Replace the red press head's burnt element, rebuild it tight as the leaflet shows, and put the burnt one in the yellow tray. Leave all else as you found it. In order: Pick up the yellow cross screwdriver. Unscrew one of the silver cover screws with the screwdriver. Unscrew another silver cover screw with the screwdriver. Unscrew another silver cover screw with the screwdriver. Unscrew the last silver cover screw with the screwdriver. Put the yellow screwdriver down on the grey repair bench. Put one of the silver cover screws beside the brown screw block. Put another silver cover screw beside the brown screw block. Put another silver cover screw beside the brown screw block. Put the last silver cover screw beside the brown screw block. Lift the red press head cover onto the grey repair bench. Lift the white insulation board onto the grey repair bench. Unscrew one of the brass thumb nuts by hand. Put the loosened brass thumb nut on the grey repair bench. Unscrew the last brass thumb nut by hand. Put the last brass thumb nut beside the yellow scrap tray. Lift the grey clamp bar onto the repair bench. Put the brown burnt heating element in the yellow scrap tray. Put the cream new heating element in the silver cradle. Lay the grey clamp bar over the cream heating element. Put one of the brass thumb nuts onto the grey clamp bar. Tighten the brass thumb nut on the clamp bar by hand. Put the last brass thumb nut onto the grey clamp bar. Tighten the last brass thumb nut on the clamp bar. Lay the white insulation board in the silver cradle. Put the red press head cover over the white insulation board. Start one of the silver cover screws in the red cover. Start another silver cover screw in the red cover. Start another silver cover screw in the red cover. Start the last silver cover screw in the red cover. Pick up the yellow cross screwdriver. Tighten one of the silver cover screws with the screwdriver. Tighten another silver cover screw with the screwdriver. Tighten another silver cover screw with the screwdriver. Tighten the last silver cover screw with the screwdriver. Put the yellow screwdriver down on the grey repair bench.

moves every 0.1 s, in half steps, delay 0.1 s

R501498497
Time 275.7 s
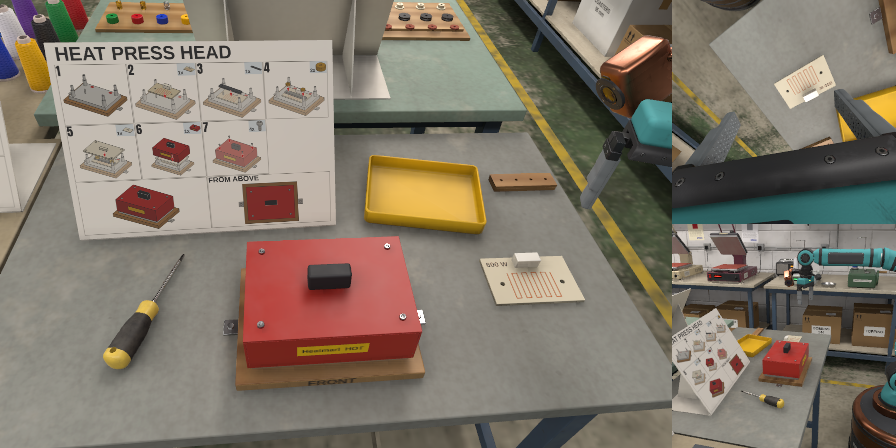C546 R596593350500600500402500521110

R481502495500488500500
R451506491500470500500
R413514487500450500500
R383520483500434500500
R365524480500424500500
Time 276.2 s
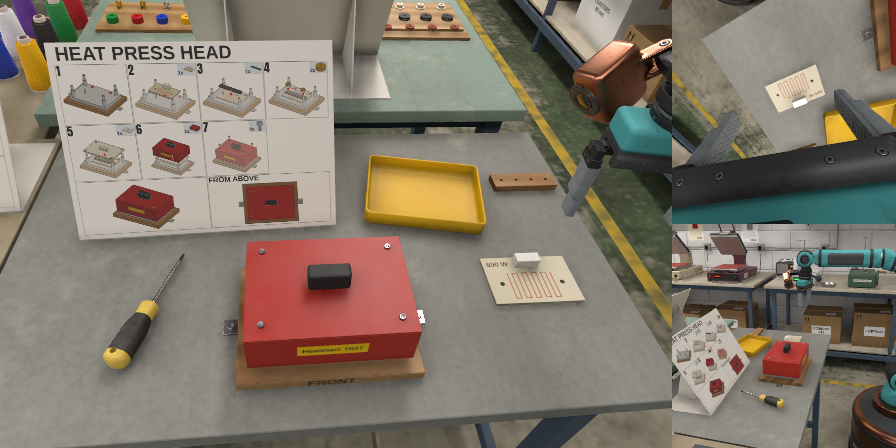C546 R586595348500600500400500501110

R357526477500418500460
R354526477501416502460
R355526478499416503460
R355526478499416503480
R355524478499416503500
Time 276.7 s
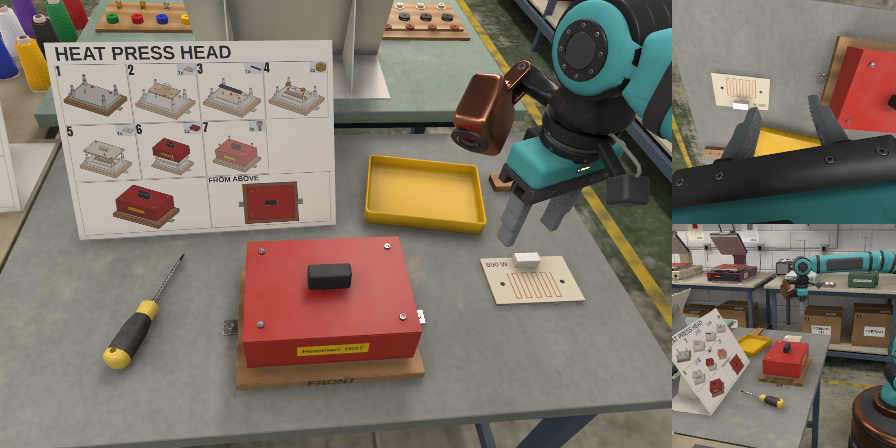C546 R559600345501600500414501448054

R352524478499416503500
R352526478499416503500
R354526477498416501500
R355526478500416500500
R355526478500416500500
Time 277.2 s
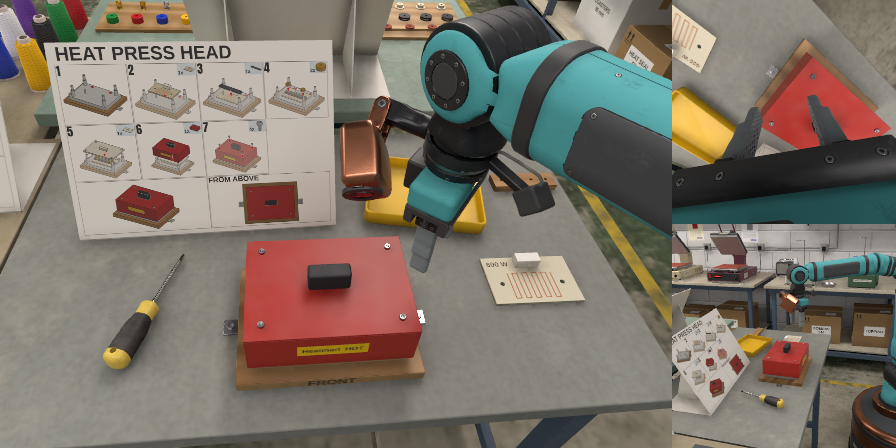C546 R533605342501600500450500413054

R353526479499416503500
R353524479499416503500
R353526479499414503500
R355528478498416501500
R355530478498416501500
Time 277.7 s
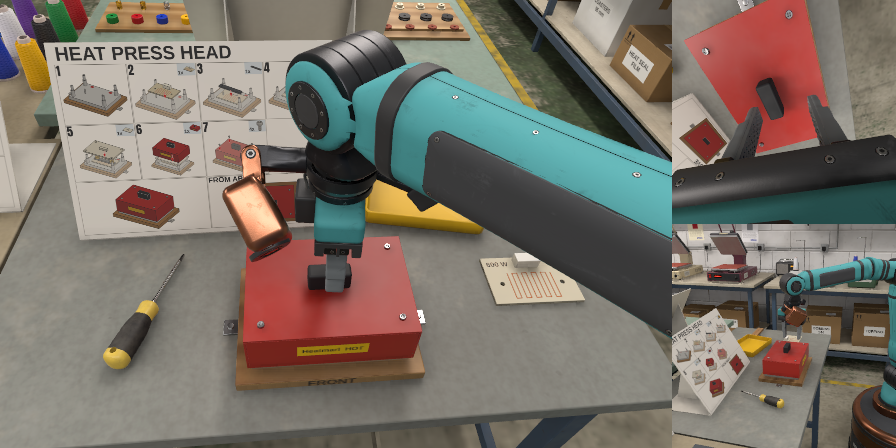C546 R505610338501600500504500400054

R355532478498416501500
R355534478501416502500
R359540478501418502500
R361546477501420502500
R365554480498422501500
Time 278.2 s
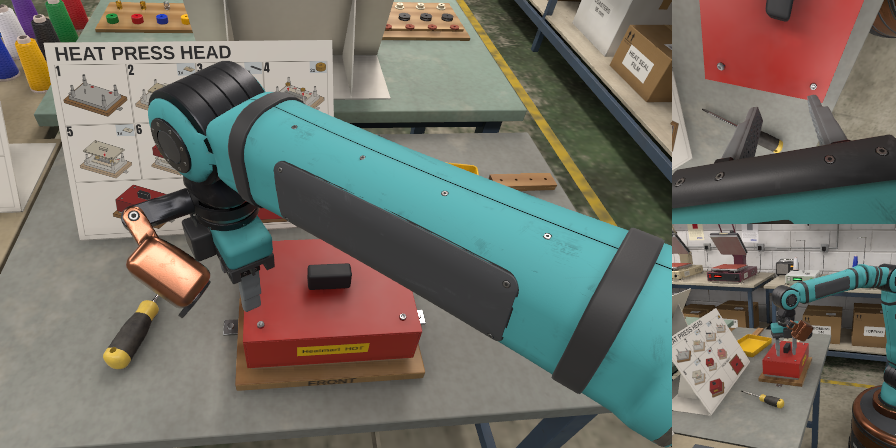C546 R475618334501600501561500421054

R367562480498424501500
R372568480498426501500
R375570481501428502500
R386564481501434502500
R406554484501446502500
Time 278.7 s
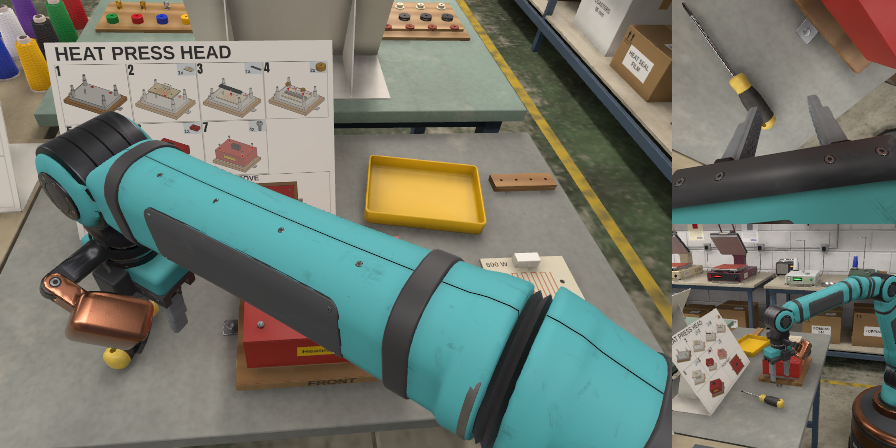C546 R449631331500600500591500459054

R436536488500462500500
R466520492
hold
hold
hold
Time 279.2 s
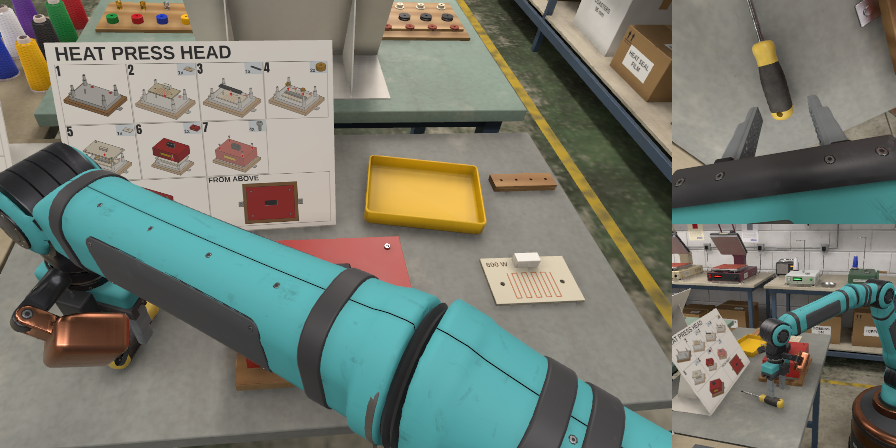C546 R441636330501600500597500475054

hold
hold
R502496499
R503494496
R503492496
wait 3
R499502498
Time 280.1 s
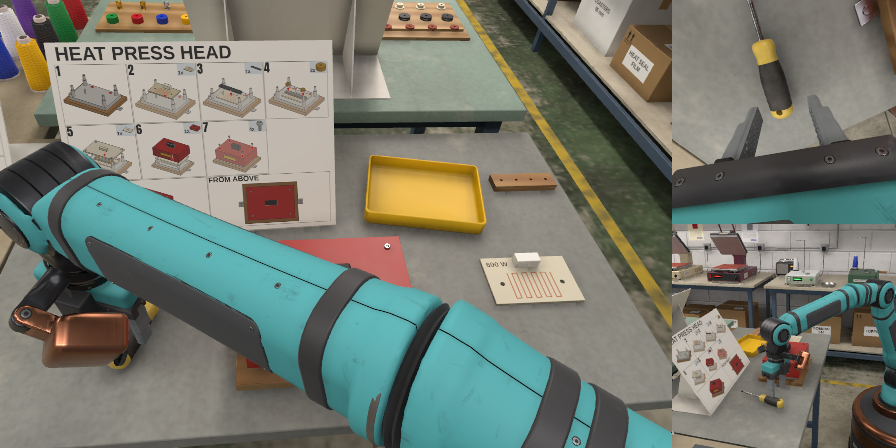C546 R441636330500600500597500475054

R495528498500496500500
R487556498
R487572498500494500500
R492568498
R499546498
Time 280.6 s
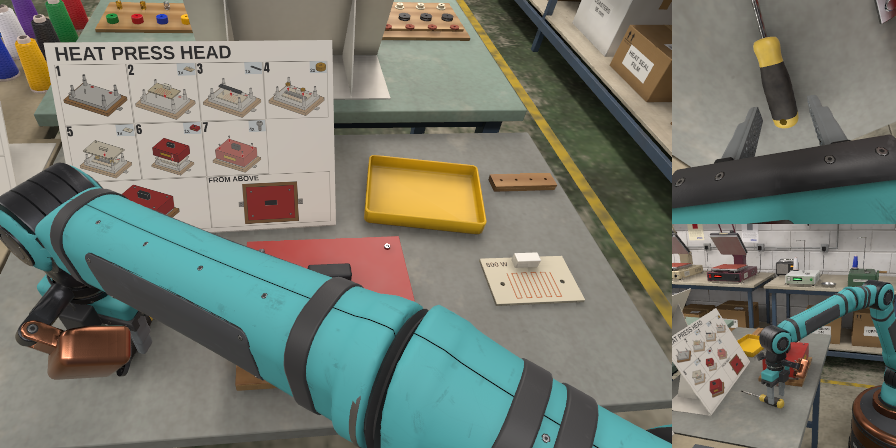C546 R439645330501600500597499477054

hold
hold
hold
hold
R501496497501500502460
R501496497501500502460
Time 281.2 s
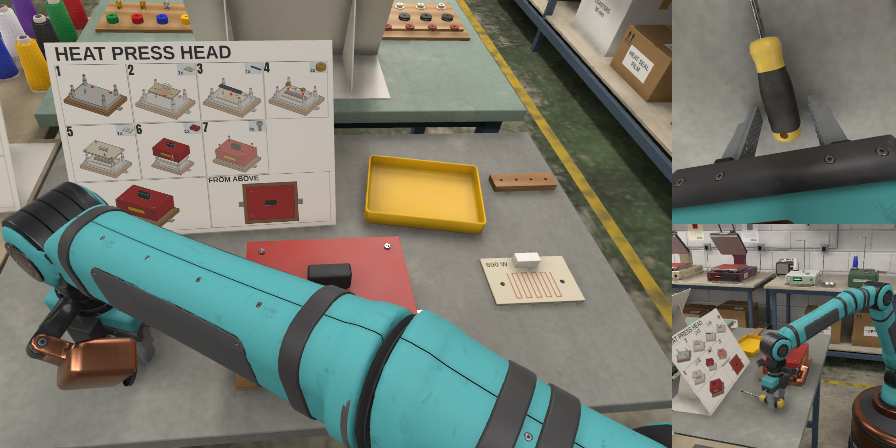C546 R439648330500600500597500478054

R501496497500500500460
R501498497500500500467
hold
hold
R503464501498502501500
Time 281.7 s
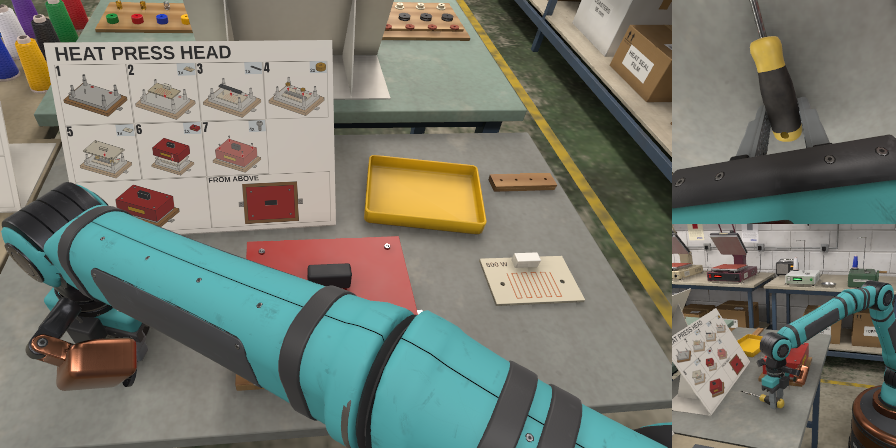C546 R439648330500600500597500478033

R506430506494504501500
R517402522484512504500
R530396538473518508500
R542406554461524513500
R550414564454528517500
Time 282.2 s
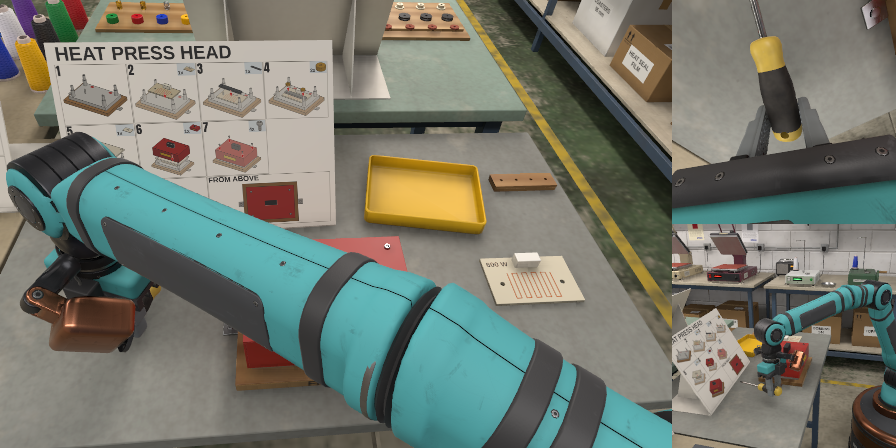C546 R443634334496599489595500470033

R551420566451532519500
R554420564452532520500
R556422563452532525500
R559426563453532526500
R560432562452534529500
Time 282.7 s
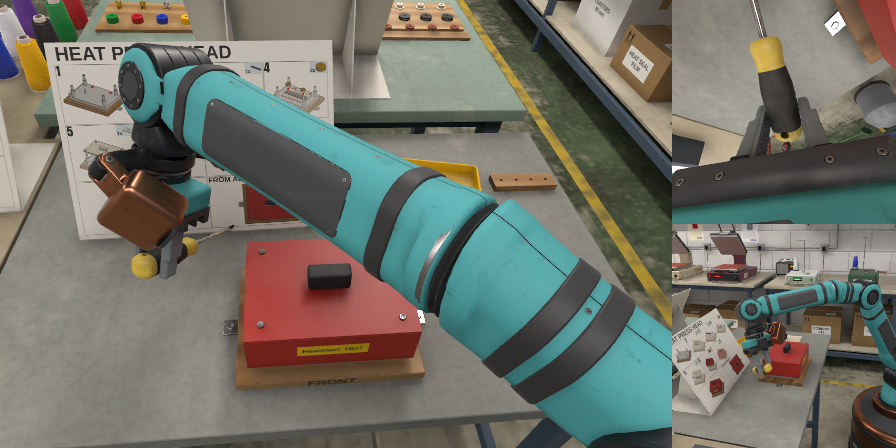C546 R453619347477589460587500450033

R563440563453534531500
R567444561455536534500
R568448560456536536500
R572450558458536540500
R574452557459536541500
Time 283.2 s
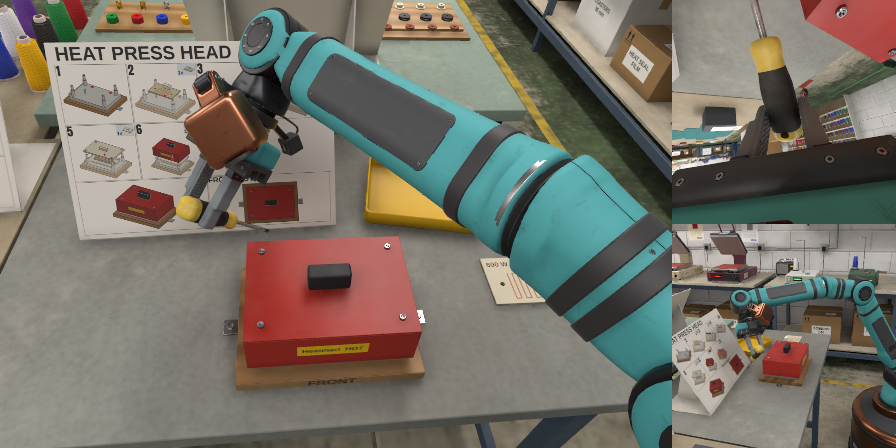C546 R464610358451569446574500433033

R576454558460536543500
R580456556464536546500
R583458554465536547500
R587464552467536548500
R590468550468536550500
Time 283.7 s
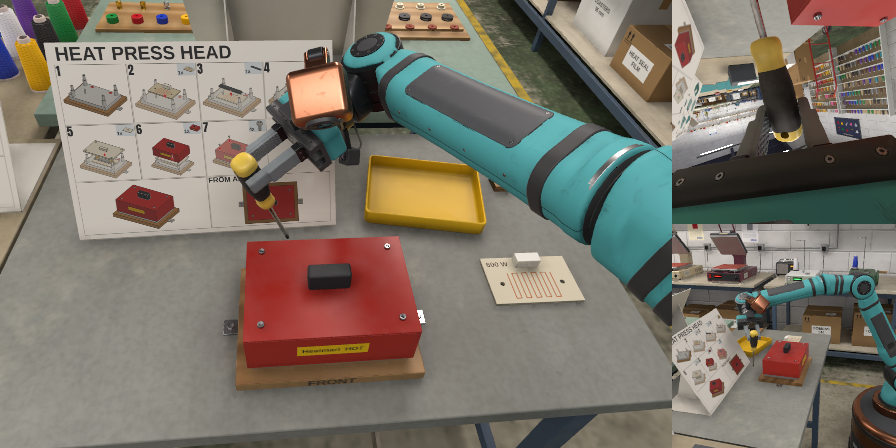C546 R480601370420532449554500416033

R595472547472536552500
R597484546475536553500
R595496543478534551500
R575520531485526538500
R549540518490518526500
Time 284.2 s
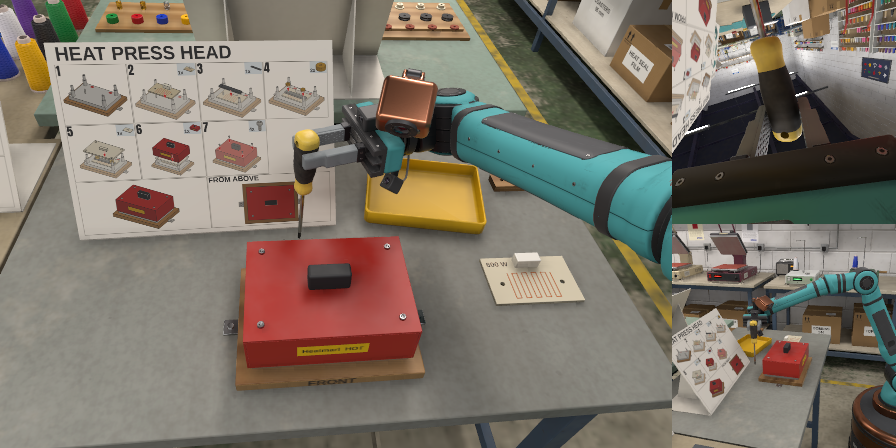C546 R498599379406495466534500406033

R525546507
R509540500
R503524498
hold
hold
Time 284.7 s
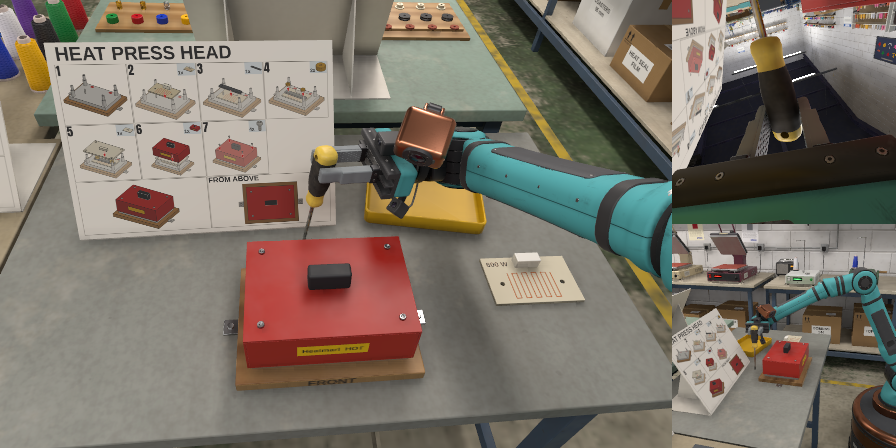C546 R501606380405488470530500405033

hold
hold
R501502497505500484508
R502502499510500469500
R503504498514500455500
R506506499516500452500
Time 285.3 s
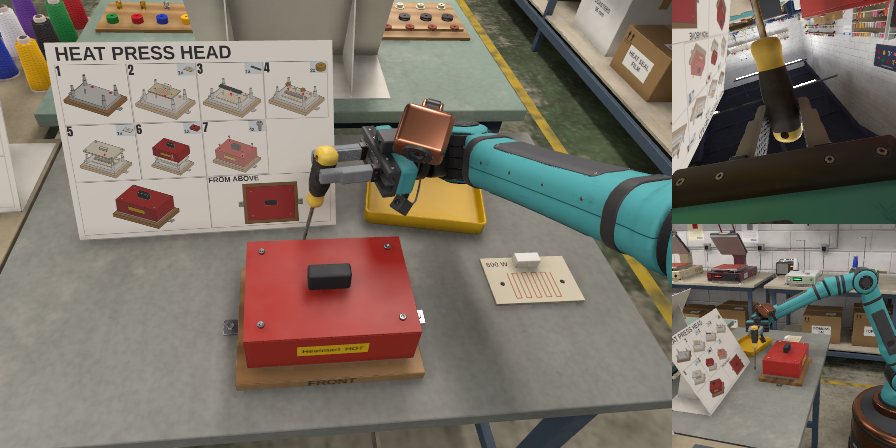C546 R501606380405500470530500405034

R507506501516500452500
R509506500516500452500
R510508501516500452500
R510508501518500451500
R510506501518500451500
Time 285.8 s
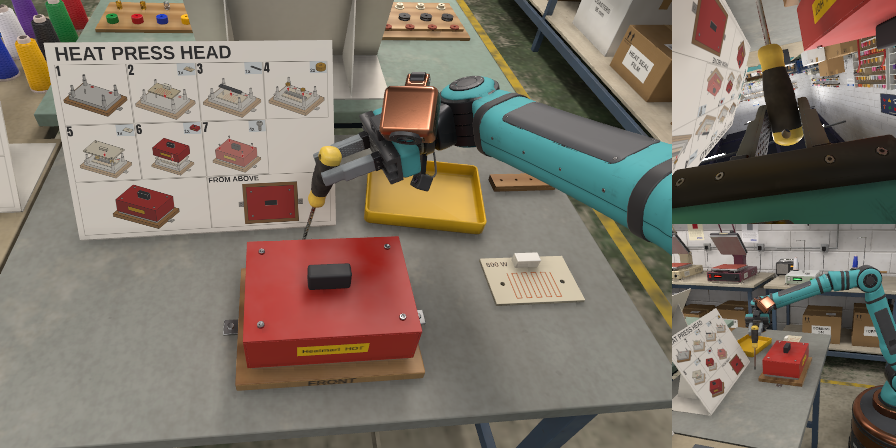C546 R502608381409530471530500405032

R509506500515500450500
R509506500515500450500
R512506500515502450500
R512506500515502450500
R512506500515500450508
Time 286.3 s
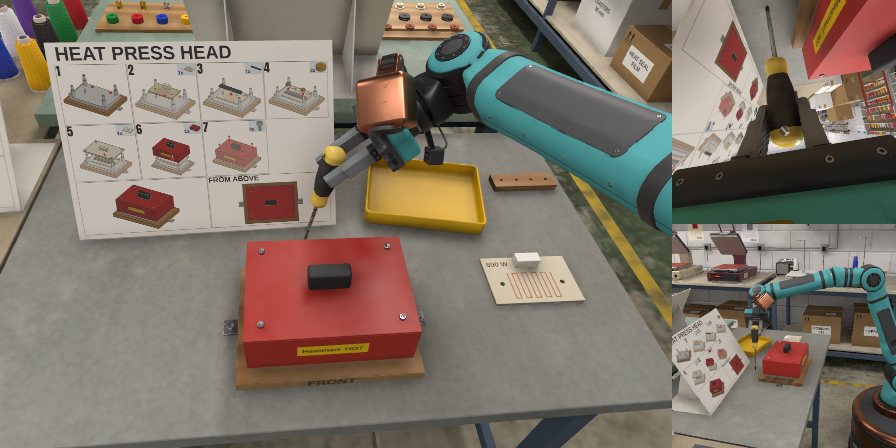C546 R504610381426563477530500405032

R512506500515500450500
R513506502515500450500
R513506502517500449500
R513508502517500449500
R513506502517500449500
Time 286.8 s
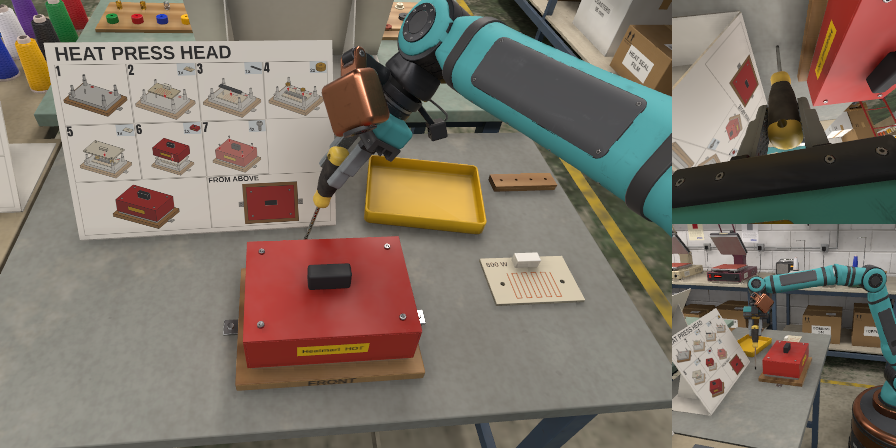C546 R506611382450585484530500405032

R513506502516500452500
R510504501513500465500
hold
R503500498504500491500
hold
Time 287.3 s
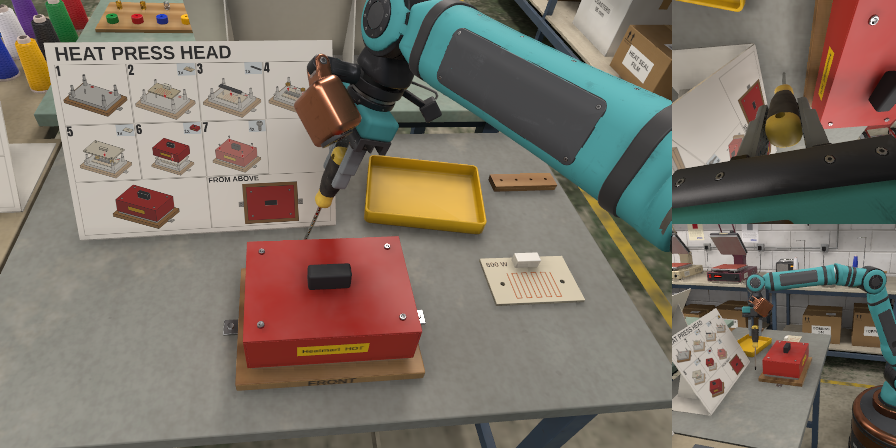C546 R507612382470595490530500405032

hold
hold
R501468497500506500490
R504438495502516499500
R510416490501548497500
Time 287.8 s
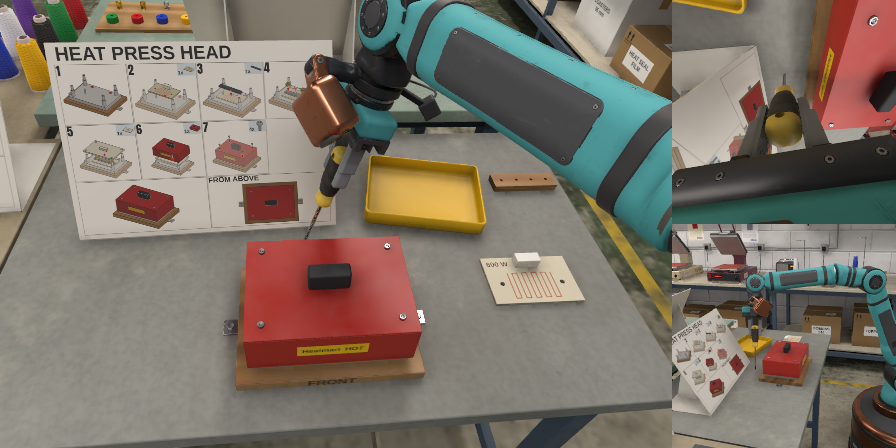C546 R507610382471595491528500404032

R519414485502580495500
R524430482501610493500
R528446480499628489500
R530454476499636489500
R532456475496640489500
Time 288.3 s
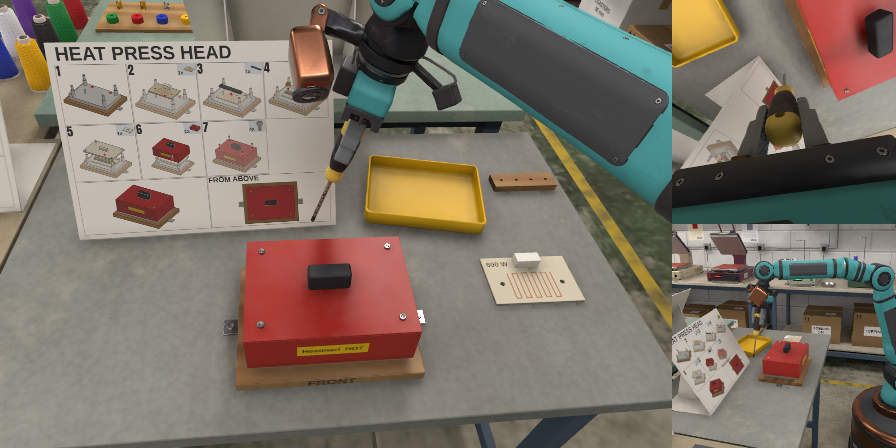C546 R511598380476597507471499404031

R533456472495640491500
R534458471493640492500
R533458470491640496500
R534458467489640497500
R532458468487640498500
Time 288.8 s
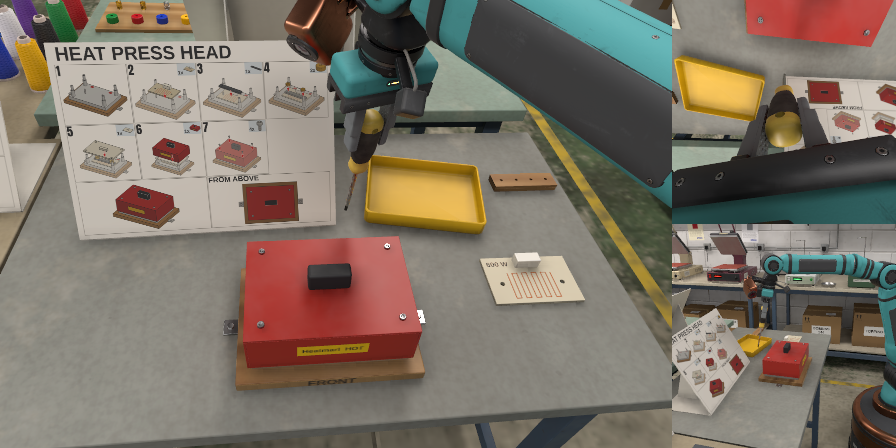C546 R518590374495599516403499476031

R531458466488640500500
R529460465488642502500
R528460464489642504500
R528460464490642506500
R525462463491640508500
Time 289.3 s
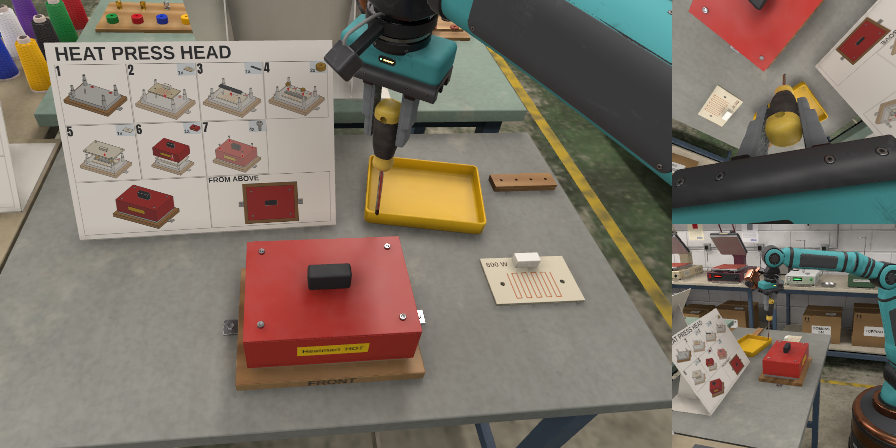C546 R523582368505600508423499564031

R526464465491640509500
R524468466494642510500
R524480466495640512500
R524494468498634513500
R518518474499602510500
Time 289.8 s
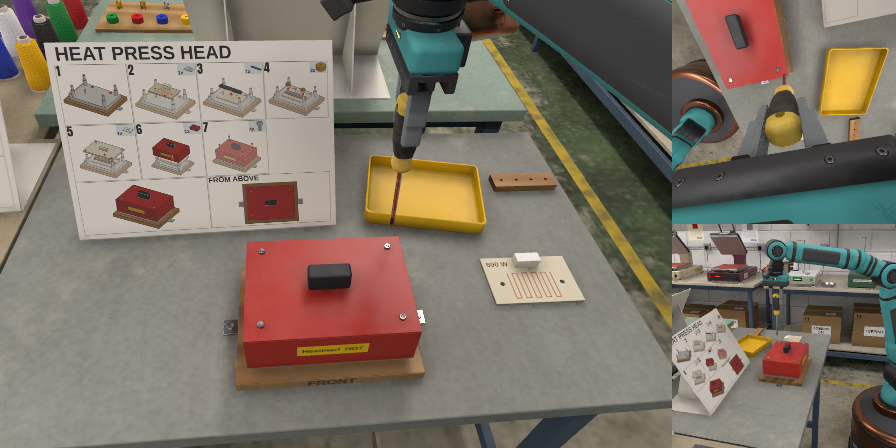C546 R527578362501600501506499600031

R512536484500566504500
R505536493499532503500
hold
R503506496
hold
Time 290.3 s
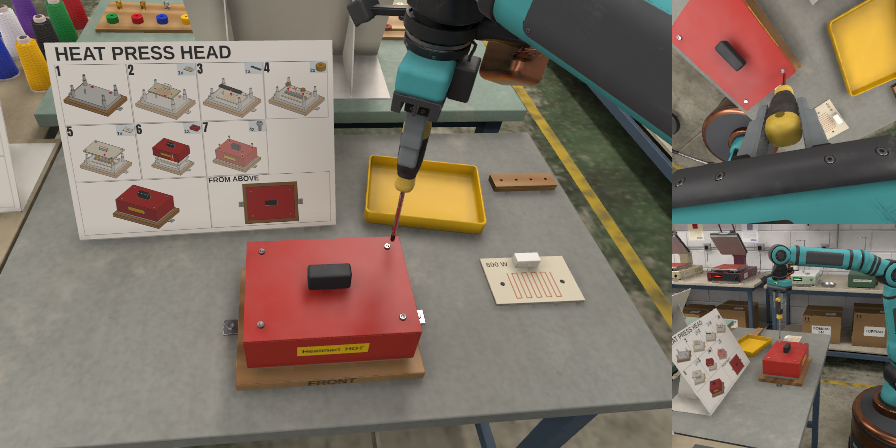C546 R529583360498600501535500594031

hold
hold
R496502497
R492508498501500497500
R489510497
R494510497
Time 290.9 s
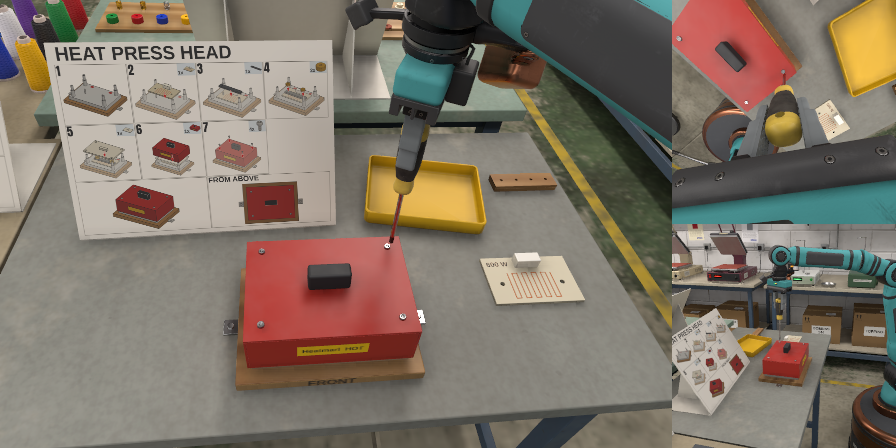C546 R528585360499600501535500594031

R498508497
R501506497
hold
hold
R502504499499454498500
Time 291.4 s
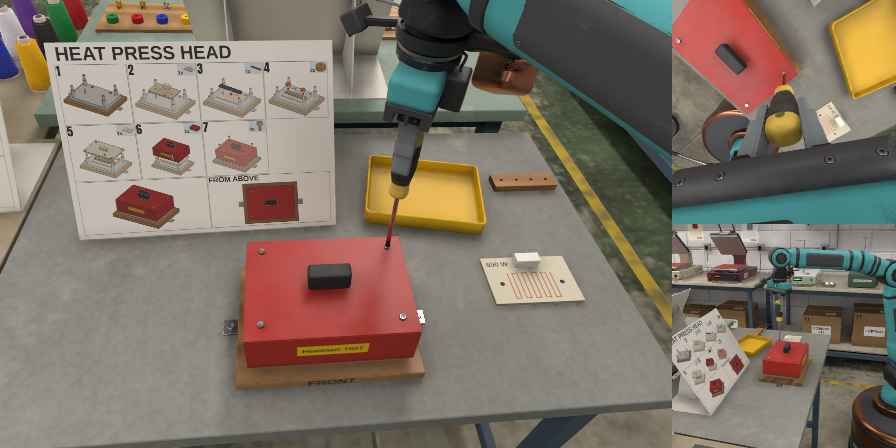C546 R527586360499600501535500594031

R502504499500408500500
R502502499500368500500
R502502499500352500500
R501502497500346500500
R503500496500344500500
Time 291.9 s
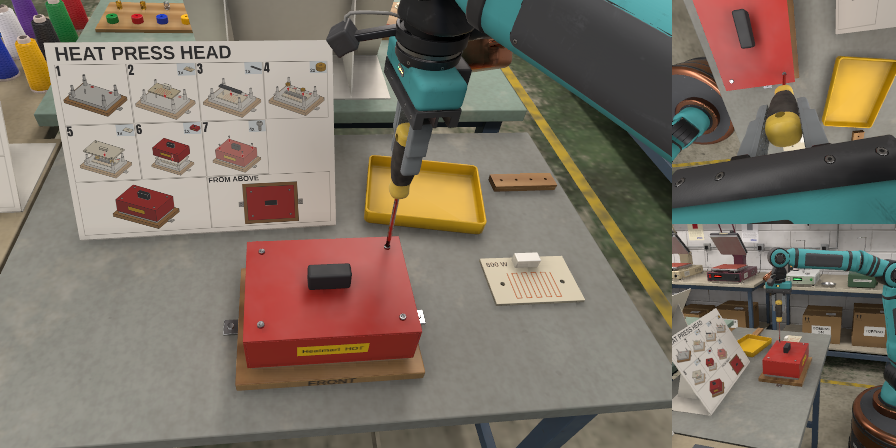C546 R527586360499600499471500596031

R503500496500342500500
R503500496500342500500
R503500496500342500500
R503500498500344500500
R503500498500344500500
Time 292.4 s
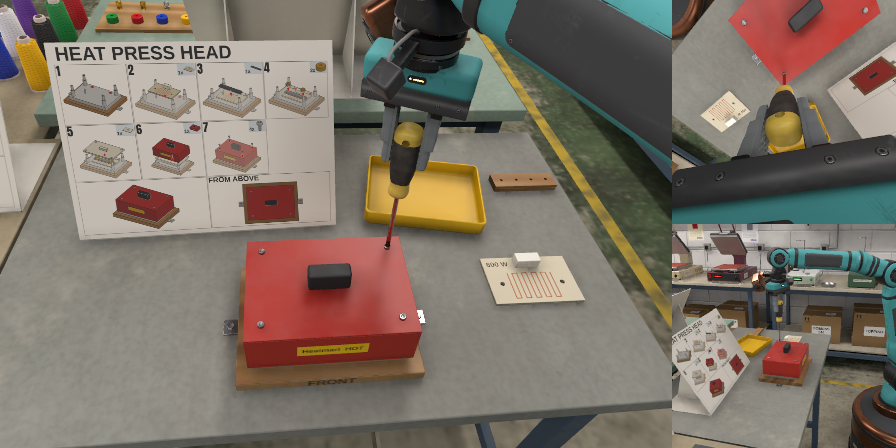C546 R527586360500600499403500523031

R503500498500344500500
R503500498500344500500
R503500498500344500500
R503500498500344500500
R502500499499342498500
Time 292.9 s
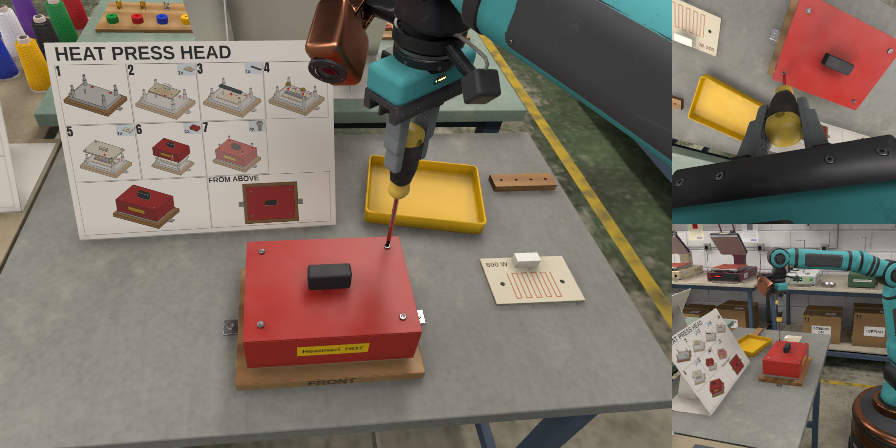C546 R527586360501600500438500421031

R502500499499342498500
R502500499499342498500
R503500498500344500500
R503500498500344500500
R503500496500344500500
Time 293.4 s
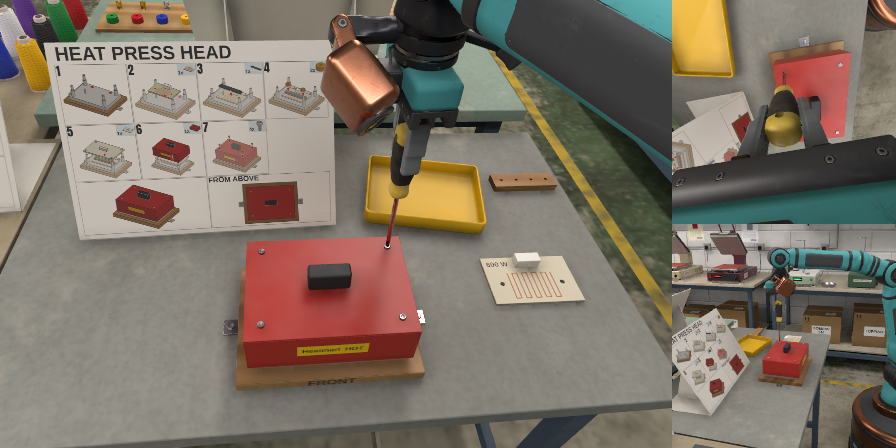C546 R527586360501600501537501407031

R501500497499344498500
R501500497501342497500
R501502497499350498500
R502502499500388500500
hold
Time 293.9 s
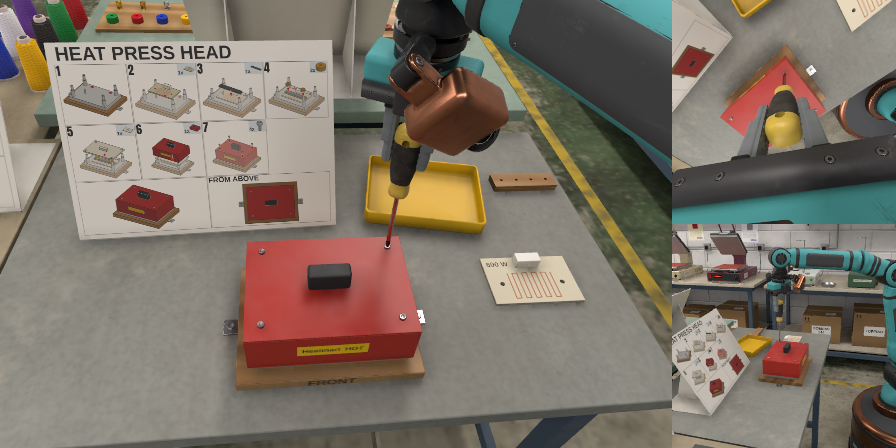C546 R527586360500600502598500480031

hold
hold
hold
hold
R501494497500506500500
R501488497500520500500
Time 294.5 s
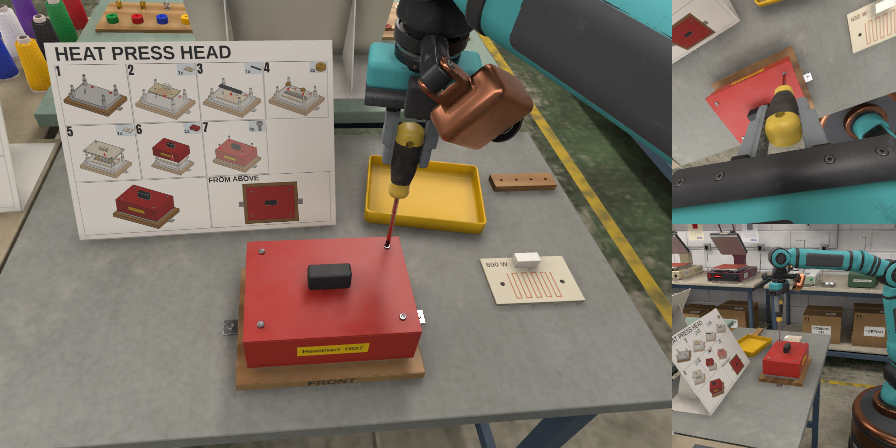C546 R527586360500600501600500492031

R501486497500560500500
R503486496500600500500
R503492496501632502500
R503496498500646500500
R503496498501650502500
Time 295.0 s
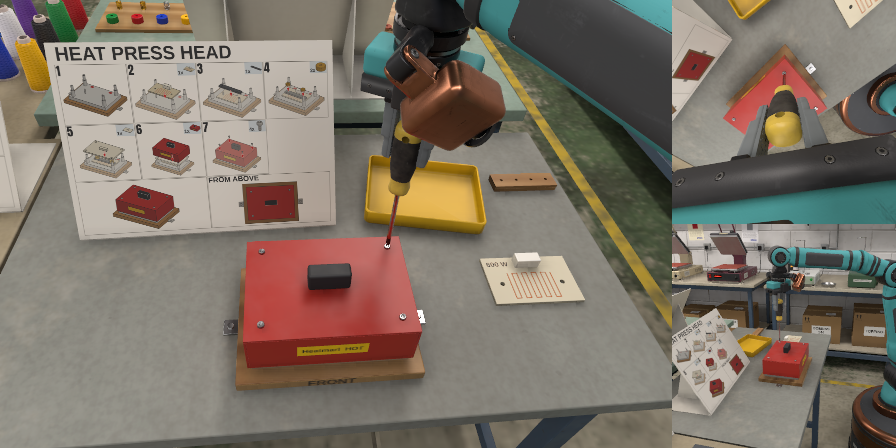C546 R527585360501600501583500444031

R503496498500652500500
R503496496501652502500
R501496497501654502500
R501498497501654502500
R501498497501654502500
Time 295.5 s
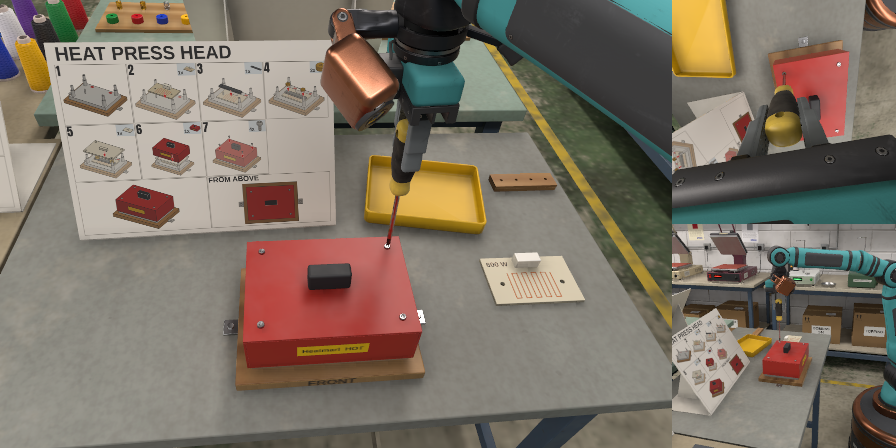C546 R527585360501600500506500400031

R503498496500652500500
R503496496500652500500
R503496496500652500500
R501496497502654499500
R501498497502654499500
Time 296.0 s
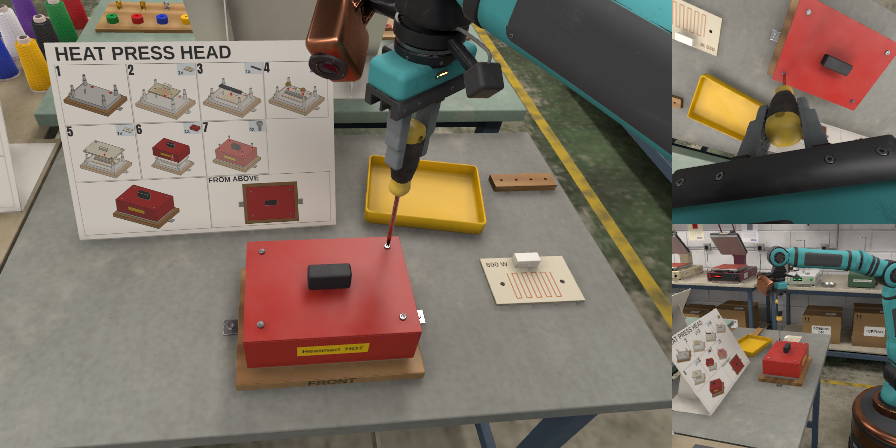C546 R527585360501600499418500443031

R501498497502654499500
R501498497502654499500
R501496497500654500500
R501496497500654500500
R501496497500652500500
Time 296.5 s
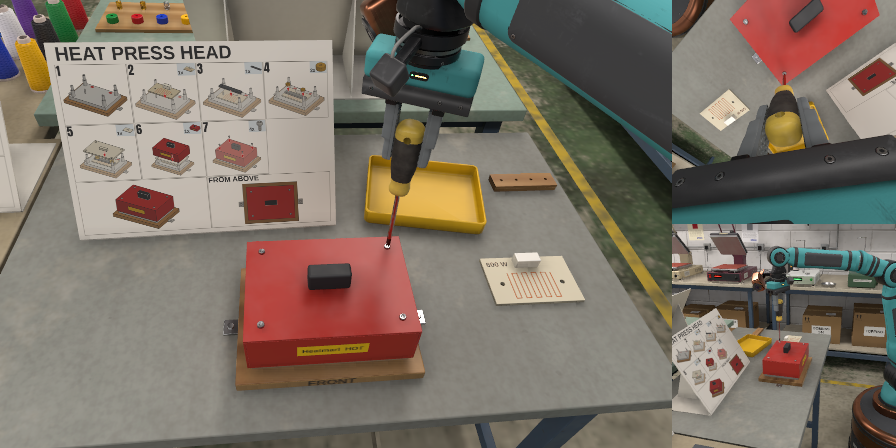C546 R527585360500600499413500550031

R503496496502652499500
R503498496502652499500
R501498497500654500500
R502498499500646500500
R502502499500608500500
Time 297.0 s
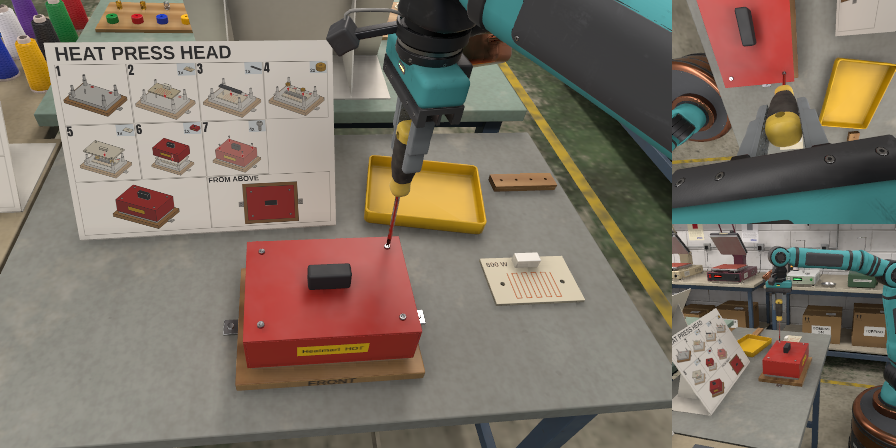C546 R527585360499600500497500600031

R502506499500556500500
R501506497500480500500
R501504497500418500500
R502504499499374498500
R502502499499354498500
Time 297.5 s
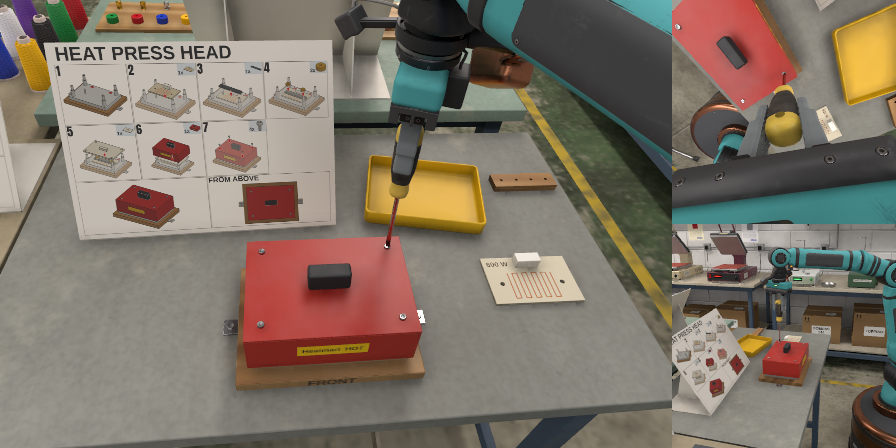C546 R527586360499600500509500600031

R503502496499346498500
R503502496500344500500
R503502496500342500500
R503502498500342500500
R503502498500342500500
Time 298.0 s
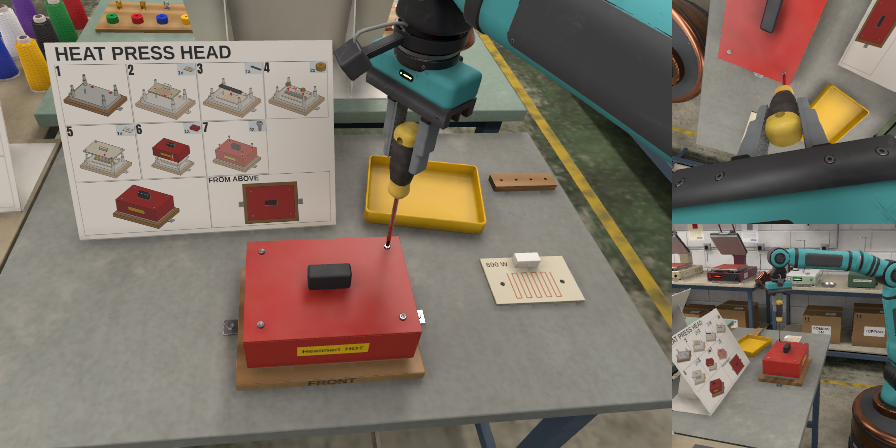C546 R527586360500600499420500560031

R503502498500342500500
R503502498500342500500
R503502498500342500500
R502502499500342500500
R502502499500344500500
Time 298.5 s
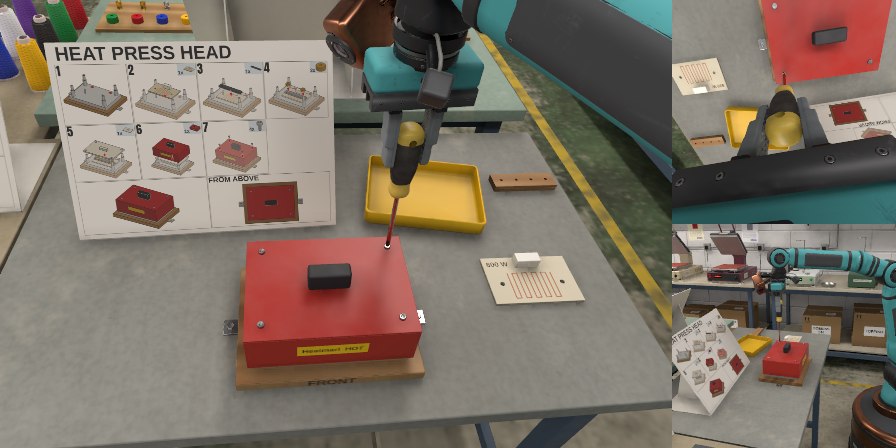C546 R527586360500600499404500471031

R501502497499344498500
R502502499500344500500
R503502498500342500500
R503502498500342500500
R502502499500342500500
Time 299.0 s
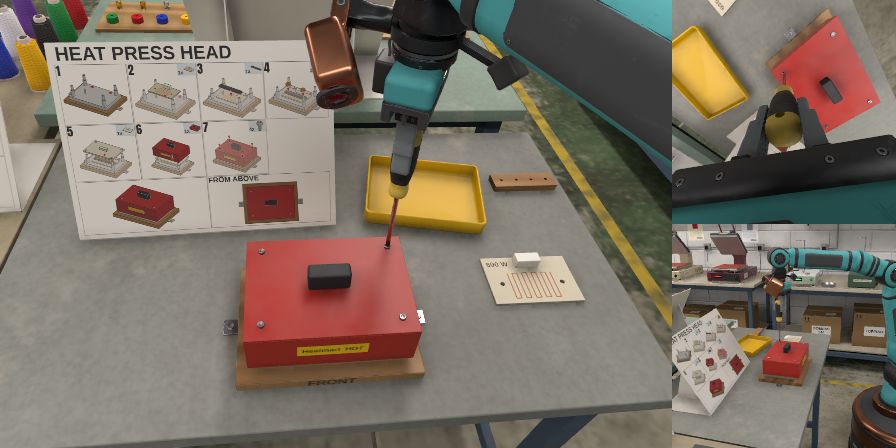C546 R527586360501600500486500401031

R502502499499342498500
R502502499499342498500
R502502499499342498500
R501502497500342500500
R501502497500350500500
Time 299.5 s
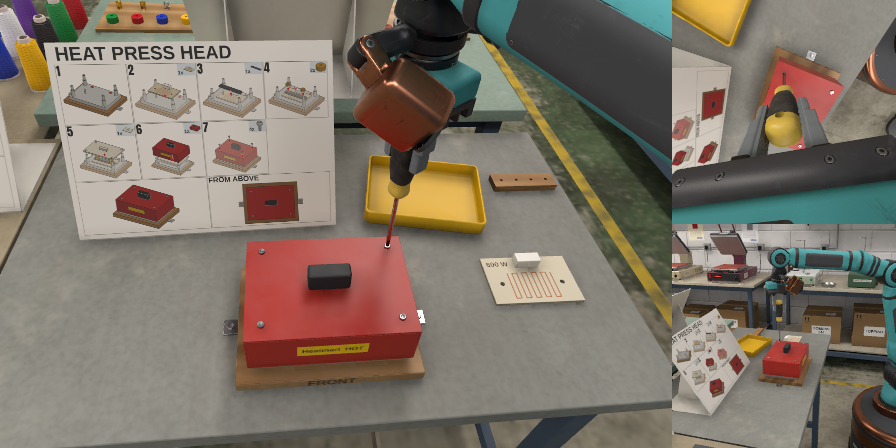C546 R527586360501600501579500438031

R501502497500390500500
R501502497500434500500
hold
hold
hold
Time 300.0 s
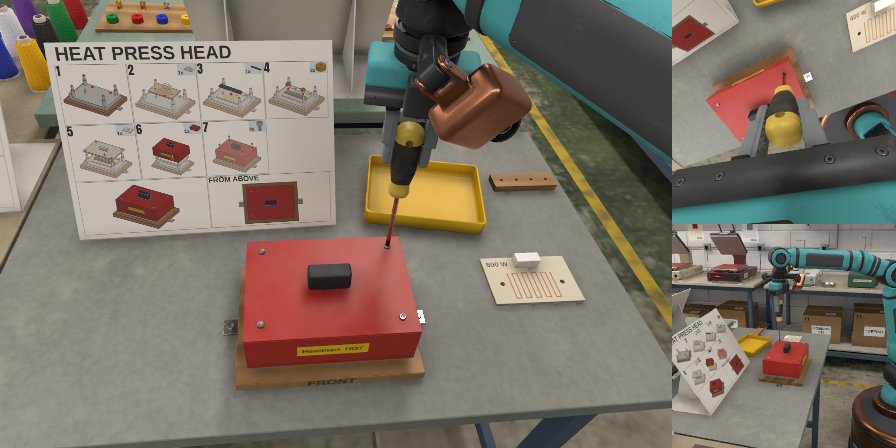C546 R527586360500600501600500491031

hold
R502494499500508500500
R502488499500522500500
R503486498500560500500
R503486496500600500500
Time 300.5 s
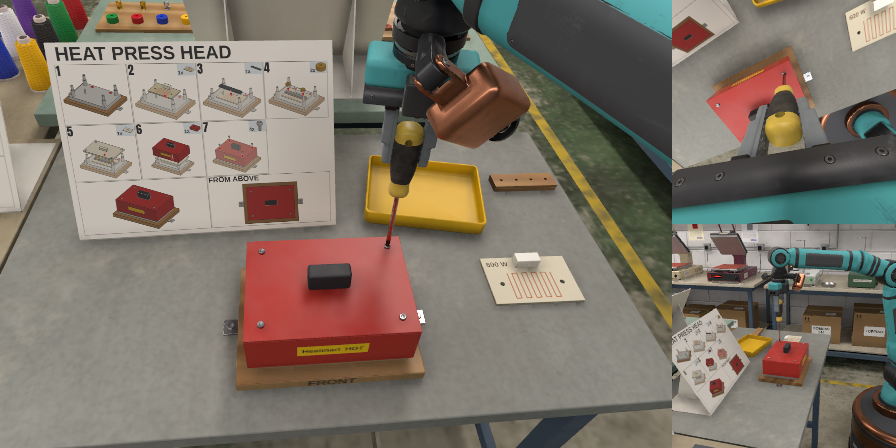C546 R527585361501600501598500483031

R503492496501630502500
R503496496501646502500
R503498496501650502500
R503496496501652502500
R503496496500654500500
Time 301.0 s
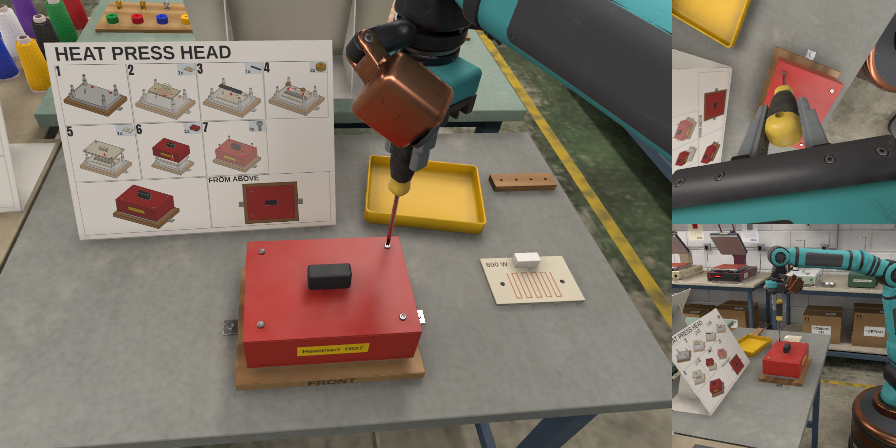C546 R527585360501600501554500416031

R502496499500654500500
R502496499500654500500
R502496499503654501500
R501496497503654501500
R503498496503652501500
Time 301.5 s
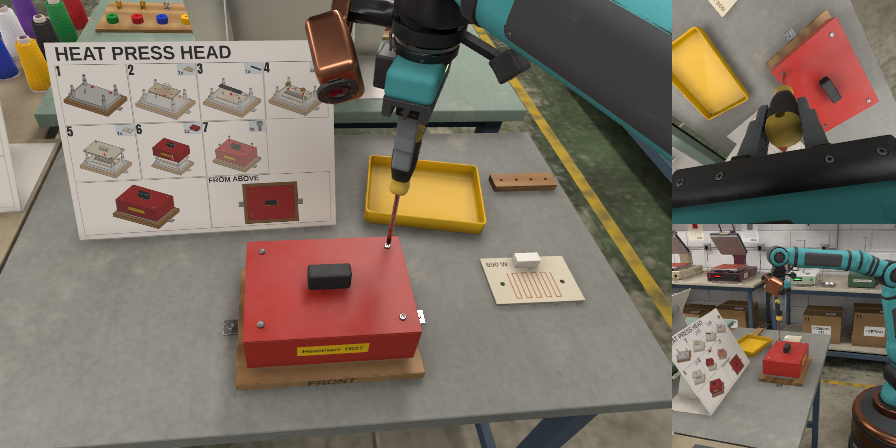C546 R527584360501600499447500415031

R501498497501652502500
R501498497501652502500
R501496497500654500500
R501496497500654500500
R503496496500654500500
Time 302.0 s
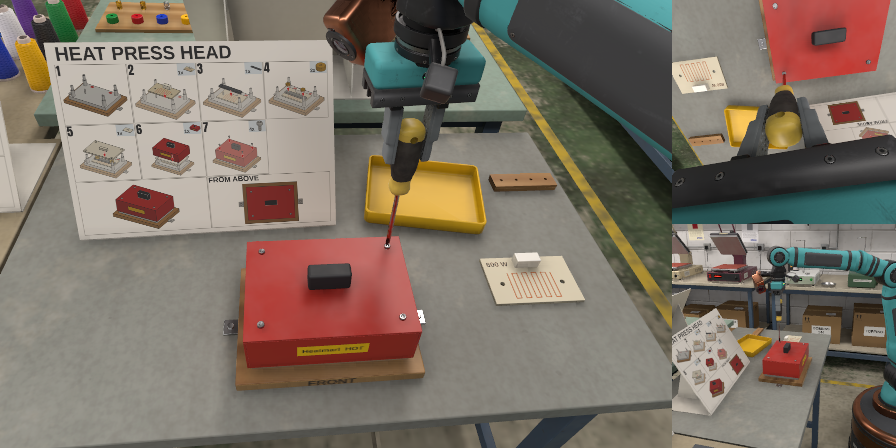C546 R527585360500600499400500501031

R503498496502654499500
R503498496502654499500
R501498497502654499500
R501496497500652500500
R501496497500652500500
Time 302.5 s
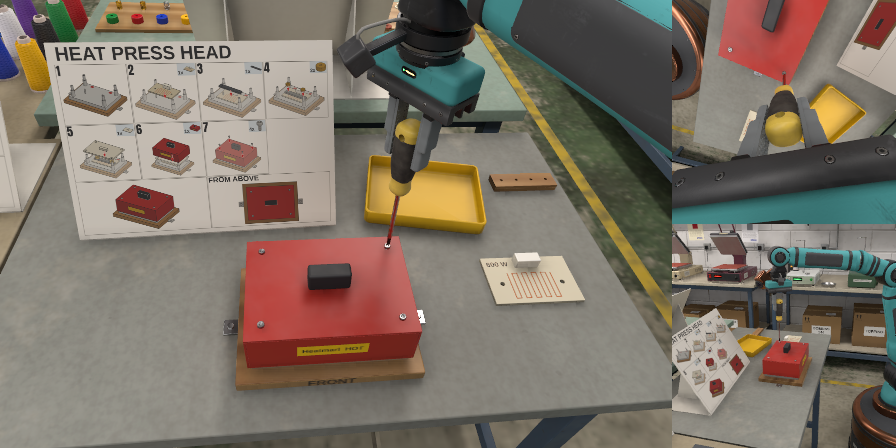C546 R527585360499600500449500586031

R501496497500654500500
R501498497500646500500
R501504497500608500500
R501508497500556500500
R502508499498480501500
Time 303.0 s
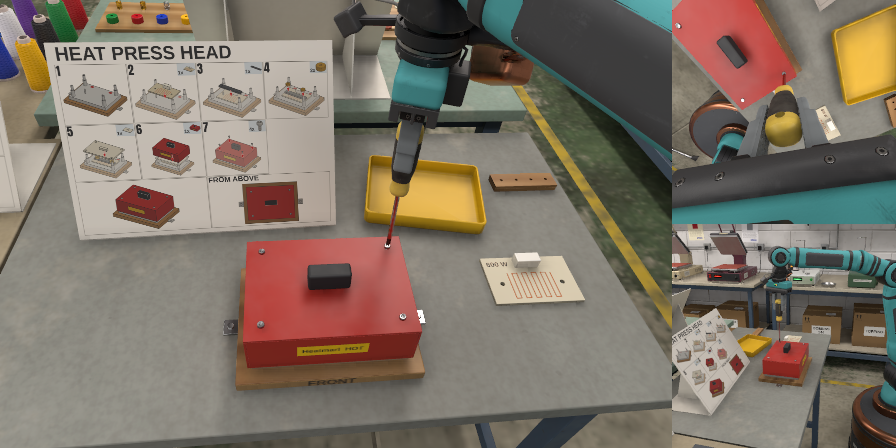C546 R527585360499600501530500595031

R503504498500418500500
R502504499499374498500
R501502497499352498500
R501502497499346498500
R503502496500342500500
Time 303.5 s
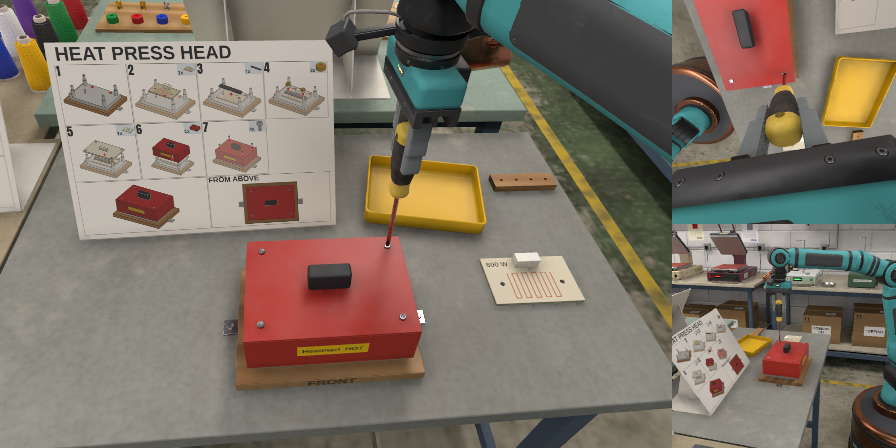C546 R527586360499600499461500592031

R503502496500342500500
R503502498500342500500
R503502498500342500500
R503502498500342500500
R503502498500342500500
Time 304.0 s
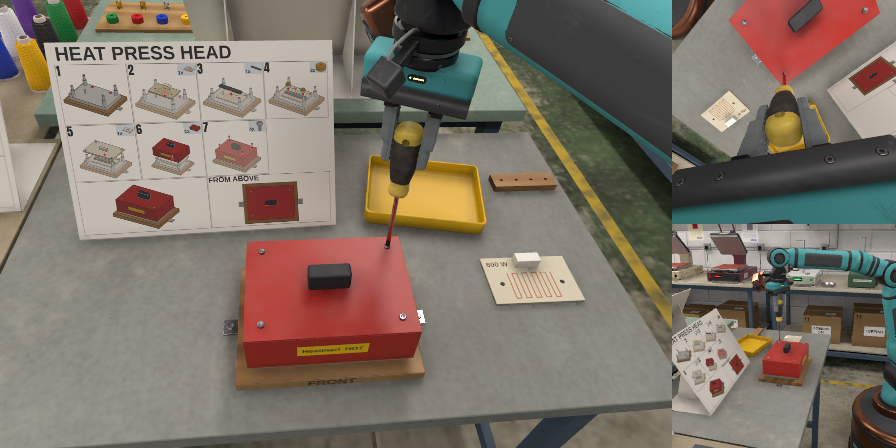C546 R527586360500600499401500513031

R503502498500342500500
R502502499499342498500
R502502499499342498500
R502502499500342500500
R503502498500342500500
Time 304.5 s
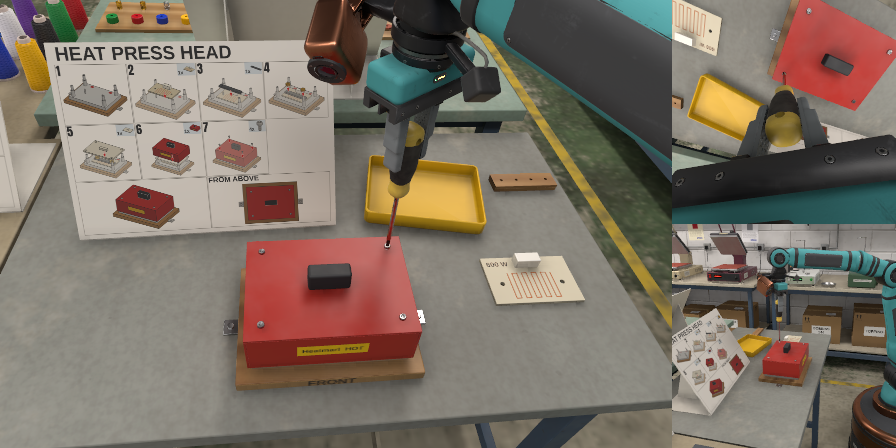C546 R527586360501600499431501428031

R503502498500342500500
R502502499500342500500
R502502499499342498500
R502502499499344498500
R502502499499344498500
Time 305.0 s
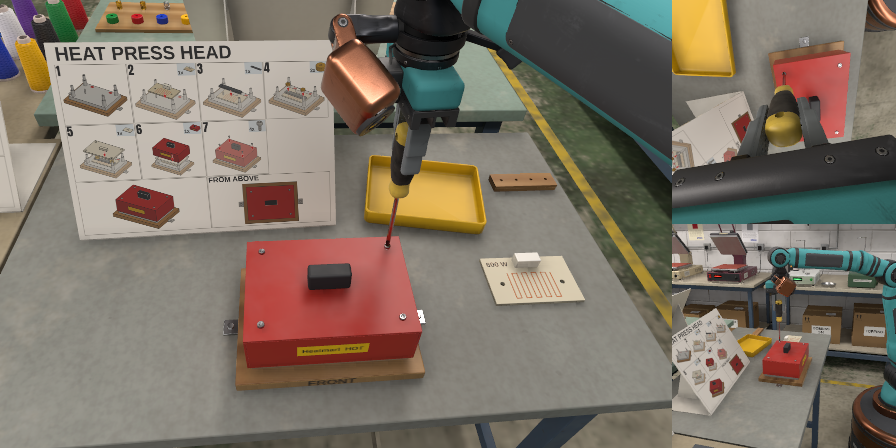C546 R527586360501600501537500407031

R502502499500342500500
R502502499500342500500
R501502497500350500500
R501502497500388500500
hold
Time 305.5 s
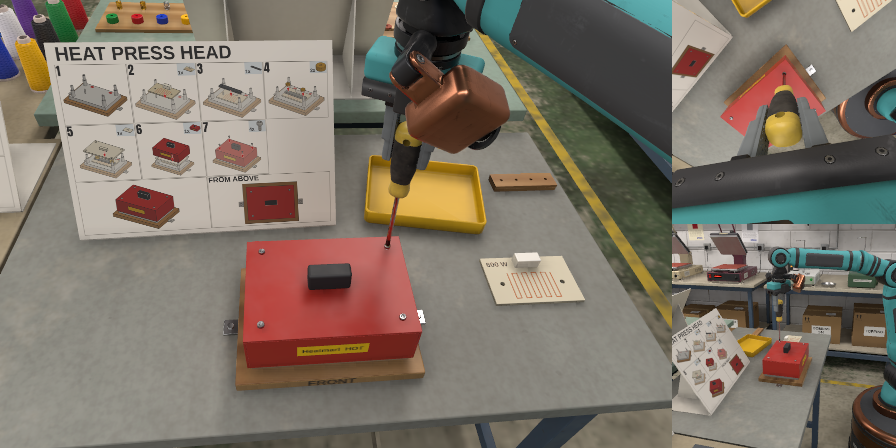C546 R527585360500600501598500480031

hold
hold
R502502499500496500500
hold
hold
R501494497500506500500
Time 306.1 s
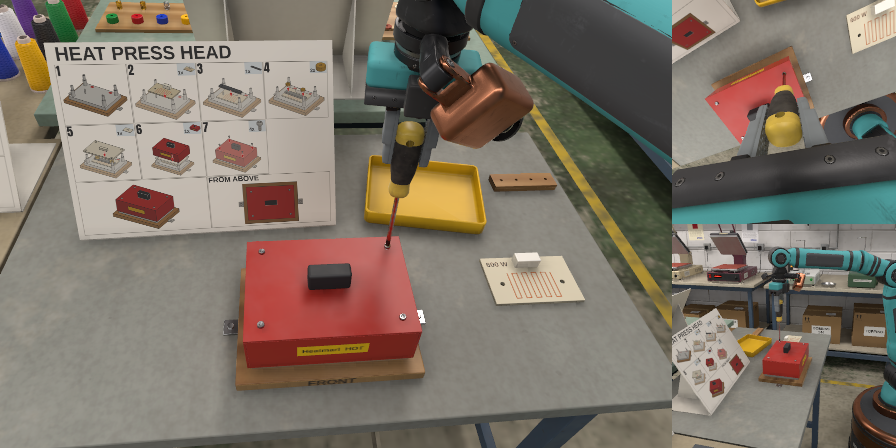C546 R527585360500600501600500492031

R501488497500520500500
R503486496500558500500
R503486496500600500500
R503492498501632502500
R503496498501646502500
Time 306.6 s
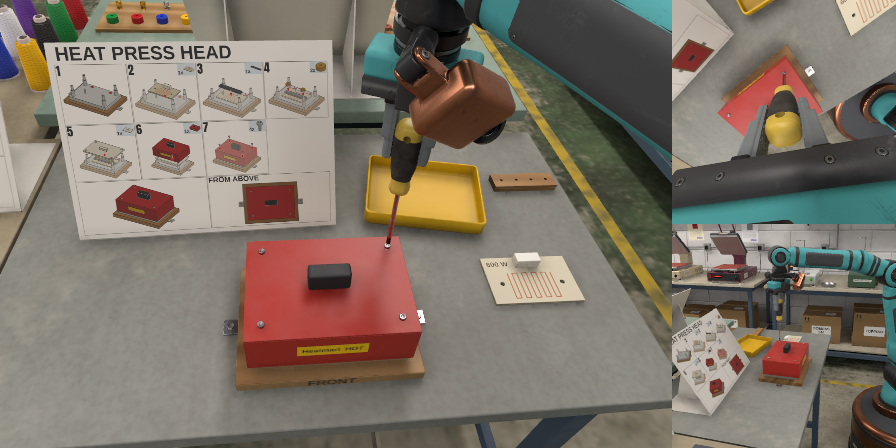C546 R527584360501600501592500461031

R503498498501652502500
R503496496501652502500
R503496496500654500500
R501496497500654500500
R501496497500654500500
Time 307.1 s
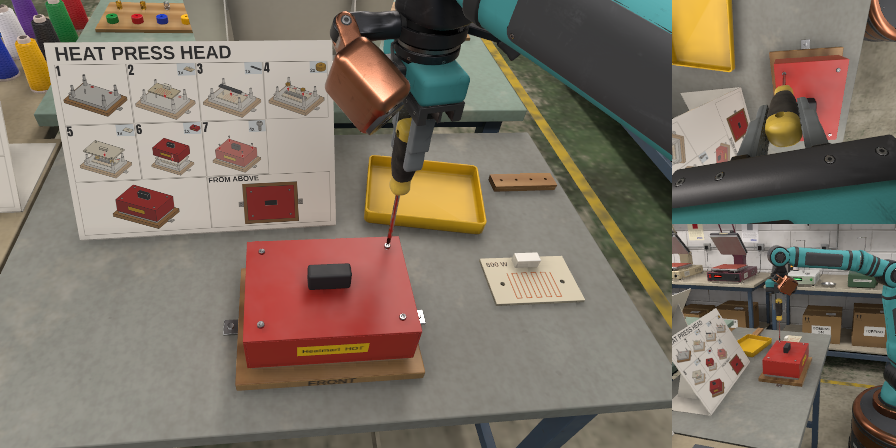C546 R527584360502600500506500400031

R501496497501652502500
R501496497503652501500
R503498496503652501500
R501498497502654499500
R501498497500654500500
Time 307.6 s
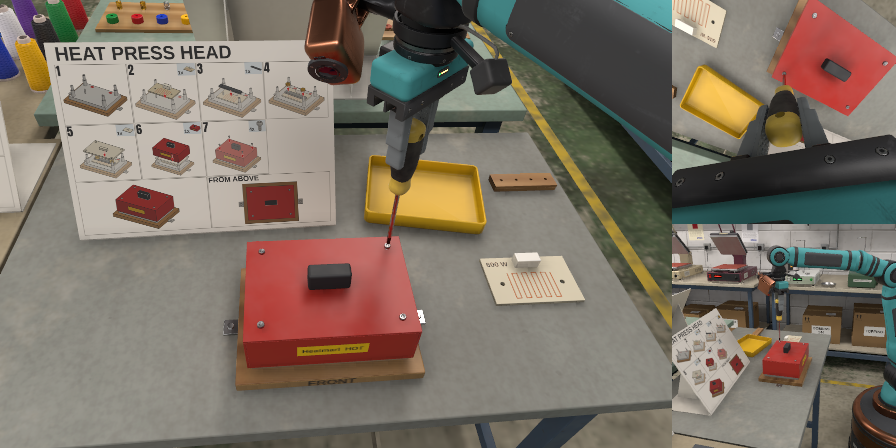C546 R527584360501600499424500435031

R501496497500654500500
R501496497501654502500
R503496496502654499500
R503496496502654499500
R501498497502652499500
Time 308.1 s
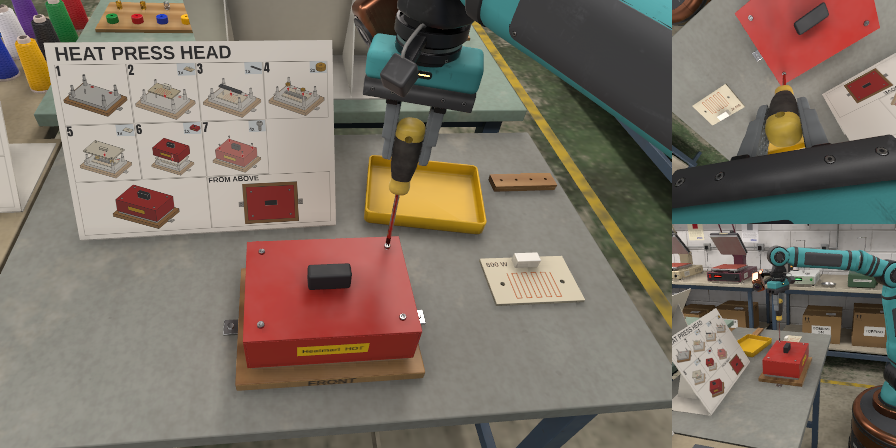C546 R527584360500600499409500541031

R501498497500652500500
R501498497500652500500
R501496497500654500500
R502496499500654500500
R502498499500646500500
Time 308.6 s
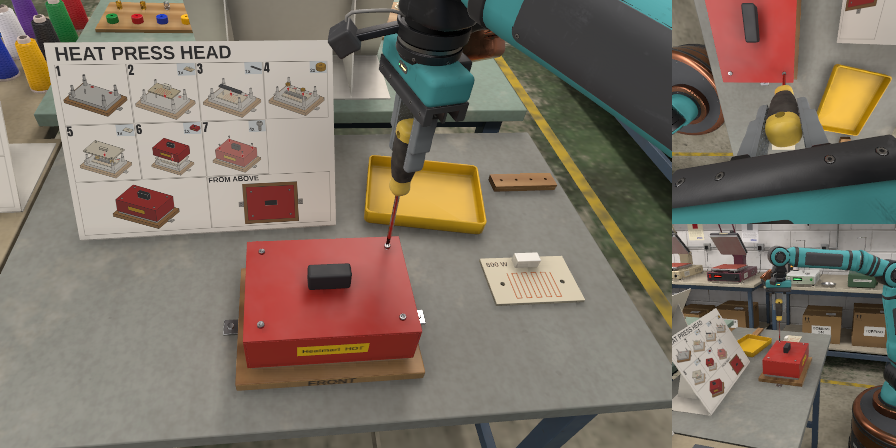C546 R527585360499600500487500599031

R503504498500608500500
R503508496500556500500
R501506497500480500500
R501504497499418498500
R502504499499374498500
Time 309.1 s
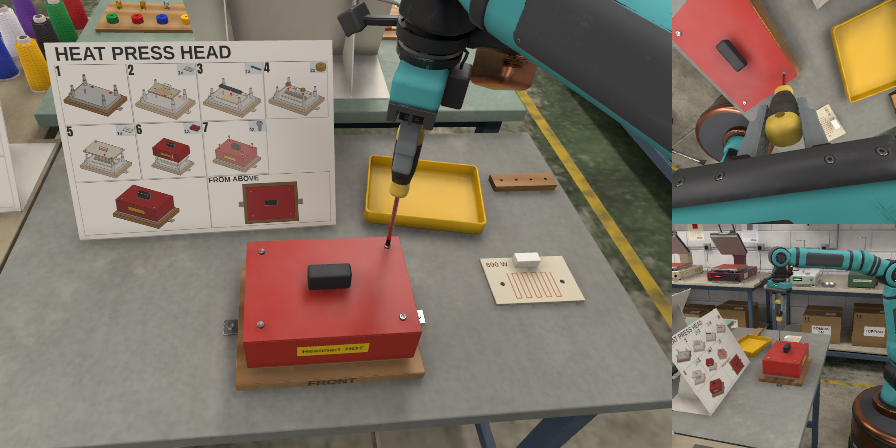C546 R527585360499600501517500598031

R502502499499352498500
R503502496500346500500
R503502496500344500500
R503502496500342500500
R503502496500342500500
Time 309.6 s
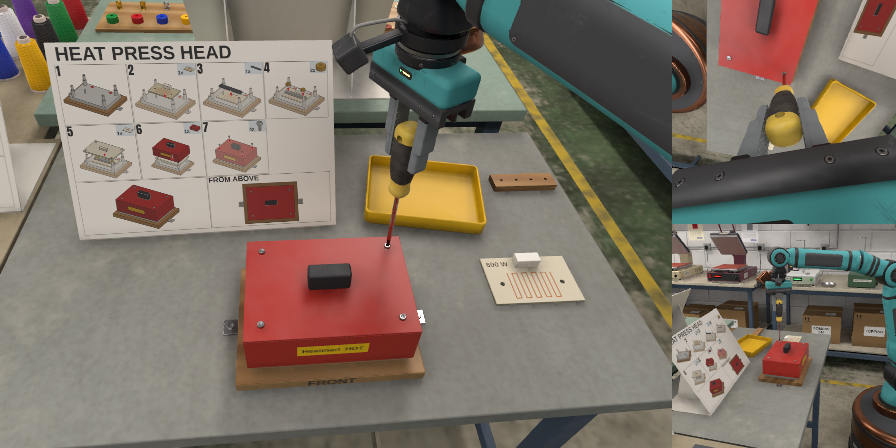C546 R527585360499600499435500576031

R503502498499342498500
R503502498500342500500
R503502498499342498500
R503502498500342500500
R503502498499342498500
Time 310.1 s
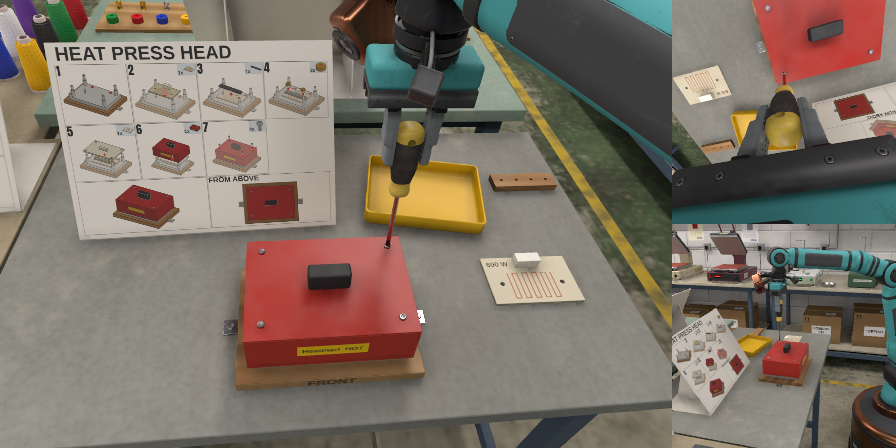C546 R527585360500600499404500472031

R503502498500342500500
R502502499499342498500
R502502499499342498500
R502502499499342498500
R502502499500342500500
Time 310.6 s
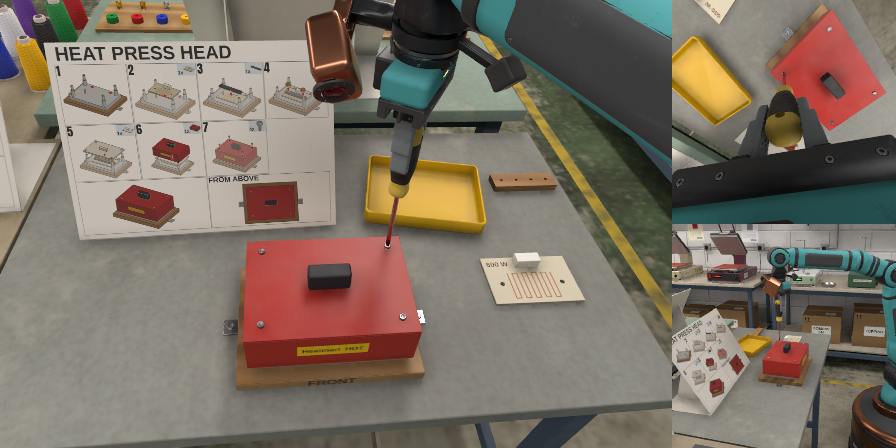C546 R527585360501600500476500403031

R503502498500342500500
R502502499500342500500
R502502499500342500500
R502502499499344498500
R501502497499344498500
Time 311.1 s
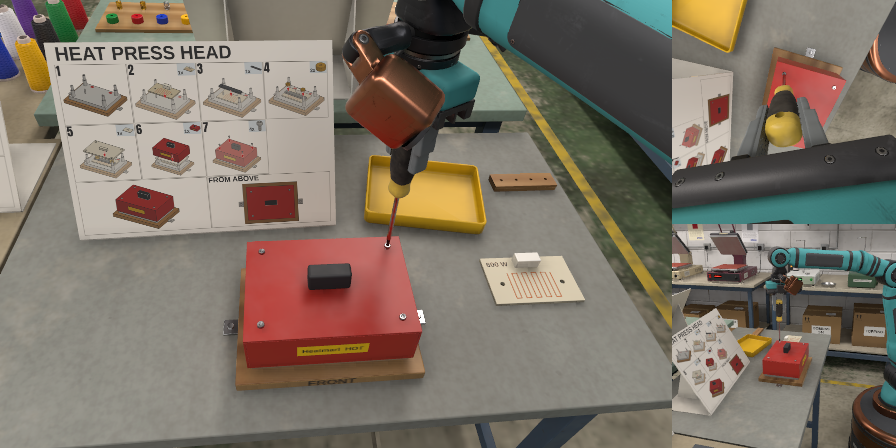C546 R527585360501600501564500423031

R501502497500350500500
R501502497500388500500
hold
hold
R501502497500490500500
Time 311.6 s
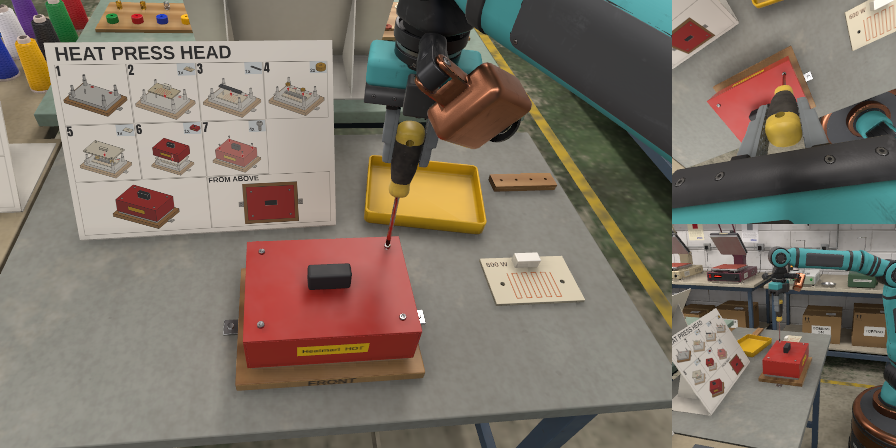C546 R527585360500600501600500491031

hold
hold
hold
R502494499500506500500
R502488499500520500500
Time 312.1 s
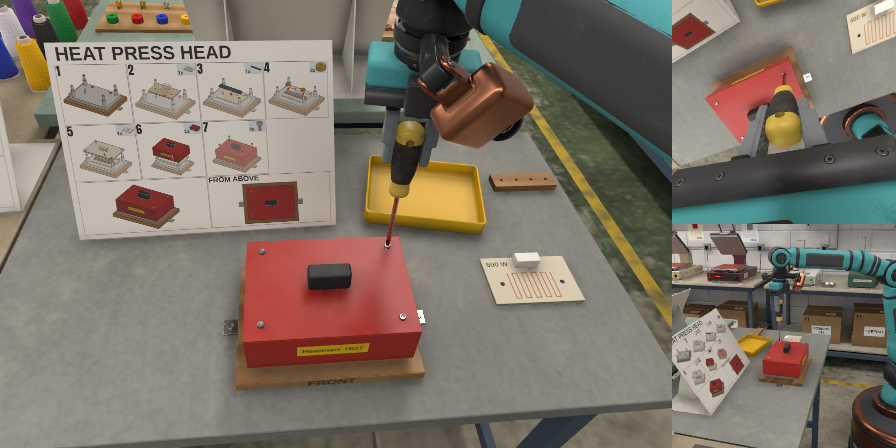C546 R527585360500600502600500492031

R503486498500558500500
R503488496500600500500
R503492496500632500500
R503496496501646502500
R502496499501652502500
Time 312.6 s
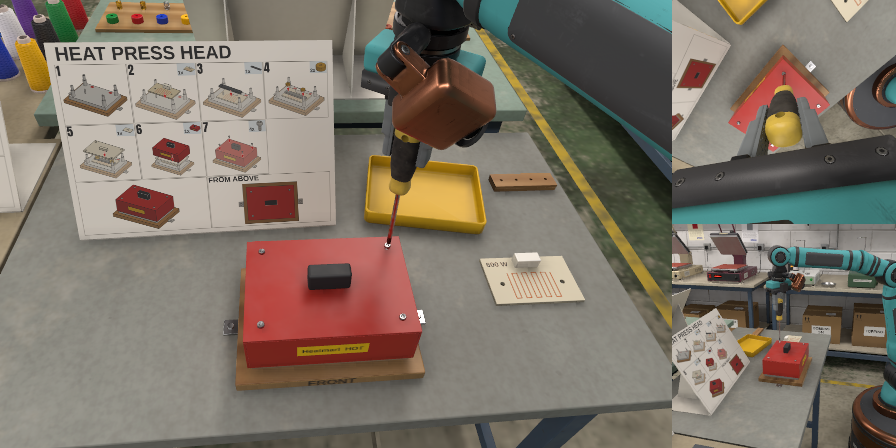C546 R527584360501600501583499444031

R503496496501652502500
R503496496501654502500
R501496497501652502500
R501496497501654502500
R501496497500654500500
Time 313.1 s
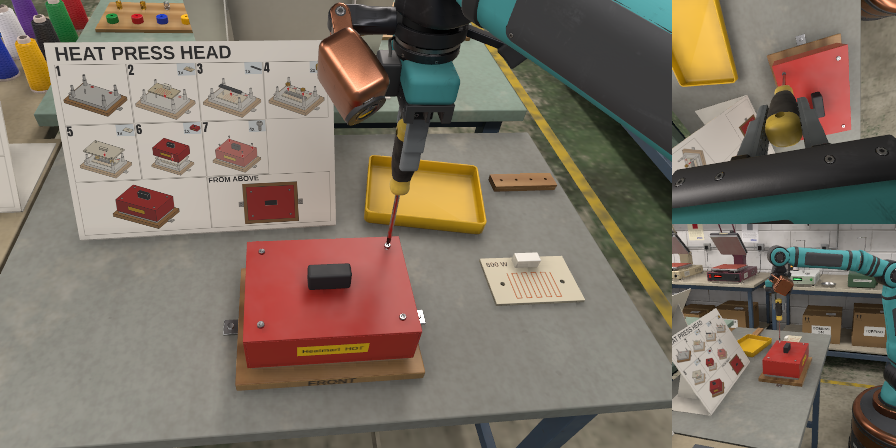C546 R527584360501600500496500400031

R503498496500654500500
R503498496500654500500
R503498496502652499500
R501496497502652499500
R501496497502652499500
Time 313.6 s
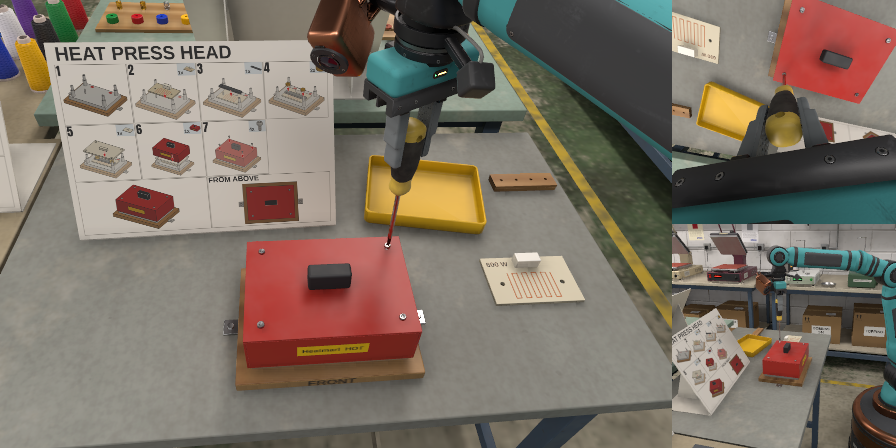C546 R527584360501600499408500461031

R501496497502654499500
R501496497503654501500
R501496497502654499500
R501498497502654499500
R502498499500654500500
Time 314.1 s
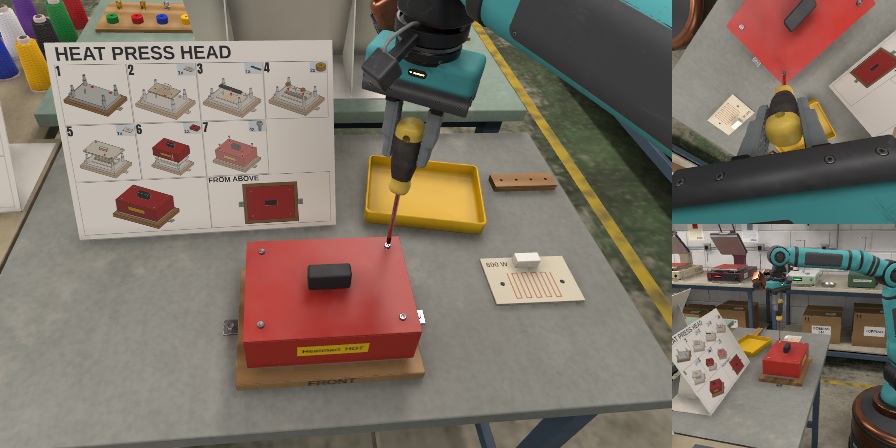C546 R527584360500600499419500558031

R502498499500654500500
R503496496500652500500
R503496496500652500500
R501498497500646500500
R501502497500608500500
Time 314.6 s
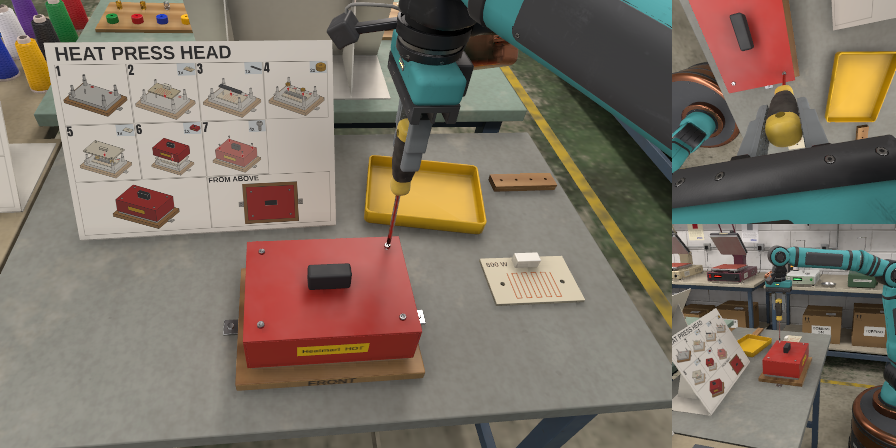C546 R527584360499600500497500600031

R501508497500556500500
R501508497500480500500
R503504496499418498500
R502504499499374498500
R502502499497354499500
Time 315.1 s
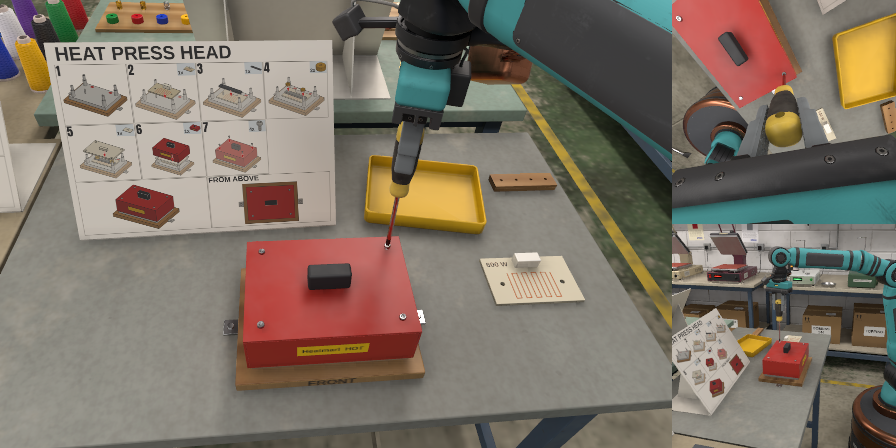C546 R527585360499600500500500600031

R503502498499346498500
R503502496500342500500
R503502496500342500500
R503502496500342500500
R503502498499342498500
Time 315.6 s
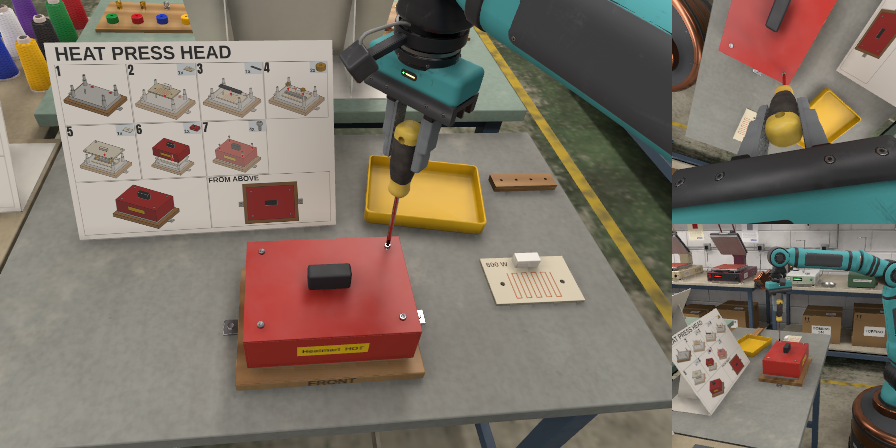C546 R527585360500600499415500552031

R503502498499342498500
R503502498500342500500
R503502498500342500500
R503502498500342500500
R503502498499342498500
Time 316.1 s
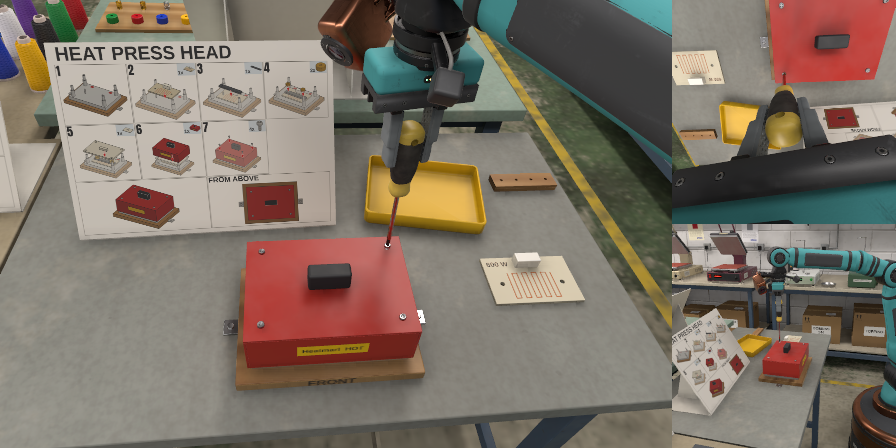C546 R527585360501600499412500452031

R502502499499342498500
R502502499499342498500
R502502499499342498500
R503502498499342498500
R503502498500342500500
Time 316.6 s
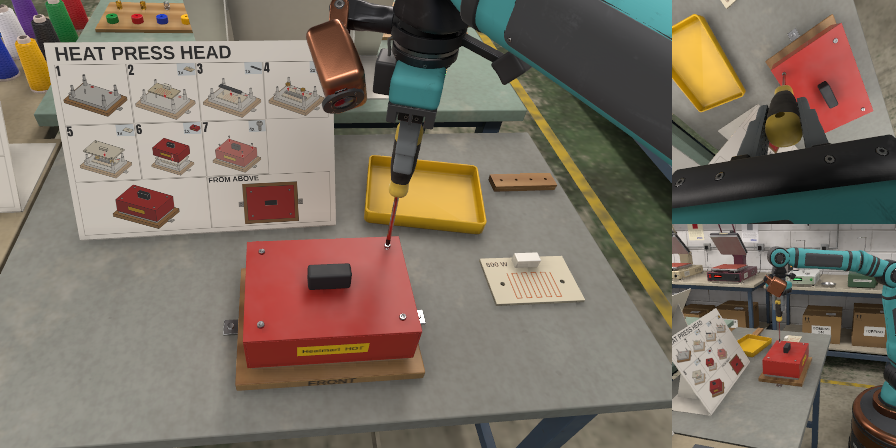C546 R527585360501600500497500400031

R503502498500342500500
R502502499499344498500
R502502499499344498500
R502502499499342498500
R502502499499350498500
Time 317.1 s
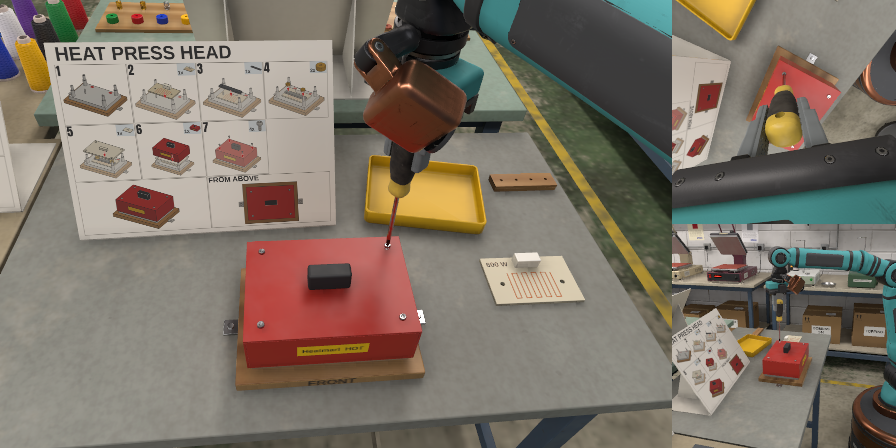C546 R527585360501600501584500446031

R501502497499388498500
R501502497499434498500
hold
hold
hold
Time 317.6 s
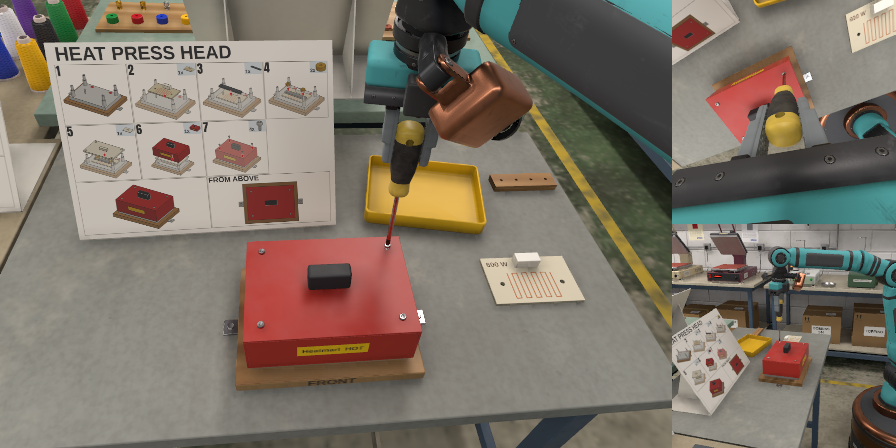C546 R527585360500600501600500491031

hold
R503494498500506500500
R503488498500520500500
R503486498500558500500
R503488496500600500500
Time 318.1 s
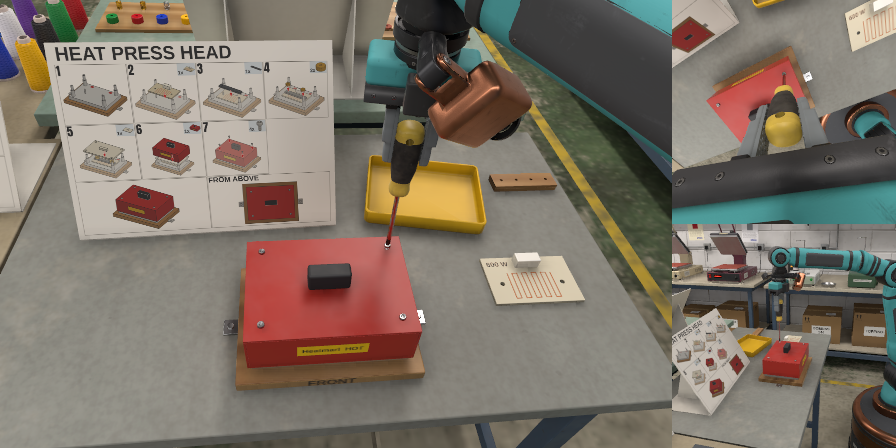C546 R527585360500600501599500483031

R503492496500632500500
R501496497500646500500
R501496497501650502500
R501496497501652502500
R503496496501654502500
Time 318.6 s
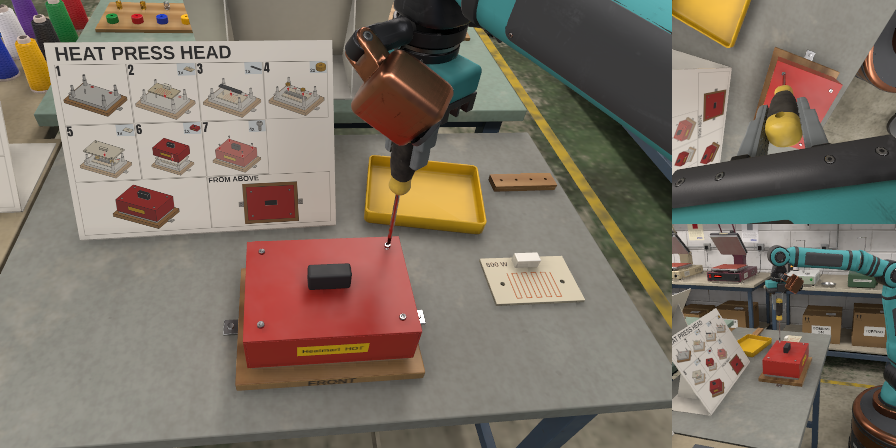C546 R527584360502600500554499416031

R503496498501654502500
R503496498501654502500
R501496497502654499500
R501496497502654499500
R501498497502652499500
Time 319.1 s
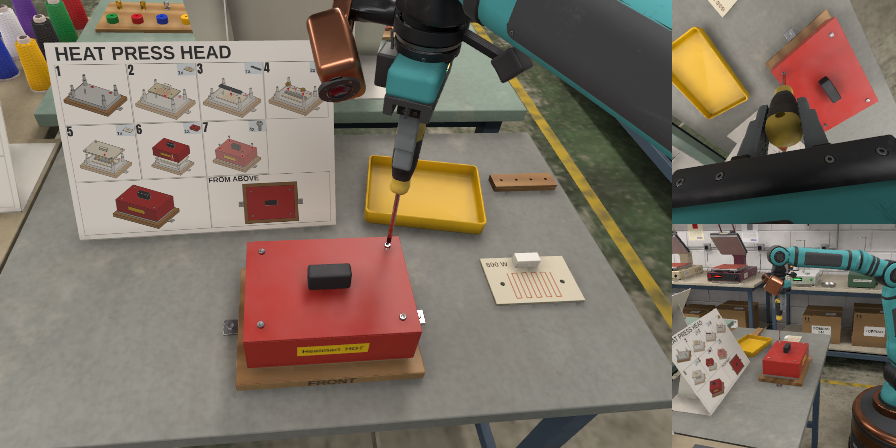C546 R527584360501600499447500415031

R501498497503652501500
R503498496501652502500
R501496497501654502500
R501496497500654500500
R501496497500654500500
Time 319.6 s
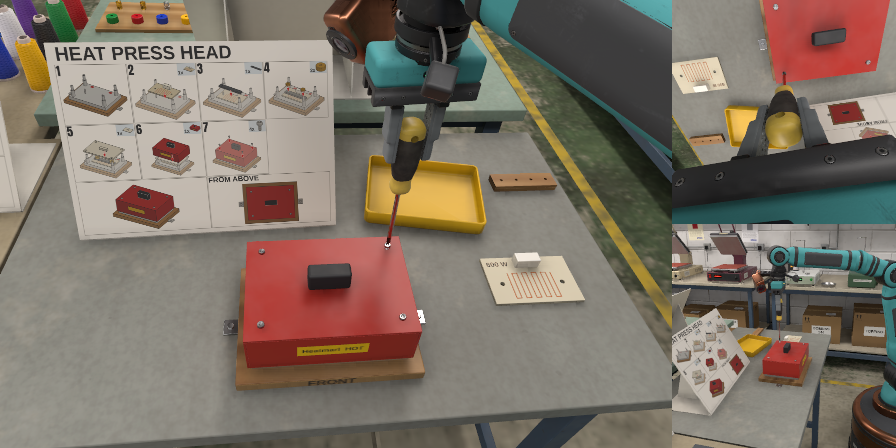C546 R527584360500600499400500501031

R501498497502654499500
R503498496502654499500
R503498496502654499500
R501496497500652500500
R501496497500652500500
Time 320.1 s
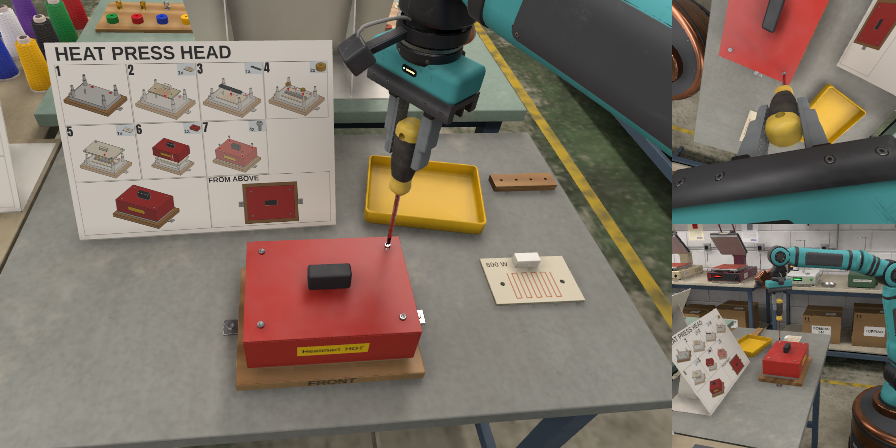C546 R527584360499600500449500586031

R501496497500652500500
R502498499500646500500
R502504499500608500500
R502508499500556500500
R501508497498480501500
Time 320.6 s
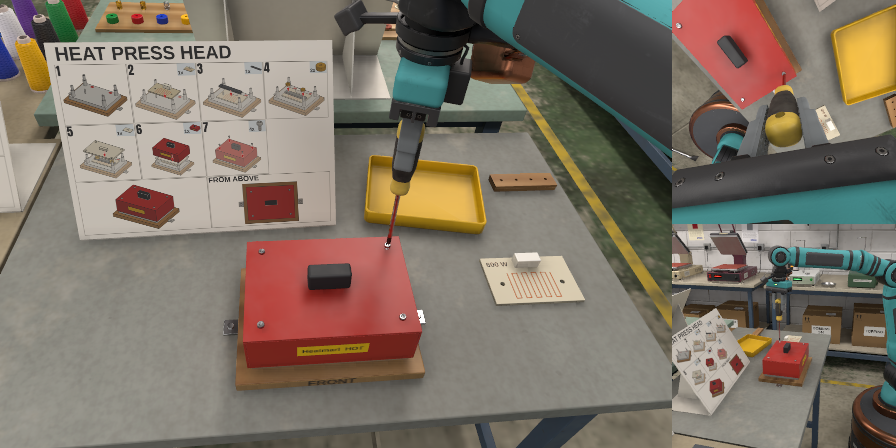C546 R527585360499600501530500595031

R503504496500418500500
R503504496499374498500
R503502496499354498500
R503502496499346498500
R503502498499344498500
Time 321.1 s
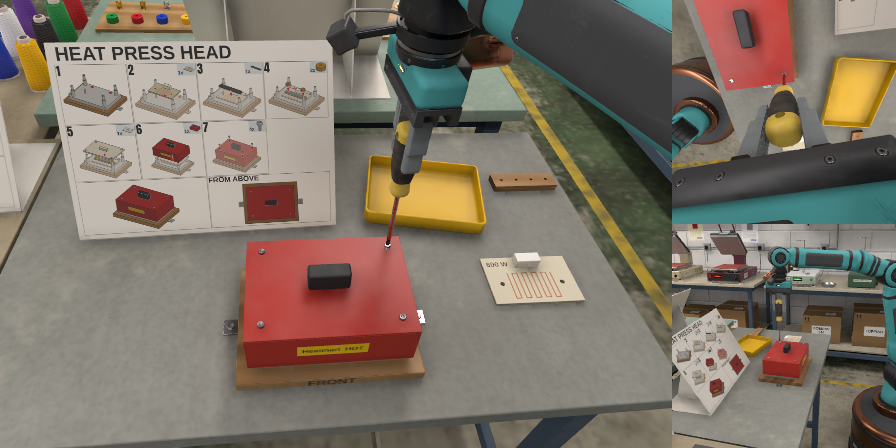C546 R527585360499600500470500596031

R503502498499342498500
R503502498499342498500
R503502498499342498500
R503502496500342500500
R503502496500342500500
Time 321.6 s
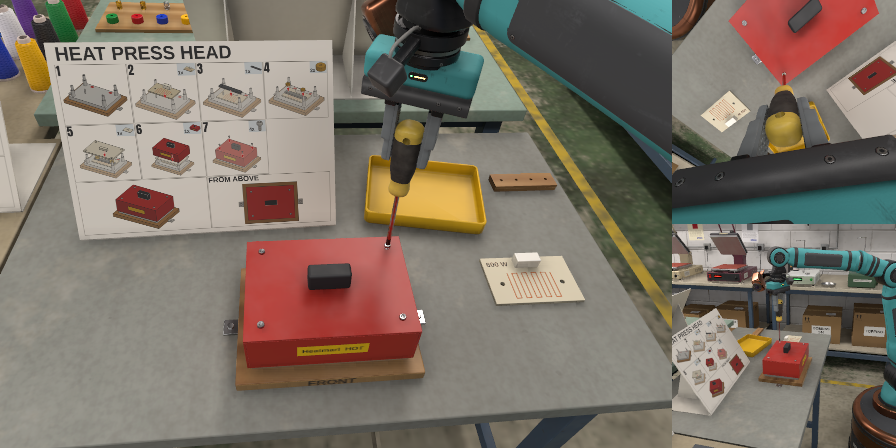C546 R527585360500600499401500513031

R503502498500342500500
R503502498499342498500
R502502499499342498500
R502502499499342498500
R502502499499342498500
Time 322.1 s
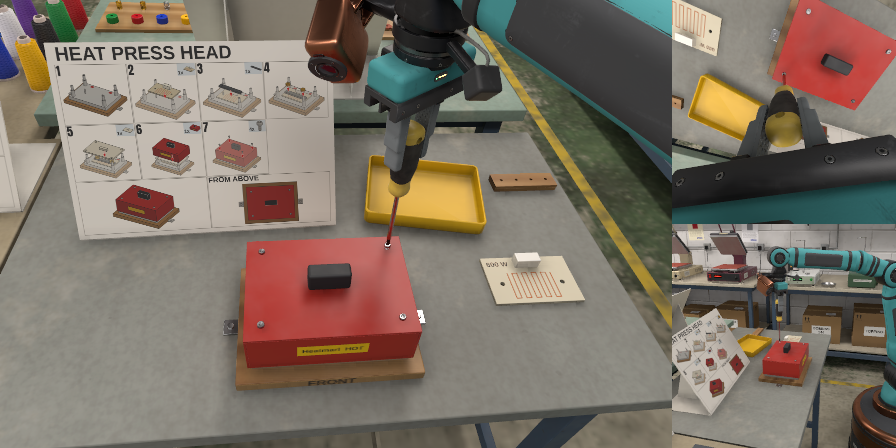C546 R527585360501600500439500421031

R503502498500342500500
R503502498500342500500
R503502498500342500500
R502502499499342498500
R502502499499342498500
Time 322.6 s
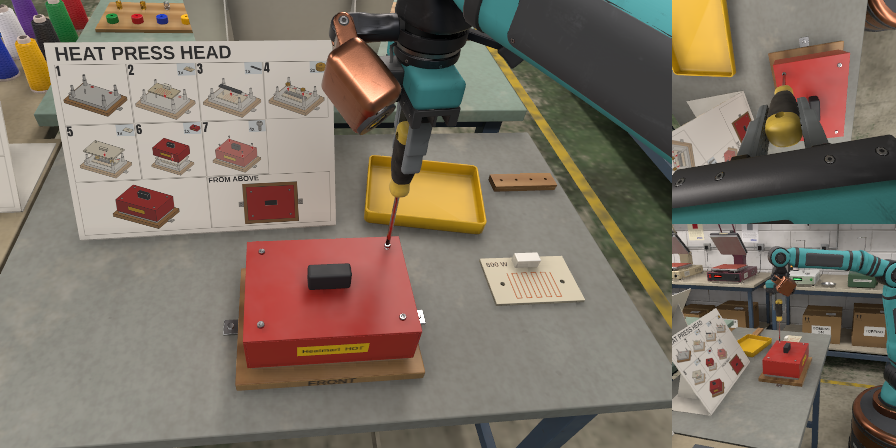C546 R527585360501600501528501404031

R502502499499342498500
R502502499499342498500
R502502499499350498500
R501502497499390498500
R501502497500434500500
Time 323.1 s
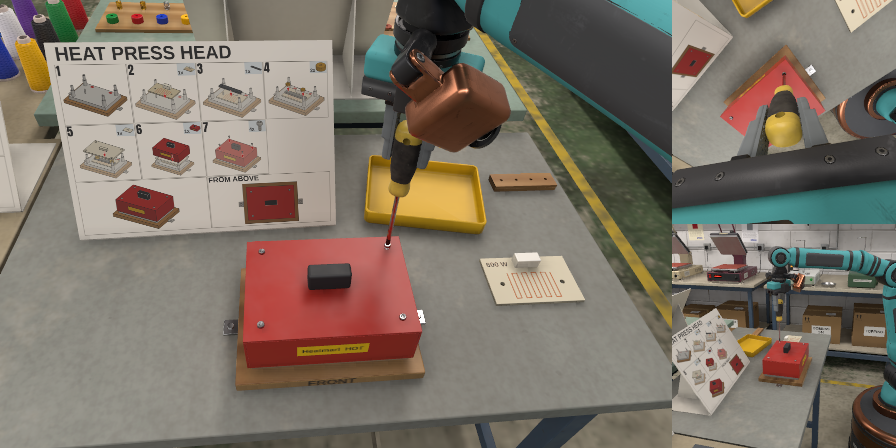C546 R527585360500600501598500480031

hold
hold
hold
hold
R502494499500506500500
R501488497500516500500
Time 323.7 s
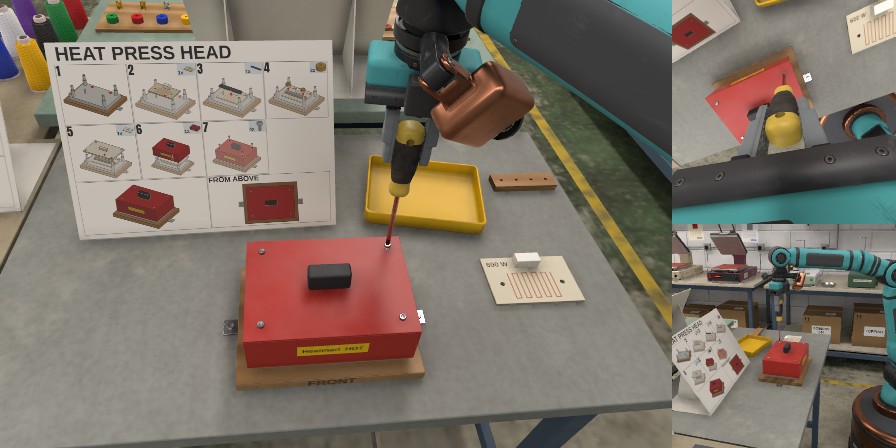C546 R527585360500600502600500492031

R497482495500530500500
R490478487500546500500
R482474480501572502500
R473470472500596500500
R465466467501618502500
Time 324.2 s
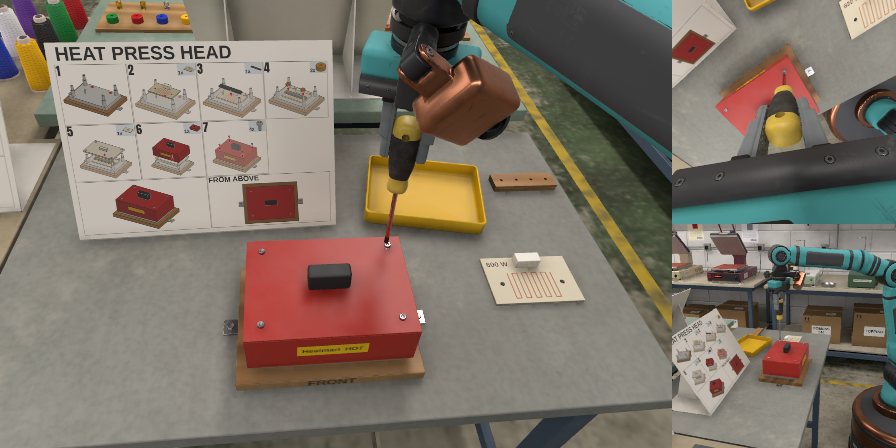C546 R525582359501600501594500465031

R461462463501630502500
R461462463501638502500
R460462461501642502500
R458468462501644502500
R457476460501646502500
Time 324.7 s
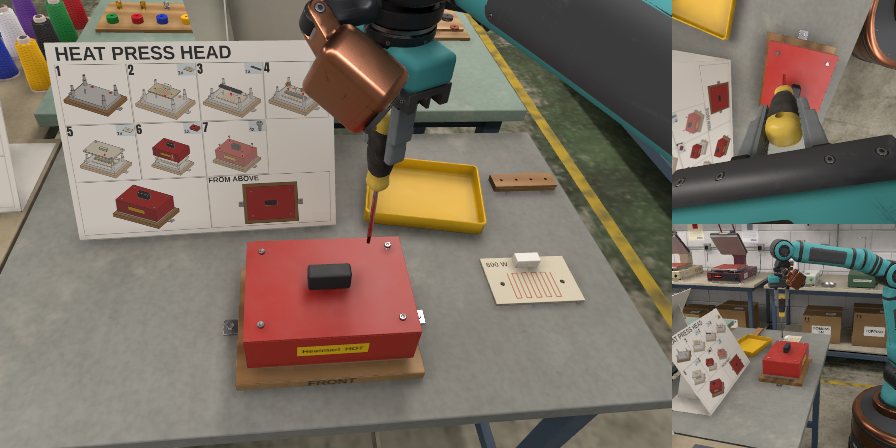C546 R518576353502600501542500409031

R457484460501646502500
R457490460501646502500
R457494460501646502500
R457496460501648502500
R457496460500648500500
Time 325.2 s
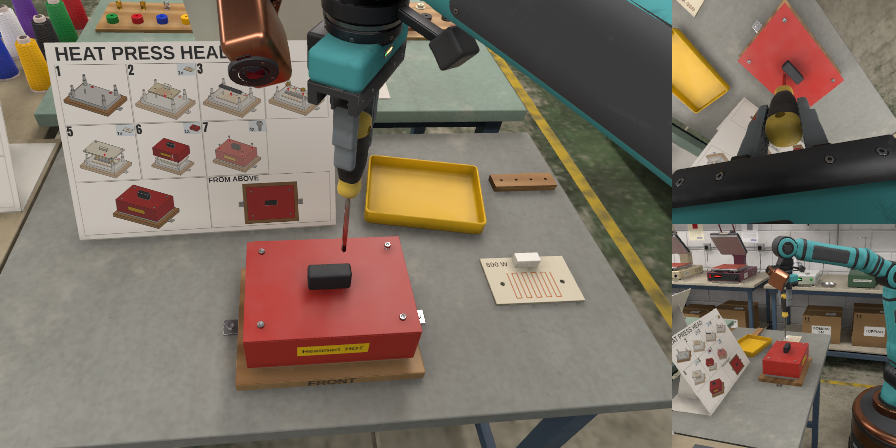C546 R509574345501600500440501420031

R456498458500648500500
R454500459500646500500
R455504461501646502500
R455508461501646502500
R458514462501646502500
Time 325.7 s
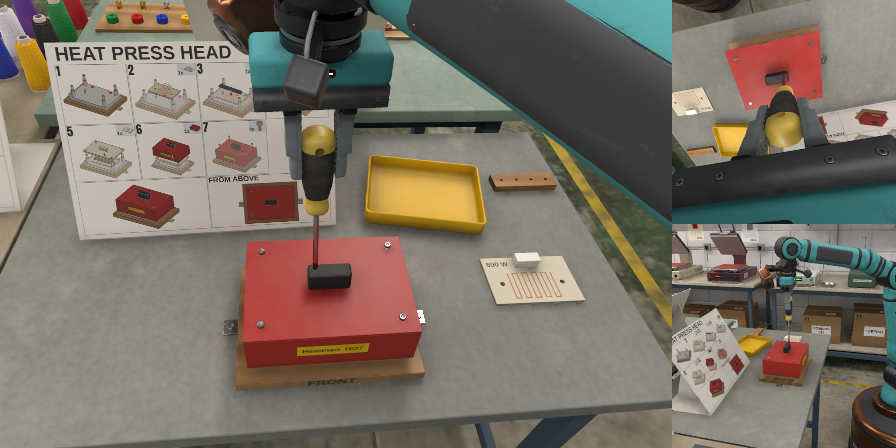C546 R501574339501600499400501495031

R457518460500646500500
R457520460500646500500
R458522462500646500500
R458520462500642500500
R464520468500626500500
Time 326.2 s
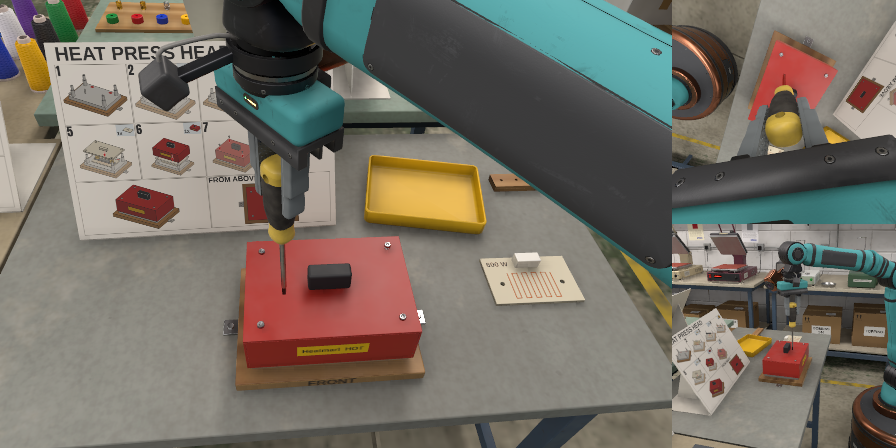C546 R491578331499600500448500585031

R470522471500602500500
R480524481500568500500
R490526487500540500500
R496518493
R500514496
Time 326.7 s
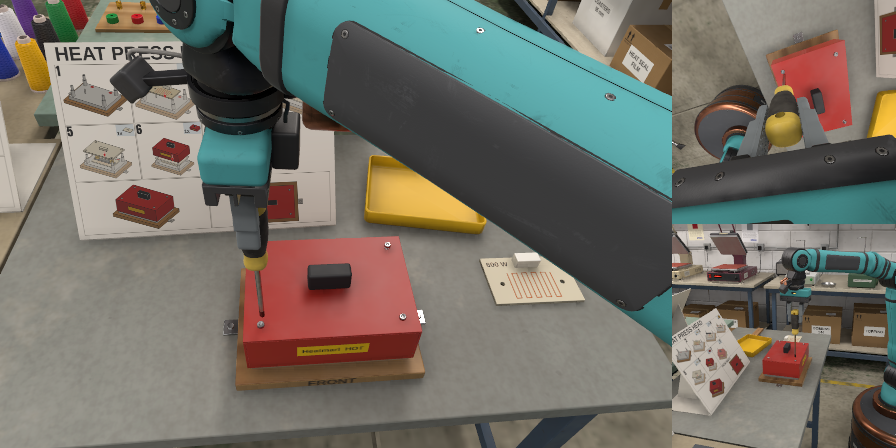C546 R486583327499600500502500600031

R501508497
R501506497
R501506497
R503506496500502500500
hold
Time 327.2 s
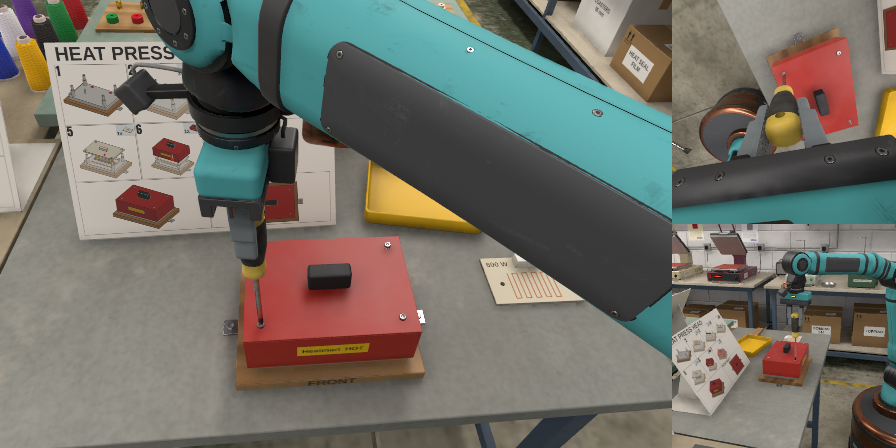C546 R486586327499600500504500600031

hold
R502502499
hold
hold
R501502497500454500500
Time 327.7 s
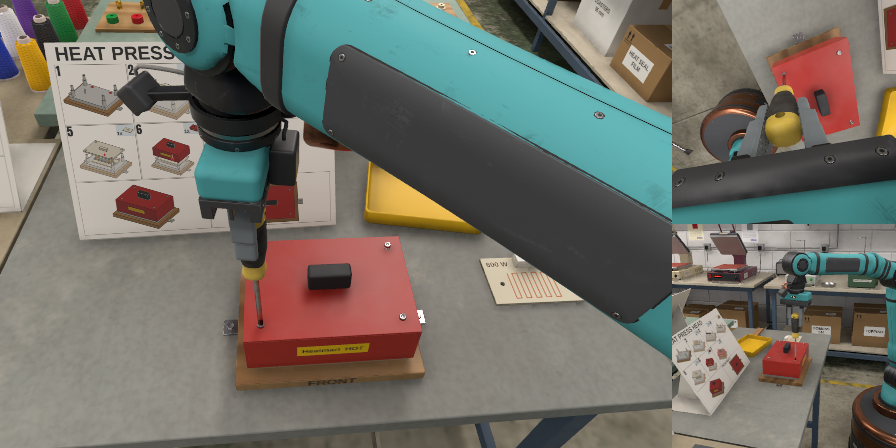C546 R486586327499600500504500600031

R501502497500406500500
R501502497500366500500
R503502496500350500500
R503502496500346500500
R503502496500344500500
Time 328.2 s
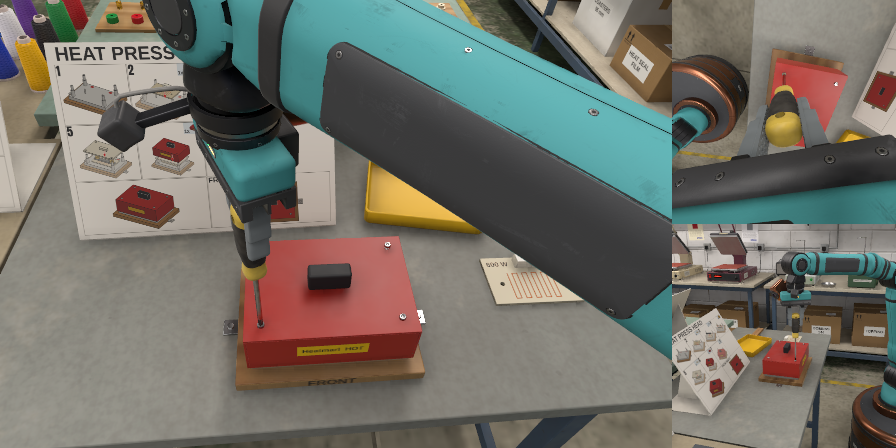C546 R486586327499600499442500582031

R503502498500344500500
R503502498500342500500
R503502498500342500500
R503502498500342500500
R502502499502344499500
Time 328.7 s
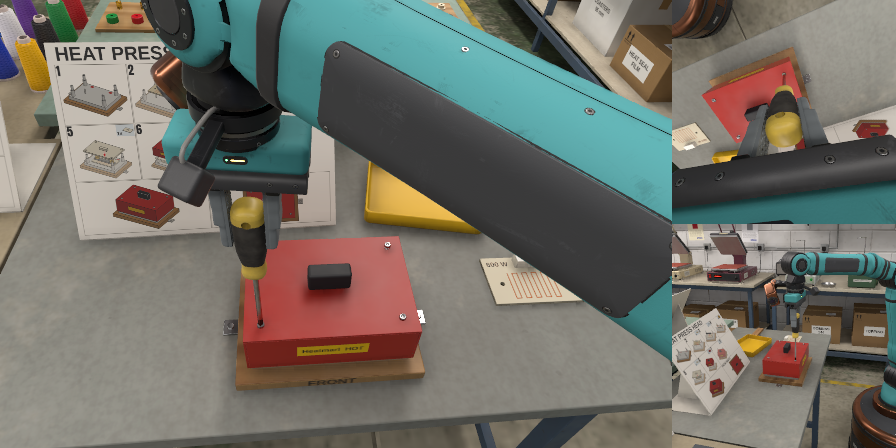C546 R486586327500600499400500492031

R502502499502344499500
R502502499502344499500
R502502499500342500500
R502502499500342500500
R502502499500342500500
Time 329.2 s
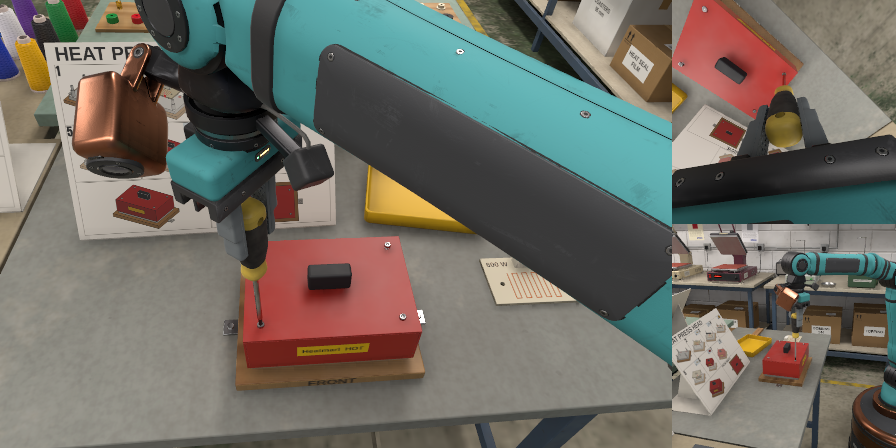C546 R486586327501600500466500406031

R502502499500342500500
R502502499500342500500
R500502500500344500500
R500502500500344500500
R500502500500344500500
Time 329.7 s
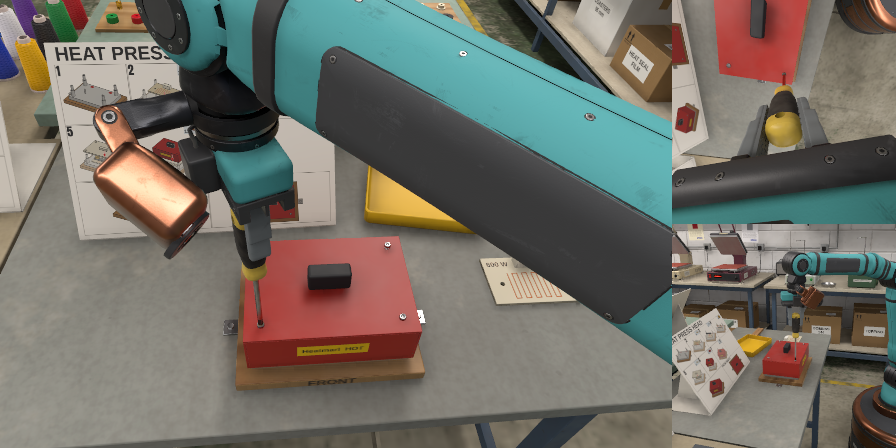C546 R486586327501600501556500417031

R502502499500342500500
R501502497500342500500
R501502497500350500500
R501502497500390500500
R501502497500434500500
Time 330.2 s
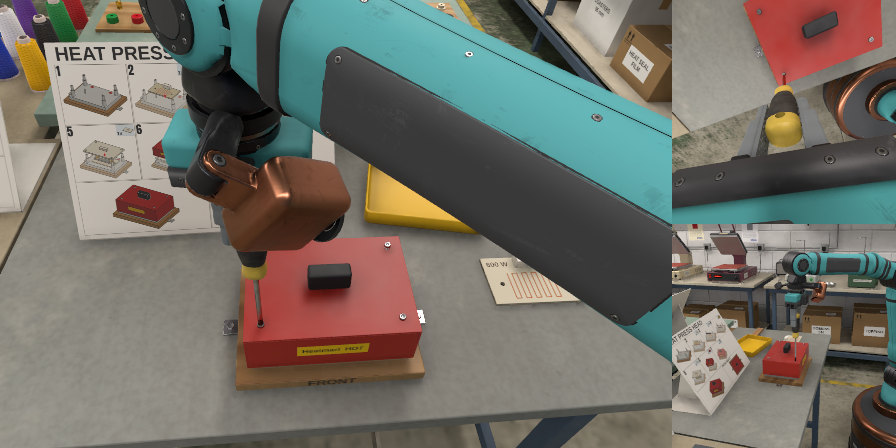C546 R486586327500600501599500511031

hold
hold
hold
hold
R501494497500508500500
R501488497500522500500
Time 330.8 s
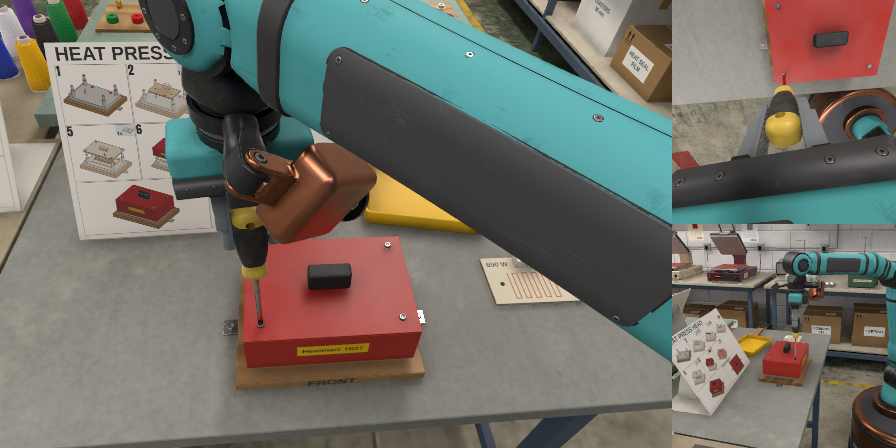C546 R486586327500600501597500523031

R501488497500560500500
R503488498500600500500
R503492498501630502500
R503496498500646500500
R503496496501650502500
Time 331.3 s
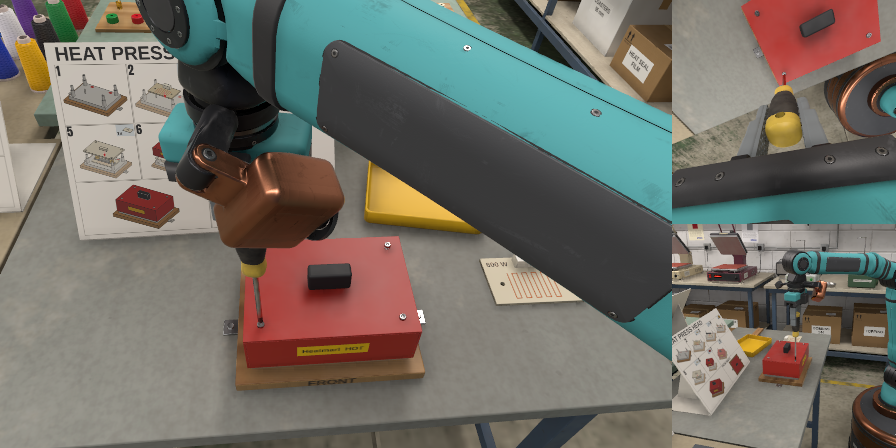C546 R486585327501600501596500472031

R503496496501652502500
R503496496501652502500
R503498496501652502500
R501498497501654502500
R501498497501654502500
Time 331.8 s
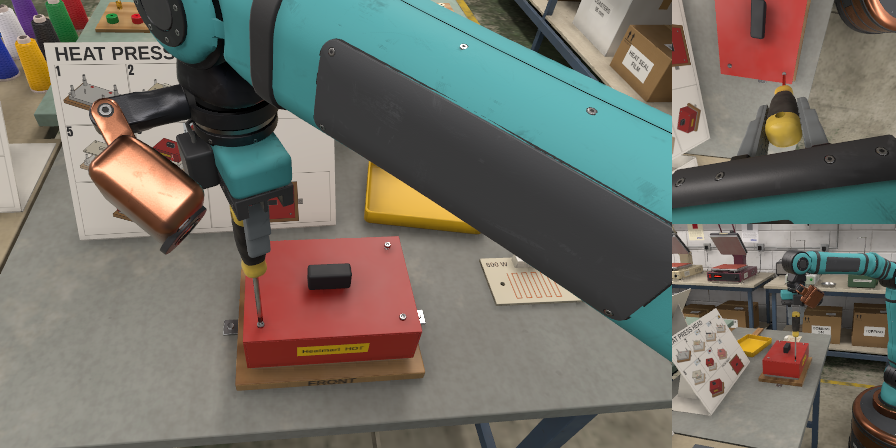C546 R486585327501600500527500404031

R501496497501654502500
R501496497500654500500
R503496496500652500500
R501498497500652500500
R503498496501652502500
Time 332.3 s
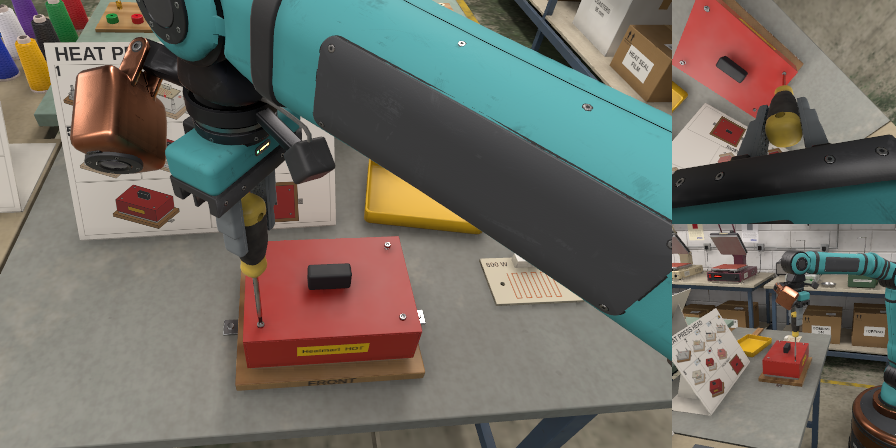C546 R486585327501600499439500420031

R501496497503654501500
R501496497502654499500
R501496497502654499500
R501498497500654500500
R501498497500654500500
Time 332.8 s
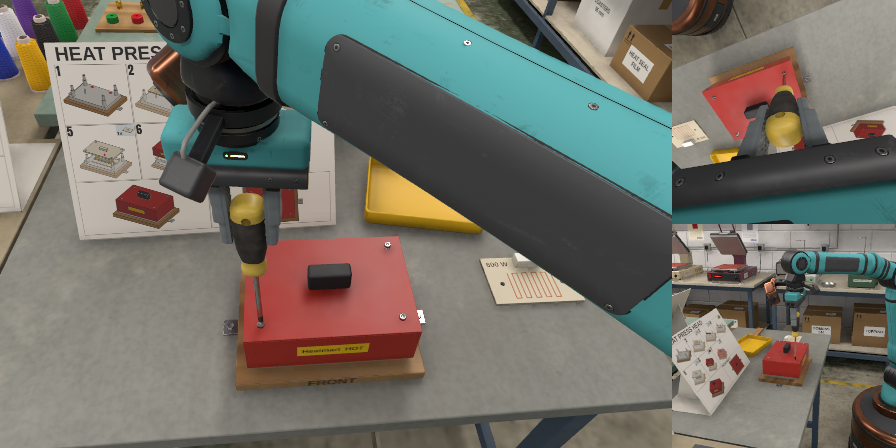C546 R486585327500600499402500520031

R501498497500654500500
R501498497500652500500
R502498499500652500500
R503498498500646500500
R502502499500608500500
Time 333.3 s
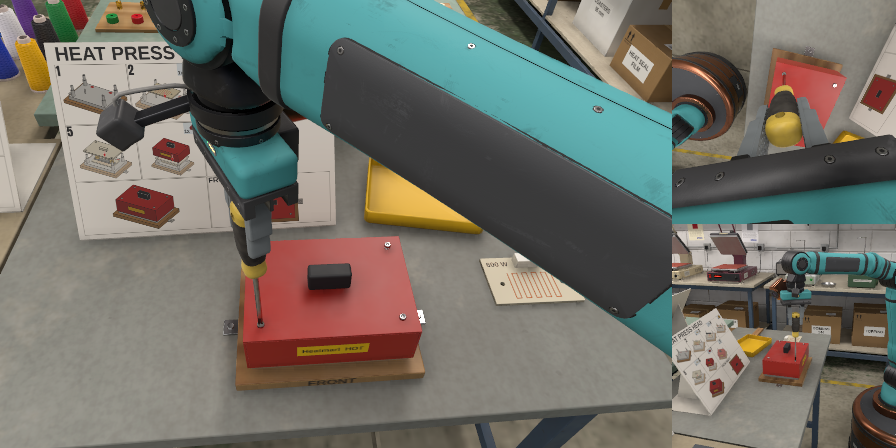C546 R486585327499600500466500594031

R501506497499556498500
R501506497499480498500
R501504497499418498500
R503504496499374498500
R503504496499352498500
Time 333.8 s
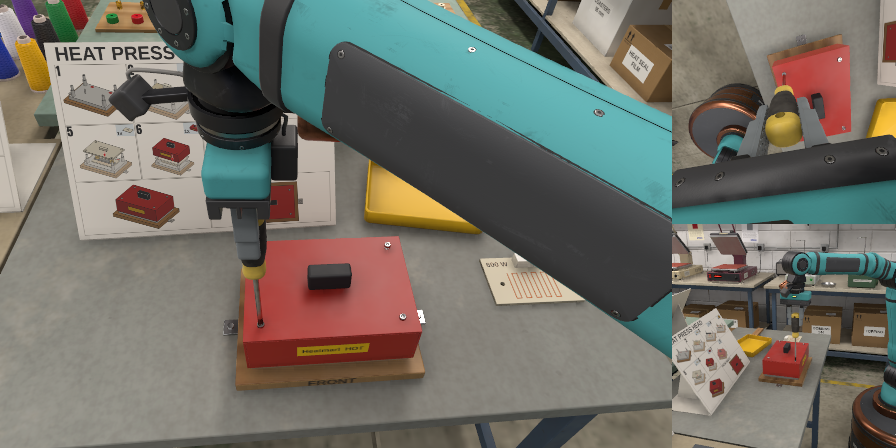C546 R486586327499600500486500599031

R503502496500346500500
R503502498500342500500
R503502498500342500500
R503502498500342500500
R503502498500342500500
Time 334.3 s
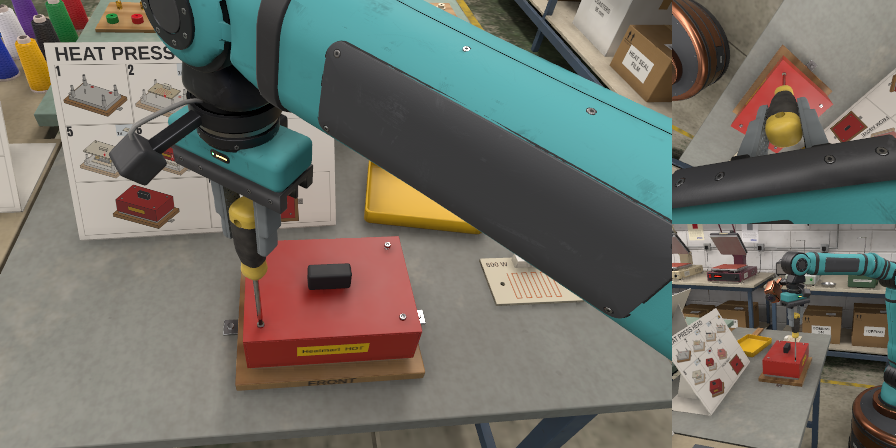C546 R486586327500600499409500542031

R503502498500342500500
R503502498500342500500
R503502498500342500500
R502502499500342500500
R502502499500342500500
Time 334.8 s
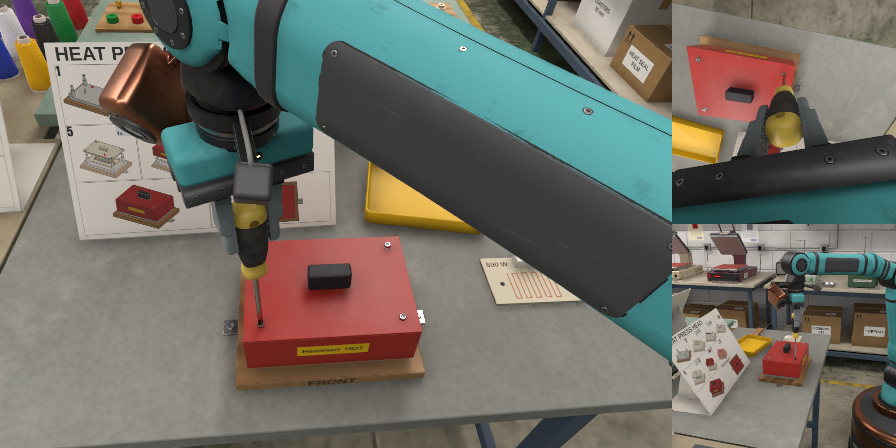C546 R486586327501600499424500435031

R502502499500342500500
R502502499500342500500
R502502499500342500500
R502502499500342500500
R501502497500342500500
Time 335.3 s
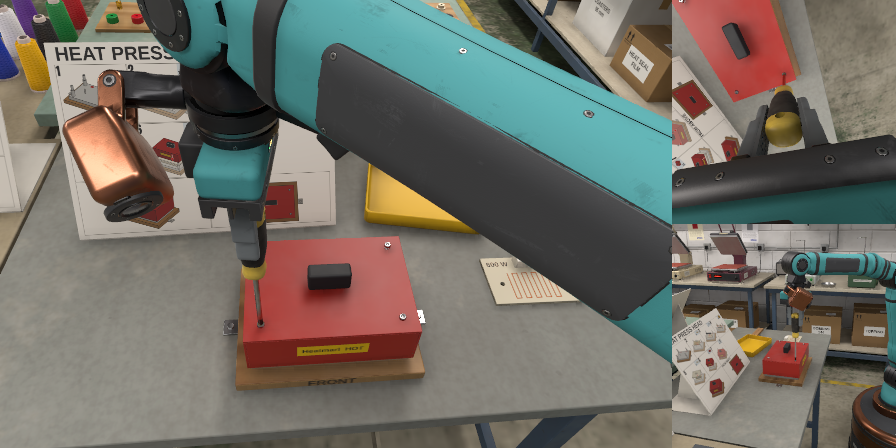C546 R486586327501600500518500402031

R501502497500342500500
R501502497502342499500
R499502498499342498500
R499502498499342498500
R500502500499350498500
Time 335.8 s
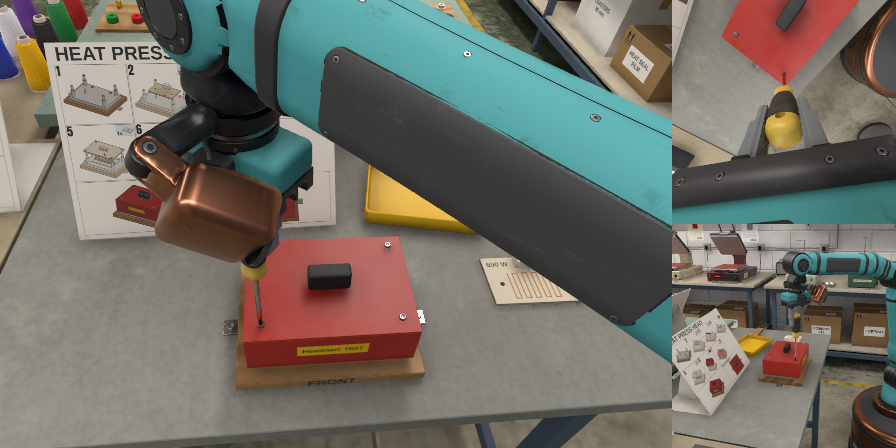C546 R486586327500600501590500456031

R501502497500388500500
hold
hold
hold
hold
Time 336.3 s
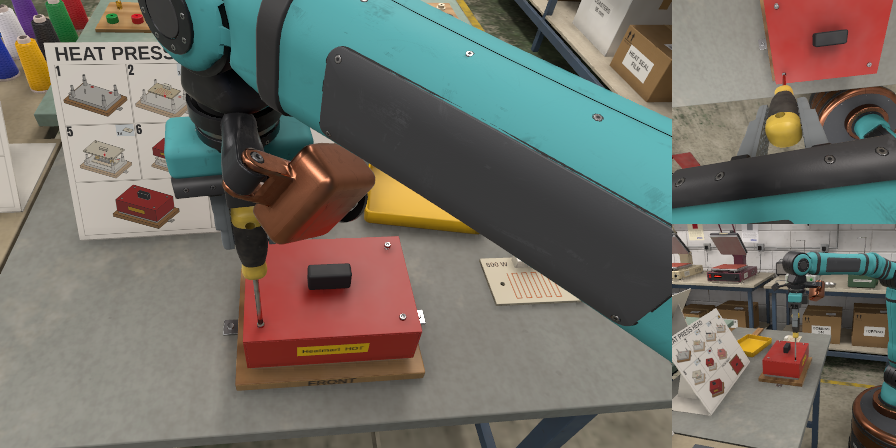C546 R486586327500600502597500523031

hold
R502494499500506500500
R502488499500520500500
R502488499500558500500
R503488498500598500500
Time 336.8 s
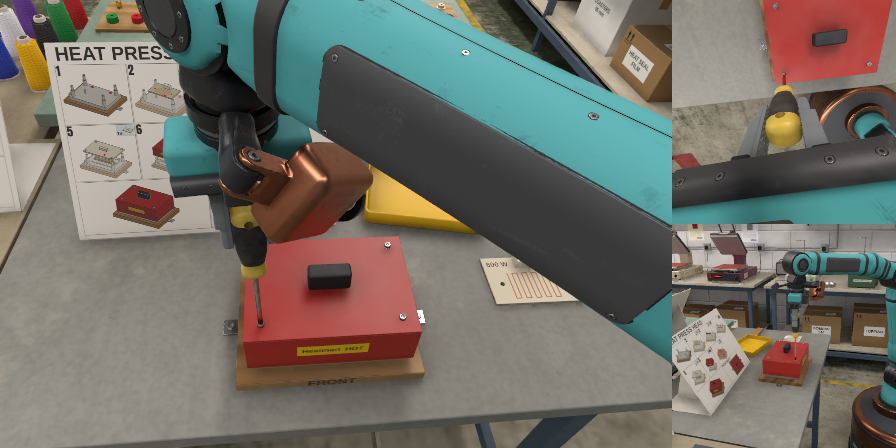C546 R486585327500600501599500514031

R503492496500632500500
R503496496500646500500
R503496496501652502500
R503496496501652502500
R503496498501654502500
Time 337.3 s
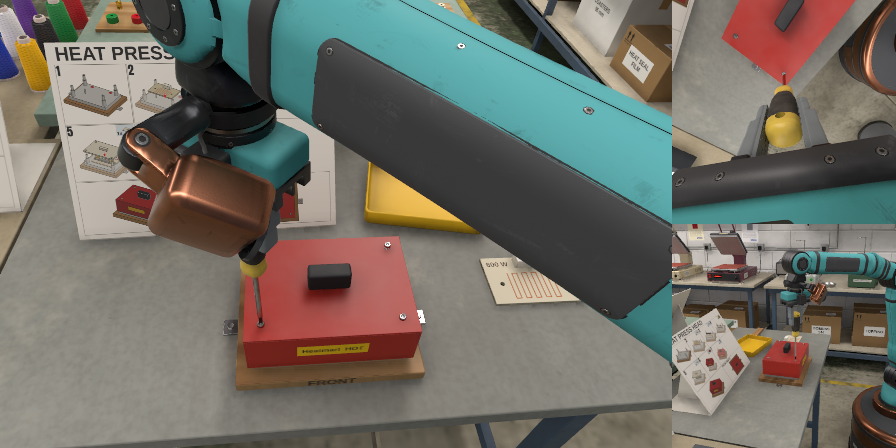C546 R486584327501600501571500429031

R503498498501654502500
R501498497501654502500
R503498496501654502500
R502496495500654500500
R503496496500654500500
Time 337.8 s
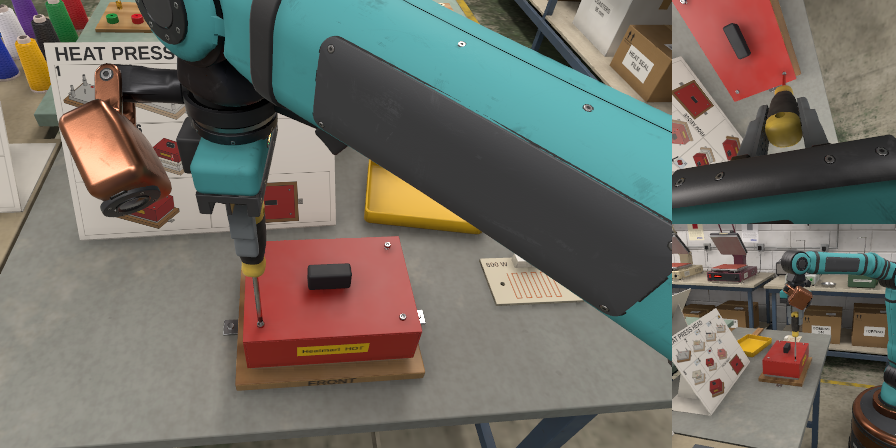C546 R486585327501600500476500403031

R501496497500652500500
R501498497502652499500
R501498497503652501500
R501498497503654501500
R501496497503654501500
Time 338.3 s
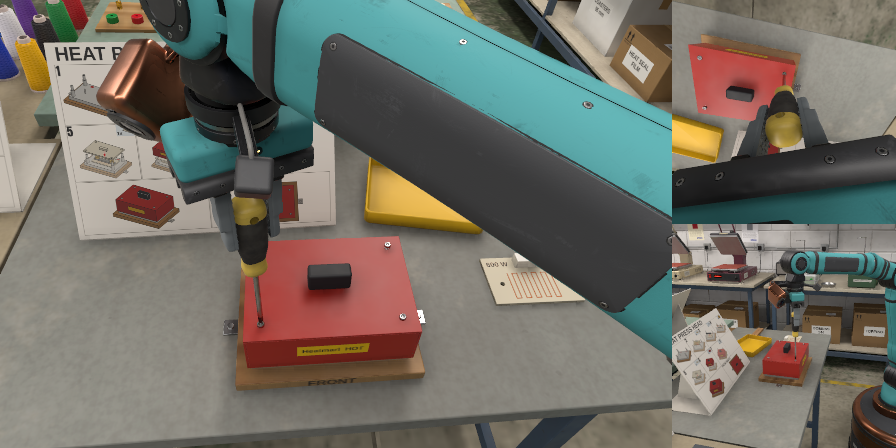C546 R486585327501600499408500460031

R501496497500654500500
R501498497500654500500
R501498497500654500500
R501498497502654499500
R501496497502652499500
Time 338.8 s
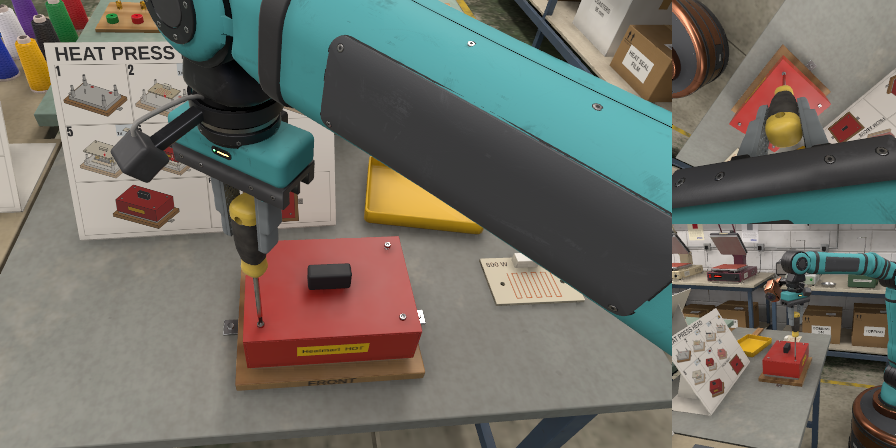C546 R486585327499600499425500566031

R501496497500652500500
R501498497500646500500
R501502497500608500500
R502508499500556500500
R501506497500480500500
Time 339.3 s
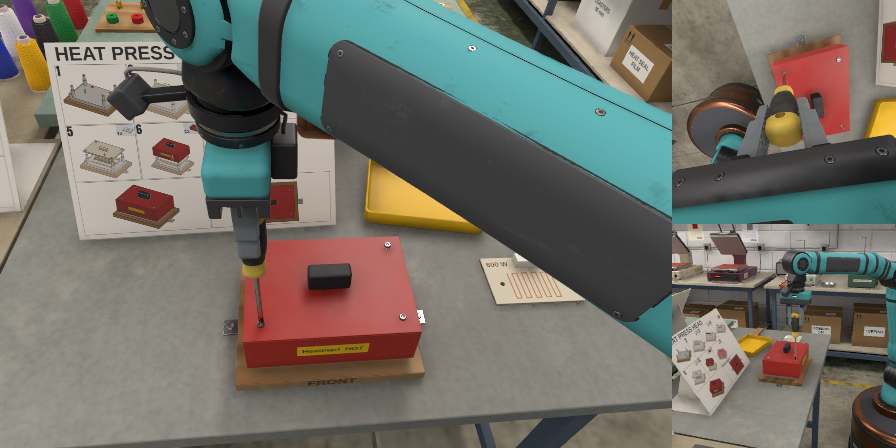C546 R486585327499600500499500600031

R503504498499418498500
R503504498499374498500
R503504498499352498500
R503502498500346500500
R503502496500342500500
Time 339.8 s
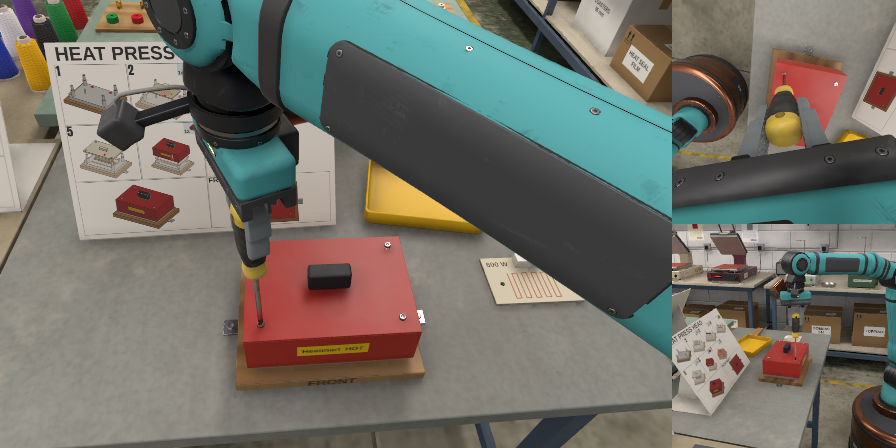C546 R486586327499600499442500582031

R503502496502342499500
R503502496502342499500
R503502498500342500500
R503502498499342498500
R502502499499342498500
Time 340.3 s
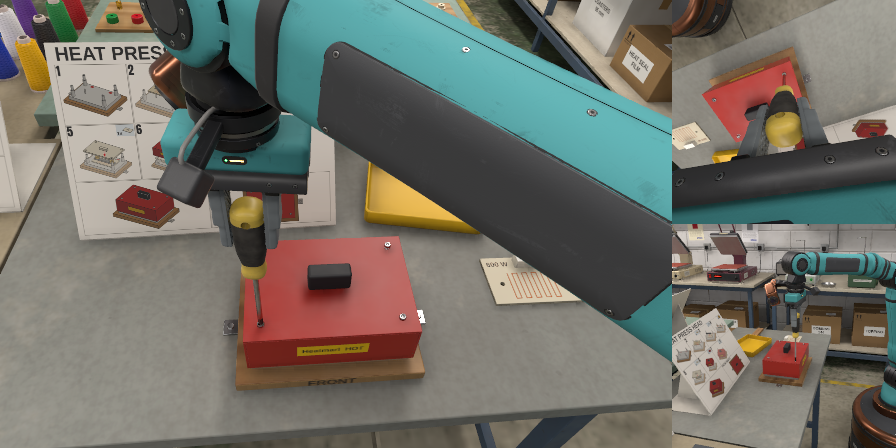C546 R486586327500600499402500481031

R502502499499342498500
R503502498500342500500
R504502500500342500500
R503502498500344500500
R502502499499344498500
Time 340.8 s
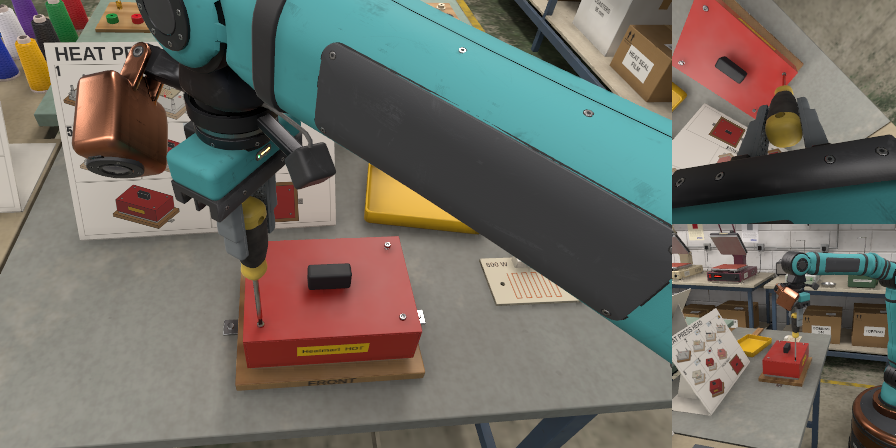C546 R486586327501600500467500406031

R500502500499342498500
R502502499499342498500
R502502499500342500500
R502502499500342500500
R502502499500342500500
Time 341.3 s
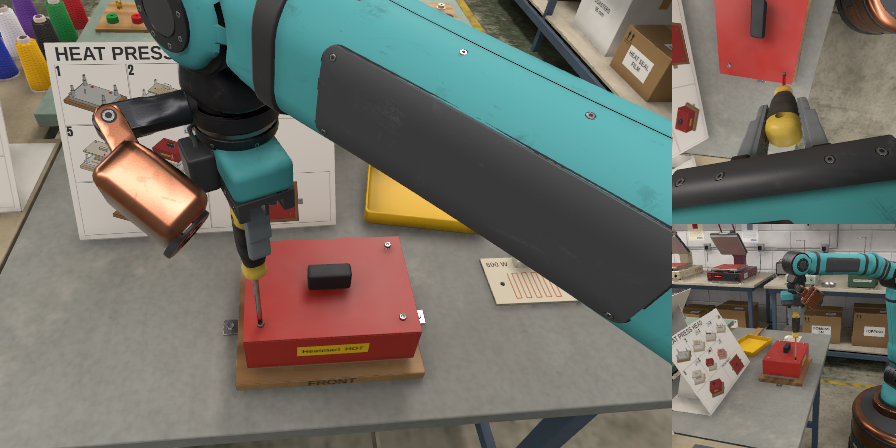C546 R486586327501600501564500423031

R500502500499342498500
R500502500499342498500
R501502497499350498500
R501502497500388500500
hold
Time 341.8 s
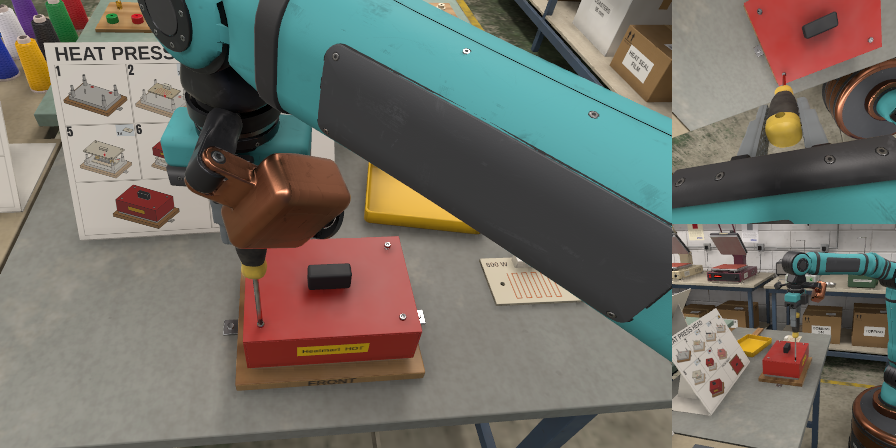C546 R486585327500600501600500505031

hold
hold
hold
hold
R501494497500506500500
R501488497500520500500
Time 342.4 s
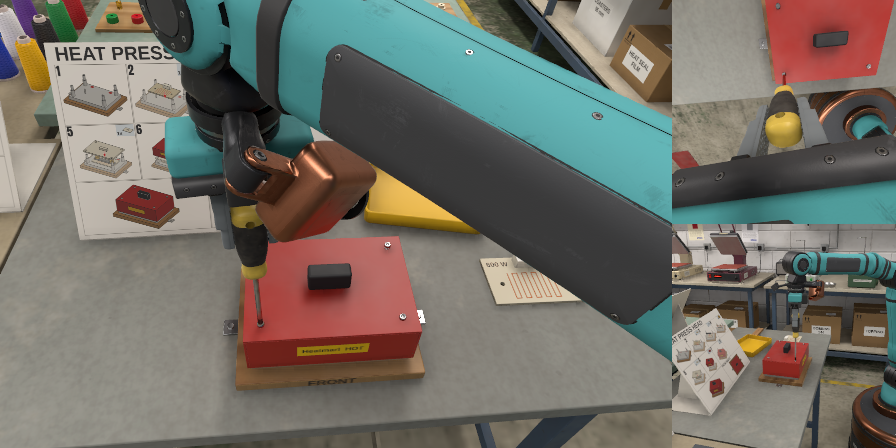C546 R486585327500600501597500524031

R501488497500558500500
R503488498500598500500
R503492498500632500500
R503496498500646500500
R503498496501652502500
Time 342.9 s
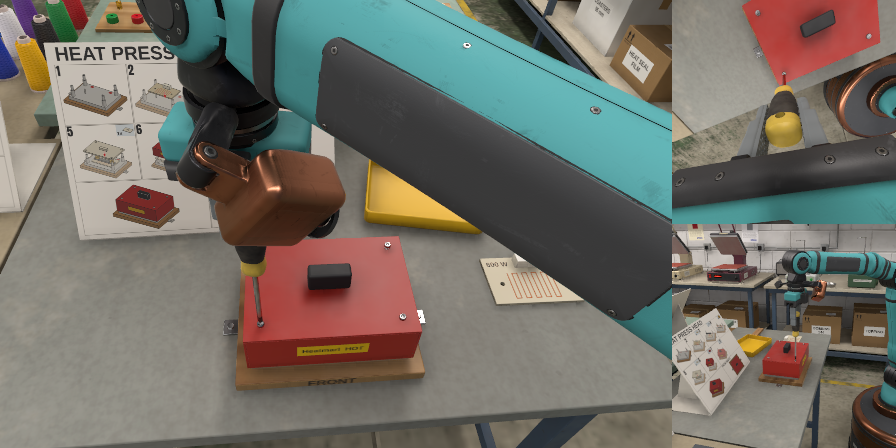C546 R486584327501600501596499473031

R503498496501652502500
R503496496501654502500
R503496496501654502500
R503496496501654502500
R503496496501654502500
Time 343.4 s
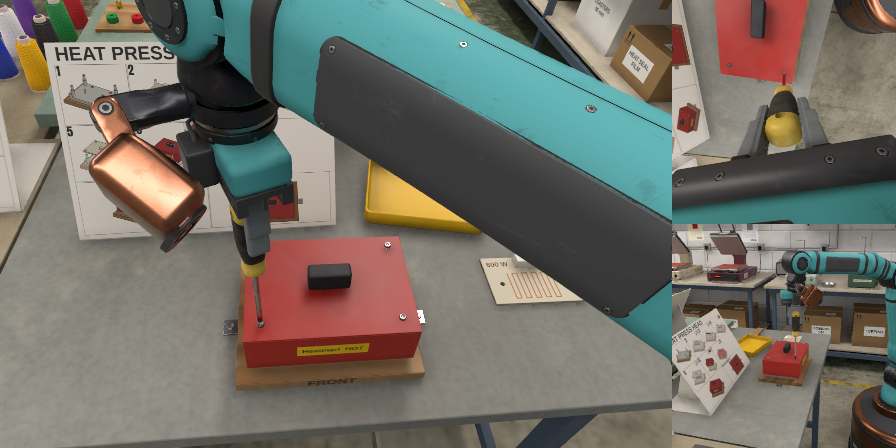C546 R486584327501600500527500404031

R503496496500652500500
R501498497500654500500
R501498497500652500500
R501498497503654501500
R501496497503654501500
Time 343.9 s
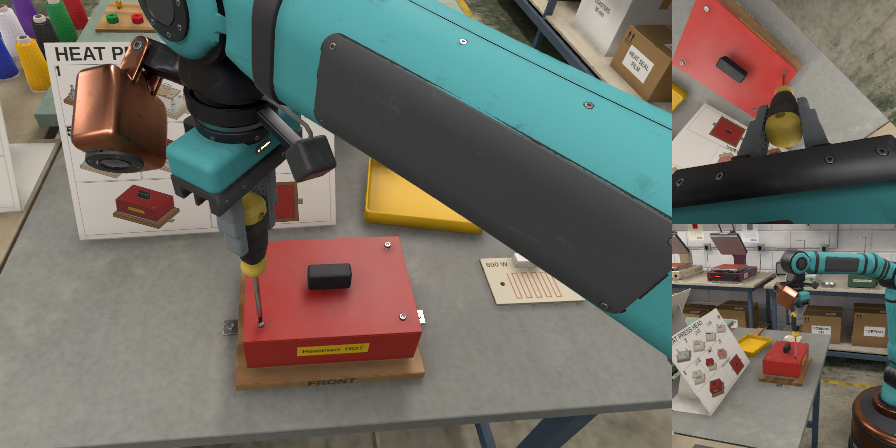C546 R486585327501600499432500427031

R501496497502654499500
R501498497500654500500
R501498497500652500500
R501498497500652500500
R501496497502652499500
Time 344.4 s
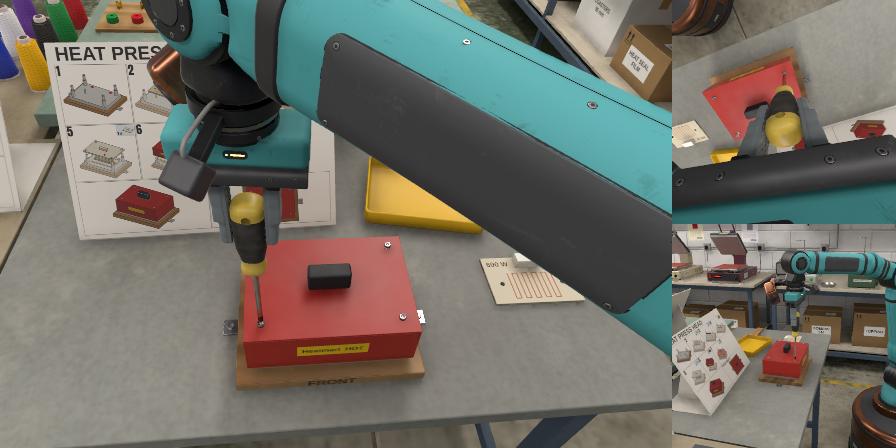C546 R486585327500600499402500520031

R501496497502654499500
R501498497502654499500
R501498497500654500500
R501498497500646500500
R502502499500608500500
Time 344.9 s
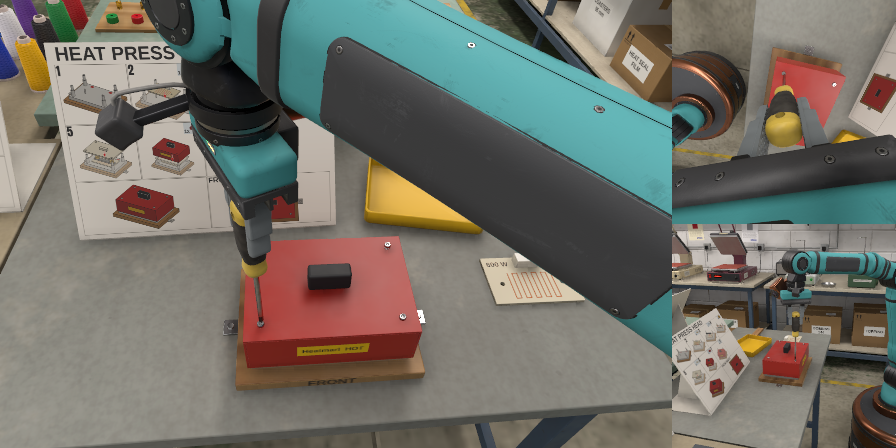C546 R486585327499600500466500594031

R502506499500556500500
R503506496500480500500
R503504496499418498500
R503504496499374498500
R501504497499352498500
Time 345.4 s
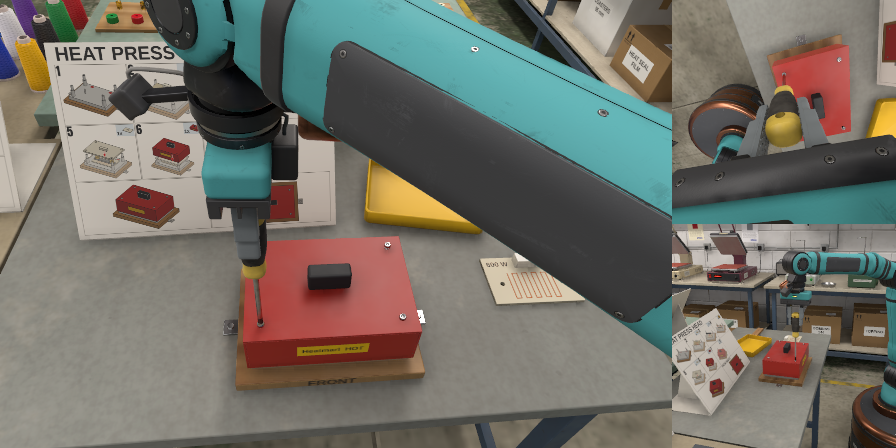C546 R486585327499600500478500598031

R503502498500346500500
R503502498500342500500
R503502498500342500500
R503502498500342500500
R503502498502342499500
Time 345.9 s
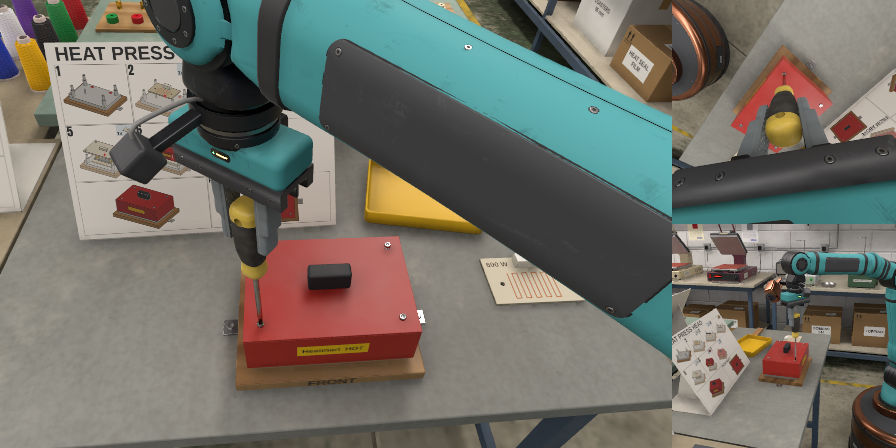C546 R486585327500600499405500532031

R503502498502342499500
R503502498502342499500
R502502499500342500500
R502502499499344498500
R502502499499344498500
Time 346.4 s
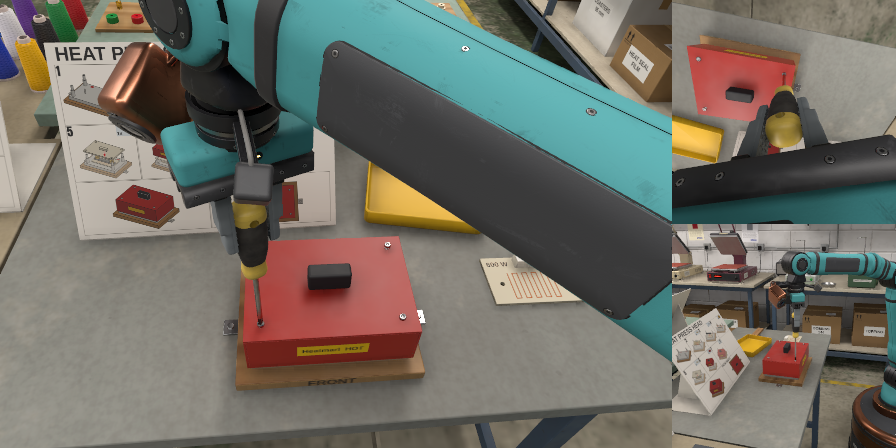C546 R486585327500600499418500443031

R502502499500342500500
R502502499500342500500
R502502499500342500500
R502502499500342500500
R502502499500342500500
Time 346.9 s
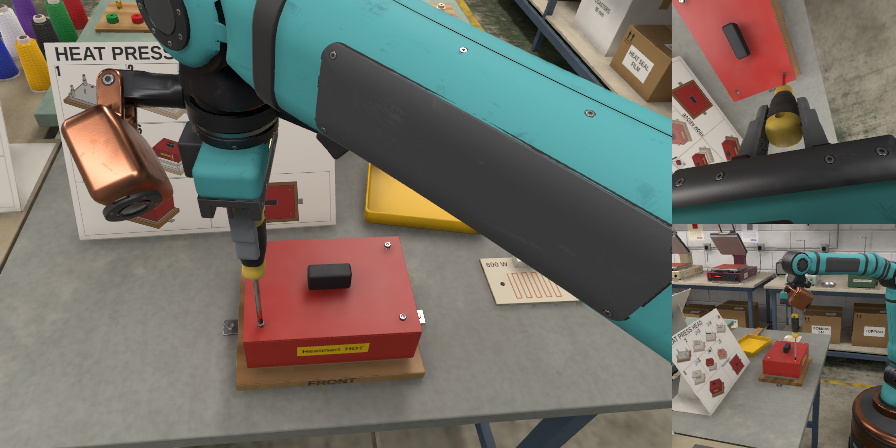C546 R486585327501600500507500400031

R502502499500342500500
R502502499499342498500
R499502498499342498500
R499502498499342498500
R501502497499350498500
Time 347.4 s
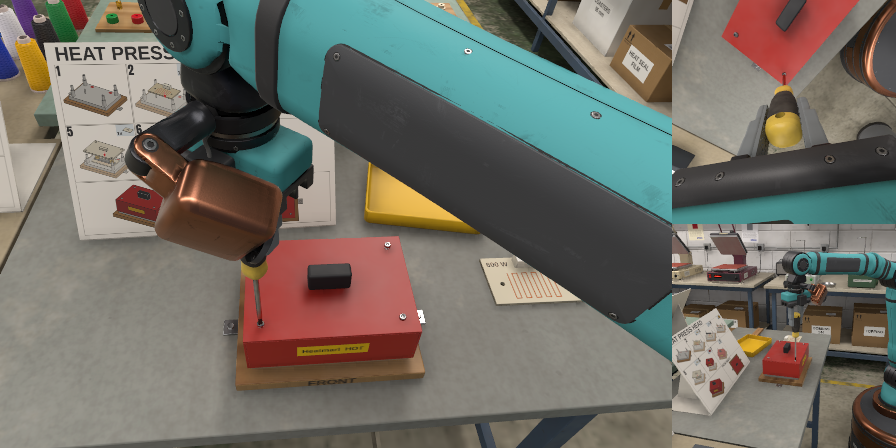C546 R486585327500600501594500466031

R501502497500390500500
R501502497500434500500
hold
hold
hold
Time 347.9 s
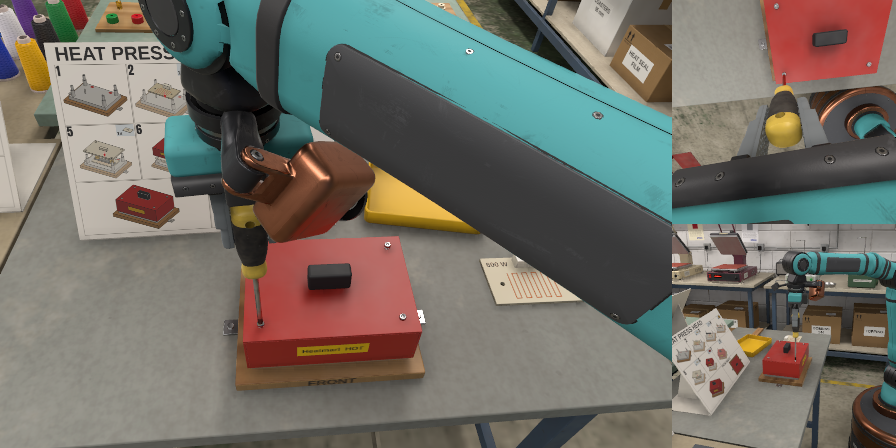C546 R486585327500600501597500523031

hold
R503494498500506500500
R503488498500522500500
R503488498500560500500
R503488496500600500500
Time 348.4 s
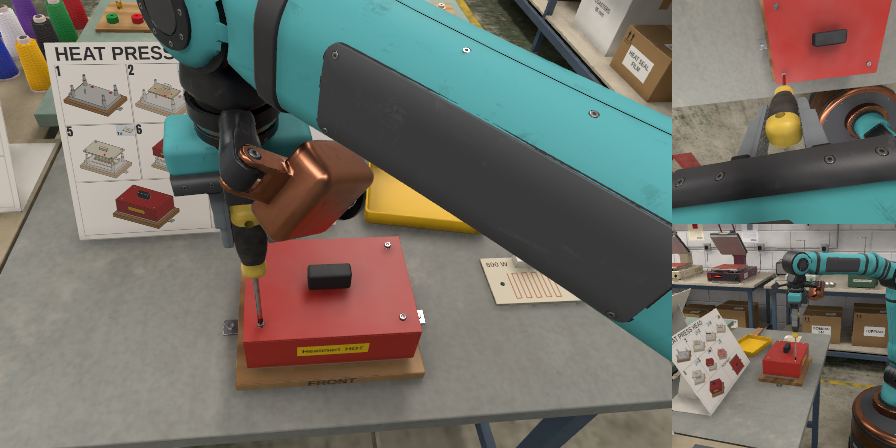C546 R486585327500600501599500514031

R503492496500630500500
R501496497501646502500
R503496498501650502500
R503498498501652502500
R503496496501654502500
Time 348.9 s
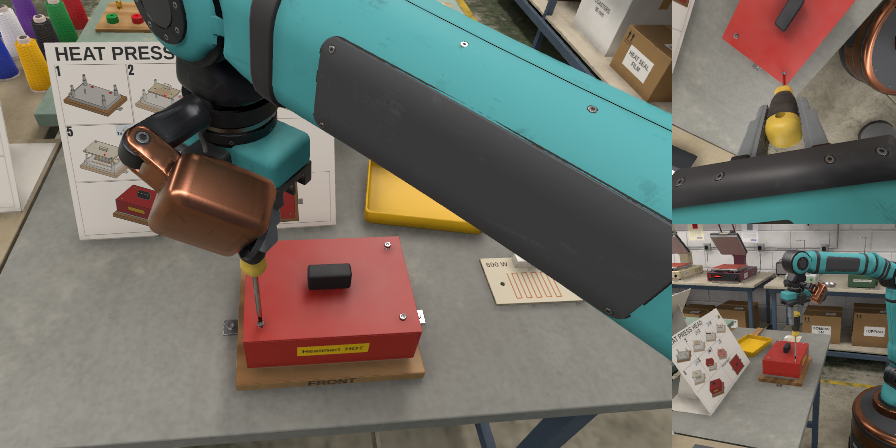C546 R486584327501600501571500430031

R503498496501654502500
R501498497500654500500
R503498496500654500500
R501496497500654500500
R503496496501654502500
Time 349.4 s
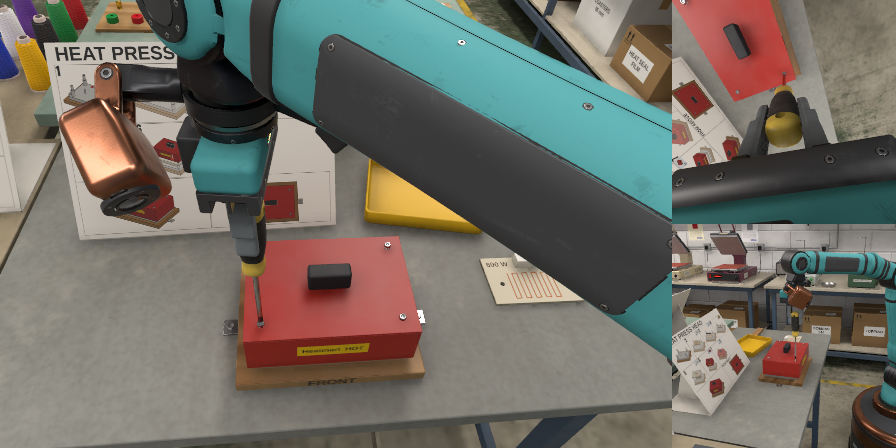C546 R486584327502600499486500401031

R503496496503652501500
R503496496503652501500
R500498496502652499500
R498498497500654500500
R501498497500654500500
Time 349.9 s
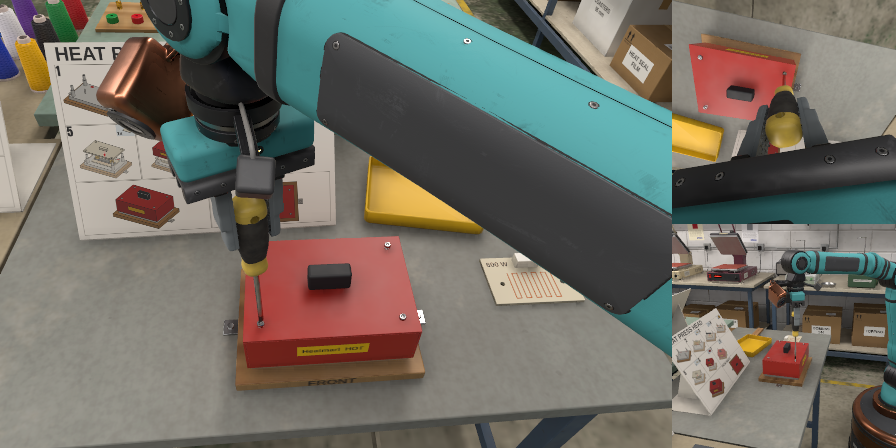C546 R486584327500600499405500469031

R501496497500654500500
R501496497502654499500
R501496497502654499500
R501498497502654499500
R502498499502654499500
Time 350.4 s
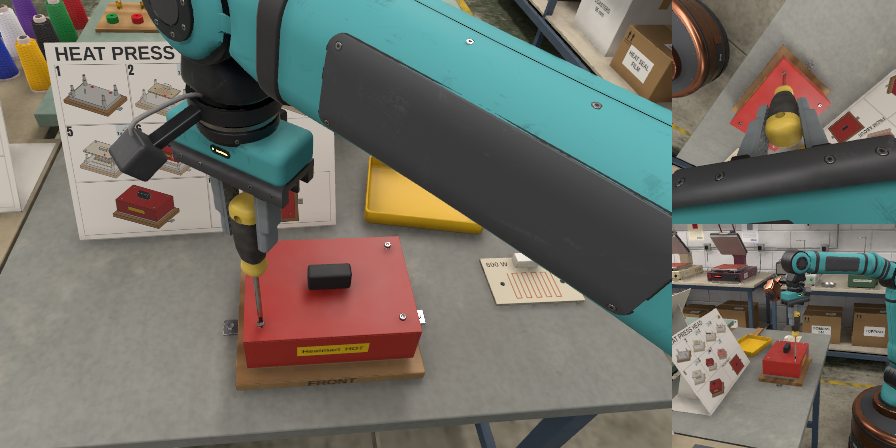C546 R486584327499600499425500566031

R502498499500652500500
R502498499500646500500
R501502497500608500500
R501506497500556500500
R501506497500480500500
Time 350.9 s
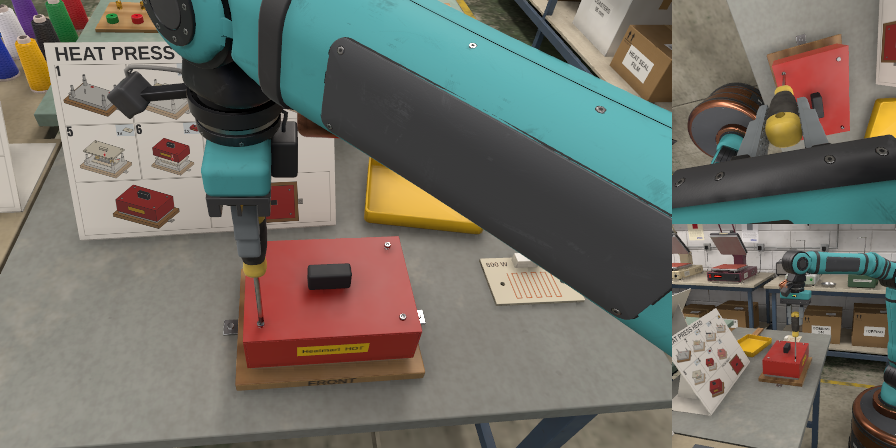C546 R486585327499600500500500600031

R501504497499416498500
R503504496499372498500
R503504496499352498500
R503502496500346500500
R503502498500344500500
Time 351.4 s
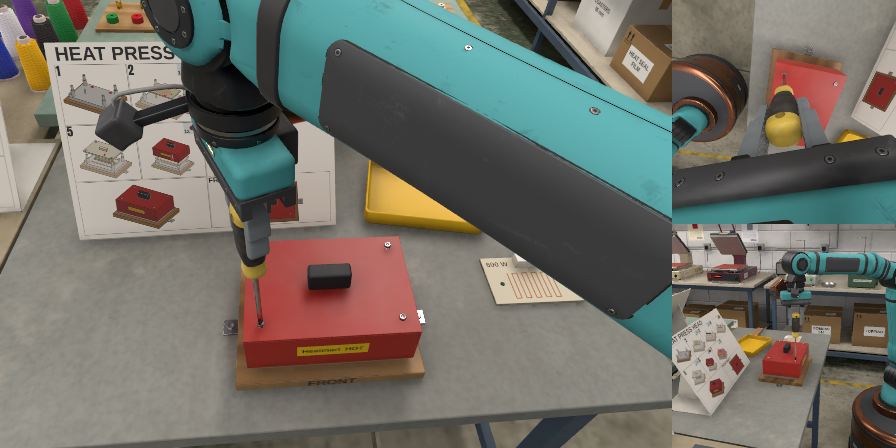C546 R486585327499600499434500575031

R503502498499344498500
R503502498499342498500
R503502498500342500500
R503502498500342500500
R503502498500342500500
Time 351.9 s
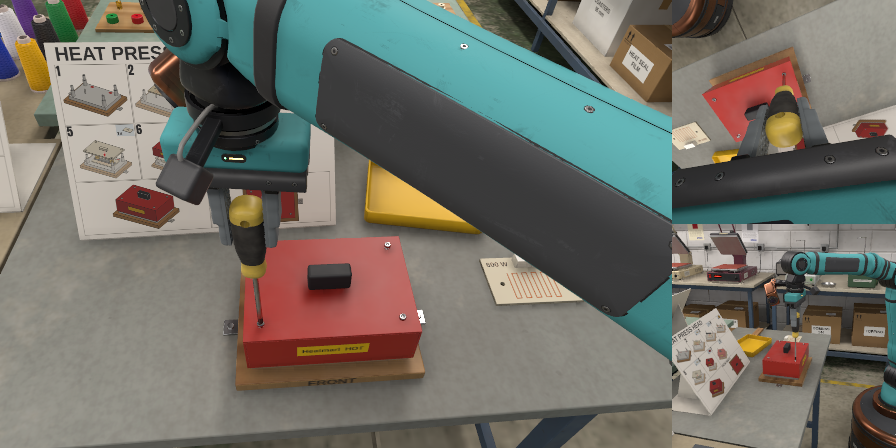C546 R486585327500600499400500491031

R503502498500342500500
R503502498500342500500
R502502499500342500500
R502502499500342500500
R502502499499342498500
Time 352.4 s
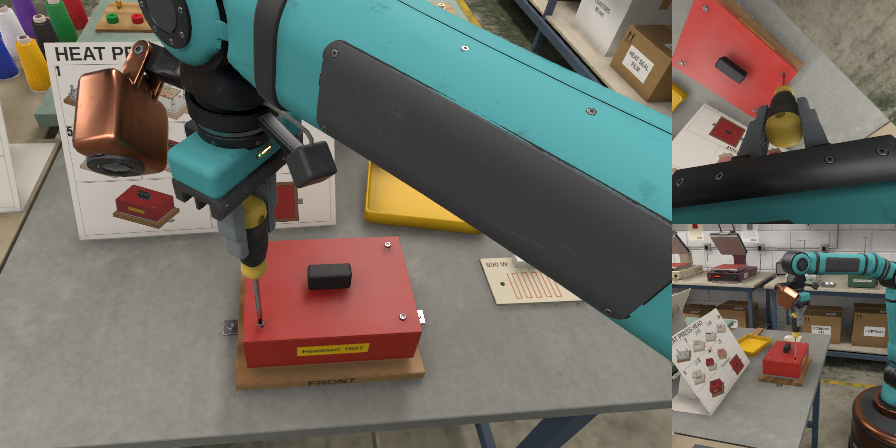C546 R486585327501600500467500406031

R502502499500342500500
R502502499500342500500
R502502499500344500500
R500502500499344498500
R500502500499342498500
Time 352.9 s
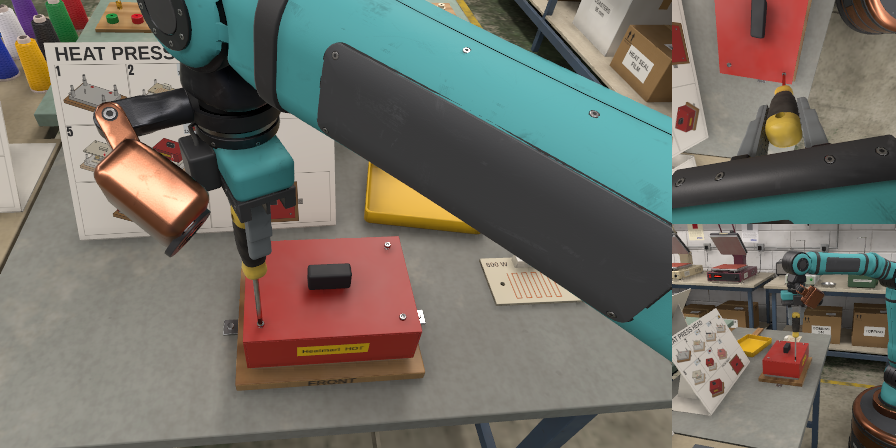C546 R486585327501600501564500423031

R500502500499342498500
R501502497500342500500
R501502497500350500500
R501502497500388500500
hold
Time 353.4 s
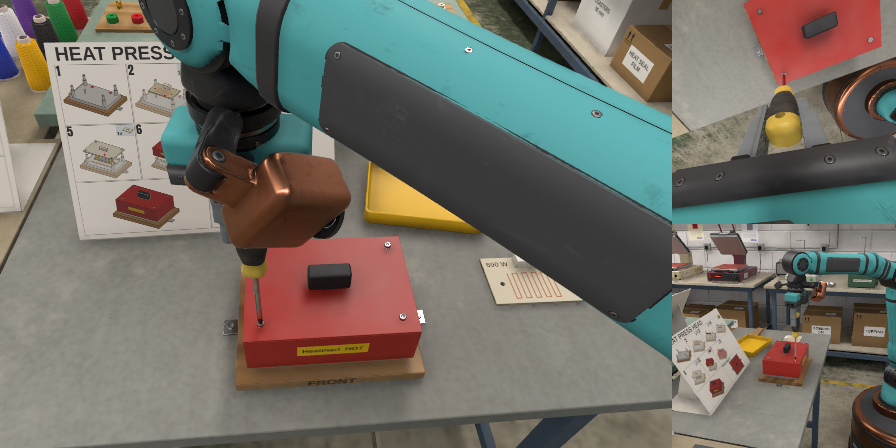C546 R486585327500600501599500512031

hold
R501502497500490500500
hold
hold
R503494496500506500500
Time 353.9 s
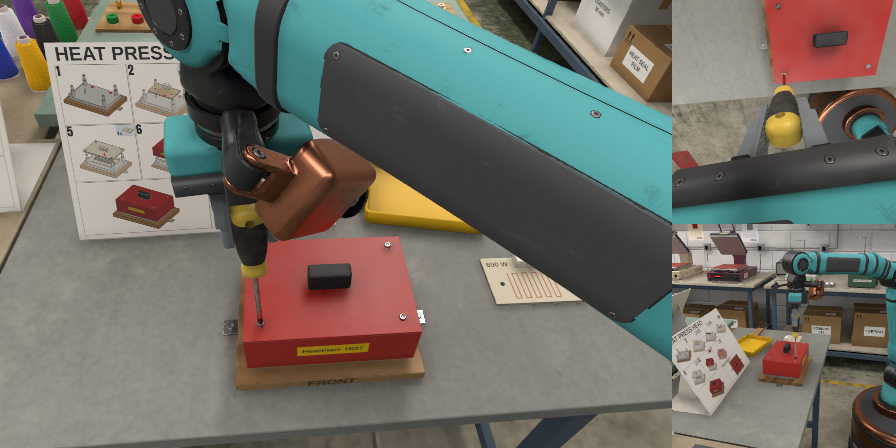C546 R486585327500600501597500524031

R503488498500520500500
R503488498500560500500
R503488498500600500500
R503492496500632500500
R501496497500646500500
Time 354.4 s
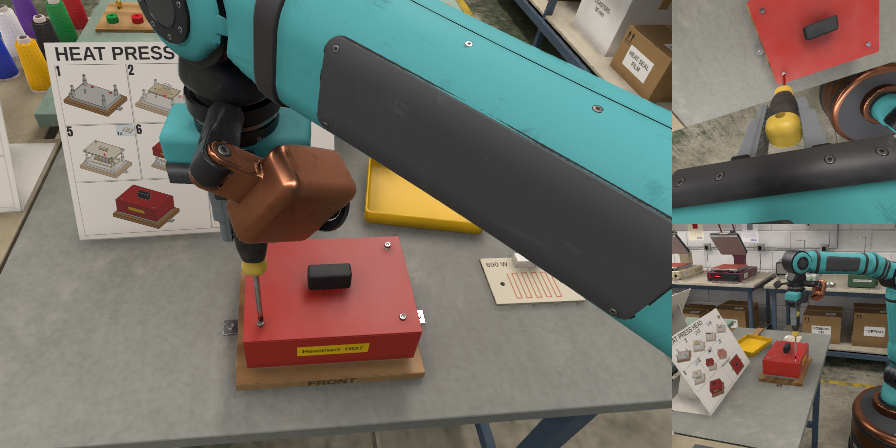C546 R486584327501600501598499482031

R501496497501650502500
R503496496501652502500
R503496496501652502500
R503496496501654502500
R503498496501654502500
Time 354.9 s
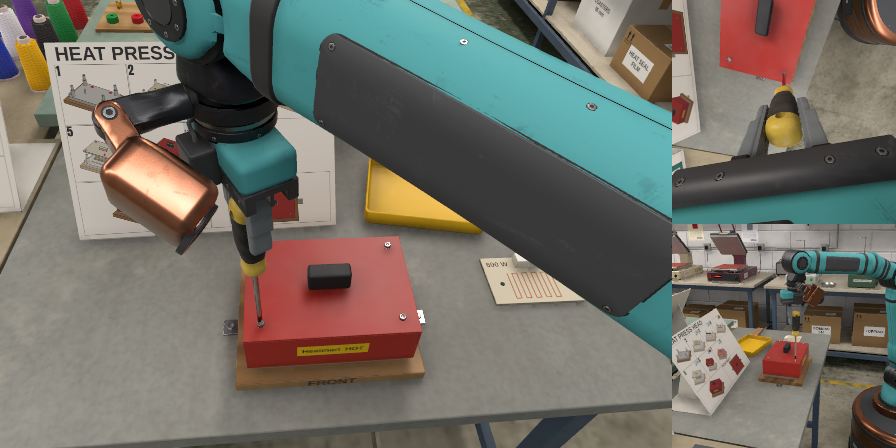C546 R486584327501600500537500407031

R503498496500654500500
R503498496500654500500
R501496497500654500500
R501498497503654501500
R501496497503652501500
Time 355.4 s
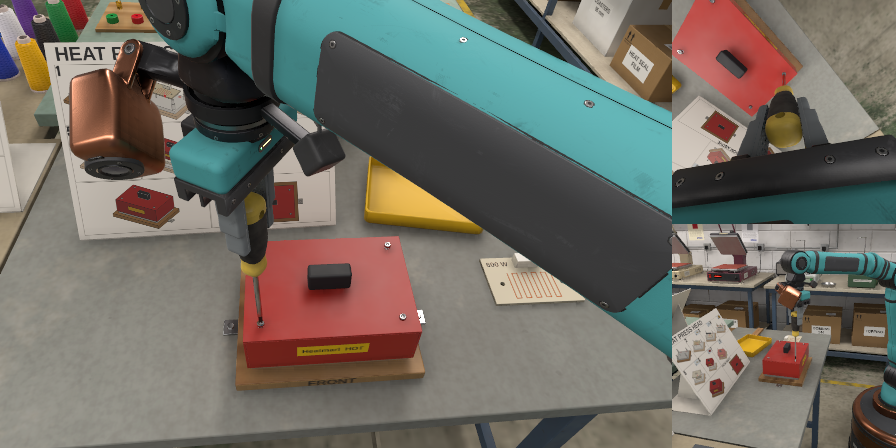C546 R486584327501600499439500420031

R503496496503652501500
R501496497500652500500
R501498497500654500500
R501498497500654500500
R501498497502654499500
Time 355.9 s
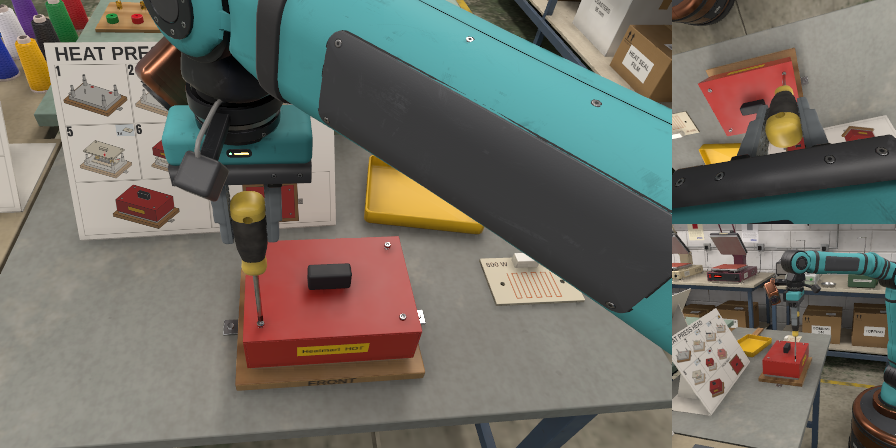C546 R486584327500600499401500510031

R501496497502654499500
R501498497502654499500
R501498497500654500500
R501498497500654500500
R501498497500646500500
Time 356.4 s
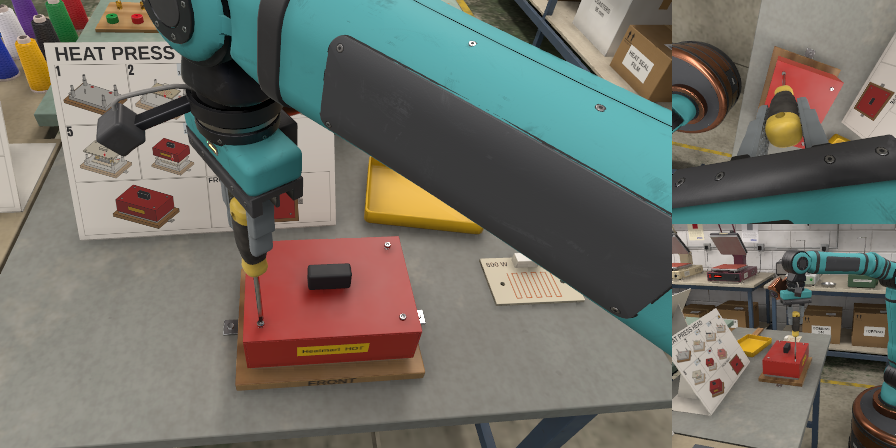C546 R486584327499600500457500590031

R502502499500608500500
R502506499500556500500
R502506499500480500500
R503504498499416498500
R501504497499372498500
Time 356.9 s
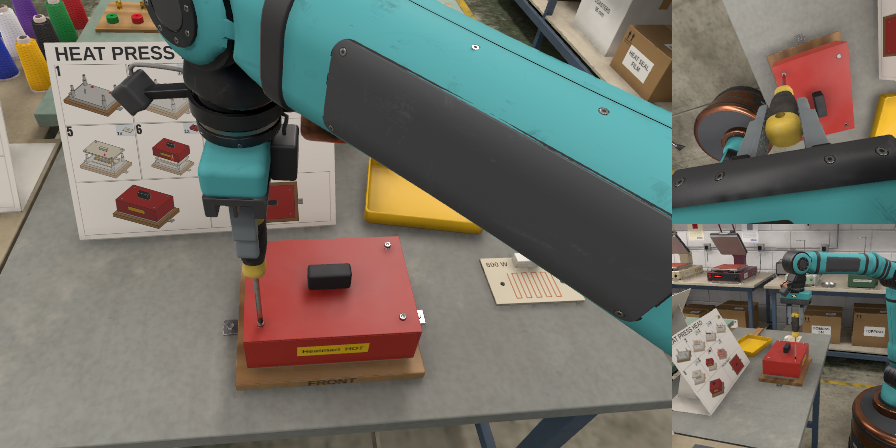C546 R486585327498600500493500600031

R503504496501352497500
R503502496502346499500
R503502496500344500500
R503502498499342498500
R503502498499342498500
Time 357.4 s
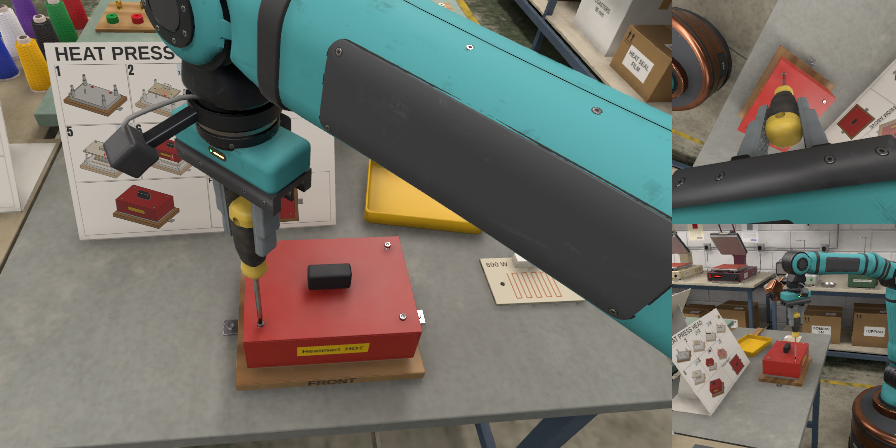C546 R486585327500600499409500542031

R503502498500342500500
R503502498500342500500
R503502498500342500500
R503502498500342500500
R503502498500342500500
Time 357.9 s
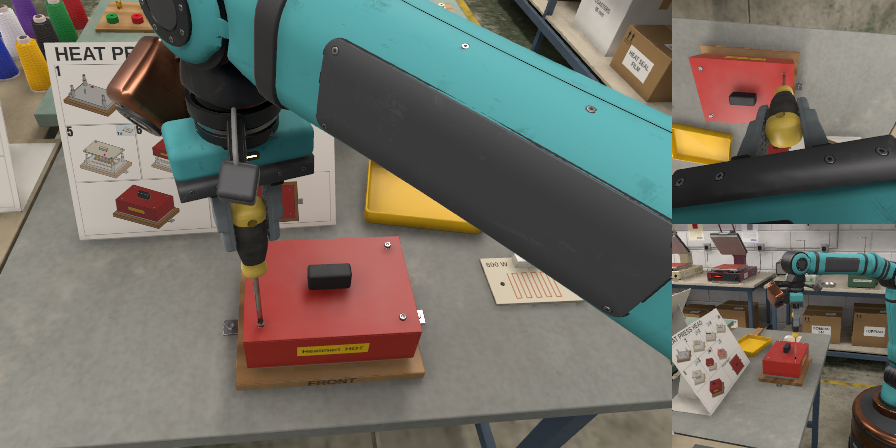C546 R486585327501600499418500443031

R502502499500342500500
R502502499499342498500
R502502499499342498500
R502502499500342500500
R502502499500342500500
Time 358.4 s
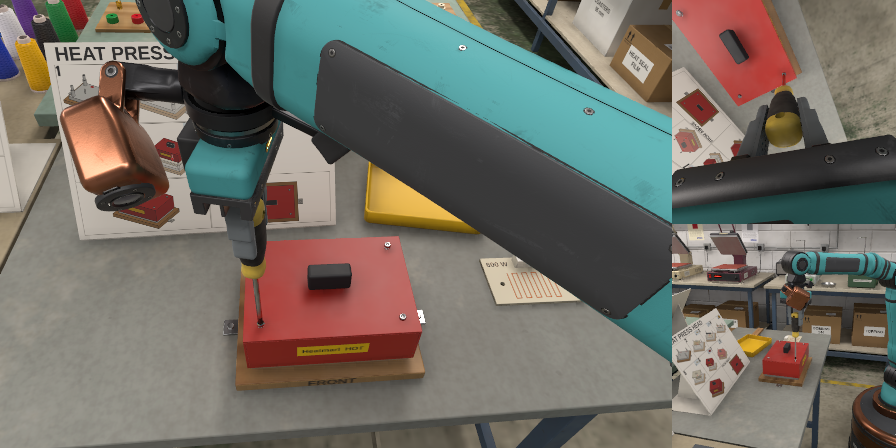C546 R486585327501600500497500400031

R502502499500342500500
R500502500499342498500
R500502500499342498500
R500502500499342498500
R501502497500342500500
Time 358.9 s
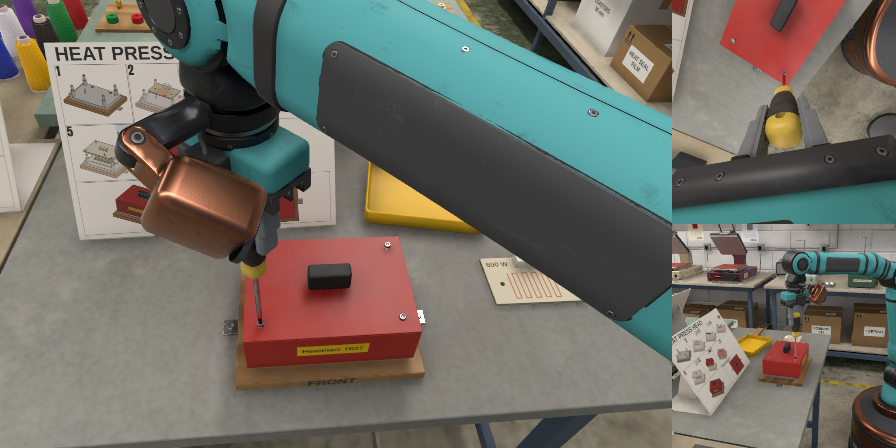C546 R486585327501600501585500447031

R501502497500350500500
R501502497500388500500
hold
hold
hold
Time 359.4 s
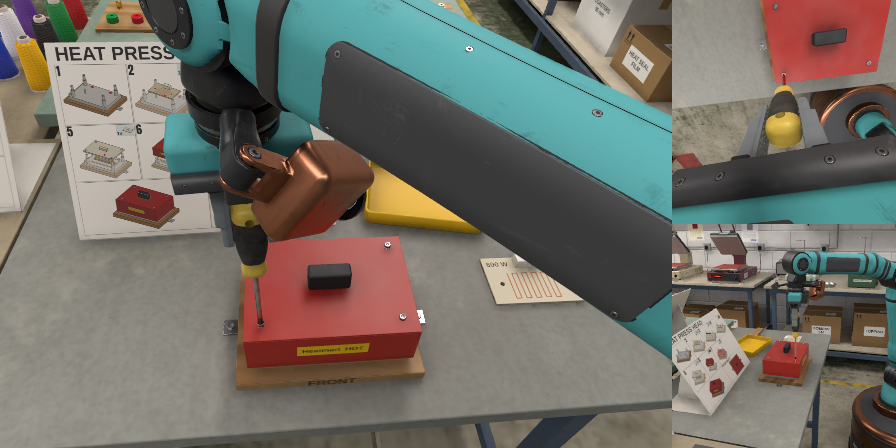C546 R486585327500600501598500522031

hold
hold
R503494496500506500500
R501488497500516500500
R503484501500530500500
R502482503500546500500
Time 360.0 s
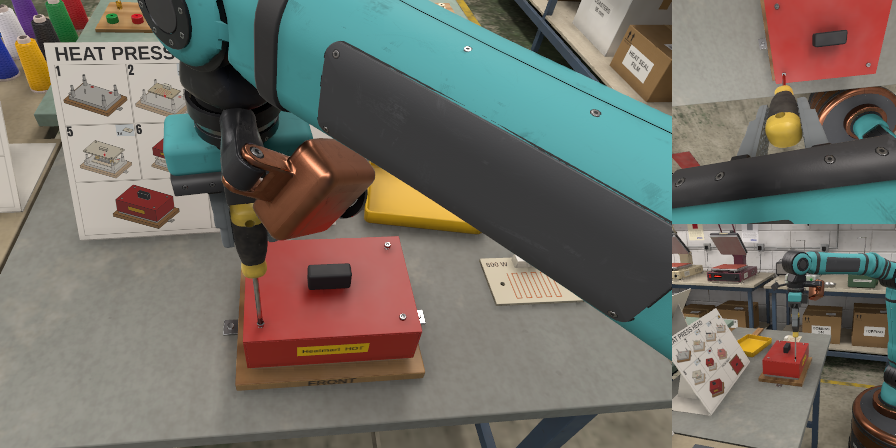C546 R486585327500600501598500521031

R501486511500572500500
R498490517500598500500
R498492522501620502500
R500492525501634502500
R500492525501642502500
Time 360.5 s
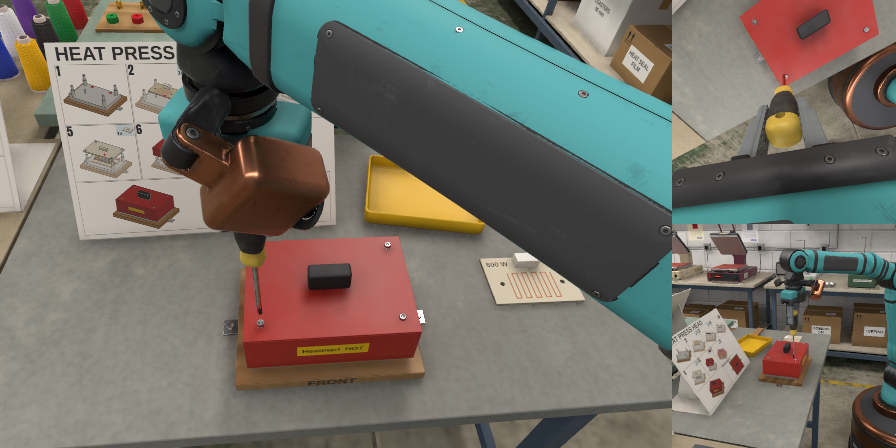C546 R486583330501600501593500464031

R500492528501646502500
R499492526500646500500
R499492526500646500500
R499492526500646500500
R499492526503646501500
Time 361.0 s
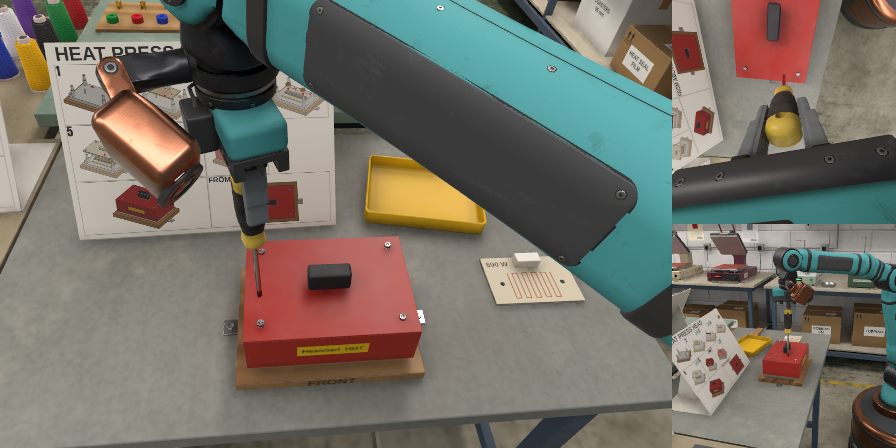C546 R485582336501600500523499403031

R499492526503646501500
R499492526503646501500
R499492526501646502500
R499494526500646500500
R499496526500646500500
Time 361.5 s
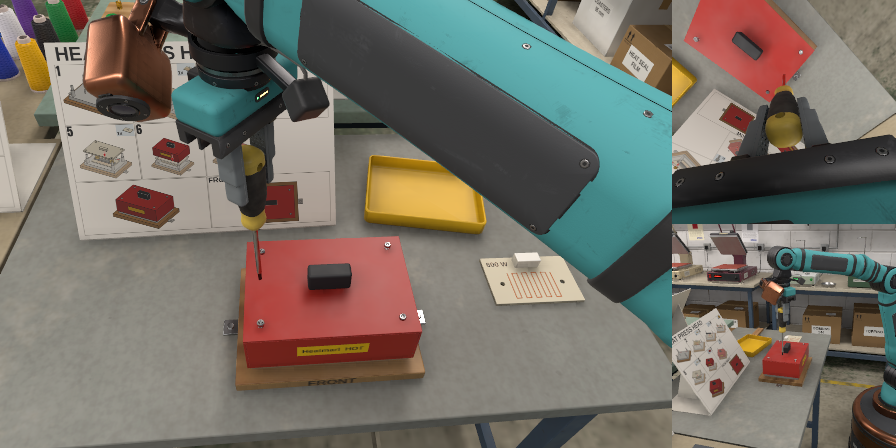C546 R485581341501600499440500420031

R499496526500646500500
R499498526502646499500
R499496526502646499500
R499496526502646499500
R497496527500648500500
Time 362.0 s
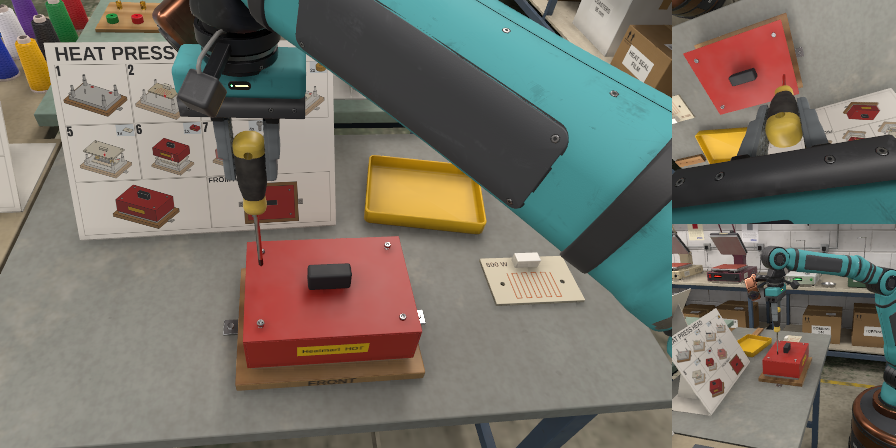C546 R484581347500600499401500515031

R499498526500648500500
R497498527500646500500
R499498526502646499500
R499496526502642499500
R499500523500626500500
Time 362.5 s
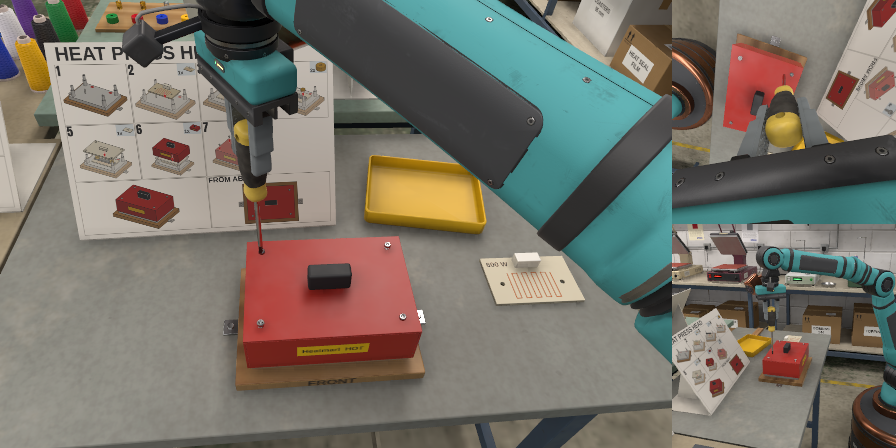C546 R484581353499600500457500590031

R499504519500604500500
R500512512500570500500
R500518504500540500500
R503516501
R502512499500506500500
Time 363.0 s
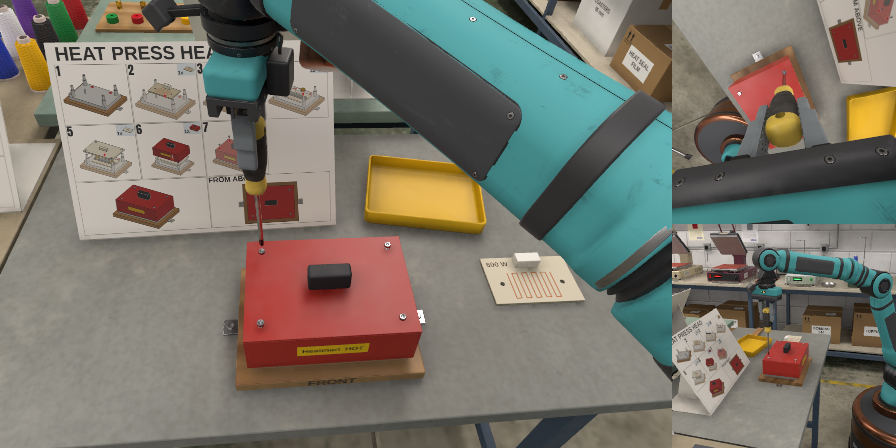C546 R483584356499600500513500599031

R503508498
R501506497
R501506497
R501506497
hold
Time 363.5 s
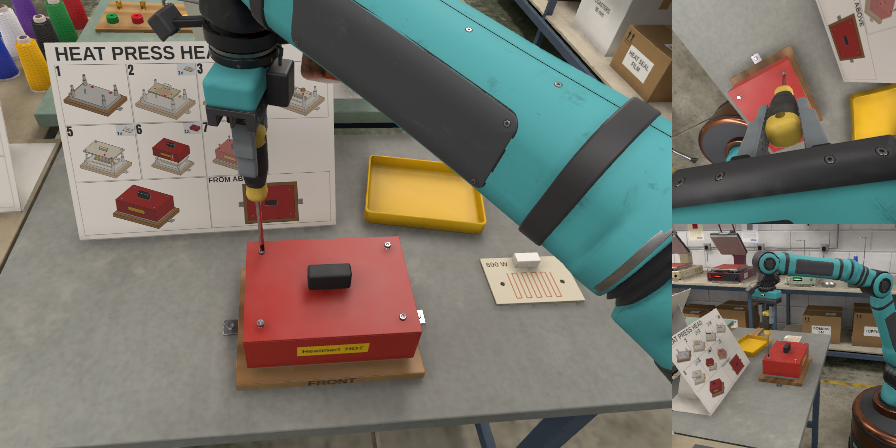C546 R483586356499600500514500599031

R503504496
hold
hold
hold
R502504499499454498500
R501504497499408498500
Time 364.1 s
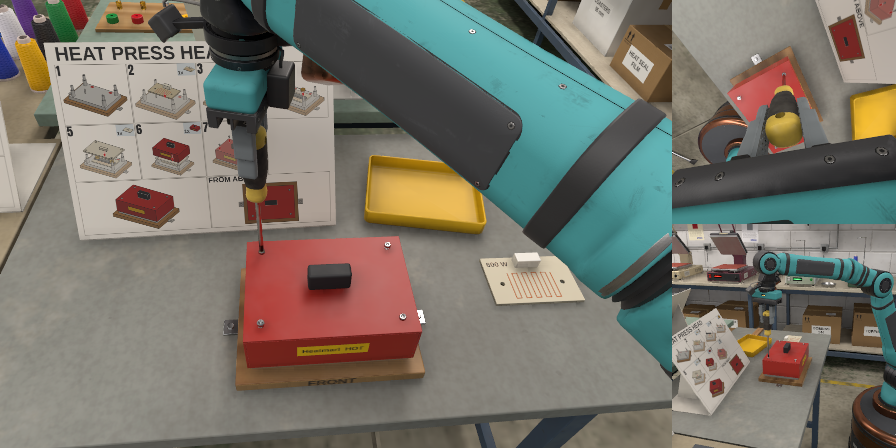C546 R483586356498600501511499599031

R501504497499368498500
R503502496500352500500
R503502496500346500500
R503502496500344500500
R503502496500344500500
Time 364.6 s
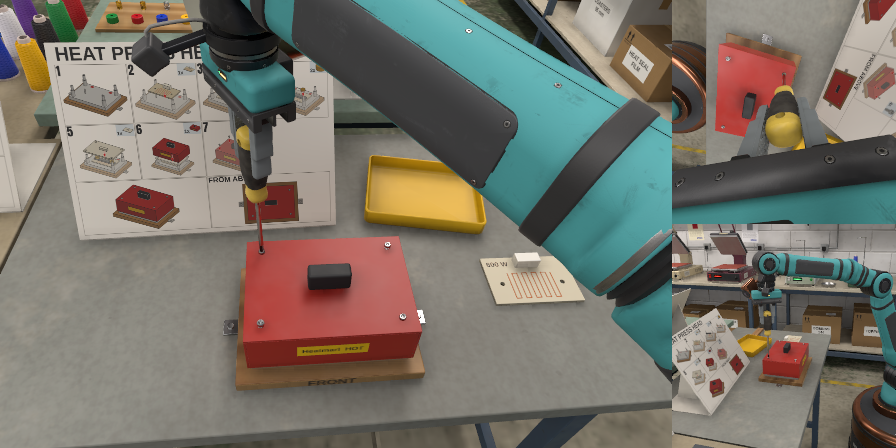C546 R483586356499600499427500568031

R503502498500344500500
R503502498500342500500
R503502498500342500500
R503502498500342500500
R503502498500344500500
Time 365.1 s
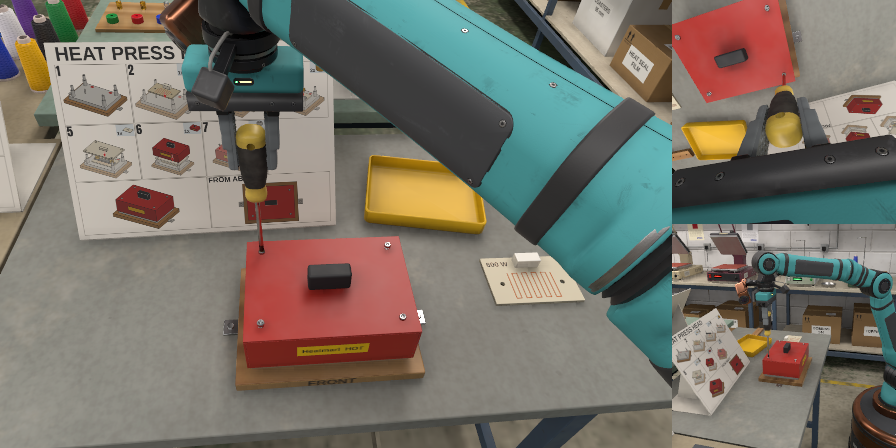C546 R483586356500600499402500482031

R503502498500344500500
R502502499500344500500
R502502499500342500500
R502502499500342500500
R502502499500342500500
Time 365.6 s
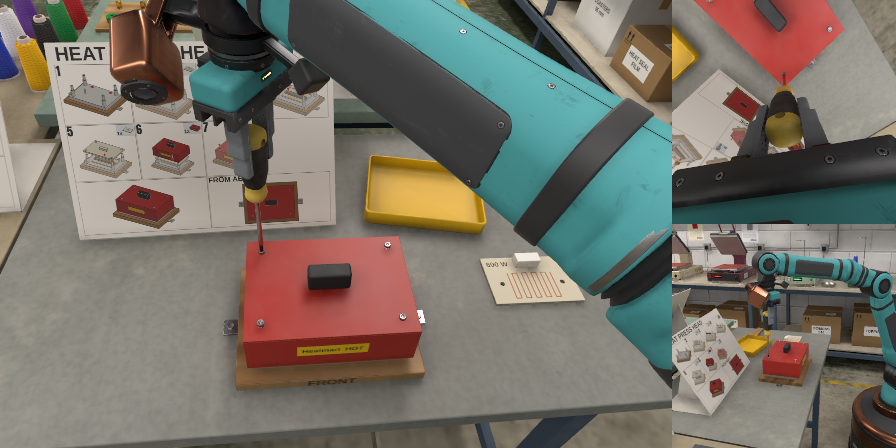C546 R483586356501600500476500403031

R502502499500344500500
R502502499500344500500
R500502500500344500500
R500502500500342500500
R499502498502342499500
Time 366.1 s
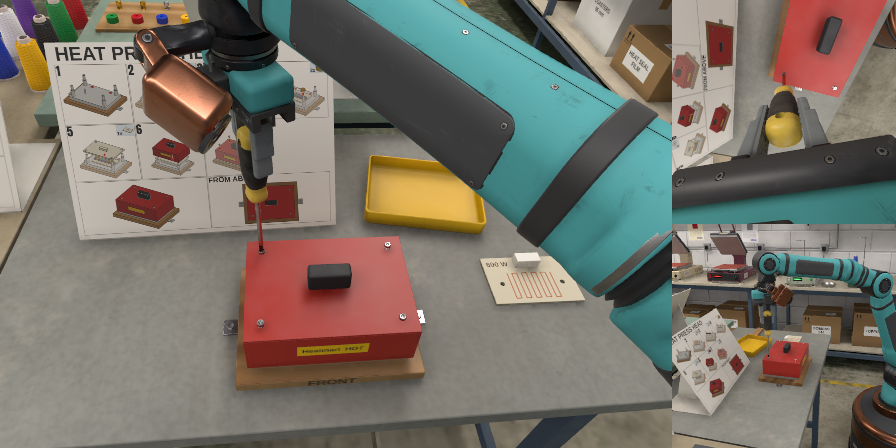C546 R484586356501600501571500430031

R499502498502342499500
R501502497502350499500
R501502497500390500500
R501502497500434500500
hold
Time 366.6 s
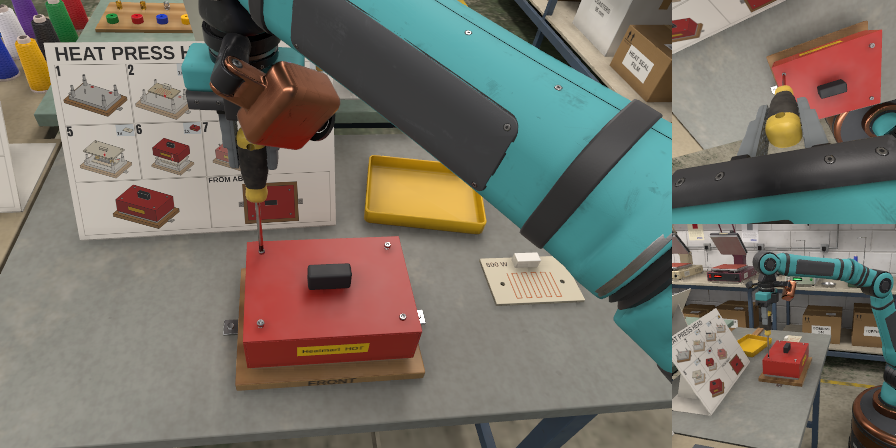C546 R483586356500600501600500506031

R501502497
hold
hold
R501494497500508500500
R501488497499522498500
R501486497500560500500
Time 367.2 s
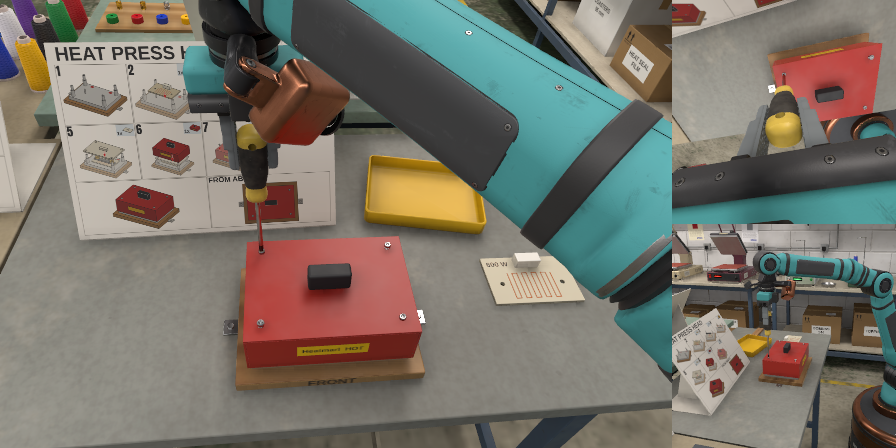C546 R483586356500600501599500512031

R503488496500600500500
R503492496500632500500
R503496498500646500500
R503496498500650500500
R503496498501652502500
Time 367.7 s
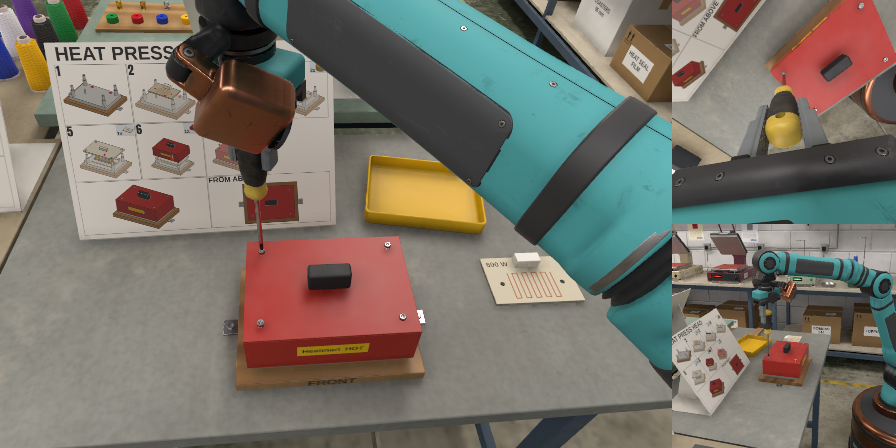C546 R483585356501600501583499444031

R503496496501652502500
R503496496501654502500
R503496496501654502500
R503496496501654502500
R503496496501652502500
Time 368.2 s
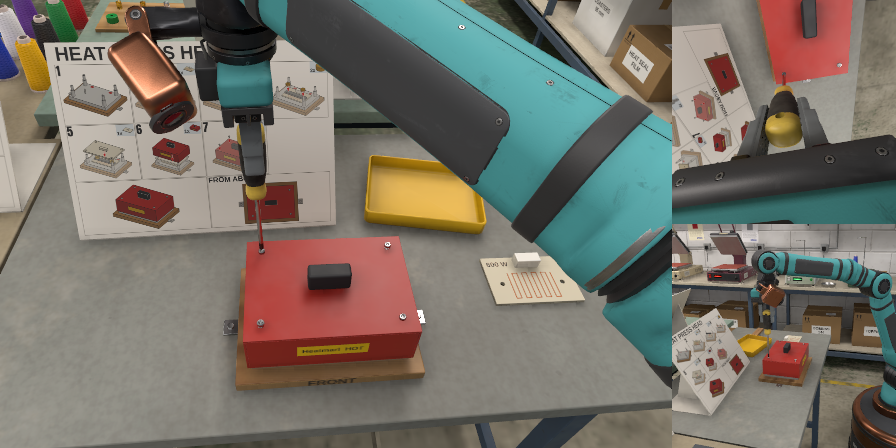C546 R484585356501600499496500400031

R500498496500652500500
R500498496500654500500
R500498496500654500500
R501496497502654499500
R501496497502652499500
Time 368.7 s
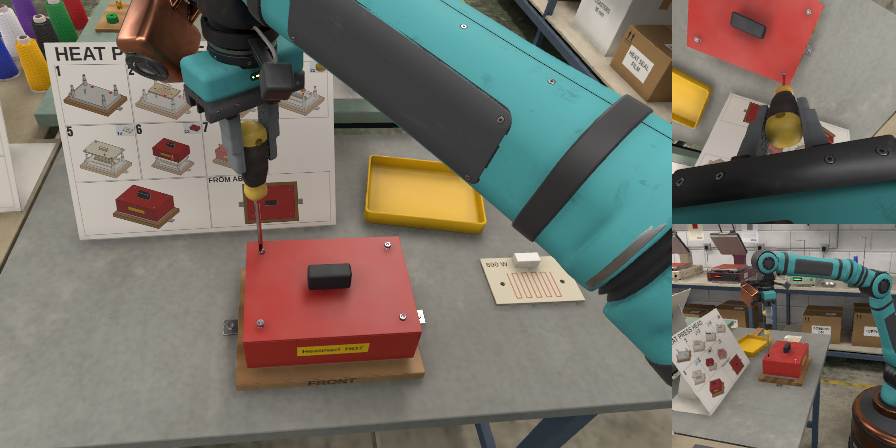C546 R483585356500600498413499452031

R501496497502652499500
R501498497502654499500
R501496497502654499500
R501496497500654500500
R502498499500654500500
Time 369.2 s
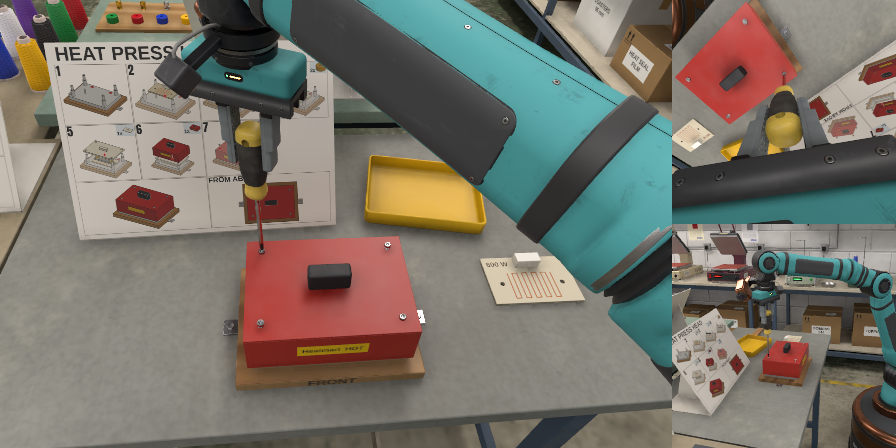C546 R483585356499600500413500550031

R502498499500654500500
R502498499500654500500
R501498497500646500500
R501502497500608500500
R501506497500556500500
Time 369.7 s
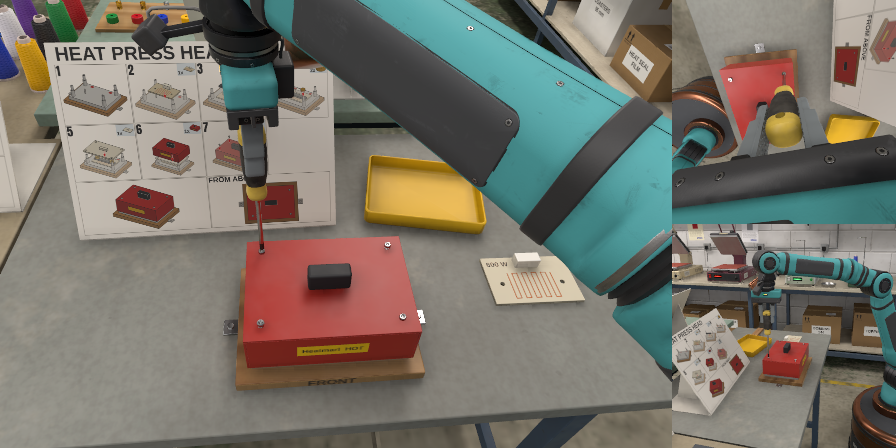C546 R483585356499600500496499600031

R501506497500480500500
R503504496499416498500
R501504497499372498500
R503504496499352498500
R503502498499346498500
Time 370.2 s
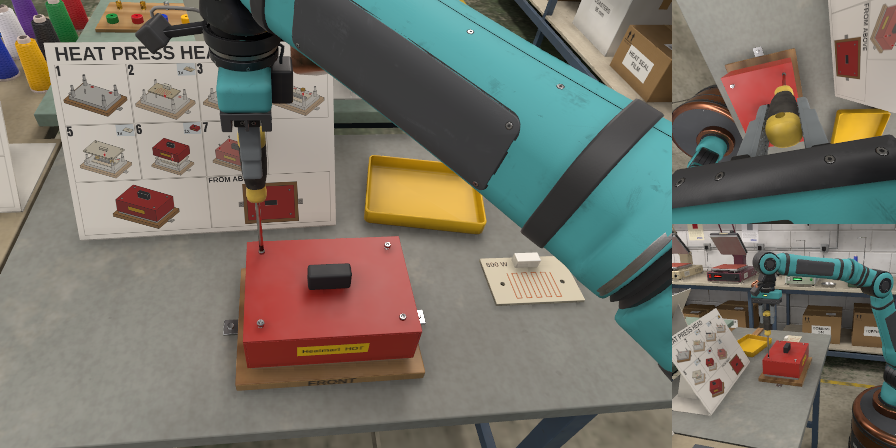C546 R483586356499600500470500595031

R503502498500344500500
R503502498499342498500
R503502498500342500500
R503502498500342500500
R503502498500342500500
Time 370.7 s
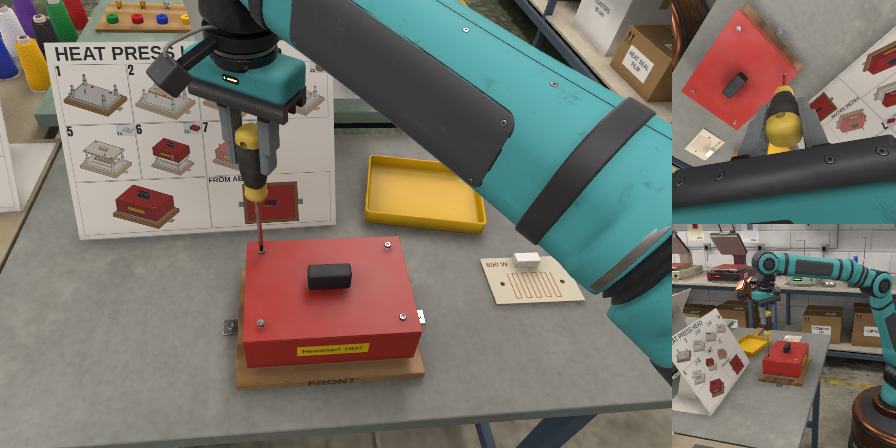C546 R483586356500600499403500523031

R503502498500342500500
R503502498500342500500
R503502498500342500500
R503502498500342500500
R502502499500342500500
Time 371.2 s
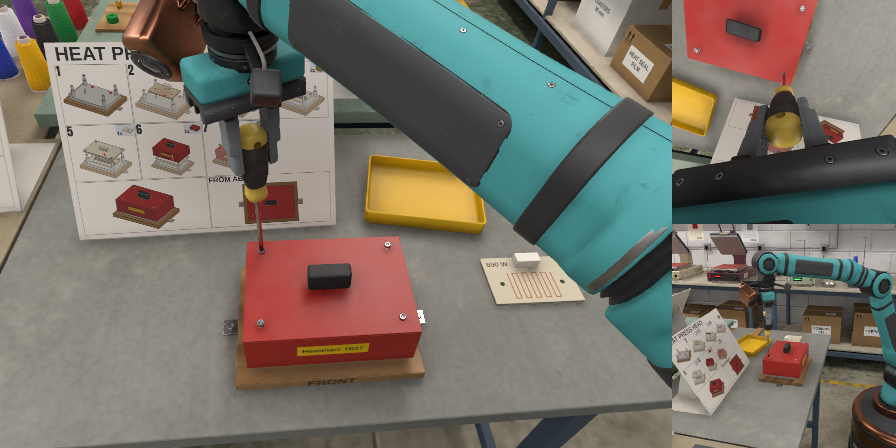C546 R483586356501600499431500428031

R502502499500342500500
R502502499500342500500
R502502499500342500500
R502502499500342500500
R502502499499342498500
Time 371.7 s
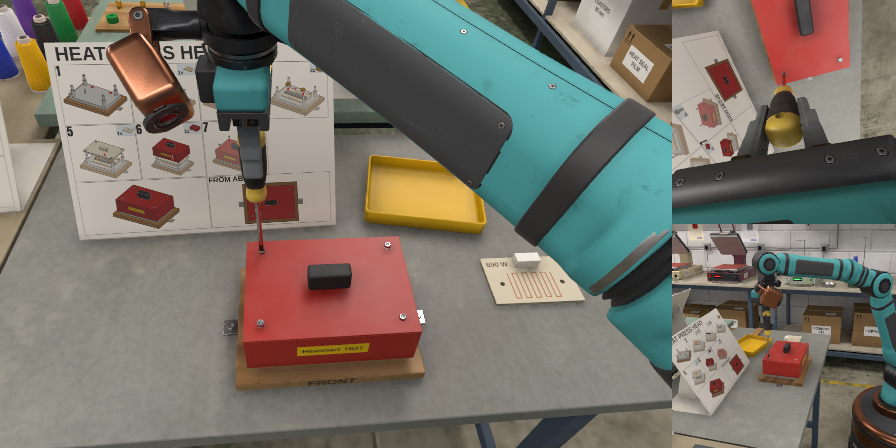C546 R484586356501600500527500404031

R500502500499342498500
R499502498499342498500
R501502497499342498500
R501502497500350500500
R501502497500388500500
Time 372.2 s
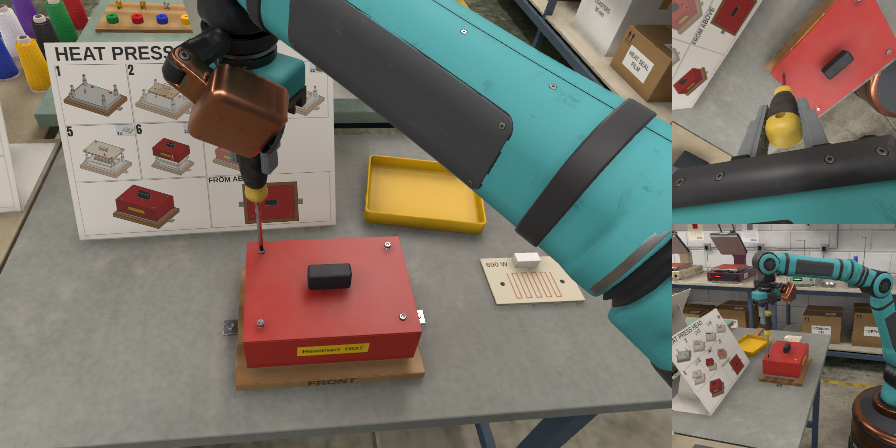C546 R483586356500600501597500475031

hold
hold
hold
hold
hold
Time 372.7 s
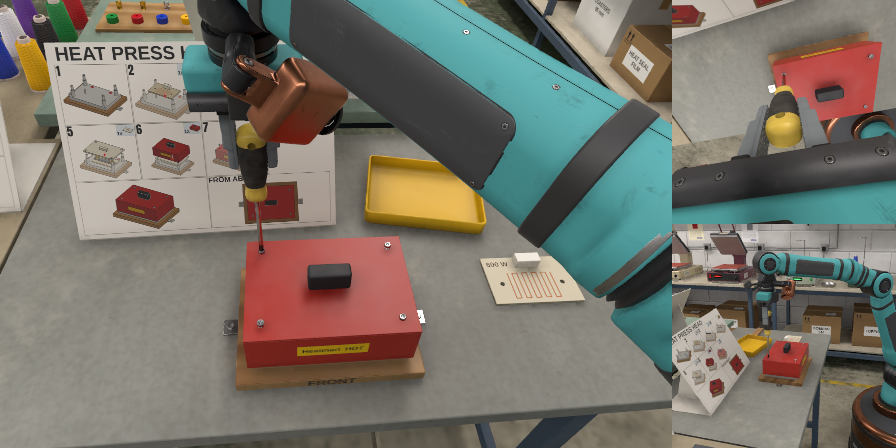C546 R483586356500600501599500513031

R501494497500506500500
R503488496500520500500
R503486496500558500500
R503488496500598500500
R503492496500630500500
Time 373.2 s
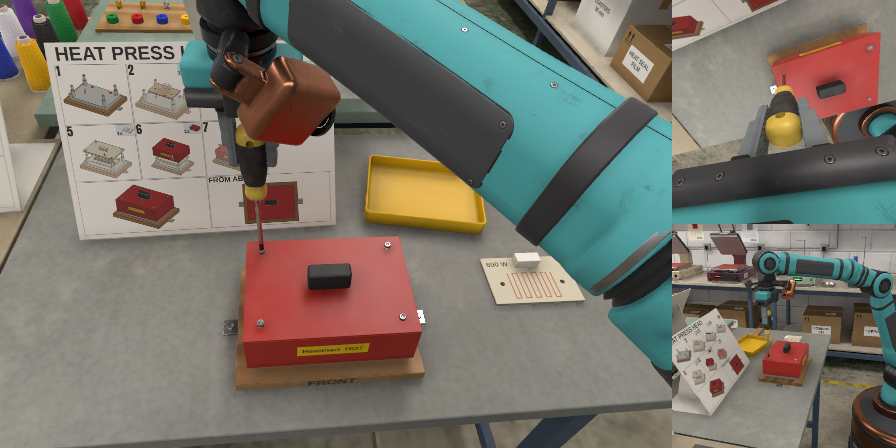C546 R483585356501600501599500490031

R503496498500646500500
R503496498501652502500
R503496496501652502500
R503496496501652502500
R503496496501654502500
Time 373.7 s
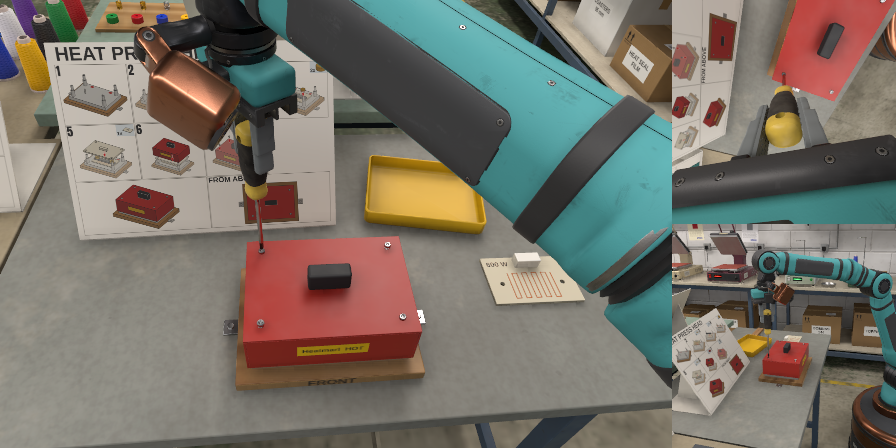C546 R483585356501600500546500411031

R501496497501654502500
R503496496501654502500
R501496497500654500500
R503498496500654500500
R501498497500654500500
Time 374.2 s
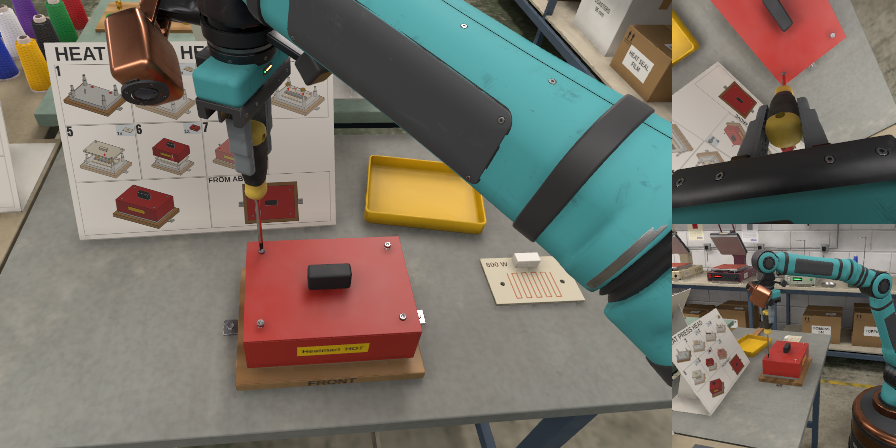C546 R483585356501600499448499415031

R500498496502652499500
R500496496502652499500
R501496497502652499500
R501496497502654499500
R501496497502654499500
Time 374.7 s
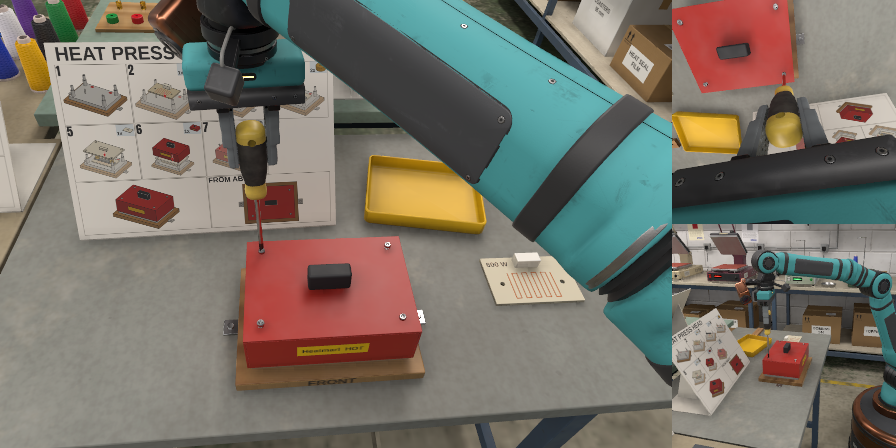C546 R483585356500600499400500500031

R501496497502654499500
R501498497502654499500
R501498497500654500500
R502498499500654500500
R502496499500654500500
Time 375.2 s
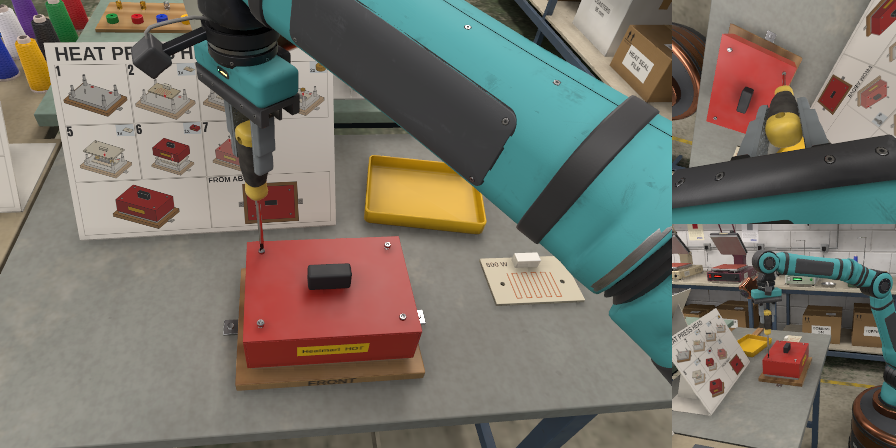C546 R483585356499600500440500580031

R502498499500646500500
R501502497500608500500
R501508497500556500500
R503506496500480500500
R503504496499416498500
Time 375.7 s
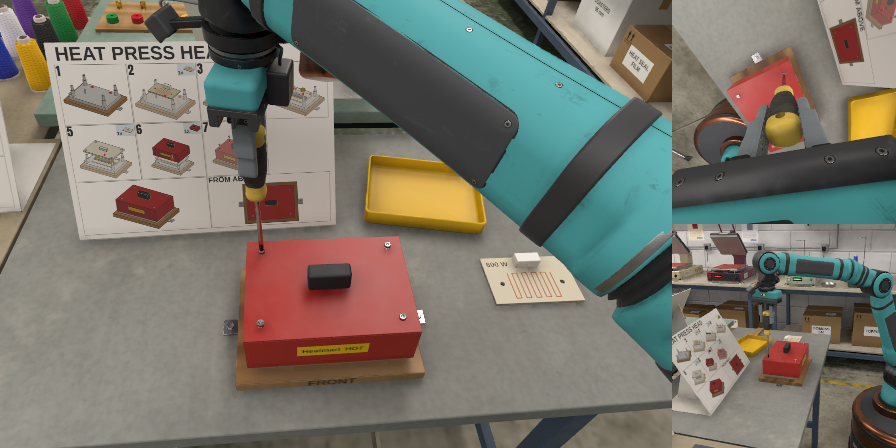C546 R483585356499600501509499600031

R503504496499372498500
R503504496499352498500
R503502496499346498500
R503502498499344498500
R503502498499342498500
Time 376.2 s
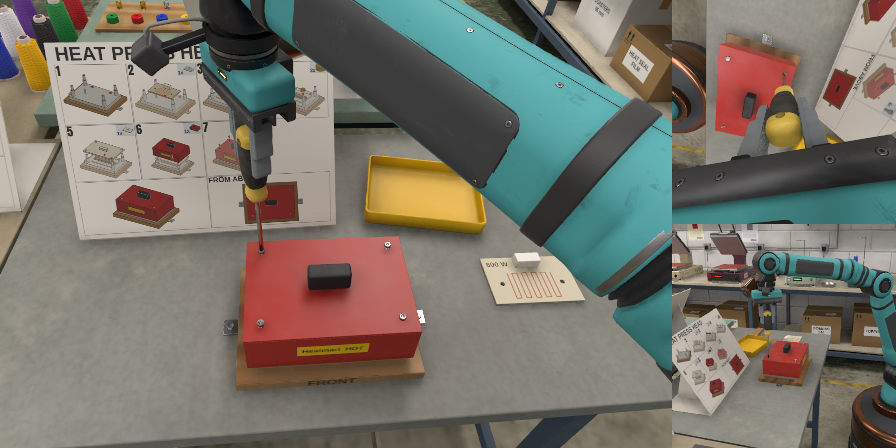C546 R483586356499600500434499575031

R503502498499342498500
R503502498500342500500
R503502498500342500500
R503502498500342500500
R503502498500342500500
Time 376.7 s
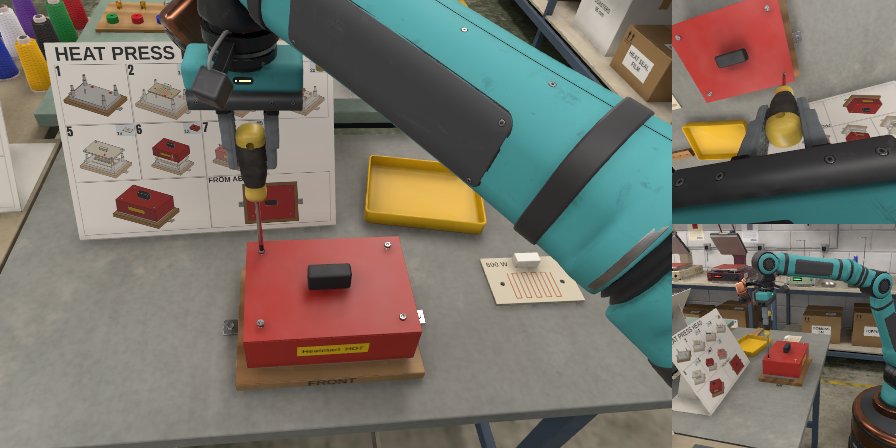C546 R483586356500600499404500472031

R503502498500342500500
R503502498500342500500
R502502499500342500500
R502502499500342500500
R502502499499342498500
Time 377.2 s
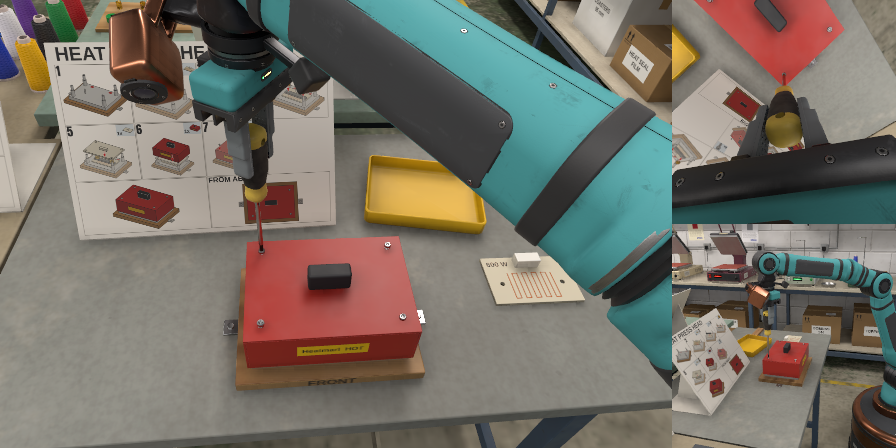C546 R484586356501600500476500403031

R502502499499342498500
R502502499499342498500
R502502499499342498500
R502502499499342498500
R500502500499342498500
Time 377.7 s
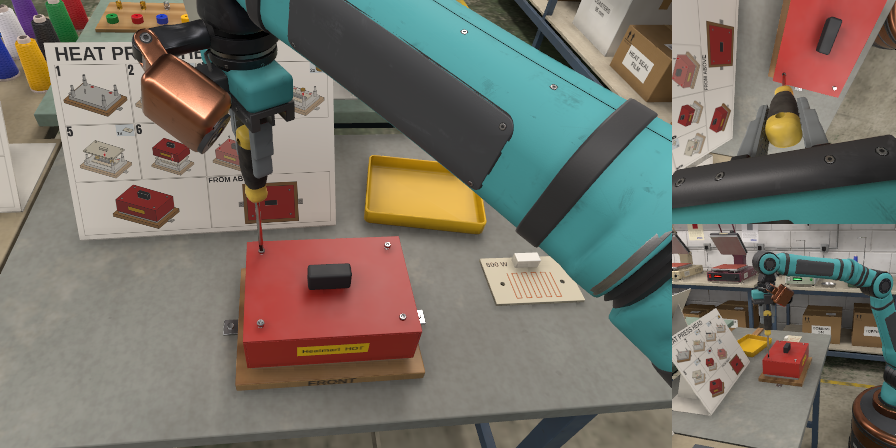C546 R484586356501600501571500430031

R499502498499342498500
R501502497499350498500
R501502497499388498500
R501502497500432500500
hold
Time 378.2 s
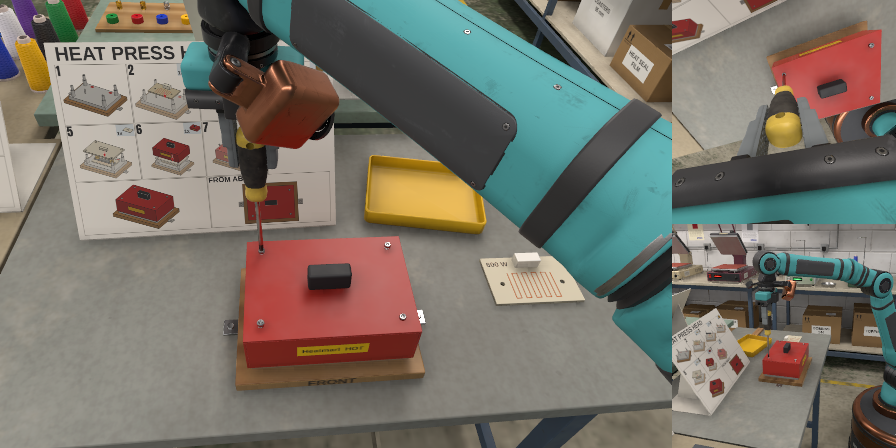C546 R483586356500600501600500509031

hold
hold
hold
R501494497499506498500
R501488497500522500500
R503486496500560500500
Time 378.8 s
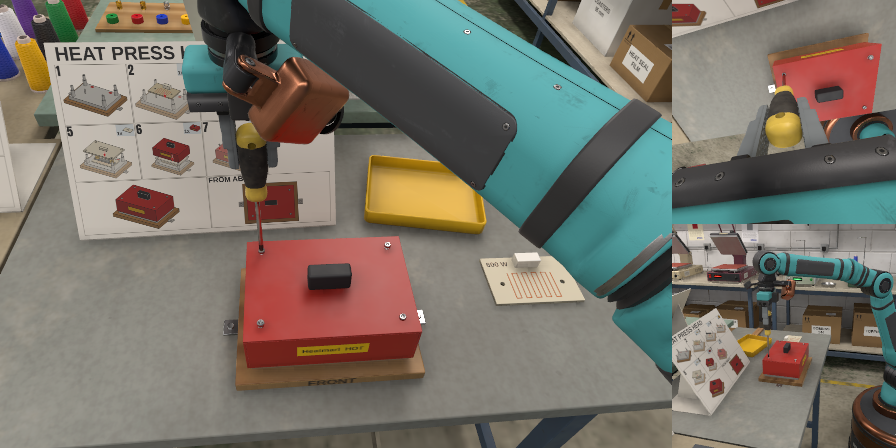C546 R483586356500600501599500513031

R504488495500600500500
R504492495501630502500
R503496498500646500500
R502496499501650502500
R503496496501652502500
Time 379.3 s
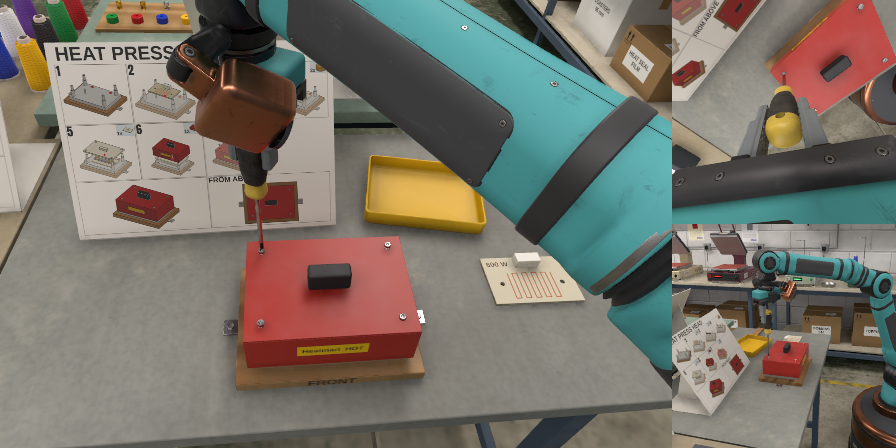C546 R483584356501600501583499445031

R503496496501654502500
R503496496501654502500
R503496496501654502500
R501496497501654502500
R501496497500654500500
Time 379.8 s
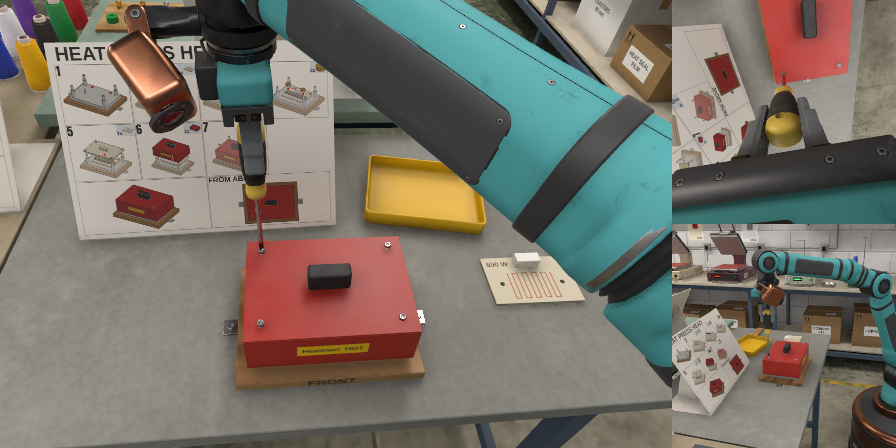C546 R484584356501600500506500400031

R501496497500654500500
R501498497500652500500
R503498496502652499500
R502496495503652501500
R501496497503654501500
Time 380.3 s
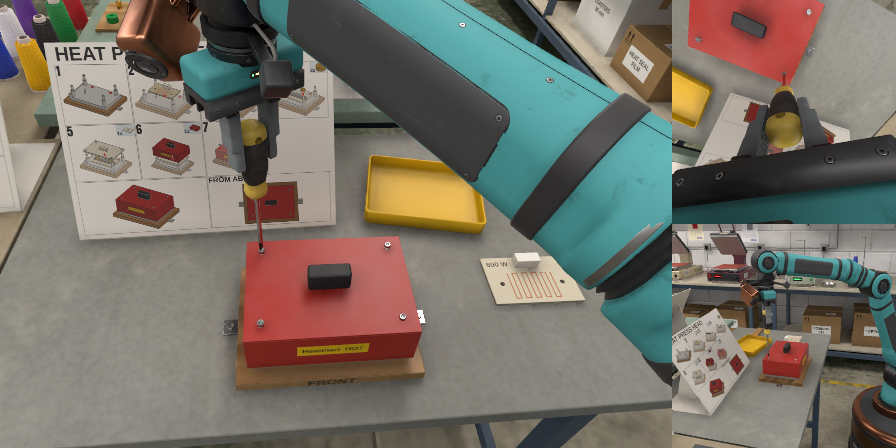C546 R483585356501600498413500451031

R501496497503654501500
R501498497500654500500
R501498497500654500500
R501498497500654500500
R501496497500654500500
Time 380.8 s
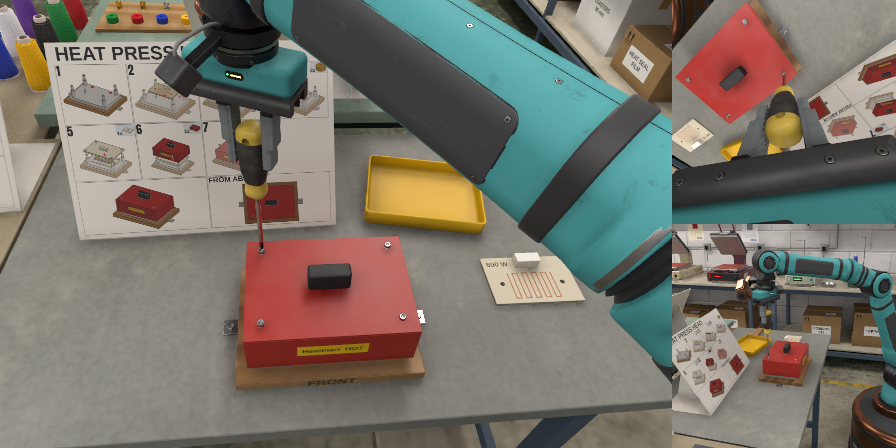C546 R483585356499600499413499549031

R501496497500654500500
R502496499500652500500
R502498499499646498500
R502504499499608498500
R501508497499556498500
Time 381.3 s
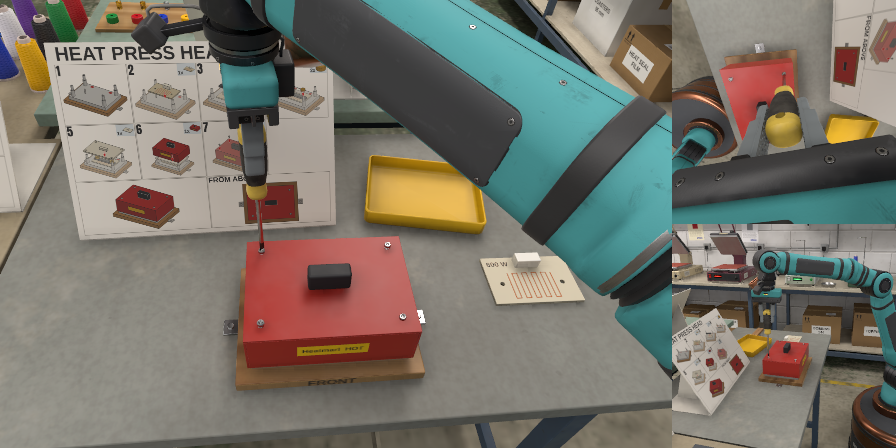C546 R483585356499600501495499600031

R501508497500480500500
R503504496499416498500
R503504496499372498500
R503504496499352498500
R503502496499346498500
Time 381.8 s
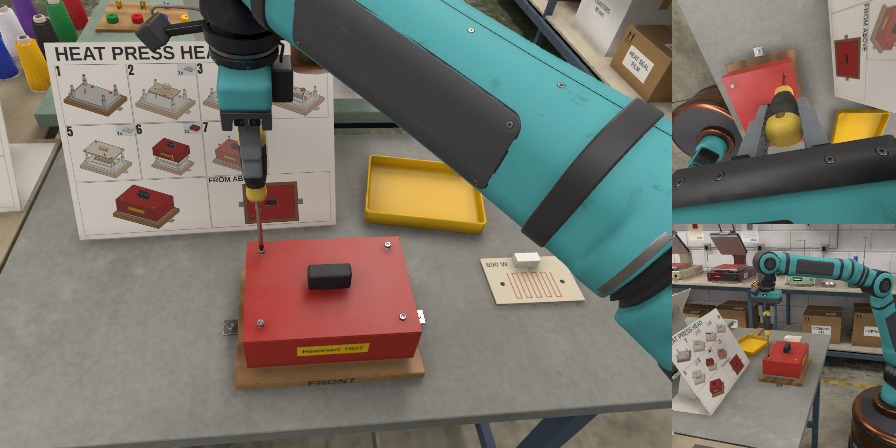C546 R483586356499600500479500598031

R503502496499344498500
R503502498499342498500
R503502498499342498500
R505502497500342500500
R505502497500342500500
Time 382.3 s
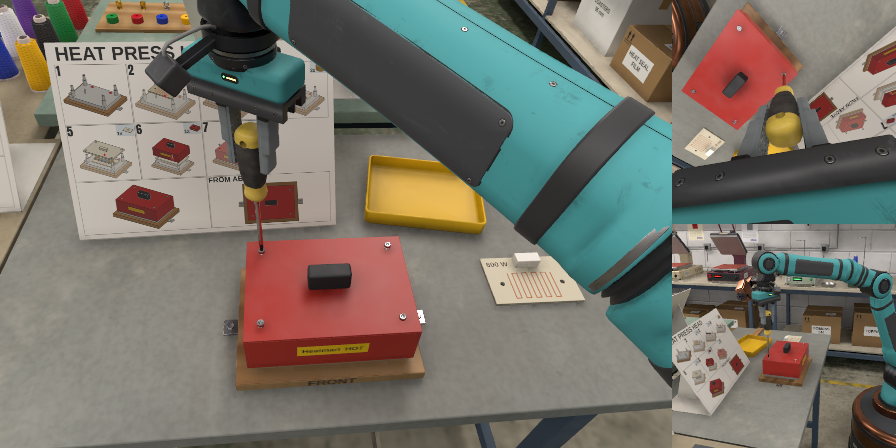C546 R483585356500600499406500533031

R503502498500342500500
R503502498499342498500
R502502499499342498500
R503502498500342500500
R503502498500342500500
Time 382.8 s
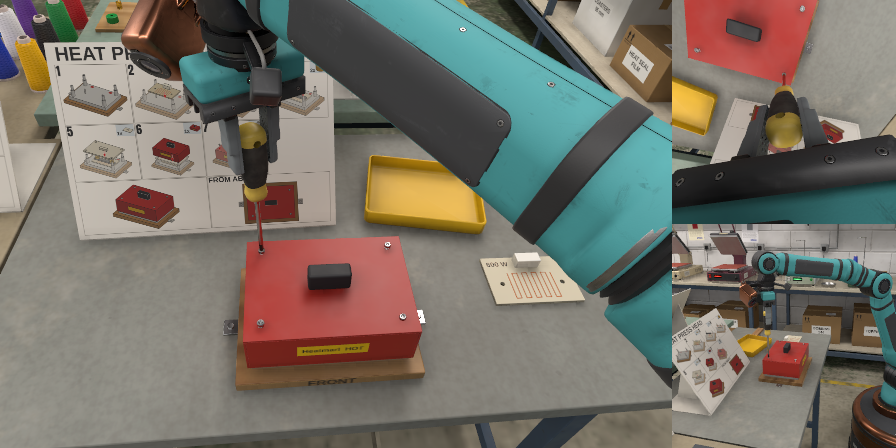C546 R483585356501600499431500428031

R502502499500342500500
R502502499499342498500
R500502500499342498500
R502502499499342498500
R502502499500342500500
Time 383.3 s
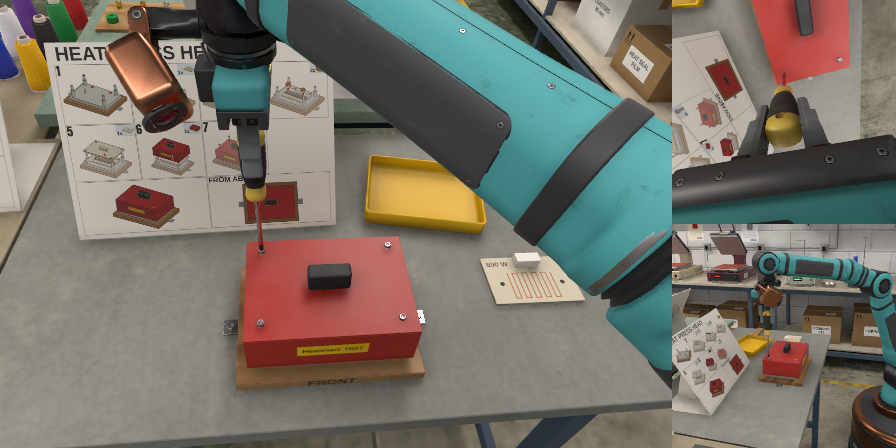C546 R483585356501600500528500404031

R502502499500342500500
R502502499499342498500
R499502498499342498500
R499502498499350498500
R501502497499388498500
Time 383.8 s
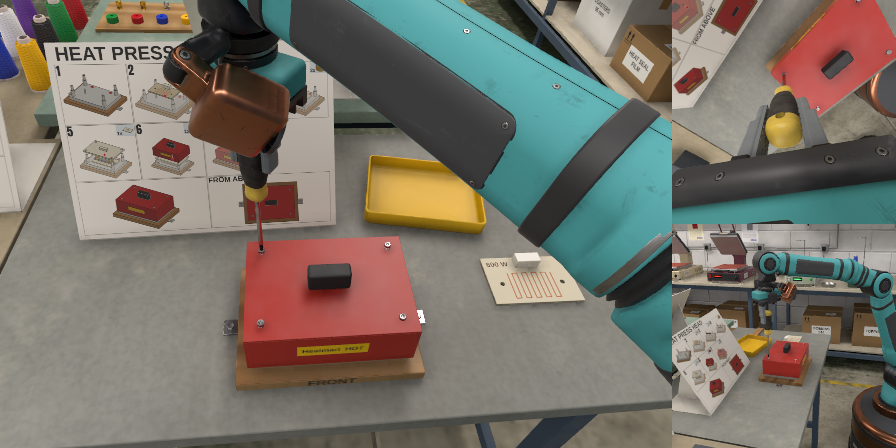C546 R483585356500600501597500475031

hold
hold
hold
hold
hold
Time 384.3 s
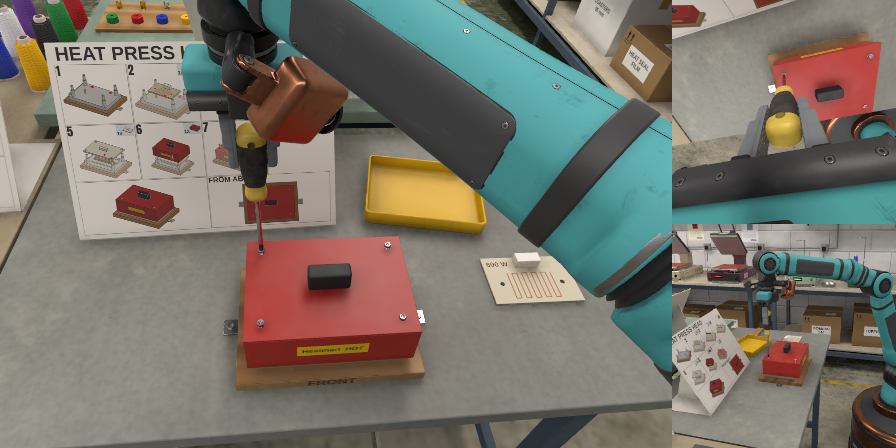C546 R483585356500600501599500513031

R503494496500506500500
R503488496500520500500
R503486496500558500500
R503488496500598500500
R503492496500630500500
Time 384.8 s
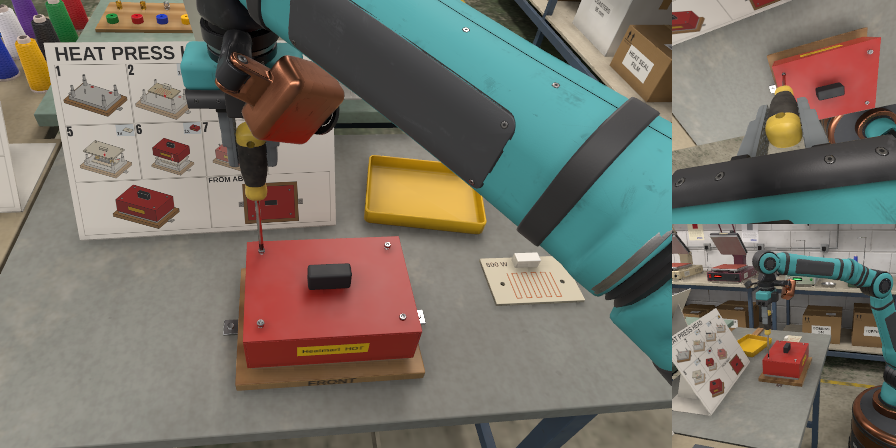C546 R483585356500600501600500503031

R503496498500646500500
R503496496501652502500
R503496496501654502500
R503496496501654502500
R503496496501654502500
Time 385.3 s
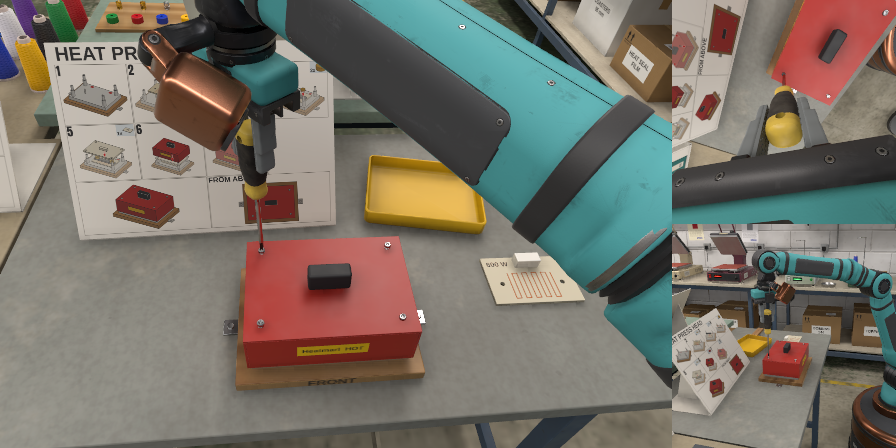C546 R483584356501600500554500416031

R501496497501652502500
R501496497501652502500
R501496497500652500500
R503496496500654500500
R503498496500654500500
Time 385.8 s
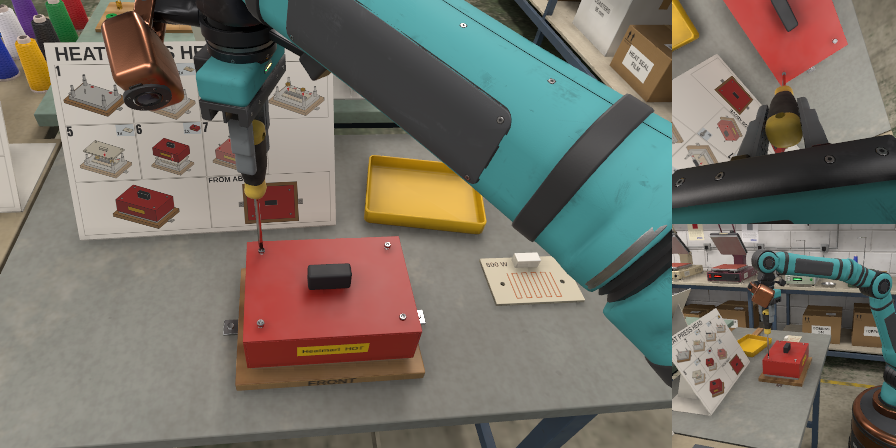C546 R483584356501600499457500410031

R503496496502654499500
R501496497503654501500
R501496497502654499500
R501498497502654499500
R501498497500654500500
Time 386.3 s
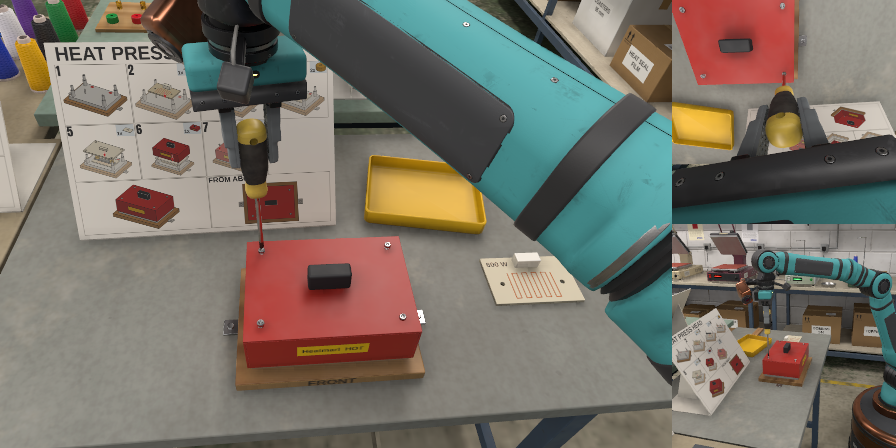C546 R483584356500600499400500490031

R501498497502652499500
R501496497502652499500
R501496497502652499500
R501496497500654500500
R501498497500654500500
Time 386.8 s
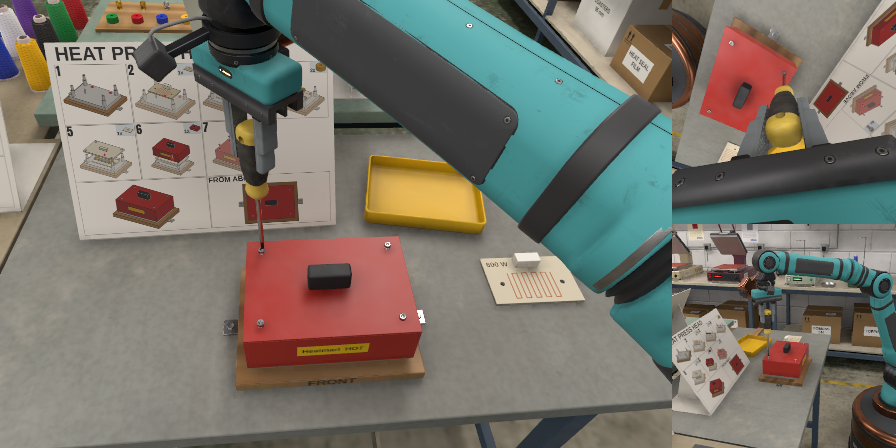C546 R483584356499600500432500573031

R501498497500646500500
R502504499500608500500
R502508499500556500500
R501506497500480500500
R503504496499418498500
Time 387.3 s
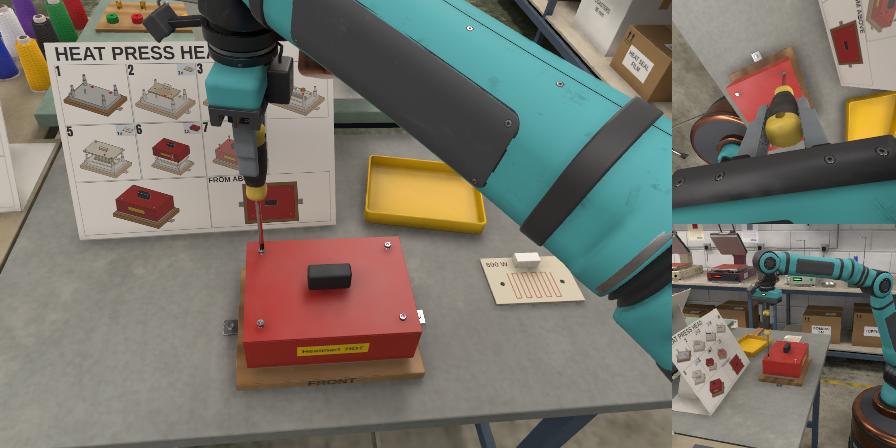C546 R483585356499600501511499599031

R501504497499374498500
R503502496499352498500
R503502496499346498500
R503502496499342498500
R503502498499342498500
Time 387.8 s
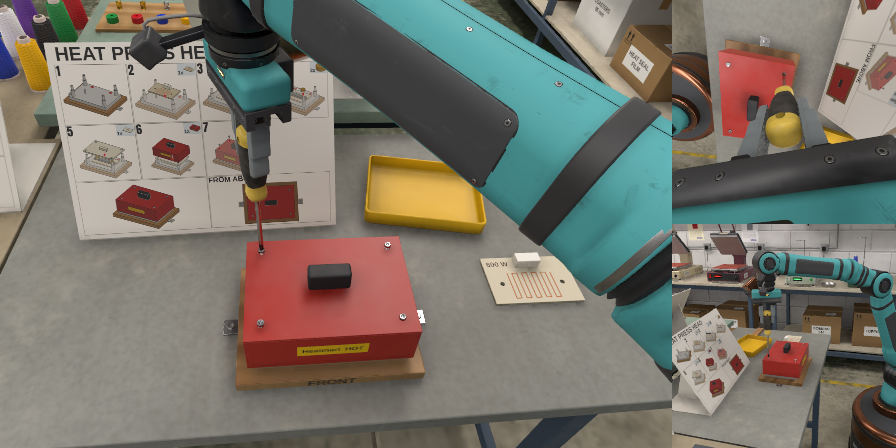C546 R483585356499600500434500575031

R503502498499342498500
R505502497500342500500
R505502497500342500500
R503502498500342500500
R503502498499342498500
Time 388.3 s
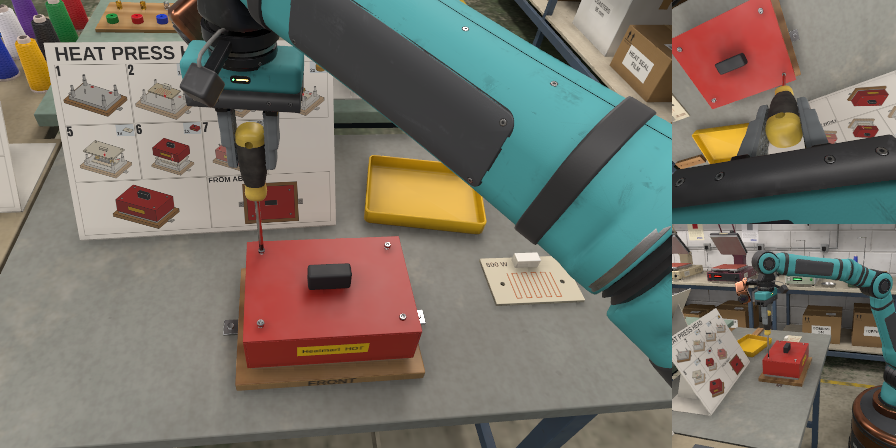C546 R483585356500600499402500481031

R502502499499342498500
R502502499500342500500
R502502499500342500500
R502502499500342500500
R502502499500342500500
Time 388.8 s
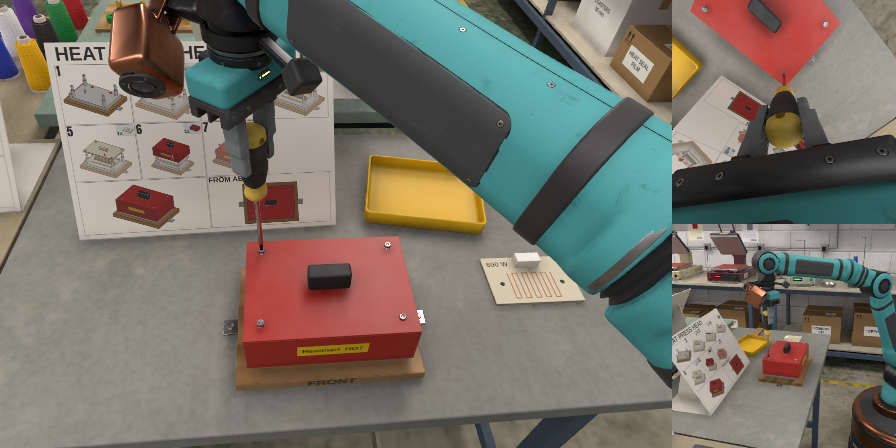C546 R483585356501600500457500410031

R502502499500342500500
R502502499499342498500
R502502499499342498500
R500502500499342498500
R502502499499342498500
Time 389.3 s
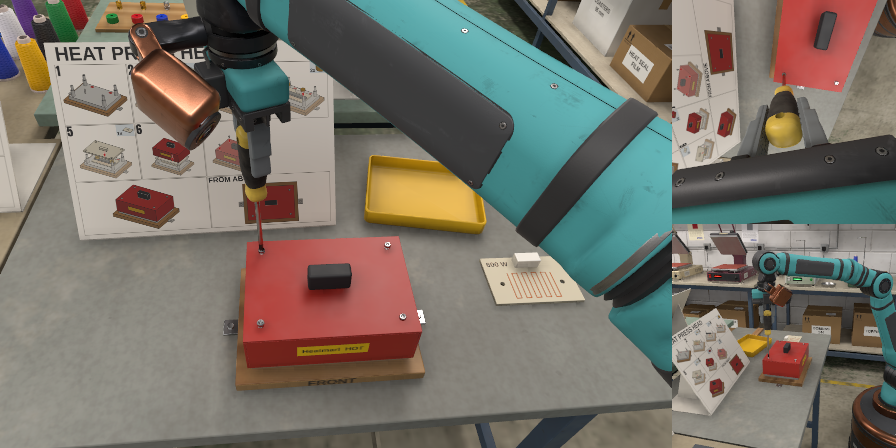C546 R484585356501600501556500417031

R502502499499342498500
R501502497499350498500
R501502497499390498500
R501502497499434498500
hold
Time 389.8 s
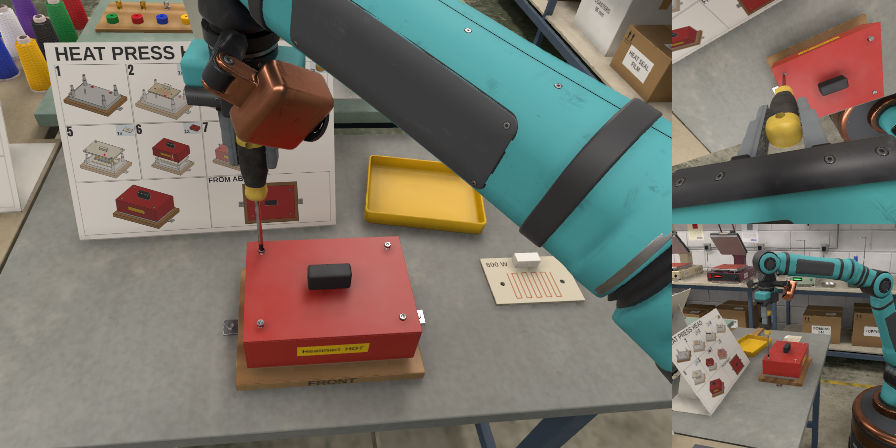C546 R483585356500600501600500506031

hold
hold
hold
R501494497500506500500
R501488497500520500500
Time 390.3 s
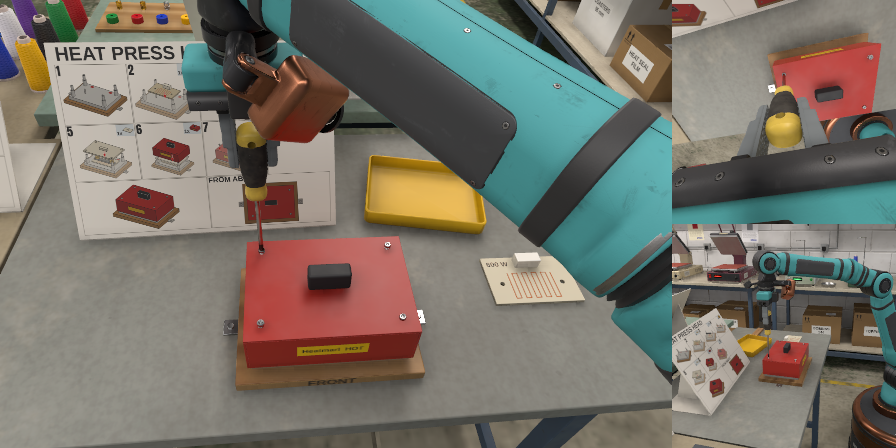C546 R483585356500600501599500513031

R503486496500560500500
R503488496500600500500
R504492495500632500500
R503496498500646500500
R503496498501650502500
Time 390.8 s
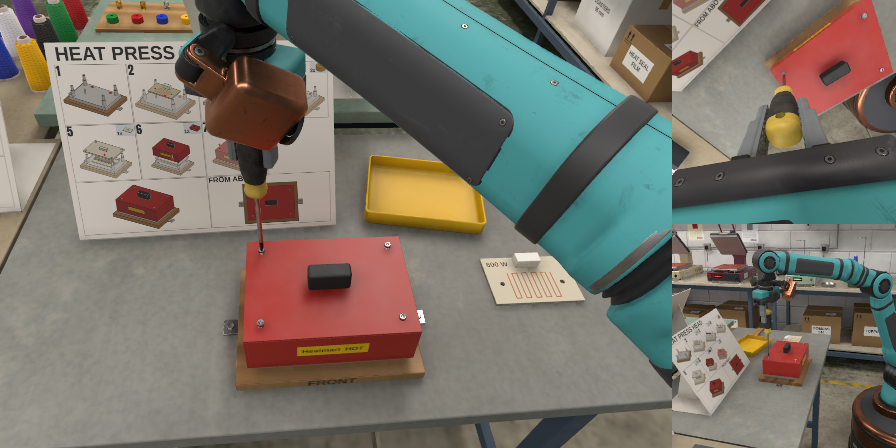C546 R483584356501600501588499453031

R503496496501652502500
R503496496501652502500
R503496496501654502500
R501496497501654502500
R503496496501654502500
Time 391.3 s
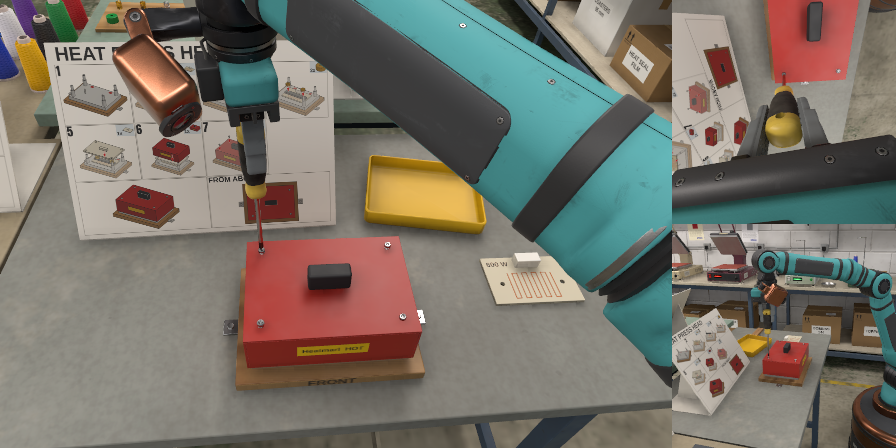C546 R484584356501600500517500401031

R503496496500654500500
R503496496500654500500
R501496497500654500500
R500498496502654499500
R500496496502652499500
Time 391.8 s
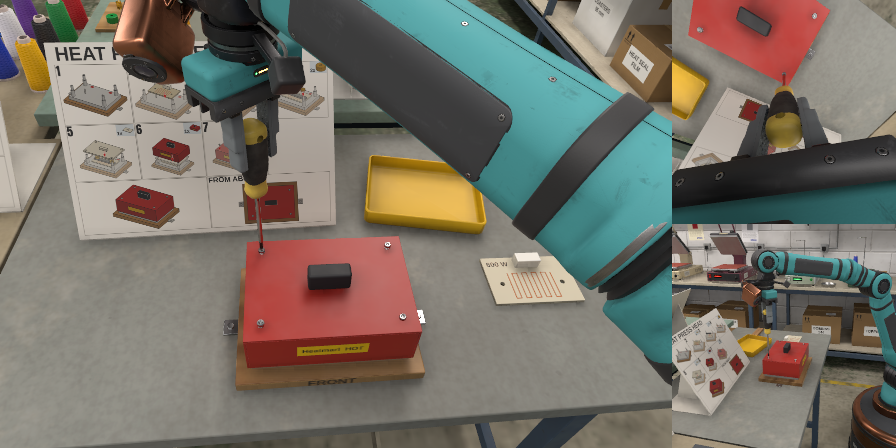C546 R483584356500600498418499443031

R500496496502652499500
R501496497503652501500
R501498497503654501500
R502498499502654499500
R501498497500654500500
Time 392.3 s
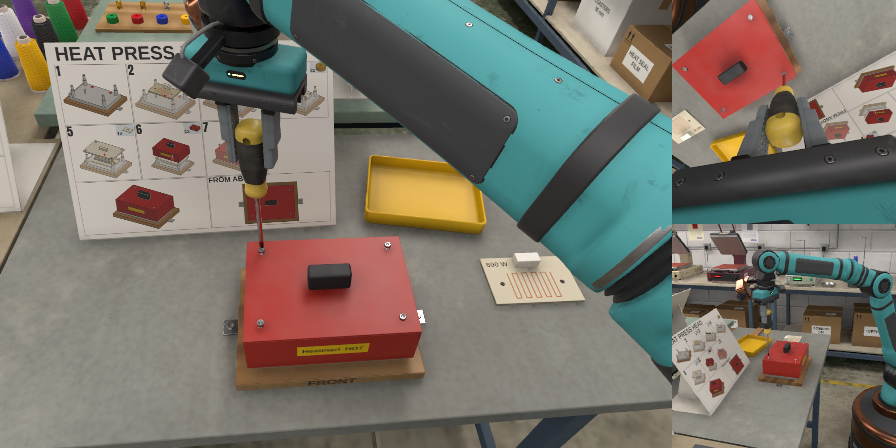C546 R483584356499600500405499531031

R502498499500654500500
R501498497500654500500
R502496499500654500500
R501498497500646500500
R502502499500608500500
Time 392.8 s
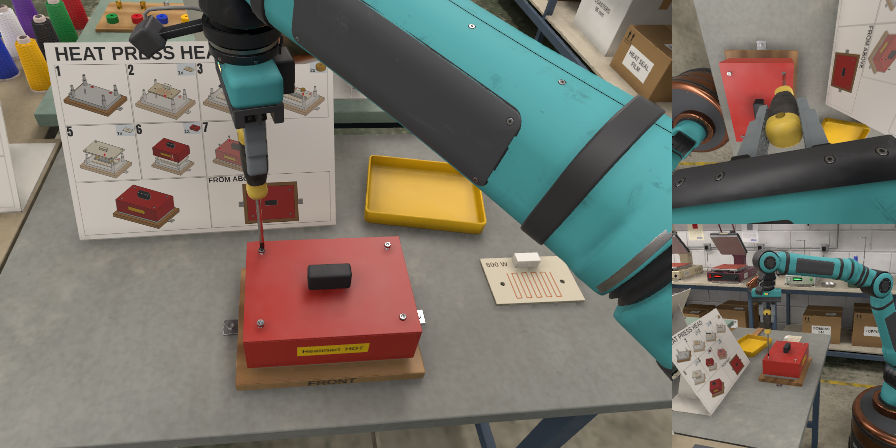C546 R483584356499600500477499597031

R501506497500556500500
R501506497500480500500
R501504497499416498500
R501504497499372498500
R503502496499352498500
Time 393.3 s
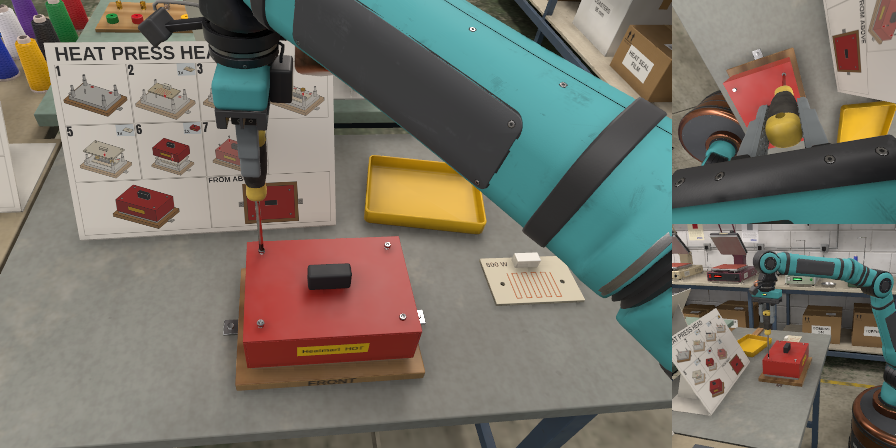C546 R483585356499600500479500598031

R503502496499346498500
R504502495500344500500
R503502498500342500500
R503502498500342500500
R503502498500342500500
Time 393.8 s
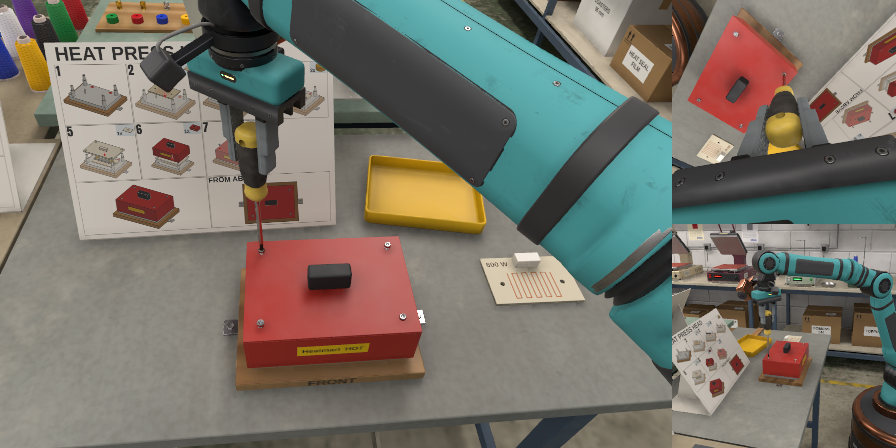C546 R483585356499600499409500542031

R503502498500342500500
R503502498500342500500
R503502498500342500500
R503502498500342500500
R503502498500342500500
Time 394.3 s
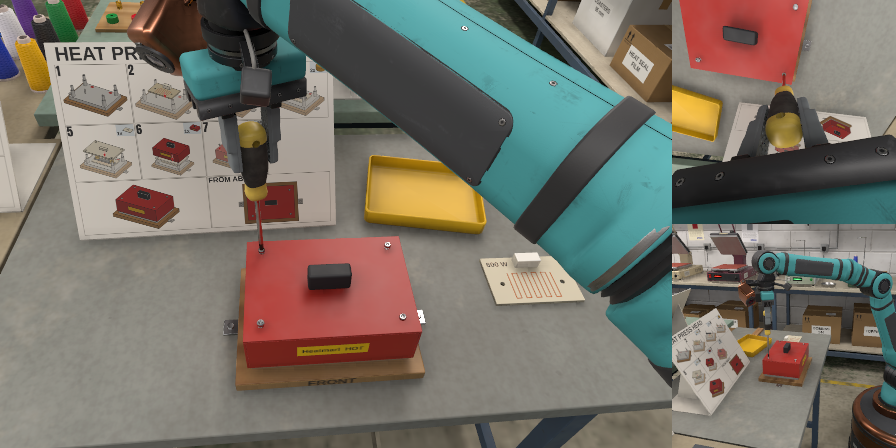C546 R483585356501600499424500435031

R502502499500342500500
R502502499500342500500
R502502499499342498500
R502502499500342500500
R502502499500342500500
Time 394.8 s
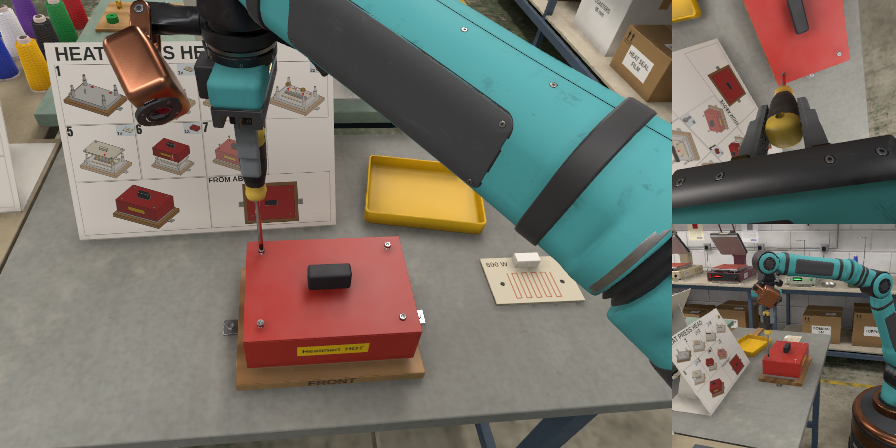C546 R484585356501600500507500400031

R500502500500342500500
R500502500499342498500
R499502498499342498500
R499502498499342498500
R501502497500350500500
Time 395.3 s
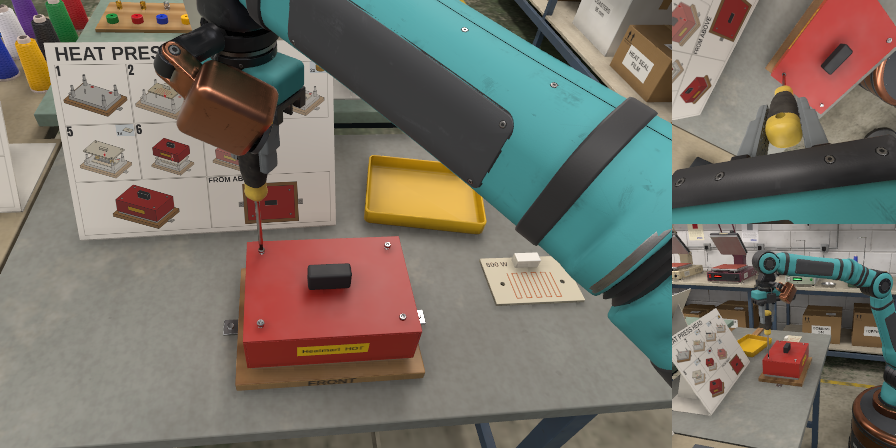C546 R483585356501600501594500465031

R501502497500390500500
R501502497500434500500
hold
hold
hold
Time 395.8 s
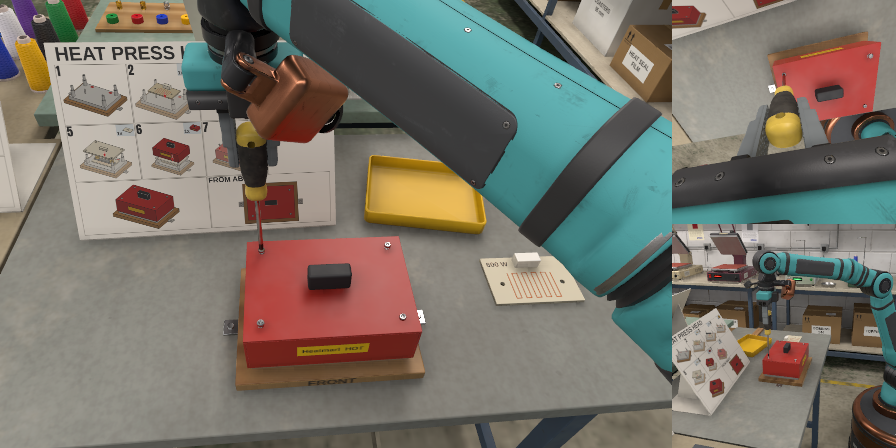C546 R483585356500600501599500513031

hold
R501494497500506500500
R503488496500516500500
R508484493500530500500
R515480489500546500500
R526474485500572500500
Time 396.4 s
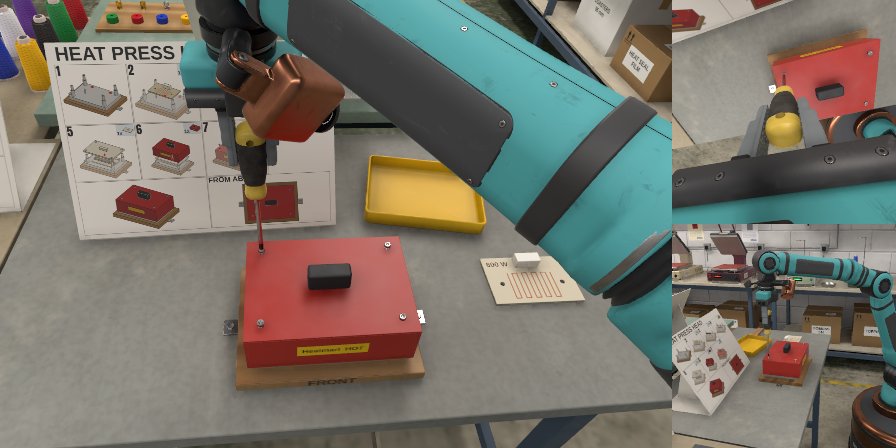C546 R483585356501600501600499507031

R533472481500598500500
R540470477500622500500
R545466475501634502500
R549464473501640502500
R549464473501642502500
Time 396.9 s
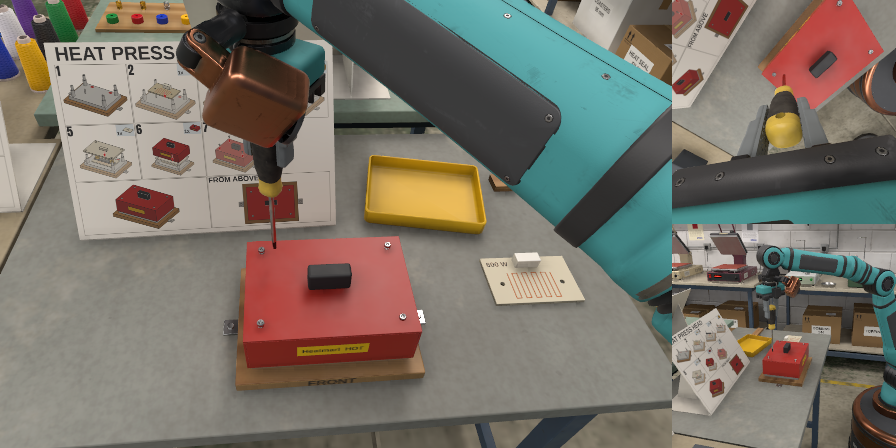C546 R489580353501600501584499446031

R549468473500644500500
R549472473500646500500
R549478473500646500500
R549484473501648502500
R549490473501648502500
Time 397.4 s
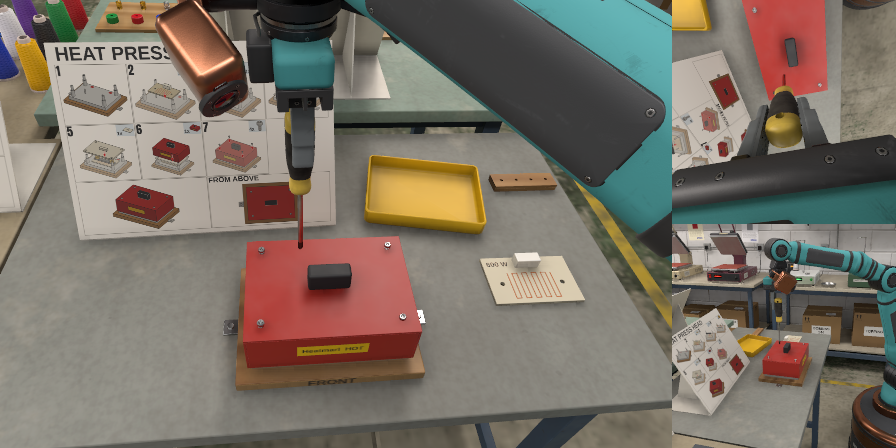C546 R498575348501600500504499400031

R549494473503648501500
R549494473502648499500
R549496473500648500500
R549496473500648500500
R549498473500648500500
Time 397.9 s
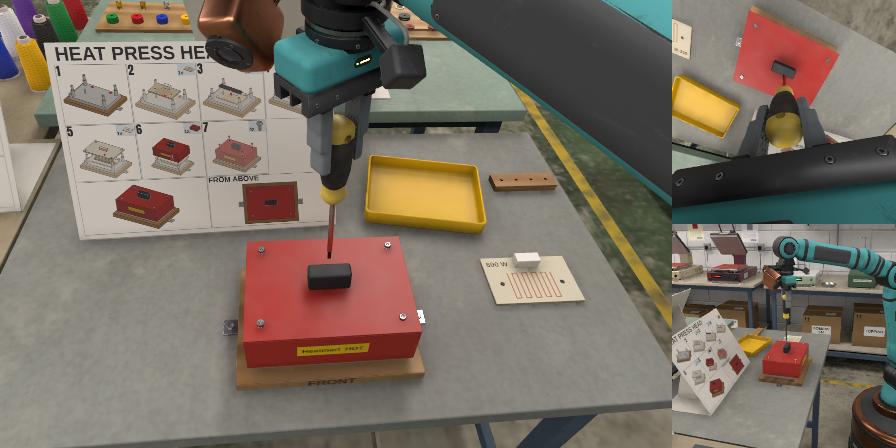C546 R508574343500600499413500450031

R548500471502646499500
R548504471502646499500
R549508473502646499500
R549514473500648500500
R550516474500646500500
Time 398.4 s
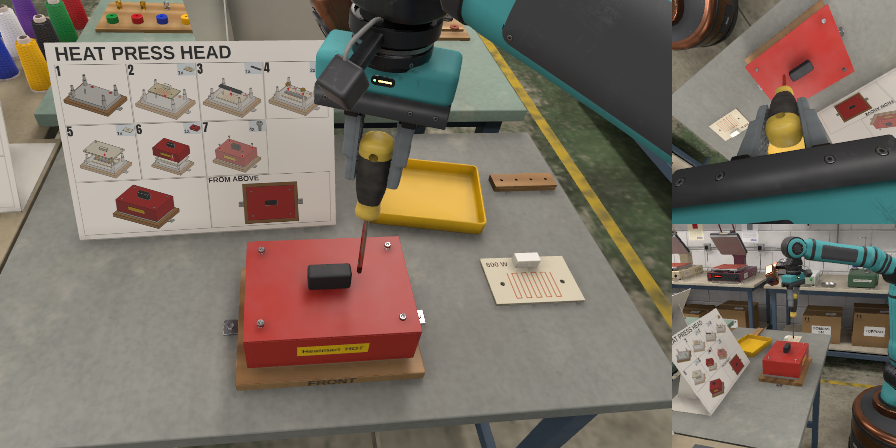C546 R517575338499600499410500544031

R549518473500646500500
R549520473500646500500
R547520474500642500500
R542522476500626500500
R535522480500604500500
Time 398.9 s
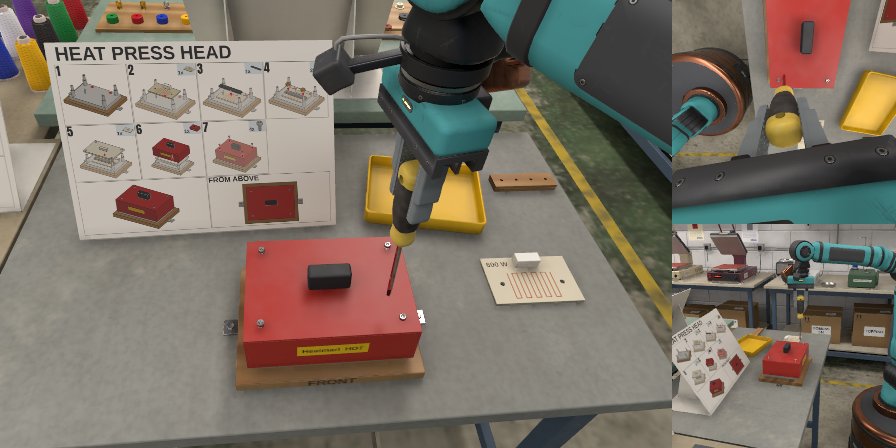C546 R526579333498600500486499599031

R524524486500570500500
R514524492500540500500
R507520496
R503514496
R503508496
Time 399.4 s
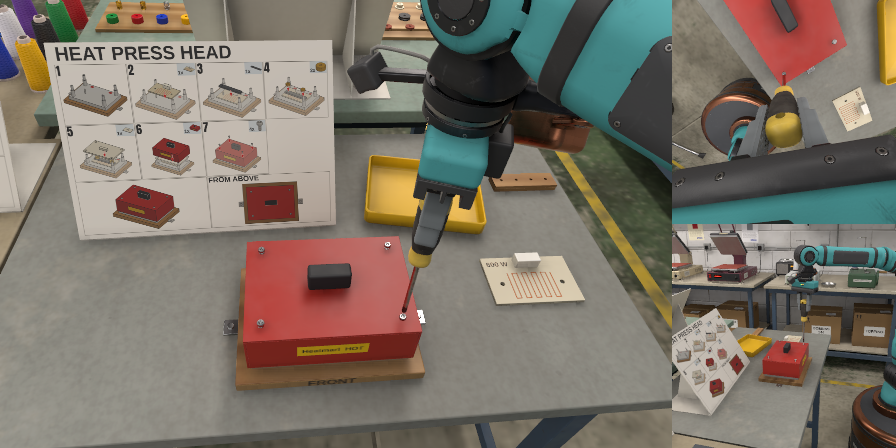C546 R530584332499600501524499597031

R503504496
R501506497500500500500
R501506497
hold
R501504497
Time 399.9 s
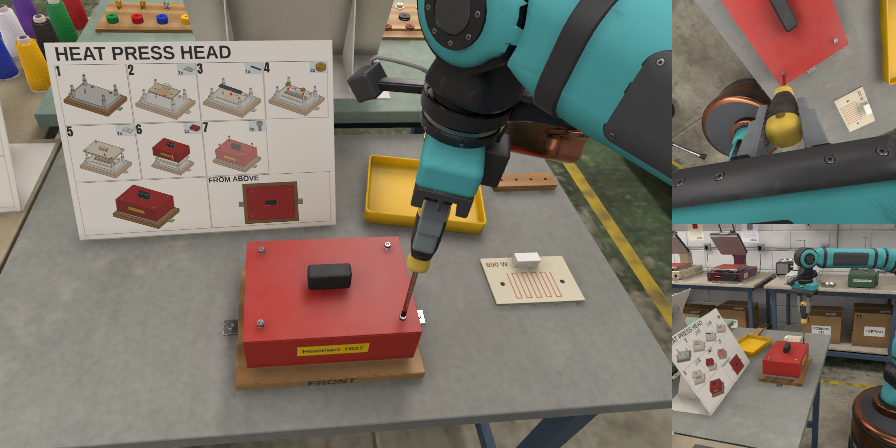C546 R530586331499600501525499597031

hold
hold
R501504497499454498500
R501504497499408498500
R503504496499368498500
R503504496499352498500
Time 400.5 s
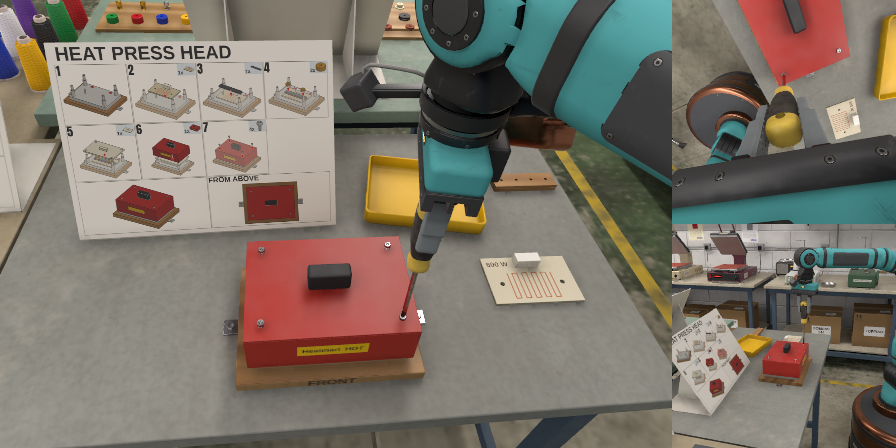C546 R529586331499600500490499600031

R503502496500346500500
R503502496500344500500
R503502496500344500500
R503502498500344500500
R503502498500344500500
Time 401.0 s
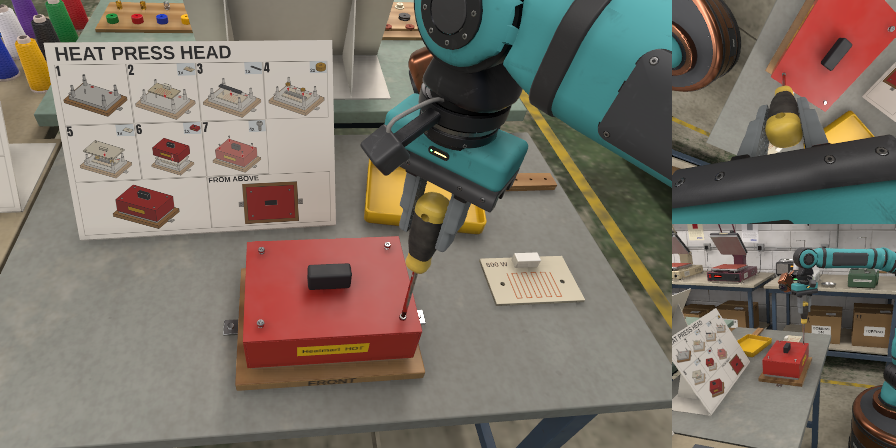C546 R530586331499600499410500543031

R503502498500342500500
R503502498500342500500
R503502498500342500500
R503502498500344500500
R502502499500344500500
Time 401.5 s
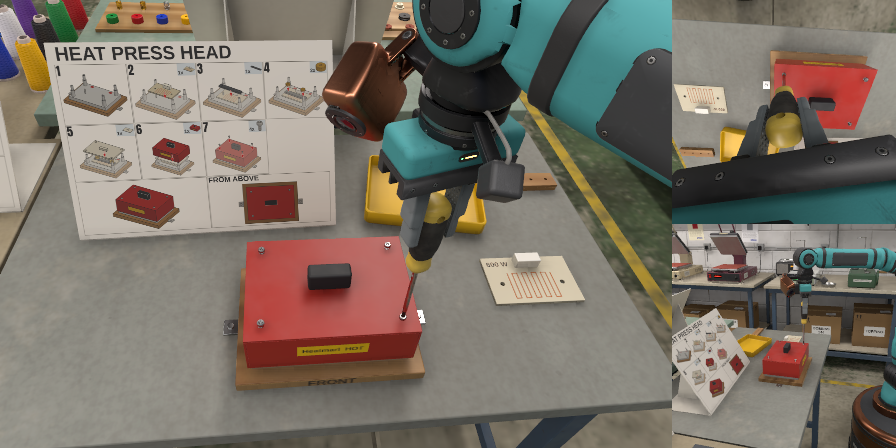C546 R530586331501600499417500444031

R502502499500344500500
R502502499500342500500
R502502499500342500500
R502502499500342500500
R500502500500344500500
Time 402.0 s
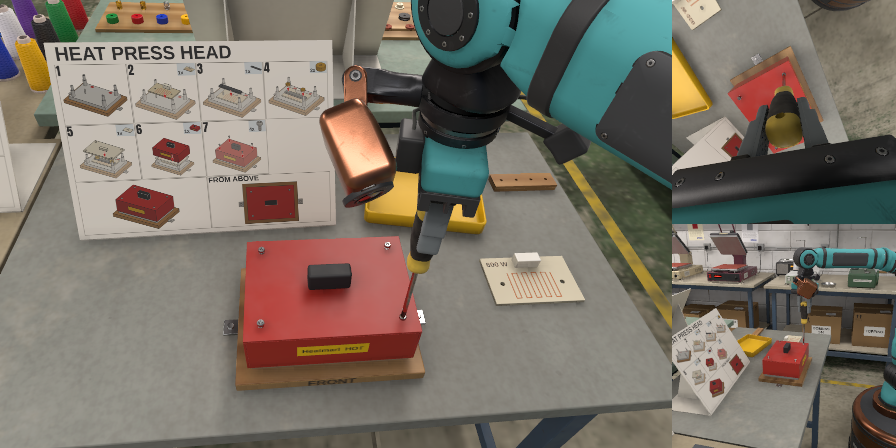C546 R530586331501600500496500400031

R500502500499344498500
R500502500497344499500
R500502500497344499500
R500502500498342501500
R501502497500350500500
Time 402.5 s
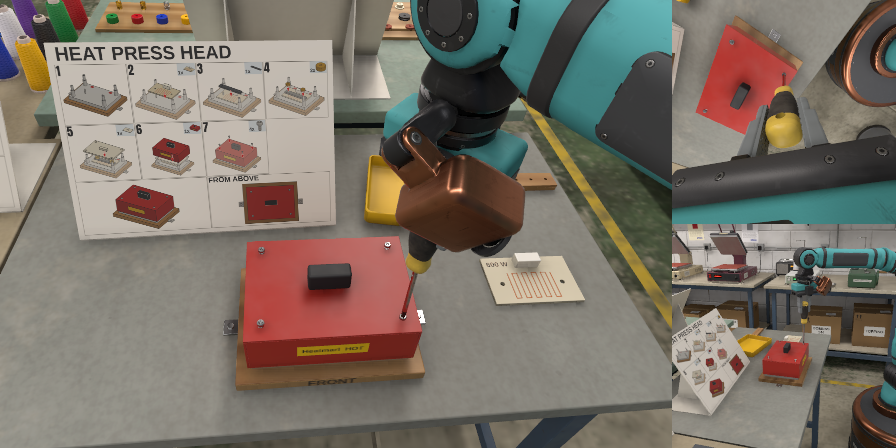C546 R530586332501600501584500446031

R501502497500388500500
hold
hold
hold
hold
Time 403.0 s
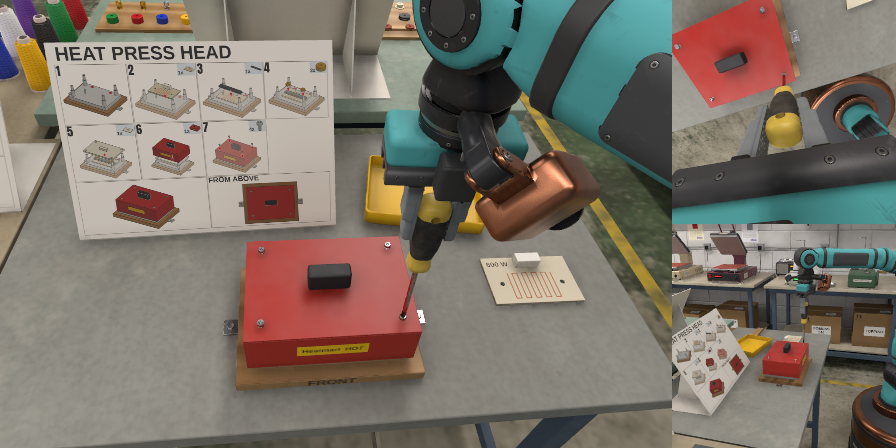C546 R530586332500600502600500501031

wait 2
R501494497500508500500
R502488499500522500500
R503486498500560500500
R503488498500598500500
R504492495501630502500
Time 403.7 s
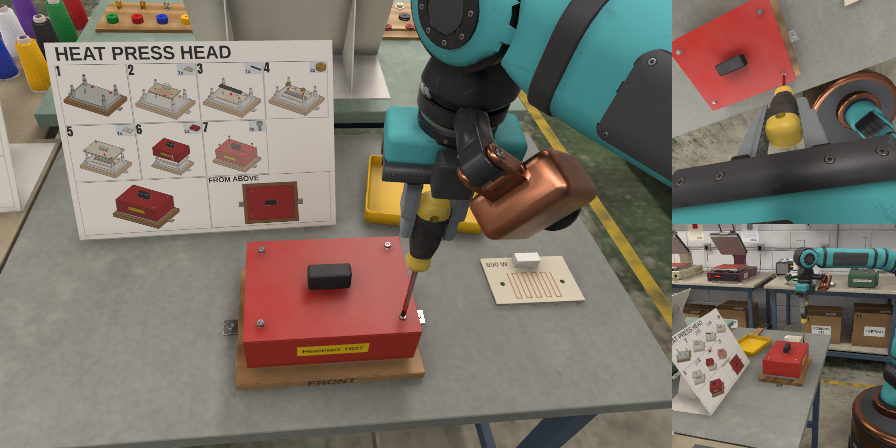C546 R530585332501600501600499492031

R503496496501646502500
R503498496501650502500
R503498496501652502500
R503498496499652503500
R503496496501654502500
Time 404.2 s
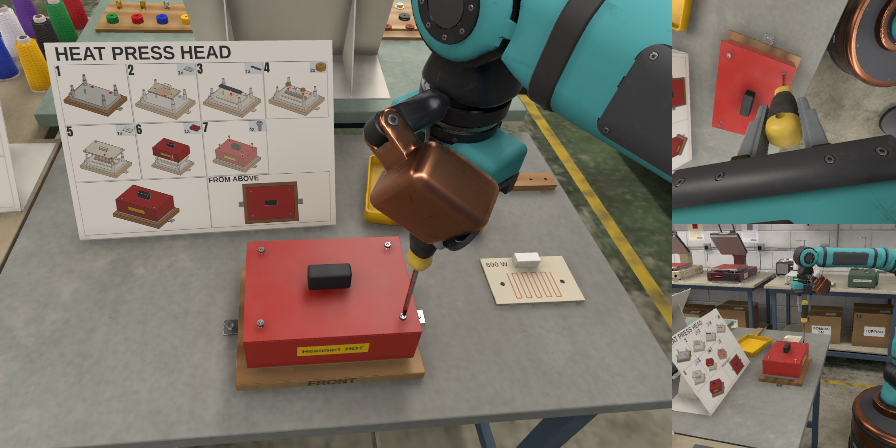C546 R530585332502600501545500411031

R503496496501654502500
R501496497500654500500
R500498496500654500500
R500498496500654500500
R500498496501652502500
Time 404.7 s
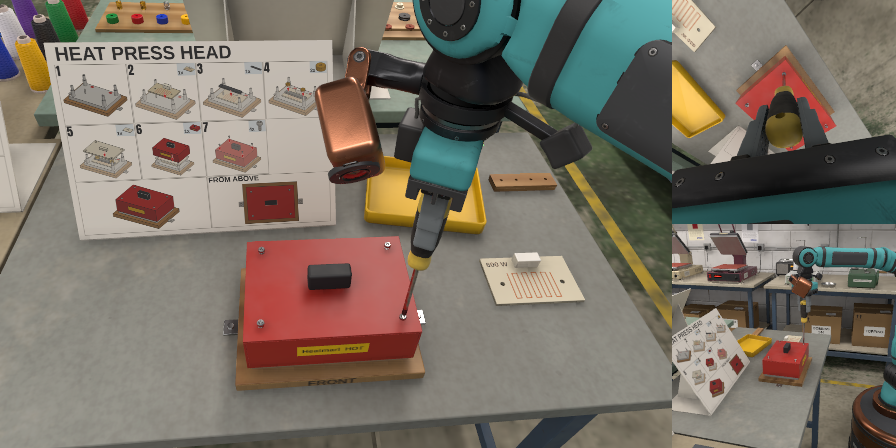C546 R530585331501600499447499415031

R501498497503652501500
R501498497503652501500
R501498497502654499500
R501496497500654500500
R501496497500654500500
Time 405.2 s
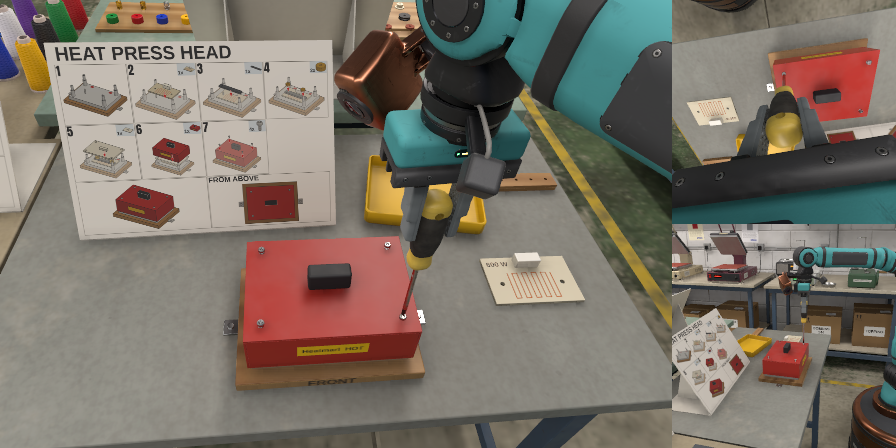C546 R530585331500600499400499491031

R501496497500654500500
R501498497500654500500
R501498497500654500500
R501498497500652500500
R502496499500652500500
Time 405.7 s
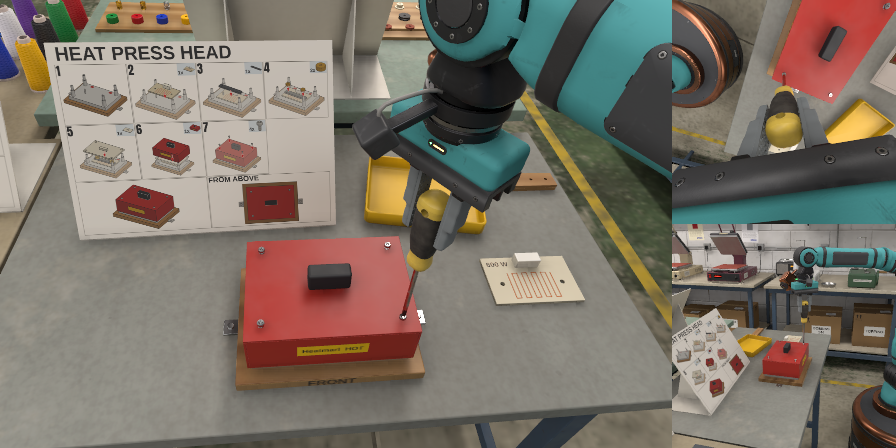C546 R530585331498600500450499586031

R502498499499646498500
R502502499499608498500
R501508497499556498500
R501506497500480500500
R503504496500418500500
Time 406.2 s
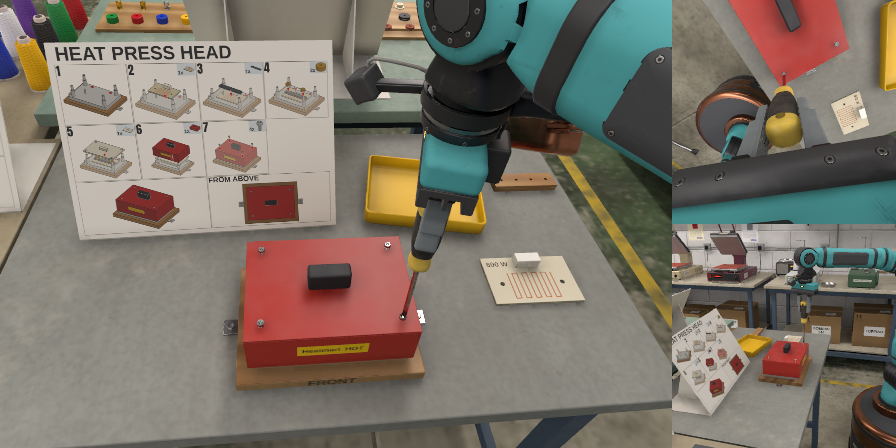C546 R530586331499600501522499598031

R503504496499374498500
R503504496499352498500
R503502496499346498500
R503502496500342500500
R503502496499342498500
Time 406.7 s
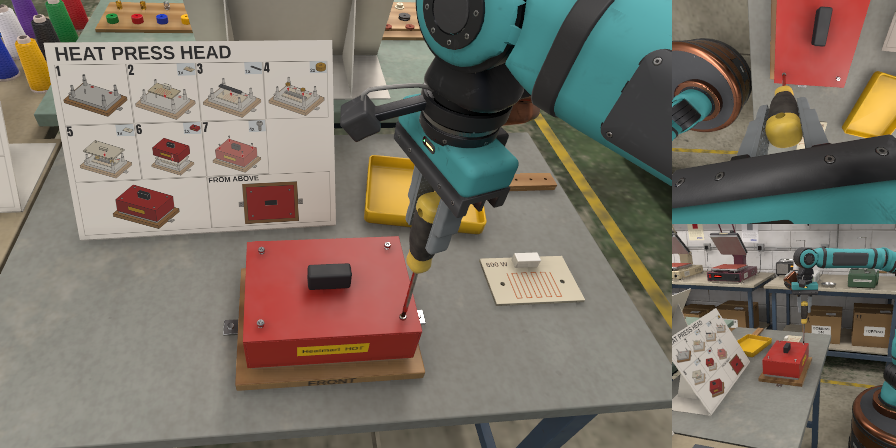C546 R530586331499600500443500582031

R503502496500342500500
R503502498500342500500
R503502498500344500500
R503502498500344500500
R503502498500344500500
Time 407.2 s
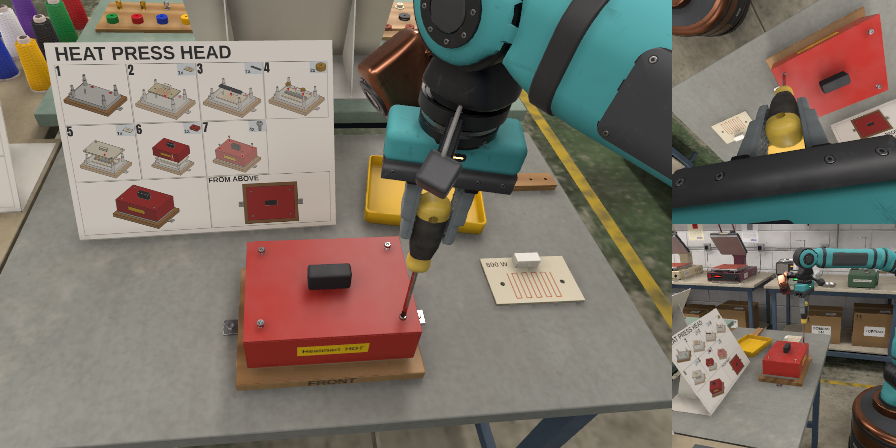C546 R530586331500600499400500492031

R503502498500342500500
R503502498499342498500
R503502501499342498500
R503502501499342498500
R503502501497342499500
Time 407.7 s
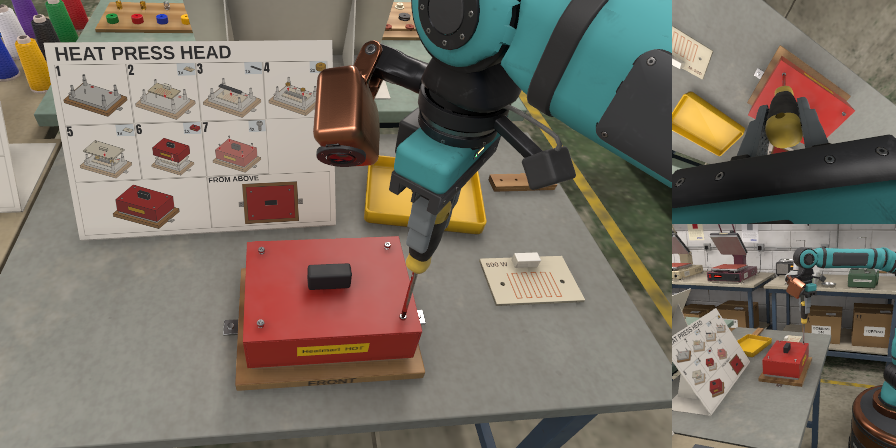C546 R530586331501600500447500415031

R502502499497342499500
R502502499499342498500
R502502499499342498500
R502502499499342498500
R502502499499344498500
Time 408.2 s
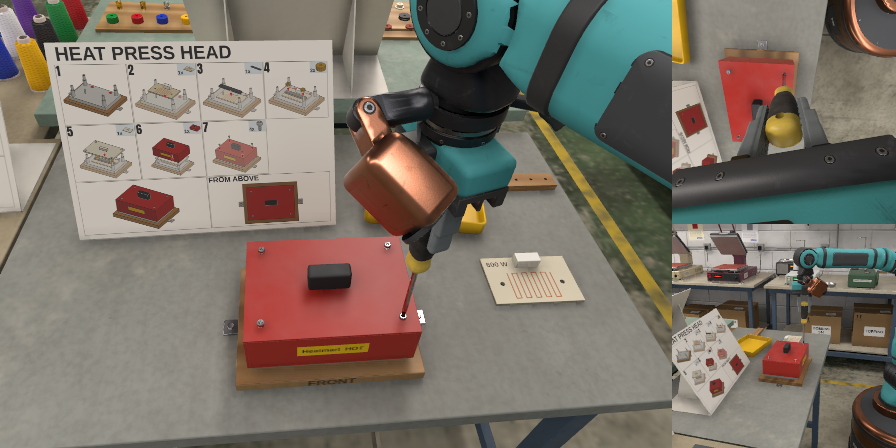C546 R530586331501600501555500417031

R502502499499344498500
R502502499499350498500
R502502499499388498500
hold
R501502497
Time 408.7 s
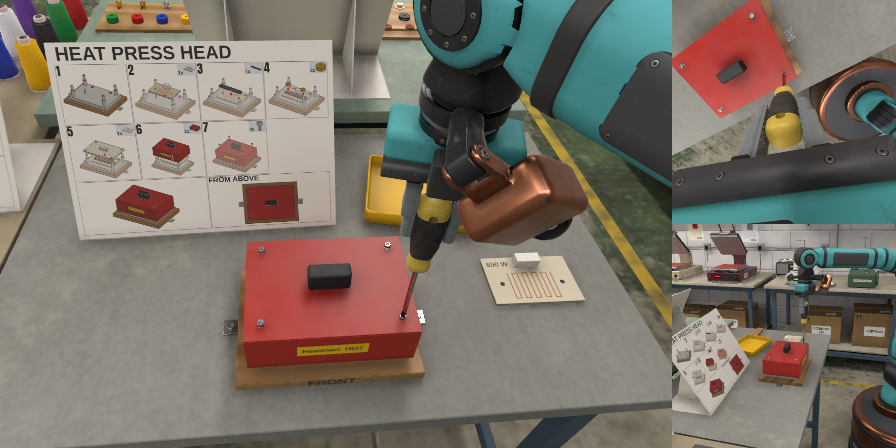C546 R530586332500600501600500495031

hold
R503502496500496500500
hold
hold
R502494499500508500500
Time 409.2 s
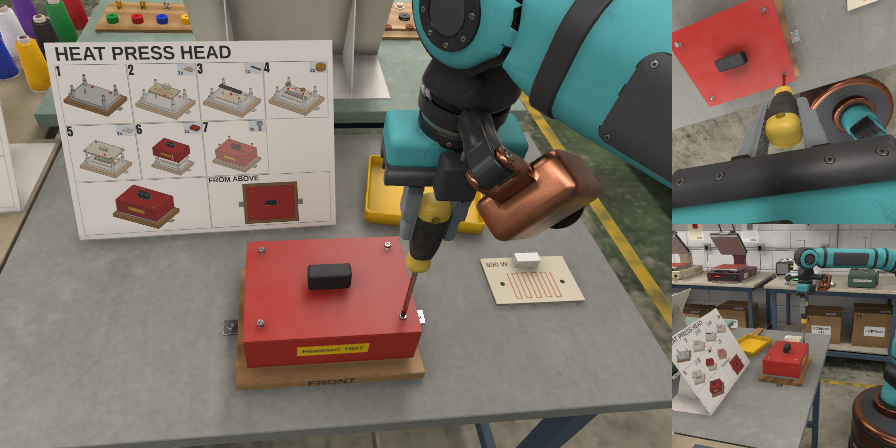C546 R530586332500600502600500502031

R502488499499522498500
R502486499500560500500
R503488498500600500500
R504492495501630502500
R503496496501646502500
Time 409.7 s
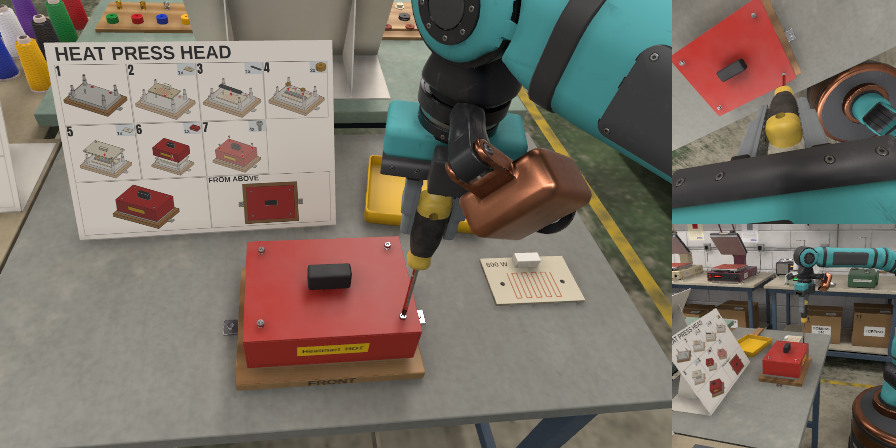C546 R530584332501600501595499470031

R503498496501650502500
R503498496501652502500
R503498496501654502500
R503496496501654502500
R503496496501654502500
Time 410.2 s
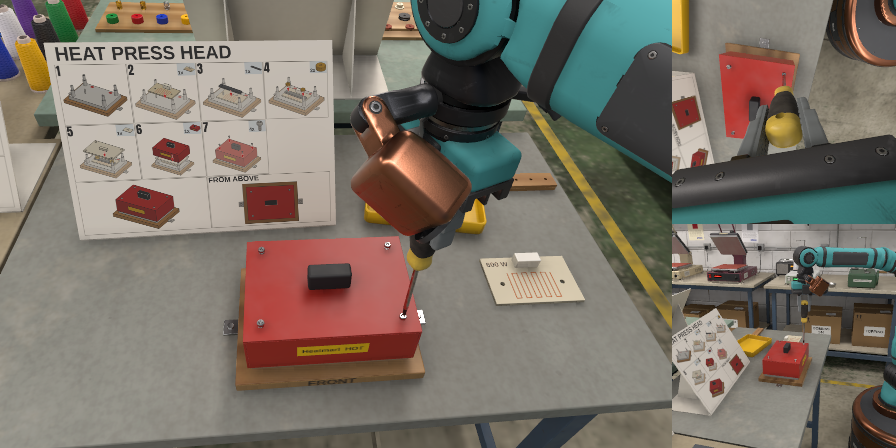C546 R530585331502600500536500407031

R503496496501654502500
R501498497501654502500
R500498496500654500500
R500498496500652500500
R500498496500652500500
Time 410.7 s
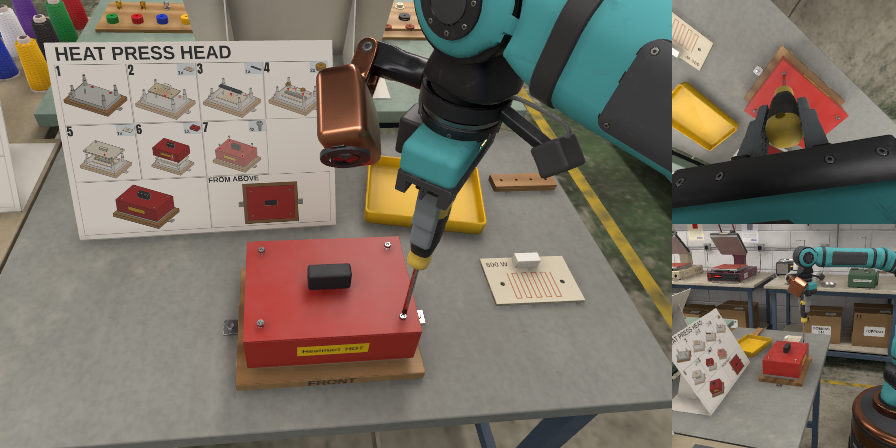C546 R530585331501600499431500428031

R501498497503652501500
R501496497503654501500
R501496497502654499500
R501496497500654500500
R499498498500654500500
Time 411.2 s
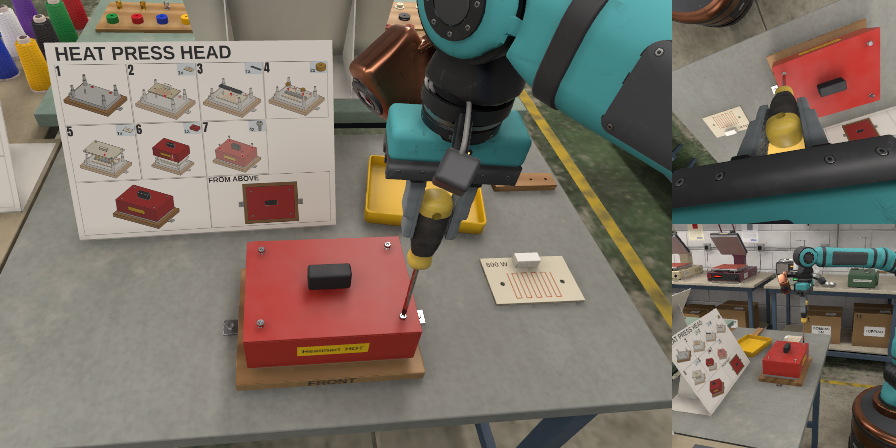C546 R530585331499600499402500522031

R499498498500654500500
R501498497500654500500
R501496497500652500500
R502496499500652500500
R502498499500646500500
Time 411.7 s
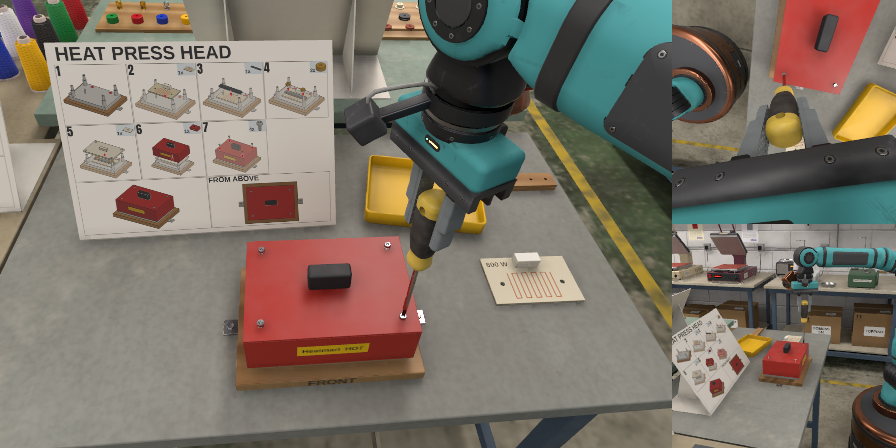C546 R530585331499600500468499595031

R502504499500608500500
R501508497499556498500
R501506497499480498500
R501504497499418498500
R503504496499374498500
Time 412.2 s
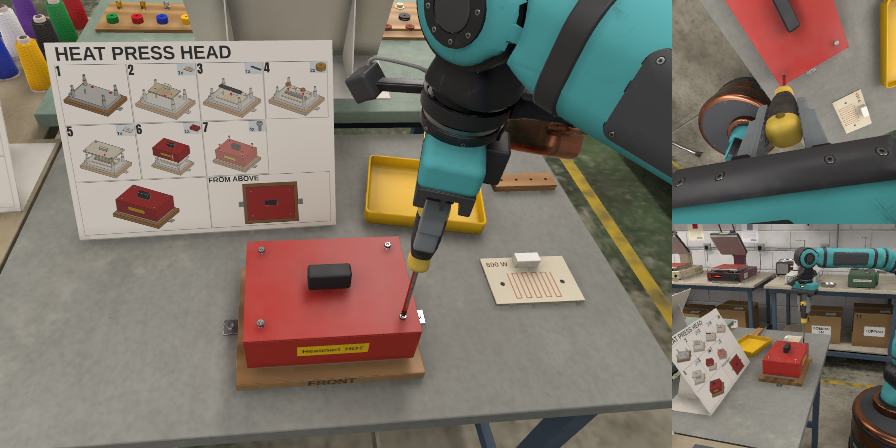C546 R530585331499600501515499599031

R503502496500354500500
R504502495500346500500
R504502495500344500500
R503502496499342498500
R503502496499342498500
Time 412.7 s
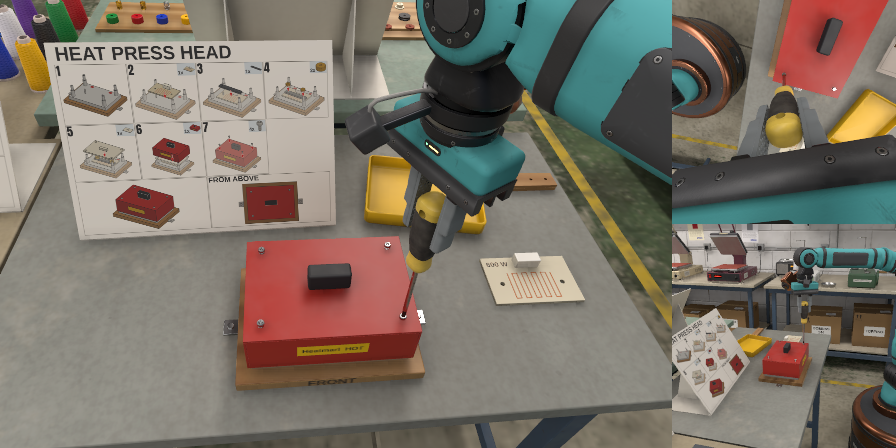C546 R530586331499600500428499569031

R503502498499342498500
R503502498500342500500
R505502497498342501500
R503502498500342500500
R503502498500342500500
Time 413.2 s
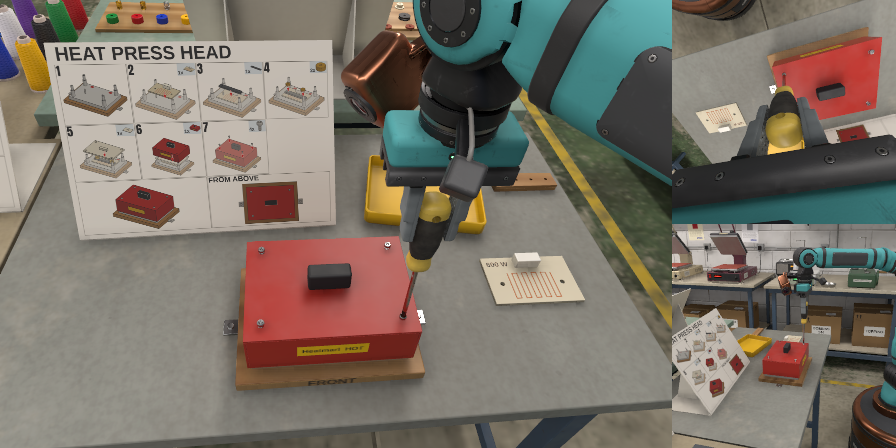C546 R530586331500600499404500472031

R503502498499342498500
R503502501499342498500
R503502501499342498500
R503502501497344499500
R503502501497344499500
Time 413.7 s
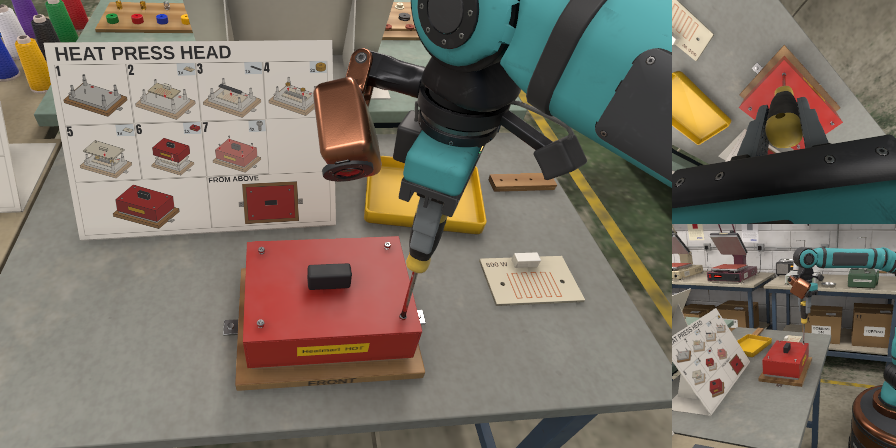C546 R530586331501600500466500406031

R502502499499342498500
R502502499500342500500
R502502499500342500500
R502502499499342498500
R500502500499342498500
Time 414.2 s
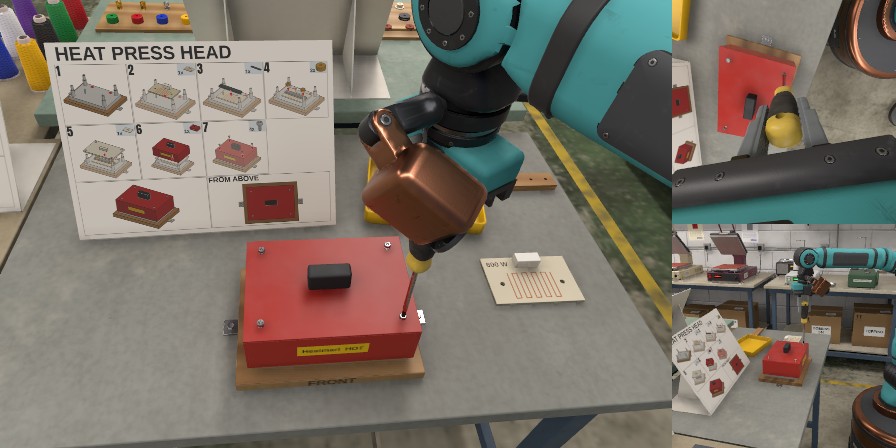C546 R530586332501600501571500430031

R499502498499350498500
R501502497499390498500
R501502497500434500500
hold
hold
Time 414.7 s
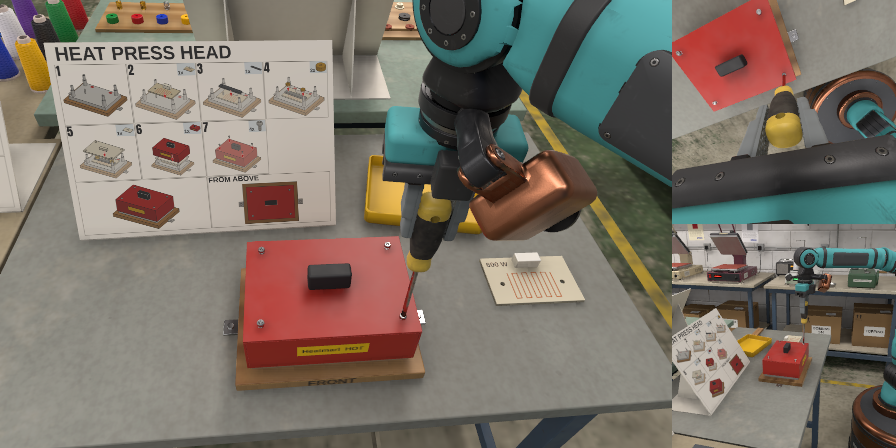C546 R530586332500600502600500500031

hold
hold
R502494499500508500500
R502488499500522500500
R503486498500560500500
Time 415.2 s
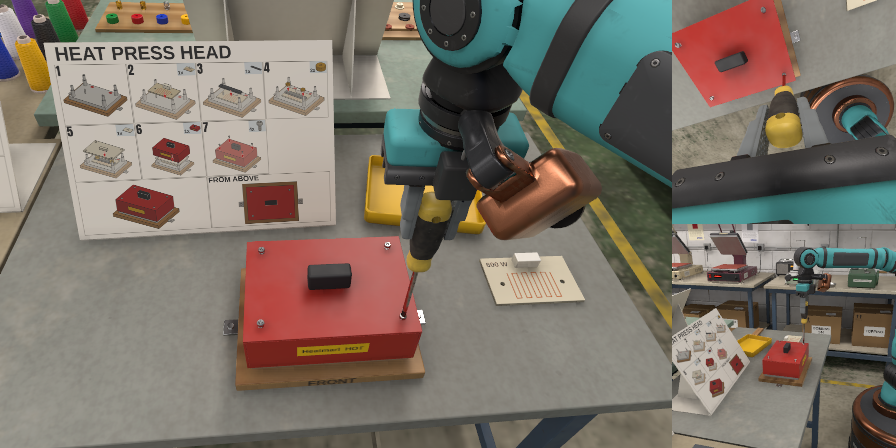C546 R530585332501600501600499499031

R503488496500600500500
R504492495500630500500
R503496496500646500500
R503498496501650502500
R503498496501652502500
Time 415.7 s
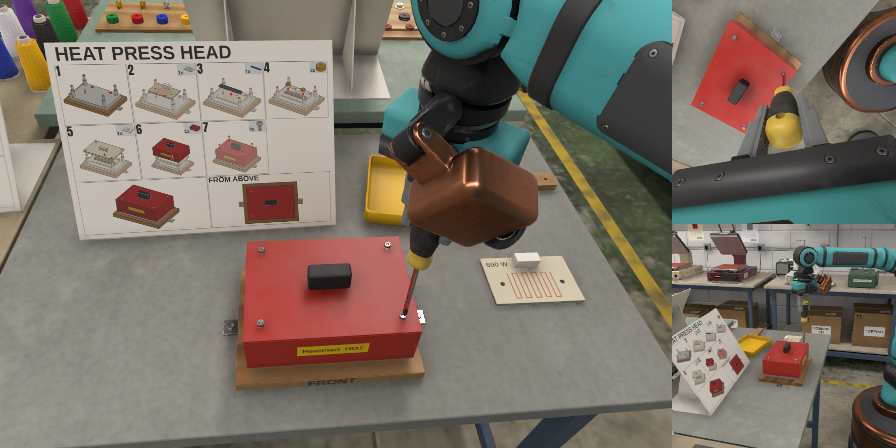C546 R530584332502600501577499436031

R503498496501652502500
R503498496501654502500
R503498496501654502500
R503496496501654502500
R502496495501654502500
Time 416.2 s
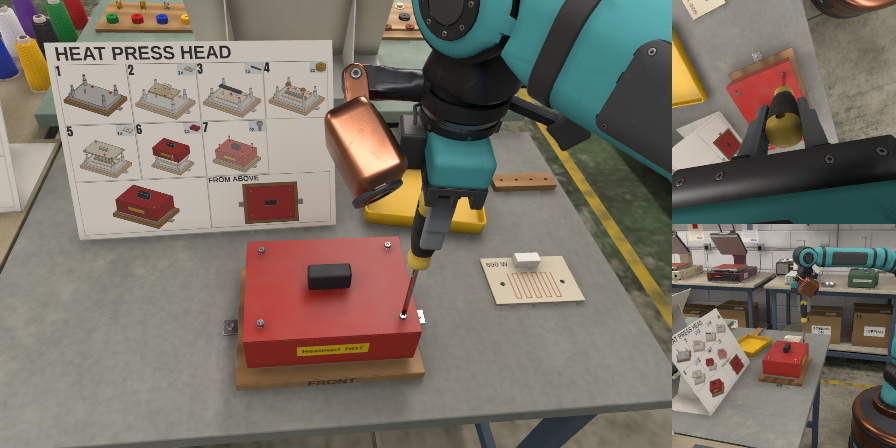C546 R530585331501600499475500403031

R500496496500654500500
R500498496500654500500
R501498497500652500500
R501498497502652499500
R501496497502652499500
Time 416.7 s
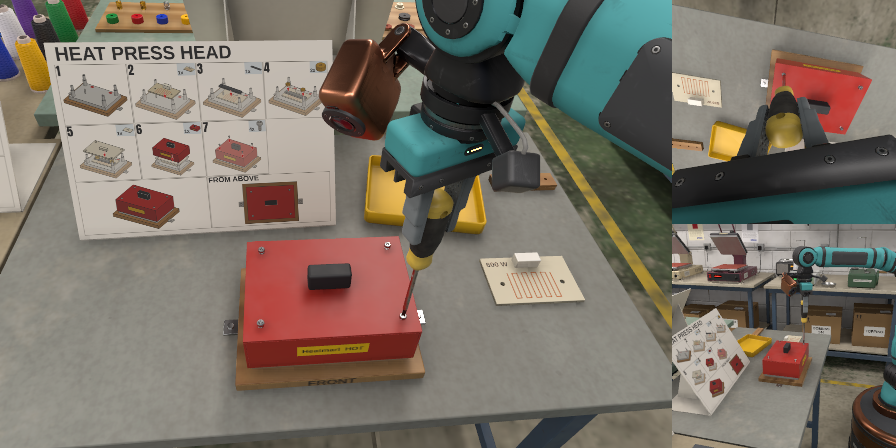C546 R530585331500600498404499471031

R499496498502654499500
R499498498502654499500
R499498498500654500500
R501498497500654500500
R501496497500654500500
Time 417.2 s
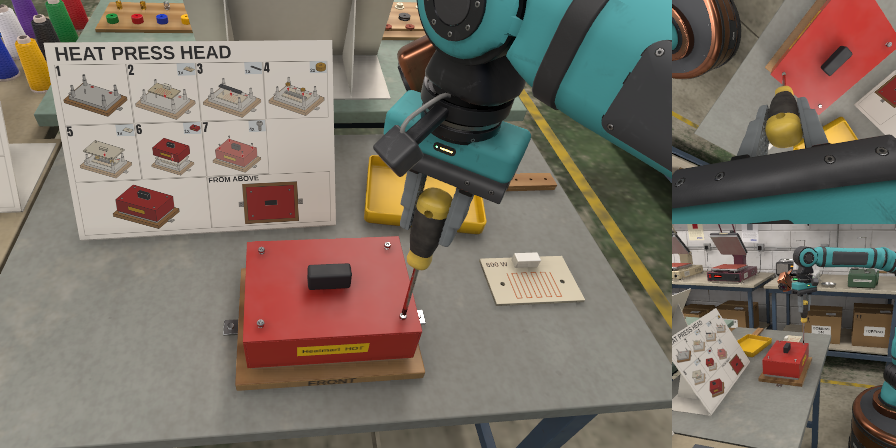C546 R530585331499600499426500567031

R502496499500654500500
R502496499500652500500
R502498499500646500500
R502504499500608500500
R501508497499556498500
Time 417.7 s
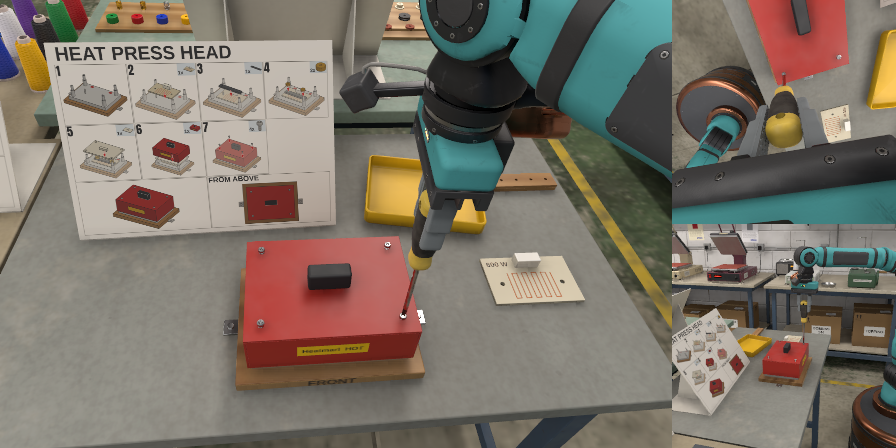C546 R530585332499600501507499600031

R501508497499480498500
R503504496499416498500
R503504496499372498500
R503504496499352498500
R503502496500346500500
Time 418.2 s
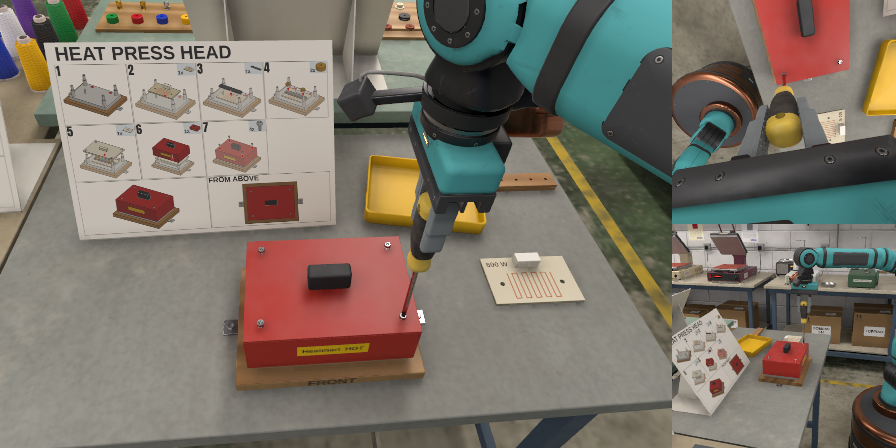C546 R530586331499600500470500596031

R503502496500344500500
R504502495500344500500
R503502496500342500500
R503502498500342500500
R503502498500342500500
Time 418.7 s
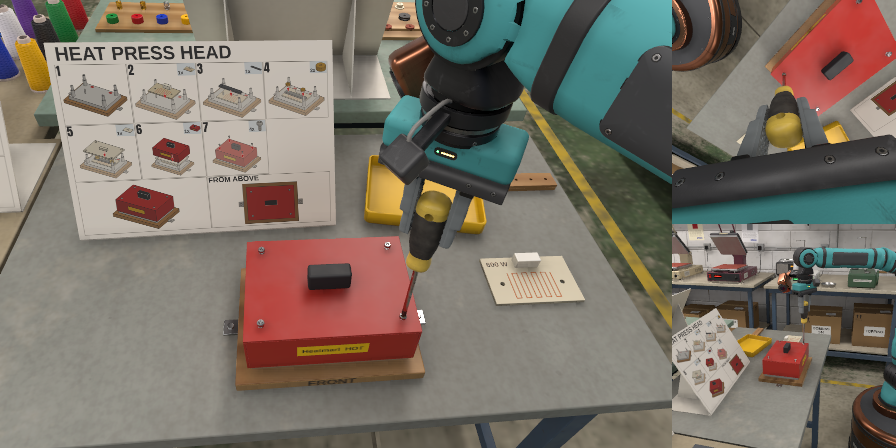C546 R530585331500600499403500523031

R503502498500342500500
R503502498500342500500
R503502498500342500500
R503502498499342498500
R503502501499342498500
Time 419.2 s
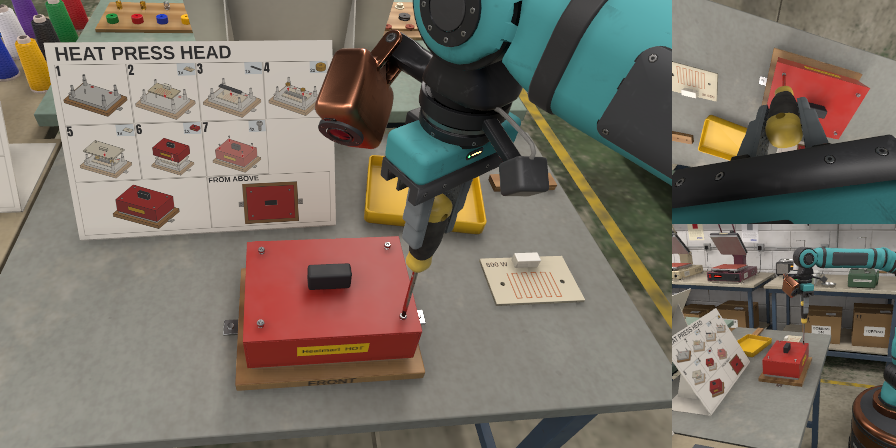C546 R530585331501600499431500428031

R503502501499342498500
R503502501497342499500
R502502499500342500500
R502502499500342500500
R502502499500344500500
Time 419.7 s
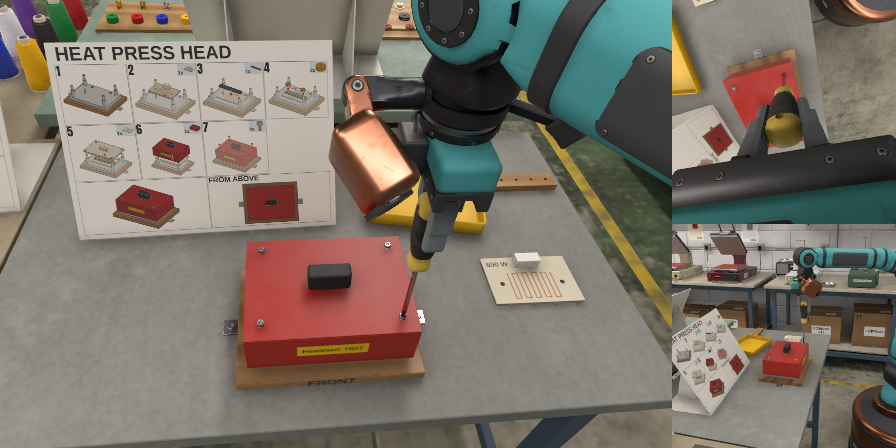C546 R530585331501600500517500401031

R500502500499344498500
R500502500499344498500
R500502500499342498500
R501502497499350498500
R501502497500388500500
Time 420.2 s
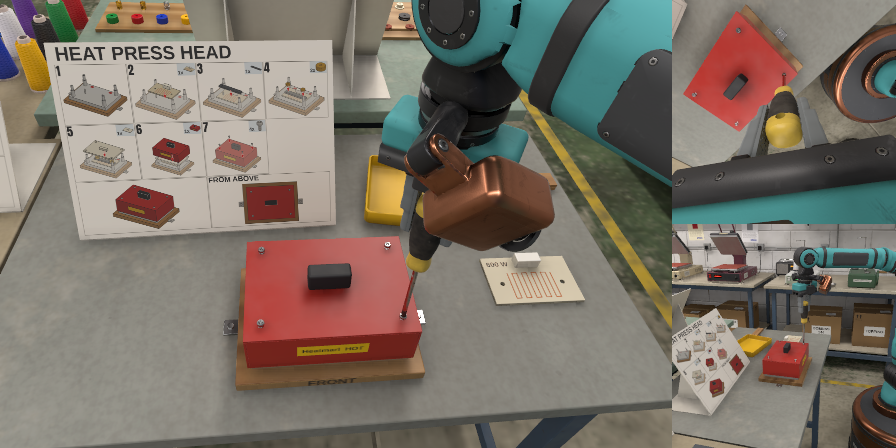C546 R530585332501600501596500474031

R501502497500434500500
hold
hold
hold
hold
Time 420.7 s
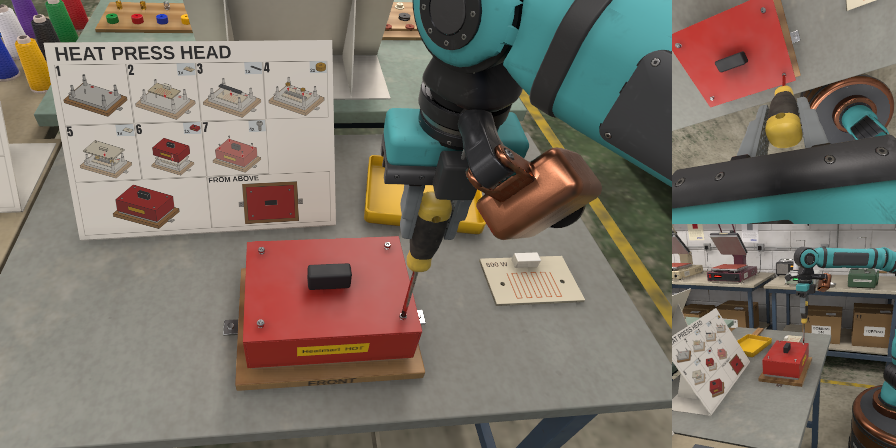C546 R530585332500600502600500502031

R502494499500506500500
R503488498500520500500
R503486498500558500500
R503488498500598500500
R503492496500632500500
R503496496500646500500
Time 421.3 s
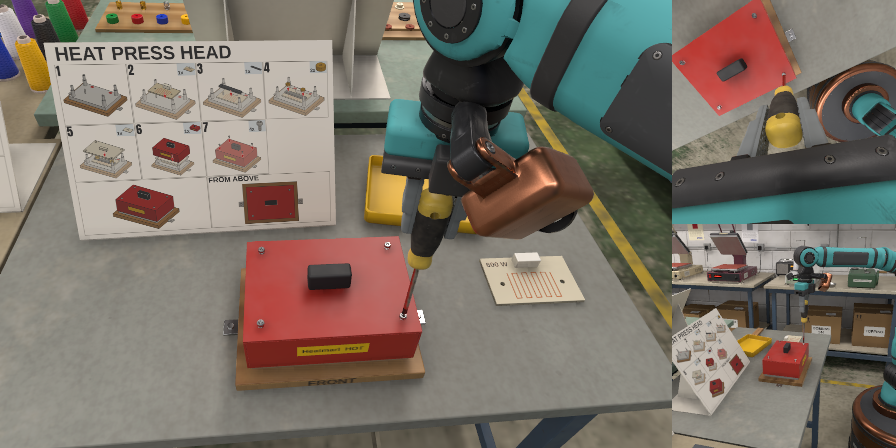C546 R530584332501600501598499479031

R503498496501652502500
R503498496501652502500
R503498496501654502500
R503498496501654502500
R503496496501654502500
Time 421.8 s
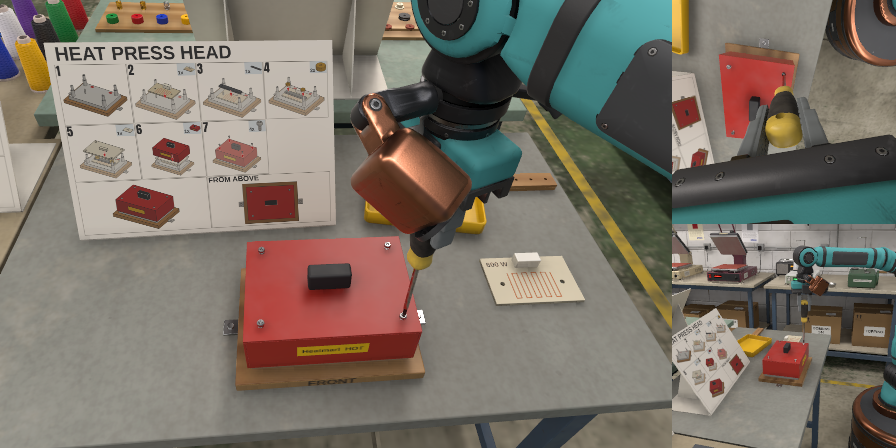C546 R530584332502600500536499407031

R502496495501654502500
R502496495500652500500
R500498496500652500500
R500498496500652500500
R501498497502654499500
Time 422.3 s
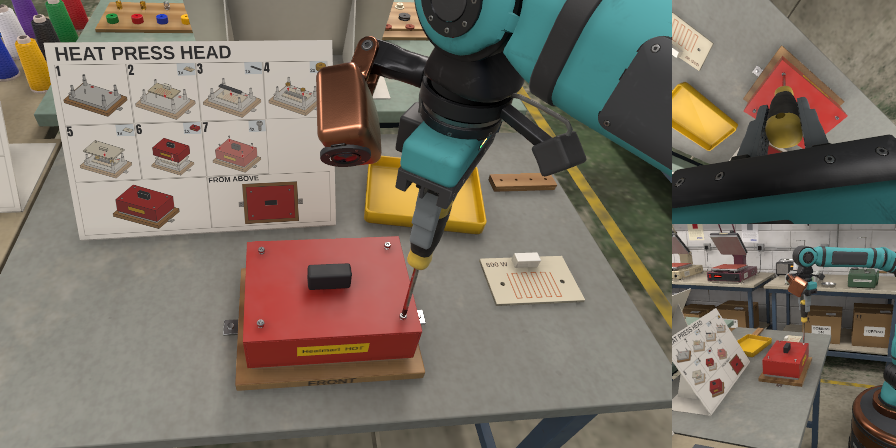C546 R530584331501600498439499421031

R501496497502654499500
R501496497502654499500
R501498497502654499500
R501498497502654499500
R499498498502654499500
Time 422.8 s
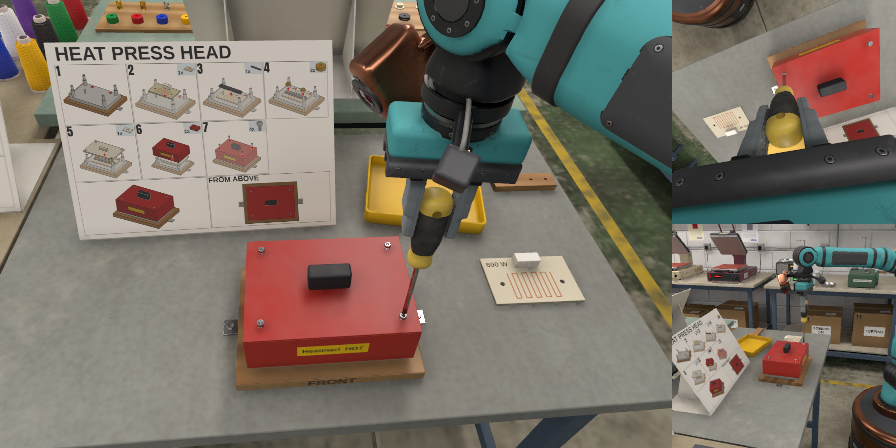C546 R530584331499600499402500522031

R499498498502652499500
R499496498500652500500
R501496497500652500500
R502496499500654500500
R502498499500646500500
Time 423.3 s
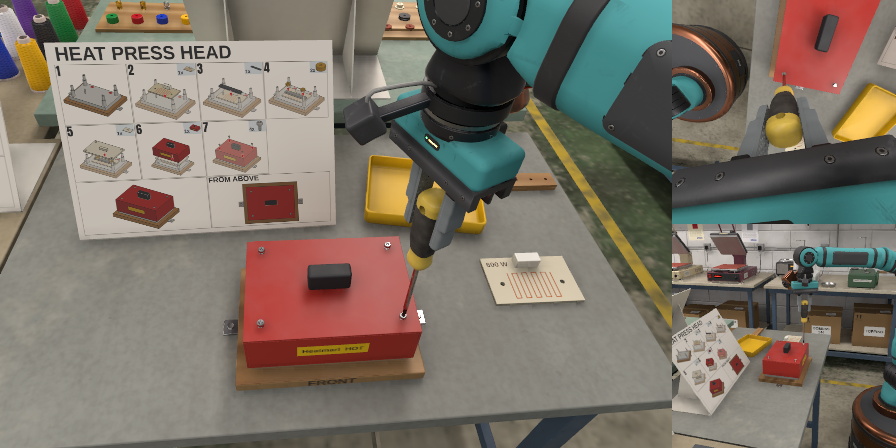C546 R530584331499600500458500591031

R502504499500608500500
R502508499500556500500
R501506497500480500500
R503504496500418500500
R503504496499374498500
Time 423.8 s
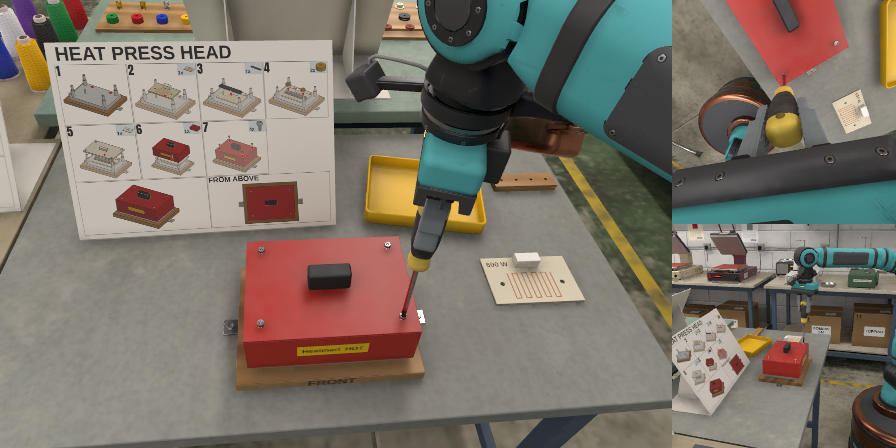C546 R530585331499600501519499598031

R503504496499352498500
R503502496500346500500
R503502496500344500500
R503502496500342500500
R503502496500342500500
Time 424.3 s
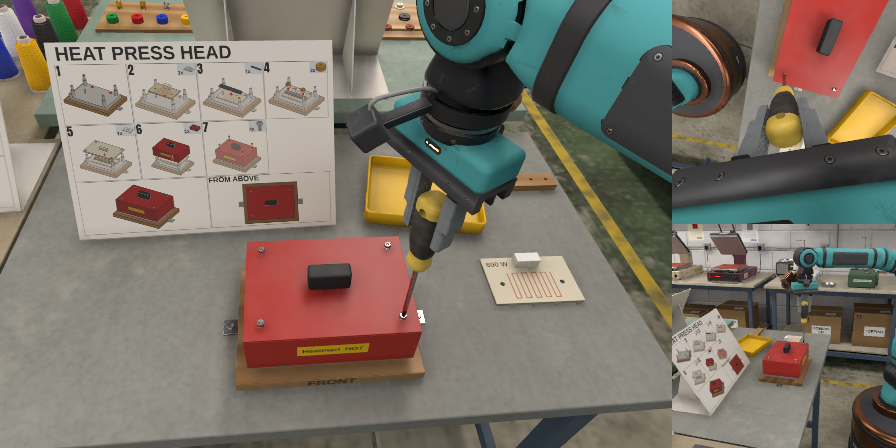C546 R530585331499600499435500576031

R503502496500342500500
R503502498500342500500
R503502498500342500500
R503502498500342500500
R503502498500342500500
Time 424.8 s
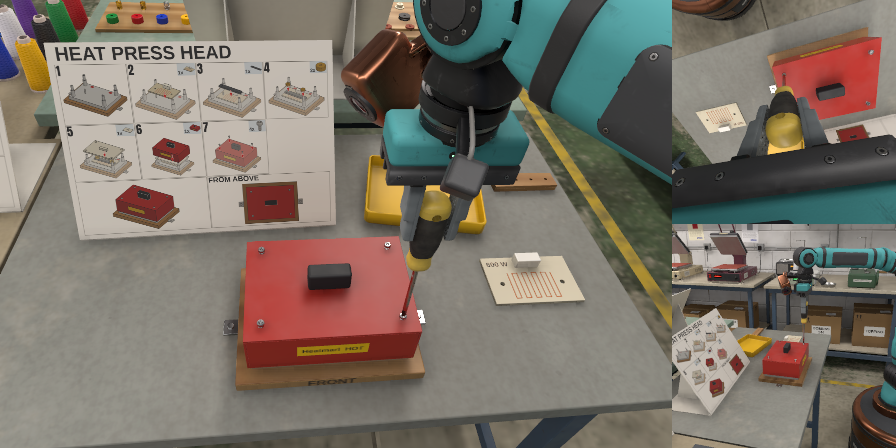C546 R530585331500600499402500482031

R504502500500342500500
R503502501499342498500
R503502501499342498500
R503502501499342498500
R502502499499342498500
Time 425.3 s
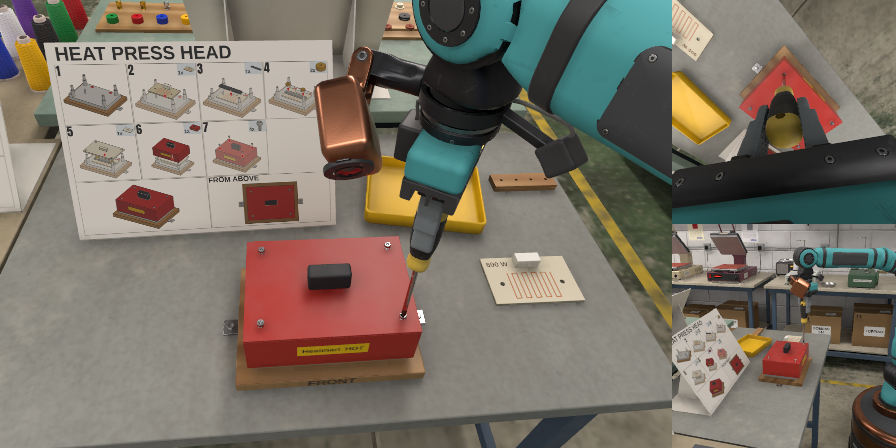C546 R530585331501600500476500403031

R502502499499344498500
R502502499499344498500
R502502499499342498500
R502502499497342499500
R500502500499342498500
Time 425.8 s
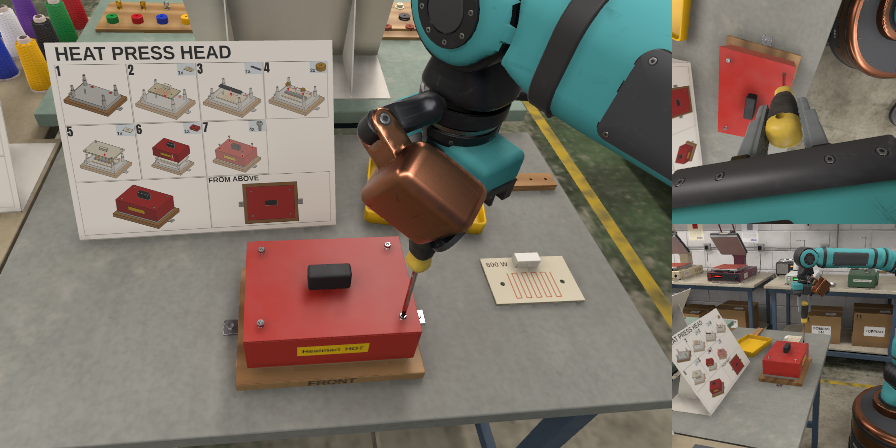C546 R530585332501600501571500430031

R500502500499350498500
R501502497499388498500
R501502497
hold
hold
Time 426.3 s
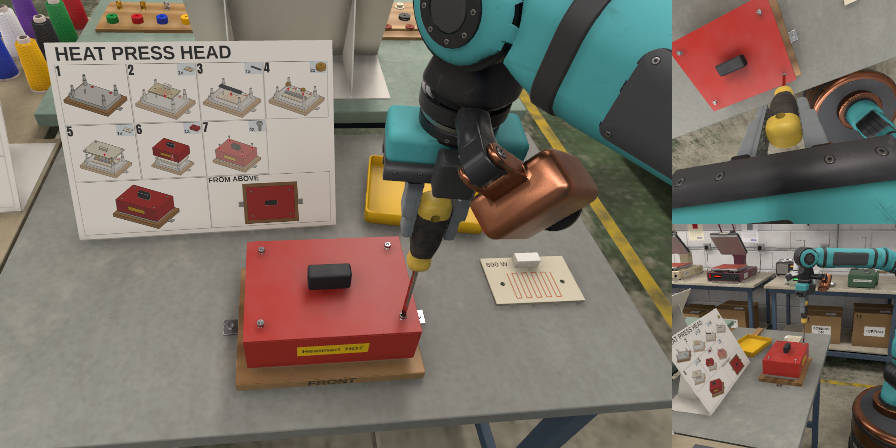C546 R530585332500600502600500498031

hold
hold
R503494498500506500500
R503488498500520500500
R503486498500558500500
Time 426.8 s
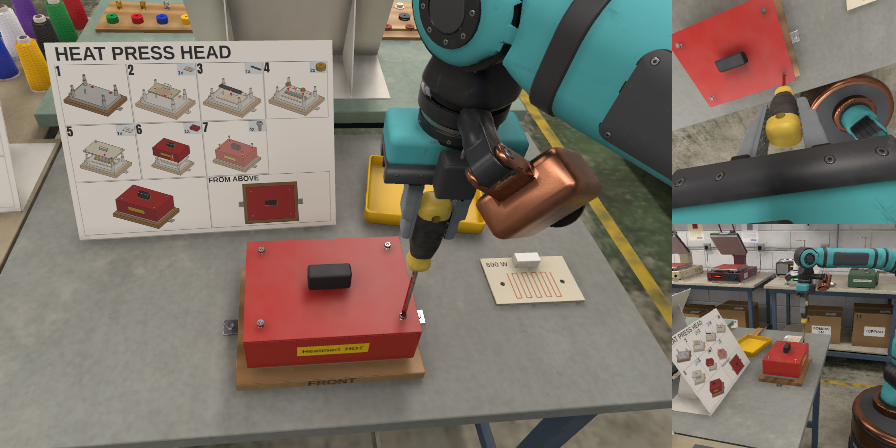C546 R530585332501600502600499501031

R503488498500598500500
R503492496500632500500
R503496496501646502500
R503498496501652502500
R503498496501652502500
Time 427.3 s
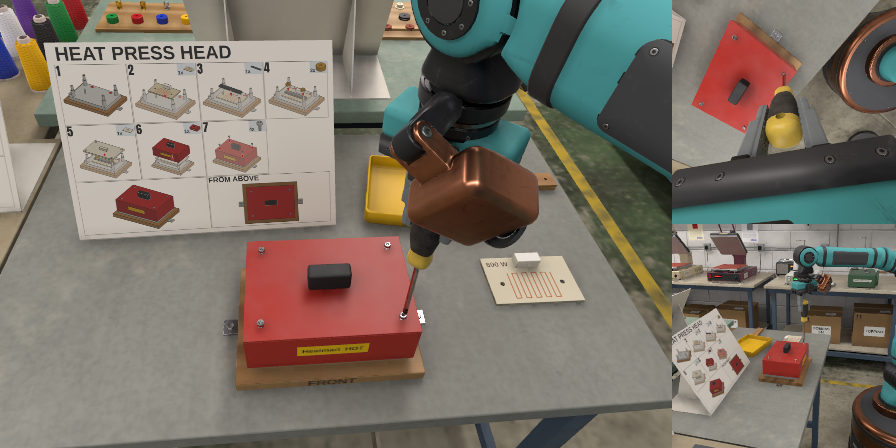C546 R530584332502600501570499428031

R503498496501654502500
R503498496501654502500
R503498496501654502500
R503496496501654502500
R502496495500654500500
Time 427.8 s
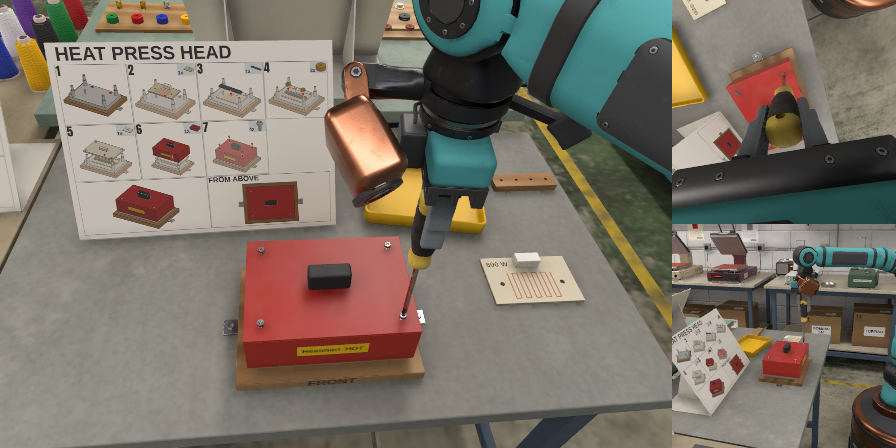C546 R530584331501600499485500401031

R500496496500654500500
R500498496500652500500
R500498496502652499500
R501498497503652501500
R501496497503654501500
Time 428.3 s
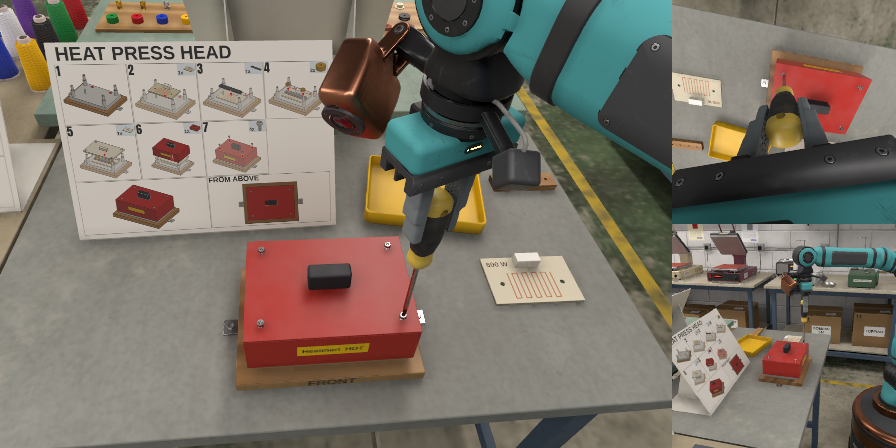C546 R530584331500600498404500471031

R499498498503654501500
R499498498500654500500
R499498498500654500500
R501496497500652500500
R501496497500652500500
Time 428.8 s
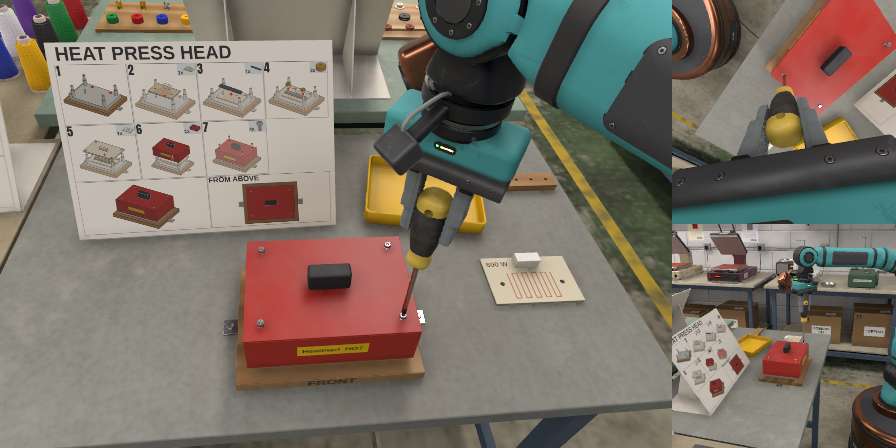C546 R530584331499600499419499559031

R502496499500652500500
R502498499500654500500
R502498499499646498500
R502502499499608498500
R501506497500556500500
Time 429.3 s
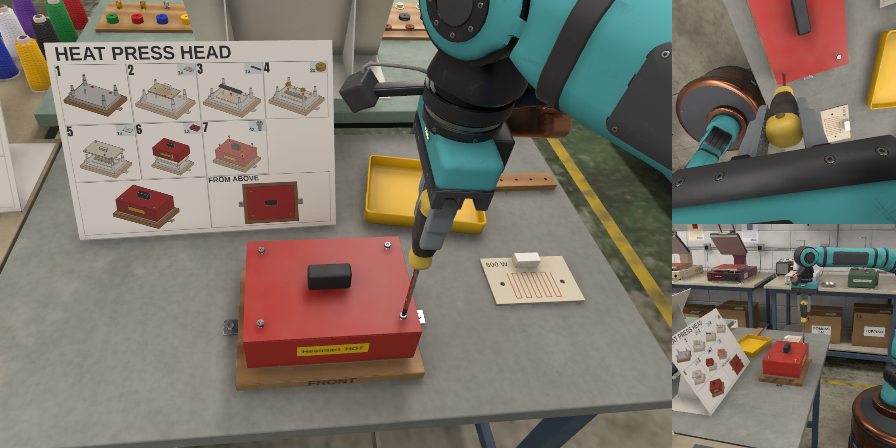C546 R530585331499600501513499599031

R501508497500480500500
R503504496500418500500
R503504496499374498500
R503502496499354498500
R503502496499346498500
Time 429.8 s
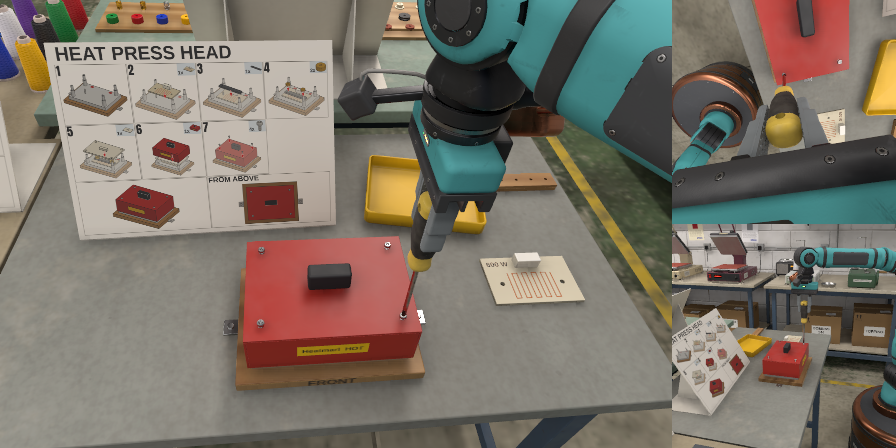C546 R530585331499600500471500596031

R503502496500344500500
R503502496500342500500
R505502497500342500500
R505502497500342500500
R503502498500342500500
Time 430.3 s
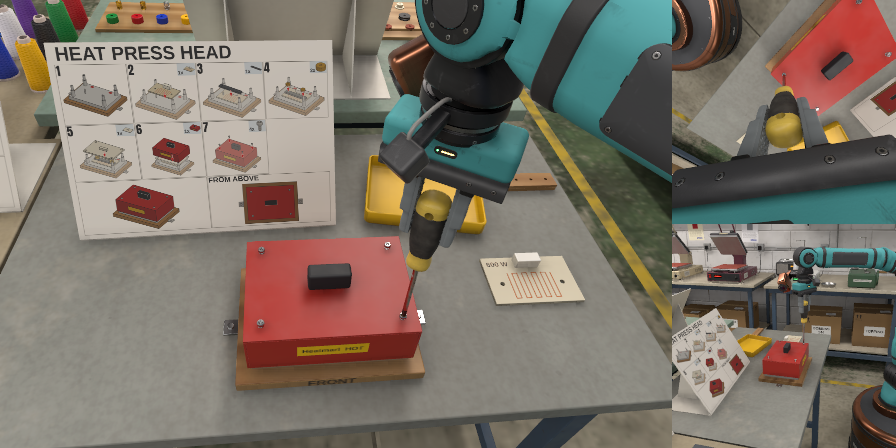C546 R530585331499600499403500523031

R503502498500342500500
R503502498499342498500
R503502498500342500500
R503502498500342500500
R502502499500342500500
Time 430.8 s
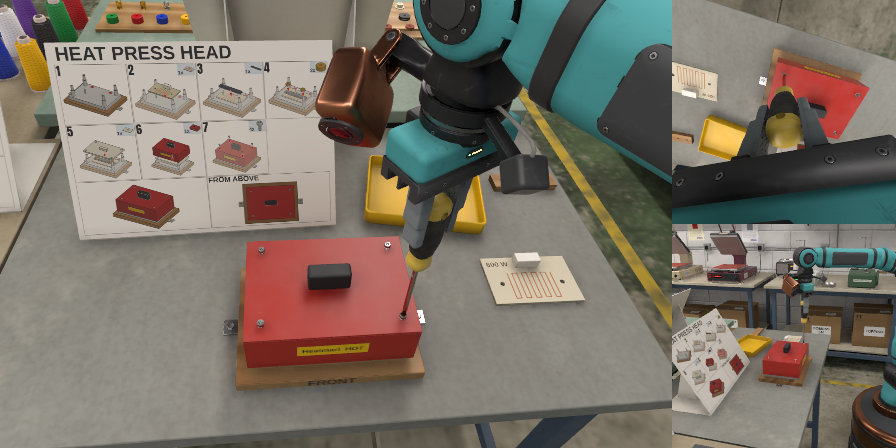C546 R530585331501600499424500436031

R503502501499342498500
R503502501499342498500
R503502501499344498500
R502502499499344498500
R500502500499344498500
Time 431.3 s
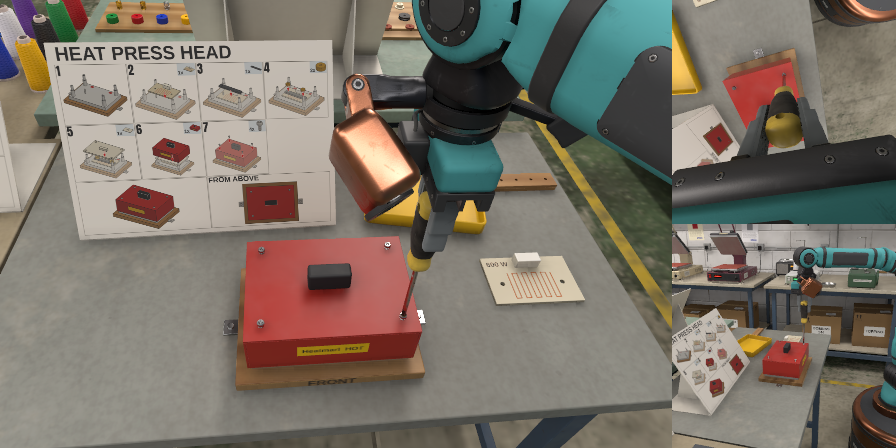C546 R530585331501600501527500404031

R500502500499342498500
R500502500499342498500
R502502499499342498500
R502502499499350498500
R501502497499388498500
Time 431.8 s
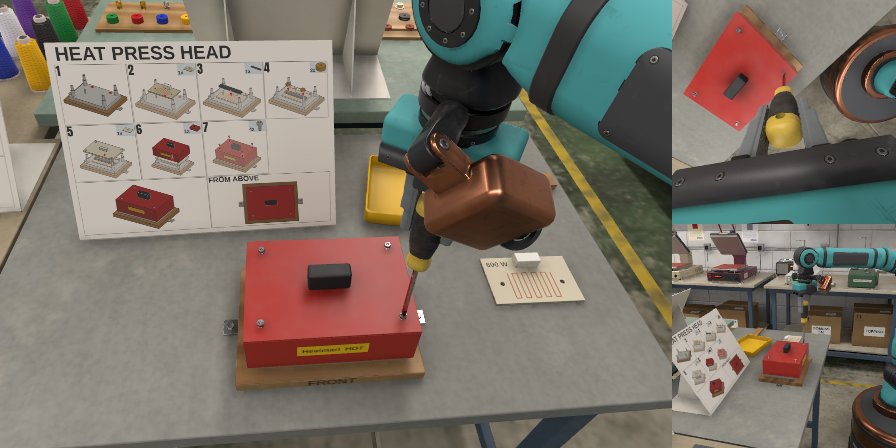C546 R530585332501600502597500474031

hold
hold
R502502499500490500500
R503502498
hold
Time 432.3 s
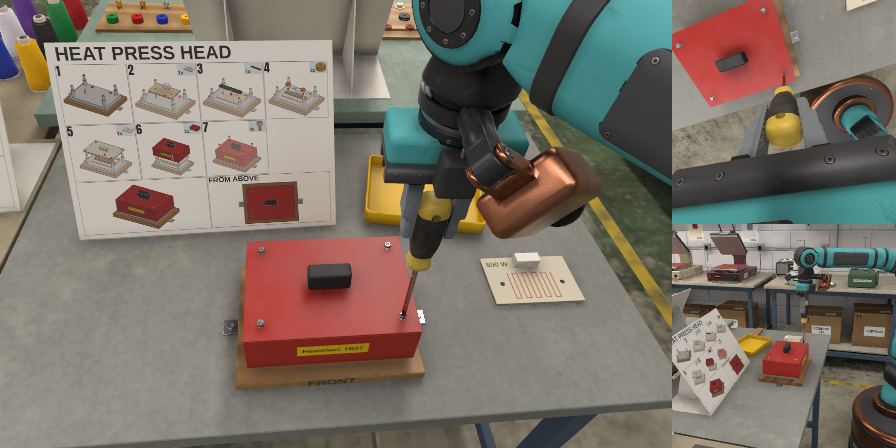C546 R530585332500600502600499502031

hold
hold
R502494499499506498500
R502486499499514498500
R499468498
R492450498
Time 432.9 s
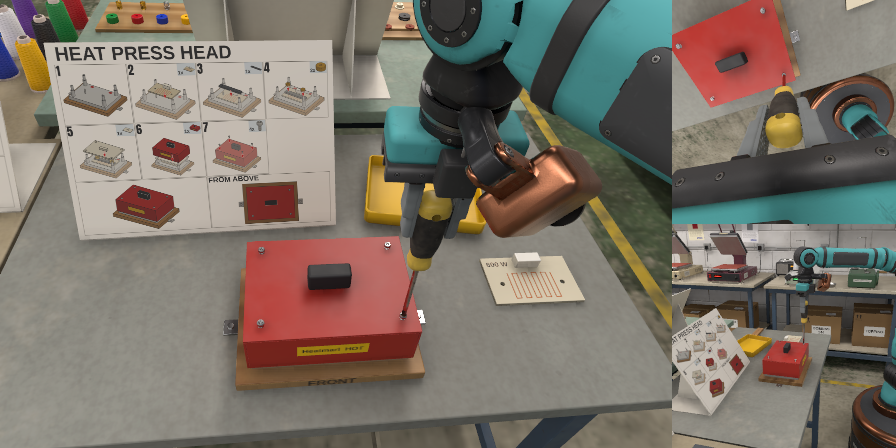C546 R530585332501600501600499499031

R463438503505504502500
R428436511507500501500
R391446515512500500500
R366460518513498499500
R353478521514498501500
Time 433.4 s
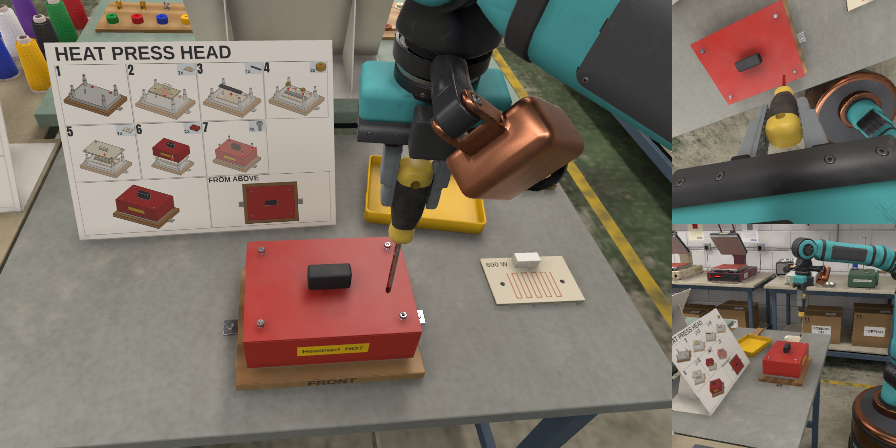C546 R521575333501600504600499496031

R349494521514496501500
R350512523515496503500
R351526522517496502500
R351536522517496502500
R353542521516496500500
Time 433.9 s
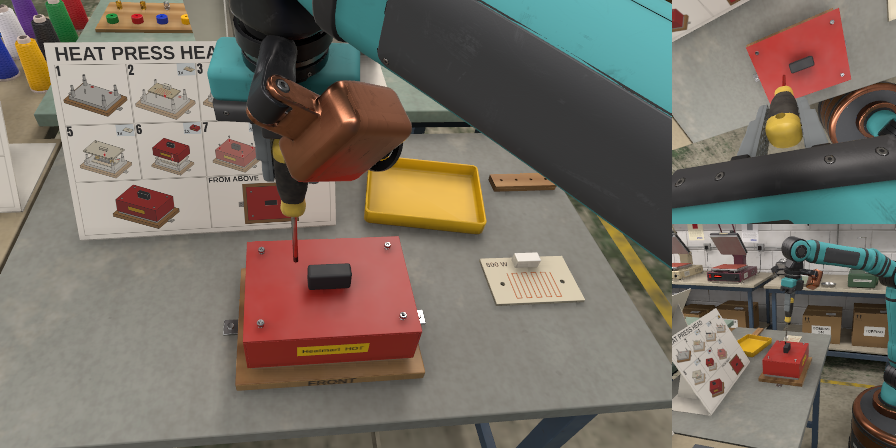C546 R490575339501599515600499498031

R353544521514496501500
R353546521514496501500
R353548521515496503500
R353548521515498503500
R353548521515498503500
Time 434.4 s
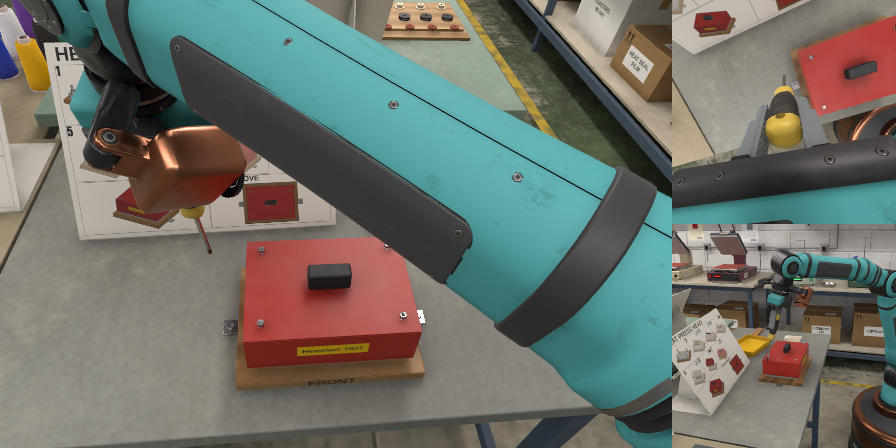C546 R464583343501597524600499500031

R354546522514498501500
R354546522516496500500
R354546522516496500500
R353548521516496500500
R355548520515496503500
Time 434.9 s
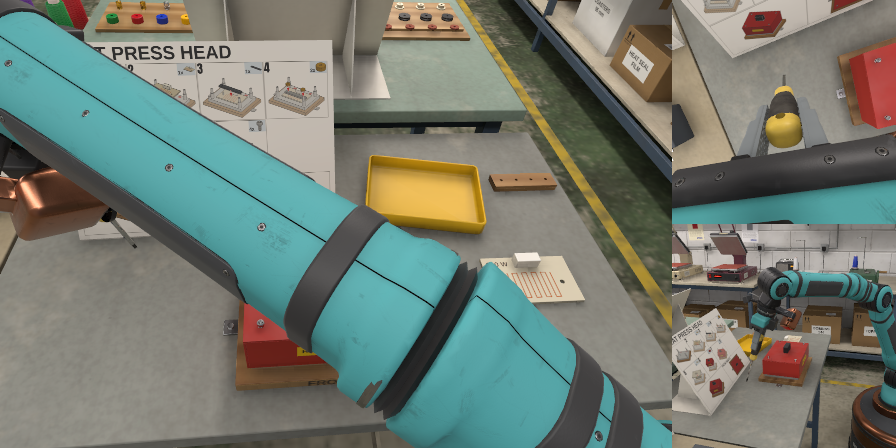C546 R433594348500594534600499502031

R357554519515496503500
R366558518515498503500
R393568514512498500500
R425572510
R462564505505498502500
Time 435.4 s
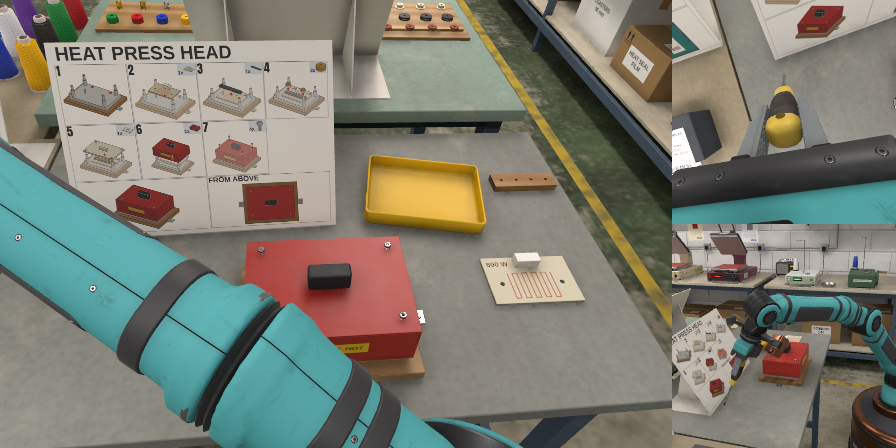C546 R407605352499591542600499503031

R485548502
R496528497
R501514497500500500500
hold
R501498497
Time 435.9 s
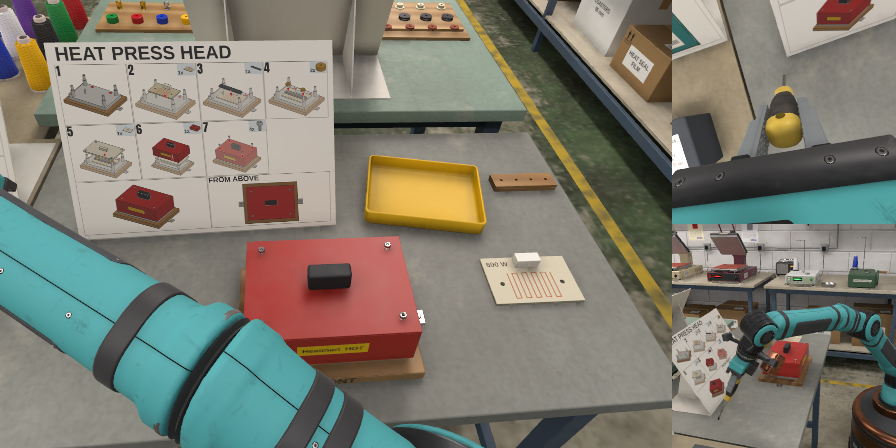C546 R404614353498590543600500504031

hold
hold
R503518464484500500509
R504538434468500500500
R505564408453500499500
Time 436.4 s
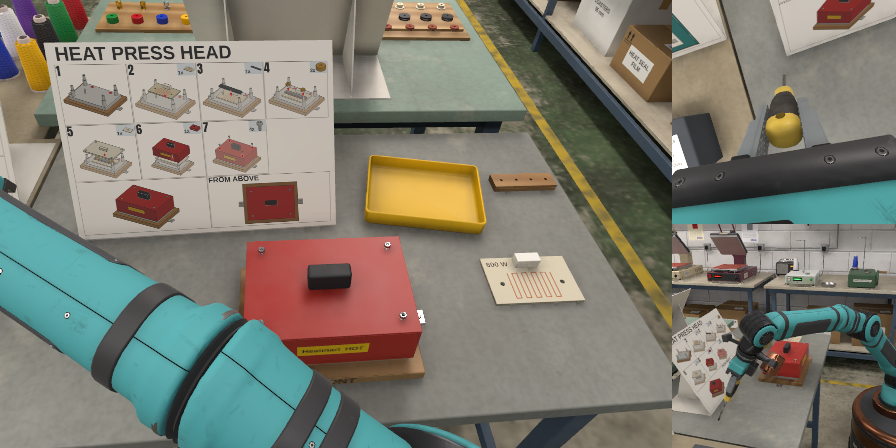C546 R404615351499591541600500504032

R507578402445500496500
R506590412445500496500
R505594419448500497500
R506596433460502497500
R505596444471502498500
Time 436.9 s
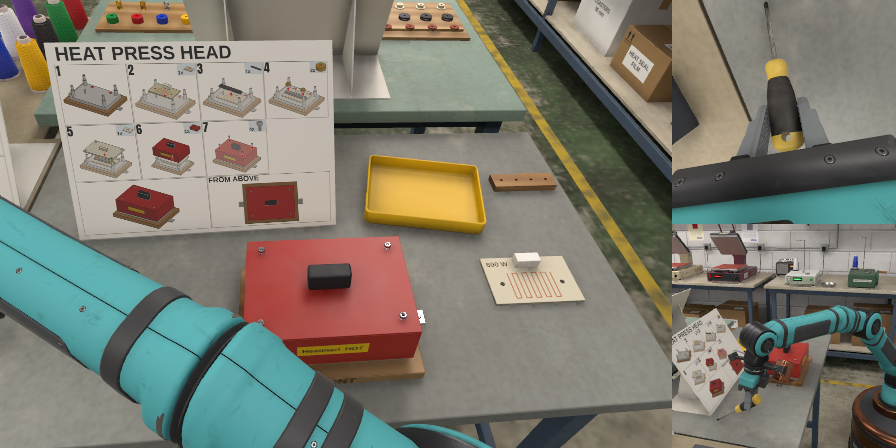C546 R404631335500599510600500504032

R505586460484502500500
R503574473491500500500
R502554483
R501536490
R502520495
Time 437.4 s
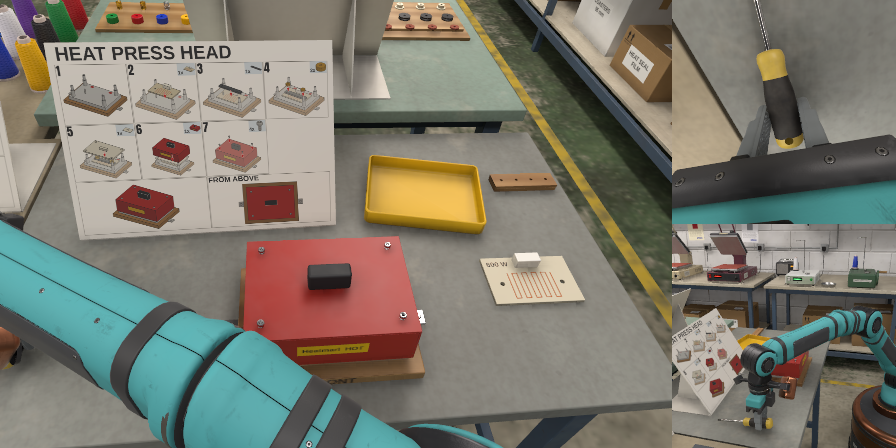C546 R404646329500600501600500504032

R503508496
hold
hold
R501500497500500500522
hold
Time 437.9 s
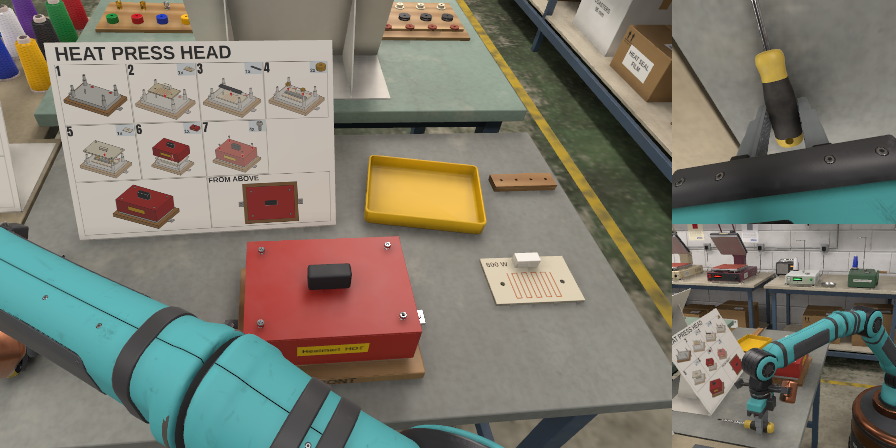C546 R404648328500600500600500504032

hold
hold
hold
hold
hold
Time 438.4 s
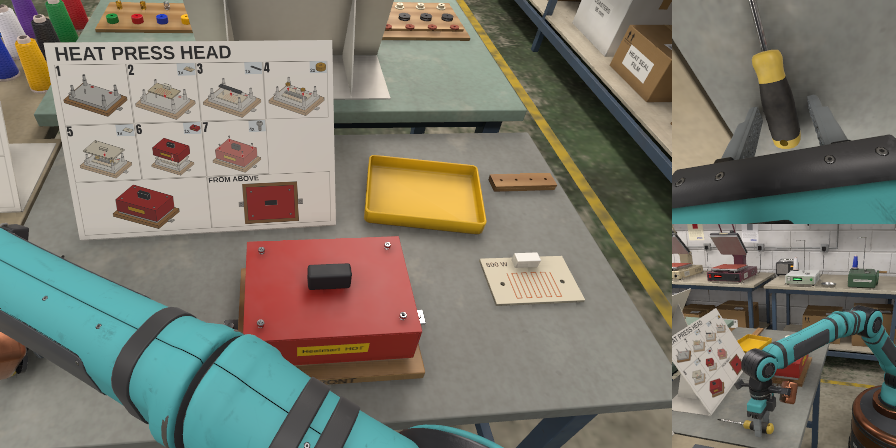C546 R404648328500600500600500504054

R502462499
R503428498500504500500
R517400497500526500500
R532394496500554500500
R552416498500590500500
R567438497500618500464
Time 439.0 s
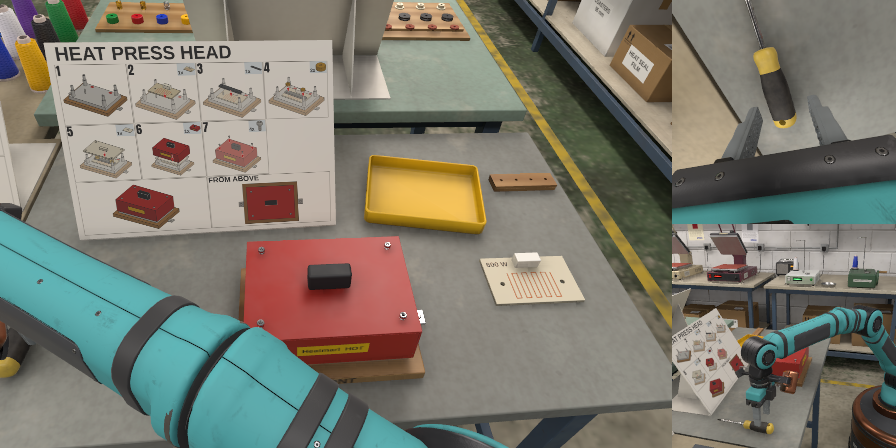C546 R407635328500600500599500488054

R577462498500636500500
R581472498500644500500
R583478497500648500500
R583480497500650500500
R583480497501650502500
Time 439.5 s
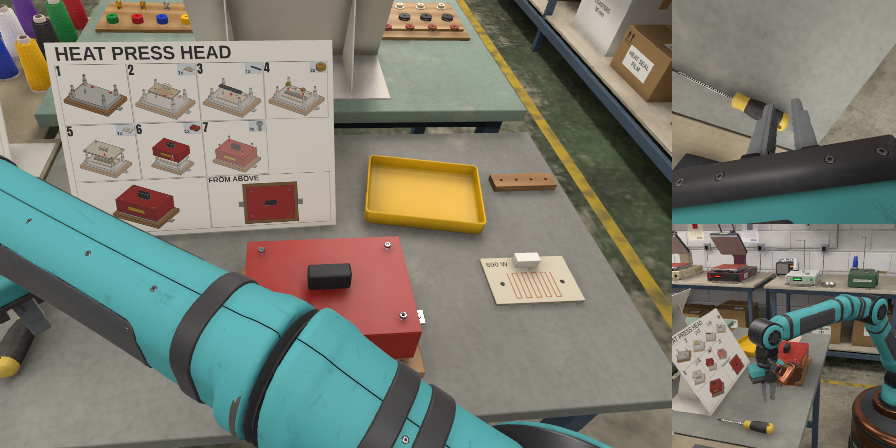C546 R421628328500600500552500415018

R585478496503650501500
R586478498502648499500
R583480497500648500500
R583480497500648500500
R583480497501650502500
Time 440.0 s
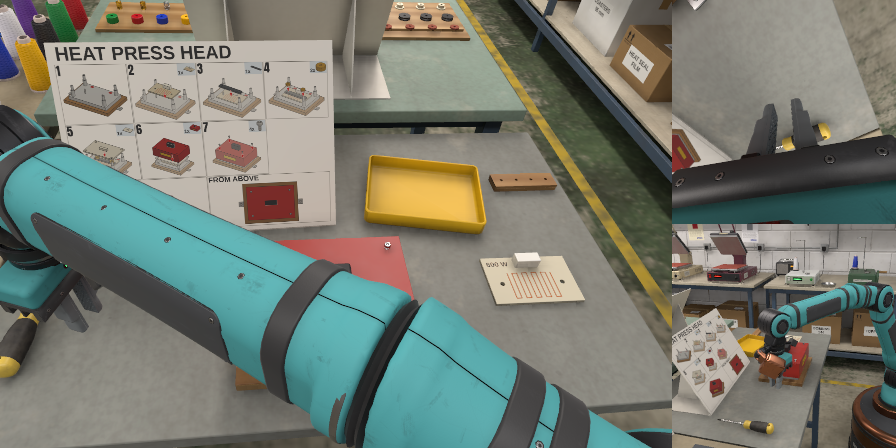C546 R437625328500600500457500410018

R583478497502650499500
R583478497502650499500
R583480497502650499500
R583480497500650500500
R583478497500650500500
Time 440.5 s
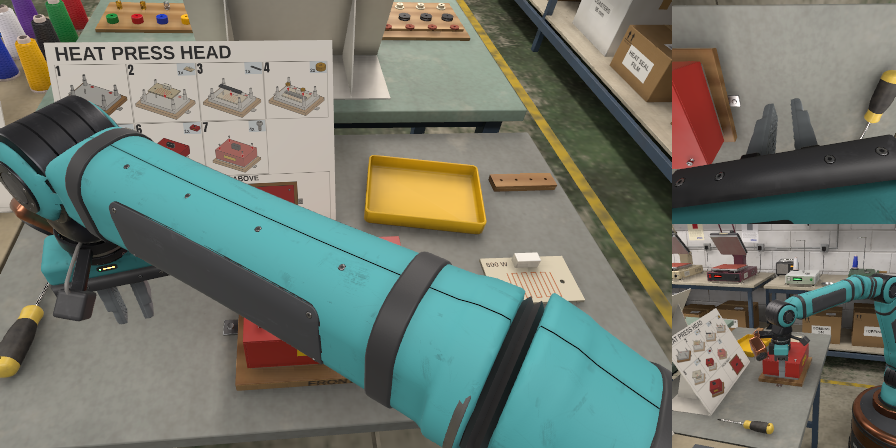C546 R451622328500600500402500478018

R583478497500648500500
R583480497502648499500
R583480497502648499500
R583480497502650499500
R583480497500650500500
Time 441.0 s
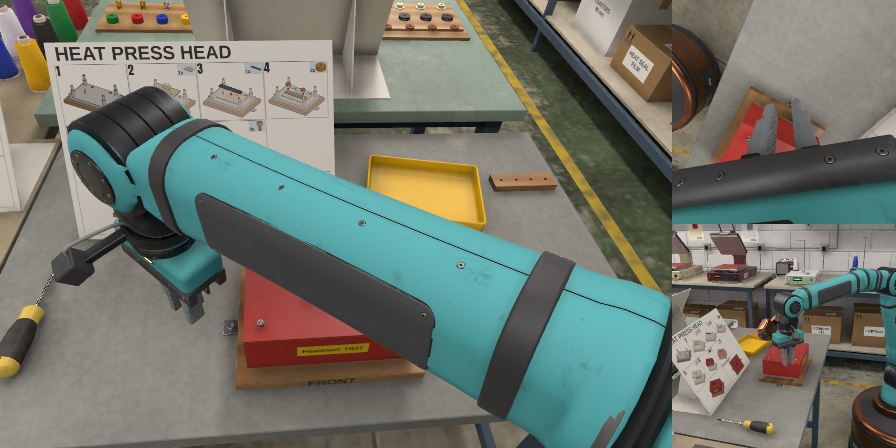C546 R468618327499600500436500577018

R583482497499650498500
R581490498499644498500
R570512498499624498500
R554536497500598500500
R535548497500562500500
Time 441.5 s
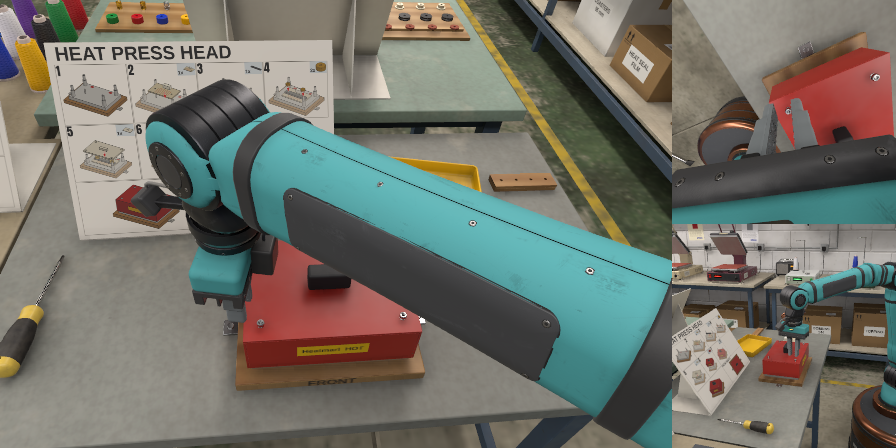C546 R483617327500600500524500597018

R520548498
R508530498
R503516498
hold
hold
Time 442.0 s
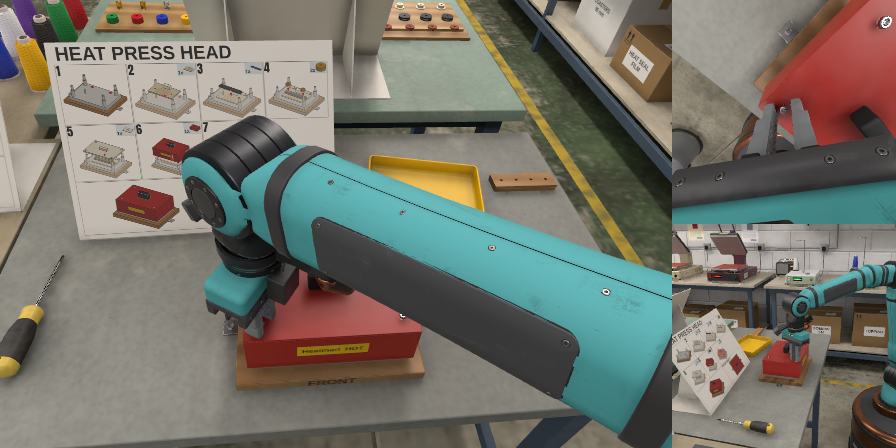C546 R486624327500600500543500590018

hold
hold
R501496497500500500482
hold
hold
hold
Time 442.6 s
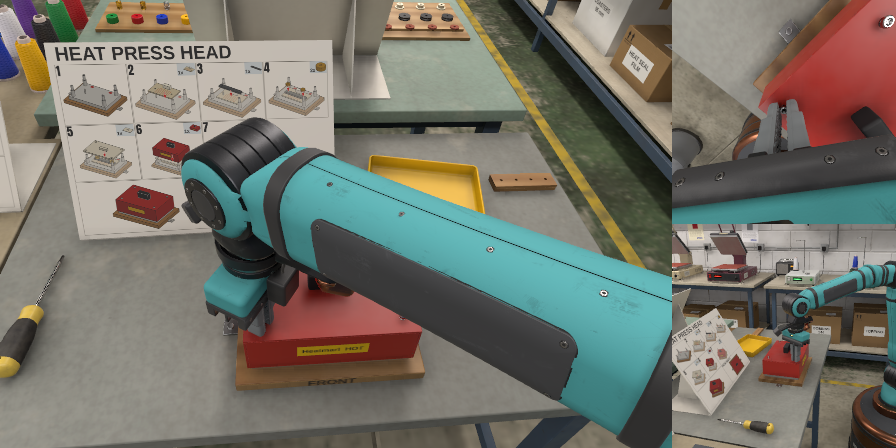C546 R486625327500600500543500590008

R502496499500476500500
R502496499500432500500
R502496499500388500500
R502496499502360499500
R502496499502350499500
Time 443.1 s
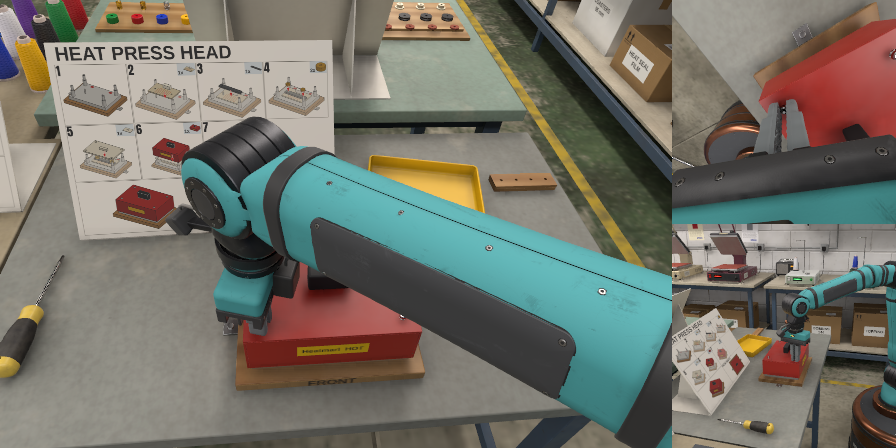C546 R486625327500600499499501600008

R501496497502346499500
R501496497501346502500
R501496497501346502500
R501496497501346502500
R501496497500344500500
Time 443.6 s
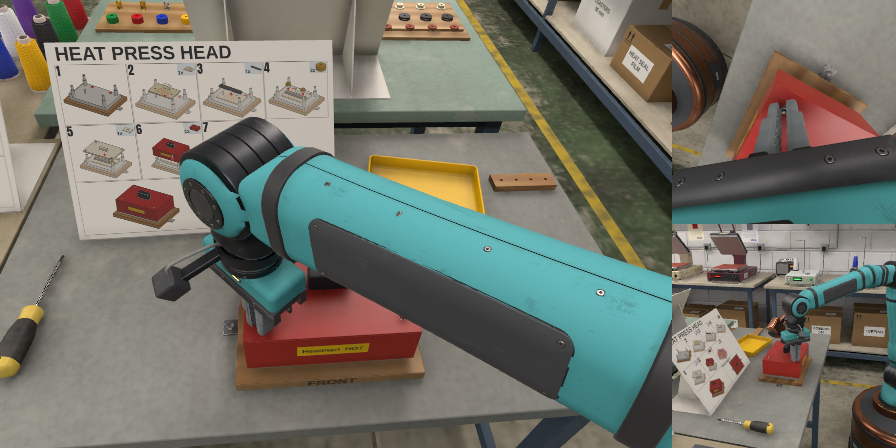C546 R486625327501600500414500551008

R501496497500344500500
R501496497498344501500
R502496499498346501500
R503496498498346501500
R503496498500346500500
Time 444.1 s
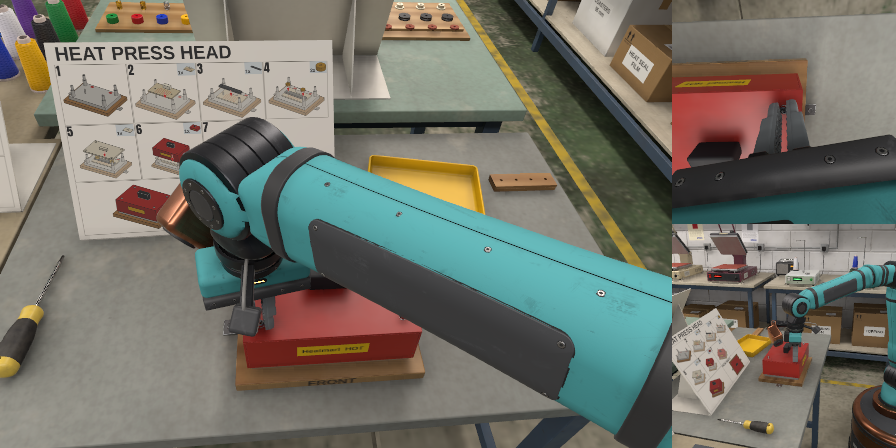C546 R486625327500600500412500452008

R503496496500344500500
R503496496500344500500
R503496496499344498500
R502496499499346498500
R502498499499346498500
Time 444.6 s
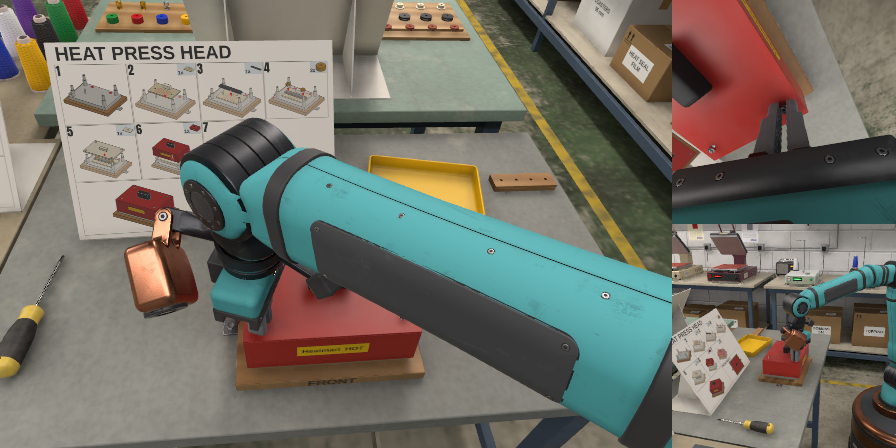C546 R486624327500600501486501401008

R502498499499346498500
R502498499499344498500
R502498499499344498500
R502496499499344498500
R502496499500346500500
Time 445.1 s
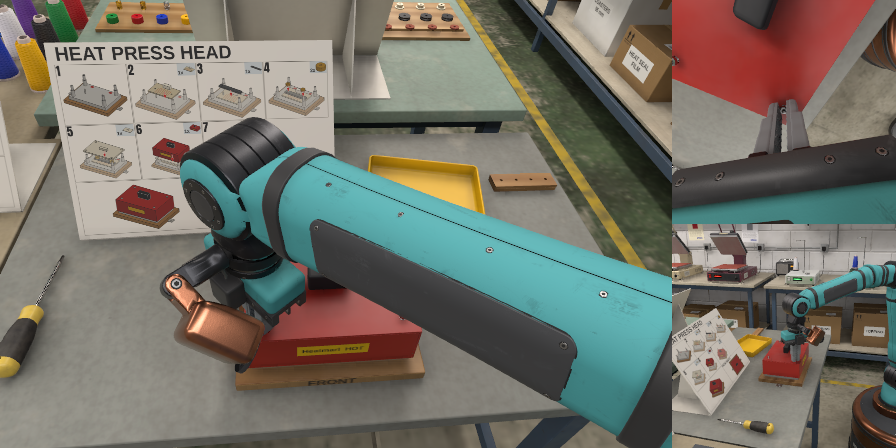C546 R486624327500600500584500446008

R502496499500346500500
R502496499500346500500
R502498499502344499500
R502496499502370499500
R501492497502414499500
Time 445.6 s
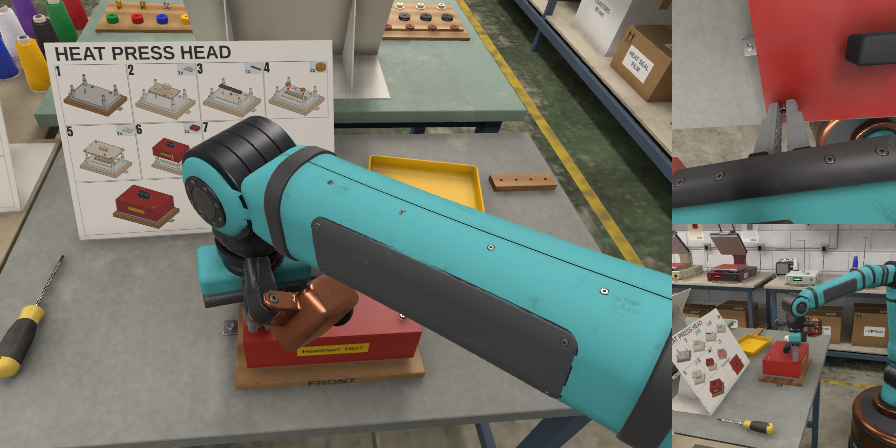C546 R486624327500600500590500543008

hold
hold
hold
R502496499500498500500
hold
hold
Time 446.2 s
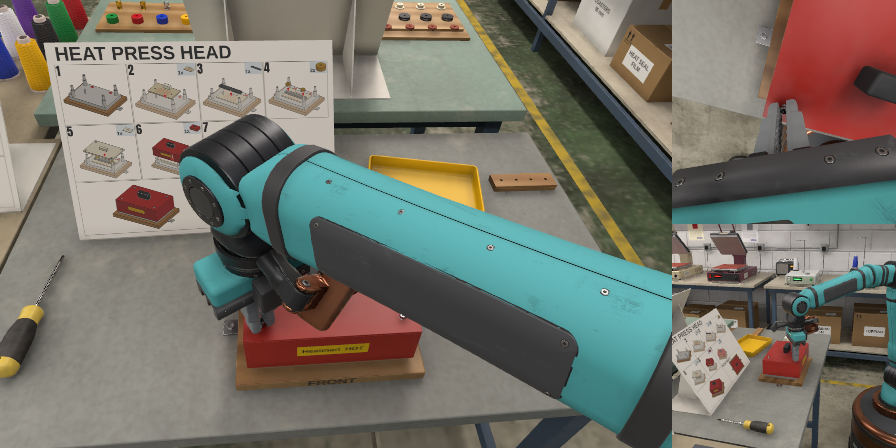C546 R486624327500600500581500559008

hold
R503462498500502500500
R510430506500508500500
R535410529500528500500
R564418556500552500500
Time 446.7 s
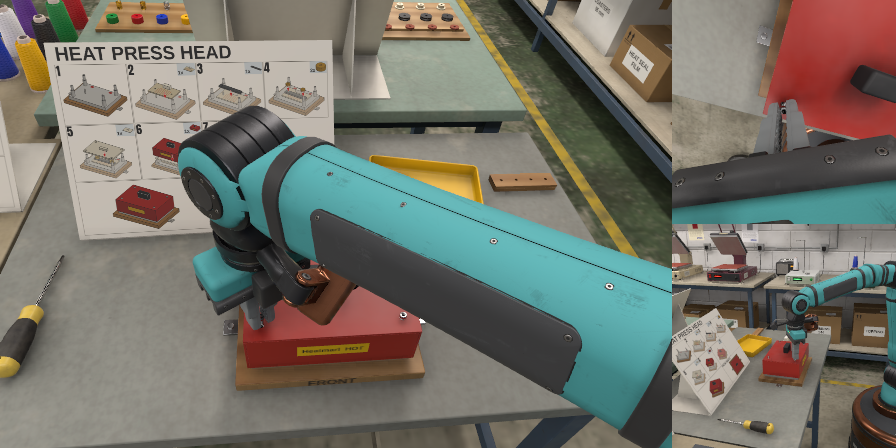C546 R487618328500600500582500558008

R590440582500576500500
R606460599500588500500
R613480604502594499500
R617494606502596499500
R617506606502596499500
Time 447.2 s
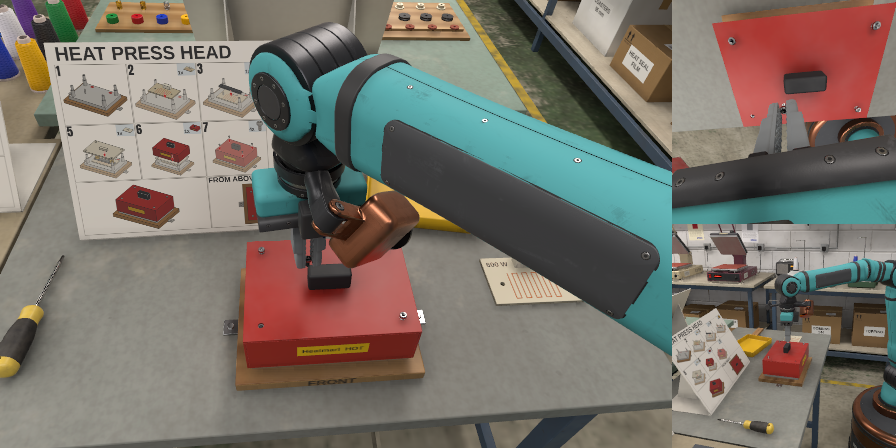C546 R504609344500600499599500511008

R617514606502596499500
R614522605502596499500
R614526605502596499500
R614530605502596499500
R614530605502596499500
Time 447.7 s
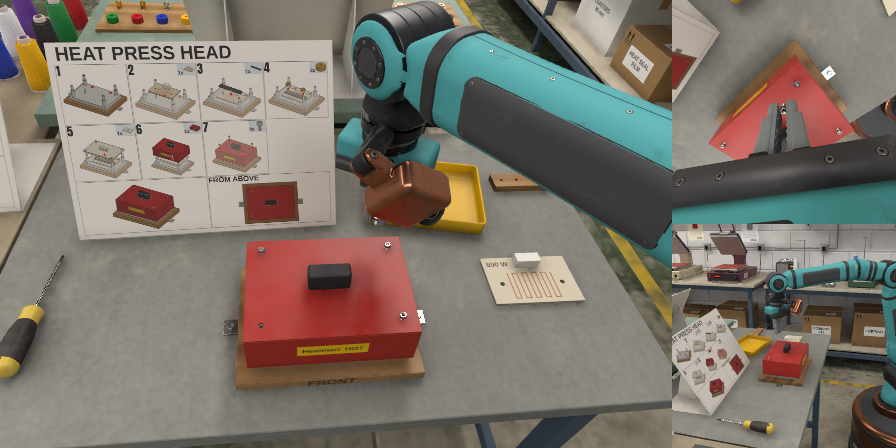C546 R526613365500600500586500449008

R614532605502596499500
R614530605502596499500
R614530605502596499500
R614532605502594499500
R613530604502594499500
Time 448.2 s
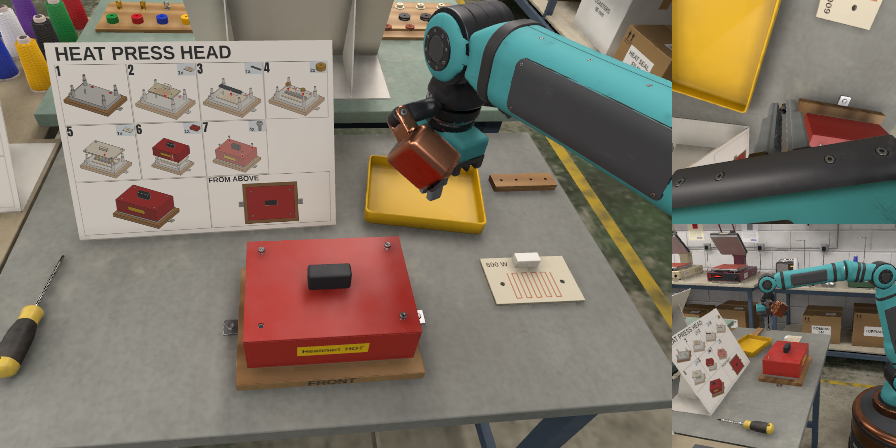C546 R548619385500600499538499407008

R613530604502594499500
R614530605503596501500
R614532605503596501500
R614532605502596499500
R613534604502594499500
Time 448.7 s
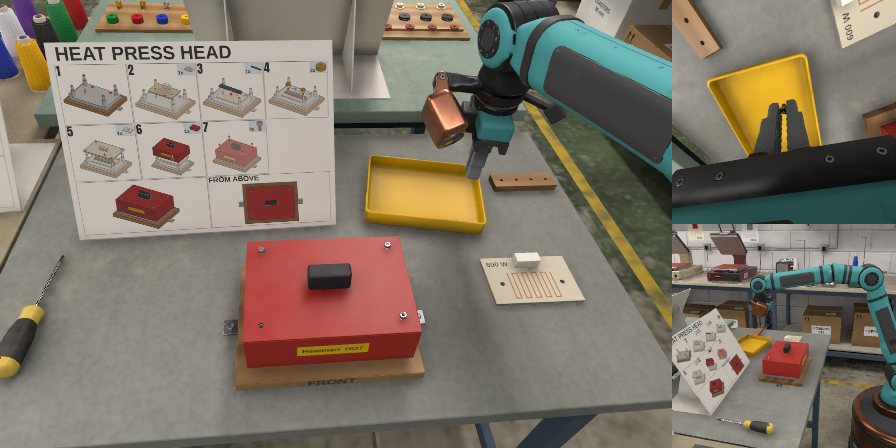C546 R567625404500600500481500402008

R610542601502590499500
R600554593502582499500
R575564568502562499500
R546568541502538499500
R520550516
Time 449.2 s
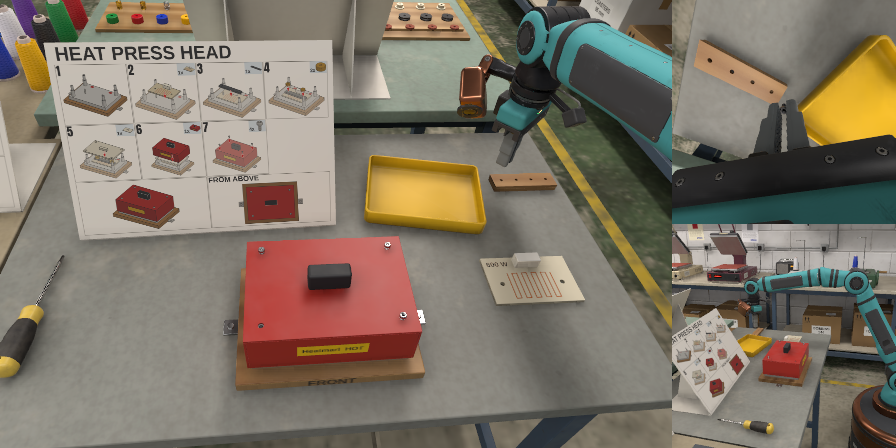C546 R589635424500600499428500430008

R506528503
hold
hold
hold
R500502496
R499508494
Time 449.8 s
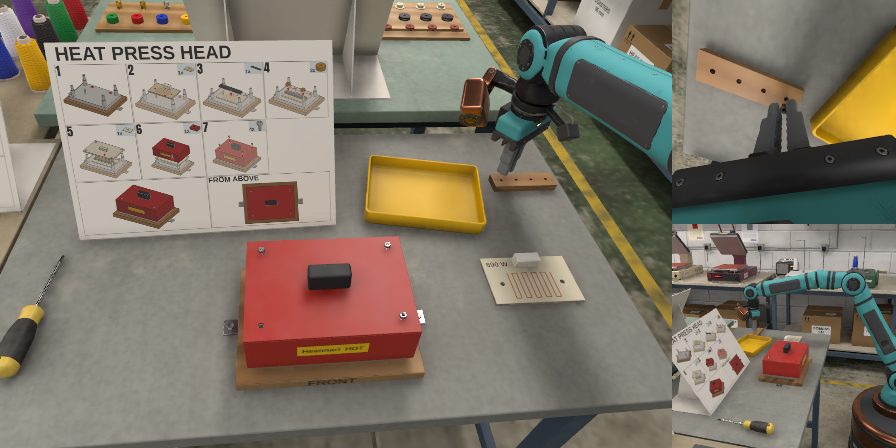C546 R590641425500600500425500434008

R499512494
R500516496
R503516496
R503514496
R502510499
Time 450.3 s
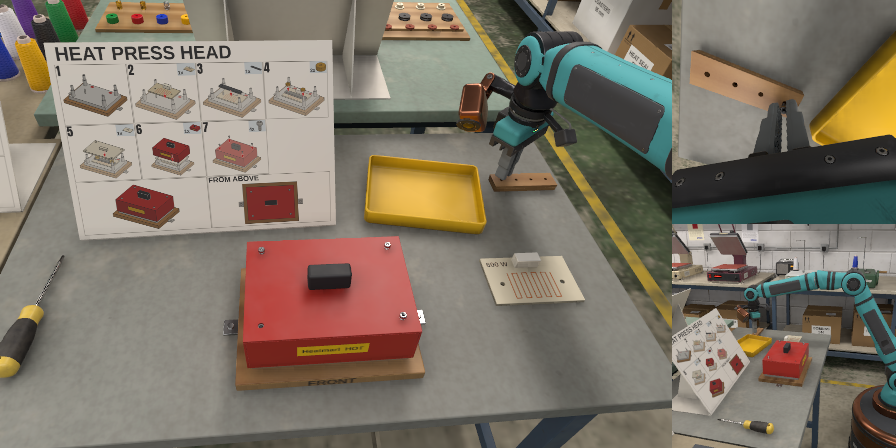C546 R590644425500600500425500434008

R502506499
hold
hold
hold
R501500497500500500510
hold
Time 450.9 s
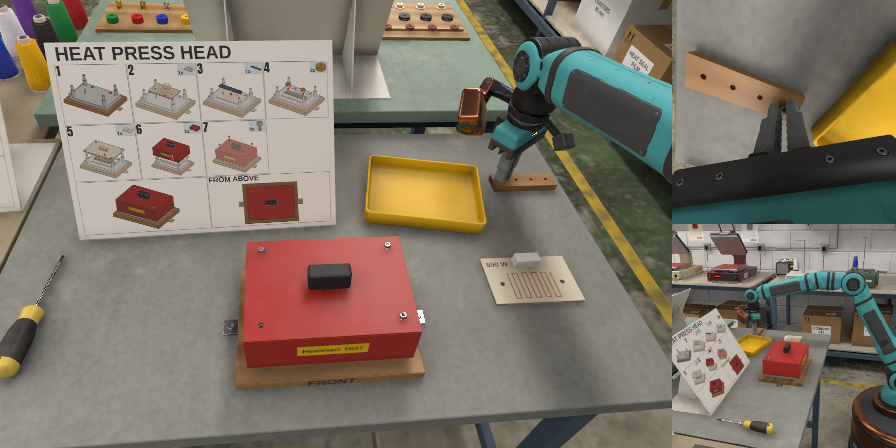C546 R590645425500600500425500434008

hold
hold
hold
hold
R499462494500504500500
R490432487500516500500
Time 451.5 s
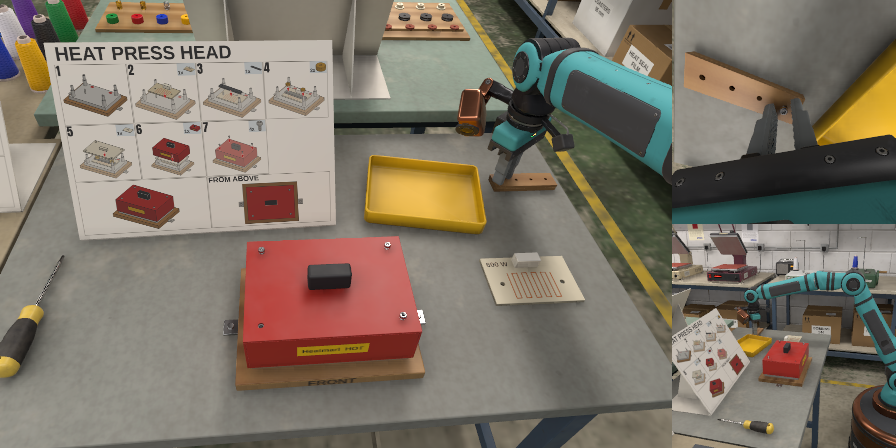C546 R590645424500600500425500434018

R467412461500548500500
R440416435500584500500
R419434413500614500500
R408448402501630502500
R406460399501634502500
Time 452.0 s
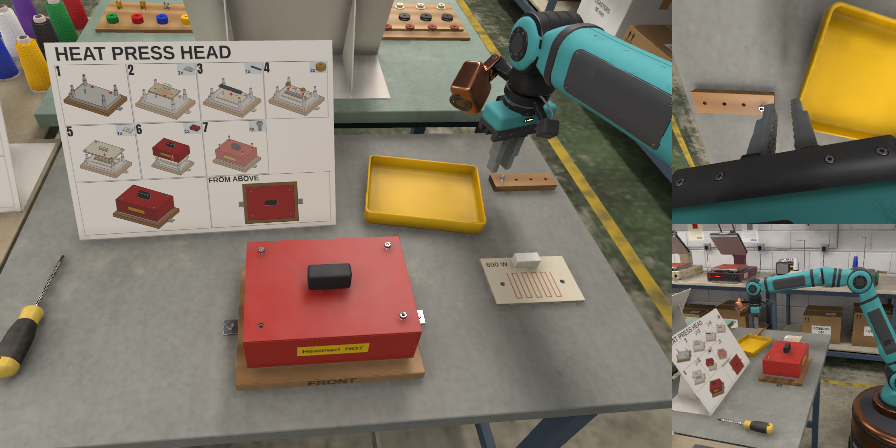C546 R579631413500600500402500480018

R405464397501636502500
R403464396500636500500
R403466396500638500500
R405466397500636500500
R406466399500634500500
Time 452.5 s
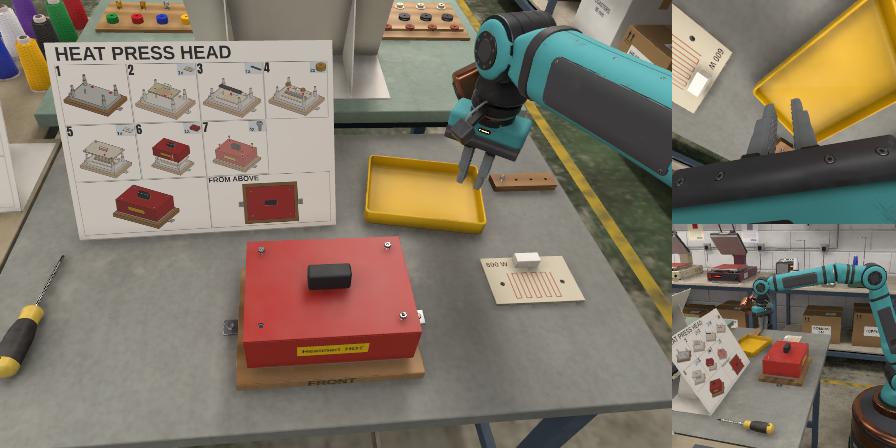C546 R562625396500600500418500558018

R407466401500632500500
R407466401500632500500
R408468402499632503500
R410468401499632503500
R410470401499632503500
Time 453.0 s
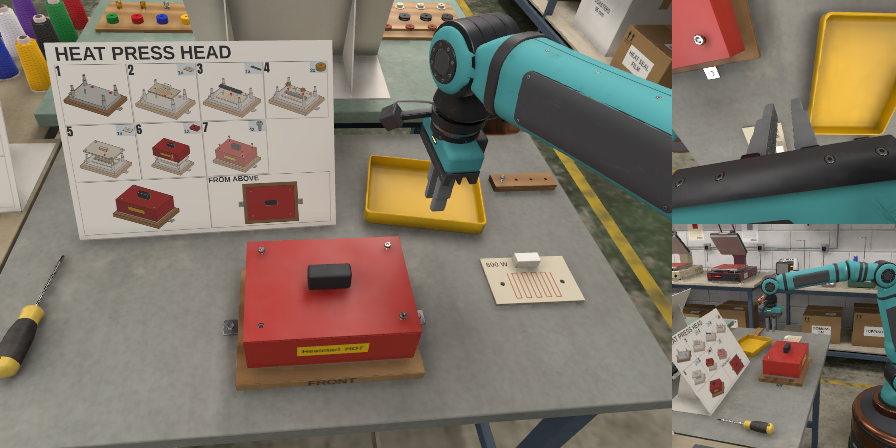C546 R542619376500600501502499600018

R413484407498624501500
R422510415498612501500
R440532435498586501500
R463544459
R484540479498526501500
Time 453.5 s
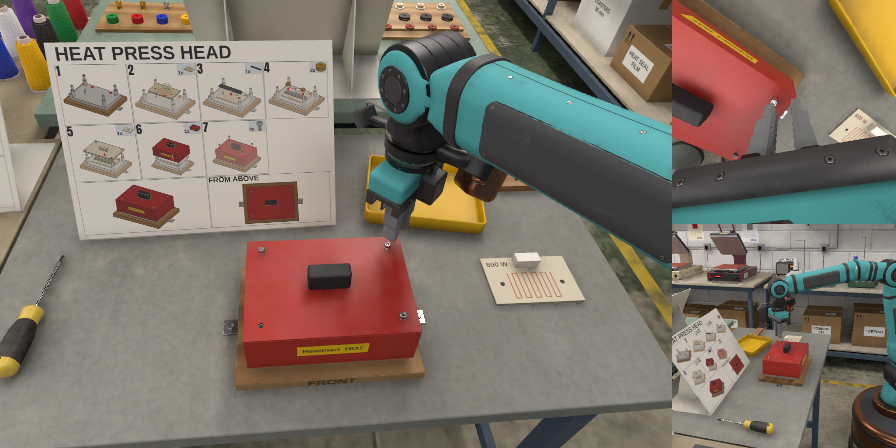C546 R528621361500600501565499576018

hold
R501512497
R501502497500500500500
hold
hold
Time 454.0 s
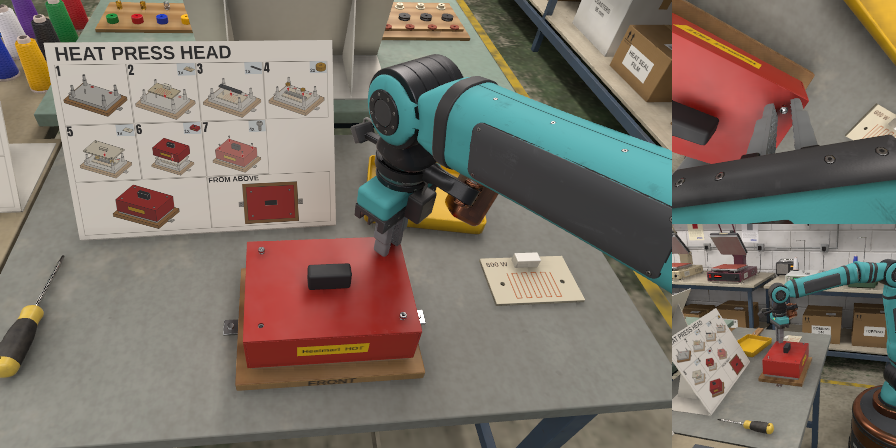C546 R527625360500600500568500573018

hold
R503496498500500500482
hold
hold
hold
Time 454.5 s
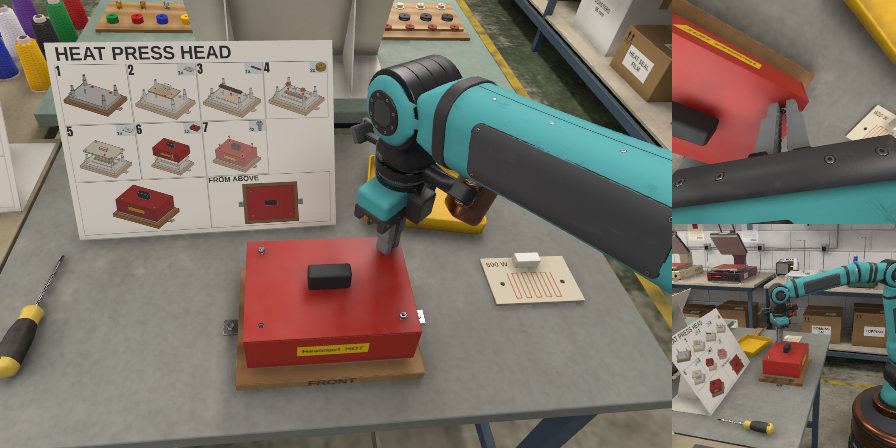C546 R527625360500600500568500573008

R501496497500474500500
R501496497500430500500
R501496497500388500500
R501496497500362500500
R501496497500350500500
R502496499500346500500
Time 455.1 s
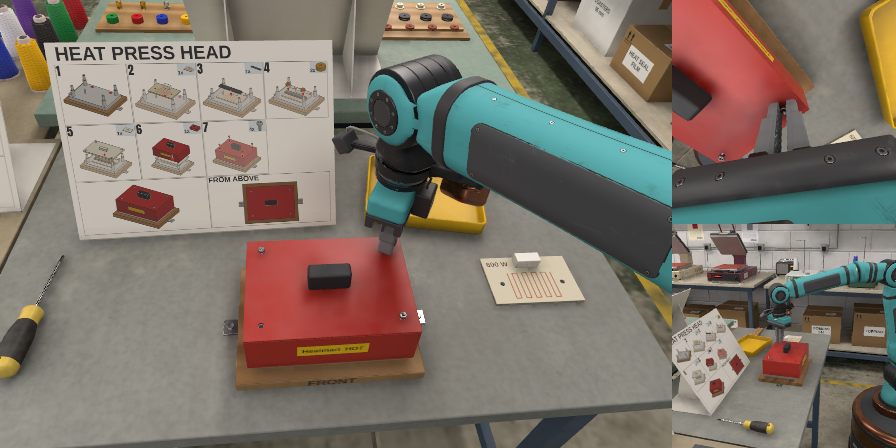C546 R527625360500600500519500598008

R502496499500346500500
R502496499501346502500
R502496499501346502500
R501496497501344502500
R501496497501344502500
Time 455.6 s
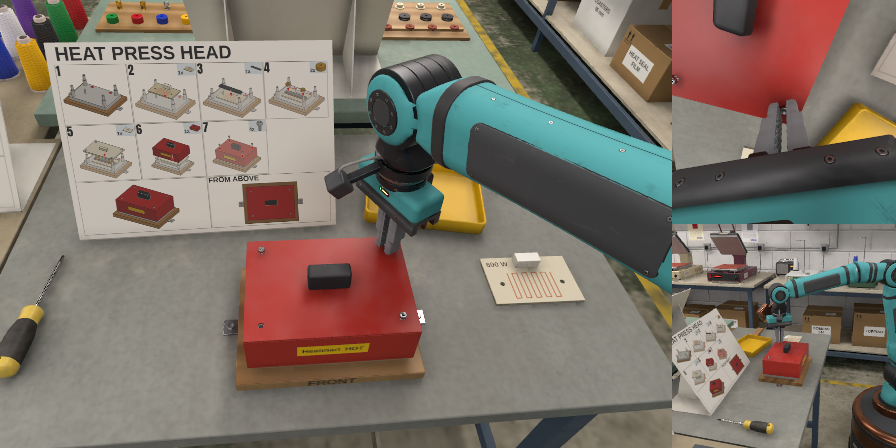C546 R527625360500600500426501567008

R501496497501344502500
R501496497500346500500
R502496499500346500500
R502496499500346500500
R502496499498344501500
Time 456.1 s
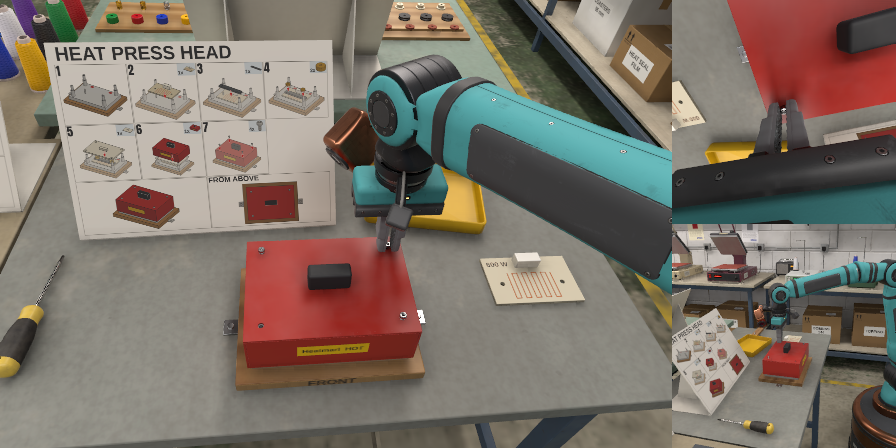C546 R527625360501600500402501480008

R502496499498344501500
R501496497498344501500
R501496497500346500500
R501496497500346500500
R501496497500346500500
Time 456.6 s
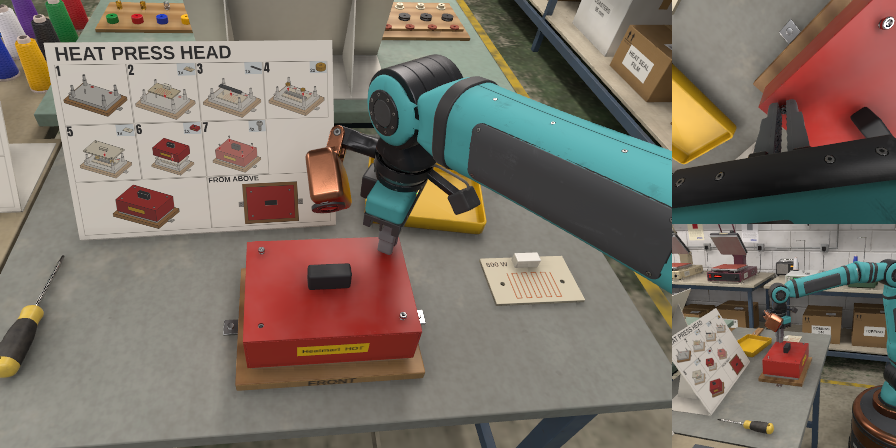C546 R527624360500600500477500403008

R502498499500344500500
R502498499499344498500
R502498499499344498500
R501496497499346498500
R501496497500346500500
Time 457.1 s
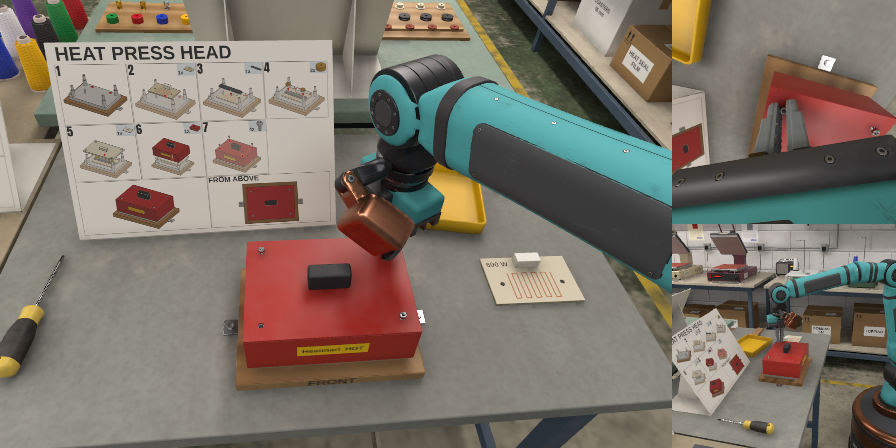C546 R527624360500600500572500431008

R503496496500346500500
R503496496500344500500
R501496497500370500500
R501492497502414499500
hold
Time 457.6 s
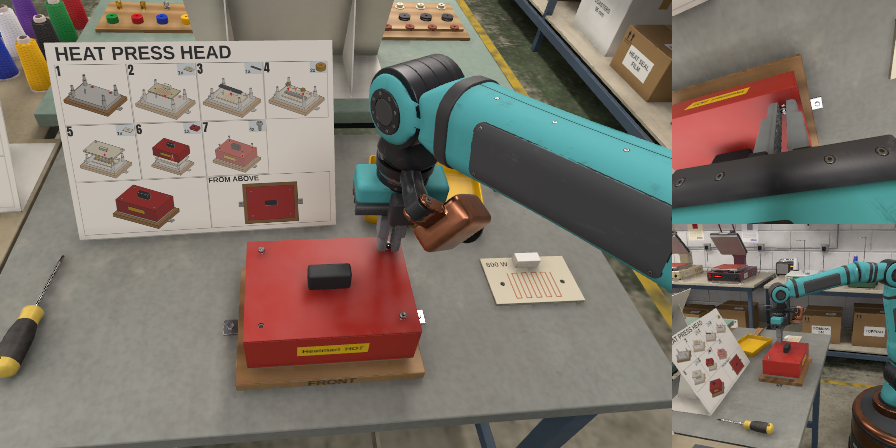C546 R527624360500600500599500514008

R502492499502484499500
hold
R502496499
hold
hold
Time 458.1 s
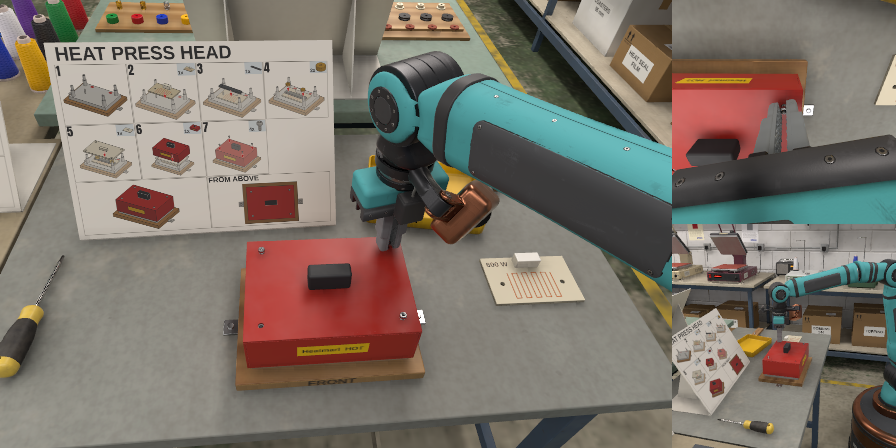C546 R527624360500600500594500533008

R504464500500504500500
R513436507500512500500
R542432534500544500500
R572452563500578500500
R597486588500606500500
R609508599500618500500
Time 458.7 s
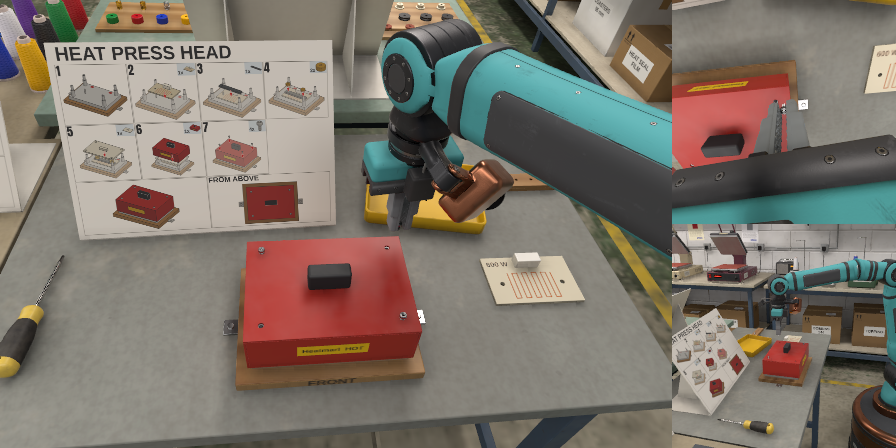C546 R533615366500600500600500509008

R612522602500624500500
R615526603500624500500
R615530603502626499500
R615530603502626499500
R615530603502626499500
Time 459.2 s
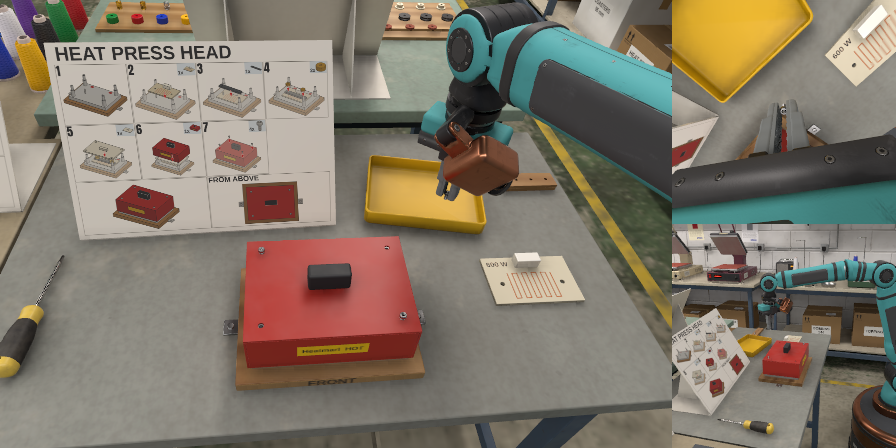C546 R555620386500600499574500433008

R616528605502626499500
R616530605502626499500
R616528605502626499500
R615530603502626499500
R614530601502624499500
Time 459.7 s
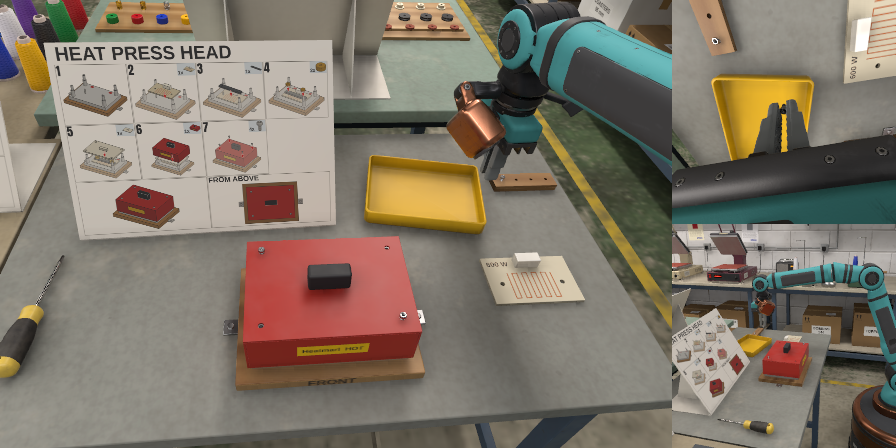C546 R574625404500600499508499400008

R610540599502620499500
R602552592502610499500
R575564568502582499500
R546568541502552499500
R520552516
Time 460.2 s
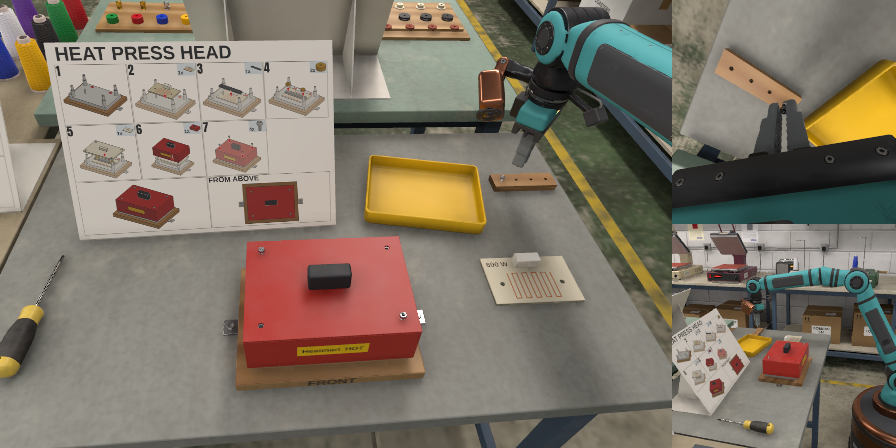C546 R596635424500600499433499426008

hold
hold
hold
hold
hold
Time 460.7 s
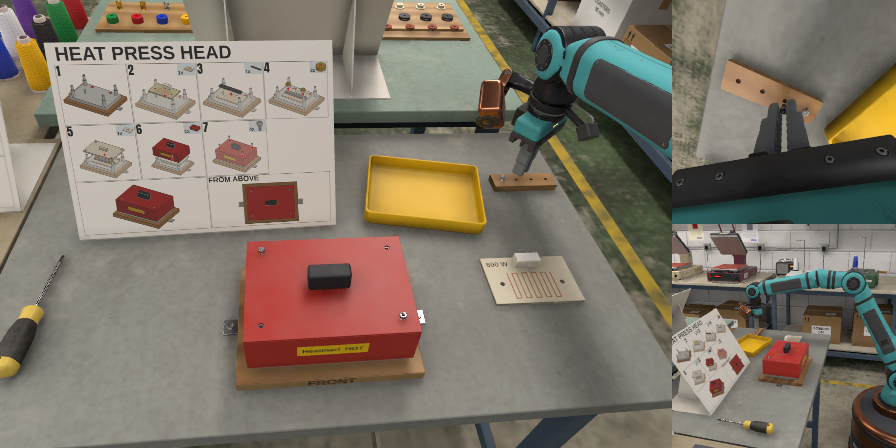C546 R597641425500600500428500430008

R501502497
R501508497
R501512497
R502516499
R502514499
R501514497
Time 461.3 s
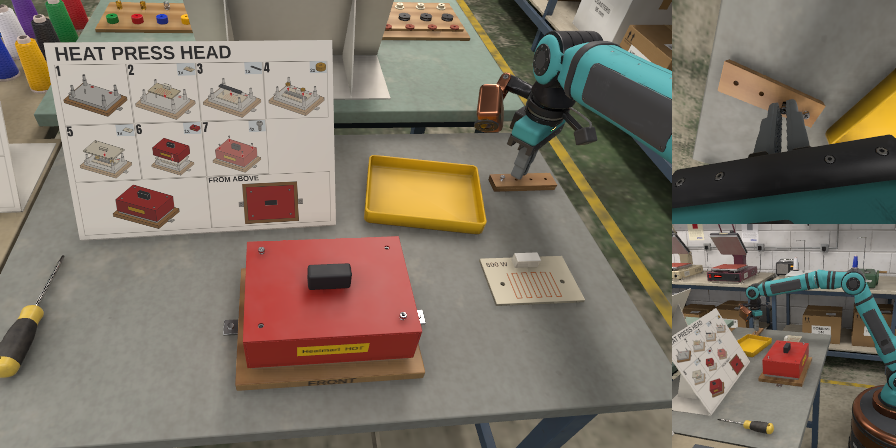C546 R597643425500600500428500430008

R501510497
R501506497
hold
R502500499
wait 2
R502500499502500499510
hold
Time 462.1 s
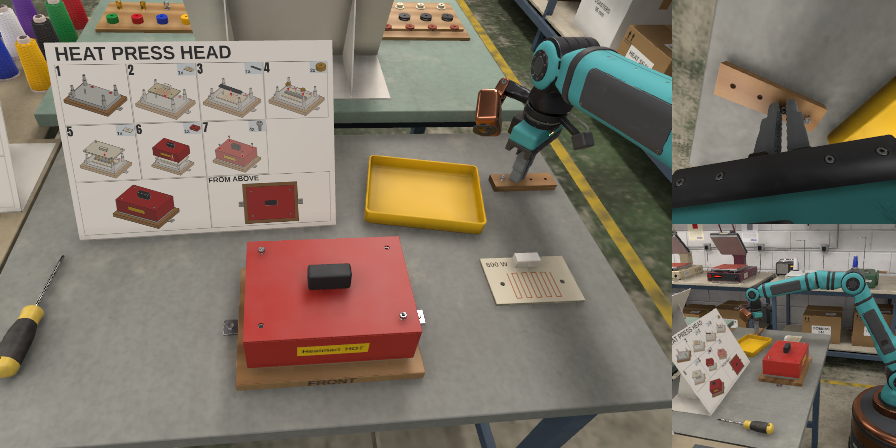C546 R597645425500600500428500430008

hold
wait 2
R501496497
hold
hold
R499464494501504502500
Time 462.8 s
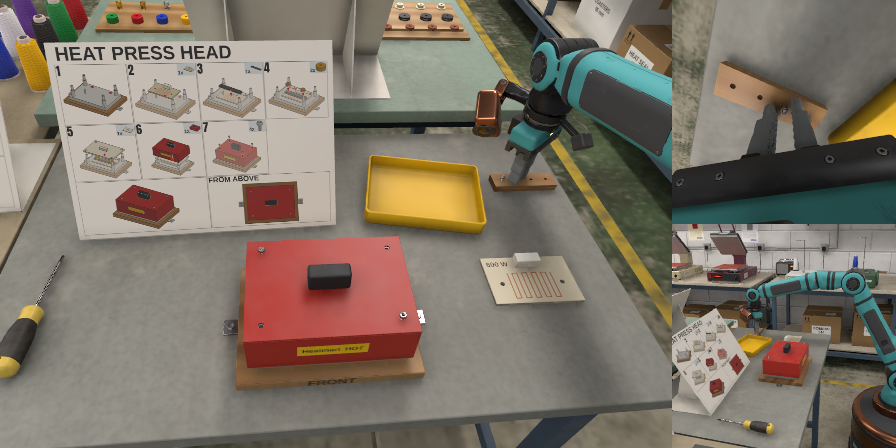C546 R597645425501600500428501430018

R491432484501512502500
R470414455501540502500
R447418422500568500500
R427438394500594500500
R418454379500608500500
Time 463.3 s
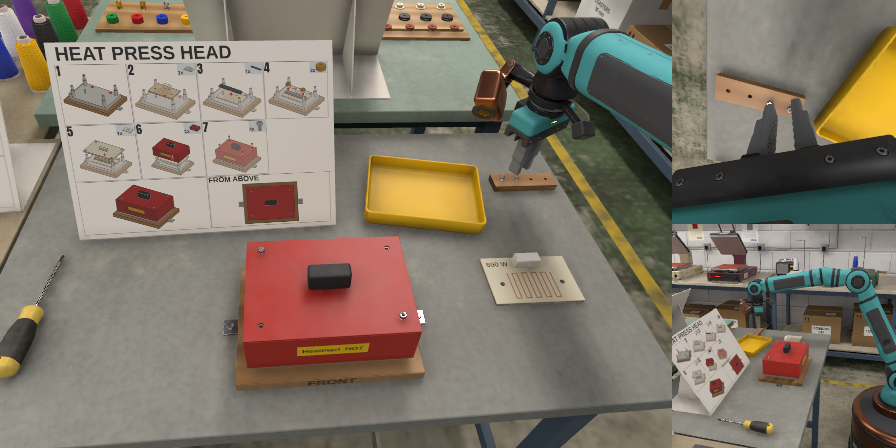C546 R591633416500600500412500453018

R414464372500614500500
R413468370498616501500
R411470371499616503500
R411470371501616502500
R411470371501616502500
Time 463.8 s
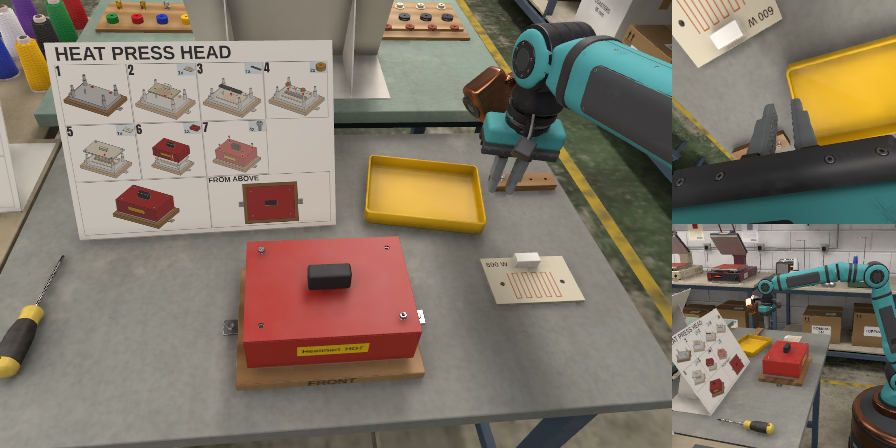C546 R574627392500600500404500528018

R410470369500618500500
R410470369498618501500
R411470371498618501500
R411470371498616501500
R413470370500616500500
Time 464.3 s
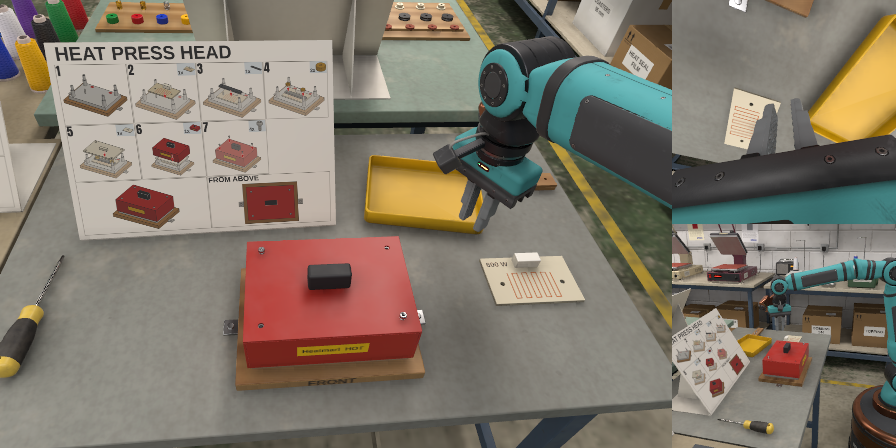C546 R556622368500600500451500587018

R411470371500616500500
R410470369500618500500
R410472369499618503500
R412478373499616503500
R423500387499602503500
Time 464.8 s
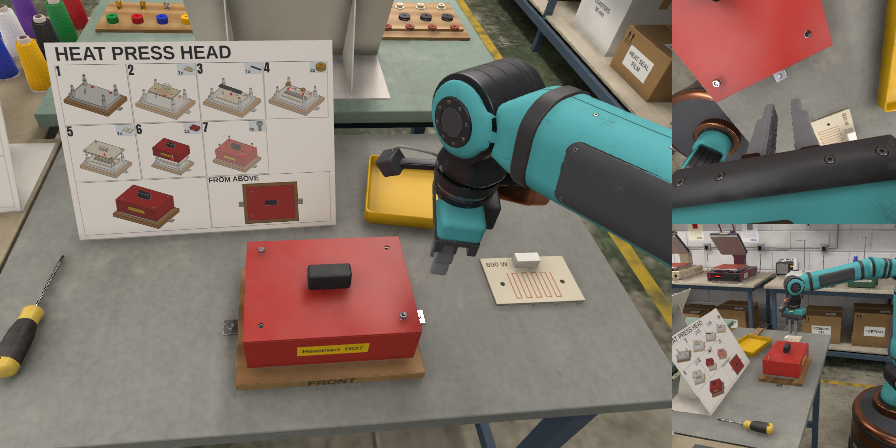C546 R539617343500600501527499596018

R436526407498584501500
R459544440498554501500
R479548466
R492534486
hold
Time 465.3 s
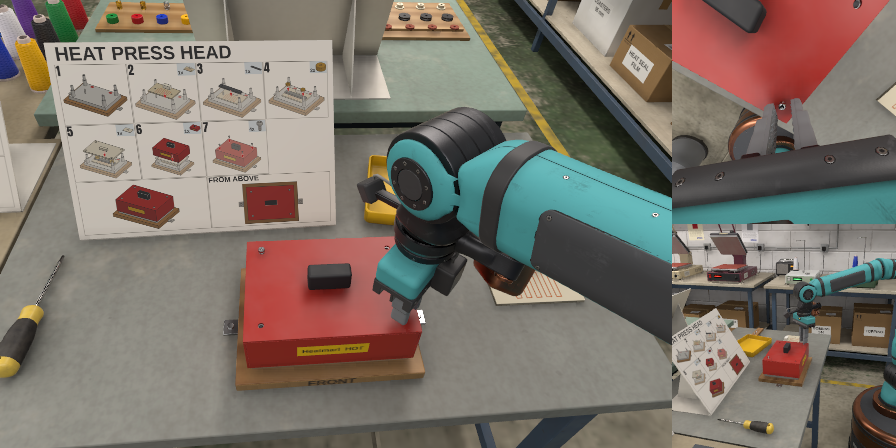C546 R530624332500600501561499579018

hold
hold
hold
R502498499500500500482
hold
hold
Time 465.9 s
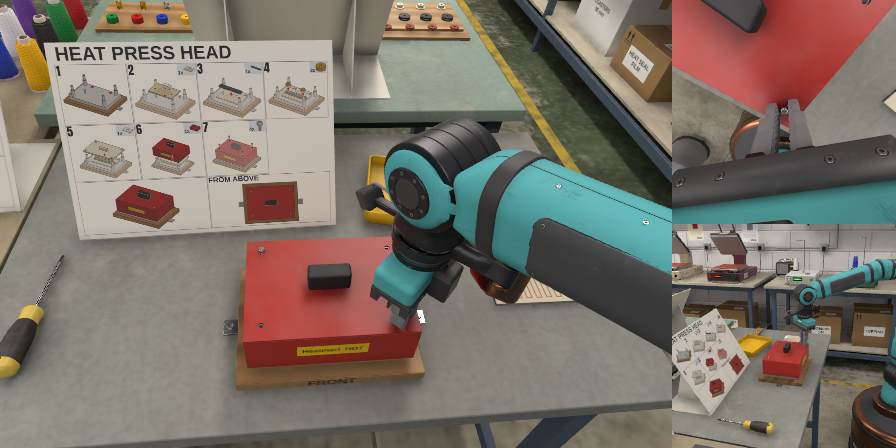C546 R530625332500600500561500579008

hold
R501498497500476500500
R501498497500432500500
R501498497500388500500
R501498497500362500500
R501498497500350500500
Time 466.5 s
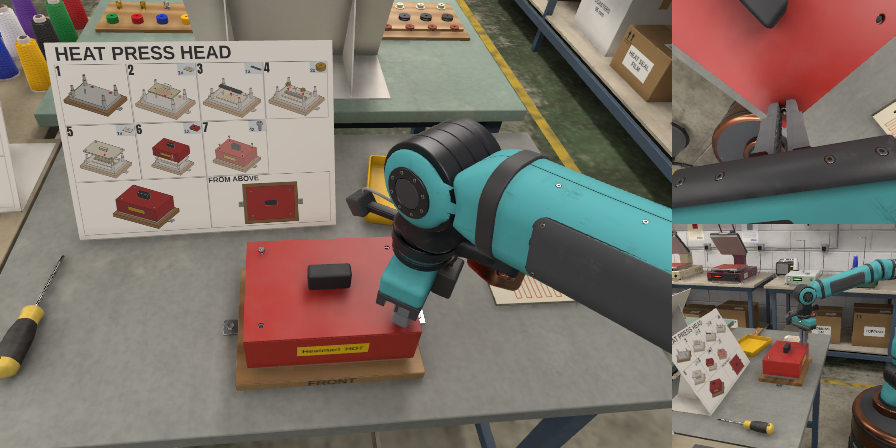C546 R530625332500600500529500596008

R501498497500346500500
R502498499500346500500
R502498499500346500500
R502498499500346500500
R502498499500344500500
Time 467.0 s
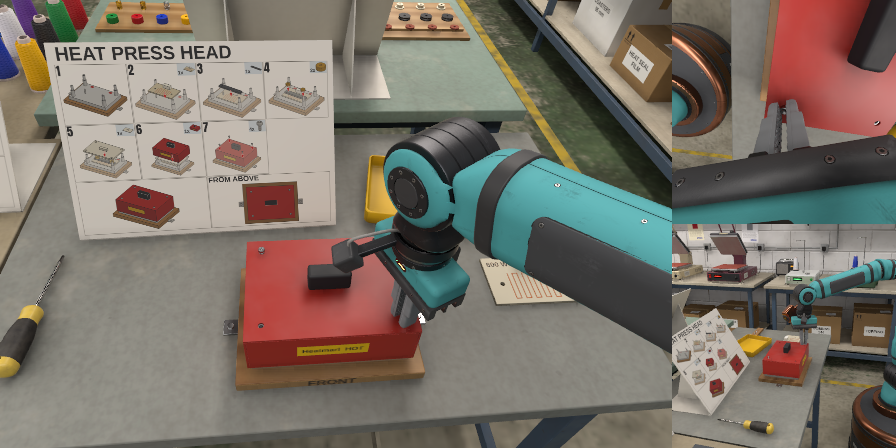C546 R530625332501600500434500575008

R501498497501344502500
R501498497501344502500
R501498497500346500500
R501498497500346500500
R501498497498346501500
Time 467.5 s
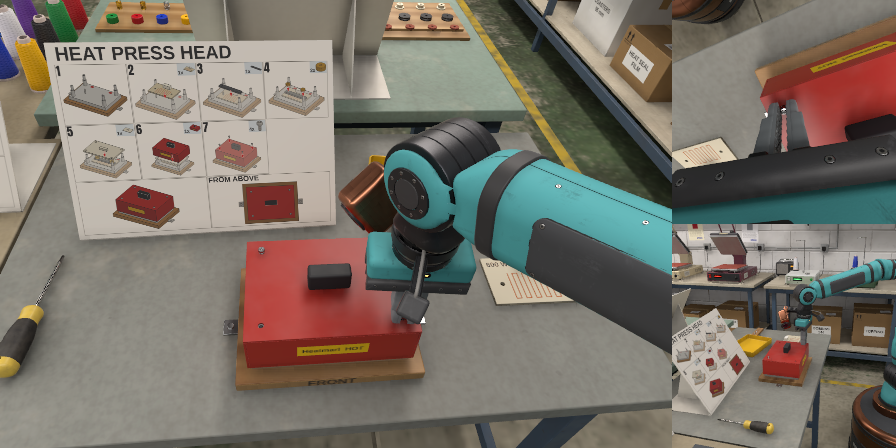C546 R530625332501600501402501481008

R502498499498344501500
R502498499498344501500
R502498499498344501500
R501498497500346500500
R501498497500346500500
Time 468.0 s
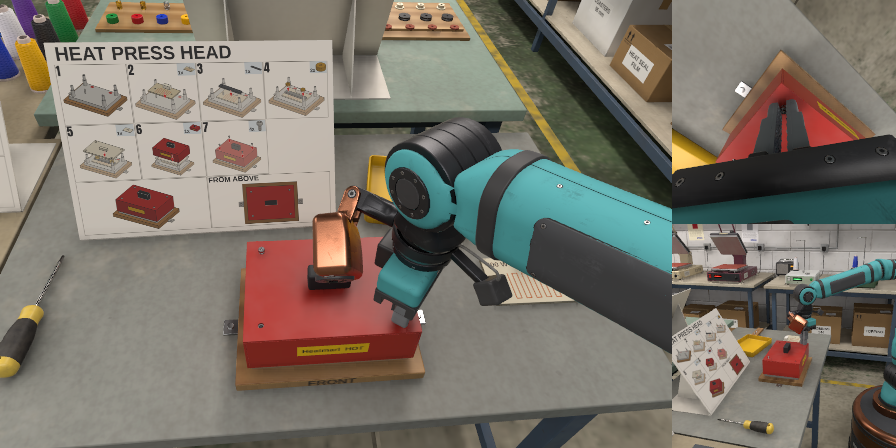C546 R530625332500600500466500406008

R501498497500346500500
R501498497499344498500
R502498499499344498500
R502498499499344498500
R501498497500346500500
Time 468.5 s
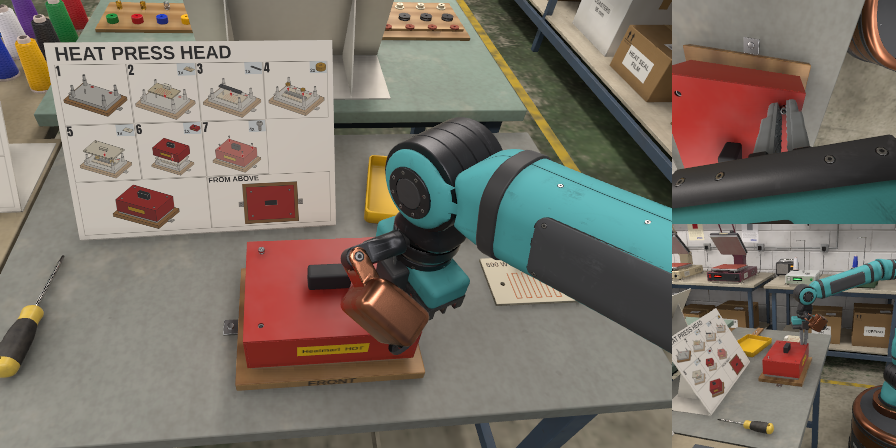C546 R530625332500600500555500417008

R501498497500346500500
R503498496500346500500
R503498496502344499500
R502496499502370499500
R501492497502414499500
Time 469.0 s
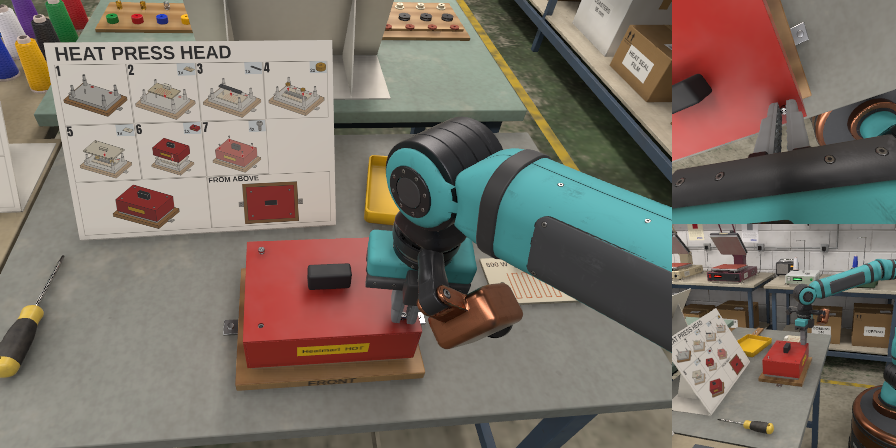C546 R530625331500600500600500504008

hold
R501492497500484500500
hold
hold
hold
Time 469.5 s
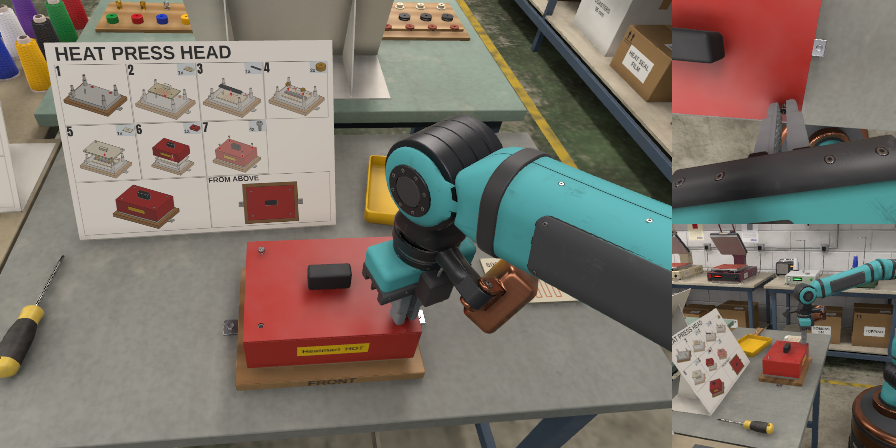C546 R530624331500600500591500541008

hold
R505464502500504500500
R512434509500510500500
R534428540500536500500
R559448572500564500500
R582482601500586500500
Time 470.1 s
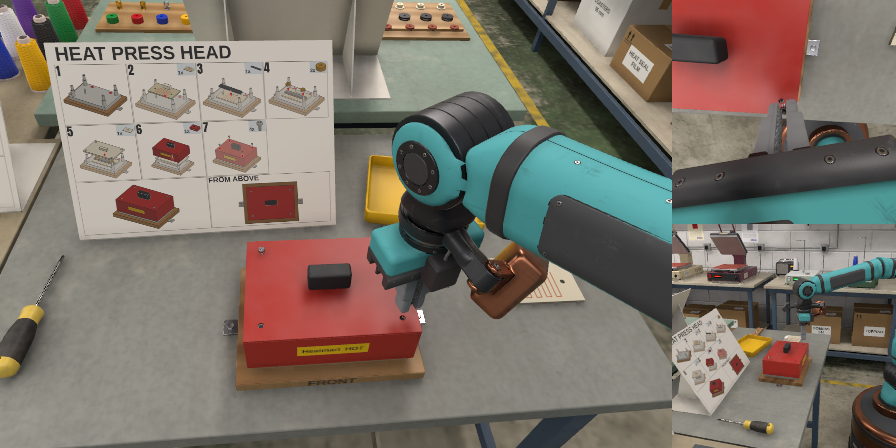C546 R532616334500600500594500533008

R592504616500598500500
R597516620502602499500
R598520622502604499500
R598522622502604499500
R600524621502604499500
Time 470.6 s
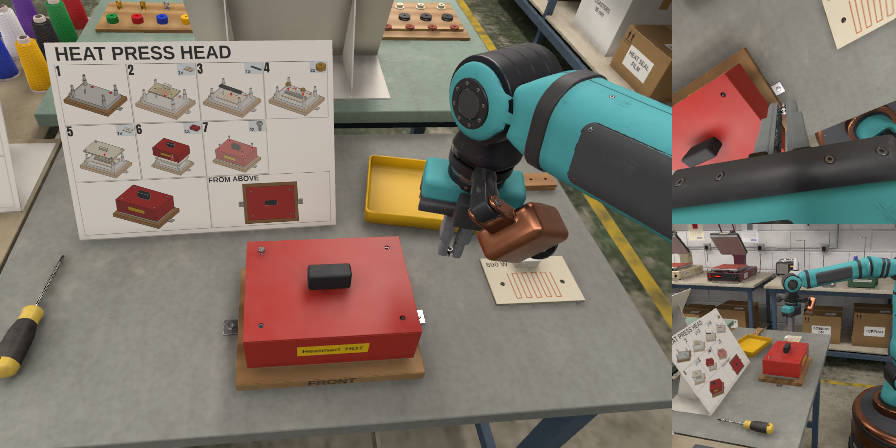C546 R548617354500600500597500476008

R600524621502604499500
R600524621502604499500
R598522622502604499500
R598524622502604499500
R598522622502604499500
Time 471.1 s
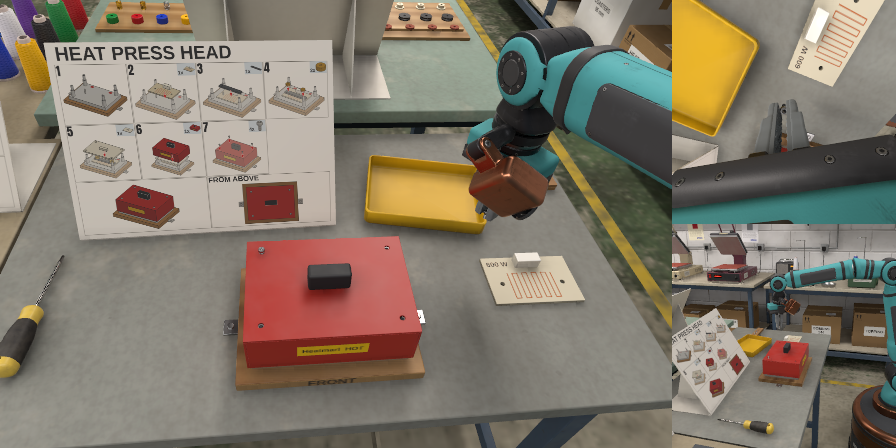C546 R568622380500600500553500415008

R598524622502604499500
R598524622502604499500
R598524622502604499500
R598524622502604499500
R597524620503602501500
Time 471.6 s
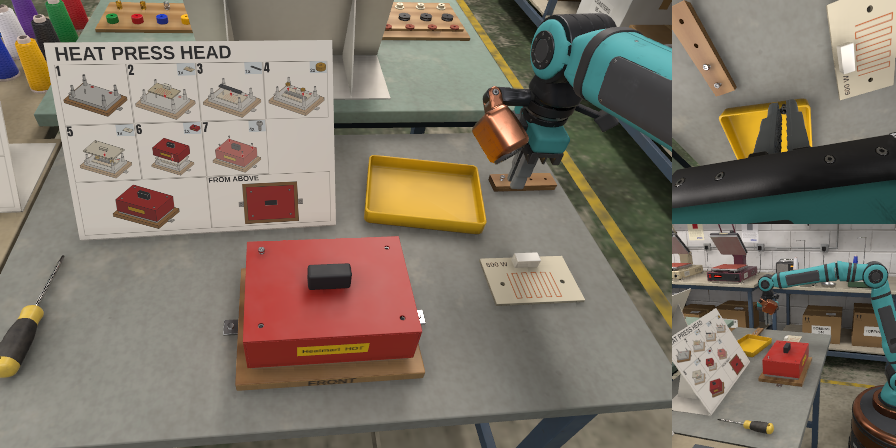C546 R585627401500600499493499400008

R595534616503598501500
R587546605502592499500
R565560578502568499500
R538566547502542499500
R516550521
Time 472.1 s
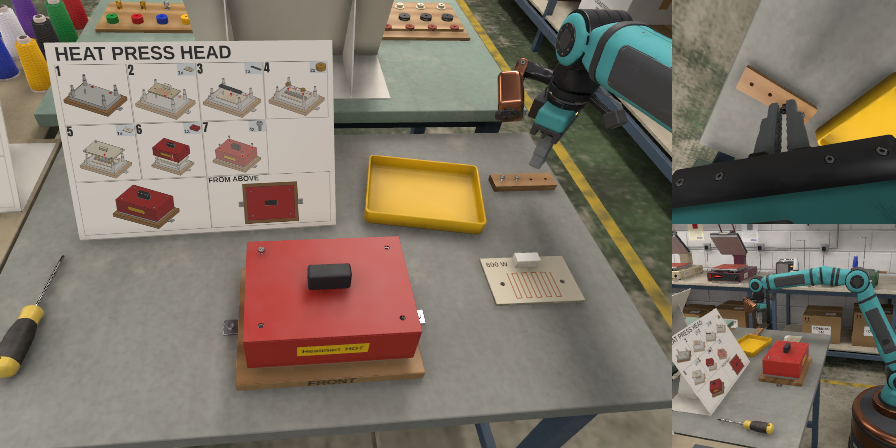C546 R604636424500600499432499427008

R506528506
hold
hold
hold
hold
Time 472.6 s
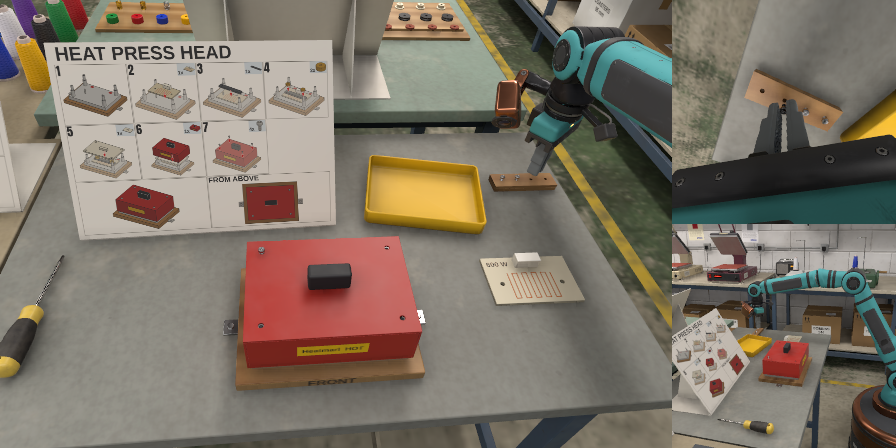C546 R605641426500600500429500430008

R501502497
R501506497
R501512497
R501514497
R501514497
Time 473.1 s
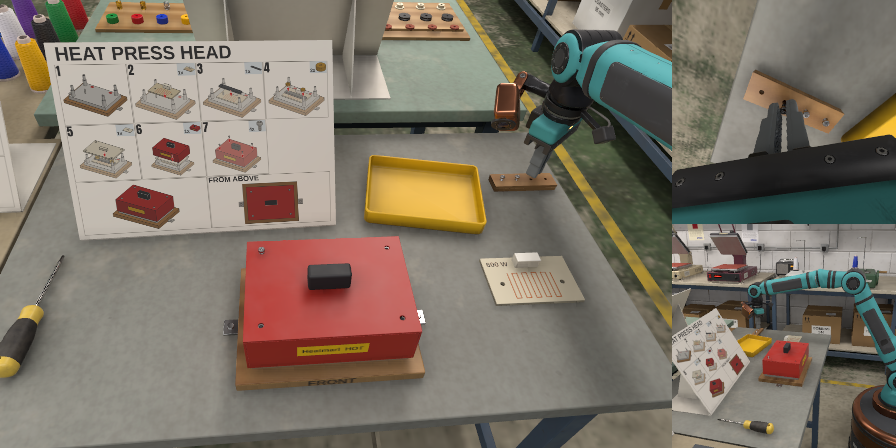C546 R605643426500600500429500430008

R502514499
R502510499
R502506499
hold
R501500497
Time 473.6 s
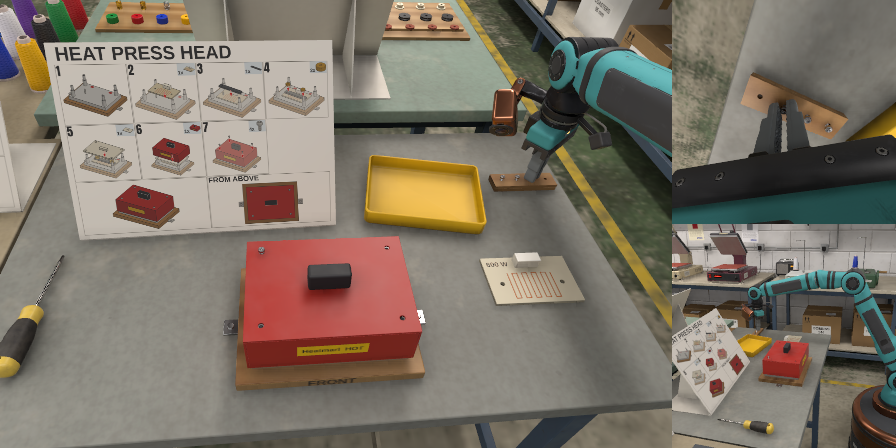C546 R605645426500600500429500430008

hold
hold
R501500497500500500510
hold
hold
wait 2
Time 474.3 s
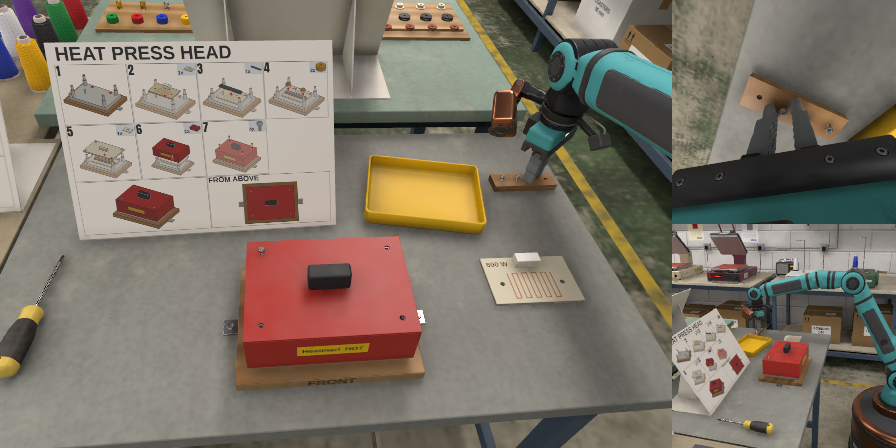C546 R605645426500600500429500430018

hold
R497464495500504500500
R487432489500512500500
R454414471500532500500
R420420451500556500500
R389442434500574500500
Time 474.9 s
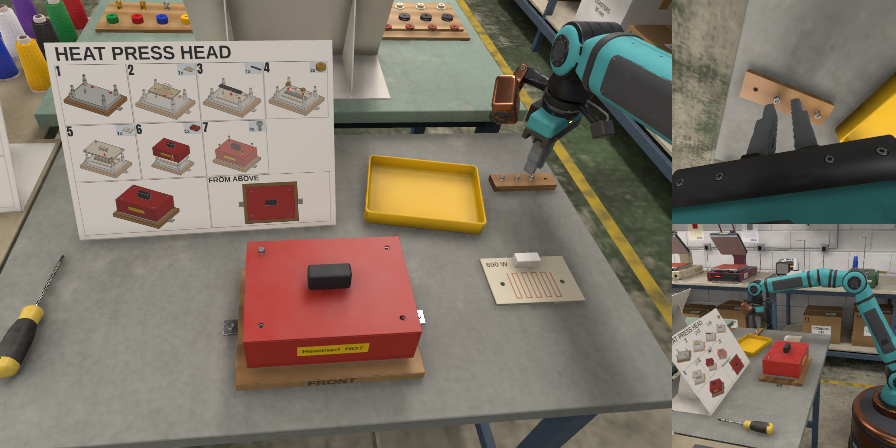C546 R599636423500600500420500440018

R375456424500586500500
R370468419501590502500
R367472419501594502500
R367474419501594502500
R364474418500594500500
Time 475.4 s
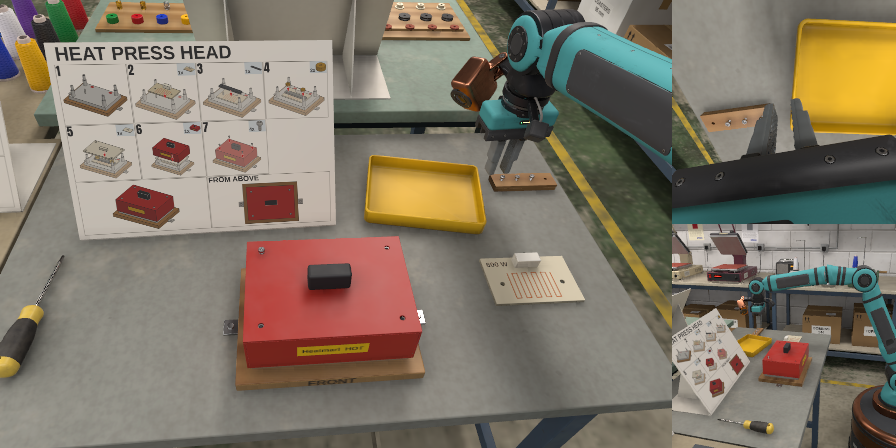C546 R574629409500600500400500495018

R366474417498594501500
R366474417498592501500
R366472417501592502500
R364472418501592502500
R364472418501594502500
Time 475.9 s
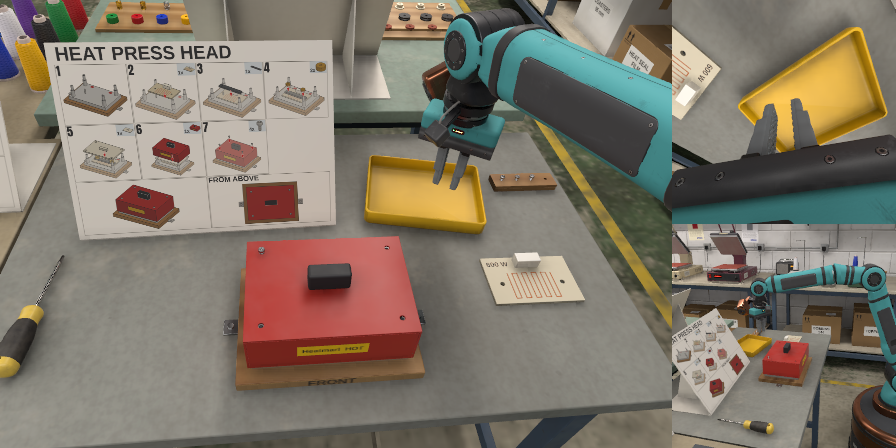C546 R548625394500600500416500554018

R366472417501594502500
R367474419498594501500
R367474419498594501500
R365474420498594501500
R364474418500594500500
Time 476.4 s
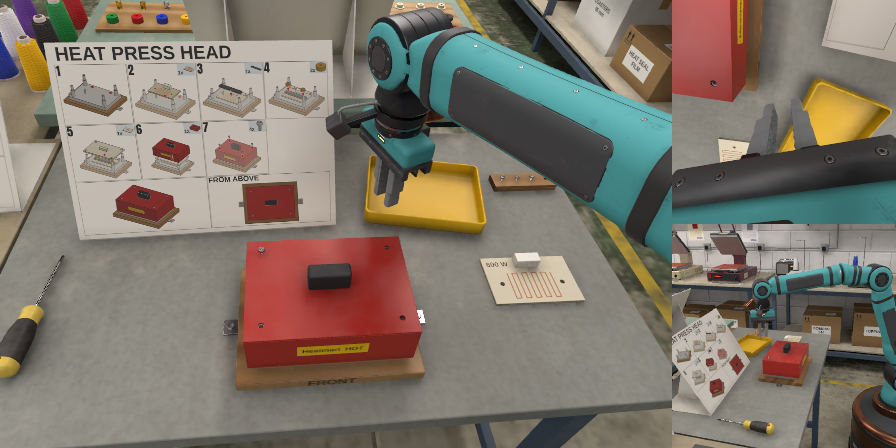C546 R522620379500600500463500593018

R364474418500594500500
R364478418501594502500
R364480418499594503500
R368486420499590503500
R385508429498580501500
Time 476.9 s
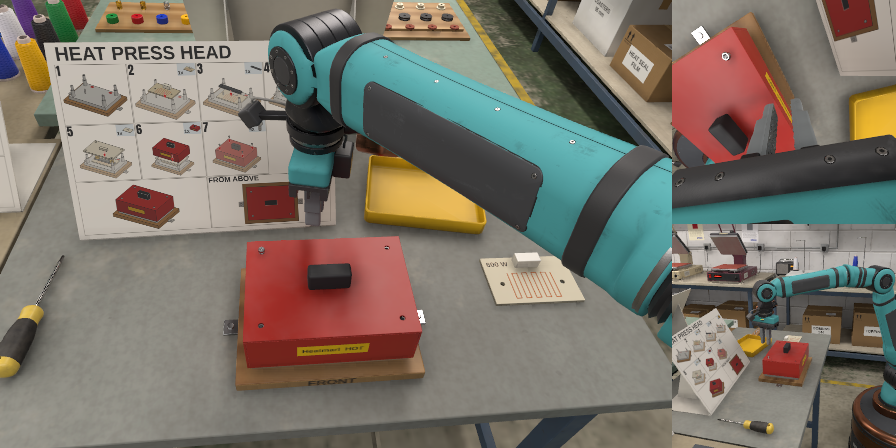C546 R496616363500600501525499597018

R408532442498564501500
R442548462498542501500
R469548478
R491532491
hold
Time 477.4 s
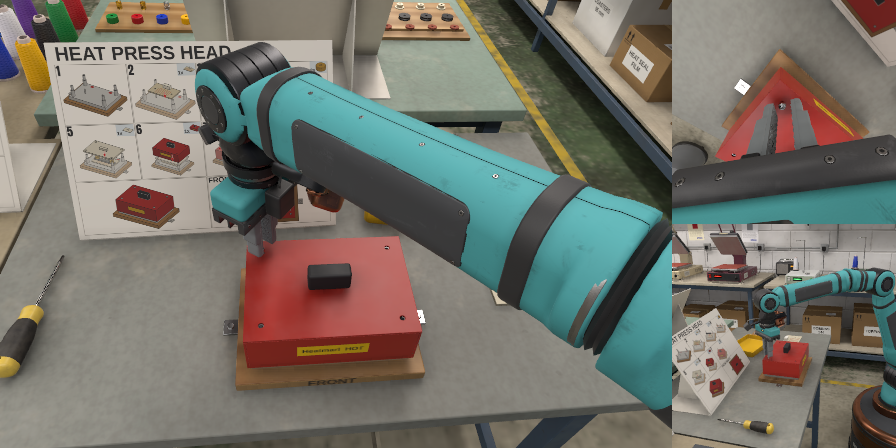C546 R483623356500600500552500586018

hold
hold
R501498497
hold
R501498497500500500482
hold
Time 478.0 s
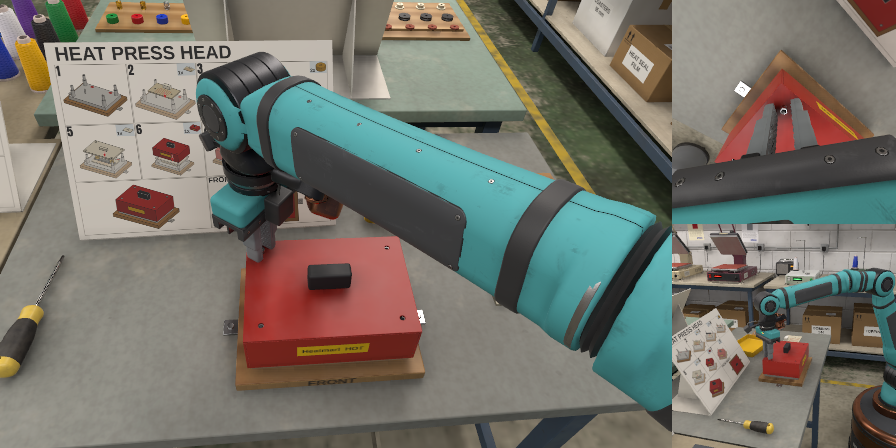C546 R483625356500600500552500586009

hold
hold
R502496499500492500500
R502496499501454502500
R502496499501410502500
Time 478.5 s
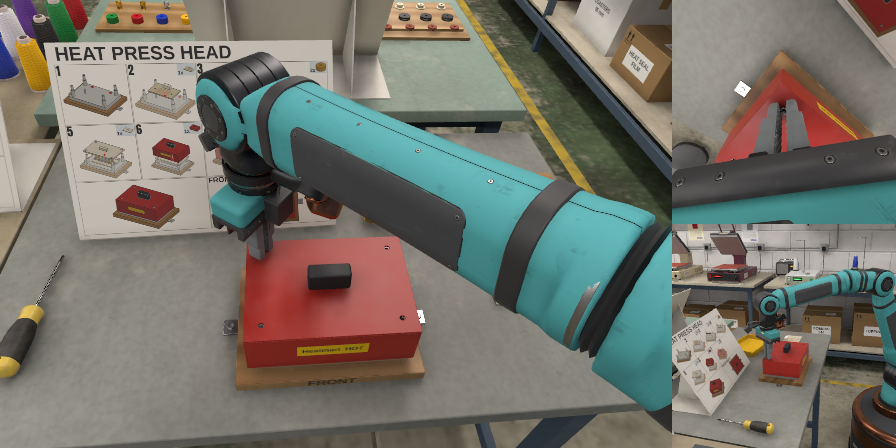C546 R483625356500600500548500588008

R502496499501372502500
R502496499502354499500
R502496499502348499500
R502496499503346501500
R502496499501346502500
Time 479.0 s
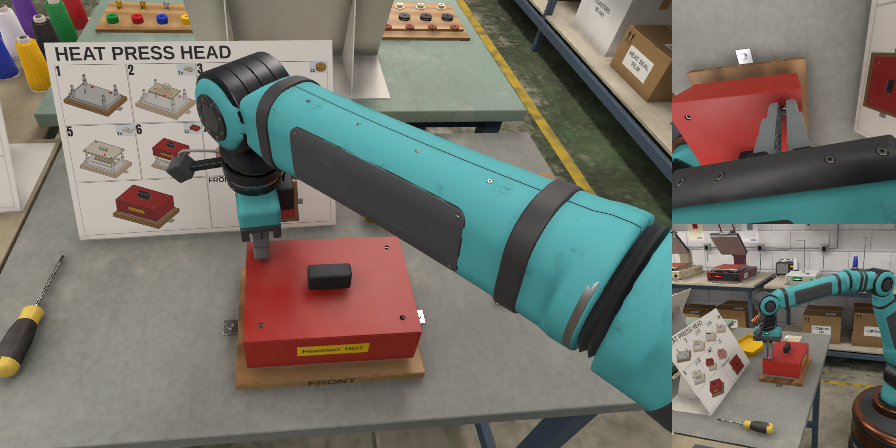C546 R483625356500600499459501591008

R502496499501346502500
R502496499501346502500
R502496499501346502500
R502496499501344502500
R502496499501344502500
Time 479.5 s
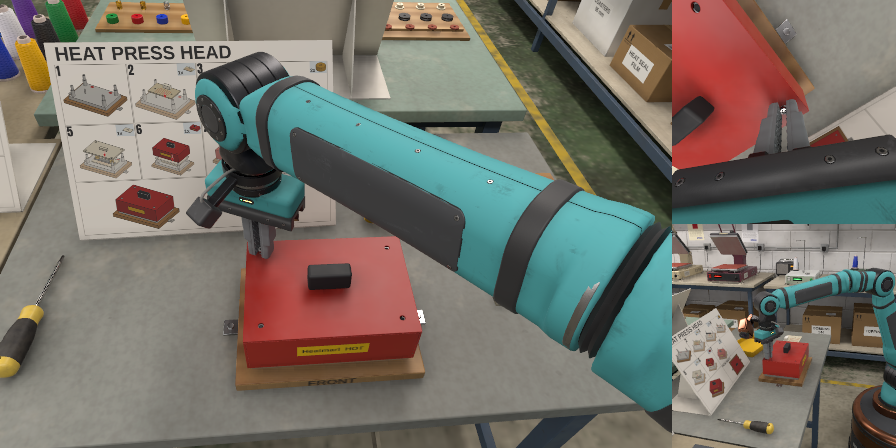C546 R483625356500600500401500512008

R502496499501344502500
R502496499501346502500
R502496499500346500500
R502496499500346500500
R502496499500344500500
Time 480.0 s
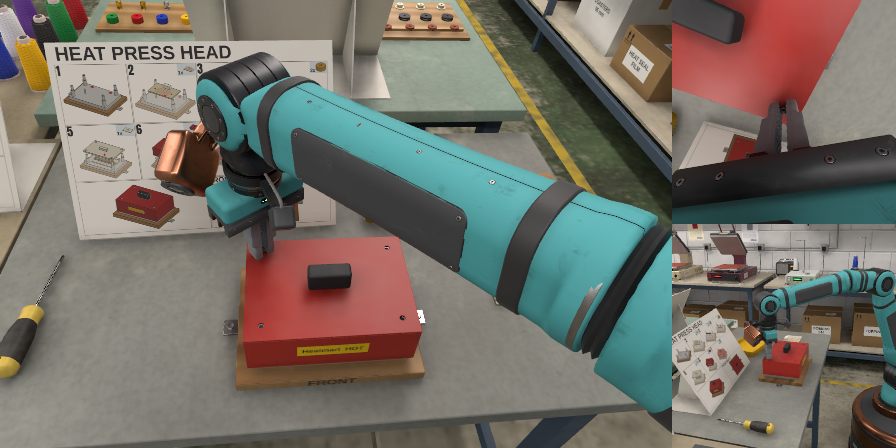C546 R483625356500600500439500421008

R502496499500344500500
R502496499500344500500
R502496499500346500500
R502496499500346500500
R502496499500346500500
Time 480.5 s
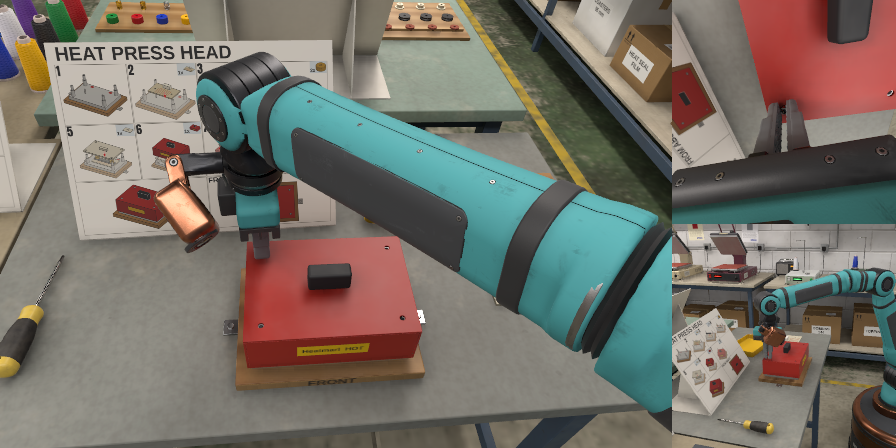C546 R483624356500600500537500407008

R501496497500344500500
R501496497500344500500
R501496497500344500500
R502496499502346499500
R502498499502346499500
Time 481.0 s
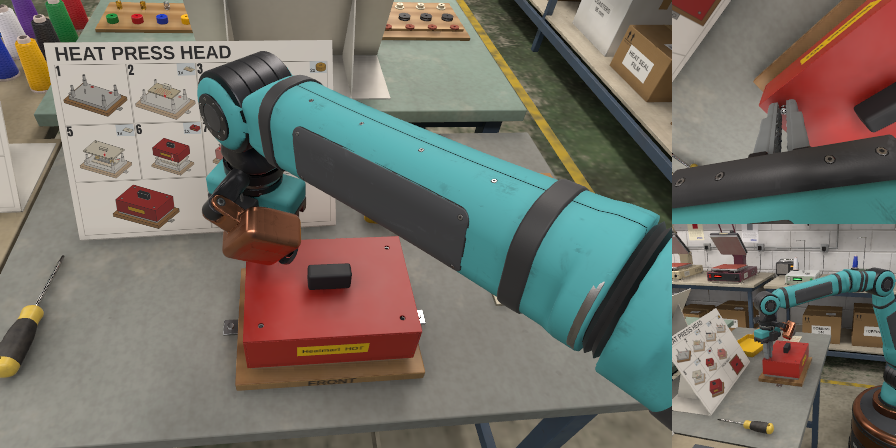C546 R483624356499600500599501485008

R502496499502352499500
R502494499502390499500
R501492497
hold
R501492497500492500500
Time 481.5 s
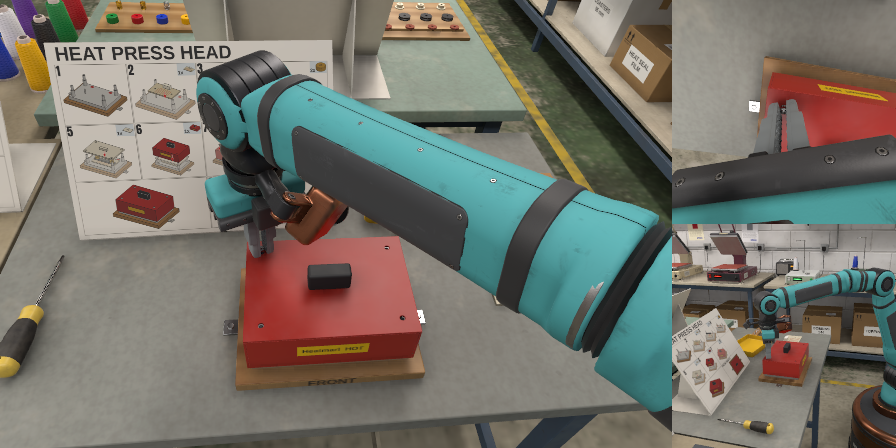C546 R483624356500600500587500550008

hold
hold
hold
R504466500500502500500
R514438504500508500500
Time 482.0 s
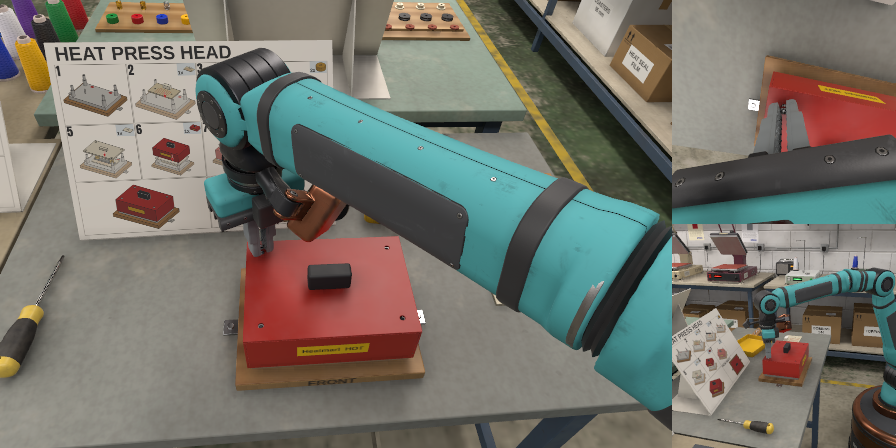C546 R483623356500600500586500551008

R544428521500528500500
R577442539500550500500
R608472557500570500500
R621494565500580500500
R628508568502584499500
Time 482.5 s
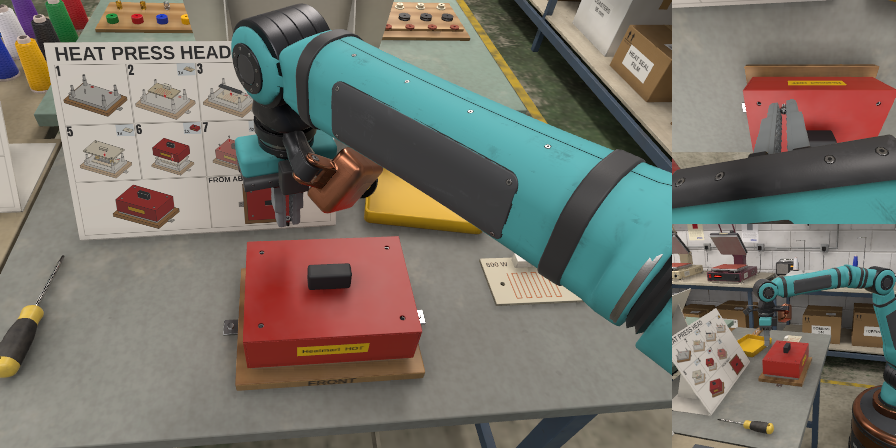C546 R497614364499600500598501522008

R631514569502584499500
R633516570502584499500
R633518570500586500500
R631518571500586500500
R631516569500586500500
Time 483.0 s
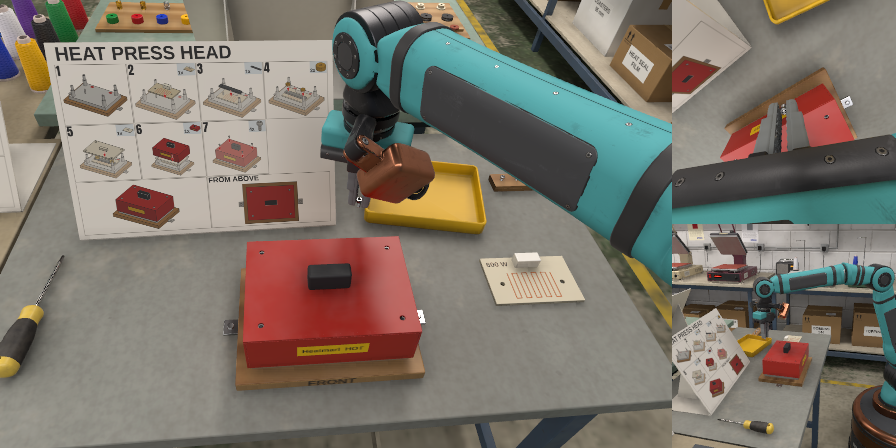C546 R522618377499600500594501465008

R631516569500586500500
R631516569502586499500
R631516571501586497500
R631518571501584497500
R631518571500584500500
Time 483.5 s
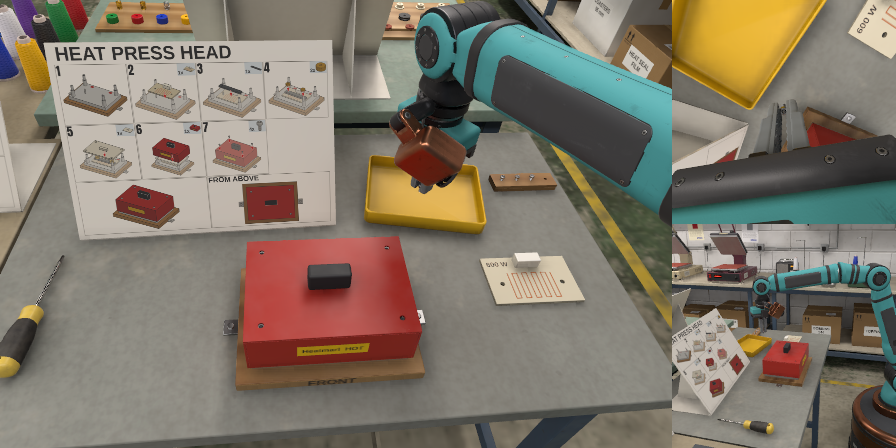C546 R544621390500600500564500423008

R631518569500586500500
R631516569500586500500
R631516569502586499500
R631516569502586499500
R631518569502586499500
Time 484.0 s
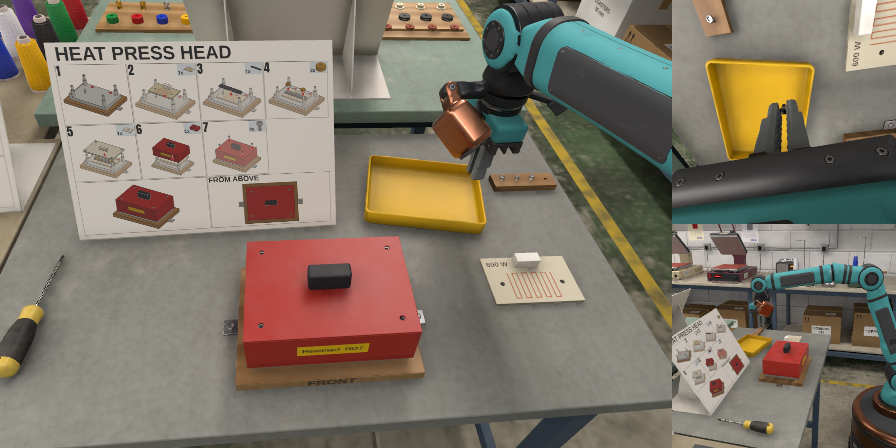C546 R572625405500600500507500400008

R632518568502584499500
R633516570502584499500
R633516570502584499500
R631520569500584500500
R624530566500582500500
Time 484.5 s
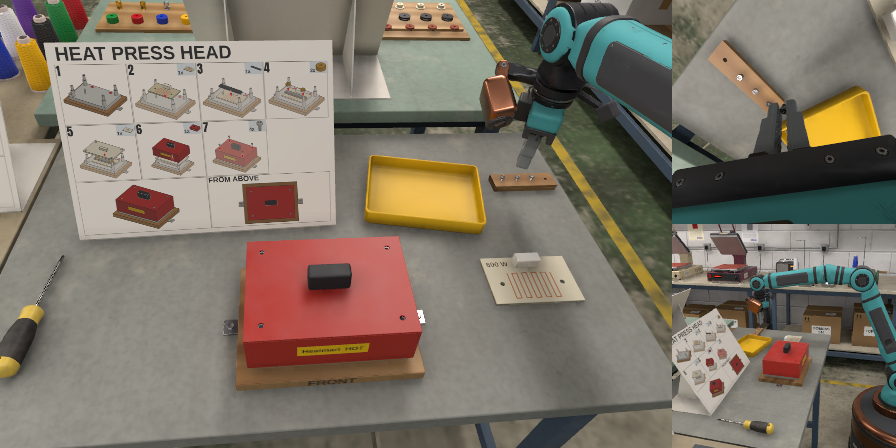C546 R597629418499600500452500412008

R611546559500574500500
R582556543501554497500
R550562524501532497500
R524546510
hold
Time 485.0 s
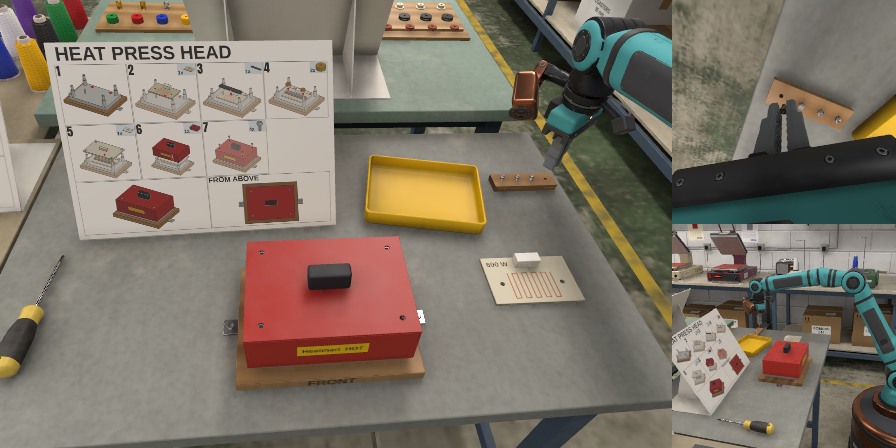C546 R612638427500600500425500434008

hold
hold
hold
R499502498
R499506498
R499512498
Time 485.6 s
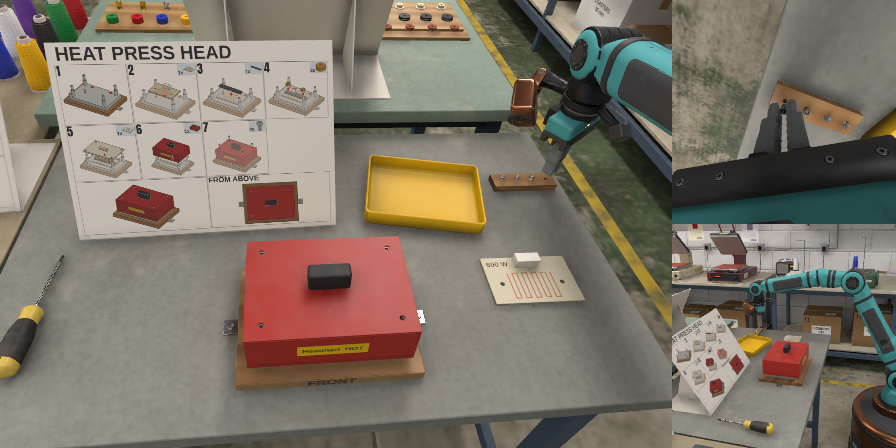C546 R612641427500600500424500435008

R501514497
R501516497
R501514497
R501510497
R501506497
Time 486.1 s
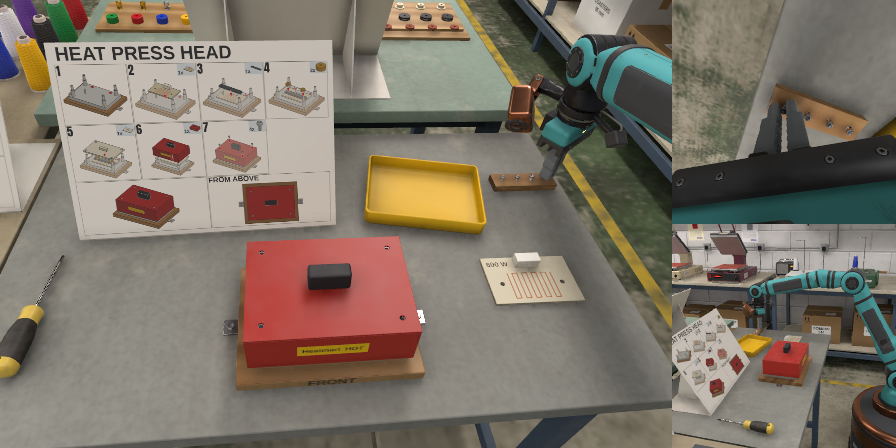C546 R612644427500600500424500435008

R501502497
hold
hold
R502500499500500500510
hold
hold
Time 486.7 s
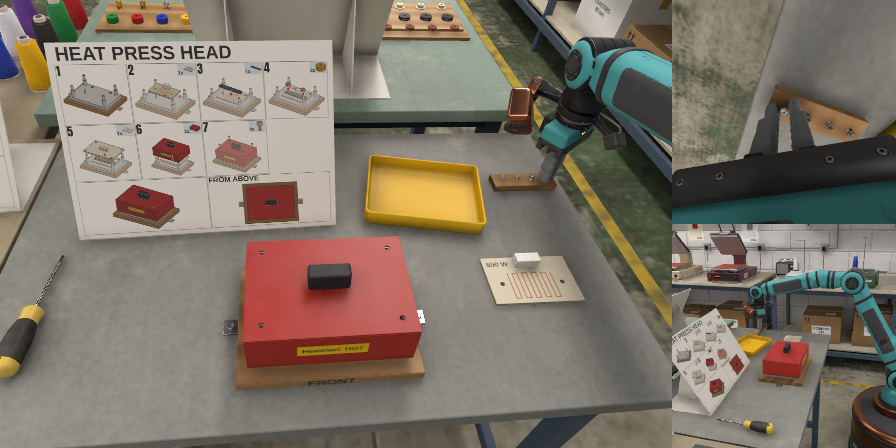C546 R612645427500600500424500435018

hold
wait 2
R497464495
R489434488501498502524
R463414466501490502500
R433418441500482500500
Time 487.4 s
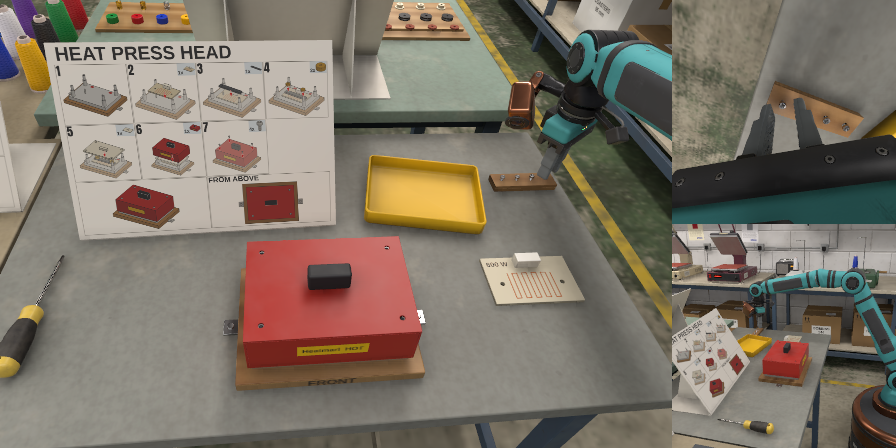C546 R611640426500600500425500434035

R406438422500474500500
R392452409500470500500
R385464406500470500500
R384468404500470500500
R383468403500470500500
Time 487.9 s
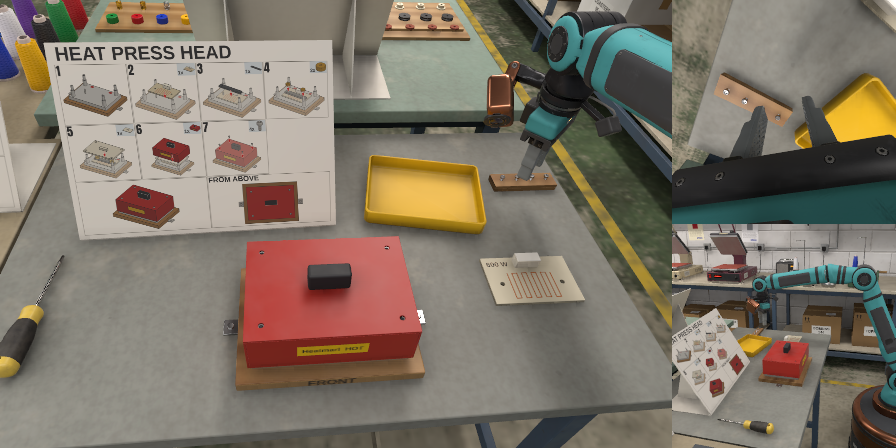C546 R590629410501600501438501421042

R383470403498468501500
R383468403498468501500
R383468403499468503500
R383470403499470503500
R383468403499470503500
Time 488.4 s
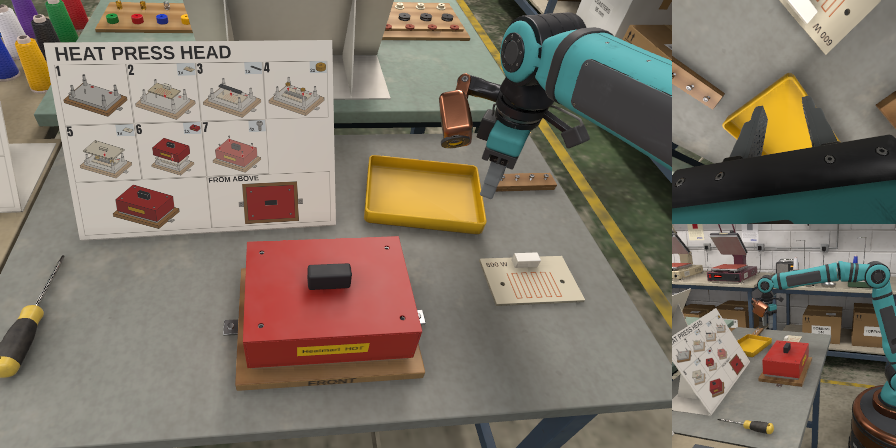C546 R570624394501600500454501411042

R383470403498470501500
R382468404500468500500
R382470404500468500500
R383468403500468500500
R383470403498470501500
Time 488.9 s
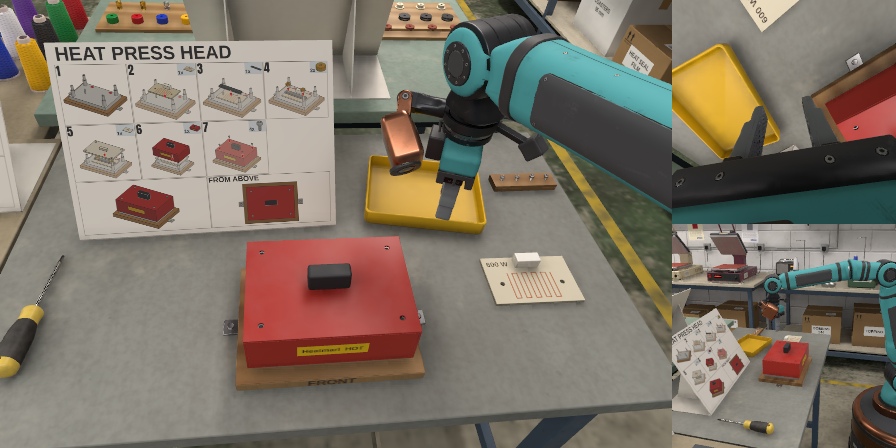C546 R545618374501600501476501403042

R383470403498470501500
R383470403499470503500
R383470403499468503500
R383472403499468503500
R385478406498470501500
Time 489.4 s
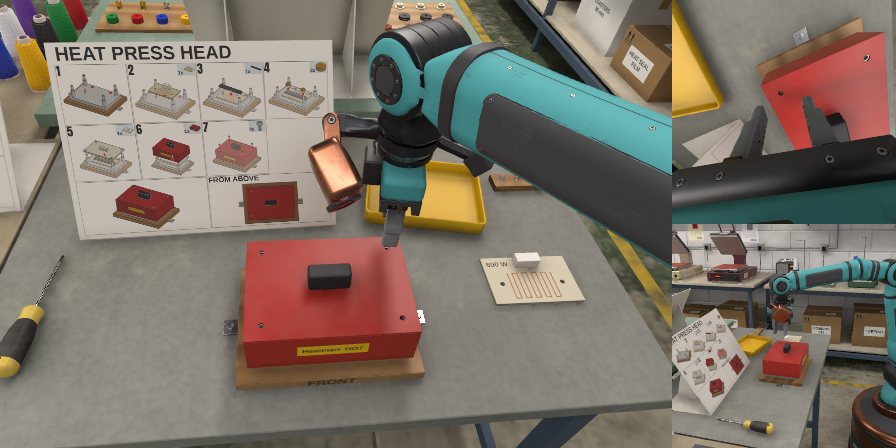C546 R524614357500600501494501400042

R399484419498474501500
R420488435498480501500
R450494457498486501500
R475496475
hold
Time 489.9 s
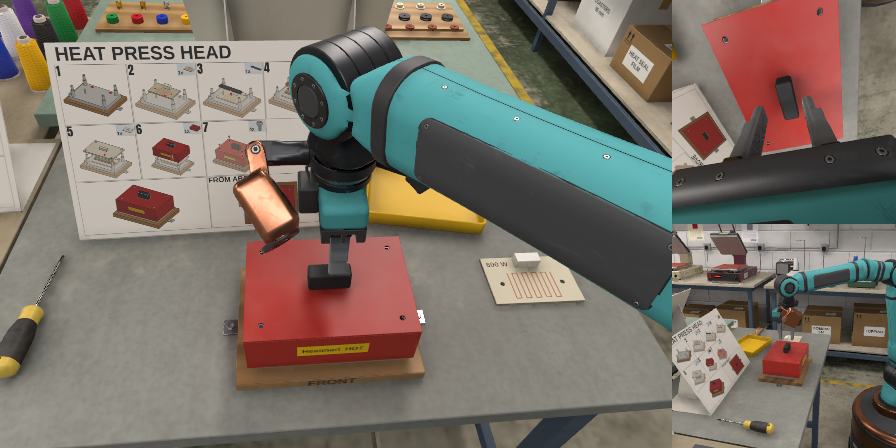C546 R507611344500600500510500400042

hold
R501496497501500502500
hold
hold
R502528499
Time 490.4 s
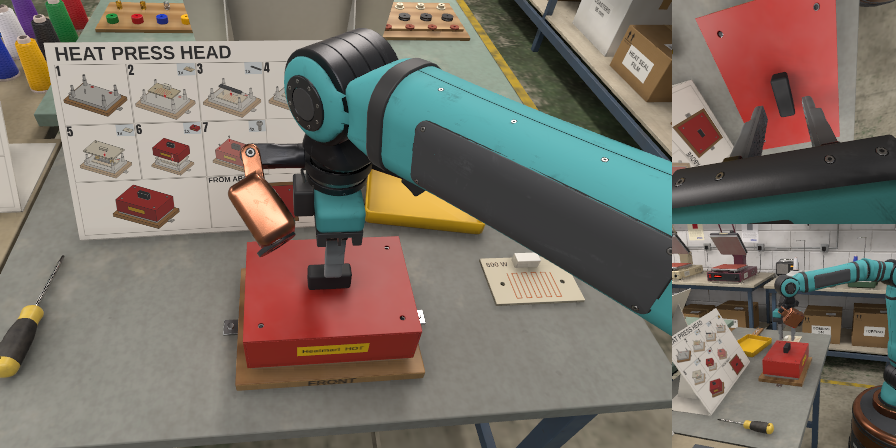C546 R507611344500600500510500401042

R500556500
R500574500
R499568498
R501544497
R501522497
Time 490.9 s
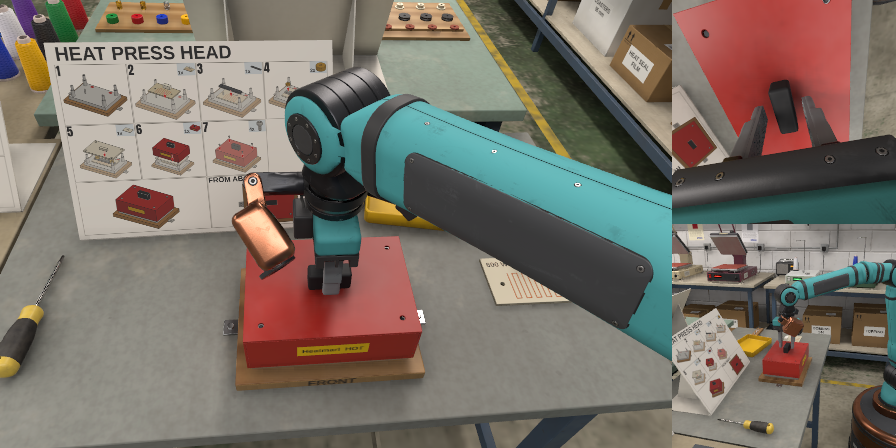C546 R506622344500600500510500401042

hold
hold
hold
R501498497500500500460
R501498497500500500460
R501498497500500500466
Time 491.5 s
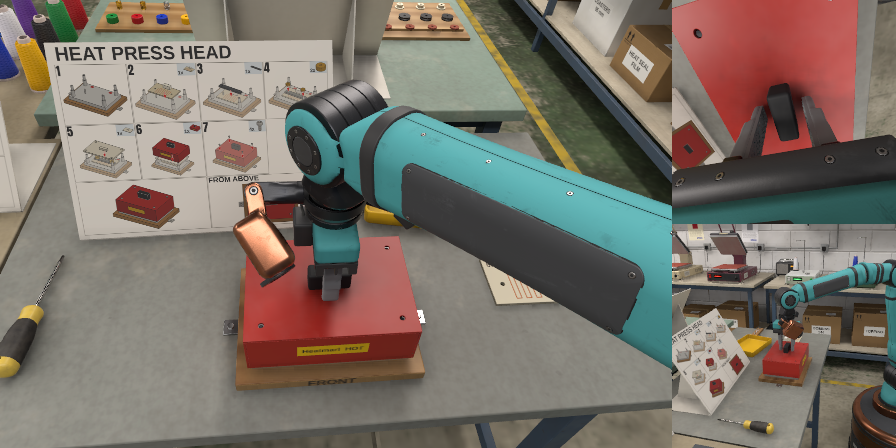C546 R506624344500600500510500401023

hold
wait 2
R502464499
R503428498
R501386497
R498358497500498500500
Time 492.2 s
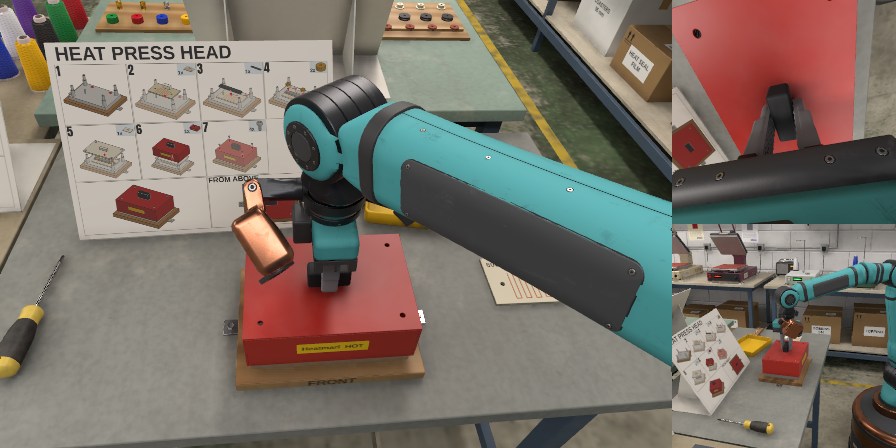C546 R506621344500600500510500401022

R472364495500480500500
R439384493500458500500
R400426490502432499500
R371462487502414499500
R357488486500404500500
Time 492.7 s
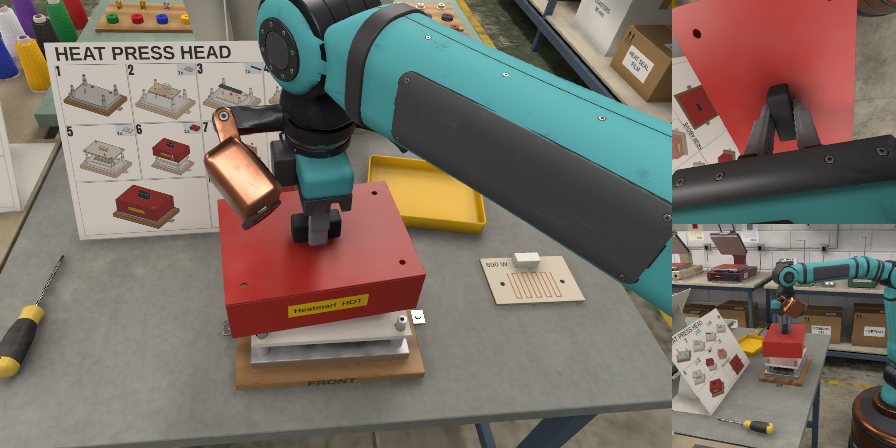C546 R497598343500600500533500405022

R350500486501400502500
R350502486499398503500
R350506486500398500500
R352514485500400500500
R358530488500406500500
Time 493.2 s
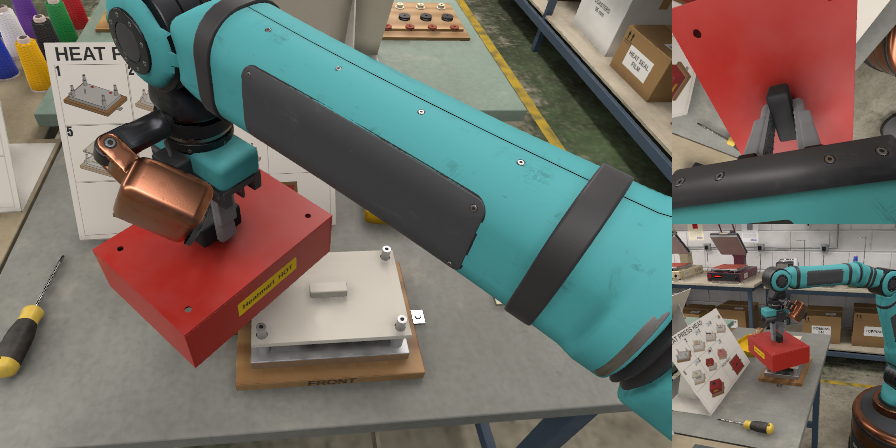C546 R471598341500600500581500442022

R376558487500418500500
R395586488500430500500
R414610491500442500500
R429620492500450500500
R450612493500466500500
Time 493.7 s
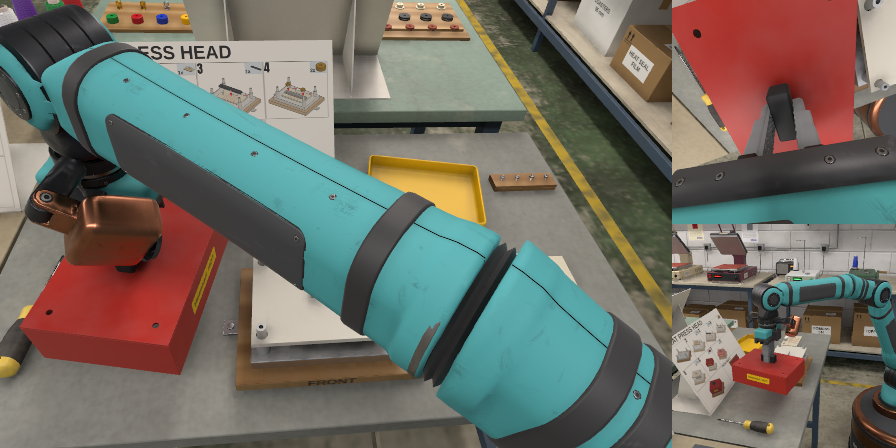C546 R447611340500600500600500494022

R470596496500478500500
R488568495
R498544497
R501522497
R501508497
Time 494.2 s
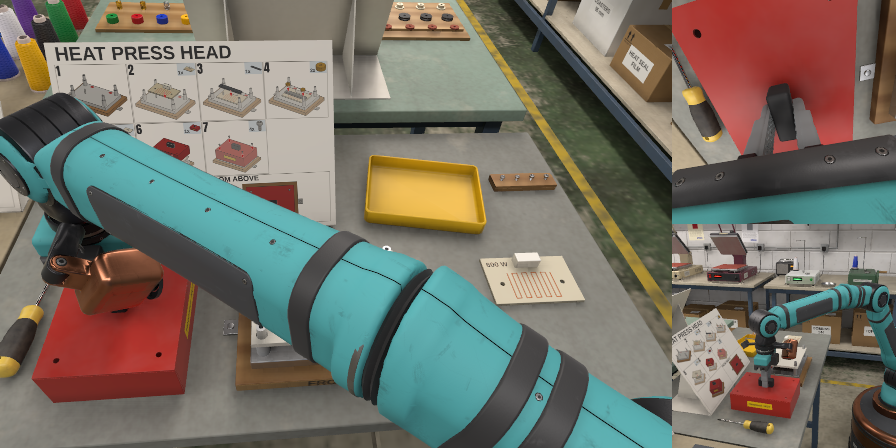C546 R440630339500600500599500510022

hold
hold
hold
R502498499500500500520
hold
hold
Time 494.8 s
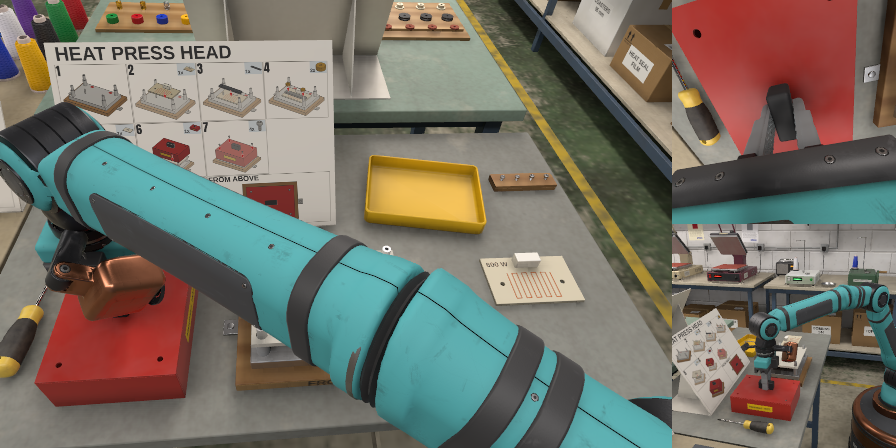C546 R440631339500600500599500510037

hold
hold
hold
R501468497
R505438497501504502500
R524408498501516502500
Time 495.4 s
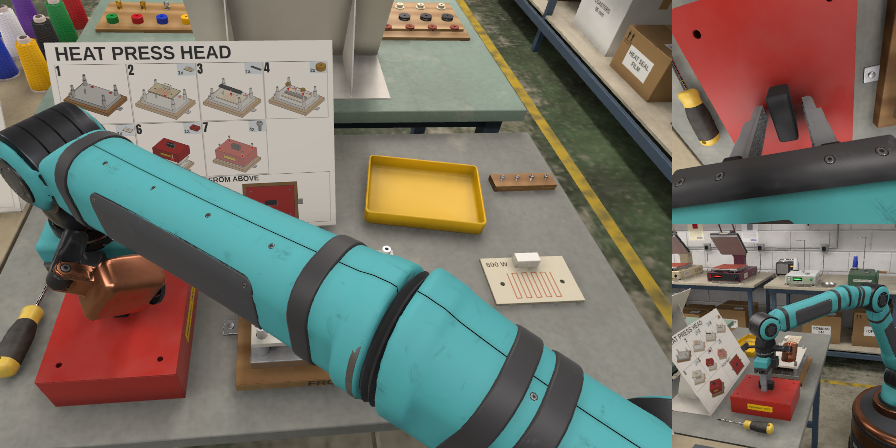C546 R440630339500600500599500510042

R550402499500532500500
R587424504500556500500
R614452507500576500494
R636480509500590500500
R642492507500594500500
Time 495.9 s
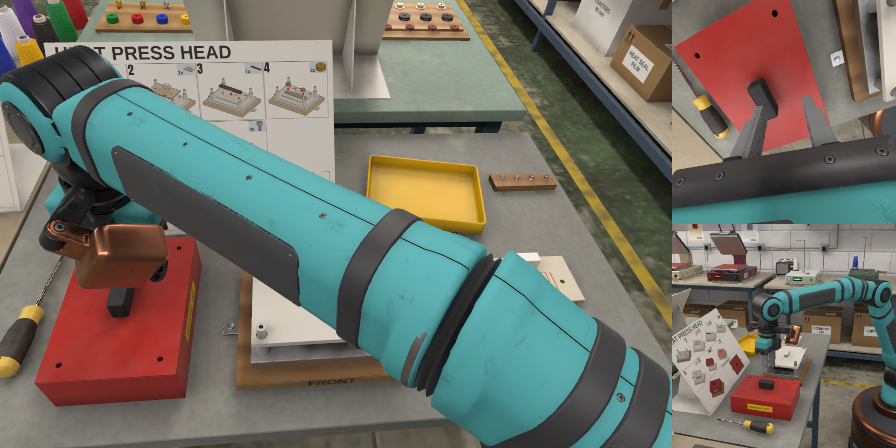C546 R452616340500600500598500480036

R645498508500596500500
R646500507500596500500
R647502509500598500500
R646502507500598500500
R645502508500598500500
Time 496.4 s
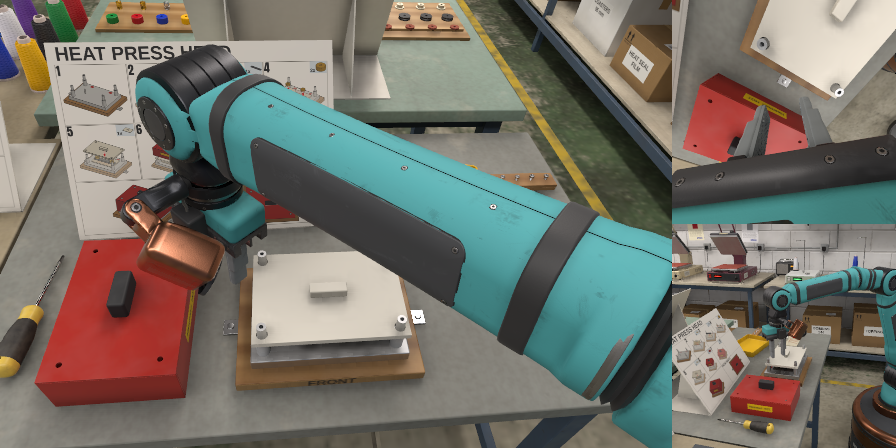C546 R480616342499600500566500425036

R640502508500594500500
R623500507499582498500
R599500504501566497500
R563498501501542497500
R534498499
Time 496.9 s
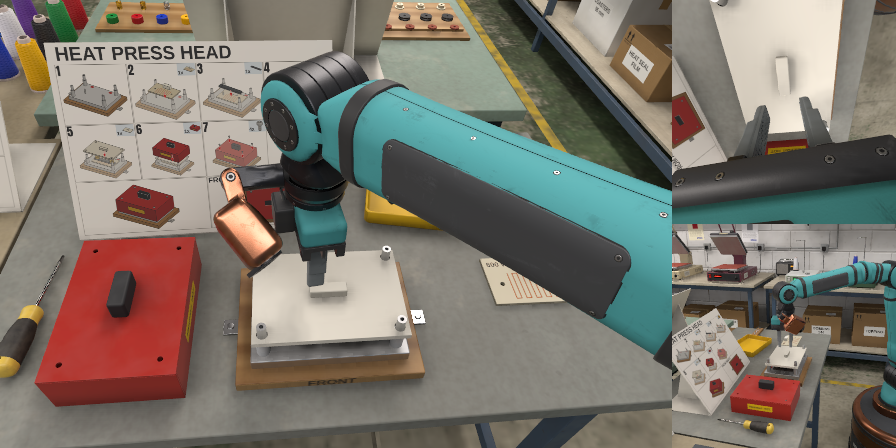C546 R504617344500600500516500401036

hold
hold
hold
hold
R501526497
R499556498
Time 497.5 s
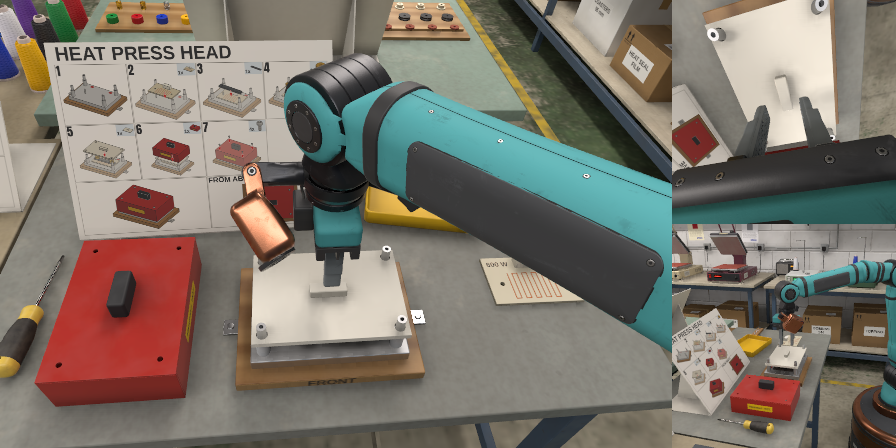C546 R507617344500600500510500400036

R499574498
R499568498
R501544497
R503522496501500502500
hold
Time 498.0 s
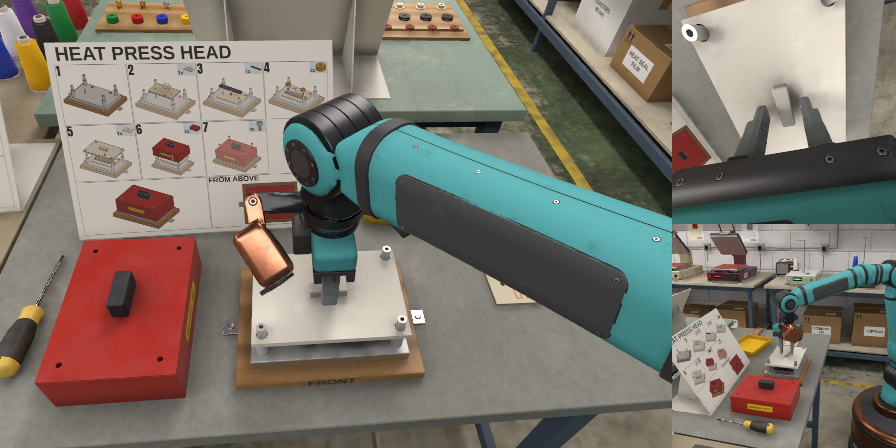C546 R506629344501600500510500401036

hold
hold
hold
R502498499500500500464
hold
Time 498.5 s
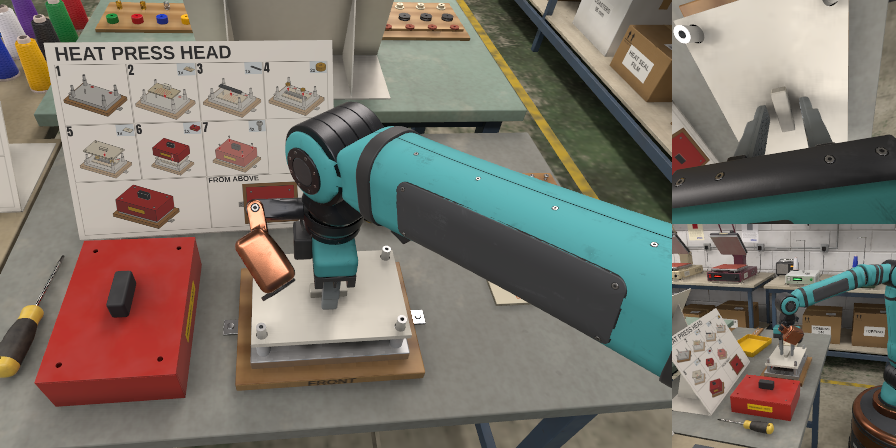C546 R506630344500600500510500401023

hold
hold
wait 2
R501466497
R505436497
R524408493
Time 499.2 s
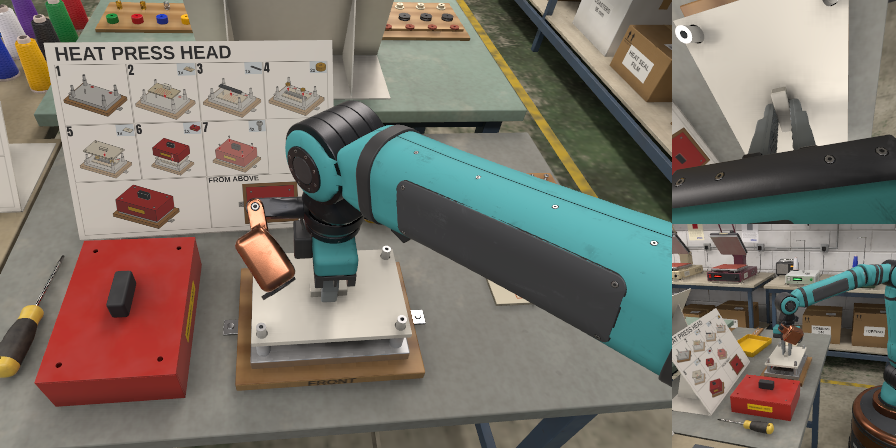C546 R506627344500600500510500401015

R550402488
R589426482
R615454476
R634482473
R641496473
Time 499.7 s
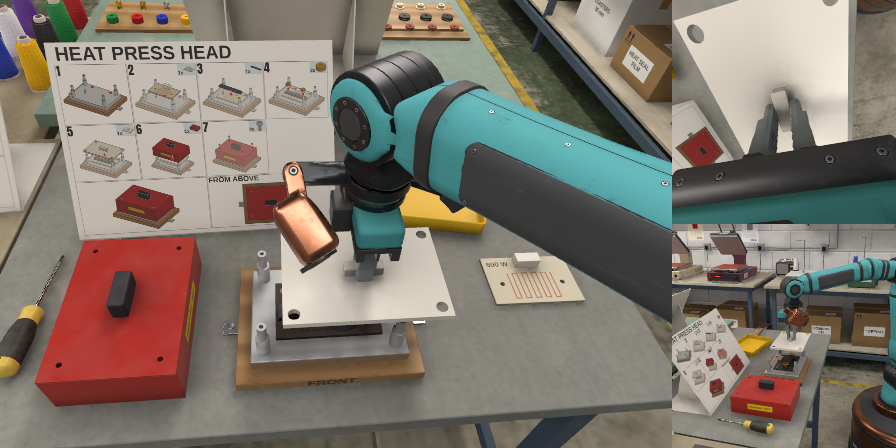C546 R522615341499600500510500401015

R645502471
R645506471
R645506471
R643510472
R638522473
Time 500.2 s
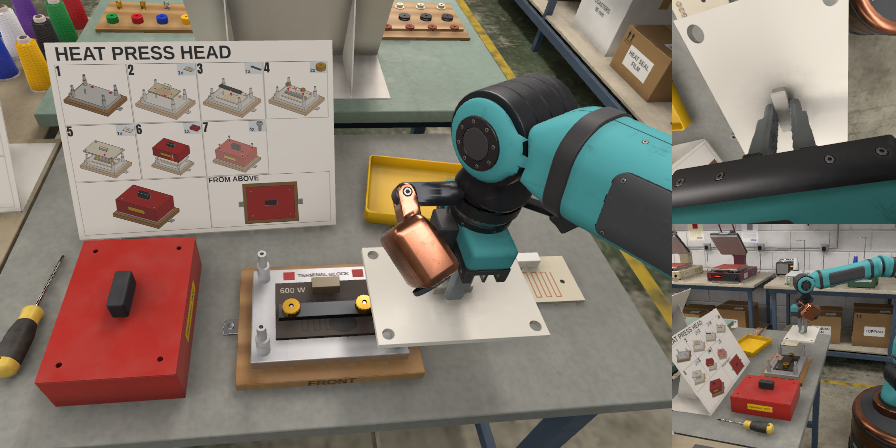C546 R546616336499600500510500401015

R630540475
R618566477
R606586480
R590604481
R578610484
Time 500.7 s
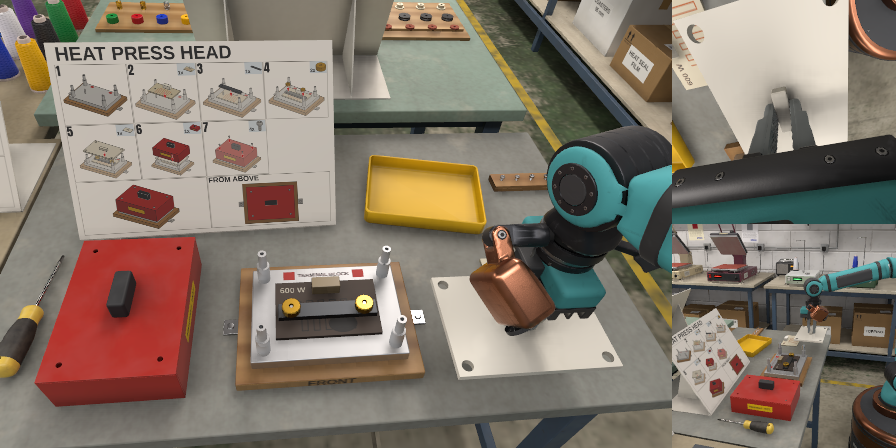C546 R570626332499600500510500401015

R555602487
R536586491
R518564495
R507544496
R501524497
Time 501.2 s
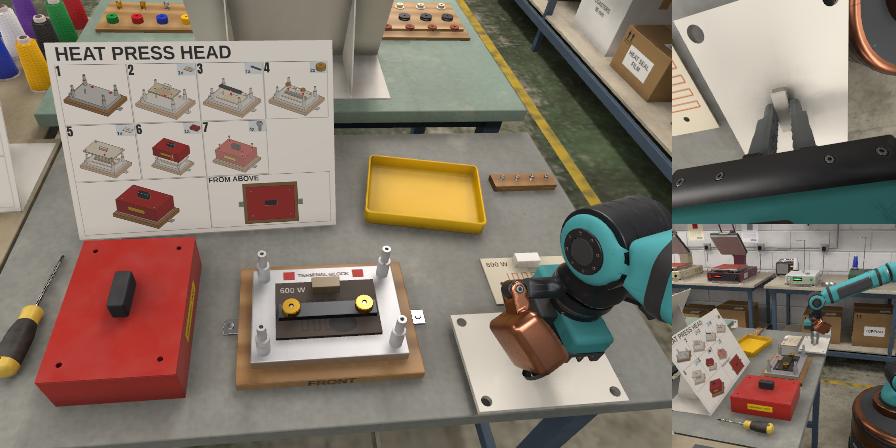C546 R579645331500600500510500401015

R501510497
hold
hold
R502500499500500500521
hold
hold
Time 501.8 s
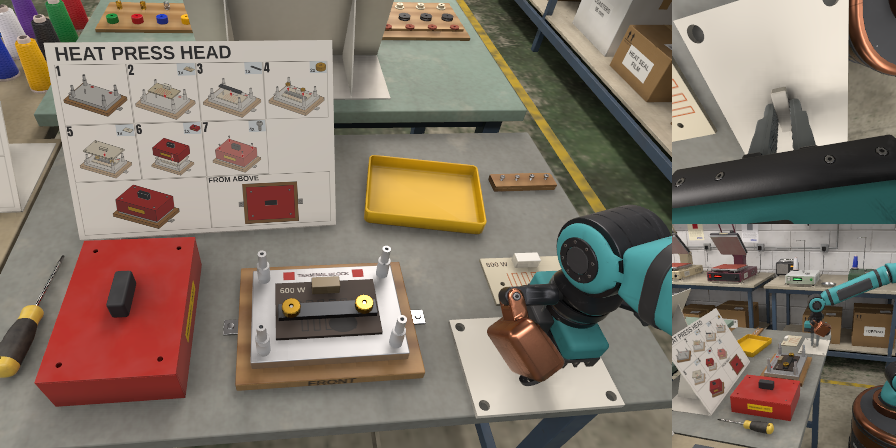C546 R579647330500600500510500400026

hold
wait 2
R499466498
R495434498500506500504
R473406501500532500500
R449400503500564500500
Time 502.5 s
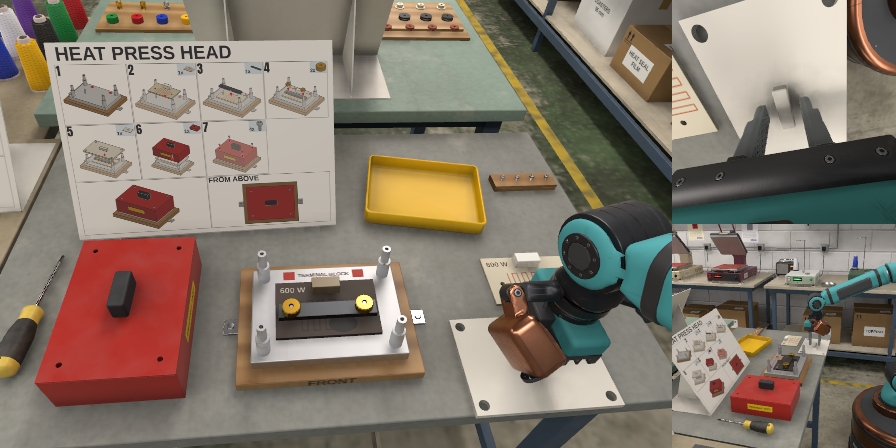C546 R579644331500600500510500400038

R422412507500596500500
R406428509500616500500
R395442509500628500500
R393448510501632502500
R390452509501634502500
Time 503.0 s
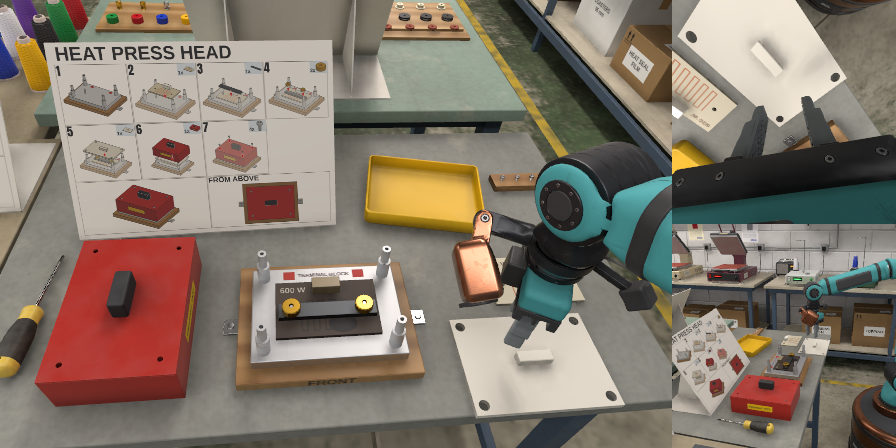C546 R563627332501600500446500416040

R390456509501636502500
R389464510501636502500
R390474512501636502500
R391482511501634502500
R391488511501634502500
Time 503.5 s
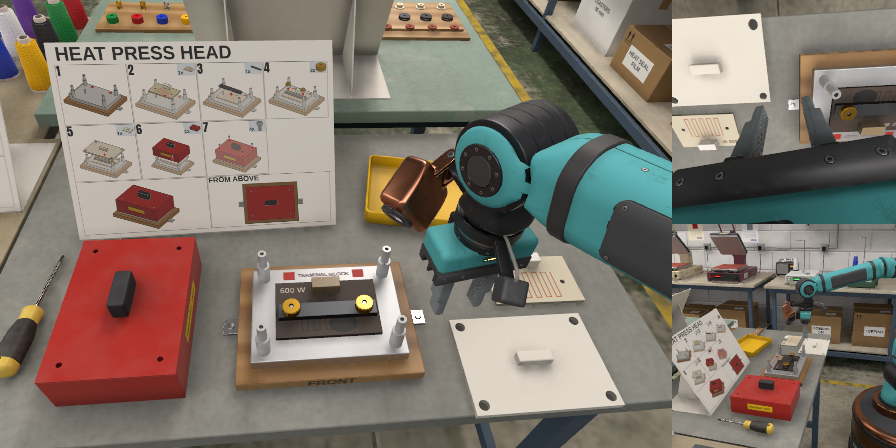C546 R542620335500600500400500491040

R390492509500634500500
R390496509500636500500
R390498509500636500500
R389502510501638502500
R389504510501638502500
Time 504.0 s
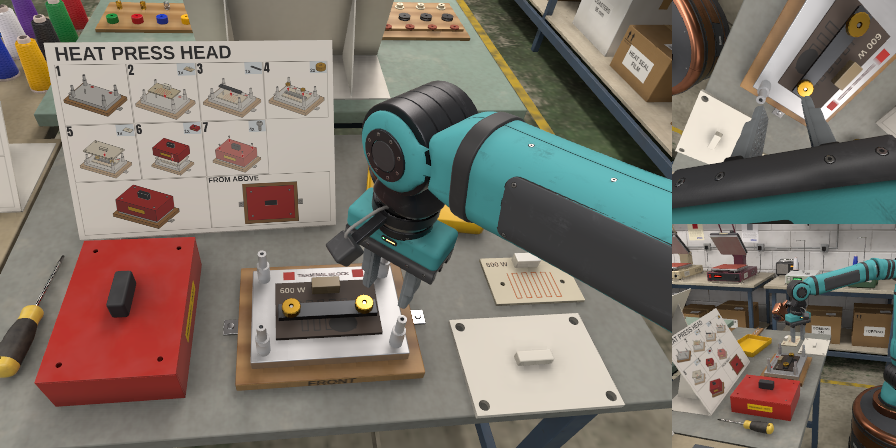C546 R520619337500600500431500572040

R387510511501640502500
R389512510500638500500
R400512510498622501500
R419512507498600501500
R449508503499564503500
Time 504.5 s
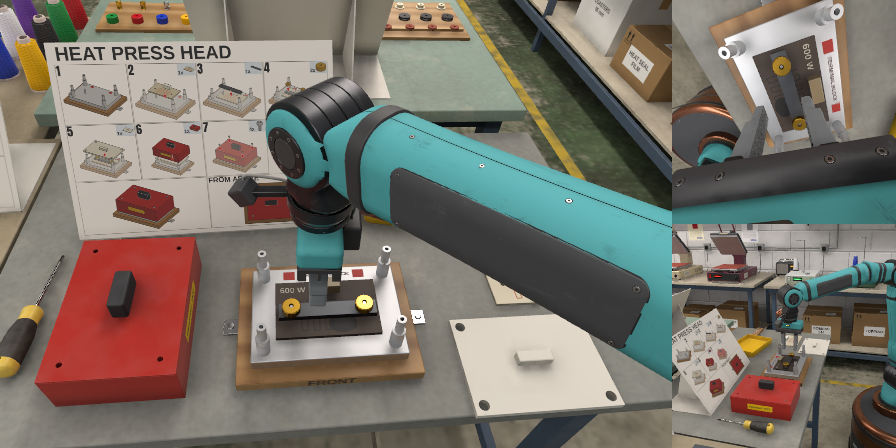C546 R499621340500600500513500599040

R475502500501534502500
hold
hold
hold
hold
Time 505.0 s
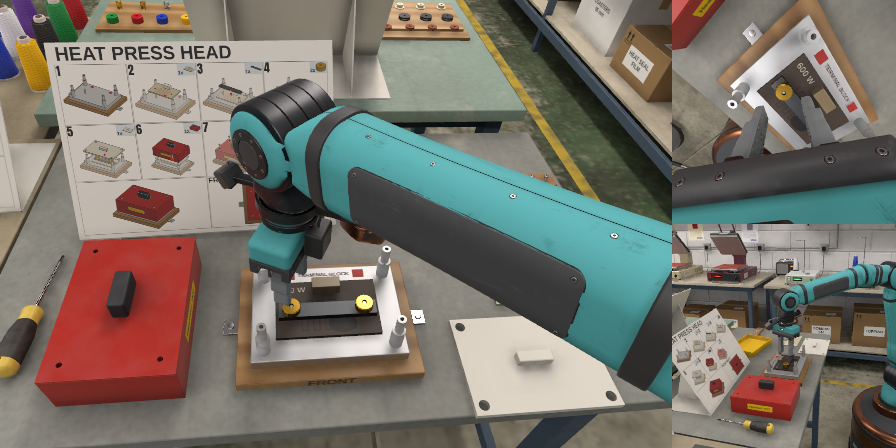C546 R494622340500600500533500594040

R501520497
R501542497
R501558497
R501560497
R502552499
R503542498
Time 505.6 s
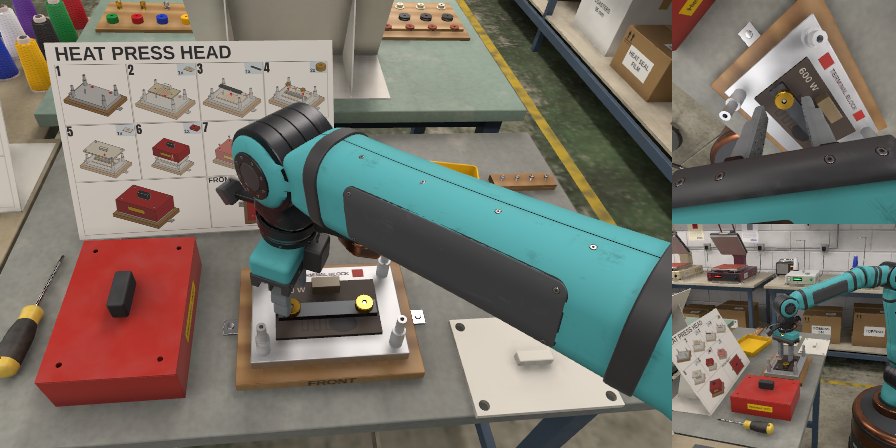C546 R494630341500600500533500594040

R503528498
hold
R501504497
hold
hold
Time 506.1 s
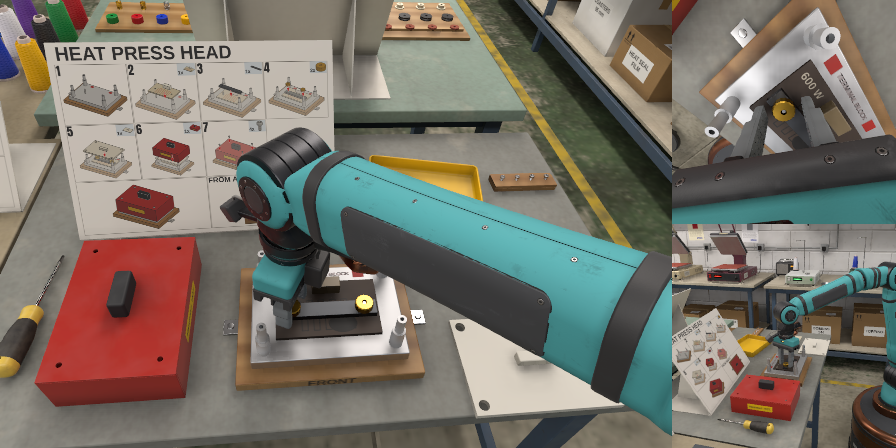C546 R494636340500600500533500594040

hold
R501496497500500500460
hold
hold
hold
R502496499500492500500
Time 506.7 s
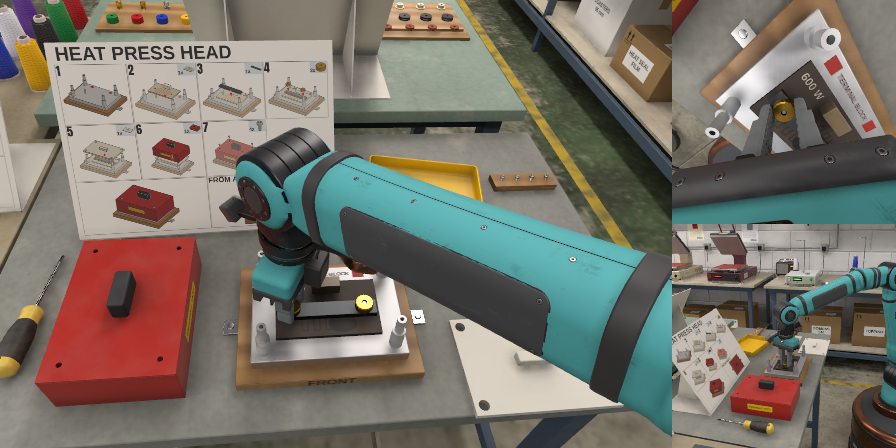C546 R494636340500600500533500594025

R502496499500454500500
R502496499500410500500
R502496499500372500500
R501496497500352500500
R501496497500346500500
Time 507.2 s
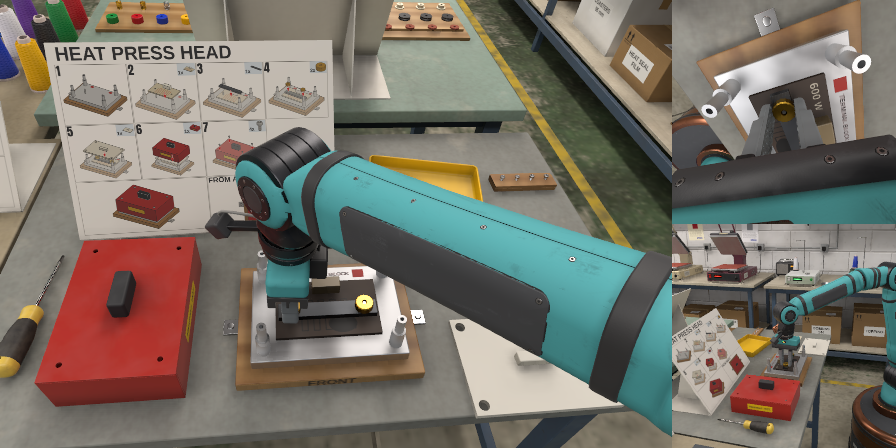C546 R494636340500600500479500598025

R501496497500344500500
R502496499500344500500
R502496499500344500500
R502496499500344500500
R502496499500344500500
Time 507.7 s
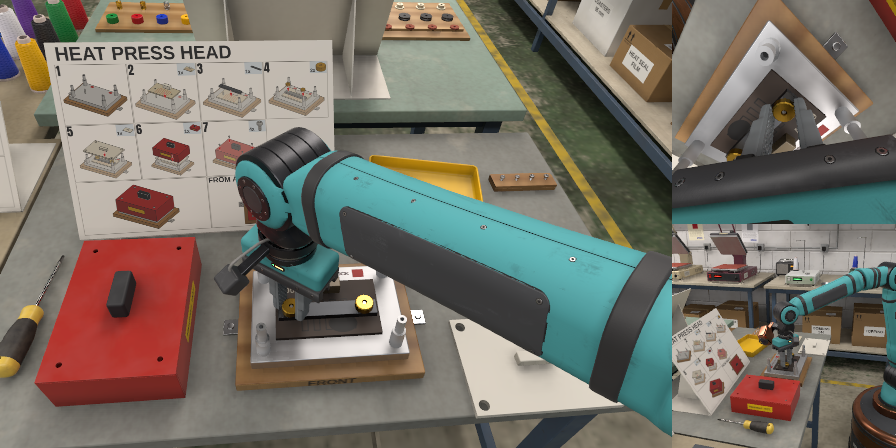C546 R494636340500600500409500541025

R502496499500344500500
R502496499500344500500
R502496499500344500500
R502496499500344500500
R502496499500344500500
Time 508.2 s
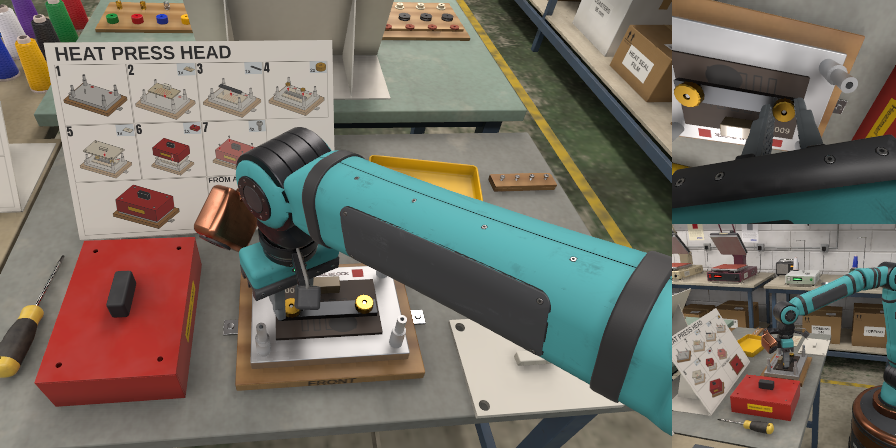C546 R494636340500600500419500442025

R502496499500344500500
R501496497500344500500
R501496497500344500500
R501496497500344500500
R501496497500344500500
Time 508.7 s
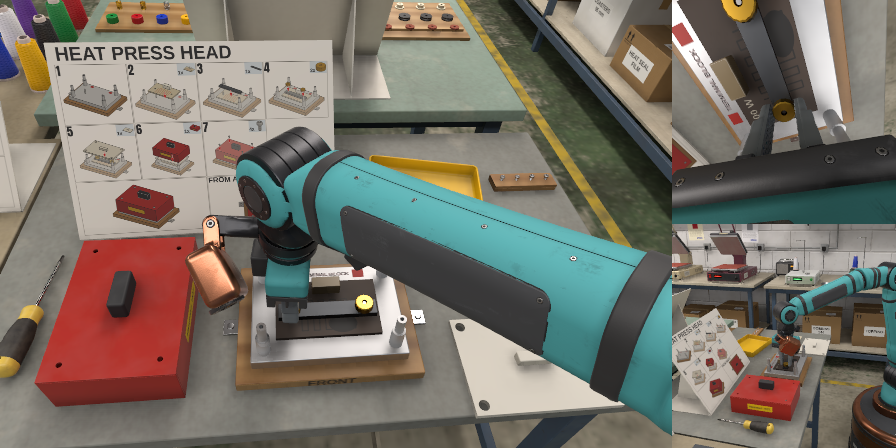C546 R494636340500600500520500402025

R501496497500344500500
R501496497500344500500
R501496497500344500500
R501496497500344500500
R501496497500344500500
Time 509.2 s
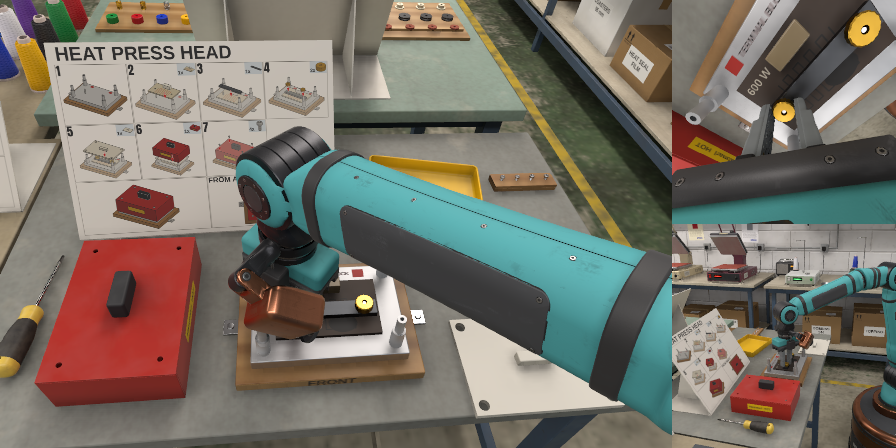C546 R494636341500600500591500458025

R501496497500352500500
R501496497500392500500
R501496497500436500500
hold
hold
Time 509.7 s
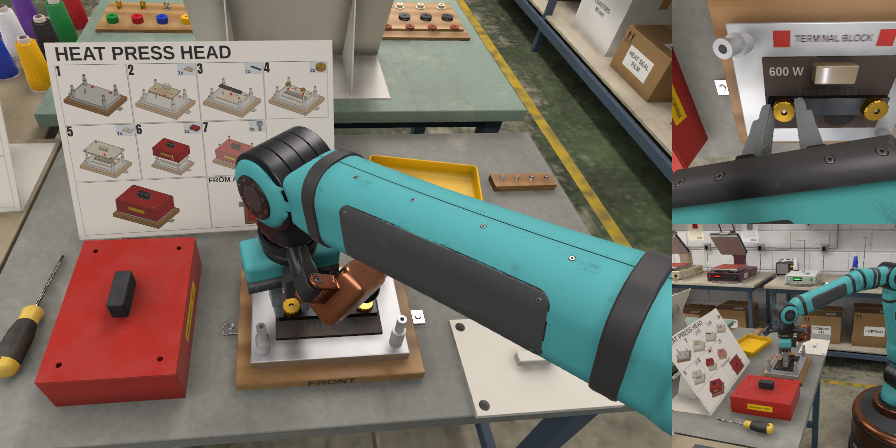C546 R494636341500600500594500534025

hold
hold
R501496497500546500510
R501496497500592500506
R501496497500634500500
R502498499500650500500
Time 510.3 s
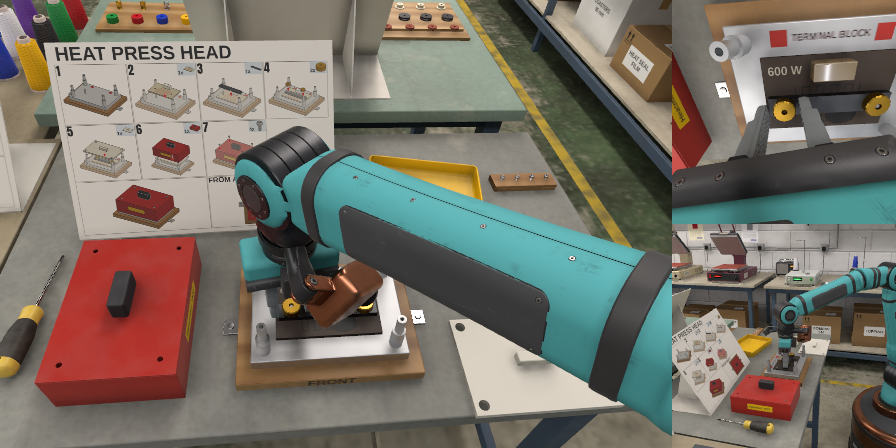C546 R494636340500600500598500519033

R502498499501654502500
R502498499501654502500
R503498498501656502500
R503496496500656500500
R501496497500656500500
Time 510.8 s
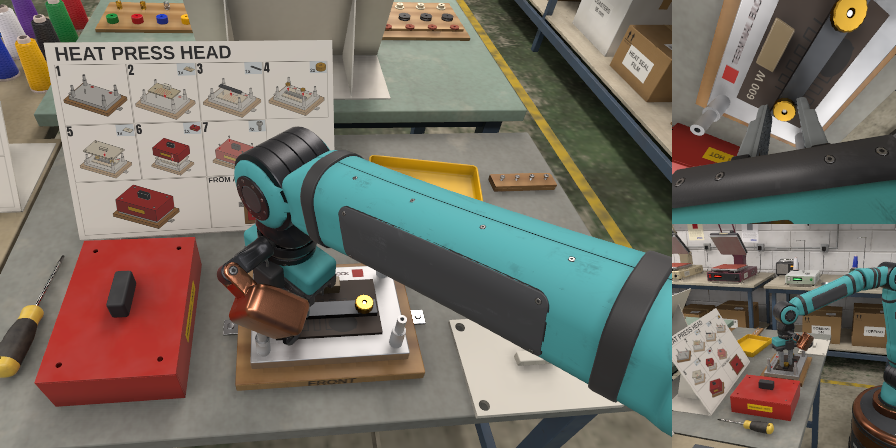C546 R494636341500600500560500420031

R501496497500656500500
R502498499501656502500
R502498499501656502500
R502498499501656502500
R501496497501656502500
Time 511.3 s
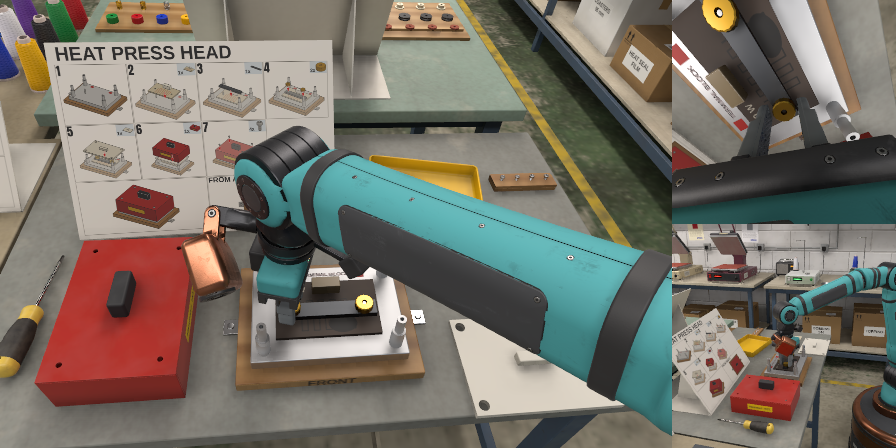C546 R494636341500600500461500408031

R501496497500656500500
R501496497500656500500
R501498497500656500500
R501498497502656499500
R503498496502656499500
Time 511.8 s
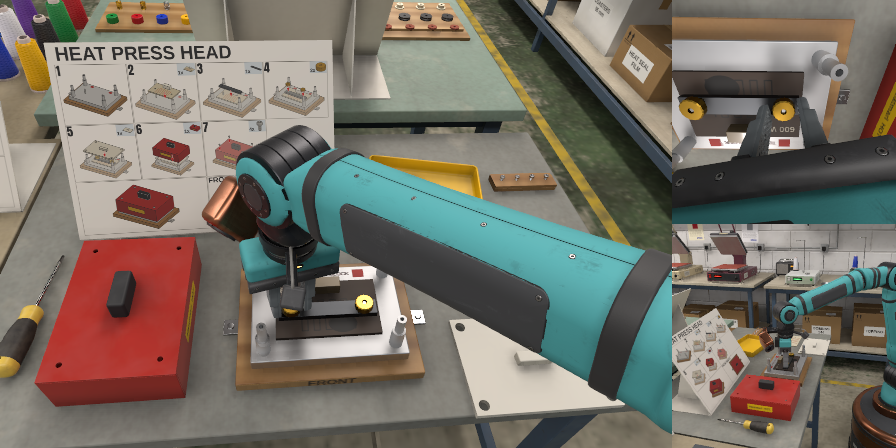C546 R494636341500600499403500477031

R501496497502654499500
R502496499500654500500
R502496499500656500500
R502496499500656500500
R501498497500656500500
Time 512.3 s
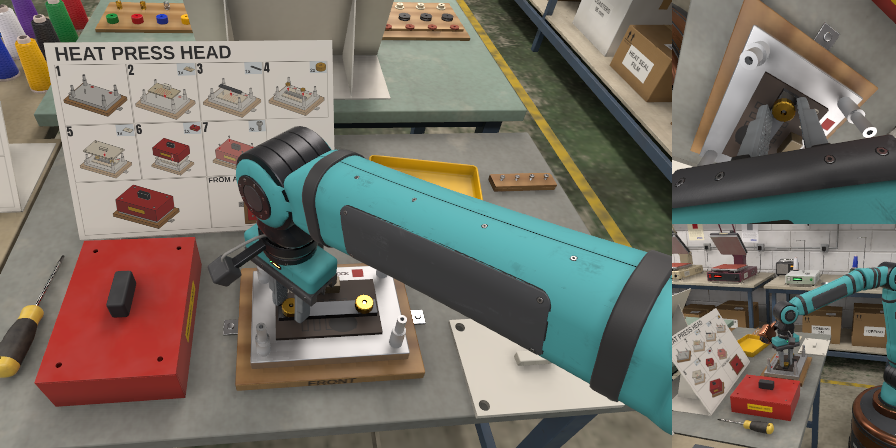C546 R494636341500600500438500579031

R501498497500656500500
R501498497500648500500
R501496497500610500500
R501496497500556500469
R502496499499480498500
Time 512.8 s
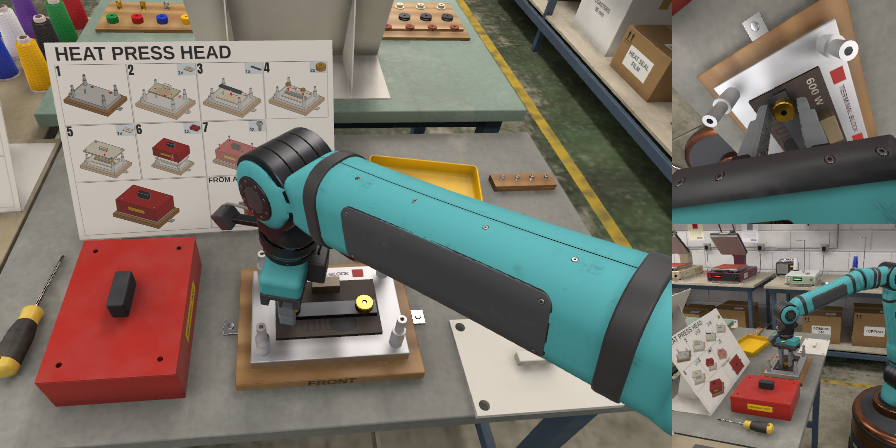C546 R494636340500600500527500596031

R502496499499416498500
R502496499500374500500
R502496499500354500500
R502496499500346500500
R502496499500344500500
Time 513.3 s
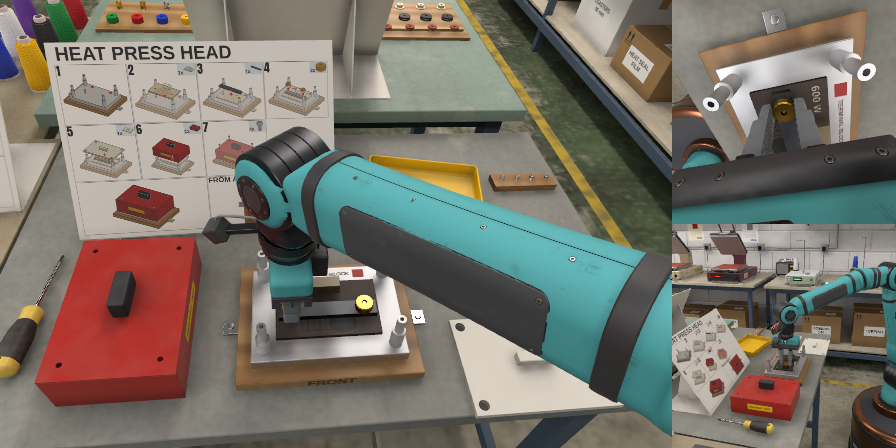C546 R494636340500600500478500598025

R502496499500344500500
R502496499500344500500
R502496499500344500500
R502496499500344500500
R502496499500344500500
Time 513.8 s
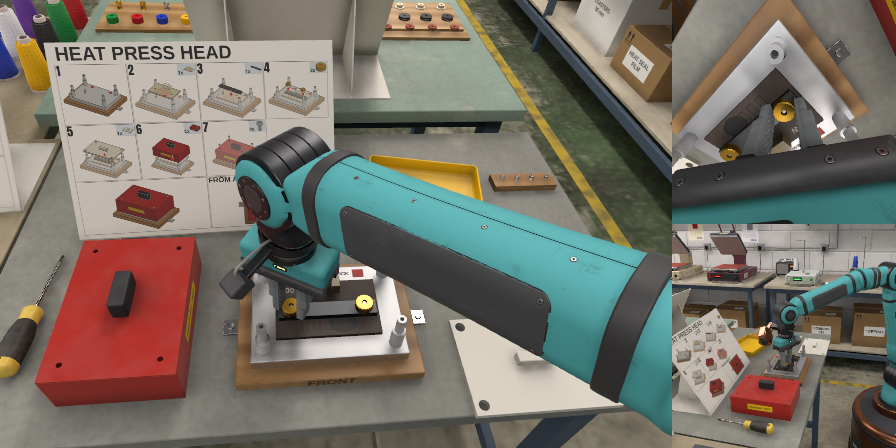C546 R494636340500600500402500521025

R502496499500344500500
R502496499500344500500
R502496499500344500500
R502496499500344500500
R502496499500344500500
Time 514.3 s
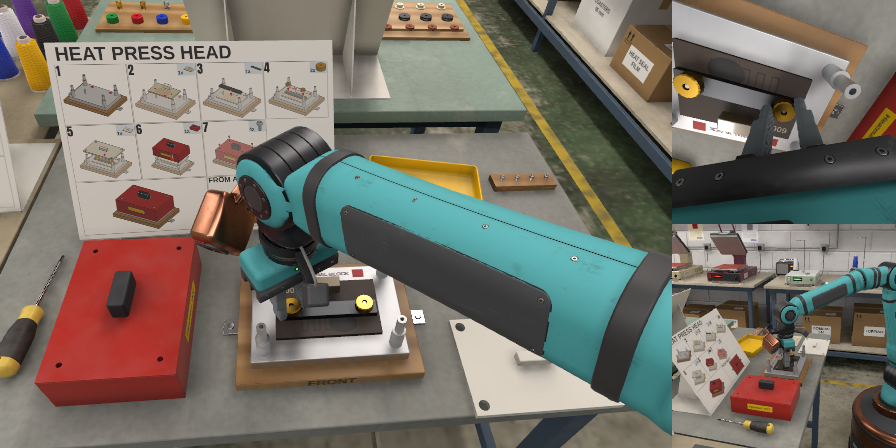C546 R494636340500600500425500434025

R500496500500344500500
R499496498500344500500
R499496498500344500500
R501496497500344500500
R501496497500344500500
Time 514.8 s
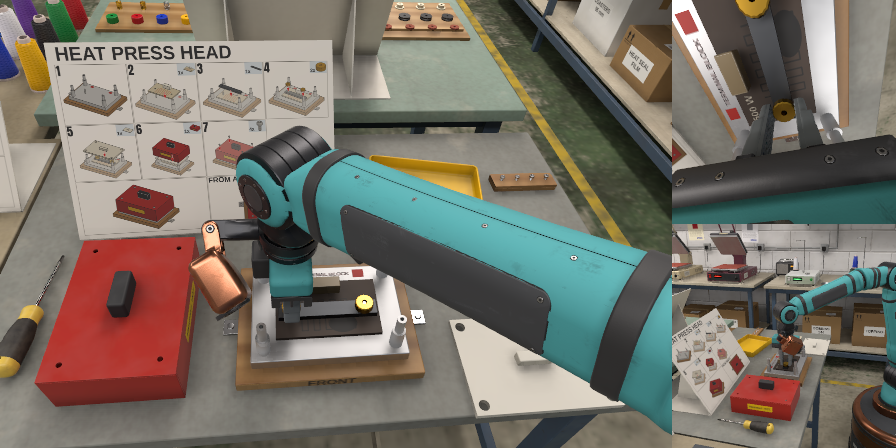C546 R494636340500600500530500404025

R501496497500344500500
R501496497500344500500
R501496497500344500500
R501496497500344500500
R501496497500352500500
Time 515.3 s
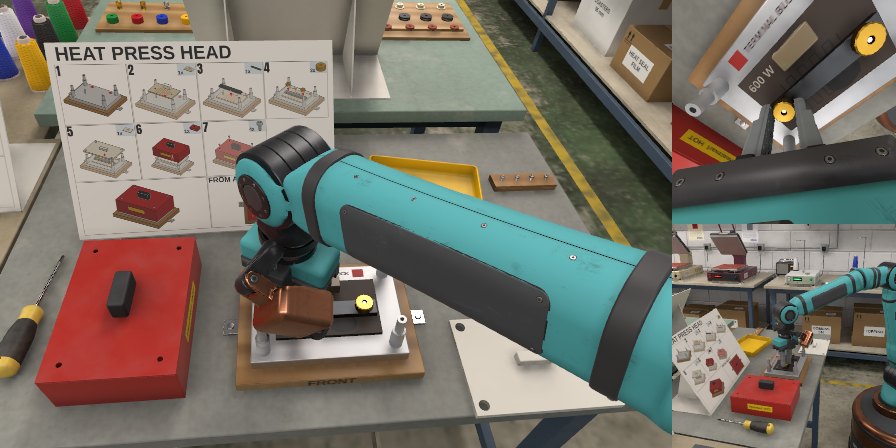C546 R494636341500600500597500477025

R501496497500390500500
hold
hold
hold
hold
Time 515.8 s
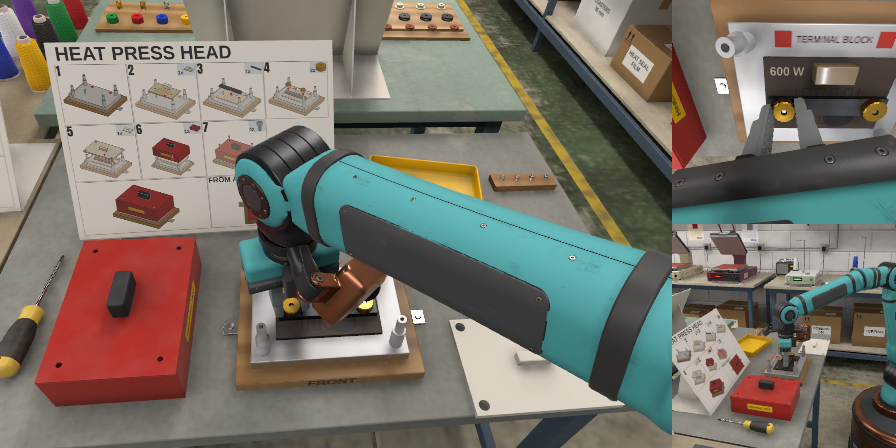C546 R494636341500600500594500534025

hold
R501496497500546500510
R501496497500592500506
R501496497500632500500
R502498499501648502500
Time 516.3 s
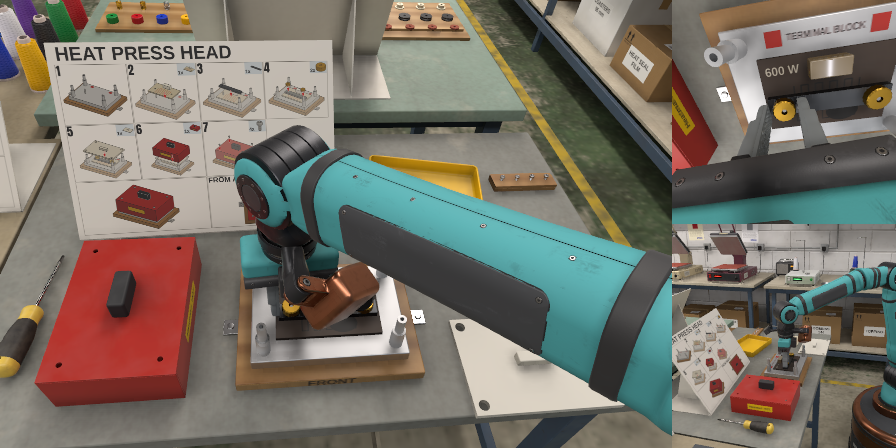C546 R494635340500600500600500510031

R502498499501654502500
R503498498501656502500
R501498497500656500500
R501498497500656500500
R501496497500656500500
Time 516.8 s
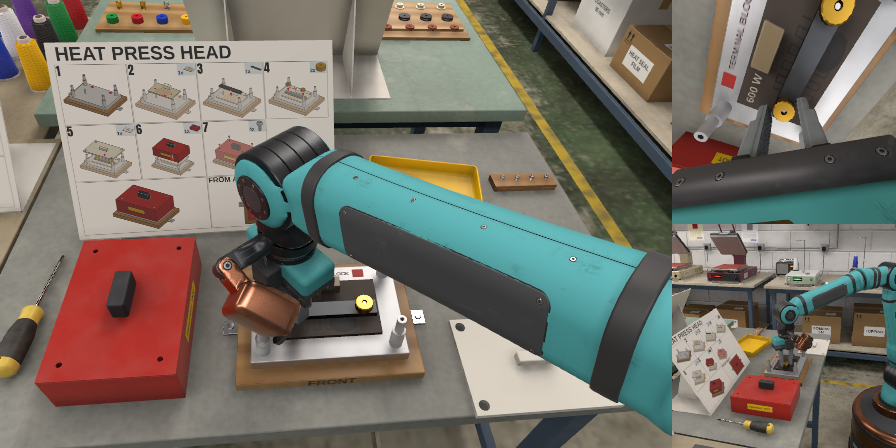C546 R494636340501600500552500414031

R502496499501656502500
R503496498501656502500
R502498499501656502500
R501498497501656502500
R501498497501656502500
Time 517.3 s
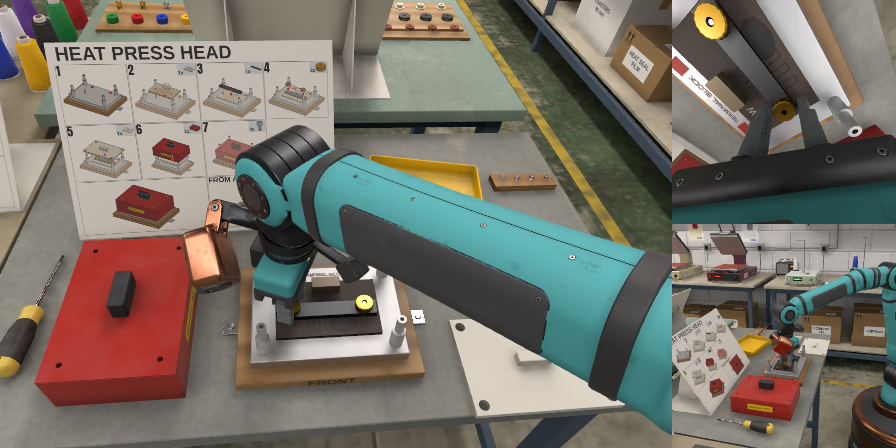C546 R494636341500600500461500408031

R501496497500656500500
R501496497500656500500
R501496497500656500500
R501498497502656499500
R503496496502656499500
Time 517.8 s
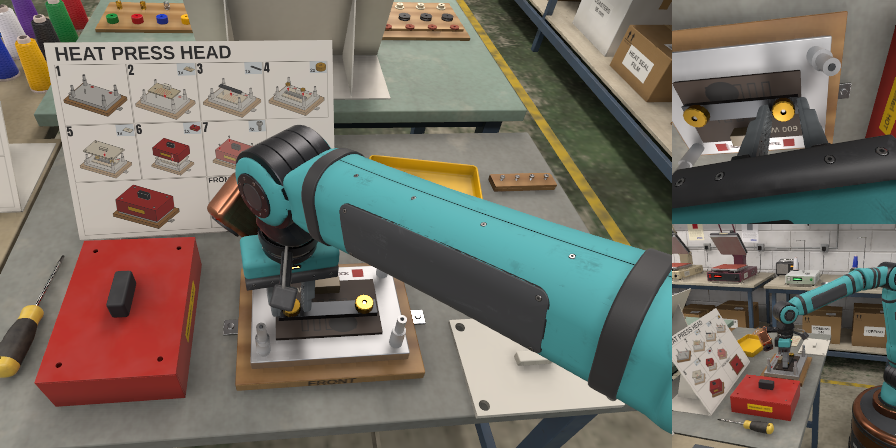C546 R494636340500600499400500497031

R502496499502656499500
R502496499500656500500
R502498499500654500500
R501498497500654500500
R501498497500656500500
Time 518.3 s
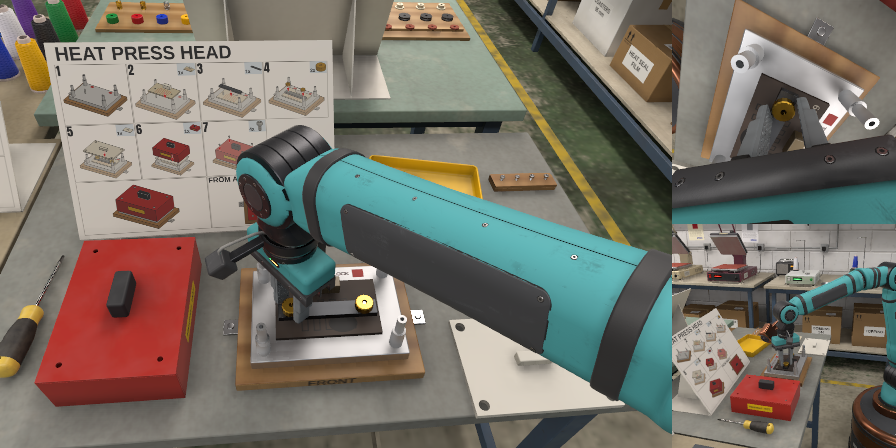C546 R494636341500600500447500585031

R501496497500656500500
R501496497500648500500
R502496499500610500500
R502496499500556500469
R502498499500480500500
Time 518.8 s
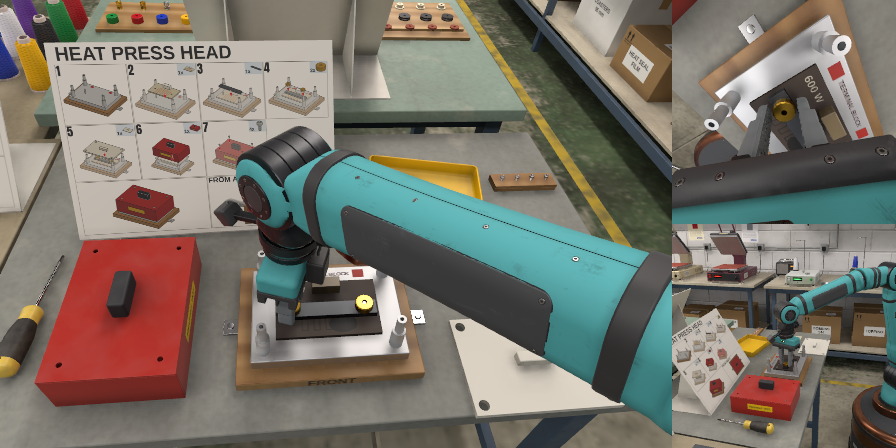C546 R494635340500600500529500596025

R501498497500416500500
R501498497500374500500
R501498497500354500500
R502498499500346500500
R502498499502344499500
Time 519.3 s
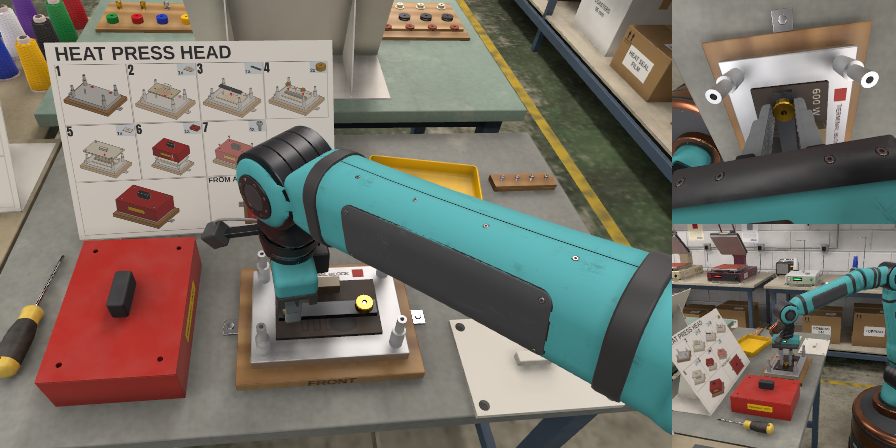C546 R494635340499600500459500591025

R502498499502344499500
R502498499502344499500
R502498499500344500500
R502498499500344500500
R502498499500344500500
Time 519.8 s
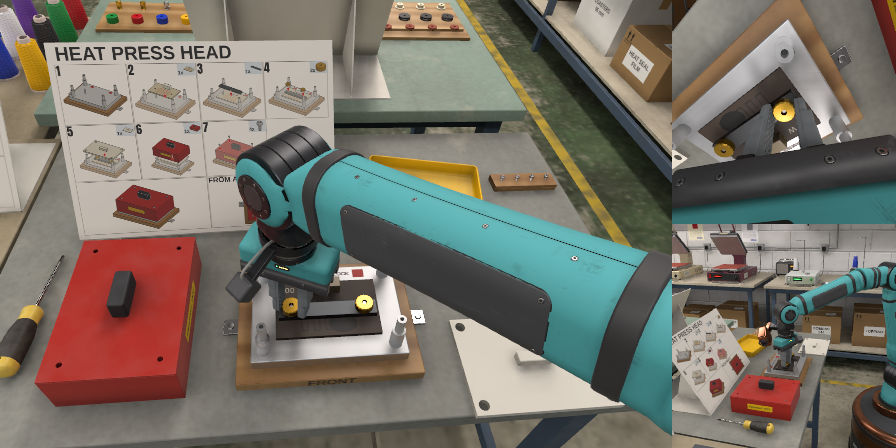C546 R494635340500600500401500511025

R502498499500344500500
R502498499500344500500
R502498499500344500500
R502498499500344500500
R502498499500344500500
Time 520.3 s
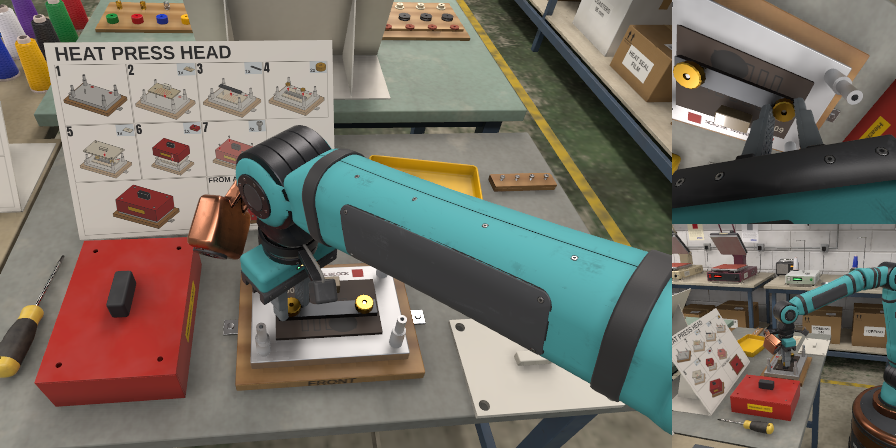C546 R494635340500600500441500420025

R501498497500344500500
R501498497500344500500
R501498497500344500500
R501498497500344500500
R501498497500344500500
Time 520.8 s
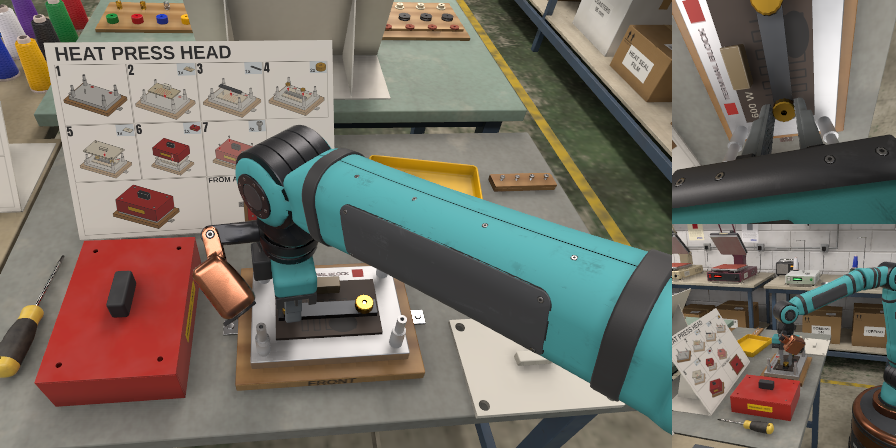C546 R494635340500600500539500408025

R501498497500344500500
R501498497500344500500
R501498497500344500500
R501498497500344500500
R501498497500352500500
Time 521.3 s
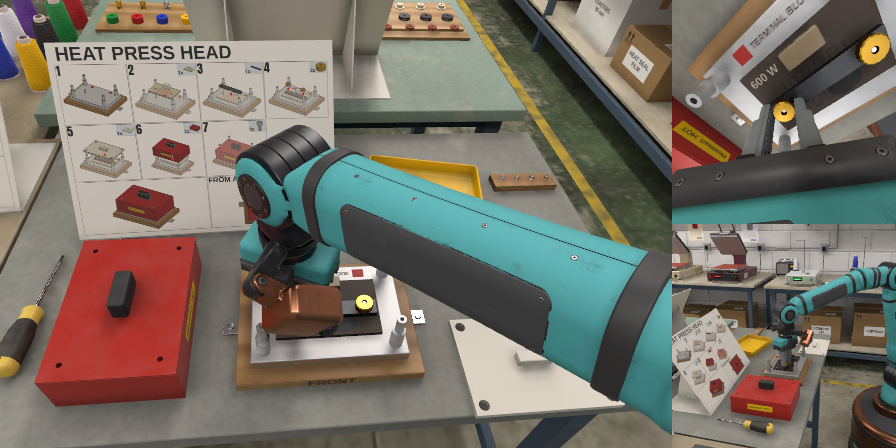C546 R494635341500600500597500477025

R501498497500390500500
hold
hold
hold
hold
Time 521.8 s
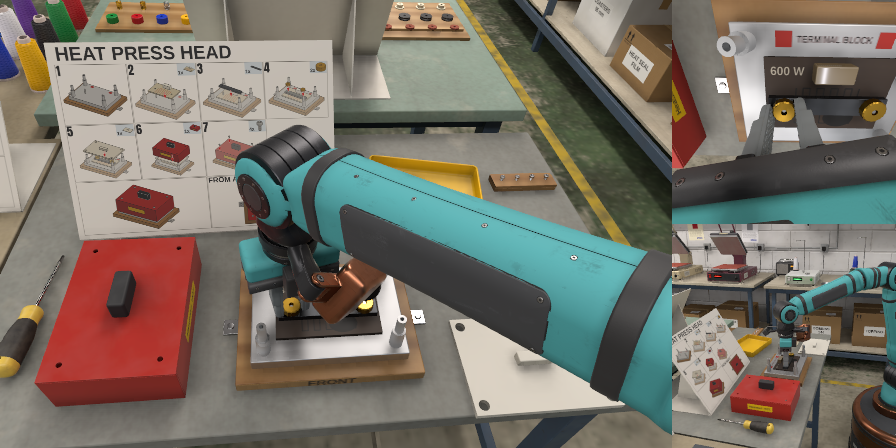C546 R494635341500600500594500535025

hold
R501498497500546500510
R501498497500592500506
R502496499500632500500
R502496499501648502500
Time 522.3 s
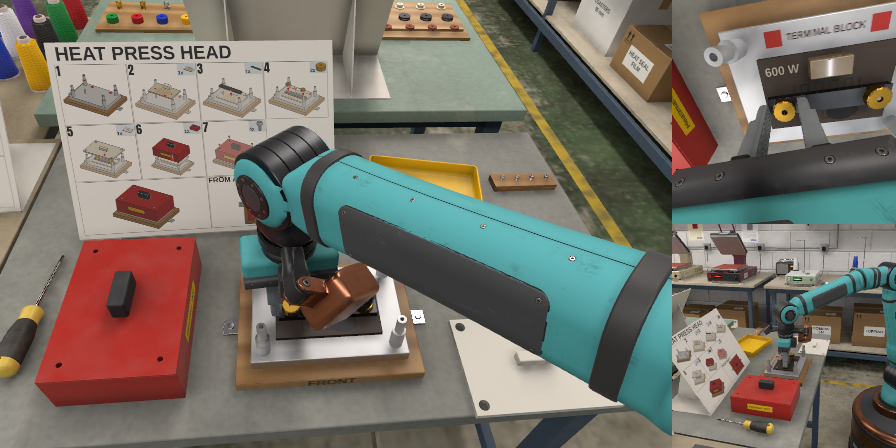C546 R494635340500600500600500500031

R502496499501654502500
R501496497501656502500
R501496497500656500500
R501496497498656501500
R503498498499656503500
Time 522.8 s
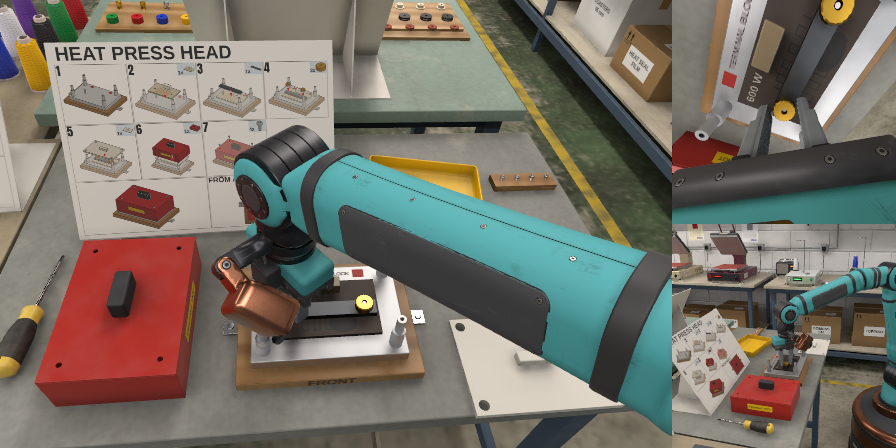C546 R494635340500600500552500414031

R503498498501656502500
R503498498501656502500
R501496497500656500500
R501496497500656500500
R501496497500656500500
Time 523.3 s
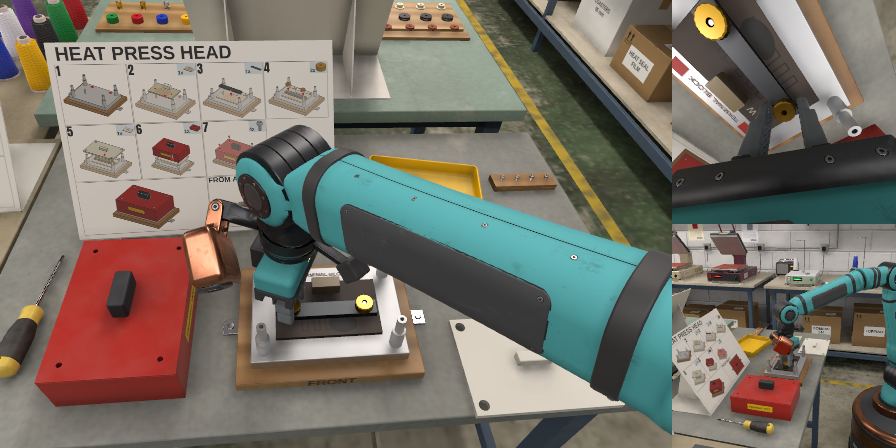C546 R494635341500600500452500412031

R501498497500656500500
R501498497502656499500
R501498497502656499500
R501496497502654499500
R502496499500654500500
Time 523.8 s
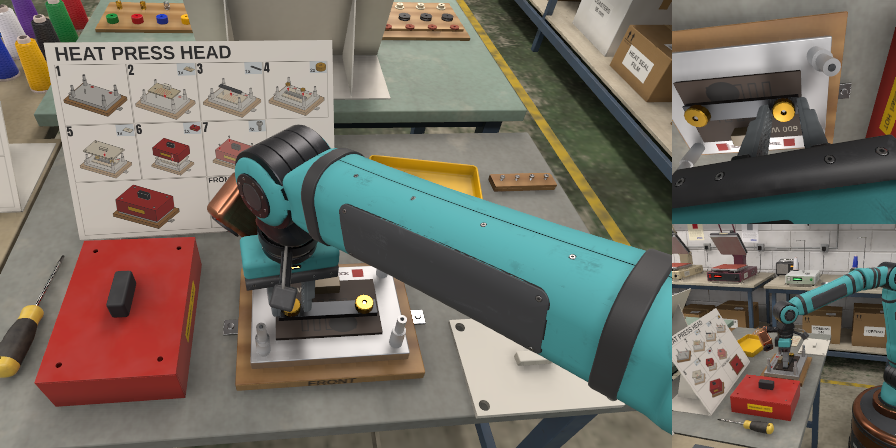C546 R494635340500600500401500487031

R502496499500656500500
R502498499500656500500
R501498497502656499500
R501498497502656499500
R501496497502656499500
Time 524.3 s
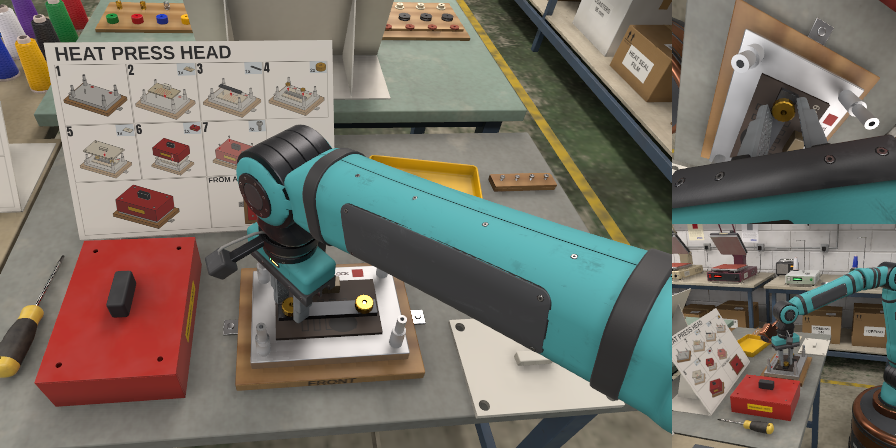C546 R494635340500600500447500585031

R501496497500656500500
R502496499500648500500
R502496499500610500500
R502496499500556500469
R501498497500480500500
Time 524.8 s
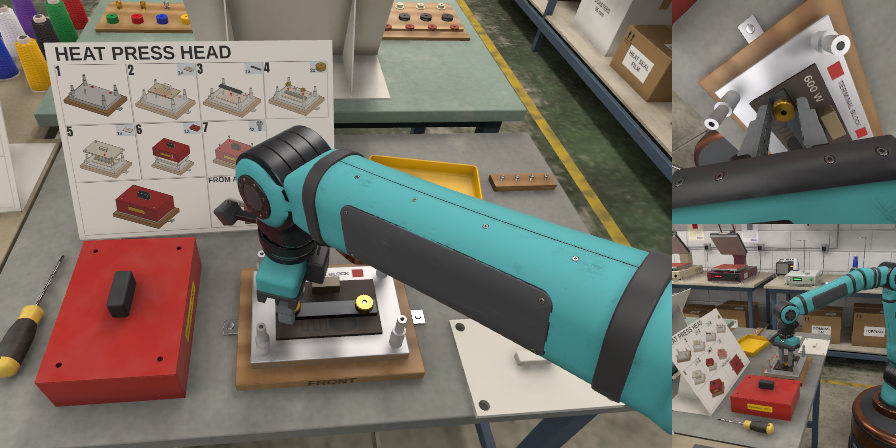C546 R494635340500600500530500596025

R501498497500416500500
R501498497500374500500
R501498497500354500500
R502498499500346500500
R502498499500344500500
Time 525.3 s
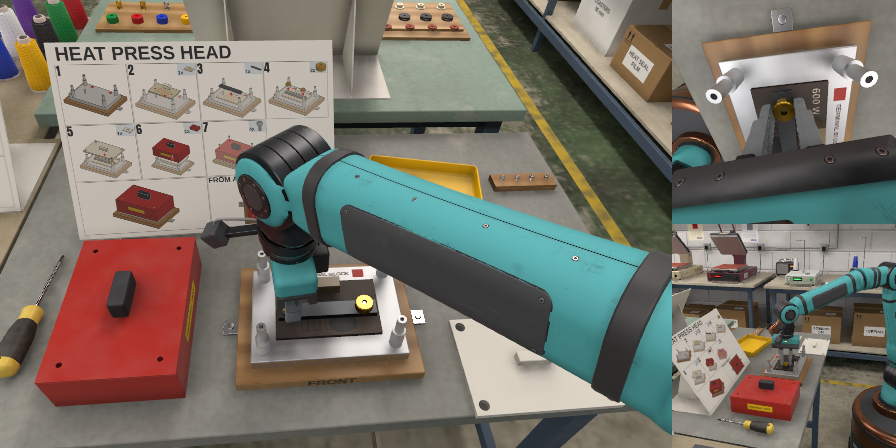C546 R494635340500600500459500591024

R502498499500344500500
R502498499500344500500
R502498499500344500500
R502498499500344500500
R502498499500344500500
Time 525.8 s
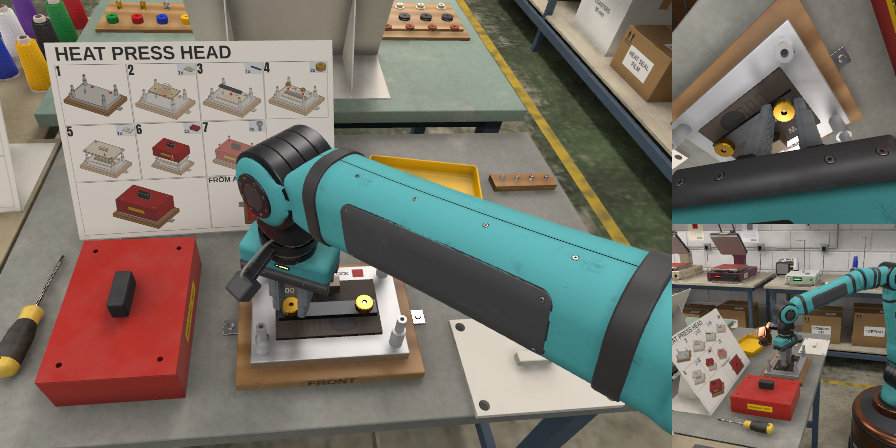C546 R494635340500600500401500511024

R502498499500344500500
R502498499500344500500
R502498499500344500500
R501498497500344500500
R501498497500344500500
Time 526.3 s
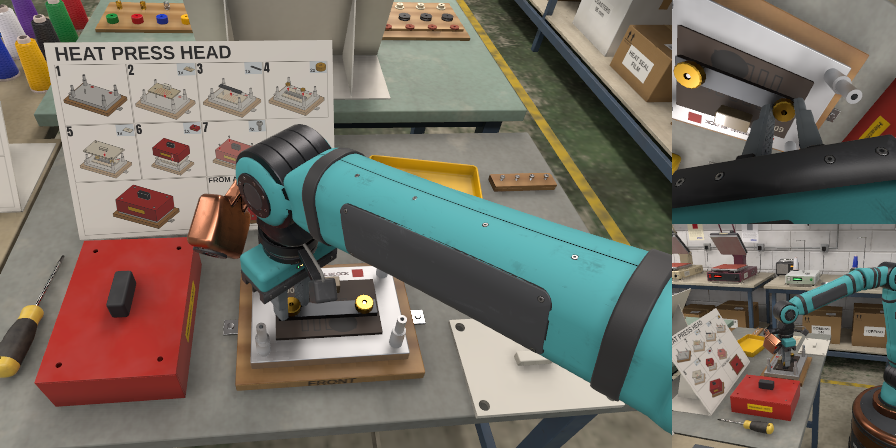C546 R494635340500600500440500420024

R501498497500344500500
R501498497500344500500
R502498499500344500500
R502498499500344500500
R501498497500344500500
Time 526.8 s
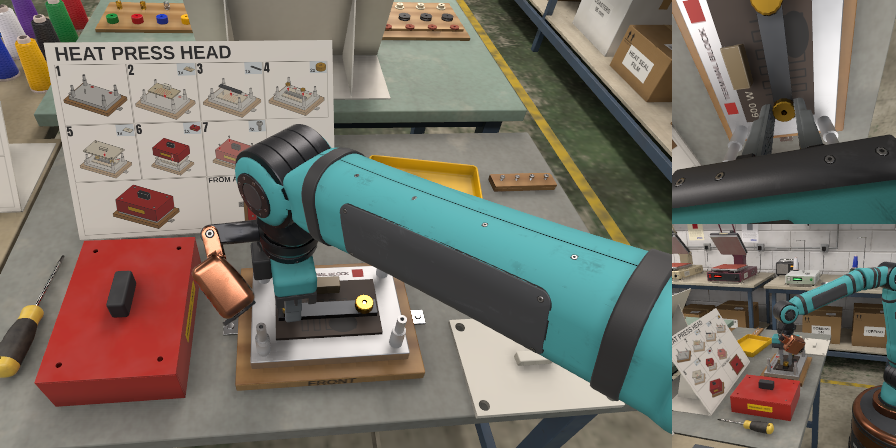C546 R494635340500600500539500408024

R501498497500344500500
R501498497500344500500
R501498497500344500500
R501498497500344500500
R501498497500352500500
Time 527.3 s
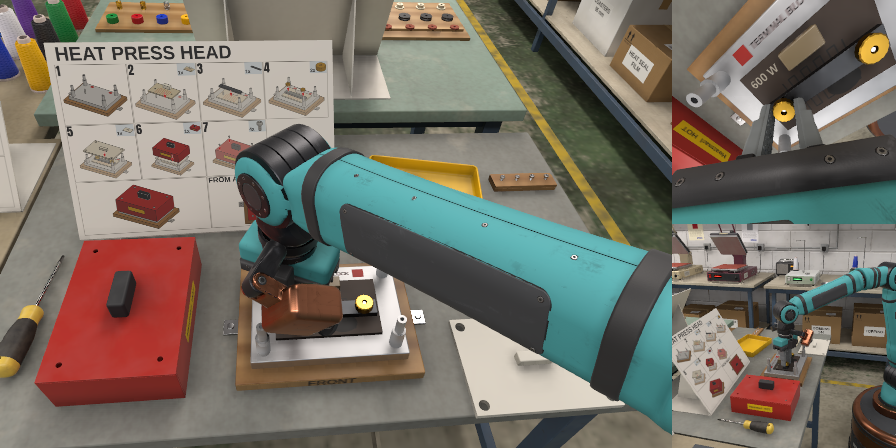C546 R494635341500600500599500487024

R501498497500390500500
hold
hold
hold
hold
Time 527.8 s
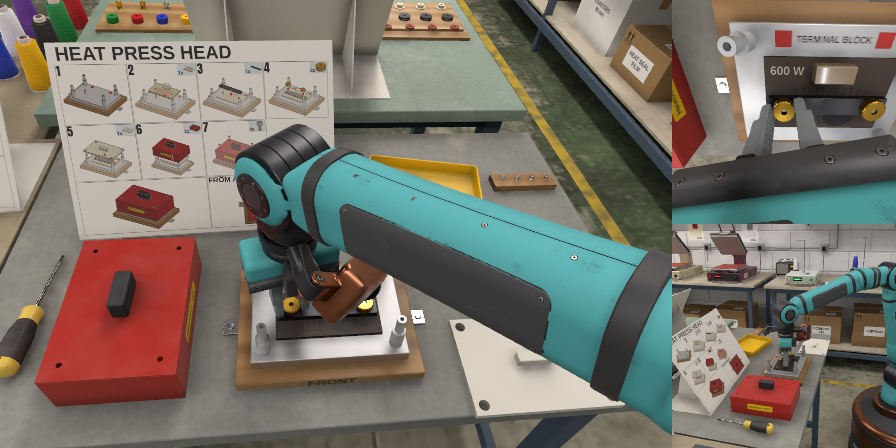C546 R494635341500600500594500534024

hold
R501498497500544500510
R501498497500592500507
R502498499501632502500
R502496499501650502500
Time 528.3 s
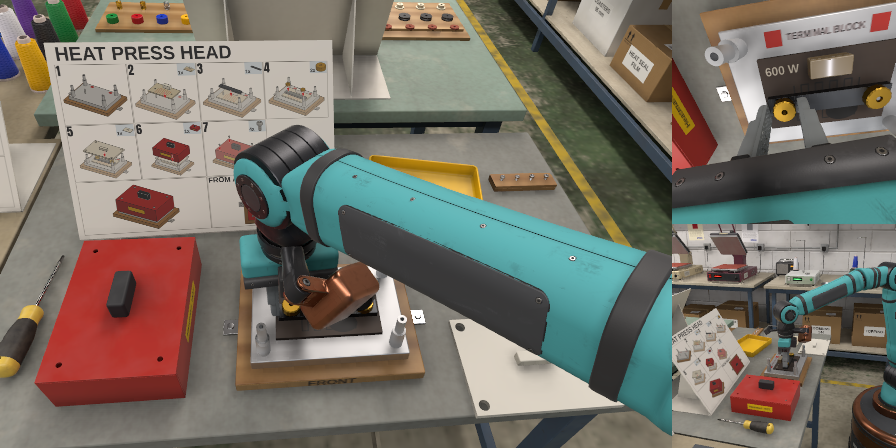C546 R494635340500600500600500500031

R502496499501654502500
R501496497498656501500
R501496497498656501500
R502496499500656500500
R503496498501656502500
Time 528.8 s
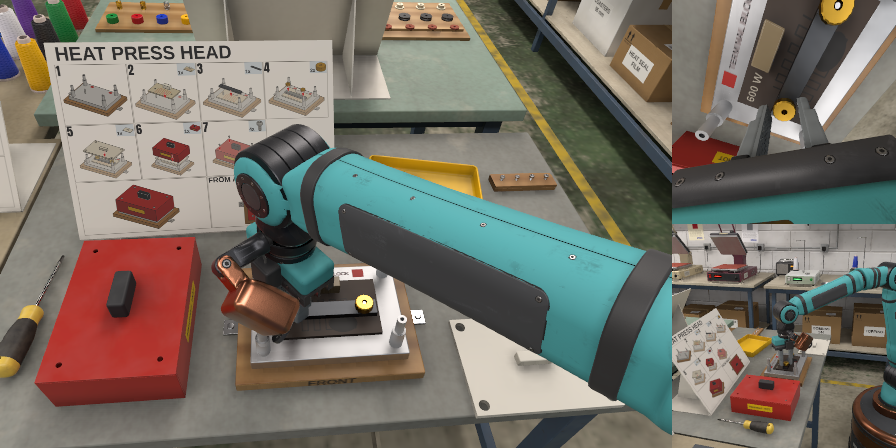C546 R494635341500600500551500414031

R503498498501656502500
R503498496501656502500
R501498497500656500500
R501496497500656500500
R501496497500654500500
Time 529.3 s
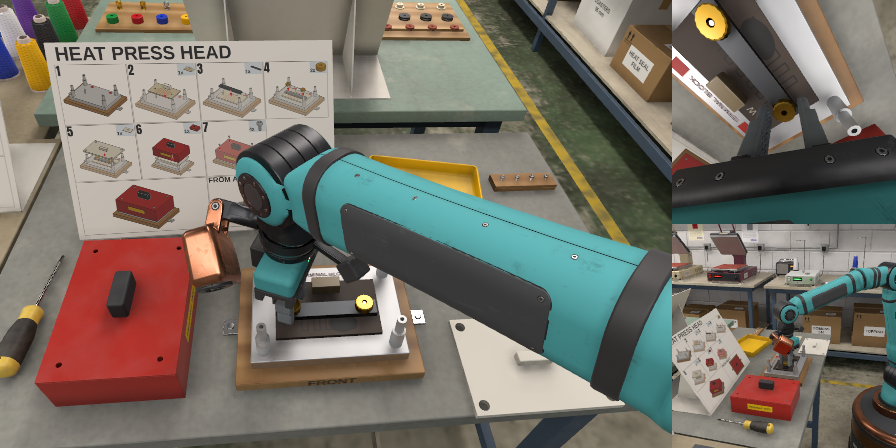C546 R494635341500600500452500412031

R501496497501654502500
R501496497502656499500
R501498497502656499500
R501498497502656499500
R502498499500656500500
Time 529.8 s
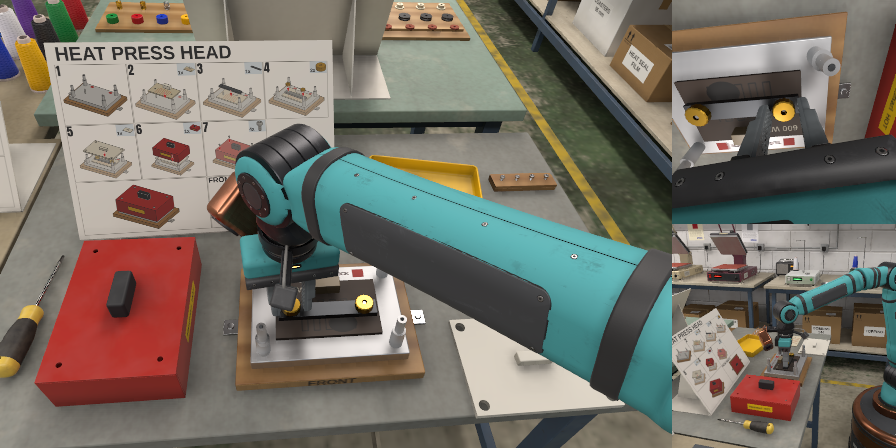C546 R494635340500600500401500487031

R502496499500656500500
R502496499500656500500
R501496497500656500500
R501498497502656499500
R501498497500656500500
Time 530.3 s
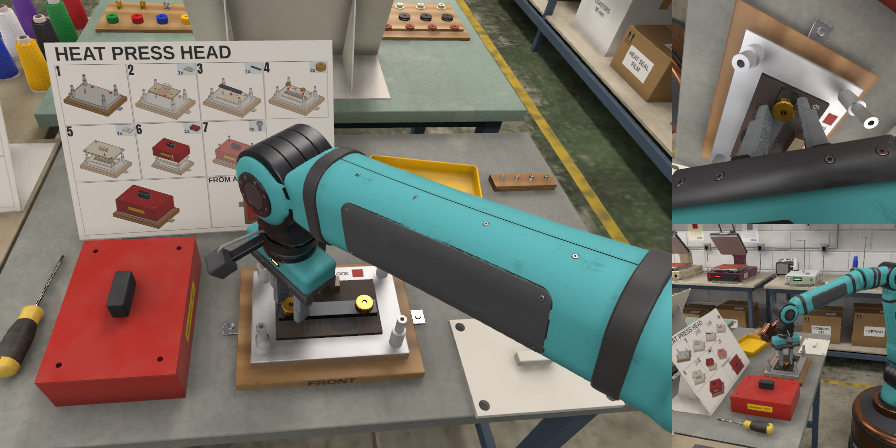C546 R494635340500600500447500585031

R501498497500656500500
R502496499500648500500
R502496499500610500500
R502496499500556500469
R501496497500480500500
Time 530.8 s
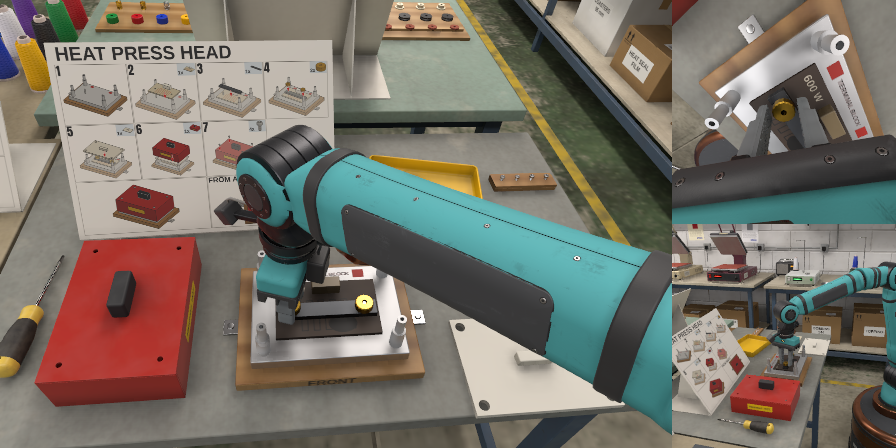C546 R494635341500600500530500596025

R501496497500416500500
R501496497500372500500
R501496497500352500500
R502496499500346500500
R502496499500346500500
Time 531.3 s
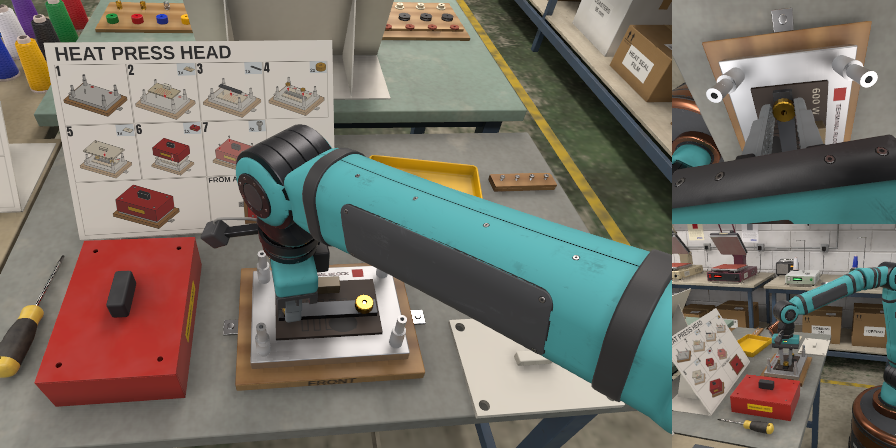C546 R494635340500600500459500591025

R502496499500346500500
R502498499500344500500
R502498499500344500500
R501498497500344500500
R501496497500344500500
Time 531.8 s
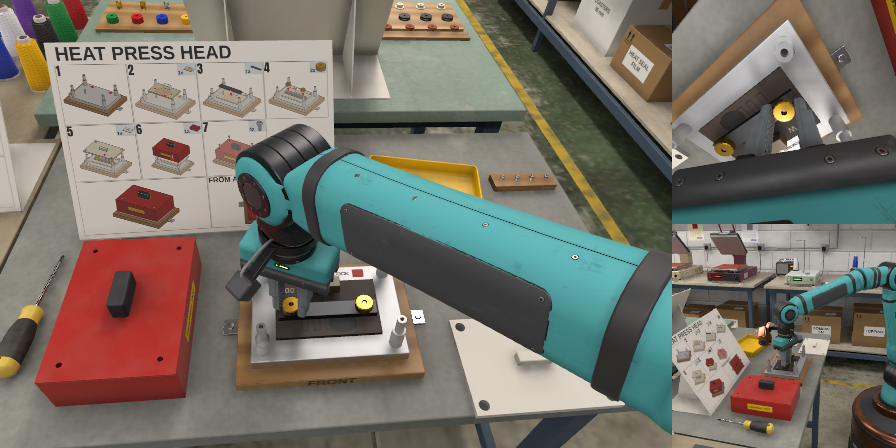C546 R494635340500600500401500511025

R501496497500344500500
R502496499500344500500
R502498499500344500500
R502498499500344500500
R502498499500344500500
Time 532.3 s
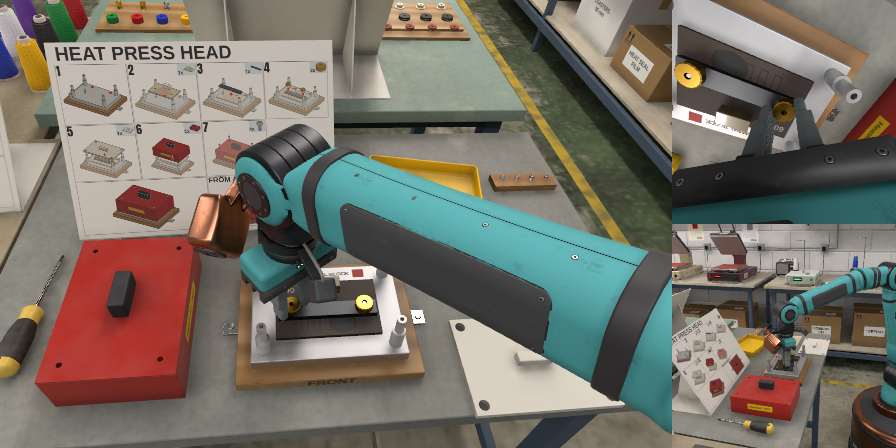C546 R494635340500600500440500420025

R502496499500344500500
R501496497500344500500
R501496497500344500500
R501498497500344500500
R501498497500344500500
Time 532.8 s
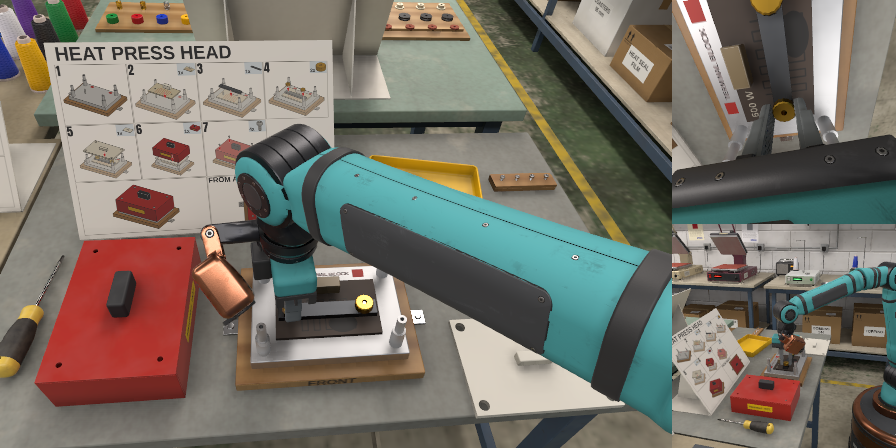C546 R494635340500600500539500408025

R502498499500344500500
R502498499500344500500
R502496499500344500500
R501496497500344500500
R501496497502352499500
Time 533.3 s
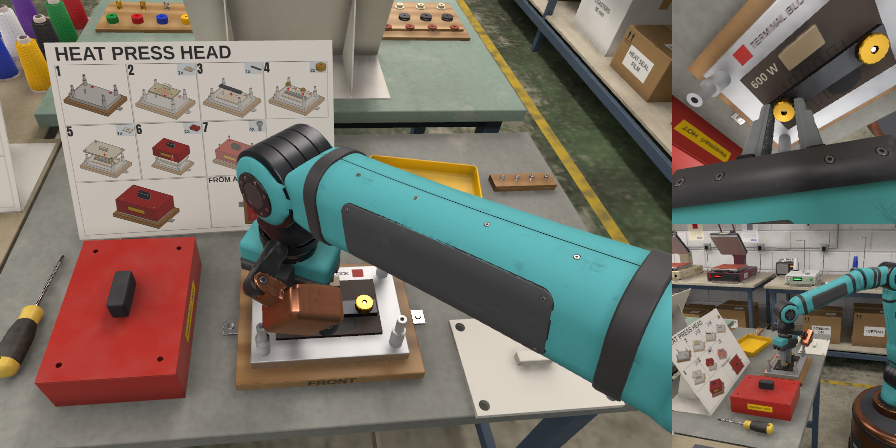C546 R494635341500600500599500487025

R501494497502390499500
R501492497
hold
R502492499500492500500
hold
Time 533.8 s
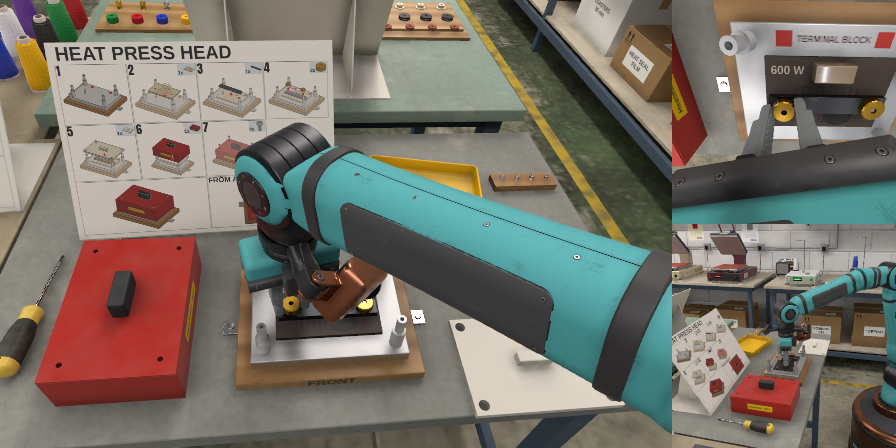C546 R494634340500600500594500535025

R502496499
hold
hold
R501462497
R503428498500504500500
R516396505500520500500
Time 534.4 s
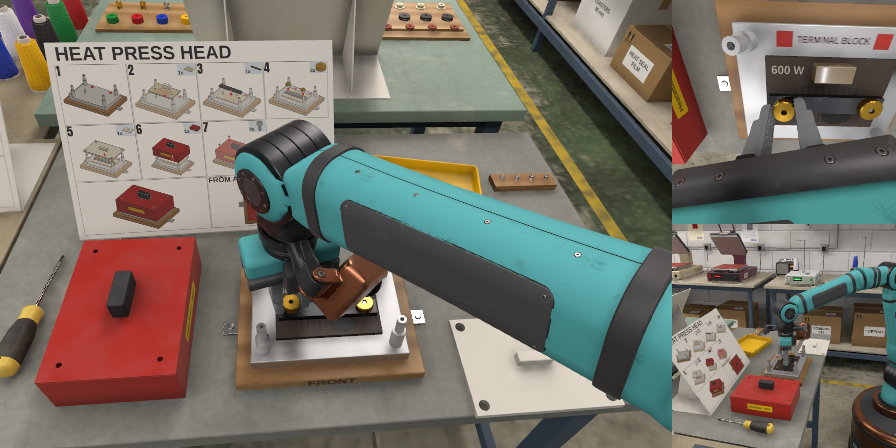C546 R494633341500600500594500535025

R535388513500544500500
R562416529500582500500
R587450541500614500500
R604482550500638500500
R612498552500648500500
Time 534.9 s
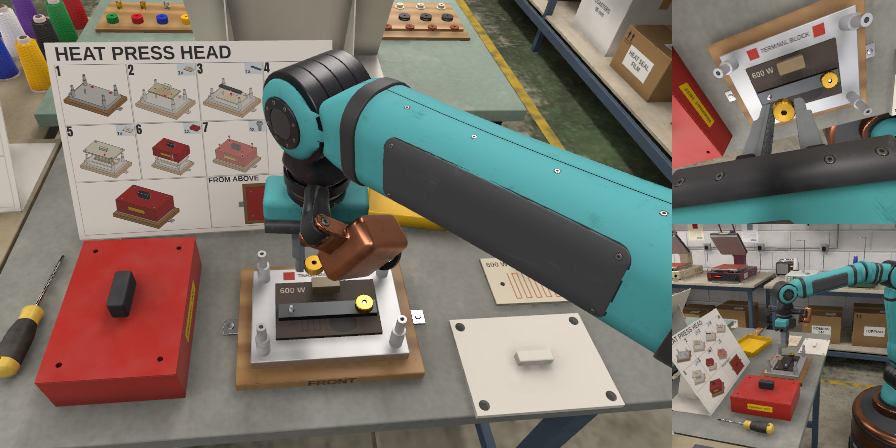C546 R506617346500600500598500483025

R614502553500652500500
R614504553500654500500
R614506553502654499500
R614508553502654499500
R612518552502650499500
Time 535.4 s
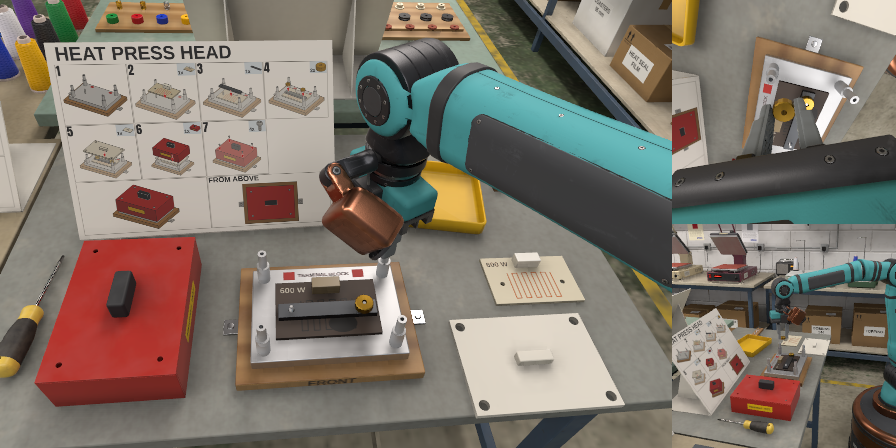C546 R525618356500600499546500411025

R608534549500644500500
R599558545500634500500
R591580543502622499500
R583600538502610499500
R574608534502598499500
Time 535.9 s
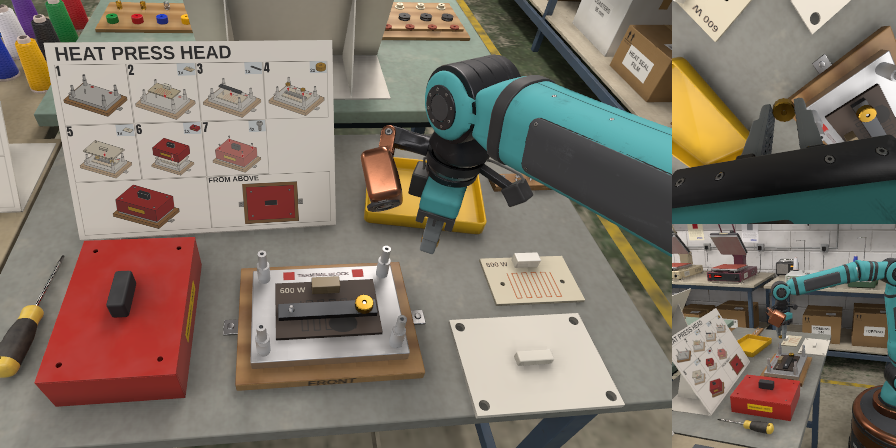C546 R546629366500600499451499413025

R555604524502574499500
R536594514502548499500
R519572505502524499500
R507552501
R503528498
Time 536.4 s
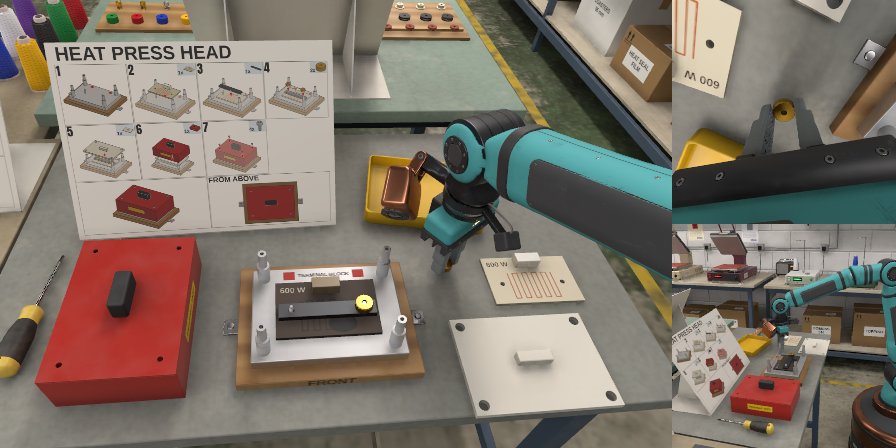C546 R554647369500600500424500435025

R501512497
hold
hold
R501500497500500500516
hold
hold
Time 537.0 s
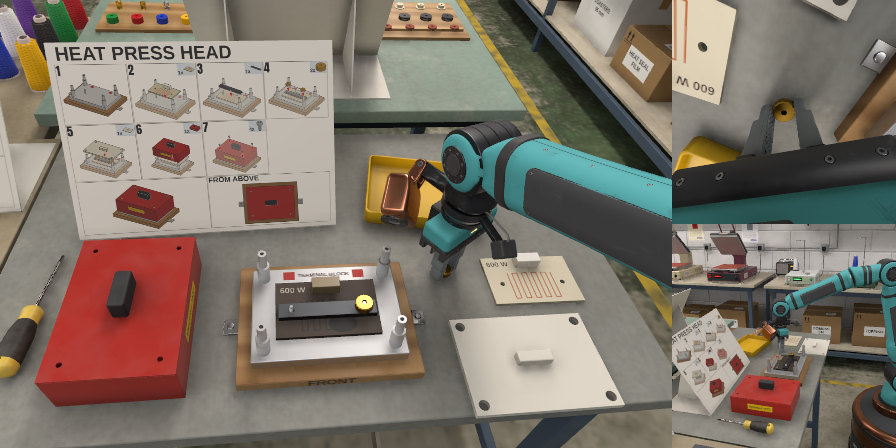C546 R553649369500600500424500435041

hold
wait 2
R501464497
R498432497500506500500
R489400488500530500500
R477390479500560500500
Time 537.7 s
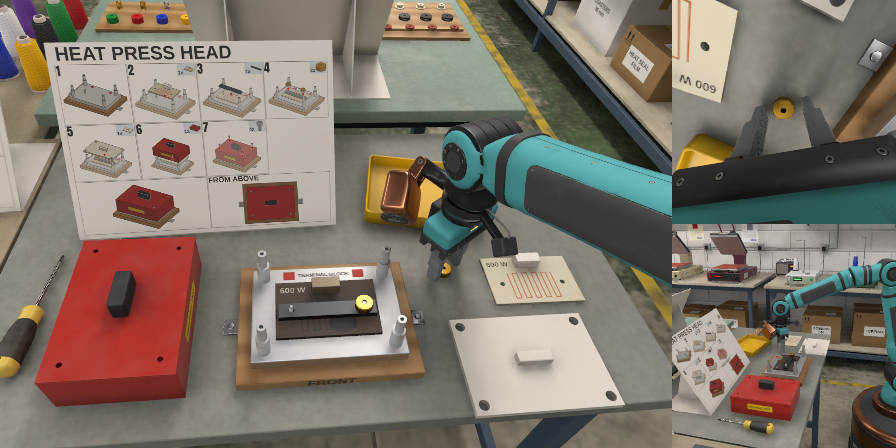C546 R553644369500600500423500436041

R462394469500588500500
R453404462500608500500
R448414456500620500500
R446426452500628500500
R444444453500634500500
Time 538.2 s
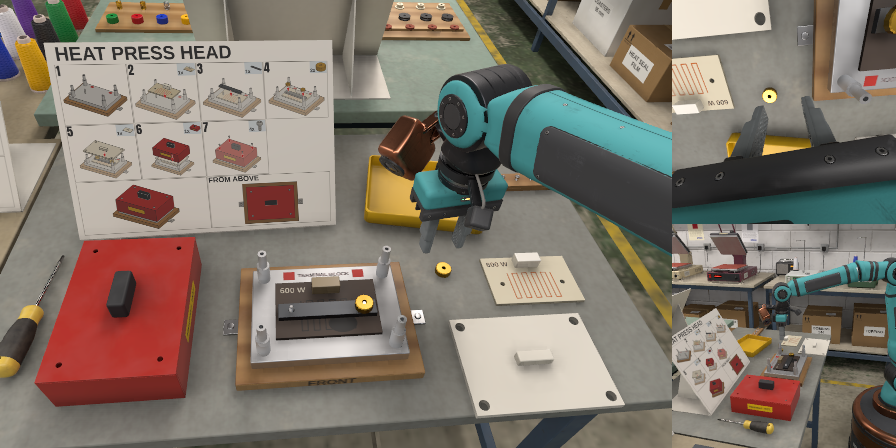C546 R545625363500600500400500492041

R443462452501638502500
R442480450500640500500
R439492449500642500500
R439500449500642500500
R440506451500642500500
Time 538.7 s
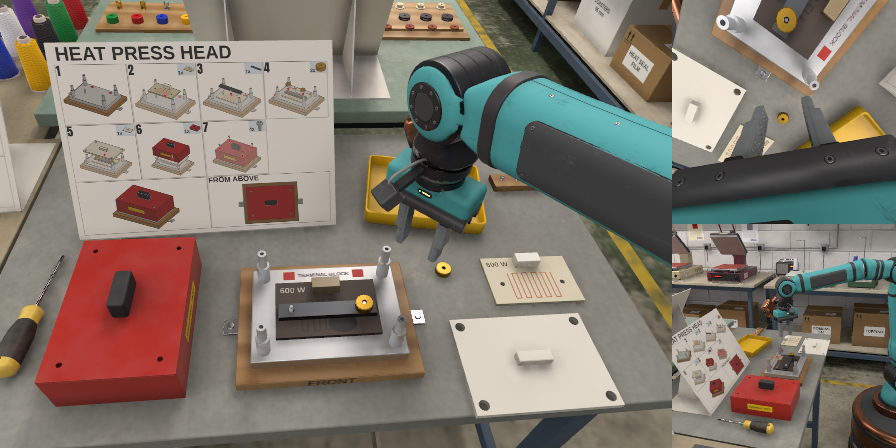C546 R534620354500600500434500575041

R440508451500640500500
R442510450500640500500
R447510454500628500500
R455508461500610500500
R468504472499578503500
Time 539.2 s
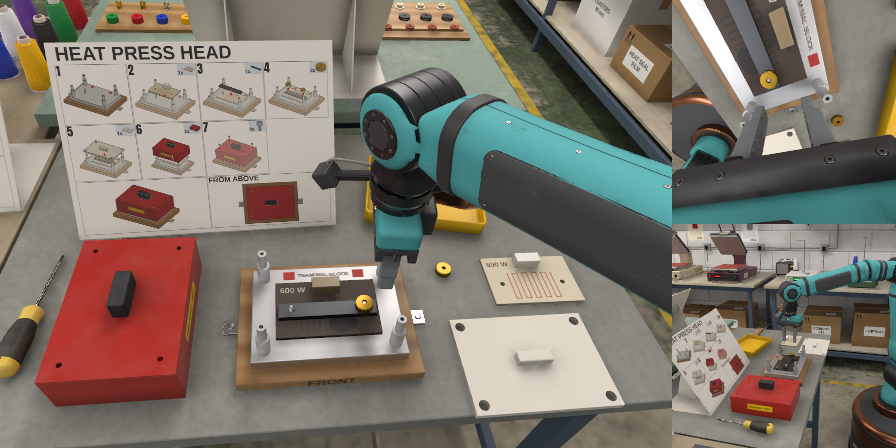C546 R523622345500600500519499598041

R481502483499546503500
hold
hold
hold
hold
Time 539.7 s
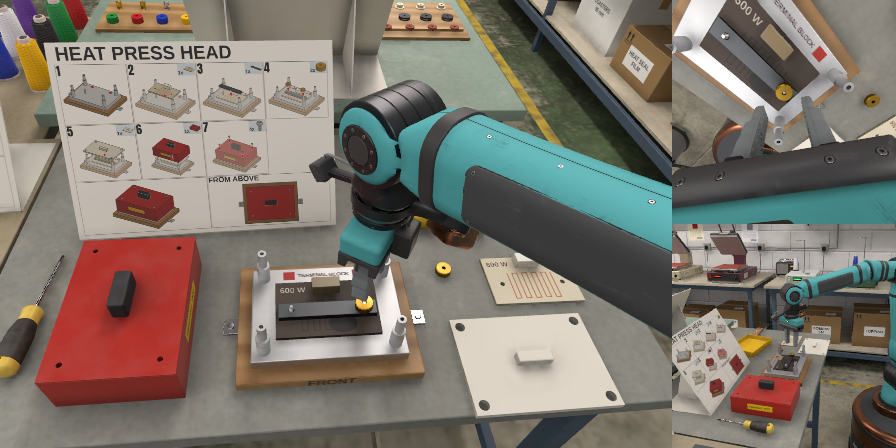C546 R519623343500600500545500589041

R502500499
R502518499
R502540499
R502556499
R501560497
R501552497
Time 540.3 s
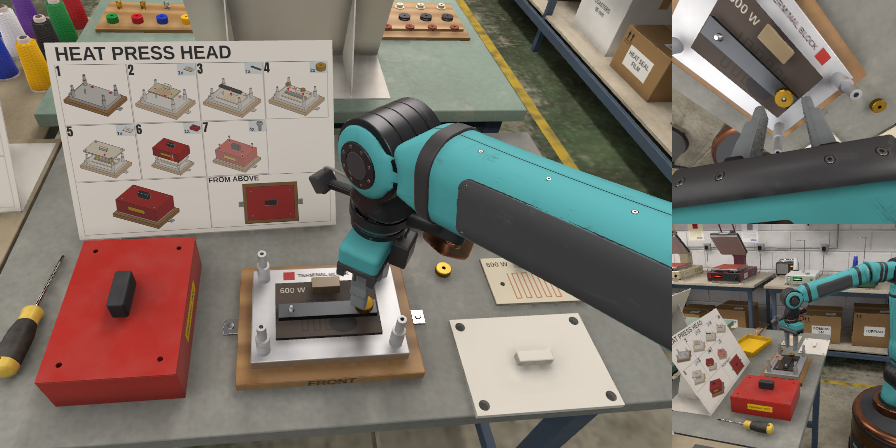C546 R519630343500600500545500590041

R503542496
R503528496
hold
hold
hold
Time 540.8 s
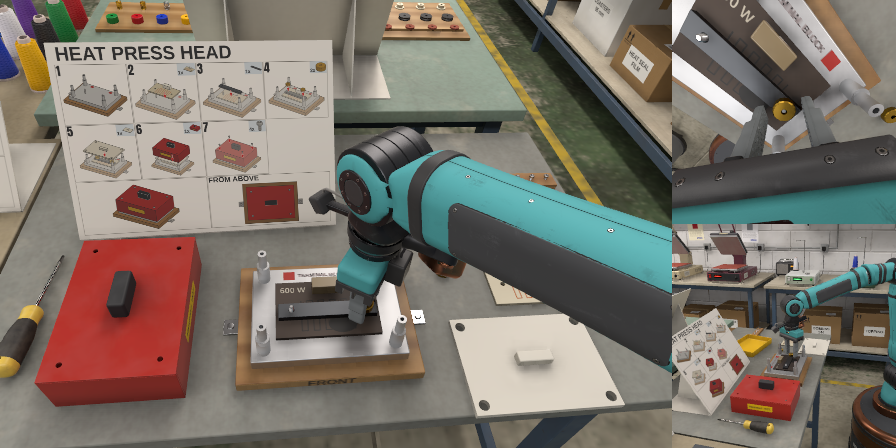C546 R519636343500600500545500590041

hold
R502496499500500500460
hold
hold
hold
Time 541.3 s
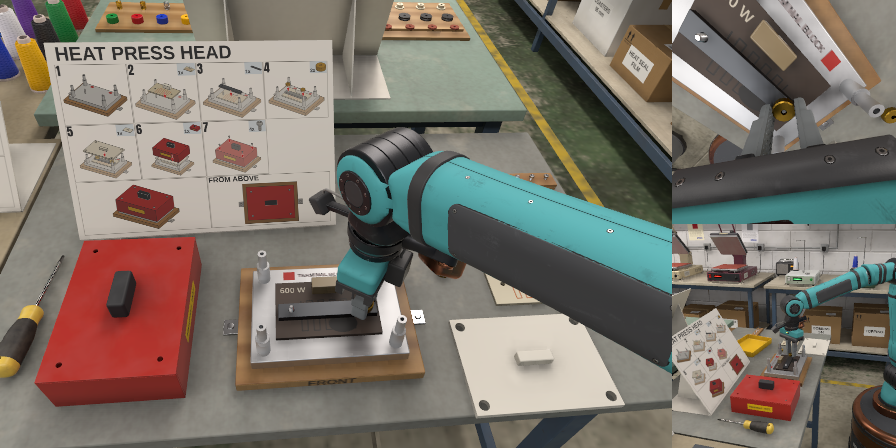C546 R519636343500600500545500590025

R502496499500492500500
R502496499500454500500
R501496497500408500500
R501496497500370500500
R501496497500352500500
R501496497500346500500
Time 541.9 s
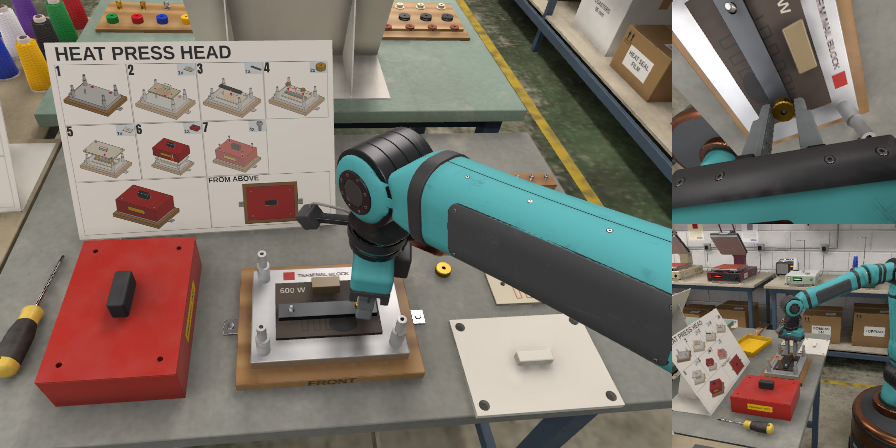C546 R519636343500600500490500600025

R501496497500344500500
R501496497500344500500
R501496497500344500500
R501496497500344500500
R501496497500344500500
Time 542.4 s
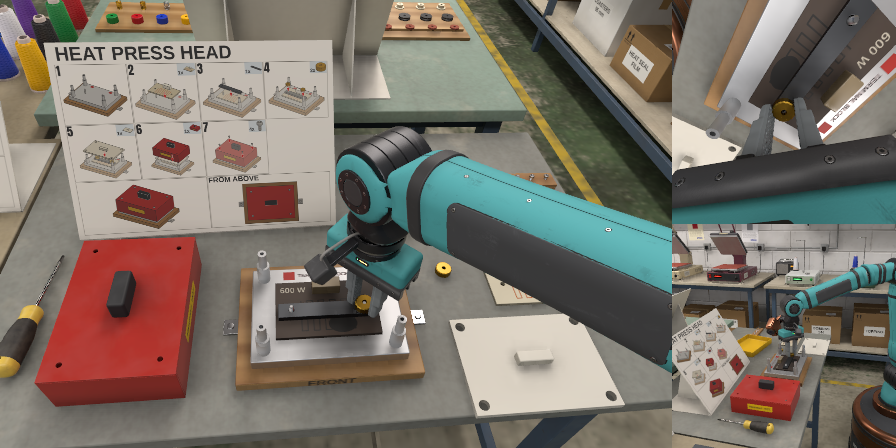C546 R519636343500600500414500551025

R501496497500344500500
R501496497500344500500
R501496497500344500500
R501496497500344500500
R501496497500344500500
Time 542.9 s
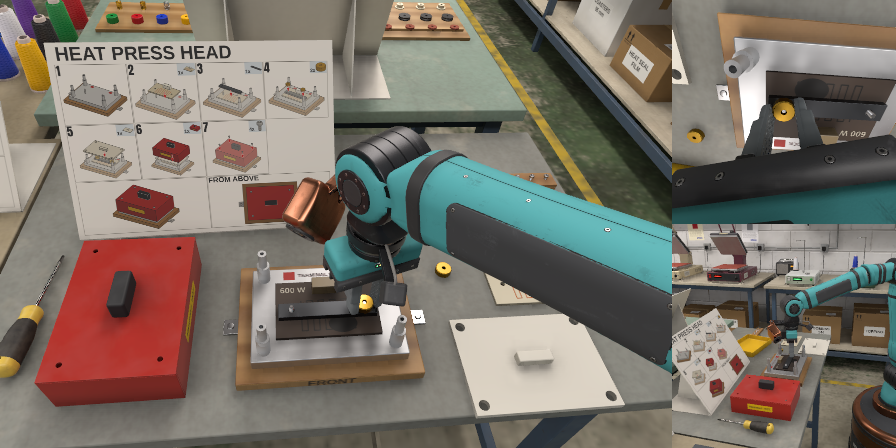C546 R519636343500600500418500443025

R501496497500344500500
R502496499500344500500
R502496499500344500500
R502496499500344500500
R502496499500344500500
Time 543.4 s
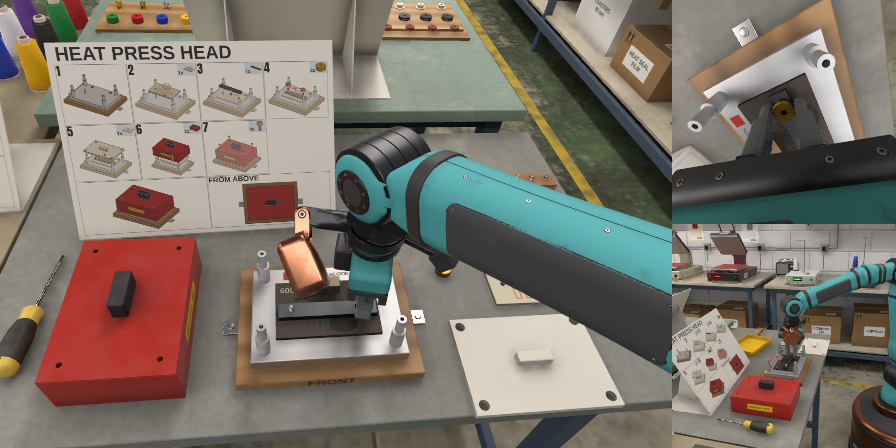C546 R519636343500600500508500400025

R502496499500344500500
R502496499500344500500
R502496499500344500500
R502496499500344500500
R502496499500344500500
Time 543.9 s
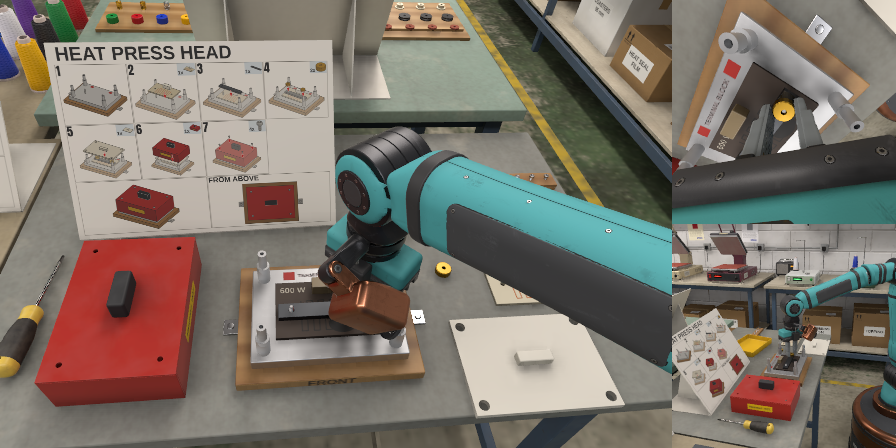C546 R519636343500600500590500456025

R502496499500352500500
R502496499500392500500
R502496499500436500500
hold
hold
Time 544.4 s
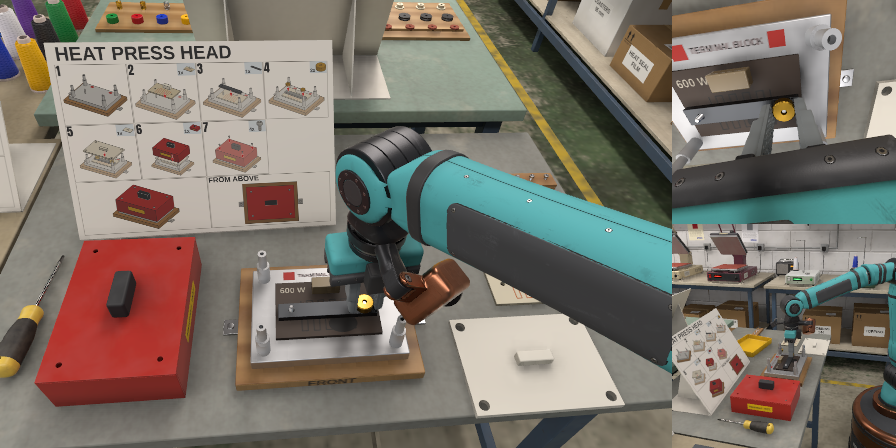C546 R519636343500600500597500523025

hold
hold
R502496499500548500510
R502496499500594500506
R502498499500634500500
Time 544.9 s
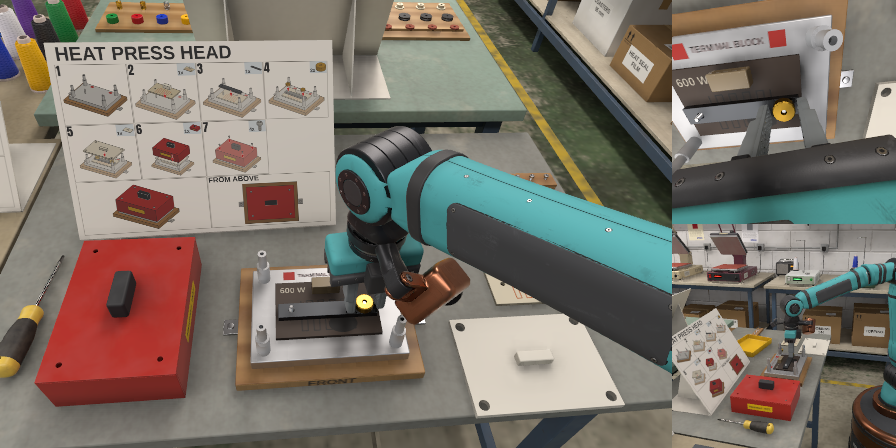C546 R519636343500600500600500507032

R501498497500650500500
R501498497500654500500
R501496497500656500500
R501496497501656502500
R501498497501656502500
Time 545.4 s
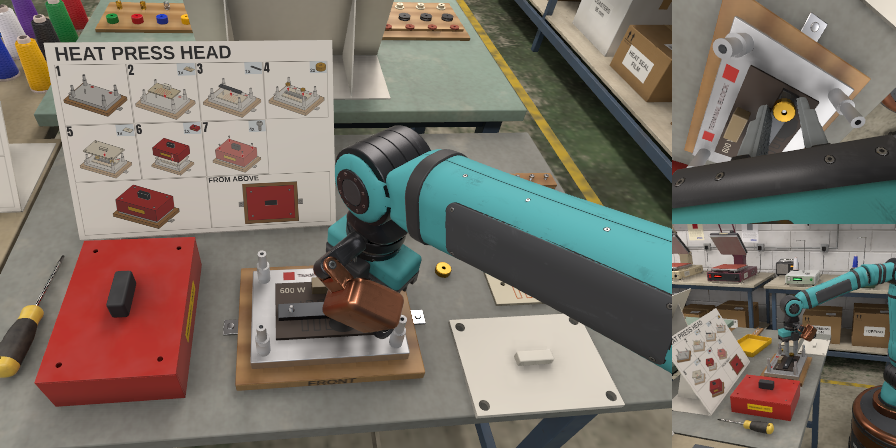C546 R519636343500600500559500419031

R501498497501656502500
R502498499500656500500
R502496499500656500500
R502496499500656500500
R503496496500656500500
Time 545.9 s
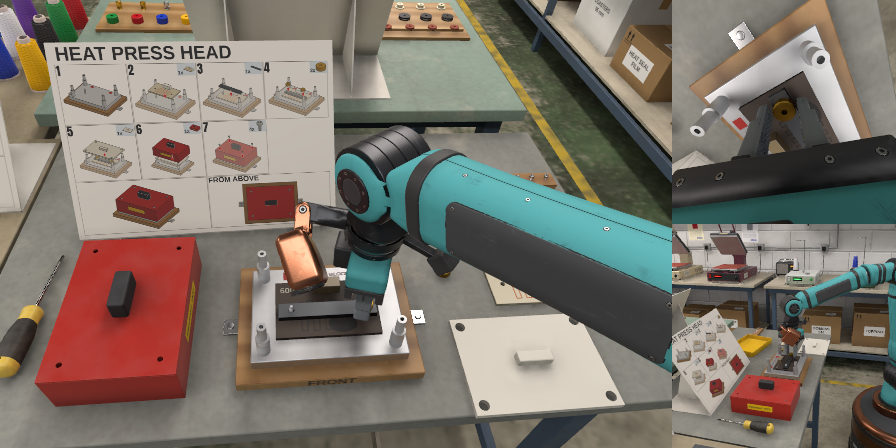C546 R519636343500600499460500408031

R503498496502656499500
R501498497502656499500
R501498497502656499500
R501496497503654501500
R502496499503654501500
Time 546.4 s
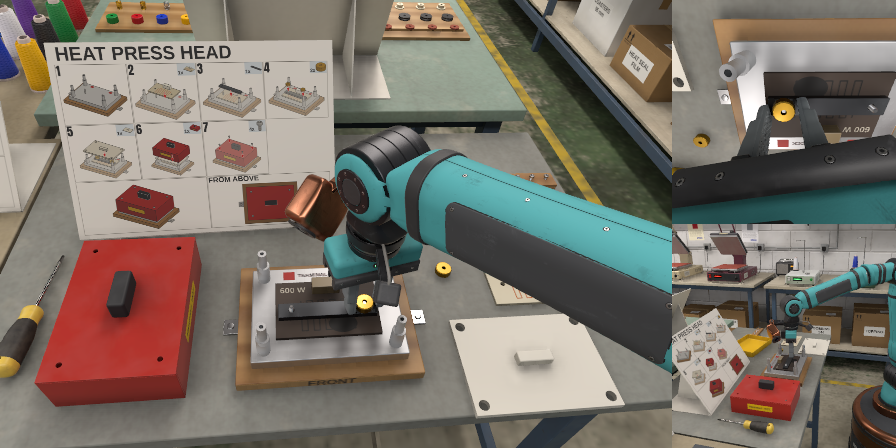C546 R519636343500600500401500488031

R502496499500656500500
R502498499500656500500
R501498497500656500500
R501498497500656500500
R501496497500656500500
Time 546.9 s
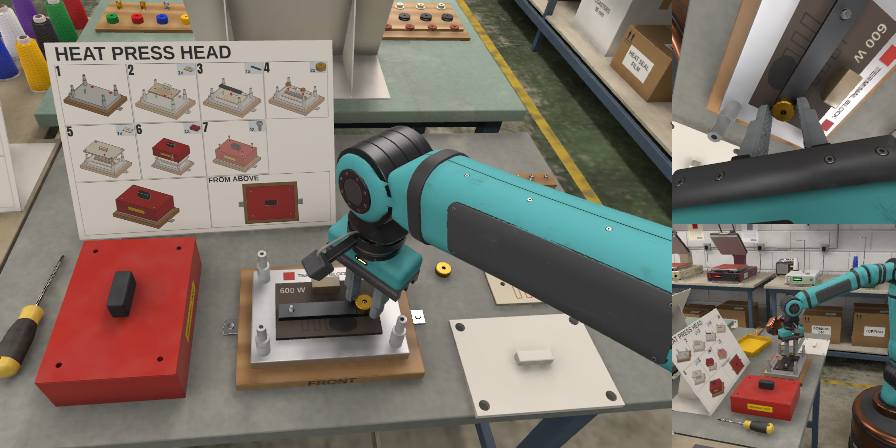C546 R519636343500600500431500573031

R501496497500656500500
R502496499500656500500
R501498497499648498500
R502498499499610498500
R501498497499556498469
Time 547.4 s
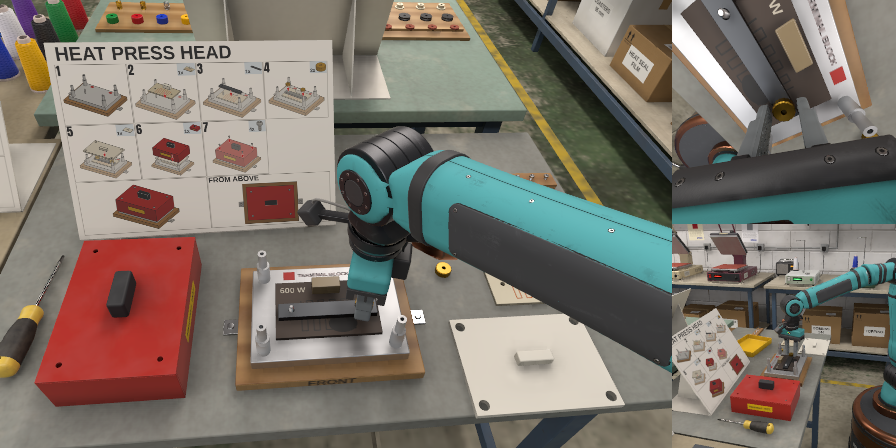C546 R519636343500600500534500594031

R502496499500480500500
R502496499500416500500
R502496499500374500500
R502496499500354500500
R502496499500346500500
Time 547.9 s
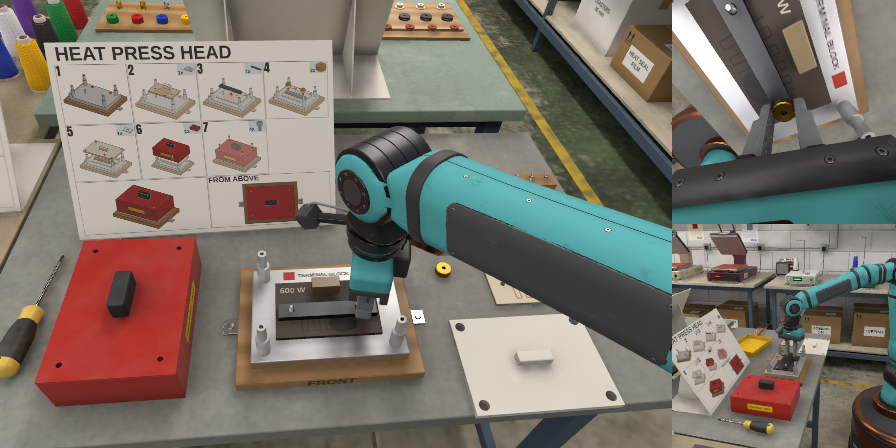C546 R519636343500600500500500600024

R502496499500344500500
R502496499500344500500
R502496499500344500500
R502496499500344500500
R502496499500344500500
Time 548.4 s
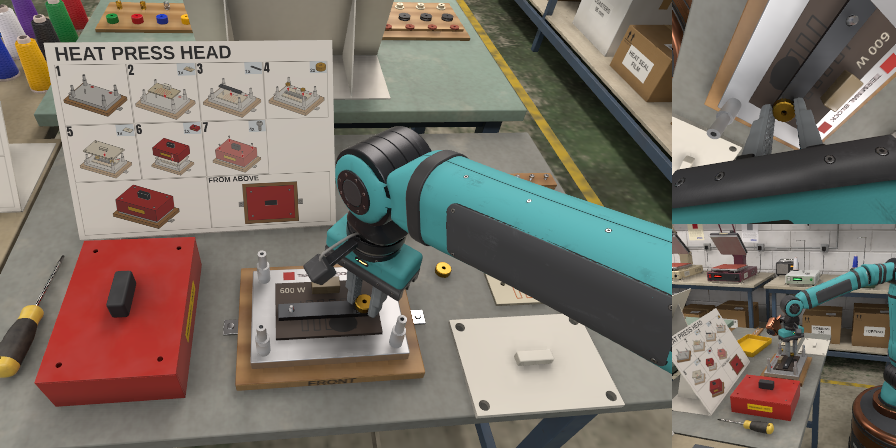C546 R519636343500600500409500542024

R502496499500344500500
R502496499500344500500
R502496499500342500500
R502496499500342500500
R502496499500344500500
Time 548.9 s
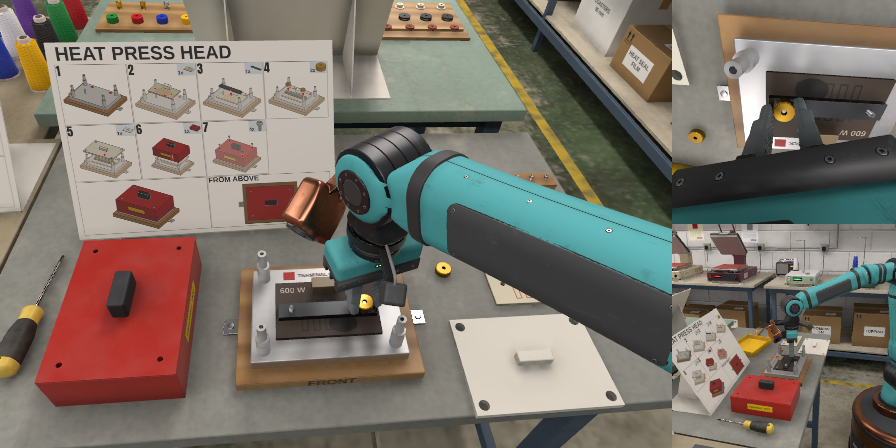C546 R519636343500600500412500452024

R502496499500344500500
R502496499500344500500
R502496499500344500500
R502496499500344500500
R501496497500344500500
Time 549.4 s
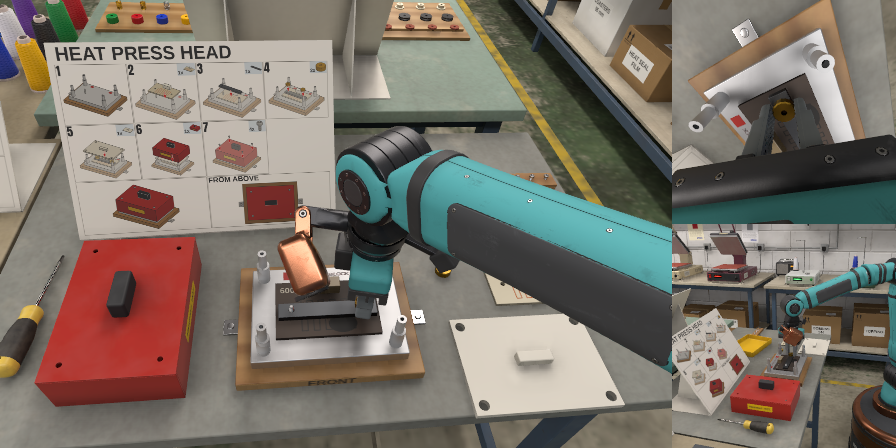C546 R519636343500600500497500400024

R501496497500344500500
R501496497500344500500
R501496497500344500500
R501496497500344500500
R502496499500344500500
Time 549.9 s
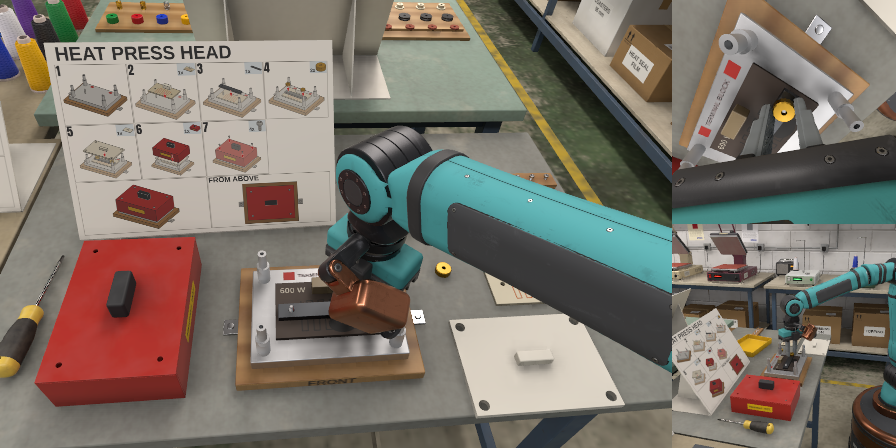C546 R519636343500600500590500456024

R502496499500352500500
R502496499500390500500
hold
R501496497500472500500
hold
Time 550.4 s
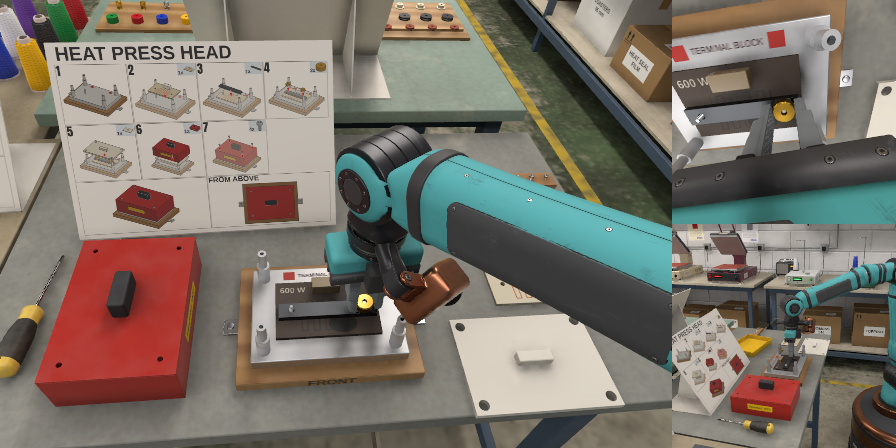C546 R519636343500600500597500522024

hold
hold
R501496497500546500510
R501496497500592500507
R502498499500634500500
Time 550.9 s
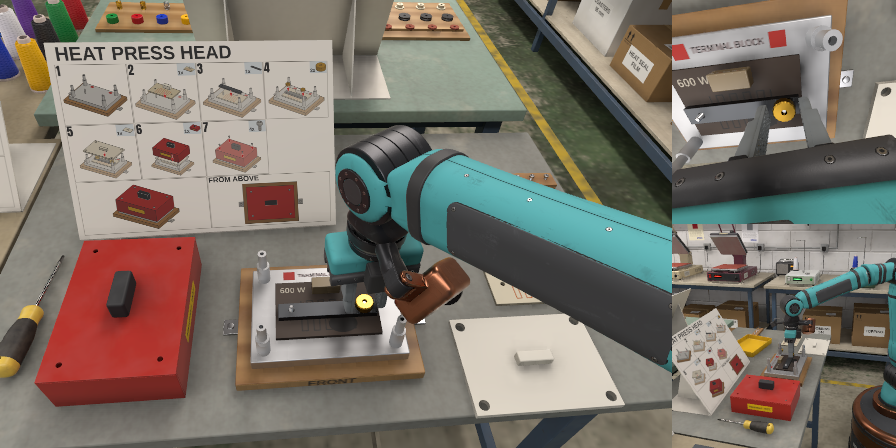C546 R519635343500600500599500515034

R502498499500650500500
R502498499500654500500
R502498499500656500500
R501498497500656500500
R501498497501656502500
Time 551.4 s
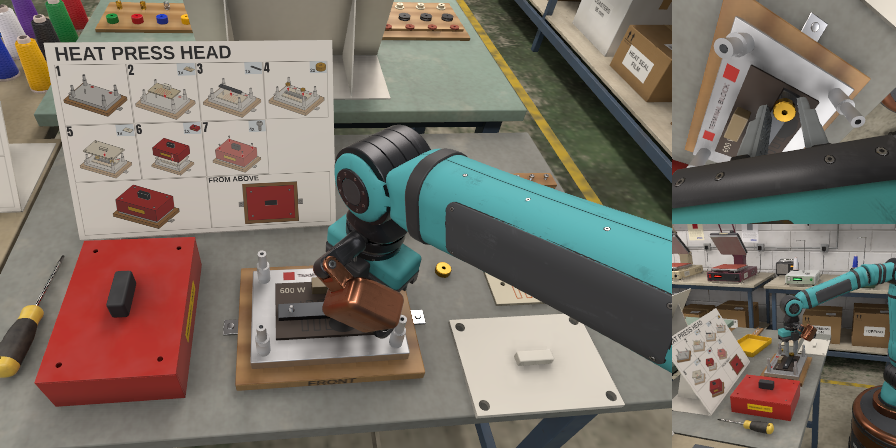C546 R519636343500600500559499419031

R503496496501656502500
R503496496501656502500
R503496498500656500500
R502498499500656500500
R502498499500656500500
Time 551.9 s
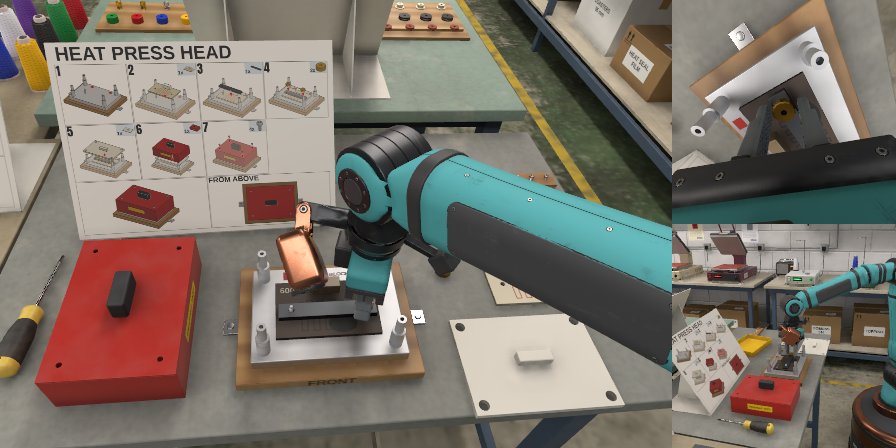C546 R519636343500600499460500408031

R501496497502656499500
R501496497502656499500
R501496497502656499500
R501498497503656501500
R501498497501656502500
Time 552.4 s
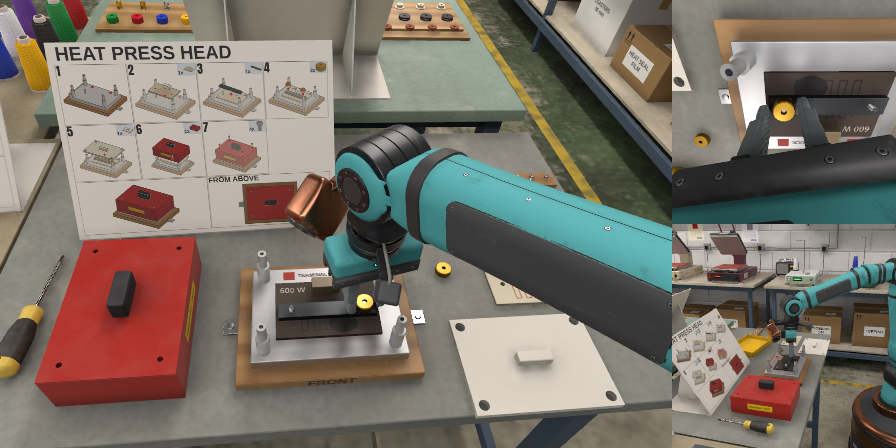C546 R519635343500600500401500488031

R501498497500654500500
R502496499500654500500
R502496499500656500500
R502496499502656499500
R501496497500656500500
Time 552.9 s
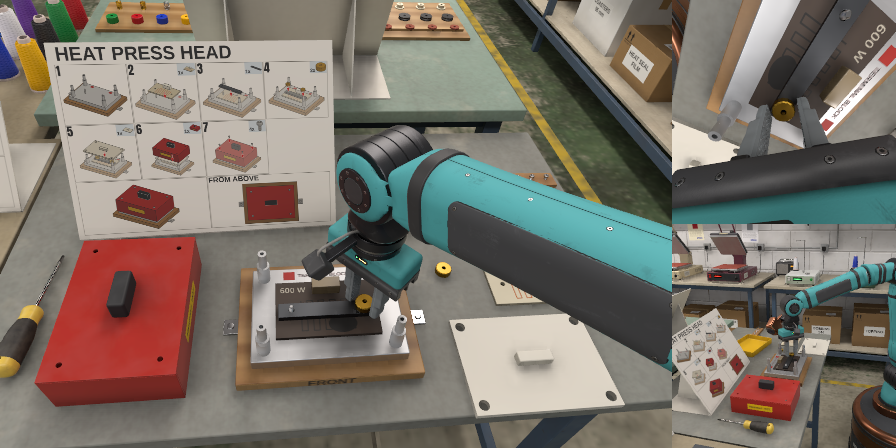C546 R519635343499600500439500580031

R501498497500656500500
R501498497500656500500
R501498497499648498500
R501496497499610498500
R502496499500556500469
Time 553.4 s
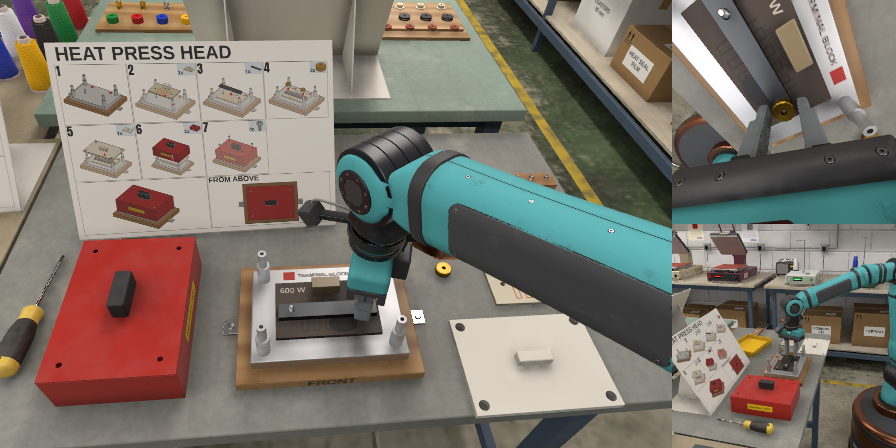C546 R519635343500600500534500594031

R502496499500480500500
R502498499500416500500
R502498499500374500500
R502498499500354500500
R502498499500346500500
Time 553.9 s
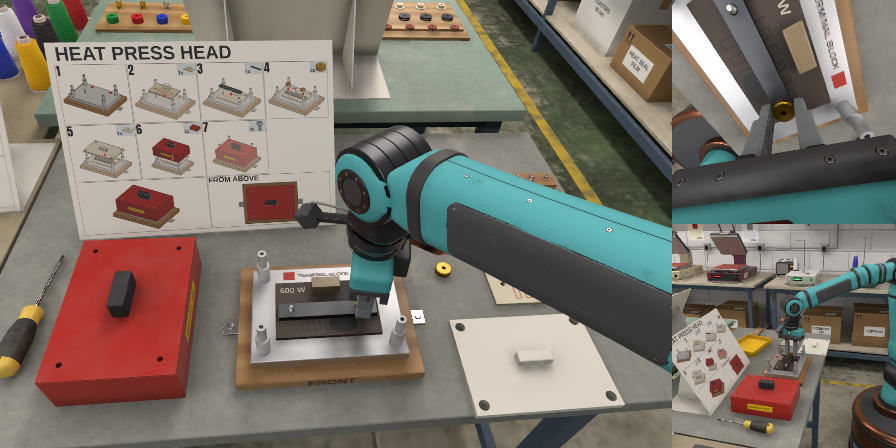C546 R519635343500600500491500600024

R502498499500344500500
R502498499500344500500
R502498499500344500500
R502498499500344500500
R502498499500344500500
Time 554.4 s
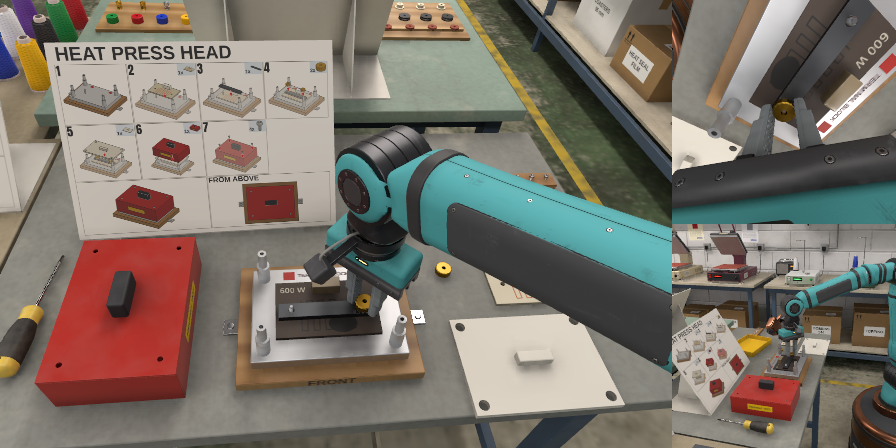C546 R519635343500600500409500542024

R502498499500344500500
R502498499500344500500
R502498499500344500500
R502498499500344500500
R502498499500344500500
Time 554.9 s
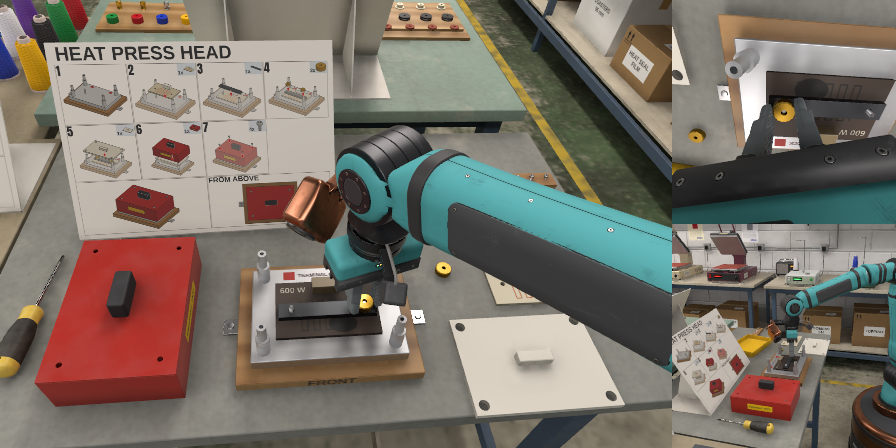C546 R519635343500600500418500443024

R502498499500344500500
R502498499500344500500
R502498499500344500500
R502498499500344500500
R501498497500344500500
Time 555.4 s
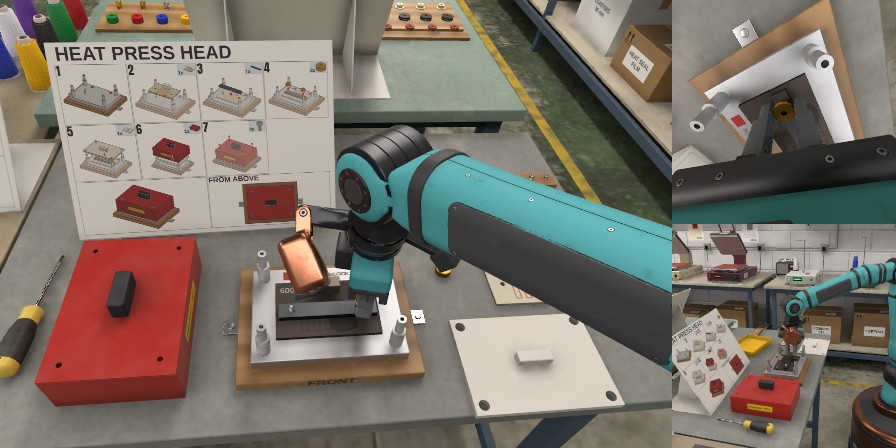C546 R519635343500600500497500400024

R501498497500344500500
R501498497500344500500
R501498497500344500500
R501498497500344500500
R501498497500344500500
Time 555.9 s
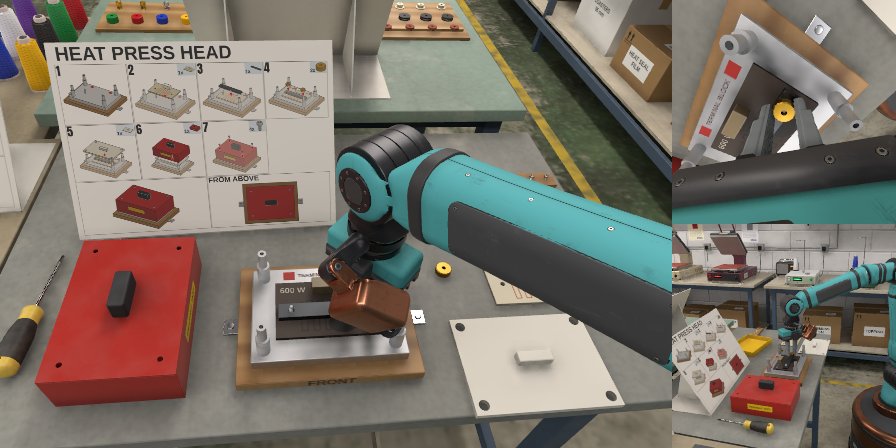C546 R519635343500600500590500456024

R501498497500350500500
R501498497500390500500
R501498497500434500500
hold
hold
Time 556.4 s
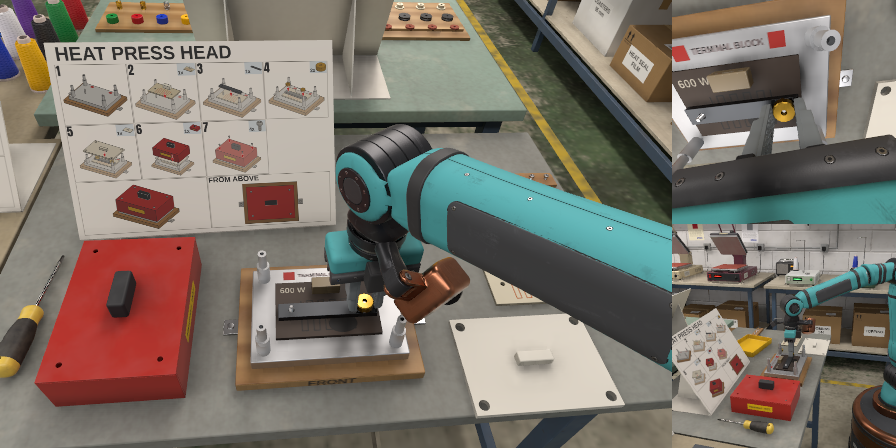C546 R519635343500600500597500523024

hold
hold
R501498497500546500510
R501498497500594500507
R501498497500634500500
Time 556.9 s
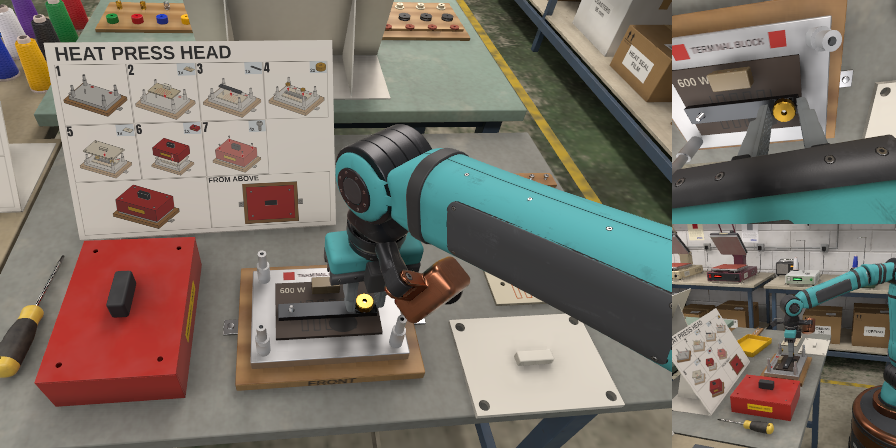C546 R519635343500600500600500507034

R502496499500650500500
R502496499500654500500
R502496499500654500500
R503498498501656502500
R503498496501656502500
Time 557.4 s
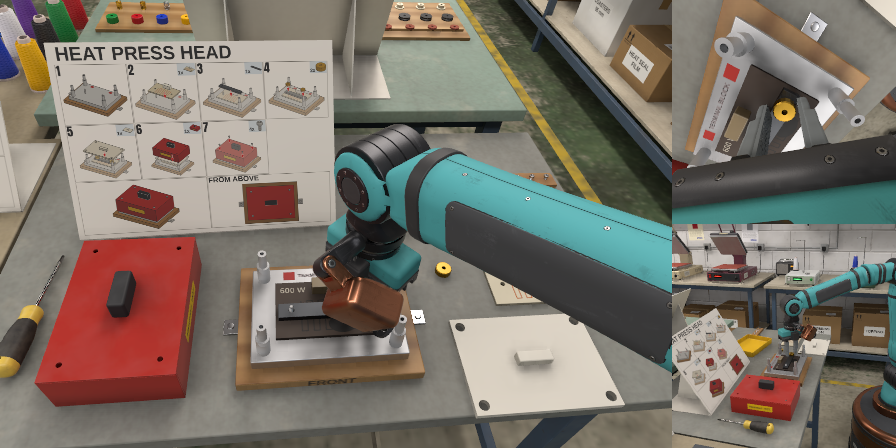C546 R519635343500600500567499426031

R503498496501656502500
R501496497500656500500
R501496497500656500500
R502496499500656500500
R502496499502656499500
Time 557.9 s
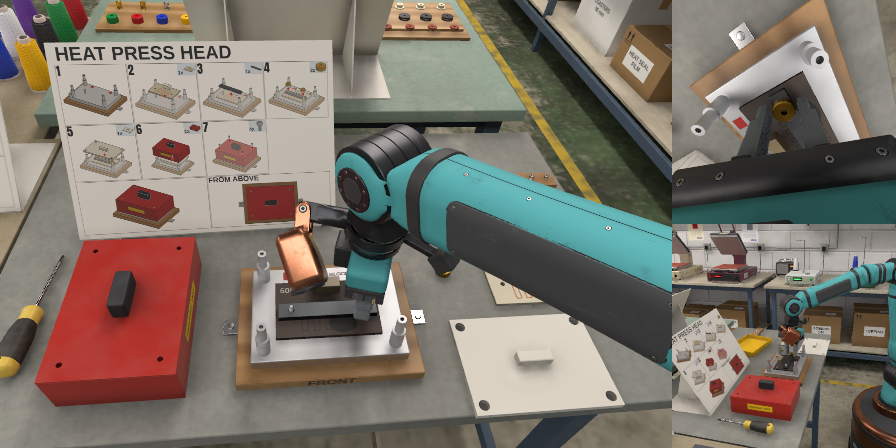C546 R519635343500600499460500408031

R502496499502656499500
R501498497502656499500
R501498497503656501500
R501498497503656501500
R501496497501656502500
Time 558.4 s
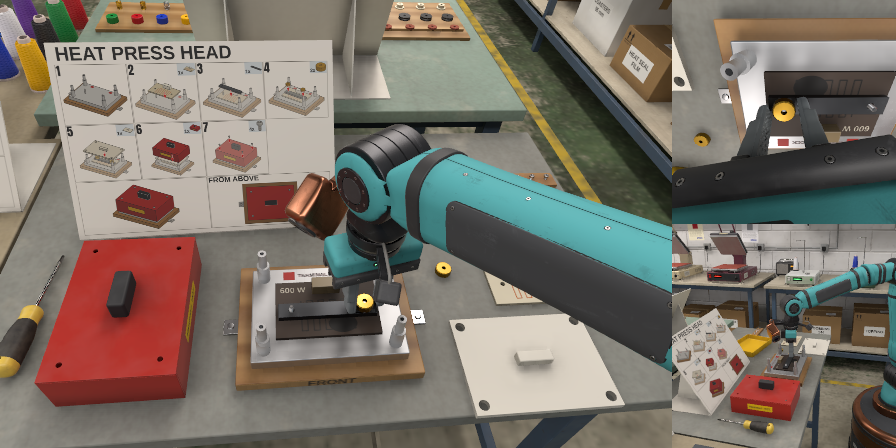C546 R519635343500600500401500488031

R501496497500656500500
R501496497500656500500
R502498499500654500500
R502498499500654500500
R502498499500656500500
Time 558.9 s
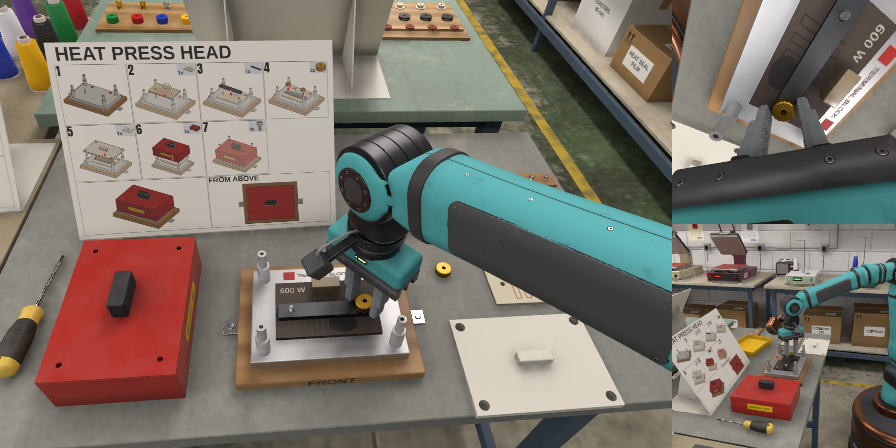C546 R519635343499600500439500579031

R501496497500656500500
R501496497499656498500
R501496497499648498500
R501498497499610498500
R502498499500558500469
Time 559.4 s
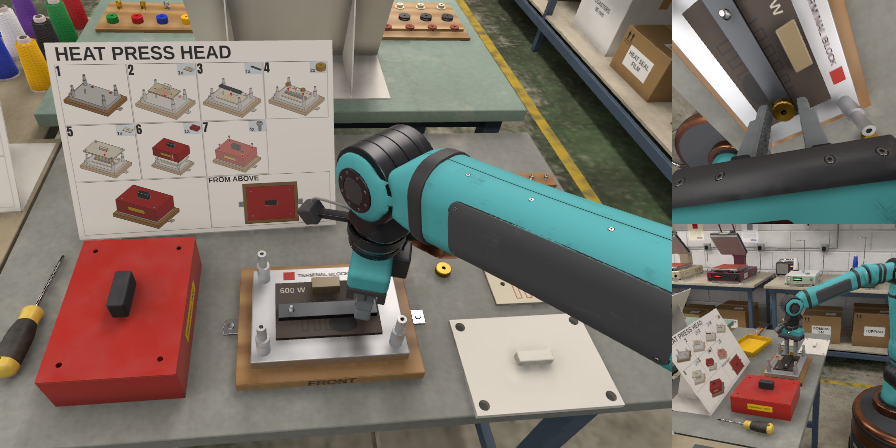C546 R519635343500600500534500594031

R501498497500480500500
R502496499500416500500
R502496499500372500500
R502496499500352500500
R502496499500346500500
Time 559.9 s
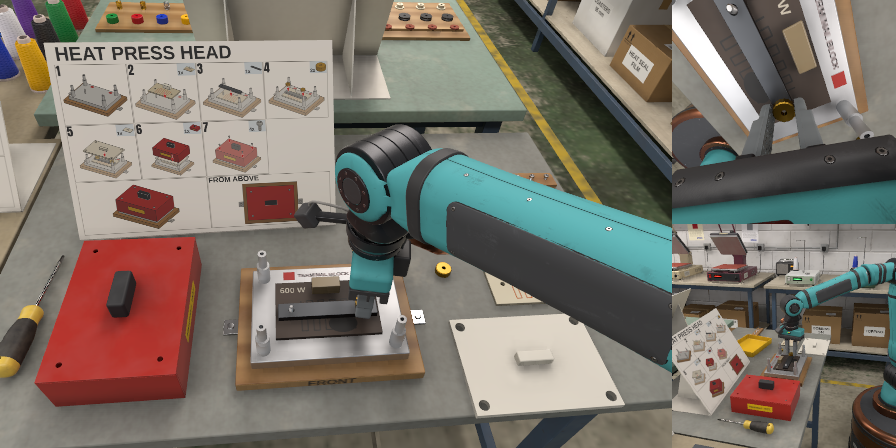C546 R519635343500600500490500599025

R502496499500346500500
R502496499500344500500
R502496499500344500500
R502496499500344500500
R502496499500344500500
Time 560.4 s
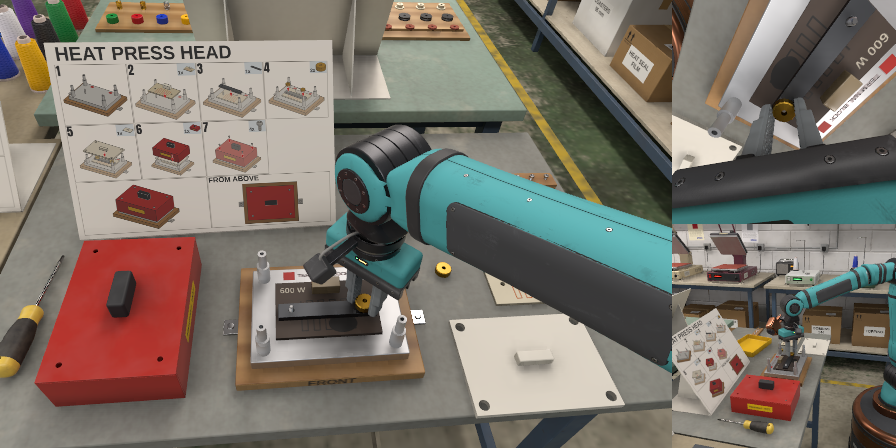C546 R519635343500600500409500542025

R502496499500344500500
R502496499500344500500
R502496499500344500500
R502496499500344500500
R502496499500344500500
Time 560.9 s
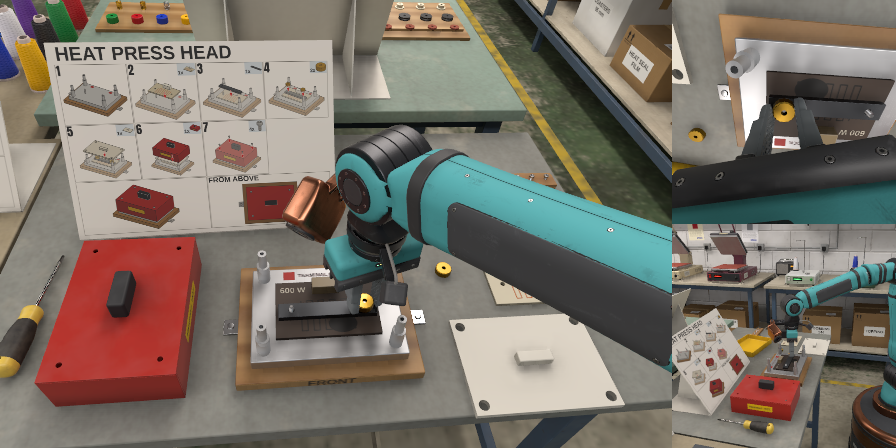C546 R519635343500600500412500452025

R502496499500344500500
R502496499500344500500
R502496499500344500500
R502496499500344500500
R501496497500344500500
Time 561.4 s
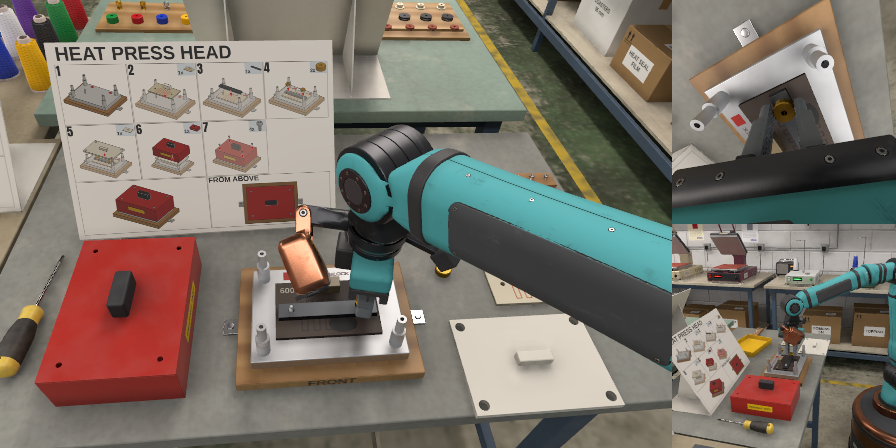C546 R519635343500600500508500400025

R501496497500344500500
R501496497500344500500
R501496497500344500500
R501498497500344500500
R501498497500344500500
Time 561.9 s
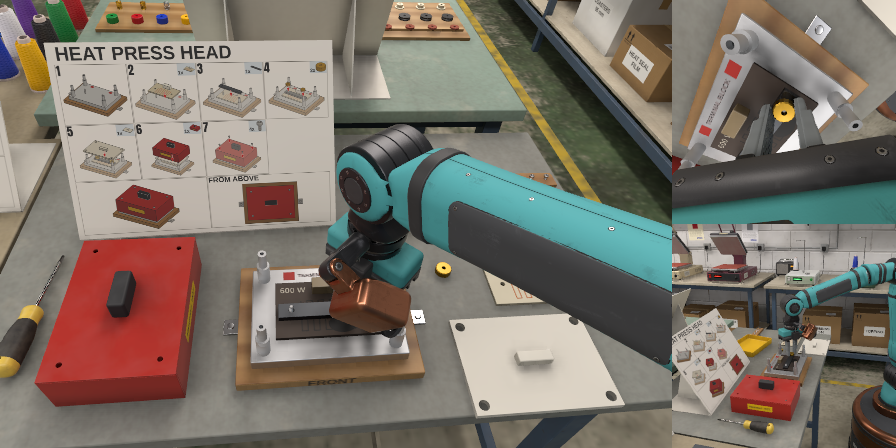C546 R519635343500600500590500456025

R501498497500352500500
R501498497500390500500
hold
hold
hold
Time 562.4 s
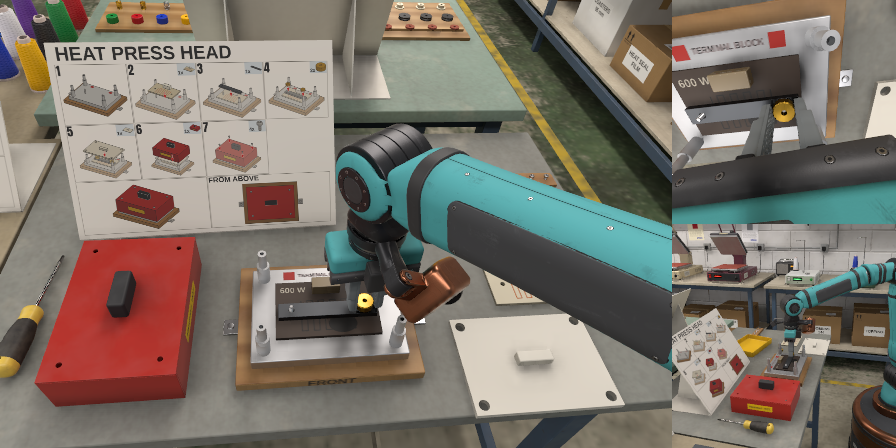C546 R519635343500600500597500523025

hold
hold
R501498497500546500510
R501498497500592500506
R501496497500632500500
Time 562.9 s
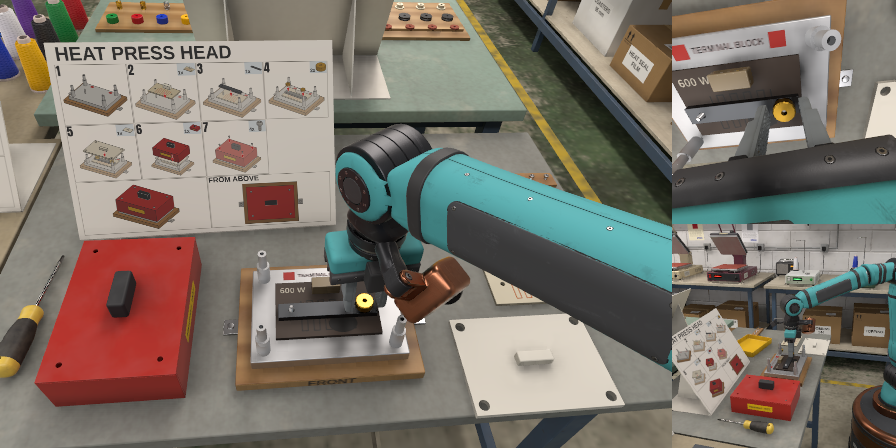C546 R519635343500600500600500507031

R502496499500648500500
R502496499500654500500
R502498499500656500500
R502498499501656502500
R503496496501656502500
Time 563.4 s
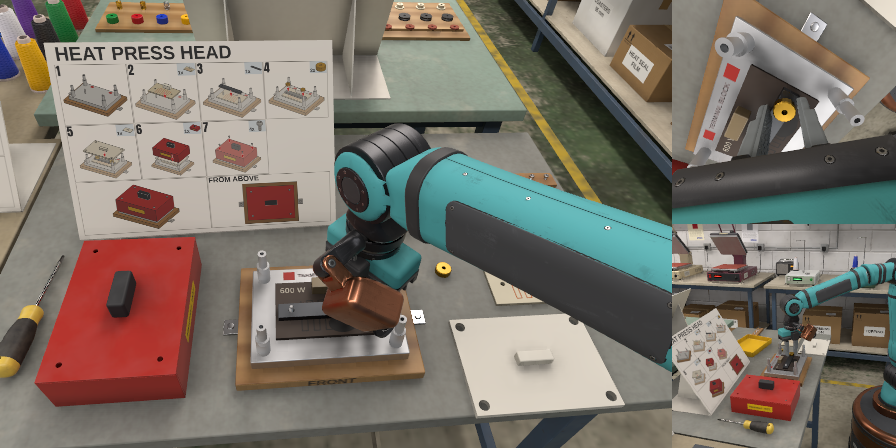C546 R519635343500600500559499419031

R503496496501656502500
R503496496500656500500
R502498499500656500500
R502498499500656500500
R501498497502656499500
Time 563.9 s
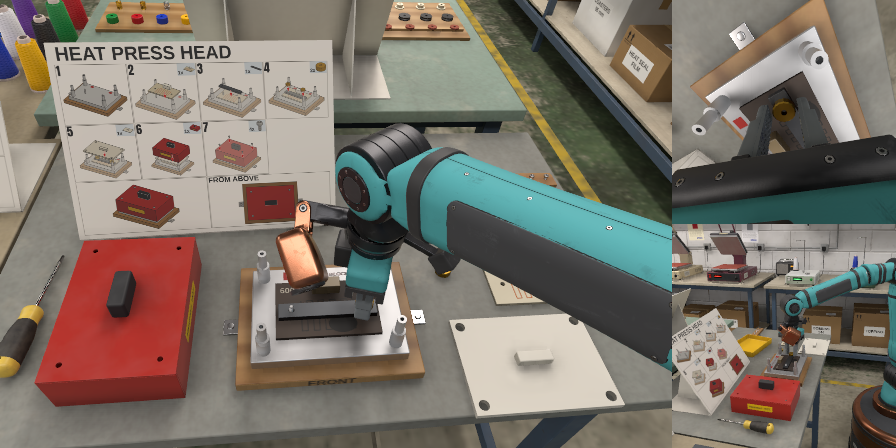C546 R519635343500600499460500408031

R501496497503656501500
R501496497503656501500
R501496497501656502500
R501496497500656500500
R501498497500656500500
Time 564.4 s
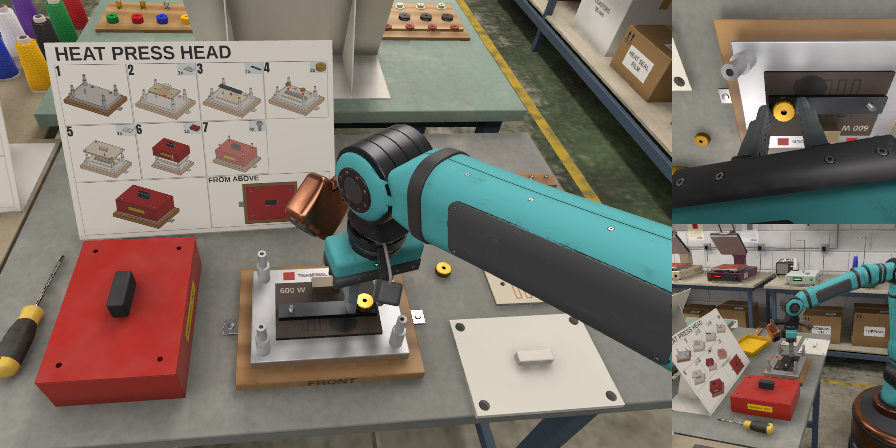C546 R519635343500600500401500488031

R502498499500654500500
R502498499502654499500
R502496499500656500500
R501496497500656500500
R501496497500656500500
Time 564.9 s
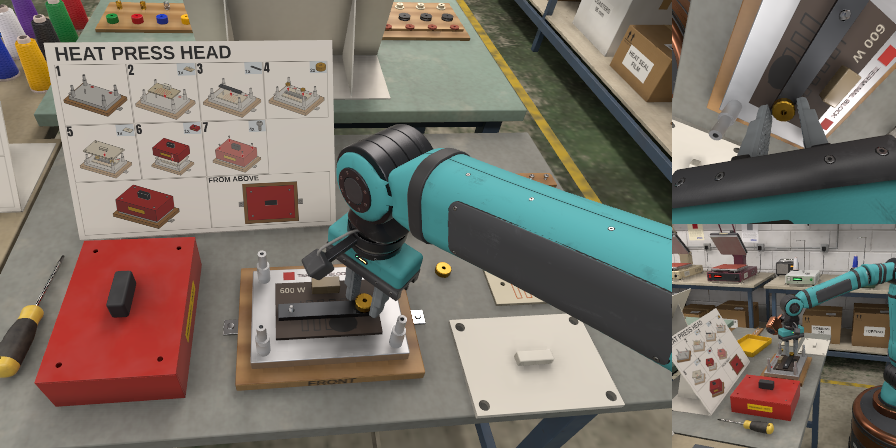C546 R519635343499600500439500580031

R501498497500656500500
R501498497499656498500
R502498499499648498500
R502496499499610498500
R502496499500556500469
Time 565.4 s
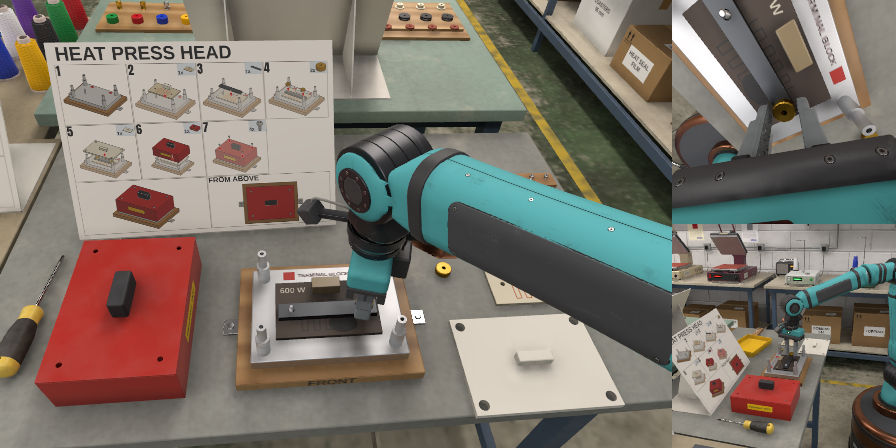C546 R519635343500600500533500594031

R501496497500480500500
R501498497500416500500
R501498497500374500500
R502498499500354500500
R502498499500346500500
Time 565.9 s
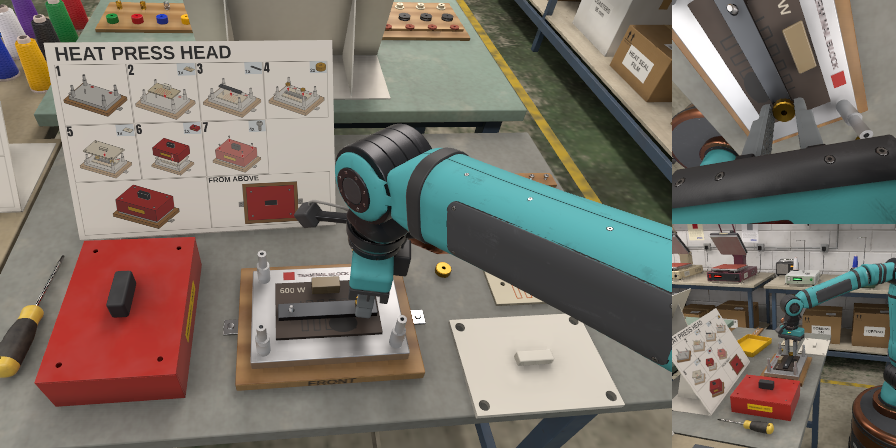C546 R519635343500600500490500600025

R502498499500344500500
R502498499500344500500
R502498499500344500500
R502498499500344500500
R502498499500344500500
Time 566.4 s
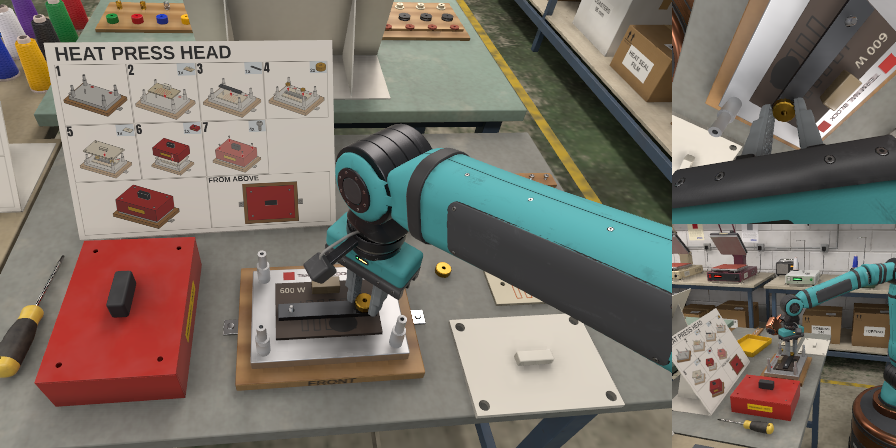C546 R519635343500600500409500542025

R502498499500344500500
R502498499500344500500
R502498499500344500500
R502498499500344500500
R502498499500344500500
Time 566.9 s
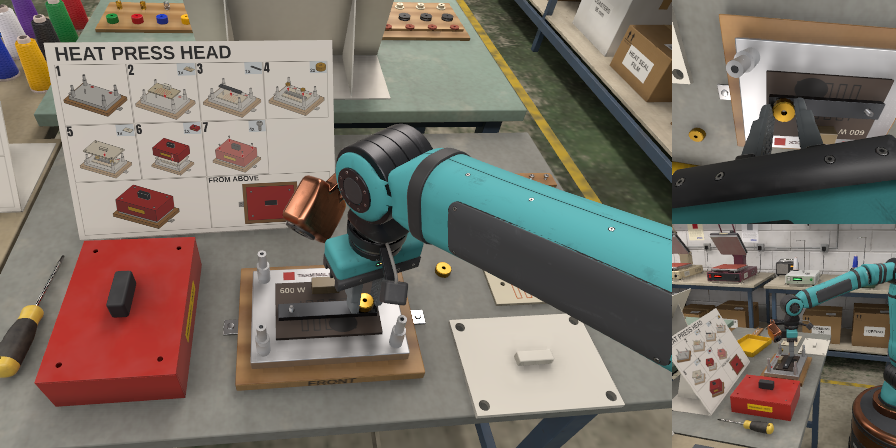C546 R519635343500600500418500443025

R502498499500344500500
R502498499500344500500
R502498499500344500500
R502498499500344500500
R501498497500344500500
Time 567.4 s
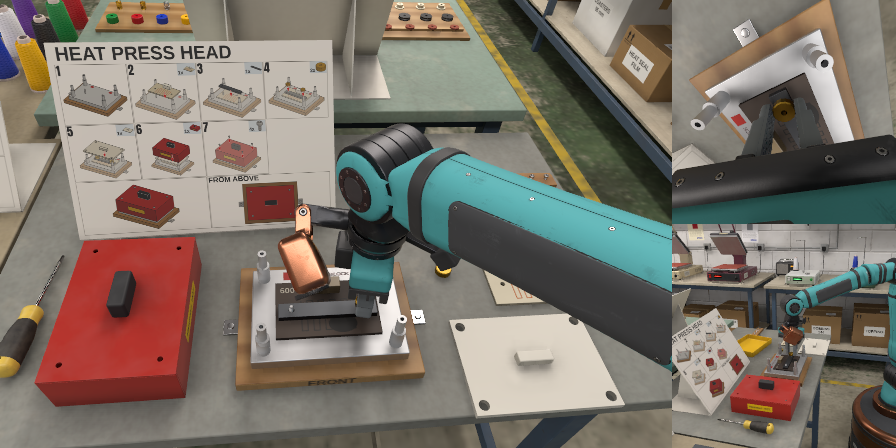C546 R519635343500600500508500400025

R501498497500344500500
R501498497500344500500
R502498499500344500500
R502498499500344500500
R502498499502344499500
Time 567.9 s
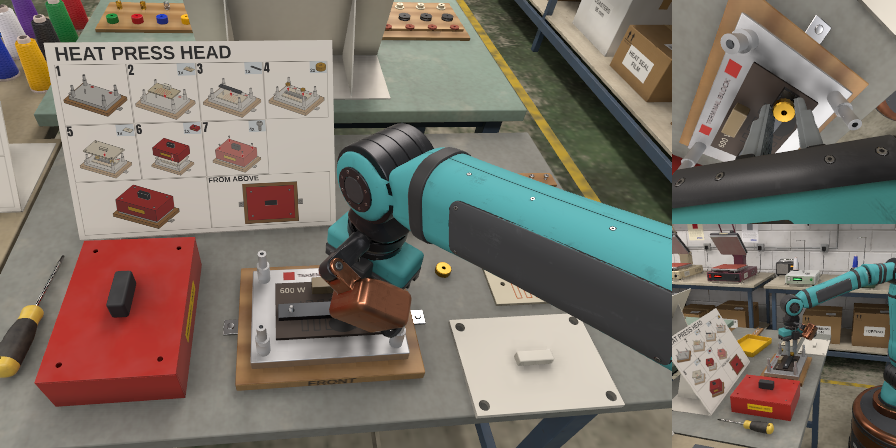C546 R519635343499600500590500456025

R501496497502352499500
R501494497502390499500
R501492497
hold
R501492497500492500500
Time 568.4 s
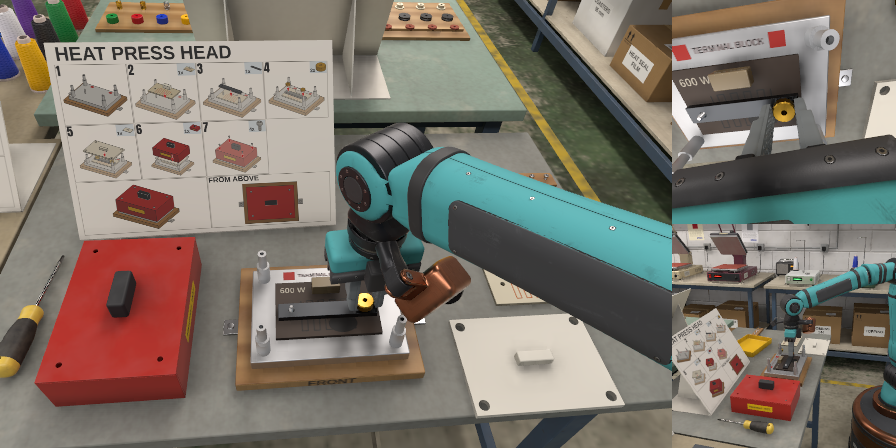C546 R519634343500600500597500523025

hold
hold
hold
R502464499
R503430501500504500500
R507396508500520500500
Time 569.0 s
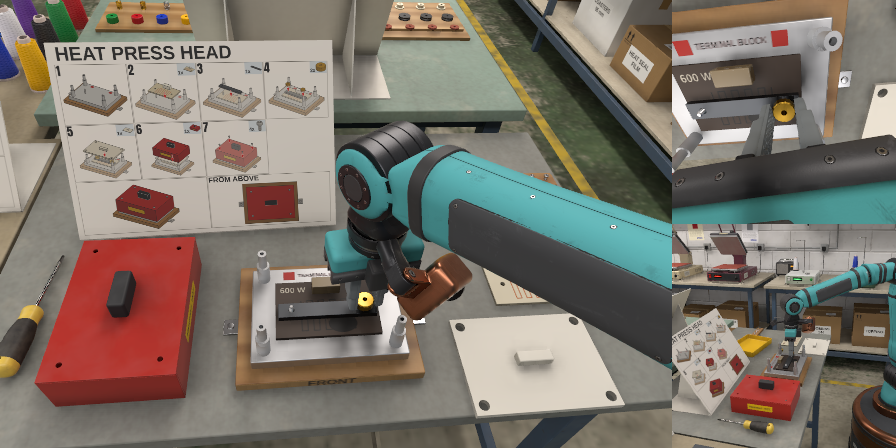C546 R519633343500600500597500524025

R513388515500542500500
R520414532500580500500
R528450546500612500500
R534482557500636500500
R539498561500646500500
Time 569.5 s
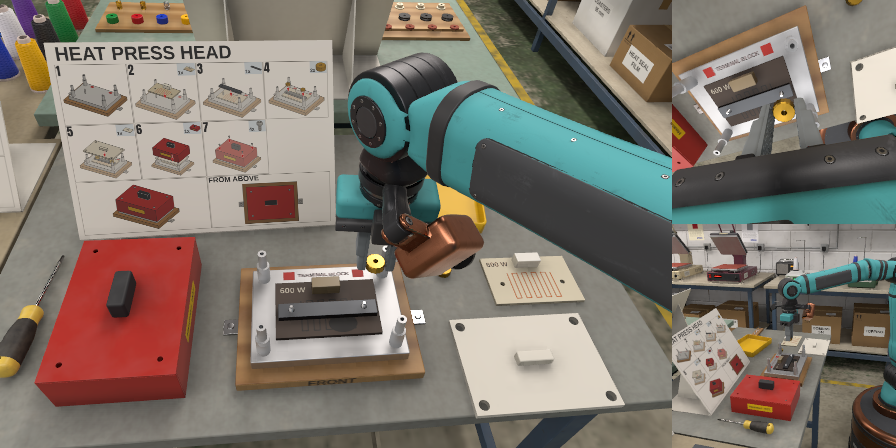C546 R522617347500600500600500490025

R539504561500650500500
R539506561502652499500
R537508562502654499500
R538506564503654501500
R540508563503652501500
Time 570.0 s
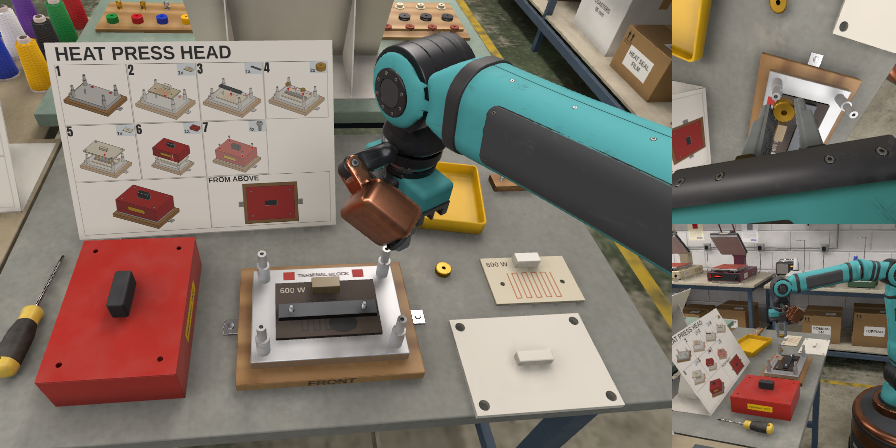C546 R529618360501600499537499407025

R539512561503650501500
R538528559500646500500
R537542557500642500500
R534562557500636500500
R532576553502630499500
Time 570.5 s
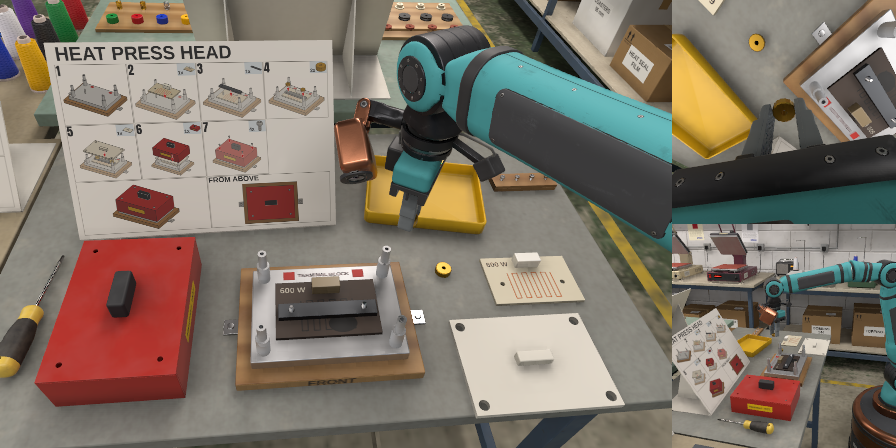C546 R536622371500600499451499413025

R529588548502620499500
R528598542502608499500
R522596531502580499500
R515586519502552499500
R508566509502526499500
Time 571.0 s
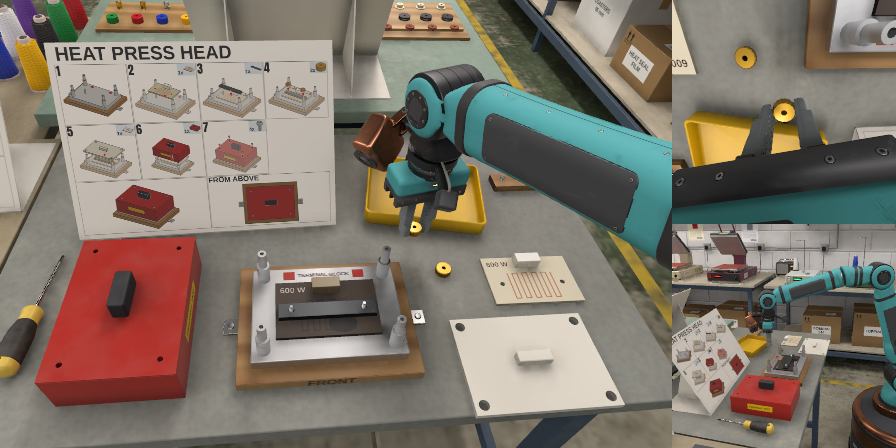C546 R541639381500600499404500473025

R503546501
R502526499
hold
hold
hold
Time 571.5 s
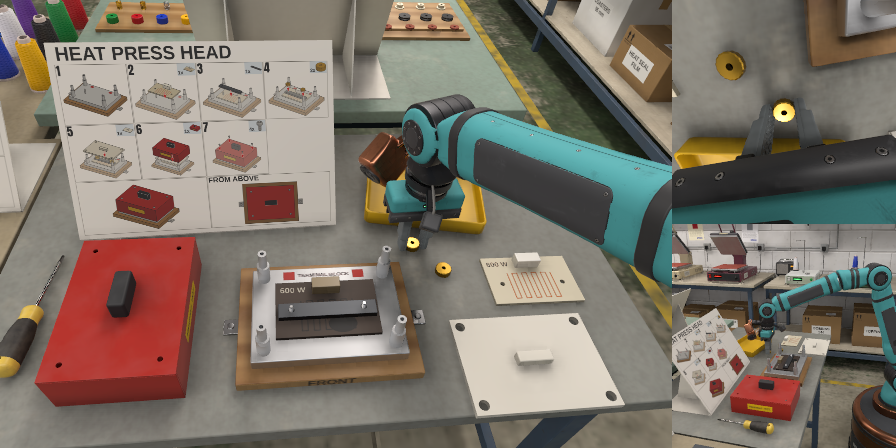C546 R542649382500600500401500485025

R501498497500500500515
hold
hold
hold
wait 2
R501464497
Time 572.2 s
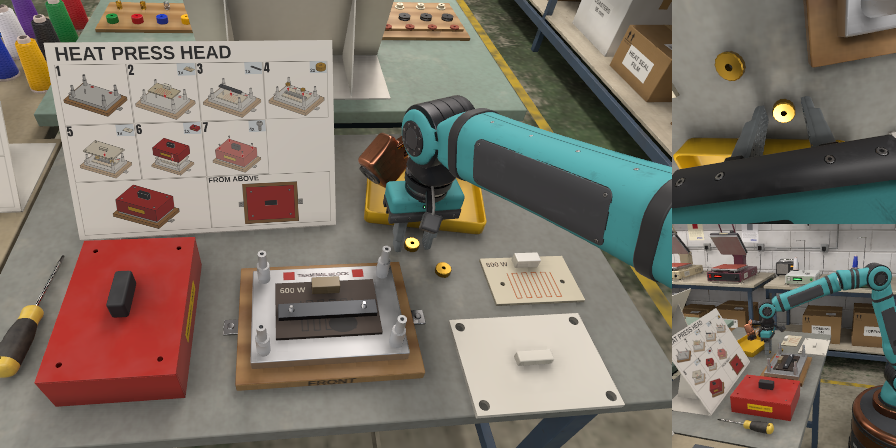C546 R542649382500600500401500485040

R500430496501496502500
R489392485501484502500
R478374469500470500500
R461370451500450500500
R447380434500434500493
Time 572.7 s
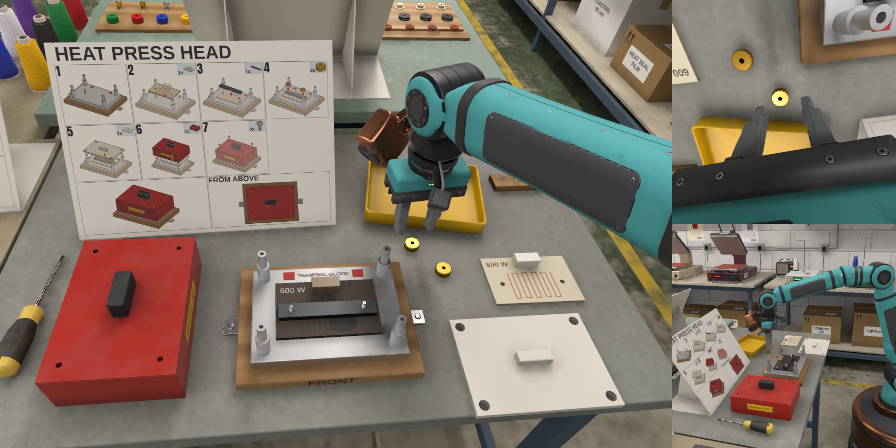C546 R539631379500600500404500472040

R430406416500412500500
R416438400500396500500
R408470389500384500500
R405488384498378501500
R404502382498376501500
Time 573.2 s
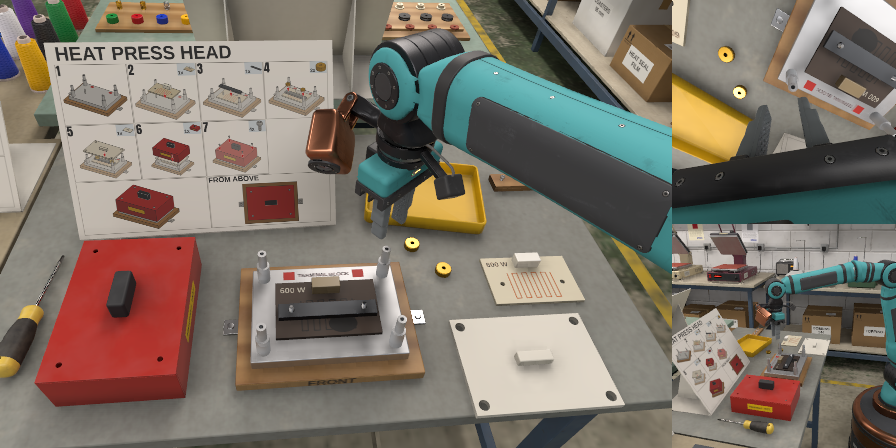C546 R523619361500600501442501419033

R406512385498380501500
R416516400498394501500
R433516418498414501500
R456512447498444501500
hold
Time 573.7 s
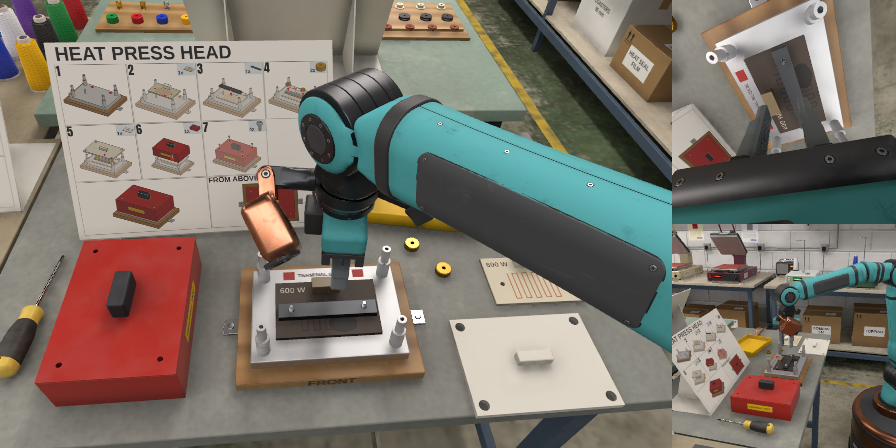C546 R508622343500600500505500400033

hold
hold
hold
hold
R501524497
R501550497
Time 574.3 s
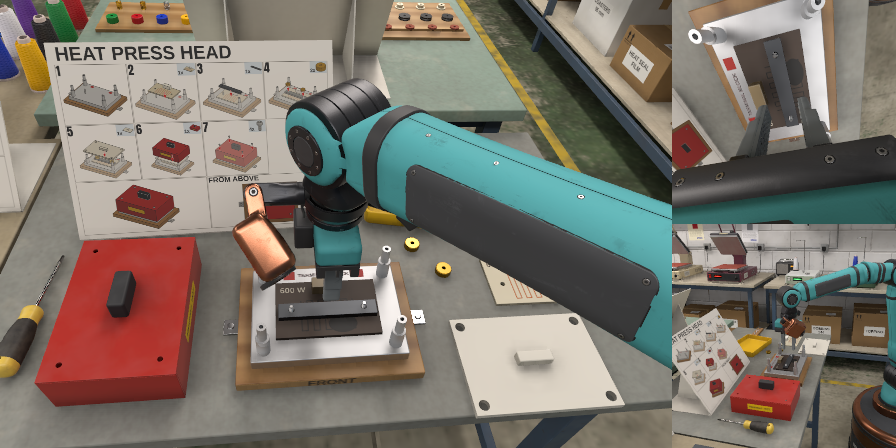C546 R507622342500600500510500401033

R501570497
R501574497
R501564497
R501552497
R501532497
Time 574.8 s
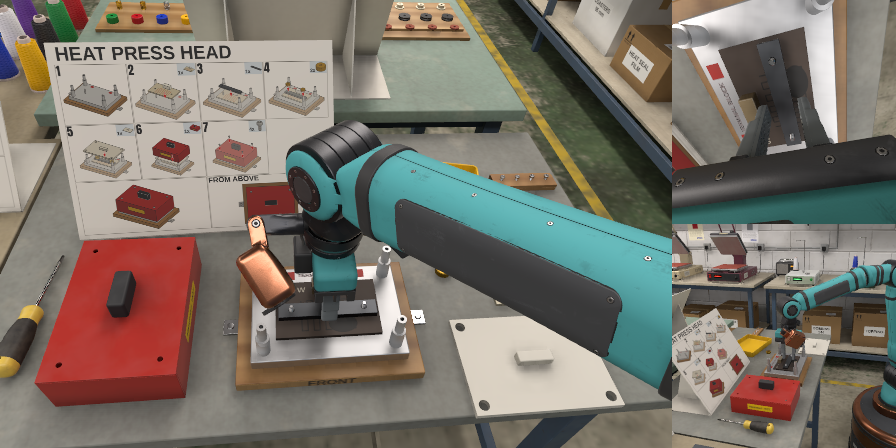C546 R507635342500600500510500401033

hold
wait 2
R502498499
hold
R502498499500500500467
hold
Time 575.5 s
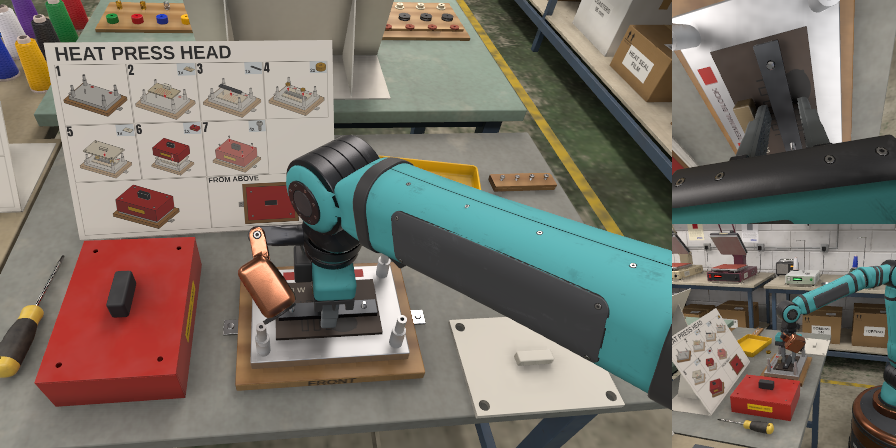C546 R507638342500600500510500401027

hold
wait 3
R501466497
R501432497
R504392500
R512372505
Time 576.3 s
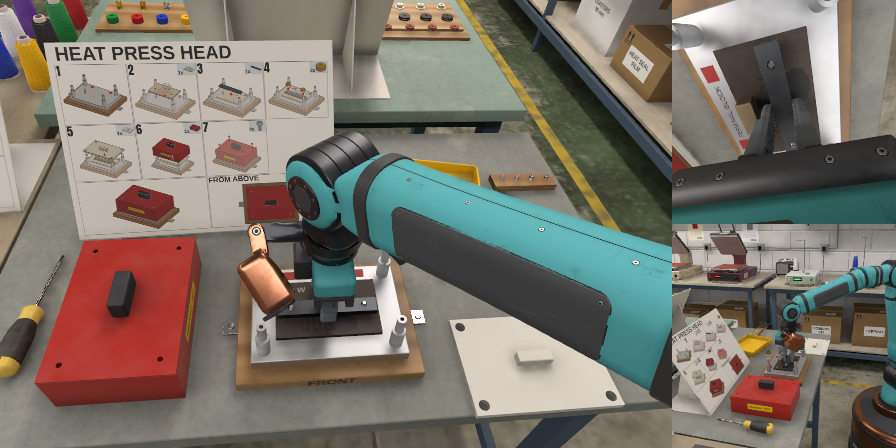C546 R507634342500600500510500401021

R541388523
R573418544
R603456561
R620482570
R625496575502500499500
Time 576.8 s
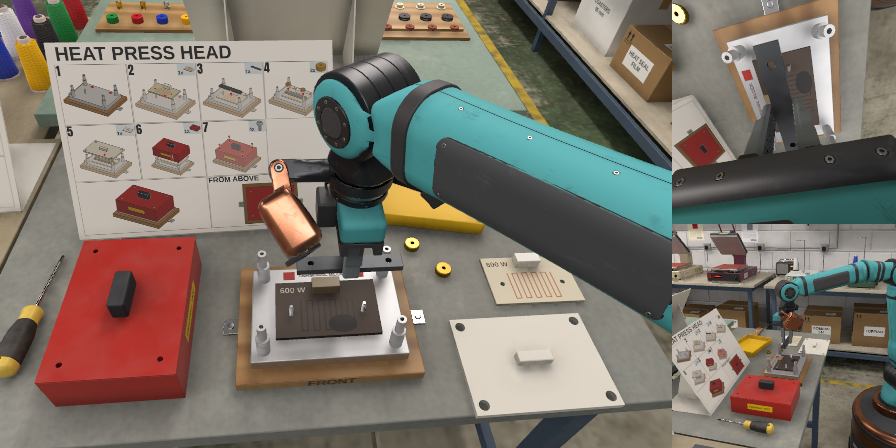C546 R517617349499600499510499401021

R625504576
R626506578
R628510577
R628514577
R625520576
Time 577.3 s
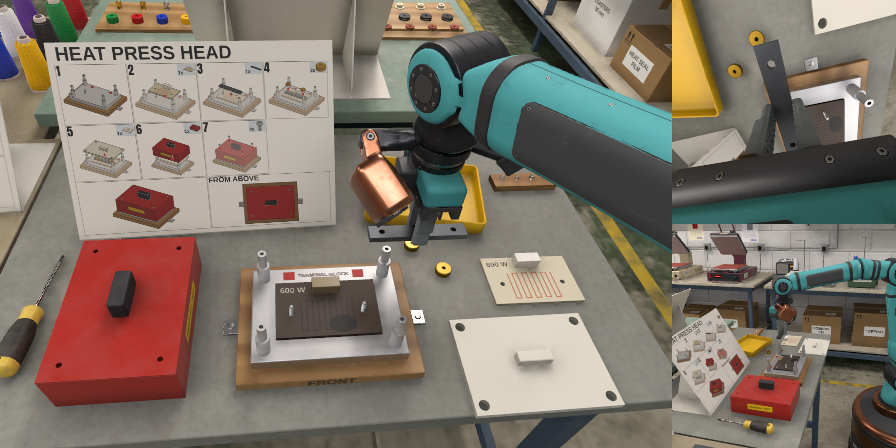C546 R539618362499600500510500401021

R625528575
R622536574
R622542574
R622544574
R622546574
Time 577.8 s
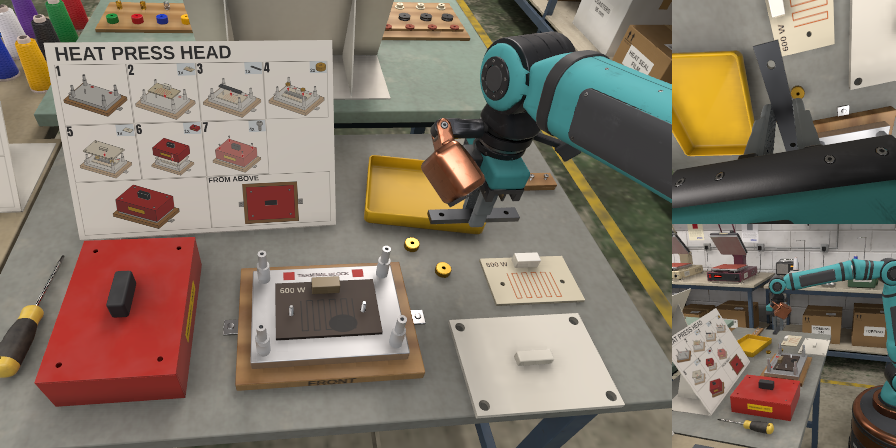C546 R565624378499600500510500401021

R620546575
R619546573
R618548571
R612554568
R598562560
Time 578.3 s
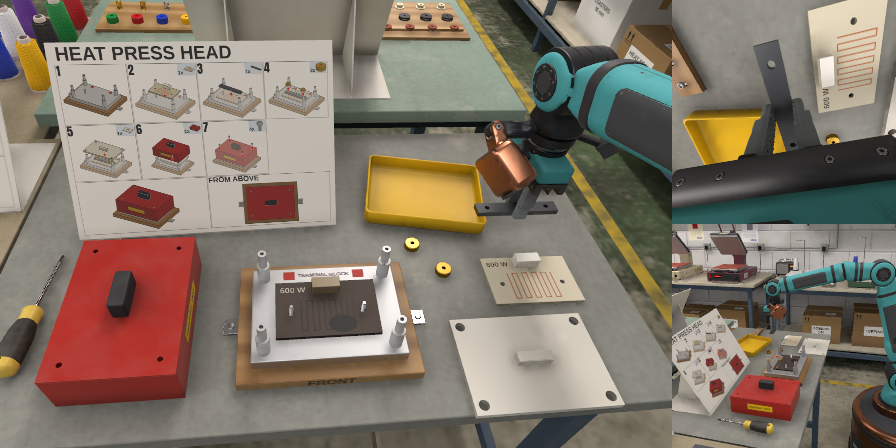C546 R587634392499600500510500401021

R569570541
R540568521
R517558506
R505540502
R502524499
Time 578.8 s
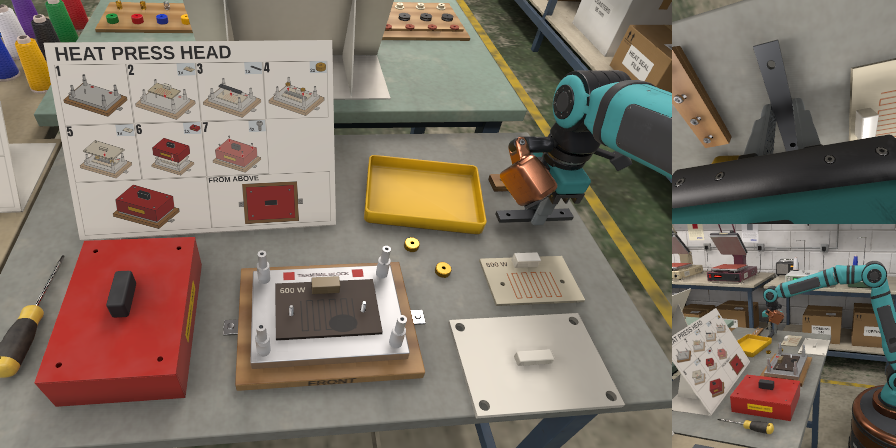C546 R598647399500600500510500401021

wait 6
R501500497
hold
hold
R501500497500500500512
hold
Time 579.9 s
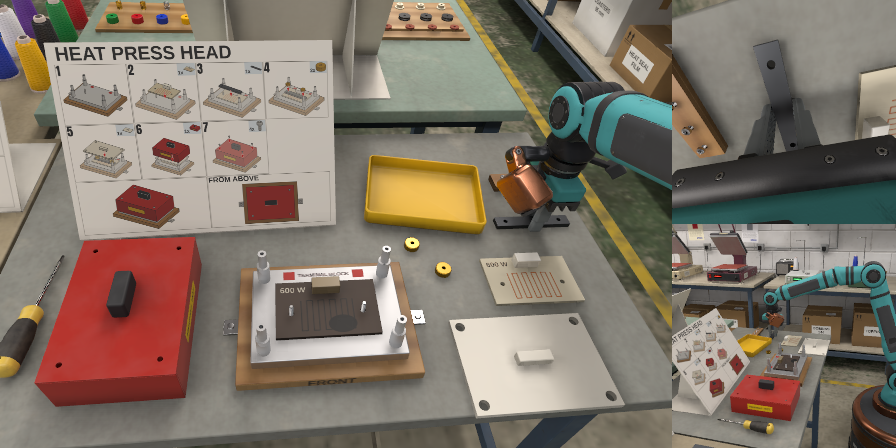C546 R598649399500600500510500401021

hold
hold
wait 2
R499468498
R493438495500500500503
R467414482
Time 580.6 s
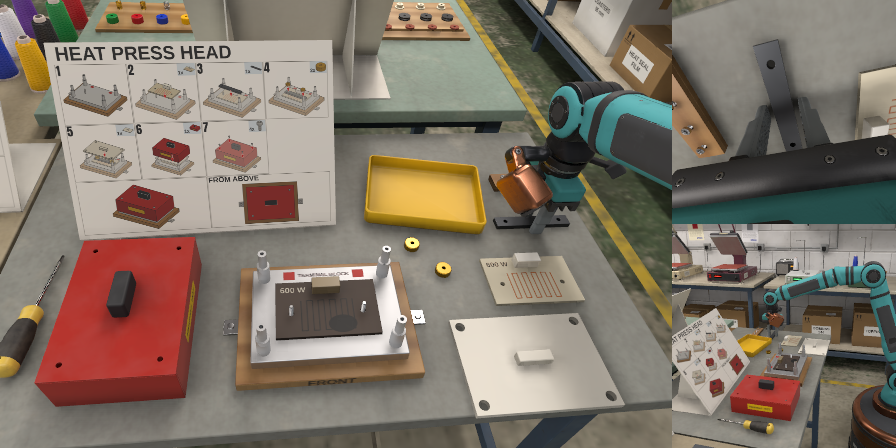C546 R598646399500600500510500401037

R436410465
R406424447
R390440438
R379452432
R377458432
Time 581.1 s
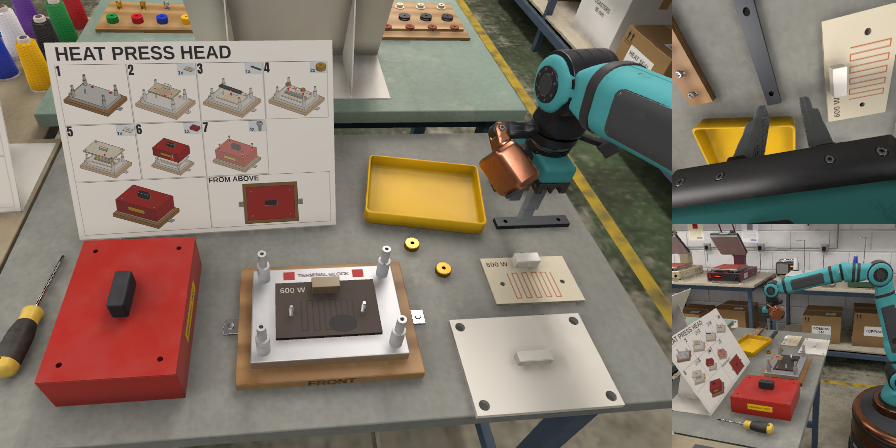C546 R581633390501600500510500401037

R374460431
R374460431
R374460431
R374460431
R375462433
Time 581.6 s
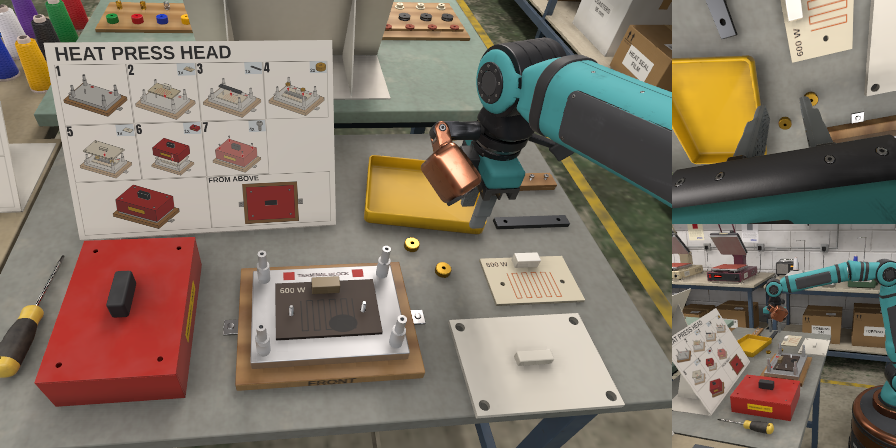C546 R557625378501600500510500401037

R374462431
R374466431
R373472429
R371482430
R371494430
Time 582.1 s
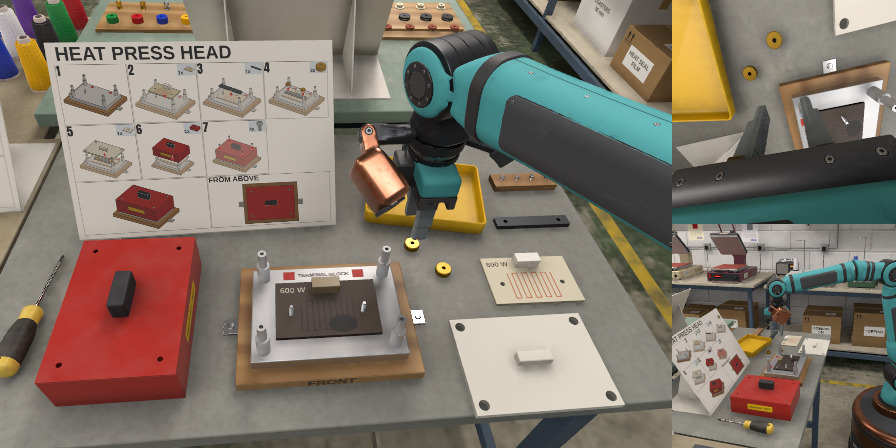C546 R532620365501600500510500401037

R373504429
R377512432
R393514441
R414514452
R447508470
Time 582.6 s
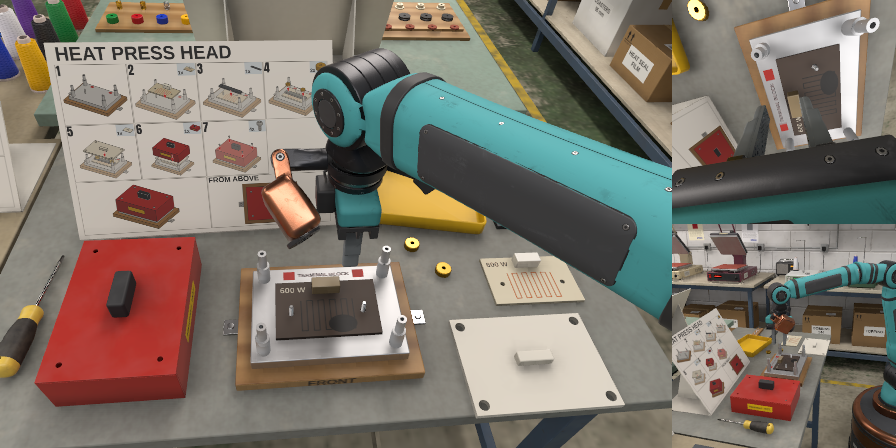C546 R511622354501600500510500401037

R472504483
hold
hold
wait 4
R503494498
hold
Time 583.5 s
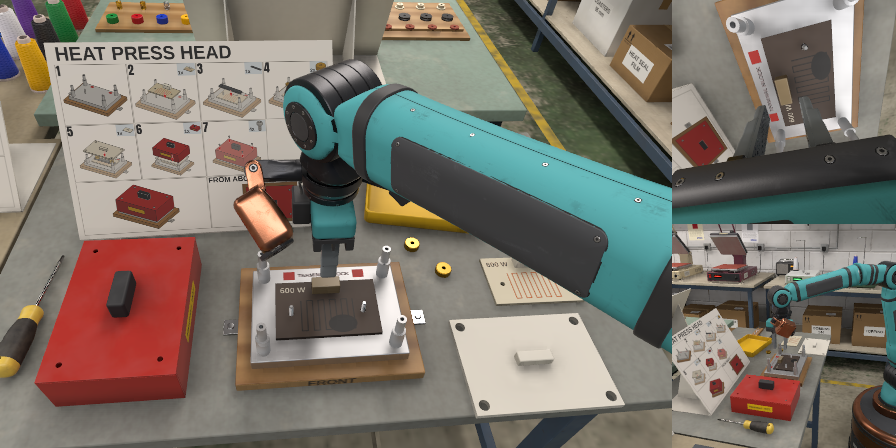C546 R506623351500600500510500401037

hold
R501522497
R501548497
R501568497
R503572496
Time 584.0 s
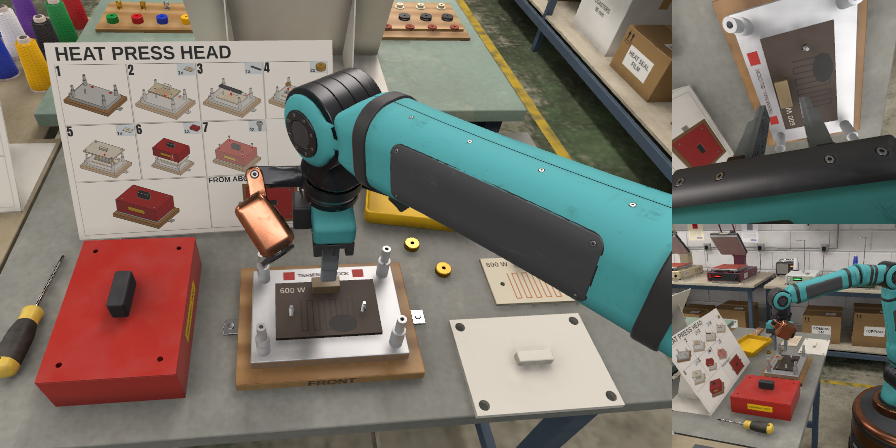C546 R506628351500600500510500401037

R501562497
R503550496
R502532499
hold
hold
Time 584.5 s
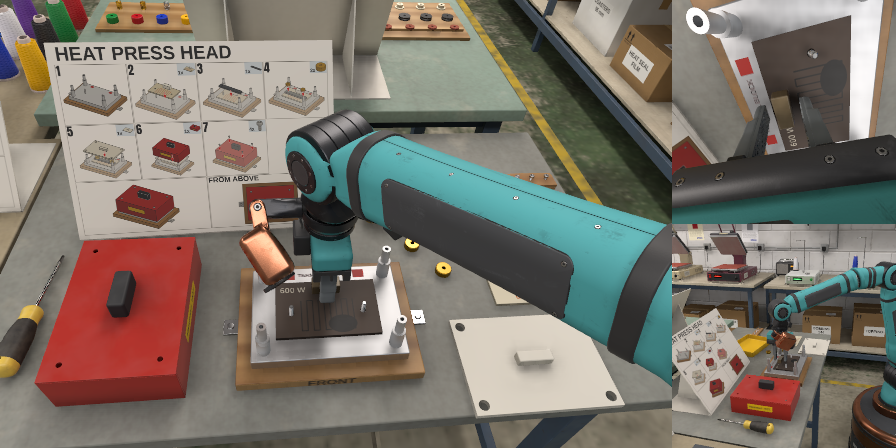C546 R506638351500600500510500401037

hold
hold
R501498497500500500464
hold
hold
hold
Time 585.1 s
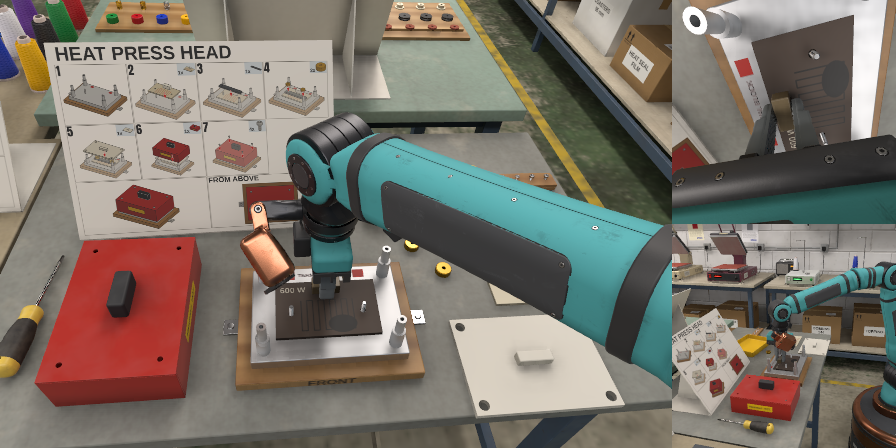C546 R506638351500600500510500401018

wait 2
R501466497
R501434497
R502394499
R507374501
R530380520500504500500
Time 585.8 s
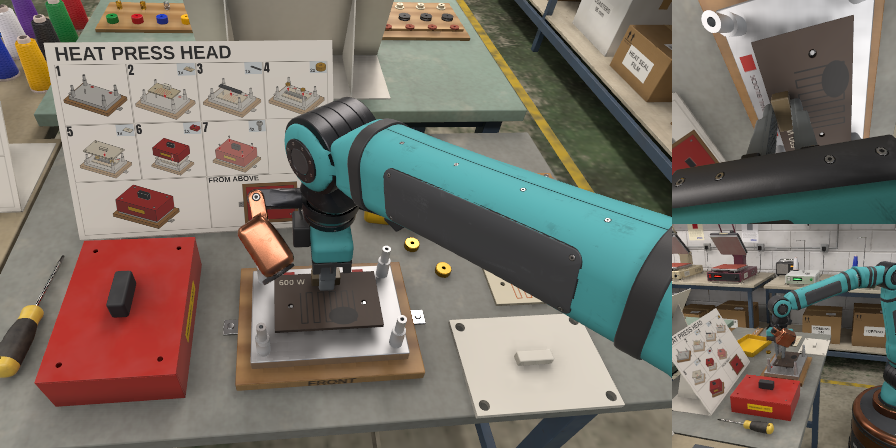C546 R506629351500600500510500401017

R558402541500506500500
R583438566500508500500
R598470580500508500500
R602490592500508500500
R601500597502508499500
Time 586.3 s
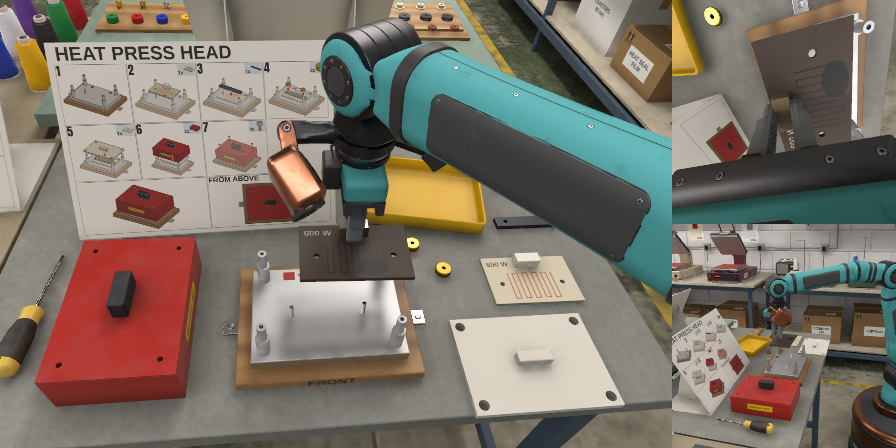C546 R518614361500600500506500400017

R595502603502510499500
R588502607502510499500
R582504612500510500500
R576504615500510500500
R571506618500508500500
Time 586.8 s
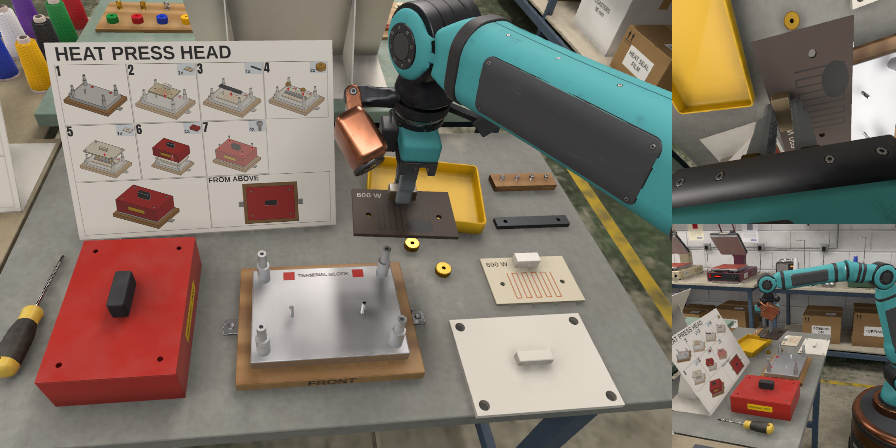C546 R535615382500600500500500400017

R565512620502508499500
R557526622502508499500
R549544619502508499500
R540562613502508499500
R533576603500508500500
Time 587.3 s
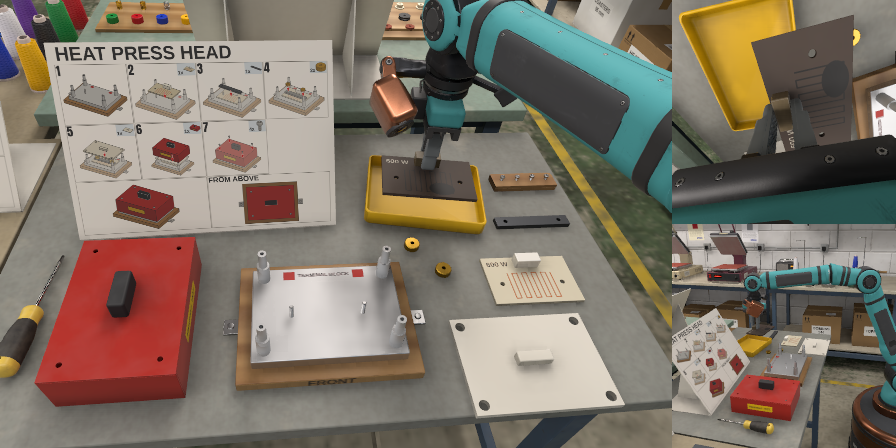C546 R547620405500600500495500400017

R527572586
R519560567500504500500
R512538542
R506518519502502499500
hold
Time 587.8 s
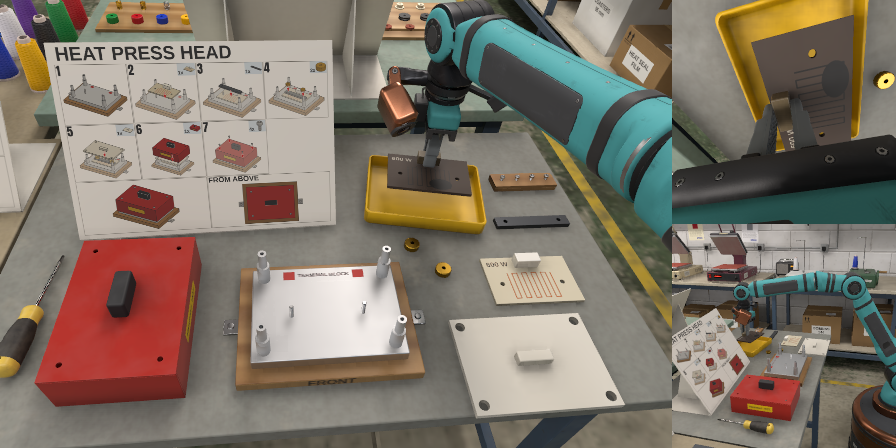C546 R551633420500600500491500400017

hold
R502496499
hold
R502498499
R503516496
R503536496
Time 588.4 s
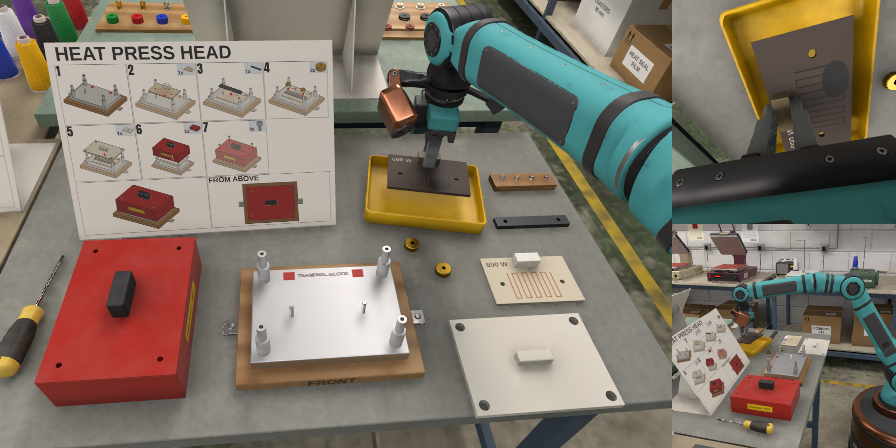C546 R551634421500600500491500400017

R503552496500502500500
R504556495
R503548496
R503538496
R503522496
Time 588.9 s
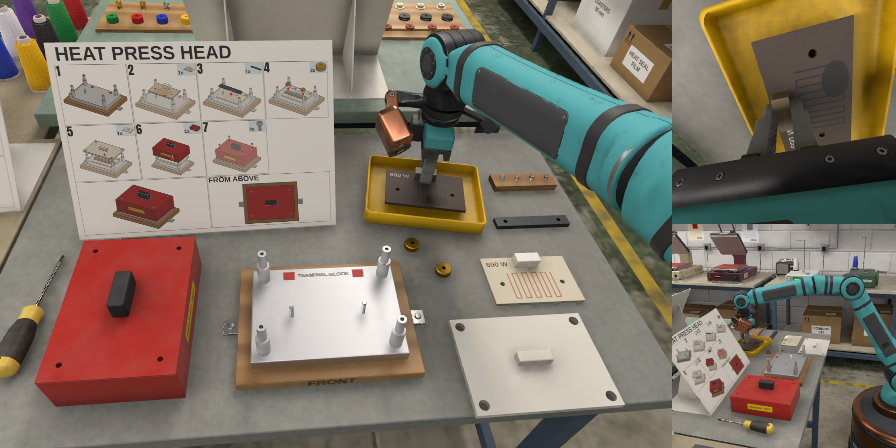C546 R551644420500600500490500401017

hold
hold
hold
hold
R501498497500500500519
hold
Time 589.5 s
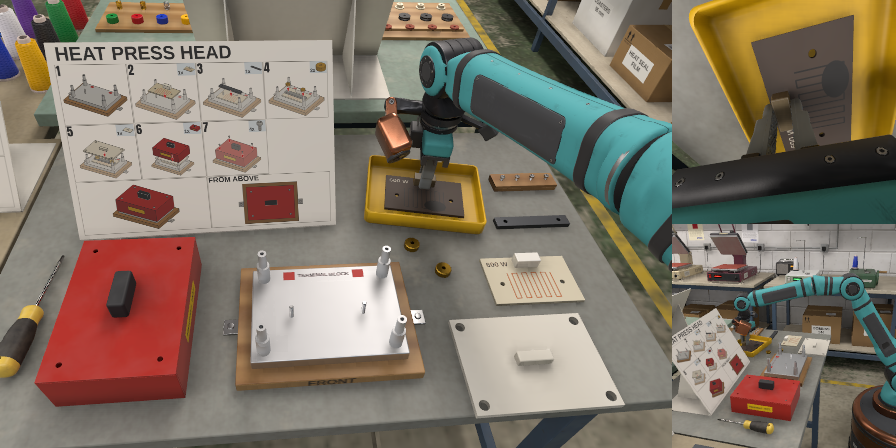C546 R552646420500600500490500401023

hold
hold
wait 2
R502466499
R504438495
R520416475500498500500
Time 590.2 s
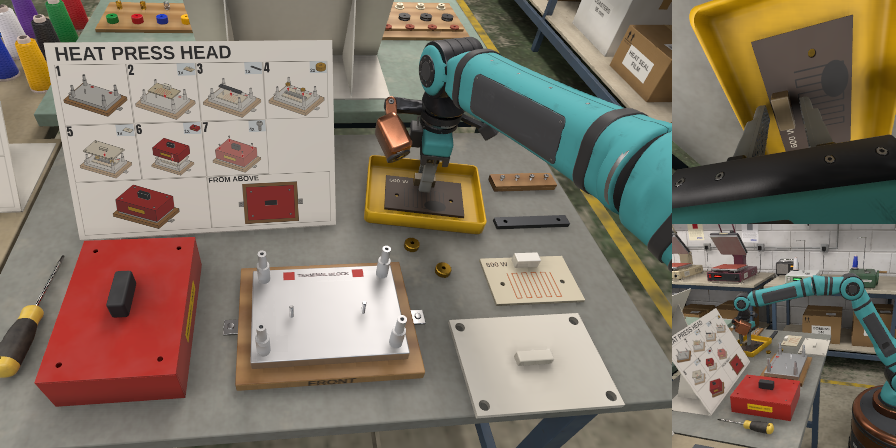C546 R552643420500600500490500401036

R542416449500494500500
R565440420500490500500
R579464400500488500500
R587488389500486500500
R591500385500486500500
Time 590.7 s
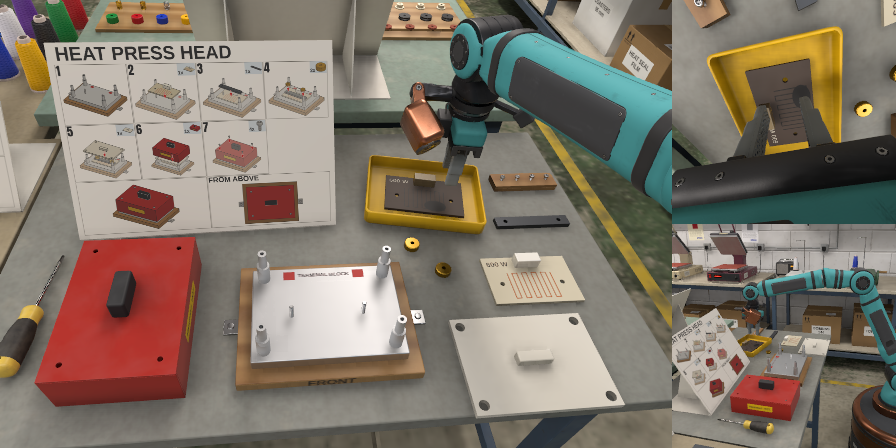C546 R562633407500600500496500400036

R595504383500486500500
R593504384500486500500
R593502384500486500500
R590502390498488501500
R578502401498488501500
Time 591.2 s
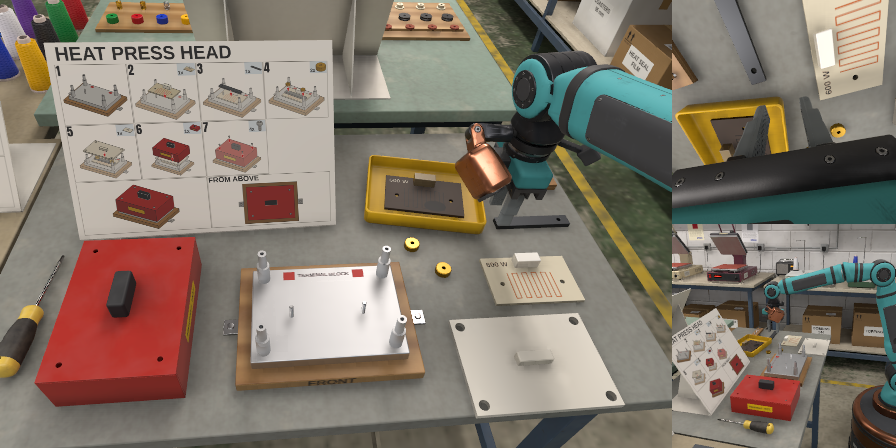C546 R578634387500600501504501400036

R563502421
R541502447499494498500
hold
hold
hold
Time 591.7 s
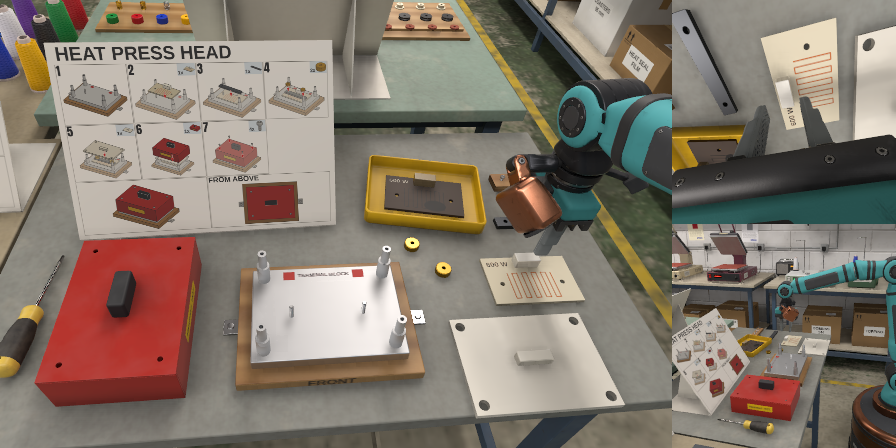C546 R588635374500600500509500400036

hold
R501526497
R501554497
R501572497
R501568497
R501546497
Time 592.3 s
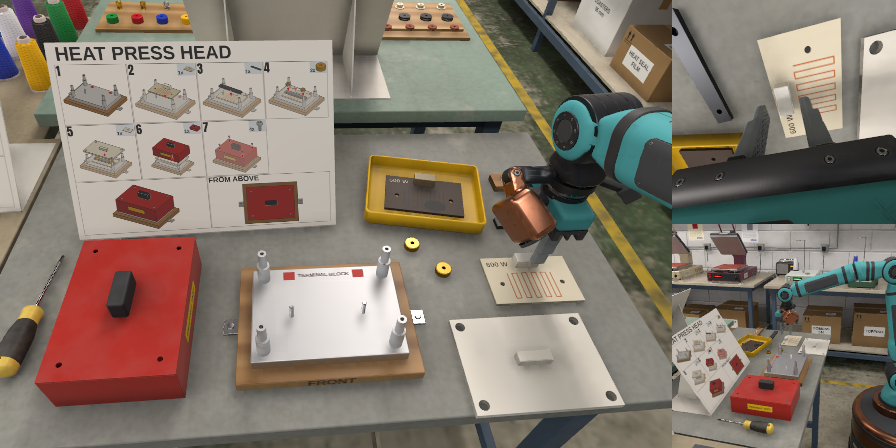C546 R588642374500600500509500400036

hold
hold
hold
hold
R501498497500500500464
hold
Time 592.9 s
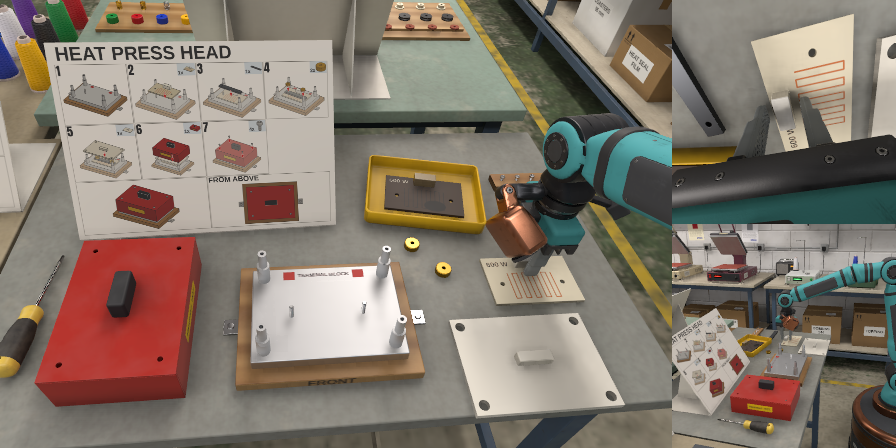C546 R588647374500600500509500400036

hold
hold
hold
hold
R498466497
R488436495
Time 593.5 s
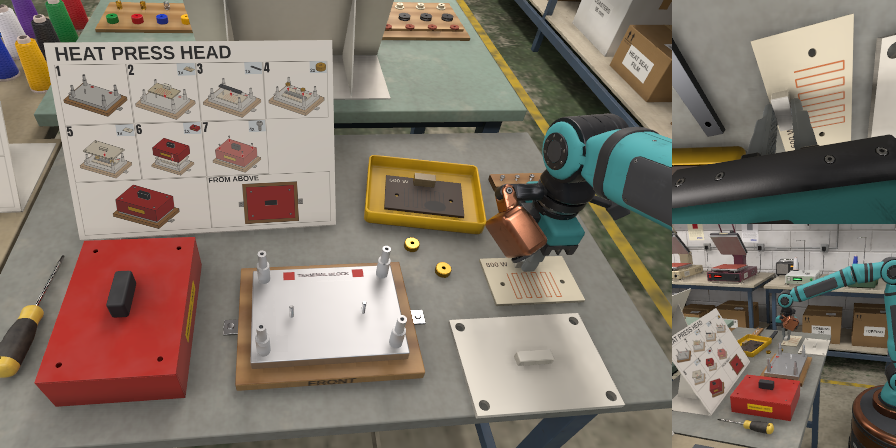C546 R588647374500600500509500400017

R461408488
R430400477
R403406470
R386414465
R378422463
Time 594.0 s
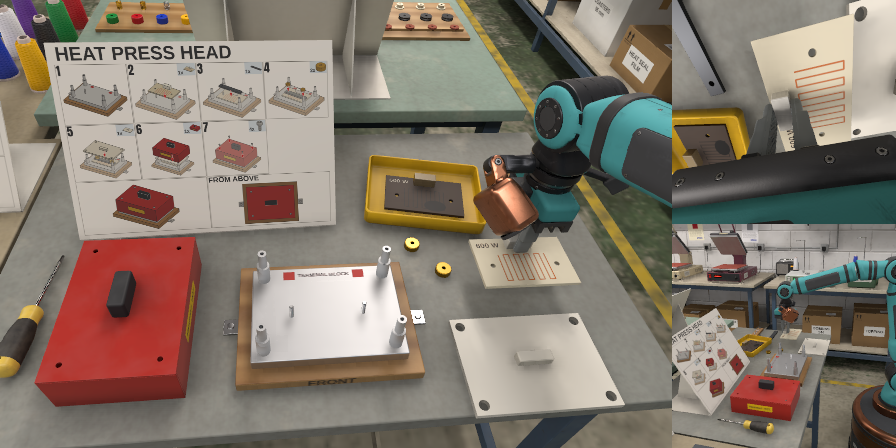C546 R577631371501600500509500400017

R375428462
R372434460
R369442459
R365452459
R362464458
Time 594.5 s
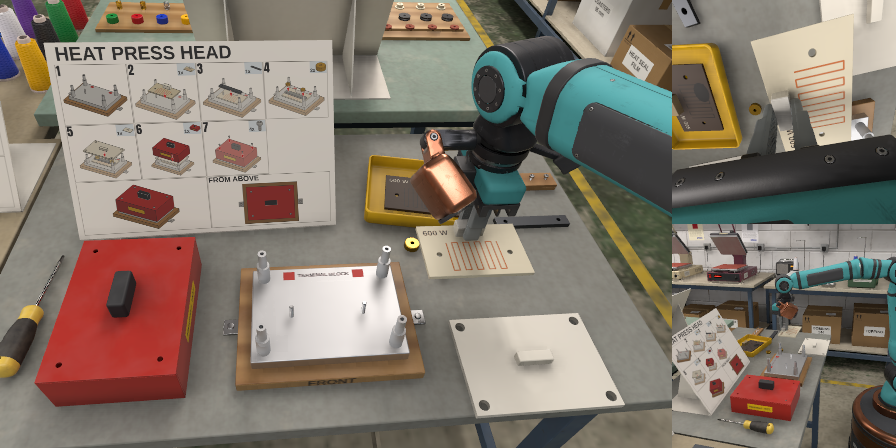C546 R550618364501600500509500400017

R359474458499498503500
R358482456
R356486457
R356490457
R362506458
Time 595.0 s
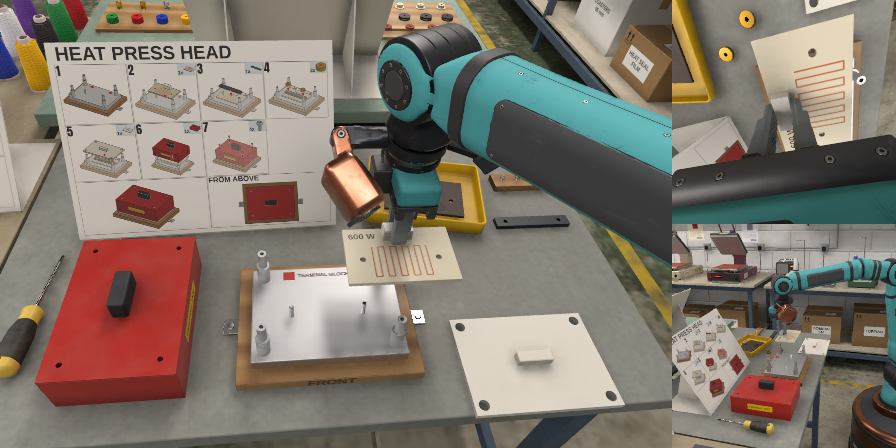C546 R523615356500600500510500400017

R375528460
R410558470
R448580481
R479580491
R495566496
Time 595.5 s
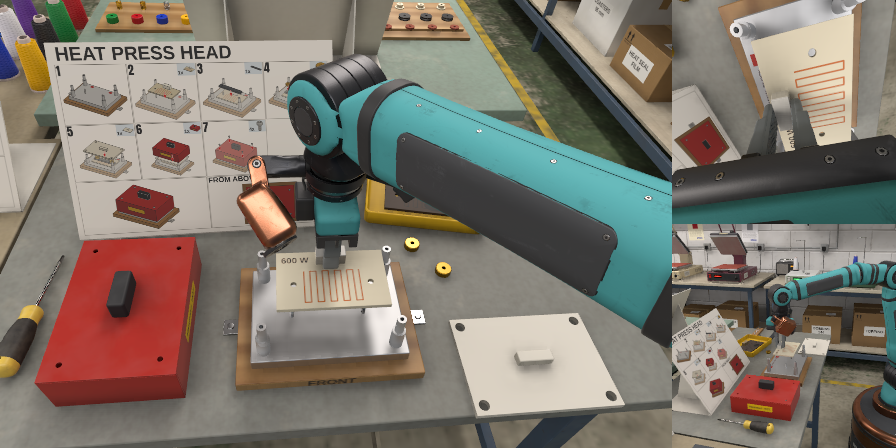C546 R506625351500600500510500400017

R501538497
hold
R502504499
hold
hold
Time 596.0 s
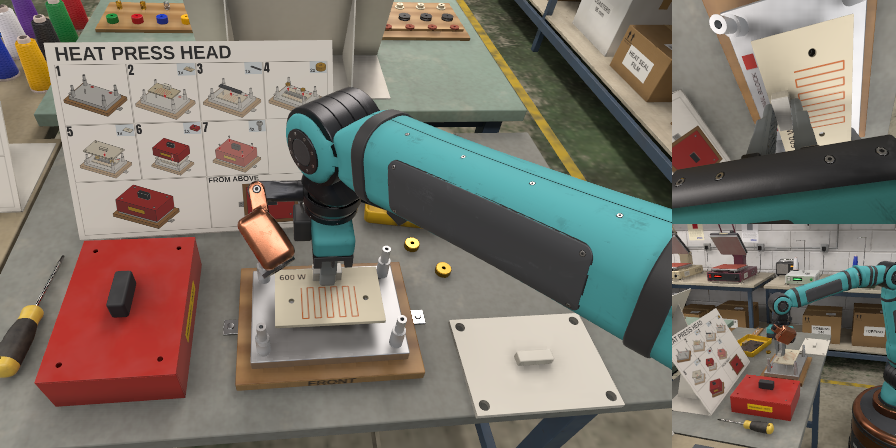C546 R506630351500600500510500400017

hold
R501498497
R503502496
R503506496
R501508497
R501506497
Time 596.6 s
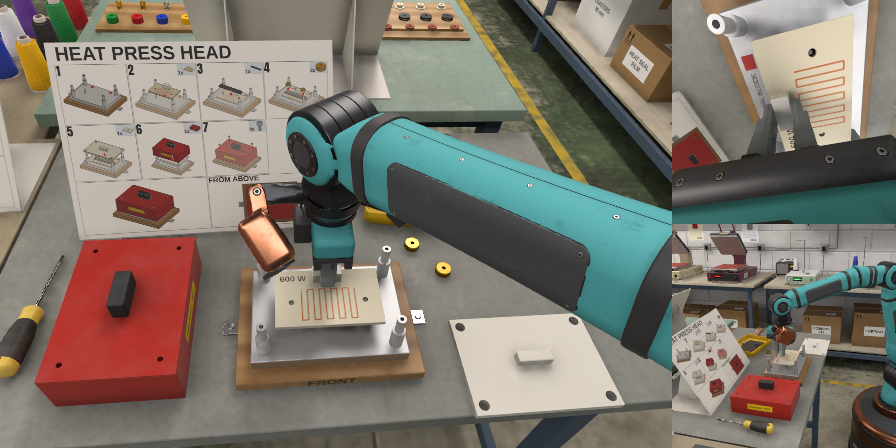C546 R506632351500600500510500400017

R501504497
hold
hold
R502496499
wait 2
R501510497
R501522497
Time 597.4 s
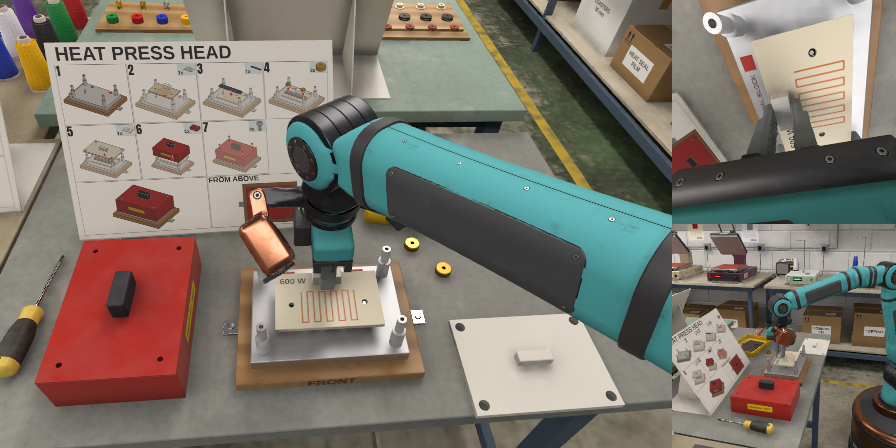C546 R506633351500600500510500400017

R501530497
R502526499
R503516498
hold
R503500496
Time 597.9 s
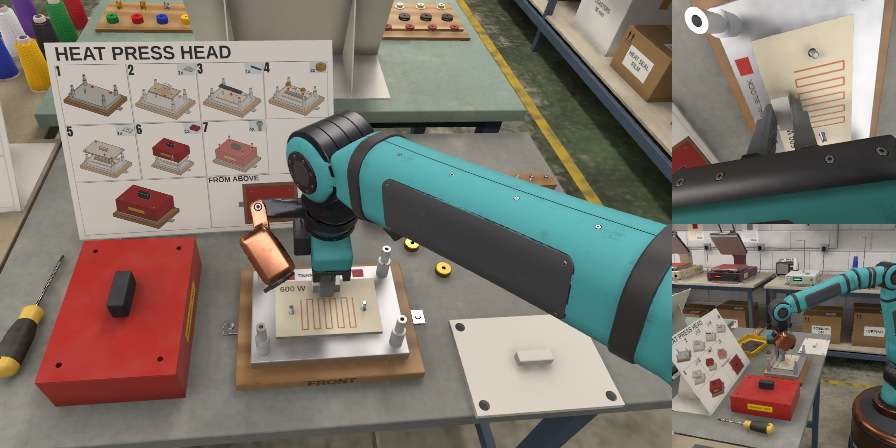C546 R506638351500600500510500400017

R501498497
hold
hold
R501498497500500500519
hold
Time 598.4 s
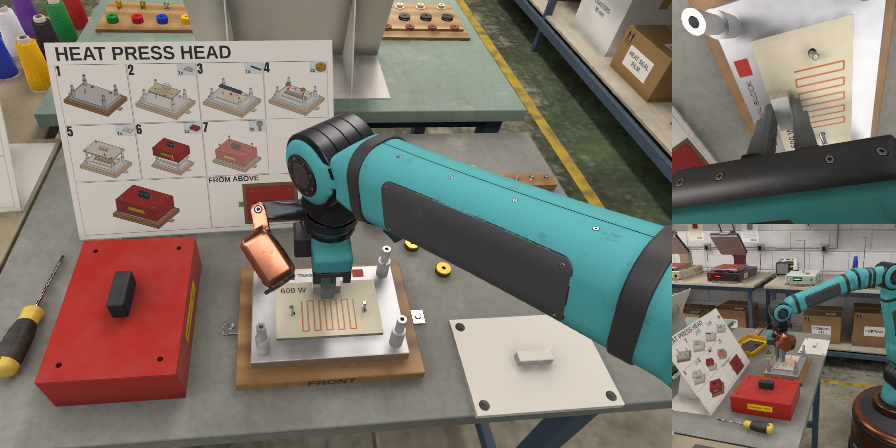C546 R506638351500600500510500400017

hold
hold
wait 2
R502462499
R502426499
R509388504
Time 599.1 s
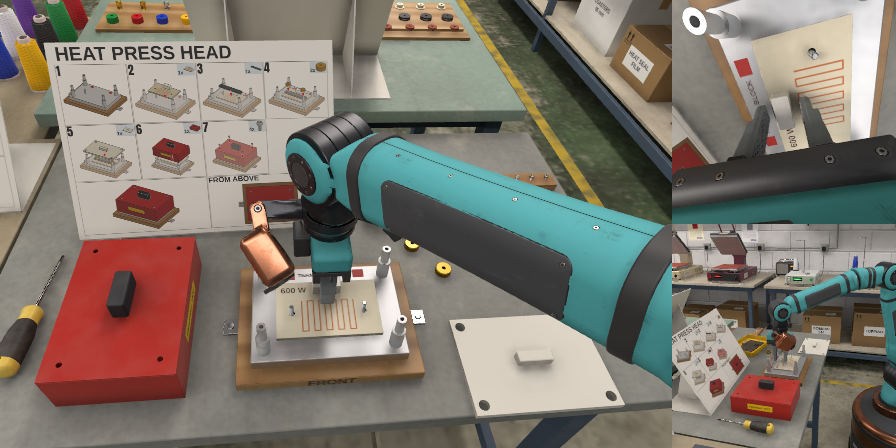C546 R506636351500600500510500400036

R524374510
R557398528
R594434546500500500497
R621472560
R637496568
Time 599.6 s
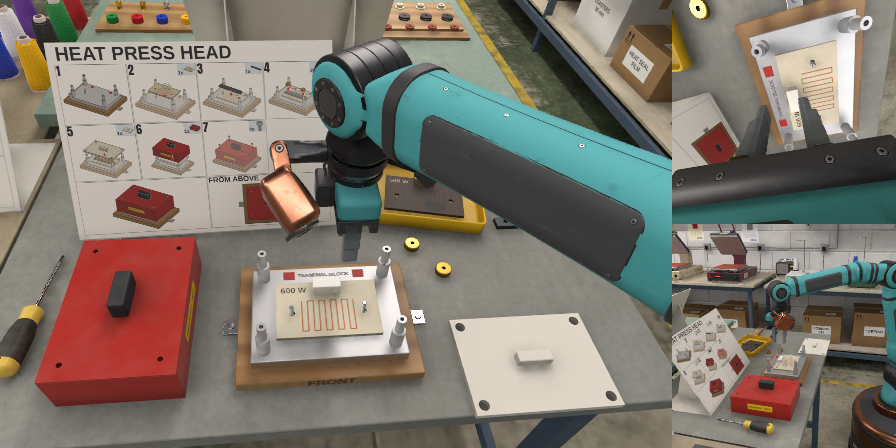C546 R515618356500600500510500400034

R639510568
R640518570
R640524570
R640530570
R639534568
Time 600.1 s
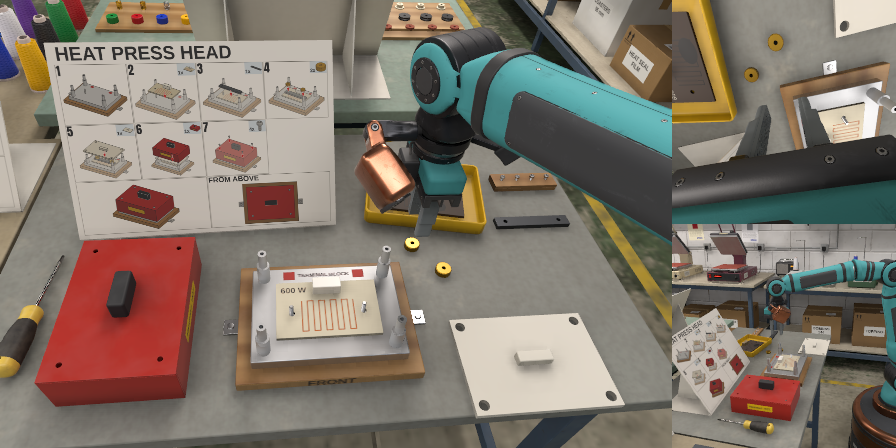C546 R544621371500600499510499401033

R639534568
R638536569
R638536569
R639538571
R640538570
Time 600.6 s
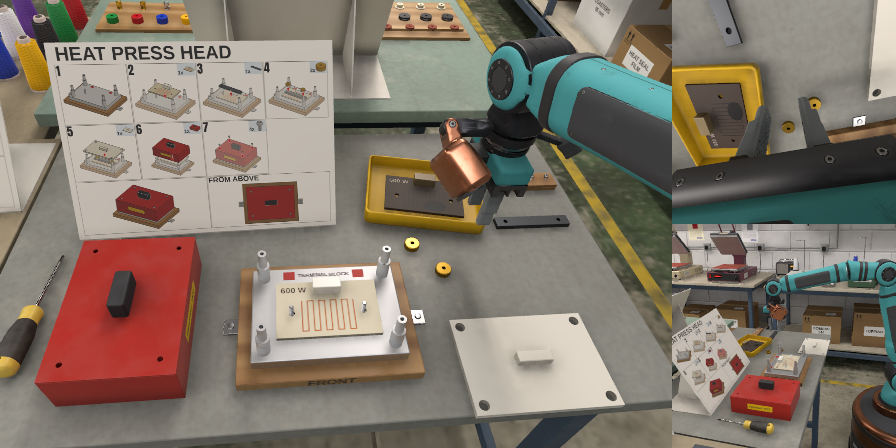C546 R570628384499600499510499400033

R639536568
R636534566
R617530558
R595526547
R561514530
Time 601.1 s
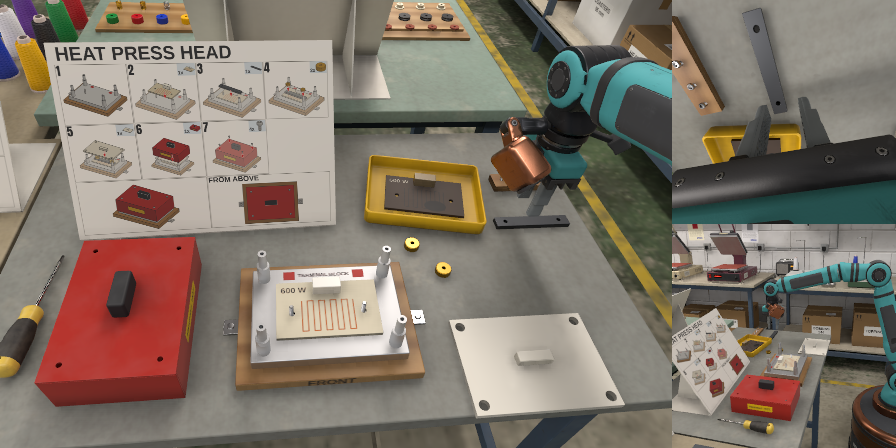C546 R594635397499600499510499400033

R534506515
hold
hold
hold
hold
R501528497
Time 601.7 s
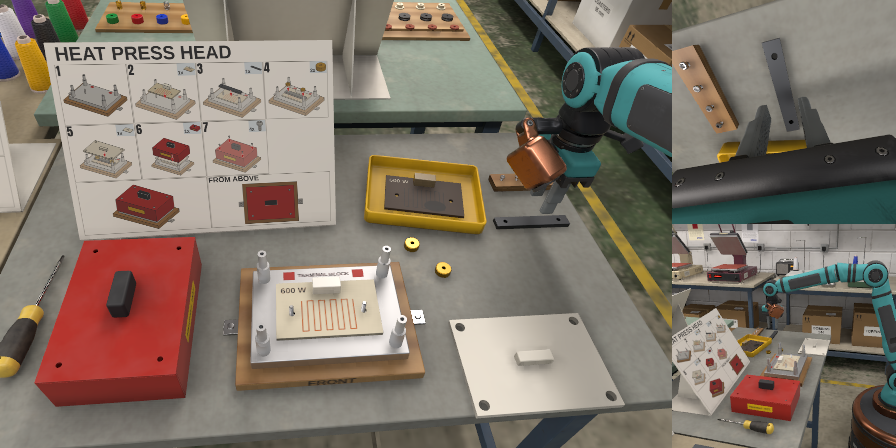C546 R598636399500600500510500400033

R501556497
R502574499
R502568499
R503546498
hold
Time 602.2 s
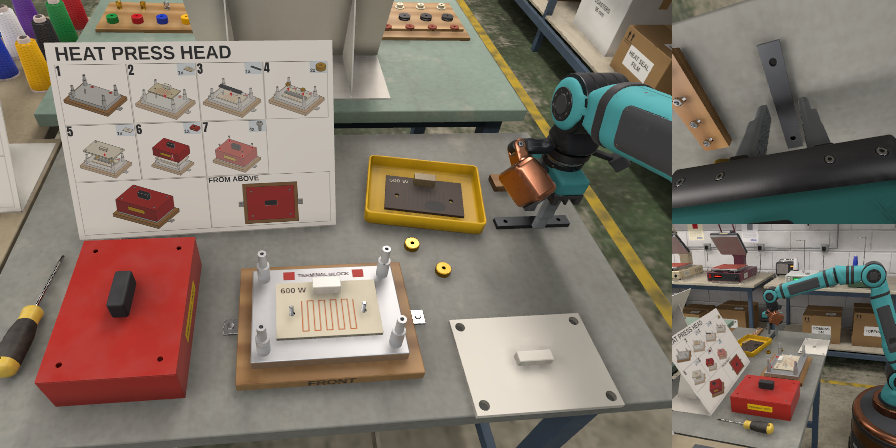C546 R598648399500600500510500400033

hold
hold
hold
R501498497500500500467
hold
hold
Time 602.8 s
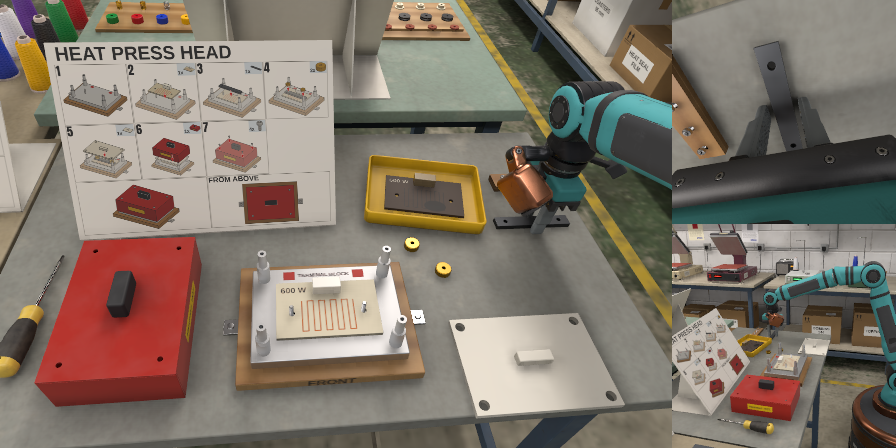C546 R598649399500600500510500400022

hold
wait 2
R499466498
R494434494
R469412478
R442410457
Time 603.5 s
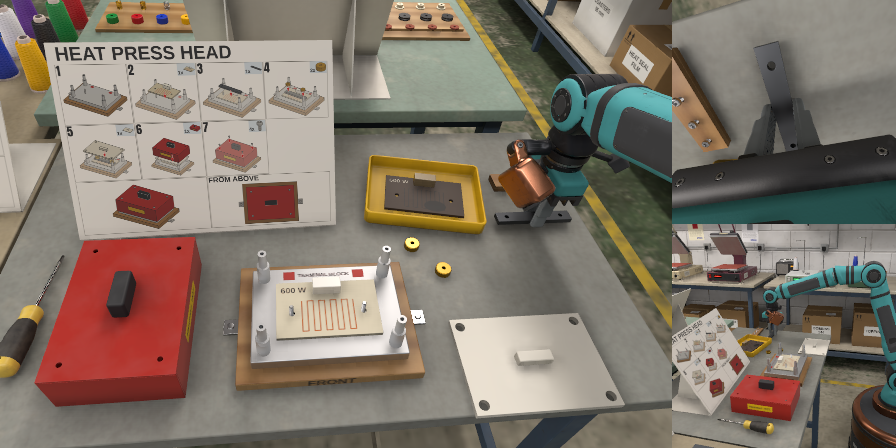C546 R597642398500600500510500400021

R412422442
R395434431
R387444426
R385446422
R383448423
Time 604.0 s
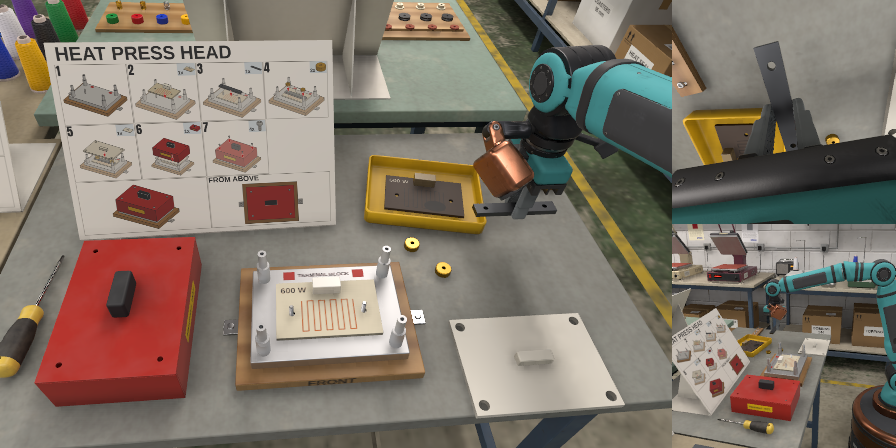C546 R578630386501600500510500400021

R383446423
R382450422
R382452422
R381456420
R380464421
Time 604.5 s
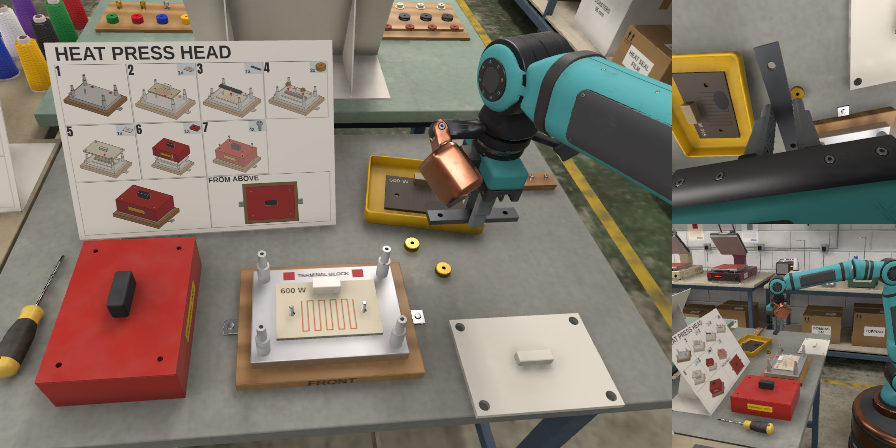C546 R555621372501600500510500400021

R377470420
R376478418
R376482418
R376486418
R376488418
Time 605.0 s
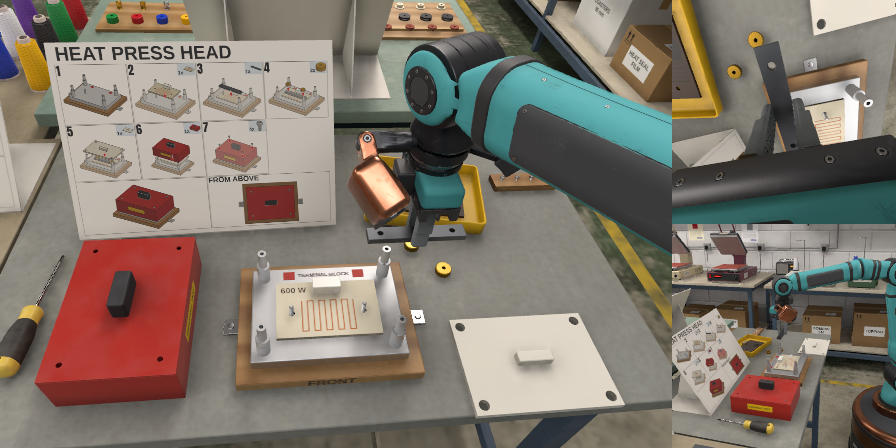C546 R531617357501600500510500400021

R376492418
R382510422
R394532429
R423560449
R456580470
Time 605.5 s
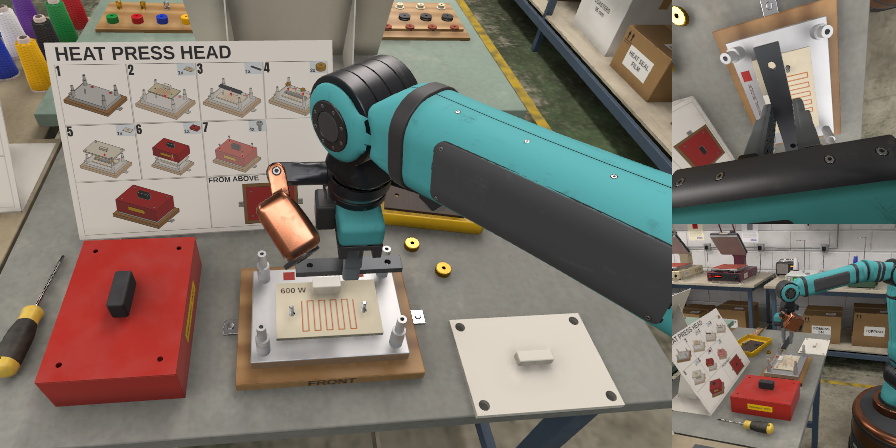C546 R509620343501600500510500400021

R483578486
R497562495
R501536497501500502500
hold
R501504497
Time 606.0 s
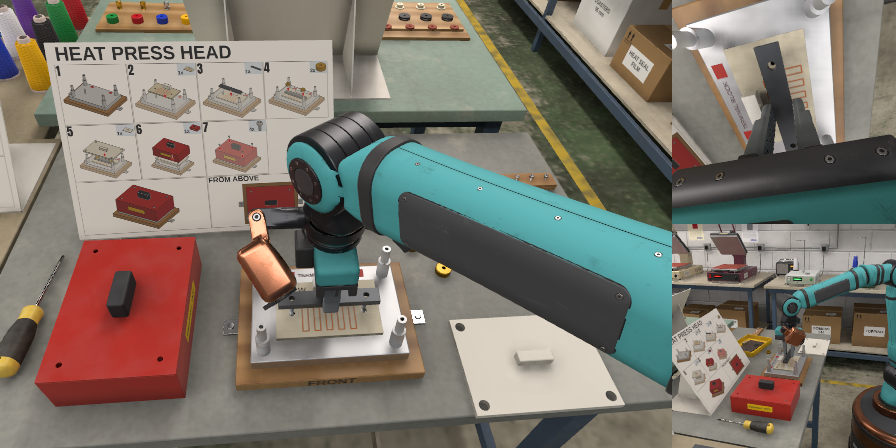C546 R507632342500600500510500400021

hold
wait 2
R502500499
R502504499
R502506499
R501506497
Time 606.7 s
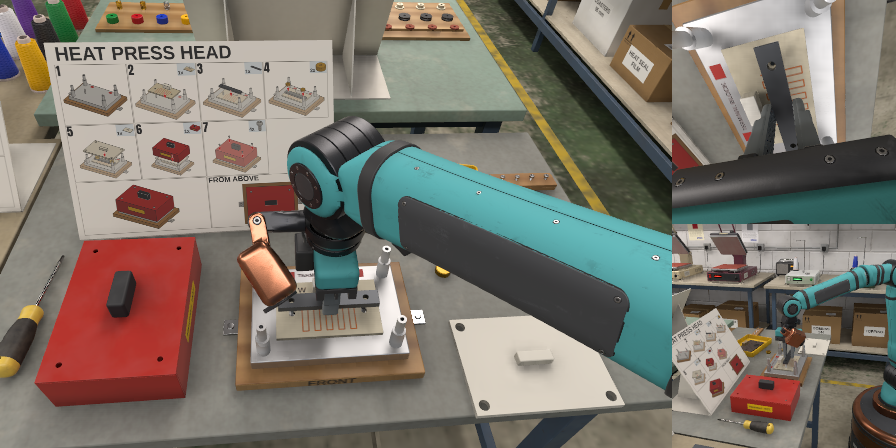C546 R507633342500600500510500400021

R501506497
R501504497
hold
hold
hold
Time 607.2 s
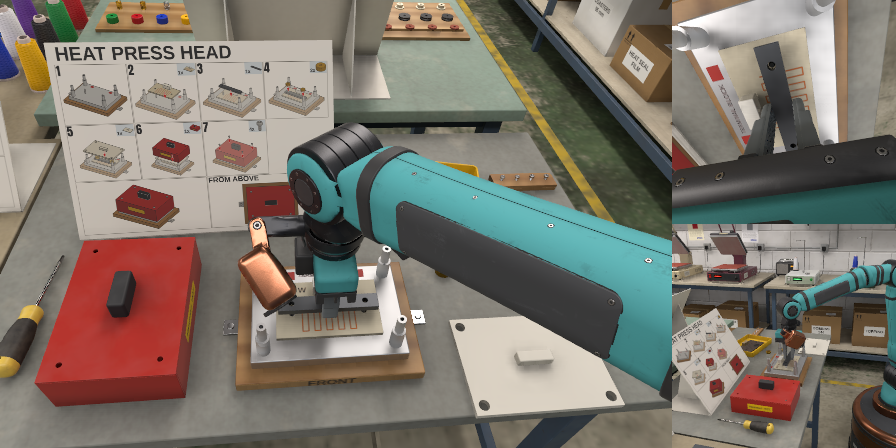C546 R507635342500600500510500400021

R502506499
R502516499
R502520499
R501518497
R501510497
hold
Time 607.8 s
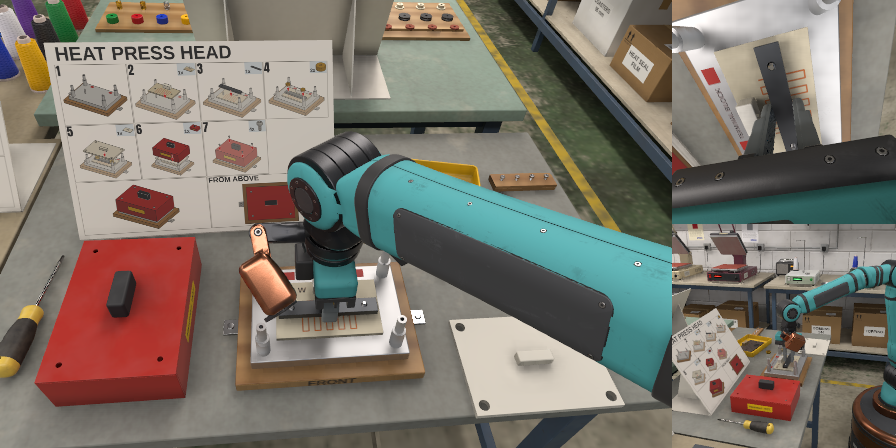C546 R507638342500600500510500400021

hold
hold
hold
R502500499500500500512
hold
hold
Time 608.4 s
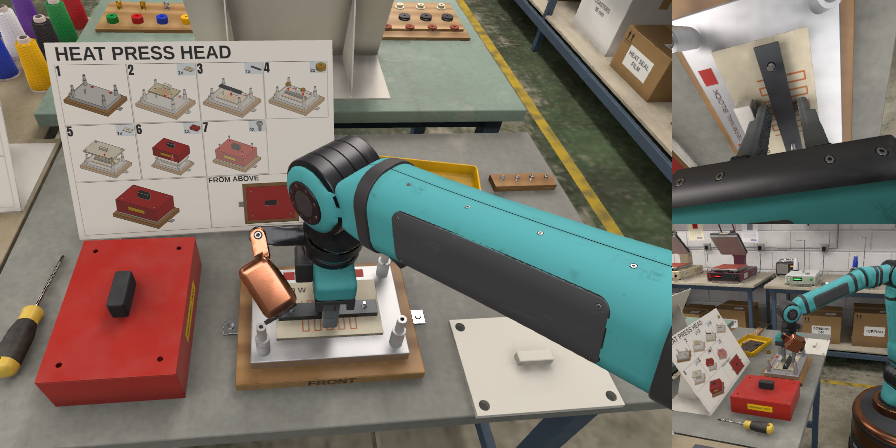C546 R507639342500600500510500400033

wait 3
R503466496
R503434496
R503396498
R511378503500504500507
R540394521500514500500
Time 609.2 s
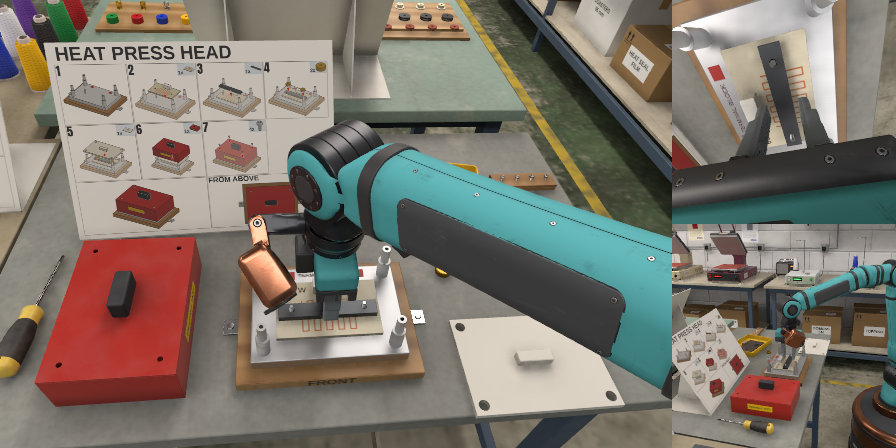C546 R507629342500600500510500400037

R571422540500528500500
R601458558500538500500
R616484568500544500500
R623502571502546499500
R624512570502546499500
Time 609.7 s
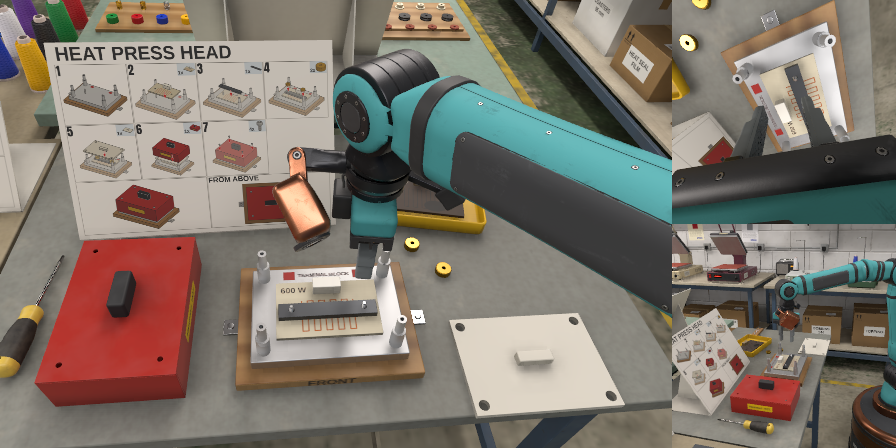C546 R520618349500600500493500400040

R619528569502544499500
R614546564502542499500
R602568560502538499500
R594582553502536499500
R577578544500530500500
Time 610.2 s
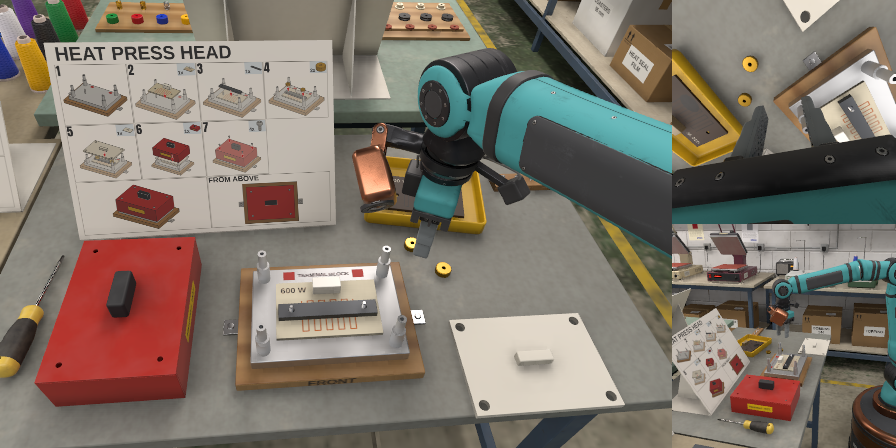C546 R544625364500600500462500407040

R563566534500524500500
R540542521
hold
hold
R503500498
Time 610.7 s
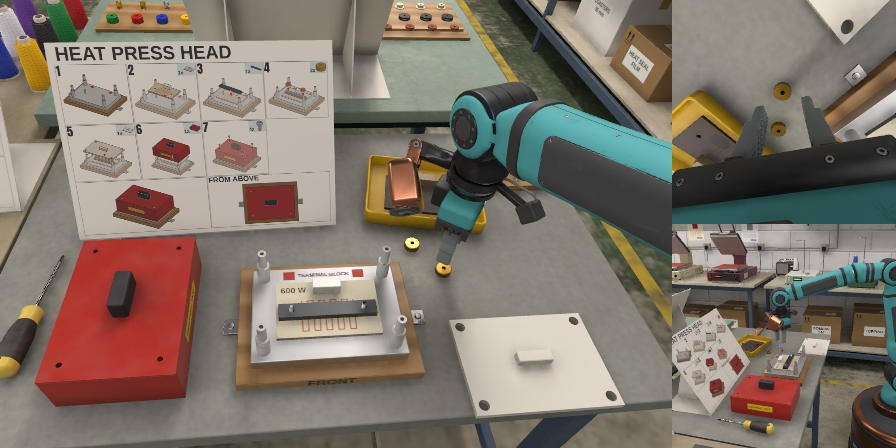C546 R553636370499600500451499413040

hold
hold
R501526497
R501554497
R501572497
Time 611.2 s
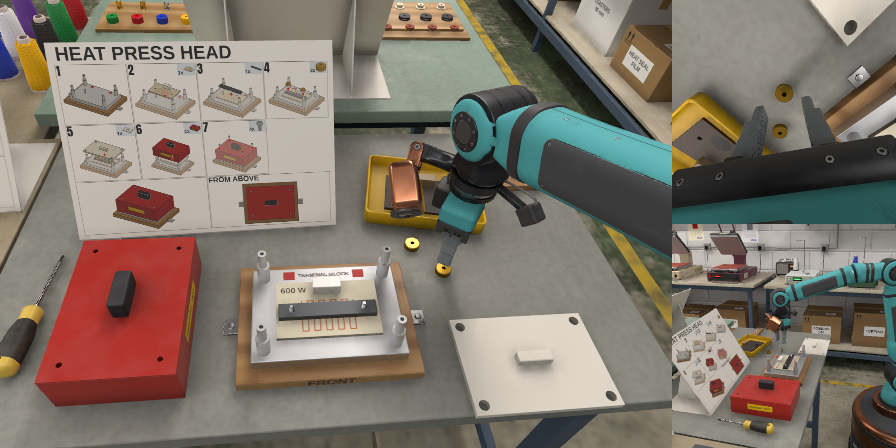C546 R554639369500600500451500413040

R502568499
R501546497
hold
hold
hold
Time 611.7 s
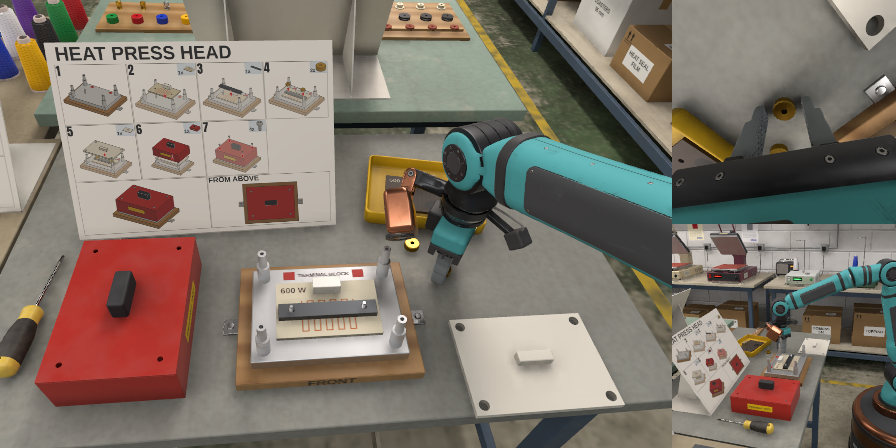C546 R553648369500600500451500413040

hold
R502498499500500500460
hold
hold
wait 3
R498466497502496499500
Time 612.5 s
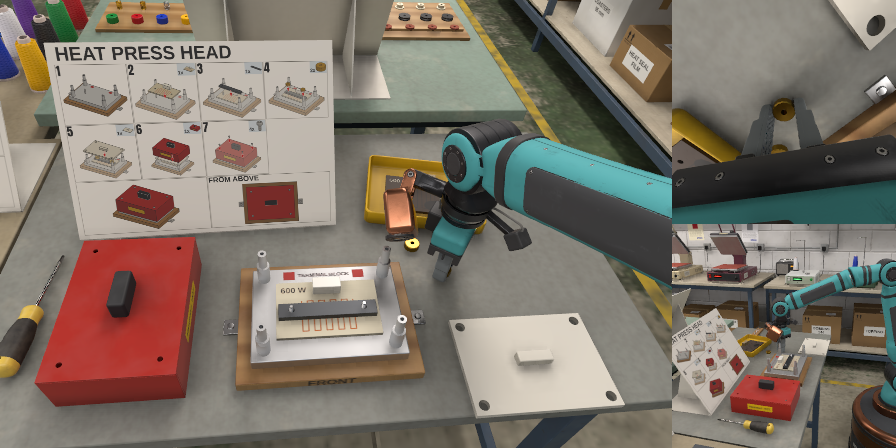C546 R553649369500600500451500413025

R492432493502490499500
R474398482500468500500
R455382473500444500500
R435382466500420500500
R422386459500406500500
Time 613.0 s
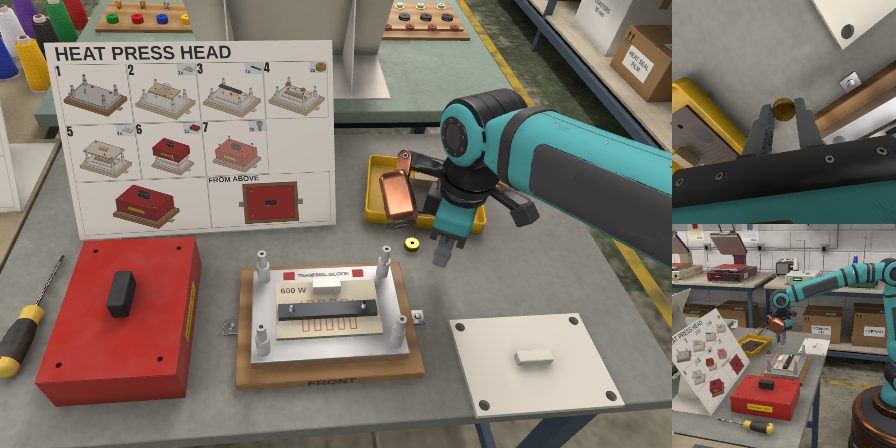C546 R549635367500600500467500405025

R409402452500392500500
R402420447498382501500
R392446442497370499500
R383466439497360499500
R378480438500354500500
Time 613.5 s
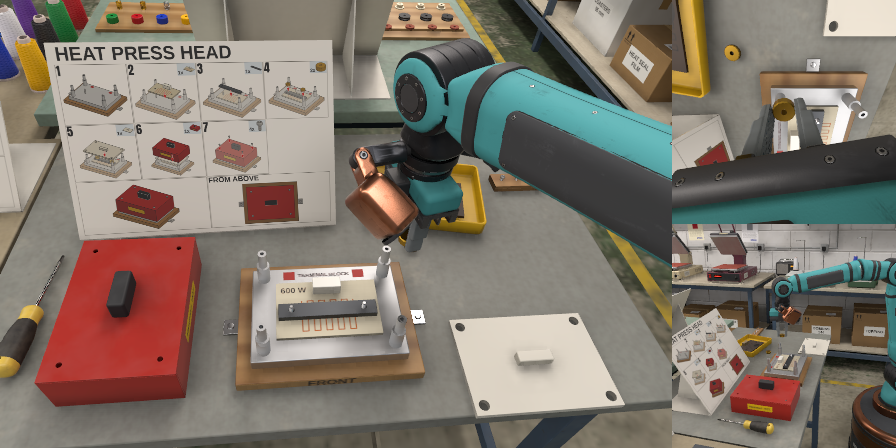C546 R531619358500600500541500409025

R377486436500352500500
R376486434500352500500
R378490433498352501500
R381508436498356501500
R392530443498368501500
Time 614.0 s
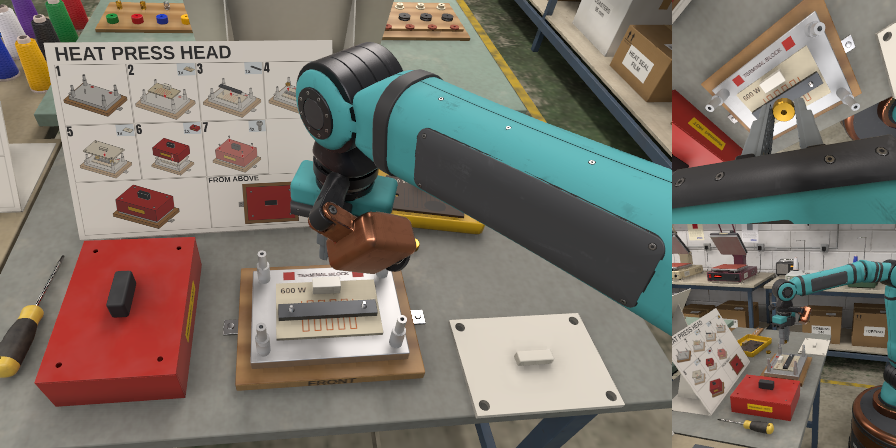C546 R505617345500600500600500493025

R422560459500404500500
R456582474
R482584489
R496566493501492502500
R501540497
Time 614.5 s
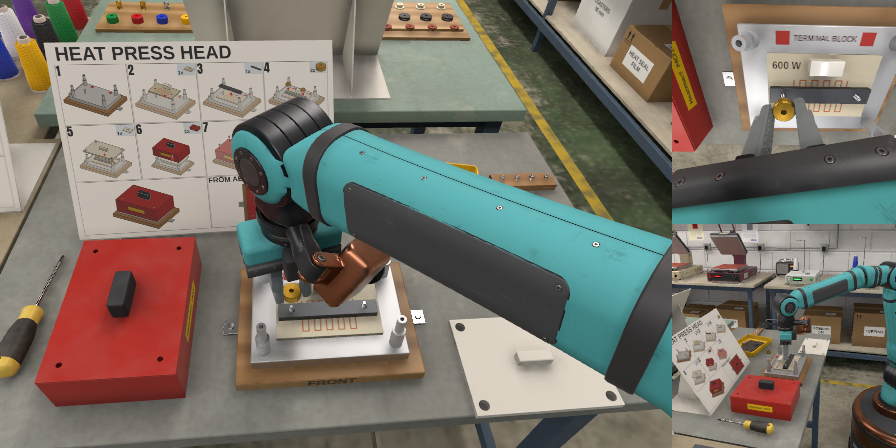C546 R494629341501600500594499534025

hold
R502504499500500500500
hold
hold
hold
R501498497
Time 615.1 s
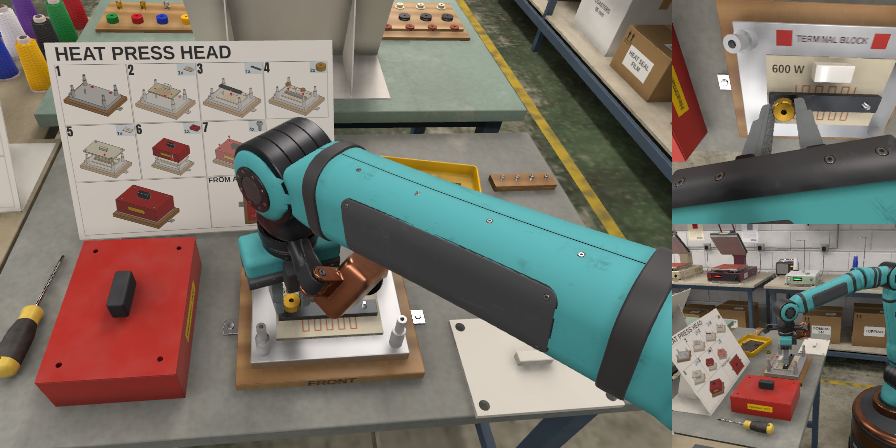C546 R494633340500600500594500535025

R501500497
R501504497
R501508497
R501510497
R501508497
hold
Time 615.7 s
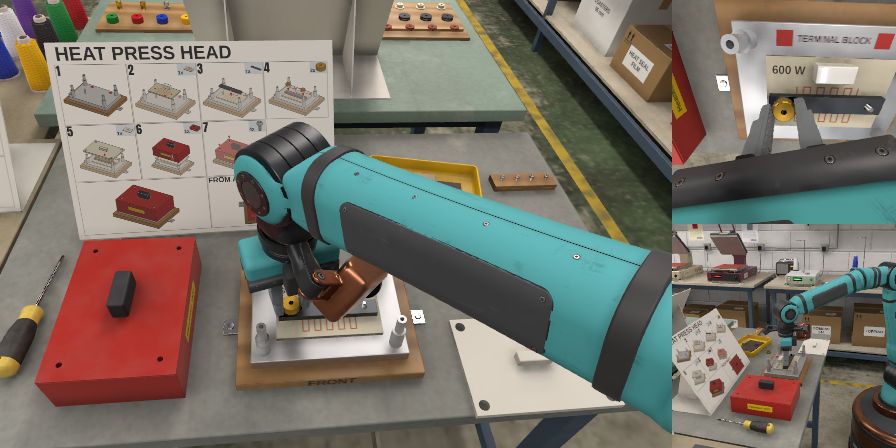C546 R494635340500600500594500535025

R502502499
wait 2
R502500499500546500500
R501500497500592500500
R501500497500634500500
R501500497501650502500
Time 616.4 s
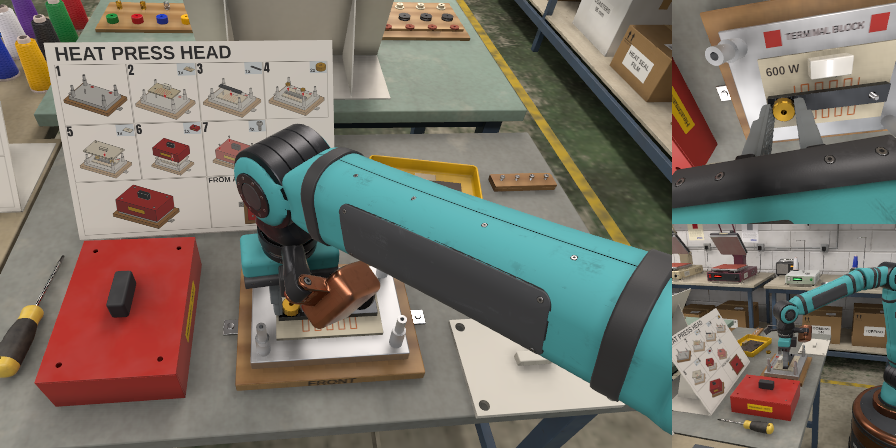C546 R494635340500600500599500511025

R501500497501656502500
R502500499501656502500
R502500499500656500500
R502500499500656500500
R503500498500658500500
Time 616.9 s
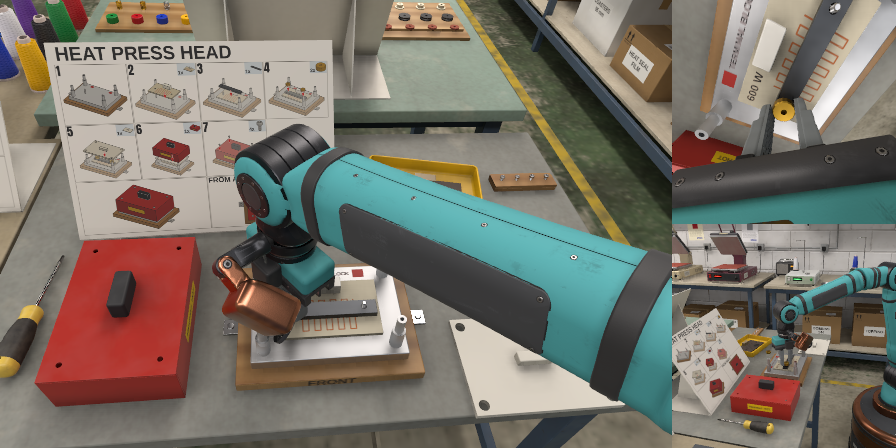C546 R494635340500600500552500415025

R503500496501658502500
R503500496501658502500
R503500496500658500500
R503500496500658500500
R503500496500658500500
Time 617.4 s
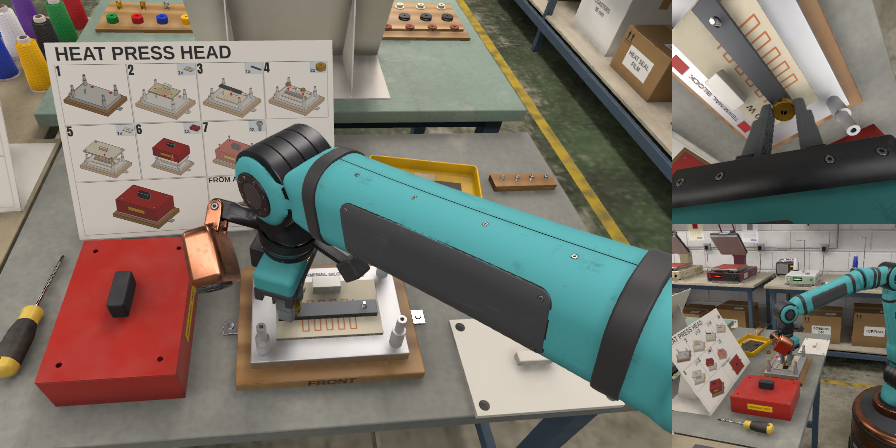C546 R494635341500600500453500412025

R503500496502656499500
R503500496502656499500
R503500496500656500500
R503500496500658500500
R503500496500658500500
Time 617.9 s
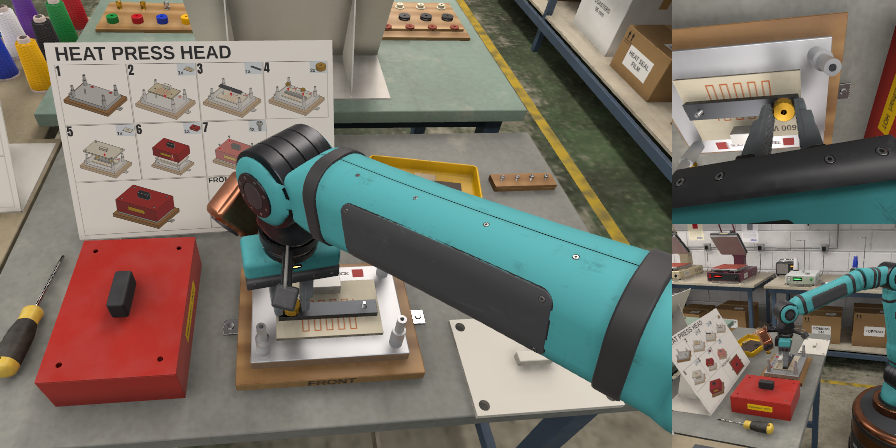C546 R494635341500600500400500496025

R503500496500658500500
R503500496500656500500
R503500496500656500500
R501500497500656500500
R501500497500658500500
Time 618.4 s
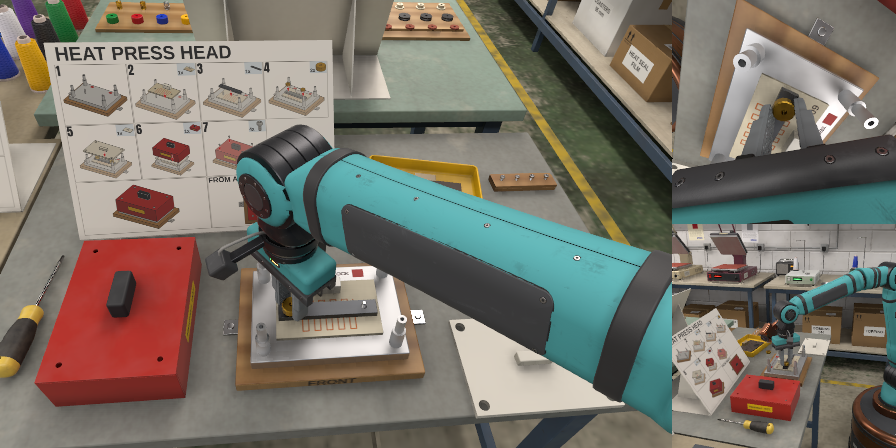C546 R494635341500600500437500578025

R501500497500658500500
R501500497500650500500
R501500497500612500500
hold
hold
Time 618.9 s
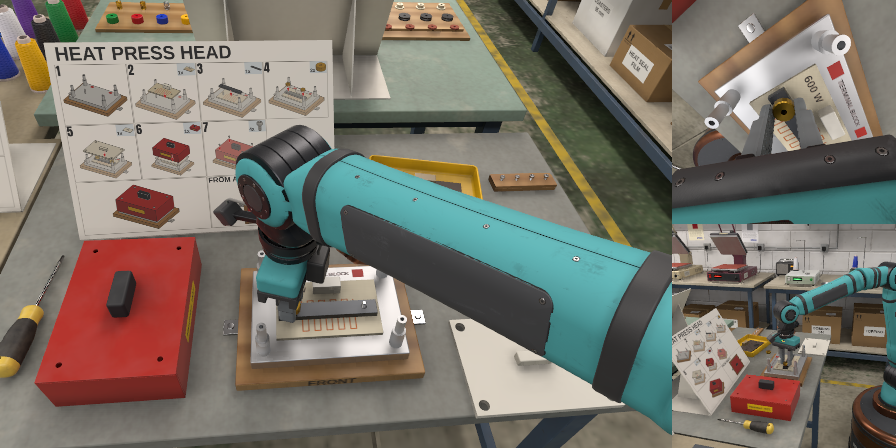C546 R494635340500600500526500596025

hold
hold
hold
R501500497500454500510
R501500497500408500506
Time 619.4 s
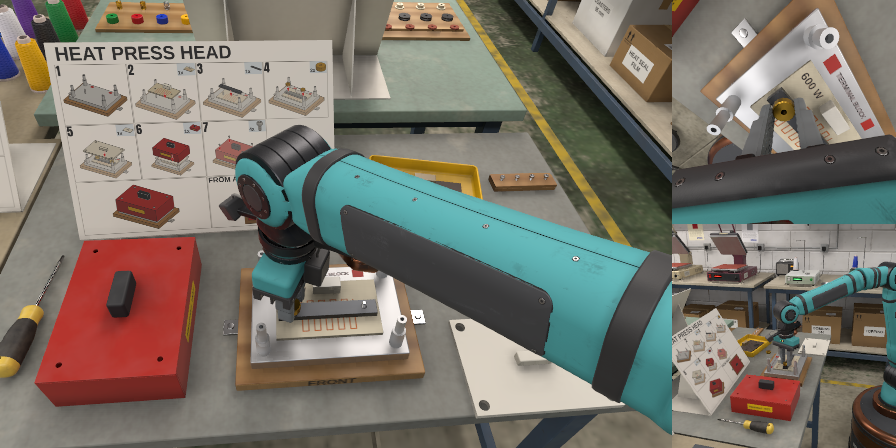C546 R494635340500600500533500594025

R501498497500368500500
R502496499500352500500
R503496498500346500500
R502496499500344500500
R501498497500344500500
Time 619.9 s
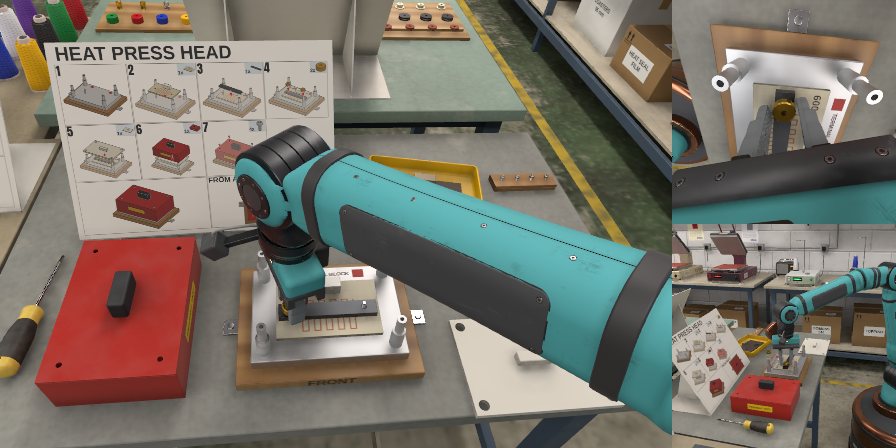C546 R494635340500600500441500581031

R501496497500344500500
R501498497500344500500
R503496496501344502500
R503498498501344502500
R503496498501344502500
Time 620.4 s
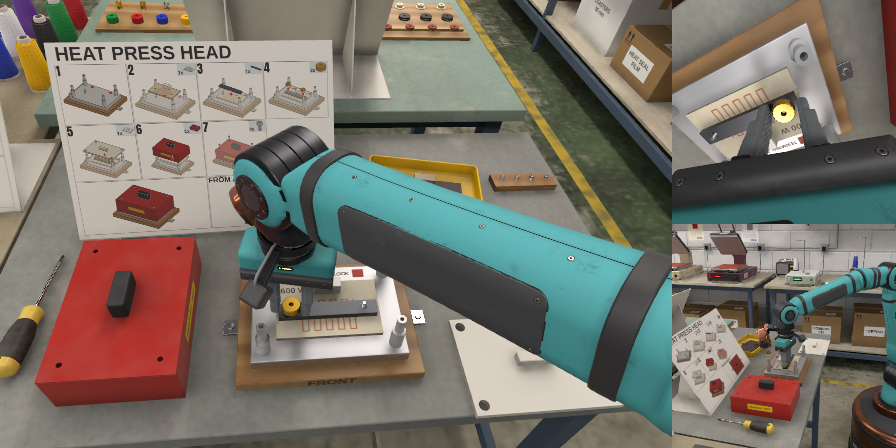C546 R494635340500600500401500490031

R502496499500344500500
R501496497500344500500
R501496497500344500500
R501498497498344501500
R502498499498344501500
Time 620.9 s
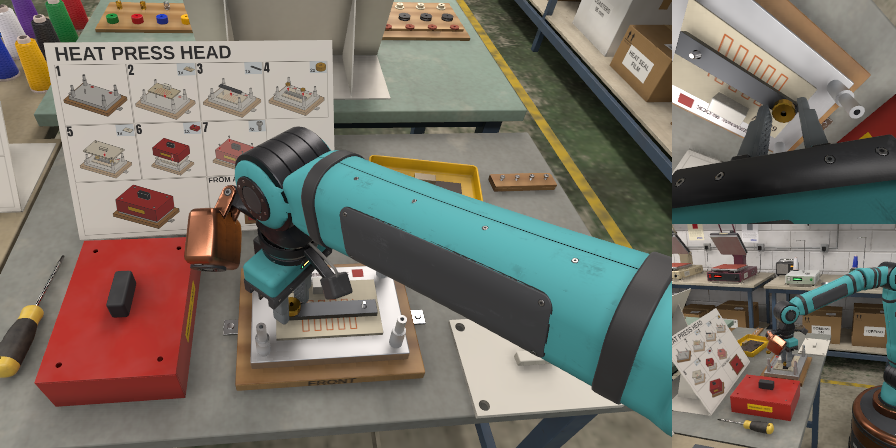C546 R494635340500600501459501409031

R502498499499346498500
R502496499500346500500
R501496497500344500500
R501496497500344500500
R501498497500344500500
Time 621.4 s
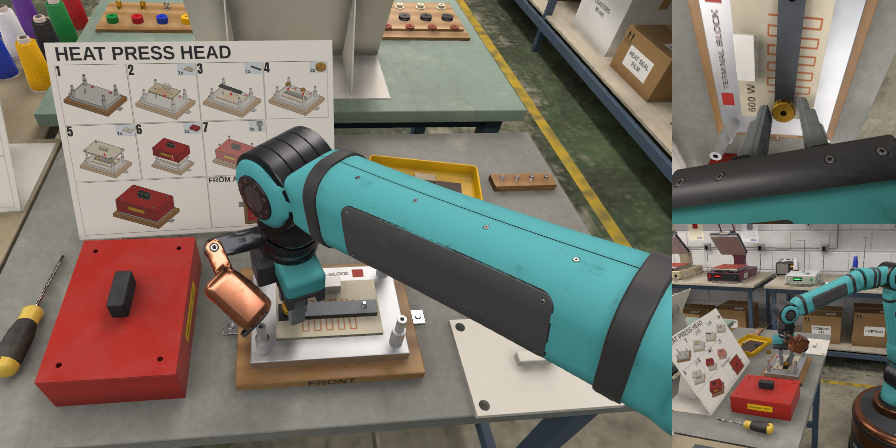C546 R494635340500600500557500418031

R501498497499344498500
R502496499499344498500
R502496499499344498500
R502496499500352500500
R501498497500390500500
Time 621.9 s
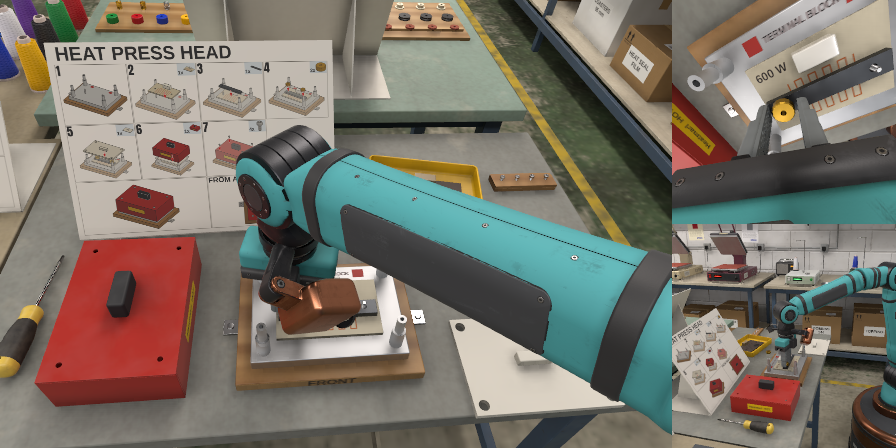C546 R494635340500600500600500498031

R501498497500444500469
R501498497502520499500
R501498497502584499500
R501498497502626499500
R501498497500646500500
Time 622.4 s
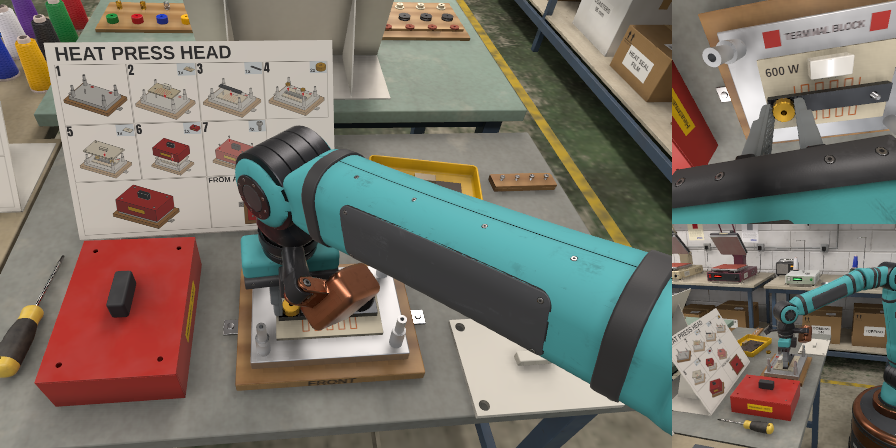C546 R494635340500600500600500500025

R502498499500654500500
R502498499500656500500
R502498499500656500500
R503498498500656500500
R503498496500656500500
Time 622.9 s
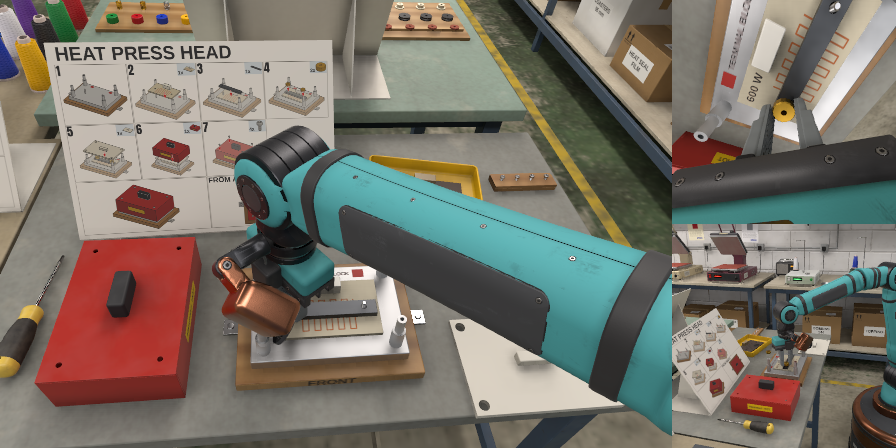C546 R494635340500600500560500420025

R503498496500656500500
R503498496500656500500
R503498496500656500500
R503498496500656500500
R503498496500656500500
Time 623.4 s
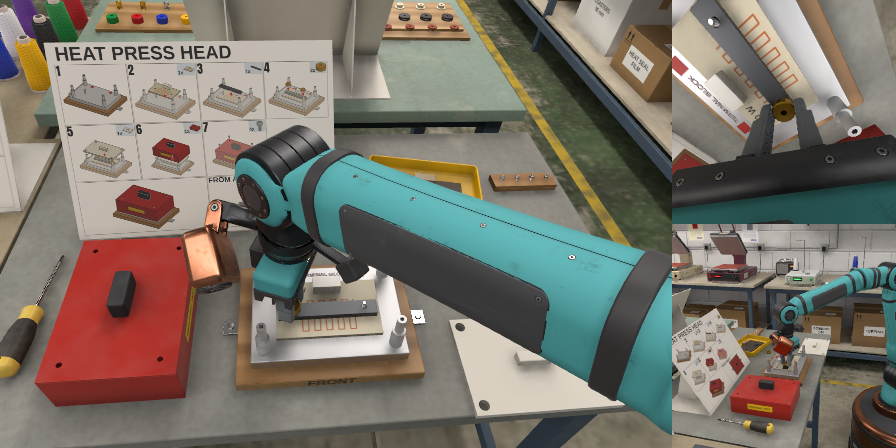C546 R494635341500600500452500412025

R503498496500656500500
R503498496502656499500
R503498496502656499500
R503498496500656500500
R503498496500656500500
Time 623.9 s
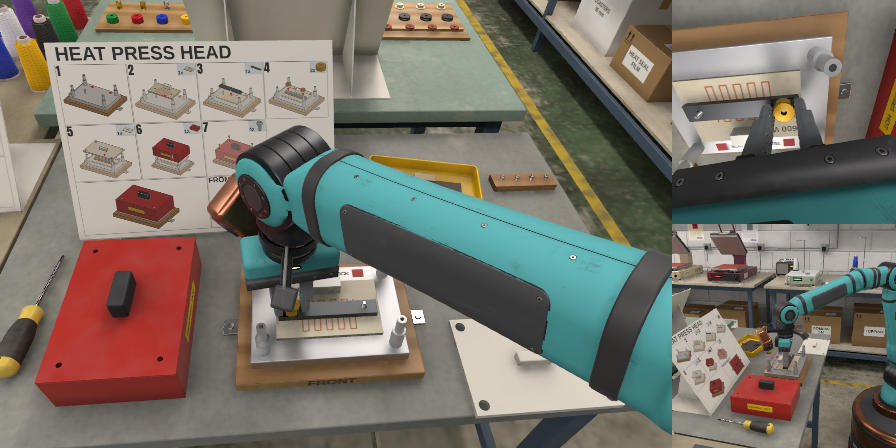C546 R494636341500600500400500497025

R503498496500656500500
R503498496500656500500
R503498496500656500500
R501498497500656500500
R501498497500656500500
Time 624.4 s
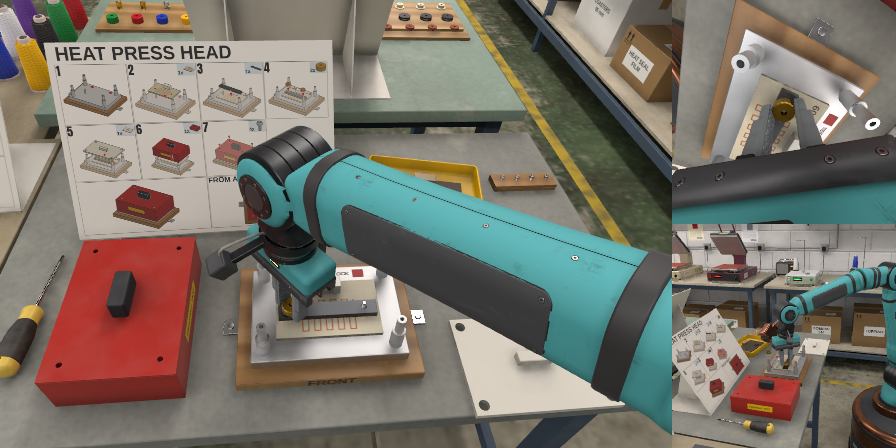C546 R494636341500600500447500585025

R501498497500656500500
R501498497500648500500
R501498497500610500500
hold
hold
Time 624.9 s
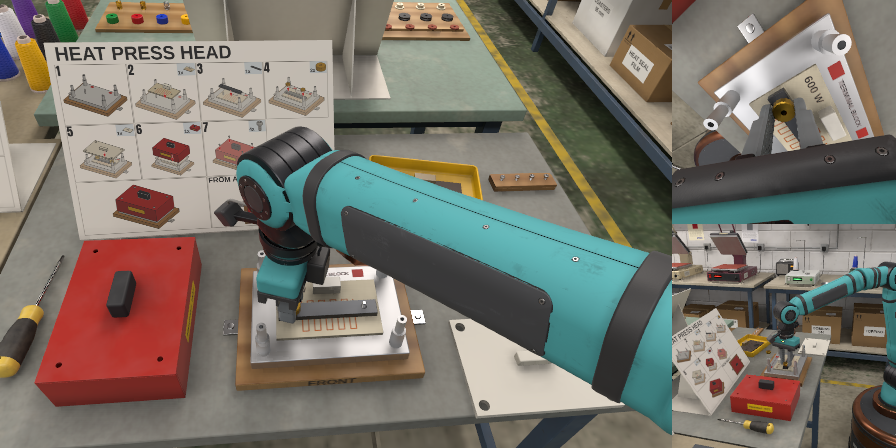C546 R494636340500600500527500596025

hold
hold
hold
R501496497500454500510
R501496497500408500506
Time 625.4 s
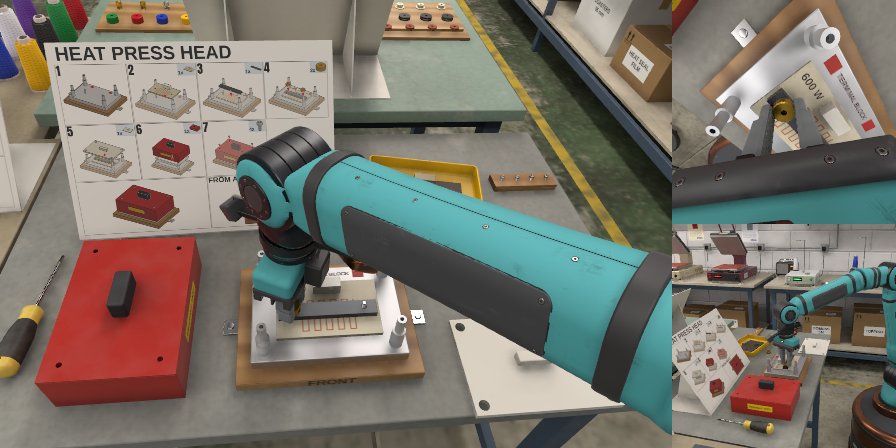C546 R494636340500600500530500595025

R501496497500368500500
R502498499500352500500
R503498498500346500500
R503498498500344500500
R503496496500344500500
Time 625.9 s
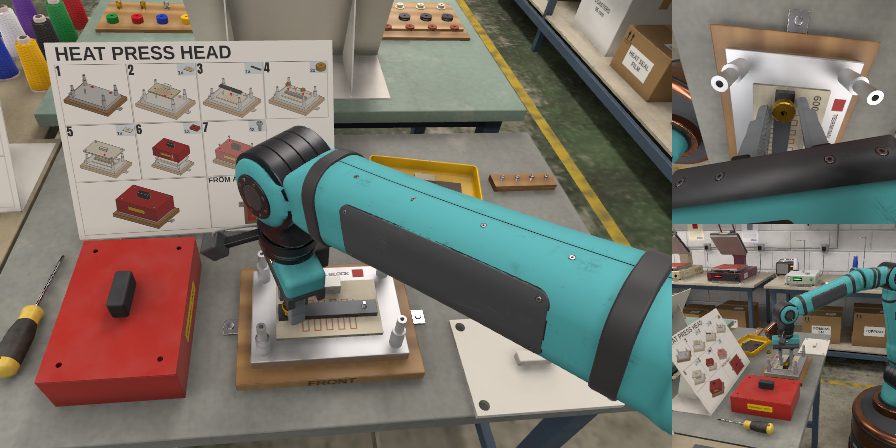C546 R494636340500600499441501581031

R501496497501344502500
R501496497501344502500
R501498497501344502500
R502498499500344500500
R502498499500344500500
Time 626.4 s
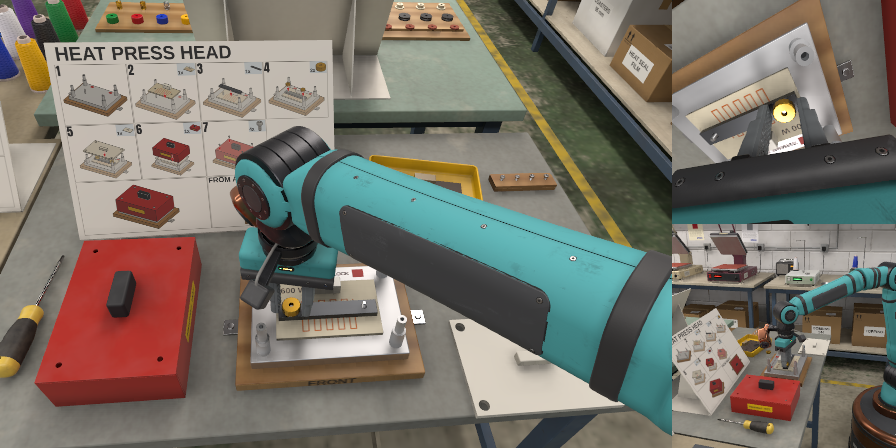C546 R494636340500600500401500490031

R502496499500344500500
R501496497500344500500
R501496497500344500500
R501496497498344501500
R502498499498346501500
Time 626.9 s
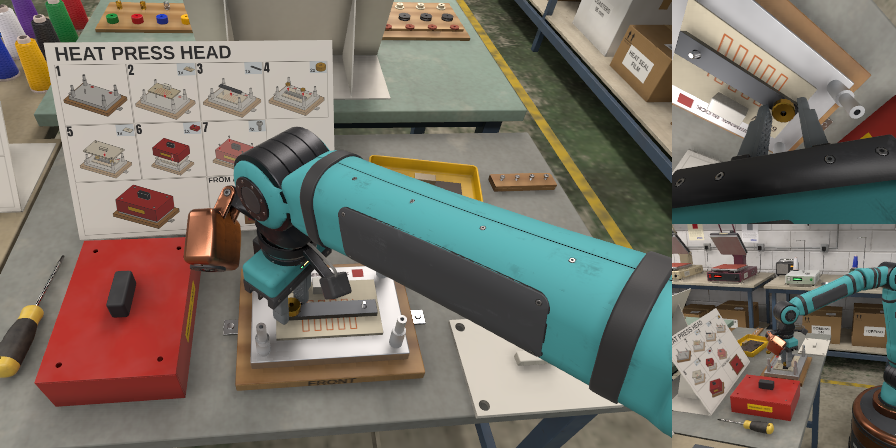C546 R494636340501600500450501414031

R502496499498346501500
R502498499500344500500
R501496497500344500500
R501498497500344500500
R501496497500344500500
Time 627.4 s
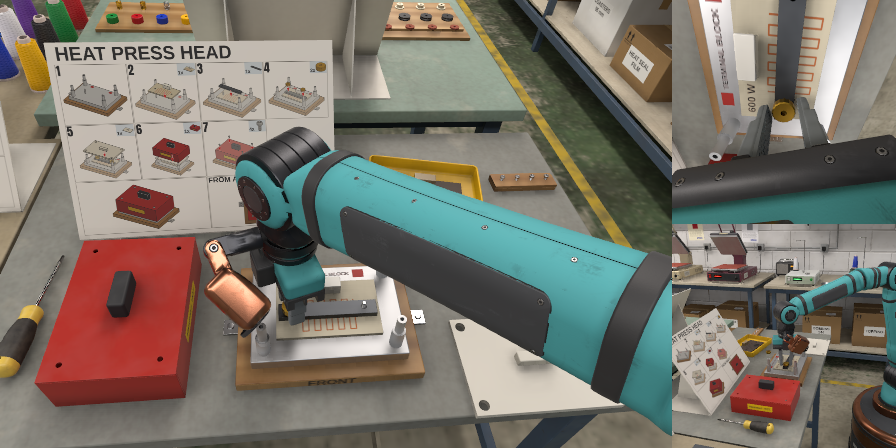C546 R494636340500600500557500418031

R502496499500344500500
R502496499500344500500
R502496499499344498500
R501498497499352498500
R501498497502390499500
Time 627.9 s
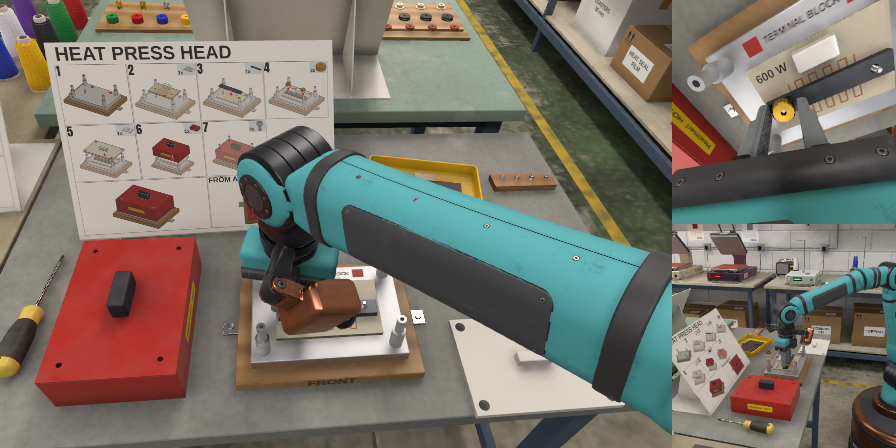C546 R494635341500600500600500508031

R501498497500444500469
R503498496502520499500
R501496497500584500500
R501496497500628500500
R501496497500646500500
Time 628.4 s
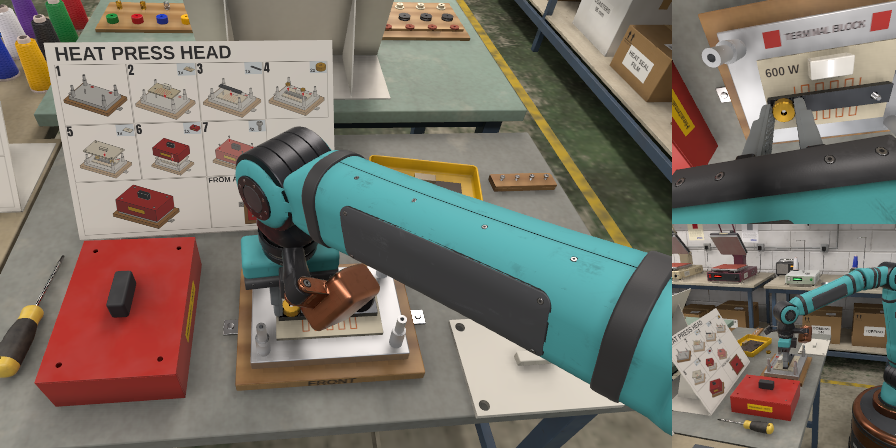C546 R494636340500600500600500510024

R501496497500654500500
R502496499500656500500
R502496499500656500500
R503496498500656500500
R503496496500656500500
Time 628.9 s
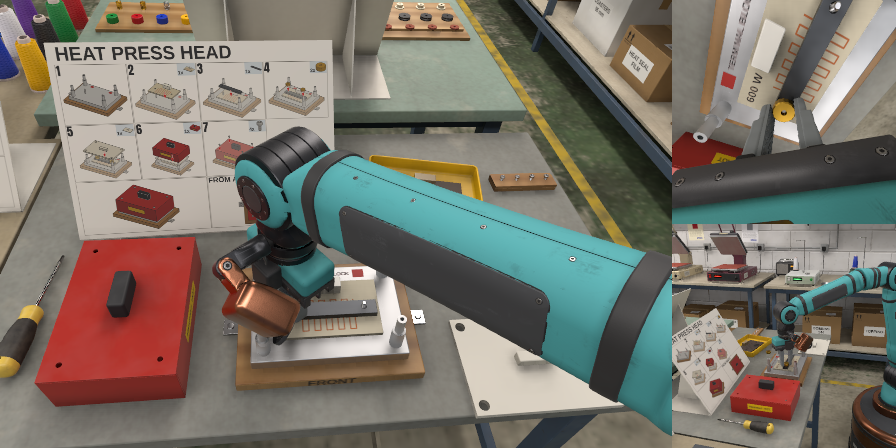C546 R494636340500600500552500414024

R503496496500656500500
R503496496500656500500
R503496496500656500500
R503496496500656500500
R503496496500656500500
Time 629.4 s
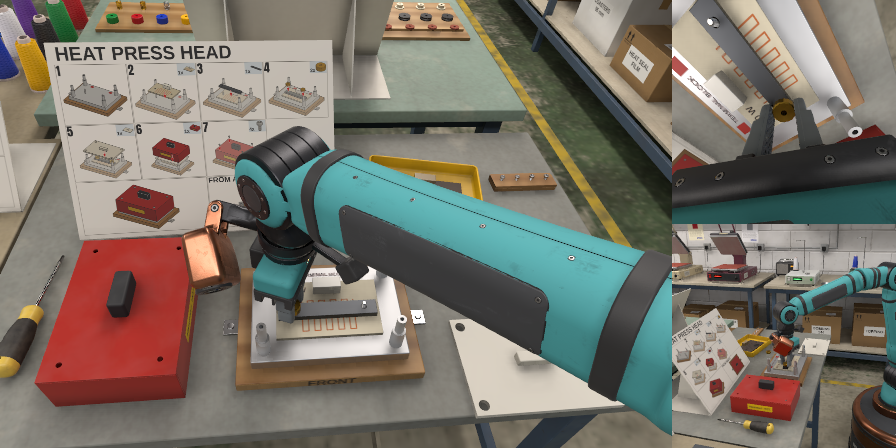C546 R494636340500600500461500408024

R503496496500656500500
R503496496500656500500
R503496496502656499500
R503496496502656499500
R503496496502656499500
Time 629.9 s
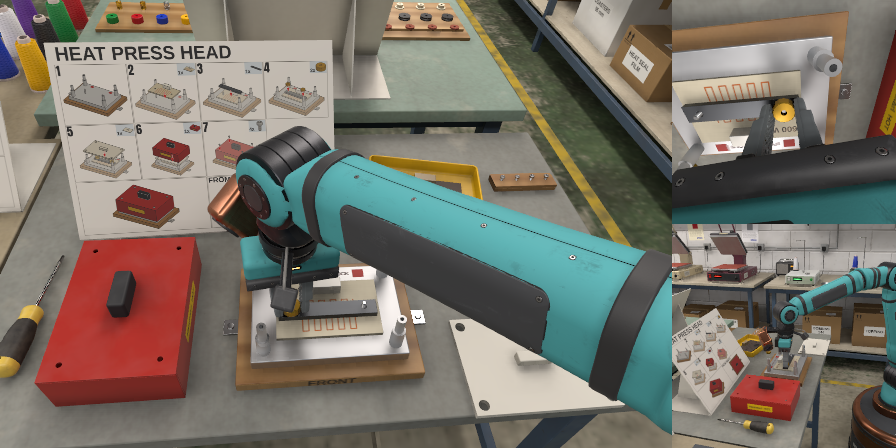C546 R494636341500600500400500497024

R503496496500656500500
R503496496500656500500
R503496496500656500500
R501496497500656500500
R501496497500656500500
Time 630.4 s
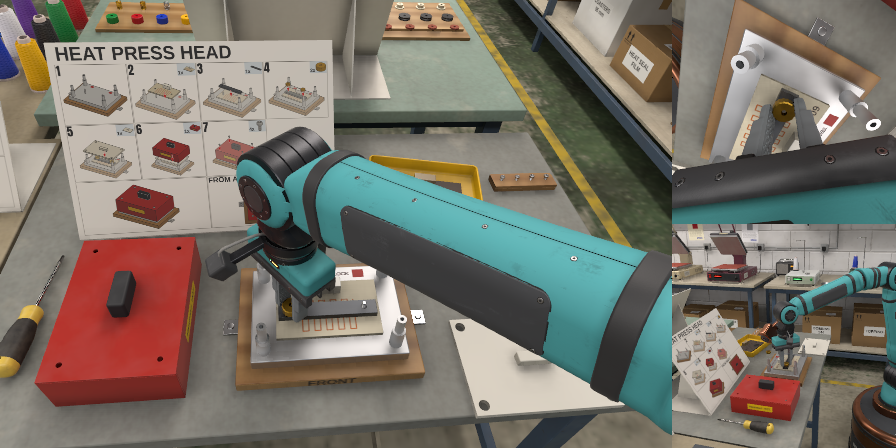C546 R494636340500600500447500585024

R501496497500656500500
R501496497500648500500
R501496497500610500500
hold
hold
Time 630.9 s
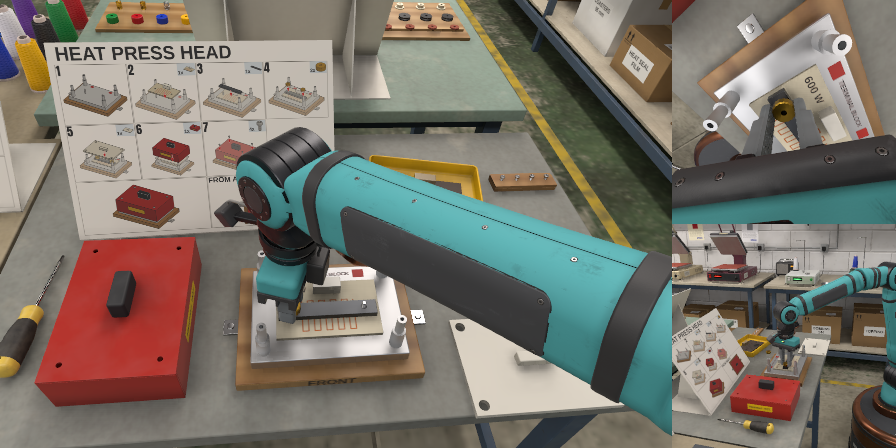C546 R494636340500600500530500595024

hold
hold
hold
R501496497500454500510
R501496497500408500507
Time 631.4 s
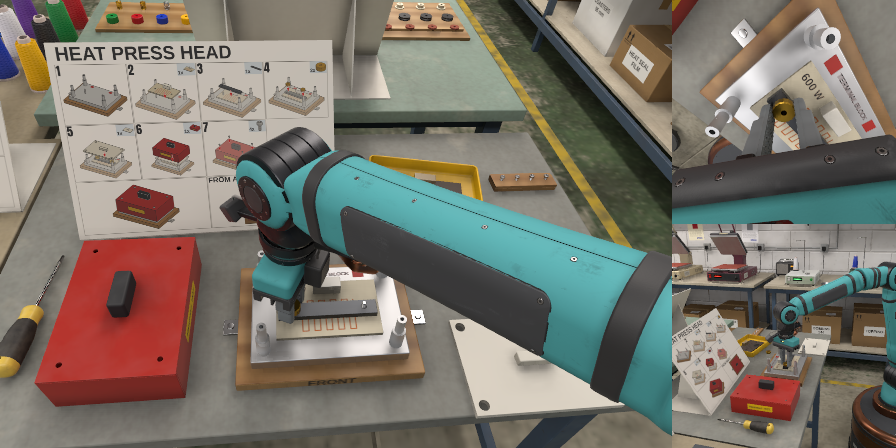C546 R494636340500600500530500595034

R501496497500368500500
R502498499500352500500
R503498498500346500500
R503498498500344500500
R503498496500344500500
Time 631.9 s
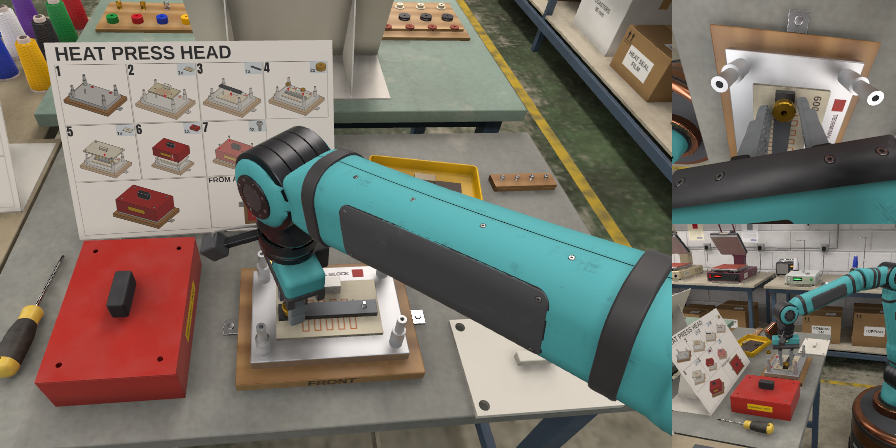C546 R494636340500600499441501581031

R501498497501344502500
R501496497501344502500
R502496499501344502500
R502496499501344502500
R502498499500344500500
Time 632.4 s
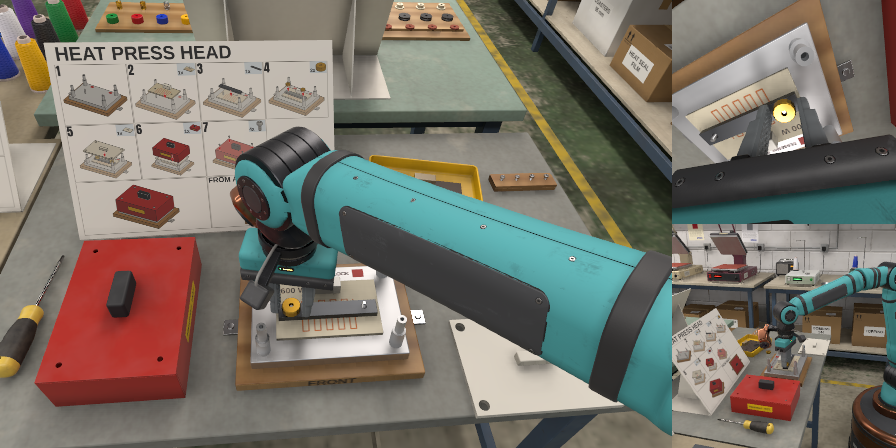C546 R494636340500600500401500490031

R501498497500344500500
R501496497500344500500
R501496497500344500500
R502496499500344500500
R502498499500344500500
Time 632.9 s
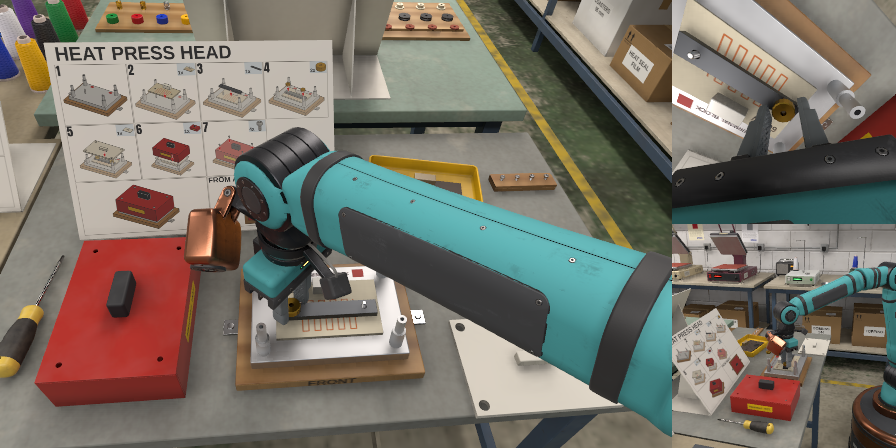C546 R494636340500600500459501409031

R502498499498344501500
R502496499498344501500
R501496497500344500500
R501496497500346500500
R501498497500346500500
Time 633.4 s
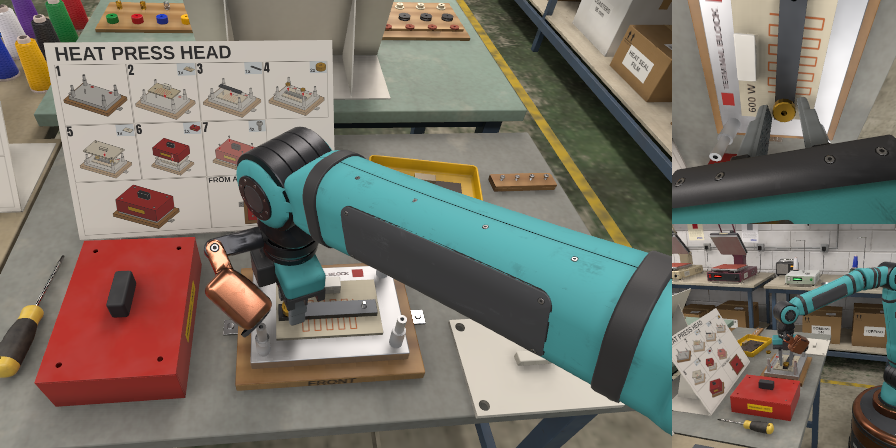C546 R494636340500600500558501418031

R501498497499344498500
R502498499499344498500
R501496497500344500500
R501496497500352500500
R501496497500390500500
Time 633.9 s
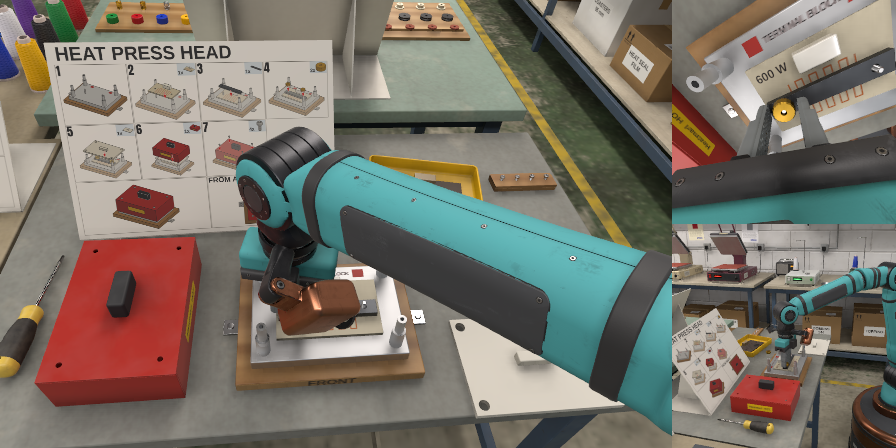C546 R494636340500600500600500498031

R502498499502442499469
R502498499502520499500
R501498497502584499500
R501498497500628500500
R501498497500648500500
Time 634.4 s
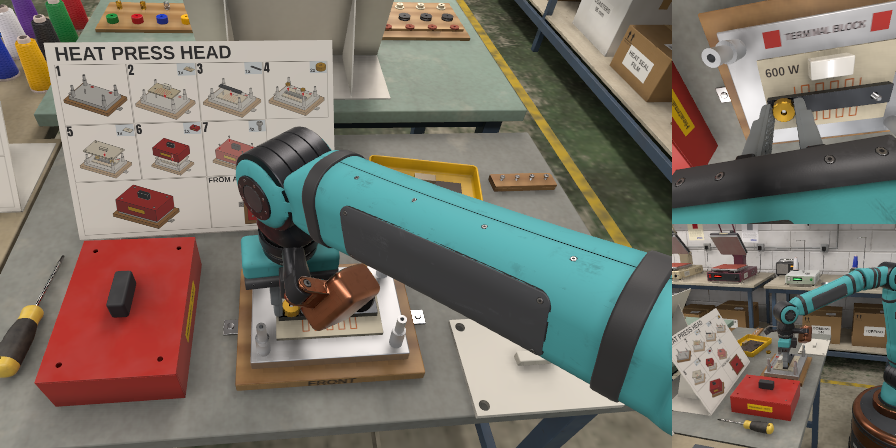C546 R494636340500600500600500510024

R501498497500654500500
R501498497500654500500
R501498497500656500500
R503498496500656500500
R503498496500656500500
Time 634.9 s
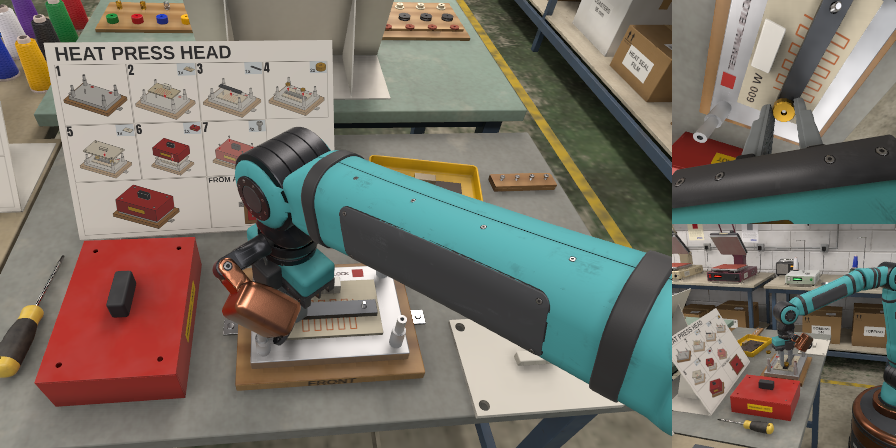C546 R494636340500600500551500414024

R503498496500656500500
R503498496500656500500
R503498496500656500500
R503498496500656500500
R503498496500656500500
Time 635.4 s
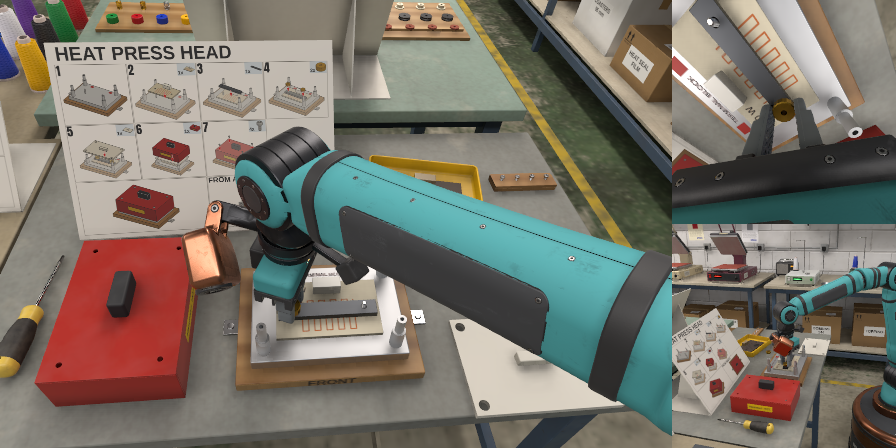C546 R494636340500600500462500408024

R503498496500656500500
R503498496500656500500
R503498496500656500500
R503498496500656500500
R503498496500656500500
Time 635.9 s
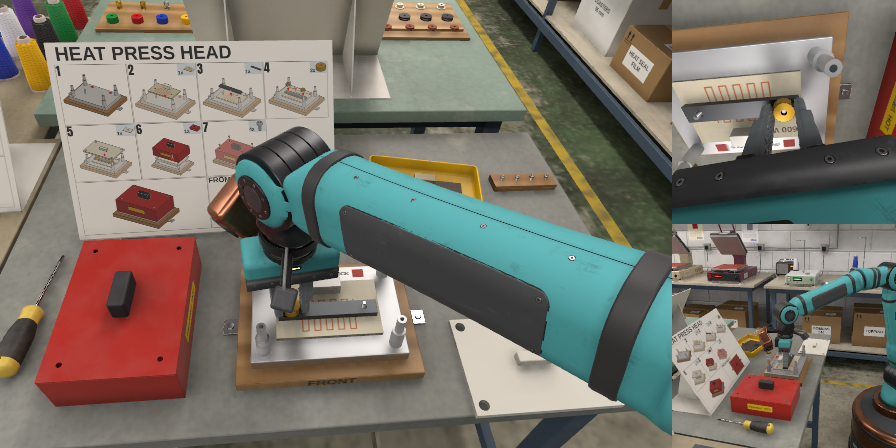C546 R494636341500600500400500497024

R503498496500656500500
R501498497500656500500
R501498497500656500500
R501498497500656500500
R501498497500656500500
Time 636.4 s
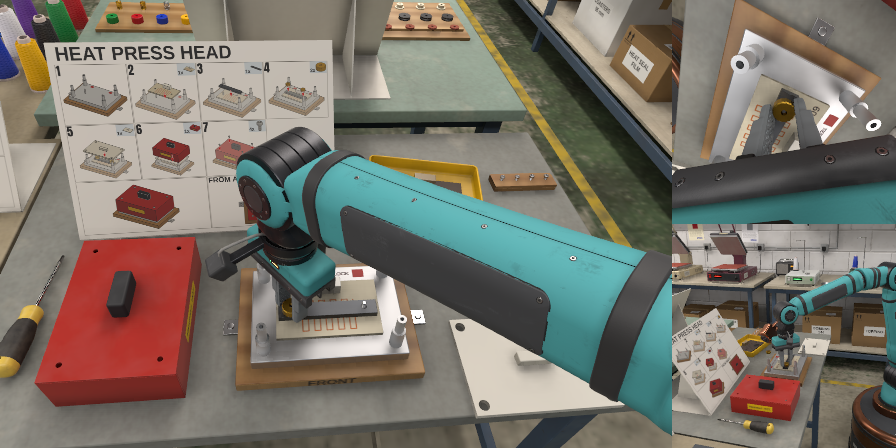C546 R494636340500600500447500585024

R501498497500656500500
R501498497500648500500
R501498497500610500500
hold
hold
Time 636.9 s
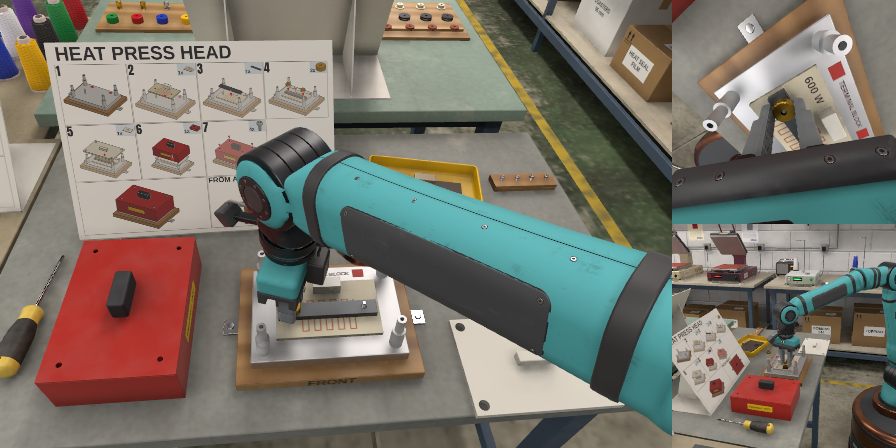C546 R494636340500600500530500595024

hold
hold
hold
R501498497500454500510
R501498497500408500507
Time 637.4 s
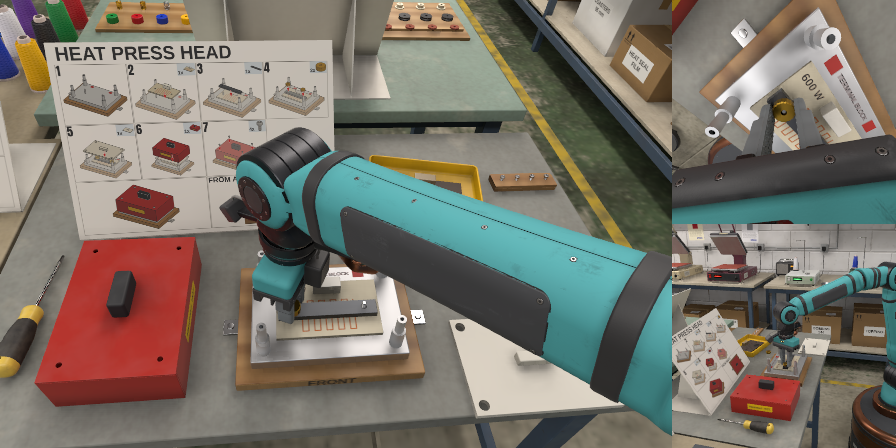C546 R494636340500600500530500595034

R501496497500368500500
R503496498500352500500
R503496498500346500500
R503496498500344500500
R501496497500344500500
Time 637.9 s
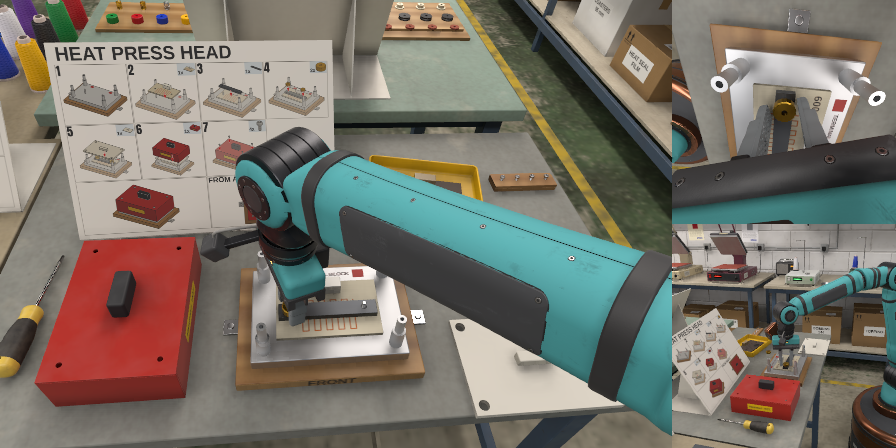C546 R494636340500600500450501586031

R501496497501344502500
R501498497501344502500
R502498499501344502500
R502498499500344500500
R502496499500344500500
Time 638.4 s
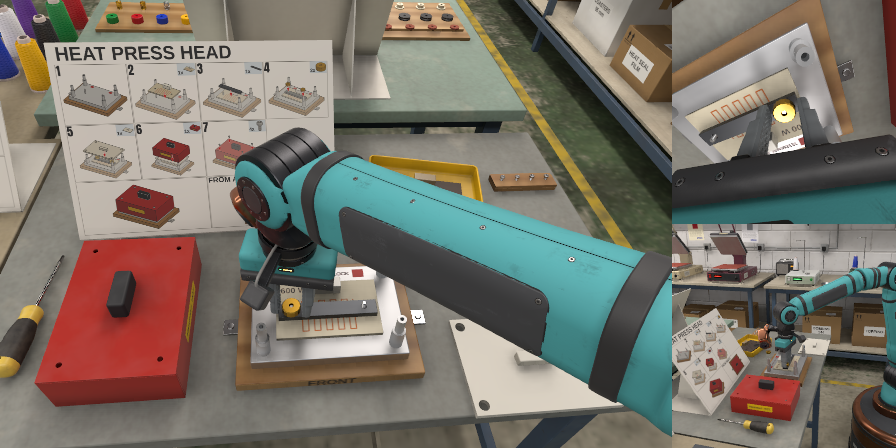C546 R494636340500600500401500490031

R501496497500344500500
R501496497500344500500
R501496497498344501500
R502498499498344501500
R502498499498346501500
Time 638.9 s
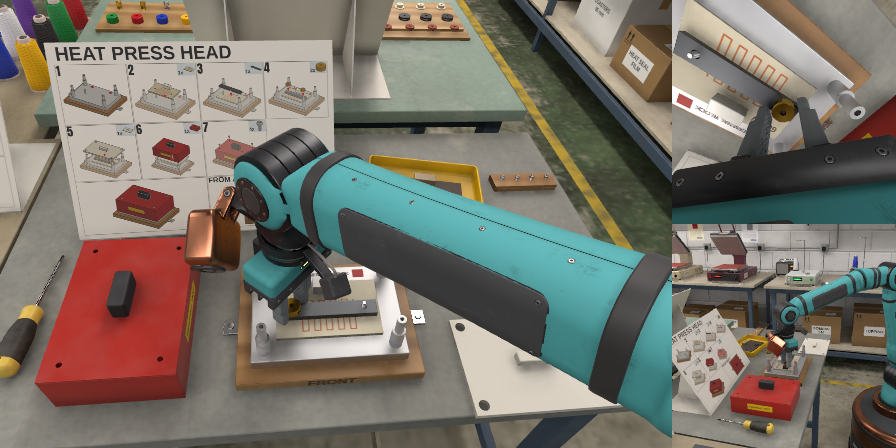C546 R494636340500600500459500409031

R502498499500346500500
R501496497500344500500
R501496497500344500500
R501496497500344500500
R502498499500344500500
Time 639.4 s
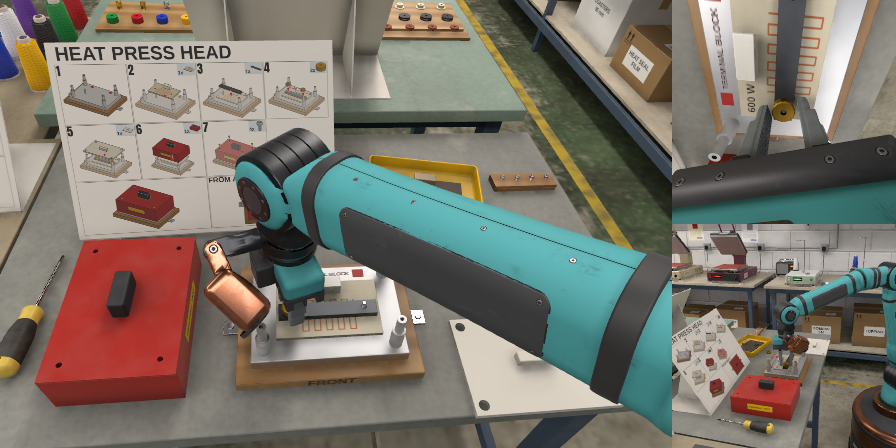C546 R494636340500600500557500418031

R502498499500344500500
R502498499499344498500
R501496497499344498500
R501496497499352498500
R501496497500390500500
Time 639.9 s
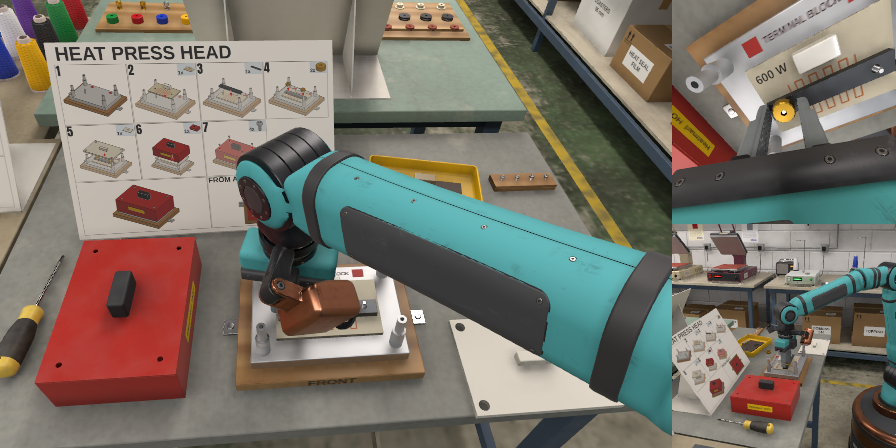C546 R494636340500600500600500508031

R503498496500444500469
R503498496502520499500
R501498497502584499500
R501498497500628500500
R501498497500648500500
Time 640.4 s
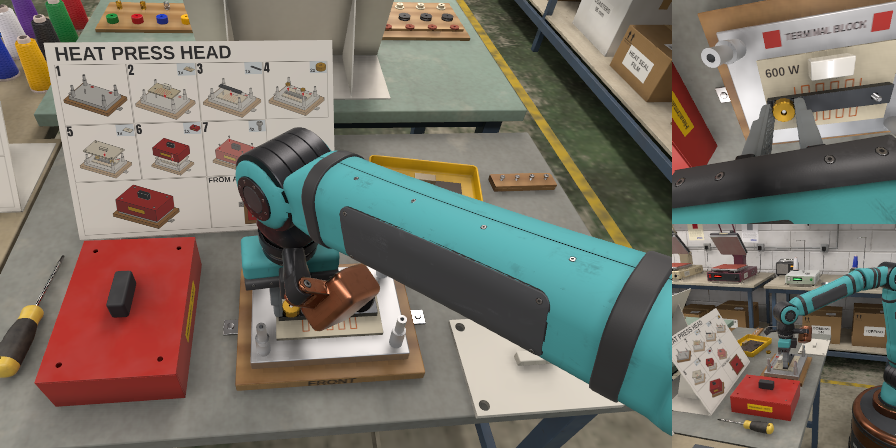C546 R494636340500600500600500501025

R501498497500654500500
R502498499500656500500
R502498499500656500500
R503498496500656500500
R503498496500656500500
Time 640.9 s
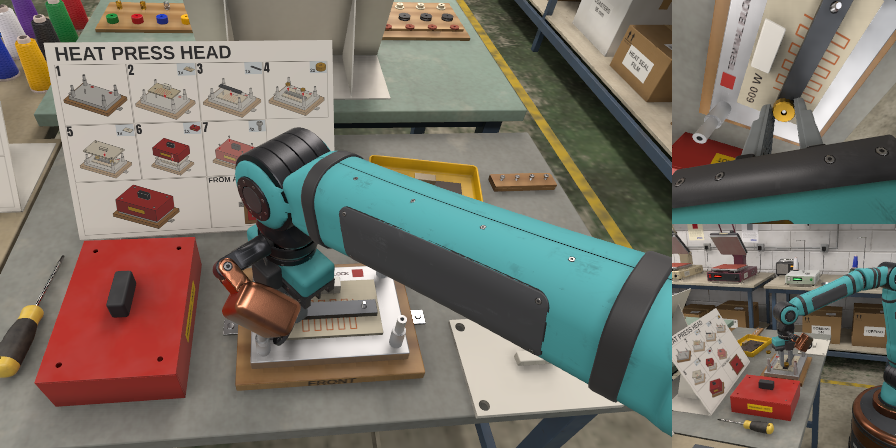C546 R494636340500600500552500414025

R503498496500656500500
R503498496500656500500
R503498496500656500500
R503498496500656500500
R503498496500656500500
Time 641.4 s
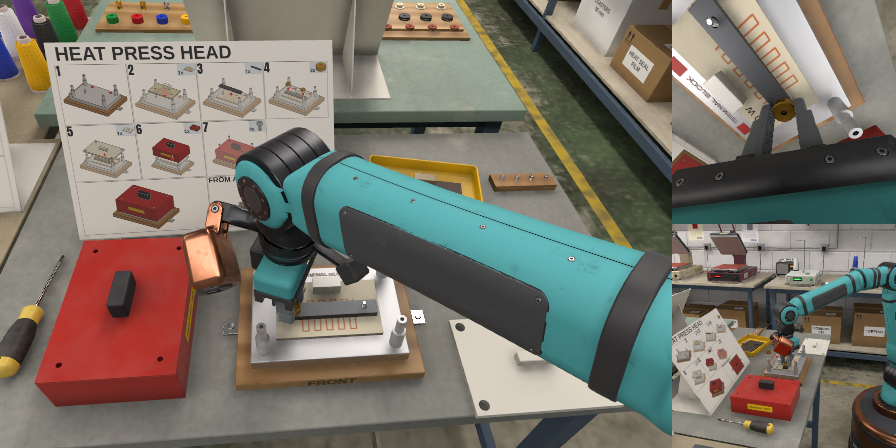C546 R494636340500600500452500412025

R503498496500656500500
R503498496500656500500
R503498496500656500500
R503498496500656500500
R503498496500656500500
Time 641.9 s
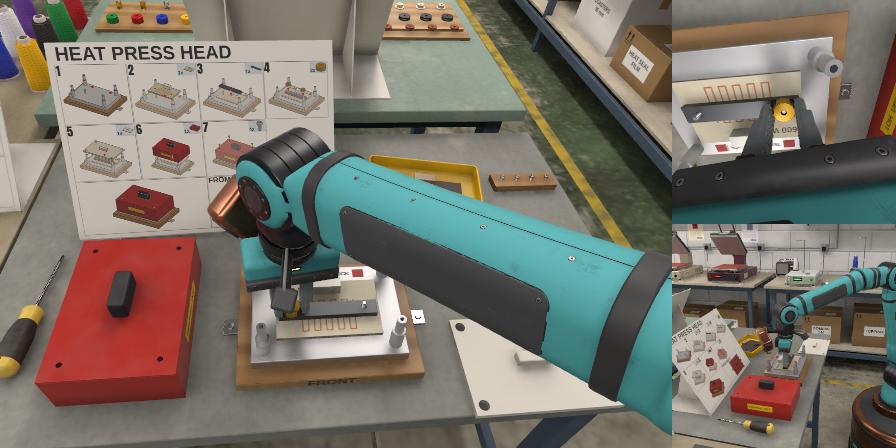C546 R494636341500600500400500497025

R503496496500656500500
R501498497500656500500
R501498497500656500500
R502496499499656498500
R503496498499658498500
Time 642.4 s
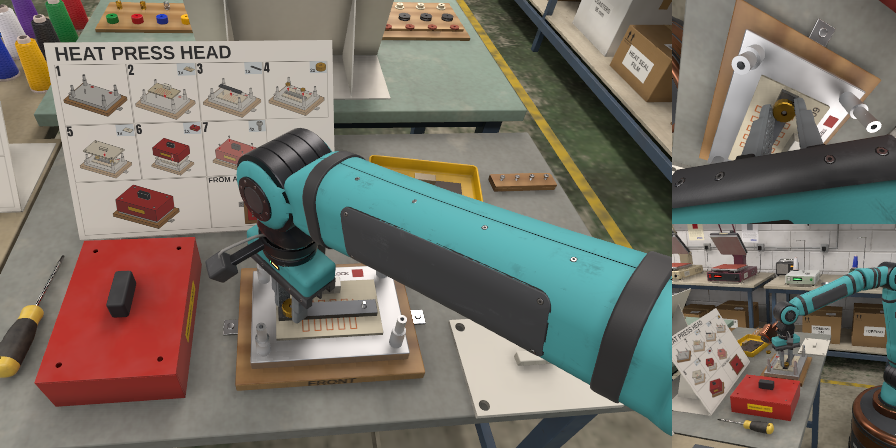C546 R494636340499600500445500584025

R503496496499660498500
R503498496500652500500
R501498497500612500500
hold
hold
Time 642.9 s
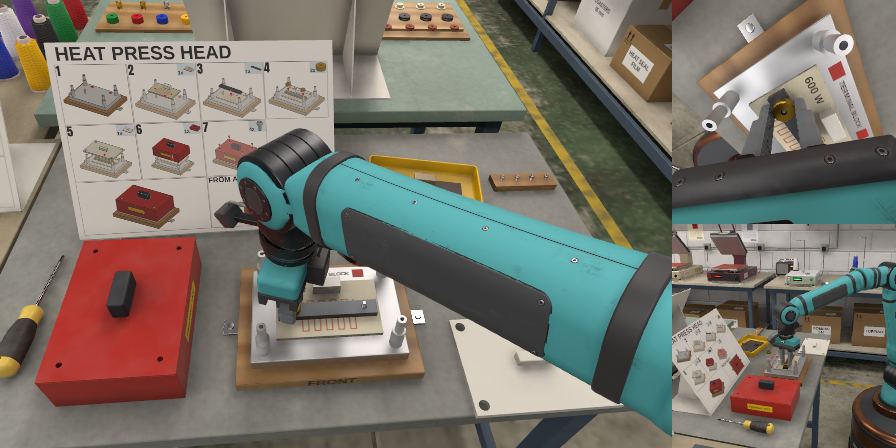C546 R494636340500600500526500596025

R501498497500510500500
hold
hold
hold
R501498497500502500510
hold
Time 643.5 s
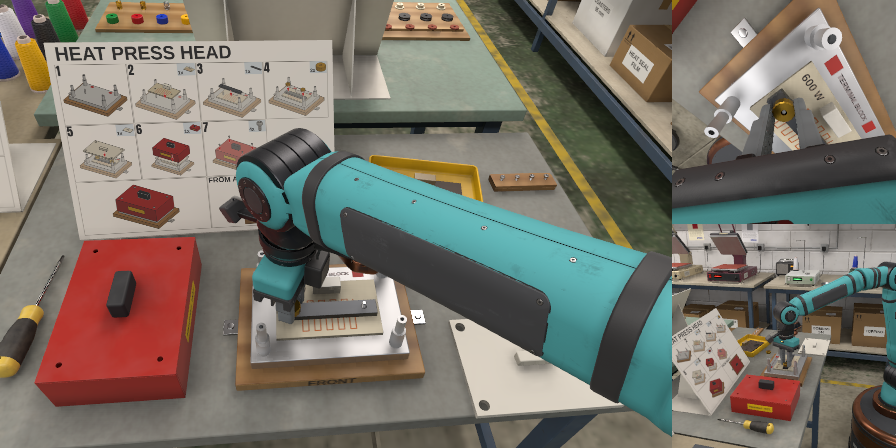C546 R494636340500600500533500595024

hold
hold
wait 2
R502462499
R504428500500498500506
R514394508500486500500
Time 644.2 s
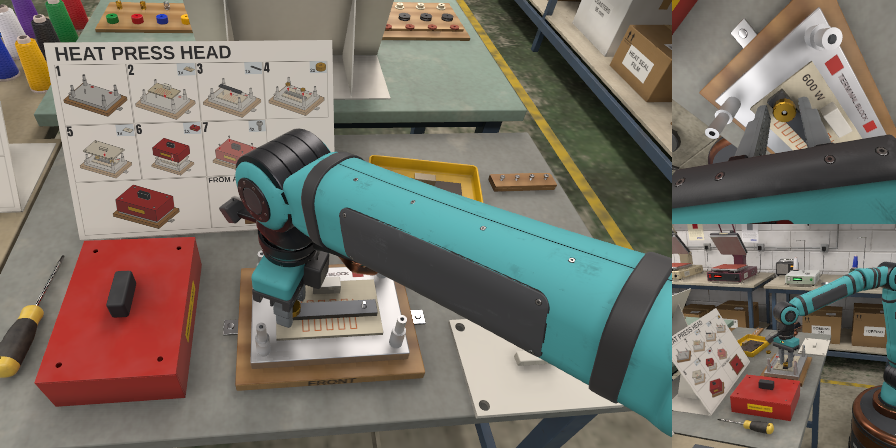C546 R494635340500600500533500594038

R530384520500468500500
R554408543500438500500
R577442564500408500500
R596478581500386500500
R603496589500376500500
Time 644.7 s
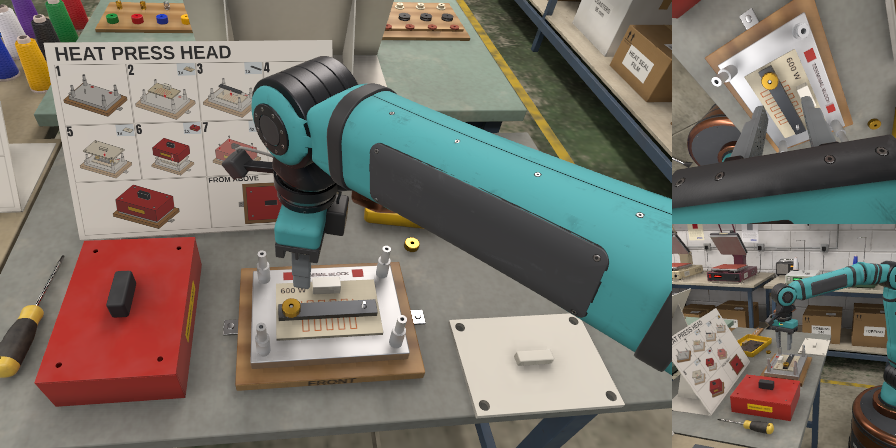C546 R501618346500600500508500600040

R607504592502372499500
R607506592502372499500
R608514591502372499500
R606530590502374499500
R604550586501378502500
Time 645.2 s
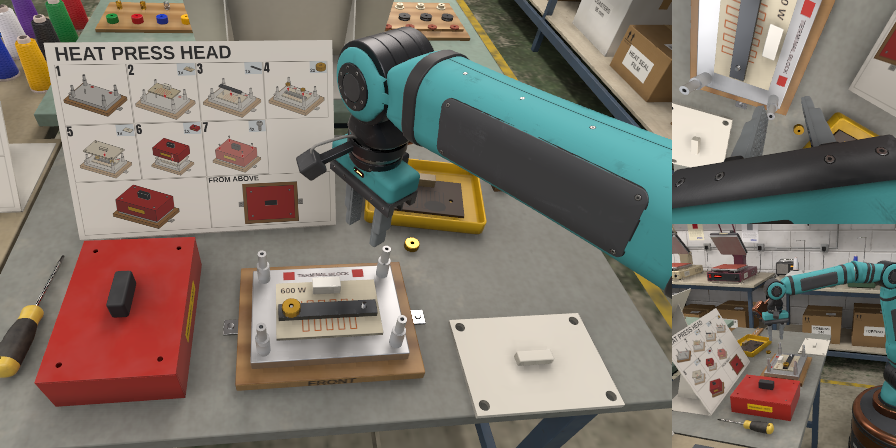C546 R523619365500600499425501566040

R596572581501384502500
R586582571500398500500
R572578558502414499500
R553558541502438499500
R532534524503462501500
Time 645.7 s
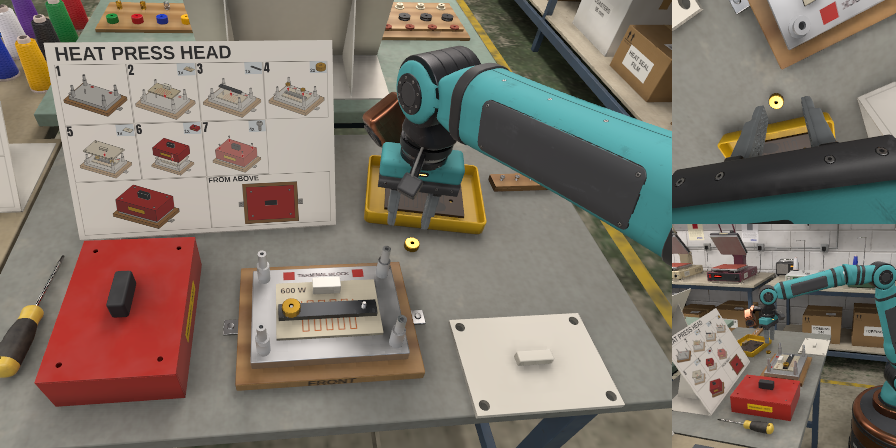C546 R539633380500600499400500502040

hold
hold
hold
hold
R502526499
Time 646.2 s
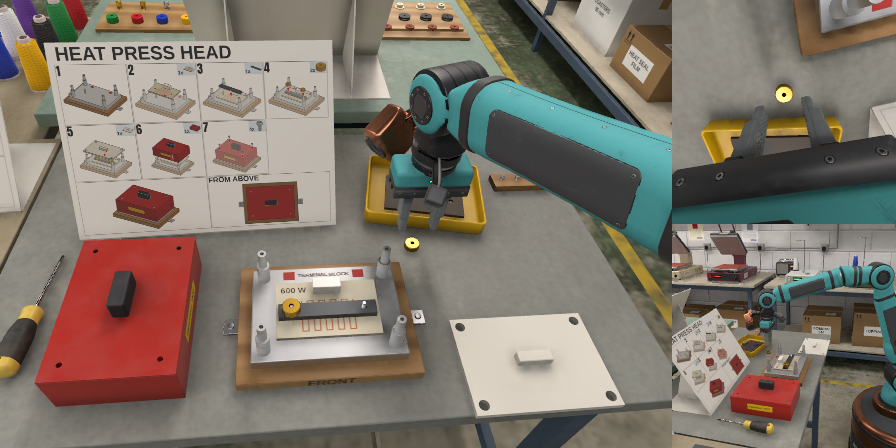C546 R542636382500600500400500490040

R502554499
R502572499
R502568499
R502544499
R503522496
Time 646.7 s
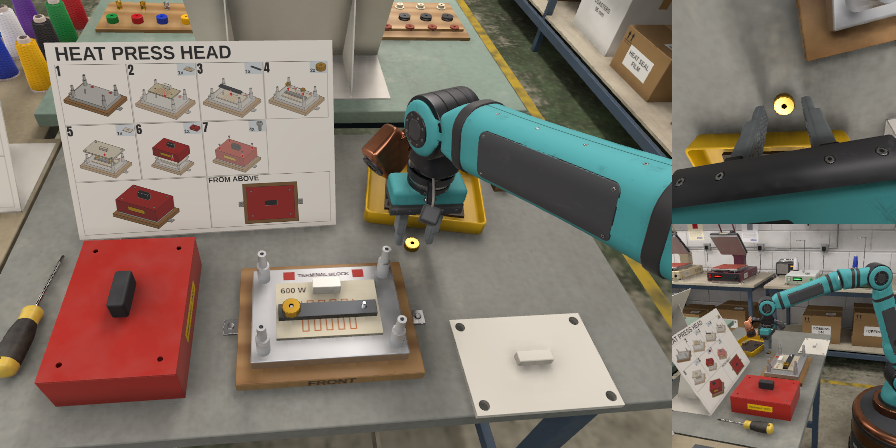C546 R542647382500600500400500490040

R501506497500500500500
hold
R501498497
hold
R502498499500500500460
hold
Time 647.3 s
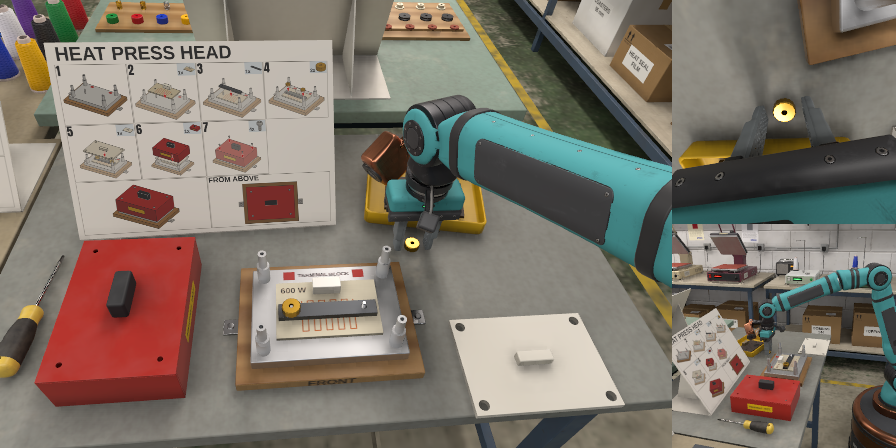C546 R542649382500600500400500490039

hold
hold
R501496497
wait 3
R500464496500496500500
R498434492500486500500
R492404482500462500500
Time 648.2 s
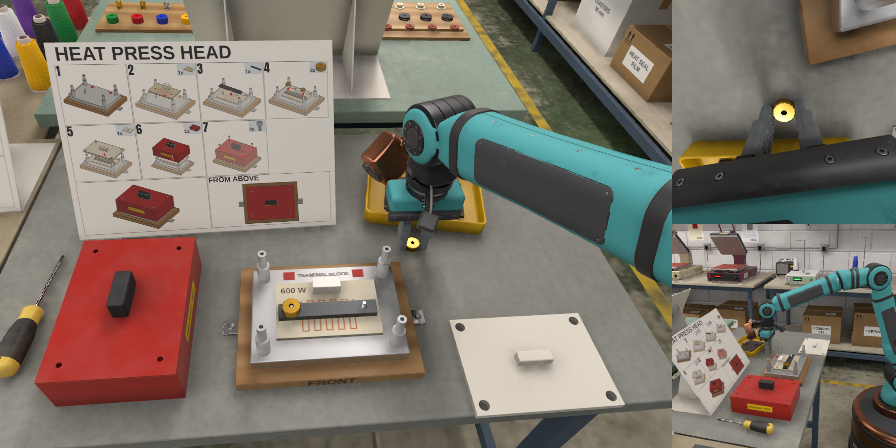C546 R542647382500600500401500489025

R487394468500434500500
R479396459500408500500
R476402454500392500500
R473410448500382500500
R471420445500376500500
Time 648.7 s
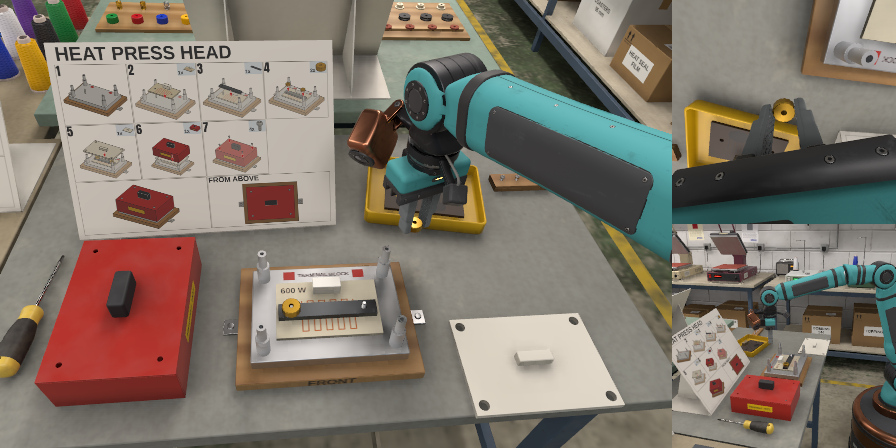C546 R539630377500600500414500450025

R469440441498368501500
R468458440498362501500
R467472438498356501500
R465482437500354500500
R466484436500352500500
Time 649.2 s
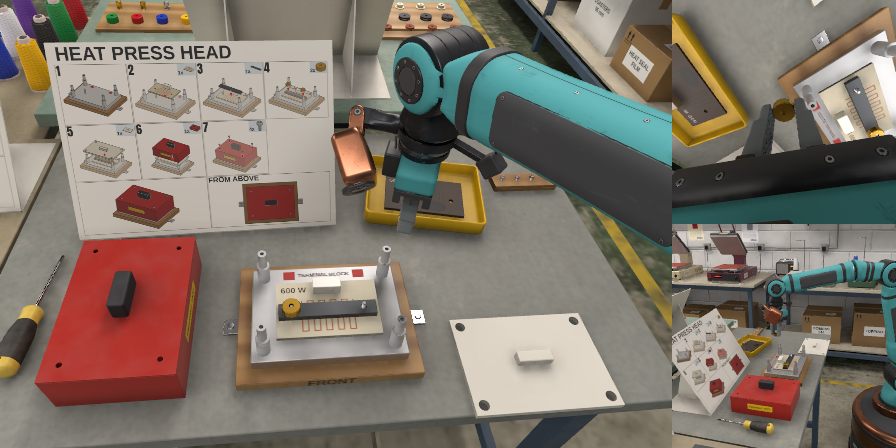C546 R532619365500600500493500400025

R465488435499352498500
R466488436499352498500
R466488436499352498500
R466488436498352501500
R466492436497354499500
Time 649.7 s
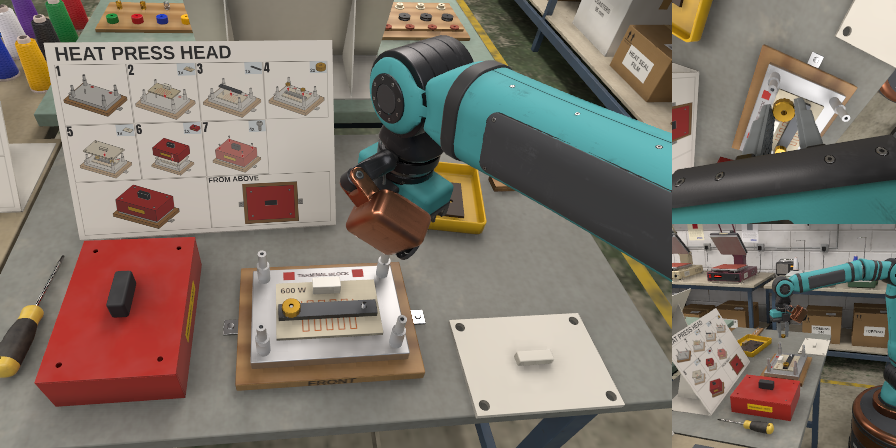C546 R525617353500600501580500440025

R468510440500360500500
R470532446500374500500
R480562461500410500500
R489582476
R496582489
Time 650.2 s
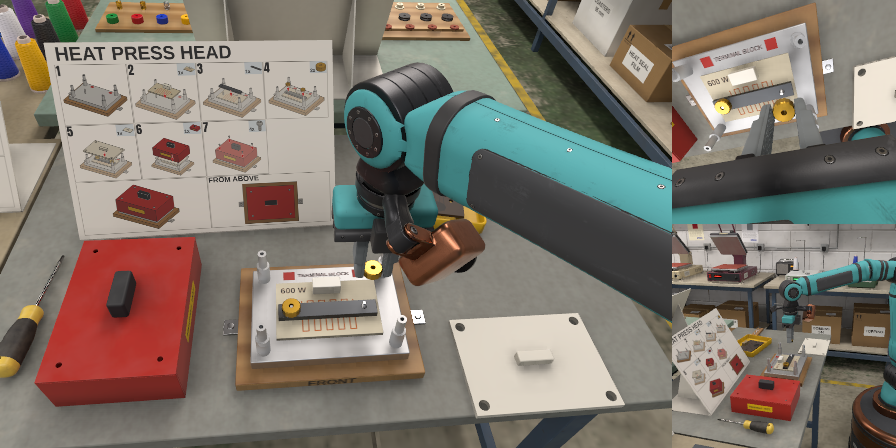C546 R520620344500600500599500514025

R500564496500494500500
R503538496
hold
hold
hold
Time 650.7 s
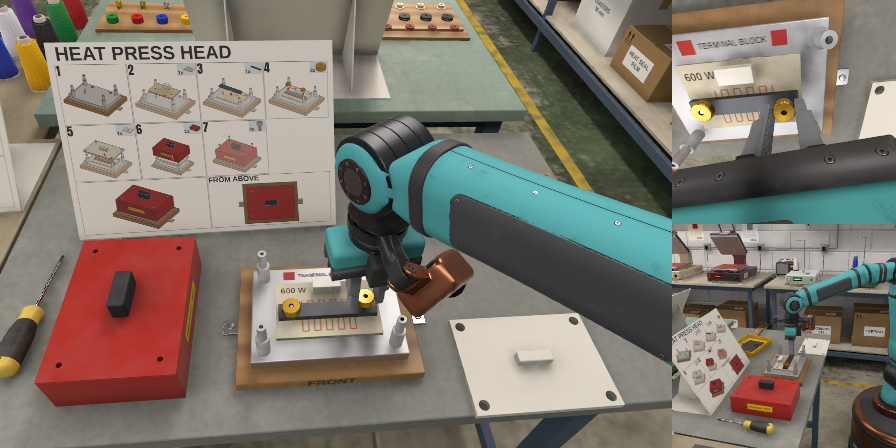C546 R519633343500600500597500523025

hold
R502500499
R502502499
R502506499500498500500
R501508497
R501508497
R501508497
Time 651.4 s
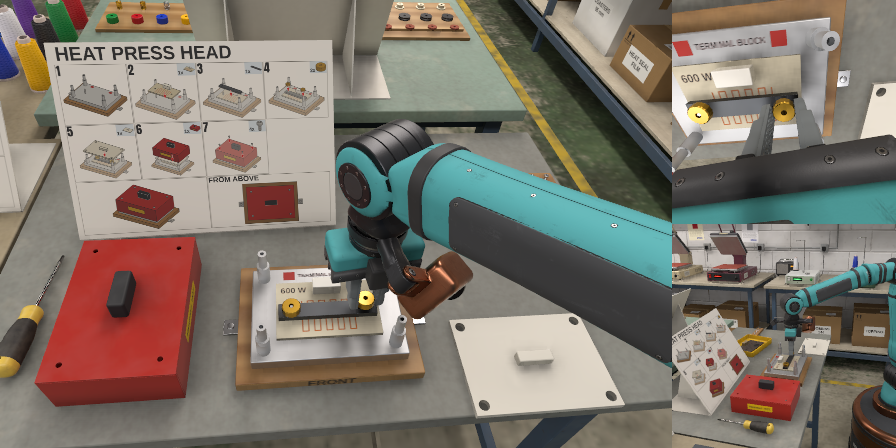C546 R519634343500600500597500524025

hold
hold
hold
R501500497500546500500
R501500497500592500500
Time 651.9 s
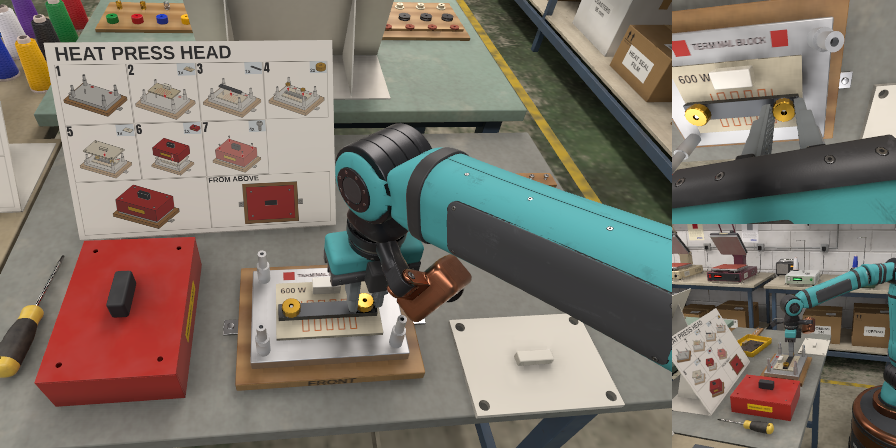C546 R519635343500600500598500521025

R501500497500634500500
R501500497501650502500
R501500497501656502500
R501500497500656500500
R501500497500656500500
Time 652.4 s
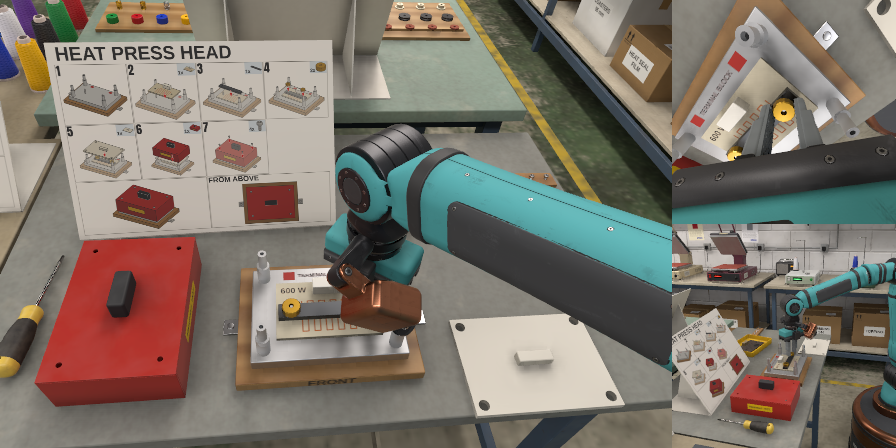C546 R519635343500600500581500442025

R501500497500656500500
R501500497500658500500
R501500497501658502500
R501500497501658502500
R501500497500658500500
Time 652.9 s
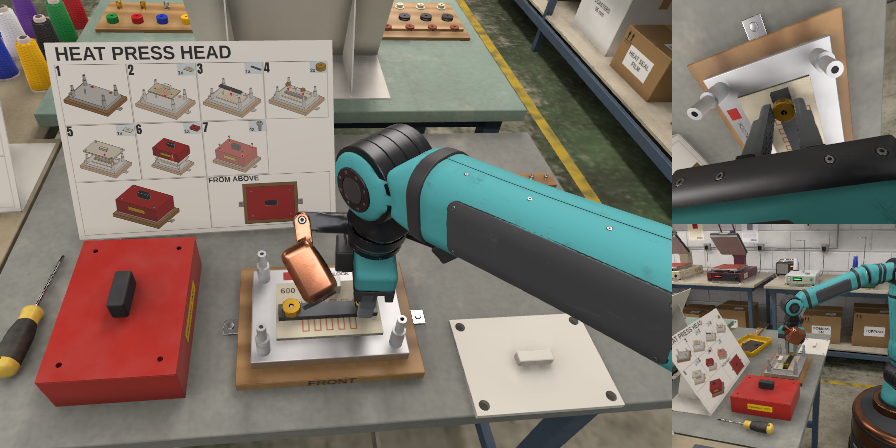C546 R519635343500600500481500402025

R501500497500656500500
R501500497500656500500
R501500497502656499500
R501500497502658499500
R501500497502658499500
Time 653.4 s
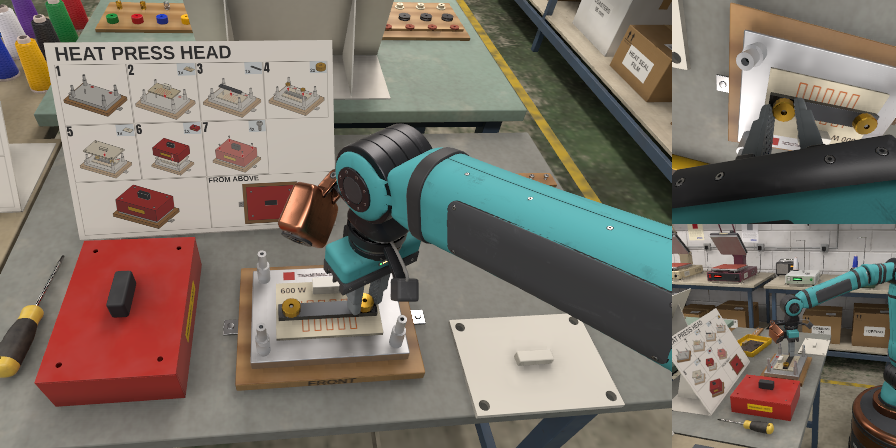C546 R519635343500600500410500457025

R501500497500658500500
R501500497500658500500
R501500497500658500500
R501500497502658499500
R501500497500656500500
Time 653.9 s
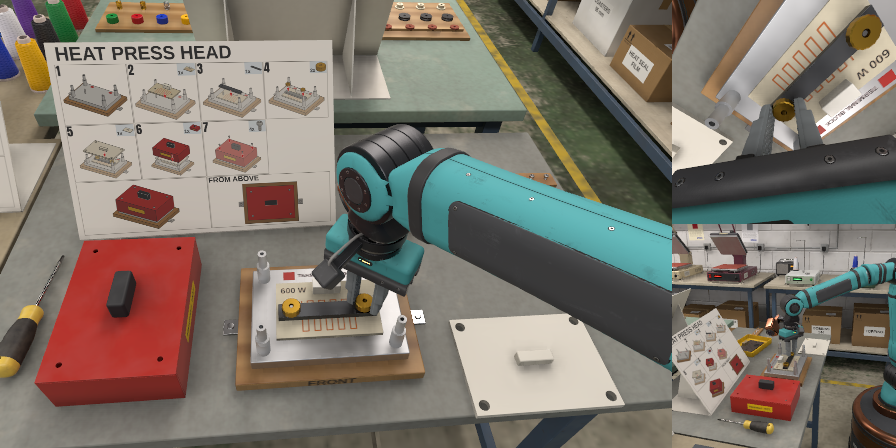C546 R519635343500600500418500557025

R501500497500656500500
R501500497500656500500
R501500497500658500500
R501500497500650500500
R501500497500612500500
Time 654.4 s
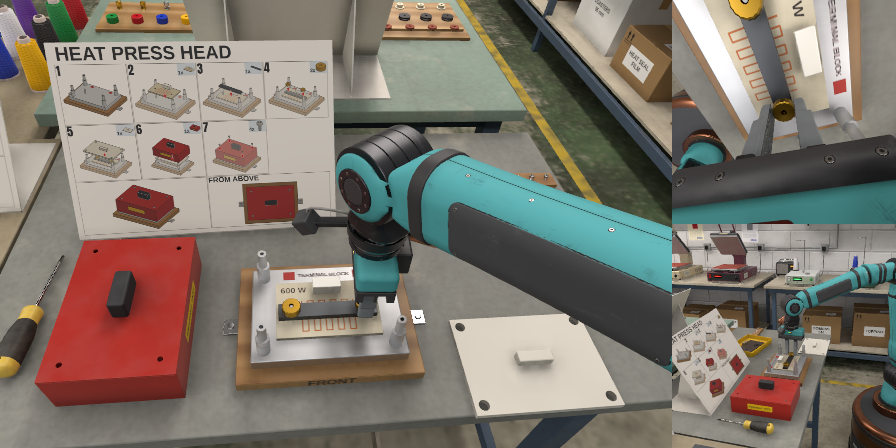C546 R519635343500600500507500600025

hold
R501500497500528500500
hold
hold
hold
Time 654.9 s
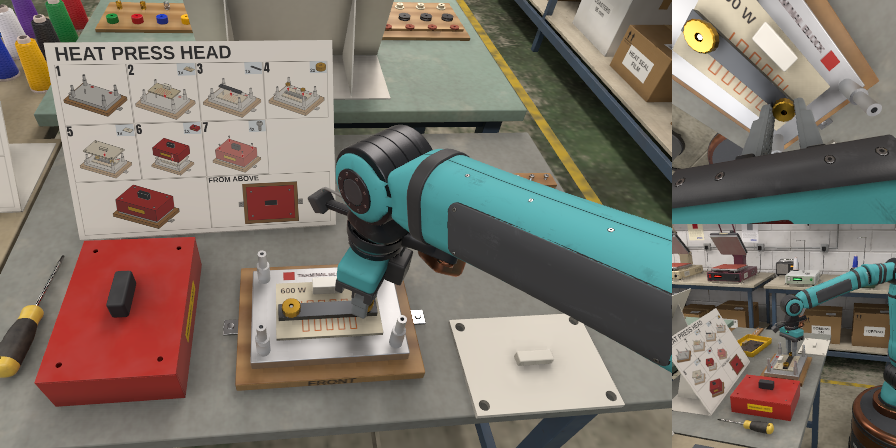C546 R519635343500600500544500590025

R501500497500454500510
R501500497500408500506
R501500497500368500500
R502496499500352500500
R502496499500346500500
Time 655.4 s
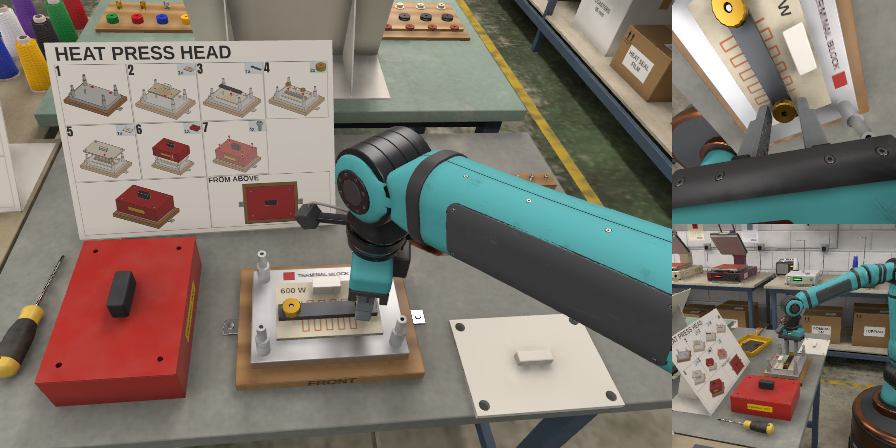C546 R519636343500600500490500600031

R502496499500344500500
R501498497500344500500
R503496496501344502500
R503496496501344502500
R503496498501344502500
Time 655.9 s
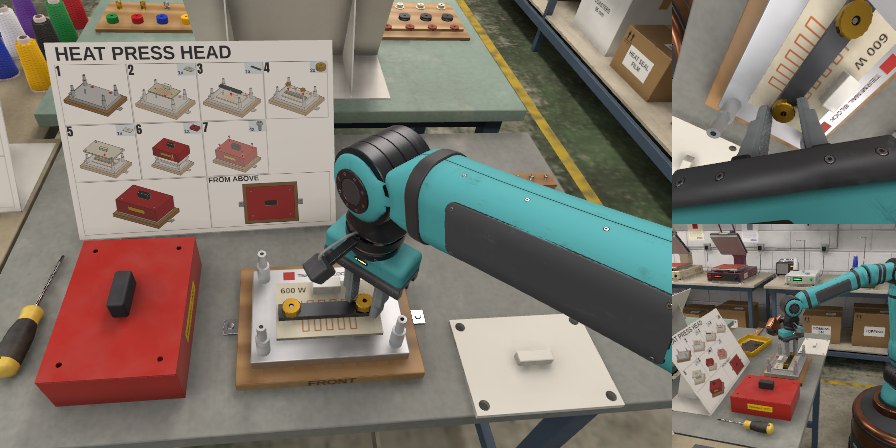C546 R519635343500600500409500542031

R502498499500344500500
R502498499500344500500
R501498497500344500500
R501496497500344500500
R501496497500344500500
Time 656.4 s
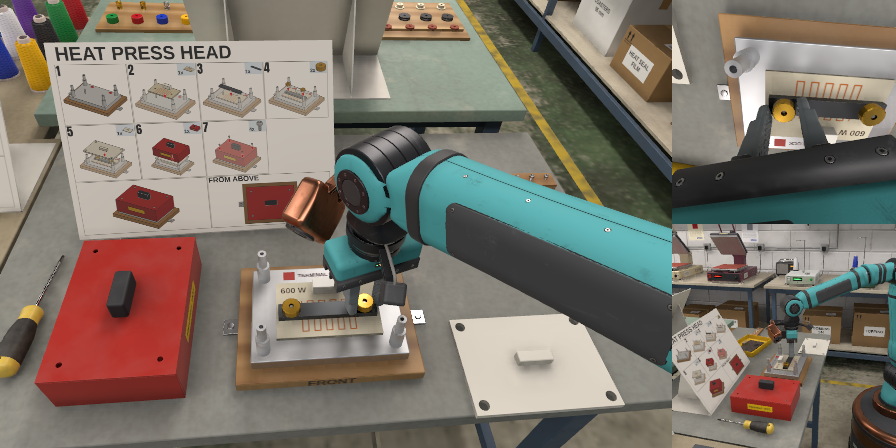C546 R519636343500600500418501443031

R502496499500344500500
R502498499498344501500
R502498499498344501500
R501498497498344501500
R501496497500344500500
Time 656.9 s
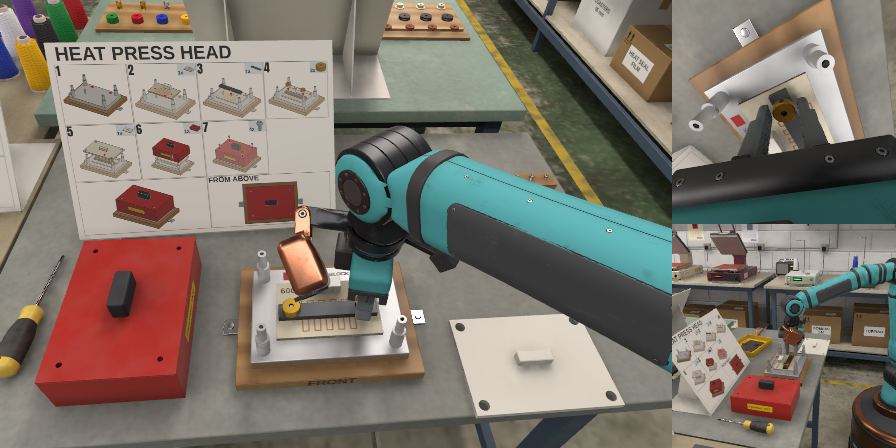C546 R519636343500600500508500400031

R501496497500344500500
R501496497500344500500
R502498499500344500500
R502498499500344500500
R502498499500344500500
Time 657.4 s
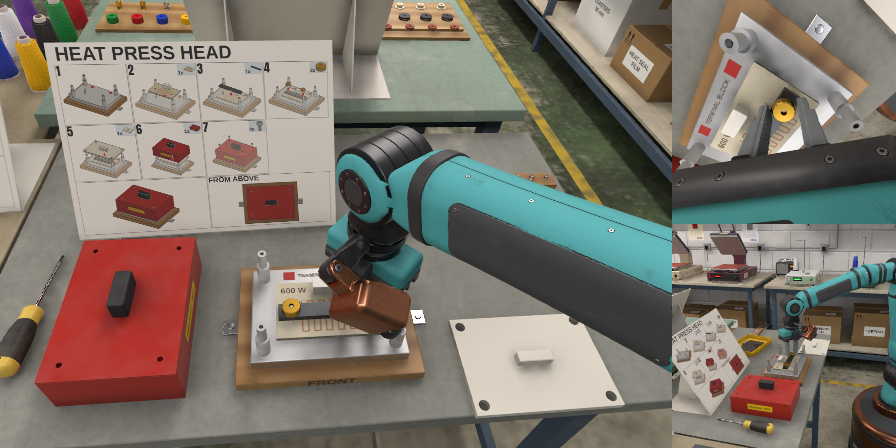C546 R519635343500600500585500447031

R501496497502352499500
R501496497502392499500
R501496497502444499469
R501498497499520498500
R502498499499582498500
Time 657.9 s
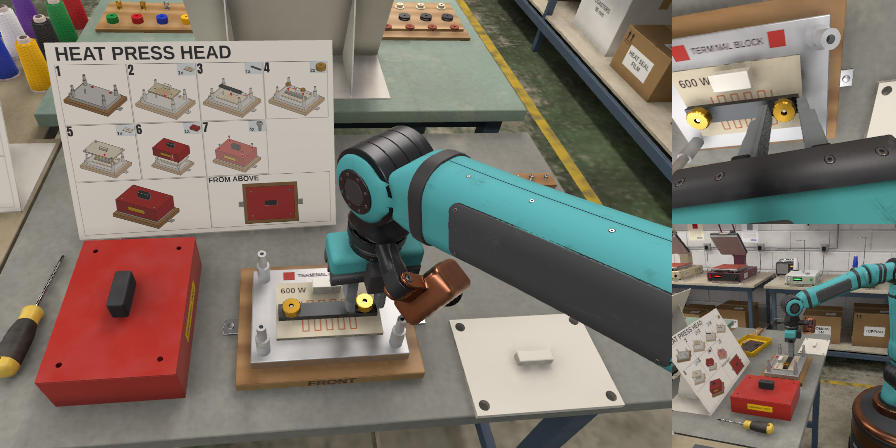C546 R519635343500600500598500518025

R501498497500628500500
R501498497500648500500
R501498497500654500500
R501498497500656500500
R502498499500656500500
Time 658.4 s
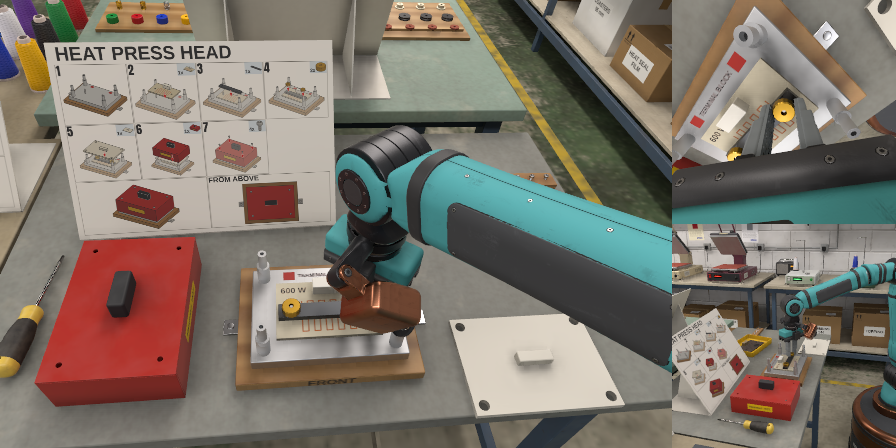C546 R519635343500600500581500441025

R502498499500656500500
R502498499500656500500
R501498497500656500500
R501498497500656500500
R501498497500656500500
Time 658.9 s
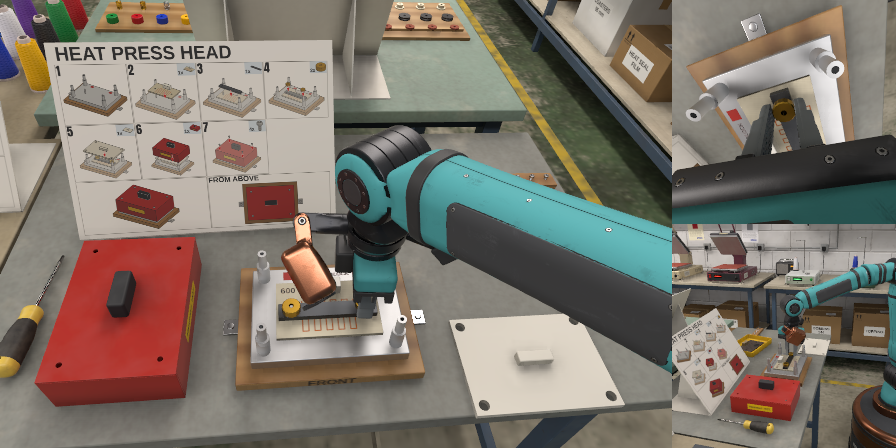C546 R519635343500600500480500402025

R501498497500656500500
R501498497500656500500
R501498497501656502500
R501498497501656502500
R501498497500656500500
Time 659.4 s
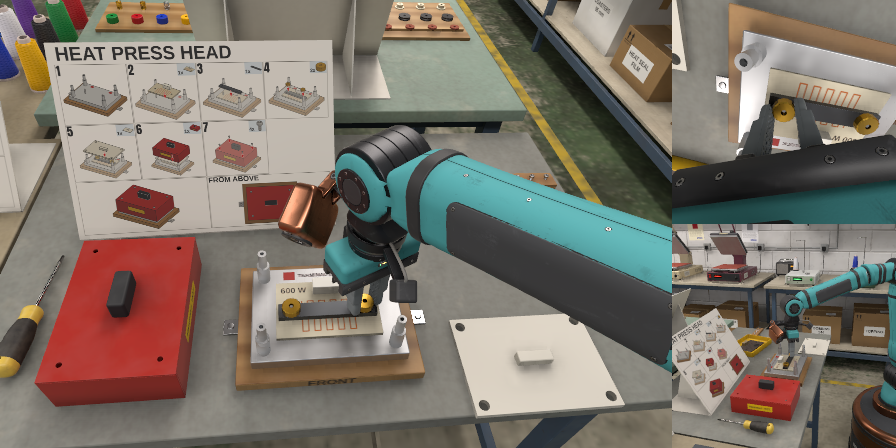C546 R519636343500600500405500468025

R501498497500656500500
R501498497500656500500
R501498497502656499500
R501498497500656500500
R501498497500656500500
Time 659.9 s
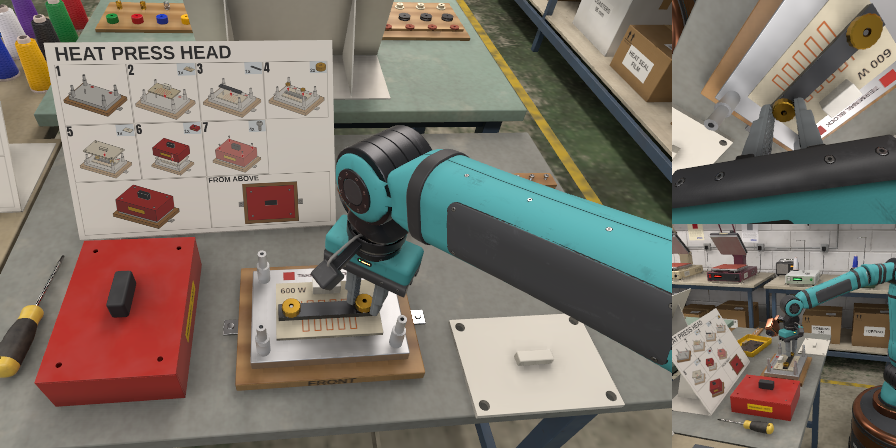C546 R519636343500600500424500565025

R501498497500656500500
R501498497500656500500
R501498497500656500500
R501498497500648500500
R501498497500610500500
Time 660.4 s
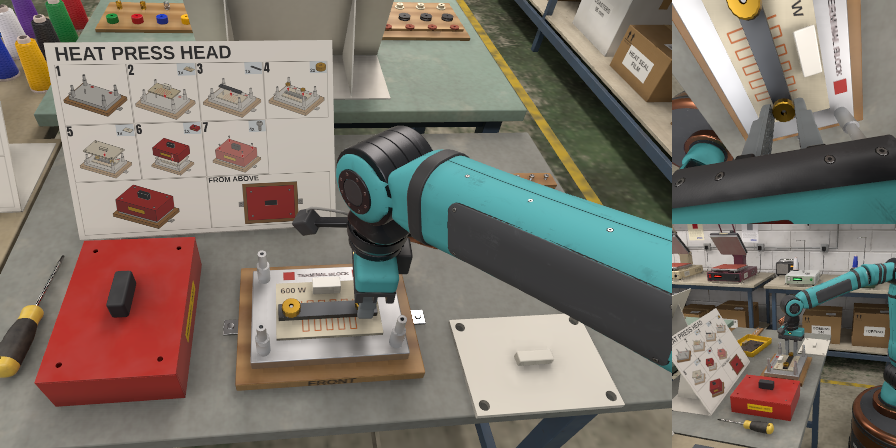C546 R519636343500600500518500598025

hold
hold
hold
hold
hold
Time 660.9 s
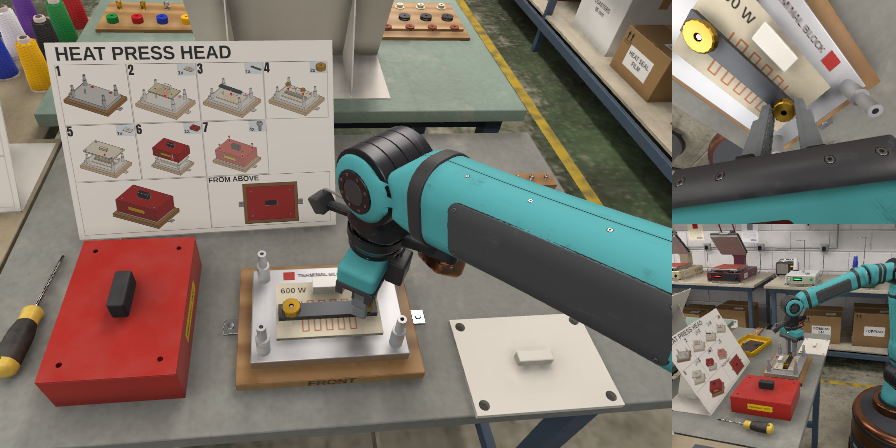C546 R519636343500600500544500590025

R501498497500454500510
R501498497500408500506
R502498499500368500500
R502496499500352500500
R502496499500346500500
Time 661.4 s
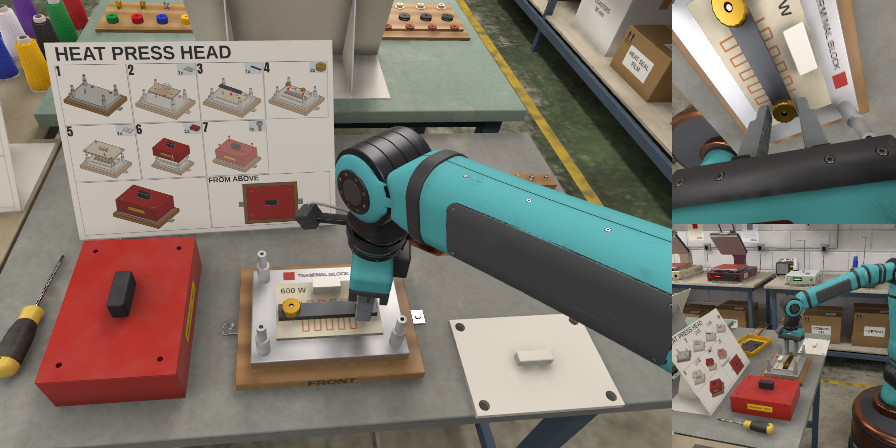C546 R519636343500600500490500600031

R501496497502344499500
R501496497501344502500
R503498496501344502500
R503498498501344502500
R503498498500344500500
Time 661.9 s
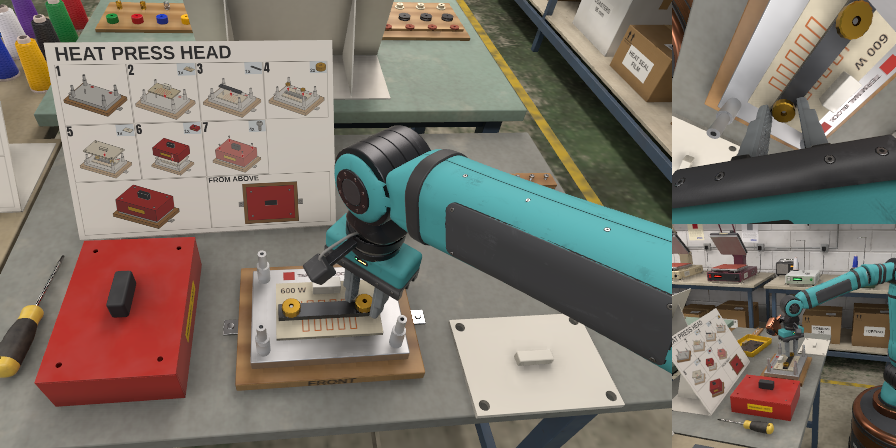C546 R519636343500600500409500542031

R502496499500344500500
R501496497500344500500
R501496497500344500500
R501496497501344502500
R502498499500344500500
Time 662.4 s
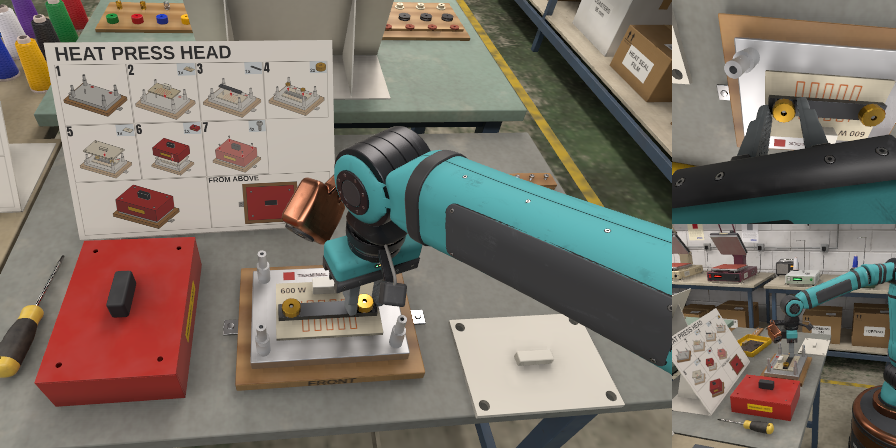C546 R519636343501600500413501452031

R502498499498344501500
R502498499500344500500
R501496497498346501500
R501496497500346500500
R501496497500344500500
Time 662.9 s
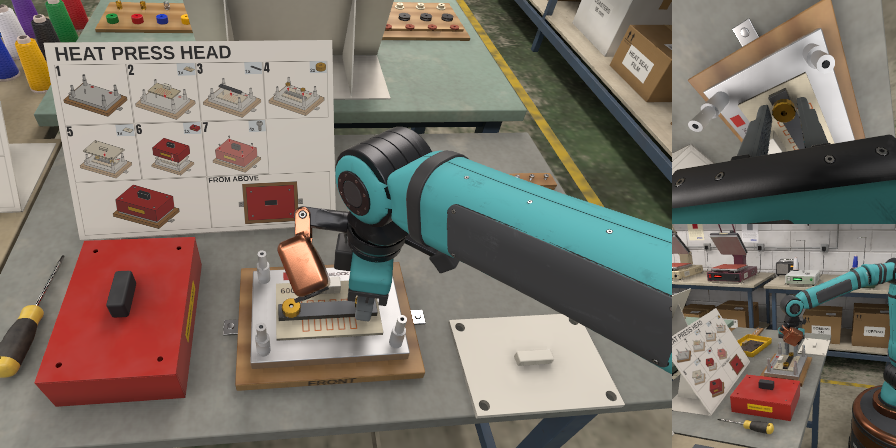C546 R519636343500600500497500400031

R502498499500344500500
R502498499500344500500
R502498499499344498500
R501498497499344498500
R501496497499344498500
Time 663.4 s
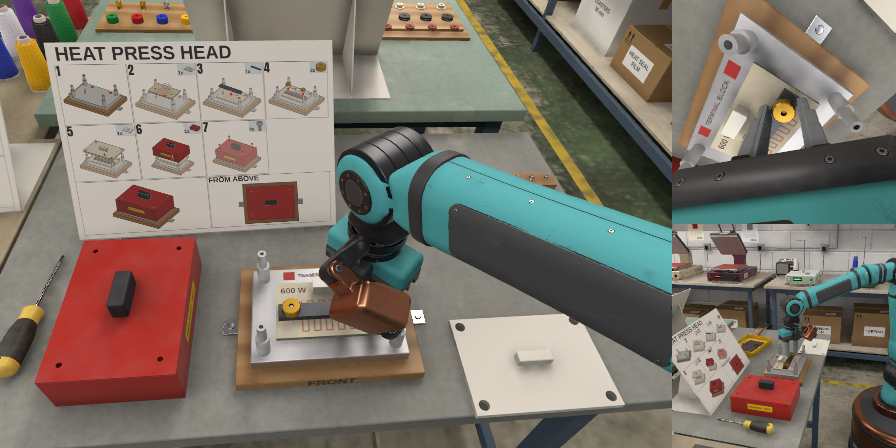C546 R519636343500600500590500456031

R501496497500352500500
R501496497500390500500
R501498497500444500469
R501498497502520499500
R502498499502584499500
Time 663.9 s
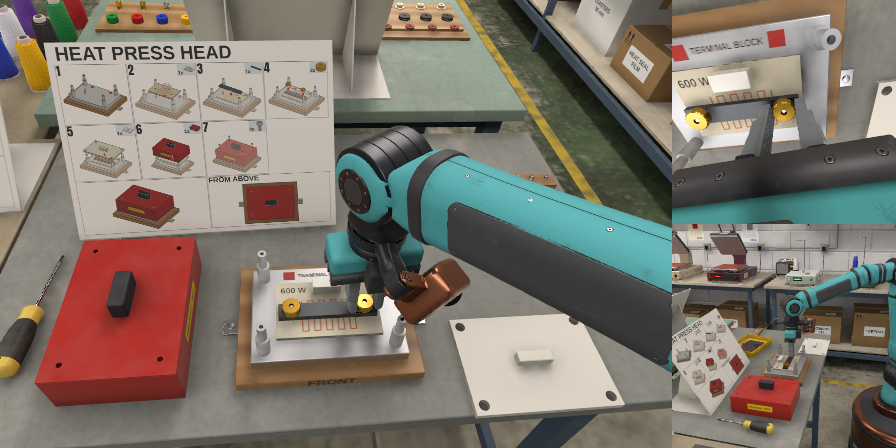C546 R519636343500600500598500518025

R502498499500626500500
R502498499500648500500
R502498499500654500500
R501498497500656500500
R501498497500656500500
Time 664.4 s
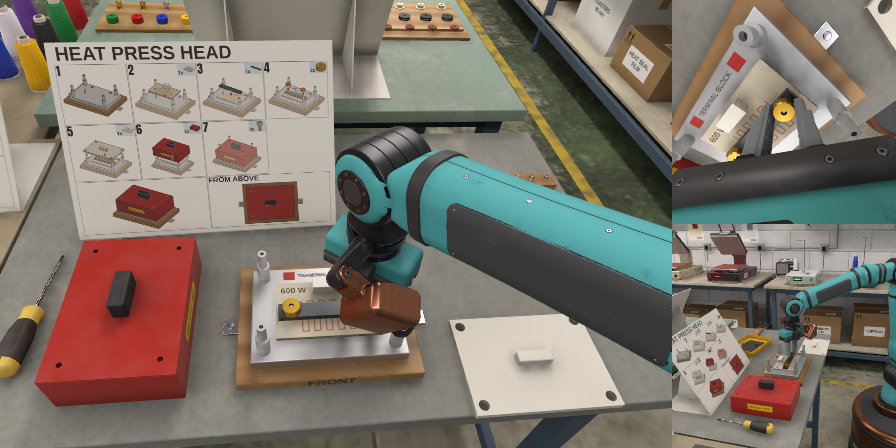C546 R519636343500600500574500433025

R501498497500656500500
R501498497500656500500
R501498497501656502500
R501498497501656502500
R501498497501656502500
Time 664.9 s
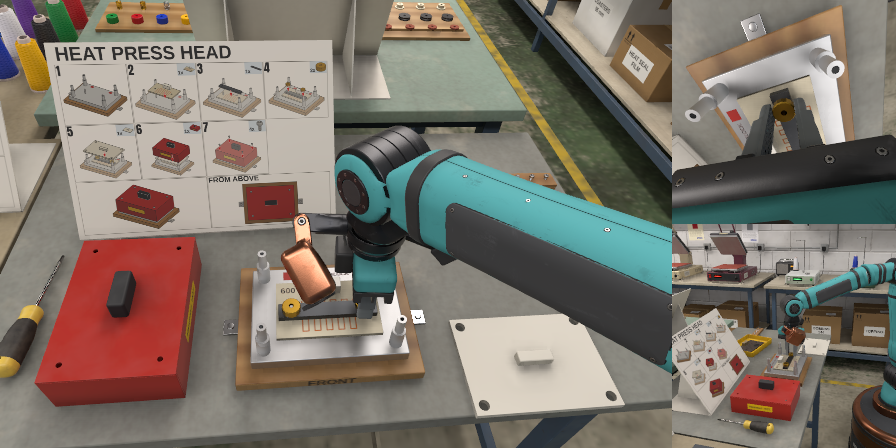C546 R519636343500600500480500402025

R501498497501656502500
R501498497501656502500
R501498497500656500500
R501498497500656500500
R501498497500656500500
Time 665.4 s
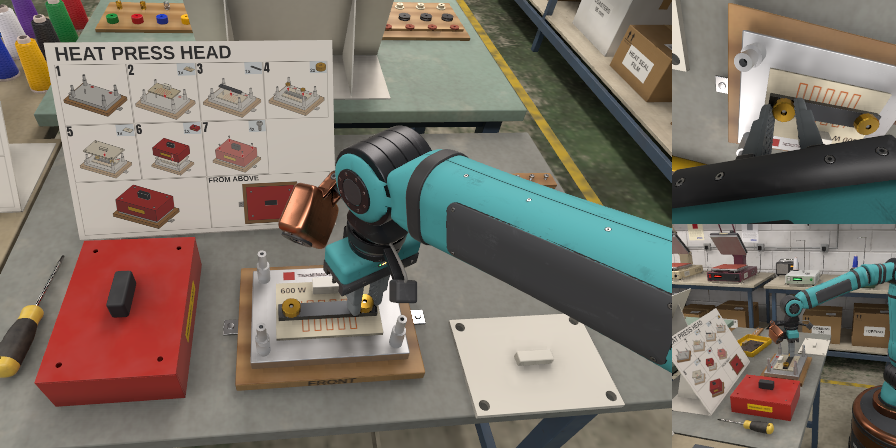C546 R519636343500600500409500458025

R501498497502656499500
R501498497502656499500
R501498497502656499500
R501498497500656500500
R501498497500656500500
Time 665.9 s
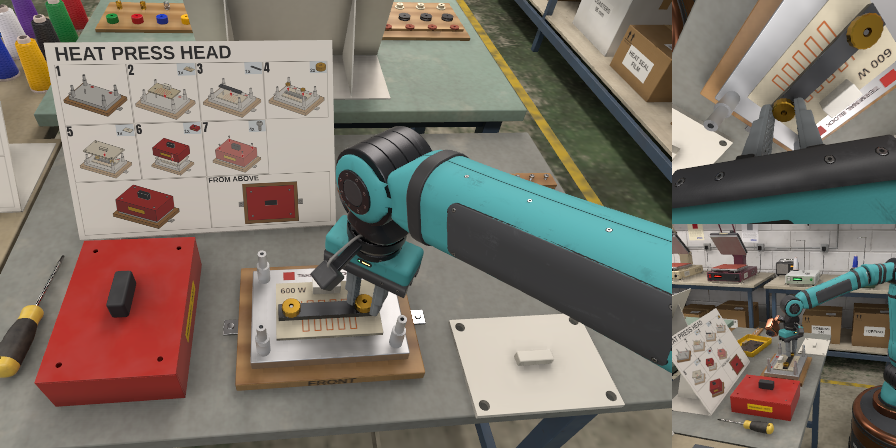C546 R519636343500600500424500565025

R501498497500656500500
R501498497500656500500
R501498497500656500500
R501498497500648500500
R501498497500608500500
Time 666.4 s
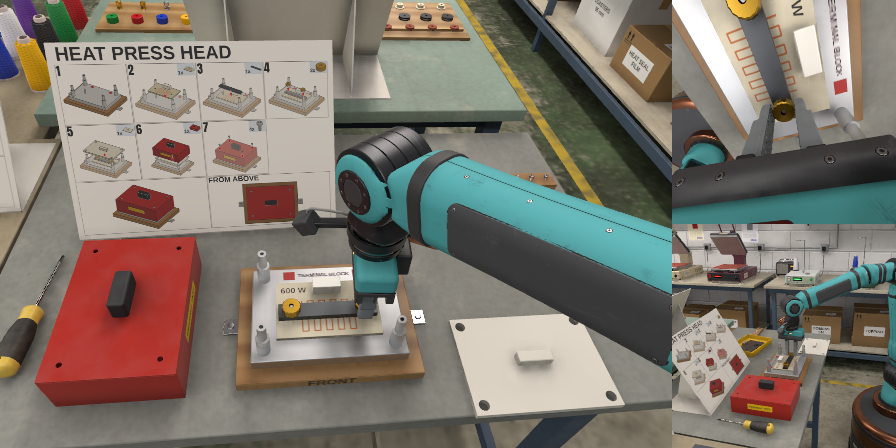C546 R519636343500600500518500598025

R501498497500564500500
hold
hold
hold
hold
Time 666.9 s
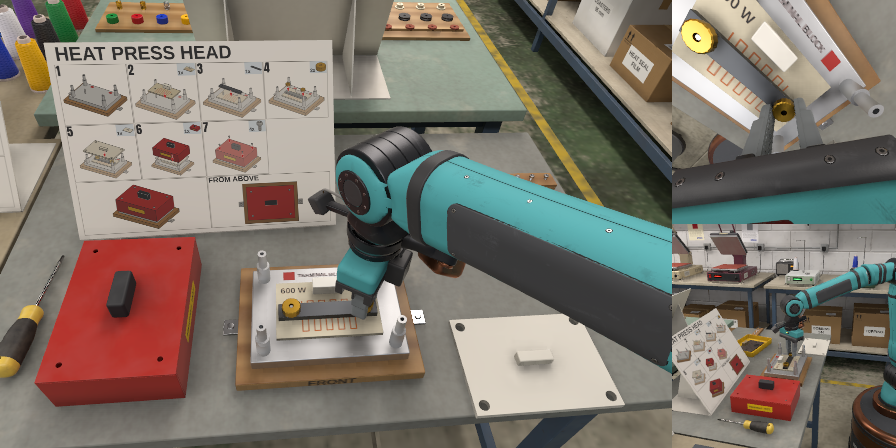C546 R519636343500600500544500590025

R501498497500454500510
R501498497500408500507
R502496499500368500500
R502496499500350500500
R502496499500346500500
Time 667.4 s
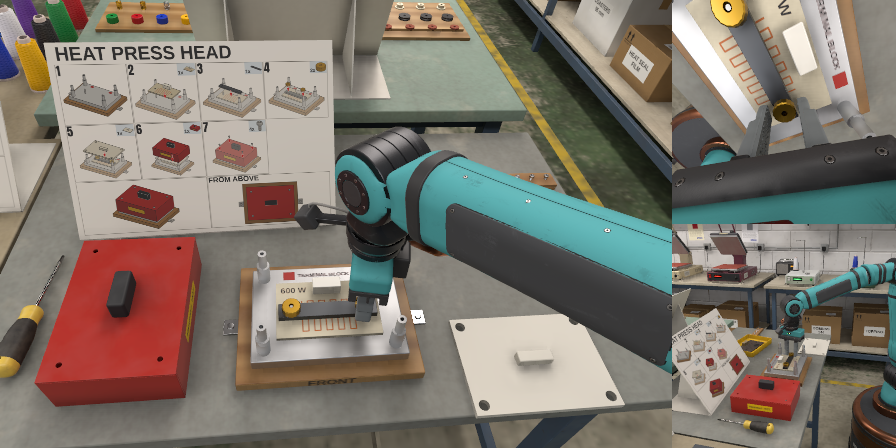C546 R519636343500600500490500600032

R501498497500344500500
R501498497501344502500
R501498497501344502500
R503496498501344502500
R503496498501344502500
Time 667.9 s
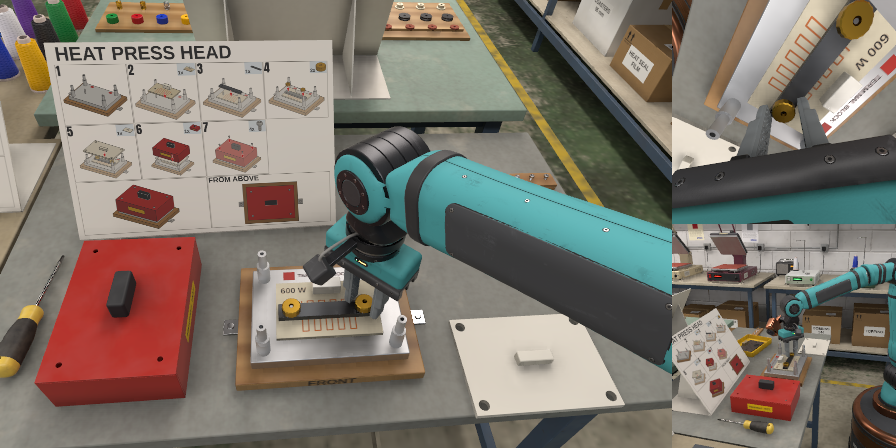C546 R519636343500600500409500542032

R502496499500344500500
R501496497500344500500
R501498497500344500500
R501498497500344500500
R502498499500344500500
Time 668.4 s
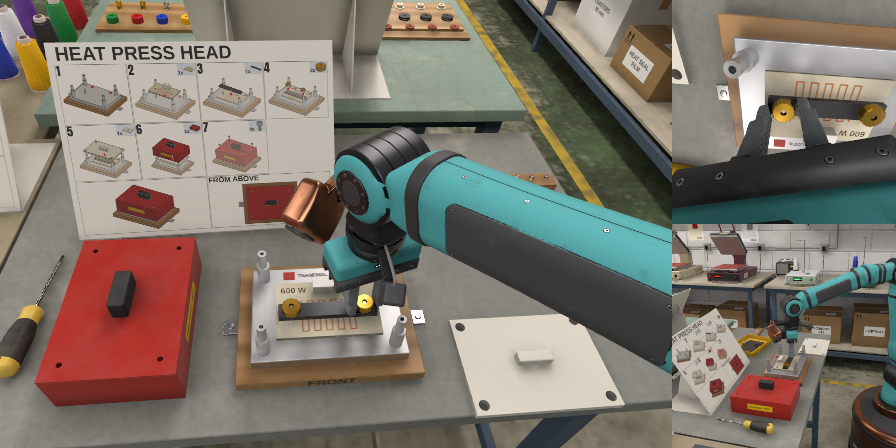C546 R519636343501600500418501443032

R502496499500344500500
R502496499498344501500
R501496497498344501500
R501498497498346501500
R501498497500346500500
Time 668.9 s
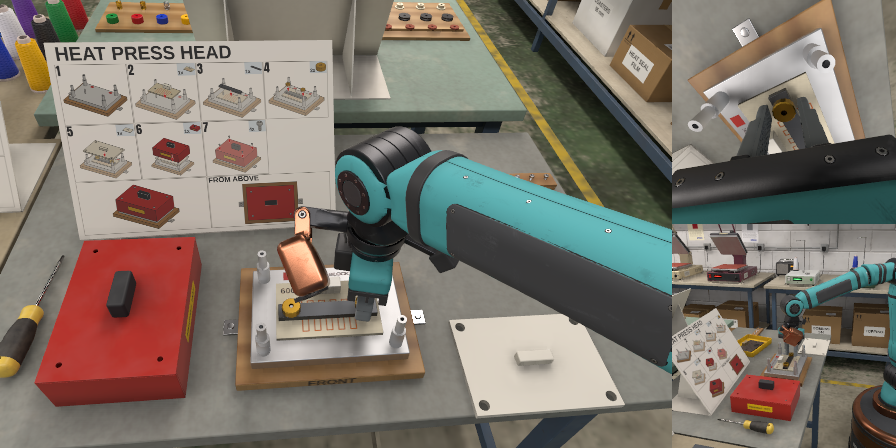C546 R519636343500600500508500400032

R502498499500344500500
R502496499500344500500
R502496499500344500500
R501496497500344500500
R501498497500344500500
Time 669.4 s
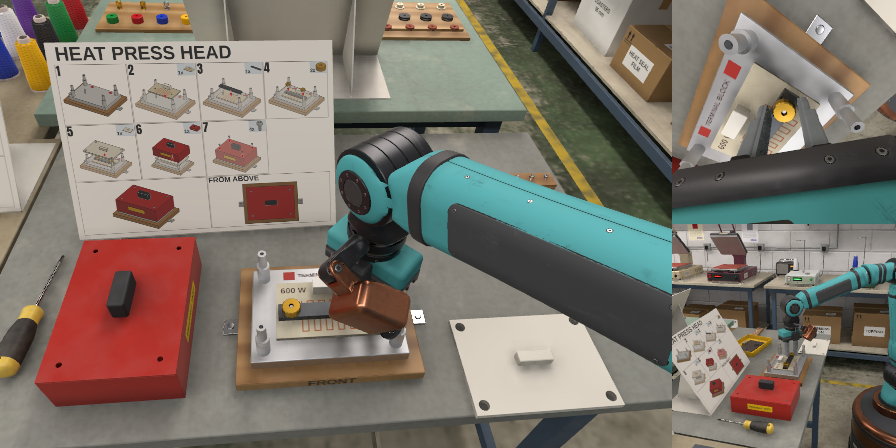C546 R519636343500600500590501456032

R501498497502352499500
R501498497502390499500
R501496497502444499468
R501496497499520498500
R502496499499584498500
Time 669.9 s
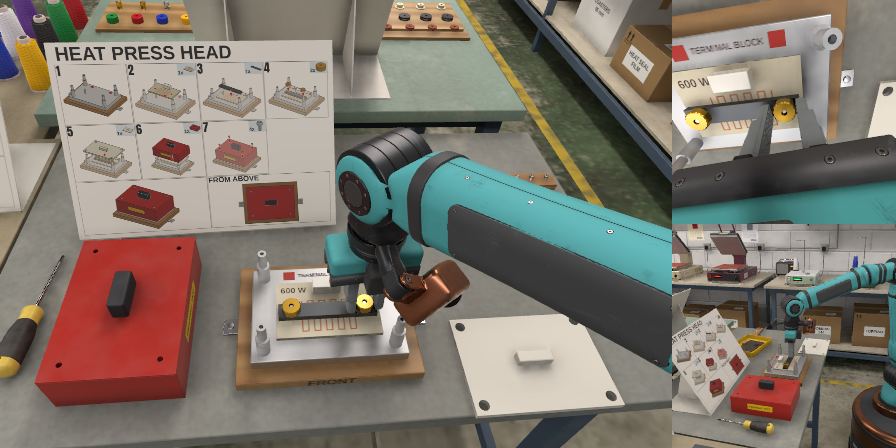C546 R519636343500600500598500518025

R502496499500626500500
R502496499500648500500
R502496499500656500500
R501496497500656500500
R501496497500656500500
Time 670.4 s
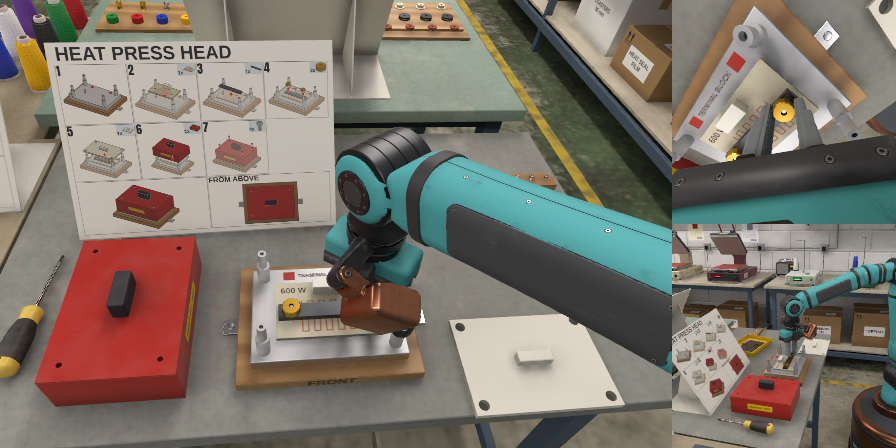C546 R519636343500600500574500433024

R501496497500656500500
R501496497500656500500
R501496497500656500500
R501496497500656500500
R501496497500656500500
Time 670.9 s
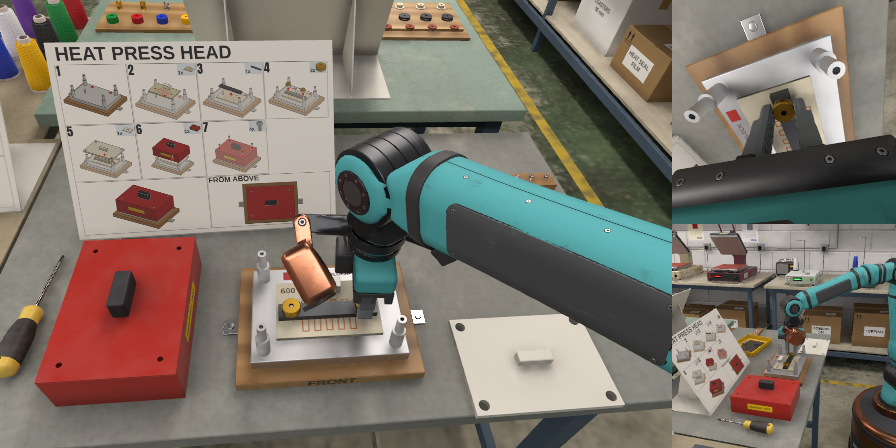C546 R519636343500600500480500402024

R501496497500656500500
R501496497500656500500
R501496497500656500500
R501496497500656500500
R501496497500656500500
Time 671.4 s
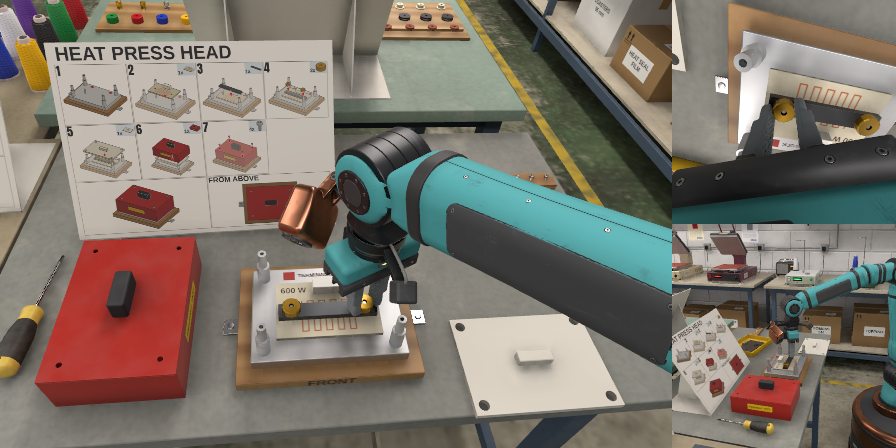C546 R519636343500600500405500468024

R501496497500656500500
R501496497500656500500
R501496497500656500500
R501496497500656500500
R501496497500656500500
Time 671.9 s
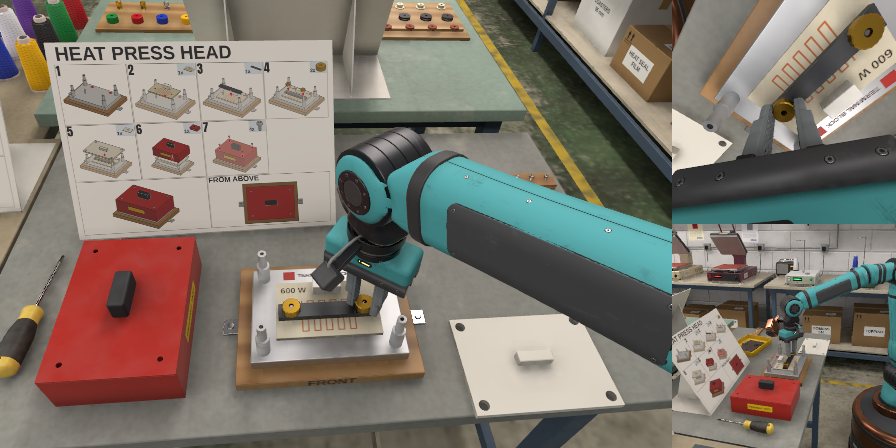C546 R519636343500600500418500557024

R501496497500656500500
R501496497500656500500
R501496497500656500500
R501496497500648500500
R501496497500610500500
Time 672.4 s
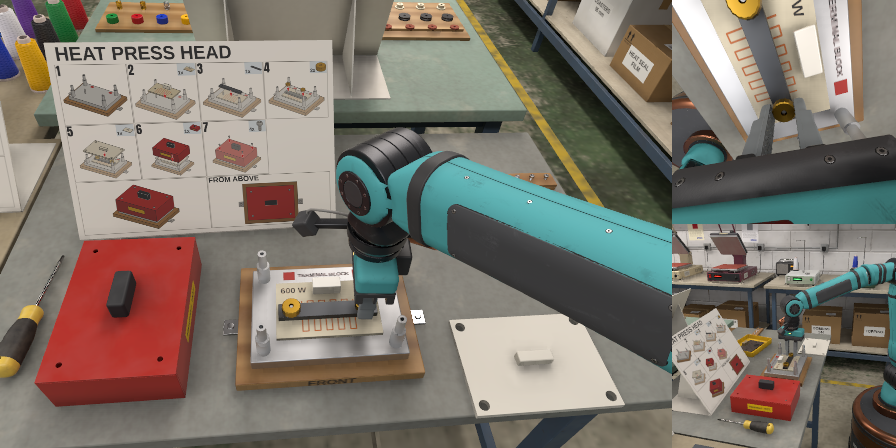C546 R519636343500600500508500600024

hold
hold
hold
hold
R501496497500502500500
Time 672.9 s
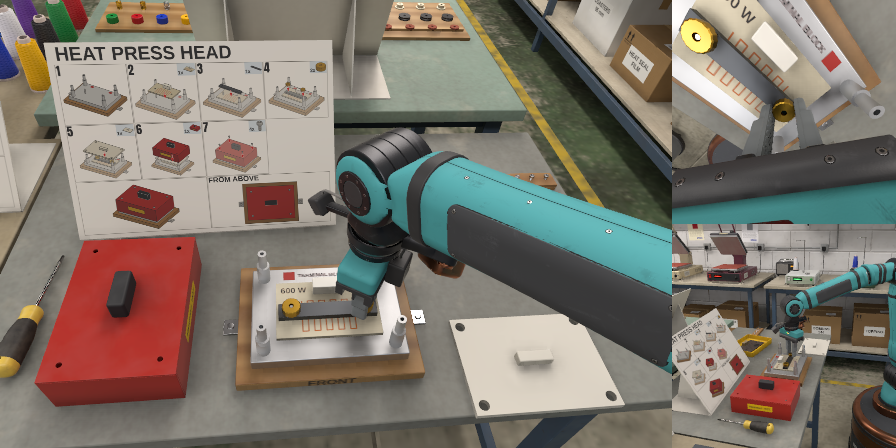C546 R519636343500600500544500590024

hold
hold
hold
R501496497500454500510
R501496497500408500507
R502496499500366500500
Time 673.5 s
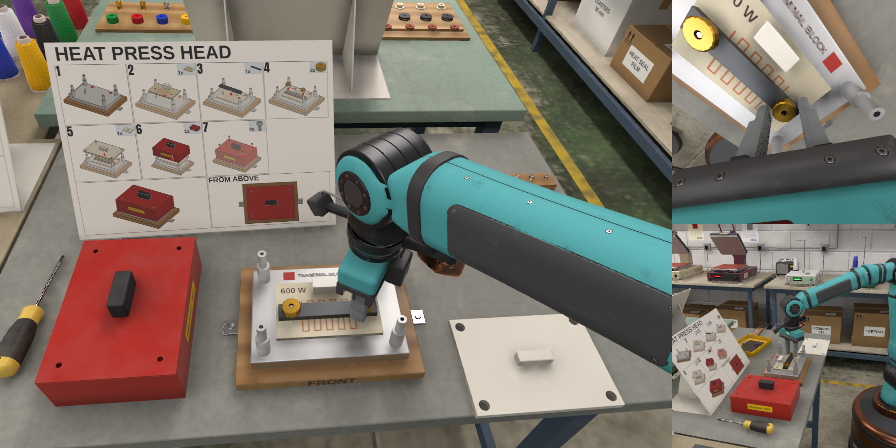C546 R519636343500600500529500596033

R502498499500350500500
R502498499500346500500
R501498497502344499500
R501498497502344499500
R503498496501344502500
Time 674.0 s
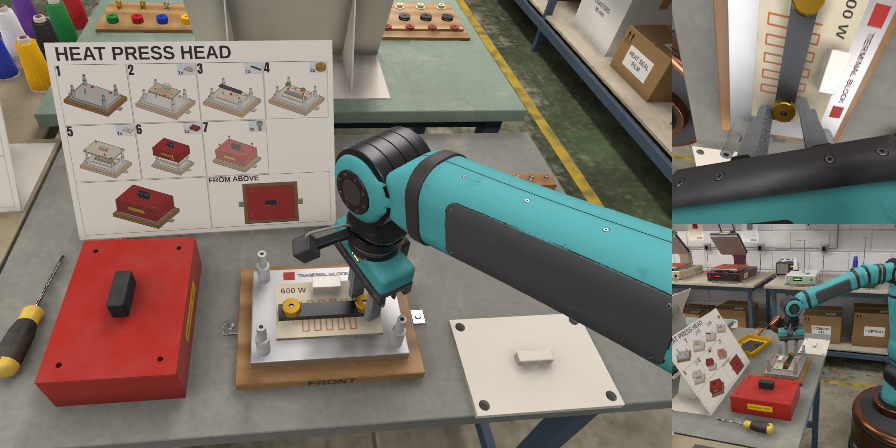C546 R519636343500600500434500575031

R503496498500344500500
R503496498500344500500
R502496499500344500500
R501498497500344500500
R501498497498344501500
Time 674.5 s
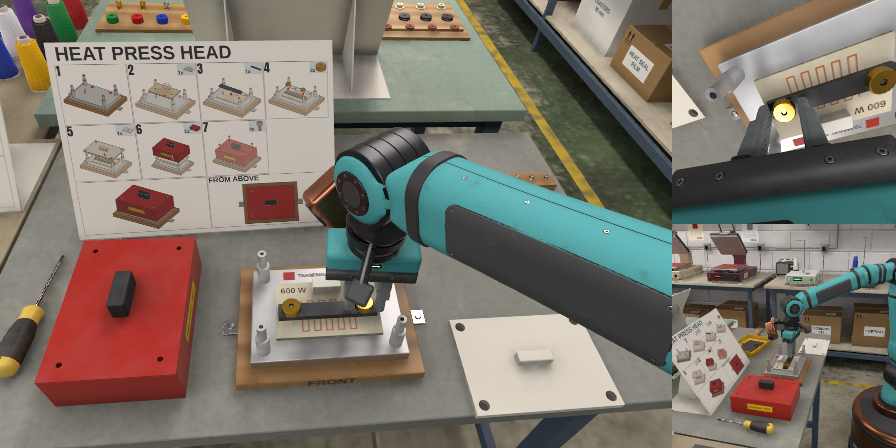C546 R519636343501600500402501481031

R501498497498344501500
R502496499498344501500
R502496499500346500500
R502496499500346500500
R501496497500344500500
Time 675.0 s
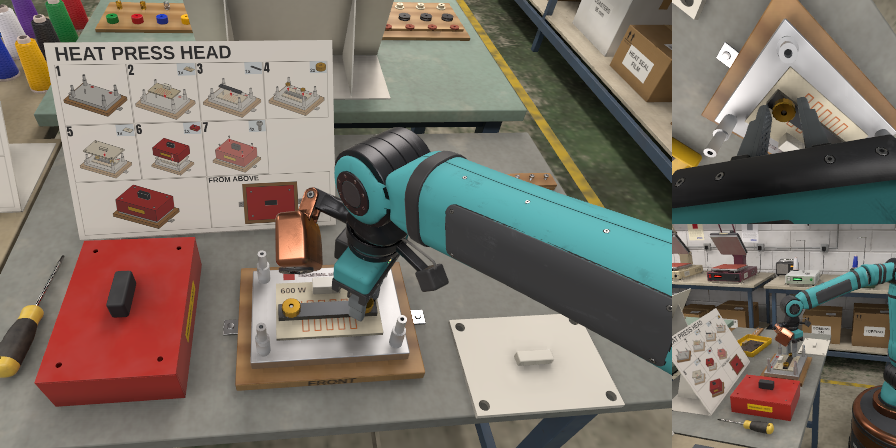C546 R519636343501600500467501406031

R501498497498344501500
R501498497498344501500
R502498499500344500500
R502498499500344500500
R502496499500344500500
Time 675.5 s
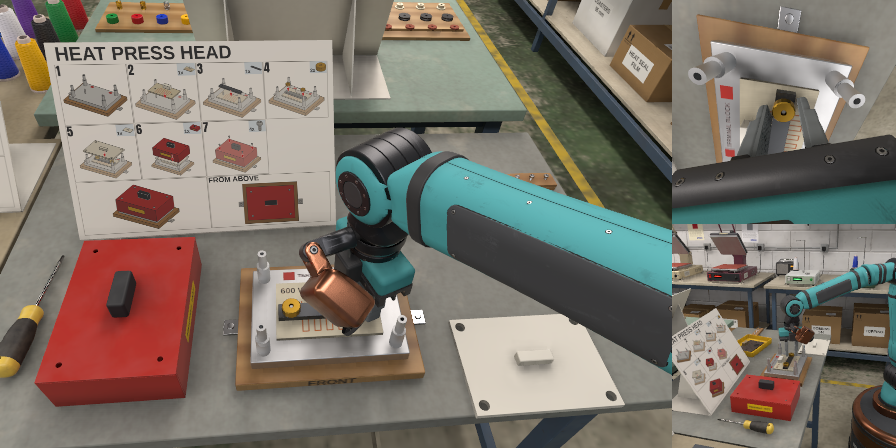C546 R519636343500600500565500424031

R501496497499344498500
R501496497499344498500
R501498497500352500500
R501498497500390500500
R502498499500444500469
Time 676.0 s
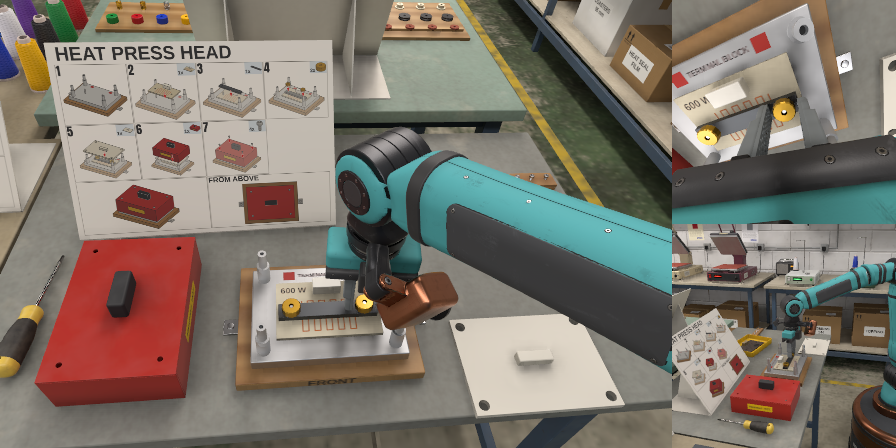C546 R519636343500600500599500512031

R502496499502520499500
R502496499502584499500
R501496497500628500500
R501496497500648500500
R501496497500654500500
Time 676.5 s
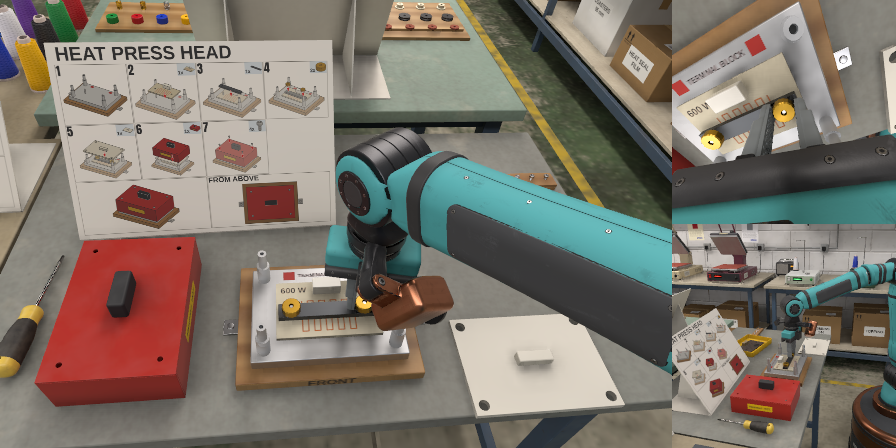C546 R519636343500600500595500469025

R501496497500654500500
R501496497500654500500
R501496497500656500500
R501496497500656500500
R501496497500656500500
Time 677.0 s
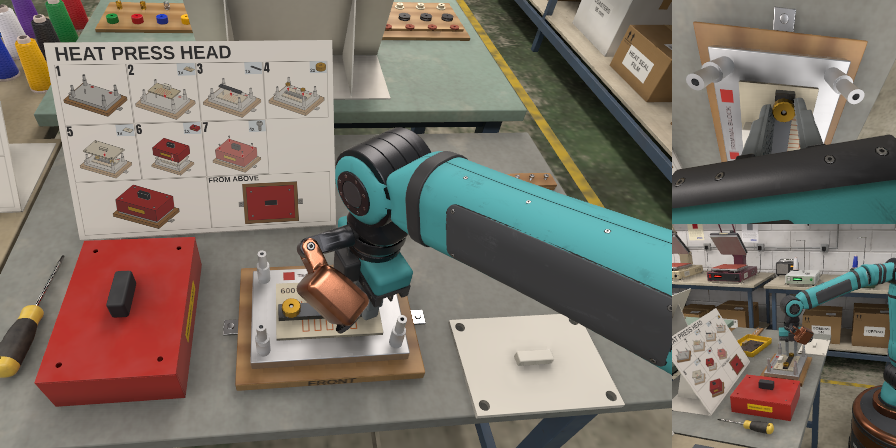C546 R519636343500600500521500402025

R501496497500656500500
R501496497500656500500
R501496497500656500500
R501496497501656502500
R501496497501656502500
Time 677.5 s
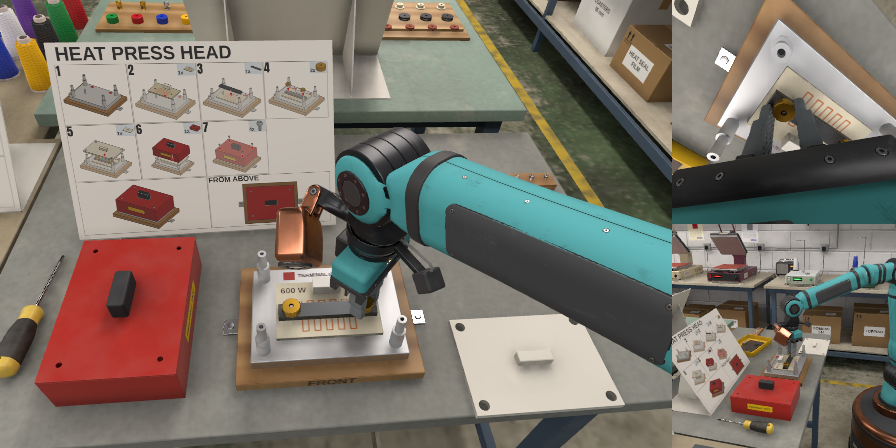C546 R519636343500600500434500425025

R501496497500656500500
R501496497500656500500
R501496497500656500500
R501496497502656499500
R501496497502656499500
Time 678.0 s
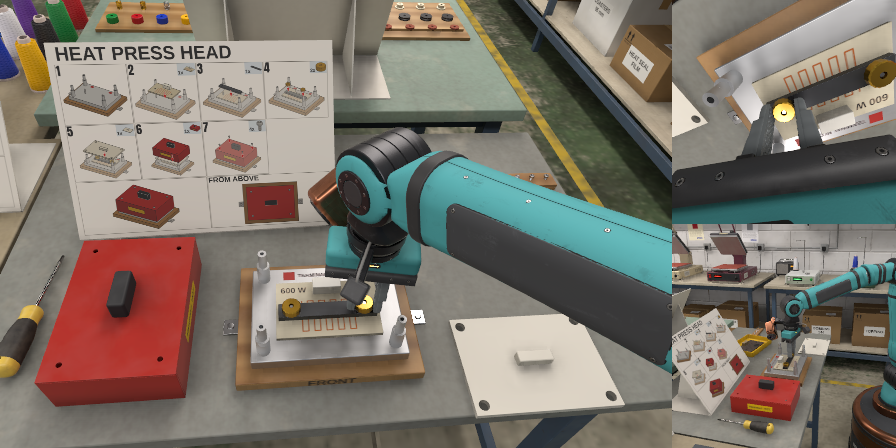C546 R519636343500600500402500519025

R501496497500656500500
R501496497500656500500
R502496499500658500500
R502496499500658500500
R502498499500660500500
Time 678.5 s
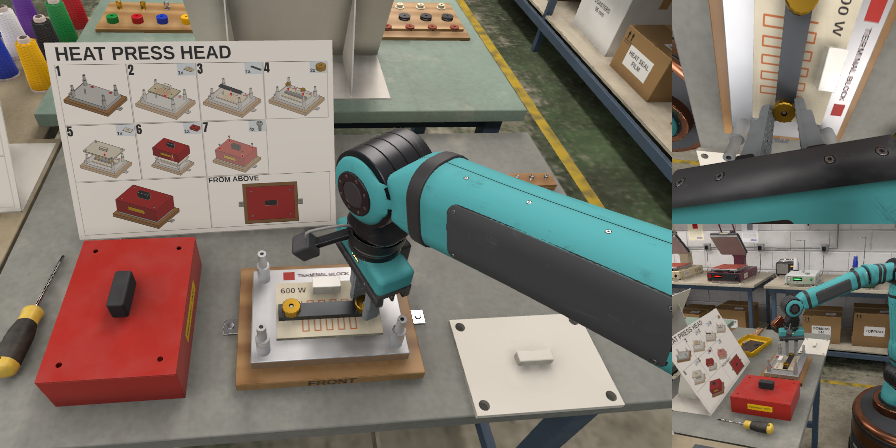C546 R519636343500600500476500597026

R501498497500650500500
R501498497500612500500
hold
hold
hold
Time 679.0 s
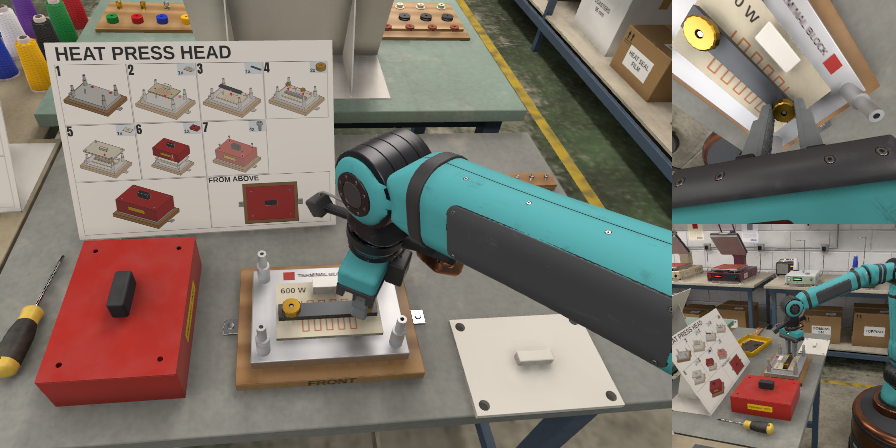C546 R519636343500600500541500591025

hold
R503498496500504500500
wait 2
R501498497500502500510
hold
R502496499500502500500
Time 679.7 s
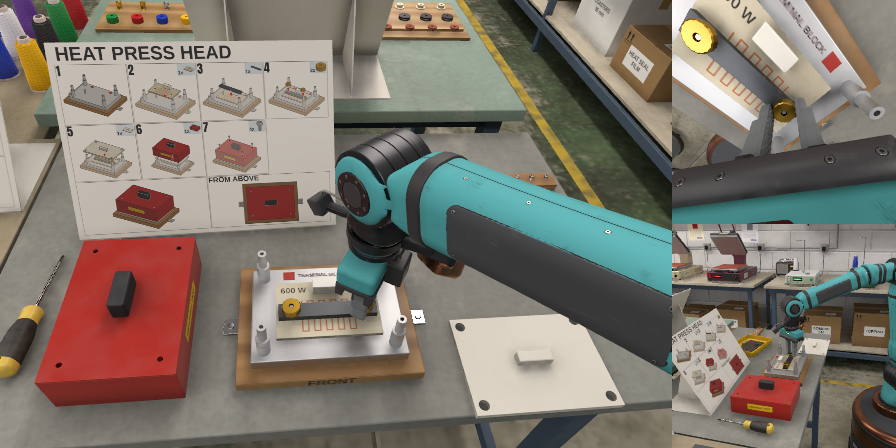C546 R519636343500600500543500590034

R502496499
hold
hold
R501468497
R503436498
R511400496500498500500
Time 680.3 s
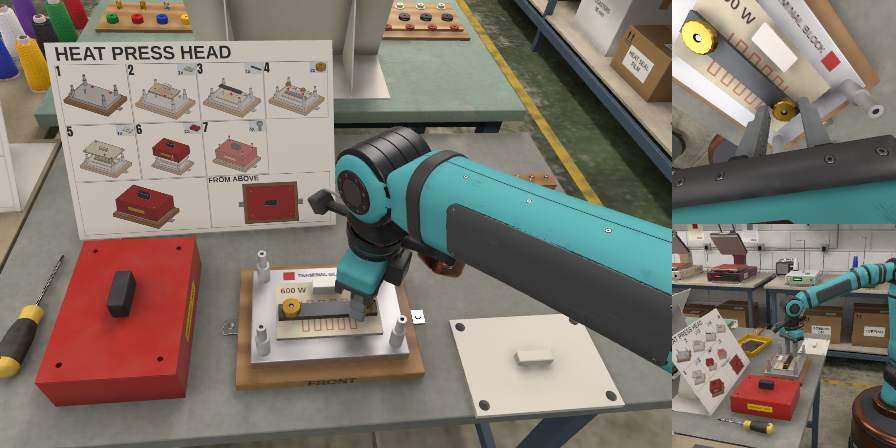C546 R519633343500600500544500590034

R526386492500494500500
R560408485500484500500
R596444478500474500500
R624484472500468500500
R636510469500464500500
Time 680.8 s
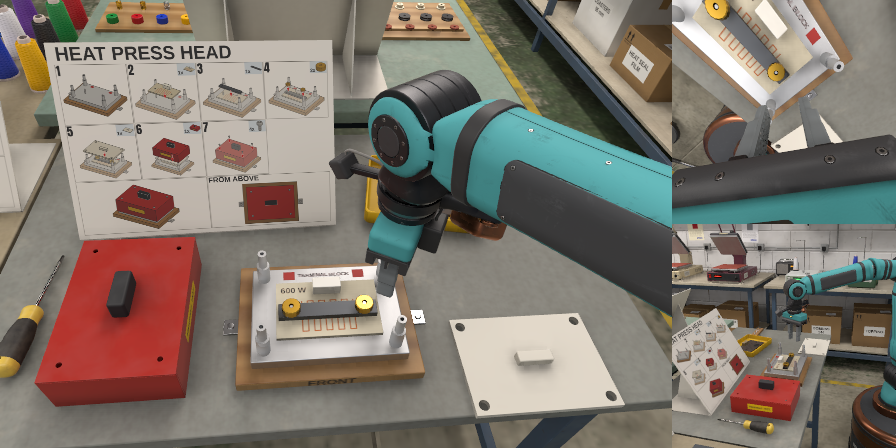C546 R531618341500600500534500594034

R636526469500464500500
R636538469500462500500
R636544469502464499500
R635548470502464499500
R635550470501464497500
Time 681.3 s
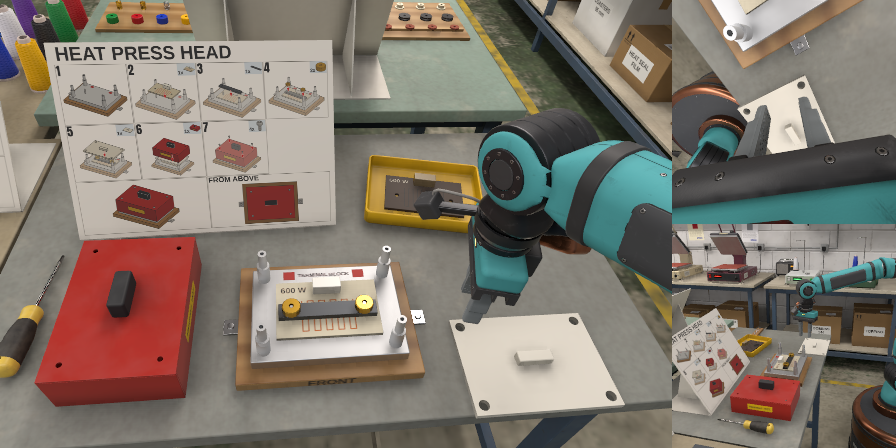C546 R557625335499600500510500599034

R628548471501466497500
R612544474501470497500
R589534480502476499500
R558522486
hold
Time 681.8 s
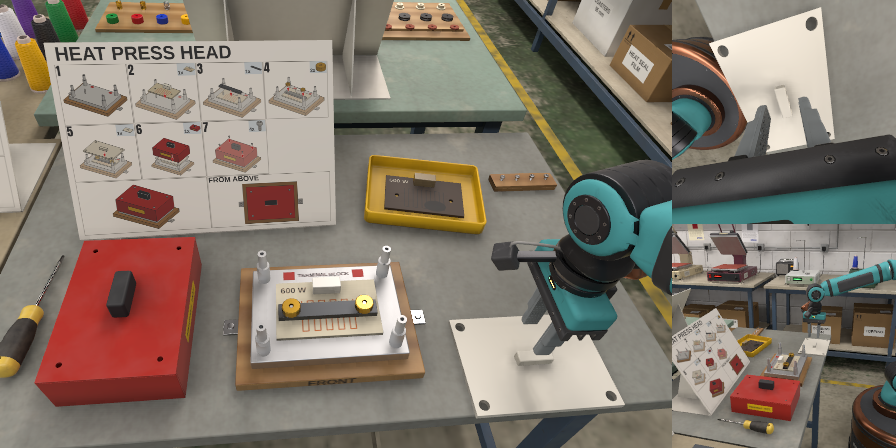C546 R577634331499600500491500600034

hold
hold
hold
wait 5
R500528500
R502556499
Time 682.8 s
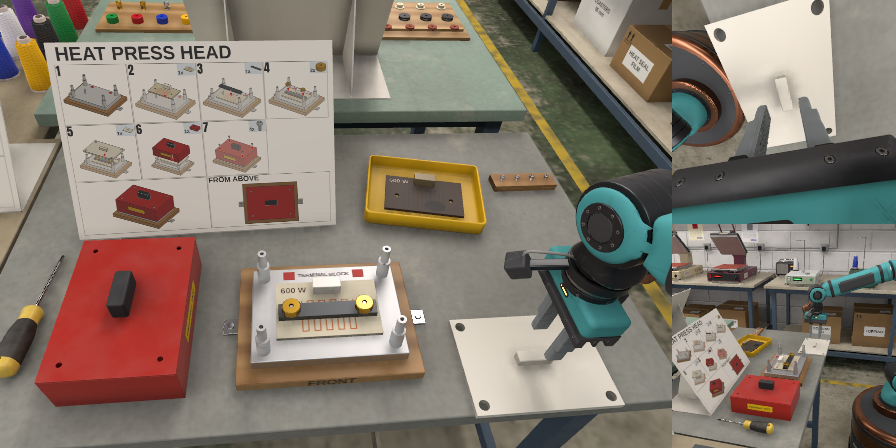C546 R579634330500600500490500600034

R502574499
R502568499
R501546497
R501524497500500500500
R501508497
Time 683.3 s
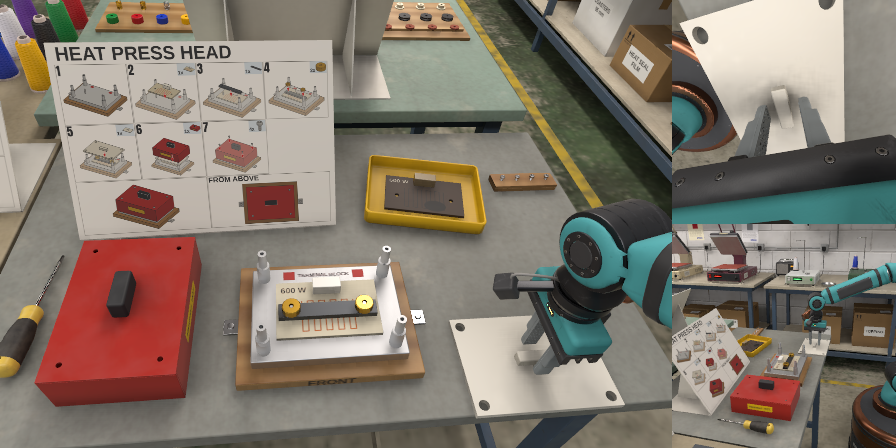C546 R579646331500600500490500600034

hold
hold
hold
R502498499500500500466
hold
hold
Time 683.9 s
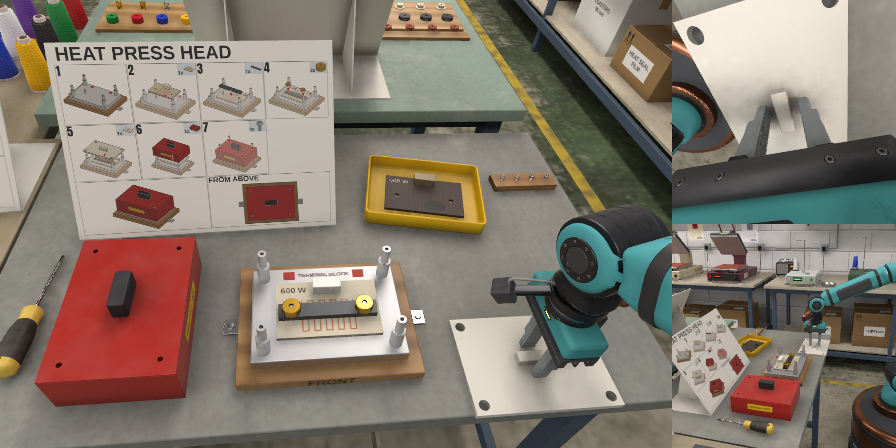C546 R579647331500600500490500600018

hold
R501498497
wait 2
R497468499
R491438500
R474402503
R455384505
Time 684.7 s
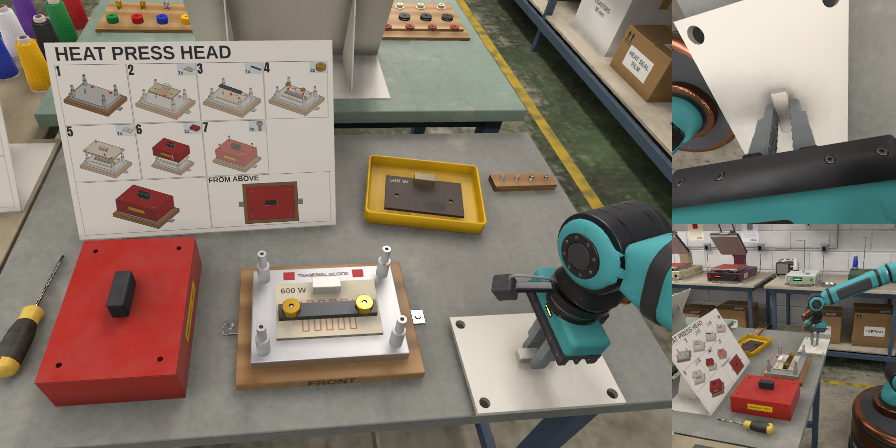C546 R578642331500600500490500600015

R434380509
R420384513
R405400514
R392418517
R378446520
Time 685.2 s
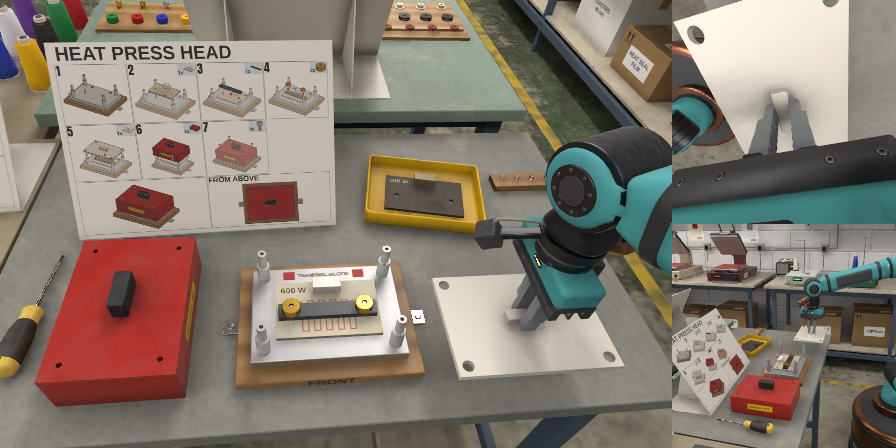C546 R565621333500600500490500600015

R369466521
R363480522
R360486521
R359488522
R359490522
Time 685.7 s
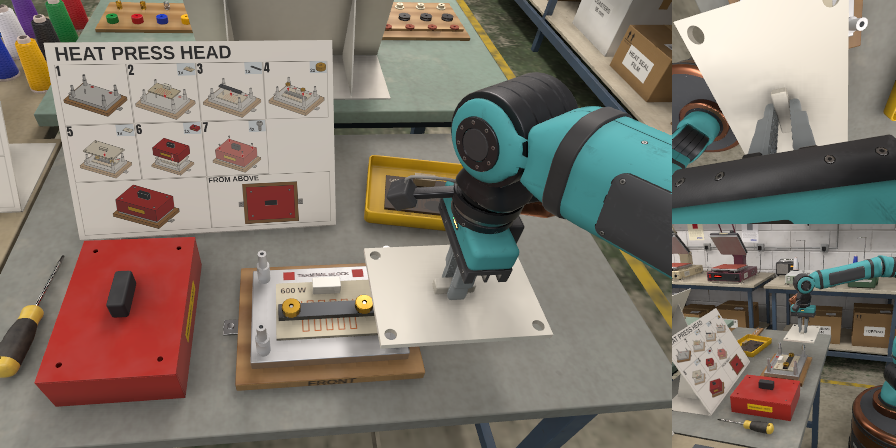C546 R539615338501600500490500600015

R359492522
R361496523
R376512519
R399528516
R434540509
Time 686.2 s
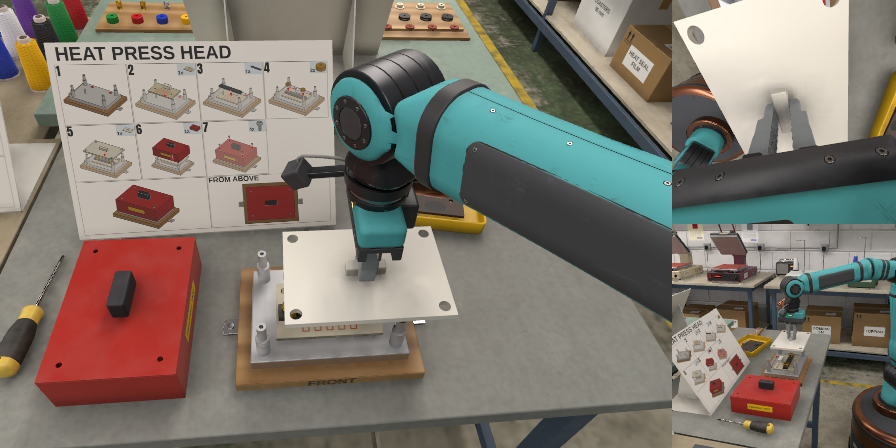C546 R513615343501600500490500600015

R465540503
R488526500
hold
R502504499
hold
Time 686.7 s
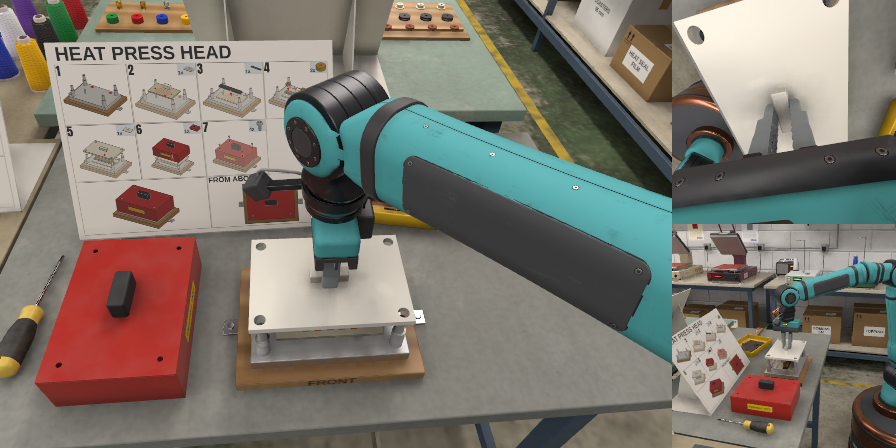C546 R506622344500600500490500600015

hold
hold
R501500497
R501502497
R501506497
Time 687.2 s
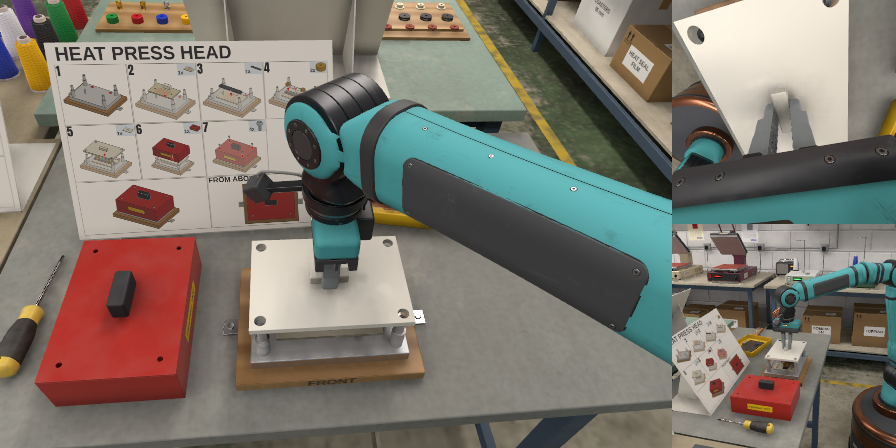C546 R506622344500600500490500600015

R501506497
R502506499
R502504499
hold
hold
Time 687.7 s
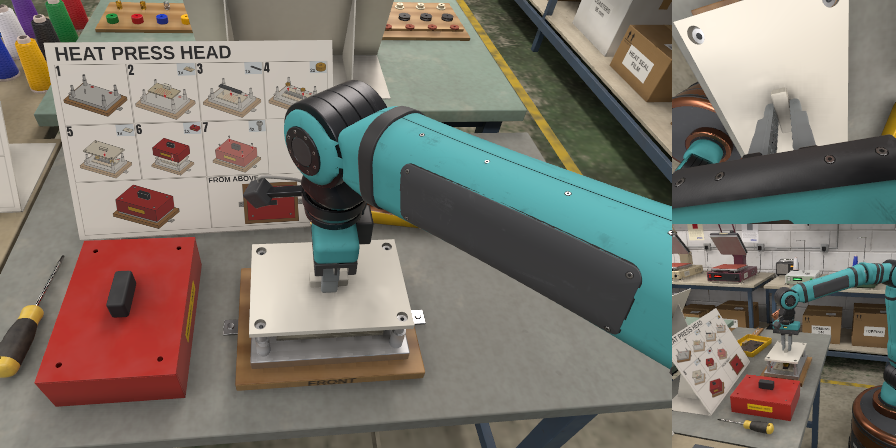C546 R506624344500600500490500600015

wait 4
R503494496
hold
hold
R503510496
R501524497
R501532497
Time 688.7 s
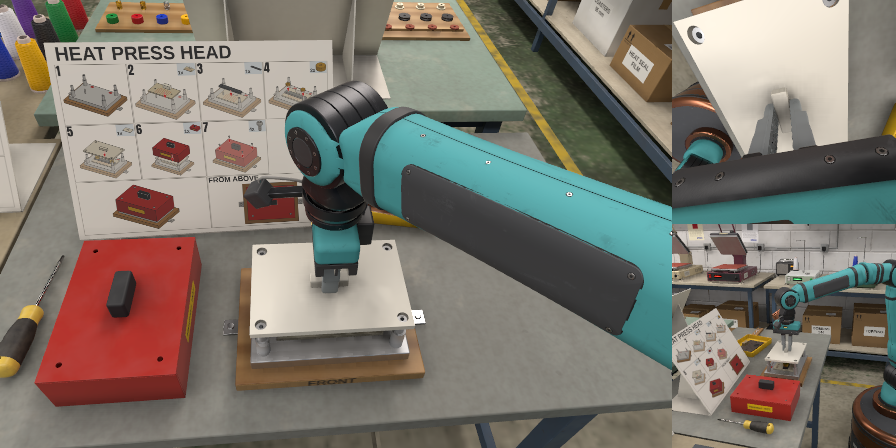C546 R507625344500600500490500600015

R501530497
R503520496
hold
R502500499
hold
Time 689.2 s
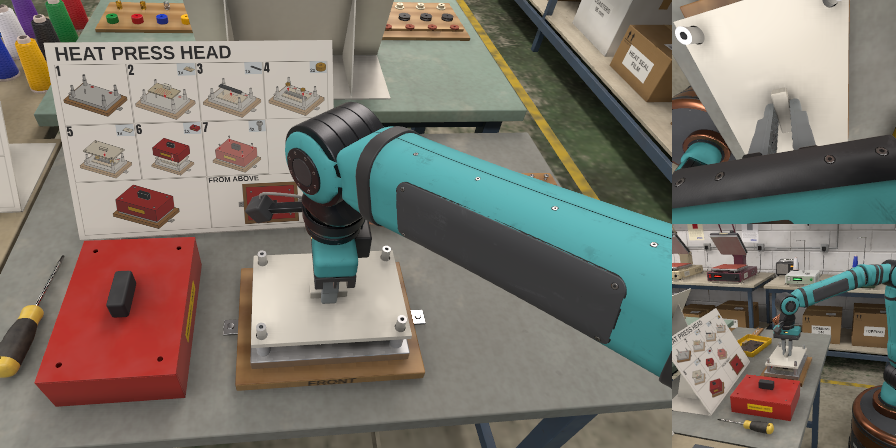C546 R507630343500600500490500600015

hold
R501498497500500500521
hold
hold
R502498499
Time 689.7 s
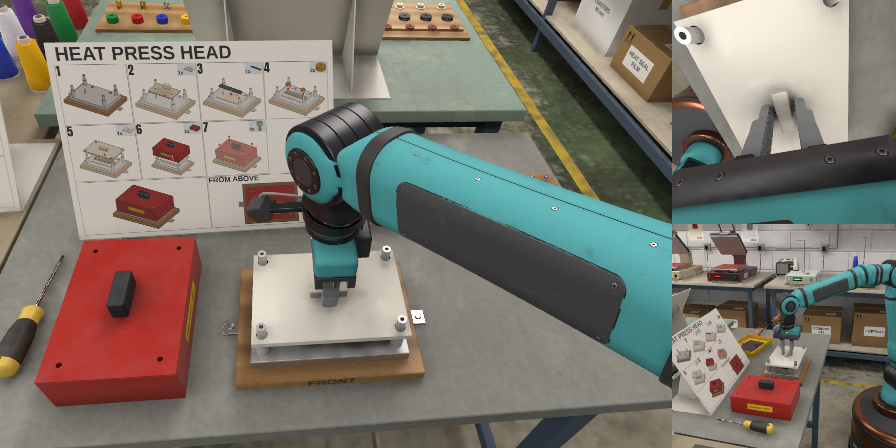C546 R507630344500600500490500600036

hold
hold
hold
R501468497
R496440497500496500506
R472418495500480500500
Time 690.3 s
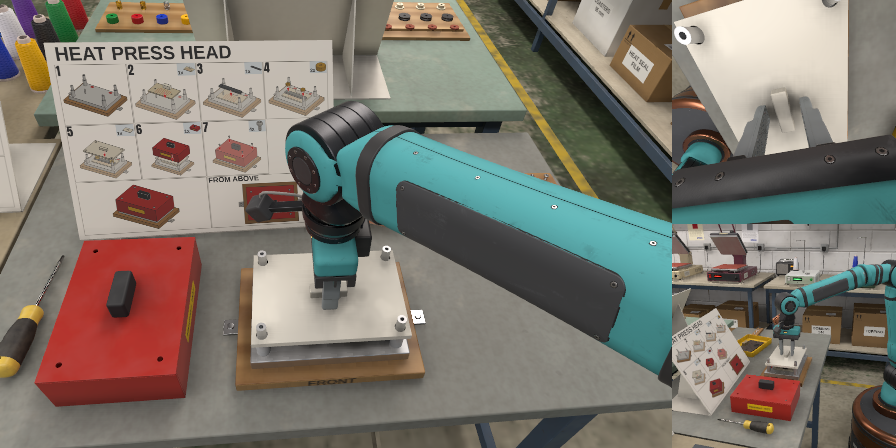C546 R506627344500600500490500599042

R442418491500460500500
R407442490500436500500
R381466489500420500500
R367488488500410500500
R362498488500406500500
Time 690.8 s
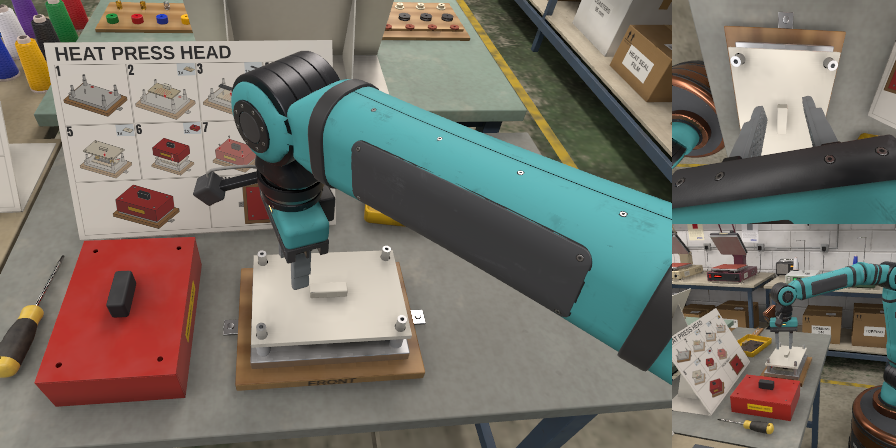C546 R493617343501600500458500591042

R360504487501406502500
R361504486499404503500
R360504487499404503500
R361504486499404503500
R361504486501406502500
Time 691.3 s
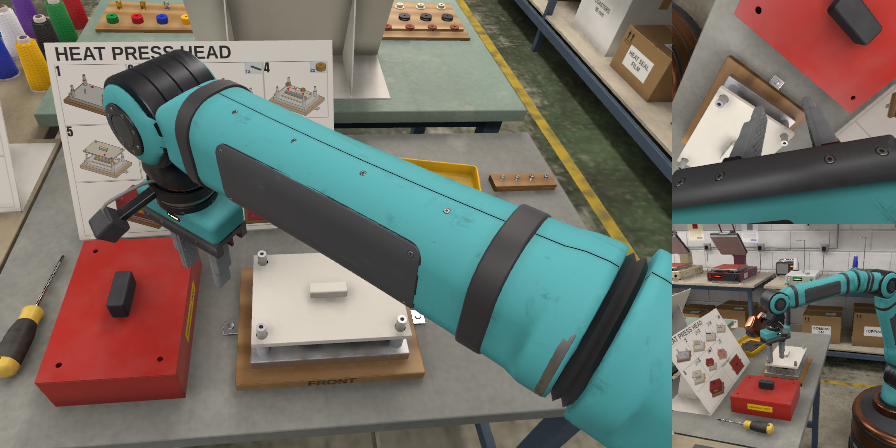C546 R463618341501600500409501542042

R367504488501410502500
R383504488500422500500
R407502490498438501500
R441500494498460501500
R472498495
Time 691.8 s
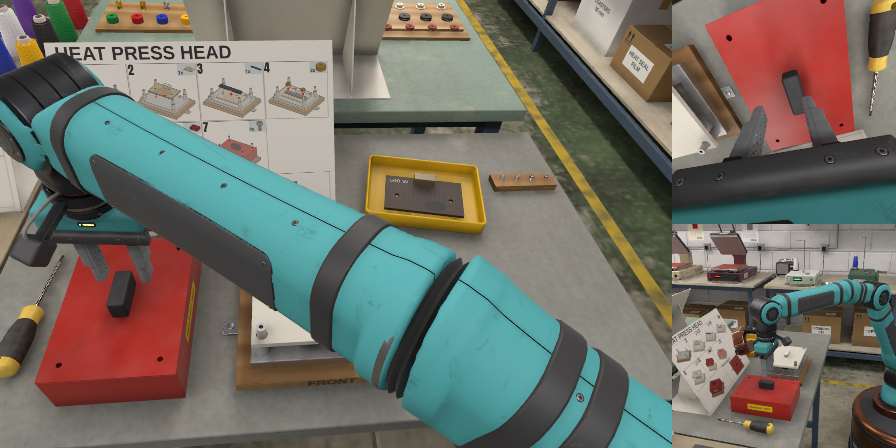C546 R441619339501600500400501493042

R489496497501492502500
R498498497
hold
hold
R502528499
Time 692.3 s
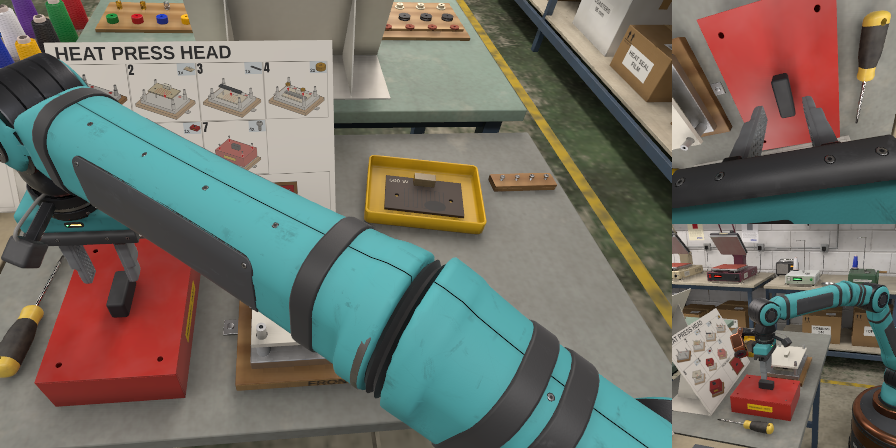C546 R440619339500600500401500490042

R502554499
R502572499
R502568499
R502546499
hold
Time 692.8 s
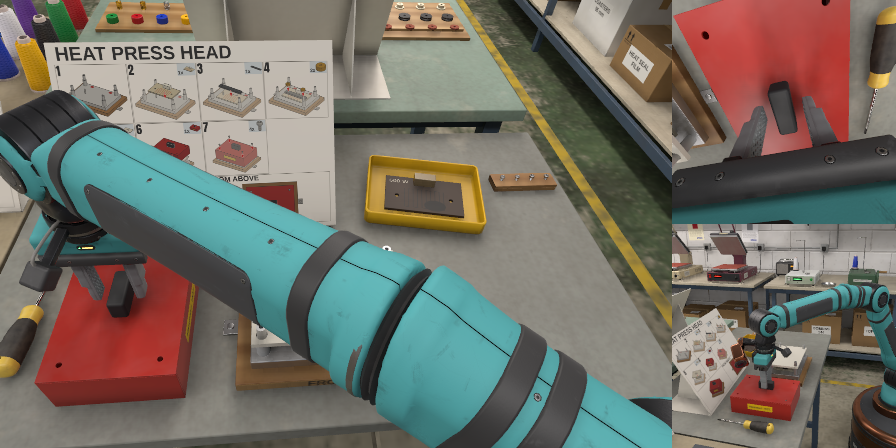C546 R440630339500600500401500490042

R501506497
hold
hold
hold
R502496499500500500460
R502496499500500500460
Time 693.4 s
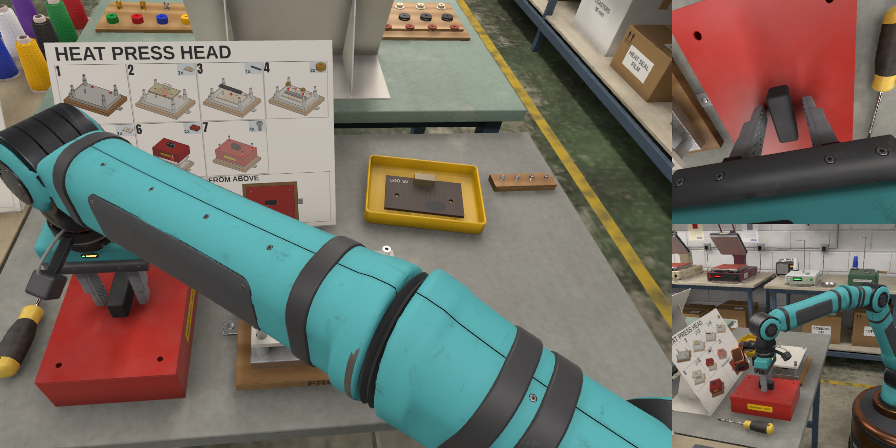C546 R440632339500600500401500490036

R502496499500500500464
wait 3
R505466497500502500500
R510432497500506500500
R529394498500518500500
R548370500501530502500
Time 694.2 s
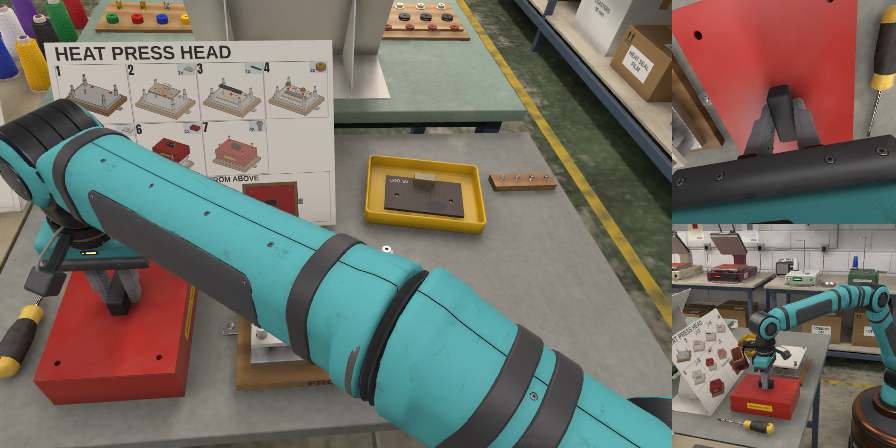C546 R440627339501600500400500492022

R568362503501544502500
R585366505501556502500
R604394506500568500500
R623422507500582500500
R639452507500590500500
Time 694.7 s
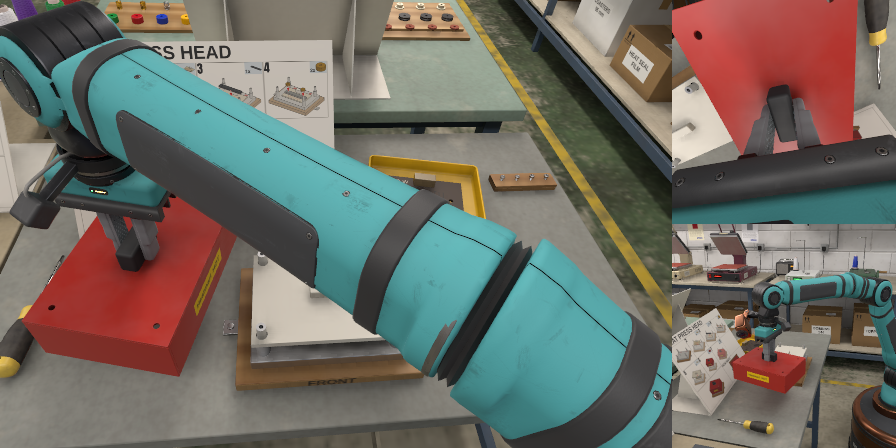C546 R454604340500600500403500525022

R649468508502596499500
R651478507502598499500
R654482508499600498500
R654484508499600498500
R652488509499598498500
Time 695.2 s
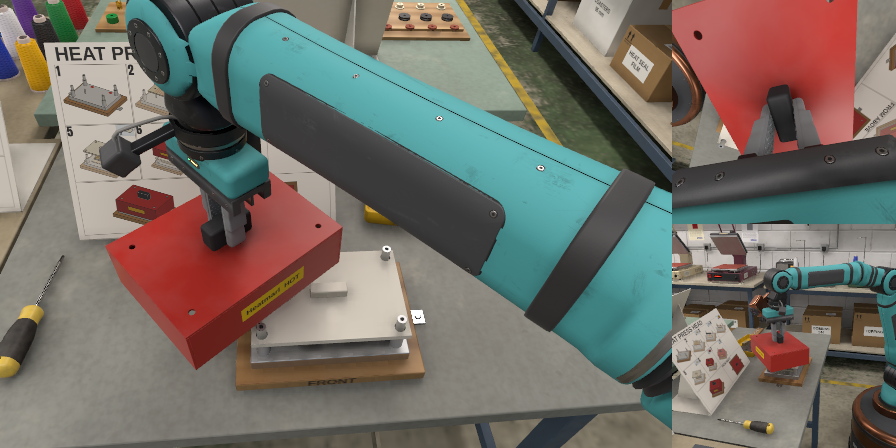C546 R482600342499600500439500579022

R637504508499590498500
R616520506502576499500
R579534502502550499500
R544538501502528499500
R520528498
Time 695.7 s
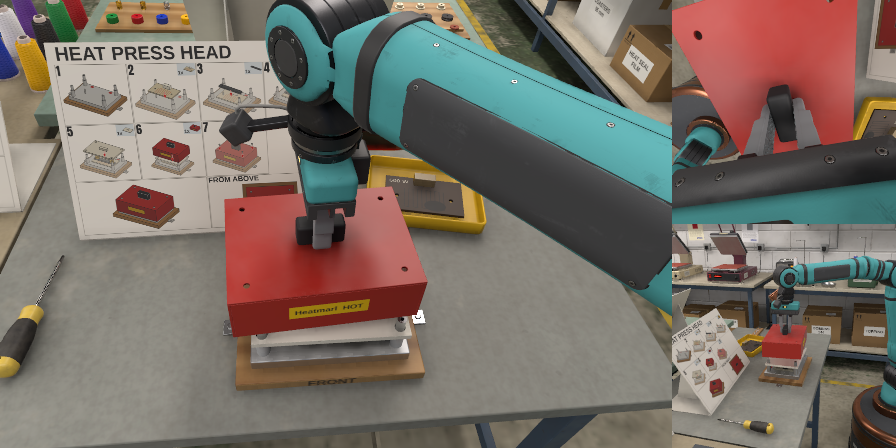C546 R505603343500600500487500599022

hold
hold
hold
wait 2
R501498497
R501504497
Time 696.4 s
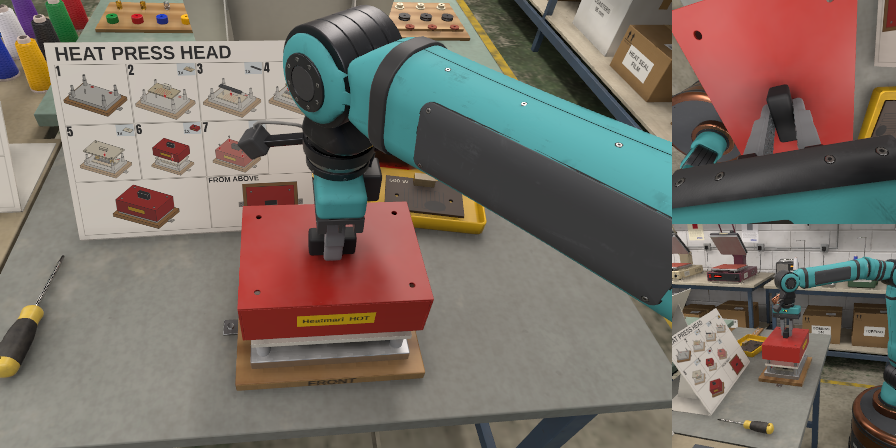C546 R507606344500600500490500599022

R501520497
R501536497
R501550497
R501554497
R501550497
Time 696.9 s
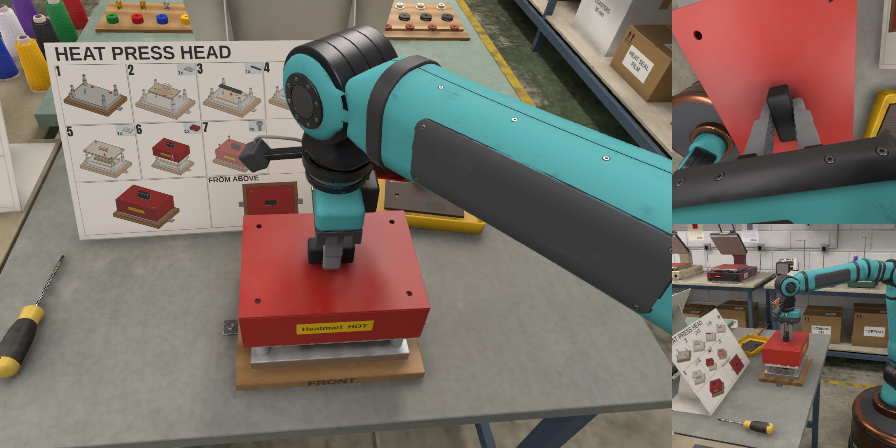C546 R506613344500600500490500599022

R503540496
R503530496
R503520496
R502512499
R502508499
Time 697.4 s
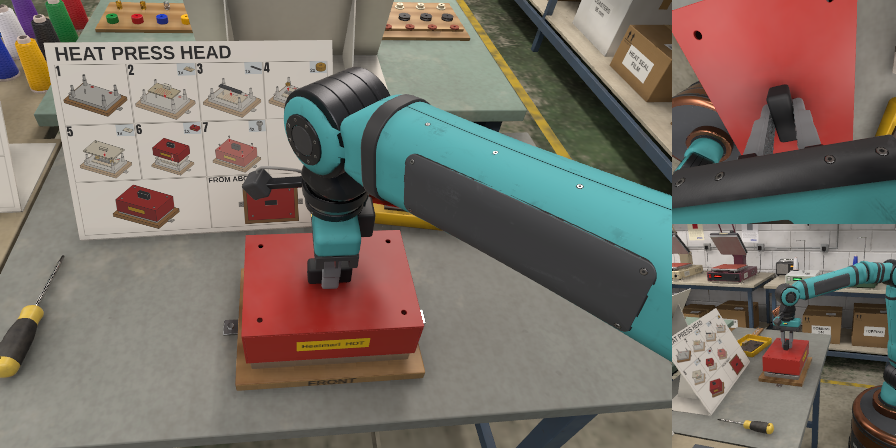C546 R506621343500600500490500599022

R502504499
R501502497
hold
hold
hold
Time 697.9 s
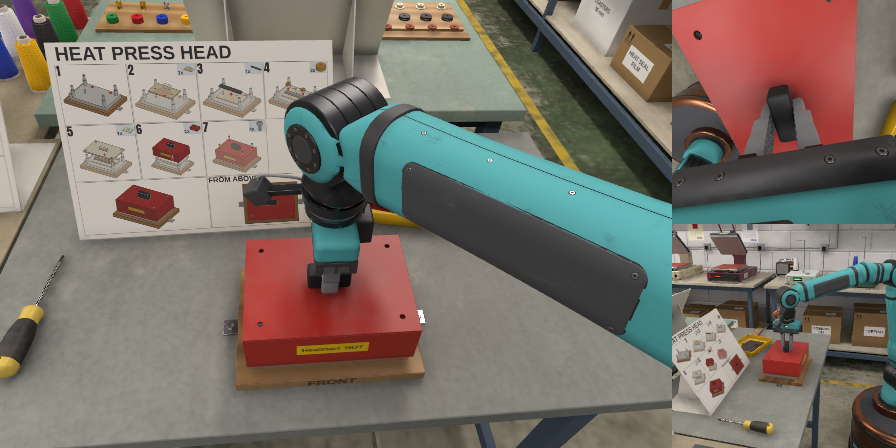C546 R506623344500600500490500599022

hold
R503498498
R503500498
hold
R501498497
hold
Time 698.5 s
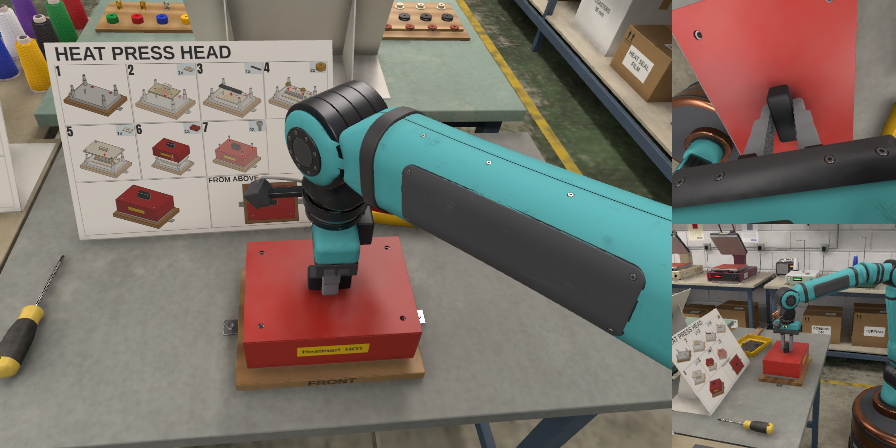C546 R507624344500600500490500599022

R501496497500500500500
hold
hold
R502500499500500500520
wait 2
R501498497
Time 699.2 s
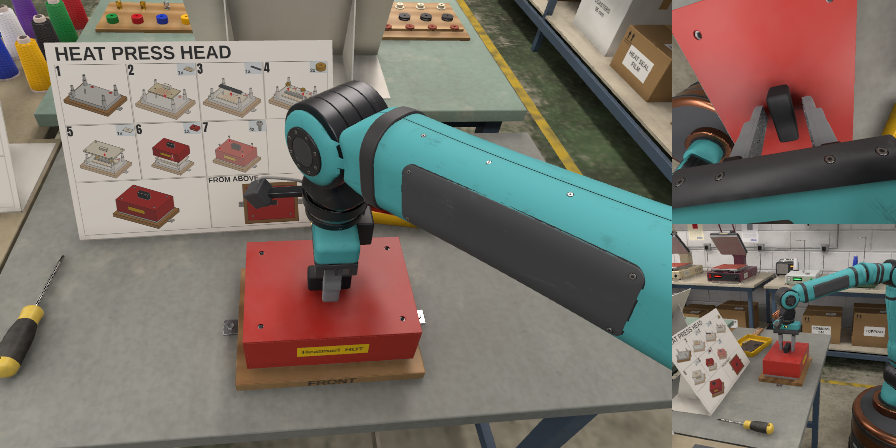C546 R507624344500600500490500599042

hold
hold
R501466497
R505434502500496500500
R522412515500486500500
R546414534500474500500
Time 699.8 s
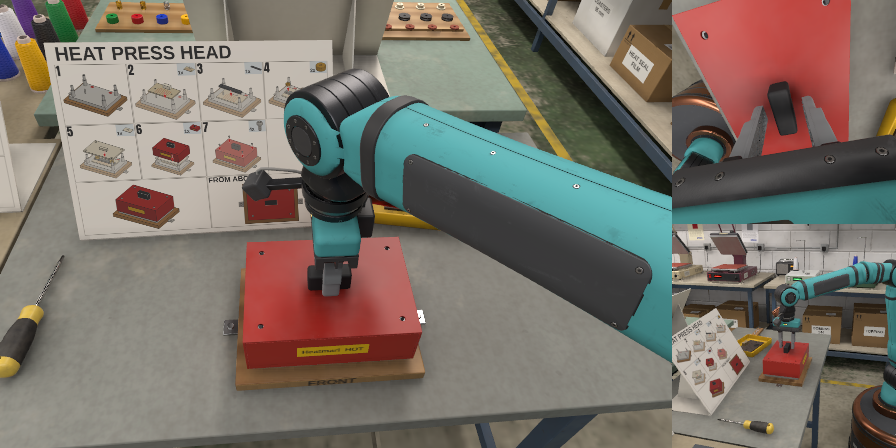C546 R507617344500600500488500599042

R573448556500458500500
R596482572500446500476
R608512582500436500500
R613526586500434500500
R613532588502432499500
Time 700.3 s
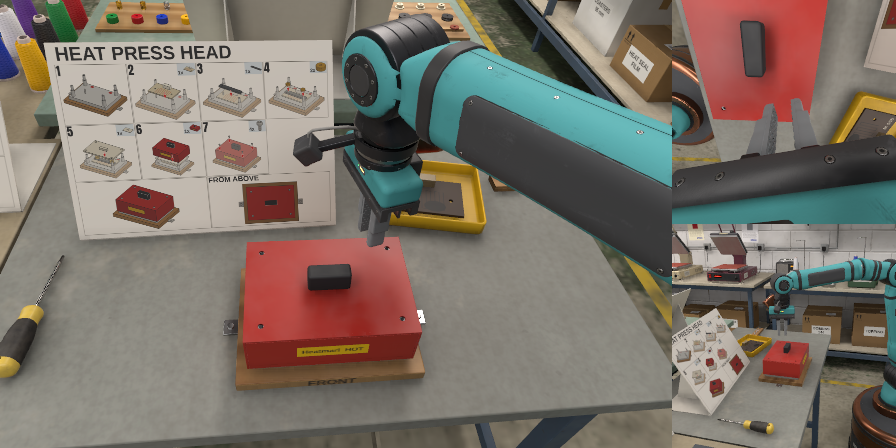C546 R524613357500600499455501589018

R613534588502434499500
R616534588502432499500
R616532588502432499500
R616532588503432501500
R615532587503434501500
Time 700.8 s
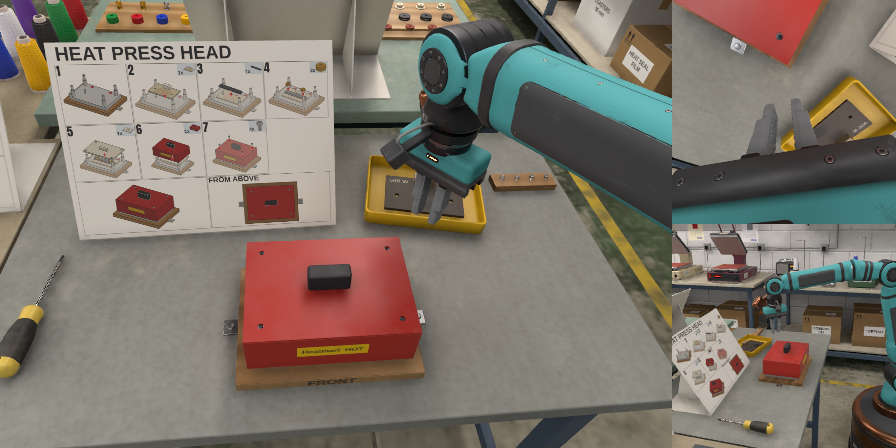C546 R545620375500600500421500561018

R615532587500434500500
R613532588502434499500
R614532589502432499500
R614532589502432499500
R616534588500432500500
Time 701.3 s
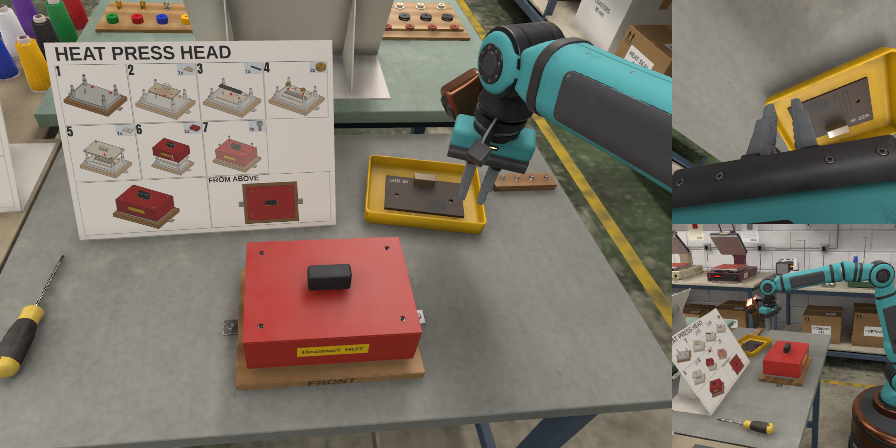C546 R565626390500600500403500525018

R615532587500432500500
R615534587500434500500
R615532587502434499500
R614532589502434499500
R613532588502432499500
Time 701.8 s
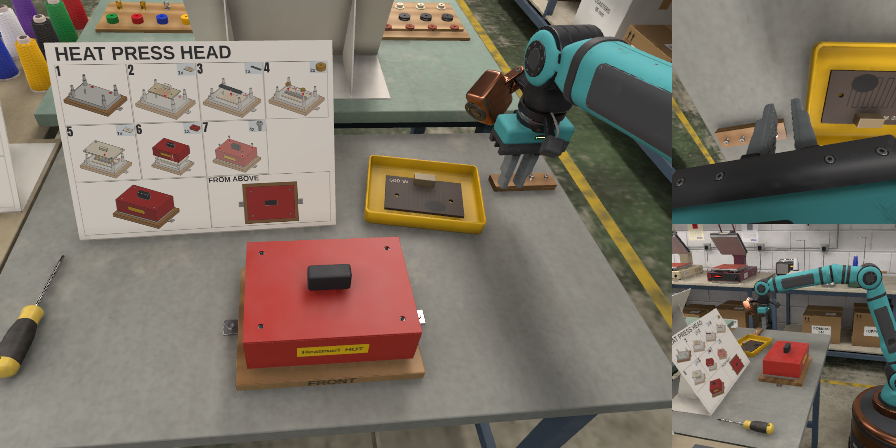C546 R589634409500600500403500476018

R613532588502432499500
R609532583500436500500
R596528572500444500500
R576522558500456500500
R549514534502472499500
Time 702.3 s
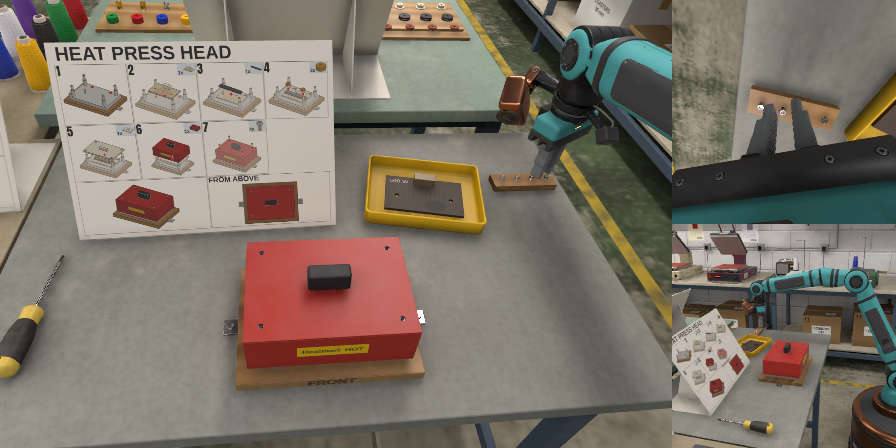C546 R609640425500600499420499439018

R526504518
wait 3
R501498497500500500500
hold
R501502497
R502506499
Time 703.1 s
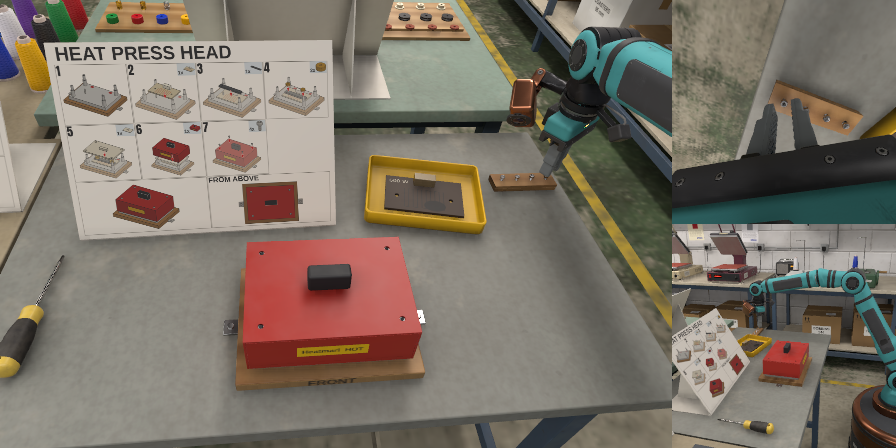C546 R612641427500600500424500435018

R502512499
R502514499
R501514497
R501514497
R501510497
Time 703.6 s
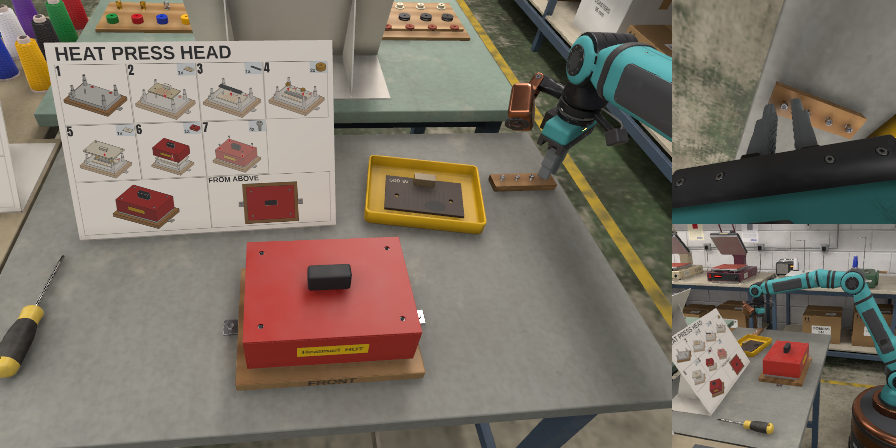C546 R612644427500600500424500435018

R501506497
R502502499
hold
hold
hold
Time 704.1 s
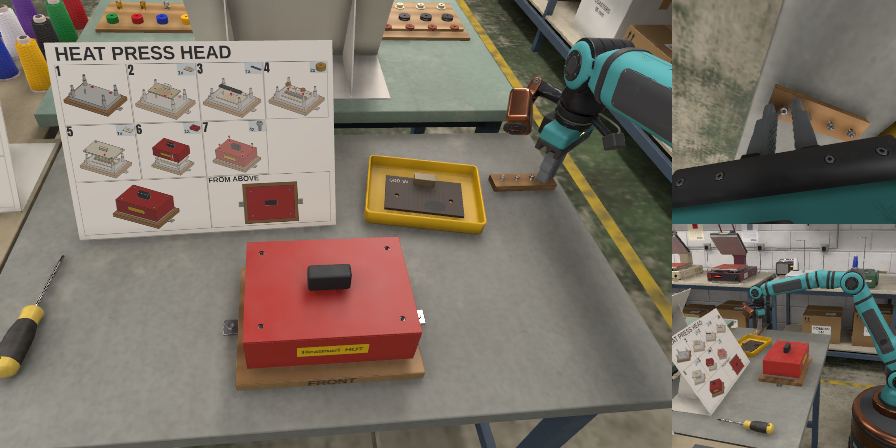C546 R612646427500600500424500435018

hold
R501496497500500500482
hold
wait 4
R501464497
R496432493500494500500
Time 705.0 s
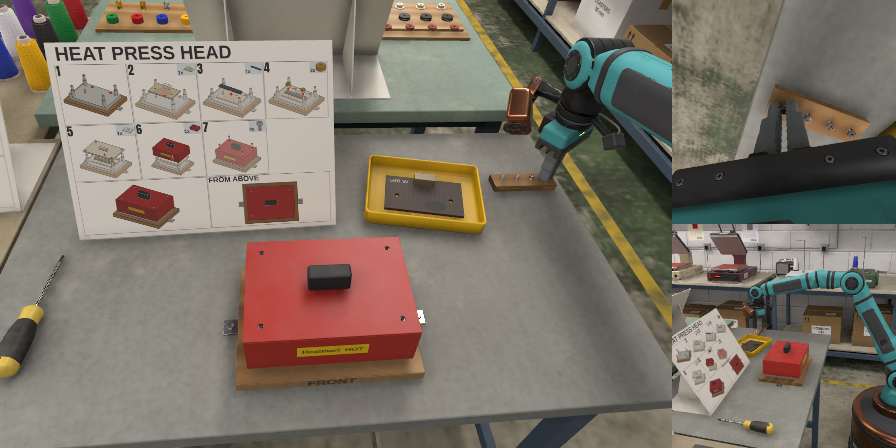C546 R612645427500600500424500435008

R475408475500474500500
R446406452500448500500
R418424431500422500500
R400442416500406500500
R389458409498396501500
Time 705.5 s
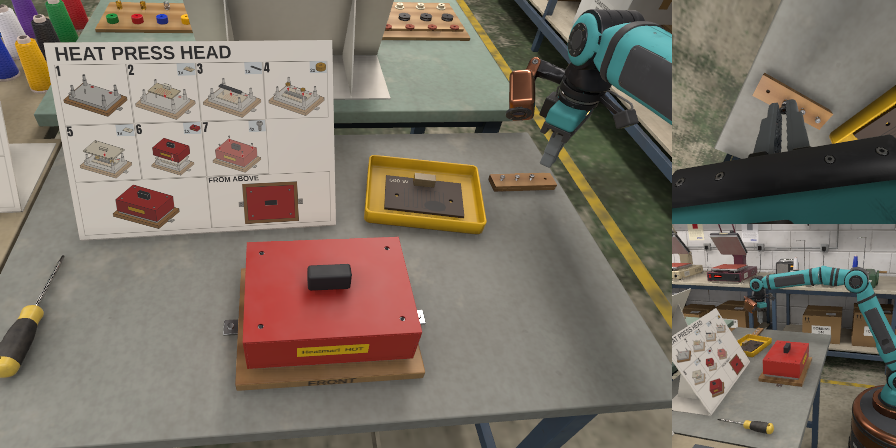C546 R603631420501600500445501417008

R386466403498392501500
R384470404498390501500
R383470403498390501500
R383470403498390501500
R384468404498390501500
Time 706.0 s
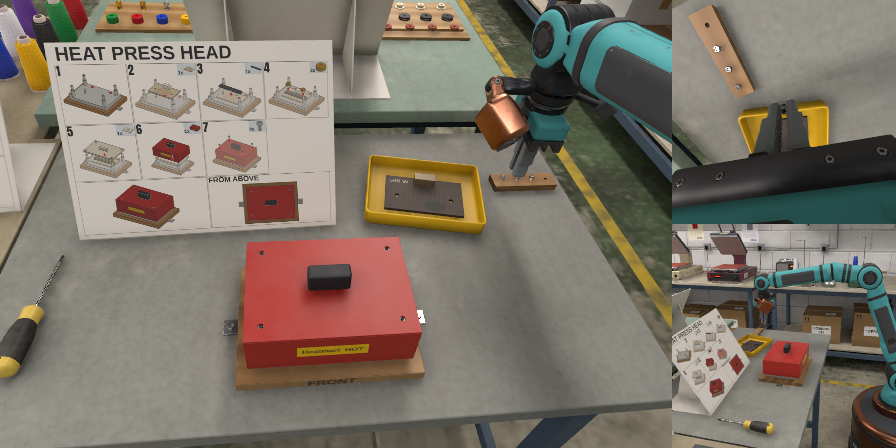C546 R581625403501600500514500401008

R384468404498390501500
R384468404498390501500
R383470403498390501500
R383470403498390501500
R383470403498388501500
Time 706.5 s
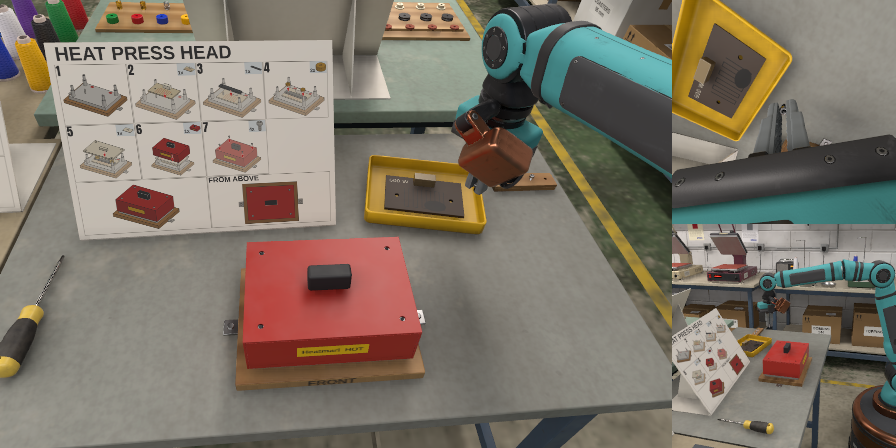C546 R558619385501600500577500436008

R384470404498388501500
R384470404499388503500
R387476405501392502500
R400500416500406500500
R420522430500422500500
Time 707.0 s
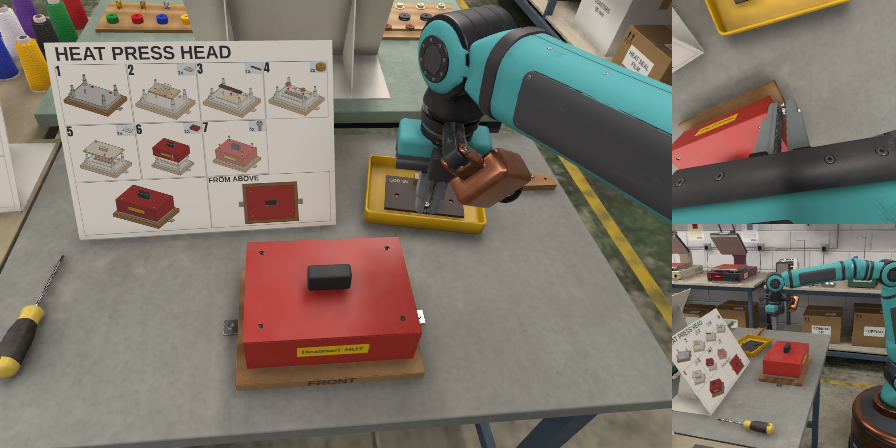C546 R536614367500600500600500505008

R448542453498450501500
R473544476
R491530489
hold
R501504497
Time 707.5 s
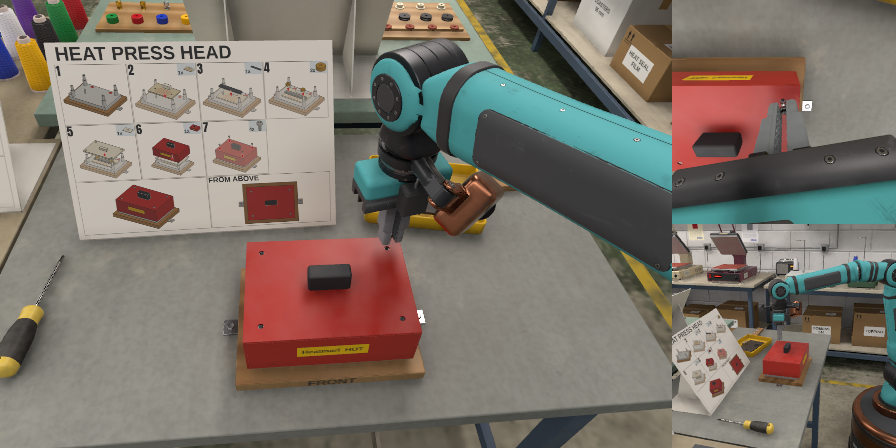C546 R527621360500600500595500532008

hold
hold
hold
R501500497
R501502497502498499500
R501506497
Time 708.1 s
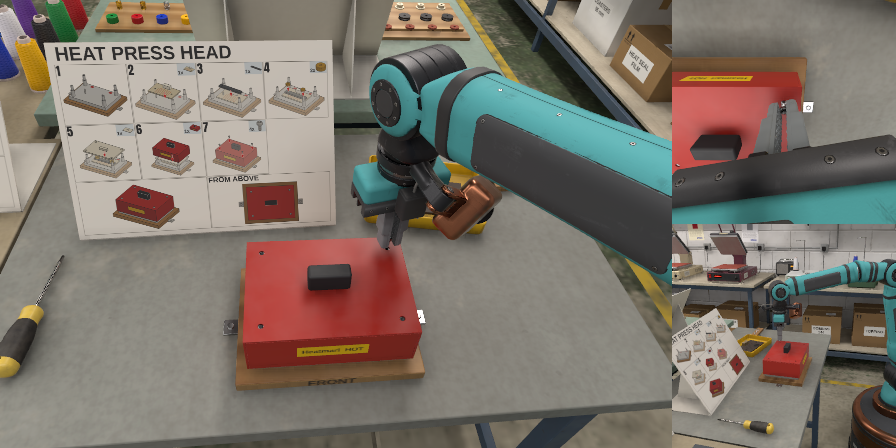C546 R527622360500600500595500532008

R501508497
R503508498500500500500
R503508498
hold
hold
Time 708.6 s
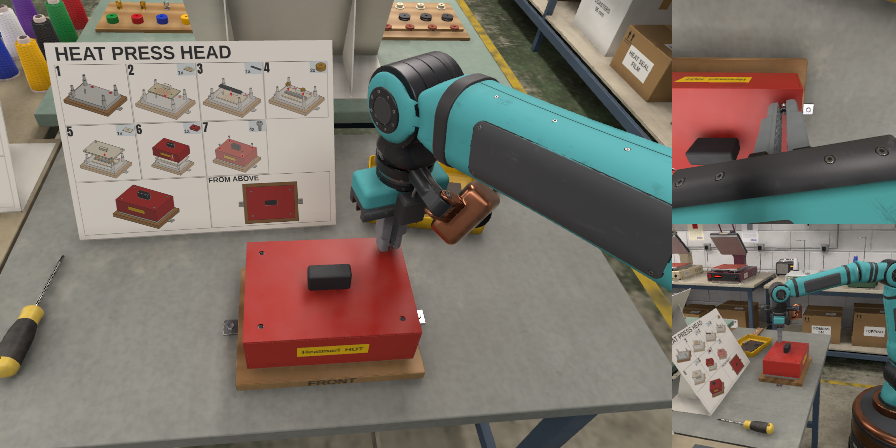C546 R527624360500600500594500533008

R501498497
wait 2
R501500497
R501502497500508500500
R501502497500546500500
R502500499500590500500
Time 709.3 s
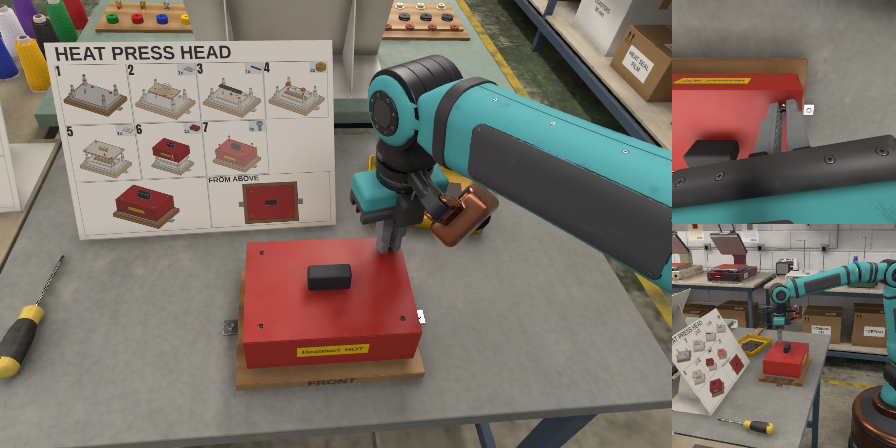C546 R527625360500600500596500528008

R502498499501628502500
R501496497501646502500
R501496497501652502500
R503496496500654500500
R503496498500654500500
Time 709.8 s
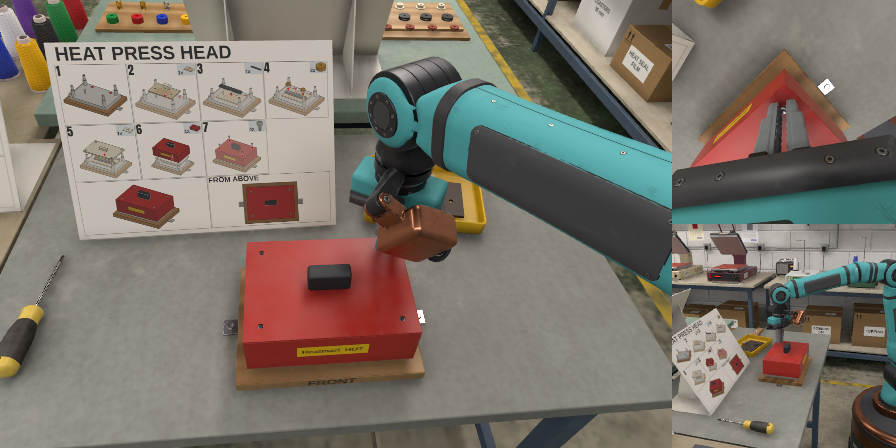C546 R527625360500600500581500441008

R503496498500656500500
R503496498500656500500
R504496495500656500500
R504496495500654500500
R504496495500654500500
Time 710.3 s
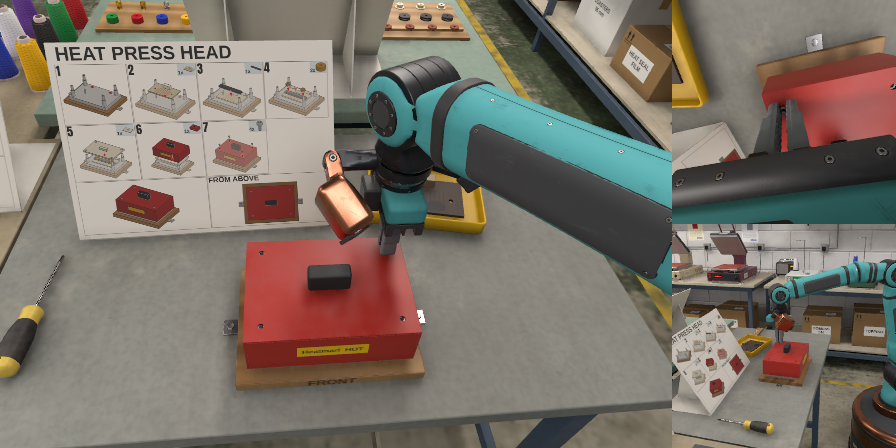C546 R527625360500600500491500400008

R504496495500656500500
R504496495500656500500
R503496494500656500500
R503496494500654500500
R503496494500654500500
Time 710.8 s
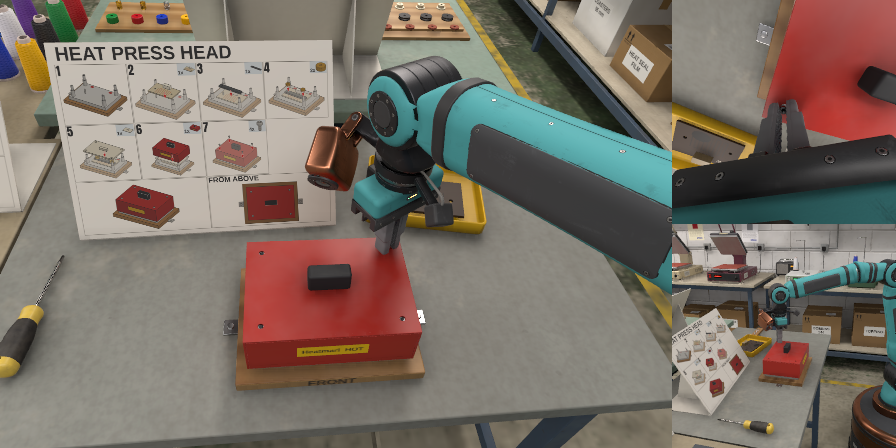C546 R527625361500600500410500457008

R503496494500656500500
R503496494500656500500
R503496494498656501500
R502496492498654501500
R501496493498654501500
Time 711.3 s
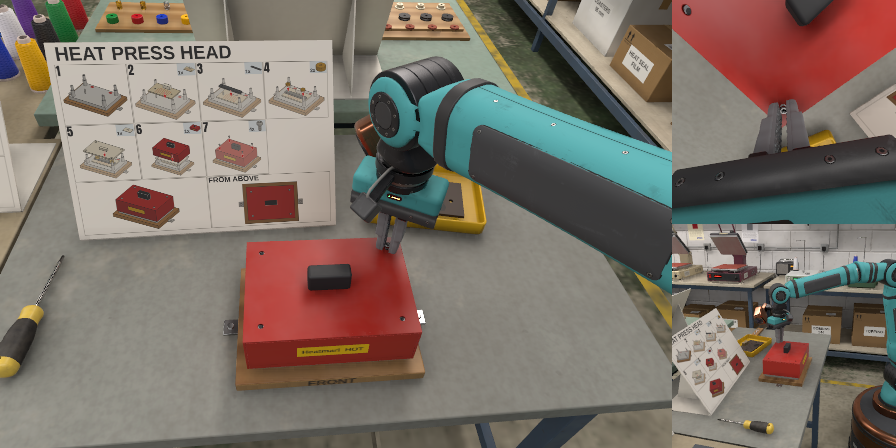C546 R527625361499600501417499556008

R501496493497654499500
R501496493497656499500
R501496493498656501500
R500496496500656500500
R500496496500656500500
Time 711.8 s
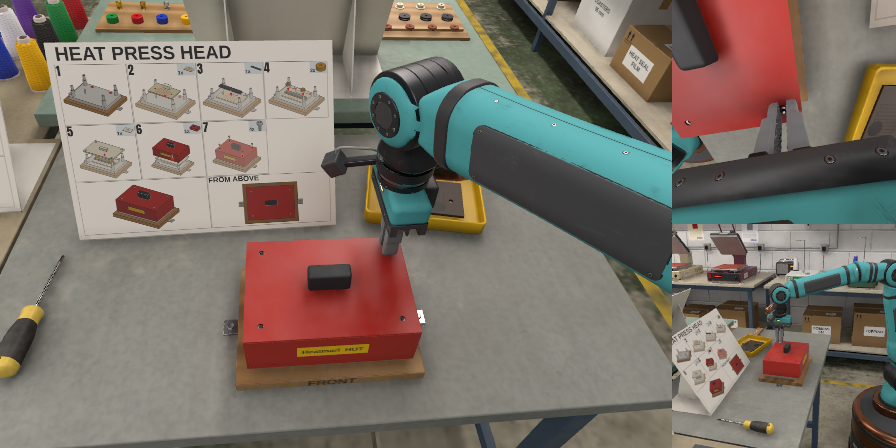C546 R527625360500600501506499600008

R500496496498648501500
R500496496498610501500
hold
hold
R500496496500508500500
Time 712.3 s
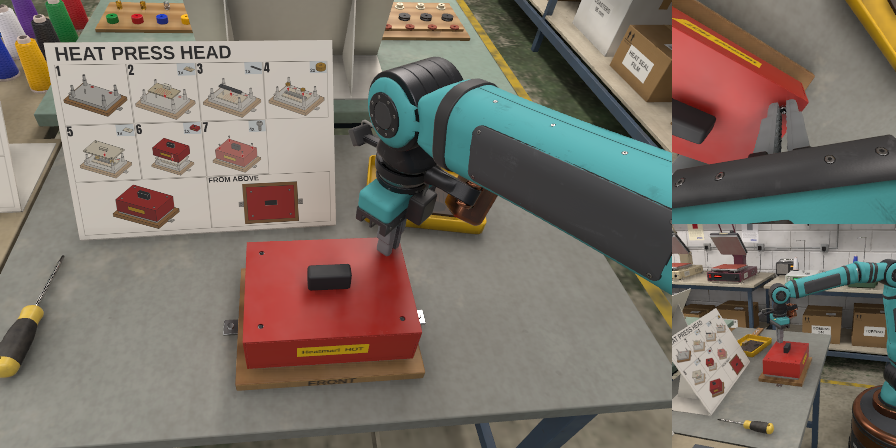C546 R527625360500600500567500574008

hold
hold
hold
R501496497500498500510
hold
hold
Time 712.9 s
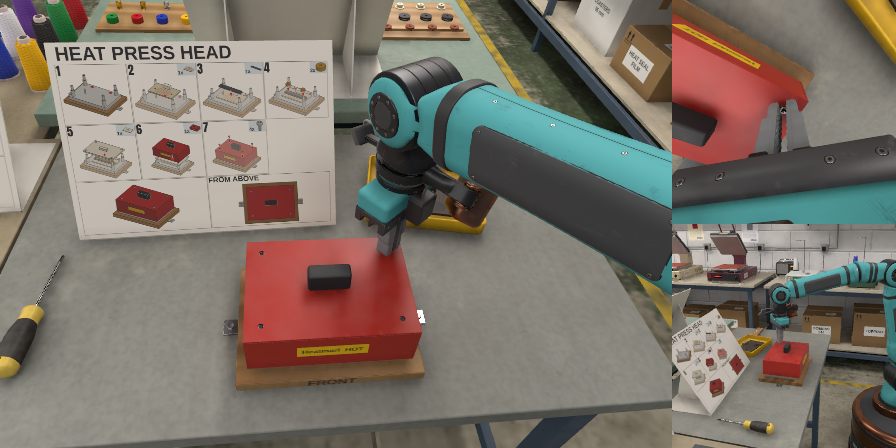C546 R527625360500600500568500573018

hold
hold
hold
R506466503500494500500
R518440511500482500500
R546440536500450500500
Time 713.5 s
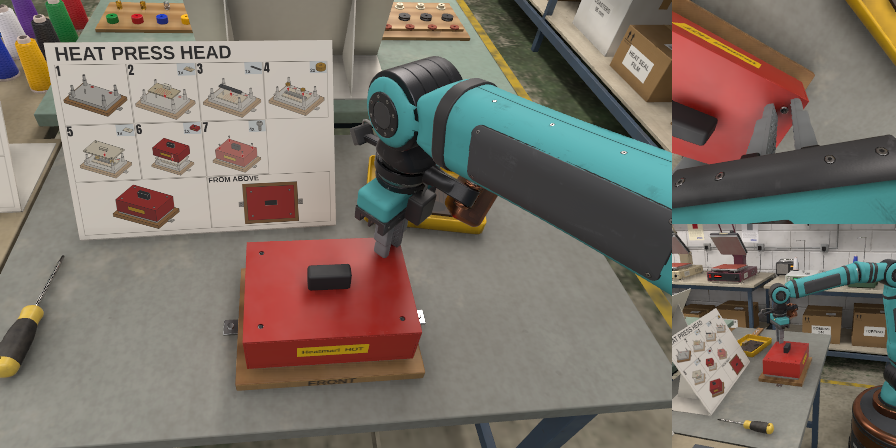C546 R527623360500600500567500574018

R575466559500418500500
R599500582500390500500
R610522594500376500500
R616530596500370500500
R617534597500368500500
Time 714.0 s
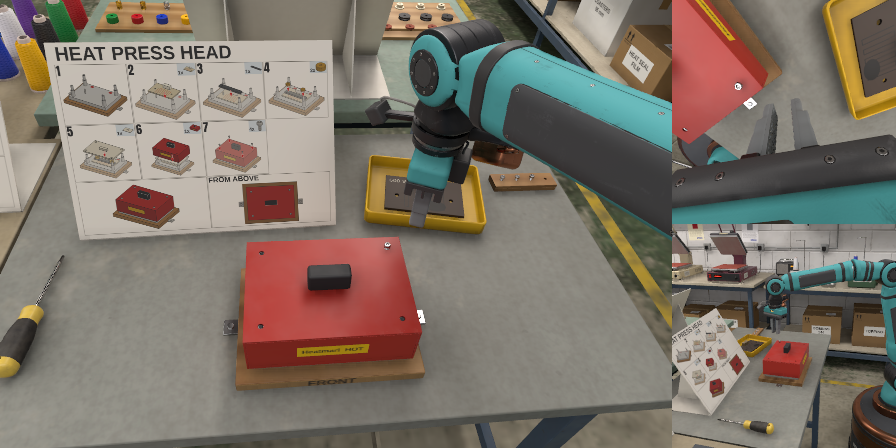C546 R542620373500600499514501599018

R618536596502368499500
R619536598503368501500
R619538598503368501500
R618538599503368501500
R618538599502370499500
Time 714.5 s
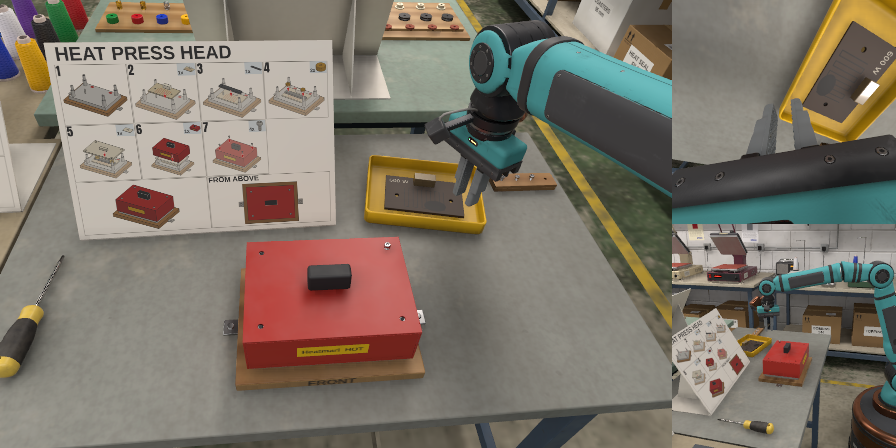C546 R565627392500600499433500574018

R617538597502370499500
R617536597502368499500
R617536597500368500500
R617538597500368500500
R616536596500372500500
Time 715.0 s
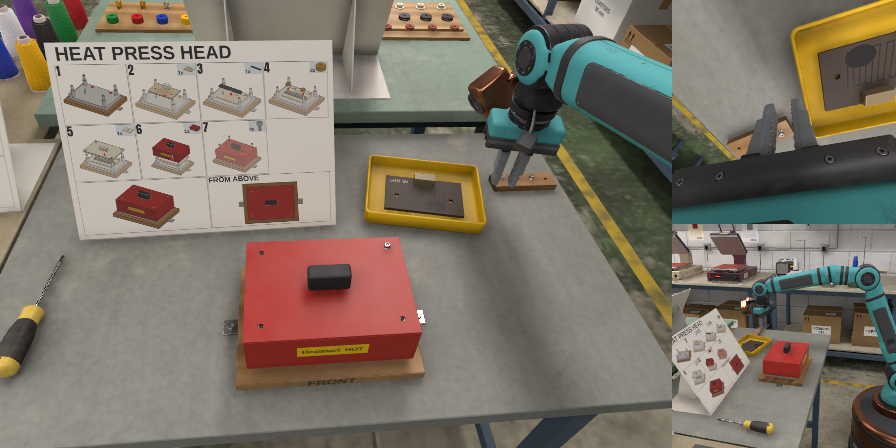C546 R585634409500600500400500504018

R603532585500386500500
R584526568502408499500
R554516543502438499500
R529508523
hold
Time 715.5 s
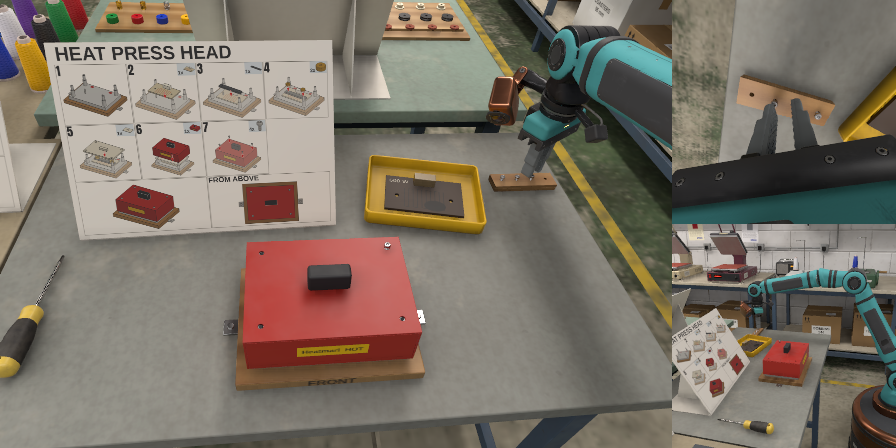C546 R604640426500600500424500435018

hold
hold
hold
R503502496
R503506496
R503512496
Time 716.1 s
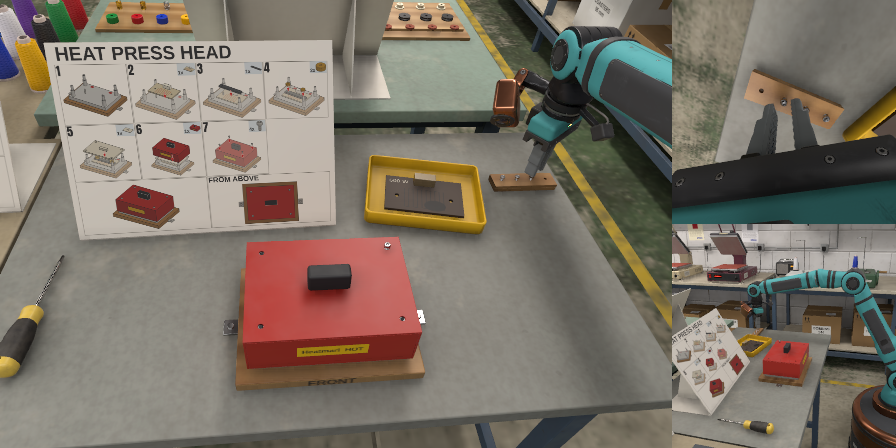C546 R604641426501600500426501433018

R503514498
R502516499
R501514497
R501510497
R501506497
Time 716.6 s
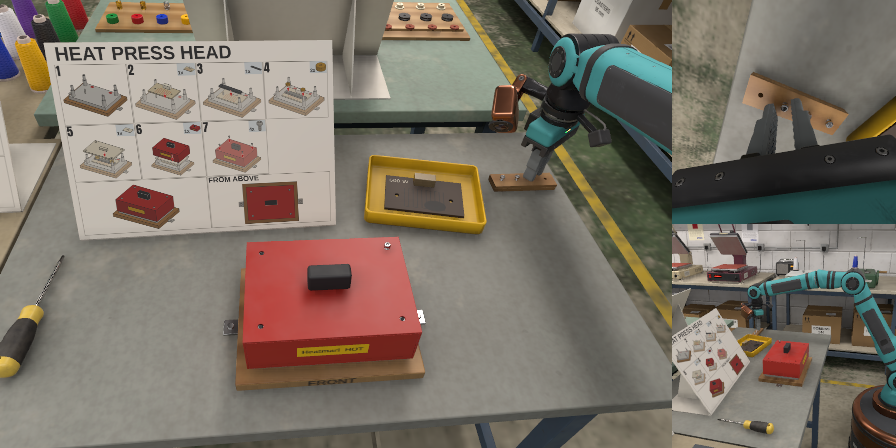C546 R605645426501600500426500433018

hold
hold
hold
hold
R501496497501500502482
hold
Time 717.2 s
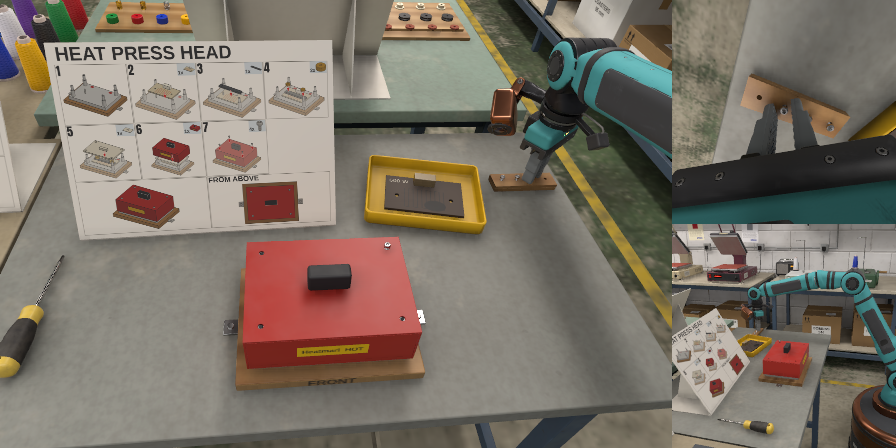C546 R605645426501600500426501433018

hold
hold
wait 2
R501464497
R498432492500496500500
R481408470500476500500
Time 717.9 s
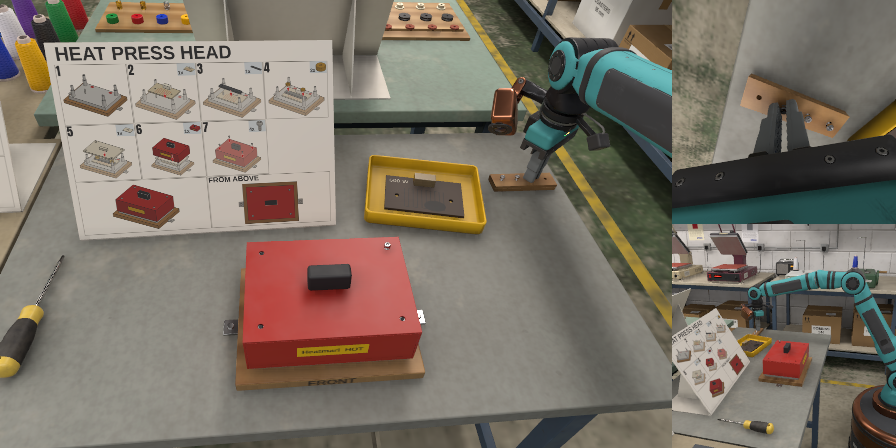C546 R605644426500600500426500433008

R458406441500452500500
R435424413500428500500
R420442394500412500500
R412460384498402501500
R410470381498398501500
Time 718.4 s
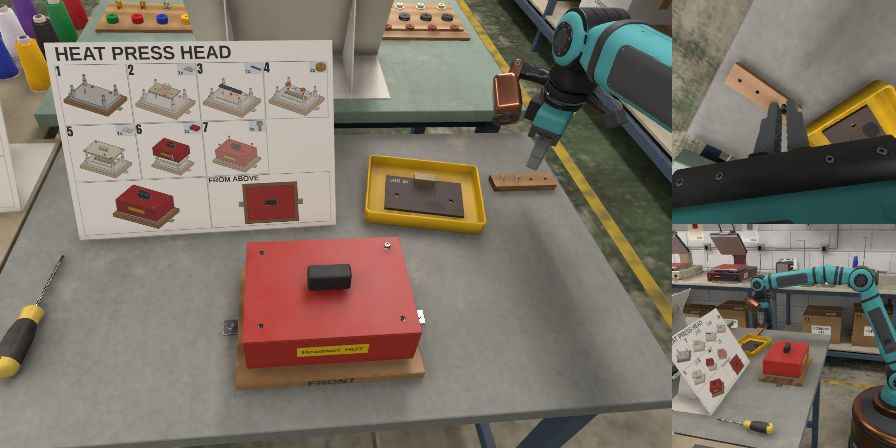C546 R596630416500600501450501413008

R408472377498398501500
R408472377500398500500
R408472377500398500500
R408472377500398500500
R408472377497398499500
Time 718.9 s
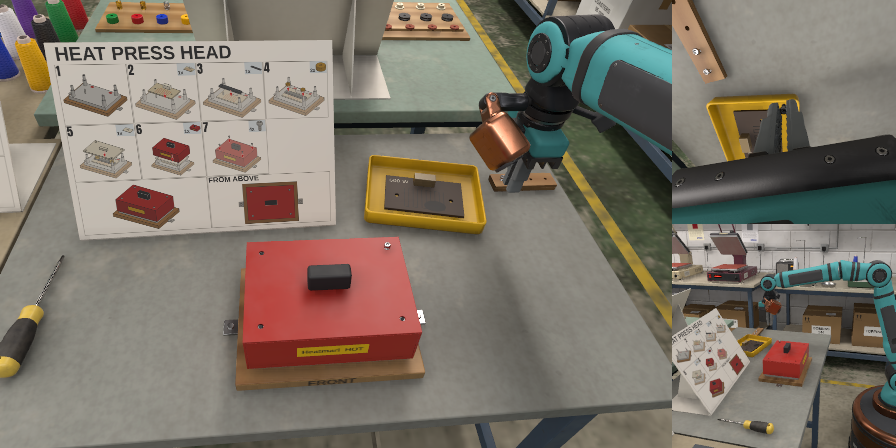C546 R578624393500600501516501401008

R407472376497398499500
R407474376497396499500
R407472376498396501500
R408472377498396501500
R408472377498398501500
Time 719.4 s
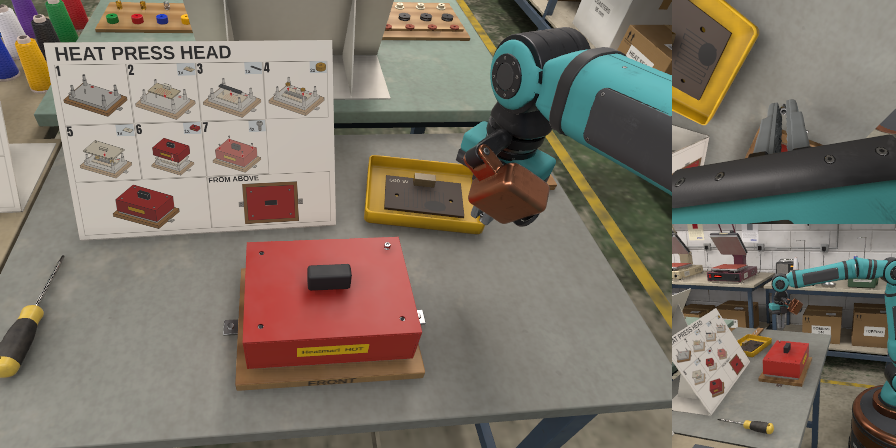C546 R560619370500600501575500434008

R408472377498398501500
R408474377498398501500
R408474377500398500500
R412480380500400500500
R421502393500412500500
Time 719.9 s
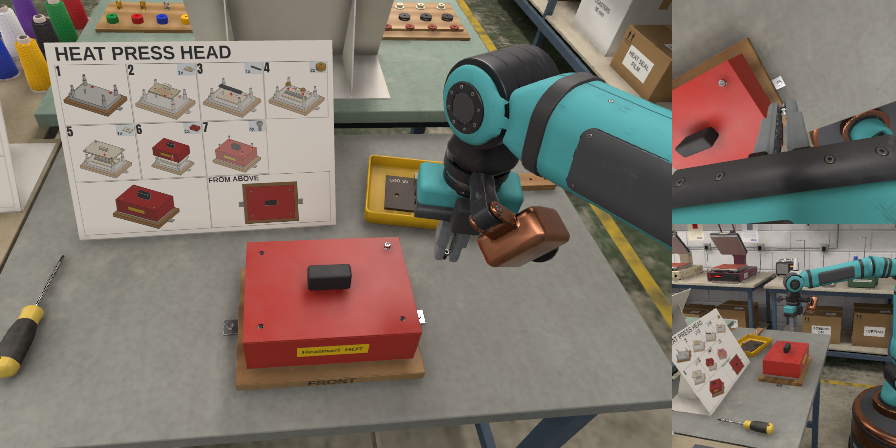C546 R540614345500600501600500503008

R437526412498428501500
R459544443498452501500
R478546469
R493532488
hold
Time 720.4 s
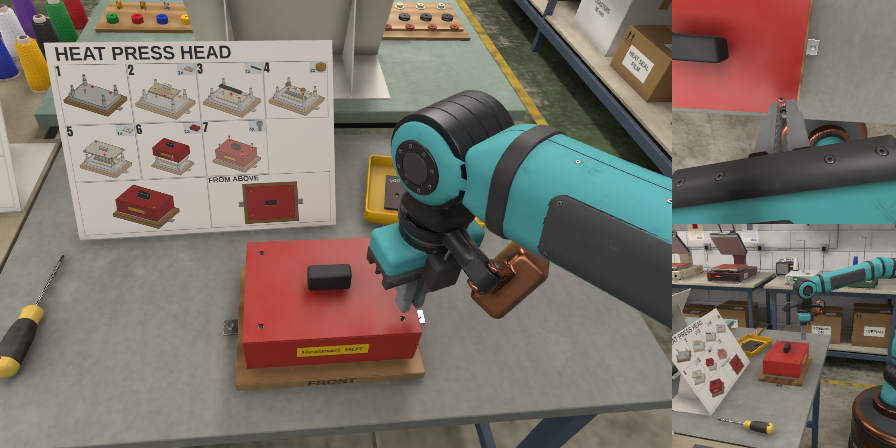C546 R530620332500600500591500541008

hold
hold
hold
R501500497
R501502497
R501506497
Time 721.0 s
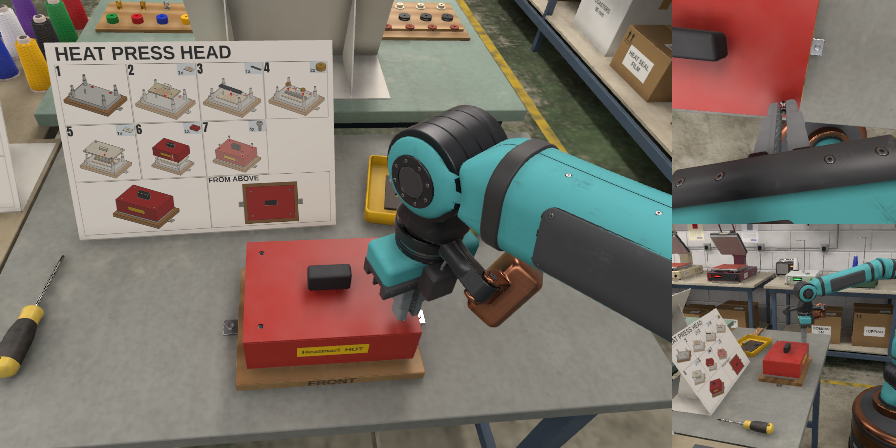C546 R530622331500600500591500542008

R501510497
R501510497
R501508497
R502504499
hold
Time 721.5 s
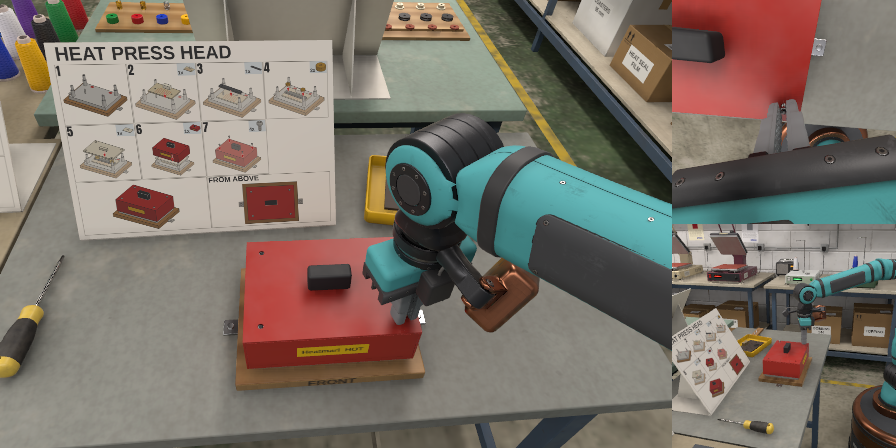C546 R530624331500600500591500542008

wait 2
R501500497
R501502497500508500500
R501502497500546500500
R501500497500592500500
R501498497500628500500
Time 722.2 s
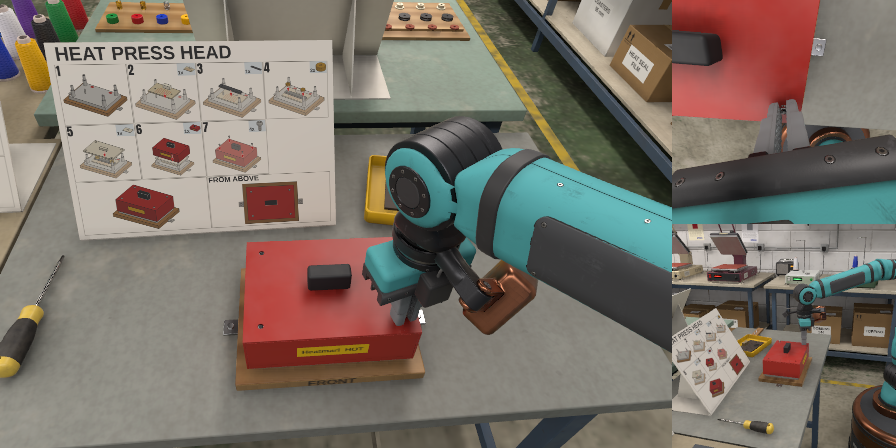C546 R530624331500600500595500532008

R501498497500646500500
R502498499500652500500
R502498499501654502500
R503496498501654502500
R503496496501654502500
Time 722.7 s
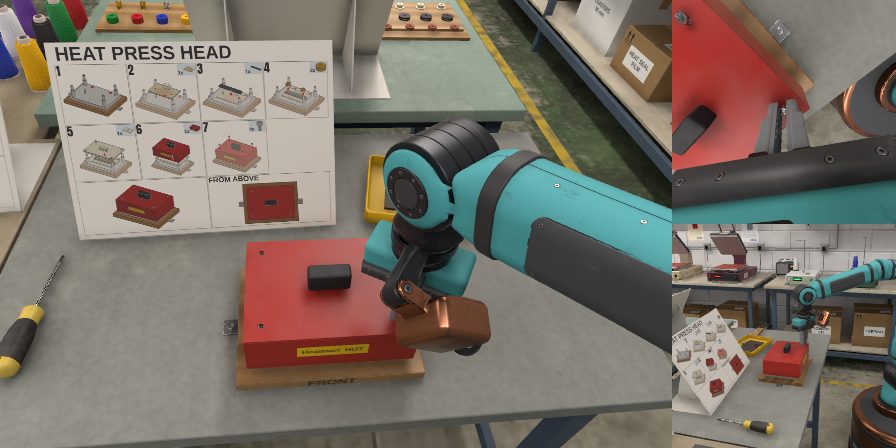C546 R530625331501600500586499449008

R503496496501654502500
R503498496500654500500
R503498496500656500500
R503498496500656500500
R503498496500656500500
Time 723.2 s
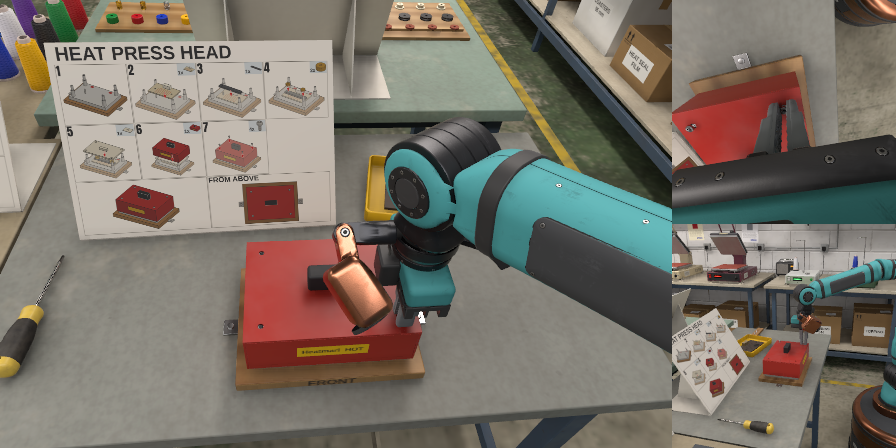C546 R530625331500600500500500400008

R503498496500654500500
R503498496500654500500
R503498496500654500500
R503498496500656500500
R503498496500656500500
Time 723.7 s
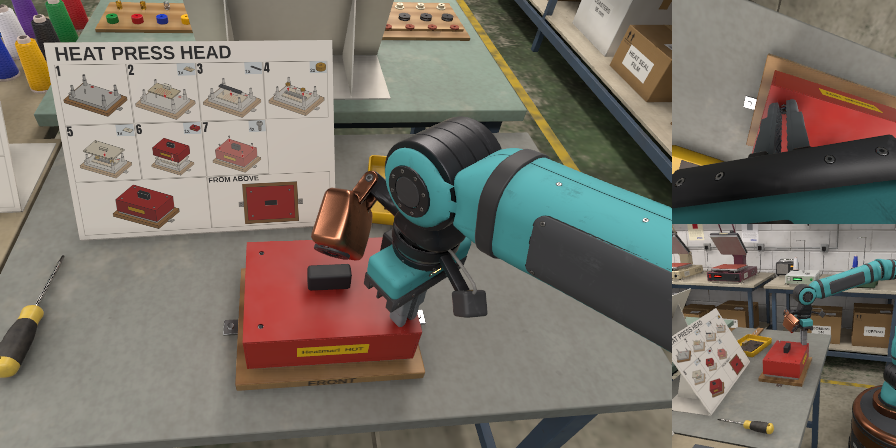C546 R530625332500600500409500458008

R503498496500656500500
R503498496500654500500
R503498496499654498500
R502496495499654498500
R502496495499654498500
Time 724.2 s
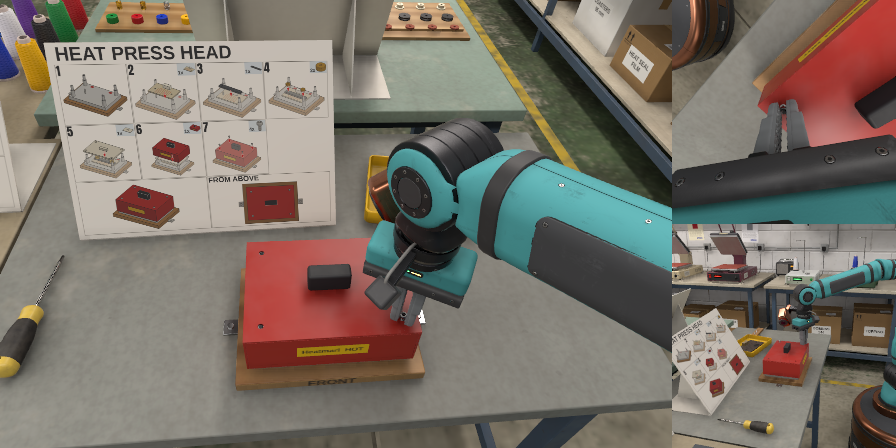C546 R530625332499600500418499557008

R502496495499654498500
R500496496499656498500
R501496497499656498500
R501496497500656500500
R501496497498648501500
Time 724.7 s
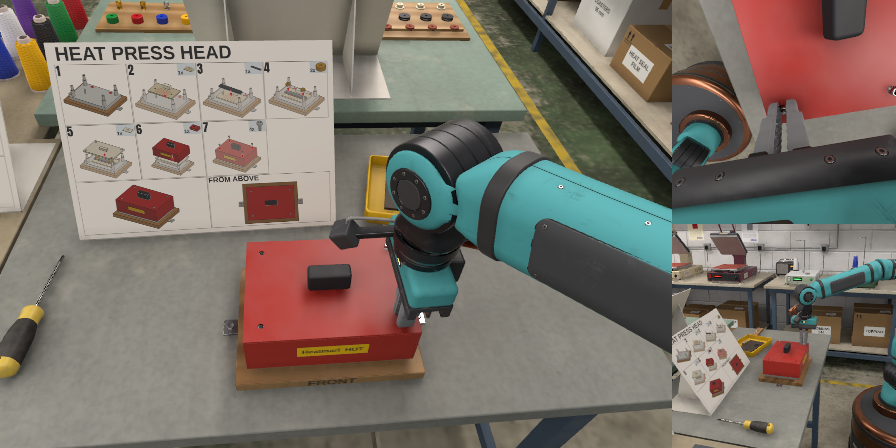C546 R530625332500600500507500600008

R501496497498608501500
R501496497498564501500
hold
hold
hold
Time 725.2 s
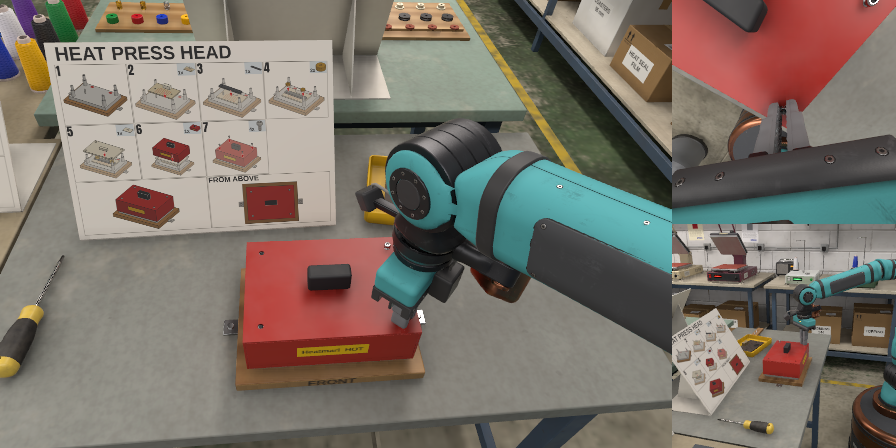C546 R530625331500600500560500580008

hold
R501496497500500500510
hold
hold
hold
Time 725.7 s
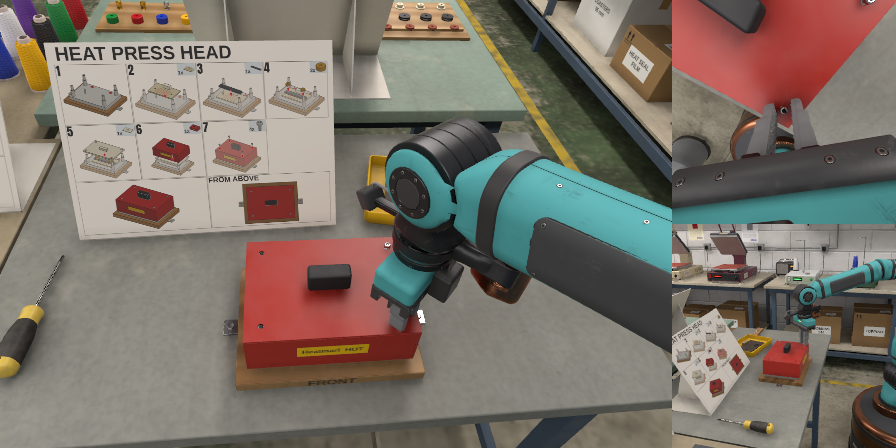C546 R530625331500600500561500579018

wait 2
R505468502500498500500
R510442510500490500500
R530438538500464500500
R553458569500434500500
R570490596500412500500
R580512609500400500500
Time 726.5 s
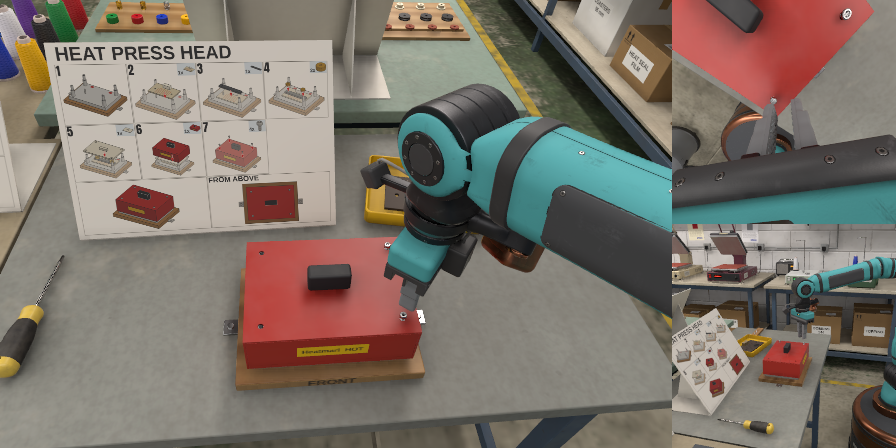C546 R533617336500600500549500587018

R583522614503396501500
R585528615503394501500
R585528615503394501500
R585528615502394499500
R585530615502394499500
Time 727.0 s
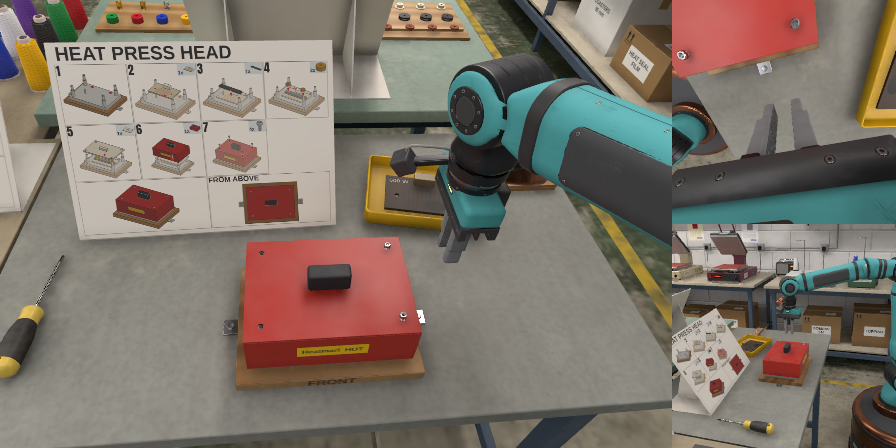C546 R550622360499600499476501597018

R585530615502394499500
R585530615503394501500
R585530615503394501500
R585530615503396501500
R585530615502396499500
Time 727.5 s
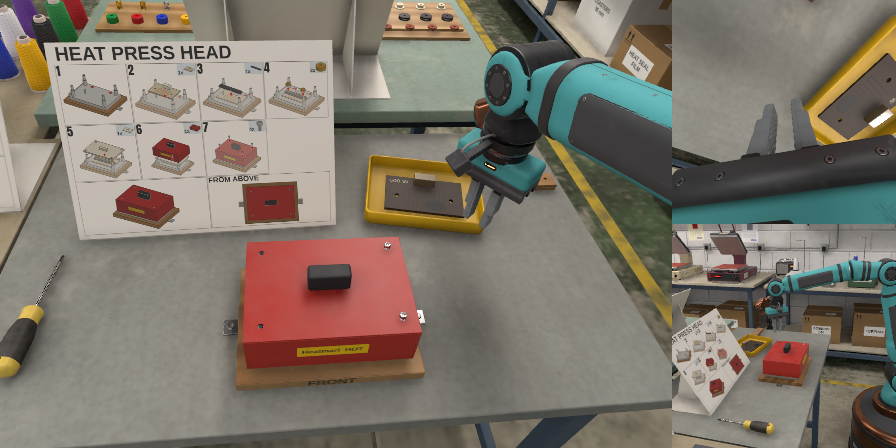C546 R566628382500600499419500558018

R585530615502396499500
R585530615502394499500
R585530615503394501500
R584532613503394501500
R582532612500396500500
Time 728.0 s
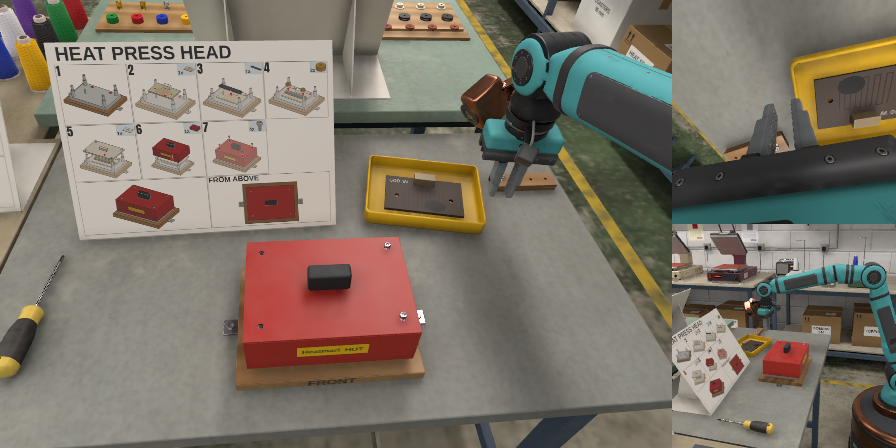C546 R582634404500600500400500492018

R579532607500400500500
R569530594500414500500
R556524574502432499500
R537514546502456499500
hold
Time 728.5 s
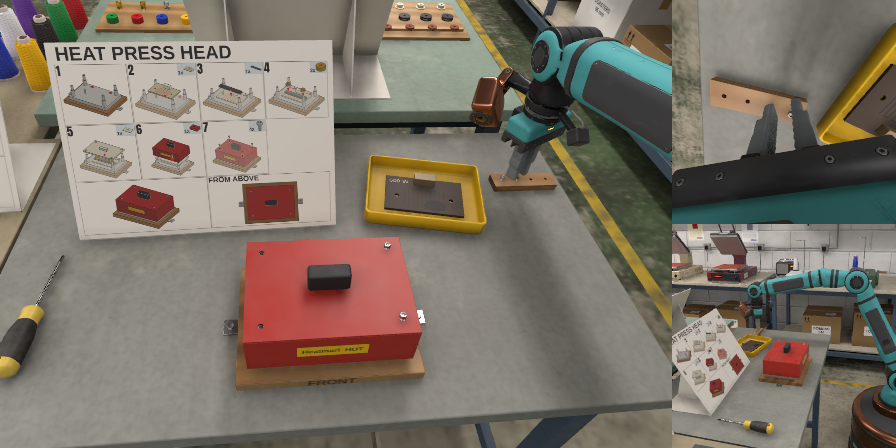C546 R596640423500600500422500438018

R508500507
hold
hold
hold
R502502499
R502506499
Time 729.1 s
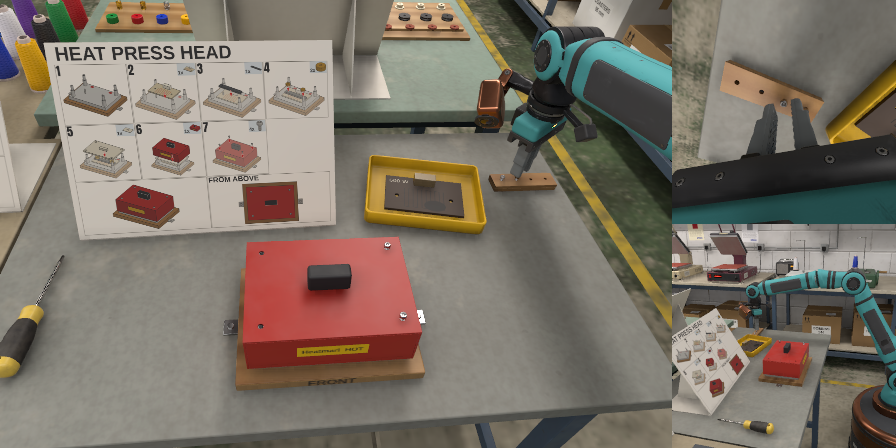C546 R597641425500600500426500433018

R502512499
R501514497
R503516496
R503514496
R501510497
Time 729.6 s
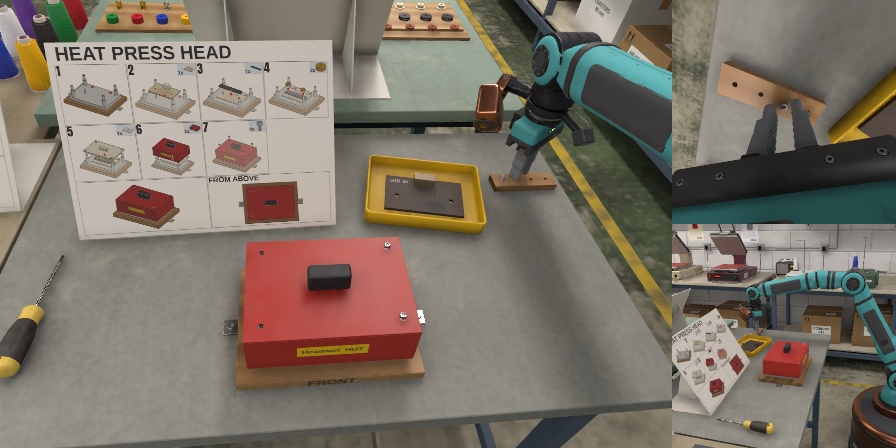C546 R597644425500600500426500433018

R502506499
hold
hold
hold
hold
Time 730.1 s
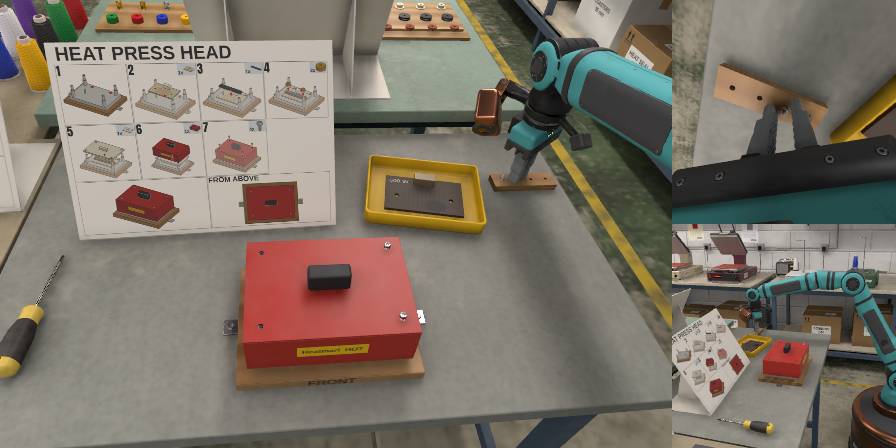C546 R597645425500600500426500433018

R501498497501500502482
hold
hold
R501496497
hold
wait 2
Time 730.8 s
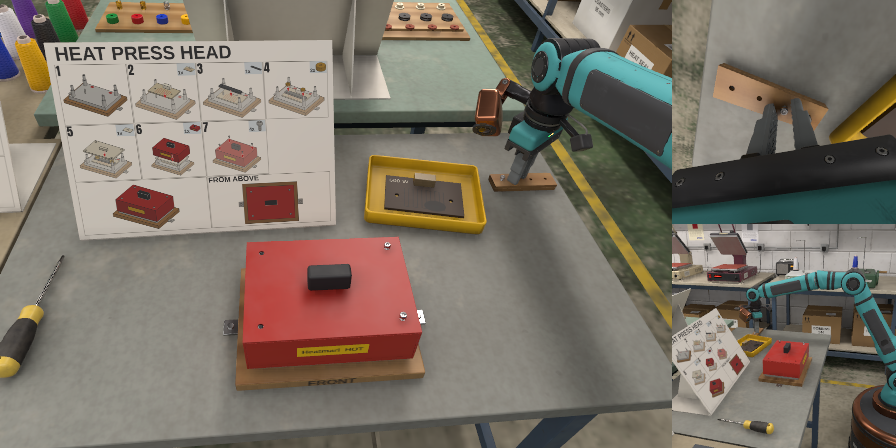C546 R597645425500600500426500433012

hold
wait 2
R501464497
R495432496500494500500
R469406478500476500500
R440406458500454500500
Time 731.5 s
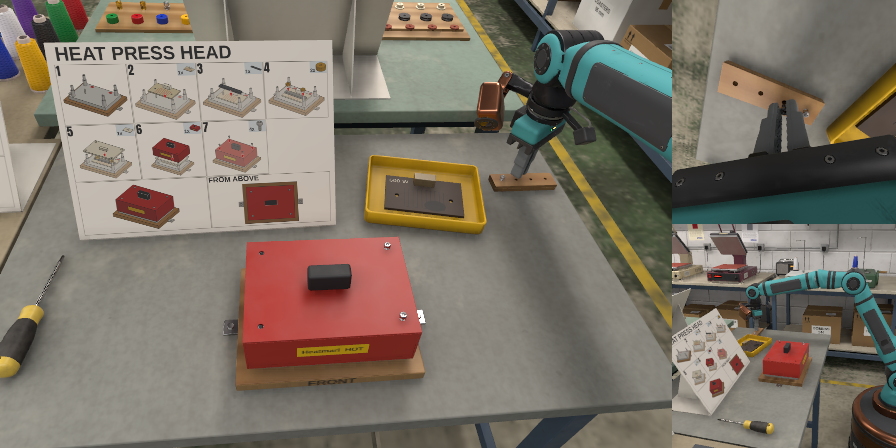C546 R596638425500600500428500431008

R407428440500430500500
R385446427500416500500
R377464420500408500500
R373470417500406500500
R372474416498404501500
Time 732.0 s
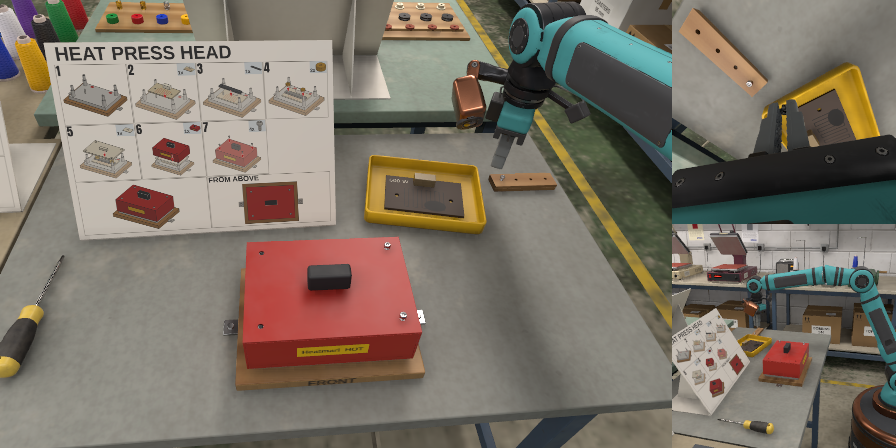C546 R576628412500600501473501404008

R372474418498404501500
R371474417498402501500
R372474418498404501500
R371472417500404500500
R372474416500404500500
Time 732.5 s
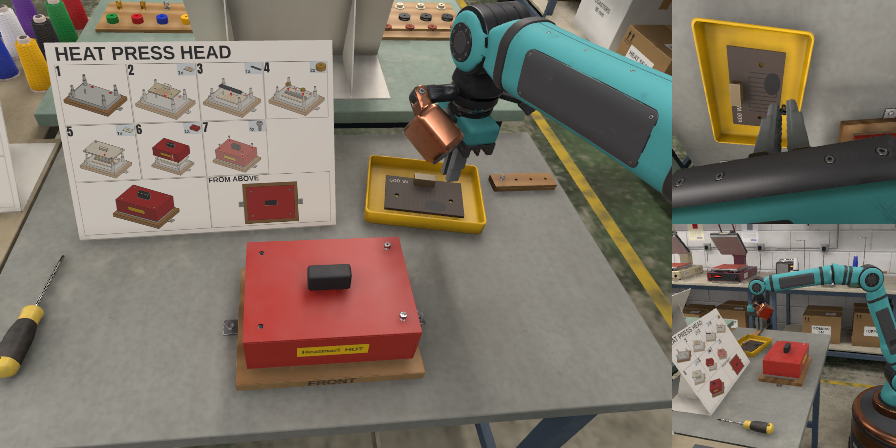C546 R551623397500600500536500407008

R371476417500404500500
R372474416498404501500
R372474418498404501500
R372474418498402501500
R372474418500402500500
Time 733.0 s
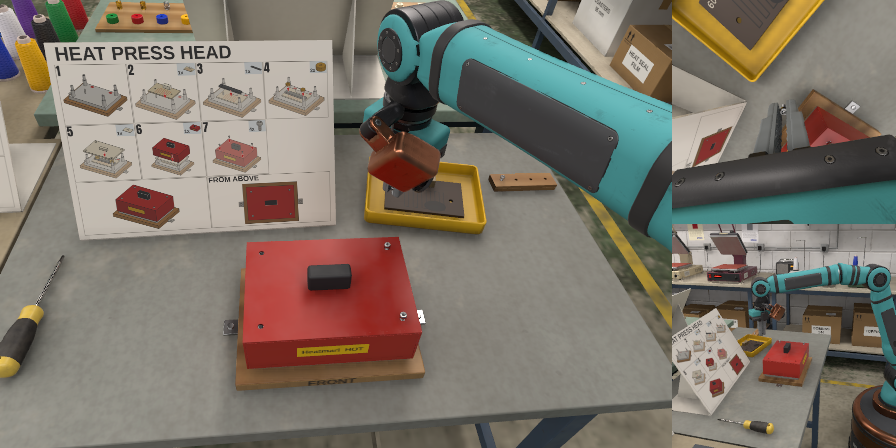C546 R525619382500600500585500448008

R371474417500404500500
R372472416500404500500
R372474416498404501500
R372476416498404501500
R374482419498406501500
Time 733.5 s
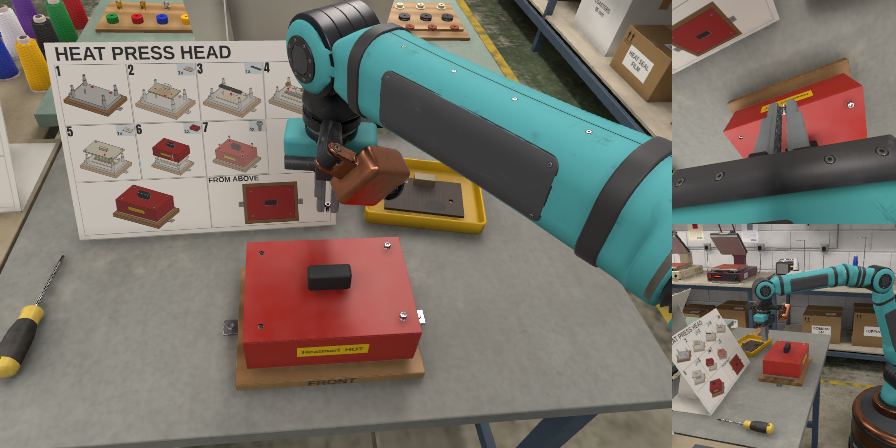C546 R500615366501600500600499510008

R388504428501416502500
R409528441501432502500
R443544461501456502500
R470544480
R491530491
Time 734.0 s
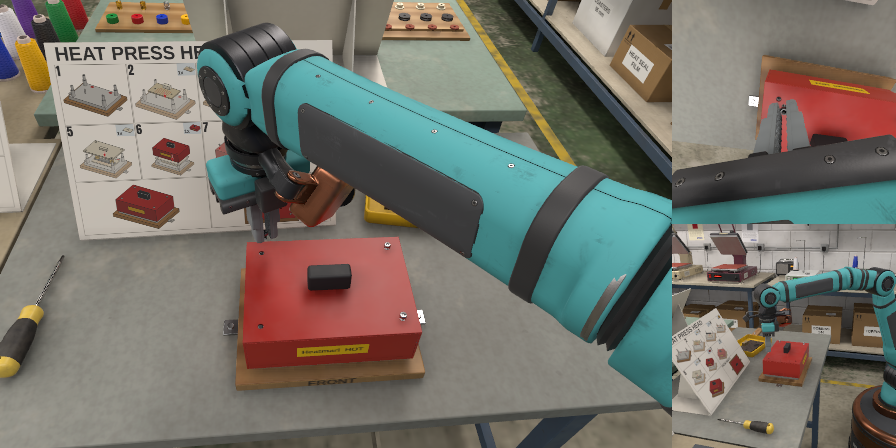C546 R484619356500600500586500550008

hold
R501504497
hold
hold
hold
R503498496
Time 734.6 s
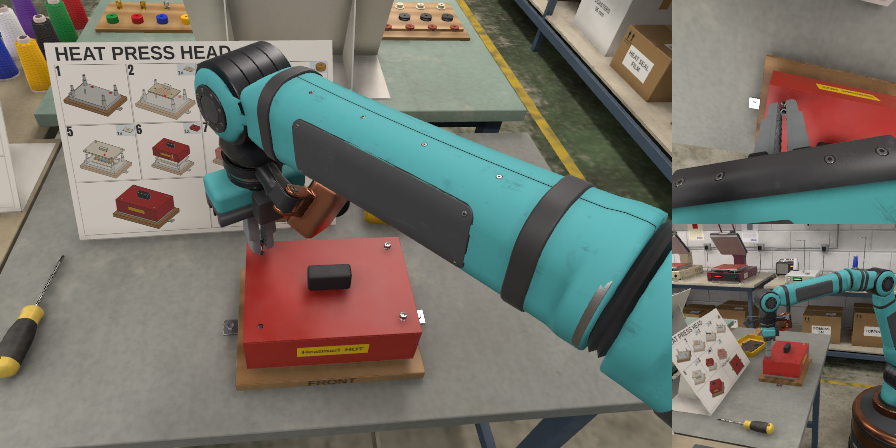C546 R483622356500600500586500551008

R503502496
R501506497
R502508499
R502508499
R502508499
R501504497500500500500
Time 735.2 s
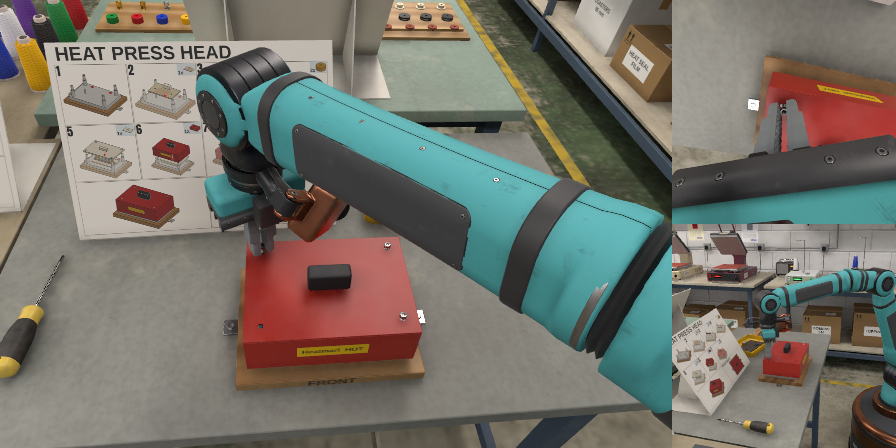C546 R483624356500600500586500551008

hold
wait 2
R502498499
R502500499500508500500
R502502499500546500500
R501500497500590500500
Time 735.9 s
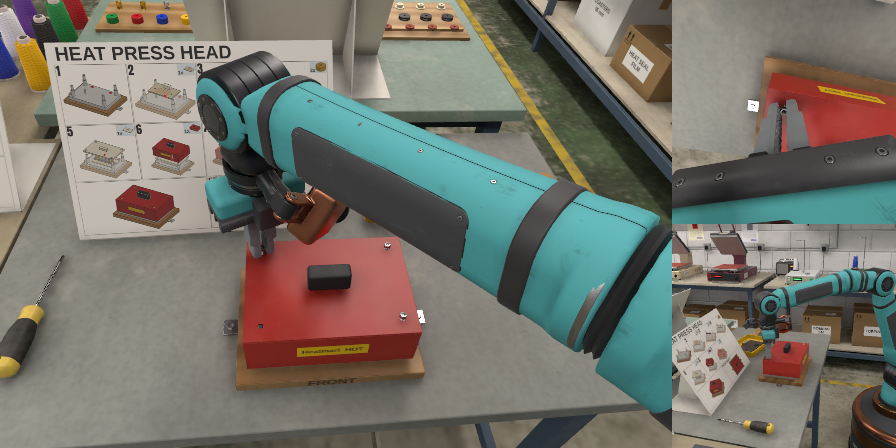C546 R483624356500600500588500547008

R503498496500628500500
R503496496498646501500
R501496497498652501500
R502496499498652501500
R502498499500654500500
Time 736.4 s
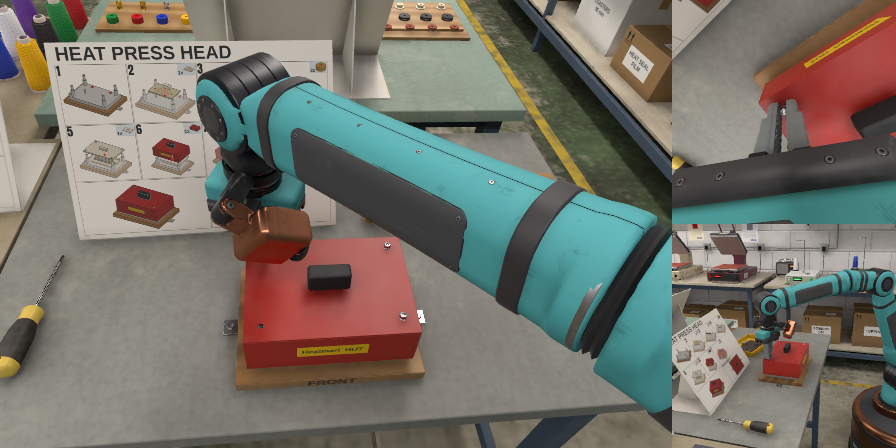C546 R483625356500600500591500458008

R502498499500654500500
R501498497500656500500
R503496496501654502500
R503496496503654501500
R503496496502654499500
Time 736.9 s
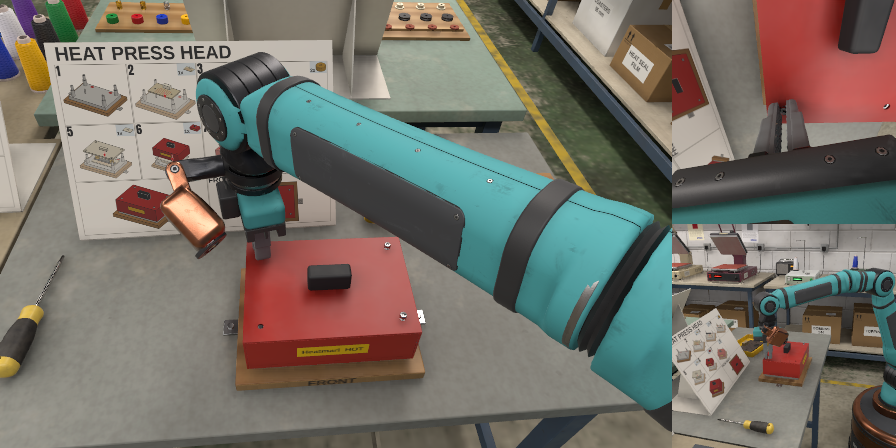C546 R483625356500600499511499401008

R503496498502656499500
R503496498500656500500
R503496498500656500500
R503496496500654500500
R503496496502654499500
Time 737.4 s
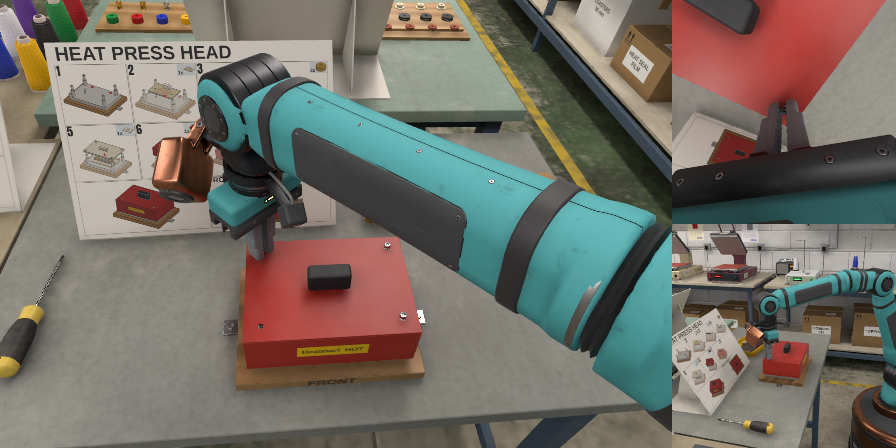C546 R483625356500600499420499440008

R503496496502654499500
R503496496501656497500
R503496496499656498500
R503496496499656498500
R503496496500654500500
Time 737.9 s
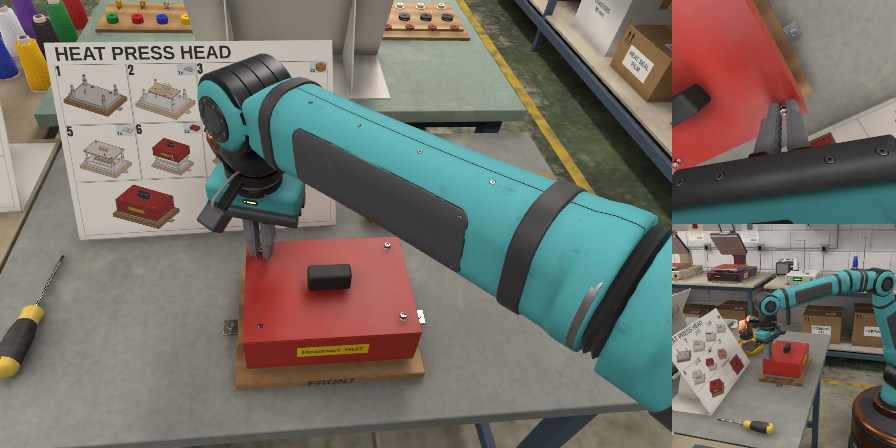C546 R483625356500600500408500538008

R503496496500654500500
R503496496500654500500
R503496496499656498500
R503496496497656499500
R503496496498656501500
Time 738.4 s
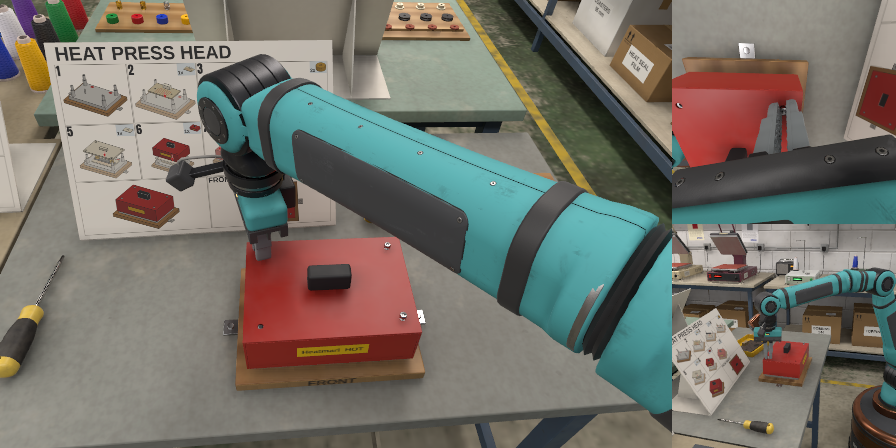C546 R483625356500600500485500599008

R501496497500648500500
R501496497500610500500
hold
hold
hold
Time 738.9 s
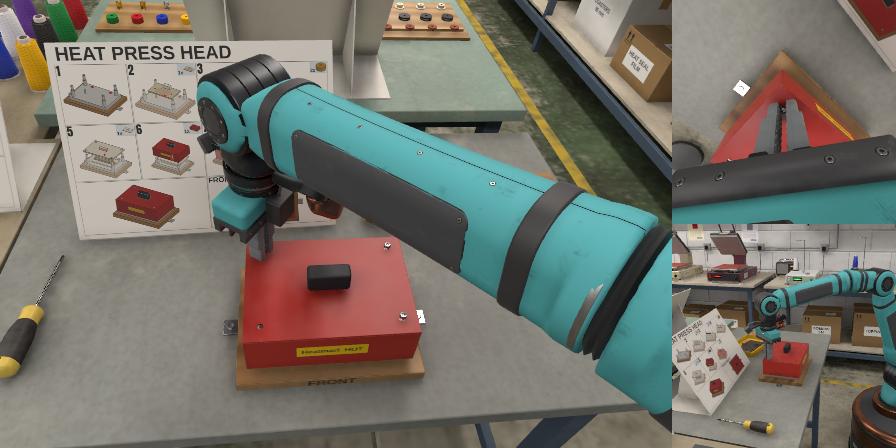C546 R483625356500600500551500586008

hold
hold
R502496499500502500510
hold
hold
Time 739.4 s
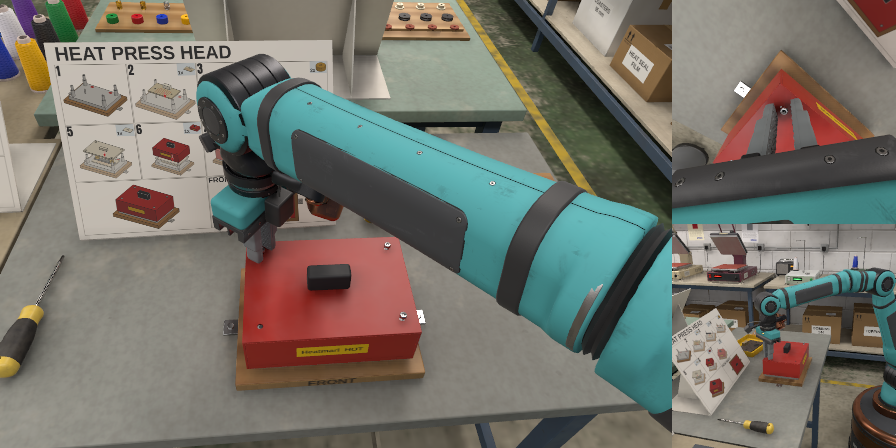C546 R483625356500600500552500585018

hold
R503496496
hold
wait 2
R508466502500494500500
R519438510500484500500
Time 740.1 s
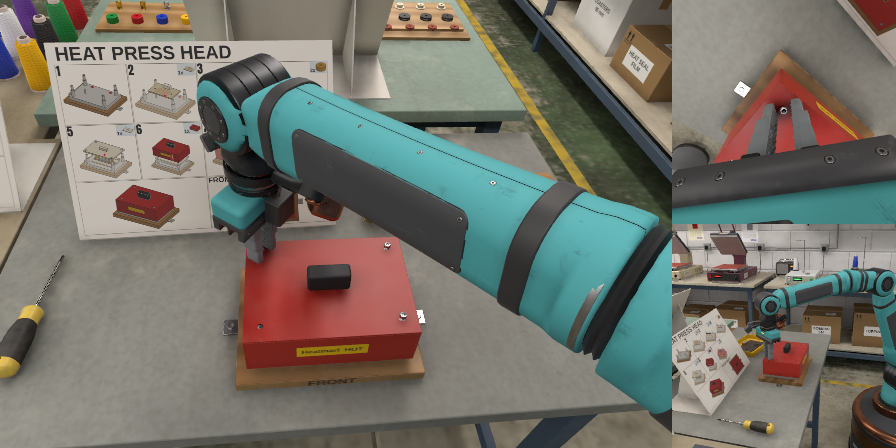C546 R483625356500600500552500585018

R553432532500460500500
R588452554500434500500
R615484573500414500500
R627504580500402500500
R630518581500400500500
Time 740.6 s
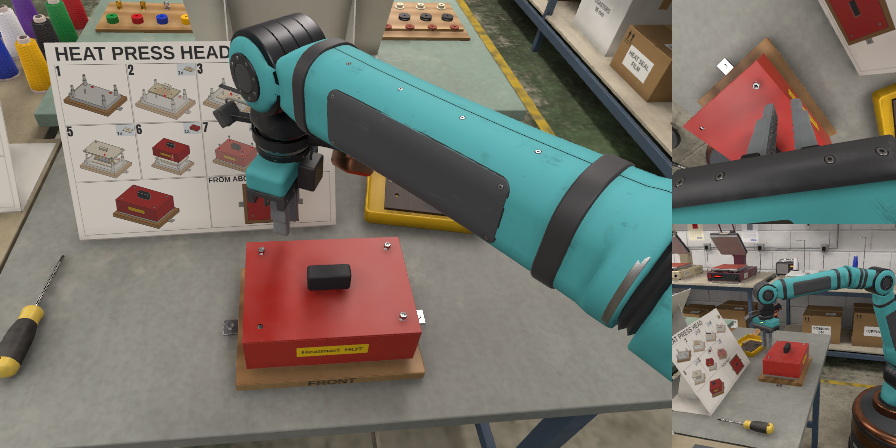C546 R496616364500600500520500598018

R633522581502398499500
R633526581502398499500
R634528583502398499500
R631528582502398499500
R631530582502398499500
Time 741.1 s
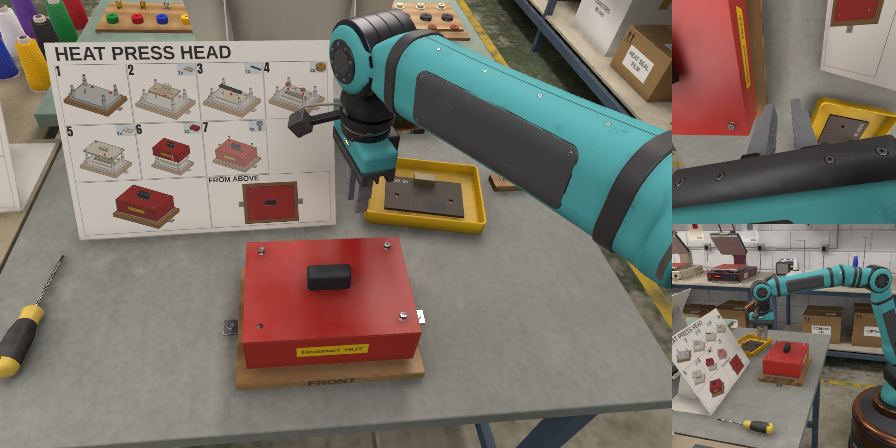C546 R521621380500600499454500589018

R631530582502398499500
R631530582501400502500
R632530584501400502500
R632530584500400500500
R633530581502398499500
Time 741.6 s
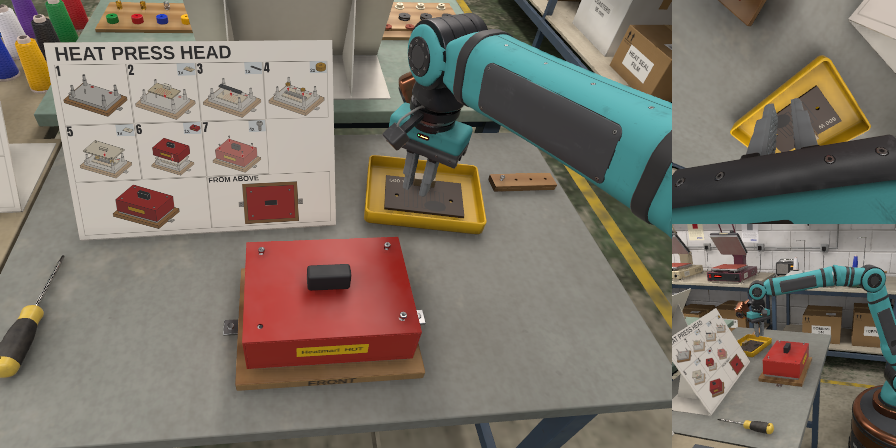C546 R546628397499600499409500541018

R633528581502398499500
R633528581502398499500
R631530582502398499500
R629532583500400500500
R625534579500402500500
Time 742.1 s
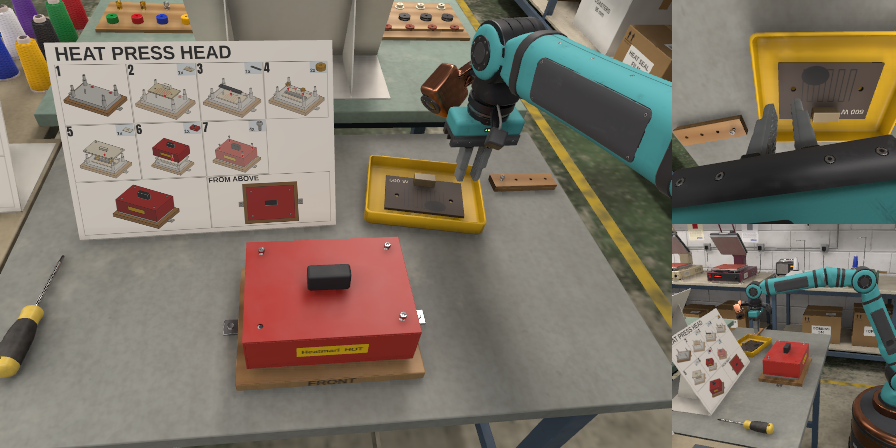C546 R571634413500600500403500474018

R609536567500416500500
R587532552502434499500
R554522531502458499500
R529512516
hold
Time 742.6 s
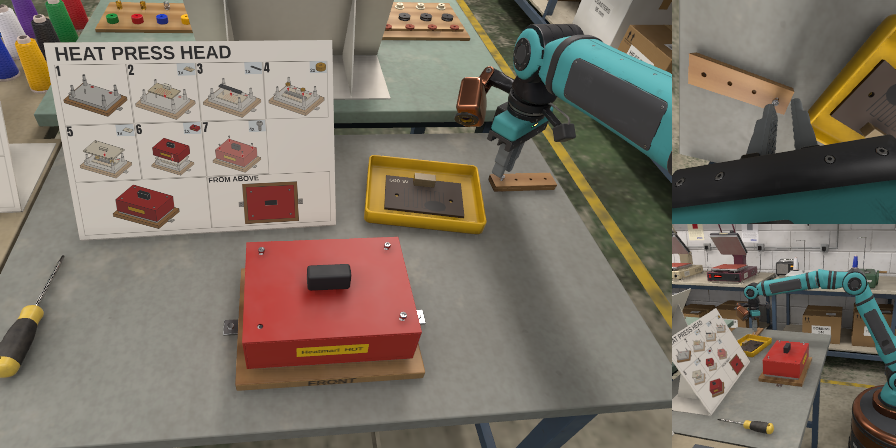C546 R589640424500600500426500432018

R504500500500498500500
hold
hold
R501502497
R501506497
R501512497
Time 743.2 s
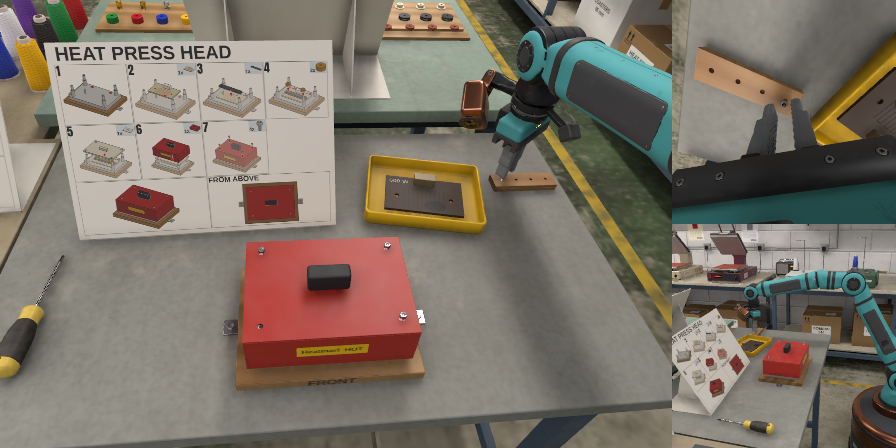C546 R590641425500600500428500431018

R502514499
R502514499
R502514499
R503510496
R503506496
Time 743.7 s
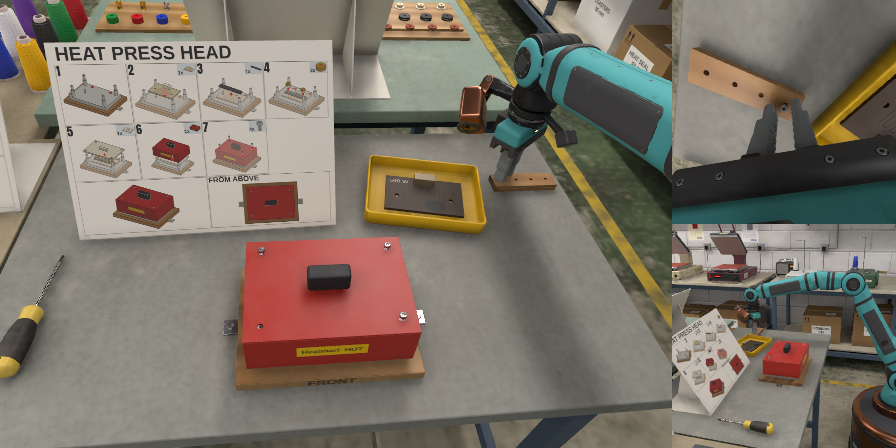C546 R590644425500600500428500431018

hold
hold
hold
R502498499500500500482
hold
hold
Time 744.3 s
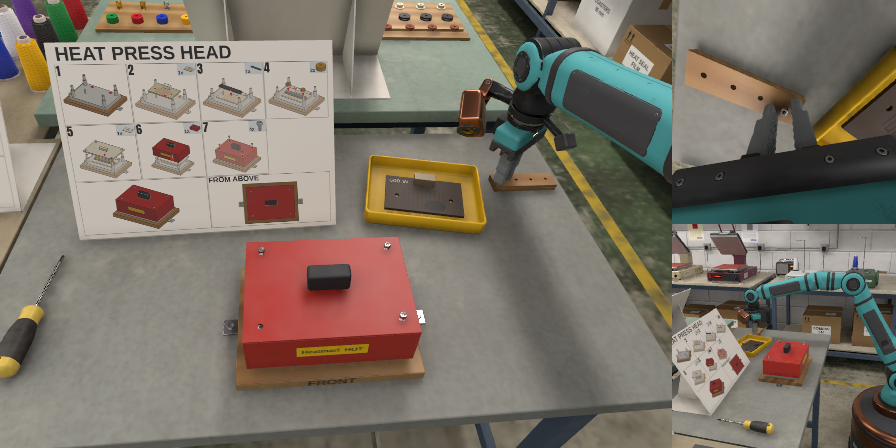C546 R590645424500600500428500431008

hold
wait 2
R501464497
R496430493501496502500
R474404474501478502500
R447402447500456500500
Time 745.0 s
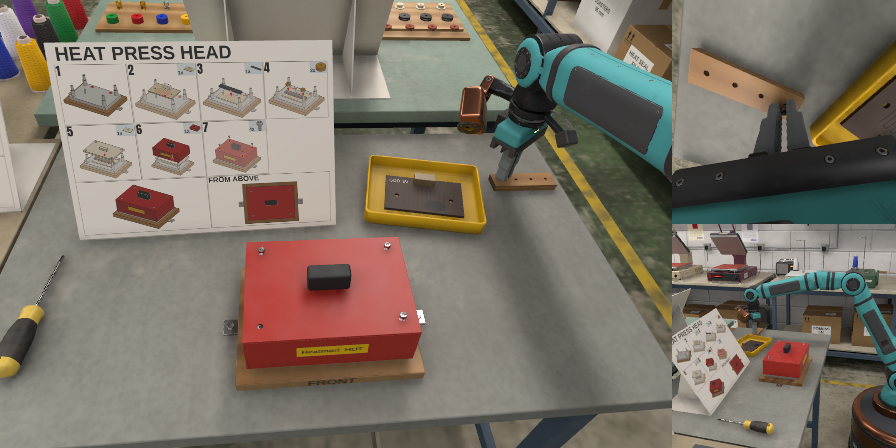C546 R590640424500600500428500430008

R422420422500434500500
R404438407500420500500
R397454398500414500500
R393462395498410501500
R392464393498408501500
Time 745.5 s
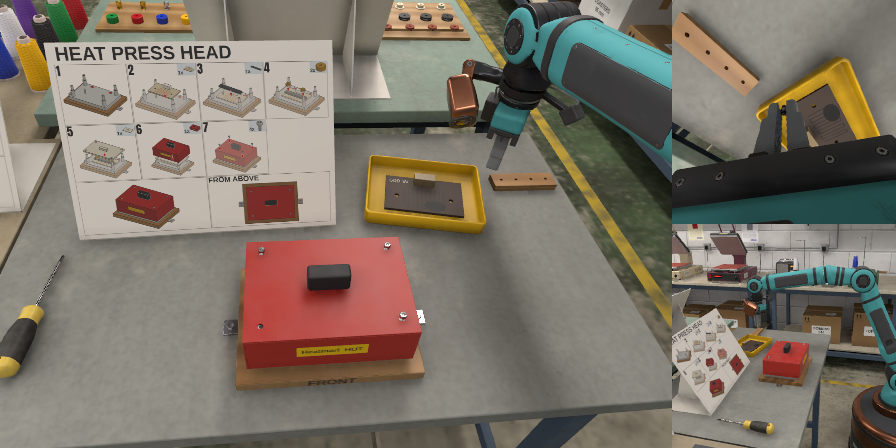C546 R574627410500600501466501406008

R392464393498408501500
R392464393498408501500
R392464393500408500500
R392464393498408501500
R392464393498408501500
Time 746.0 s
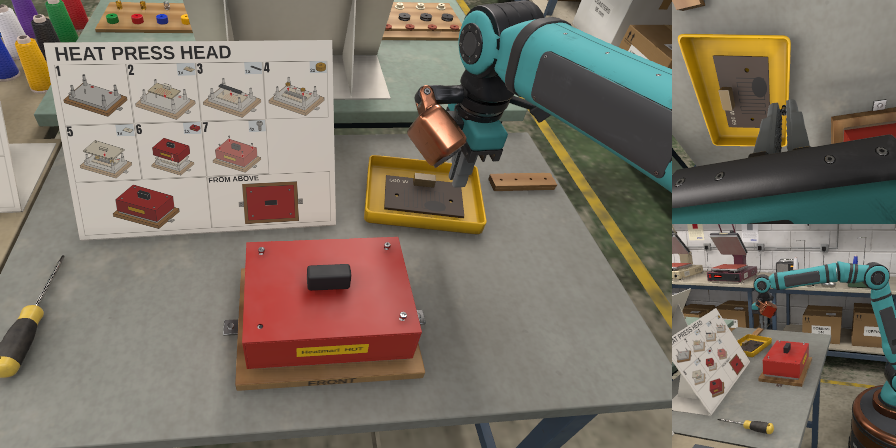C546 R555621392500600500521500402008

R392464393498408501500
R392464393498408501500
R392464393500408500500
R392464393498408501500
R392464393498408501500
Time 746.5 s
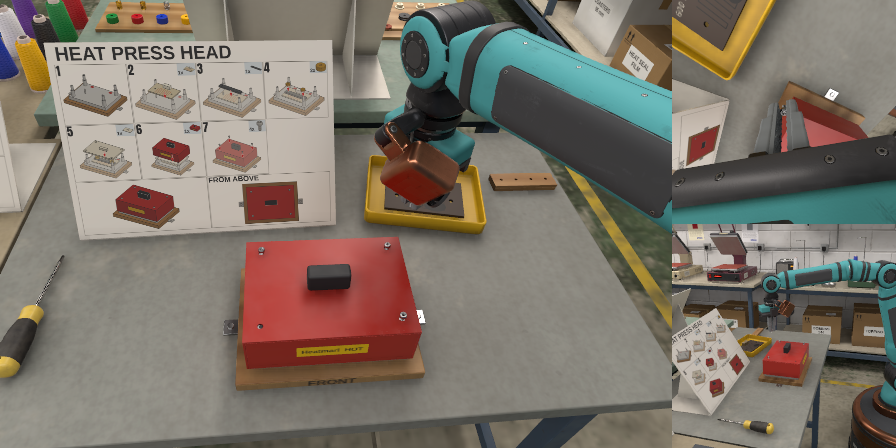C546 R532614370501600500578500437008

R392466393498408501500
R391472392498408501500
R391476392501408502500
R390486390501406502500
R389494393501406502500
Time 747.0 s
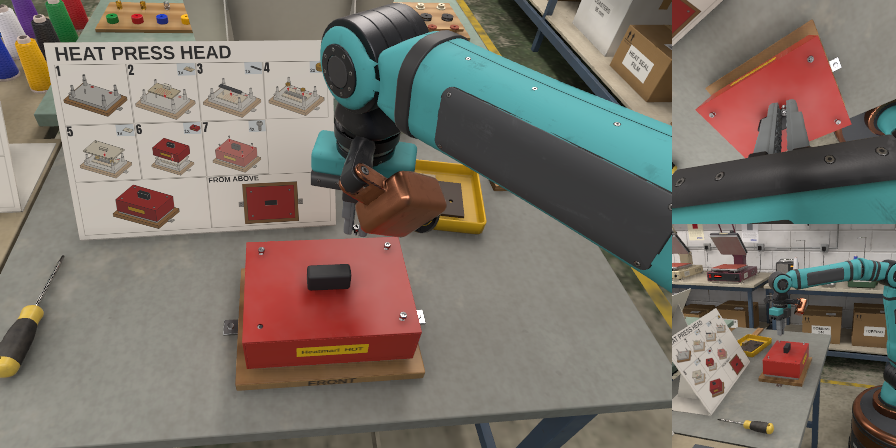C546 R512609352501600500599499488008

R389508393498406501500
R394520397498410501500
R412542412498424501500
R434558432500444500500
R462562457500466500500
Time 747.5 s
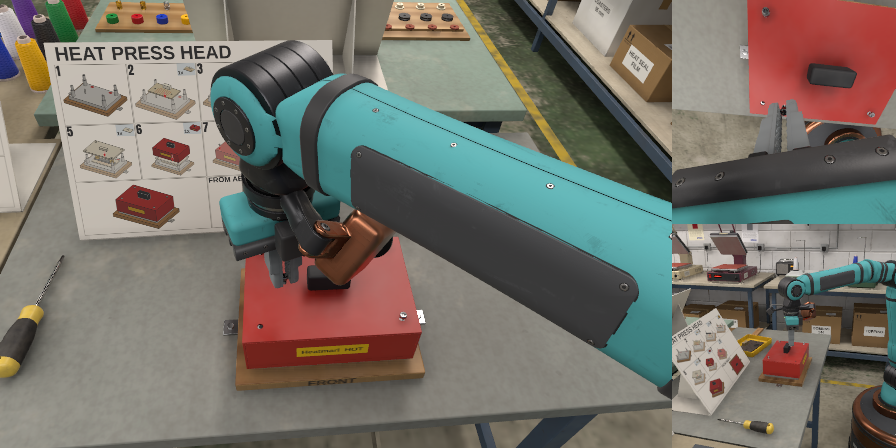C546 R490612331500600500586500551008

R481554479
R494536490
hold
hold
hold
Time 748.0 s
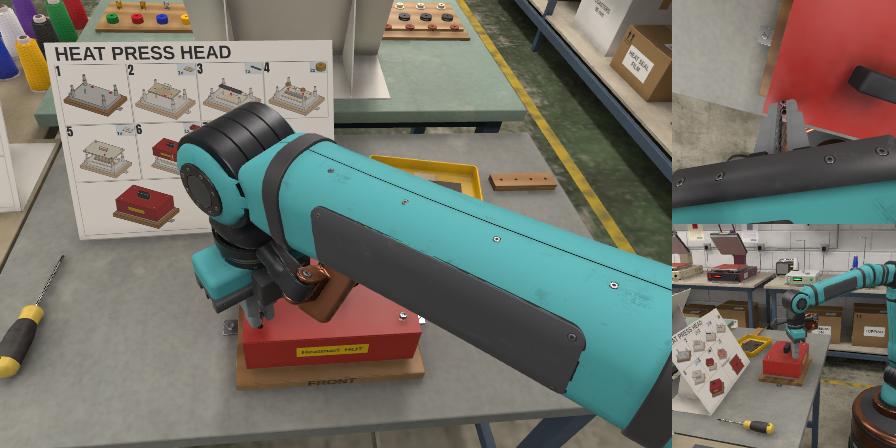C546 R486621327500600500580500560008

hold
R502500499
R502502499
R502506499
R502508499
R502510499
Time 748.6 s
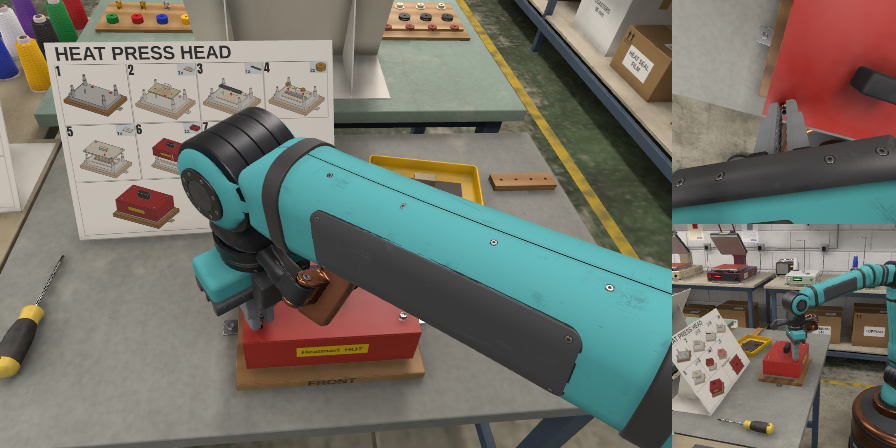C546 R486623327500600500580500560008

R501508497
R501504497
hold
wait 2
R502500499
R502502499500508500500
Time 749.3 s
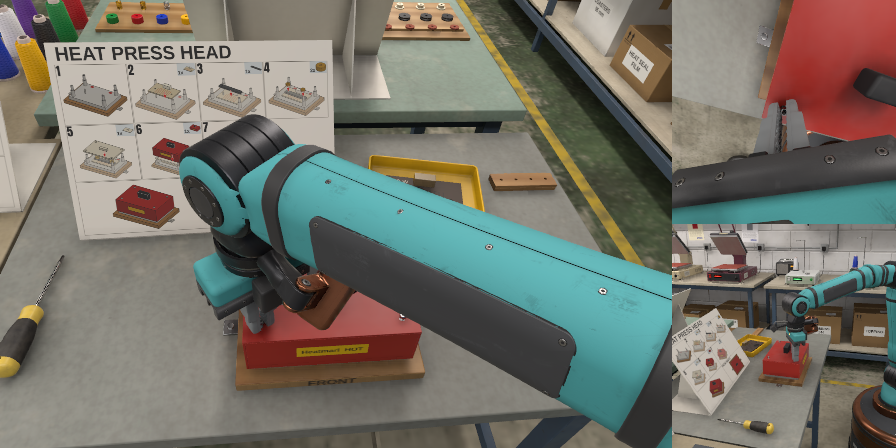C546 R486624327500600500580500560008

R502502499500546500500
R501500497500590500500
R501498497500628500500
R501498497501646502500
R501498497501652502500
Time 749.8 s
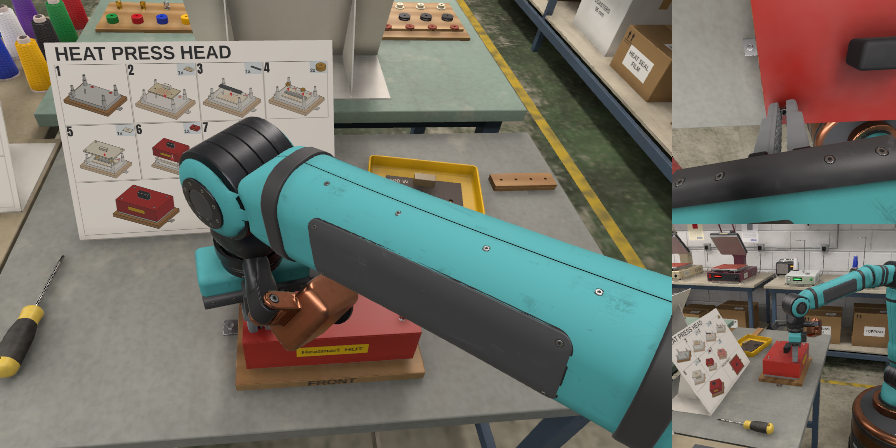C546 R486625327500600500598500518008

R502498499501654502500
R502498499499654503500
R502498499499654503500
R501496497499654503500
R501496497501654502500
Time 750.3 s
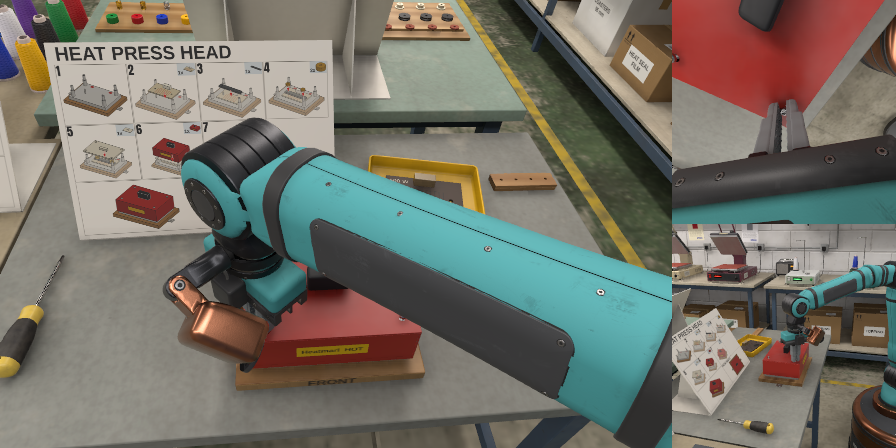C546 R486625327500600500559500419008

R499496498500654500500
R500496500500654500500
R500496500500656500500
R500496500501656502500
R500496500503656501500
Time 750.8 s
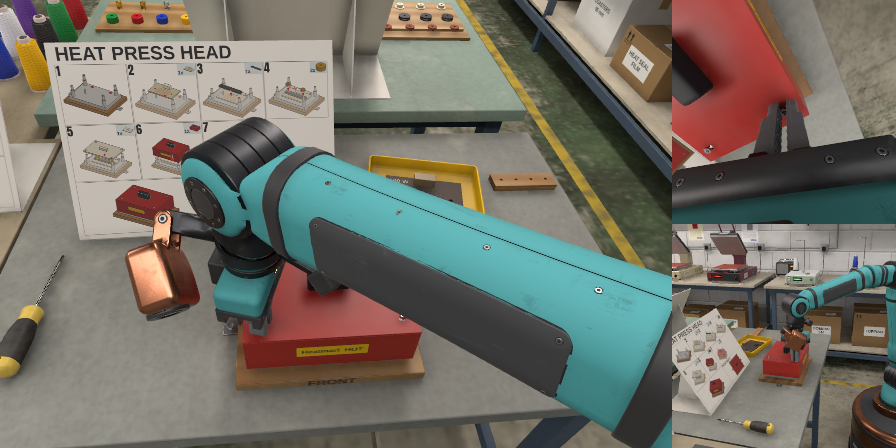C546 R486625327500600499460499408008

R500496500503654501500
R500496500503654501500
R500496500502654499500
R500496500502656499500
R500496500502656499500
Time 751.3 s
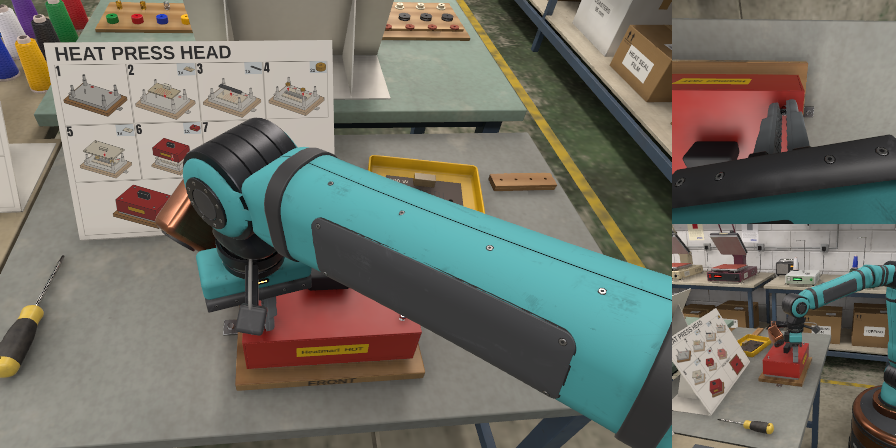C546 R486625327500600499401499487008

R501496502502656499500
R501496502502654499500
R501496502502654499500
R503496501502654499500
R503496501501656497500
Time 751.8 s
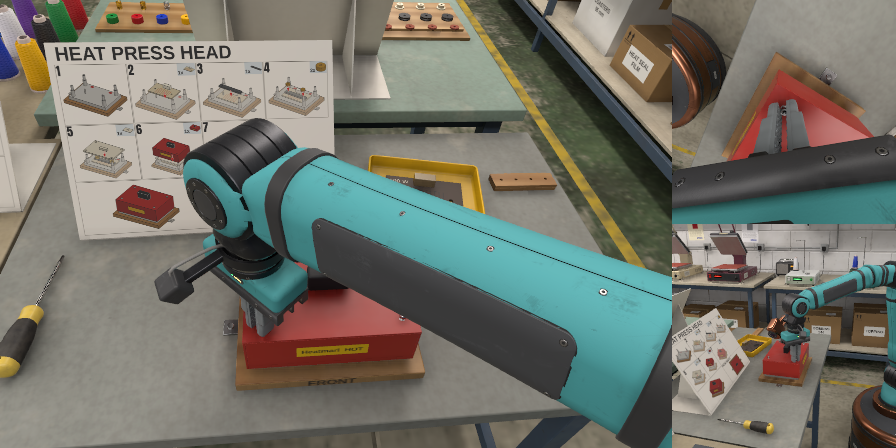C546 R486625327499600499438500578008

R503496501499656498500
R502496499499656498500
R502496499500648500500
R502496499500608500500
R502496499500564500500
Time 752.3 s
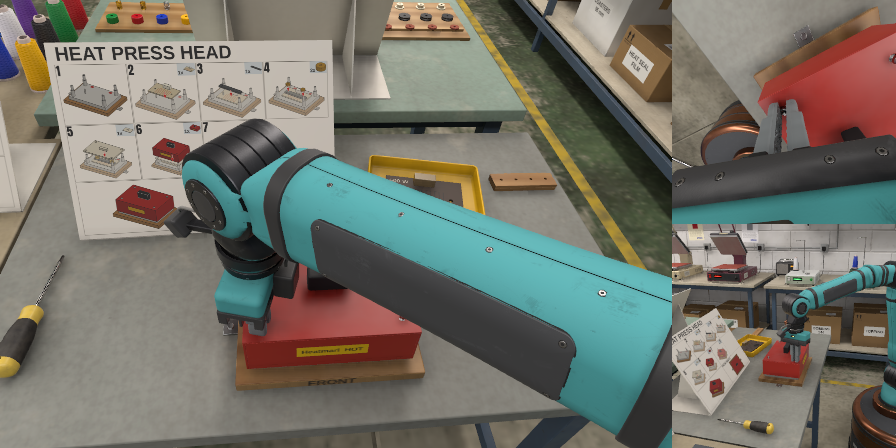C546 R486625327499600500532500595008

hold
hold
hold
hold
R502496499500500500510
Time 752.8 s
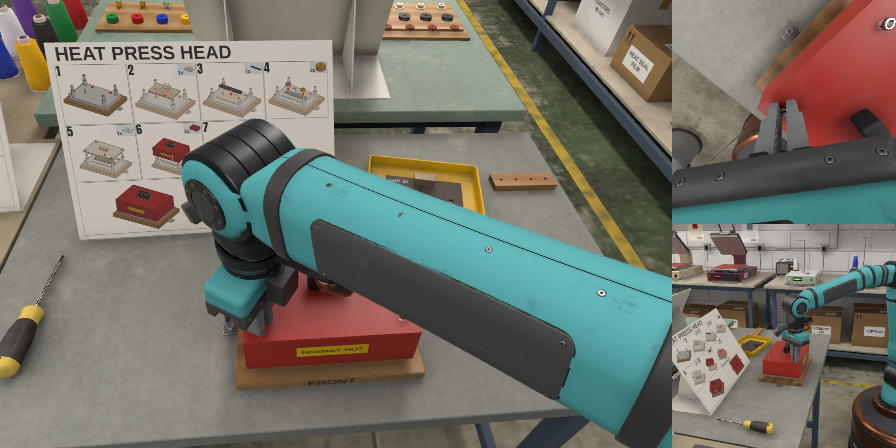C546 R486625327500600500543500590008

hold
hold
hold
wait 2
R498464497500492500500
R490438499500478500536
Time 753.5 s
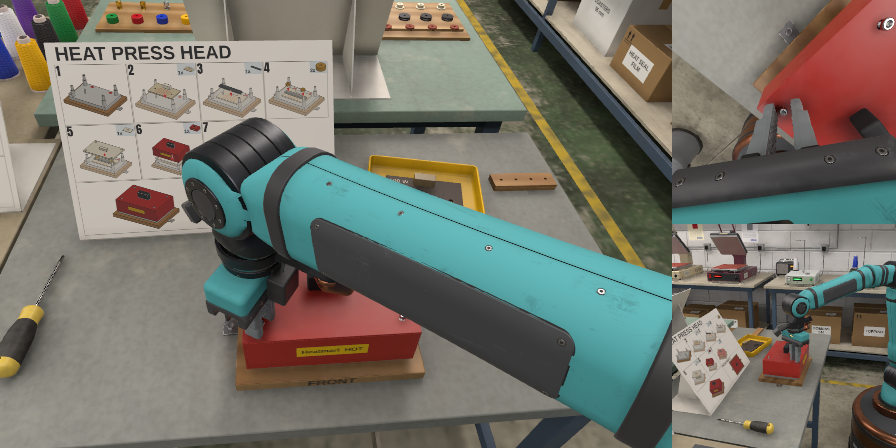C546 R486625327500600500543500590018

R469434497500440500500
R445454496500402500500
R427486497500370500500
R420504497500354500500
R419514495501348502500
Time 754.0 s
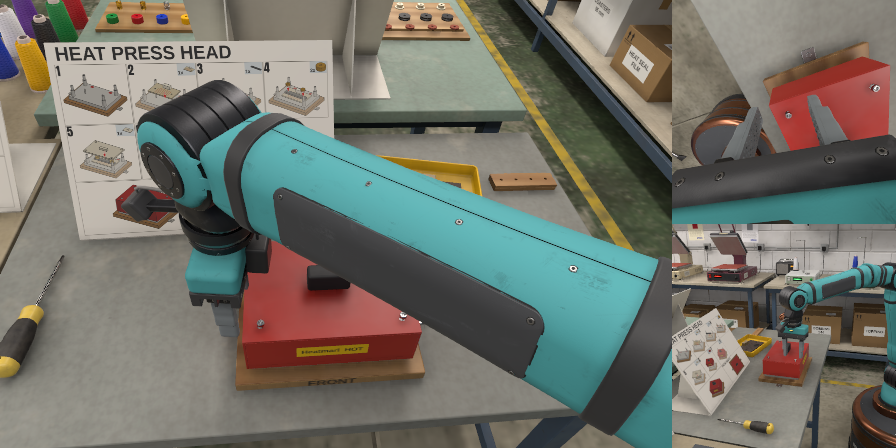C546 R476617327500600499483501599054

R416518494501348502500
R417518496501348502500
R416520497501348502500
R416518494501346502500
R417518496501346502500
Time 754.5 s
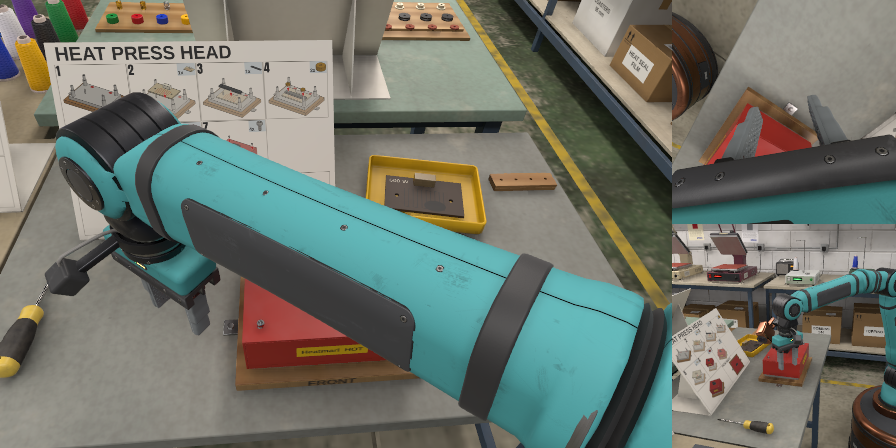C546 R462621327501600500411501546054

R416520494501348502500
R416520497501348502500
R416520497499348503500
R417520496498348501500
R416518494498346501500
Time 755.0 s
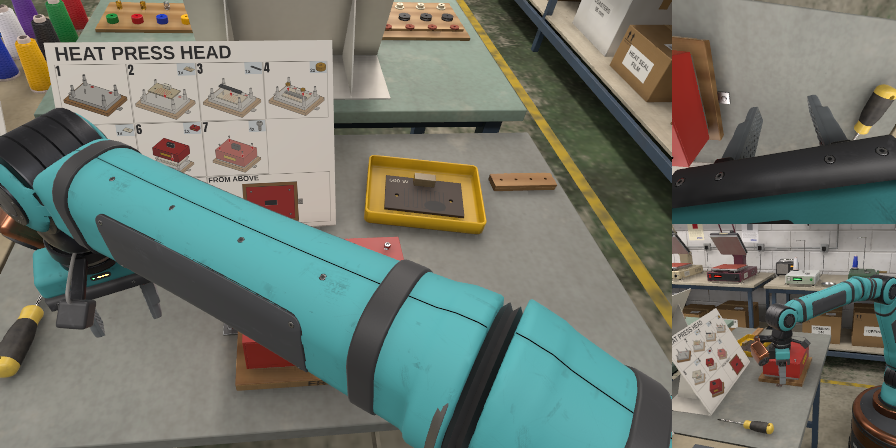C546 R445625327500600500414500449054

R416520494500346500500
R417520496500346500500
R417520496500348500500
R417520496498348501500
R416520497498348501500
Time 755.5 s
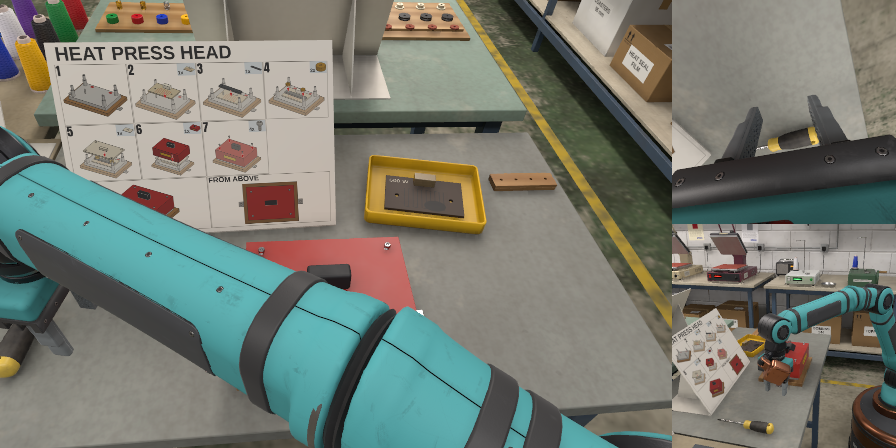C546 R427629326500600500510500400054

R416518497498348501500
R416520494500348500500
R416520494500348500500
R419518495500352500500
R432516497500372500500
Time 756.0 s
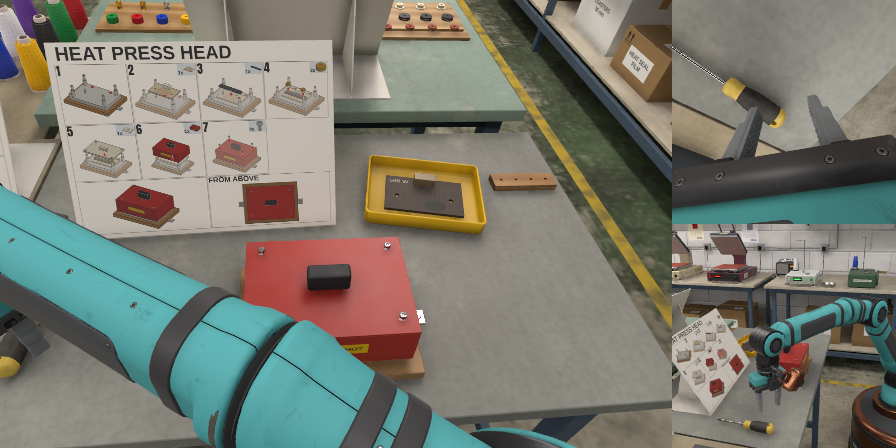C546 R411634326500600500590500455054

R445512496500396500500
R466506496500434500500
R482502496500464500500
hold
hold
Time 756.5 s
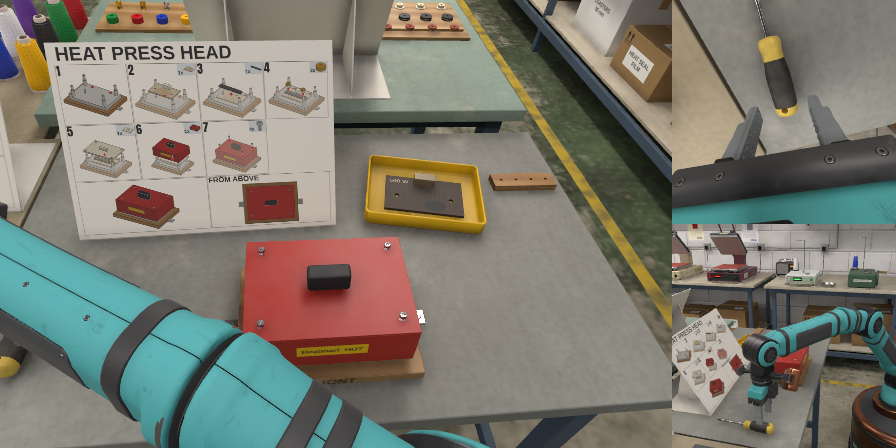C546 R404636326500600500600500501054

R501496497
hold
R501502497
R503526498
R503554498
R503570498
R503568496
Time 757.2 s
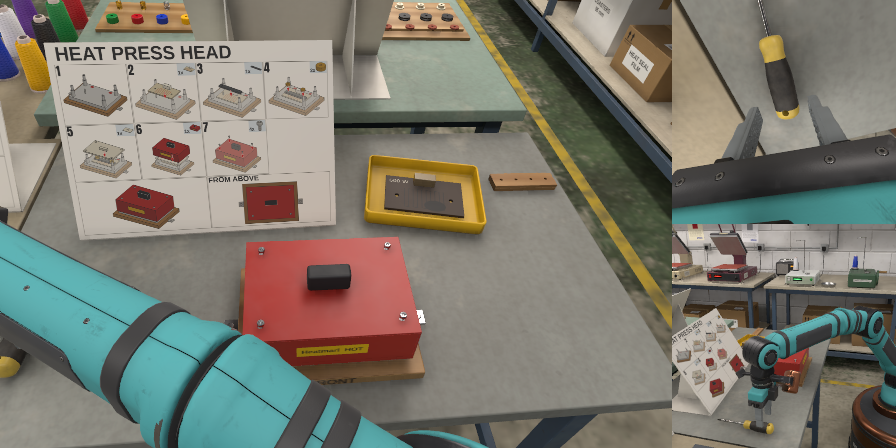C546 R404640326500600500600500501054

R503544496
R501522497501498502500
hold
hold
R502498499500500500500
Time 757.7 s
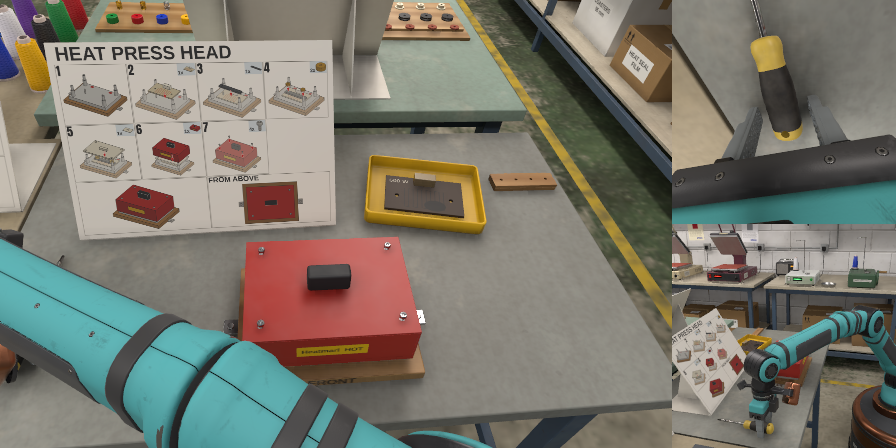C546 R403648326500600500600500502054

hold
R503496498500500500460
R501496497500500500460
R501496497500500500460
R501496497500500500467
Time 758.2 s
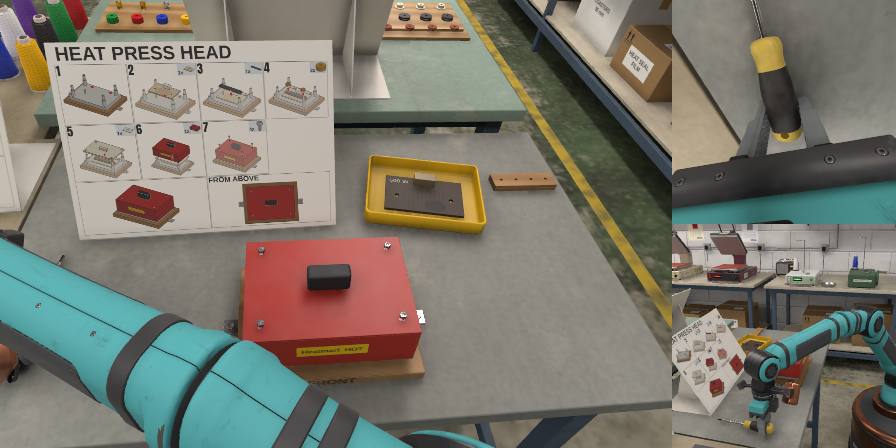C546 R404648326500600500600500502033

hold
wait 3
R507462501498502501500
R516430505494506501500
R546404516482516501500
R577402528469526502500
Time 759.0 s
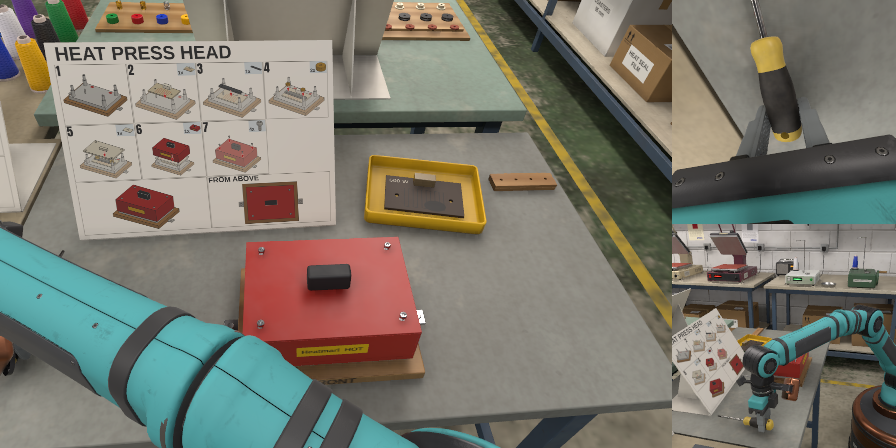C546 R405643326500600498600500500032

R605412540458534503500
R620422547450538505500
R626430549448540509500
R625432551447542512500
R626432553447544516500
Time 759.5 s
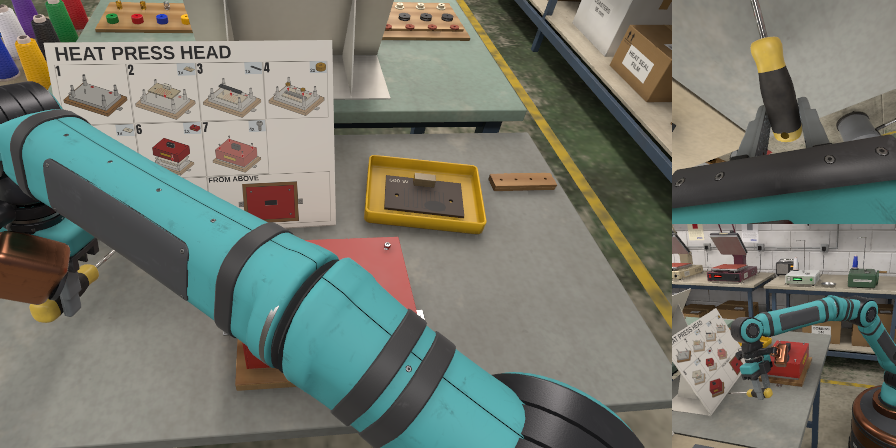C546 R427626335491594467597501475032

R624430554448544518500
R624428554448542522500
R623428555449542524500
R622428558451542527500
R621428560455544530500
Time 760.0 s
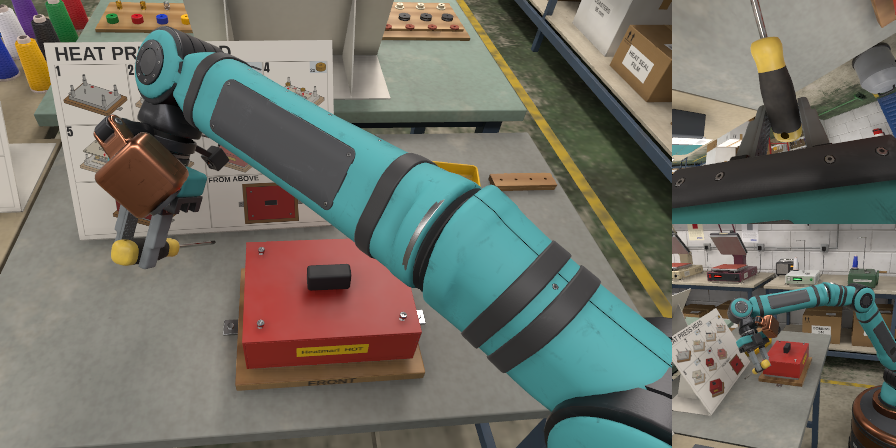C546 R450613346466575444585500448032

R621428560457544533500
R622430562458544535500
R624442566460544539500
R626456569461544540500
R628468573463546544500
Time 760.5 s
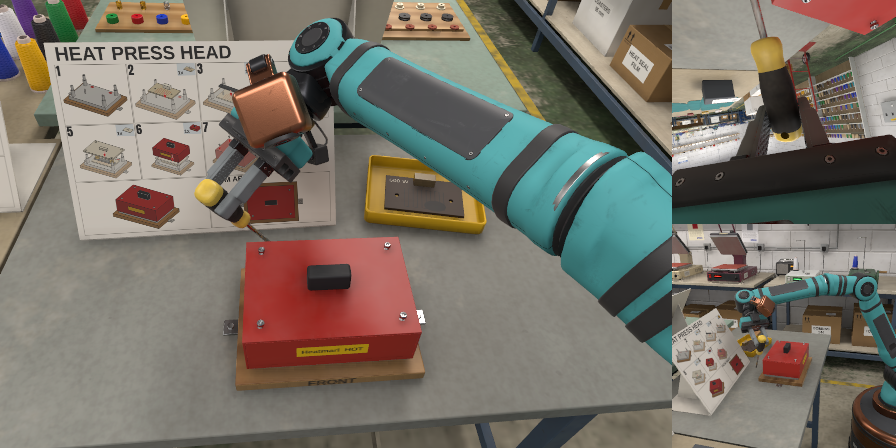C546 R471602357437549440569500427032

R631474573465546547500
R632478575468546550500
R634482576471546551500
R633490577475546553500
R629500574478544551500
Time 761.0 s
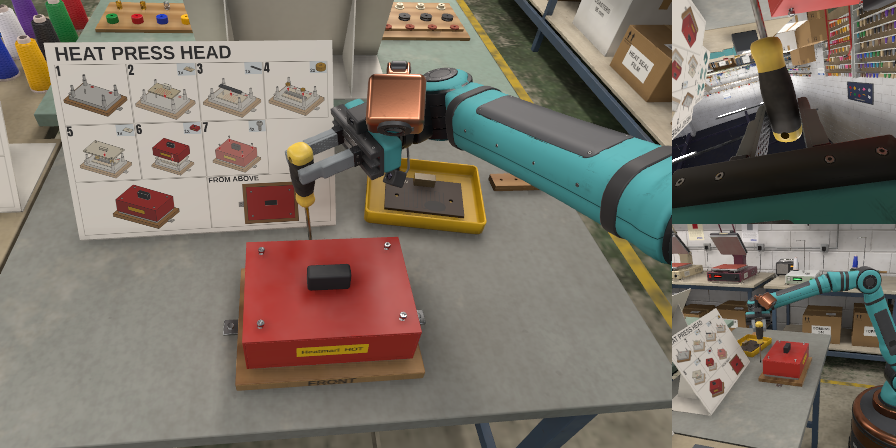C546 R499598373409508459541500409032

R601522558486536540500
R569540537491524528500
R535546517
R515540506
R504526500
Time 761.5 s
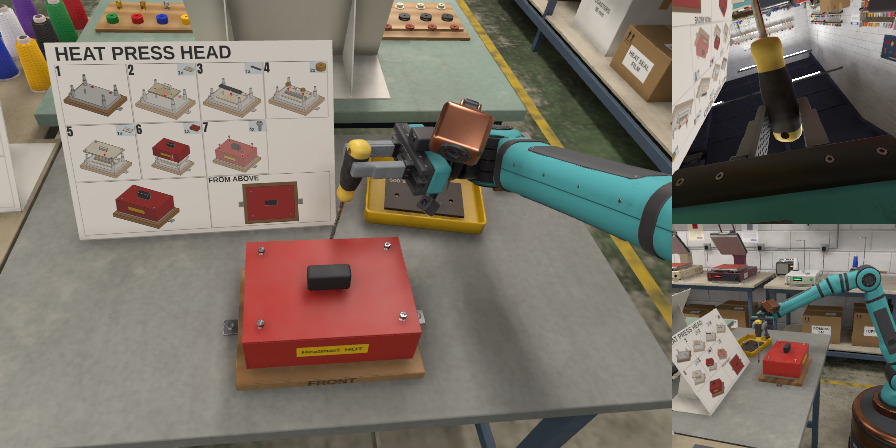C546 R512604381404488475525500403032

hold
hold
hold
hold
R501502497505500484508
R502504499507500468500
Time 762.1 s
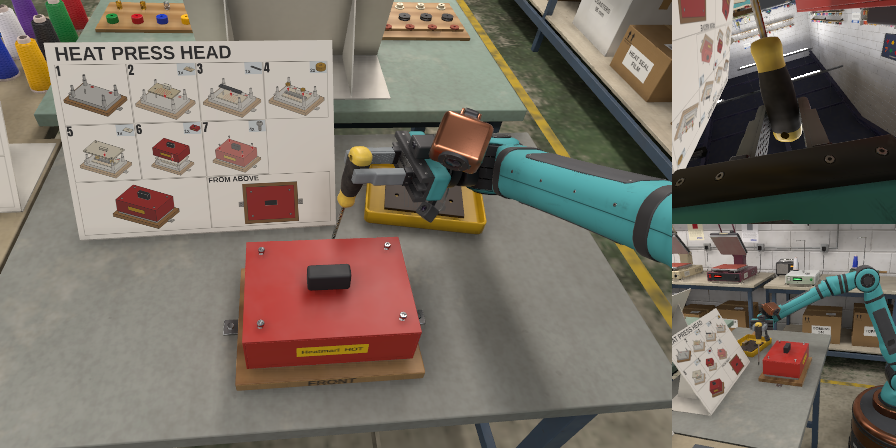C546 R513606381404487475525500403032

R503506498511500455500
R506508499514500451500
R507508501515500450500
R507508501515502450500
R507508501515502450500
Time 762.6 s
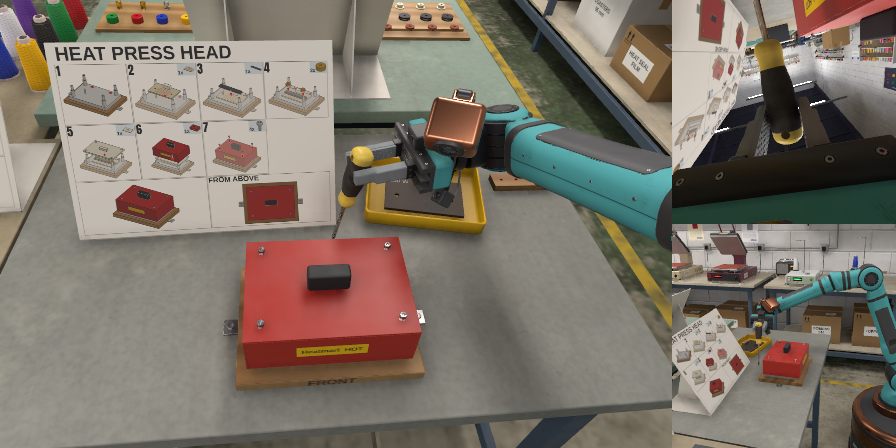C546 R513607381405516475526500403033

R509508500515502450500
R509508500514500451508
R512506500513500449500
R512506500513500449500
R513508502514500447500
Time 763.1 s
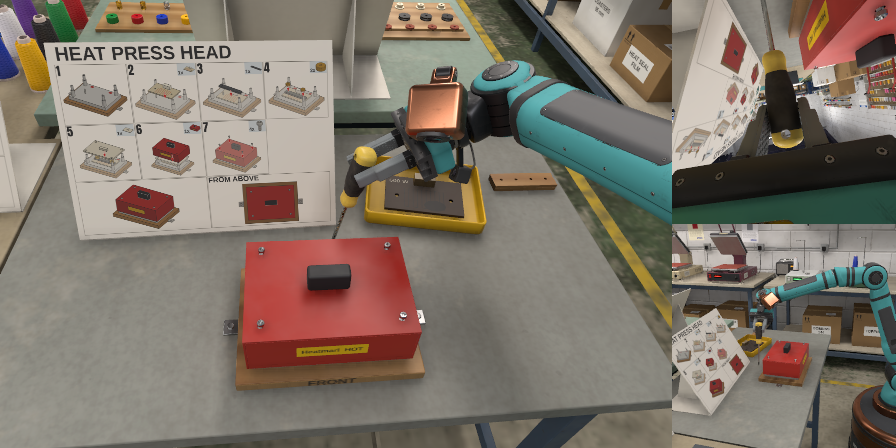C546 R514609381415548478525500403032

R512510500515500448500
R512510500515500448500
R512508500515500448500
R512508500515500448500
R512508500515500448500
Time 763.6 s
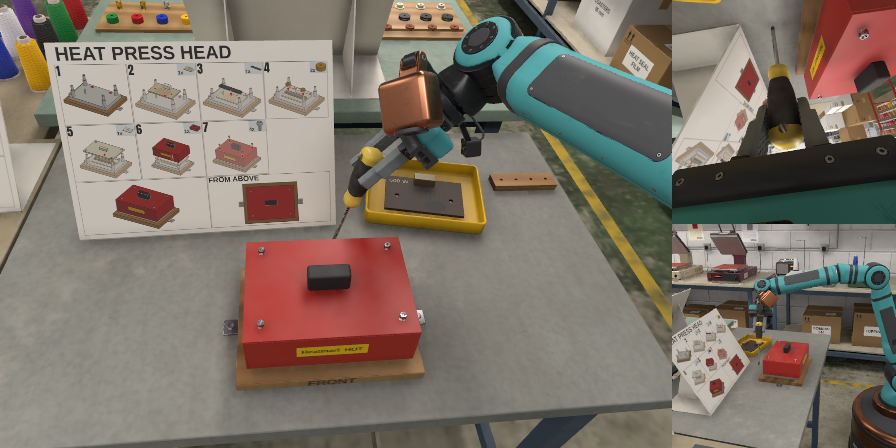C546 R516611382433572483525500403032

R513508502515500448500
R513510502515500448500
R513508502514500451500
R509506500509500463500
R506504499
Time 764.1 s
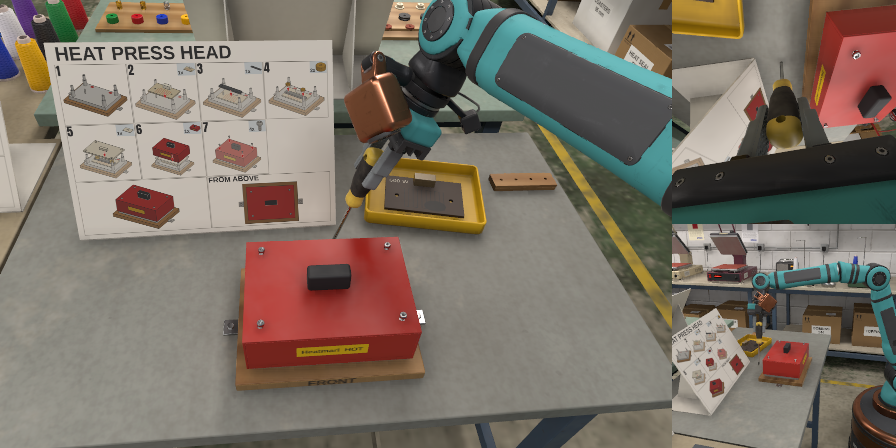C546 R519612383463593490525500403032

hold
hold
R501500497502500499500
hold
hold
R501472497500498500490
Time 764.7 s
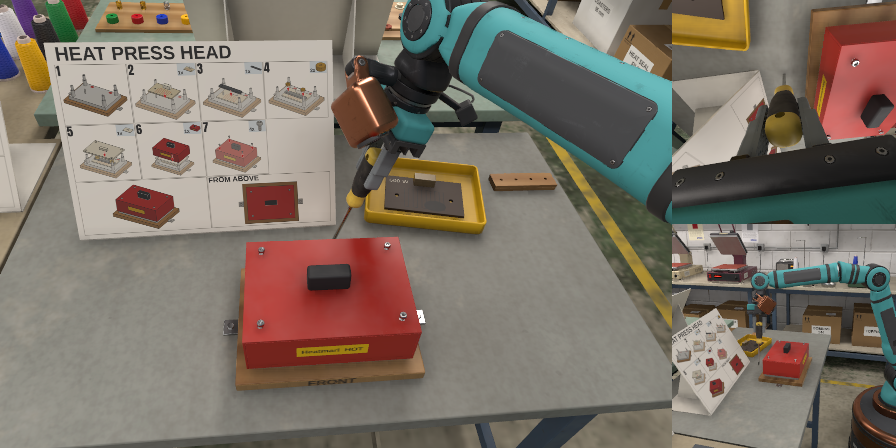C546 R519613383470595492525500403032

R502444495502494499500
R506410485503480496500
R510390474503462494500
R514384464504444491500
R516388459505430488500
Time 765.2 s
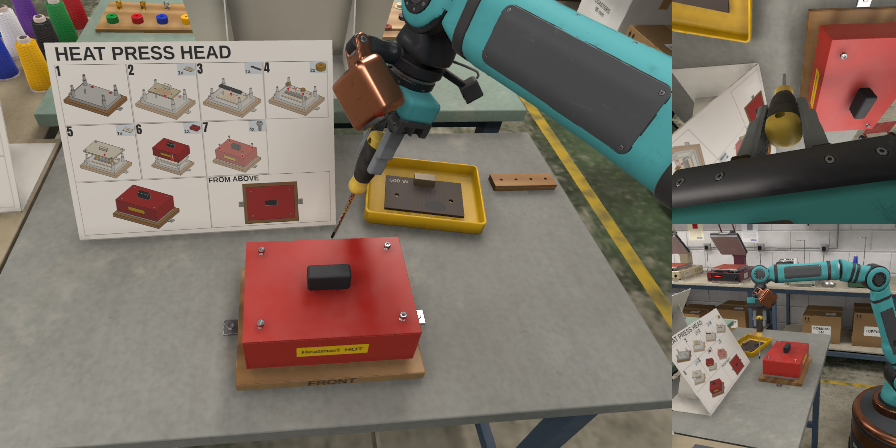C546 R520600381473596490536501407031

R517392456508420486500
R517400453511414487500
R520420450514404488500
R521440444516394488500
R522458442521384488500
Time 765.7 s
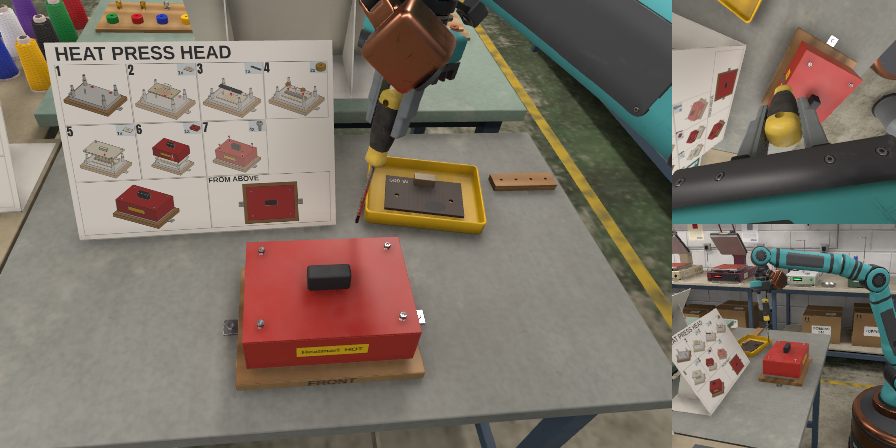C546 R522583374487598486575501434031

R521468440522380490500
R520482443524382493500
R519494448522388499500
R514518460518414499500
R509532472512442500500
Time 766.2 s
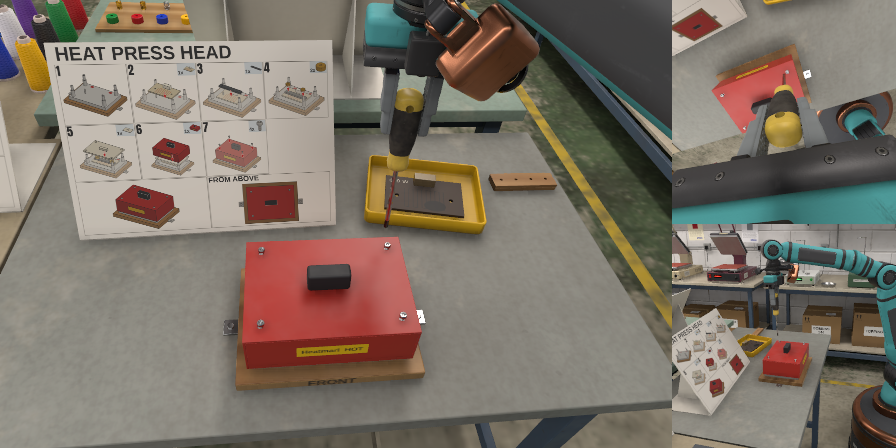C546 R526578364499600496600501506031

R505532484
hold
R503506496501496502500
hold
hold
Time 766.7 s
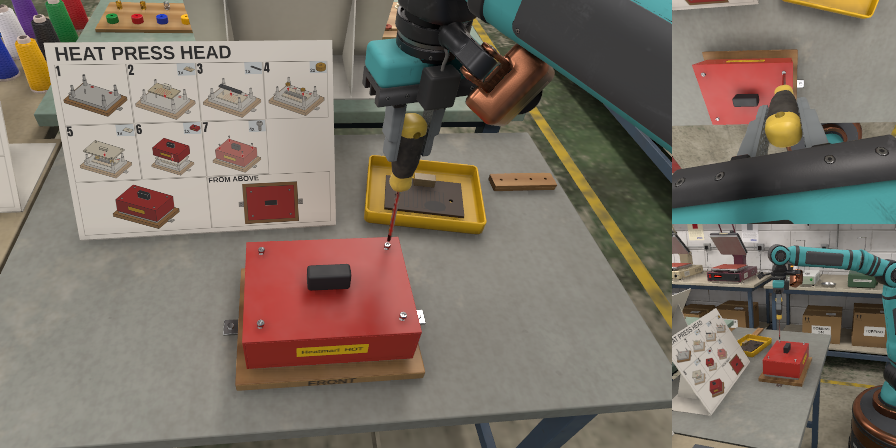C546 R527583360500600501595500531031

hold
R501500497
R500506496
R500508496
R501508497
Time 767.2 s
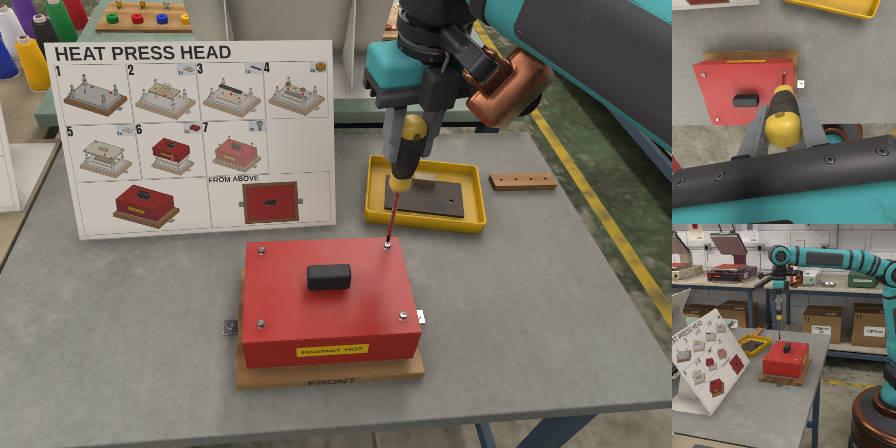C546 R527584360499600501595500531031

R501508497
R502508499
hold
R501504497500500500500
hold
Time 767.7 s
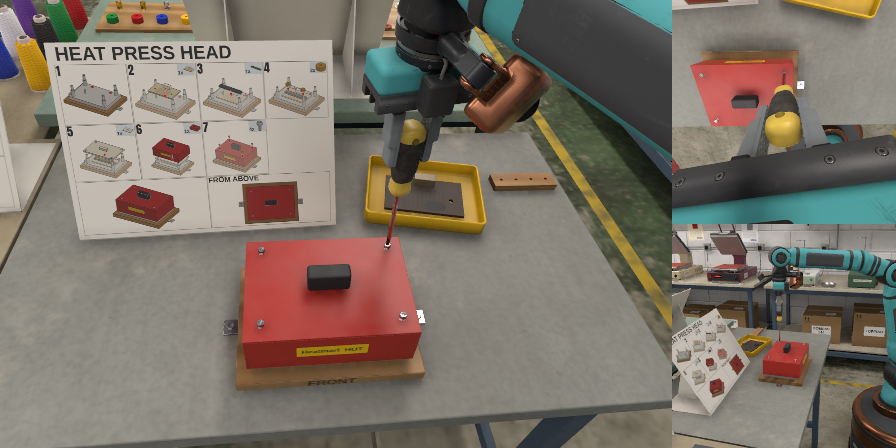C546 R527585360499600501595500531031

hold
hold
R502504499498546501500
R502504499498592501500
R502504499498632501500
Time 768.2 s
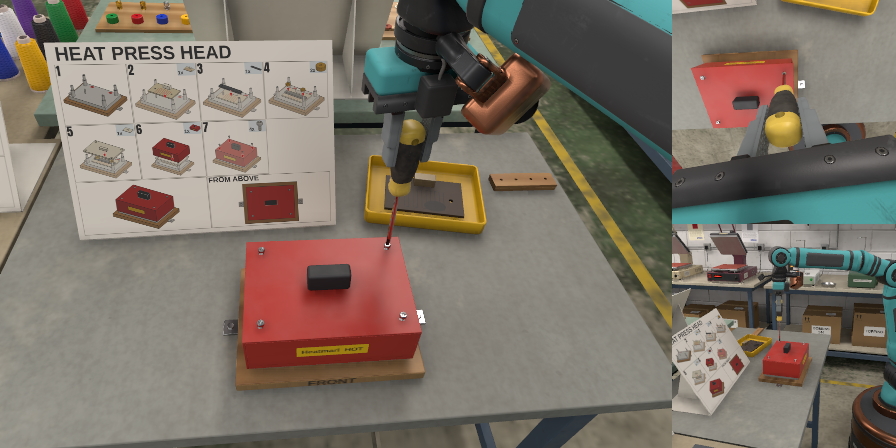C546 R527585360500600501598500522031

R501504497500648500500
R501502497500654500500
R501502497500656500500
R503502498499658503500
R503502498501658502500
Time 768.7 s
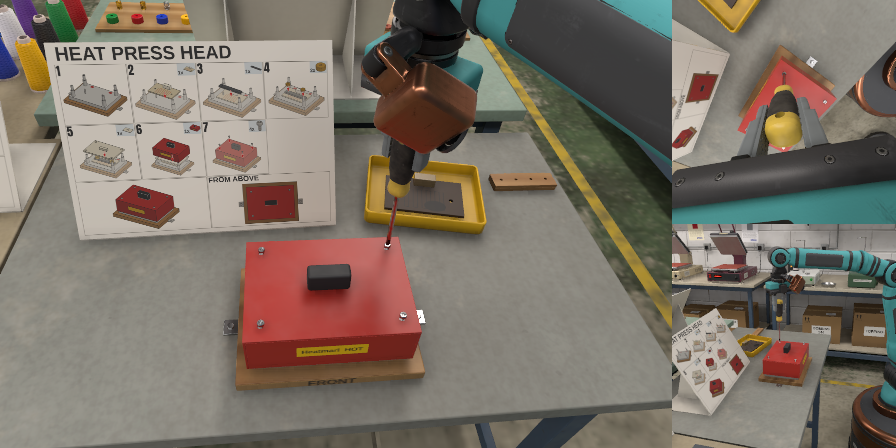C546 R527585360501600501573500432031

R503502498501658502500
R503502498500656500500
R502502499500656500500
R503502498500656500500
R503502496500658500500
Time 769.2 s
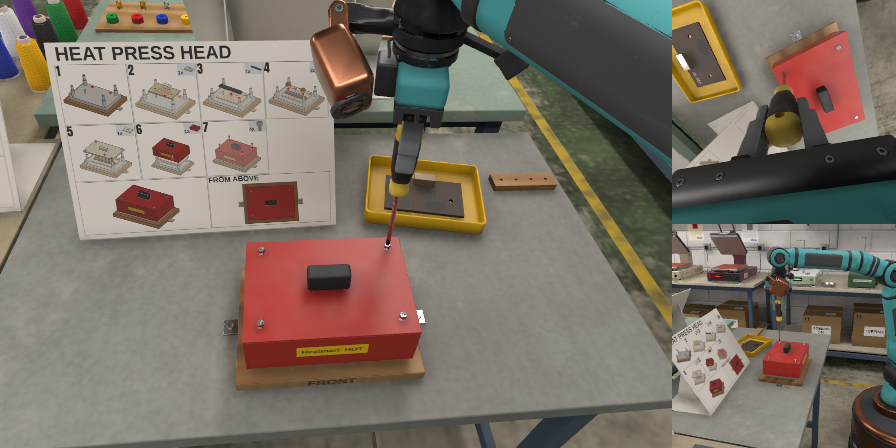C546 R527585360501600499468500405031

R503502496500658500500
R503502496500658500500
R501502497500656500500
R501502497500656500500
R501502497500656500500
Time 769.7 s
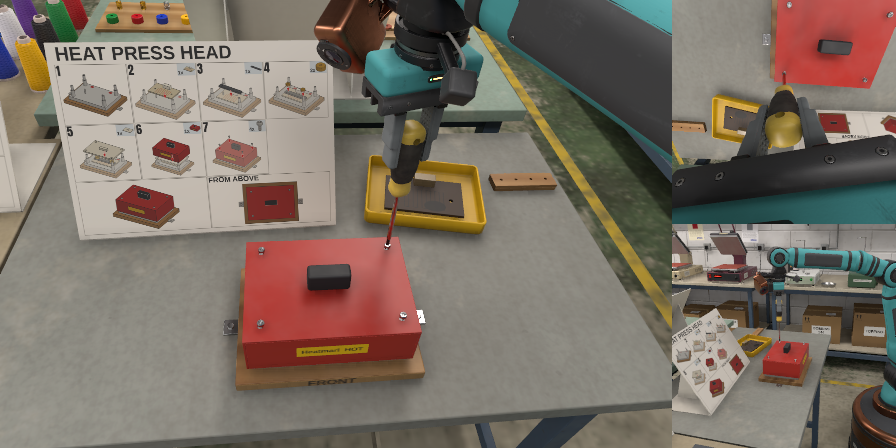C546 R527585360500600499402500480031

R501502497500656500500
R503502496500656500500
R503502496500658500500
R501502497500658500500
R501502497500658500500
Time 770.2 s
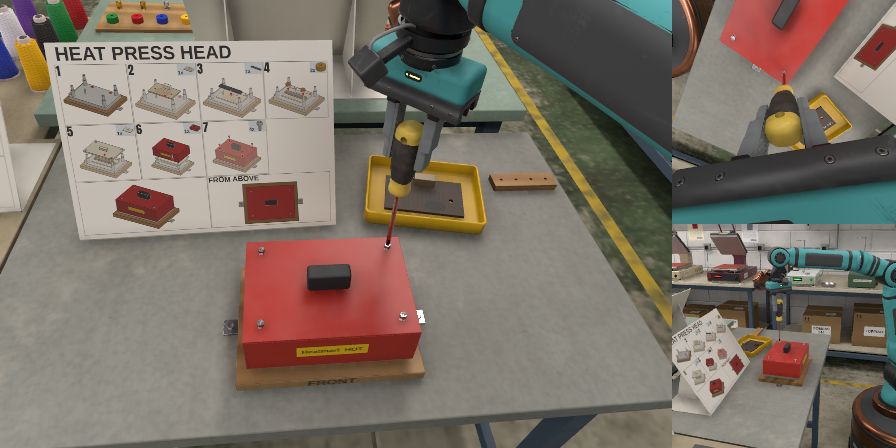C546 R527585360499600500433499574031

R501502497499648498500
R501502497500610500500
R501502497500566500500
hold
hold
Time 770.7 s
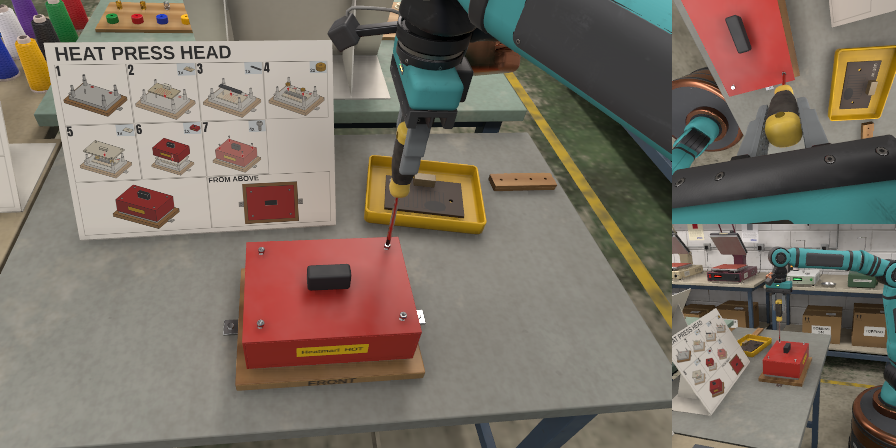C546 R527585360499600501496499600031

hold
hold
R502494499498492501500
R502488499498478501500
R502486499500440500500
R501488497500400500500
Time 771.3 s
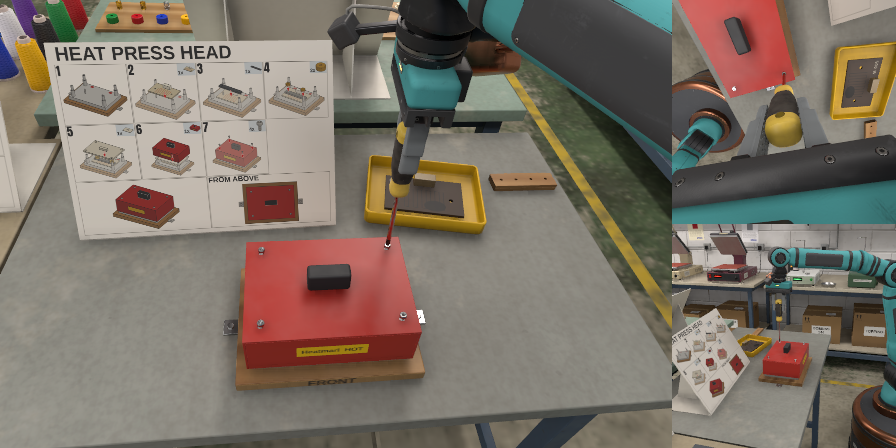C546 R527585361499600500491500600031

R502492495500368500500
R503496496500354500500
R501496497501350502500
R502496499501348502500
R501496497501348502500
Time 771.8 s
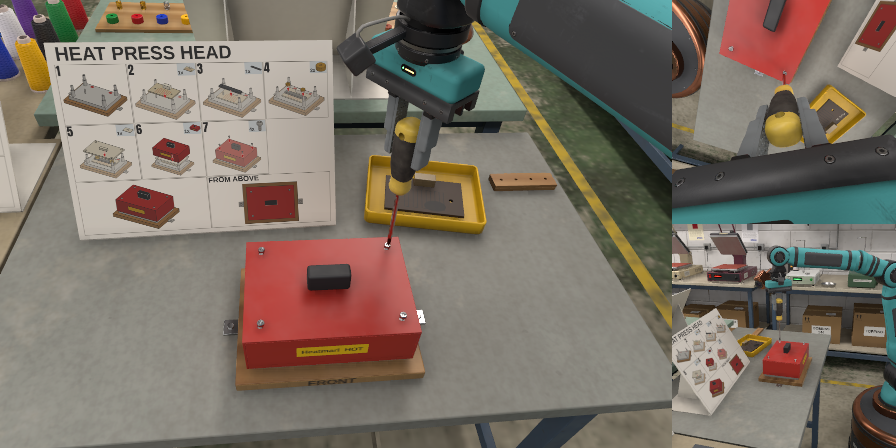C546 R527584360500600499418500558031

R502496499501346502500
R501496497501346502500
R503496496501346502500
R503498496500348500500
R503498496500348500500
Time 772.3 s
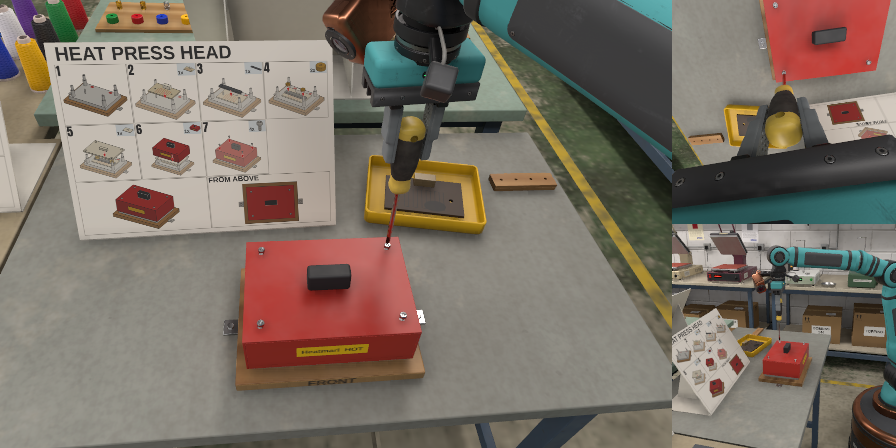C546 R527584360500600499408500460031

R501498497500348500500
R501498497500346500500
R501496497500346500500
R503496498500346500500
R503496498499346498500
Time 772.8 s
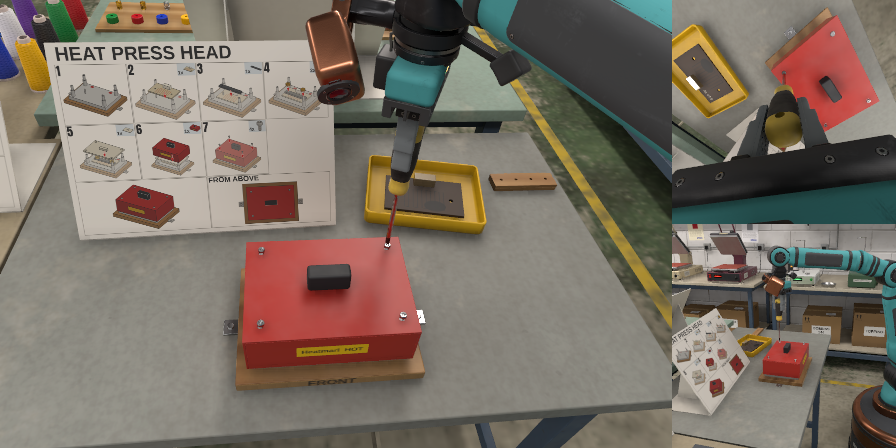C546 R527585360501600500476500403031

R503498498499346498500
R501498497499346498500
R501498497500348500500
R501496497500348500500
R503496496500348500500
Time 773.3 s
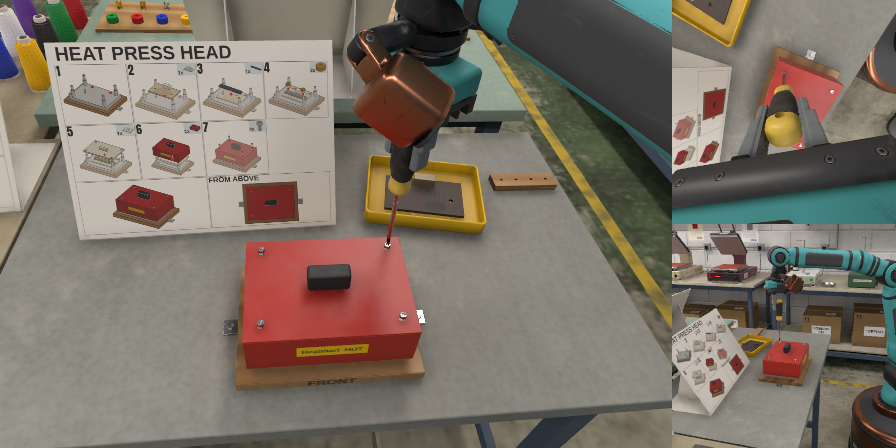C546 R527585360500600501577500437031

R503496496500346500500
R501498497500354500500
R501504497500392500500
R501508497502444499500
R501508497502520499500
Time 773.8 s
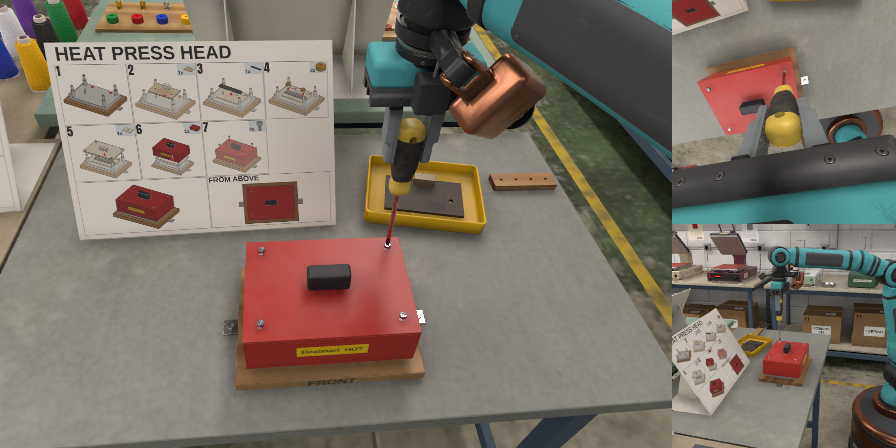C546 R527585360500600501597500523031

R503504496500582500500
R502504499498626501500
R502504499498648501500
R502502499498654501500
R501502497500658500500
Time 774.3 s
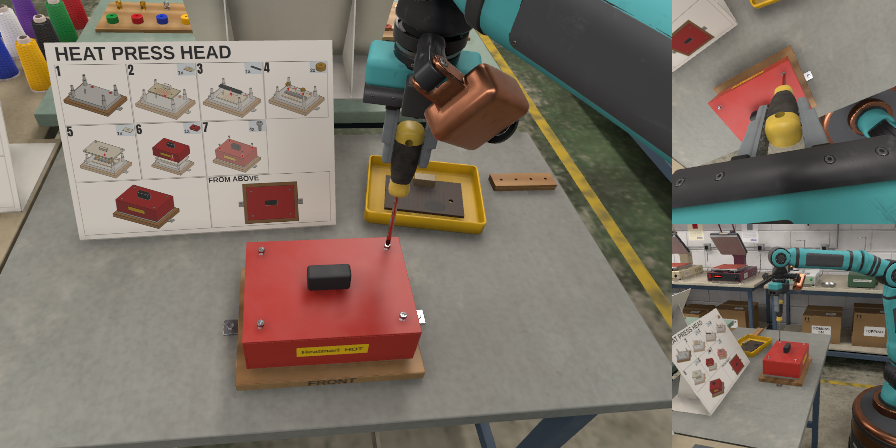C546 R527585360500600501594500466031

R501502497500658500500
R501502497500658500500
R503502498500658500500
R503502498501658502500
R503502498501658502500
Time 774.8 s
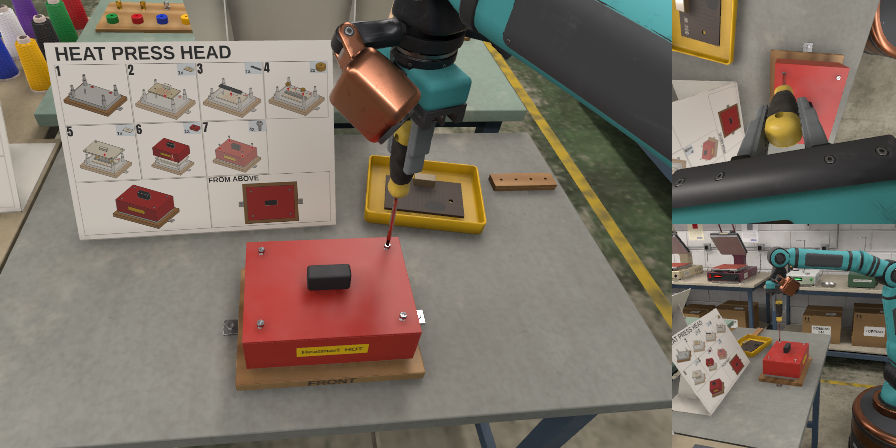C546 R527585360501600500519500402031

R503502498500658500500
R501502497500658500500
R501502497500658500500
R501502497500658500500
R503502496500658500500
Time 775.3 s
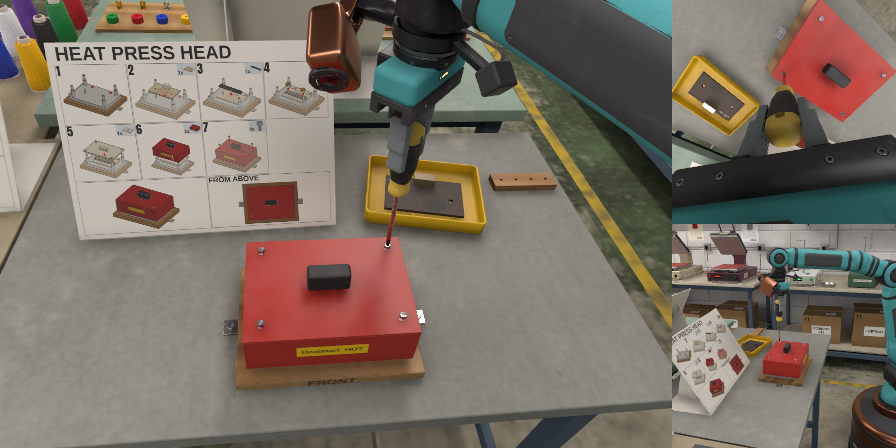C546 R527586360501600499425500434031

R503502496500658500500
R503502496500658500500
R501502497500658500500
R501502497499658498500
R501502497499658498500
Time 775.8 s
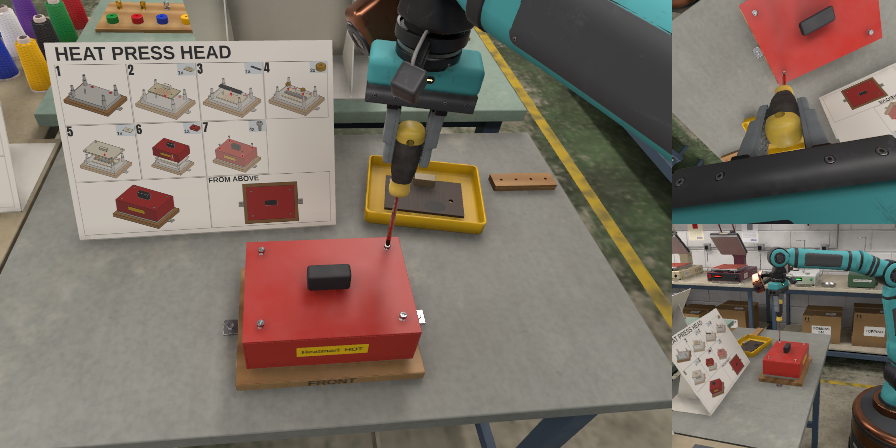C546 R527586360499600499405499532031

R501502497499658498500
R501502497500658500500
R501502497500650500500
R501502497500612500500
R501502497
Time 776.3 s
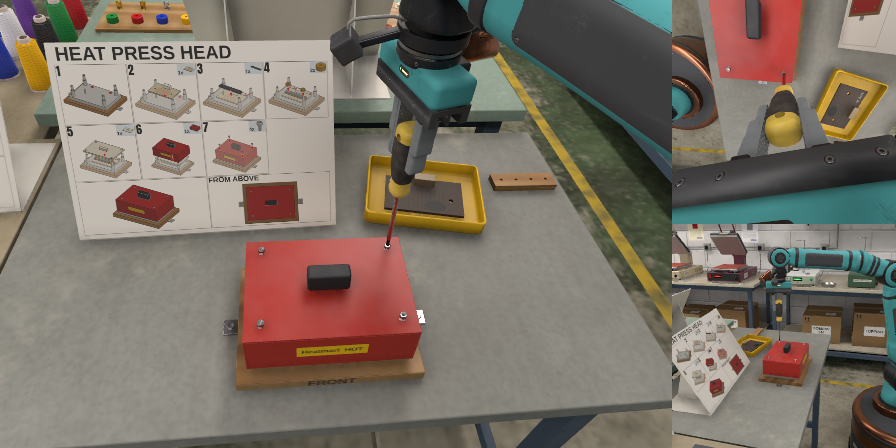C546 R527586360499600500478500598031

hold
hold
hold
hold
R501494497500494500500
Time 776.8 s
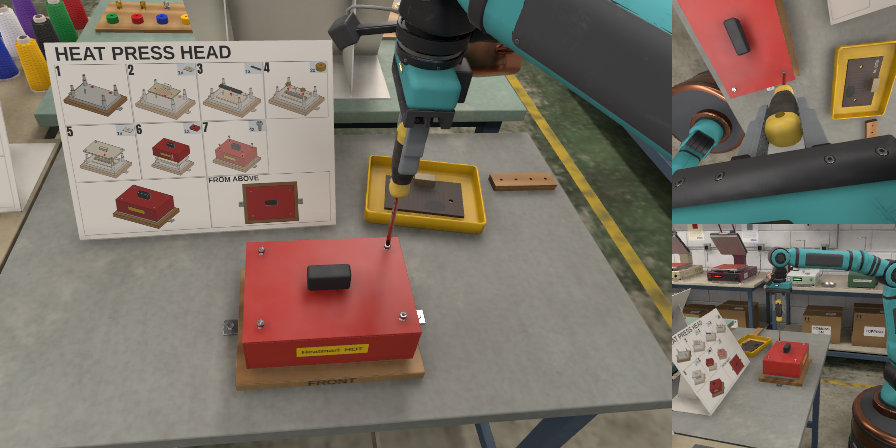C546 R527586360499600500497500600031

R501488497500480500500
R501486497500442500500
R501488497500402500500
R503492496500368500500
R503496498500354500500
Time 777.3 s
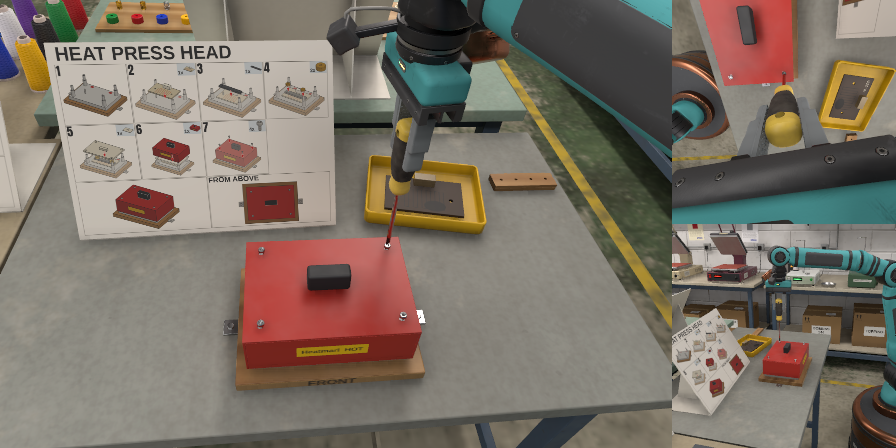C546 R527584360499600500465500594031

R502496499501348502500
R501496497501348502500
R501496497501346502500
R501496497501346502500
R503496496501346502500
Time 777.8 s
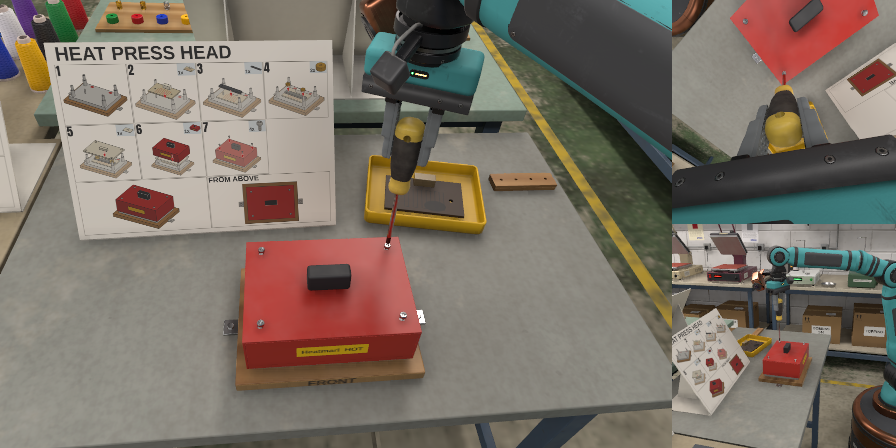C546 R527584360500600499401500510031

R503498496500348500500
R503498496500348500500
R501498497500346500500
R502496499500346500500
R502496499500346500500
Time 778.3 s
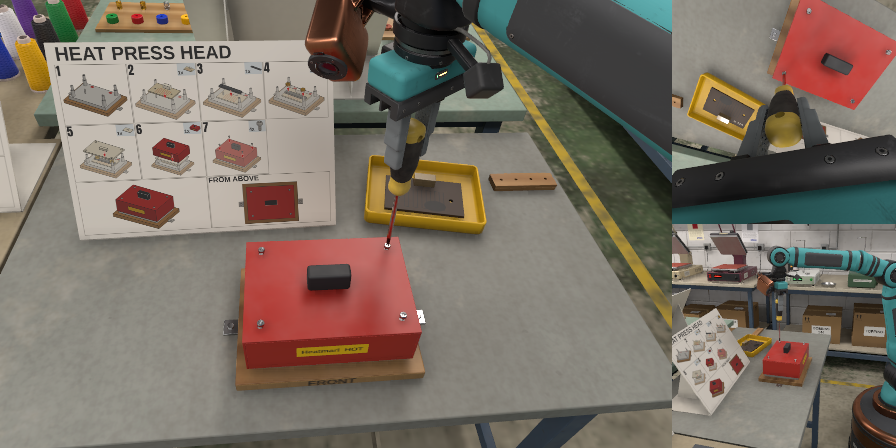C546 R527585360501600500439500420031

R501496497500346500500
R501498497498346501500
R503498496500346500500
R503498496500348500500
R503496496500348500500
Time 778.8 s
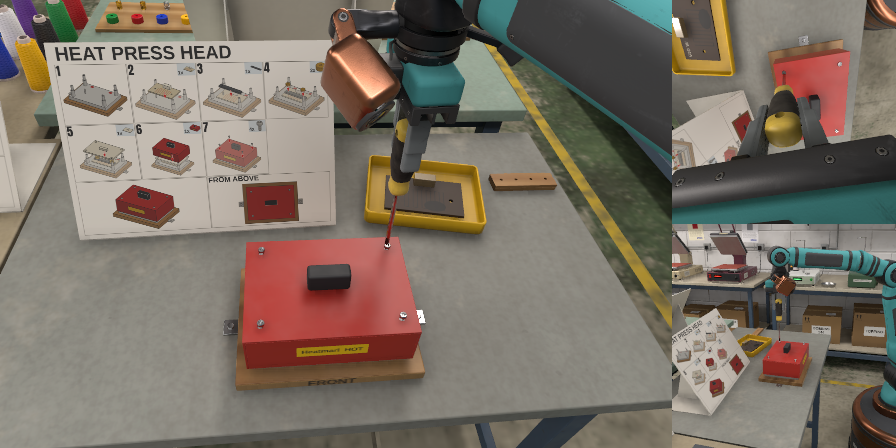C546 R527585360500600500537500407031

R503496496499348498500
R502498499499346498500
R502498499500346500500
R501498497500346500500
R503498496500354500500
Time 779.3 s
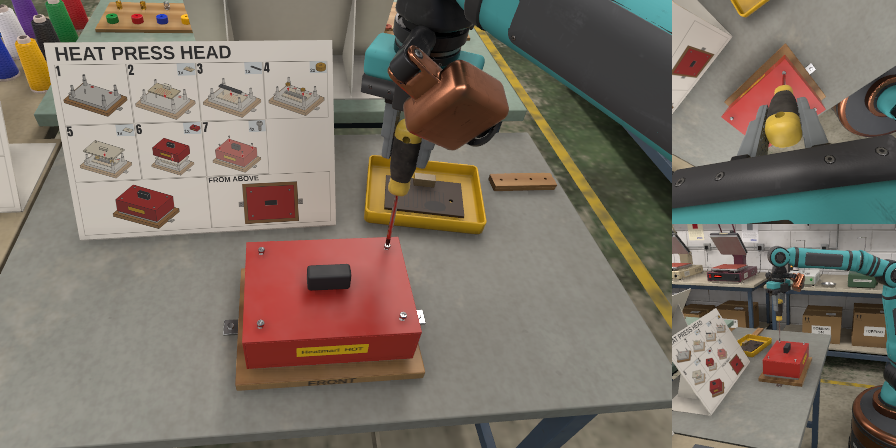C546 R527585360500600500599500483031

R503502496502392499500
R501506497502444499500
R501506497502520499500
R501504497500582500500
R501504497498626501500
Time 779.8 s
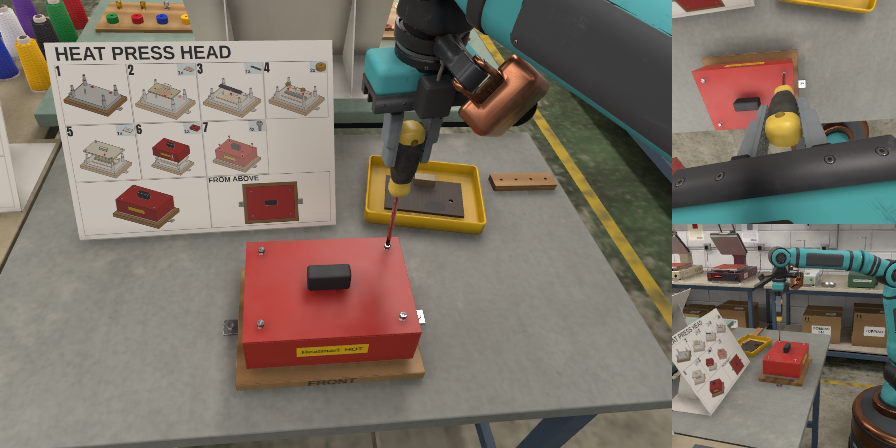C546 R527585360500600502599500513031

R502504499498648501500
R502502499498654501500
R502502499498658501500
R502502499498658501500
R501502497500658500500
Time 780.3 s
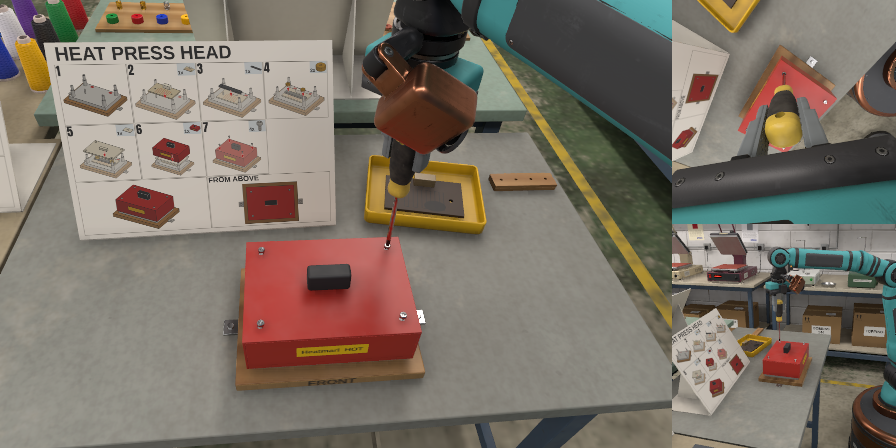C546 R527586360501600500565500424031

R503502496500658500500
R503502496500658500500
R503502496500658500500
R503502496500658500500
R501502497500658500500
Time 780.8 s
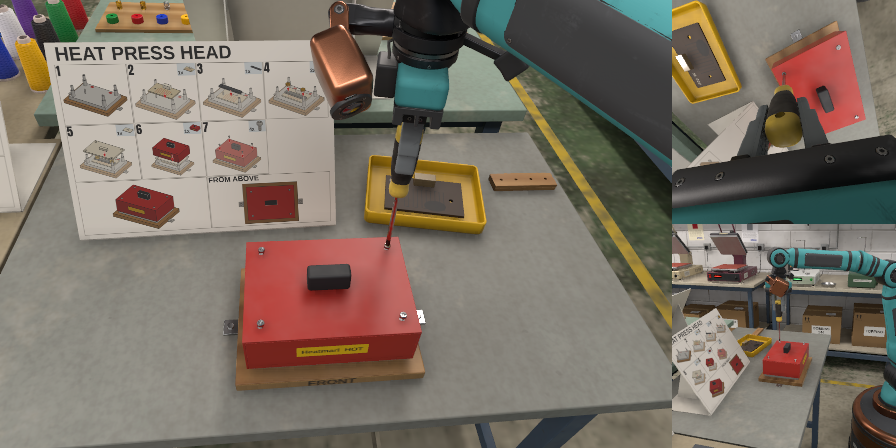C546 R527586360501600499467500406031

R501502497500658500500
R501502497500658500500
R501502497500658500500
R503502496500658500500
R503502496500658500500
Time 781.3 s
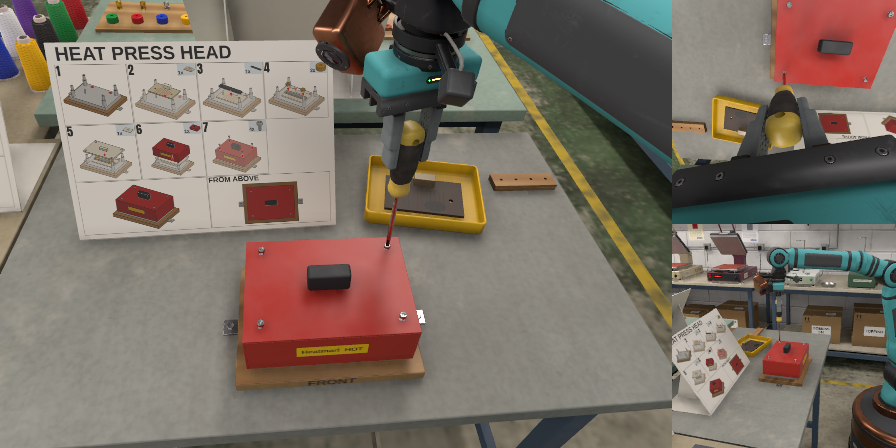C546 R527586360500600499404500470031

R501502497500658500500
R501502497500658500500
R501502497499658498500
R501502497500658500500
R501502497500658500500
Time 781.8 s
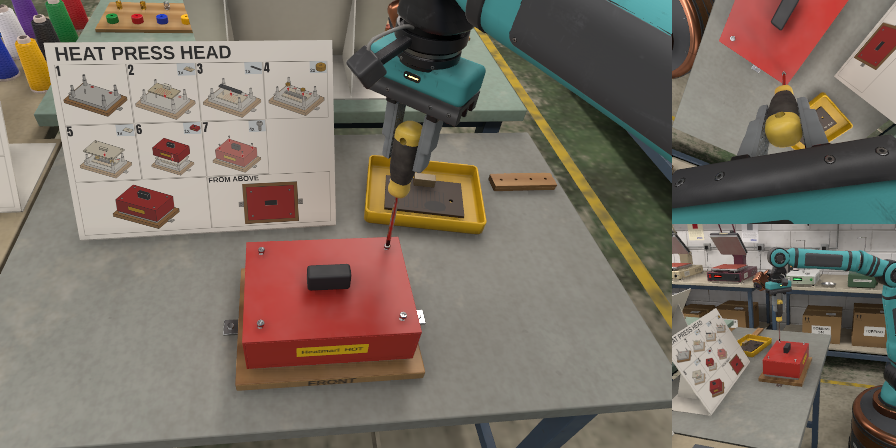C546 R527586360499600499434500575031

R501502497500650500500
R501502497500610500500
R501502497500566500500
hold
hold
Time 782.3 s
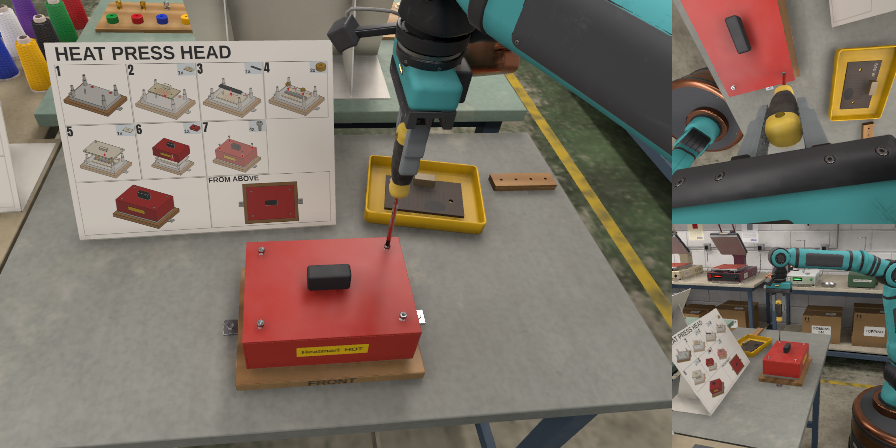C546 R527586360499600500495499600031

hold
hold
R502494499498494501500
R502488499498478501500
R501486497498440501500
R501488497500400500500
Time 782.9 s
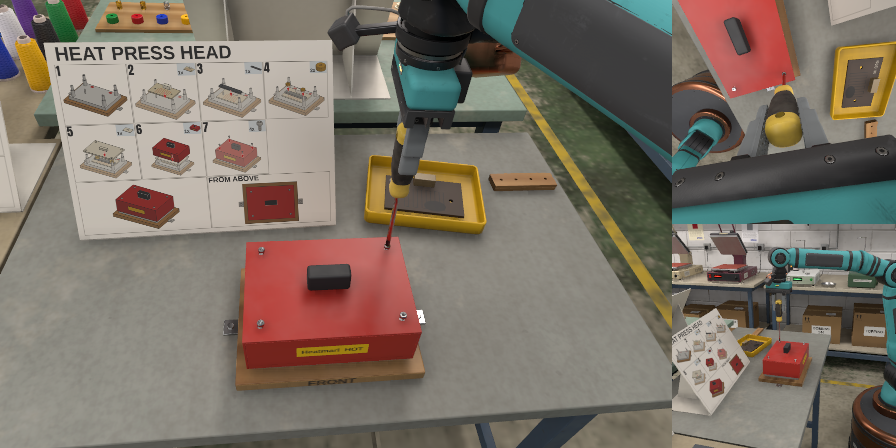C546 R527586360499600500494500600031

R503492496502370499500
R501496497502354499500
R501496497501348502500
R501496497501348502500
R503496496501348502500
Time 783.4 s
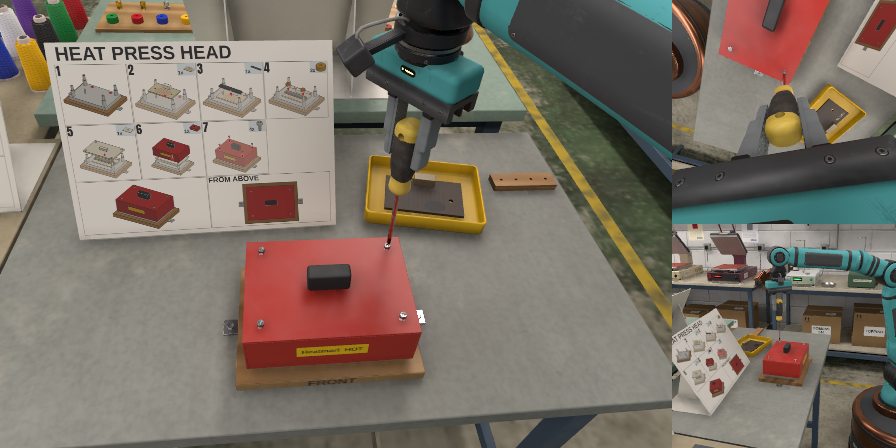C546 R527585360500600499418500558031

R503496498501348502500
R503496496501346502500
R501498497500346500500
R501498497500346500500
R501498497500346500500
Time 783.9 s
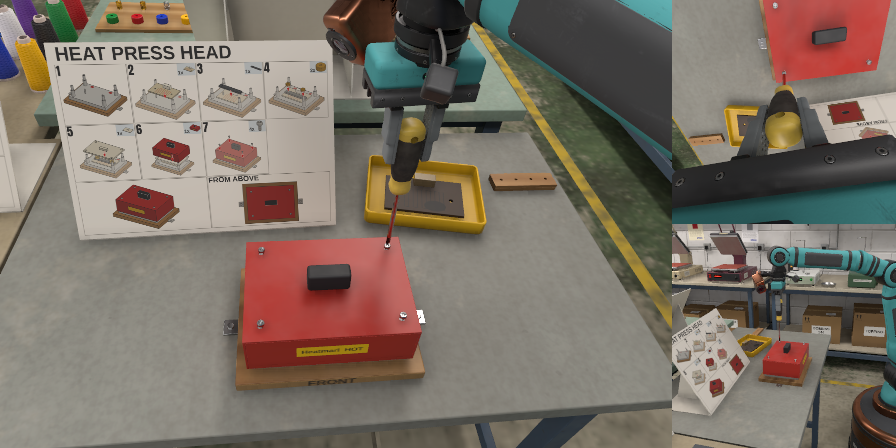C546 R527585360500600499408500460031

R502498499500346500500
R503496498498346501500
R503496496500348500500
R503496496500348500500
R501496497500346500500
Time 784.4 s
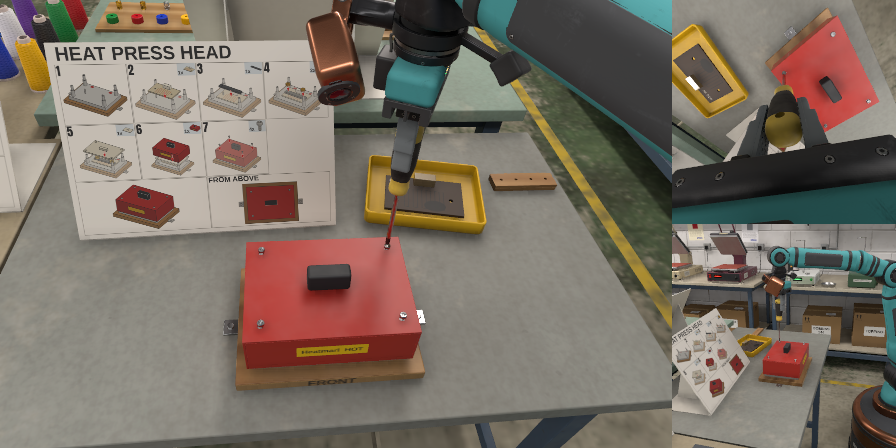C546 R527585360501600500486500401031

R501498497500346500500
R502498499499346498500
R503498498499346498500
R503496496500346500500
R501496497500346500500
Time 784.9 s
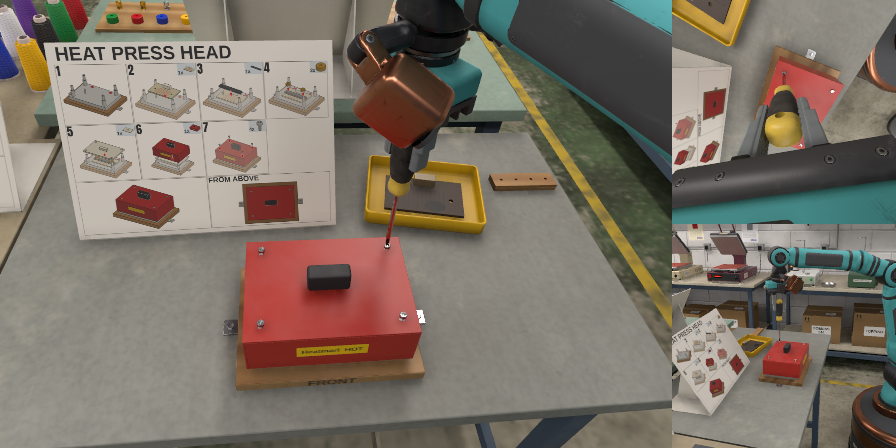C546 R527585360500600501571500429031

R501496497500348500500
R501498497502354499500
R501504497502392499500
R503508496502444499500
R503506496500520500500
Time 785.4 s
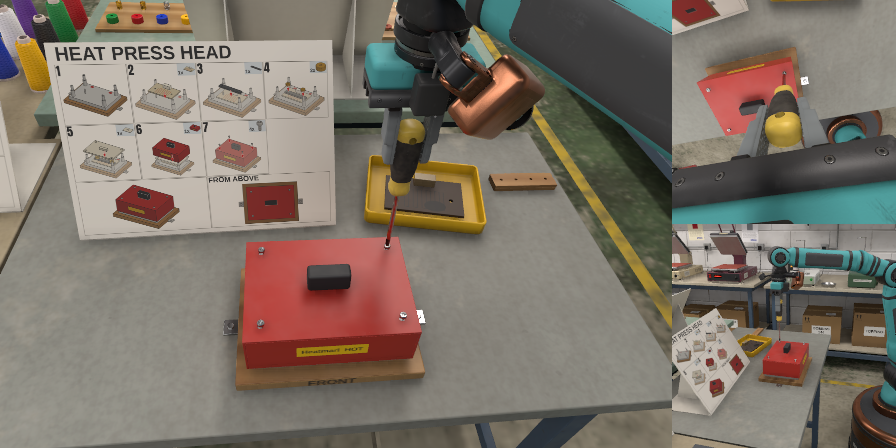C546 R527585360500600501598500519031

R501504497500584500500
R502504499498628501500
R502504499498648501500
R502502499498654501500
R501502497498656501500
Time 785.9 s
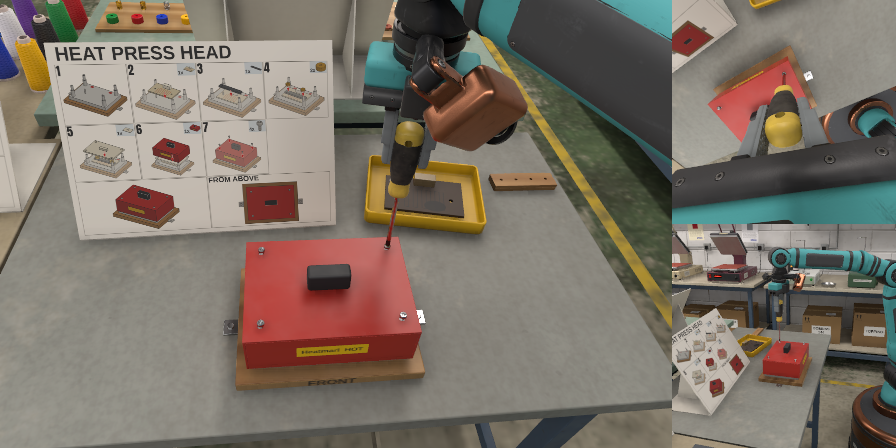C546 R527586360501600501594500466031

R501502497498656501500
R501502497500658500500
R503502496500658500500
R503502496500658500500
R503502498500658500500
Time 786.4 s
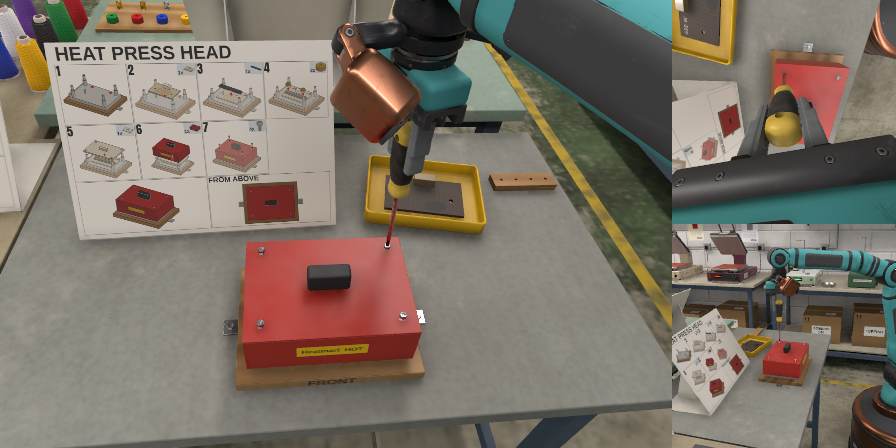C546 R527586360501600500519500402031

R503502498500658500500
R501502497500658500500
R501502497500658500500
R501502497500658500500
R503502496500658500500
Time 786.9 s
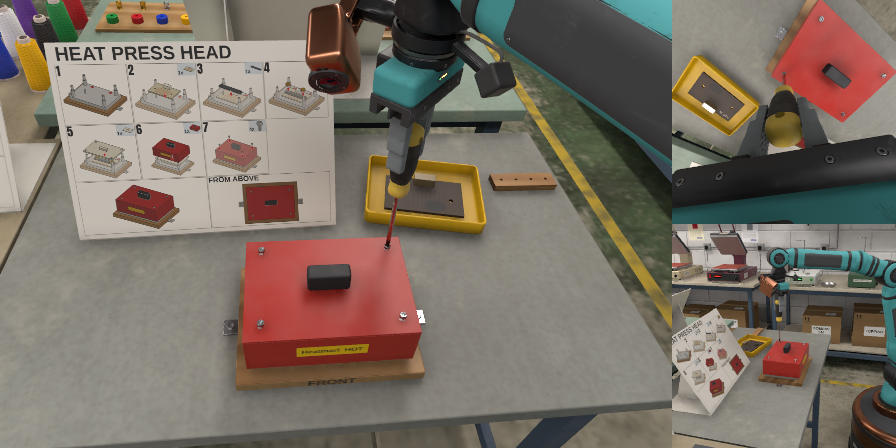C546 R527586360501600499432500427031

R503502496500658500500
R501502497500658500500
R501502497500658500500
R501502497500658500500
R501502497500658500500
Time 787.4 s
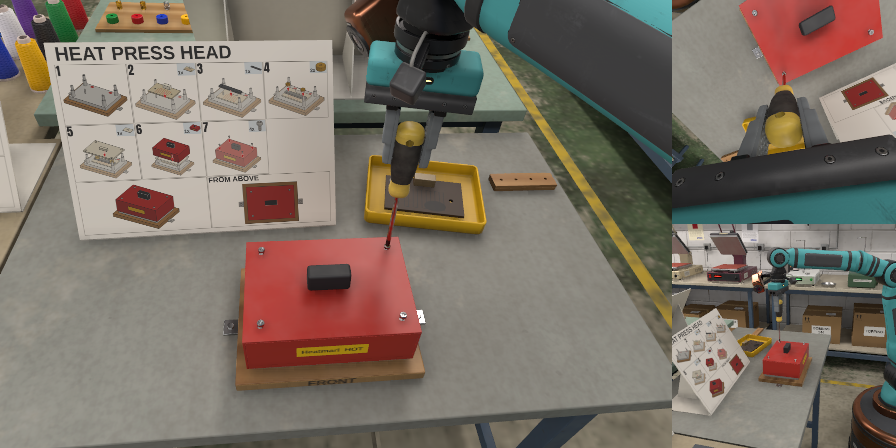C546 R527586360499600499402500522031

R501502497500658500500
R501502497500656500500
R501502497500650500500
R501502497500610500500
R501502497500566500500
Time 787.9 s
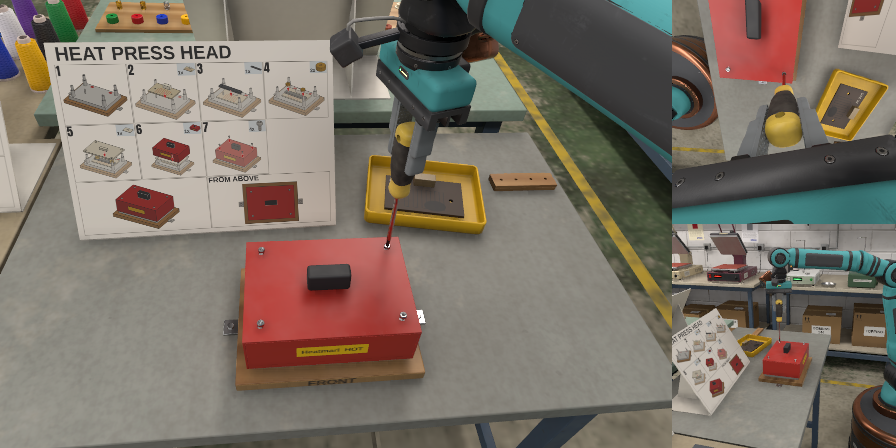C546 R527586360499600500469500595031

hold
hold
hold
hold
R501494497498494501500
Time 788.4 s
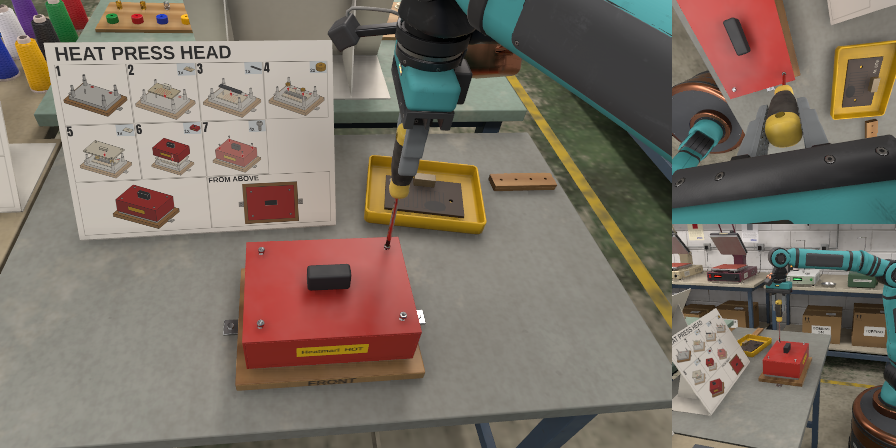C546 R527586360499600500497499600031

R502488499498480501500
R501486497500442500500
R501488497500402500500
R503492496500368500500
R501496497500354500500
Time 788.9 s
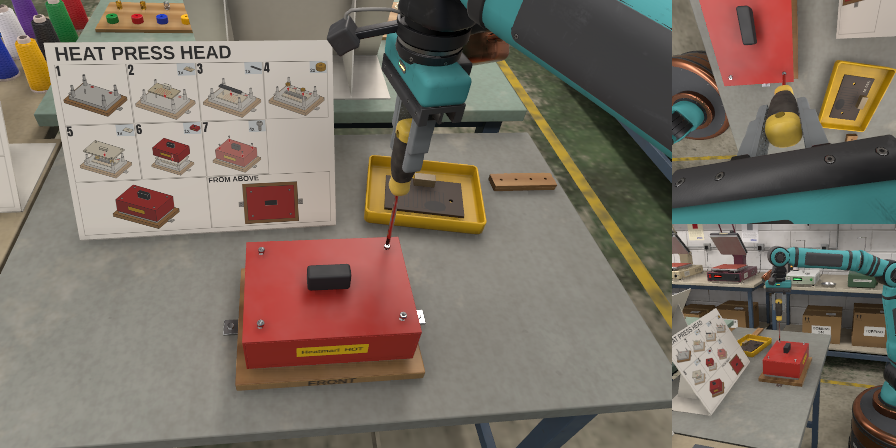C546 R527585360499600499457500590031

R502496499501348502500
R501496497501348502500
R503496496501346502500
R503498496501346502500
R503498496501346502500
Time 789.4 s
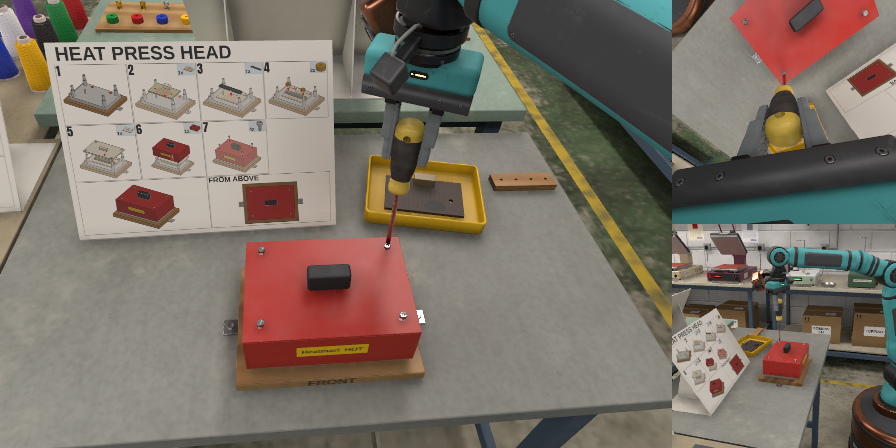C546 R527585360500600499401500510031

R501496497501346502500
R501496497500348500500
R501496497500348500500
R502498499500348500500
R503498498500346500500
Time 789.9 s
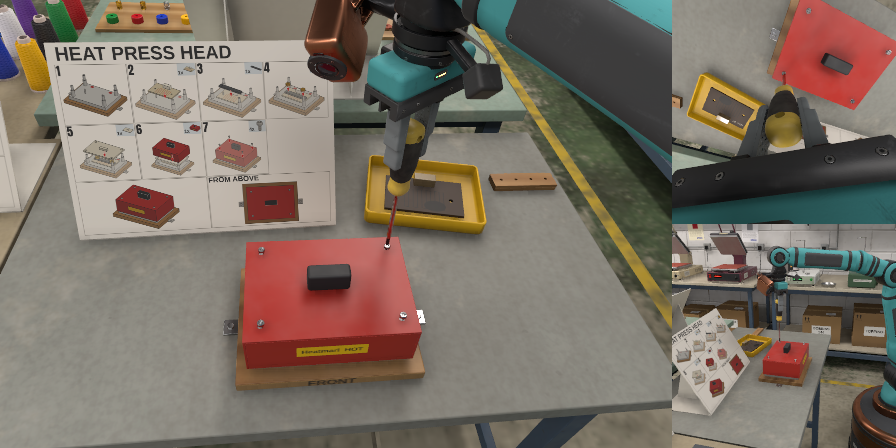C546 R527585360501600500439500421031

R503498498500346500500
R503496496500346500500
R501496497500346500500
R501496497499346498500
R501498497499346498500
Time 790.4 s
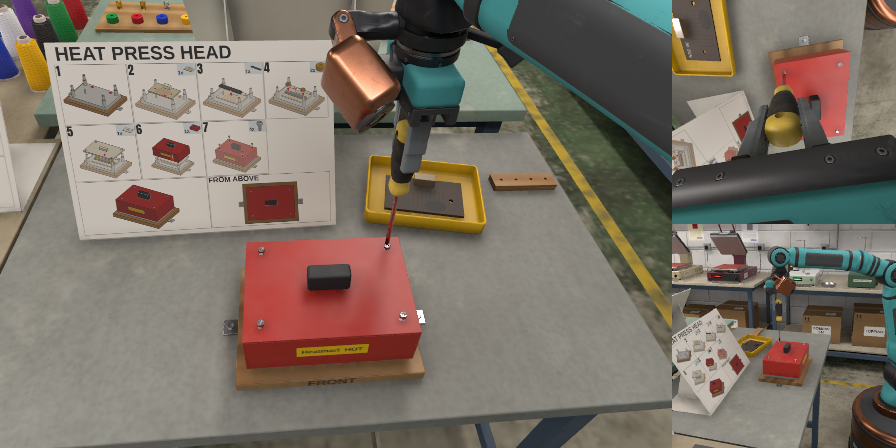C546 R527585360500600501537500407031

R503498496499346498500
R503498498500348500500
R503496498500348500500
R502496499500348500500
R501498497500354500500
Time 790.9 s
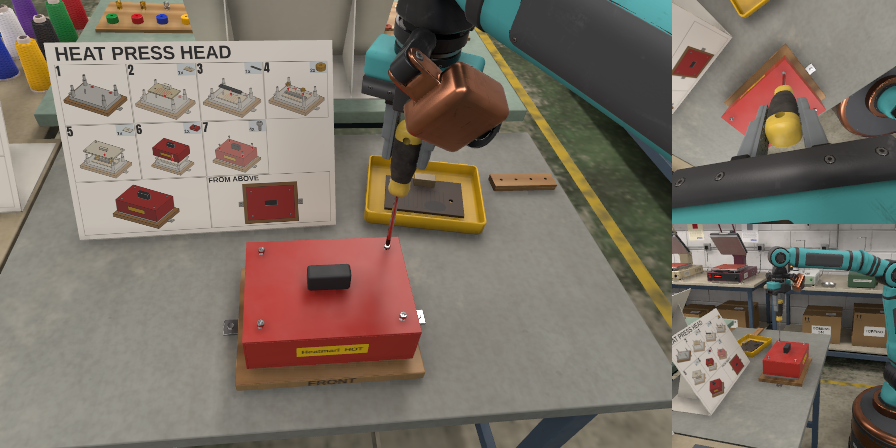C546 R527585360500600501596500473031

R501502497500392500500
R501508497500444500500
R501506497502518499500
R501504497500582500500
R501504497500626500500
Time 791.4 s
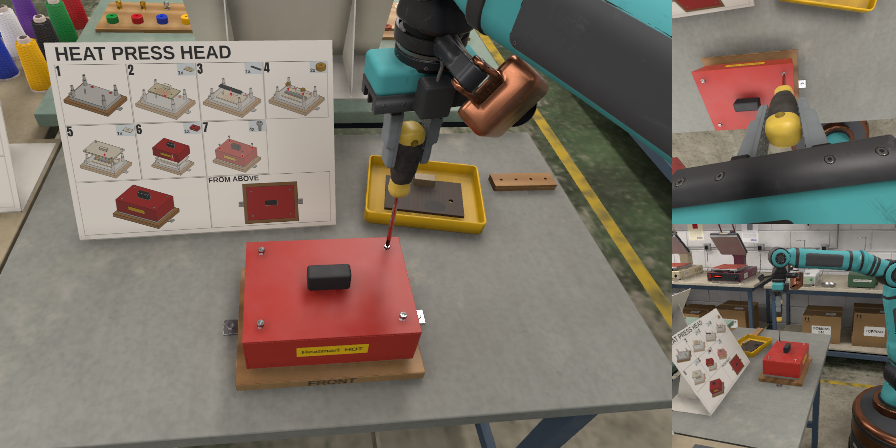C546 R527586360500600501599500513031

R502504499498648501500
R501502497500654500500
R503502496500656500500
R501502497500658500500
R503502498501658502500
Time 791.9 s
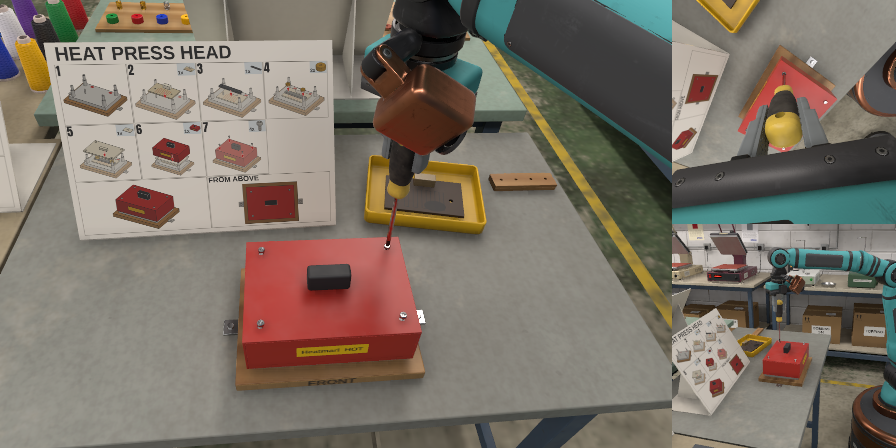C546 R527586360501600501565500424031

R503502498501658502500
R503502498501658502500
R501502497500658500500
R501502497500658500500
R501502497500658500500
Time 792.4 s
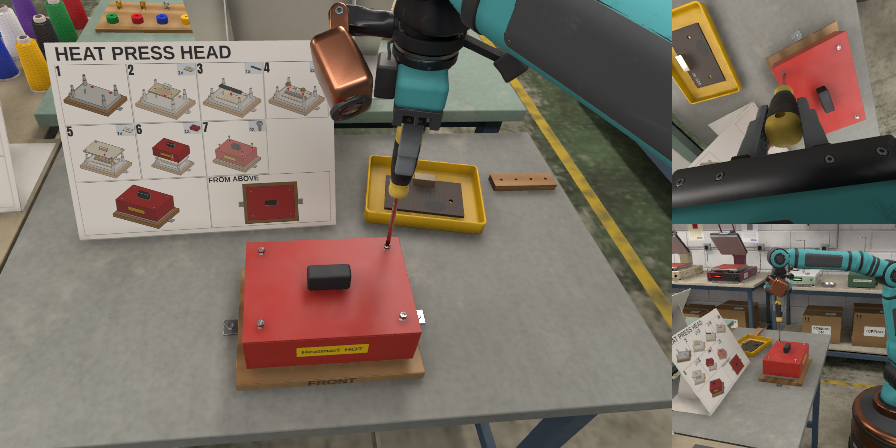C546 R527586360501600499467500406031

R503502496500656500500
R503502496500656500500
R501502497500656500500
R501502497500658500500
R501502497500658500500
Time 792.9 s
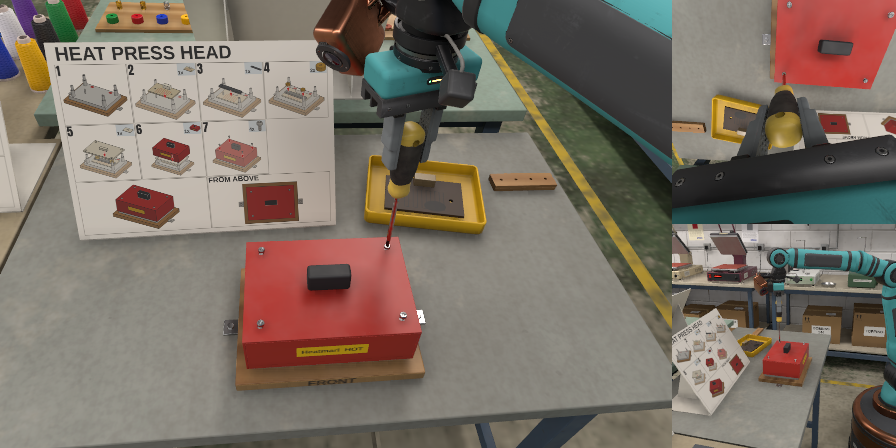C546 R527586360500600499402500480031

R501502497500658500500
R501502497500658500500
R501502497500658500500
R501502497500658500500
R501502497500658500500
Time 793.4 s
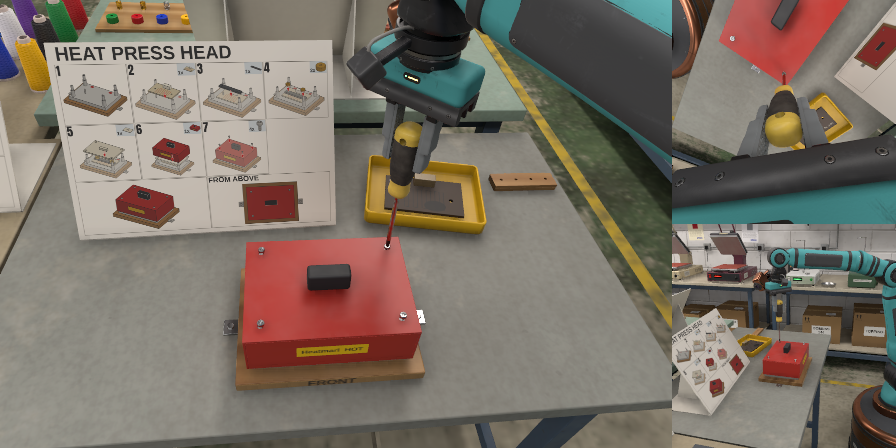C546 R527586360499600499434500575031

R501502497500650500500
R501502497500610500500
R501502497500566500500
hold
hold
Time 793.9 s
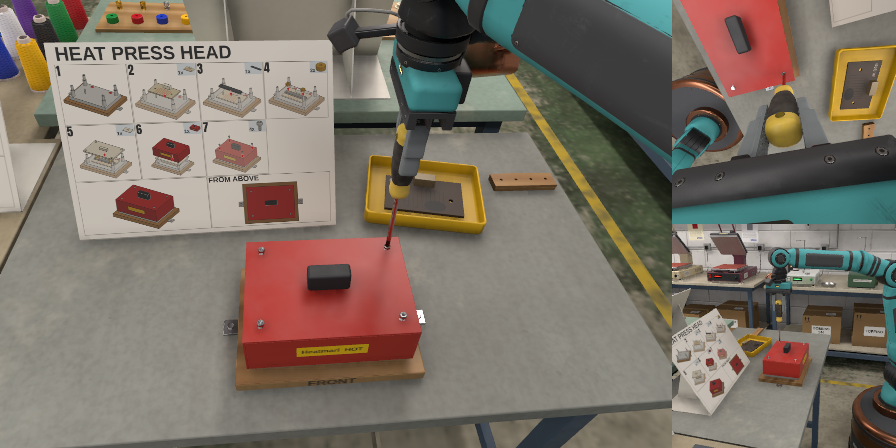C546 R527586360499600500495500600031

hold
hold
R501494497500492500500
R501488497500478500500
R501486497500440500500
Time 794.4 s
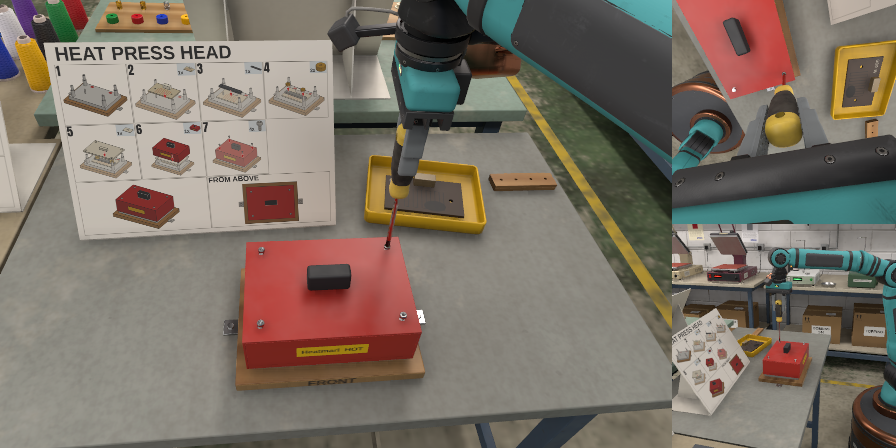C546 R527586360499600500494500600031

R503488496500402500500
R503492496500370500500
R503496498500354500500
R501496497501348502500
R501496497501346502500
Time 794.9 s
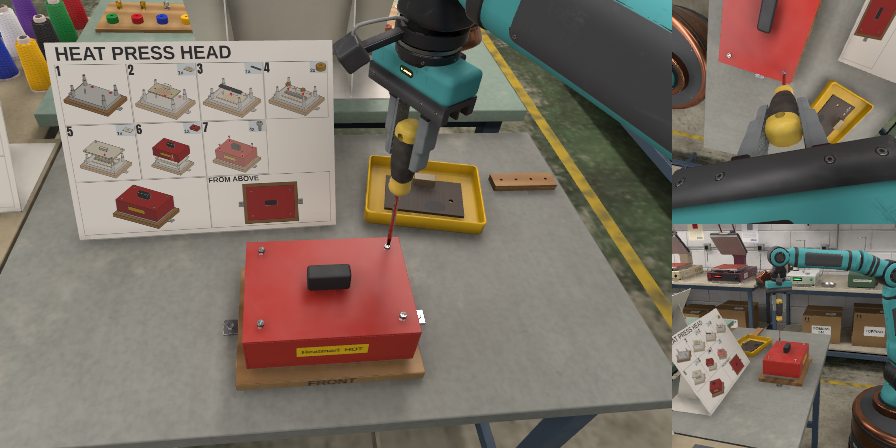C546 R527585360500600499425500566031

R501496497501346502500
R503496496500346500500
R503498498500348500500
R501498497500348500500
R501498497500348500500
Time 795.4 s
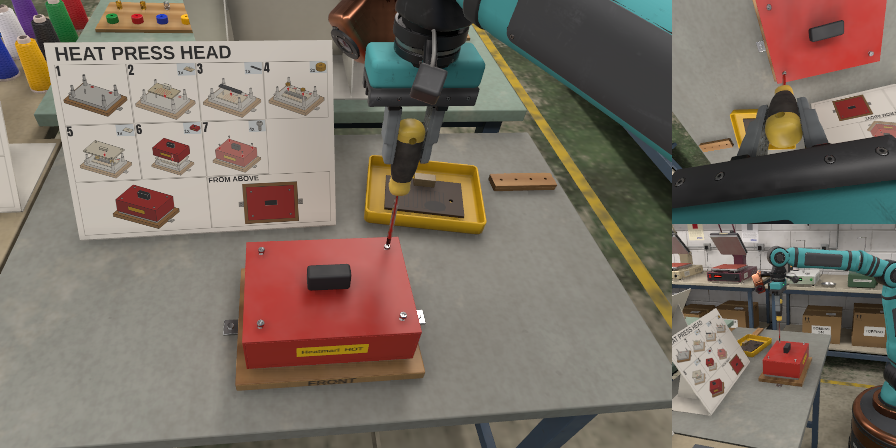C546 R527585360500600499402500480031

R501496497498346501500
R501496497498346501500
R503496498498346501500
R502498499500346500500
R503498498500346500500
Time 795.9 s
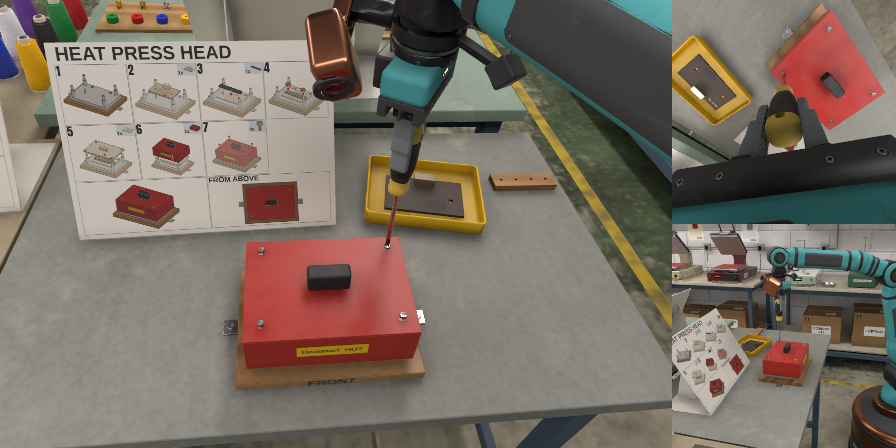C546 R527585360501600499466500406031

R501498497500346500500
R503496496500348500500
R503496496500348500500
R503496496500348500500
R502498499500346500500
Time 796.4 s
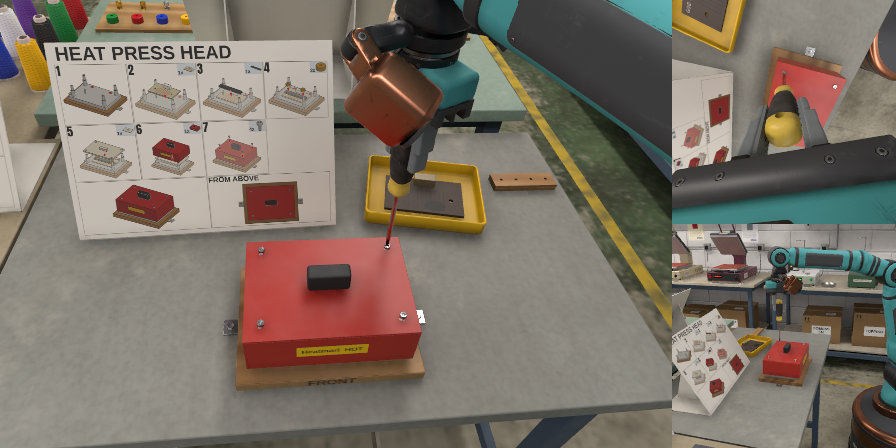C546 R527585360500600501563500422031

R502498499500346500500
R502498499500346500500
R501498497502354499500
R501502497502392499500
R501506497502444499500
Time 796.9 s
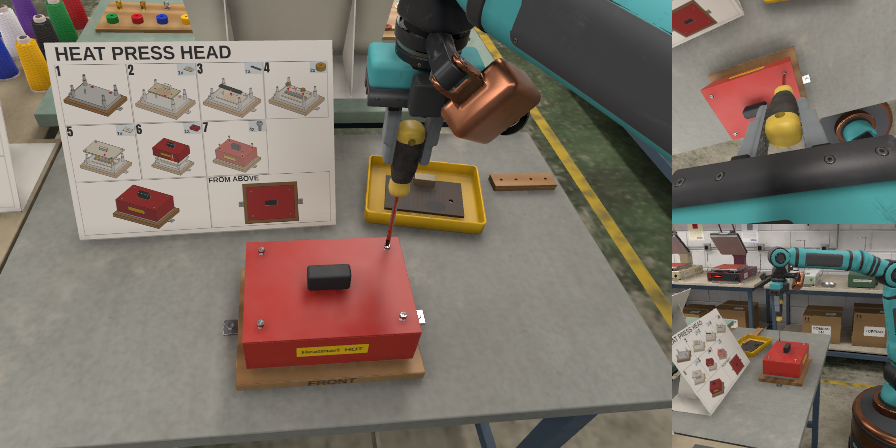C546 R527585360499600501599500512031

R501506497500518500500
R501504497500580500500
R501504497500622500500
R501502497500642500500
R501502497498648501500
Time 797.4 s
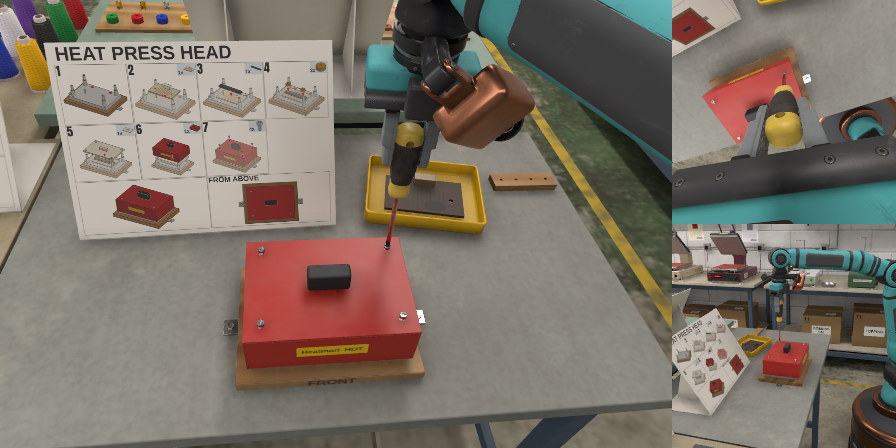C546 R527586360501600501599500487031

R503502498498652501500
R503502498498652501500
R503502498500652500500
R503502496500652500500
R501502497500652500500
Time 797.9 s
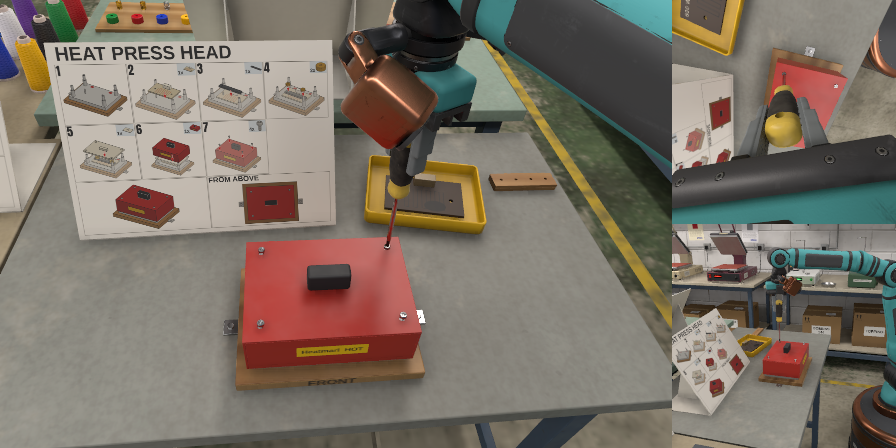C546 R527586360501600500543500410031

R503502496500652500500
R503502496500652500500
R503502496500652500500
R503502496500654500500
R501502497500654500500
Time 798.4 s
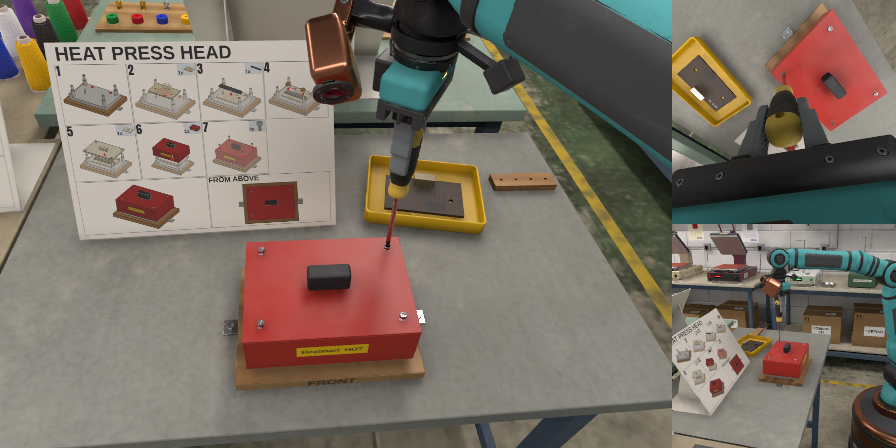C546 R527586360501600499439500421031

R501502497500652500500
R501502497500652500500
R503502496500652500500
R503502496500654500500
R501502497500654500500
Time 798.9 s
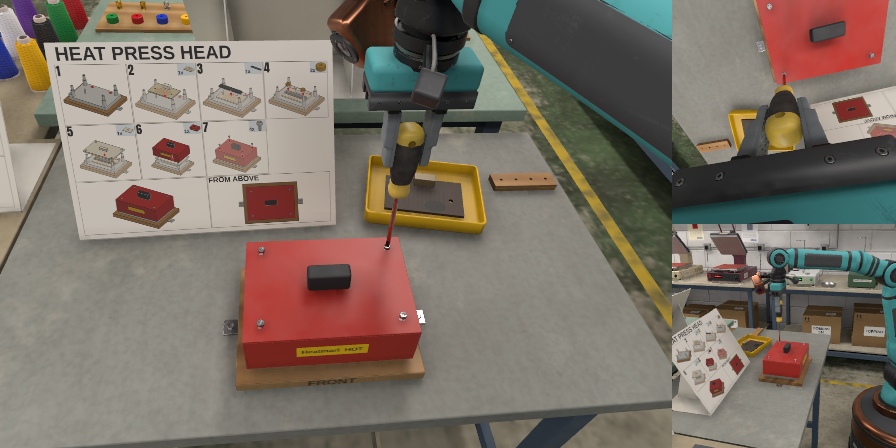C546 R527586360500600499400500498031

R501502497500654500500
R501502497500654500500
R501502497500656500500
R501502497500656500500
R501502497500658500500
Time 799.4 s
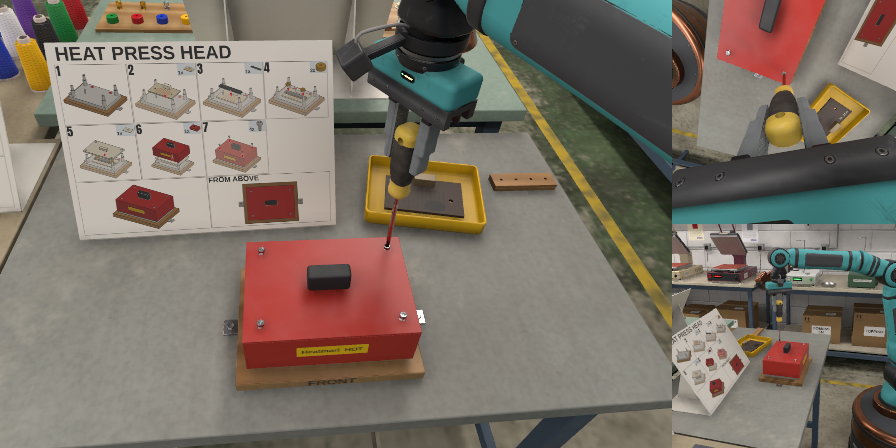C546 R527586360499600500452500588031

R501502497500658500500
R502502499498658501500
R502502499498650501500
R502502499498614501500
R501502497500572500500
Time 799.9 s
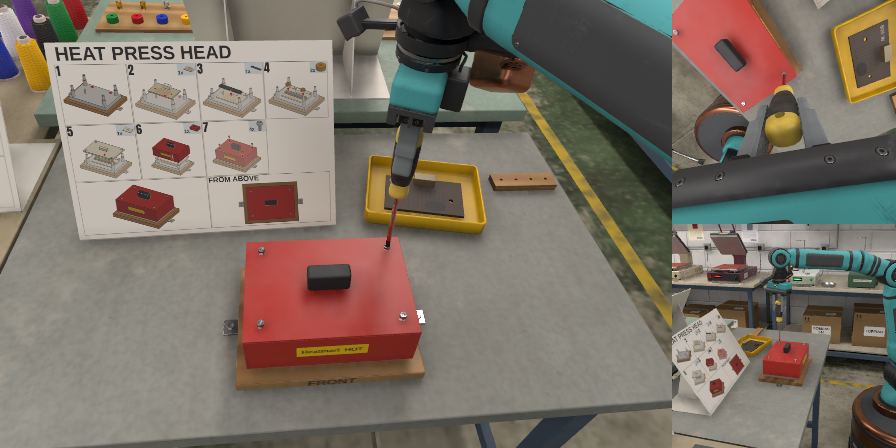C546 R527586360499600501536500593031

hold
hold
hold
hold
R502494499498504501500
R502486499498494501500
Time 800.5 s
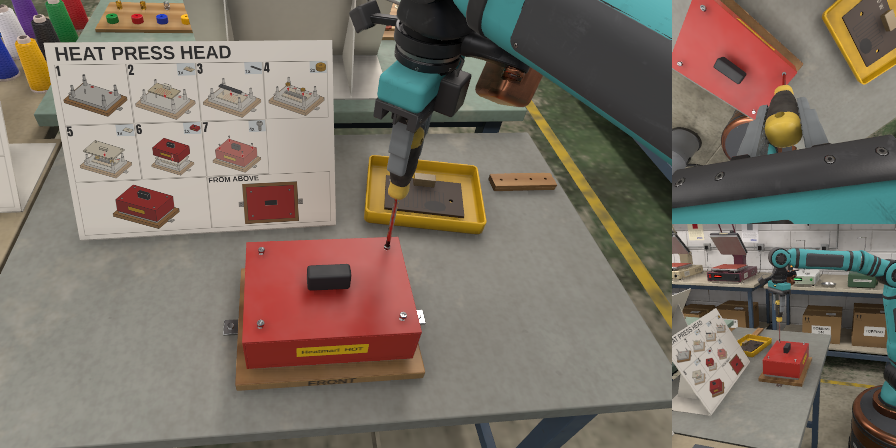C546 R527586360499600501553499585031

R501474497498488501500
R498460492500476500500
R489456485501444502500
R481464479500410500500
R472472474500380500500
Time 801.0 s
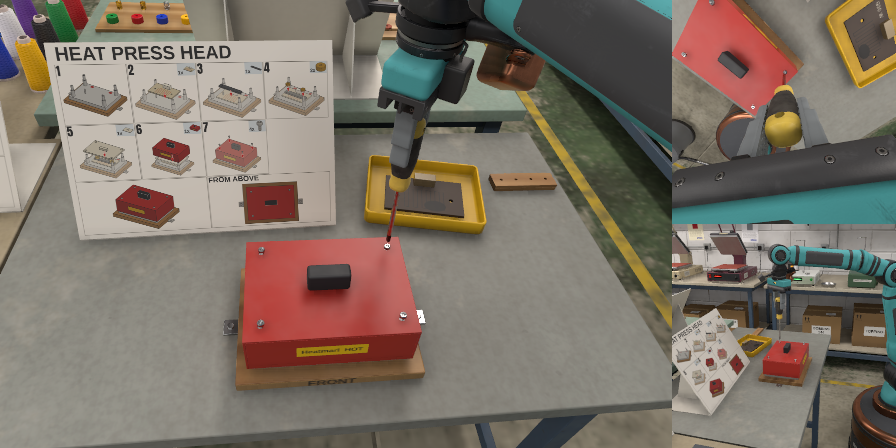C546 R526581359499600500538500593031

R469474469500364500500
R466474469501358502500
R466476469501354502500
R466476469501354502500
R468478468501352502500
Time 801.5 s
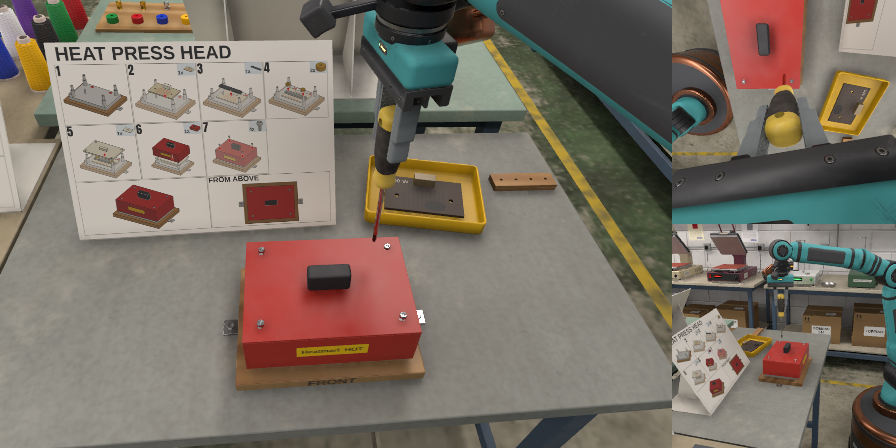C546 R520577355499600499459500591031

R465480467501352502500
R466484469501352502500
R466488469501352502500
R466492469500352500500
R468494468500352500500
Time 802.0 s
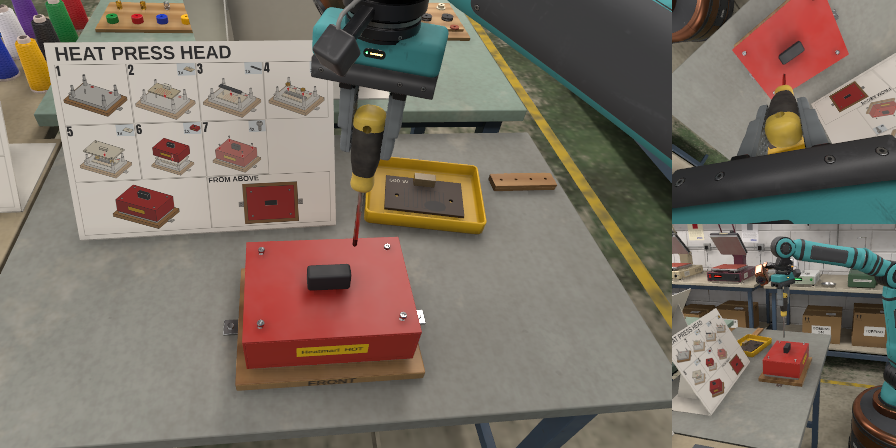C546 R513574349500600499400500506031

R467494466500352500500
R465496467498352501500
R466496469498352501500
R466496469498350501500
R466498469500350500500
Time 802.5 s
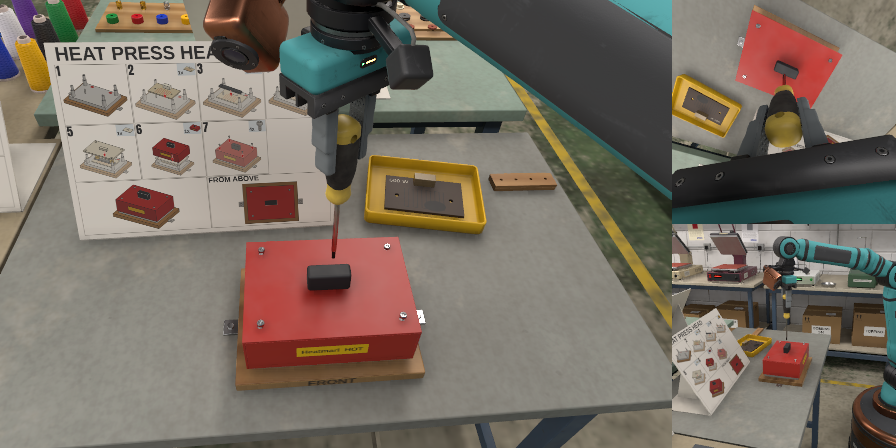C546 R506574343501600500440500420031

R466498469500350500500
R465500467500352500500
R466504469500352500500
R466508469500352500500
R466514469500352500500
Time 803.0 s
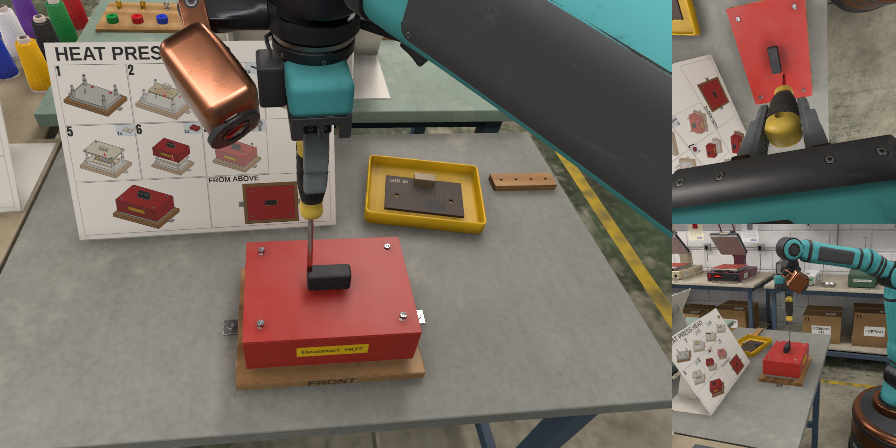C546 R499575337501600501535500406031

R466520469500354500500
R466524469500354500500
R466524469499354498500
R466524469500354500500
R467524470500358500500
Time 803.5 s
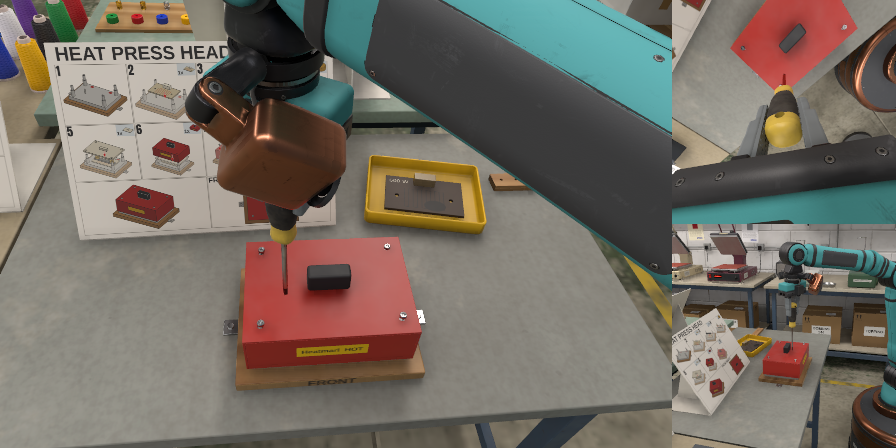C546 R493579332500600501594500467031

R471522473500374500500
R476516474502394499500
R483510482502422499500
R488506486500446500500
R495504491500468500500
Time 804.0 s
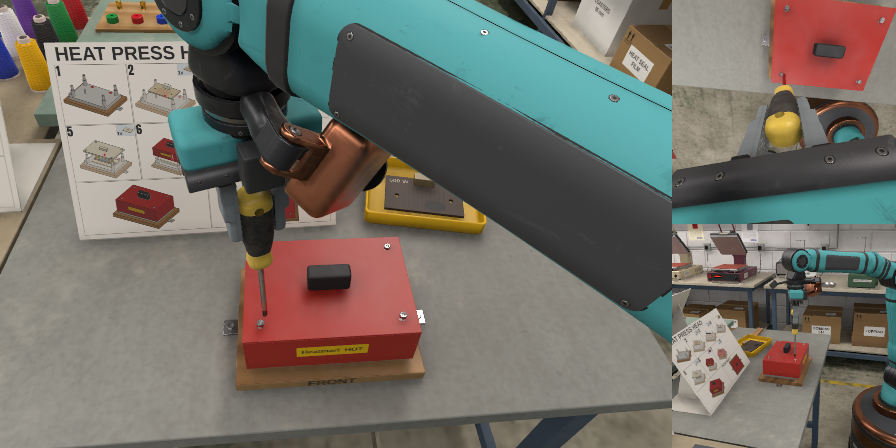C546 R487583328500600501589500546031

R497504495
R500506496
R501506497
R503506496
R503506496
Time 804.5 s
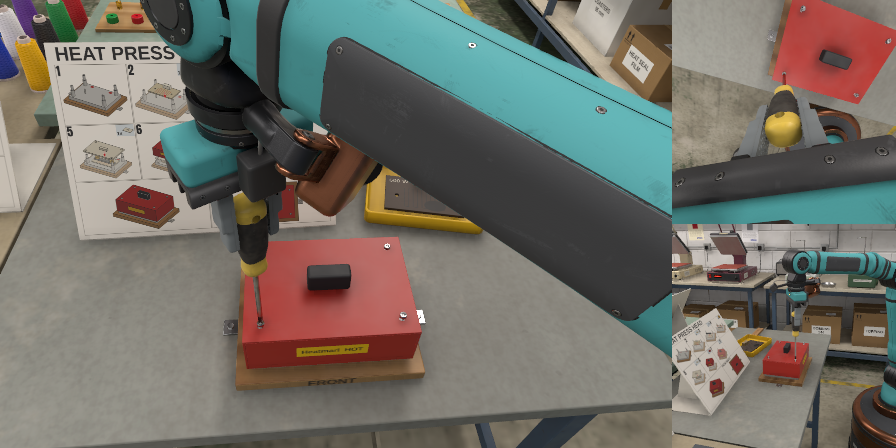C546 R486585327500600501582500558031

hold
hold
hold
R502504499499546498500
R502504499500592500500
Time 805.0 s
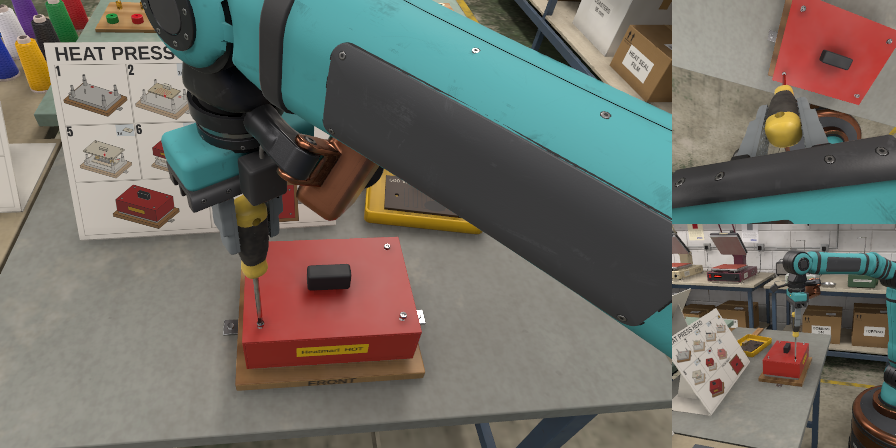C546 R486585327499600501583500555031

R501504497500632500500
R501504497500648500500
R501502497498654501500
R502502499498656501500
R502502499498658501500
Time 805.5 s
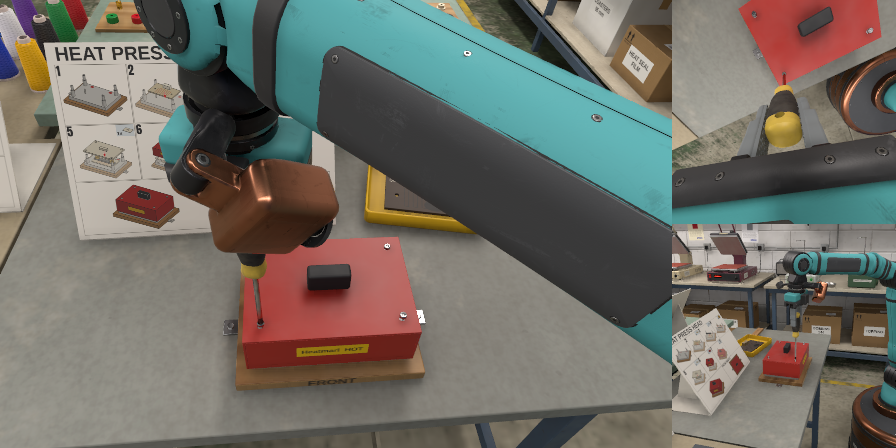C546 R486585327500600501594500466031

R502502499498658501500
R502502499500658500500
R501502497500656500500
R501502497500656500500
R503502496501656502500
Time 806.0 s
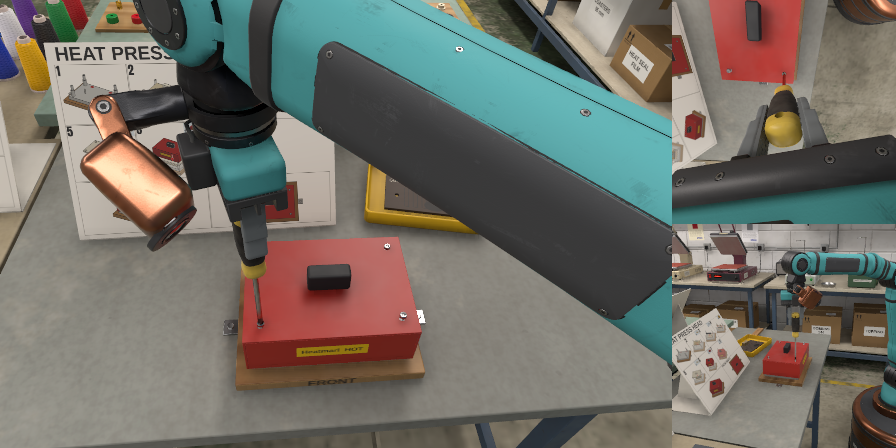C546 R486585327501600500519500402031

R503502496501658502500
R503502498501658502500
R502502499500658500500
R502502499500656500500
R501502497500656500500
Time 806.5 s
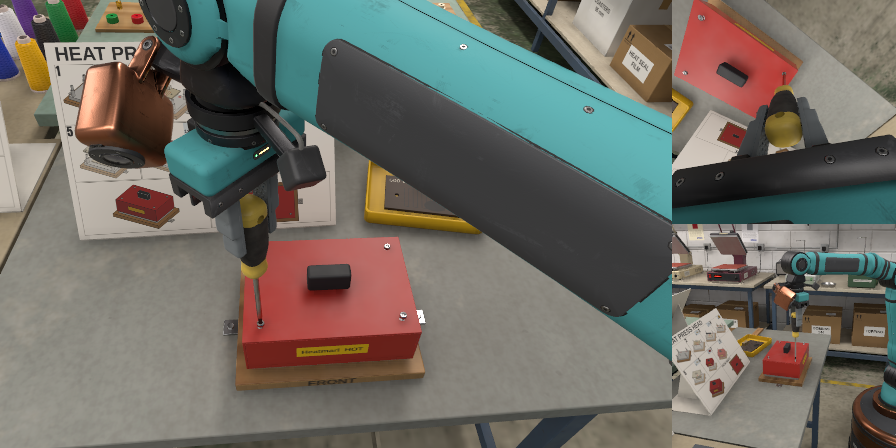C546 R486585327501600499432500427031

R501502497502656499500
R501502497502658499500
R501502497500658500500
R501502497500658500500
R501502497500656500500
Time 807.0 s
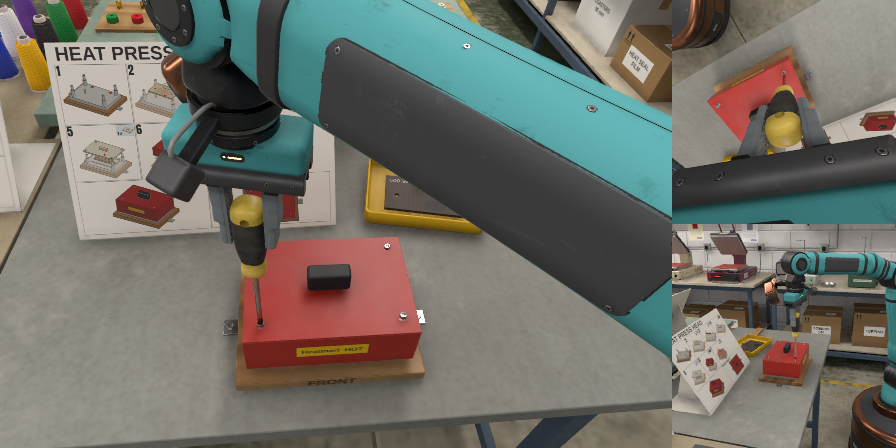C546 R486585327499600499405500532031

R501502497500656500500
R501502497500648500500
R501502497500610500500
R501502497500566500500
hold
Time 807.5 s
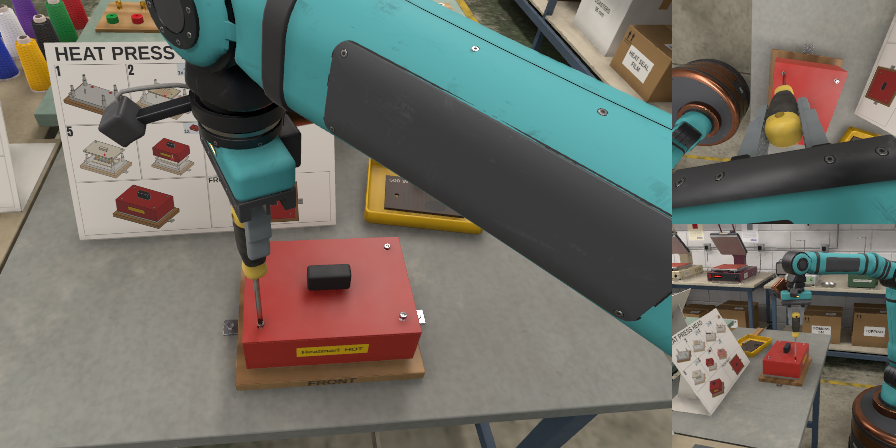C546 R486585327499600500462500593031

hold
hold
hold
R502494499500492500500
R501488497500478500500
R501486497500440500500
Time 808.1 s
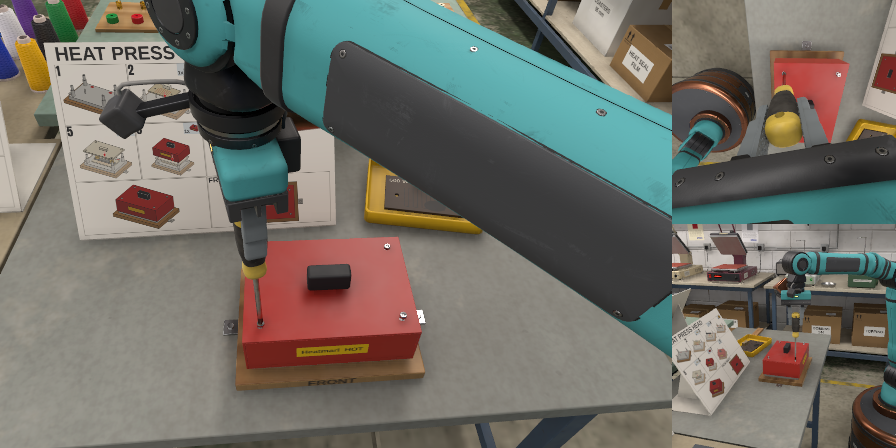C546 R486585327499600500465500594031

R503488496500400500500
R503492496500370500500
R502496499500354500500
R502496499501350502500
R501496497501348502500
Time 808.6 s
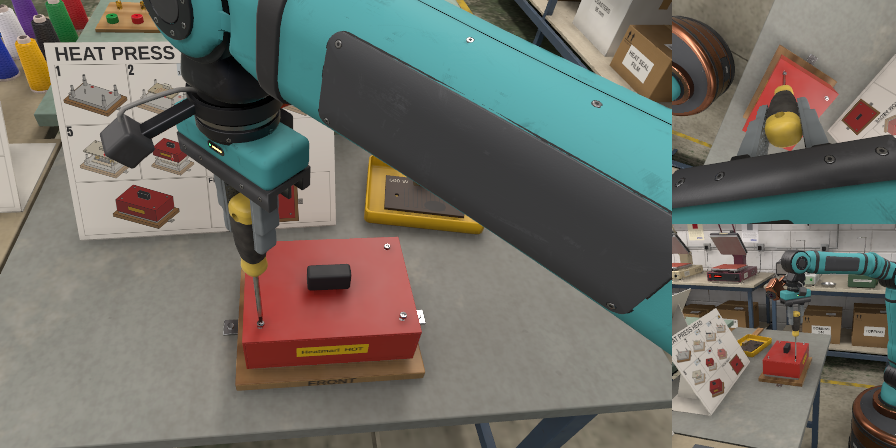C546 R486584327500600499413501549031

R503496496501348502500
R503498496501346502500
R501498497500346500500
R501498497500346500500
R501496497500348500500
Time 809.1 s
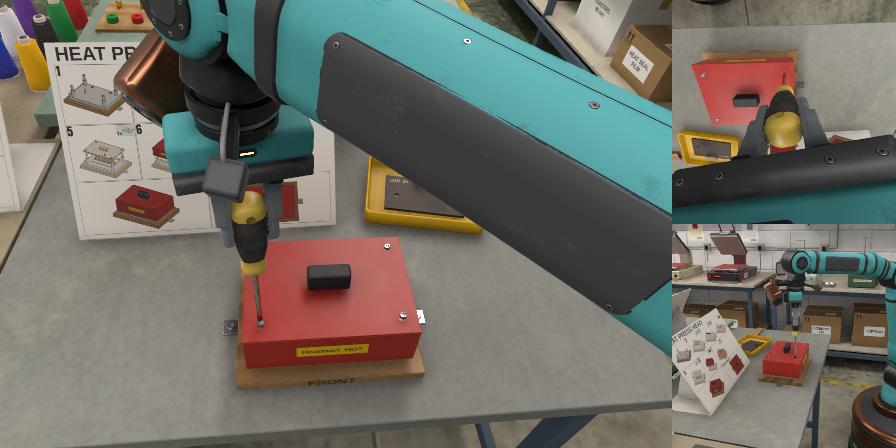C546 R486584327500600499413500451031

R501496497498348501500
R503496498498348501500
R503498498500346500500
R503498498500346500500
R501498497500346500500
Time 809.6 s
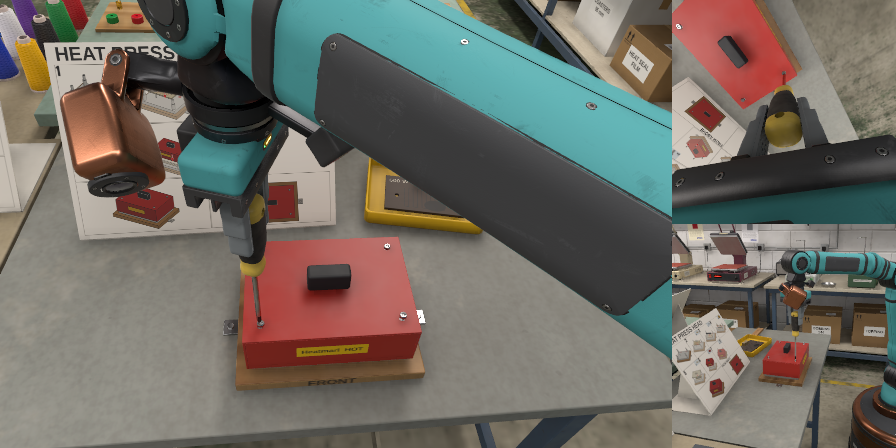C546 R486584327501600500486500401031

R501496497500346500500
R501498497500346500500
R501498497500346500500
R503498496502346499500
R501496497502346499500
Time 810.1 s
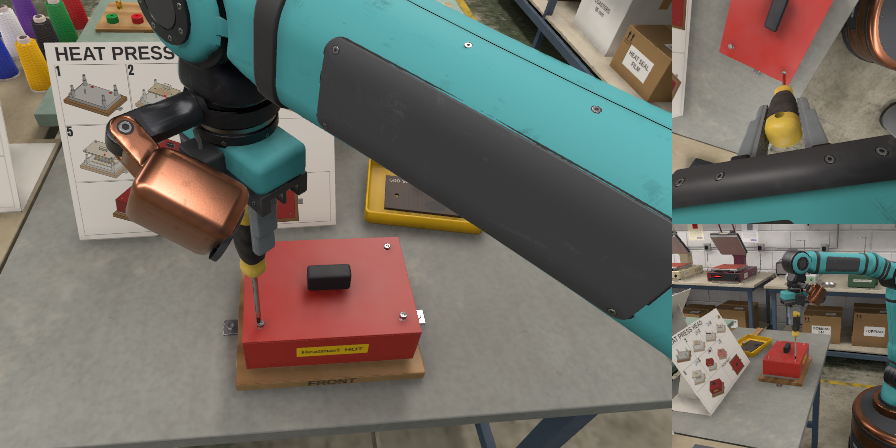C546 R486585327500600500578500437031

R503496496502348499500
R503496498502348499500
R503498498500354500500
R502502499500392500500
R501506497500444500500
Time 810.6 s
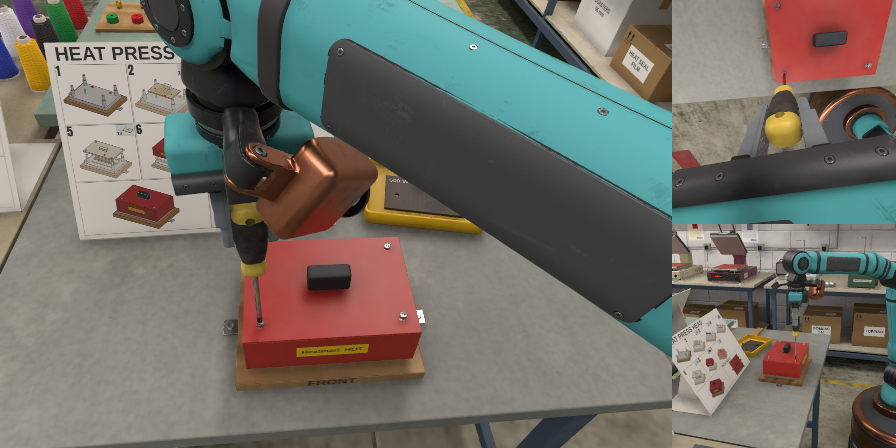C546 R486585327499600501591501541031

R501508497502520499500
R501504497502582499500
R501504497500626500500
R501504497497648499500
R501502497500654500500
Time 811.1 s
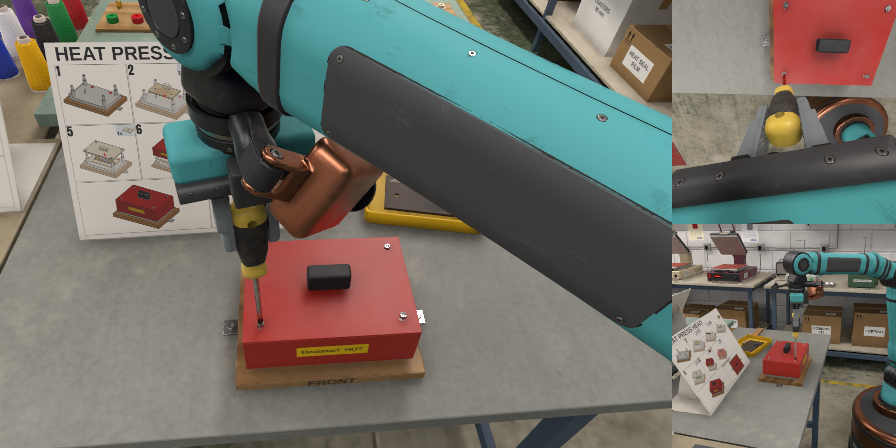C546 R486585327500600501599500516031

R501502497500656500500
R501502497500658500500
R503502498498658501500
R503502498499658503500
R503502498501658502500
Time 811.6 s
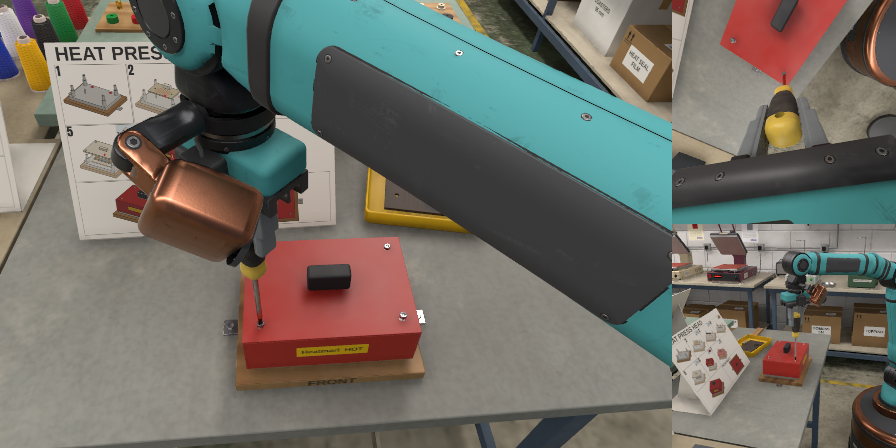C546 R486585327501600501565500424031

R501502497500658500500
R501502497500658500500
R501502497500658500500
R503502498501658502500
R503502496501658502500
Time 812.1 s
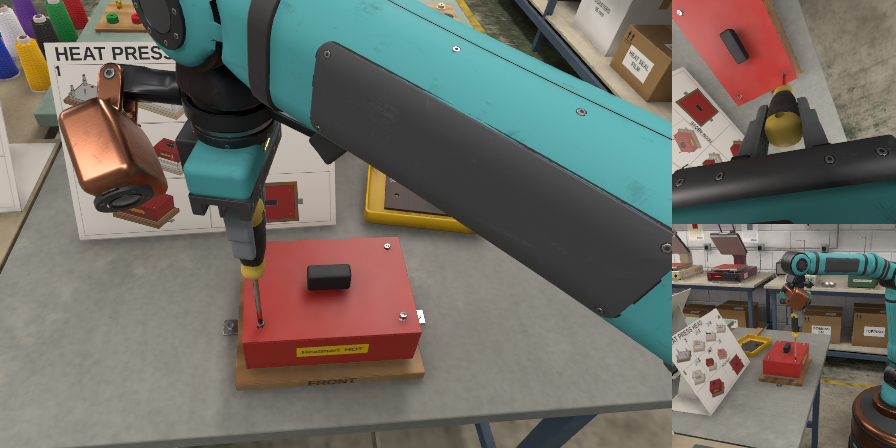C546 R486585327501600499467500406031

R503502496500658500500
R501502497500658500500
R501502497500658500500
R501502497500656500500
R501502497500656500500
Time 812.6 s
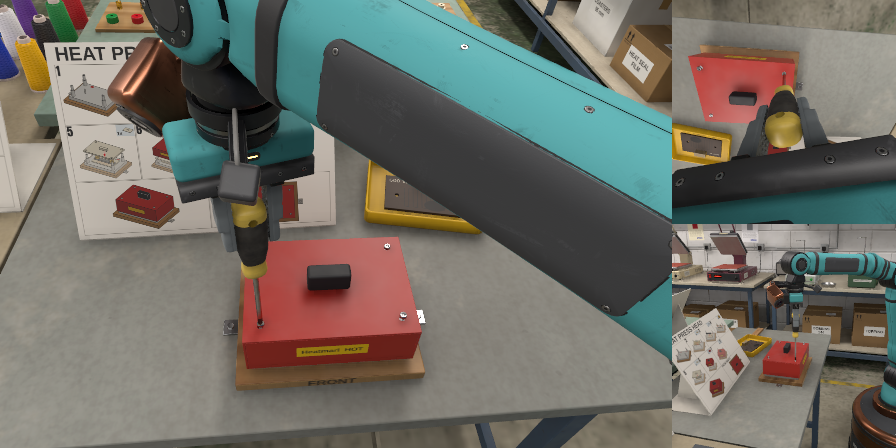C546 R486586327500600499402500481031

R501502497500658500500
R501502497500658500500
R501502497500658500500
R501502497500650500500
R501502497500612500500
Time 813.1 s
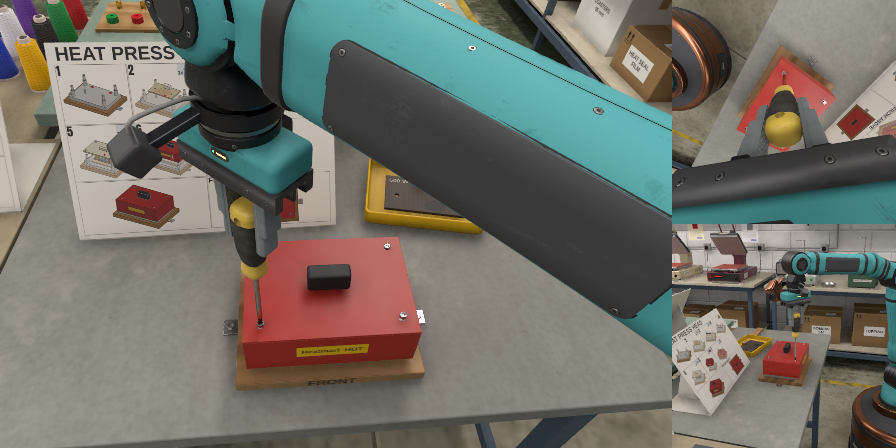C546 R486586327499600499434500575031

hold
hold
hold
hold
hold
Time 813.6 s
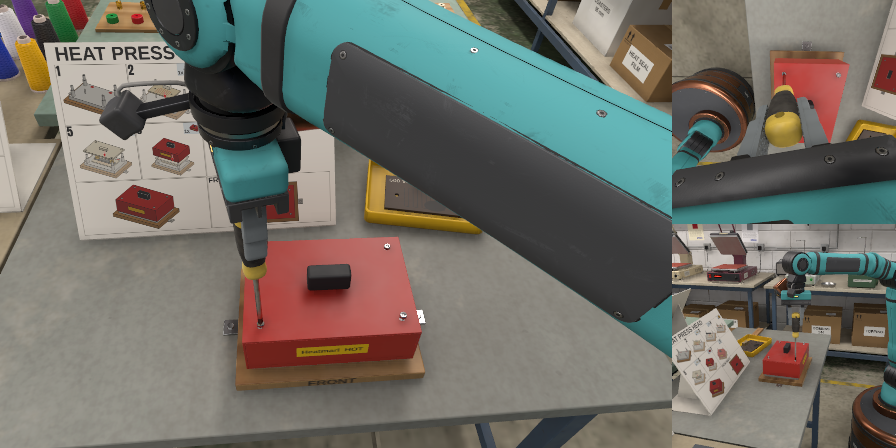C546 R486586327499600500466500594031

R501494497500494500500
R501488497500480500500
R501486497500442500500
R503488496500402500500
R503492498500368500500
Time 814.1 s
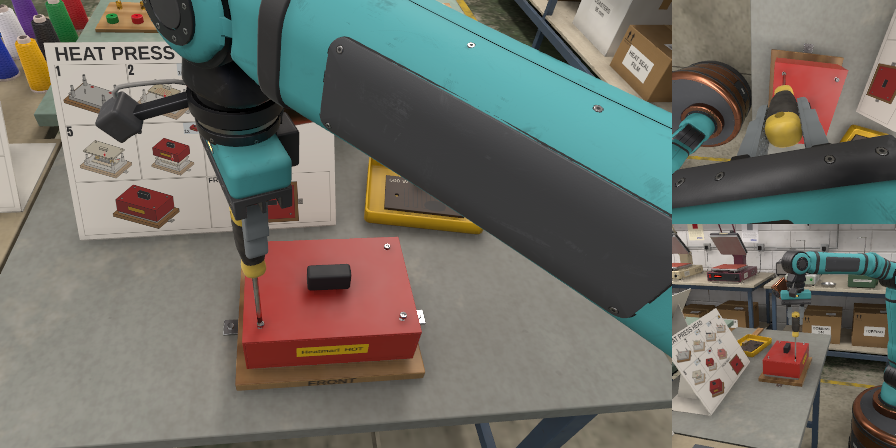C546 R486584327499600499446500584031

R503496498500354500500
R502498499501348502500
R501498497501348502500
R501496497501346502500
R501496497500346500500
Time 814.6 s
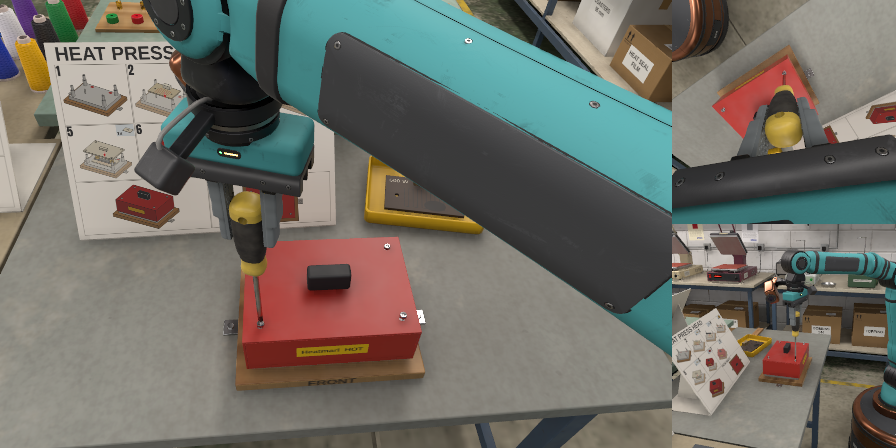C546 R486584327500600499400500500031

R501496497500346500500
R503498496500348500500
R503498496500348500500
R503496496498346501500
R502496499498346501500
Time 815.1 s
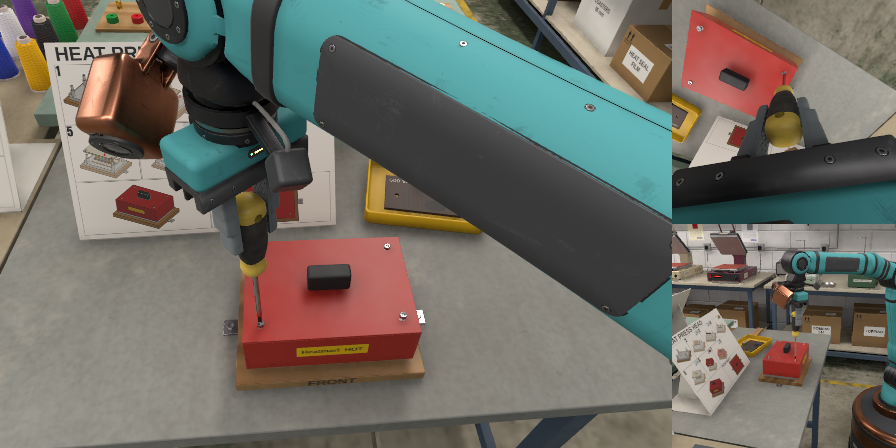C546 R486585327501600500448500415031

R502498499498346501500
R502498499500346500500
R503498496500346500500
R503496496500346500500
R501496497500348500500
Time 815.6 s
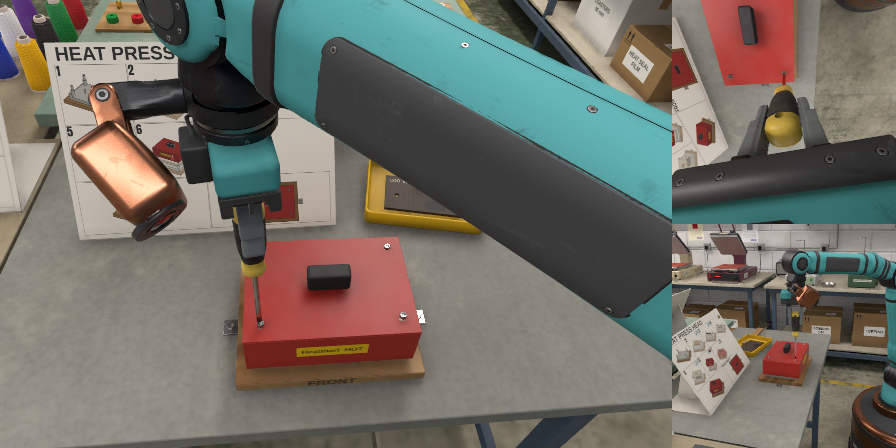C546 R486585327501600500546500411031

R502496499500348500500
R501498497500348500500
R501498497502346499500
R503498496502346499500
R503496496502346499500
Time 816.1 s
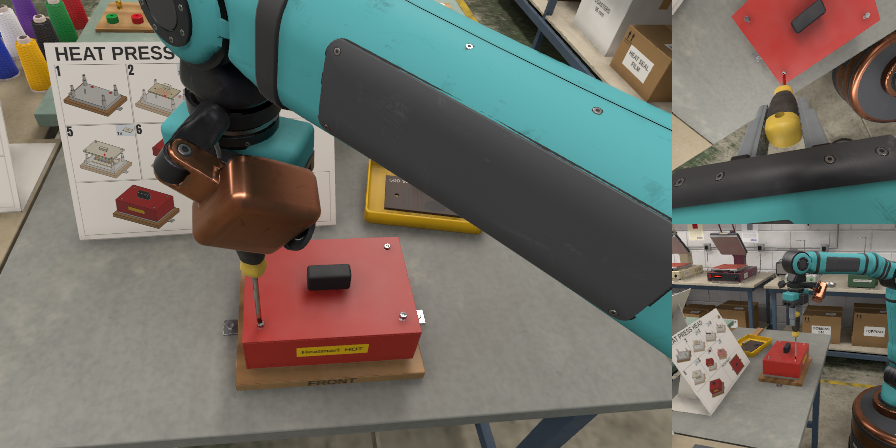C546 R486585327500600501598500483031

R503498498500354500500
R502502499500392500500
R501508497500444500500
R501506497502520499500
R502504495500582500500
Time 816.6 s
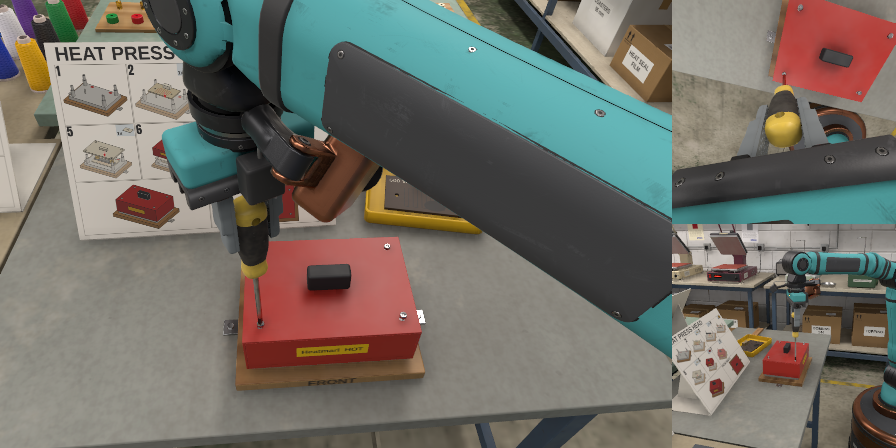C546 R486585327499600501585500553031

R501504497500626500500
R502504499498648501500
R502502499498654501500
R502502499498658501500
R501502497500658500500
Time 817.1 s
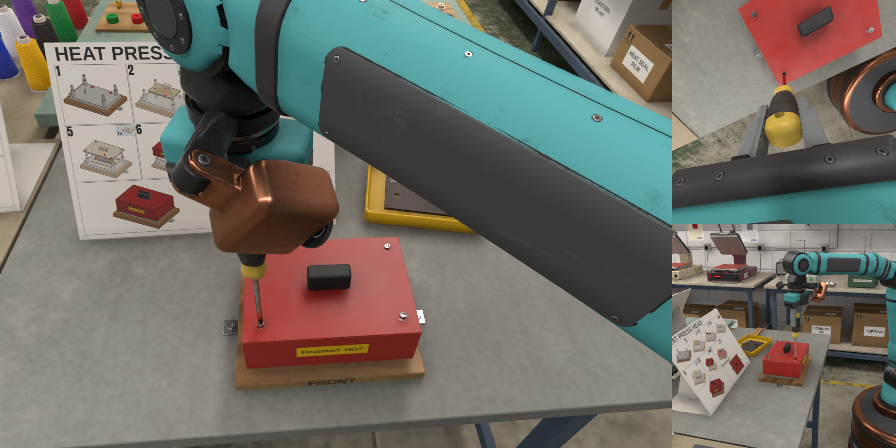C546 R486586327500600501594500466031

R501502497500658500500
R501502497500658500500
R503502498500658500500
R503502498500658500500
R503502496501658502500
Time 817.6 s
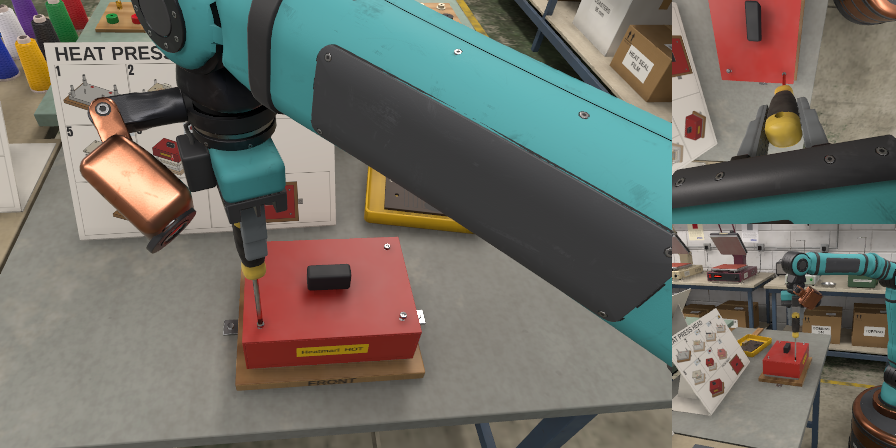C546 R486586327501600500518500402031

R503502496500658500500
R501502497500658500500
R501502497500658500500
R501502497500658500500
R501502497500656500500
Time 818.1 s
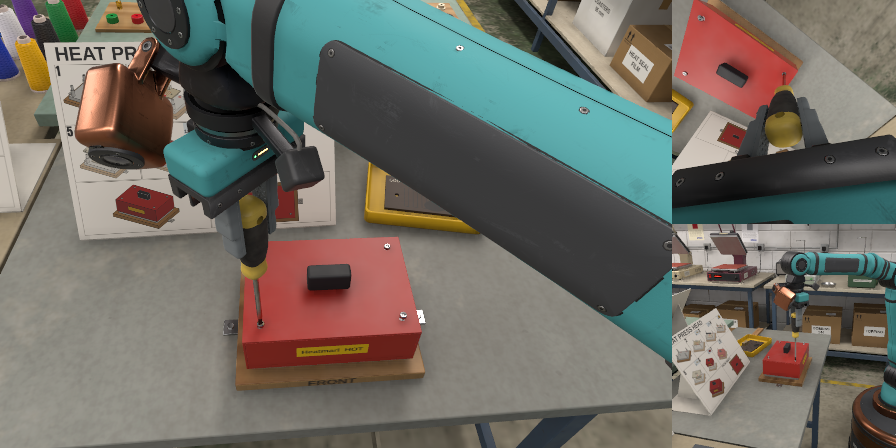C546 R486586327501600499431500427031

R501502497500656500500
R501502497500658500500
R501502497500658500500
R503502496500658500500
R501502497500658500500
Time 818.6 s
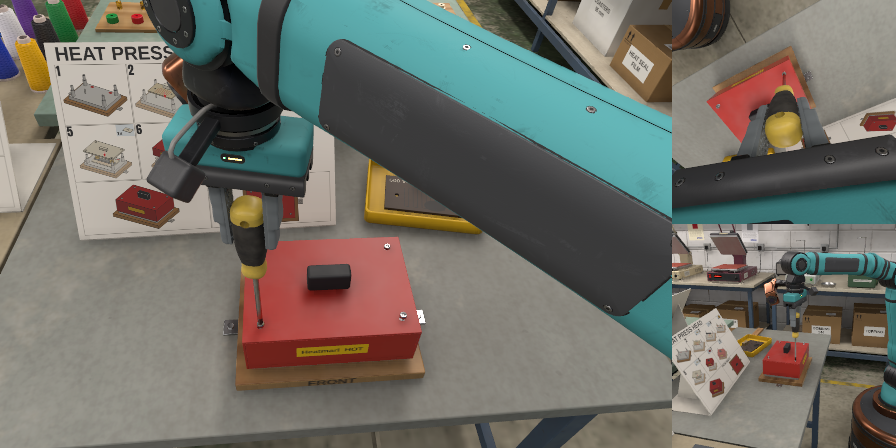C546 R486586327499600499405500532031

R501502497500658500500
R501502497499650498500
R501502497499612498500
hold
hold
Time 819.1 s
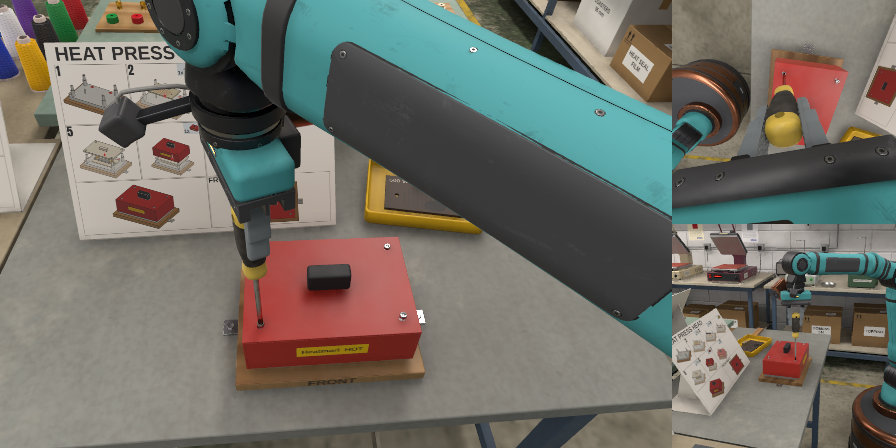C546 R486586327499600500463500593031

R501502497500510500500
hold
hold
R501494497500494500500
R501488497500480500500
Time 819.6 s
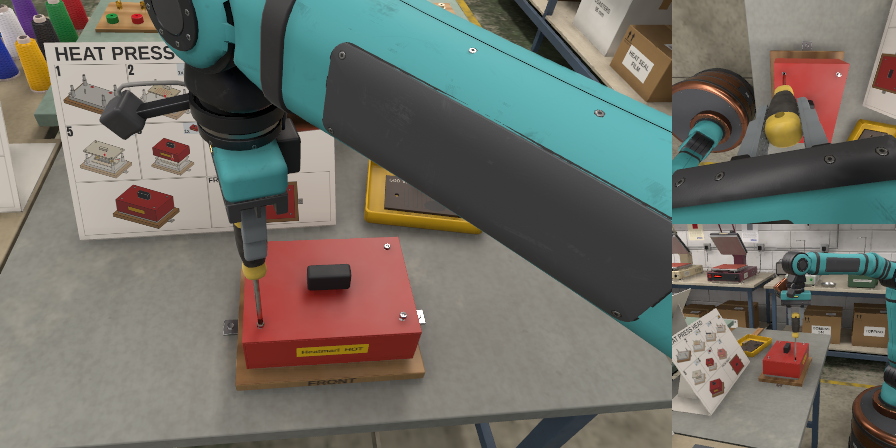C546 R486586327499600500466500594031

R501486497500440500500
R503488496500400500500
R503492498500368500500
R503496498500354500500
R502496499501350502500
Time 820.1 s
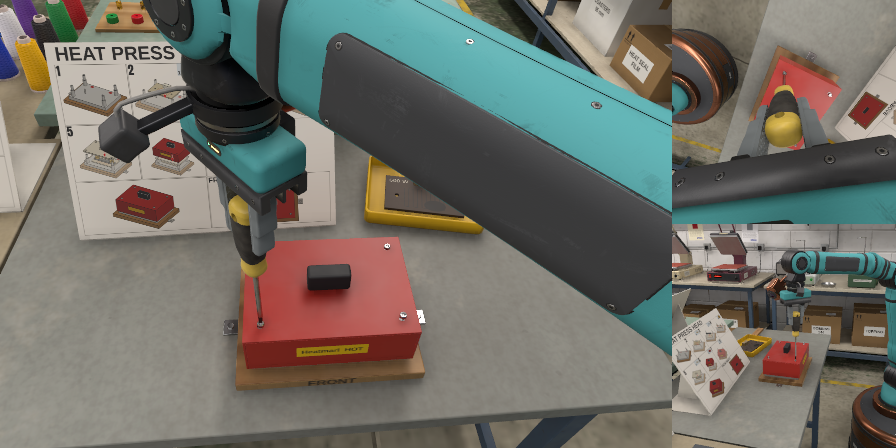C546 R486584327500600499424501565031

R501496497501348502500
R503496496501348502500
R503498496501346502500
R503498496500346500500
R501498497500346500500
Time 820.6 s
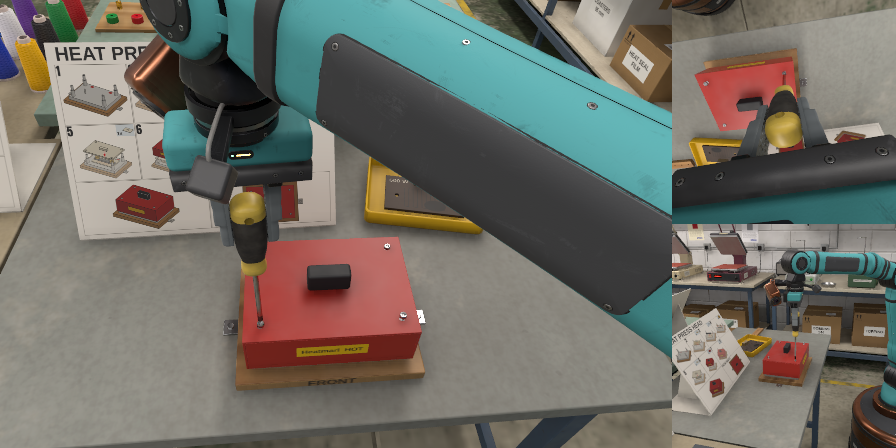C546 R486585327500600499408500460031

R501498497500346500500
R501498497498346501500
R502496499498346501500
R503496498500348500500
R502496499500348500500
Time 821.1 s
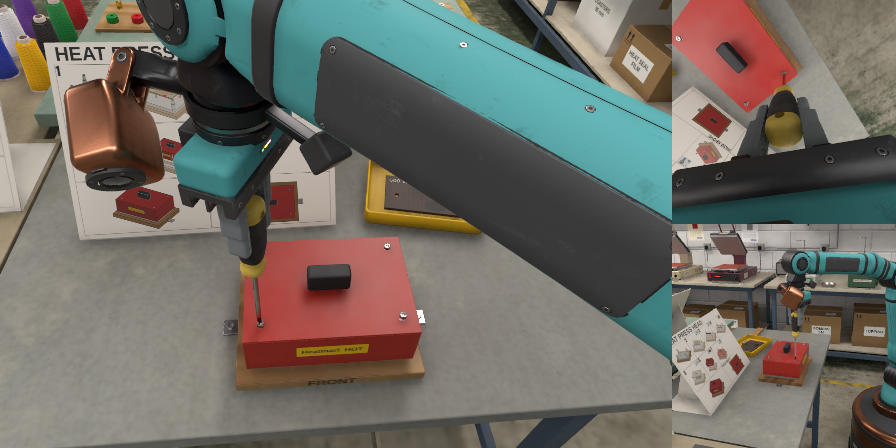C546 R486585327501600500486500401031

R503498496500348500500
R501498497500346500500
R501498497500346500500
R501496497500346500500
R503496496502346499500
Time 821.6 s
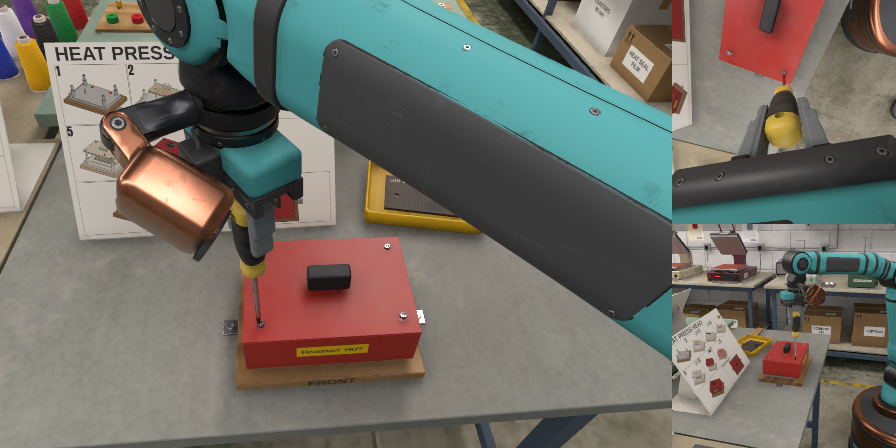C546 R486585327500600501571500429031

R503496496502346499500
R503498498502346499500
R502498499502346499500
R502498499500354500500
R501502497500392500500
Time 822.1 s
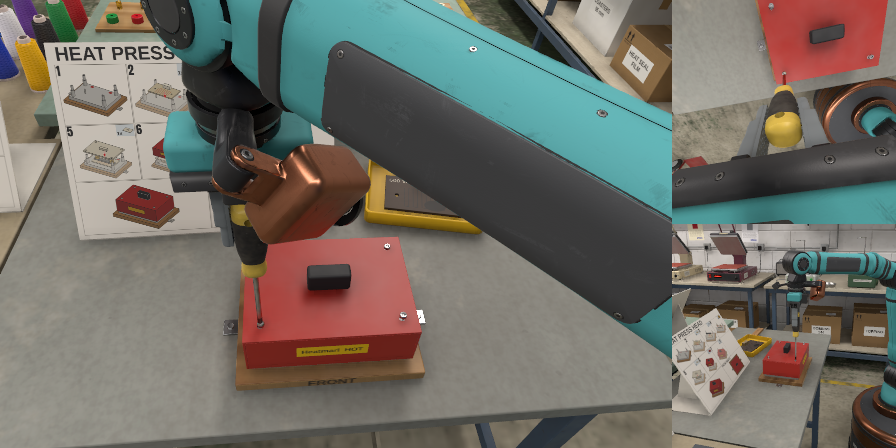C546 R486585327499600501597500524031

R501506497500444500500
R501506497502520499500
R501504497500584500500
R501504497500628500500
R501504497500648500500
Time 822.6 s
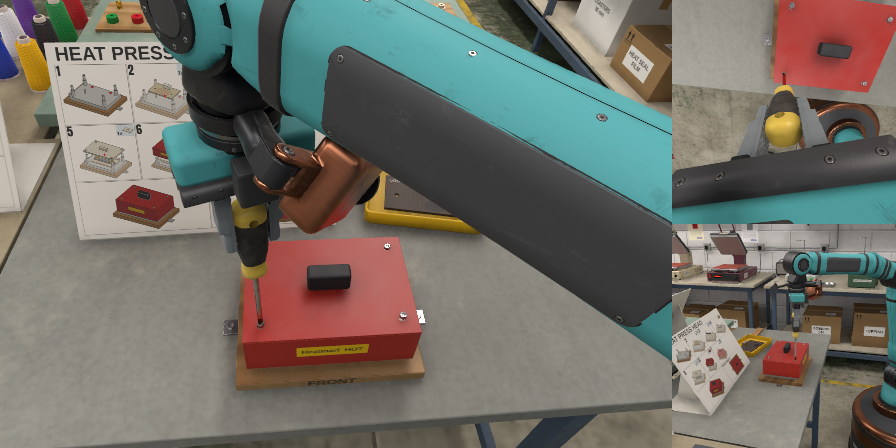C546 R486586327499600501594500535031

R501502497500654500500
R501502497500656500500
R502502499498658501500
R503502498498658501500
R503502498499658503500
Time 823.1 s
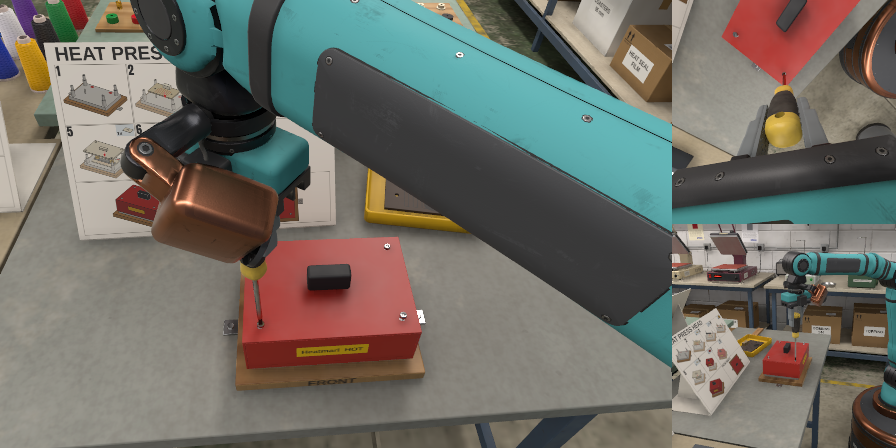C546 R486586327501600501579500439031

R503502496501658502500
R503502496500658500500
R501502497500658500500
R501502497500658500500
R501502497500658500500
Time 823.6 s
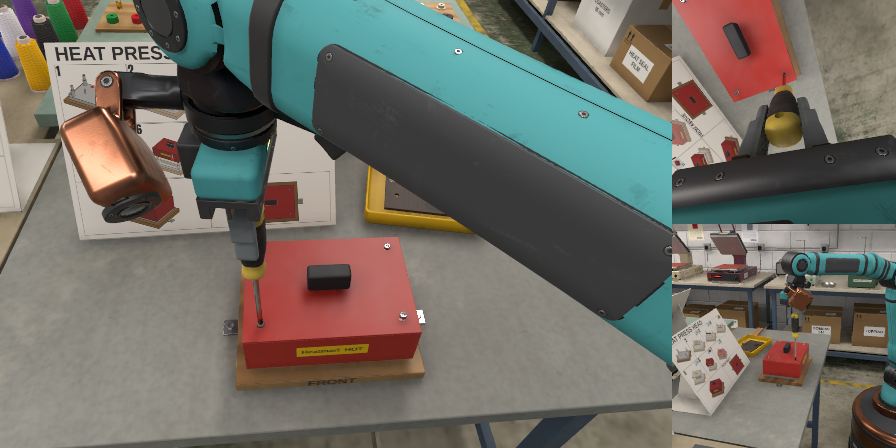C546 R486586327501600500477500403031

R501502497500656500500
R503502496500656500500
R503502496500658500500
R503502496500658500500
R501502497500658500500
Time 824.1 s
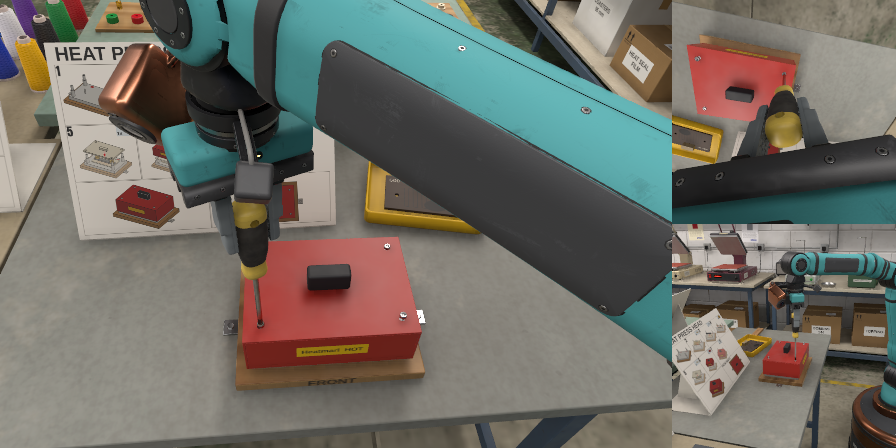C546 R486586327500600499404500471031

R501502497500658500500
R501502497500658500500
R501502497500658500500
R501502497500658500500
R501502497500650500500
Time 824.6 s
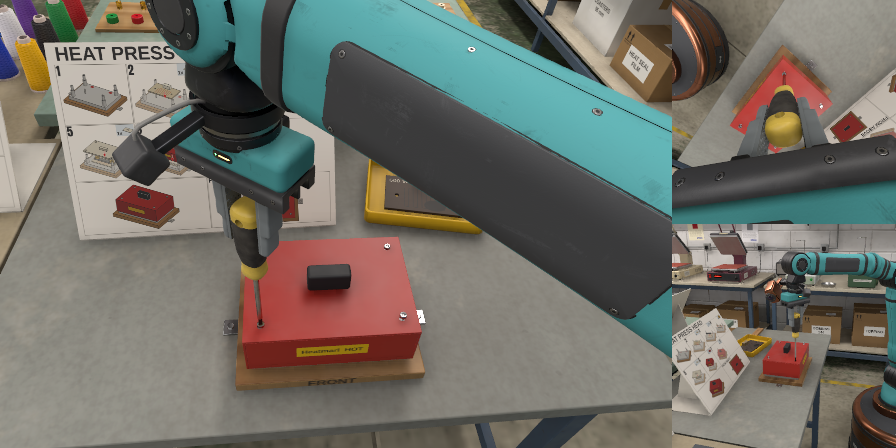C546 R486586327499600499426500568031

R501502497500612500500
hold
hold
hold
hold
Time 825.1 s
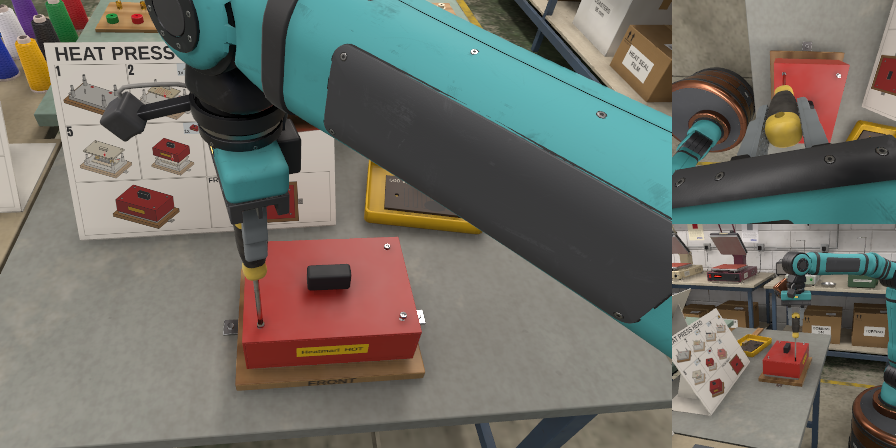C546 R486586327499600500466500594031

hold
R501494497500494500500
R501488497500480500500
R501486497500442500500
R503488496500402500500
R503492498500368500500
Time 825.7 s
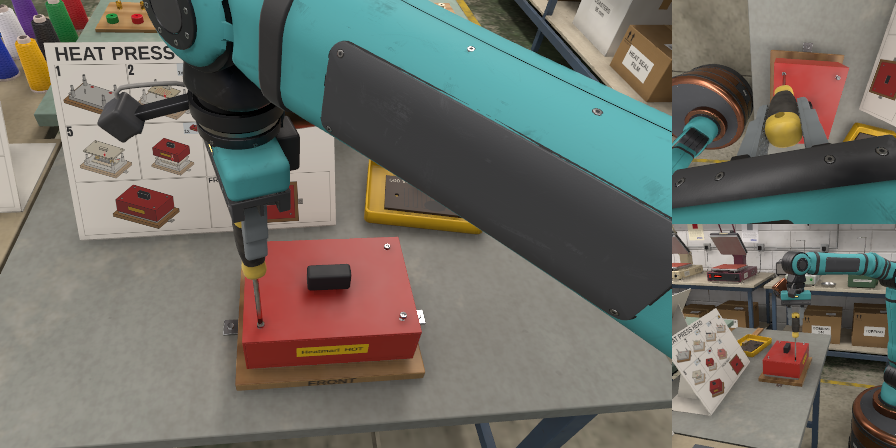C546 R486585327499600499452500588031

R503496498500354500500
R502496499501348502500
R501498497501348502500
R501498497501346502500
R501498497500346500500
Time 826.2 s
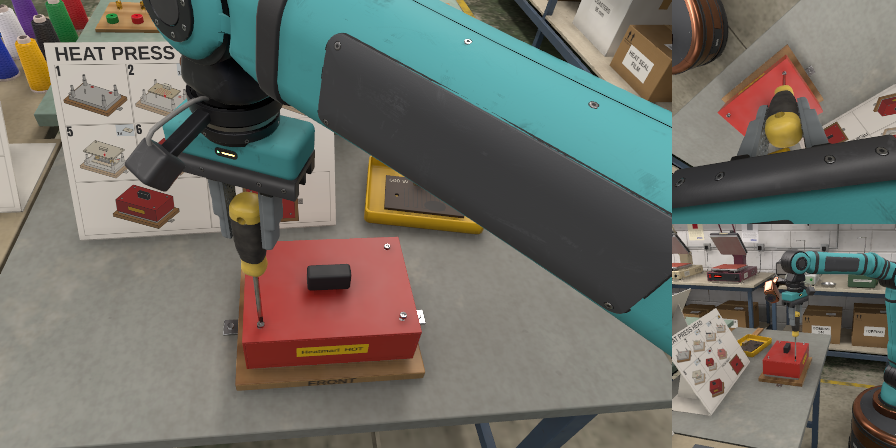C546 R486585327500600499401500511031

R501496497500346500500
R501496497500346500500
R503496496500348500500
R503498496498348501500
R503498498498348501500
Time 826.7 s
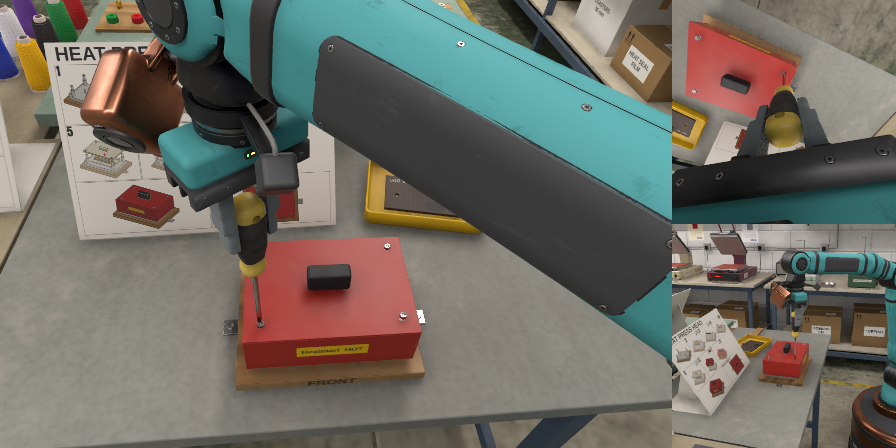C546 R486585327501600500432500427031

R502498499498346501500
R502496499500346500500
R501496497500346500500
R503496496500346500500
R503498496500346500500
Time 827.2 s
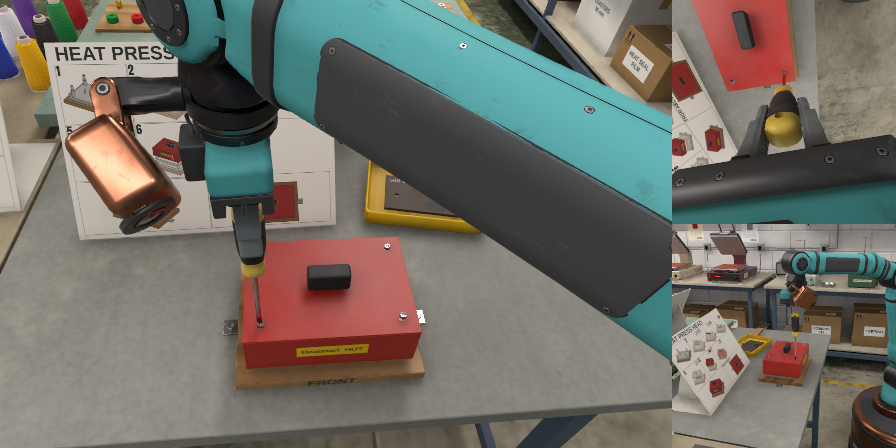C546 R486585327501600500527500404031

R502498499500346500500
R501498497500346500500
R501496497502346499500
R501496497502348499500
R503496496502348499500
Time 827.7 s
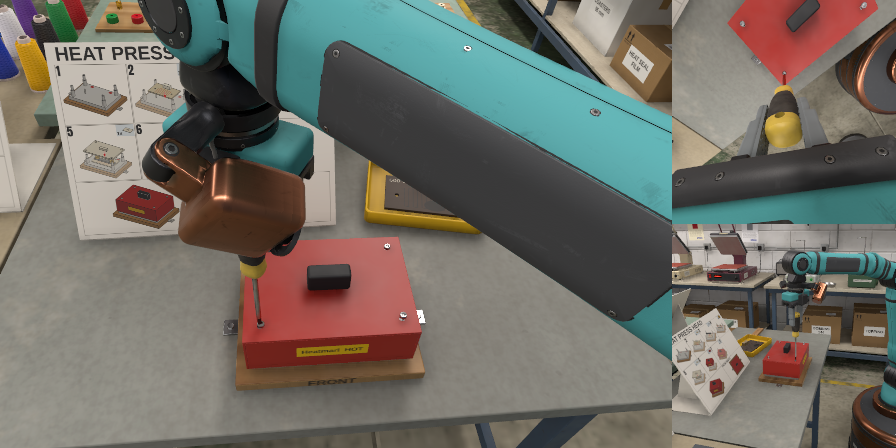C546 R486585327500600501599500483031

R503498498500354500500
R502504499500392500500
R501508497500444500500
R501506497502520499500
R503504496500582500500
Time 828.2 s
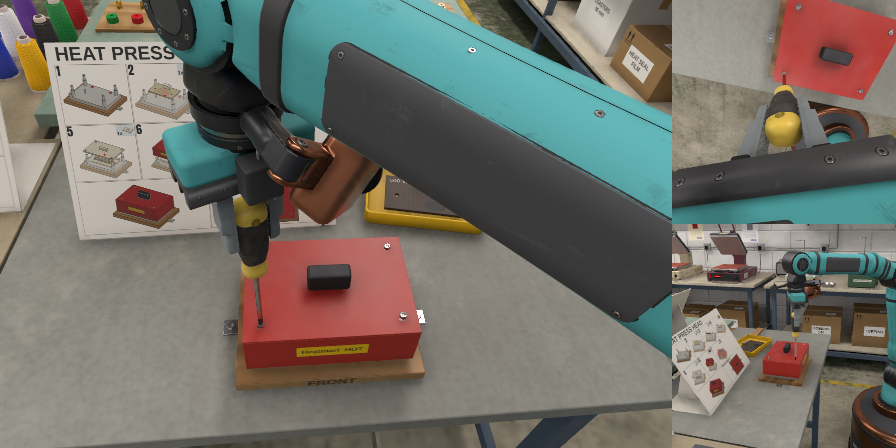C546 R486586327499600501584500554031

R501504497500626500500
R502504499500648500500
R501502497500654500500
R501502497500658500500
R502502499498658501500
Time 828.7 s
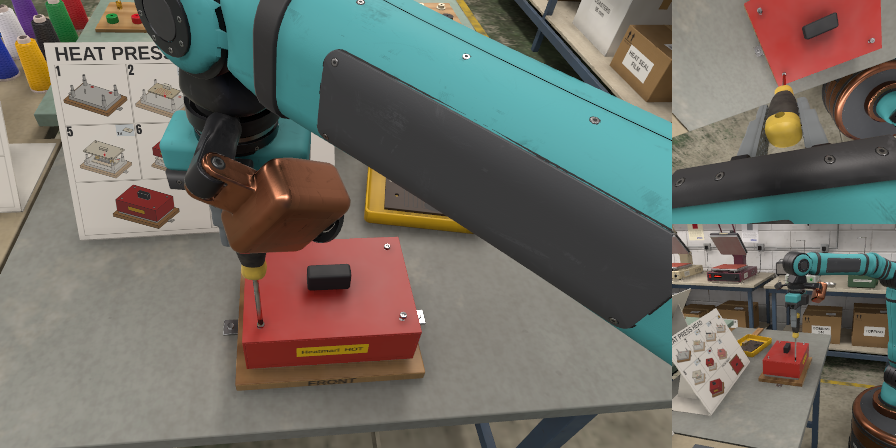C546 R486586327501600502597500476031

R503502498498658501500
R503502498499658503500
R503502496501658502500
R501502497500658500500
R501502497500658500500
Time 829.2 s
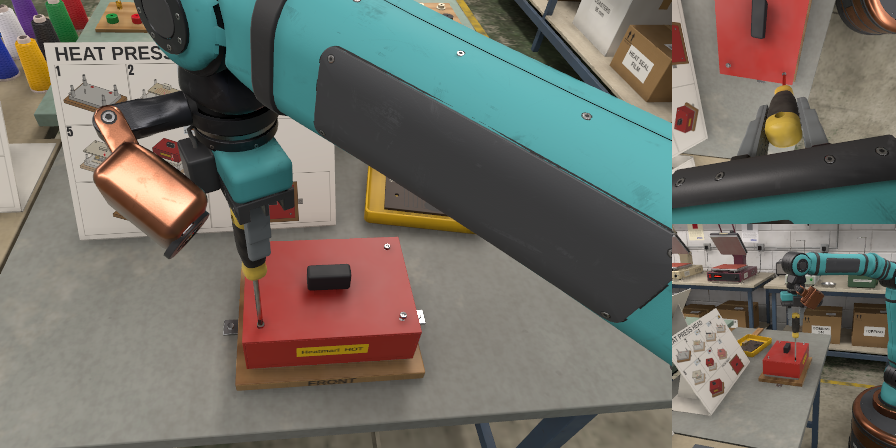C546 R486586327501600500528500404031

R501502497500658500500
R503502496501658502500
R503502496501656502500
R501502497500656500500
R501502497500658500500
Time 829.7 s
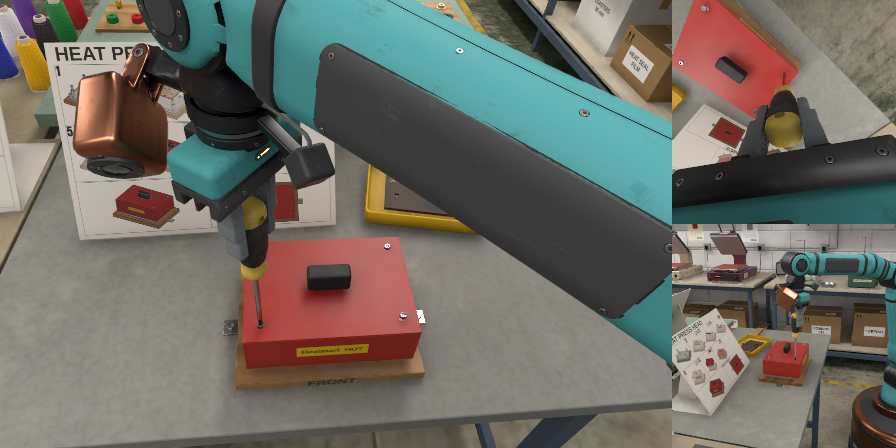C546 R486586327501600499432500427031

R501502497500658500500
R501502497502658499500
R501502497500658500500
R501502497500658500500
R501502497500658500500
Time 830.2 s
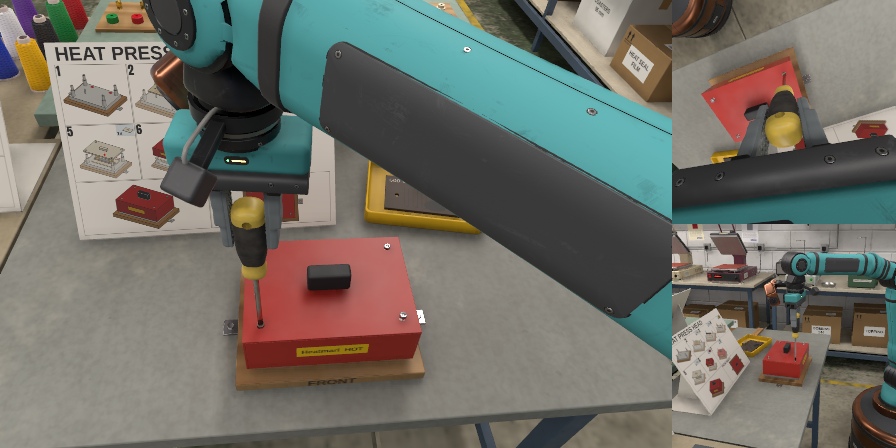C546 R486586327499600499402500522031

R501502497500658500500
R501502497500650500500
R501502497499612498500
hold
hold
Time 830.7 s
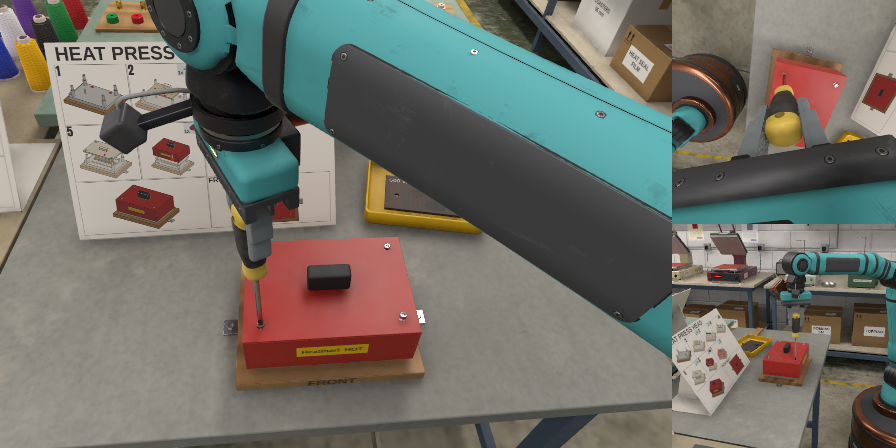C546 R486586327498600500460500592031

hold
R501502497500504500500
hold
hold
R501494497500494500500
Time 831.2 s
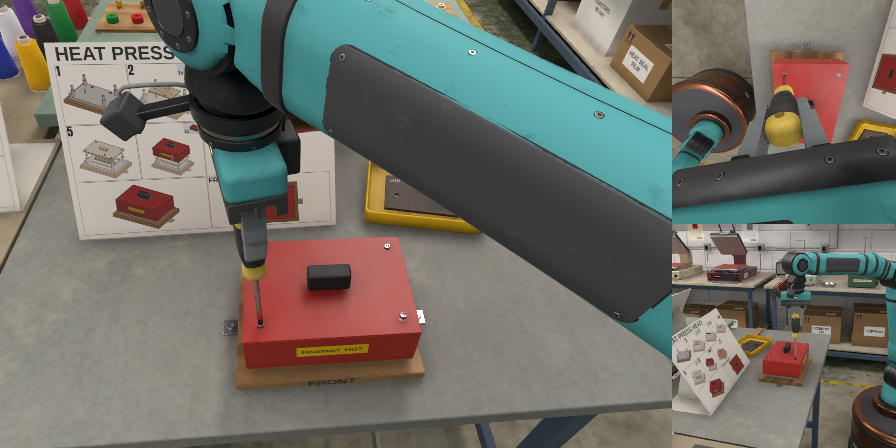C546 R486586327499600500467500594031

R502488499500478500500
R501486497500440500500
R503488496500400500500
R503492496500370500500
R503496496500354500500
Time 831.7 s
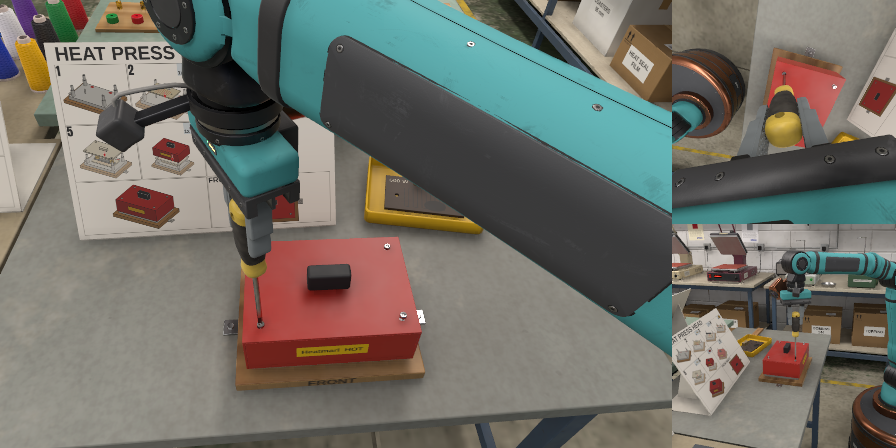C546 R486585327499600499431500573031

R502496499501350502500
R503496498501348502500
R503498498501346502500
R503498496500346500500
R501498497500346500500
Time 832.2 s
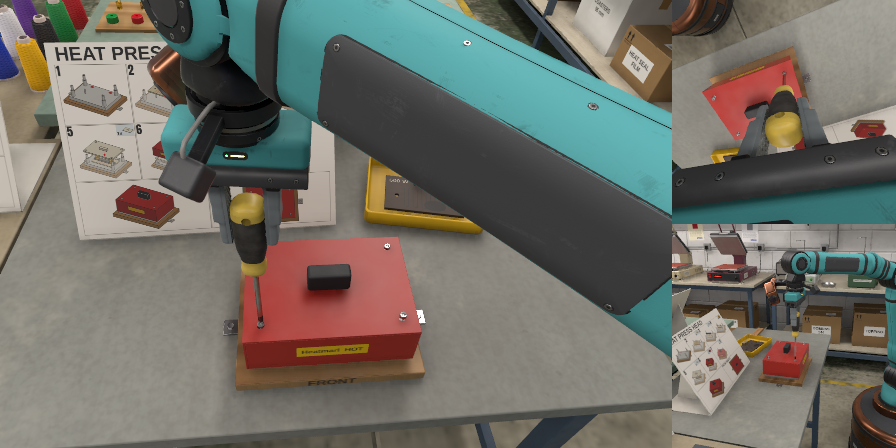C546 R486585327500600499402500480031

R501496497500346500500
R501496497498346501500
R503496496498346501500
R501498497498348501500
R502498499500348500500
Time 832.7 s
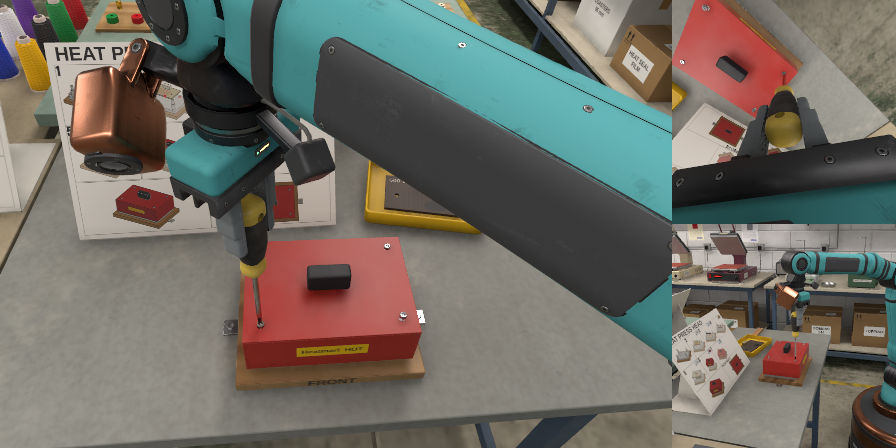C546 R486585327501600499467500406031

R502498499500348500500
R502496499500346500500
R503496496500346500500
R503496496500346500500
R503498496500346500500
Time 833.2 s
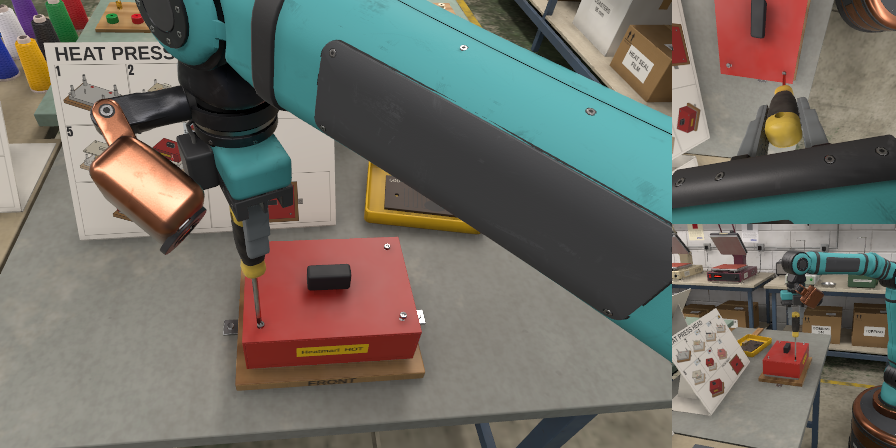C546 R486585327501600501555500416031

R502498499500346500500
R502498499500346500500
R501496497502346499500
R501496497502346499500
R501498497502354499500
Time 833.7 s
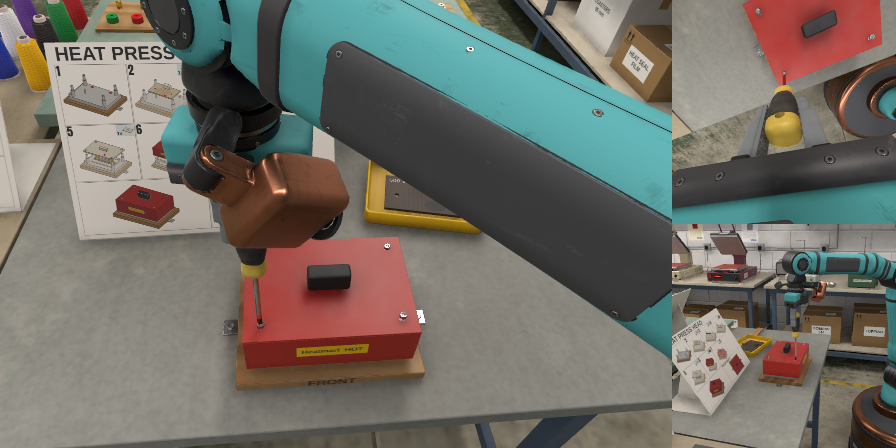C546 R486585327500600501600500504031

R501502497500392500500
R501508497500444500500
R503506496500518500500
R503504496500580500500
R501504497500624500500
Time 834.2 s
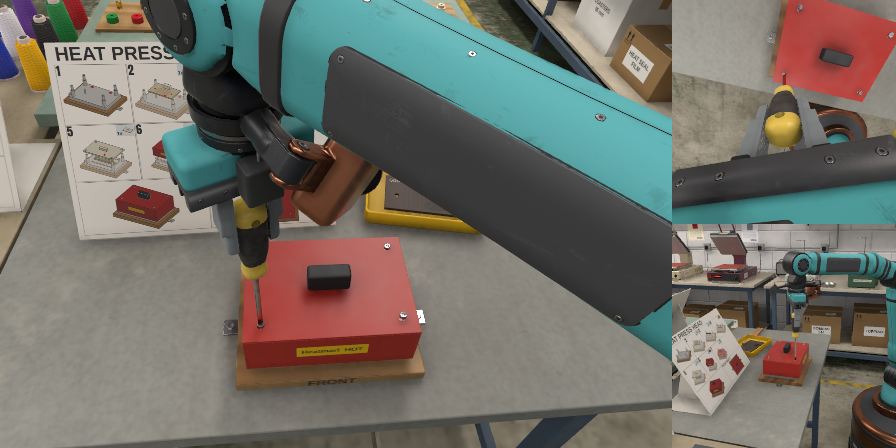C546 R486586327499600502590500543031

R501504497500644500500
R501502497500650500500
R502502499498650501500
R502502499498652501500
R503502498498652501500
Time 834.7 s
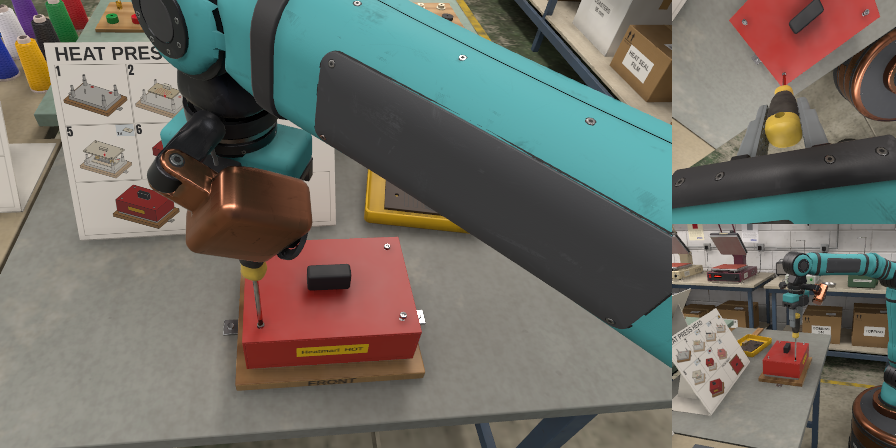C546 R486586327501600501587500451031

R503502496500652500500
R503502496501652502500
R503502496500652500500
R501502497500652500500
R501502497500652500500
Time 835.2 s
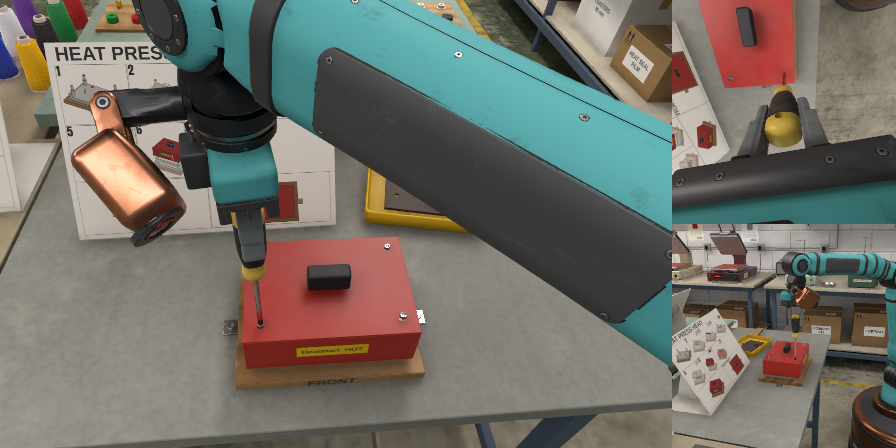C546 R486586327502600500505500400031

R501502497500652500500
R503502496501652502500
R503502496501652502500
R503502496500652500500
R501502497500652500500
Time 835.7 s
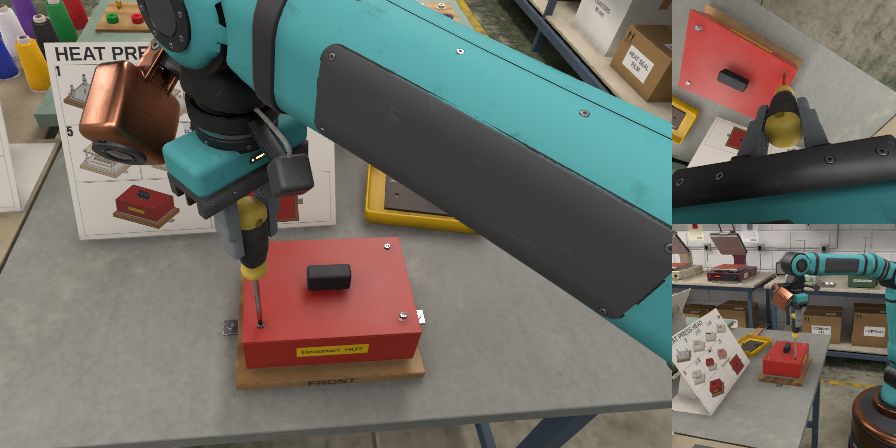C546 R486586327501600499419500442031

R501502497500652500500
R501502497500652500500
R501502497500652500500
R501502497500652500500
R501502497500652500500
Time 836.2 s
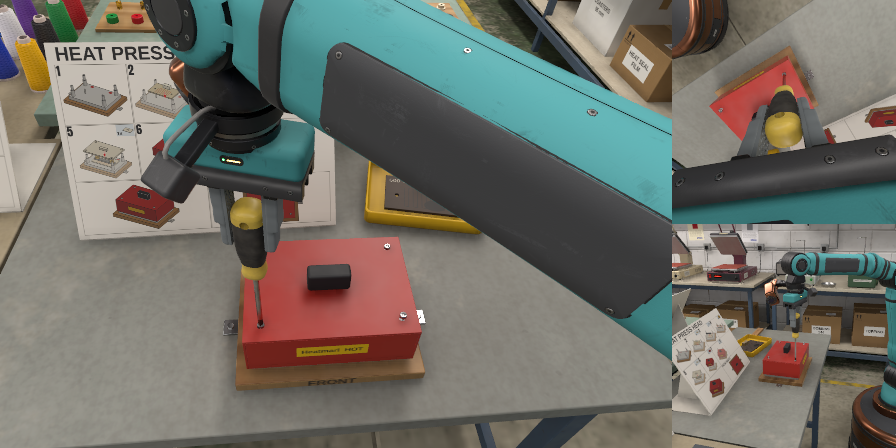C546 R486586327499600499407500537031

R501502497500654500500
R501502497500654500500
R501502497500654500500
R502502499500654500500
R502502499500648500500
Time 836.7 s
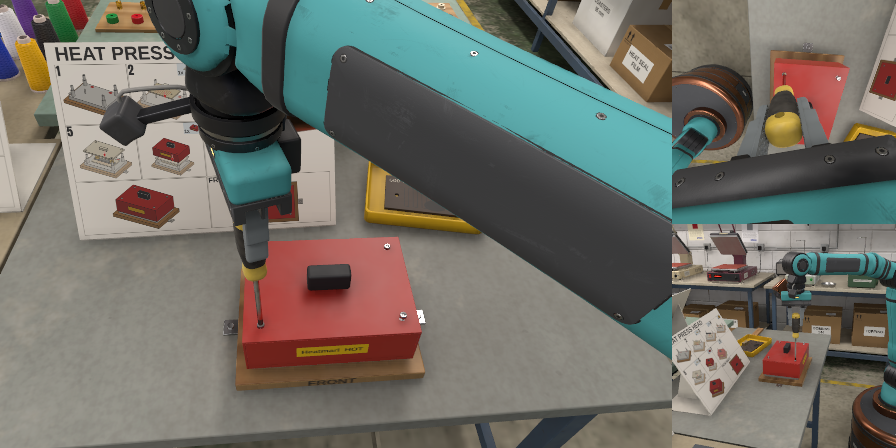C546 R486586327498600500480499598031

R502502499500612500500
hold
hold
hold
hold
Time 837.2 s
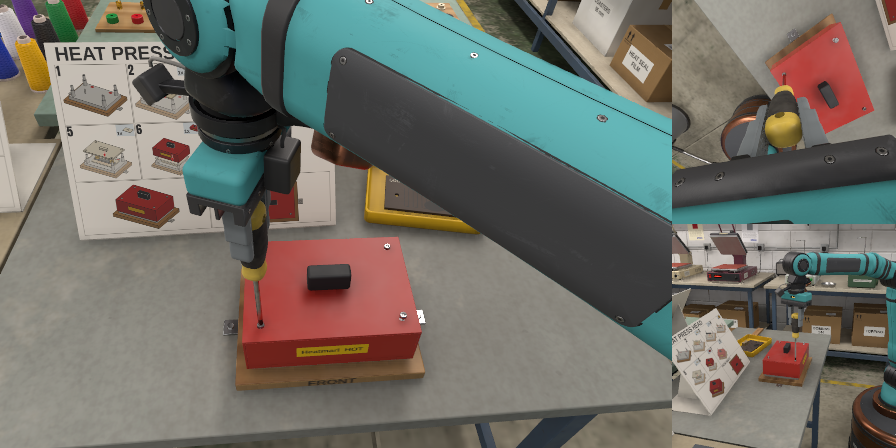C546 R486586327498600501526500597031

hold
R501494497500500500500
R501488497500486500500
R501488497500452500500
R503488496500414500500
R503490496500386500500
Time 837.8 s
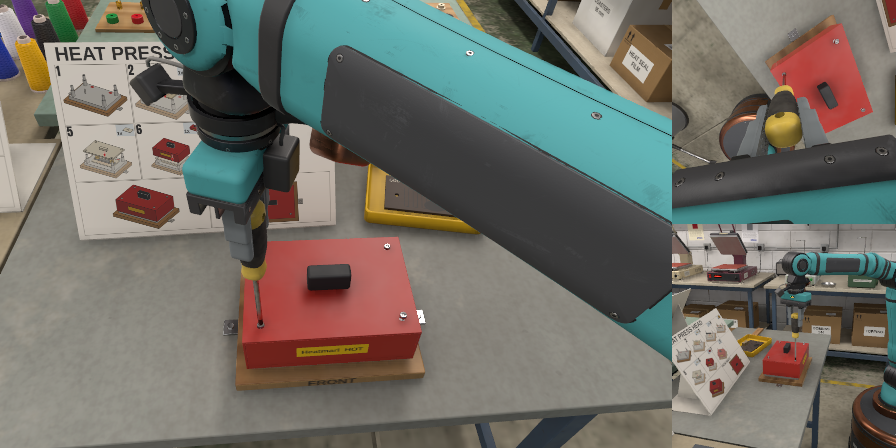C546 R486585327499600500515500599031

R502496499500372500500
R502498499500368500500
R503498498501368502500
R503498496501368502500
R503498496501368502500
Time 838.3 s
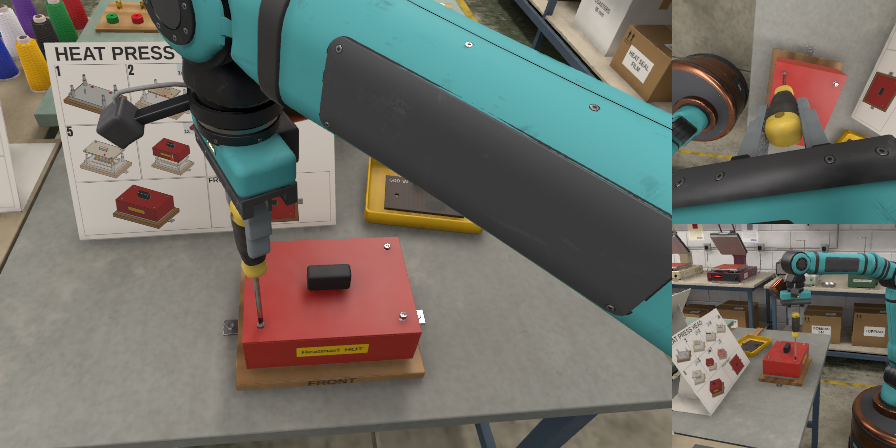C546 R486585327499600499443501582031

R501498497501366502500
R501498497501372502500
R501502497500406500500
R503506496500452500500
R503506496500516500500
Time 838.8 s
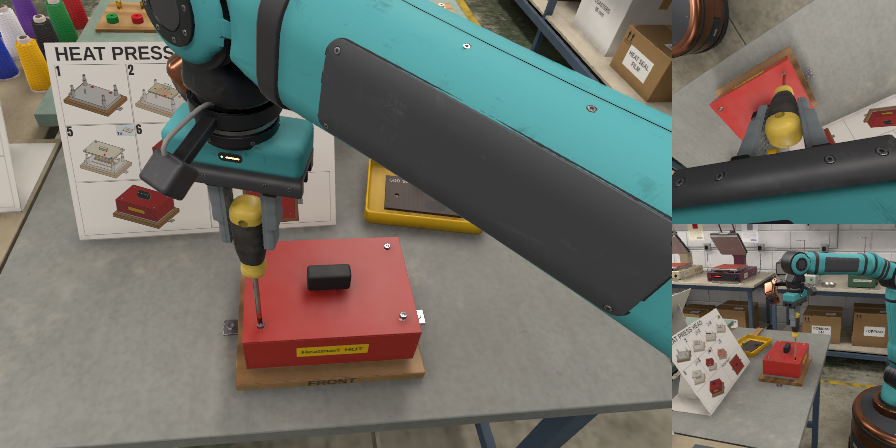C546 R486586327500600499400500507031

R502504499500568500500
R502504499500606500500
R502502499500622500500
R501502497500630500500
R501502497500628500500
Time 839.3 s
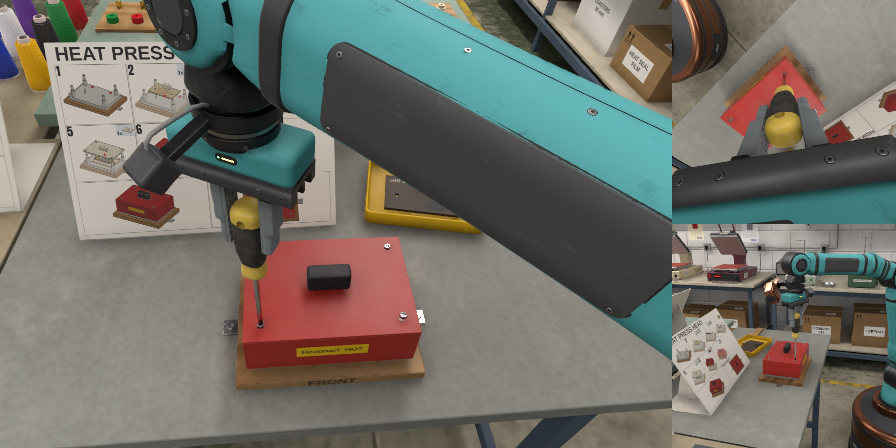C546 R486586327499600499414500551031

R501502497500598500500
hold
R501502497500530500500
hold
hold
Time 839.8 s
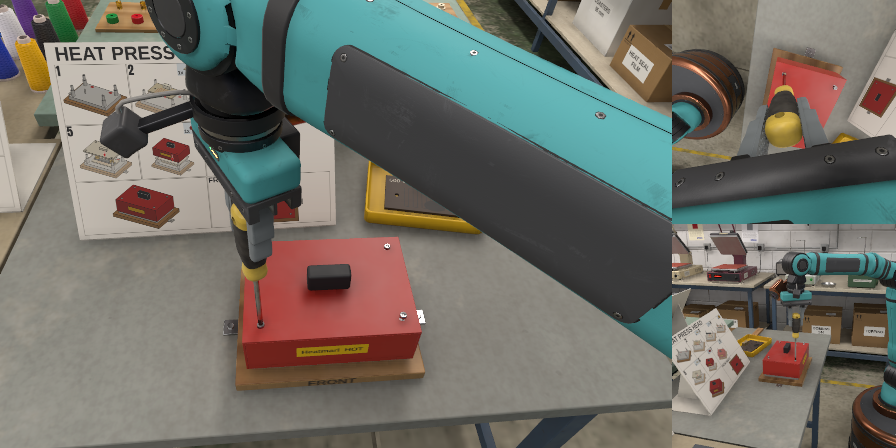C546 R486586327498600500446500584031

hold
R502494499500500500500
R502486499500492500500
R502474499500486500500
R501464502500474500500
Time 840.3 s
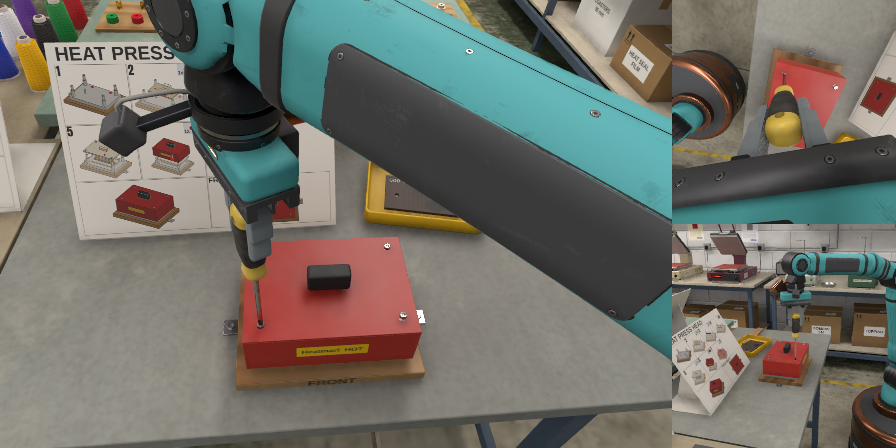C546 R486586327499600499445500583031

R502464508501446502500
R500478516500414500500
R499490523500384500500
R499494526500366500500
R500494528501358502500
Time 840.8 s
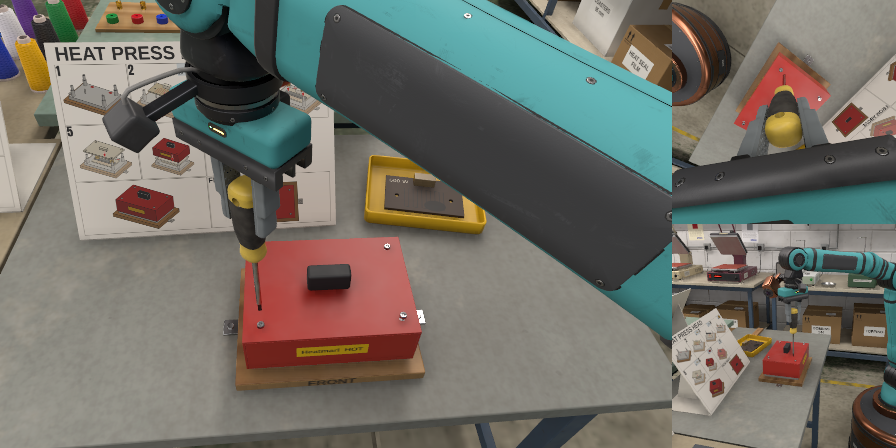C546 R486582330500600499413500550031

R499494531501356502500
R499496531501354502500
R498496529500354500500
R500496528500354500500
R500496528500354500500
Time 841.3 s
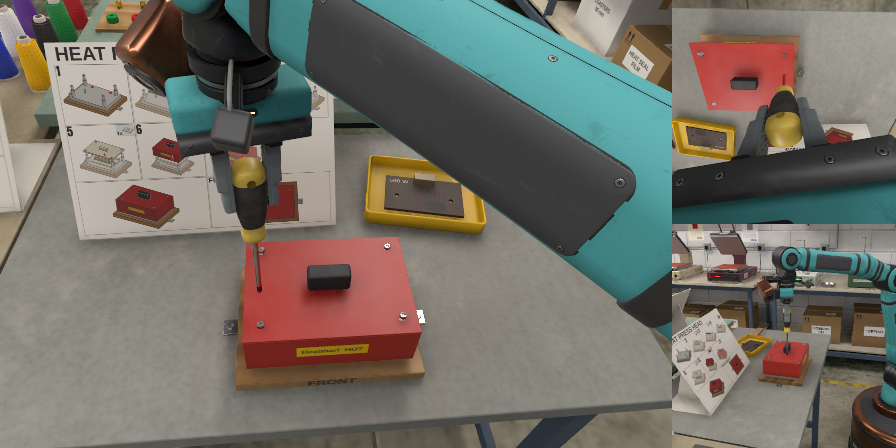C546 R485581337501600499414500448031

R501498530500354500500
R499498531500354500500
R499498531500354500500
R498500529500354500500
R498500529500354500500
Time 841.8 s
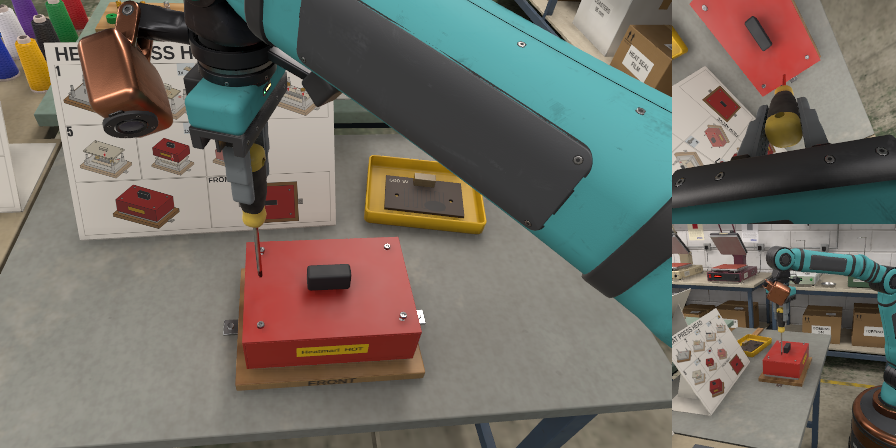C546 R485581343501600500495500400031

R498502529500354500500
R498502529500354500500
R498502529500354500500
R498500529500354500500
R499500531502354499500
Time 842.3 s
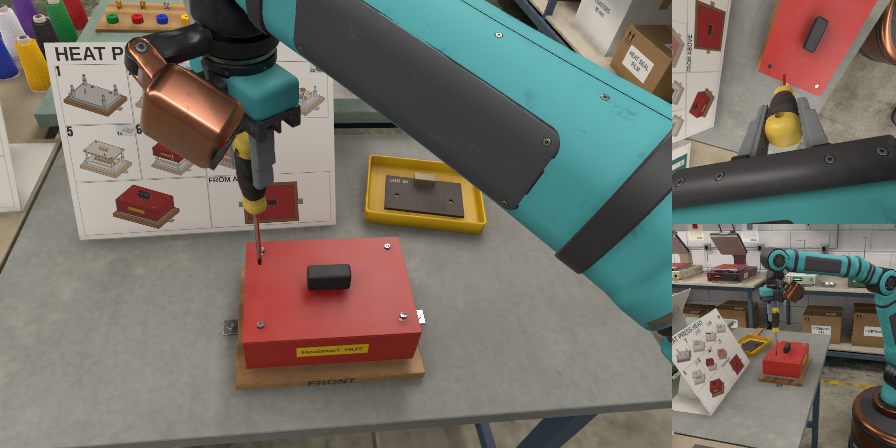C546 R484582348500600501573500432031

R499500531502354499500
R498502529502356499500
R498502524502372499500
R499500519502392499500
R501500513500420500500
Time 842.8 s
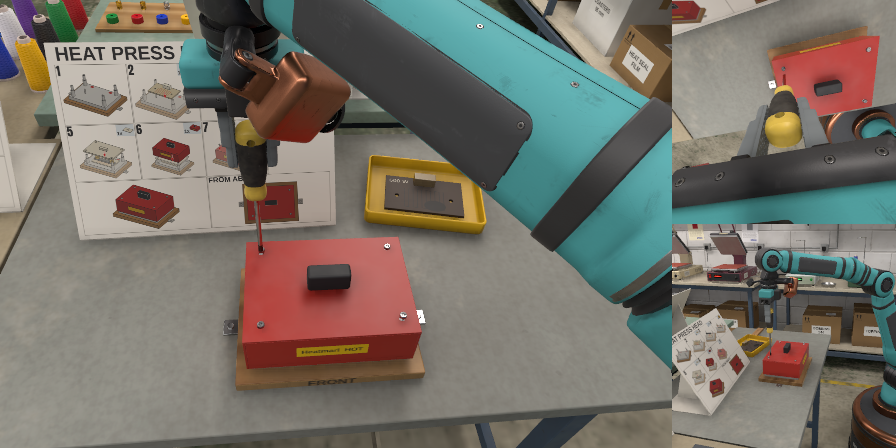C546 R483583354499600501597500525031

R500502509500444500500
R500502504500468500500
R501504502
R502504499
R501504497
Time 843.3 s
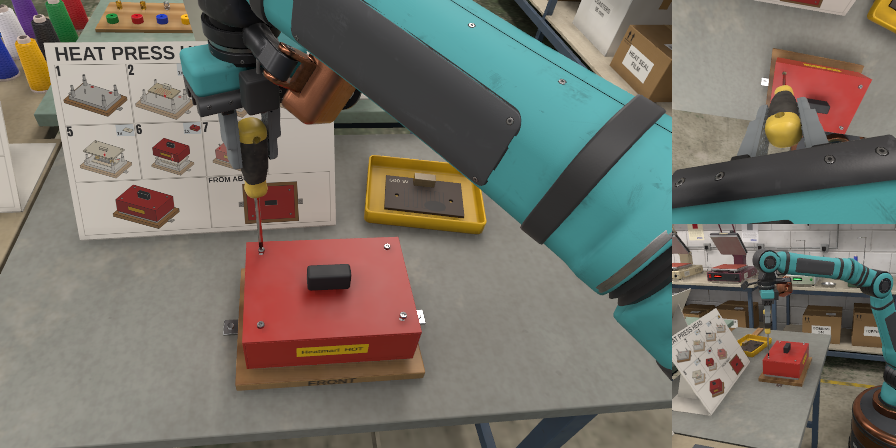C546 R483584356499600501587500549031

R501506497
R501506497
R503504496500498500500
hold
hold
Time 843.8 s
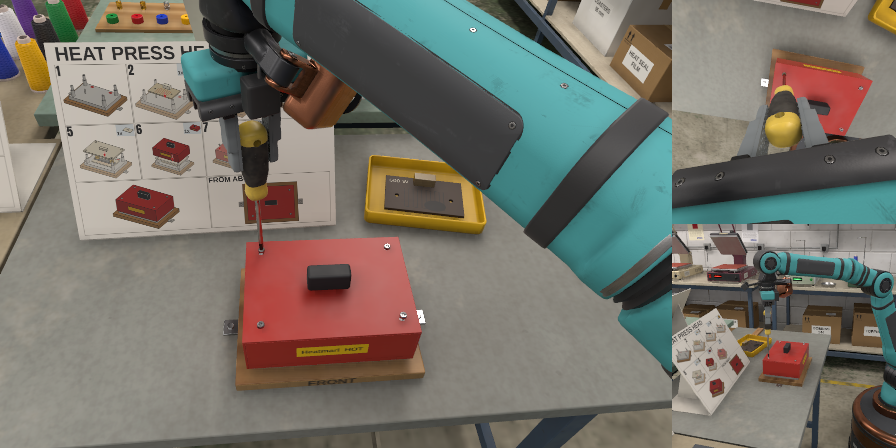C546 R483585356499600502587500549031

hold
R501504497499546498500
R501504497499594498500
R502504499500634500500
R502504499498650501500
R502502499498654501500
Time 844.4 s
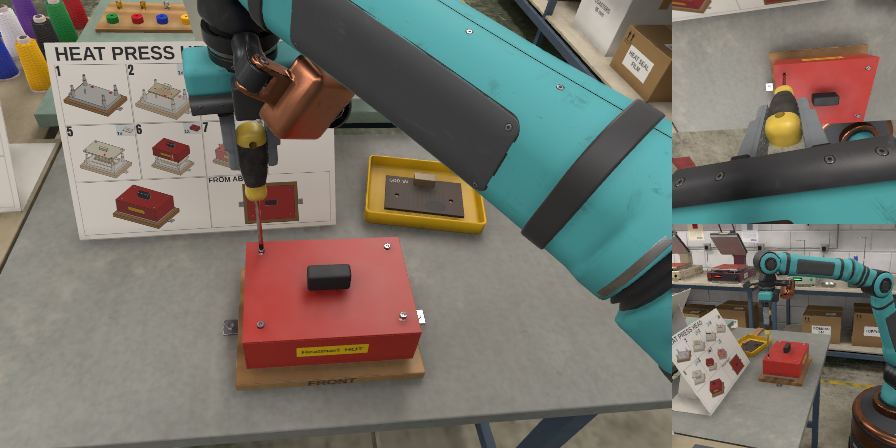C546 R483585356500600502600500506031

R502502499500656500500
R501502497500656500500
R503502496500656500500
R503502496501658502500
R503502496501658502500
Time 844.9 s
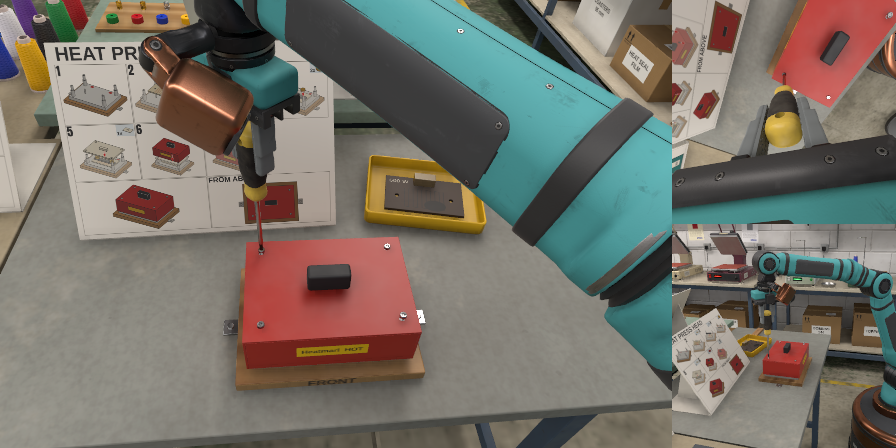C546 R483585356501600501557500418031

R501502497500658500500
R501502497500656500500
R501502497500656500500
R503502496501656502500
R503502496501658502500
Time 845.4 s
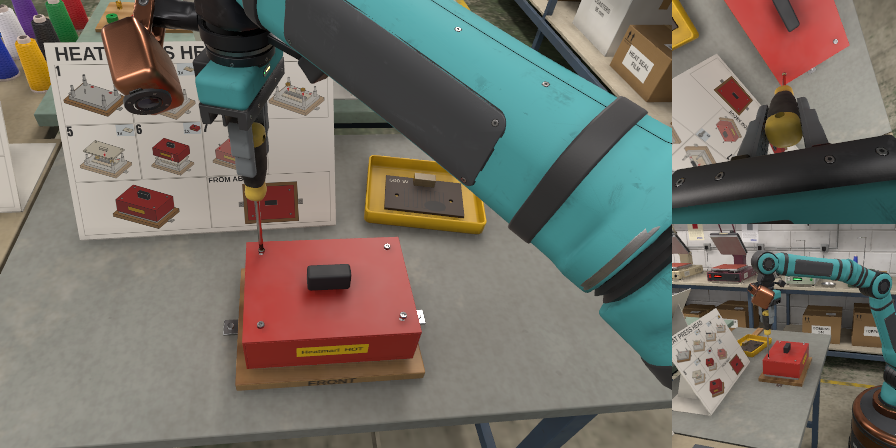C546 R483585356501600499457500409031

R501502497500658500500
R501502497500658500500
R501502497500656500500
R501502497500656500500
R501502497500656500500
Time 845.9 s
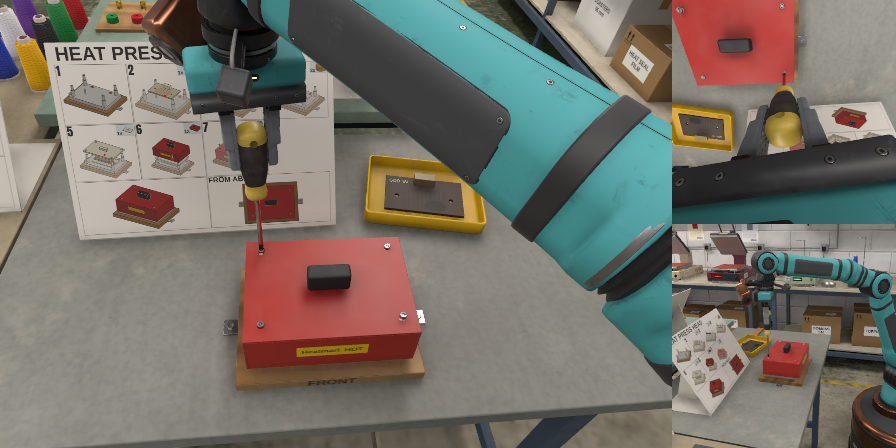C546 R483585356500600499400500491031

R502502499500658500500
R501502497500658500500
R502502499500658500500
R501502497500650500500
R502502499500610500500
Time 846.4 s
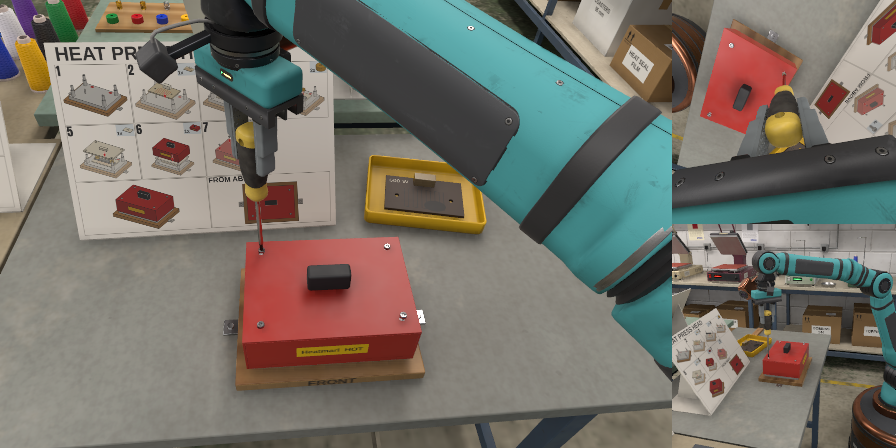C546 R483585356498600499442500581031

R502502499500566500500
hold
hold
hold
hold
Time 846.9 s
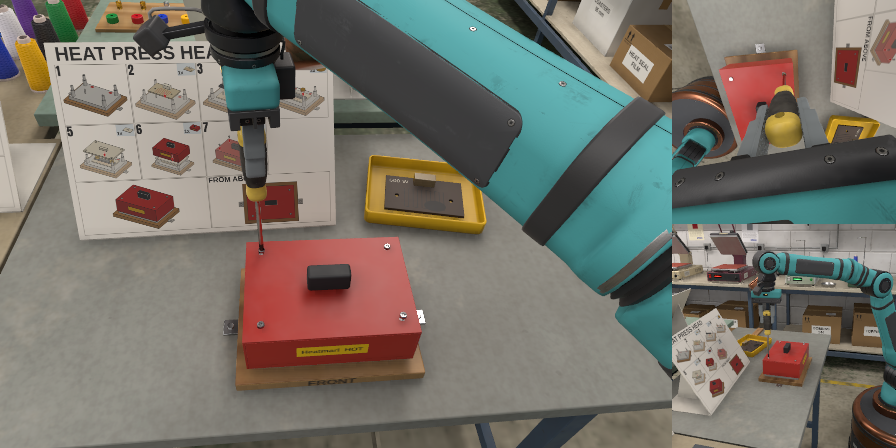C546 R483585356498600500477500597031

R501494497500492500500
R501488497500478500500
R501486497500440500500
R503488496500400500500
R503492496500368500500
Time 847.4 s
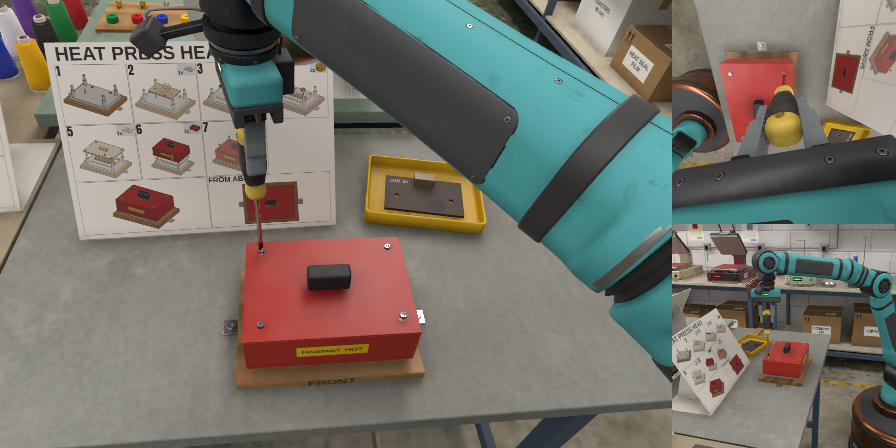C546 R483584356499600499454500589031

R503496496500354500500
R503496496501350502500
R503496496501348502500
R503494498501348502500
R502496499501346502500
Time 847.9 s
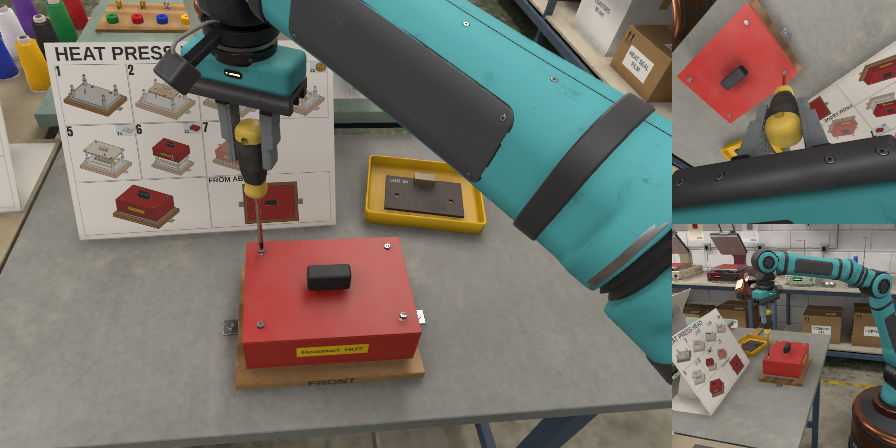C546 R483584356500600499401500511031

R502496499500346500500
R501496497500346500500
R503496496500348500500
R503496496498348501500
R503496496498348501500
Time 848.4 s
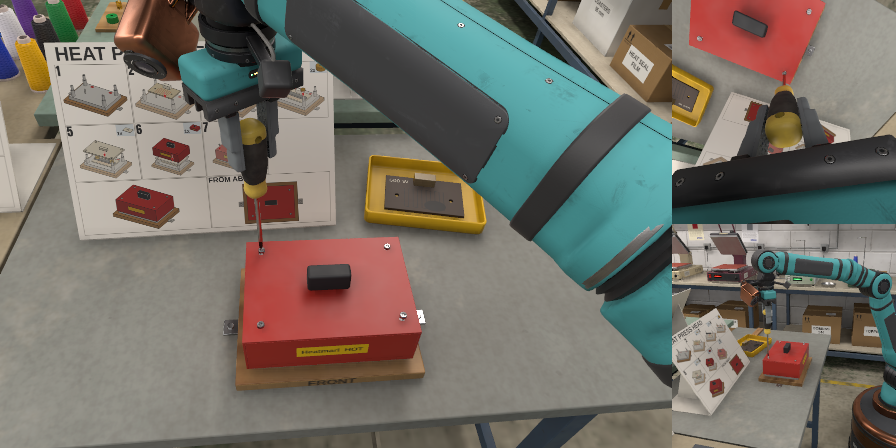C546 R483584356501600499439500421031

R501498497500346500500
R502498499500346500500
R502498499500346500500
R502496499500346500500
R501496497500346500500
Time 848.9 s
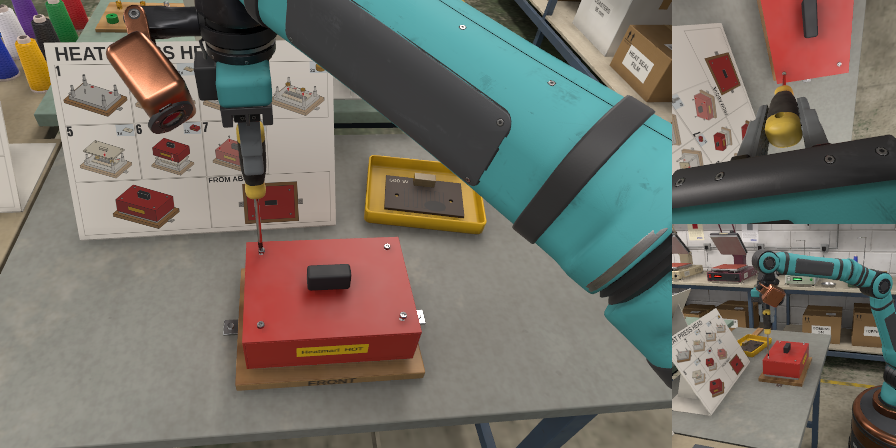C546 R483585356501600501536500407031

R501496497500346500500
R503498496500346500500
R503498496499348498500
R503498496501348497500
R501496497502346499500
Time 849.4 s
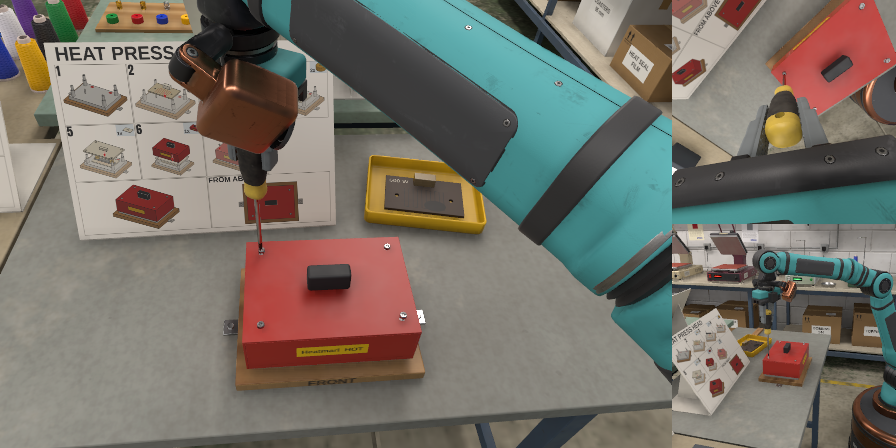C546 R483585356500600501598500482031

R501498497502354499500
R502502499500392500500
R502508499500444500500
R501508497500520500500
R501504497500582500500
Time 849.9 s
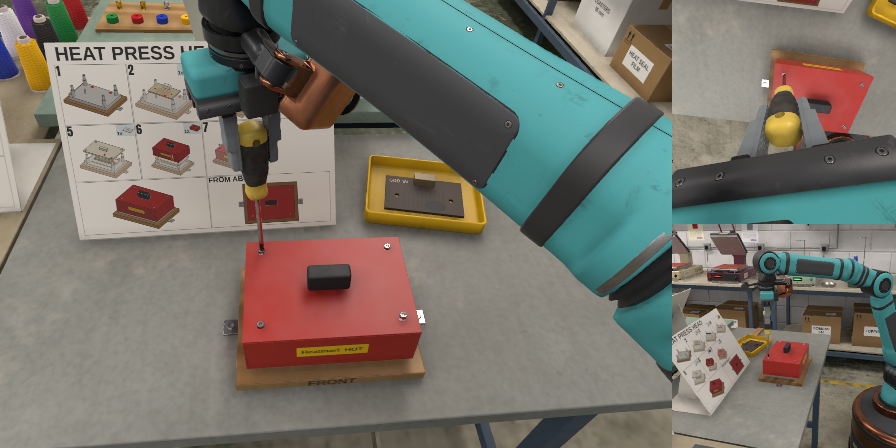C546 R483585356499600501590500544031

R501504497500626500500
R501504497500648500500
R501502497500654500500
R503502496500658500500
R502502499500658500500
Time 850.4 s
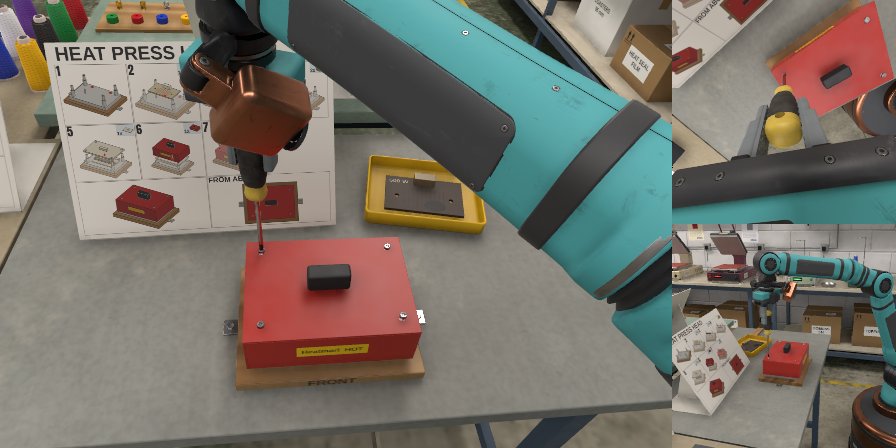C546 R483585356501600502594500466031

R503502498500658500500
R503502498500658500500
R503502496501658502500
R503502496500658500500
R503502496500656500500
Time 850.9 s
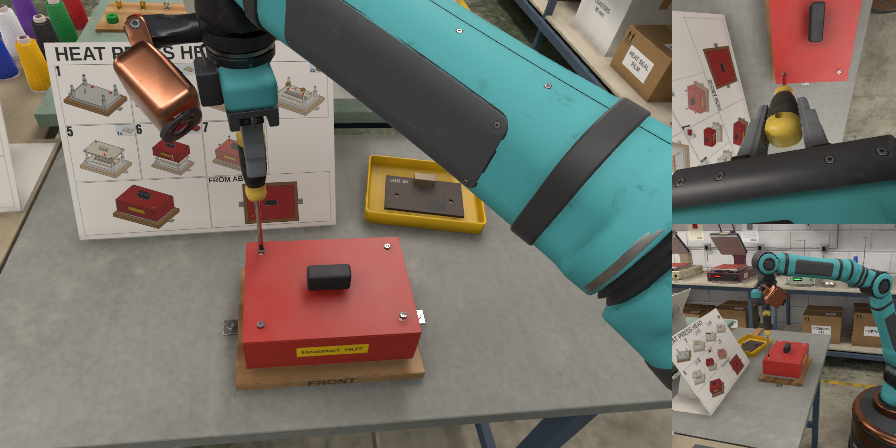C546 R483585356502600500507500400031

R501502497500656500500
R501502497500658500500
R501502497500658500500
R501502497500658500500
R503502496502658499500
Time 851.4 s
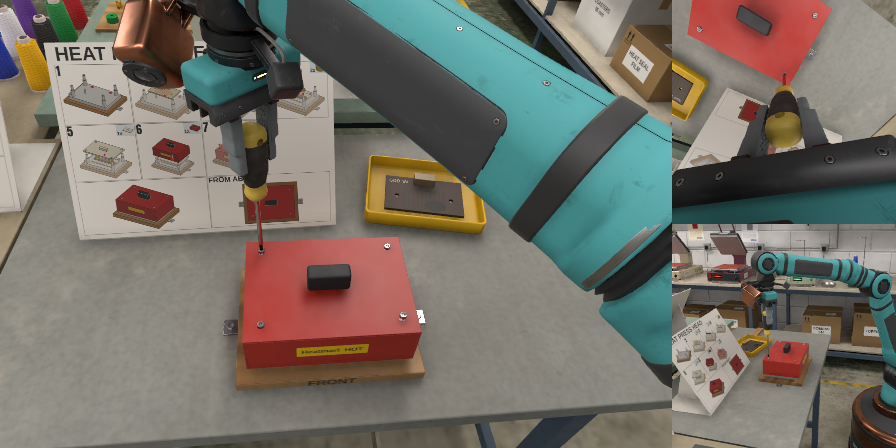C546 R483585356501600498418500443031

R503502496502658499500
R501502497502658499500
R501502497500658500500
R501502497500658500500
R501502497500658500500
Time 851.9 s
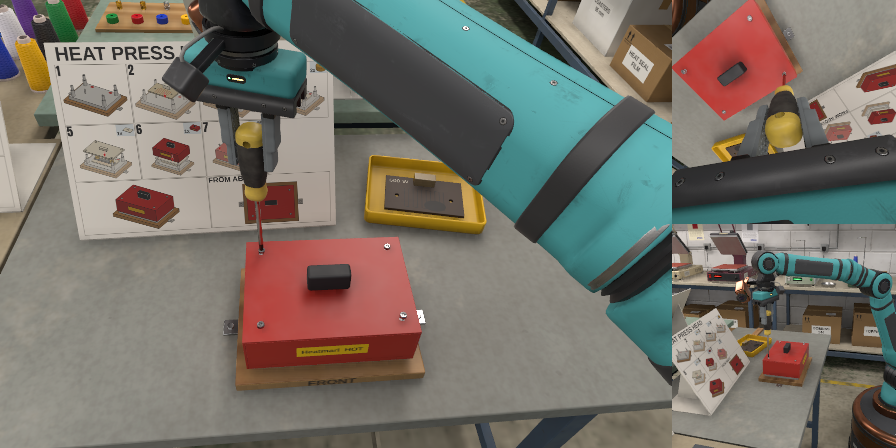C546 R483586356499600499409500542031

R501502497500658500500
R501502497500650500500
R502502499500612500500
hold
hold
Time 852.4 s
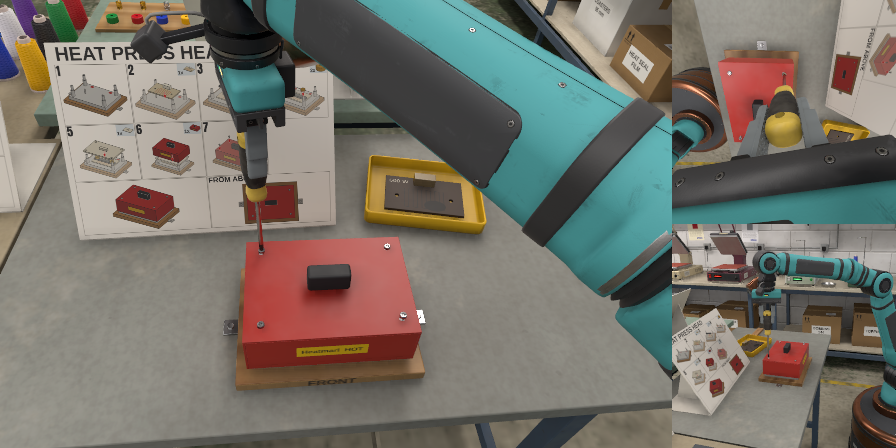C546 R483586356498600500470499595031

hold
hold
hold
R501494497500494500500
R501488497500480500500
R501486497500442500500
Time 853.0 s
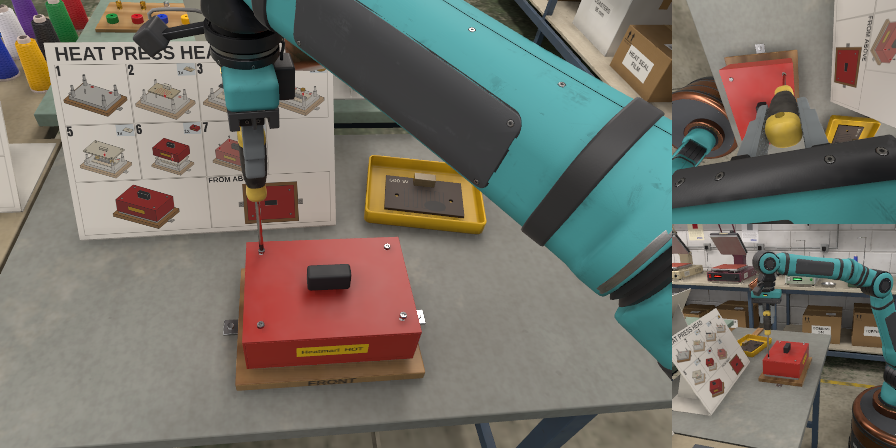C546 R483586356498600500476500597031

R503488496500400500500
R503492496500368500500
R503496496500354500500
R503496496501350502500
R503496498501348502500
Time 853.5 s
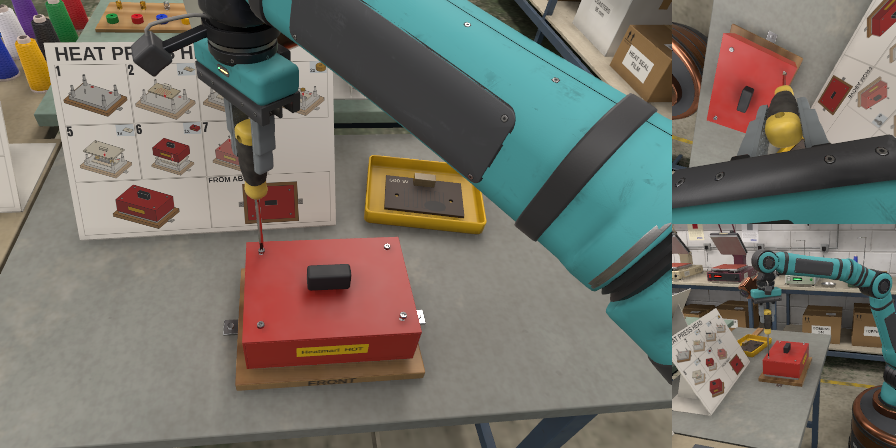C546 R483585356500600499425501566031

R503494498501346502500
R503496498501346502500
R501496497500346500500
R501496497500346500500
R501496497500346500500
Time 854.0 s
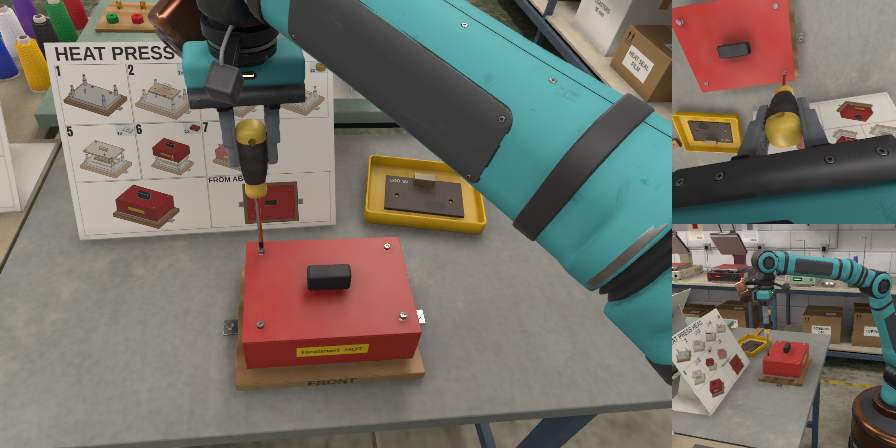C546 R483585356500600499405500470031

R501498497498348501500
R503498498498348501500
R503496498500348500500
R503496498500346500500
R501496497500346500500
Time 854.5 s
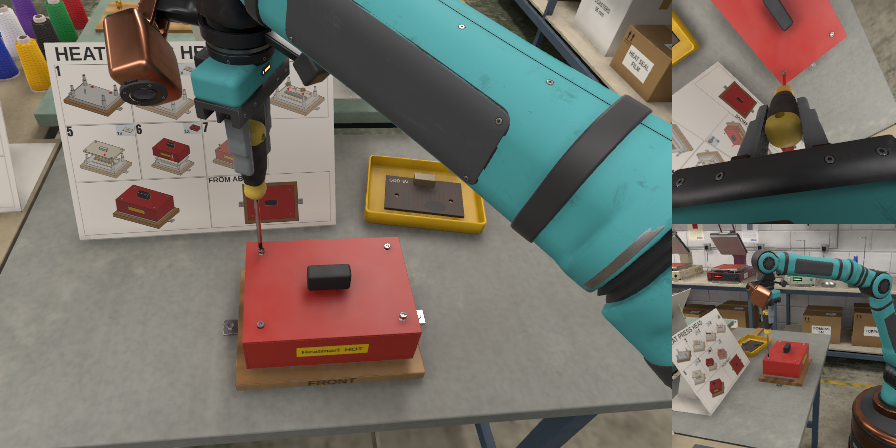C546 R483585356501600500475500403031

R501498497500346500500
R501498497500346500500
R501498497500346500500
R501496497500346500500
R502496499501346497500
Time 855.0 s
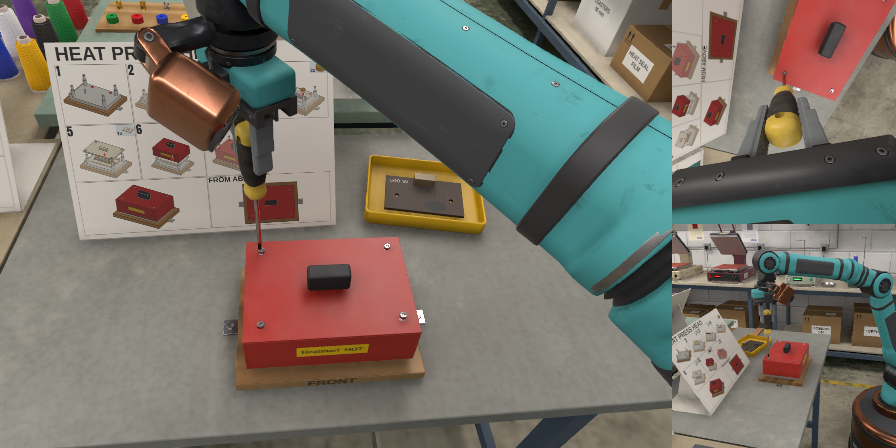C546 R483585356500600501577500437031

R502496499502346499500
R503498496502348499500
R503498496500354500500
R503502496500392500500
R501506497500444500500
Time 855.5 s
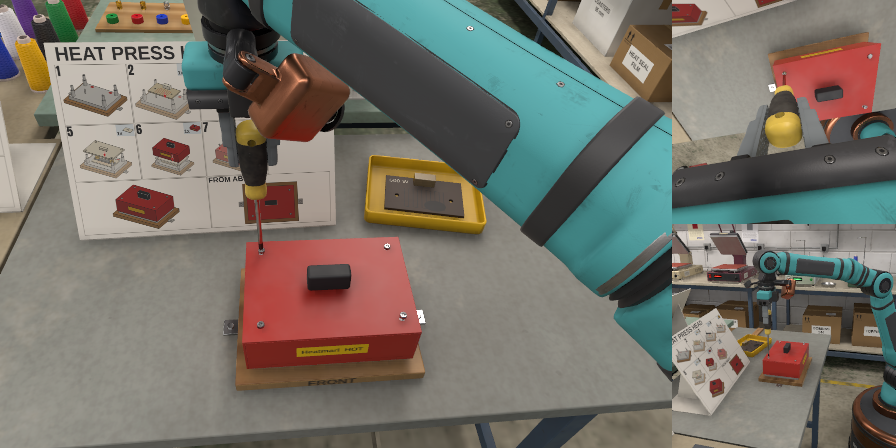C546 R483585356499600501595500532031

R501508497502520499500
R501504497500584500500
R501504497499628498500
R502504499498648501500
R502502499500654500500
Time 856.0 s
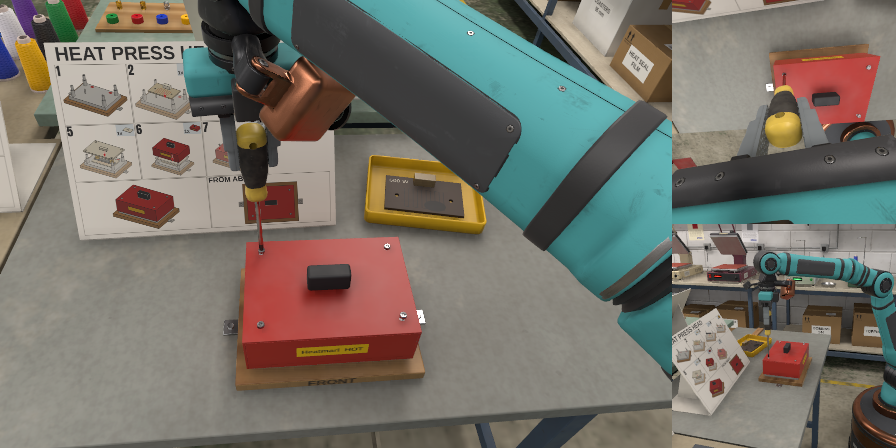C546 R483586356500600502600500505031

R503502496500656500500
R501502497500656500500
R501502497500658500500
R503502496500658500500
R503502496501658502500
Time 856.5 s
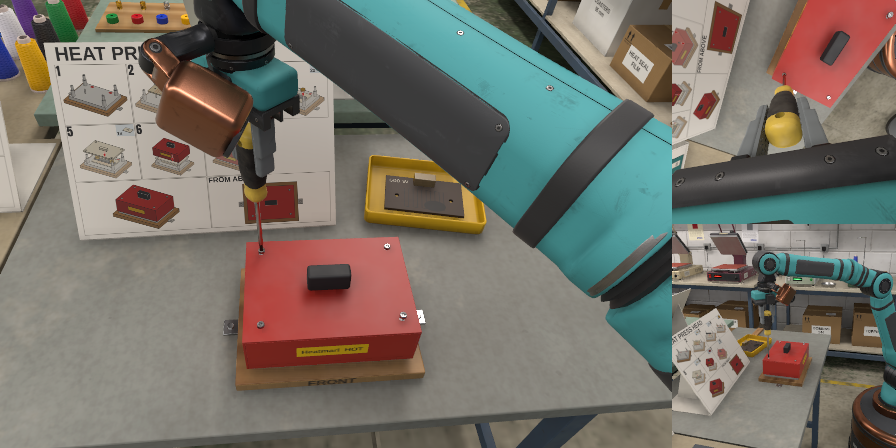C546 R483586356502600501556500417031

R503502496501658502500
R503502496501658502500
R501502497500658500500
R501502497500658500500
R501502497500658500500
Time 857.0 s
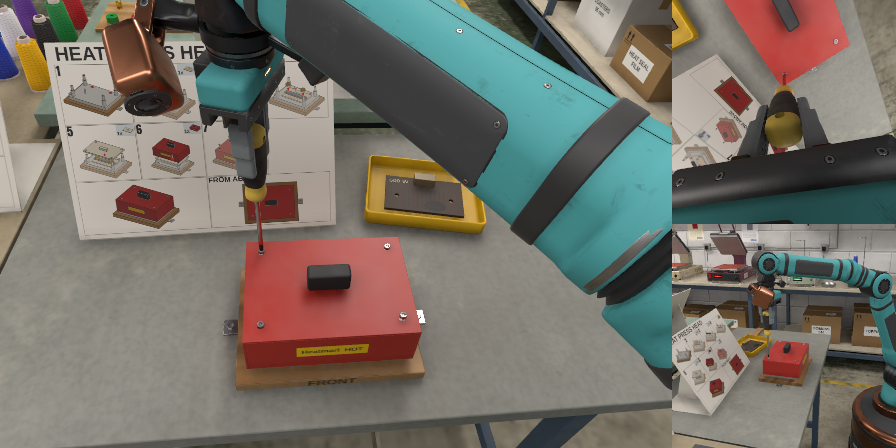C546 R483586356501600499457500410031

R503502496500658500500
R503502496500658500500
R501502497500658500500
R501502497500658500500
R501502497500656500500
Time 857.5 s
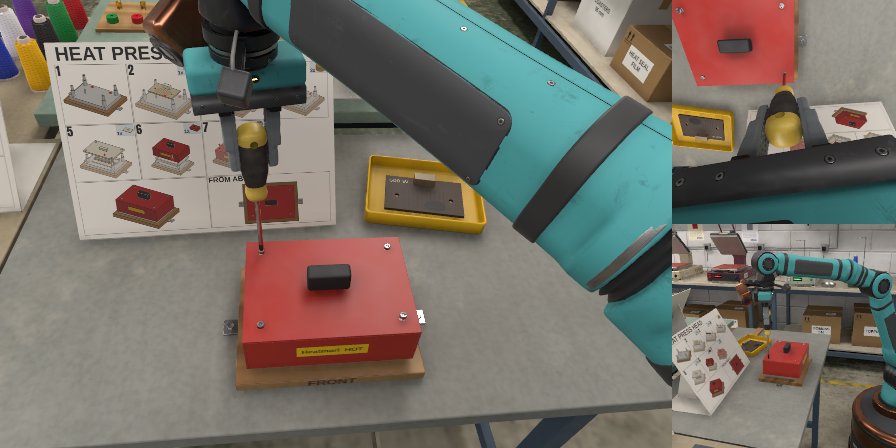C546 R483586356500600498400500492031

R501502497500656500500
R501502497500658500500
R501502497500658500500
R501502497500650500500
R501502497500612500500
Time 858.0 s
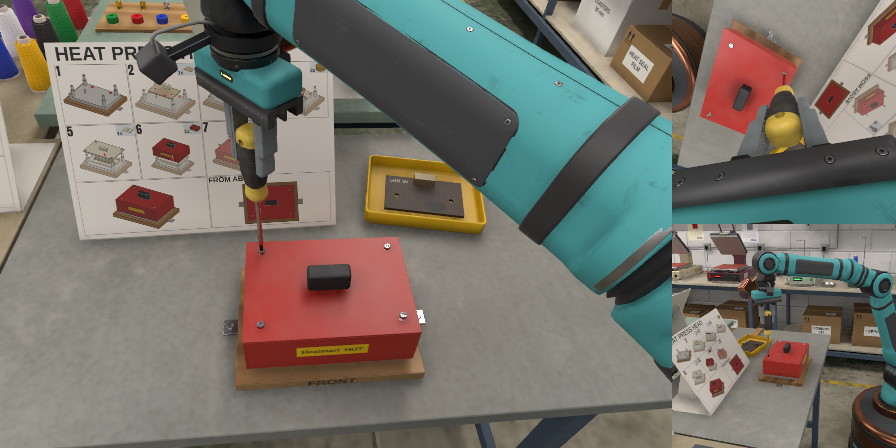C546 R483586356499600499442500581031

hold
hold
R502502499
hold
hold
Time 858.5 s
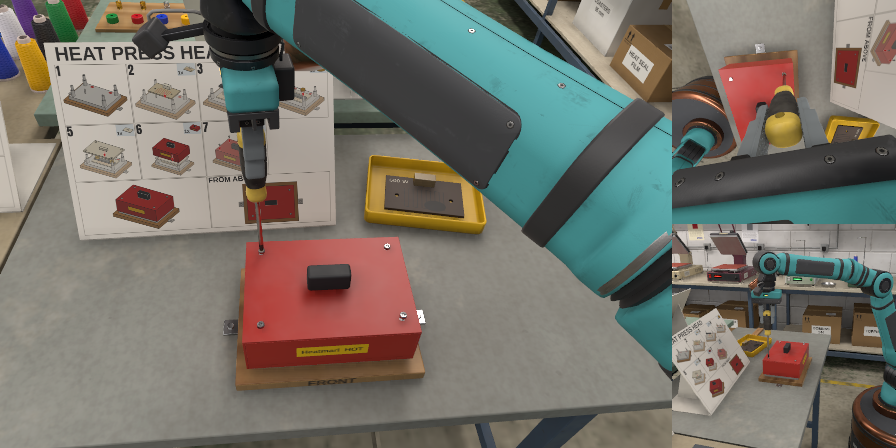C546 R483586356498600500476500597031

R501494497500494500500
R501488497500480500500
R501486497500442500500
R503488496500402500500
R503492498500370500500
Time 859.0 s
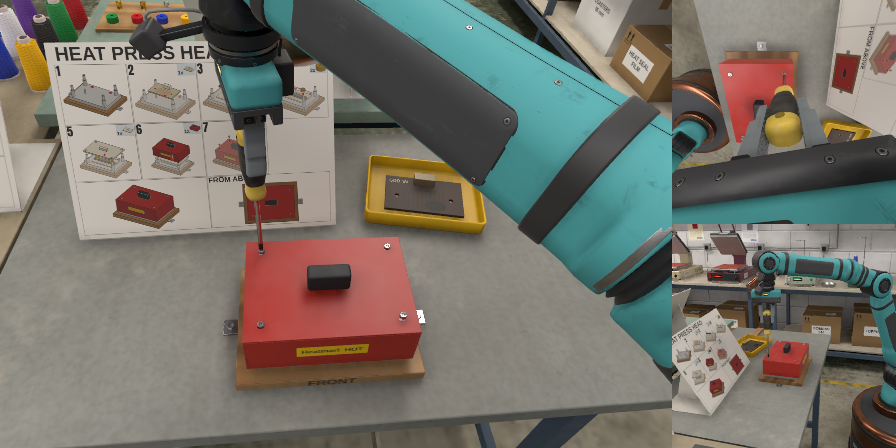C546 R483585356499600499455500589031

R503496498500354500500
R503496498500348500500
R503496496501346502500
R503496496501346502500
R503496496501346502500
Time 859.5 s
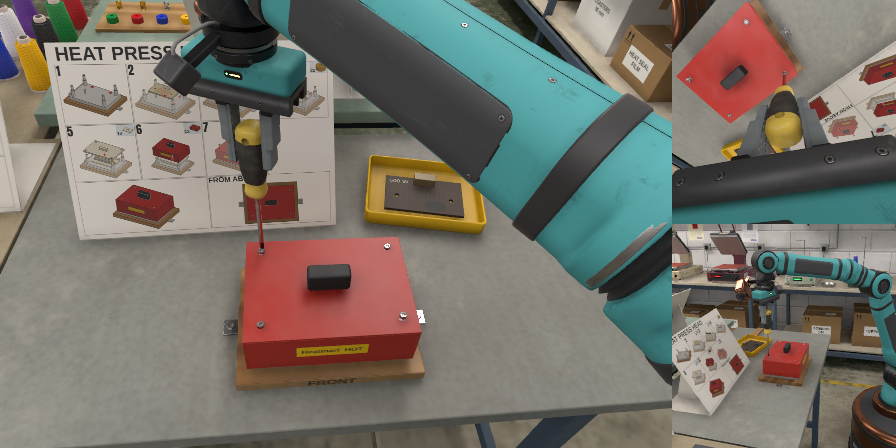C546 R483585356500600499401500511031

R501496497500348500500
R501496497500348500500
R501496497500348500500
R503496498498346501500
R503496498498346501500
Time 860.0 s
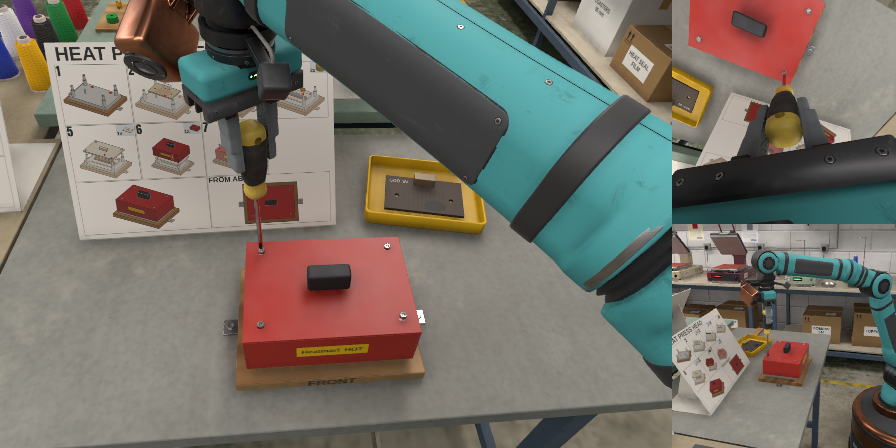C546 R483585356501600500439500421031

R503496498498346501500
R501498497500346500500
R501498497500346500500
R501498497500346500500
R502498499500346500500
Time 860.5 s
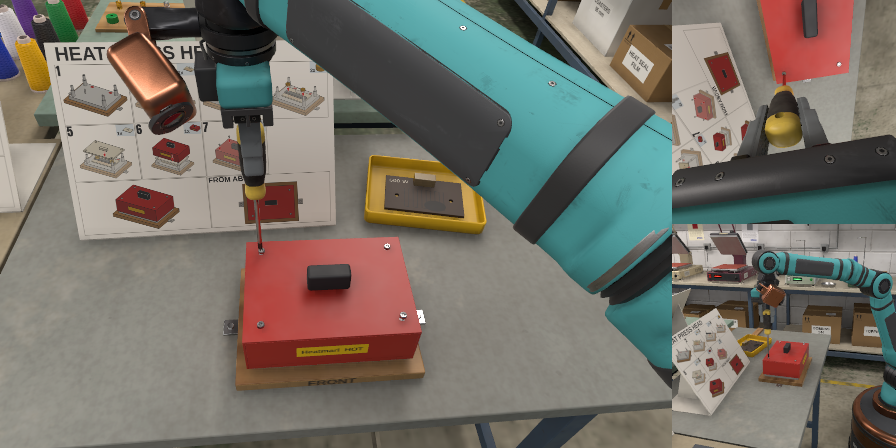C546 R483585356501600500536500407031

R502496499500348500500
R502496499502348499500
R501496497502348499500
R501498497502346499500
R501498497500346500500
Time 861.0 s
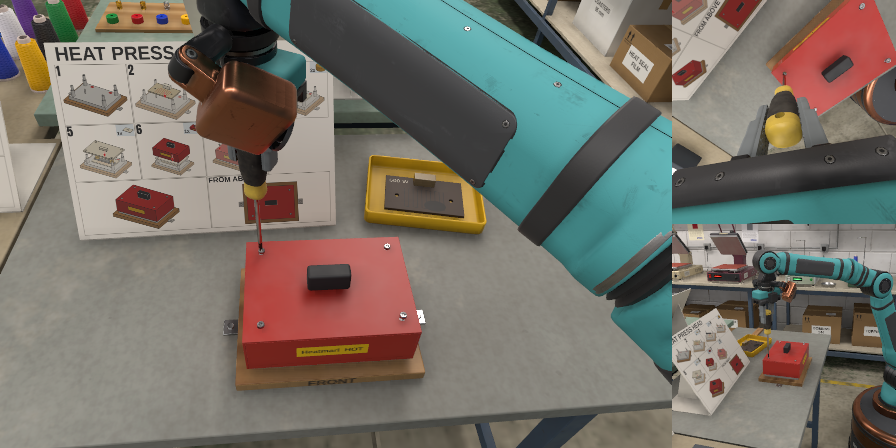C546 R483585356500600501596500472031

R501498497500354500500
R501502497500392500500
R501506497502444499500
R503506496502520499500
R503504496500582500500
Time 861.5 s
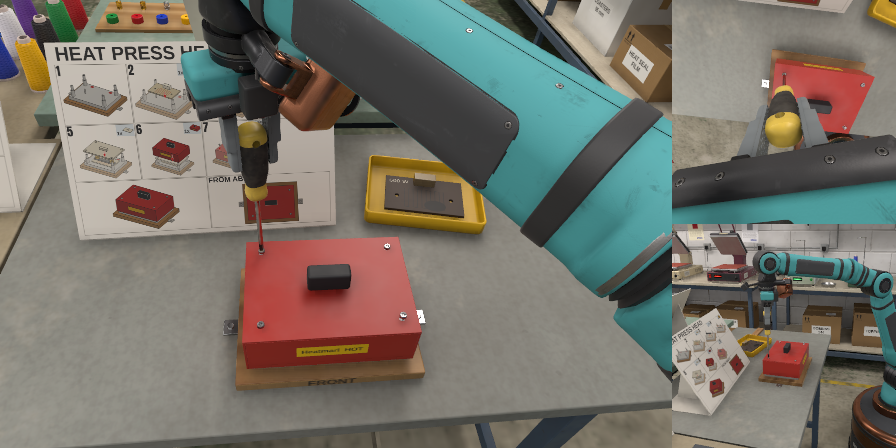C546 R483585356499600501589500545031

R501504497500626500500
R502504499498648501500
R501502497500654500500
R503502498500656500500
R501502497500656500500
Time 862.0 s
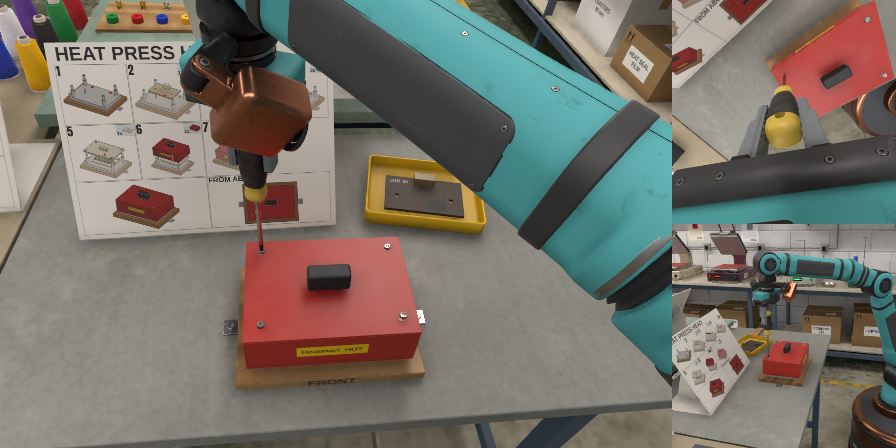C546 R483586356501600502594500466031

R503502496500658500500
R503502496500658500500
R503502496501658502500
R503502496501658502500
R503502496500658500500
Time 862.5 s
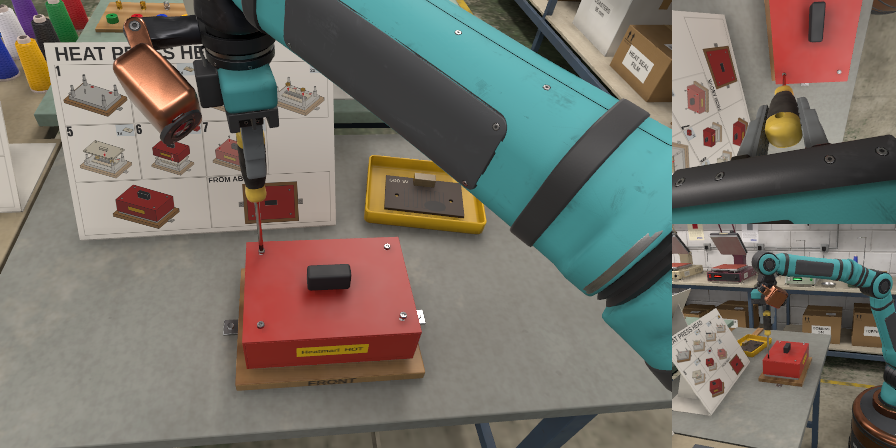C546 R483586356502600500508500400031

R501502497500658500500
R501502497500658500500
R501502497500658500500
R503502496500658500500
R503502496500658500500
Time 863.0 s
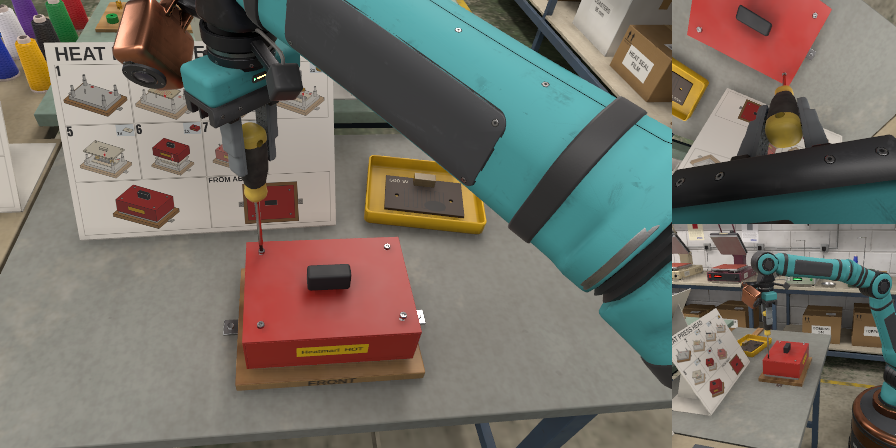C546 R483586356501600498418500443031

R501502497500656500500
R501502497500656500500
R501502497500658500500
R501502497500658500500
R501502497500658500500
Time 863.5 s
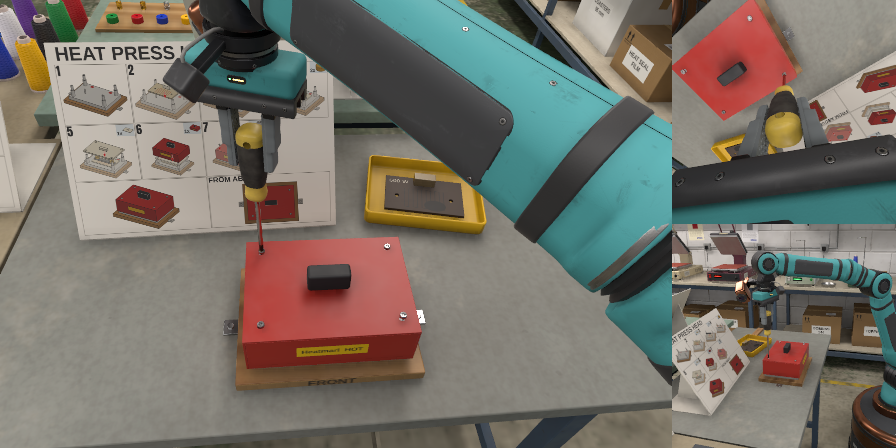C546 R483586356499600498405500532031

R501502497500658500500
R501502497500650500500
R501502497500612500500
hold
hold
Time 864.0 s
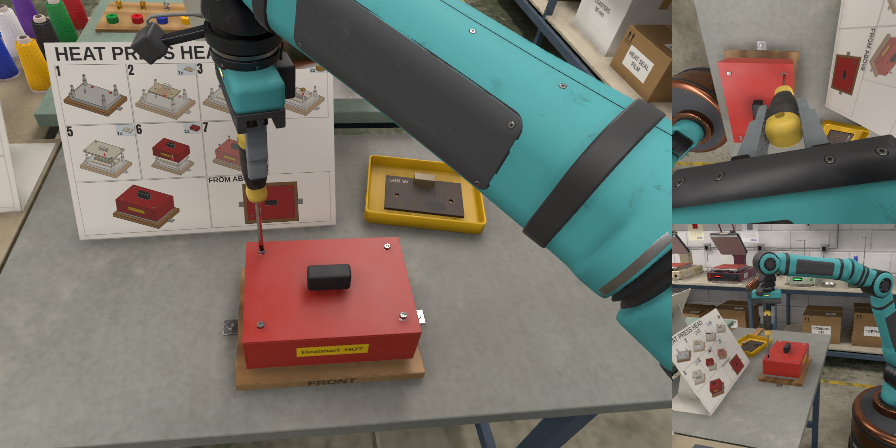C546 R483586356498600500473499596031

hold
hold
hold
R502494499500494500500
R502488499500480500500
R502486499500442500500
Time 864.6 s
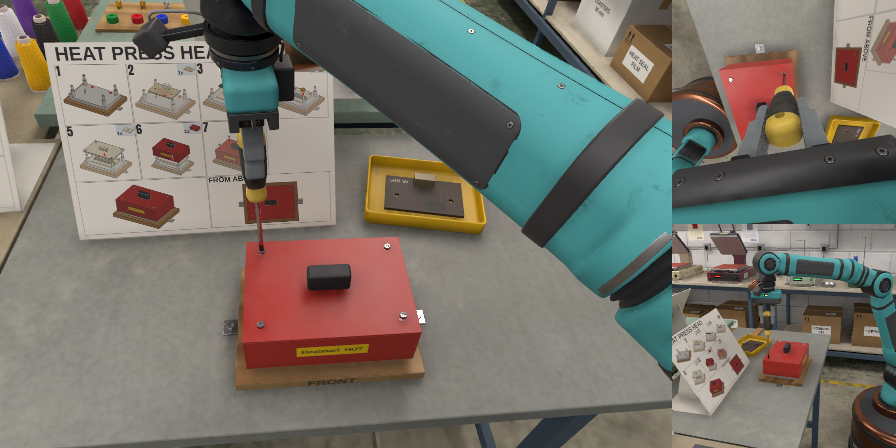C546 R483586356499600500476500597031

R503488496500402500500
R503492496500368500500
R503496496500354500500
R503496496500348500500
R503496496501348502500
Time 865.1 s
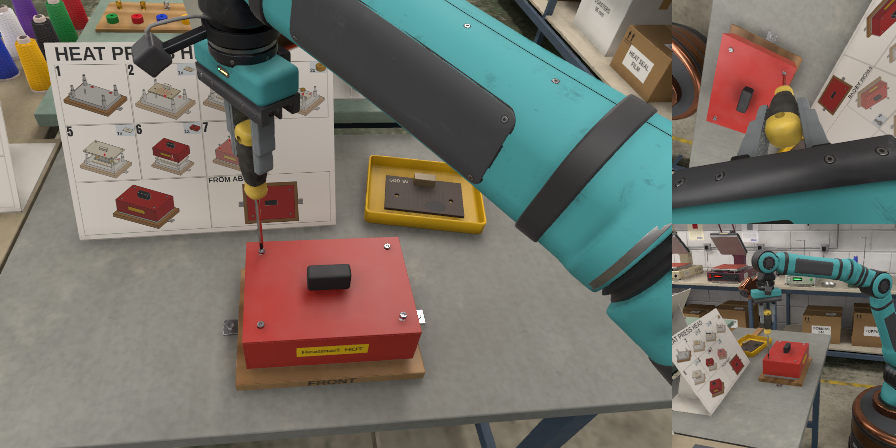C546 R483585356500600499419500558031

R503496496501346502500
R503496498501346502500
R503496498500346500500
R503496498500348500500
R501496497498348501500
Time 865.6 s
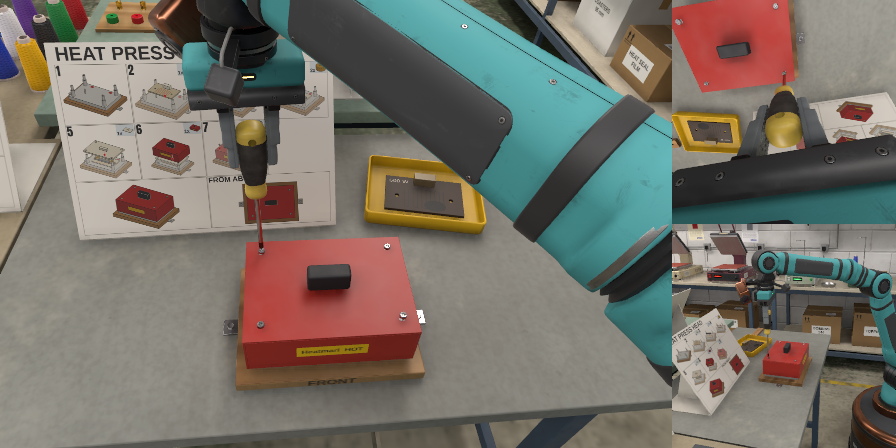C546 R483585356500600499405500470031

R501496497498346501500
R501496497498346501500
R502498499500346500500
R503498498500346500500
R502498499500346500500
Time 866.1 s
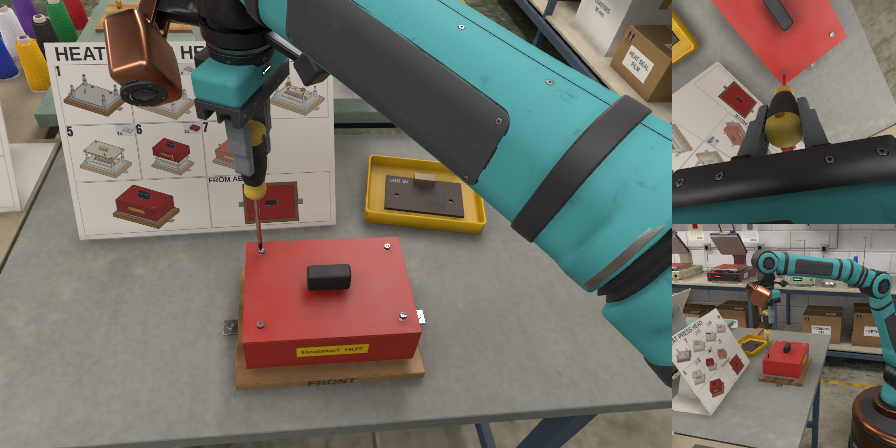C546 R483585356501600500486500401031

R501496497500346500500
R501496497500348500500
R501496497500348500500
R503498496500348500500
R501498497502346499500
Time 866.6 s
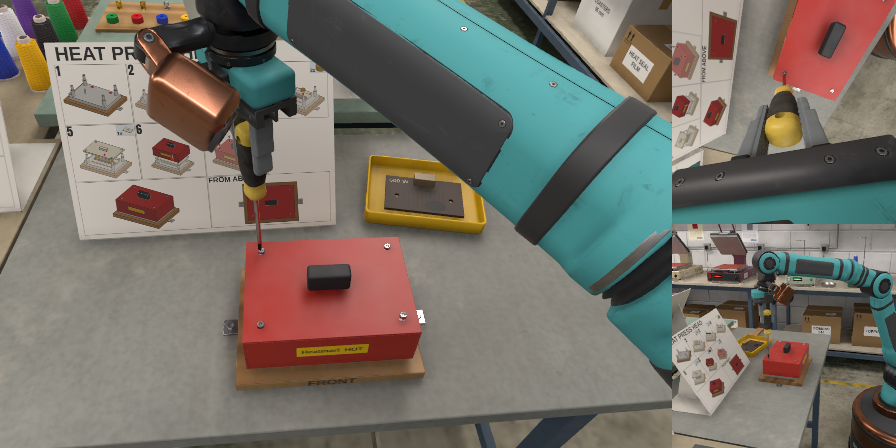C546 R483585356500600501577500436031

R501498497502346499500
R501496497502346499500
R501498497500354500500
R502502499500392500500
R502506499502444499500
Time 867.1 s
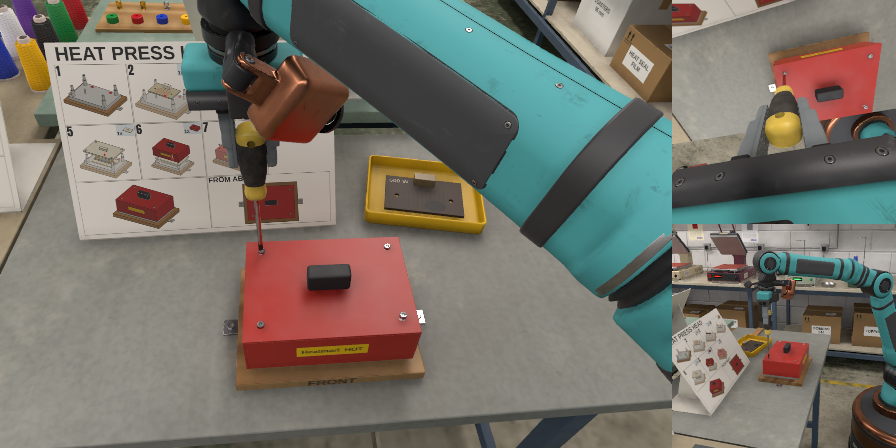C546 R483585356499600501595500531031

R501506497502520499500
R503504496500582500500
R501504497500626500500
R503502498498648501500
R501502497498654501500
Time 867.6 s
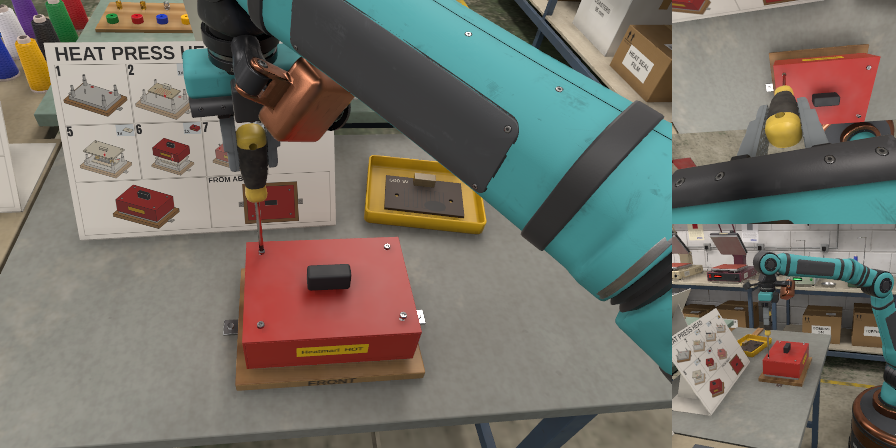C546 R483586356500600502600500506031

R503502496498658501500
R503502496500658500500
R503502496500658500500
R503502496500658500500
R501502497500658500500
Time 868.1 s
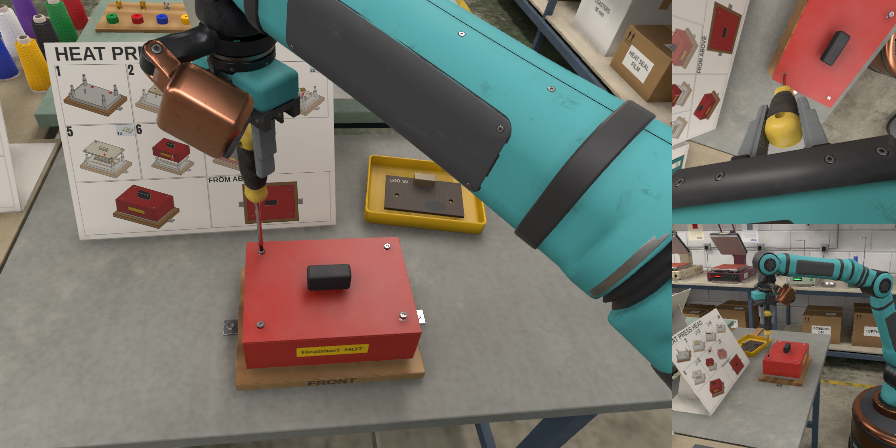C546 R483586356501600501564500423031

R503502496500658500500
R503502496500658500500
R503502496501658502500
R503502496501658502500
R501502497500656500500
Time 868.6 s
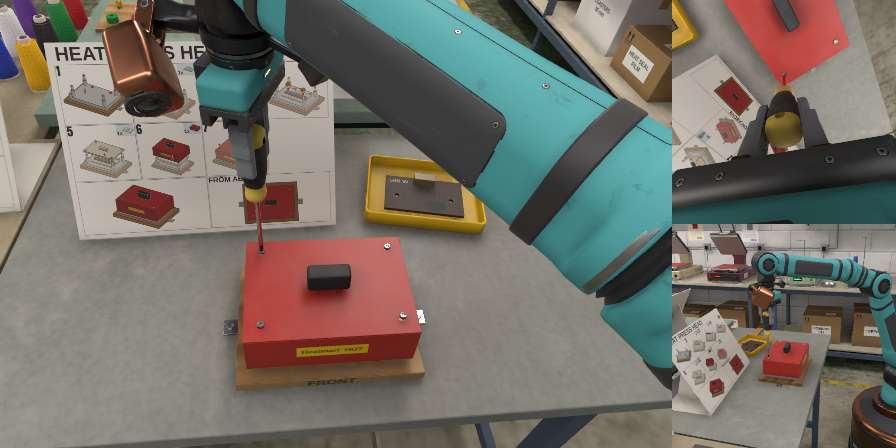C546 R483586356502600499466500406031

R501502497500656500500
R501502497500658500500
R501502497500658500500
R501502497502658499500
R501502497500658500500
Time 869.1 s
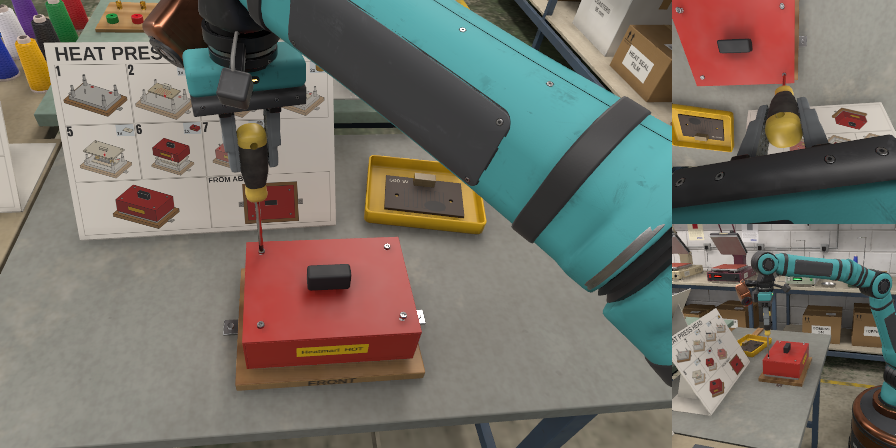C546 R483586356500600498400500491031

R501502497500658500500
R501502497500658500500
R501502497500658500500
R501502497500650500500
R502502499500612500500
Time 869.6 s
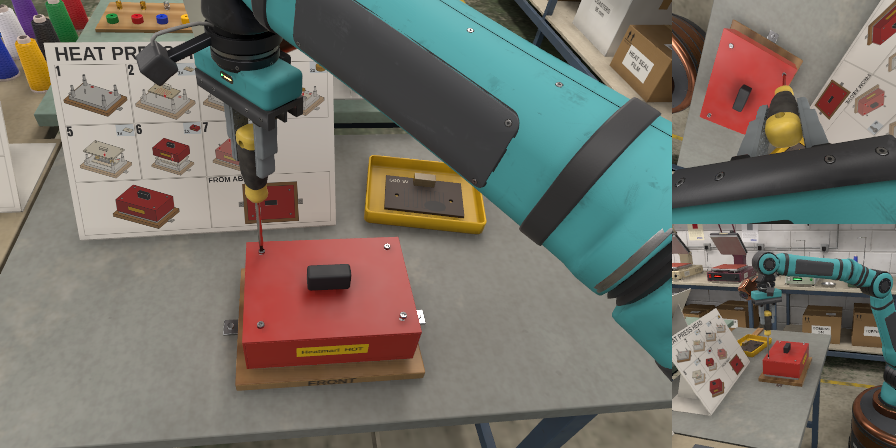C546 R483586356498600499442500581031

hold
hold
R502502499499510498500
R501502497
hold
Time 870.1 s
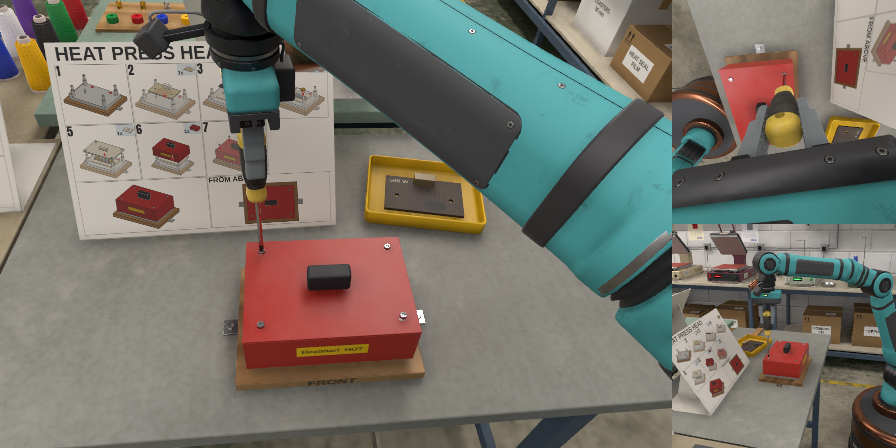C546 R483586356498600500476500597031

hold
R503494496500494500500
R503488498500480500500
R503486498500442500500
R503488496500402500500
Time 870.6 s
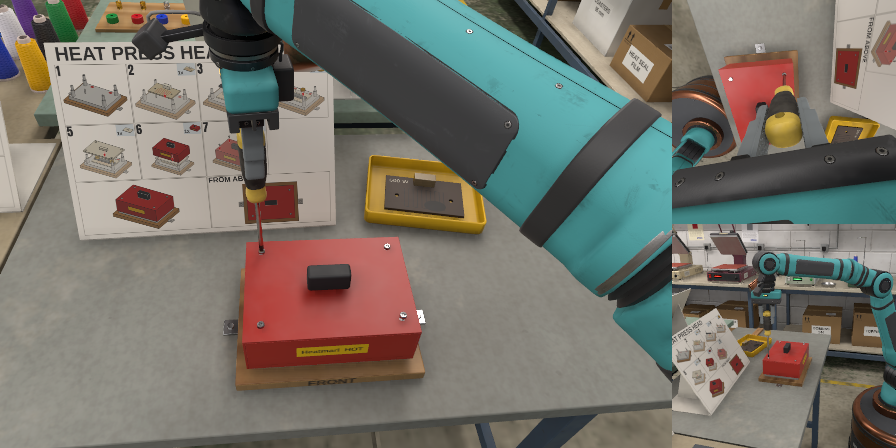C546 R483586356499600500472500596031

R503492496500368500500
R503496496500354500500
R503496496500348500500
R503496498501348502500
R501496497501346502500
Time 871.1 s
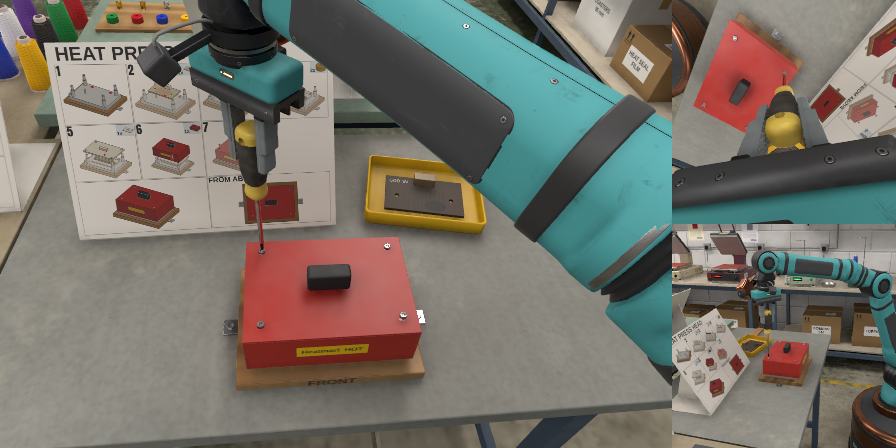C546 R483585356500600499409501540031

R501496497501346502500
R501496497500346500500
R503496498500346500500
R503496498498348501500
R503496498498346501500
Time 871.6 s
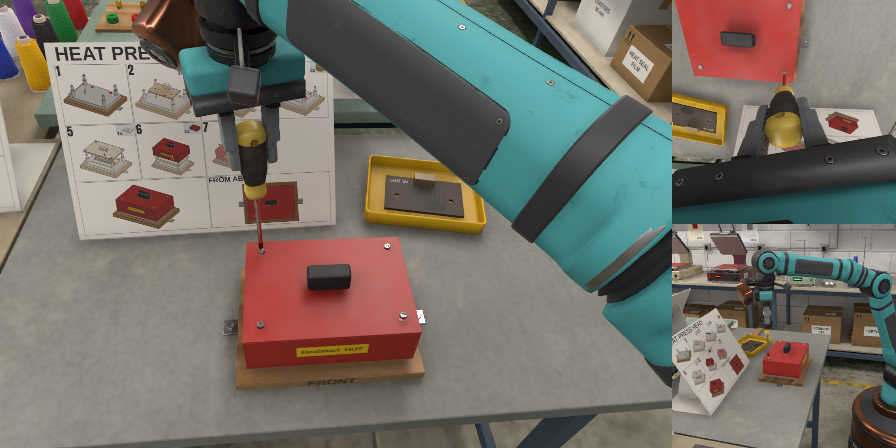C546 R483585356501600499413500451031

R503496498498348501500
R502498499500346500500
R501498497500346500500
R501498497500346500500
R501496497500346500500
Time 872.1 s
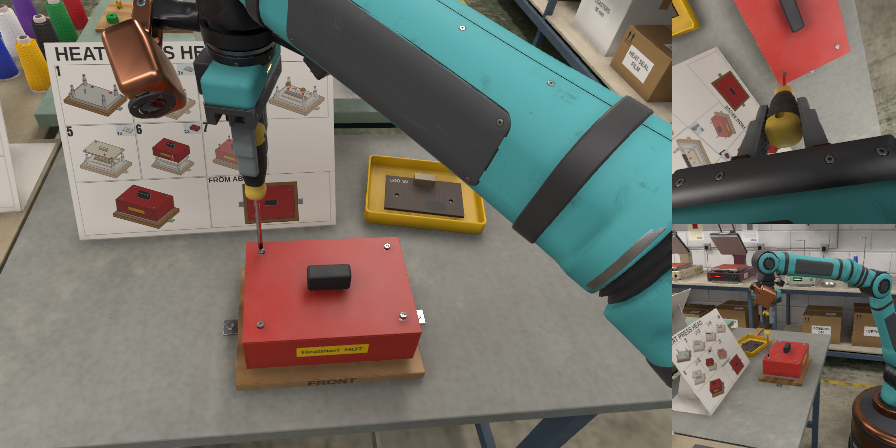C546 R483585356501600500506500400031

R501496497500346500500
R502496499500346500500
R502498499500348500500
R502498499502348499500
R501498497502348499500
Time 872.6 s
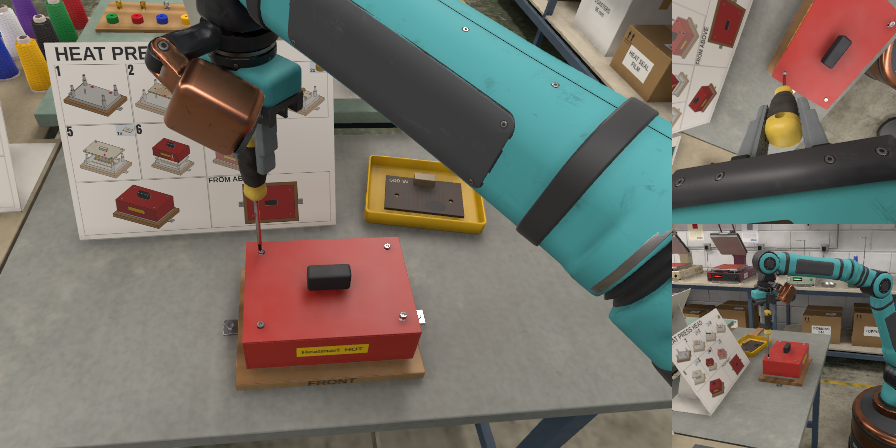C546 R483585356500600501589500454031

R501496497502346499500
R501498497500354500500
R501502497500392500500
R501508497502444499500
R501506497502518499500
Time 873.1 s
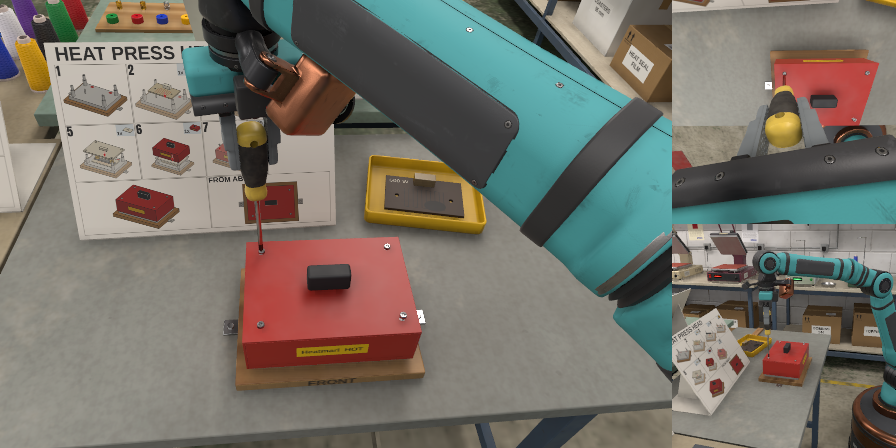C546 R483586356499600501591500542031

R503504496500580500500
R501504497500622500500
R502504499498642501500
R503502496500648500500
R503502496500650500500
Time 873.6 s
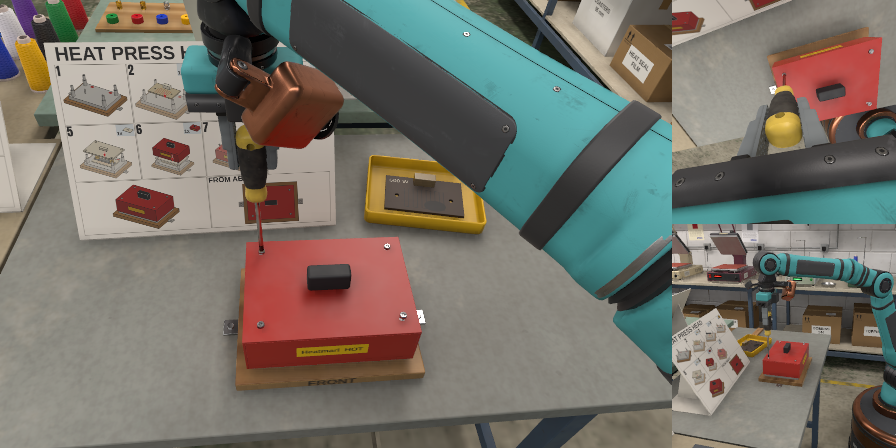C546 R483586356500600502599500488031

R503502496500652500500
R503502496500652500500
R503502496498652501500
R503502496500652500500
R503502496500652500500
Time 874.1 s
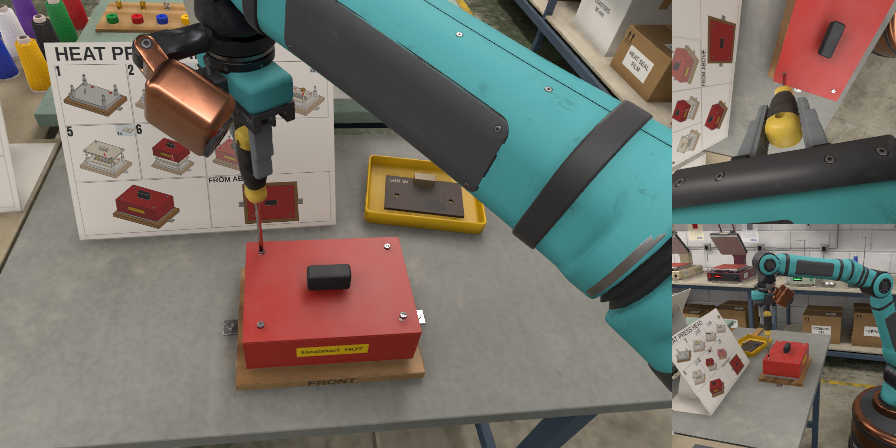C546 R483586356502600501543500410031

R503502496500652500500
R503502496501652502500
R503502496501652502500
R501502497500652500500
R501502497500652500500
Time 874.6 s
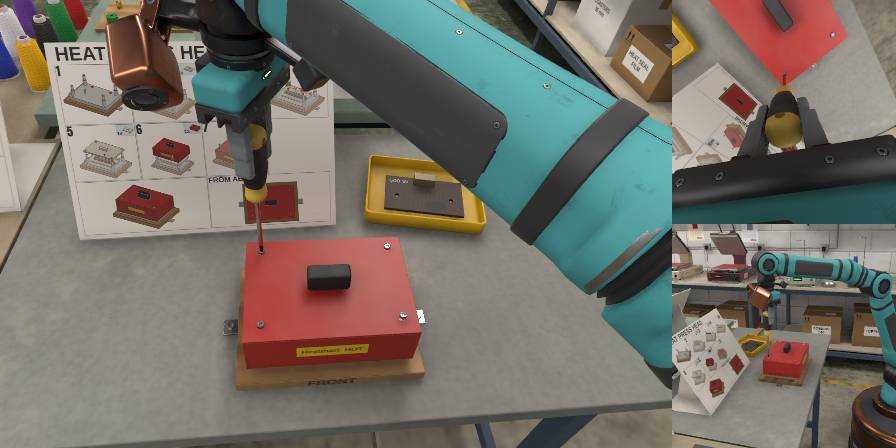C546 R483586356501600499456500410031

R501502497500652500500
R501502497500652500500
R501502497502652499500
R501502497500652500500
R501502497502652499500
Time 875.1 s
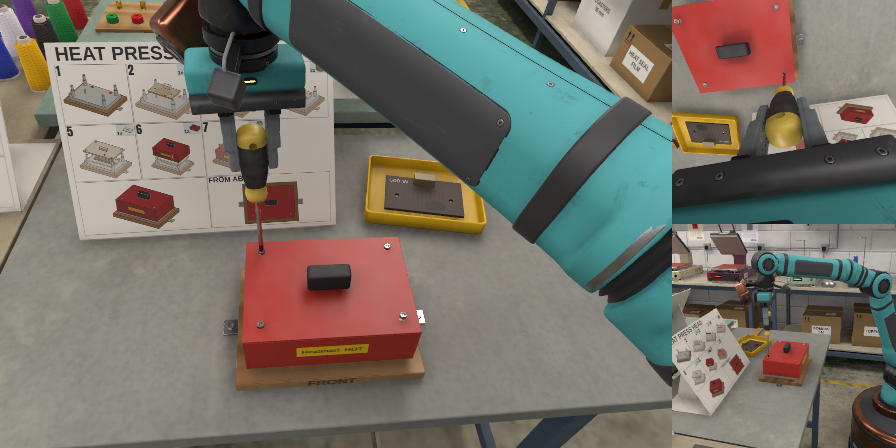C546 R483586356500600498400500499031

R501502497500652500500
R501502497500652500500
R501502497500652500500
R501502497500652500500
R502502499500652500500
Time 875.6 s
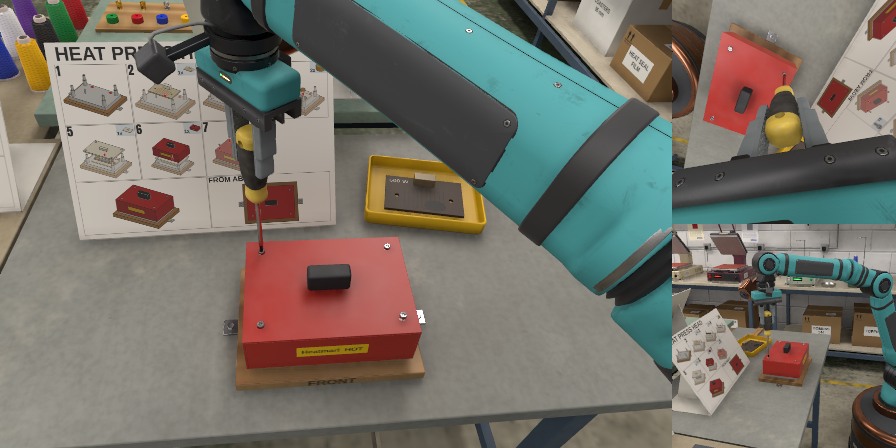C546 R483586356498600499445500584031

R502502499500652500500
R502502499500646500500
R502502499500610500500
hold
hold
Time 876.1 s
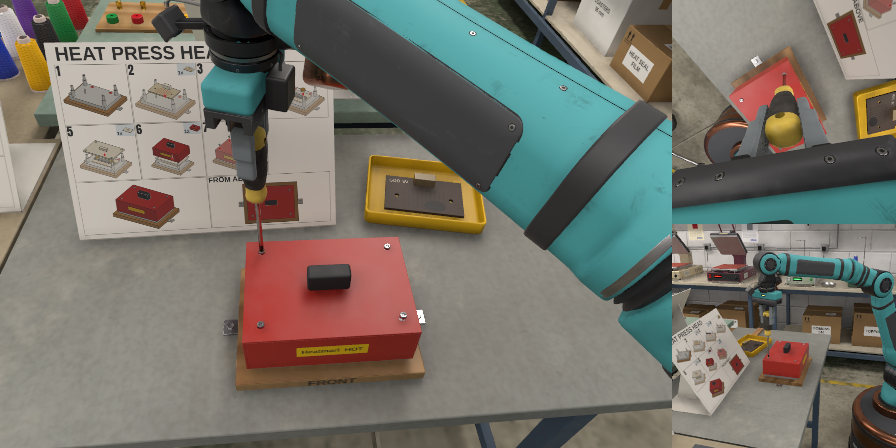C546 R483586356498600501526499596031

hold
hold
hold
R501494497500498500500
R501488497500484500500
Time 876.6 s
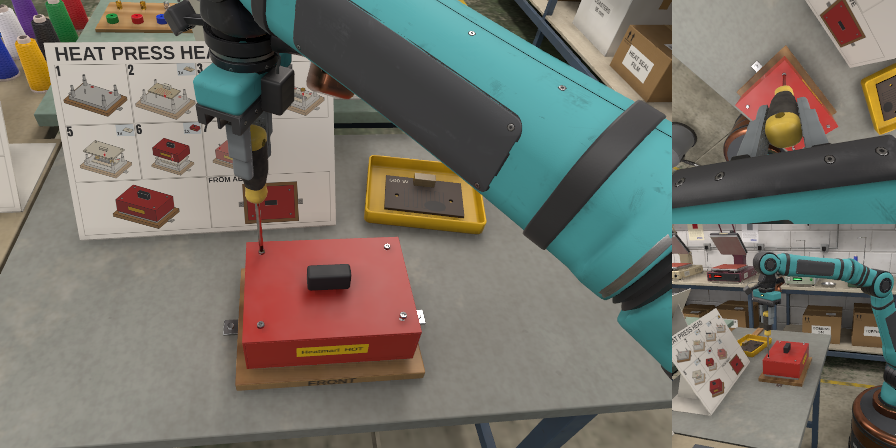C546 R483586356498600501537500593031

R501486497500450500500
R503488496500412500500
R503490496500386500500
R503496496500372500500
R503498496500370500500
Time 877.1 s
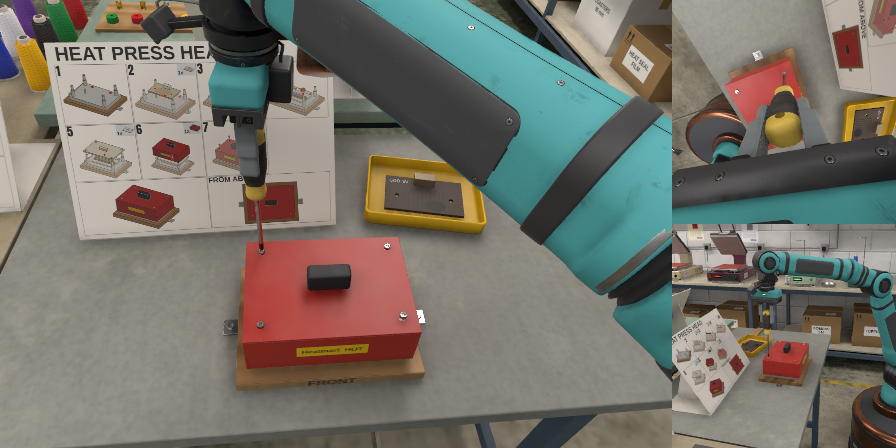C546 R483585356499600500485500599031

R503498496501368502500
R503498496501368502500
R503498498501366502500
R503498498501366502500
R503498498500374500500
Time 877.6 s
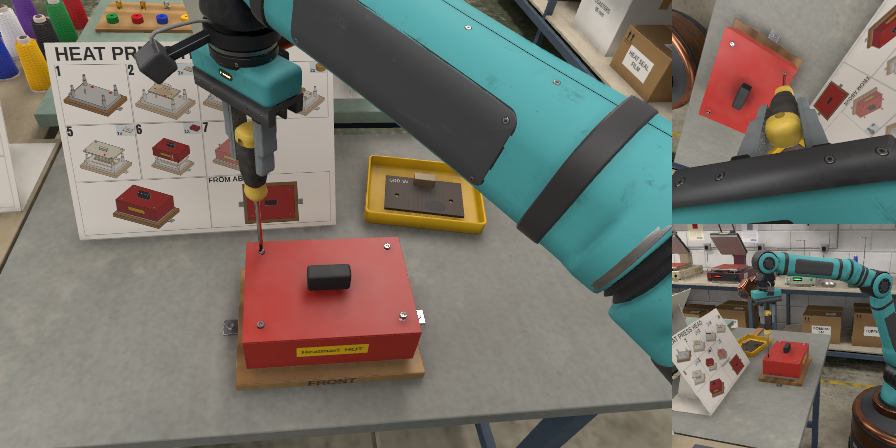C546 R483585356499600499414500551031

R503502496500406500500
R501506497500452500500
R501506497501518502500
R501504497501576502500
R501504497500616500500
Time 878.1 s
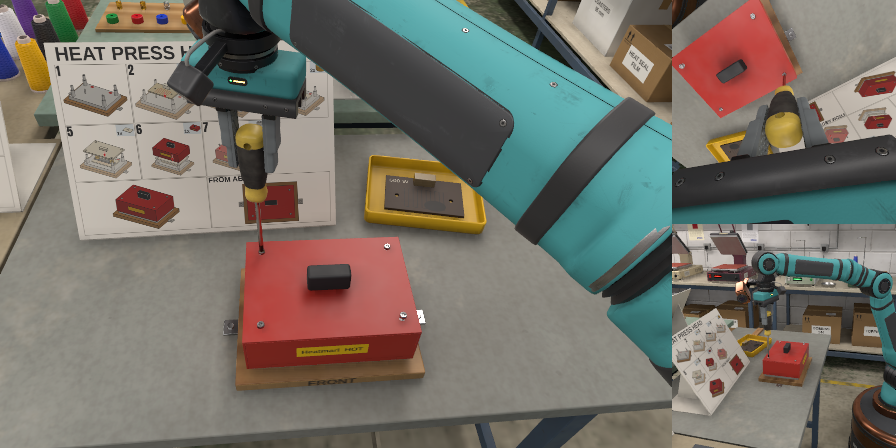C546 R483586356499600499404500527031

R499502498500634500500
R499502498500640500500
R500502500500644500500
R500502500500646500500
R502502499498640501500
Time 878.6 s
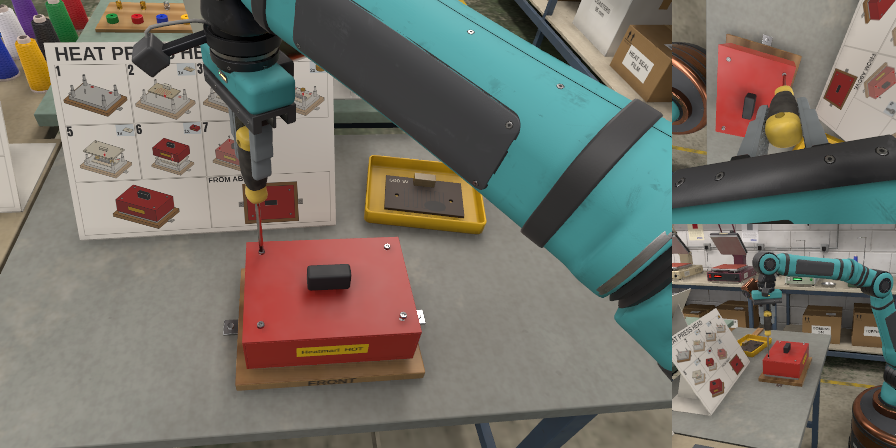C546 R483586356498600500451500587031

R502502499500606500500
R502502499500566500500
hold
hold
hold
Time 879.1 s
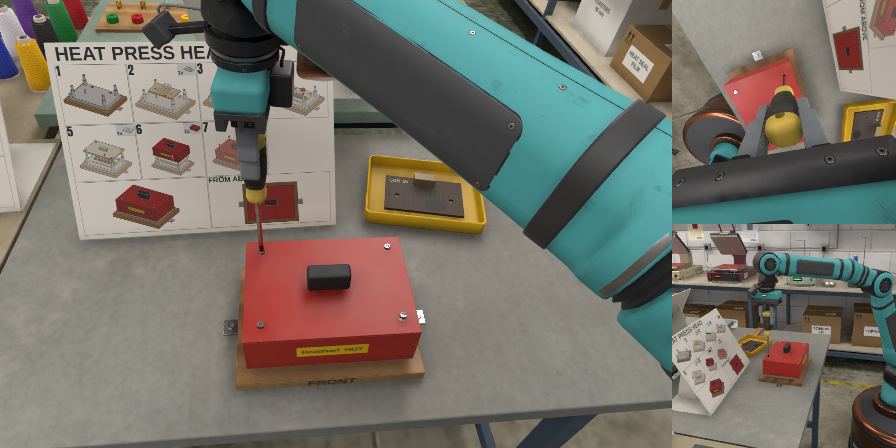C546 R483586356498600500501500600031

hold
R501494497500500500500
R501486497500492500500
R504472495500484500500
R508460493500474500500
R521454488501444502500
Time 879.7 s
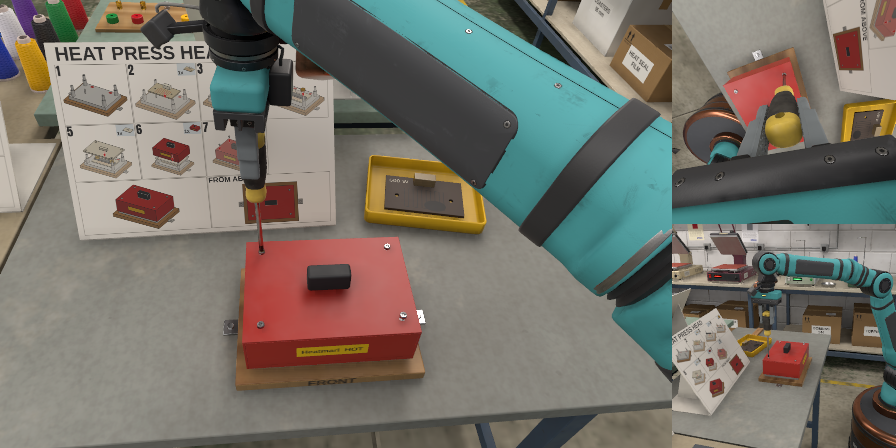C546 R483585356499600500497500600031

R530464483500412500500
R541470479500382500500
R545472475500364500500
R549472473500356500500
R549474473501354502500
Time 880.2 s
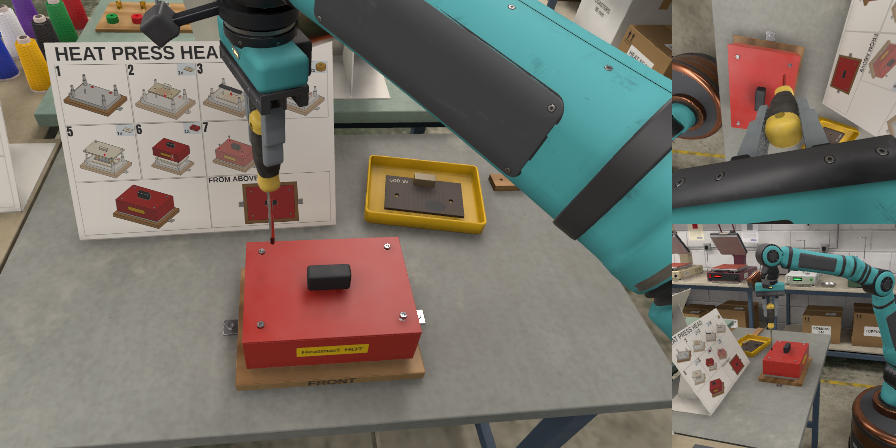C546 R489578353499600499438500578031

R549476473501352502500
R549476473501352502500
R551480472500352500500
R549484473500352500500
R552488473500352500500
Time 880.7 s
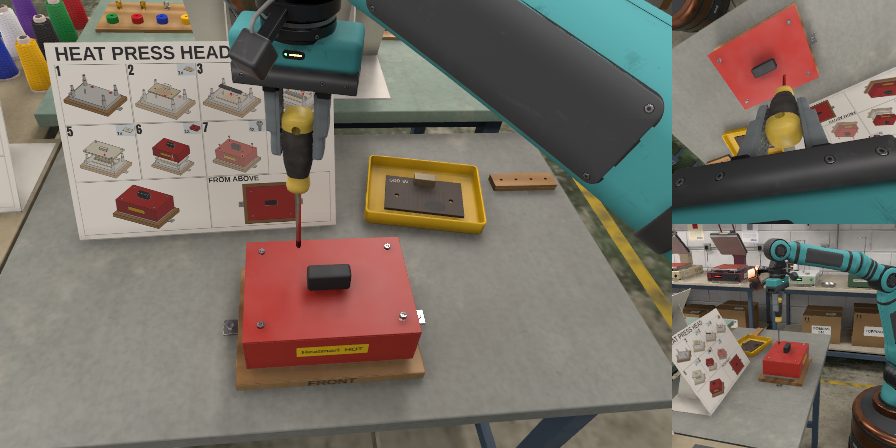C546 R498575348500600498400500491031

R550494474500350500500
R552494473500350500500
R550496474500350500500
R549496473500350500500
R549496473500350500500
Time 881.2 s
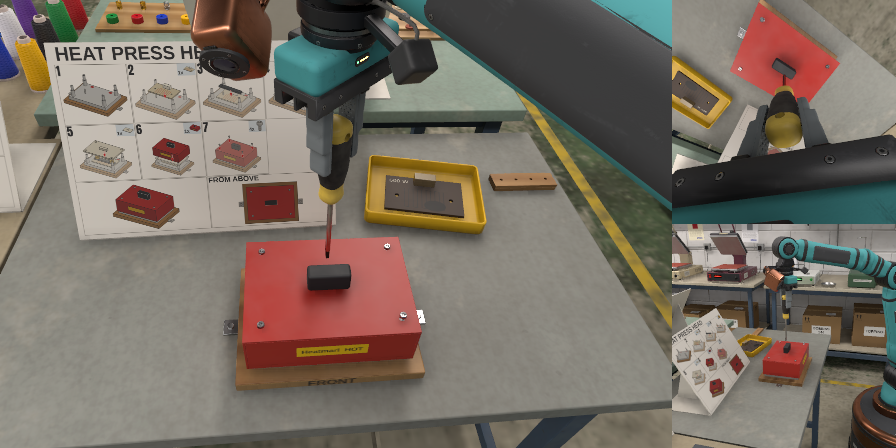C546 R508574343501600500454500411031

R549500473500350500500
R549502473500350500500
R550510474500352500500
R550516474499352498500
R550522474499354498500
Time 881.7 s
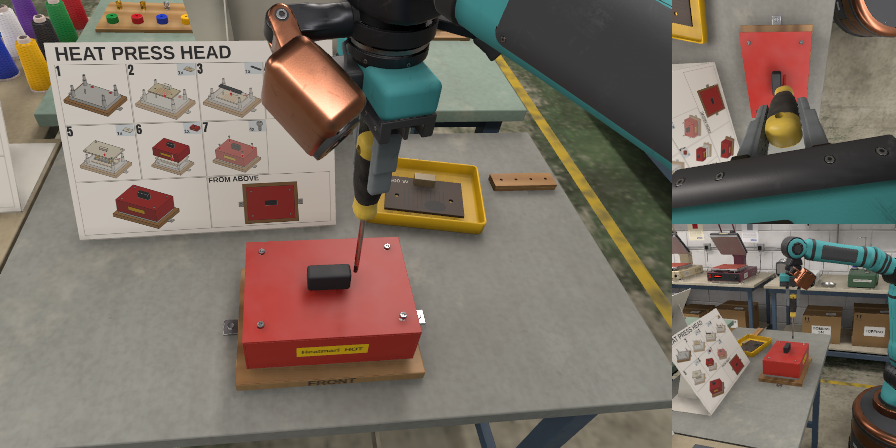C546 R517575339501600501549501413031

R547526474500354500500
R547528474500354500500
R547528474502358499500
R542526476502372499500
R537520479502392499500
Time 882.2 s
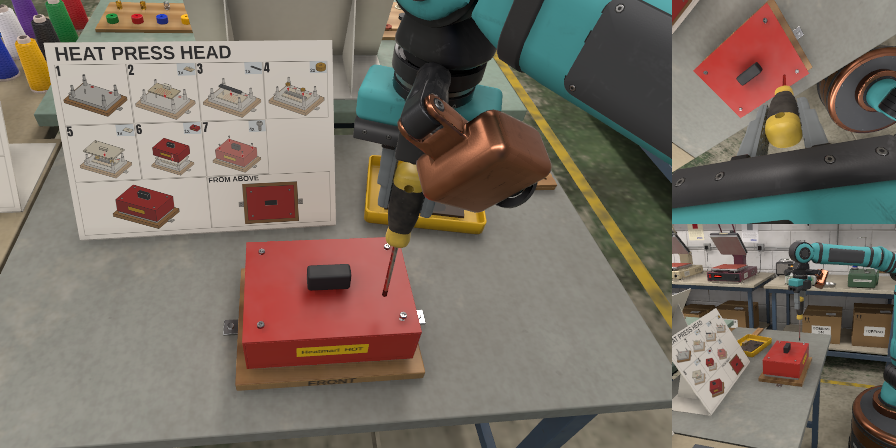C546 R526581334499600501600501491031

R526514485500420500500
R518508487500444500500
R511506491500468500500
R506506494
R504504495502494499500
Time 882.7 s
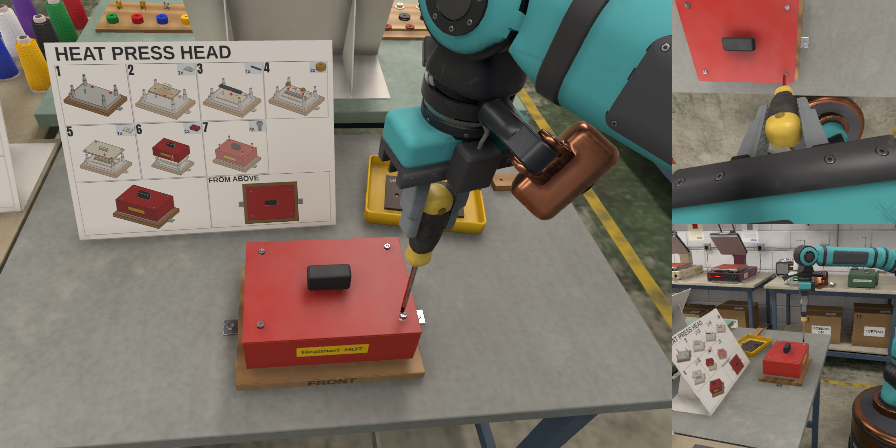C546 R530584332499600501593501537031

R503504496
R503506496
R501506497500498500500
R501506497
hold
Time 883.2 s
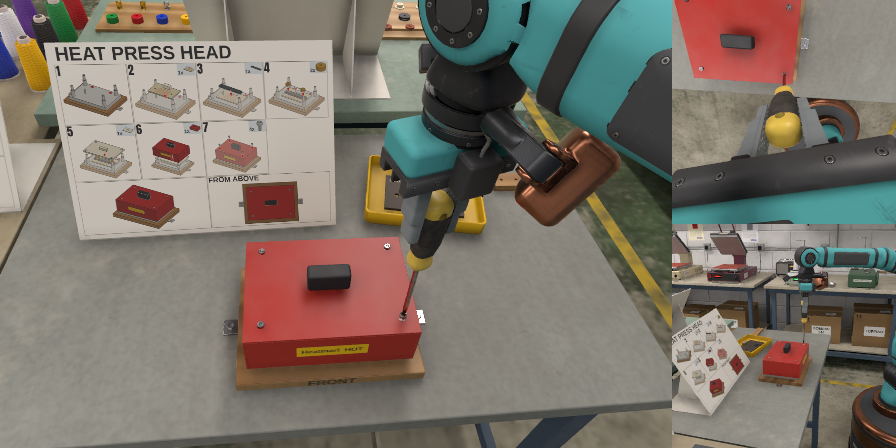C546 R530585331499600502592500539031

hold
R502506499498546501500
R502506499498594501500
R502506499498634501500
R502506499500650500500
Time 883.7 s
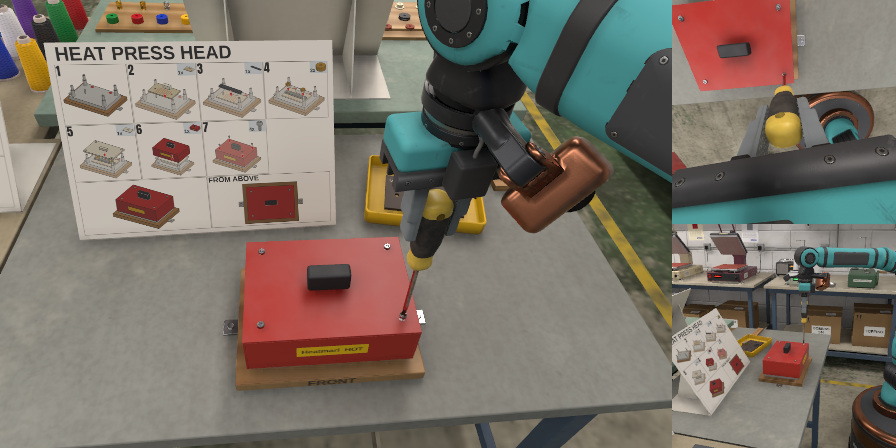C546 R530585332500600502599500515031

R503504496500654500500
R503504498500656500500
R503504498498656501500
R503504498498658501500
R503504496500658500500
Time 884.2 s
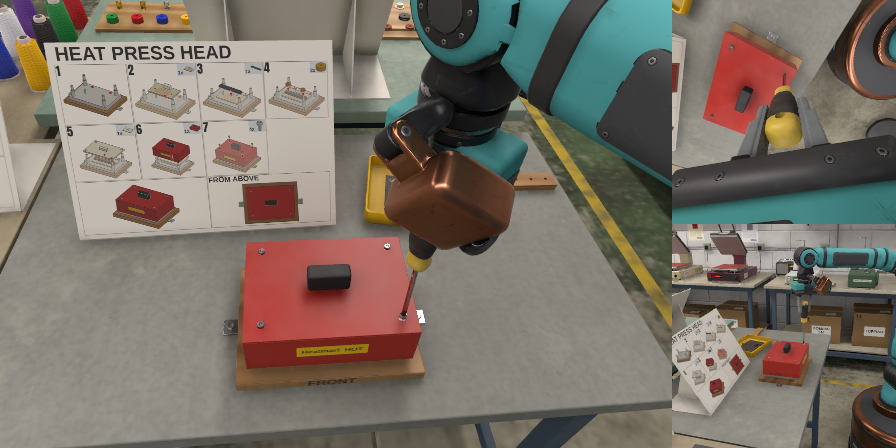C546 R530585332502600501556500417031

R503504496500658500500
R503504496500658500500
R501504497500656500500
R501504497500656500500
R501504497500656500500
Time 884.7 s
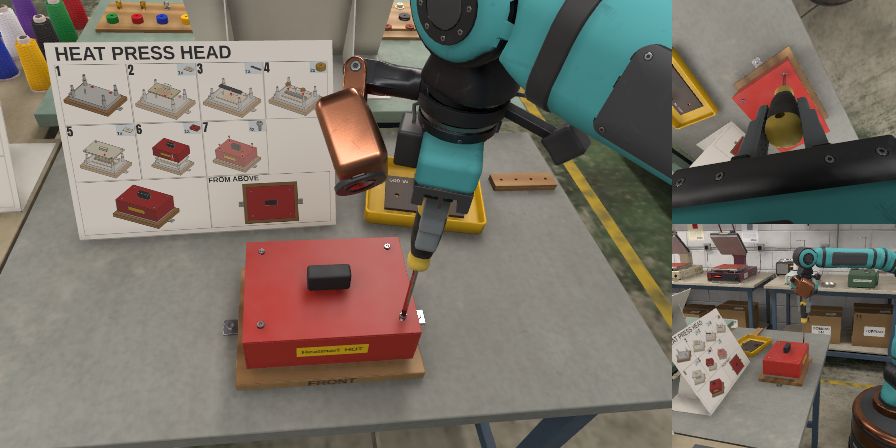C546 R530585331502600499457500410031

R501504497500658500500
R501504497500658500500
R501504497500658500500
R501504497502656499500
R501504497502656499500
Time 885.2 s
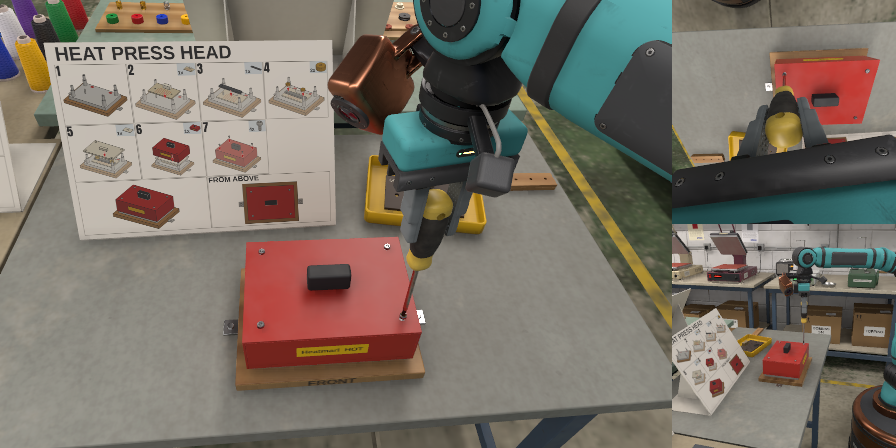C546 R530585331500600498400500492031

R501504497502656499500
R499504498500658500500
R499504498500658500500
R499504498500658500500
R501504497500650500500
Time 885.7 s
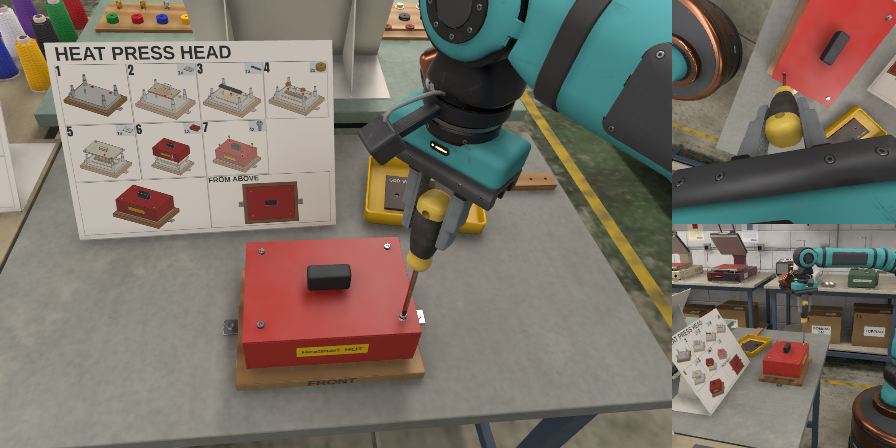C546 R530585331498600499442500582031

R502504499500610500500
R502504499500566500500
hold
hold
hold
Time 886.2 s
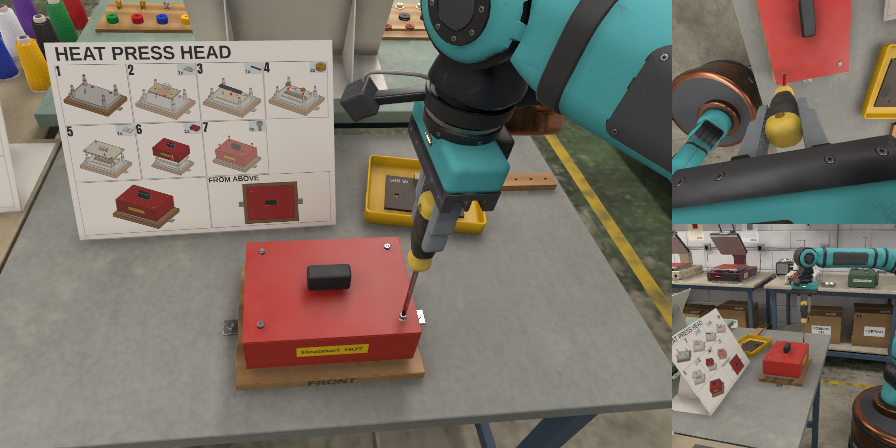C546 R530585331498600500487500599031

hold
R501496497500492500500
R501488497500478500500
R501488497500440500500
R503488496500400500500
R503492496500370500500
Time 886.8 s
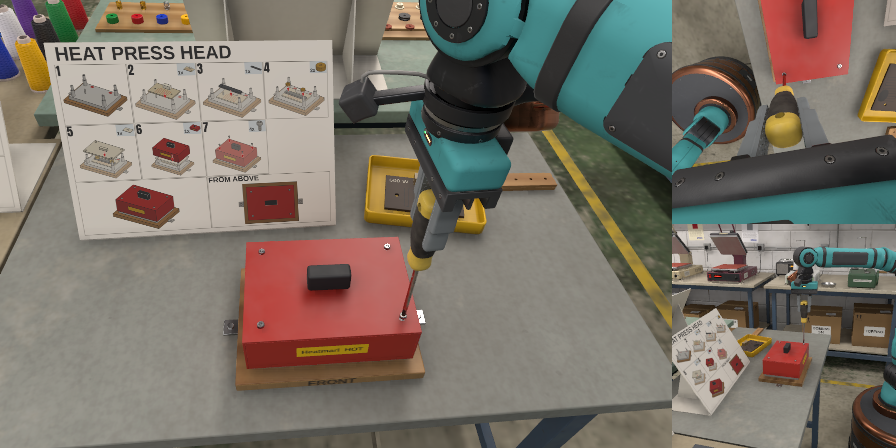C546 R530585332498600499478500598031

R503496496500354500500
R501496497501350502500
R503496496501348502500
R503496496501348502500
R503498498501346502500
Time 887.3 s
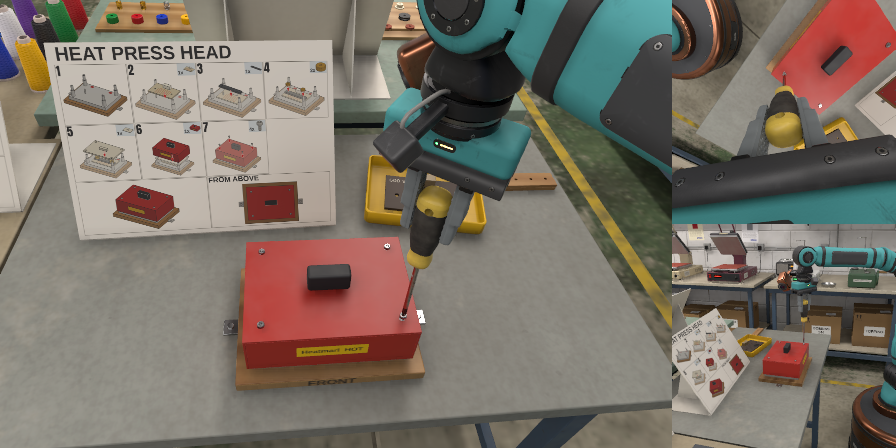C546 R530584331499600498409500541031

R503498498500346500500
R502498499500346500500
R501498497500348500500
R501498497500348500500
R503498498500346500500
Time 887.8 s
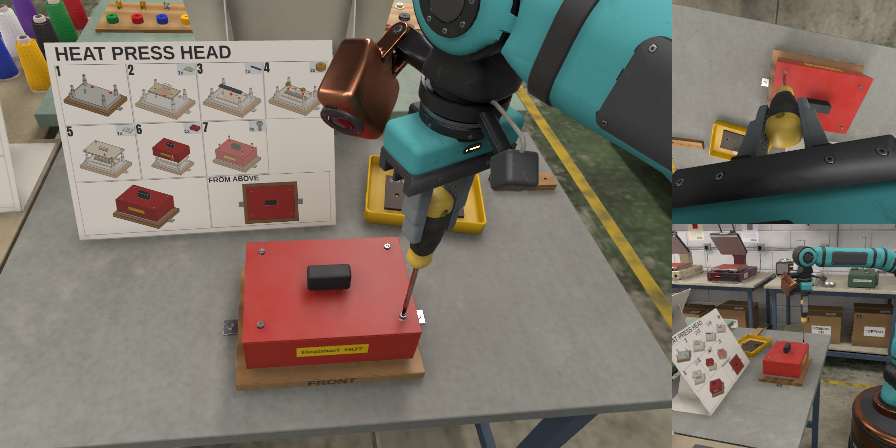C546 R530584331501600499424500435031

R503496498500346500500
R503496498498346501500
R502496499498346501500
R502498499500346500500
R502498499500346500500
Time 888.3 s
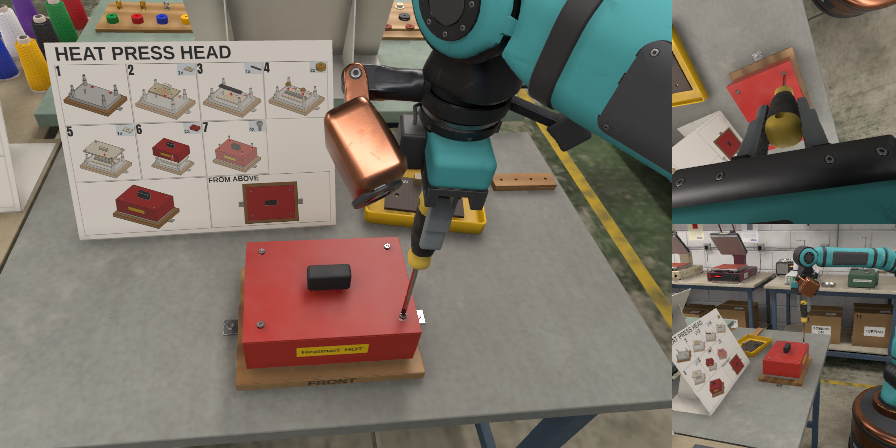C546 R530584331501600500516500401031

R501498497500348500500
R501496497500348500500
R501496497500348500500
R501496497502346499500
R501498497502346499500
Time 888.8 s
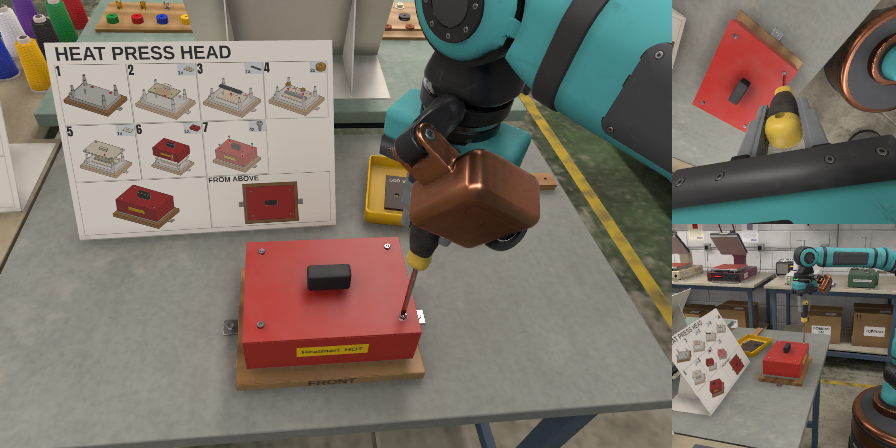C546 R530584332500600501592500462031

R501498497502354499500
R501504497502392499500
R502508499500444500500
R502508499500520500500
R501504497500582500500
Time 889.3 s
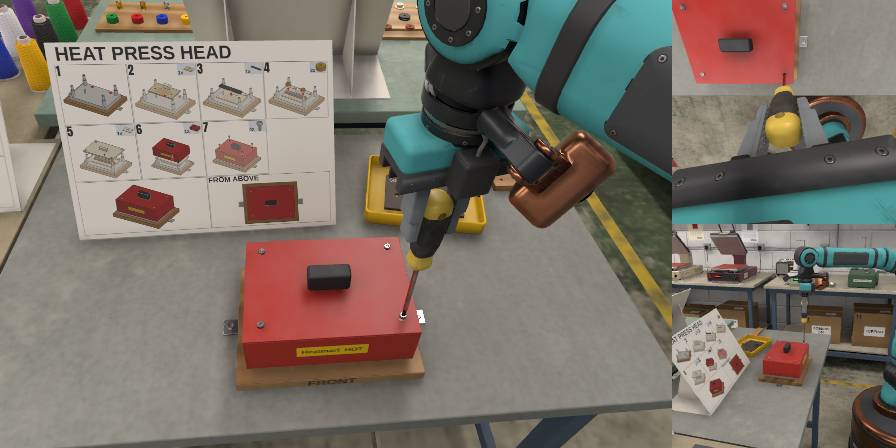C546 R530585332499600502594500535031

R501504497500626500500
R501504497500648500500
R503502498500654500500
R503502498498658501500
R503502498498658501500
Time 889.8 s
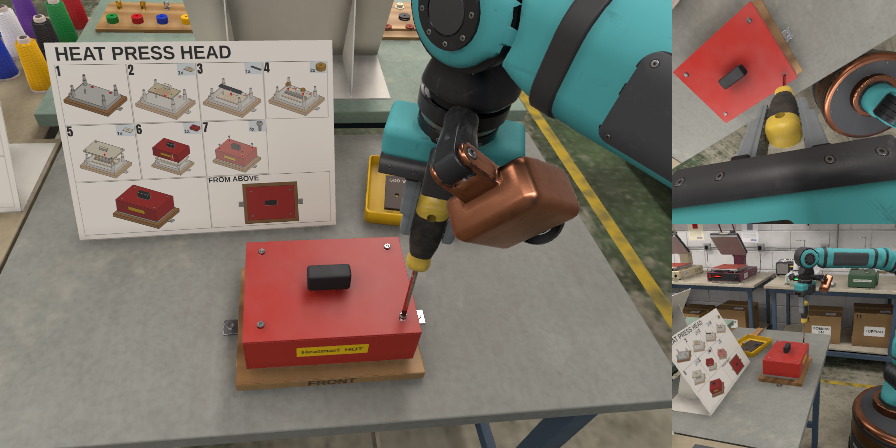C546 R530585332501600502590500456031

R503502496500658500500
R503502496500658500500
R503502496500658500500
R503502496501658502500
R503502496500658500500
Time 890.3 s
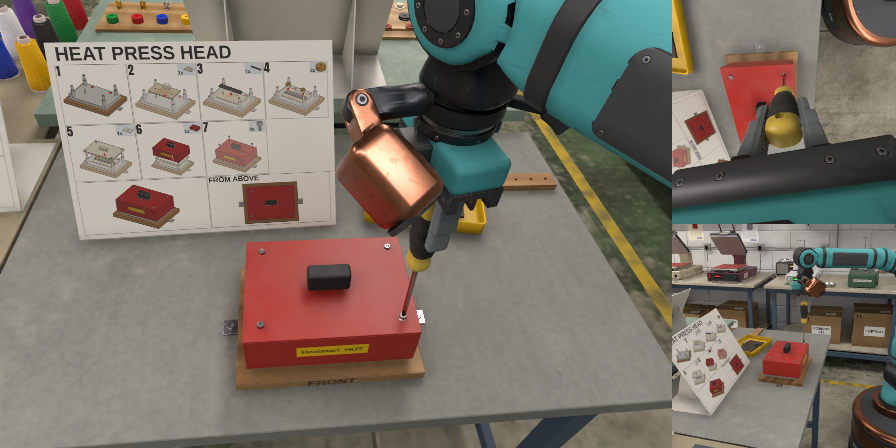C546 R530585332502600500507500400031

R501502497500658500500
R501502497500658500500
R501502497500658500500
R500502496502658499500
R500502496502658499500
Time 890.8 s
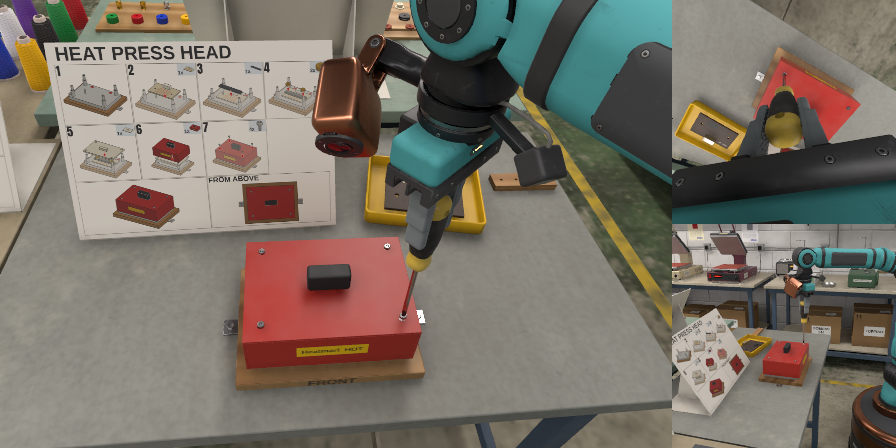C546 R530585332501600498424500435031

R500502496502658499500
R501502497500658500500
R501502497500658500500
R501502497500658500500
R501502497500658500500
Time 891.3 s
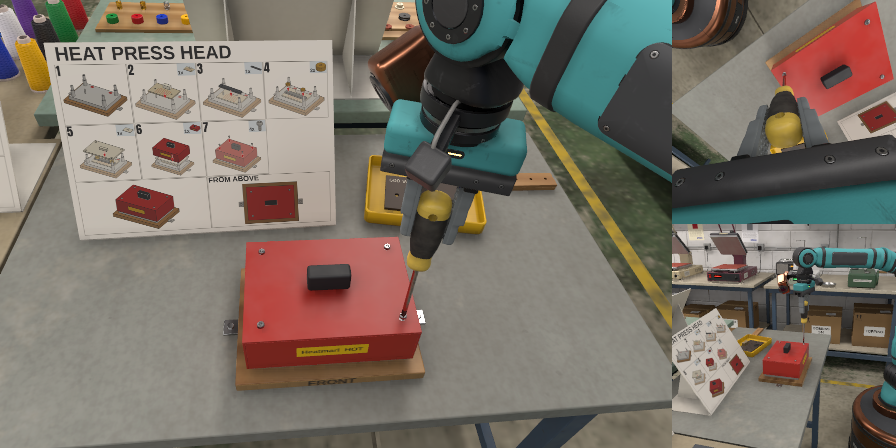C546 R530585331499600498410500543031

R501502497500658500500
R502502499500650500500
R500502500499612498500
hold
hold
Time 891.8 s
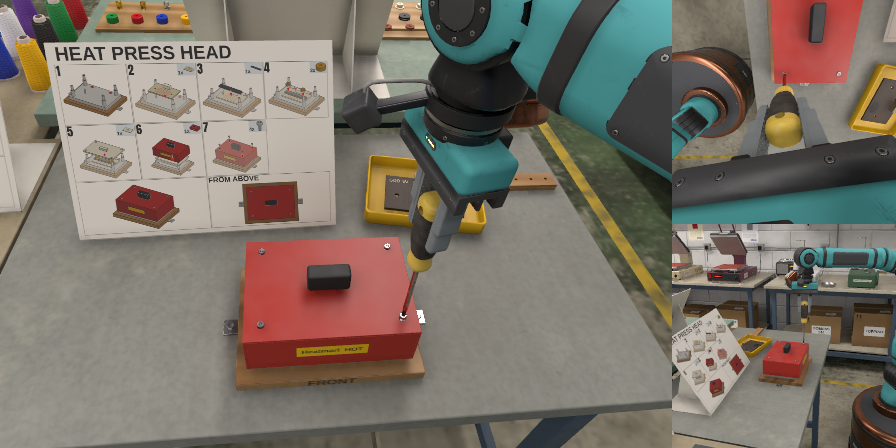C546 R530585331498600500481500598031

R501502497500510500500
hold
hold
R501494497500494500500
R501488497500480500500
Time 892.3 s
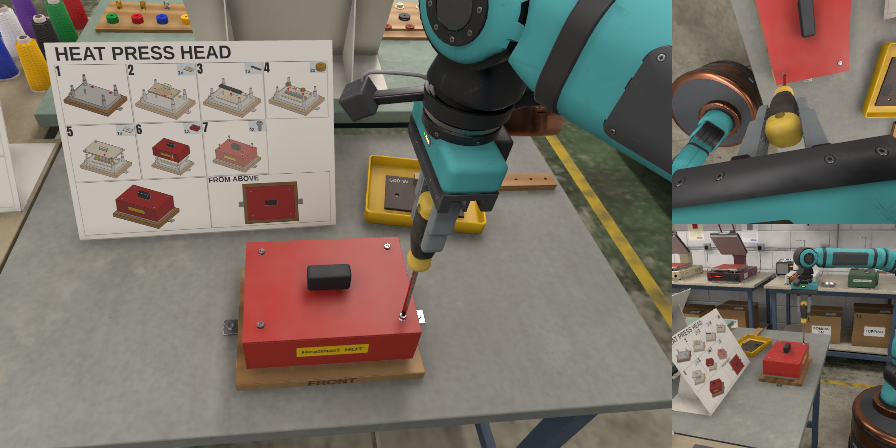C546 R530585331498600500488500599031

R503488496500442500500
R503488496500400500500
R503492496500368500500
R503496496500354500500
R503498496501348502500
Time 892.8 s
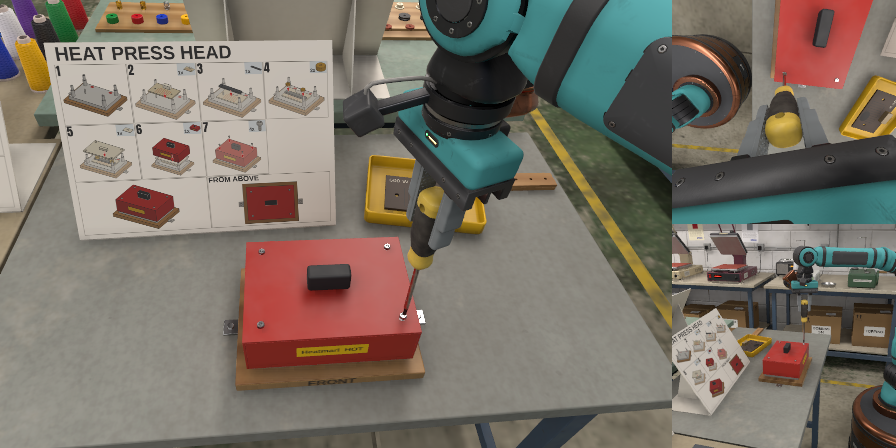C546 R530584331499600499448500586031

R503498496501348502500
R503498496501346502500
R503496496501348502500
R503496498500346500500
R503496498500348500500
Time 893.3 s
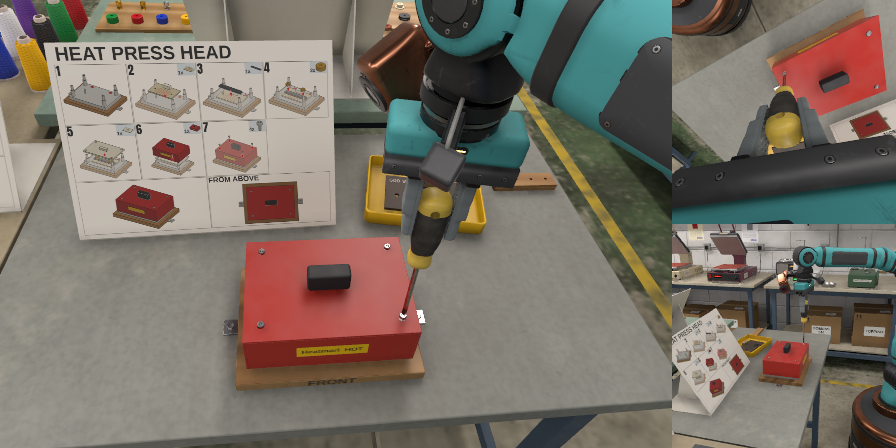C546 R530584331500600499400500491031

R502498499500346500500
R502498499498346501500
R502498499498346501500
R502498499500346500500
R502498499500348500500
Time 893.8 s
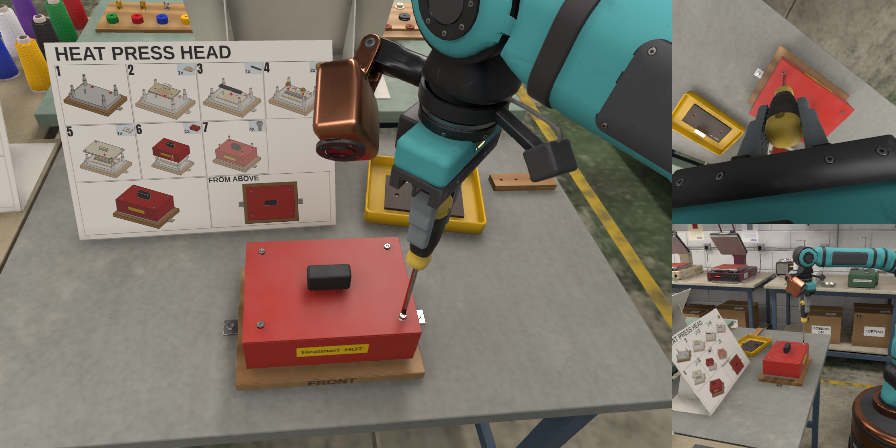C546 R530584331501600499447500415031

R502498499500348500500
R502496499500348500500
R502496499500346500500
R501496497500346500500
R501498497499346498500
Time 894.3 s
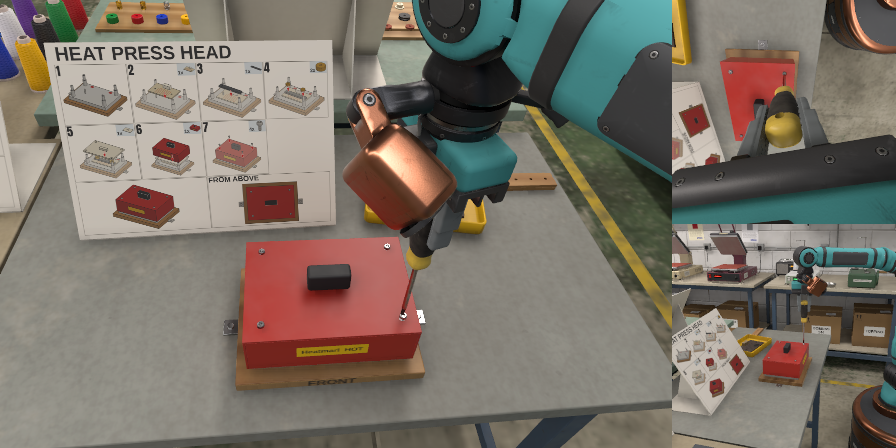C546 R530585332501600501544500410031

R501498497499346498500
R501498497502346499500
R501496497500346500500
R501498497500354500500
R501502497500392500500
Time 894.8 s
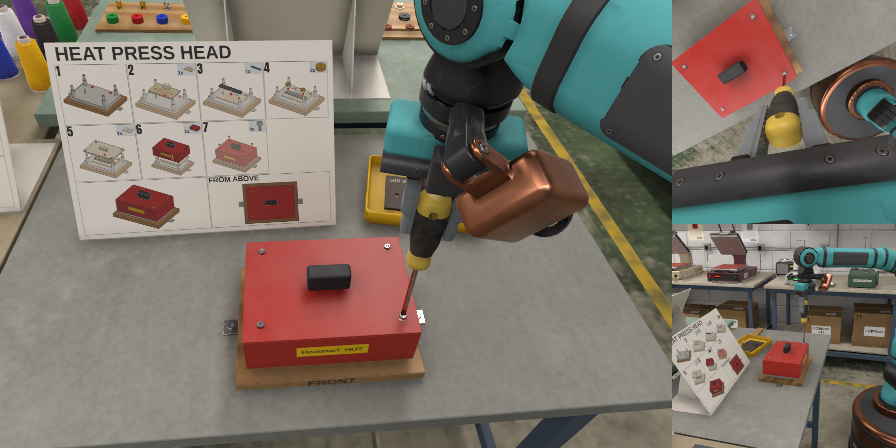C546 R530585332500600501600500502031

R501508497500444500500
R503506496502520499500
R503504496500584500500
R503504496500628500500
R503504498498648501500
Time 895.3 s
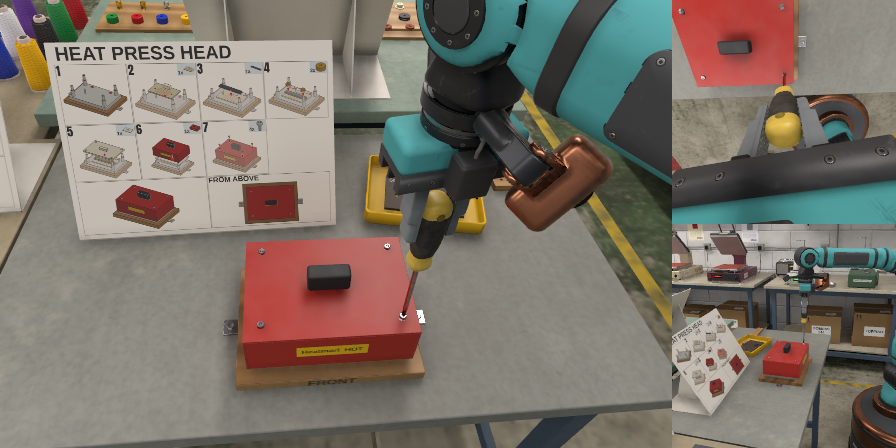C546 R530585332500600502598500522031

R503502498498654501500
R503502498498656501500
R503502496500658500500
R503502496500658500500
R503502496500658500500
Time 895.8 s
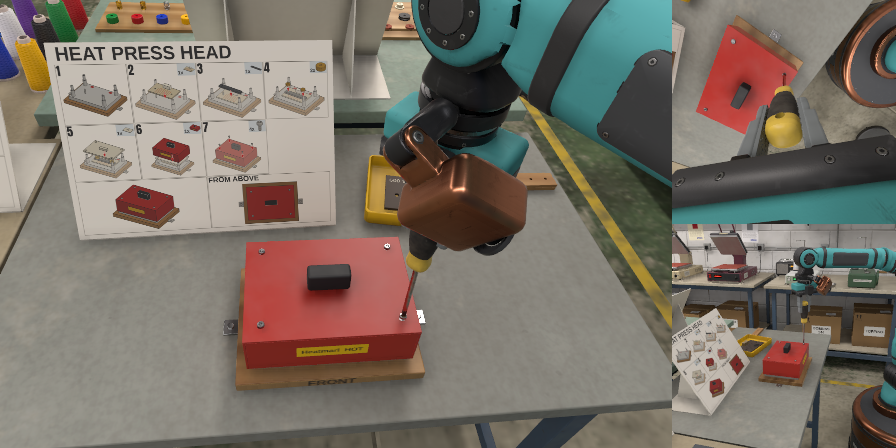C546 R530586332501600501564500423031

R503502496500658500500
R503502496500658500500
R503502496500658500500
R503502496500658500500
R501502497500658500500
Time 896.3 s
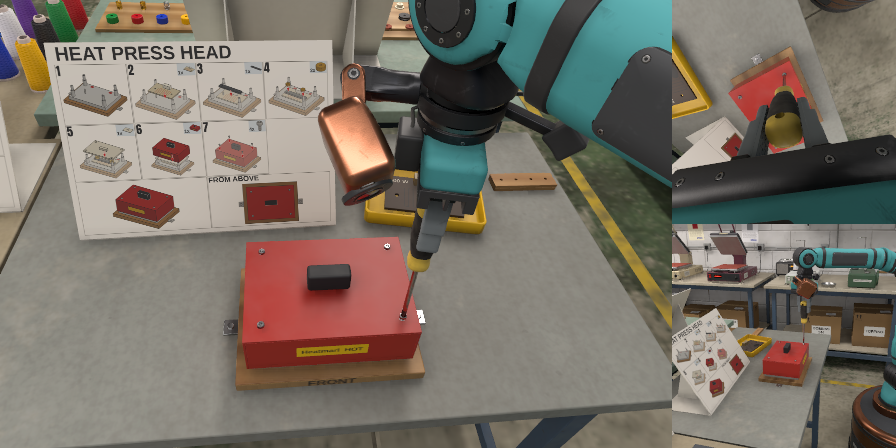C546 R530586331502600499466500406031

R500502496500658500500
R500502496500658500500
R500502496500658500500
R501502497500658500500
R499502498500656500500
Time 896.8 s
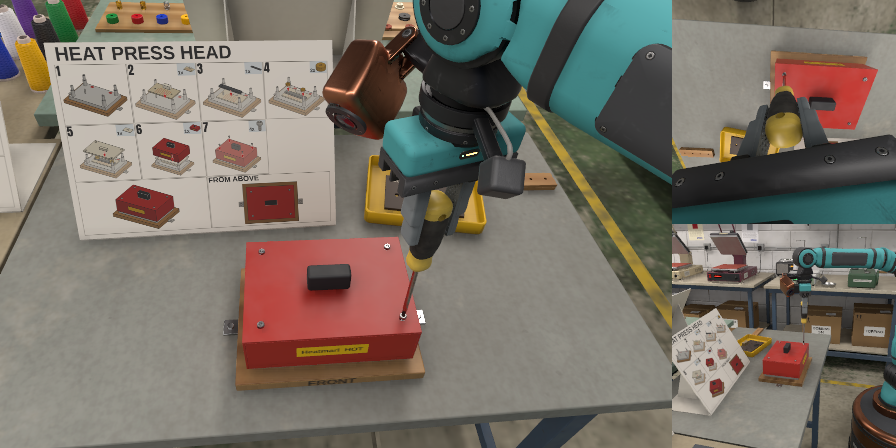C546 R530586331500600498402500482031

R499502498499656498500
R499502498499658498500
R501502497500658500500
R501502497500658500500
R501502497500650500500
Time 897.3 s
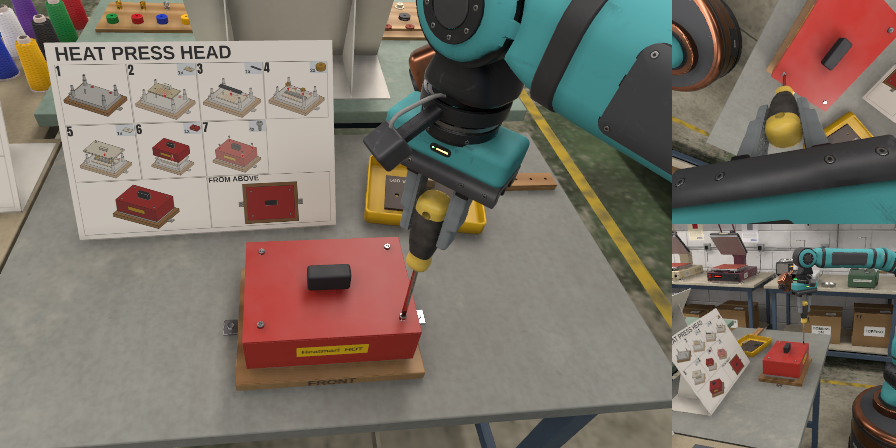C546 R530586331499600499434500576031

R501502497499612498500
hold
R501502497
R501502497500510500500
hold
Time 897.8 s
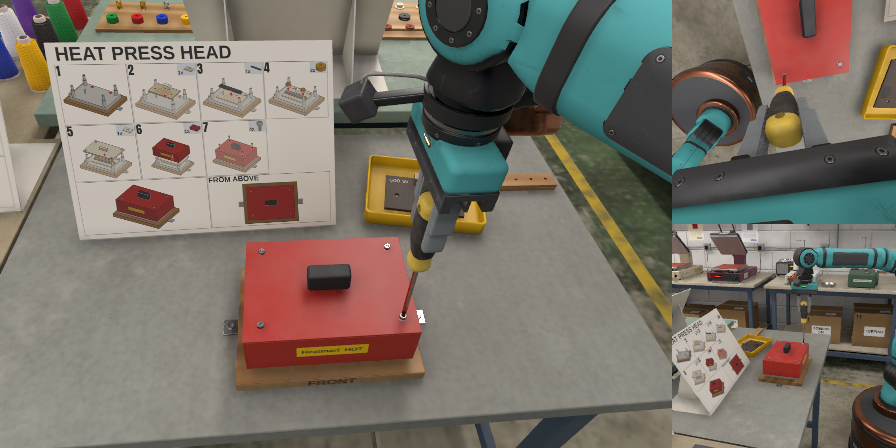C546 R530586331498600500487500599031

hold
R501494497500494500500
R501488497500480500500
R501488497500440500500
R503488496500400500500
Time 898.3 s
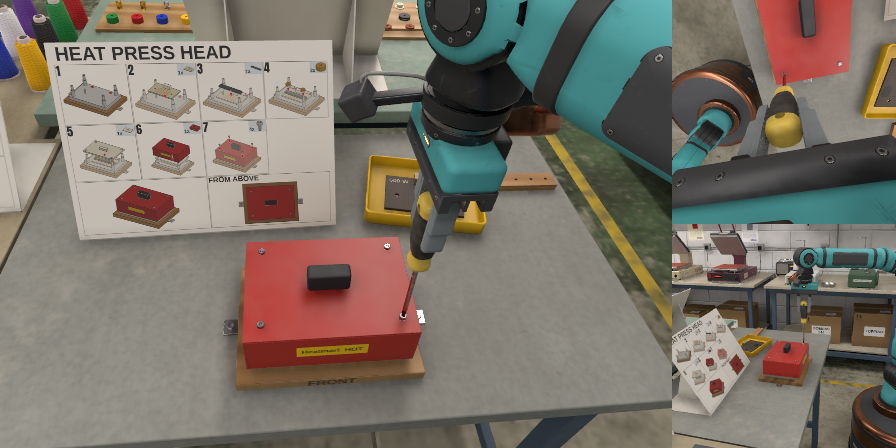C546 R530585332499600500483500598031

R503492496500368500500
R503496496500354500500
R503498496501350502500
R503498496501348502500
R503498496501348502500
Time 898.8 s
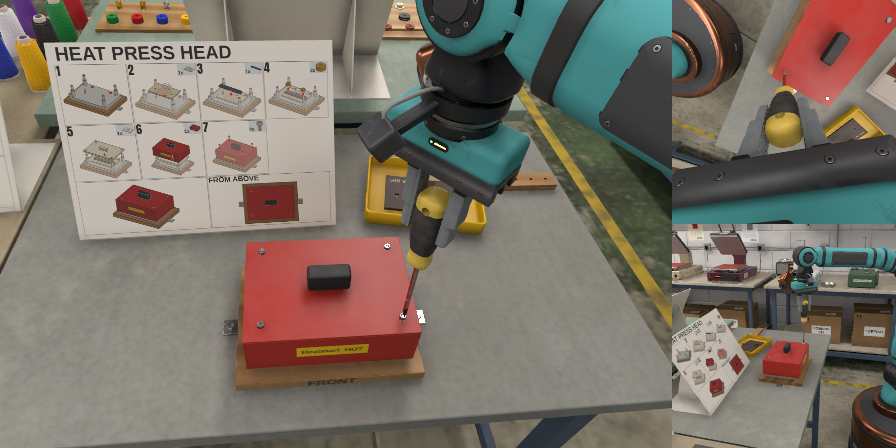C546 R530585331500600499414500550031

R503496498501346502500
R503496498500346500500
R503496498500346500500
R503498498500346500500
R502498499500346500500
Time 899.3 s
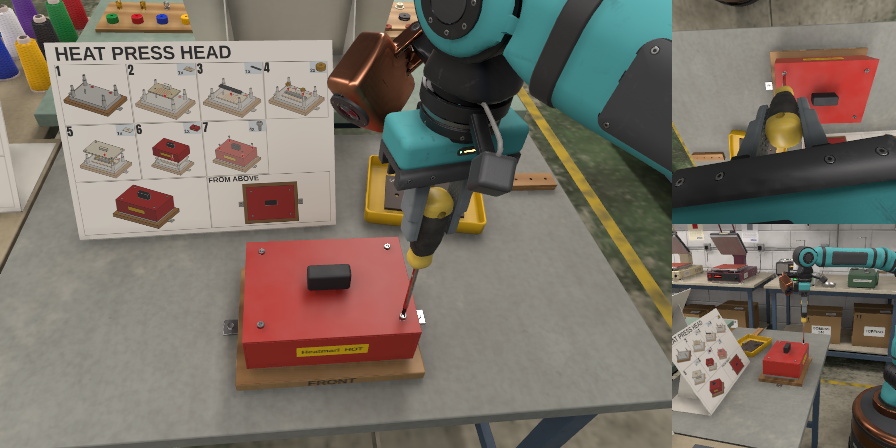C546 R530584331501600499412500452031

R502498499498346501500
R502498499498348501500
R502498499500348500500
R502496499500348500500
R501496497500346500500
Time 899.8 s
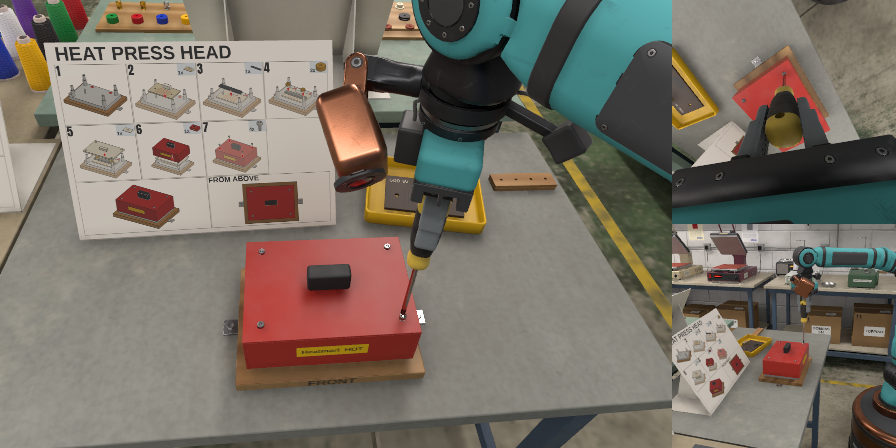C546 R530585332501600500495500400031

R501496497500346500500
R501498497500346500500
R502498499500346500500
R502498499502346499500
R502496499502346499500
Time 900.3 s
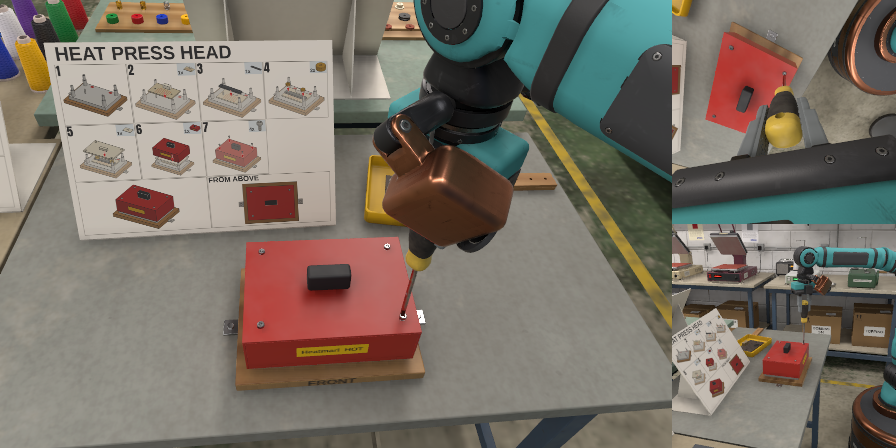C546 R530585332500600501583500444031

R501496497502346499500
R501498497500354500500
R501502497500392500500
R501508497502444499500
R501508497502520499500
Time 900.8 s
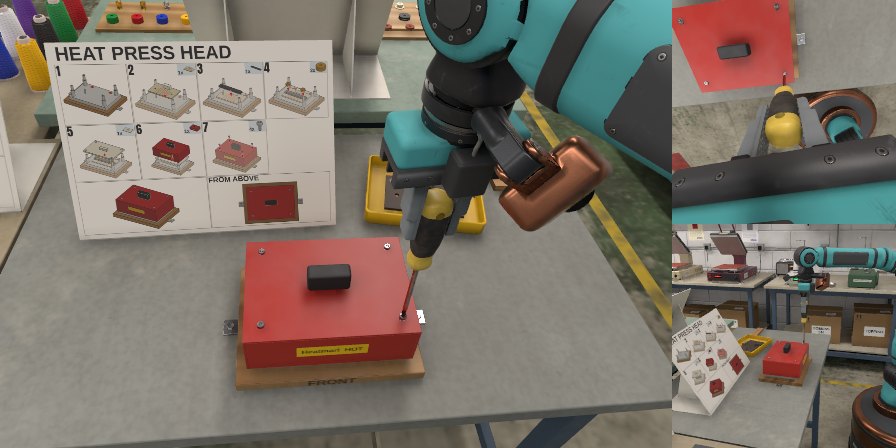C546 R530585332499600501595501532031

R503504496502584499500
R502504499500628500500
R503504498498648501500
R503502498500654500500
R503502496500656500500
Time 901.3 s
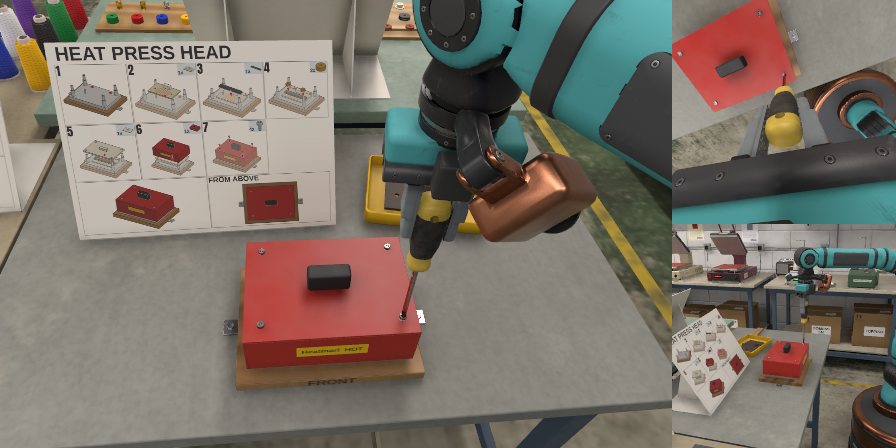C546 R530586332501600502597500475031

R503502496500658500500
R503502496500658500500
R503502496501658502500
R503502496501658502500
R503502496501658502500
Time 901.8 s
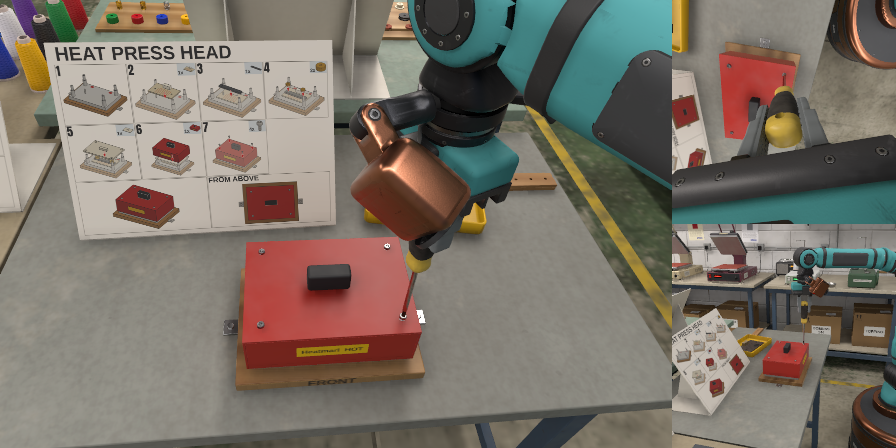C546 R530586332502600501527500404031

R503502496501658502500
R501502497500658500500
R501502497500658500500
R501502497500658500500
R501502497500658500500
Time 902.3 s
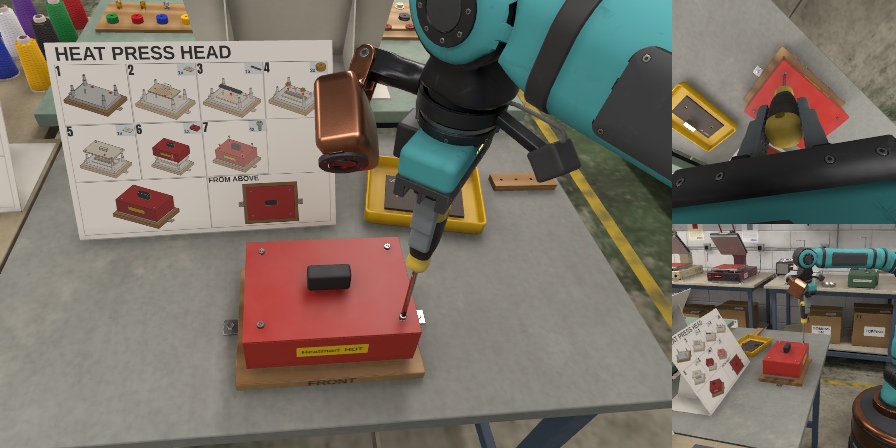C546 R530586331501600499439500421031

R500502496502658499500
R500502496502658499500
R500502496502658499500
R501502497500658500500
R502502499500658500500
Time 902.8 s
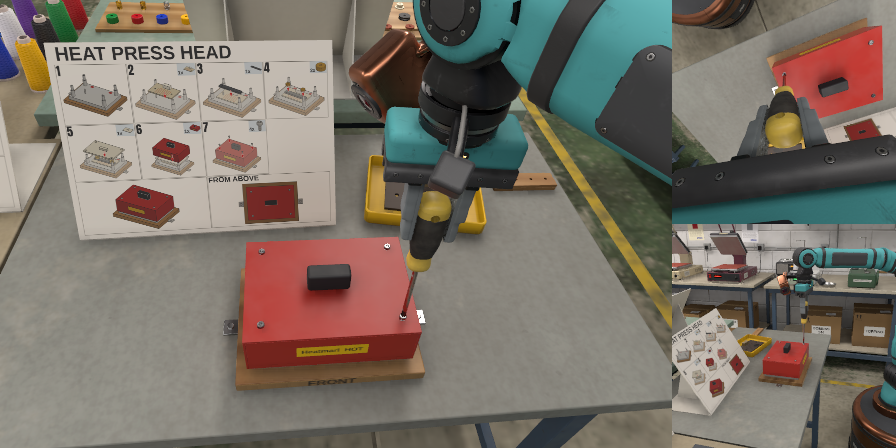C546 R530586331500600499403500523031

R500502500500658500500
R499502498500658500500
R501502497500650500500
R501502497500610500500
R501502497500566500500
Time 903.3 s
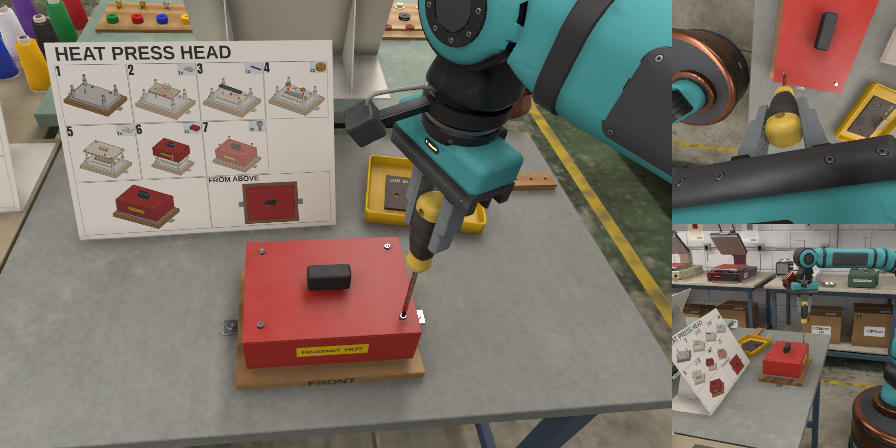C546 R530586331498600500469500595031

hold
hold
hold
hold
R501494497500494500500
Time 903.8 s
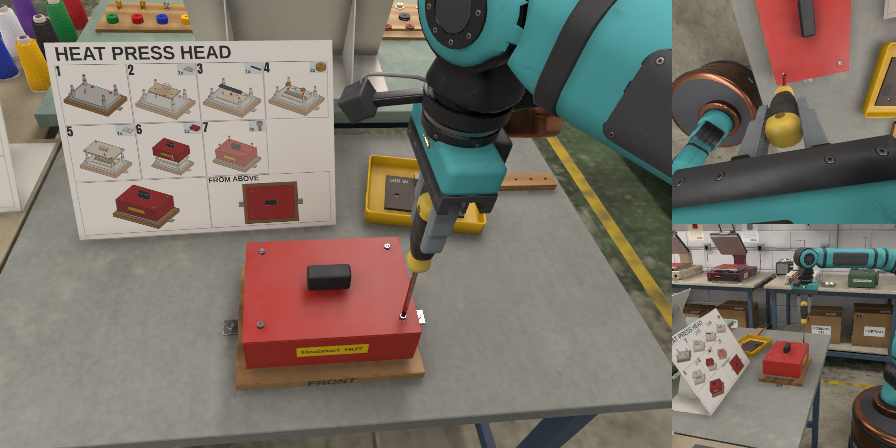C546 R530586331498600500488500599031

R501488497500480500500
R501488497500440500500
R503488496500400500500
R503492496500368500500
R503496496500354500500
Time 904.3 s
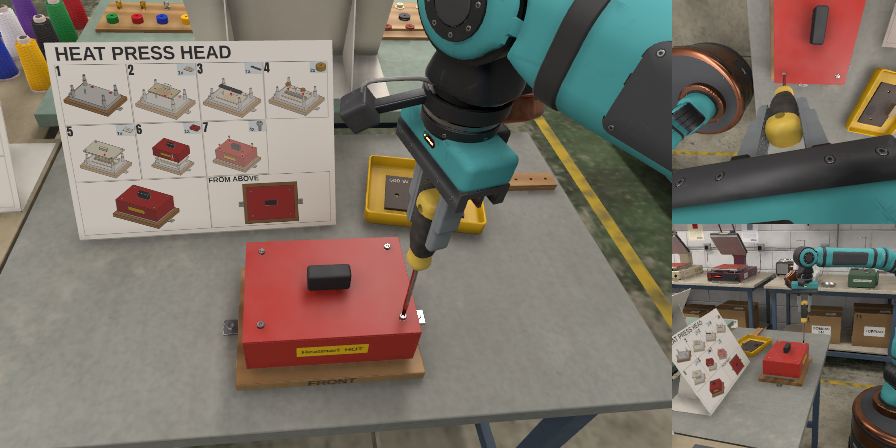C546 R530585331499600499448500586031

R503498496500350500500
R503498498501348502500
R503498498501348502500
R503496498501346502500
R503496498500346500500
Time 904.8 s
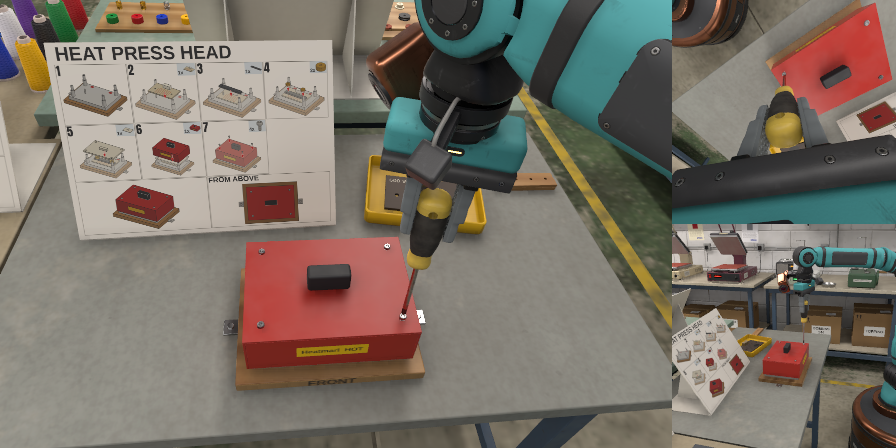C546 R530585331500600499401500512031

R503496496500346500500
R503498498500346500500
R503498498500346500500
R503498498500346500500
R502498499500348500500
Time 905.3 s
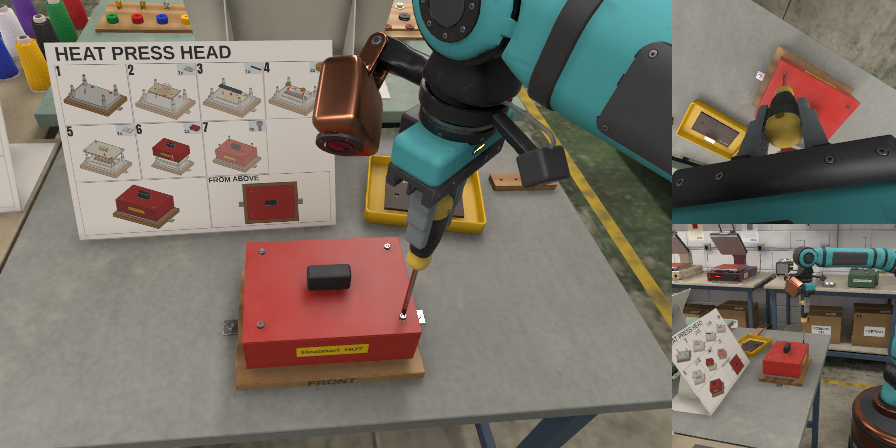C546 R530585331501600500447500415031

R502498499498348501500
R502496499499348498500
R502496499499346498500
R502496499500346500500
R502498499500346500500
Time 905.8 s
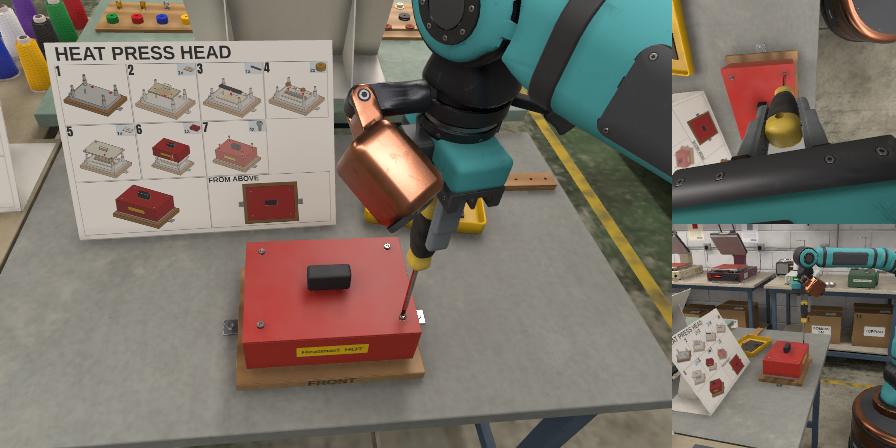C546 R530585332501600501535500406031

R502498499500346500500
R501498497500346500500
R499496498500346500500
R499496498500346500500
R501498497502354499500
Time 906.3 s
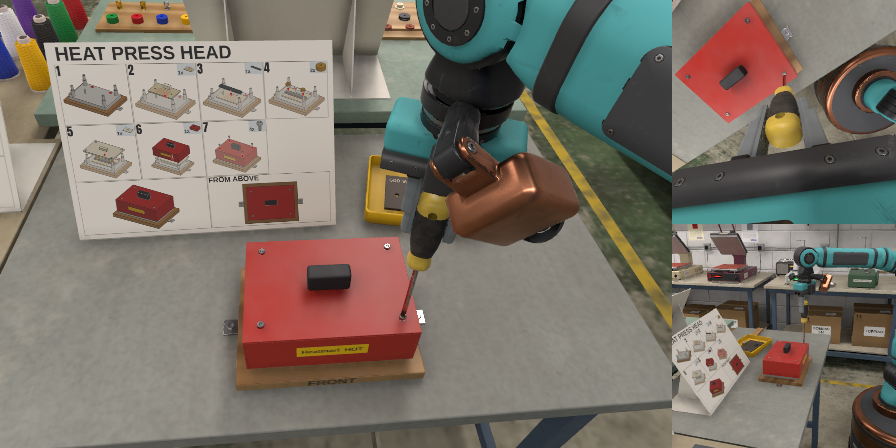C546 R530585332500600501600501492031

R501504497502392499500
R501508497502444499500
R501506497500520500500
R503504496500584500500
R503504496500628500500
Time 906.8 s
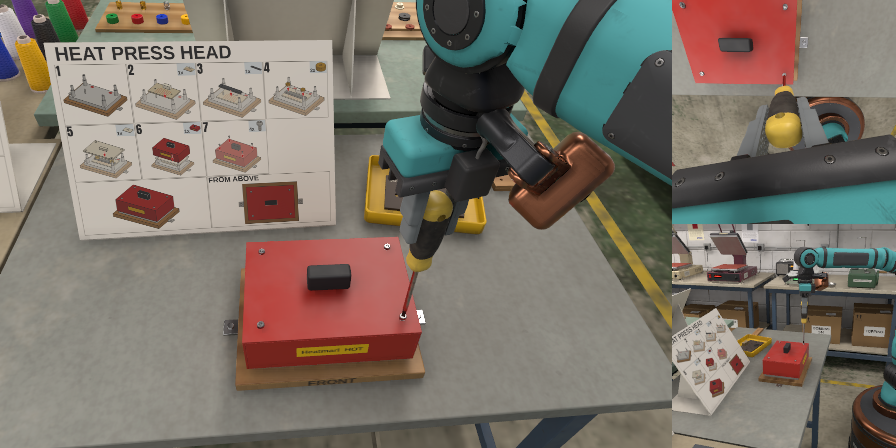C546 R530586332499600502596500529031

R503504496500648500500
R503502496498654501500
R503502498498656501500
R503502498498658501500
R503502496498658501500
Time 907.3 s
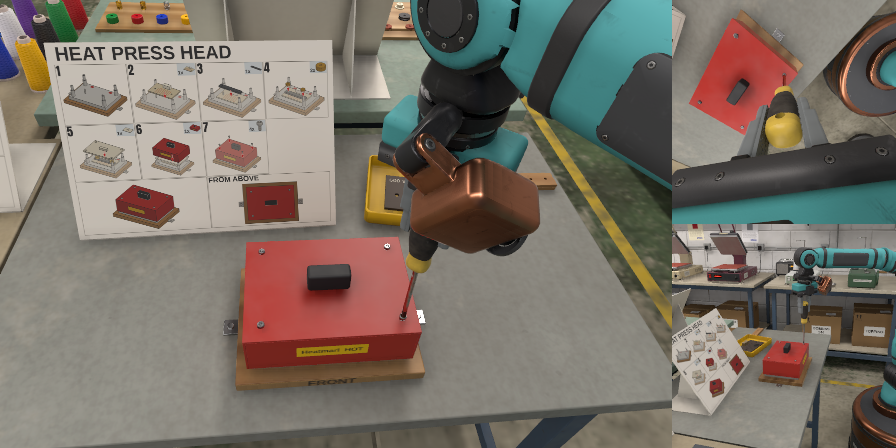C546 R530586332501600501579500438031

R503502496500658500500
R503502496500658500500
R503502496500658500500
R503502496500658500500
R502502495500658500500
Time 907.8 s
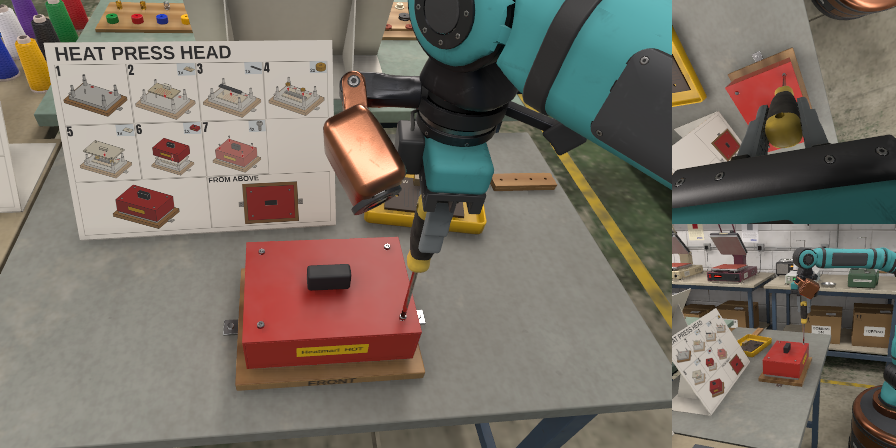C546 R530586332502600500486500401031

R500502496500658500500
R500502496500658500500
R500502496500658500500
R501502497500658500500
R501502497500658500500
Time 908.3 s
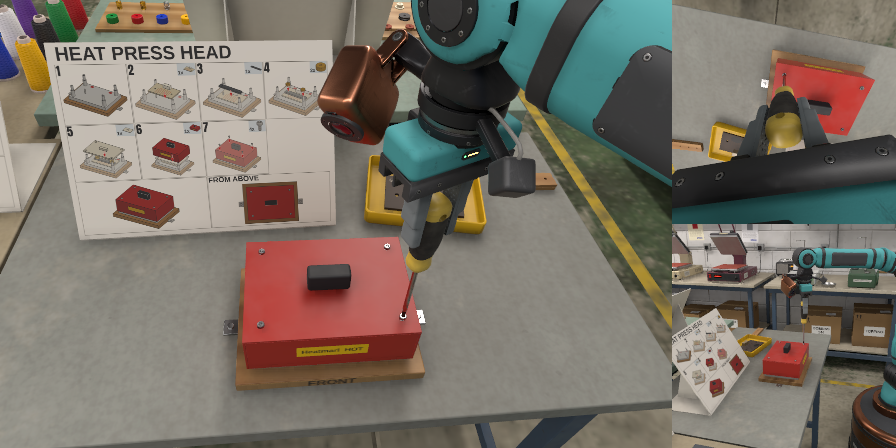C546 R530586331501600498408500462031

R501502497500658500500
R499502498500658500500
R499502498500658500500
R499502498499658498500
R499502498500658500500
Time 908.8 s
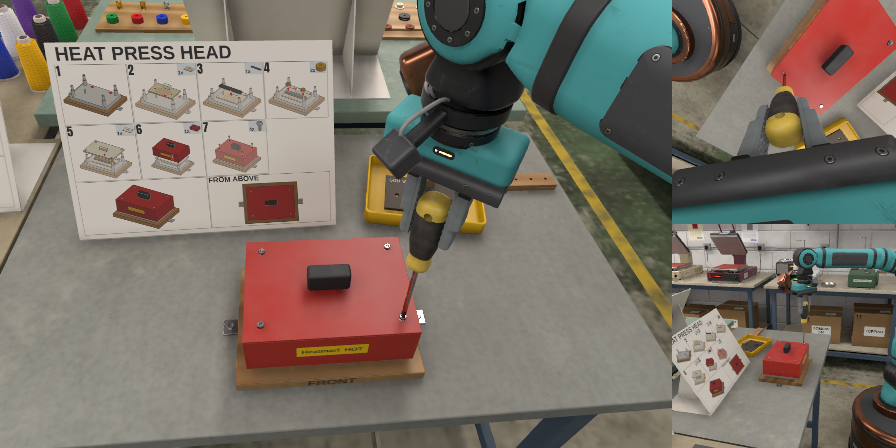C546 R530586331499600499427500568031

R501502497500650500500
R501502497500612500500
hold
hold
hold
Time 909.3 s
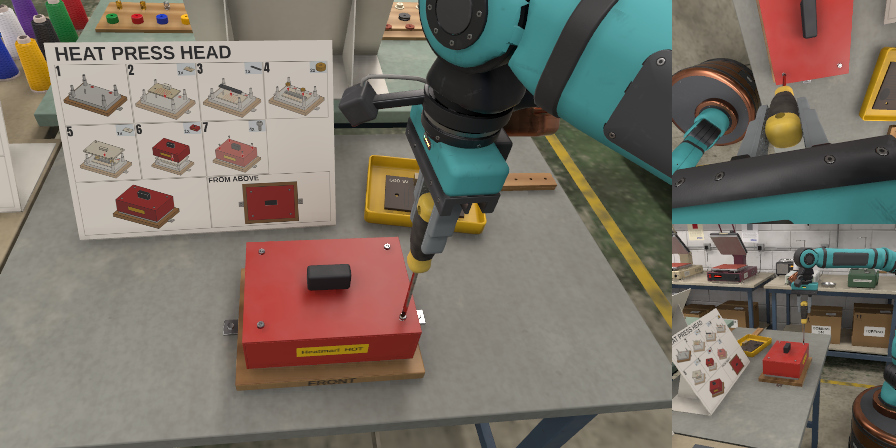C546 R530586331498600500486500599031

hold
hold
R501494497500494500500
R501488497500480500500
R501488497500442500500
R503488496500400500500
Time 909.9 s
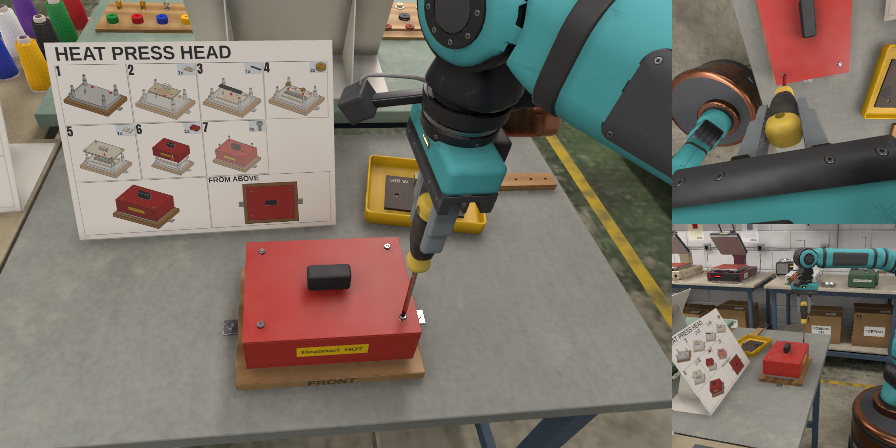C546 R530586331498600500485500599031

R503492496500368500500
R503496496500354500500
R503498496501350502500
R503498496501348502500
R503498498501348502500
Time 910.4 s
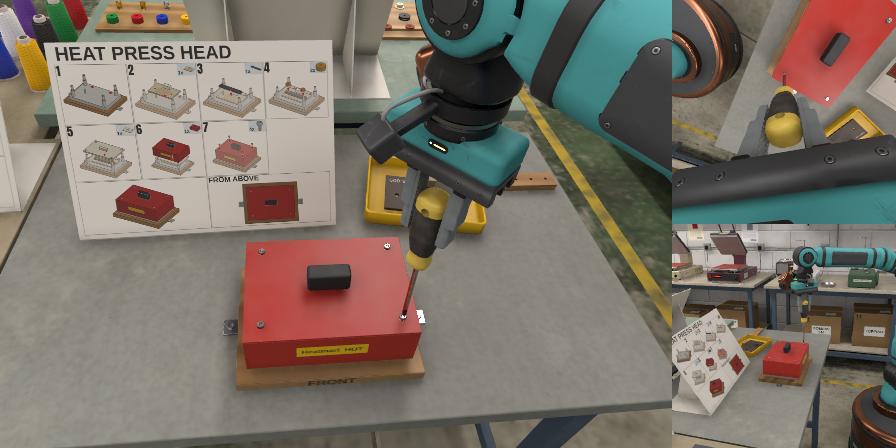C546 R530585331499600499414500550031

R503496498500346500500
R503496498500346500500
R503496498500346500500
R503498498500346500500
R503498498498346501500
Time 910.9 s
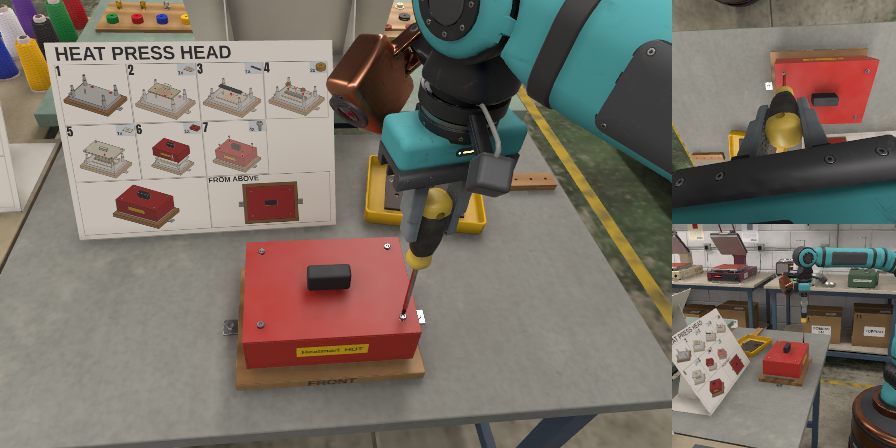C546 R530585331501600499408500461031

R503498498498348501500
R502498499498348501500
R502498499500348500500
R502496499500346500500
R502496499500346500500
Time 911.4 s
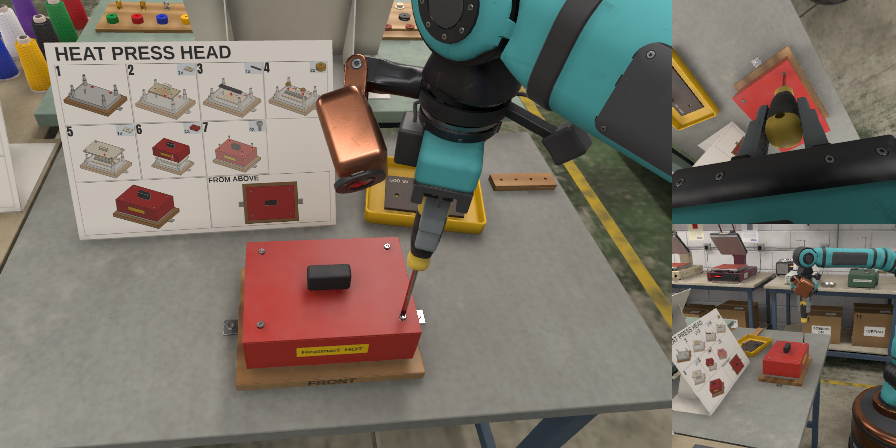C546 R530585331501600500485500401031

R502496499500346500500
R502498499500346500500
R501498497500346500500
R501498497500346500500
R501496497500346500500
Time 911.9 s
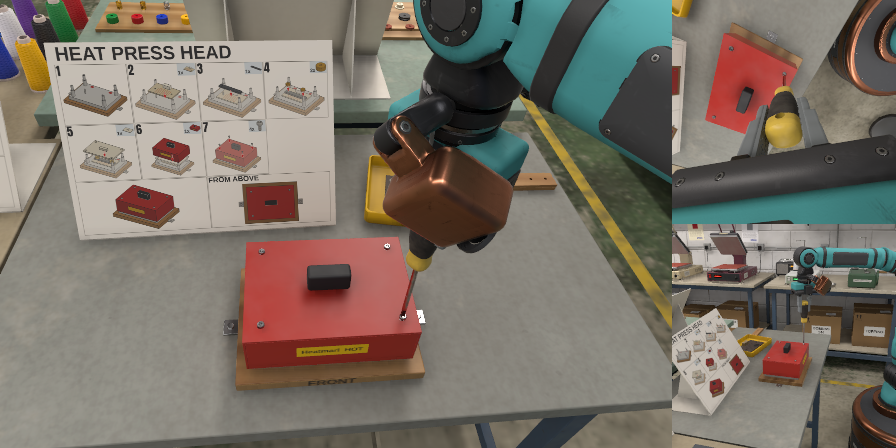C546 R530585332500600501583500444031

R499496498502346499500
R499498498502354499500
R501502497502392499500
R501508497500444500500
R503508496500518500500
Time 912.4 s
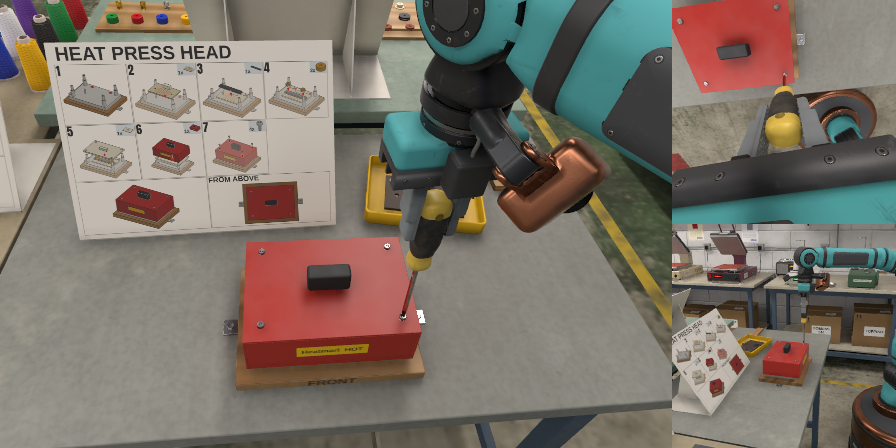C546 R530585332499600501596500528031

R503506496500580500500
R503504496500622500500
R501504497500642500500
R503502498498650501500
R503502498498652501500
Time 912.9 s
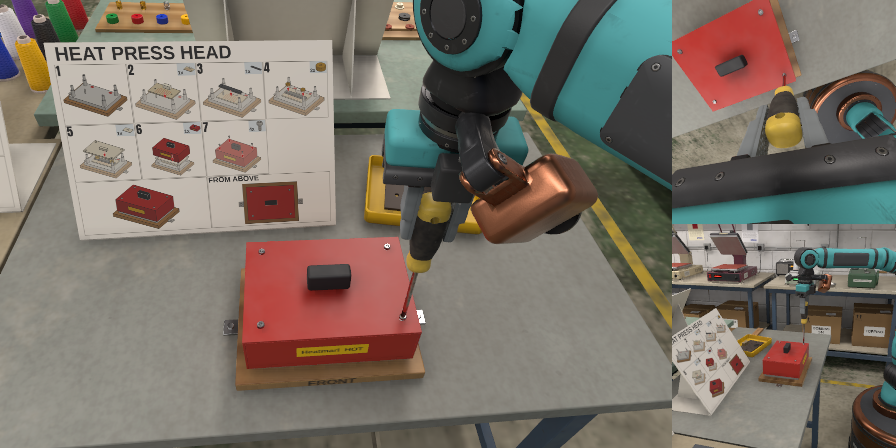C546 R530586332501600502597500477031

R503502498498652501500
R503502496500652500500
R503502496500652500500
R503502496501652502500
R503502496501652502500
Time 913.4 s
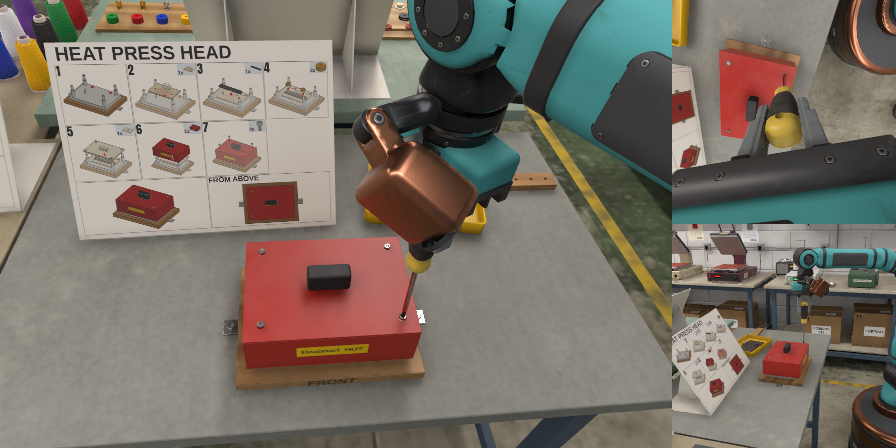C546 R530586332502600501533500406031

R503502496501652502500
R500502496500652500500
R500502496500652500500
R500502496500652500500
R501502497500652500500
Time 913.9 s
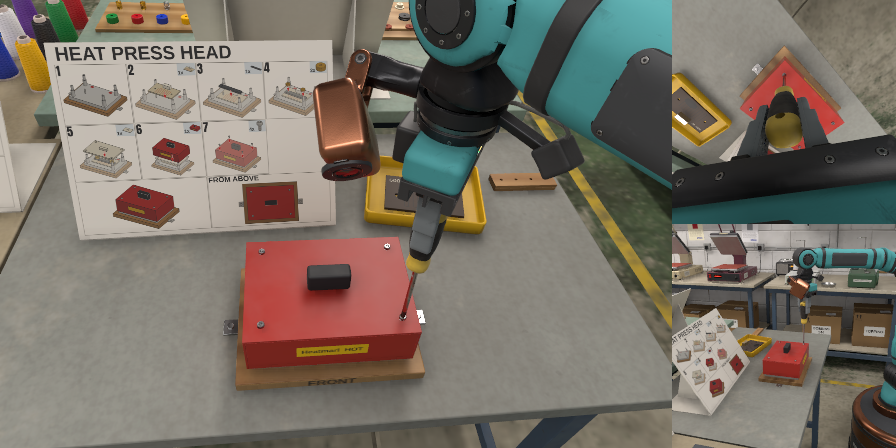C546 R530586331502600499438500421031

R501502497501652502500
R501502497500652500500
R500502496500652500500
R500502496500652500500
R499502498500654500500
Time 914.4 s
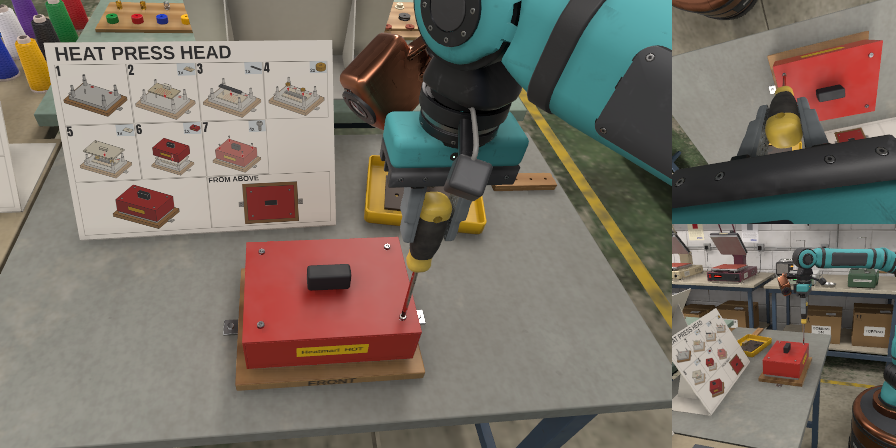C546 R530586331500600498400500500031

R499502498500654500500
R499502498500652500500
R499502498500652500500
R501502497500652500500
R502502499500652500500
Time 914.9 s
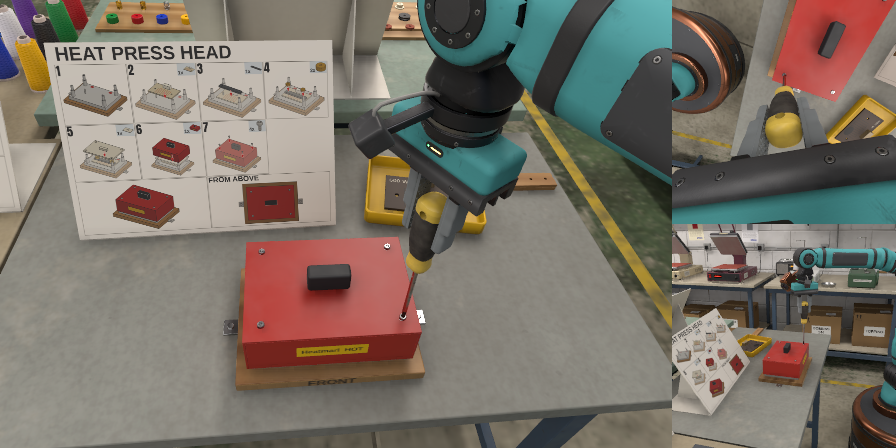C546 R530586331498600500455500589031

R502502499500652500500
R502502499500644500500
R502502499499608498500
hold
hold
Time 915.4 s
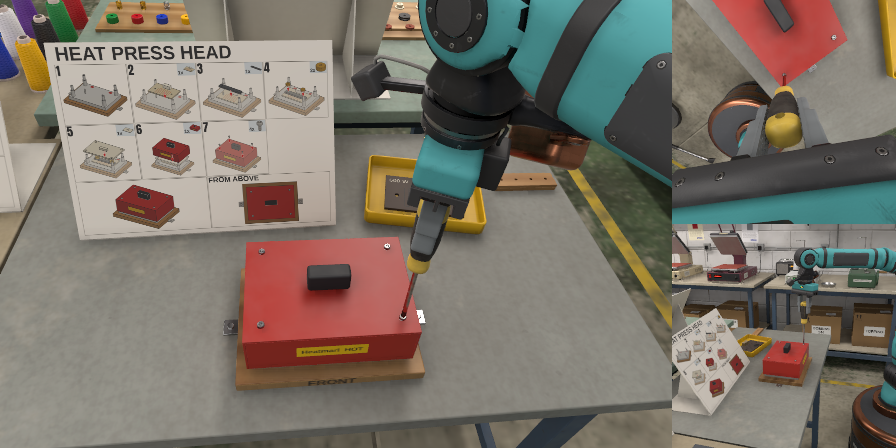C546 R530586332498600501542500591031

R501502497500510500500
hold
hold
hold
R501494497500494500500
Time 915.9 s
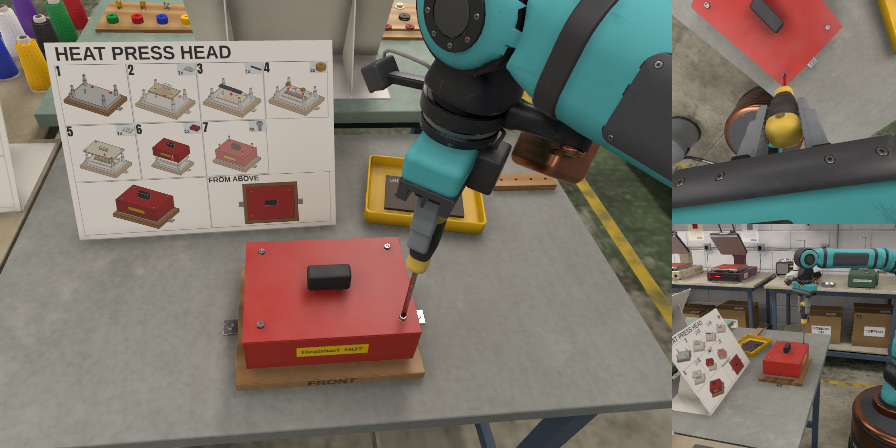C546 R530586332499600501549500587031

R501488497500480500500
R503488496500444500500
R503488496500408500500
R503492496500380500500
R501496497500368500500
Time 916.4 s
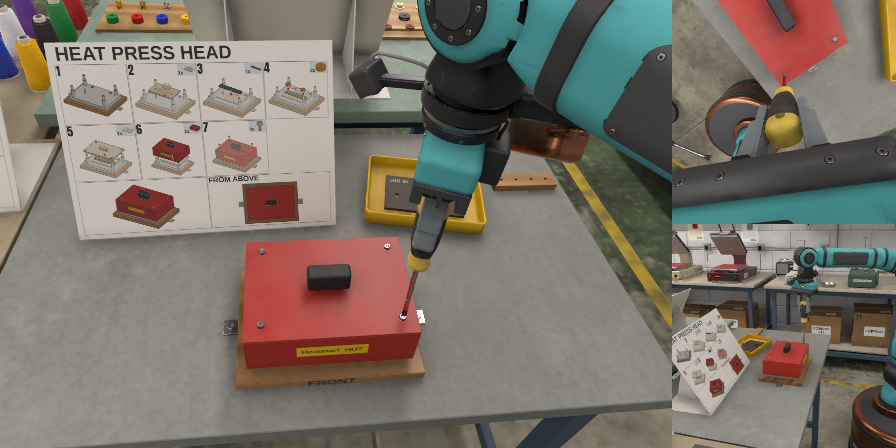C546 R530585331499600500512500599031

R503498496500364500500
R503498496501362502500
R503498496501362502500
R503496496501360502500
R503496496500360500500
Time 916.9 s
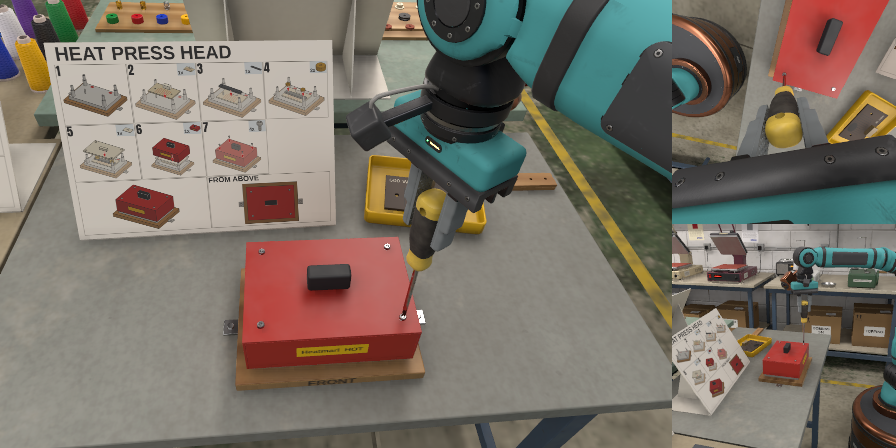C546 R530585331499600499428500570031

R503496496500360500500
R503498496500362500500
R503498498501362502500
R503498498501362502500
R503498498501360502500
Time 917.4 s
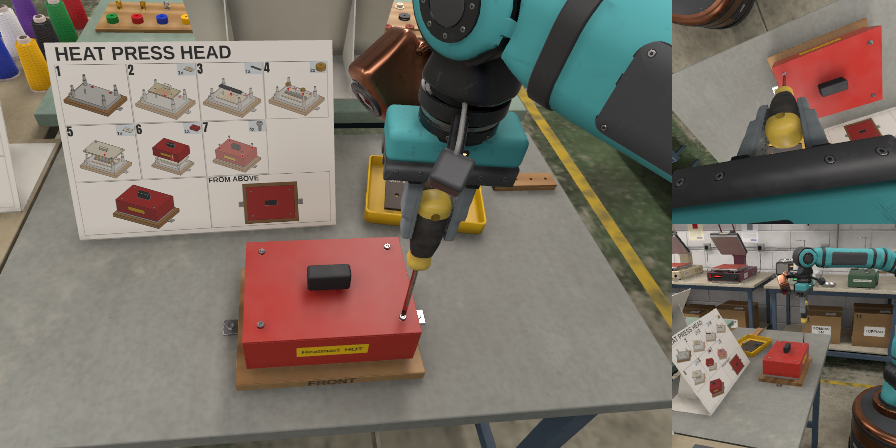C546 R530585331500600499401500484031

R503498498500360500500
R503498498500360500500
R502498499500360500500
R502498499500368500500
R502502499500402500500
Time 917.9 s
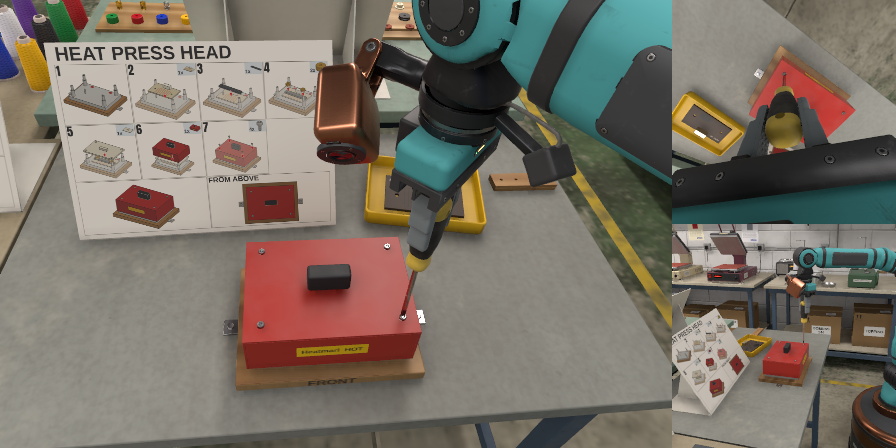C546 R530585331501600500454500411031

R503506496499450498500
R503506496499516498500
R501506497500572500500
R501504497498612501500
R501504497498630501500
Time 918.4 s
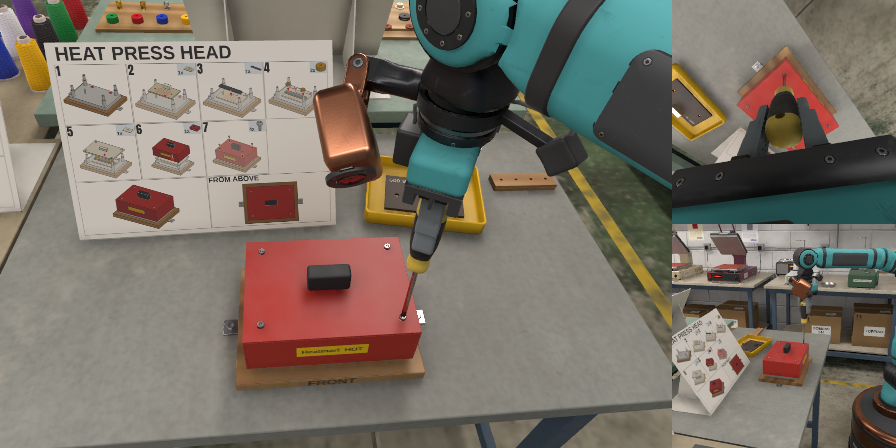C546 R530586331502600500456500410031

R501502497500636500500
R500502496500636500500
R500502496500638500500
R500502496500638500500
R499502498500638500500
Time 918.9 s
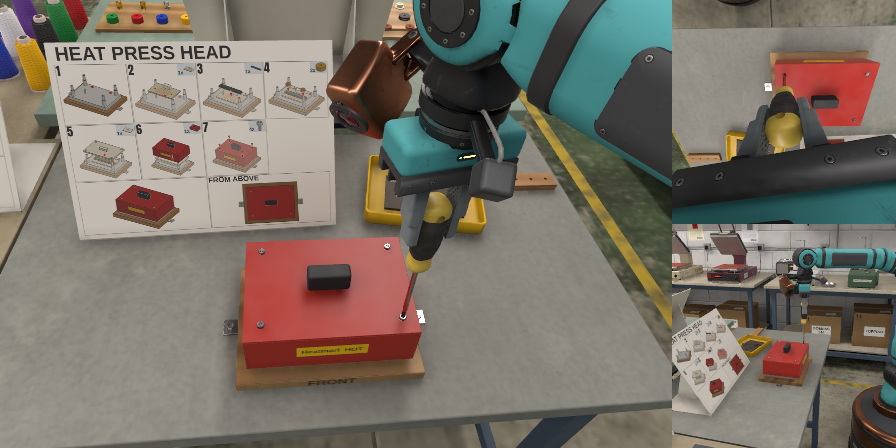C546 R530586331500600498403500478031

R499502498500638500500
R499502498500638500500
R499502498500640500500
R501502497500640500500
R501502497500634500500
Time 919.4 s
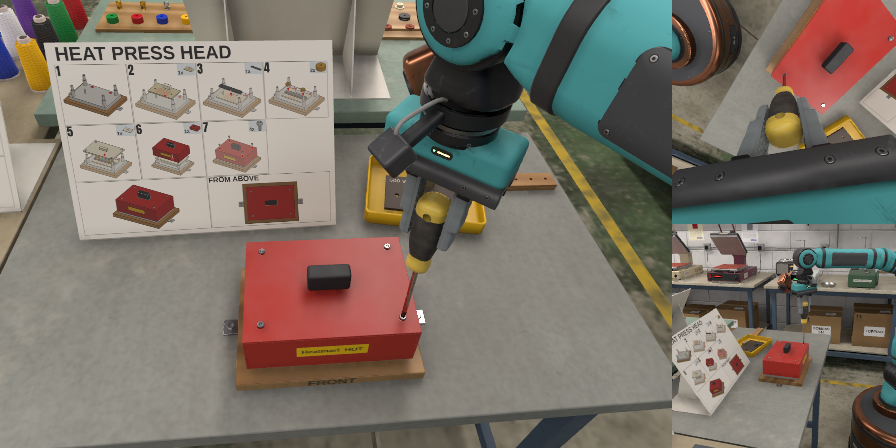C546 R530586331499600499428500569031

R501502497500600500500
hold
hold
hold
hold
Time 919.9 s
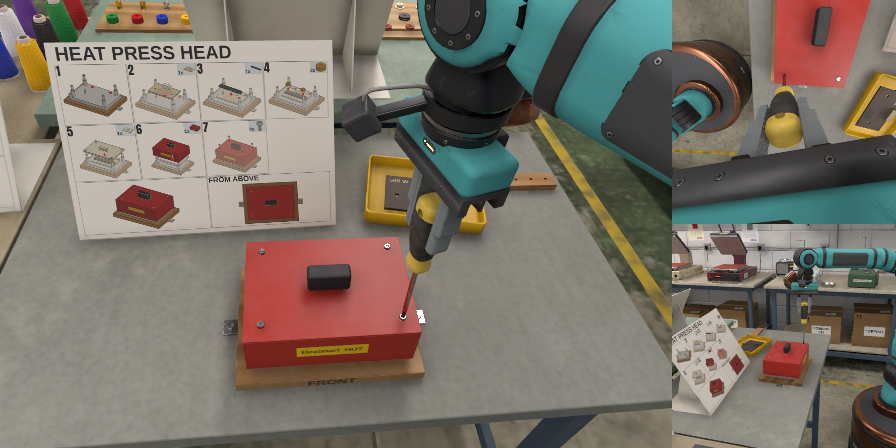C546 R530586331498600500462500592031

hold
R502502499500552500500
R502502499500596500500
R502502499500636500500
R502502499500644500500
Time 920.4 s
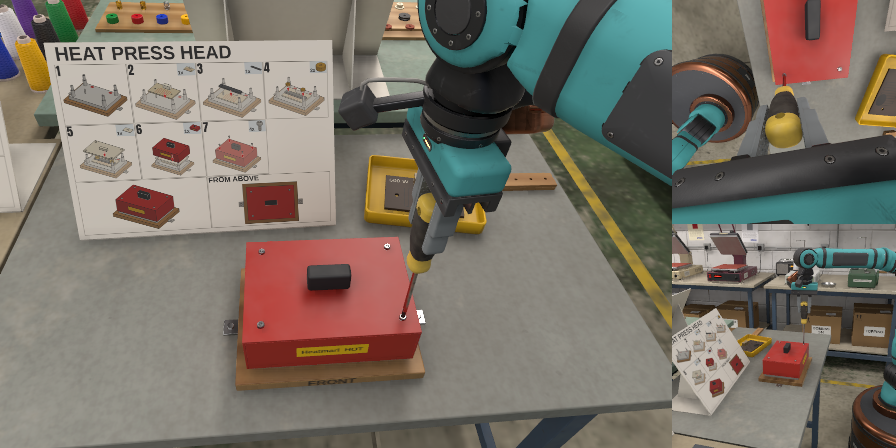C546 R530586331498600500486500599031

R502502499500612500500
R502502499500570500500
hold
hold
hold
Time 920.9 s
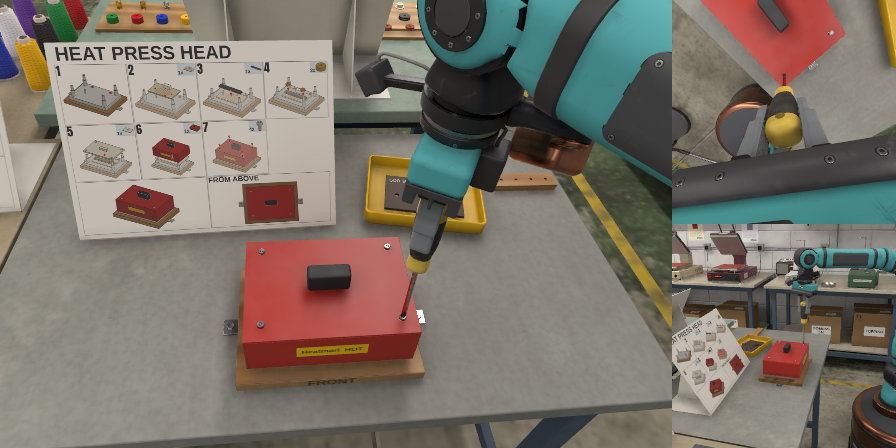C546 R530586332498600501540500592031

hold
R501496497500500500500
R501486497500494500500
R501468497500492500500
R498450497501486502500
R480438502502460503500
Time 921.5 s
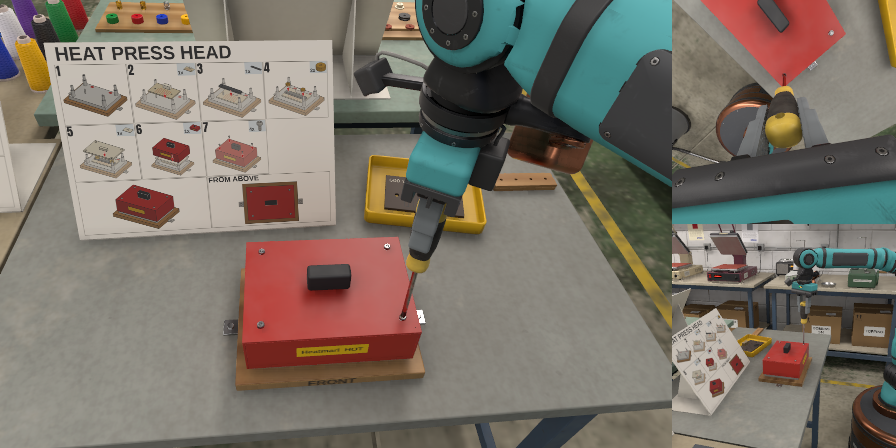C546 R529584332499600500538500593031

R458444507501426506500
R433462515500392509500
R419480516500370512500
R414494514497360515500
R412502515494354515500
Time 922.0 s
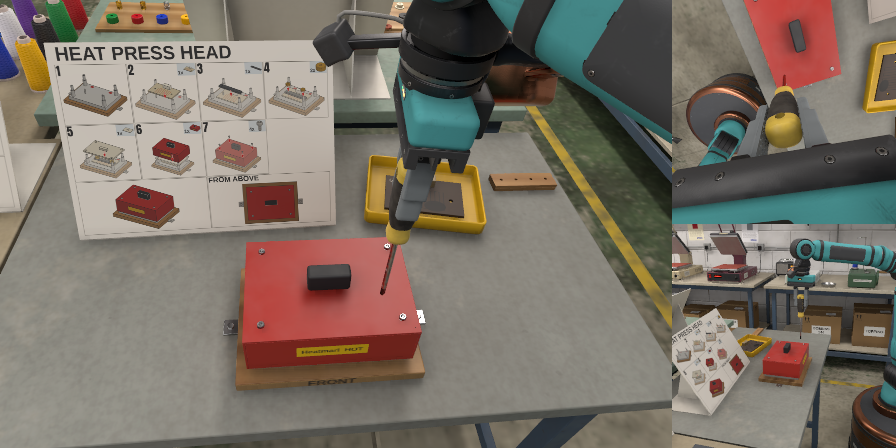C546 R521576334495600499491501600031

R414504514492352514500
R414504514491352512500
R417504515489352509500
R417504515488352507500
R419506516486350503500
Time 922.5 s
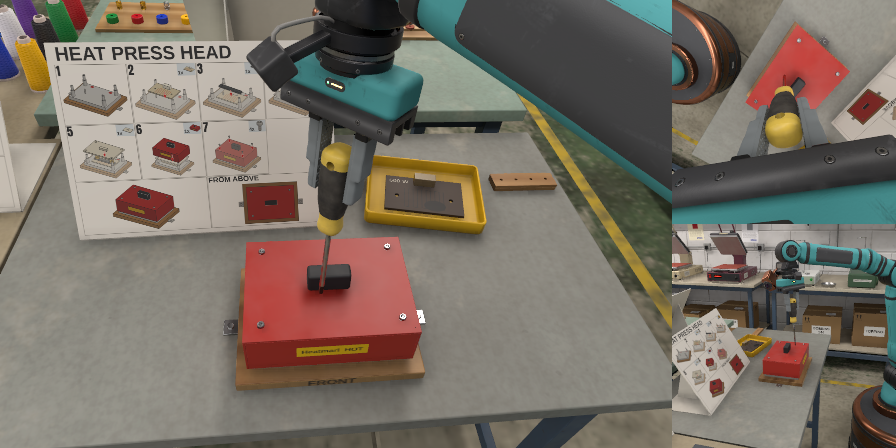C546 R504577337494599487412501548031

R419506516485350502500
R421506519486350499500
R431506516489370497500
R455506509493410499500
hold
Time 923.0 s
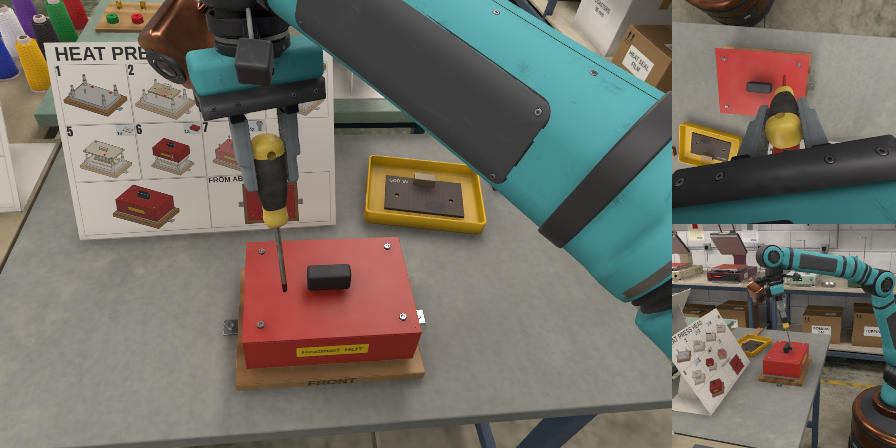C546 R487579341513597481415501447031

R495498498498482501500
hold
R499498498
hold
R501496497502496499500
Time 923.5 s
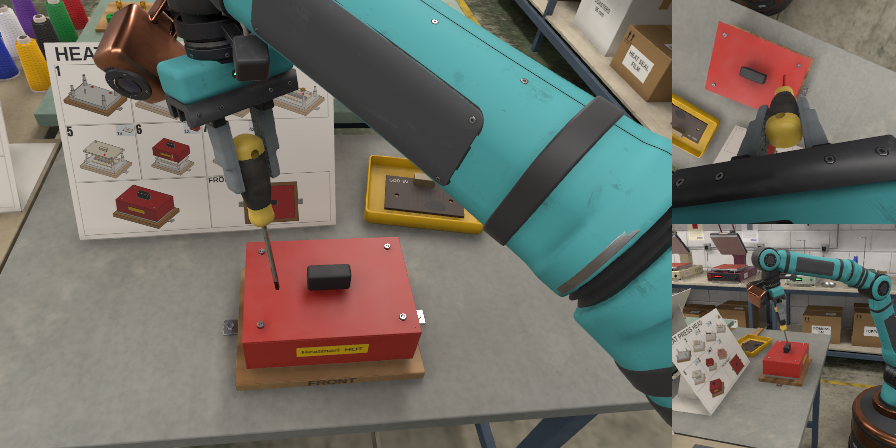C546 R486580342515597481423500436031

R490496503505480504500
R476498507509458509500
R459498514515432514500
R446498519520410516500
R437504522521396513500
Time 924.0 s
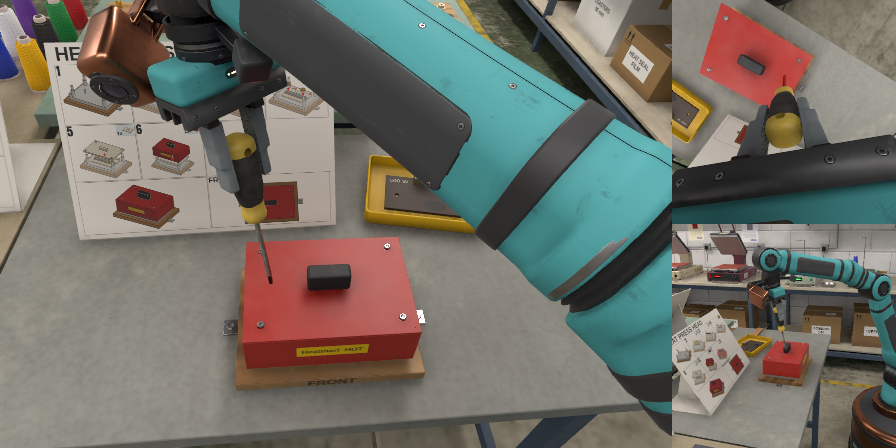C546 R482580343514598489440500420031

R433512524523388508500
R433526524522388502500
R437538522521390497500
R438546521520392491500
R438552521520394486500
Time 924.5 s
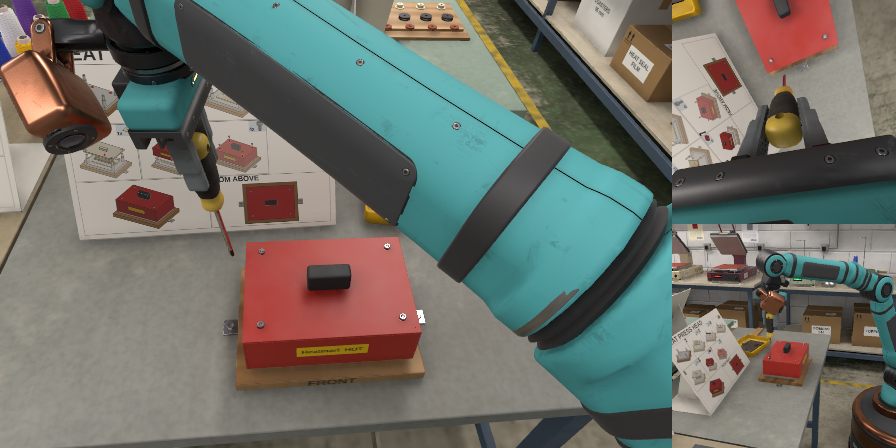C546 R469585348510599513508512401031

R438554521519396480500
R438554521519396476500
R438554521518398471500
R437554519518400467500
R439560518516404463500
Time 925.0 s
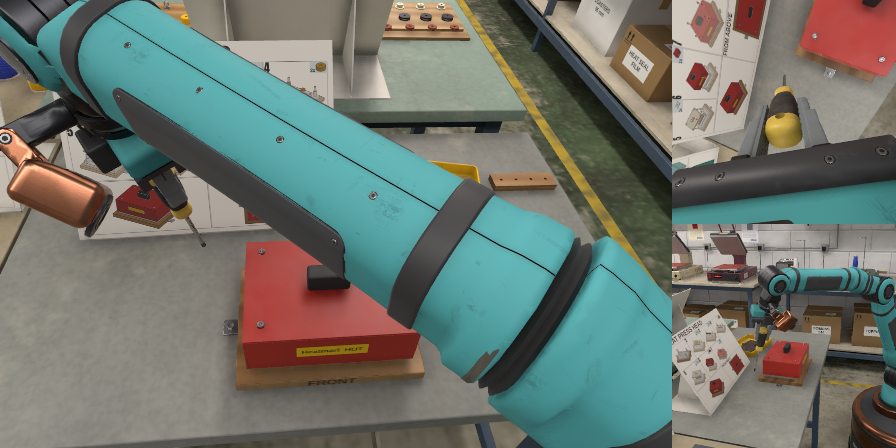C546 R457596353509595531572516432031

R445564517513412463500
R458568512510430469500
R472570507506452478500
R486560503504474486500
R495546498
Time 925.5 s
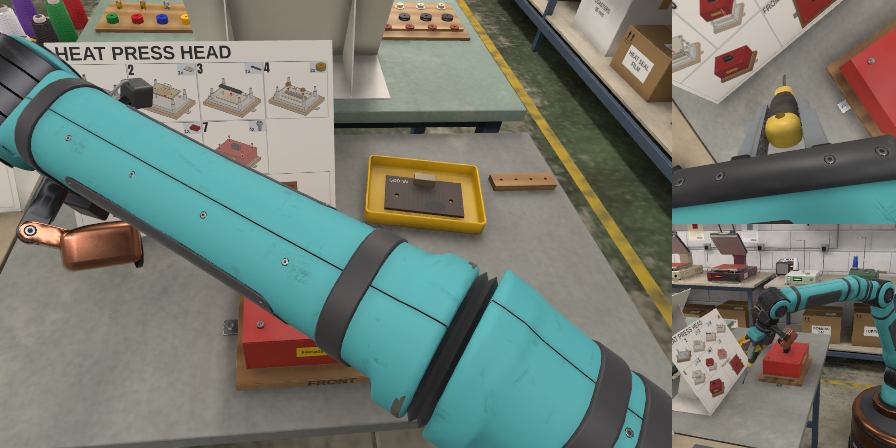C546 R448609356509590543597501476031

R499526498
R501512497500500500500
hold
hold
hold
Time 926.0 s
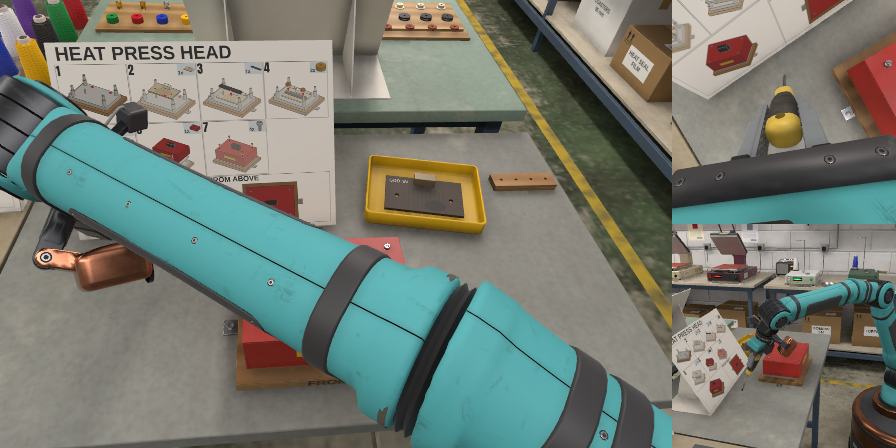C546 R447614356510590543598500479031

R494516464484500504509
R488538433465500508500
R483564409451500511500
R481578405445500513500
R483590413447500512500
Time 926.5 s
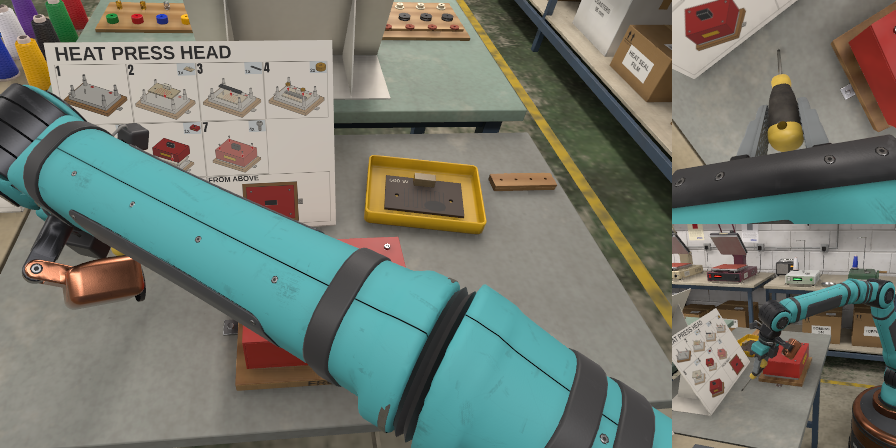C546 R445622346506596526598500479032

R485594421451500511500
R491598434461500508500
R493596447472500507500
R496586461
R497574474
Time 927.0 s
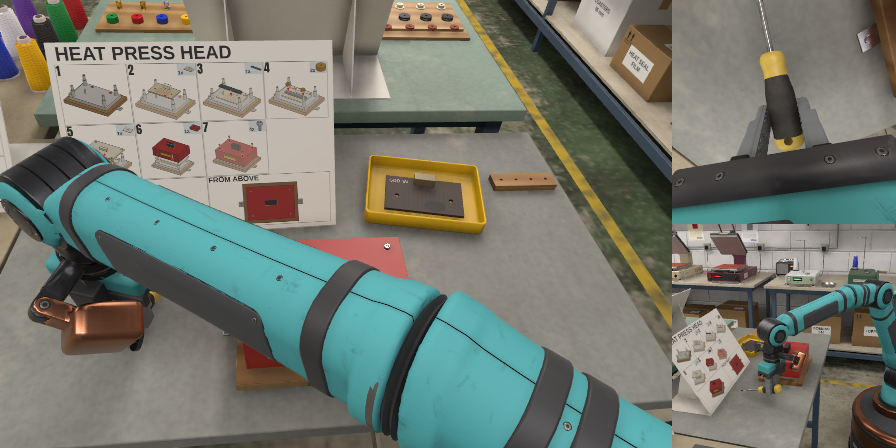C546 R442638335501600503598500479032

R499554482496500500500
R500538491
R501520493
hold
R501502497
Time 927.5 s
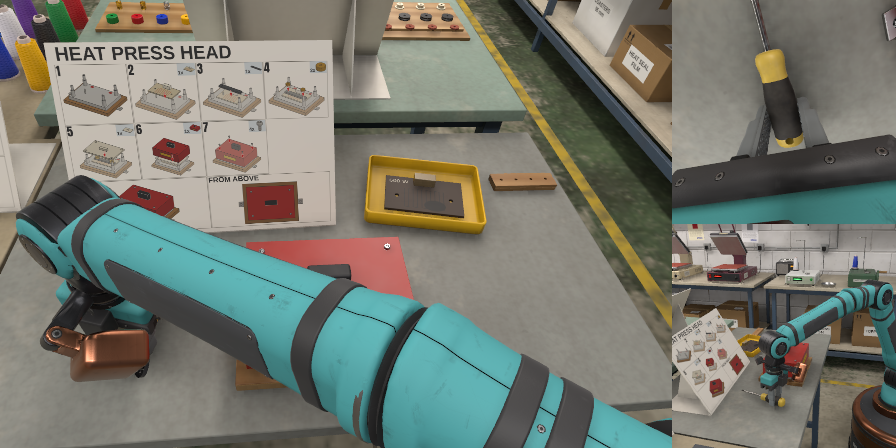C546 R442648332500600500598500479032

hold
hold
R501502497500500500522
hold
hold
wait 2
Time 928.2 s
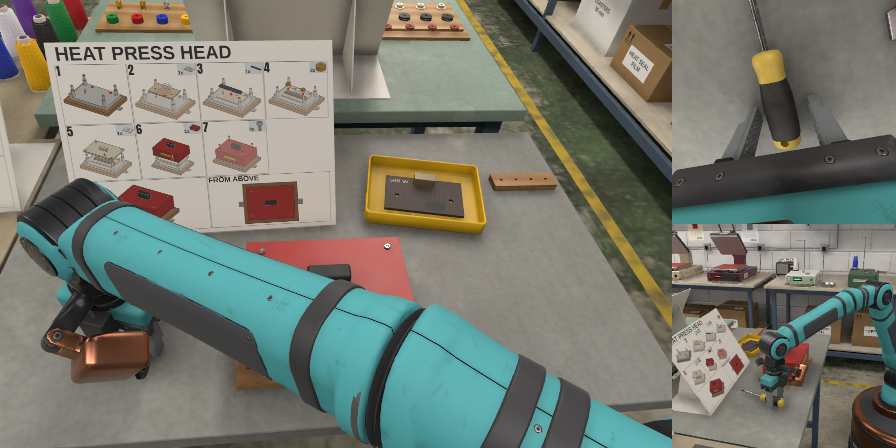C546 R442649332500600500598500479054

hold
R502468499
R502438499
R501412497
R503404496
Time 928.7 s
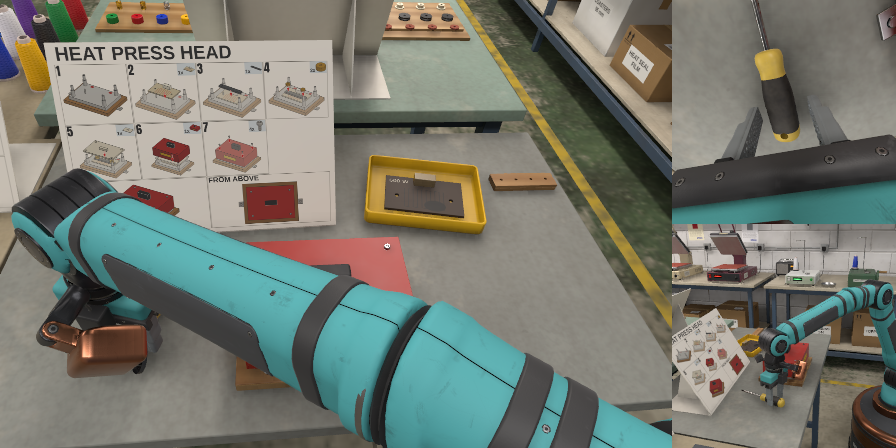C546 R442642332500600500598500479054

R501402497
R501402497
R501402497
R501402497
R501402497
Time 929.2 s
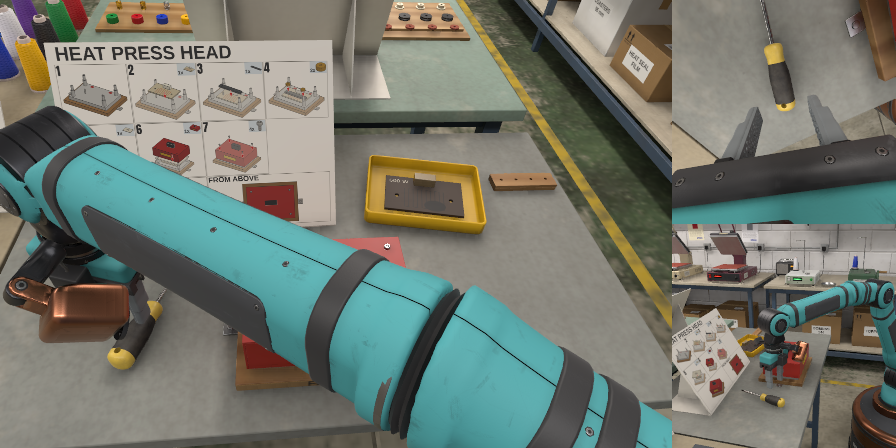C546 R442626332500600500598500479054

R501402497
R501402497
R501402497
R503402496
R503408496
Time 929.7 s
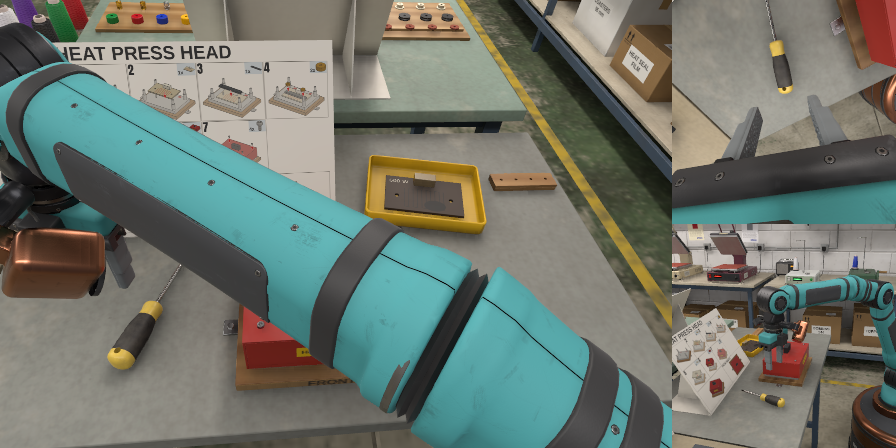C546 R442605332500600500598500479054

R503432498
R502460499
hold
hold
hold
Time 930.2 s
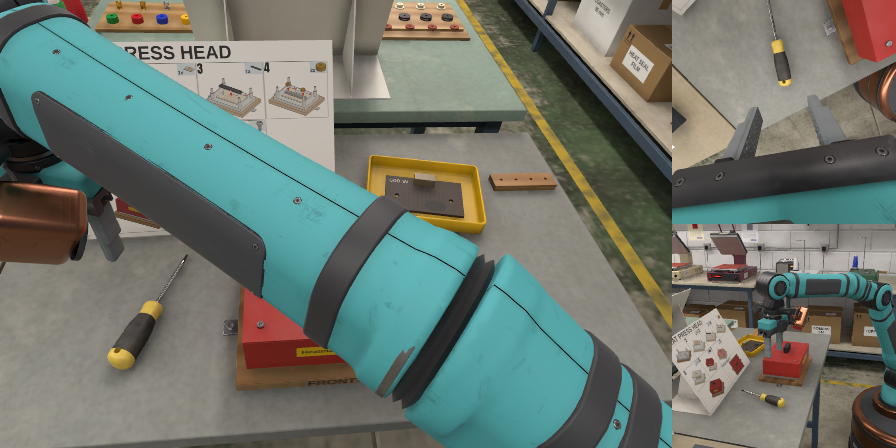C546 R442597332500600500598500479054

hold
hold
hold
hold
hold
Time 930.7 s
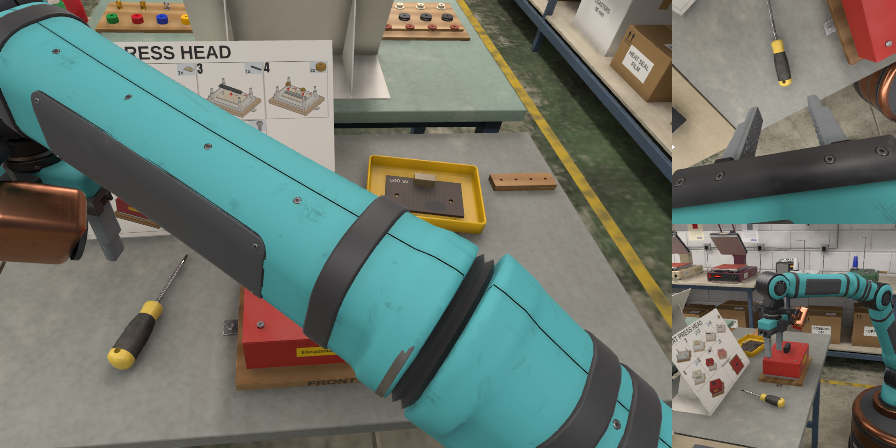C546 R442597332500600500598500479054

hold
hold
hold
hold
hold
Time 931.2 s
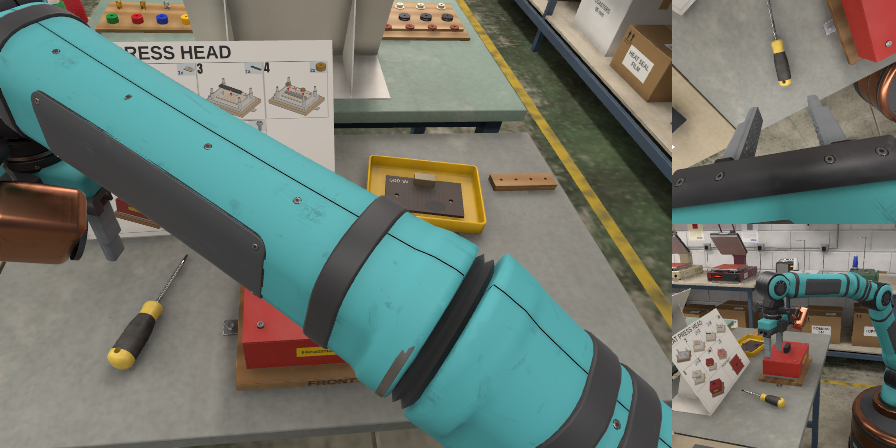C546 R442597332500600500598500479054

done
